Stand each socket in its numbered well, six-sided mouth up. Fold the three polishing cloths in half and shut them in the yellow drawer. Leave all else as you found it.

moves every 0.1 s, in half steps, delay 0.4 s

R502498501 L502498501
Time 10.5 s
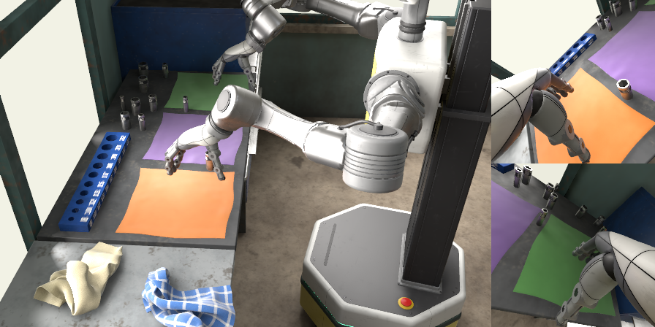C536 R486694629500600500404500529104t509490633i525612635m507613635r489613631e543647703 L467689507500600500596500471104t509510633i525388635m506387635r489387631e551628433

hold
Lr499511501
Lr499545493
Li501500500r500564468
Lr501555443
Lr502526449
Lr501505472
Lr500500492
Lt500499500i500501500m500501500r500499497
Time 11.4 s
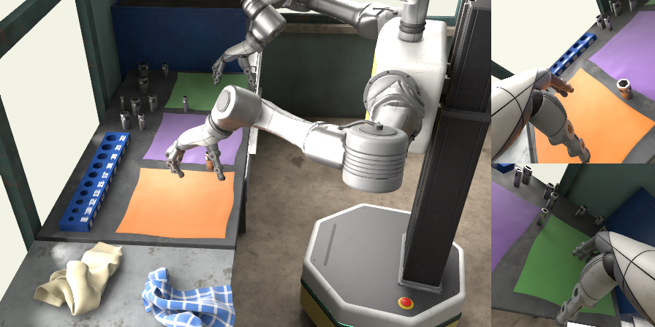C536 R486694628500600500404500529104t509490633i525612635m507613635r489613631e543647703 L467689507500600500596500471104t509510633i525388635m506387635r487444613e551628433

L503496503
L504496507t500498500i500501500
L505496514500496500500t500497500i500503500m500503500
L505498518500494500500t500494501i500504501
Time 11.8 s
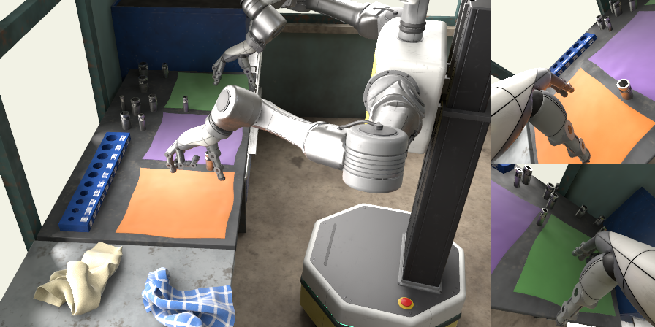C536 R486694628500600500404500529104t509490633i525612635m507613635r489613631e543647702 L467689507500600500596500471104t509510633i526388635m506387635r489457573e551628433

L506496524499494502500t500482503i499509502m500509501r500500498
L508496529499494502500t501496500i500503500m500502500r500501500
L508496531500492500500t500498500i500503500m500504500
L507496533500492500500i500501499m500504500
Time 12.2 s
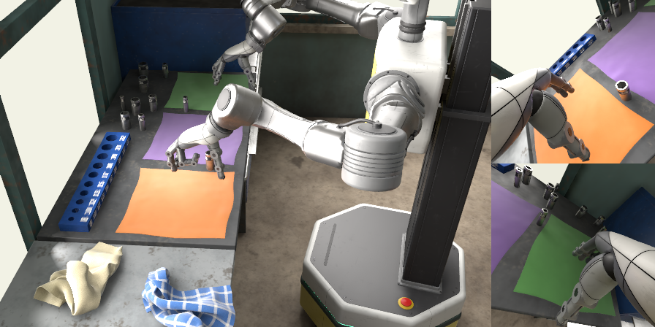C536 R486694628500600500404500529104t509490633i525612635m507613635r489613631e543647702 L467689509500600500596500472100t509507633i526391635m506390635r489456571e550627435

L507496533500492500500t500498500i500503500m500508500r500500501
L508496531500492500500i500503500m500505500
L508496531500492500500t501494500i500506500m500504500
L508496531500492500500t501493500i500508500m500505500
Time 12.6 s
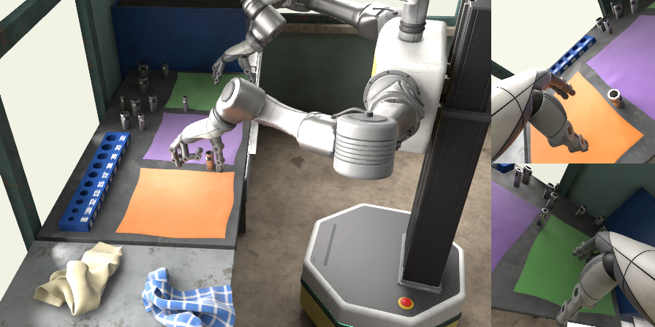C536 R486694628500600500404500529104t509490633i525612635m507613635r489613631e543647702 L468689515500600500597500478088t510500634i525396636m506395635r489457571e545622438

L508496531500492500500t501492500i500510500m500508500
L509496534500492500500i500503500m500502500
L509496534500492500500t500490499i500504500m500506499r500499498
L508496531500492500500t500502500i500500499m500502500r500499500
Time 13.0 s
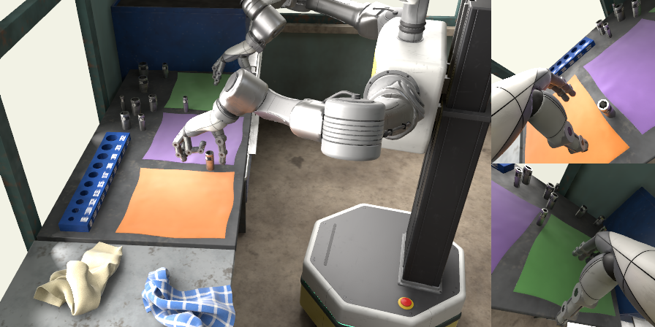C536 R486694628500600500404500529104t509490633i525612635m507613635r489613631e542647702 L469688521500600500599500484078t511496634i525402636m506401636r489457572e540616443

L507496529500494500500t500501500i500504500m500505500
L506496522499494502500t500499500i500506500m500505500r500500501
L506498516t501493500i500505500
L503498511500498500500t502491500i500505500m501505500
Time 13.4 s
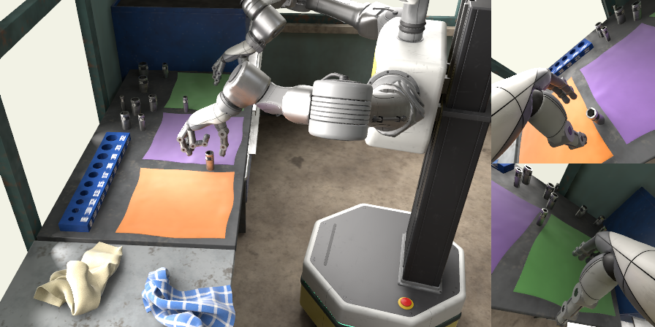C536 R486694628500600500404500529104t509490633i525612635m507613635r489613631e542647702 L471688528500600500599500490061t513486634i525409636m506408635r489456571e535611450

L502498507t501496500i500505500m501505500
Lt501496500m500505500
Lt500491498i500505499m500505499r500500499
Lt502477495i499511498m499510497r500500497
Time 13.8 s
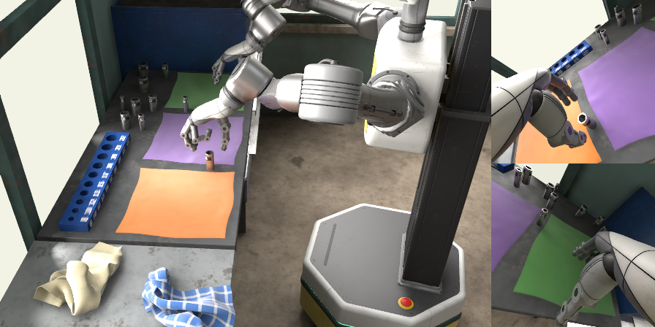C536 R486694628500600500404500529104t509490633i525612635m507613635r489613631e542647702 L471688533500600500600500494054t513484634i525414635m506414635r489456571e533608454

Lt499500500i500501500m500501500r500501500
Li501497501m500498501
L504496501i501494501r500500502
hold
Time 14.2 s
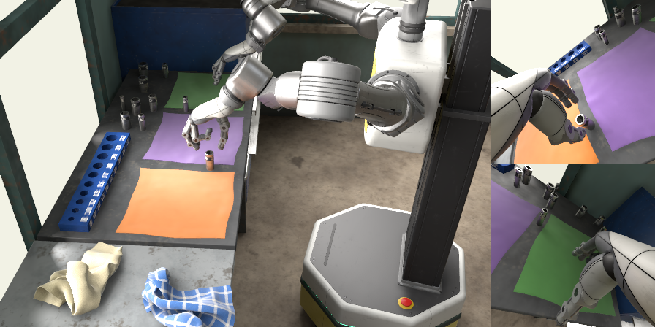C536 R486694628500600500404500529104t509490633i525612635m507613635r489613631e542647702 L471688533500600500600500494040t514476634i525420635m507420635r489456571e533608454

L504496501m500499500
hold
hold
hold
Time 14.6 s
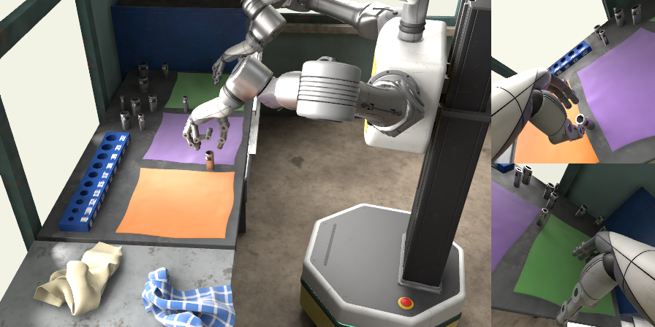C536 R486694628500600500404500529104t509490633i525612635m507613635r489613631e543647702 L472688533500600500600500494042t514478634i526420635m507420635r489457571e533608454

L502500501
L502504501t500498500i500502500m500501500
L502512501t500496500e491508502
L502518501t501488498i499505499m500505499r500500498
L502522499t500498500i500502500m500502500r501500500
L502524499t500495499i500503500m500502500r500500499
L502522499t501487497i500508499m500507499r500500498
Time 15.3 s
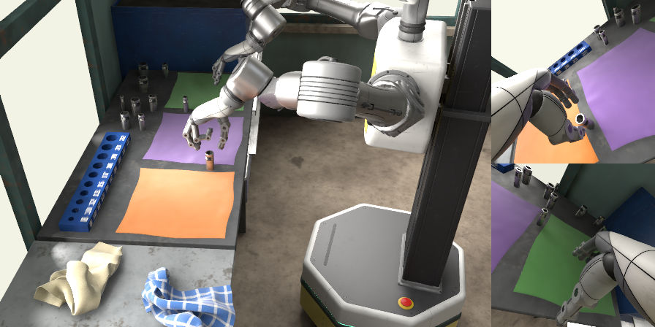C536 R486694628500600500404500529104t509490633i525612635m507613635r489613631e542647702 L472688533500600500600500494042t514478634i526420635m507420635r489456572e532608454

L502516499t500501500i500501500m500502500r500500501
L502510499t500498500i500502500m500502500r500500501
L502504501t498509502i500497501m500498501
hold
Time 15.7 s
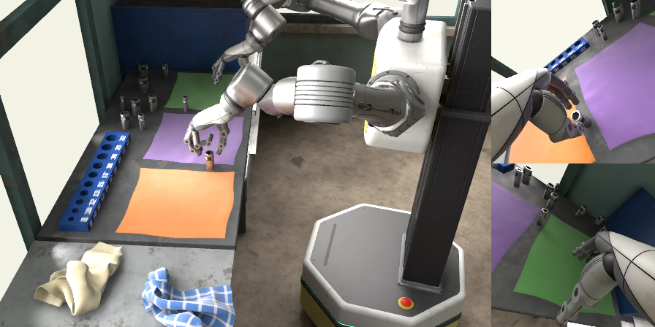C536 R486694628500600500404500529104t509490633i525612635m507613635r489613631e542647702 L472694533500600500600500494032t515472633i525424635m507423635r489456571e530610454

L502500501
hold
hold
Lt500498500i500502500m500501500
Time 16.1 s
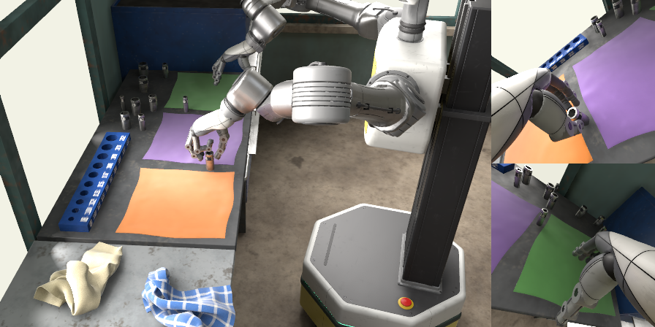C536 R486694628500600500404500529104t509490633i525612635m507613635r489613631e542647702 L472696533500600500600500494028t515470634i525426635m507425635r489456571e530610455

Lt501495500i500505500m500505500
hold
Lt501495500i500505500m500505500
Lt501496500i500505500m500505500
Li500505500m500505500
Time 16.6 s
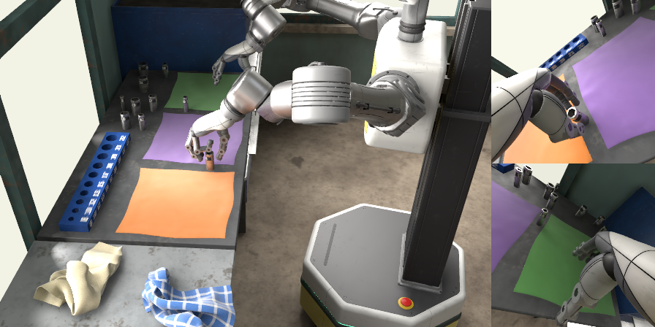C536 R486694628500600500404500529104t509490633i525612635m507613635r489613631e542647702 L472696533500600500600500494031t515473634i525426635m507426635r489456571e530610455

Lt501496500i500505500m500505500
Lt500501500i500505500m500499500
Lt500498499i500501499m500501499
Lt501493498i499503499m500504498r500500499
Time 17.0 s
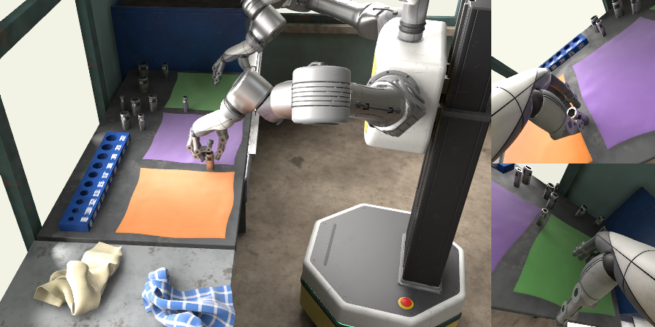C536 R486694628500600500404500529104t509490633i525612635m507613635r489613631e542647702 L472696533500600500600500494018t516467634i525433636m507432635r489456571e530610455

Lt501489497i499503498m500505498r500500497
Lt501492498m500504499
Lt501491498m500504499r500500497
Lt500492498r500500497
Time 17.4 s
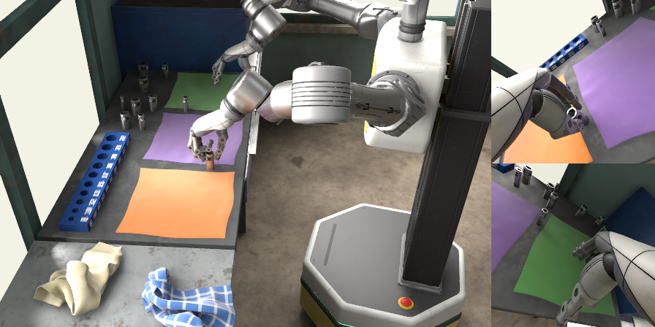C536 R486694628500600500404500529104t509490633i525612635m507613635r489613631e542647702 L472696533500600500600500494017t516467634i526436635m507433635r489456571e530610455

Lt500492498m500505498r500500497
Lt500492498r500500497
hold
L502496501t500492498r500499497
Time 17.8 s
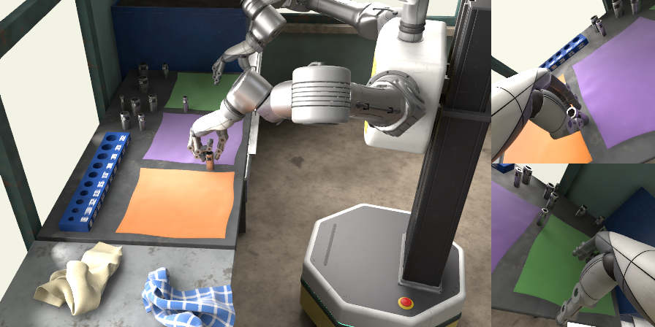C536 R486694628500600500404500529104t509490633i525612635m507613635r489613631e542647702 L472696533500600500600500494015t516466634i525436635m507433635r489456568e530610455

L502488501
L502478501
L502462501t500492498r500499498
L498450501
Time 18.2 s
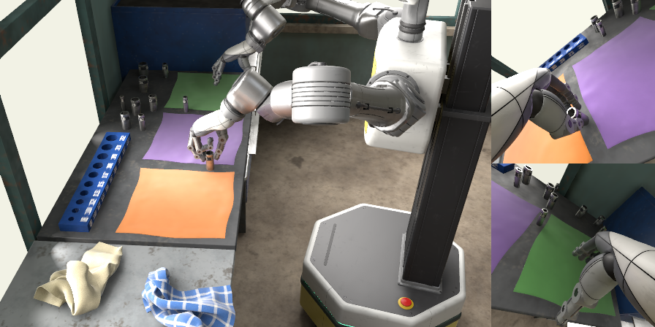C536 R486694628500600500404500529104t509490633i525612635m507613635r489613631e542647702 L472696533500600500600500494015t516466634i525436635m507434635r489456564e530610455

L479452494t500491497m499506498r500499498
L460464487t501489497i499504499r500499499
L441480482t501488497i499505499
L431492479t501488497m500507497
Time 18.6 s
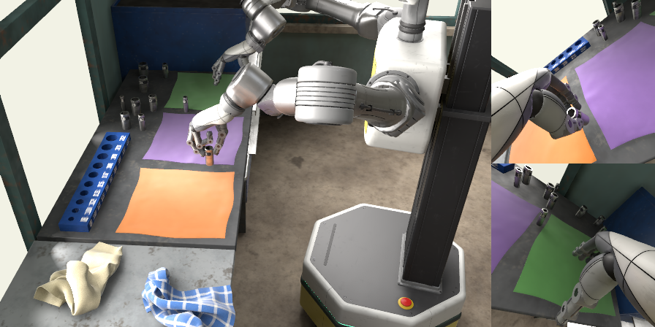C536 R486694628500600500404500529104t509490633i525612635m507613635r489613631e542647702 L471689532500600500600500494015t516466634i525436635m507434635r489455561e533609453

L425496477t500489497
L425496477t500489497
L425496477t500489497
L428496476t500489497
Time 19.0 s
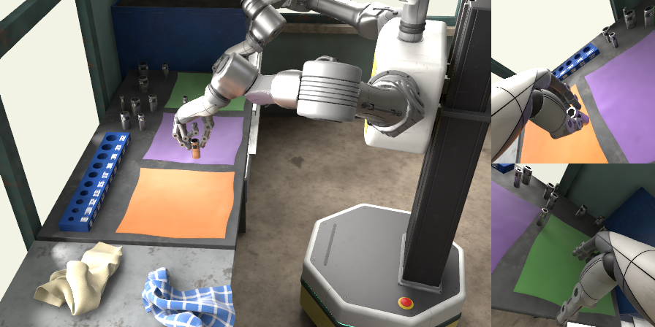C536 R486694628500600500404500529104t509490633i525612635m507613635r489613631e543647702 L459685529501600500600499494014t516465634i525436635m506434635r489454560e532607455

L428496476t500489497
L426496475t500489497
L425496477t500489496
L427496478t500489496
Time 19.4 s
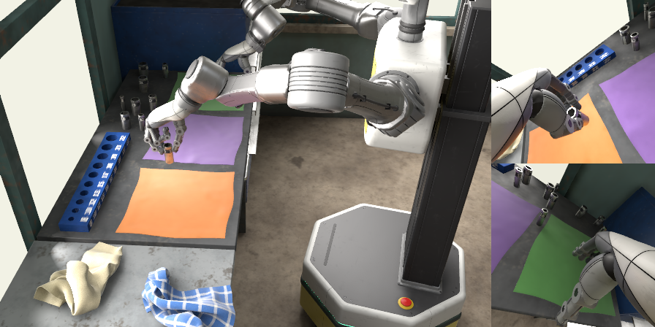C536 R486694628500600500404500529104t509490633i525612635m507613635r489613631e542647702 L442685524501600500600499494014t516465634i525436635m507434635r489454560e527605460

L427496478t500489496
L425496477t500489497
L425496477t500489497e458520540
L427496478t500489497
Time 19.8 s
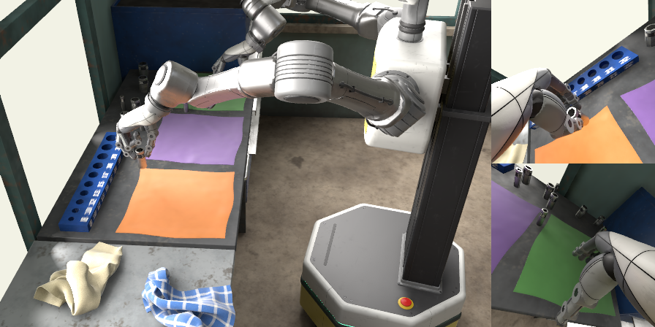C536 R486694628500600500404500529104t509490633i525612635m507613635r489613631e542647702 L426685518501600500600499494014t516465634i525436635m507434635r489454560e521604468

L427496478t500489497
L445494483t500489497e465534528
L475496491t500489497
Lt500489497
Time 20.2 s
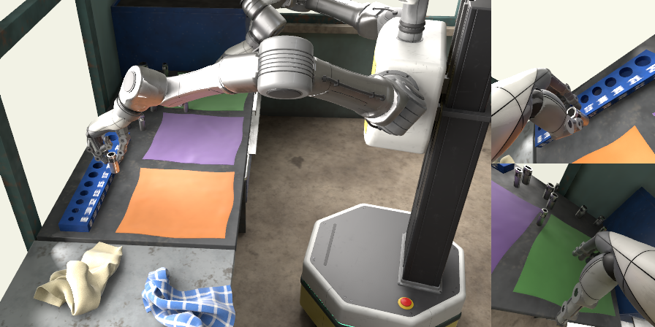C536 R486694628500600500404500529104t509490633i525612635m507613635r489613631e542647702 L409685513501600500600499494014t516465634i525436635m507434635r489454560e513608476

Lt499489497
Lt499489497
Lt499489497
L504498501t499489497
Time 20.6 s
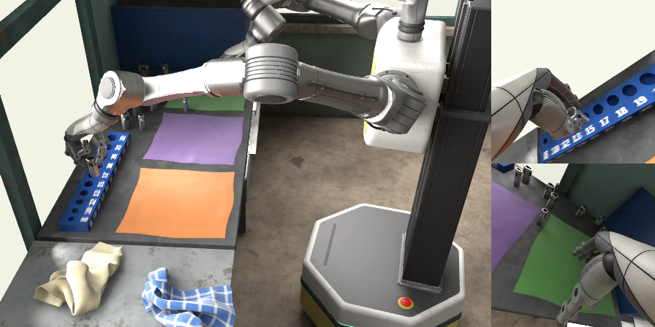C536 R486694628500600500404500529104t509490633i525612635m507613635r489613631e542647702 L402684511500600500600500494014t516465634i525436635m507434635r489454560e509612479

L506498500t499489497 B501500500
L508496500t499489497 B503500500
L508496500t499489497 B504500500
L511496499t499489497 B504500500
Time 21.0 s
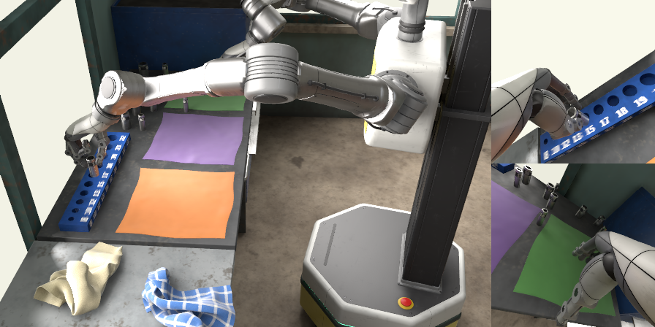C536 R486694628500600500404500529104t509490633i525612635m507613635r489613631e543647702 L402684511500600500600500494014t516465634i525436635m507434635r489454560e509612479

L513496497t499489497 B505500500
L515494498t499489497 B506500500
L517498498t499489497 B507500500
L518498497t499489497 B508500500
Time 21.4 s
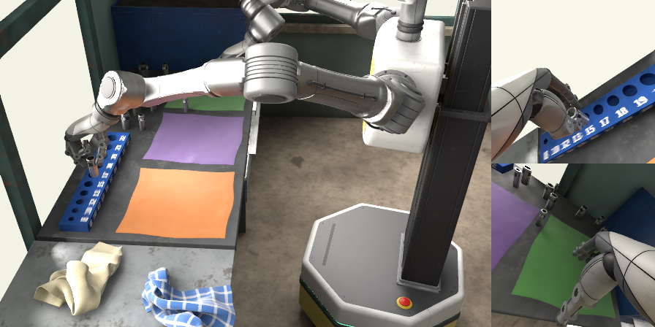C536 R485694629500600500404500529104t509490633i525612635m507613635r489613631e541647703 L402685511500600500600500494014t516465634i525436635m507434635r489454560e509611478

L518496495t499489497 B509500500
L519496497t499489497 B509500500
L522496496t499489497 B509500500
L522496494t499489497 B510500500
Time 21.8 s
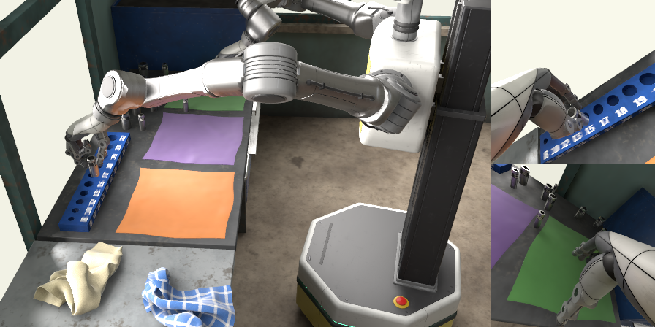C536 R482694630500600500404500529104t509490633i525612635m507613635r489613631e538647704 L402684511500600500600500494014t516465634i525436635m507434635r489454560e508610477

L522496496t499489497 B510500500
L522498496t499489497 B510500500
L524498494t499489497 B511500500
L526496495t498489497 B511500500
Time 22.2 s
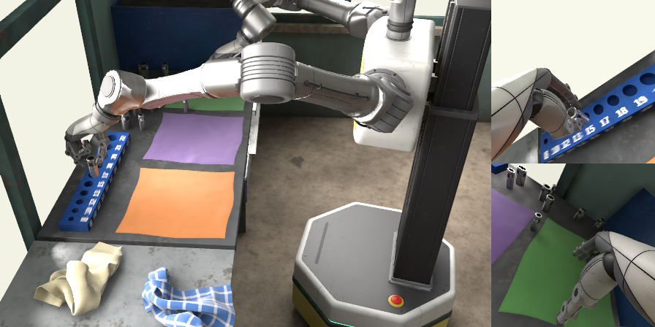C536 R478694631500600500404500529104t509490633i525612635m507613635r489613631e534647705 L402684510500600500600500494014t516465634i525436635m507434635r489454560e507609474

L522496496t498489497 B511500500
L522496496t498489497 B511500500
L522496496t498489497 B510500500
L522496496t498489497 B510500500
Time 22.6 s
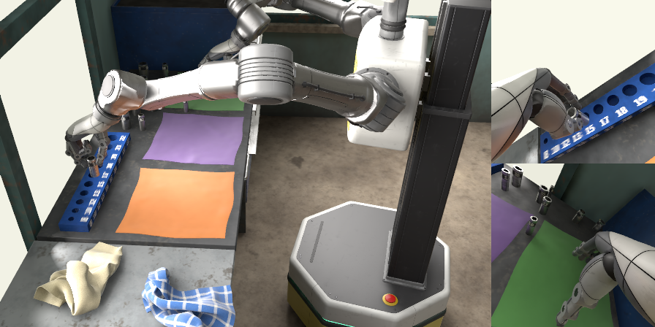C536 R474694632500600500404500529104t509490633i525612635m507613635r489613631e530647706 L402684511500600500600500494014t516465634i525436635m507434635r489454560e506609472

L524496496t498489497 B510500500
L520498495t498489497m500507497 B509500500
L518498495t498489497 B509500500
L518496497t498489497 B508500500
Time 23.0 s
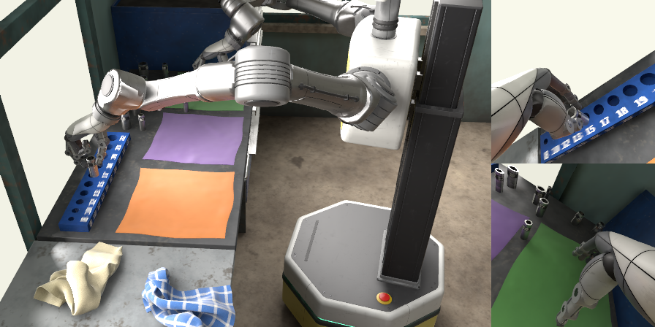C536 R470694634500600500404500529104t509490633i525612635m507613635r489613631e526647708 L402684511500600500600500494014t516466634i525436635m507434635r489454560e504609469

L518496497t498489497 B507500500
L515496498t498489497 B506500500
L513496499t498489497 B506500500
L511498499t498489497 B505500500
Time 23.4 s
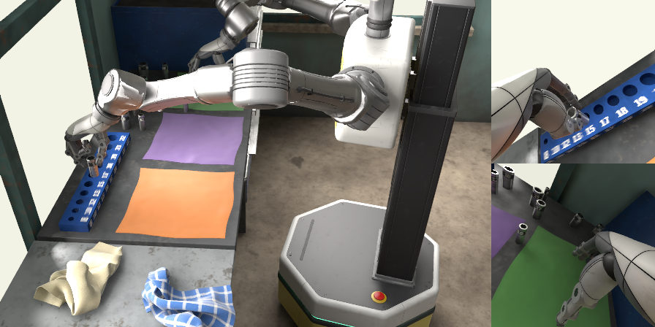C536 R466694635500600500404500529104t509490633i525612635m507613635r489613631e522647709 L402684511500600500600500494014t516466634i525436635m507434635r489454560e503609467

L511496499t498489497 B504500500
L509496498t498489497 B503500500
R504498501 L506496500t498489497
Lt498489497
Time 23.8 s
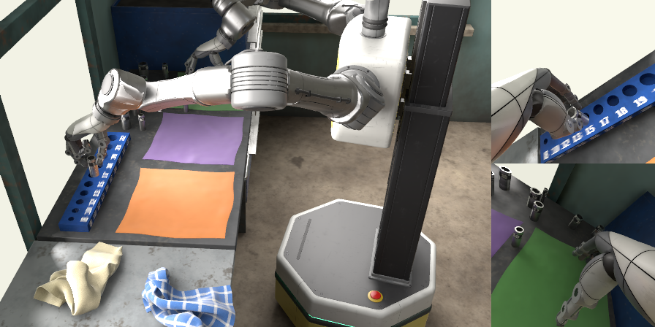C536 R463694636500600500404500529104t509490633i525612635m507613635r489613631e520647710 L402684511500600500600500494014t516466634i525436635m507434635r489454560e503609466

Lt498489497
Lt498489497
L503496503t498489497
Lt498489497
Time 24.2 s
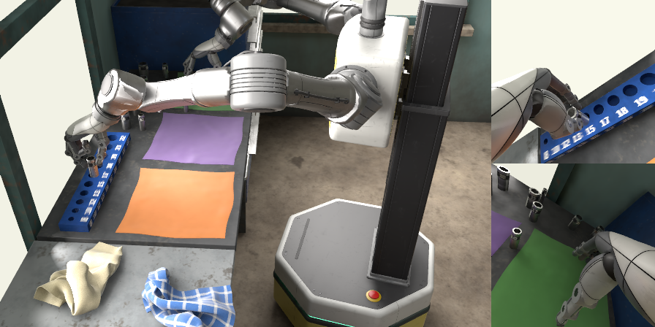C536 R463694636500600500404500529104t509490633i525612635m507613635r489613631e519647710 L402684511500600500600500494014t516466634i525436635m507434635r489454560e503609465

Lt498489497
Lt498489497
Lt498489497
Lt498489497i500504499
Lt498489497
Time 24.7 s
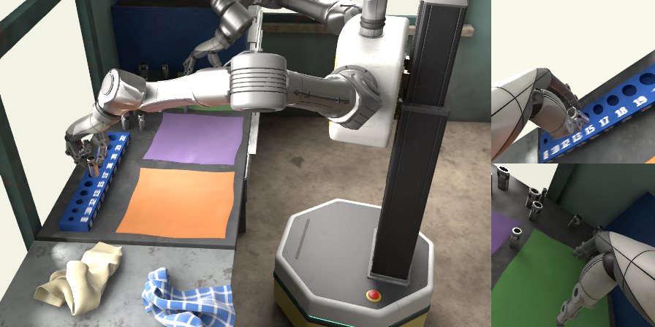C536 R463694636500600500404500529104t509490633i525612635m507613635r489613631e519647710 L402684511500600500600500494014t516466634i525436635m507434635r489454560e503609466

Lt498489497
Lt497489497
Lt497489497
Lt497489497
Lt498489497
Lt498489497
Lt498489497
Lt498489497
Lt498489497
Lt498489497
Lt498489497
Lt498489497
Lt498489497
Lt498489497
Lt498489497
Lt498489497
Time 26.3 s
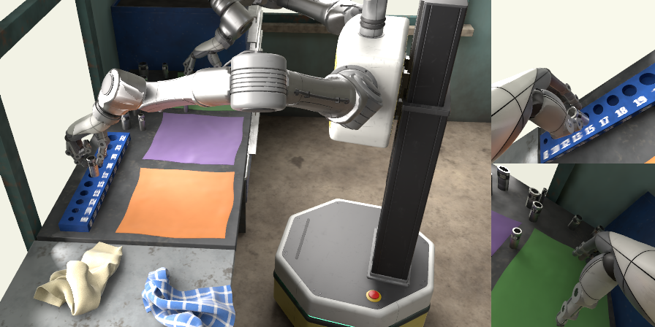C536 R463694636500600500404500529104t509490633i525612635m507613635r489613631e519647710 L402684511500600500600500494014t516466634i526436635m507434635r489454560e503609466

L502498501t498489497
L500498500t498489497
L496500501t498489497e491488518
L492502500t498489497e487486523
L488504499499500502500t498489497e486492519
L486506498t498489497
L488508497499500502500t498489497
L492510498t498489497
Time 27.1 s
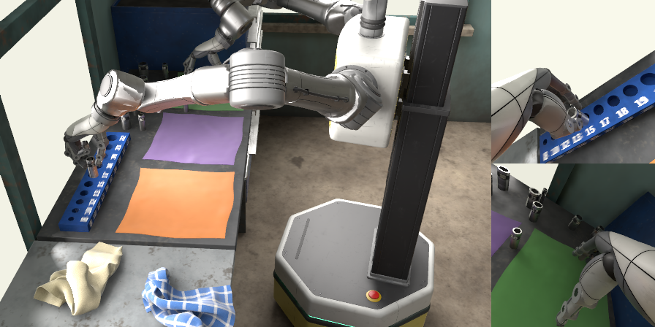C536 R463694636500600500404500529104t509490633i525612635m507613635r489613631e519647710 L401685511500600500600500494014t516466634i526436635m507434635r489454560e502608468

L496510499t498489497
L499508502t498489497
L504506501t498489497
L504504501t498489497
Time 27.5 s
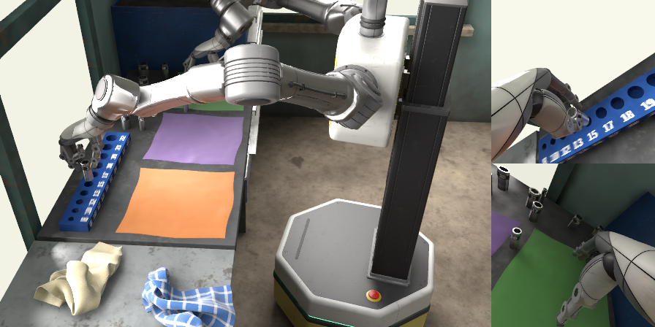C536 R463694636500600500404500529104t509490633i525612635m507613635r489613631e519647710 L398688510499600500600501494014t516466634i526436635m507434635r489454560e499608470

Lt498489497
Lt498489497
Lt498489497
Lt498489497
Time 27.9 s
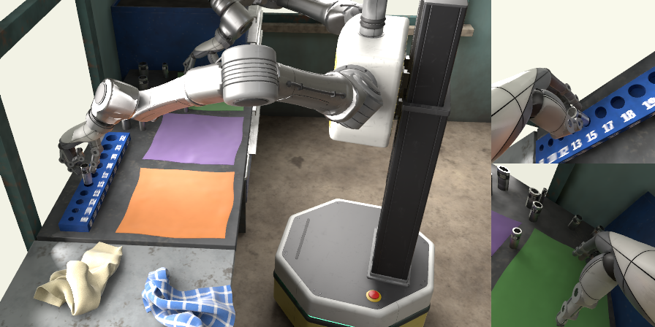C536 R463694636500600500404500529104t509490633i525612635m507613635r489613631e519647710 L397690510499600500600501494014t516466634i526436635m507434635r489454560e499608470

Lt498489497
L504498501t498489497
Lt498489497
L502502501t498489497
L502504501t498489497
L502504501t498489497
L504504501t498489497
L504506501t498489497
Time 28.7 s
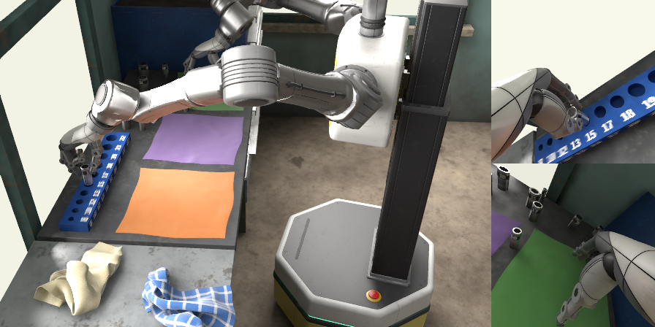C536 R463694636500600500404500529104t509490633i525612635m507613635r489613631e519647710 L397690510499600500600501494014t516466634i526436635m507434635r489454560e498609470

L502506501t498489497
L502508501t498489497
L504508501t498489497
L504504501t498489497i499504498
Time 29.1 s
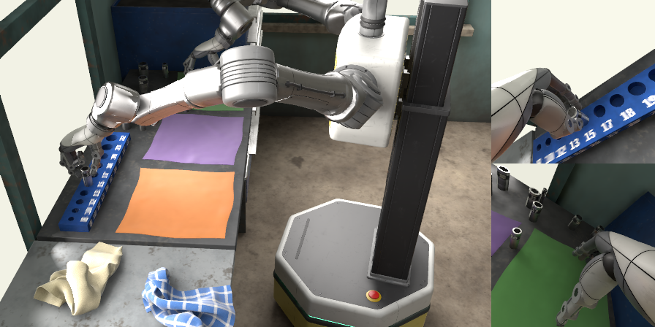C536 R463694636500600500404500529104t509490633i525612635m507613635r489613631e519647710 L397692510499600500600501494014t516466634i526436635m507434635r489454560e498609470

Lt498489497
Lt498489497
Lt498489497
L501498502t498490497
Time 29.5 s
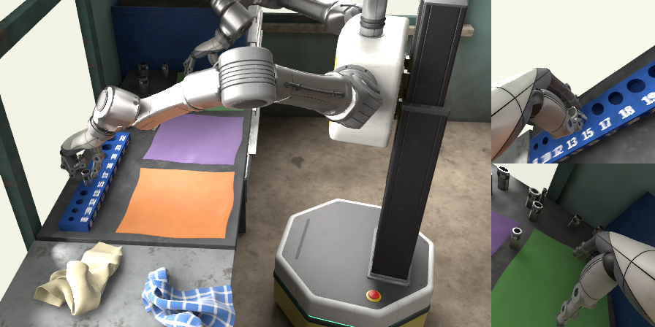C536 R463694636500600500404500529104t509490633i525612635m507613635r489613631e519647710 L397695510499600500600501494014t516466634i526436635m507434635r489454560e497610471

Lt499495499i500502500m500503499
Lt500501500i500499500m500499500
hold
Lt500501500m500499500
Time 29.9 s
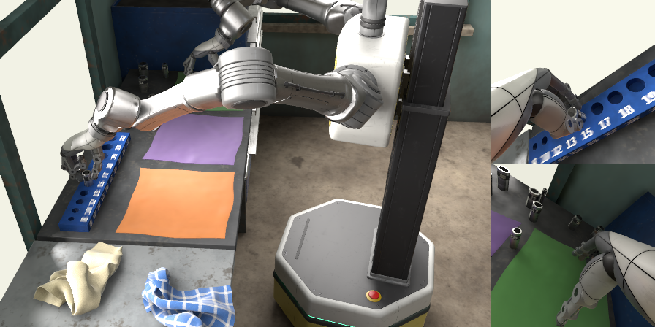C536 R463694636500600500404500529104t509490633i525612635m507613635r489613631e519647710 L397695510499600500600501494014t516466634i526436635m507434635r489454560e497610471

Li500499500m500499500
Lt500502500i500498500m500498500
Lt499506500i500493500m500494500r500501502
Lt499509500i500489500m500492500r500501505
Li500490500m500492500r500501506
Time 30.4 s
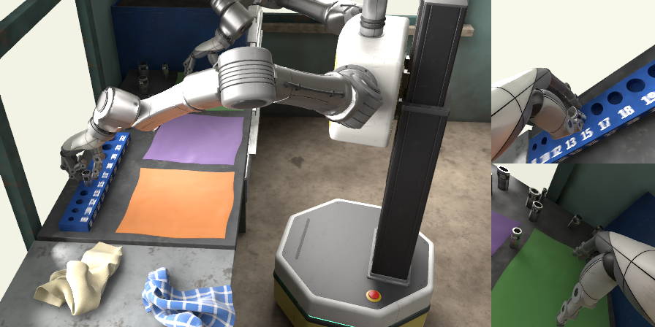C536 R463694636500600500404500529104t509490633i525612635m507613635r489613631e519647710 L397695510499600500600501494017t516467634i526435635m507432635r489454560e497610471

Lr500501506
Lr500501505
Lr500501505
Lr500501503
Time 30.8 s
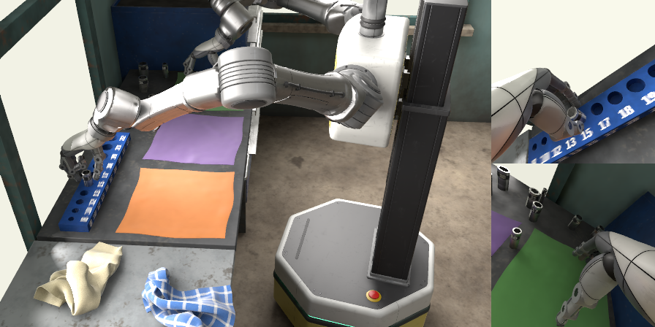C536 R463694636500600500404500529104t509490633i525612635m507613635r489613631e519647710 L397695510499600500600501494032t514474634i526426635m507426635r489455563e497610471

hold
hold
R502496501 L504488501
R504494501 L504478501t500501500i500498501m500499500
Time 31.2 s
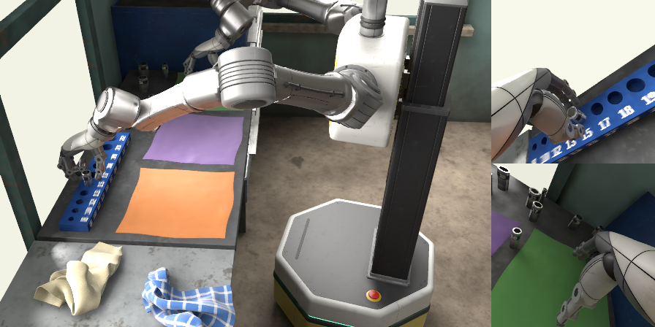C536 R463694636500600500404500529104t509490633i525612635m507613635r489613631e519647710 L397695510499600500600501494038t514477634i526423635m507422635r489456570e497610471

R506490500 L504460501
R506486500 L506448502m500498500
R506482500 L518442501t500502500i499499500m500498500
R508480500 L534444503498502499500t500501500m500499500
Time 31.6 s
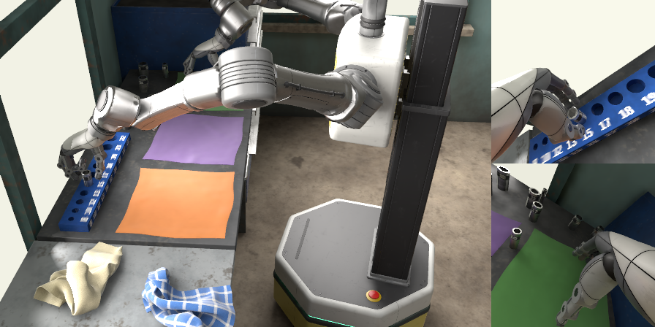C536 R463693636500600500404500529104t509490633i525612635m507613635r489613631e519647710 L397693510499600500600501494038t514477634i526422635m507422635r489457571e498609470

R508478500 L553450504500504500500t500503500i500498500m500498500
R508478500 L567458504500506500500t500501500i500499500m500499500
R507480498 L574464504501506498500t500503500i500497500m500497500
R507480498 L574466504499506498500t500501500i500499500m500499500
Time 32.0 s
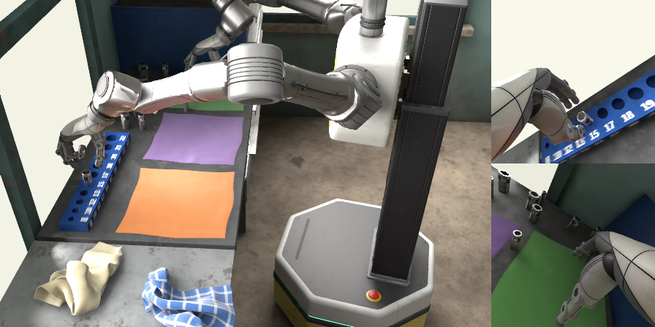C536 R464690635500600500404500529104t509490633i525612635m507613635r489613631e519645710 L401682510499600499600501493042t514478634i525420636m507420635r489457571e503606467

R506480500 L573466506499506498500t499503500i500497500m500497500
R508480500 L573466506501506498500t500501500i500499500m500499500
R508482500 L574466504501508496500t499504500i500496500m500496500
R506486500 L574466504t500501500i500499500m500499500
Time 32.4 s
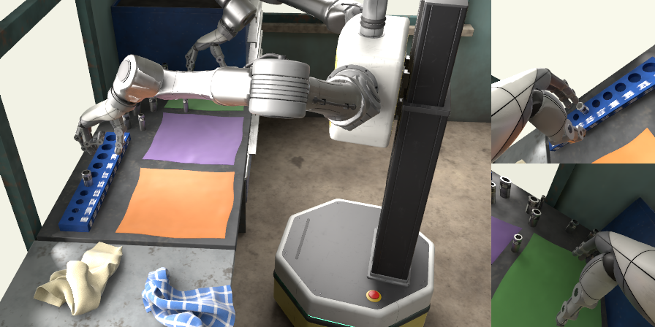C536 R465686635500600500404500529104t509490633i525612635m507613635r489613631e519642710 L415673510498600500599502489047t513481634i525418636m507418636r489457571e514610456

R504490501 L574464504499506498500t499504500i500496500m500497500
L571466505499506498500t500501500i500499500m499500500
R502496501 L561472504499506498500t500503500i500497500m500497500
L549478503t500501500i500499500m500499500
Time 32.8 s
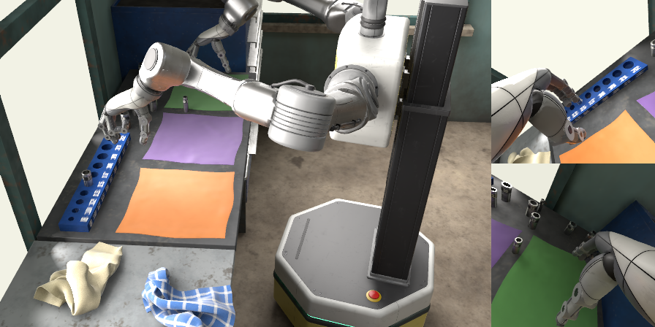C536 R466682635500600500404500529104t509490633i525612635m507613635r489613631e519640709 L431666511498600500599502485052t513483634i525415636m507415636r489457571e523620446

L534484503501502496500t500502500i500498500m500497500
L522488502501502496500
Lm500499500
hold
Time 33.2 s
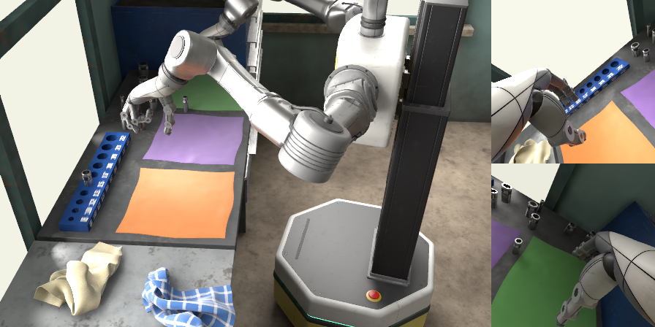C536 R466682635500600500404500529104t509490633i525612635m507613635r489613631e519640709 L444660512498600500598502481057t513486634i525413636m507413636r489457571e527629440

hold
hold
hold
R505498504
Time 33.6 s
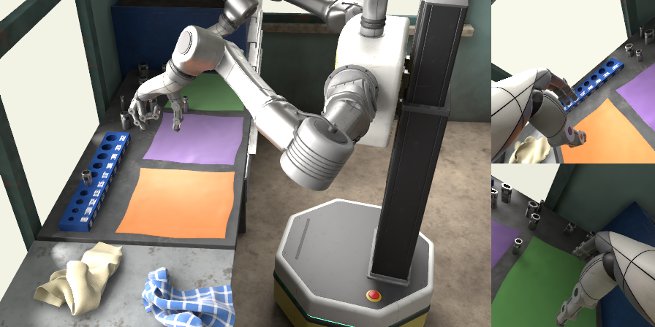C536 R466682635500600500404500529104t509490633i525612635m507613635r489613631e519640709 L446659512500600500598500480059t512486634i526412636m507411636r489457571e527630440

hold
R504498501
hold
R502498501
hold
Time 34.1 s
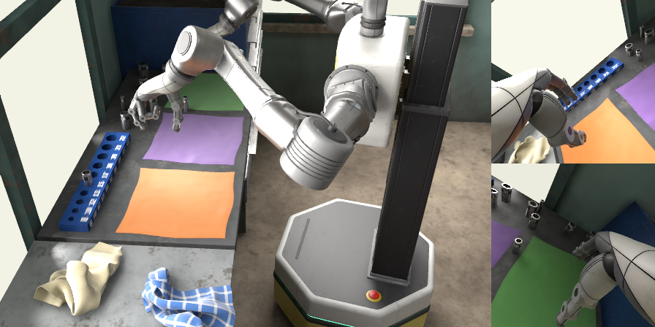C536 R467682635500600500404500529104t509490633i525612635m507613635r489613631e520640710 L446659512500600500598500480059t512487634i526412636m507411636r489457571e527630440

L503498503
hold
L503500505500502500500
L504500509500504500500
L503500511
L502500515500504500500e491500502
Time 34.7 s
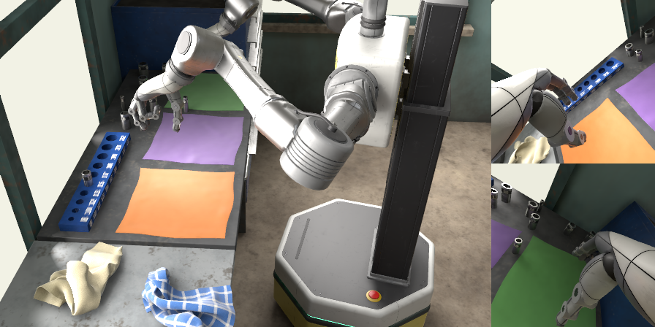C536 R467682635500600500404500529104t509490633i525612635m507613635r489613631e519640710 L446659512500600500598500480059t512487634i526412636m507411636r489457571e527630440

L503502518502506501500e487508503
L503502518502506501500e489504503
L503502519502506501500e488498505
L504502522500506500500e486498505
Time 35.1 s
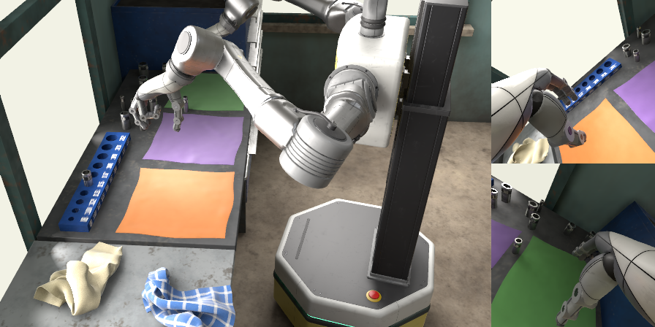C536 R467682635500600500404500529104t509490633i525612635m507613635r489613631e519640710 L446660514501600500598500478059t512487634i526412636m507411636r489457571e526630441

L504502524500506500500e484498506
L504502524502506501500e486496506
L505500526502508501500e486496506
L506500524500508500500e483494508
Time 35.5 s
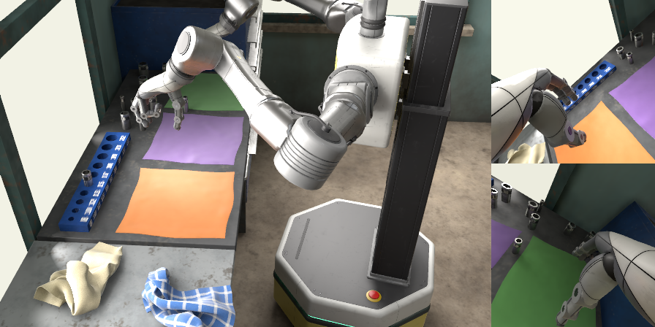C536 R467682635500600500404500529104t509490633i525612635m507613635r489613631e519640710 L446661518500600501596500474059t512487634i526412636m507411636r489457571e524631441

L506498524500508500500e486494506
L506496524500506500500e486492506
L508496525499506502500e486494506
L508496523499508502500e486496506
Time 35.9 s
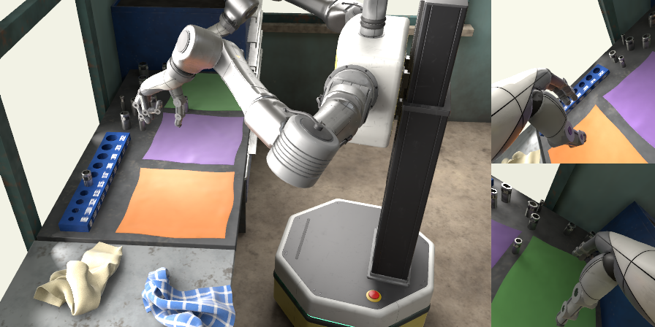C536 R467682635500600500404500529104t509490633i525612635m507613635r489613631e519640710 L447662523501600501595500469059t512487634i526412636m507411636r489457571e520630443

L507496521500508500500e486498506
L507496519500506500500e486498506
L507494519500504500500e486498505
L508496517500504500500e488496505
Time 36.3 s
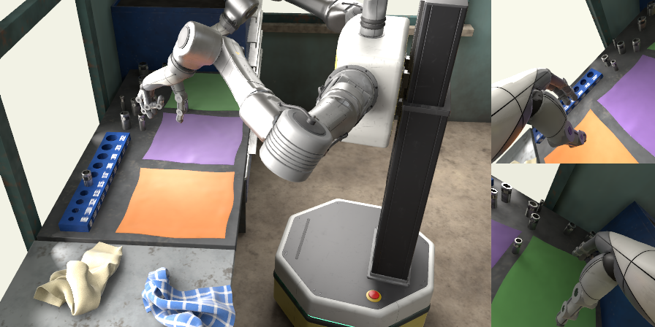C536 R467682635500600500404500529104t509490633i525612635m507613635r489613631e519640710 L447661528500600501593500464059t512487634i526412636m507411636r489457571e518628444

L506496514500504500500e491498504
L506496510499504502500e493498504
L506494508e493500502
L505496505e493500504
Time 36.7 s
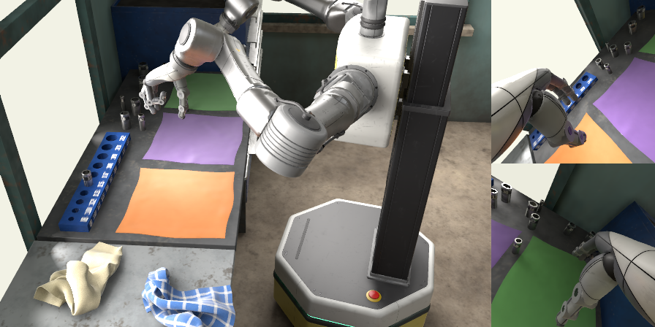C536 R467682635500600500404500529104t509490633i525612635m507613635r489613631e519640709 L448661532501600500592500460059t512487634i526412636m507411636r489457571e516626445

L503498505
L503496503500502500500
hold
L502498501
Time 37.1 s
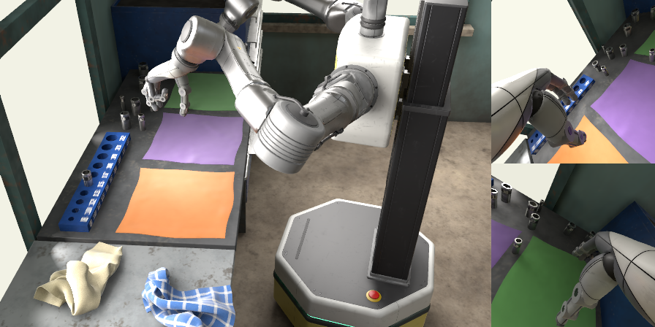C536 R467682635500600500404500529104t509490633i525612635m507613635r489613631e519640710 L449660534500600500591500458059t512487634i526412636m507411636r489457571e515625446

hold
hold
B498507500
B495521500
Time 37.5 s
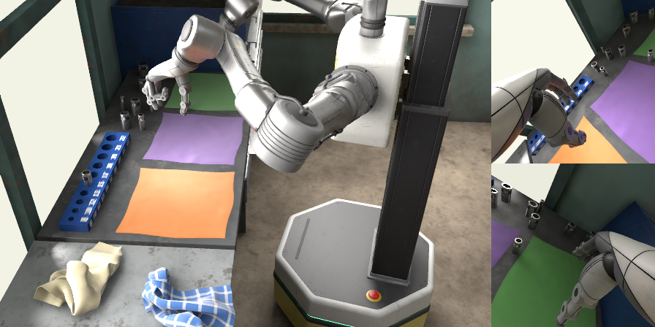C536 R467682635500600500404500529104t509490633i525612635m507613635r489613631e519640709 L449660534500600500590500457059t512487634i526412636m507411636r489457571e515625446

B491535500
B489546500
B487552500
B487552499
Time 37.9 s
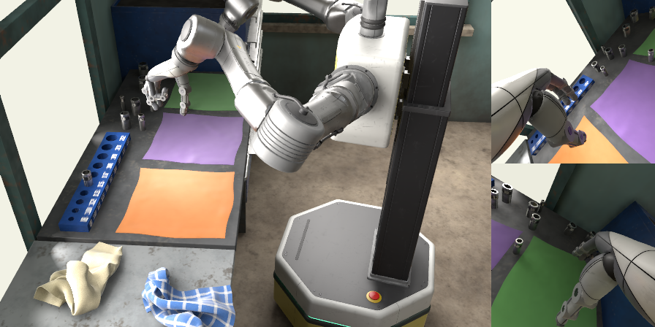C536 R467682632500600499404500529104t509490633i525612635m507613635r489613631e519640706 L449660532500600499590500457059t512487634i526412636m507411636r489457571e515625442

B489547500
B492536500
B495522500
B498511503
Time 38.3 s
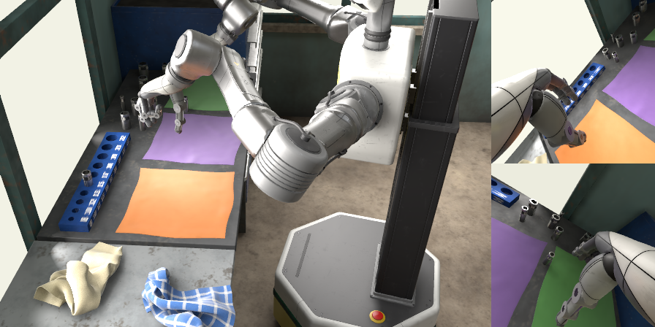C536 R465681609500600500404500529104t509490633i525612635m507613635r489613631e518640684 L448661508500600500590500457059t512487634i526412636m507411636r489457571e514625420

B501513515
B503525533
B504538548
B504546557
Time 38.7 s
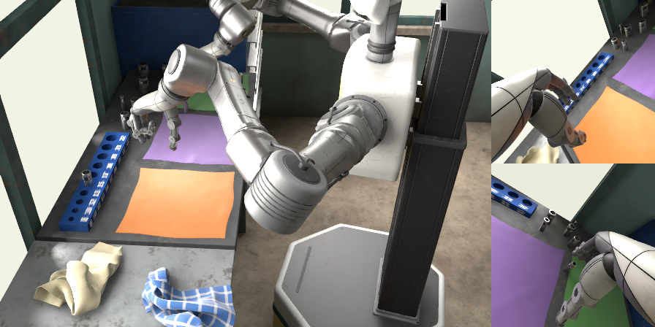C536 R464682598500600500404500529104t509490633i525612635m507613635r489613631e517640673 L447660497500600500591500458059t512487634i526412636m507411636r489457571e512626409

B504547557
B504540550
B503528536
B502513517
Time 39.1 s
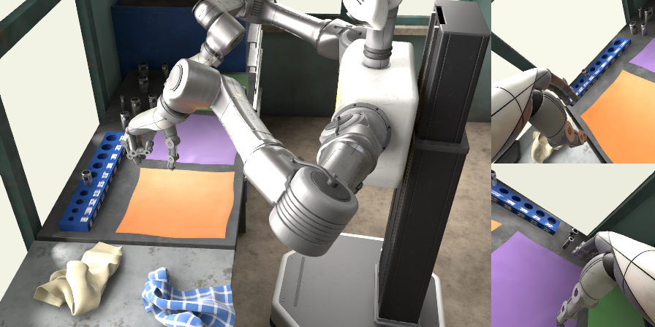C536 R452682567500600500401500516104t509490633i525612635m506613635r489613631e495640648 L448661465500600500595500470059t512487634i526412636m507411636r489457571e526625386

hold
hold
L502498501
hold
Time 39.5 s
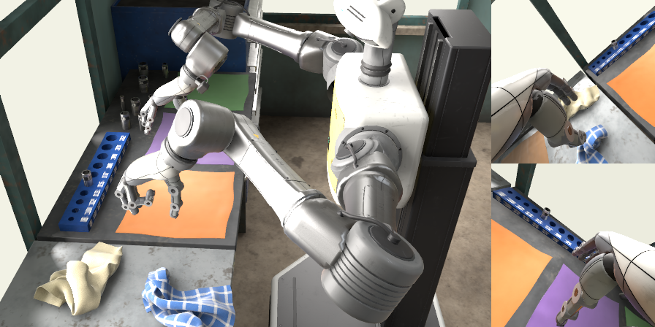C536 R446681540500600501400500506104t509490633i525612635m506613635r489613631e480640626 L453661438500600501598500480059t512487634i525412636m507411636r489457571e538626369

hold
hold
hold
hold
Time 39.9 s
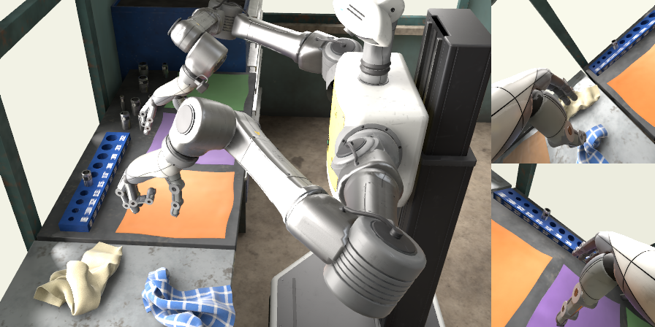C536 R446682541500600500400500506104t509490633i525612635m506613635r489613631e479640626 L453660439500600500598500480059t512487634i525412636m507411636r489457571e538625369

Rr500493501
Rr499465497
Ri501500500r499435471
Rr500442448
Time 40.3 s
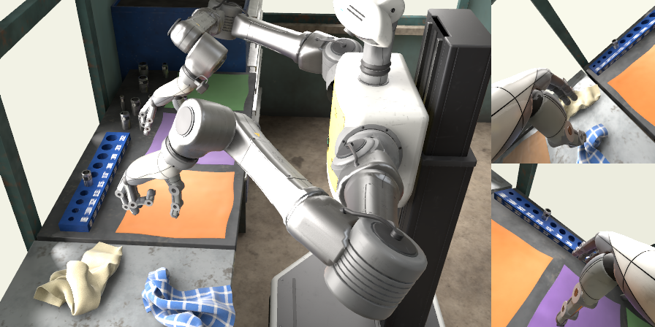C536 R446682541500600500400500506104t509490633i525612635m506613635r489613631e480640626 L453660439500600500598500480059t512487634i525412636m507411636r489457571e538625369

Rr500468446
Rr501493472
Rr501499492
Rr501500495
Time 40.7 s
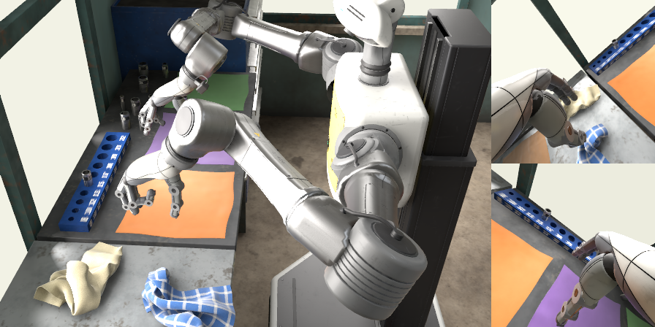C536 R446682541500600500400500506104t509490633i526612635m506613635r488550605e480640626 L453660439500600500598500480059t512487634i525412636m507411636r489457571e538625369

R501498502t500501500m500499500
R498498508500502500500
R491500516500506500500t500502501i500497501m500497500
R484500527500510500500t500506502
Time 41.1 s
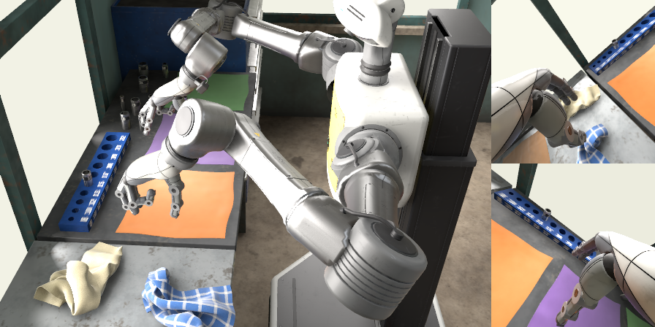C536 R446682541500600500400500506104t509490633i526612635m506613635r489543575e480640626 L453660439500600500598500480059t512487634i525412636m507411636r489457571e538625369

R480500536500514500500t500503500i500499500m500499500
R476500543500518500500t501503500i500497500m500497500
R473500546499518502500t500502499m500495500
R471500546499518502500t501503500i500496500
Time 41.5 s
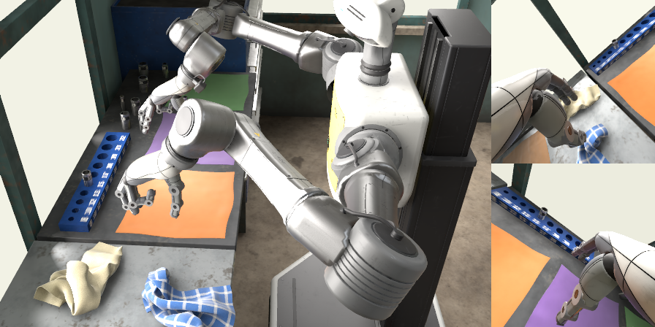C536 R444682544500600500400500510102t509492634i526610636m506610635r489543571e481640627 L453660439500600500598500480059t512487634i525412636m507411636r489457571e538625369

R471500546500518500500t501504500i500496500m500495500
R473500546500520500500t501505500i500496500m500495500
R473500546500520500500i500496500m500495500
R471500546501518502500t501505500i500496500m500495500
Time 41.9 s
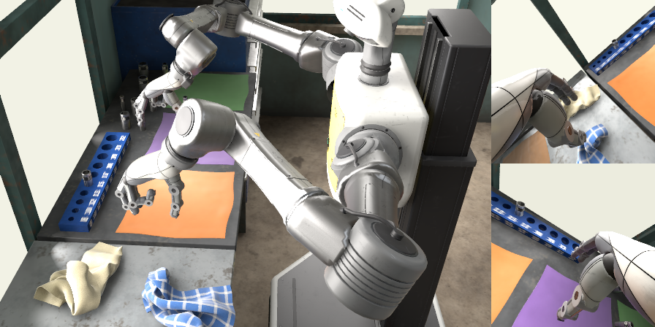C536 R438682553500600500403500523093t510497634i526607636m506606635r489543571e484640632 L453660439500600500598500480059t512487634i525412636m507411636r489457571e538625369

R471500546501518502500t501505500i500496500m500495500
R472500548500518500500t501505500i500496500m500495500
R472500548500518500500t501505500i500496500m500495500
R473500546500518500500t501505500i500496500m500495500
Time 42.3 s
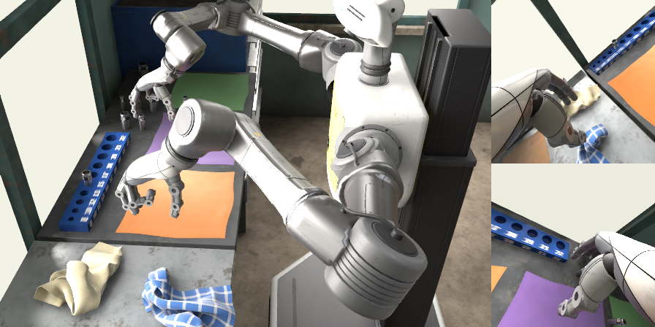C536 R431682563500600500407500537082t511502634i526601636m506600635r489543571e486640635 L453660439500600500598500480059t512487634i525412636m507411636r489457571e538625369

R471500546502520501500t501505500i500494500m500495500
R471500546501520502500t501505500i500496500m501495500
R473500546499518502500t501504500i500495500m501495500
R473500546499518502500t501505500i500496500m500495500
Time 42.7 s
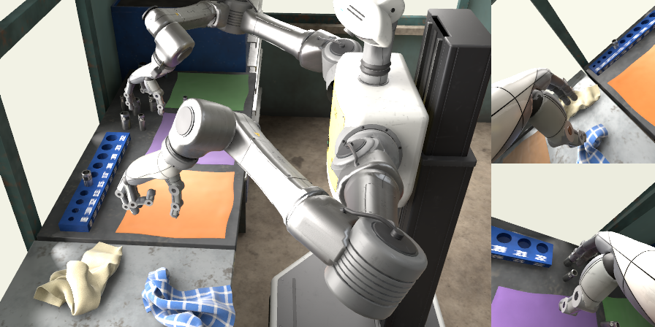C536 R425683573501600500413501549070t512508634i526596636m506594635r489543571e488640637 L453660439500600500598500480059t512487634i525412636m507411636r489457571e538625369

R471500546500518500500i500494500m500495500
R471500546502518501500t501504500m500495500
R471500546501518502500t501504500i500495500m500495500
R473500546499520502500i500495500m500495500
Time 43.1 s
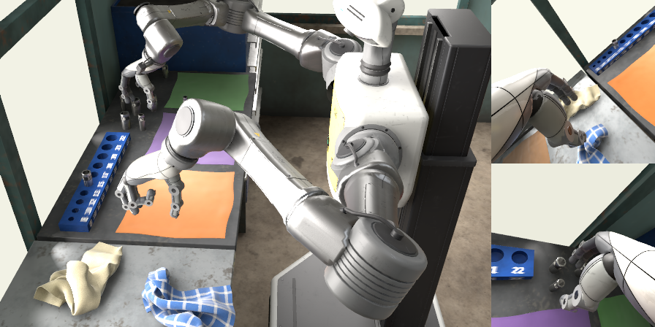C536 R418683583500600500421501561059t513514634i525590636m507588635r489543571e489640639 L453660439500600500598500480059t512487634i525412636m507411636r489457571e538625369

R473500546500520500500t501503501i500495500m500495500
R471500546502518501500t500503501i500494500m500495500
R471500544501518502500t501506500i500494500m500495500
R473500544499518502500i500494500m500495500
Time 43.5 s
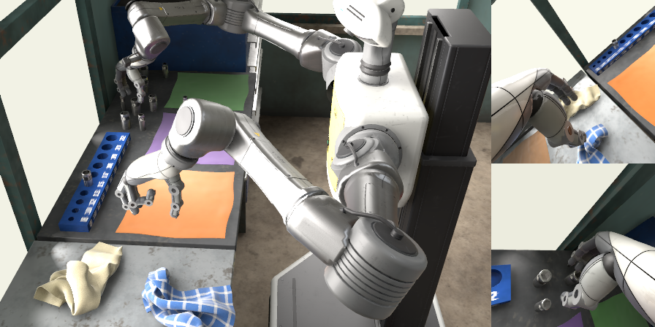C536 R411683593500600499430501572048t513519634i525584636m507581635r489543571e489640638 L453660439500600500598500480059t512487634i525412636m507411636r489457571e538625369

R473502544499518502500t501505500i500494500m500495500
R474504543502518501500t501504500i500494500m500496500
R480512534502514501500t501504500m500497500
R491520516t501504500
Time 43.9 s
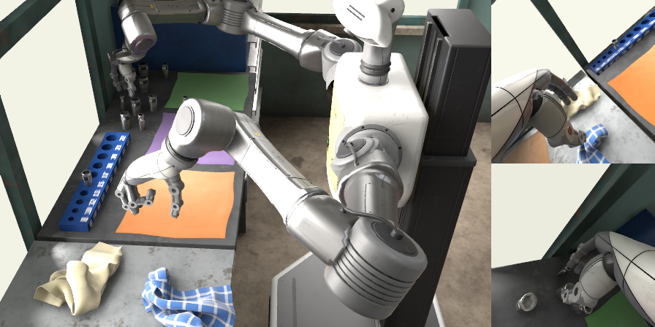C536 R405684603500600499441501581036t514524634i525577636m507575635r489543571e488640637 L453660439500600500598500480059t512487634i525412636m507411636r489457571e538625369

R498522506t501509498i499494498m500495498r500500499
R501516502t500500501i500500499m500499500r500500501
R502508501t500500501i500501500m500501500r500500501
Rt500498501r500500501
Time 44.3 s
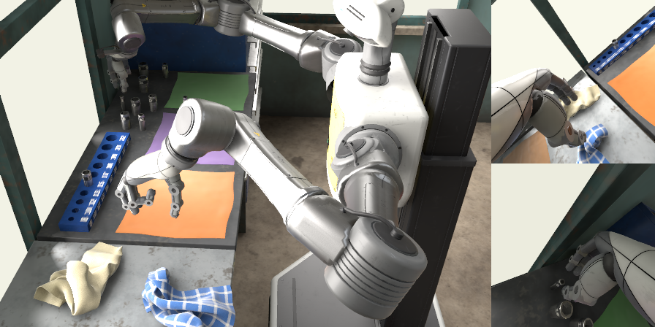C536 R400687609501600500449501586026t515529634i525571636m507571635r489543571e486641636 L453660439500600500598500480059t512487634i525412636m507411636r489457571e538625369

hold
hold
hold
hold
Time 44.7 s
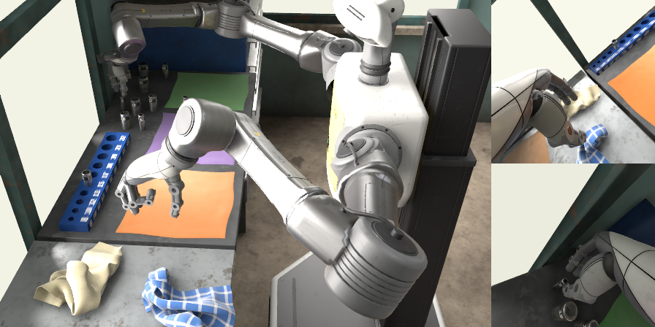C536 R400689609500600500449500586024t515531634i525571635m507571635r489543572e486643636 L453660439500600500598500480059t512487634i525412636m507411636r489457571e538625369

hold
R501498498
hold
R502498501
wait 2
R502502501
R502506501
R502512501e495516496
R502518501
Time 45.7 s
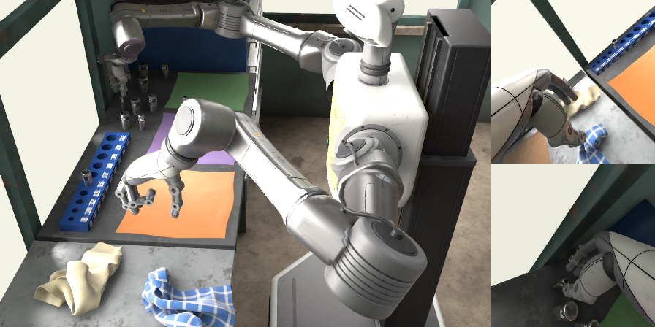C536 R400689609500600500449500586024t515531634i525571635m507571635r489543572e486643636 L453660439500600500598500480059t512487634i525412636m507411636r489457571e538625369

R502520501
R502516501
R502512501
R502508501
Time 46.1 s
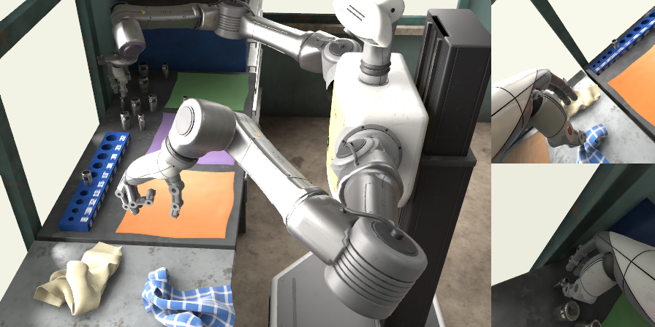C536 R400691609500600500449500586024t515531634i525571635m507571635r489543572e486645636 L453660439500600500598500480059t512487634i525412636m507411636r489457571e538625369

hold
hold
hold
Rt501504500i500497500m500497500
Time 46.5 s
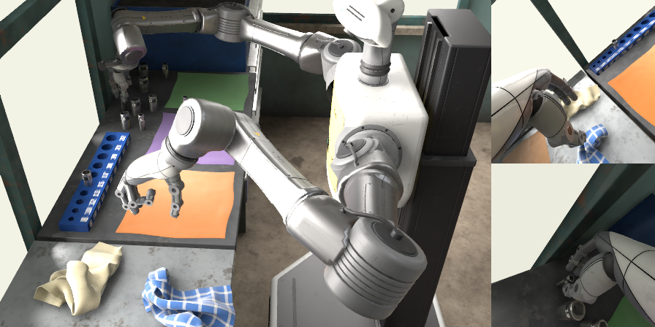C536 R400695609500600500449500586024t515531634i525571635m507571635r489543572e486646636 L453660439500600500598500480059t512487634i525412636m507411636r489457571e538625369

Rt501506500i500495500m500496500
Ri500495500m500496500
Rt501505500i500495500m500495500
Rt501504500i500495500m500496500
Rt501504500i500495500m500495500
Rt501504500i500495500m500495500
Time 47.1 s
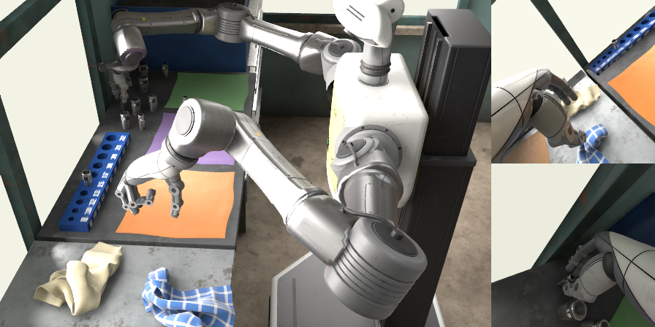C536 R400695609500600500449500586016t516535634i525567635m507568635r489543572e486646636 L453660439500600500598500480059t512487634i525412636m507411636r489457571e538625369

Rt500500499i500499500m500495500
Rt500503499i500498499m500500499
Rt501508497i499497498m500499498r500500498
Rt501511497i499496498m500499498r500500497
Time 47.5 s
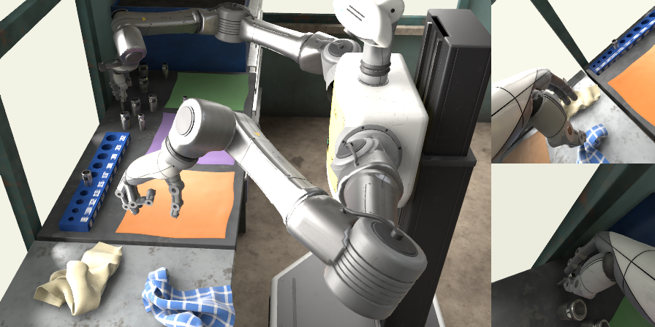C536 R400695609500600500449500586007t517539635i526562636m507563635r489543572e486646636 L453660439500600500598500480059t512487634i525412636m507411636r489457571e538625369

Rt501509498m500497499r500500497
Rt500508498r500500497
Rt500507498m499496499r500500497
Rt500507497r500500497
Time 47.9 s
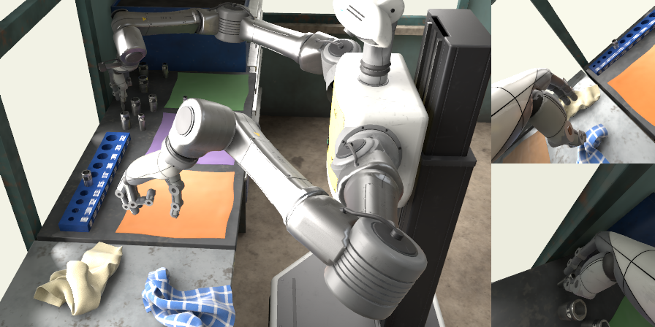C536 R400695609500600500449500586005t517540634i526561635m507562635r489543571e486646636 L453660439500600500598500480059t512487634i525412636m507411636r489457571e538625369

Rt500508497i499495499r500500497
Rt500508497m500496498r500501497
R502494501t500508498r500501497
R502486501t500508498r500501497
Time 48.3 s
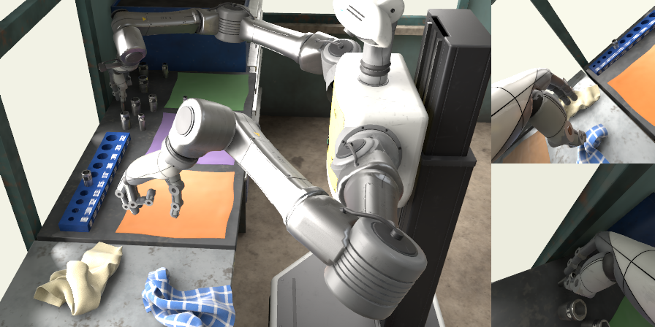C536 R400695609500600500449500586005t517541634i526561635m507562635r489543567e486646636 L453660439500600500598500480059t512487634i525412636m507411636r489457571e538625369

R502470501t500509497
R502450501t500509497r500501498
R503436497t500509497i499495498
R504434487500498500500t500509497m500496498r499502499
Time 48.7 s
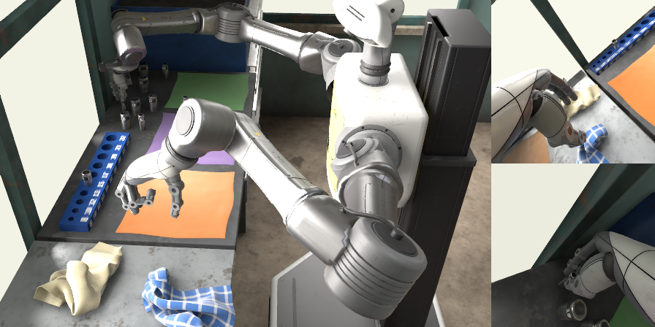C536 R400695609500600500449500586004t517541634i525561636m506562635r489544563e486646636 L453660439500600500598500480059t512487634i525412636m507411636r489457571e538625369

R501446467500494500500t500509497
R500468442500488500500t500510497m500495498
R498488425500484500500t500510497
R498496416500482500500t500510497
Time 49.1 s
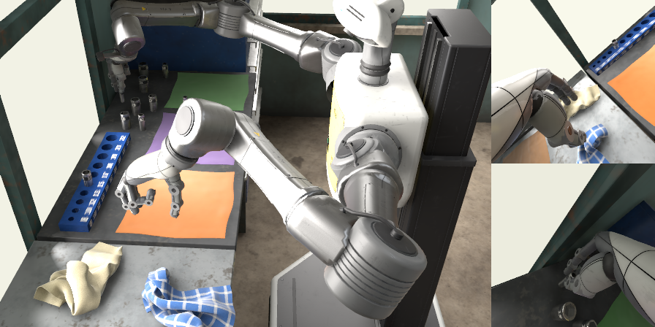C536 R400684608500600500449500586004t517541634i526560635m506562635r489545561e486640635 L453660439500600500598500480059t512487634i525412636m507411636r489457571e538625369

R499498413500480500500t500510497
R501498413500480500500t500510497
R501498415498482499500t500510497e474508458
R499498415498482501500t500510496e473512455
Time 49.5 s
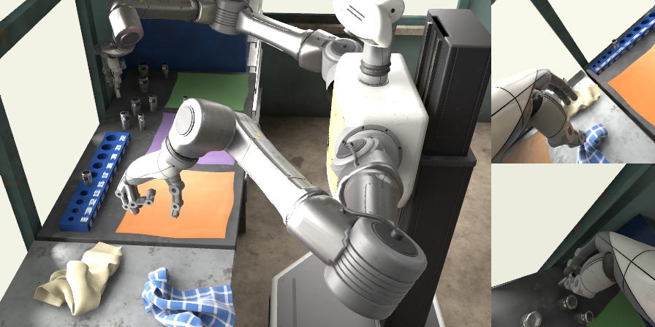C536 R399678595500600500441500581004t517541634i526560635m507562635r488547560e482637628 L453660439500600500598500480059t512487634i525412636m507411636r489457571e538626369

R499500415499482502500t500510496
R499498415500482500500t500510497
R501498415500482500500t499510497
R501496415498482501500t499510497
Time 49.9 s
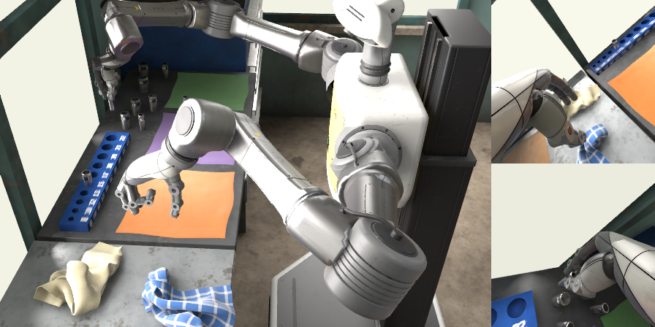C536 R399678576500600500430500571004t517541634i526560635m507562635r488547560e476638620 L453660439500600500598500480059t512487634i525412636m507411636r489457571e538625369

R498498416498480501500t499510497
R498498416500480500500t499510497
R501498415500482500500t499510497
R501498413499482502500t499510497
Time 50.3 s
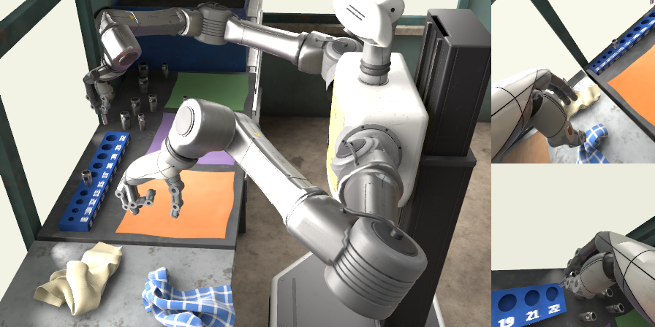C536 R398678557500600500421500561004t517541634i526560635m507562635r488547560e472638609 L453660439500600500598500480059t512487634i525412636m507411636r489457571e538625369

R499498415498482501500t499510496e486508438
R498496416498482499500t499510496e488510437
R498498416499482502500t499510496
R501498415499480502500t499510497
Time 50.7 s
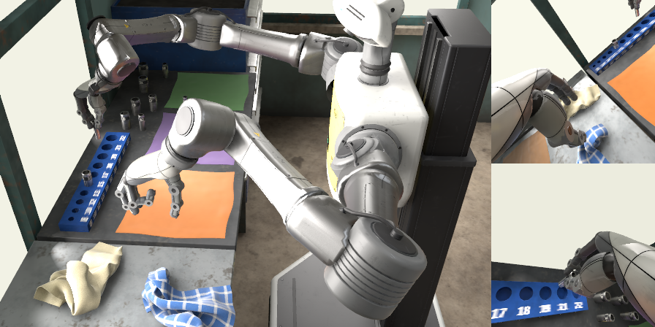C536 R397678538500600500413500549004t517541634i526560635m507562635r488547560e468637596 L453660439500600500598500480059t512487634i525412636m507411636r489457571e538625369

R501498415499480502500t499510497
R501496415499482502500t499510497
R501498415498482501500t499510497
R498496416498482501500t499510497
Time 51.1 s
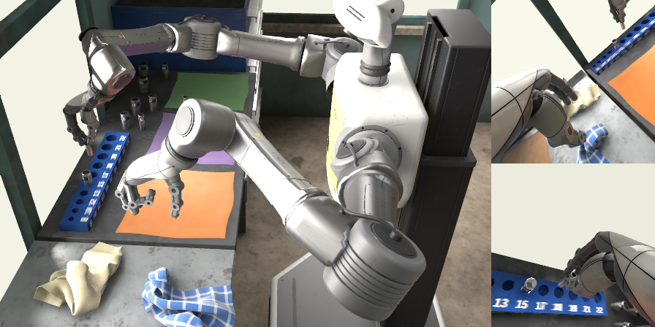C536 R397678519500600500407500537004t517541634i526560635m507562635r488547560e466638582 L453660439500600500598500480059t512487634i525412636m507411636r489457571e538626369

R498496416499482502500t499510497
R501498415499482502500t499510497
R502502419498482501500t499510497
R500512432498484501500t499510497
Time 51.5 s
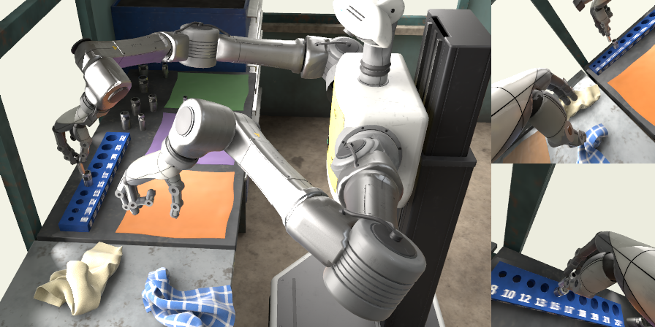C536 R396678500501600500403501523004t517541634i526560635m507561635r488547560e466637567 L453660439500600500598500480059t512487634i525412636m507411636r489457571e538626369

R499524450499488502500t499510496
R500538477t499510496
R501540496t498510497
R501528502498500501500t498510497e498528501
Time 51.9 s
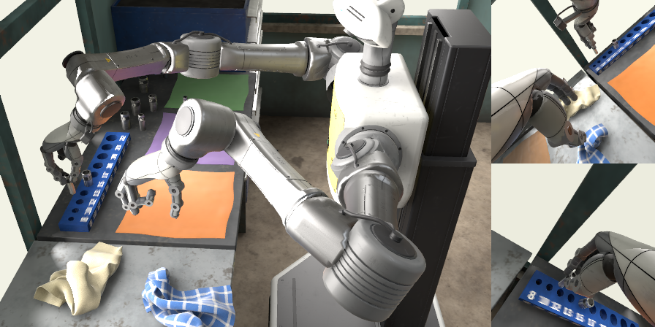C536 R396679482501600500400501510004t517541634i526560635m507562635r488547560e469637551 L453660439500600500598500480059t512487634i525412636m507411636r489457571e538626369

R503514503t498510497
Rt498510497
R501498502499500502500t498510497
Rt498510497
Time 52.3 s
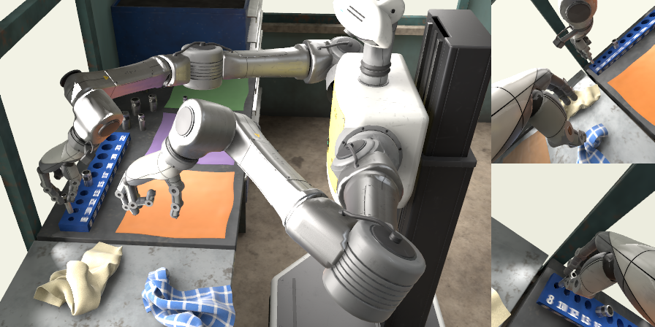C536 R395687477501600501400500506004t517541634i526560635m507561635r488547560e469642549 L453660439500600500598500480059t512487634i525412636m507411636r489457571e538626369

Rt498510496
Rt498510496
Rt498510496
R503498503t498510497
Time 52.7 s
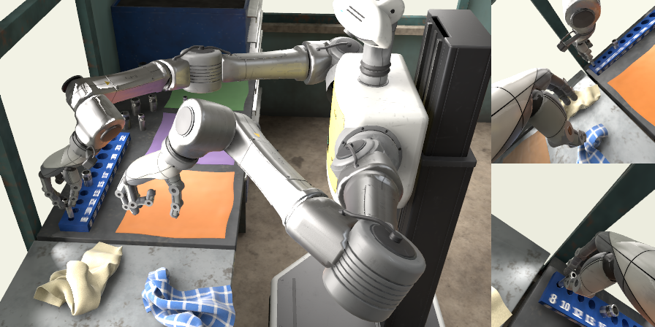C536 R395688477500600500400500506004t517541634i526560635m507561635r488547560e469643549 L453660439500600500598500480059t512487634i525412636m507411636r489457571e538626369

Rt498510497
R503496503t498510497
R503496503t498510497
Rt498510497
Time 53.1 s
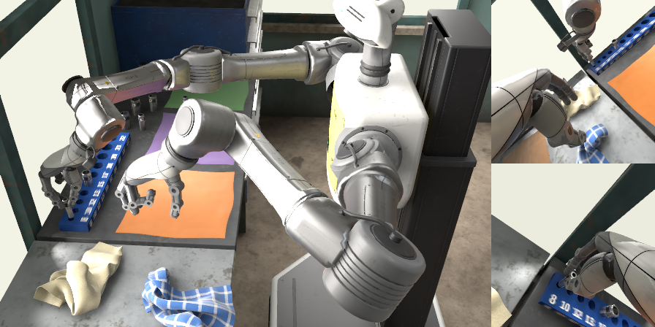C536 R395688477500600500400500506004t517541634i526560635m507561635r488547560e469643549 L453660439500600500598500480059t512487634i525412636m507411636r489457571e538626369

R503498503t498510497
R503500503499500504500t498510497
R506502502498500508500t498510496
R506504502497500510500t498510496
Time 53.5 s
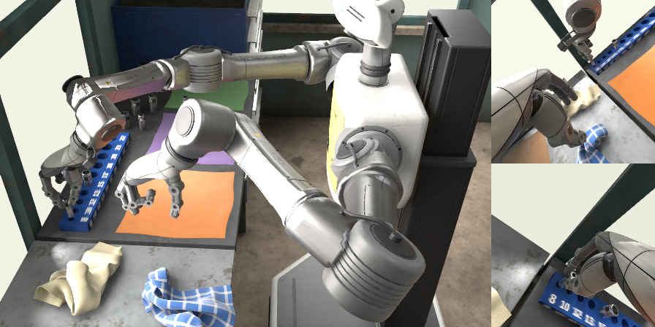C536 R395688477500600500400500506004t517541634i526560635m507561635r488547560e469643550 L453660439500600500598500480059t512487634i525412636m507411636r489457571e538626369

R508504500498500508500t498510496
R506502502t497510497
Rt497509497
Rt497509497
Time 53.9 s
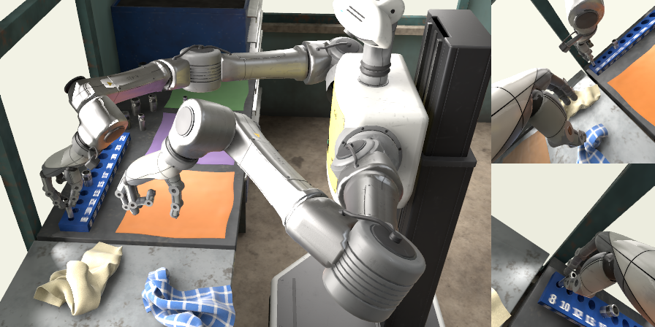C536 R395689477496600499400496506004t517541634i526560635m507561635r488547560e468643553 L453660439500600500598500480059t512487634i525412636m507411636r489457571e538626369

Rt497510497
Rt497510497
R501498502499500502500t497510497
Rt497510497
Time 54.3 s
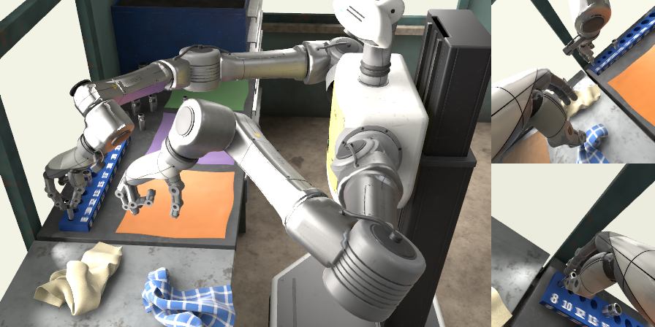C536 R396690477494600499400494506004t517541634i526560635m507561635r488547560e468644553 L453660439500600500598500480059t512487634i525412636m507411636r489457571e538626369

R500496500501500502500t497510496
Rt497510496
Rt497510496
Rt497510497
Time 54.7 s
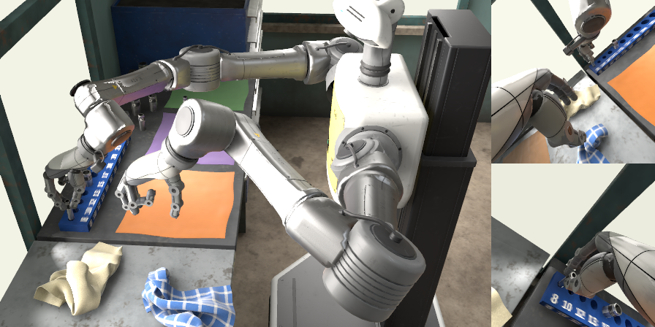C536 R396690477493600498400493506004t517541634i526560635m507561635r488547560e468644554 L453660439500600500598500480059t512487634i525412636m507411636r489457571e538626369

Rt497510497
Rt497510497
R503498503t497510497
Rt497510497
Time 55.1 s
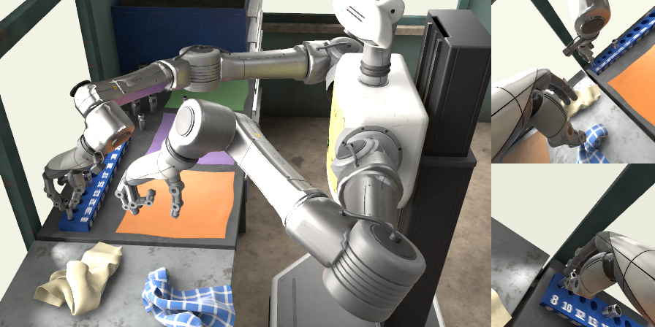C536 R396689477492600499400492506004t517541634i526560635m507561635r488547560e468644553 L453660439500600500598500480059t512487634i525412636m507411636r489457571e538626369

R503500503498500501500t497510497
R503502503t497510497
R501504502t497510496
R502504501t497510496
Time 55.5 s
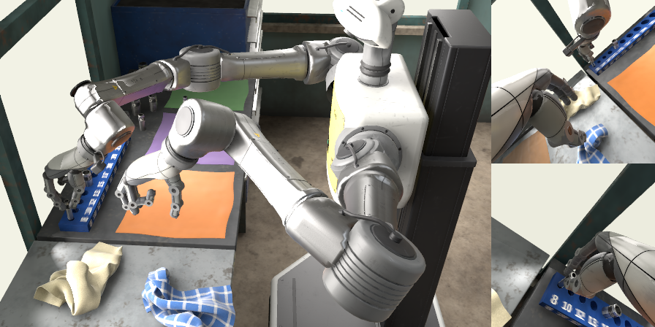C536 R396690477492600499400492506004t517541634i526560635m507561635r488547560e468644553 L453660439500600500598500480059t512487634i525412636m507411636r489457571e538626369

R504504501t497510496
R503506503t496509497
R501508502t496509497
R501510502t496509497
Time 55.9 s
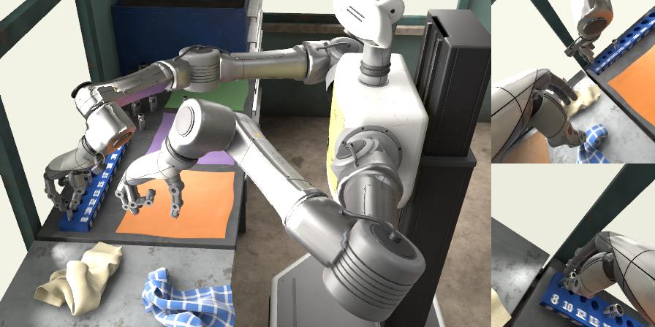C536 R396691477492600498401492506004t517541634i526560635m507561635r488547560e468645554 L453660439500600500598500480059t512487634i525412636m507411636r489457571e538626369

R502510501t496510497
Rt496510497
R503500503t496510497
Rt496510497
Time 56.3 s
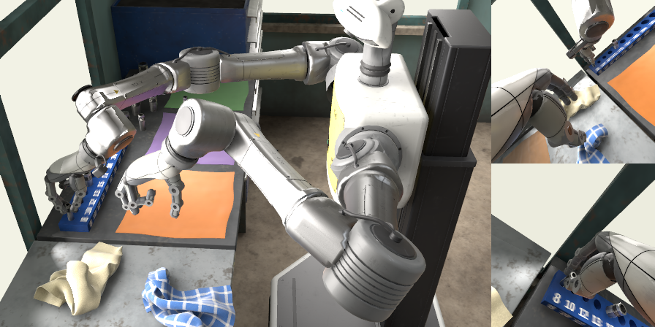C536 R396693477492600498401492506004t517541634i526560635m507561635r488547560e468646554 L453660439500600500598500480059t512487634i525412636m507411636r489457571e538626369

Rt496510497
Rt497508498i499496499m500497499
Rt499503499i500498499m500499499
Rt500499500i500501500m500501500
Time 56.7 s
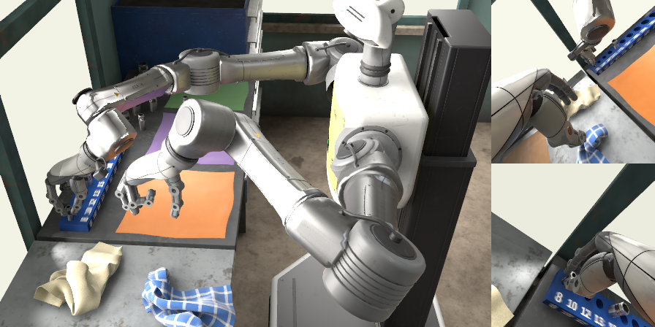C536 R396694477492600498401492506004t517541634i526560635m507561635r488547560e467646554 L453660439500600500598500480059t512487634i525412636m507411636r489457571e538626369

hold
Rt500499500i500501500m500501500
Ri500501500m500501500
Rt500498500i500503500m500503500
Rt499494500i500508500m500507500r500499503
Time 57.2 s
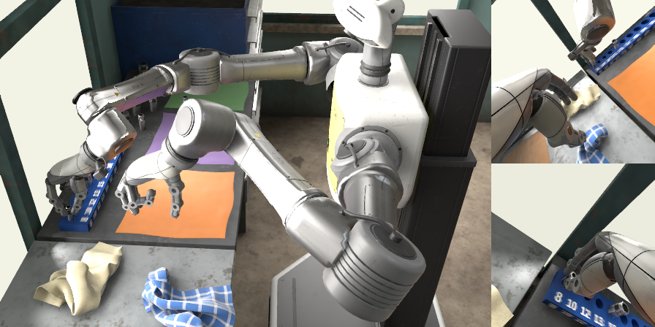C536 R396694477492600498401492506007t517539634i526562635m507563635r488547560e467646554 L453660439500600500598500480059t512487634i525412636m507411636r489457571e538626369

Rt499493500m500507500r500499505
Rm500504500r500499506
Rr500499506
Rr501499505
Rt500499500r501498504
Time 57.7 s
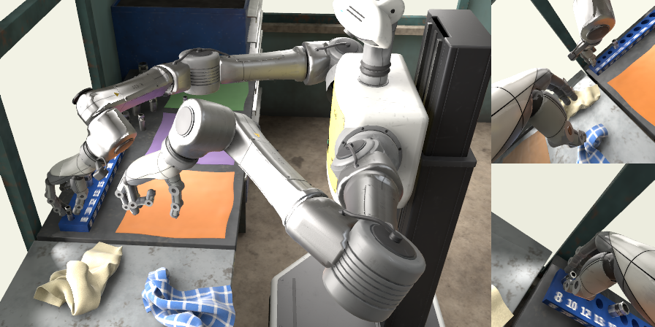C536 R396694477492600498401492506018t516534634i526568635m507569635r489546563e467646554 L453660439500600500598500480059t512487634i525412636m507411636r489457571e538626369

hold
hold
R501490502r500500501
R501478502
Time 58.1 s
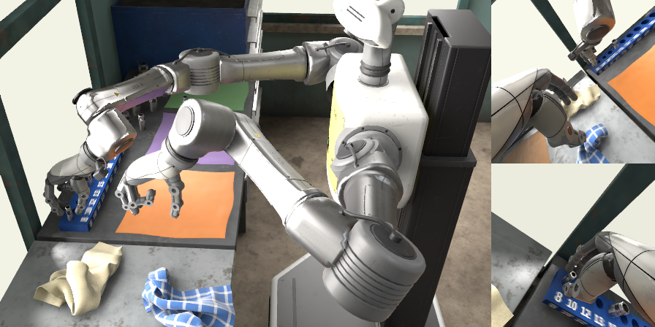C536 R396694477492600498401492506022t515532634i526570635m507570635r489544570e467646554 L453660439500600500598500480059t512487634i525412636m507411636r489457571e538626369

R503460503
R508450510
R514456531500502500500
R522472554501504498500
R529488568501506498500e490500568
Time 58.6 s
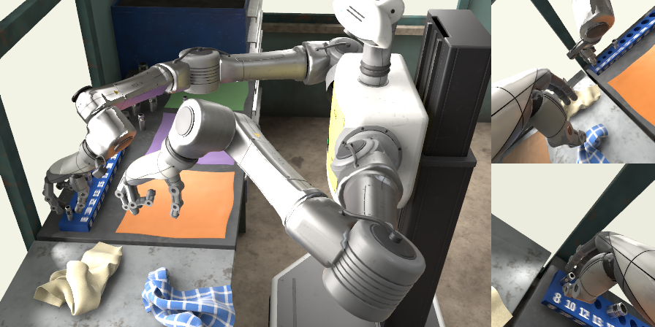C536 R396691477492600498401492506023t515531634i526570635m507570635r489544571e468644554 L453660439500600500598500480059t512487634i525412636m507411636r489457571e538626369

R533496577501506498500m500501500e491508578
R534498580501506498500e495506579
R534498580501506496500e500504577
R534500580501506496500
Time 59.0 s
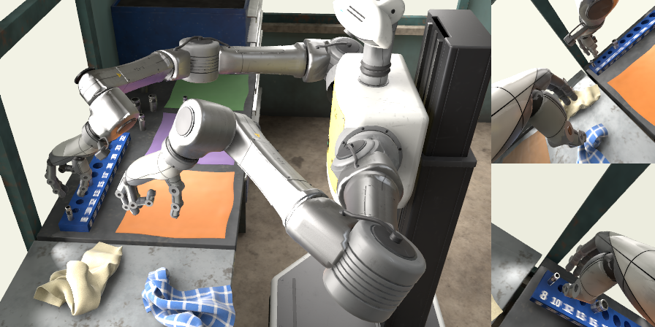C536 R399683485492600499401492508023t515531634i526570635m507570635r489544571e466641566 L453660439500600500598500480059t512487634i525412636m507411636r489457571e538626369

R534500580501506496500i500501500
R534498580501506496500t500499500
R534498580499506496500
R534500580499506496500
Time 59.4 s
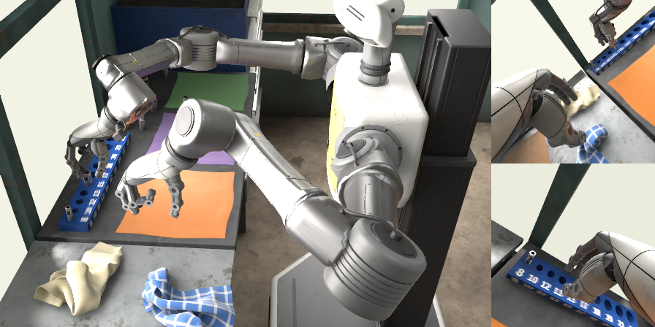C536 R406683502492600499401492512023t515531634i526570635m507571635r489544571e466641584 L453660439500600500598500480059t512487634i525412636m507411636r489457571e538625369

R534500580501506496500e517508567
R534500580501506496500
R534500580501506496500
R534498580501508496500
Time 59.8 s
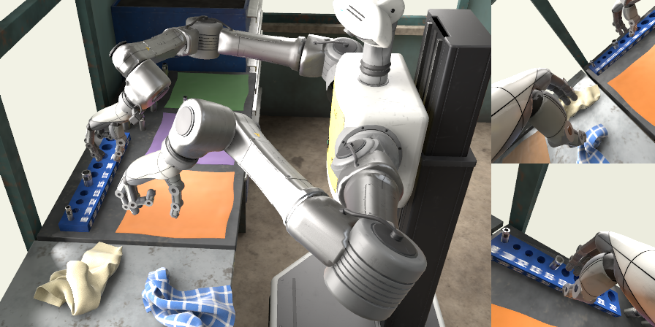C536 R413684519493600499402494517025t515530634i526571635m507571635r489544571e469641601 L453660439500600500598500480059t512487634i525412636m507411636r489457571e538625369

R534498580
R534500580501506498500
R534500580501508498500
R532498579501506496500
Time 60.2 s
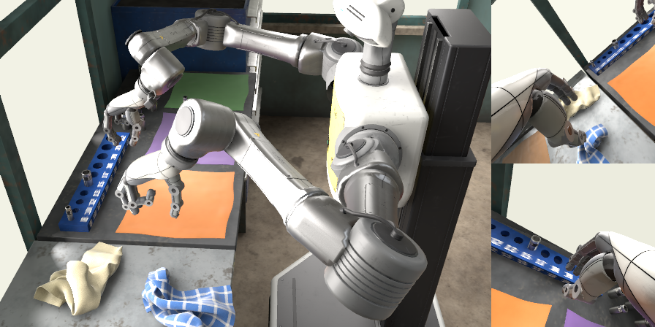C536 R420684536495600499402495521025t515530634i526571635m507571635r489544571e474641616 L453660439500600500598500480059t512487634i525412636m507411636r489457571e538625369

R534500580501506496500
R534500580501506496500
R534498580501506498500i500501500m500501500
R534498580499506498500e556502559
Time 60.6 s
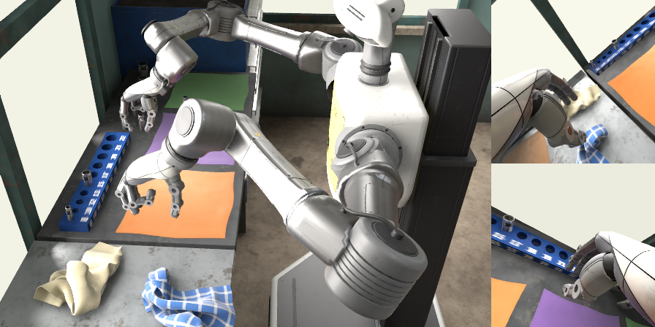C536 R427683552495600499404496526025t515530634i526571635m507571635r489544571e483640631 L453660439500600500598500480059t512487634i525412636m507411636r489457571e538625369

R532498579499506498500e557506555
R533500577501506496500e558500551
R533500577501506496500t500499500e563492549
R534498578501506498500
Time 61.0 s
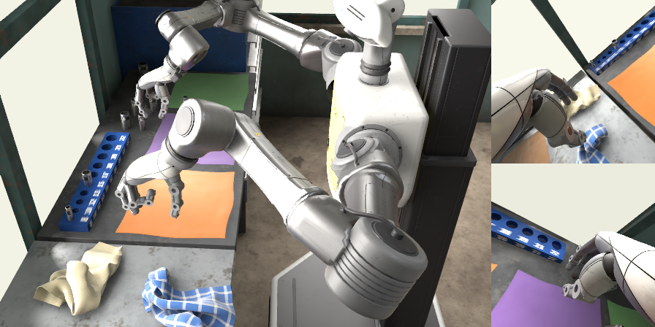C536 R434684570497600500405497530025t515530634i526571635m507571635r489544571e495640645 L453660439500600500598500480059t512487634i525412636m507411636r489457571e538625369

R534498580501506498500
R533498577501506498500
R531502575501506498500
R528516564501506498500
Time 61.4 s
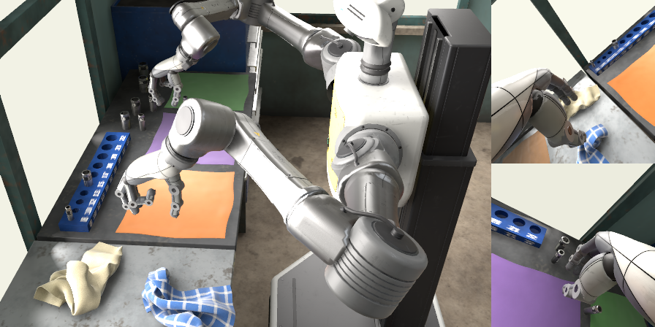C536 R441684586499600499406499534026t515530634i526572635m507572635r489544571e510638656 L453660439500600500598500480059t512487634i525412636m507411636r489457571e538626369

R520530547
R510540525
R504544507
R502536501500502500500
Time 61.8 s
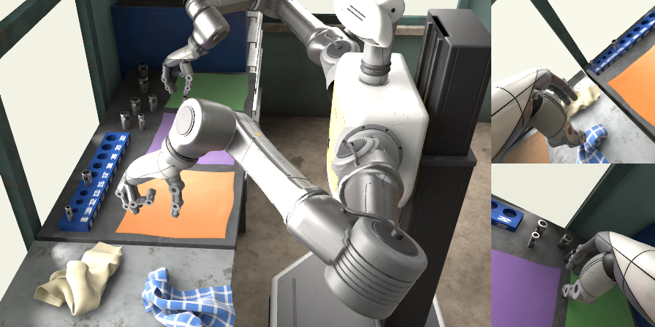C536 R448684603499600500408499539026t515529634i526572635m507572635r489544571e526636664 L453660439500600500598500480059t512487634i525412636m507411636r489457571e538626369

R502520499
R502508499
hold
hold
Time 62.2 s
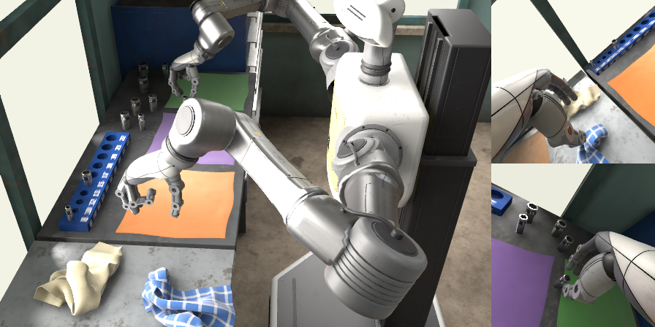C536 R449693608500600500408500539027t515529634i526572635m507572635r489544571e528639666 L453660439500600500598500480059t512487634i525412636m507411636r489457571e538626369

hold
hold
hold
R501500498
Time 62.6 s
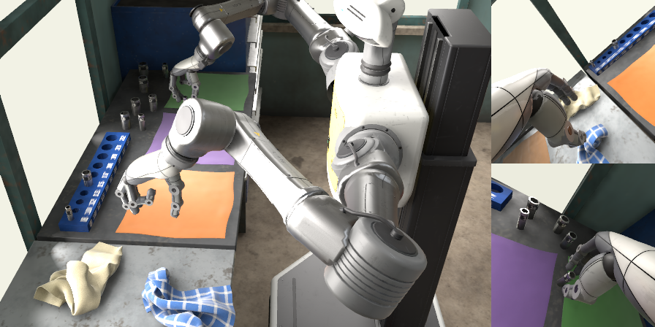C536 R449695608500600500408500540027t515529634i526572635m507572635r489544571e528639666 L453660439500600500598500480059t512487634i525412636m507411636r489457571e538626369

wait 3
Rt501504500i500497500m500497500
Rt501506500i500495500m500496500
Rm500496500
Rt501505500i500495500m500496500
Rt501504500i500495500m500496500
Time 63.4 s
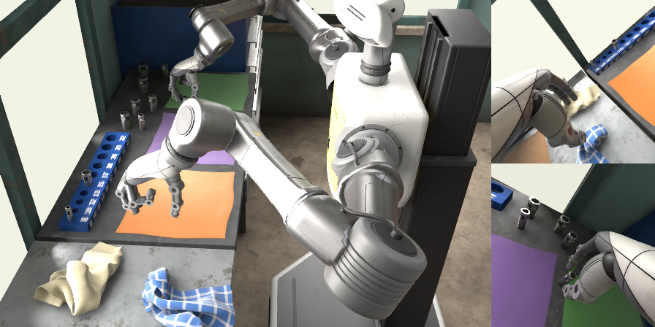C536 R449695607500600500408500540025t515530634i526571635m507571635r489544571e528639665 L453660439500600500598500480059t512487634i525412636m507411636r489457571e538626369

Rt501504500i500495500m500496500
Rt501504500i500495500m500496500
Rt500499500i499499500m500496501
Rm500496500
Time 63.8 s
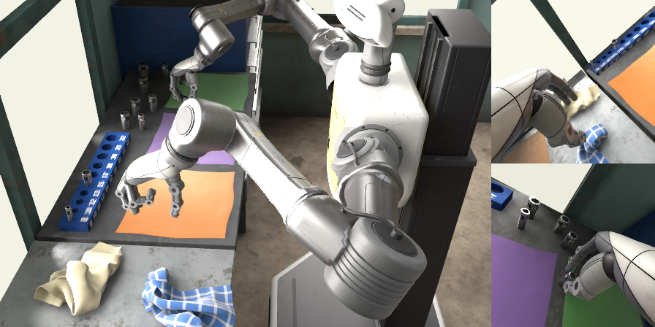C536 R449695607500600500408500540013t516537634i526565636m507566635r489544571e528639665 L453660439500600500598500480059t512487634i525412636m507411636r489457571e538626369

Rt500503499i499497499m500500499
Rt501509498i500495499m500500499r500500499
Rt501512497i500494499m500499499r500500497
Rt501509498i499495499
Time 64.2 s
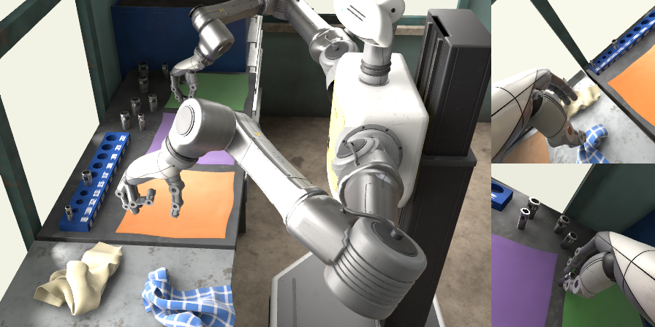C536 R449695607500600500408500540010t516536635i526563636m507562636r489544571e528639665 L453660439500600500598500480059t512487634i525412636m507411636r489457571e538626369

Rt501508498i498494498m500496499r500500497
Rt500508497m500496498r500500497
Rt501509497r500500497
Rt501509497i499494498r500500497
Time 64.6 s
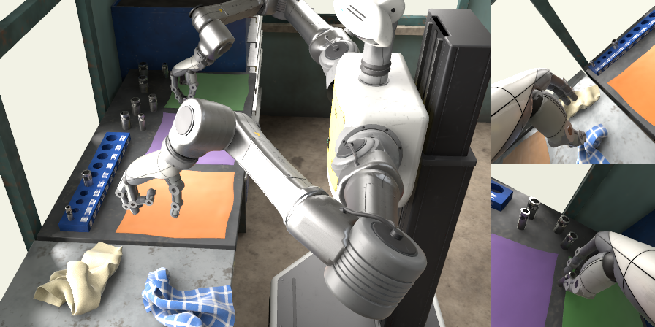C536 R449695607500600500408500540008t517539634i527563636m507563635r489544569e528639665 L453660439500600500598500480059t512487634i525412636m507411636r489457571e538626369

R502492501t501510497r500500497
R502484501t501510497r500501497
R502470501t501510497r500501497
R502452501t501510497
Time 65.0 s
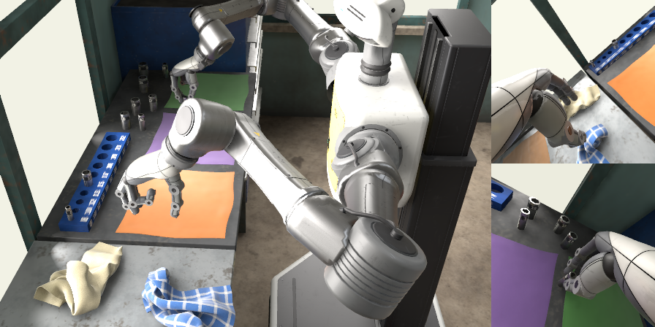C536 R449695607500600500408500540007t517539634i526562636m507562635r490544565e528639665 L453660439500600500598500480059t512487634i525412636m507411636r489457571e538626369

R499438496t500510497r500501498
R495432488t500510497
R490446470500498500500t501511497i498493498r499501499
R479472449500494500500t501512496i498493497m499496498r499501499
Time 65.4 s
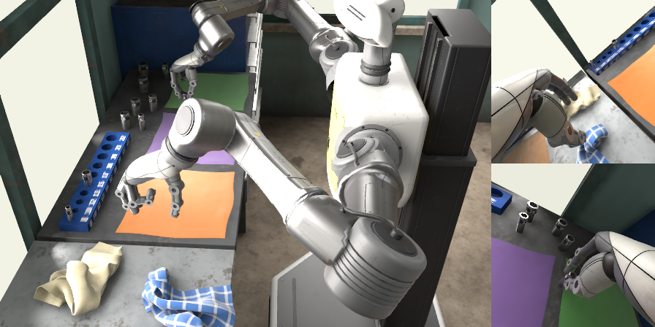C536 R449689607500600500408500540007t517539634i526562636m507562635r489545562e528637665 L453660439500600500598500480059t512487634i525412636m507411636r489457571e538626369

R471490434500494500500t501512496
R469496425500494500500t500512496i499492497
R469496423500494500500t500511497
R469498423500494500500t500511497
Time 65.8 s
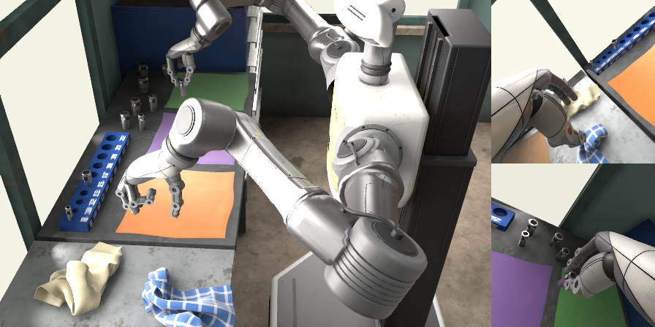C536 R446679601500600500408500538007t517539634i526562636m507562635r489546560e522635662 L453660439500600500598500480059t512487634i525412636m507411636r489457571e538626369

R471498424499494502500t500511497
R469498425499494502500t500511497i498493498
R469498425499492502500t500511497
R469498423500492500500t500511497
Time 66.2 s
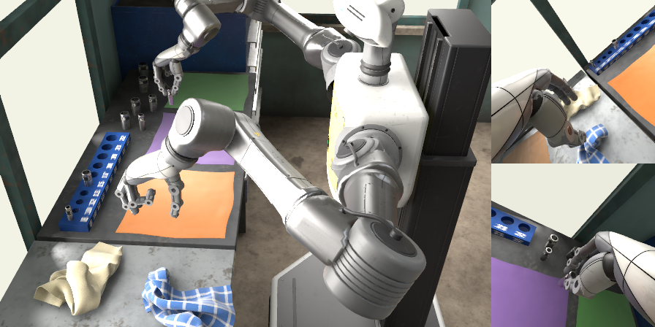C536 R439678585501600500406501534006t517540634i527562636m506562634r488546560e505638653 L453660439500600500598500480059t512487634i525412636m507411636r489457571e538626369

R471498426500494500500t500511496
R469498425499494502500t500511496
R469498425499494502500t500511496
R469498425499494502500t499511496
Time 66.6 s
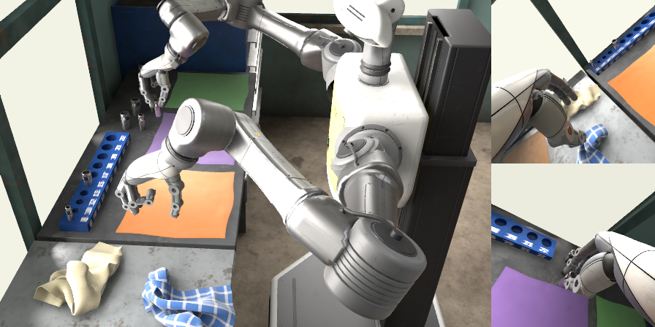C536 R432679568501600500404501529006t517540635i527562636m506562634r488546560e491639640 L453660439500600500598500480059t512487634i525412636m507411636r489457571e538626369

R469498425499494502500t499511497
R470498427499494502500t499510497
R470498427499494502500t499510497
R469496425498492501500t499511496
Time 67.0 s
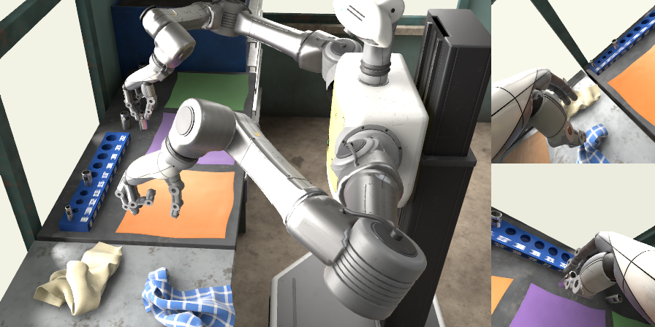C536 R425678551501600500403501525006t517540634i527562636m506562634r488546560e480639626 L453660439500600500598500480059t512487634i525412636m507411636r489457571e538626369

R469498425498492501500t499511496m501496499
R470498427499494502500t499511496
R470498427499494502500t499511497
R469496425499494504500t499511497
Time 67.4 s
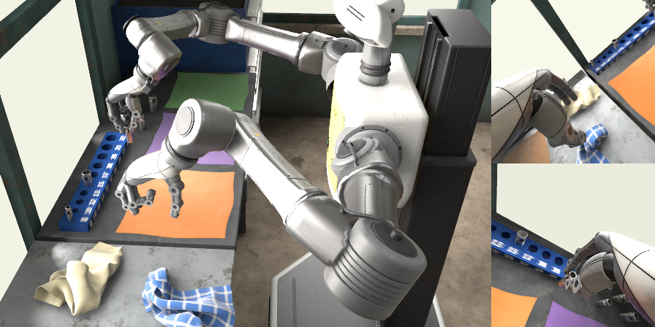C536 R417678534501600500402501520006t517540634i527562636m506562634r488546560e472638611 L453660439500600500598500480059t512487634i525412636m507411636r489457571e538625369

R469498425499494504500t499511497
R468496427498494501500t499511496
R468498427498494501500t499511496
R468498427499494502500t499511496
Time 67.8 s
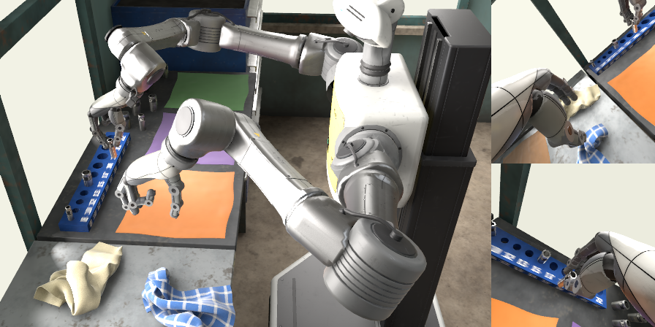C536 R410678518501600501401501516007t517539634i527562636m507562635r488546560e468638595 L453660439500600500598500480059t512487634i525412636m507411636r489457571e538626369

R469496425499492504500t499511497
R469496425497492503500t499511497
R473504434t499511497
R478518446499496504500t499511496
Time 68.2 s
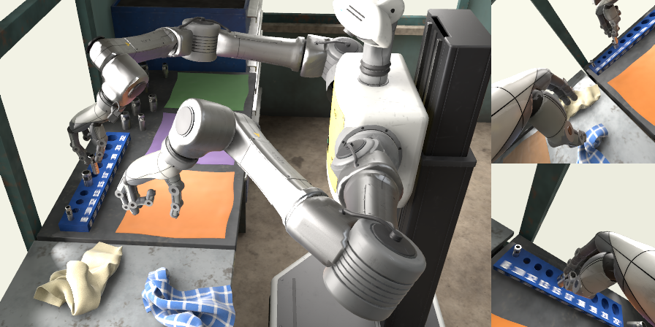C536 R403679501501600501401501511006t517539634i527562636m507562635r488546560e466637577 L453660439500600500598500480059t512487634i525412636m507411636r489457571e538626369

R485530465t499511496
R494540486499498502500t499511496e501536482
R500538500t499511497e497536497
R501526504498500501500t499511497e498520501
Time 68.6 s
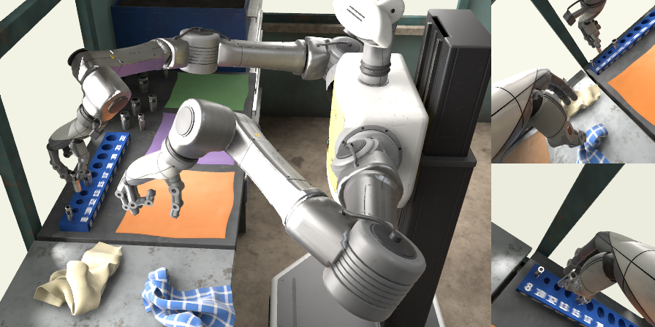C536 R397680486501600500400501507007t517539635i527562636m507562635r488546560e467637560 L453660439500600500598500480059t512487634i525412636m507411636r489457571e538626369

R501514502t499511497
Rt499511496
Rt499511496
Rt499511496
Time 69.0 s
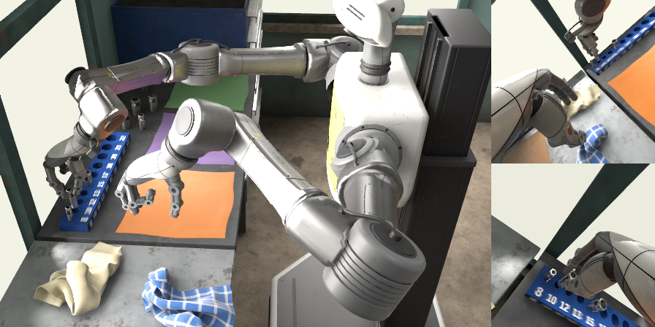C536 R396688484500600500400500506007t517539634i527562636m507562635r488546560e467643558 L453660439500600500598500480059t512487634i525412636m507411636r489457571e538625369

Rt499511497m499495498
Rt499511497
Rt499511497
R503496503t499511496
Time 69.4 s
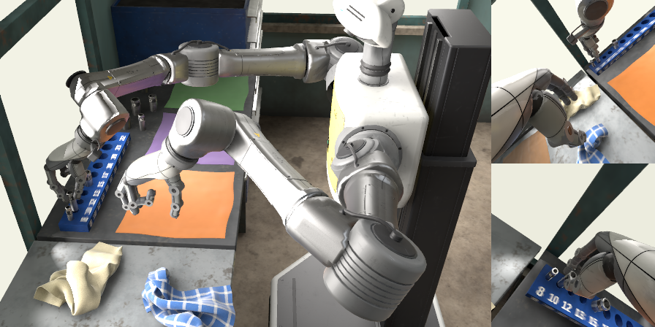C536 R396689484500600500400500506006t517539634i527562636m507562635r488546560e467643558 L453660439500600500598500480059t512487634i525412636m507411636r489457571e538625369

Rt499511496
Rt499511496
R503498503t499510497
Rt499510497
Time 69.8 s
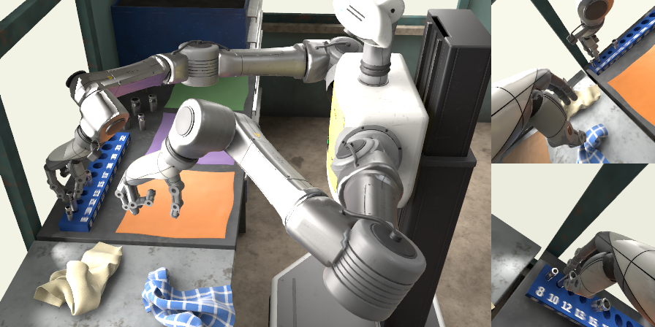C536 R396689484500600500400500506006t517540634i527562636m506562635r488546560e467643559 L453660439500600500598500480059t512487634i525412636m507411636r489457571e538625369

Rt498510497
R503498503499500504500t498511497
R506500502498500506500t498511497
R506500502496500505500t498511496i498493497
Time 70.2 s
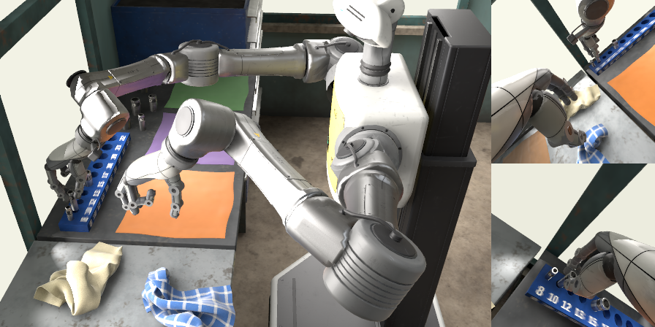C536 R396689484500600500400500506006t517539634i526562636m506562635r488546560e467643559 L453660439500600500598500480059t512487634i525412636m507411636r489457571e538625369

R506500502496500505500t498511496
Rt498511496
Rt498511497
Rt498511497
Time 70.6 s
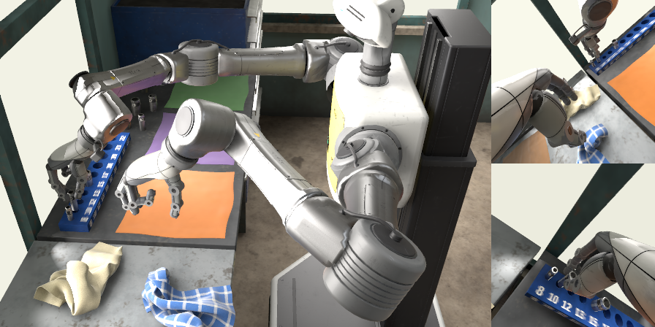C536 R396689484497600498400497506006t517539635i526561636m506562635r488546560e466643561 L453660439500600500598500480059t512487634i525412636m507411636r489457571e538625369

Rt498511497
Rt498511496
R502496501502500499500t498511496
R500498500503500497500t498511496
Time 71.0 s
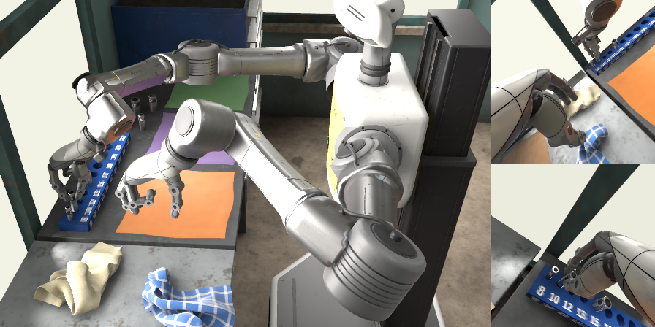C536 R396690484495600498400495506006t517539635i526561635m506561635r488546560e466644562 L453660439500600500598500480059t512487634i525412636m507411636r489457571e538625369

R500498500503500497500t498511497
R500498500503500497500t498511497
R502496501t498511497
Rt498511496
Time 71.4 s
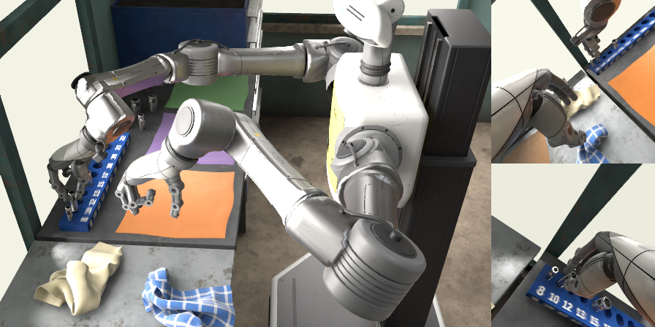C536 R396690484497600499400497506006t517539634i526561635m506561635r488546560e466643560 L453660439500600500598500480059t512487634i525412636m507411636r489457571e538625369

Rt498511496
Rt498511496
Rt497511497
R501498502t497511497
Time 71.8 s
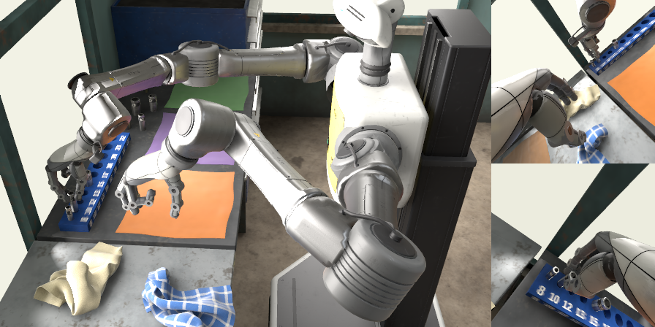C536 R396690484498600501400498506006t517539635i526561635m506561635r488546560e467643559 L453660439500600500598500480059t512487634i525412636m507411636r489457571e538625369

Rt497511497
R501500502t497511496
R501502502t497511496
R502506501t497511496
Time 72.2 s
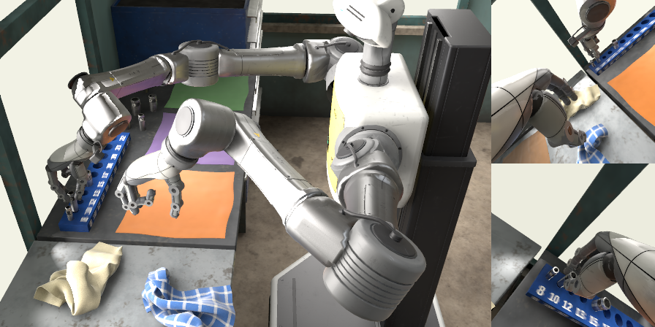C536 R396690484498600501400498506006t517539635i526561635m506561635r488546560e467643559 L453660439500600500598500480059t512487634i525412636m507411636r489457571e538625369

R502506501t497511497
R503508503t497511497
R503508503t497511497
R501510502t497511496
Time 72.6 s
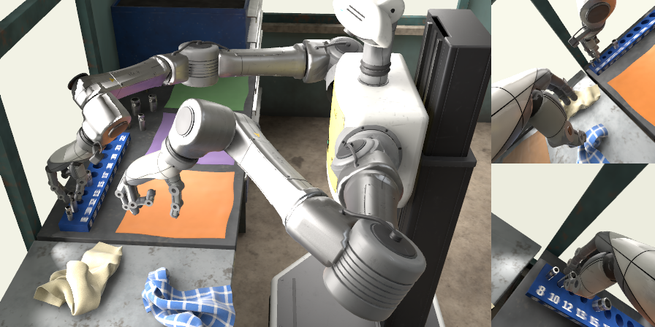C536 R396691484498600501400498506006t517539634i526561635m506561635r488546560e467644559 L453660439500600500598500480059t512487634i525412636m507411636r489457571e538625369

R502510501t497511496
Rt497511496i498494498
Rt497511496
Rt497511497
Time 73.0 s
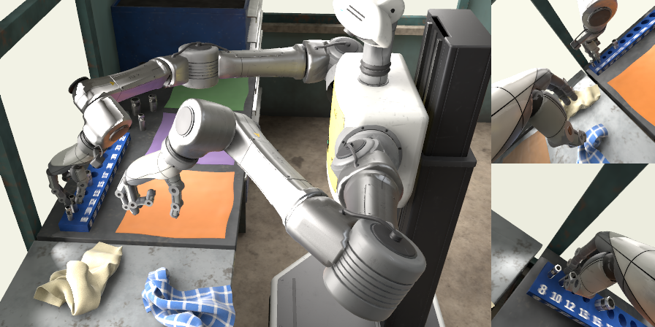C536 R396693484498600501400498506006t517539635i526561635m506561635r488546560e467645559 L453660439500600500598500480059t512487634i525412636m507411636r489457571e538625369

Rt496511497
Rt497508497i499495498m500497498
Rt499503499i500498499m500499499
Rt500500499i500501500m500501500
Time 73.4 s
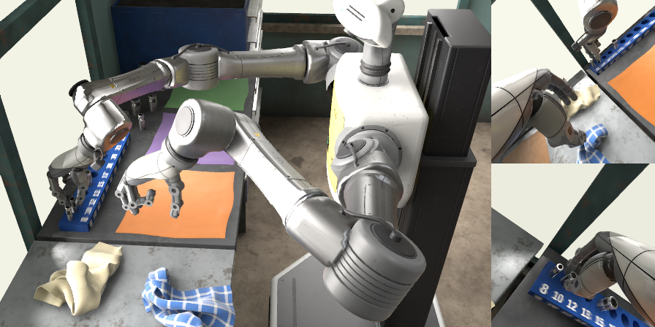C536 R396694484498600501400498506006t517539634i526562636m506561635r488546560e467645559 L453660439500600500598500480059t512487634i525412636m507411636r489457571e538625369

Rt500499500
Ri500501500m500501500
Rt500499500i500501500m500501500
Rt500497500i500503500m500503500
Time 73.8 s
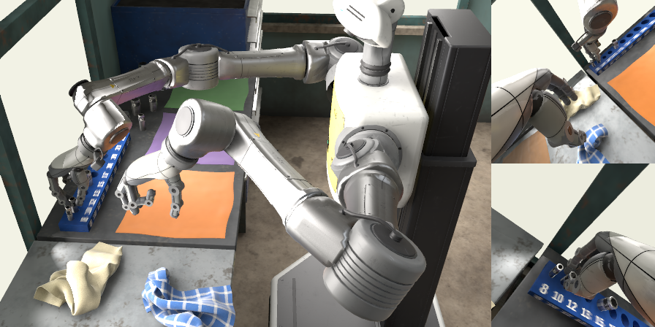C536 R396694484498600501400498506008t516538634i526562636m506562635r488546560e467645559 L453660439500600500598500480059t512487634i525412636m507411636r489457571e538625369

Rt499494500i499507500m500508500r500499503
Rt499493500i499507500r500499506
Ri500505500r500499507
Rt500498500r501499506
Rr501499505
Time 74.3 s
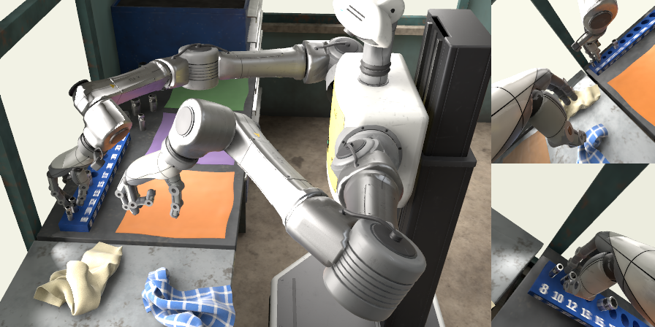C536 R396694484498600501400498506013t516536634i526565636m506565635r488546560e467645559 L453660439500600500598500480059t512487634i525412636m507411636r489457571e538625369

Rr501499504
hold
hold
R503490503
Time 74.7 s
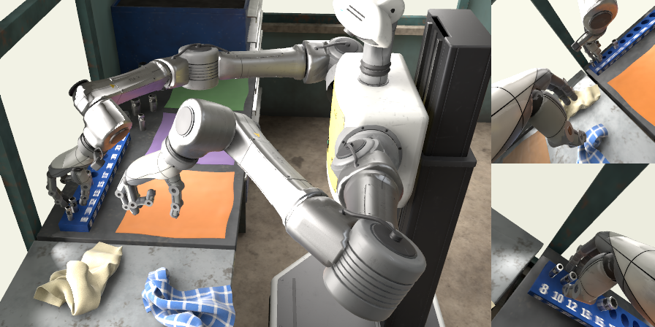C536 R396694484498600501400498506025t515530634i526571636m506571635r489545568e467645559 L453660439500600500598500480059t512487634i525412636m507411636r489457571e538625369

R503478503
R503460505
R505450514500502500500
R511458536500508500500
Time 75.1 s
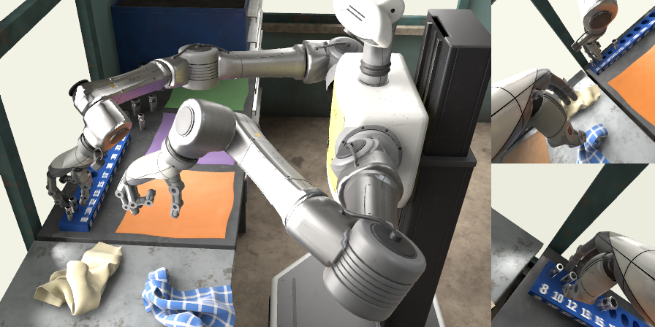C536 R396693484498600501400498506025t515530634i526571636m506571635r490544571e467645559 L453660439500600500598500480059t512487634i525412636m507411636r489457571e538625369

R517474559500516500500
R518488578501522498500
R520496584501524498500e496502561
R522498585501524498500e497506562
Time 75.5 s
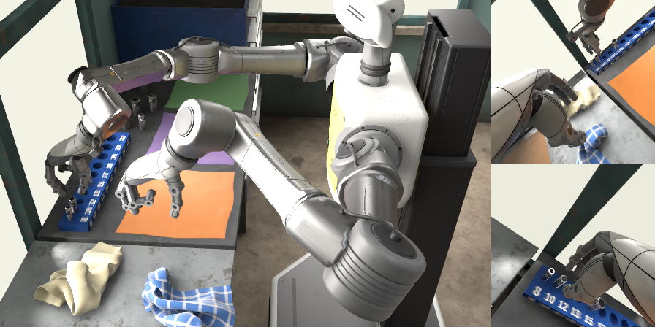C536 R397685487498600501400498509025t515530634i526571636m506571635r490544571e466640562 L453660439500600500598500480059t512487634i525412636m507411636r489457571e538625369

R522498587501524498500e501504565
R524500587501524498500
R524500587501524498500
R522500587501526498500
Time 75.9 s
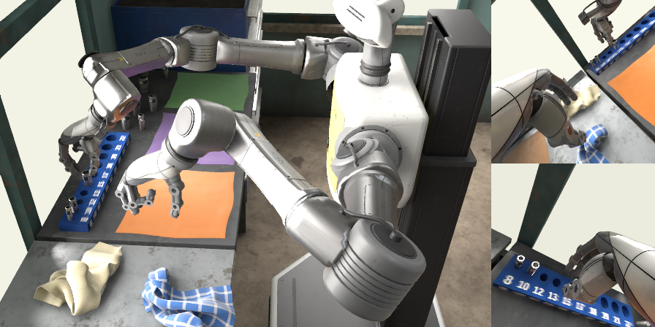C536 R401683504498600501403498525025t515530634i526571636m506571635r490544571e466639577 L453661439500600500598500480059t512487634i525412636m507411636r489457571e538626369

R522500587501526498500
R522498587501524498500
R522498587501524498500
R522500587501524498500
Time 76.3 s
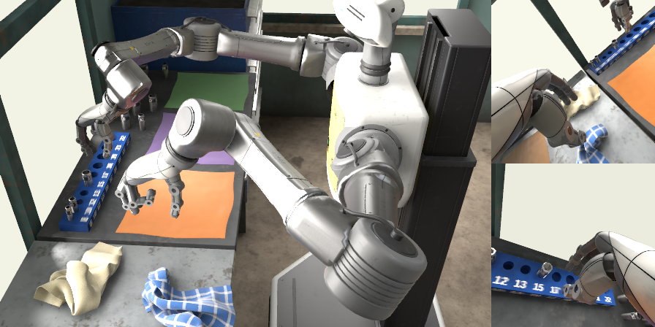C536 R405684523498600500409498542025t515530634i526571636m506571635r490544571e467639591 L453660439500600500598500480059t512487634i525412636m507411636r489457571e538625369

R524500587501524498500e521478553
R524500587501524498500e525464553
R522498587501524498500t500499500i500501500m501501500e525472551
R522498587499524498500e528472549
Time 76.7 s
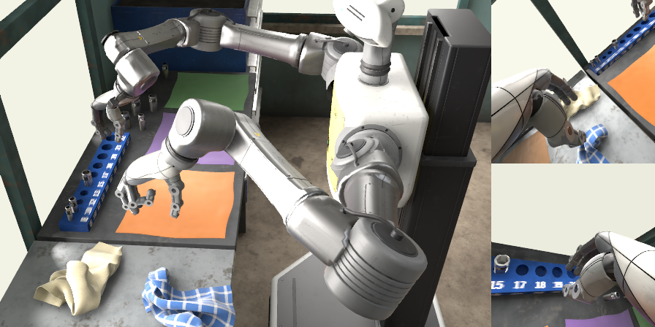C536 R410684541498600500418499558025t515530634i526571636m506571635r490544571e470638605 L453660439500600500598500480059t512487634i525412636m507411636r489457571e538625369

R521498589499524498500e528476547
R522498587501524498500e528486547
R523502583501524498500
R520514572501520498500
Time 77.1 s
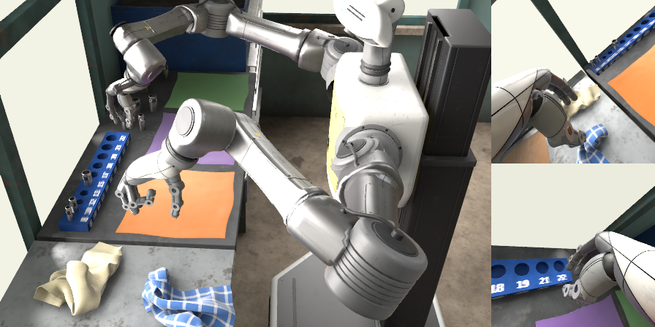C536 R414684560499600500430499571027t515529634i526572636m507572635r490544571e477631617 L453660439500600500598500480059t512487634i525412636m507411636r489457571e538625369

R514528554501516498500
R507540529
R503546511
R503536503
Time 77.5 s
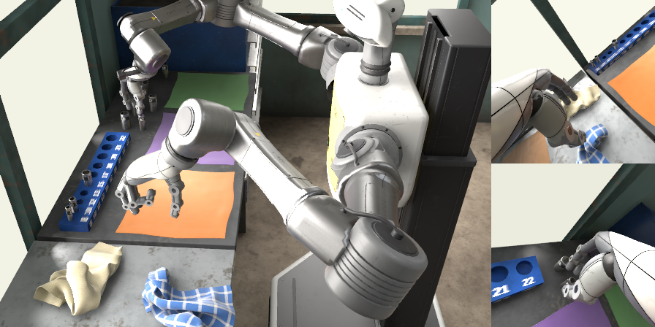C536 R419685577500600500443500582027t515529634i526572636m507572635r490544571e483629628 L453660439500600500598500480059t512487634i525412636m507411636r489457571e538625369

R502520501
R502508501
R502502501
hold
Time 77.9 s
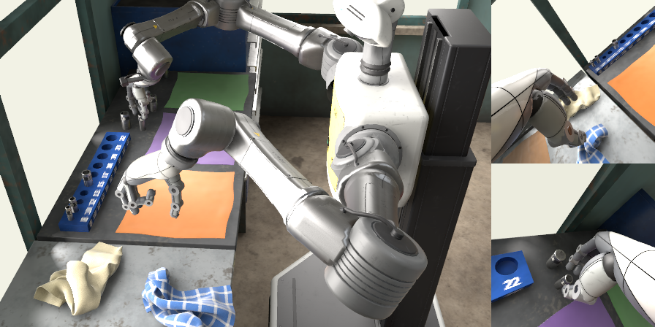C536 R419694581500600500446500584027t515529634i526572636m507572635r490544571e483634630 L453660439500600500598500480059t512487634i525412636m507411636r489457571e538625369

hold
hold
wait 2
R500500500
hold
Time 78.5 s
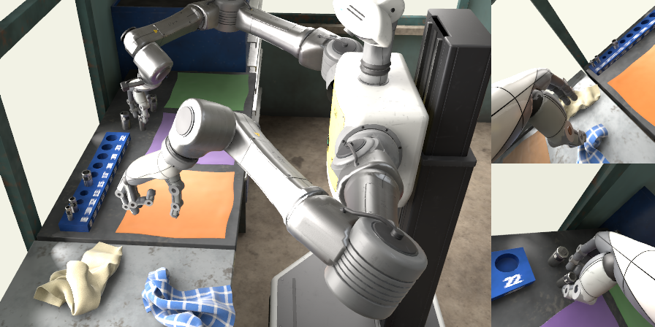C536 R419695581500600500446500584027t515529634i526572636m507572635r490544571e483634630 L453660439500600500598500480059t512487634i525412636m507411636r489457571e538625369

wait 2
Rt501504500i500495500m500497500
Rt501506500i500494500m500495500
Ri500494500
Rt501505500i500494500m500495500
Rt501504500i500494500m500495500
Rt501504500i500493500m500495500
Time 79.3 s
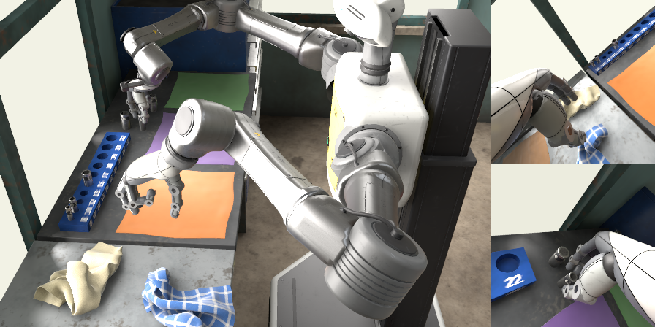C536 R419695581500600500446500584024t515531634i526570636m507571635r490544571e483635630 L453660439500600500598500480059t512487634i525412636m507411636r489457571e538625369

Rt500500499i500497499m500495500
Rt500503499i499497499m500499500
Rt501508498i499496499m499498499r500500499
Rt501513497i499495499m499497498r500500497
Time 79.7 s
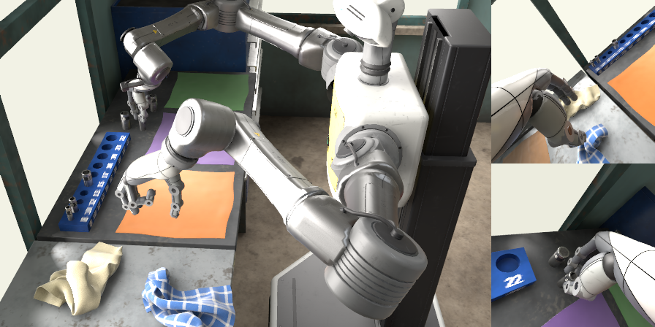C536 R419695581500600500446500584012t516536635i526563636m507565635r490544571e483635630 L453660439500600500598500480059t512487634i525412636m507411636r489457571e538625369

Rt501514496i498493497m499495497
Rt501513496i498492497m500494497r500500497
Rt501512496r499500497
Rt501512497r499500497
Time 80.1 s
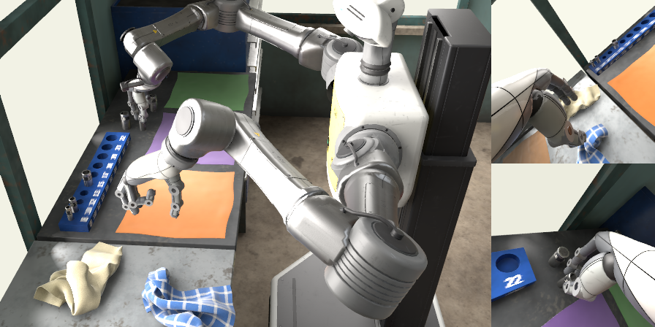C536 R419695581500600500446500584010t516536634i526562636m507563636r490544571e483635630 L453660439500600500598500480059t512487634i525412636m507411636r489457571e538625369

Rt501512497r500500497
R502492501t501512497r500501497
R502484501t501512496r500501497
R501468502t501512496r500501497
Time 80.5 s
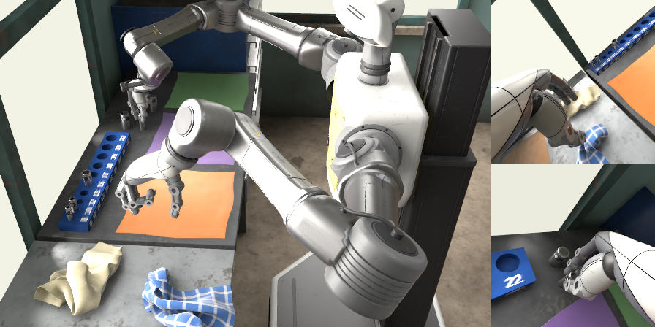C536 R419695581500600500446500584008t516538634i526561636m507563635r489544566e483635630 L453660439500600500598500480059t512487634i525412636m507411636r489457571e538625369

R503450503t501512496
R503438497t500512496r500501498e505460491
R499434487500498500500t500512497e503448482
R492446469500492500500t500512497r500501499e493460471
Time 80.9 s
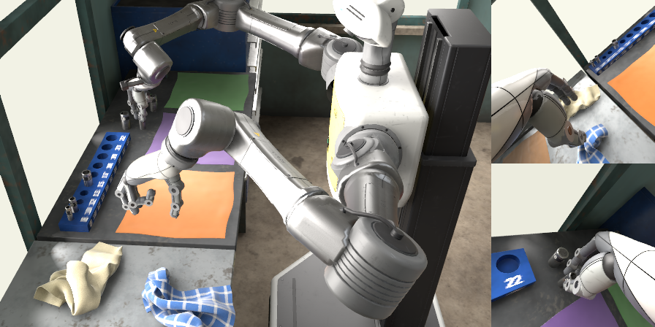C536 R419693581500600500446500584008t516538634i526561636m507563635r489545563e483633630 L453660439500600500598500480059t512487634i525412636m507411636r489457571e538625369

R486470444500482500500t500512496
R483490427500476500500t500512496
R481496420499474502500t500512496
R481498420499474502500t500512496
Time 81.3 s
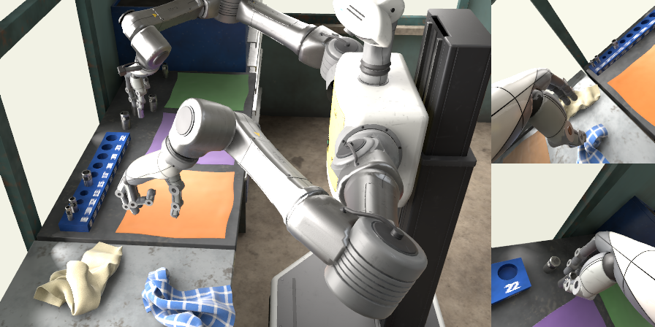C536 R419680579500600500445500583009t516537635i526561636m507563635r489546560e484624626 L453660439500600500598500480059t512487634i525412636m507411636r489457571e538625369

R481498420499474502500t500512496
R481498420499476502500t500512496
R481498420499476502500t500512496
R481498420498474501500t500512496
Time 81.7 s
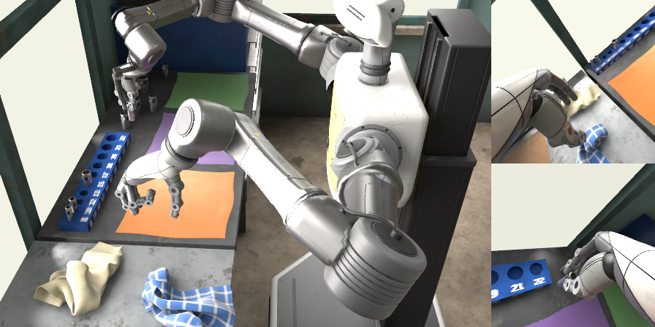C536 R414678562500600500431500572008t516537634i526561636m507563635r489546560e478623616 L453660439500600500598500480059t512487634i525412636m507411636r489457571e538625369

R481498420498474501500t500512497
R481498418499474502500t500512497
R481498418499474502500t500512497
R481498420498474501500t500512496
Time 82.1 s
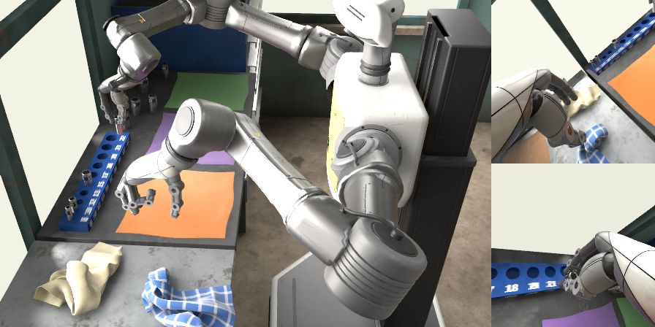C536 R410678545500600501419500558008t516538634i526561636m507563635r489546560e473624604 L453660439500600500598500480059t512487634i525412636m507411636r489457571e538625369

R481498420498474501500t500512496
R481498420498476501500t500512496
R481496420499476502500t499512496
R481496420499474502500t499512496
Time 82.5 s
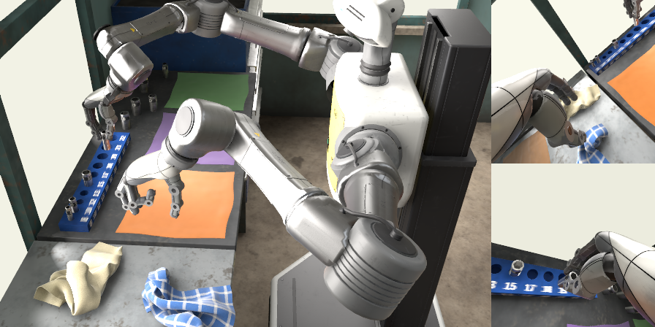C536 R405678526500600501409500541008t516537635i526561636m507563635r489546560e470625591 L453660439500600500598500480059t512487634i525412636m507411636r489457571e538625369

R481498418498474501500t499512496
R483506427498476501500t499512496
R485518440497480503500t499512496
R490532460497486503500t499512496
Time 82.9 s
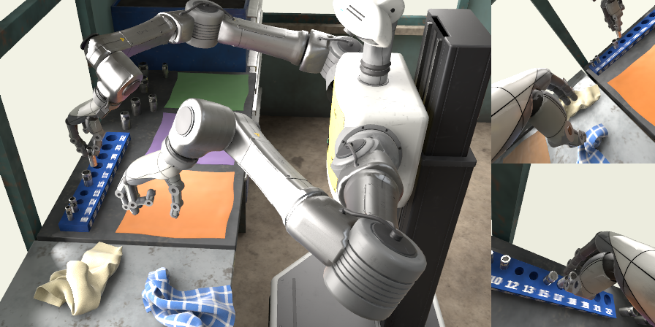C536 R400678509501600501403501524008t516538634i526561636m507563635r489546560e468627577 L453660439500600500598500480059t512487634i525412636m507411636r489457571e538625369

R497542482t499512496
R501538498t499512496
R501526502t499512496
R501514502t499512496
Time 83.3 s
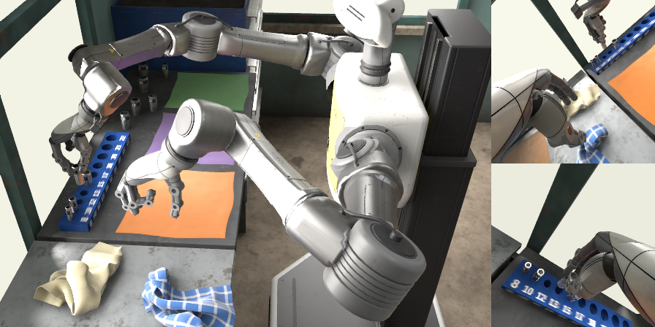C536 R396681493501600500400501507008t516538634i526561636m507563635r489546560e467631566 L453660439500600500598500480059t512487634i525412636m507411636r489457571e538625369

Rt499512497
Rt499512497
Rt499512496m500495498
Rt499512496
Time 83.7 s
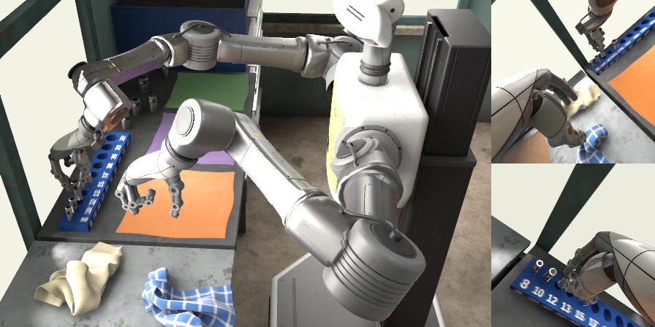C536 R396689492500600500400500506008t516537634i526561636m507563635r489546560e467635566 L453660439500600500598500480059t512487634i525412636m507411636r489457571e538625369

Rt499512496
Rt498512496
R503496503t498512496
Rt498512496
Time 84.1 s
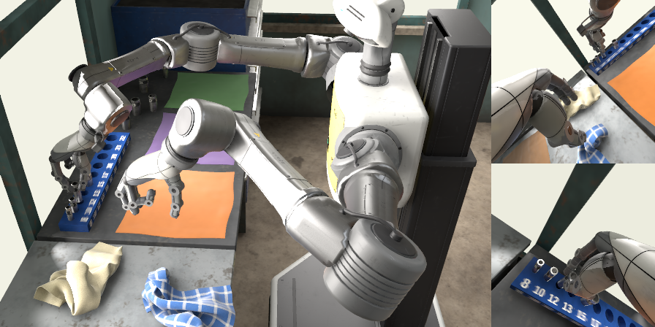C536 R396689492500600500400500506008t516537634i526561636m507563635r489546560e467635567 L453660439500600500598500480059t512487634i525412636m507411636r489457571e538625369

R503498503t498512496
Rt498512496
Rt498512496
Rt498512496
R502498501t498512496
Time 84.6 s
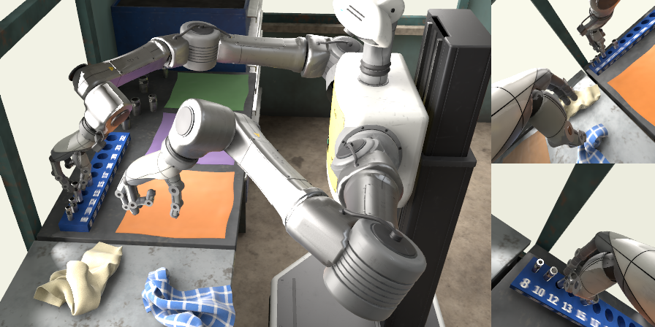C536 R396689492500600500400500506009t516537634i526561636m507563635r489546560e467635567 L453660439500600500598500480059t512487634i525412636m507411636r489457571e538625369

Rt498512497
R504500499502500501500t498512497
R504500499t498512496
Rt498512496
Rt498512496
Rt498512496
Rt498512496
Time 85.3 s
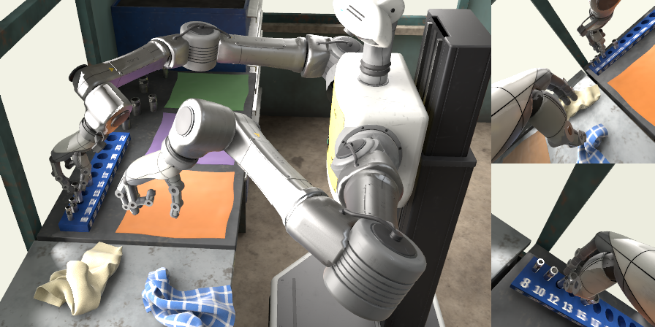C536 R396690492500600500400500506009t516537635i526561636m507563635r489546560e467635566 L453660439500600500598500480059t512487634i525412636m507411636r489457571e538625369

Rt498512496
Rt498512496
R502500501t498512496
R502502501t498512496
R501504502t498512496
R501504502t497512496
R501504502t497512496
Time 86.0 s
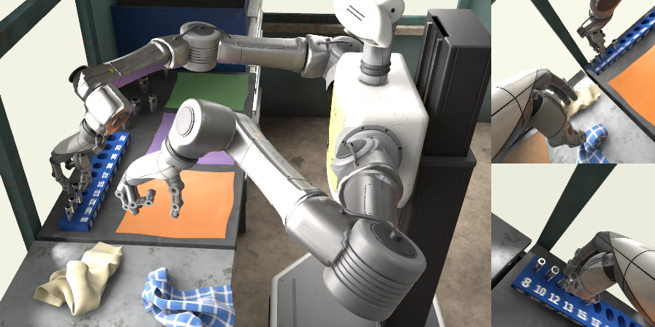C536 R396690492500600501400500506008t516537634i526561636m507563635r489546560e467635566 L453660439500600500598500480059t512487634i525412636m507411636r489457571e538625369

R504506501t497512496
R504508501t497512496
R501510502t497512496
R501510502t497512496
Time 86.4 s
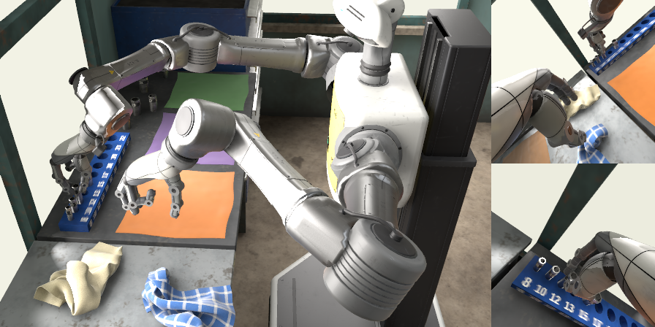C536 R396691492500600501400500506009t516537634i526561636m507563635r489546560e467636566 L453660439500600500598500480059t512487634i525412636m507411636r489457571e538625369

Rt497512496
Rt497512496
Rt497512496
Rt497512496
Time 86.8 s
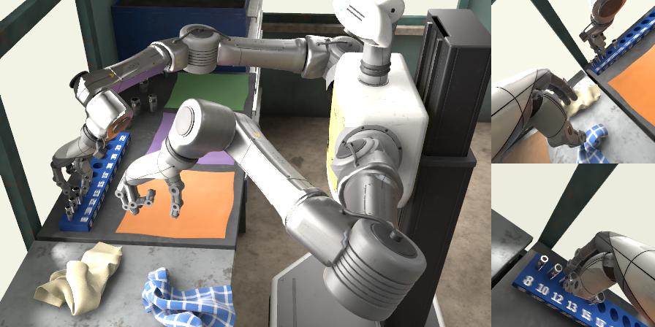C536 R396693492500600501400500506009t516537634i526561636m507563635r489546560e466637566 L453660439500600500598500480059t512487634i525412636m507411636r489457571e538625369

Rt498509497i499495498m500496498
Rt499503499i500498499m500499499
Rt500499500i500501500m500501500
hold
Rt500499500i499501500m500501500
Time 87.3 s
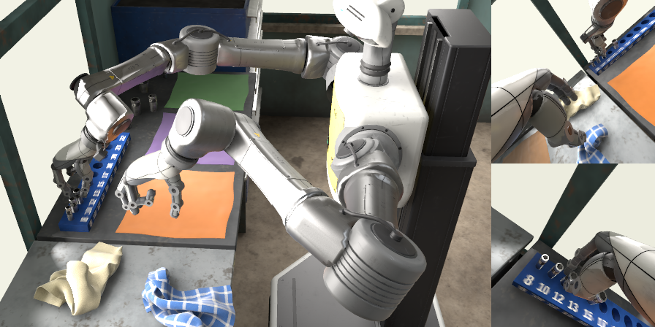C536 R396694492500600501400500506009t516537634i526561636m507563635r489546560e466637566 L453660439500600500598500480059t512487634i525412636m507411636r489457571e538625369

Ri500501500m500501500
Rt500497500i500503500m500503500
Rt499493500i500509500m500507500r500499503
Rt499493500i499511499m500508500r500498506
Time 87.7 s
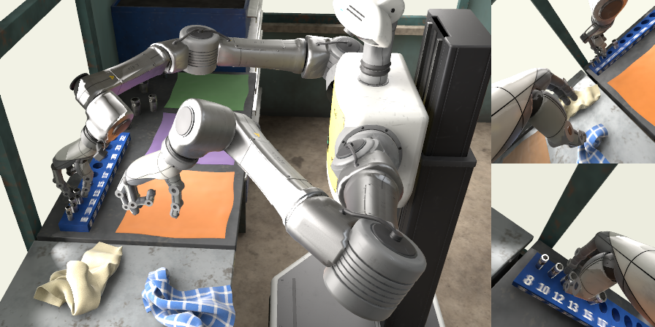C536 R396694492500600501400500506012t516535634i526562636m507565635r489546560e466637566 L453660439500600500598500480059t512487634i525412636m507411636r489457571e538625369

Rt499496500i499507500m500505500r500497507
Rr500498507
Rr500499505
hold
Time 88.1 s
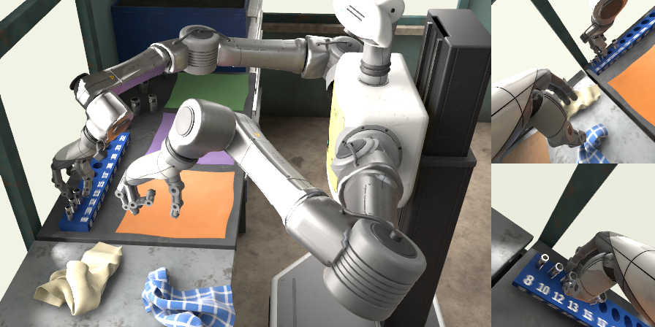C536 R396694492500600501400500506025t515530634i526570636m507571635r489545563e466637566 L453660439500600500598500480059t512487634i525412636m507411636r489457571e538625369

Rr500500502
hold
hold
R503490503
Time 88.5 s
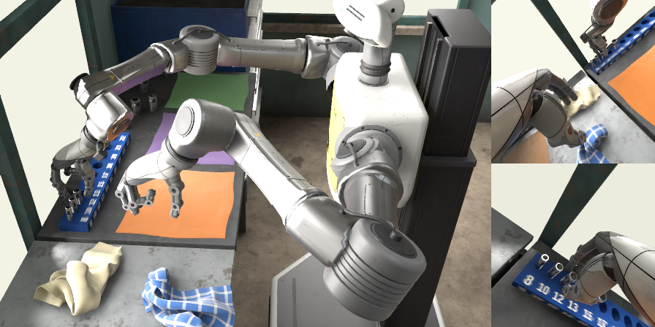C536 R396694492500600501400500506028t515529634i525573636m507573635r489543571e466637566 L453660439500600500598500480059t512487634i525412636m507411636r489457571e538625369

R503478503
R503462505
R504450509
R508458529499504502500e501484525
R514474554498508499500e499492549
R517486573498510499500e498496566
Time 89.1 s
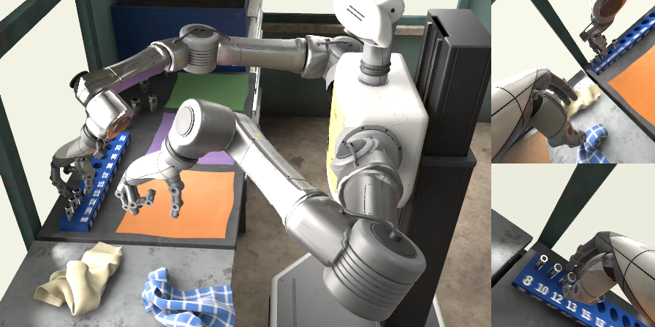C536 R396691492500600501400500506028t515529634i525573636m507573635r489543571e467635566 L453660439500600500598500480059t512487634i525412636m507411636r489457571e538625369

R519494582500510500500t500499500i500501500e501494571
R521498583501510498500
R521500583501510498500m500501500
R521500583501510498500
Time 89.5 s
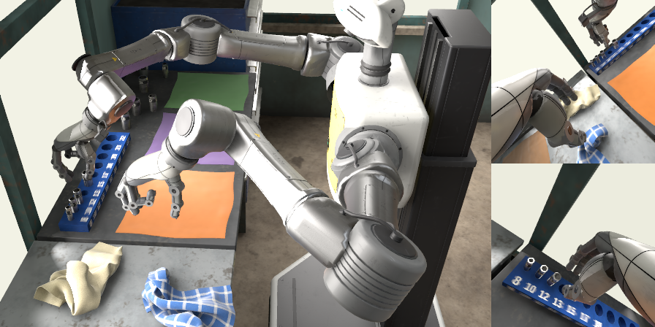C536 R398684500499600500400499510028t515529634i525573636m507573635r489543571e467631577 L453660439500600500598500480059t512487634i525412636m507411636r489457571e538625369

R521500583501510498500
R520498584501510498500
R522498585501512498500
R522500585501512498500
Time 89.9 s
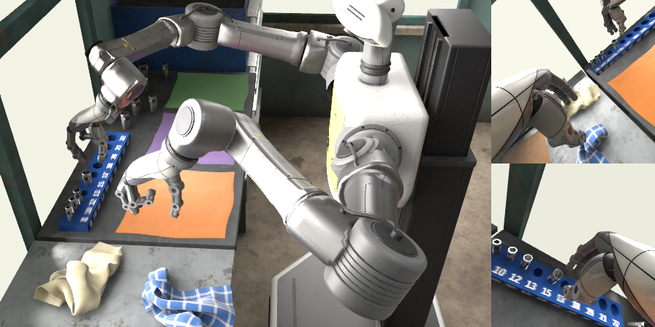C536 R402684517499600500401499517030t515528634i525574636m507573635r489543571e469629593 L453660439500600500598500480059t512487634i525412636m507411636r489457571e538625369

R521500583501510498500t500499500i500501500m500501500
R519500582501510498500
R521498583501510498500
R521498583501510498500
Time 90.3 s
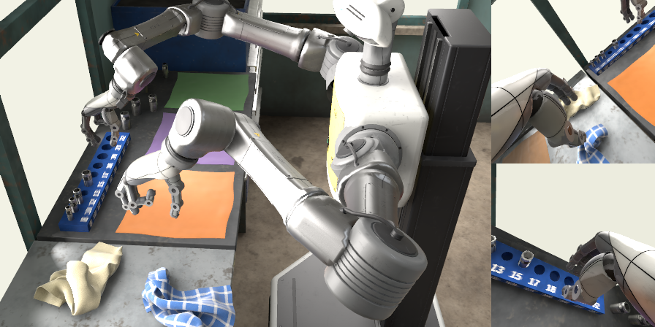C536 R406683535499600500403499525030t515528634i525574636m507574635r489543571e473628609 L453660439500600500598500480059t512487634i525412636m507411636r489457571e538625369

R521498583500510500500
R521500583500512500500
R521500583501512498500t500499500
R519498582501510498500
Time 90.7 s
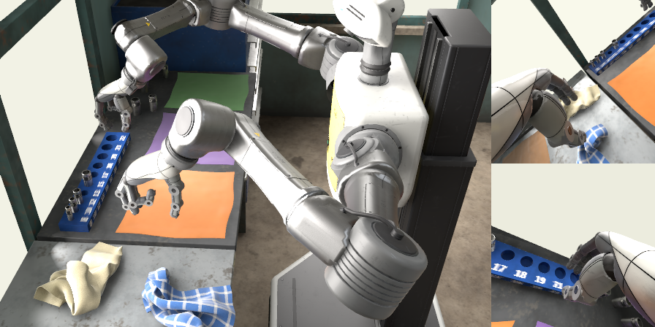C536 R410683553499600500405500532032t515527634i525575636m507575635r489543571e480627622 L453660439500600500598500480059t512487634i525412636m507411636r489457571e538625369

R519498582501510498500i500501500m500501500
R521498583500510500500
R521498583500510500500
R521498583501510498500
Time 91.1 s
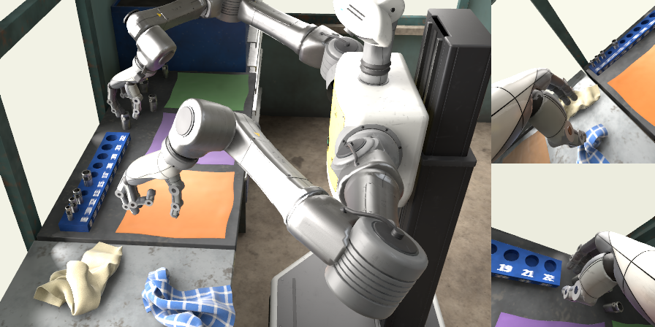C536 R414684570500600499408500540032t515527634i525575636m507575635r489543571e489627635 L453660439500600500598500480059t512487634i525412636m507411636r489457571e538625369

R521500583501510498500t500499500
R519498580502510501500
R520500578502510501500
R517516565500510500500
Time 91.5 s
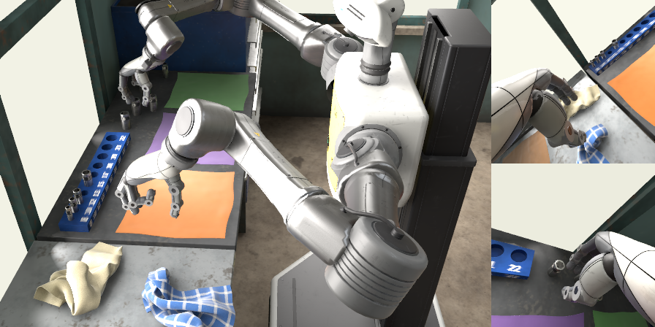C536 R418684588500600499412500547033t515526634i525575636m507576635r489543571e499627645 L453660439500600500598500480059t512487634i525412636m507411636r489457571e538625369

R512532547
R506542524501504498500
R504544509
R502534501
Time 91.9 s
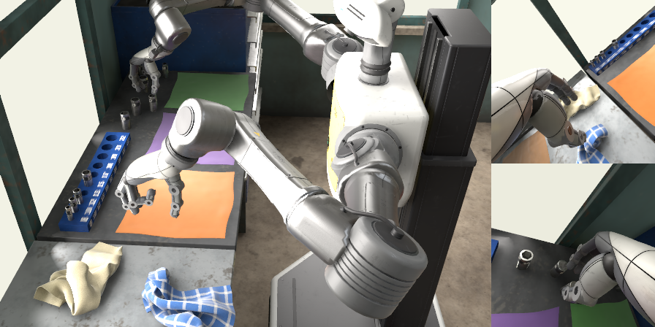C536 R422684605500600500415500553034t514525634i525576636m507576635r489543571e509628653 L453660439500600500598500480059t512487634i525412636m507411636r489457571e538625369

R502520499
hold
R502500501
hold
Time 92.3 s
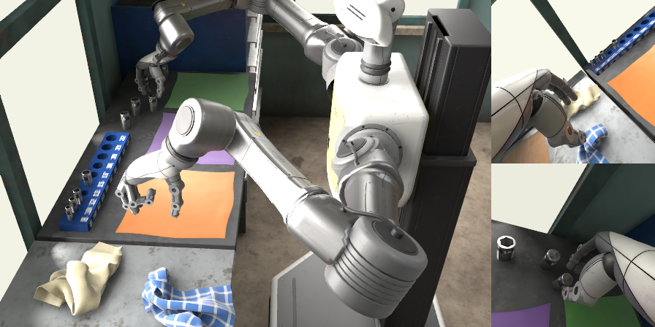C536 R424693610501600500417501555034t514525634i525576636m507576635r489543571e509631654 L453660439500600500598500480059t512487634i525412636m507411636r489457571e538625369

hold
hold
hold
R501500498
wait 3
Rt501504500i500495500m500496500
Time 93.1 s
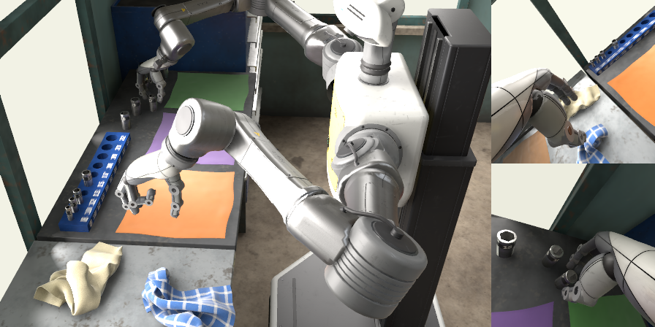C536 R423695610500600500417500555034t514525634i525576636m507576635r489543571e509632654 L453660439500600500598500480059t512487634i525412636m507411636r489457571e538625369

Rt501505500i500493500m500495500
Rt501505500i500493499m500495500
Rt501505500i500493499m500495500
Rt501504500i500494500m500495500
Rt501504500i500498500m500495500
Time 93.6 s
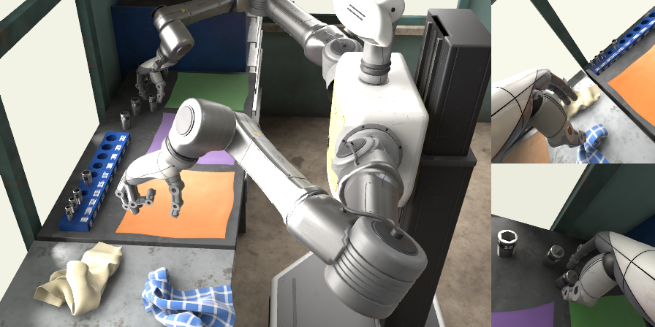C536 R423695610500600500417500555028t515528634i525572636m507573635r489543571e509632654 L453660439500600500598500480059t512487634i525412636m507411636r489457571e538625369

Rt500499500i500501500m500495500
Rm500497500
Rt501506499i499494499m500498499
Rt501512497i499492498m499498498r500500497
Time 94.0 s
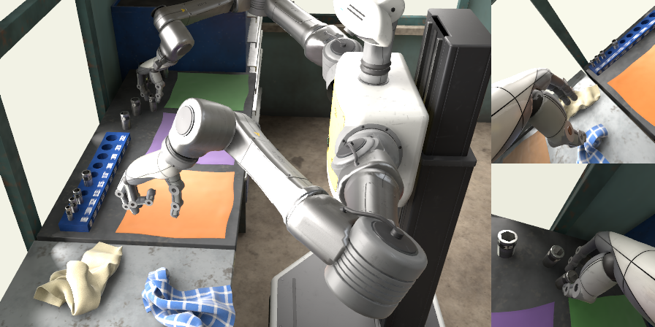C536 R423695610500600500417500555019t515532635i526567636m507567635r489543571e509632654 L453660439500600500598500480059t512487634i525412636m507411636r489457571e538625369

Rt501508498i500495499m500499499
Rt501508498i499495499r500500497
Rt501508498i499494498m500498499r500500497
Rt501509498i499493498r500500497
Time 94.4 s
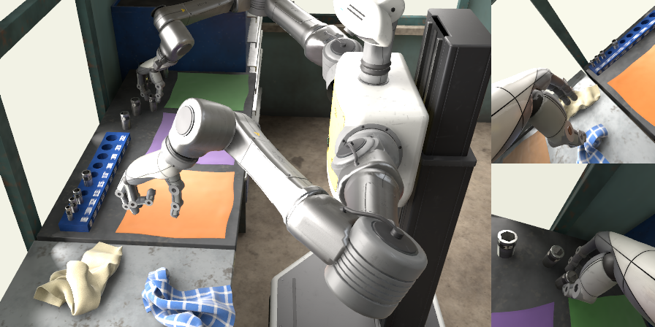C536 R423695610500600500417500555018t515532634i526566636m507565635r489543571e509632654 L453660439500600500598500480059t512487634i525412636m507411636r489457571e538625369

Rt501509498i499493498r500500497
R502494501t501509498r500501497
R502486501t501509498r500501497
R502468501t501509498r500501497
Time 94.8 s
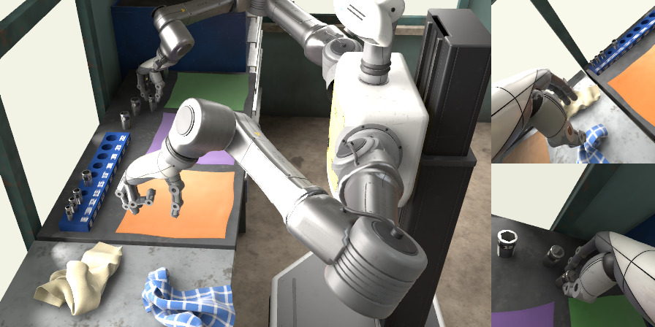C536 R423695610500600500417500555017t516533634i526566636m507565635r489543566e509632654 L453660439500600500598500480059t512487634i525412636m507411636r489457571e538625369

R502450501t501509498r500501498
R501436496t501509498i498492498r500501498
R498430491t501510497r500501499
R494442476500496500500t501511497i498491497m500497499r500502499
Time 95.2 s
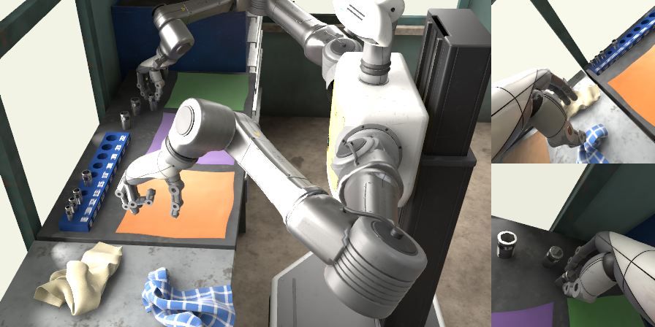C536 R423693610500600500417500555017t516533634i526567636m507565635r489544563e509631654 L453660439500600500598500480059t512487634i525412636m507411636r489457571e538625369

R489466451500490500500t501512497
R482486431500488500500t501511497
R480496424500488500500t501511497
R480496422499486502500t501512497
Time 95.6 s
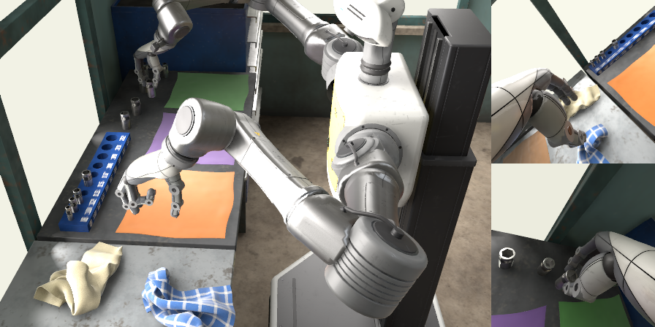C536 R423680607500600500416500554016t516533634i526567636m507565635r489546561e509626653 L453660439500600500598500480059t512487634i525412636m507411636r489457571e538625369

R480496422499486502500t501512497e454496456
R480498422499488502500t500512497m500499500
R480498422500488500500t500511497i498490497
R480498422500486500500t500511497
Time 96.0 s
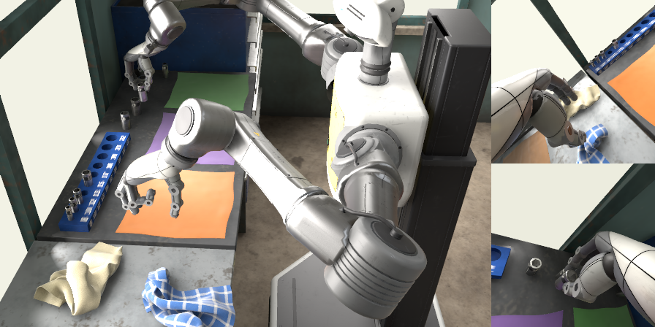C536 R418678591500600500411500546016t516533634i526566636m507564634r489547561e499626645 L453660439500600500598500480059t512487634i525412636m507411636r489457571e538625369

R480496422499486502500t500511497
R482496422499486502500t500511497
R482496422499486502500t500511497
R480498422498488501500t500511497
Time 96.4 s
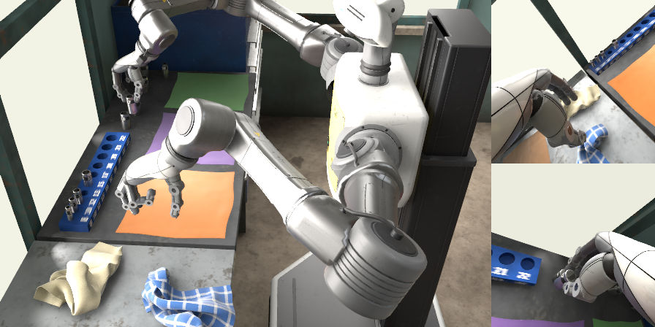C536 R413678574501600500407500537016t516534634i526567636m507564635r489547561e490625635 L453660439500600500598500480059t512487634i525412636m507411636r489457571e538625369

R480498424498488501500t500511497
R480498424499486502500t500511497
R480496424499486502500t500511497
R482496422500488500500t500511497
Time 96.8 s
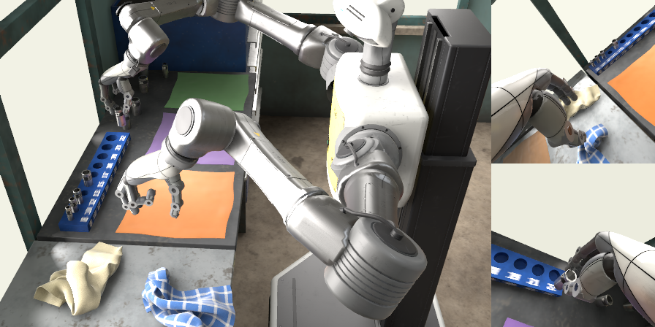C536 R408678557500600500404500528016t516534634i526567636m507564635r489547561e481626623 L453660439500600500598500480059t512487634i525412636m507411636r489457571e538625369

R482498424500488500500t500511497
R480498424499486502500t500511497m500499500
R480498424499486504500t500511497
R484506431498488501500t500511497
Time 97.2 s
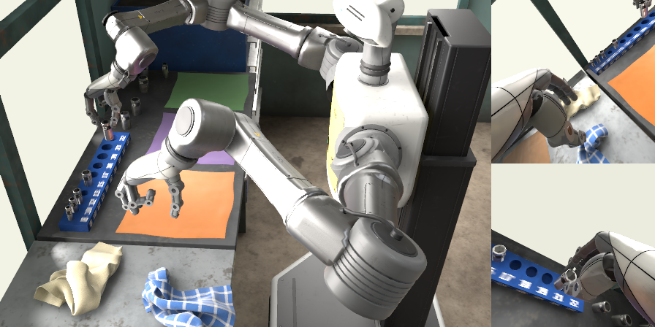C536 R404678540501600500402501518016t516534634i526567636m507564635r489547561e474627610 L453660439500600500598500480059t512487634i525412636m507411636r489457571e538625369

R488522447498492501500t500511497
R492536469499494502500t500511497
R499544489t499511497
R502538501t499511497
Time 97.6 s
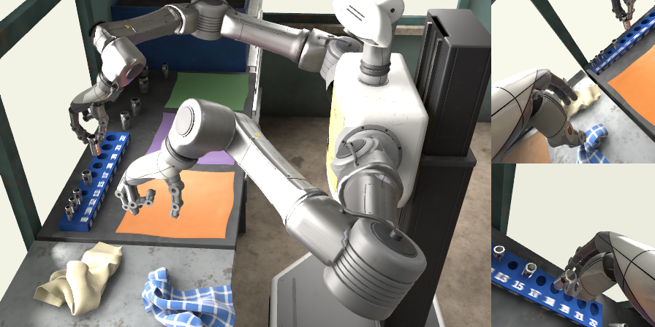C536 R399679523501600500400501509016t516534634i526567636m507564635r489547561e470628596 L453660439500600500598500480059t512487634i525412636m507411636r489457571e538625369

R503526503t499511497
R501512502t499511497
Rt499511497
Rt499511497
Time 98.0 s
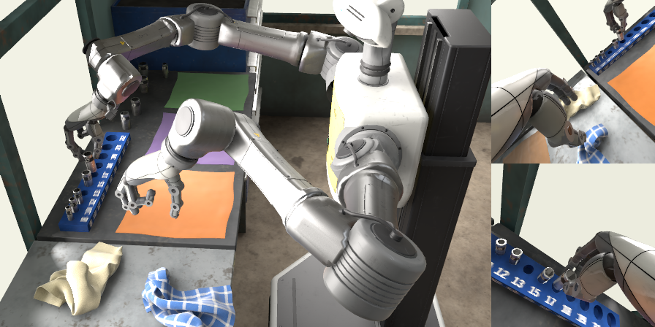C536 R398687519500600500400500506016t516534634i526567636m507564635r489547561e468633593 L453660439500600500598500480059t512487634i525412636m507411636r489457571e538625369

Rt499511497
Rt499511497
Rt499511497
Rt499511497
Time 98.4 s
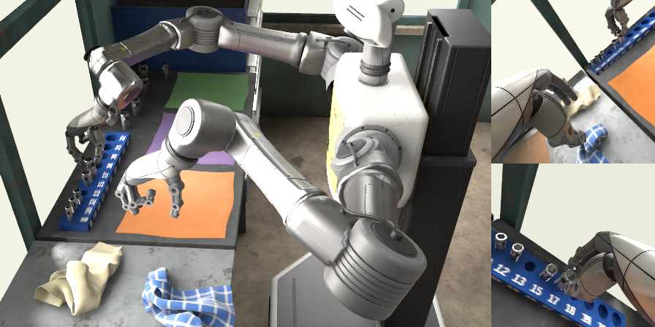C536 R398689519500600500400500506016t516534634i526567636m507564635r489547561e468634593 L453660439500600500598500480059t512487634i525412636m507411636r489457571e538625369

R503496503t499511497
Rt499511497
Rt499511497
Rt499511497
Rt499511497m500500499
Rt499511497
R503498503501500502500t499511497
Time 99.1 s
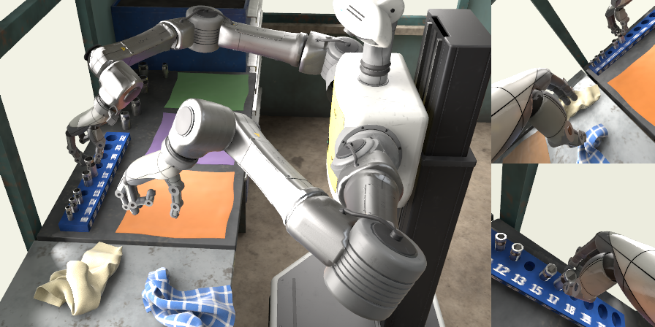C536 R398689519500600500400500506016t516534634i526567636m507564635r489547561e468634593 L453660439500600500598500480059t512487634i525412636m507411636r489457571e538625369

R503496503503500503500t499511496i498489496
R503496503503500503500t498511497m500500501
R504496501503500503500t498511497
Rt498511497
Rt499511497i499491497m500496498
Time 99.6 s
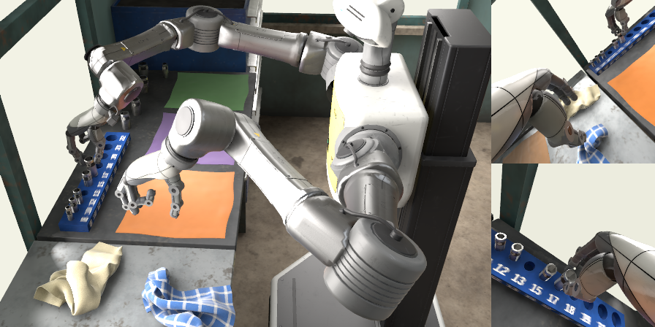C536 R398689519499600501400499506016t516534634i526567636m507564634r489547561e468634593 L453660439500600500598500480059t512487634i525412636m507411636r489457571e538625369

R501498502t499511497
Rt499511497m500497498
Rt499511497i498490497m500499499
R501498502498500501500t499512497
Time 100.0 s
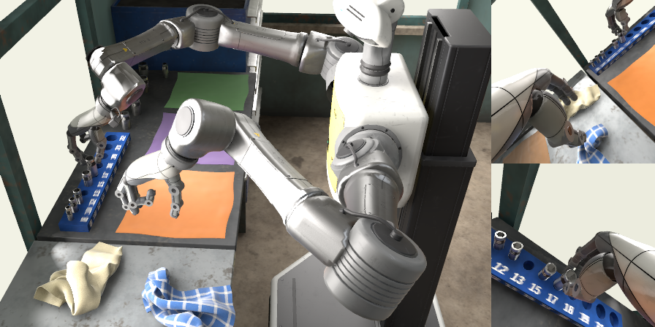C536 R398689519498600503400497506016t516533634i526566636m507564635r489547561e468633593 L453660439500600500598500480059t512487634i525412636m507411636r489457571e538625369

R501498504496500501500t499512497
R501500504t499511497
Rt499511497
R504500501t499511497m500499500
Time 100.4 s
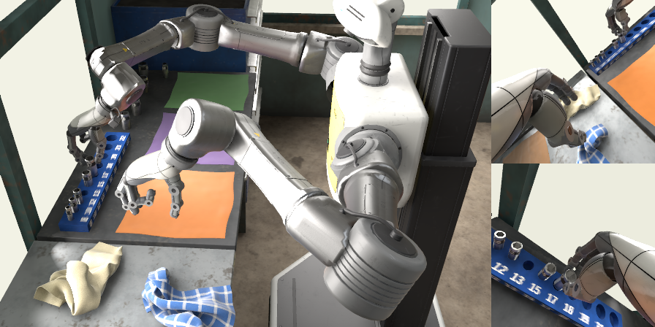C536 R398689519498600503400497506016t516533634i526566636m507563634r489547561e468633593 L453660439500600500598500480059t512487634i525412636m507411636r489457571e538625369

R504502501t499511497
R501504502t499511497
R501506502t499511497
R501510502t499511497
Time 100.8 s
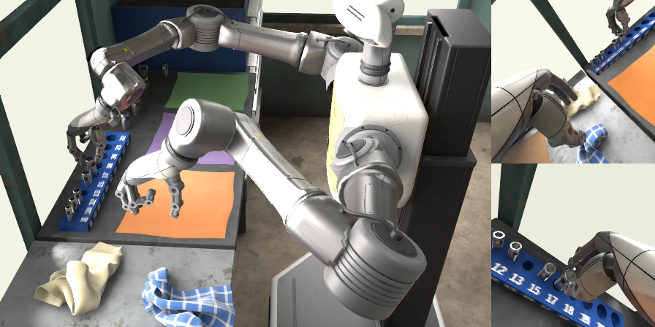C536 R398690519497600501400497506016t516533634i526566636m507563634r489547561e468634594 L453660439500600500598500480059t512487634i525412636m507411636r489457571e538625369

R501514502t499511497
R501518504t499511497
R503518505t499511497
Rt499511497i498491497m500498499
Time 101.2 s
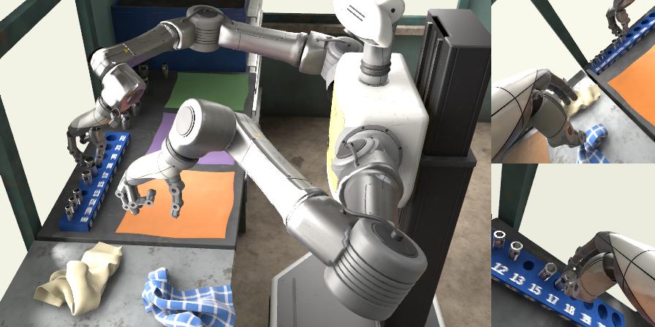C536 R398690519497600501400497506015t516533634i526566636m507563634r489547561e468634594 L453660439500600500598500480059t512487634i525412636m507411636r489457571e538625369

Rt499510497
Rt499510497i498490497
Rt499510498m500499500
Rt499510498
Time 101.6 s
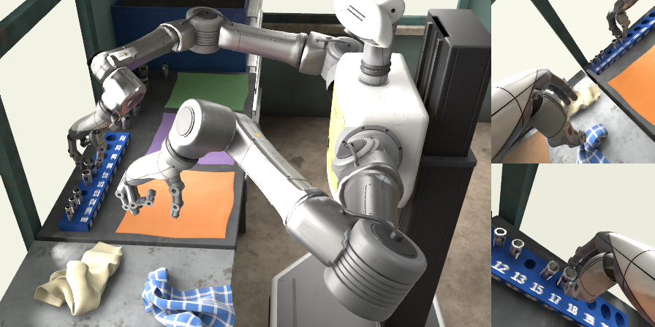C536 R398693519497600501400497506015t516534634i526566636m507562634r489547561e468635594 L453660439500600500598500480059t512487634i525412636m507411636r489457571e538625369

R503500505t499510498i498489497
R501494504t499510497
R501490504t499510497
R503488503t499510497
Rt499510497
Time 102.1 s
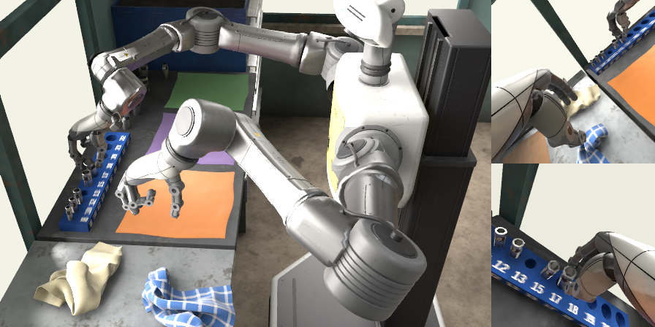C536 R398692519497600501400497506014t516534634i526567636m507562634r489547561e468635594 L453660439500600500598500480059t512487634i525412636m507411636r489457571e538625369

Rt499511497
Rt499511497
Rt499511497
Rt499511497
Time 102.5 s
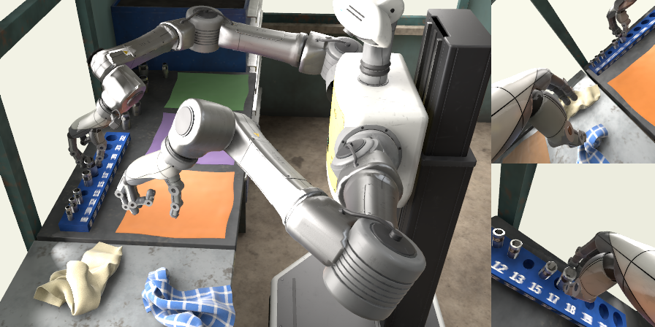C536 R398691520497600501400497506015t516533634i526566636m507561634r489547561e468634594 L453660439500600500598500480059t512487634i525412636m507411636r489457571e538625369

R501496502t499511497
R501494504496500501500t499511497
R502496507489500501500t499511497
R502498507485500502500t499511497
R502500507483500502500t499511497
R502498507481500501500t499511497
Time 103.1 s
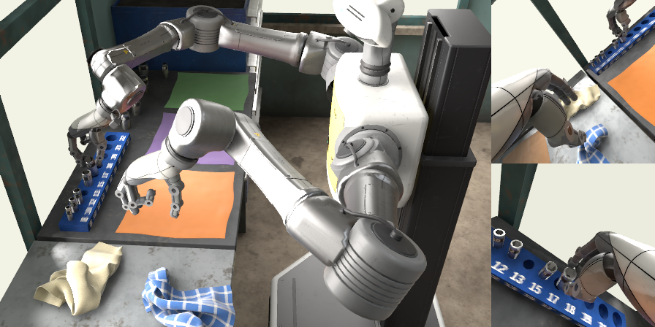C536 R398691520497600500400497506015t516533634i526566636m507561634r489547561e468634595 L453660439500600500598500480059t512487634i525412636m507411636r489457571e538625369

R502498507481500501500t499511497
R502498507485500502500t499511497
R503498503489500501500t499511497
R501498502494500500500t499511497
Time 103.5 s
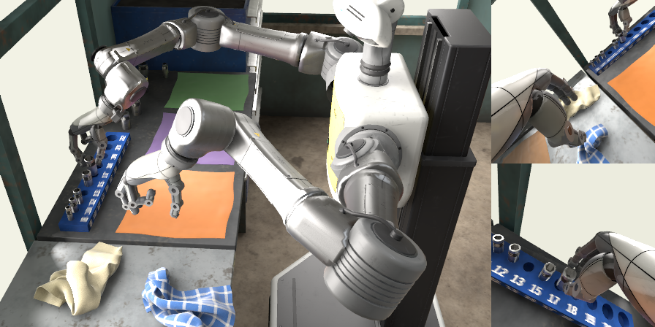C536 R398691520496599488400497506015t516533634i526566636m507561634r489547561e469637601 L453660439500600500598500480059t512487634i525412636m507411636r489457571e538625369

Rt499511497
Rt499511497
Rt499511497
Rt499511497
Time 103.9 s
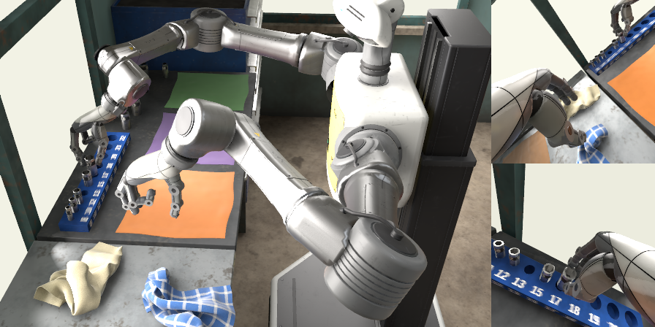C536 R398691520496598480400497507015t516533634i526566636m507561634r489547561e470639605 L453660439500600500598500480059t512487634i525412636m507411636r489457571e538625369

Rt499511497
R504500501t499511497
Rt499511497
R504500501t499510497
Rt499510497
Rt499511497
Rt499511497
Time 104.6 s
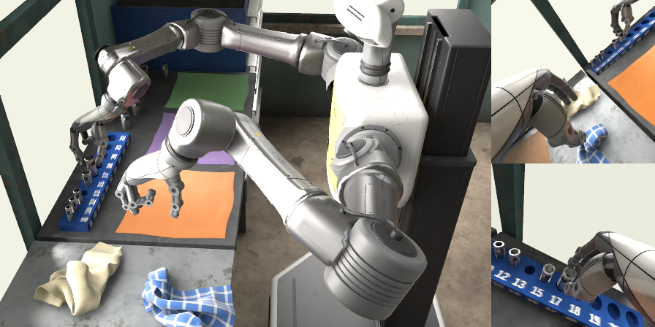C536 R398691520496598480400497507015t516533634i526566636m507561634r489547561e470640605 L453660439500600500598500480059t512487634i525412636m507411636r489457571e538625369

Rt499511497
Rt499511497
Rt499511497
R501498502496500499500t499511497
Rt499511497
Rt499511497
R501496502498500501500t499511497
Rt499511497
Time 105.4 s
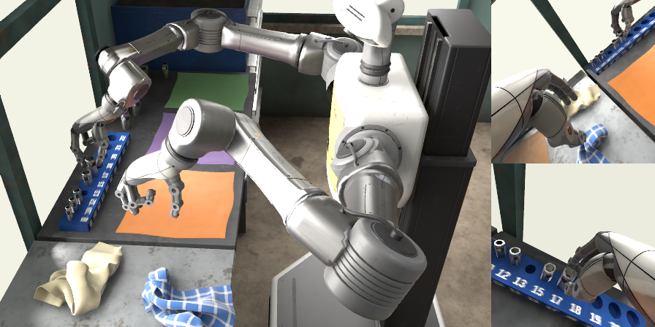C536 R398692520496598479400497507015t516533634i526566636m507561634r489547561e470640605 L453660439500600500598500480059t512487634i525412636m507411636r489457571e538625369

Rt499511497
Rt499511497
R502498501t499511497
Rt499511497
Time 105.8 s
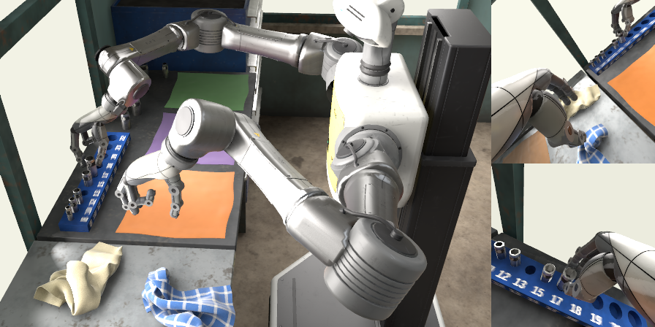C536 R398691520496597477400497507015t516533634i526566636m507561634r489547561e470640606 L453660439500600500598500480059t512487634i525412636m507411636r489457571e538625369

Rt499511497
Rt499511497
Rt499511497
R503498503t499511497
R503500503t499511497
Rt499510497
R502502501t499510497
Rt499510497
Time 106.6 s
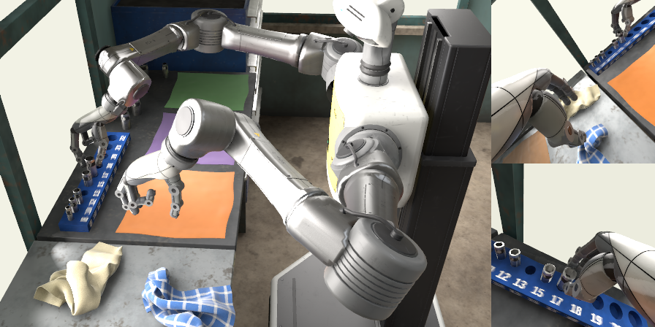C536 R398692520496597477400497507015t516533634i526566636m507561634r489547561e470641606 L453660439500600500598500480059t512487634i525412636m507411636r489457571e538625369

Rt499511497
Rt500511497
Rt499510497
Rt499510497
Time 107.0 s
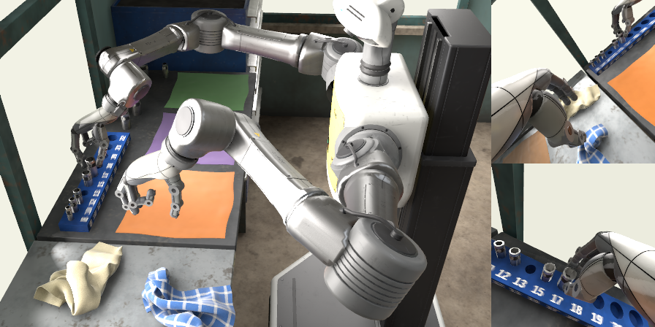C536 R398693520496597477400497507015t516533634i526566636m507561634r489547561e470641606 L453660439500600500598500480059t512487634i525412636m507411636r489457571e538625369

R503498503t499510497
R503502503t500511497
R501504502t500511497
R502506501t499510497
R502506501t500510497
R502506501t500510497
R501504502t500510497
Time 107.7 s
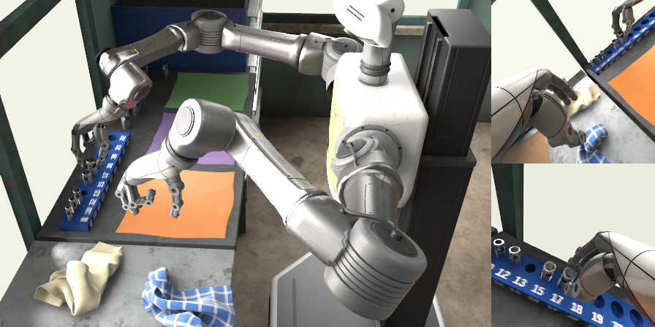C536 R398693521496597477400497507015t516533634i526566636m507561634r489547561e470641606 L453660439500600500598500480059t512487634i525412636m507411636r489457571e538625369

Rt500510497
Rt500510498
Rt500510498
Rt500510498
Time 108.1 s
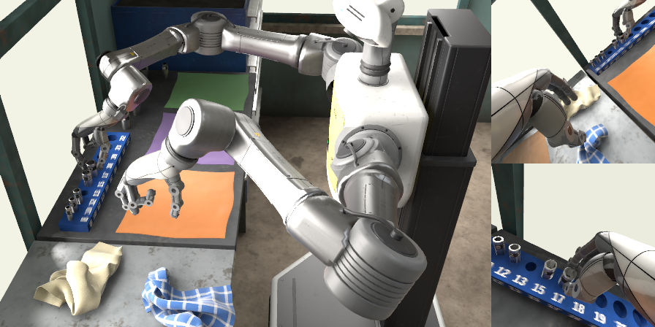C536 R398695520496597477400497507015t516533634i526566636m507561634r489547561e470642606 L453660439500600500598500480059t512487634i525412636m507411636r489457571e538625369

R504498501t500505499i499495499
Rt500500499i500501500
Rm500501500
Rt500499500
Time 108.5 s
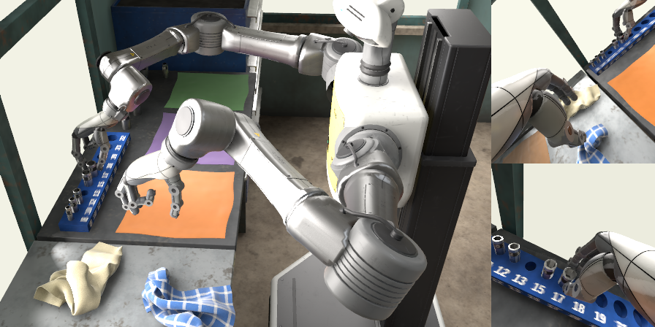C536 R398695520496597477400497507015t516533634i526566636m507561634r489547561e470642606 L453660439500600500598500480059t512487634i525412636m507411636r489457571e538625369

Rt500499500i500501500m500502500
Rt500499500m500502500
Rt499496499i500505499m500506500
Rt499493500i499509499m500511501r500498505
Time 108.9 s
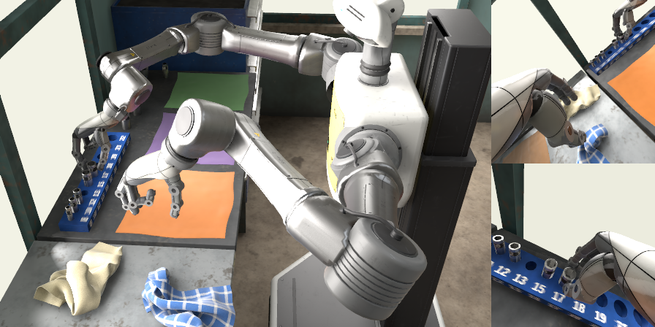C536 R398695520496597477400497507017t515531634i526567636m507562634r489547561e470642606 L453660439500600500598500480059t512487634i525412636m507411636r489457571e538625369

Rt499494500i499508499m500511501r500497507
Rt500498501i499504500r500497507
Rr500499506
Rt500501500
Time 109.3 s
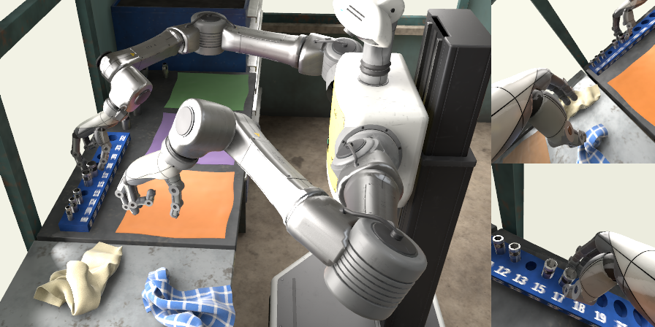C536 R398695520496597477400497507027t515528634i526572636m507568634r489546561e470642606 L453660439500600500598500480059t512487634i525412636m507411636r489457571e538625369

hold
Rr500500501
hold
hold
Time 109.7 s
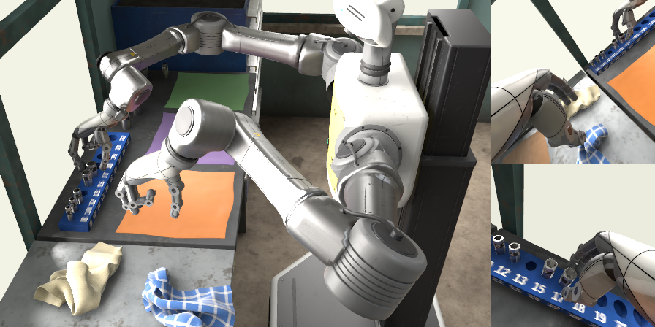C536 R398695520496597477400497507034t514525634i525576635m507575635r489544570e470642606 L453660439500600500598500480059t512487634i525412636m507411636r489457571e538625369

R501490502
R501478502
R501460502
R503448505
R506452524502502499500
R508464546505504497500m500501500
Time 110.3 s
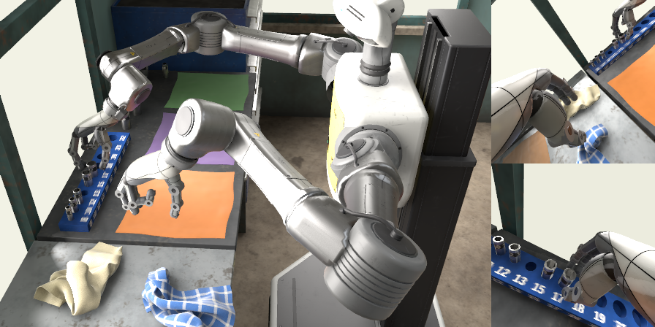C536 R398693521496597477400497507034t514526634i525576636m507575635r489544571e470641606 L453660439500600500598500480059t512487634i525412636m507411636r489457571e538625369

R511480565507504498500
R512494576509504498500
R513498580509504498500
R513498580507504498500
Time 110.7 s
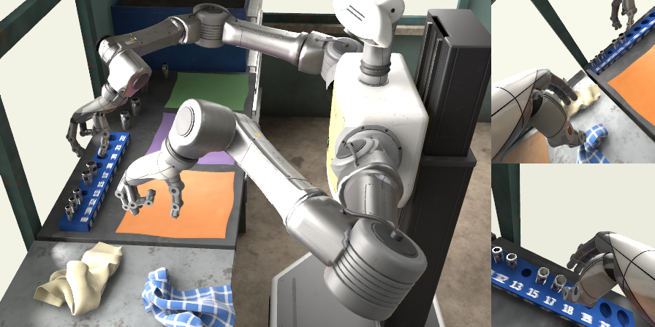C536 R399684525496598479400498508034t514526634i525576636m507576635r489544571e472636609 L453660439500600500598500480059t512487634i525412636m507411636r489457571e538625369

R513498582507506496500
R513500580509506496500
R513498580509504498500
R513498580509504498500t500499500i500501500m500501500
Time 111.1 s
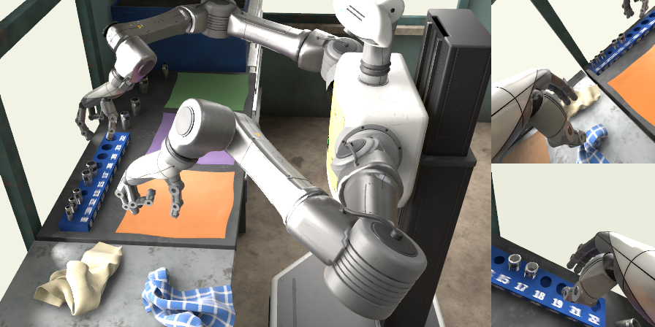C536 R401683542496599485401498511035t514526634i525576636m507576635r489544571e477634620 L453660439500600500598500480059t512487634i525412636m507411636r489457571e538625369

R513498580509506496500
R513498580509506496500
R511498580509504496500
R512502578507504498500
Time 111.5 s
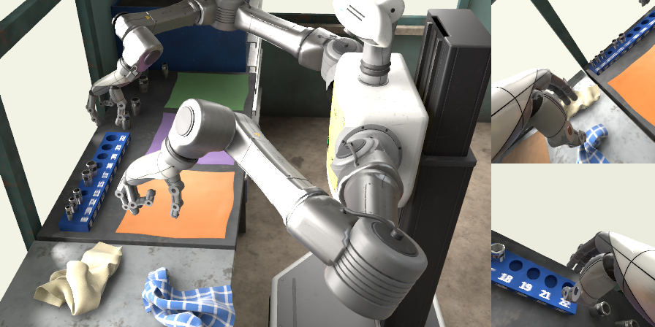C536 R403684560497600491401499515035t514525634i525576636m507576635r489544571e484633630 L453660439500600500598500480059t512487634i525412636m507411636r489457571e538625369

R512516563507504498500
R508532546
R504542524502502499500
R502544509
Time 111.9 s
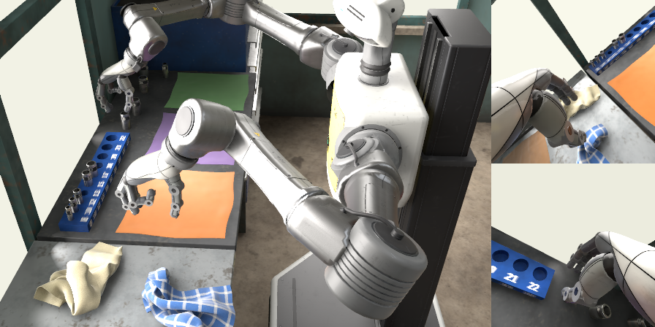C536 R406684577499600497402500518036t514525634i525577636m507577635r489544571e491632639 L453660439500600500598500480059t512487634i525412636m507411636r489457571e538625369

R502532501
R502520499
hold
hold
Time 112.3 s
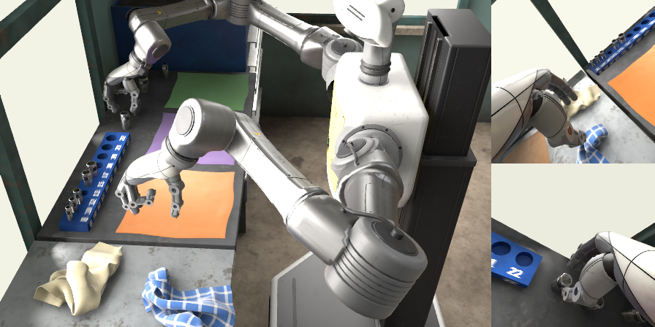C536 R407692584500600500402500520036t514525634i525577636m507577635r489544571e493635642 L453660439500600500598500480059t512487634i525412636m507411636r489457571e538625369

R502498501
hold
hold
hold
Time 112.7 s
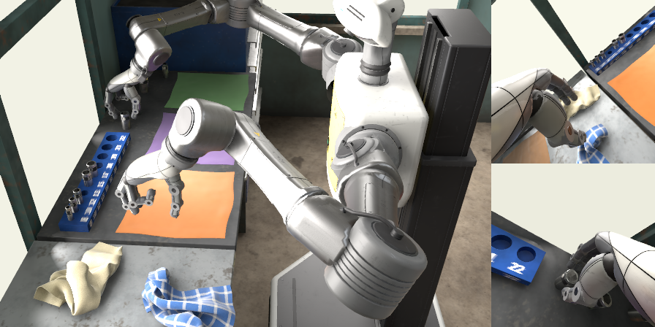C536 R407695584500600500402500520036t514525634i525577636m507577635r489544571e493636642 L453660439500600500598500480059t512487634i525412636m507411636r489457571e538625369

Rt500503500i500496500m500497500
Rt501505500i500495500m500496500
Ri500495500m500496500
Rt501504500i500495500m500496500
Rt501503500i500495500m500496500
Rt500503500i500495500m500496500
Rt500503500i500494499m500496500
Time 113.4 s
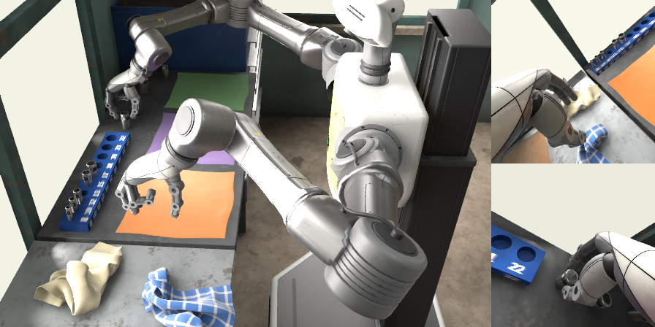C536 R407695584500600500402500520028t515529634i525572636m507574635r489544571e493636642 L453660439500600500598500480059t512487634i525412636m507411636r489457571e538625369

Rt500499500i500499499m500496500
Rm500496500
Rm500495500
Rt500503500i500499500m499500500
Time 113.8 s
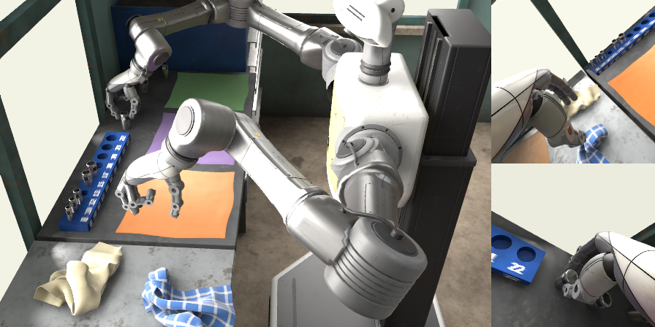C536 R407695584500600500402500520022t515531634i526568636m507569635r489544571e493636642 L453660439500600500598500480059t512487634i525412636m507411636r489457571e538625369

Rt501508499i500497500m500499499r500500499
Rr500500497
Rt500506498m500497498
Rt500507498i499496498r500500497
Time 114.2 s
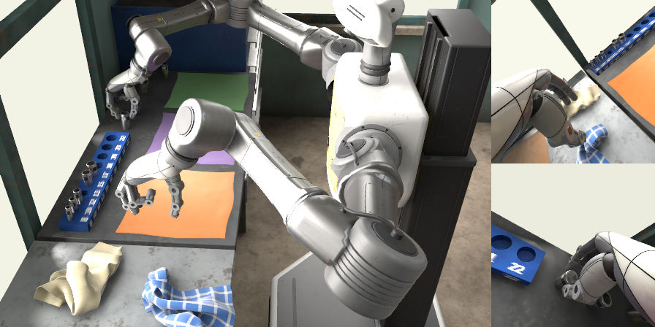C536 R407695584500600500402500520022t515529634i526568635m507566636r489544571e493636642 L453660439500600500598500480059t512487634i525412636m507411636r489457571e538625369

Rt500508498i499495498m500496498r500500497
Rt500508498m500497499r500500497
Rt500508498r500500497
Rt500508498m500497499r500501497
R502494501
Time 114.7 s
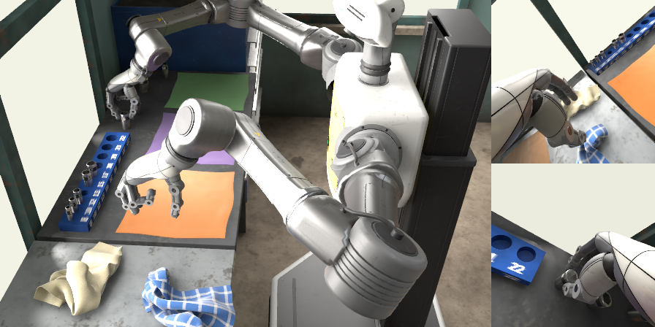C536 R407695584500600500402500520019t515532634i526568635m507566635r489544567e493636642 L453660439500600500598500480059t512487634i525412636m507411636r489457571e538625369

R502486501t500508498r500501497
R502470501
R502450501t500508498r500501498
R502436499t500509498i499495499m500496499
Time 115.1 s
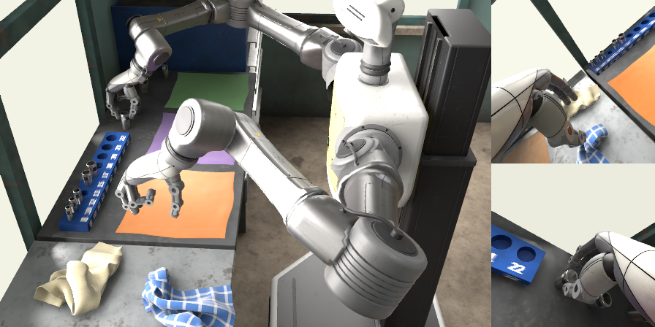C536 R407695584500600500402500520019t515532634i526568635m507566635r489544564e493636642 L453660439500600500598500480059t512487634i525412636m507411636r489457571e538625369

R501432496t500510498i499494499r500502499
R497442481t500511497m499495498
R496464455500496500500t500512497i499493498
R493484436502494501500t501513497i499492498m500494498
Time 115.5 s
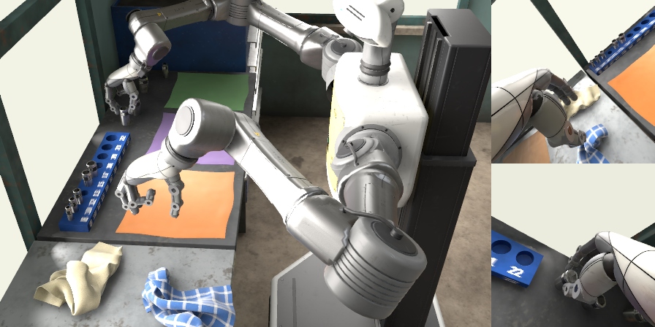C536 R407688584500600500402500520019t515532634i526568635m507566635r489545561e493632641 L453660439500600500598500480059t512487634i525412636m507411636r489457571e538625369

R491492427502494501500t500512497
R490496423500494500500t500512497
R490498423499494502500t500512496
R490496425499494502500t500512496i498492497
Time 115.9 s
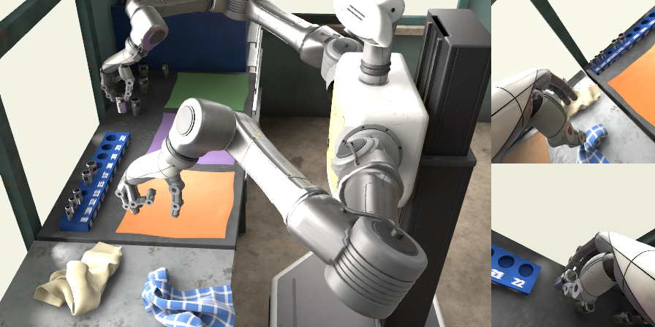C536 R406678577500600500402500518018t516532634i526568636m506565634r489547560e489629636 L453660439500600500598500480059t512487634i525412636m507411636r489457571e538625369

R492496425499494502500t500512496
R492498425499494502500t500512497
R490498423500494500500t500513497
R490496423498494499500t500513497
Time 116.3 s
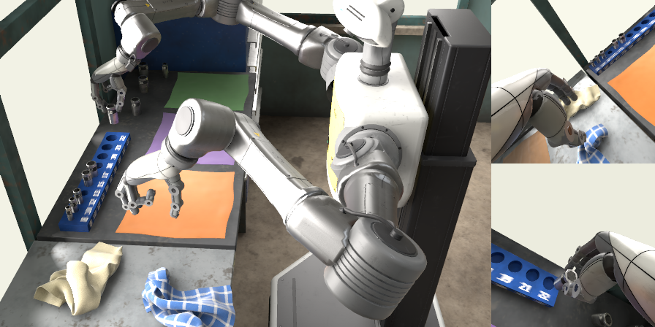C536 R403678560500600500401500514018t516532634i526568636m507565635r489547560e481628625 L453660439500600500598500480059t512487634i525412636m507411636r489457571e538625369

R492498425498494501500t500513497
R493506436499496502500t500513497
R495522451499496502500t500513497
R498538470t500513497m499496499
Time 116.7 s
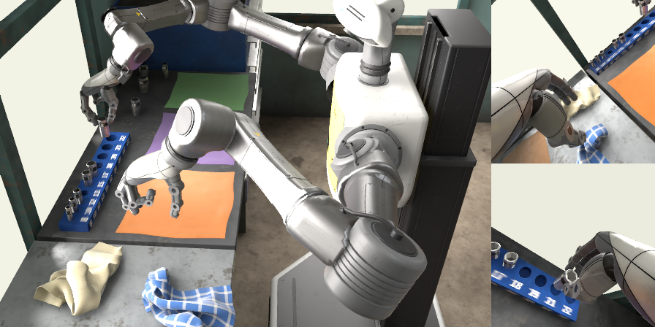C536 R401678543501600501400501509018t516532634i526567635m507565635r489547560e475628612 L453660439500600500598500480059t512487634i525412636m507411636r489457571e538625369

R501544490t500513497
R502536501t500513496
R503524503t500513496m500496498
R503512503t500513496
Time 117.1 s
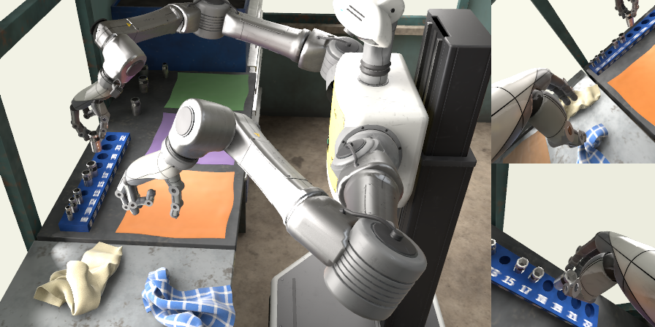C536 R399681530500600500400500506018t515532634i526567635m507565635r489547560e471631603 L453660439500600500598500480059t512487634i525412636m507411636r489457571e538625369

Rt500513497
Rt500513496
Rt500513496
Rt500513496
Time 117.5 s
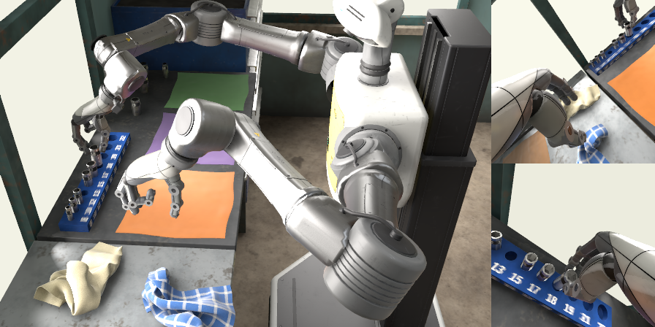C536 R399689529500600500400500506018t516532634i526568635m506565635r489547560e470634603 L453660439500600500598500480059t512487634i525412636m507411636r489457571e538625369

R502498501t500512497
Rt500512497
R501498502t500512497
Rt500513497
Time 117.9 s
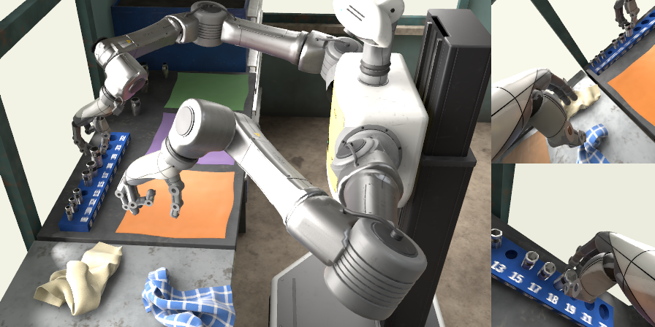C536 R399689529500600500400500506018t516532634i526568635m506565635r489547560e470634603 L453660439500600500598500480059t512487634i525412636m507411636r489457571e538625369

R501498502t500513497
Rt500513497
Rt500513496
Rt500513496
Rt499513496
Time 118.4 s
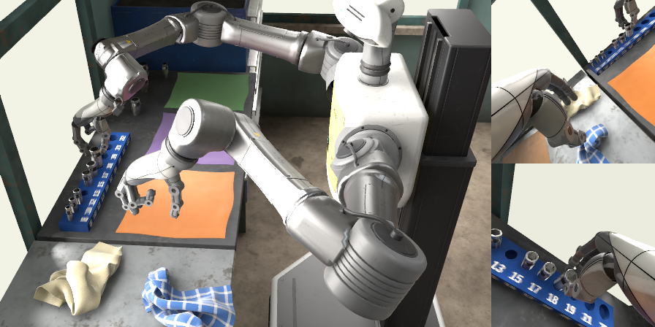C536 R398689529500600500400500506018t516532634i526567635m506565635r489547560e470634603 L453660439500600500598500480059t512487634i525412636m507411636r489457571e538625369

Rt499512497i498491498
Rt499512497
Rt499512496
R503498503t499513496
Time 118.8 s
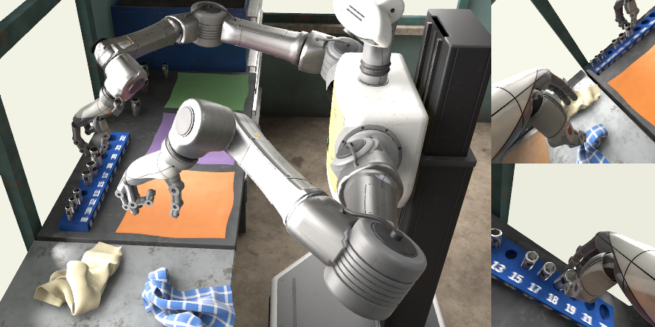C536 R398689529500600500400500506018t516532634i526568635m506565635r489547560e470634603 L453660439500600500598500480059t512487634i525412636m507411636r489457571e538625369

R503500503t499513496
R502502501t499513497
R502502501t499513497
Rt499513497
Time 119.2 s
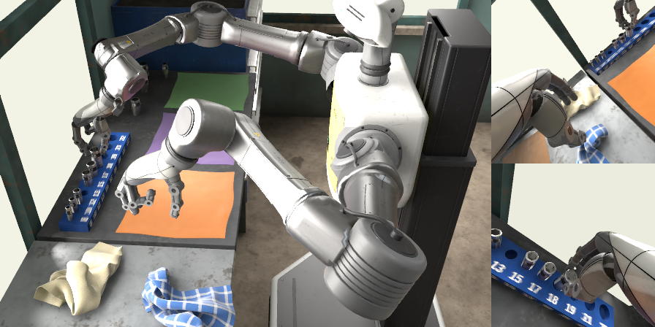C536 R398689529500600500400500506018t516532634i525567636m506565635r489547560e470634603 L453660439500600500598500480059t512487634i525412636m507411636r489457571e538625369

Rt499513496
Rt499513496m500497499
Rt499513496
R502498501t499513497i499491497
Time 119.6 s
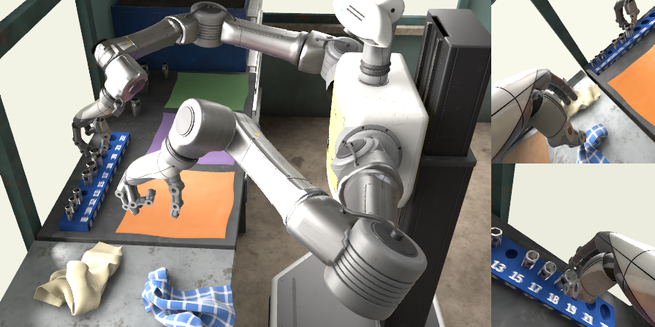C536 R398690529500600500400500506018t515532634i525567636m506565635r489547560e470635603 L453660439500600500598500480059t512487634i525412636m507411636r489457571e538625369

R502502501t498512497
R501504502t498512497
R501506502t498513496
R503508503t498513496
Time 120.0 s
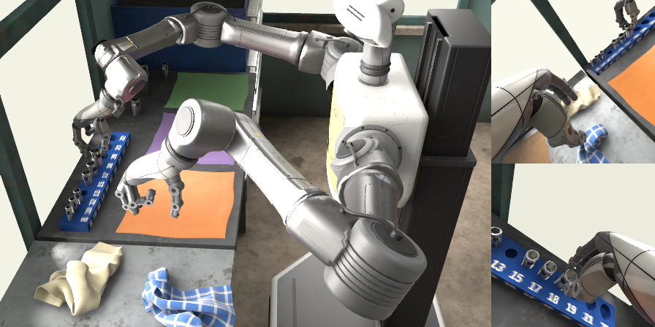C536 R398690529500600500400500506018t516532634i525567636m506565635r489547560e470635603 L453660439500600500598500480059t512487634i525412636m507411636r489457571e538625369

R504508501t498513496
R502506501t498513496
Rt498513497
Rt498512497
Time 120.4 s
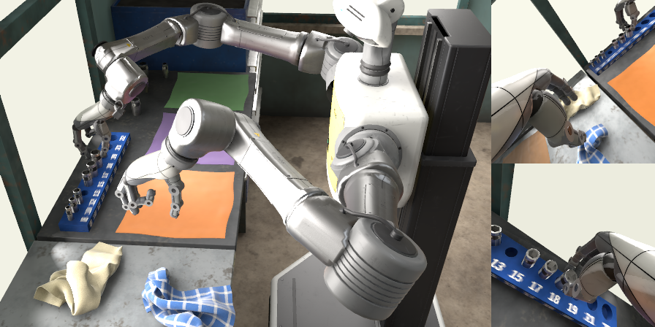C536 R398692529500600500400500506018t516532634i526567636m507565635r489547560e470636603 L453660439500600500598500480059t512487634i525412636m507411636r489457571e538625369

Rt498513497
Rt498513496
Rt499507498i499496498m500498499
Rt500500499i500500501m500500501
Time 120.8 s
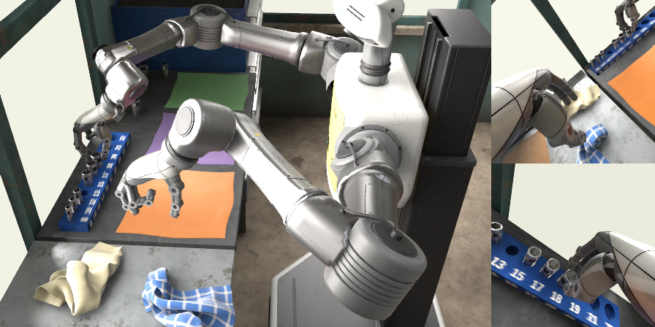C536 R398693529500600500400500506018t515532634i526567636m507565635r489547560e470636603 L453660439500600500598500480059t512487634i525412636m507411636r489457571e538625369

Rt500499500i500501500m500501500
Rm500501500
Rt500499500i500501499m500501499
Ri500501500m500502500
Rt499495500i500505500m500506500
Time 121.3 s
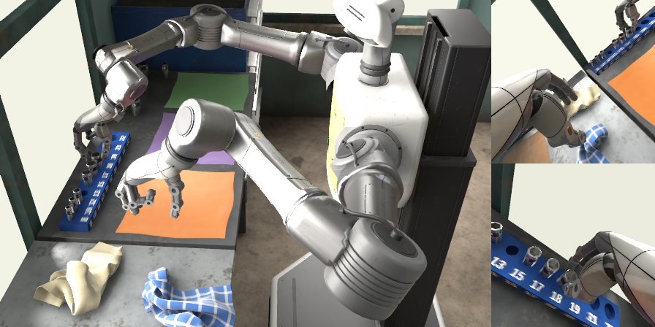C536 R398693529500600500400500506021t515530634i526568636m506566636r489547560e470636603 L453660439500600500598500480059t512487634i525412636m507411636r489457571e538625369

Rt499493500i500508500m500510500r500498505
Rt499495500
Rt500498500r500499506
Ri500501500r500499506
Rt500501500r500499505
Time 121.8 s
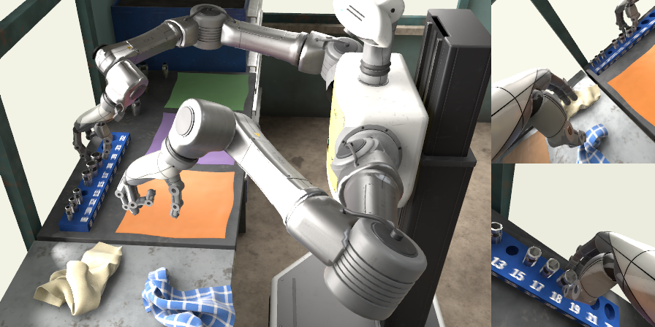C536 R398693529500600500400500506030t515526634i526573636m507572635r489546561e470636603 L453660439500600500598500480059t512487634i525412636m507411636r489457571e538625369

Rr500499504
Rr500499502
hold
hold
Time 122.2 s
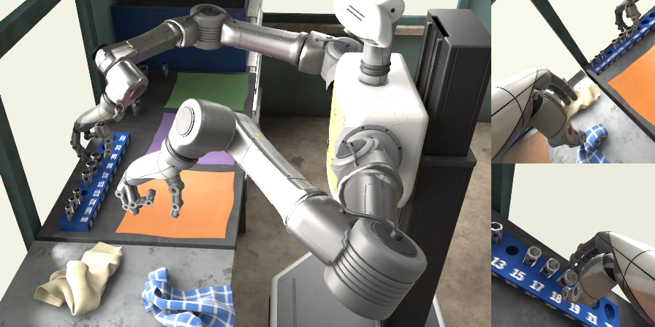C536 R398693529500600500400500506037t514524634i526577636m507577635r489544569e470636603 L453660439500600500598500480059t512487634i525412636m507411636r489457571e538625369

R503490503
R503478503
R503462505
R503452511
R507460533500504500500
R511476557500508500500
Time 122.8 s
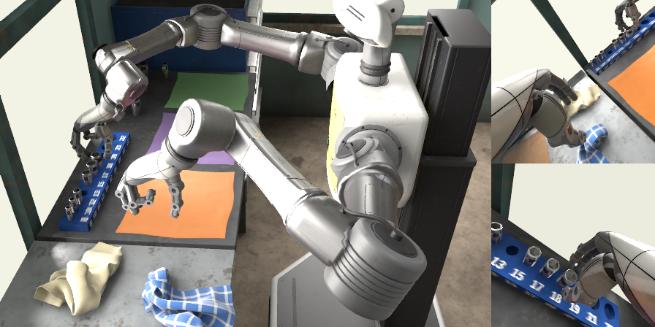C536 R399692529500600500400500506036t514525634i526577636m507577635r489543571e470635603 L453660439500600500598500480059t512487634i525412636m507411636r489457571e538625369

R513490574500510500500
R515496581500510500500
R516498583501510498500
R516498583501510498500t500499500m500501500
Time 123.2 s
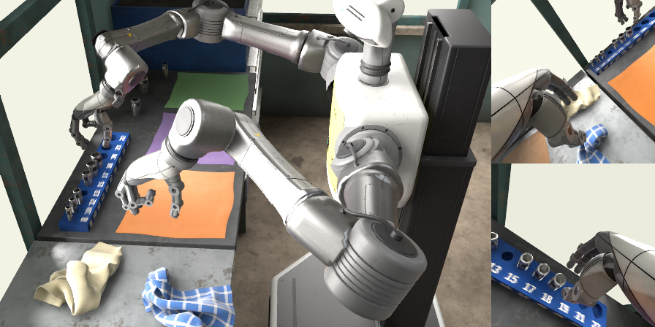C536 R399684534500600500400500508036t514525634i526577636m507577635r489543571e473631608 L453660439500600500598500480059t512487634i525412636m507411636r489457571e538625369

R514498583500510500500
R514498583500510500500
R514498583501510498500
R514498583501510498500i500501500
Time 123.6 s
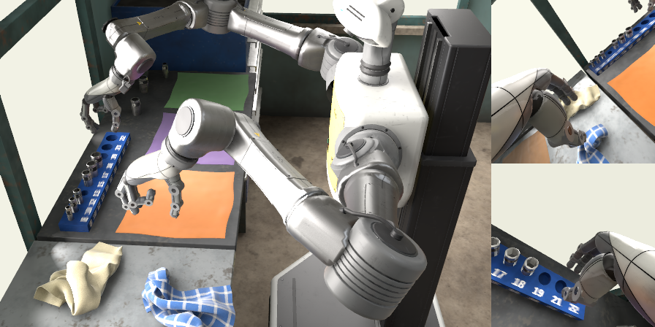C536 R402684551500600500401500515036t514525634i526577636m507577635r489543571e479630621 L453660439500600500598500480059t512487634i525412636m507411636r489457571e538625369

R516500583500510500500
R516500583500510500500
R514498583500510500500
R515498581501508498500
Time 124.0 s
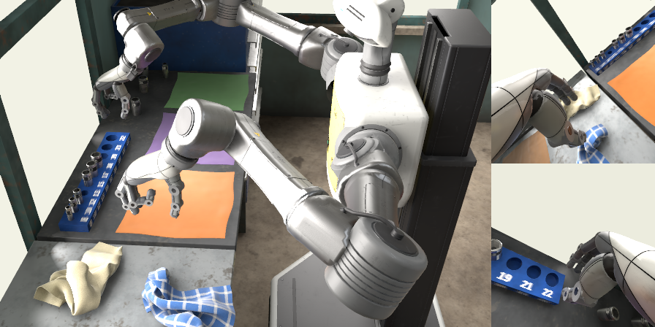C536 R405683569500600500403500523037t514524634i526577636m507578635r489543571e487630633 L453660439500600500598500480059t512487634i525412636m507411636r489457571e538625369

R515498581501508498500
R515500579500510500500
R513516566500508500500
R509532548500506500500
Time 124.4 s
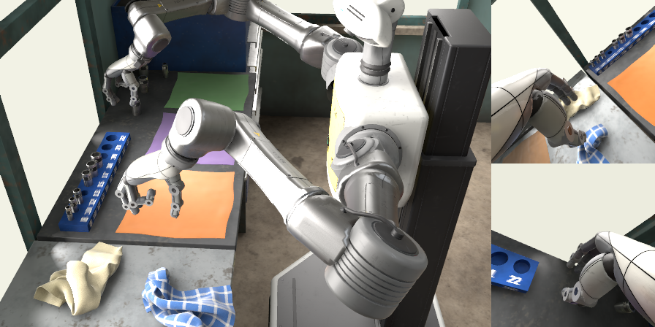C536 R408684587499600499405500530038t514524634i526578636m507578635r489543571e496630643 L453660439500600500598500480059t512487634i525412636m507411636r489457571e538625369

R505542526
R504544509
R502532501
R501520498
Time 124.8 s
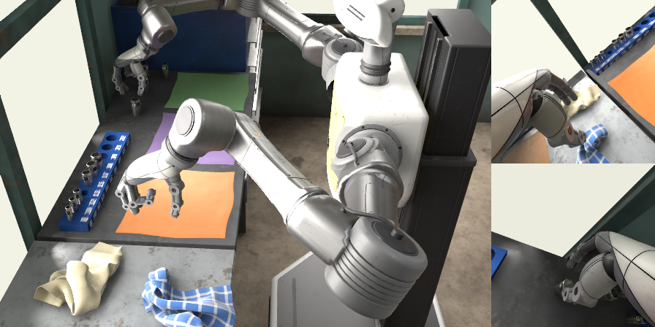C536 R411686602500600499406500535038t514524634i526578636m507578635r489543571e503632650 L453660439500600500598500480059t512487634i525412636m507411636r489457571e538625369

R502508499
hold
hold
hold
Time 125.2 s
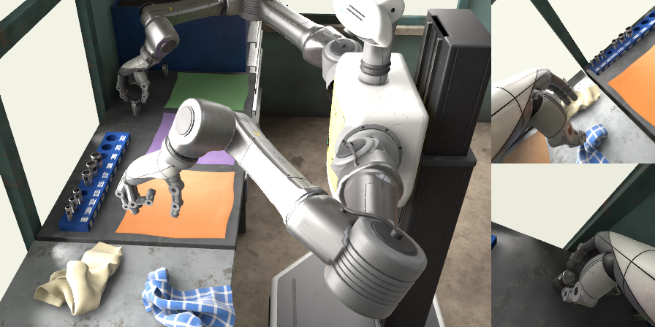C536 R411694605500600499407500536038t514524634i526578636m507578635r489543571e503635651 L453660439500600500598500480059t512487634i525412636m507411636r489457571e538625369

hold
R500498500
hold
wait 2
Rt501504500i500496500m500497500
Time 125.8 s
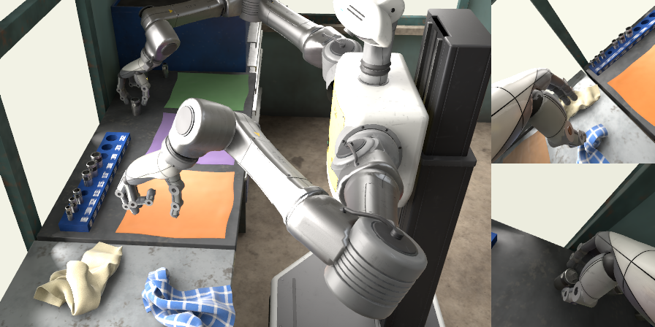C536 R411695604500600499407500536038t514524634i526578636m507578635r489543571e503635651 L453660439500600500598500480059t512487634i525412636m507411636r489457571e538625369

Rt501505500i500494500m500496500
Rt501505500m500496500
Rt501504500i500494500m500495500
Rt501504500i500494500m500496500
Rt500499500i500494500m500495500
Rt500499500m500495500
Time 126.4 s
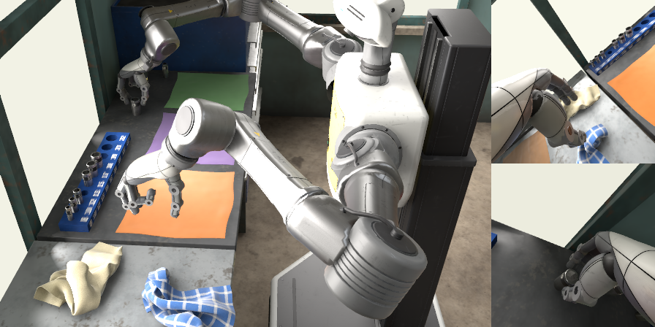C536 R411695604500600499407500536030t515528634i526574636m507575635r489543571e503635651 L453660439500600500598500480059t512487634i525412636m507411636r489457571e538625369

Ri499499499
Rm500495500
Rm500495500
Rt500504500i500498500m500500499
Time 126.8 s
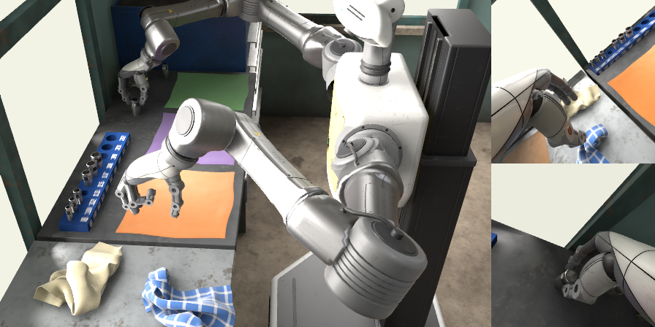C536 R411695604500600499407500536024t515529634i526569636m507569635r489543571e503635651 L453660439500600500598500480059t512487634i525412636m507411636r489457571e538625369

Rt501509498i500496499m500499498r500500499
Rt501513497i499494499m500497498r500500497
Rt501510498
Rt500509498r500500497
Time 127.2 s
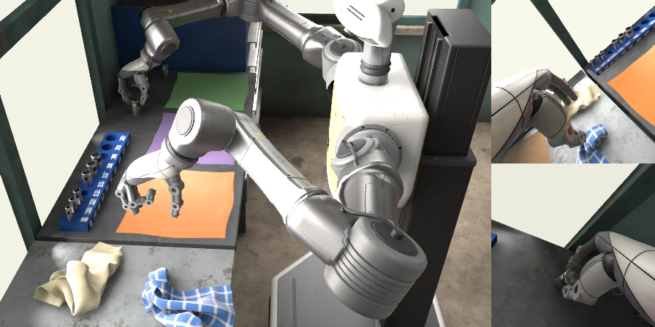C536 R411695604500600499407500536023t515528635i525568635m507565636r489543571e503635651 L453660439500600500598500480059t512487634i525412636m507411636r489457571e538625369

Rt500508498i499493498r500500497
Rt500509498r500500497
Rt500509498r500500497
hold
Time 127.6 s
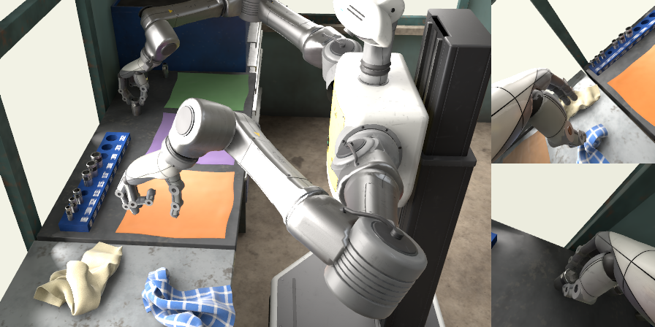C536 R411695604500600499407500536020t515531634i526568636m507565635r489543568e503635651 L453660439500600500598500480059t512487634i525412636m507411636r489457571e538625369

R501494498t500509498r500501497
R502486499t500509498r500501497
R502470501t500509498
R502450501t500511497r500501498
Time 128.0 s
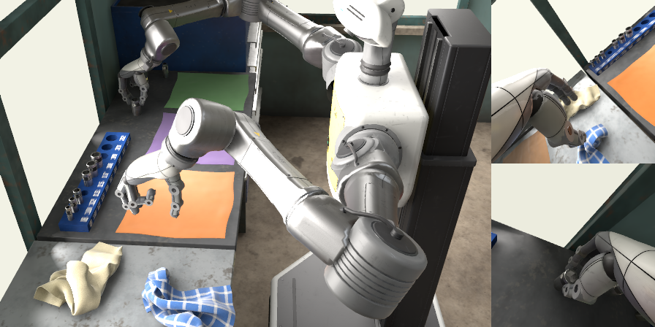C536 R411695604500600499407500536020t515530634i526568636m507565635r489543565e503635651 L453660439500600500598500480059t512487634i525412636m507411636r489457571e538625369

R501436498t501512497i499493498m500496499
R500430494t501513496i499492497m500496498r500502499
R498442477500498500500t501513496
R494464453502494501500t501513497
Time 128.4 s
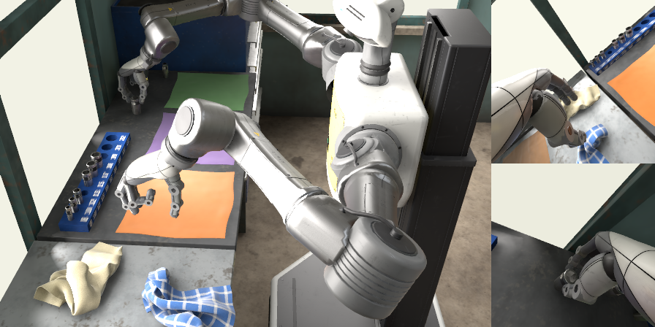C536 R411691604500600499407500536020t515530634i526568636m507565635r489544562e503633651 L453660439500600500598500480059t512487634i525412636m507411636r489457571e538625369

R490484433502490501500t500512497i498492498
R488492424500488500500t500512497
R488496422500490500500t500512497m500496499
R488498422500490500500t500512497
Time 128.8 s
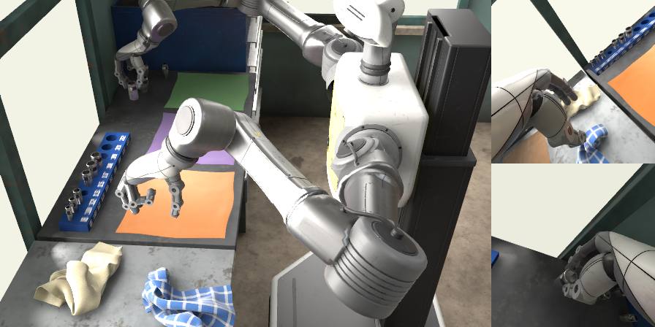C536 R410679601500600499406500535019t515531634i526568635m507565635r489546560e501629648 L453660439500600500598500480059t512487634i525412636m507411636r489457571e538625369

R488498422500488500500t500512497e459496453
R486496422499488502500t500512497
R486496422499488502500t500512497
R488496422498488499500t500512497
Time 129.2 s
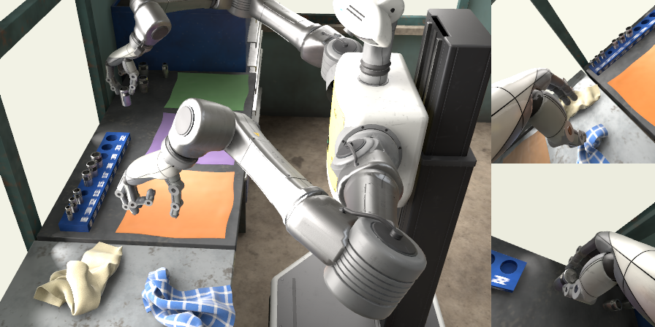C536 R407678584500600500404500528020t515531634i526568636m507565635r489546560e492628639 L453660439500600500598500480059t512487634i525412636m507411636r489457571e538625369

R488496422498490499500t500512497
R488498422499490502500t500512497
R488498422499488502500t500512497
R488496422499488502500t500512497
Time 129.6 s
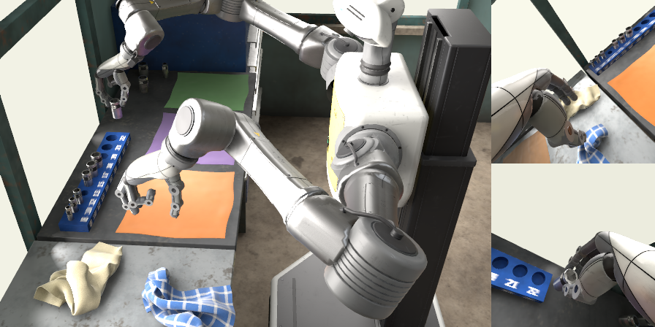C536 R404678567500600500402500519020t515531634i526568636m507565635r489546560e484628629 L453660439500600500598500480059t512487634i525412636m507411636r489457571e538625369

R490506433499490502500t500512497i499491497
R493524450499494502500t500512497
R498538470499496502500t500512497
R501542488t500512497
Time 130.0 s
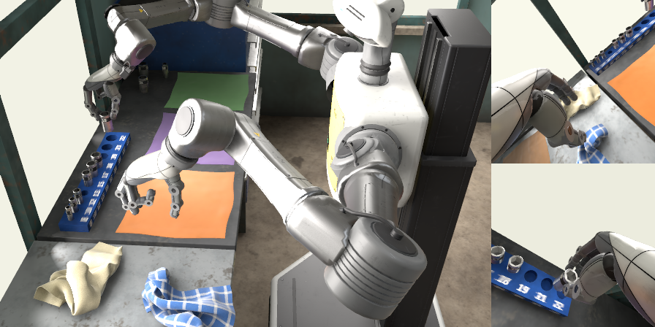C536 R401678550500600500401500511020t515531634i526568636m507565635r489546560e477628617 L453660439500600500598500480059t512487634i525412636m507411636r489457571e538625369

R502536499t500512497
R501524502498500499500t500512497
R501512502t500512497
Rt500512497
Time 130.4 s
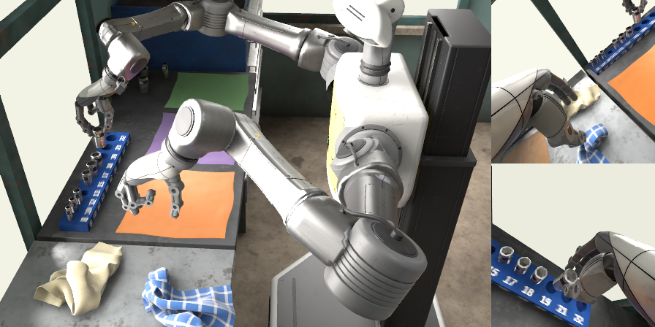C536 R399684540500600500400500506020t515531634i526567635m507565635r489546560e474632611 L453660439500600500598500480059t512487634i525412636m507411636r489457571e538625369

Rt500512497
Rt500512497
Rt500512497
Rt500512497
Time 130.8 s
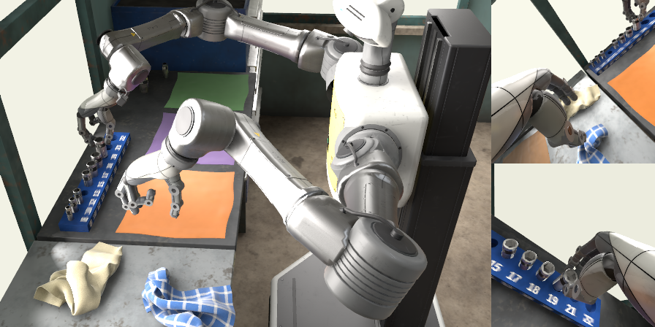C536 R399689540500600500400500506020t515531634i526567635m507565635r489546560e473634612 L453660439500600500598500480059t512487634i525412636m507411636r489457571e538625369

Rt500512497
R503498503t500512497
Rt500512497
Rt500512497
Rt500512497
Rt500512497
Rt500512497
Rt500512497
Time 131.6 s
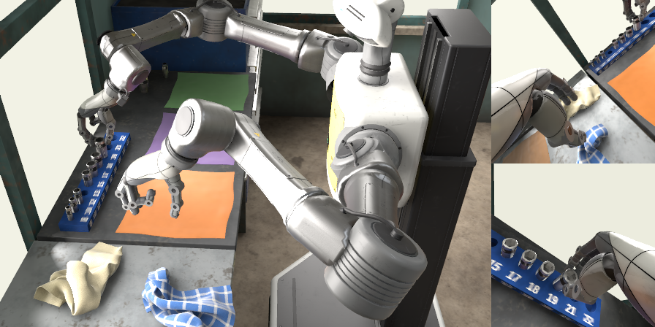C536 R399689540500600500400500506020t515531634i526567635m507565635r489546560e473634612 L453660439500600500598500480059t512487634i525412636m507411636r489457571e538625369

Rt500512497
R501498502t500512497
Rt500512497
R502498501t500512497
R502498501t500512497
Rt500512497m500497499
Rt500512497
Rt500512497
Rt500512497
Rt500512497
R501498502t500512497
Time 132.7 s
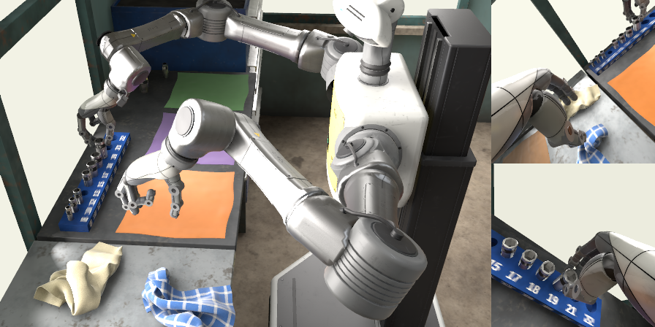C536 R399690540500600500400500506020t515531634i526567635m507565635r489546560e473634612 L453660439500600500598500480059t512487634i525412636m507411636r489457571e538625369

R501500502t500512497
Rt500512497i498491497
R502500501t500512497
R502500501t501512497
Rt501512497
Rt501512497
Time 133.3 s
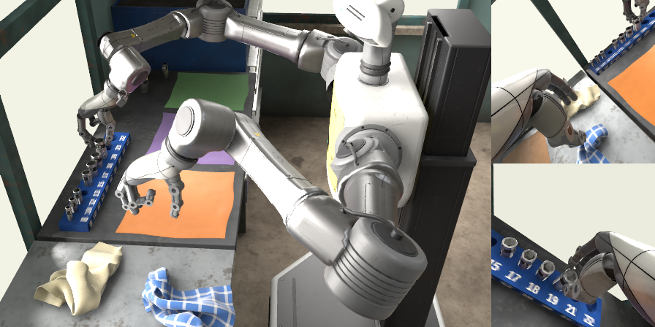C536 R399690540500600500400500506020t515531634i526567635m507565635r489546560e473635612 L453660439500600500598500480059t512487634i525412636m507411636r489457571e538625369

Rt501512497
Rt501512497
R503500503t501512497
R503504503t501512497
R501506502t500512497
R502508501t500512497
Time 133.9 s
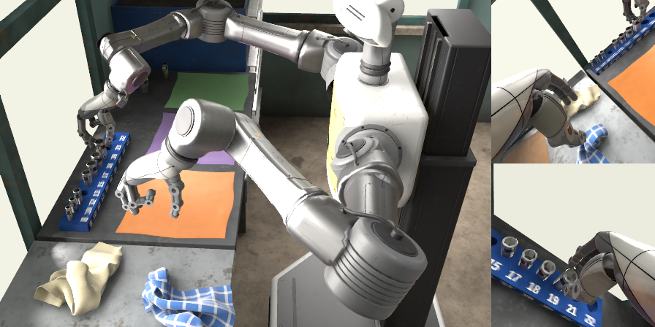C536 R399690540500600500400500506020t515531634i526567635m507565635r489546560e473635612 L453660439500600500598500480059t512487634i525412636m507411636r489457571e538625369

R502508501t500512497
R502508501t500512497
Rt500512497
Rt500512497
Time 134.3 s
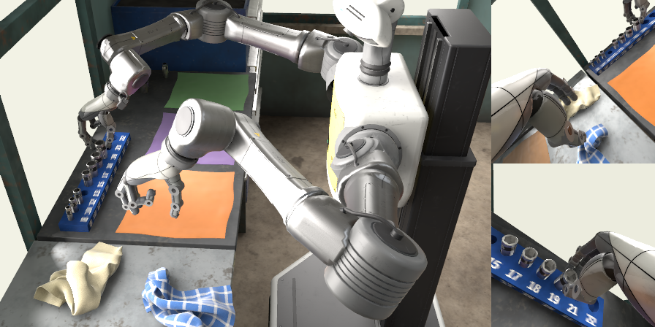C536 R399692540500600500400500506020t515531634i526567635m507565635r489546560e473636612 L453660439500600500598500480059t512487634i525412636m507411636r489457571e538625369

R503498503t500512497
Rt500512497
Rt500509498i499493498
R502500501t500503499i500498499m500499499
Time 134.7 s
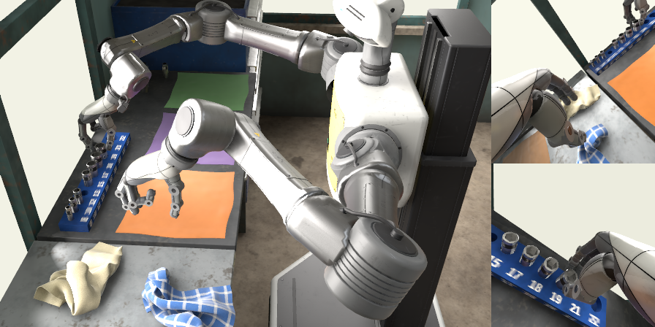C536 R399694540500600500400500506020t515531634i526567635m507565635r489546560e473636612 L453660439500600500598500480059t512487634i525412636m507411636r489457571e538625369

Rt500499500i500501500m500501500
hold
Ri500501500m500501500
Rt500499500i500501500m500502500
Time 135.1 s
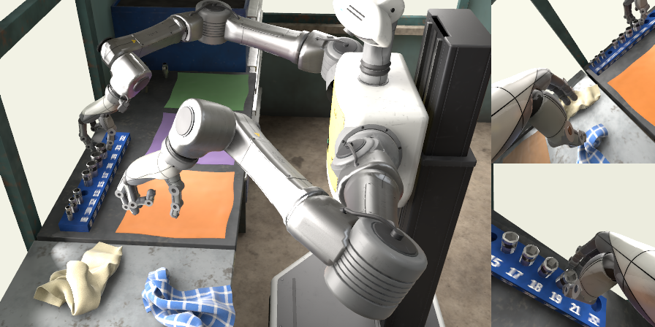C536 R399694540500600500400500506021t515529634i526568635m507565635r489546560e473636612 L453660439500600500598500480059t512487634i525412636m507411636r489457571e538625369

Rt500497500i500503500m500504500
Rt499493500i500507500m500510500r500499503
Ri500508500m500510500r500498506
Rt500497500r500497507
Rr500498507
Rt500501500r500499505
Rt500501500
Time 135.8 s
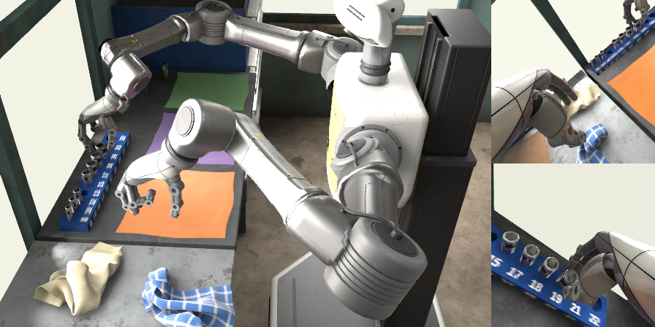C536 R399694540500600500400500506033t514524634i526574635m507573635r489546562e473637612 L453660439500600500598500480059t512487634i525412636m507411636r489457571e538625369

hold
Rr500500501
hold
hold
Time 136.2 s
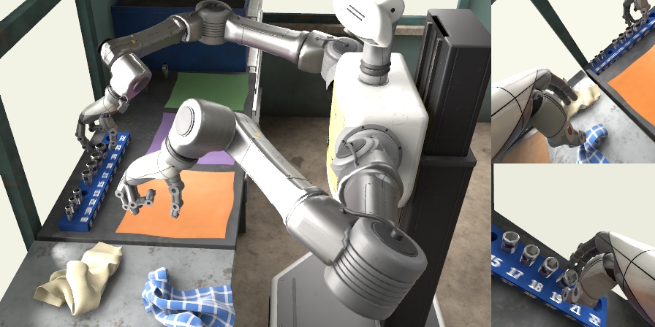C536 R399694540500600500400500506039t514523634i526578635m507578635r489543570e473637612 L453660439500600500598500480059t512487634i525412636m507411636r489457571e538625369

R501488502
R501476502
R503462505
R503452511
R505458533500504500500
R509474558500508500500
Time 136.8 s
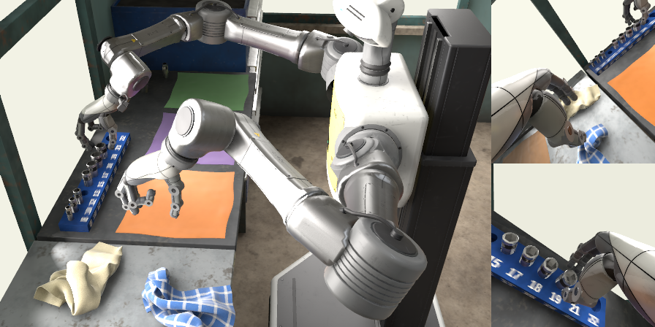C536 R399692540500600500400500506038t514523634i526578635m507578635r489543571e473635612 L453660439500600500598500480059t512487634i525412636m507411636r489457571e538625369

R510488577500510500500
R512496584500510500500
R512500584500510500500
R512498584501510498500m500501500
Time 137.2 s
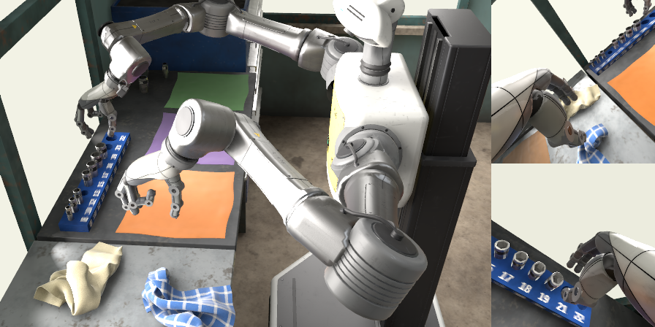C536 R400684547500600500400500509038t514523634i526578635m507578635r489543571e476631617 L453660439500600500598500480059t512487634i525412636m507411636r489457571e538625369

R512498584501510498500
R512498584500510500500
R512500584500510500500
R512498584500510500500t500499500i499501500
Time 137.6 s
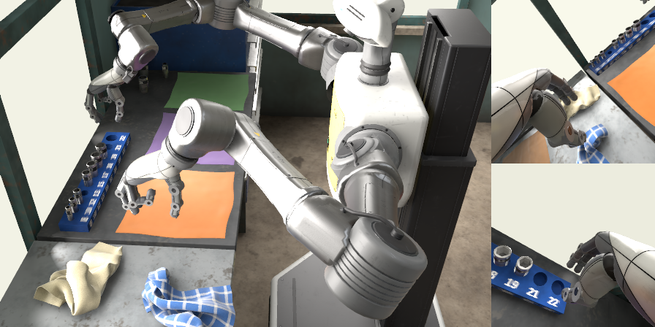C536 R402684565500600500401500517038t514523634i526578635m507578635r489543571e483631629 L453660439500600500598500480059t512487634i525412636m507411636r489457571e538625369

R511498586500512500500
R512498584501512498500
R512498584501510498500
R510500584502510501500
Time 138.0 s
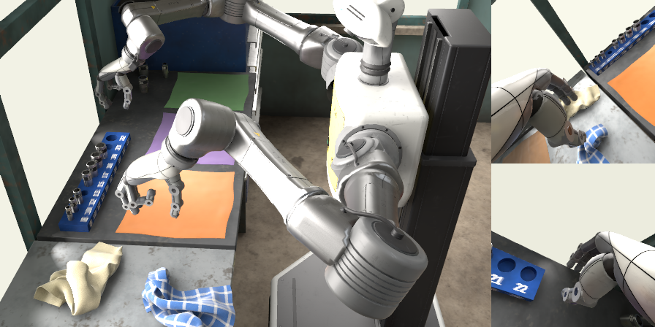C536 R404684583499600499403500524039t514523634i526578635m507579635r489543571e492631639 L453660439500600500598500480059t512487634i525412636m507411636r489457571e538625369

R512500584502510501500
R512498584500510500500
R512498584500510500500
R510498584500510500500t500499500i500501500m500501500
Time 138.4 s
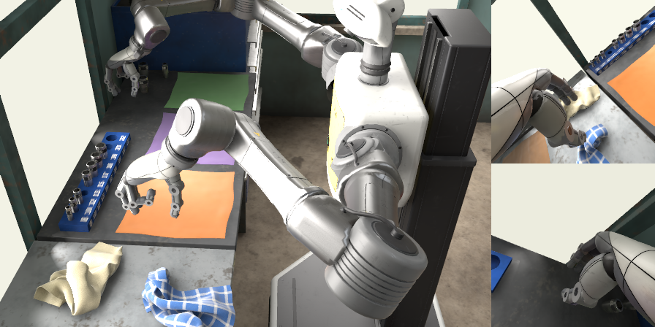C536 R406684601500600500405500532040t514523634i525579635m507579635r489543571e500631647 L453660439500600500598500480059t512487634i525412636m507411636r489457571e538625369

R510498584500512500500
R512498584500512500500
R512498584500510500500
R512500578500508500500
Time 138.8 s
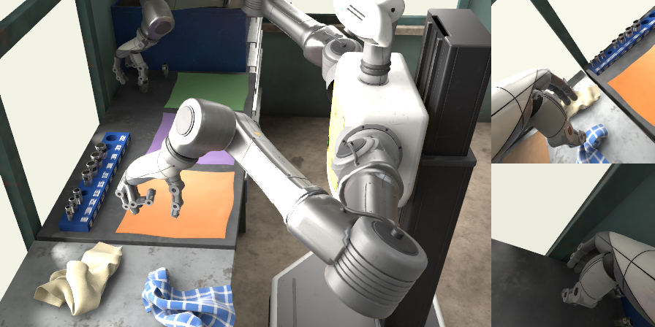C536 R408684620500600500408500539040t514523634i525579635m507579635r489543571e508632654 L453660439500600500598500480059t512487634i525412636m507411636r489457571e538625369

R507514556502508501500
R505524528
R503524511
R503516503
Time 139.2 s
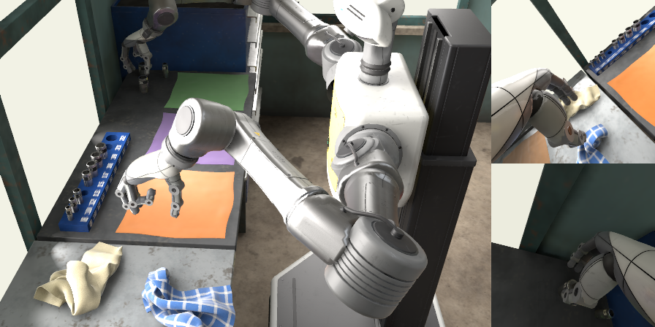C536 R411684638500600499411501546042t514522634i525580635m507580635r489543571e515632658 L453660439500600500598500480059t512487634i525412636m507411636r489457571e538625369

R502508499
hold
hold
hold
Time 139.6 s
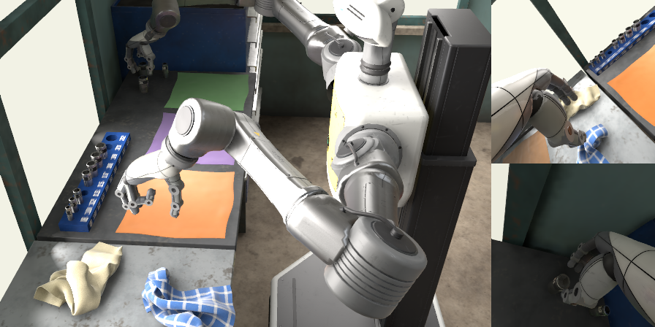C536 R411689642500600500412500548042t514522634i525580635m507580635r489543571e516634659 L453660439500600500598500480059t512487634i525412636m507411636r489457571e538625369

hold
hold
R501498498
hold
R501498498
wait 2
R502500499
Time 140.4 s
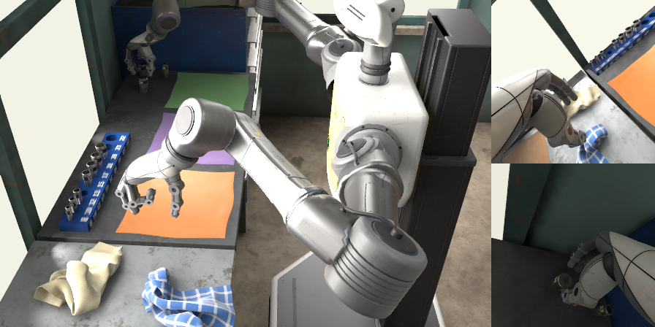C536 R411689641500600500412500548042t514522634i525580635m507580635r489543571e516634659 L453660439500600500598500480059t512487634i525412636m507411636r489457571e538625369

R502504499
R502512499
R502518499
R502520501
R504516501
R502510499
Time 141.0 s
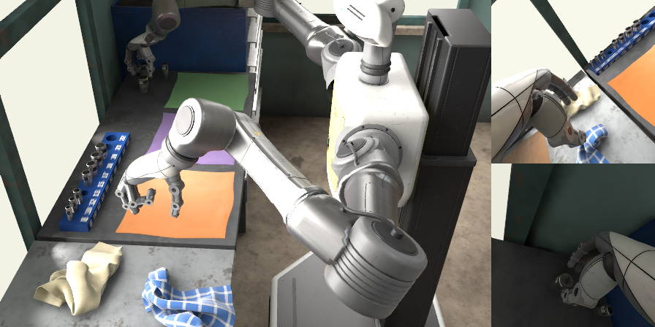C536 R411690641500600500412500548042t514522634i525580635m507580635r489543571e516635659 L453660439500600500598500480059t512487634i525412636m507411636r489457571e538625369

R502506499
hold
hold
hold
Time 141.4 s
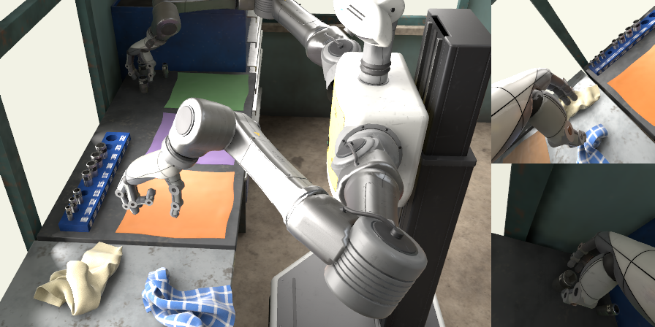C536 R411694641500600500412500548042t514522634i525580635m507580635r489543571e516636659 L453660439500600500598500480059t512487634i525412636m507411636r489457571e538625369

Rt501504500i500497500m500497500
Rt501505500i500495500m500495500
Rt501505500
Rt501504500i500495500m500495500
Rt501504500i500495500m500495500
Rt501504500i500495500m500495500
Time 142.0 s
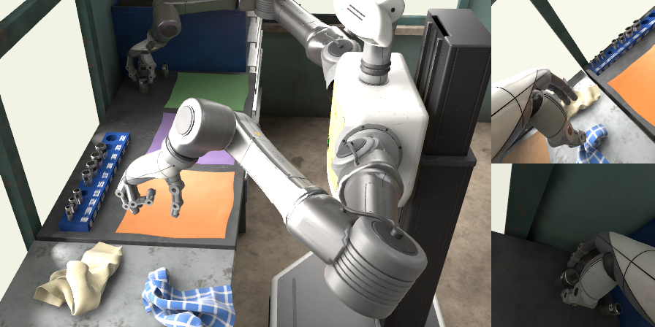C536 R411695641500600500412500548039t514524634i525578635m507578635r489543571e516636659 L453660439500600500598500480059t512487634i525412636m507411636r489457571e538625369

Rt500501500i500495500m500495500
Rt500499500i500495500m500495500
Rt500501500i500499500m499500500
Rt501507498i500498499m500499499r500500499
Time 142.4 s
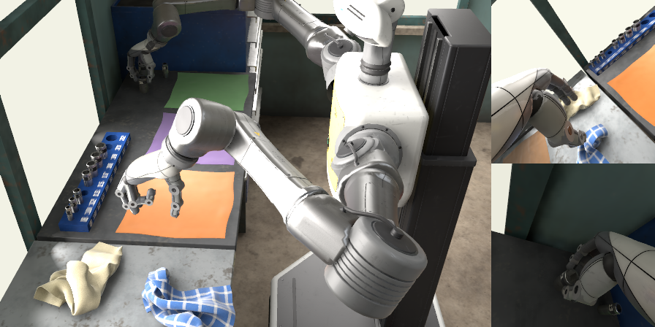C536 R411695641500600500412500548027t515528634i525572635m507572635r489543571e516636659 L453660439500600500598500480059t512487634i525412636m507411636r489457571e538625369

Rt501513497i500496498m500498498r500500497
Rt501515496i499493498m500495498
Rt501513497r500500497
Rt501512497m500495498r500500497
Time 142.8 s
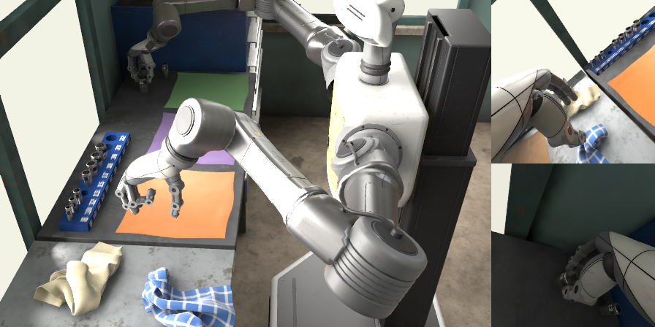C536 R411695641500600500412500548026t515528635i526570636m507569635r489543571e515636659 L453660439500600500598500480059t512487634i525412636m507411636r489457571e538625369

Rt501512497r500500497
Rt501512497r500500497
Rt501512497r500501497
R502492499t501512497r500501497
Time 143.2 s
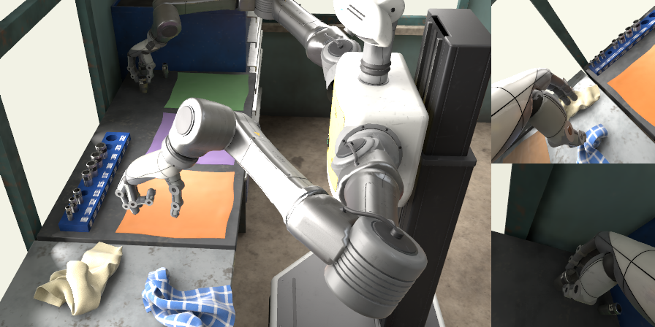C536 R411695641500600500412500548023t515531634i526570636m507569635r489543568e516636659 L453660439500600500598500480059t512487634i525412636m507411636r489457571e538625369

R502484499t501512497r500501497
R500466500t501512497i499493498e497484495
R500446500t501512497r500501498
R502432494t501512497
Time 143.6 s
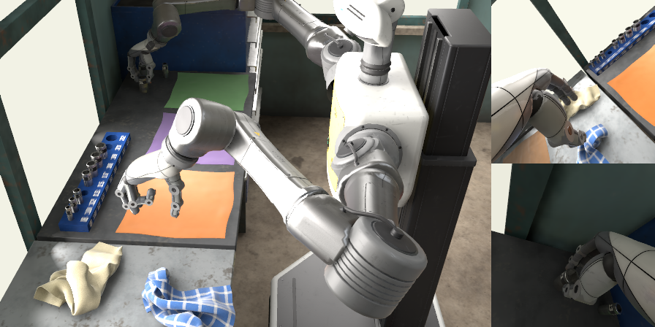C536 R411695641500600500412500548023t515531634i526570636m507569635r489544564e516636659 L453660439500600500598500480059t512487634i525412636m507411636r489457571e538625369

R501428488t501512497r500502499
R498442470500496500500t501512497
R495468443500492500500t501512497
R492488423500488500500t501512497
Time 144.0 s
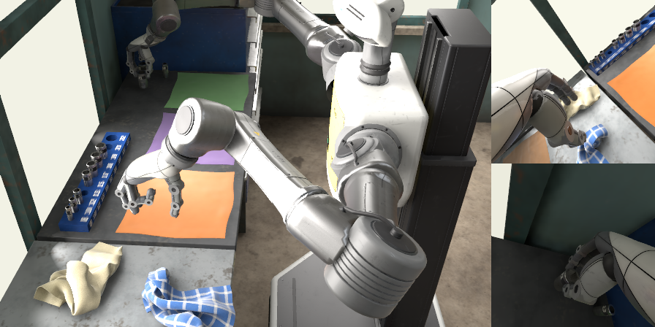C536 R411687641500600500412500548023t515531634i526570636m507569635r489545561e516632659 L453660439500600500598500480059t512487634i525412636m507411636r489457571e538625369

R490496414500488500500t501512497
R491496412500488500500t501512497
R493496413500488500500t501512497
R492496415498488499500t501512497
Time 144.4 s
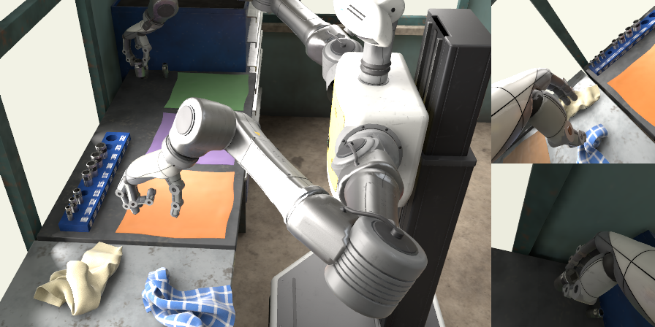C536 R410678632500600500410500544023t515531634i526570636m507569635r489547560e512630656 L453660439500600500598500480059t512487634i525412636m507411636r489457571e538625369

R492496415498488499500t501512497
R492496415500488500500t501512497
R492496415500488500500t501512497
R492498417500488500500t501512497e461496462
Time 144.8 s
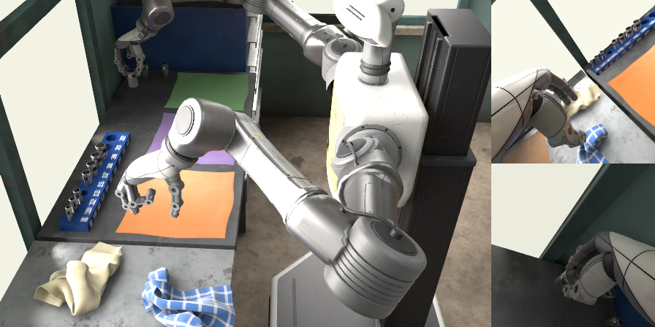C536 R408678613500600500407500536023t515531634i526570636m507569635r489547560e505630651 L453660439500600500598500480059t512487634i525412636m507411636r489457571e538625369

R492498417499488502500t501512497e461494460
R492496415499488502500t501512497
R492496415500488500500t501512497
R490496414498488499500t501512497
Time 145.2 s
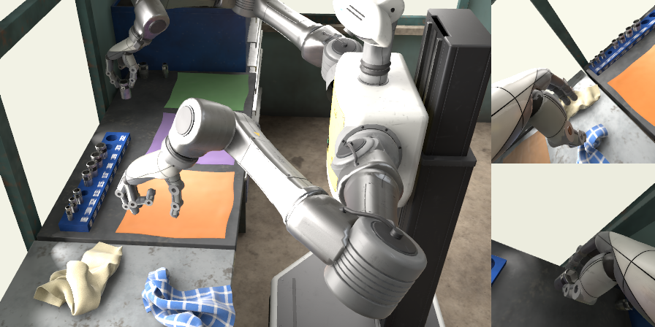C536 R405678594500600500404500527023t515531634i526570636m507569635r489547560e496629643 L453660439500600500598500480059t512487634i525412636m507411636r489457571e538625369

R490496414498488501500t501512497
R492496417499488502500t501512497
R494496417500488500500t501512497
R494506424500490500500t501512497
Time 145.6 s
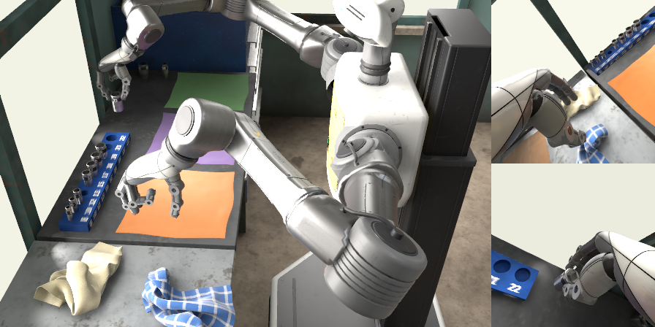C536 R403678576500600500402500518023t515531634i526570636m507569635r489547560e488629634 L453660439500600500598500480059t512487634i525412636m507411636r489457571e538625369

R494520438499492502500t501512497
R498534462499494502500t501512497i498492498
R500544485t501512497
R502540499t501512497
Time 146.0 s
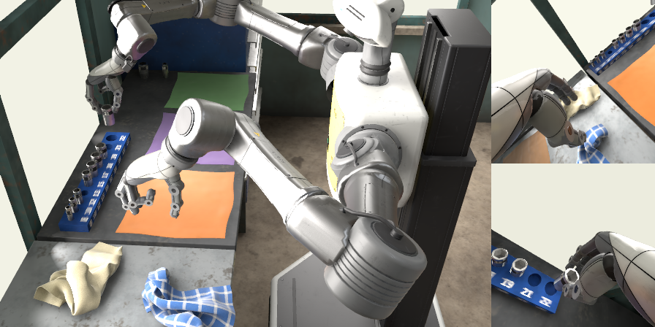C536 R401678557501600500400501509023t515531634i526570636m507569635r489547560e480629623 L453660439500600500598500480059t512487634i525412636m507411636r489457571e538625369

R503526503t501512497m500496499
R503512503t501512497
Rt501512497
Rt500512497
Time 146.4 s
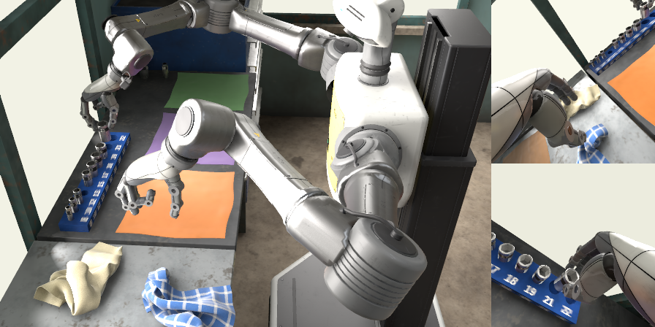C536 R400686550500600500400500506023t515530634i525570636m507569635r489547560e477633620 L453660439500600500598500480059t512487634i525412636m507411636r489457571e538625369

Rt500512497
Rt500512497
Rt500512497
Rt500512497
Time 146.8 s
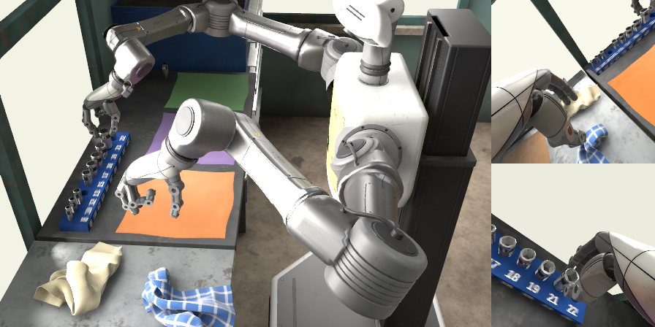C536 R400689550500600500400500506023t515530634i525570636m507569635r489547560e477634620 L453660439500600500598500480059t512487634i525412636m507411636r489457571e538625369

Rt500512497
R503496503t500512497
Rt500512497
R501498502t500512497
Rt500512497
Rt500512497
Rt500512497
R502498501t500512497
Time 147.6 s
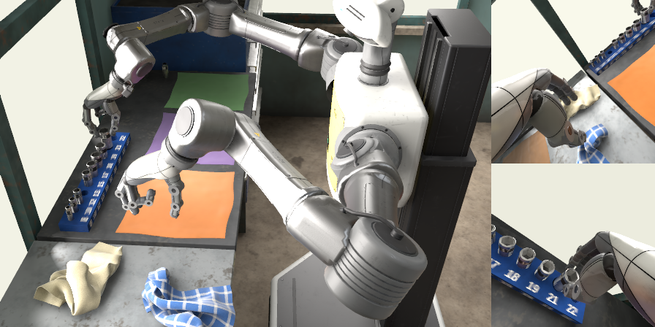C536 R400689551500600500400500506023t515530634i525570636m507569635r489547560e477634620 L453660439500600500598500480059t512487634i525412636m507411636r489457571e538625369

Rt500512497
R502500501t500512497
Rt500512497
Rt500512497
Rt500512497
Rt500512497
Rt500512497
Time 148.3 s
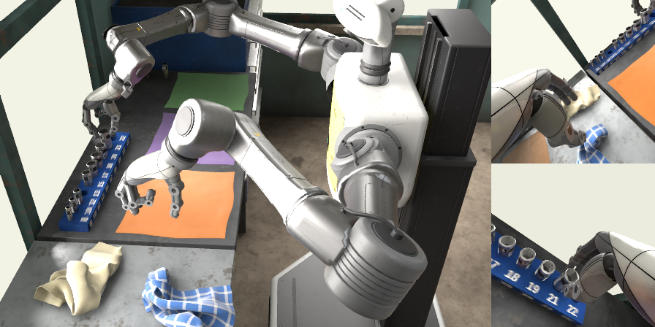C536 R400690550500600500400500506023t515530634i525570636m507569635r489547560e477634620 L453660439500600500598500480059t512487634i525412636m507411636r489457571e538625369

Rt500512497
Rt500512497
Rt500512497
R501498502t500512497
R501500502t500512497
R504500501t500512497
R504500501t500512497
Rt500512497
Rt499512497
Rt499512497
Rt499512497
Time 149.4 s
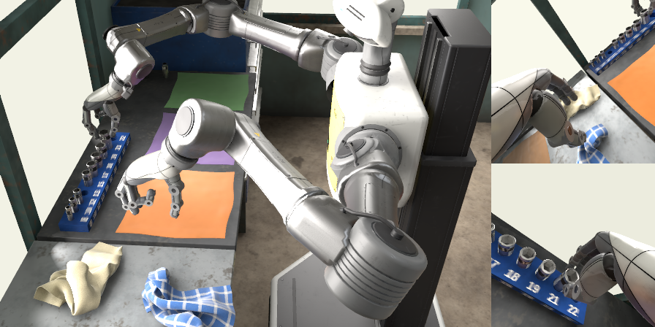C536 R400690550500600500400500506023t515530634i525570636m507569635r489547560e477635620 L453660439500600500598500480059t512487634i525412636m507411636r489457571e538625369

R502498501t499512497
R502502501t499512497
R501506502t499512497
R501508502t499512497
R502508501t499511497
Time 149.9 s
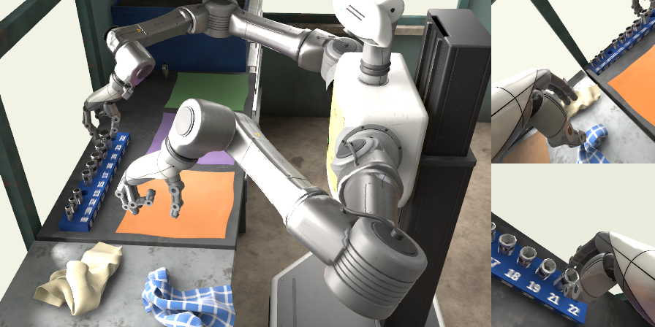C536 R400691550500600500400500506023t515530634i525570636m507569635r489547560e477635620 L453660439500600500598500480059t512487634i525412636m507411636r489457571e538625369

R504508501t499512497
Rt499512497
Rt499512497
Rt499511497
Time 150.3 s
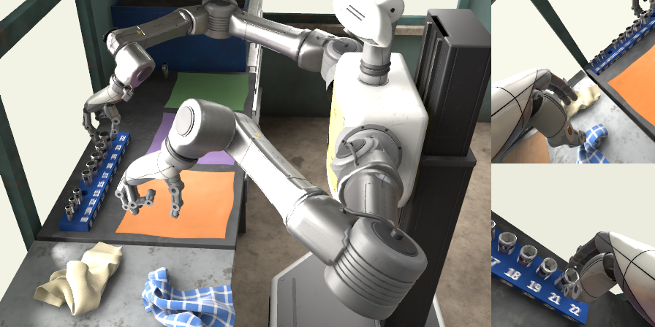C536 R400692550500600500400500506023t515530634i525570636m507569635r489547560e477636620 L453660439500600500598500480059t512487634i525412636m507411636r489457571e538625369

Rt499511497m500495498
R501498502t499509498i500494498m500496499
Rt500503500i500498500m500499500
Rt500499500i500501500m500501500
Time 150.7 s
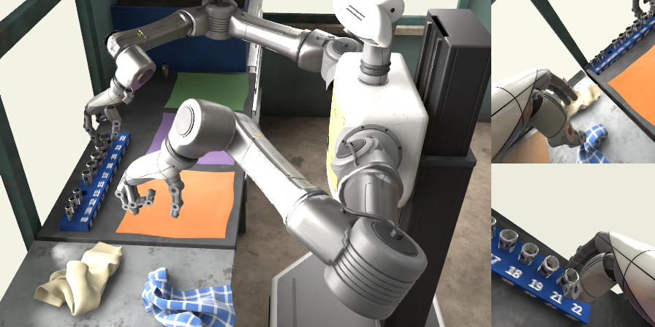C536 R400694550500600500400500506023t515530634i525570636m507569635r489547560e477636620 L453660439500600500598500480059t512487634i525412636m507411636r489457571e538625369

R502498501
Ri499501500m500501500
Rt500499500i500501500m500501500
Rt500498500i500504500m500504500
Rt499493500i500507500m500508500r500499503
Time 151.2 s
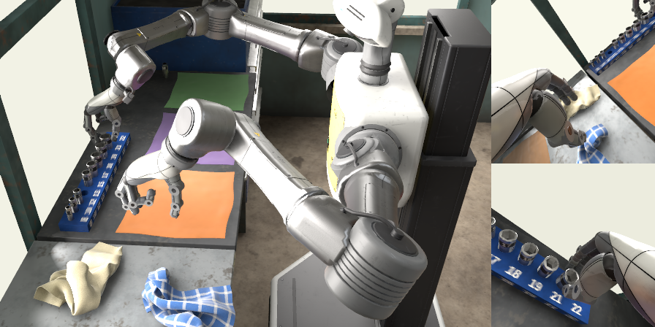C536 R400694550500600500400500506026t515528634i525571636m507570635r489547560e477636620 L453660439500600500598500480059t512487634i525412636m507411636r489457571e538625369

Rt499494500i500507500r500499506
Rt499497500r500499506
Rr500499506
Rr500498505
Rr500498504
hold
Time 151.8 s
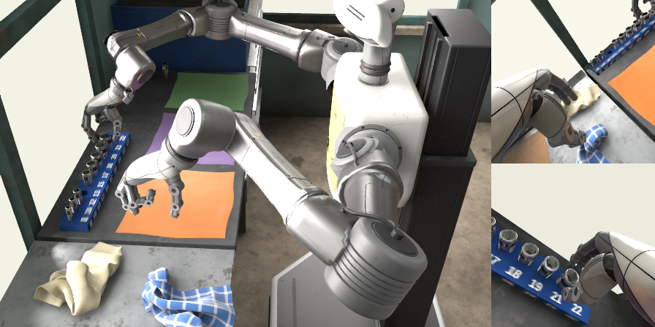C536 R400694550500600500400500506039t514522634i525578636m507577635r489546564e477636620 L453660439500600500598500480059t512487634i525412636m507411636r489457571e538625369

Rr500500501
hold
hold
R501490502
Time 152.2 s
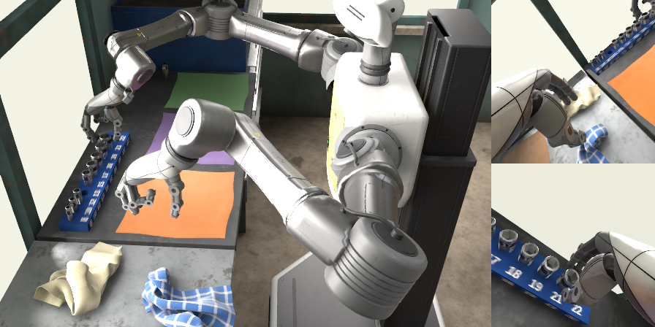C536 R400694550500600500400500506040t514523634i525579636m507578635r489543571e477636620 L453660439500600500598500480059t512487634i525412636m507411636r489457571e538625369

R501478502
R503462505
R503452511
R504460532500504500500
R505476555500506500500m500501500
R506488574500508500500
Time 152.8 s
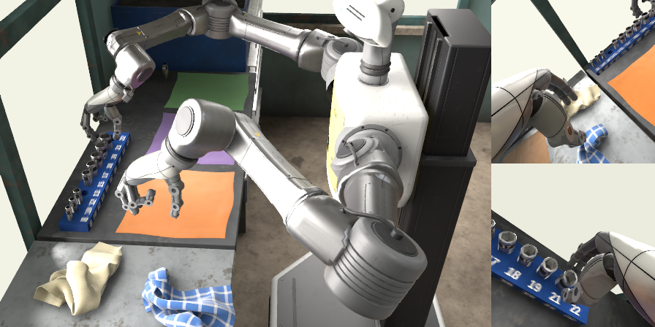C536 R400691551500600500400500506040t514523634i525579636m507578635r489543571e477634620 L453660439500600500598500480059t512487634i525412636m507411636r489457571e538625369

R506496583500510500500
R508498583500510500500
R506498583500510500500t500499500
R506498583500510500500
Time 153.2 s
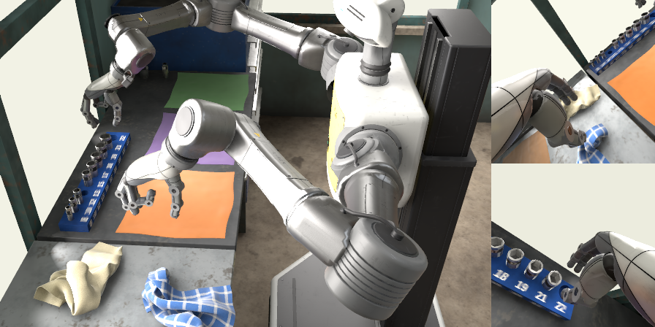C536 R400684559500600500400500509040t514523634i525579636m507579635r489543571e482631627 L453660439500600500598500480059t512487634i525412636m507411636r489457571e538625369

R506500585501510498500
R506500583501508498500
R506498583500508500500
R506498583500510500500
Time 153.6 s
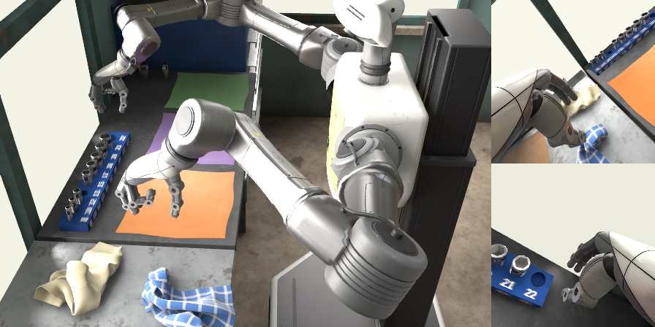C536 R401683577499600500401499517040t514523634i525579636m507579635r489543571e489632637 L453660439500600500598500480059t512487634i525412636m507411636r489457571e538625369

R506498583500510500500
R506498583500510500500
R506498583500510500500i500501500m500501500
R506498583500510500500
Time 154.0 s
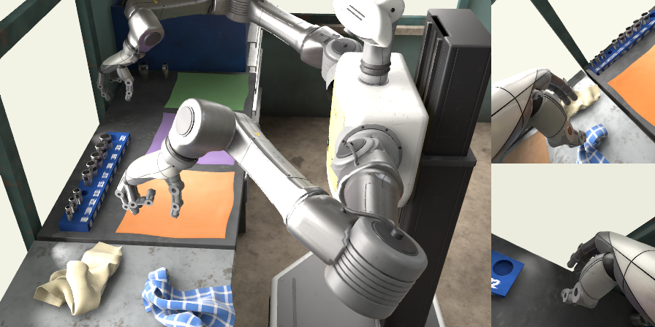C536 R402684595500600500403500523041t514522634i525579636m507579635r489544571e497632645 L453660439500600500598500480059t512487634i525412636m507411636r489457571e538625369

R506498583500510500500
R508500583500510500500
R506498583500510500500t500499500
R507498581502508501500
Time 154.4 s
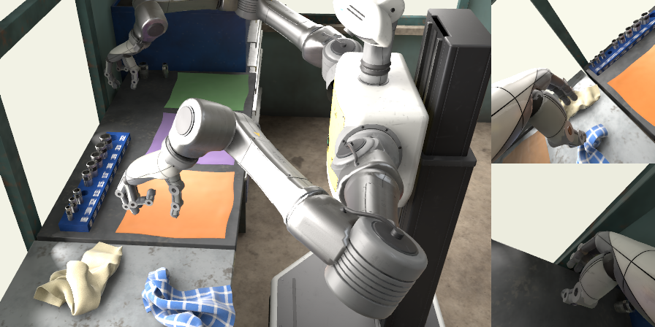C536 R403684613500600500405500531041t514522634i525579636m507579635r489543571e504633651 L453660439500600500598500480059t512487634i525412636m507411636r489457571e538625369

R506498583502510501500
R506498583499510502500
R507498581499510502500
R507500581500510500500
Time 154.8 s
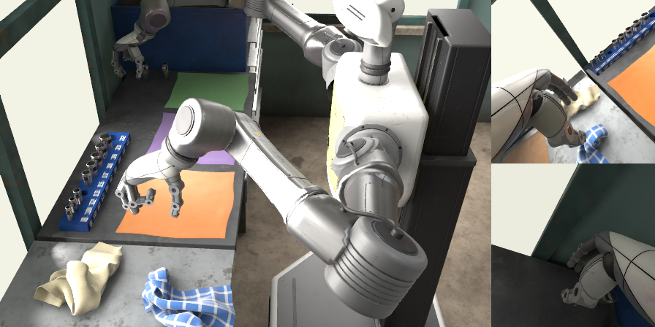C536 R404684631500600499407501537042t514522634i525580636m507580635r489543571e510634655 L453660439500600500598500480059t512487634i525412636m507411636r489457571e538625369

R506498583502510501500
R507498581502510501500
R506502574500508500500
R504512553500506500500
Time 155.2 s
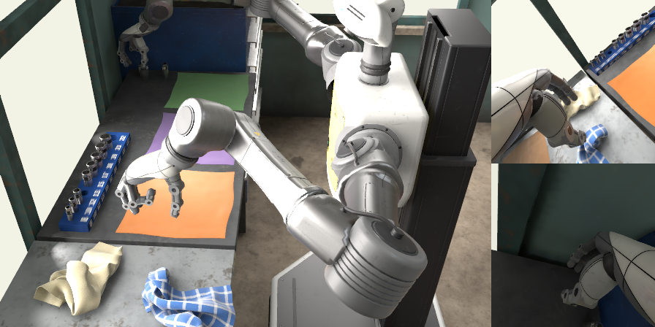C536 R406684649500600499410500544043t514521634i525580636m507580635r489543571e514635658 L453660439500600500598500480059t512487634i525412636m507411636r489457571e538625369

R505524528
R504524509
R502516501
hold
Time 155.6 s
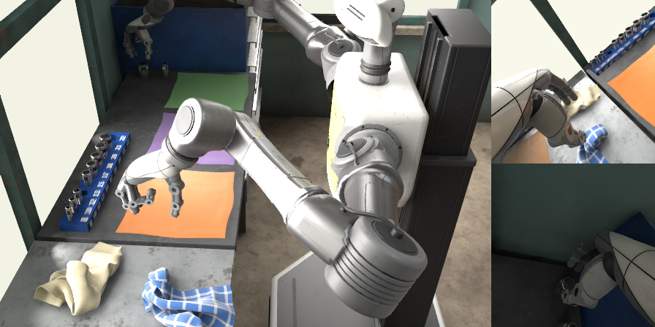C536 R406684666500600499413501550043t514521634i525580636m507580635r489544571e515636659 L453660439500600500598500480059t512487634i525412636m507411636r489457571e538625369

R502502499
hold
hold
hold
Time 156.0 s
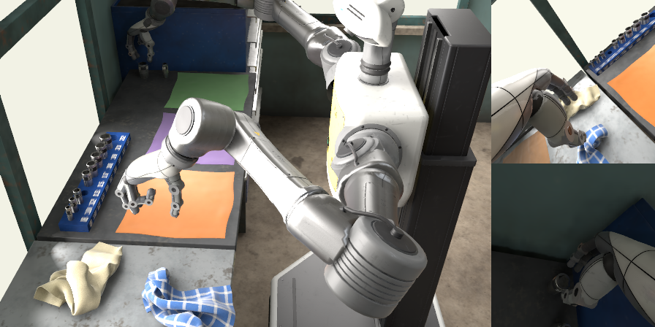C536 R407689668500600499414501550043t514521634i525580636m507580635r489544571e516638660 L453660439500600500598500480059t512487634i525412636m507411636r489457571e538625369

hold
R501496498
R499496496
hold
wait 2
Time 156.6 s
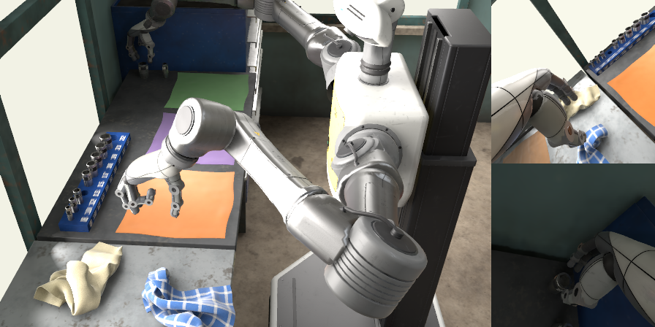C536 R407689668500600500414501550043t514521634i525580636m507580635r489544571e516638660 L453660439500600500598500480059t512487634i525412636m507411636r489457571e538625369

R502500499e497496497
R505506497
R505512497
R503516497
R503518497
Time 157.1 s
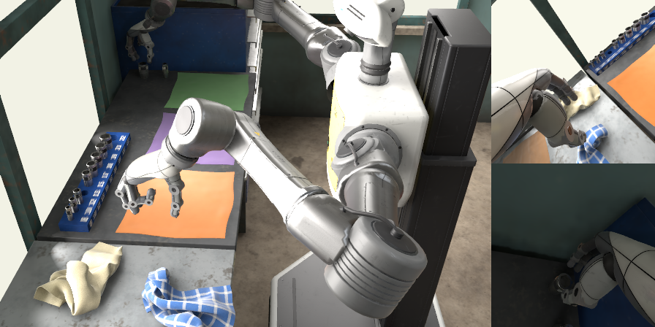C536 R406689668500600500414501550043t514521634i525580636m507580635r489544571e516637660 L453660439500600500598500480059t512487634i525412636m507411636r489457571e538625369

R502516499
R502512501
R502506499
hold
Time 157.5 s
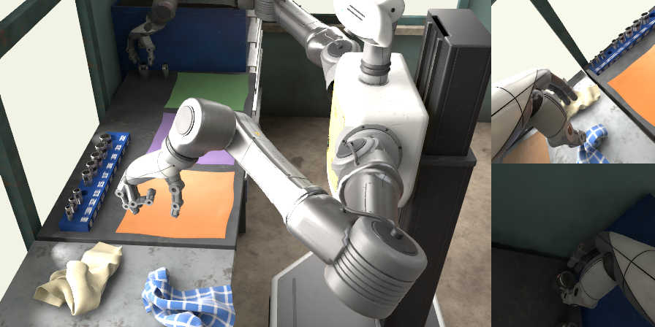C536 R407693667500600500414501550043t514521634i525580636m507580635r489544571e516638660 L453660439500600500598500480059t512487634i525412636m507411636r489457571e538625369

hold
hold
Rt501504500i500495500m500496500
Rt501505500i500493500m500495500
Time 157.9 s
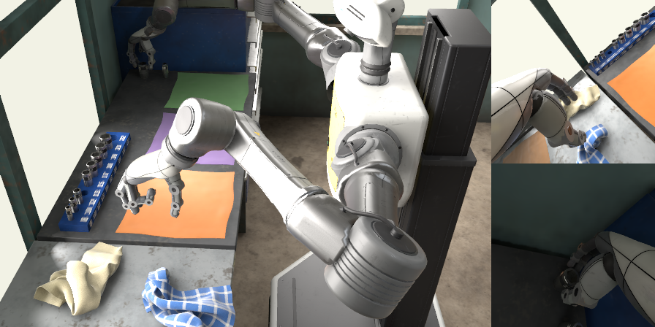C536 R407695667500600500414501550043t514521634i525580636m507580635r489544571e516639660 L453660439500600500598500480059t512487634i525412636m507411636r489457571e538625369

Rt501505500m500495500
Rt501504500i500493500m500495500
Rt501504500i500493500m500495500
Rt501504500i500493499m500495500
Rt500501500i500499499m500495500
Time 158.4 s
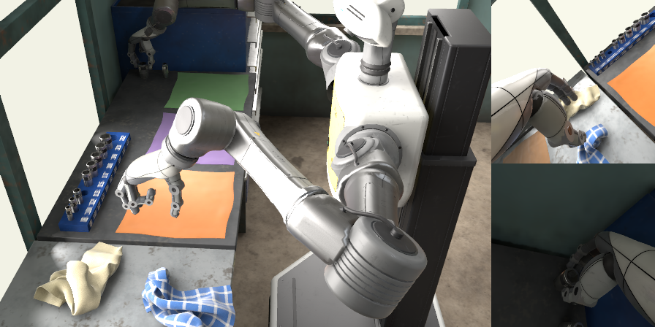C536 R407695667500600500414501550033t514526634i525574636m507575635r489544571e516639660 L453660439500600500598500480059t512487634i525412636m507411636r489457571e538625369

Rt500499500m500495500
Rt500503499i499496499m499499499
Rt501509498i499493498m499498498r500500499
Rt501513497i499492498m499497498r500500497
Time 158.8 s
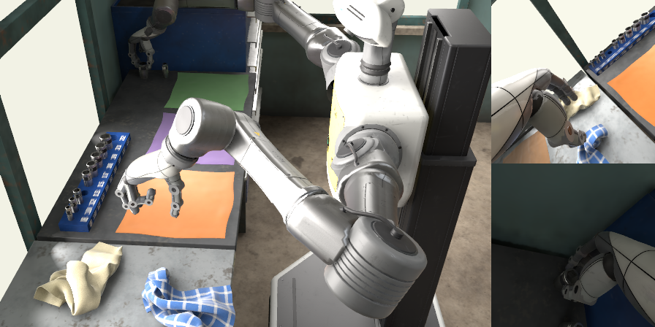C536 R407695667500600500414501550027t515527635i526570636m507570636r489544571e516639660 L453660439500600500598500480059t512487634i525412636m507411636r489457571e538625369

Rt501512498m500496499
Rt501511498r500500497
Rt501510498r500500497
Rt500510498r500500497
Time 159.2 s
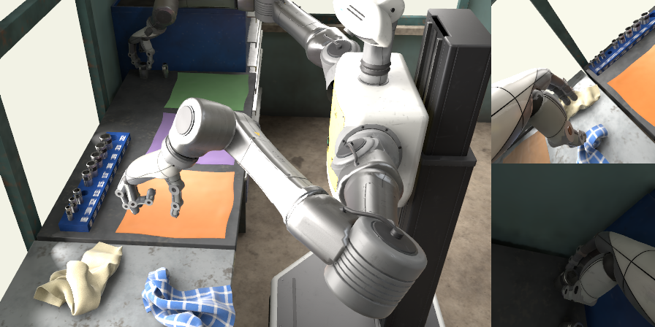C536 R407695667500600500414501550025t515528634i526570635m506569635r489544570e516639660 L453660439500600500598500480059t512487634i525412636m507411636r489457571e538625369

Rt500510497r500500497
Rt500510497r500501497
R502494501t500510497r500501497
R502484501t500510498r500501497
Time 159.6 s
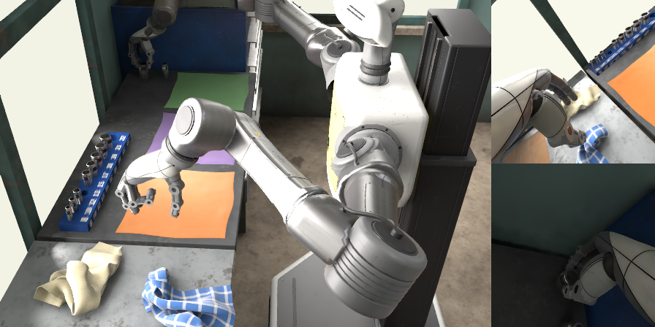C536 R407695667500600500414501550025t515529634i526570635m507569635r489544566e516639660 L453660439500600500598500480059t512487634i525412636m507411636r489457571e538625369

R501466498t500511498
R501448498t500512497i499492498m500496498r500501498
R502434494t500514497i499491498m500495498
R503426490t500515497i498490498m500494498r500502499
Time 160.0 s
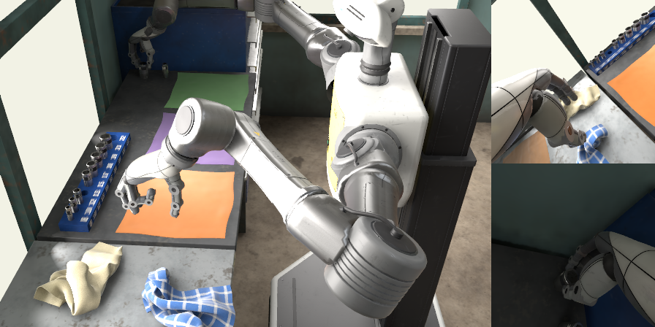C536 R407694667501600500414501550025t515529634i526570635m507569635r489545562e516639660 L453660439500600500598500480059t512487634i525412636m507411636r489457571e538625369

R501440473502498501500t500515496
R500466446502494501500t500515496
R497486427500490500500t500515496
R497494420500488500500t500515496
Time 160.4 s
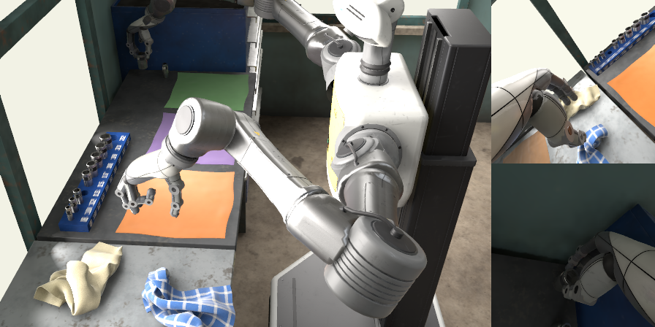C536 R407682666500600499414500550024t515529634i526569636m507569635r489546560e516634659 L453660439500600500598500480059t512487634i525412636m507411636r489457571e538625369

R496494416500488500500t500515496
R497494414498490499500t500515496
R497496414498490499500t500515496
R498496416500488500500t500515496
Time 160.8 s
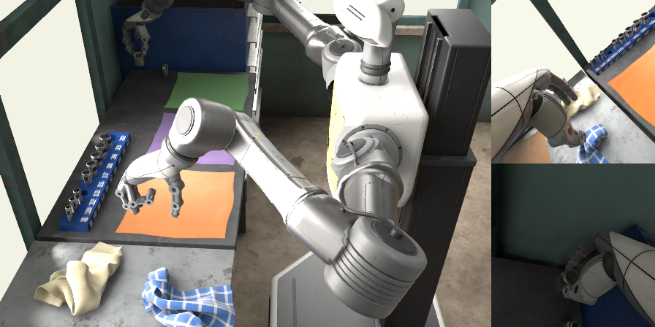C536 R406678652500600500411500545024t515529634i526570636m507569635r489547560e515632658 L453660439500600500598500480059t512487634i525412636m507411636r489457571e538625369

R496496416500488500500t500515496
R496496416498490499500t500515496e472494480
R498496416498490499500t500515496e471492477
R498496416500488500500t500515496
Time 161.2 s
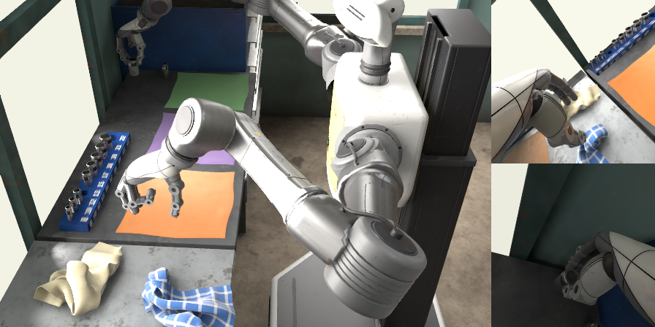C536 R405678634500600500407500537024t515529634i526570636m507569635r489547560e511632655 L453660439500600500598500480059t512487634i525412636m507411636r489457571e538625369

R498496418500488500500t500515496
R498496418500490500500t500515496
R496496416500490500500t499515496
R496496416498490499500t499514496
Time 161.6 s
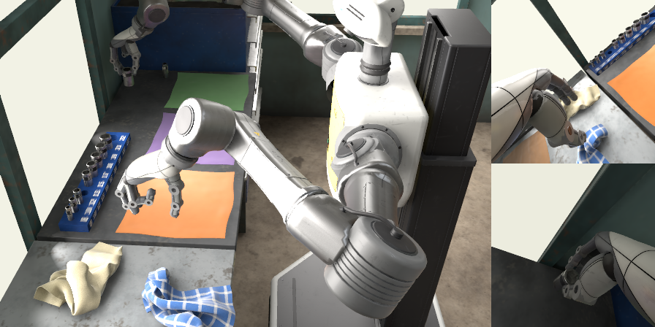C536 R404678616500600500404500530024t515529634i526570636m507569635r489547560e505630651 L453660439500600500598500480059t512487634i525412636m507411636r489457571e538625369

R498496418498488499500t499514496
R498496418500488500500t499515496
R498496416499490502500t499515496m500495498
R498496416499490502500t499515496
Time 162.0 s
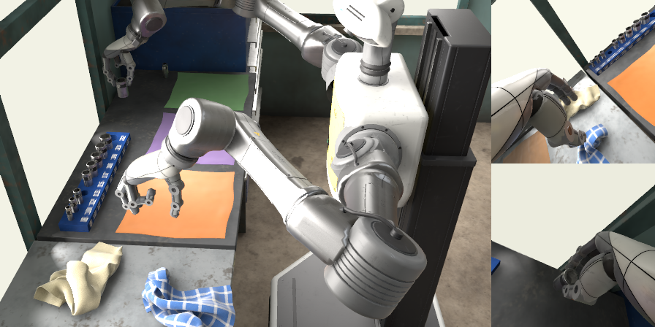C536 R403678598500600500403500522024t515529634i526570636m507569635r489547560e498630645 L453660439500600500598500480059t512487634i525412636m507411636r489457571e538625369

R498496418500490500500t499515496
R498496418500488500500t499515496
R499506427500490500500t499515496
R499522444499492502500t499515496
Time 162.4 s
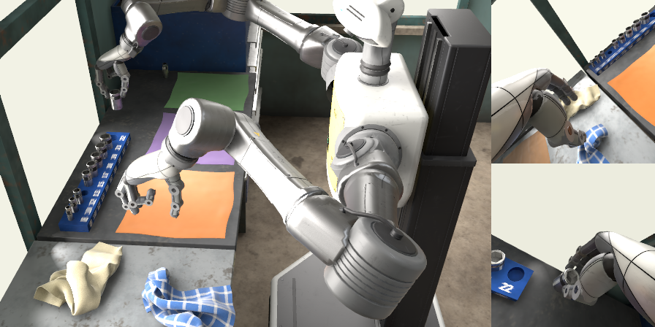C536 R402678579500600500401500514024t515529634i526569636m507568635r489547560e490630637 L453660439500600500598500480059t512487634i525412636m507411636r489457571e538625369

R499536465t499515496
R502544486498498499500t499515496
R502538499t499515496
R501524502t499515496
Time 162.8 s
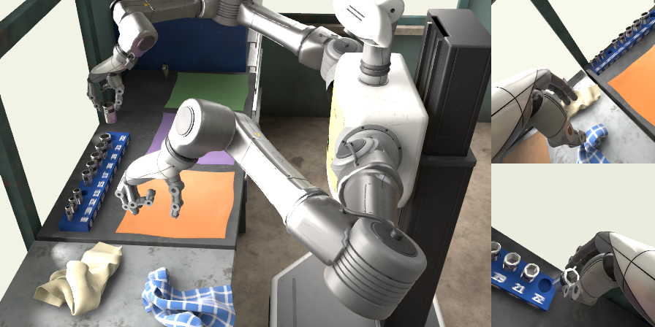C536 R401680564500600500400500507024t515529634i526569636m507568635r489547560e483631629 L453660439500600500598500480059t512487634i525412636m507411636r489457571e538625369

R503512503t499515496
Rt499515496
Rt499515496
Rt498515496
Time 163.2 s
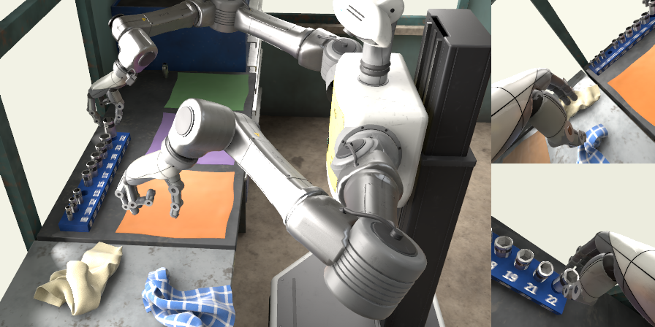C536 R401688562500600500400500506024t515529634i526569636m507568635r489547560e482635628 L453660439500600500598500480059t512487634i525412636m507411636r489457571e538625369

Rt498515496
R502496501t498515496
Rt498515496
Rt498515496
R503496503t498515496
Rt498515496
Rt498515496
Rt498515496
Rt498514496
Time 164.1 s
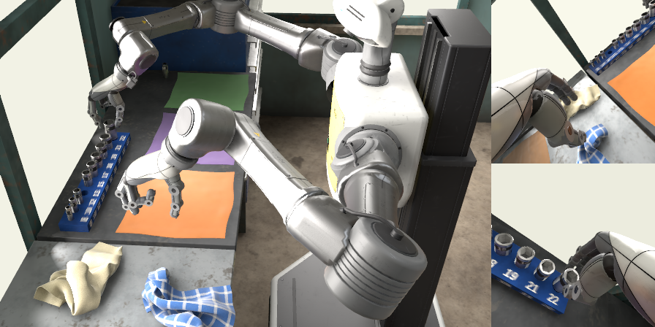C536 R401689562500600500400500506024t515529634i526569636m507568635r489547560e482635629 L453660439500600500598500480059t512487634i525412636m507411636r489457571e538625369

R500498500t498514496
Rt498515496
R502498501t498515496
R502498501t498515496
Rt498514496
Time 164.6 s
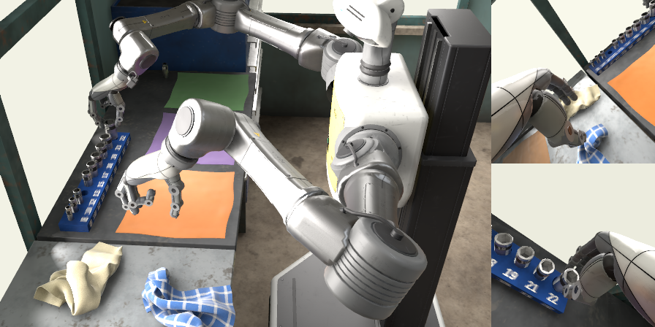C536 R401689562500600500400500506024t515529634i526569636m507568635r489547560e482635628 L453660439500600500598500480059t512487634i525412636m507411636r489457571e538625369

Rt498514496
Rt498515496
Rt498515496
Rt497514496
Rt497514496
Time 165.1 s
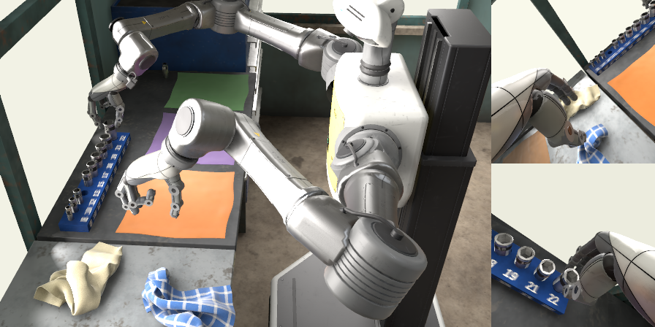C536 R401690562500600500400500506024t515529634i526569636m507568635r489547560e482635628 L453660439500600500598500480059t512487634i525412636m507411636r489457571e538625369

Rt497514496
R502498501t497515496
R502500501t497515496
Rt497514496
R503500503t497514496
R503500503t497514496
Rt497514496
Rt497514496
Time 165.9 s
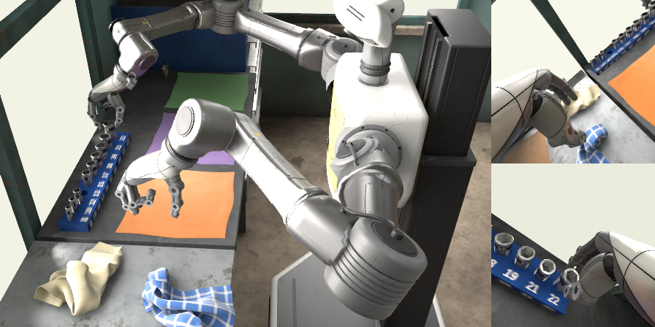C536 R400690562500600500400500506024t515529634i526569636m507568635r489547560e482636628 L453660439500600500598500480059t512487634i525412636m507411636r489457571e538625369

Rt497514496
Rt497514497
R502500501t497514497
R502504501t497514497
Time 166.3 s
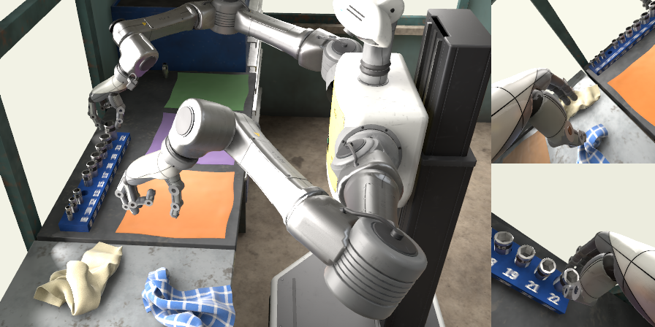C536 R401690562500600500400500506024t515529634i526569636m507568635r489547560e482636628 L453660439500600500598500480059t512487634i525412636m507411636r489457571e538625369

R502506501t497515496m500496498
R502506501t497515496
R502508501t497515496
R501508502t496515496
R503504503t496515496
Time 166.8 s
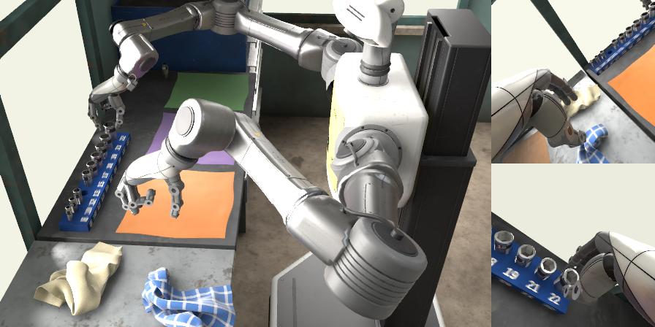C536 R401691562500600500400500506024t515528634i526569636m507568635r489547560e482636628 L453660439500600500598500480059t512487634i525412636m507411636r489457571e538625369

Rt496515496
Rt496514496
Rt496514496
R502500501t497511497i499492498m500497499
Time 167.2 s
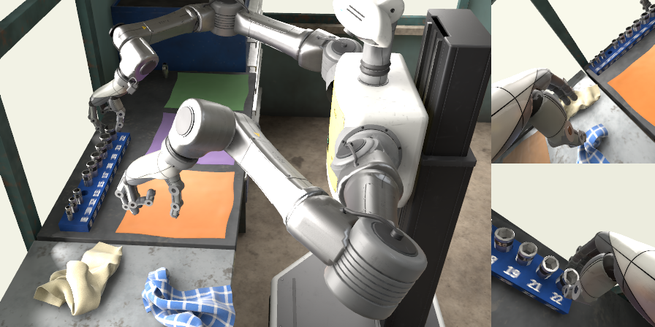C536 R400694562500600500400500506024t515529634i526569636m507568635r489547560e482637628 L453660439500600500598500480059t512487634i525412636m507411636r489457571e538625369

Rt499504499i500497499m500499499
Rt500499500i500501500m500501500
hold
Rt500499500i499501500m500501500
Rt500499500i500501500m500501500
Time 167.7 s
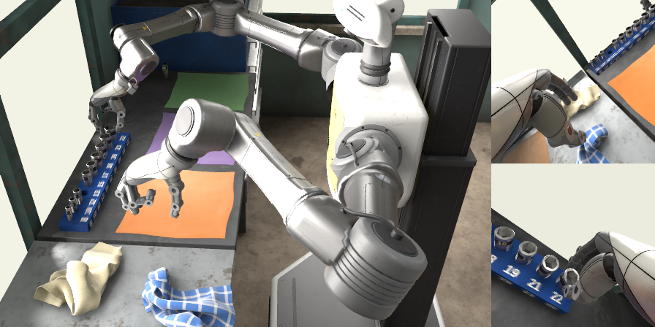C536 R401694562500600500400500506024t515528634i526569636m507569635r489547560e482637628 L453660439500600500598500480059t512487634i525412636m507411636r489457571e538625369

Rt500497500i500503500m500503500
Rt499494500i500508499m500508500r500499503
Rt499494500i500509499m500509500r500497506
Rt499497500i500506499r500497507
Ri500502500r500498507
Rt500501500r500499505
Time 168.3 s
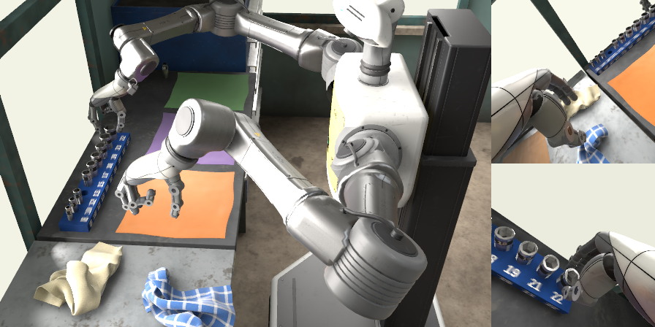C536 R401694562500600500400500506031t514525634i526573636m507572635r489547560e482637628 L453660439500600500598500480059t512487634i525412636m507411636r489457571e538625369

hold
Rr500500502
hold
hold
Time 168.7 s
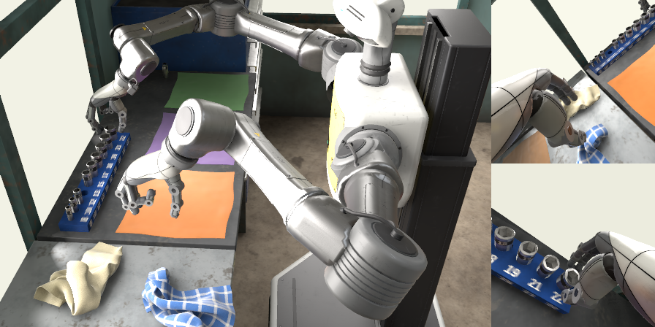C536 R401694562500600500400500506043t514521634i526580635m507580635r489543569e482637628 L453660439500600500598500480059t512487634i525412636m507411636r489457571e538625369

R501488502
R501478502
R503462505
R505452512i500499500m500499500
R509458534500506500500
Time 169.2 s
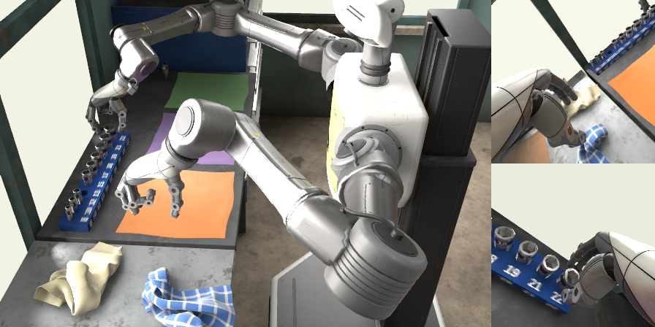C536 R401693562500600500400500506042t514522634i526580635m507580635r489543571e482637628 L453660439500600500598500480059t512487634i525412636m507411636r489457571e538625369

R515474558500510500500t500501500
R520490576500512500500
R523496583500512500500i500499500m500499500
R522498585500514500500
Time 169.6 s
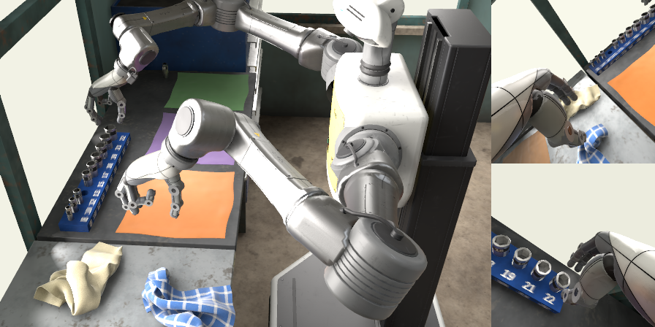C536 R401685565500600500400500508041t514522634i526579635m507580635r489543571e484633630 L453660439500600500598500480059t512487634i525412636m507411636r489457571e538625369

R521498583500514500500t500501500
R521500583500514500500t500504500i500498500m500499500
R523500583501512498500t500501500i500499500e542492536
R522498585501512498500t500503500i500498500m500499500
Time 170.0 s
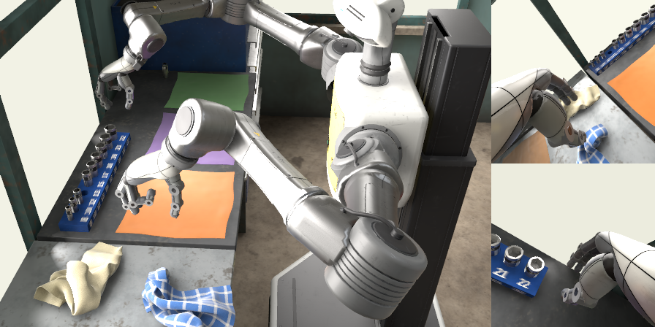C536 R406684582500600500402500517040t514523634i526578635m507579635r489543571e493632641 L453660439500600500598500480059t512487634i525412636m507411636r489457571e538625369

R522496585500514500500t500499500i499500500
R522500585500514500500i499500500
R523500583500514500500t500499500i500499500m500499500
R521498583500512500500t500501500i501500500
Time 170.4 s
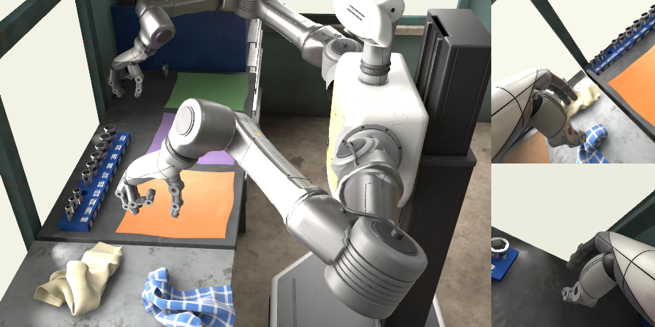C536 R410684600500600499404500527036t514525634i526577635m507578635r489543571e503631650 L453660439500600500598500480059t512487634i525412636m507411636r489457571e538625369

R521498583502512499500i501499500
R523498583502514499500t500504500i500499500m500499500
R523498583500514500500t500501500
R523498583500514500500t500503500i499498500m500499500
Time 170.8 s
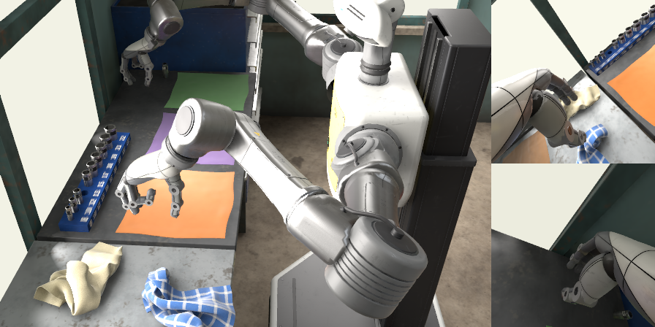C536 R414684619499600499407500536036t514524634i526576635m507577635r489543571e513630657 L453660439500600500598500480059t512487634i525412636m507411636r489457571e538625369

R521498583500514500500t500499500i500499500
R521498583500512500500m500499500
R521498583500512500500t500499500
R523498583502514501500
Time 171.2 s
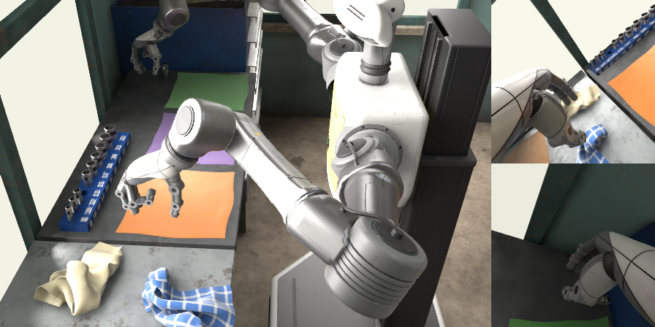C536 R419684637500600500411500546032t515527634i525575635m507576635r489543571e522630661 L453660439500600500598500480059t512487634i525412636m507411636r489457571e538625369

R521500581502514501500t500501500
R519514567500512500500m500499500
R513528549500508500500
R509542527
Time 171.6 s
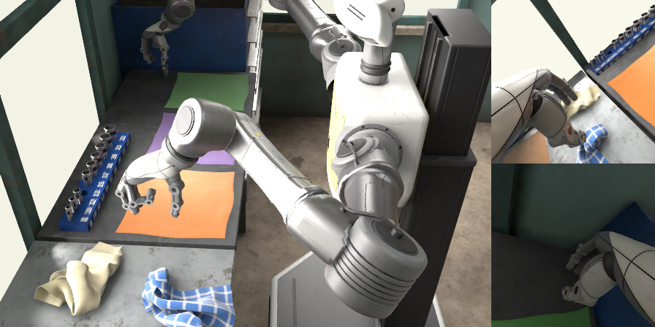C536 R423684655500600500416500554032t515526634i526574635m507575635r489543571e529630664 L453660439500600500598500480059t512487634i525412636m507411636r489457571e538625369

R504544507
R502534501e494504498
R502520499
R501506498
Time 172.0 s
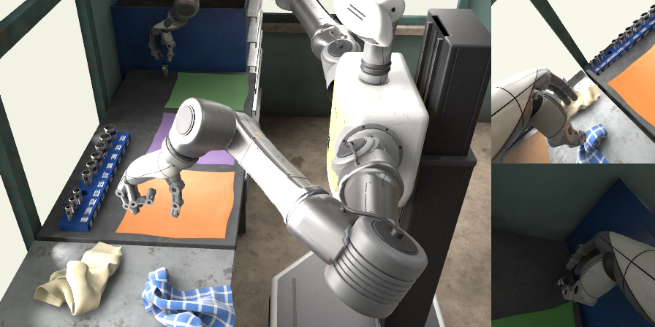C536 R426690666500600499419501559031t515527634i526574635m507574635r489543571e533632666 L453660439500600500598500480059t512487634i525412636m507411636r489457571e538625369

hold
hold
hold
hold
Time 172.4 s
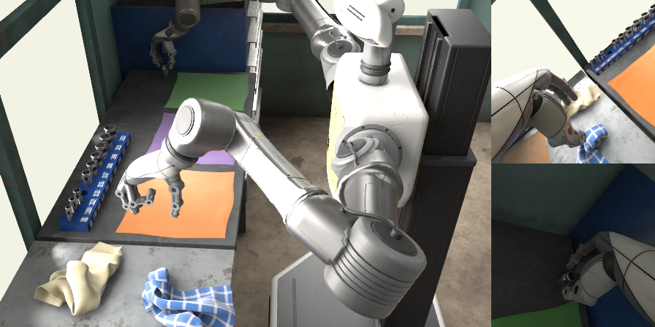C536 R426695666500600500419500559031t515527634i526574635m507574635r489543571e532633666 L453660439500600500598500480059t512487634i525412636m507411636r489457571e538626369

R502498499
hold
R501498498
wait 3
Rt501503500i500497500m500497500
Rt501505500i500495500m500496500
Ri500495500m500496500
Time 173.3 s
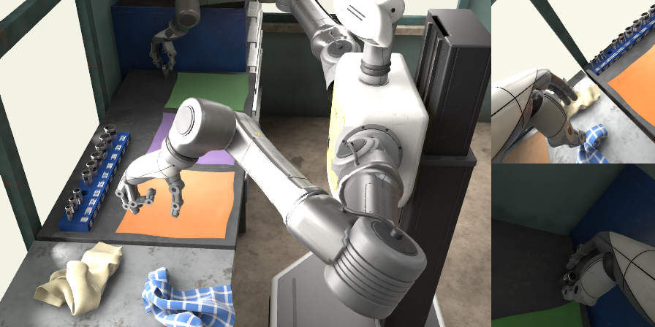C536 R426695666500600500419500559031t515527634i526574635m507574635r489543571e532633666 L453660439500600500598500480059t512487634i525412636m507411636r489457571e538626369

Rt501504500i500495500m500496500
Rt501504500i500495500m500496500
Rt501504500i500495500m500496500
Rt501504500i500495500m500496500
Rt500499500i500494500m500496500
Ri500499500m500496501
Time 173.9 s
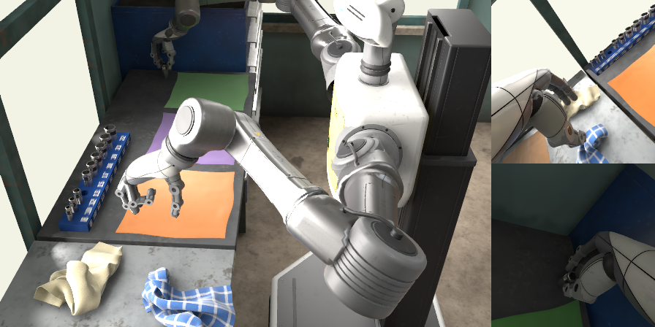C536 R426695666500600500419500559020t516533634i526568635m507569635r489543571e532633666 L453660439500600500598500480059t512487634i525412636m507411636r489457571e538626369

Rm500495500
Rm500495500
Rt501505499i499496499m500499499
Rt501510497i499493498m500498498r500500498
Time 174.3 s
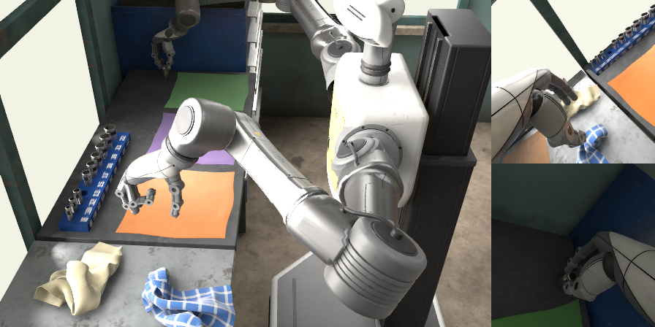C536 R426695666500600500419500559014t516534635i526563636m507564635r489543571e532633666 L453660439500600500598500480059t512487634i525412636m507411636r489457571e538626369

Rt501514496i499492498m500496497r500500497
Rt501511497i499494498m500496498r500500497
Rt501508498m500497498r500500497
Rt500508498r500500497
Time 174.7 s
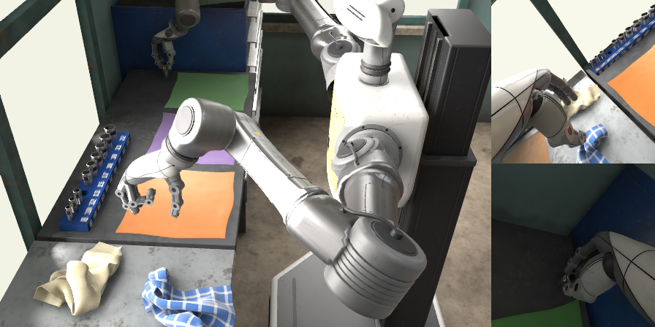C536 R426695666500600500419500559013t516533634i526563636m507562636r489543571e532633666 L453660439500600500598500480059t512487634i525412636m507411636r489457571e538626369

Rt501508498r500500497
Rt501508498r500500497
R502492499
R502484499t501508498r500501497
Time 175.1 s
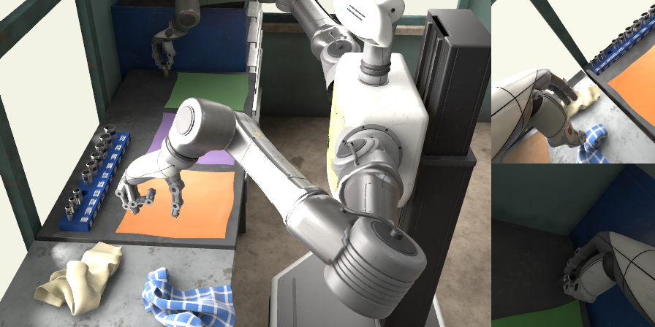C536 R426695666500600500419500559012t516534634i526562636m507562635r489543567e532633666 L453660439500600500598500480059t512487634i525412636m507411636r489457571e538626369

R502466501
R502446501
R502434494t501509498r500501499
R500432485t501510497r500501499
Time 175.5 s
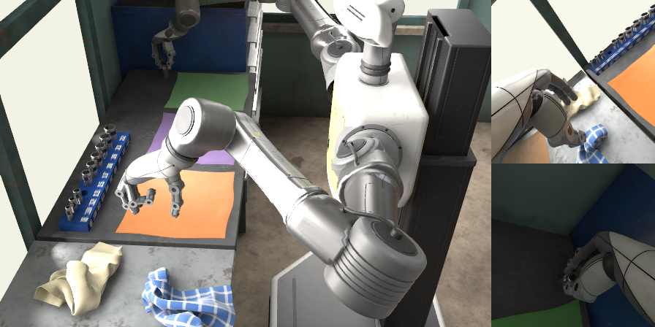C536 R426695666500600500419500559012t516534634i526562636m507562635r489543564e532632666 L453660439500600500598500480059t512487634i525412636m507411636r489457571e538626369

R495444465500498500500t501511497i499493498m499496499
R490468439500494500500t501512497r499501499
R486488422500492500500t501511497
R486496415500492500500t501511497
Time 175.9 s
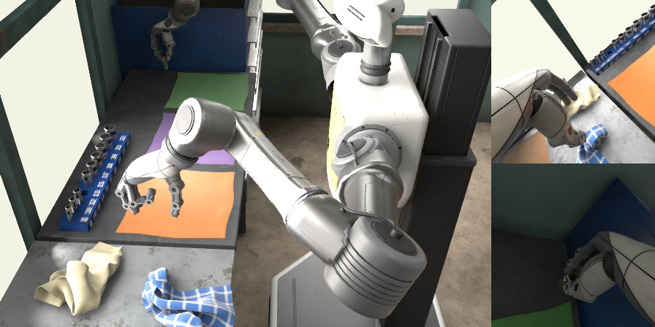C536 R426684666500600500419500559012t516534634i526562636m507562635r489545562e533629665 L453660439500600500598500480059t512487634i525412636m507411636r489457571e538626369

R487498413500490500500t501510497i497492497r500501499
R489498414500490500500t501510497
R487498413500492500500t501510497
R487496413500492500500t501511497e454494477
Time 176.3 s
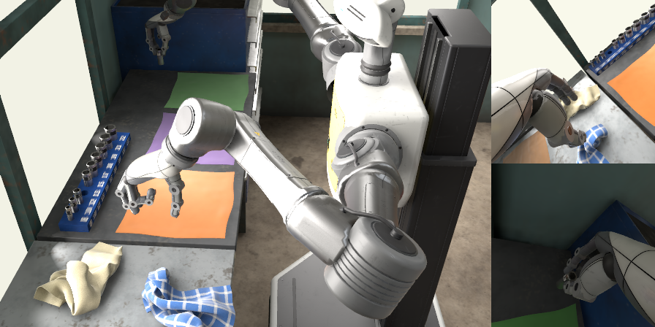C536 R423678652500600500417500556011t516535634i527562636m506561635r489546561e528628663 L453660439500600500598500480059t512487634i525412636m507411636r489457571e538626369

R487496413500492500500t501511497
R487496413498490499500t500511497
R488498416498490499500t500511497
R488498416500492500500t500511497
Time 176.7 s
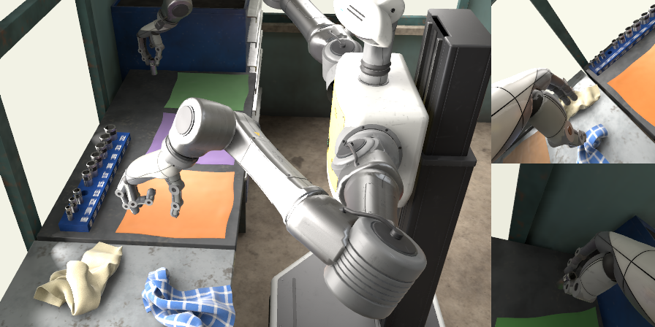C536 R420678634500600500413500550011t516535634i526563636m506561635r489547560e520628660 L453660439500600500598500480059t512487634i525412636m507411636r489457571e538626369

R487498413500492500500t500511497
R487498413500490500500t500511497
R486496415500490500500t500511497i499491497
R488496416500492500500t500511497
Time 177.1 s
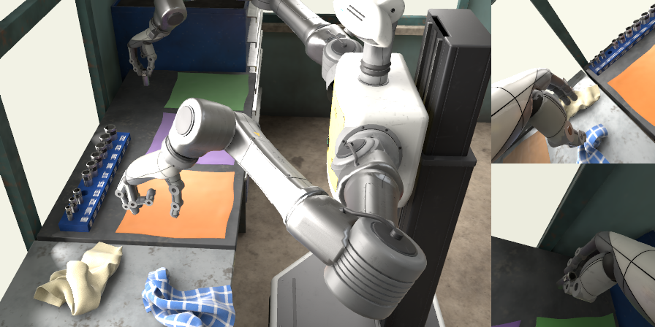C536 R417678615500600499410500544011t516535634i526563636m506561635r489547560e510628654 L453660439500600500598500480059t512487634i525412636m507411636r489457571e538626369

R488498416499492502500t500511497
R486498415499492502500t500511497
R486496415500492500500t500511497
R487498413500492500500t500511497e453494445
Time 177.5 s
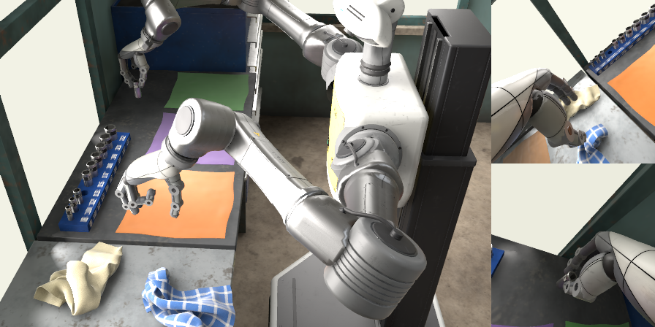C536 R413678596500600500408500538011t516535634i526562636m506561635r489547560e499628646 L453660439500600500598500480059t512487634i525412636m507411636r489457571e538626369

R488498416500490500500t500511497
R488496416499490502500t500511497
R488498416498492501500t500511497
R488498416498492501500t500511497m501498499
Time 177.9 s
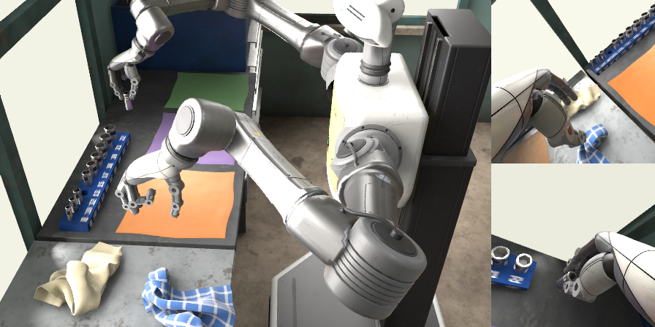C536 R410678577500600500405500533011t516535634i527562636m506561635r489547560e489627635 L453660439500600500598500480059t512487634i525412636m507411636r489457571e538625369

R487498418500492500500t500511497
R487498418500490500500t500511497i497491497
R488498416499490502500t500510497
R488496416499492502500t500510497
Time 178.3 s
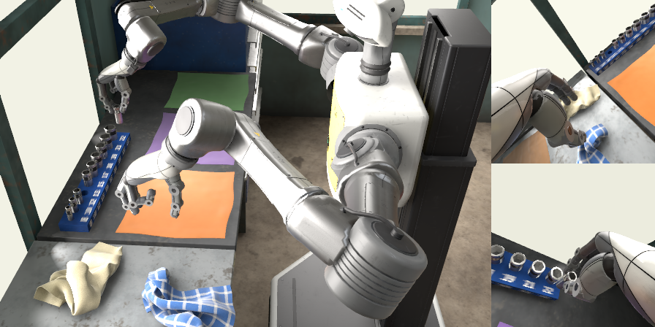C536 R407678558500600500404500526011t516535634i527562636m506561635r489547560e481627623 L453660439500600500598500480059t512487634i525412636m507411636r489457571e538625369

R487496418499492502500t500511497
R487498418499492502500t500511497
R487498418499492502500t500511497
R488498416498490501500t500511497
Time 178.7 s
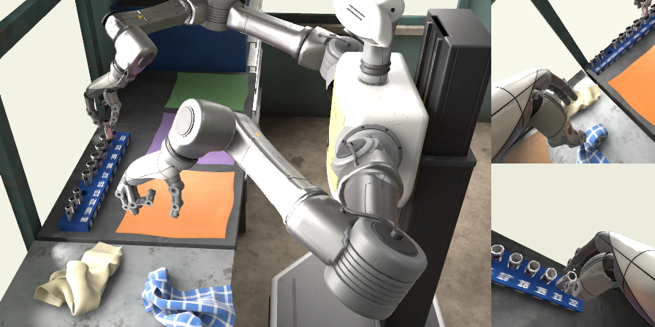C536 R404678540500600500402500519011t516535634i526562636m507562635r489547560e474627608 L453660439500600500598500480059t512487634i525412636m507411636r489457571e538625369

R487498418498490501500t500511497
R486496417499492502500t500511497
R488504424499492502500t500511497
R492520438499494502500t500511497
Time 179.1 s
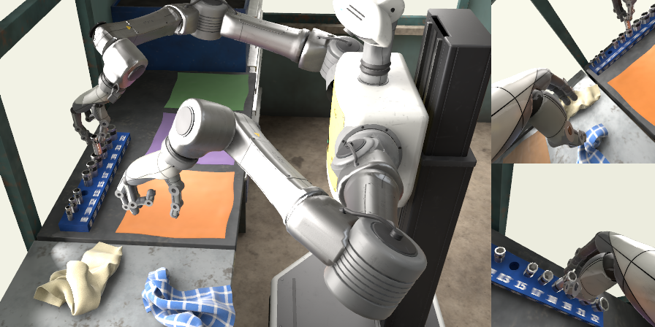C536 R400678521501600500401500514011t516535634i526562636m507562635r489547560e469628592 L453660439500600500598500480059t512487634i525412636m507411636r489457571e538625369

R496534462499496502500t500511497
R498544485t500511497
R501540498t499511497
R503528503t499511497
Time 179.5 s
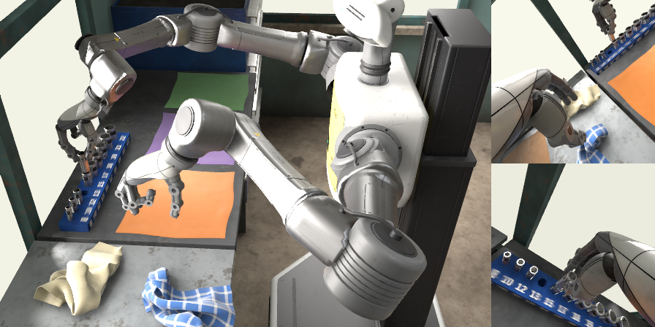C536 R397679504501600500400501507011t516535634i526562636m507562635r489547560e467630576 L453660439500600500598500480059t512487634i525412636m507411636r489457571e538625369

R503512503t499511497
Rt499511497
R502498501t499511497
Rt499511497
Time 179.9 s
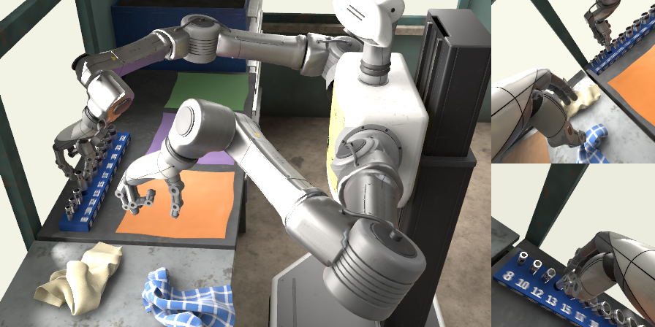C536 R396688500500600500400500506011t516535634i526562636m507562635r489547560e466634575 L453660439500600500598500480059t512487634i525412636m507411636r489457571e538625369

Rt499511497
Rt499511497
R503498503t499511497
R505498505t499511497
Rt499511497
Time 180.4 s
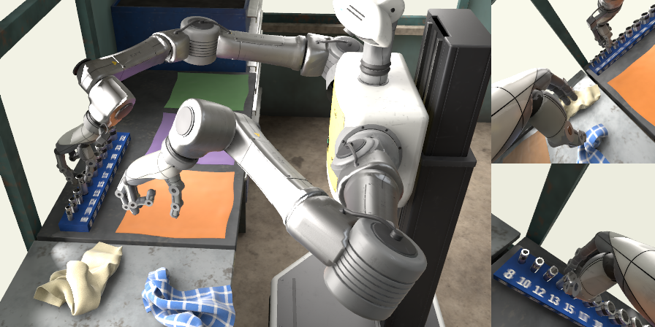C536 R396689500500600500400500506011t516535634i526562636m507561635r489547560e466634575 L453660439500600500598500480059t512487634i525412636m507411636r489457571e538625369

Rt499511497
Rt499511497
Rt499511497
R501496502t499511497
R499496502t499511497
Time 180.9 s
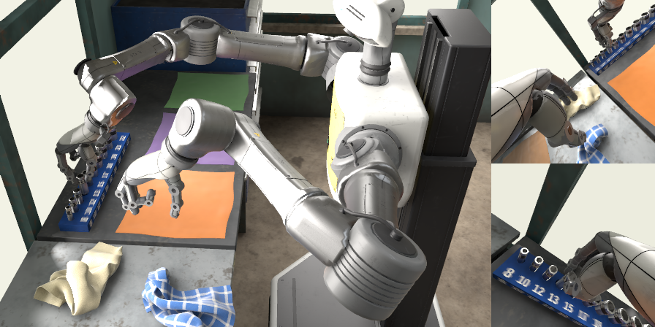C536 R397689500500600500400500506011t516535634i526562636m507561635r489547560e466634575 L453660439500600500598500480059t512487634i525412636m507411636r489457571e538625369

R499498502t499511497
R500500500t499511497
Rt499511497
Rt499511497
Rt499511497
Rt499511497
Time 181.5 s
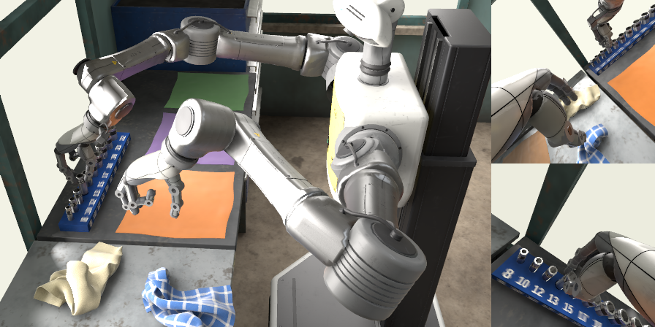C536 R396690500500600500400500506011t516535634i526562636m507561635r489547560e466635575 L453660439500600500598500480059t512487634i525412636m507411636r489457571e538625369

Rt499511497
Rt499511497
R503498503t499510497m500498499
Rt499510497
R501500502t499511497
Rt499511498m500498500
R502502501t499511498
R504502501t499511497
Rt499511497
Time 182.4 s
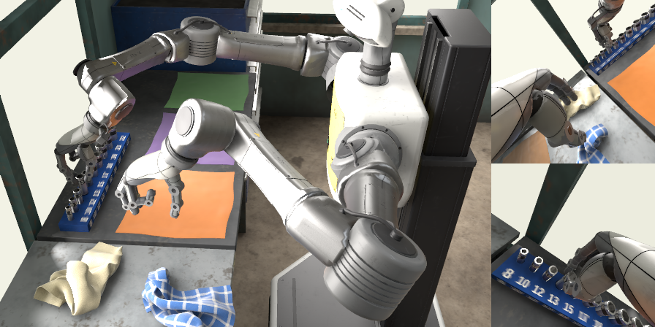C536 R396690500500600500400500506011t516534634i526562636m507561635r489547560e466635575 L453660439500600500598500480059t512487634i525412636m507411636r489457571e538625369

R501498502t499511497
Rt499510497
Rt499510497
Rt499510497
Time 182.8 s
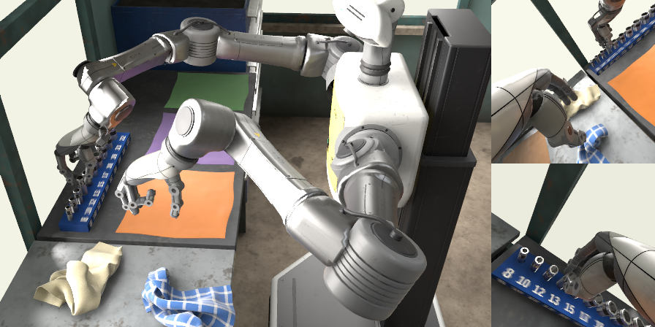C536 R396691500500600500400500506011t516535635i526562636m507562636r489547560e466635575 L453660439500600500598500480059t512487634i525412636m507411636r489457571e538625369

R504500501t499511497
R504504501t499511497
R501506502t499511497
R501506502t499511497
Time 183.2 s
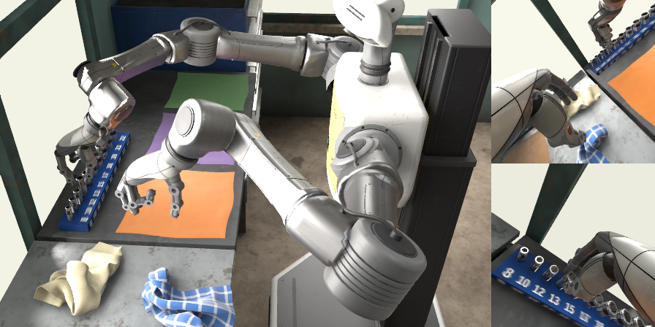C536 R396691500500600500400500506011t516535635i526562636m507562636r489547560e466635575 L453660439500600500598500480059t512487634i525412636m507411636r489457571e538625369

R501508502t499511497
R501508502t499511497
Rt499510497
Rt499510497
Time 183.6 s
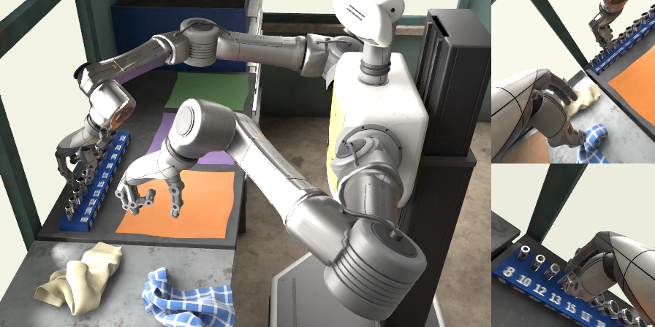C536 R396692500500600500400500506011t516535635i526562636m507562636r489547560e466636575 L453660439500600500598500480059t512487634i525412636m507411636r489457571e538625369

Rt499511497
Rt499511497
Rt499508498i499493498m500499499
Rt500503499i500498499
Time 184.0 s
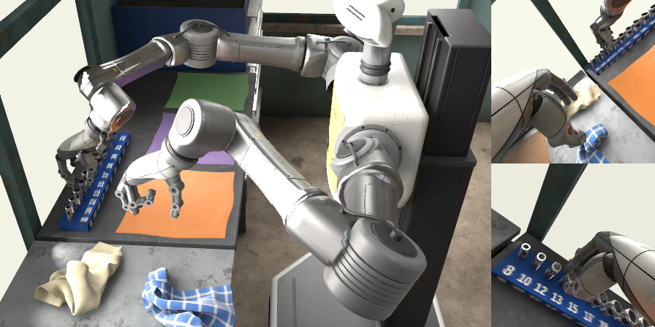C536 R396694500500600500400500506011t516535635i526562636m507562636r489547560e466637575 L453660439500600500598500480059t512487634i525412636m507411636r489457571e538625369

Rt500499500i500501500m500501500
hold
R504498501t500499500i499501500m500501500
Rt500499500i500501500m500502500
Rt500497500i500503500m500504500
Rt499494499i500509499m500510500r500499503
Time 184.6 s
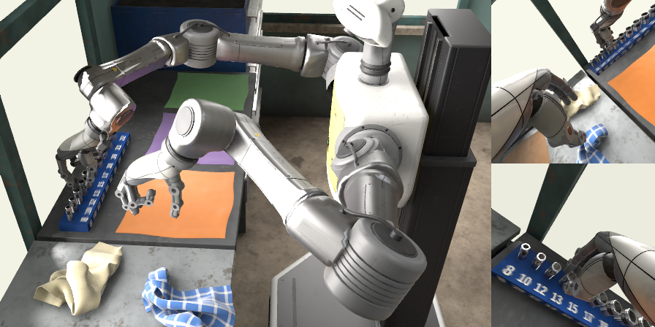C536 R396694501500600500400500506014t516533635i526563636m507562635r489547560e466637575 L453660439500600500598500480059t512487634i525412636m507411636r489457571e538625369

Rt499494500i500510500m500510500r500497507
Rt499496500i500507500m500507500r501497507
Rt500499500m500502500r501498507
Rt500501500r500499505
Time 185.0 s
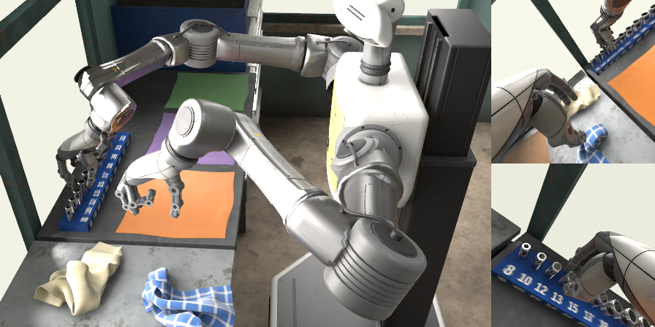C536 R396694500500600500400500506018t515531635i526565636m507565635r489547560e466637575 L453660439500600500598500480059t512487634i525412636m507411636r489457571e538625369

hold
Rt500501500
hold
hold
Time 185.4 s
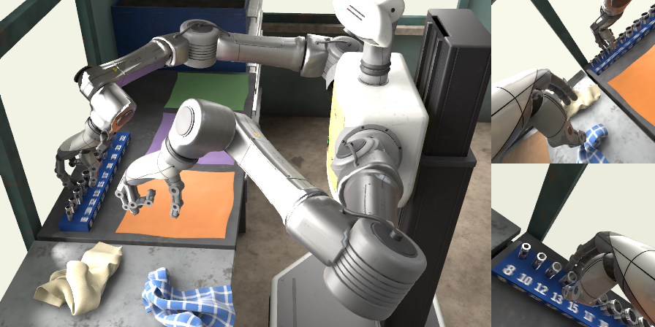C536 R396694500500600500400500506031t515527634i526574636m507574635r490543569e466637575 L453660439500600500598500480059t512487634i525412636m507411636r489457571e538625369

R501490502
R501478502m500501500
R503458503
R507444506t500499500i500501500
R519446520t500498500i500502500m500501500
R534458536t500499500i500501500
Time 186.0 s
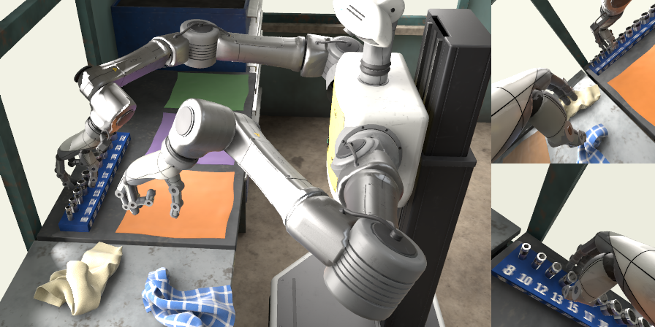C536 R396693501500600500400500506030t515527634i526574636m507574635r489543571e466636575 L453660439500600500598500480059t512487634i525412636m507411636r489457571e538625369

R546470552t500498500i500502500m500502500
R553482562t500499500i500501500m500501500
R558488568t500497500i500503500m500503500e514494578
R559488566t500499500i500500499m500501500
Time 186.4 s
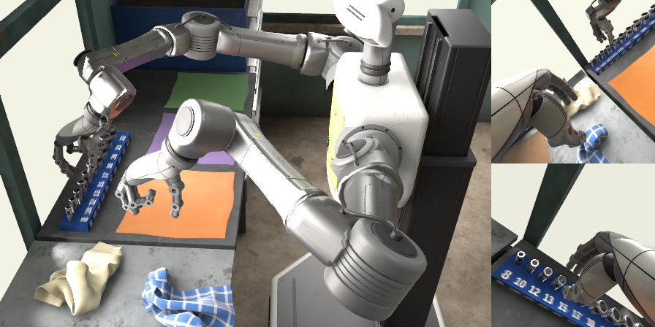C536 R399683503500600500400500506033t515526634i526575636m507575635r489543571e467629581 L453660439500600500598500480059t512487634i525412636m507411636r489457571e538625369

R559488566t500497500i500503500m500503500
R559488566t500499500i500501500m500501500
R559488566t499497500i500504500m500503500
R558488568t500499500i500501500m500501500
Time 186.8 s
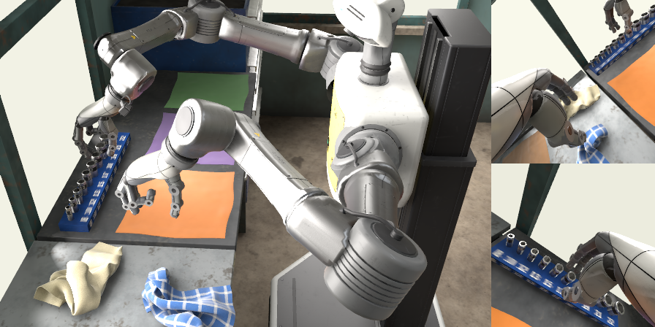C536 R410679516499600500400499506037t514524634i526577636m507577635r489543571e471626598 L453660439500600500598500480059t512487634i525412636m507411636r489457571e538625369

R559490566t499496500i500503500m500503500
R560490567t500499500i500501500m500501500
R558488568t499496500i500503500m500504500
R558488568t500499500i500501500m500501500
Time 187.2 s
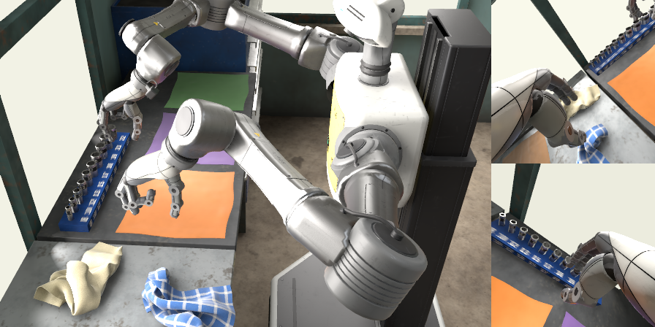C536 R422676530499600500400499506041t514522634i526580636m507580636r489543571e477623614 L453660439500600500598500480059t512487634i525412636m507411636r489457571e538625369

R559488566t499497500i500503500m499503500
R559488566t500499500i500501500m499500500
R559490566t499497500i500504500m500503500
R559490566t500499500i500501500m500501500
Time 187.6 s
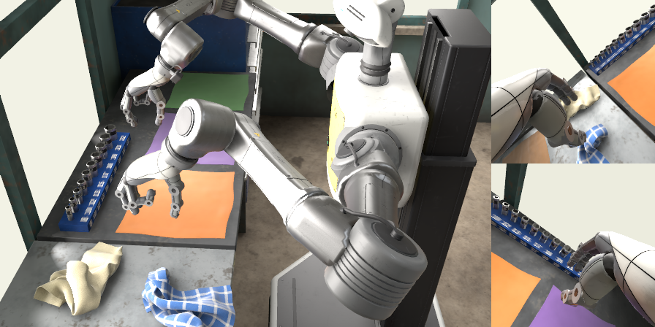C536 R434674544499600500400499506047t513519634i526582636m507582636r489543571e487621629 L453660439500600500598500480059t512487634i525412636m507411636r489457571e538625369

R559488566t499496500i500504500m500504500
R557488565t500499500i499500500m500501500
R549490555t500497500i500503500m500503500
R540492544t500499500i500501500m500501500
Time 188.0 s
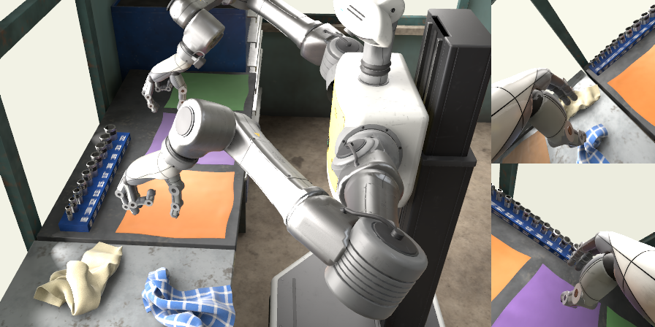C536 R447672558499600500400499506051t513517634i526585636m507584636r489543571e499620643 L453660439500600500598500480059t512487634i525412636m507411636r489457571e538625369

R527496528t500498500i500502500m500502500
R516496517
R508498508i500501500
hold
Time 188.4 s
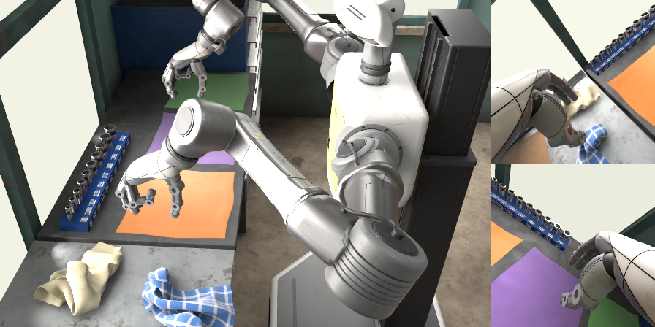C536 R458670571499600500400499506056t513515634i526587636m507587636r489543571e513619653 L453660439500600500598500480059t512487634i525412636m507411636r489457571e538625369

hold
hold
hold
hold
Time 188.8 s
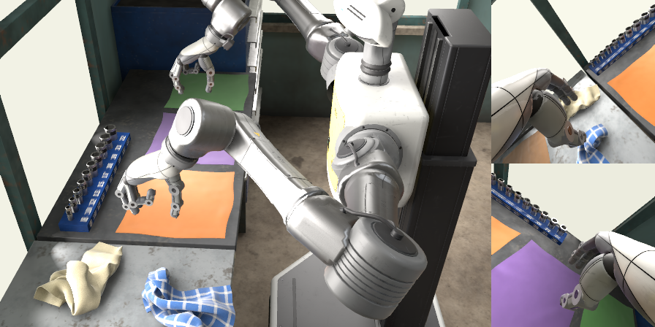C536 R460669574500600500400500506059t512514634i526588636m507588636r489543571e516619655 L453660439500600500598500480059t512487634i525412636m507411636r489457571e538625369

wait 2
B497500500
B489500500
R504498499 B477500500
B465500500
B454500500
B446500500
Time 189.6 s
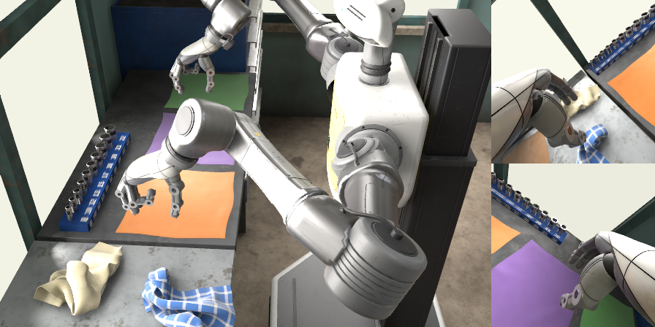C536 R461670574500600500400500506059t512513634i526588636m507588636r489543571e518619655 L454661439500600500598500480059t512487634i525412636m507411636r489457571e540625369

B440500500
B437500500
B436500500
B438500499
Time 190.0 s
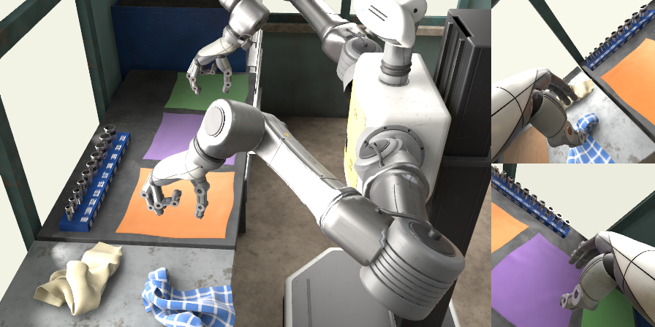C536 R478669573500600500400500506059t512513634i526588636m507588636r489543571e537619654 L471660438500600500598500480059t512487634i525412636m507411636r489457571e559625368

B442500499
B448500500
B457500500
B467500500
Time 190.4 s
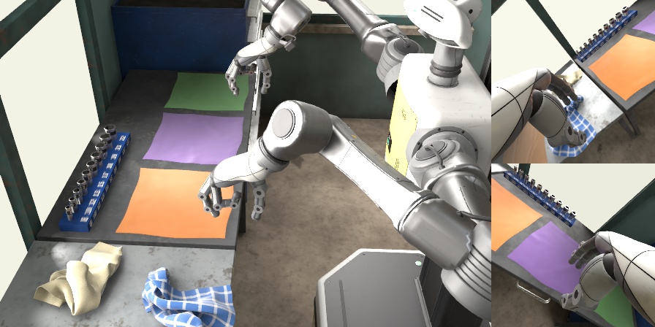C536 R505669571500600500400500506059t512513634i526588636m507588636r489543571e564619652 L498660436500600500598500480059t512487634i525412636m507411636r489457571e586625366

B479500500
hold
hold
hold
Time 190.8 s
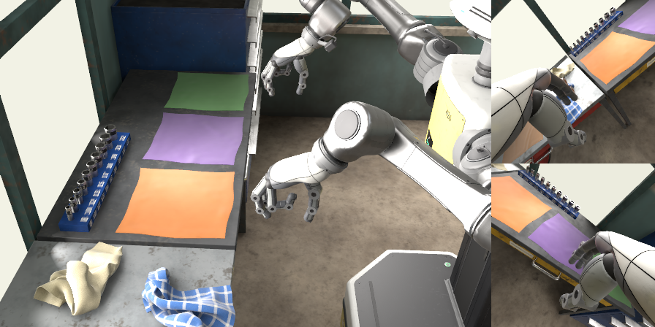C536 R527669570500600500400500506059t512513634i526588636m507588636r489543571e583620651 L519660435500600500598500480059t512487634i525412636m507411636r489457571e604626365

hold
hold
hold
hold
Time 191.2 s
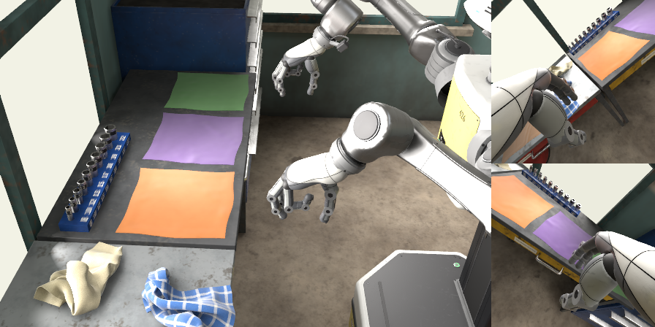C536 R529670570500600500400500506059t512513634i526588636m507588636r489543571e585620651 L522661435500600500598500480059t512487634i525412636m507411636r489457571e606626365

hold
B499497500
B497488500
B494475500
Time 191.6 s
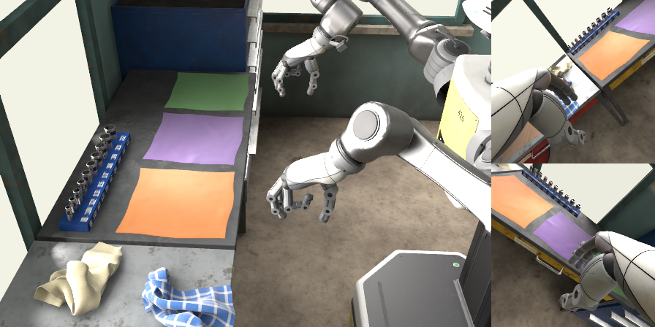C536 R530669570500600500400500506059t512513634i526588636m507588636r489543571e585619651 L522660435500600500598500480059t512487634i525412636m507411636r489457571e607625365

B491462501
B488452501
B486445501
B485441500
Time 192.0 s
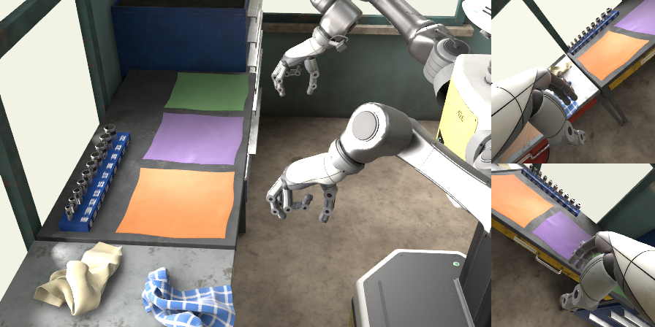C536 R531669572500600501400500506059t512513634i526588636m507588636r489543571e587619656 L523661437500600500598500480059t512487634i525412636m507411636r489457571e608625370

B486441500
B486443501
B488449501
B490458500
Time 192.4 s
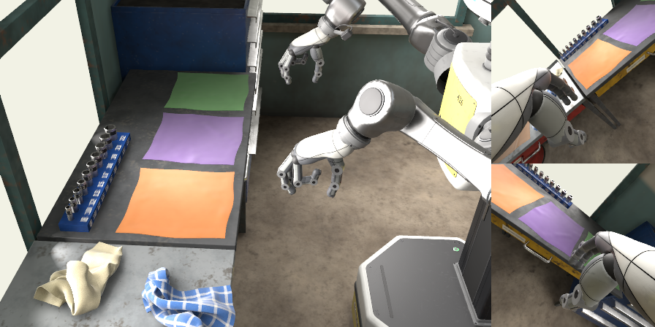C536 R537669594500600500400500506059t512513634i526588636m507588636r489543571e594619678 L530660459500600500598500480059t512487634i525412636m507411636r489457571e616625392

B492470500
B495483500
hold
hold
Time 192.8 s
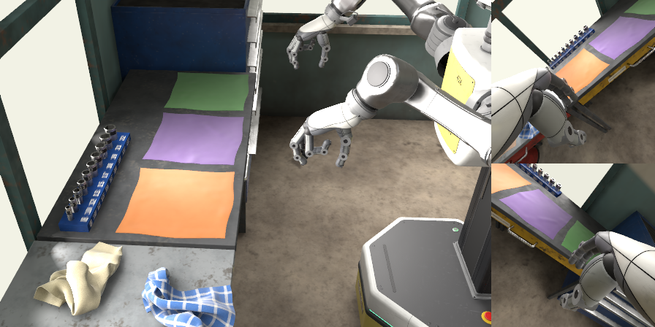C536 R544669618500600500400500506059t512513634i526588636m507588636r489543571e600619700 L537660483500600500598500480059t512487634i525412636m507411636r489457571e623626414

hold
hold
hold
L498502508
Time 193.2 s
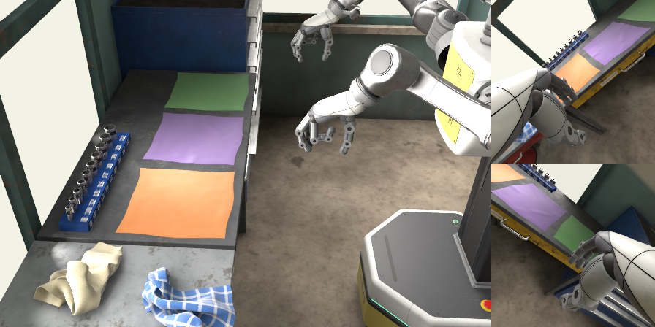C536 R546669624500600500400500506059t512513634i526588636m507588636r489543571e601619704 L539660489500600500598500480059t512487634i525412636m507411636r489457571e624626418

L490510512t500499500i500501500m500502500
L477520523t500496500
L468528535500502500500t501492499i500503499m500504499r500500498
L461534545t500498500m500502500r500500501
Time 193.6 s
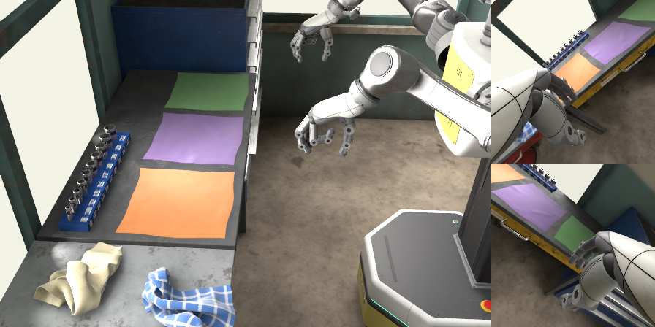C536 R546669623500600500400500506059t512513634i526588636m507588636r489543571e602619704 L539660488500600500598500480059t512487634i525412636m507411636r489457571e623626418

L457538550499502502500t500498500m500503500r500500501
L454540554499502502500t500494500i500504500m500504500r500500499
L455542552t500498500i500503501m500503500r500500501
L458542553499502502500t500498500i500501501r500500501
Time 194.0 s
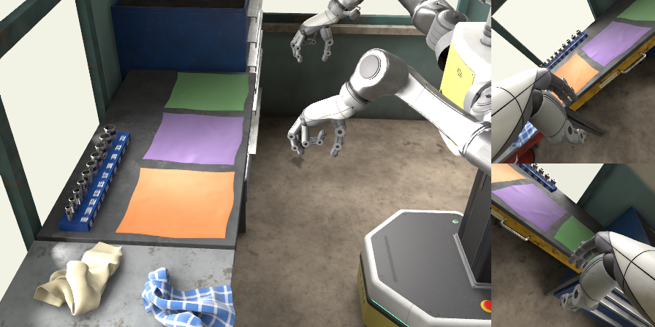C536 R546669623500600500400500506059t512513634i526588636m507588636r489543571e602619704 L533666494500600500598500480051t513482634i525414635m507414635r489457570e609635420

L462544554t500494499i500504500m500504499r500500499
L469546554500502506500t500501500i500501500m500501500r499500500
L477548554503502511500t500501500i500502500m500501500r499500500
L485550556504502516500r500500501
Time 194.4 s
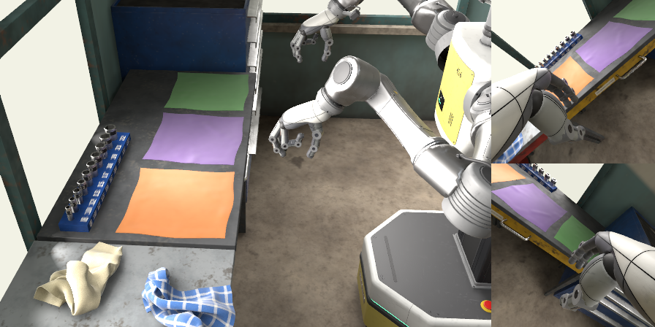C536 R546669623500600500400500506059t512513634i526588636m507588636r489543571e602619704 L523675505500600500598500478045t514478634i525417636m507418635r489457571e591647426

L490552557505500520500t500501500i500501500
L496554559506500522500t500496500i500503500m500502500r501500499
L500556558506500522500t500499500i500502500m500501500r501500500
L502556559504500522500t500497500i500503500m500502500
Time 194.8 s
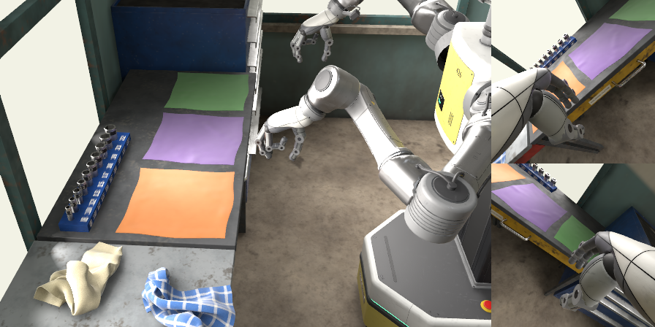C536 R546669623500600500400500506059t512513634i526588636m507588636r489543571e602619704 L516685517495600501597505477043t514478634i525419636m507420635r488457571e581659433

L502556559504500522500t500501500i500501500r500500501
L500556558506500522500e491580541
L499556556506500522500t500500501e497578541
L500554554506502522500t500499500e503578542
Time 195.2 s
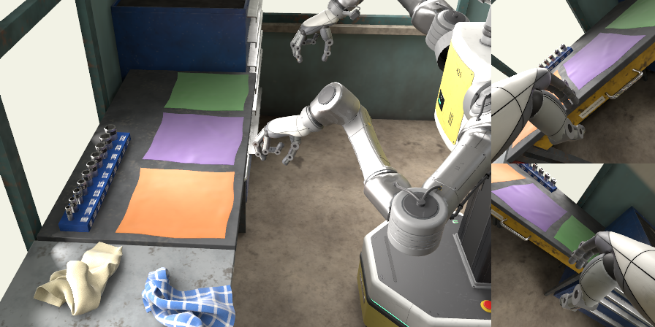C536 R546669623500600500400500506059t512513634i526588636m507588636r489543571e602619704 L514697530480598504595520478039t514477634i525421636m507421635r490457571e576675441

L498550551506502524500t500499500e507574541
L495546546505500526500
L495544542507500529500m500501500
L494542538508500531500
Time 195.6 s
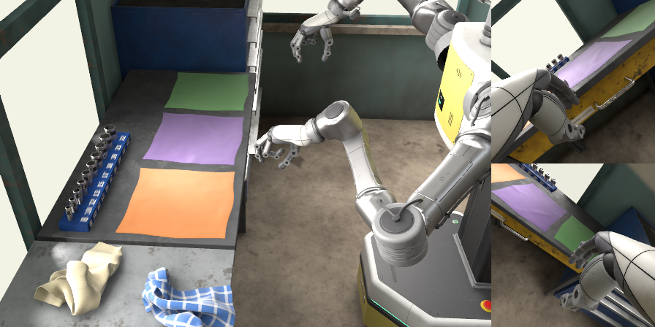C536 R546669623500600500400500506059t512513634i526588636m507588636r489543571e602619704 L513709543465593508591536479039t514477634i525422636m507422635r490457572e575692450

L492540535508500531500
L490538535508500531500e523552529
L488538534508500531500i500501500
L489540532507500529500t500499500
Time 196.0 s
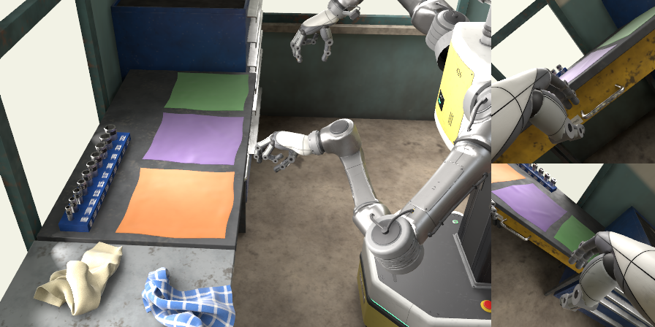C536 R546669623500600500400500506059t512513634i526588636m507588636r489543571e602619704 L511718553447584512581555481038t514476634i525422636m507422635r490457572e579707458

L490538530507500529500
L491532526507502527500
L494526521505502520500
L496516513503500513500
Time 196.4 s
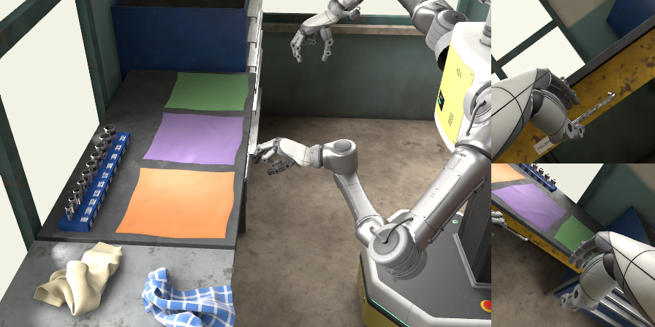C536 R546669623500600500400500506059t512513634i526588636m507588636r489543571e602619704 L509726562429569516567573484037t514476634i525423636m507423635r490457572e584719465

L498508508502500507500
L499502504
hold
hold
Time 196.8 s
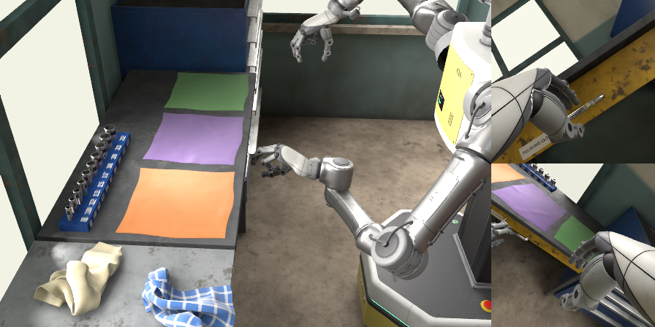C536 R546669623500600500400500506059t512513634i526588636m507588636r489543571e602619704 L506732567419555519554583487036t514475634i525423636m507423635r490457572e586724471

hold
hold
L501498498501500502500
L501498496
L501498496500500500500
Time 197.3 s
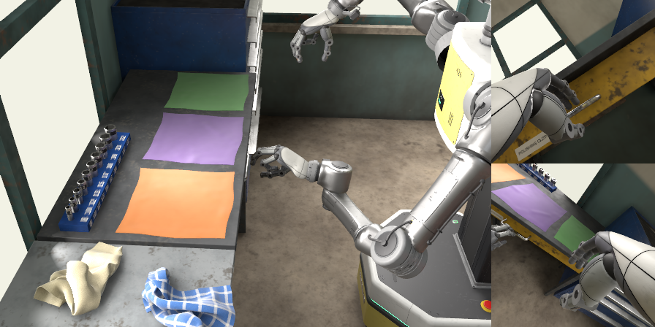C536 R546669624500600500400500506059t512513634i526588636m507588636r489543571e602619704 L506733568418553519552584488036t514475634i525423636m507423635r490457572e586724472

L501498498
hold
hold
L498498499
L492496500
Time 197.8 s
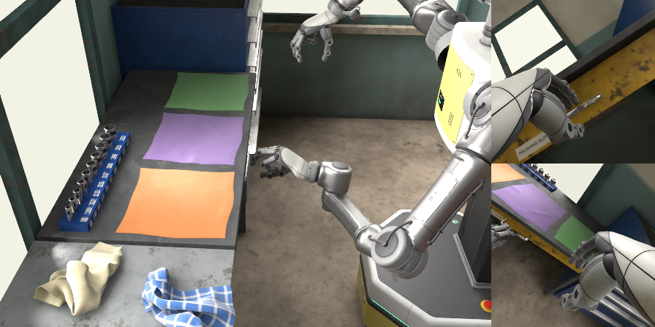C536 R546669623500600500400500506059t512513634i526588636m507588636r489543571e602619704 L506733568417553519551585488036t514475634i525423636m507423635r490457572e586724471

L484494500e485488502
L477494500
L471496500
L468498502
L471498500
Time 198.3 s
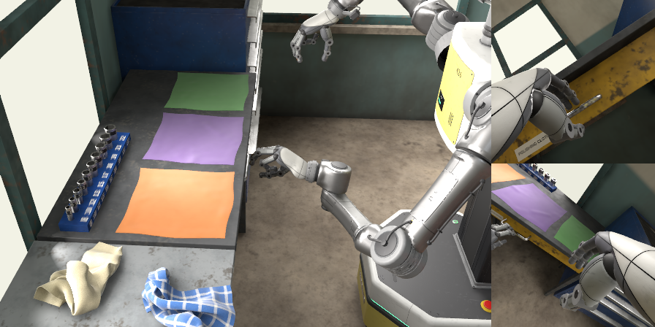C536 R546669624500600500400500506059t512513634i526588636m507588636r489543571e602619704 L504733568417553519551585488036t514475634i525423636m507423635r490457572e585723472

L477498500
L485498500
L492498500
hold
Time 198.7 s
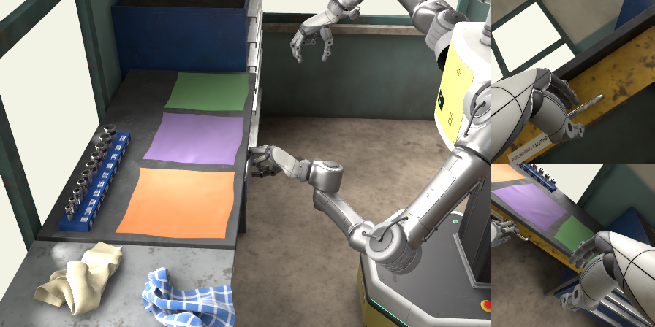C536 R546669624500600500400500506059t512513634i526588636m507588636r489543571e602619704 L498732568417553519551585488036t514475634i525423636m507423635r490457572e582722473

hold
hold
hold
Lt500498500i500503500m500501500
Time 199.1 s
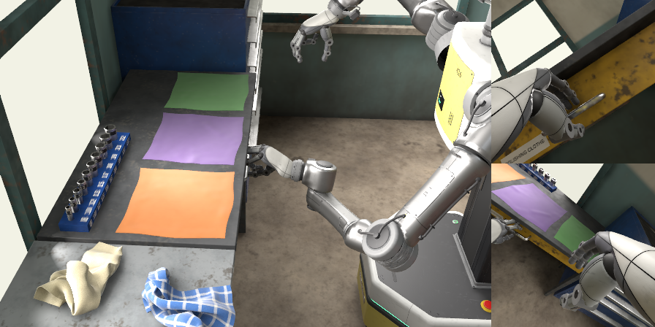C536 R546669624500600500400500506059t512513634i526588636m507588636r489543571e602619704 L494732569417553519551585488036t514475634i525423636m507423635r490457572e581721474

Lt501495500i500506500m500504500
Li500506500
Lt501496500i500506500m500504500
Lt501496500i500506500m500504500
Lt501496500i500506499m500504500
Lt501496500i500506499m500504500
Lt501496500i500506500m500504500
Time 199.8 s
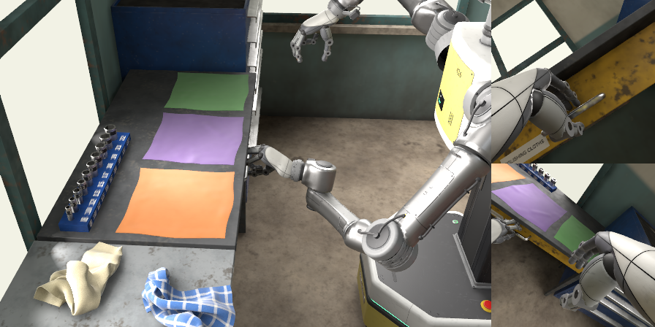C536 R546669624500600500400500506059t512513634i526588636m507588636r489543571e602619704 L494732569417553519551585488027t515471634i525429636m507426635r490457572e581721474

Lt501496500m500504500
Lt501496500i500504500m500504500
Lt501496500i500506500m500505500
Lt501496500m500505500
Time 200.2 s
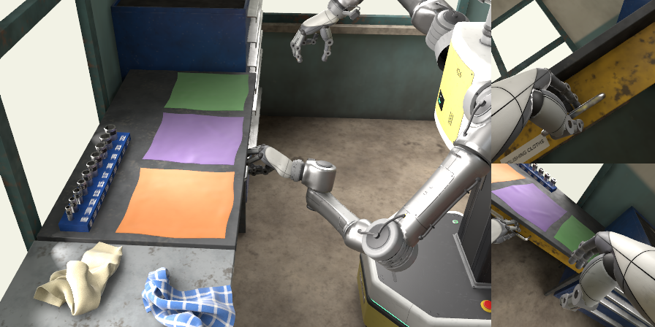C536 R546669624500600500400500506059t512513634i526588636m507588636r489543571e602619704 L494732569417553519551585488017t516467634i525436635m507431635r490457572e581721474

Lt501496500i500503500m500505500
Lt500501500i500500499m500505500
Lm500505500
Lm500505500
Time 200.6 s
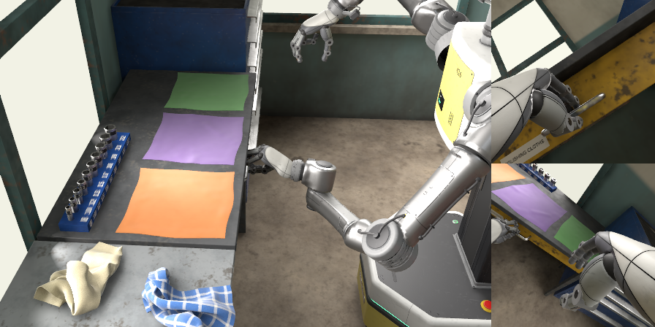C536 R546669624500600500400500506059t512513634i526588636m507588636r489543571e602619704 L494732569417553519551585488007t516462634i526441636m507437635r490457572e581721474

Lt502483495i498510497m500505497r500500498
Lt504468486i496517493m499511492r500500497
Lt506458478i494523490m498515489r500500497
Lt505461479i493522489r500500497
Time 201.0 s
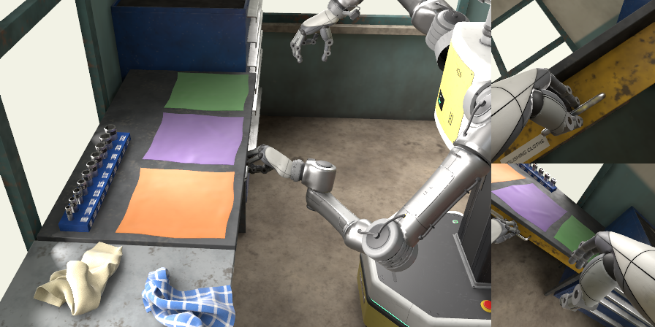C536 R546669624500600500400500506059t512513634i526588636m507588636r489543571e602619704 L494732569417553519551585488005t516463634i526441636m507443635r490457572e581721474

Lt504463480i493522489m498512493r500500497
Lt504464481r500500497
Lt504464480r500500497
Lt504464480r500500497
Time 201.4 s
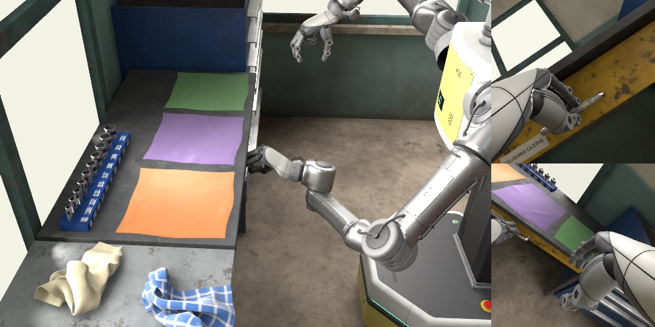C536 R546670624500600500400500506059t512513634i526588636m507588636r489543571e602619704 L494733568418553519552585488000t518456633i526444635m507448631r490457569e581721474

L509490498t504464480r500499497
L517490498t504464480r500499497
L527492499t504464480e504500493
L536494498t504464480r500499498
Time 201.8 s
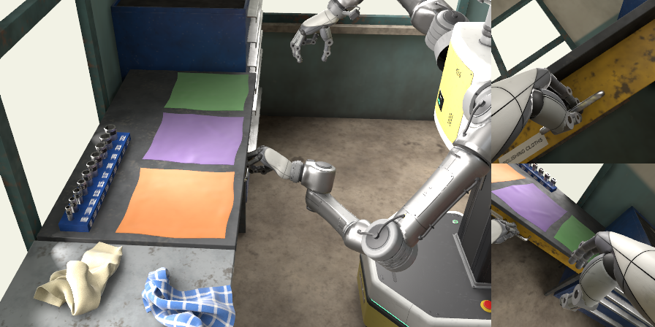C536 R546669623500600500400500506059t512513634i526588636m507588636r489543571e602619704 L494733568417553519552585488000t518456633i526445635m507450631r490456565e581722474

L544494498t503464481
L549492497t503464481i494521490m498510494r499498499
L551492497t503464481
L552494498t503464480e518508488
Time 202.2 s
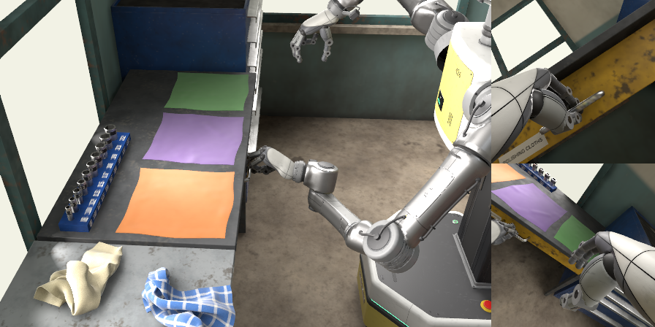C536 R546669623500600500400500506059t512513634i526588636m507588636r489543571e602619704 L497733568417553519552585488000t518456633i526445635m507450631r490455562e583722473

L552494498t503464480i494522489m499510493e516506488
L552492498t503464480
L551492497t503464480i494523488
L552494498t503464481
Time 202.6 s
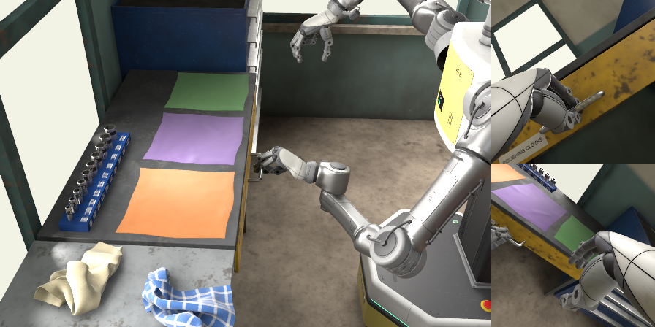C536 R546669623500600500400500506059t512513634i526588636m507588636r489543571e602619704 L507733568417553519552585488000t518456633i526444635m506451631r489453560e587725471

L552492498t502464481
L552492498t502464481i494522489e517508492
L550494499t502464481e517506492
L550494499t502464480e520508495
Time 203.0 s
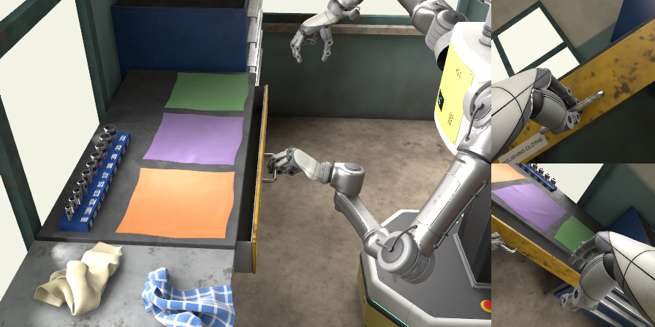C536 R546669623500600500400500506059t512513634i526588636m507588636r489543571e602619704 L517733567417553519552585488000t518455633i525445635m506451631r489453560e593728469

L552494500t502464480e522510494
L552494500t502464481e522512494
L552494500t502465481i493521490m499509494e522512496
L552494500t501465481
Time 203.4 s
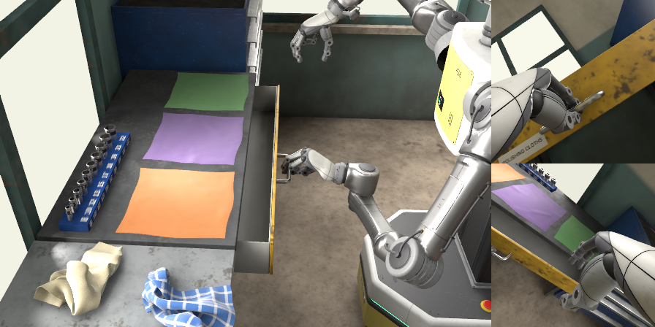C536 R546669623500600500400500506059t512513634i526588636m507588636r489543571e602619704 L527733566417553519552585488000t518456633i526445635m506451631r489453560e597730467

L552494500t501464481i493521489
L552494500t501464481
L546494500t501464481
L535494501t501464481e511504499
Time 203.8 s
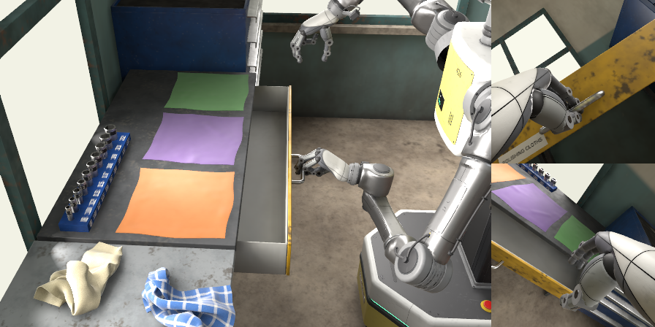C536 R546669623500600500400500506059t512513634i526588636m507588636r489543571e602619704 L537733566417553519552585488000t518456633i526445635m506451630r489453560e603732466

L524494503t501464481
L518494503t501464481
Lt501464481
Lt501464481
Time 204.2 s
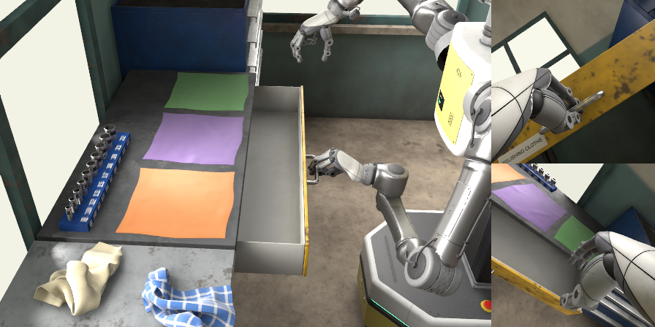C536 R546669623500600500400500506059t512513634i526588636m507588636r489543571e602619704 L547733565417553519552585488000t518456633i526446635m506452630r489453560e607734465

Lt501464481
Lt500464481
L506494502t500464481
L516494502t500464481
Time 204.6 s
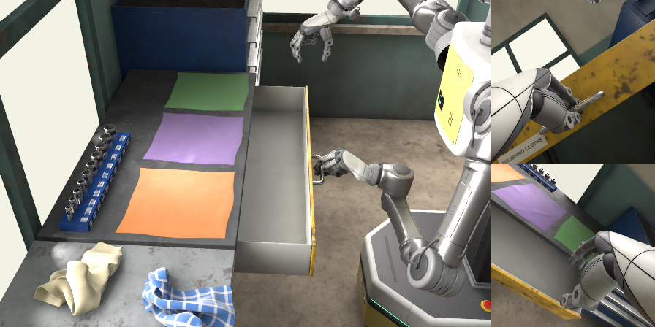C536 R546669623500600500400500506059t512513634i526588636m507588636r489543571e602619704 L549733565417553519551585488000t518456633i526446635m506452630r489453560e608734465

L525494501t500465481
L529494502t500465481m499509494
L525494501t500465481
L518494503t500465481i494520490
L510494503t499465481
Lt499465481m499508494
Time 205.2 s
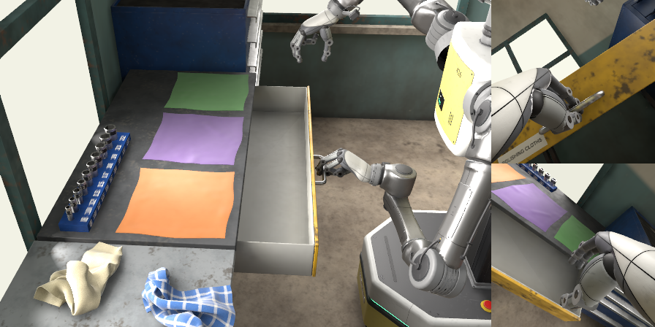C536 R546669623500600500400500506059t512513634i526588636m507588636r489543571e602619704 L552733565417553519551585488000t518456633i526446635m506452630r489453560e611735465

Lt499465481
Lt499465481i495521489m499509494
L514494502t499465481
L523494500t499465482
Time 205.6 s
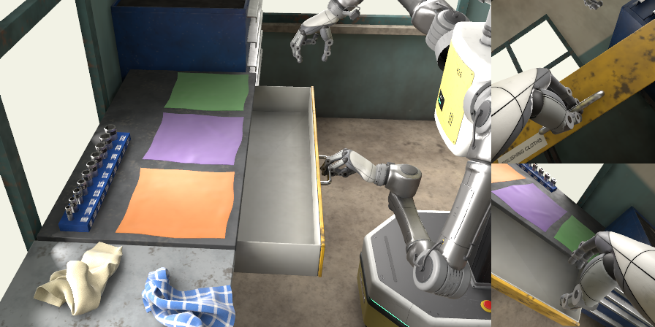C536 R546669623500600500400500506059t512513634i526588636m507588636r489543571e602619704 L554733565417553519551585488000t518456633i525446635m506452630r489453560e612736465

L527494501t498465482e504502501
L522494502t498465482e502502501
L514494502t498465482
Lt498465481i495521490
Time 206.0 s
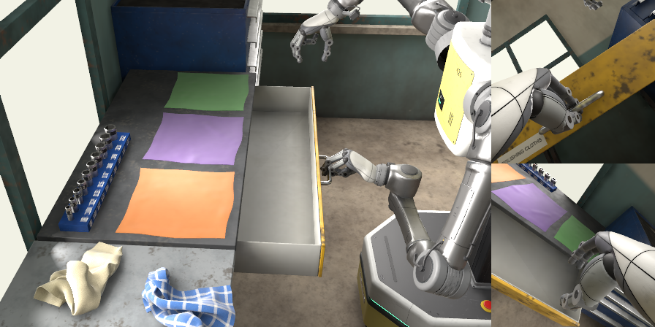C536 R546669623500600500400500506059t512513634i526588636m507588636r489543571e602619704 L555734564417553519552585488000t518456633i525446635m506453630r489453560e613736465

L506494502t498465481
Lt498465481
L508494502t497465481
L514494502t497465481
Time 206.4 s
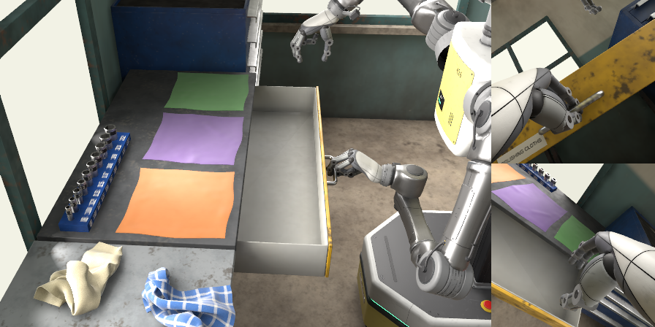C536 R546669623500600500400500506059t512513634i526588636m507588636r489543571e602619704 L558733564417553519551585488000t518456633i525446635m506453630r489453560e613736464

L523494500t497465481
L525494501t497465481
L522494502t497465482
L514494502t497465481
Lt496465481
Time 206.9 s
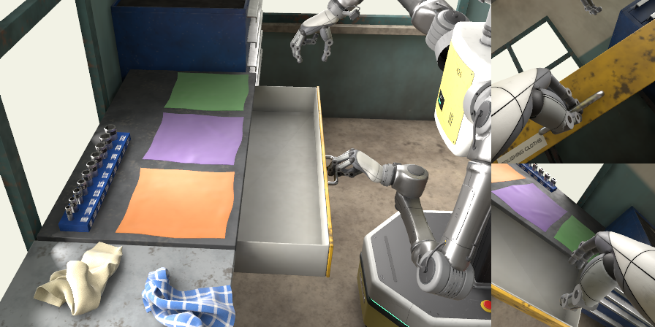C536 R546669623500600500400500506059t512513634i526588636m507588636r489543571e602619704 L560733564417553519551585488000t518456633i525446635m506453630r489453560e615737464

Lt496465481
Lt496465482
Lt498473488i496516493m500507496
Lt498491497i499506498m500502499
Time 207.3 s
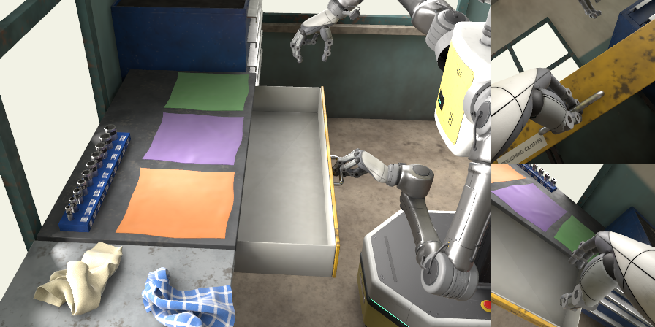C536 R546669623500600500400500506059t512513634i526588636m507588636r489543571e602619704 L563733564417553519551585488000t518456633i525446635m506453630r489453560e616737464

Lt500500499i499500500m500499500
Lt500500499i497499500
hold
Lt500499500i499499500m500499500
Lt500501500i500497500m500496500
L504498499t499506500i500490499m500488502r500501503
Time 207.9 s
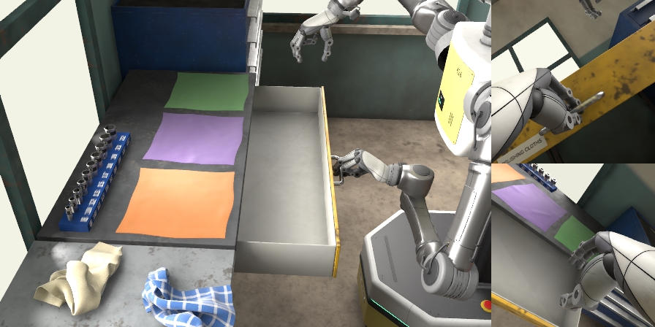C536 R546669623500600500400500506059t512513634i526588636m507588636r489543571e602619704 L563733564417553519551585488000t517459633i526445636m506452630r489453560e616737464

Lt498511500i501484500m501480503r500501506
Lt498515500i500486500m501478504
Lt498513500i500488500m501483502r500501506
Lt498509501i500492500m501489502r501501505
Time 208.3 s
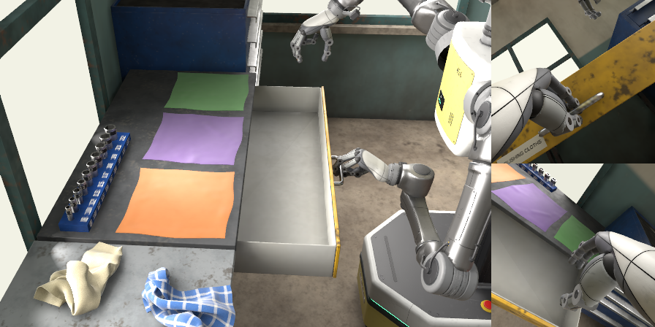C536 R546669624500600500400500506059t512513634i526588636m507588636r489543571e602619704 L563733564417553520551585488001t517461633i525441635m505447631r489454561e616737465

Lr501502504
Lt500501500m500496501
Lt500499500i500499500m500496501r500501501
Lm500495501
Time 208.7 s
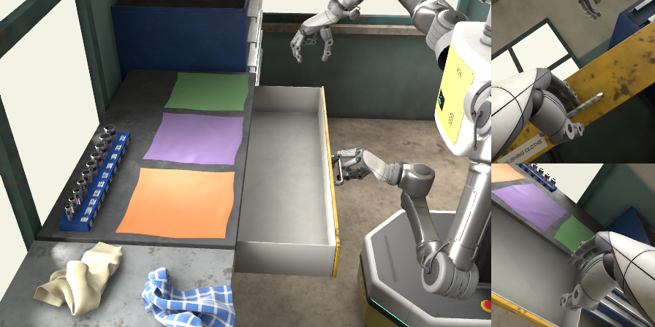C536 R546669624500600500400500506059t512513634i526588636m507588636r489543571e602619704 L563733564417553519551585488036t514477634i525425635m507425634r489455569e617737465

hold
Lm500494501
Lm500494502
Lm500494502
Lm500494502
Li500499500m500493501
L506496500m500493501
L515494498
L530494498t500501500i500499500m500495501
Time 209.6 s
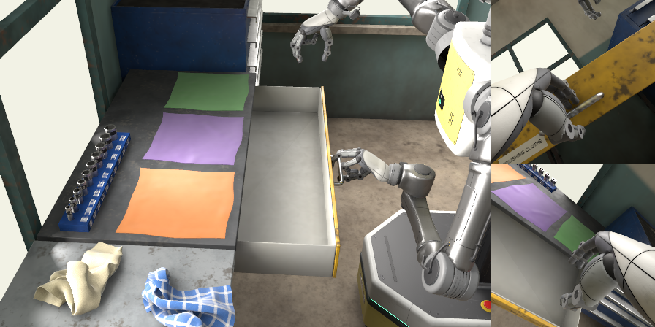C536 R546669623500600500400500506059t512513634i526588636m507588636r489543571e601619704 L563733564417553519551585488039t514478634i525422635m507422635r489457571e617738465

L542494497i500499500m500502500e519506499
L536496498m500504499
L523498498
L511500499
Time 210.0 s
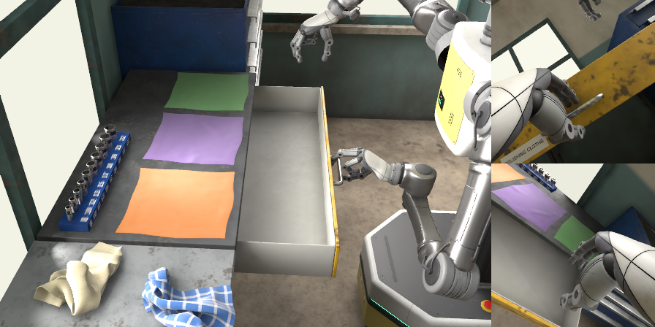C536 R546669623500600500400500506059t512513634i526588636m507588636r489543571e601619704 L565732564417553519551585488043t514478634i525421635m507416636r489457571e619738465

L504500499m500501500
hold
hold
hold
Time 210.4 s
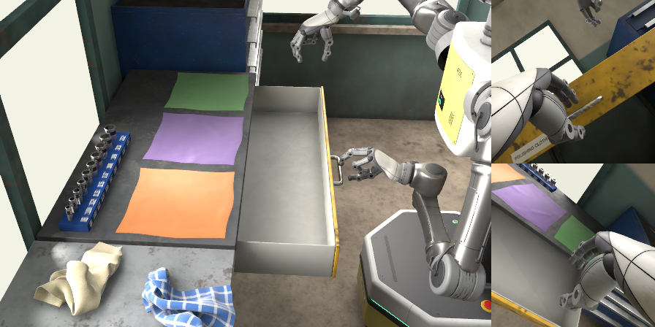C536 R546669624500600500400500506059t512513634i526588636m507588636r489543571e601619704 L572732564417553519552585488043t514478634i525420635m507419635r489457571e622739465

hold
hold
L502500501
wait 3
R502496499 L502496499
R502486499e498488499 L502486499e496486499
R501470498e498472499 L500470500e496470499
R501456498e498460499 L500456500e498458499
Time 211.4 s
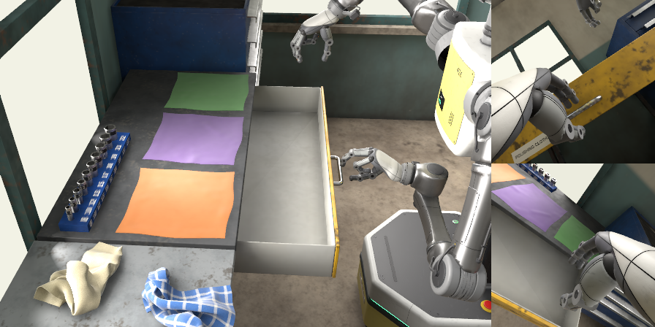C536 R546669623500600500400500506059t512513634i526588636m507588636r489543571e601619704 L572732564417553519551585488042t514478634i525420635m507420635r489457571e622739465

R502448499e500456500 L502448499e500456500
R502446499e500454500 L502446499e498456499
R502450499e500456500 L501450498e498458499
R502456499e498460499 L500458500e498458499
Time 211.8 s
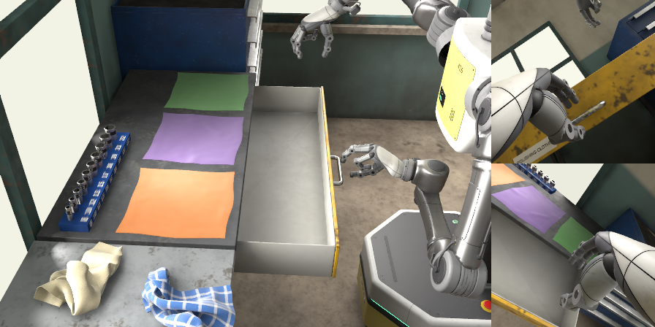C536 R546664623500600500400500506059t512513634i526588636m507588636r489543571e601614704 L572726564417553519551585488042t514478634i525420635m507420635r489457571e622734465

R502458501e498460499 L502460501e500458500
R502456501e498458499 L502456499e500458500
R502458499e498460499 L502456499e499458498
R501460498e498460499 L501460498e499458498
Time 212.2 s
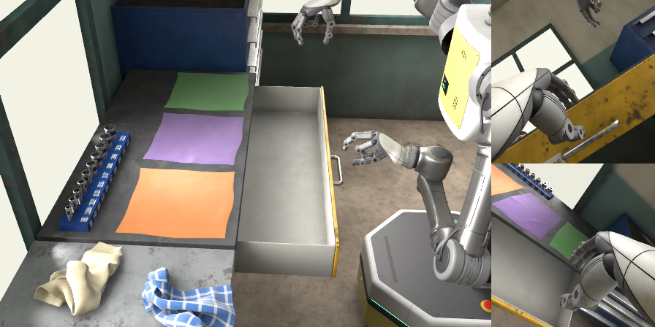C536 R546653623500600500400500506059t512513634i526588636m507588636r489543571e602604704 L572716564417553519552585488042t514478634i525420635m507420635r489457571e621725465

R501468498e496464499 L500468500e499458498
R502480499e498476501 L502482501e499470498
L502494499
R502498499
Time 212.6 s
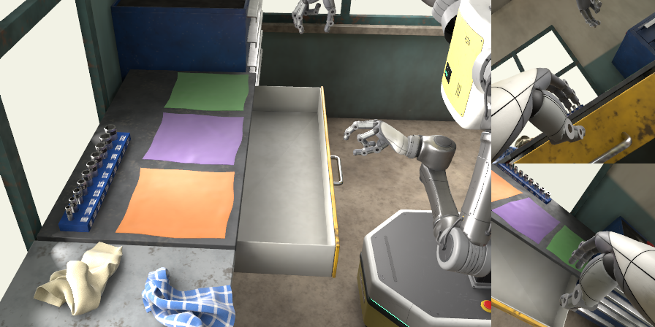C536 R546644624500600500400500506059t512513634i526588636m507588636r489543571e602595704 L572707564417553519551585488042t514478634i525420635m507420635r489457571e622715465

hold
hold
R495502496 L492494498501500498500t500501500i500499500
R488508492 L481490495499500496500m500499500
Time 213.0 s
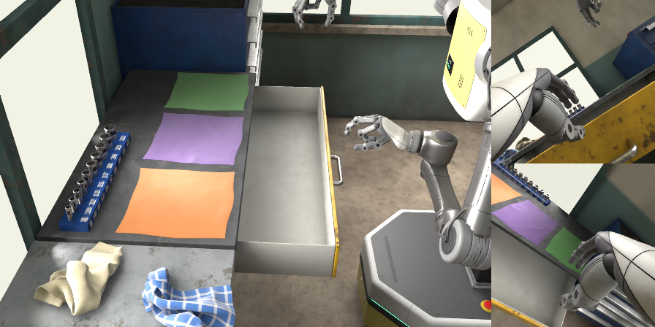C536 R546642624500600500400500506059t512513634i526588636m507588636r489543571e601592704 L572705564417553519551585488042t514478634i525420635m507420635r489457571e622712465

R475516487 L463484490498500491500t500501500
R461524483 L448478486497500487500t500501500i500499500
R450532478500498500500 L432472483496500484500t500501500m500499500e453478491
R444536476 L424468481495500482500t500501500i500499500e441472490
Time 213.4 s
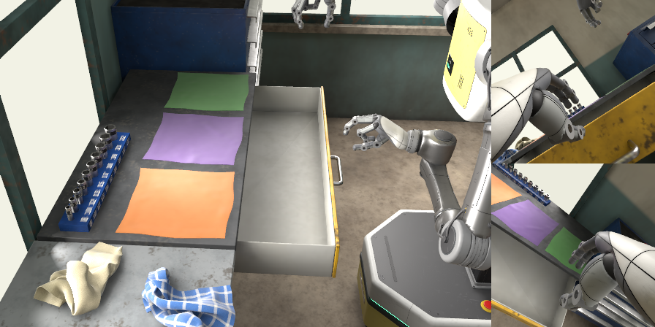C536 R545643623500600500400500506059t512513634i526588636m507588636r489543571e600593703 L570704564418554519553584487043t514479634i525419635m507419635r489457571e621711464

R442538476 L420466480495500480500t500501500i500499500m500499500e438468491
R442538476 L420466480497500481500t500501500e436466491
R442538476499498502500 L420468480497500482500t500502500i500499500m500499500e436462491
R440538475 L418470481495500482500e436456491
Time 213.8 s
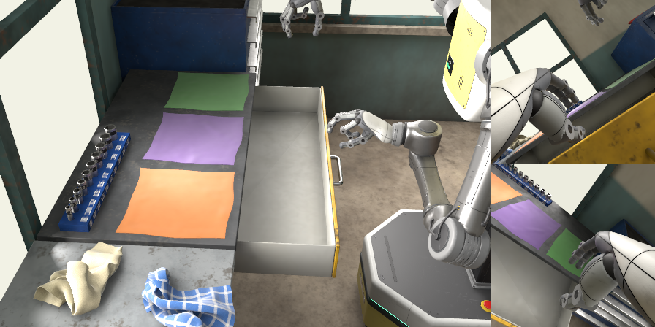C536 R534650619501600500400501505059t512513634i526588636m507588636r489543571e591597699 L556699560425564518562577485045t514480634i525418635m507418635r489457571e611707462

R440538475 L418474481495500480500i500499500m500499500e436452493
R442538476t500501500m500499500 L416478483495500480500i500499500m500499500e436448493
R443538474499498504500i500499500 L415482485494500478500t500501500i500499500m500499500e437446495
R442538476 L413486484492500475500i500499500m500499500e438442497
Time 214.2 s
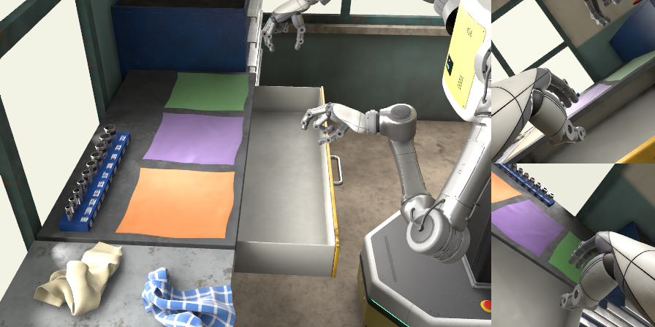C536 R521659614501600500400501504059t512513634i526588636m507588636r489543571e581602693 L538694557436575516573566482048t513481634i525417635m507417636r489457571e598699460

R440538477 L413490486492500475500t500501500i500499500m500499500e442442500
R440538475m500499500 L413494486494500476500t500501500i500499500m500499500e445442503
R442538476499498502500 L412494488495500474500t500501500i500499500e446442508
R442538476 L410496488495500474500t500501500i500499500m500499500e446442514
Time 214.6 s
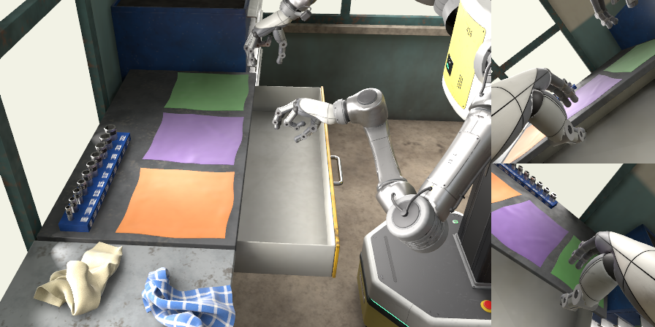C536 R508667608501600500400501503058t513514634i526588636m507588636r489543571e573608685 L520691553450586512583551479050t513482634i525416635m507416636r489457571e584687459

R442538478 L410496488494500476500t500501500i500499500e449444519
R442538476 L411496486494500476500t500501500i500499500m500499500e449444525
R442538476501498504500i500499500 L410494488494500476500t500501500i500499500
R440538477 L410496488492500475500t500501500i500499500m500499500
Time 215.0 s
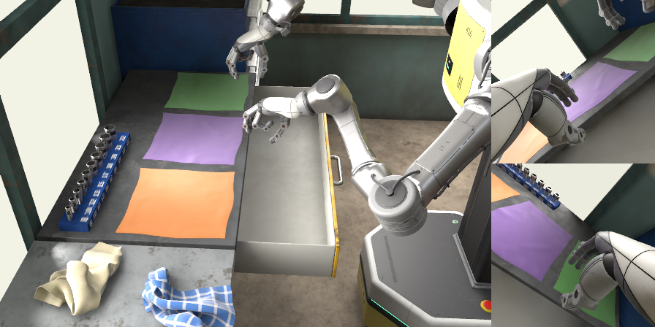C536 R494676603501600500400501502057t513514634i526587636m507587636r489543571e566615677 L501691551468594508591533477052t513483634i526415635m507415636r489457571e573675461

R441540480 L411500490492500475500t500501500i500499500
R443542480499500502500 L413504491494500478500
R445544483 L419514494496500484500
R446544485 L426524496
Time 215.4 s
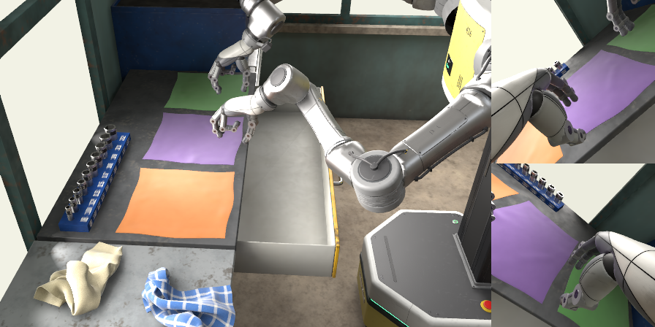C536 R481685598500600501400500501057t513514634i526587636m507587636r489543571e560621667 L482691548487599503596513475054t513484634i526414635m507414636r489457571e562663467

R456538488 L440530498500498500500
R467528491 L454528500
R479518494 L471520500
R488512497 L484514500
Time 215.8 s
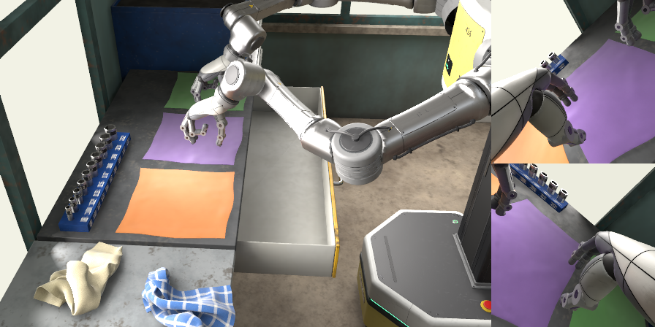C536 R468695594501600500400501501056t513514634i526587636m507587636r489543571e555628655 L465695547500600500597500474055t513485634i526414635m507414636r489457571e554656479

R496510499 L494514500
R500512500 L500514500
R502512501 L502514501
R502510501 L502510501
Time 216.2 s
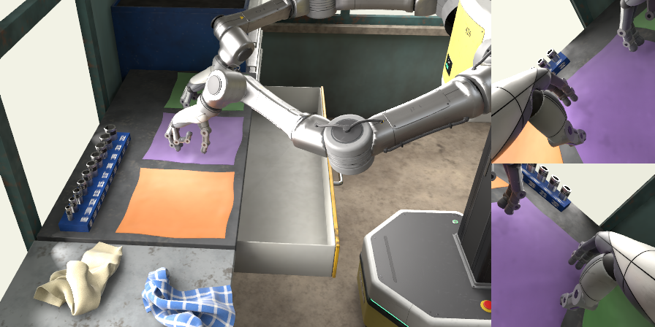C536 R463700593500600500400500501056t513514634i526587636m507587636r489543571e554632649 L457700547500600501597500475055t513485634i526414635m507414636r489457571e552656486

R502504501 L502506501
R504502501
Rt500501500
hold
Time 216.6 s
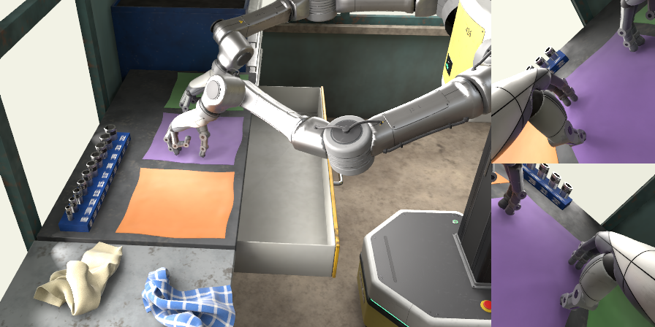C536 R462703593500600500400500501056t513514634i526587636m507587635r489543571e554634648 L457703547500600500597500475055t513485634i526414635m507414636r489457571e553658487

R502502501
Lm500499500
Rt500502500i500498500m500498500 Lt500498500i500502500m500501500
Rt500506499i500497499m500497499 Lt500493499i500503500m500504499
Rt501519497i499491499m500491498r500501498 Lt501485498i499507500m500507499r500500497
Rt503532493i499485498m500485496r500500497 Lt501479497i499510499m500511498
R502500501t502530493i499486498m500487497r500500497 Lt501487498i499508499m500507499r500500497
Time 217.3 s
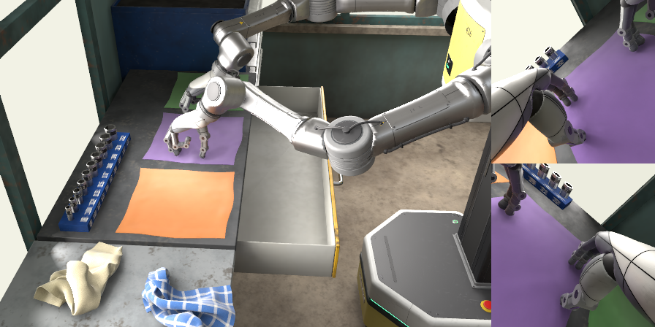C536 R462703593500600500400500501056t513514634i526586636m507586635r489543571e554634648 L457703547499600500597501475054t513484634i526414635m507414635r489457571e553658487

Rt501516496i499488498m500491499r500500497 Lt500495500i500507499m500505500r500500497
Rt498500501i500494499m500496501r500500497 Lt499502501r500500497
R504496501t497494503i500498500m500499501 Lt499503501r500500498
Rt497488504i501505502m500505502r500500502 Lt498506501i500499500m500498501r500500502
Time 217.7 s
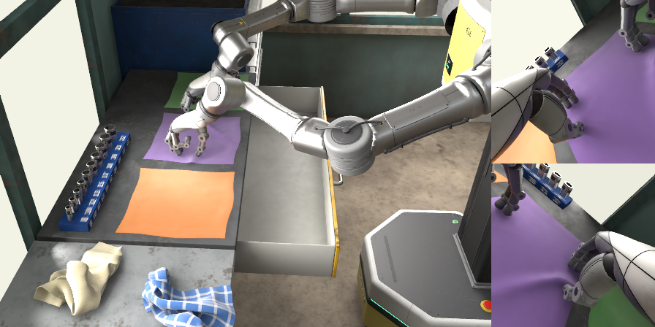C536 R462704593500600500400500501017t517541629i525574634m507573632r489543568e554634648 L457703547500600500597501475028t516466632i525421635m507423634r489457568e553658487

Rt496482504i501510502m500510502r500500505 Lt498510501i500496501m500495501r500500505
Rt497483503i501511502m500510502r500500506 Lt498510501m500494501r500500506
Ri501510501 Li501496501
Rt499492501i500507501 Li501496500m500496500
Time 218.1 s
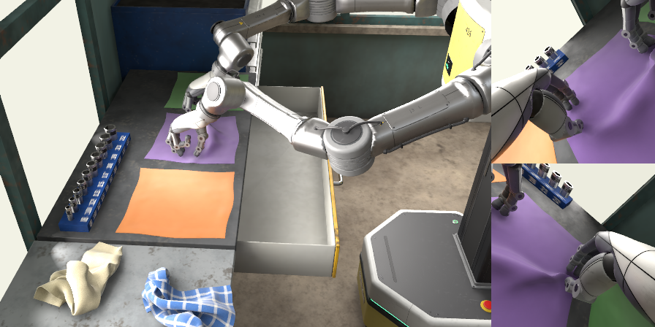C536 R462704593500600500400500501016t517538631i525570634m507570633r489543566e554634648 L457703547500600500597501475028t515469633i525424635m507425634r489457566e553658487

Rt499494500i500505500
Rt499494500 Lt500502500i500497500
Rt500498500i500501500m500499500 Lt500499500i499500500
Rt501508500i500497500m500498500r500500499 Lt501489498i499506499m500505499r500500498
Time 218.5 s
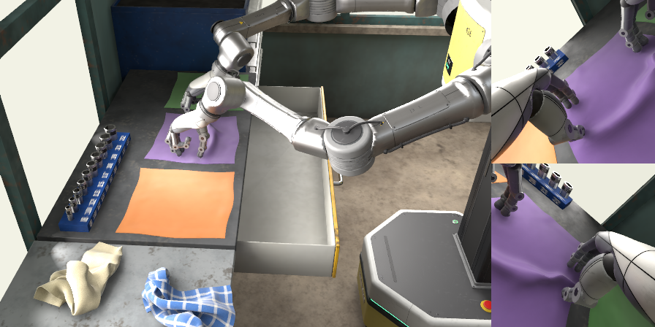C536 R462703593500600500400500501041t514523634i526581635m507580635r489543572e554634648 L457703547500600500597500475041t514478634i526421635m507420635r489457572e553658487

Rt502522496i499489499m500492498r500500497 Lt502477495i499512498m500511498r500500497
Rt504536489i498482496m500485495 Lt503467489i499517496m499516495r500500497
Rt504539484i498479494m499482493r500500497 Lt503469488i499517496m499517495r500500497
Rt501521492i499487497m499488497r500500497 Lt497518504i501493502m500495502r500500502
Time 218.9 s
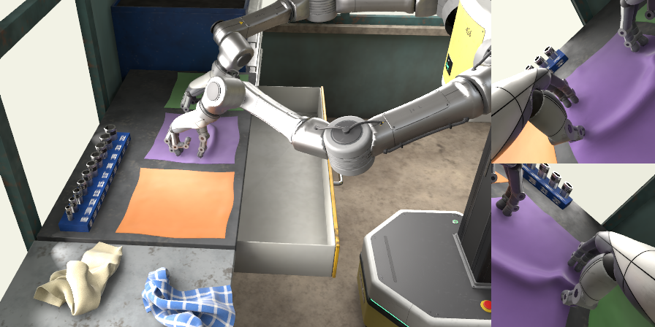C536 R462703593500600500400500501044t514521634i526582635m507579635r489543572e554634648 L457703547500600500597500475041t514476634i525420635m507419635r489457571e553658487

Rt495474509i502509504m500509505r500500503 Lt495526509i501490504m501492505r500500503
hold
Rt495471508i501509502
Li500498500m500499500
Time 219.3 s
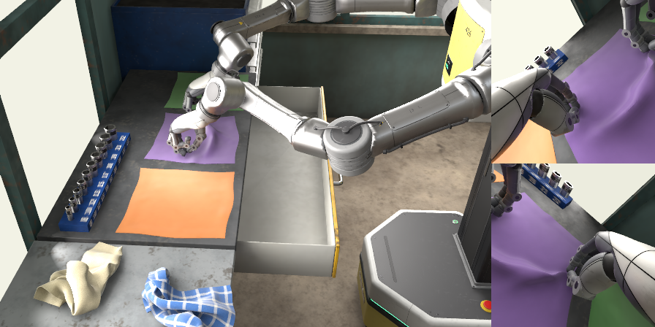C536 R462704593500600500400500501000t520556624i524565632m506561629r489543568e554634648 L457704547500600500597500475000t520448626i525435633m506435631r489457568e553658487

Rt499492501i500503500
Rt499493501i500501500 Li501498500
R502498501t499493501 L502498501i501498500
Rt499493501
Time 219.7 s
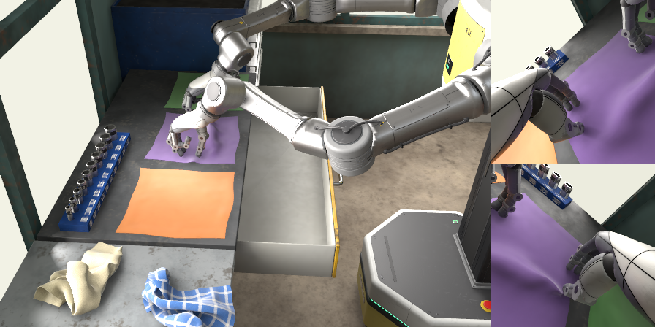C536 R462703593500600500400500501029t515529634i525574635m506574635r489543572e554634648 L457703547500600500597500475030t515473634i525427635m507426635r489457571e553658487

Li500499500
Rt499495501 Li500501500
R504498501t500500501i500499500m500499500
R504496501t501509498i500496499m500496498r500500499
R504490501t502521495i499490498m500490497r500500497
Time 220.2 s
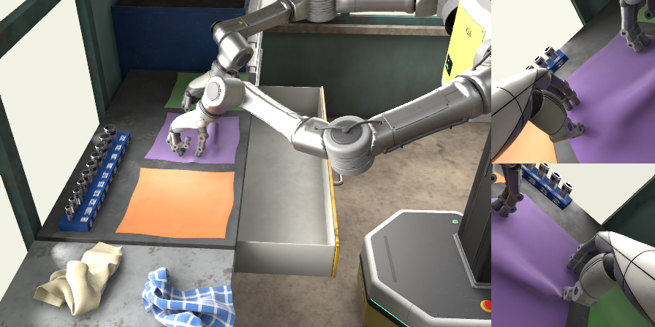C536 R462703593500600500400500501033t514525634i525575635m506574635r489543572e554634648 L457703547500600500597500475032t515473634i526425635m507425635r489457571e553658487

R504482501t500501500i500500501m500500501r501500500
R506480500i500503501r500500501
R517486498m500506502
R525492499
R529496500t500498500
R527500499
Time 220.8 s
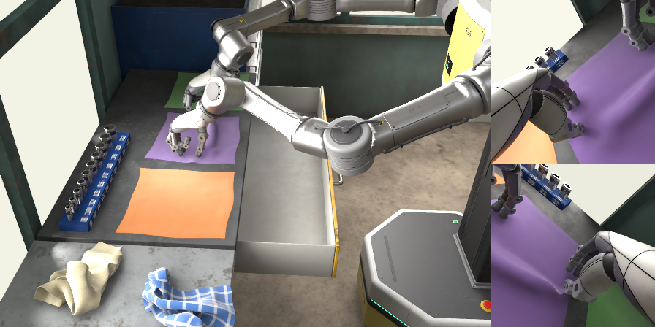C536 R462701593500600500400500501018t516536633i525570635m506570634r489543570e554632649 L457703547500600500597500475032t515473634i526425635m507425635r489457571e553658487

R523508498
R516512500
R508514500
R504514501
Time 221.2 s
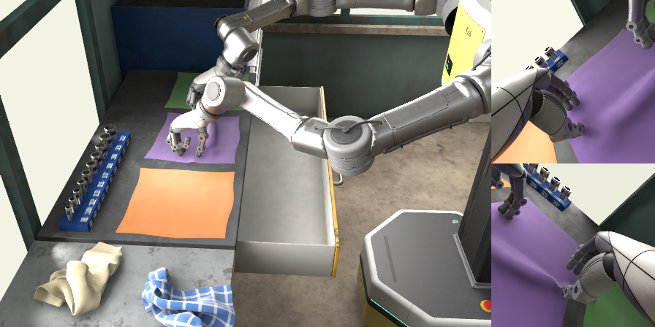C536 R467700593499600500400499501029t515528634i525573635m506574636r489543571e555631653 L457703547500600500597500475032t515473634i526425635m507425635r489457571e553658487

R502510501
R502504501
hold
hold
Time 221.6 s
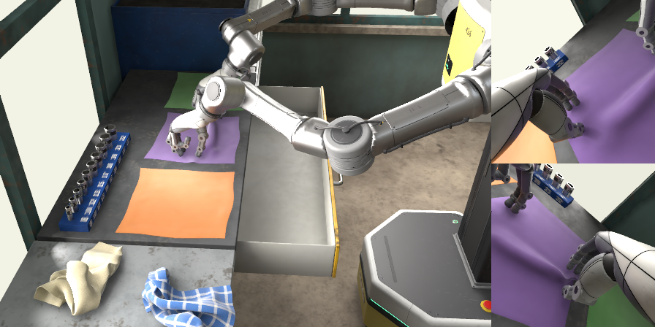C536 R470703593500600500400500501030t515528634i525573635m506574636r489543571e555632654 L457703547500600500597500475032t515473634i526425635m507425635r489457571e553658487

Rt500498500i500502500m501502500
Ri500503500
Rt499497500i501504500m501504500
Rt499496500i501505500m500505500
Rt499495500
Ri500504501m500504501
Rt499492501i500505501m500505501
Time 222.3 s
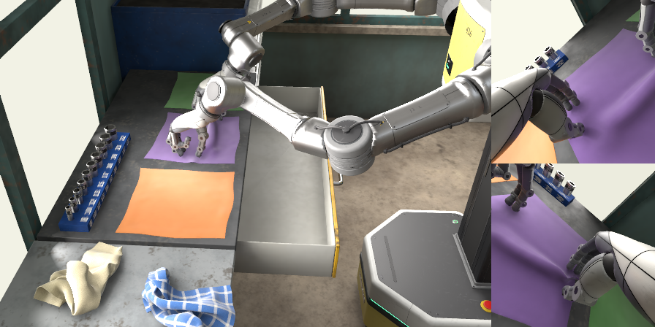C536 R470703593500600500400500501031t515527634i525574635m507574635r489543571e555633654 L457703547500600500597500475032t515473634i526425635m507425635r489457571e553658487

hold
Rt498491501i500507501m500506501
Ri500507501
Rt498490501i500508500m500506501
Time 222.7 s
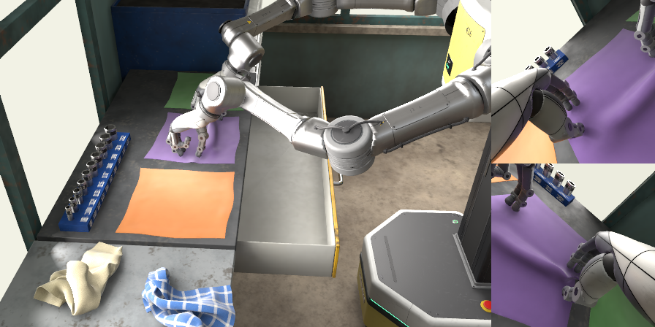C536 R470703593500600500400500501036t515526633i526577635m507578635r489543571e555633654 L457703547500600500597500475032t515473634i526425635m507425635r489457571e553658487

Rt499491500
Rt499492500i500506500
Rt499492500i500501500
Rt499492500m499506501
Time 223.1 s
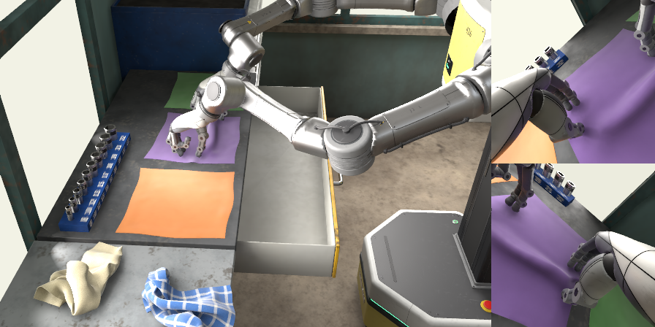C536 R470703592500600500400500501044t514521634i525581636m507582635r489543571e555632654 L457703547500600500597500475032t515473634i526425635m507425635r489457571e553658487

Ri500499500
Rt499493499i500501499m499508500
Rm500508500
Rt499494499i501503499m500510500
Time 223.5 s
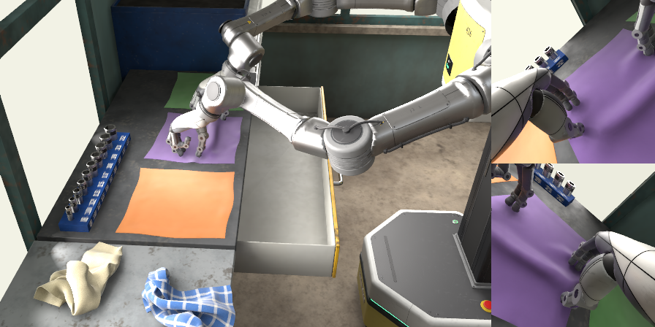C536 R470703592500600500400500501053t513516634i525586636m507583635r489543571e555632654 L457703547500600500597500475032t515473634i526425635m507425635r489457571e553658487

Rt499496500i500502500
Ri500501501
Rt500506501i500497501m501500501
Rt501520499i499490500m500491500r500500497
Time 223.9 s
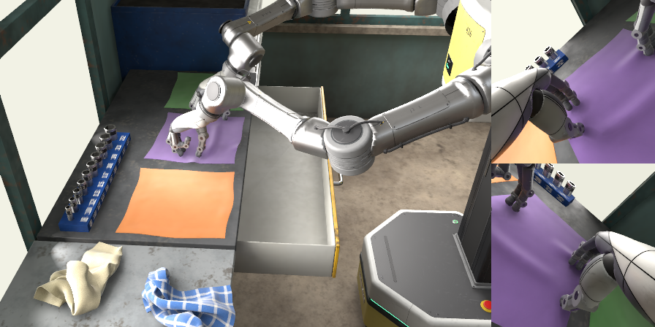C536 R470703592500600500400500501059t512512633i525587635m506587635r489543571e555633654 L457703547500600500597500475032t515473634i526425635m507425635r489457571e553658487

Rt503533495i499484498m500484497
Rt503535492i499483497m500482496r500500497
Rt502523495i499488498m500487498r500500497
Rt497484504i501505501m500504503r500500502
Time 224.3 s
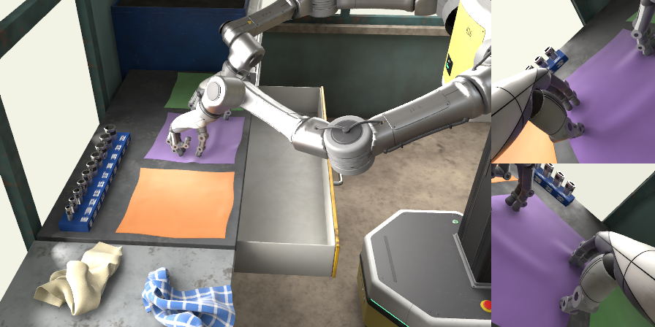C536 R470703593499600500400499501062t512511634i526587636m507590635r489543571e555632654 L457703547500600500597500475032t515473634i526425635m507425635r489457571e553658487

Rt495474506i501513502m500511504r500500504
Rt495474504i501520502m500514503
Rt497481501i501519501m500512501
Rt497485500i500514500m501511500
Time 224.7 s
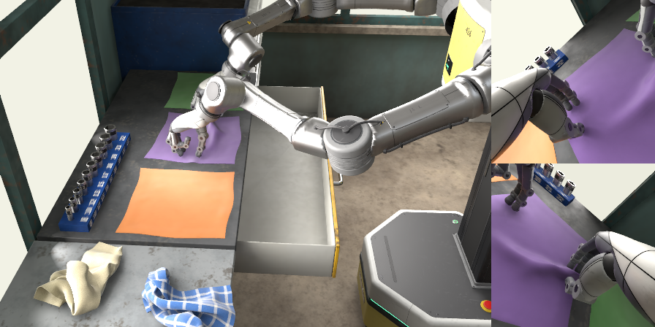C536 R469704593500600500400500501012t518544628i525572634m506572632r489544567e555633654 L457703547500600500597500475032t515474634i526426635m507425635r489457571e553658487

Rt498488500m501509501
Rm501507501
hold
Ri501503500
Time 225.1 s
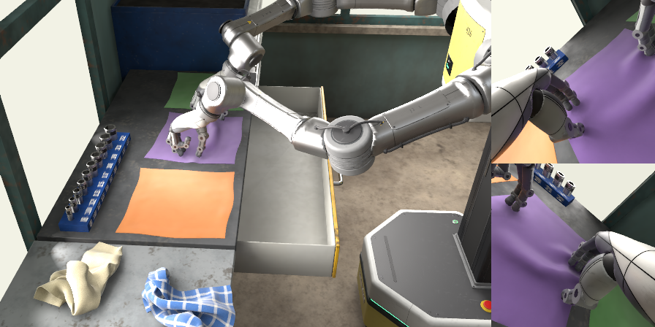C536 R470703593500600500400500501054t513517634i526590636m506585635r489544572e555633654 L457703547500600500597500475032t515473634i526426635m507425635r489457571e553658487

Rt500499500i501502500m500504501
Ri501501500
Rt500501500i501500500
Rt500502500i500499500m500503501
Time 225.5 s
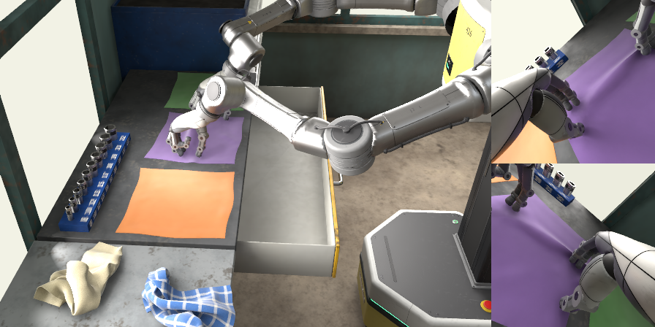C536 R470703593499600500400499501064t512510634i526590635m507588635r489544572e555633654 L457703547500600500597500475032t515473634i526426635m507425635r489457571e553658487

hold
Rt501503500i500498499
Rt501504500
Rt501505500i500497500
Rt501506501
Rm499503502
Rt501503500i500501500m499505501
Rm499505501
Rt500501500i500502500m500506501
Rt500501500m500507501
Rt500499500i500502500m500508501
Rm500509501
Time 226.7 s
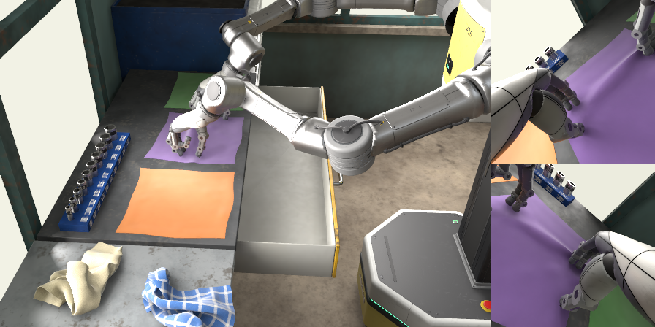C536 R470703592500600500400500501061t512512634i526589635m506589635r489544572e555633654 L457703547500600500597500475032t515473634i526426635m507425635r489457571e553658487

hold
Rt500499500m500509501
Rt500497500i500501500m500510501
hold
Rt499496500m501510501
Rm501511501
Rt499495500
hold
Rt499495499i500502500m500512500
hold
Rt499496499i500502500m500512500
Ri500502500m500509501
Rt500498500
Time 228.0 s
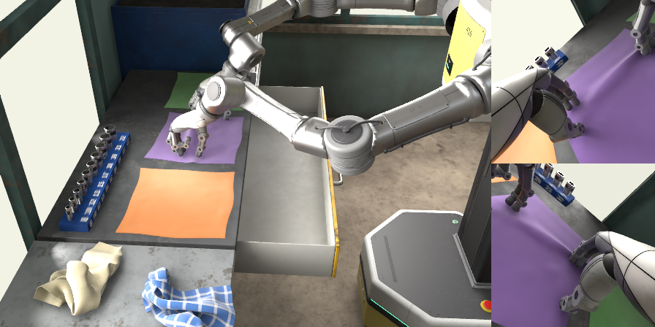C536 R470703593499600500400499501067t512509634i526592635m507592635r489544572e555632654 L457703547500600500597500475032t515473634i526426635m507425635r489457571e553658487

Rt500501501m500506501
Rt500503501i500499500m500505501
Rt501510500i499495500m500498500r500500498
Rt501517500i499491500m500493500r500500497
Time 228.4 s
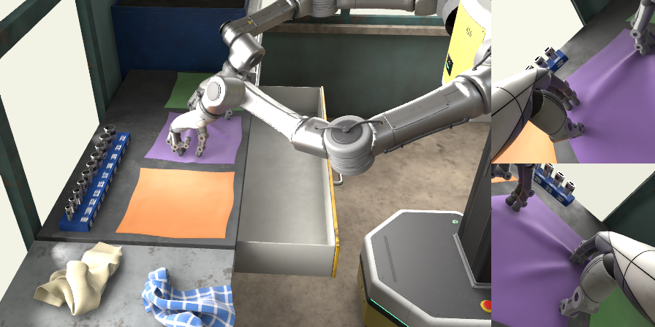C536 R470703592499600500400499501076t511504633i526595635m507598635r489544572e555633654 L457703547500600500597500475032t515473634i526426635m507425635r489457571e553658487

Rt501525498i499488500m500488499r500500497
R502500501t501520498
R502496501t499507500i500501500m500495500r500500501
R500488500t498490501i501506500m500502501r500500502
R500474500t497480501i501512500m500508501r500500503
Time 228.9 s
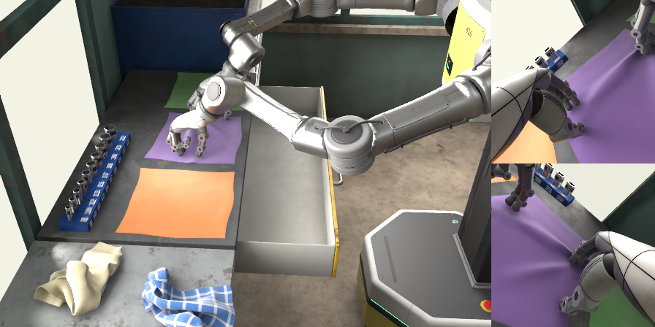C536 R470703593499600500400499501064t512512634i525588635m507596635r489544569e555632654 L457703547500600500597500475032t515474634i526426635m507425635r489457571e553658487

R494470500t499492500i500501500m500499500
R481478501500504500500t499496500i500501500m499500500
R468488502500506500500t500499500i500499500m500499500
R460494503500508500500t499494500i500506500m500505500
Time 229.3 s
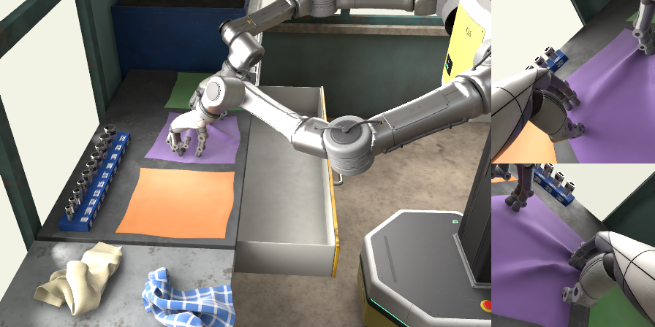C536 R469702593500600500400500501054t513519634i525588635m507590635r489544570e555631654 L457703547500600500597500475032t515474634i526426635m507425635r489457571e553658487

R456496502500508500500t500498500i500502500m500502500
R456498502499508502500t499496500i500504500m500504500
R458500503499506502500t500498500
R464506502499506502500t499496500i500505500m500505500
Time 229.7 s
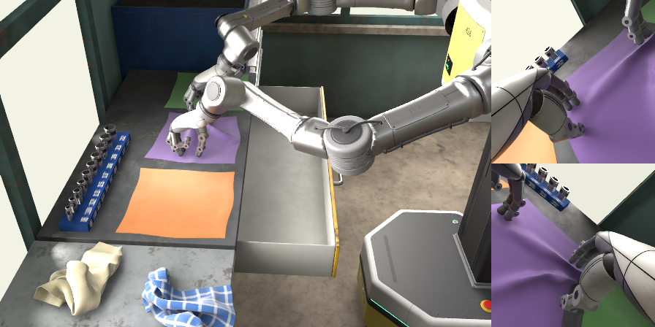C536 R464698593500600500400500504064t512511634i526591635m507591635r489544572e554631648 L457703547500600500597500475032t515474634i526426635m507425635r489457571e553658487

R477514502i500503500 Lt500499500
R489522501501502502500
R499522502
R502514501
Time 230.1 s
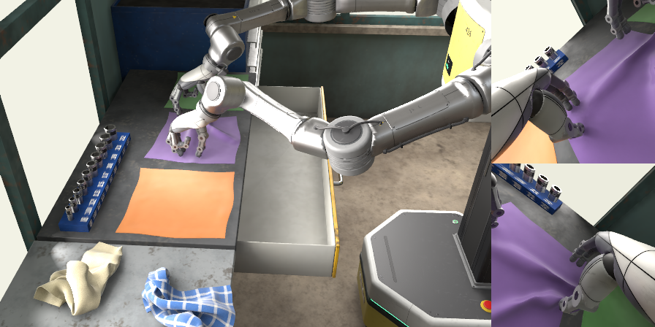C536 R454698594501600500400501509073t511507634i526595635m507595635r489544572e552633637 L457703547500600500597500475032t515474634i526426635m507425635r489457571e553658487

R504506501
R504502501
R504502501
hold
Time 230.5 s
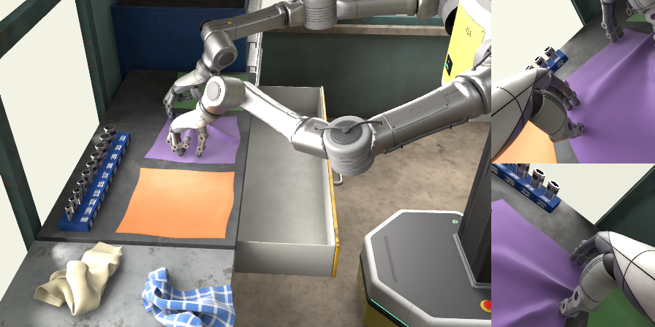C536 R451703594501600500401501511078t511504634i526598635m507598635r489544572e552635633 L457703547500600500597500475032t515473634i526426635m507425635r489457571e553658487

hold
Rt500498500i500502500m501503501
R502502501m501504501
R499502502t500497500i500504500m501506501
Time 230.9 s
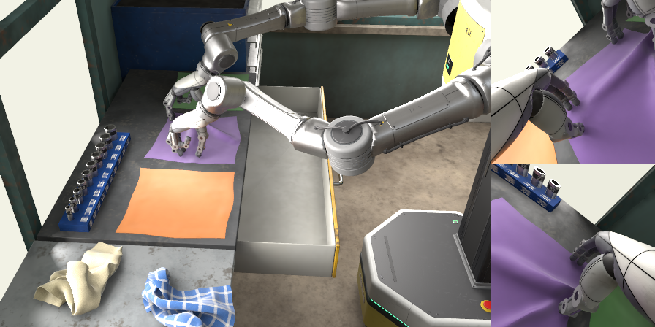C536 R451703594500600500401500511078t511504634i526598635m506597635r489544572e552636633 L457703547500600500597500475032t515473634i526426635m507425635r489457571e553658487

R500502500t500499500i500502500
R500502500t500497500i500503500m501511501
R499502502t500499500i500501500
R499502502t499496500i500503500m500514500
R499502502t500499500i500501500
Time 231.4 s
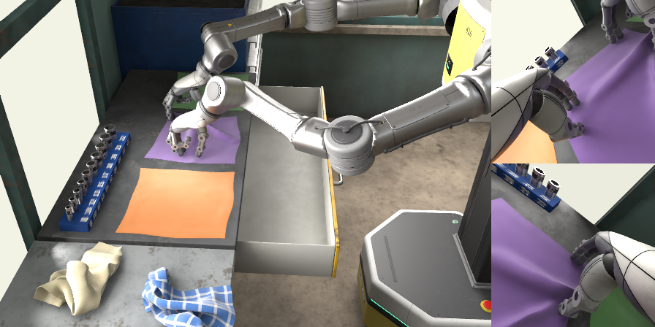C536 R451703594500600500401499511082t511501634i526601636m507597635r489544572e552636632 L457703547500600500597500475031t515473634i526426635m507425635r489457571e553658487

R500502500t499496500i500504500m500516499
R500502500t500498500i500502500m500513499
R499502502t499496500i500504500m500514499 Lt500501500
Rm500511499
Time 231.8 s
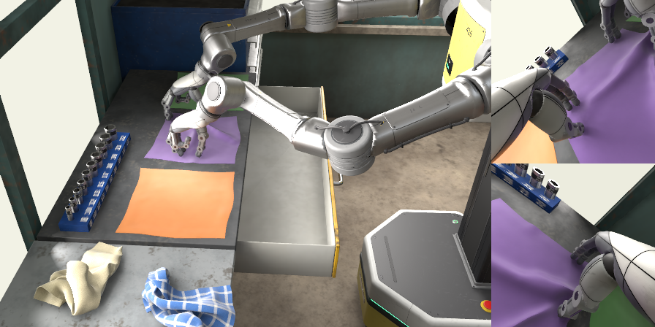C536 R450703594500600500401499511089t510498634i526604636m507603635r489544572e552636631 L457703547500600500597500475031t515473634i526426635m507425635r489457571e553658487

R501500502t500497500i500503500m500510499
R499500502t500497499i500504500m500509499
R499500502t499496499i500504499m499508499
Rm499497500
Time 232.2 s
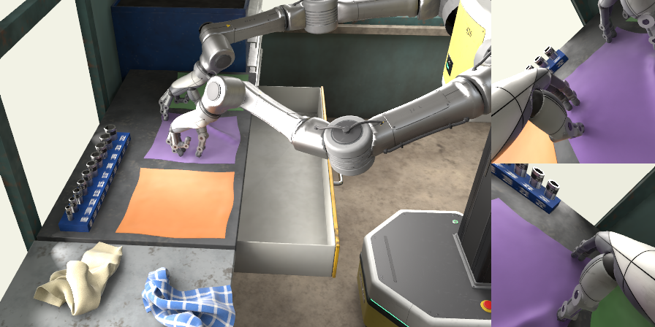C536 R449703594500600500401499511100t509494634i526608636m507612635r489544572e552636629 L457703547500600500597500475032t515473634i526426635m507425635r489457571e553658487

Rm500493501
Rt500501500m500492501
Ri500504499m500494501
R506500502m500494501
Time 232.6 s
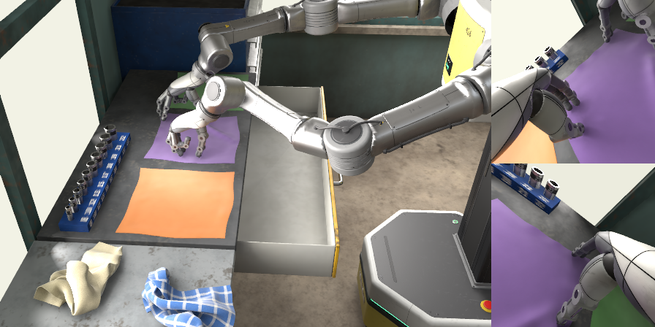C536 R448704594500600500401500511104t509490633i526610636m507620634r489544572e552636627 L457703547500600500597500475032t515474634i526426635m507425635r489457571e553658487

Ri500505498 Lt500499500
Rm500494501
Rm500494501 Li500501500m500501500
R506498502i500503499m500493501 Lt501493498i499503499m500503499r500500499
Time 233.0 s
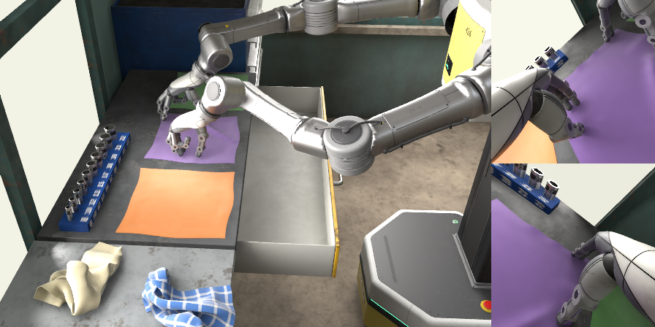C536 R448703594500600500401500511104t509491633i526611635m507614635r489544572e552636627 L457703547500600500597500475032t515474634i526426635m507425635r489457571e553658487

R506496502t500501501i500502500m500495501 L502496501t501486497i499506499m500506498r500500497
R508492502i500501500 L502494501t501483496i499508499m500507498
R508486502t500502500 L504490501t500488497i499505499r500500497
R508482500t500503501i500498501m500499500 L504488501t498511502i501495501m500496502r500500503
R508480500t500511502i500494502m500496500r500500498 L502488501t497514503r500500503
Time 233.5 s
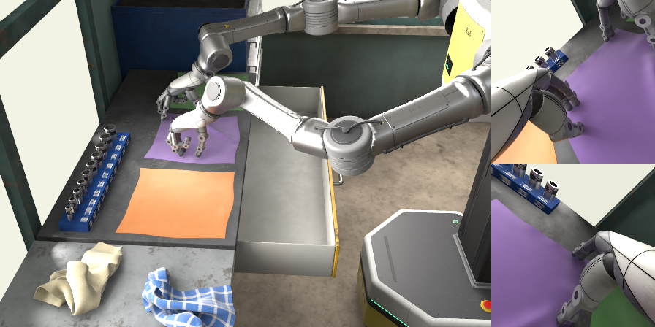C536 R447703594500600500401500511104t509491633i526612635m507612635r489544572e552636627 L457703547500600500597500475023t516467633i525428634m507428634r489457570e553658487

R508484500t500502500i500497500m500499500r501500500 L502492501t497514503m500494502
R510488501t500506501m500497500r500500499 L502494501500498500500t499505501
R514490502500498500500t500517501i500494501m500491500r500500498 Lt499503500i500498500m500498500
R516492500500496500500t500499499i500504499m500497500r500500501 L504496501500498500500t500501500i500499500m500499500
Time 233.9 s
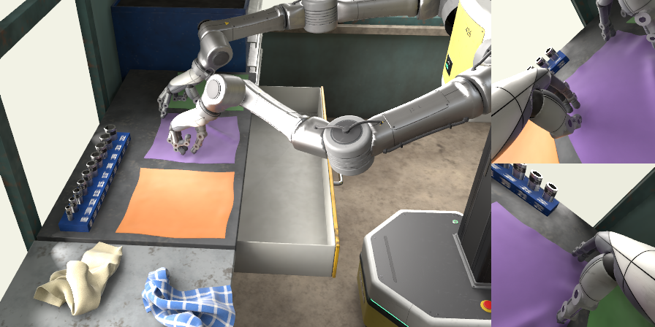C536 R448701594500600500401500511098t509495634i525609636m507608636r489544571e551635629 L457702547500600500597500475023t516467633i526428635m507428635r489457571e553657486

R519496499500496500500t500497498i500503498m500496500r500500501 L504496499500496500500t500503500i500497500m500498500
R521498500498496499500t499494498i501502498m500497500 L504498499500496500500i500498500
R521498498498496499500i500495498 L504498501500496500500t499503500i500497500m500497500
R521498500500496500500t501505500i500492499m500495500 Lm500498500
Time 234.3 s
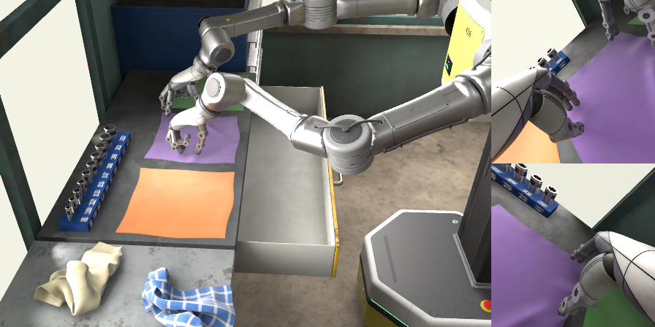C536 R450699594500600500400500509077t511508636i525600638m507601636r489544570e551633633 L457701547500600500597500476031t515473634i526425635m507425635r489457571e553657486

R521498498500496500500i500491500m500495500 L502498501500496500500t500502500i500498500m500497500
R521498500500496500500t501505500i500491500m500494500 L502500499t500502500
R521498500500494500500t501507500i500495500m500495500 L504500499498496499500t500503500i500498500m500498500
R519498499t501509500i500496500m500494500
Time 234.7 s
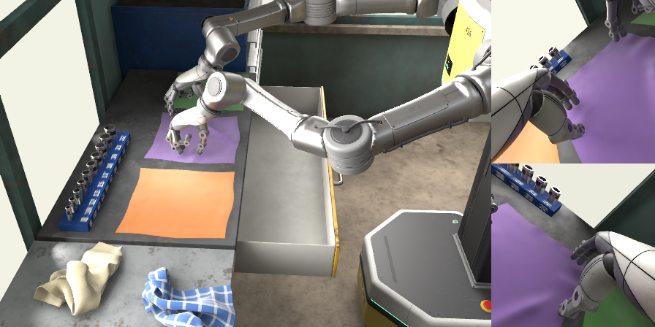C536 R454699593500600500400500507081t511502634i525599635m507598636r489544571e552633639 L457701547500600501598500479037t514476634i526422635m507423635r489457571e553657487

R519498499499496498500t502511500i500495500m500495500 L504498501500498500500t500502500i500498500m500498500
R517500498501496498500t501509500m500495500 L502500501500496500500
R513504499500496500500t501503500i500495500m500495500 L502502501t500501500i500498500
R511508499t500503500i500495500m500495500 L502502501t500501500m500499500
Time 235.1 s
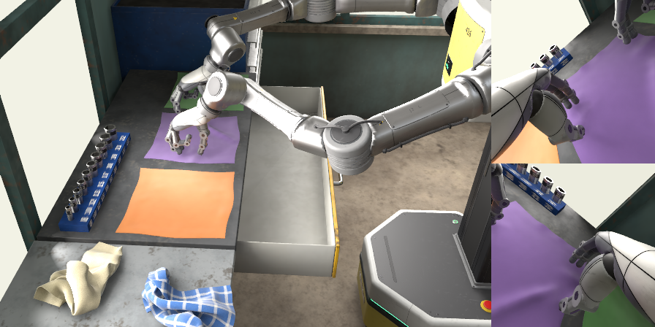C536 R457699593499600500400499503065t512510634i525591636m507591636r489544571e553632644 L457701547500600500598500482042t514478634i526420635m507420635r489457571e553658487

R508510500t500504500i500497500m500497499 L502504499
R506512500t501516498i500492499m500492498r500500497 L504506499
R504512499t500501500i500498500m500498500r500500501 L504506499
R502508501t500506499i500495499m500496499r500499500 L502504501
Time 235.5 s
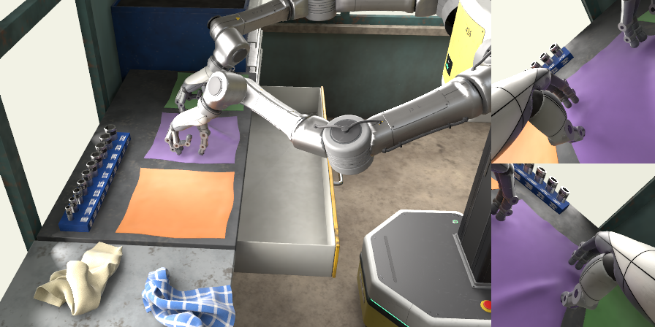C536 R460700593500600500400500501051t513517634i525585636m507585636r489544571e553633646 L457702547500600500599500483045t514479634i526418635m507419635r489457571e553658488

R502504501t499493501i500502500m500502501r500500502
R502502501
Rt499494501
Rt499494501i500502501m500502501 Li499500500
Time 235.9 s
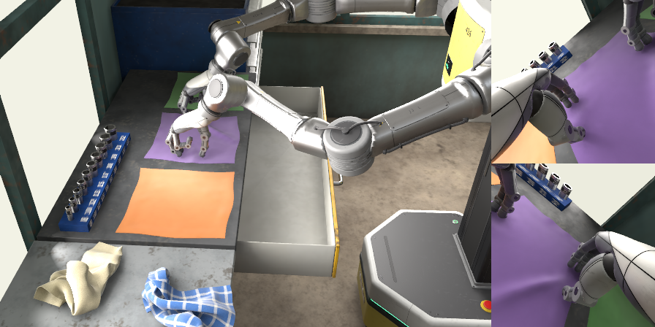C536 R460703593500600500400500501039t514524634i525580635m507580635r489543571e553634646 L458703547500600500599500483045t514480634i526418635m507419635r489457571e553659488

Rt499494501 L502500501
Rt499493500m500503500
R504502501t499496500i501500500m501501500 Lt500499500i500501500m500501500
Ri501499500 Lt500497500m500502500
Rt500501500i500498500 Lt501487498i500506499m500506498r500500498
Rt501512498i499494499m500495499r500500498 Lt500498500i500502500m500503500r500500501
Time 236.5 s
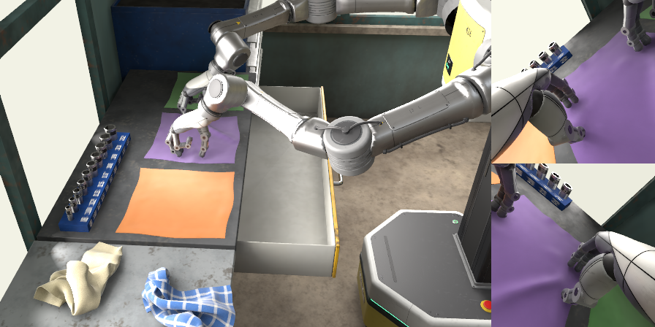C536 R460703593500600500400500501043t514522634i525581636m506581635r489543572e553634646 L458703547500600500599500483045t514480634i525418635m507419635r489457571e553659488

Rt502527494i499487497m499488497r500500497 Lt500495500i500503500m500503500r499500500
Rt504540487i498479495m499482494r500500497 Lt501486497i499509499m500507499r500500498
Rt503530489i498482495m499485495r500500497 Lt502475493i499514498m499512497
Rt496480505i501510502m500508503r500500502 Lt501483495i499512498m500509497r500500497
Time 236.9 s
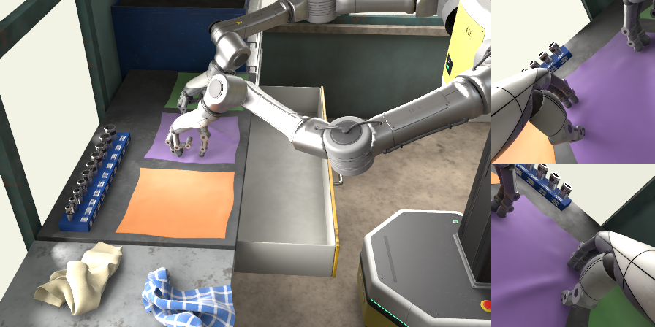C536 R460703593500600500400500501045t513520634i526581636m507581635r489543572e553634646 L457703547500600500599500483036t515473633i525420635m507422634r489457570e553659488

Rr500500503 Lt499496499i500506499m500504499r500500497
Ri502513503 Lt497508504i500500501m500499502r500500497
Rt498488502i501508502m500506502 Lt496518505i501494502m500493503r500500502
Rt499493501i501504501 Lt497519504i501491502m500490503r500500505
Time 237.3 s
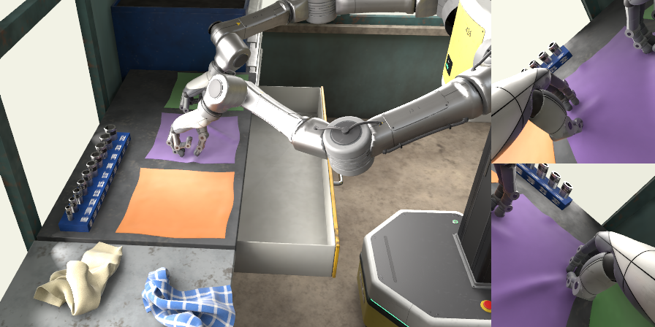C536 R460704593500600500400500501000t520554625i524564632m506563630r489544568e553635646 L457704547500600500599500483010t518456630i525429634m506431633r489457569e553659488

R502498501t499494501m500503501 Lt497515502i501488501m500491501
Rt499494501 Li501489501m500493501
R502500501t499496500 Li501491500
Ri499500500 Lm500497501
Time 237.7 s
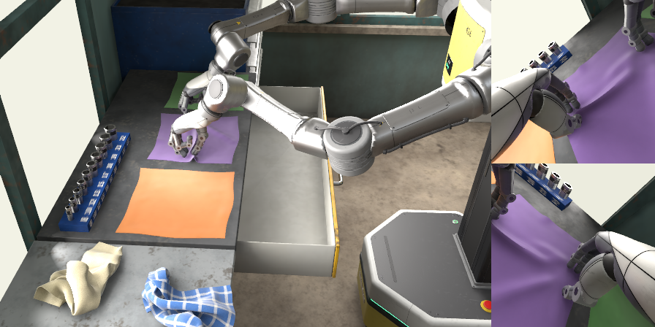C536 R460703593500600500400500501035t515526634i526577635m506577635r489544571e553634646 L458703547500600500599500483019t516466633i525431634m506429634r489457567e553659488

Lm501497501
Rt500499500i499499500m501502501 Li500498501
Li500501500m500499500
R502502499t500501500i500498500m501501500 L502502499t500499500i499500500
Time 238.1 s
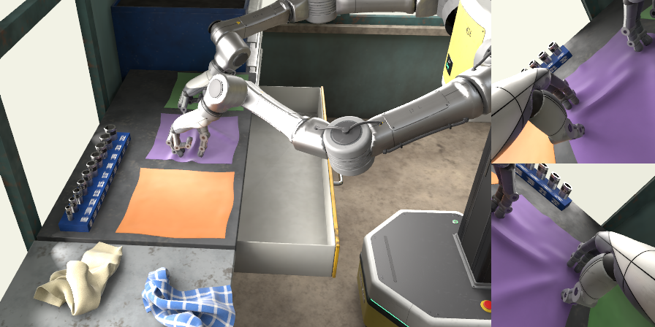C536 R460703593500600500400500501042t514522634i526580636m507579635r489544571e553634646 L458703547500600500599500483039t514476634i526420635m507422635r489457571e553659488

R502504499 L502504499t500494499i499502499m500503499r500500499
Rt500502500 Lt501489498i499504499m500505499r500500497
Lt501489498i499505500
Rt501503499i500498499 Lt500491498r500500497
Lt500495499i500504500m500502500r500500497
Rt501504499 Lt499497500i500505500m500503500r500500497
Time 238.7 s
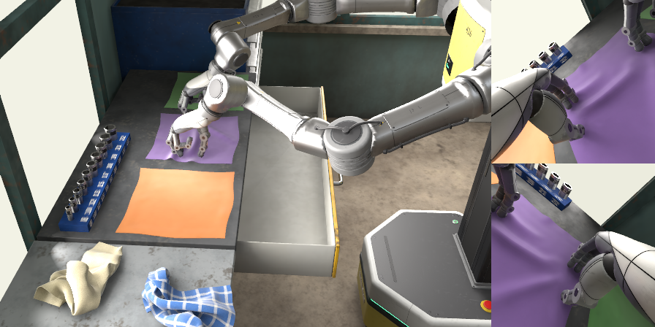C536 R460703593500600500400500501043t514521634i525579636m507579635r489544571e553634646 L458703547500600500599500483039t514476634i525419635m507423635r489457571e553659488

Rt501504500i501498500m499500501 Lt499507502i501500500m500498501r500500502
Lt499505502i500503500m500501501r500500505
Lt500501502i500505500m500503501
Ri500501500 Li500505500
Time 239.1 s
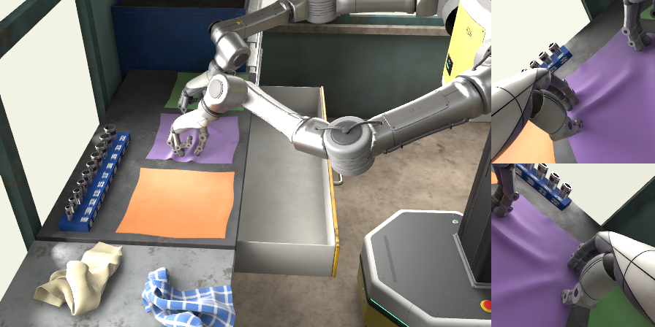C536 R460703593500600500400500501041t514522634i525578635m507579635r489544571e553634646 L458703547500600500599500483025t516465632i525421635m507427634r489456567e553659488

R504504501 Lt501496500i500505500m500505500
Lt501494500i500505500m500506500
Li500505500m500506500
Lt501495500i500505500m500501500
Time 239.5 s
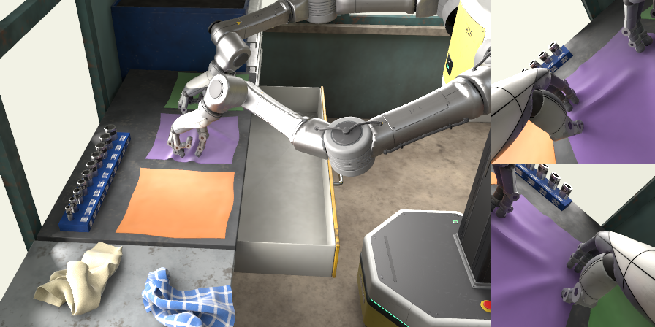C536 R460703593500600500400500501038t514524634i526577635m506579635r489544571e553634645 L457703547500600500599500483027t515469634i526423636m507428635r489457571e553659488

Rm500499500 Lt501495500i500505500
Rt500501501 Lt501495500i500505500
Lt501495500i500505500
Lt501494500i500506500
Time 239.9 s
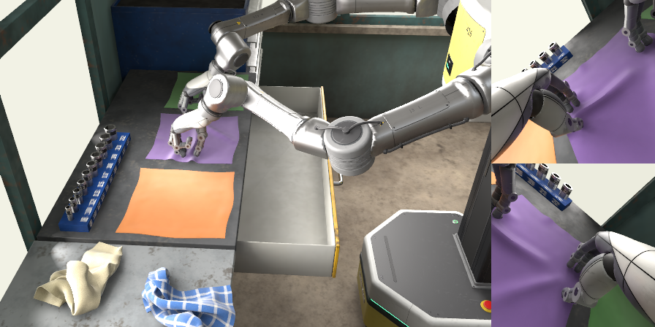C536 R460703593499600500400499501038t514524634i526578635m506579635r489544571e553634646 L457703547500600500599500483017t516463635i526429635m507431636r489456571e553659488

Rt500499500 Lt501493499i500505500
Rm501499500 Lt501492499i500506500
Lt501497499i500506500
Li500507500
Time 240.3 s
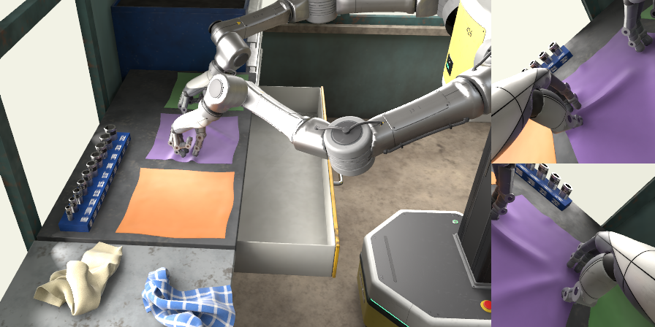C536 R460703593500600500400500501038t514525635i526578635m507579636r489544571e553634646 L458703547500600500599500483012t517460635i526435636m507430636r489456571e553659488

Rt500498500 Li499508499
Rm500499500 Lt501494498i499504498m500502499
L504504501500500500500t501490497i498505497m500504498r500500499
Lt502486496i498505497m499506498r500500497
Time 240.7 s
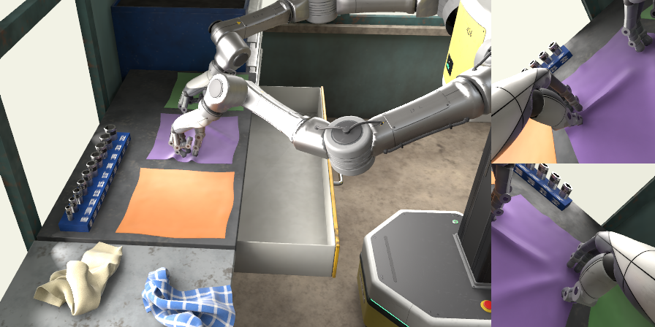C536 R460703593500600500400500501038t514525634i526578635m507579635r489544571e553634645 L458703547500600500599500483008t517459636i527439637m507431636r489456571e553659488

Rt500498500 L501504502t501487496i499502498
Lt501487496i499502498r500500497
Lt501487496i499503498r500500497
Lt501487496r500500497
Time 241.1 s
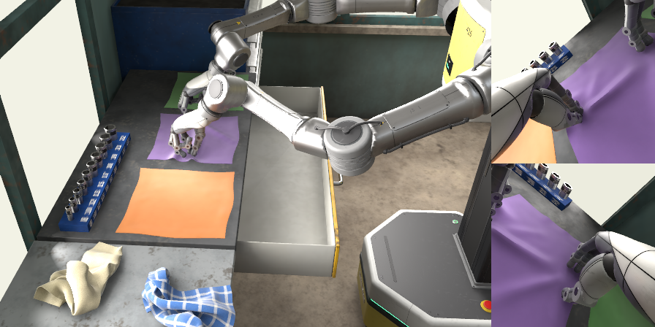C536 R460703593500600500400500501038t514524634i526578635m507578635r489544571e553634645 L458703547500600500599500484000t517456635i525447635m507433634r489456570e553659487

Rt500497500 Lt501487496m500501500r500500497
Lt502486496r500499497
Lt502486496r500499497
Lt502486496i500504498r500499497
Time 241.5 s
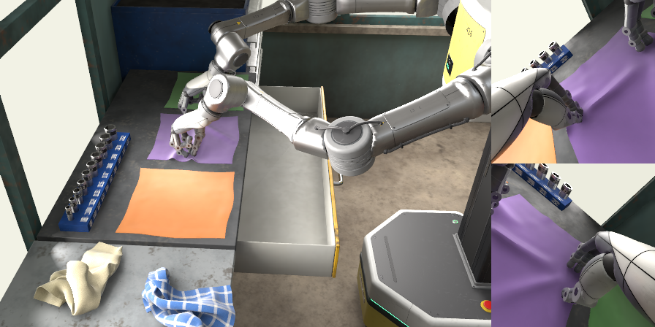C536 R460703593500600500400500501038t514524634i526578635m507578635r489544571e553634645 L458703547500600500599500484000t517456635i525447635m506437633r489456566e553659488

Lt502486495m500501500r500499498
Rt500498501m499499500 Lt502486495i499505498r500499498
Lt502486495r500498499
Lt502486496
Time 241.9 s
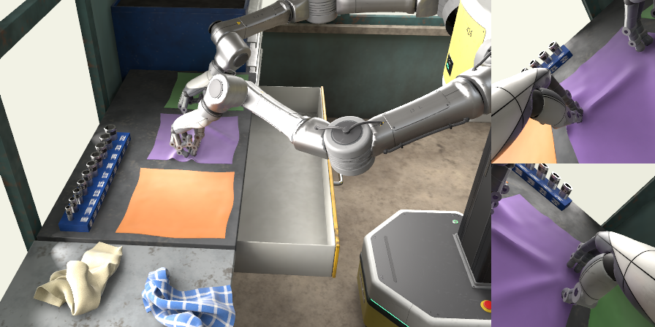C536 R460703593499600500400499501039t514523634i526578635m507578635r489544571e553634646 L458703547500600500599500484000t517455635i525446635m506438633r489455563e553659488

Lt502486496
Lt502486495
R502500501 L502500501t502485495m500501500
Rm501500500 Lt502485495
Lt502486496
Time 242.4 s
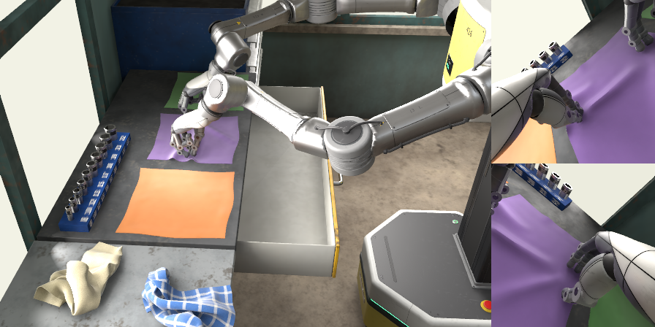C536 R460703593500600500400500501038t514524634i526578635m506578635r489544571e553634645 L458703547500600500599500484000t518455635i525447635m506439633r489453560e553659488

Lt502486495
Lt502486495
Lt502486495
Lt502486496
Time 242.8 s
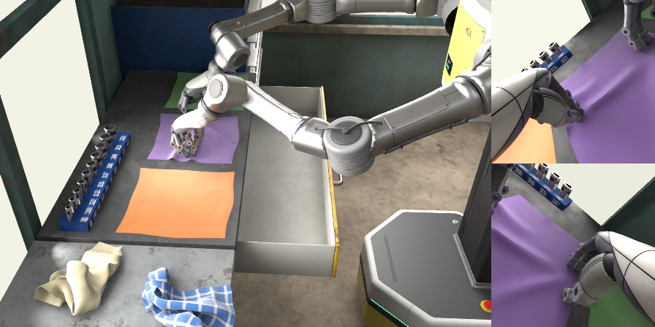C536 R460703593500600500400500501038t514523634i526578635m507578635r489544571e553634645 L458703547500600500599500484000t518454635i525447635m506440633r489453560e553659487

Lt502482494i498507497m500502499
Lt504469486i496513494m500508496r500501502
R504504501t500501500i500499500m500499500 L499502502t506455475i494520490m500514492r500501501
Rt500505499i499498500m500498500 Lt506455474i493521489m499512493
Rt501516496i499493499m499493498r500500498 L501502502t506456475i493523489r500500499
Rt502526493i498488498m499487496r500500497 Lt505459476m499508496
Rt502524493i499489497m499487496r500500497 Lt505463477m501502499r500499499
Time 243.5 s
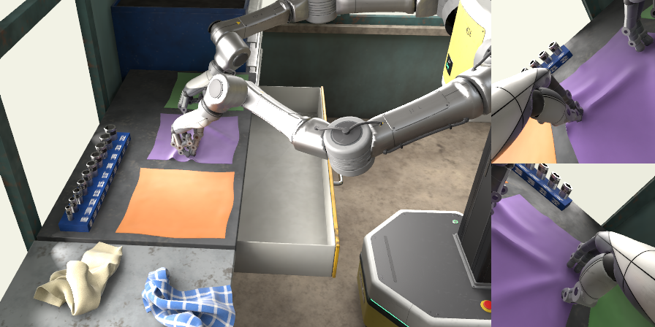C536 R460703593500600500400500501038t514524634i526578635m507578635r489544571e553634646 L458703547500600500599500484000t518452635i525445636m507446630r489454562e553659488

Rt500510498i499492499m500494499r500500497 Lt505463478m500501501
Rt498498502i500497500r500500497 Lt505463478m500501500
Rt497493504i500500501m500501502r500500497 Lt505463478
R502500501t498493503i501501501m500502502 Lt505463477m500502499
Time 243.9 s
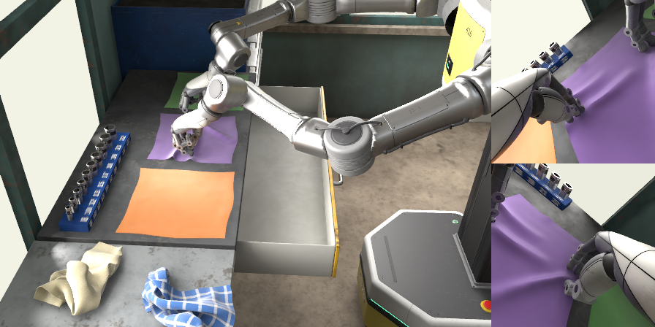C536 R460704593500600500400500501006t518546629i525569634m506567632r489544569e553635646 L457703547500600500599500484000t519445633i529443637m506453626r489454561e553659488

Rt498491502i501503501m500503502r500500502 Lt505463477i489526487
Rt498489502i501505501m501505501r500500505 Lt505463477
Rt498489502i501506501m501505501r500500506 Lt505463477
Rt498490502i501506502m500505502 Lt505463477
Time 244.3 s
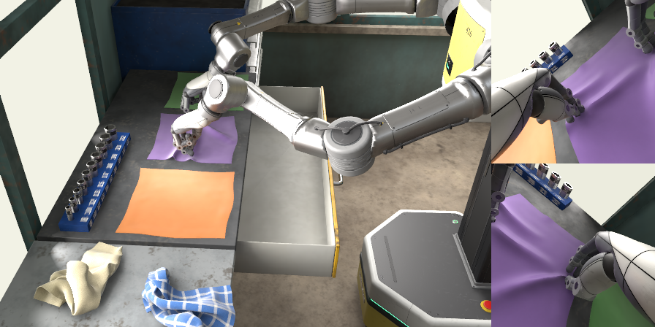C536 R460704593500600500400500501008t517542632i525566634m506566633r489544565e553635646 L457703547500600500599500484000t519445633i529443637m506454627r489453560e553659488

Rt498490502i501505502m500504502 Lt505463478
Rt499496501i500503501m500502501 Lt505463478
Rt500506499i500499499m500498499r500500499 Lt505463478
Rt501514497i499495499m500494498r500500497 Lt505464477
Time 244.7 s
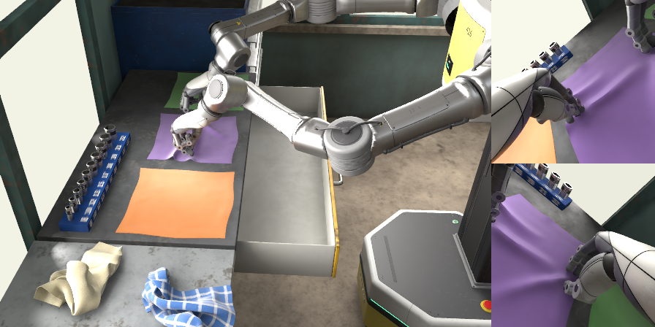C536 R460703593500600500400500501020t516534633i525569635m507570634r489544571e553634646 L457703547500600500599500484000t519444633i529443637m506454627r489453560e553659488

Rt502518495i499493498m500493497 Lt505464477
Rt501518495m500494498r500500497 Lt505464477
Rt501519492i499490497m499491497r500500497 Lt505464478
Rt500511496i499492498m499494499r500500497 Lt505464478
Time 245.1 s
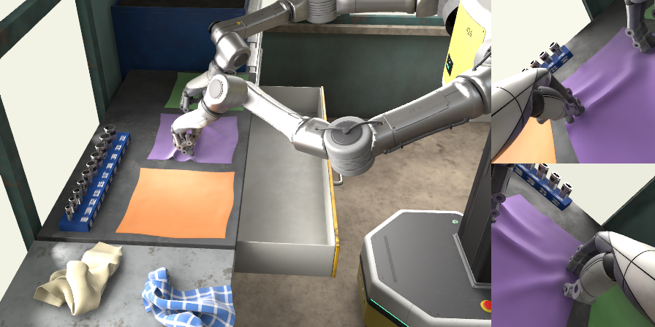C536 R460703593500600500400500501019t516533634i525569634m507569634r489544570e553634646 L458703547500600500599500484000t520444633i529443637m506454627r489453560e553659488

Rt501516492i499488496m499491496r500500497 Lt505464478
Rt500512495m500494498r500501497 Lt505464478
Rt500513494i498488496m500494498r500501497 Lt505464478
Rt497484507i500502502m501507506r500500507 Lt505464478
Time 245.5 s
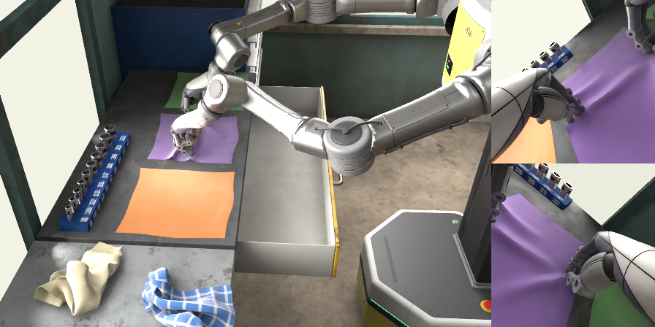C536 R460704593500600500400500501000t520553628i525563633m506559631r489544566e553635645 L457703547500600500599500484000t520444633i529443637m506455627r489453560e553659488

Rt497488507i500500502m501505506r500499508 Lt505464478
Rt498490506i501499501m501503504 Lt505464478
Rt500499502i501497501m500497501 Lt505464478
Rt500502500i501496500m500496500 Lt505464478
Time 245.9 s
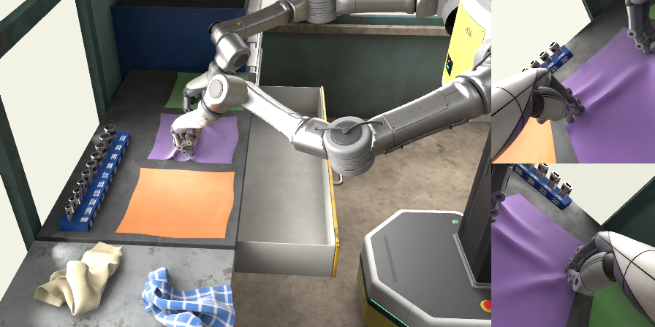C536 R460704593500600500400500501000t520554628i525563634m506555631r489544564e553635646 L457703547500600500599500484000t520444633i529443637m506455627r489453560e553659488

Rt500503500i500495500m500495500 Lt505464478
Rt501503501i500494500m500495500 Lt505464478
Rt500503501i500499500m500495500 Lt505464478
Rt501507498i499494498m500496498 Lt505464478
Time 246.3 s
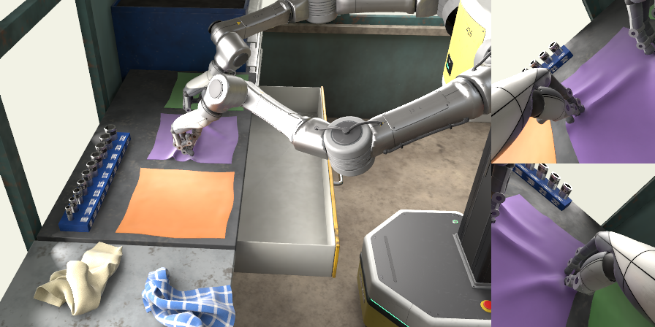C536 R460703593500600500400500501000t518545634i526561636m507557635r489543571e553634646 L457703547500600500599500484000t520444633i529443637m506455627r489453560e553659488

Rt503524489i497485494m499488493r500500497 Lt505464478
Rt505538479i495479491m497481489 Lt505464478
Rt506542474i494478489m496480487r500500497 Lt505464478
Rt506541475i494480490m496481488r500500497 Lt504464478
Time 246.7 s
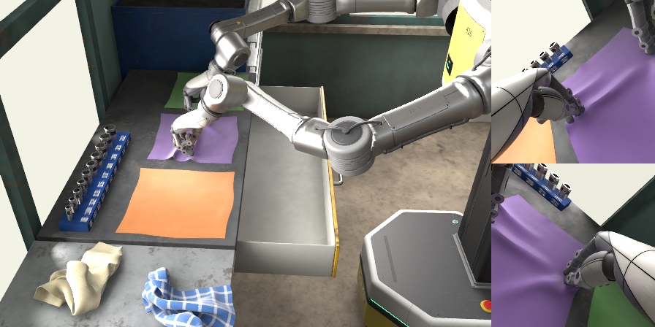C536 R460703593499600500400499501000t518547635i526559636m507554636r489543571e553634646 L457703547500600500599500484000t520444633i529443637m506455627r489453560e553659488

Rt506541475i495478489r500500497 Lt504464478
Rt505538477m499495497r500500497 Lt504464478
Rt505537477m500499500r500501497 Lt504464478
Rt505537477r500501497 Lt504464478
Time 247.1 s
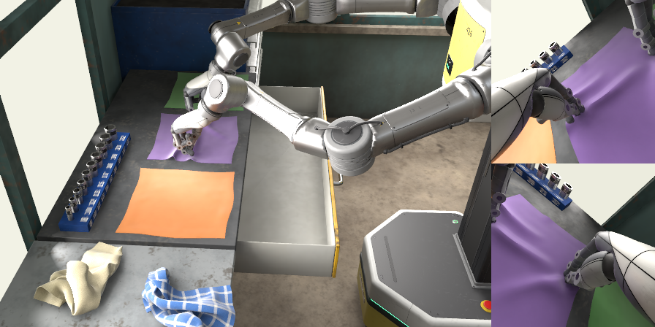C536 R460703593500600500400500501000t519551633i526557636m505539627r489544568e553634646 L457703547500600500599500484000t520443633i529443637m506455627r489453560e553659488

Rt505537477r500501497 Lt504464478
Rt505537477r500501497 Lt504464478
R501500498t505537477 L501498502t504464478
R501492498t505537477r500501499 L501492502t504464478
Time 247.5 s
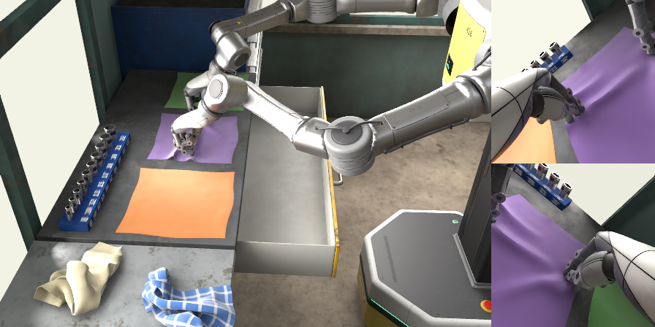C536 R460703593500600500400500501000t519553633i526558636m505536626r489544564e553634646 L458703547500600500599500484000t520443633i529443637m506455627r489453560e553659488

R501486498t503529483i495482492m500505502 L502484501t503472484i491521491m500495502r500501501
R502478501t496495501i501508501m502532511r500499504 L504478499t496507502i497496501m501473510r500502504
R504480499t491455505i501538502m504557512r500499506 L504480501t491544505i500465502m501452511r500501506
R501486496t490444503i501547499m503567508r500499506 L501486504t490562501i499455500m501443506r500503508
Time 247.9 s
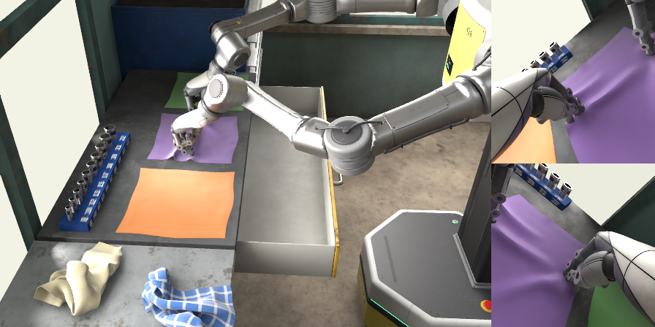C536 R460703593500600500400500501000t519554633i527559636m505536626r489545561e553634646 L457703547500600500599500484000t520443633i529442637m506455627r489453560e553659488

R499494496t491443501i498539498m500550502r500499506 Li499461499r500502507
Rt496470495i497519496m498523496r500499505 Lt495531496i497476496m500479498
Rt498487497m498508498 Lm500493499
hold
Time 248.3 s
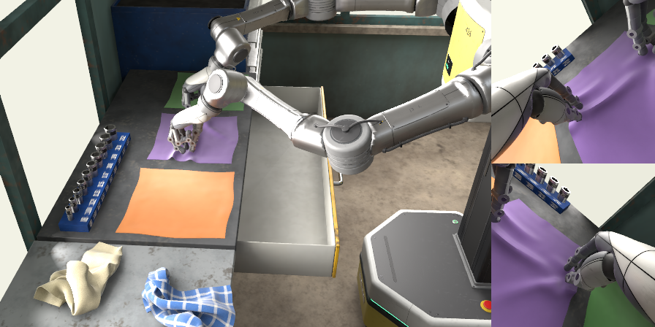C536 R460700592500600500400500501052t513521638i528591639m509587639r489545566e553632646 L457700547500600500599500484050t514478638i529414640m507410638r489455566e552657488

Rm500501500 Li499498499
hold
L502498501
hold
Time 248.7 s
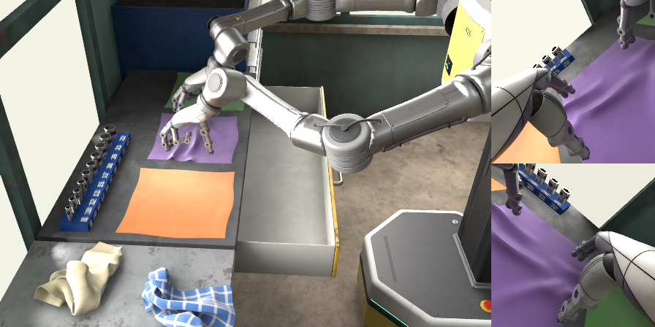C536 R460699592500600500400500501103t509492634i526610635m507611635r489544571e553632645 L457699547500600500599500484102t509508633i526390636m507390636r489457571e552657488

hold
hold
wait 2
R504498501
hold
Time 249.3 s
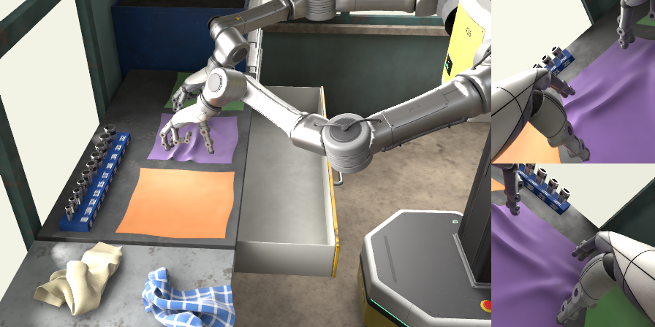C536 R460700592500600500400500501103t509492634i526610635m507611635r489544571e553632645 L457699547500600500599500484100t509508633i525394637m507389636r489457571e552657488

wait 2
R504506501 L502506501
R504514501 L502514501
R502516499 L502516501
R502514499 L502514499
R502508501 L504510499
R503504503 L504506501
R504504501 L502504501i501494498
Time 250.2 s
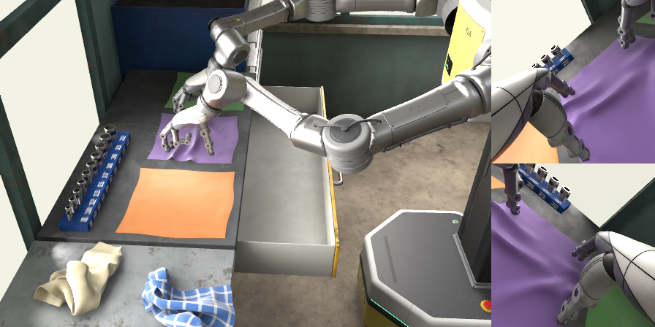C536 R460702592500600500400500501103t509492634i526610635m507611635r489544571e553634645 L457702548500600500599500484100t509508633i525394637m507389636r489457571e553658488

R502504501 L502504501i501494498
Li501493498
L502504501i501493497
Rm500500501
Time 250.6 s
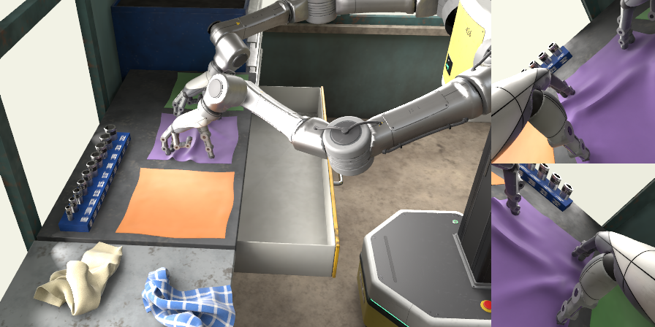C536 R460703592499600500400499501103t509492634i526610635m507611635r489544571e553634645 L457703548500600500599500484101t509508633i525394637m507389635r489457571e553659488

Li500499499
Li500499500
R504504501500500500500 L502504501500500500500
Rt500502500i500498500m500498500 Lt500498500m500502500
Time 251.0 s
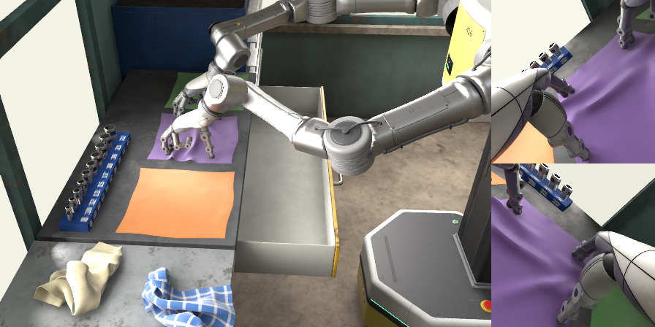C536 R460703592499600500400499501103t509491633i526610635m507611635r489544571e553635645 L457703548499600500599501484103t509508633i526389635m507389635r489457571e553660488

Rt500507502i500496501m500496500 Li500499499m500501500
Rt500522503i500489502m500489500r500500497 Lt500486503i500504501m500507501r500500499
Rt501536503i499483503m500482501 Lt501473503i499510502m500513501r500500497
Rt501534502r500500497 Lt501470502i499510502m500516501
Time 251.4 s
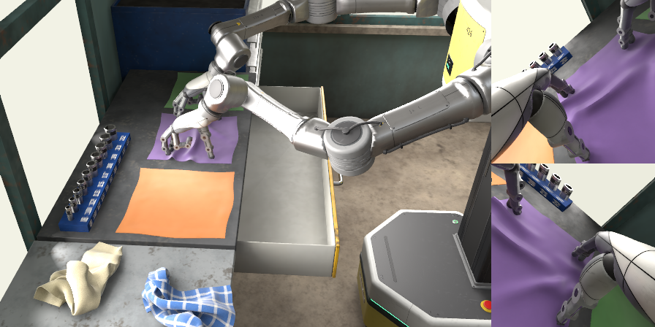C536 R460703592498600500400498501103t509491633i526610635m507611635r489544571e553634645 L457704548498600500599502484102t509508633i526390636m507389635r489457571e553660488

Rt501535497i499485500m500486499r500500497 Lt501461498i499514502m500519499r500500497
R498508501499500502500t500522497i500493499m500494499r500500497 Lt501465495i500512500m500514498r500500497
Rt499512497i500497498m500499499r500500497 Lt500473495i500508499r500500497
Rt501514496i500488497m500488499r500501497 L500508500t501481493i500515495m500515498r500499497
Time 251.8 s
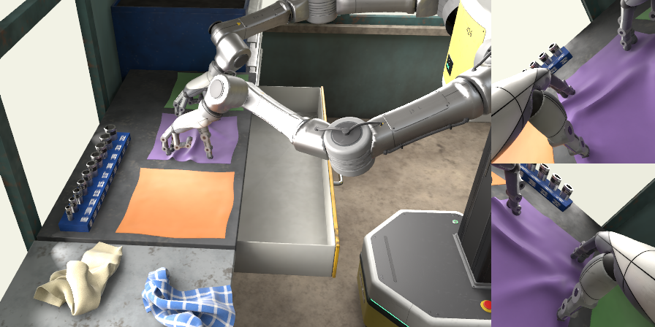C536 R460703592499600500400499501077t511505636i525598638m507598636r489544568e553634645 L457703548499600500599501484084t511498636i525398638m507397636r489457569e553660488

Rt500512497i500489498m500490499 Lt498497497i501509496m500510499
Rt500505499i501497499m500496500r500500501 Lt496509501i501505497m500502500r500500501
Rt498489500i501514501m500513501r500499505 Lt494528505i501491500m500485502r500501504
Rt497480500i501522500m500520501r500499506 Lt494537504i501484500m500477502r500501506
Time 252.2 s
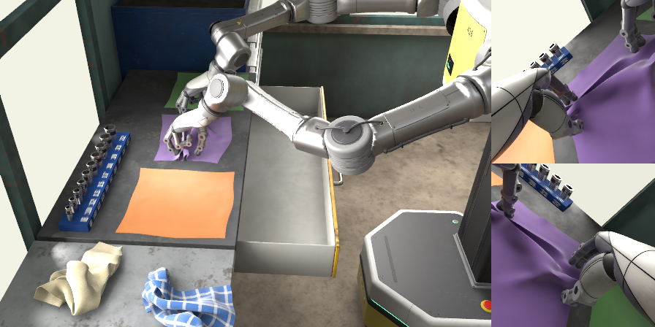C536 R460703592500600500400500500054t513519635i525588637m507590635r489544565e553634645 L457703548498600500599502484034t517462632i524410639m506414634r489457565e553660488

Rt497478500i500519500m500517501r500500506 Lt495530501i501483499m500481501r500500506
Rt496476499i500514499m500511500 Lt495529499i500487499
Rt496477498i500504500m500504500 Lt496526497i500496499
Rt497479497 Lt497521497i499500500
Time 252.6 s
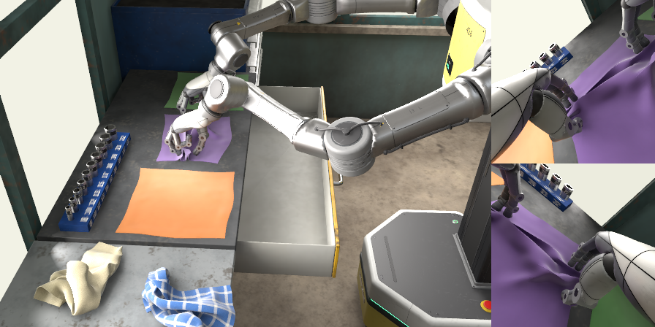C536 R460703592499600500400499500053t513519634i525587636m507589635r489544567e553634645 L457703548498600500599502484045t515474634i525412636m507413635r489457567e553660488

Rt498486497i500499500 Li500502500
Rt500507501i500497500m500496500r500500499 Lt501496501m500500501
Rt502527502i499491501m500489500r500500497 Lt501491502
Rt503542500i499484501m499482499 Lt501491502
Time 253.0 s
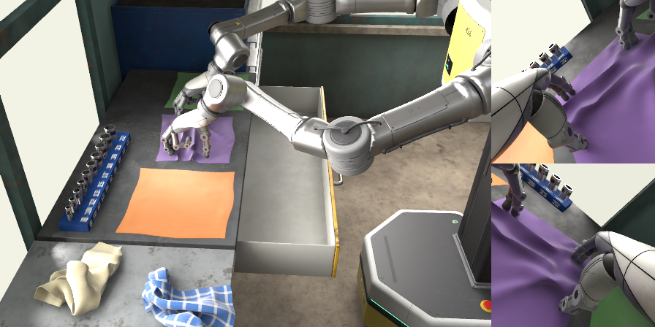C536 R459703592499600500400499500089t510498634i525603635m507603635r489544571e553634645 L457704548499600500599501484091t510505633i526396635m507398635r489457572e553660488

Rt503547496i499481500m499478498r500500497 Lt501496501i500502500m500502501
Rt503539495i499484499m500484498r500500497 Lt501495500
Rt502526494i500485497m500486498r500500497 Lt500483501i499508501m500508500r500500498
Rt499505499i500486498m500489500r500500497 Lt502465499i499517501m500517499r500500497
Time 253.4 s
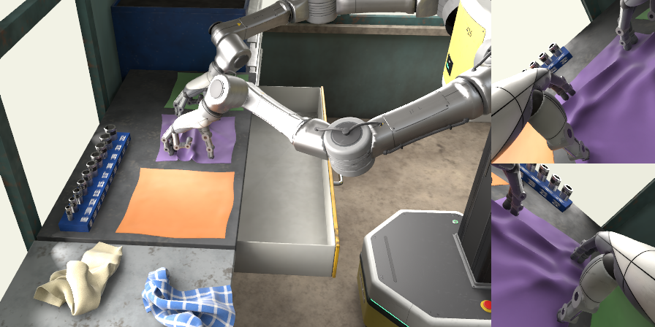C536 R460703592498600500400498500082t510500634i525597636m507599635r489544570e553634645 L457704548498600500599502484090t510504633i526398635m507398635r489457572e553660488

Rt496478504i502500500m500505503r500500505 Lt503458495i499522499m500523497r500500497
Rt495473504i501509500m500515503 Lt502468496i499515499m500516498r500500497
Rt496474503i501516501m500517502 Lt501481496i500514498m500513499r500500497
Rt496474501i501519500m500517501 Lt498501500i500512499r500500497
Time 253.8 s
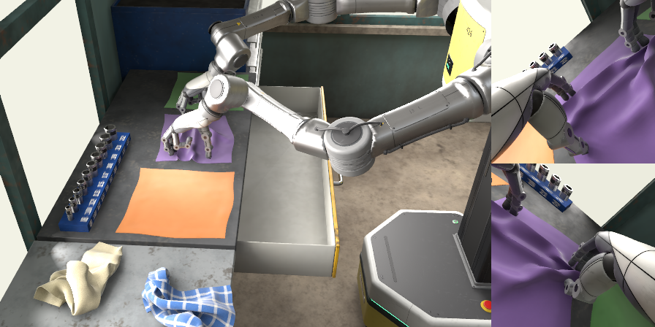C536 R459703592498600500400498501021t518542630i525581635m507576633r489544566e553635645 L457704548498600500599502484080t511497634i525403636m507399635r489457571e553660488

Rt495471500i500513500m500519500 Lt498506502i500510499m500506501r500500497
R502498501t495469498i500508500m500519499 L502498501500500500500t498507502i500508500r500499497
Rt496472496i499502500m501515498 Lt499503501i500508500m500502501r500499497
Rt498485497m500503500 Lt499499500i500507499m500503500r500499497
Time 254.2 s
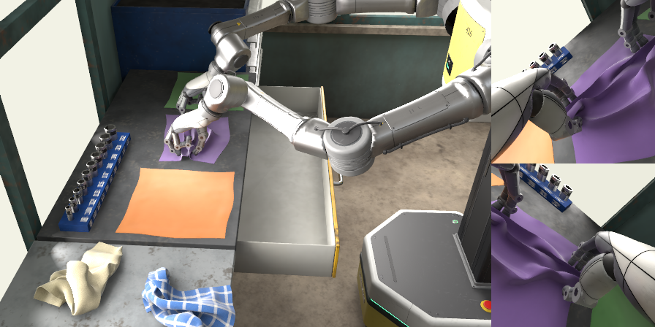C536 R459703592498600500400498501049t514523633i526590636m506587635r489544571e553634645 L457703548499600500599501484026t517463631i525418635m507422633r489457567e553660488

Rt501505501m500495501 Lt499497500m500504500
Rt502512503m500492501 Lt500497500i500505499r500499498
Rt501509502i500504500m500498500 Lt499498500i500503500m500502500r500499499
R504500501m500501500 L504500499t499499500i500501500r500499500
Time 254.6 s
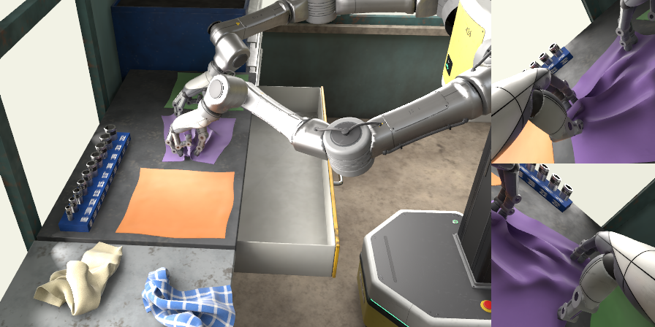C536 R459703592499600500400499501097t509490631i526600635m507608634r489544571e553634645 L457703548498600500599502484027t516469633i525425636m507427634r489456563e553660488

R506502502t500502500i500501500m499500500 Lt499502501i500498501m500499501r500501505
R506502502i501500500m500499500 L504502499t498508501i500493501m500494501r500501507
R504504501t500507501i500497500m500496500r500500499 Lt498510501i500493501m500493501r500500507
Rt500513501i500494501m500493500r500500497 Lt498511501i500492501r500501506
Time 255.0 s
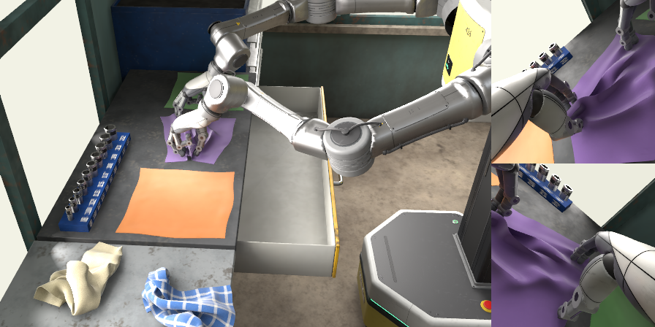C536 R459703592499600500400499501087t510499634i525601635m507602635r489544571e553634645 L457704548499600500599501484019t516466633i525431635m507430634r489455561e553660488

Rt500512501 Lt498510501m500496500
Rt500509500i500498500m500496500r500500497 Li501495500
Rt500505500r500500497 Lt499507501i501495500
Rt500503500r500500497 Lt499507501m500500501
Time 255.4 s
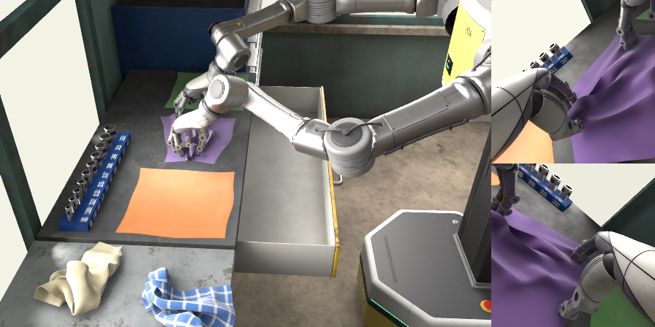C536 R460703592499600500400499501085t510500634i526601636m507602635r489544571e553634645 L457703547498600500599502484029t515471633i525426635m507425635r489455568e553660488

Rt500504500 Lt498510500i500495500m500498500
Rt500503500r500500501
Rt500502500i500499500r500500506 Lt498511500i500499500m500497500
Rt500508500i500498500m500496500r500500505 Lt498511500i500499500m500495500
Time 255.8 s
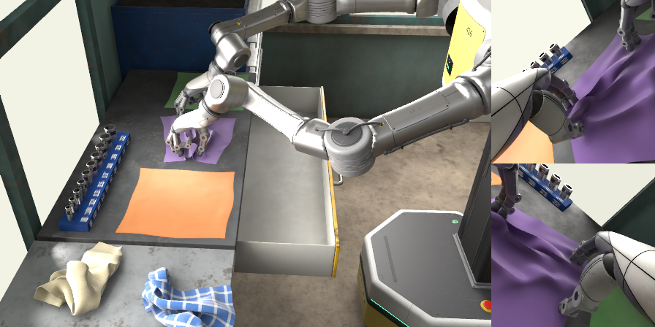C536 R460703592499600500400499501078t511504634i526597636m507598635r489544567e553634645 L457703547499600500599501484036t515474634i526421635m507422635r489457571e553660488

Rt501518500i500493500m500491500r500500501
Rt501525499i499490500m500488499r500500497 Lm500495500
Rt502531497i499487499m500485498 Lt499508500i500497500m500494500
R500504500t502528496i499488499m500488498r500500497 Li500497500
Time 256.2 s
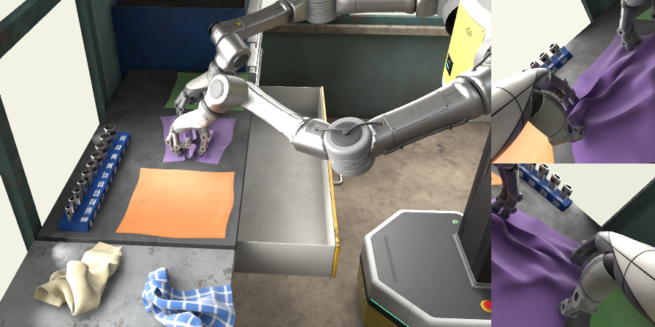C536 R460703592499600500400499501078t511503634i526597636m507598635r489544569e553634645 L457703548499600500599501484044t514480634i526418635m507421635r489457571e553660488

Rt501518497i500493499m500493499 Lt499507500i500494500m500494500
Rt498500500i500499500m500501501r499500500 Lt499507501i500494501m500495501
Rt496482503i501506501m500508502r500500504 Li500494500
Rt496476503i501510501m500511502r500500505 Lt499505501
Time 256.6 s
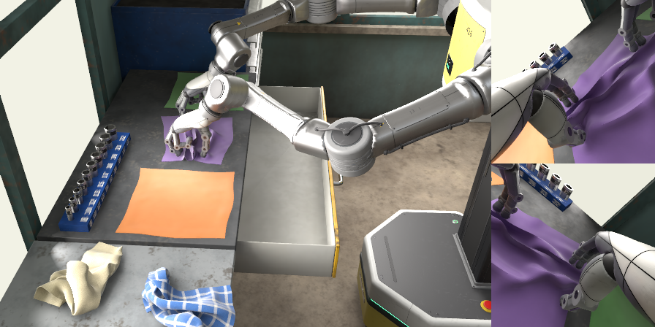C536 R460703592499600500400499501046t514522633i525585635m507584634r489544567e553634645 L457703547499600500599501484054t513486633i526417635m507415635r489457571e553660488

Rt496478501i501510500m500509501 Lt500498500i500501500m500501500
Rt496479501 Lt501483498i499510499m500508498r500500498
Rt497480500 Lt503468494i499517498m500515497r500500497
Rt497483499i500500501 Lt504457488i498521496m500519495r500500497
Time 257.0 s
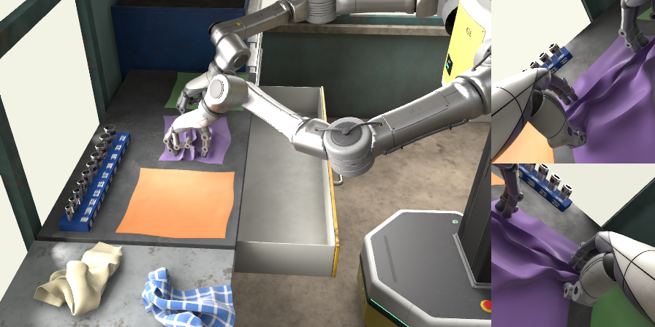C536 R459703592498600500400498501041t515528633i525584635m507585635r489544568e553634645 L457703548499600500599501484061t512488634i526411636m507410635r489457571e553660488

Rt498486498i500499500 Lt503470491i499515497m500515497r500500497
Rt498489499i500499500 Lt499492498i500510499m500508499r500500497
Rt499501500i500498500m500498500 L504498501t497509505i501503501m500501502r500500497
Rt501525500i499491500m500490499r500500498 Lt497511506i501501502m500499503r500499497
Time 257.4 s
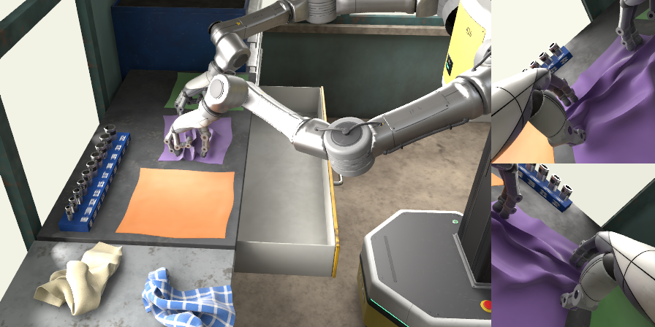C536 R459703592499600500400499501065t512511634i526593635m507592635r489544571e553634645 L458704547499600500599501484031t515469632i525423634m507421633r489456569e553660488

Rt503542495i499483499m499482497r500500497 Lt497509504r500499497
Rt504550490i498479497m499479495r500500497 Lt498506502
Rt504539490i499481497m500482496r500500497 Lt498510502i500493501m500494501r500501501
Rt500514495i499485497m500488498r500500497 Lt496519502i501483501m500485501r500501506
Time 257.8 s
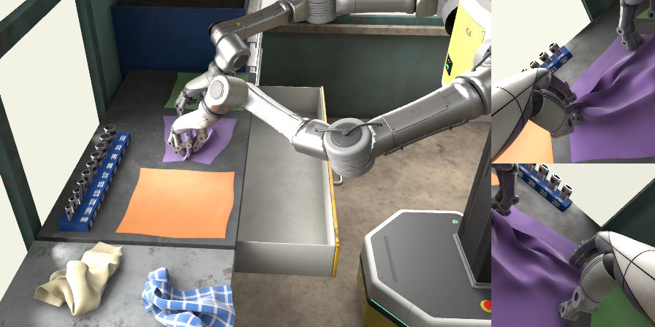C536 R459703592499600500400499501073t511502633i526591635m507592635r489544571e553634645 L457704547499600500599502484008t518456629i525433633m507431632r489456565e553660488

Rt497496503i500492499m500494501r500500497 Lt496524501i501478501m500481501r500502507
Rt496488506i501498501m500499503r500501497 Lt496523501i501479501m500483501r500500506
Rt497488506i501501502r500501497 Lt497520500i500485500
Rt497491504r500501497 Lt497516500i500491500m500494501
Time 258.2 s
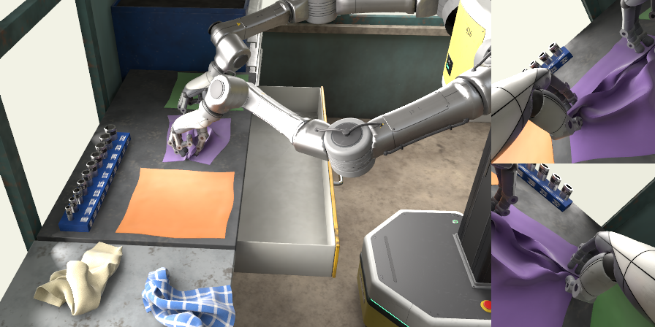C536 R459704592499600500400499501003t519551625i524570633m506568630r489544567e553635645 L457704547498600500599502484019t516465633i525432634m507428634r489456564e553660488

Rt498495502i501501501m500500501 Lt498513499i500498499m500496500r500500501
Li500503500
Rt499495501m500500501r500500502 Lt500496500i500502500m500499500
Rt499495502i500501501r500500503 Lt502478499i499507500m500508499r500500498
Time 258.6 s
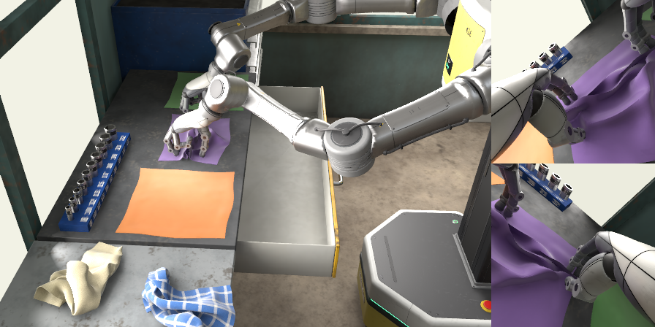C536 R460704592498600500400498501010t517539632i525566634m506566633r489545563e553634645 L457703548499600500599501484061t513486634i526407635m507411635r489457571e553660488

Rt499494502r500499504 Lt503461495i499514500m500515498r500500497
Ri500502501r500499503 Lt505452488i498520498m499521495r500500497
Ri500501501m500500501r500499503 Lt503465490i499517497m499517496r500500497
Lt496522504i501499500m500491503r500500503
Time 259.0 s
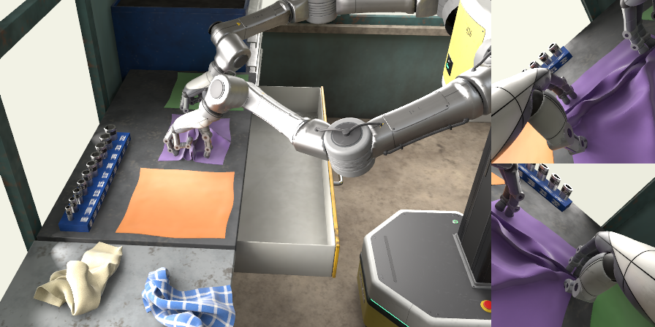C536 R460704592498600500400498501011t517538632i525566634m506566634r489545563e553634645 L457704548498600500599502484069t511494633i526408635m507410635r489457571e553660488

Rr500500502 Lt493537509i502487502m501482505
Rt499496501r500500502 Lt494536507i502481502m501481504
Ri501501500m500499500 Lt497518502i501482501m500489501
Lt498512500i500489499m500493500
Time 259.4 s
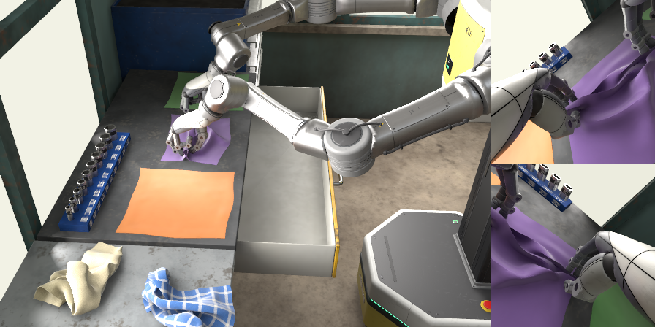C536 R459703592499600500400499501012t517538633i525565635m506565635r489544567e553634645 L457704548498600500599502484004t520448624i524426633m506431630r489457568e553660488

Lt498511500i500497500m500494500
Lt498511500i500504500
Lt498511500i500506500
Rr500500501 Li499505500m500499500
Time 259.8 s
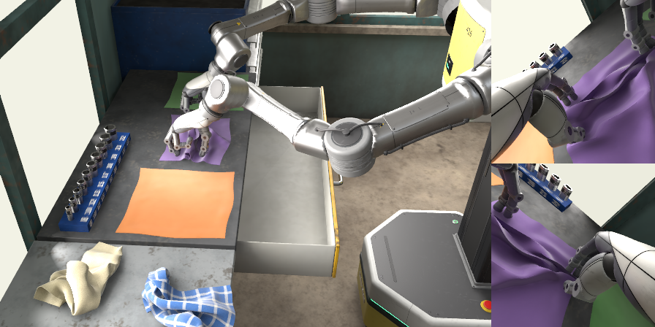C536 R459703592498600500400498501013t516537633i525565635m506565635r489544569e553634645 L457703548498600500599502484057t513482634i526406636m507412635r489457572e553660488

hold
Lm500501500
Li500501500m500501501
R504502499 L502500499
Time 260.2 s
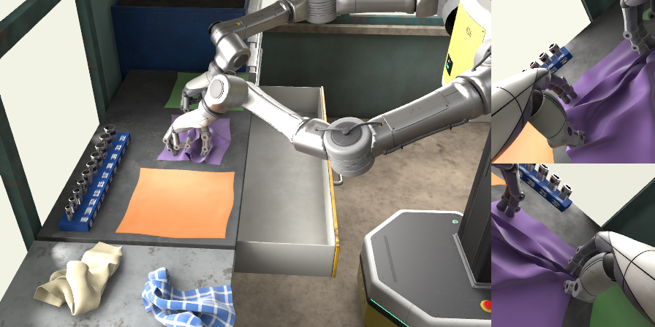C536 R459703592498600500400498501013t516536633i526566635m506565635r489544569e553634645 L457703548499600500599501484064t512488634i526408635m507408635r489457572e553660488

R504498499m500501500 L504496499m500502501
R504494499t500499501i500498500m500498500r500500501 L504494499t500500501
Rt500501501i500496500m500496500 Lt501495500m500503500
Lt501494500
Rt501504500i500496500m500496500 Lt501495500
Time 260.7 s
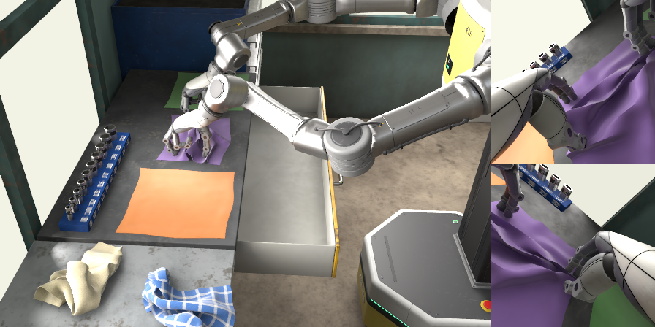C536 R459703592499600500400499501013t516536633i526566635m506565635r489544570e553634645 L457703548499600500599501484069t511494634i525410635m507408636r489457572e553660488

Rt501504500i500496500m500495500
Rt501504500i500496500
Rt501504500i500496500m500495500
Rt501505500i500495500m500494500 L502498501
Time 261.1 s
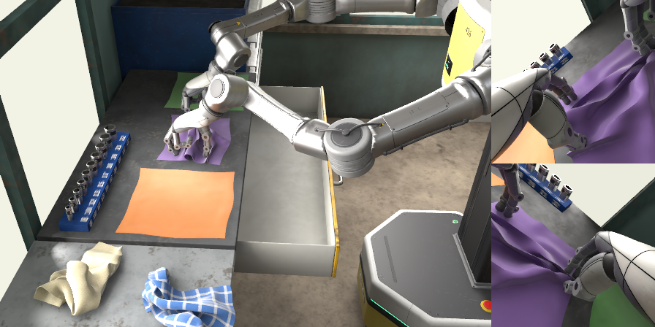C536 R460703592499600500400499501010t516537634i526562635m506562635r489544571e553634645 L458703547499600500599501484063t512490634i525410635m507410636r489457572e553660487

Rt501506500i500494500m500494499
Rt501503499i499493499
Rt501506499i499496499
Rt502512496i498494497m500492496r500500499
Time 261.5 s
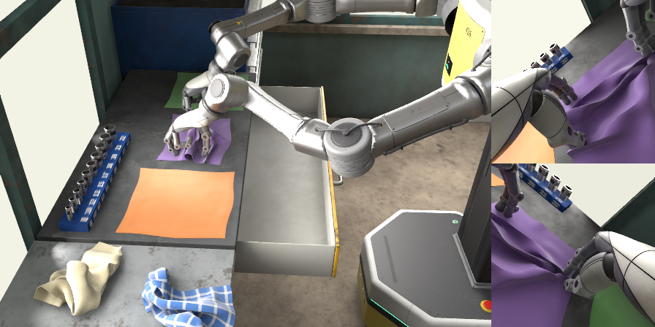C536 R460703592499600500400499501004t517539635i526559636m506559636r489544571e553634645 L458703547499600500599501484062t512488634i525410635m507411636r489457572e553660488

Rt502518495i498492497m499490495r500500497
Rt502520493i497491496m499489494
Rt502520494r500500497
Rt502520494r500500497
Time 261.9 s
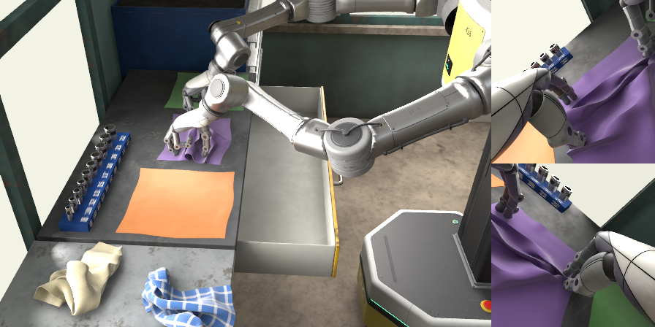C536 R460702592499600500400499501003t516538636i526556636m507557637r489544571e553634645 L457703547499600500599501484062t512488634i525410635m507411636r489457572e553660488

Rt502520494r500500497
Rt502519493r500500497
R502502501t502519493r500501497
Rt502519493r500501497
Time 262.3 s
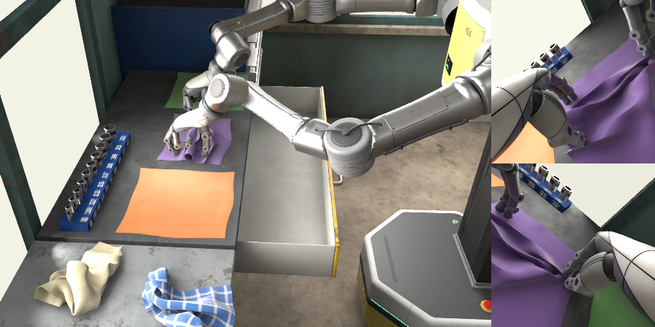C536 R460702592499600500400499501001t517539636i526556636m507557637r489544568e553634645 L458703547499600500599501484062t512488634i525410635m507411636r489457572e553660488

Rt502520493i498491497r500501497
Rt502520493
Rt502520493r500501498
Rt502520493
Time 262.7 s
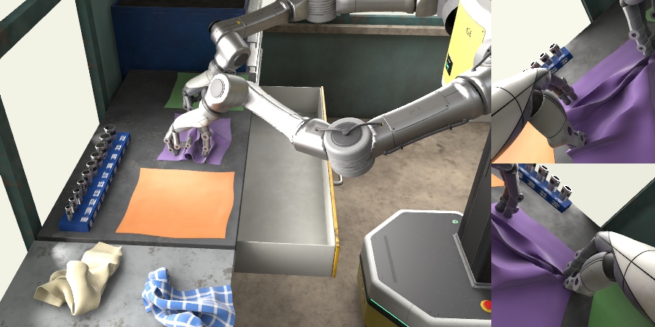C536 R460702592499600500400499501001t517539635i526556636m507557636r489545563e553634645 L458703547499600500599501484062t512488634i525410635m507411636r489457572e553660488

Rt502520493r500501499
Rt502520493
Rt502520493
Rt502520493
Rt502520493
Rt502520493
Rt502520493
Rt502520493
Rt502520493
Rt502520493
Rt502520493
Rt502520493
Rt502520493
Rt502520493
Rt502520493
Rt502520493
Rt502520493
Rt502520493 L502496501
Rt502520493 L502492501
Rt502520493 L502490501t500498500i500502500m500503499
Rt502520493 Lt501496500i500505500m500506499
Rt502520493 Li500505500
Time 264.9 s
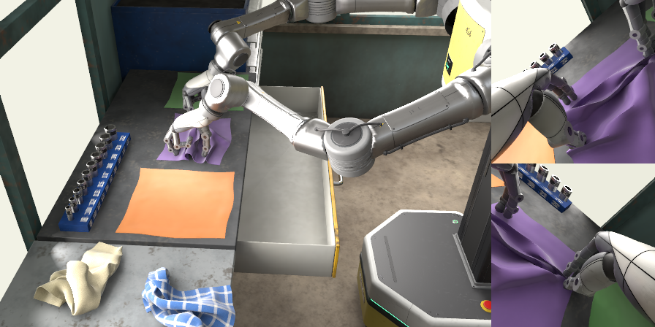C536 R460702592499600500400499501001t517539635i526556636m507557636r489546560e553634645 L458703547499600500599501484062t512488634i525410635m507411636r489457572e553660488

Rt502520493 Lt501496500i500505500m500505500
Rt502520493 Lt501496500i500505500m500504500
Rt502520493 Lt501496500i500505500m500504500
Rt502520493 Lt501496500i500505500m500504500
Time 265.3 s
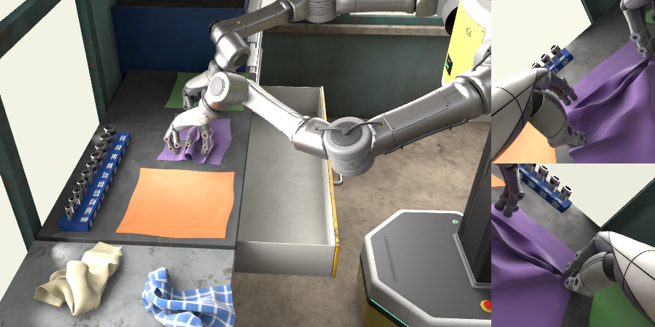C536 R460702592499600500400499501001t517539635i526556636m507557636r489546560e553634645 L458702548499600500599501484056t513486634i525414635m507415635r489457572e553659488

Rt502520493 Lt501496500i500505500m500504500
Rt502520493 Lt501496500i500505500m500504500
Rt502520493 Lt501496500i500505500m500504500
Rt502520493 Lt501496500i500505500m500504500
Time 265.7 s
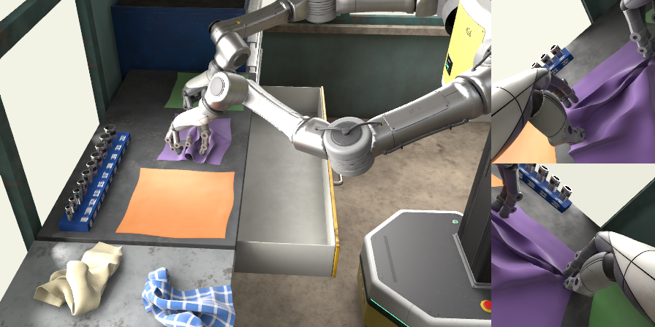C536 R460702592499600500400499501001t517539635i526556636m507557636r489546560e553634645 L458702548499600500599501484045t513481634i525420635m507420635r489457572e553659488

Rt502520493 Lt501496500i500505500m500504500
Rt502520493 Lt501496500i500505500m500504500
Rt502520493 Lt501496500i500505500m500504500
Rt502520493 Lt501496500i500505500m500504500
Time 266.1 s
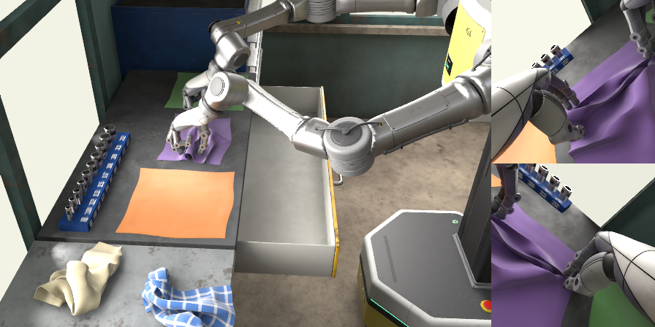C536 R460702592499600500400499501001t517539635i526556636m507557636r489546560e553634645 L458702548499600500599501484035t514477634i525426635m507425635r489457572e553659488

Rt502520493 Lt501496500i500505500m500504500
Rt502520493 Lt501496500i500505500m500504500
Rt502520493 Lt501496500i500505500m500504500
Rt502520493 Lt501496500i500506500m500504500
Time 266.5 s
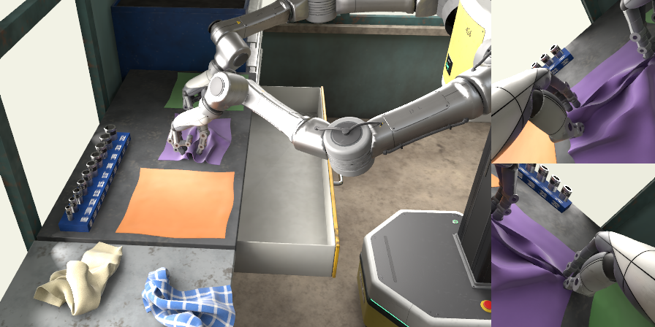C536 R460702592499600500400499501001t517539635i526556636m507557636r489546560e553634645 L458702548499600500599501484025t515472634i525432635m507430635r489457572e553659488

Rt502520493 Lt501496500i500506500m500504500
Rt502520493 Lt501496500i500506499m500504500
Rt502520493 Lt501496500i500506499m500504500
Rt502520493 Lt501496500i500506499m500504500
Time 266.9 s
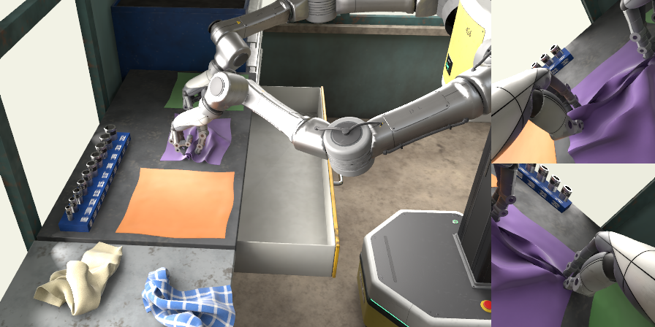C536 R460702592499600500400499501001t517539635i526556636m507557636r489546560e553634645 L458702548499600500599501484015t516467634i526438636m507435635r489457572e553659488

Rt502520493 Lt501495500m500505500
Rt502520493 Lt501495500i499505499m500505500
Rt502520493 Lt501494500m500505500
Rt502520493 Lt501493500m500505500
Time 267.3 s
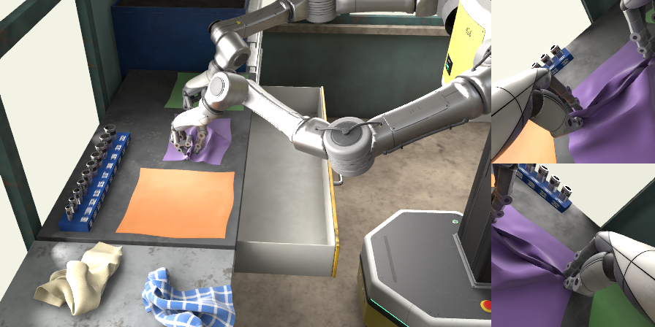C536 R460702592499600500400499501001t517539635i526556636m507557636r489546560e553634645 L458702548499600500599501484006t516464634i526444635m507439635r489457572e553659488

Rt502520493 Lt501492499m500506499
Rt502520493 Lt501490497i499504499m500504498r500500499
Rt502520493 Lt502481494i497509497m499508496r500500497
Rt502520493 Lt503474490i496512495m498511493
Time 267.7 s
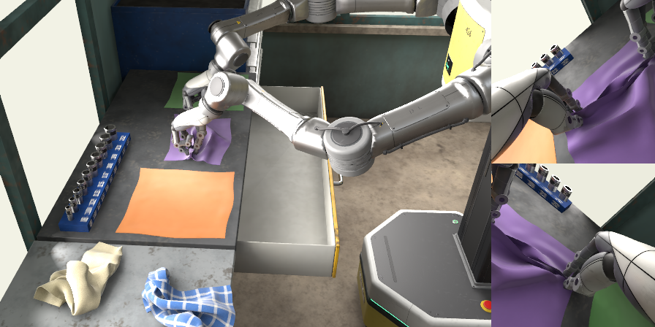C536 R460702592499600500400499501001t517539635i526556636m507557636r489546560e553634645 L458702548499600500599501484000t516462635i526447635m507444636r489457572e553659488

Rt502520493 Lt503474490i496512495m499512494r500500497
Rt502520493 Lt503474490r500500497
Rt502520493 Lt503475490r500500497
Rt502520493 Lt503475490r500500497
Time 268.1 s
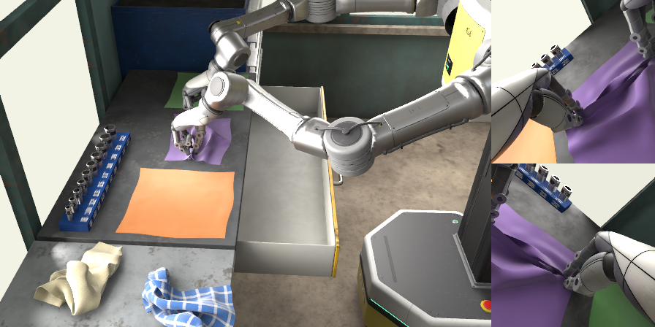C536 R460702592499600500400499501001t517539635i526556636m507557636r489546560e553634645 L457702548499600500599501484000t517461636i526446636m506446636r489457569e553659488

Rt502520493 Lt503475490r500499497
Rt502520493 Lt503475490r500499497
Rt502520493 Lt503475490r500499497
Rt502520493 Lt503475490r500499497
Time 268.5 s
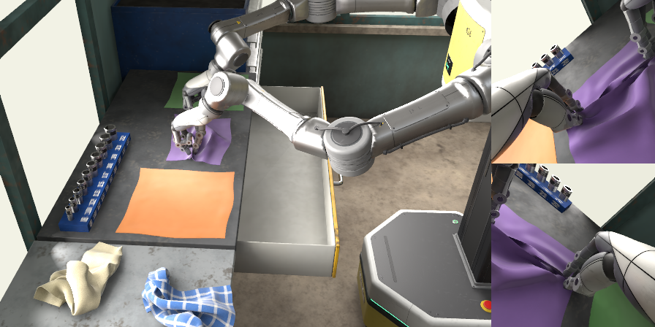C536 R460702592499600500400499501001t517539635i526556636m507557636r489546560e553634645 L457702548499600500599501484000t517460635i527447635m509446636r489457566e553659488

Rt502520493 L502498501t503475490
R504498501t502520493 L502496501t503475490r500499498
R504492501t502520493 L502490499t503475491r500498499
R502484501t502520493 L502482499t503475491
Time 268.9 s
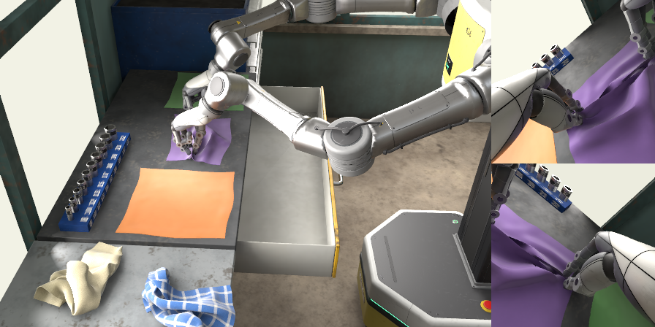C536 R460702592499600500400499501001t517539635i526556636m507557636r489546560e553634645 L457702548499600500599501484000t517460635i527447635m509446636r489455562e553659488

R502476499t502519494 L502476499t503475491
R504470499t502519494 L502472501t503475490
R504468501t502519494 L502470501t503475490
R501466502t502519494 L504468501t503475490
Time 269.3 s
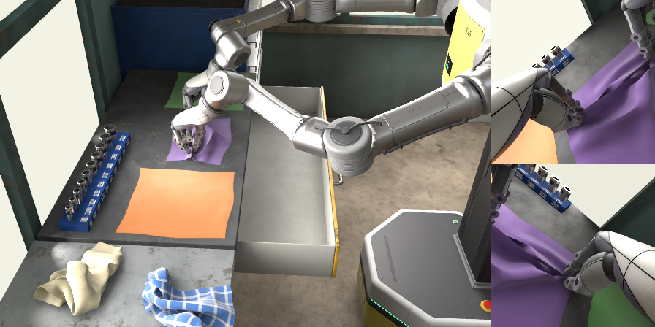C536 R460701592499600500400499501000t517540635i526555636m507556636r489546560e553633646 L457700547499600500599501484000t517460635i527447635m509446636r489453560e553658487

R502466501t502519494 L504466501t503475491
R504466501t502519493 L502466501t503475491
R504468501t502519493 L502468501t503475491
R502466501t502519493 L502470501t503475490
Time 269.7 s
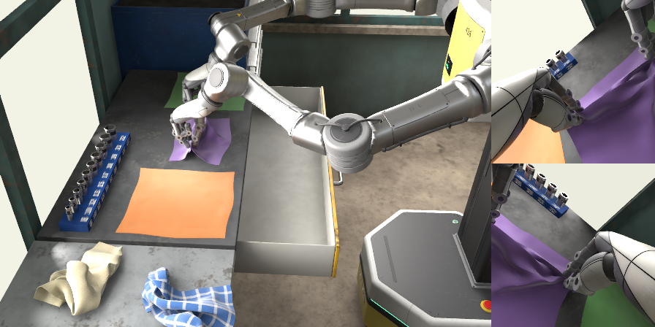C536 R460695592499600500400499501000t517540636i526555636m507556636r489546560e553629647 L458694547499600500599501484000t517460635i527447635m509446636r489453560e552656487

R502466501t502519494 L502468499t503475490
R504466501t502519494 L502468499t503475490
R504468501t502519494 L502468501t503475491
R502466501t502519494 L502468501t503475491
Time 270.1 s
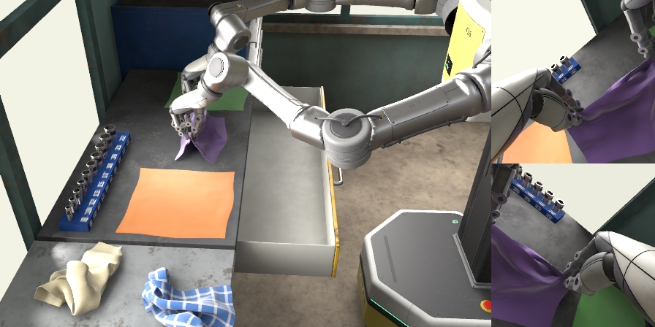C536 R460688592499600500400499501000t517540635i526555636m507556636r489546560e553626647 L457688548499600500599501484000t517459635i527447635m509446636r489453560e551653487

R502468501t502519493 L502470501t503475491
R504474501t502519493 L502474501t503475490
R504480499t502519493 L502480501t503475490
R502486499t502519494 L502486499t503475490
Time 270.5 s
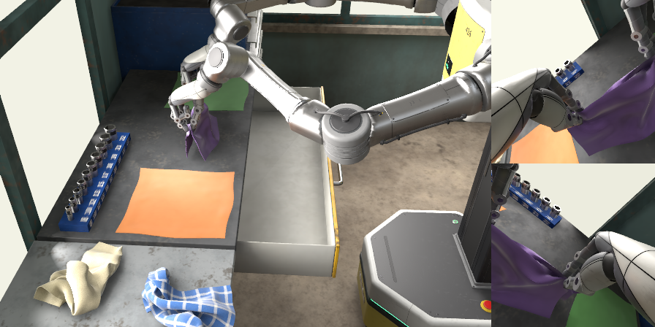C536 R460681592499600500400499501000t517540636i526555636m507556636r489546560e553622648 L457681548499600500599501484000t517459635i527447635m509446636r489453560e550650487

R502490501t502519494 L502492499t503475490e495488505
Rt502519494 Lt503475490
Rt502519494 Lt503475490
Rt502519493 Lt503475490
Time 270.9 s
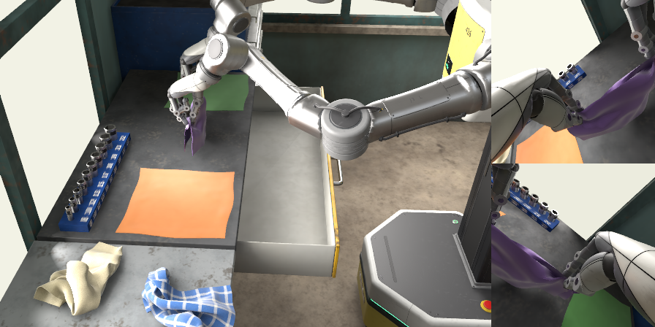C536 R460677592499600500400499501000t517540635i526555636m507556636r489546560e553620648 L457677547499600500599501484000t517459635i527447635m509446636r489453560e550647487

Rt502519493 Lt503475490
Rt502519493 Lt503475490
Rt502519494 Lt503475490
Rt502519494 Lt503475491m496512494
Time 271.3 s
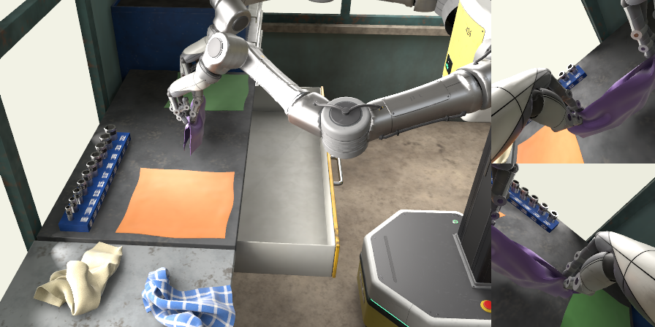C536 R460677592499600500400499501000t517540636i526555636m507556636r489546560e554619648 L457677548499600500599501484000t517459635i527447635m509446636r489453560e549646486

Rt502519494 Lt503475491
Rt502519494 Lt503475490
Rt502519493 Lt503475490
Rt502519493 Lt503475490
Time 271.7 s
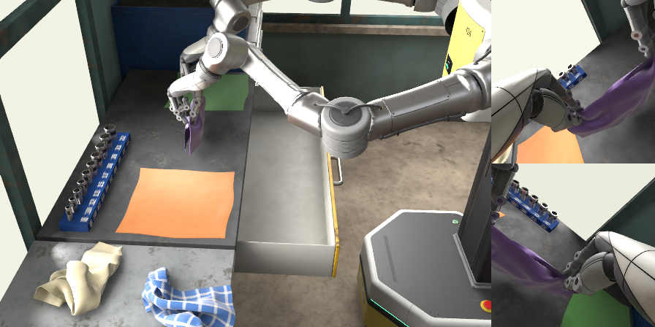C536 R460677592499600500400499501000t517540635i526555636m507556636r489546560e554620648 L457677547499600500599501484000t517459635i527447635m508446636r489453560e549646486

Rt502519493 Lt503475491
Rt502519494 Lt503475491
Rt502519494 Lt503475490
Rt502519494 Lt503475490
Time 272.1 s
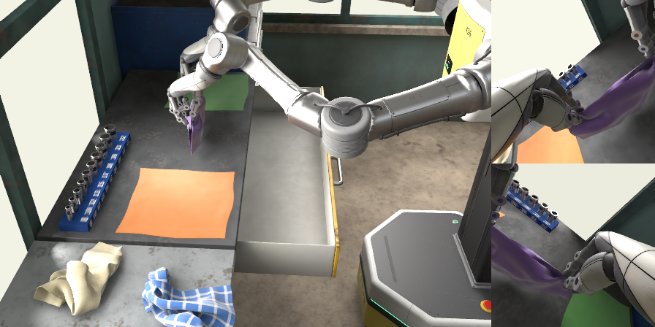C536 R460677592499600500400499501000t517540635i526555636m507556636r489546560e553620648 L457677547499600500599501484000t517459635i527447635m505447636r489453560e549646486

Rt502519494 Lt503475490
Rt502519493 Lt503475490
Rt502519493 Lt503475490
Rt502519493 Lt503475490
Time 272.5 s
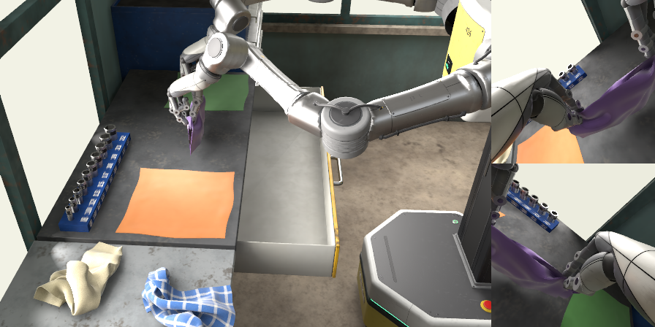C536 R460677592499600500400499501000t517540636i526555636m507556636r489546560e553620648 L457677547499600500599501484000t517459635i527447635m505447636r489453560e549646486

Rt502519494 Lt503475490
Rt502519494 Lt503475490
R506498500t502519494 L506496500t503475490
R513498499t502519494 L513496499t503475490
R521498500t502519493 L521498500t503475490
R533496501t502519493 L534498499t503475490
R544496500t502519493 L544498498t503475490
R552496498t502519494 L551496497t503475490
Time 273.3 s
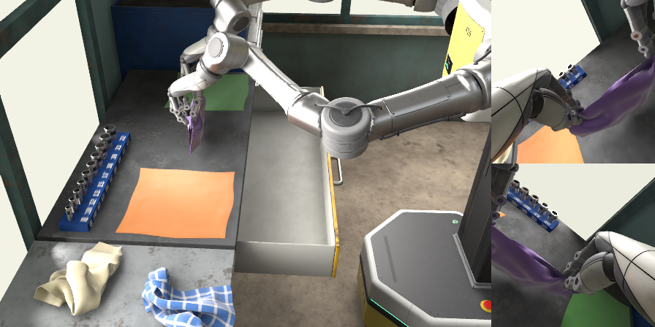C536 R461677592499600500400499501000t517540636i526555636m507556636r489546560e554619649 L458677547499600500599501484000t517459635i527447635m505447636r489453560e550647485

R556498499t502519494 L555496497t503475490
R556498499t502519494 L557498497t503475490
R556498499t502519494 L557500497t503475490
R557498497t502519493 L554498498t503475490
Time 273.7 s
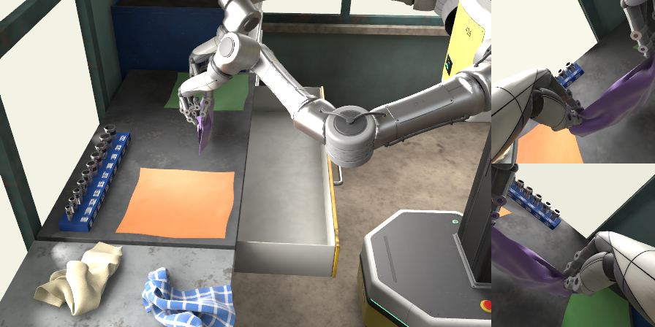C536 R469676592498600500400498501000t517540635i526555636m507556636r489546560e556617655 L467676547498600500599502484000t517459635i527447635m505447636r489453560e552650480

R557498497t502519493 L555498497t503475490
R556498499t502519493 L555496497t503475490
R556498499t502519494 L557498497t503475490e510502478
R556498499t502519494 L556498499t503475490e510500478
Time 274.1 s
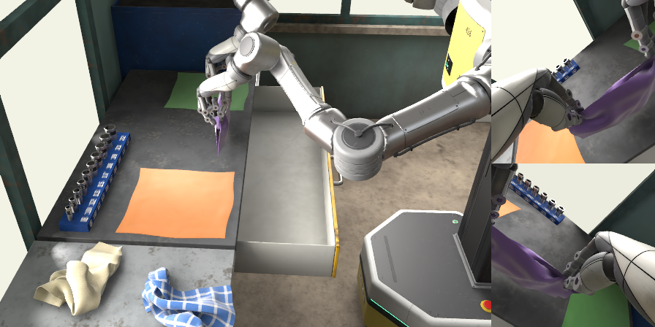C536 R481676591498600500400498501000t517540636i526555636m507556636r489546560e558615662 L478676546498600500599502484000t517459635i527447635m505447636r489453560e556653473

R552500498t502519494 L552502498t503475490e511508484
R548506499t502519494 L547506496t503475490
R542514499t502519493 L540514497t503475490
R535520499t502519493 L535520499t503475490
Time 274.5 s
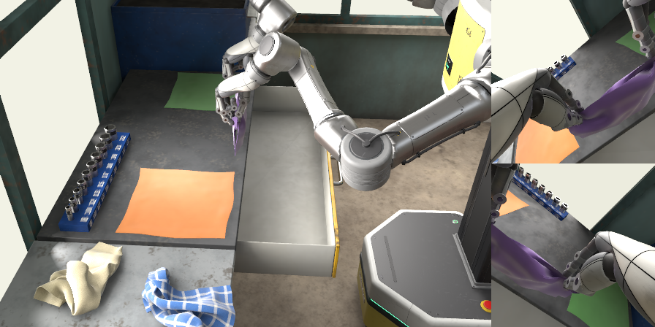C536 R493676591498600500400498501000t517540636i526555636m507556636r489546560e561613667 L490676546498600500599502484000t517459635i527447635m505447636r489453560e559654468

R529528500t502519493 L529528500t503475490
R523534498t502519494 L523532500t503475490
R517540498t502519494 L517540498t503475490
R510546501t502519494 L511548499t503475490
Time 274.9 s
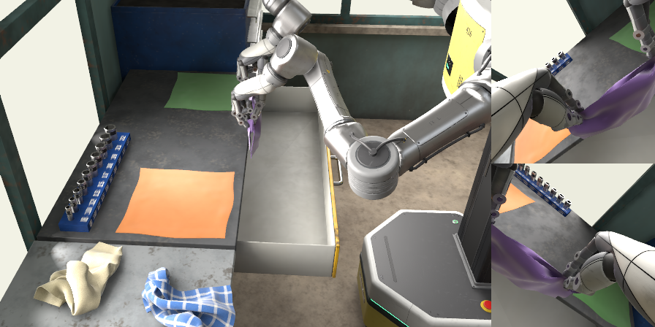C536 R502679590498600500400498501000t517540635i526555636m507556636r489546560e562613670 L499679545498600500599502484000t517459635i527447635m505447636r489453560e562658464

R506552500t502519494 L506552500t503475490
R504552499t502519493 L504552501t503475490
R506552502t502519493 L504552499t503475490
R506550502t502519493 L504552499t503475490
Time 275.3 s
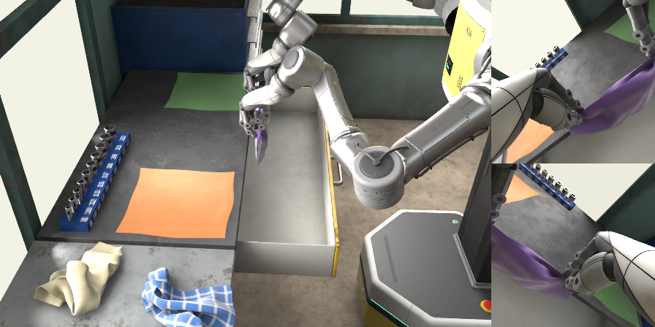C536 R505688590499600500400499501000t517540636i526555636m507556636r489546560e562617670 L502688545498600500599502484000t517459635i527447635m505447636r489453560e565664463

R504546499t502519494 L504546499t503475490
R504538501t502519494 L504538499t503475490
R504528501t502519494 L504526501t503475490
R504518501t502519494 L504516501t503475490
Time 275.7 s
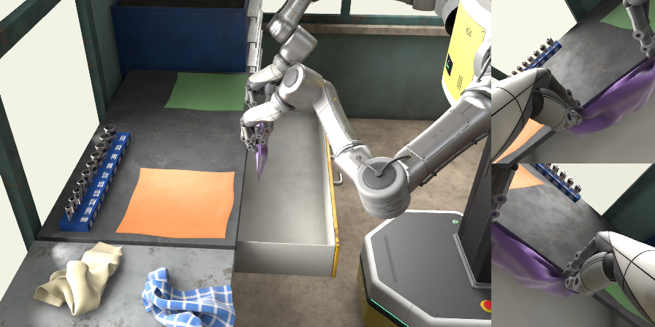C536 R506700590499600500400499500000t517540635i526555636m507556636r489546560e561624669 L503700545499600500599501484000t517459635i527447635m505447636r489453560e568670463

R502508501t502519493 L502508499t503475490
Rt502519493 Lt503475490
Rt502519493 Lt503475490
Rt502519494 L502498501t503475490
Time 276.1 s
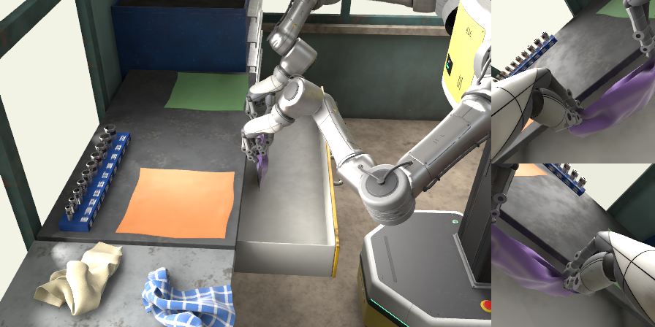C536 R506707590499600500400499501000t517540636i526555636m507556636r489546560e561628668 L503707545499600500599501484000t517459635i527447635m505447636r489453560e570674463

Rt502519494 Lt503475490
Rt502519494 L504500501t503475490
R506502500t502519494 L506502500t503475490e499494498
R510506501t502519493 L509504498t503475490e501496496
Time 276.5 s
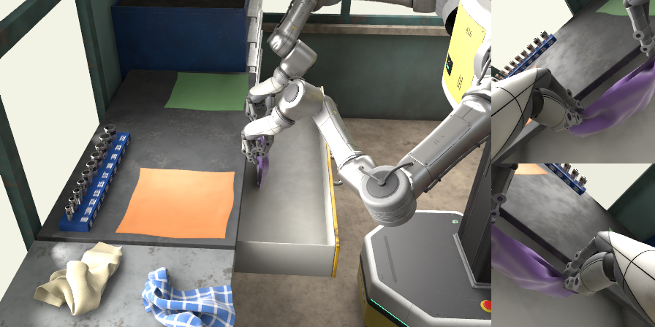C536 R506707590499600500400499501000t517540635i526555636m507556636r489546560e561628668 L503707545499600500599501484000t517459635i527447635m505447636r489453560e571674463

R515510500t502519493 L513508499t503475490
R519516499t502519493 L518514501t503475490
R521520500t502519494 L523518500t503475490
R523520500t502519494 L523520498t503475490
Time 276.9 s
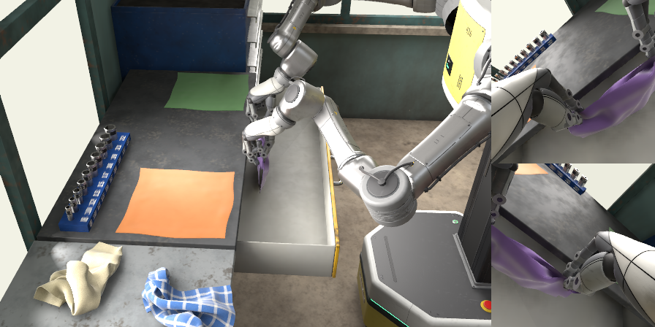C536 R507708590499600500400499500000t517540636i526555636m507556636r489546560e561629668 L504708545499600500599501484000t517459635i527447635m505447636r489453560e571673462

R523518498t502519494 L523520498t503475490
R523520498t502519494 L523520498t503475490
R523520500t502519493 L523520498t503475490
R523520500t502519493e503522503 L523520498t503475490
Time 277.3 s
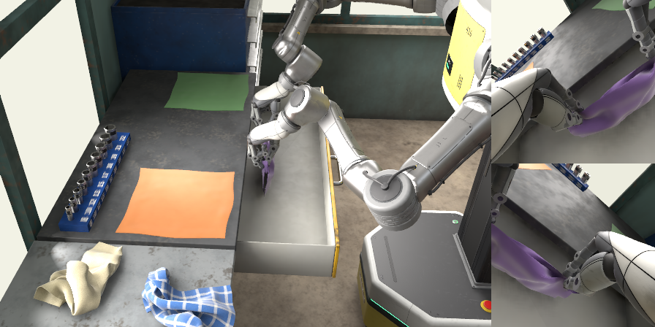C536 R511712590499600500400499501000t517540636i526555636m507556636r489546560e561631669 L508712545499600500599502484000t517459635i527447635m505447636r489453560e574676461

R525520499t502519493 L525522499t503475490
R523520498t502519494 L523520500t503475490
R523520500t502519494 L523518500t503475490
R525520501t502519494 L525520499t503475490
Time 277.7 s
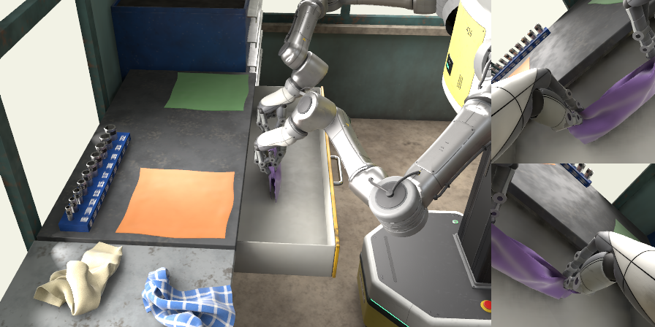C536 R516717589499600500400499501000t517540635i526555636m507556636r489546560e562635669 L513717544499600500599501484000t517459635i527447635m505447636r489453560e577680460

R525518499t502519494 L525520499t503475490
R525520499t502519493 L523520498t503475490
R523520498t502519493 L523518498t503475490
R523520500t502519493 L525520499t503475490
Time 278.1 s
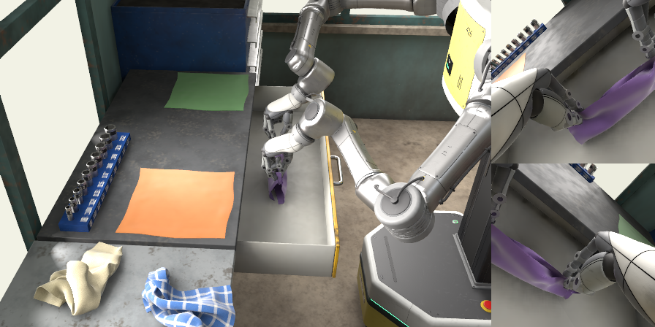C536 R521722589499600500400499501000t517540636i526555636m507556636r489546560e562638669 L518721544498600500599502484000t517459635i527447635m505447636r489453560e581683459

R523518500t502519494 L523520498t503475490
R525520499t502519494 L523520500t503475490e510506494
R525520499t502519494 L523518498t503475490e512506495
R523520500t502519494 L523518498t503475490
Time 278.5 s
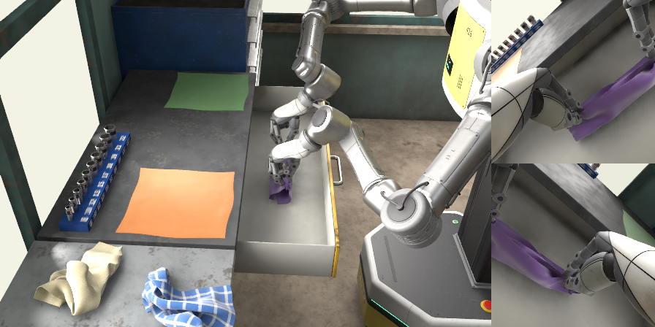C536 R525726589499600500400499501000t517540635i526555636m507556636r489546560e563642669 L523726544498600500599502484000t517459635i527447635m505447636r489453560e585686458

R525518501t502519493 L525518499t503475490
R523516500t502519493 L523518500t503475490
R519512499t502519493 L519512499t503475490
R515508500t502519494 L515508500t503475490
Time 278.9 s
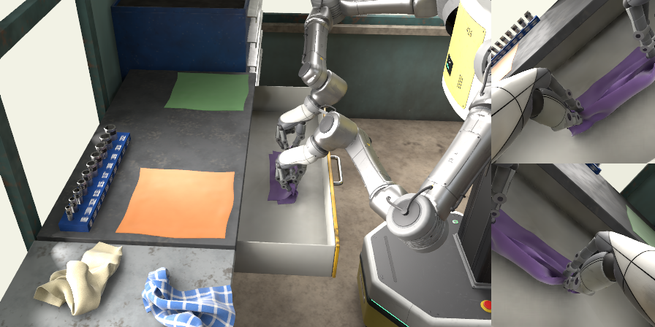C536 R530731588499600500400499501000t517540636i526555636m507556636r489546560e563645669 L528730543498600500599502484000t517459635i527447635m505447636r489453560e588688457

R511506499t502519494 L511506499t503475490
R506502500t502519494 L508504500t503476491
R504500501t502519493 Lt503476491
Rt502519493 Lt503476491
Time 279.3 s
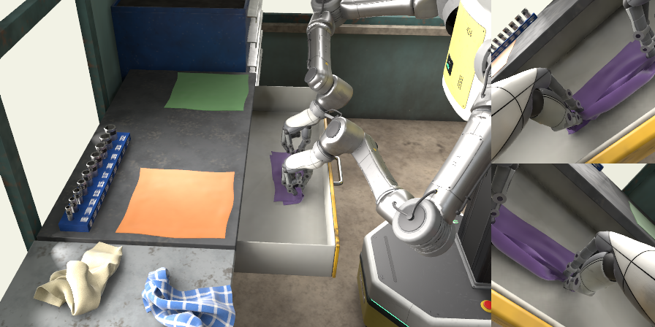C536 R534734588498600500400498501000t517540635i526555636m507556636r489546560e564648668 L532733543498600500599502484000t517459635i527447636m505447636r489453560e591691457

Rt502519493 Lt503476490
Rt502519494 Lt503476490
Rt502519494 Lt503476491
Rt502519494 Lt503475491
R500500500t502519493 Lt503475491
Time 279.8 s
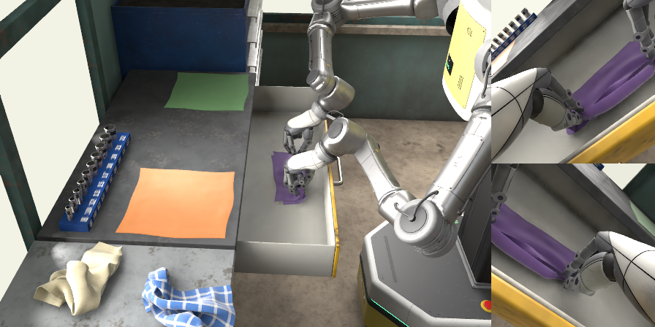C536 R535734588499600500400499501000t517540636i526555636m507556636r489546560e564649668 L532734543498600500599502484000t517459635i527447635m505447636r489453560e591691456

Rt502519493 Lt503475491
Rt502519493 Lt503475490
Rt502519494 Lt503476490
Rt502519494 Lt503476490
Rt502519494 Lt503476491i495511495m501510494
R502496501t501512495i499498498m499496497r500499502 L502500499t502484494i497505498m502504496r500501502
R502492501t500500498i500511501m500507499r500499506 L502496499t500500498i500492501m502490499r500503507
Rt499491499i500516501m500514499r500497510 Lt498511499i500484500m501483499r500502507
R500496500t498488500i500515500m500515500r500498509 L500496500t498514499i500483500m500482500r500503508
Lt498513500i499487499r500501506
Rt499496500i500503499m500504500 Lt499505500i499495499m500496500
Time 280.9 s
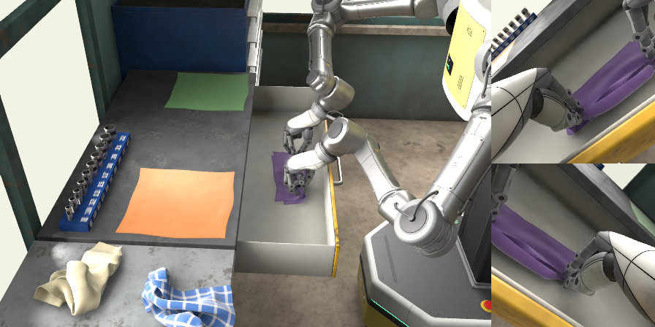C536 R535734588499600500400499501000t517540635i526556636m507557636r489546561e564648668 L532733543499600500599501484000t517458635i526445636m507446635r489454561e591691456

R502498501 Li499499500
Rm500499500 Lm500501500
Rm500499500
R504496501m499500500 L504496501
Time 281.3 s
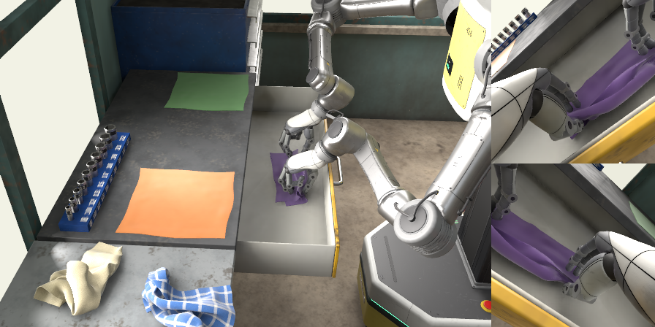C536 R535734588499600500400499501026t515530634i526572636m507572635r489543571e564648668 L532733543499600500599501484027t515471634i526428635m507427635r489457571e591691456

R506494500t500499500i500501500m500502500 L506494500t500501500i500499499m500499500
R508488500 L510490501
R511484499t500498500i500501500 L513484499i500498500m500498500
R513480499i500501500 L513478499
R510476501 L510476501
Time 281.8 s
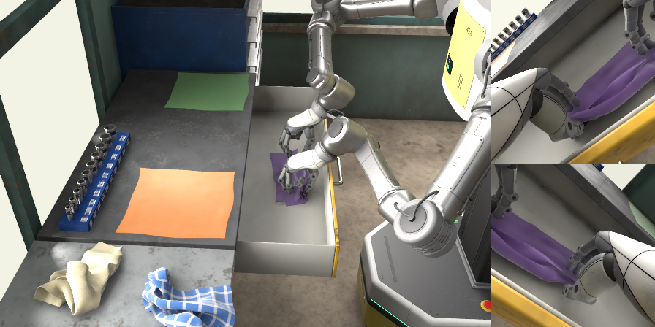C536 R535733588499600500400499501027t515530634i526572635m506572635r489543571e564648669 L533733543499600500599501484027t515471634i525428635m507428635r489457572e591691456

R508472500 L506472500
R506474500 L504472499e485484496
R506478502 L504476499e486486498
R504482501 L504482501
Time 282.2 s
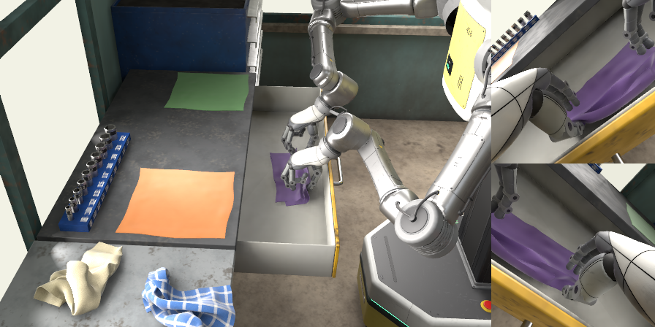C536 R537729588498600500400498501030t515528634i526573635m507574635r489543571e564646669 L535729543498600500599502484030t515472634i525426635m507426635r489457572e591690456

R502486499 L503486503
R502490499 L504492501
L502496501
hold
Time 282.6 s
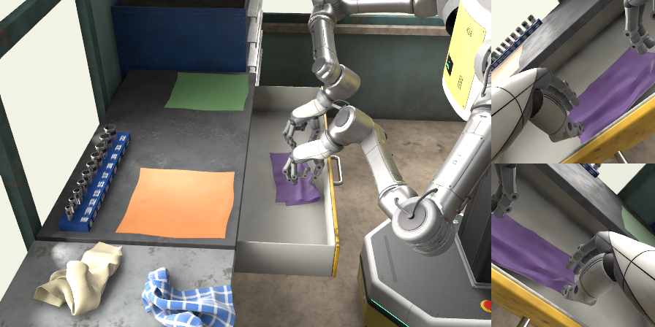C536 R538724588498600500400498501030t515528634i526574635m507574635r489543571e563643670 L536724543498600500599502484030t515472634i525426635m507426635r489457572e589688455

hold
L502498501
Lt500502500i500499500m500499500
L500498500
L498500501m500498500
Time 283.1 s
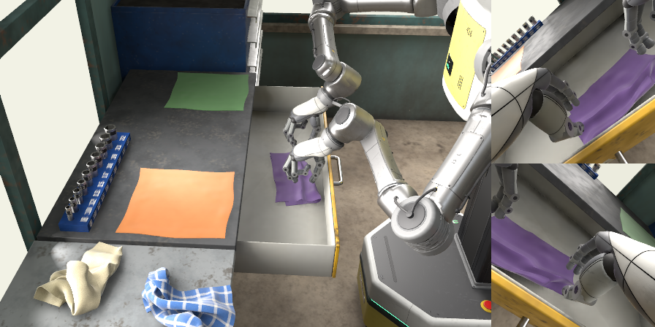C536 R538723588499600500400499501030t515528634i526574635m507574635r489543571e563642670 L536723543499600500599501484030t515472634i525426635m507426635r489457572e589688455

L494500500t499504500i500496500m500496500
L491502502t500502500i500498500m500498500
L487502501t499505500i500495500m500496500
L485502500t500502500i500499500m500499500
L485502500t499505500i500496500m500495500
L487502503t500501500i500499500m500499500
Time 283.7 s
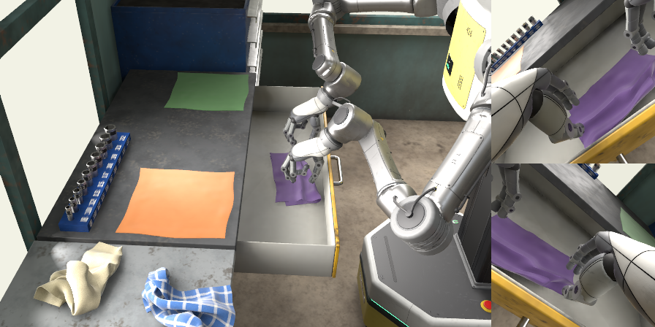C536 R538723588499600500400499501030t515528634i526574635m507574635r489543571e563642670 L534723543499600500599501484037t514476634i525423636m507423635r489457572e588688455

L485502500t499504500i500496500m500496500
L485502500t500501500i500499500m500499500
L485502502t499504500i500496500m500495500
L485502502t500501500i500499500m500499500
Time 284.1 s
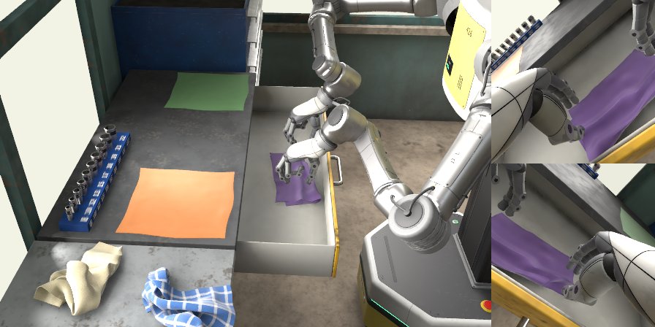C536 R538723588499600500400499501030t515528634i526574635m507574635r489543571e563642670 L531724543499600500599501484044t514479634i525419636m507419635r489457572e587687456

L485502500t499504500i500496500m500496500
L487502501t500501500i500499500m500499500
L487504501t499504500i500496500m500496500
L489504501t500501500i500499500m500499500
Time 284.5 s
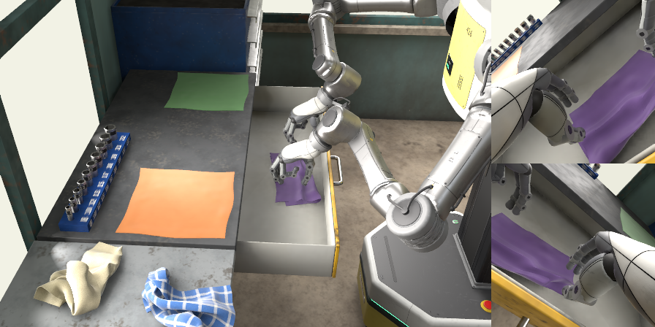C536 R538723588499600500400499501030t515528634i526574635m507574635r489543571e563642670 L527725543499600500599501484050t513482634i525416636m507415635r489457572e586687457

L493506502t499504500i500496500m500496500
L496510501t499507500i500493500m500494500
L498512501t498510500i500490500m500491500
L500514500t498511500i500489500m500489500
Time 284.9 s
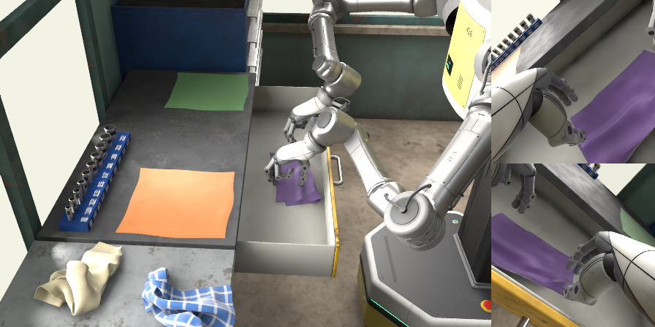C536 R538723588499600500400499501030t515528634i526574635m507574635r489543571e563642670 L524726543499600500599501484056t513485634i525413636m507413635r489457572e585687458

L500514500t498511500i500489500m500489500
L500514500t498511500i500489500m500489500e500500500
L502512501t498510499m500489500
L502508501i500494500
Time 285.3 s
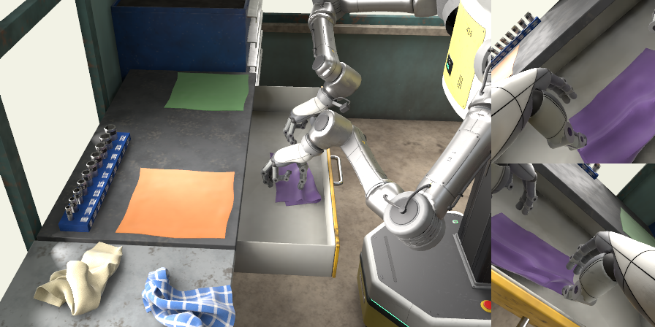C536 R538723588499600500400499501030t515528634i526574635m507574635r489543571e563642670 L523729544499600500599501484075t511494634i525403636m507404635r489457572e586688458

L502506501
Li500498500
L502500501t500501500
hold
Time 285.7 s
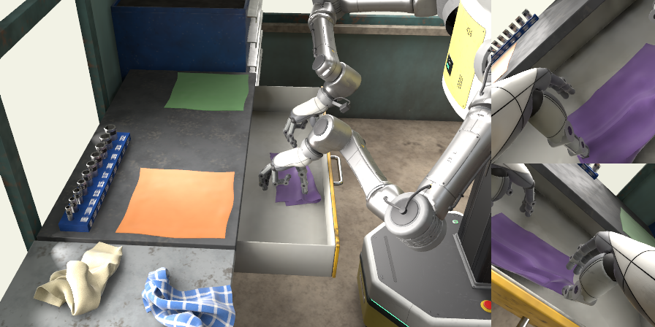C536 R538723588499600500400499501030t515528634i526574635m507574635r489543571e563642670 L523732544499600500599501484100t509507634i526391636m507390635r489457572e586688458

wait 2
L502504501
L502510501
L501510498
L501508498
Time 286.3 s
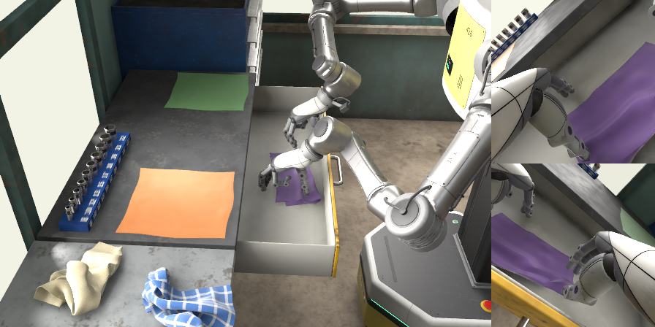C536 R538723588499600500400499501030t515528634i526574635m507574635r489543571e563642670 L523733544499600500599501484103t509509633i526389635m507389635r489457572e587689459

L502506501
hold
L502500501
hold
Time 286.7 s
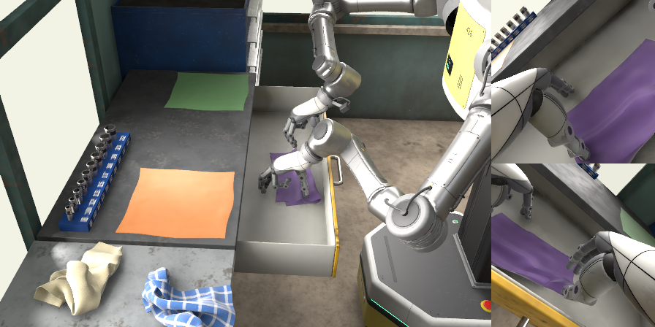C536 R538723588499600500400499501030t515528634i526574635m507574635r489543571e563642670 L523735543499600500599501484103t509509633i526389635m507389635r489457572e587689459

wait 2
L504498499
L507498498
L509498498
L511498497
L513498497
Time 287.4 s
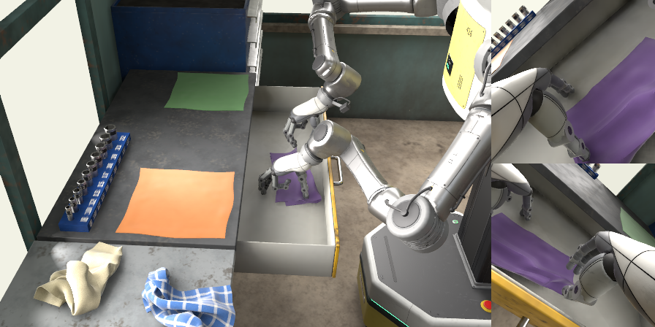C536 R538723588499600500400499501030t515528634i526574635m507574635r489543571e563642670 L523736543499600500599501484103t509509633i526389635m507389635r489457572e588690459

L513498497
L512498495
L512500495
L513500497
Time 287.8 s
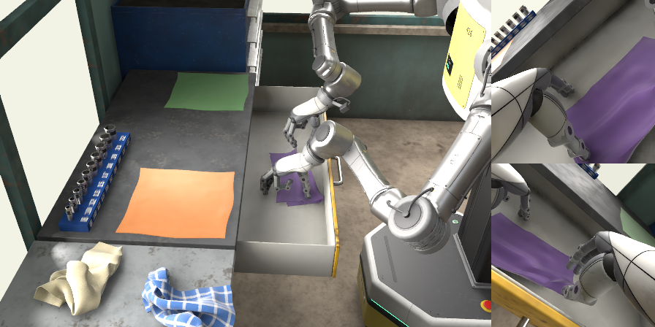C536 R538723588499600500400499501030t515528634i526574635m507574635r489543571e563642670 L525736543499600500599501484103t509508633i526389635m507389635r489457572e589690458

L511498499
L509498498
L507498498
hold
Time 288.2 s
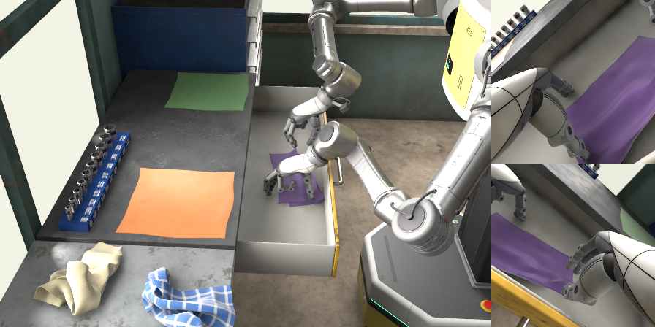C536 R538723588499600500400499501030t515528634i526574635m507574635r489543571e563642670 L528736542498600500599502484103t509508633i526389635m507389635r489457572e591691457

hold
hold
R500492500 L502492501
R500484500t500499500i500501500m500501500 L502484501
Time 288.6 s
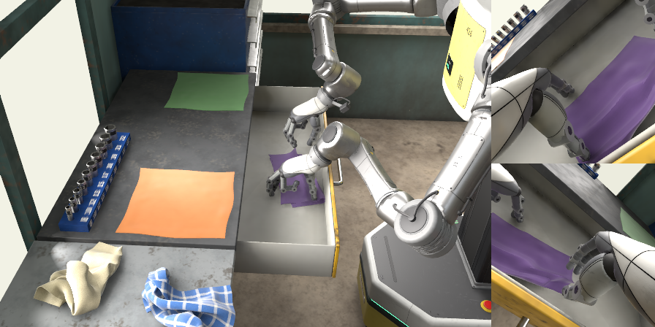C536 R538723588499600500400499501030t515528634i526574635m507574635r489543571e563642670 L529736541499600500599501484103t509508633i526389635m507389635r489457572e591691456

R498472501 L502468501
R496460501i500501500m500501500 L502456501e481480495
R489450501t500497500i500503500m500503500 L501446498e477474494
R484448500t500499500i500501500m500501500 L498438499e476474496
R475448499t499496500i500504500m500504500 L496436501e473474499
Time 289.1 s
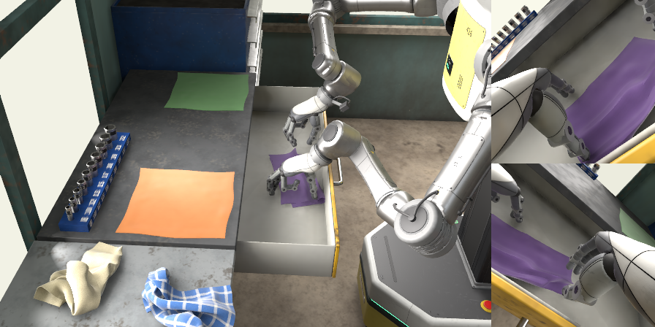C536 R538721588499600500400499501031t515527634i526574635m507574635r489543571e563640670 L529733541499600500599501484103t509508633i526389635m507389635r489457572e591690456

R471450500t500499500i500501500m500501500 L489438501e470472502
R467450499t499496500i500504500m500504500 L483440502e468470504
R467452499t500499500i500501500m500501500 L479438502
R466456501t499496500i500504500m500504500 L477440502
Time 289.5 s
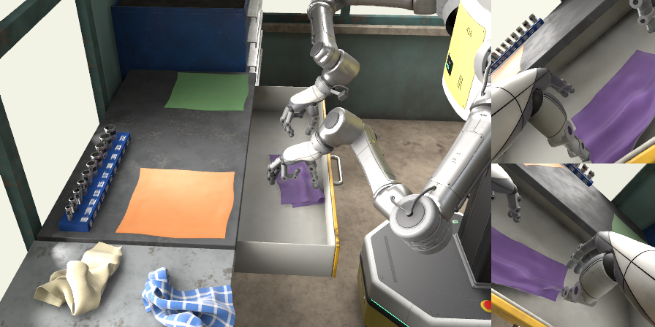C536 R535711588499600500400499500035t514526634i526576635m507576635r489543571e562632671 L529721541498600500599502484103t509508633i526389635m507389635r489457572e586684455

R462460502t500499500i500501500m500501500 L477440502
R458468501t499496500i500504500m500504500 L475444501
R454476502t500499500i500501500m500501500 L470448502
R449484503t499496500i500504500m500504500 L462458502
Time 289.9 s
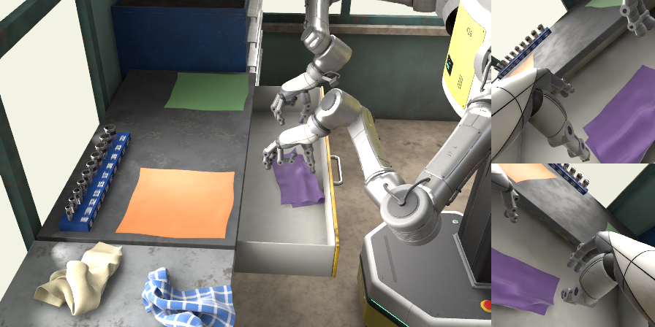C536 R527701588499600500400499501041t514523634i526579635m507579635r489543571e562625671 L524708541498600500599502484103t509508633i526389635m507389635r489457572e579678455

R447490504t500499500i499500500m500501500 L455470504
R445496503t499496500i500504500m500504500 L449480505
R443496503t500499500i500501500m500501500 L445488503500500500500e477478514
R444496501t499496500i500504500m500504500 L441492502
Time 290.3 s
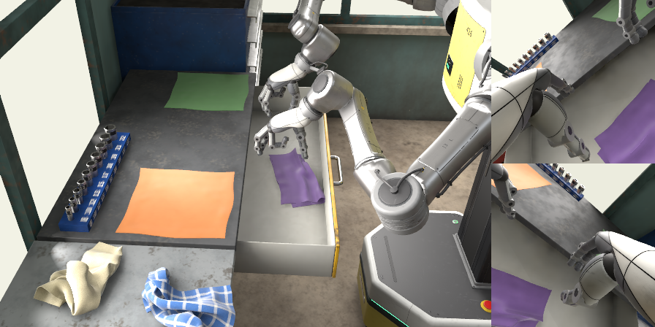C536 R518695588499600500400499501047t514520634i526582635m507582635r489543571e562622671 L518697542499600500599501484103t509508633i526389635m507389635r489457572e573671457

R446496502t500499500i500501500m500501500 L439494504
R445496503t499496500i500504500m500504500 L439496504
R443496503t500499500i500501500m500501500 L439496504
R444496501t499496500i500504500m500504500 L439496504
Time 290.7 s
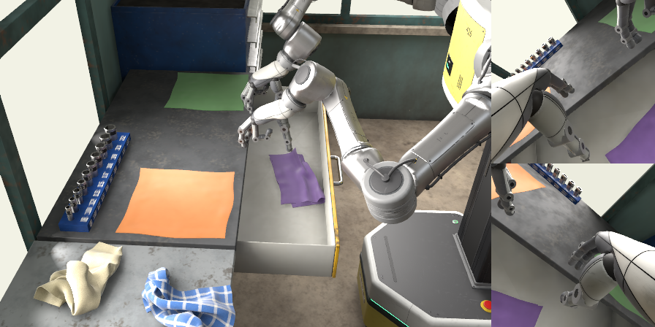C536 R505694588499600500400499501052t513517634i526585635m507586636r489543571e561622668 L506694542500600500599500484103t509508633i526389635m507389635r489457572e568667461

R445496503t500499500i500501500m500501500 L439496504
R445496503t499496500i500504500m500504500 L439496504
R445496503t500498500i500501500m500501500 L439496504
R444494501t499495500i500504500m500504500 L439496504
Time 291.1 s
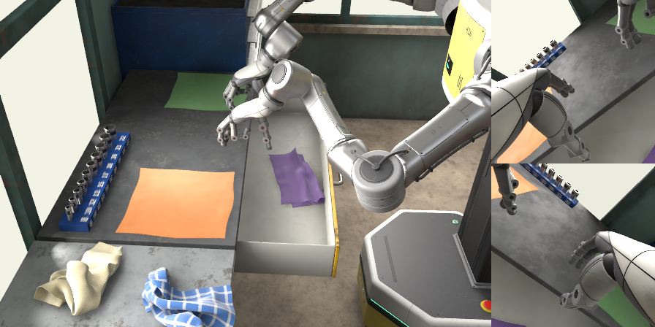C536 R492693589499600500400499500058t513514634i526588635m507589635r489543571e559623664 L492693543500600500599500484103t509508633i526389635m507389635r489457572e563664466

R443494503t500498500i500501500m500501500 L439496502e476480535
R444496501t499496500i500505500m500504500 L439496504
R448496502i500502500m500502500 L441496504
R456496502t499495500i500505500m500505500 L451496505
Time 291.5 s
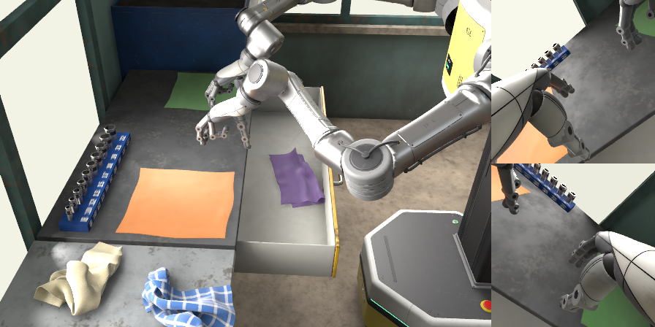C536 R480693589500600500400500500064t512511634i526591636m507592635r489543571e556625658 L478693544500600500599500484103t509508633i526389635m507389635r489457572e559661473

R465496501t500498500i500502500m500502500 L462496502
R477496502t499495499i500505500m500505500 L475498501
R487496501t499493499i500507500m500507500 L485498500
Rt498490500i500510500m500510500 L496498501
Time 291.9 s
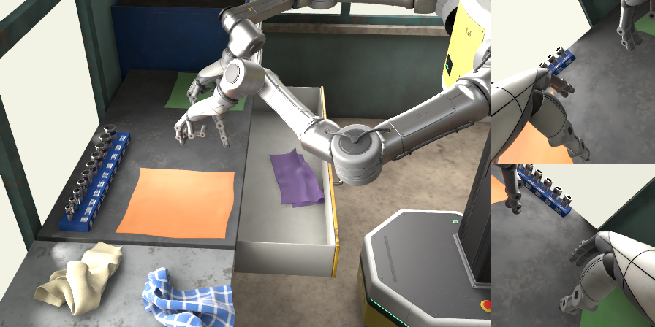C536 R467693590500600500400500500072t511507634i526595636m507595635r489543571e554627651 L465692545500600500599500484103t509508633i526389635m507389635r489457572e554657481

Rt498490500i500509500m500511500
Ri500506500
Ri500503500
Rt500499500
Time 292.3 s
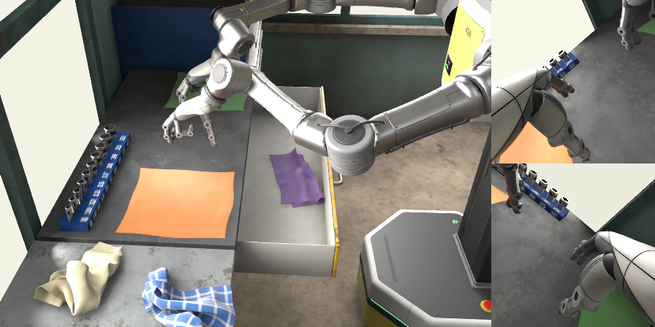C536 R462692590499600500400499501085t510500634i526602636m507602636r489543571e553628648 L460692545499600500599501484103t509508633i526389635m507389635r489457572e553656484

hold
hold
hold
hold
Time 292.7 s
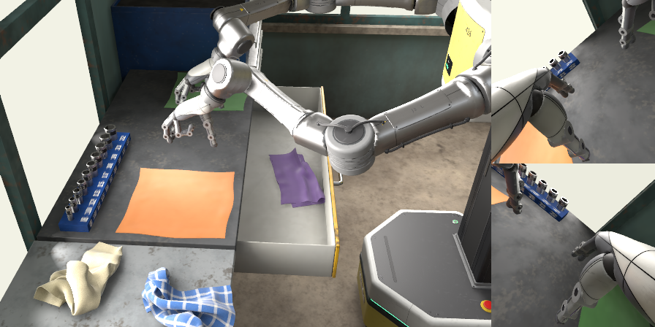C536 R462692590499600500400499501103t509492634i526611635m507611636r489543571e553628648 L460692545499600500599501484103t509508633i526389635m507389635r489457572e553656484

hold
B500506500
B500518500
B500530500
B500541501
B500550501
B500558501
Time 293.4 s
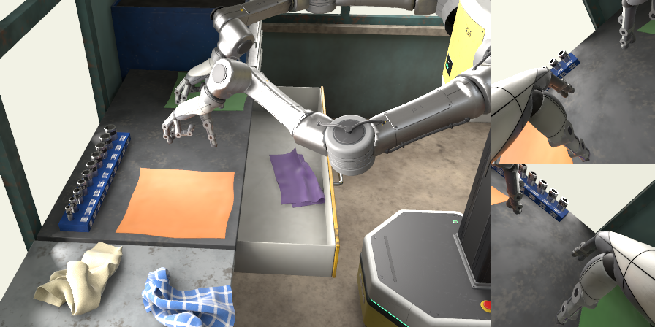C536 R462692589499600500400499501103t509492634i526611636m507611636r489543571e553628645 L460692544499600500599501484103t509508633i526389635m507389635r489457572e553656480

B500562501
B500564501
B500563502
B500560502
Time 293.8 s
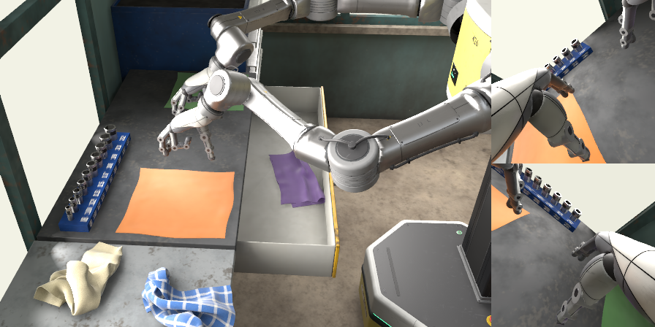C536 R461692569499600500400499500103t509492634i526611636m507611636r489543571e552628623 L458692524499600500599501484103t509508633i526389635m507389635r489457572e552656459

R504498501 B500555501
B500546501
B500536501
B500525500
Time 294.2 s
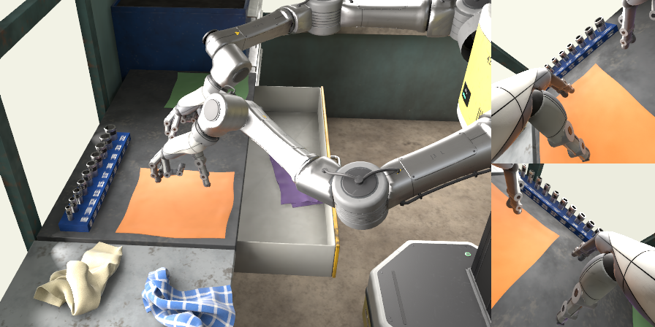C536 R459692540499600500400499500103t509492634i526611636m507611636r489543571e550628596 L457692496499600500599501484103t509508633i526389635m507389635r489457572e551656432

B500512500
hold
hold
hold
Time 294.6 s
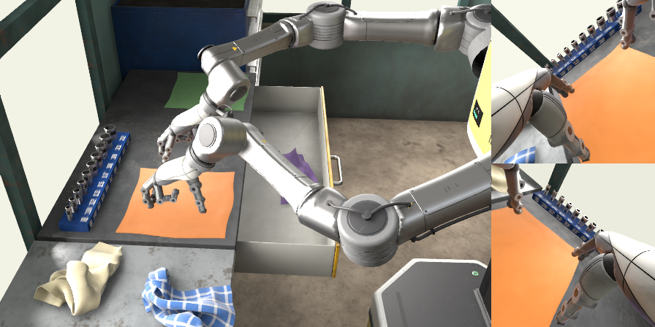C536 R459692521499600500400499500103t509492634i526611636m507611636r489543571e549628580 L456692476499600500599501485103t509508633i526389635m507389635r489457572e550656415

hold
hold
hold
hold
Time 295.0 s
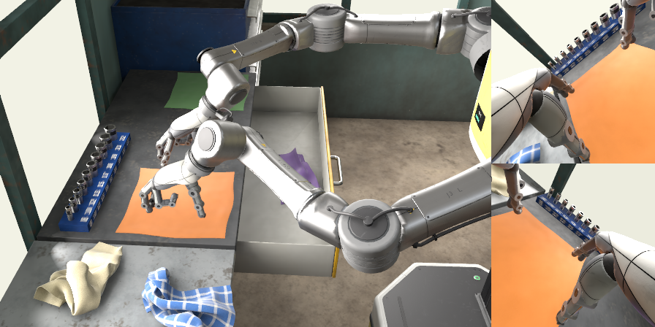C536 R458692520499600500400499500103t509492634i526611636m507611636r489543571e549628579 L456692476499600500599501485103t509508633i526389635m507389635r489457572e550656415

R502500501 L502500501
R502504501 L500502500
R499508502 L499508502
R499512502 L496512505
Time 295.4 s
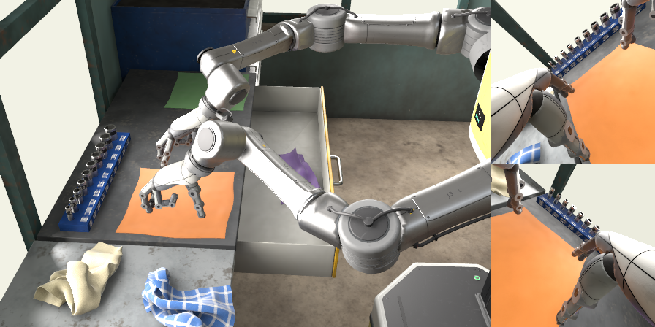C536 R458692520499600500400499500103t509492634i526611636m507611636r489543571e549628579 L456692475499600500599501485103t509508633i526389635m507389635r489457572e550656414

R499518502 L495518505
R497520503500502500500 L495518505
R497520503 L495520503500502500500
R497520503 L495520503
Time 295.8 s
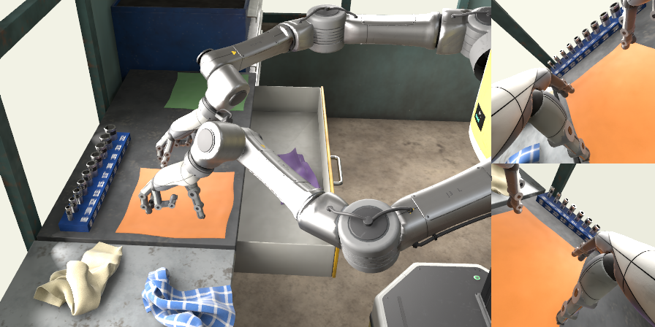C536 R458694520499600500400499500103t509492634i526611636m507611636r489543571e549629578 L456694475499600500599501485103t509508633i526389635m507389635r489457572e550656416

R499520502 L497520503
R500520500 L497520503
R502516501 L499516502
R502512501 L502512501
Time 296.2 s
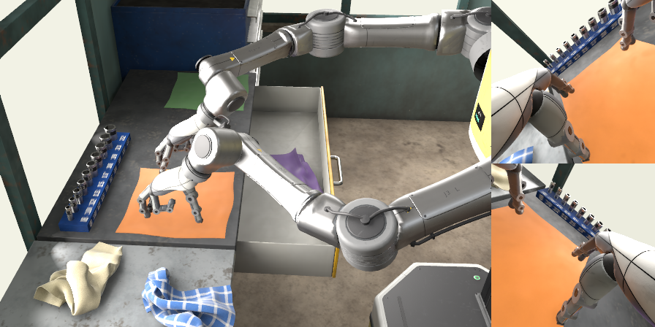C536 R457699521499600500400499500103t509492634i526611636m507611636r489543571e549632576 L454698476500600500599501484103t509508633i526389635m507389635r489457572e550658418

R502508501 L502508501
L502504501
R504504501
Rm499500500 Lm499500500
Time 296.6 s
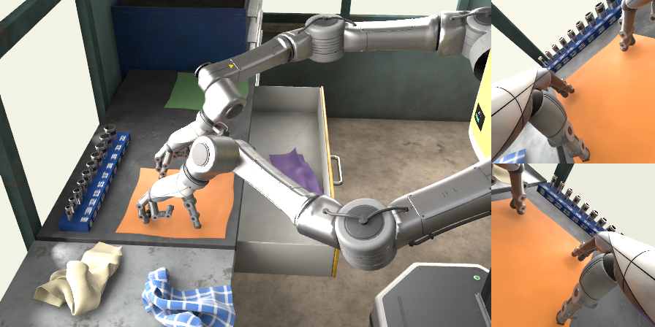C536 R456703521499600500400499500103t509492634i526611636m507611636r489543571e549634575 L453703477499600500599501484103t509508633i526389635m507389635r489457572e550660419

hold
hold
Rt500502500i500499500m500498500 Lt500498500i500501500m500502500
Rt500508502m500496501 Lt500493502m500504501r500500499
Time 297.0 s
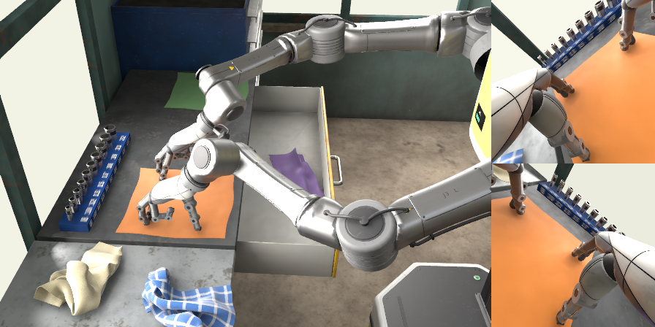C536 R456704521498600500400498500103t509492634i526611636m507611635r489543571e549634575 L453704477499600500599501484103t509509633i526389635m507389635r489457572e550660419

Rt500523503i499491502m500488501r500500497 Lt500480503i500507502m500510501r500500497
Rt501538502i499484503m500481500 Lt501470502i499512503m500516501
Rt502546499i499480503m499476499r500500497 Lt502459499i499518503m499521500r500500497
Rt502541495i499483501m499482498r500500497 Lt501460496i499518502m499519499r500500497
R498508501t500525495i499491499m500493499r500500497 Lt500473495i499513499r500500497
Rt502522492i500481495m500483498r500500497 Lt501481492i500522495m500518496r500500497
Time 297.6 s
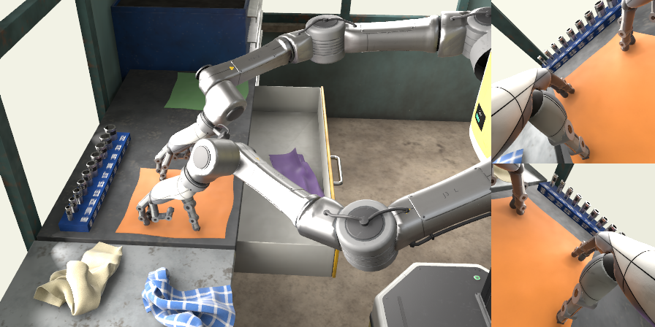C536 R456703521498600500400498500093t510498635i525606637m507607636r489543570e549634575 L453703477499600500599501484092t510501635i526393637m507393635r489457570e550660419

Rt498500498i500488496m500489499r500501497 Lt496522501i501507497m501499501r500500505
Rt497493501i500491498m500494500r500501497 Lt495529502i501502497m501492501
Rt496487503i500499499m500504501r500500499 Lt496524503i501500498m500491502
Rt495479504i500508501m500514503r500499503 Lt497516500i500497499m500493500
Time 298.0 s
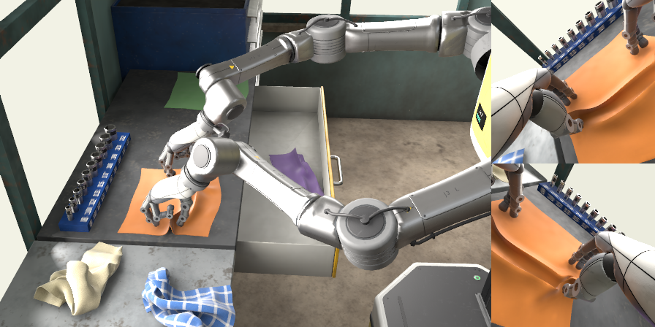C536 R456703521498600500400498500034t516537632i524588638m506585634r489543566e549634575 L453703477499600500599501484034t517461633i525407638m506415635r489457566e550660420

Rt495470502i501518501m500524502r500499506 Lt497516500i500494500m500490500
Rt494466501i500521500m500524501r500499506 Lt497520499i500489501m500485500
Rt494465499i500515499m501521499r500500505 Lt497522499i500488501m500481500
Rt495470497i500506499m500509499 Lt497521498i500489501m500480500
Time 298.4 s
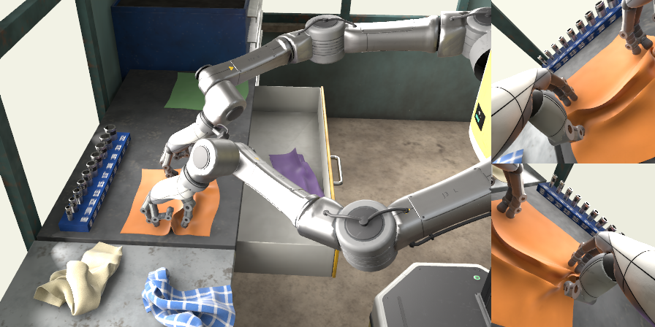C536 R456703521498600500400498500032t516532632i525583635m506578634r489544563e549634575 L453703477499600500599501484052t513481634i526413634m507414635r489457571e550660419

Rt497476496m500502500 Lt499508499i500492500m500481499
Rt498485496m500499500 Lm500486499
Rt500509502i500496501m500495501r500500499 Lt500496501i500501500m500497500
Rt501530504i499489501m500488500r500500497 Lt501482504i499507501m500515501r500500498
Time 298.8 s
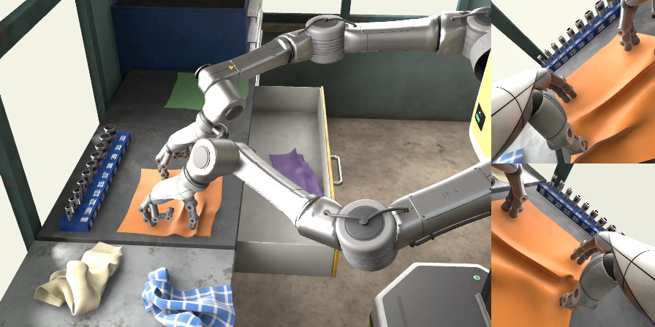C536 R456703521499600500400499500085t511503635i525604636m507605635r489543570e549634575 L453704477499600500599501484086t510503633i526401635m507402635r489457572e550660419

Rt502544502i499483501m500482499 Lt501468504i499514502m500524501r500500497
Rt502546498i499482500m499479498r500500497 Lt502455500i499520501m499527499r500500497
Rt502540495i499485499m500484498r500500497 Lt502455495i499519499m499521497r500500497
Rt501525494i500491498m500491499 Lt501467493i499515498m500514498r500500497
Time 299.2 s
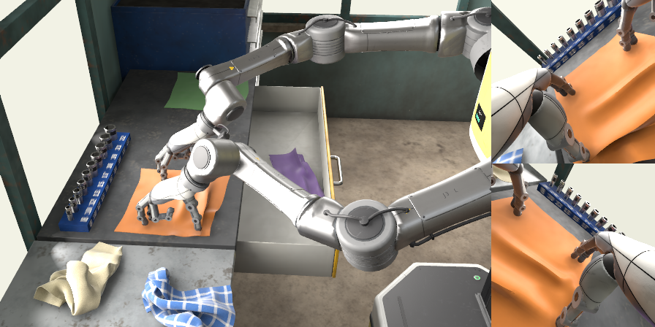C536 R456704521498600500400498500097t509491633i526603636m507606635r489543571e549634575 L453704477499600500599501484101t509509632i526396635m507387634r489457572e550660420

Rt497504498i500500499m500501500r500500499 Lt503471489i499525495m500524496r500500497
Rt494477503i501511500m500512502r500500503 Lt499493497i500518497m500516499r500500497
Rt494465503i501518501m500518502r500500505 Lt497506501i500513498m500508500r500499497
Rt494467501i501520500m500515501 Lt497512504i500503500m500501502r500499497
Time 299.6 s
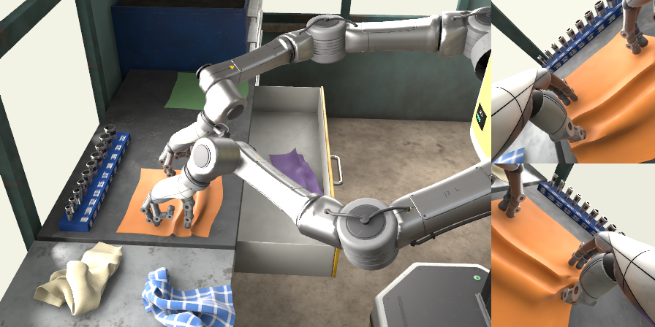C536 R457703521499600500400499500033t516534633i524583636m507583633r489543567e549634575 L453703477499600500599501484033t516466634i525417636m506418633r489456568e550660420

Rt495468499m500508500 Lt497510504i500501501m500499502r500499497
Rt496472497i500503499 Lt497515504i501490502m500491503r500501506
Rt497478496 Lt497516503i501484502m500487502r500500508
Rt498486497i500499500 Lt497518501i501478501m500485501
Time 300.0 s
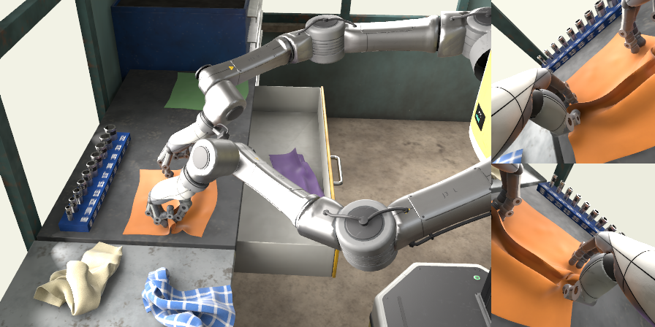C536 R456703521498600500400498500057t514522634i525595636m507595635r489543570e549634575 L453704477499600500599501484007t518457630i525433634m506434632r489456564e550660420

Rt500503502i500497501m500498501 Lt497521500i501477499m501485500r500500504
Rt501520504i500492501m500493501r500500499 Lt496522499i500477498m501483500
Rt501509502i500500501m500499500r500500501 Lt496523499i500479498m501482500
Rt501506501i500503500 Lt496524498i500492500m500480499
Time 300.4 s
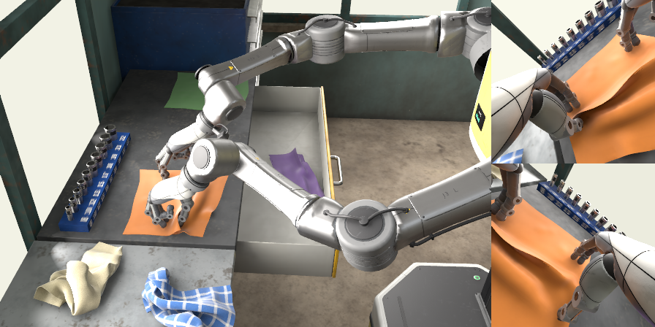C536 R456704521499600500400499500095t509490631i525600635m507601635r489543571e549634575 L453703477499600500599501484030t515471634i525425635m506425635r489456569e550660419

Rt500506501i500498500m500496500r500500501 Lt497521497i500499501m500480499
Rt500517502i500490500m500490500r500500497 Lt500503500i500503502m499482499
Rt501529500i499484499m500485499 Lt501493502i500502501
Rt501530500i499486499m500486499r500500497
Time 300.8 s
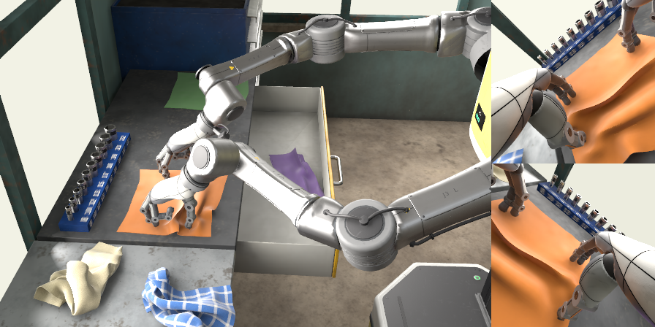C536 R456703521498600500400498500085t510498634i525597636m507600635r489543571e549634575 L453704477499600500599501484077t511496633i526397634m507408634r489456571e550660420

Rt501522499r500500497 Lt501494501i500502500m500507501
Rt500496498i501512500m500509501r500500503 Lt501496501m500511502
Rt498487498i501517500m500514501 Lt501496501m500511502
Rt498484498i501516500m500514501 Lm500507501
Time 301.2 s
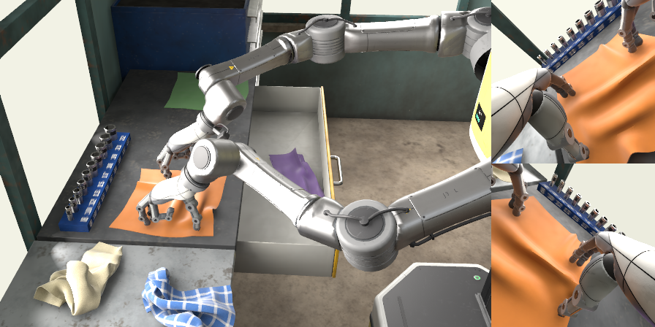C536 R457703521499600500400499500065t511506635i525586636m507589634r489543569e549634575 L453704477499600500599501484093t510502633i526399635m506388633r489456571e550660420

Rt498484499i500509500m500509501 Lt501496500m500507501
Rt498486498i500503500m500507500 Lt501496500m501507500
R502498501500500500500t499491499m500507501 L502498501m501507500
Rt500501500m500507500
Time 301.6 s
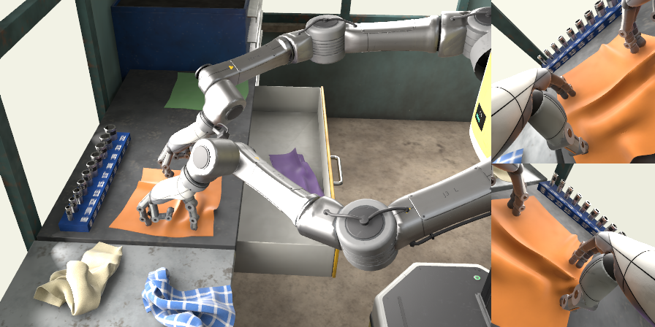C536 R456703521499600500400499500069t512510634i525595635m507594635r489543571e549634575 L453704477499600500599501484086t510500634i526400635m506395635r489456571e550660420

Rt501506501m500506500 Lm500504500
Rt501507501m500505500
Lt500501500m500502501
Rt500503501i500498500m500499501 Lt500498500i500503500m500503500
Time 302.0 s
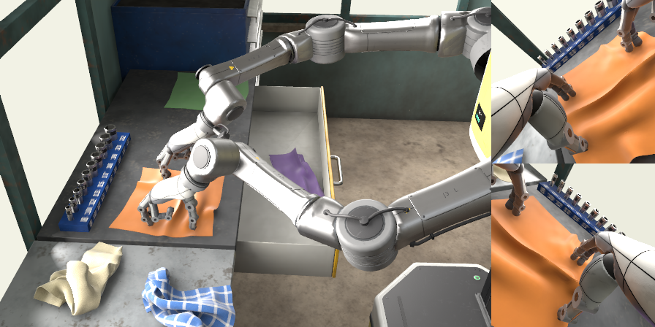C536 R456703521499600500400499501090t510494632i525600635m507600635r489543571e549634575 L453703477499600500599501484080t511497634i526400635m507401635r489456571e550660420

R504502501t500508501i500496501m500497501 L504502499t500493500i500504500m500504500r500500499
Rt501519500i500491501m500490500r500500497 L505504497t501481500i499509501m499509499r500500497
R504504499t502534497i499484500m500483498 L503504497500500500500t502467496i499516500m499517498
Rt503545491i499479498m500476496r500500497 Lt502465494i499518499m499519497r500500497
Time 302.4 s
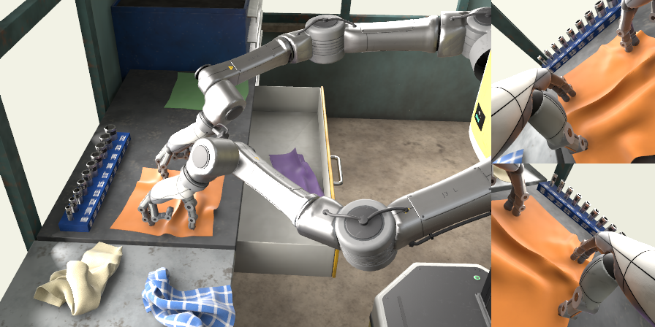C536 R456703521499600500400499501084t511502634i525600635m507602635r489543571e549634575 L453703477499600500599501484078t511496634i526401635m507403636r489456571e550660420

Rt503538491i499480497m500480496r500500497 L500504500t501477495m500513498r500500497
Rt501520494i499483497m500485498r500500497 Lt499495499i500513499m500508500r500500497
Rt498499501i500487498m500493500r500500497 Lt498505502i500510499r500500497
Rt497491505i500493500m500498502 Lt497507503i500508500
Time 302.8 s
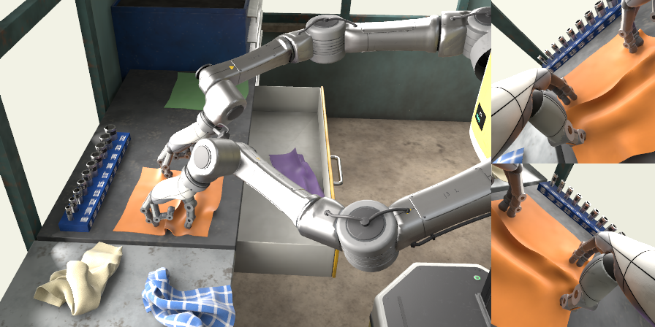C536 R457703521499600500400499501040t515529633i525585636m507586634r489543569e549634575 L453703477499600500599501484036t516468632i525413636m506418633r489456568e550660419

Rt496483506i501504502m500506503r500500501 Lt497511503i500501500m500495502r500500501
Rt495473505i501515502m500516503r500500504 Lt496519502i500492500m500487502r500500504
Rt495469503i501521501m500520502r500500506 Lt496522501i501487500m500482501r500500506
Rt495472501i501522501m500517501 Lt497521500i501486500m500485500r500500505
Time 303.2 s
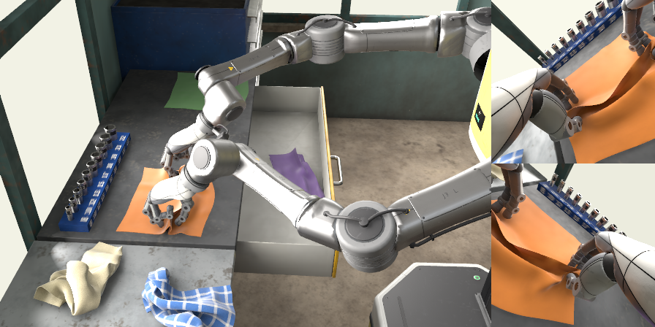C536 R456704521499600500400499501012t518544629i525572634m507572632r489543565e549634575 L453704477498600501599502484026t516466632i525420635m506426633r489456565e550660419

R502504501t496475499i500516499m500513500 Lt497518500i500489500m501488500
Rt497479499i500505500m500508500 Lt498515500i500494500
Rt497483498i500499500m500507500 Lt498512500m501495501
Rt500499500m500500501 Lt499507500i500501500m500498501
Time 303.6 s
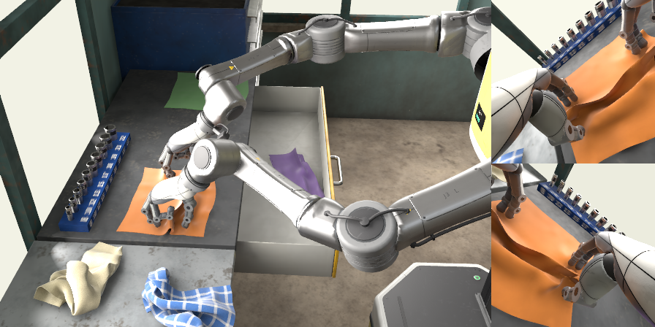C536 R456703520499600500400499501056t513519634i526591636m507591635r489543571e549634575 L453703477499600500599501484058t513484634i526409635m506410635r489457570e550660419

Ri500495500m500498501 Lt501485500i500505500m500504500r500500499
Rt501507501 Lt503465497i499514500m499513499r500500497
Rt501506501 Lt505451490i499521499m499521496
Rt500503501i500499500 Lt504454487i499520497m499521495r500500497
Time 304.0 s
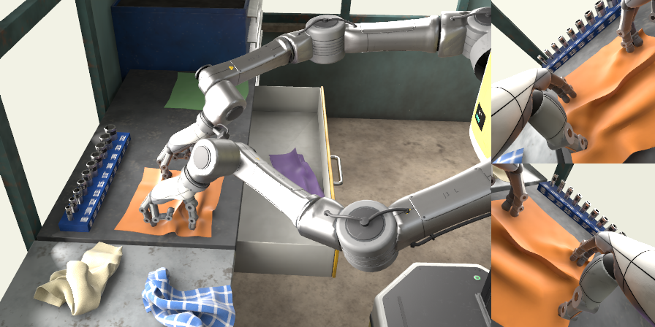C536 R457703520499600500400499501080t510499633i526596635m507595635r489543571e549634575 L453704477499600500599501484077t511498634i526404635m507405635r489457571e550660419

Rt501520500i499492500m500491499r500500499 Lt502475492i499519497m500516497r500500497
Rt503536496i499483499m500483497r500500497 Lt495527507i501498501m501493504r500500503
Rt504548490i498479497m500478495 Lt492541510i501488502m501485505
Rt504541490i499481497m500482496r500500497 Li501480501m500482503
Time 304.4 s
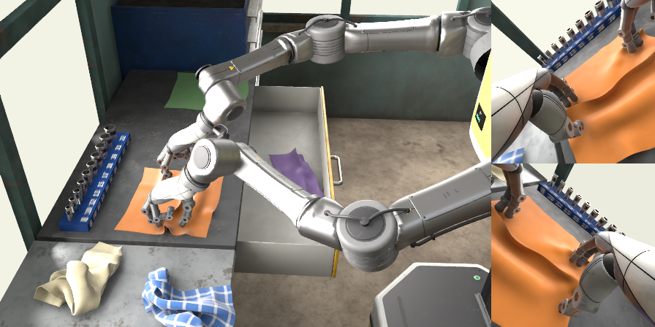C536 R456703520499600500400499500072t511504634i526592635m507593635r489543571e549634575 L453704477499600500599501484014t519453627i525420635m506425632r489456568e550660419

Rt500517494i499485497m500487498r500500497 Lt497520501i501476500m500486501
Rt497497502i500491499m500494501r500500497 Lt498515500i501481499m500488500
Rt496487506i501498501m500499503r500500497 Lt498514500i500492500m500490500
R502498501t497490505i501499501m500500502r500501497 L502498501t498513500i500504501
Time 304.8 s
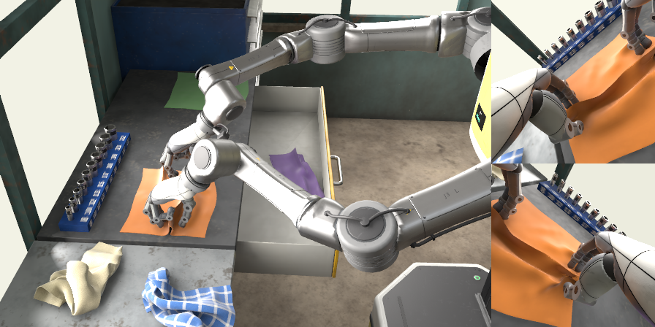C536 R456704521499600500400499501010t519547627i524573634m507572631r489543568e549634575 L453703477499600500599501484045t514479634i525417635m507417635r489457571e550660419

Rt498496502i501497500m500498501r500501497 Lt498510500i499508501m500495501
Rt499502500i500497500m500497500r500501497
R504498499t499503500i500497500m500497500 Lt501497500i500504500m500499501
Rt499503500m500497500r500501498 L502498499t501494501m500500501
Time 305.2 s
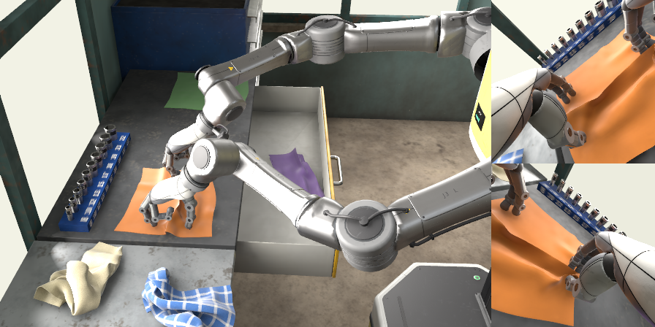C536 R456704521499600500400499501011t517540631i525566634m507567633r489544564e549634575 L453703477499600500599501484072t512492634i526402635m507406635r489456571e550660419

R504500499t499501500r500501500 L502500499t501494500
R504502499t499497501i500501501m500502501r500500503 L502502499t501496500m500501500
R504502499t498492502i501505501m500505501r500499506 L502504499
Rt498490503i501506502m500506502r500499506 Lm500502500
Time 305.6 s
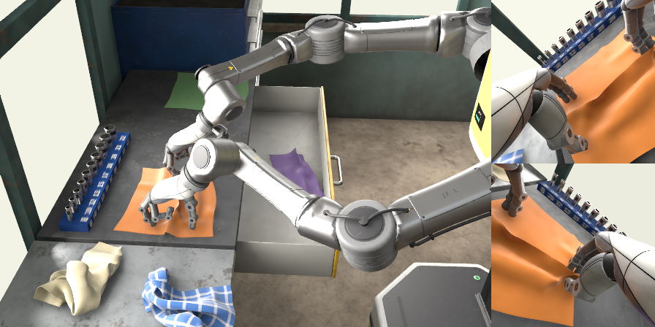C536 R456704521499600500400499501007t517541632i525564634m507564633r489545561e549634575 L453703477499600500599501484070t511494634i526409636m507405636r489456571e550660419

Rt498491502i501507501r500499506 Lt500498500m500503500
Rt498490502i501507501m500503501r500499505 Lt500494500i500502500
Rt498490502m500503501 Lt501488500i499506500m500506500r500500497
Rt498490502i500505501 Lt501482499i499508500m500509499
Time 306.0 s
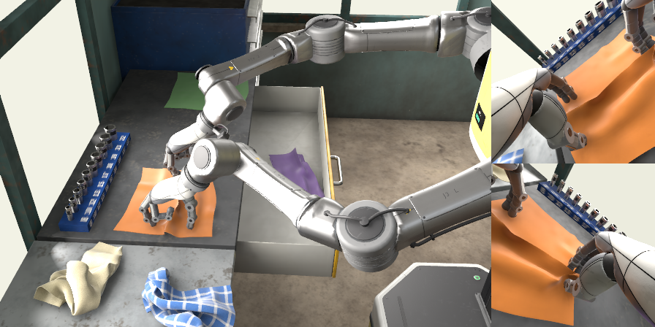C536 R456703520499600500400499501012t517538633i525565634m507567634r489544566e549634575 L453703477499600500599501484068t512491634i526409636m507405635r489456571e550660419

Rt498490502m500503501 Lt501486499m500508499r500500497
Rt498490502i500502501 Lt500490499r500500497
Rt498490502 Lt500494499i500503499m500503500r500500497
Ri500500501 Lt499500500i500501499m500501500r500500499
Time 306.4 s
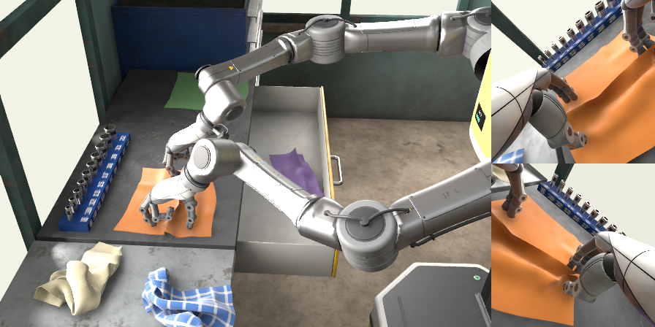C536 R456703520499600500400499501020t516534634i526571635m507569635r489543571e549634575 L453703477499600500599501484058t513486634i525414636m507409635r489456569e550660419

Rt498490502 Lt499505501i501497500m500498501r500500503
Rt498490501 Lt498509501i501494501m500496501r500500505
Rm500499500 Lt498510501i501494501
Ri501500500 Lt498511500m500497500
Lt498511500i500497500m500497500r500500501
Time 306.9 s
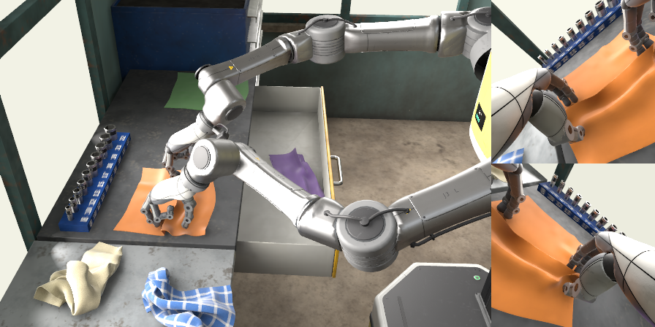C536 R456703520499600500400499501023t516532634i525571636m507571635r489543571e549634575 L453703477499600500599501484046t514479633i525417635m507415635r489456566e550660419

Ri501500499 Lt498510500m500497500
Rt499494501 Lt499508499
Ri500499499 Li500497499
Lt499506500
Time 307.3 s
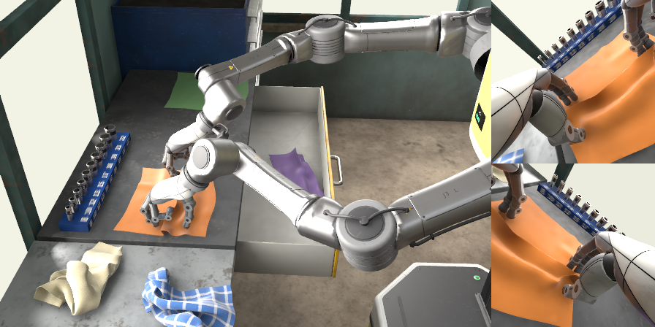C536 R456703520499600500400499501026t515529634i526571636m507571636r489543571e549634575 L453703477499600500599501484056t513484634i526412636m507412635r489456571e550660419

Rt500502500i499498500m500497499 Lt499502500i500499499
Rt501510498i499496499m500494498r500501498 Lt500489500i499506500m500504499r500500499
Rt501517495i499493498m500492497r500500497 Lt501478499i499512500m500509499r500500497
Rt500501500i500501500m500502500r500500501 Lt502470496i499515499m499514497
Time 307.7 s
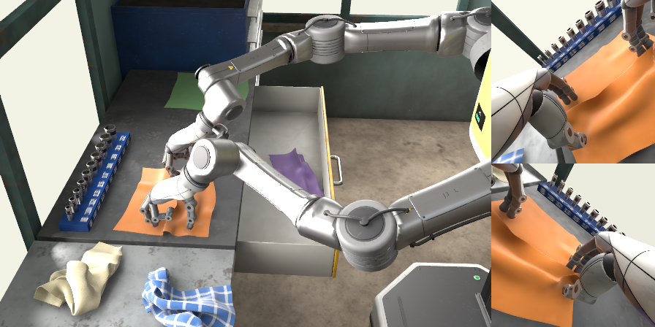C536 R456703520499600500400499501025t515530634i526570635m507571636r489543571e549634575 L453703477499600500599501484066t512492633i526410635m507410635r489456571e550660419

Rt499496501m500505502 Lt501477497i500510499m500510499r500500497
Rt498490502i500506502m500506502r500500502 Lt500487498i500506500m500507500r500500497
Rt498490503 Lt499501501i500504500r500500497
Rt498490502i501505501m500503501 Lt498504502m500502501r500500497
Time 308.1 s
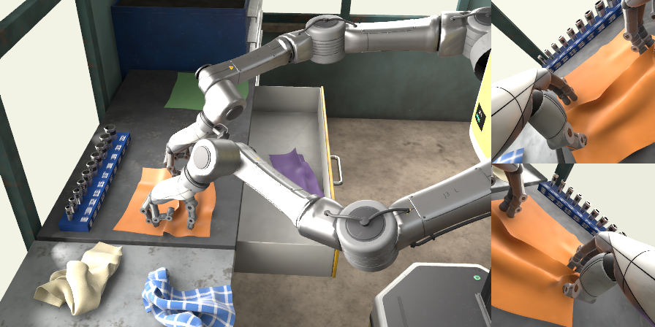C536 R457704520499600500400499501010t517539632i525565634m507564633r489544569e549634575 L453703477499600500599501484051t513484634i525417635m507416634r489456569e550660419

R504504501t498490502i501505501m500503501 Lt498504501i500503500r500499497
Rt498489502i501504501 Lt499504501m500501501
Rt498489502 Lt499504501r500499499
Rt498489502 Lt499504501i501502500r500500501
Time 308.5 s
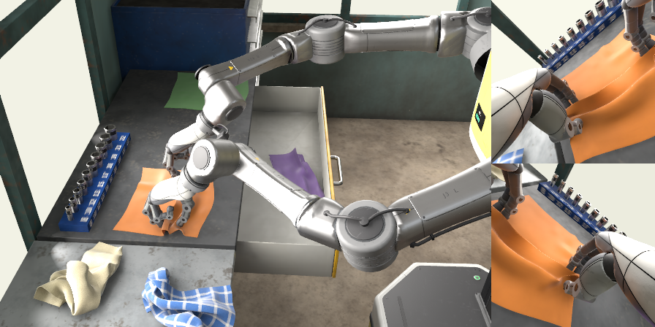C536 R456703520499600500400499501017t516536633i525568635m507569635r489543571e549634575 L453704477499600500599501484027t516468632i525424635m507425634r490456566e550660419

Rt498489502 Lr500500503
Rt498489502i500501501
Rt498489502 Li500502500r500500503
R504506501t498489501 Lt500491498i499507499m500506499
Rt498489501m500499500 L502502501t502476493i498514497m499513496r500500499
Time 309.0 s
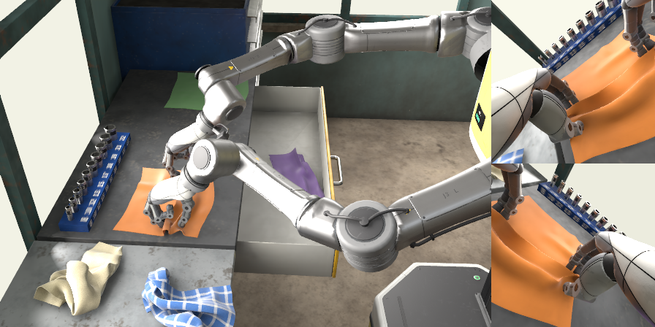C536 R456703520499600500400499501022t516533634i526571636m507571635r489543571e549634575 L453703477499600500599501484029t515471633i525425635m507426635r489455564e550660419

R501506502i500501500 L498502499t504463484i497522493m499519492r500500497
R499506502 L496502501t503469486i498520493m499516493
R498506501t499492501i500501500 L493500502t501483492i499513496m500510496r500499497
R495506503t499494501 L492500500t499490497i499509498m500506499r500499497
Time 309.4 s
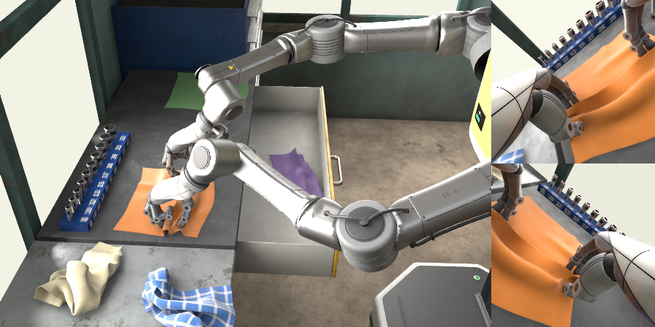C536 R456703520499600500400499501024t515531634i526571636m507571635r489543571e549634575 L453703477499600500599501484024t516468633i525427635m507429634r489456567e550660419

R495506503 L492500500t499496499i499506499m500504500
R495506505t500498500i501500499 L490500499t498500501i500504500m500503500r500499497
R495506505t500501500i500499499 L490500499t498503502i500503500m500502500
R495506505 L490500499t498505502i500502500m500501500
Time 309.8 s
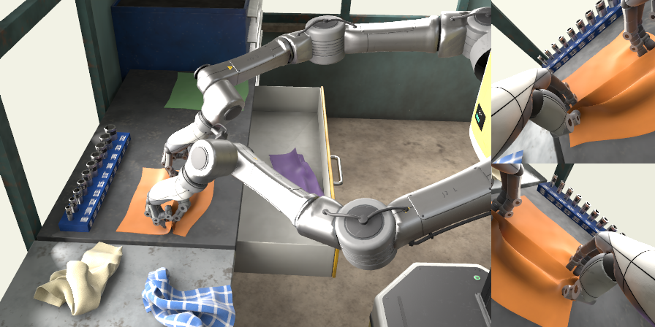C536 R455703520499600500400499501028t515527635i525571636m507570635r489543571e548634573 L451704477499600500599501483000t518453629i525437633m506437632r489455563e550660421

R492506506t501505500 L489500501t498504502m500500501r499500500
R492506506t501508499 L491500502t499504502i501499501m500499501r500500502
R492506506t502511499 L491500502t499504502m500499501r500501503
R493506504t502514498 L489500501r500501504
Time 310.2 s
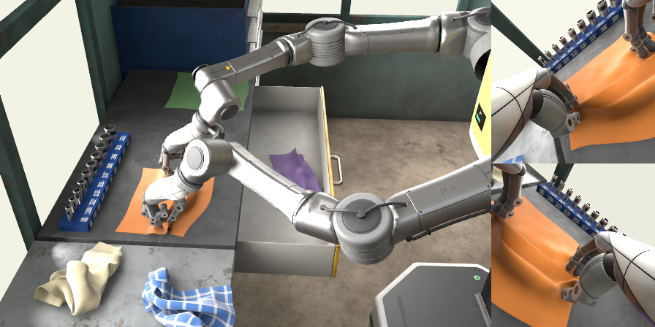C536 R454703520500600500400500501032t514522635i526570635m507570635r489543571e548635571 L449704477499600500599501484002t518457631i525439634m506438633r489454560e549659423

R493506504t503515498 L490502499r500502504
R493506502t503517497 L492502498r500501504
R495504503t503516497 L496502499t500499500r500501503
R496504501t503515497 L498502501r500500503
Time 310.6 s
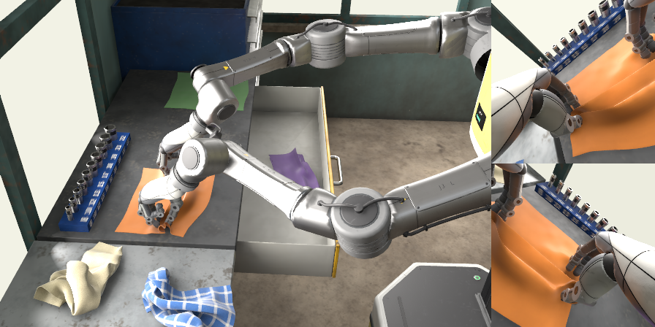C536 R452703520500600500400500501033t514521636i526570635m507570635r489543571e548635569 L447703477499600500599501484009t516463634i526438635m506437634r489454562e548657426

hold
Rt501504499i500501501 Lt500498500i500497501m500498501r500501504
R502502501t500499500 Lt500501500i500494501m500494501
Rt499493502m500503501 Lt499504499i500492500m500493500
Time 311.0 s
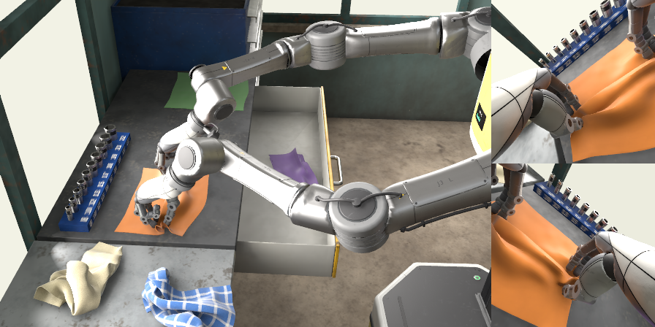C536 R451703521500600500400500501019t516535633i526570635m507569635r489543571e548636568 L445703477499600500599501484012t516466634i526438635m506437634r489456567e547657427

Rt498492502i501503501 Lm500495500r500500501
Lt500499500i500501500m501500500
Rt499493501i501504501m501503501 Lt501488498i499507499m500506499r500500499
Rt499493501 Lt503473491i498514496m500512495r500500497
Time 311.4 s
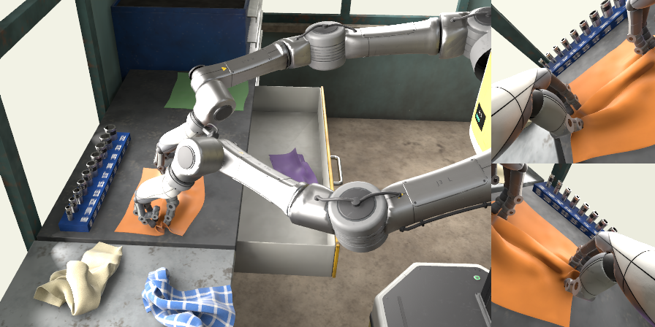C536 R451703521499600500400499501013t517539632i525568635m507569635r489543571e548636568 L445703477499600500599501484017t516467635i526434636m506433635r489457571e547657427

R502498501t499492501i500505501 L502498501t505461482i497520492m499518491
Rm500502501 Lt504466482i498516493m499515492r500500497
Rt499494502 Lt503471485m499512495r500500497
Rt499496501 Lt503472484i497516493r500500497
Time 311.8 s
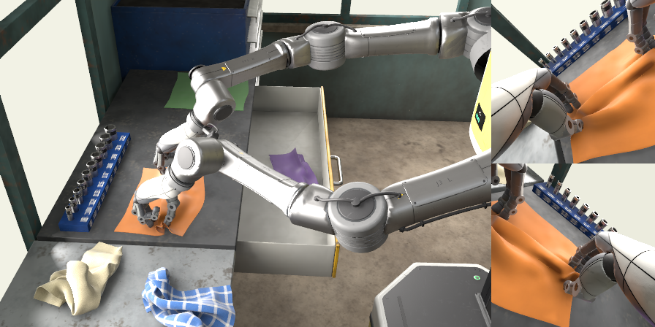C536 R450703521499600500400499501018t516535633i526568635m507570635r489543571e548636568 L445703477499600500599501484013t516464634i525435635m507434634r489457571e547657427

Lt503471484i496517493m499512495r500500497
Rt500497501i500499500m500499500 Lt503473485i496518493r500499497
Lt502480491i497515495m500507497r500499497
Rt500498501i500498500 Lt501487495i498512496m501504499r500499497
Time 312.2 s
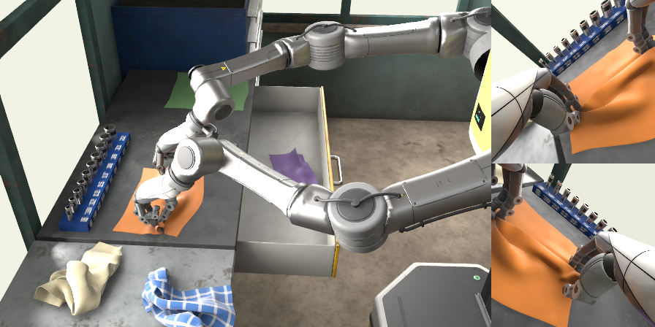C536 R450703521499600500400499501026t515530634i525572636m507571636r489543571e548635568 L445703477499600500599501484000t518452630i526439634m506442632r489457567e547657427

Rt500498500i500498499 Lt500494499i499509498m501500501r500499497
Lt499498500i499507498m501496502
Lt499500501i499506499m500496502r500499499
Rt500499500 Lt499502501i499505499m500497502r500498500
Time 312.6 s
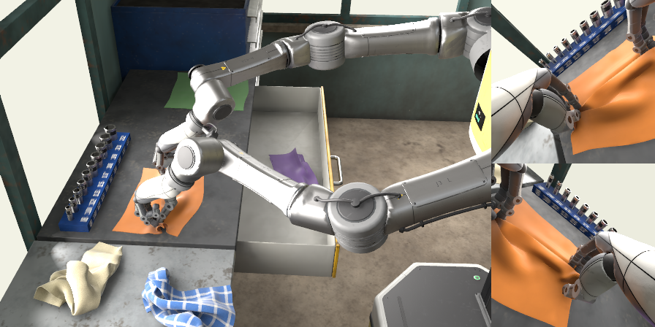C536 R450703521499600500400499501025t515530635i526571636m507571636r489543571e548635568 L445703477499600500599501484000t519451630i525438635m506445631r489456563e547657427

R504502501t499496500i500503501m500502500 Lt499502501i499504499m500497502r500499501
R506504500t499492499i500506500m500506499 L504502499t498508501i500498499m500493501r500501503
R508506500t499495500i500503500m500503499 L504504499t499506501i500499499m500497501r500501506
Rt499491500i500505500m499506500 L504504501t498511501i500494500m500493501r500501506
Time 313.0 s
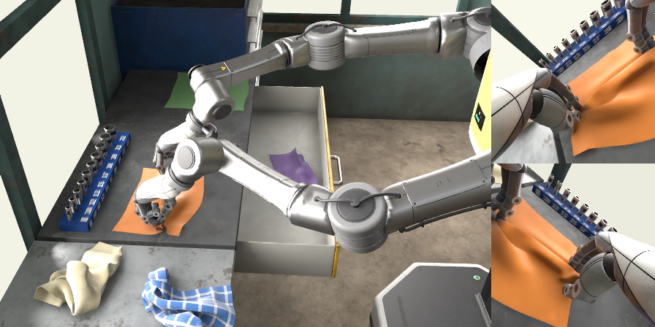C536 R450703521499600500400499501024t515530635i525570635m507571636r489543571e548635568 L445703477499600500599501484000t518452632i526439636m506443633r489455561e547657427

R506504502i500504500m499505500 L506504502t498508502i500496501m501497502r500501506
Rt498487500i500509500m500507500 L506504500t498512502i500494501m501492502r500501505
R506504502t498489501i501507501m500505501 Lr500501504
R506504500t498486501i501510501m500507501 L504504499t498512501i500492500m500490501
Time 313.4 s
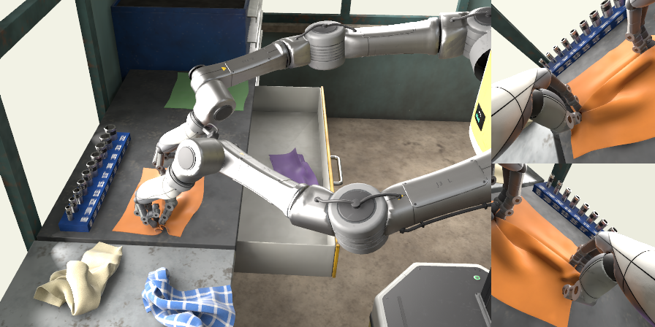C536 R451703521499600500400499500028t515529633i525573635m507574635r489543571e548636569 L445703477499600500599501484001t518456633i526439635m506439634r489455565e548657427

R506504502t498488501i501509501m500506501 L506504500t498509501i500496500m500493501
R506506502t498485500i500512500m500509500 Lt498511501i500493500m500491501
R506506502t498489500i500508500m500506500 L505504497i500498500m500493501
R506506502t498487500i500510499m500508500 L507504498t498513500i500496500m500489501
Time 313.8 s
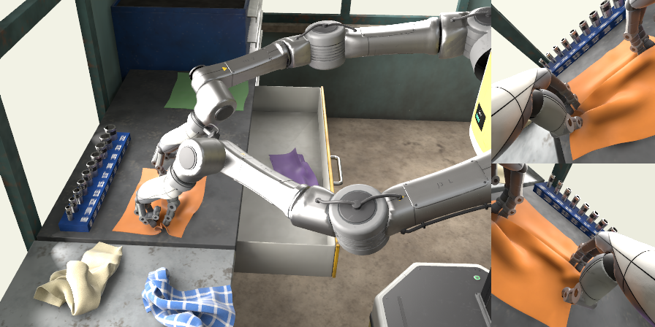C536 R451703521499600500400499501041t514522633i525578635m507580635r489543571e548635569 L446703477499600500599501484014t516465634i525434635m507434635r489456571e548657426

R506504502t498488500i500508499m500507500 Li500499500m500492501
R508504502t498485499i500511499m500510500 L504504499t498513500i500496500m500490501
Rt498487499i500507500m500507500 L505504497t498510500
R506504502t498487499i501507500m500507500 L507504498t498511500i500494500m500489501
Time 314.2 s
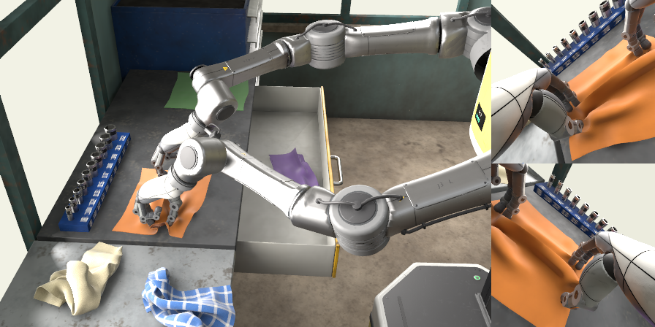C536 R452703521499600500400499501056t513515633i525587635m507587635r489543571e548635570 L446703477499600500599501484027t515471634i525427635m507427635r489456572e548658426

R506504502t498489499i501506500m500508501
R506504502t499500501i500499501m500501501 Lt498510500i500493500m500488501
R504504501t500506501i500497501m500499501 L504504499t499506500i500495500
R504504501500500500500t501505501i500499501m500501501 Lt500501500i500493500m500487500
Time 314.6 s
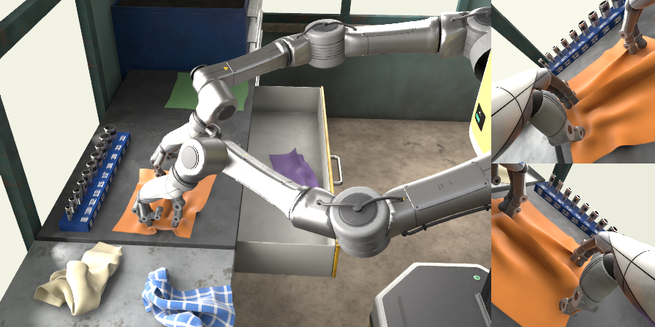C536 R452703521499600500400499501076t511503633i525597635m507594634r489543571e548635571 L447703477499600500599501484043t513481634i525423635m507420635r489456572e548658425

Ri500499500m500499501 Lt500501500i500492500m500485500
Rt500513501i500494500m500493500r500500498 L502502499t499506500i500489500m500481500
Rt501524501i500489500m500488499r500500497 Lt498510500i500486500m500487500
Rt501528500i499488500m500486499r500500497 Lt498511500i500487500
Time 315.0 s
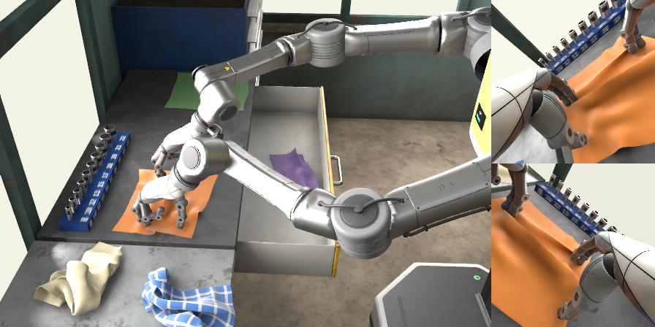C536 R453703521499600500400499501081t510499633i525597636m507596635r489543571e548635572 L448703477499600500599502484058t512489634i525416635m507414635r489456572e548658425

Rt501522500r500500497 Li500494500
Rt500513499i500496499m500497500r500500497 Lt499504500i500499500m500495500
Rt500508498i501497499m500497500r500500497 L501502498t501483500i500509501m500507501r500500498
Rt500506499r500500497 Lt502465497i499517500m500517500r500500497
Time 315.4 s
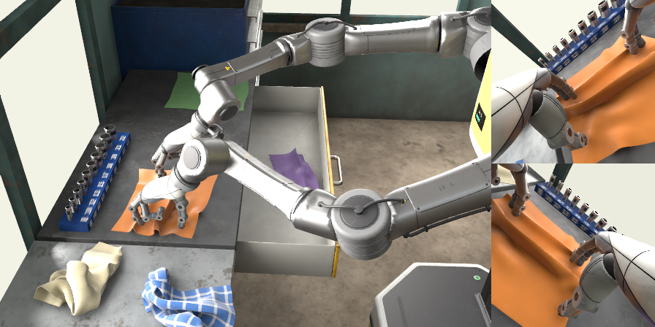C536 R453703521499600500400499501069t511505634i525590636m507589635r489543569e548635572 L448703477499600500599501484078t511494634i525403635m507395635r489456572e548658425

Rt500506499r500501497 Lt504451491i499524499m499525498r500500497
Rt500506500m500499501 Lt503458490i499520498m499522497r500500497
Rt500505500r500501500 Lt501477492i499521496m500519496r500500497
Rr500500502 Lt498496500i499516497m500511499r500500497
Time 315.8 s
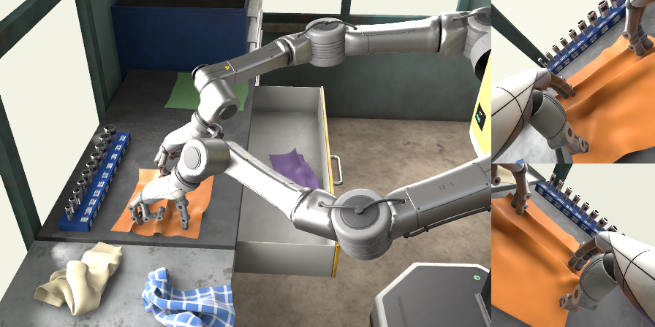C536 R454703521500600500400500501055t512512634i525583635m507582634r489544565e548635572 L448703477499600500599501484079t511495634i525404636m507396635r489456571e548658424

R504504499t500502501i500504502m500504501r500500503 L506502500500500500500t496508505i500505500m500502501r500500499
R508504500499500504500t498492502i500514503m500516502r500499504 L510498501499500502500t493531510i501481505m500482504r500500502
R513504499t497482500i500524501m500528501r500499506 L513498499t491548507i501466504m501466503r500500505
R513506499501500504500t497478498i500525498m500528499r500499505 L513500499501500502500t492549501i501462501m501466501r500500505
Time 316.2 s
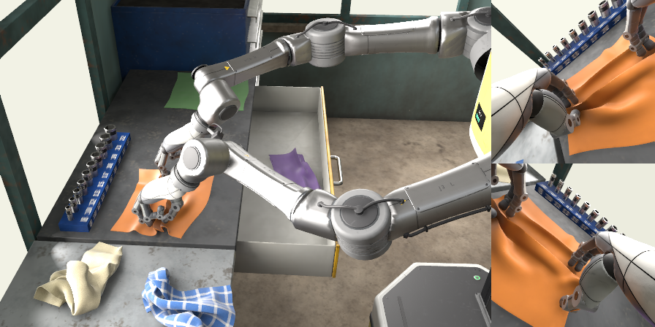C536 R453703521499600500400499501054t512511634i526582635m507580635r489545563e548635572 L448704477499600500599501484007t519449625i524428634m506424632r489456567e549659424

R513508499501500504500t496475495i500517497 L513504499501500502500t494540496i501468496
R515506500501500504500t497477494m500507499 L515504498501500502500t495534493i501485497
R516504500t497481494 L513502497t497525492i500495499
R515502500499500504500t498485494 L513500499499500502500t498516493
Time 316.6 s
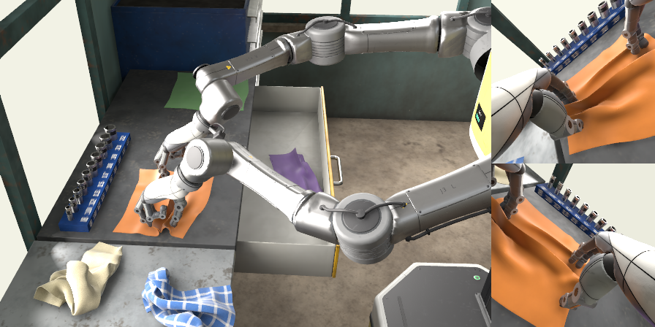C536 R454703521498600500400498500078t511507636i526601637m507601637r489543569e548634574 L449703477497600500599503484059t513480636i525407638m507402636r489456569e549660422

R513502499 L512498501t500498500
R513500499t500497498 L513498499499500502500t501490504
R513498499t500503501 L513498499t501488505
R510496501t501507503 L513498499
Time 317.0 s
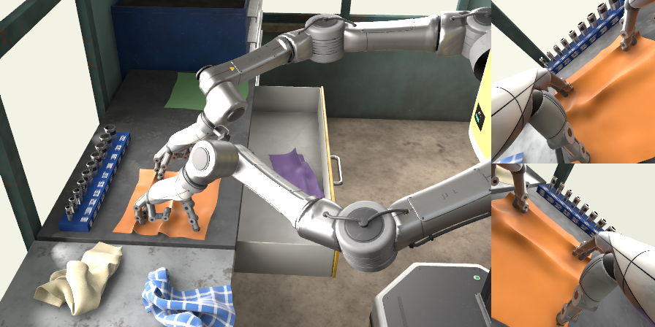C536 R456704520496600500400496500104t508485631i526613635m507613635r489543571e549633577 L451704477496600501599504484104t507520629i526387635m507388635r489456571e551662419

R510498501t501510504 L513498499t501494502
R510500501t501511504 L512500501t501496502
R511500499t501511504 L510502501t500497501
R511500499t501511503 L512502501
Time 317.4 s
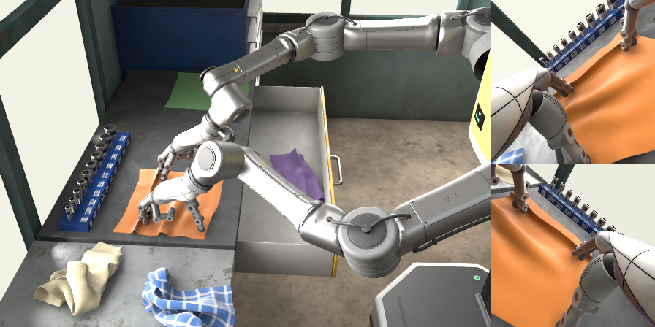C536 R458704520495600500400495500104t508482629i526613635m507613635r489543571e549633579 L454703477495600500599505484104t508514631i525387635m507388635r489456571e552663417

R511502499t501510503 L513502499
R511504497t501508502 L513502499t500502499
R509504496 L513502499
R509504496t501504500 L512502501
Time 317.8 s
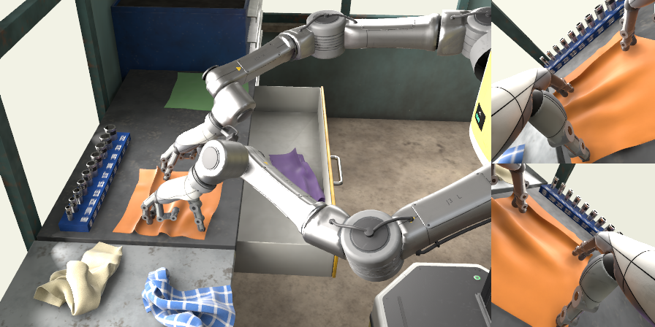C536 R460703520495600500400495500104t509490633i526613635m507613635r489543571e550632580 L456703476495600500598505483103t509507634i525387635m507388635r489456571e553663416

R511504497499502502500t500502500 L511502499t500504499
R511504497t500499499 L513502499
R512504495t500497499 L513502499
R514506495t499495499 L513502499t500501499
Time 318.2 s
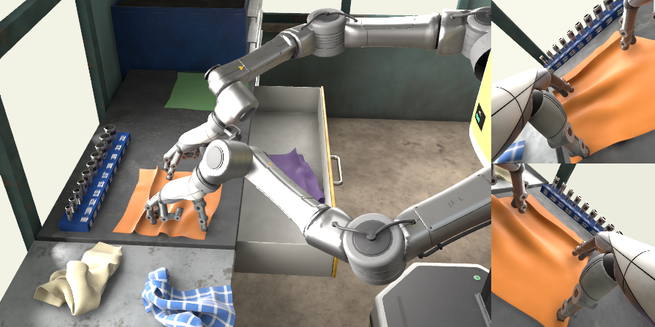C536 R462703520495600500400495500101t510496635i526613635m507613635r489543571e550632581 L458703476495600500599505484102t509506633i525387635m507388635r489456571e553664414

R514506495 L513502497t500499500
R514506495t499494499 L513502497
R513506497 L513502499t500502500
R513506497 L512502501
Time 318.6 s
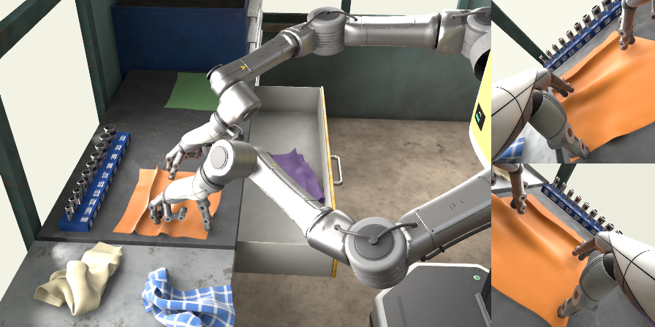C536 R464703520495600500400495500097t510500634i526613635m507613635r489543571e550631582 L460703476495600500599505484102t509506633i525387635m507388635r489456571e554665413

R511506499 L510502501
L506500500t500503499
Lt500503499
Lt500502499
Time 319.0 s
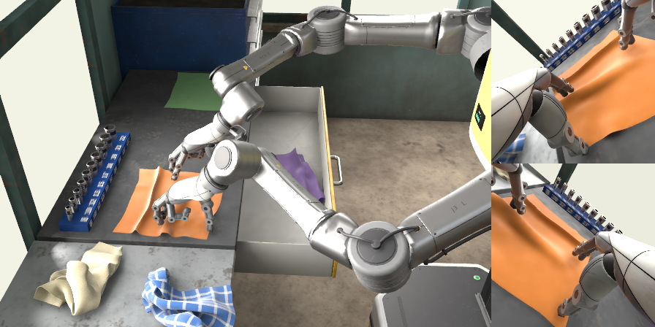C536 R466703520495600500400495501096t510501635i526613635m507613635r489543571e550631583 L462703476495600501599505484099t510503634i525387635m507388635r489456571e555666411

Lt500501500
Lt500499500
Lt500499501
hold
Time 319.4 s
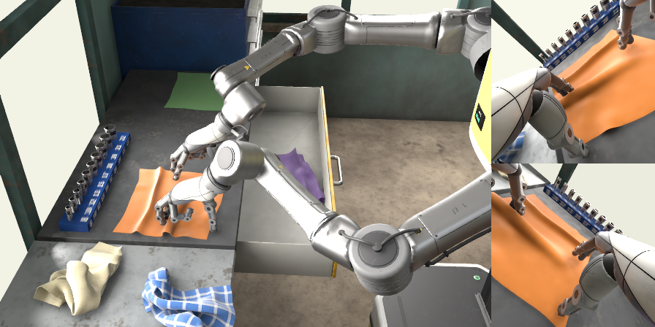C536 R466703520495600500400495501096t510501635i526613635m507613635r489543571e550631583 L463703476495600501599505484102t509506633i525387635m507388635r489456571e555666411

hold
Lt500501499
Lt500501499
R504504499 L502498501
R504502499 L500494500t500499500
R502494499 L498486501t500499501
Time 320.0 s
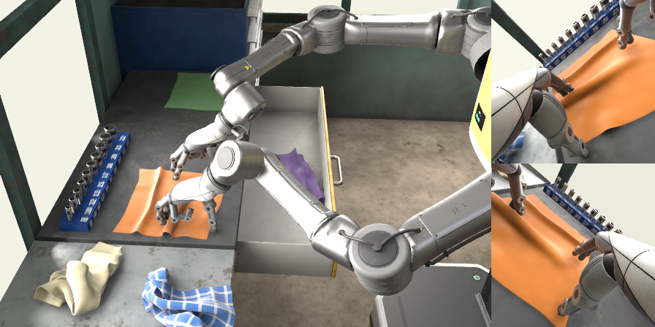C536 R466703520495600500400495501096t510501635i526613635m507613635r489543571e550631583 L463703476495600501599505484101t509505634i525387635m507388635r489456571e555666411

R500486500 L496478501t499503500
R494480500t499496499 L491478502t499505500
R487480501t499496500 L483482502
R481488501t499496500 L477490502e486482519
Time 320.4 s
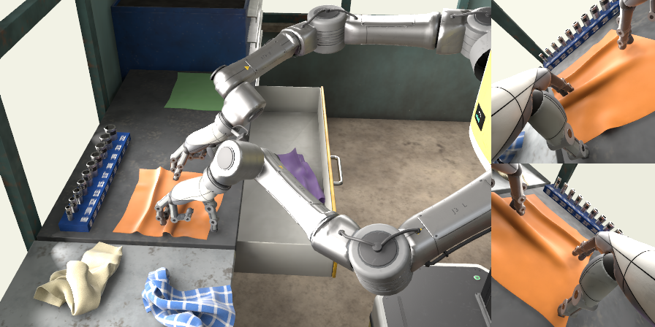C536 R466703519495600500400495501098t510499634i526613635m507613635r489543571e550630583 L463703476495600501599505484101t510505633i525387635m507388635r489456571e555666411

R477496502 L470496502e485482523
R475498499t500499500 L468498504
R473498499 L470498504
R473498501 L470496502
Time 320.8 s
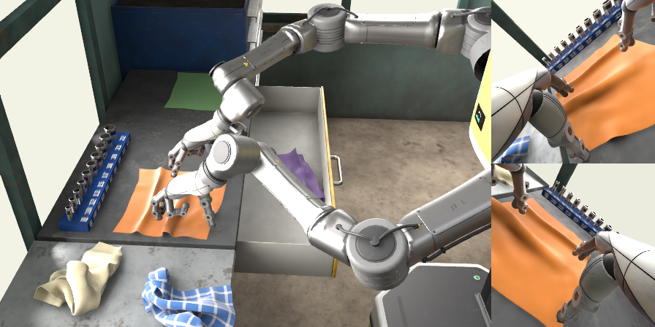C536 R464699519495600500400495501104t509492633i526613635m507613635r489543571e550629582 L460699476495600501599505484104t509510633i525387635m507388635r489456571e553663413

R475500499 L470498502
R473498501 L468498502
R473498501 L468498504
R479502500 L472502503
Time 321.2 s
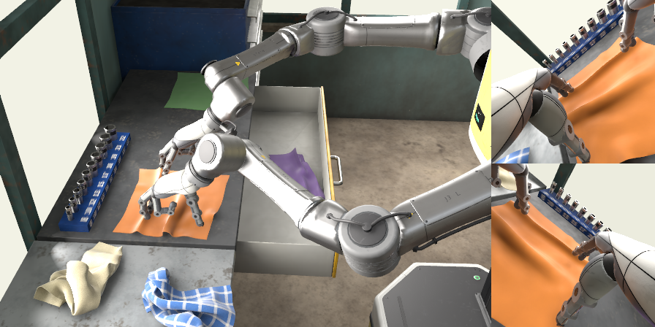C536 R458699519495600500400495501104t509490633i526613635m507613635r489543571e549631577 L453699477495600501599505484104t509510633i525387635m507388635r489456571e550660419

R485508500 L479506502
R491512502 L485510500
R498514499 L496514501
R502512499 L502514501
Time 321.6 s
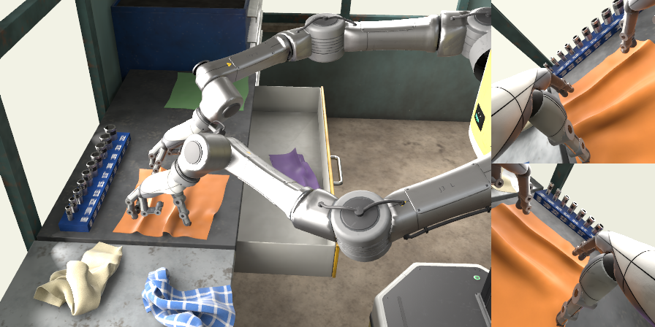C536 R451700520495600500400495501104t509490633i526613635m507613635r489543571e548633571 L445699477495600501599505484104t509510633i525387635m507388635r489456571e548657426

R502508501 L502508499
L502502501
hold
hold
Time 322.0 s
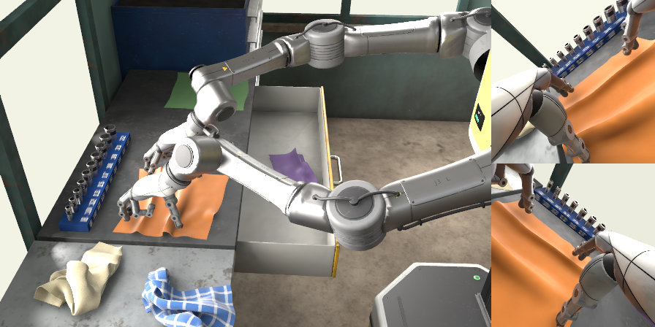C536 R449703519495600500400495501104t509490633i526613635m507613635r489543571e548635569 L442703478495600501599505484104t509510633i525387635m507388635r489456571e547657429

L504500499
R506502500t500501500 L506500500
R508502500 L511500499
R508502500t500501500 L513502499
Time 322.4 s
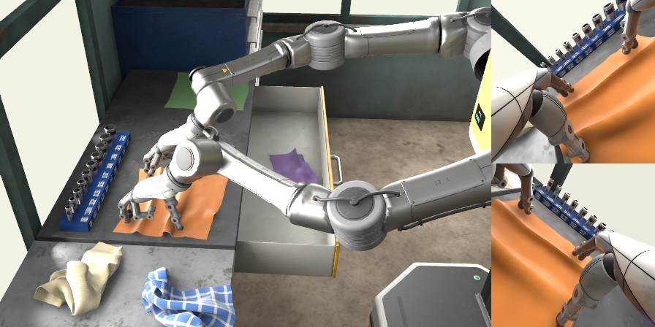C536 R449703519495600500400495501104t509489633i526613635m507613635r489543571e548635568 L442703478495600501599505484104t509511633i525387635m507388635r489456571e547657429

R511502499 L515502500
R511502499 L517502498
R511504499 L519502499
R511504499t500497499 L519502499t500503499
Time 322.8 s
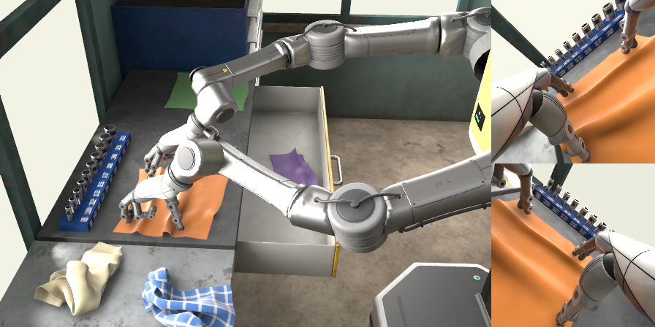C536 R450703519495600500400495501104t509491633i526613635m507613635r489543571e548635569 L443703478495600500599505484104t509509633i525387635m507388635r489456571e548658427

R511504499 L519502499t499504498
R511504499t499494498 L517502498t499505498
R513504499 L516502500t499506498
R513504499t499493498 L518502501
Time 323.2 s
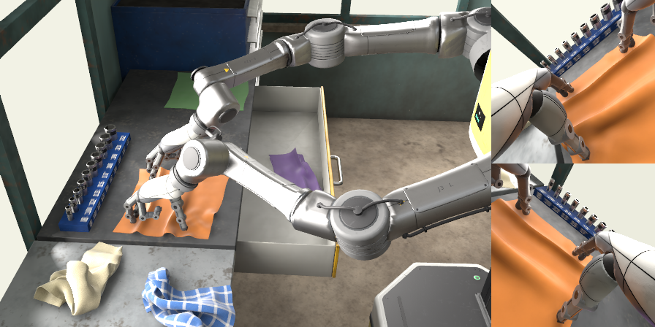C536 R451703519495600500400495501103t509494634i526613635m507613635r489543571e548634571 L446703477495600500599505484103t509507634i525387635m507388635r489456571e549660424

R513504499t499495498 L519500499t499505498
R510502501t500499499 L517500498
R510502501t500502500 L515500500
Rt500503501 L513500499t500501500m499500501e502498494
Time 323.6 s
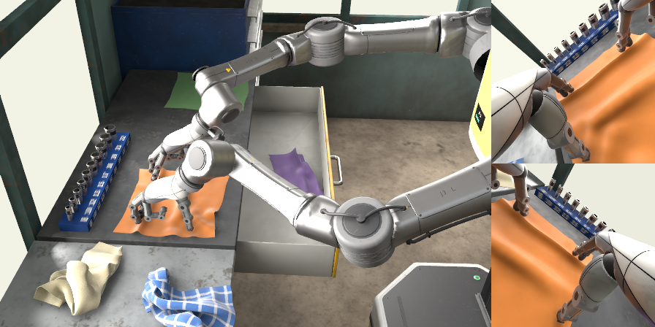C536 R453703519495600500400495501104t509492633i526613635m507613635r489543571e548634572 L450703477495600500599505484104t509509633i525387635m507388635r489456571e550661421

R508502500t500501501 L509502498t500498501m499501501
L506502500i500502500
Lt500497501i500501500
Lt500498501m500503501
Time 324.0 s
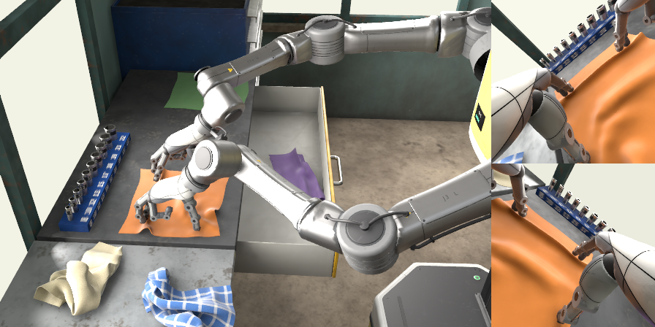C536 R454703519495600500400495501103t509494633i526613635m507613635r489543571e548634573 L452703477494600501599506484104t508513631i525387634m507386635r489456571e551662419

Lt500498501
Lt500498501
hold
L502500501t500498500m501500500
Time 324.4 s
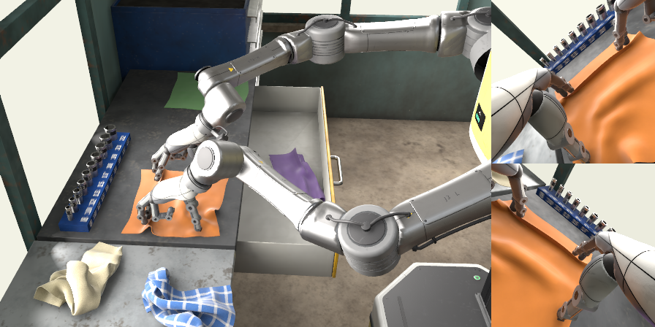C536 R454703519495600500400495501101t510496634i526613635m507613635r489543571e548633573 L453703477495600500599505484104t509511632i525388635m506387635r489456571e551662418

R502502499500500500500 L502498501501500498500
R500500500501500498500 L499496502501500496500
R500496500499500496500 L498492501499500496500
R498494501500500494500 L496490501498500493500t500501500
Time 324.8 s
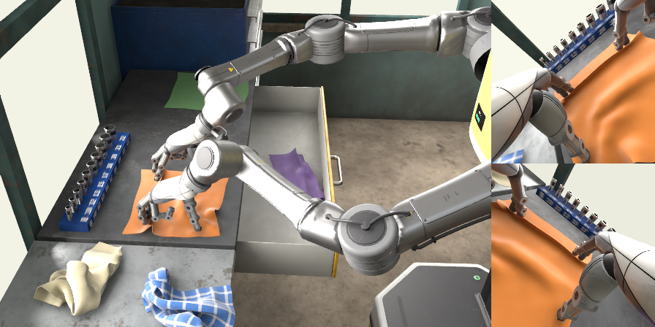C536 R454703519495600500400495501101t510496634i526613635m507613635r489543571e548634573 L453703477495600500599505484104t509511633i525388635m506388636r489456571e551662418

R496492501500500494500t500499500 L492490500498500491500m500499499
R494492500500500494500t499496500 L490492499500500492500
R494494500500500492500 L492496500500500494500
R493498502500500494500 L494498500499500496500
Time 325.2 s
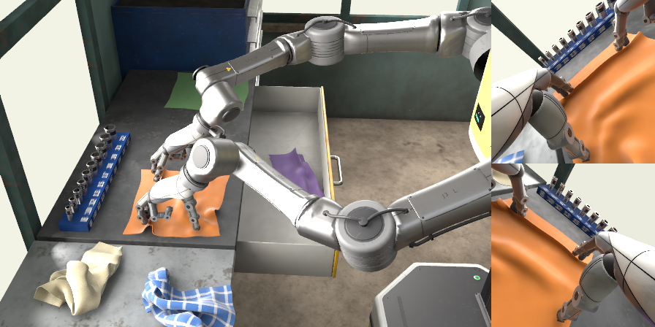C536 R454703519499600500400499501103t509494633i526613635m507613635r489543571e548634571 L452703477500600500599500484104t509509633i525388635m507388636r489456571e550659420

R498500501t500499500 L496504499
R499504502 L496504499
R498504501 L496502501
R496504501 L491502502
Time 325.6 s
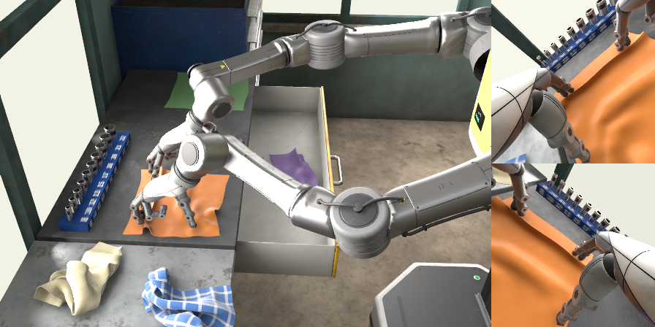C536 R452702519505600500400505500104t509490633i526613635m507613635r489543571e548635566 L450702477505600500598495483104t509510633i525388635m507387635r489456571e548656425

R493504502 L489502501
R491504502501500498500m499504500 L489502501m499497501
R491504502m499506500 L489502501m499496501
R493504502m499509500 L487502501
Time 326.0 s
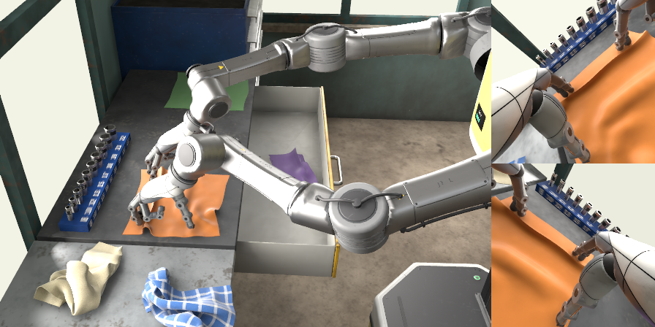C536 R451703519504600500400504500104t509490633i526613635m507610635r489543571e547635564 L448703477505600499598495483104t509510633i525388635m507390635r489456571e547656427

R491504504m500510500 L487504501m499493500
R491504504m500510499 L489504501m499492499
R493504502m500511499 L490504499m499491499
R495504503m500511499 L490504499m500491499
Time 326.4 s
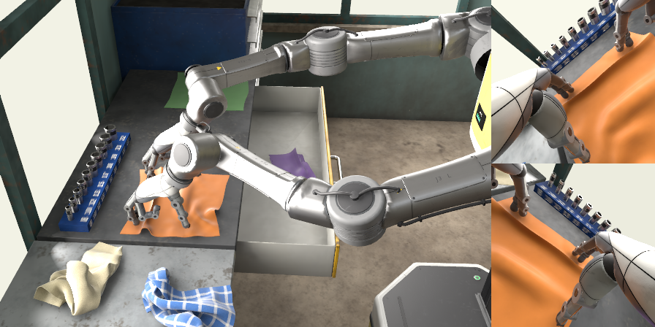C536 R448703519505600500400505500104t509490633i526613635m506607636r489543571e547636560 L446702477505600500598495483104t509510633i525388635m507392636r489456571e546654430

R498504501m500510499 L492502500m500491499
R499504502 L496502501m500491499
R501504502 L498502499
L500502500
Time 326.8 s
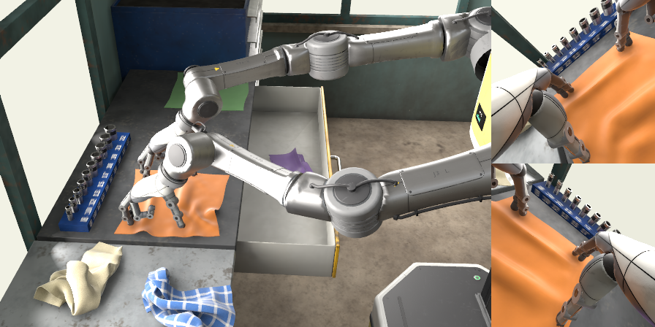C536 R446703520505600500400505500104t509490633i526613635m506612635r489543571e547637554 L443703477504600500599496483104t509510633i525388635m506390636r489456571e545653434

Rm501507499
Lm500497499
R508504502 Lm500498499
Lm500499500
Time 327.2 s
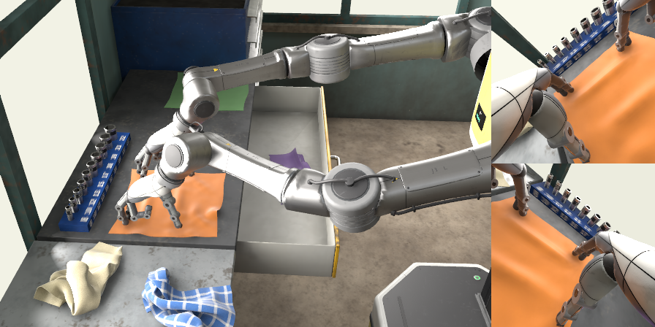C536 R444703520504600500400504501104t509490633i526613635m506614635r489543571e548637551 L442703477505600500599495483104t509510633i525388635m507384635r489456571e545652436

Rm500505499
R508502502 Lm500501500
R508500502 L504498501m500501500
R508498502 L504496499m500502500
R510492503m501504500 L504490499m501502501
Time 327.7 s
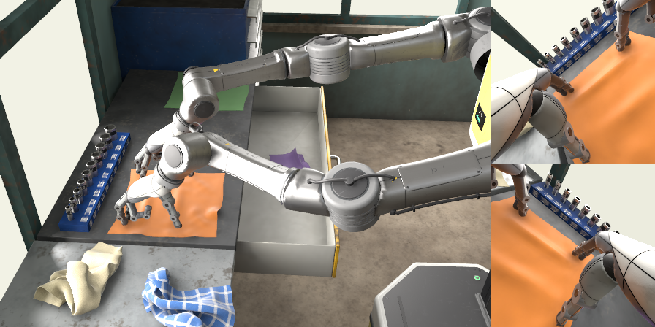C536 R444703520504600500400504501104t509490633i526613635m507614635r489543571e548637551 L442703477505600500599495483104t509510633i525388635m506384635r489456571e545652436

R512490501 L506488500m501503501
R516490502m500498501 L512490501
R520492501m500495501 L516494500m500501500
R521494500 L519496499
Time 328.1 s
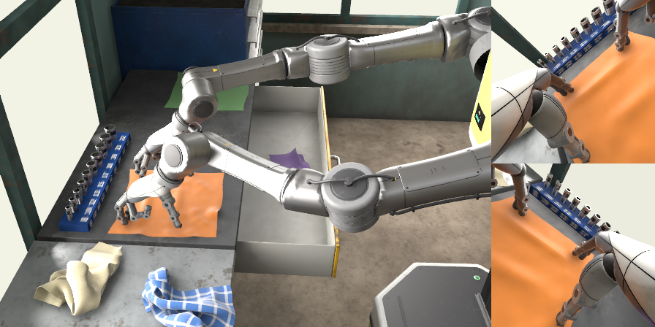C536 R444702520505600500400505501104t509490633i526613635m507618635r489543571e548636551 L441702477505600499599495484104t509510633i525388635m507385635r489456571e545652435

R521496500m500497500 L519496499
R520498501 L519498499
R520498501 L517498498
R518496501 L517498498
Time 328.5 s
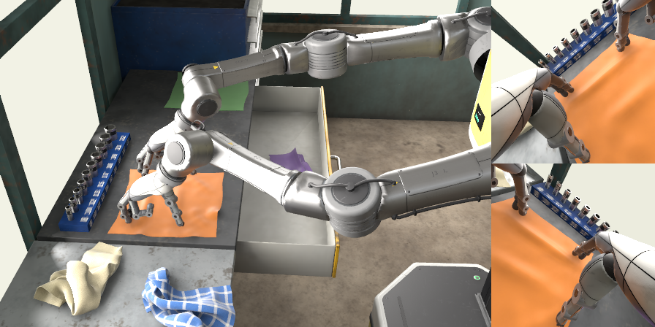C536 R447701519505600500400505500104t509490633i526613635m507614636r489543571e547635558 L444701477505600499599495484104t509510633i525388635m507387635r489456571e546653432

R519496499 L519498499
R519496499 L519498499
R519498499 L519498499
R516498500 L517498498
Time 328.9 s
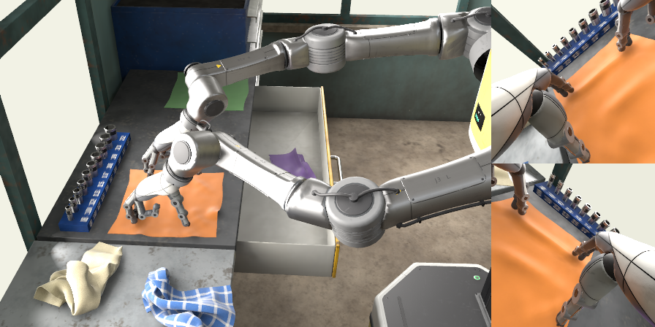C536 R450701519505600500400505501104t509490633i526613635m507613635r489543571e547634564 L447701477505600499599495484104t509510633i525388635m507387635r489456571e547655428

R514502502 L515500500
R511506499 L512504501
R508508500 L510508501
R508506500 L508508500
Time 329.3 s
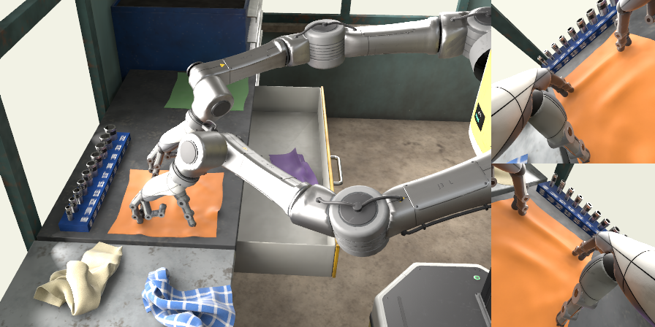C536 R453701519505600500400505501104t509490633i526613635m507613635r489543571e548634568 L451701477505600499599495484104t509510633i525388635m507387635r489456571e548657424

R513504499m500499500 L510504501
R516504500 L515502500
R518502501m500496501 L517502498e502502492
R521502500m500494502 L517502498m500504501e502500492
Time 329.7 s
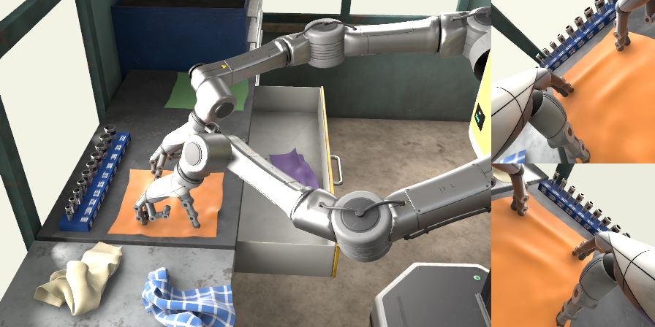C536 R454703519505600500400505500104t509490633i526613635m507614635r489543571e548634569 L452703477505600500599495484104t509510633i525388635m507386635r489456571e549658423

R521502500m500492502 L517500498m500505501
R519502499m500491502 L519500499m500506501
R519502499m500490502 L519500499m500507501
R519502499m500489502 L519500499
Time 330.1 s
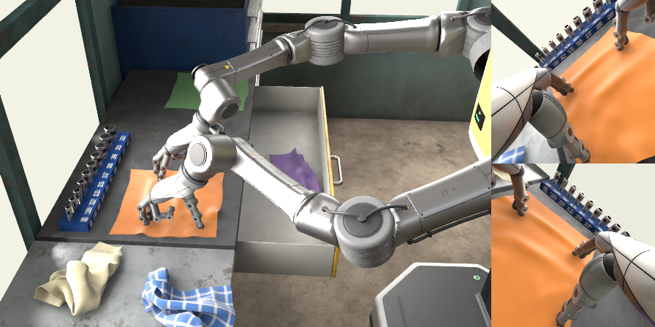C536 R457703519504600500400504500104t509490633i526613635m507618634r489543571e548633573 L455703477504600499599496484104t509510633i525388635m507383635r489456571e550659420

R518502501m500489502 L517500498m500506501
R516502500m500488501 L513502499
R513502499m500489501 L510502501m499506501
L508500500
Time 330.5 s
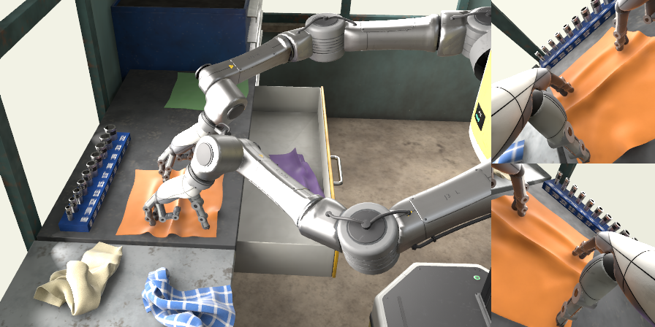C536 R460703519504600500400504500104t509490633i526613635m507617635r489543571e549632575 L458703476504600499599496483104t509510633i525388635m507386635r489456571e551660417

R506502500
hold
Lm500506501
Rm499493502
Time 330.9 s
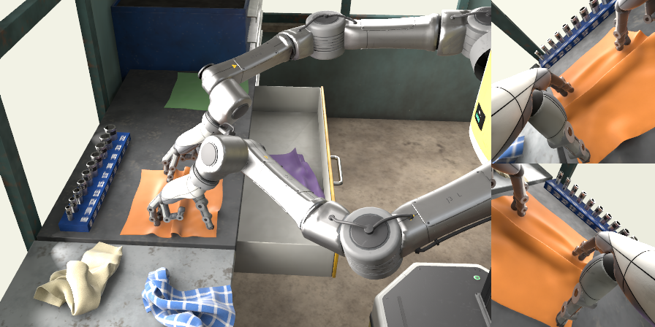C536 R462703519504600500400504500104t509490633i526613635m507612635r489543571e549632577 L460703476504600500599496483104t509510633i525388635m506386635r489456571e552661415

Rt500501500i500498500m499492501 Lt500499501i500501501
Rt501504501i500495501m500497501 L502500501t501495501i500505501
R502502501t500506501m500496500 L500498500m500506500
R499500502500502500500t500503500m501500500 L498498501500500500500i500506500
R498498501t500501500m500499500 L496496501i500504500m500505500
R498496501500500500500t500505501i500497501m500497501r500500499 L496494501499500502500t501496500i500504500m500506500
R496496501t500501500i500499500m499498500r500500501 L496494501t501494500i500504500m500506500
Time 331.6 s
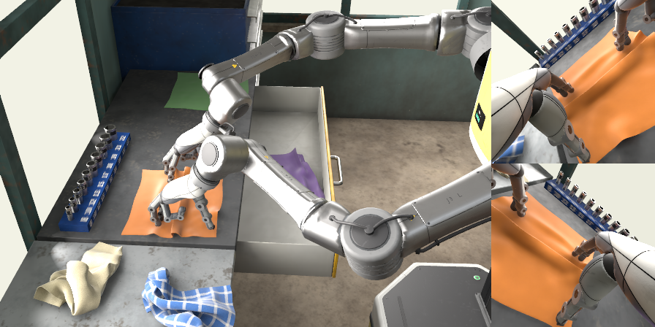C536 R462703519504600500400504500102t509492634i526609635m507611635r489543571e549632577 L460703476504600500599496483103t509508633i525391636m507387635r489456571e552661415

R496496501499500502500t501504500i500496500m500495500 L496496501t499506498i500504500m500506500
R498496501r500500501 L496496501501500502500t499507499i500501500m500501501
R498496501499500502500t500503500i500494500m500493500 L497498503t500497500i500503500m500504500r500500499
R496498499499500502500t501504500i500496500 L498498501t501496500i501501500m500502500r500501500
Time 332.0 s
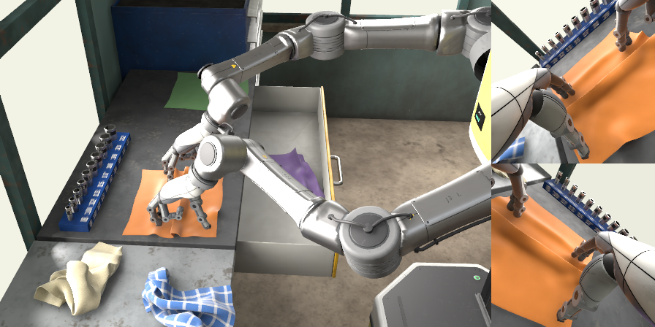C536 R461703519504600500400504501095t510497634i526607636m507609636r489543571e549632576 L459702476504600499599496483090t510502635i525397636m506395635r489456571e551661416

R496498501i500494500m500493500 L496498501499500502500t501493500i501504500m500505500
R498498501501500502500t501504500i500497500m500495500 L496498501t501495499i500504500m500505500r500500501
R498498501t501505500i500494500m500495500 L498498501499500502500t501491500i500504500m500505500
R498498501499500504500i500497500m500495500 L498498499501500502500t502490500i500505500m500505500
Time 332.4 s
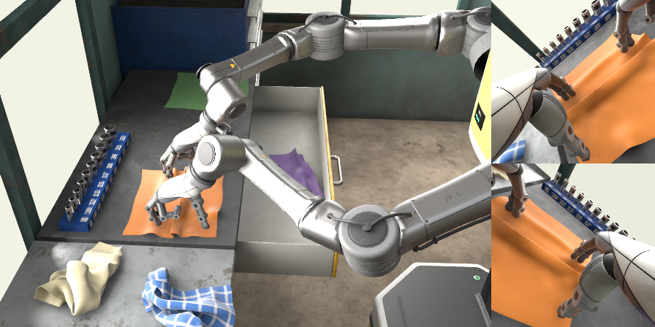C536 R460702519503600500400503501086t510500634i526602636m507602635r489543572e549632575 L458702477503600500599497483087t510503634i525400636m506400635r489456571e551660417

R498496501t501506500i500494500m500495500 L496498499501500502500t502489500i500505500m500505500
R498498501i500497500m500495500 L496498501t501495500i500505500m500505500
R496498501501500502500t501506500i500494500m500495500 L498498501499500502500t501496500i500505500m500505500
R498498501m500495500 L496498501499500504500t501496500i500505500m500505500
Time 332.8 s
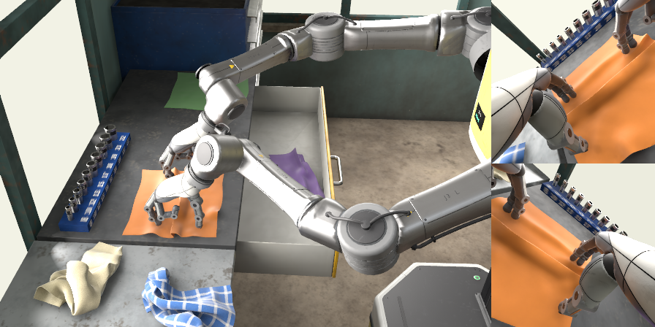C536 R458702519501600500400501501074t511505634i526596636m507596635r489543572e549632575 L456702477502600500599498483074t511495634i526405636m506405635r489457572e551661418

R498496499499500502500t501506500i500494500m500495500 L496498501i500505500m500505500
R498498501m500495500 L498496501t501496500i500505500m500505500
R498498501t501506500i500495500m500495500 L498496501t501496500i500505500m500505500
R496498501i500495500m500495500 L496498501t501496500i500505500m501505500
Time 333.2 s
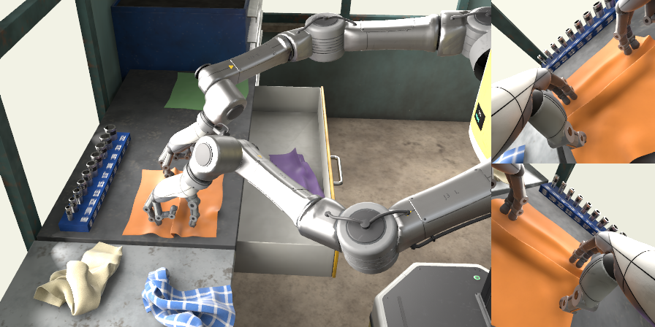C536 R457702519500600500400500501063t512511634i525590636m507590635r489543572e548632574 L455702477500600500599500483060t512487634i526411636m506411635r489457572e551661418

R496498501t501506500i500494500m500495500 L496498501t501496500i500505500m501505500
R498498501i500494500m500495500 L496498501t501496500i500505500m500505500
R498498501t501504500i500493500m500495500 L498496501t501494501i500505500m500505500
R498498501t501504500i500493500m500495500 L498496501t501497501i500506500m500505500
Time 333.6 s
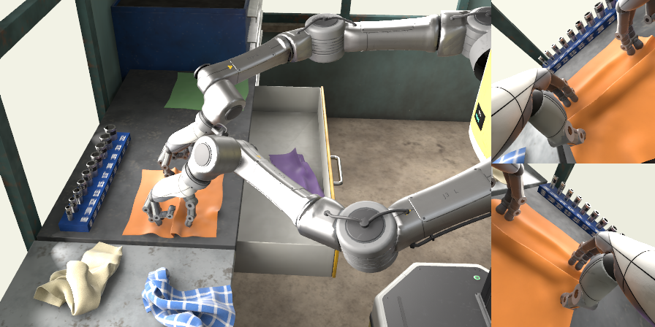C536 R456702519499600500400499501051t513517634i525584636m507583635r489543572e548633573 L454702477499600500599501483048t513482634i526417636m506418635r489457572e550660419

R498498501i500493500m500495500 L496498501t501495500i500506500m500505500
R498498501t501504500m500495500 L496498501t501495500i500506500m500505500
R498498501t501506500i500494500m500495500 L496498501t501495500i500506500m500505500
R498496501t501504500m500495500 L498498501t501495500m500505500
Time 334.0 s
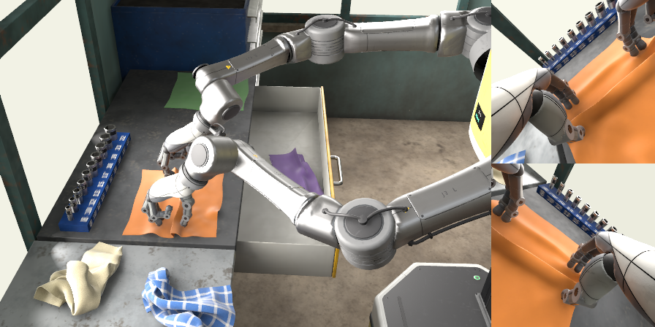C536 R454702520499600500400499501038t514523634i525576636m507577635r489543572e548633572 L452702477499600500599501483037t514477634i526423636m507424635r489457572e550660420

R496496499t501506500i500494499m500495499 L498498501t501495500i500505500m500505500
R496496499m500494499 L496498499t501495500i500504500m500505500
R498498499t501507500i500495500m500495500 L496498499t501496500i500506500m500505500
R498498501t501504500i500496500m500496500 L498496501t501495500m500505500
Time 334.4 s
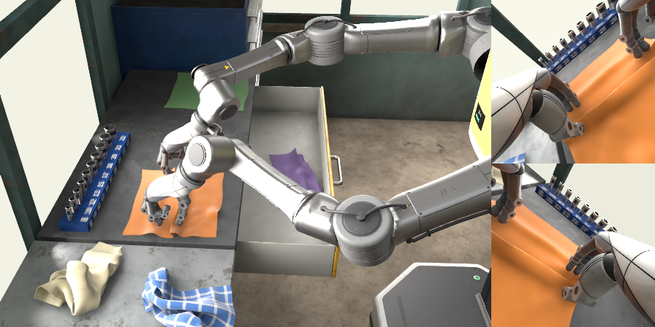C536 R453702520499600500400499501026t515528634i526569636m507571636r489543572e548633571 L451702477499600500599501483024t515471634i526431636m507430635r489457572e549659422

R498498501t501504500i500495500m500496500 L497496503t501495500i500506500m500505500
R498496501t501504500i500494500m500495500 L496498501t501495500i500506500m500505500
R498498501 L496498501t501495500i500506500m500505500
R498498501t501504500i500495500m500496500 L498498501t501496500i500507499m500506500
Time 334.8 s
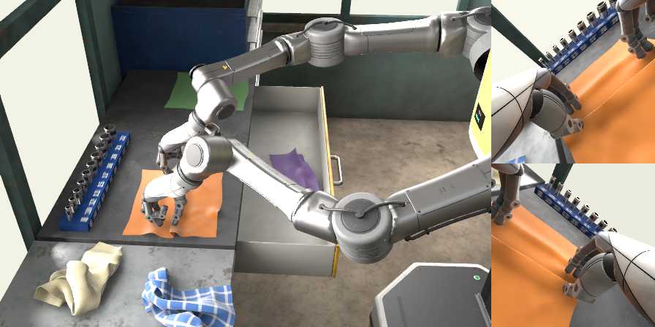C536 R452702520499600500400499501014t516534634i526564636m507565635r489543572e548634569 L449702477499600500599501483013t516466634i526437636m507436635r489457572e549658423

R499498502t501504500i500494499m500495500 L498498501t501496500i500506499m500506500
Rt501504500i500494499m500495500 Lt501496500i500505499m500506500
Rt501504500m500495500 Lt501495500
Rt501504500m500495500 L504496499t501494500
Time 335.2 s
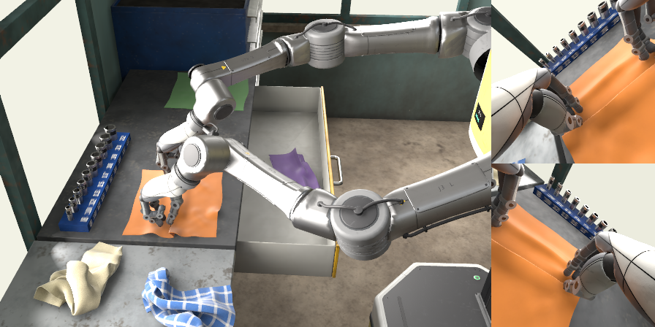C536 R450702520499600500400499501004t517538634i526557636m507560635r489543572e548634568 L448702478499600500599501483001t517460634i526443636m507442636r489457572e548658425

Rt501505500 Lt501493500
Rt501506500 Lt501497499i499497500m500498499
Lt501497499
Rt501507499i499497499m500497499
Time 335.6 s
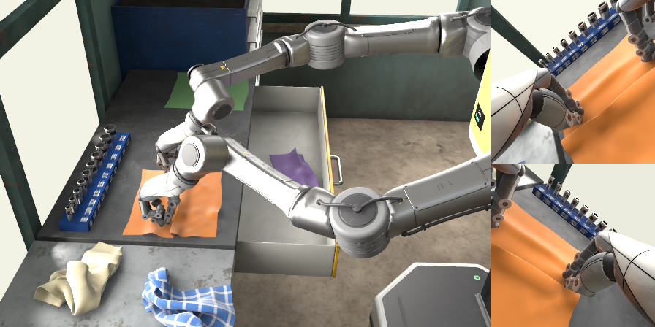C536 R450702520499600500400499501000t517542635i526553635m507554635r489543572e548634568 L448702478499600500599501483000t517458635i526448635m507448636r489457572e548658425

Rt501511496i498494498m499494497r500500498
Rt502518493i497491496m499491495r500500497
Rt502521492i496490496m499490494r500500497
Rt502520492m499491495r500500497
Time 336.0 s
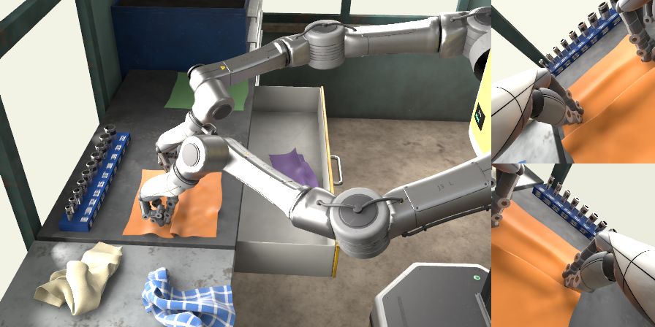C536 R450702520499600500400499501000t517543636i526553635m507553636r489543572e548634568 L448702477499600500599501483000t517457636i525447635m507445636r489457572e548658425

Rt502519492r500500497
Rt502519492r500500497
Rt502519492r500500497 L504498501
Rt502519493r500501497
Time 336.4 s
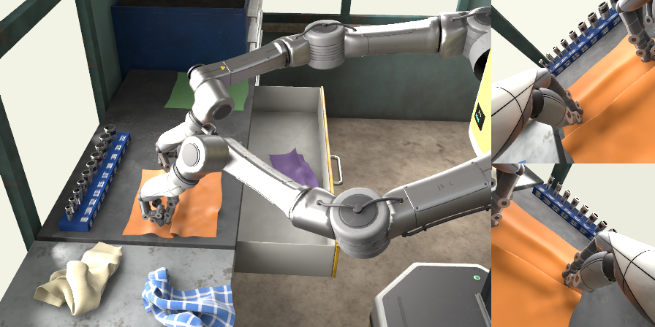C536 R450702520499600500400499501000t518545635i526553635m508551635r489543568e548634568 L448702477499600500599501483000t517457636i525447635m507445636r489457572e548658425

Rt502519493r500501497
Rt502519493r500501497
Rt502520493
Rt502520493r500501498
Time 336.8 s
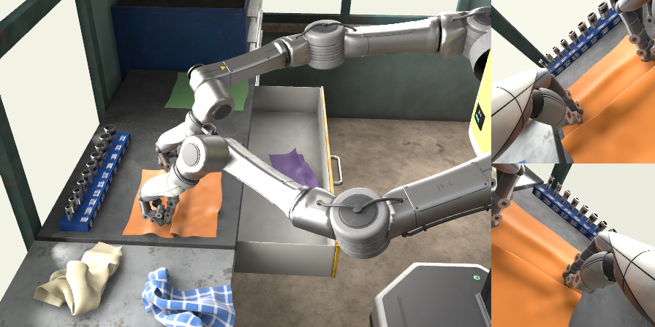C536 R450702520499600500400499501000t518545635i526553635m508551635r489544564e548634568 L448702478499600500599501483000t517457636i525447635m507445636r489457572e548658425

Rt502520492r500501499
Rt502519492r500502499
Rt502519492
Rt502519493 Li501498500
Rt502519493 L502496501
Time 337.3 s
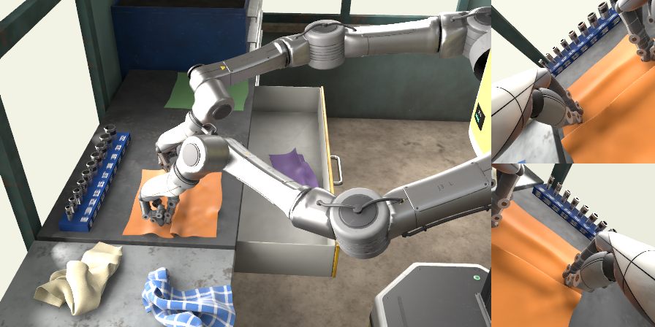C536 R450702520499600500400499501000t518545635i526553635m508551635r489546561e548634568 L448702478499600500599501483000t517457636i525447635m507445636r489457572e548658425

R502494499t500508497i499500500m500502499r500499502 L502494501t499505500i502490502m500492501
R502490499t497485500i502519502m501522502r500498506 L504490501t497520500i503475503m500478501
R504484501501500504500t495471500i503536501m500538501r500498507 L504484499501500502500t496526499i501467501m500467500
R506480502500500506500t494466500i500535500m500532501r500499506 L504480499503498505500t496526498i499475498
R506478502t496474498i499522498m498523498r500499506 L504480501501500504500i498483497m499484499
R504482501t498485498i498509498 L502482501499500502500t499508499
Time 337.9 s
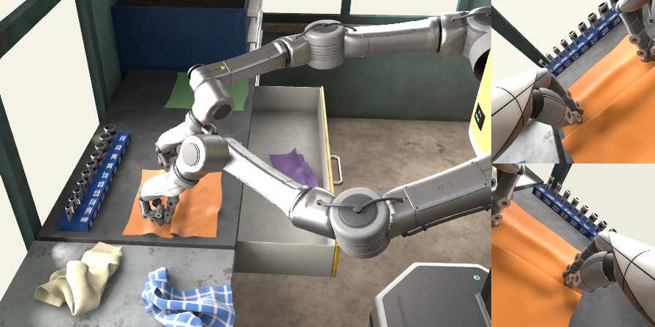C536 R450702520499600500400499501000t518545635i526554636m508553635r489546561e548634567 L448702478499600500599501483000t517459636i526444636m507441636r489457572e548657425

R502488501t499494499m499505499 L502488501
Rt500499500 Li500498500
L504498499
R504498501
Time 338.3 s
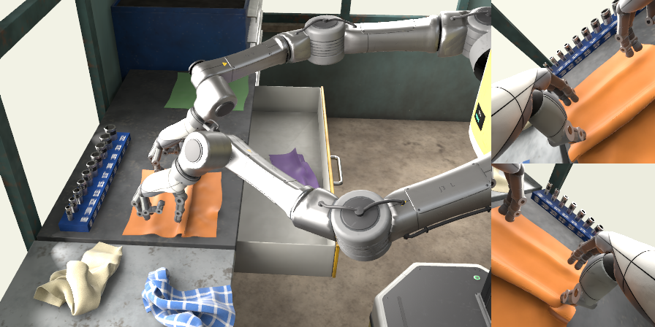C536 R450698520496600500400496501062t512512634i526590636m507590636r489544570e548631570 L448698478497600501599504484059t512487634i526413636m507411636r489457572e548657423

R506498502 L504498499
hold
L504498499
hold
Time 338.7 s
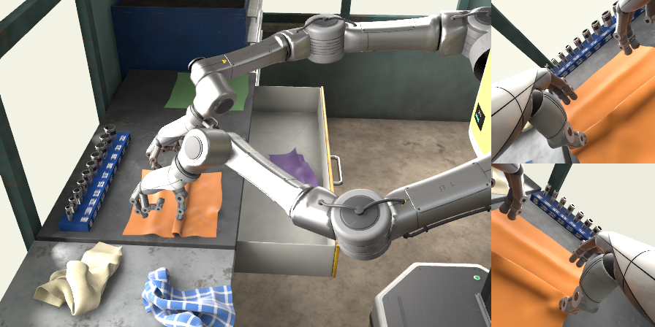C536 R450698520497600500400497501067t512509634i526592635m507592635r489544571e548631570 L448697477497600501599503484063t512489634i526410636m506410636r489457572e548657423

L504498499
R504498501
L504498499
hold
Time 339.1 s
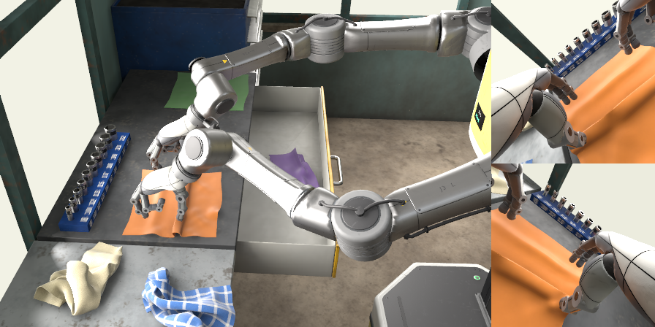C536 R450698520497600500400497501067t512509634i526592635m507592635r489544571e548631570 L448697477497600501599503484063t512489634i526409636m506410636r489457572e548657422

R506496502 L504496499
R506498502
R504500501 L504500501
R502504501 L504504501
R502506501 L504508501
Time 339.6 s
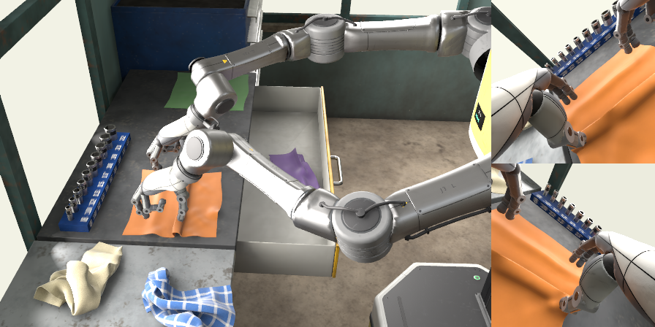C536 R450698520497600500400497501067t512509634i526592635m507592635r489544571e548631571 L449697477497600501599503484063t512489634i526409636m506410636r489457572e549657422

R504510501 L502510501
R504512501 L502512501
R504512499 L502512499
R504510499 L502510499
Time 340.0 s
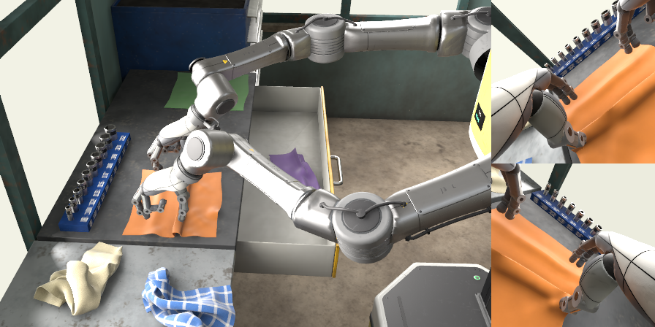C536 R450699520497600500400497501067t512509634i526592635m507592635r489544571e548632570 L449698477497600501599503484063t512489634i526409636m506410636r489457572e549658422

R504508501 L504510499
R504508501 L504508501
R504506501 L502506501
R502504501 L502504501
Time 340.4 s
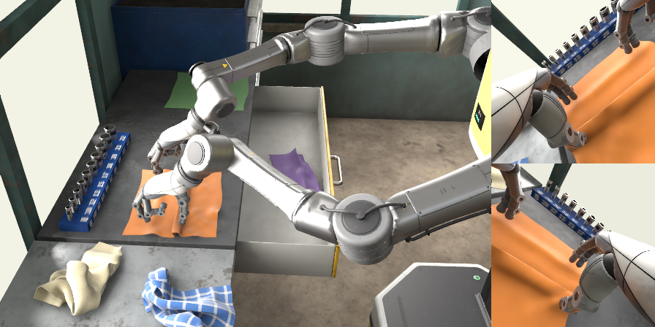C536 R450702520497600500400497501067t512509634i526592635m507592635r489544571e548633570 L449701477497600501599503484063t512489634i526409636m506410636r489457572e549659422

R502506501 L504504501
hold
Lt500501500
hold
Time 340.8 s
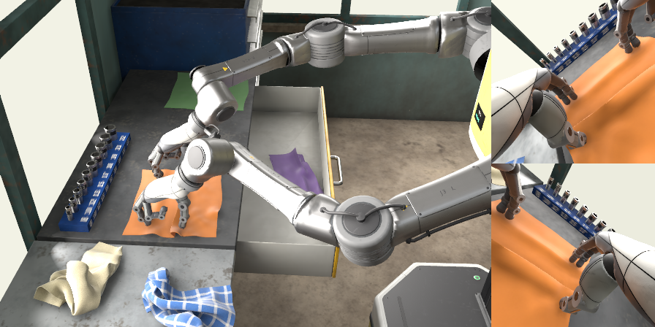C536 R450703520497600500400497501067t512509634i526592635m507592635r489544571e548634569 L449703477497600501599503484063t512489634i526409636m506410636r489457572e550660422

Rt500500501
Rt500503501i500498500m500499500 Lt500499500i500501500m500502500
Rt500506500i499497500m500498500 Lt500496500i500502500
Rt501519498i499491500m500492499r500500498 Lt501484499i499507500m500508499r500500497
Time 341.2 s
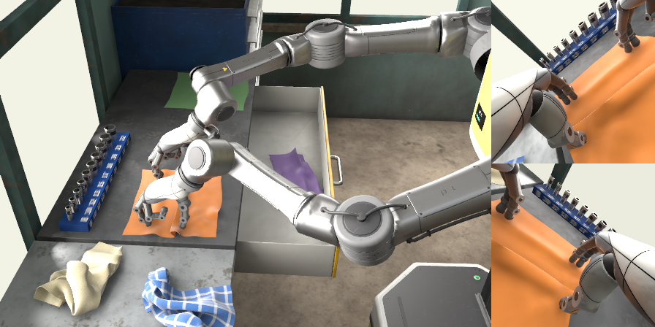C536 R450703520497600500400497501067t512509634i526592635m507592635r489544571e548635569 L449703477497600500599503484062t512488634i526409636m506410636r489457572e550660423

Rt503534494i499484499m500485497r500500497 Lt502473496i499513499m500512497
Rt504544489i499479497m500480495r500500497 Lt502469494i499514498m500514496r500500497
Rt503535491i499483497m500484497r500500497 Lt502477495i500513498m500512498r500500497
Rt500512497r500500497 Lt499494499i500507499r500500497
Rt497494504i500494500m500497502r500500497 Lt498505502i500504500m500502501r500500497
Rt496488506i501498501m500500503r500500497 Lt498508503m500500502r500500497
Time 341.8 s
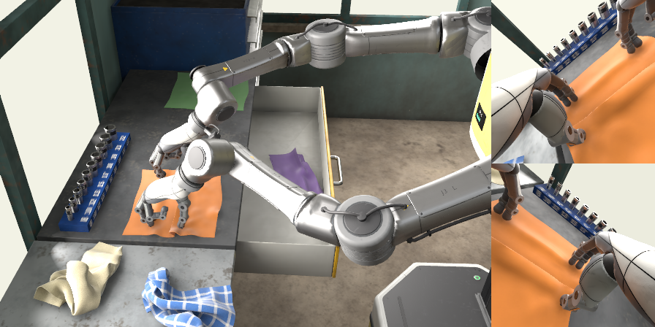C536 R451703520497600500400497501036t515528632i525580635m507581633r489544569e548635569 L449703477497600500599503484036t515471633i525419635m506420634r489456569e550660423

Rt497489505i501500502r500501497 L502498501t498507503i500500501r500499497
Rt498492503 Lt498504502
Rt497489503i500504501m500504501r499500500 Lt498506502i501497501m500497501r500500501
Rt496481503i500511501m500510501r500499505 Lt498512502i501492501m500492501r500501505
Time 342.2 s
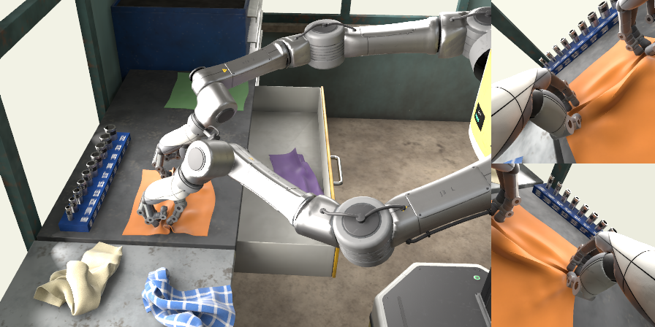C536 R450704520496600500400496501006t518547628i524569633m507569632r489544566e548635569 L449704477497600501599503484017t517462631i525427634m506428633r489456566e550661422

Rt496475503i501516501m500514501r500499506 Lt497517502i501489501m500489501r500501506
Rt496475503i501515501m500512501r500500506 Lt497518501i500491500m500491500r500500506
Rt496478502r500500504 Lt497517500
Rt496479502i500504500 Lt498515500r500500502
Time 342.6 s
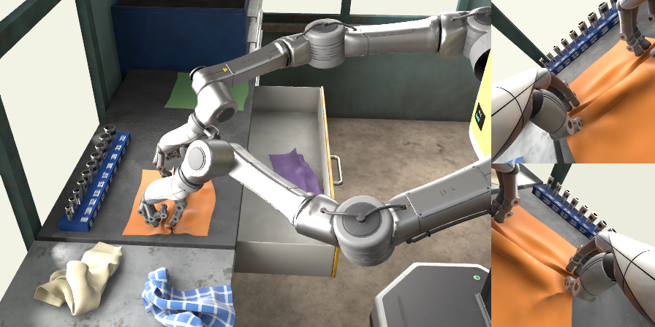C536 R450704520496600500400496501013t517542631i525569635m507571634r489544564e548635569 L449704477497600501599503484023t516465633i525426635m506426635r489456564e550660423

Rt497480501i500500499 Lt498513500
Rt497480501i500499500 Lt498511500
Rt497482500
Rt499492501i500499500m500498500 Lt500503500i500501500m500501500
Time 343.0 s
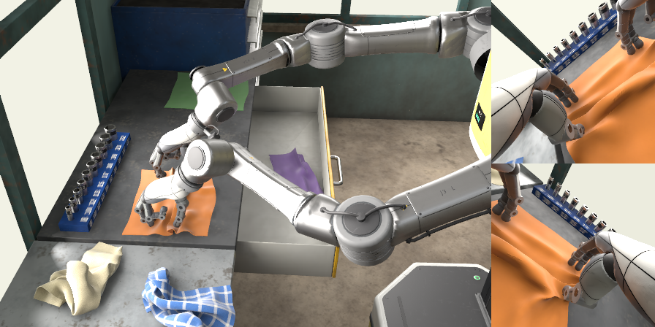C536 R450703520496600500400496501045t514525633i526586636m507585635r489543571e548634569 L449703477497600501599503484047t514479633i526416635m506416635r489456571e550660423

Rt500502500i499498500 Lt500494500i500503500m500502500
Rt501515498i499493499m500493498r500500498 Lt502477497i499510499m500510498r500500498
Rt502525495i499488498m500489497r500500497 Lt504462491i498518497m500517495r500500497
Rt503531492i499486497m500487496r500500497 Lt504457486i498520495m500520493r500500497
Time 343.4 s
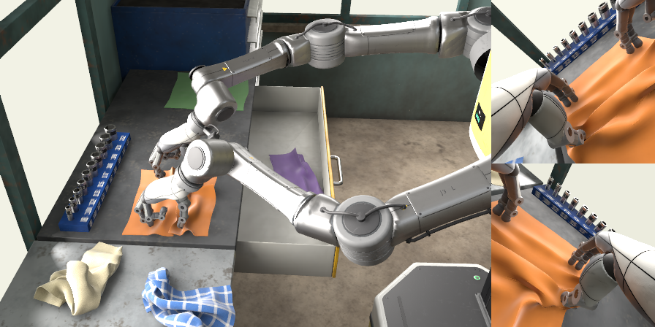C536 R450703520497600500400497501053t513516634i526585636m507585635r489543571e548634569 L449703477497600501599503484054t513486633i525416635m506416635r489457571e550660423

Rt502528493i499488498m500489498r500500497 Lt502475491i499515496m500514496r500500497
Rt500510498i500494500r500500497 Lt498496500i500507499m500506500r500500497
Rt498495503i500497501m500499502r500500497 Lt497505504i501503501m500501502r500500497
Rt497491505r500500497 Lt497509505i501501501m500500502r500500497
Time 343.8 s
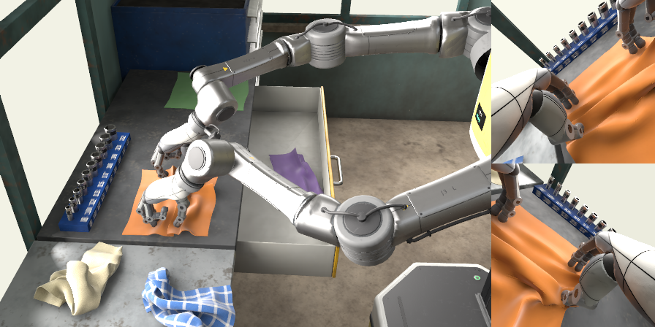C536 R451703520497600500400497501030t515529632i525576634m507576633r489543569e548635569 L449704477497600501599503484013t517459629i524429633m506429632r489457569e550661423

Rt497492504r500501497 Lt497509505i501500501m500500502r500499497
Rt498495502m500500501 Lt498507503
Rt498492502i501501500m500502501r500500501 Lt498507502i500497501m500497501r500500501
Rt497486502i501506501m500506501r500499505 Lt497512502i500491501m500492501r500501505
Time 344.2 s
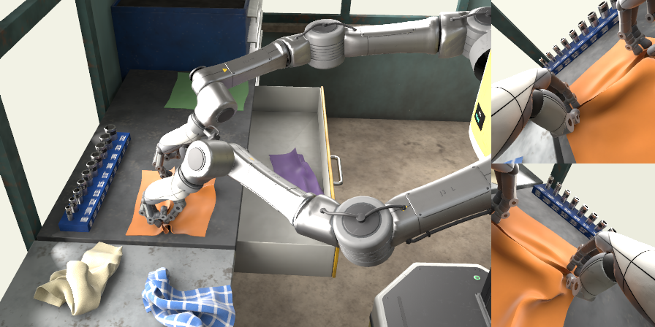C536 R450704520496600500400496501010t518544630i525571634m507568633r489543566e548635569 L449704477497600501599503484001t519452628i525435633m507435632r489457565e550661422

Rt497482503i501509501m500509501r500499506 Lt497516502i500487501m500488501r500501506
Rt497482503m500509501r500500506 Lt497516502i501488501m500490501r500500506
Rt497483502i500506500 Lt498514502m500494501r500500504
Rt497482502i500502500 Lt498513501i500498500
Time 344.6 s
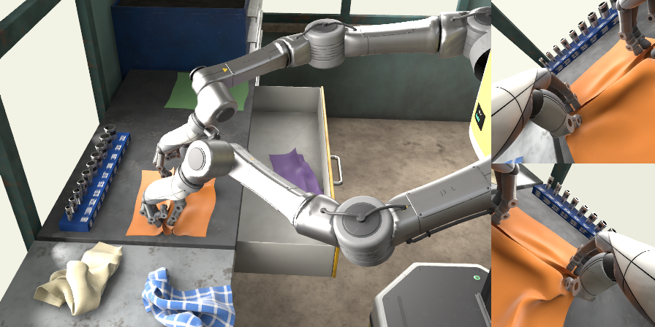C536 R450704520496600500400496501013t517541631i525570634m507570634r489544564e548635569 L449704477497600501599503484011t517461632i525434634m507434634r489456564e550661423

Rt497482502 Lt498512500
Rt497482501 Lt498511500
Rt497483501
Rt498491501m500499500 Lt499504501m500502500
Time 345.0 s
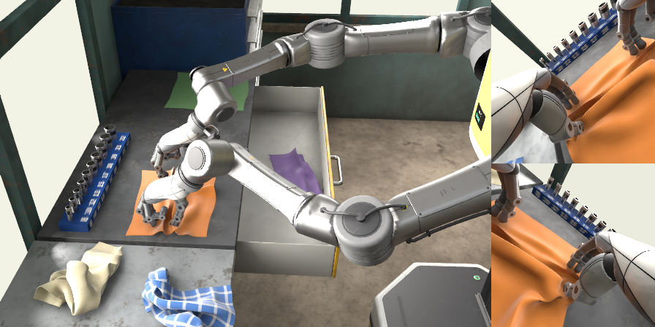C536 R450703520496600500400496501032t515531633i526579635m507579635r489544571e548635569 L449703477497600501599504484035t515473634i526421635m507422635r489457571e550660423

Rt500501501i500499500m500498500 Lt500501501m500501500
Rt501518497i499491499m500491498r500500498 Lt501486498i500506499m500507498r500500499
Rt503533490i498483496m499484494r500500497 Lt503469492i499515497m500514495r500500497
Rt505541484i498479494m499481492r500500497 Lt505457484i498521494m499520492
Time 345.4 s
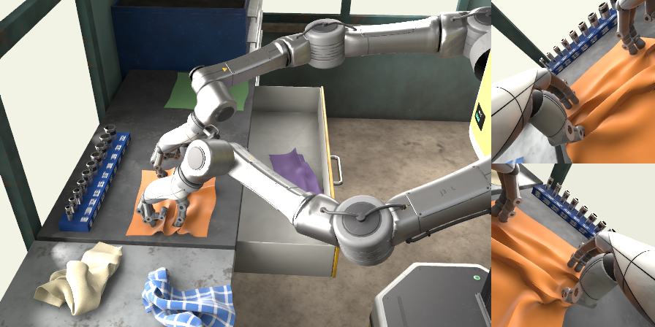C536 R450703520497600500400497501040t514523633i526579635m507580635r489544571e548634569 L449703477497600501599503484041t514479633i525421635m507422635r489457571e550660423

Rt503529488i499484495m499485495r500500497 Lt503469487i498517495m499516494r500500497
Rt499507498i500492499m500494500r500500497 Lt500489496i499509498m500509498r500500497
Rt498500502i500495500m500498502r500500497 Lt498497500i500505500m500505500r500500497
Rt497495503i500497500m501500502r500501497 Lt498503502i500502501m500502501r500500497
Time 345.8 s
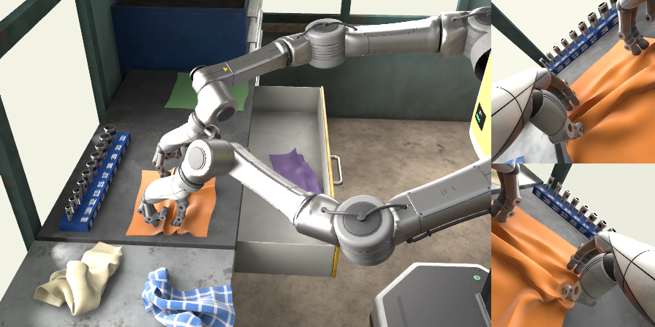C536 R451704520497600500400497501007t518545629i524567633m506567631r489544569e548635569 L449704477497600501599503484011t517459630i525431633m507433632r489457569e550661423

Rt497494503i500498500m501501501r500500498 Lt498504502i500501500m500501500
Rt497490504i500502501m501504502r500500502 Lt497509503i500497501m500497501r500500502
Rt497485504i500507502m500508502r500499506 Lt497514504i501492501m500491502r500500505
Rt497484503i501508501m500509502r500499506 Lt497516504i501491502m500490503r500500506
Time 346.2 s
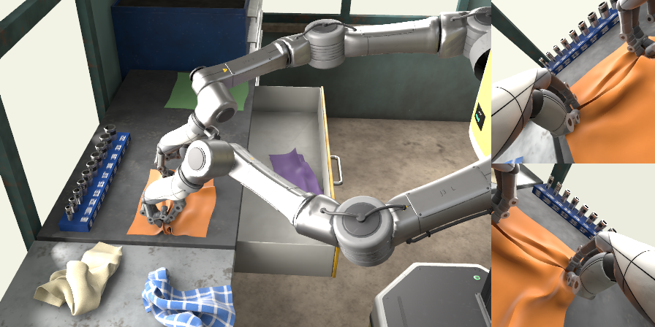C536 R450704520496600500400496501000t519550628i525565634m506563632r489544565e548635569 L449704477497600501599503484000t519452629i525436633m507438632r489457566e550661422

Rt497483503i501509502m500507502r500500505 Lt498512503i501492502
Rt497484502i501507501m500505501 Lt498509502
Rt497485503i500503501m500504501 Lt499508501i500499500r500500501
Rt497485502 Lt499508501
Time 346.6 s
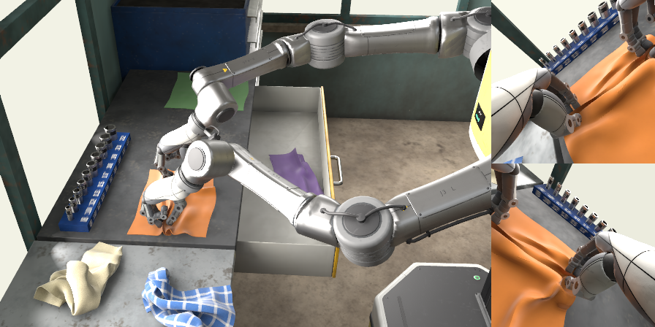C536 R450704520496600500400496501010t517541632i525566634m507568634r489543568e548635569 L449704477497600501599503484014t517463632i525432634m506432634r489457568e550661422

Rt497486502 Lt499508501
Rt498486502i500499500 Lt499508501
hold
Rt498491501i500498499 Lt499507501
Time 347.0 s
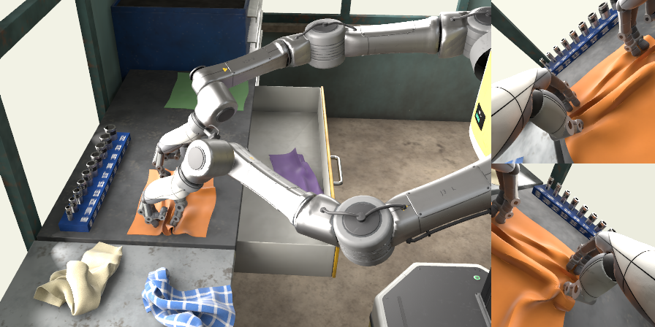C536 R450703520496600500400496501025t516533633i526574636m507573635r489544571e548635569 L449703477497600501599504484025t515469634i525427636m507428635r489457571e550660423

Rt500503500i500495499m500497499r500500499
R504506499t500503500 Lt498510501i500497500m500496500
R501506496499500496500t499500500i499500500m500499500 L503502503499500496500t498511501
R499506496500500494500t499495500i500506500m500504500 L501502502498500493500t498510501i500497500m500496500
R497504495500500494500t499492501i500509501m500507501r500500501 L498502501498500491500t498510501i500496500m500496500
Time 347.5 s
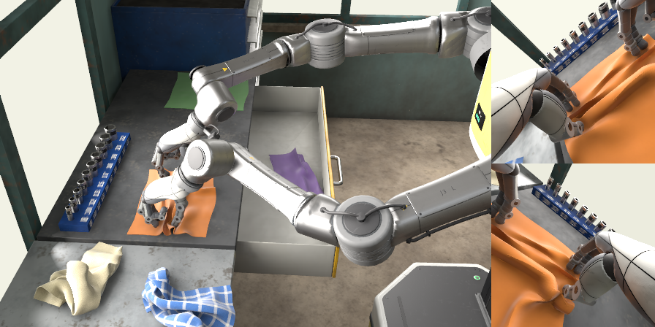C536 R450703520496600500400496501028t515529634i526572635m507574635r489544571e548634569 L449703477497600501599503484028t515471634i525427635m507428635r489457571e550660423

R499502496500500492500t499495501i501505501m500504501 L496500499500500492500t499508500
R499502498500500492500t499492501i501508501m500507501 L496498499500500494500t499504499i500493500m500493500
Rt499496500i501508501m500506501 L496498499497500495500t501496499
R500502500501500498500t499495500i501514501m500511501 L496500499t500497499i500491500m500492500
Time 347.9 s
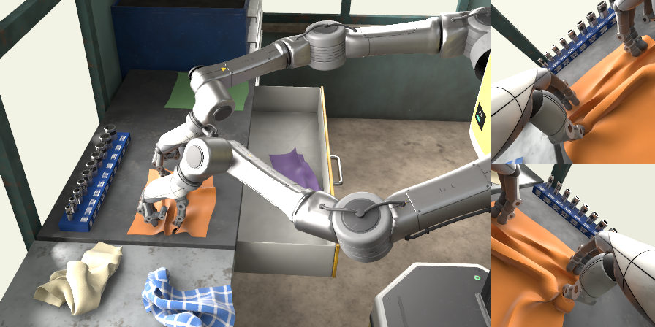C536 R450703520500600500400500501027t515529633i525572635m507573634r489544571e548635566 L449703478500600500599500484038t514479635i525425635m507425635r489457571e548658425

Rt500501500i501511501m500507502 L496500499t500499500i501490501m501492501
R500502500t500498500i501514501m500509502 L496500499t500502500i501488501m501491501
Rt500499500 L496500499
R500502500t499495500i501514500m501511501 Lt499504500i500489500m500492500
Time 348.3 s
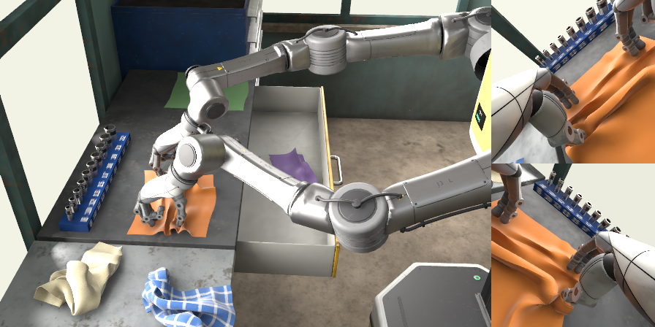C536 R449703520504600500400504501037t514522634i525573635m507576634r489544572e547636562 L448703477505600499599495484047t513483634i525421635m507419635r489457571e547656428

R499504502t500498500i501510501m501508501 L496502499t500503500i500492500
R499504502t499496500i501511500m500511501 L496502499t499505500i500490500m499492500
R499504502t500498500i501508500m500508501 L496502499t500503500i500494500m499495500
R499504502t499495500i501512500m500511501 Lt499505500i500492499m499493500
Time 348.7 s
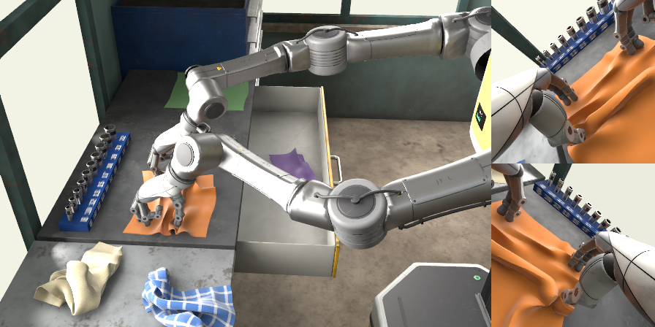C536 R449703519504600500400504501046t514520634i525582635m507581635r489544572e547636561 L447703477505600499599495484056t513484634i526412635m507412635r489457571e547656429

Rt500498500i501508500m500509501 L496502499i500493499m500495500
R499504502t499495500i501510500m499512501 L496500499t499505500i500492499m500494500
R499504504t500497500m499509501 L496500499i500498500m500494500
Rt499494499i501511499m499513500 Lt499505500i500501501m500492501
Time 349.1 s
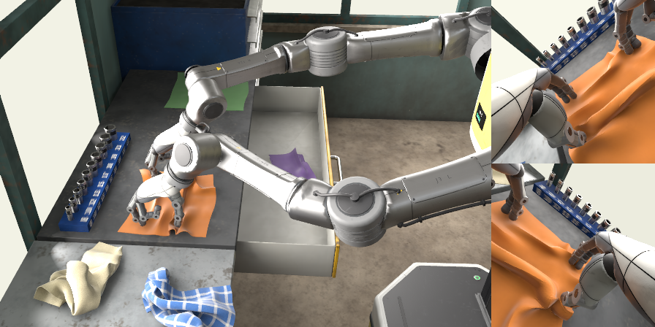C536 R448703519504600500400504501055t513516634i525589635m507587635r489544572e547636560 L446703477504600499599495483067t512489634i525406636m507405635r489457571e547655430

R501504502t500497499i501508499m499510500 L498500499
R501502502t499495500i501510499m499513501 L498500499t499505500i500500501m500491501
R501502502i501507499m499510501 L496502501501500498500i500499500m500492500
R501502502t499493500i501509499m499513500 Lt499505500i500497500m500489500
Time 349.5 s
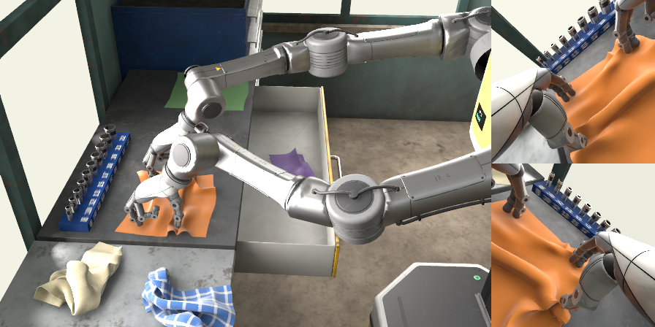C536 R447703520504600500400504501065t512512634i526594636m507592635r489544572e547636559 L445703477505600499599495484077t511493634i525399635m507402635r489457571e546655431

R499504502t500497500i500503500m500510500 L498502501
Rt499495500i500505500m500513500 L496502499t499505500i500495500m500487499
R501502502i500503500 L497502497i500497500
R501502504t499494500i500506500m500515500 L498502499t499504500i500496500m499488499
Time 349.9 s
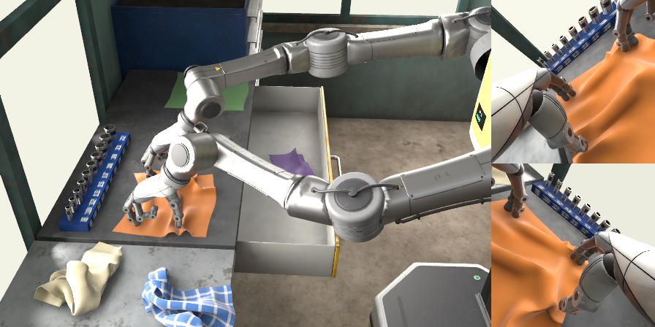C536 R447703520504600500400504501078t511507634i526603635m506598635r489544572e547636558 L445703477505600499599495484084t510499634i526399636m507398635r489457571e546654432

R501502502t499497500i500502500m500512500 L498500499t499503500i500497500m499491499
Rt499494500i499504500m500514500 L498500499t499504499i500495499m499490499
R501502502i499502500m501512499 L498500499t499504499
Rt499491498m501516498 L496500499i500497499
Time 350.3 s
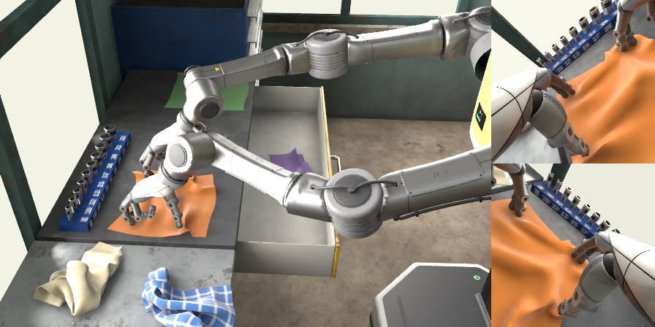C536 R446703520504600500400504501088t510501634i526607635m506604635r489544572e547636556 L444703477505600499599495484096t510504634i526394636m507390635r489457571e546653433

R501504502t498488497i500501500m501517498 L496500499m500497500
R499504502t498487496m500518497 L494500500m500499500
R498502501t498487496m500518497 L493500502m500500501
R498502501t499496499 L492500500m500501501
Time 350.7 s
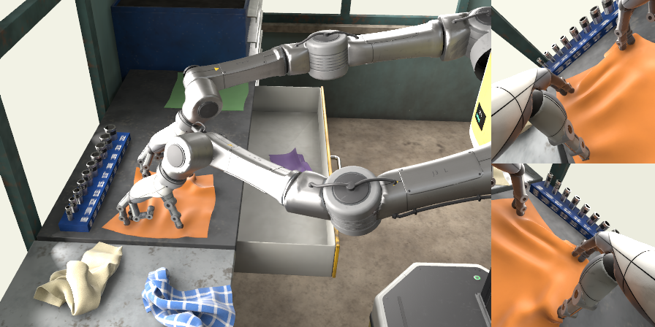C536 R445703520504600500400504501096t510498635i526611635m507608635r489544572e547636555 L443703477505600499598495484104t509509633i526388635m506382634r489457571e545653435

R501500502t500502501m500504499 L496500499m500501500
Rt501505502m500501500 Lm500499500
Rm500498501 Lm500499500
Ri500501500m500496501
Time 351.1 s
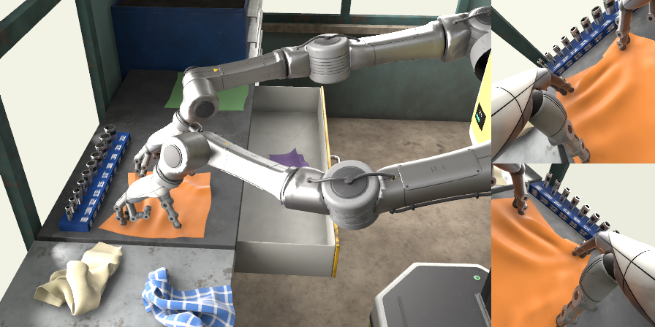C536 R444703520505600500400505501104t508485631i526612635m507623633r489544572e548637547 L441703477505600499599495484104t509510633i526387634m506384635r489457571e545651438

Rm500495501 Lm500499500
R512498501m499493501 L504500499
R512494501i500501499m499492501 L504494499m499499500
R514488502m500491502 L508488500
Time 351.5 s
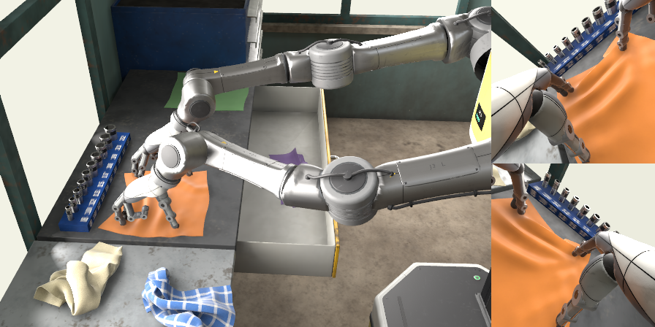C536 R443703520504600500400504501104t509489633i526612635m507623634r489544572e548637544 L440703477505600499599495484104t509510633i526387634m507386635r489457571e545651439

R518478501m500492502 L512480501m499500500
R526476503i500503499m500496501 L523478500m500501500e501498475
R537482502m500499500 L536484498m501502500
R543490502m500501499 L545494496
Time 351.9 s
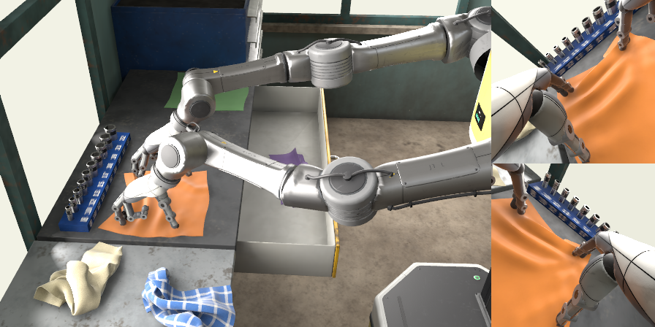C536 R443703520504600500400504501104t509489633i525611635m507617634r489544572e548636547 L440702477505600499599495484104t509510633i526387634m507386635r489457571e545650438

R546494500 L547498496
R546496500m500501500 L548500499
R544498500e503504534 L546498498
R544498498 L547498496
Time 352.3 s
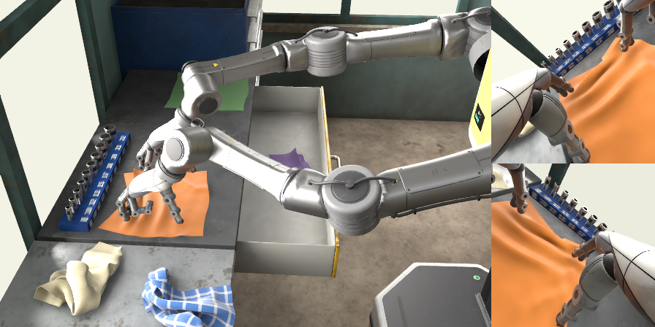C536 R448700520504600500400504501104t509490633i525610636m507611636r489544572e547633563 L445699477505600499599495484104t509510633i526387634m507387635r489457571e546653428

R544498500 L547500496
R544496500 L546500498
R542496499 L546500498
R542498499 L546500498
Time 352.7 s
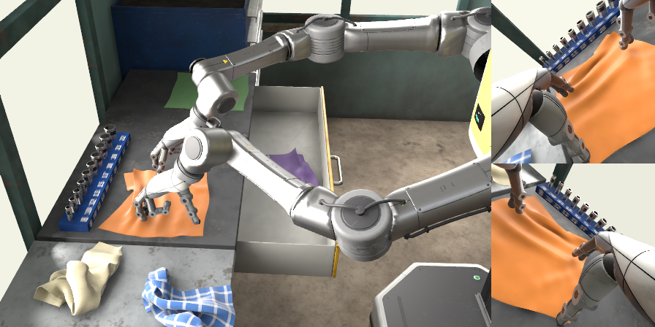C536 R457699520504600500400504501104t509490633i525611635m507613635r489544572e548632575 L455699476505600499599495484104t509510633i526387634m507387635r489457571e549657418

R542498497 L546498498
R542498499 L544500498e511506476
R537502500 L542502497
R532508498 L536508498
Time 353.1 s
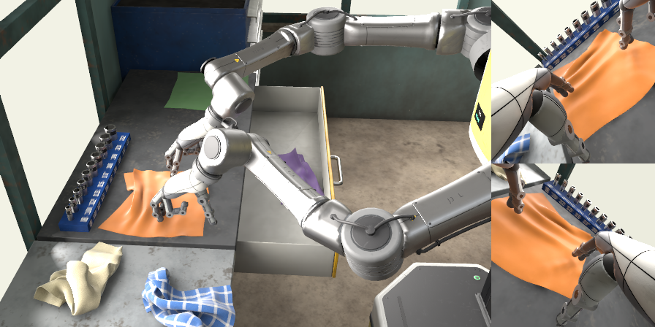C536 R466699520504600500400504501104t509490633i525611635m507613635r489544572e550630582 L464699475505600499599495484104t509510633i526387634m507387635r489457571e553661411

R519514499 L521514500
R510516501 L510516501
R506512502 L506514502
R504506501 L504508501
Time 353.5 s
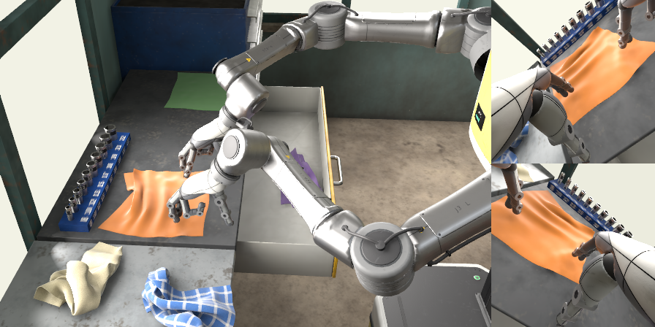C536 R474700519504600500400504501104t509490633i525611635m507613635r489544572e551629587 L473700475505600499599495484104t509510633i526387634m507387635r489457571e556664406

hold
hold
R502504501 Lm500501500
hold
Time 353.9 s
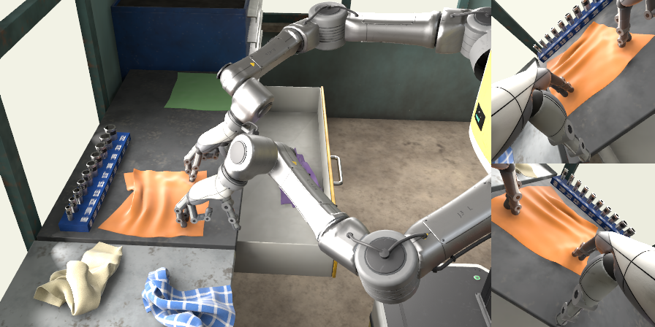C536 R476703519504600500400504501104t509490633i525611635m507613635r489544572e551630587 L475703475505600499599495484104t509510633i526387634m507387635r489457571e557665405

hold
R506504500 L504500499
R510504501 L508500500m500501501
R515504500 L511500499
R518504501m500497501 L515500500
R523502500m500494501 L519500499m500504501
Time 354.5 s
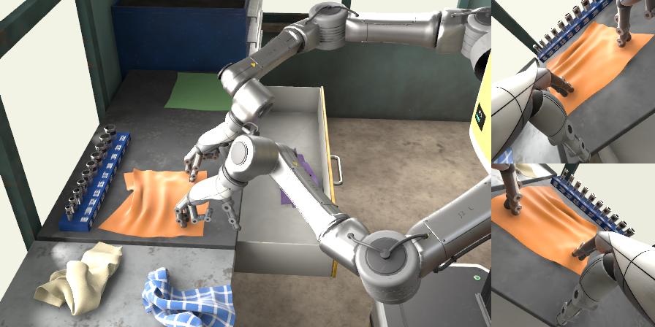C536 R476703519504600500400504501104t509490633i525611635m507614635r489544572e551630587 L476703475505600499599495484104t509510633i526387634m507386635r489457571e557665405

R525502501 L521500498m500505501
R525502501m500492501 L521500498m500506501
R525502501i501502499m500492502 L519500497m500506501
R525502501m500492502 L519500497
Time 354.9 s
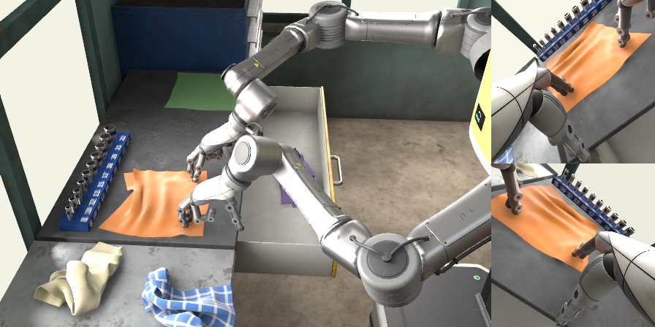C536 R479703519503600500400503501104t509490633i525611635m507618634r489544572e552629589 L478703475505600499599495484104t509510633i526387634m507384635r489457571e558666404

R525502501m500491502 L519502499m500506501
R525504499 L519502499m500506501
R525504499i500504499m500491501 L521502498m500506501
R527504501 L521500498m500507501
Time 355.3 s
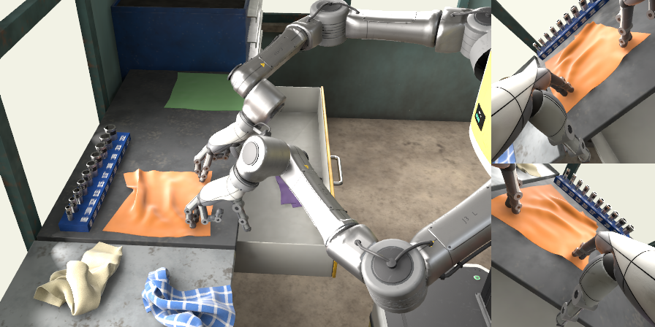C536 R483703519503600500400503501104t509490633i526610636m507615635r489544572e553628591 L482703474505600499599495484104t509510633i526387634m507386635r489457571e560667402

R527504501m500491501 L519500499
R525502501 L519502499
R525502499m500491502 L519502497
R525504499 L521502498
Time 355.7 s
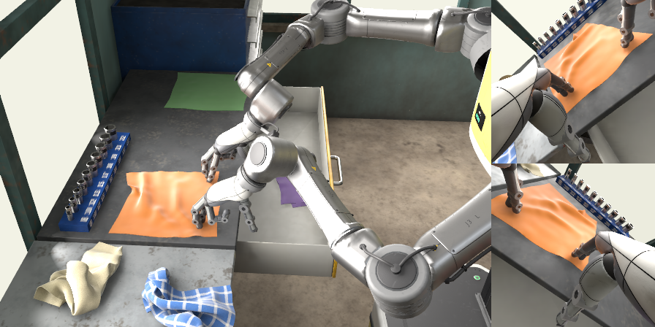C536 R488703519503600500400503501104t509490633i526611635m507614635r489544572e554628593 L486703474504600499599496484104t509510633i526387634m507386635r489457571e561669400

R523504500 L519502497
R520504501 L517502498
R516504500 L513502499
R513504499 L508500500
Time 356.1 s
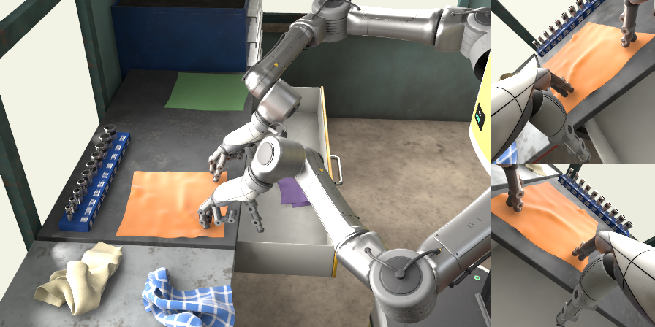C536 R492703519503600500400503501104t509490633i526612635m507613635r489544572e554627595 L489703473504600499599496484104t509510633i526387634m507387635r489457571e563670398

R510504501 L506500500
hold
Rm499492501
hold
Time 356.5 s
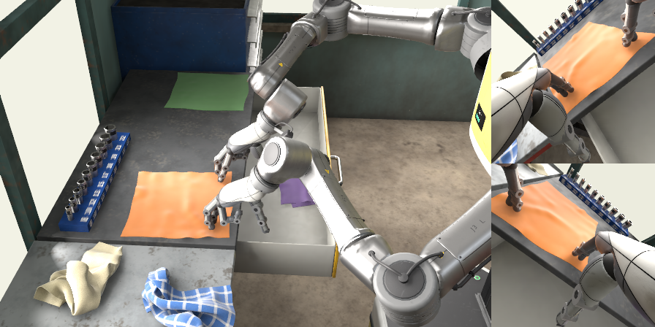C536 R495703519503600500400503501104t509490633i526612635m507613636r489544572e555627596 L492703473504600499599496484104t509510633i526387634m507387635r489457571e564670397

hold
R504500501t500501500i500499500m499491500 L502498501i500501500m500506500
R504496501t500503501i500498500m499496500 L502494501t500498501i500503501m500505500
R502488501t500506501m500499500 L500486500t500496501i500505501m500501500
R498480499t501504501m501500500 L498480501t500498501m500501500
R490480499i500501499 L493480502t499500500i500501500
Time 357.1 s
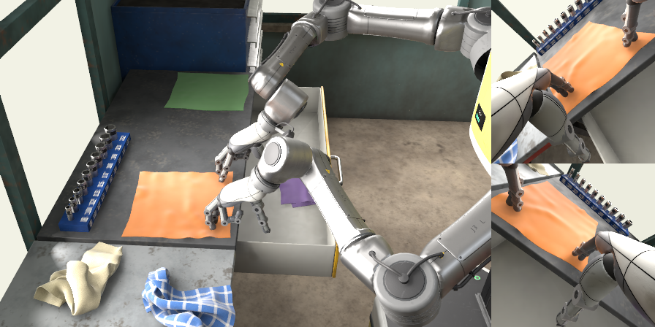C536 R495703519504600500400504501104t509490633i526612635m507611636r489544572e555627596 L492703473505600499599495484104t509510633i526388634m507388635r489457571e564670397

R483486502t500507502m500495500r500500499 L487484503499500502500t500492502i500504501m500506500r500500499
R477492500499500502500t500500499i500506499m500499500r500499500 L479490502t500499500i500501500m500501500r500499500
R471496500t500502499i501504498m500498500r500499500 L473496501501500502500t501497500i500503500m500502500r500499500
R469498500r500500501 L473498501r500500501
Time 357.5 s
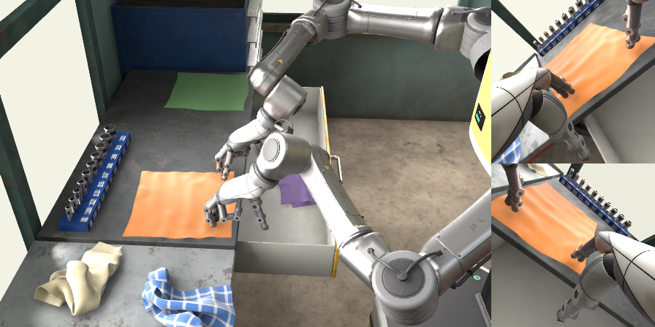C536 R494700519505600500400505501096t509495634i525605637m507608636r489544572e554625595 L491700473505600499598495484099t509507634i525392635m507392635r489457571e562668397

R471498500499500504500t500501500i500497500m500498500r500501500 L473498501501500502500t500498499i500502500m500502500
R471498500t500502500i500497500m500499500 L473498501t500499500
R471498500t500511501i500495501m500495500r500500498 L475498501499500504500t500488502i500507501m500507500r500500497e489490511
R471498500501500502500t500501500i500500499m500499500r500499500 L474498503t500499500i500501500m500501500r500500499
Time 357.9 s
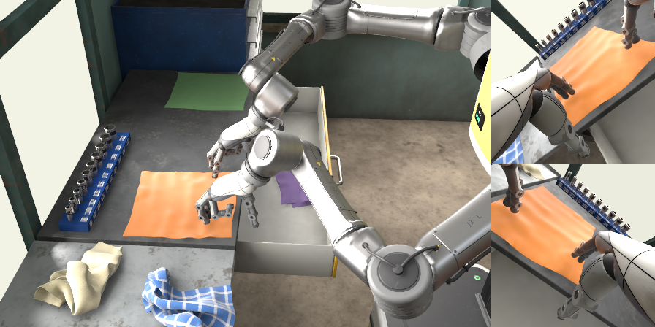C536 R488699519504600500400504501093t510498634i526608636m507605636r489543572e554625593 L485699473504600500599496483092t510504634i525395636m507395635r489456571e561667400

R471498500501500504500t500501500i500498500m500497500 L472498503501500504500t500499499i500502499m500503500
R471500498i500497499r500500501 L472498503i500500499
R471500498499500504500t500507500i500497501m500496500r500501499 L475498501t500499499i500502500m500503500r500500501
R470498502t501522499i499491501m499489499r500501497 L473498501501498504500t500492501i500505501m500505500r499500500
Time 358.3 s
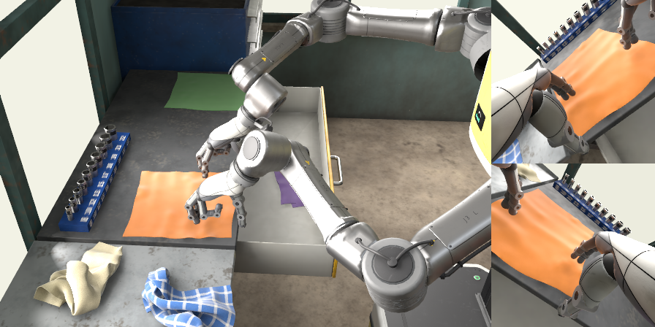C536 R481699519503600500400503501083t511504634i526603636m507602636r489543571e552626590 L479699474503600499599497483081t511497635i525400636m507399635r489456570e558665402

R470498502t500500499i500498500m500498500r500500501 L473498501t501481501i500510501m500510500r500500497
R471498500501500504500t499495499i500499499m500501500r500500501 L475498501t500498500i500502500m500501500r500500501
R471498500i501501499m500504500 L474498503499502504500t500494500i500502500m500504500r501500500
R471498500499500504500t499497500i500499500m500501500 L472498503t499507499i500497499m500497500r500500502
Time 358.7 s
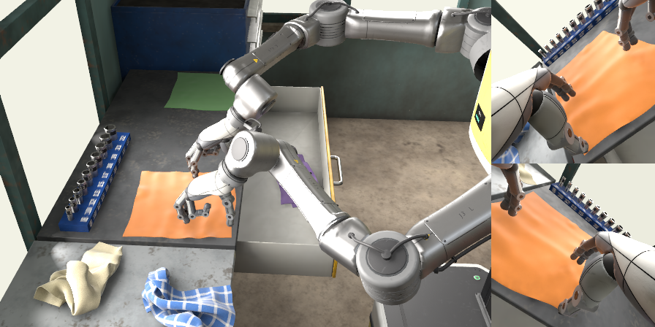C536 R474699519501600500400501501073t512509634i525600636m507597635r489544570e551628587 L472699474501600500599499484080t511498634i525401636m507401635r489457571e557664405

R471498498499500504500t500502500m500498500 L473498501501500504500t500502500m500501500
R473498501m500499500 L475498501i500500499m500499500
R471498498t501511500i500496500m500496500r500500499 L475498501t500500499i500501500m500502500
R471498500499500504500t500502500i500500499m500499500r500500501 L474498503501500502500t500497500i500502501
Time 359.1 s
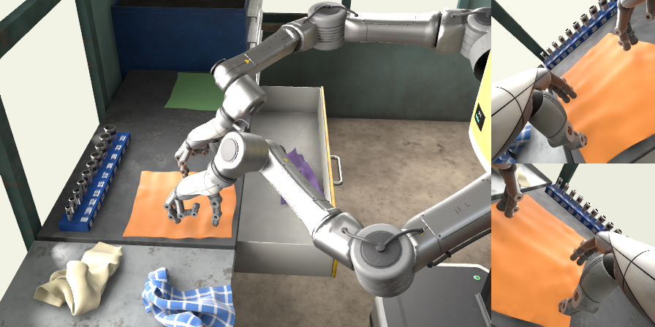C536 R467699519499600500400499501077t511505634i526598635m507598635r489544571e550629583 L466699475499600500599501483067t512489635i525406636m507406635r490457571e555663409

R473500501t500501500i500497500m500497500 L475500501501500504500t501486499i500508500m500508499r500500498
R477508500501500504500i500498500m500498500r500500501 L479508500t500498500i500501500m500501500r500500501
R483514502 L485514502t500503500m500499500r500500501
R491516502 L491516502i500497500r500500501
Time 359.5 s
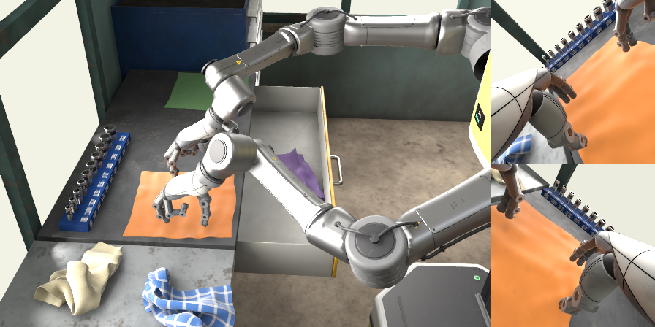C536 R460699518498600500400498501067t512512634i525595635m507595635r489544571e549630578 L460699475498600501599502483069t512491634i525406635m507407635r489457571e553662412

R496514501 L498514501
R500510500 L502510501
R504506499 L502506501
R504506499
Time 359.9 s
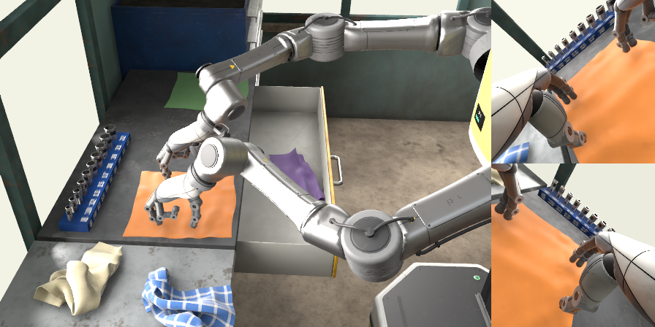C536 R456702519497600500400497501068t512509634i525593635m507593635r489544572e548633574 L456702475497600501599503483066t512490634i525407635m507408635r489457572e552662415

hold
hold
Rt500501500 Lt500499500
Rt501510500i500496500m500496499r500500499 Lt501490500i500504500m500504500r500500499
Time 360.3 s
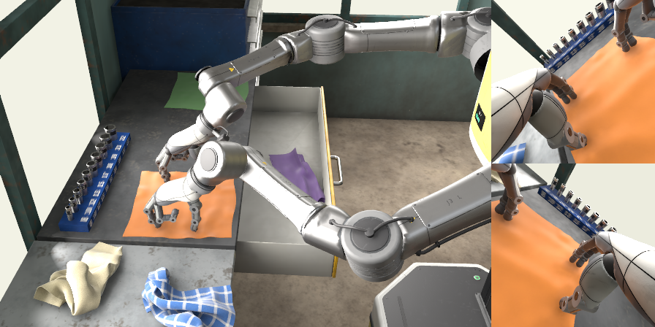C536 R455703519496600500400496501067t512509634i525593635m507593635r489544572e548634573 L455703475497600501599503483067t512491634i525407635m507408635r489457571e552663416

Rt500502500i500499500m500499500 Lt501479498i500510500m500510499r500500497
Rt500507500i500497500m500497500 Lt502467495i499516499m500515497r500500497
Rt501519499i500493500m500493500r500500498 Lt503468494i499515498m500515497r500500497
Rt501504500i500497500m500497500r500500501 Lt498512501i500495500m500495501r500500502
Rt501516499i500494499m500494499r500500499 Li501489501r500500503
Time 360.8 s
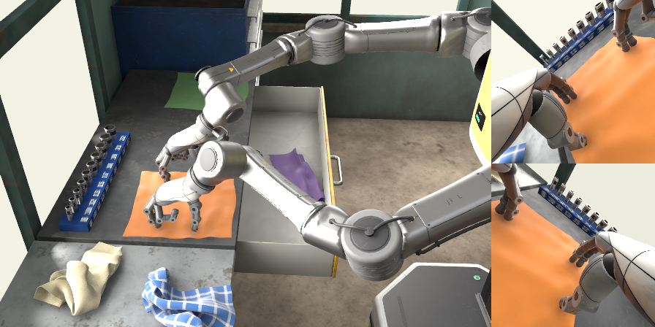C536 R456703519497600500400497501065t512510634i525591635m507591635r489544571e548634573 L456703475497600501599503483064t512490634i525409635m507409635r489457571e552663416

R500506500t500501500i500502500m500502500r500500501
Rt500502500 Lt497516501
Lt498512500i500499500
Lt498512500i500501500
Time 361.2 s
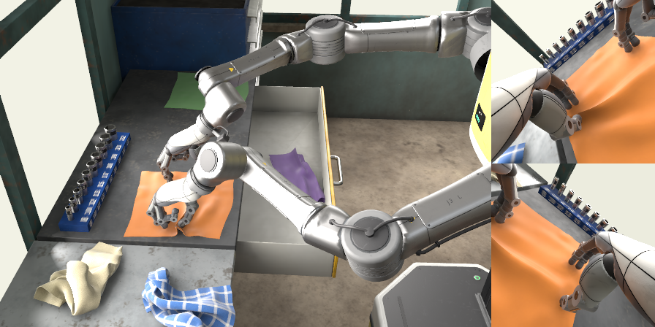C536 R456703519497600500400497501058t512512634i525586635m507586635r489544571e548634573 L455704475496600501599504483034t516469632i525419635m507419634r489457569e552663416

Rt501504501 Lt498511500
Rt501505500i500498500m500498500 Lt500502500i500503500m500502500
Rt501512500i500495500m500496500r500500499 Lt501492500m500503500r500500499
Rt500502500i500499500m500499500r500500501 Lt500499500i500501500m500501500r500500501
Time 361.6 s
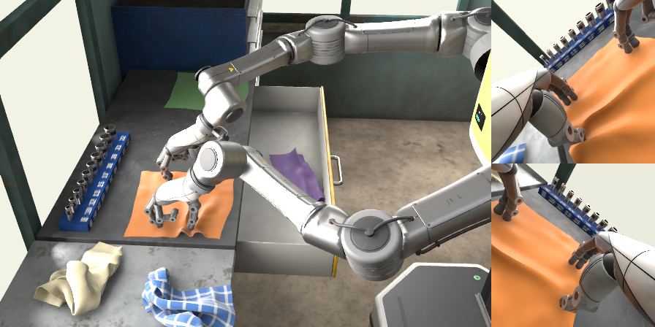C536 R455703519497600500400497501060t512511634i525588635m507588635r489544571e548634573 L455703475496600501599504483056t513484634i526411636m507412635r489457571e552663416

Rt500506500i500498500m500498500r500500501 Lt500493500i500503500m500503500r500500499
Rt501519498i499492499m500492499r500500498 Lt500498500i500502500m500501500r500500501
Rt500502500i500499500m500499500r500499500 Lt500493500i500503500m500503500
Rt501509500i500497500m500497500r500500499 Lt502477497i499510499m500510498r500500498
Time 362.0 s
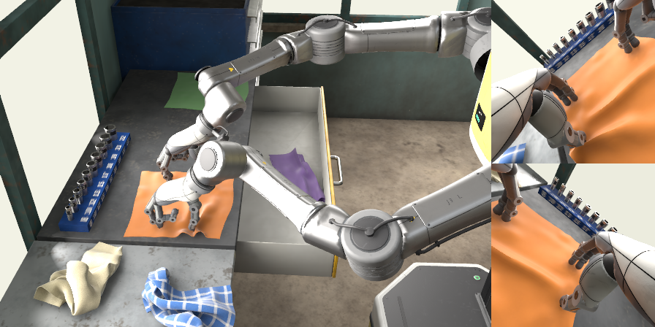C536 R456703519497600500400497501057t512512634i525585636m507585635r489544571e548634573 L456703475497600501599503483055t513486634i526414636m507414635r489457571e552663416

Rt501520497i500492499m500493499r500500498 Lt503464492i499517497m499516496r500500497
Rt502524496i499489498m500490498r500500497 Lt503468492r500500497
Rt503535492i499486497m500486496r500500497 Lt500486496i500510498m500509498r500500497
Rt502528493i499488498m500489497r500500497 Lt498503502i500503500m500503501r500500497
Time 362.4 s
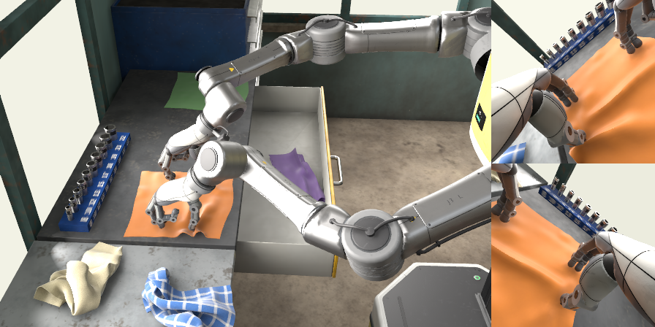C536 R456703518497600500400497501051t513515634i525581635m507582635r489543570e548634573 L456703475497600501599503483052t513485634i525416636m507416635r489457572e552663416

Rt500510498i500494499m500494499r500500497 Lt497509504i500500501m500500502r500500497
Rt498495503i500497501m500499502r500500497 Lt497509504m500499502r500500497
Rt497491504r500501497 Lt498507503i500499502r500499497
Rt497492503i501499501m500500502r500501497 Lt498505502i501499501m501500501
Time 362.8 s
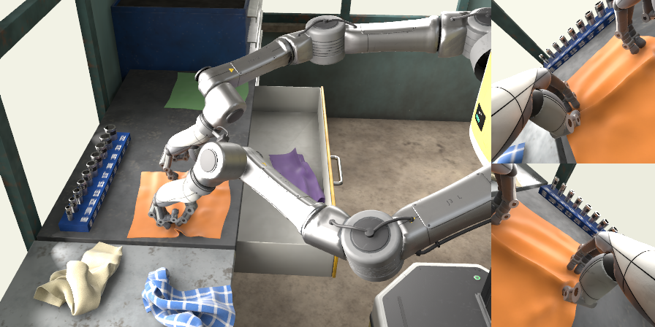C536 R455704518497600500400497501014t517540630i524569633m507570632r489543567e548634573 L455704475497600501599503483004t519453628i525433633m506432631r489456567e552663416

Rt498494502i501500500m500501501r500500499 Lt498506502i501498501m500499501
Rt498490502i501505501m500506501r500499503 Lt498509501i501494500m500495501r500501503
Rt497485502i501511501m500511501r500499506 Lt497514502i500490501m500491501r500501506
Rt497484502i500512501m500511501r500500508 Lt497515502i500490501m500491501r500501506
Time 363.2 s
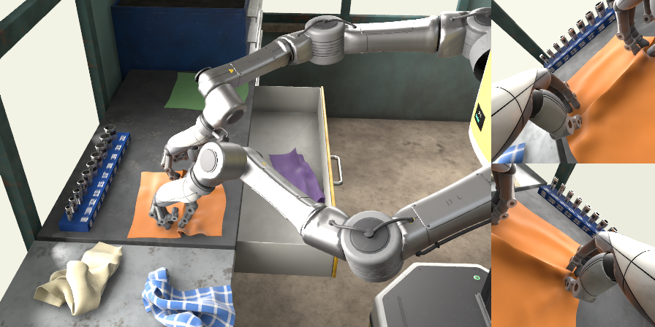C536 R455704519496600500400496501011t517540631i524567634m507567633r489544564e548634574 L455704475496600501599504483013t517461632i525432635m506431634r489456564e552663416

Rt497483503i500512501 Lt497515502r500500505
Rt497484502i500508500 Lt498514501r500500503
Rt497484502i500502500 Lt498514501
Rt497484502i500499500 Lt498513501
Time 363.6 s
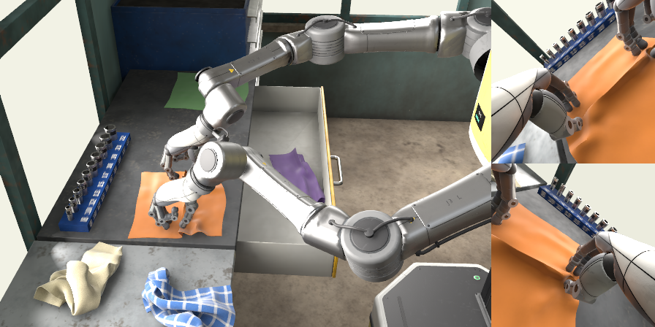C536 R455704519496600500400496501023t516534632i526572635m507574635r489543567e548634573 L455703475496600501599504483026t516467633i526425635m507425635r489457567e552663416

Rt497484501 Lt498512501
Rt497484501 Lt498511501
Rt499496501i500497500m500498500 Lt499502501i500502500m500501500
Rt500505500 Lt500492499i500506499m500505499r500500499
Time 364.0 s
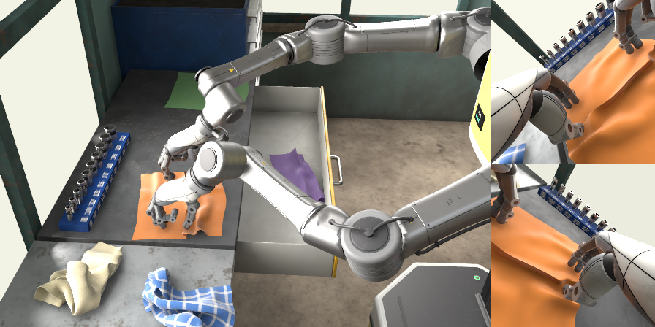C536 R455703518496600500400496501036t515528633i526581635m507579635r489544571e548634573 L455703475496600501599504483038t514475633i526421636m507421636r489457571e552663416

Rt502521495i499490498m500490497r500500497 Lt500500501i500502500m500502500r500500501
Rt504535488i498483495m499484494 Lt500497500i500503500m500502500r500500501
Rt503531490i499486496m499486495r500500497 Lt500500501i500498500m500499500r500500501
Rt500510497i500494499m500494499r500500497 Lm500499500
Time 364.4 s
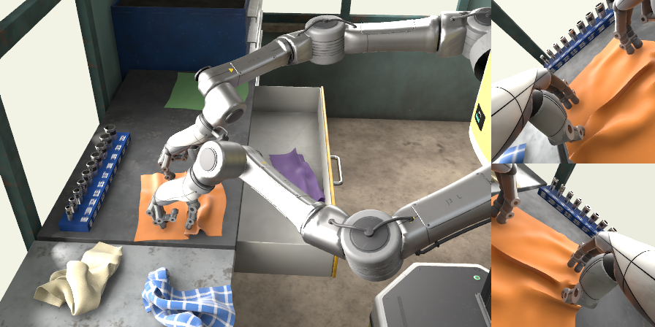C536 R455703518496600500400496501038t514524633i525579635m507578635r489544571e548634573 L455703475497600501599503483040t514477634i526422636m507422635r489457571e552663416

Rt497495503i500500501m500500502r500500497
Rt497492504i500500501m501502502r500500497
Rt497492504i500501501m500502502r500500499 Lt500496499i500501500m500501500
Rt497489504i501504502m500505502r500500502 Lt501490498i500504499m500504499r500500498
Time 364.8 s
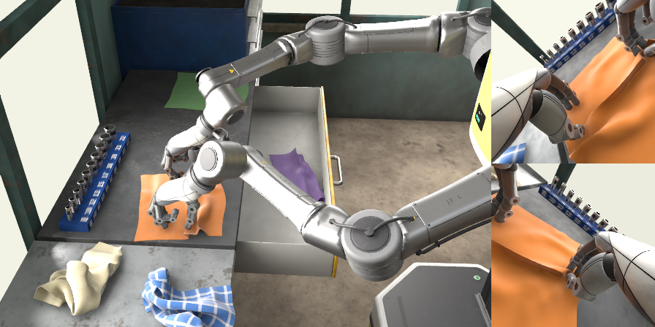C536 R455704518496600500400496501000t519550627i524566632m506565631r489544568e548634573 L455703475497600501599503483036t514476634i526424636m507424635r489457572e552663416

Rt497485503i501508502m500508502r500500505 Lt500498500i500501500m501500500r500500499
Rt497484503i501508502m500508502r500500506 Lt501490498i500503499m500503499r500500499
Rt497484502i501508501r500500504 Lt500501501i500500501m500500501r500500501
Rt497485503i501506501 Lt500501500
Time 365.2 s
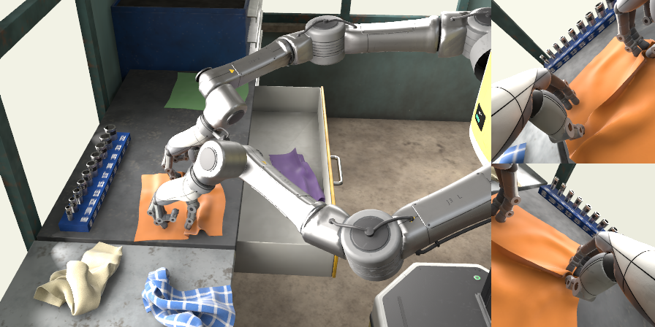C536 R455704518496600500400496501007t518543631i524566633m507566633r489544565e548634573 L456703475497600501599503483036t514475634i526423635m507424635r489457572e552663416

Rt497485502
Rt497485502i500501500m501502500 Lt500502500
Rt499495501i499498499m501500500 Lt500498500i500502499m500502499
Rt500506500i499494499m500496499r500500499 Lt501490498i499506498m500506498r500500498
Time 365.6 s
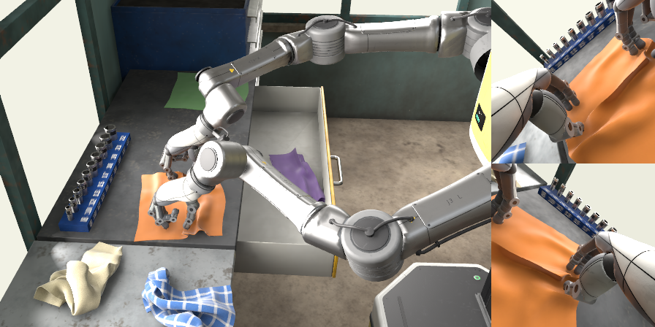C536 R455703518496600500400496501025t516533632i526574635m506574635r489544571e548634573 L456703475497600501599503483030t515472634i526426635m507426635r489457571e552663416

Rt501519495i499489497m499489496r500500497 Lt500498501i500502500m500502500r500500499
Rt503531489i498483496m499484494 Lt500491498i500504499m500504499r500500499
Rt503529488m499487495r500500497 Lt500502501i500498501m500498501r500500501
Rt500510497i499494499m500495499r500500497
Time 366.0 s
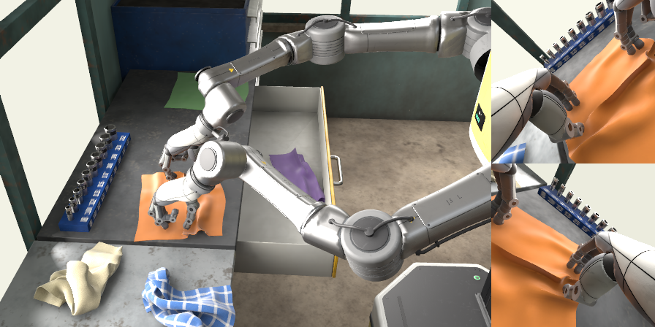C536 R455703518496600500400496501029t515531633i526575635m507575635r489544571e548634573 L455703475497600501599503483030t515473634i526427635m507426635r489457571e552663416

Rt498501500i500498500m500499501r500500497
Rt498497502i501500501m500501502r500500497
Rt498495503r500501497
Rt498494503i501501501m500502502r500501497
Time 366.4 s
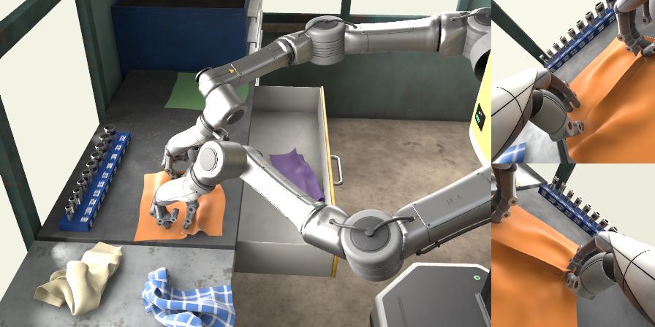C536 R455704518496600500400496501000t519549629i524564633m506563631r489544568e548634573 L456703475497600501599503483025t515471634i525429635m507429635r489457571e552663416

Rt498495502
Rr500501499
Rt499499500i500499500m500499500r500500501 L502504501501500498500t499505500i500497500m500497500
Rt500506498i499496499m500496499 L502504501499500496500t499506500m500496500
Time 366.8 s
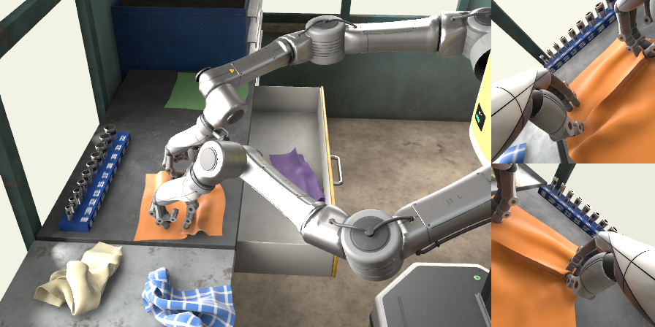C536 R455704519496600500400496501002t518545631i525564634m506564633r489544564e548634573 L455703475497600501599503483027t515471634i525428635m507428635r489457571e552663416

Rt500511496i499494498m500494497r500501500 L501502502498500493500m500497500
R504500501t500511496m500494498r500501498 L499500502498500491500t499509500i500496500m500496500
R504498501t500509496 L498500501498500491500m500497500
Rt500509497r500501498 L496498501498498491500t499505500i501493500m500494500
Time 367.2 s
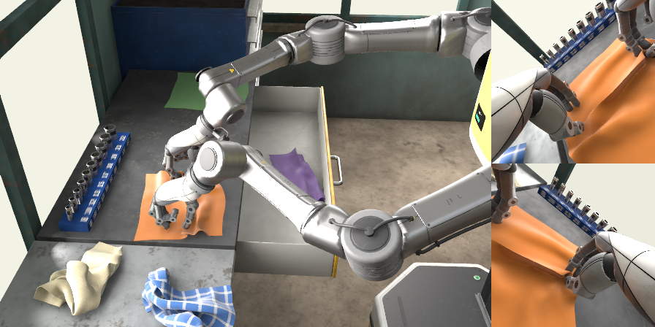C536 R455704519496600500400496501003t518545631i525563634m506564634r489545563e548634573 L455703475498600501599502483029t515471634i525426635m507426635r489457571e552662416

Rt500509497i499494499 L494498500498500493500t500501500
R502498499t500510496m500496498 L494498500499500496500t500502500i501489500m500492500
Rt500510496i499493498m500495498 L496500501t500501500i501491501m500494501
R502498501t500511496i499493498 L496500501t499503500i501488501m500491501
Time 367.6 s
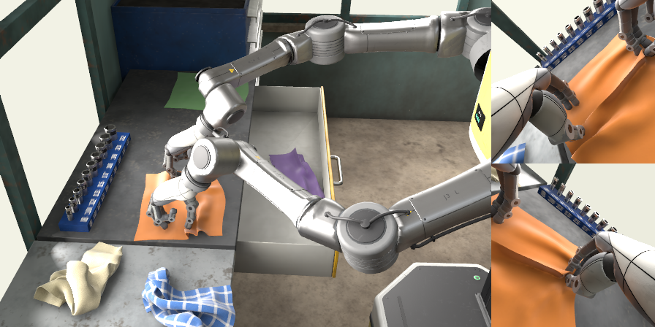C536 R455704519496600500400496501000t518547631i525563634m506560633r489546562e548634574 L455703475504600499599496484039t514479634i525425635m507423635r489457571e550659420

R502496501t500511496 L496500501m500493501
Rt500511496r500500499 L496500501t499504500i501487500m500491500
Rt500511495i499492497m500495498 L496500501t500502500i500490500
Rt500511495 L496500501t499505500i500487500m500492500
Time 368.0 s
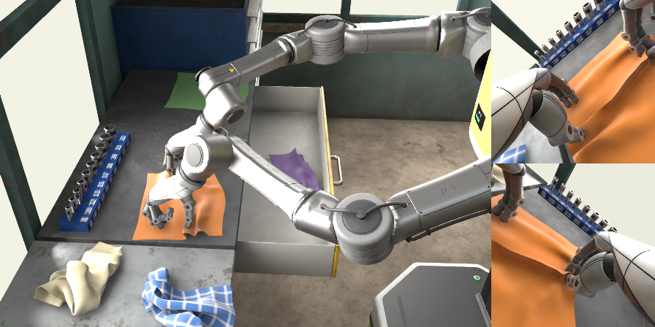C536 R455703519496600500400496501000t518547631i525562634m506560633r489547561e548634574 L454703476507600499598493484047t513481634i526419635m507418635r489457571e549658422

Rt500511495 L496500501t500503500i500491500m500495501
Rt500512495 L496500501t499505500i500489500m500493501
Rt500512496 L496502501m500496501
Rt500512496 L496502501t499504500i500492499m500494500
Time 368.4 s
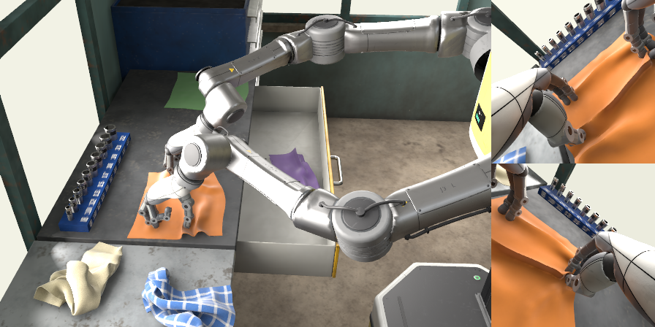C536 R455703519496600500400496501000t518547632i525562635m507560633r489547560e548634574 L453703476507600499598493484058t513485634i526411635m507410635r489457571e548657423

Rt500512496 L496502501500500500500
Rt500512495i499491497m499494498 L493502502
Rt501512495 L491500502i501498500m500497501
Rt501512495 L491500502i500500501
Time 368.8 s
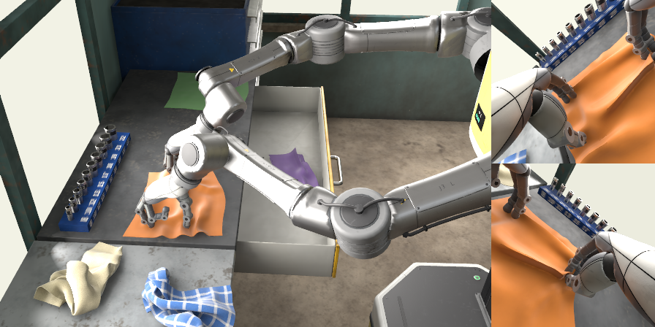C536 R455703519496600500400496501000t518547632i525562635m507560633r489547560e548634574 L451703476507600499598493484068t512490634i525404635m507406635r489457571e548657424

Rt501512495m500494497 L491500502i500502501
Rt501512495 L491500502i500502500m500496501
Rt501512495 L494502500i500502500
Rt501512495 Li500501500
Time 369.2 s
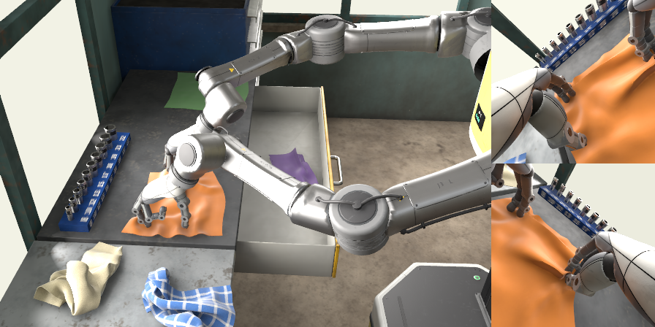C536 R455703519496600500400496501000t518548632i526563635m506559634r489547560e548634574 L449703476507600499598493484073t512492634i526400635m507405635r489457571e547656427

Rt501512495 Lm500497501
Rt501512495
Rt501512495 Lm500497500
Rt501512495 Li500500499m500497500
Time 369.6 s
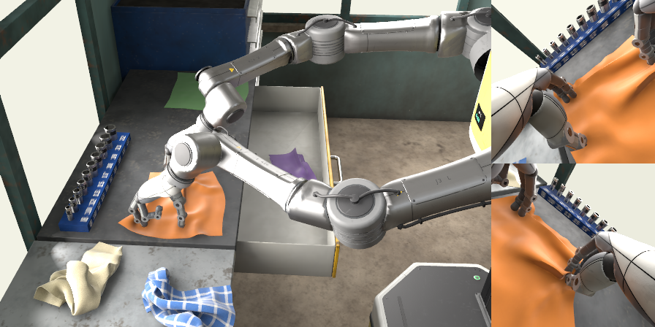C536 R455703519496600500400496501000t518548632i526562635m506559634r489547560e548634574 L448703477507600499598493484070t512492634i526405635m507406635r489457571e547655428

Rt501512495 L502500499500500500500i500500499
Rt501512495 L504498499499500502500
Rt501512495 L507494498501500504500i500500501
Rt501512495 L509490496501500504500i500501501m500498500e501498488
Rt501512495 L511490497500500506500m500501500
Rt501512495 L514492495502500507500m500503500
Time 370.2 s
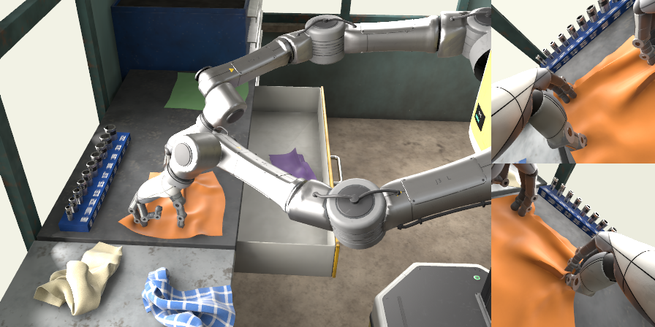C536 R455703519496600500400496501000t518548632i526563635m506559633r489547560e548634574 L448703476506600499598494484070t512492634i526406635m507405635r489457571e547655428

Rt501512495 L518498497502500507500
Rt501512495 L516500496500500506500
Rt501512495 L513504497501500504500
Rt501512495 L509508498
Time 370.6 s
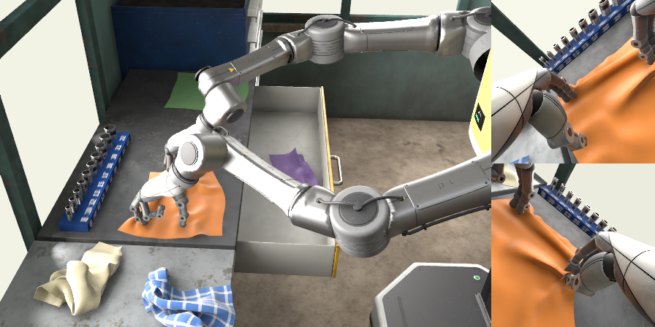C536 R455703519496600500400496501000t518548632i526563635m506559633r489547560e548633574 L449701476501600500599499484070t512492634i526406636m507404636r489457571e548657422

Rt501512495 L504508499
Rt501512495 L504504501
Rt501512495 L504502501
Rt501512495 L502502501
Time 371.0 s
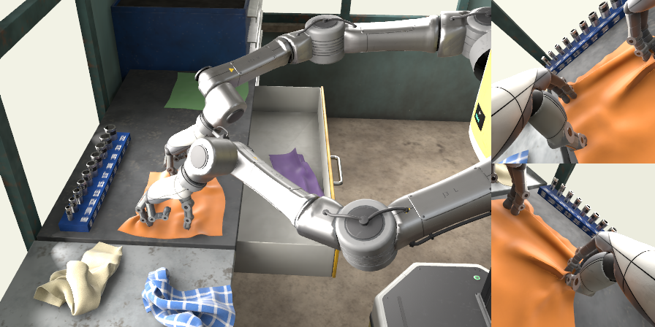C536 R455703519496600500400496501000t518548632i526563635m506559633r489547560e548633574 L452703475498600500599502484069t512492634i526407636m507406636r489457571e550660419

Rt501512495
Rt501512495
Rt501512495
Rt501512495
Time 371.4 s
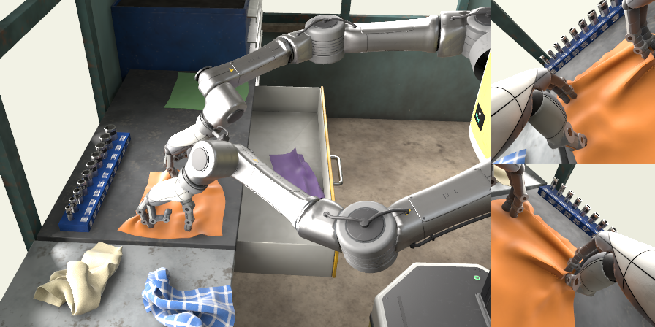C536 R455703519496600500400496501000t518548632i526562635m506559633r489547560e548633574 L452703475498600500599502484069t512492634i526407636m507406636r489457571e550660419

Rt501512495 Lt500498500i500502500m500503500
Rt501512495 Lt501495500i500504500m500505500
Rt501512495 Li500504500
Rt501512495 Li500505500m500505500
Rt501512495 Lt501495500i500505500m500505500
Rt501512495 Li500505500m500505500
Rt501512495 Lt501495500i500505500m500506500
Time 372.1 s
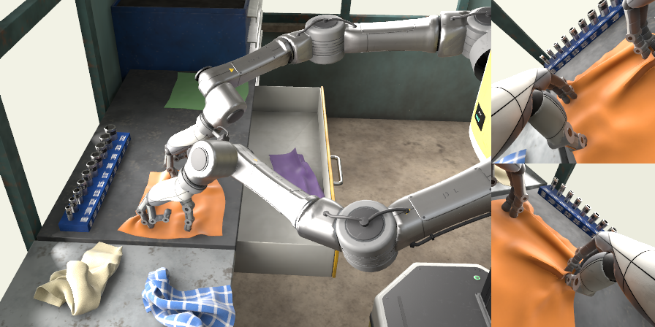C536 R455703519496600500400496501000t518548632i526562635m506559633r489547560e548634574 L452703475498600500599502484066t512492634i526409636m507409636r489457571e550660419

Rt501512495 Lt501495500i500505500m500506500
Rt501512495 Lt501494500i500506499m500506499
Rt501512495 Li500506499m500506499
Rt501512495 Lt501494500i500505500m500506500
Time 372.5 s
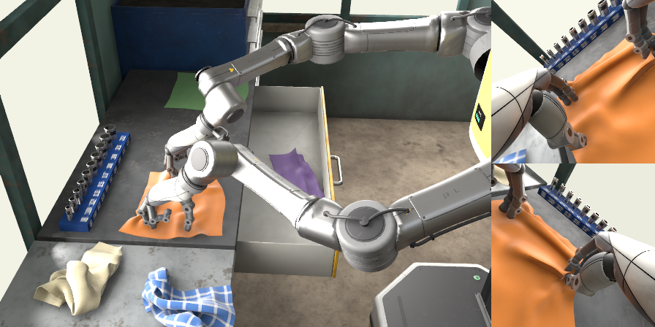C536 R455703519496600500400496501000t518548632i526562635m506559633r489547560e548634574 L452703475498600500599502484060t512490634i526415636m507413636r489457571e550660419

Rt501512495 Lm500505500
Rt501512495 Lt501494500i500504500m500505500
Rt501512495 Lt501493500i500505500m500505500
Rt501512495 Lt500498500i500505500m500505500
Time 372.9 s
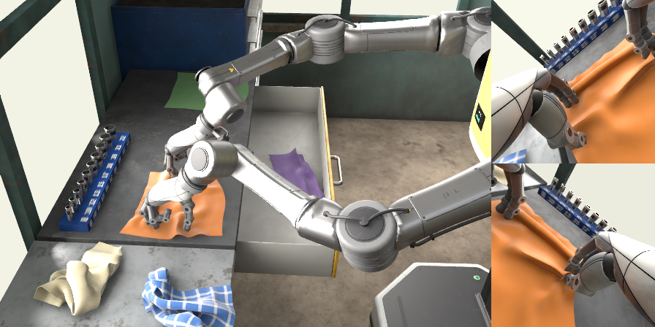C536 R455703519496600500400496501000t518548632i526562635m506559633r489547560e548634574 L452703475498600500599502484051t512489634i526422635m507420635r489457571e550660419

Rt501512495 Li500504500m500505500
Rt501512495 Li500505500m500505500
Rt501512495 Li500505500m500505500
Rt501512495 Li500505500m500505500
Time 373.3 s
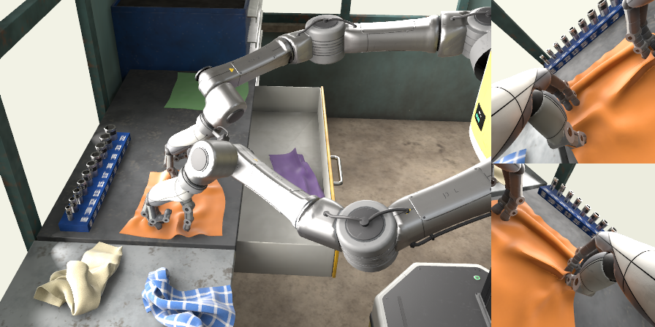C536 R455703519496600500400496501000t518548632i526562635m506559633r489547560e548634574 L452703475498600500599502484045t512488634i526427635m507427635r489457571e550660419

Rt501512495 Li500505500m500505500
Rt501512495 Li500505500m500506500
Rt501512495 Li500505500m500506500
Rt501512495 Li500505500m500506499
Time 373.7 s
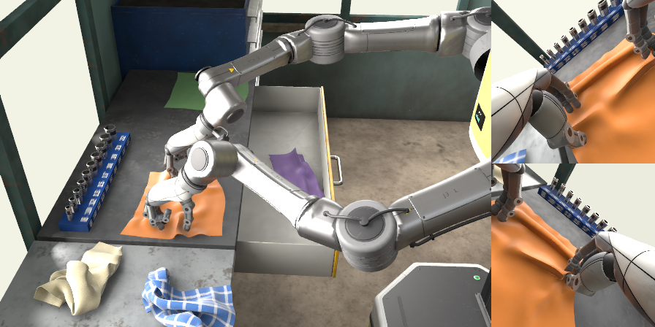C536 R455703519496600500400496501000t518548632i526562635m506559633r489547560e548634574 L452703475498600500599502484040t512489634i526433635m507432636r489457571e550660419

Rt501512495 Li500505500m500502499
Rt501512495 Li500505500
Rt501512495 Li500506500
Rt501512495 Li499507499
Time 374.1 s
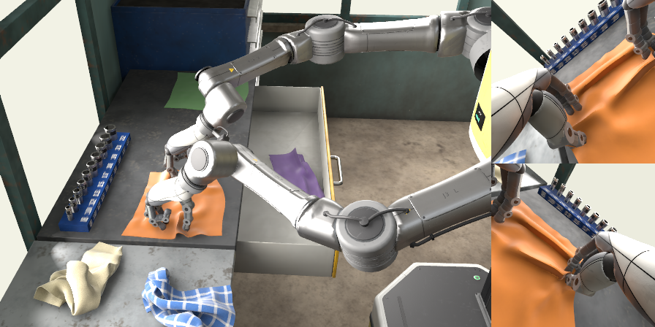C536 R455703519496600500400496501000t518548632i526563635m506559633r489547560e548634574 L451703475498600500599502484034t512488634i526439636m507437636r489457571e550660419

Rt501512495 Lt501491500i499505499m500501500
Rt501512495 Lt502479498i497509496m499507497r500500498
Rt501512495 Lt503467494i496512494m499513494r500500497
Rt501512495 Lt504464491i496514494m499516493r500500497
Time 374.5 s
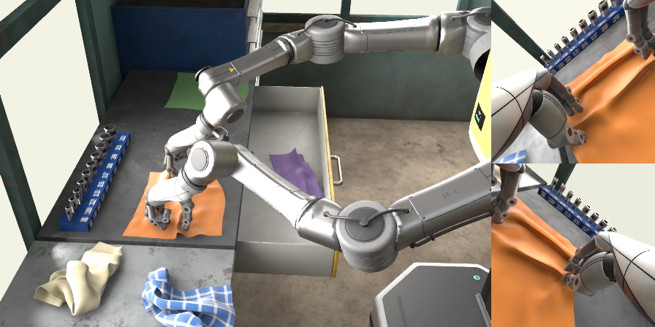C536 R455703519496600500400496501000t518548632i526563635m506559633r489547560e548633574 L451703475498600500599502484030t512487634i527443637m507438635r489457571e550660419

Rt501512495 Lt502475492i497510496m499512495r500500497
Rt501512495 Lt502478492i498511495m499508498r500500497
Rt501512495 Lt502476491i498511494m500508497r500500497
Rt501512495 Lt502476491m501506498r500499497
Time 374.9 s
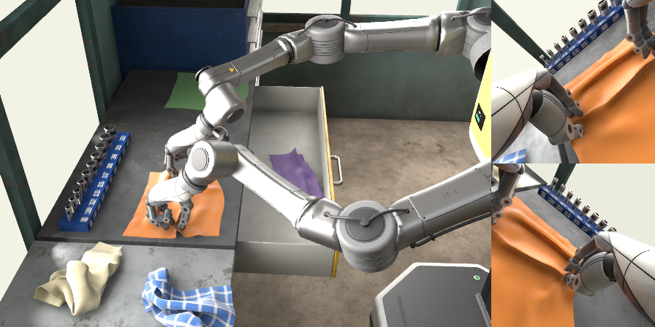C536 R455703519496600500400496501000t518548632i526563635m506559633r489547560e548634574 L452704475498600500599502484000t516467632i523453632m506448631r489457569e550660419

Rt501512495 Lt502476491m500507497r500499497
Rt501512495 Lt502475491i496510495m500508497r500499497
Rt501512495 Lt502475491m500509496r500499497
R504494501t501512495 L502496501t502475491
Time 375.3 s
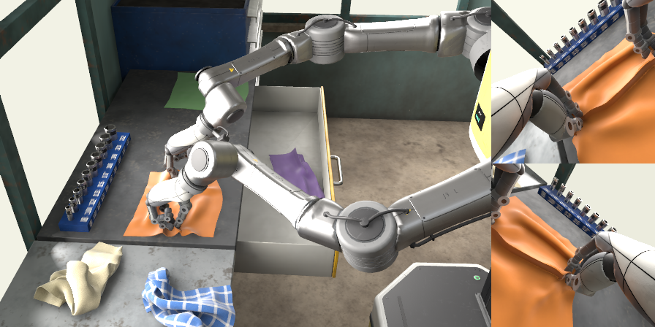C536 R455703519496600500400496501000t518548632i526562635m506559633r489547560e548634574 L452704475498600500599502484000t516465632i524453633m505454630r489457565e550660419

R504490501t501512495 L502492499t502475490r500499498
R502486501t501512495 L502486499t502475490i497512494r500498499
R502480499t501512495 L502478501t502475490
R504474501t501512495 L502474501t502475490
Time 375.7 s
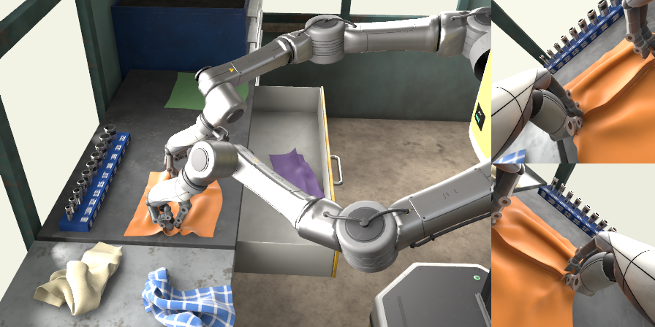C536 R455703519496600500400496501000t518548632i526562635m506559633r489547560e548633574 L452703475498600500599502484000t516464633i524452634m506454632r489455562e550660419

R504472501t501512495 L504472501t502475490
R501472502t501512495 L504472501t502475490
R502474501t501512495 L502472501t502475490
R501474502t501512495 L502472501t502475490
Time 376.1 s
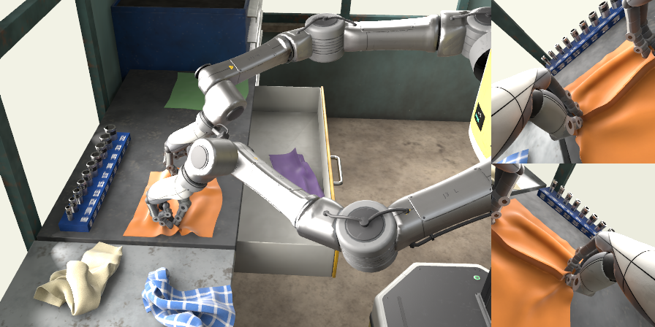C536 R455700518496600500400496501000t518548632i526562635m506559633r489547560e548631574 L452701475498600500599502484000t516464633i523451634m506454632r489453560e550659418

R501472502501500498500t501512495 L504472501t502475490
R501470502t501512495 L503472503t502475490
R502472501t501512495 L503472503t502475490
R501474502t501512495 L504472501t502475490
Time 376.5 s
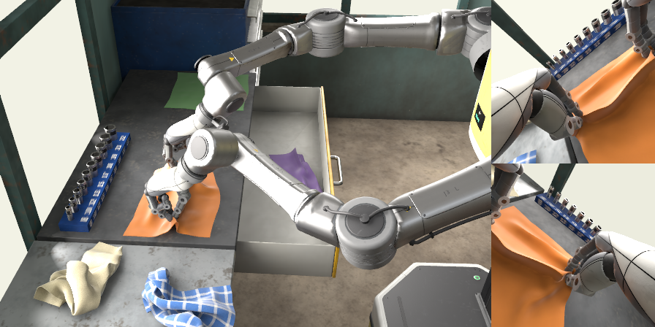C536 R455695519496600500400496501000t518548632i526562635m506559633r489547560e548628575 L452695475498600500599502484000t516464633i523451634m506454632r489453560e549656418

R501474502498500499500t501512495 L502472501t502475490
R499472502t501512495 L502470501501500498500t502475490
R499472504501500498500t501512495 L504470501t502475490
R501472504t501512495 L504472501t502475490
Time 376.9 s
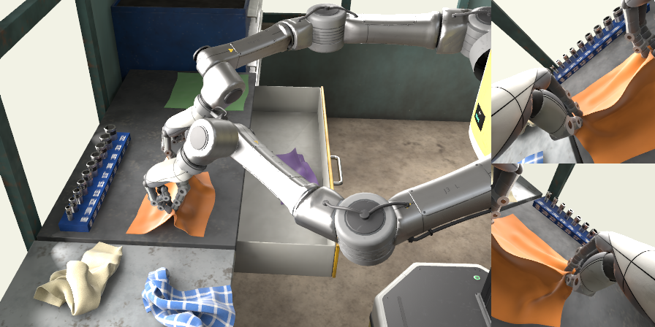C536 R455689519497600500400497501000t518548632i526562635m506559633r489547560e548625575 L452689475498600500599502484000t516464633i523451634m506454632r489453560e548654417

R501474502t501512495 L504474501t502475490
R501474502t501512495 L502472501t502475490e493478504
R501474502t501512495 L502472501t502475490
R501476502t501512495 L504476501t502475490
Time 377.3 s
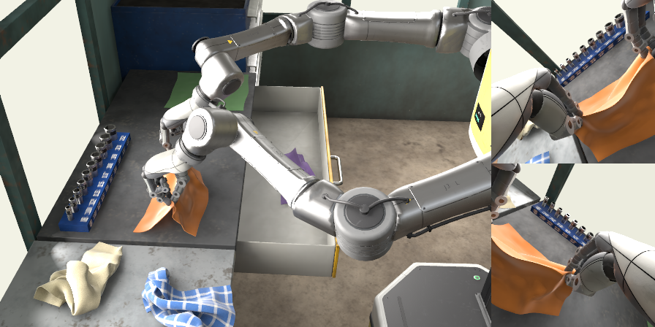C536 R454684520498600500400498501000t518548632i526562635m506559633r489547560e548623575 L452683476499600501599501484000t516464633i523451634m506454632r489453560e547651418

R502482501t501512495 L504484501t502475490
R502488501t501512495 L502488501t502475490
R502494501501500498500t501512495 L502492501t502475490
R502496501t501512495 Lt502475490
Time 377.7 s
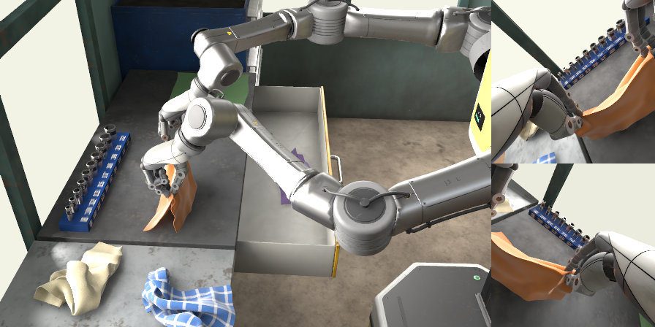C536 R454679520498600500400498501000t518548632i526562635m506559633r489547560e548620576 L452678476499600500599501484000t516463633i523451634m506454633r489453560e547647417

Rt501512495 Lt502475490
Rt501512495 Lt502475490
Rt501512495 Lt502475490
R504498501t501512495 Lt502475490
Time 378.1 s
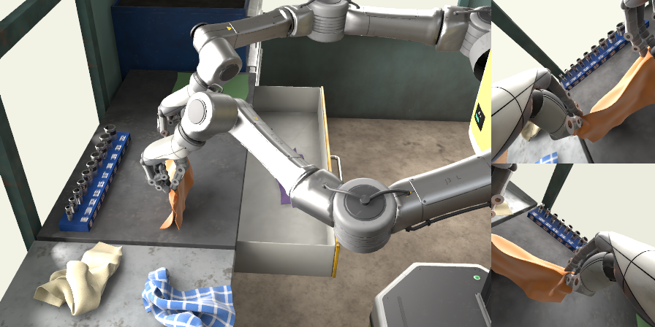C536 R454677520499600500400499501000t518548632i526562635m506559633r489547560e548620575 L452676476499600501599501484000t516463633i523451634m506454633r489453560e546646417

R508496502t501512495 L506496502t502475490
R512496503t501512495 L512496503t502475490
R521494506t501512495 L521494506t502475490
R529492508t501512495 L529492508t502475490
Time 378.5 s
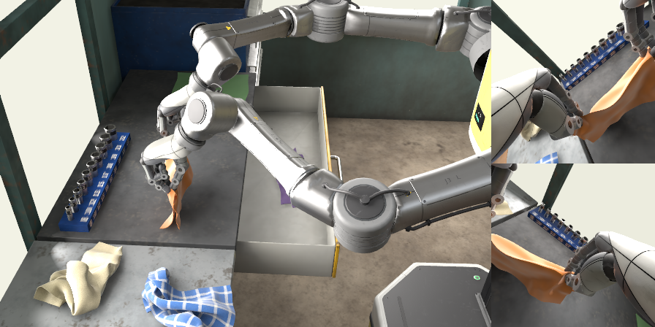C536 R454677520499600500400499501000t518548632i526562635m506559633r489547560e548620575 L452676476499600501599501484000t516463633i523451634m506454633r489453560e546646417

R537490510t501512495e508506531 L537490510t502475490
R542490512t501512495e511504536 L540490511t502475490
R544492512t501512495e511496534 L542490512t502475490
R544492512t501512495e512494532 L544492512t502475490
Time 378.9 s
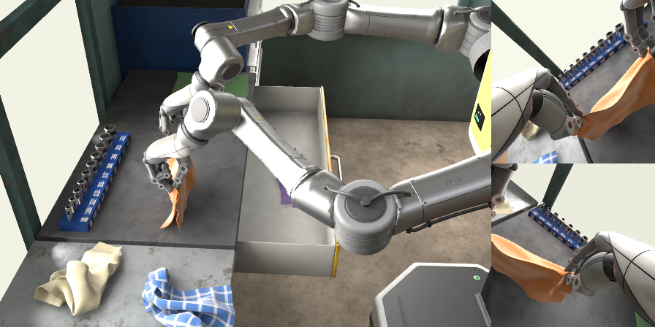C536 R457676521499600500400499501000t518548632i526562635m506559633r489547560e549618580 L455676477498600501599502484000t516463633i523451634m506454633r489453560e547647415

R545490510t501512495e512490530 L544492512t502475490
R545492510t501512495 L545494510t502475490
R545494510t501512495 L545494510t502475490
R545496510t501512495 L543494510t502475490
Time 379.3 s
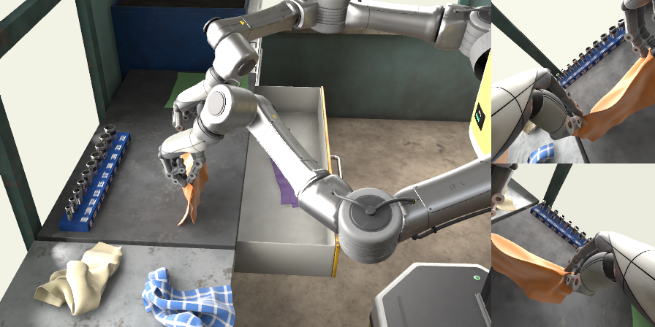C536 R465675523498600500400498501000t518548632i526562635m506559633r489547560e552617589 L463674479498600501599502484000t516463633i523451634m506454633r489453560e549649412

R545496510t501512495 L543498510t502475490
R545498510t501512495 L545498510t502475490
R547498511t501512495 L545498510t502475490
R547500509t501512495 L545498508t502475490
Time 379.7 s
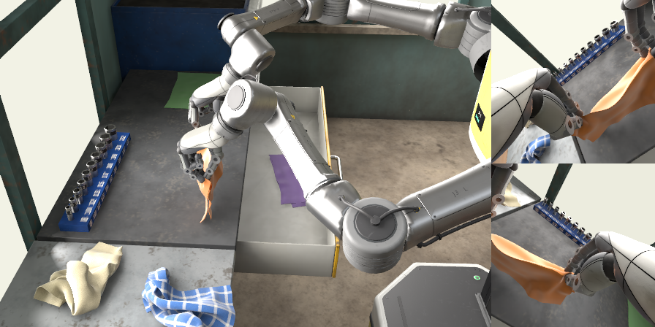C536 R475673526498600500400498501000t518548632i526562635m506559633r489547560e555614596 L473673481498600501599502484000t516463633i523451634m506454633r489453560e550652409

R545500508t501512495 L545500508t502475490
R543500508t501512495 L543500508t502475490
R542502507t501512495 L541504509t502475490e503504497
R537506508t501512495 L537508508t502475490
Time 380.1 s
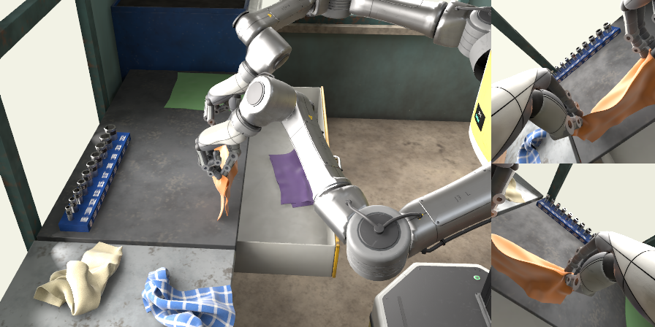C536 R484673528498600500400498501000t518548632i526562635m506559633r489547560e558612602 L482673484498600501599502484000t516463633i523451634m506454633r489453560e552654407

R534512505t501512495 L533512507t502475490
R530516504t501512495 L528516506t502475490
R526520505t501512495 L524522504t502475490
R522524504t501512495 L520526503t502475490
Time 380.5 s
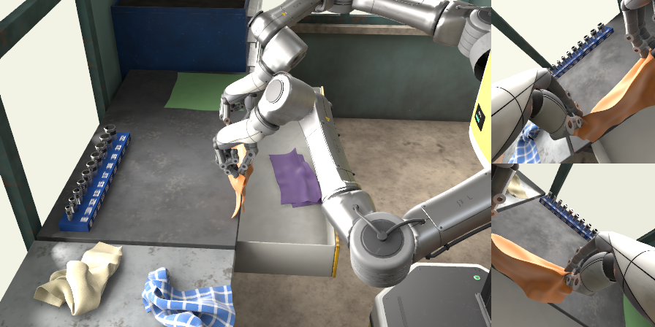C536 R493674530498600500400498501000t518548632i526562635m506559633r489547560e561612607 L491674485498600501599502484000t516463633i523451634m506454633r489453560e553656405

R516530502t501512495 L516530502t502475490
R512534501t501512495 L512534501t502475490
R508536500t501512495 L508538500t502475490
R506540500t501512495 L504542499t502475490
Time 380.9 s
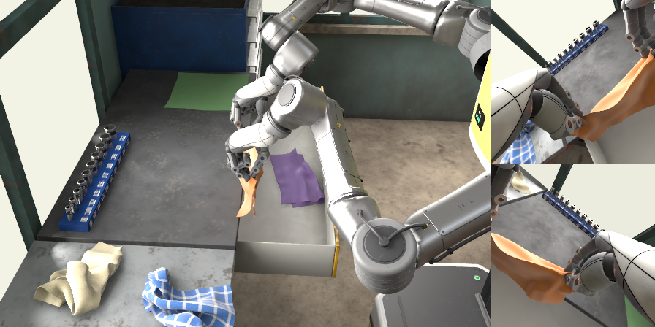C536 R499678531499600500400499501000t518548632i526563635m506559633r489547560e563613609 L497678486498600501599502484000t516463633i523451634m506454633r489453560e555660404

R504542499t501512495 L504542499t502475490
R504544499t501512495 L504542499t502475490
R504542499t501512495 L504542499t502475490
R504542499t501512495 L504544499t502475490
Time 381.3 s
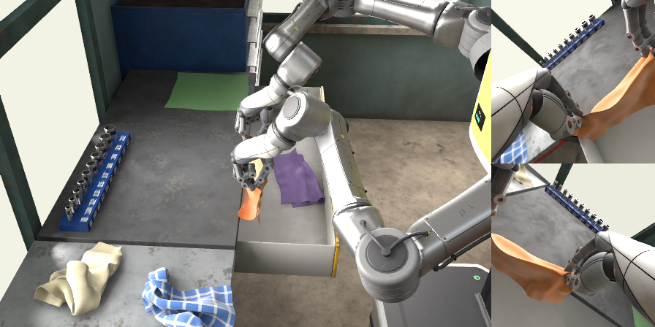C536 R501686531499600500400499501000t518548632i526562635m506559633r489547560e562618609 L498686487499600501599501484000t516463633i523451634m506454633r489453560e557665404

R506542500t501512495 L504542499t502475490
R506542500t501512495 L506542500t502475490e511516499
R509540498t501512495 L510540501t502475490
R513538499t501512495 L515538498t502475490
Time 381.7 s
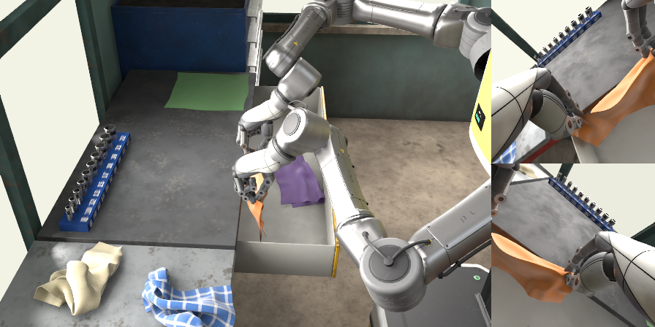C536 R502696531499600500400499501000t518548632i526562635m506559633r489547560e561623609 L499696487499600500599501484000t516463633i523451634m506454633r489453560e560670404

R519536499t501512495 L519536499t502475490
R523534498t501512495 L523532498t502475490
R528532497t501512495 L528532497t502475490
R532530498t501512495 L530530498t502475490
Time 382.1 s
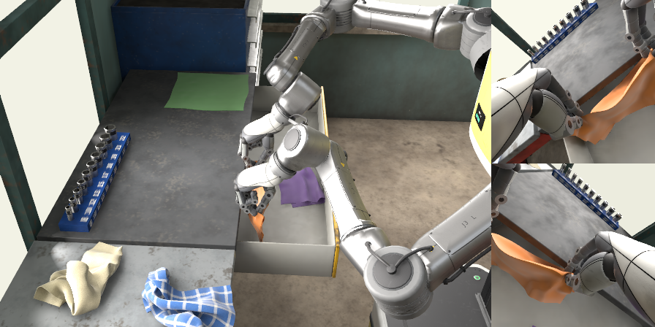C536 R503705531499600500400499501000t518548632i526562635m506559633r489547560e561628608 L500705487499600500599501484000t516463633i523451634m506454633r489453560e563674403

R534530499t501512495 L534530499t502475490
R532530498t501512495 L534530499t502475490
R532530496t501512495 L532530498t502475490
R534530497t501512495 L532530498t502475490
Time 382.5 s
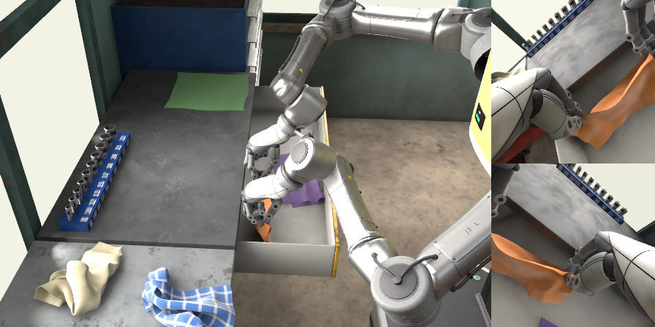C536 R508713530499600500400499501000t518548632i526562635m506559633r489547560e562633608 L505713486499600500599501484000t516463633i523451634m506454633r489453560e568680401

R534530499t501512495 L534530499t502475490
R534530499t501512495 L534530497t502475490e517514492
R534528497t501512495 L534528499t502475490
R534528497t501512495 L534528499t502475490
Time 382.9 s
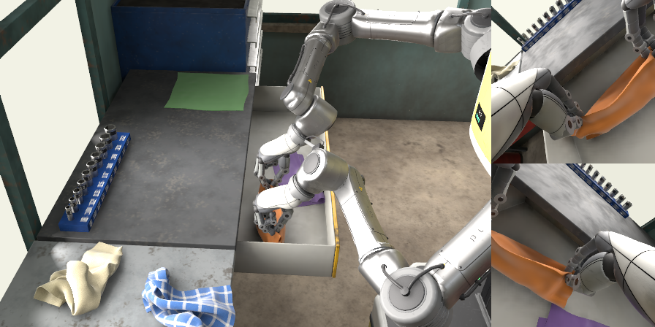C536 R515720530499600500400499501000t518548632i526562635m506559633r489547560e562637609 L512720486499600501599501484000t516463633i523451634m506454633r489453560e572684400

R534530499t501512495 L534530499t502475490
R534530499t501512495 L532530496t502475490
R530524498t501512495 L530524498t502475490
R526516497t501512495 L525518499t502475490
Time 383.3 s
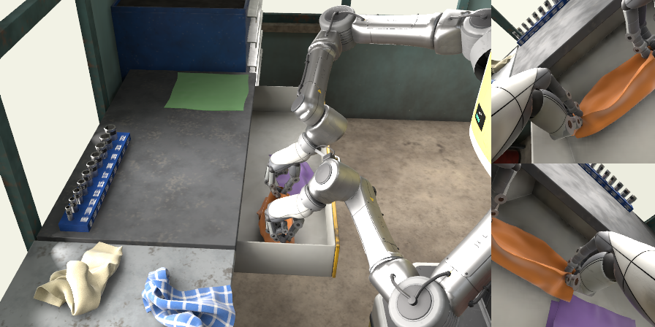C536 R522727530499600500400499501000t518548632i526562635m506559633r489547560e564643609 L519726486499600501599501484000t516463633i523451634m506454633r489453560e577688398

R519512499t501512495 L519510499t502475490
R513508499t501512495 L513506499t502475490
Rt501512495 Lt502475490
Rt501512495 Lt502475490
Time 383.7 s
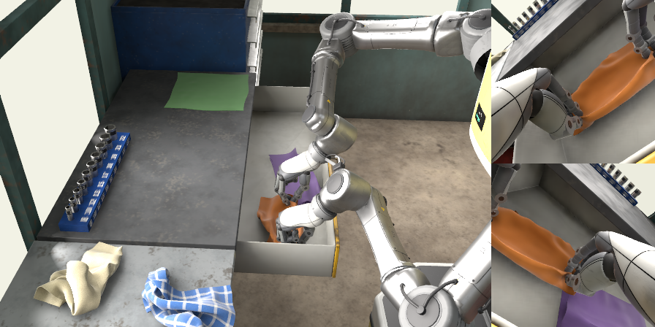C536 R528733529499600500400499501000t518548632i526562635m506559633r489547560e564647609 L525732485499600501599501484000t516463633i523451634m506454633r489453560e581692397

Rt501512495 Lt502475490
Rt501512495 Lt502475490
Rt501512495 Lt502475490
Rt501512495 Lt502475490
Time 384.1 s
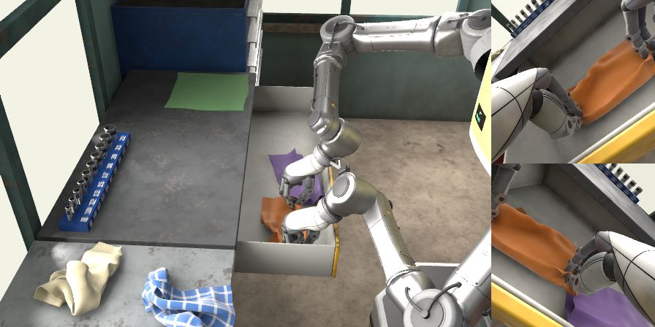C536 R530734529499600500400499501000t518548632i526562635m506559633r489547560e565648609 L527734485499600501599501484000t516463633i523451634m506454633r489453560e582693397

Rt501512495 Lt502475490
Rt501512495 L501500498t502475490
Rt501512495 Lt502475490
Rt501512495 Lt502475490
Rt501512495 Lt502475490
Rt501512495 Lt502475490
Rt501512495 L502498501t502475490
R504498501499500498500t501512495 L504498501499500498500t502475490
R506496500499500496500t501512495 L506496500497500495500t502475490
R508496500500500492500t501512495 L508494500498500491500t502475490
R511496499499500487500t501512495 L511494499499500487500t502475490
R511494499500500485500t501512495 L511494499498500485500t502475490
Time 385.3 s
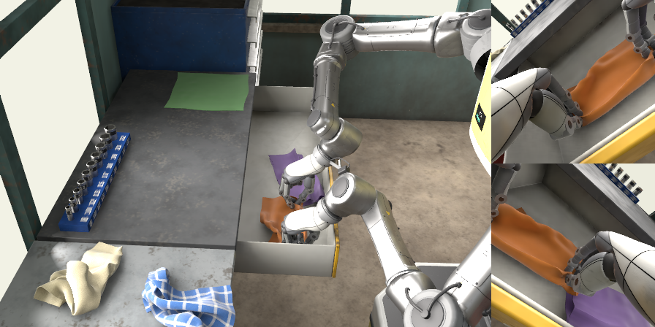C536 R530734529499600500400499501000t518548632i526562635m506559633r489547560e565648609 L527734485499600500599501484000t516463633i523451634m506454633r489453560e582693397

R512494501500500484500t501512495 L511494499497500482500t502475490
R512494501500500484500t501512495 L513494499497500482500t502475490e482484505
R513494499498500483500t501512495 L513494499498500485500t502475490e482484503
R515496500500500484500t501512495 L515496498498500485500t502475490e486490505
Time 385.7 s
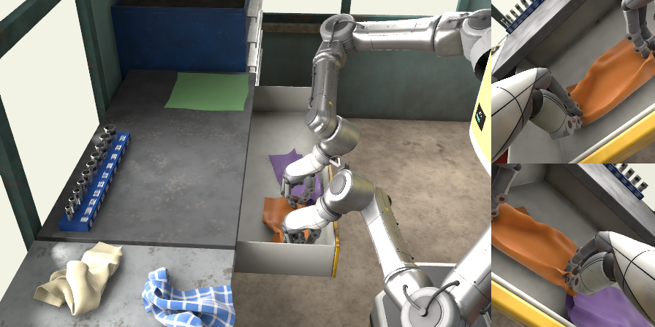C536 R532734529507600500400507501000t518548632i526562635m506559633r489547560e564646609 L529733485507600499599493484000t516463633i523451634m506454633r489453560e581692398

R515498500500500484500t501512495 L515498498496502484500t502475490
R515498498500500485500t501512495 L515498500498502485500t502475490
R515500498500500485500t501512495 L515500500498500485500t502475490
R517502498500500485500t501512495 L515502498497500487500t502475490
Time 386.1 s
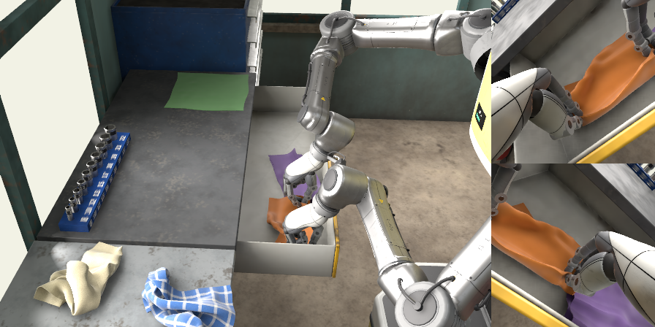C536 R535733529519598500402519501000t518548632i526562635m506559633r489547560e564644609 L532732484519598497597481485000t516463632i523451634m506454633r489453560e577689398

R515504500499500487500t501512495 L515502498497500489500t502475490
R512504501499500489500t501512495 L513502499499500489500t502475490
R510502501500500492500t501512495 L509502498498500491500t502476490
R506500500t501512495 Lt502476490
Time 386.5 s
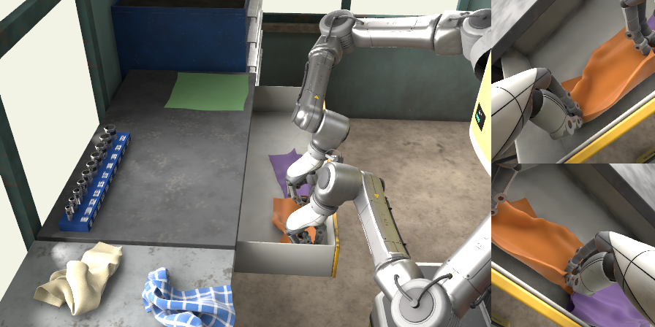C536 R539733529530595500405530501000t518548632i526562635m506559633r489547560e564644608 L536733484530595495594470484000t516463632i523451634m506453633r489453560e576688400

R504500499501500498500t501512495 L502498499499500498500t502476490
Rt501512495 Lt502476490
Rt501512495 L502500501t502476490
Rt501512495 Lt502476490
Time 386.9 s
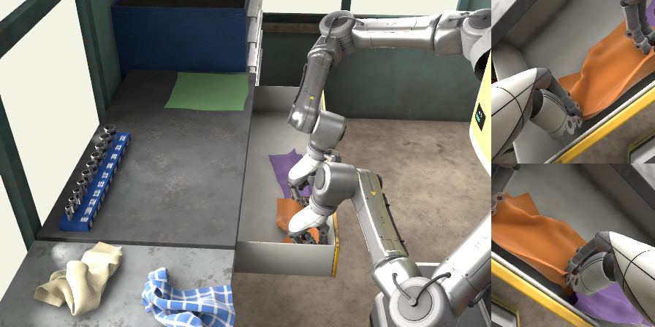C536 R541734529537593500407537501000t518548632i526562635m506559633r489547560e564644608 L538733484536593494592463485000t517463632i523451634m506453633r489453560e576688400

Rt501512495 L502498501t502476490
R502496501t501512495 L502496501t502476490
R500492500t501512495 L500492500501500502500t502476490
R498484499499500502500t501512495 L498484499t502476490
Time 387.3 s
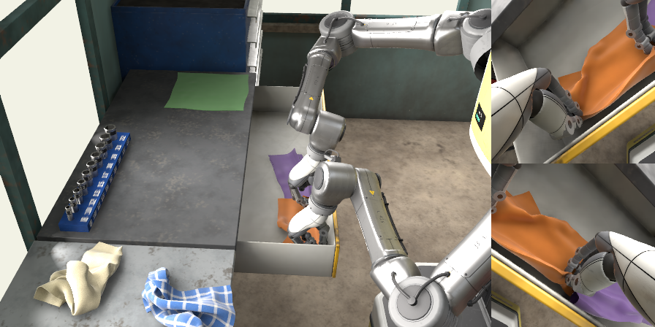C536 R541734529537593500407537501000t518548632i526562635m506559633r489547560e564644608 L538733484537593493591462485000t517463632i523451634m506454633r489453560e575688400

R498474499498500506500t501512495 L498474499501500504500t502476490
R496466501500500508500t501512495 L496464501502500507500t502476490
R496458501502500509500t501512495 L496456501502500509500t502476490
R494452498502500509500t501512495 L494452500501500511500t502476490
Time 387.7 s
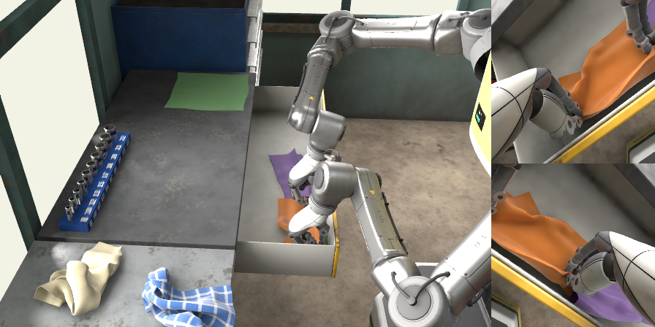C536 R541733529537593500407537501000t518548632i526562635m506559633r489547560e564643609 L538732484536593494592463485000t517463632i523451634m506454633r489453560e575688400

R492452498499500510500t501512495 L492452500501500511500t502476490
R492452500499500510500t501512495 L492452500502500509500t502476490
R491452502500500508500t501512495 L491452502502500509500t502476490
R490452499501500511500t501512495 L489450501501500511500t502476490
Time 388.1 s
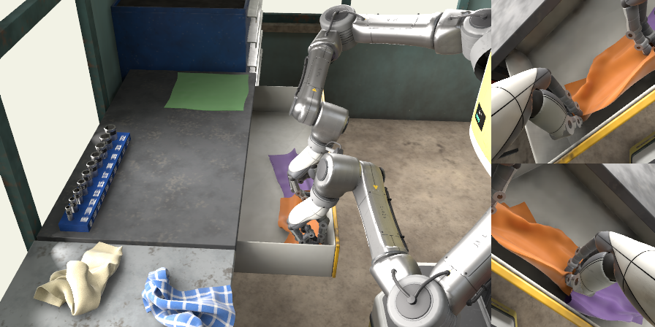C536 R540725529531595500405531501000t518548632i526562635m506559633r489547560e563638610 L537724484531595495594469484000t517463632i523451634m506454633r489453560e573686399

R488454499501500513500t501512495 L488452499501500513500t502476490
R488454499501500513500t501512495 L487452501501500513500t502476490
R488454499501500511500t501512495 L487454501501500511500t502476490e484476498
R485454500501500511500t501512495 L486454498501500511500t502475490
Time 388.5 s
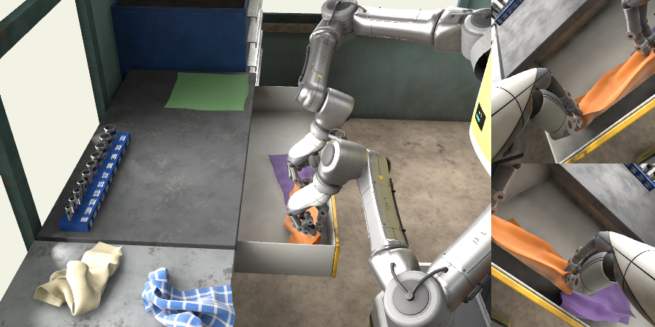C536 R537715529524597499403524501000t518548632i526562635m506559633r489547560e564632611 L534714484524597497596476484000t516463632i523451634m506454633r489453560e571682399

R484454500501500513500t501512495 L484452498503500513500t502475490
R486454498501500513500t501512495 L485454500503500513500t502475490
R484454498501500513500t501512495 L485454500501500511500t502475490
R482458499501500513500t501512495 L484454500501500511500t502475490
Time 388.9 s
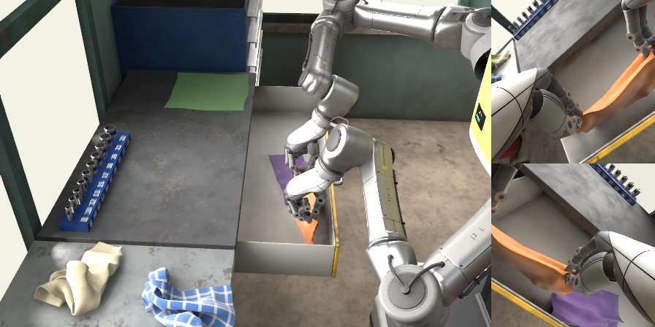C536 R534705529515599500401515501000t518548632i526562635m506559633r489547560e564626612 L531704484515599498598485484000t516463632i523451634m506454633r489453560e568677399

R482460499499500512500t501512495 L482458499503500511500t502475490
R478460498499500510500t501512495 L478458498501500511500t502475490
R473462499500500508500t501512495 L476460497500500508500t502475490
R471466498t501512495 L471462498501500504500t502475490
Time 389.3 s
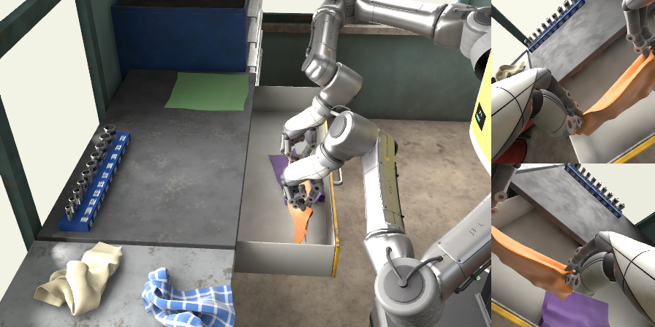C536 R529696529506600500400506501000t518548632i526562635m506559633r489547560e564620612 L527694484506600499599494484000t516463633i523451634m506454633r489453560e565674399

R469468498t501512495 L469464498t502475490
R467470499t501512495 L468466497t502475490
R463470498t501512495 L465468499t502475490
R461472498t501512495 L463468498t502475490e483470502
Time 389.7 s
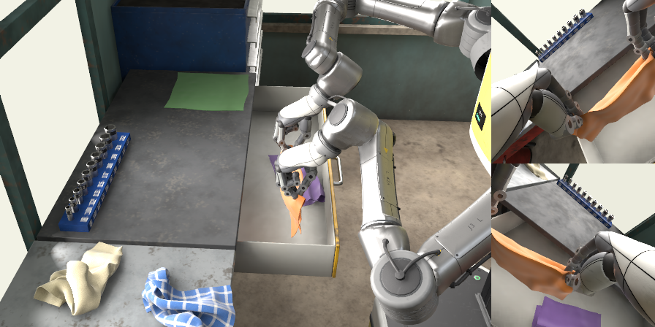C536 R523688528499600500400499501000t518548632i526562635m506559633r489547560e564616612 L521686484500600500599500484000t516463633i523451634m506454633r489453560e562669399

R462474496t501512495 L463468498t502475490
R461474498t501512495 L464470496t502475490
R461476498t501512495 L463470498t502475490
R461480498t501512495 L463474498t502475490
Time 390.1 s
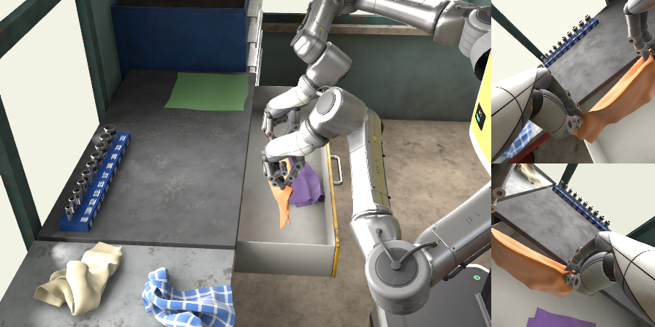C536 R515681528499600500400499501000t518548632i526562635m506559633r489547560e564613611 L513679484500600500599500484000t516463633i523451634m506454633r489453560e558663400

R459482497t501512495 L461478498t502475490
R459484497t501512495 L459482497t502475490
R457488498t501512495 L457484497t502475490
R457492498t501512495 L457488497t502475490
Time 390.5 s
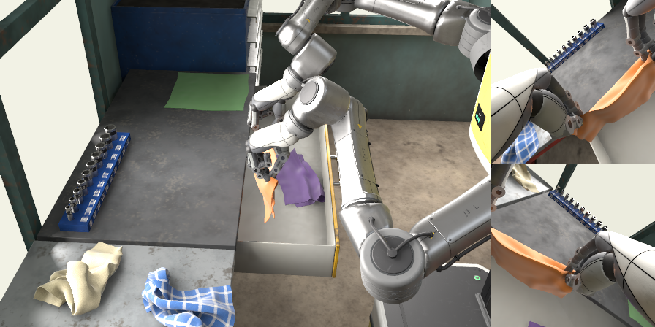C536 R507677527499600500400499501000t518548632i526562635m506559633r489547560e562612609 L504673483500600500599500484000t517463633i523451634m506454633r489453560e555658402

R457494498t501512495 L455490496t502475490
R455496496t501512495 L455494496t502475490
R455498496t501512495 L455498496t502475490
R455500498t501512495 L455498498t502475490
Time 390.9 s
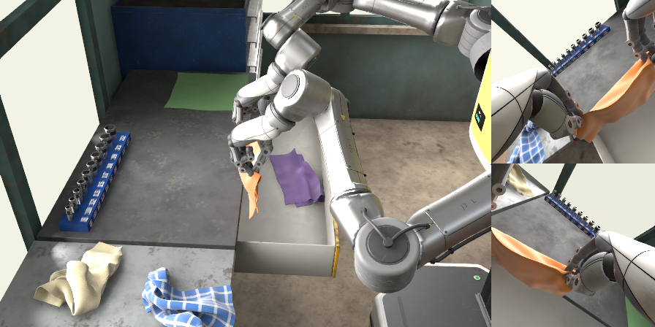C536 R497674527500600500400500501000t518548632i526562635m506559633r489547560e560612605 L495670482500600500599500484000t517463633i523451634m506454633r489453560e553655404

R455500498t501512495 L455498498t502475490
R455498498t501512495 L453498497t502475490
R455498498t501512495 L454498495t502475490
R455500496t501512495 L455498498t502475490
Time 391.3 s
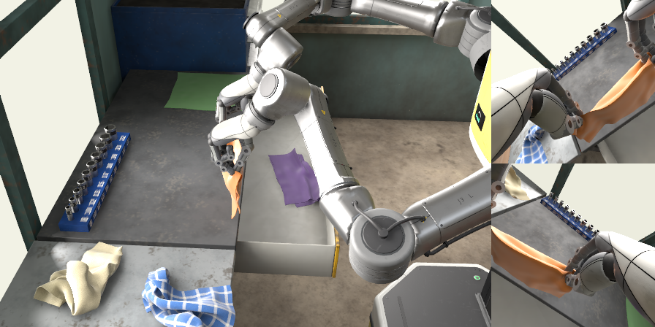C536 R487674526500600500400500501000t518548632i526562635m506559633r489547560e558614601 L484669482500600500599500484000t517463633i523451634m506453633r489453560e551652407

R455500496t501512495 L455500498t502475490
R455500498t501512495 L455498498t502475490e490484520
R455498498t501512495 L454498495t502475490
R457500497t501512495 L454498495t502475490
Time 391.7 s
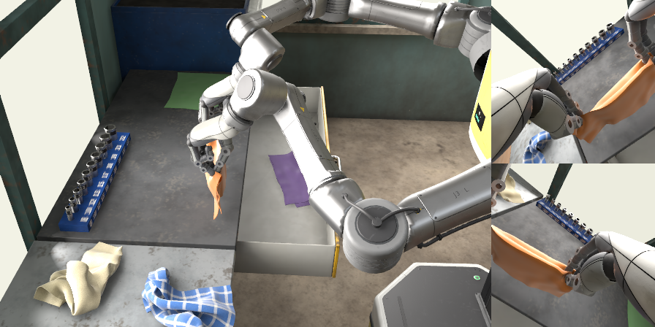C536 R476674526500600500400500501000t518548632i526562635m506559633r489547560e555615595 L474669481500600500599500484000t517463633i523451634m506453633r489453560e549650411

R455500496t501512495 L455498498t502475490
R455500498t501512495 L455498498t502475490
R455498498t501512495 L453498497t502475490
R455498498t501512495 L455498498t502475490
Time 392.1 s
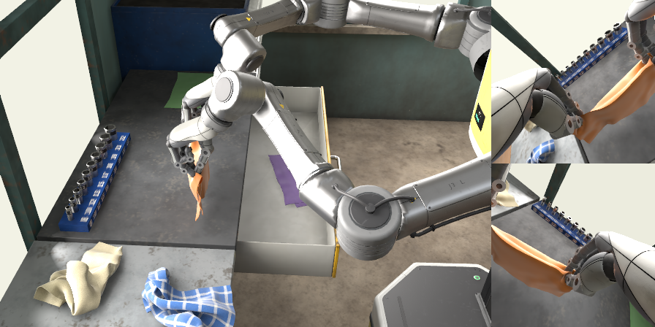C536 R466674525500600500400500501000t518548632i526562635m506559633r489547560e552617588 L463669480500600500599500484000t517463633i523451634m506453633r489453560e547646416

R455498496t501512495 L455496496t502475490
R457498497t501512495 L457498497t502475490
R465500499t501512495 L465498499t502475490
R475500499t501512495 L473498499t502475490
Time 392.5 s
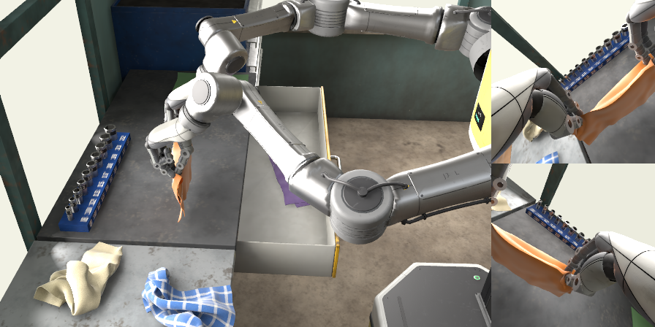C536 R455675525500600499400500501000t518548632i526562635m506559633r489547560e549620579 L452669480500600500599500484000t517463633i523451634m506453633r489453560e544642423

R486498498t501512495 L484496500t502475490
R494498500t501512495 L494498500t502475490
R500498500t501512495 Lt502475490
R502498501501500502500t501512495 L502498501499500502500t502475490
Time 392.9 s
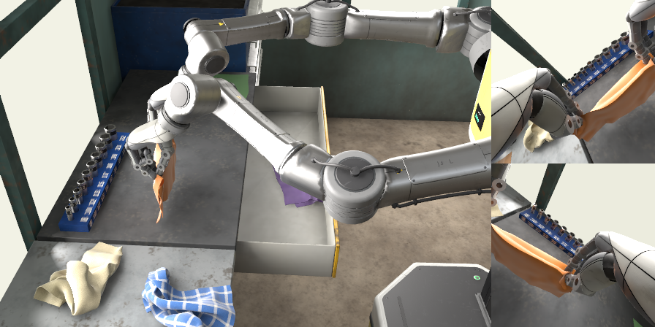C536 R446675524500600499400500501000t518548632i526562635m506559633r489547560e547621568 L443669479500600500599500484000t517463633i523451634m506453633r489453560e543638430

R504498501t501512495 Lt502475490
Rt501512495 Lt502475490
Rt501512495 Lt502475490
Rt501512495 Lt502475490
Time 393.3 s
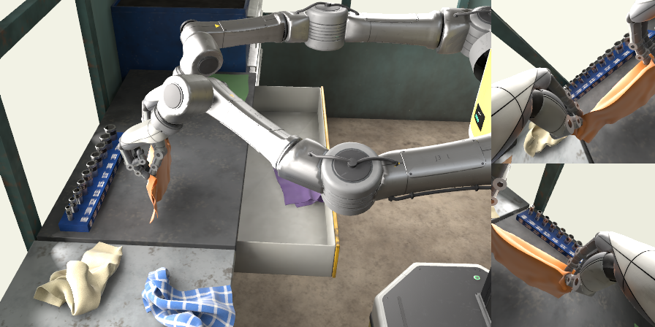C536 R444675524499600500400499501000t518548632i526562635m506559633r489547560e547622566 L441669479499600500599501484000t517463633i523451634m506453633r489453560e542638432

Rt501512495 Lt502475490
R506496500t501512495 L504496499t502475490
Rt501512495 Lt502475490
Rt501512495 Lt502475490
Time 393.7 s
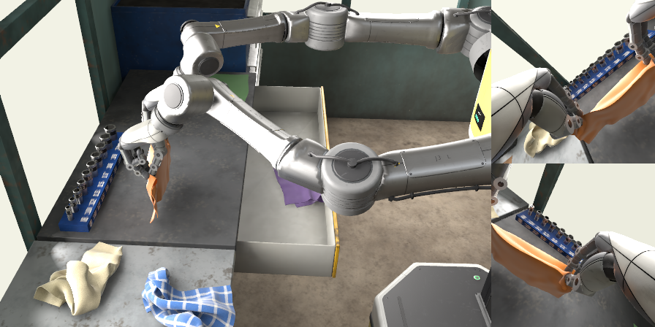C536 R444675524499600500400499501000t518548632i526562635m506559633r489547560e547622566 L441669479499600500599501484000t517463633i523451634m506453633r489453560e542638432

Rt501512495 Lt502475490
Rt501512495 Lt502475490
Rt501512495 Lt502475490
R506498500t501512495 L506498500t502475490
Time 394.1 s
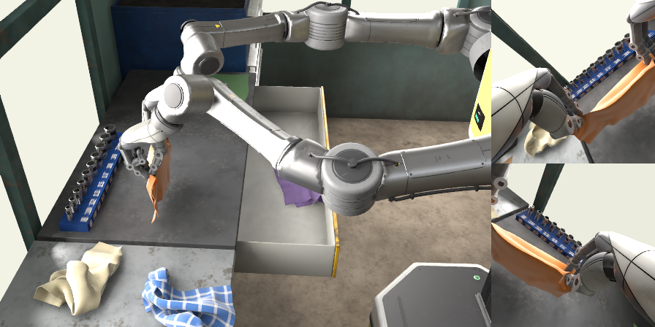C536 R444675524499600500400499501000t518548632i526562635m506559633r489547560e547621567 L441669479499600500599501484000t517463633i523451634m506453633r489453560e542638431

R508500500t501512495 L510500501t502475490
R515504500t501512495 L515506500t502475490
R521508500t501512495 L519510499t502475490
R525512501t501512495 L525514499t502475490
R529516502t501512495 L530518498t502475490
R531516500t501512495 L532520498t502475490
R532516498t501512495 L532520498t502475490e508518477
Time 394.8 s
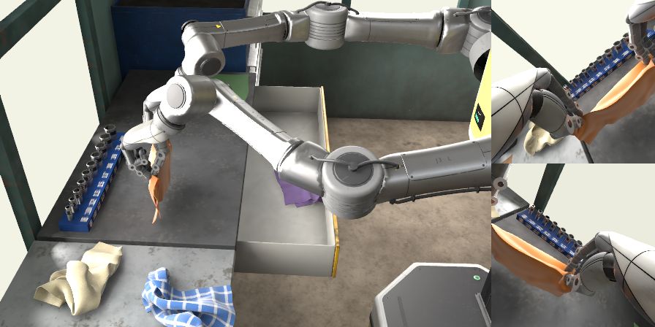C536 R446676524498600500400498501000t518548632i526562635m506559633r489547560e547622570 L443670479499600500599501484000t517463633i523451634m506453633r489453560e543640429

R532516498t501512495 L534520499t502475490
R532516498t501512495 L532518498t502475490
R531516500t501512495 L532520498t502475490
R531518500t501512495 L532520498t502475490
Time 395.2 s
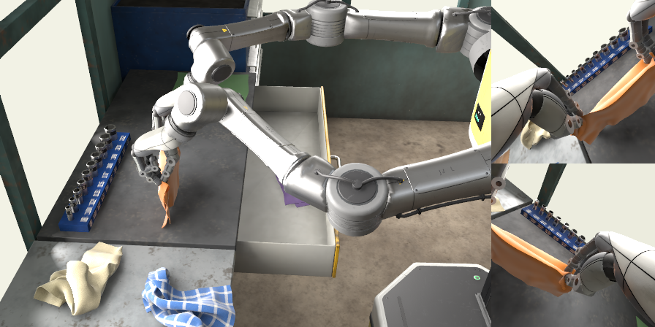C536 R451680524498600500400498501000t518548632i526562635m506559633r489547560e549622577 L449675479499600500599501484000t517463633i523451634m506453633r489453560e545646422

R531518500t501512495 L532522498t502475490
R529516500t501512495 L530522498t502475490
R530516498t501512495 L530522498t502475490
R530518498t501512495 L529524500t502475490
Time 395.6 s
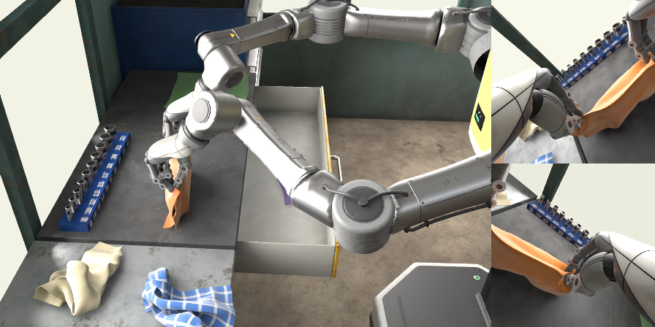C536 R458684524498600500400498501000t518548632i526562635m506559633r489547560e550623582 L455679479499600500599501484000t517463633i523451634m506453633r489453560e548651417

R529518500t501512495 L527524499t502475490
R529518500t501512495 L528524497t502475490
R530520498t501512495 L528524497t502475490
R530520498t501512495 L527524499t502475490
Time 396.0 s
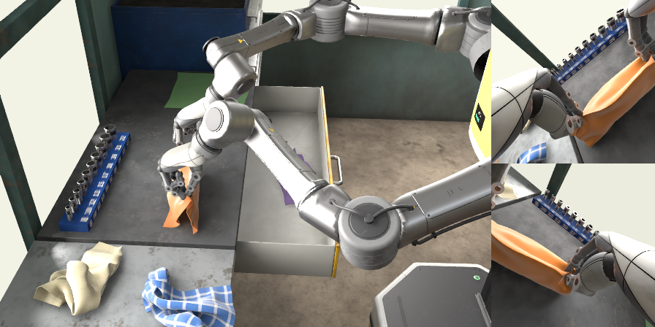C536 R464688523498600500400498501000t518548632i526562635m506559633r489547560e551624586 L462685478499600500599501484000t517463633i523451634m506453633r489453560e550656413

R529518500t501512495 L527524501t502475490
R529518500t501512495 L527526499t502475490
R530518498t501512495 L525524499t502475490
R530518498t501512495 L528524497t502475490
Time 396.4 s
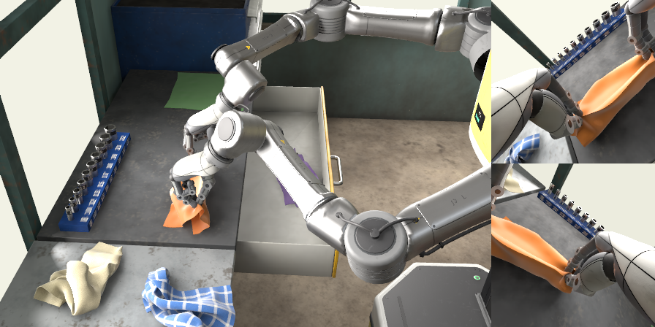C536 R470693523498600500400498501000t518548632i526562635m506559633r489547560e552625589 L467690478499600500599501484000t517463633i523451634m506453633r489453560e553660410

R530518498t501512495 L530522498t502475490
R530516498t501512495 L532520498t502475490
R527512499t501512495 L527516499t502475490
R525510499t501512495 L523514498t502475490
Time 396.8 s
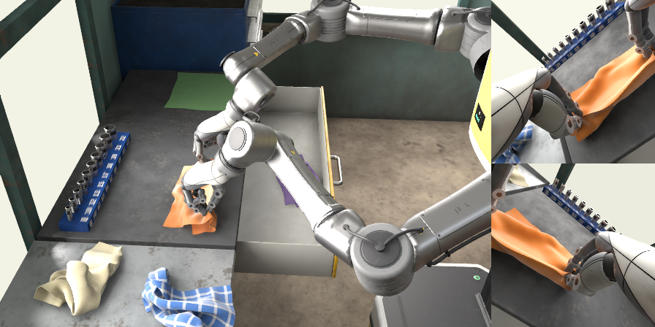C536 R476697523498600500400498501000t518548632i526562635m506559633r489547560e553626592 L473696478499600500599501484000t517463633i523451634m506453633r489453560e556665407

R519506499t501512495 L519508499t502475490e507504491
R512504501501500498500t501512495 L513506499t502475490
Rt501512495 Lt502475490
R504502501t501512495 L504500501t502475490
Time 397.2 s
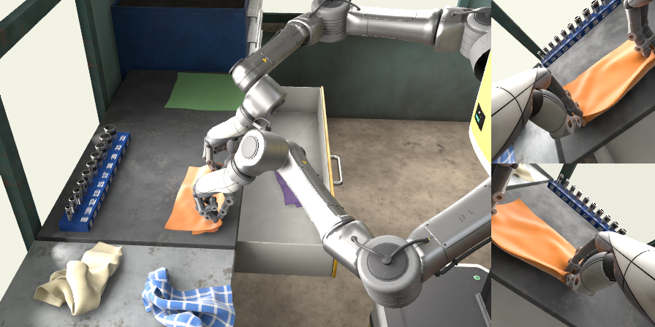C536 R481701522498600500400498501000t518548632i526562635m506559633r489547560e554627594 L478700477499600500599501484000t517463633i523451634m506453633r489453560e559669404

Rt501512495 Lt502475490
Rt501512495 Lt502475490
Rt501512495 Lt502475490
Rt501512495 Lt502475490
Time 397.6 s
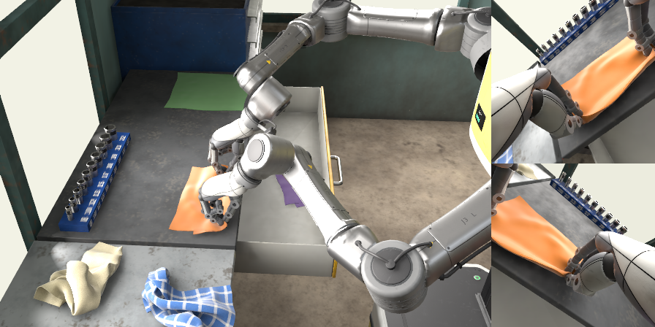C536 R483702522499600500400499501000t518548632i526562635m506559633r489547560e554627594 L480702477499600500599501484000t517463633i523451634m506453633r489453560e560669403

Rt501512495 Lt502475490
Rt501512495 L500500500t502475490
Rt501512495 Lt502475490
Rt501512495 Lt502475490
Rt501512495 Lt502475490
Rt501512495 Lt502475490
Rt501512495m500495498 Lt502476490
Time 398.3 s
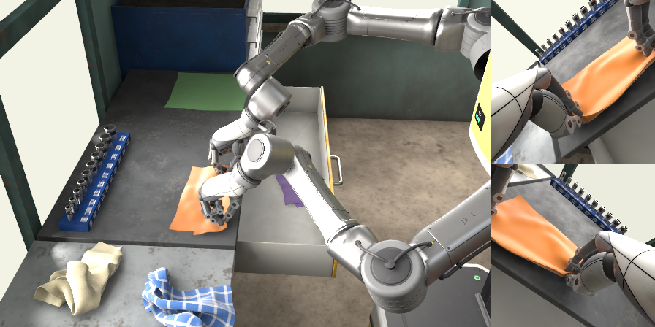C536 R484702522499600500400499501000t518548632i526562635m506559633r489547560e554627594 L480702477499600500599501484000t517463633i523451634m506453633r489453560e560669404

R502496501t499504497i499496498m500499499r500499503 L502496501t501483493i500505497m500501497r500501502
Rt499497501i499498500m500502501r500497507 L502494501t501489498i501497500m501494500r500503507
R502496501t498487502i500504501m501508502r500499508 L502494501t500499501i502489501m501485502r500501508
R502494501t497483503i500509501m501513502r500499506 Lt499505502i501484501m501481503r500503508
Rt497481501i500513500m501515501r500499505 L502494501t498512502i500480500m500479502r500501505
R502494499t498486500i500512500m500512500 Lt498513501i500484500m500485501
Rt498489500i500511500m500511500 L502494501t498511500i500488500m500489500
R502494501t498490500i500510500m500510500r500500501 L502494501t498510500i500491501m500492500
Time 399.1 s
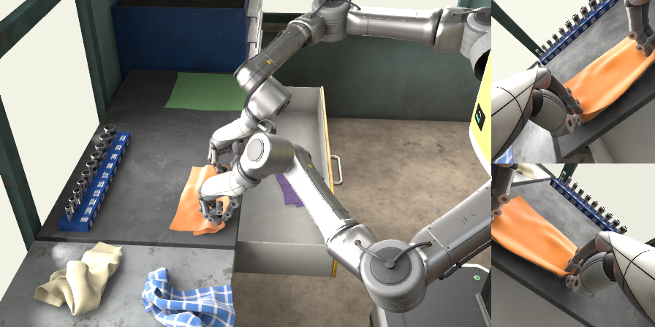C536 R484701522499600500400499501007t517540633i526564635m507563635r489545567e554627594 L480701477499600500599501484000t517459633i525443635m507443634r489455567e560669404

R502492501i500507500 L502492501t498510500i500491501m500491500
R502492501 L502492501t499508500i500493500m500493500
R502494501
L501496498
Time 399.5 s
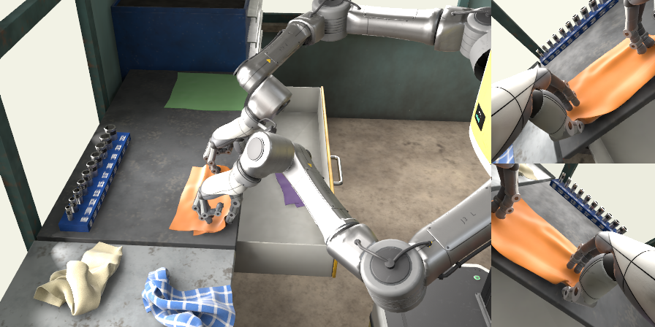C536 R484701522499600500400499501041t514523634i526579635m507580635r489543571e554626594 L480701477499600500599501484034t515474634i526424635m507424635r489456571e559668404

hold
hold
hold
hold
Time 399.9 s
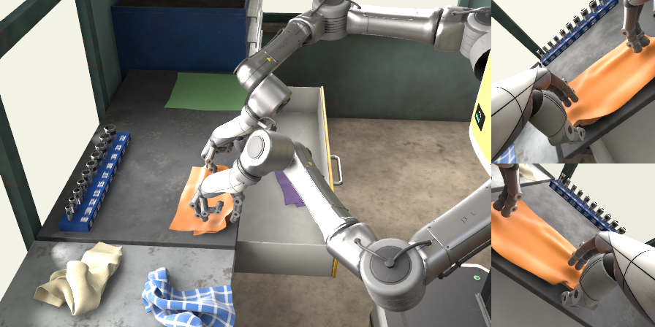C536 R484700522499600500400499501051t513517634i526584635m507585635r489543571e554626595 L480700477499600500599501484051t513483634i526416635m507416635r489456571e559668404

R500498500
hold
R500498500
hold
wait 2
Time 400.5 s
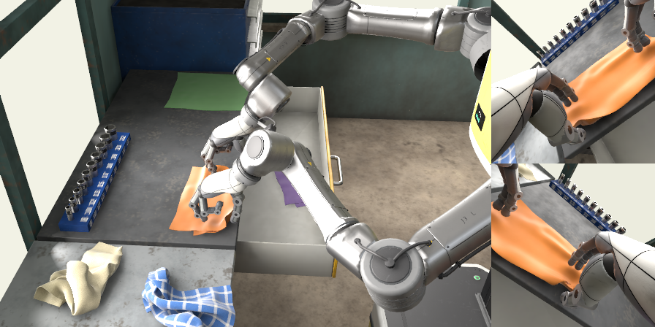C536 R483700522499600500400499501052t513517634i526584635m507585635r489543571e554626594 L480700477499600500599501484051t513483634i526415635m507415635r489456571e559668403

R502494499 L504494501
R504490499 L504488501
R504482501e501500504 L504480501
R504474501e501500504 L504472499
R504472501e499494502 L502470501
R500472500 L495472503
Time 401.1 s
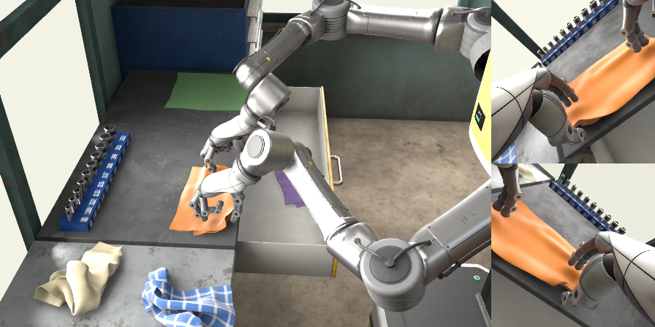C536 R483699522499600500400499501052t513517634i526584635m507585635r489543571e554625594 L480699477499600500599501484051t513483634i526415635m507415635r489456571e559668403

R491478502 L486478505
R484486504 L478486506
R476494506499500502500 L469494506
R469498506 L467500507
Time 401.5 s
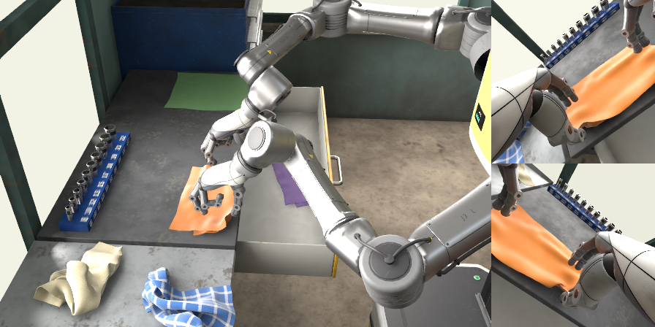C536 R483693522499600500400499501052t513517634i526584635m507585635r489543571e554623595 L480693477499600500599501484051t513483634i526415635m507415635r489456571e558665404

R469500508 L466500509501500502500
R469500508 L464498509
R469500508 L464498509
R469500508499500502500 L464498509
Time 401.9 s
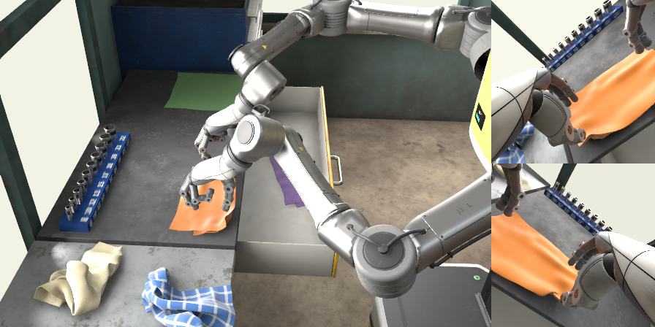C536 R478692523498600500400498501052t513517634i526584635m507585635r489543571e554623594 L474692479500600500599500484051t513483634i526415635m507415635r489456571e555662408

R469502508 L465500507
R469504506 L467502507
R471508507 L469508506
R476512506 L473514507
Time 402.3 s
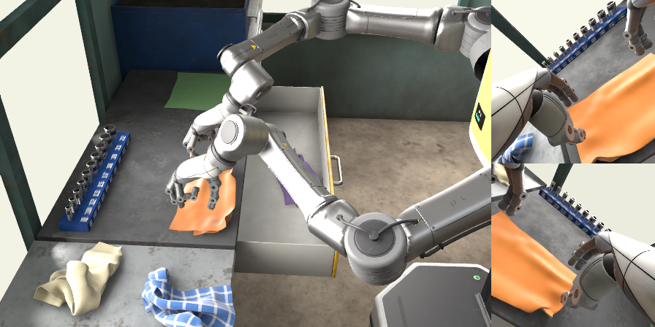C536 R470692525499600500400499501052t513517634i526584635m507585635r489543571e553625591 L465692481499600500599501484051t513483634i526415635m507415635r489456571e552660413

R482514505 L478514504499500504500
R487512501 L484512504
R492508500 L491510502
R496504501 L496504501
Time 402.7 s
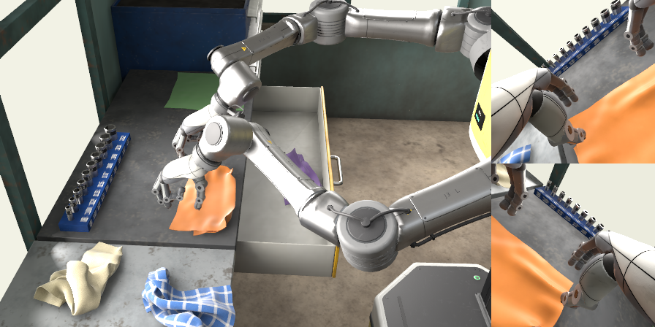C536 R464695527499600500400499501052t513517634i526584635m507585635r489543571e551627587 L458694482499600500599501484051t513483634i526415635m507415635r489456571e550659419

L498500499
hold
hold
hold
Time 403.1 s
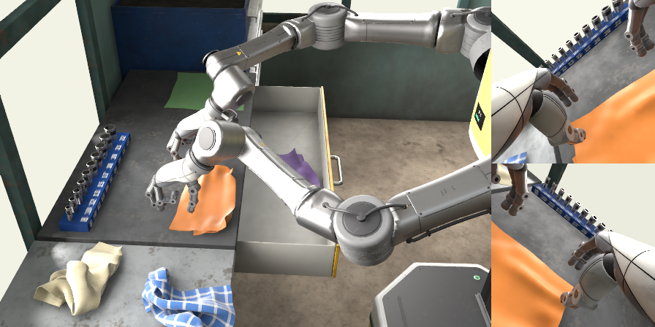C536 R461697527498600500400498501052t513517634i526584635m507585635r489543571e551629585 L455697483498600500599502484051t513483634i526415635m507415635r489456571e549659422

R502500501 L502500499
R502502501 L502502499
R502506499 L502506499
R501510498 L502510501
R498512499 L502512501
R498514499 L502514499
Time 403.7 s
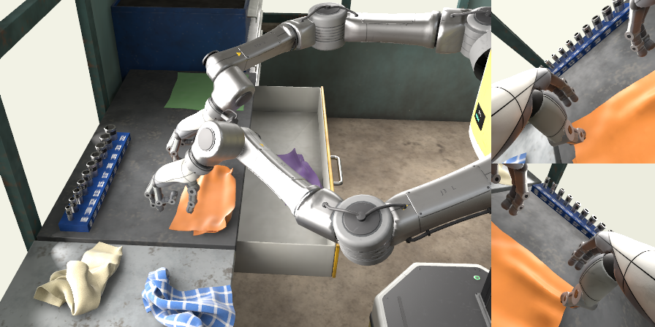C536 R461697527498600500400498501052t513517634i526584635m507585635r489543571e551630585 L455697483498600500599502484051t513483634i526415635m507415635r489456571e549660422

R500514500 L502514499
R502512501 L502514501
R502510501 L502512501e498500506
R502508501 L502508501
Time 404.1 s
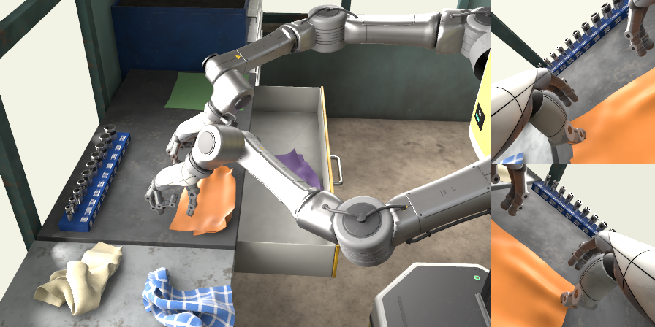C536 R460700527498600500400498501052t513517634i526584635m507585635r489543571e551631584 L455700483498600500599502484051t513483634i526415635m507415635r489456571e550661422

R502506501 L502504499
L502504501
R502506501
hold
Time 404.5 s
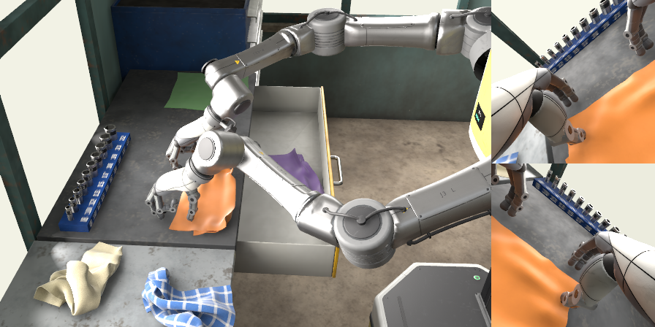C536 R460703527498600500400498501052t513517634i526584635m507585635r489543571e551633584 L455703482498600500599502484051t513483634i526415635m507415635r489456571e550662422

hold
Rt501504500i500497500m500497500 Lt501495500i500503500m500504500
Rt501506500i500495500m500495500 Lt501494500i500505500m500505500
Ri500495500 Lm500505500
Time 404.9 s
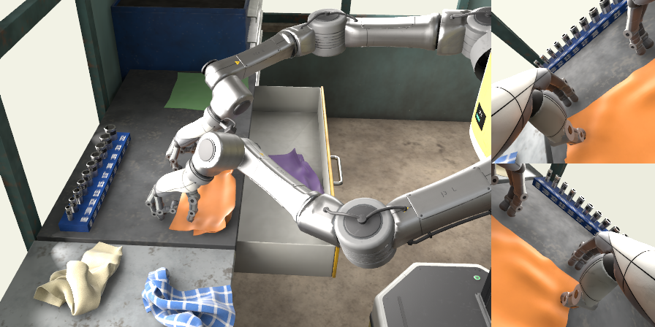C536 R460703527498600500400498501052t513517634i526584635m507585635r489543571e551633583 L455703482498600500599502484051t513483634i526415635m507415635r489456571e550662422

Ri500495500m500495500 Lt501494500i500505500m500505500
Ri500495500m500495500 Li500505500m500505500
Rt501505500i500495500m500495500 Li500505500m500505500
Ri500495500m500495500 Lt501494500i500505500m500505500
Ri500495500m500495500 Lt501493500i500505500m500505500
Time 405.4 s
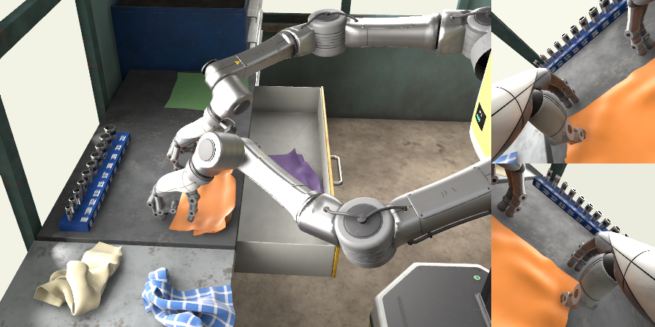C536 R460703527499600500400499501046t513518634i526579635m507580635r489543571e551633583 L455703482498600500599502484045t513482634i526420635m507420635r489456571e550662422

Rt501506500i500495500m500495500 Lt501492499i500505500m500505500
Ri500495500m500495500 Lt501492499i500505500m500505500
Rt500502500i500495500m500495500 Lt502491499i500505500m500505500
Ri500495500m500495500 Li500505500m500505500
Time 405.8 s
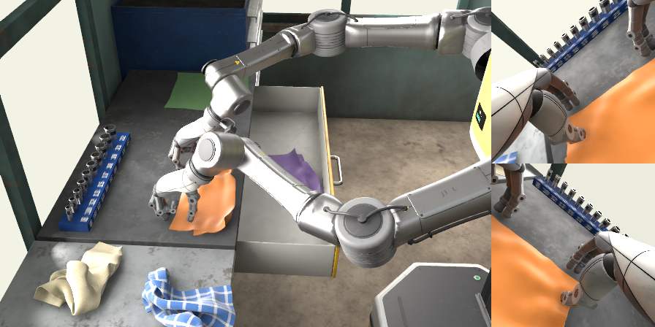C536 R460703527499600500400499501039t513518634i526573635m507574635r489543571e551633583 L455703482498600500599502484039t513481635i526426635m507427635r489456571e550662423

Ri500495500m500495500 Li500505500m500505500
Ri500495500m500495500 Lt501492500i500505500m500505500
Ri500495500m500495500 Lt501492500i500505500m500505500
Ri500494500m500495500 Lt501496500i500505500m500505500
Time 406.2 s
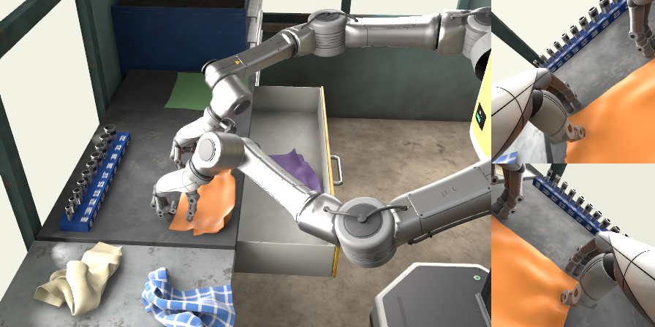C536 R460703527499600500400499501033t513519634i526567635m507568635r489543571e551633583 L455703482498600500599502484030t514479635i526432635m507433635r489456571e550662423

Ri500494500m500495500 Li500505500m500506500
Ri500494500m500495500 Li500505500m500506500
Ri500494499m500495500 Li500506500m500506500
Ri500494499m500495500 Li500506499m500506499
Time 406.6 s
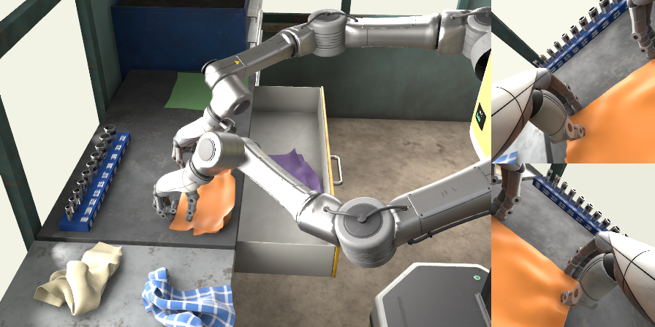C536 R460703527499600500400499501027t513518634i526561636m507562635r489543571e551633583 L455703482498600500599502484023t514478635i526438636m507439636r489456571e550661423

Rm500495500 Lt501491499i499504499m500502499
Rt502517497i498495498m499495497r500500499 Lt502479496i498506498m499506497r500500499
Rt503530494i496491496m498490494r500500497 Lt504468491i497509496m498510494r500500497
Rt504539489i495488494m498487492 Lt504463487i496513494m498514492
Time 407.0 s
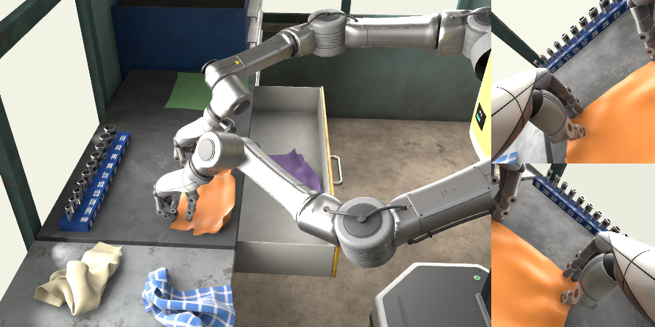C536 R460703527499600500400499501020t513518634i526554635m507555635r489543571e551633583 L455703482498600500599502484017t514478635i526444636m507446636r489456571e550661423

Rt503530490r500500497 Lt503472489i496512494r500500497
Rt502524491m500493497r500500497 Lt503474490r500500497
Rt502523491m499494497r500500497 Lt503473489m499512493r500500497
R502500499t502523491i496492496r500500497 Lt503472489i494511495r500500497
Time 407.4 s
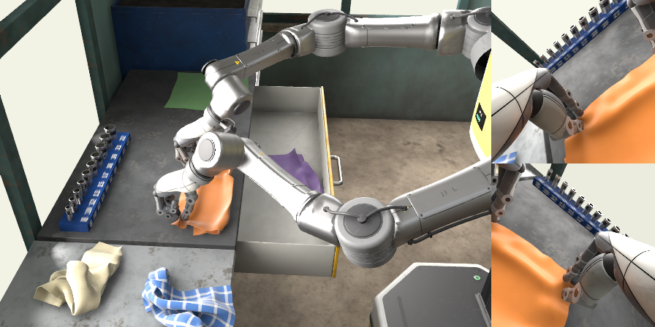C536 R460703527499600500400499501000t516534632i523544632m505547631r489543569e551633583 L455704483498600500599502484000t516464633i525450634m504451633r489456569e550662423

Rt502523491r500501497 Lt503472489r500499497
Rt502524491i496491495r500501497 Lt503472489r500499497
Rt502523490i497488494r500501497 Lt503472488r500499497
R502498501t502523490 L502498501t503472488
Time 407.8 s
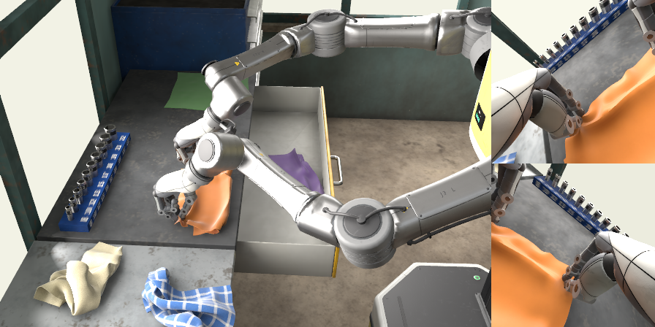C536 R460704527498600500400498501000t517538632i525546633m506543631r489543566e551633584 L454704483498600500599502484000t517462633i527451634m506451634r489456566e550662422

Rt502523490r500501498 Lt503472488r500499498
Rt502523490i496489494 Lt503472488
Rt502523490r500502499 Lt503472488r500498499
Rt502523490 Lt503472488
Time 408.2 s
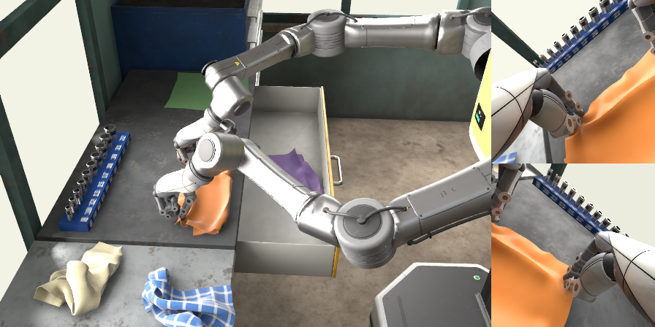C536 R460704527498600500400498501000t517539632i524548633m506543631r489545562e551633584 L455704483498600500599502484000t517462633i527452634m507450634r489455562e550662422

Rt502523490i496490495 Lt503472488
R504498499t500514496i499499499m500504501r500499501 L504498499t501481494i497503499m499503497r500501501
R506498500501500498500t496486504i504526506m503531508r500498505 L509498498501500498500t496511504i503476506m501472505r500502505
R508496500t493462504i504555503m503559506r500498507 L513496497t493538502i501444503m501446503r500503509
R511492499501500498500t492452502i503559501m502556504 L513492497499500498500t492550499i500445501m500443501r500501508
R510494501t493455496i499550495m498544497r500499506 L511492497t493547494m499456496r500501506
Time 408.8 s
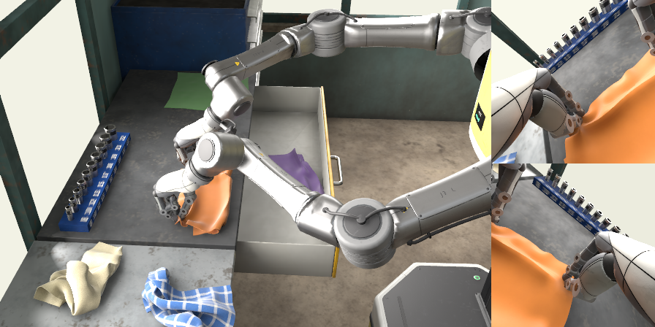C536 R460704527498600500400498501000t517540632i524548634m506544631r489547560e551633584 L455703483498600500599502484000t517462633i527452634m507450634r489453560e550662422

R508492500499500496500t495466491i496523494m497528494r500499505 L511490499499500498500t497524494i497480495r500501503
R509486498t498487495i498505498m498510497 L513486497501500498500t499506498m500495498r500501502
R511484499t500501500i499498501m500501500 L513486497501500496500t500497501i499493498
R511486499501500498500t501507503 L513488497
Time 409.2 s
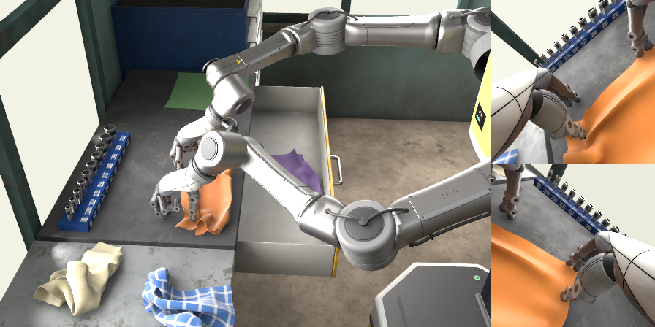C536 R462702527499600500400499501083t511503636i528603637m509600638r489545567e551632585 L457702482499600500599501484085t510500636i528401638m507397638r489456569e551662421

R508490500t501506503i500498501m501497501 L513488499499500498500m500501501
R508490500501500496500 L511488499499500498500
R511488499m500499500 L511488499
R511490499499500498500 L513490497499500498500
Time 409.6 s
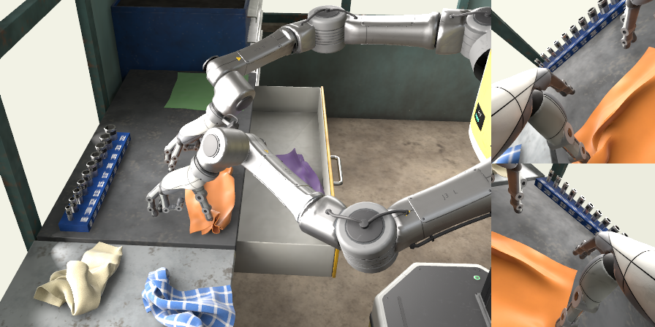C536 R463700527501600500400501501104t508485631i525614634m506615635r489544572e551630586 L459700482501600500599499484104t508512632i525391636m507386635r489457571e551661419

R510494501 L513496497499500496500
R508498500501500498500 L513498499
R508498500501500496500 L513498497501500498500
R509498498 L511498497501500498500
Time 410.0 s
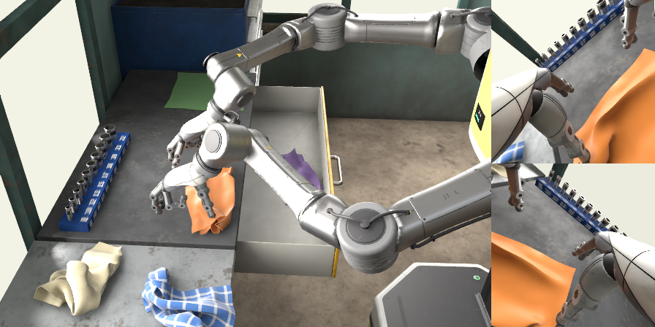C536 R465698526503600500400503501104t509490633i525612635m507613635r489544572e551629586 L461698481502600499599498484104t509511633i525388635m507387635r489457571e551660418

R510498501 L513498497
R510498501 L513498499
R511498499 L513498499
R511498499 L513498499
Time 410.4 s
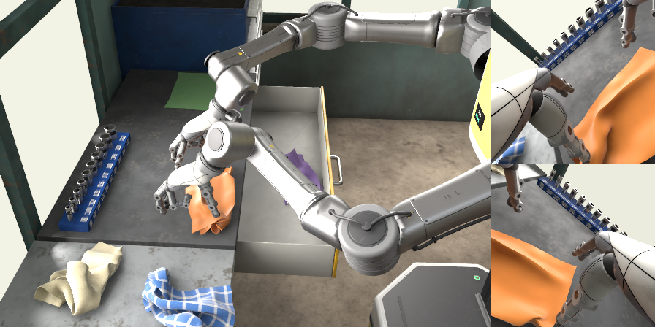C536 R466698526505600500400505501104t509490633i525612635m507613635r489544572e551629587 L464698481504600499599496484104t509511633i525388635m507387635r489457571e551661416

R510498501 L513498499
R508498500 L513498497
R509498498 L513498497
R511498499 L513498497
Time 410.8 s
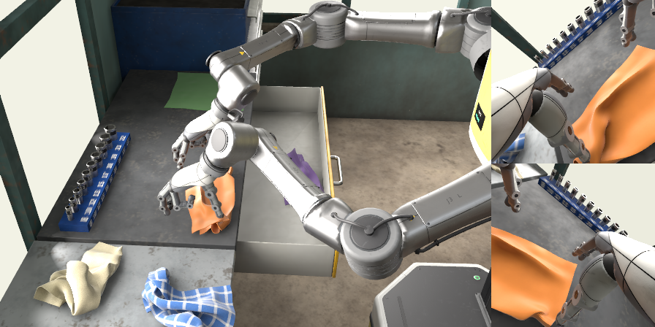C536 R468698526505600500400505501104t509490633i525612635m507613635r489544572e552629588 L466698481505600499599495484104t509511633i525388635m507387635r489457571e552662415

R510498501 L511498497
R510498501 L513498499
R510498501 L513498499
R510498501 L513498499
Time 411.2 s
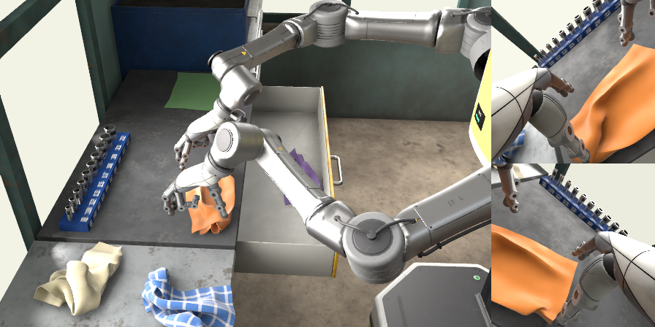C536 R470698526505600500400505501104t509490633i525612635m507613635r489544572e552628589 L468698480505600499599495484104t509511633i525388635m507387635r489457571e553663413

R509498498 L513496499
R509498498 L513498497
R511498499 L513498497
L509498498
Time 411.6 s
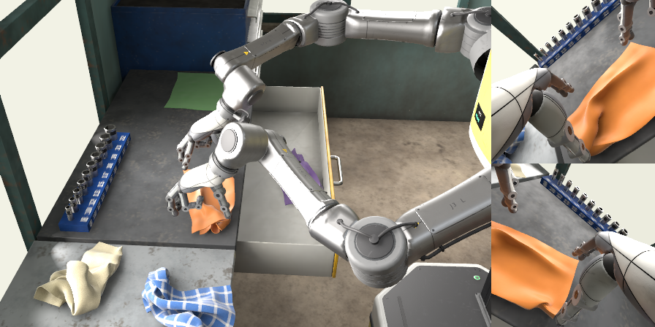C536 R471698526505600500400505501104t509490633i525612635m507613635r489544572e552628590 L471698480505600499599495484104t509511633i525388635m507387635r489457571e554664412

L504498499
hold
hold
L504498499
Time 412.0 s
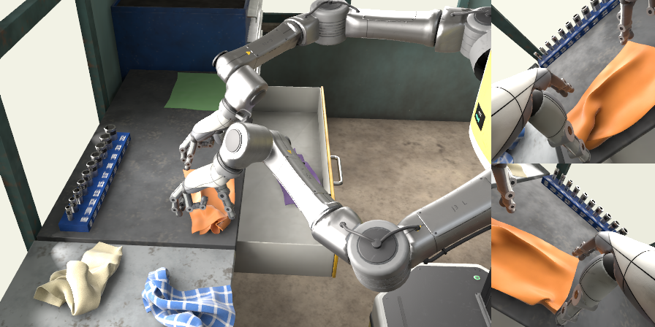C536 R473698526505600500400505501104t509490633i525612635m507613635r489544572e553628591 L473698480505600499599495484104t509511633i525388635m507387635r489457571e555664410

R502496499499500498500 L506498500499500498500
R504496495500500494500 L509496496499498496500
R504496493501500490500 L514496495500496494500
R502496492501500488500 L516496494500494494500
R502496492499500487500 L518496495498494493500
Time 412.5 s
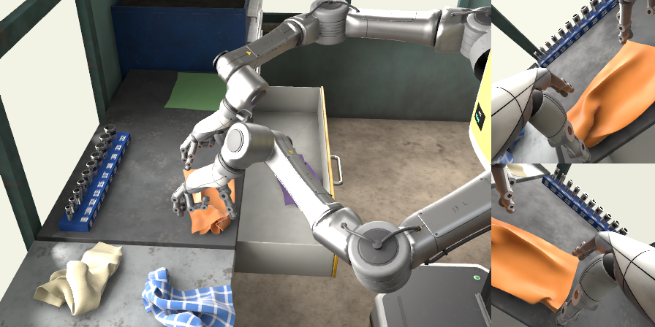C536 R473698526506600500400506501104t509490633i525612635m507613635r489544572e553628591 L474698479506600499599494484104t509511633i525388635m507387635r489457571e555664410

R502498494498500491500 L520496495498494491500
R503502497499500496500 L520496495498494491500
R502506499501500498500 L518498495498494491500e496490499
R502506499 L516500496500496492500e496492501
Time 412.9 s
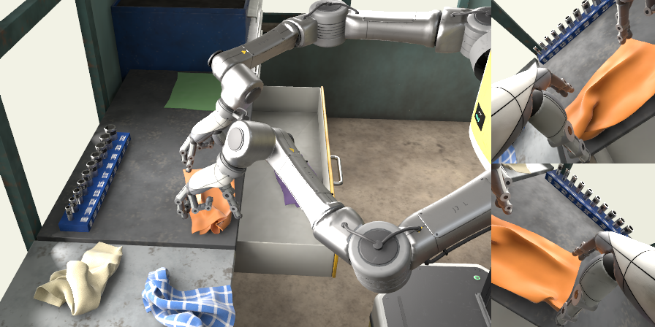C536 R474698524515599500401515501104t509490633i525612635m507613635r489544572e551628587 L477698478510599499599490488104t509511633i525388635m507387635r489457571e555664410

R502508501 L511506497499498496500
R502508501 L506512500
R502508501 L504514501
R502506501 L502512501
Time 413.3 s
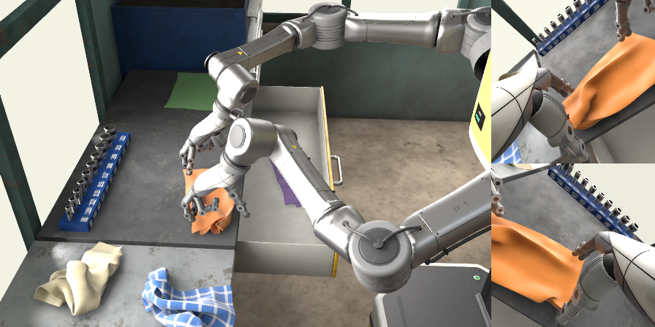C536 R474699524517598500402517501104t509490633i525612635m507613635r489544572e551629585 L480698477516599499598484492104t509511633i525388635m507387635r489457571e554663409

L502506499
R504504501 L502504501
hold
hold
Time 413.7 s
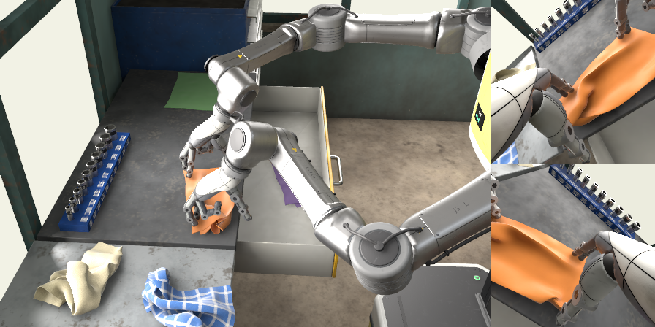C536 R473701524517599500401517501104t509490633i525612635m507612635r489544572e551630585 L481701477517599498598483492104t509511633i525388635m507387635r489457571e555664409

hold
Rm500500501 L500502500
L498502499m501500500
L496502499
L492502500
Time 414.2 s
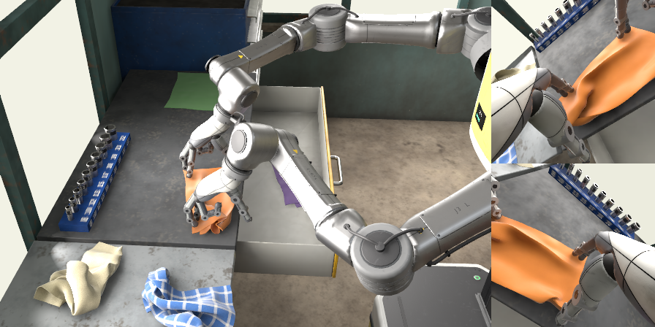C536 R474701524516599500401516501104t509490633i525612635m507613635r489544572e551630585 L481701477516599498598484492104t509511633i525388635m507387635r489457571e555665409

L487502501m500498500
L485502502
Rm500501500 L481502501m500493500
R502502501 L480502499m500492500
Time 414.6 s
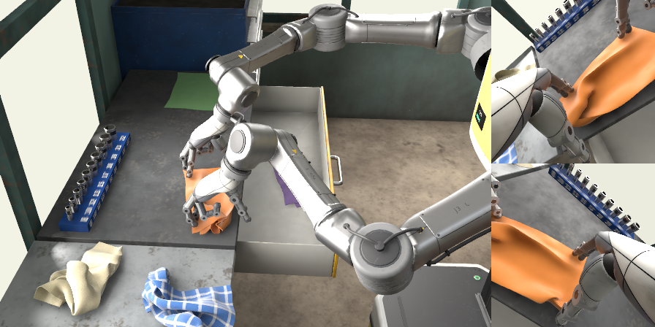C536 R474701524516599500401516501104t509490633i525612635m507612635r489544572e551630585 L480701477516599498598483492104t509511633i525388635m507391635r489457571e555664410

R498502499 L479502500m500491500
R494502500 L479502500m499490499
R489502501 L479502500m499489499
R485502502 L481502501m499489499
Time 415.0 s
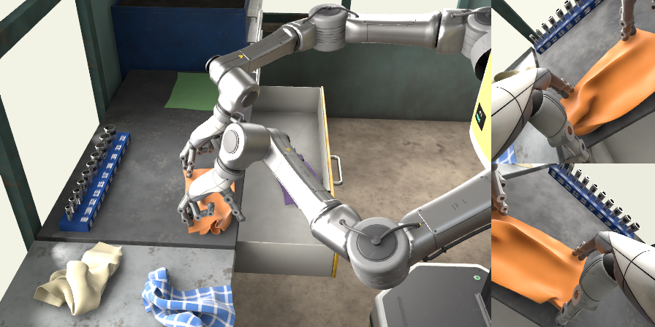C536 R474701524516599500401516501104t509490633i525612635m507612635r489544572e551630585 L476701477517599498598483492104t509511633i525388635m507393636r489457571e554663412

R483502502m500506500 L481502501
R483502502m500507500 L480504499m500491499
R483502502m500508500 L479504500
R483504502m500509499 L479504500m500491498
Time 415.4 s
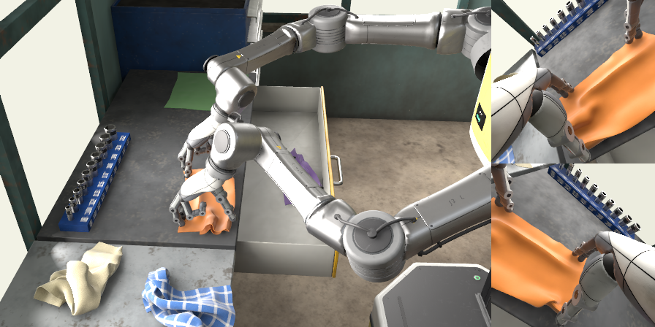C536 R471701524517599500401517501104t509490633i525612635m507608636r489544572e550631583 L472701477517599498598483492104t509511633i525388635m507389636r489457571e552662415

R483504502m500509499 L479504500m500491498
R484504504m500510499 L480504499
R484504504m500510499 L479502500
R482504503m500511498 L479502500
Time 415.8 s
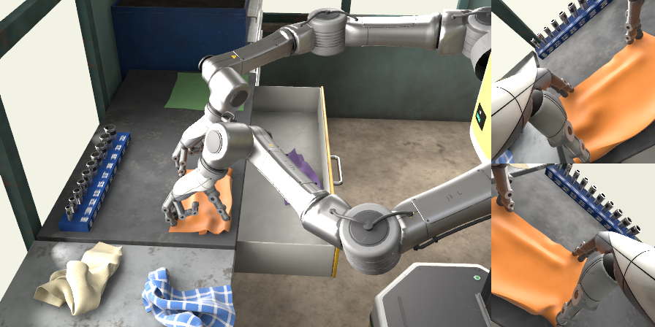C536 R467701524517599500401517501104t509490633i525612635m507609636r489544572e550632580 L468701478517599498598483492104t509511633i525388635m507388636r489457571e551660418

R483504502500500500500 L479504500
R485504502499500502500m500511498 L480504499501502502500m500495500
R485504502 L480504499m500495500
R485504502499500502500m500508499 L480504499499502502500
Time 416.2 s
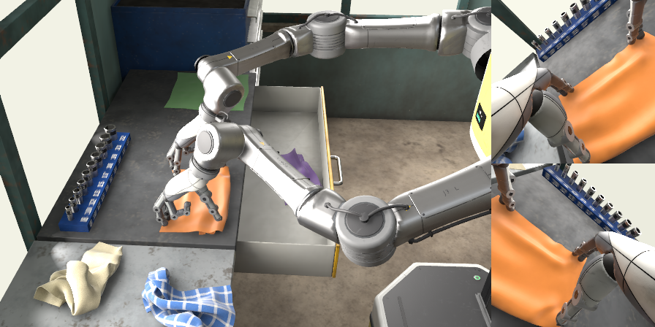C536 R464701524517599500401517501104t509490633i525612635m507610636r489544572e549632577 L463701478517599498598483492104t509511633i525388635m507384635r489457571e549658421

R485504502501500502500m500507499 L482504499499502502500
R485504502501500502500 L482504499501502502500
R485504502499500502500 L482504499501502502500m500495499
R485504502499500504500m500505500 L482504499
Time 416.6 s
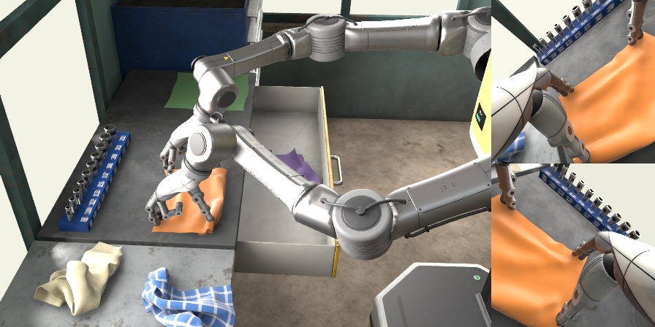C536 R460701524515599500401515500104t509490633i525612635m507615635r489544572e548633574 L458701478515599498598485491104t509511633i525388635m507386635r489457571e548657424

R485504502 L482504499499502502500m500496499
R485504502499500502500m500503500 L482504499499504502500
R485506500499500502500 L480504499501504502500
R487506503499500502500m500505499 L480504499501502502500m499496500
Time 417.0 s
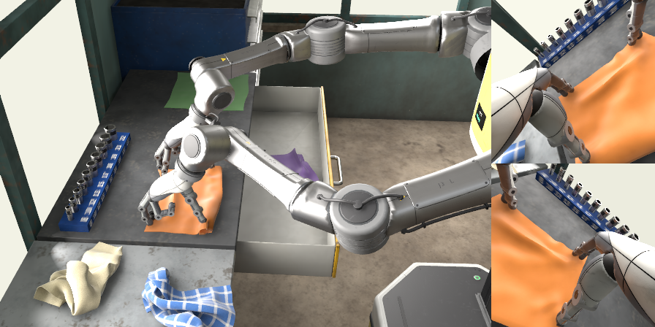C536 R456701525512599500401512500104t509490633i525612635m507616635r489544572e548634571 L454701478513599499599487489104t509511633i525388635m507387635r489457571e547656427

R487504503499500502500 L482504497499502502500
R485506502499500502500 L482504497499502502500
R485506502501500502500 L480504499501502502500
R487504503501500504500 L482504499501502502500
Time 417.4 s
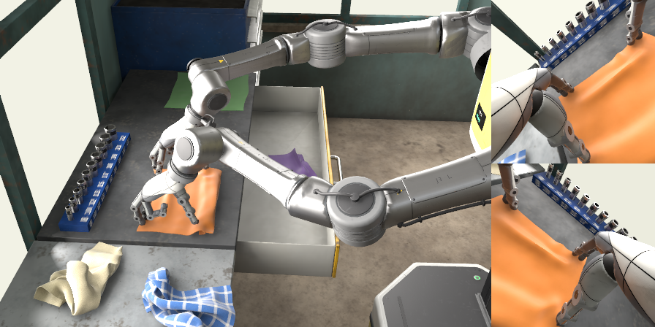C536 R453702525510600500400510500104t509490633i525612635m507612635r489544572e548635568 L450702478511599499599489487104t509511633i525388635m507387635r489457571e546655430

R487504501 L482504499499502502500
R485504502499500502500 L482504499499502502500
R487504503 L484504500499502502500
R489504501499500502500 L486504498499502502500
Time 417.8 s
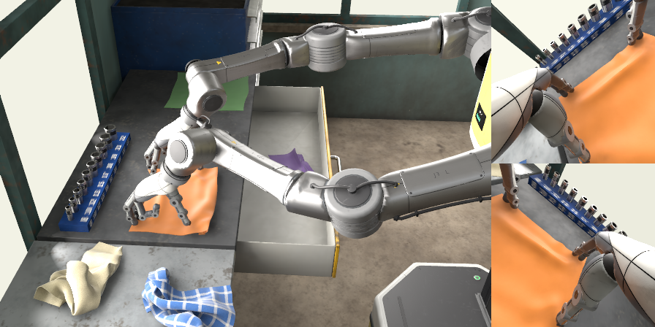C536 R449702525507600500400507500104t509490633i525612635m507613635r489544572e547635564 L445702477509600499599491485104t509511633i525388635m507388635r489457571e546653434

R491502502 L488504499
R496502501 L490502499
R499502502 L494502498
Lm500494499
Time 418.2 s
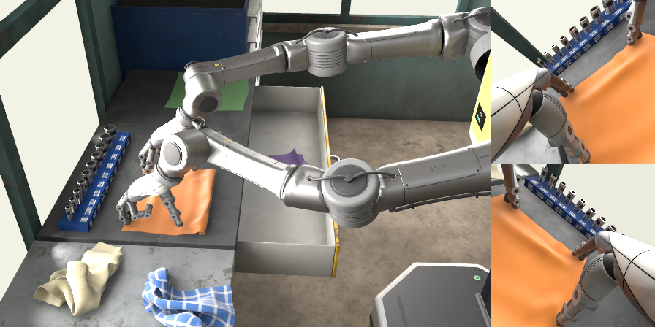C536 R445703525505600500400505500104t509490633i525612635m507613635r489544572e547636559 L441702477507600499598493484104t509511633i525388635m507388635r489457571e545651439

R504502501
Rm501504500 L502502501
Lm500496500
hold
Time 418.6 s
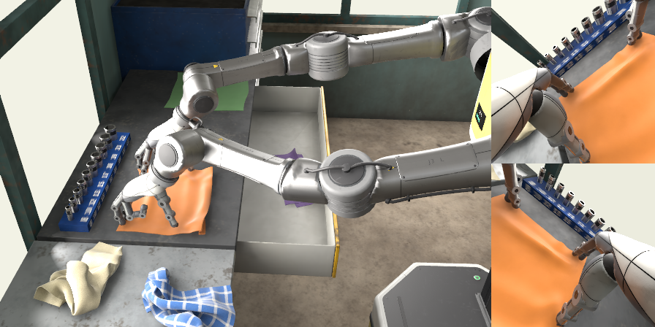C536 R444703525504600500400504500104t509490633i525612635m507614635r489544572e547637555 L439702477506600499598494483104t509511633i525388635m507387635r489457571e544649442

hold
R508494502 L504496499m500497500
R508486502t501504501i500499500m500501500 L506488500t501495501i500501500m500501500
R508482500t501508501i500495501m500493500 L506484500t501492501i500505501m500507500
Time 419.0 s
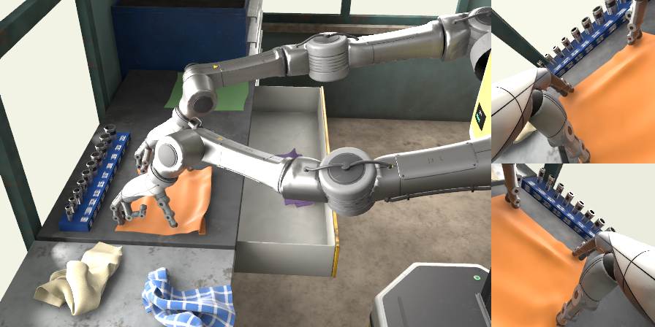C536 R443703525504600500400504501104t509490633i525612635m507613635r489544572e547637554 L439702477506600499598494484104t509511633i525388635m506386635r489457571e544649443

R513480499t502511501i500492500m499488500 L510482501t502490501i500508500m500512500
R517486498499500502500t502511500i500490500m500487500 L514486502501500502500t502490500i500510500m500512500
R517494498499500504500t501503500i500490500m500489500 L518494501501500504500t501496500i500510500m500511500
R519498497501500504500t500503500i500496500m500495500 L520500503500500506500t501497500i500504500m500505500
R519498497501500504500t500502500i500496500m500495500 L522500504500500506500i501500500m501500500e506516472
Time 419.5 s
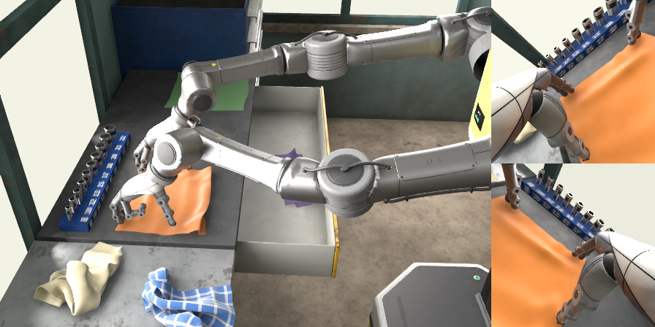C536 R443701525505600500400505500098t510496634i525609636m507611635r489544572e547635557 L439701477507600499598493484098t510504634i525391636m507389635r489457571e544648441

R519496497499500504500t501512500i500497500r500500499 L522500504503500505500t501487500i500504500m500503500r500500499
R519498497499500504500t500500499i501500500m500499500r500500499 L520498503503500505500t500499500i500501500m500502500r500499500
R518498497499500504500t500504500i500497500m500497500 L519502505501500504500t500493500i500504500m500505500r500500499
R516502496499500504500t499496500i501500500m500499500r500500501 L517502505501500504500t499504500i500500499m500501500r500500501
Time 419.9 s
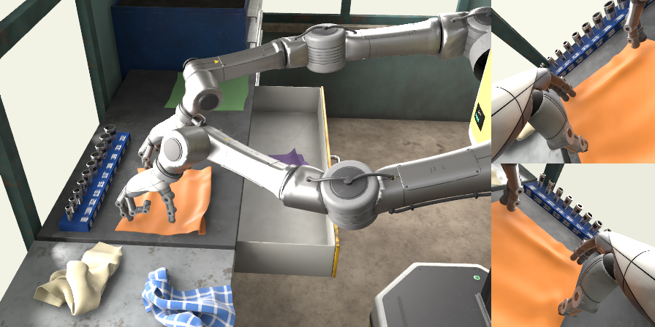C536 R446700524502600500400502501080t511503634i525598636m507600635r489544572e547634565 L442700478503600499599497484080t511498634i525401636m506401635r489457571e545652433

R513504497r500500501 L514506502i500500499
R509506498i500501500m500501500 L508506502i500499500
R504508499500500500500 L504508501
R504508501 L502510501
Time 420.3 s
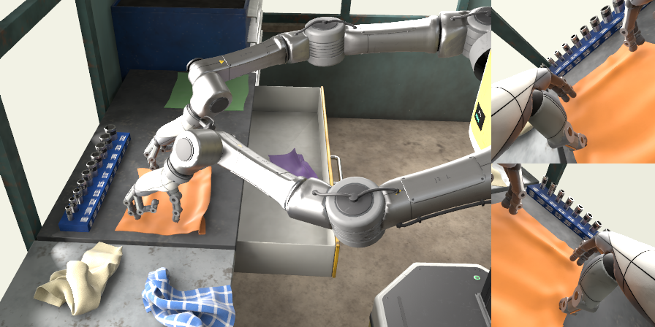C536 R449700524498600500400498501073t512508634i526596636m507596635r489544571e548633571 L445700479499600500599501484071t512491634i526404636m507404635r489456571e547656427

R504506501 L502508501
R504506501 L504506501499500502500
R504504499 L504504499
R504502499
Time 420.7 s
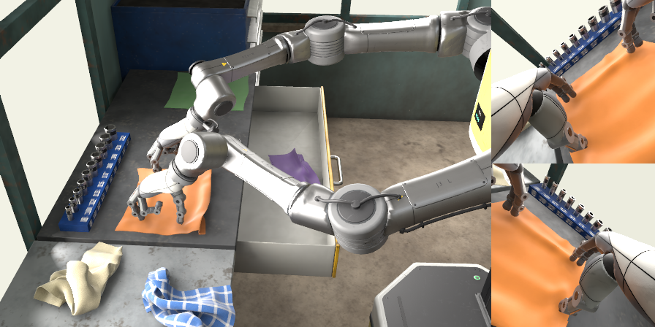C536 R450702523498600500400498501075t511506634i526596636m507597635r489544572e548634571 L446702479498600500599502484075t511494634i526403635m507404635r489457572e548658427

L502502499
hold
hold
Rt500503500i500497500m500496500 Lt500498500i500504500m500503500
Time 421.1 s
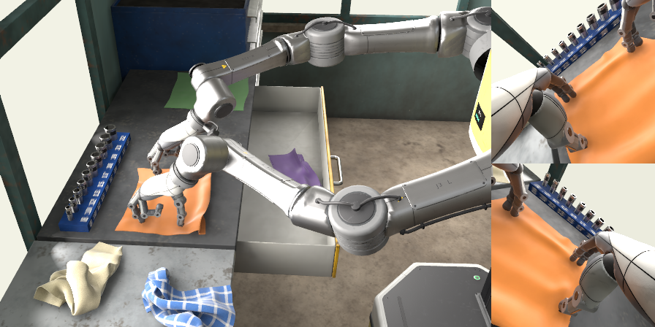C536 R450703523498600500400498501075t511506634i526596636m507597635r489544572e548634571 L447703479498600500599502484074t511494634i526403635m507404635r489457572e548658427

Rt501504500i500496500m500495500 Lt501497500i500505500m500505500
Ri500496500m500495500 Li500505500
Rt501504500i500496500m500495500 Lt501496500i500505500m500505500
Rt501505500i500496500m500495500 Li500505500m500505500
Ri500495500m500495500 Li500505500m500505500
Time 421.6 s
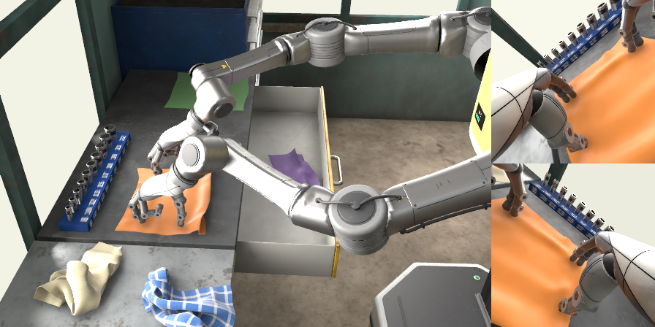C536 R450703523498600500400498501071t511506634i526594636m507594635r489544572e548634571 L447703479498600500599502484071t511494634i526406635m507406635r489457572e548658427

Rt501505500i500495500m500495500 Lt501495500i500505500m500505500
Rt501505500i500495500m500495500 Li500505500m500505500
Ri500495500m500495500 Li500505500m500505500
R502502501t501506500i500495500m500495500 Lt501495500i500505500m500505500
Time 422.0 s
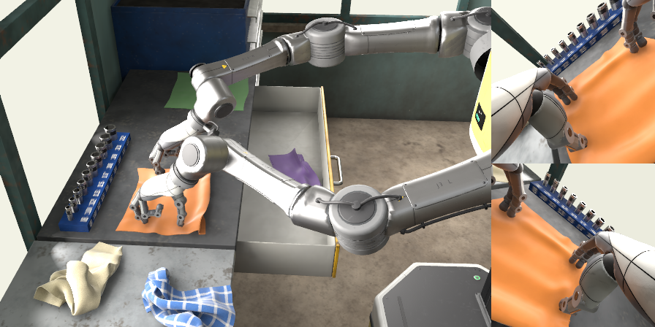C536 R450703523498600500400498501065t512508634i526589636m507588635r489544572e548634571 L447703479498600500599502484065t511493634i526412635m507412635r489457572e548658427

Ri500495500m500495500 Lt501495500i500505500m500505500
Ri500494500m500495500 Lt501494500i500505500m500505500
Rt501506500i500494500m500495500 Lt501494500i500505500m500505500
Rt501507500i500494500m500495500 Lt501494500i500505500m500506500
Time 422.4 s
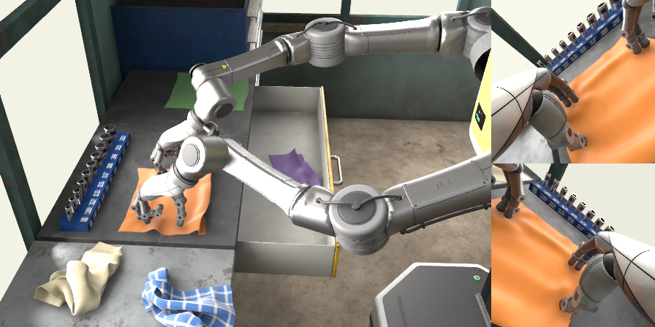C536 R450703523498600500400498501058t512509634i526583636m507583635r489544572e548634571 L447703479498600500599502484058t512491634i526418635m507417635r489457572e548658427

Ri500494500m500495500 L502502501t501494500i500505500m500506500
Rt501507501i500494500m500494500 Lt501494500i500505500m500506500
Ri500494500m500494500 Lt501494500i500505500m500506499
Rt501507500i500494500m500494500 Lt501494500i500505500m500506499
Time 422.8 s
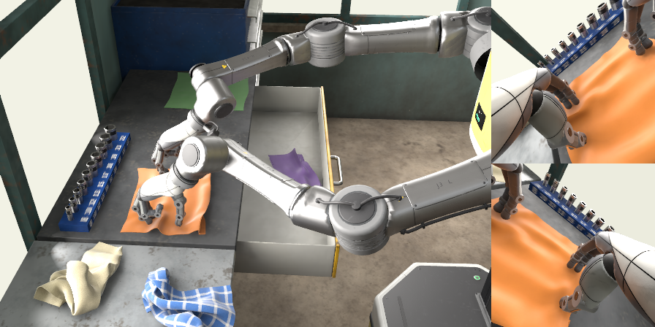C536 R450703523498600500400498501050t512511634i526576636m507578636r489544572e548634571 L447703479498600500599502484049t512488634i526424635m507422636r489457572e548658427

Rt501508500i500494500m500494500 Lt501494500i500506500m500506499
Rt501503500i500494500m500494500 Lt501494500i500506500m500505500
Ri500494500m500494500 Lt501494500i500507499m500504500
Ri500493499m500493499 Lt501494500i500503499m500504500
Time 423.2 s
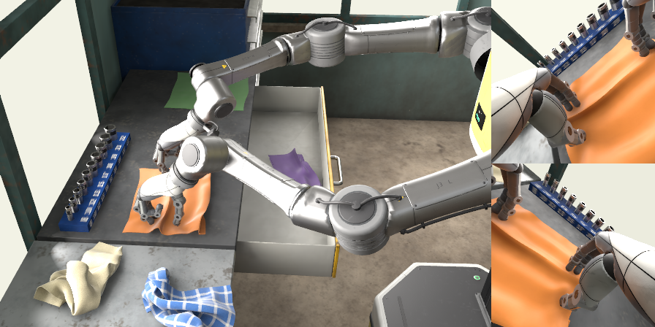C536 R450703523498600500400498501041t512513635i526568636m507572636r489544572e548634571 L447703479498600500599502484039t513484634i526429636m507429635r489457572e548658427

Ri500493500m500498499 Lt501494500m500505500
R504504499i500494500 Lt501494500
Ri500494500 Lt501494500m500505500
Rt501506500i500494499m500499500 Lt501493500m500505500
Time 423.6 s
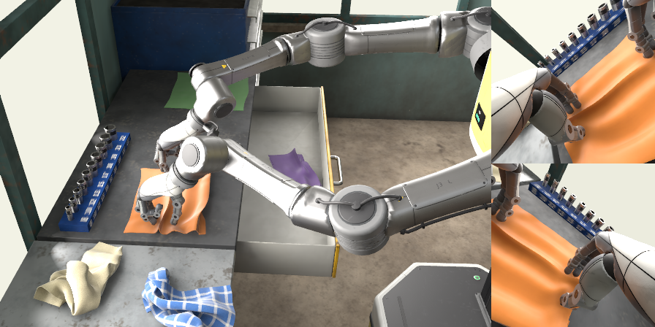C536 R450703523498600500400498501034t513514635i526561636m507568636r489544572e548634571 L446703479497600500599503484028t514478634i526433636m507434635r489457572e548658427

Rt502518498i498494497m500493498r500500498 Lt501492500m500505500
Rt503530494i496489495m499487495r500500497 Lt501491500m500505500
Rt504539490i495486494m499483493r500500497 Lt502490499m500505500
Rt503529490i497490495m499486494r500500497 Lt502489499m500505500
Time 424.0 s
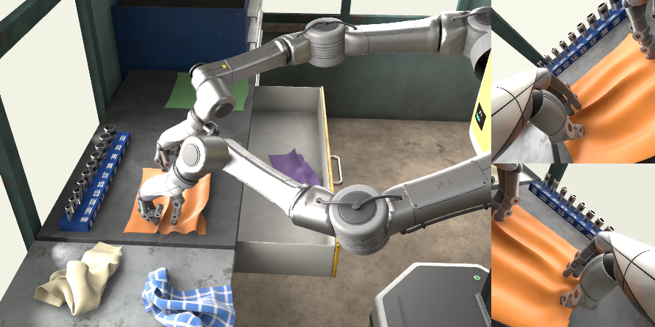C536 R450703523498600500400498501029t513515634i526554636m507567635r489544572e548634571 L447703479498600500599502484023t514476635i526434635m507440635r489457572e548658427

Rt502527491i497492496r500500497 Lt502488499m500505500
Rt502527491m499491497r500500497
Rt503527491r500500497 Lt502490499
Rt503528490i496492496m499491497r500501497 Lt502490499
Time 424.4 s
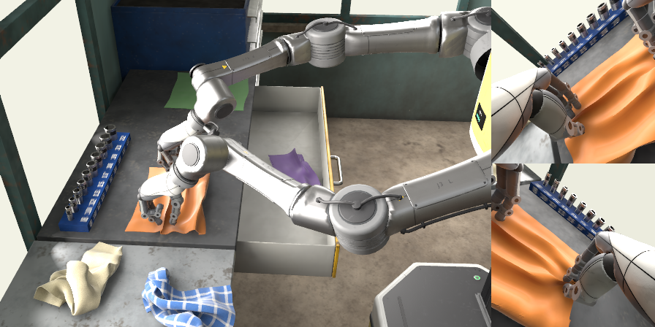C536 R450703523498600500400498501001t516532633i524545632m506553631r489544568e548635571 L447703479498600500599502484017t515473635i526434635m507446636r489457572e548658427

Rt503529490m499491497r500501497 Lt502488497i499503499m499504497r500500499
Rt503529489m500491496r500501497 Lt503476492i498509497m499510494r500500497
Rt503528489i497489494 Lt504466486i497515495m498515491
Rt503529489i497488494m499491496r500501498 Lt504467486i498513495m497516490r500500497
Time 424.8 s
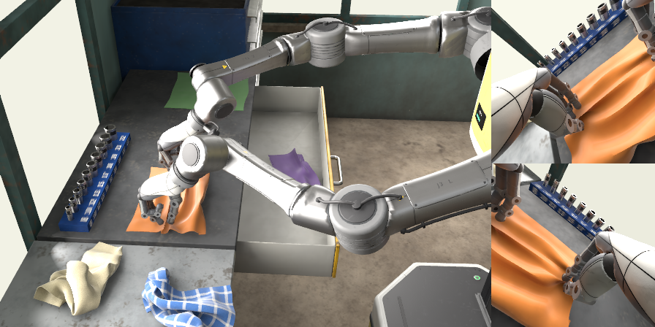C536 R450703523498600500400498501000t516533633i525546633m505550631r489544564e548635571 L447703479498600500599502484011t515468636i526434635m507448636r489457572e548658428

Rt503529489m500491496 Lt504469487i499509497m496516491r500500497
Rt503528489r499501499 Lt503470487r500500497
Rt503529489r499501499 Lt503470487r500500497
Rt503529488 Lt504470486r500499497
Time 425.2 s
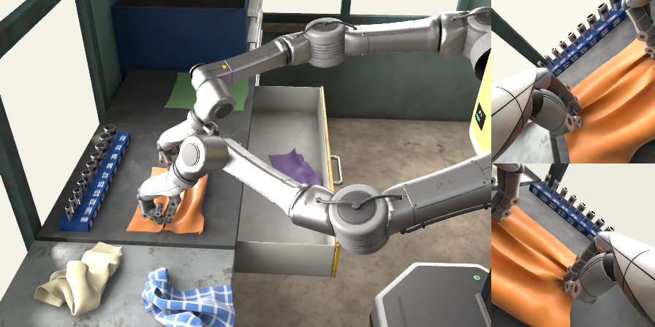C536 R450703523498600500400498501000t516534633i524549634m506549632r489545561e548634570 L446703480497600500599502484000t517462634i524444632m508447636r489457569e548658428

Rt503529488 Lt504470486r500499497
Rt503529488m498490495 Lt504470486r500499497
Rt503529488 Lt503470486r500499497
Rt503529488 L502504499t503470486
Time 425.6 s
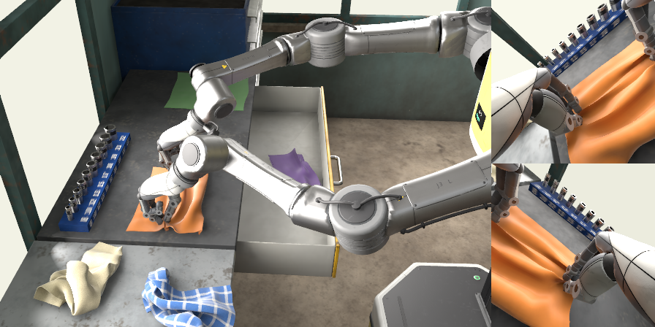C536 R450703523498600500400498501000t516534633i525548634m507549632r488546560e548634571 L446703480497600500599503484000t517461634i525444633m507447636r489456565e548658428

R504500501t503529488 L502500499t503470486r500499498
R504494501t503529488 L502496499t503470487r500499499
R504488501t503529488 L502490499t503470487
R504480501t503529489 L502482499t503470487m498517490
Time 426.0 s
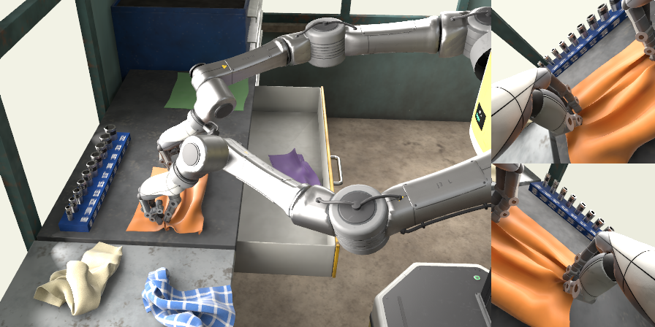C536 R450703523498600500400498501000t516534633i525549634m505549632r488546560e548634571 L447703480497600500599503484000t517461634i525444633m507447636r489455561e548658427

R504474501t503529488 L504476499t503471487i498507497
R504472501t503529488 L504472499t503472487
R504474501t503529488 L504472501t503472487
R504474501t503529488 L504474501t503472487
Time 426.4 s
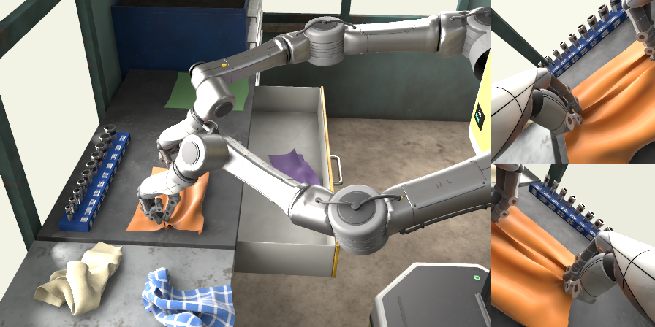C536 R450701523498600500400498501000t516534633i525548634m505549632r488546560e548633571 L446701479498600500599502484000t517458633i525444633m507446637r489454560e548657427

R506474502t503529488 L504474499t503472487
R506474502t503529488 L505474497t503472487
R506474500t503529488 L504474499t503472487
R508474500t503529488 L506474500t503472487
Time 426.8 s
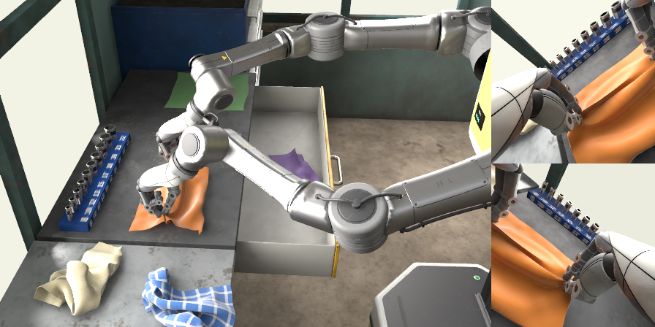C536 R450696523498600500400498501000t516534633i525548634m505549633r488546560e548630573 L447696480498600500599502484000t517458633i524444633m507446637r489454560e547655426

R508474502t503529488 L506474500t503472487
R506474502t503529488 L506474500t503472487
R506474500t503529488 L506474500t503472487
R506474500t503529488 L506474500501500498500t503472487e496482501
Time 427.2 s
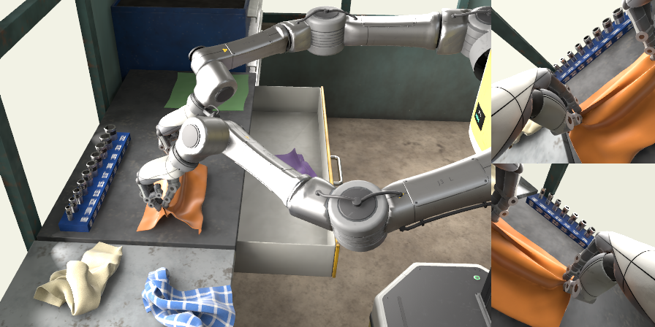C536 R451691523498600500400498501000t516534633i525548634m505549633r488546560e548627574 L447691479497600500599503484000t517458633i524444633m507446637r489454560e547653425

R506474502t503529488 L506474500t503472487
R508474502t503529488 L506474500t503472487
R508474502t503529488 L506476500t503472487
R506474500t503529488 L506474500t503472487
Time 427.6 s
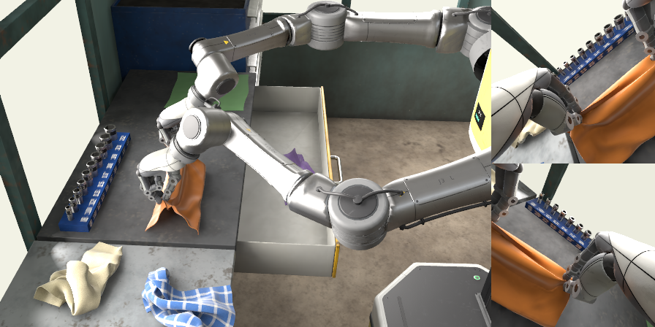C536 R452686523498600500400498501000t516534633i525548634m505549633r488546560e548624576 L448686479498600500599502484000t517458633i524444633m507446637r489454560e546651424

R506474500t503529488 L507474498t503472487
R508474500t503529488 L506474500t503472487
R508474502501500498500t503529488 L506474500t503472487
R506474502t503529488 L506474500t503472487
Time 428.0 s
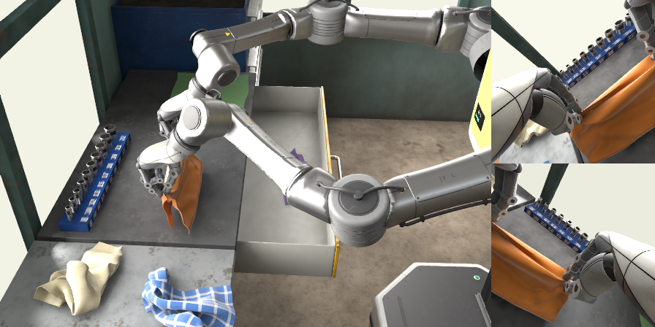C536 R453680523498600500400498501000t516534633i525548634m505549633r488546560e549621577 L449680479498600500599502484000t517458633i524444633m507446637r489454560e546648423

R506474502t503529488 L505474497t503472487
R506474500t503529488 L505474497t503472487
R506474500t503529488 L506474500t503472487
R508476502t503529488 L506474500t503472487
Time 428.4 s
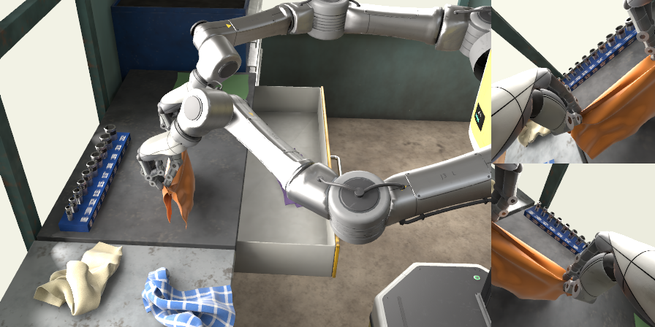C536 R453675523499600500400499501000t516534633i525548634m505549633r488546560e549618577 L450675479498600500599502484000t517458633i524444633m507446637r489454560e545646422

R508476502t503529488 L506474500t503472487
R506474502t503529488 L506474500t503472487
R506474502t503529488 L506476500t503472487
R506476502t503529488 L506478500t503472487
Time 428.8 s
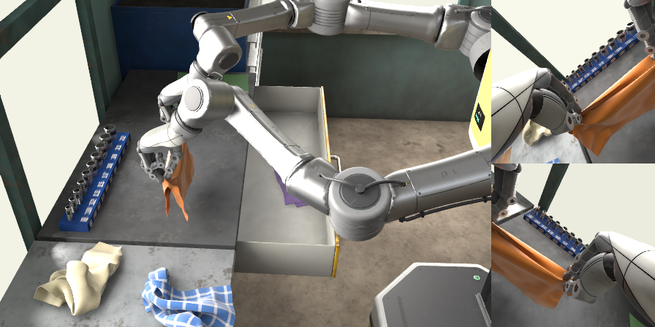C536 R454670523499600500400499501000t516534633i525548634m505549633r488546560e549615578 L451670479498600500599502484000t517458633i524444633m507446637r489454560e545643422

R506480502t503529488 L506480500t503472487
R506486502t503529488 L504484499t503472487
R504490499t503529488 L502488499t503472487
Rt503529488 Lt503472487
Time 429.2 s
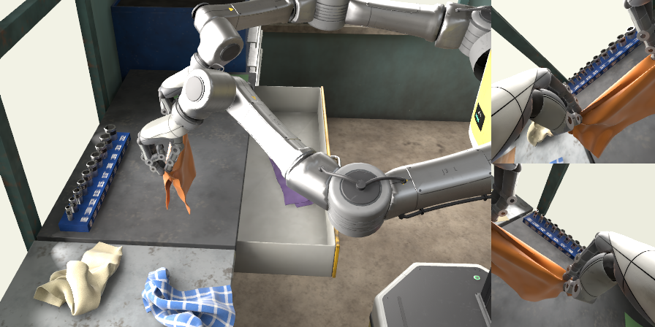C536 R455665523499600500400499501000t516534633i525548634m505549633r488546560e550612579 L451665479498600500599502484000t517458633i524444633m507446637r489454560e544641422

R504496501t503529488 Lt503472487
Rt503529488 L504498499t503472487
Rt503529488 Lt503472487
Rt503529488 Lt503472487
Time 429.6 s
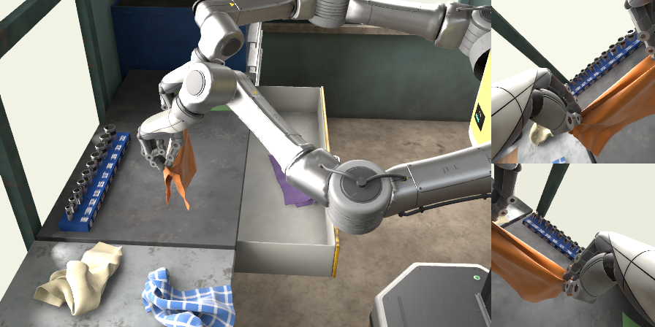C536 R455663523499600500400499501000t516534633i525548634m505549633r488546560e550611579 L452663479498600500599502484000t517458633i524444633m507446637r489454560e544640422

Rt503529488 Lt503472487
R502498501t503529488 Lt503472487
Rt503529488 Lt503472487
Rt503529488 Lt503472487
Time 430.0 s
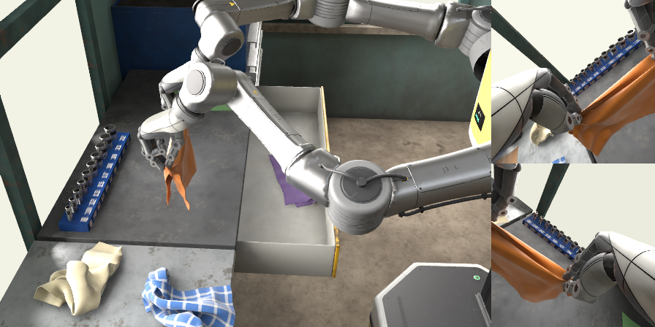C536 R455663523499600500400499501000t516534633i525549634m505549633r488546560e550611579 L452663479498600500599502484000t517458633i524444633m507446637r489454560e544640422

Rt503529488 Lt503472487
Rt503529488 Lt503472487
R504502501t503529488 L502502501t503472487
R504508501t503529488 L502508501t503472487
R503516503t503529488 L504516501t503472487
R503522503t503529488 L504524501t503472487
R503530503t503529488 L504530501t503472487e499510504
R505534504t503529488 L506532502t503472487
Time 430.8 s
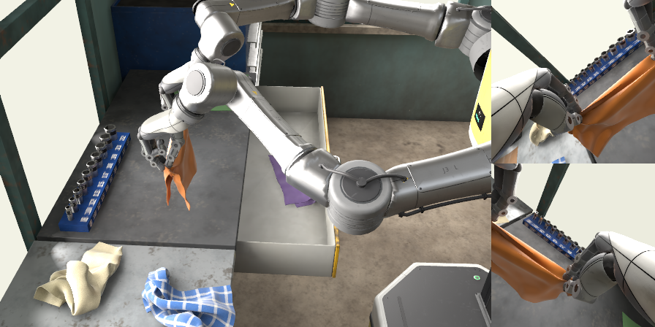C536 R455664523499600500400499501000t516534633i525548634m505549633r488546560e550612579 L452664479498600500599502484000t517458633i524444633m507446637r489454560e544641422

R507532504t503529488 L508532502t503472487
R510530503t503529488 L512530503t503472487
R513528504t503529488 L516526502t503472487
R517526505t503529488 L520526503t503472487
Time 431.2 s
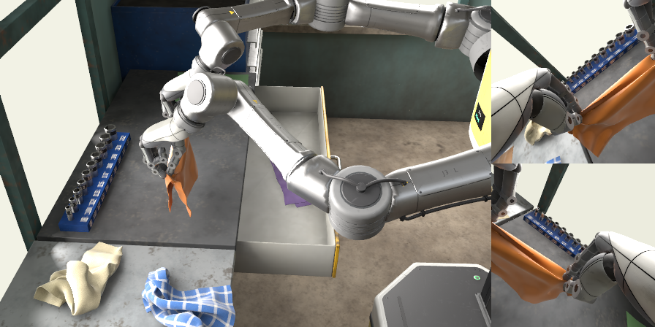C536 R456671524499600500400499501000t516534633i525548634m505549633r488546560e550615580 L452670480498600500599502484000t517458633i524444633m507446637r489454560e545644421

R522522504t503529488e501520511 L524522503t503472487
R528520506t503529488e502518515 L529520502t503472487
R531518507t503529488e505516520 L531518502t503472487
R532516505t503529488e505510518 L532516505t503472487
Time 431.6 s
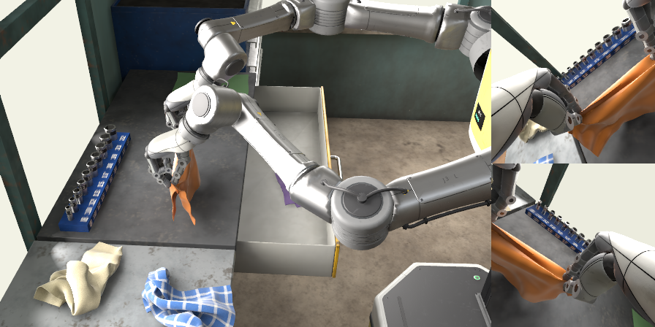C536 R458677525499600500400499501000t516534633i525548634m505549633r488546560e550618582 L455677481498600500599502484000t517458633i524444633m507446637r489454560e547648419

R532516505t503529488 L534516505t503472487
R534516505t503529488 L534518503t503472487
R534516505t503529488 L532518503t503472487
R534516505t503529488 L532518503t503472487
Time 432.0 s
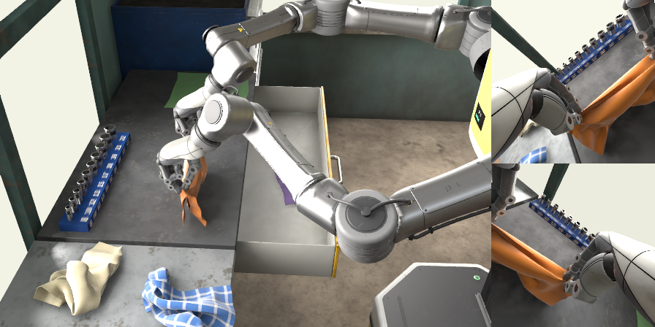C536 R464682526498600500400498501000t516534633i525548634m505549633r488546560e552619588 L461681481498600500599502484000t517458633i524444633m507446637r489454560e549653416

R534516505t503529488 L532516503t503472487
R534514505t503529488 L534516503t503472487
R534514505t503529488 L534516503t503472487
R534516503t503529488 L532516503t503472487
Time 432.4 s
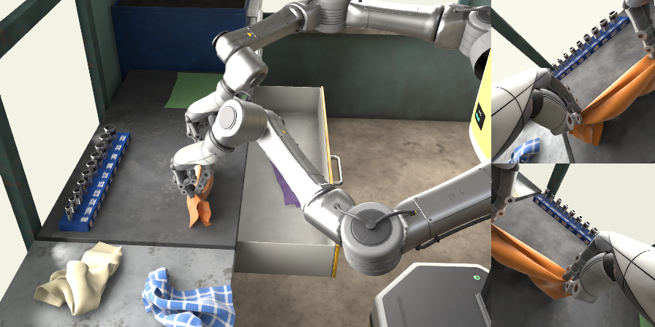C536 R471686526498600500400498501000t516534633i525548634m505549633r488546560e553620592 L468686482498600500599502484000t517458633i524444633m507446637r489454560e551658413

R534516505t503529488 L532516503t503472487
R534516503t503529488 L534514503t503472487
R534514503t503529488 L535514501t503472487
R534512505t503529488 L534514503t503472487
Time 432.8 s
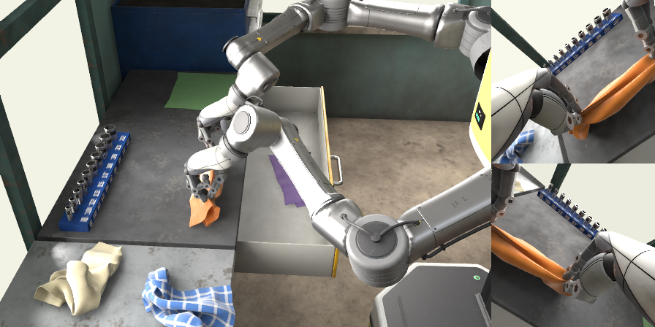C536 R477689527498600500400498501000t516534633i525548634m505549633r488546560e555620597 L475690483498600500599502484000t517458633i524444633m507446637r489454560e554662410

R534512503t503529488 L534514503t503472487e507510491
R534514503t503529488 L534514503t503472487
R534516503t503529488 L535514501t503472487
R532514505t503529488 L533514501t503472487
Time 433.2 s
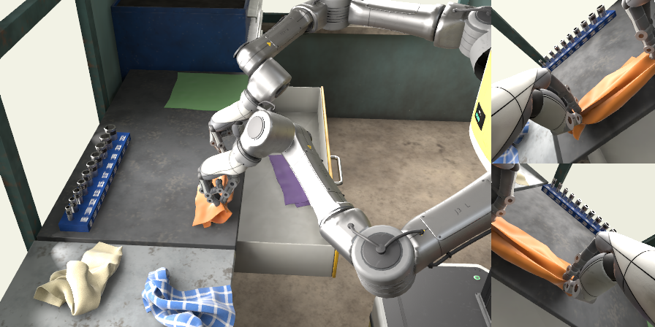C536 R484693528498600500400498501000t516534633i525548634m505549633r488546560e557621600 L482693484498600500599502484000t517458633i524444633m507446637r489454560e557666408

R528512504t503529488 L529512502t503472487
R524508503t503529488 L522508502t503472487
R516504502t503529488 L515506500t503472487
R510502501t503529488 L508502500t503472487
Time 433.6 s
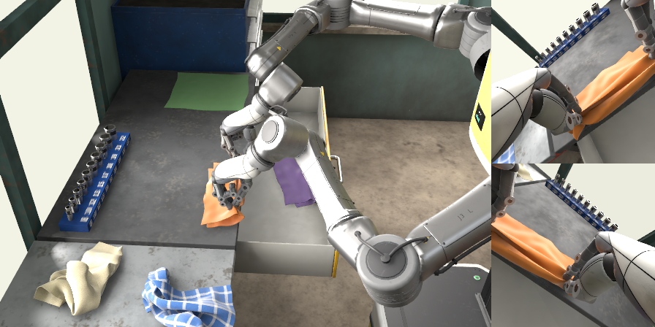C536 R491696529498600500400498501000t516534633i525548634m505549633r488546560e558622603 L489696484498600500599502484000t517458633i524444633m507446637r489454560e559669405

Rt503529488 L504500499t503472487
Rt503529488 Lt503472487
Rt503529488 Lt503472487
Rt503529488 Lt503472487
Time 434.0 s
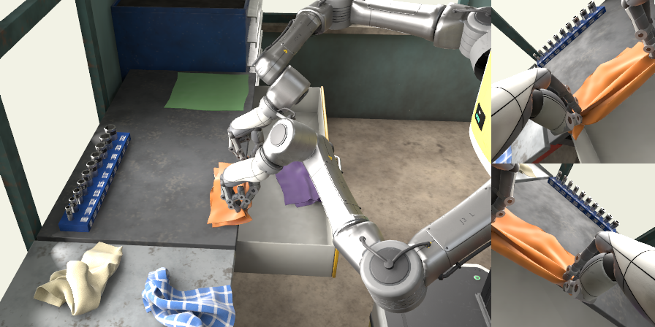C536 R495698529498600500400498501000t516534633i525548634m505549633r488546560e559623605 L492698485498600500599502484000t517458633i524444633m507446637r489454560e560671405

Rt503529488 Lt503472487
R506500502t503529488 L506500500t503472487
R510504501t503529488 L510504501t503472487
R516508502t503529488 L516508500t503472487
R524512503t503529488 L523512500t503472487
R531518502t503529488 L529516500t503472487
R531520502t503529488 L531520500t503472487
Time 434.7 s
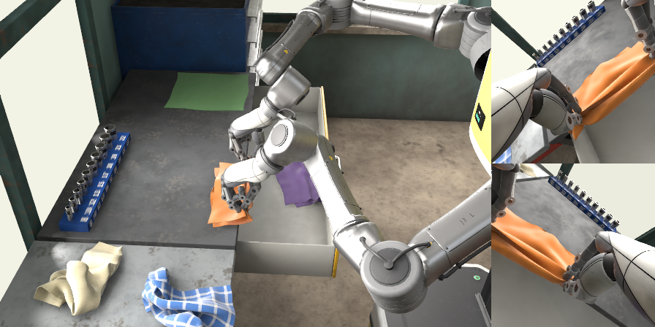C536 R495698529499600500400499501000t516534633i525548634m505549633r488546560e559623605 L493699485498600500599502484000t517458633i524444633m507446637r489454560e561671405

R531522502t503529488 L529522500t503472487
R528522504t503529488 L529524502t503472487
R524526503t503529488 L525526501t503472487
R522528502t503529488 L523528500t503472487
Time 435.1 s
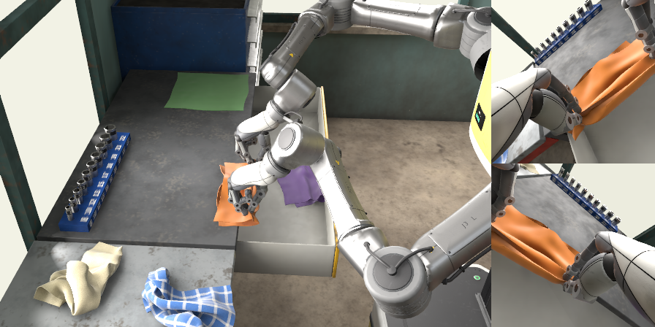C536 R500702530499600500400499501000t516534633i525549634m505549633r488546560e560624607 L498702485498600500599502484000t517458633i524444633m507446637r489454560e563675403

R521532500t503529488 L519532499t503472487
R519532499t503529488 L517534498t503472487e512512495
R516534500t503529488 L515534498t503472487
R515534500t503529488 L517532498t503472487
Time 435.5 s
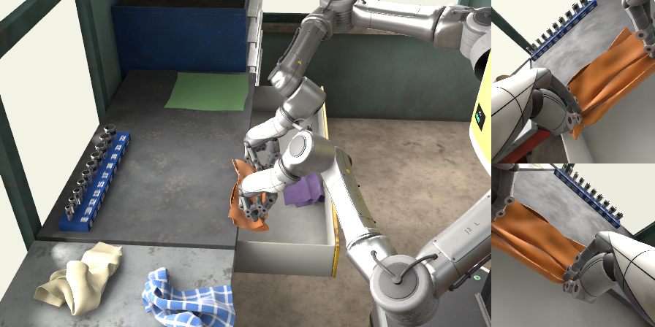C536 R506707530498600500400498501000t516534633i525549634m505549633r488546560e561628608 L503707485498600500599502484000t517458633i524444633m507446637r489454560e567679402

R516532500t503529488 L517532498t503472487
R518530501t503529488 L519532499t503472487
R521530500t503529488 L521530498t503472487
R525530499t503529488 L523530498t503472487
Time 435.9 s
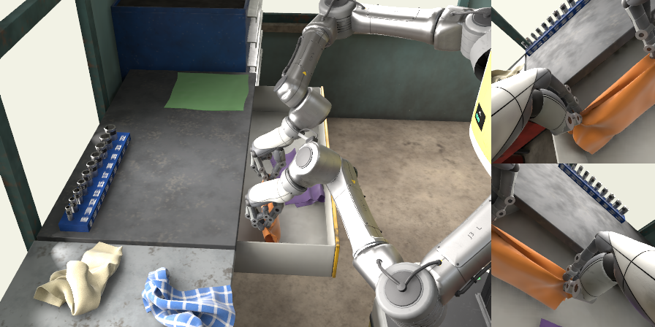C536 R509715530499600500400499501000t516534633i525548634m505549633r488546560e561632607 L507715485498600500599502484000t517458633i524444633m507446637r489454560e570682401

R525528499t503529488 L523528498t503472487
R525526499t503529488 L526528497t503472487
R527524499t503529488 L528526497t503472487
R531522500t503529488 L530522498t503472487
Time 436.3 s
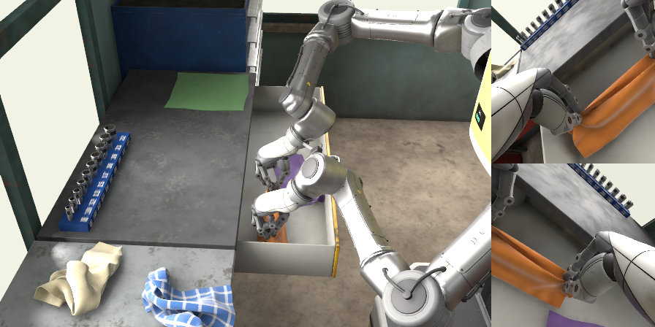C536 R513722530499600500400499501000t516534633i525548634m505549633r488546560e562637607 L511722485498600500599502484000t517458633i524444633m507446637r489454560e574687401

R531518500t503529488 L532518498t503472487
R534516499t503529488 L534516497t503472487
R536514498t503529488 L535514495t503472487e515506490
R536512498t503529488 L534512497t503472487
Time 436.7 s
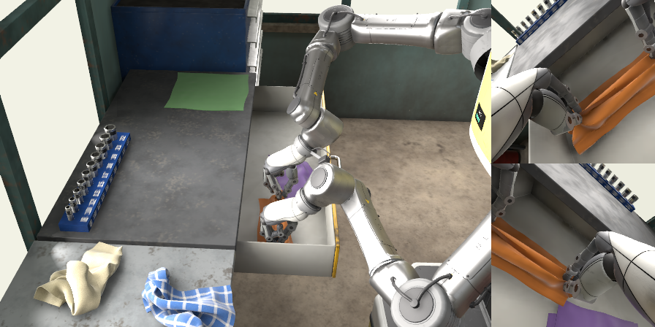C536 R519728529499600500400499501000t516534633i525549634m505549633r488546560e562641607 L516728485498600500599502484000t517458633i524444633m507446637r489454560e578691400

R529510500t503529488 L530510498t503472487
R523508500t503529488 L523508498t503472487
R516504500t503529488 L515504498t503472487
R510502501t503529488 L511502499t503472487
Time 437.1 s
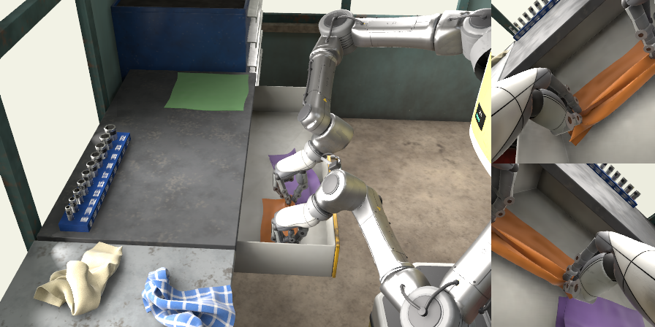C536 R526731529498600500400498501000t516534633i525549634m505549633r488546560e563644608 L523731484498600500599502484000t517458633i524444633m507446637r489454560e582693398

R506502500t503529488 Lt503472487
Rt503529488 Lt503472487
Rt503529488 Lt503472487
Rt503529488 L501498498t503472487
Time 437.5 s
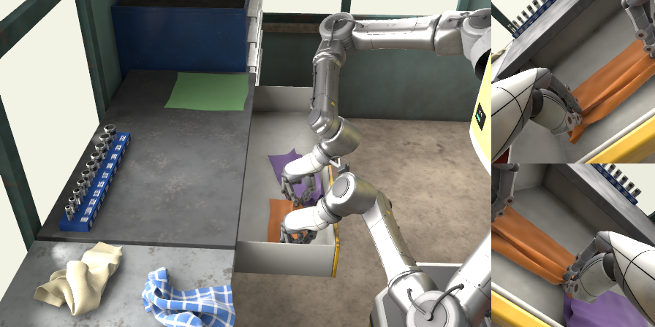C536 R530733529498600500400498501000t516534633i525548634m505549633r488546560e564646608 L527733484498600500599502484000t517458633i524444633m507446637r489454560e585694397

Rt503529488 Lt503472487
R502498501501500498500t503529488 L502498499499500498500t503472487
R504496501501500496500t503529488 L504496499499500496500t503472487
R506494502500500494500t503529488 L506492500500502494500t503472487
R508490500500500494500t503529488 L509490498498502493500t503472487
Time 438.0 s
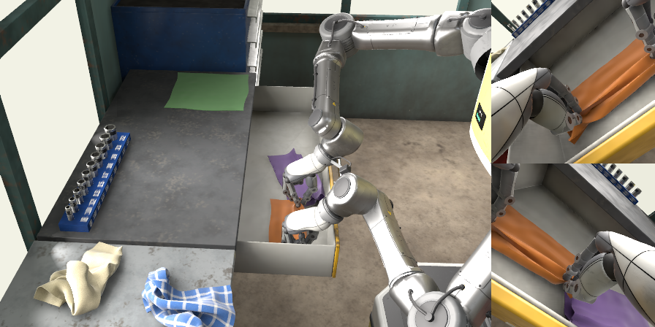C536 R531733529499600500400499501000t516534633i525548634m505549633r488546560e564646608 L528733484498600500599502484000t517458633i524444633m507446637r489454560e585694397

R511486499500500492500t503529488 L513488497498500491500t503472487
R513486499499500487500t503529488 L515486498499500489500t503472487
R513488499499500487500t503529488 L513486497497500489500t503472487
R512488501501500488500t503529488 L513488499497500487500t503472487
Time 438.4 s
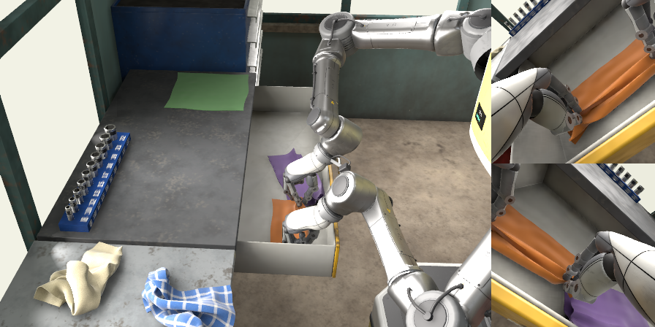C536 R532732529503600500400503501000t516534633i525548634m505549633r488546560e564645608 L529732484503600499599497483000t517458633i524444633m507446637r489454560e583694397

R514492502500500485500t503529488 L513492499498500485500t503472487
R515494500500500484500t503529488 L515494500496500484500t503472487
R515496500500500484500t503529488 L517496498496500484500t503472487
R515498500500500484500t503529488 L515498498498500485500t503472487
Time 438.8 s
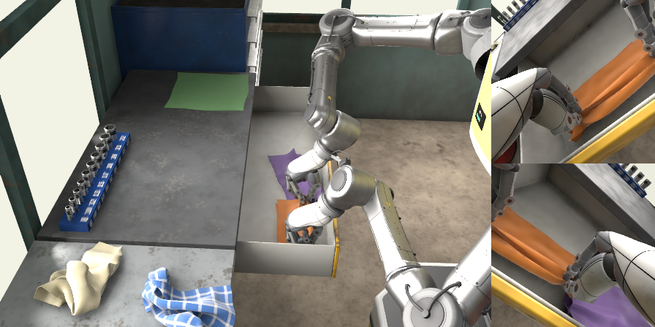C536 R535730528511599500401511501000t516534633i525548634m505549633r488546560e563642608 L532730484511599498598489484000t517458633i524444633m507446637r489454560e582692398

R515498500500498485500t503529488 L513498499497500487500t503472487
R513498499499498489500t503529488 L511498499497500489500t503472487
R508498500500500492500t503529488 L508498500498500491500t503472487
Rt503529488 L506498500t503472487
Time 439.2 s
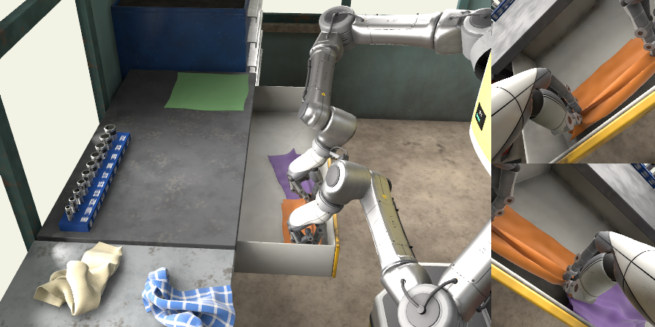C536 R538729528523597500403523501000t516534633i525548634m505549633r488546560e563641608 L536730484522597497596477484000t517458633i524444633m507446637r489454560e580692399

Rt503529488 Lt503472487
Rt503529488 L502498499t503472487
Rt503529488 Lt503472487
Rt503529488 Lt503472487
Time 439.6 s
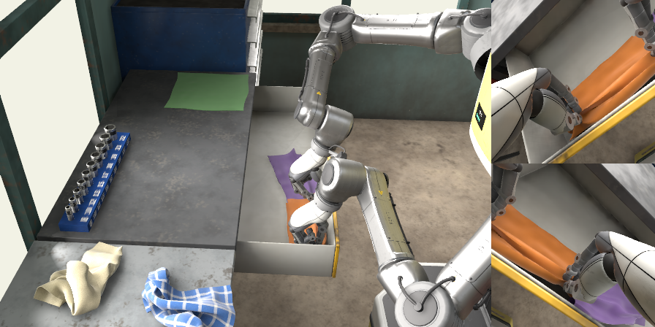C536 R540729528529596500404529501000t516535633i525548634m505549633r488546560e563640608 L537729484529596495595471485000t517458633i524444633m507446637r489454560e579691400

Rt503528489i496489495m500491495 Lt503473488i499507497m498517490
Rt502519493i499498498m501500498r501499503 L500498500t501483493i500501499m499507494r500501503
Rt500504499i501514502m501515502r501499505 Lt499502499i501490502m500491498r500501506
R499498502t499494501i501523502m501520502r501496508 L498498499t498514501i501484503m500481500r500504508
R498498499t498489502i502524502m500522502r500497508 Lt497517501i501484502m501481499r500502508
R501496498i500515500m500513501r500499506 L500496500i501490501m500487500r500501506
R501494498t499496500i499505499 L502494501t499505501i500497500m500496500
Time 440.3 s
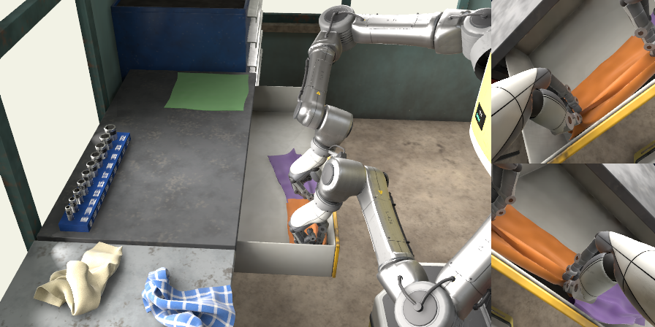C536 R540729528529596500404529501000t517538633i526552634m507554633r489546562e563640608 L537729484529596495594471485000t518456633i525441633m506444636r489455563e579691400

R502492501i499500499 L502492501
R502490501m500499500r500500501 L502492501i500501500
R500488500 L502488501
R500484500t500499500i500501500m500501500 L502482501t500501500i500499500m500499500e488488499
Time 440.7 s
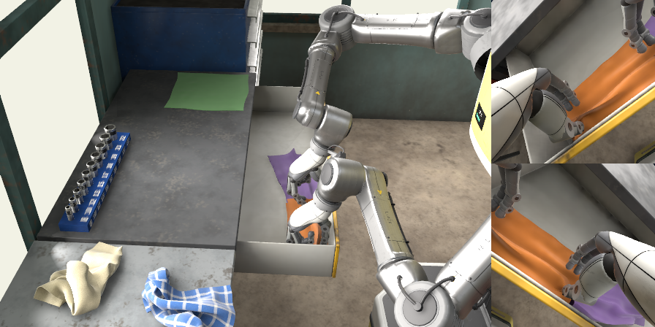C536 R540729528529596500404529501031t515527634i526574635m507574635r489543571e563640608 L537729483529596495594471485031t515473634i526425636m507426635r489457571e578691400

R500476500m500501500 L500478500i500499500
R500472500t499497500i500503500m500503500 L500472500
R500468500498500506500 L498468499501500504500t500502500i500498500m500498500
R496466499499500512500m500502500 L496466501503500511500t500501500i500499500m500499500
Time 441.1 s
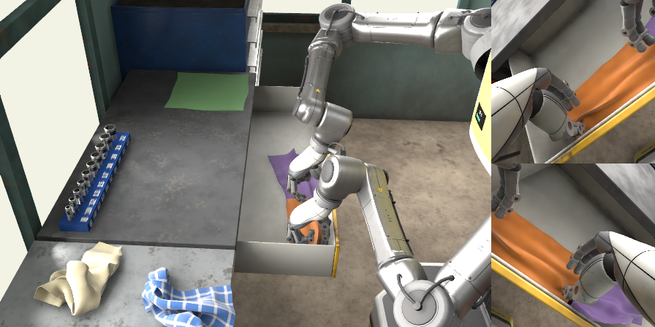C536 R540727528529596500404529501030t515528634i526574635m507574635r489543571e563639609 L537727484528596495595471485030t515473635i526426635m507426636r489457572e577690400

R490468499501500519500t499496500i500503500m500503500 L490468499503500518500t499504500i500496500m500496500
R485472500500500521500t500498500m500502500 L485472500502500521500t500501500i500499500m500499500
R483478502500500521500t499495500i500505500m500505500 L482478499502500521500t499503500i500496500m500497500
R483486502501500519500t500498500i500502500m500502500 L483486502503500519500t500500499i500499500m500500499
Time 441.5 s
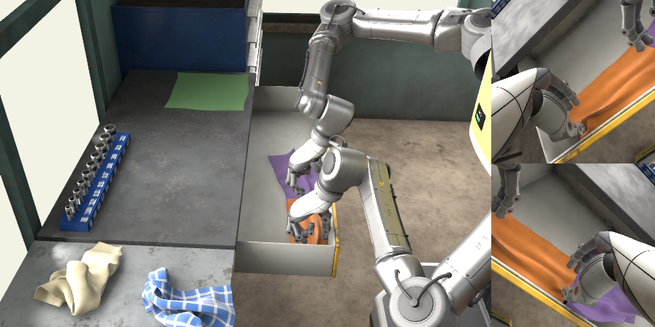C536 R539720528525597499403525500036t514525634i526577635m507577635r489543571e563635610 L536720484525597496596475484034t514475635i525424636m507424636r489457572e576688400

R487492501500500515500t499495500i500504500m500504500 L487492501502500515500t499504500i500496500m500496500
R494494500499500510500m500503500 L494496500502502509500t499505500i500495500m500495500
L498498499501502504500t499505500i500496500
R500498500t500499500
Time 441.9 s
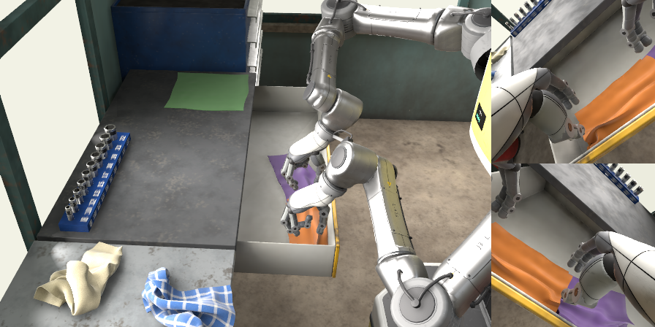C536 R534716529510600500400510501044t514521634i526581635m507581635r489543572e563632610 L532716484510600498598490484040t514477635i526421636m507421635r489457572e576687398

L502498501
hold
Li500499500m500499500
R500500500 L500500500501498502500
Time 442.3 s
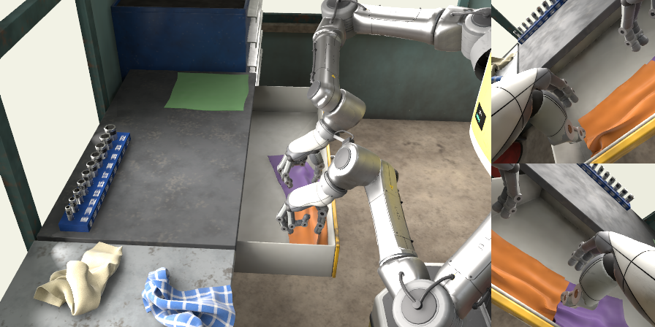C536 R533715529505600499400505501050t513518634i526583635m507584635r489543572e563633611 L530715484505600499598495483049t513482634i526417636m507416636r489457572e576687398

R496504499501500502500t500498500i500502500m500502500 L498504499t500501500
R490508497501500504500 L494508500501500504500t500502500i500498500m500498500
R487510496500500506500 L489510503500502506500m500499500
R484512498500500506500t500498500i500503500m500502500 L487514503500500506500t499504500i500496500m500497500
R482514497500500506500i500502500 L487516503502500507500t500501500i500499500m500499500
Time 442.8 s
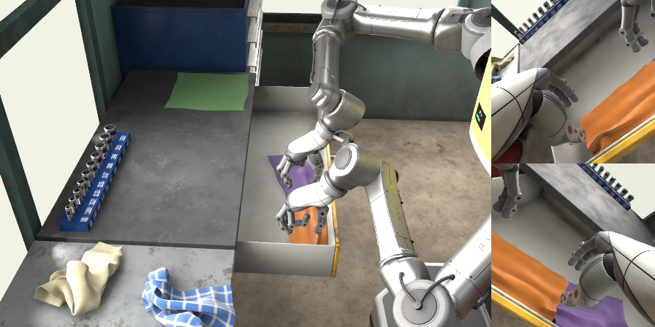C536 R532716529505600500400505501051t513518634i526584635m507584635r489543572e563633610 L530716484504600499599496484050t513482634i526416636m507416636r489457572e577688398

R480514497500500508500t499496500i500504500m500504500 L487514503502500509500t499504500i500496500m500496500
R480512497500500508500t500498500i500501500m500501500 L485514502502500509500t500501500i500499500m500499500
R480512497500500508500t499496500i500504500m500504500 L487516503502500509500t499505500i500496500m500495500
R480514497500500508500t500499500i500501500m500501500 L489518503502500509500t500501500i500499500m500499500
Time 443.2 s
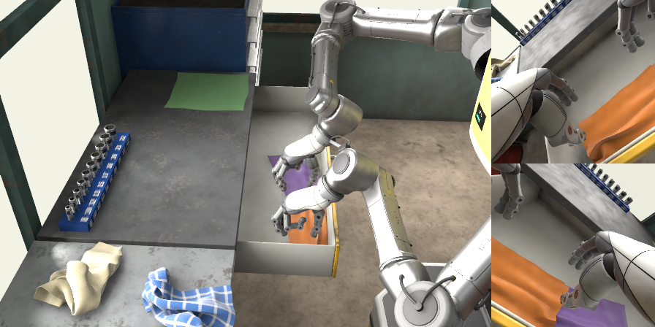C536 R528719528500600500400500501056t513515634i526587635m507587635r489543572e562635609 L527719485500600500599500483056t513485634i526413636m507413636r489457572e578689398

R484516498500500508500t499496500i500505500m500505500 L491518502502500507500t499504500i500496500m500496500
R486518498500500508500 L492518500500500506500t499503500i500497500m500497500
R490520497 L494520500i500497500e502502499
R494520498 L498522501
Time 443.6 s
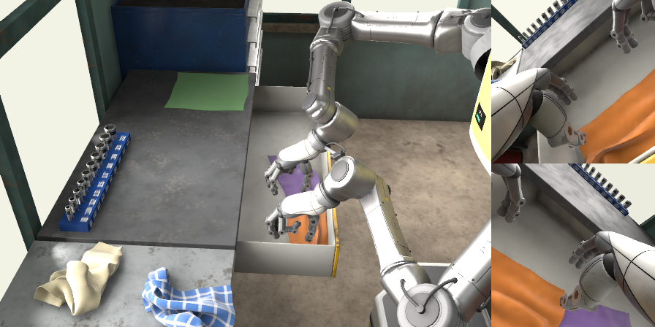C536 R523722527495600500400495501062t512512634i526590635m507590635r489543572e562638607 L523723485494600501598506483063t512489634i526410636m507410636r489457572e580691398

R498522499t500499500 L500522500
R500526500 L502524501
R502528501 L502524501
R502526501 L502522499
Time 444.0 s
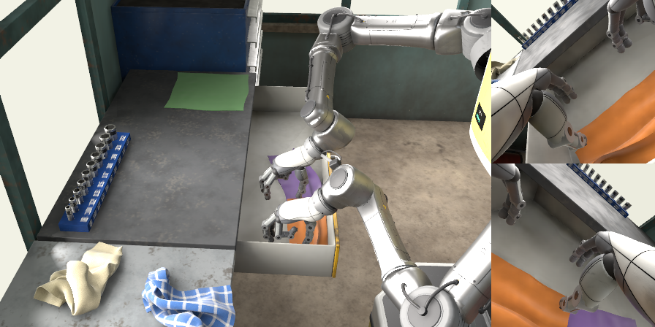C536 R520726527491600500400491501069t512509634i526594635m507594635r489543572e562642606 L521727485491600501598509483068t512491634i526407636m507407636r489457572e581692398

R502520501 L502518499
R502514501 L502514501
R502508501 L500508500
R500504500 L502504501
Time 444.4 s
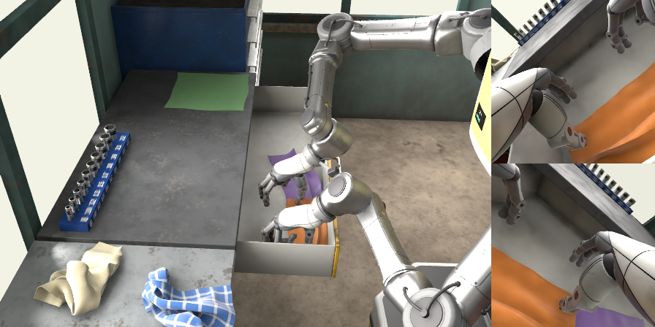C536 R520733527491600500400491500069t512508634i526594635m507594635r489543572e562646605 L521733485491600501598509483068t512491634i526407636m507407636r489457572e583694398

R501504498
hold
hold
hold
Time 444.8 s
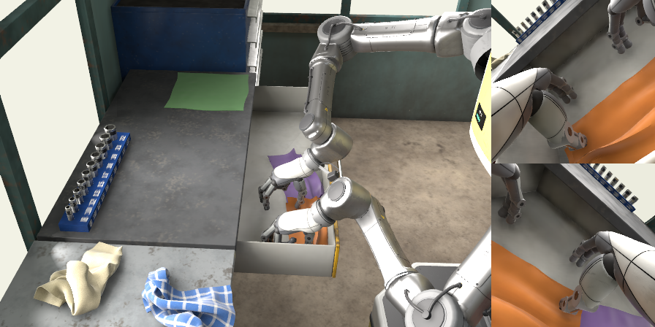C536 R520735527491600500400491501070t512508634i526594635m507594635r489543572e562647605 L521735485491600501598509483069t512492634i526407636m507407636r489457572e584695398

L500502500
R500502500 L498502499t500501499
R498502501 L494502500
R494504500t500501500 L492502500
R491504502 L489502501t500499500
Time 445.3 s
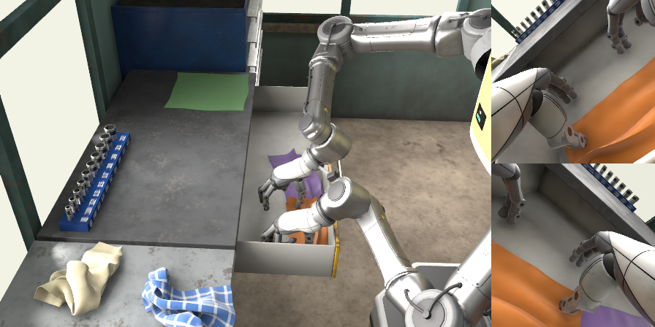C536 R520735527492600500400492500070t512508634i526594635m507594635r489543572e562647604 L521735485492600501598508483069t512492634i526407636m507407636r489457572e584695398

R491502502 L487500501
R489502501t501504500 L485500500t500498501
R489502501 L485500502t500497501
R491502502 L487500501
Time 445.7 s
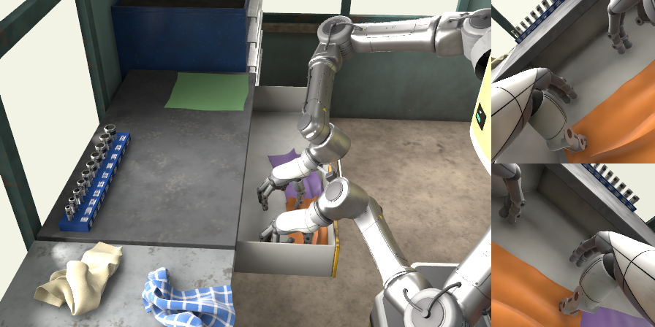C536 R519735527492600500400492501072t511506634i526594635m507594635r489543572e562647604 L520735485492600501598508483071t511494633i526407636m507407636r489457572e583694399

R491502502t501503500 L487502501t501496500
R491502502 L485502500e491494502
R489502501 L487502501e491492502
R490502499t500503501 L487502501
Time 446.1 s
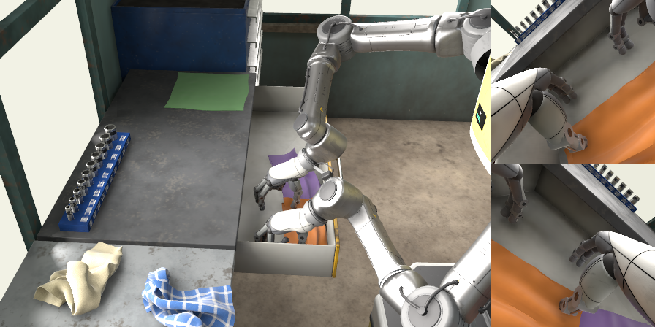C536 R517735527492600500400492500070t512508634i526594635m507594635r489543572e562646604 L516735486492600501598508483070t511493634i526407636m507407636r489457572e582694400

R492502500 L485502500
R493502502 L487500501
R493504502 L492500500
L496502501
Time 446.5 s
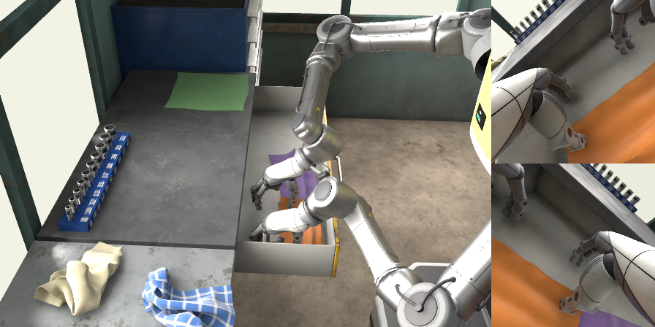C536 R514735527492600500400492501069t512508634i526594635m507594635r489543572e561646603 L513735486492600501598508483068t512491634i526407636m507407636r489457572e580692400

R498504501 L496502499t500499501
hold
hold
hold
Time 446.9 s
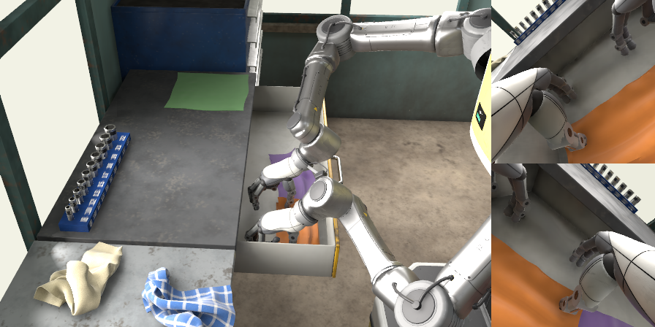C536 R513735527492600500400492501069t512508634i526594635m507594635r489543572e561646603 L511735486492600501598508483068t512491634i526407636m507407636r489457572e579692401

Lt500499500
R502502501 L502502501
R502498501 L502496501
R502492501 L502488499
R504478501t500501499 L504474499
R504464501 L506458500t500501500
R506454502t500498499 L506446500
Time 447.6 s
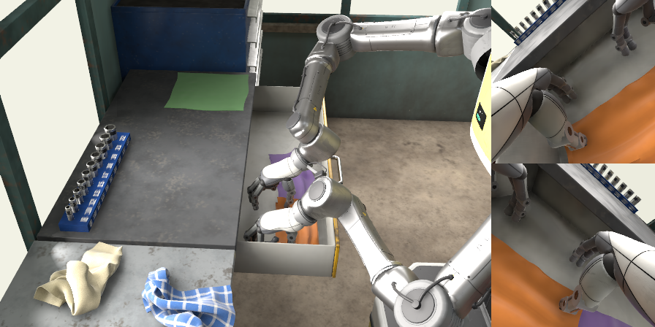C536 R513735527492600500400492501069t512509634i526594635m507594635r489543572e561646603 L511735486492600501598508484068t512491634i526407636m507407636r489457572e579692401

R508452500t500498500 L506442500501500498500e478476496
R508450502501502498500 L506442500499500496500e474472497
R506450502499504496500 L506442500500500494500e473472501
R506450502500504494500 L504440501500500494500
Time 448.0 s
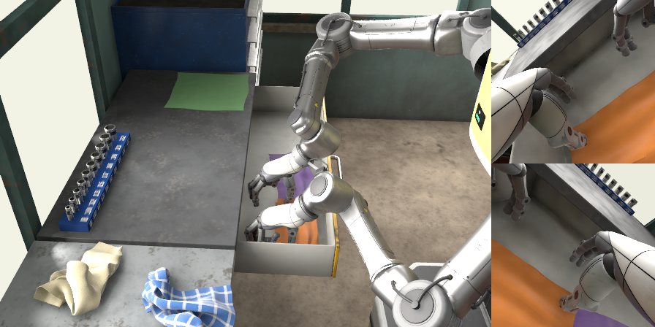C536 R513729528491600500400491501067t512510634i526594635m507594635r489543572e561642605 L512729486491600501598509483068t512491634i526407636m507407636r489457572e577690400

R505450504500504494500 L501440502498500493500
R507450504500504494500 L495442503
R505450505502504494500 L491444504499500496500
R502452509501504496500 L484446504
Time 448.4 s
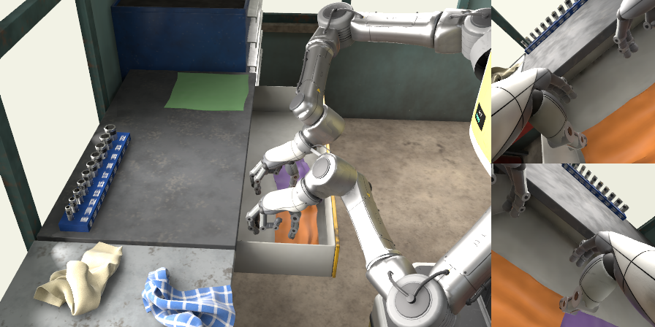C536 R515719528493600500400493502069t512509634i526594635m507594635r489543572e561635607 L513716486494600501598506484069t512492634i526407636m507407636r489457572e572684400

R501452513 L478446506
R500454516 L473448507e472466513
R497454518 L473454509e472464513
R497456520 L466464511
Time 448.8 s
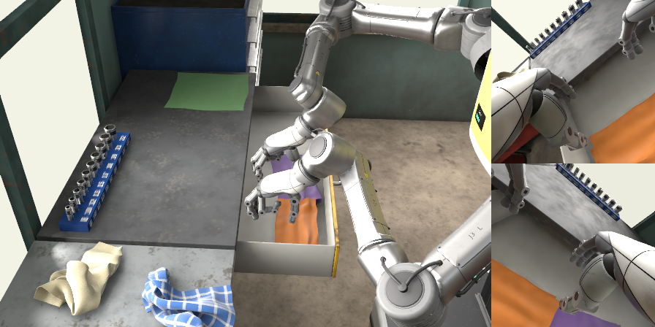C536 R516708529497600500400497505069t512509634i526594635m507594635r489543572e561627608 L511704486498600501599502484069t512492634i526407636m507407636r489457572e566678402

R494460521 L461474514
R494466528 L456484517
R495474532 L451492520
R494480538 L449494521
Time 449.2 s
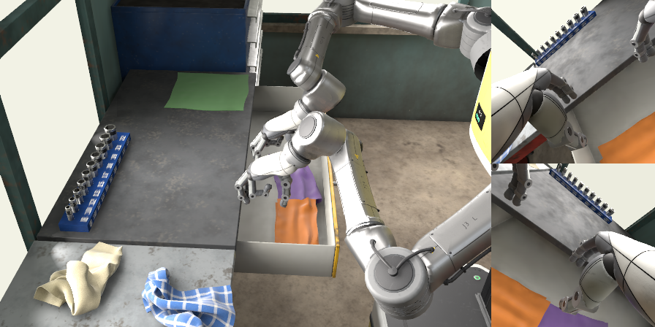C536 R515699533497600500400497506069t512509634i526594635m507594635r489543572e564621612 L505694488498600500599502484069t512492634i526407636m507407636r489457572e560671405

R493488542 L449496521
R492494543 L448498523
R491496547 L449498521
R491496547 L449498521
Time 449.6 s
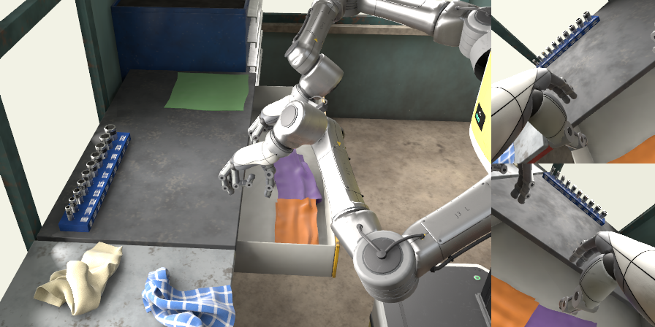C536 R514692539497600500400497506069t512509634i526594635m507594635r489543572e569617618 L495691492499600500599501484069t512492634i526407636m507407636r489457572e556667411

R493498548 L449496521
R493498548 L449498521
R491496547 L449498521
R491496547 L449498519e484476541
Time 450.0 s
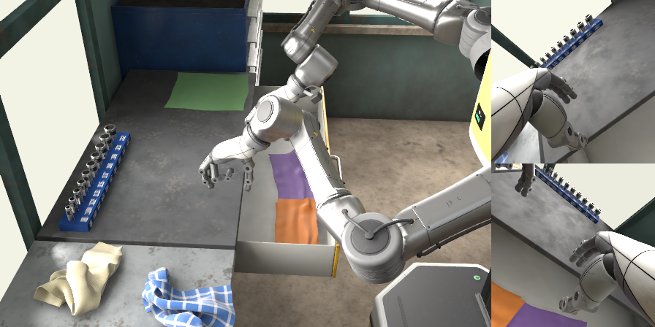C536 R511691549497600500400497506069t512509634i526594635m507594635r489543572e575615625 L483691497499600500599501484069t512492634i526407636m507407636r489457572e552664420

R492498543 L451496520
R494498538 L456496515
R496498530 L468498512
R499496518 L479498507
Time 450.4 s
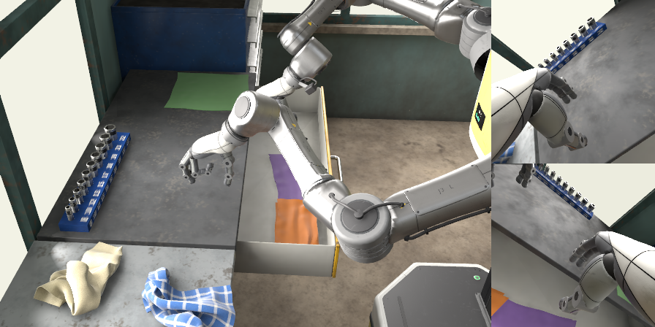C536 R509691560498600500400498506069t512509634i526594635m507594635r489543572e581614630 L471691502499600500599501484069t512492634i526407636m507407636r489457572e548659429

R499496510 L488498505
hold
hold
hold
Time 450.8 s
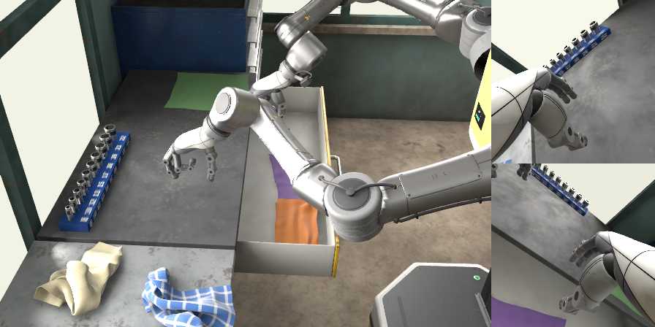C536 R508691568498600500400498506069t512509634i526594635m507594635r489543572e585614633 L462691506499600500599501484069t512492634i526407636m507407636r489457572e546656435

R502498499
hold
L501498496
hold
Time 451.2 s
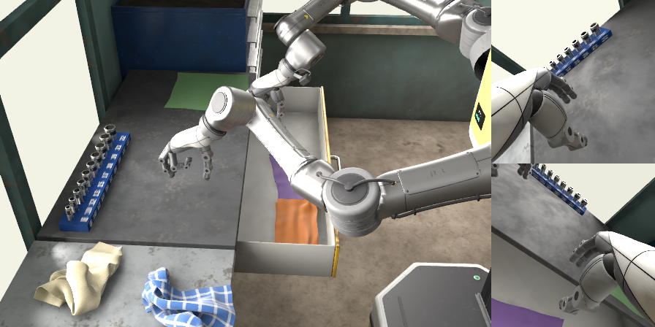C536 R507691569498600500400498506069t512509634i526594635m507594635r489543572e585613633 L461691506498600500599502484069t512492634i526407636m507407636r489457572e546656436

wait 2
B500498500
B500490500
B500480500
B500469499
B500460499
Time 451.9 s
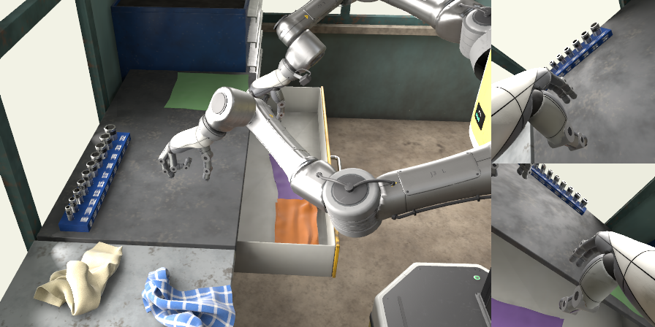C536 R507691569498600500400498506069t512509634i526594635m507594635r489543572e585613634 L461691506498600500599502484069t512492634i526407636m507407636r489457572e546656436

L503498503 B500451499
B500444499
B500439499
B500436499
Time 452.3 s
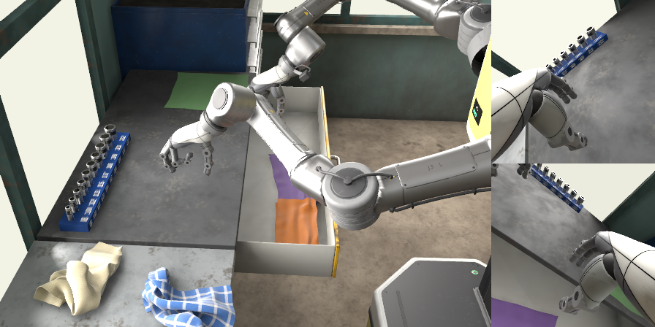C536 R508690579498600500400498506069t512509634i526594635m507594635r489543572e586613646 L461691516498600501599502483069t512492634i526407636m507407636r489457572e547656449

B500433498
B500434498
B500435499
B500438499
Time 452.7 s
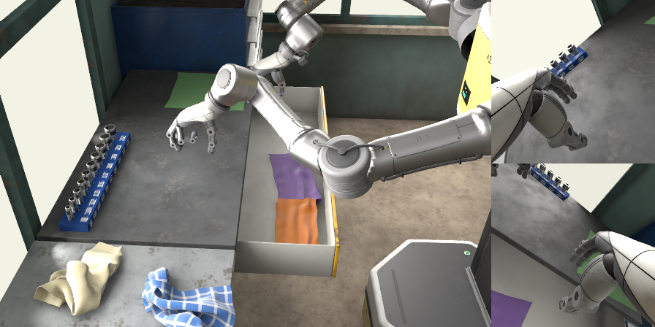C536 R509691604498600500400498507069t512509634i526594635m507594635r489543572e588613673 L463691542498600500599502483069t512492634i526407636m507407636r489457572e548656475

B500444499
B500451499
B500460499
B500469499
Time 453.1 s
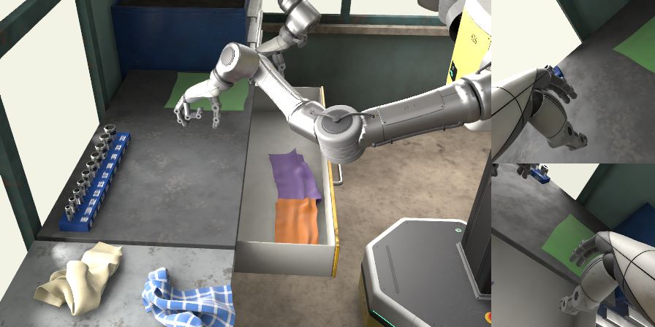C536 R511691634498600500400498507069t512509634i526594635m507594635r489543572e590613701 L464691571498600500599502483069t512492634i526407636m507407636r489457572e549656504

B500479499
B500489500
hold
hold
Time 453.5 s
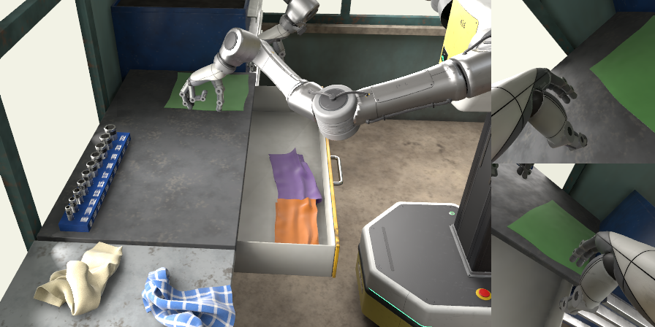C536 R513691654498600500400498507069t512509634i526594635m507594635r489543572e591613719 L466691592498600500598502483069t512492634i526407636m507407636r489457572e550656522

hold
hold
R502498501 L501498504
L498500506
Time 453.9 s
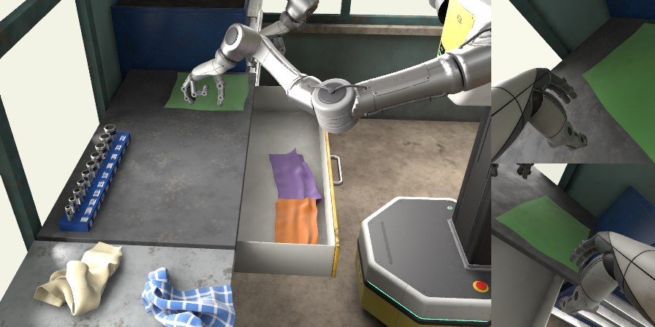C536 R513691658498600500400498507069t512509634i526594635m507594635r489543572e591613722 L466691596498600500598502483069t512492634i526407636m507407636r489457572e550656525

L497502512
L495504519
L493506527
L490508530
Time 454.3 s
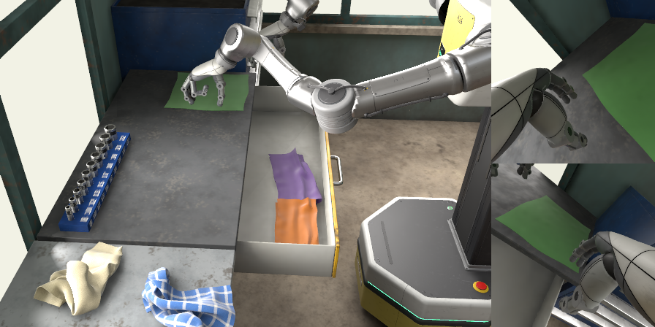C536 R513691658498600500400498507069t512509634i526594635m507594635r489543572e591613722 L465691597498600500598502483069t512492634i526407636m507407636r489457572e550656526

L489508532
L490506530
L492506529499498502500
L491506531
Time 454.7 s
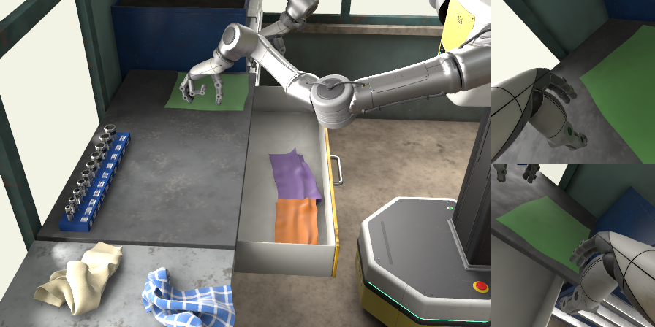C536 R513691658498600500400498507069t512509634i526594635m507594635r489543572e591613722 L464692601498600500598502482069t512492634i526407636m507407636r489457572e550655533

L490506530
L490506530
L490508528
L491512526
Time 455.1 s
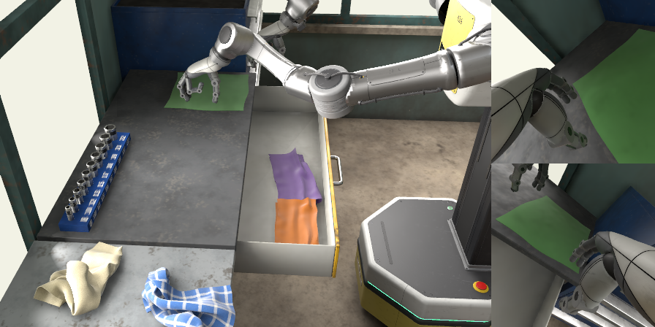C536 R513691658498600500400498507069t512509634i526594635m507594635r489543572e591613722 L461694609498600500599502483069t512492634i526407636m507407636r489457572e550653542

L492518521
L496524513
L498522508
L501518502
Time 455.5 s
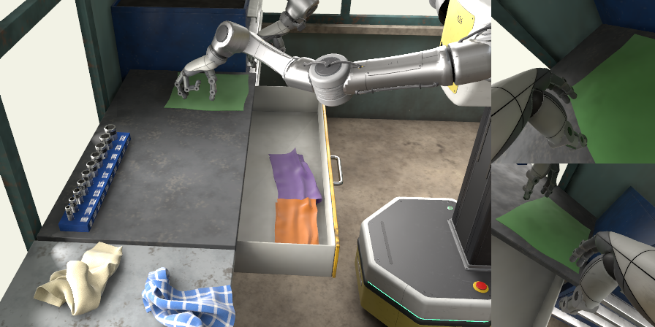C536 R513691658498600500400498507069t512509634i526594635m507594635r489543572e591613722 L458697615498600500599501483069t512492634i526407636m507407636r489457572e552650554

L504512499
L504508495
hold
hold
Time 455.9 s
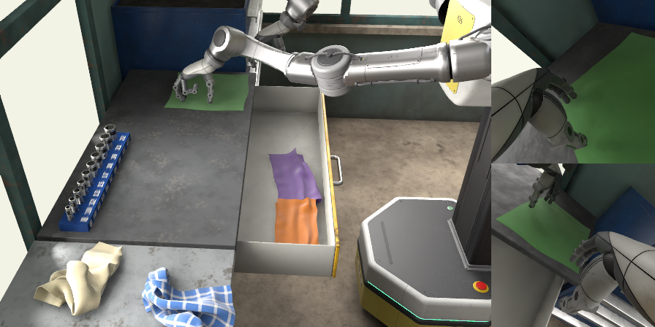C536 R513691658498600500400498507069t512509634i526594635m507594635r489543572e591613722 L456702619498600500599502483069t512492634i526407636m507407636r489457572e554649561

Lt500497500i500502500m500502500r500500499
Lt500491500i500505500m500505499r500500497
Lt501485499i499507500m500508499
Lt500500499i500498500m500498500r500500501
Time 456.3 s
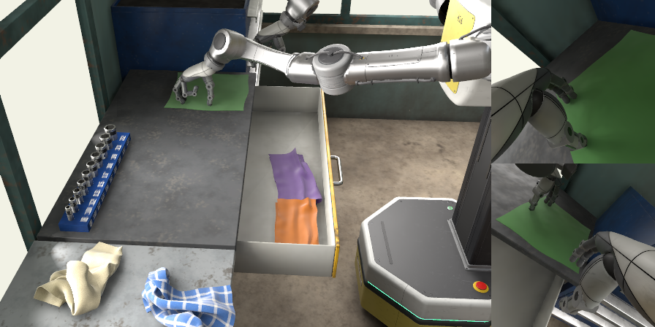C536 R513690658497600500400497507069t512509634i526594635m507594635r489543572e591613722 L456703619498600500599502483069t512492634i526407636m507407636r489457572e555650562

L504502493
L503500488t499507500
L504500487t499507500
Lt499506500m500499500
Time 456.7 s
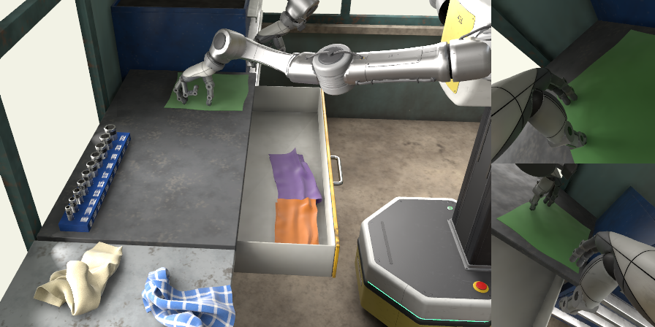C536 R513690658497600500400497507069t512509634i526594635m507594635r489543572e591613722 L456703619498600500599502483058t513486634i525412636m507412635r489457569e555650562

Lt499505500
Lt499505500
L505496497
hold
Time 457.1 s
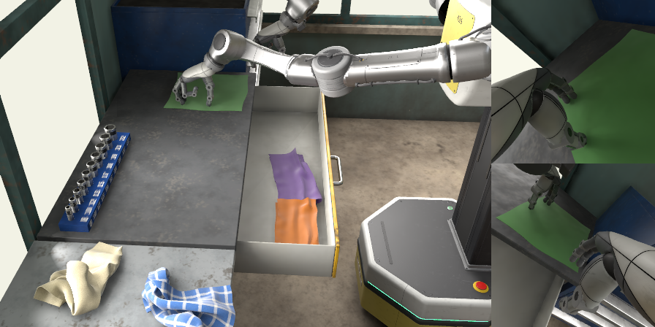C536 R513691658498600500400498507069t512509634i526594635m507594635r489543572e591613722 L456703618498600500599502483068t512491634i526407636m507407635r489457571e554650560

L505498497t500502500
Lt500498500
Lt501497500
Lt500499500i500497500m500497500
L504500493
L505500491t500501500i500497500
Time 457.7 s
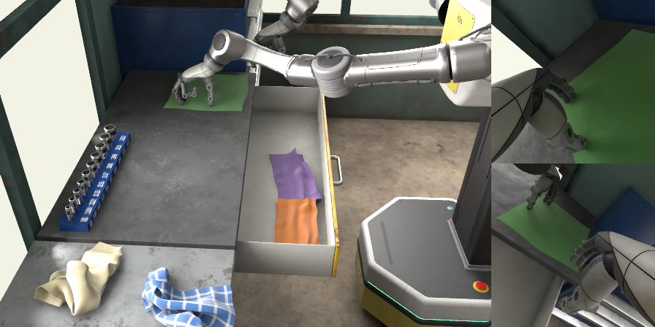C536 R513690658498600500400498507069t512509634i526594635m507594635r489543572e591613722 L456703618498600500599502483071t511494634i526407636m507407635r489457571e554651560

L504500487
L505500483
L503500480
L504500478
L502500478t500502500
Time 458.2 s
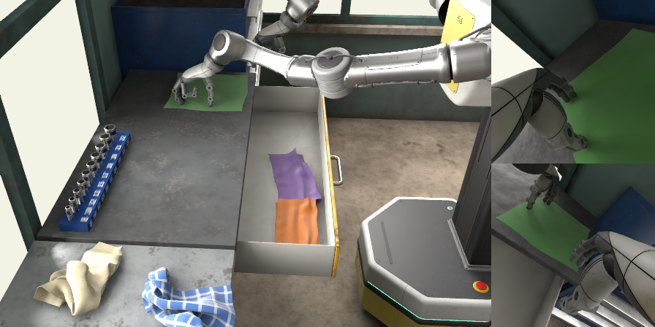C536 R513691658497600500400497507069t512509634i526594635m507594635r489543572e591613722 L456703617498600500599502483074t511494634i526404636m507404635r489457571e554651558

L501500480
L504500478
L504500478
L503500480
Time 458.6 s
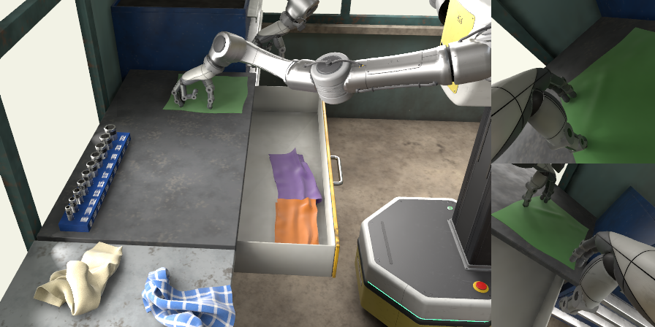C536 R513691658498600500400498507069t512509634i526594635m507594635r489543572e591613722 L456703613498600500599502483074t511494634i526403636m507404635r489457571e553653553

L501500480
L501500480t500501501
L502500478
L502500478
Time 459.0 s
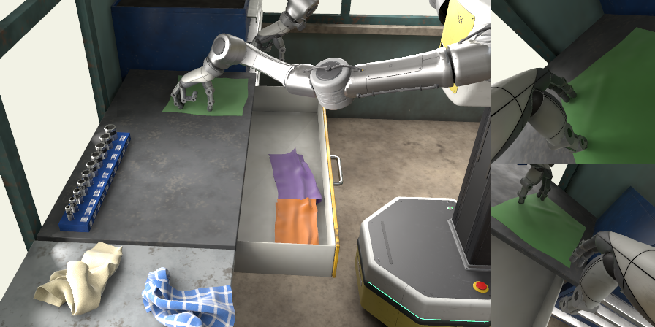C536 R513691658497600500400498507069t512509634i526594635m507594635r489543572e591613722 L456703610498600500599502483075t511495634i526403636m507404635r489457571e552654549

L502500478m500501500
L501500480t500491500i500505500m500505500r500500498
L501500480502500501500t501478499i499511500m499511499r500500497
L502500478t502466495i499516499m499516497r500500497
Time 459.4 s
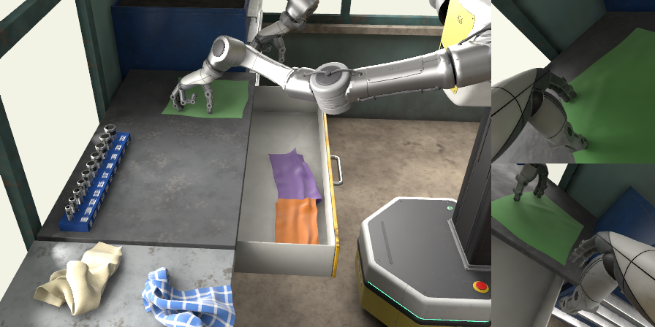C536 R513690658497600500400497507069t512509634i526594635m507594635r489543572e591613722 L456703606498600500599502483075t511495635i526403636m507404635r489457571e552655545

L501502480t501473496i499513499m499513498r500500497
L500502485t498516499i501491500m500491501r500500503
L501498488t495530501i501484500m501484502
L503498490i501481500
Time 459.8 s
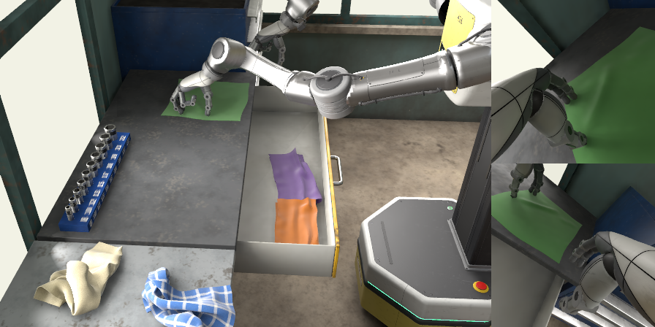C536 R513690658497600500400497507069t512509634i526594635m507594635r489543572e591613722 L456703602498600501599502484048t514479634i525414635m506414634r489457569e551657541

Lt497518500i500492500r500500501
L503500497t498512500i499500500
Li500503500
Lt499508499
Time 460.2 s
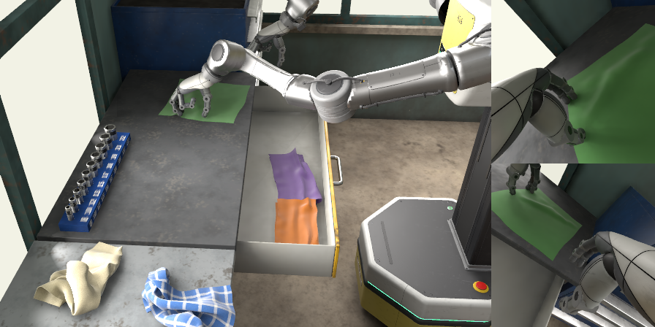C536 R513691658498600500400498507069t512509634i526594635m507594635r489543572e591613722 L455703600498600501599502484070t512490633i526403635m507405635r489457571e551657539

Li500501500
Lt499504499
R499498496
R494498492 L505498497t500502500
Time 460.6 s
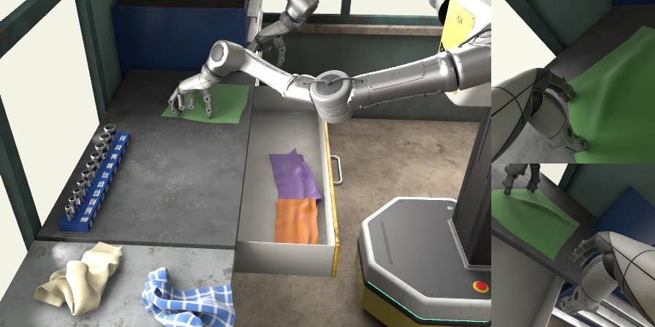C536 R513691658498600500400498507069t512509634i526594635m507594635r489543572e591613722 L455703600498600501599502484078t511498634i526403635m507404635r489457572e551657539

R485498486 L505496497m499499501
R478498482 L502492499t500501500
R473500476 L502490499
R468500474 L502488499t500497500m500501500
R466500472 L502488499t501496500
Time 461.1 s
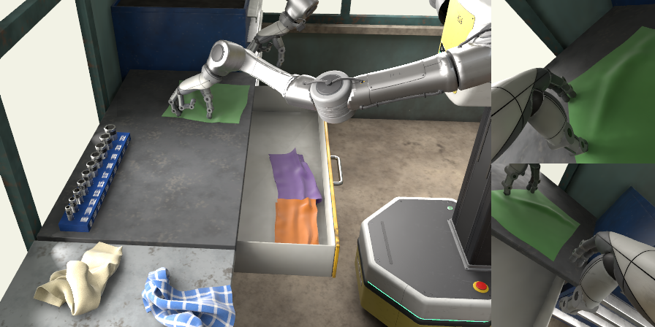C536 R512691657498600500400498507069t512509634i526594635m507594635r489543572e590614721 L456703599498600501599502484079t511498634i525403635m507404635r489457572e551657538

R466500472 L502488501m501500499
R467500478500502500500 L504490501
R465500484 L504492501t500499500
R461502489 L503494503500502500500
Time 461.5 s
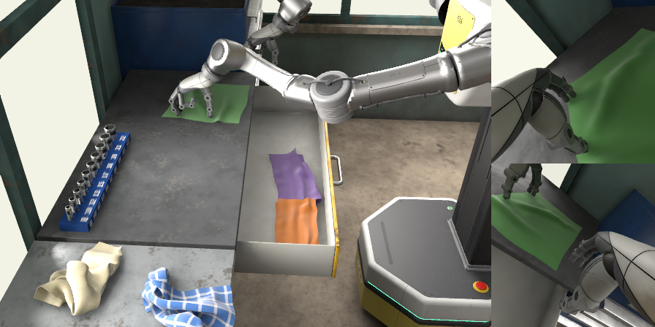C536 R505691652498600500400498507069t512509634i526594635m507594635r489543572e583616715 L455702599498600501599502484079t511498634i525403635m506403636r489457572e551657538

R458502495 L503494505t500498500i500501500m500501500
R459502499 L505496505500502500500
R459502499 L505498505500502500500i500502500m500502500
R459502499 L504498507500504500500i500501500
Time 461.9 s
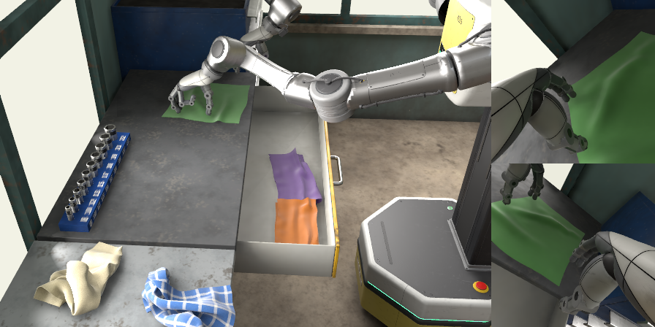C536 R497692648499600500400499508069t512509634i526594635m507594635r489543572e578618710 L456700600498600501599502483076t511495633i525403635m507403635r489457572e551656539

R459504497 L502496507t500499500i500502500
R459504497 L503498505500502500500i500501500m500501500
R459502497 L505498505500502500500t500498500i500501500m500501500
R459502499 L505498505500502500500i500501500m500502500
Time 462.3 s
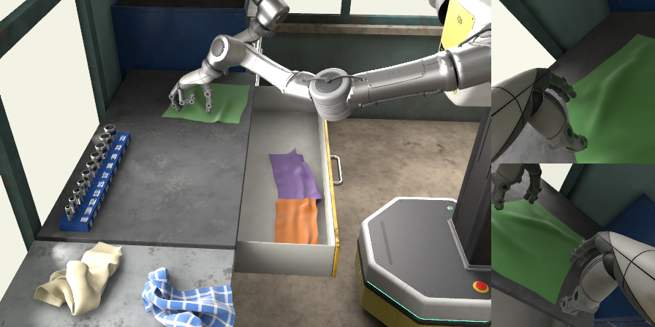C536 R487693648499600500400499508069t512509634i526594635m507594635r489543572e573620705 L456700602498600501598502481073t511494633i525405635m507404635r489457572e551655540

R459504499 L503500503500502500500
R459504499 L503502503
R459504499 L504502501
R461504498 L504504501
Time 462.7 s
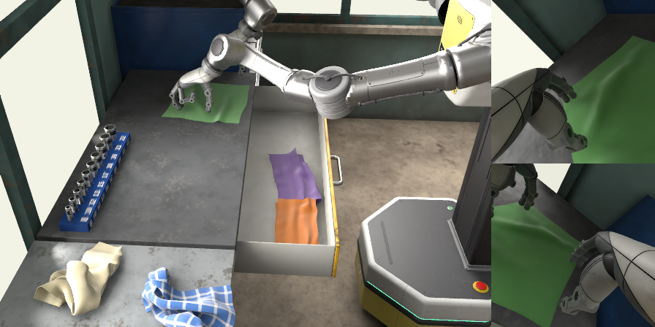C536 R478694648499600500400499508069t512509634i526594635m507594635r489543572e569623700 L456700604498600500598502480071t512493633i525406635m507405635r489457572e551655541

R466508497 L502506499
R471516498 L503506497
R479526500 L505506497
R488528499 L504506499
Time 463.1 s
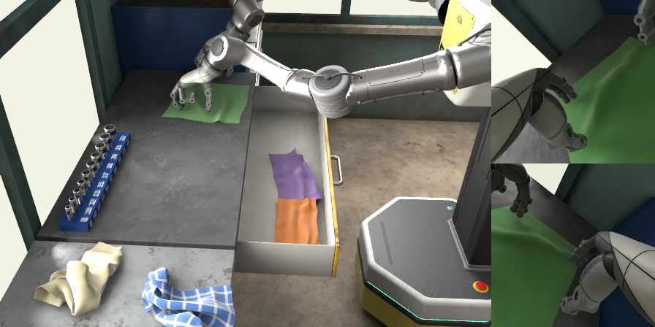C536 R468695648499600500400499508069t512509634i526594635m507594635r489543572e565626693 L456701604498600500598502479069t512492634i525406635m507406635r489457572e551655542

R494524498 L502504499
R501516498
R502510499 L503500497
hold
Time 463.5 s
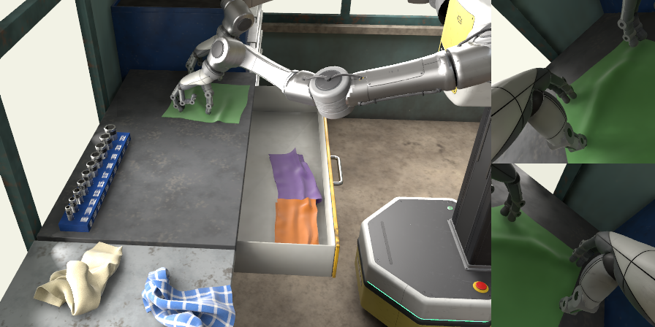C536 R462700648499600500400499508069t512509634i526594635m507594635r489543572e562630688 L456703605498600500598502479069t512492634i525406635m507407635r489457572e551656542

hold
hold
Rt501504500i500496500m500497500 Lt501496500i500504500m500503500
Rt501506500i500494500m500495500 Lt501494500i500506500m500505500
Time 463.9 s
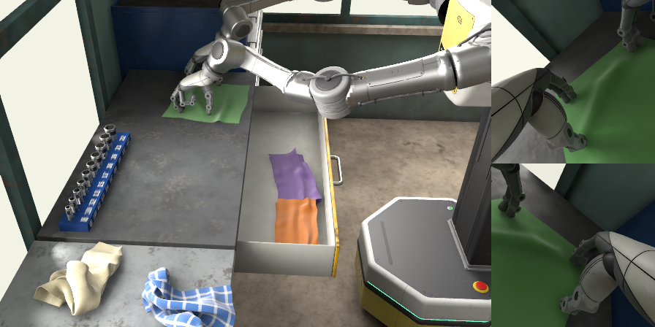C536 R461703648498600500400498508069t512509634i526594635m507594635r489543572e562632687 L456703605498600500598502479069t512492633i525406635m507407635r489457572e552656543

hold
Ri500494500m500495500 Lt501494500i500505500m500505500
Rt501506500i500495500m500495500 Lt501494500i500505500m500505500
Ri500495500m500495500 Li500505500m500505500
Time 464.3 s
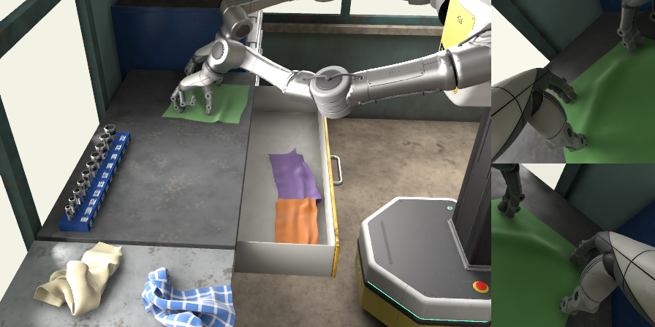C536 R461703648498600500400498508066t512509634i526590635m507592635r489543572e562632687 L456703605498600500598502479066t512491633i525410635m507409635r489457572e552656543

Ri500495500m500495500 Li500505500m500505500
Rt501506500i500496500m500495500 Lt501494500i500505500m500505500
Ri500496500m500495500 Li500505500m500505500
Ri500496500m500495500 Li500505500m500505500
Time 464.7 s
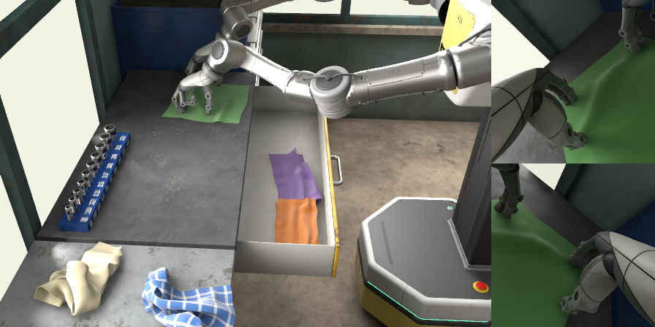C536 R461703648498600500400498508059t512510634i526584635m507587635r489543572e562632687 L456703604498600500598502479057t512488633i525416635m507415635r489457572e552656543

Rt501506501i500496501m500495500 L502500499t501494500i500505500m500505500
Ri500496501m500494500 Li500505500m500505500
Rt501506500i500495500m500494500 Li500505500m500505500
Rt501506500i500493500m500494500 Lt501495500i500505500m500505500
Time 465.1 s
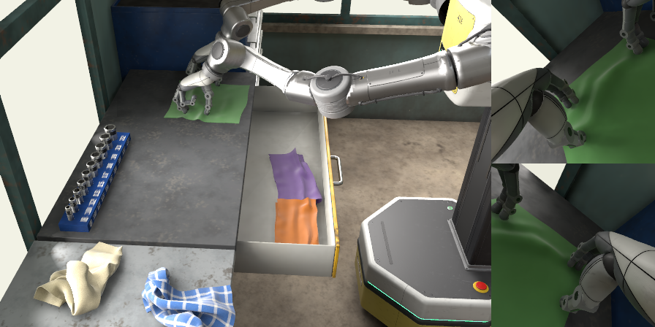C536 R461703648498600500400498508053t512512634i526579635m507584636r489543572e562632687 L456703604498600500598502479049t513486634i525421635m507421635r489457572e552656543

Rt501506500i500493500m500494500 Lt501495500i500506500m500505500
Rt500502500i500494500m500494500 Lt501495500m500505500
Ri500493500m500494500 Lt501494500i500507499m500505500
Ri500493500m500494500 Li500507499m500505500
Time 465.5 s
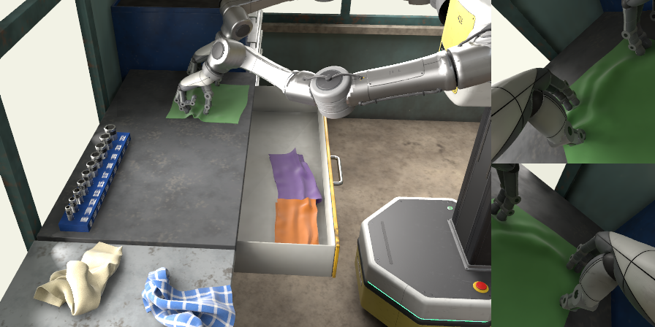C536 R461703648498600500400498508046t512513634i526573636m507577636r489543572e562632687 L456703604498600500598502479041t513483634i526425636m507427635r489457572e552656543

Ri500493500m500494500 Lt501494500i500506500m500505500
Ri500492499m500493499 Li500504500m500505500
Ri500493499m500498499 Lt500497500i500505500m500505500
Ri499493500 Lt500499500i500506500m500505500
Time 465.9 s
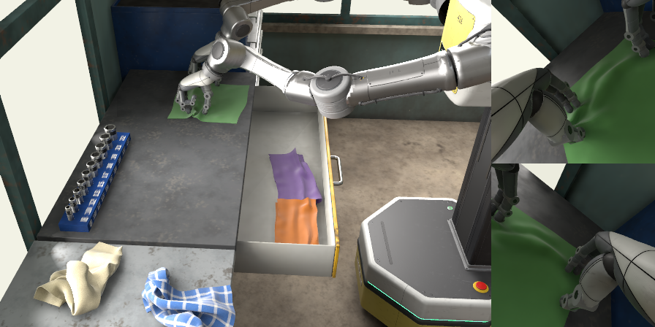C536 R461703648498600500400498508040t512512634i526565636m507572636r489543572e562632687 L456703604498600500598502479032t514480634i526432635m507432635r489457572e552656543

Ri499495500 Li500505500m500506500
Ri500495499m500501500 Li500506500m500506500
Rt501515498i499495498m500494498r500500499 Li500506500m500506500
Rt503528495i497491496m499488496r500500497 Li500506500m500507499
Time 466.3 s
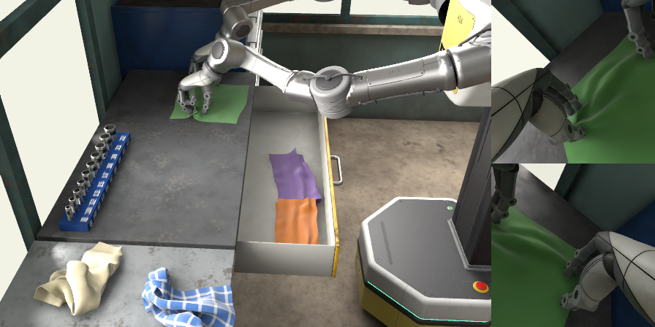C536 R461703648498600500400498508033t513514634i526556636m507569635r489543572e562632687 L456703605498600500598502479025t514479634i526437636m507438636r489457572e552656543

Rt504538490i496488494m499484493 Li499507499m500507499
Rt503531491i496489495m499487495r500500497 Lt501490499i499505498m499504498
Rt498491503i502507503m501506504r500500502 Lt502477495i497509496m498508495r500500497
Rt498492504i500505502m501507506 Lt504466491i496512495m498512493
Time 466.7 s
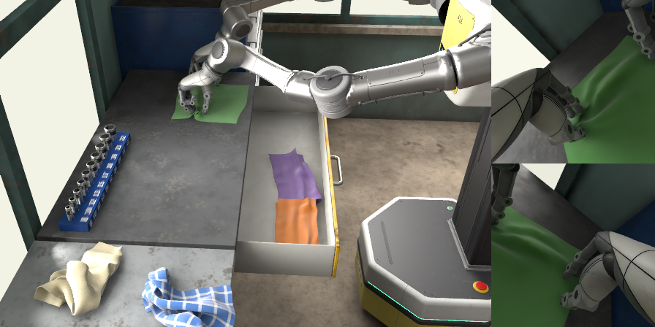C536 R461703648498600500400498508017t514523633i524549634m507564634r489543570e562632687 L456703605498600500598502479020t514479634i526443636m507444636r489457572e551656543

Rt499496504m501504505 Lt503469490i496513495m499512493r500500497
Rt500501502 Lt503473491m499512494r500500497
Rt500503501m500496500 Lt503472490i496513494m499512494r500500497
Rt501505500m500495500 Lt503471490i497513494r500500497
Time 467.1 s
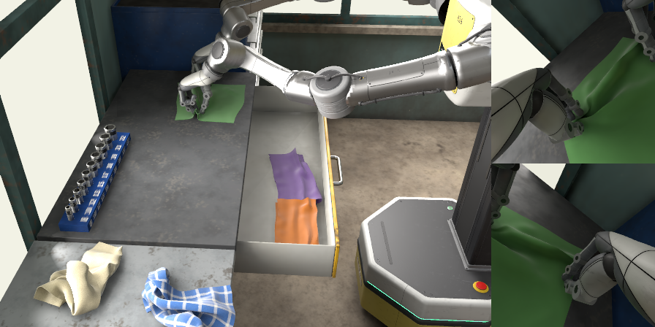C536 R461704648498600500400498508004t516535632i526549634m507560634r489543570e562632687 L456703605498600500598502479001t516468633i524450634m506450633r489457569e552656543

Rt501506500m500495500 Lt503470489r500500497
Rt501506500m500495500 Lt503469489i495511495r500499497
Rt501504499i500502501m500498499 Lt503469488r500499497
Rt502517494i498495498m499493496r500500498 Lt503469488m499512492r500499497
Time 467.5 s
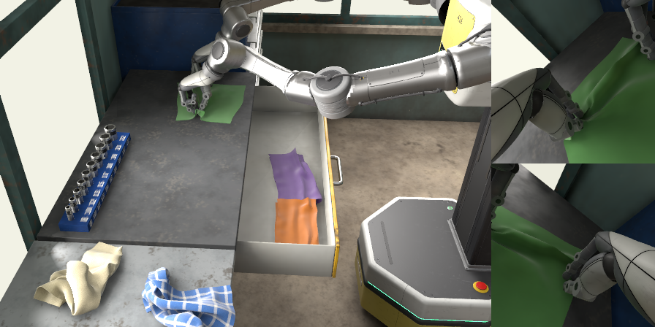C536 R461703648498600500400498508002t516536634i526551634m507556635r489543571e562632687 L456703604498600500598502479000t516467633i525452633m506452634r489457566e552656543

Rt503528489i496489496m498489494r500500497 Lt503469488r500499498
Rt504531486i495486493m498487492r500500497 Lt503469488
Rt503529487m498489494r500500497 Lt503469488r500498499
Rt503528487i495487494r500500497 Lt503469488
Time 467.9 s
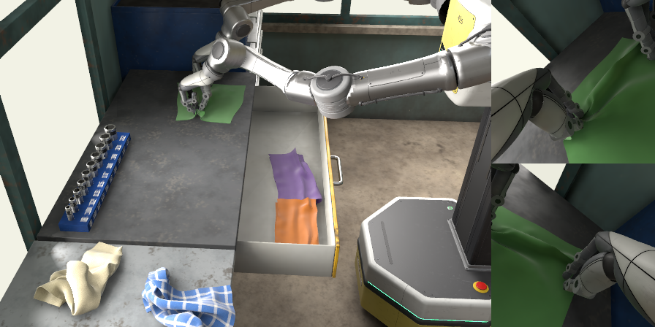C536 R462703648498600500400498508000t517540634i525552635m507551634r489543571e562632687 L456703604498600500598502479000t516467634i525452634m506452634r489456562e552656543

Rt503528487r500500497 Lt503469488
R502498499t503527487m499491494r500500497 L502498499t503469488
Rt503525488r500501497 Lt503469488
Rt502524488m499493496r500501497 Lt503469488
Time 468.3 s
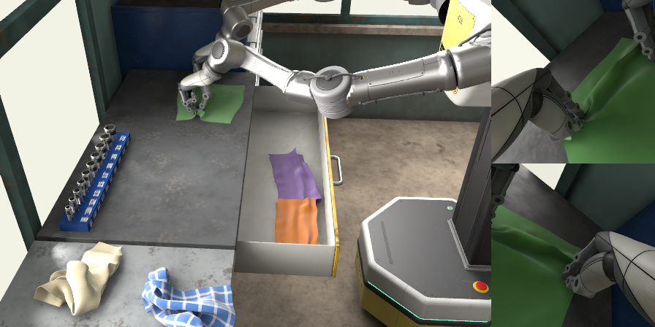C536 R461703648498600500400498508000t518545633i528550634m506547632r489543567e562632687 L456703605498600500598502479000t516467634i525452634m506452634r489454560e552656543

Rt502524488 Lt503469488
Rt502524488r500501498 Lt503469488
R501496498t502522489i493488494m500497498 Lt503469488
R501492498501500498500t498503500i498503501m502516506r500500502 Lt503469488
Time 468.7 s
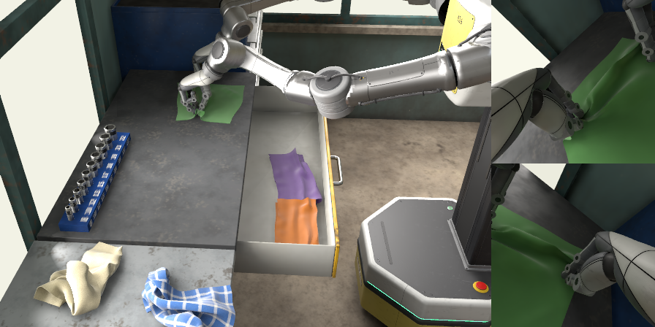C536 R461703648498600500400498508000t518548632i528551635m506543630r489544563e562632688 L456703605498600500598502479000t516467634i525452634m506452634r489453560e551656543

R499486496t493467505i500536505m503549509r500499506 Lt503469488
R499484496501502498500t491444502i499554502m501567505r500498509 Lt503469488
R501484496501502498500t491446500 Lt503469488
R501484496499502498500t495468496i497529496m499528496r500500505 Lt503469488
R499482496t498488497i497514497 Lt503469488
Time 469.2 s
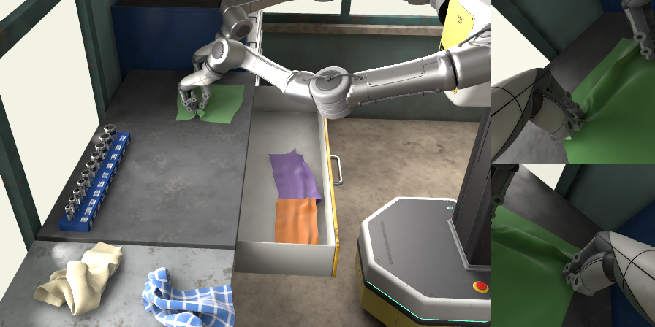C536 R461703648499600500400499508000t518549632i529555636m506548632r489545562e562631687 L456703605498600500598502479000t516467634i525452634m506452634r489453560e551656543

R499482496501500496500 Lt503469488
R499484496501500496500 Lt503469488
R499492496501502498500 Lt503469488
R499496498501502498500 Lt503469488
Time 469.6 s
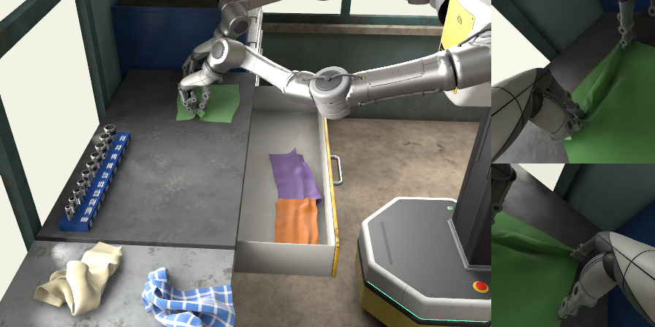C536 R461700648500600499400501510101t509492634i527607637m507611636r489543571e561630686 L456703605498600500598502479000t516467634i525452634m506452634r489453560e551656543

R499498498 Lt503469488
R501498498501502498500 Lt503469488
R501498496499502496500 Lt503469488
R499498496 Lt503469488
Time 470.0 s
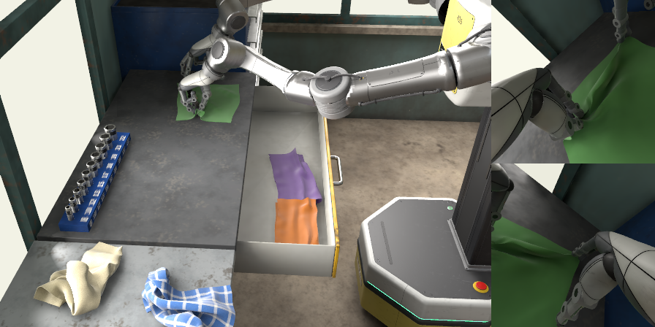C536 R460697647503600500401503510104t509490633i525611635m507613636r489544572e560629684 L456703605498600500598502479000t516467634i525452634m506452634r489453560e551656543

Lt503469488
R499496496 Lt503469488
Lt503469488
R499498498 Lt503469488
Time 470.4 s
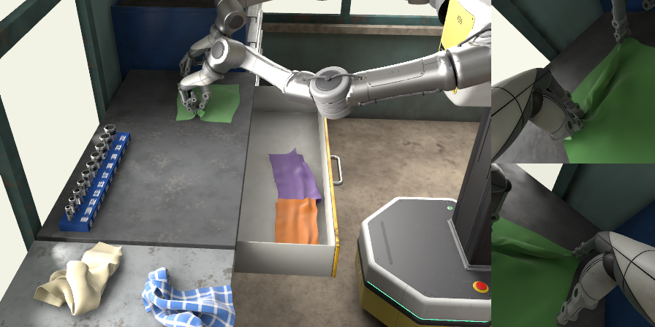C536 R459697647505600499401505511104t509490633i525611635m507613636r489544572e560630682 L456703605498600500598502479000t516467634i525452634m506452634r489453560e551656543

R501498498 Lt503469488
R501498496 Lt503469488
R499496496 Lt503469488
Lt503469488
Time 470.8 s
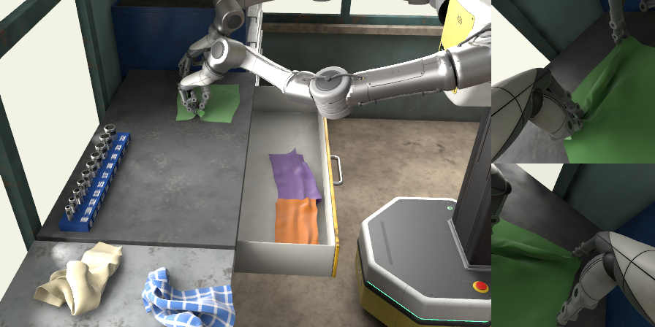C536 R459697647505600499401505511104t509490633i525611635m507613636r489544572e559630681 L456703605498600500598502479000t516467634i525452634m506452634r489453560e551656543

R501498496 Lt503469488
R501498496 Lt503469488
R499498496 Lt503469488
Lt503469488
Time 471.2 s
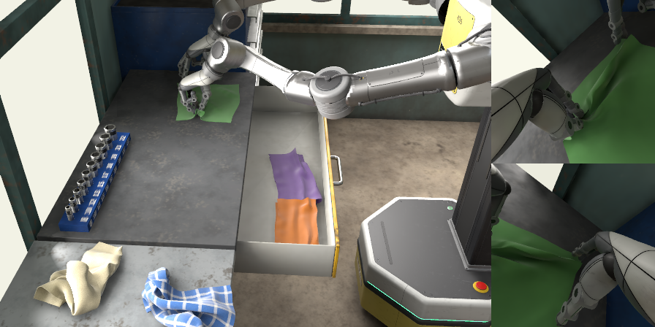C536 R458697646505600499401505511104t509490633i525611635m507613636r489544572e559630680 L456703605498600500598502479000t516467634i525452634m506452634r489453560e551656543

R501498496 Lt503469488
R501498496 Lt503469488
R501504498 Lt503469488
R501508498 Lt503469488
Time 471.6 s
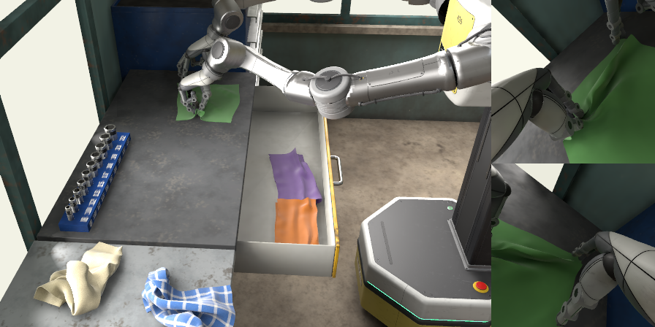C536 R458698646505600499401505511104t509490633i525611635m507613636r489544572e559630680 L456703605498600500598502479000t516467634i525452634m506452634r489453560e551656543

R502512499 Lt503469488
R504512499 Lt503469488
R504512499 Lt503469488
R502510499 Lt503469488
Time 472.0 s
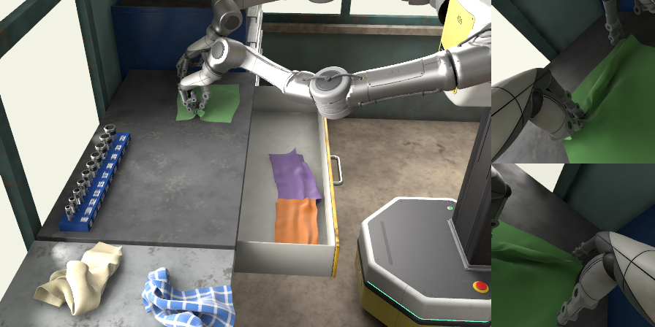C536 R457698646505600499401505511104t509490633i525611635m507613636r489544572e558631679 L456703605498600500598502479000t516467634i525452634m506452634r489453560e551656543

R502510499 Lt503469488
R502506499 Lt503469488
R500502500 Lt503469488
R498502501 Lt503469488
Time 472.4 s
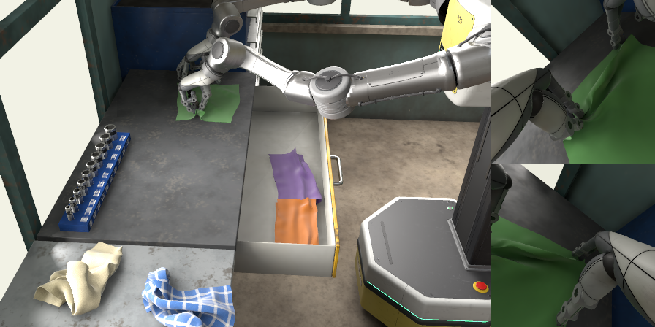C536 R457701645505600499401505511104t509490633i525611635m507613636r489544572e558633678 L456703605498600500598502479000t516467634i525452634m506452634r489453560e551656543

R494502500 Lt503469488
R490502499m499502500 Lt503469488
R488502499m499504500 Lt503469488
R485502500m499507499 Lt503469488
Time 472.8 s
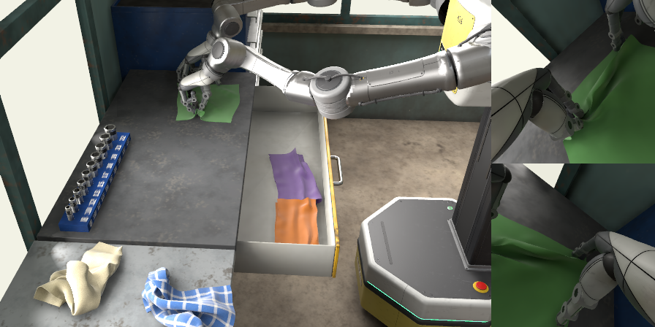C536 R457702646505600499401505511104t509490633i525611635m507611635r489544572e558633678 L456703605498600500598502479000t516467634i525452634m506452634r489453560e552656543

R485502500m500508499 Lt503469488
R487502501m500509499 Lt503469488
R490502499m500509499 Lt503469488
R492502500 Lt503469488
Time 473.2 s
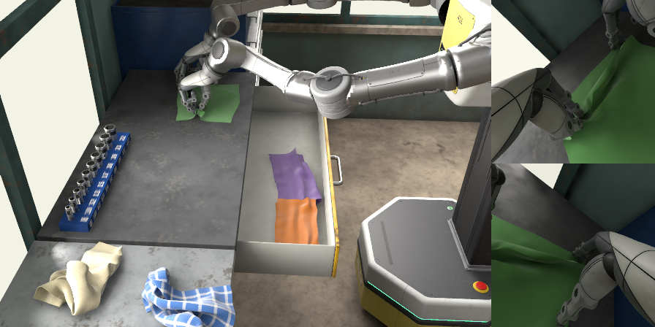C536 R454702646505600499401505511103t509490633i525611635m506607636r489544572e557634673 L456703605498600500598502479000t516467634i525452634m506452634r489453560e552656543

R496502501m500509499 Lt503469488
R498502501m501508500 Lt503469488
Rm501508500 Lt503469488
R504502499m500508500 Lt503469488
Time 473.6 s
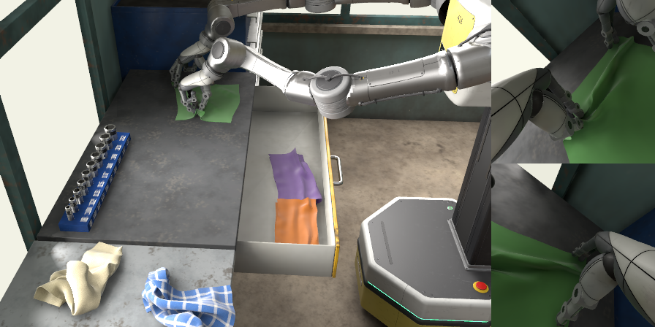C536 R451703646505600499401505511104t509490633i525611635m506611635r489544572e555636668 L456703605498600500598502479000t516467634i525452634m506452634r489453560e552656543

Lt503469488
Lt503469488
R504500499 Lt503469488
R504494499 Lt503469488
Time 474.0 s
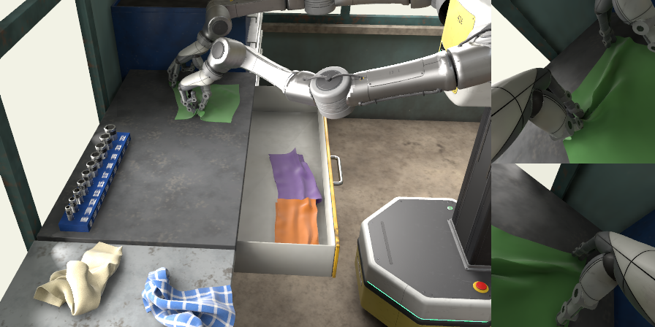C536 R449702646505600499401505511104t509490633i525611635m507612635r489544572e555636667 L456703605498600500598502479000t516467634i525452634m506452634r489453560e552656543

R504488499t501504501i501500500m500500499 Lt503469488
R507482498t501507501i500496500m500490500 Lt503469488
R509482498i500493500m500486500 Lt503469488
R511490499501498502500t501504500i500492499m500487500 Lt503469488
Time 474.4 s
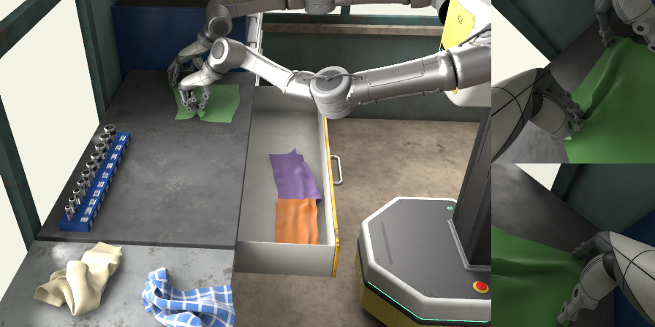C536 R449702646505600499401505511104t509490633i525611635m507618635r489544572e555636667 L456703605498600500598502479000t516467634i525452634m506452634r489453560e552656543

R515496498t501503499m500495500 Lt503469488
R518498497499496502500t501503500i500501499m500496500 Lt503469488
R518496497499496504500t500501500i500501500m500499500 Lt503469488
R518498497501496504500t500508501i500496500m500494500r500500499 Lt503469488
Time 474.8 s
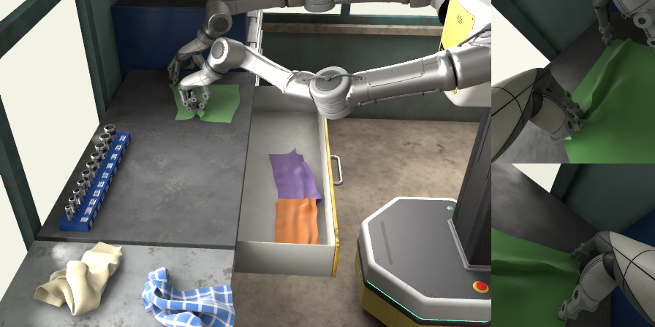C536 R450700646504600500401504511090t510497634i525602636m507605635r489544572e556634669 L456703605498600500598502479000t516467634i525452634m506452634r489453560e551656543

R517498498t500502500i500498500m500499500r500499500 Lt503469488
R518500497499496502500t500507500i500497500m500496500r500500499 Lt503469488
R516502496t500498499i500502500m500502500r500500501 Lt503469488
R511504497499498502500 Lt503469488
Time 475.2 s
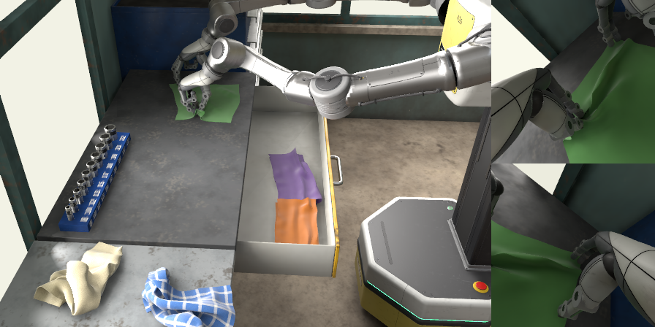C536 R453700646502600500400501508085t510500634i526601635m507601635r489544571e557633676 L456703605498600500598502479000t516467634i525452634m506452634r489453560e551656543

R505504497 Lt503469488
R502506499 Lt503469488
R502508499r500500499 Lt503469488
R504508499 Lt503469488
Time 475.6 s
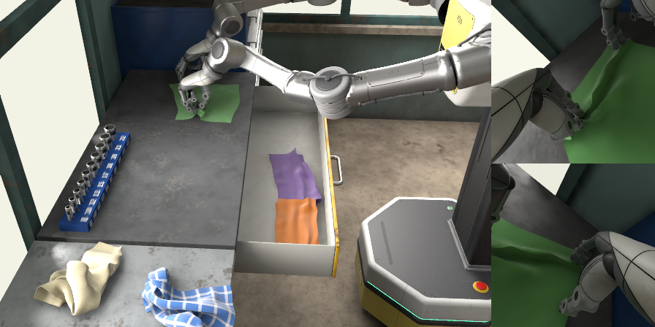C536 R455701646500600500400500506081t511503634i526600635m507600635r489544572e559633680 L456703605498600500598502479000t516467634i525452634m506452634r489453560e551656543

R504506499 Lt503469488
R502504499 Lt503469488
Lt503469488
Lt503469488
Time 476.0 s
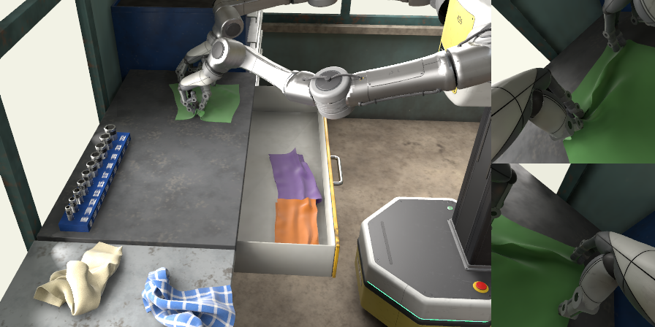C536 R456703646500600500400500506083t511502633i526601635m507601635r489544571e559634680 L456703605498600500598502479000t516467634i525452634m506452634r489453560e551656543

Lt503469488
R504502499 Lt503469488
Rm500501501 Lt503469488
Rt501504501i500498500m500497501 Lt503469488
Rt501507501i500495500m500495501 Lt503469488
Ri500495500 Lt503469488
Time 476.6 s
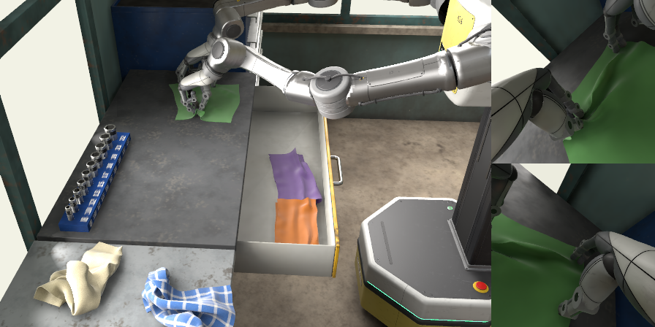C536 R455703646499600500400499506083t511502633i526601635m507600635r489544571e559634680 L456703605498600500598502479000t516467634i525452634m506452634r489453560e551656543

Ri500495500m500495500 Lt503469488
Ri500495500 Lt503469488
Rt500503500i500495500m500495500 Lt503469488
Ri500495500m500495500 Lt503469488
Ri500495500 Lt503469488
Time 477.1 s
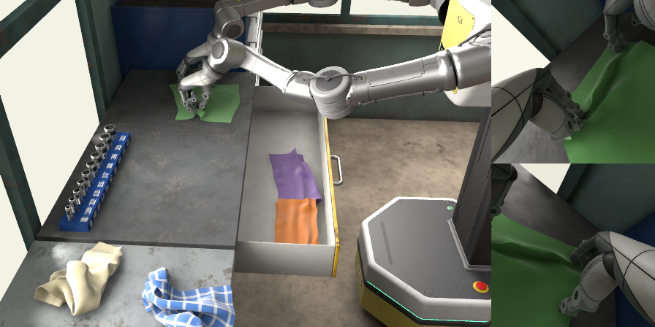C536 R455703646499600500400499506075t511507634i526597635m507599635r489544571e559634680 L456703605498600500598502479000t516467634i525452634m506452634r489453560e551656543

Rt501503500i500495500m500495500 Lt503469488
Ri500495500m500495500 Lt503469488
Rt501503500i500495500m500495500 Lt503469488
Rt501504500i500495500m500495500 Lt503469488
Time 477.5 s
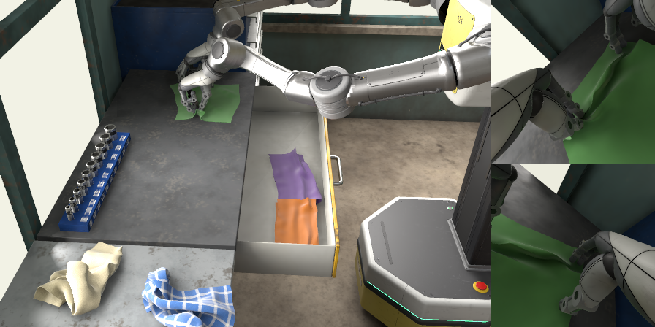C536 R455703646499600500400499506071t512508634i526592635m507598635r489544571e559634680 L456703605498600500598502479000t516467634i525452634m506452634r489453560e551656543

Ri500495500m500495500 Lt503469488
Rt501504500i500495500m500495500 Lt503469488
Rt501504500i500495500m500495500 Lt503469488
Rt501504500i500495500m500495500 Lt503469488
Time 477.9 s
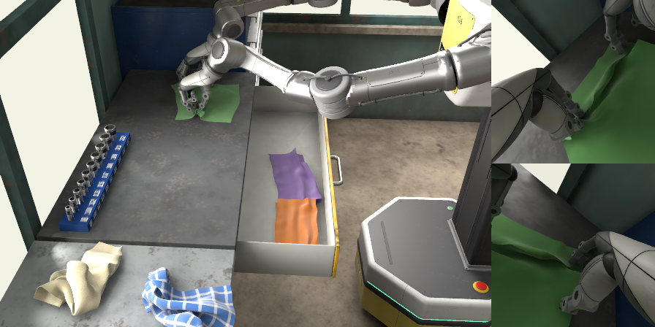C536 R455703646499600500400499506066t512509634i526586635m507596635r489544571e559634680 L456703605498600500598502479000t516467634i525452634m506452634r489453560e551656543

Rt501505500i500495500m500495500 Lt503469488
Rt501505500i500494500m500495500 Lt503469488
Rt501505500m500495500 Lt503469488
Rt501505500i499494500m500495500 Lt503469488
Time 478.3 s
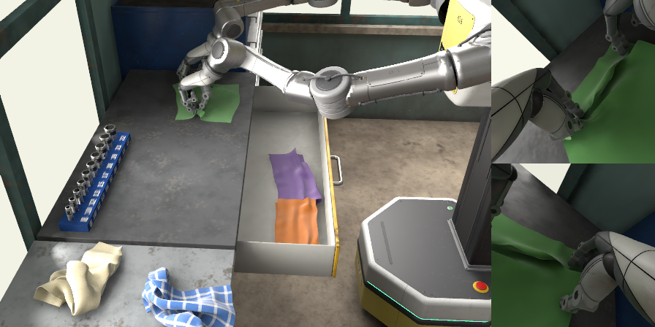C536 R455703646499600500400499506059t512512634i526582636m507592635r489544571e559634680 L456703605498600500598502479000t516467634i525452634m506452634r489453560e551656543

Rt501505500i499498499m500495500 Lt503469488
Rm500495500 Lt503469488
Rt501504500m500495500 Lt503469488
Rt501505500m500495500 Lt503469488
Ri500501500 Lt503469488
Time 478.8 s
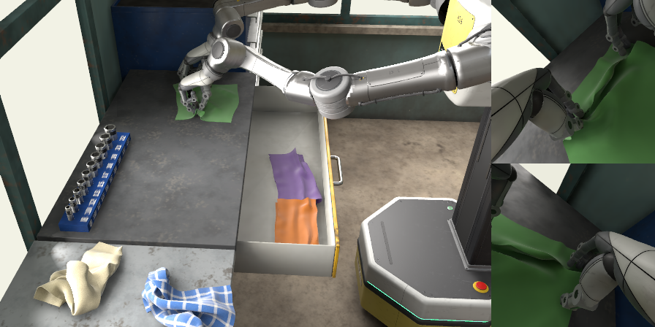C536 R455703646499600500400499506052t513516634i526580636m507587635r489544571e559634680 L456703605498600500598502479000t516467634i525452634m506452634r489453560e551656543

Rt501505500m500495500 Lt503469488
Rt501505500m500495500 Lt503469488
Rt501505500m500495500 Lt503469488
Rt501505500m500499500 Lt503469488
Rt501505500 Lt503469488
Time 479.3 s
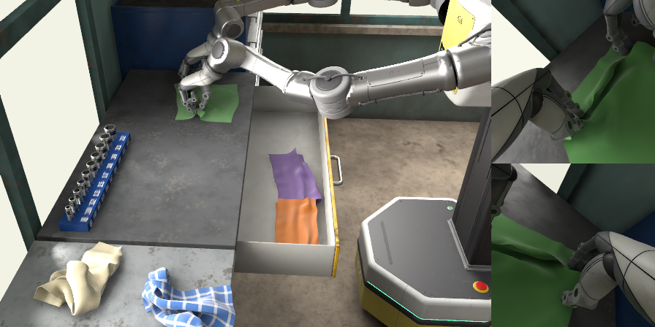C536 R455703646500600500400500506047t513519634i525580635m507584635r489544571e559634680 L456703605498600500598502479000t516467634i525452634m506452634r489453560e551656543

Rt501505500 Lt503469488
Rt501506500 Lt503469488
Rt501506500m500499500 Lt503469488
Rt501507499i500501500 Lt503469488
Rt501510498i500497500m500495499 Lt503469488
Rt502522494i499491499m499489497r500500497 Lt503469488
Rt503530490i499485497m499484496 Lt503469488
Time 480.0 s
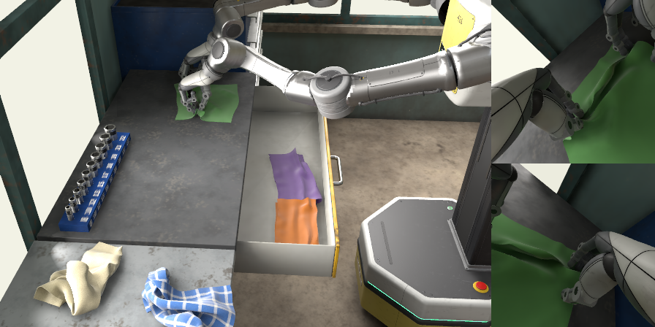C536 R456703646500600500400500506043t514523635i525580635m507584636r489544571e559634680 L456703605498600500598502479000t516467634i525452634m506452634r489453560e552656543

Rt502526490i499486497m499485496r500500497 Lt503469488
Rt501517494i499487497m500490498r500500497 Lt503469488
Rt499508498i499490498m500494499r500500497 Lt503469488
Rt499506499i499490498m500495499r500500497 Lt503469488
Rt499507498i499488497m500494499r500501497 Lt503469488
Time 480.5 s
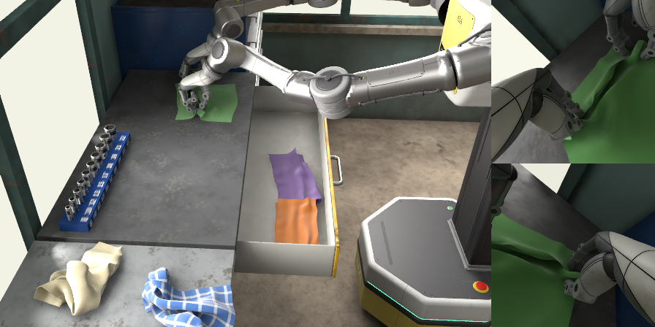C536 R455704645500600500400500506008t519547628i525571634m506572632r489544568e559634680 L456703605498600500598502479000t516467634i525452634m506452634r489453560e551656543

Rt499508497i499487497m500494499r500501497 Lt503469488
Rt499509496i498486496m500493498r500501497 Lt503469488
Rt500510496m500493498 Lt503469488
Rt500511495i498486495m500492497r500501498 Lt503469488
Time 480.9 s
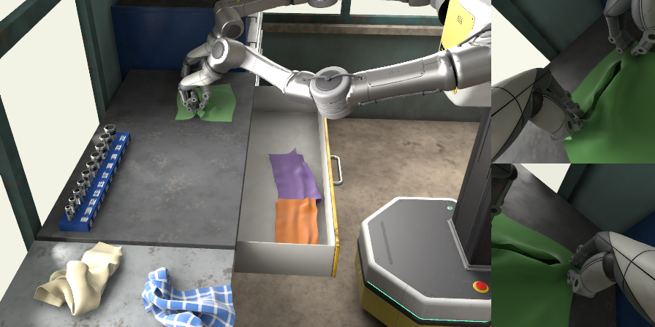C536 R455703646500600500400500506000t520555627i525568634m506566632r489544565e559634680 L456703605498600500598502479000t516467634i525452634m506452634r489453560e551656543

Rt500511495i498485495 Lt503469488
Rt500512495r499501499 Lt503469488
R505500497t500512495r499501499 L502496499t503469488
R505496497t500512495m499492497 L503492497t503469488
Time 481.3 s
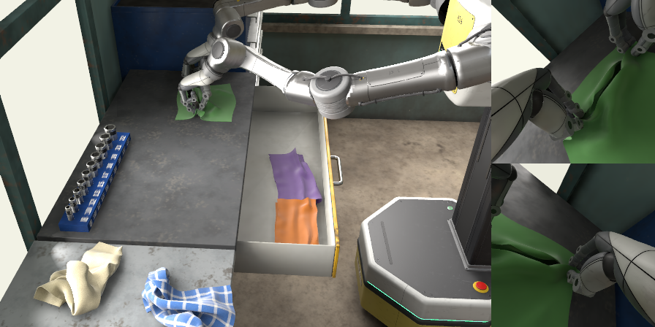C536 R455703646500600500400500506000t520555628i525568635m507564633r489545561e559634680 L456703605498600500598502479000t516467634i525452634m506452634r489453560e551656543

R504490499t500512495i498484495 L503488497t503469488
R504482499t500512494m499491496 L502482499t503469488
R507474498t500513494 L502476499t503469488
R507470498t500513494i498483494m500492497 L504472499t503469488
R507472498t500513494 L505472497t503469488
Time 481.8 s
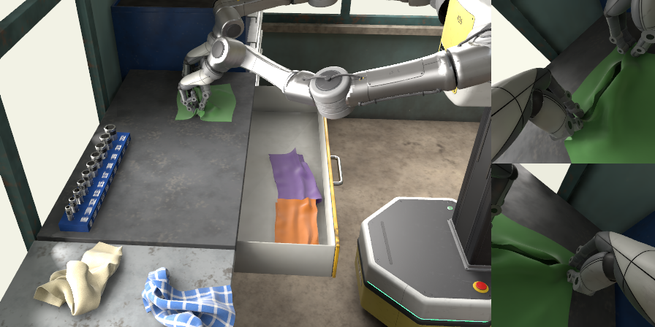C536 R456703646500600500400500506000t520555628i525568635m506563633r488546560e559634680 L456702604498600500598502479000t516467634i525452634m506452634r489453560e551656542

R507474498t500514493i498482494 L505474497t503469488
R509472498t500514493m500492496 L504474499t503469488
R511472499t500514493 L504474499t503469488
R511474499t500514493 L507474498t503469488
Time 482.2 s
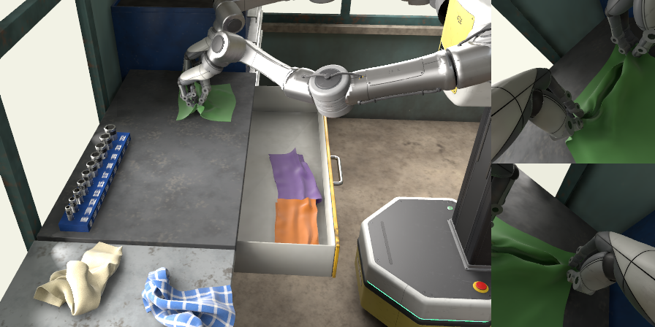C536 R456698645500600500400500506000t520556629i525568636m506562633r488546560e559630682 L456697605498600500598502479000t516467634i525452634m506452634r489453560e551654541

R511474499t501514492 L507476496t503469488
R510474501t501514492i498482493 L507476498500498500500t503469488
R513474499t501514492 L506474500t503469488
R513474499t500514493 L506474500t503469488
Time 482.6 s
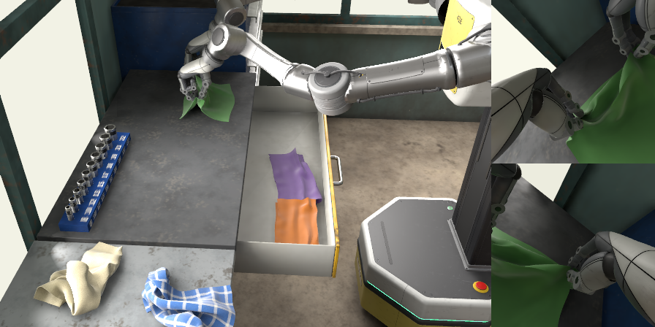C536 R458692646500600500400500506000t520555629i525568636m506561633r488546560e560627684 L457692605498600500598502479000t516467634i525452634m506452634r489453560e550652540

R510472501t500514493 L507474498t503469488
R511472499t500514493 L509474498501500498500t503469488
R511474499t500514493 L507474498t503469488
R512476501t500514493 L507474498t503469488
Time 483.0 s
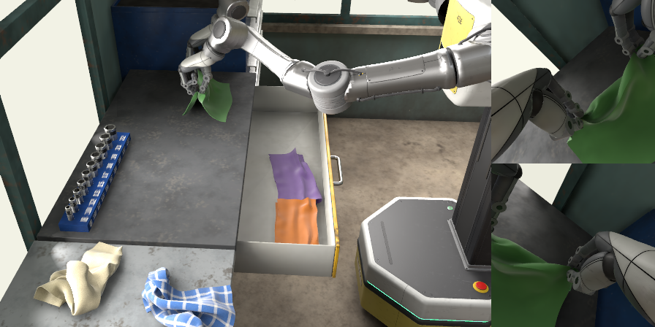C536 R460687646500600500400500506000t520555629i526567636m506561633r488546560e561624687 L458687605498600500598502480000t516467634i525452634m506452634r489453560e549650540

R512474501t500514493 L507476498500498500500t503469488
R511474499t500514493 L507476498t503469488
R511472499t500514493 L507474498t503469488
R511472499t500514493 L507474498t503469488
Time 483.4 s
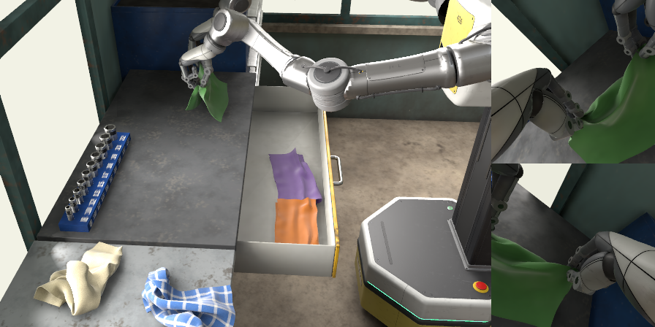C536 R462682646500600500400500506000t520555629i526567636m506561633r488546560e563621689 L459682605499600500598501480000t516467634i525452634m506452634r489453560e549648539

R511474499t500514493 L509474498t503469488
R511476499t500514493 L509474498t503469488
R511474499t500514493 L507474498500498500500t503469488e496484505
R511472499t500514493 L507476498t503469488e495480503
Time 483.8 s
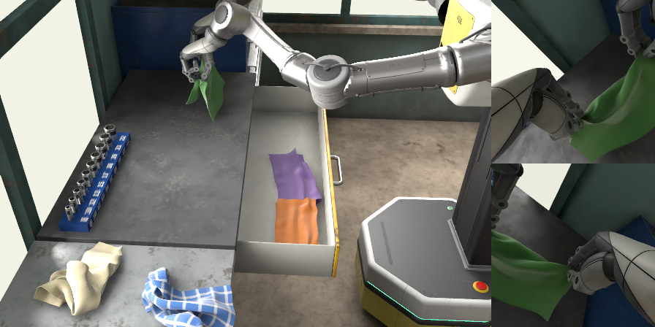C536 R464677647500600500400500506000t520555629i526567636m506561633r488546560e564617691 L459677605499600500598501481000t516467634i525452634m506452634r489453560e548646539

R511474499t500514493 L507476498t503469488
R511478499t500514493 L507478498t503469488
R509484498t500514493 L505482497t503469488
R504488499t500514493 L505488497t503469488
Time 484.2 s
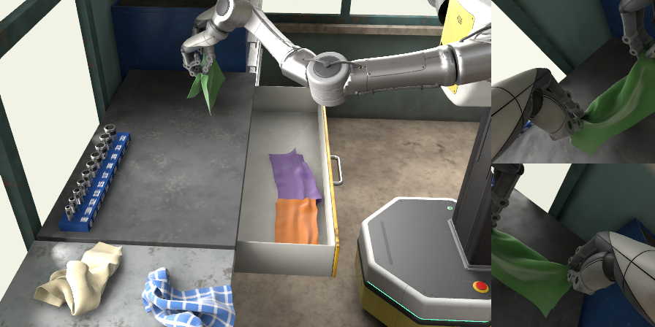C536 R465672647500600500400500506000t520555629i526567636m506561633r488546560e565615692 L461672605499600500598501482000t516467634i525452634m506452634r489453560e547643538

R504492499t500514493 Lt503469488
R502494499501500502500t500514493 L502496499t503469488
R502496499t500514493 Lt503469488
R502498499500500500500t500514493 Lt503469488
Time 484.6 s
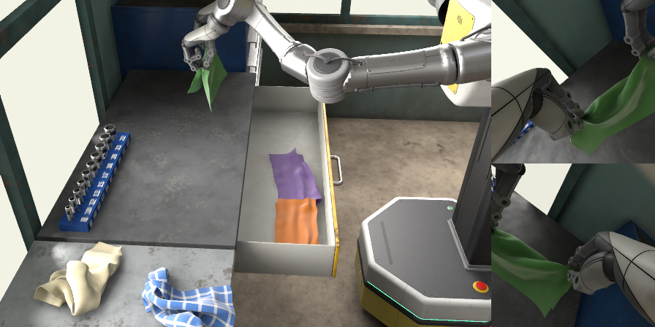C536 R467668647500600500400500506000t520555629i526567636m506561633r488546560e566613693 L461668605499600500598501482000t516467634i525452634m506452634r489453560e547642537

Rt500514493 Lt503469488
R503498497t500514493 Lt503469488
Rt500514493 Lt503469488
Rt500514493 Lt503469488
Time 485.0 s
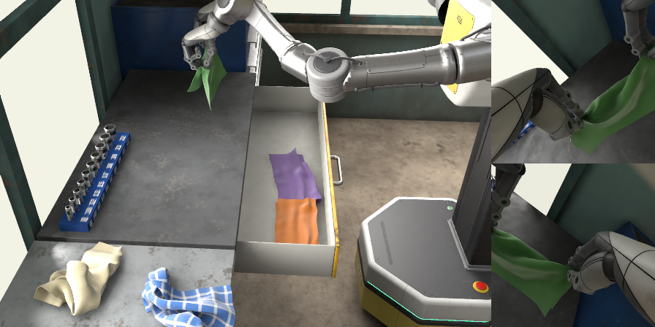C536 R467668647499600500400499506000t520556629i526567636m506561633r488546560e566612694 L461668605499600500598501482000t516467634i525452634m506452634r489453560e547641537

R503496497t500514493 Lt503469488
Rt500514493 Lt503469488
Rt500514493 Lt503469488
Rt500514493 Lt503469488
Rt500514493 Lt503469488
Rt500514493 Lt503469488
R503500497t500514493 L502500499t503469488
R504502499t500514493 L502504499t503469488
R504508501500502500500t500514493 L502510499t503469488
R503516503500504500500t500514493 L504516501500502500500t503469488
R503522503500504500500t500514493 L503522503t503469488
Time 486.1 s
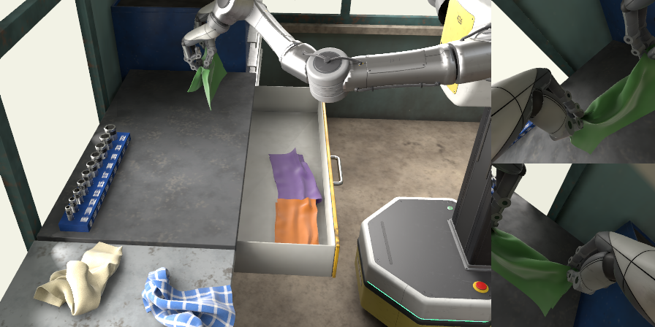C536 R467668647499600500400499506000t520556629i526567636m506561633r488546560e566613694 L461668605499600500598501482000t516467634i525452634m506452634r489453560e547641538

R503526503500504500500t500514493 L503526503500504500500t503469488
R507524504500506500500t500514493 L508526502t503469488
R513520504t500514493 L512524501502502501500t503469488
R520514501t500514493 L518518501502502501500t503469488
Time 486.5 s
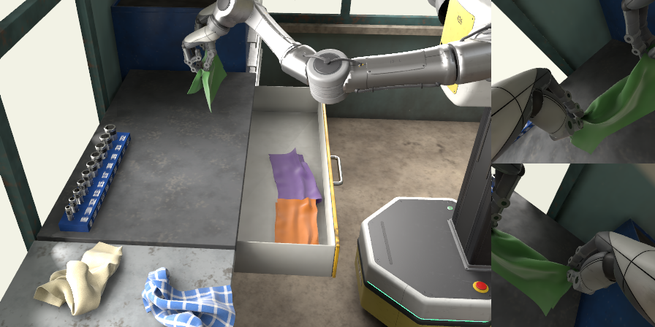C536 R467671648499600500400499508000t520556629i526567636m506561633r488546560e566614694 L461671605499600500598501481000t516467634i525452634m506452634r489453560e547644538

R525512499t500514493 L523514500t503469488
R529510500t500514493 L527512499t503469488
R531508500500502500500t500514493 L530510498t503469488
R532506498t500514493 L532506498t503469488
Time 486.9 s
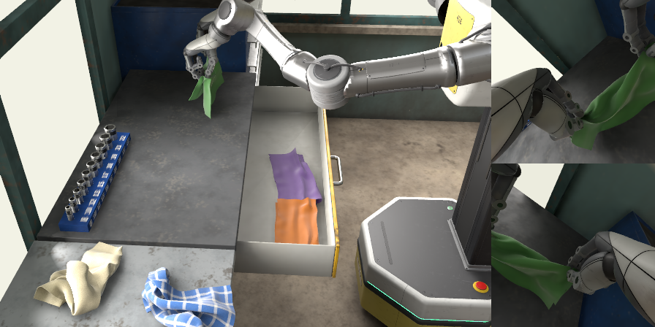C536 R469676649499600500401499511000t520556629i526567636m506561633r488546560e567615696 L463677606499600501598501479000t516467634i525452634m506452634r489453560e548648536

R534504499t500514493 L534508499t503469488
R534506499t500514493 L533508501t503469488
R532508498t500514493 L534508499t503469488
R530508498t500514493 L532508498t503469488
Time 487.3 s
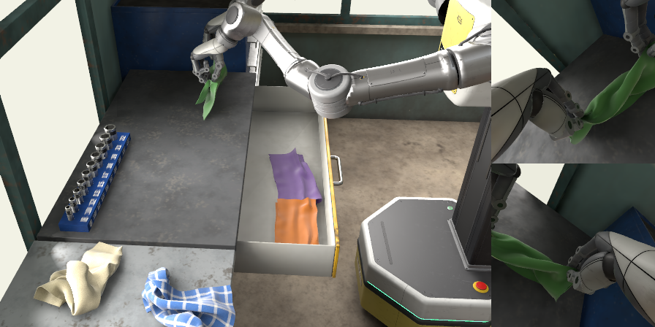C536 R475679649499600500401499511000t520556629i526567636m506561633r488546560e570615700 L468680606498600501598502479000t516467634i525452634m506452634r489453560e549653533

R530510498t500514493 L532510498t503469488
R529512500t500514493 L530512498t503469488
R529514500t500514493 L530512498t503469488
R530514498t500514493 L530516498t503469488e505512491
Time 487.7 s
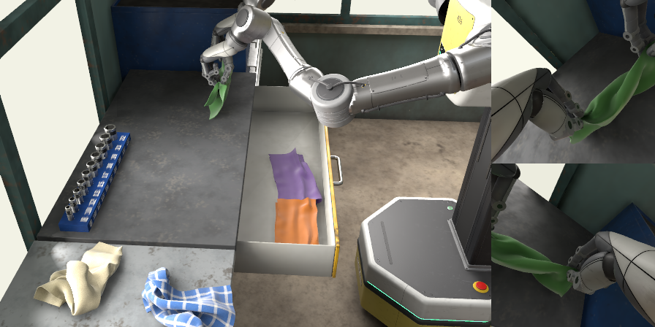C536 R481681649499600500401499512000t520556629i526567636m506561633r488546560e573615704 L475682607498600501598502479000t516467634i525452634m506452634r489453560e551657530

R528516497t500514493 L529516500t503469488
R527516499t500514493 L529516500t503469488
R527516499t500514493 L527516499t503469488
R528516497t500514493 L528516497t503469488
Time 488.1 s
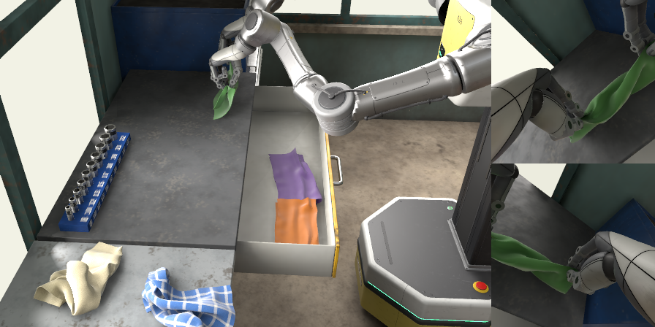C536 R487684649499600500401499511000t520556629i526567636m506561633r488546560e575615707 L481685607498600501598502479000t516467634i525452634m506452634r489453560e552661527

R528516497t500514493 L530516498t503469488
R527516499t500514493 L527516499t503469488
R527518499t500514493 L527516499t503469488
R528518497t500514493 L530518498t503469488
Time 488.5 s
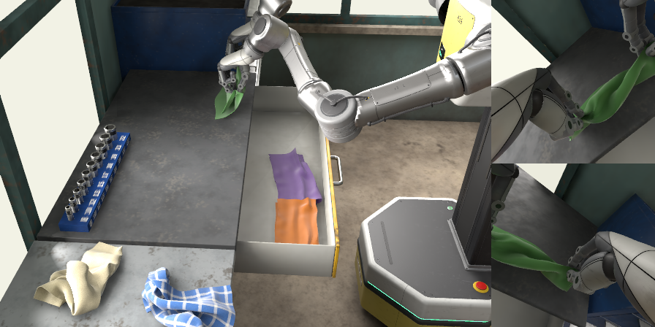C536 R493688649499600500401499512000t520556629i526567636m506561633r488546560e577616709 L487689607498600501598502479000t516467634i525452634m506452634r489453560e554665525

R528516497t500514493 L528516497t503469488
R523514498t500514493 L525514499t503469488
R519512499t500514493 L521512500t503469488
R515508498t500514493 L515508498t503469488
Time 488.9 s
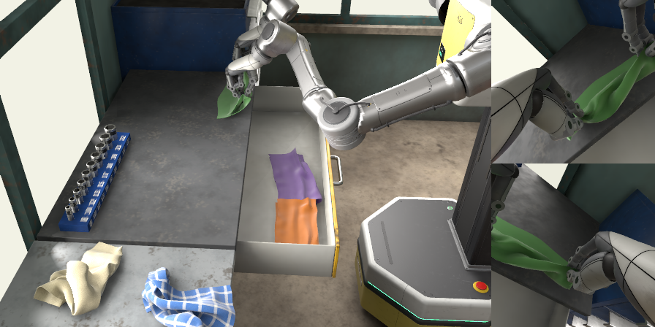C536 R498692649499600500401499512000t520556629i526567636m506561633r488546560e579617711 L493693607499600501598502479000t516467634i525452634m506452634r489453560e556669523

R511504499t500514493 L511504497t503469488
R507500498t500514493 Lt503469488
Rt500514493 Lt503469488
Rt500514493 Lt503469488
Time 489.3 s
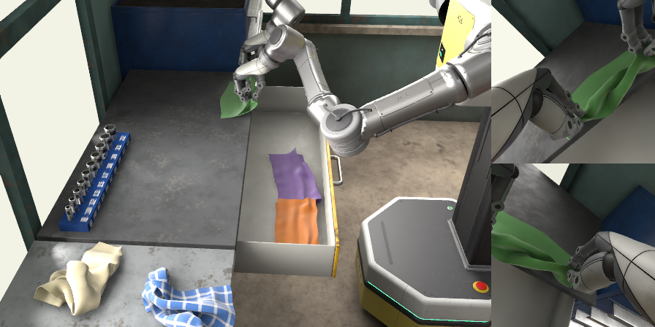C536 R503696649499600500401499511000t520556629i526567636m506561633r488546560e580618713 L498696607499600501598502479000t516467634i525452634m506452634r489453560e558672522

Rt500514493 Lt503469488
Rt500514493 Lt503469488
R502498499t500514493 L502500499t503469488
R504500499t500514493 L504502499t503469488
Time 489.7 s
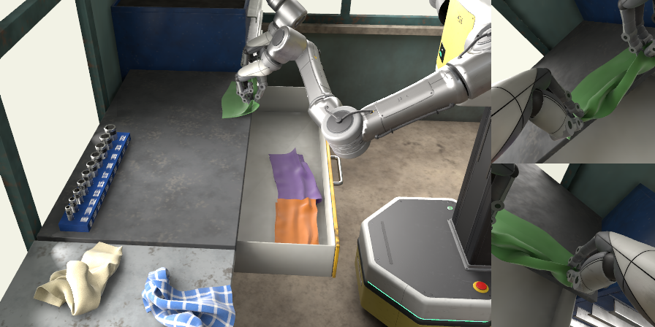C536 R504696649499600500401499512000t520556629i526567636m506561633r488546560e580618713 L499697607499600501598501479000t516467634i525452634m506452634r489453560e558673522

R509504498t500514493 L509504498t503469488
R515508498t500514493 L515508498t503469488
R519512497t500514493 L521512498t503469488
R526518497t500514493 L526516497t503469488
R530522496t500514493 L528520497t503469488e508512492
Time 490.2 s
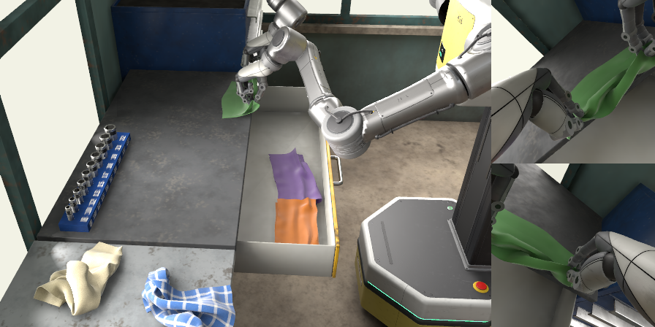C536 R504697649499600500401499511000t520556629i526567636m506561633r488546560e580618713 L499698607499600501598501479000t516467634i525452634m506452634r489453560e558673522

R528522497t500514493 L528522497t503469488
R526522497t500514493 L528522497t503469488
R526524497t500514493 L526524497t503469488
R524526496t500514493 L523526498t503469488
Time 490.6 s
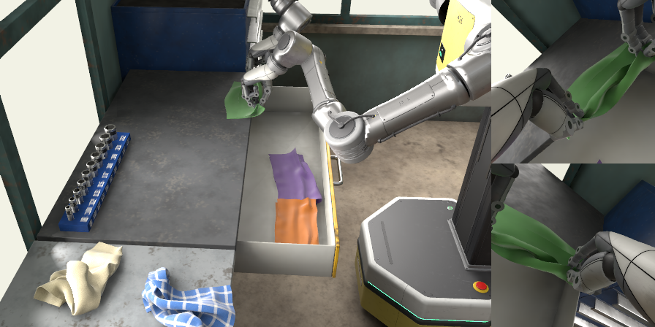C536 R509701649499600500401499511000t520556629i526567636m506561633r488546560e582620714 L504701607499600501598502479000t516467634i525452634m506452634r489453560e560676521

R521528498t500514493 L521528500t503469488
R517530498t500514493 L517530498t503469488
R517532498t500514493 L516532496t503469488
R518532497t500514493 L516532496t503469488
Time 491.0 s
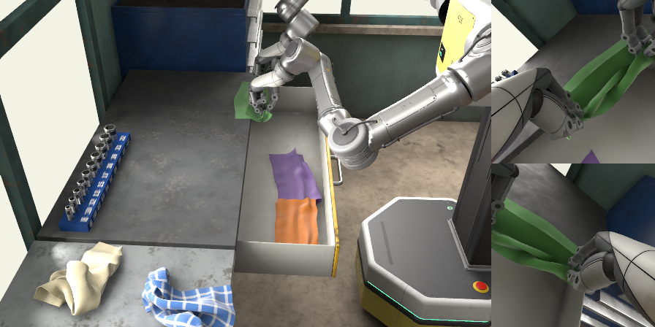C536 R514706648499600500401499511000t520556629i526567636m506561633r488546560e583623715 L509707606499600501598502479000t516467634i525452634m506452634r489453560e563680519

R518530497t500514493 L518530497t503469488
R518530497t500514493 L517530498t503469488
R518530497t500514493 L519530499t503469488
R521530498t500514493 L519528497t503469488
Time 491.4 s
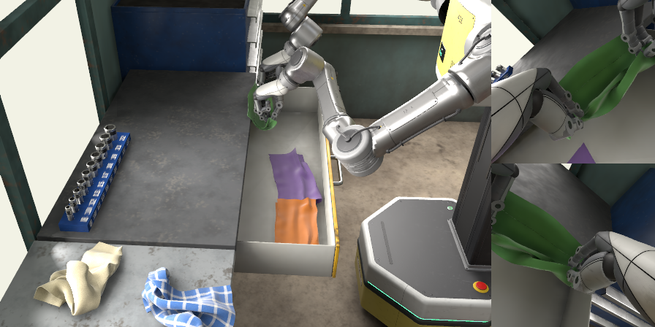C536 R518714648499600500401499511000t520556629i526567636m506561633r488546560e583627716 L513714606499600501598501479000t516467634i525452634m506452634r489453560e566685518

R521528498t500514493 L522528496t503469488e510512494
R523526498t500514493 L524528496t503469488
R526524497t500514493 L524526496t503469488
R526522497t500514493 L525522499t503469488
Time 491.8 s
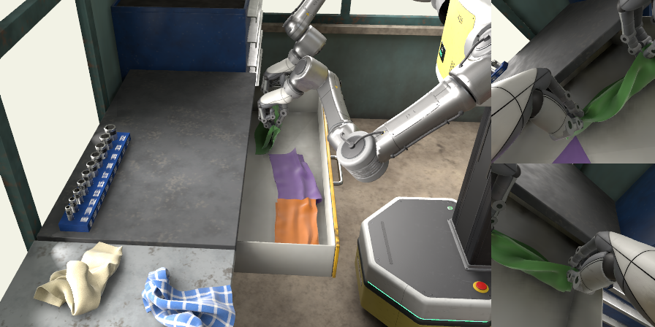C536 R522721648499600500401499511000t520556629i526567636m506561633r488546560e583632716 L516721606499600501598501479000t516467634i525452634m506452634r489453560e570689517

R530520496t500514493 L530518498t503469488
R530516496t500514493 L532516496t503469488
R528510497t500514493 L528512497t503469488
R523508498t500514493 L521508498t503469488
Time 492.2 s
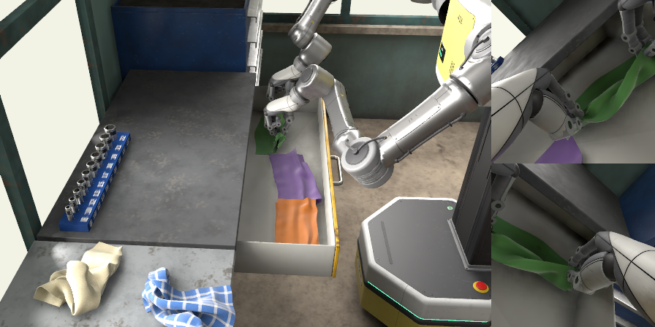C536 R527726648499600500401499512000t520556629i526567636m506561633r488546560e584635716 L521727606499600501598501479000t516467634i525452634m506452634r489453560e573692516

R515504498t500514493 L515506498t503469488
R511502499t500514493 L511502499t503469488
Rt500514493 Lt503469488
Rt500514493 L502498499t503469488
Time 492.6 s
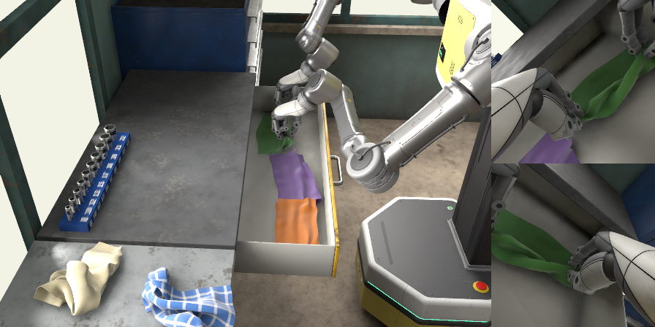C536 R532730647499600500401499512000t520556629i526567636m506561633r488546560e586638717 L527730605499600501598502479000t516467634i525452634m506452634r489453560e576695515

Rt500514493 Lt503469488
Rt500514493 Lt503469488
Rt500514493 Lt503469488
Rt500514493 Lt503469488
R501498498t500514493 Lt503469488
Rt500514493 Lt503469488
Rt500514493 Lt503469488
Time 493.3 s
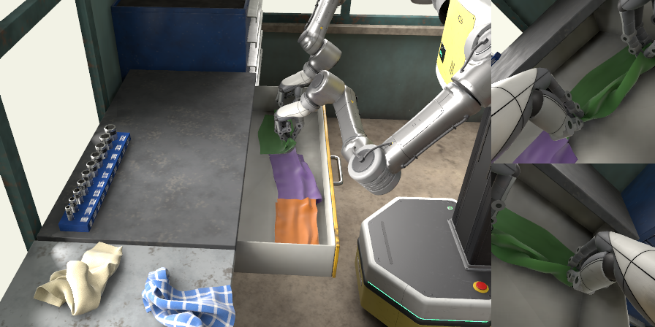C536 R533730647499600500401499511000t520556629i526567636m506561633r488546560e586638717 L528730605499600501598501479000t516467634i525452634m506452634r489453560e577696515

Rt500514493 Lt503469488
Rt500514493 Lt503469488
Rt500514493 Lt503469488
R501498498t500514493 Lt503469488
R498496499t500514493 L501498498t503469488
R496494499501500502500t500514493 L498494499t503469488
R494490498t500514493 L494492498499500502500t503469488
R492486498501500504500t500514493 L492490498t503469488
R488482499501500504500t500514493 L490488499t503469488
R487482501501500504500t500514493 L490486499501500502500t503469488
R487482501501500504500t500514493 L490488499t503469488e490490499
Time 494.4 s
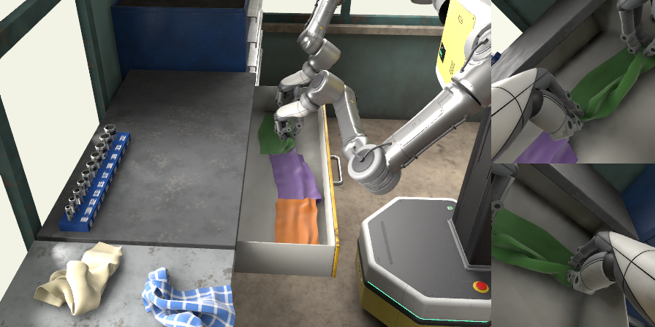C536 R532730647498600500401498511000t520556629i526567636m506561633r488546560e586638717 L528730606499600501598501479000t516467634i525452634m506452634r489453560e576695515

R488482499500500506500t500514493 L490488499501500502500t503469488e488488499
R486482498t500514493 L490486499t503469488
R487484501501500504500t500514493 L490486497501500502500t503469488
R487484501501500504500t500514493 L490488497501500504500t503469488
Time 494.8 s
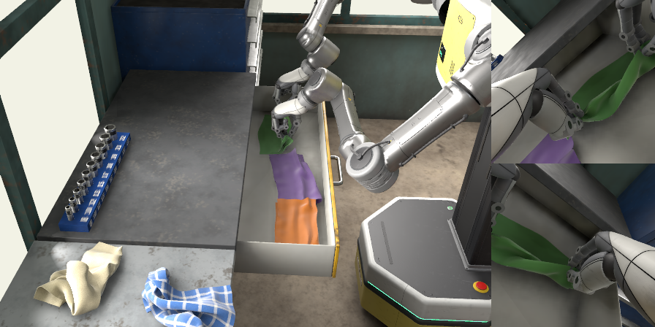C536 R530726648496600501401496511000t520556629i526567636m506561633r488546560e586636717 L525728606497600501598503479000t516467634i525452634m506452634r489453560e575694515

R488482499500500506500t500514493 L490488499t503469488
R486482498t500514493 L490488499499500502500t503469488
R487484501501500504500t500514493 L490486499499500502500t503469488
R487484501502500507500t500514493 L490486499501500502500t503469488
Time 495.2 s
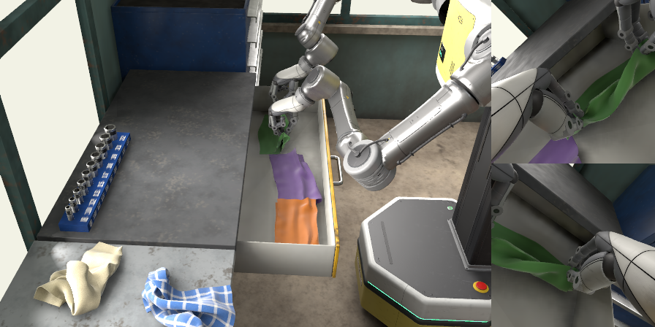C536 R526723648492600501401492511000t520556629i526567636m506561633r488546560e585635717 L523725606496600502598505479000t516467634i525452634m506452634r489453560e573692515

R486484498502500507500t500514493 L490488499501500502500t503469488
R486486498500500506500t500514493 L490490499501500504500t503469488
R486486498500500508500t500514493 L488488499501500504500t503469488
R485486500502500509500t500514493 L488488499501500504500t503469488
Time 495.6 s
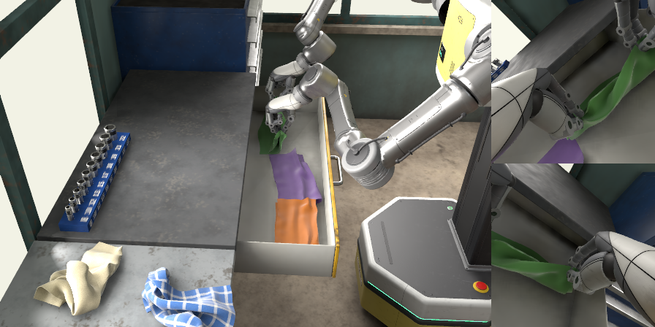C536 R523720648488599501401488511000t520556629i526567636m506561633r488546560e585634717 L520723606494600501597506479000t516467634i525452634m506452634r489453560e572691515

R486486498502500509500t500514493 L490490499501500504500t503469488
R484486498502500509500t501514493 L490490499501500504500t503469488
R486486498500500508500t501514493 L488490499501500504500t503469488
R485486500500500508500t501514493 L488490499501500504500t503469488
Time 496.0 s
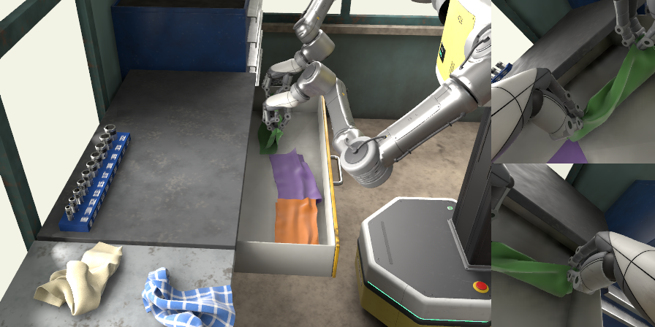C536 R519717648483599502402483511000t520556629i526567636m506561633r488546560e585633717 L517721606491600502597509479000t516467634i525452634m506452634r489453560e571690515

R487488501502500509500t500514493 L490490499t503469488
R490490499502500507500t500514493 L492490500501500502500t503469488
R492492498501500504500t501514493 L494492500501500502500t503469488
R494494498t501514493 L496494499501500502500t503469488
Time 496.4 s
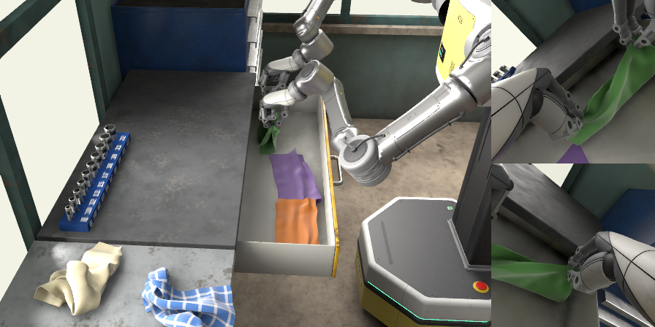C536 R515714648477597502403477511000t520556629i526567636m506561633r488546560e585633717 L514719606489599502597512479000t516467634i525452634m506452634r489453560e570689516

R498496499t501514493 Lt503469488
Rt501514493 Lt503469488
Rt501514493 Lt503469488
Rt501514493 Lt503469488
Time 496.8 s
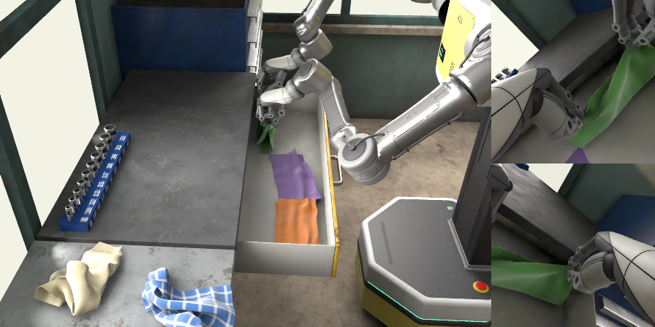C536 R513713649473596503404473511000t520556629i526567636m506561633r488546560e584633717 L512717606487599503597513479000t516467634i525452634m506452634r489453560e569688516

Rt501514493 Lt503469488
Rt501514493 Lt503469488
R502500499t501514493 L502500499t503469488
R504502499t501514493 L502502499t503469488
R505506497t501514493 L502506499t503469488
R507510498501500498500t501514493 L505508497t503469488
R507514498499500496500t500514493 L507510498t503469488
R509516498499500496500t500514493 L507510498t503469488
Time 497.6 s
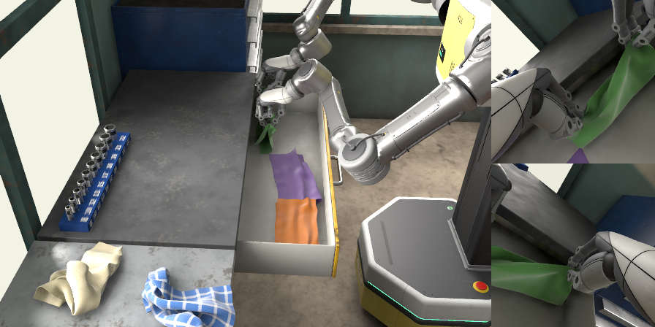C536 R513713649473596503404473511000t520556629i526567636m506561633r488546560e585634717 L512718606486599503597514479000t516467634i525452634m506452634r489453560e570689516

R509516498499500496500t501514493 L505512497t503469488
R509514498501500496500t501514493 L507512498t503469488
R511514499501500496500t501514493e493500494 L509510498t503469488
R511514497499500496500t501514493e495504495 L509510498t503469488
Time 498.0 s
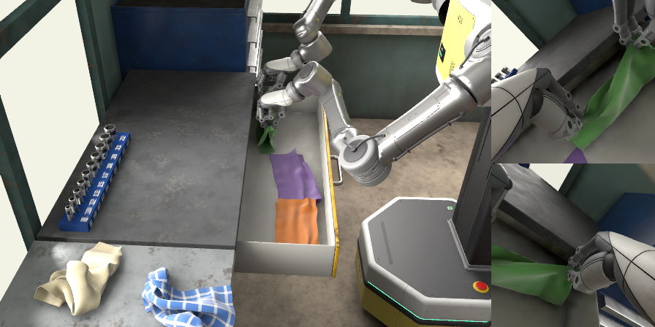C536 R514716649475597503404475511000t520556629i526567636m506561633r488546560e585635716 L513720606487599503597514479000t516467634i525452634m506452634r489453560e571690515

R511512497t501514493e499506498 L509510498t503469488e501500498
R513512497499500496500t501514493e499506498 L509510498t503469488
R515512498t501514493 L509508498501500498500t503469488
R515512498501500496500t501514493 L511508499t503469488
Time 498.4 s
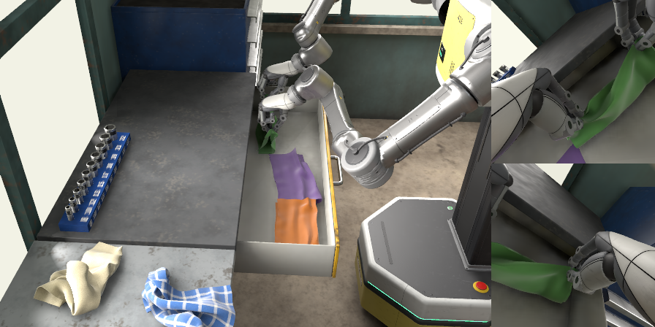C536 R516720649478598503403478511000t520556629i526567636m506561633r488546560e584636716 L514723606486599503597514479000t516467634i525452634m506452634r489453560e572691515

R515512498501500496500t501514493 L511508499t503469488
R513512497499500496500t501514493 L511508499499500498500t503469488
R513512497t501514493 L511508497t503469488
R513512499499500496500t501514493 L511508497t503469488
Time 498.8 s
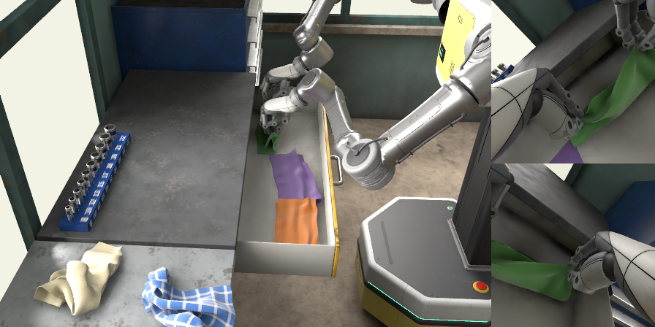C536 R518723648481598502403481511000t520556629i526567636m506561633r488546560e584637716 L516725606487599503597513479000t516467634i525452634m506452634r489453560e573692515

R513512497t501514493 L511510497t503469488
R513510497501500498500t501514493 L511508499t503469488
R515512498501500496500t501514493 L511508499501500498500t503469488
R513512499t501514493 L511508499t503469488
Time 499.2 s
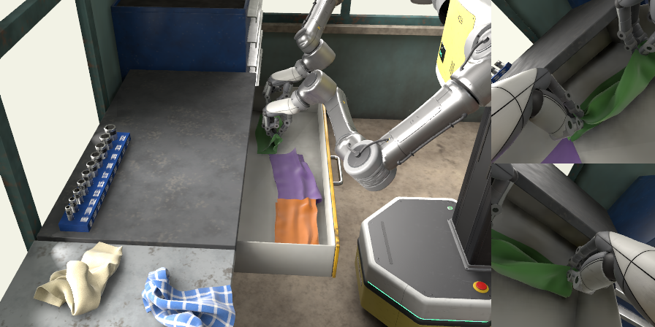C536 R521726648484599502402484511000t520556629i526567636m506561633r488546560e585639716 L518727606489599503597512479000t516467634i525452634m506452634r489453560e574693515

R511510499499500498500t501514492 L509506498t503469488
R509506498499500498500t501514492 L507504498t503469488
R507502498t501514493 L505502497t503469488
R505500497t501514493 L502502499t503469488
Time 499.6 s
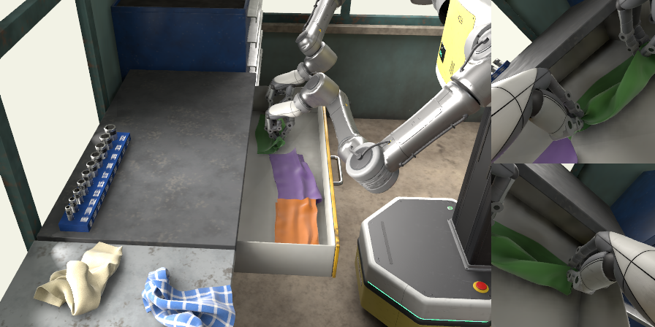C536 R524729648486599502402486511000t520556629i526567636m506561633r488546560e585640716 L520730606489599503597511479000t516467634i525452634m506452634r489453560e575695514

R502500499t501514493 L502500499t503469488
Rt501514493 Lt503469488
Rt501514493 Lt503469488
Rt501514493 Lt503469488
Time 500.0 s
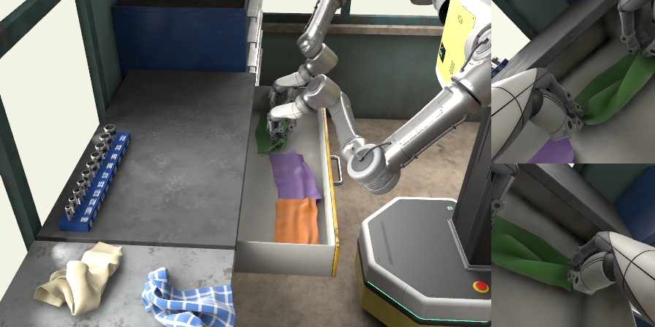C536 R525731648488599501401488511000t520556629i526567636m506561633r488546560e585641716 L521731606489599503597511479000t516467634i525452634m506452634r489453560e576695514

R502496499t500513494i497483494r500500501 Lt503471489i496510495m499511493
R505496497501500498500t499503499i498487496m501496499r501499504 L504498499499500498500t502479494i499500500m500502497r500502503
R507498498t497487504i499495499m501502502r501499506 L507498498t501487499i501493501m501493500r500503507
R509498498501500498500t496479505i500500499m501506502r501497508 L509498498t501496500i502486502m501485501r500502507
R509498498501500498500t496479505i500498499m501505502r500498508 L509498498501500498500t501496500i501487501m500490501r500501506
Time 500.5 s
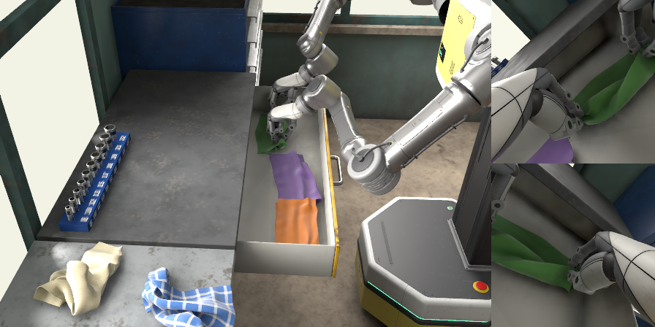C536 R526731648488599501401488511000t520556629i526567636m506561633r488546560e585641716 L521731606489599503597511479000t516467634i525452634m506452634r489453560e576695514

R509498498501500496500t497482503i500504500m501507501 L509498498t500502501i500488500m500489501r500500505
R509498498t499495501i500501501m500502501 L507498498499500498500t500501501i500497500m500497501
R508498500499500498500t499496500i500505500m500504500 L507498498t499505500i500497499m500496500r500500502
R508498500499500498500t500501500i500502500m500501500 L509498498501500498500t500503500i500500499m500499500
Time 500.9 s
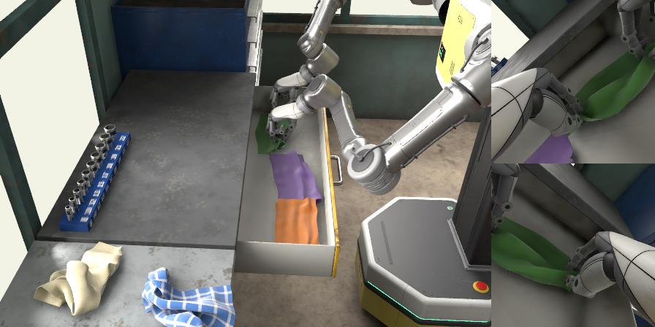C536 R527731648489599501401489511012t517538634i526566635m507566635r490543569e585640716 L523731606491600502597509479006t517461634i526439636m507439635r489456568e576695514

R509498498t499497500i500505500m500505500 L509498498501500498500t499506500i500496500m500496500
R507498496501500498500t500499500i500501500m500501500 L509498498t500502500i500499501m500499500
R507498498501500496500t499496500i500504500m500504500 L509498498499500498500t499504500i500496501m500496500
R509498498t500499500i500501500m500501500 L509498498t500502500i500498500m500498500
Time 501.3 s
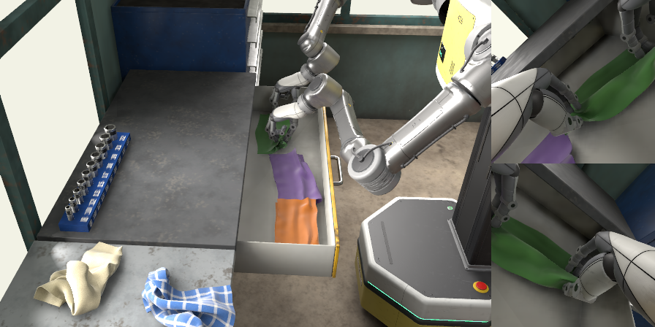C536 R529731648492600501401492511023t515531634i526570635m507570635r489543571e586640717 L524731606493600502597507479014t516464634i526434635m507434635r489456571e577696514

R509496498499500498500t499496500i500504500m500504500 L507496498501500498500t499505500i500495500m500495500
R509494498499500498500t500499500i500501500m500501500 L507494498501500498500t500501500i500499500m500499500
R507490498501500498500t499496500i500504500m500504500 L509490498t499504500i500496500m500496500
R509486498501500498500t500499500i500501500m500501500 L508486500499500498500t500501500i500499500m500499500e489492501
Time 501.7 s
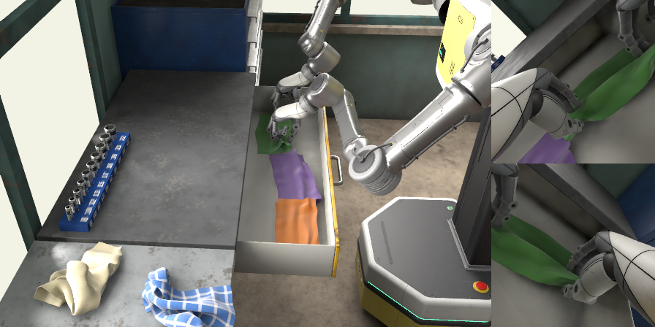C536 R530731648493600501401493511029t515528635i526573635m507573635r489543571e586639717 L526731605494600501598506479022t515468634i526430636m507430635r489456571e577696515

R509482498501500498500t499496500i500504500m500504500 L509484498t499505500i500495500m500495500
R507480498499500498500t499494500i500506500m500506500 L507480498499500498500t499507500i500493500m500493500
R507476498499500496500t498490500i500509500m500509500 L509476498t498510500i500490500m500490500
R509472498t499491499i500509500m500509500 L509472498501500498500t498511500i500489500m500489500
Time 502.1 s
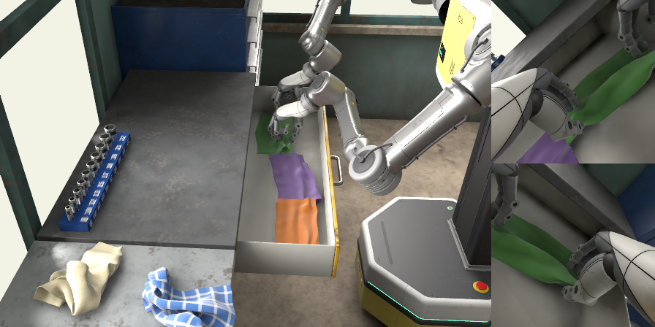C536 R532729648495600501401495511035t514526635i526576636m507576635r489543571e586638717 L527729605496600501598504479029t515472634i526427636m507427636r489456571e576696514

R509468498501500498500 L507468498501500498500
R507470498501500498500 L507470498
R503482497 L504482499
hold
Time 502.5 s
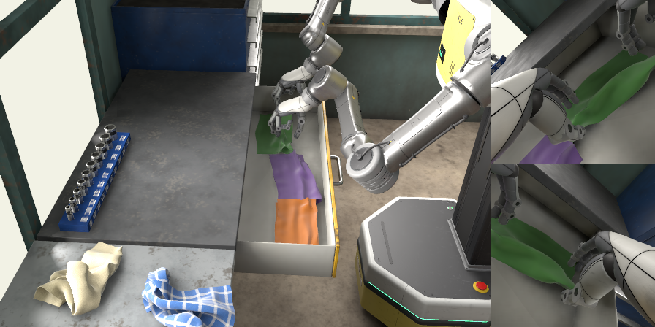C536 R533724648497600500401497511052t513517635i526585636m507585635r489543571e587635718 L529725605497600501598503479048t513481634i526417636m507417636r489456571e575694515

hold
hold
R500498500m500499500 L500498500501500498500
R496498499t500502501i500498500m500498500 L496498499t500497500i500502500m500502500
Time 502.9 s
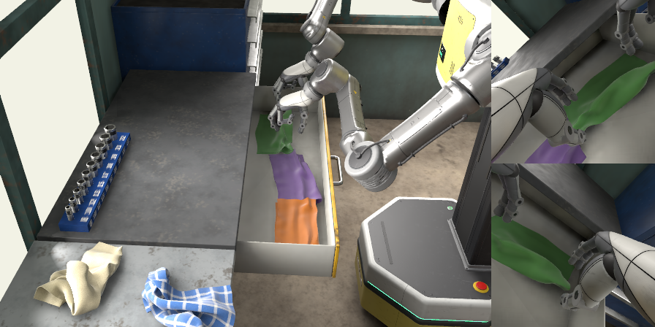C536 R534721647498600500401498511057t513515634i526587636m507588635r489543571e587632719 L530721605498600501598502479057t513485634i526413636m507413636r489456571e574694515

R490498499501500498500t500505500 L490500499499500498500t501495500i500501500
R486498498499500496500t501515499i499493500m500494499r500500498 L486500498499500498500t501487499i499505500m500505499r500500499
R482500497t500502500i500498500m500497500r500500501 L482500499499500496500t501496500i500502500m500503500r500501500
R480500497499500498500t500501500i500496500m500495500r500500501 L482500499t500498500i500505500m500505500r500500501
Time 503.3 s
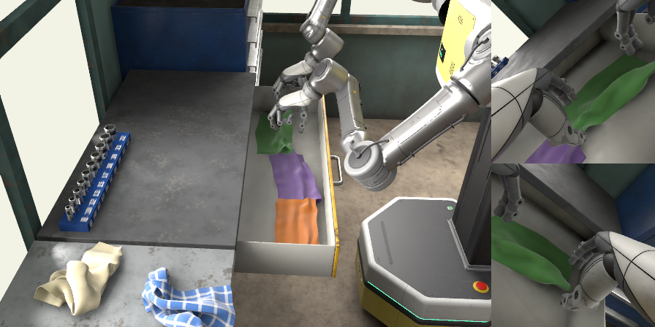C536 R533721647498600500401498511056t513515634i526587636m507587635r489543571e587632719 L529721605499600501598501479056t513485634i526413636m507413636r489456571e574693516

R478498498499500496500t500502500i500497500m500498500r500500501 L479500500499500496500t500500501i500505500m500505500r500500501
R478498496499500496500t501516497i500491499m500493498r500500497 L479498500499500496500t500497500i500505500m500505500e486484505
R478500498501500496500t500501500i500498500m500498500r500500499 L479498500499500496500t501495500i500506500m500505500
R478500498501500496500t500500501i500497500m500496501 L480500499501500496500t501495500i500506500m500505500
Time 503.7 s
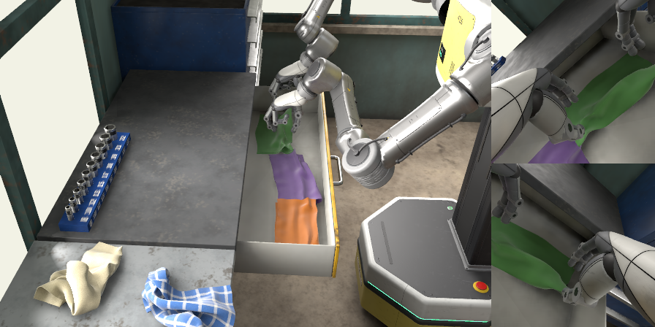C536 R529721647501600500401501511045t514521634i525583636m507582635r489543572e585632717 L525721605502600500598498479044t514478634i526417636m507417635r489457571e572692517

R480500499t499497501i500497500m500497501r500500502 L482502499501500496500t501495500i500506500m500505500
R480500499499500498500t500502501i500495500m500495500r500500501 L485506500t501495500i500506500m500505500
R484504498499500498500t501504500i500495500m500495500 L492510500m500505500
R488508499501500498500t501504500i500496500m500495500 L496516499500500500500t501490498i500505499m500504499r500500498
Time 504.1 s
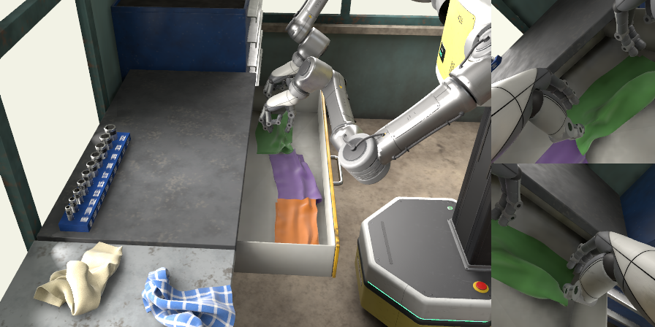C536 R524721647505600500401505511035t515527634i525578635m507578635r489543570e583631715 L520722606505600499598495479033t515474635i525424636m507424635r489457572e570689518

R496514499i500498500m500498500 L501520498t500499500i500502500m500501500r500500499
R501518498t501510498i500495499m500495498r500500498 L502520499t500498500i500504500m500503500
R502520499t500499500i500499500m500499500r500500501 L504518499t500497499i500502499m500502499
R502520499t500501500i500496500m500496500r500500501 L505518497t502481494i499509497m499509497r500500498
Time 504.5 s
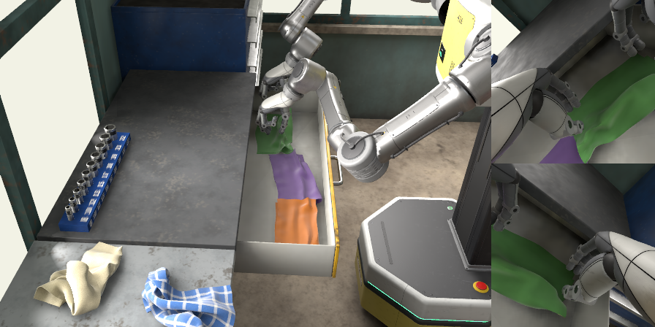C536 R521723647507600499401507511026t515530634i525572635m507572635r489543571e581632714 L518724606507600499597493479021t516468634i525430636m507430635r489457571e570689519

R504520499t499499500i500501500m500500501r500500501 L507518498t500499500i500501500m500502500r500500501
R507520498t501515496i499493498m499494497r500500498 L511518499t500495499i500503500m500503500r500499500
R511516497t500501500i500498500m500498500r500500499 L515514498t501486494i499508497m500507497r500499498
R515514498t499500500i500500501m500499500 L518512497t499506502i500498501m500499501r500500501
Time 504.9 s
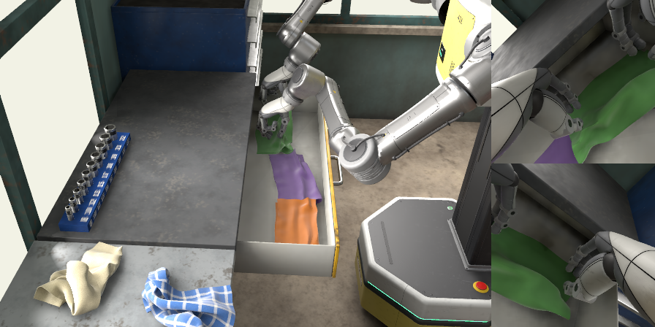C536 R520727647507600500401507511020t516533634i525569635m507569635r489543572e581635713 L518729606507600499597493479010t517461633i525435634m507434634r489457570e571691519

R519512499t500511496i499495498m500493498r500500499 L518508497
R519510497t499496502i500500501m500500501r500500501 L519506497e504502495
R521504498t499500501i500499500m500500501 L521502498
R524502496t500509497i500494498m500495498r500500499 L523500498
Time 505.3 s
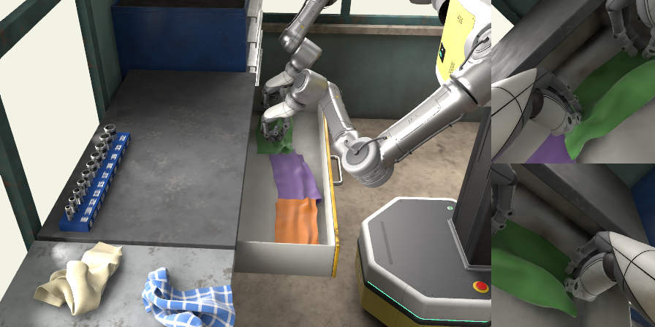C536 R522732647507600500401507511012t516537633i525565635m507565634r489543571e581638713 L521732606507600499597493479000t519452630i525440633m507440632r489456569e573693518

R523500498t499497501i501501500m500502501r500500501 L523500498
R523500498m500503501 L524500496
R523500498r500500501 L524502496
R524500496 L523502498
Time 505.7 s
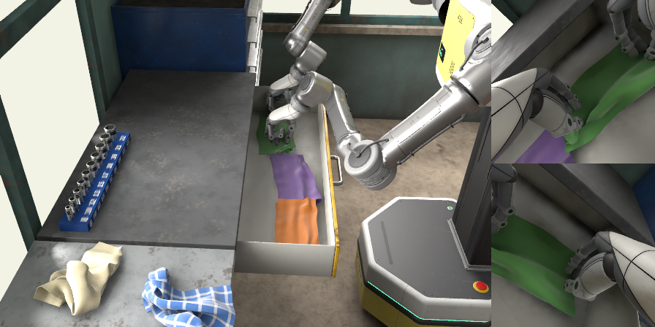C536 R527733647507600499401507511006t517541633i525563634m507563634r489543571e582639714 L525734606507600499597493479014t516464634i525434636m507435635r489456572e575694517

R524500496 L523500498
R524500496 L523500498
R524500496 L521498498
R524498496 L521496498
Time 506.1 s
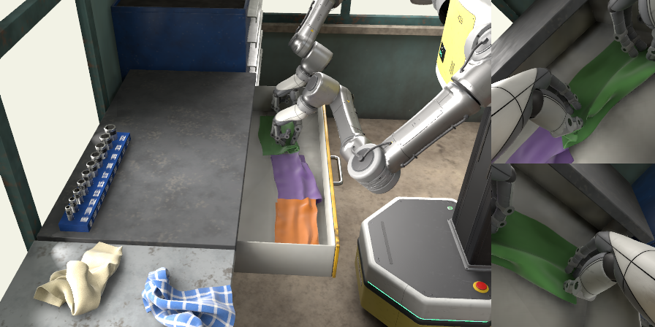C536 R532734646507600500401507511013t516536634i526565635m507565635r489543571e584639715 L530734605507600499597493479014t516464634i525434636m507435635r489456572e577696516

R521494498 L519492497
R519490499 L515488498
R513484499 L511482499
R509480498 L506480500
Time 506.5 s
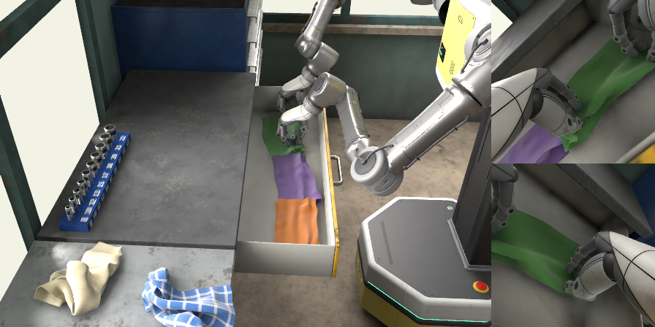C536 R536734646507600500401507511014t516536634i526565635m507566635r489543571e585640716 L535734605507600499597493479014t516464634i525434636m507435635r489456572e579698515

R505476497 L504478499e487490501
R503476497i500501500e497480503 L502476499m500499500
R501476498 L499476498
R498476499t500499500i500501500m500501500 L496478499i500499500
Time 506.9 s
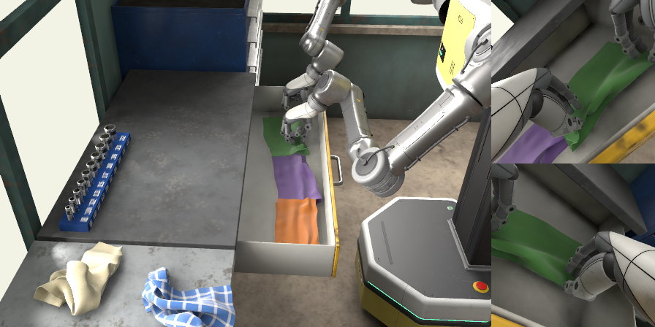C536 R539731646507600499401507511014t516536634i526565635m507566635r489543571e586638717 L537731605507600499597493479014t516465635i525434636m507435635r489456572e579698515

R494478500 L494480498t500501500m500499500
R492478500t500498500i500501500m500502500 L492480500
R490478497 L490478499t500501500i500499500m500499500
R490478499i500502500 L490478499t500501500m500499500
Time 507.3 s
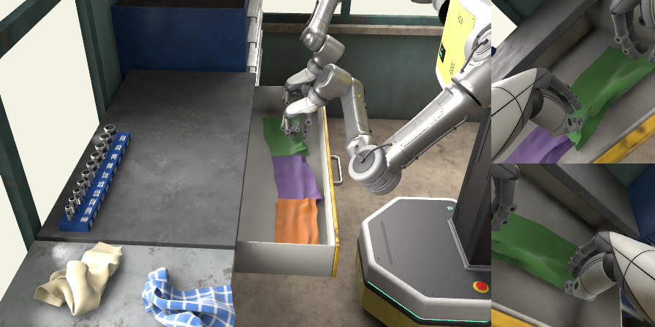C536 R539726646507600500401507511014t516535634i526566635m507566635r489543571e586635718 L537726605507600499597493479015t516465635i525434636m507434635r489456572e577696516

R490480499t500499500m500501500 L490480499t500501500i500499500m500499500
R490480499t500499500 L492480500
R492482500 L492482498t500501500i500499500m500499500
R494484498 L494486498
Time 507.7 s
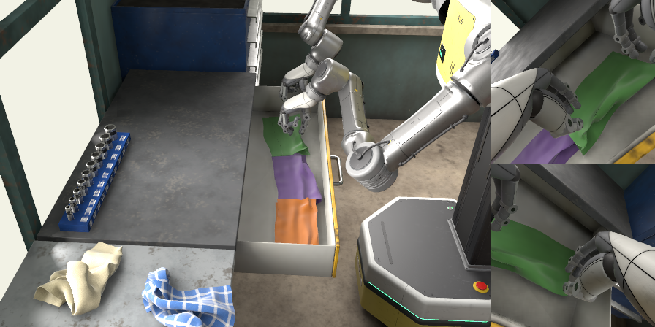C536 R537722646507600500401507511018t516534634i526567635m507568635r489543571e586632718 L534722605507600499597493479017t516466635i525433636m507433635r489456572e575694516

R496488499 L496490499
hold
R501496498 L501496498
hold
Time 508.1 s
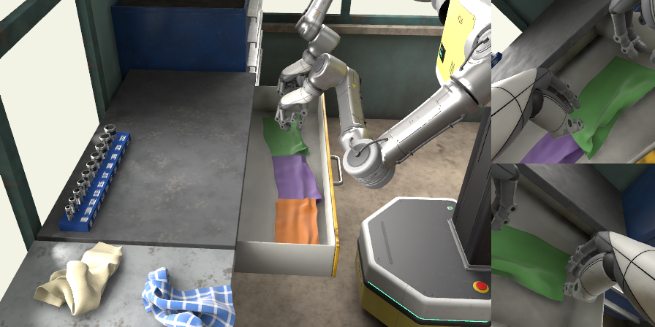C536 R535719646507600500401507511019t516533634i526568635m507568635r489543571e586630718 L532719605507600499597493479019t516467635i525432636m507432635r489456572e573693517

hold
hold
R501498498 L503502497t500503500i500497500m500497500
L506506493499498502500t499506500i500494500m500494500
L508510492501496504500t499509500i500491500m500491500
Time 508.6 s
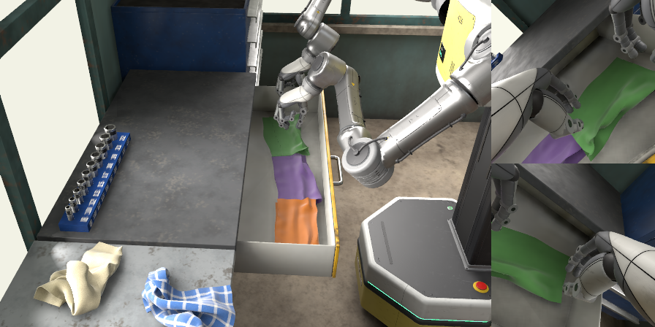C536 R534718646507600500401507511019t516533634i526568635m507568635r489543571e586629718 L532718605507600499597493479019t516467635i525432636m507432635r489456572e573692517

L509514490501494504500t498510499i500489500m500489500
L510516486501494504500
L512518487500494506500
L514520487500494506500m500499500
L512520487500492506500
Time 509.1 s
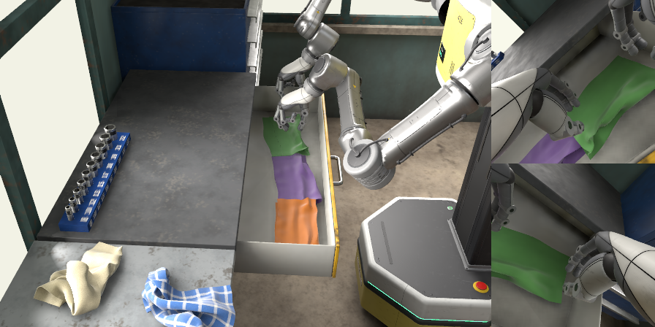C536 R534718646507600500401507511019t516533634i526568635m507568635r489543571e585629718 L533720604505600499598495481033t514474635i525425636m507424635r489456572e575694516

L512518487501494504500
L510518488501494504500e510506486
L506518493
L503520497
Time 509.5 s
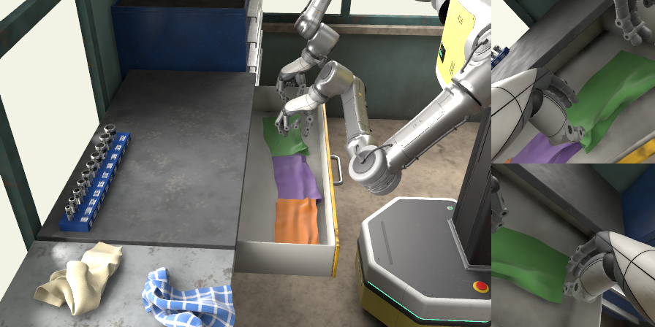C536 R534718646507600500401507511019t516533634i526568635m507568635r489543571e585629718 L535724602501600500599499486045t514479634i525418636m507418635r489456572e579698514

L501522498
L501522498
L502518499
L502516499
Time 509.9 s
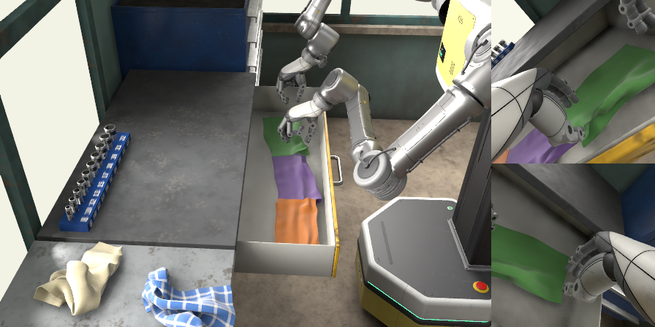C536 R534718646507600500401507511019t516533634i526568635m507568635r489543571e585629718 L536729600498600500599502489045t514480634i525418636m507418635r489456572e581699512

L501514498
L501510498
L502508499
L502506499
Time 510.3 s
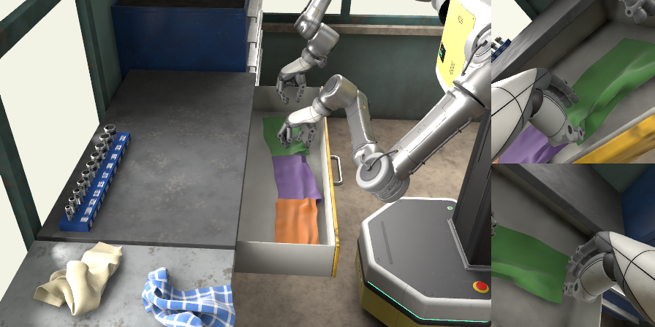C536 R534718646507600500401507511019t516533634i526568635m507568635r489543571e585629718 L536733600498600500599502489045t514480634i525418636m507418635r489456572e582700512

Lt500501501
hold
hold
Lt499504500i500498500m500498500
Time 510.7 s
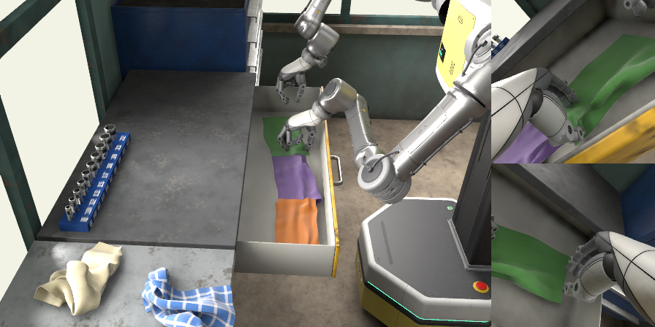C536 R534718646507600500401507511019t516533634i526568635m507568635r489543571e585629718 L536735600498600500599502489045t514479634i525418636m507418635r489456572e583701512

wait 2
Lt499504500
L501504498t499506500i500497500m500497500
L498504499t499507501
L498504499t499507501
L498504499t499508500i500497500m500497500
L496504499t499507500
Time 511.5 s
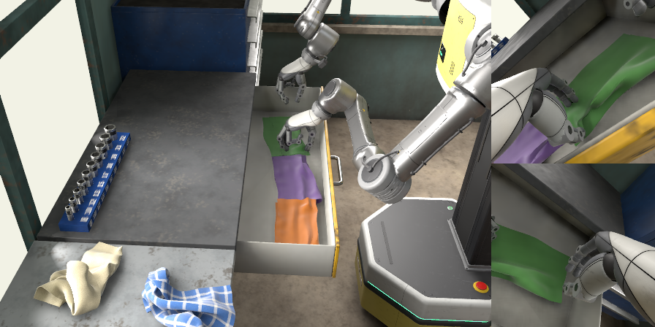C536 R534718646507600500401507511019t516533634i526568635m507568635r489543571e585629718 L536735600499600500599501489048t513481634i525417636m507416635r489456572e583701512

L496504499t499509500i500496500m500496500
Lt499506500
L499504498t499508500i500496500m500496500
L496504499i500496500m500496500
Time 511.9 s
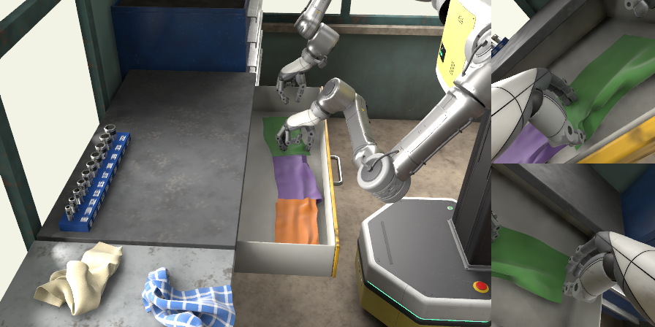C536 R534718646507600500401507511019t516533634i526568635m507568635r489543571e585629718 L535735600499600500599501489058t512487634i525413636m507413635r489456572e582700512

L496504499t499507499i500495500m500495500
L496504499t499506499i500496500m500496500
L496502499t499506499i500496500m500495500
L496502499t499506500i500496500m500493501
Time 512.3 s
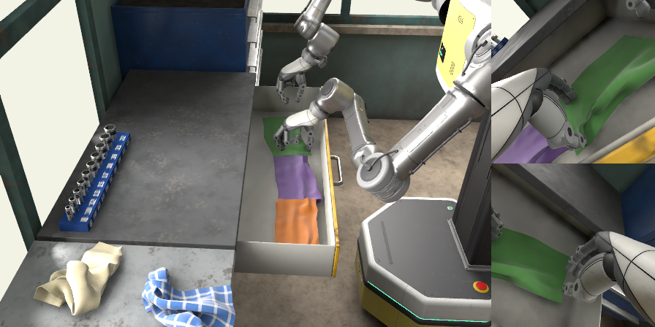C536 R534718646507600500401507511019t516533634i526568635m507568635r489543571e585629718 L534736600499600500599501489068t511493634i525409636m507409635r489456572e582700513

L496502499t499506500i500496500m500492501
L496502499t499505500i500496500m500494500
L496502499t499505500i500496500
L496502499t500503500
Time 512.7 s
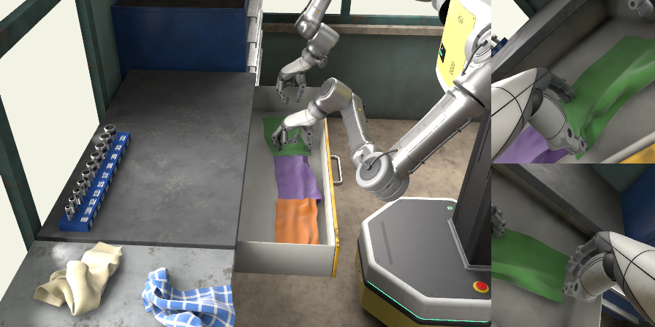C536 R534718646507600500401507511019t516533634i526568635m507568635r489543571e585629718 L533736601499600500599501489077t511498633i525404636m507405635r489456572e582700513

L497502497
L499502498t500492501i500503500m500504500r500500499
Lt501476502i499510501m500511500r500500497
L501498498t502463500i499516501m500517499
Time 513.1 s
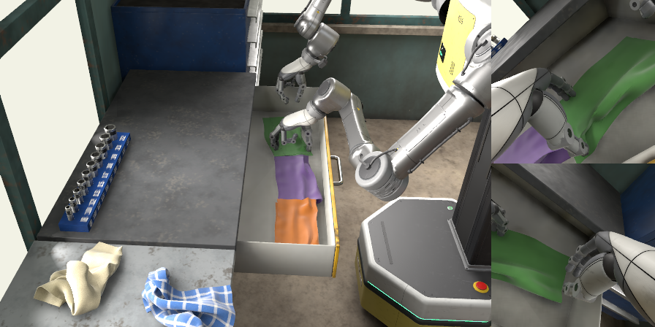C536 R534718646507600500401507511019t516533634i526568635m507568635r489543571e585629718 L532736601499600500599501489089t510504634i525399636m507398635r489456572e581700513

L501494498t501471499i499512500m500512499r500500497
L501488498t498513498i501490499m500489500r500500502
L501478496t495530498e491490495
L501468496t496525499e487488496
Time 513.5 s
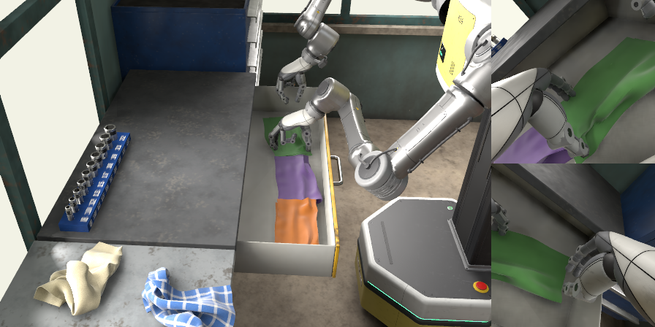C536 R534718646507600500401507511019t516533634i526568635m507568635r489543571e585629718 L532735601499600500599501489075t511496635i525404636m507405635r489456570e581699513

L501464498t499508499e487488501
L500460500t500499500e486488505
L502458501e486488505
L502462499e486490505
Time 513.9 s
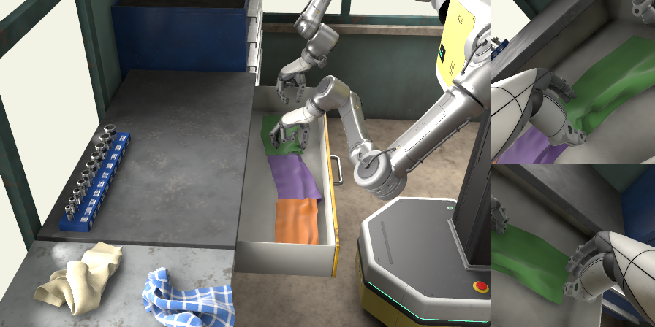C536 R534718646507600500401507511019t516533634i526568635m507568635r489543571e585629718 L531732601498600500599502489083t510499634i526399636m507399635r489456571e579698513

L501470498
L501478498
hold
hold
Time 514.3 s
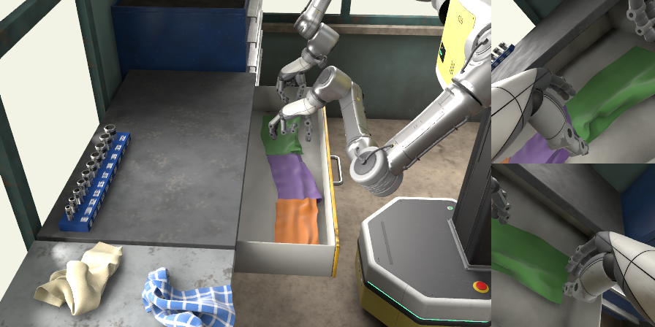C536 R534718646507600500401507511019t516533634i526568635m507568635r489543571e585629718 L531724601498600500599502489087t510501633i526398636m507397635r489456571e577696514

hold
Lt501496500i500502500m500503500
L502500501t501492500i500506500m500507500
L501502502502502501500t502490500i500509500m500510500
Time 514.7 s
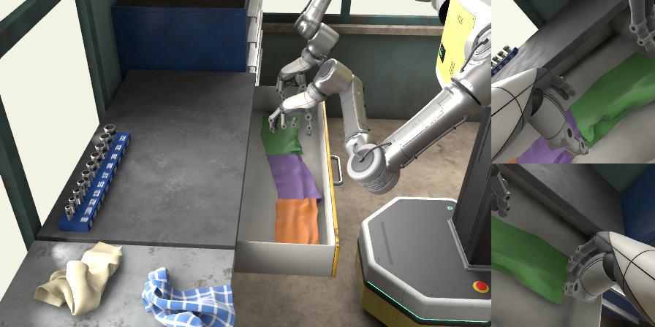C536 R534718646507600500401507511019t516533634i526568635m507568635r489543571e585629718 L531721601498600500599502489087t510501633i526398636m507397635r489456571e576695514

L499504502t502489500i500511500m500511500
L500506500499504502500t502489500i500511500m500511500
L501506502t502489501i500511500m500511500
L501506504500504500500t500497500i500501500m500501500
L501506504t501484498i499507499m500507499r500500498
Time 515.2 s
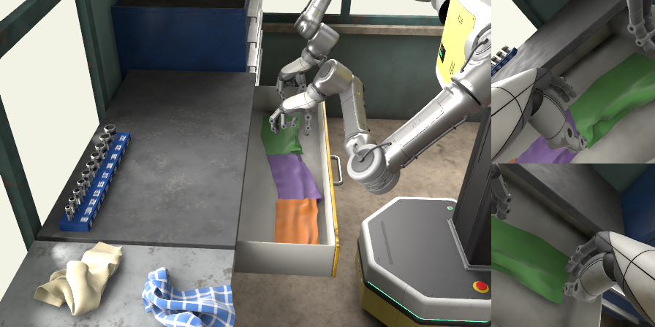C536 R534718646507600500401507511019t516533634i526568635m507568635r489543571e585629718 L531721601498600501599502488068t512491634i526407636m507407635r489456571e576695514

L499506502501504502500t500501500i500502500m500502500r500500501
L499506504501504502500t500499500i500505500m500505500r500500501
L501506504t500492499i500506499m500505499r500500501
L501506504500504500500t502475494i499512498m499511497r500500497
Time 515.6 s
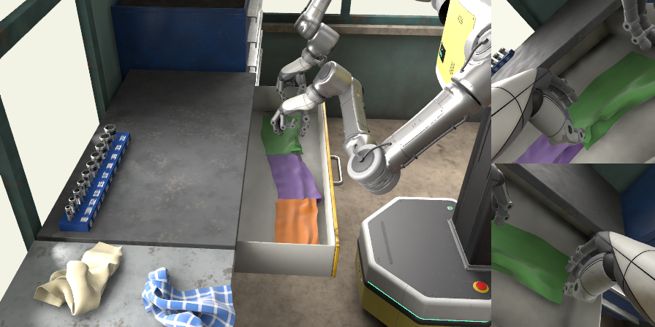C536 R534718646507600500401507511019t516533634i526568635m507568635r489543571e585629718 L531723602498600500599502485050t513481634i525415635m507415635r489456571e576695514

L501508502t499500500i500501500m500501500r500501500
L499506502502504501500t498510502i501495501m500496502r500500501
L499504502i501493501
L499506502499502502500m500497501
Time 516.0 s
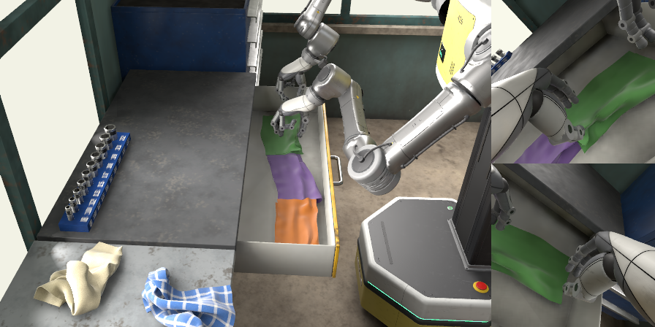C536 R534718646507600500401507511019t516533634i526568635m507568635r489543571e585629718 L531725604497600500598503483029t515469632i525424634m507423634r489456571e576696514

L502512501
L502518501
L502522499
L502522499
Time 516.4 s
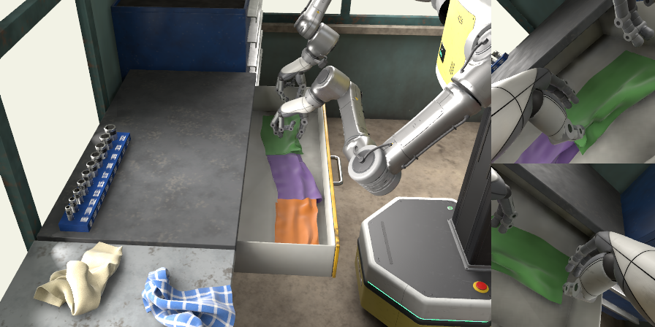C536 R534718646507600500401507511019t516533634i526568635m507568635r489543571e585629718 L530726604497600501598503481043t514478634i526420635m507420636r489456572e577696514

L501520498
L501518498e501500496
L502516499
L502514499
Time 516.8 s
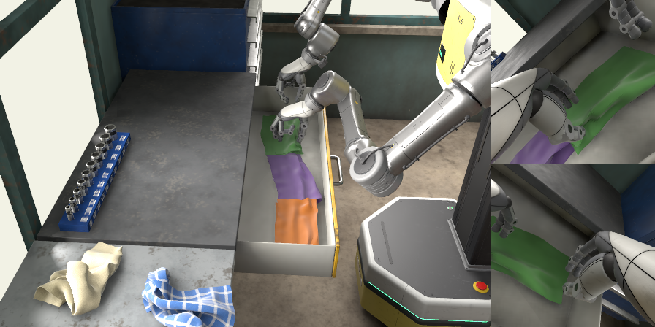C536 R534718646507600500401507511019t516533634i526568635m507568635r489543571e585629718 L531731605496600500598504480043t514479634i526420635m507419636r489456572e578697514

L502510499
L501506498
hold
hold
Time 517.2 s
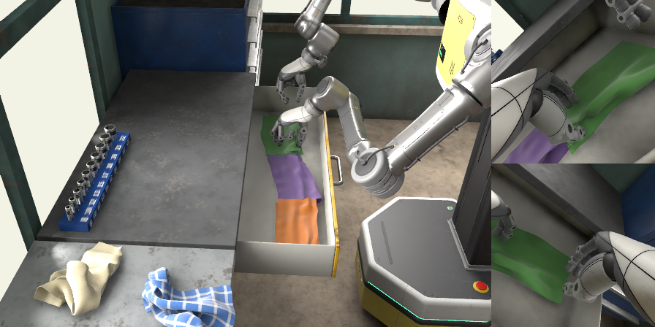C536 R534718646507600500401507511019t516533634i526568635m507568635r489543571e585629718 L531735604496600500598504480043t514479634i526420635m507419636r489456572e579698514

Lt500503500i500498500m500498500
hold
hold
Lt500503500
L501502498t499505500i500498500m500497500
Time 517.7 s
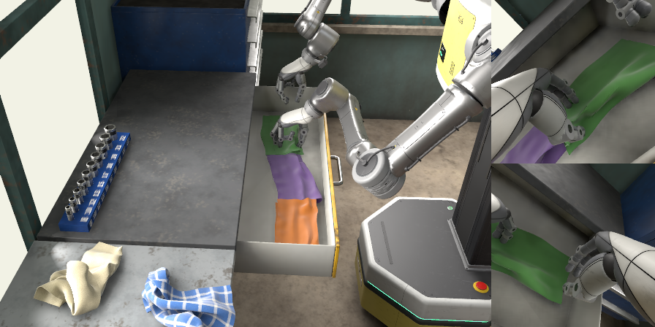C536 R534718646507600500401507511019t516533634i526568635m507568635r489543571e585629718 L531736605497600501598503480044t514479634i526419635m507419636r489456572e579698514

L498502499t499506500
L498502499t499507500i500497500m500497500
L498502499t499507500i500497500m500497500
L498502499t499507500i500497500
L496502499t499507500i500497500m500497500
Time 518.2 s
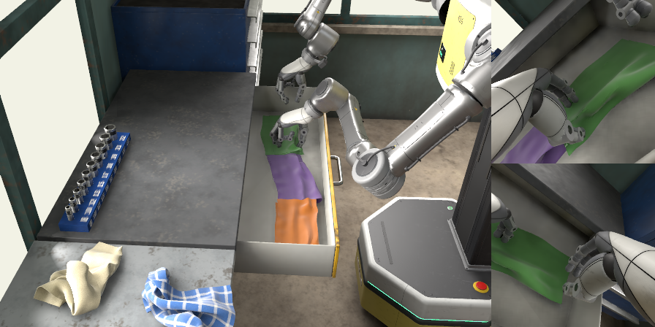C536 R534718646507600500401507511019t516533634i526568635m507568635r489543571e585629718 L530736605497600501598503480049t513482634i526416635m507416635r489456572e579698514

L496502499t499506500i500497500m500497500
L498502499t499506500i500496500m500496500
L498502499t499505500
L498502499t499506500i500496500m500496500
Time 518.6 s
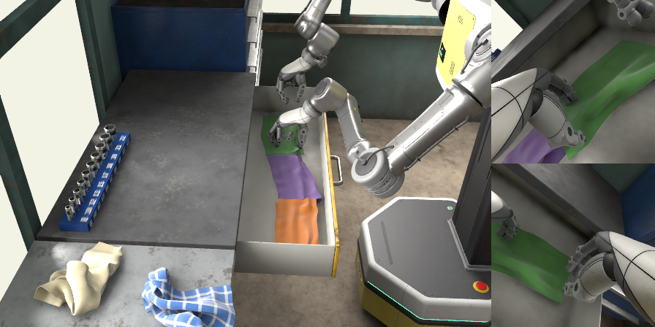C536 R534718646507600500401507511019t516533634i526568635m507568635r489543571e585629718 L529736605497600500598503480058t512488634i526413635m507413635r489456572e579698514

L498502499
L498502499t499505500i500497500m500496500
L498502499i500497500m500496500
L498502499t499505500i500496500m500496500
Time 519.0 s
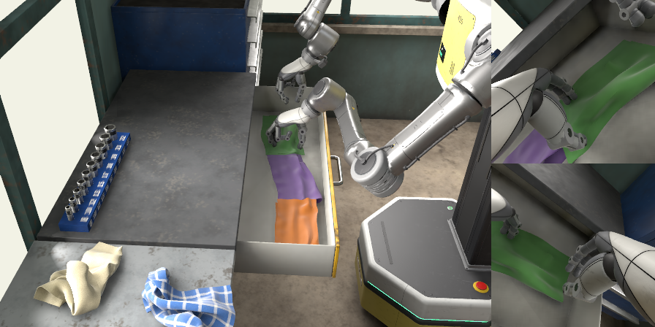C536 R534718646507600500401507511019t516533634i526568635m507568635r489543571e585629718 L528736605497600500598503480067t512493634i526409635m507409635r489456572e578697515

L498502499m500496500
L498502499t499505500i500497500m500496500
L498502499m500496500
L498502499t500502500
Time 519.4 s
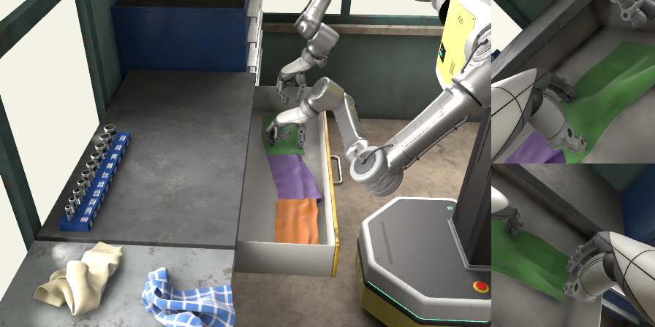C536 R534718646507600500401507511019t516533634i526568635m507568635r489543571e585629718 L527736605497600500598503480075t511496634i526405635m507405635r489456572e578697515

L498500499t500502499i500498500m500497500
Lm500497500
L501496498t500499500
L502490499
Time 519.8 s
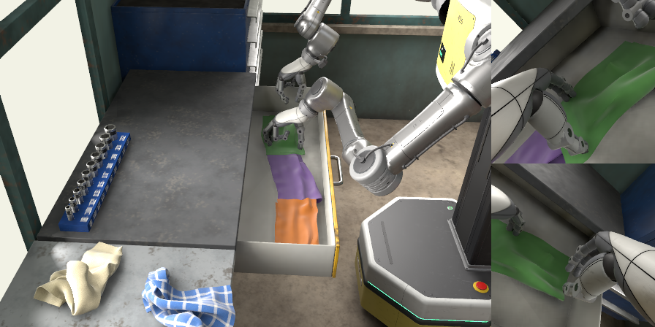C536 R534718646507600500401507511019t516533634i526568635m507568635r489543571e585629718 L526736606497600500598503480082t510500634i526402635m507401635r489456572e578697515

L502482501t500498501m499500500
L500474500t500498500m500501500
L501468498t500498500
L502462499m500501500e485484500
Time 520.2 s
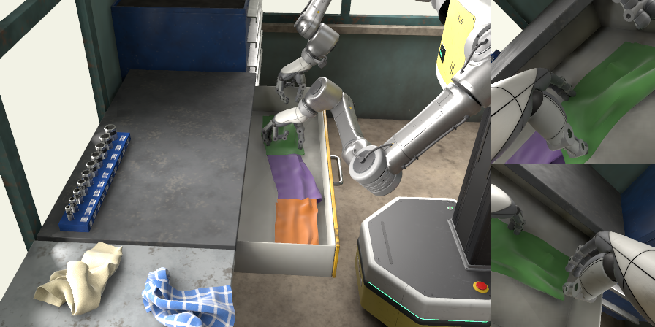C536 R534718646507600500401507511019t516533634i526568635m507568635r489543571e585629718 L526735606496600500598504480085t510500633i526400635m507399635r489456572e577697515

L502460499t500499500m500501500e484482500
L501460498
L501464498
L501470498
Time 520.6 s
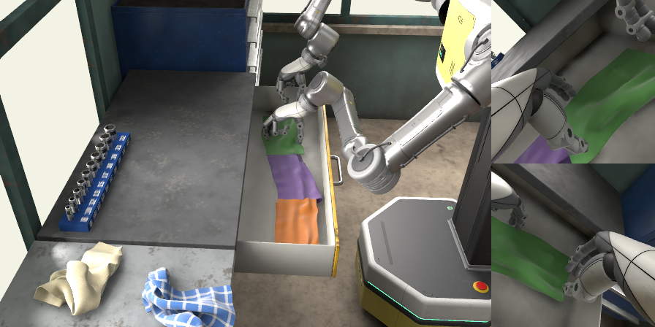C536 R534718646507600500401507511019t516533634i526568635m507568635r489543571e585629718 L526729606496600501598504480082t511498634i526400635m507399635r489456572e576695515

L502480499
L502490499
hold
hold
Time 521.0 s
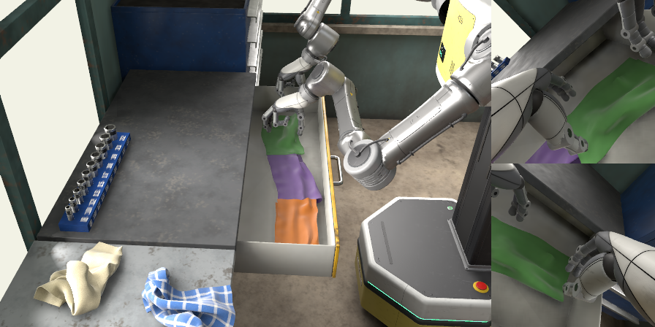C536 R534718646507600500401507511019t516533634i526568635m507568635r489543571e585629718 L526721606496600501598504480081t511498634i526400635m507400635r489456572e573692516

R502494499t500499500i500501500m500501500 L501492498t500499500i500501500m500501500
R502490499m500502500 L503484497t500497500i500503500m500502500
R502484499t500499500i500501500 L505472495i500502500m500501500
R502478499t500499500i500501500 L507460496501500502500t501489501i499506501m500505500r500500498
R501472498499500502500t500498500i500502500m500501500 L516456494501500504500t500498500i500502500m500501500r500500499
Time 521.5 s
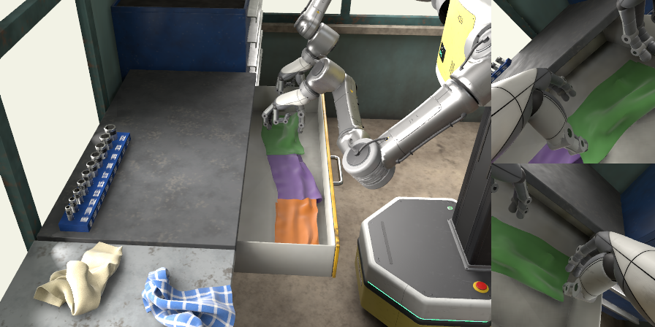C536 R534718646507600500401507511019t516533634i526568635m507568635r489543571e585629718 L526720606496600501598504480081t511498634i526400635m507400635r489456572e573692516

R501468498 L527456491502500507500t501497500i500505500m500504500e492492492
R502468499t500498500i500502500m500502500 L539462488502502509500t500499500m500505500r500500501
R502468499 L547468486503502513500t501496500i500505500
R502468499t500498500i500502500m500503500 L554474486503502513500t501496500i500504500m500505500
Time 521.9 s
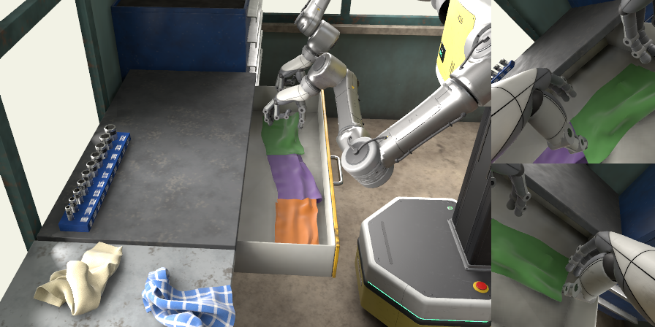C536 R534714646507600499401507511022t515532634i526570635m507570635r489543571e586626719 L527714605495600501598505480071t512491634i526405636m507403635r489456571e572691516

R503466497501500502500m500501500 L554480484503502513500t500492500i500504500m500504500r500500499
R502466499t499496500i500504500m500504500 L555486480502502515500t501478497i499511499m500511498r500500497
R504468499t500499500i500501500m500501500 L558492479502500517500t500499500i500502500m500502500r500501500e518514480
R504468499499500502500t499496500i500504500m500504500 L558496479503500518500t500499500i500502500m500501500r500500501e521514477
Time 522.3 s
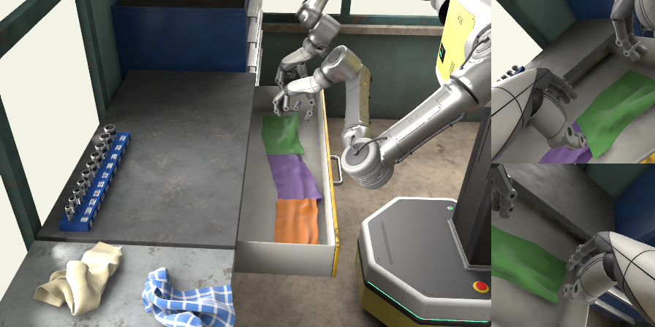C536 R534708646506600499401506511026t515530634i526572635m507572635r489543571e587623720 L536706603487599504597514480064t512489634i526409635m507408635r489456571e573692513

R504468499t500499500i500501500m500501500 L556500476503502518500t499507501m500500501e526516474
R504468499t499496500i500504500m500504500 L557504474503502519500i500501500e528518473
R504468499501500502500t500499500i500501500m500501500 L557506472505500520500t500499500m500501500
R505468497t499496500i500504500m500504500 L557508472505500520500t500499500e553536473
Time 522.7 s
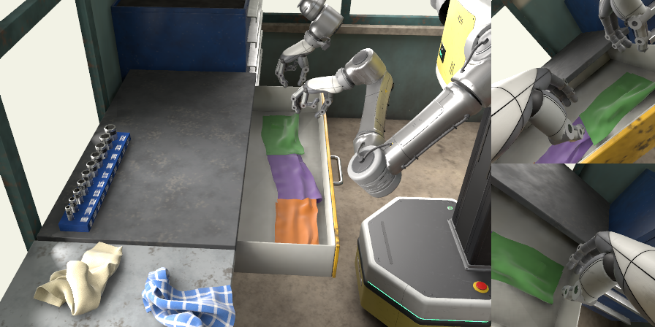C536 R535701646505600500401505511032t515527634i526575635m507575635r489543571e589619720 L547703599474596506594526479046t514478633i525416635m507415635r489457570e577695509

R507468498t500499500i500501500m500501500 L556510472503502519500t500492499i500503499m500503499r500500499e576550473
R506468500499500502500t499496500i500504500m500504500 L552514471503502519500t500499500i500501500m500501500r500500501e584548465
R504468499t500499500i500501500m500501500 L548516468505500520500t500499500i500504500m500504500r500500501e581534454
R504466499501500502500t499496500i500504500m500504500 L545522465506500522500t500493499i500504500m500503500r500500499e567516444
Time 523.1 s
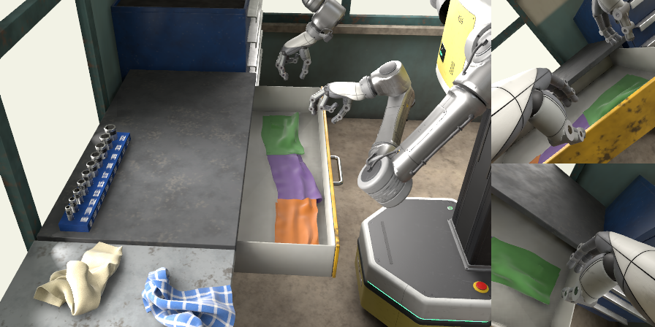C536 R535694646503600500401503511038t514524634i526578635m507578635r489543571e590615721 L558703594460591510589541480049t513481634i525416635m507416635r489456571e585701503

R504468499t500499500i499500500m499500500 L540528461505500526500t500500501i500500501m500500501r500500499e553500436
R504474499t499496500i500504500m500503500 L534532460505500526500t500500501i500501500m500502500e541488433
R504478499t500499500i500501500m500501500 L530536459505500526500t500496500i500503500m500504500e535482435
R504486499499500502500t499496500i500504500m500504500 L526540457505500526500t500500499i500502500m500501500r500500501e529480440
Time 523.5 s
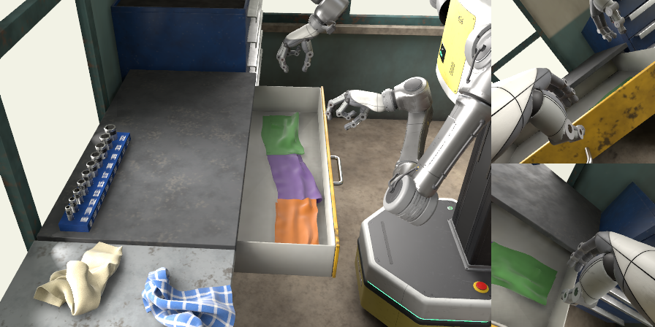C536 R536687647501600499401501511044t514521634i526581635m507581635r489543571e592611722 L568705587447584513582554481043t514478634i525419635m507418635r489456572e602708494

R502492499t499494500i500506500m500506500 L522540456505500526500t500498499i500501500m500501500e526478445
Rt498490499i500509500m500509499 L516538457504502522500t500503500e517476453
Ri500508500m500508500 L507538458504502516500i500501500m500501500e509476459
R500498500 L497540460503500513500
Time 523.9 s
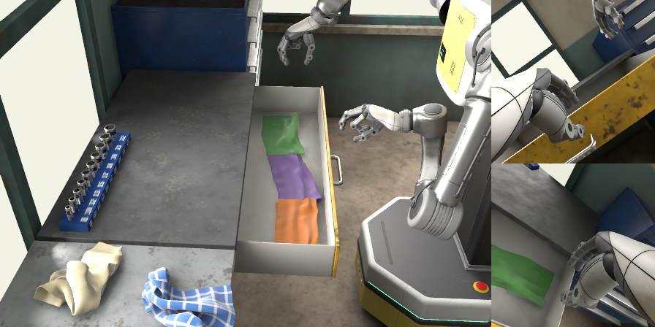C536 R537682647501600500401501511049t513518634i526584635m507584636r489543571e593609723 L575712579431571516569570484036t514474634i525422635m507422635r489456571e610705480

L488538459503500511500
L489532466502500509500
R502498499 L491524473502500507500
L495516482
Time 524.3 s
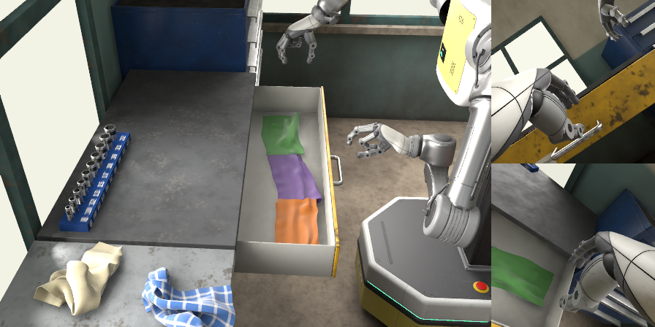C536 R537682646500600500401500511068t512509634i526593635m507593635r489543571e594609723 L577720570422559519557581486037t514476634i525422635m507422635r489456571e613700471

L497510489499500502500
L499504496
hold
hold
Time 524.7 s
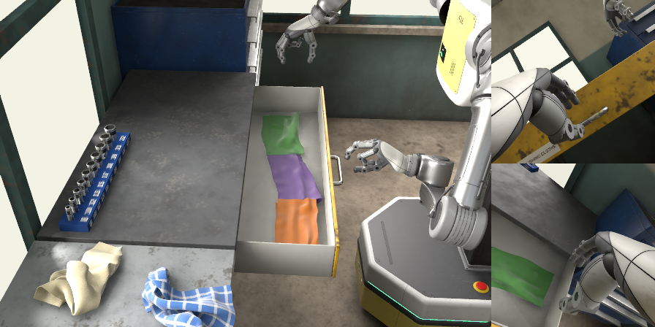C536 R537682647500600500401500511070t512508634i526594635m507594636r489543571e594609723 L574726563418553520552585488037t514476634i525423635m507422635r489456571e614697467

hold
hold
hold
hold
L499500502
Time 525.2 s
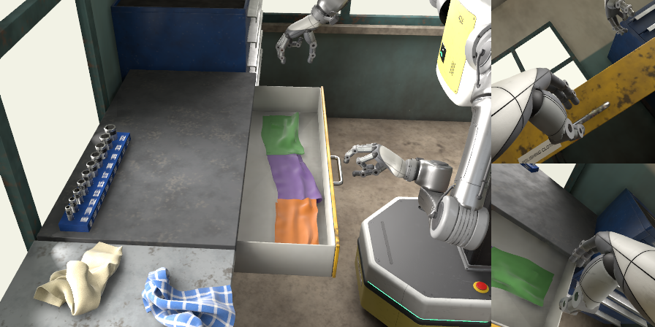C536 R537682646500600500401500511070t512508634i526594635m507594636r489543571e594609723 L574727562418553520552585488037t514476634i525423635m507422635r489456571e614697467

L495502503m500501500
L489506501
L487508503t500499500i500501500
L482510503t500496500i500503500m500501500r500500499e485500508
L480512505t500499500i500501500r500501500e483500510
L478512504t500497500i500502500m500502500r500500499e487502509
L481512503t500501500i500499500m500501500r500500501e490502508
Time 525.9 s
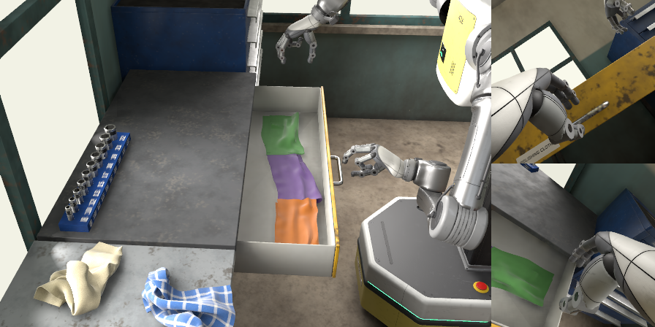C536 R537682647500600500401500511070t512508634i526594635m507594636r489543571e594609723 L572728562418553520552585487037t514476634i525423635m507423635r489456571e613697468

L485510502e490500508
L487508503i500499500
L491504502
L496502501
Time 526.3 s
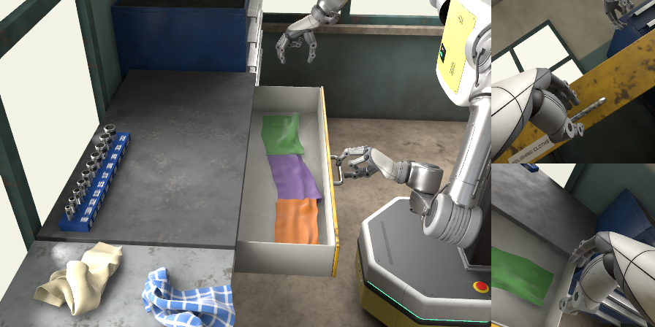C536 R537682647500600500401500511070t512508634i526594635m507594636r489543571e594609723 L567731564417553520551585488033t515473634i525425635m507424635r489457571e610698470

hold
hold
Lt500499500i500502500m500501500
Lt501496500i500505500m500504500
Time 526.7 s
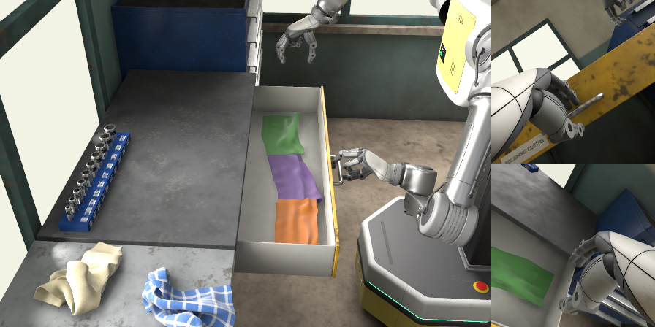C536 R537682647500600500401500511070t512508634i526594635m507594636r489543571e594609723 L564733564418553520551585488034t514474634i525424635m507425635r489457572e609697470

Li500505500
Lt501496500i500505500m500504500
Lt500497500i500505500m500504500
Lt500497500i500505500m500504500
Lt500497500i500505500m500505500
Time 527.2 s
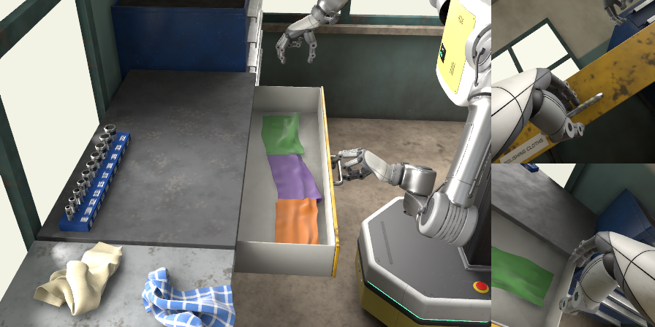C536 R537682647500600500401500511070t512508634i526594635m507594636r489543571e594609723 L564733564418553520552585488027t515472634i525428635m506428635r489457572e609697470

Lt500497500i500505500m500505500
Lt500497500i500505500m500505500
Lt501497500i500506500m500505500
Lt501497500i500504500m500505500
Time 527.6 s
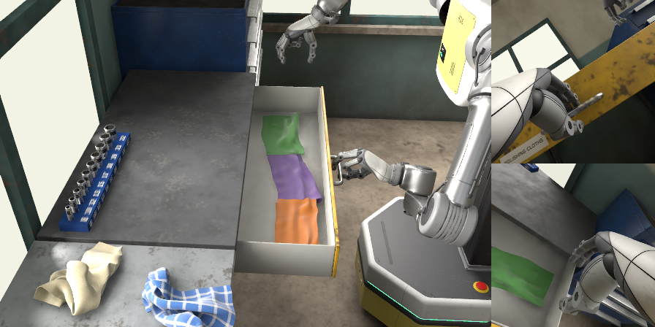C536 R537682647500600500401500511070t512508634i526594635m507594636r489543571e594609723 L564733564418553520552585488019t516468634i525434636m506432635r489457572e609697470

Lt501497500i500501499m500505500
Lt501496500m500505500
Lm500505500
Lt501497501
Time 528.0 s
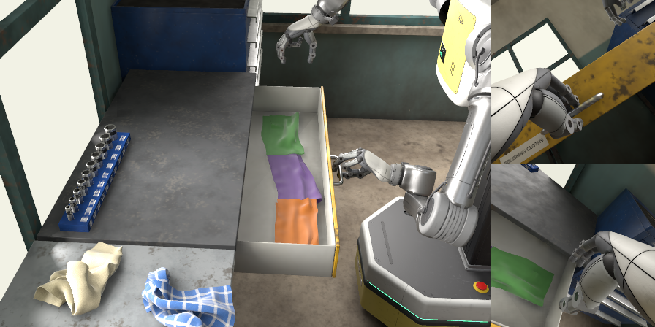C536 R537682647500600500401500511070t512508634i526594635m507594636r489543571e594609723 L564733564418553520552585488010t516465634i526438636m506439635r489457572e609697470

Lt501497501m500500499
Lt501496500m500499499
Lt501494500
Lt500495498i499502499m500503499r500500499
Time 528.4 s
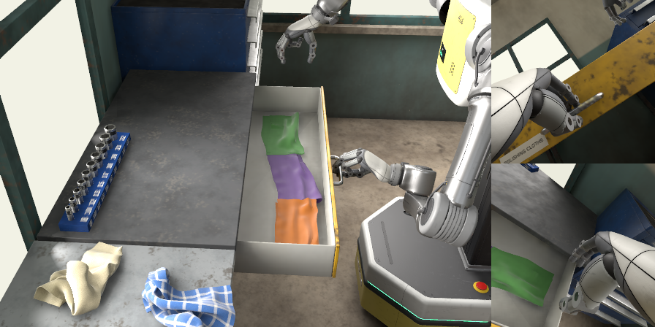C536 R537682647500600500401500511070t512508634i526594635m507594636r489543571e594609723 L564733564418553520552585488004t517461634i526437635m507443636r489457572e609697470

Lt501489496i499506498m500507497r500500497
Lt502482492i498510496m499511495
Lt502481492r500500497
Lt501482493i498509497r500500497
Lt501483493r500500497
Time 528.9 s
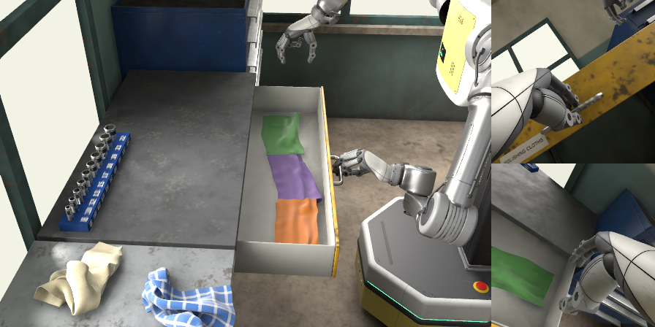C536 R537682646500600500401500511070t512508634i526594635m507594636r489543571e594609723 L564733564418553520552585488001t517457634i526438635m507443635r489457571e609698470

Lt501483493r500500497
Lt501483493r500500497
Lt501483494r500499497
Lt500483494r500499497
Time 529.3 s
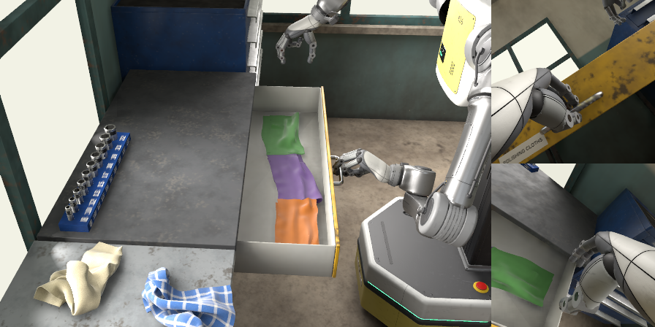C536 R537682646500600500401500511070t512508634i526594635m507594636r489543571e594609723 L564733564418553520552585487000t518456634i525439635m506446634r489457567e609698471

L500494500t500484494r500499497
L494494500t500483493r500499498
L483496502t500483493m500506497
L475494501t500482493i499506498m500504498r500498499
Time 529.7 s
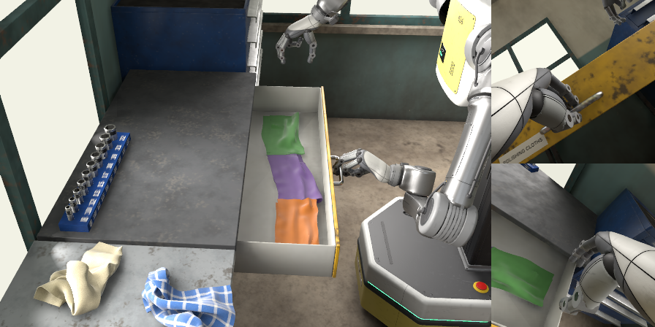C536 R537682646500600500401500511070t512508634i526594635m507594636r489543571e594609723 L564733564418553520552585487000t518456634i525439635m506446634r489456563e609698471

L466494501t500482493m500504498
L462494502t500483493
L460492503t500483493
L460492501t500482493e474488505
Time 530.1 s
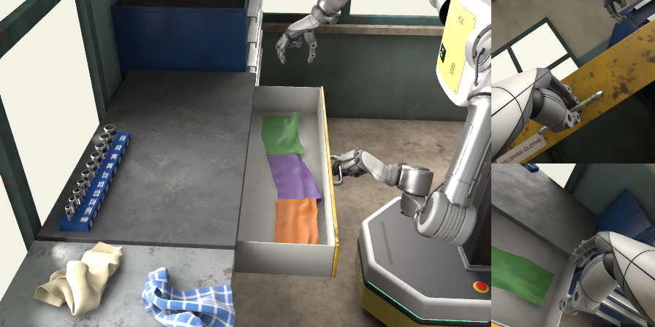C536 R537682646500600500401500511070t512508634i526594635m507594636r489543571e594609723 L561734564418553520552585487000t518456634i524444633m506449633r489454561e608697471

L460494501t500482493e473488507
L460494501t500482493e478490506
L460494501t500482493e480492505
L462494502t500482493e479490507
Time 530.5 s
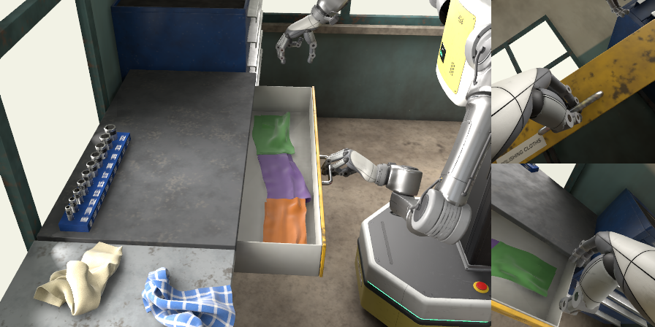C536 R537682646500600500401500511070t512508634i526594635m507594636r489543571e594609723 L553733565418553520551585488000t518456634i524444634m506449633r489453560e603695472

L462492502t500482493e479490507
L460494501t500482493e479490507
L460494501t500482493e479492507
L462494502t500482493e479492507
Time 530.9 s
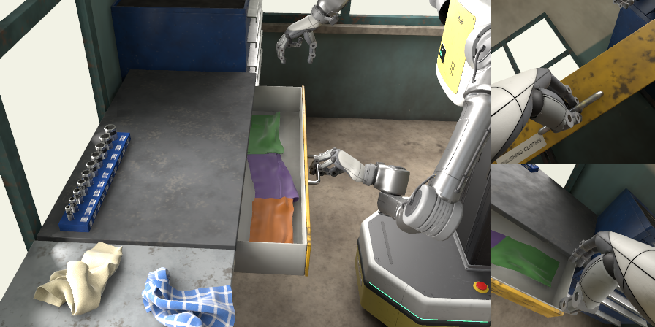C536 R537682647500600500401500511070t512508634i526594635m507594636r489543571e594608723 L544734566418553520551585488000t518456634i524444634m506449633r489453560e599694473

L462494502t500482493e479492507
L460494501t500482493e481490507
L460494501t500482493e481490507
L462492502t500482493e481490509
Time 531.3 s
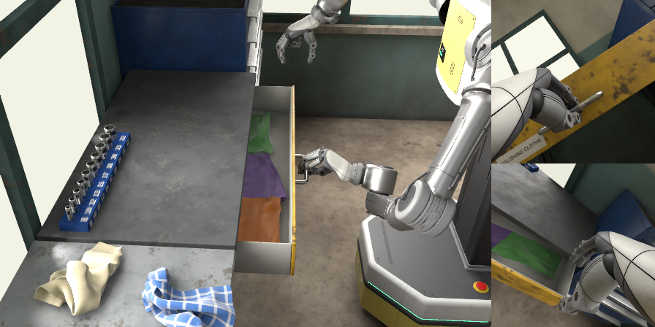C536 R537682646500600500401500511070t512508634i526594635m507594636r489543571e594609723 L535734566417553520551585488000t518456634i524444634m506449633r489453560e595692474

L463494500t500482493e481492507
L463494500t500482493e481492509
L462494502t500482493e481492509
L462492502t500482493e482492512
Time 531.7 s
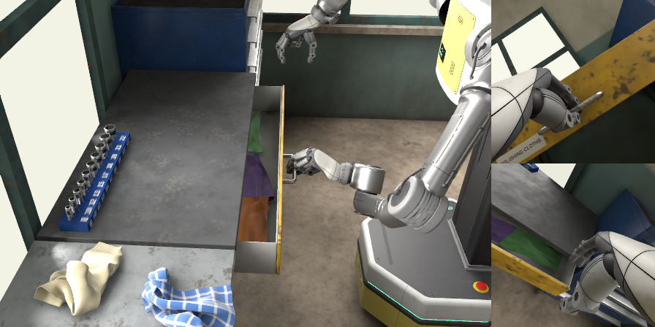C536 R537682647500600500401500511070t512508634i526594635m507594636r489543571e594608723 L527733567417553520551585488000t518456634i524444634m506449633r489453560e591691476

L463494500t500482493e482490512
L463494500t500482493e480490511
L460492501t500482493
L463492500t500482493
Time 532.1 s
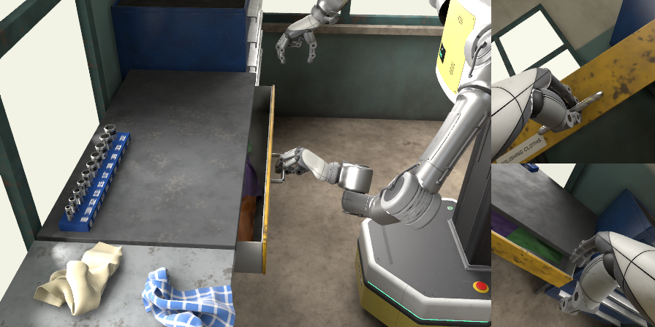C536 R537682647500600500401500511070t512508634i526594635m507594636r489543571e594609723 L518733567417553520551585488000t518456634i524444634m506450633r489453560e588689478

L463492500t500482493
L463494500t500482493
L463494500t500482493
L463492500t500482493e479490515
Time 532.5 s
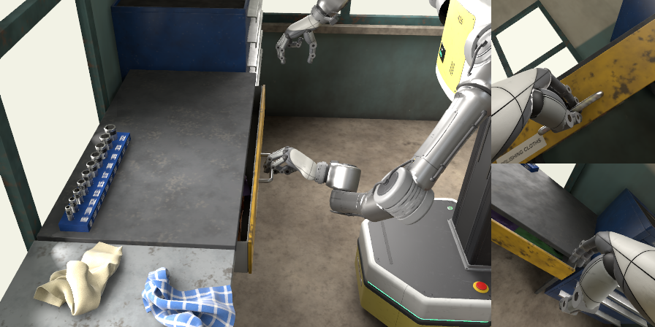C536 R537682647500600500401500511070t512508634i526594635m507594636r489543571e594609723 L510733568417553520551585488000t517456634i524444634m506450633r489453560e584688481

L467492499t500482493e480490513
L475494499t500482493e487494511
L485492500t500482493i499504498e492496506
L490492497t500482493e493496504
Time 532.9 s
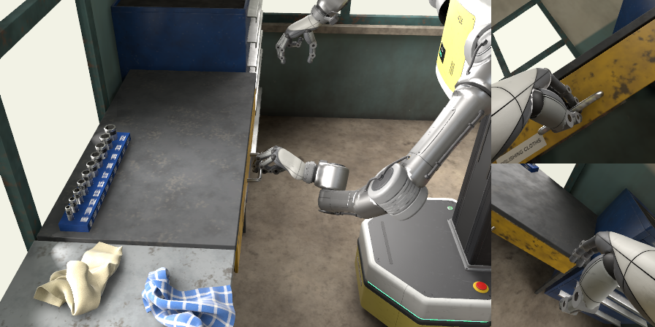C536 R537682647500600500401500511070t512508634i526594635m507594636r489543571e594608723 L502733568417553520551585488000t517456634i524444633m506450633r489453560e581687483

L492494498t500482493e495496505
L494494498t500482493e495498505
L494492498t500482493
L494492498t500482493
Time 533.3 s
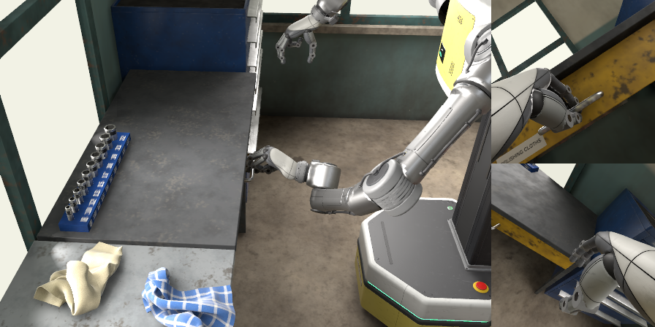C536 R537682647500600500401500511070t512508634i526594635m507594636r489543571e594609723 L497733569418553520551585488000t517456634i524444633m506450633r489453560e579686485

L494494498t500482493
L494494498t500482493
L494494498t500482493
Lt500482493
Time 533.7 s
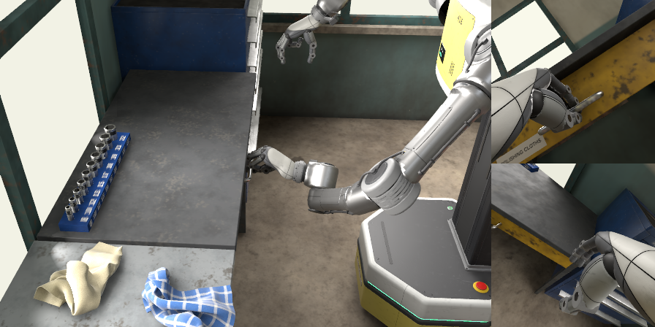C536 R537682647500600500401500511070t512508634i526594635m507594636r489543571e594609723 L496733569418553520551585487000t517456634i524444633m506450633r489453560e579686486

L499492498t500482493
Lt500482493
Lt500482493
Lt500482493
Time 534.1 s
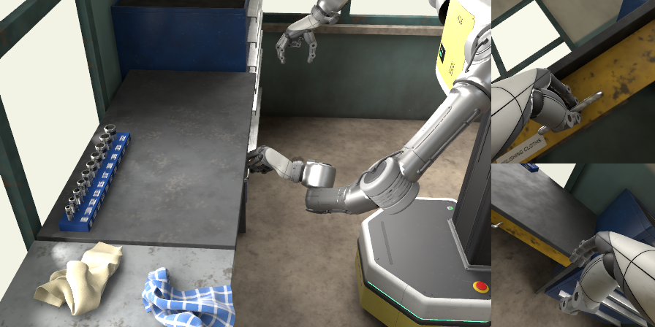C536 R537682647500600500401500511070t512508634i526594635m507594636r489543571e594608723 L494734569417553520551585488000t518456634i524444633m506450633r489453560e578686486

Lt500482493
L501494498t500482493
L499494498t500482493
L497496497t500482493
L496496499t500482493
L496496499t500482493
L497496497t500482493
L497496497t500482493
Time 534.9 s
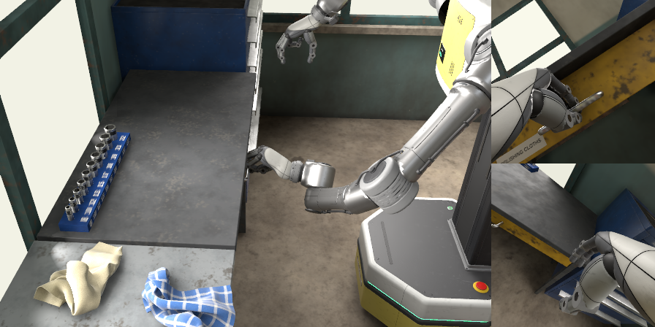C536 R537682647500600500401500511070t512508634i526594635m507594636r489543571e594608723 L494734569417553520551585488000t518456634i524444633m506450633r489453560e578685487

L497494497t502482493
L496494499t502482493
Lt502482493
Lt502482493
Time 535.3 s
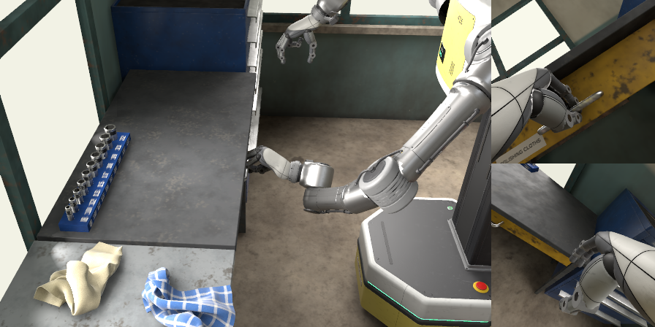C536 R537682647500600500401500511070t512508634i526594635m507594636r489543571e594609723 L493734569418553520551585488000t518456634i524444633m506450633r489453560e578685487

L501494498t502482493
Lt502482493
L499496498t502482493
L496496499t502482493
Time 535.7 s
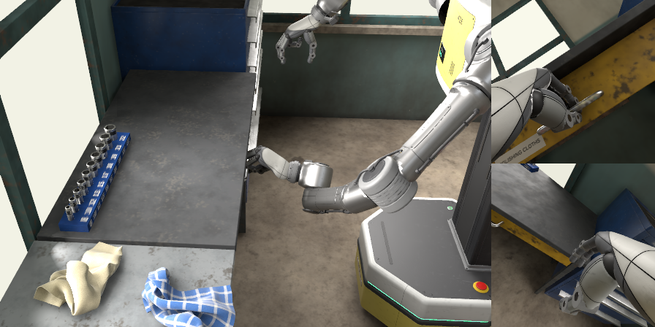C536 R537682647500600500401500511070t512508634i526594635m507594636r489543571e594609723 L492734569417553520551585488000t518456634i524444633m506450633r489453560e577685487

L496496499t502482493m500504498
L496496499t502482493
L496496499t502482493
Lt502482493
Lt503486495i500501500m499502499r500499499
Lt501495498i501497501m499498501r499499498
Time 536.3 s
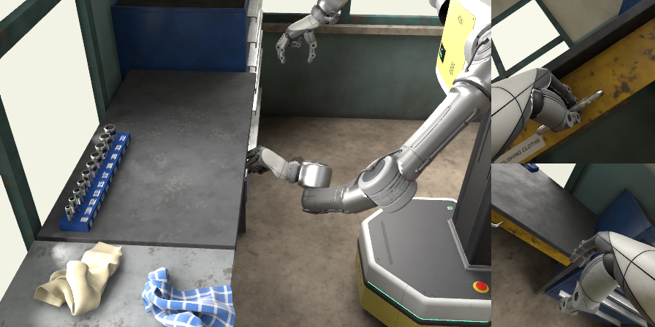C536 R537682647500600500401500511070t512508634i526594635m507594636r489543571e594609723 L492734569417553520551585488000t518455634i524444633m507450633r489453560e577685488

Lt500499499i501495502m500496502
L501496498t499503500i501493502m500491503r500501502
L507496498t498511500i501488501m501483502r500502505
L509498496t498515500i501486500m500480501r501502509
L509500496t498513500i500489500m501483500
L509500498m500486500r500501506
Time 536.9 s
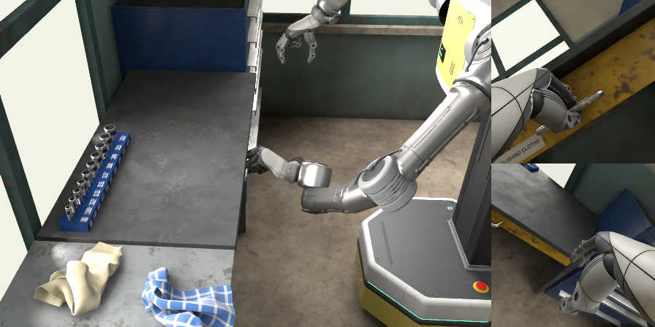C536 R537682647500600500401500511070t512508634i526594635m507594636r489543571e594609723 L491734569417553520551585488000t517457634i525441635m506447634r488453559e577685488

Lm501488501r500502504
L504500499m500491501
L505500497m500492502r500501502
hold
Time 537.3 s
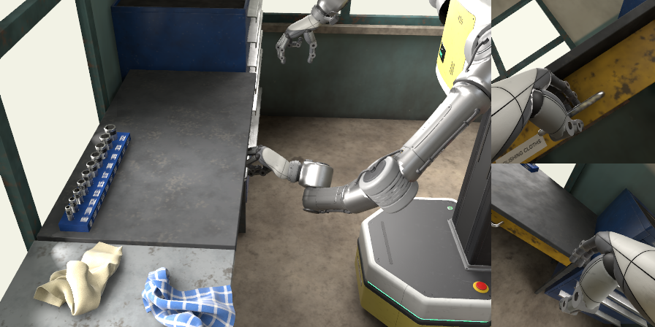C536 R537682647500600500401500511070t512508634i526594635m507594636r489543571e594609723 L493733569417553520551585488027t515472634i526426635m507430634r489455567e578685487

L502500499m500495502
Lm500496502
L502500499
L504498499m500497502
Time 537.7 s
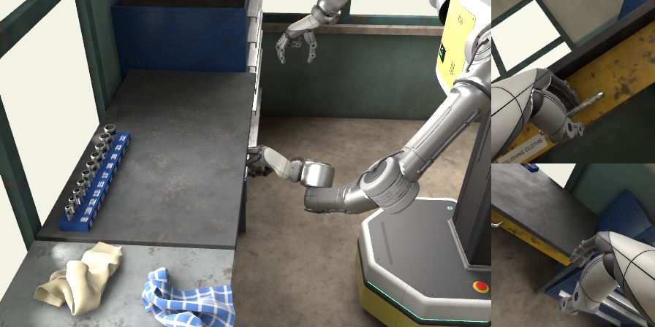C536 R537682647500600500401500511070t512508634i526594635m507594636r489543571e594609723 L494733569417553520551585488033t515474634i525426635m507423634r489457571e578686486

L509496498t500501500i500499500
L514494495m500497502
L516492494t500503500i500497500m500499500
L520488495m500501499e501494490
L524484496i500497500e501492488
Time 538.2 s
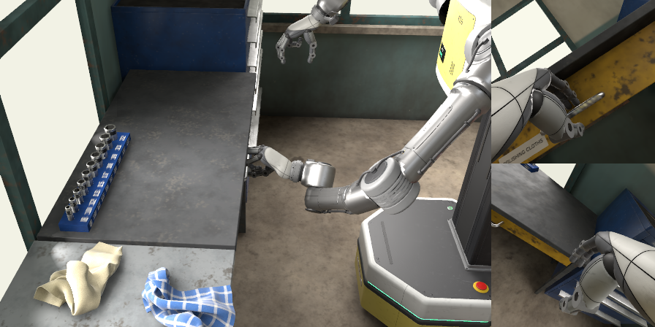C536 R537682647500600500401500511070t512508634i526594635m507594636r489543571e594609723 L494733569417553520551585488034t515474634i525425635m507421636r489457571e579685486

L526480495t499503500i500496500m500499499
L531476492t500502500i500498500
L538476492t499505500i500496500m500493500
L542478491t500502500i500499500m500498500
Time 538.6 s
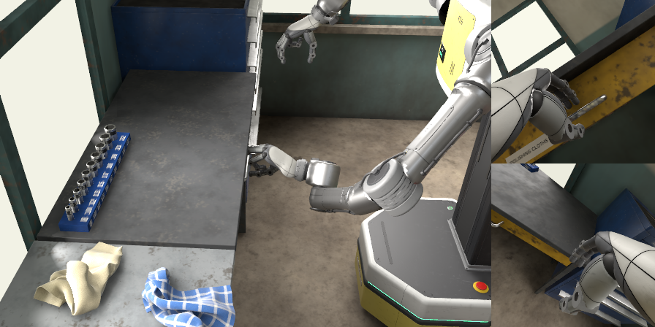C536 R537682647500600500401500511070t512508634i526594635m507594636r489543571e594609723 L498731568418553520552585487037t514476634i525422635m507423635r489457571e579684483

L544478489t499504500i500496500m500496500
L546476490t500501500i500498500m500499500e512494478
L546474492t499505500i500495500m500496500e512492480
L546476492t500502500i500499500m500499500e514494481
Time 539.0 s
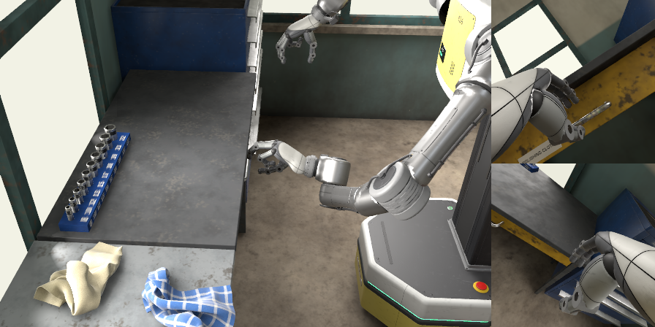C536 R537682647500600500401500511070t512508634i526594635m507594636r489543571e594609723 L506726566418553520552585488046t514480634i526418635m507417635r489457571e583683477

L544476491t499505500i500496500m500496500e516496481
L542478491t500501500i500499500m500499500e515498483
L535480493t499504500i500495500m500496500e512498487
L526486495t500501500i500499500m500499500e509498490
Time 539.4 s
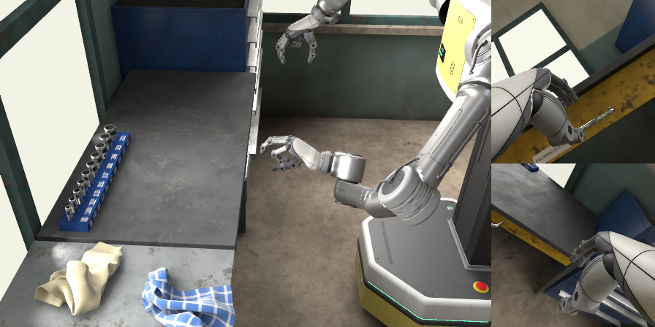C536 R537682647500600500401500511070t512508634i526594635m507594636r489543571e594608723 L516721564418553520552585488053t513484634i526415635m507414635r489457571e586682472

L520490495t499504500i500496500m500496500e505500495
L513492497t499506500i500494500m500494500
L507496498t498510500i500490500m500490500
L502498499
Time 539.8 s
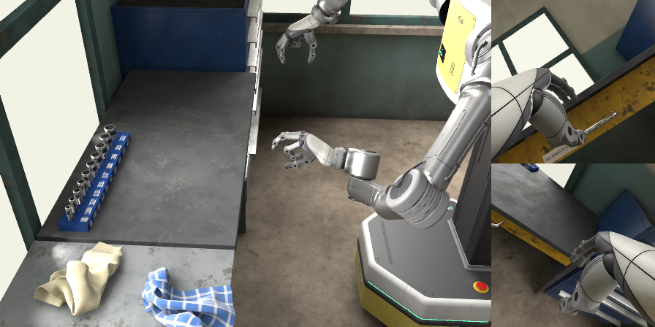C536 R537682646500600500401500511070t512508634i526594635m507594636r489543571e594608723 L523717562418553520552585487059t512487634i526411635m507411635r489457571e589681468

hold
L502498501
hold
hold
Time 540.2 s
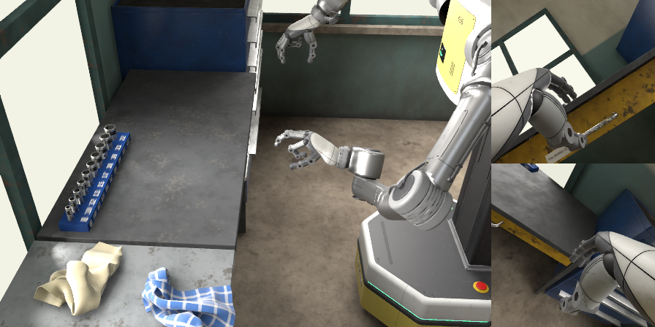C536 R537682646500600500401500511070t512508634i526594635m507594636r489543571e594609723 L525716562418553520552585488076t511495634i526403635m507403635r489457571e590681468

hold
hold
hold
hold
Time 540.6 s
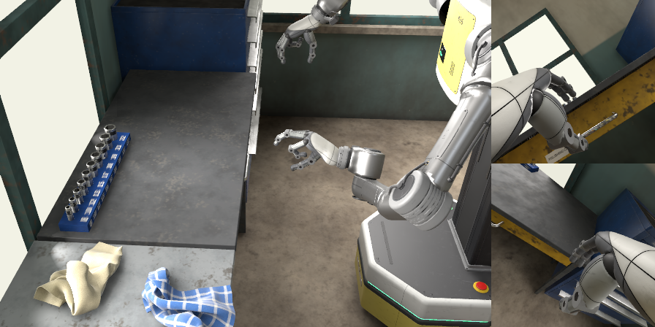C536 R537682646500600500401500511070t512508634i526594635m507594636r489543571e594609723 L525716562418553520552585488079t511497634i526401635m507401635r489457571e590681468

hold
hold
hold
hold
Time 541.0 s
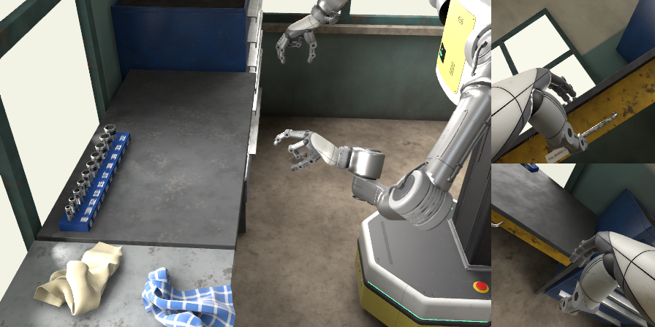C536 R537682646500600500401500511070t512508634i526594635m507594636r489543571e594609723 L525716562418553520552585488079t511497634i526401635m507401635r489457571e590681468

done
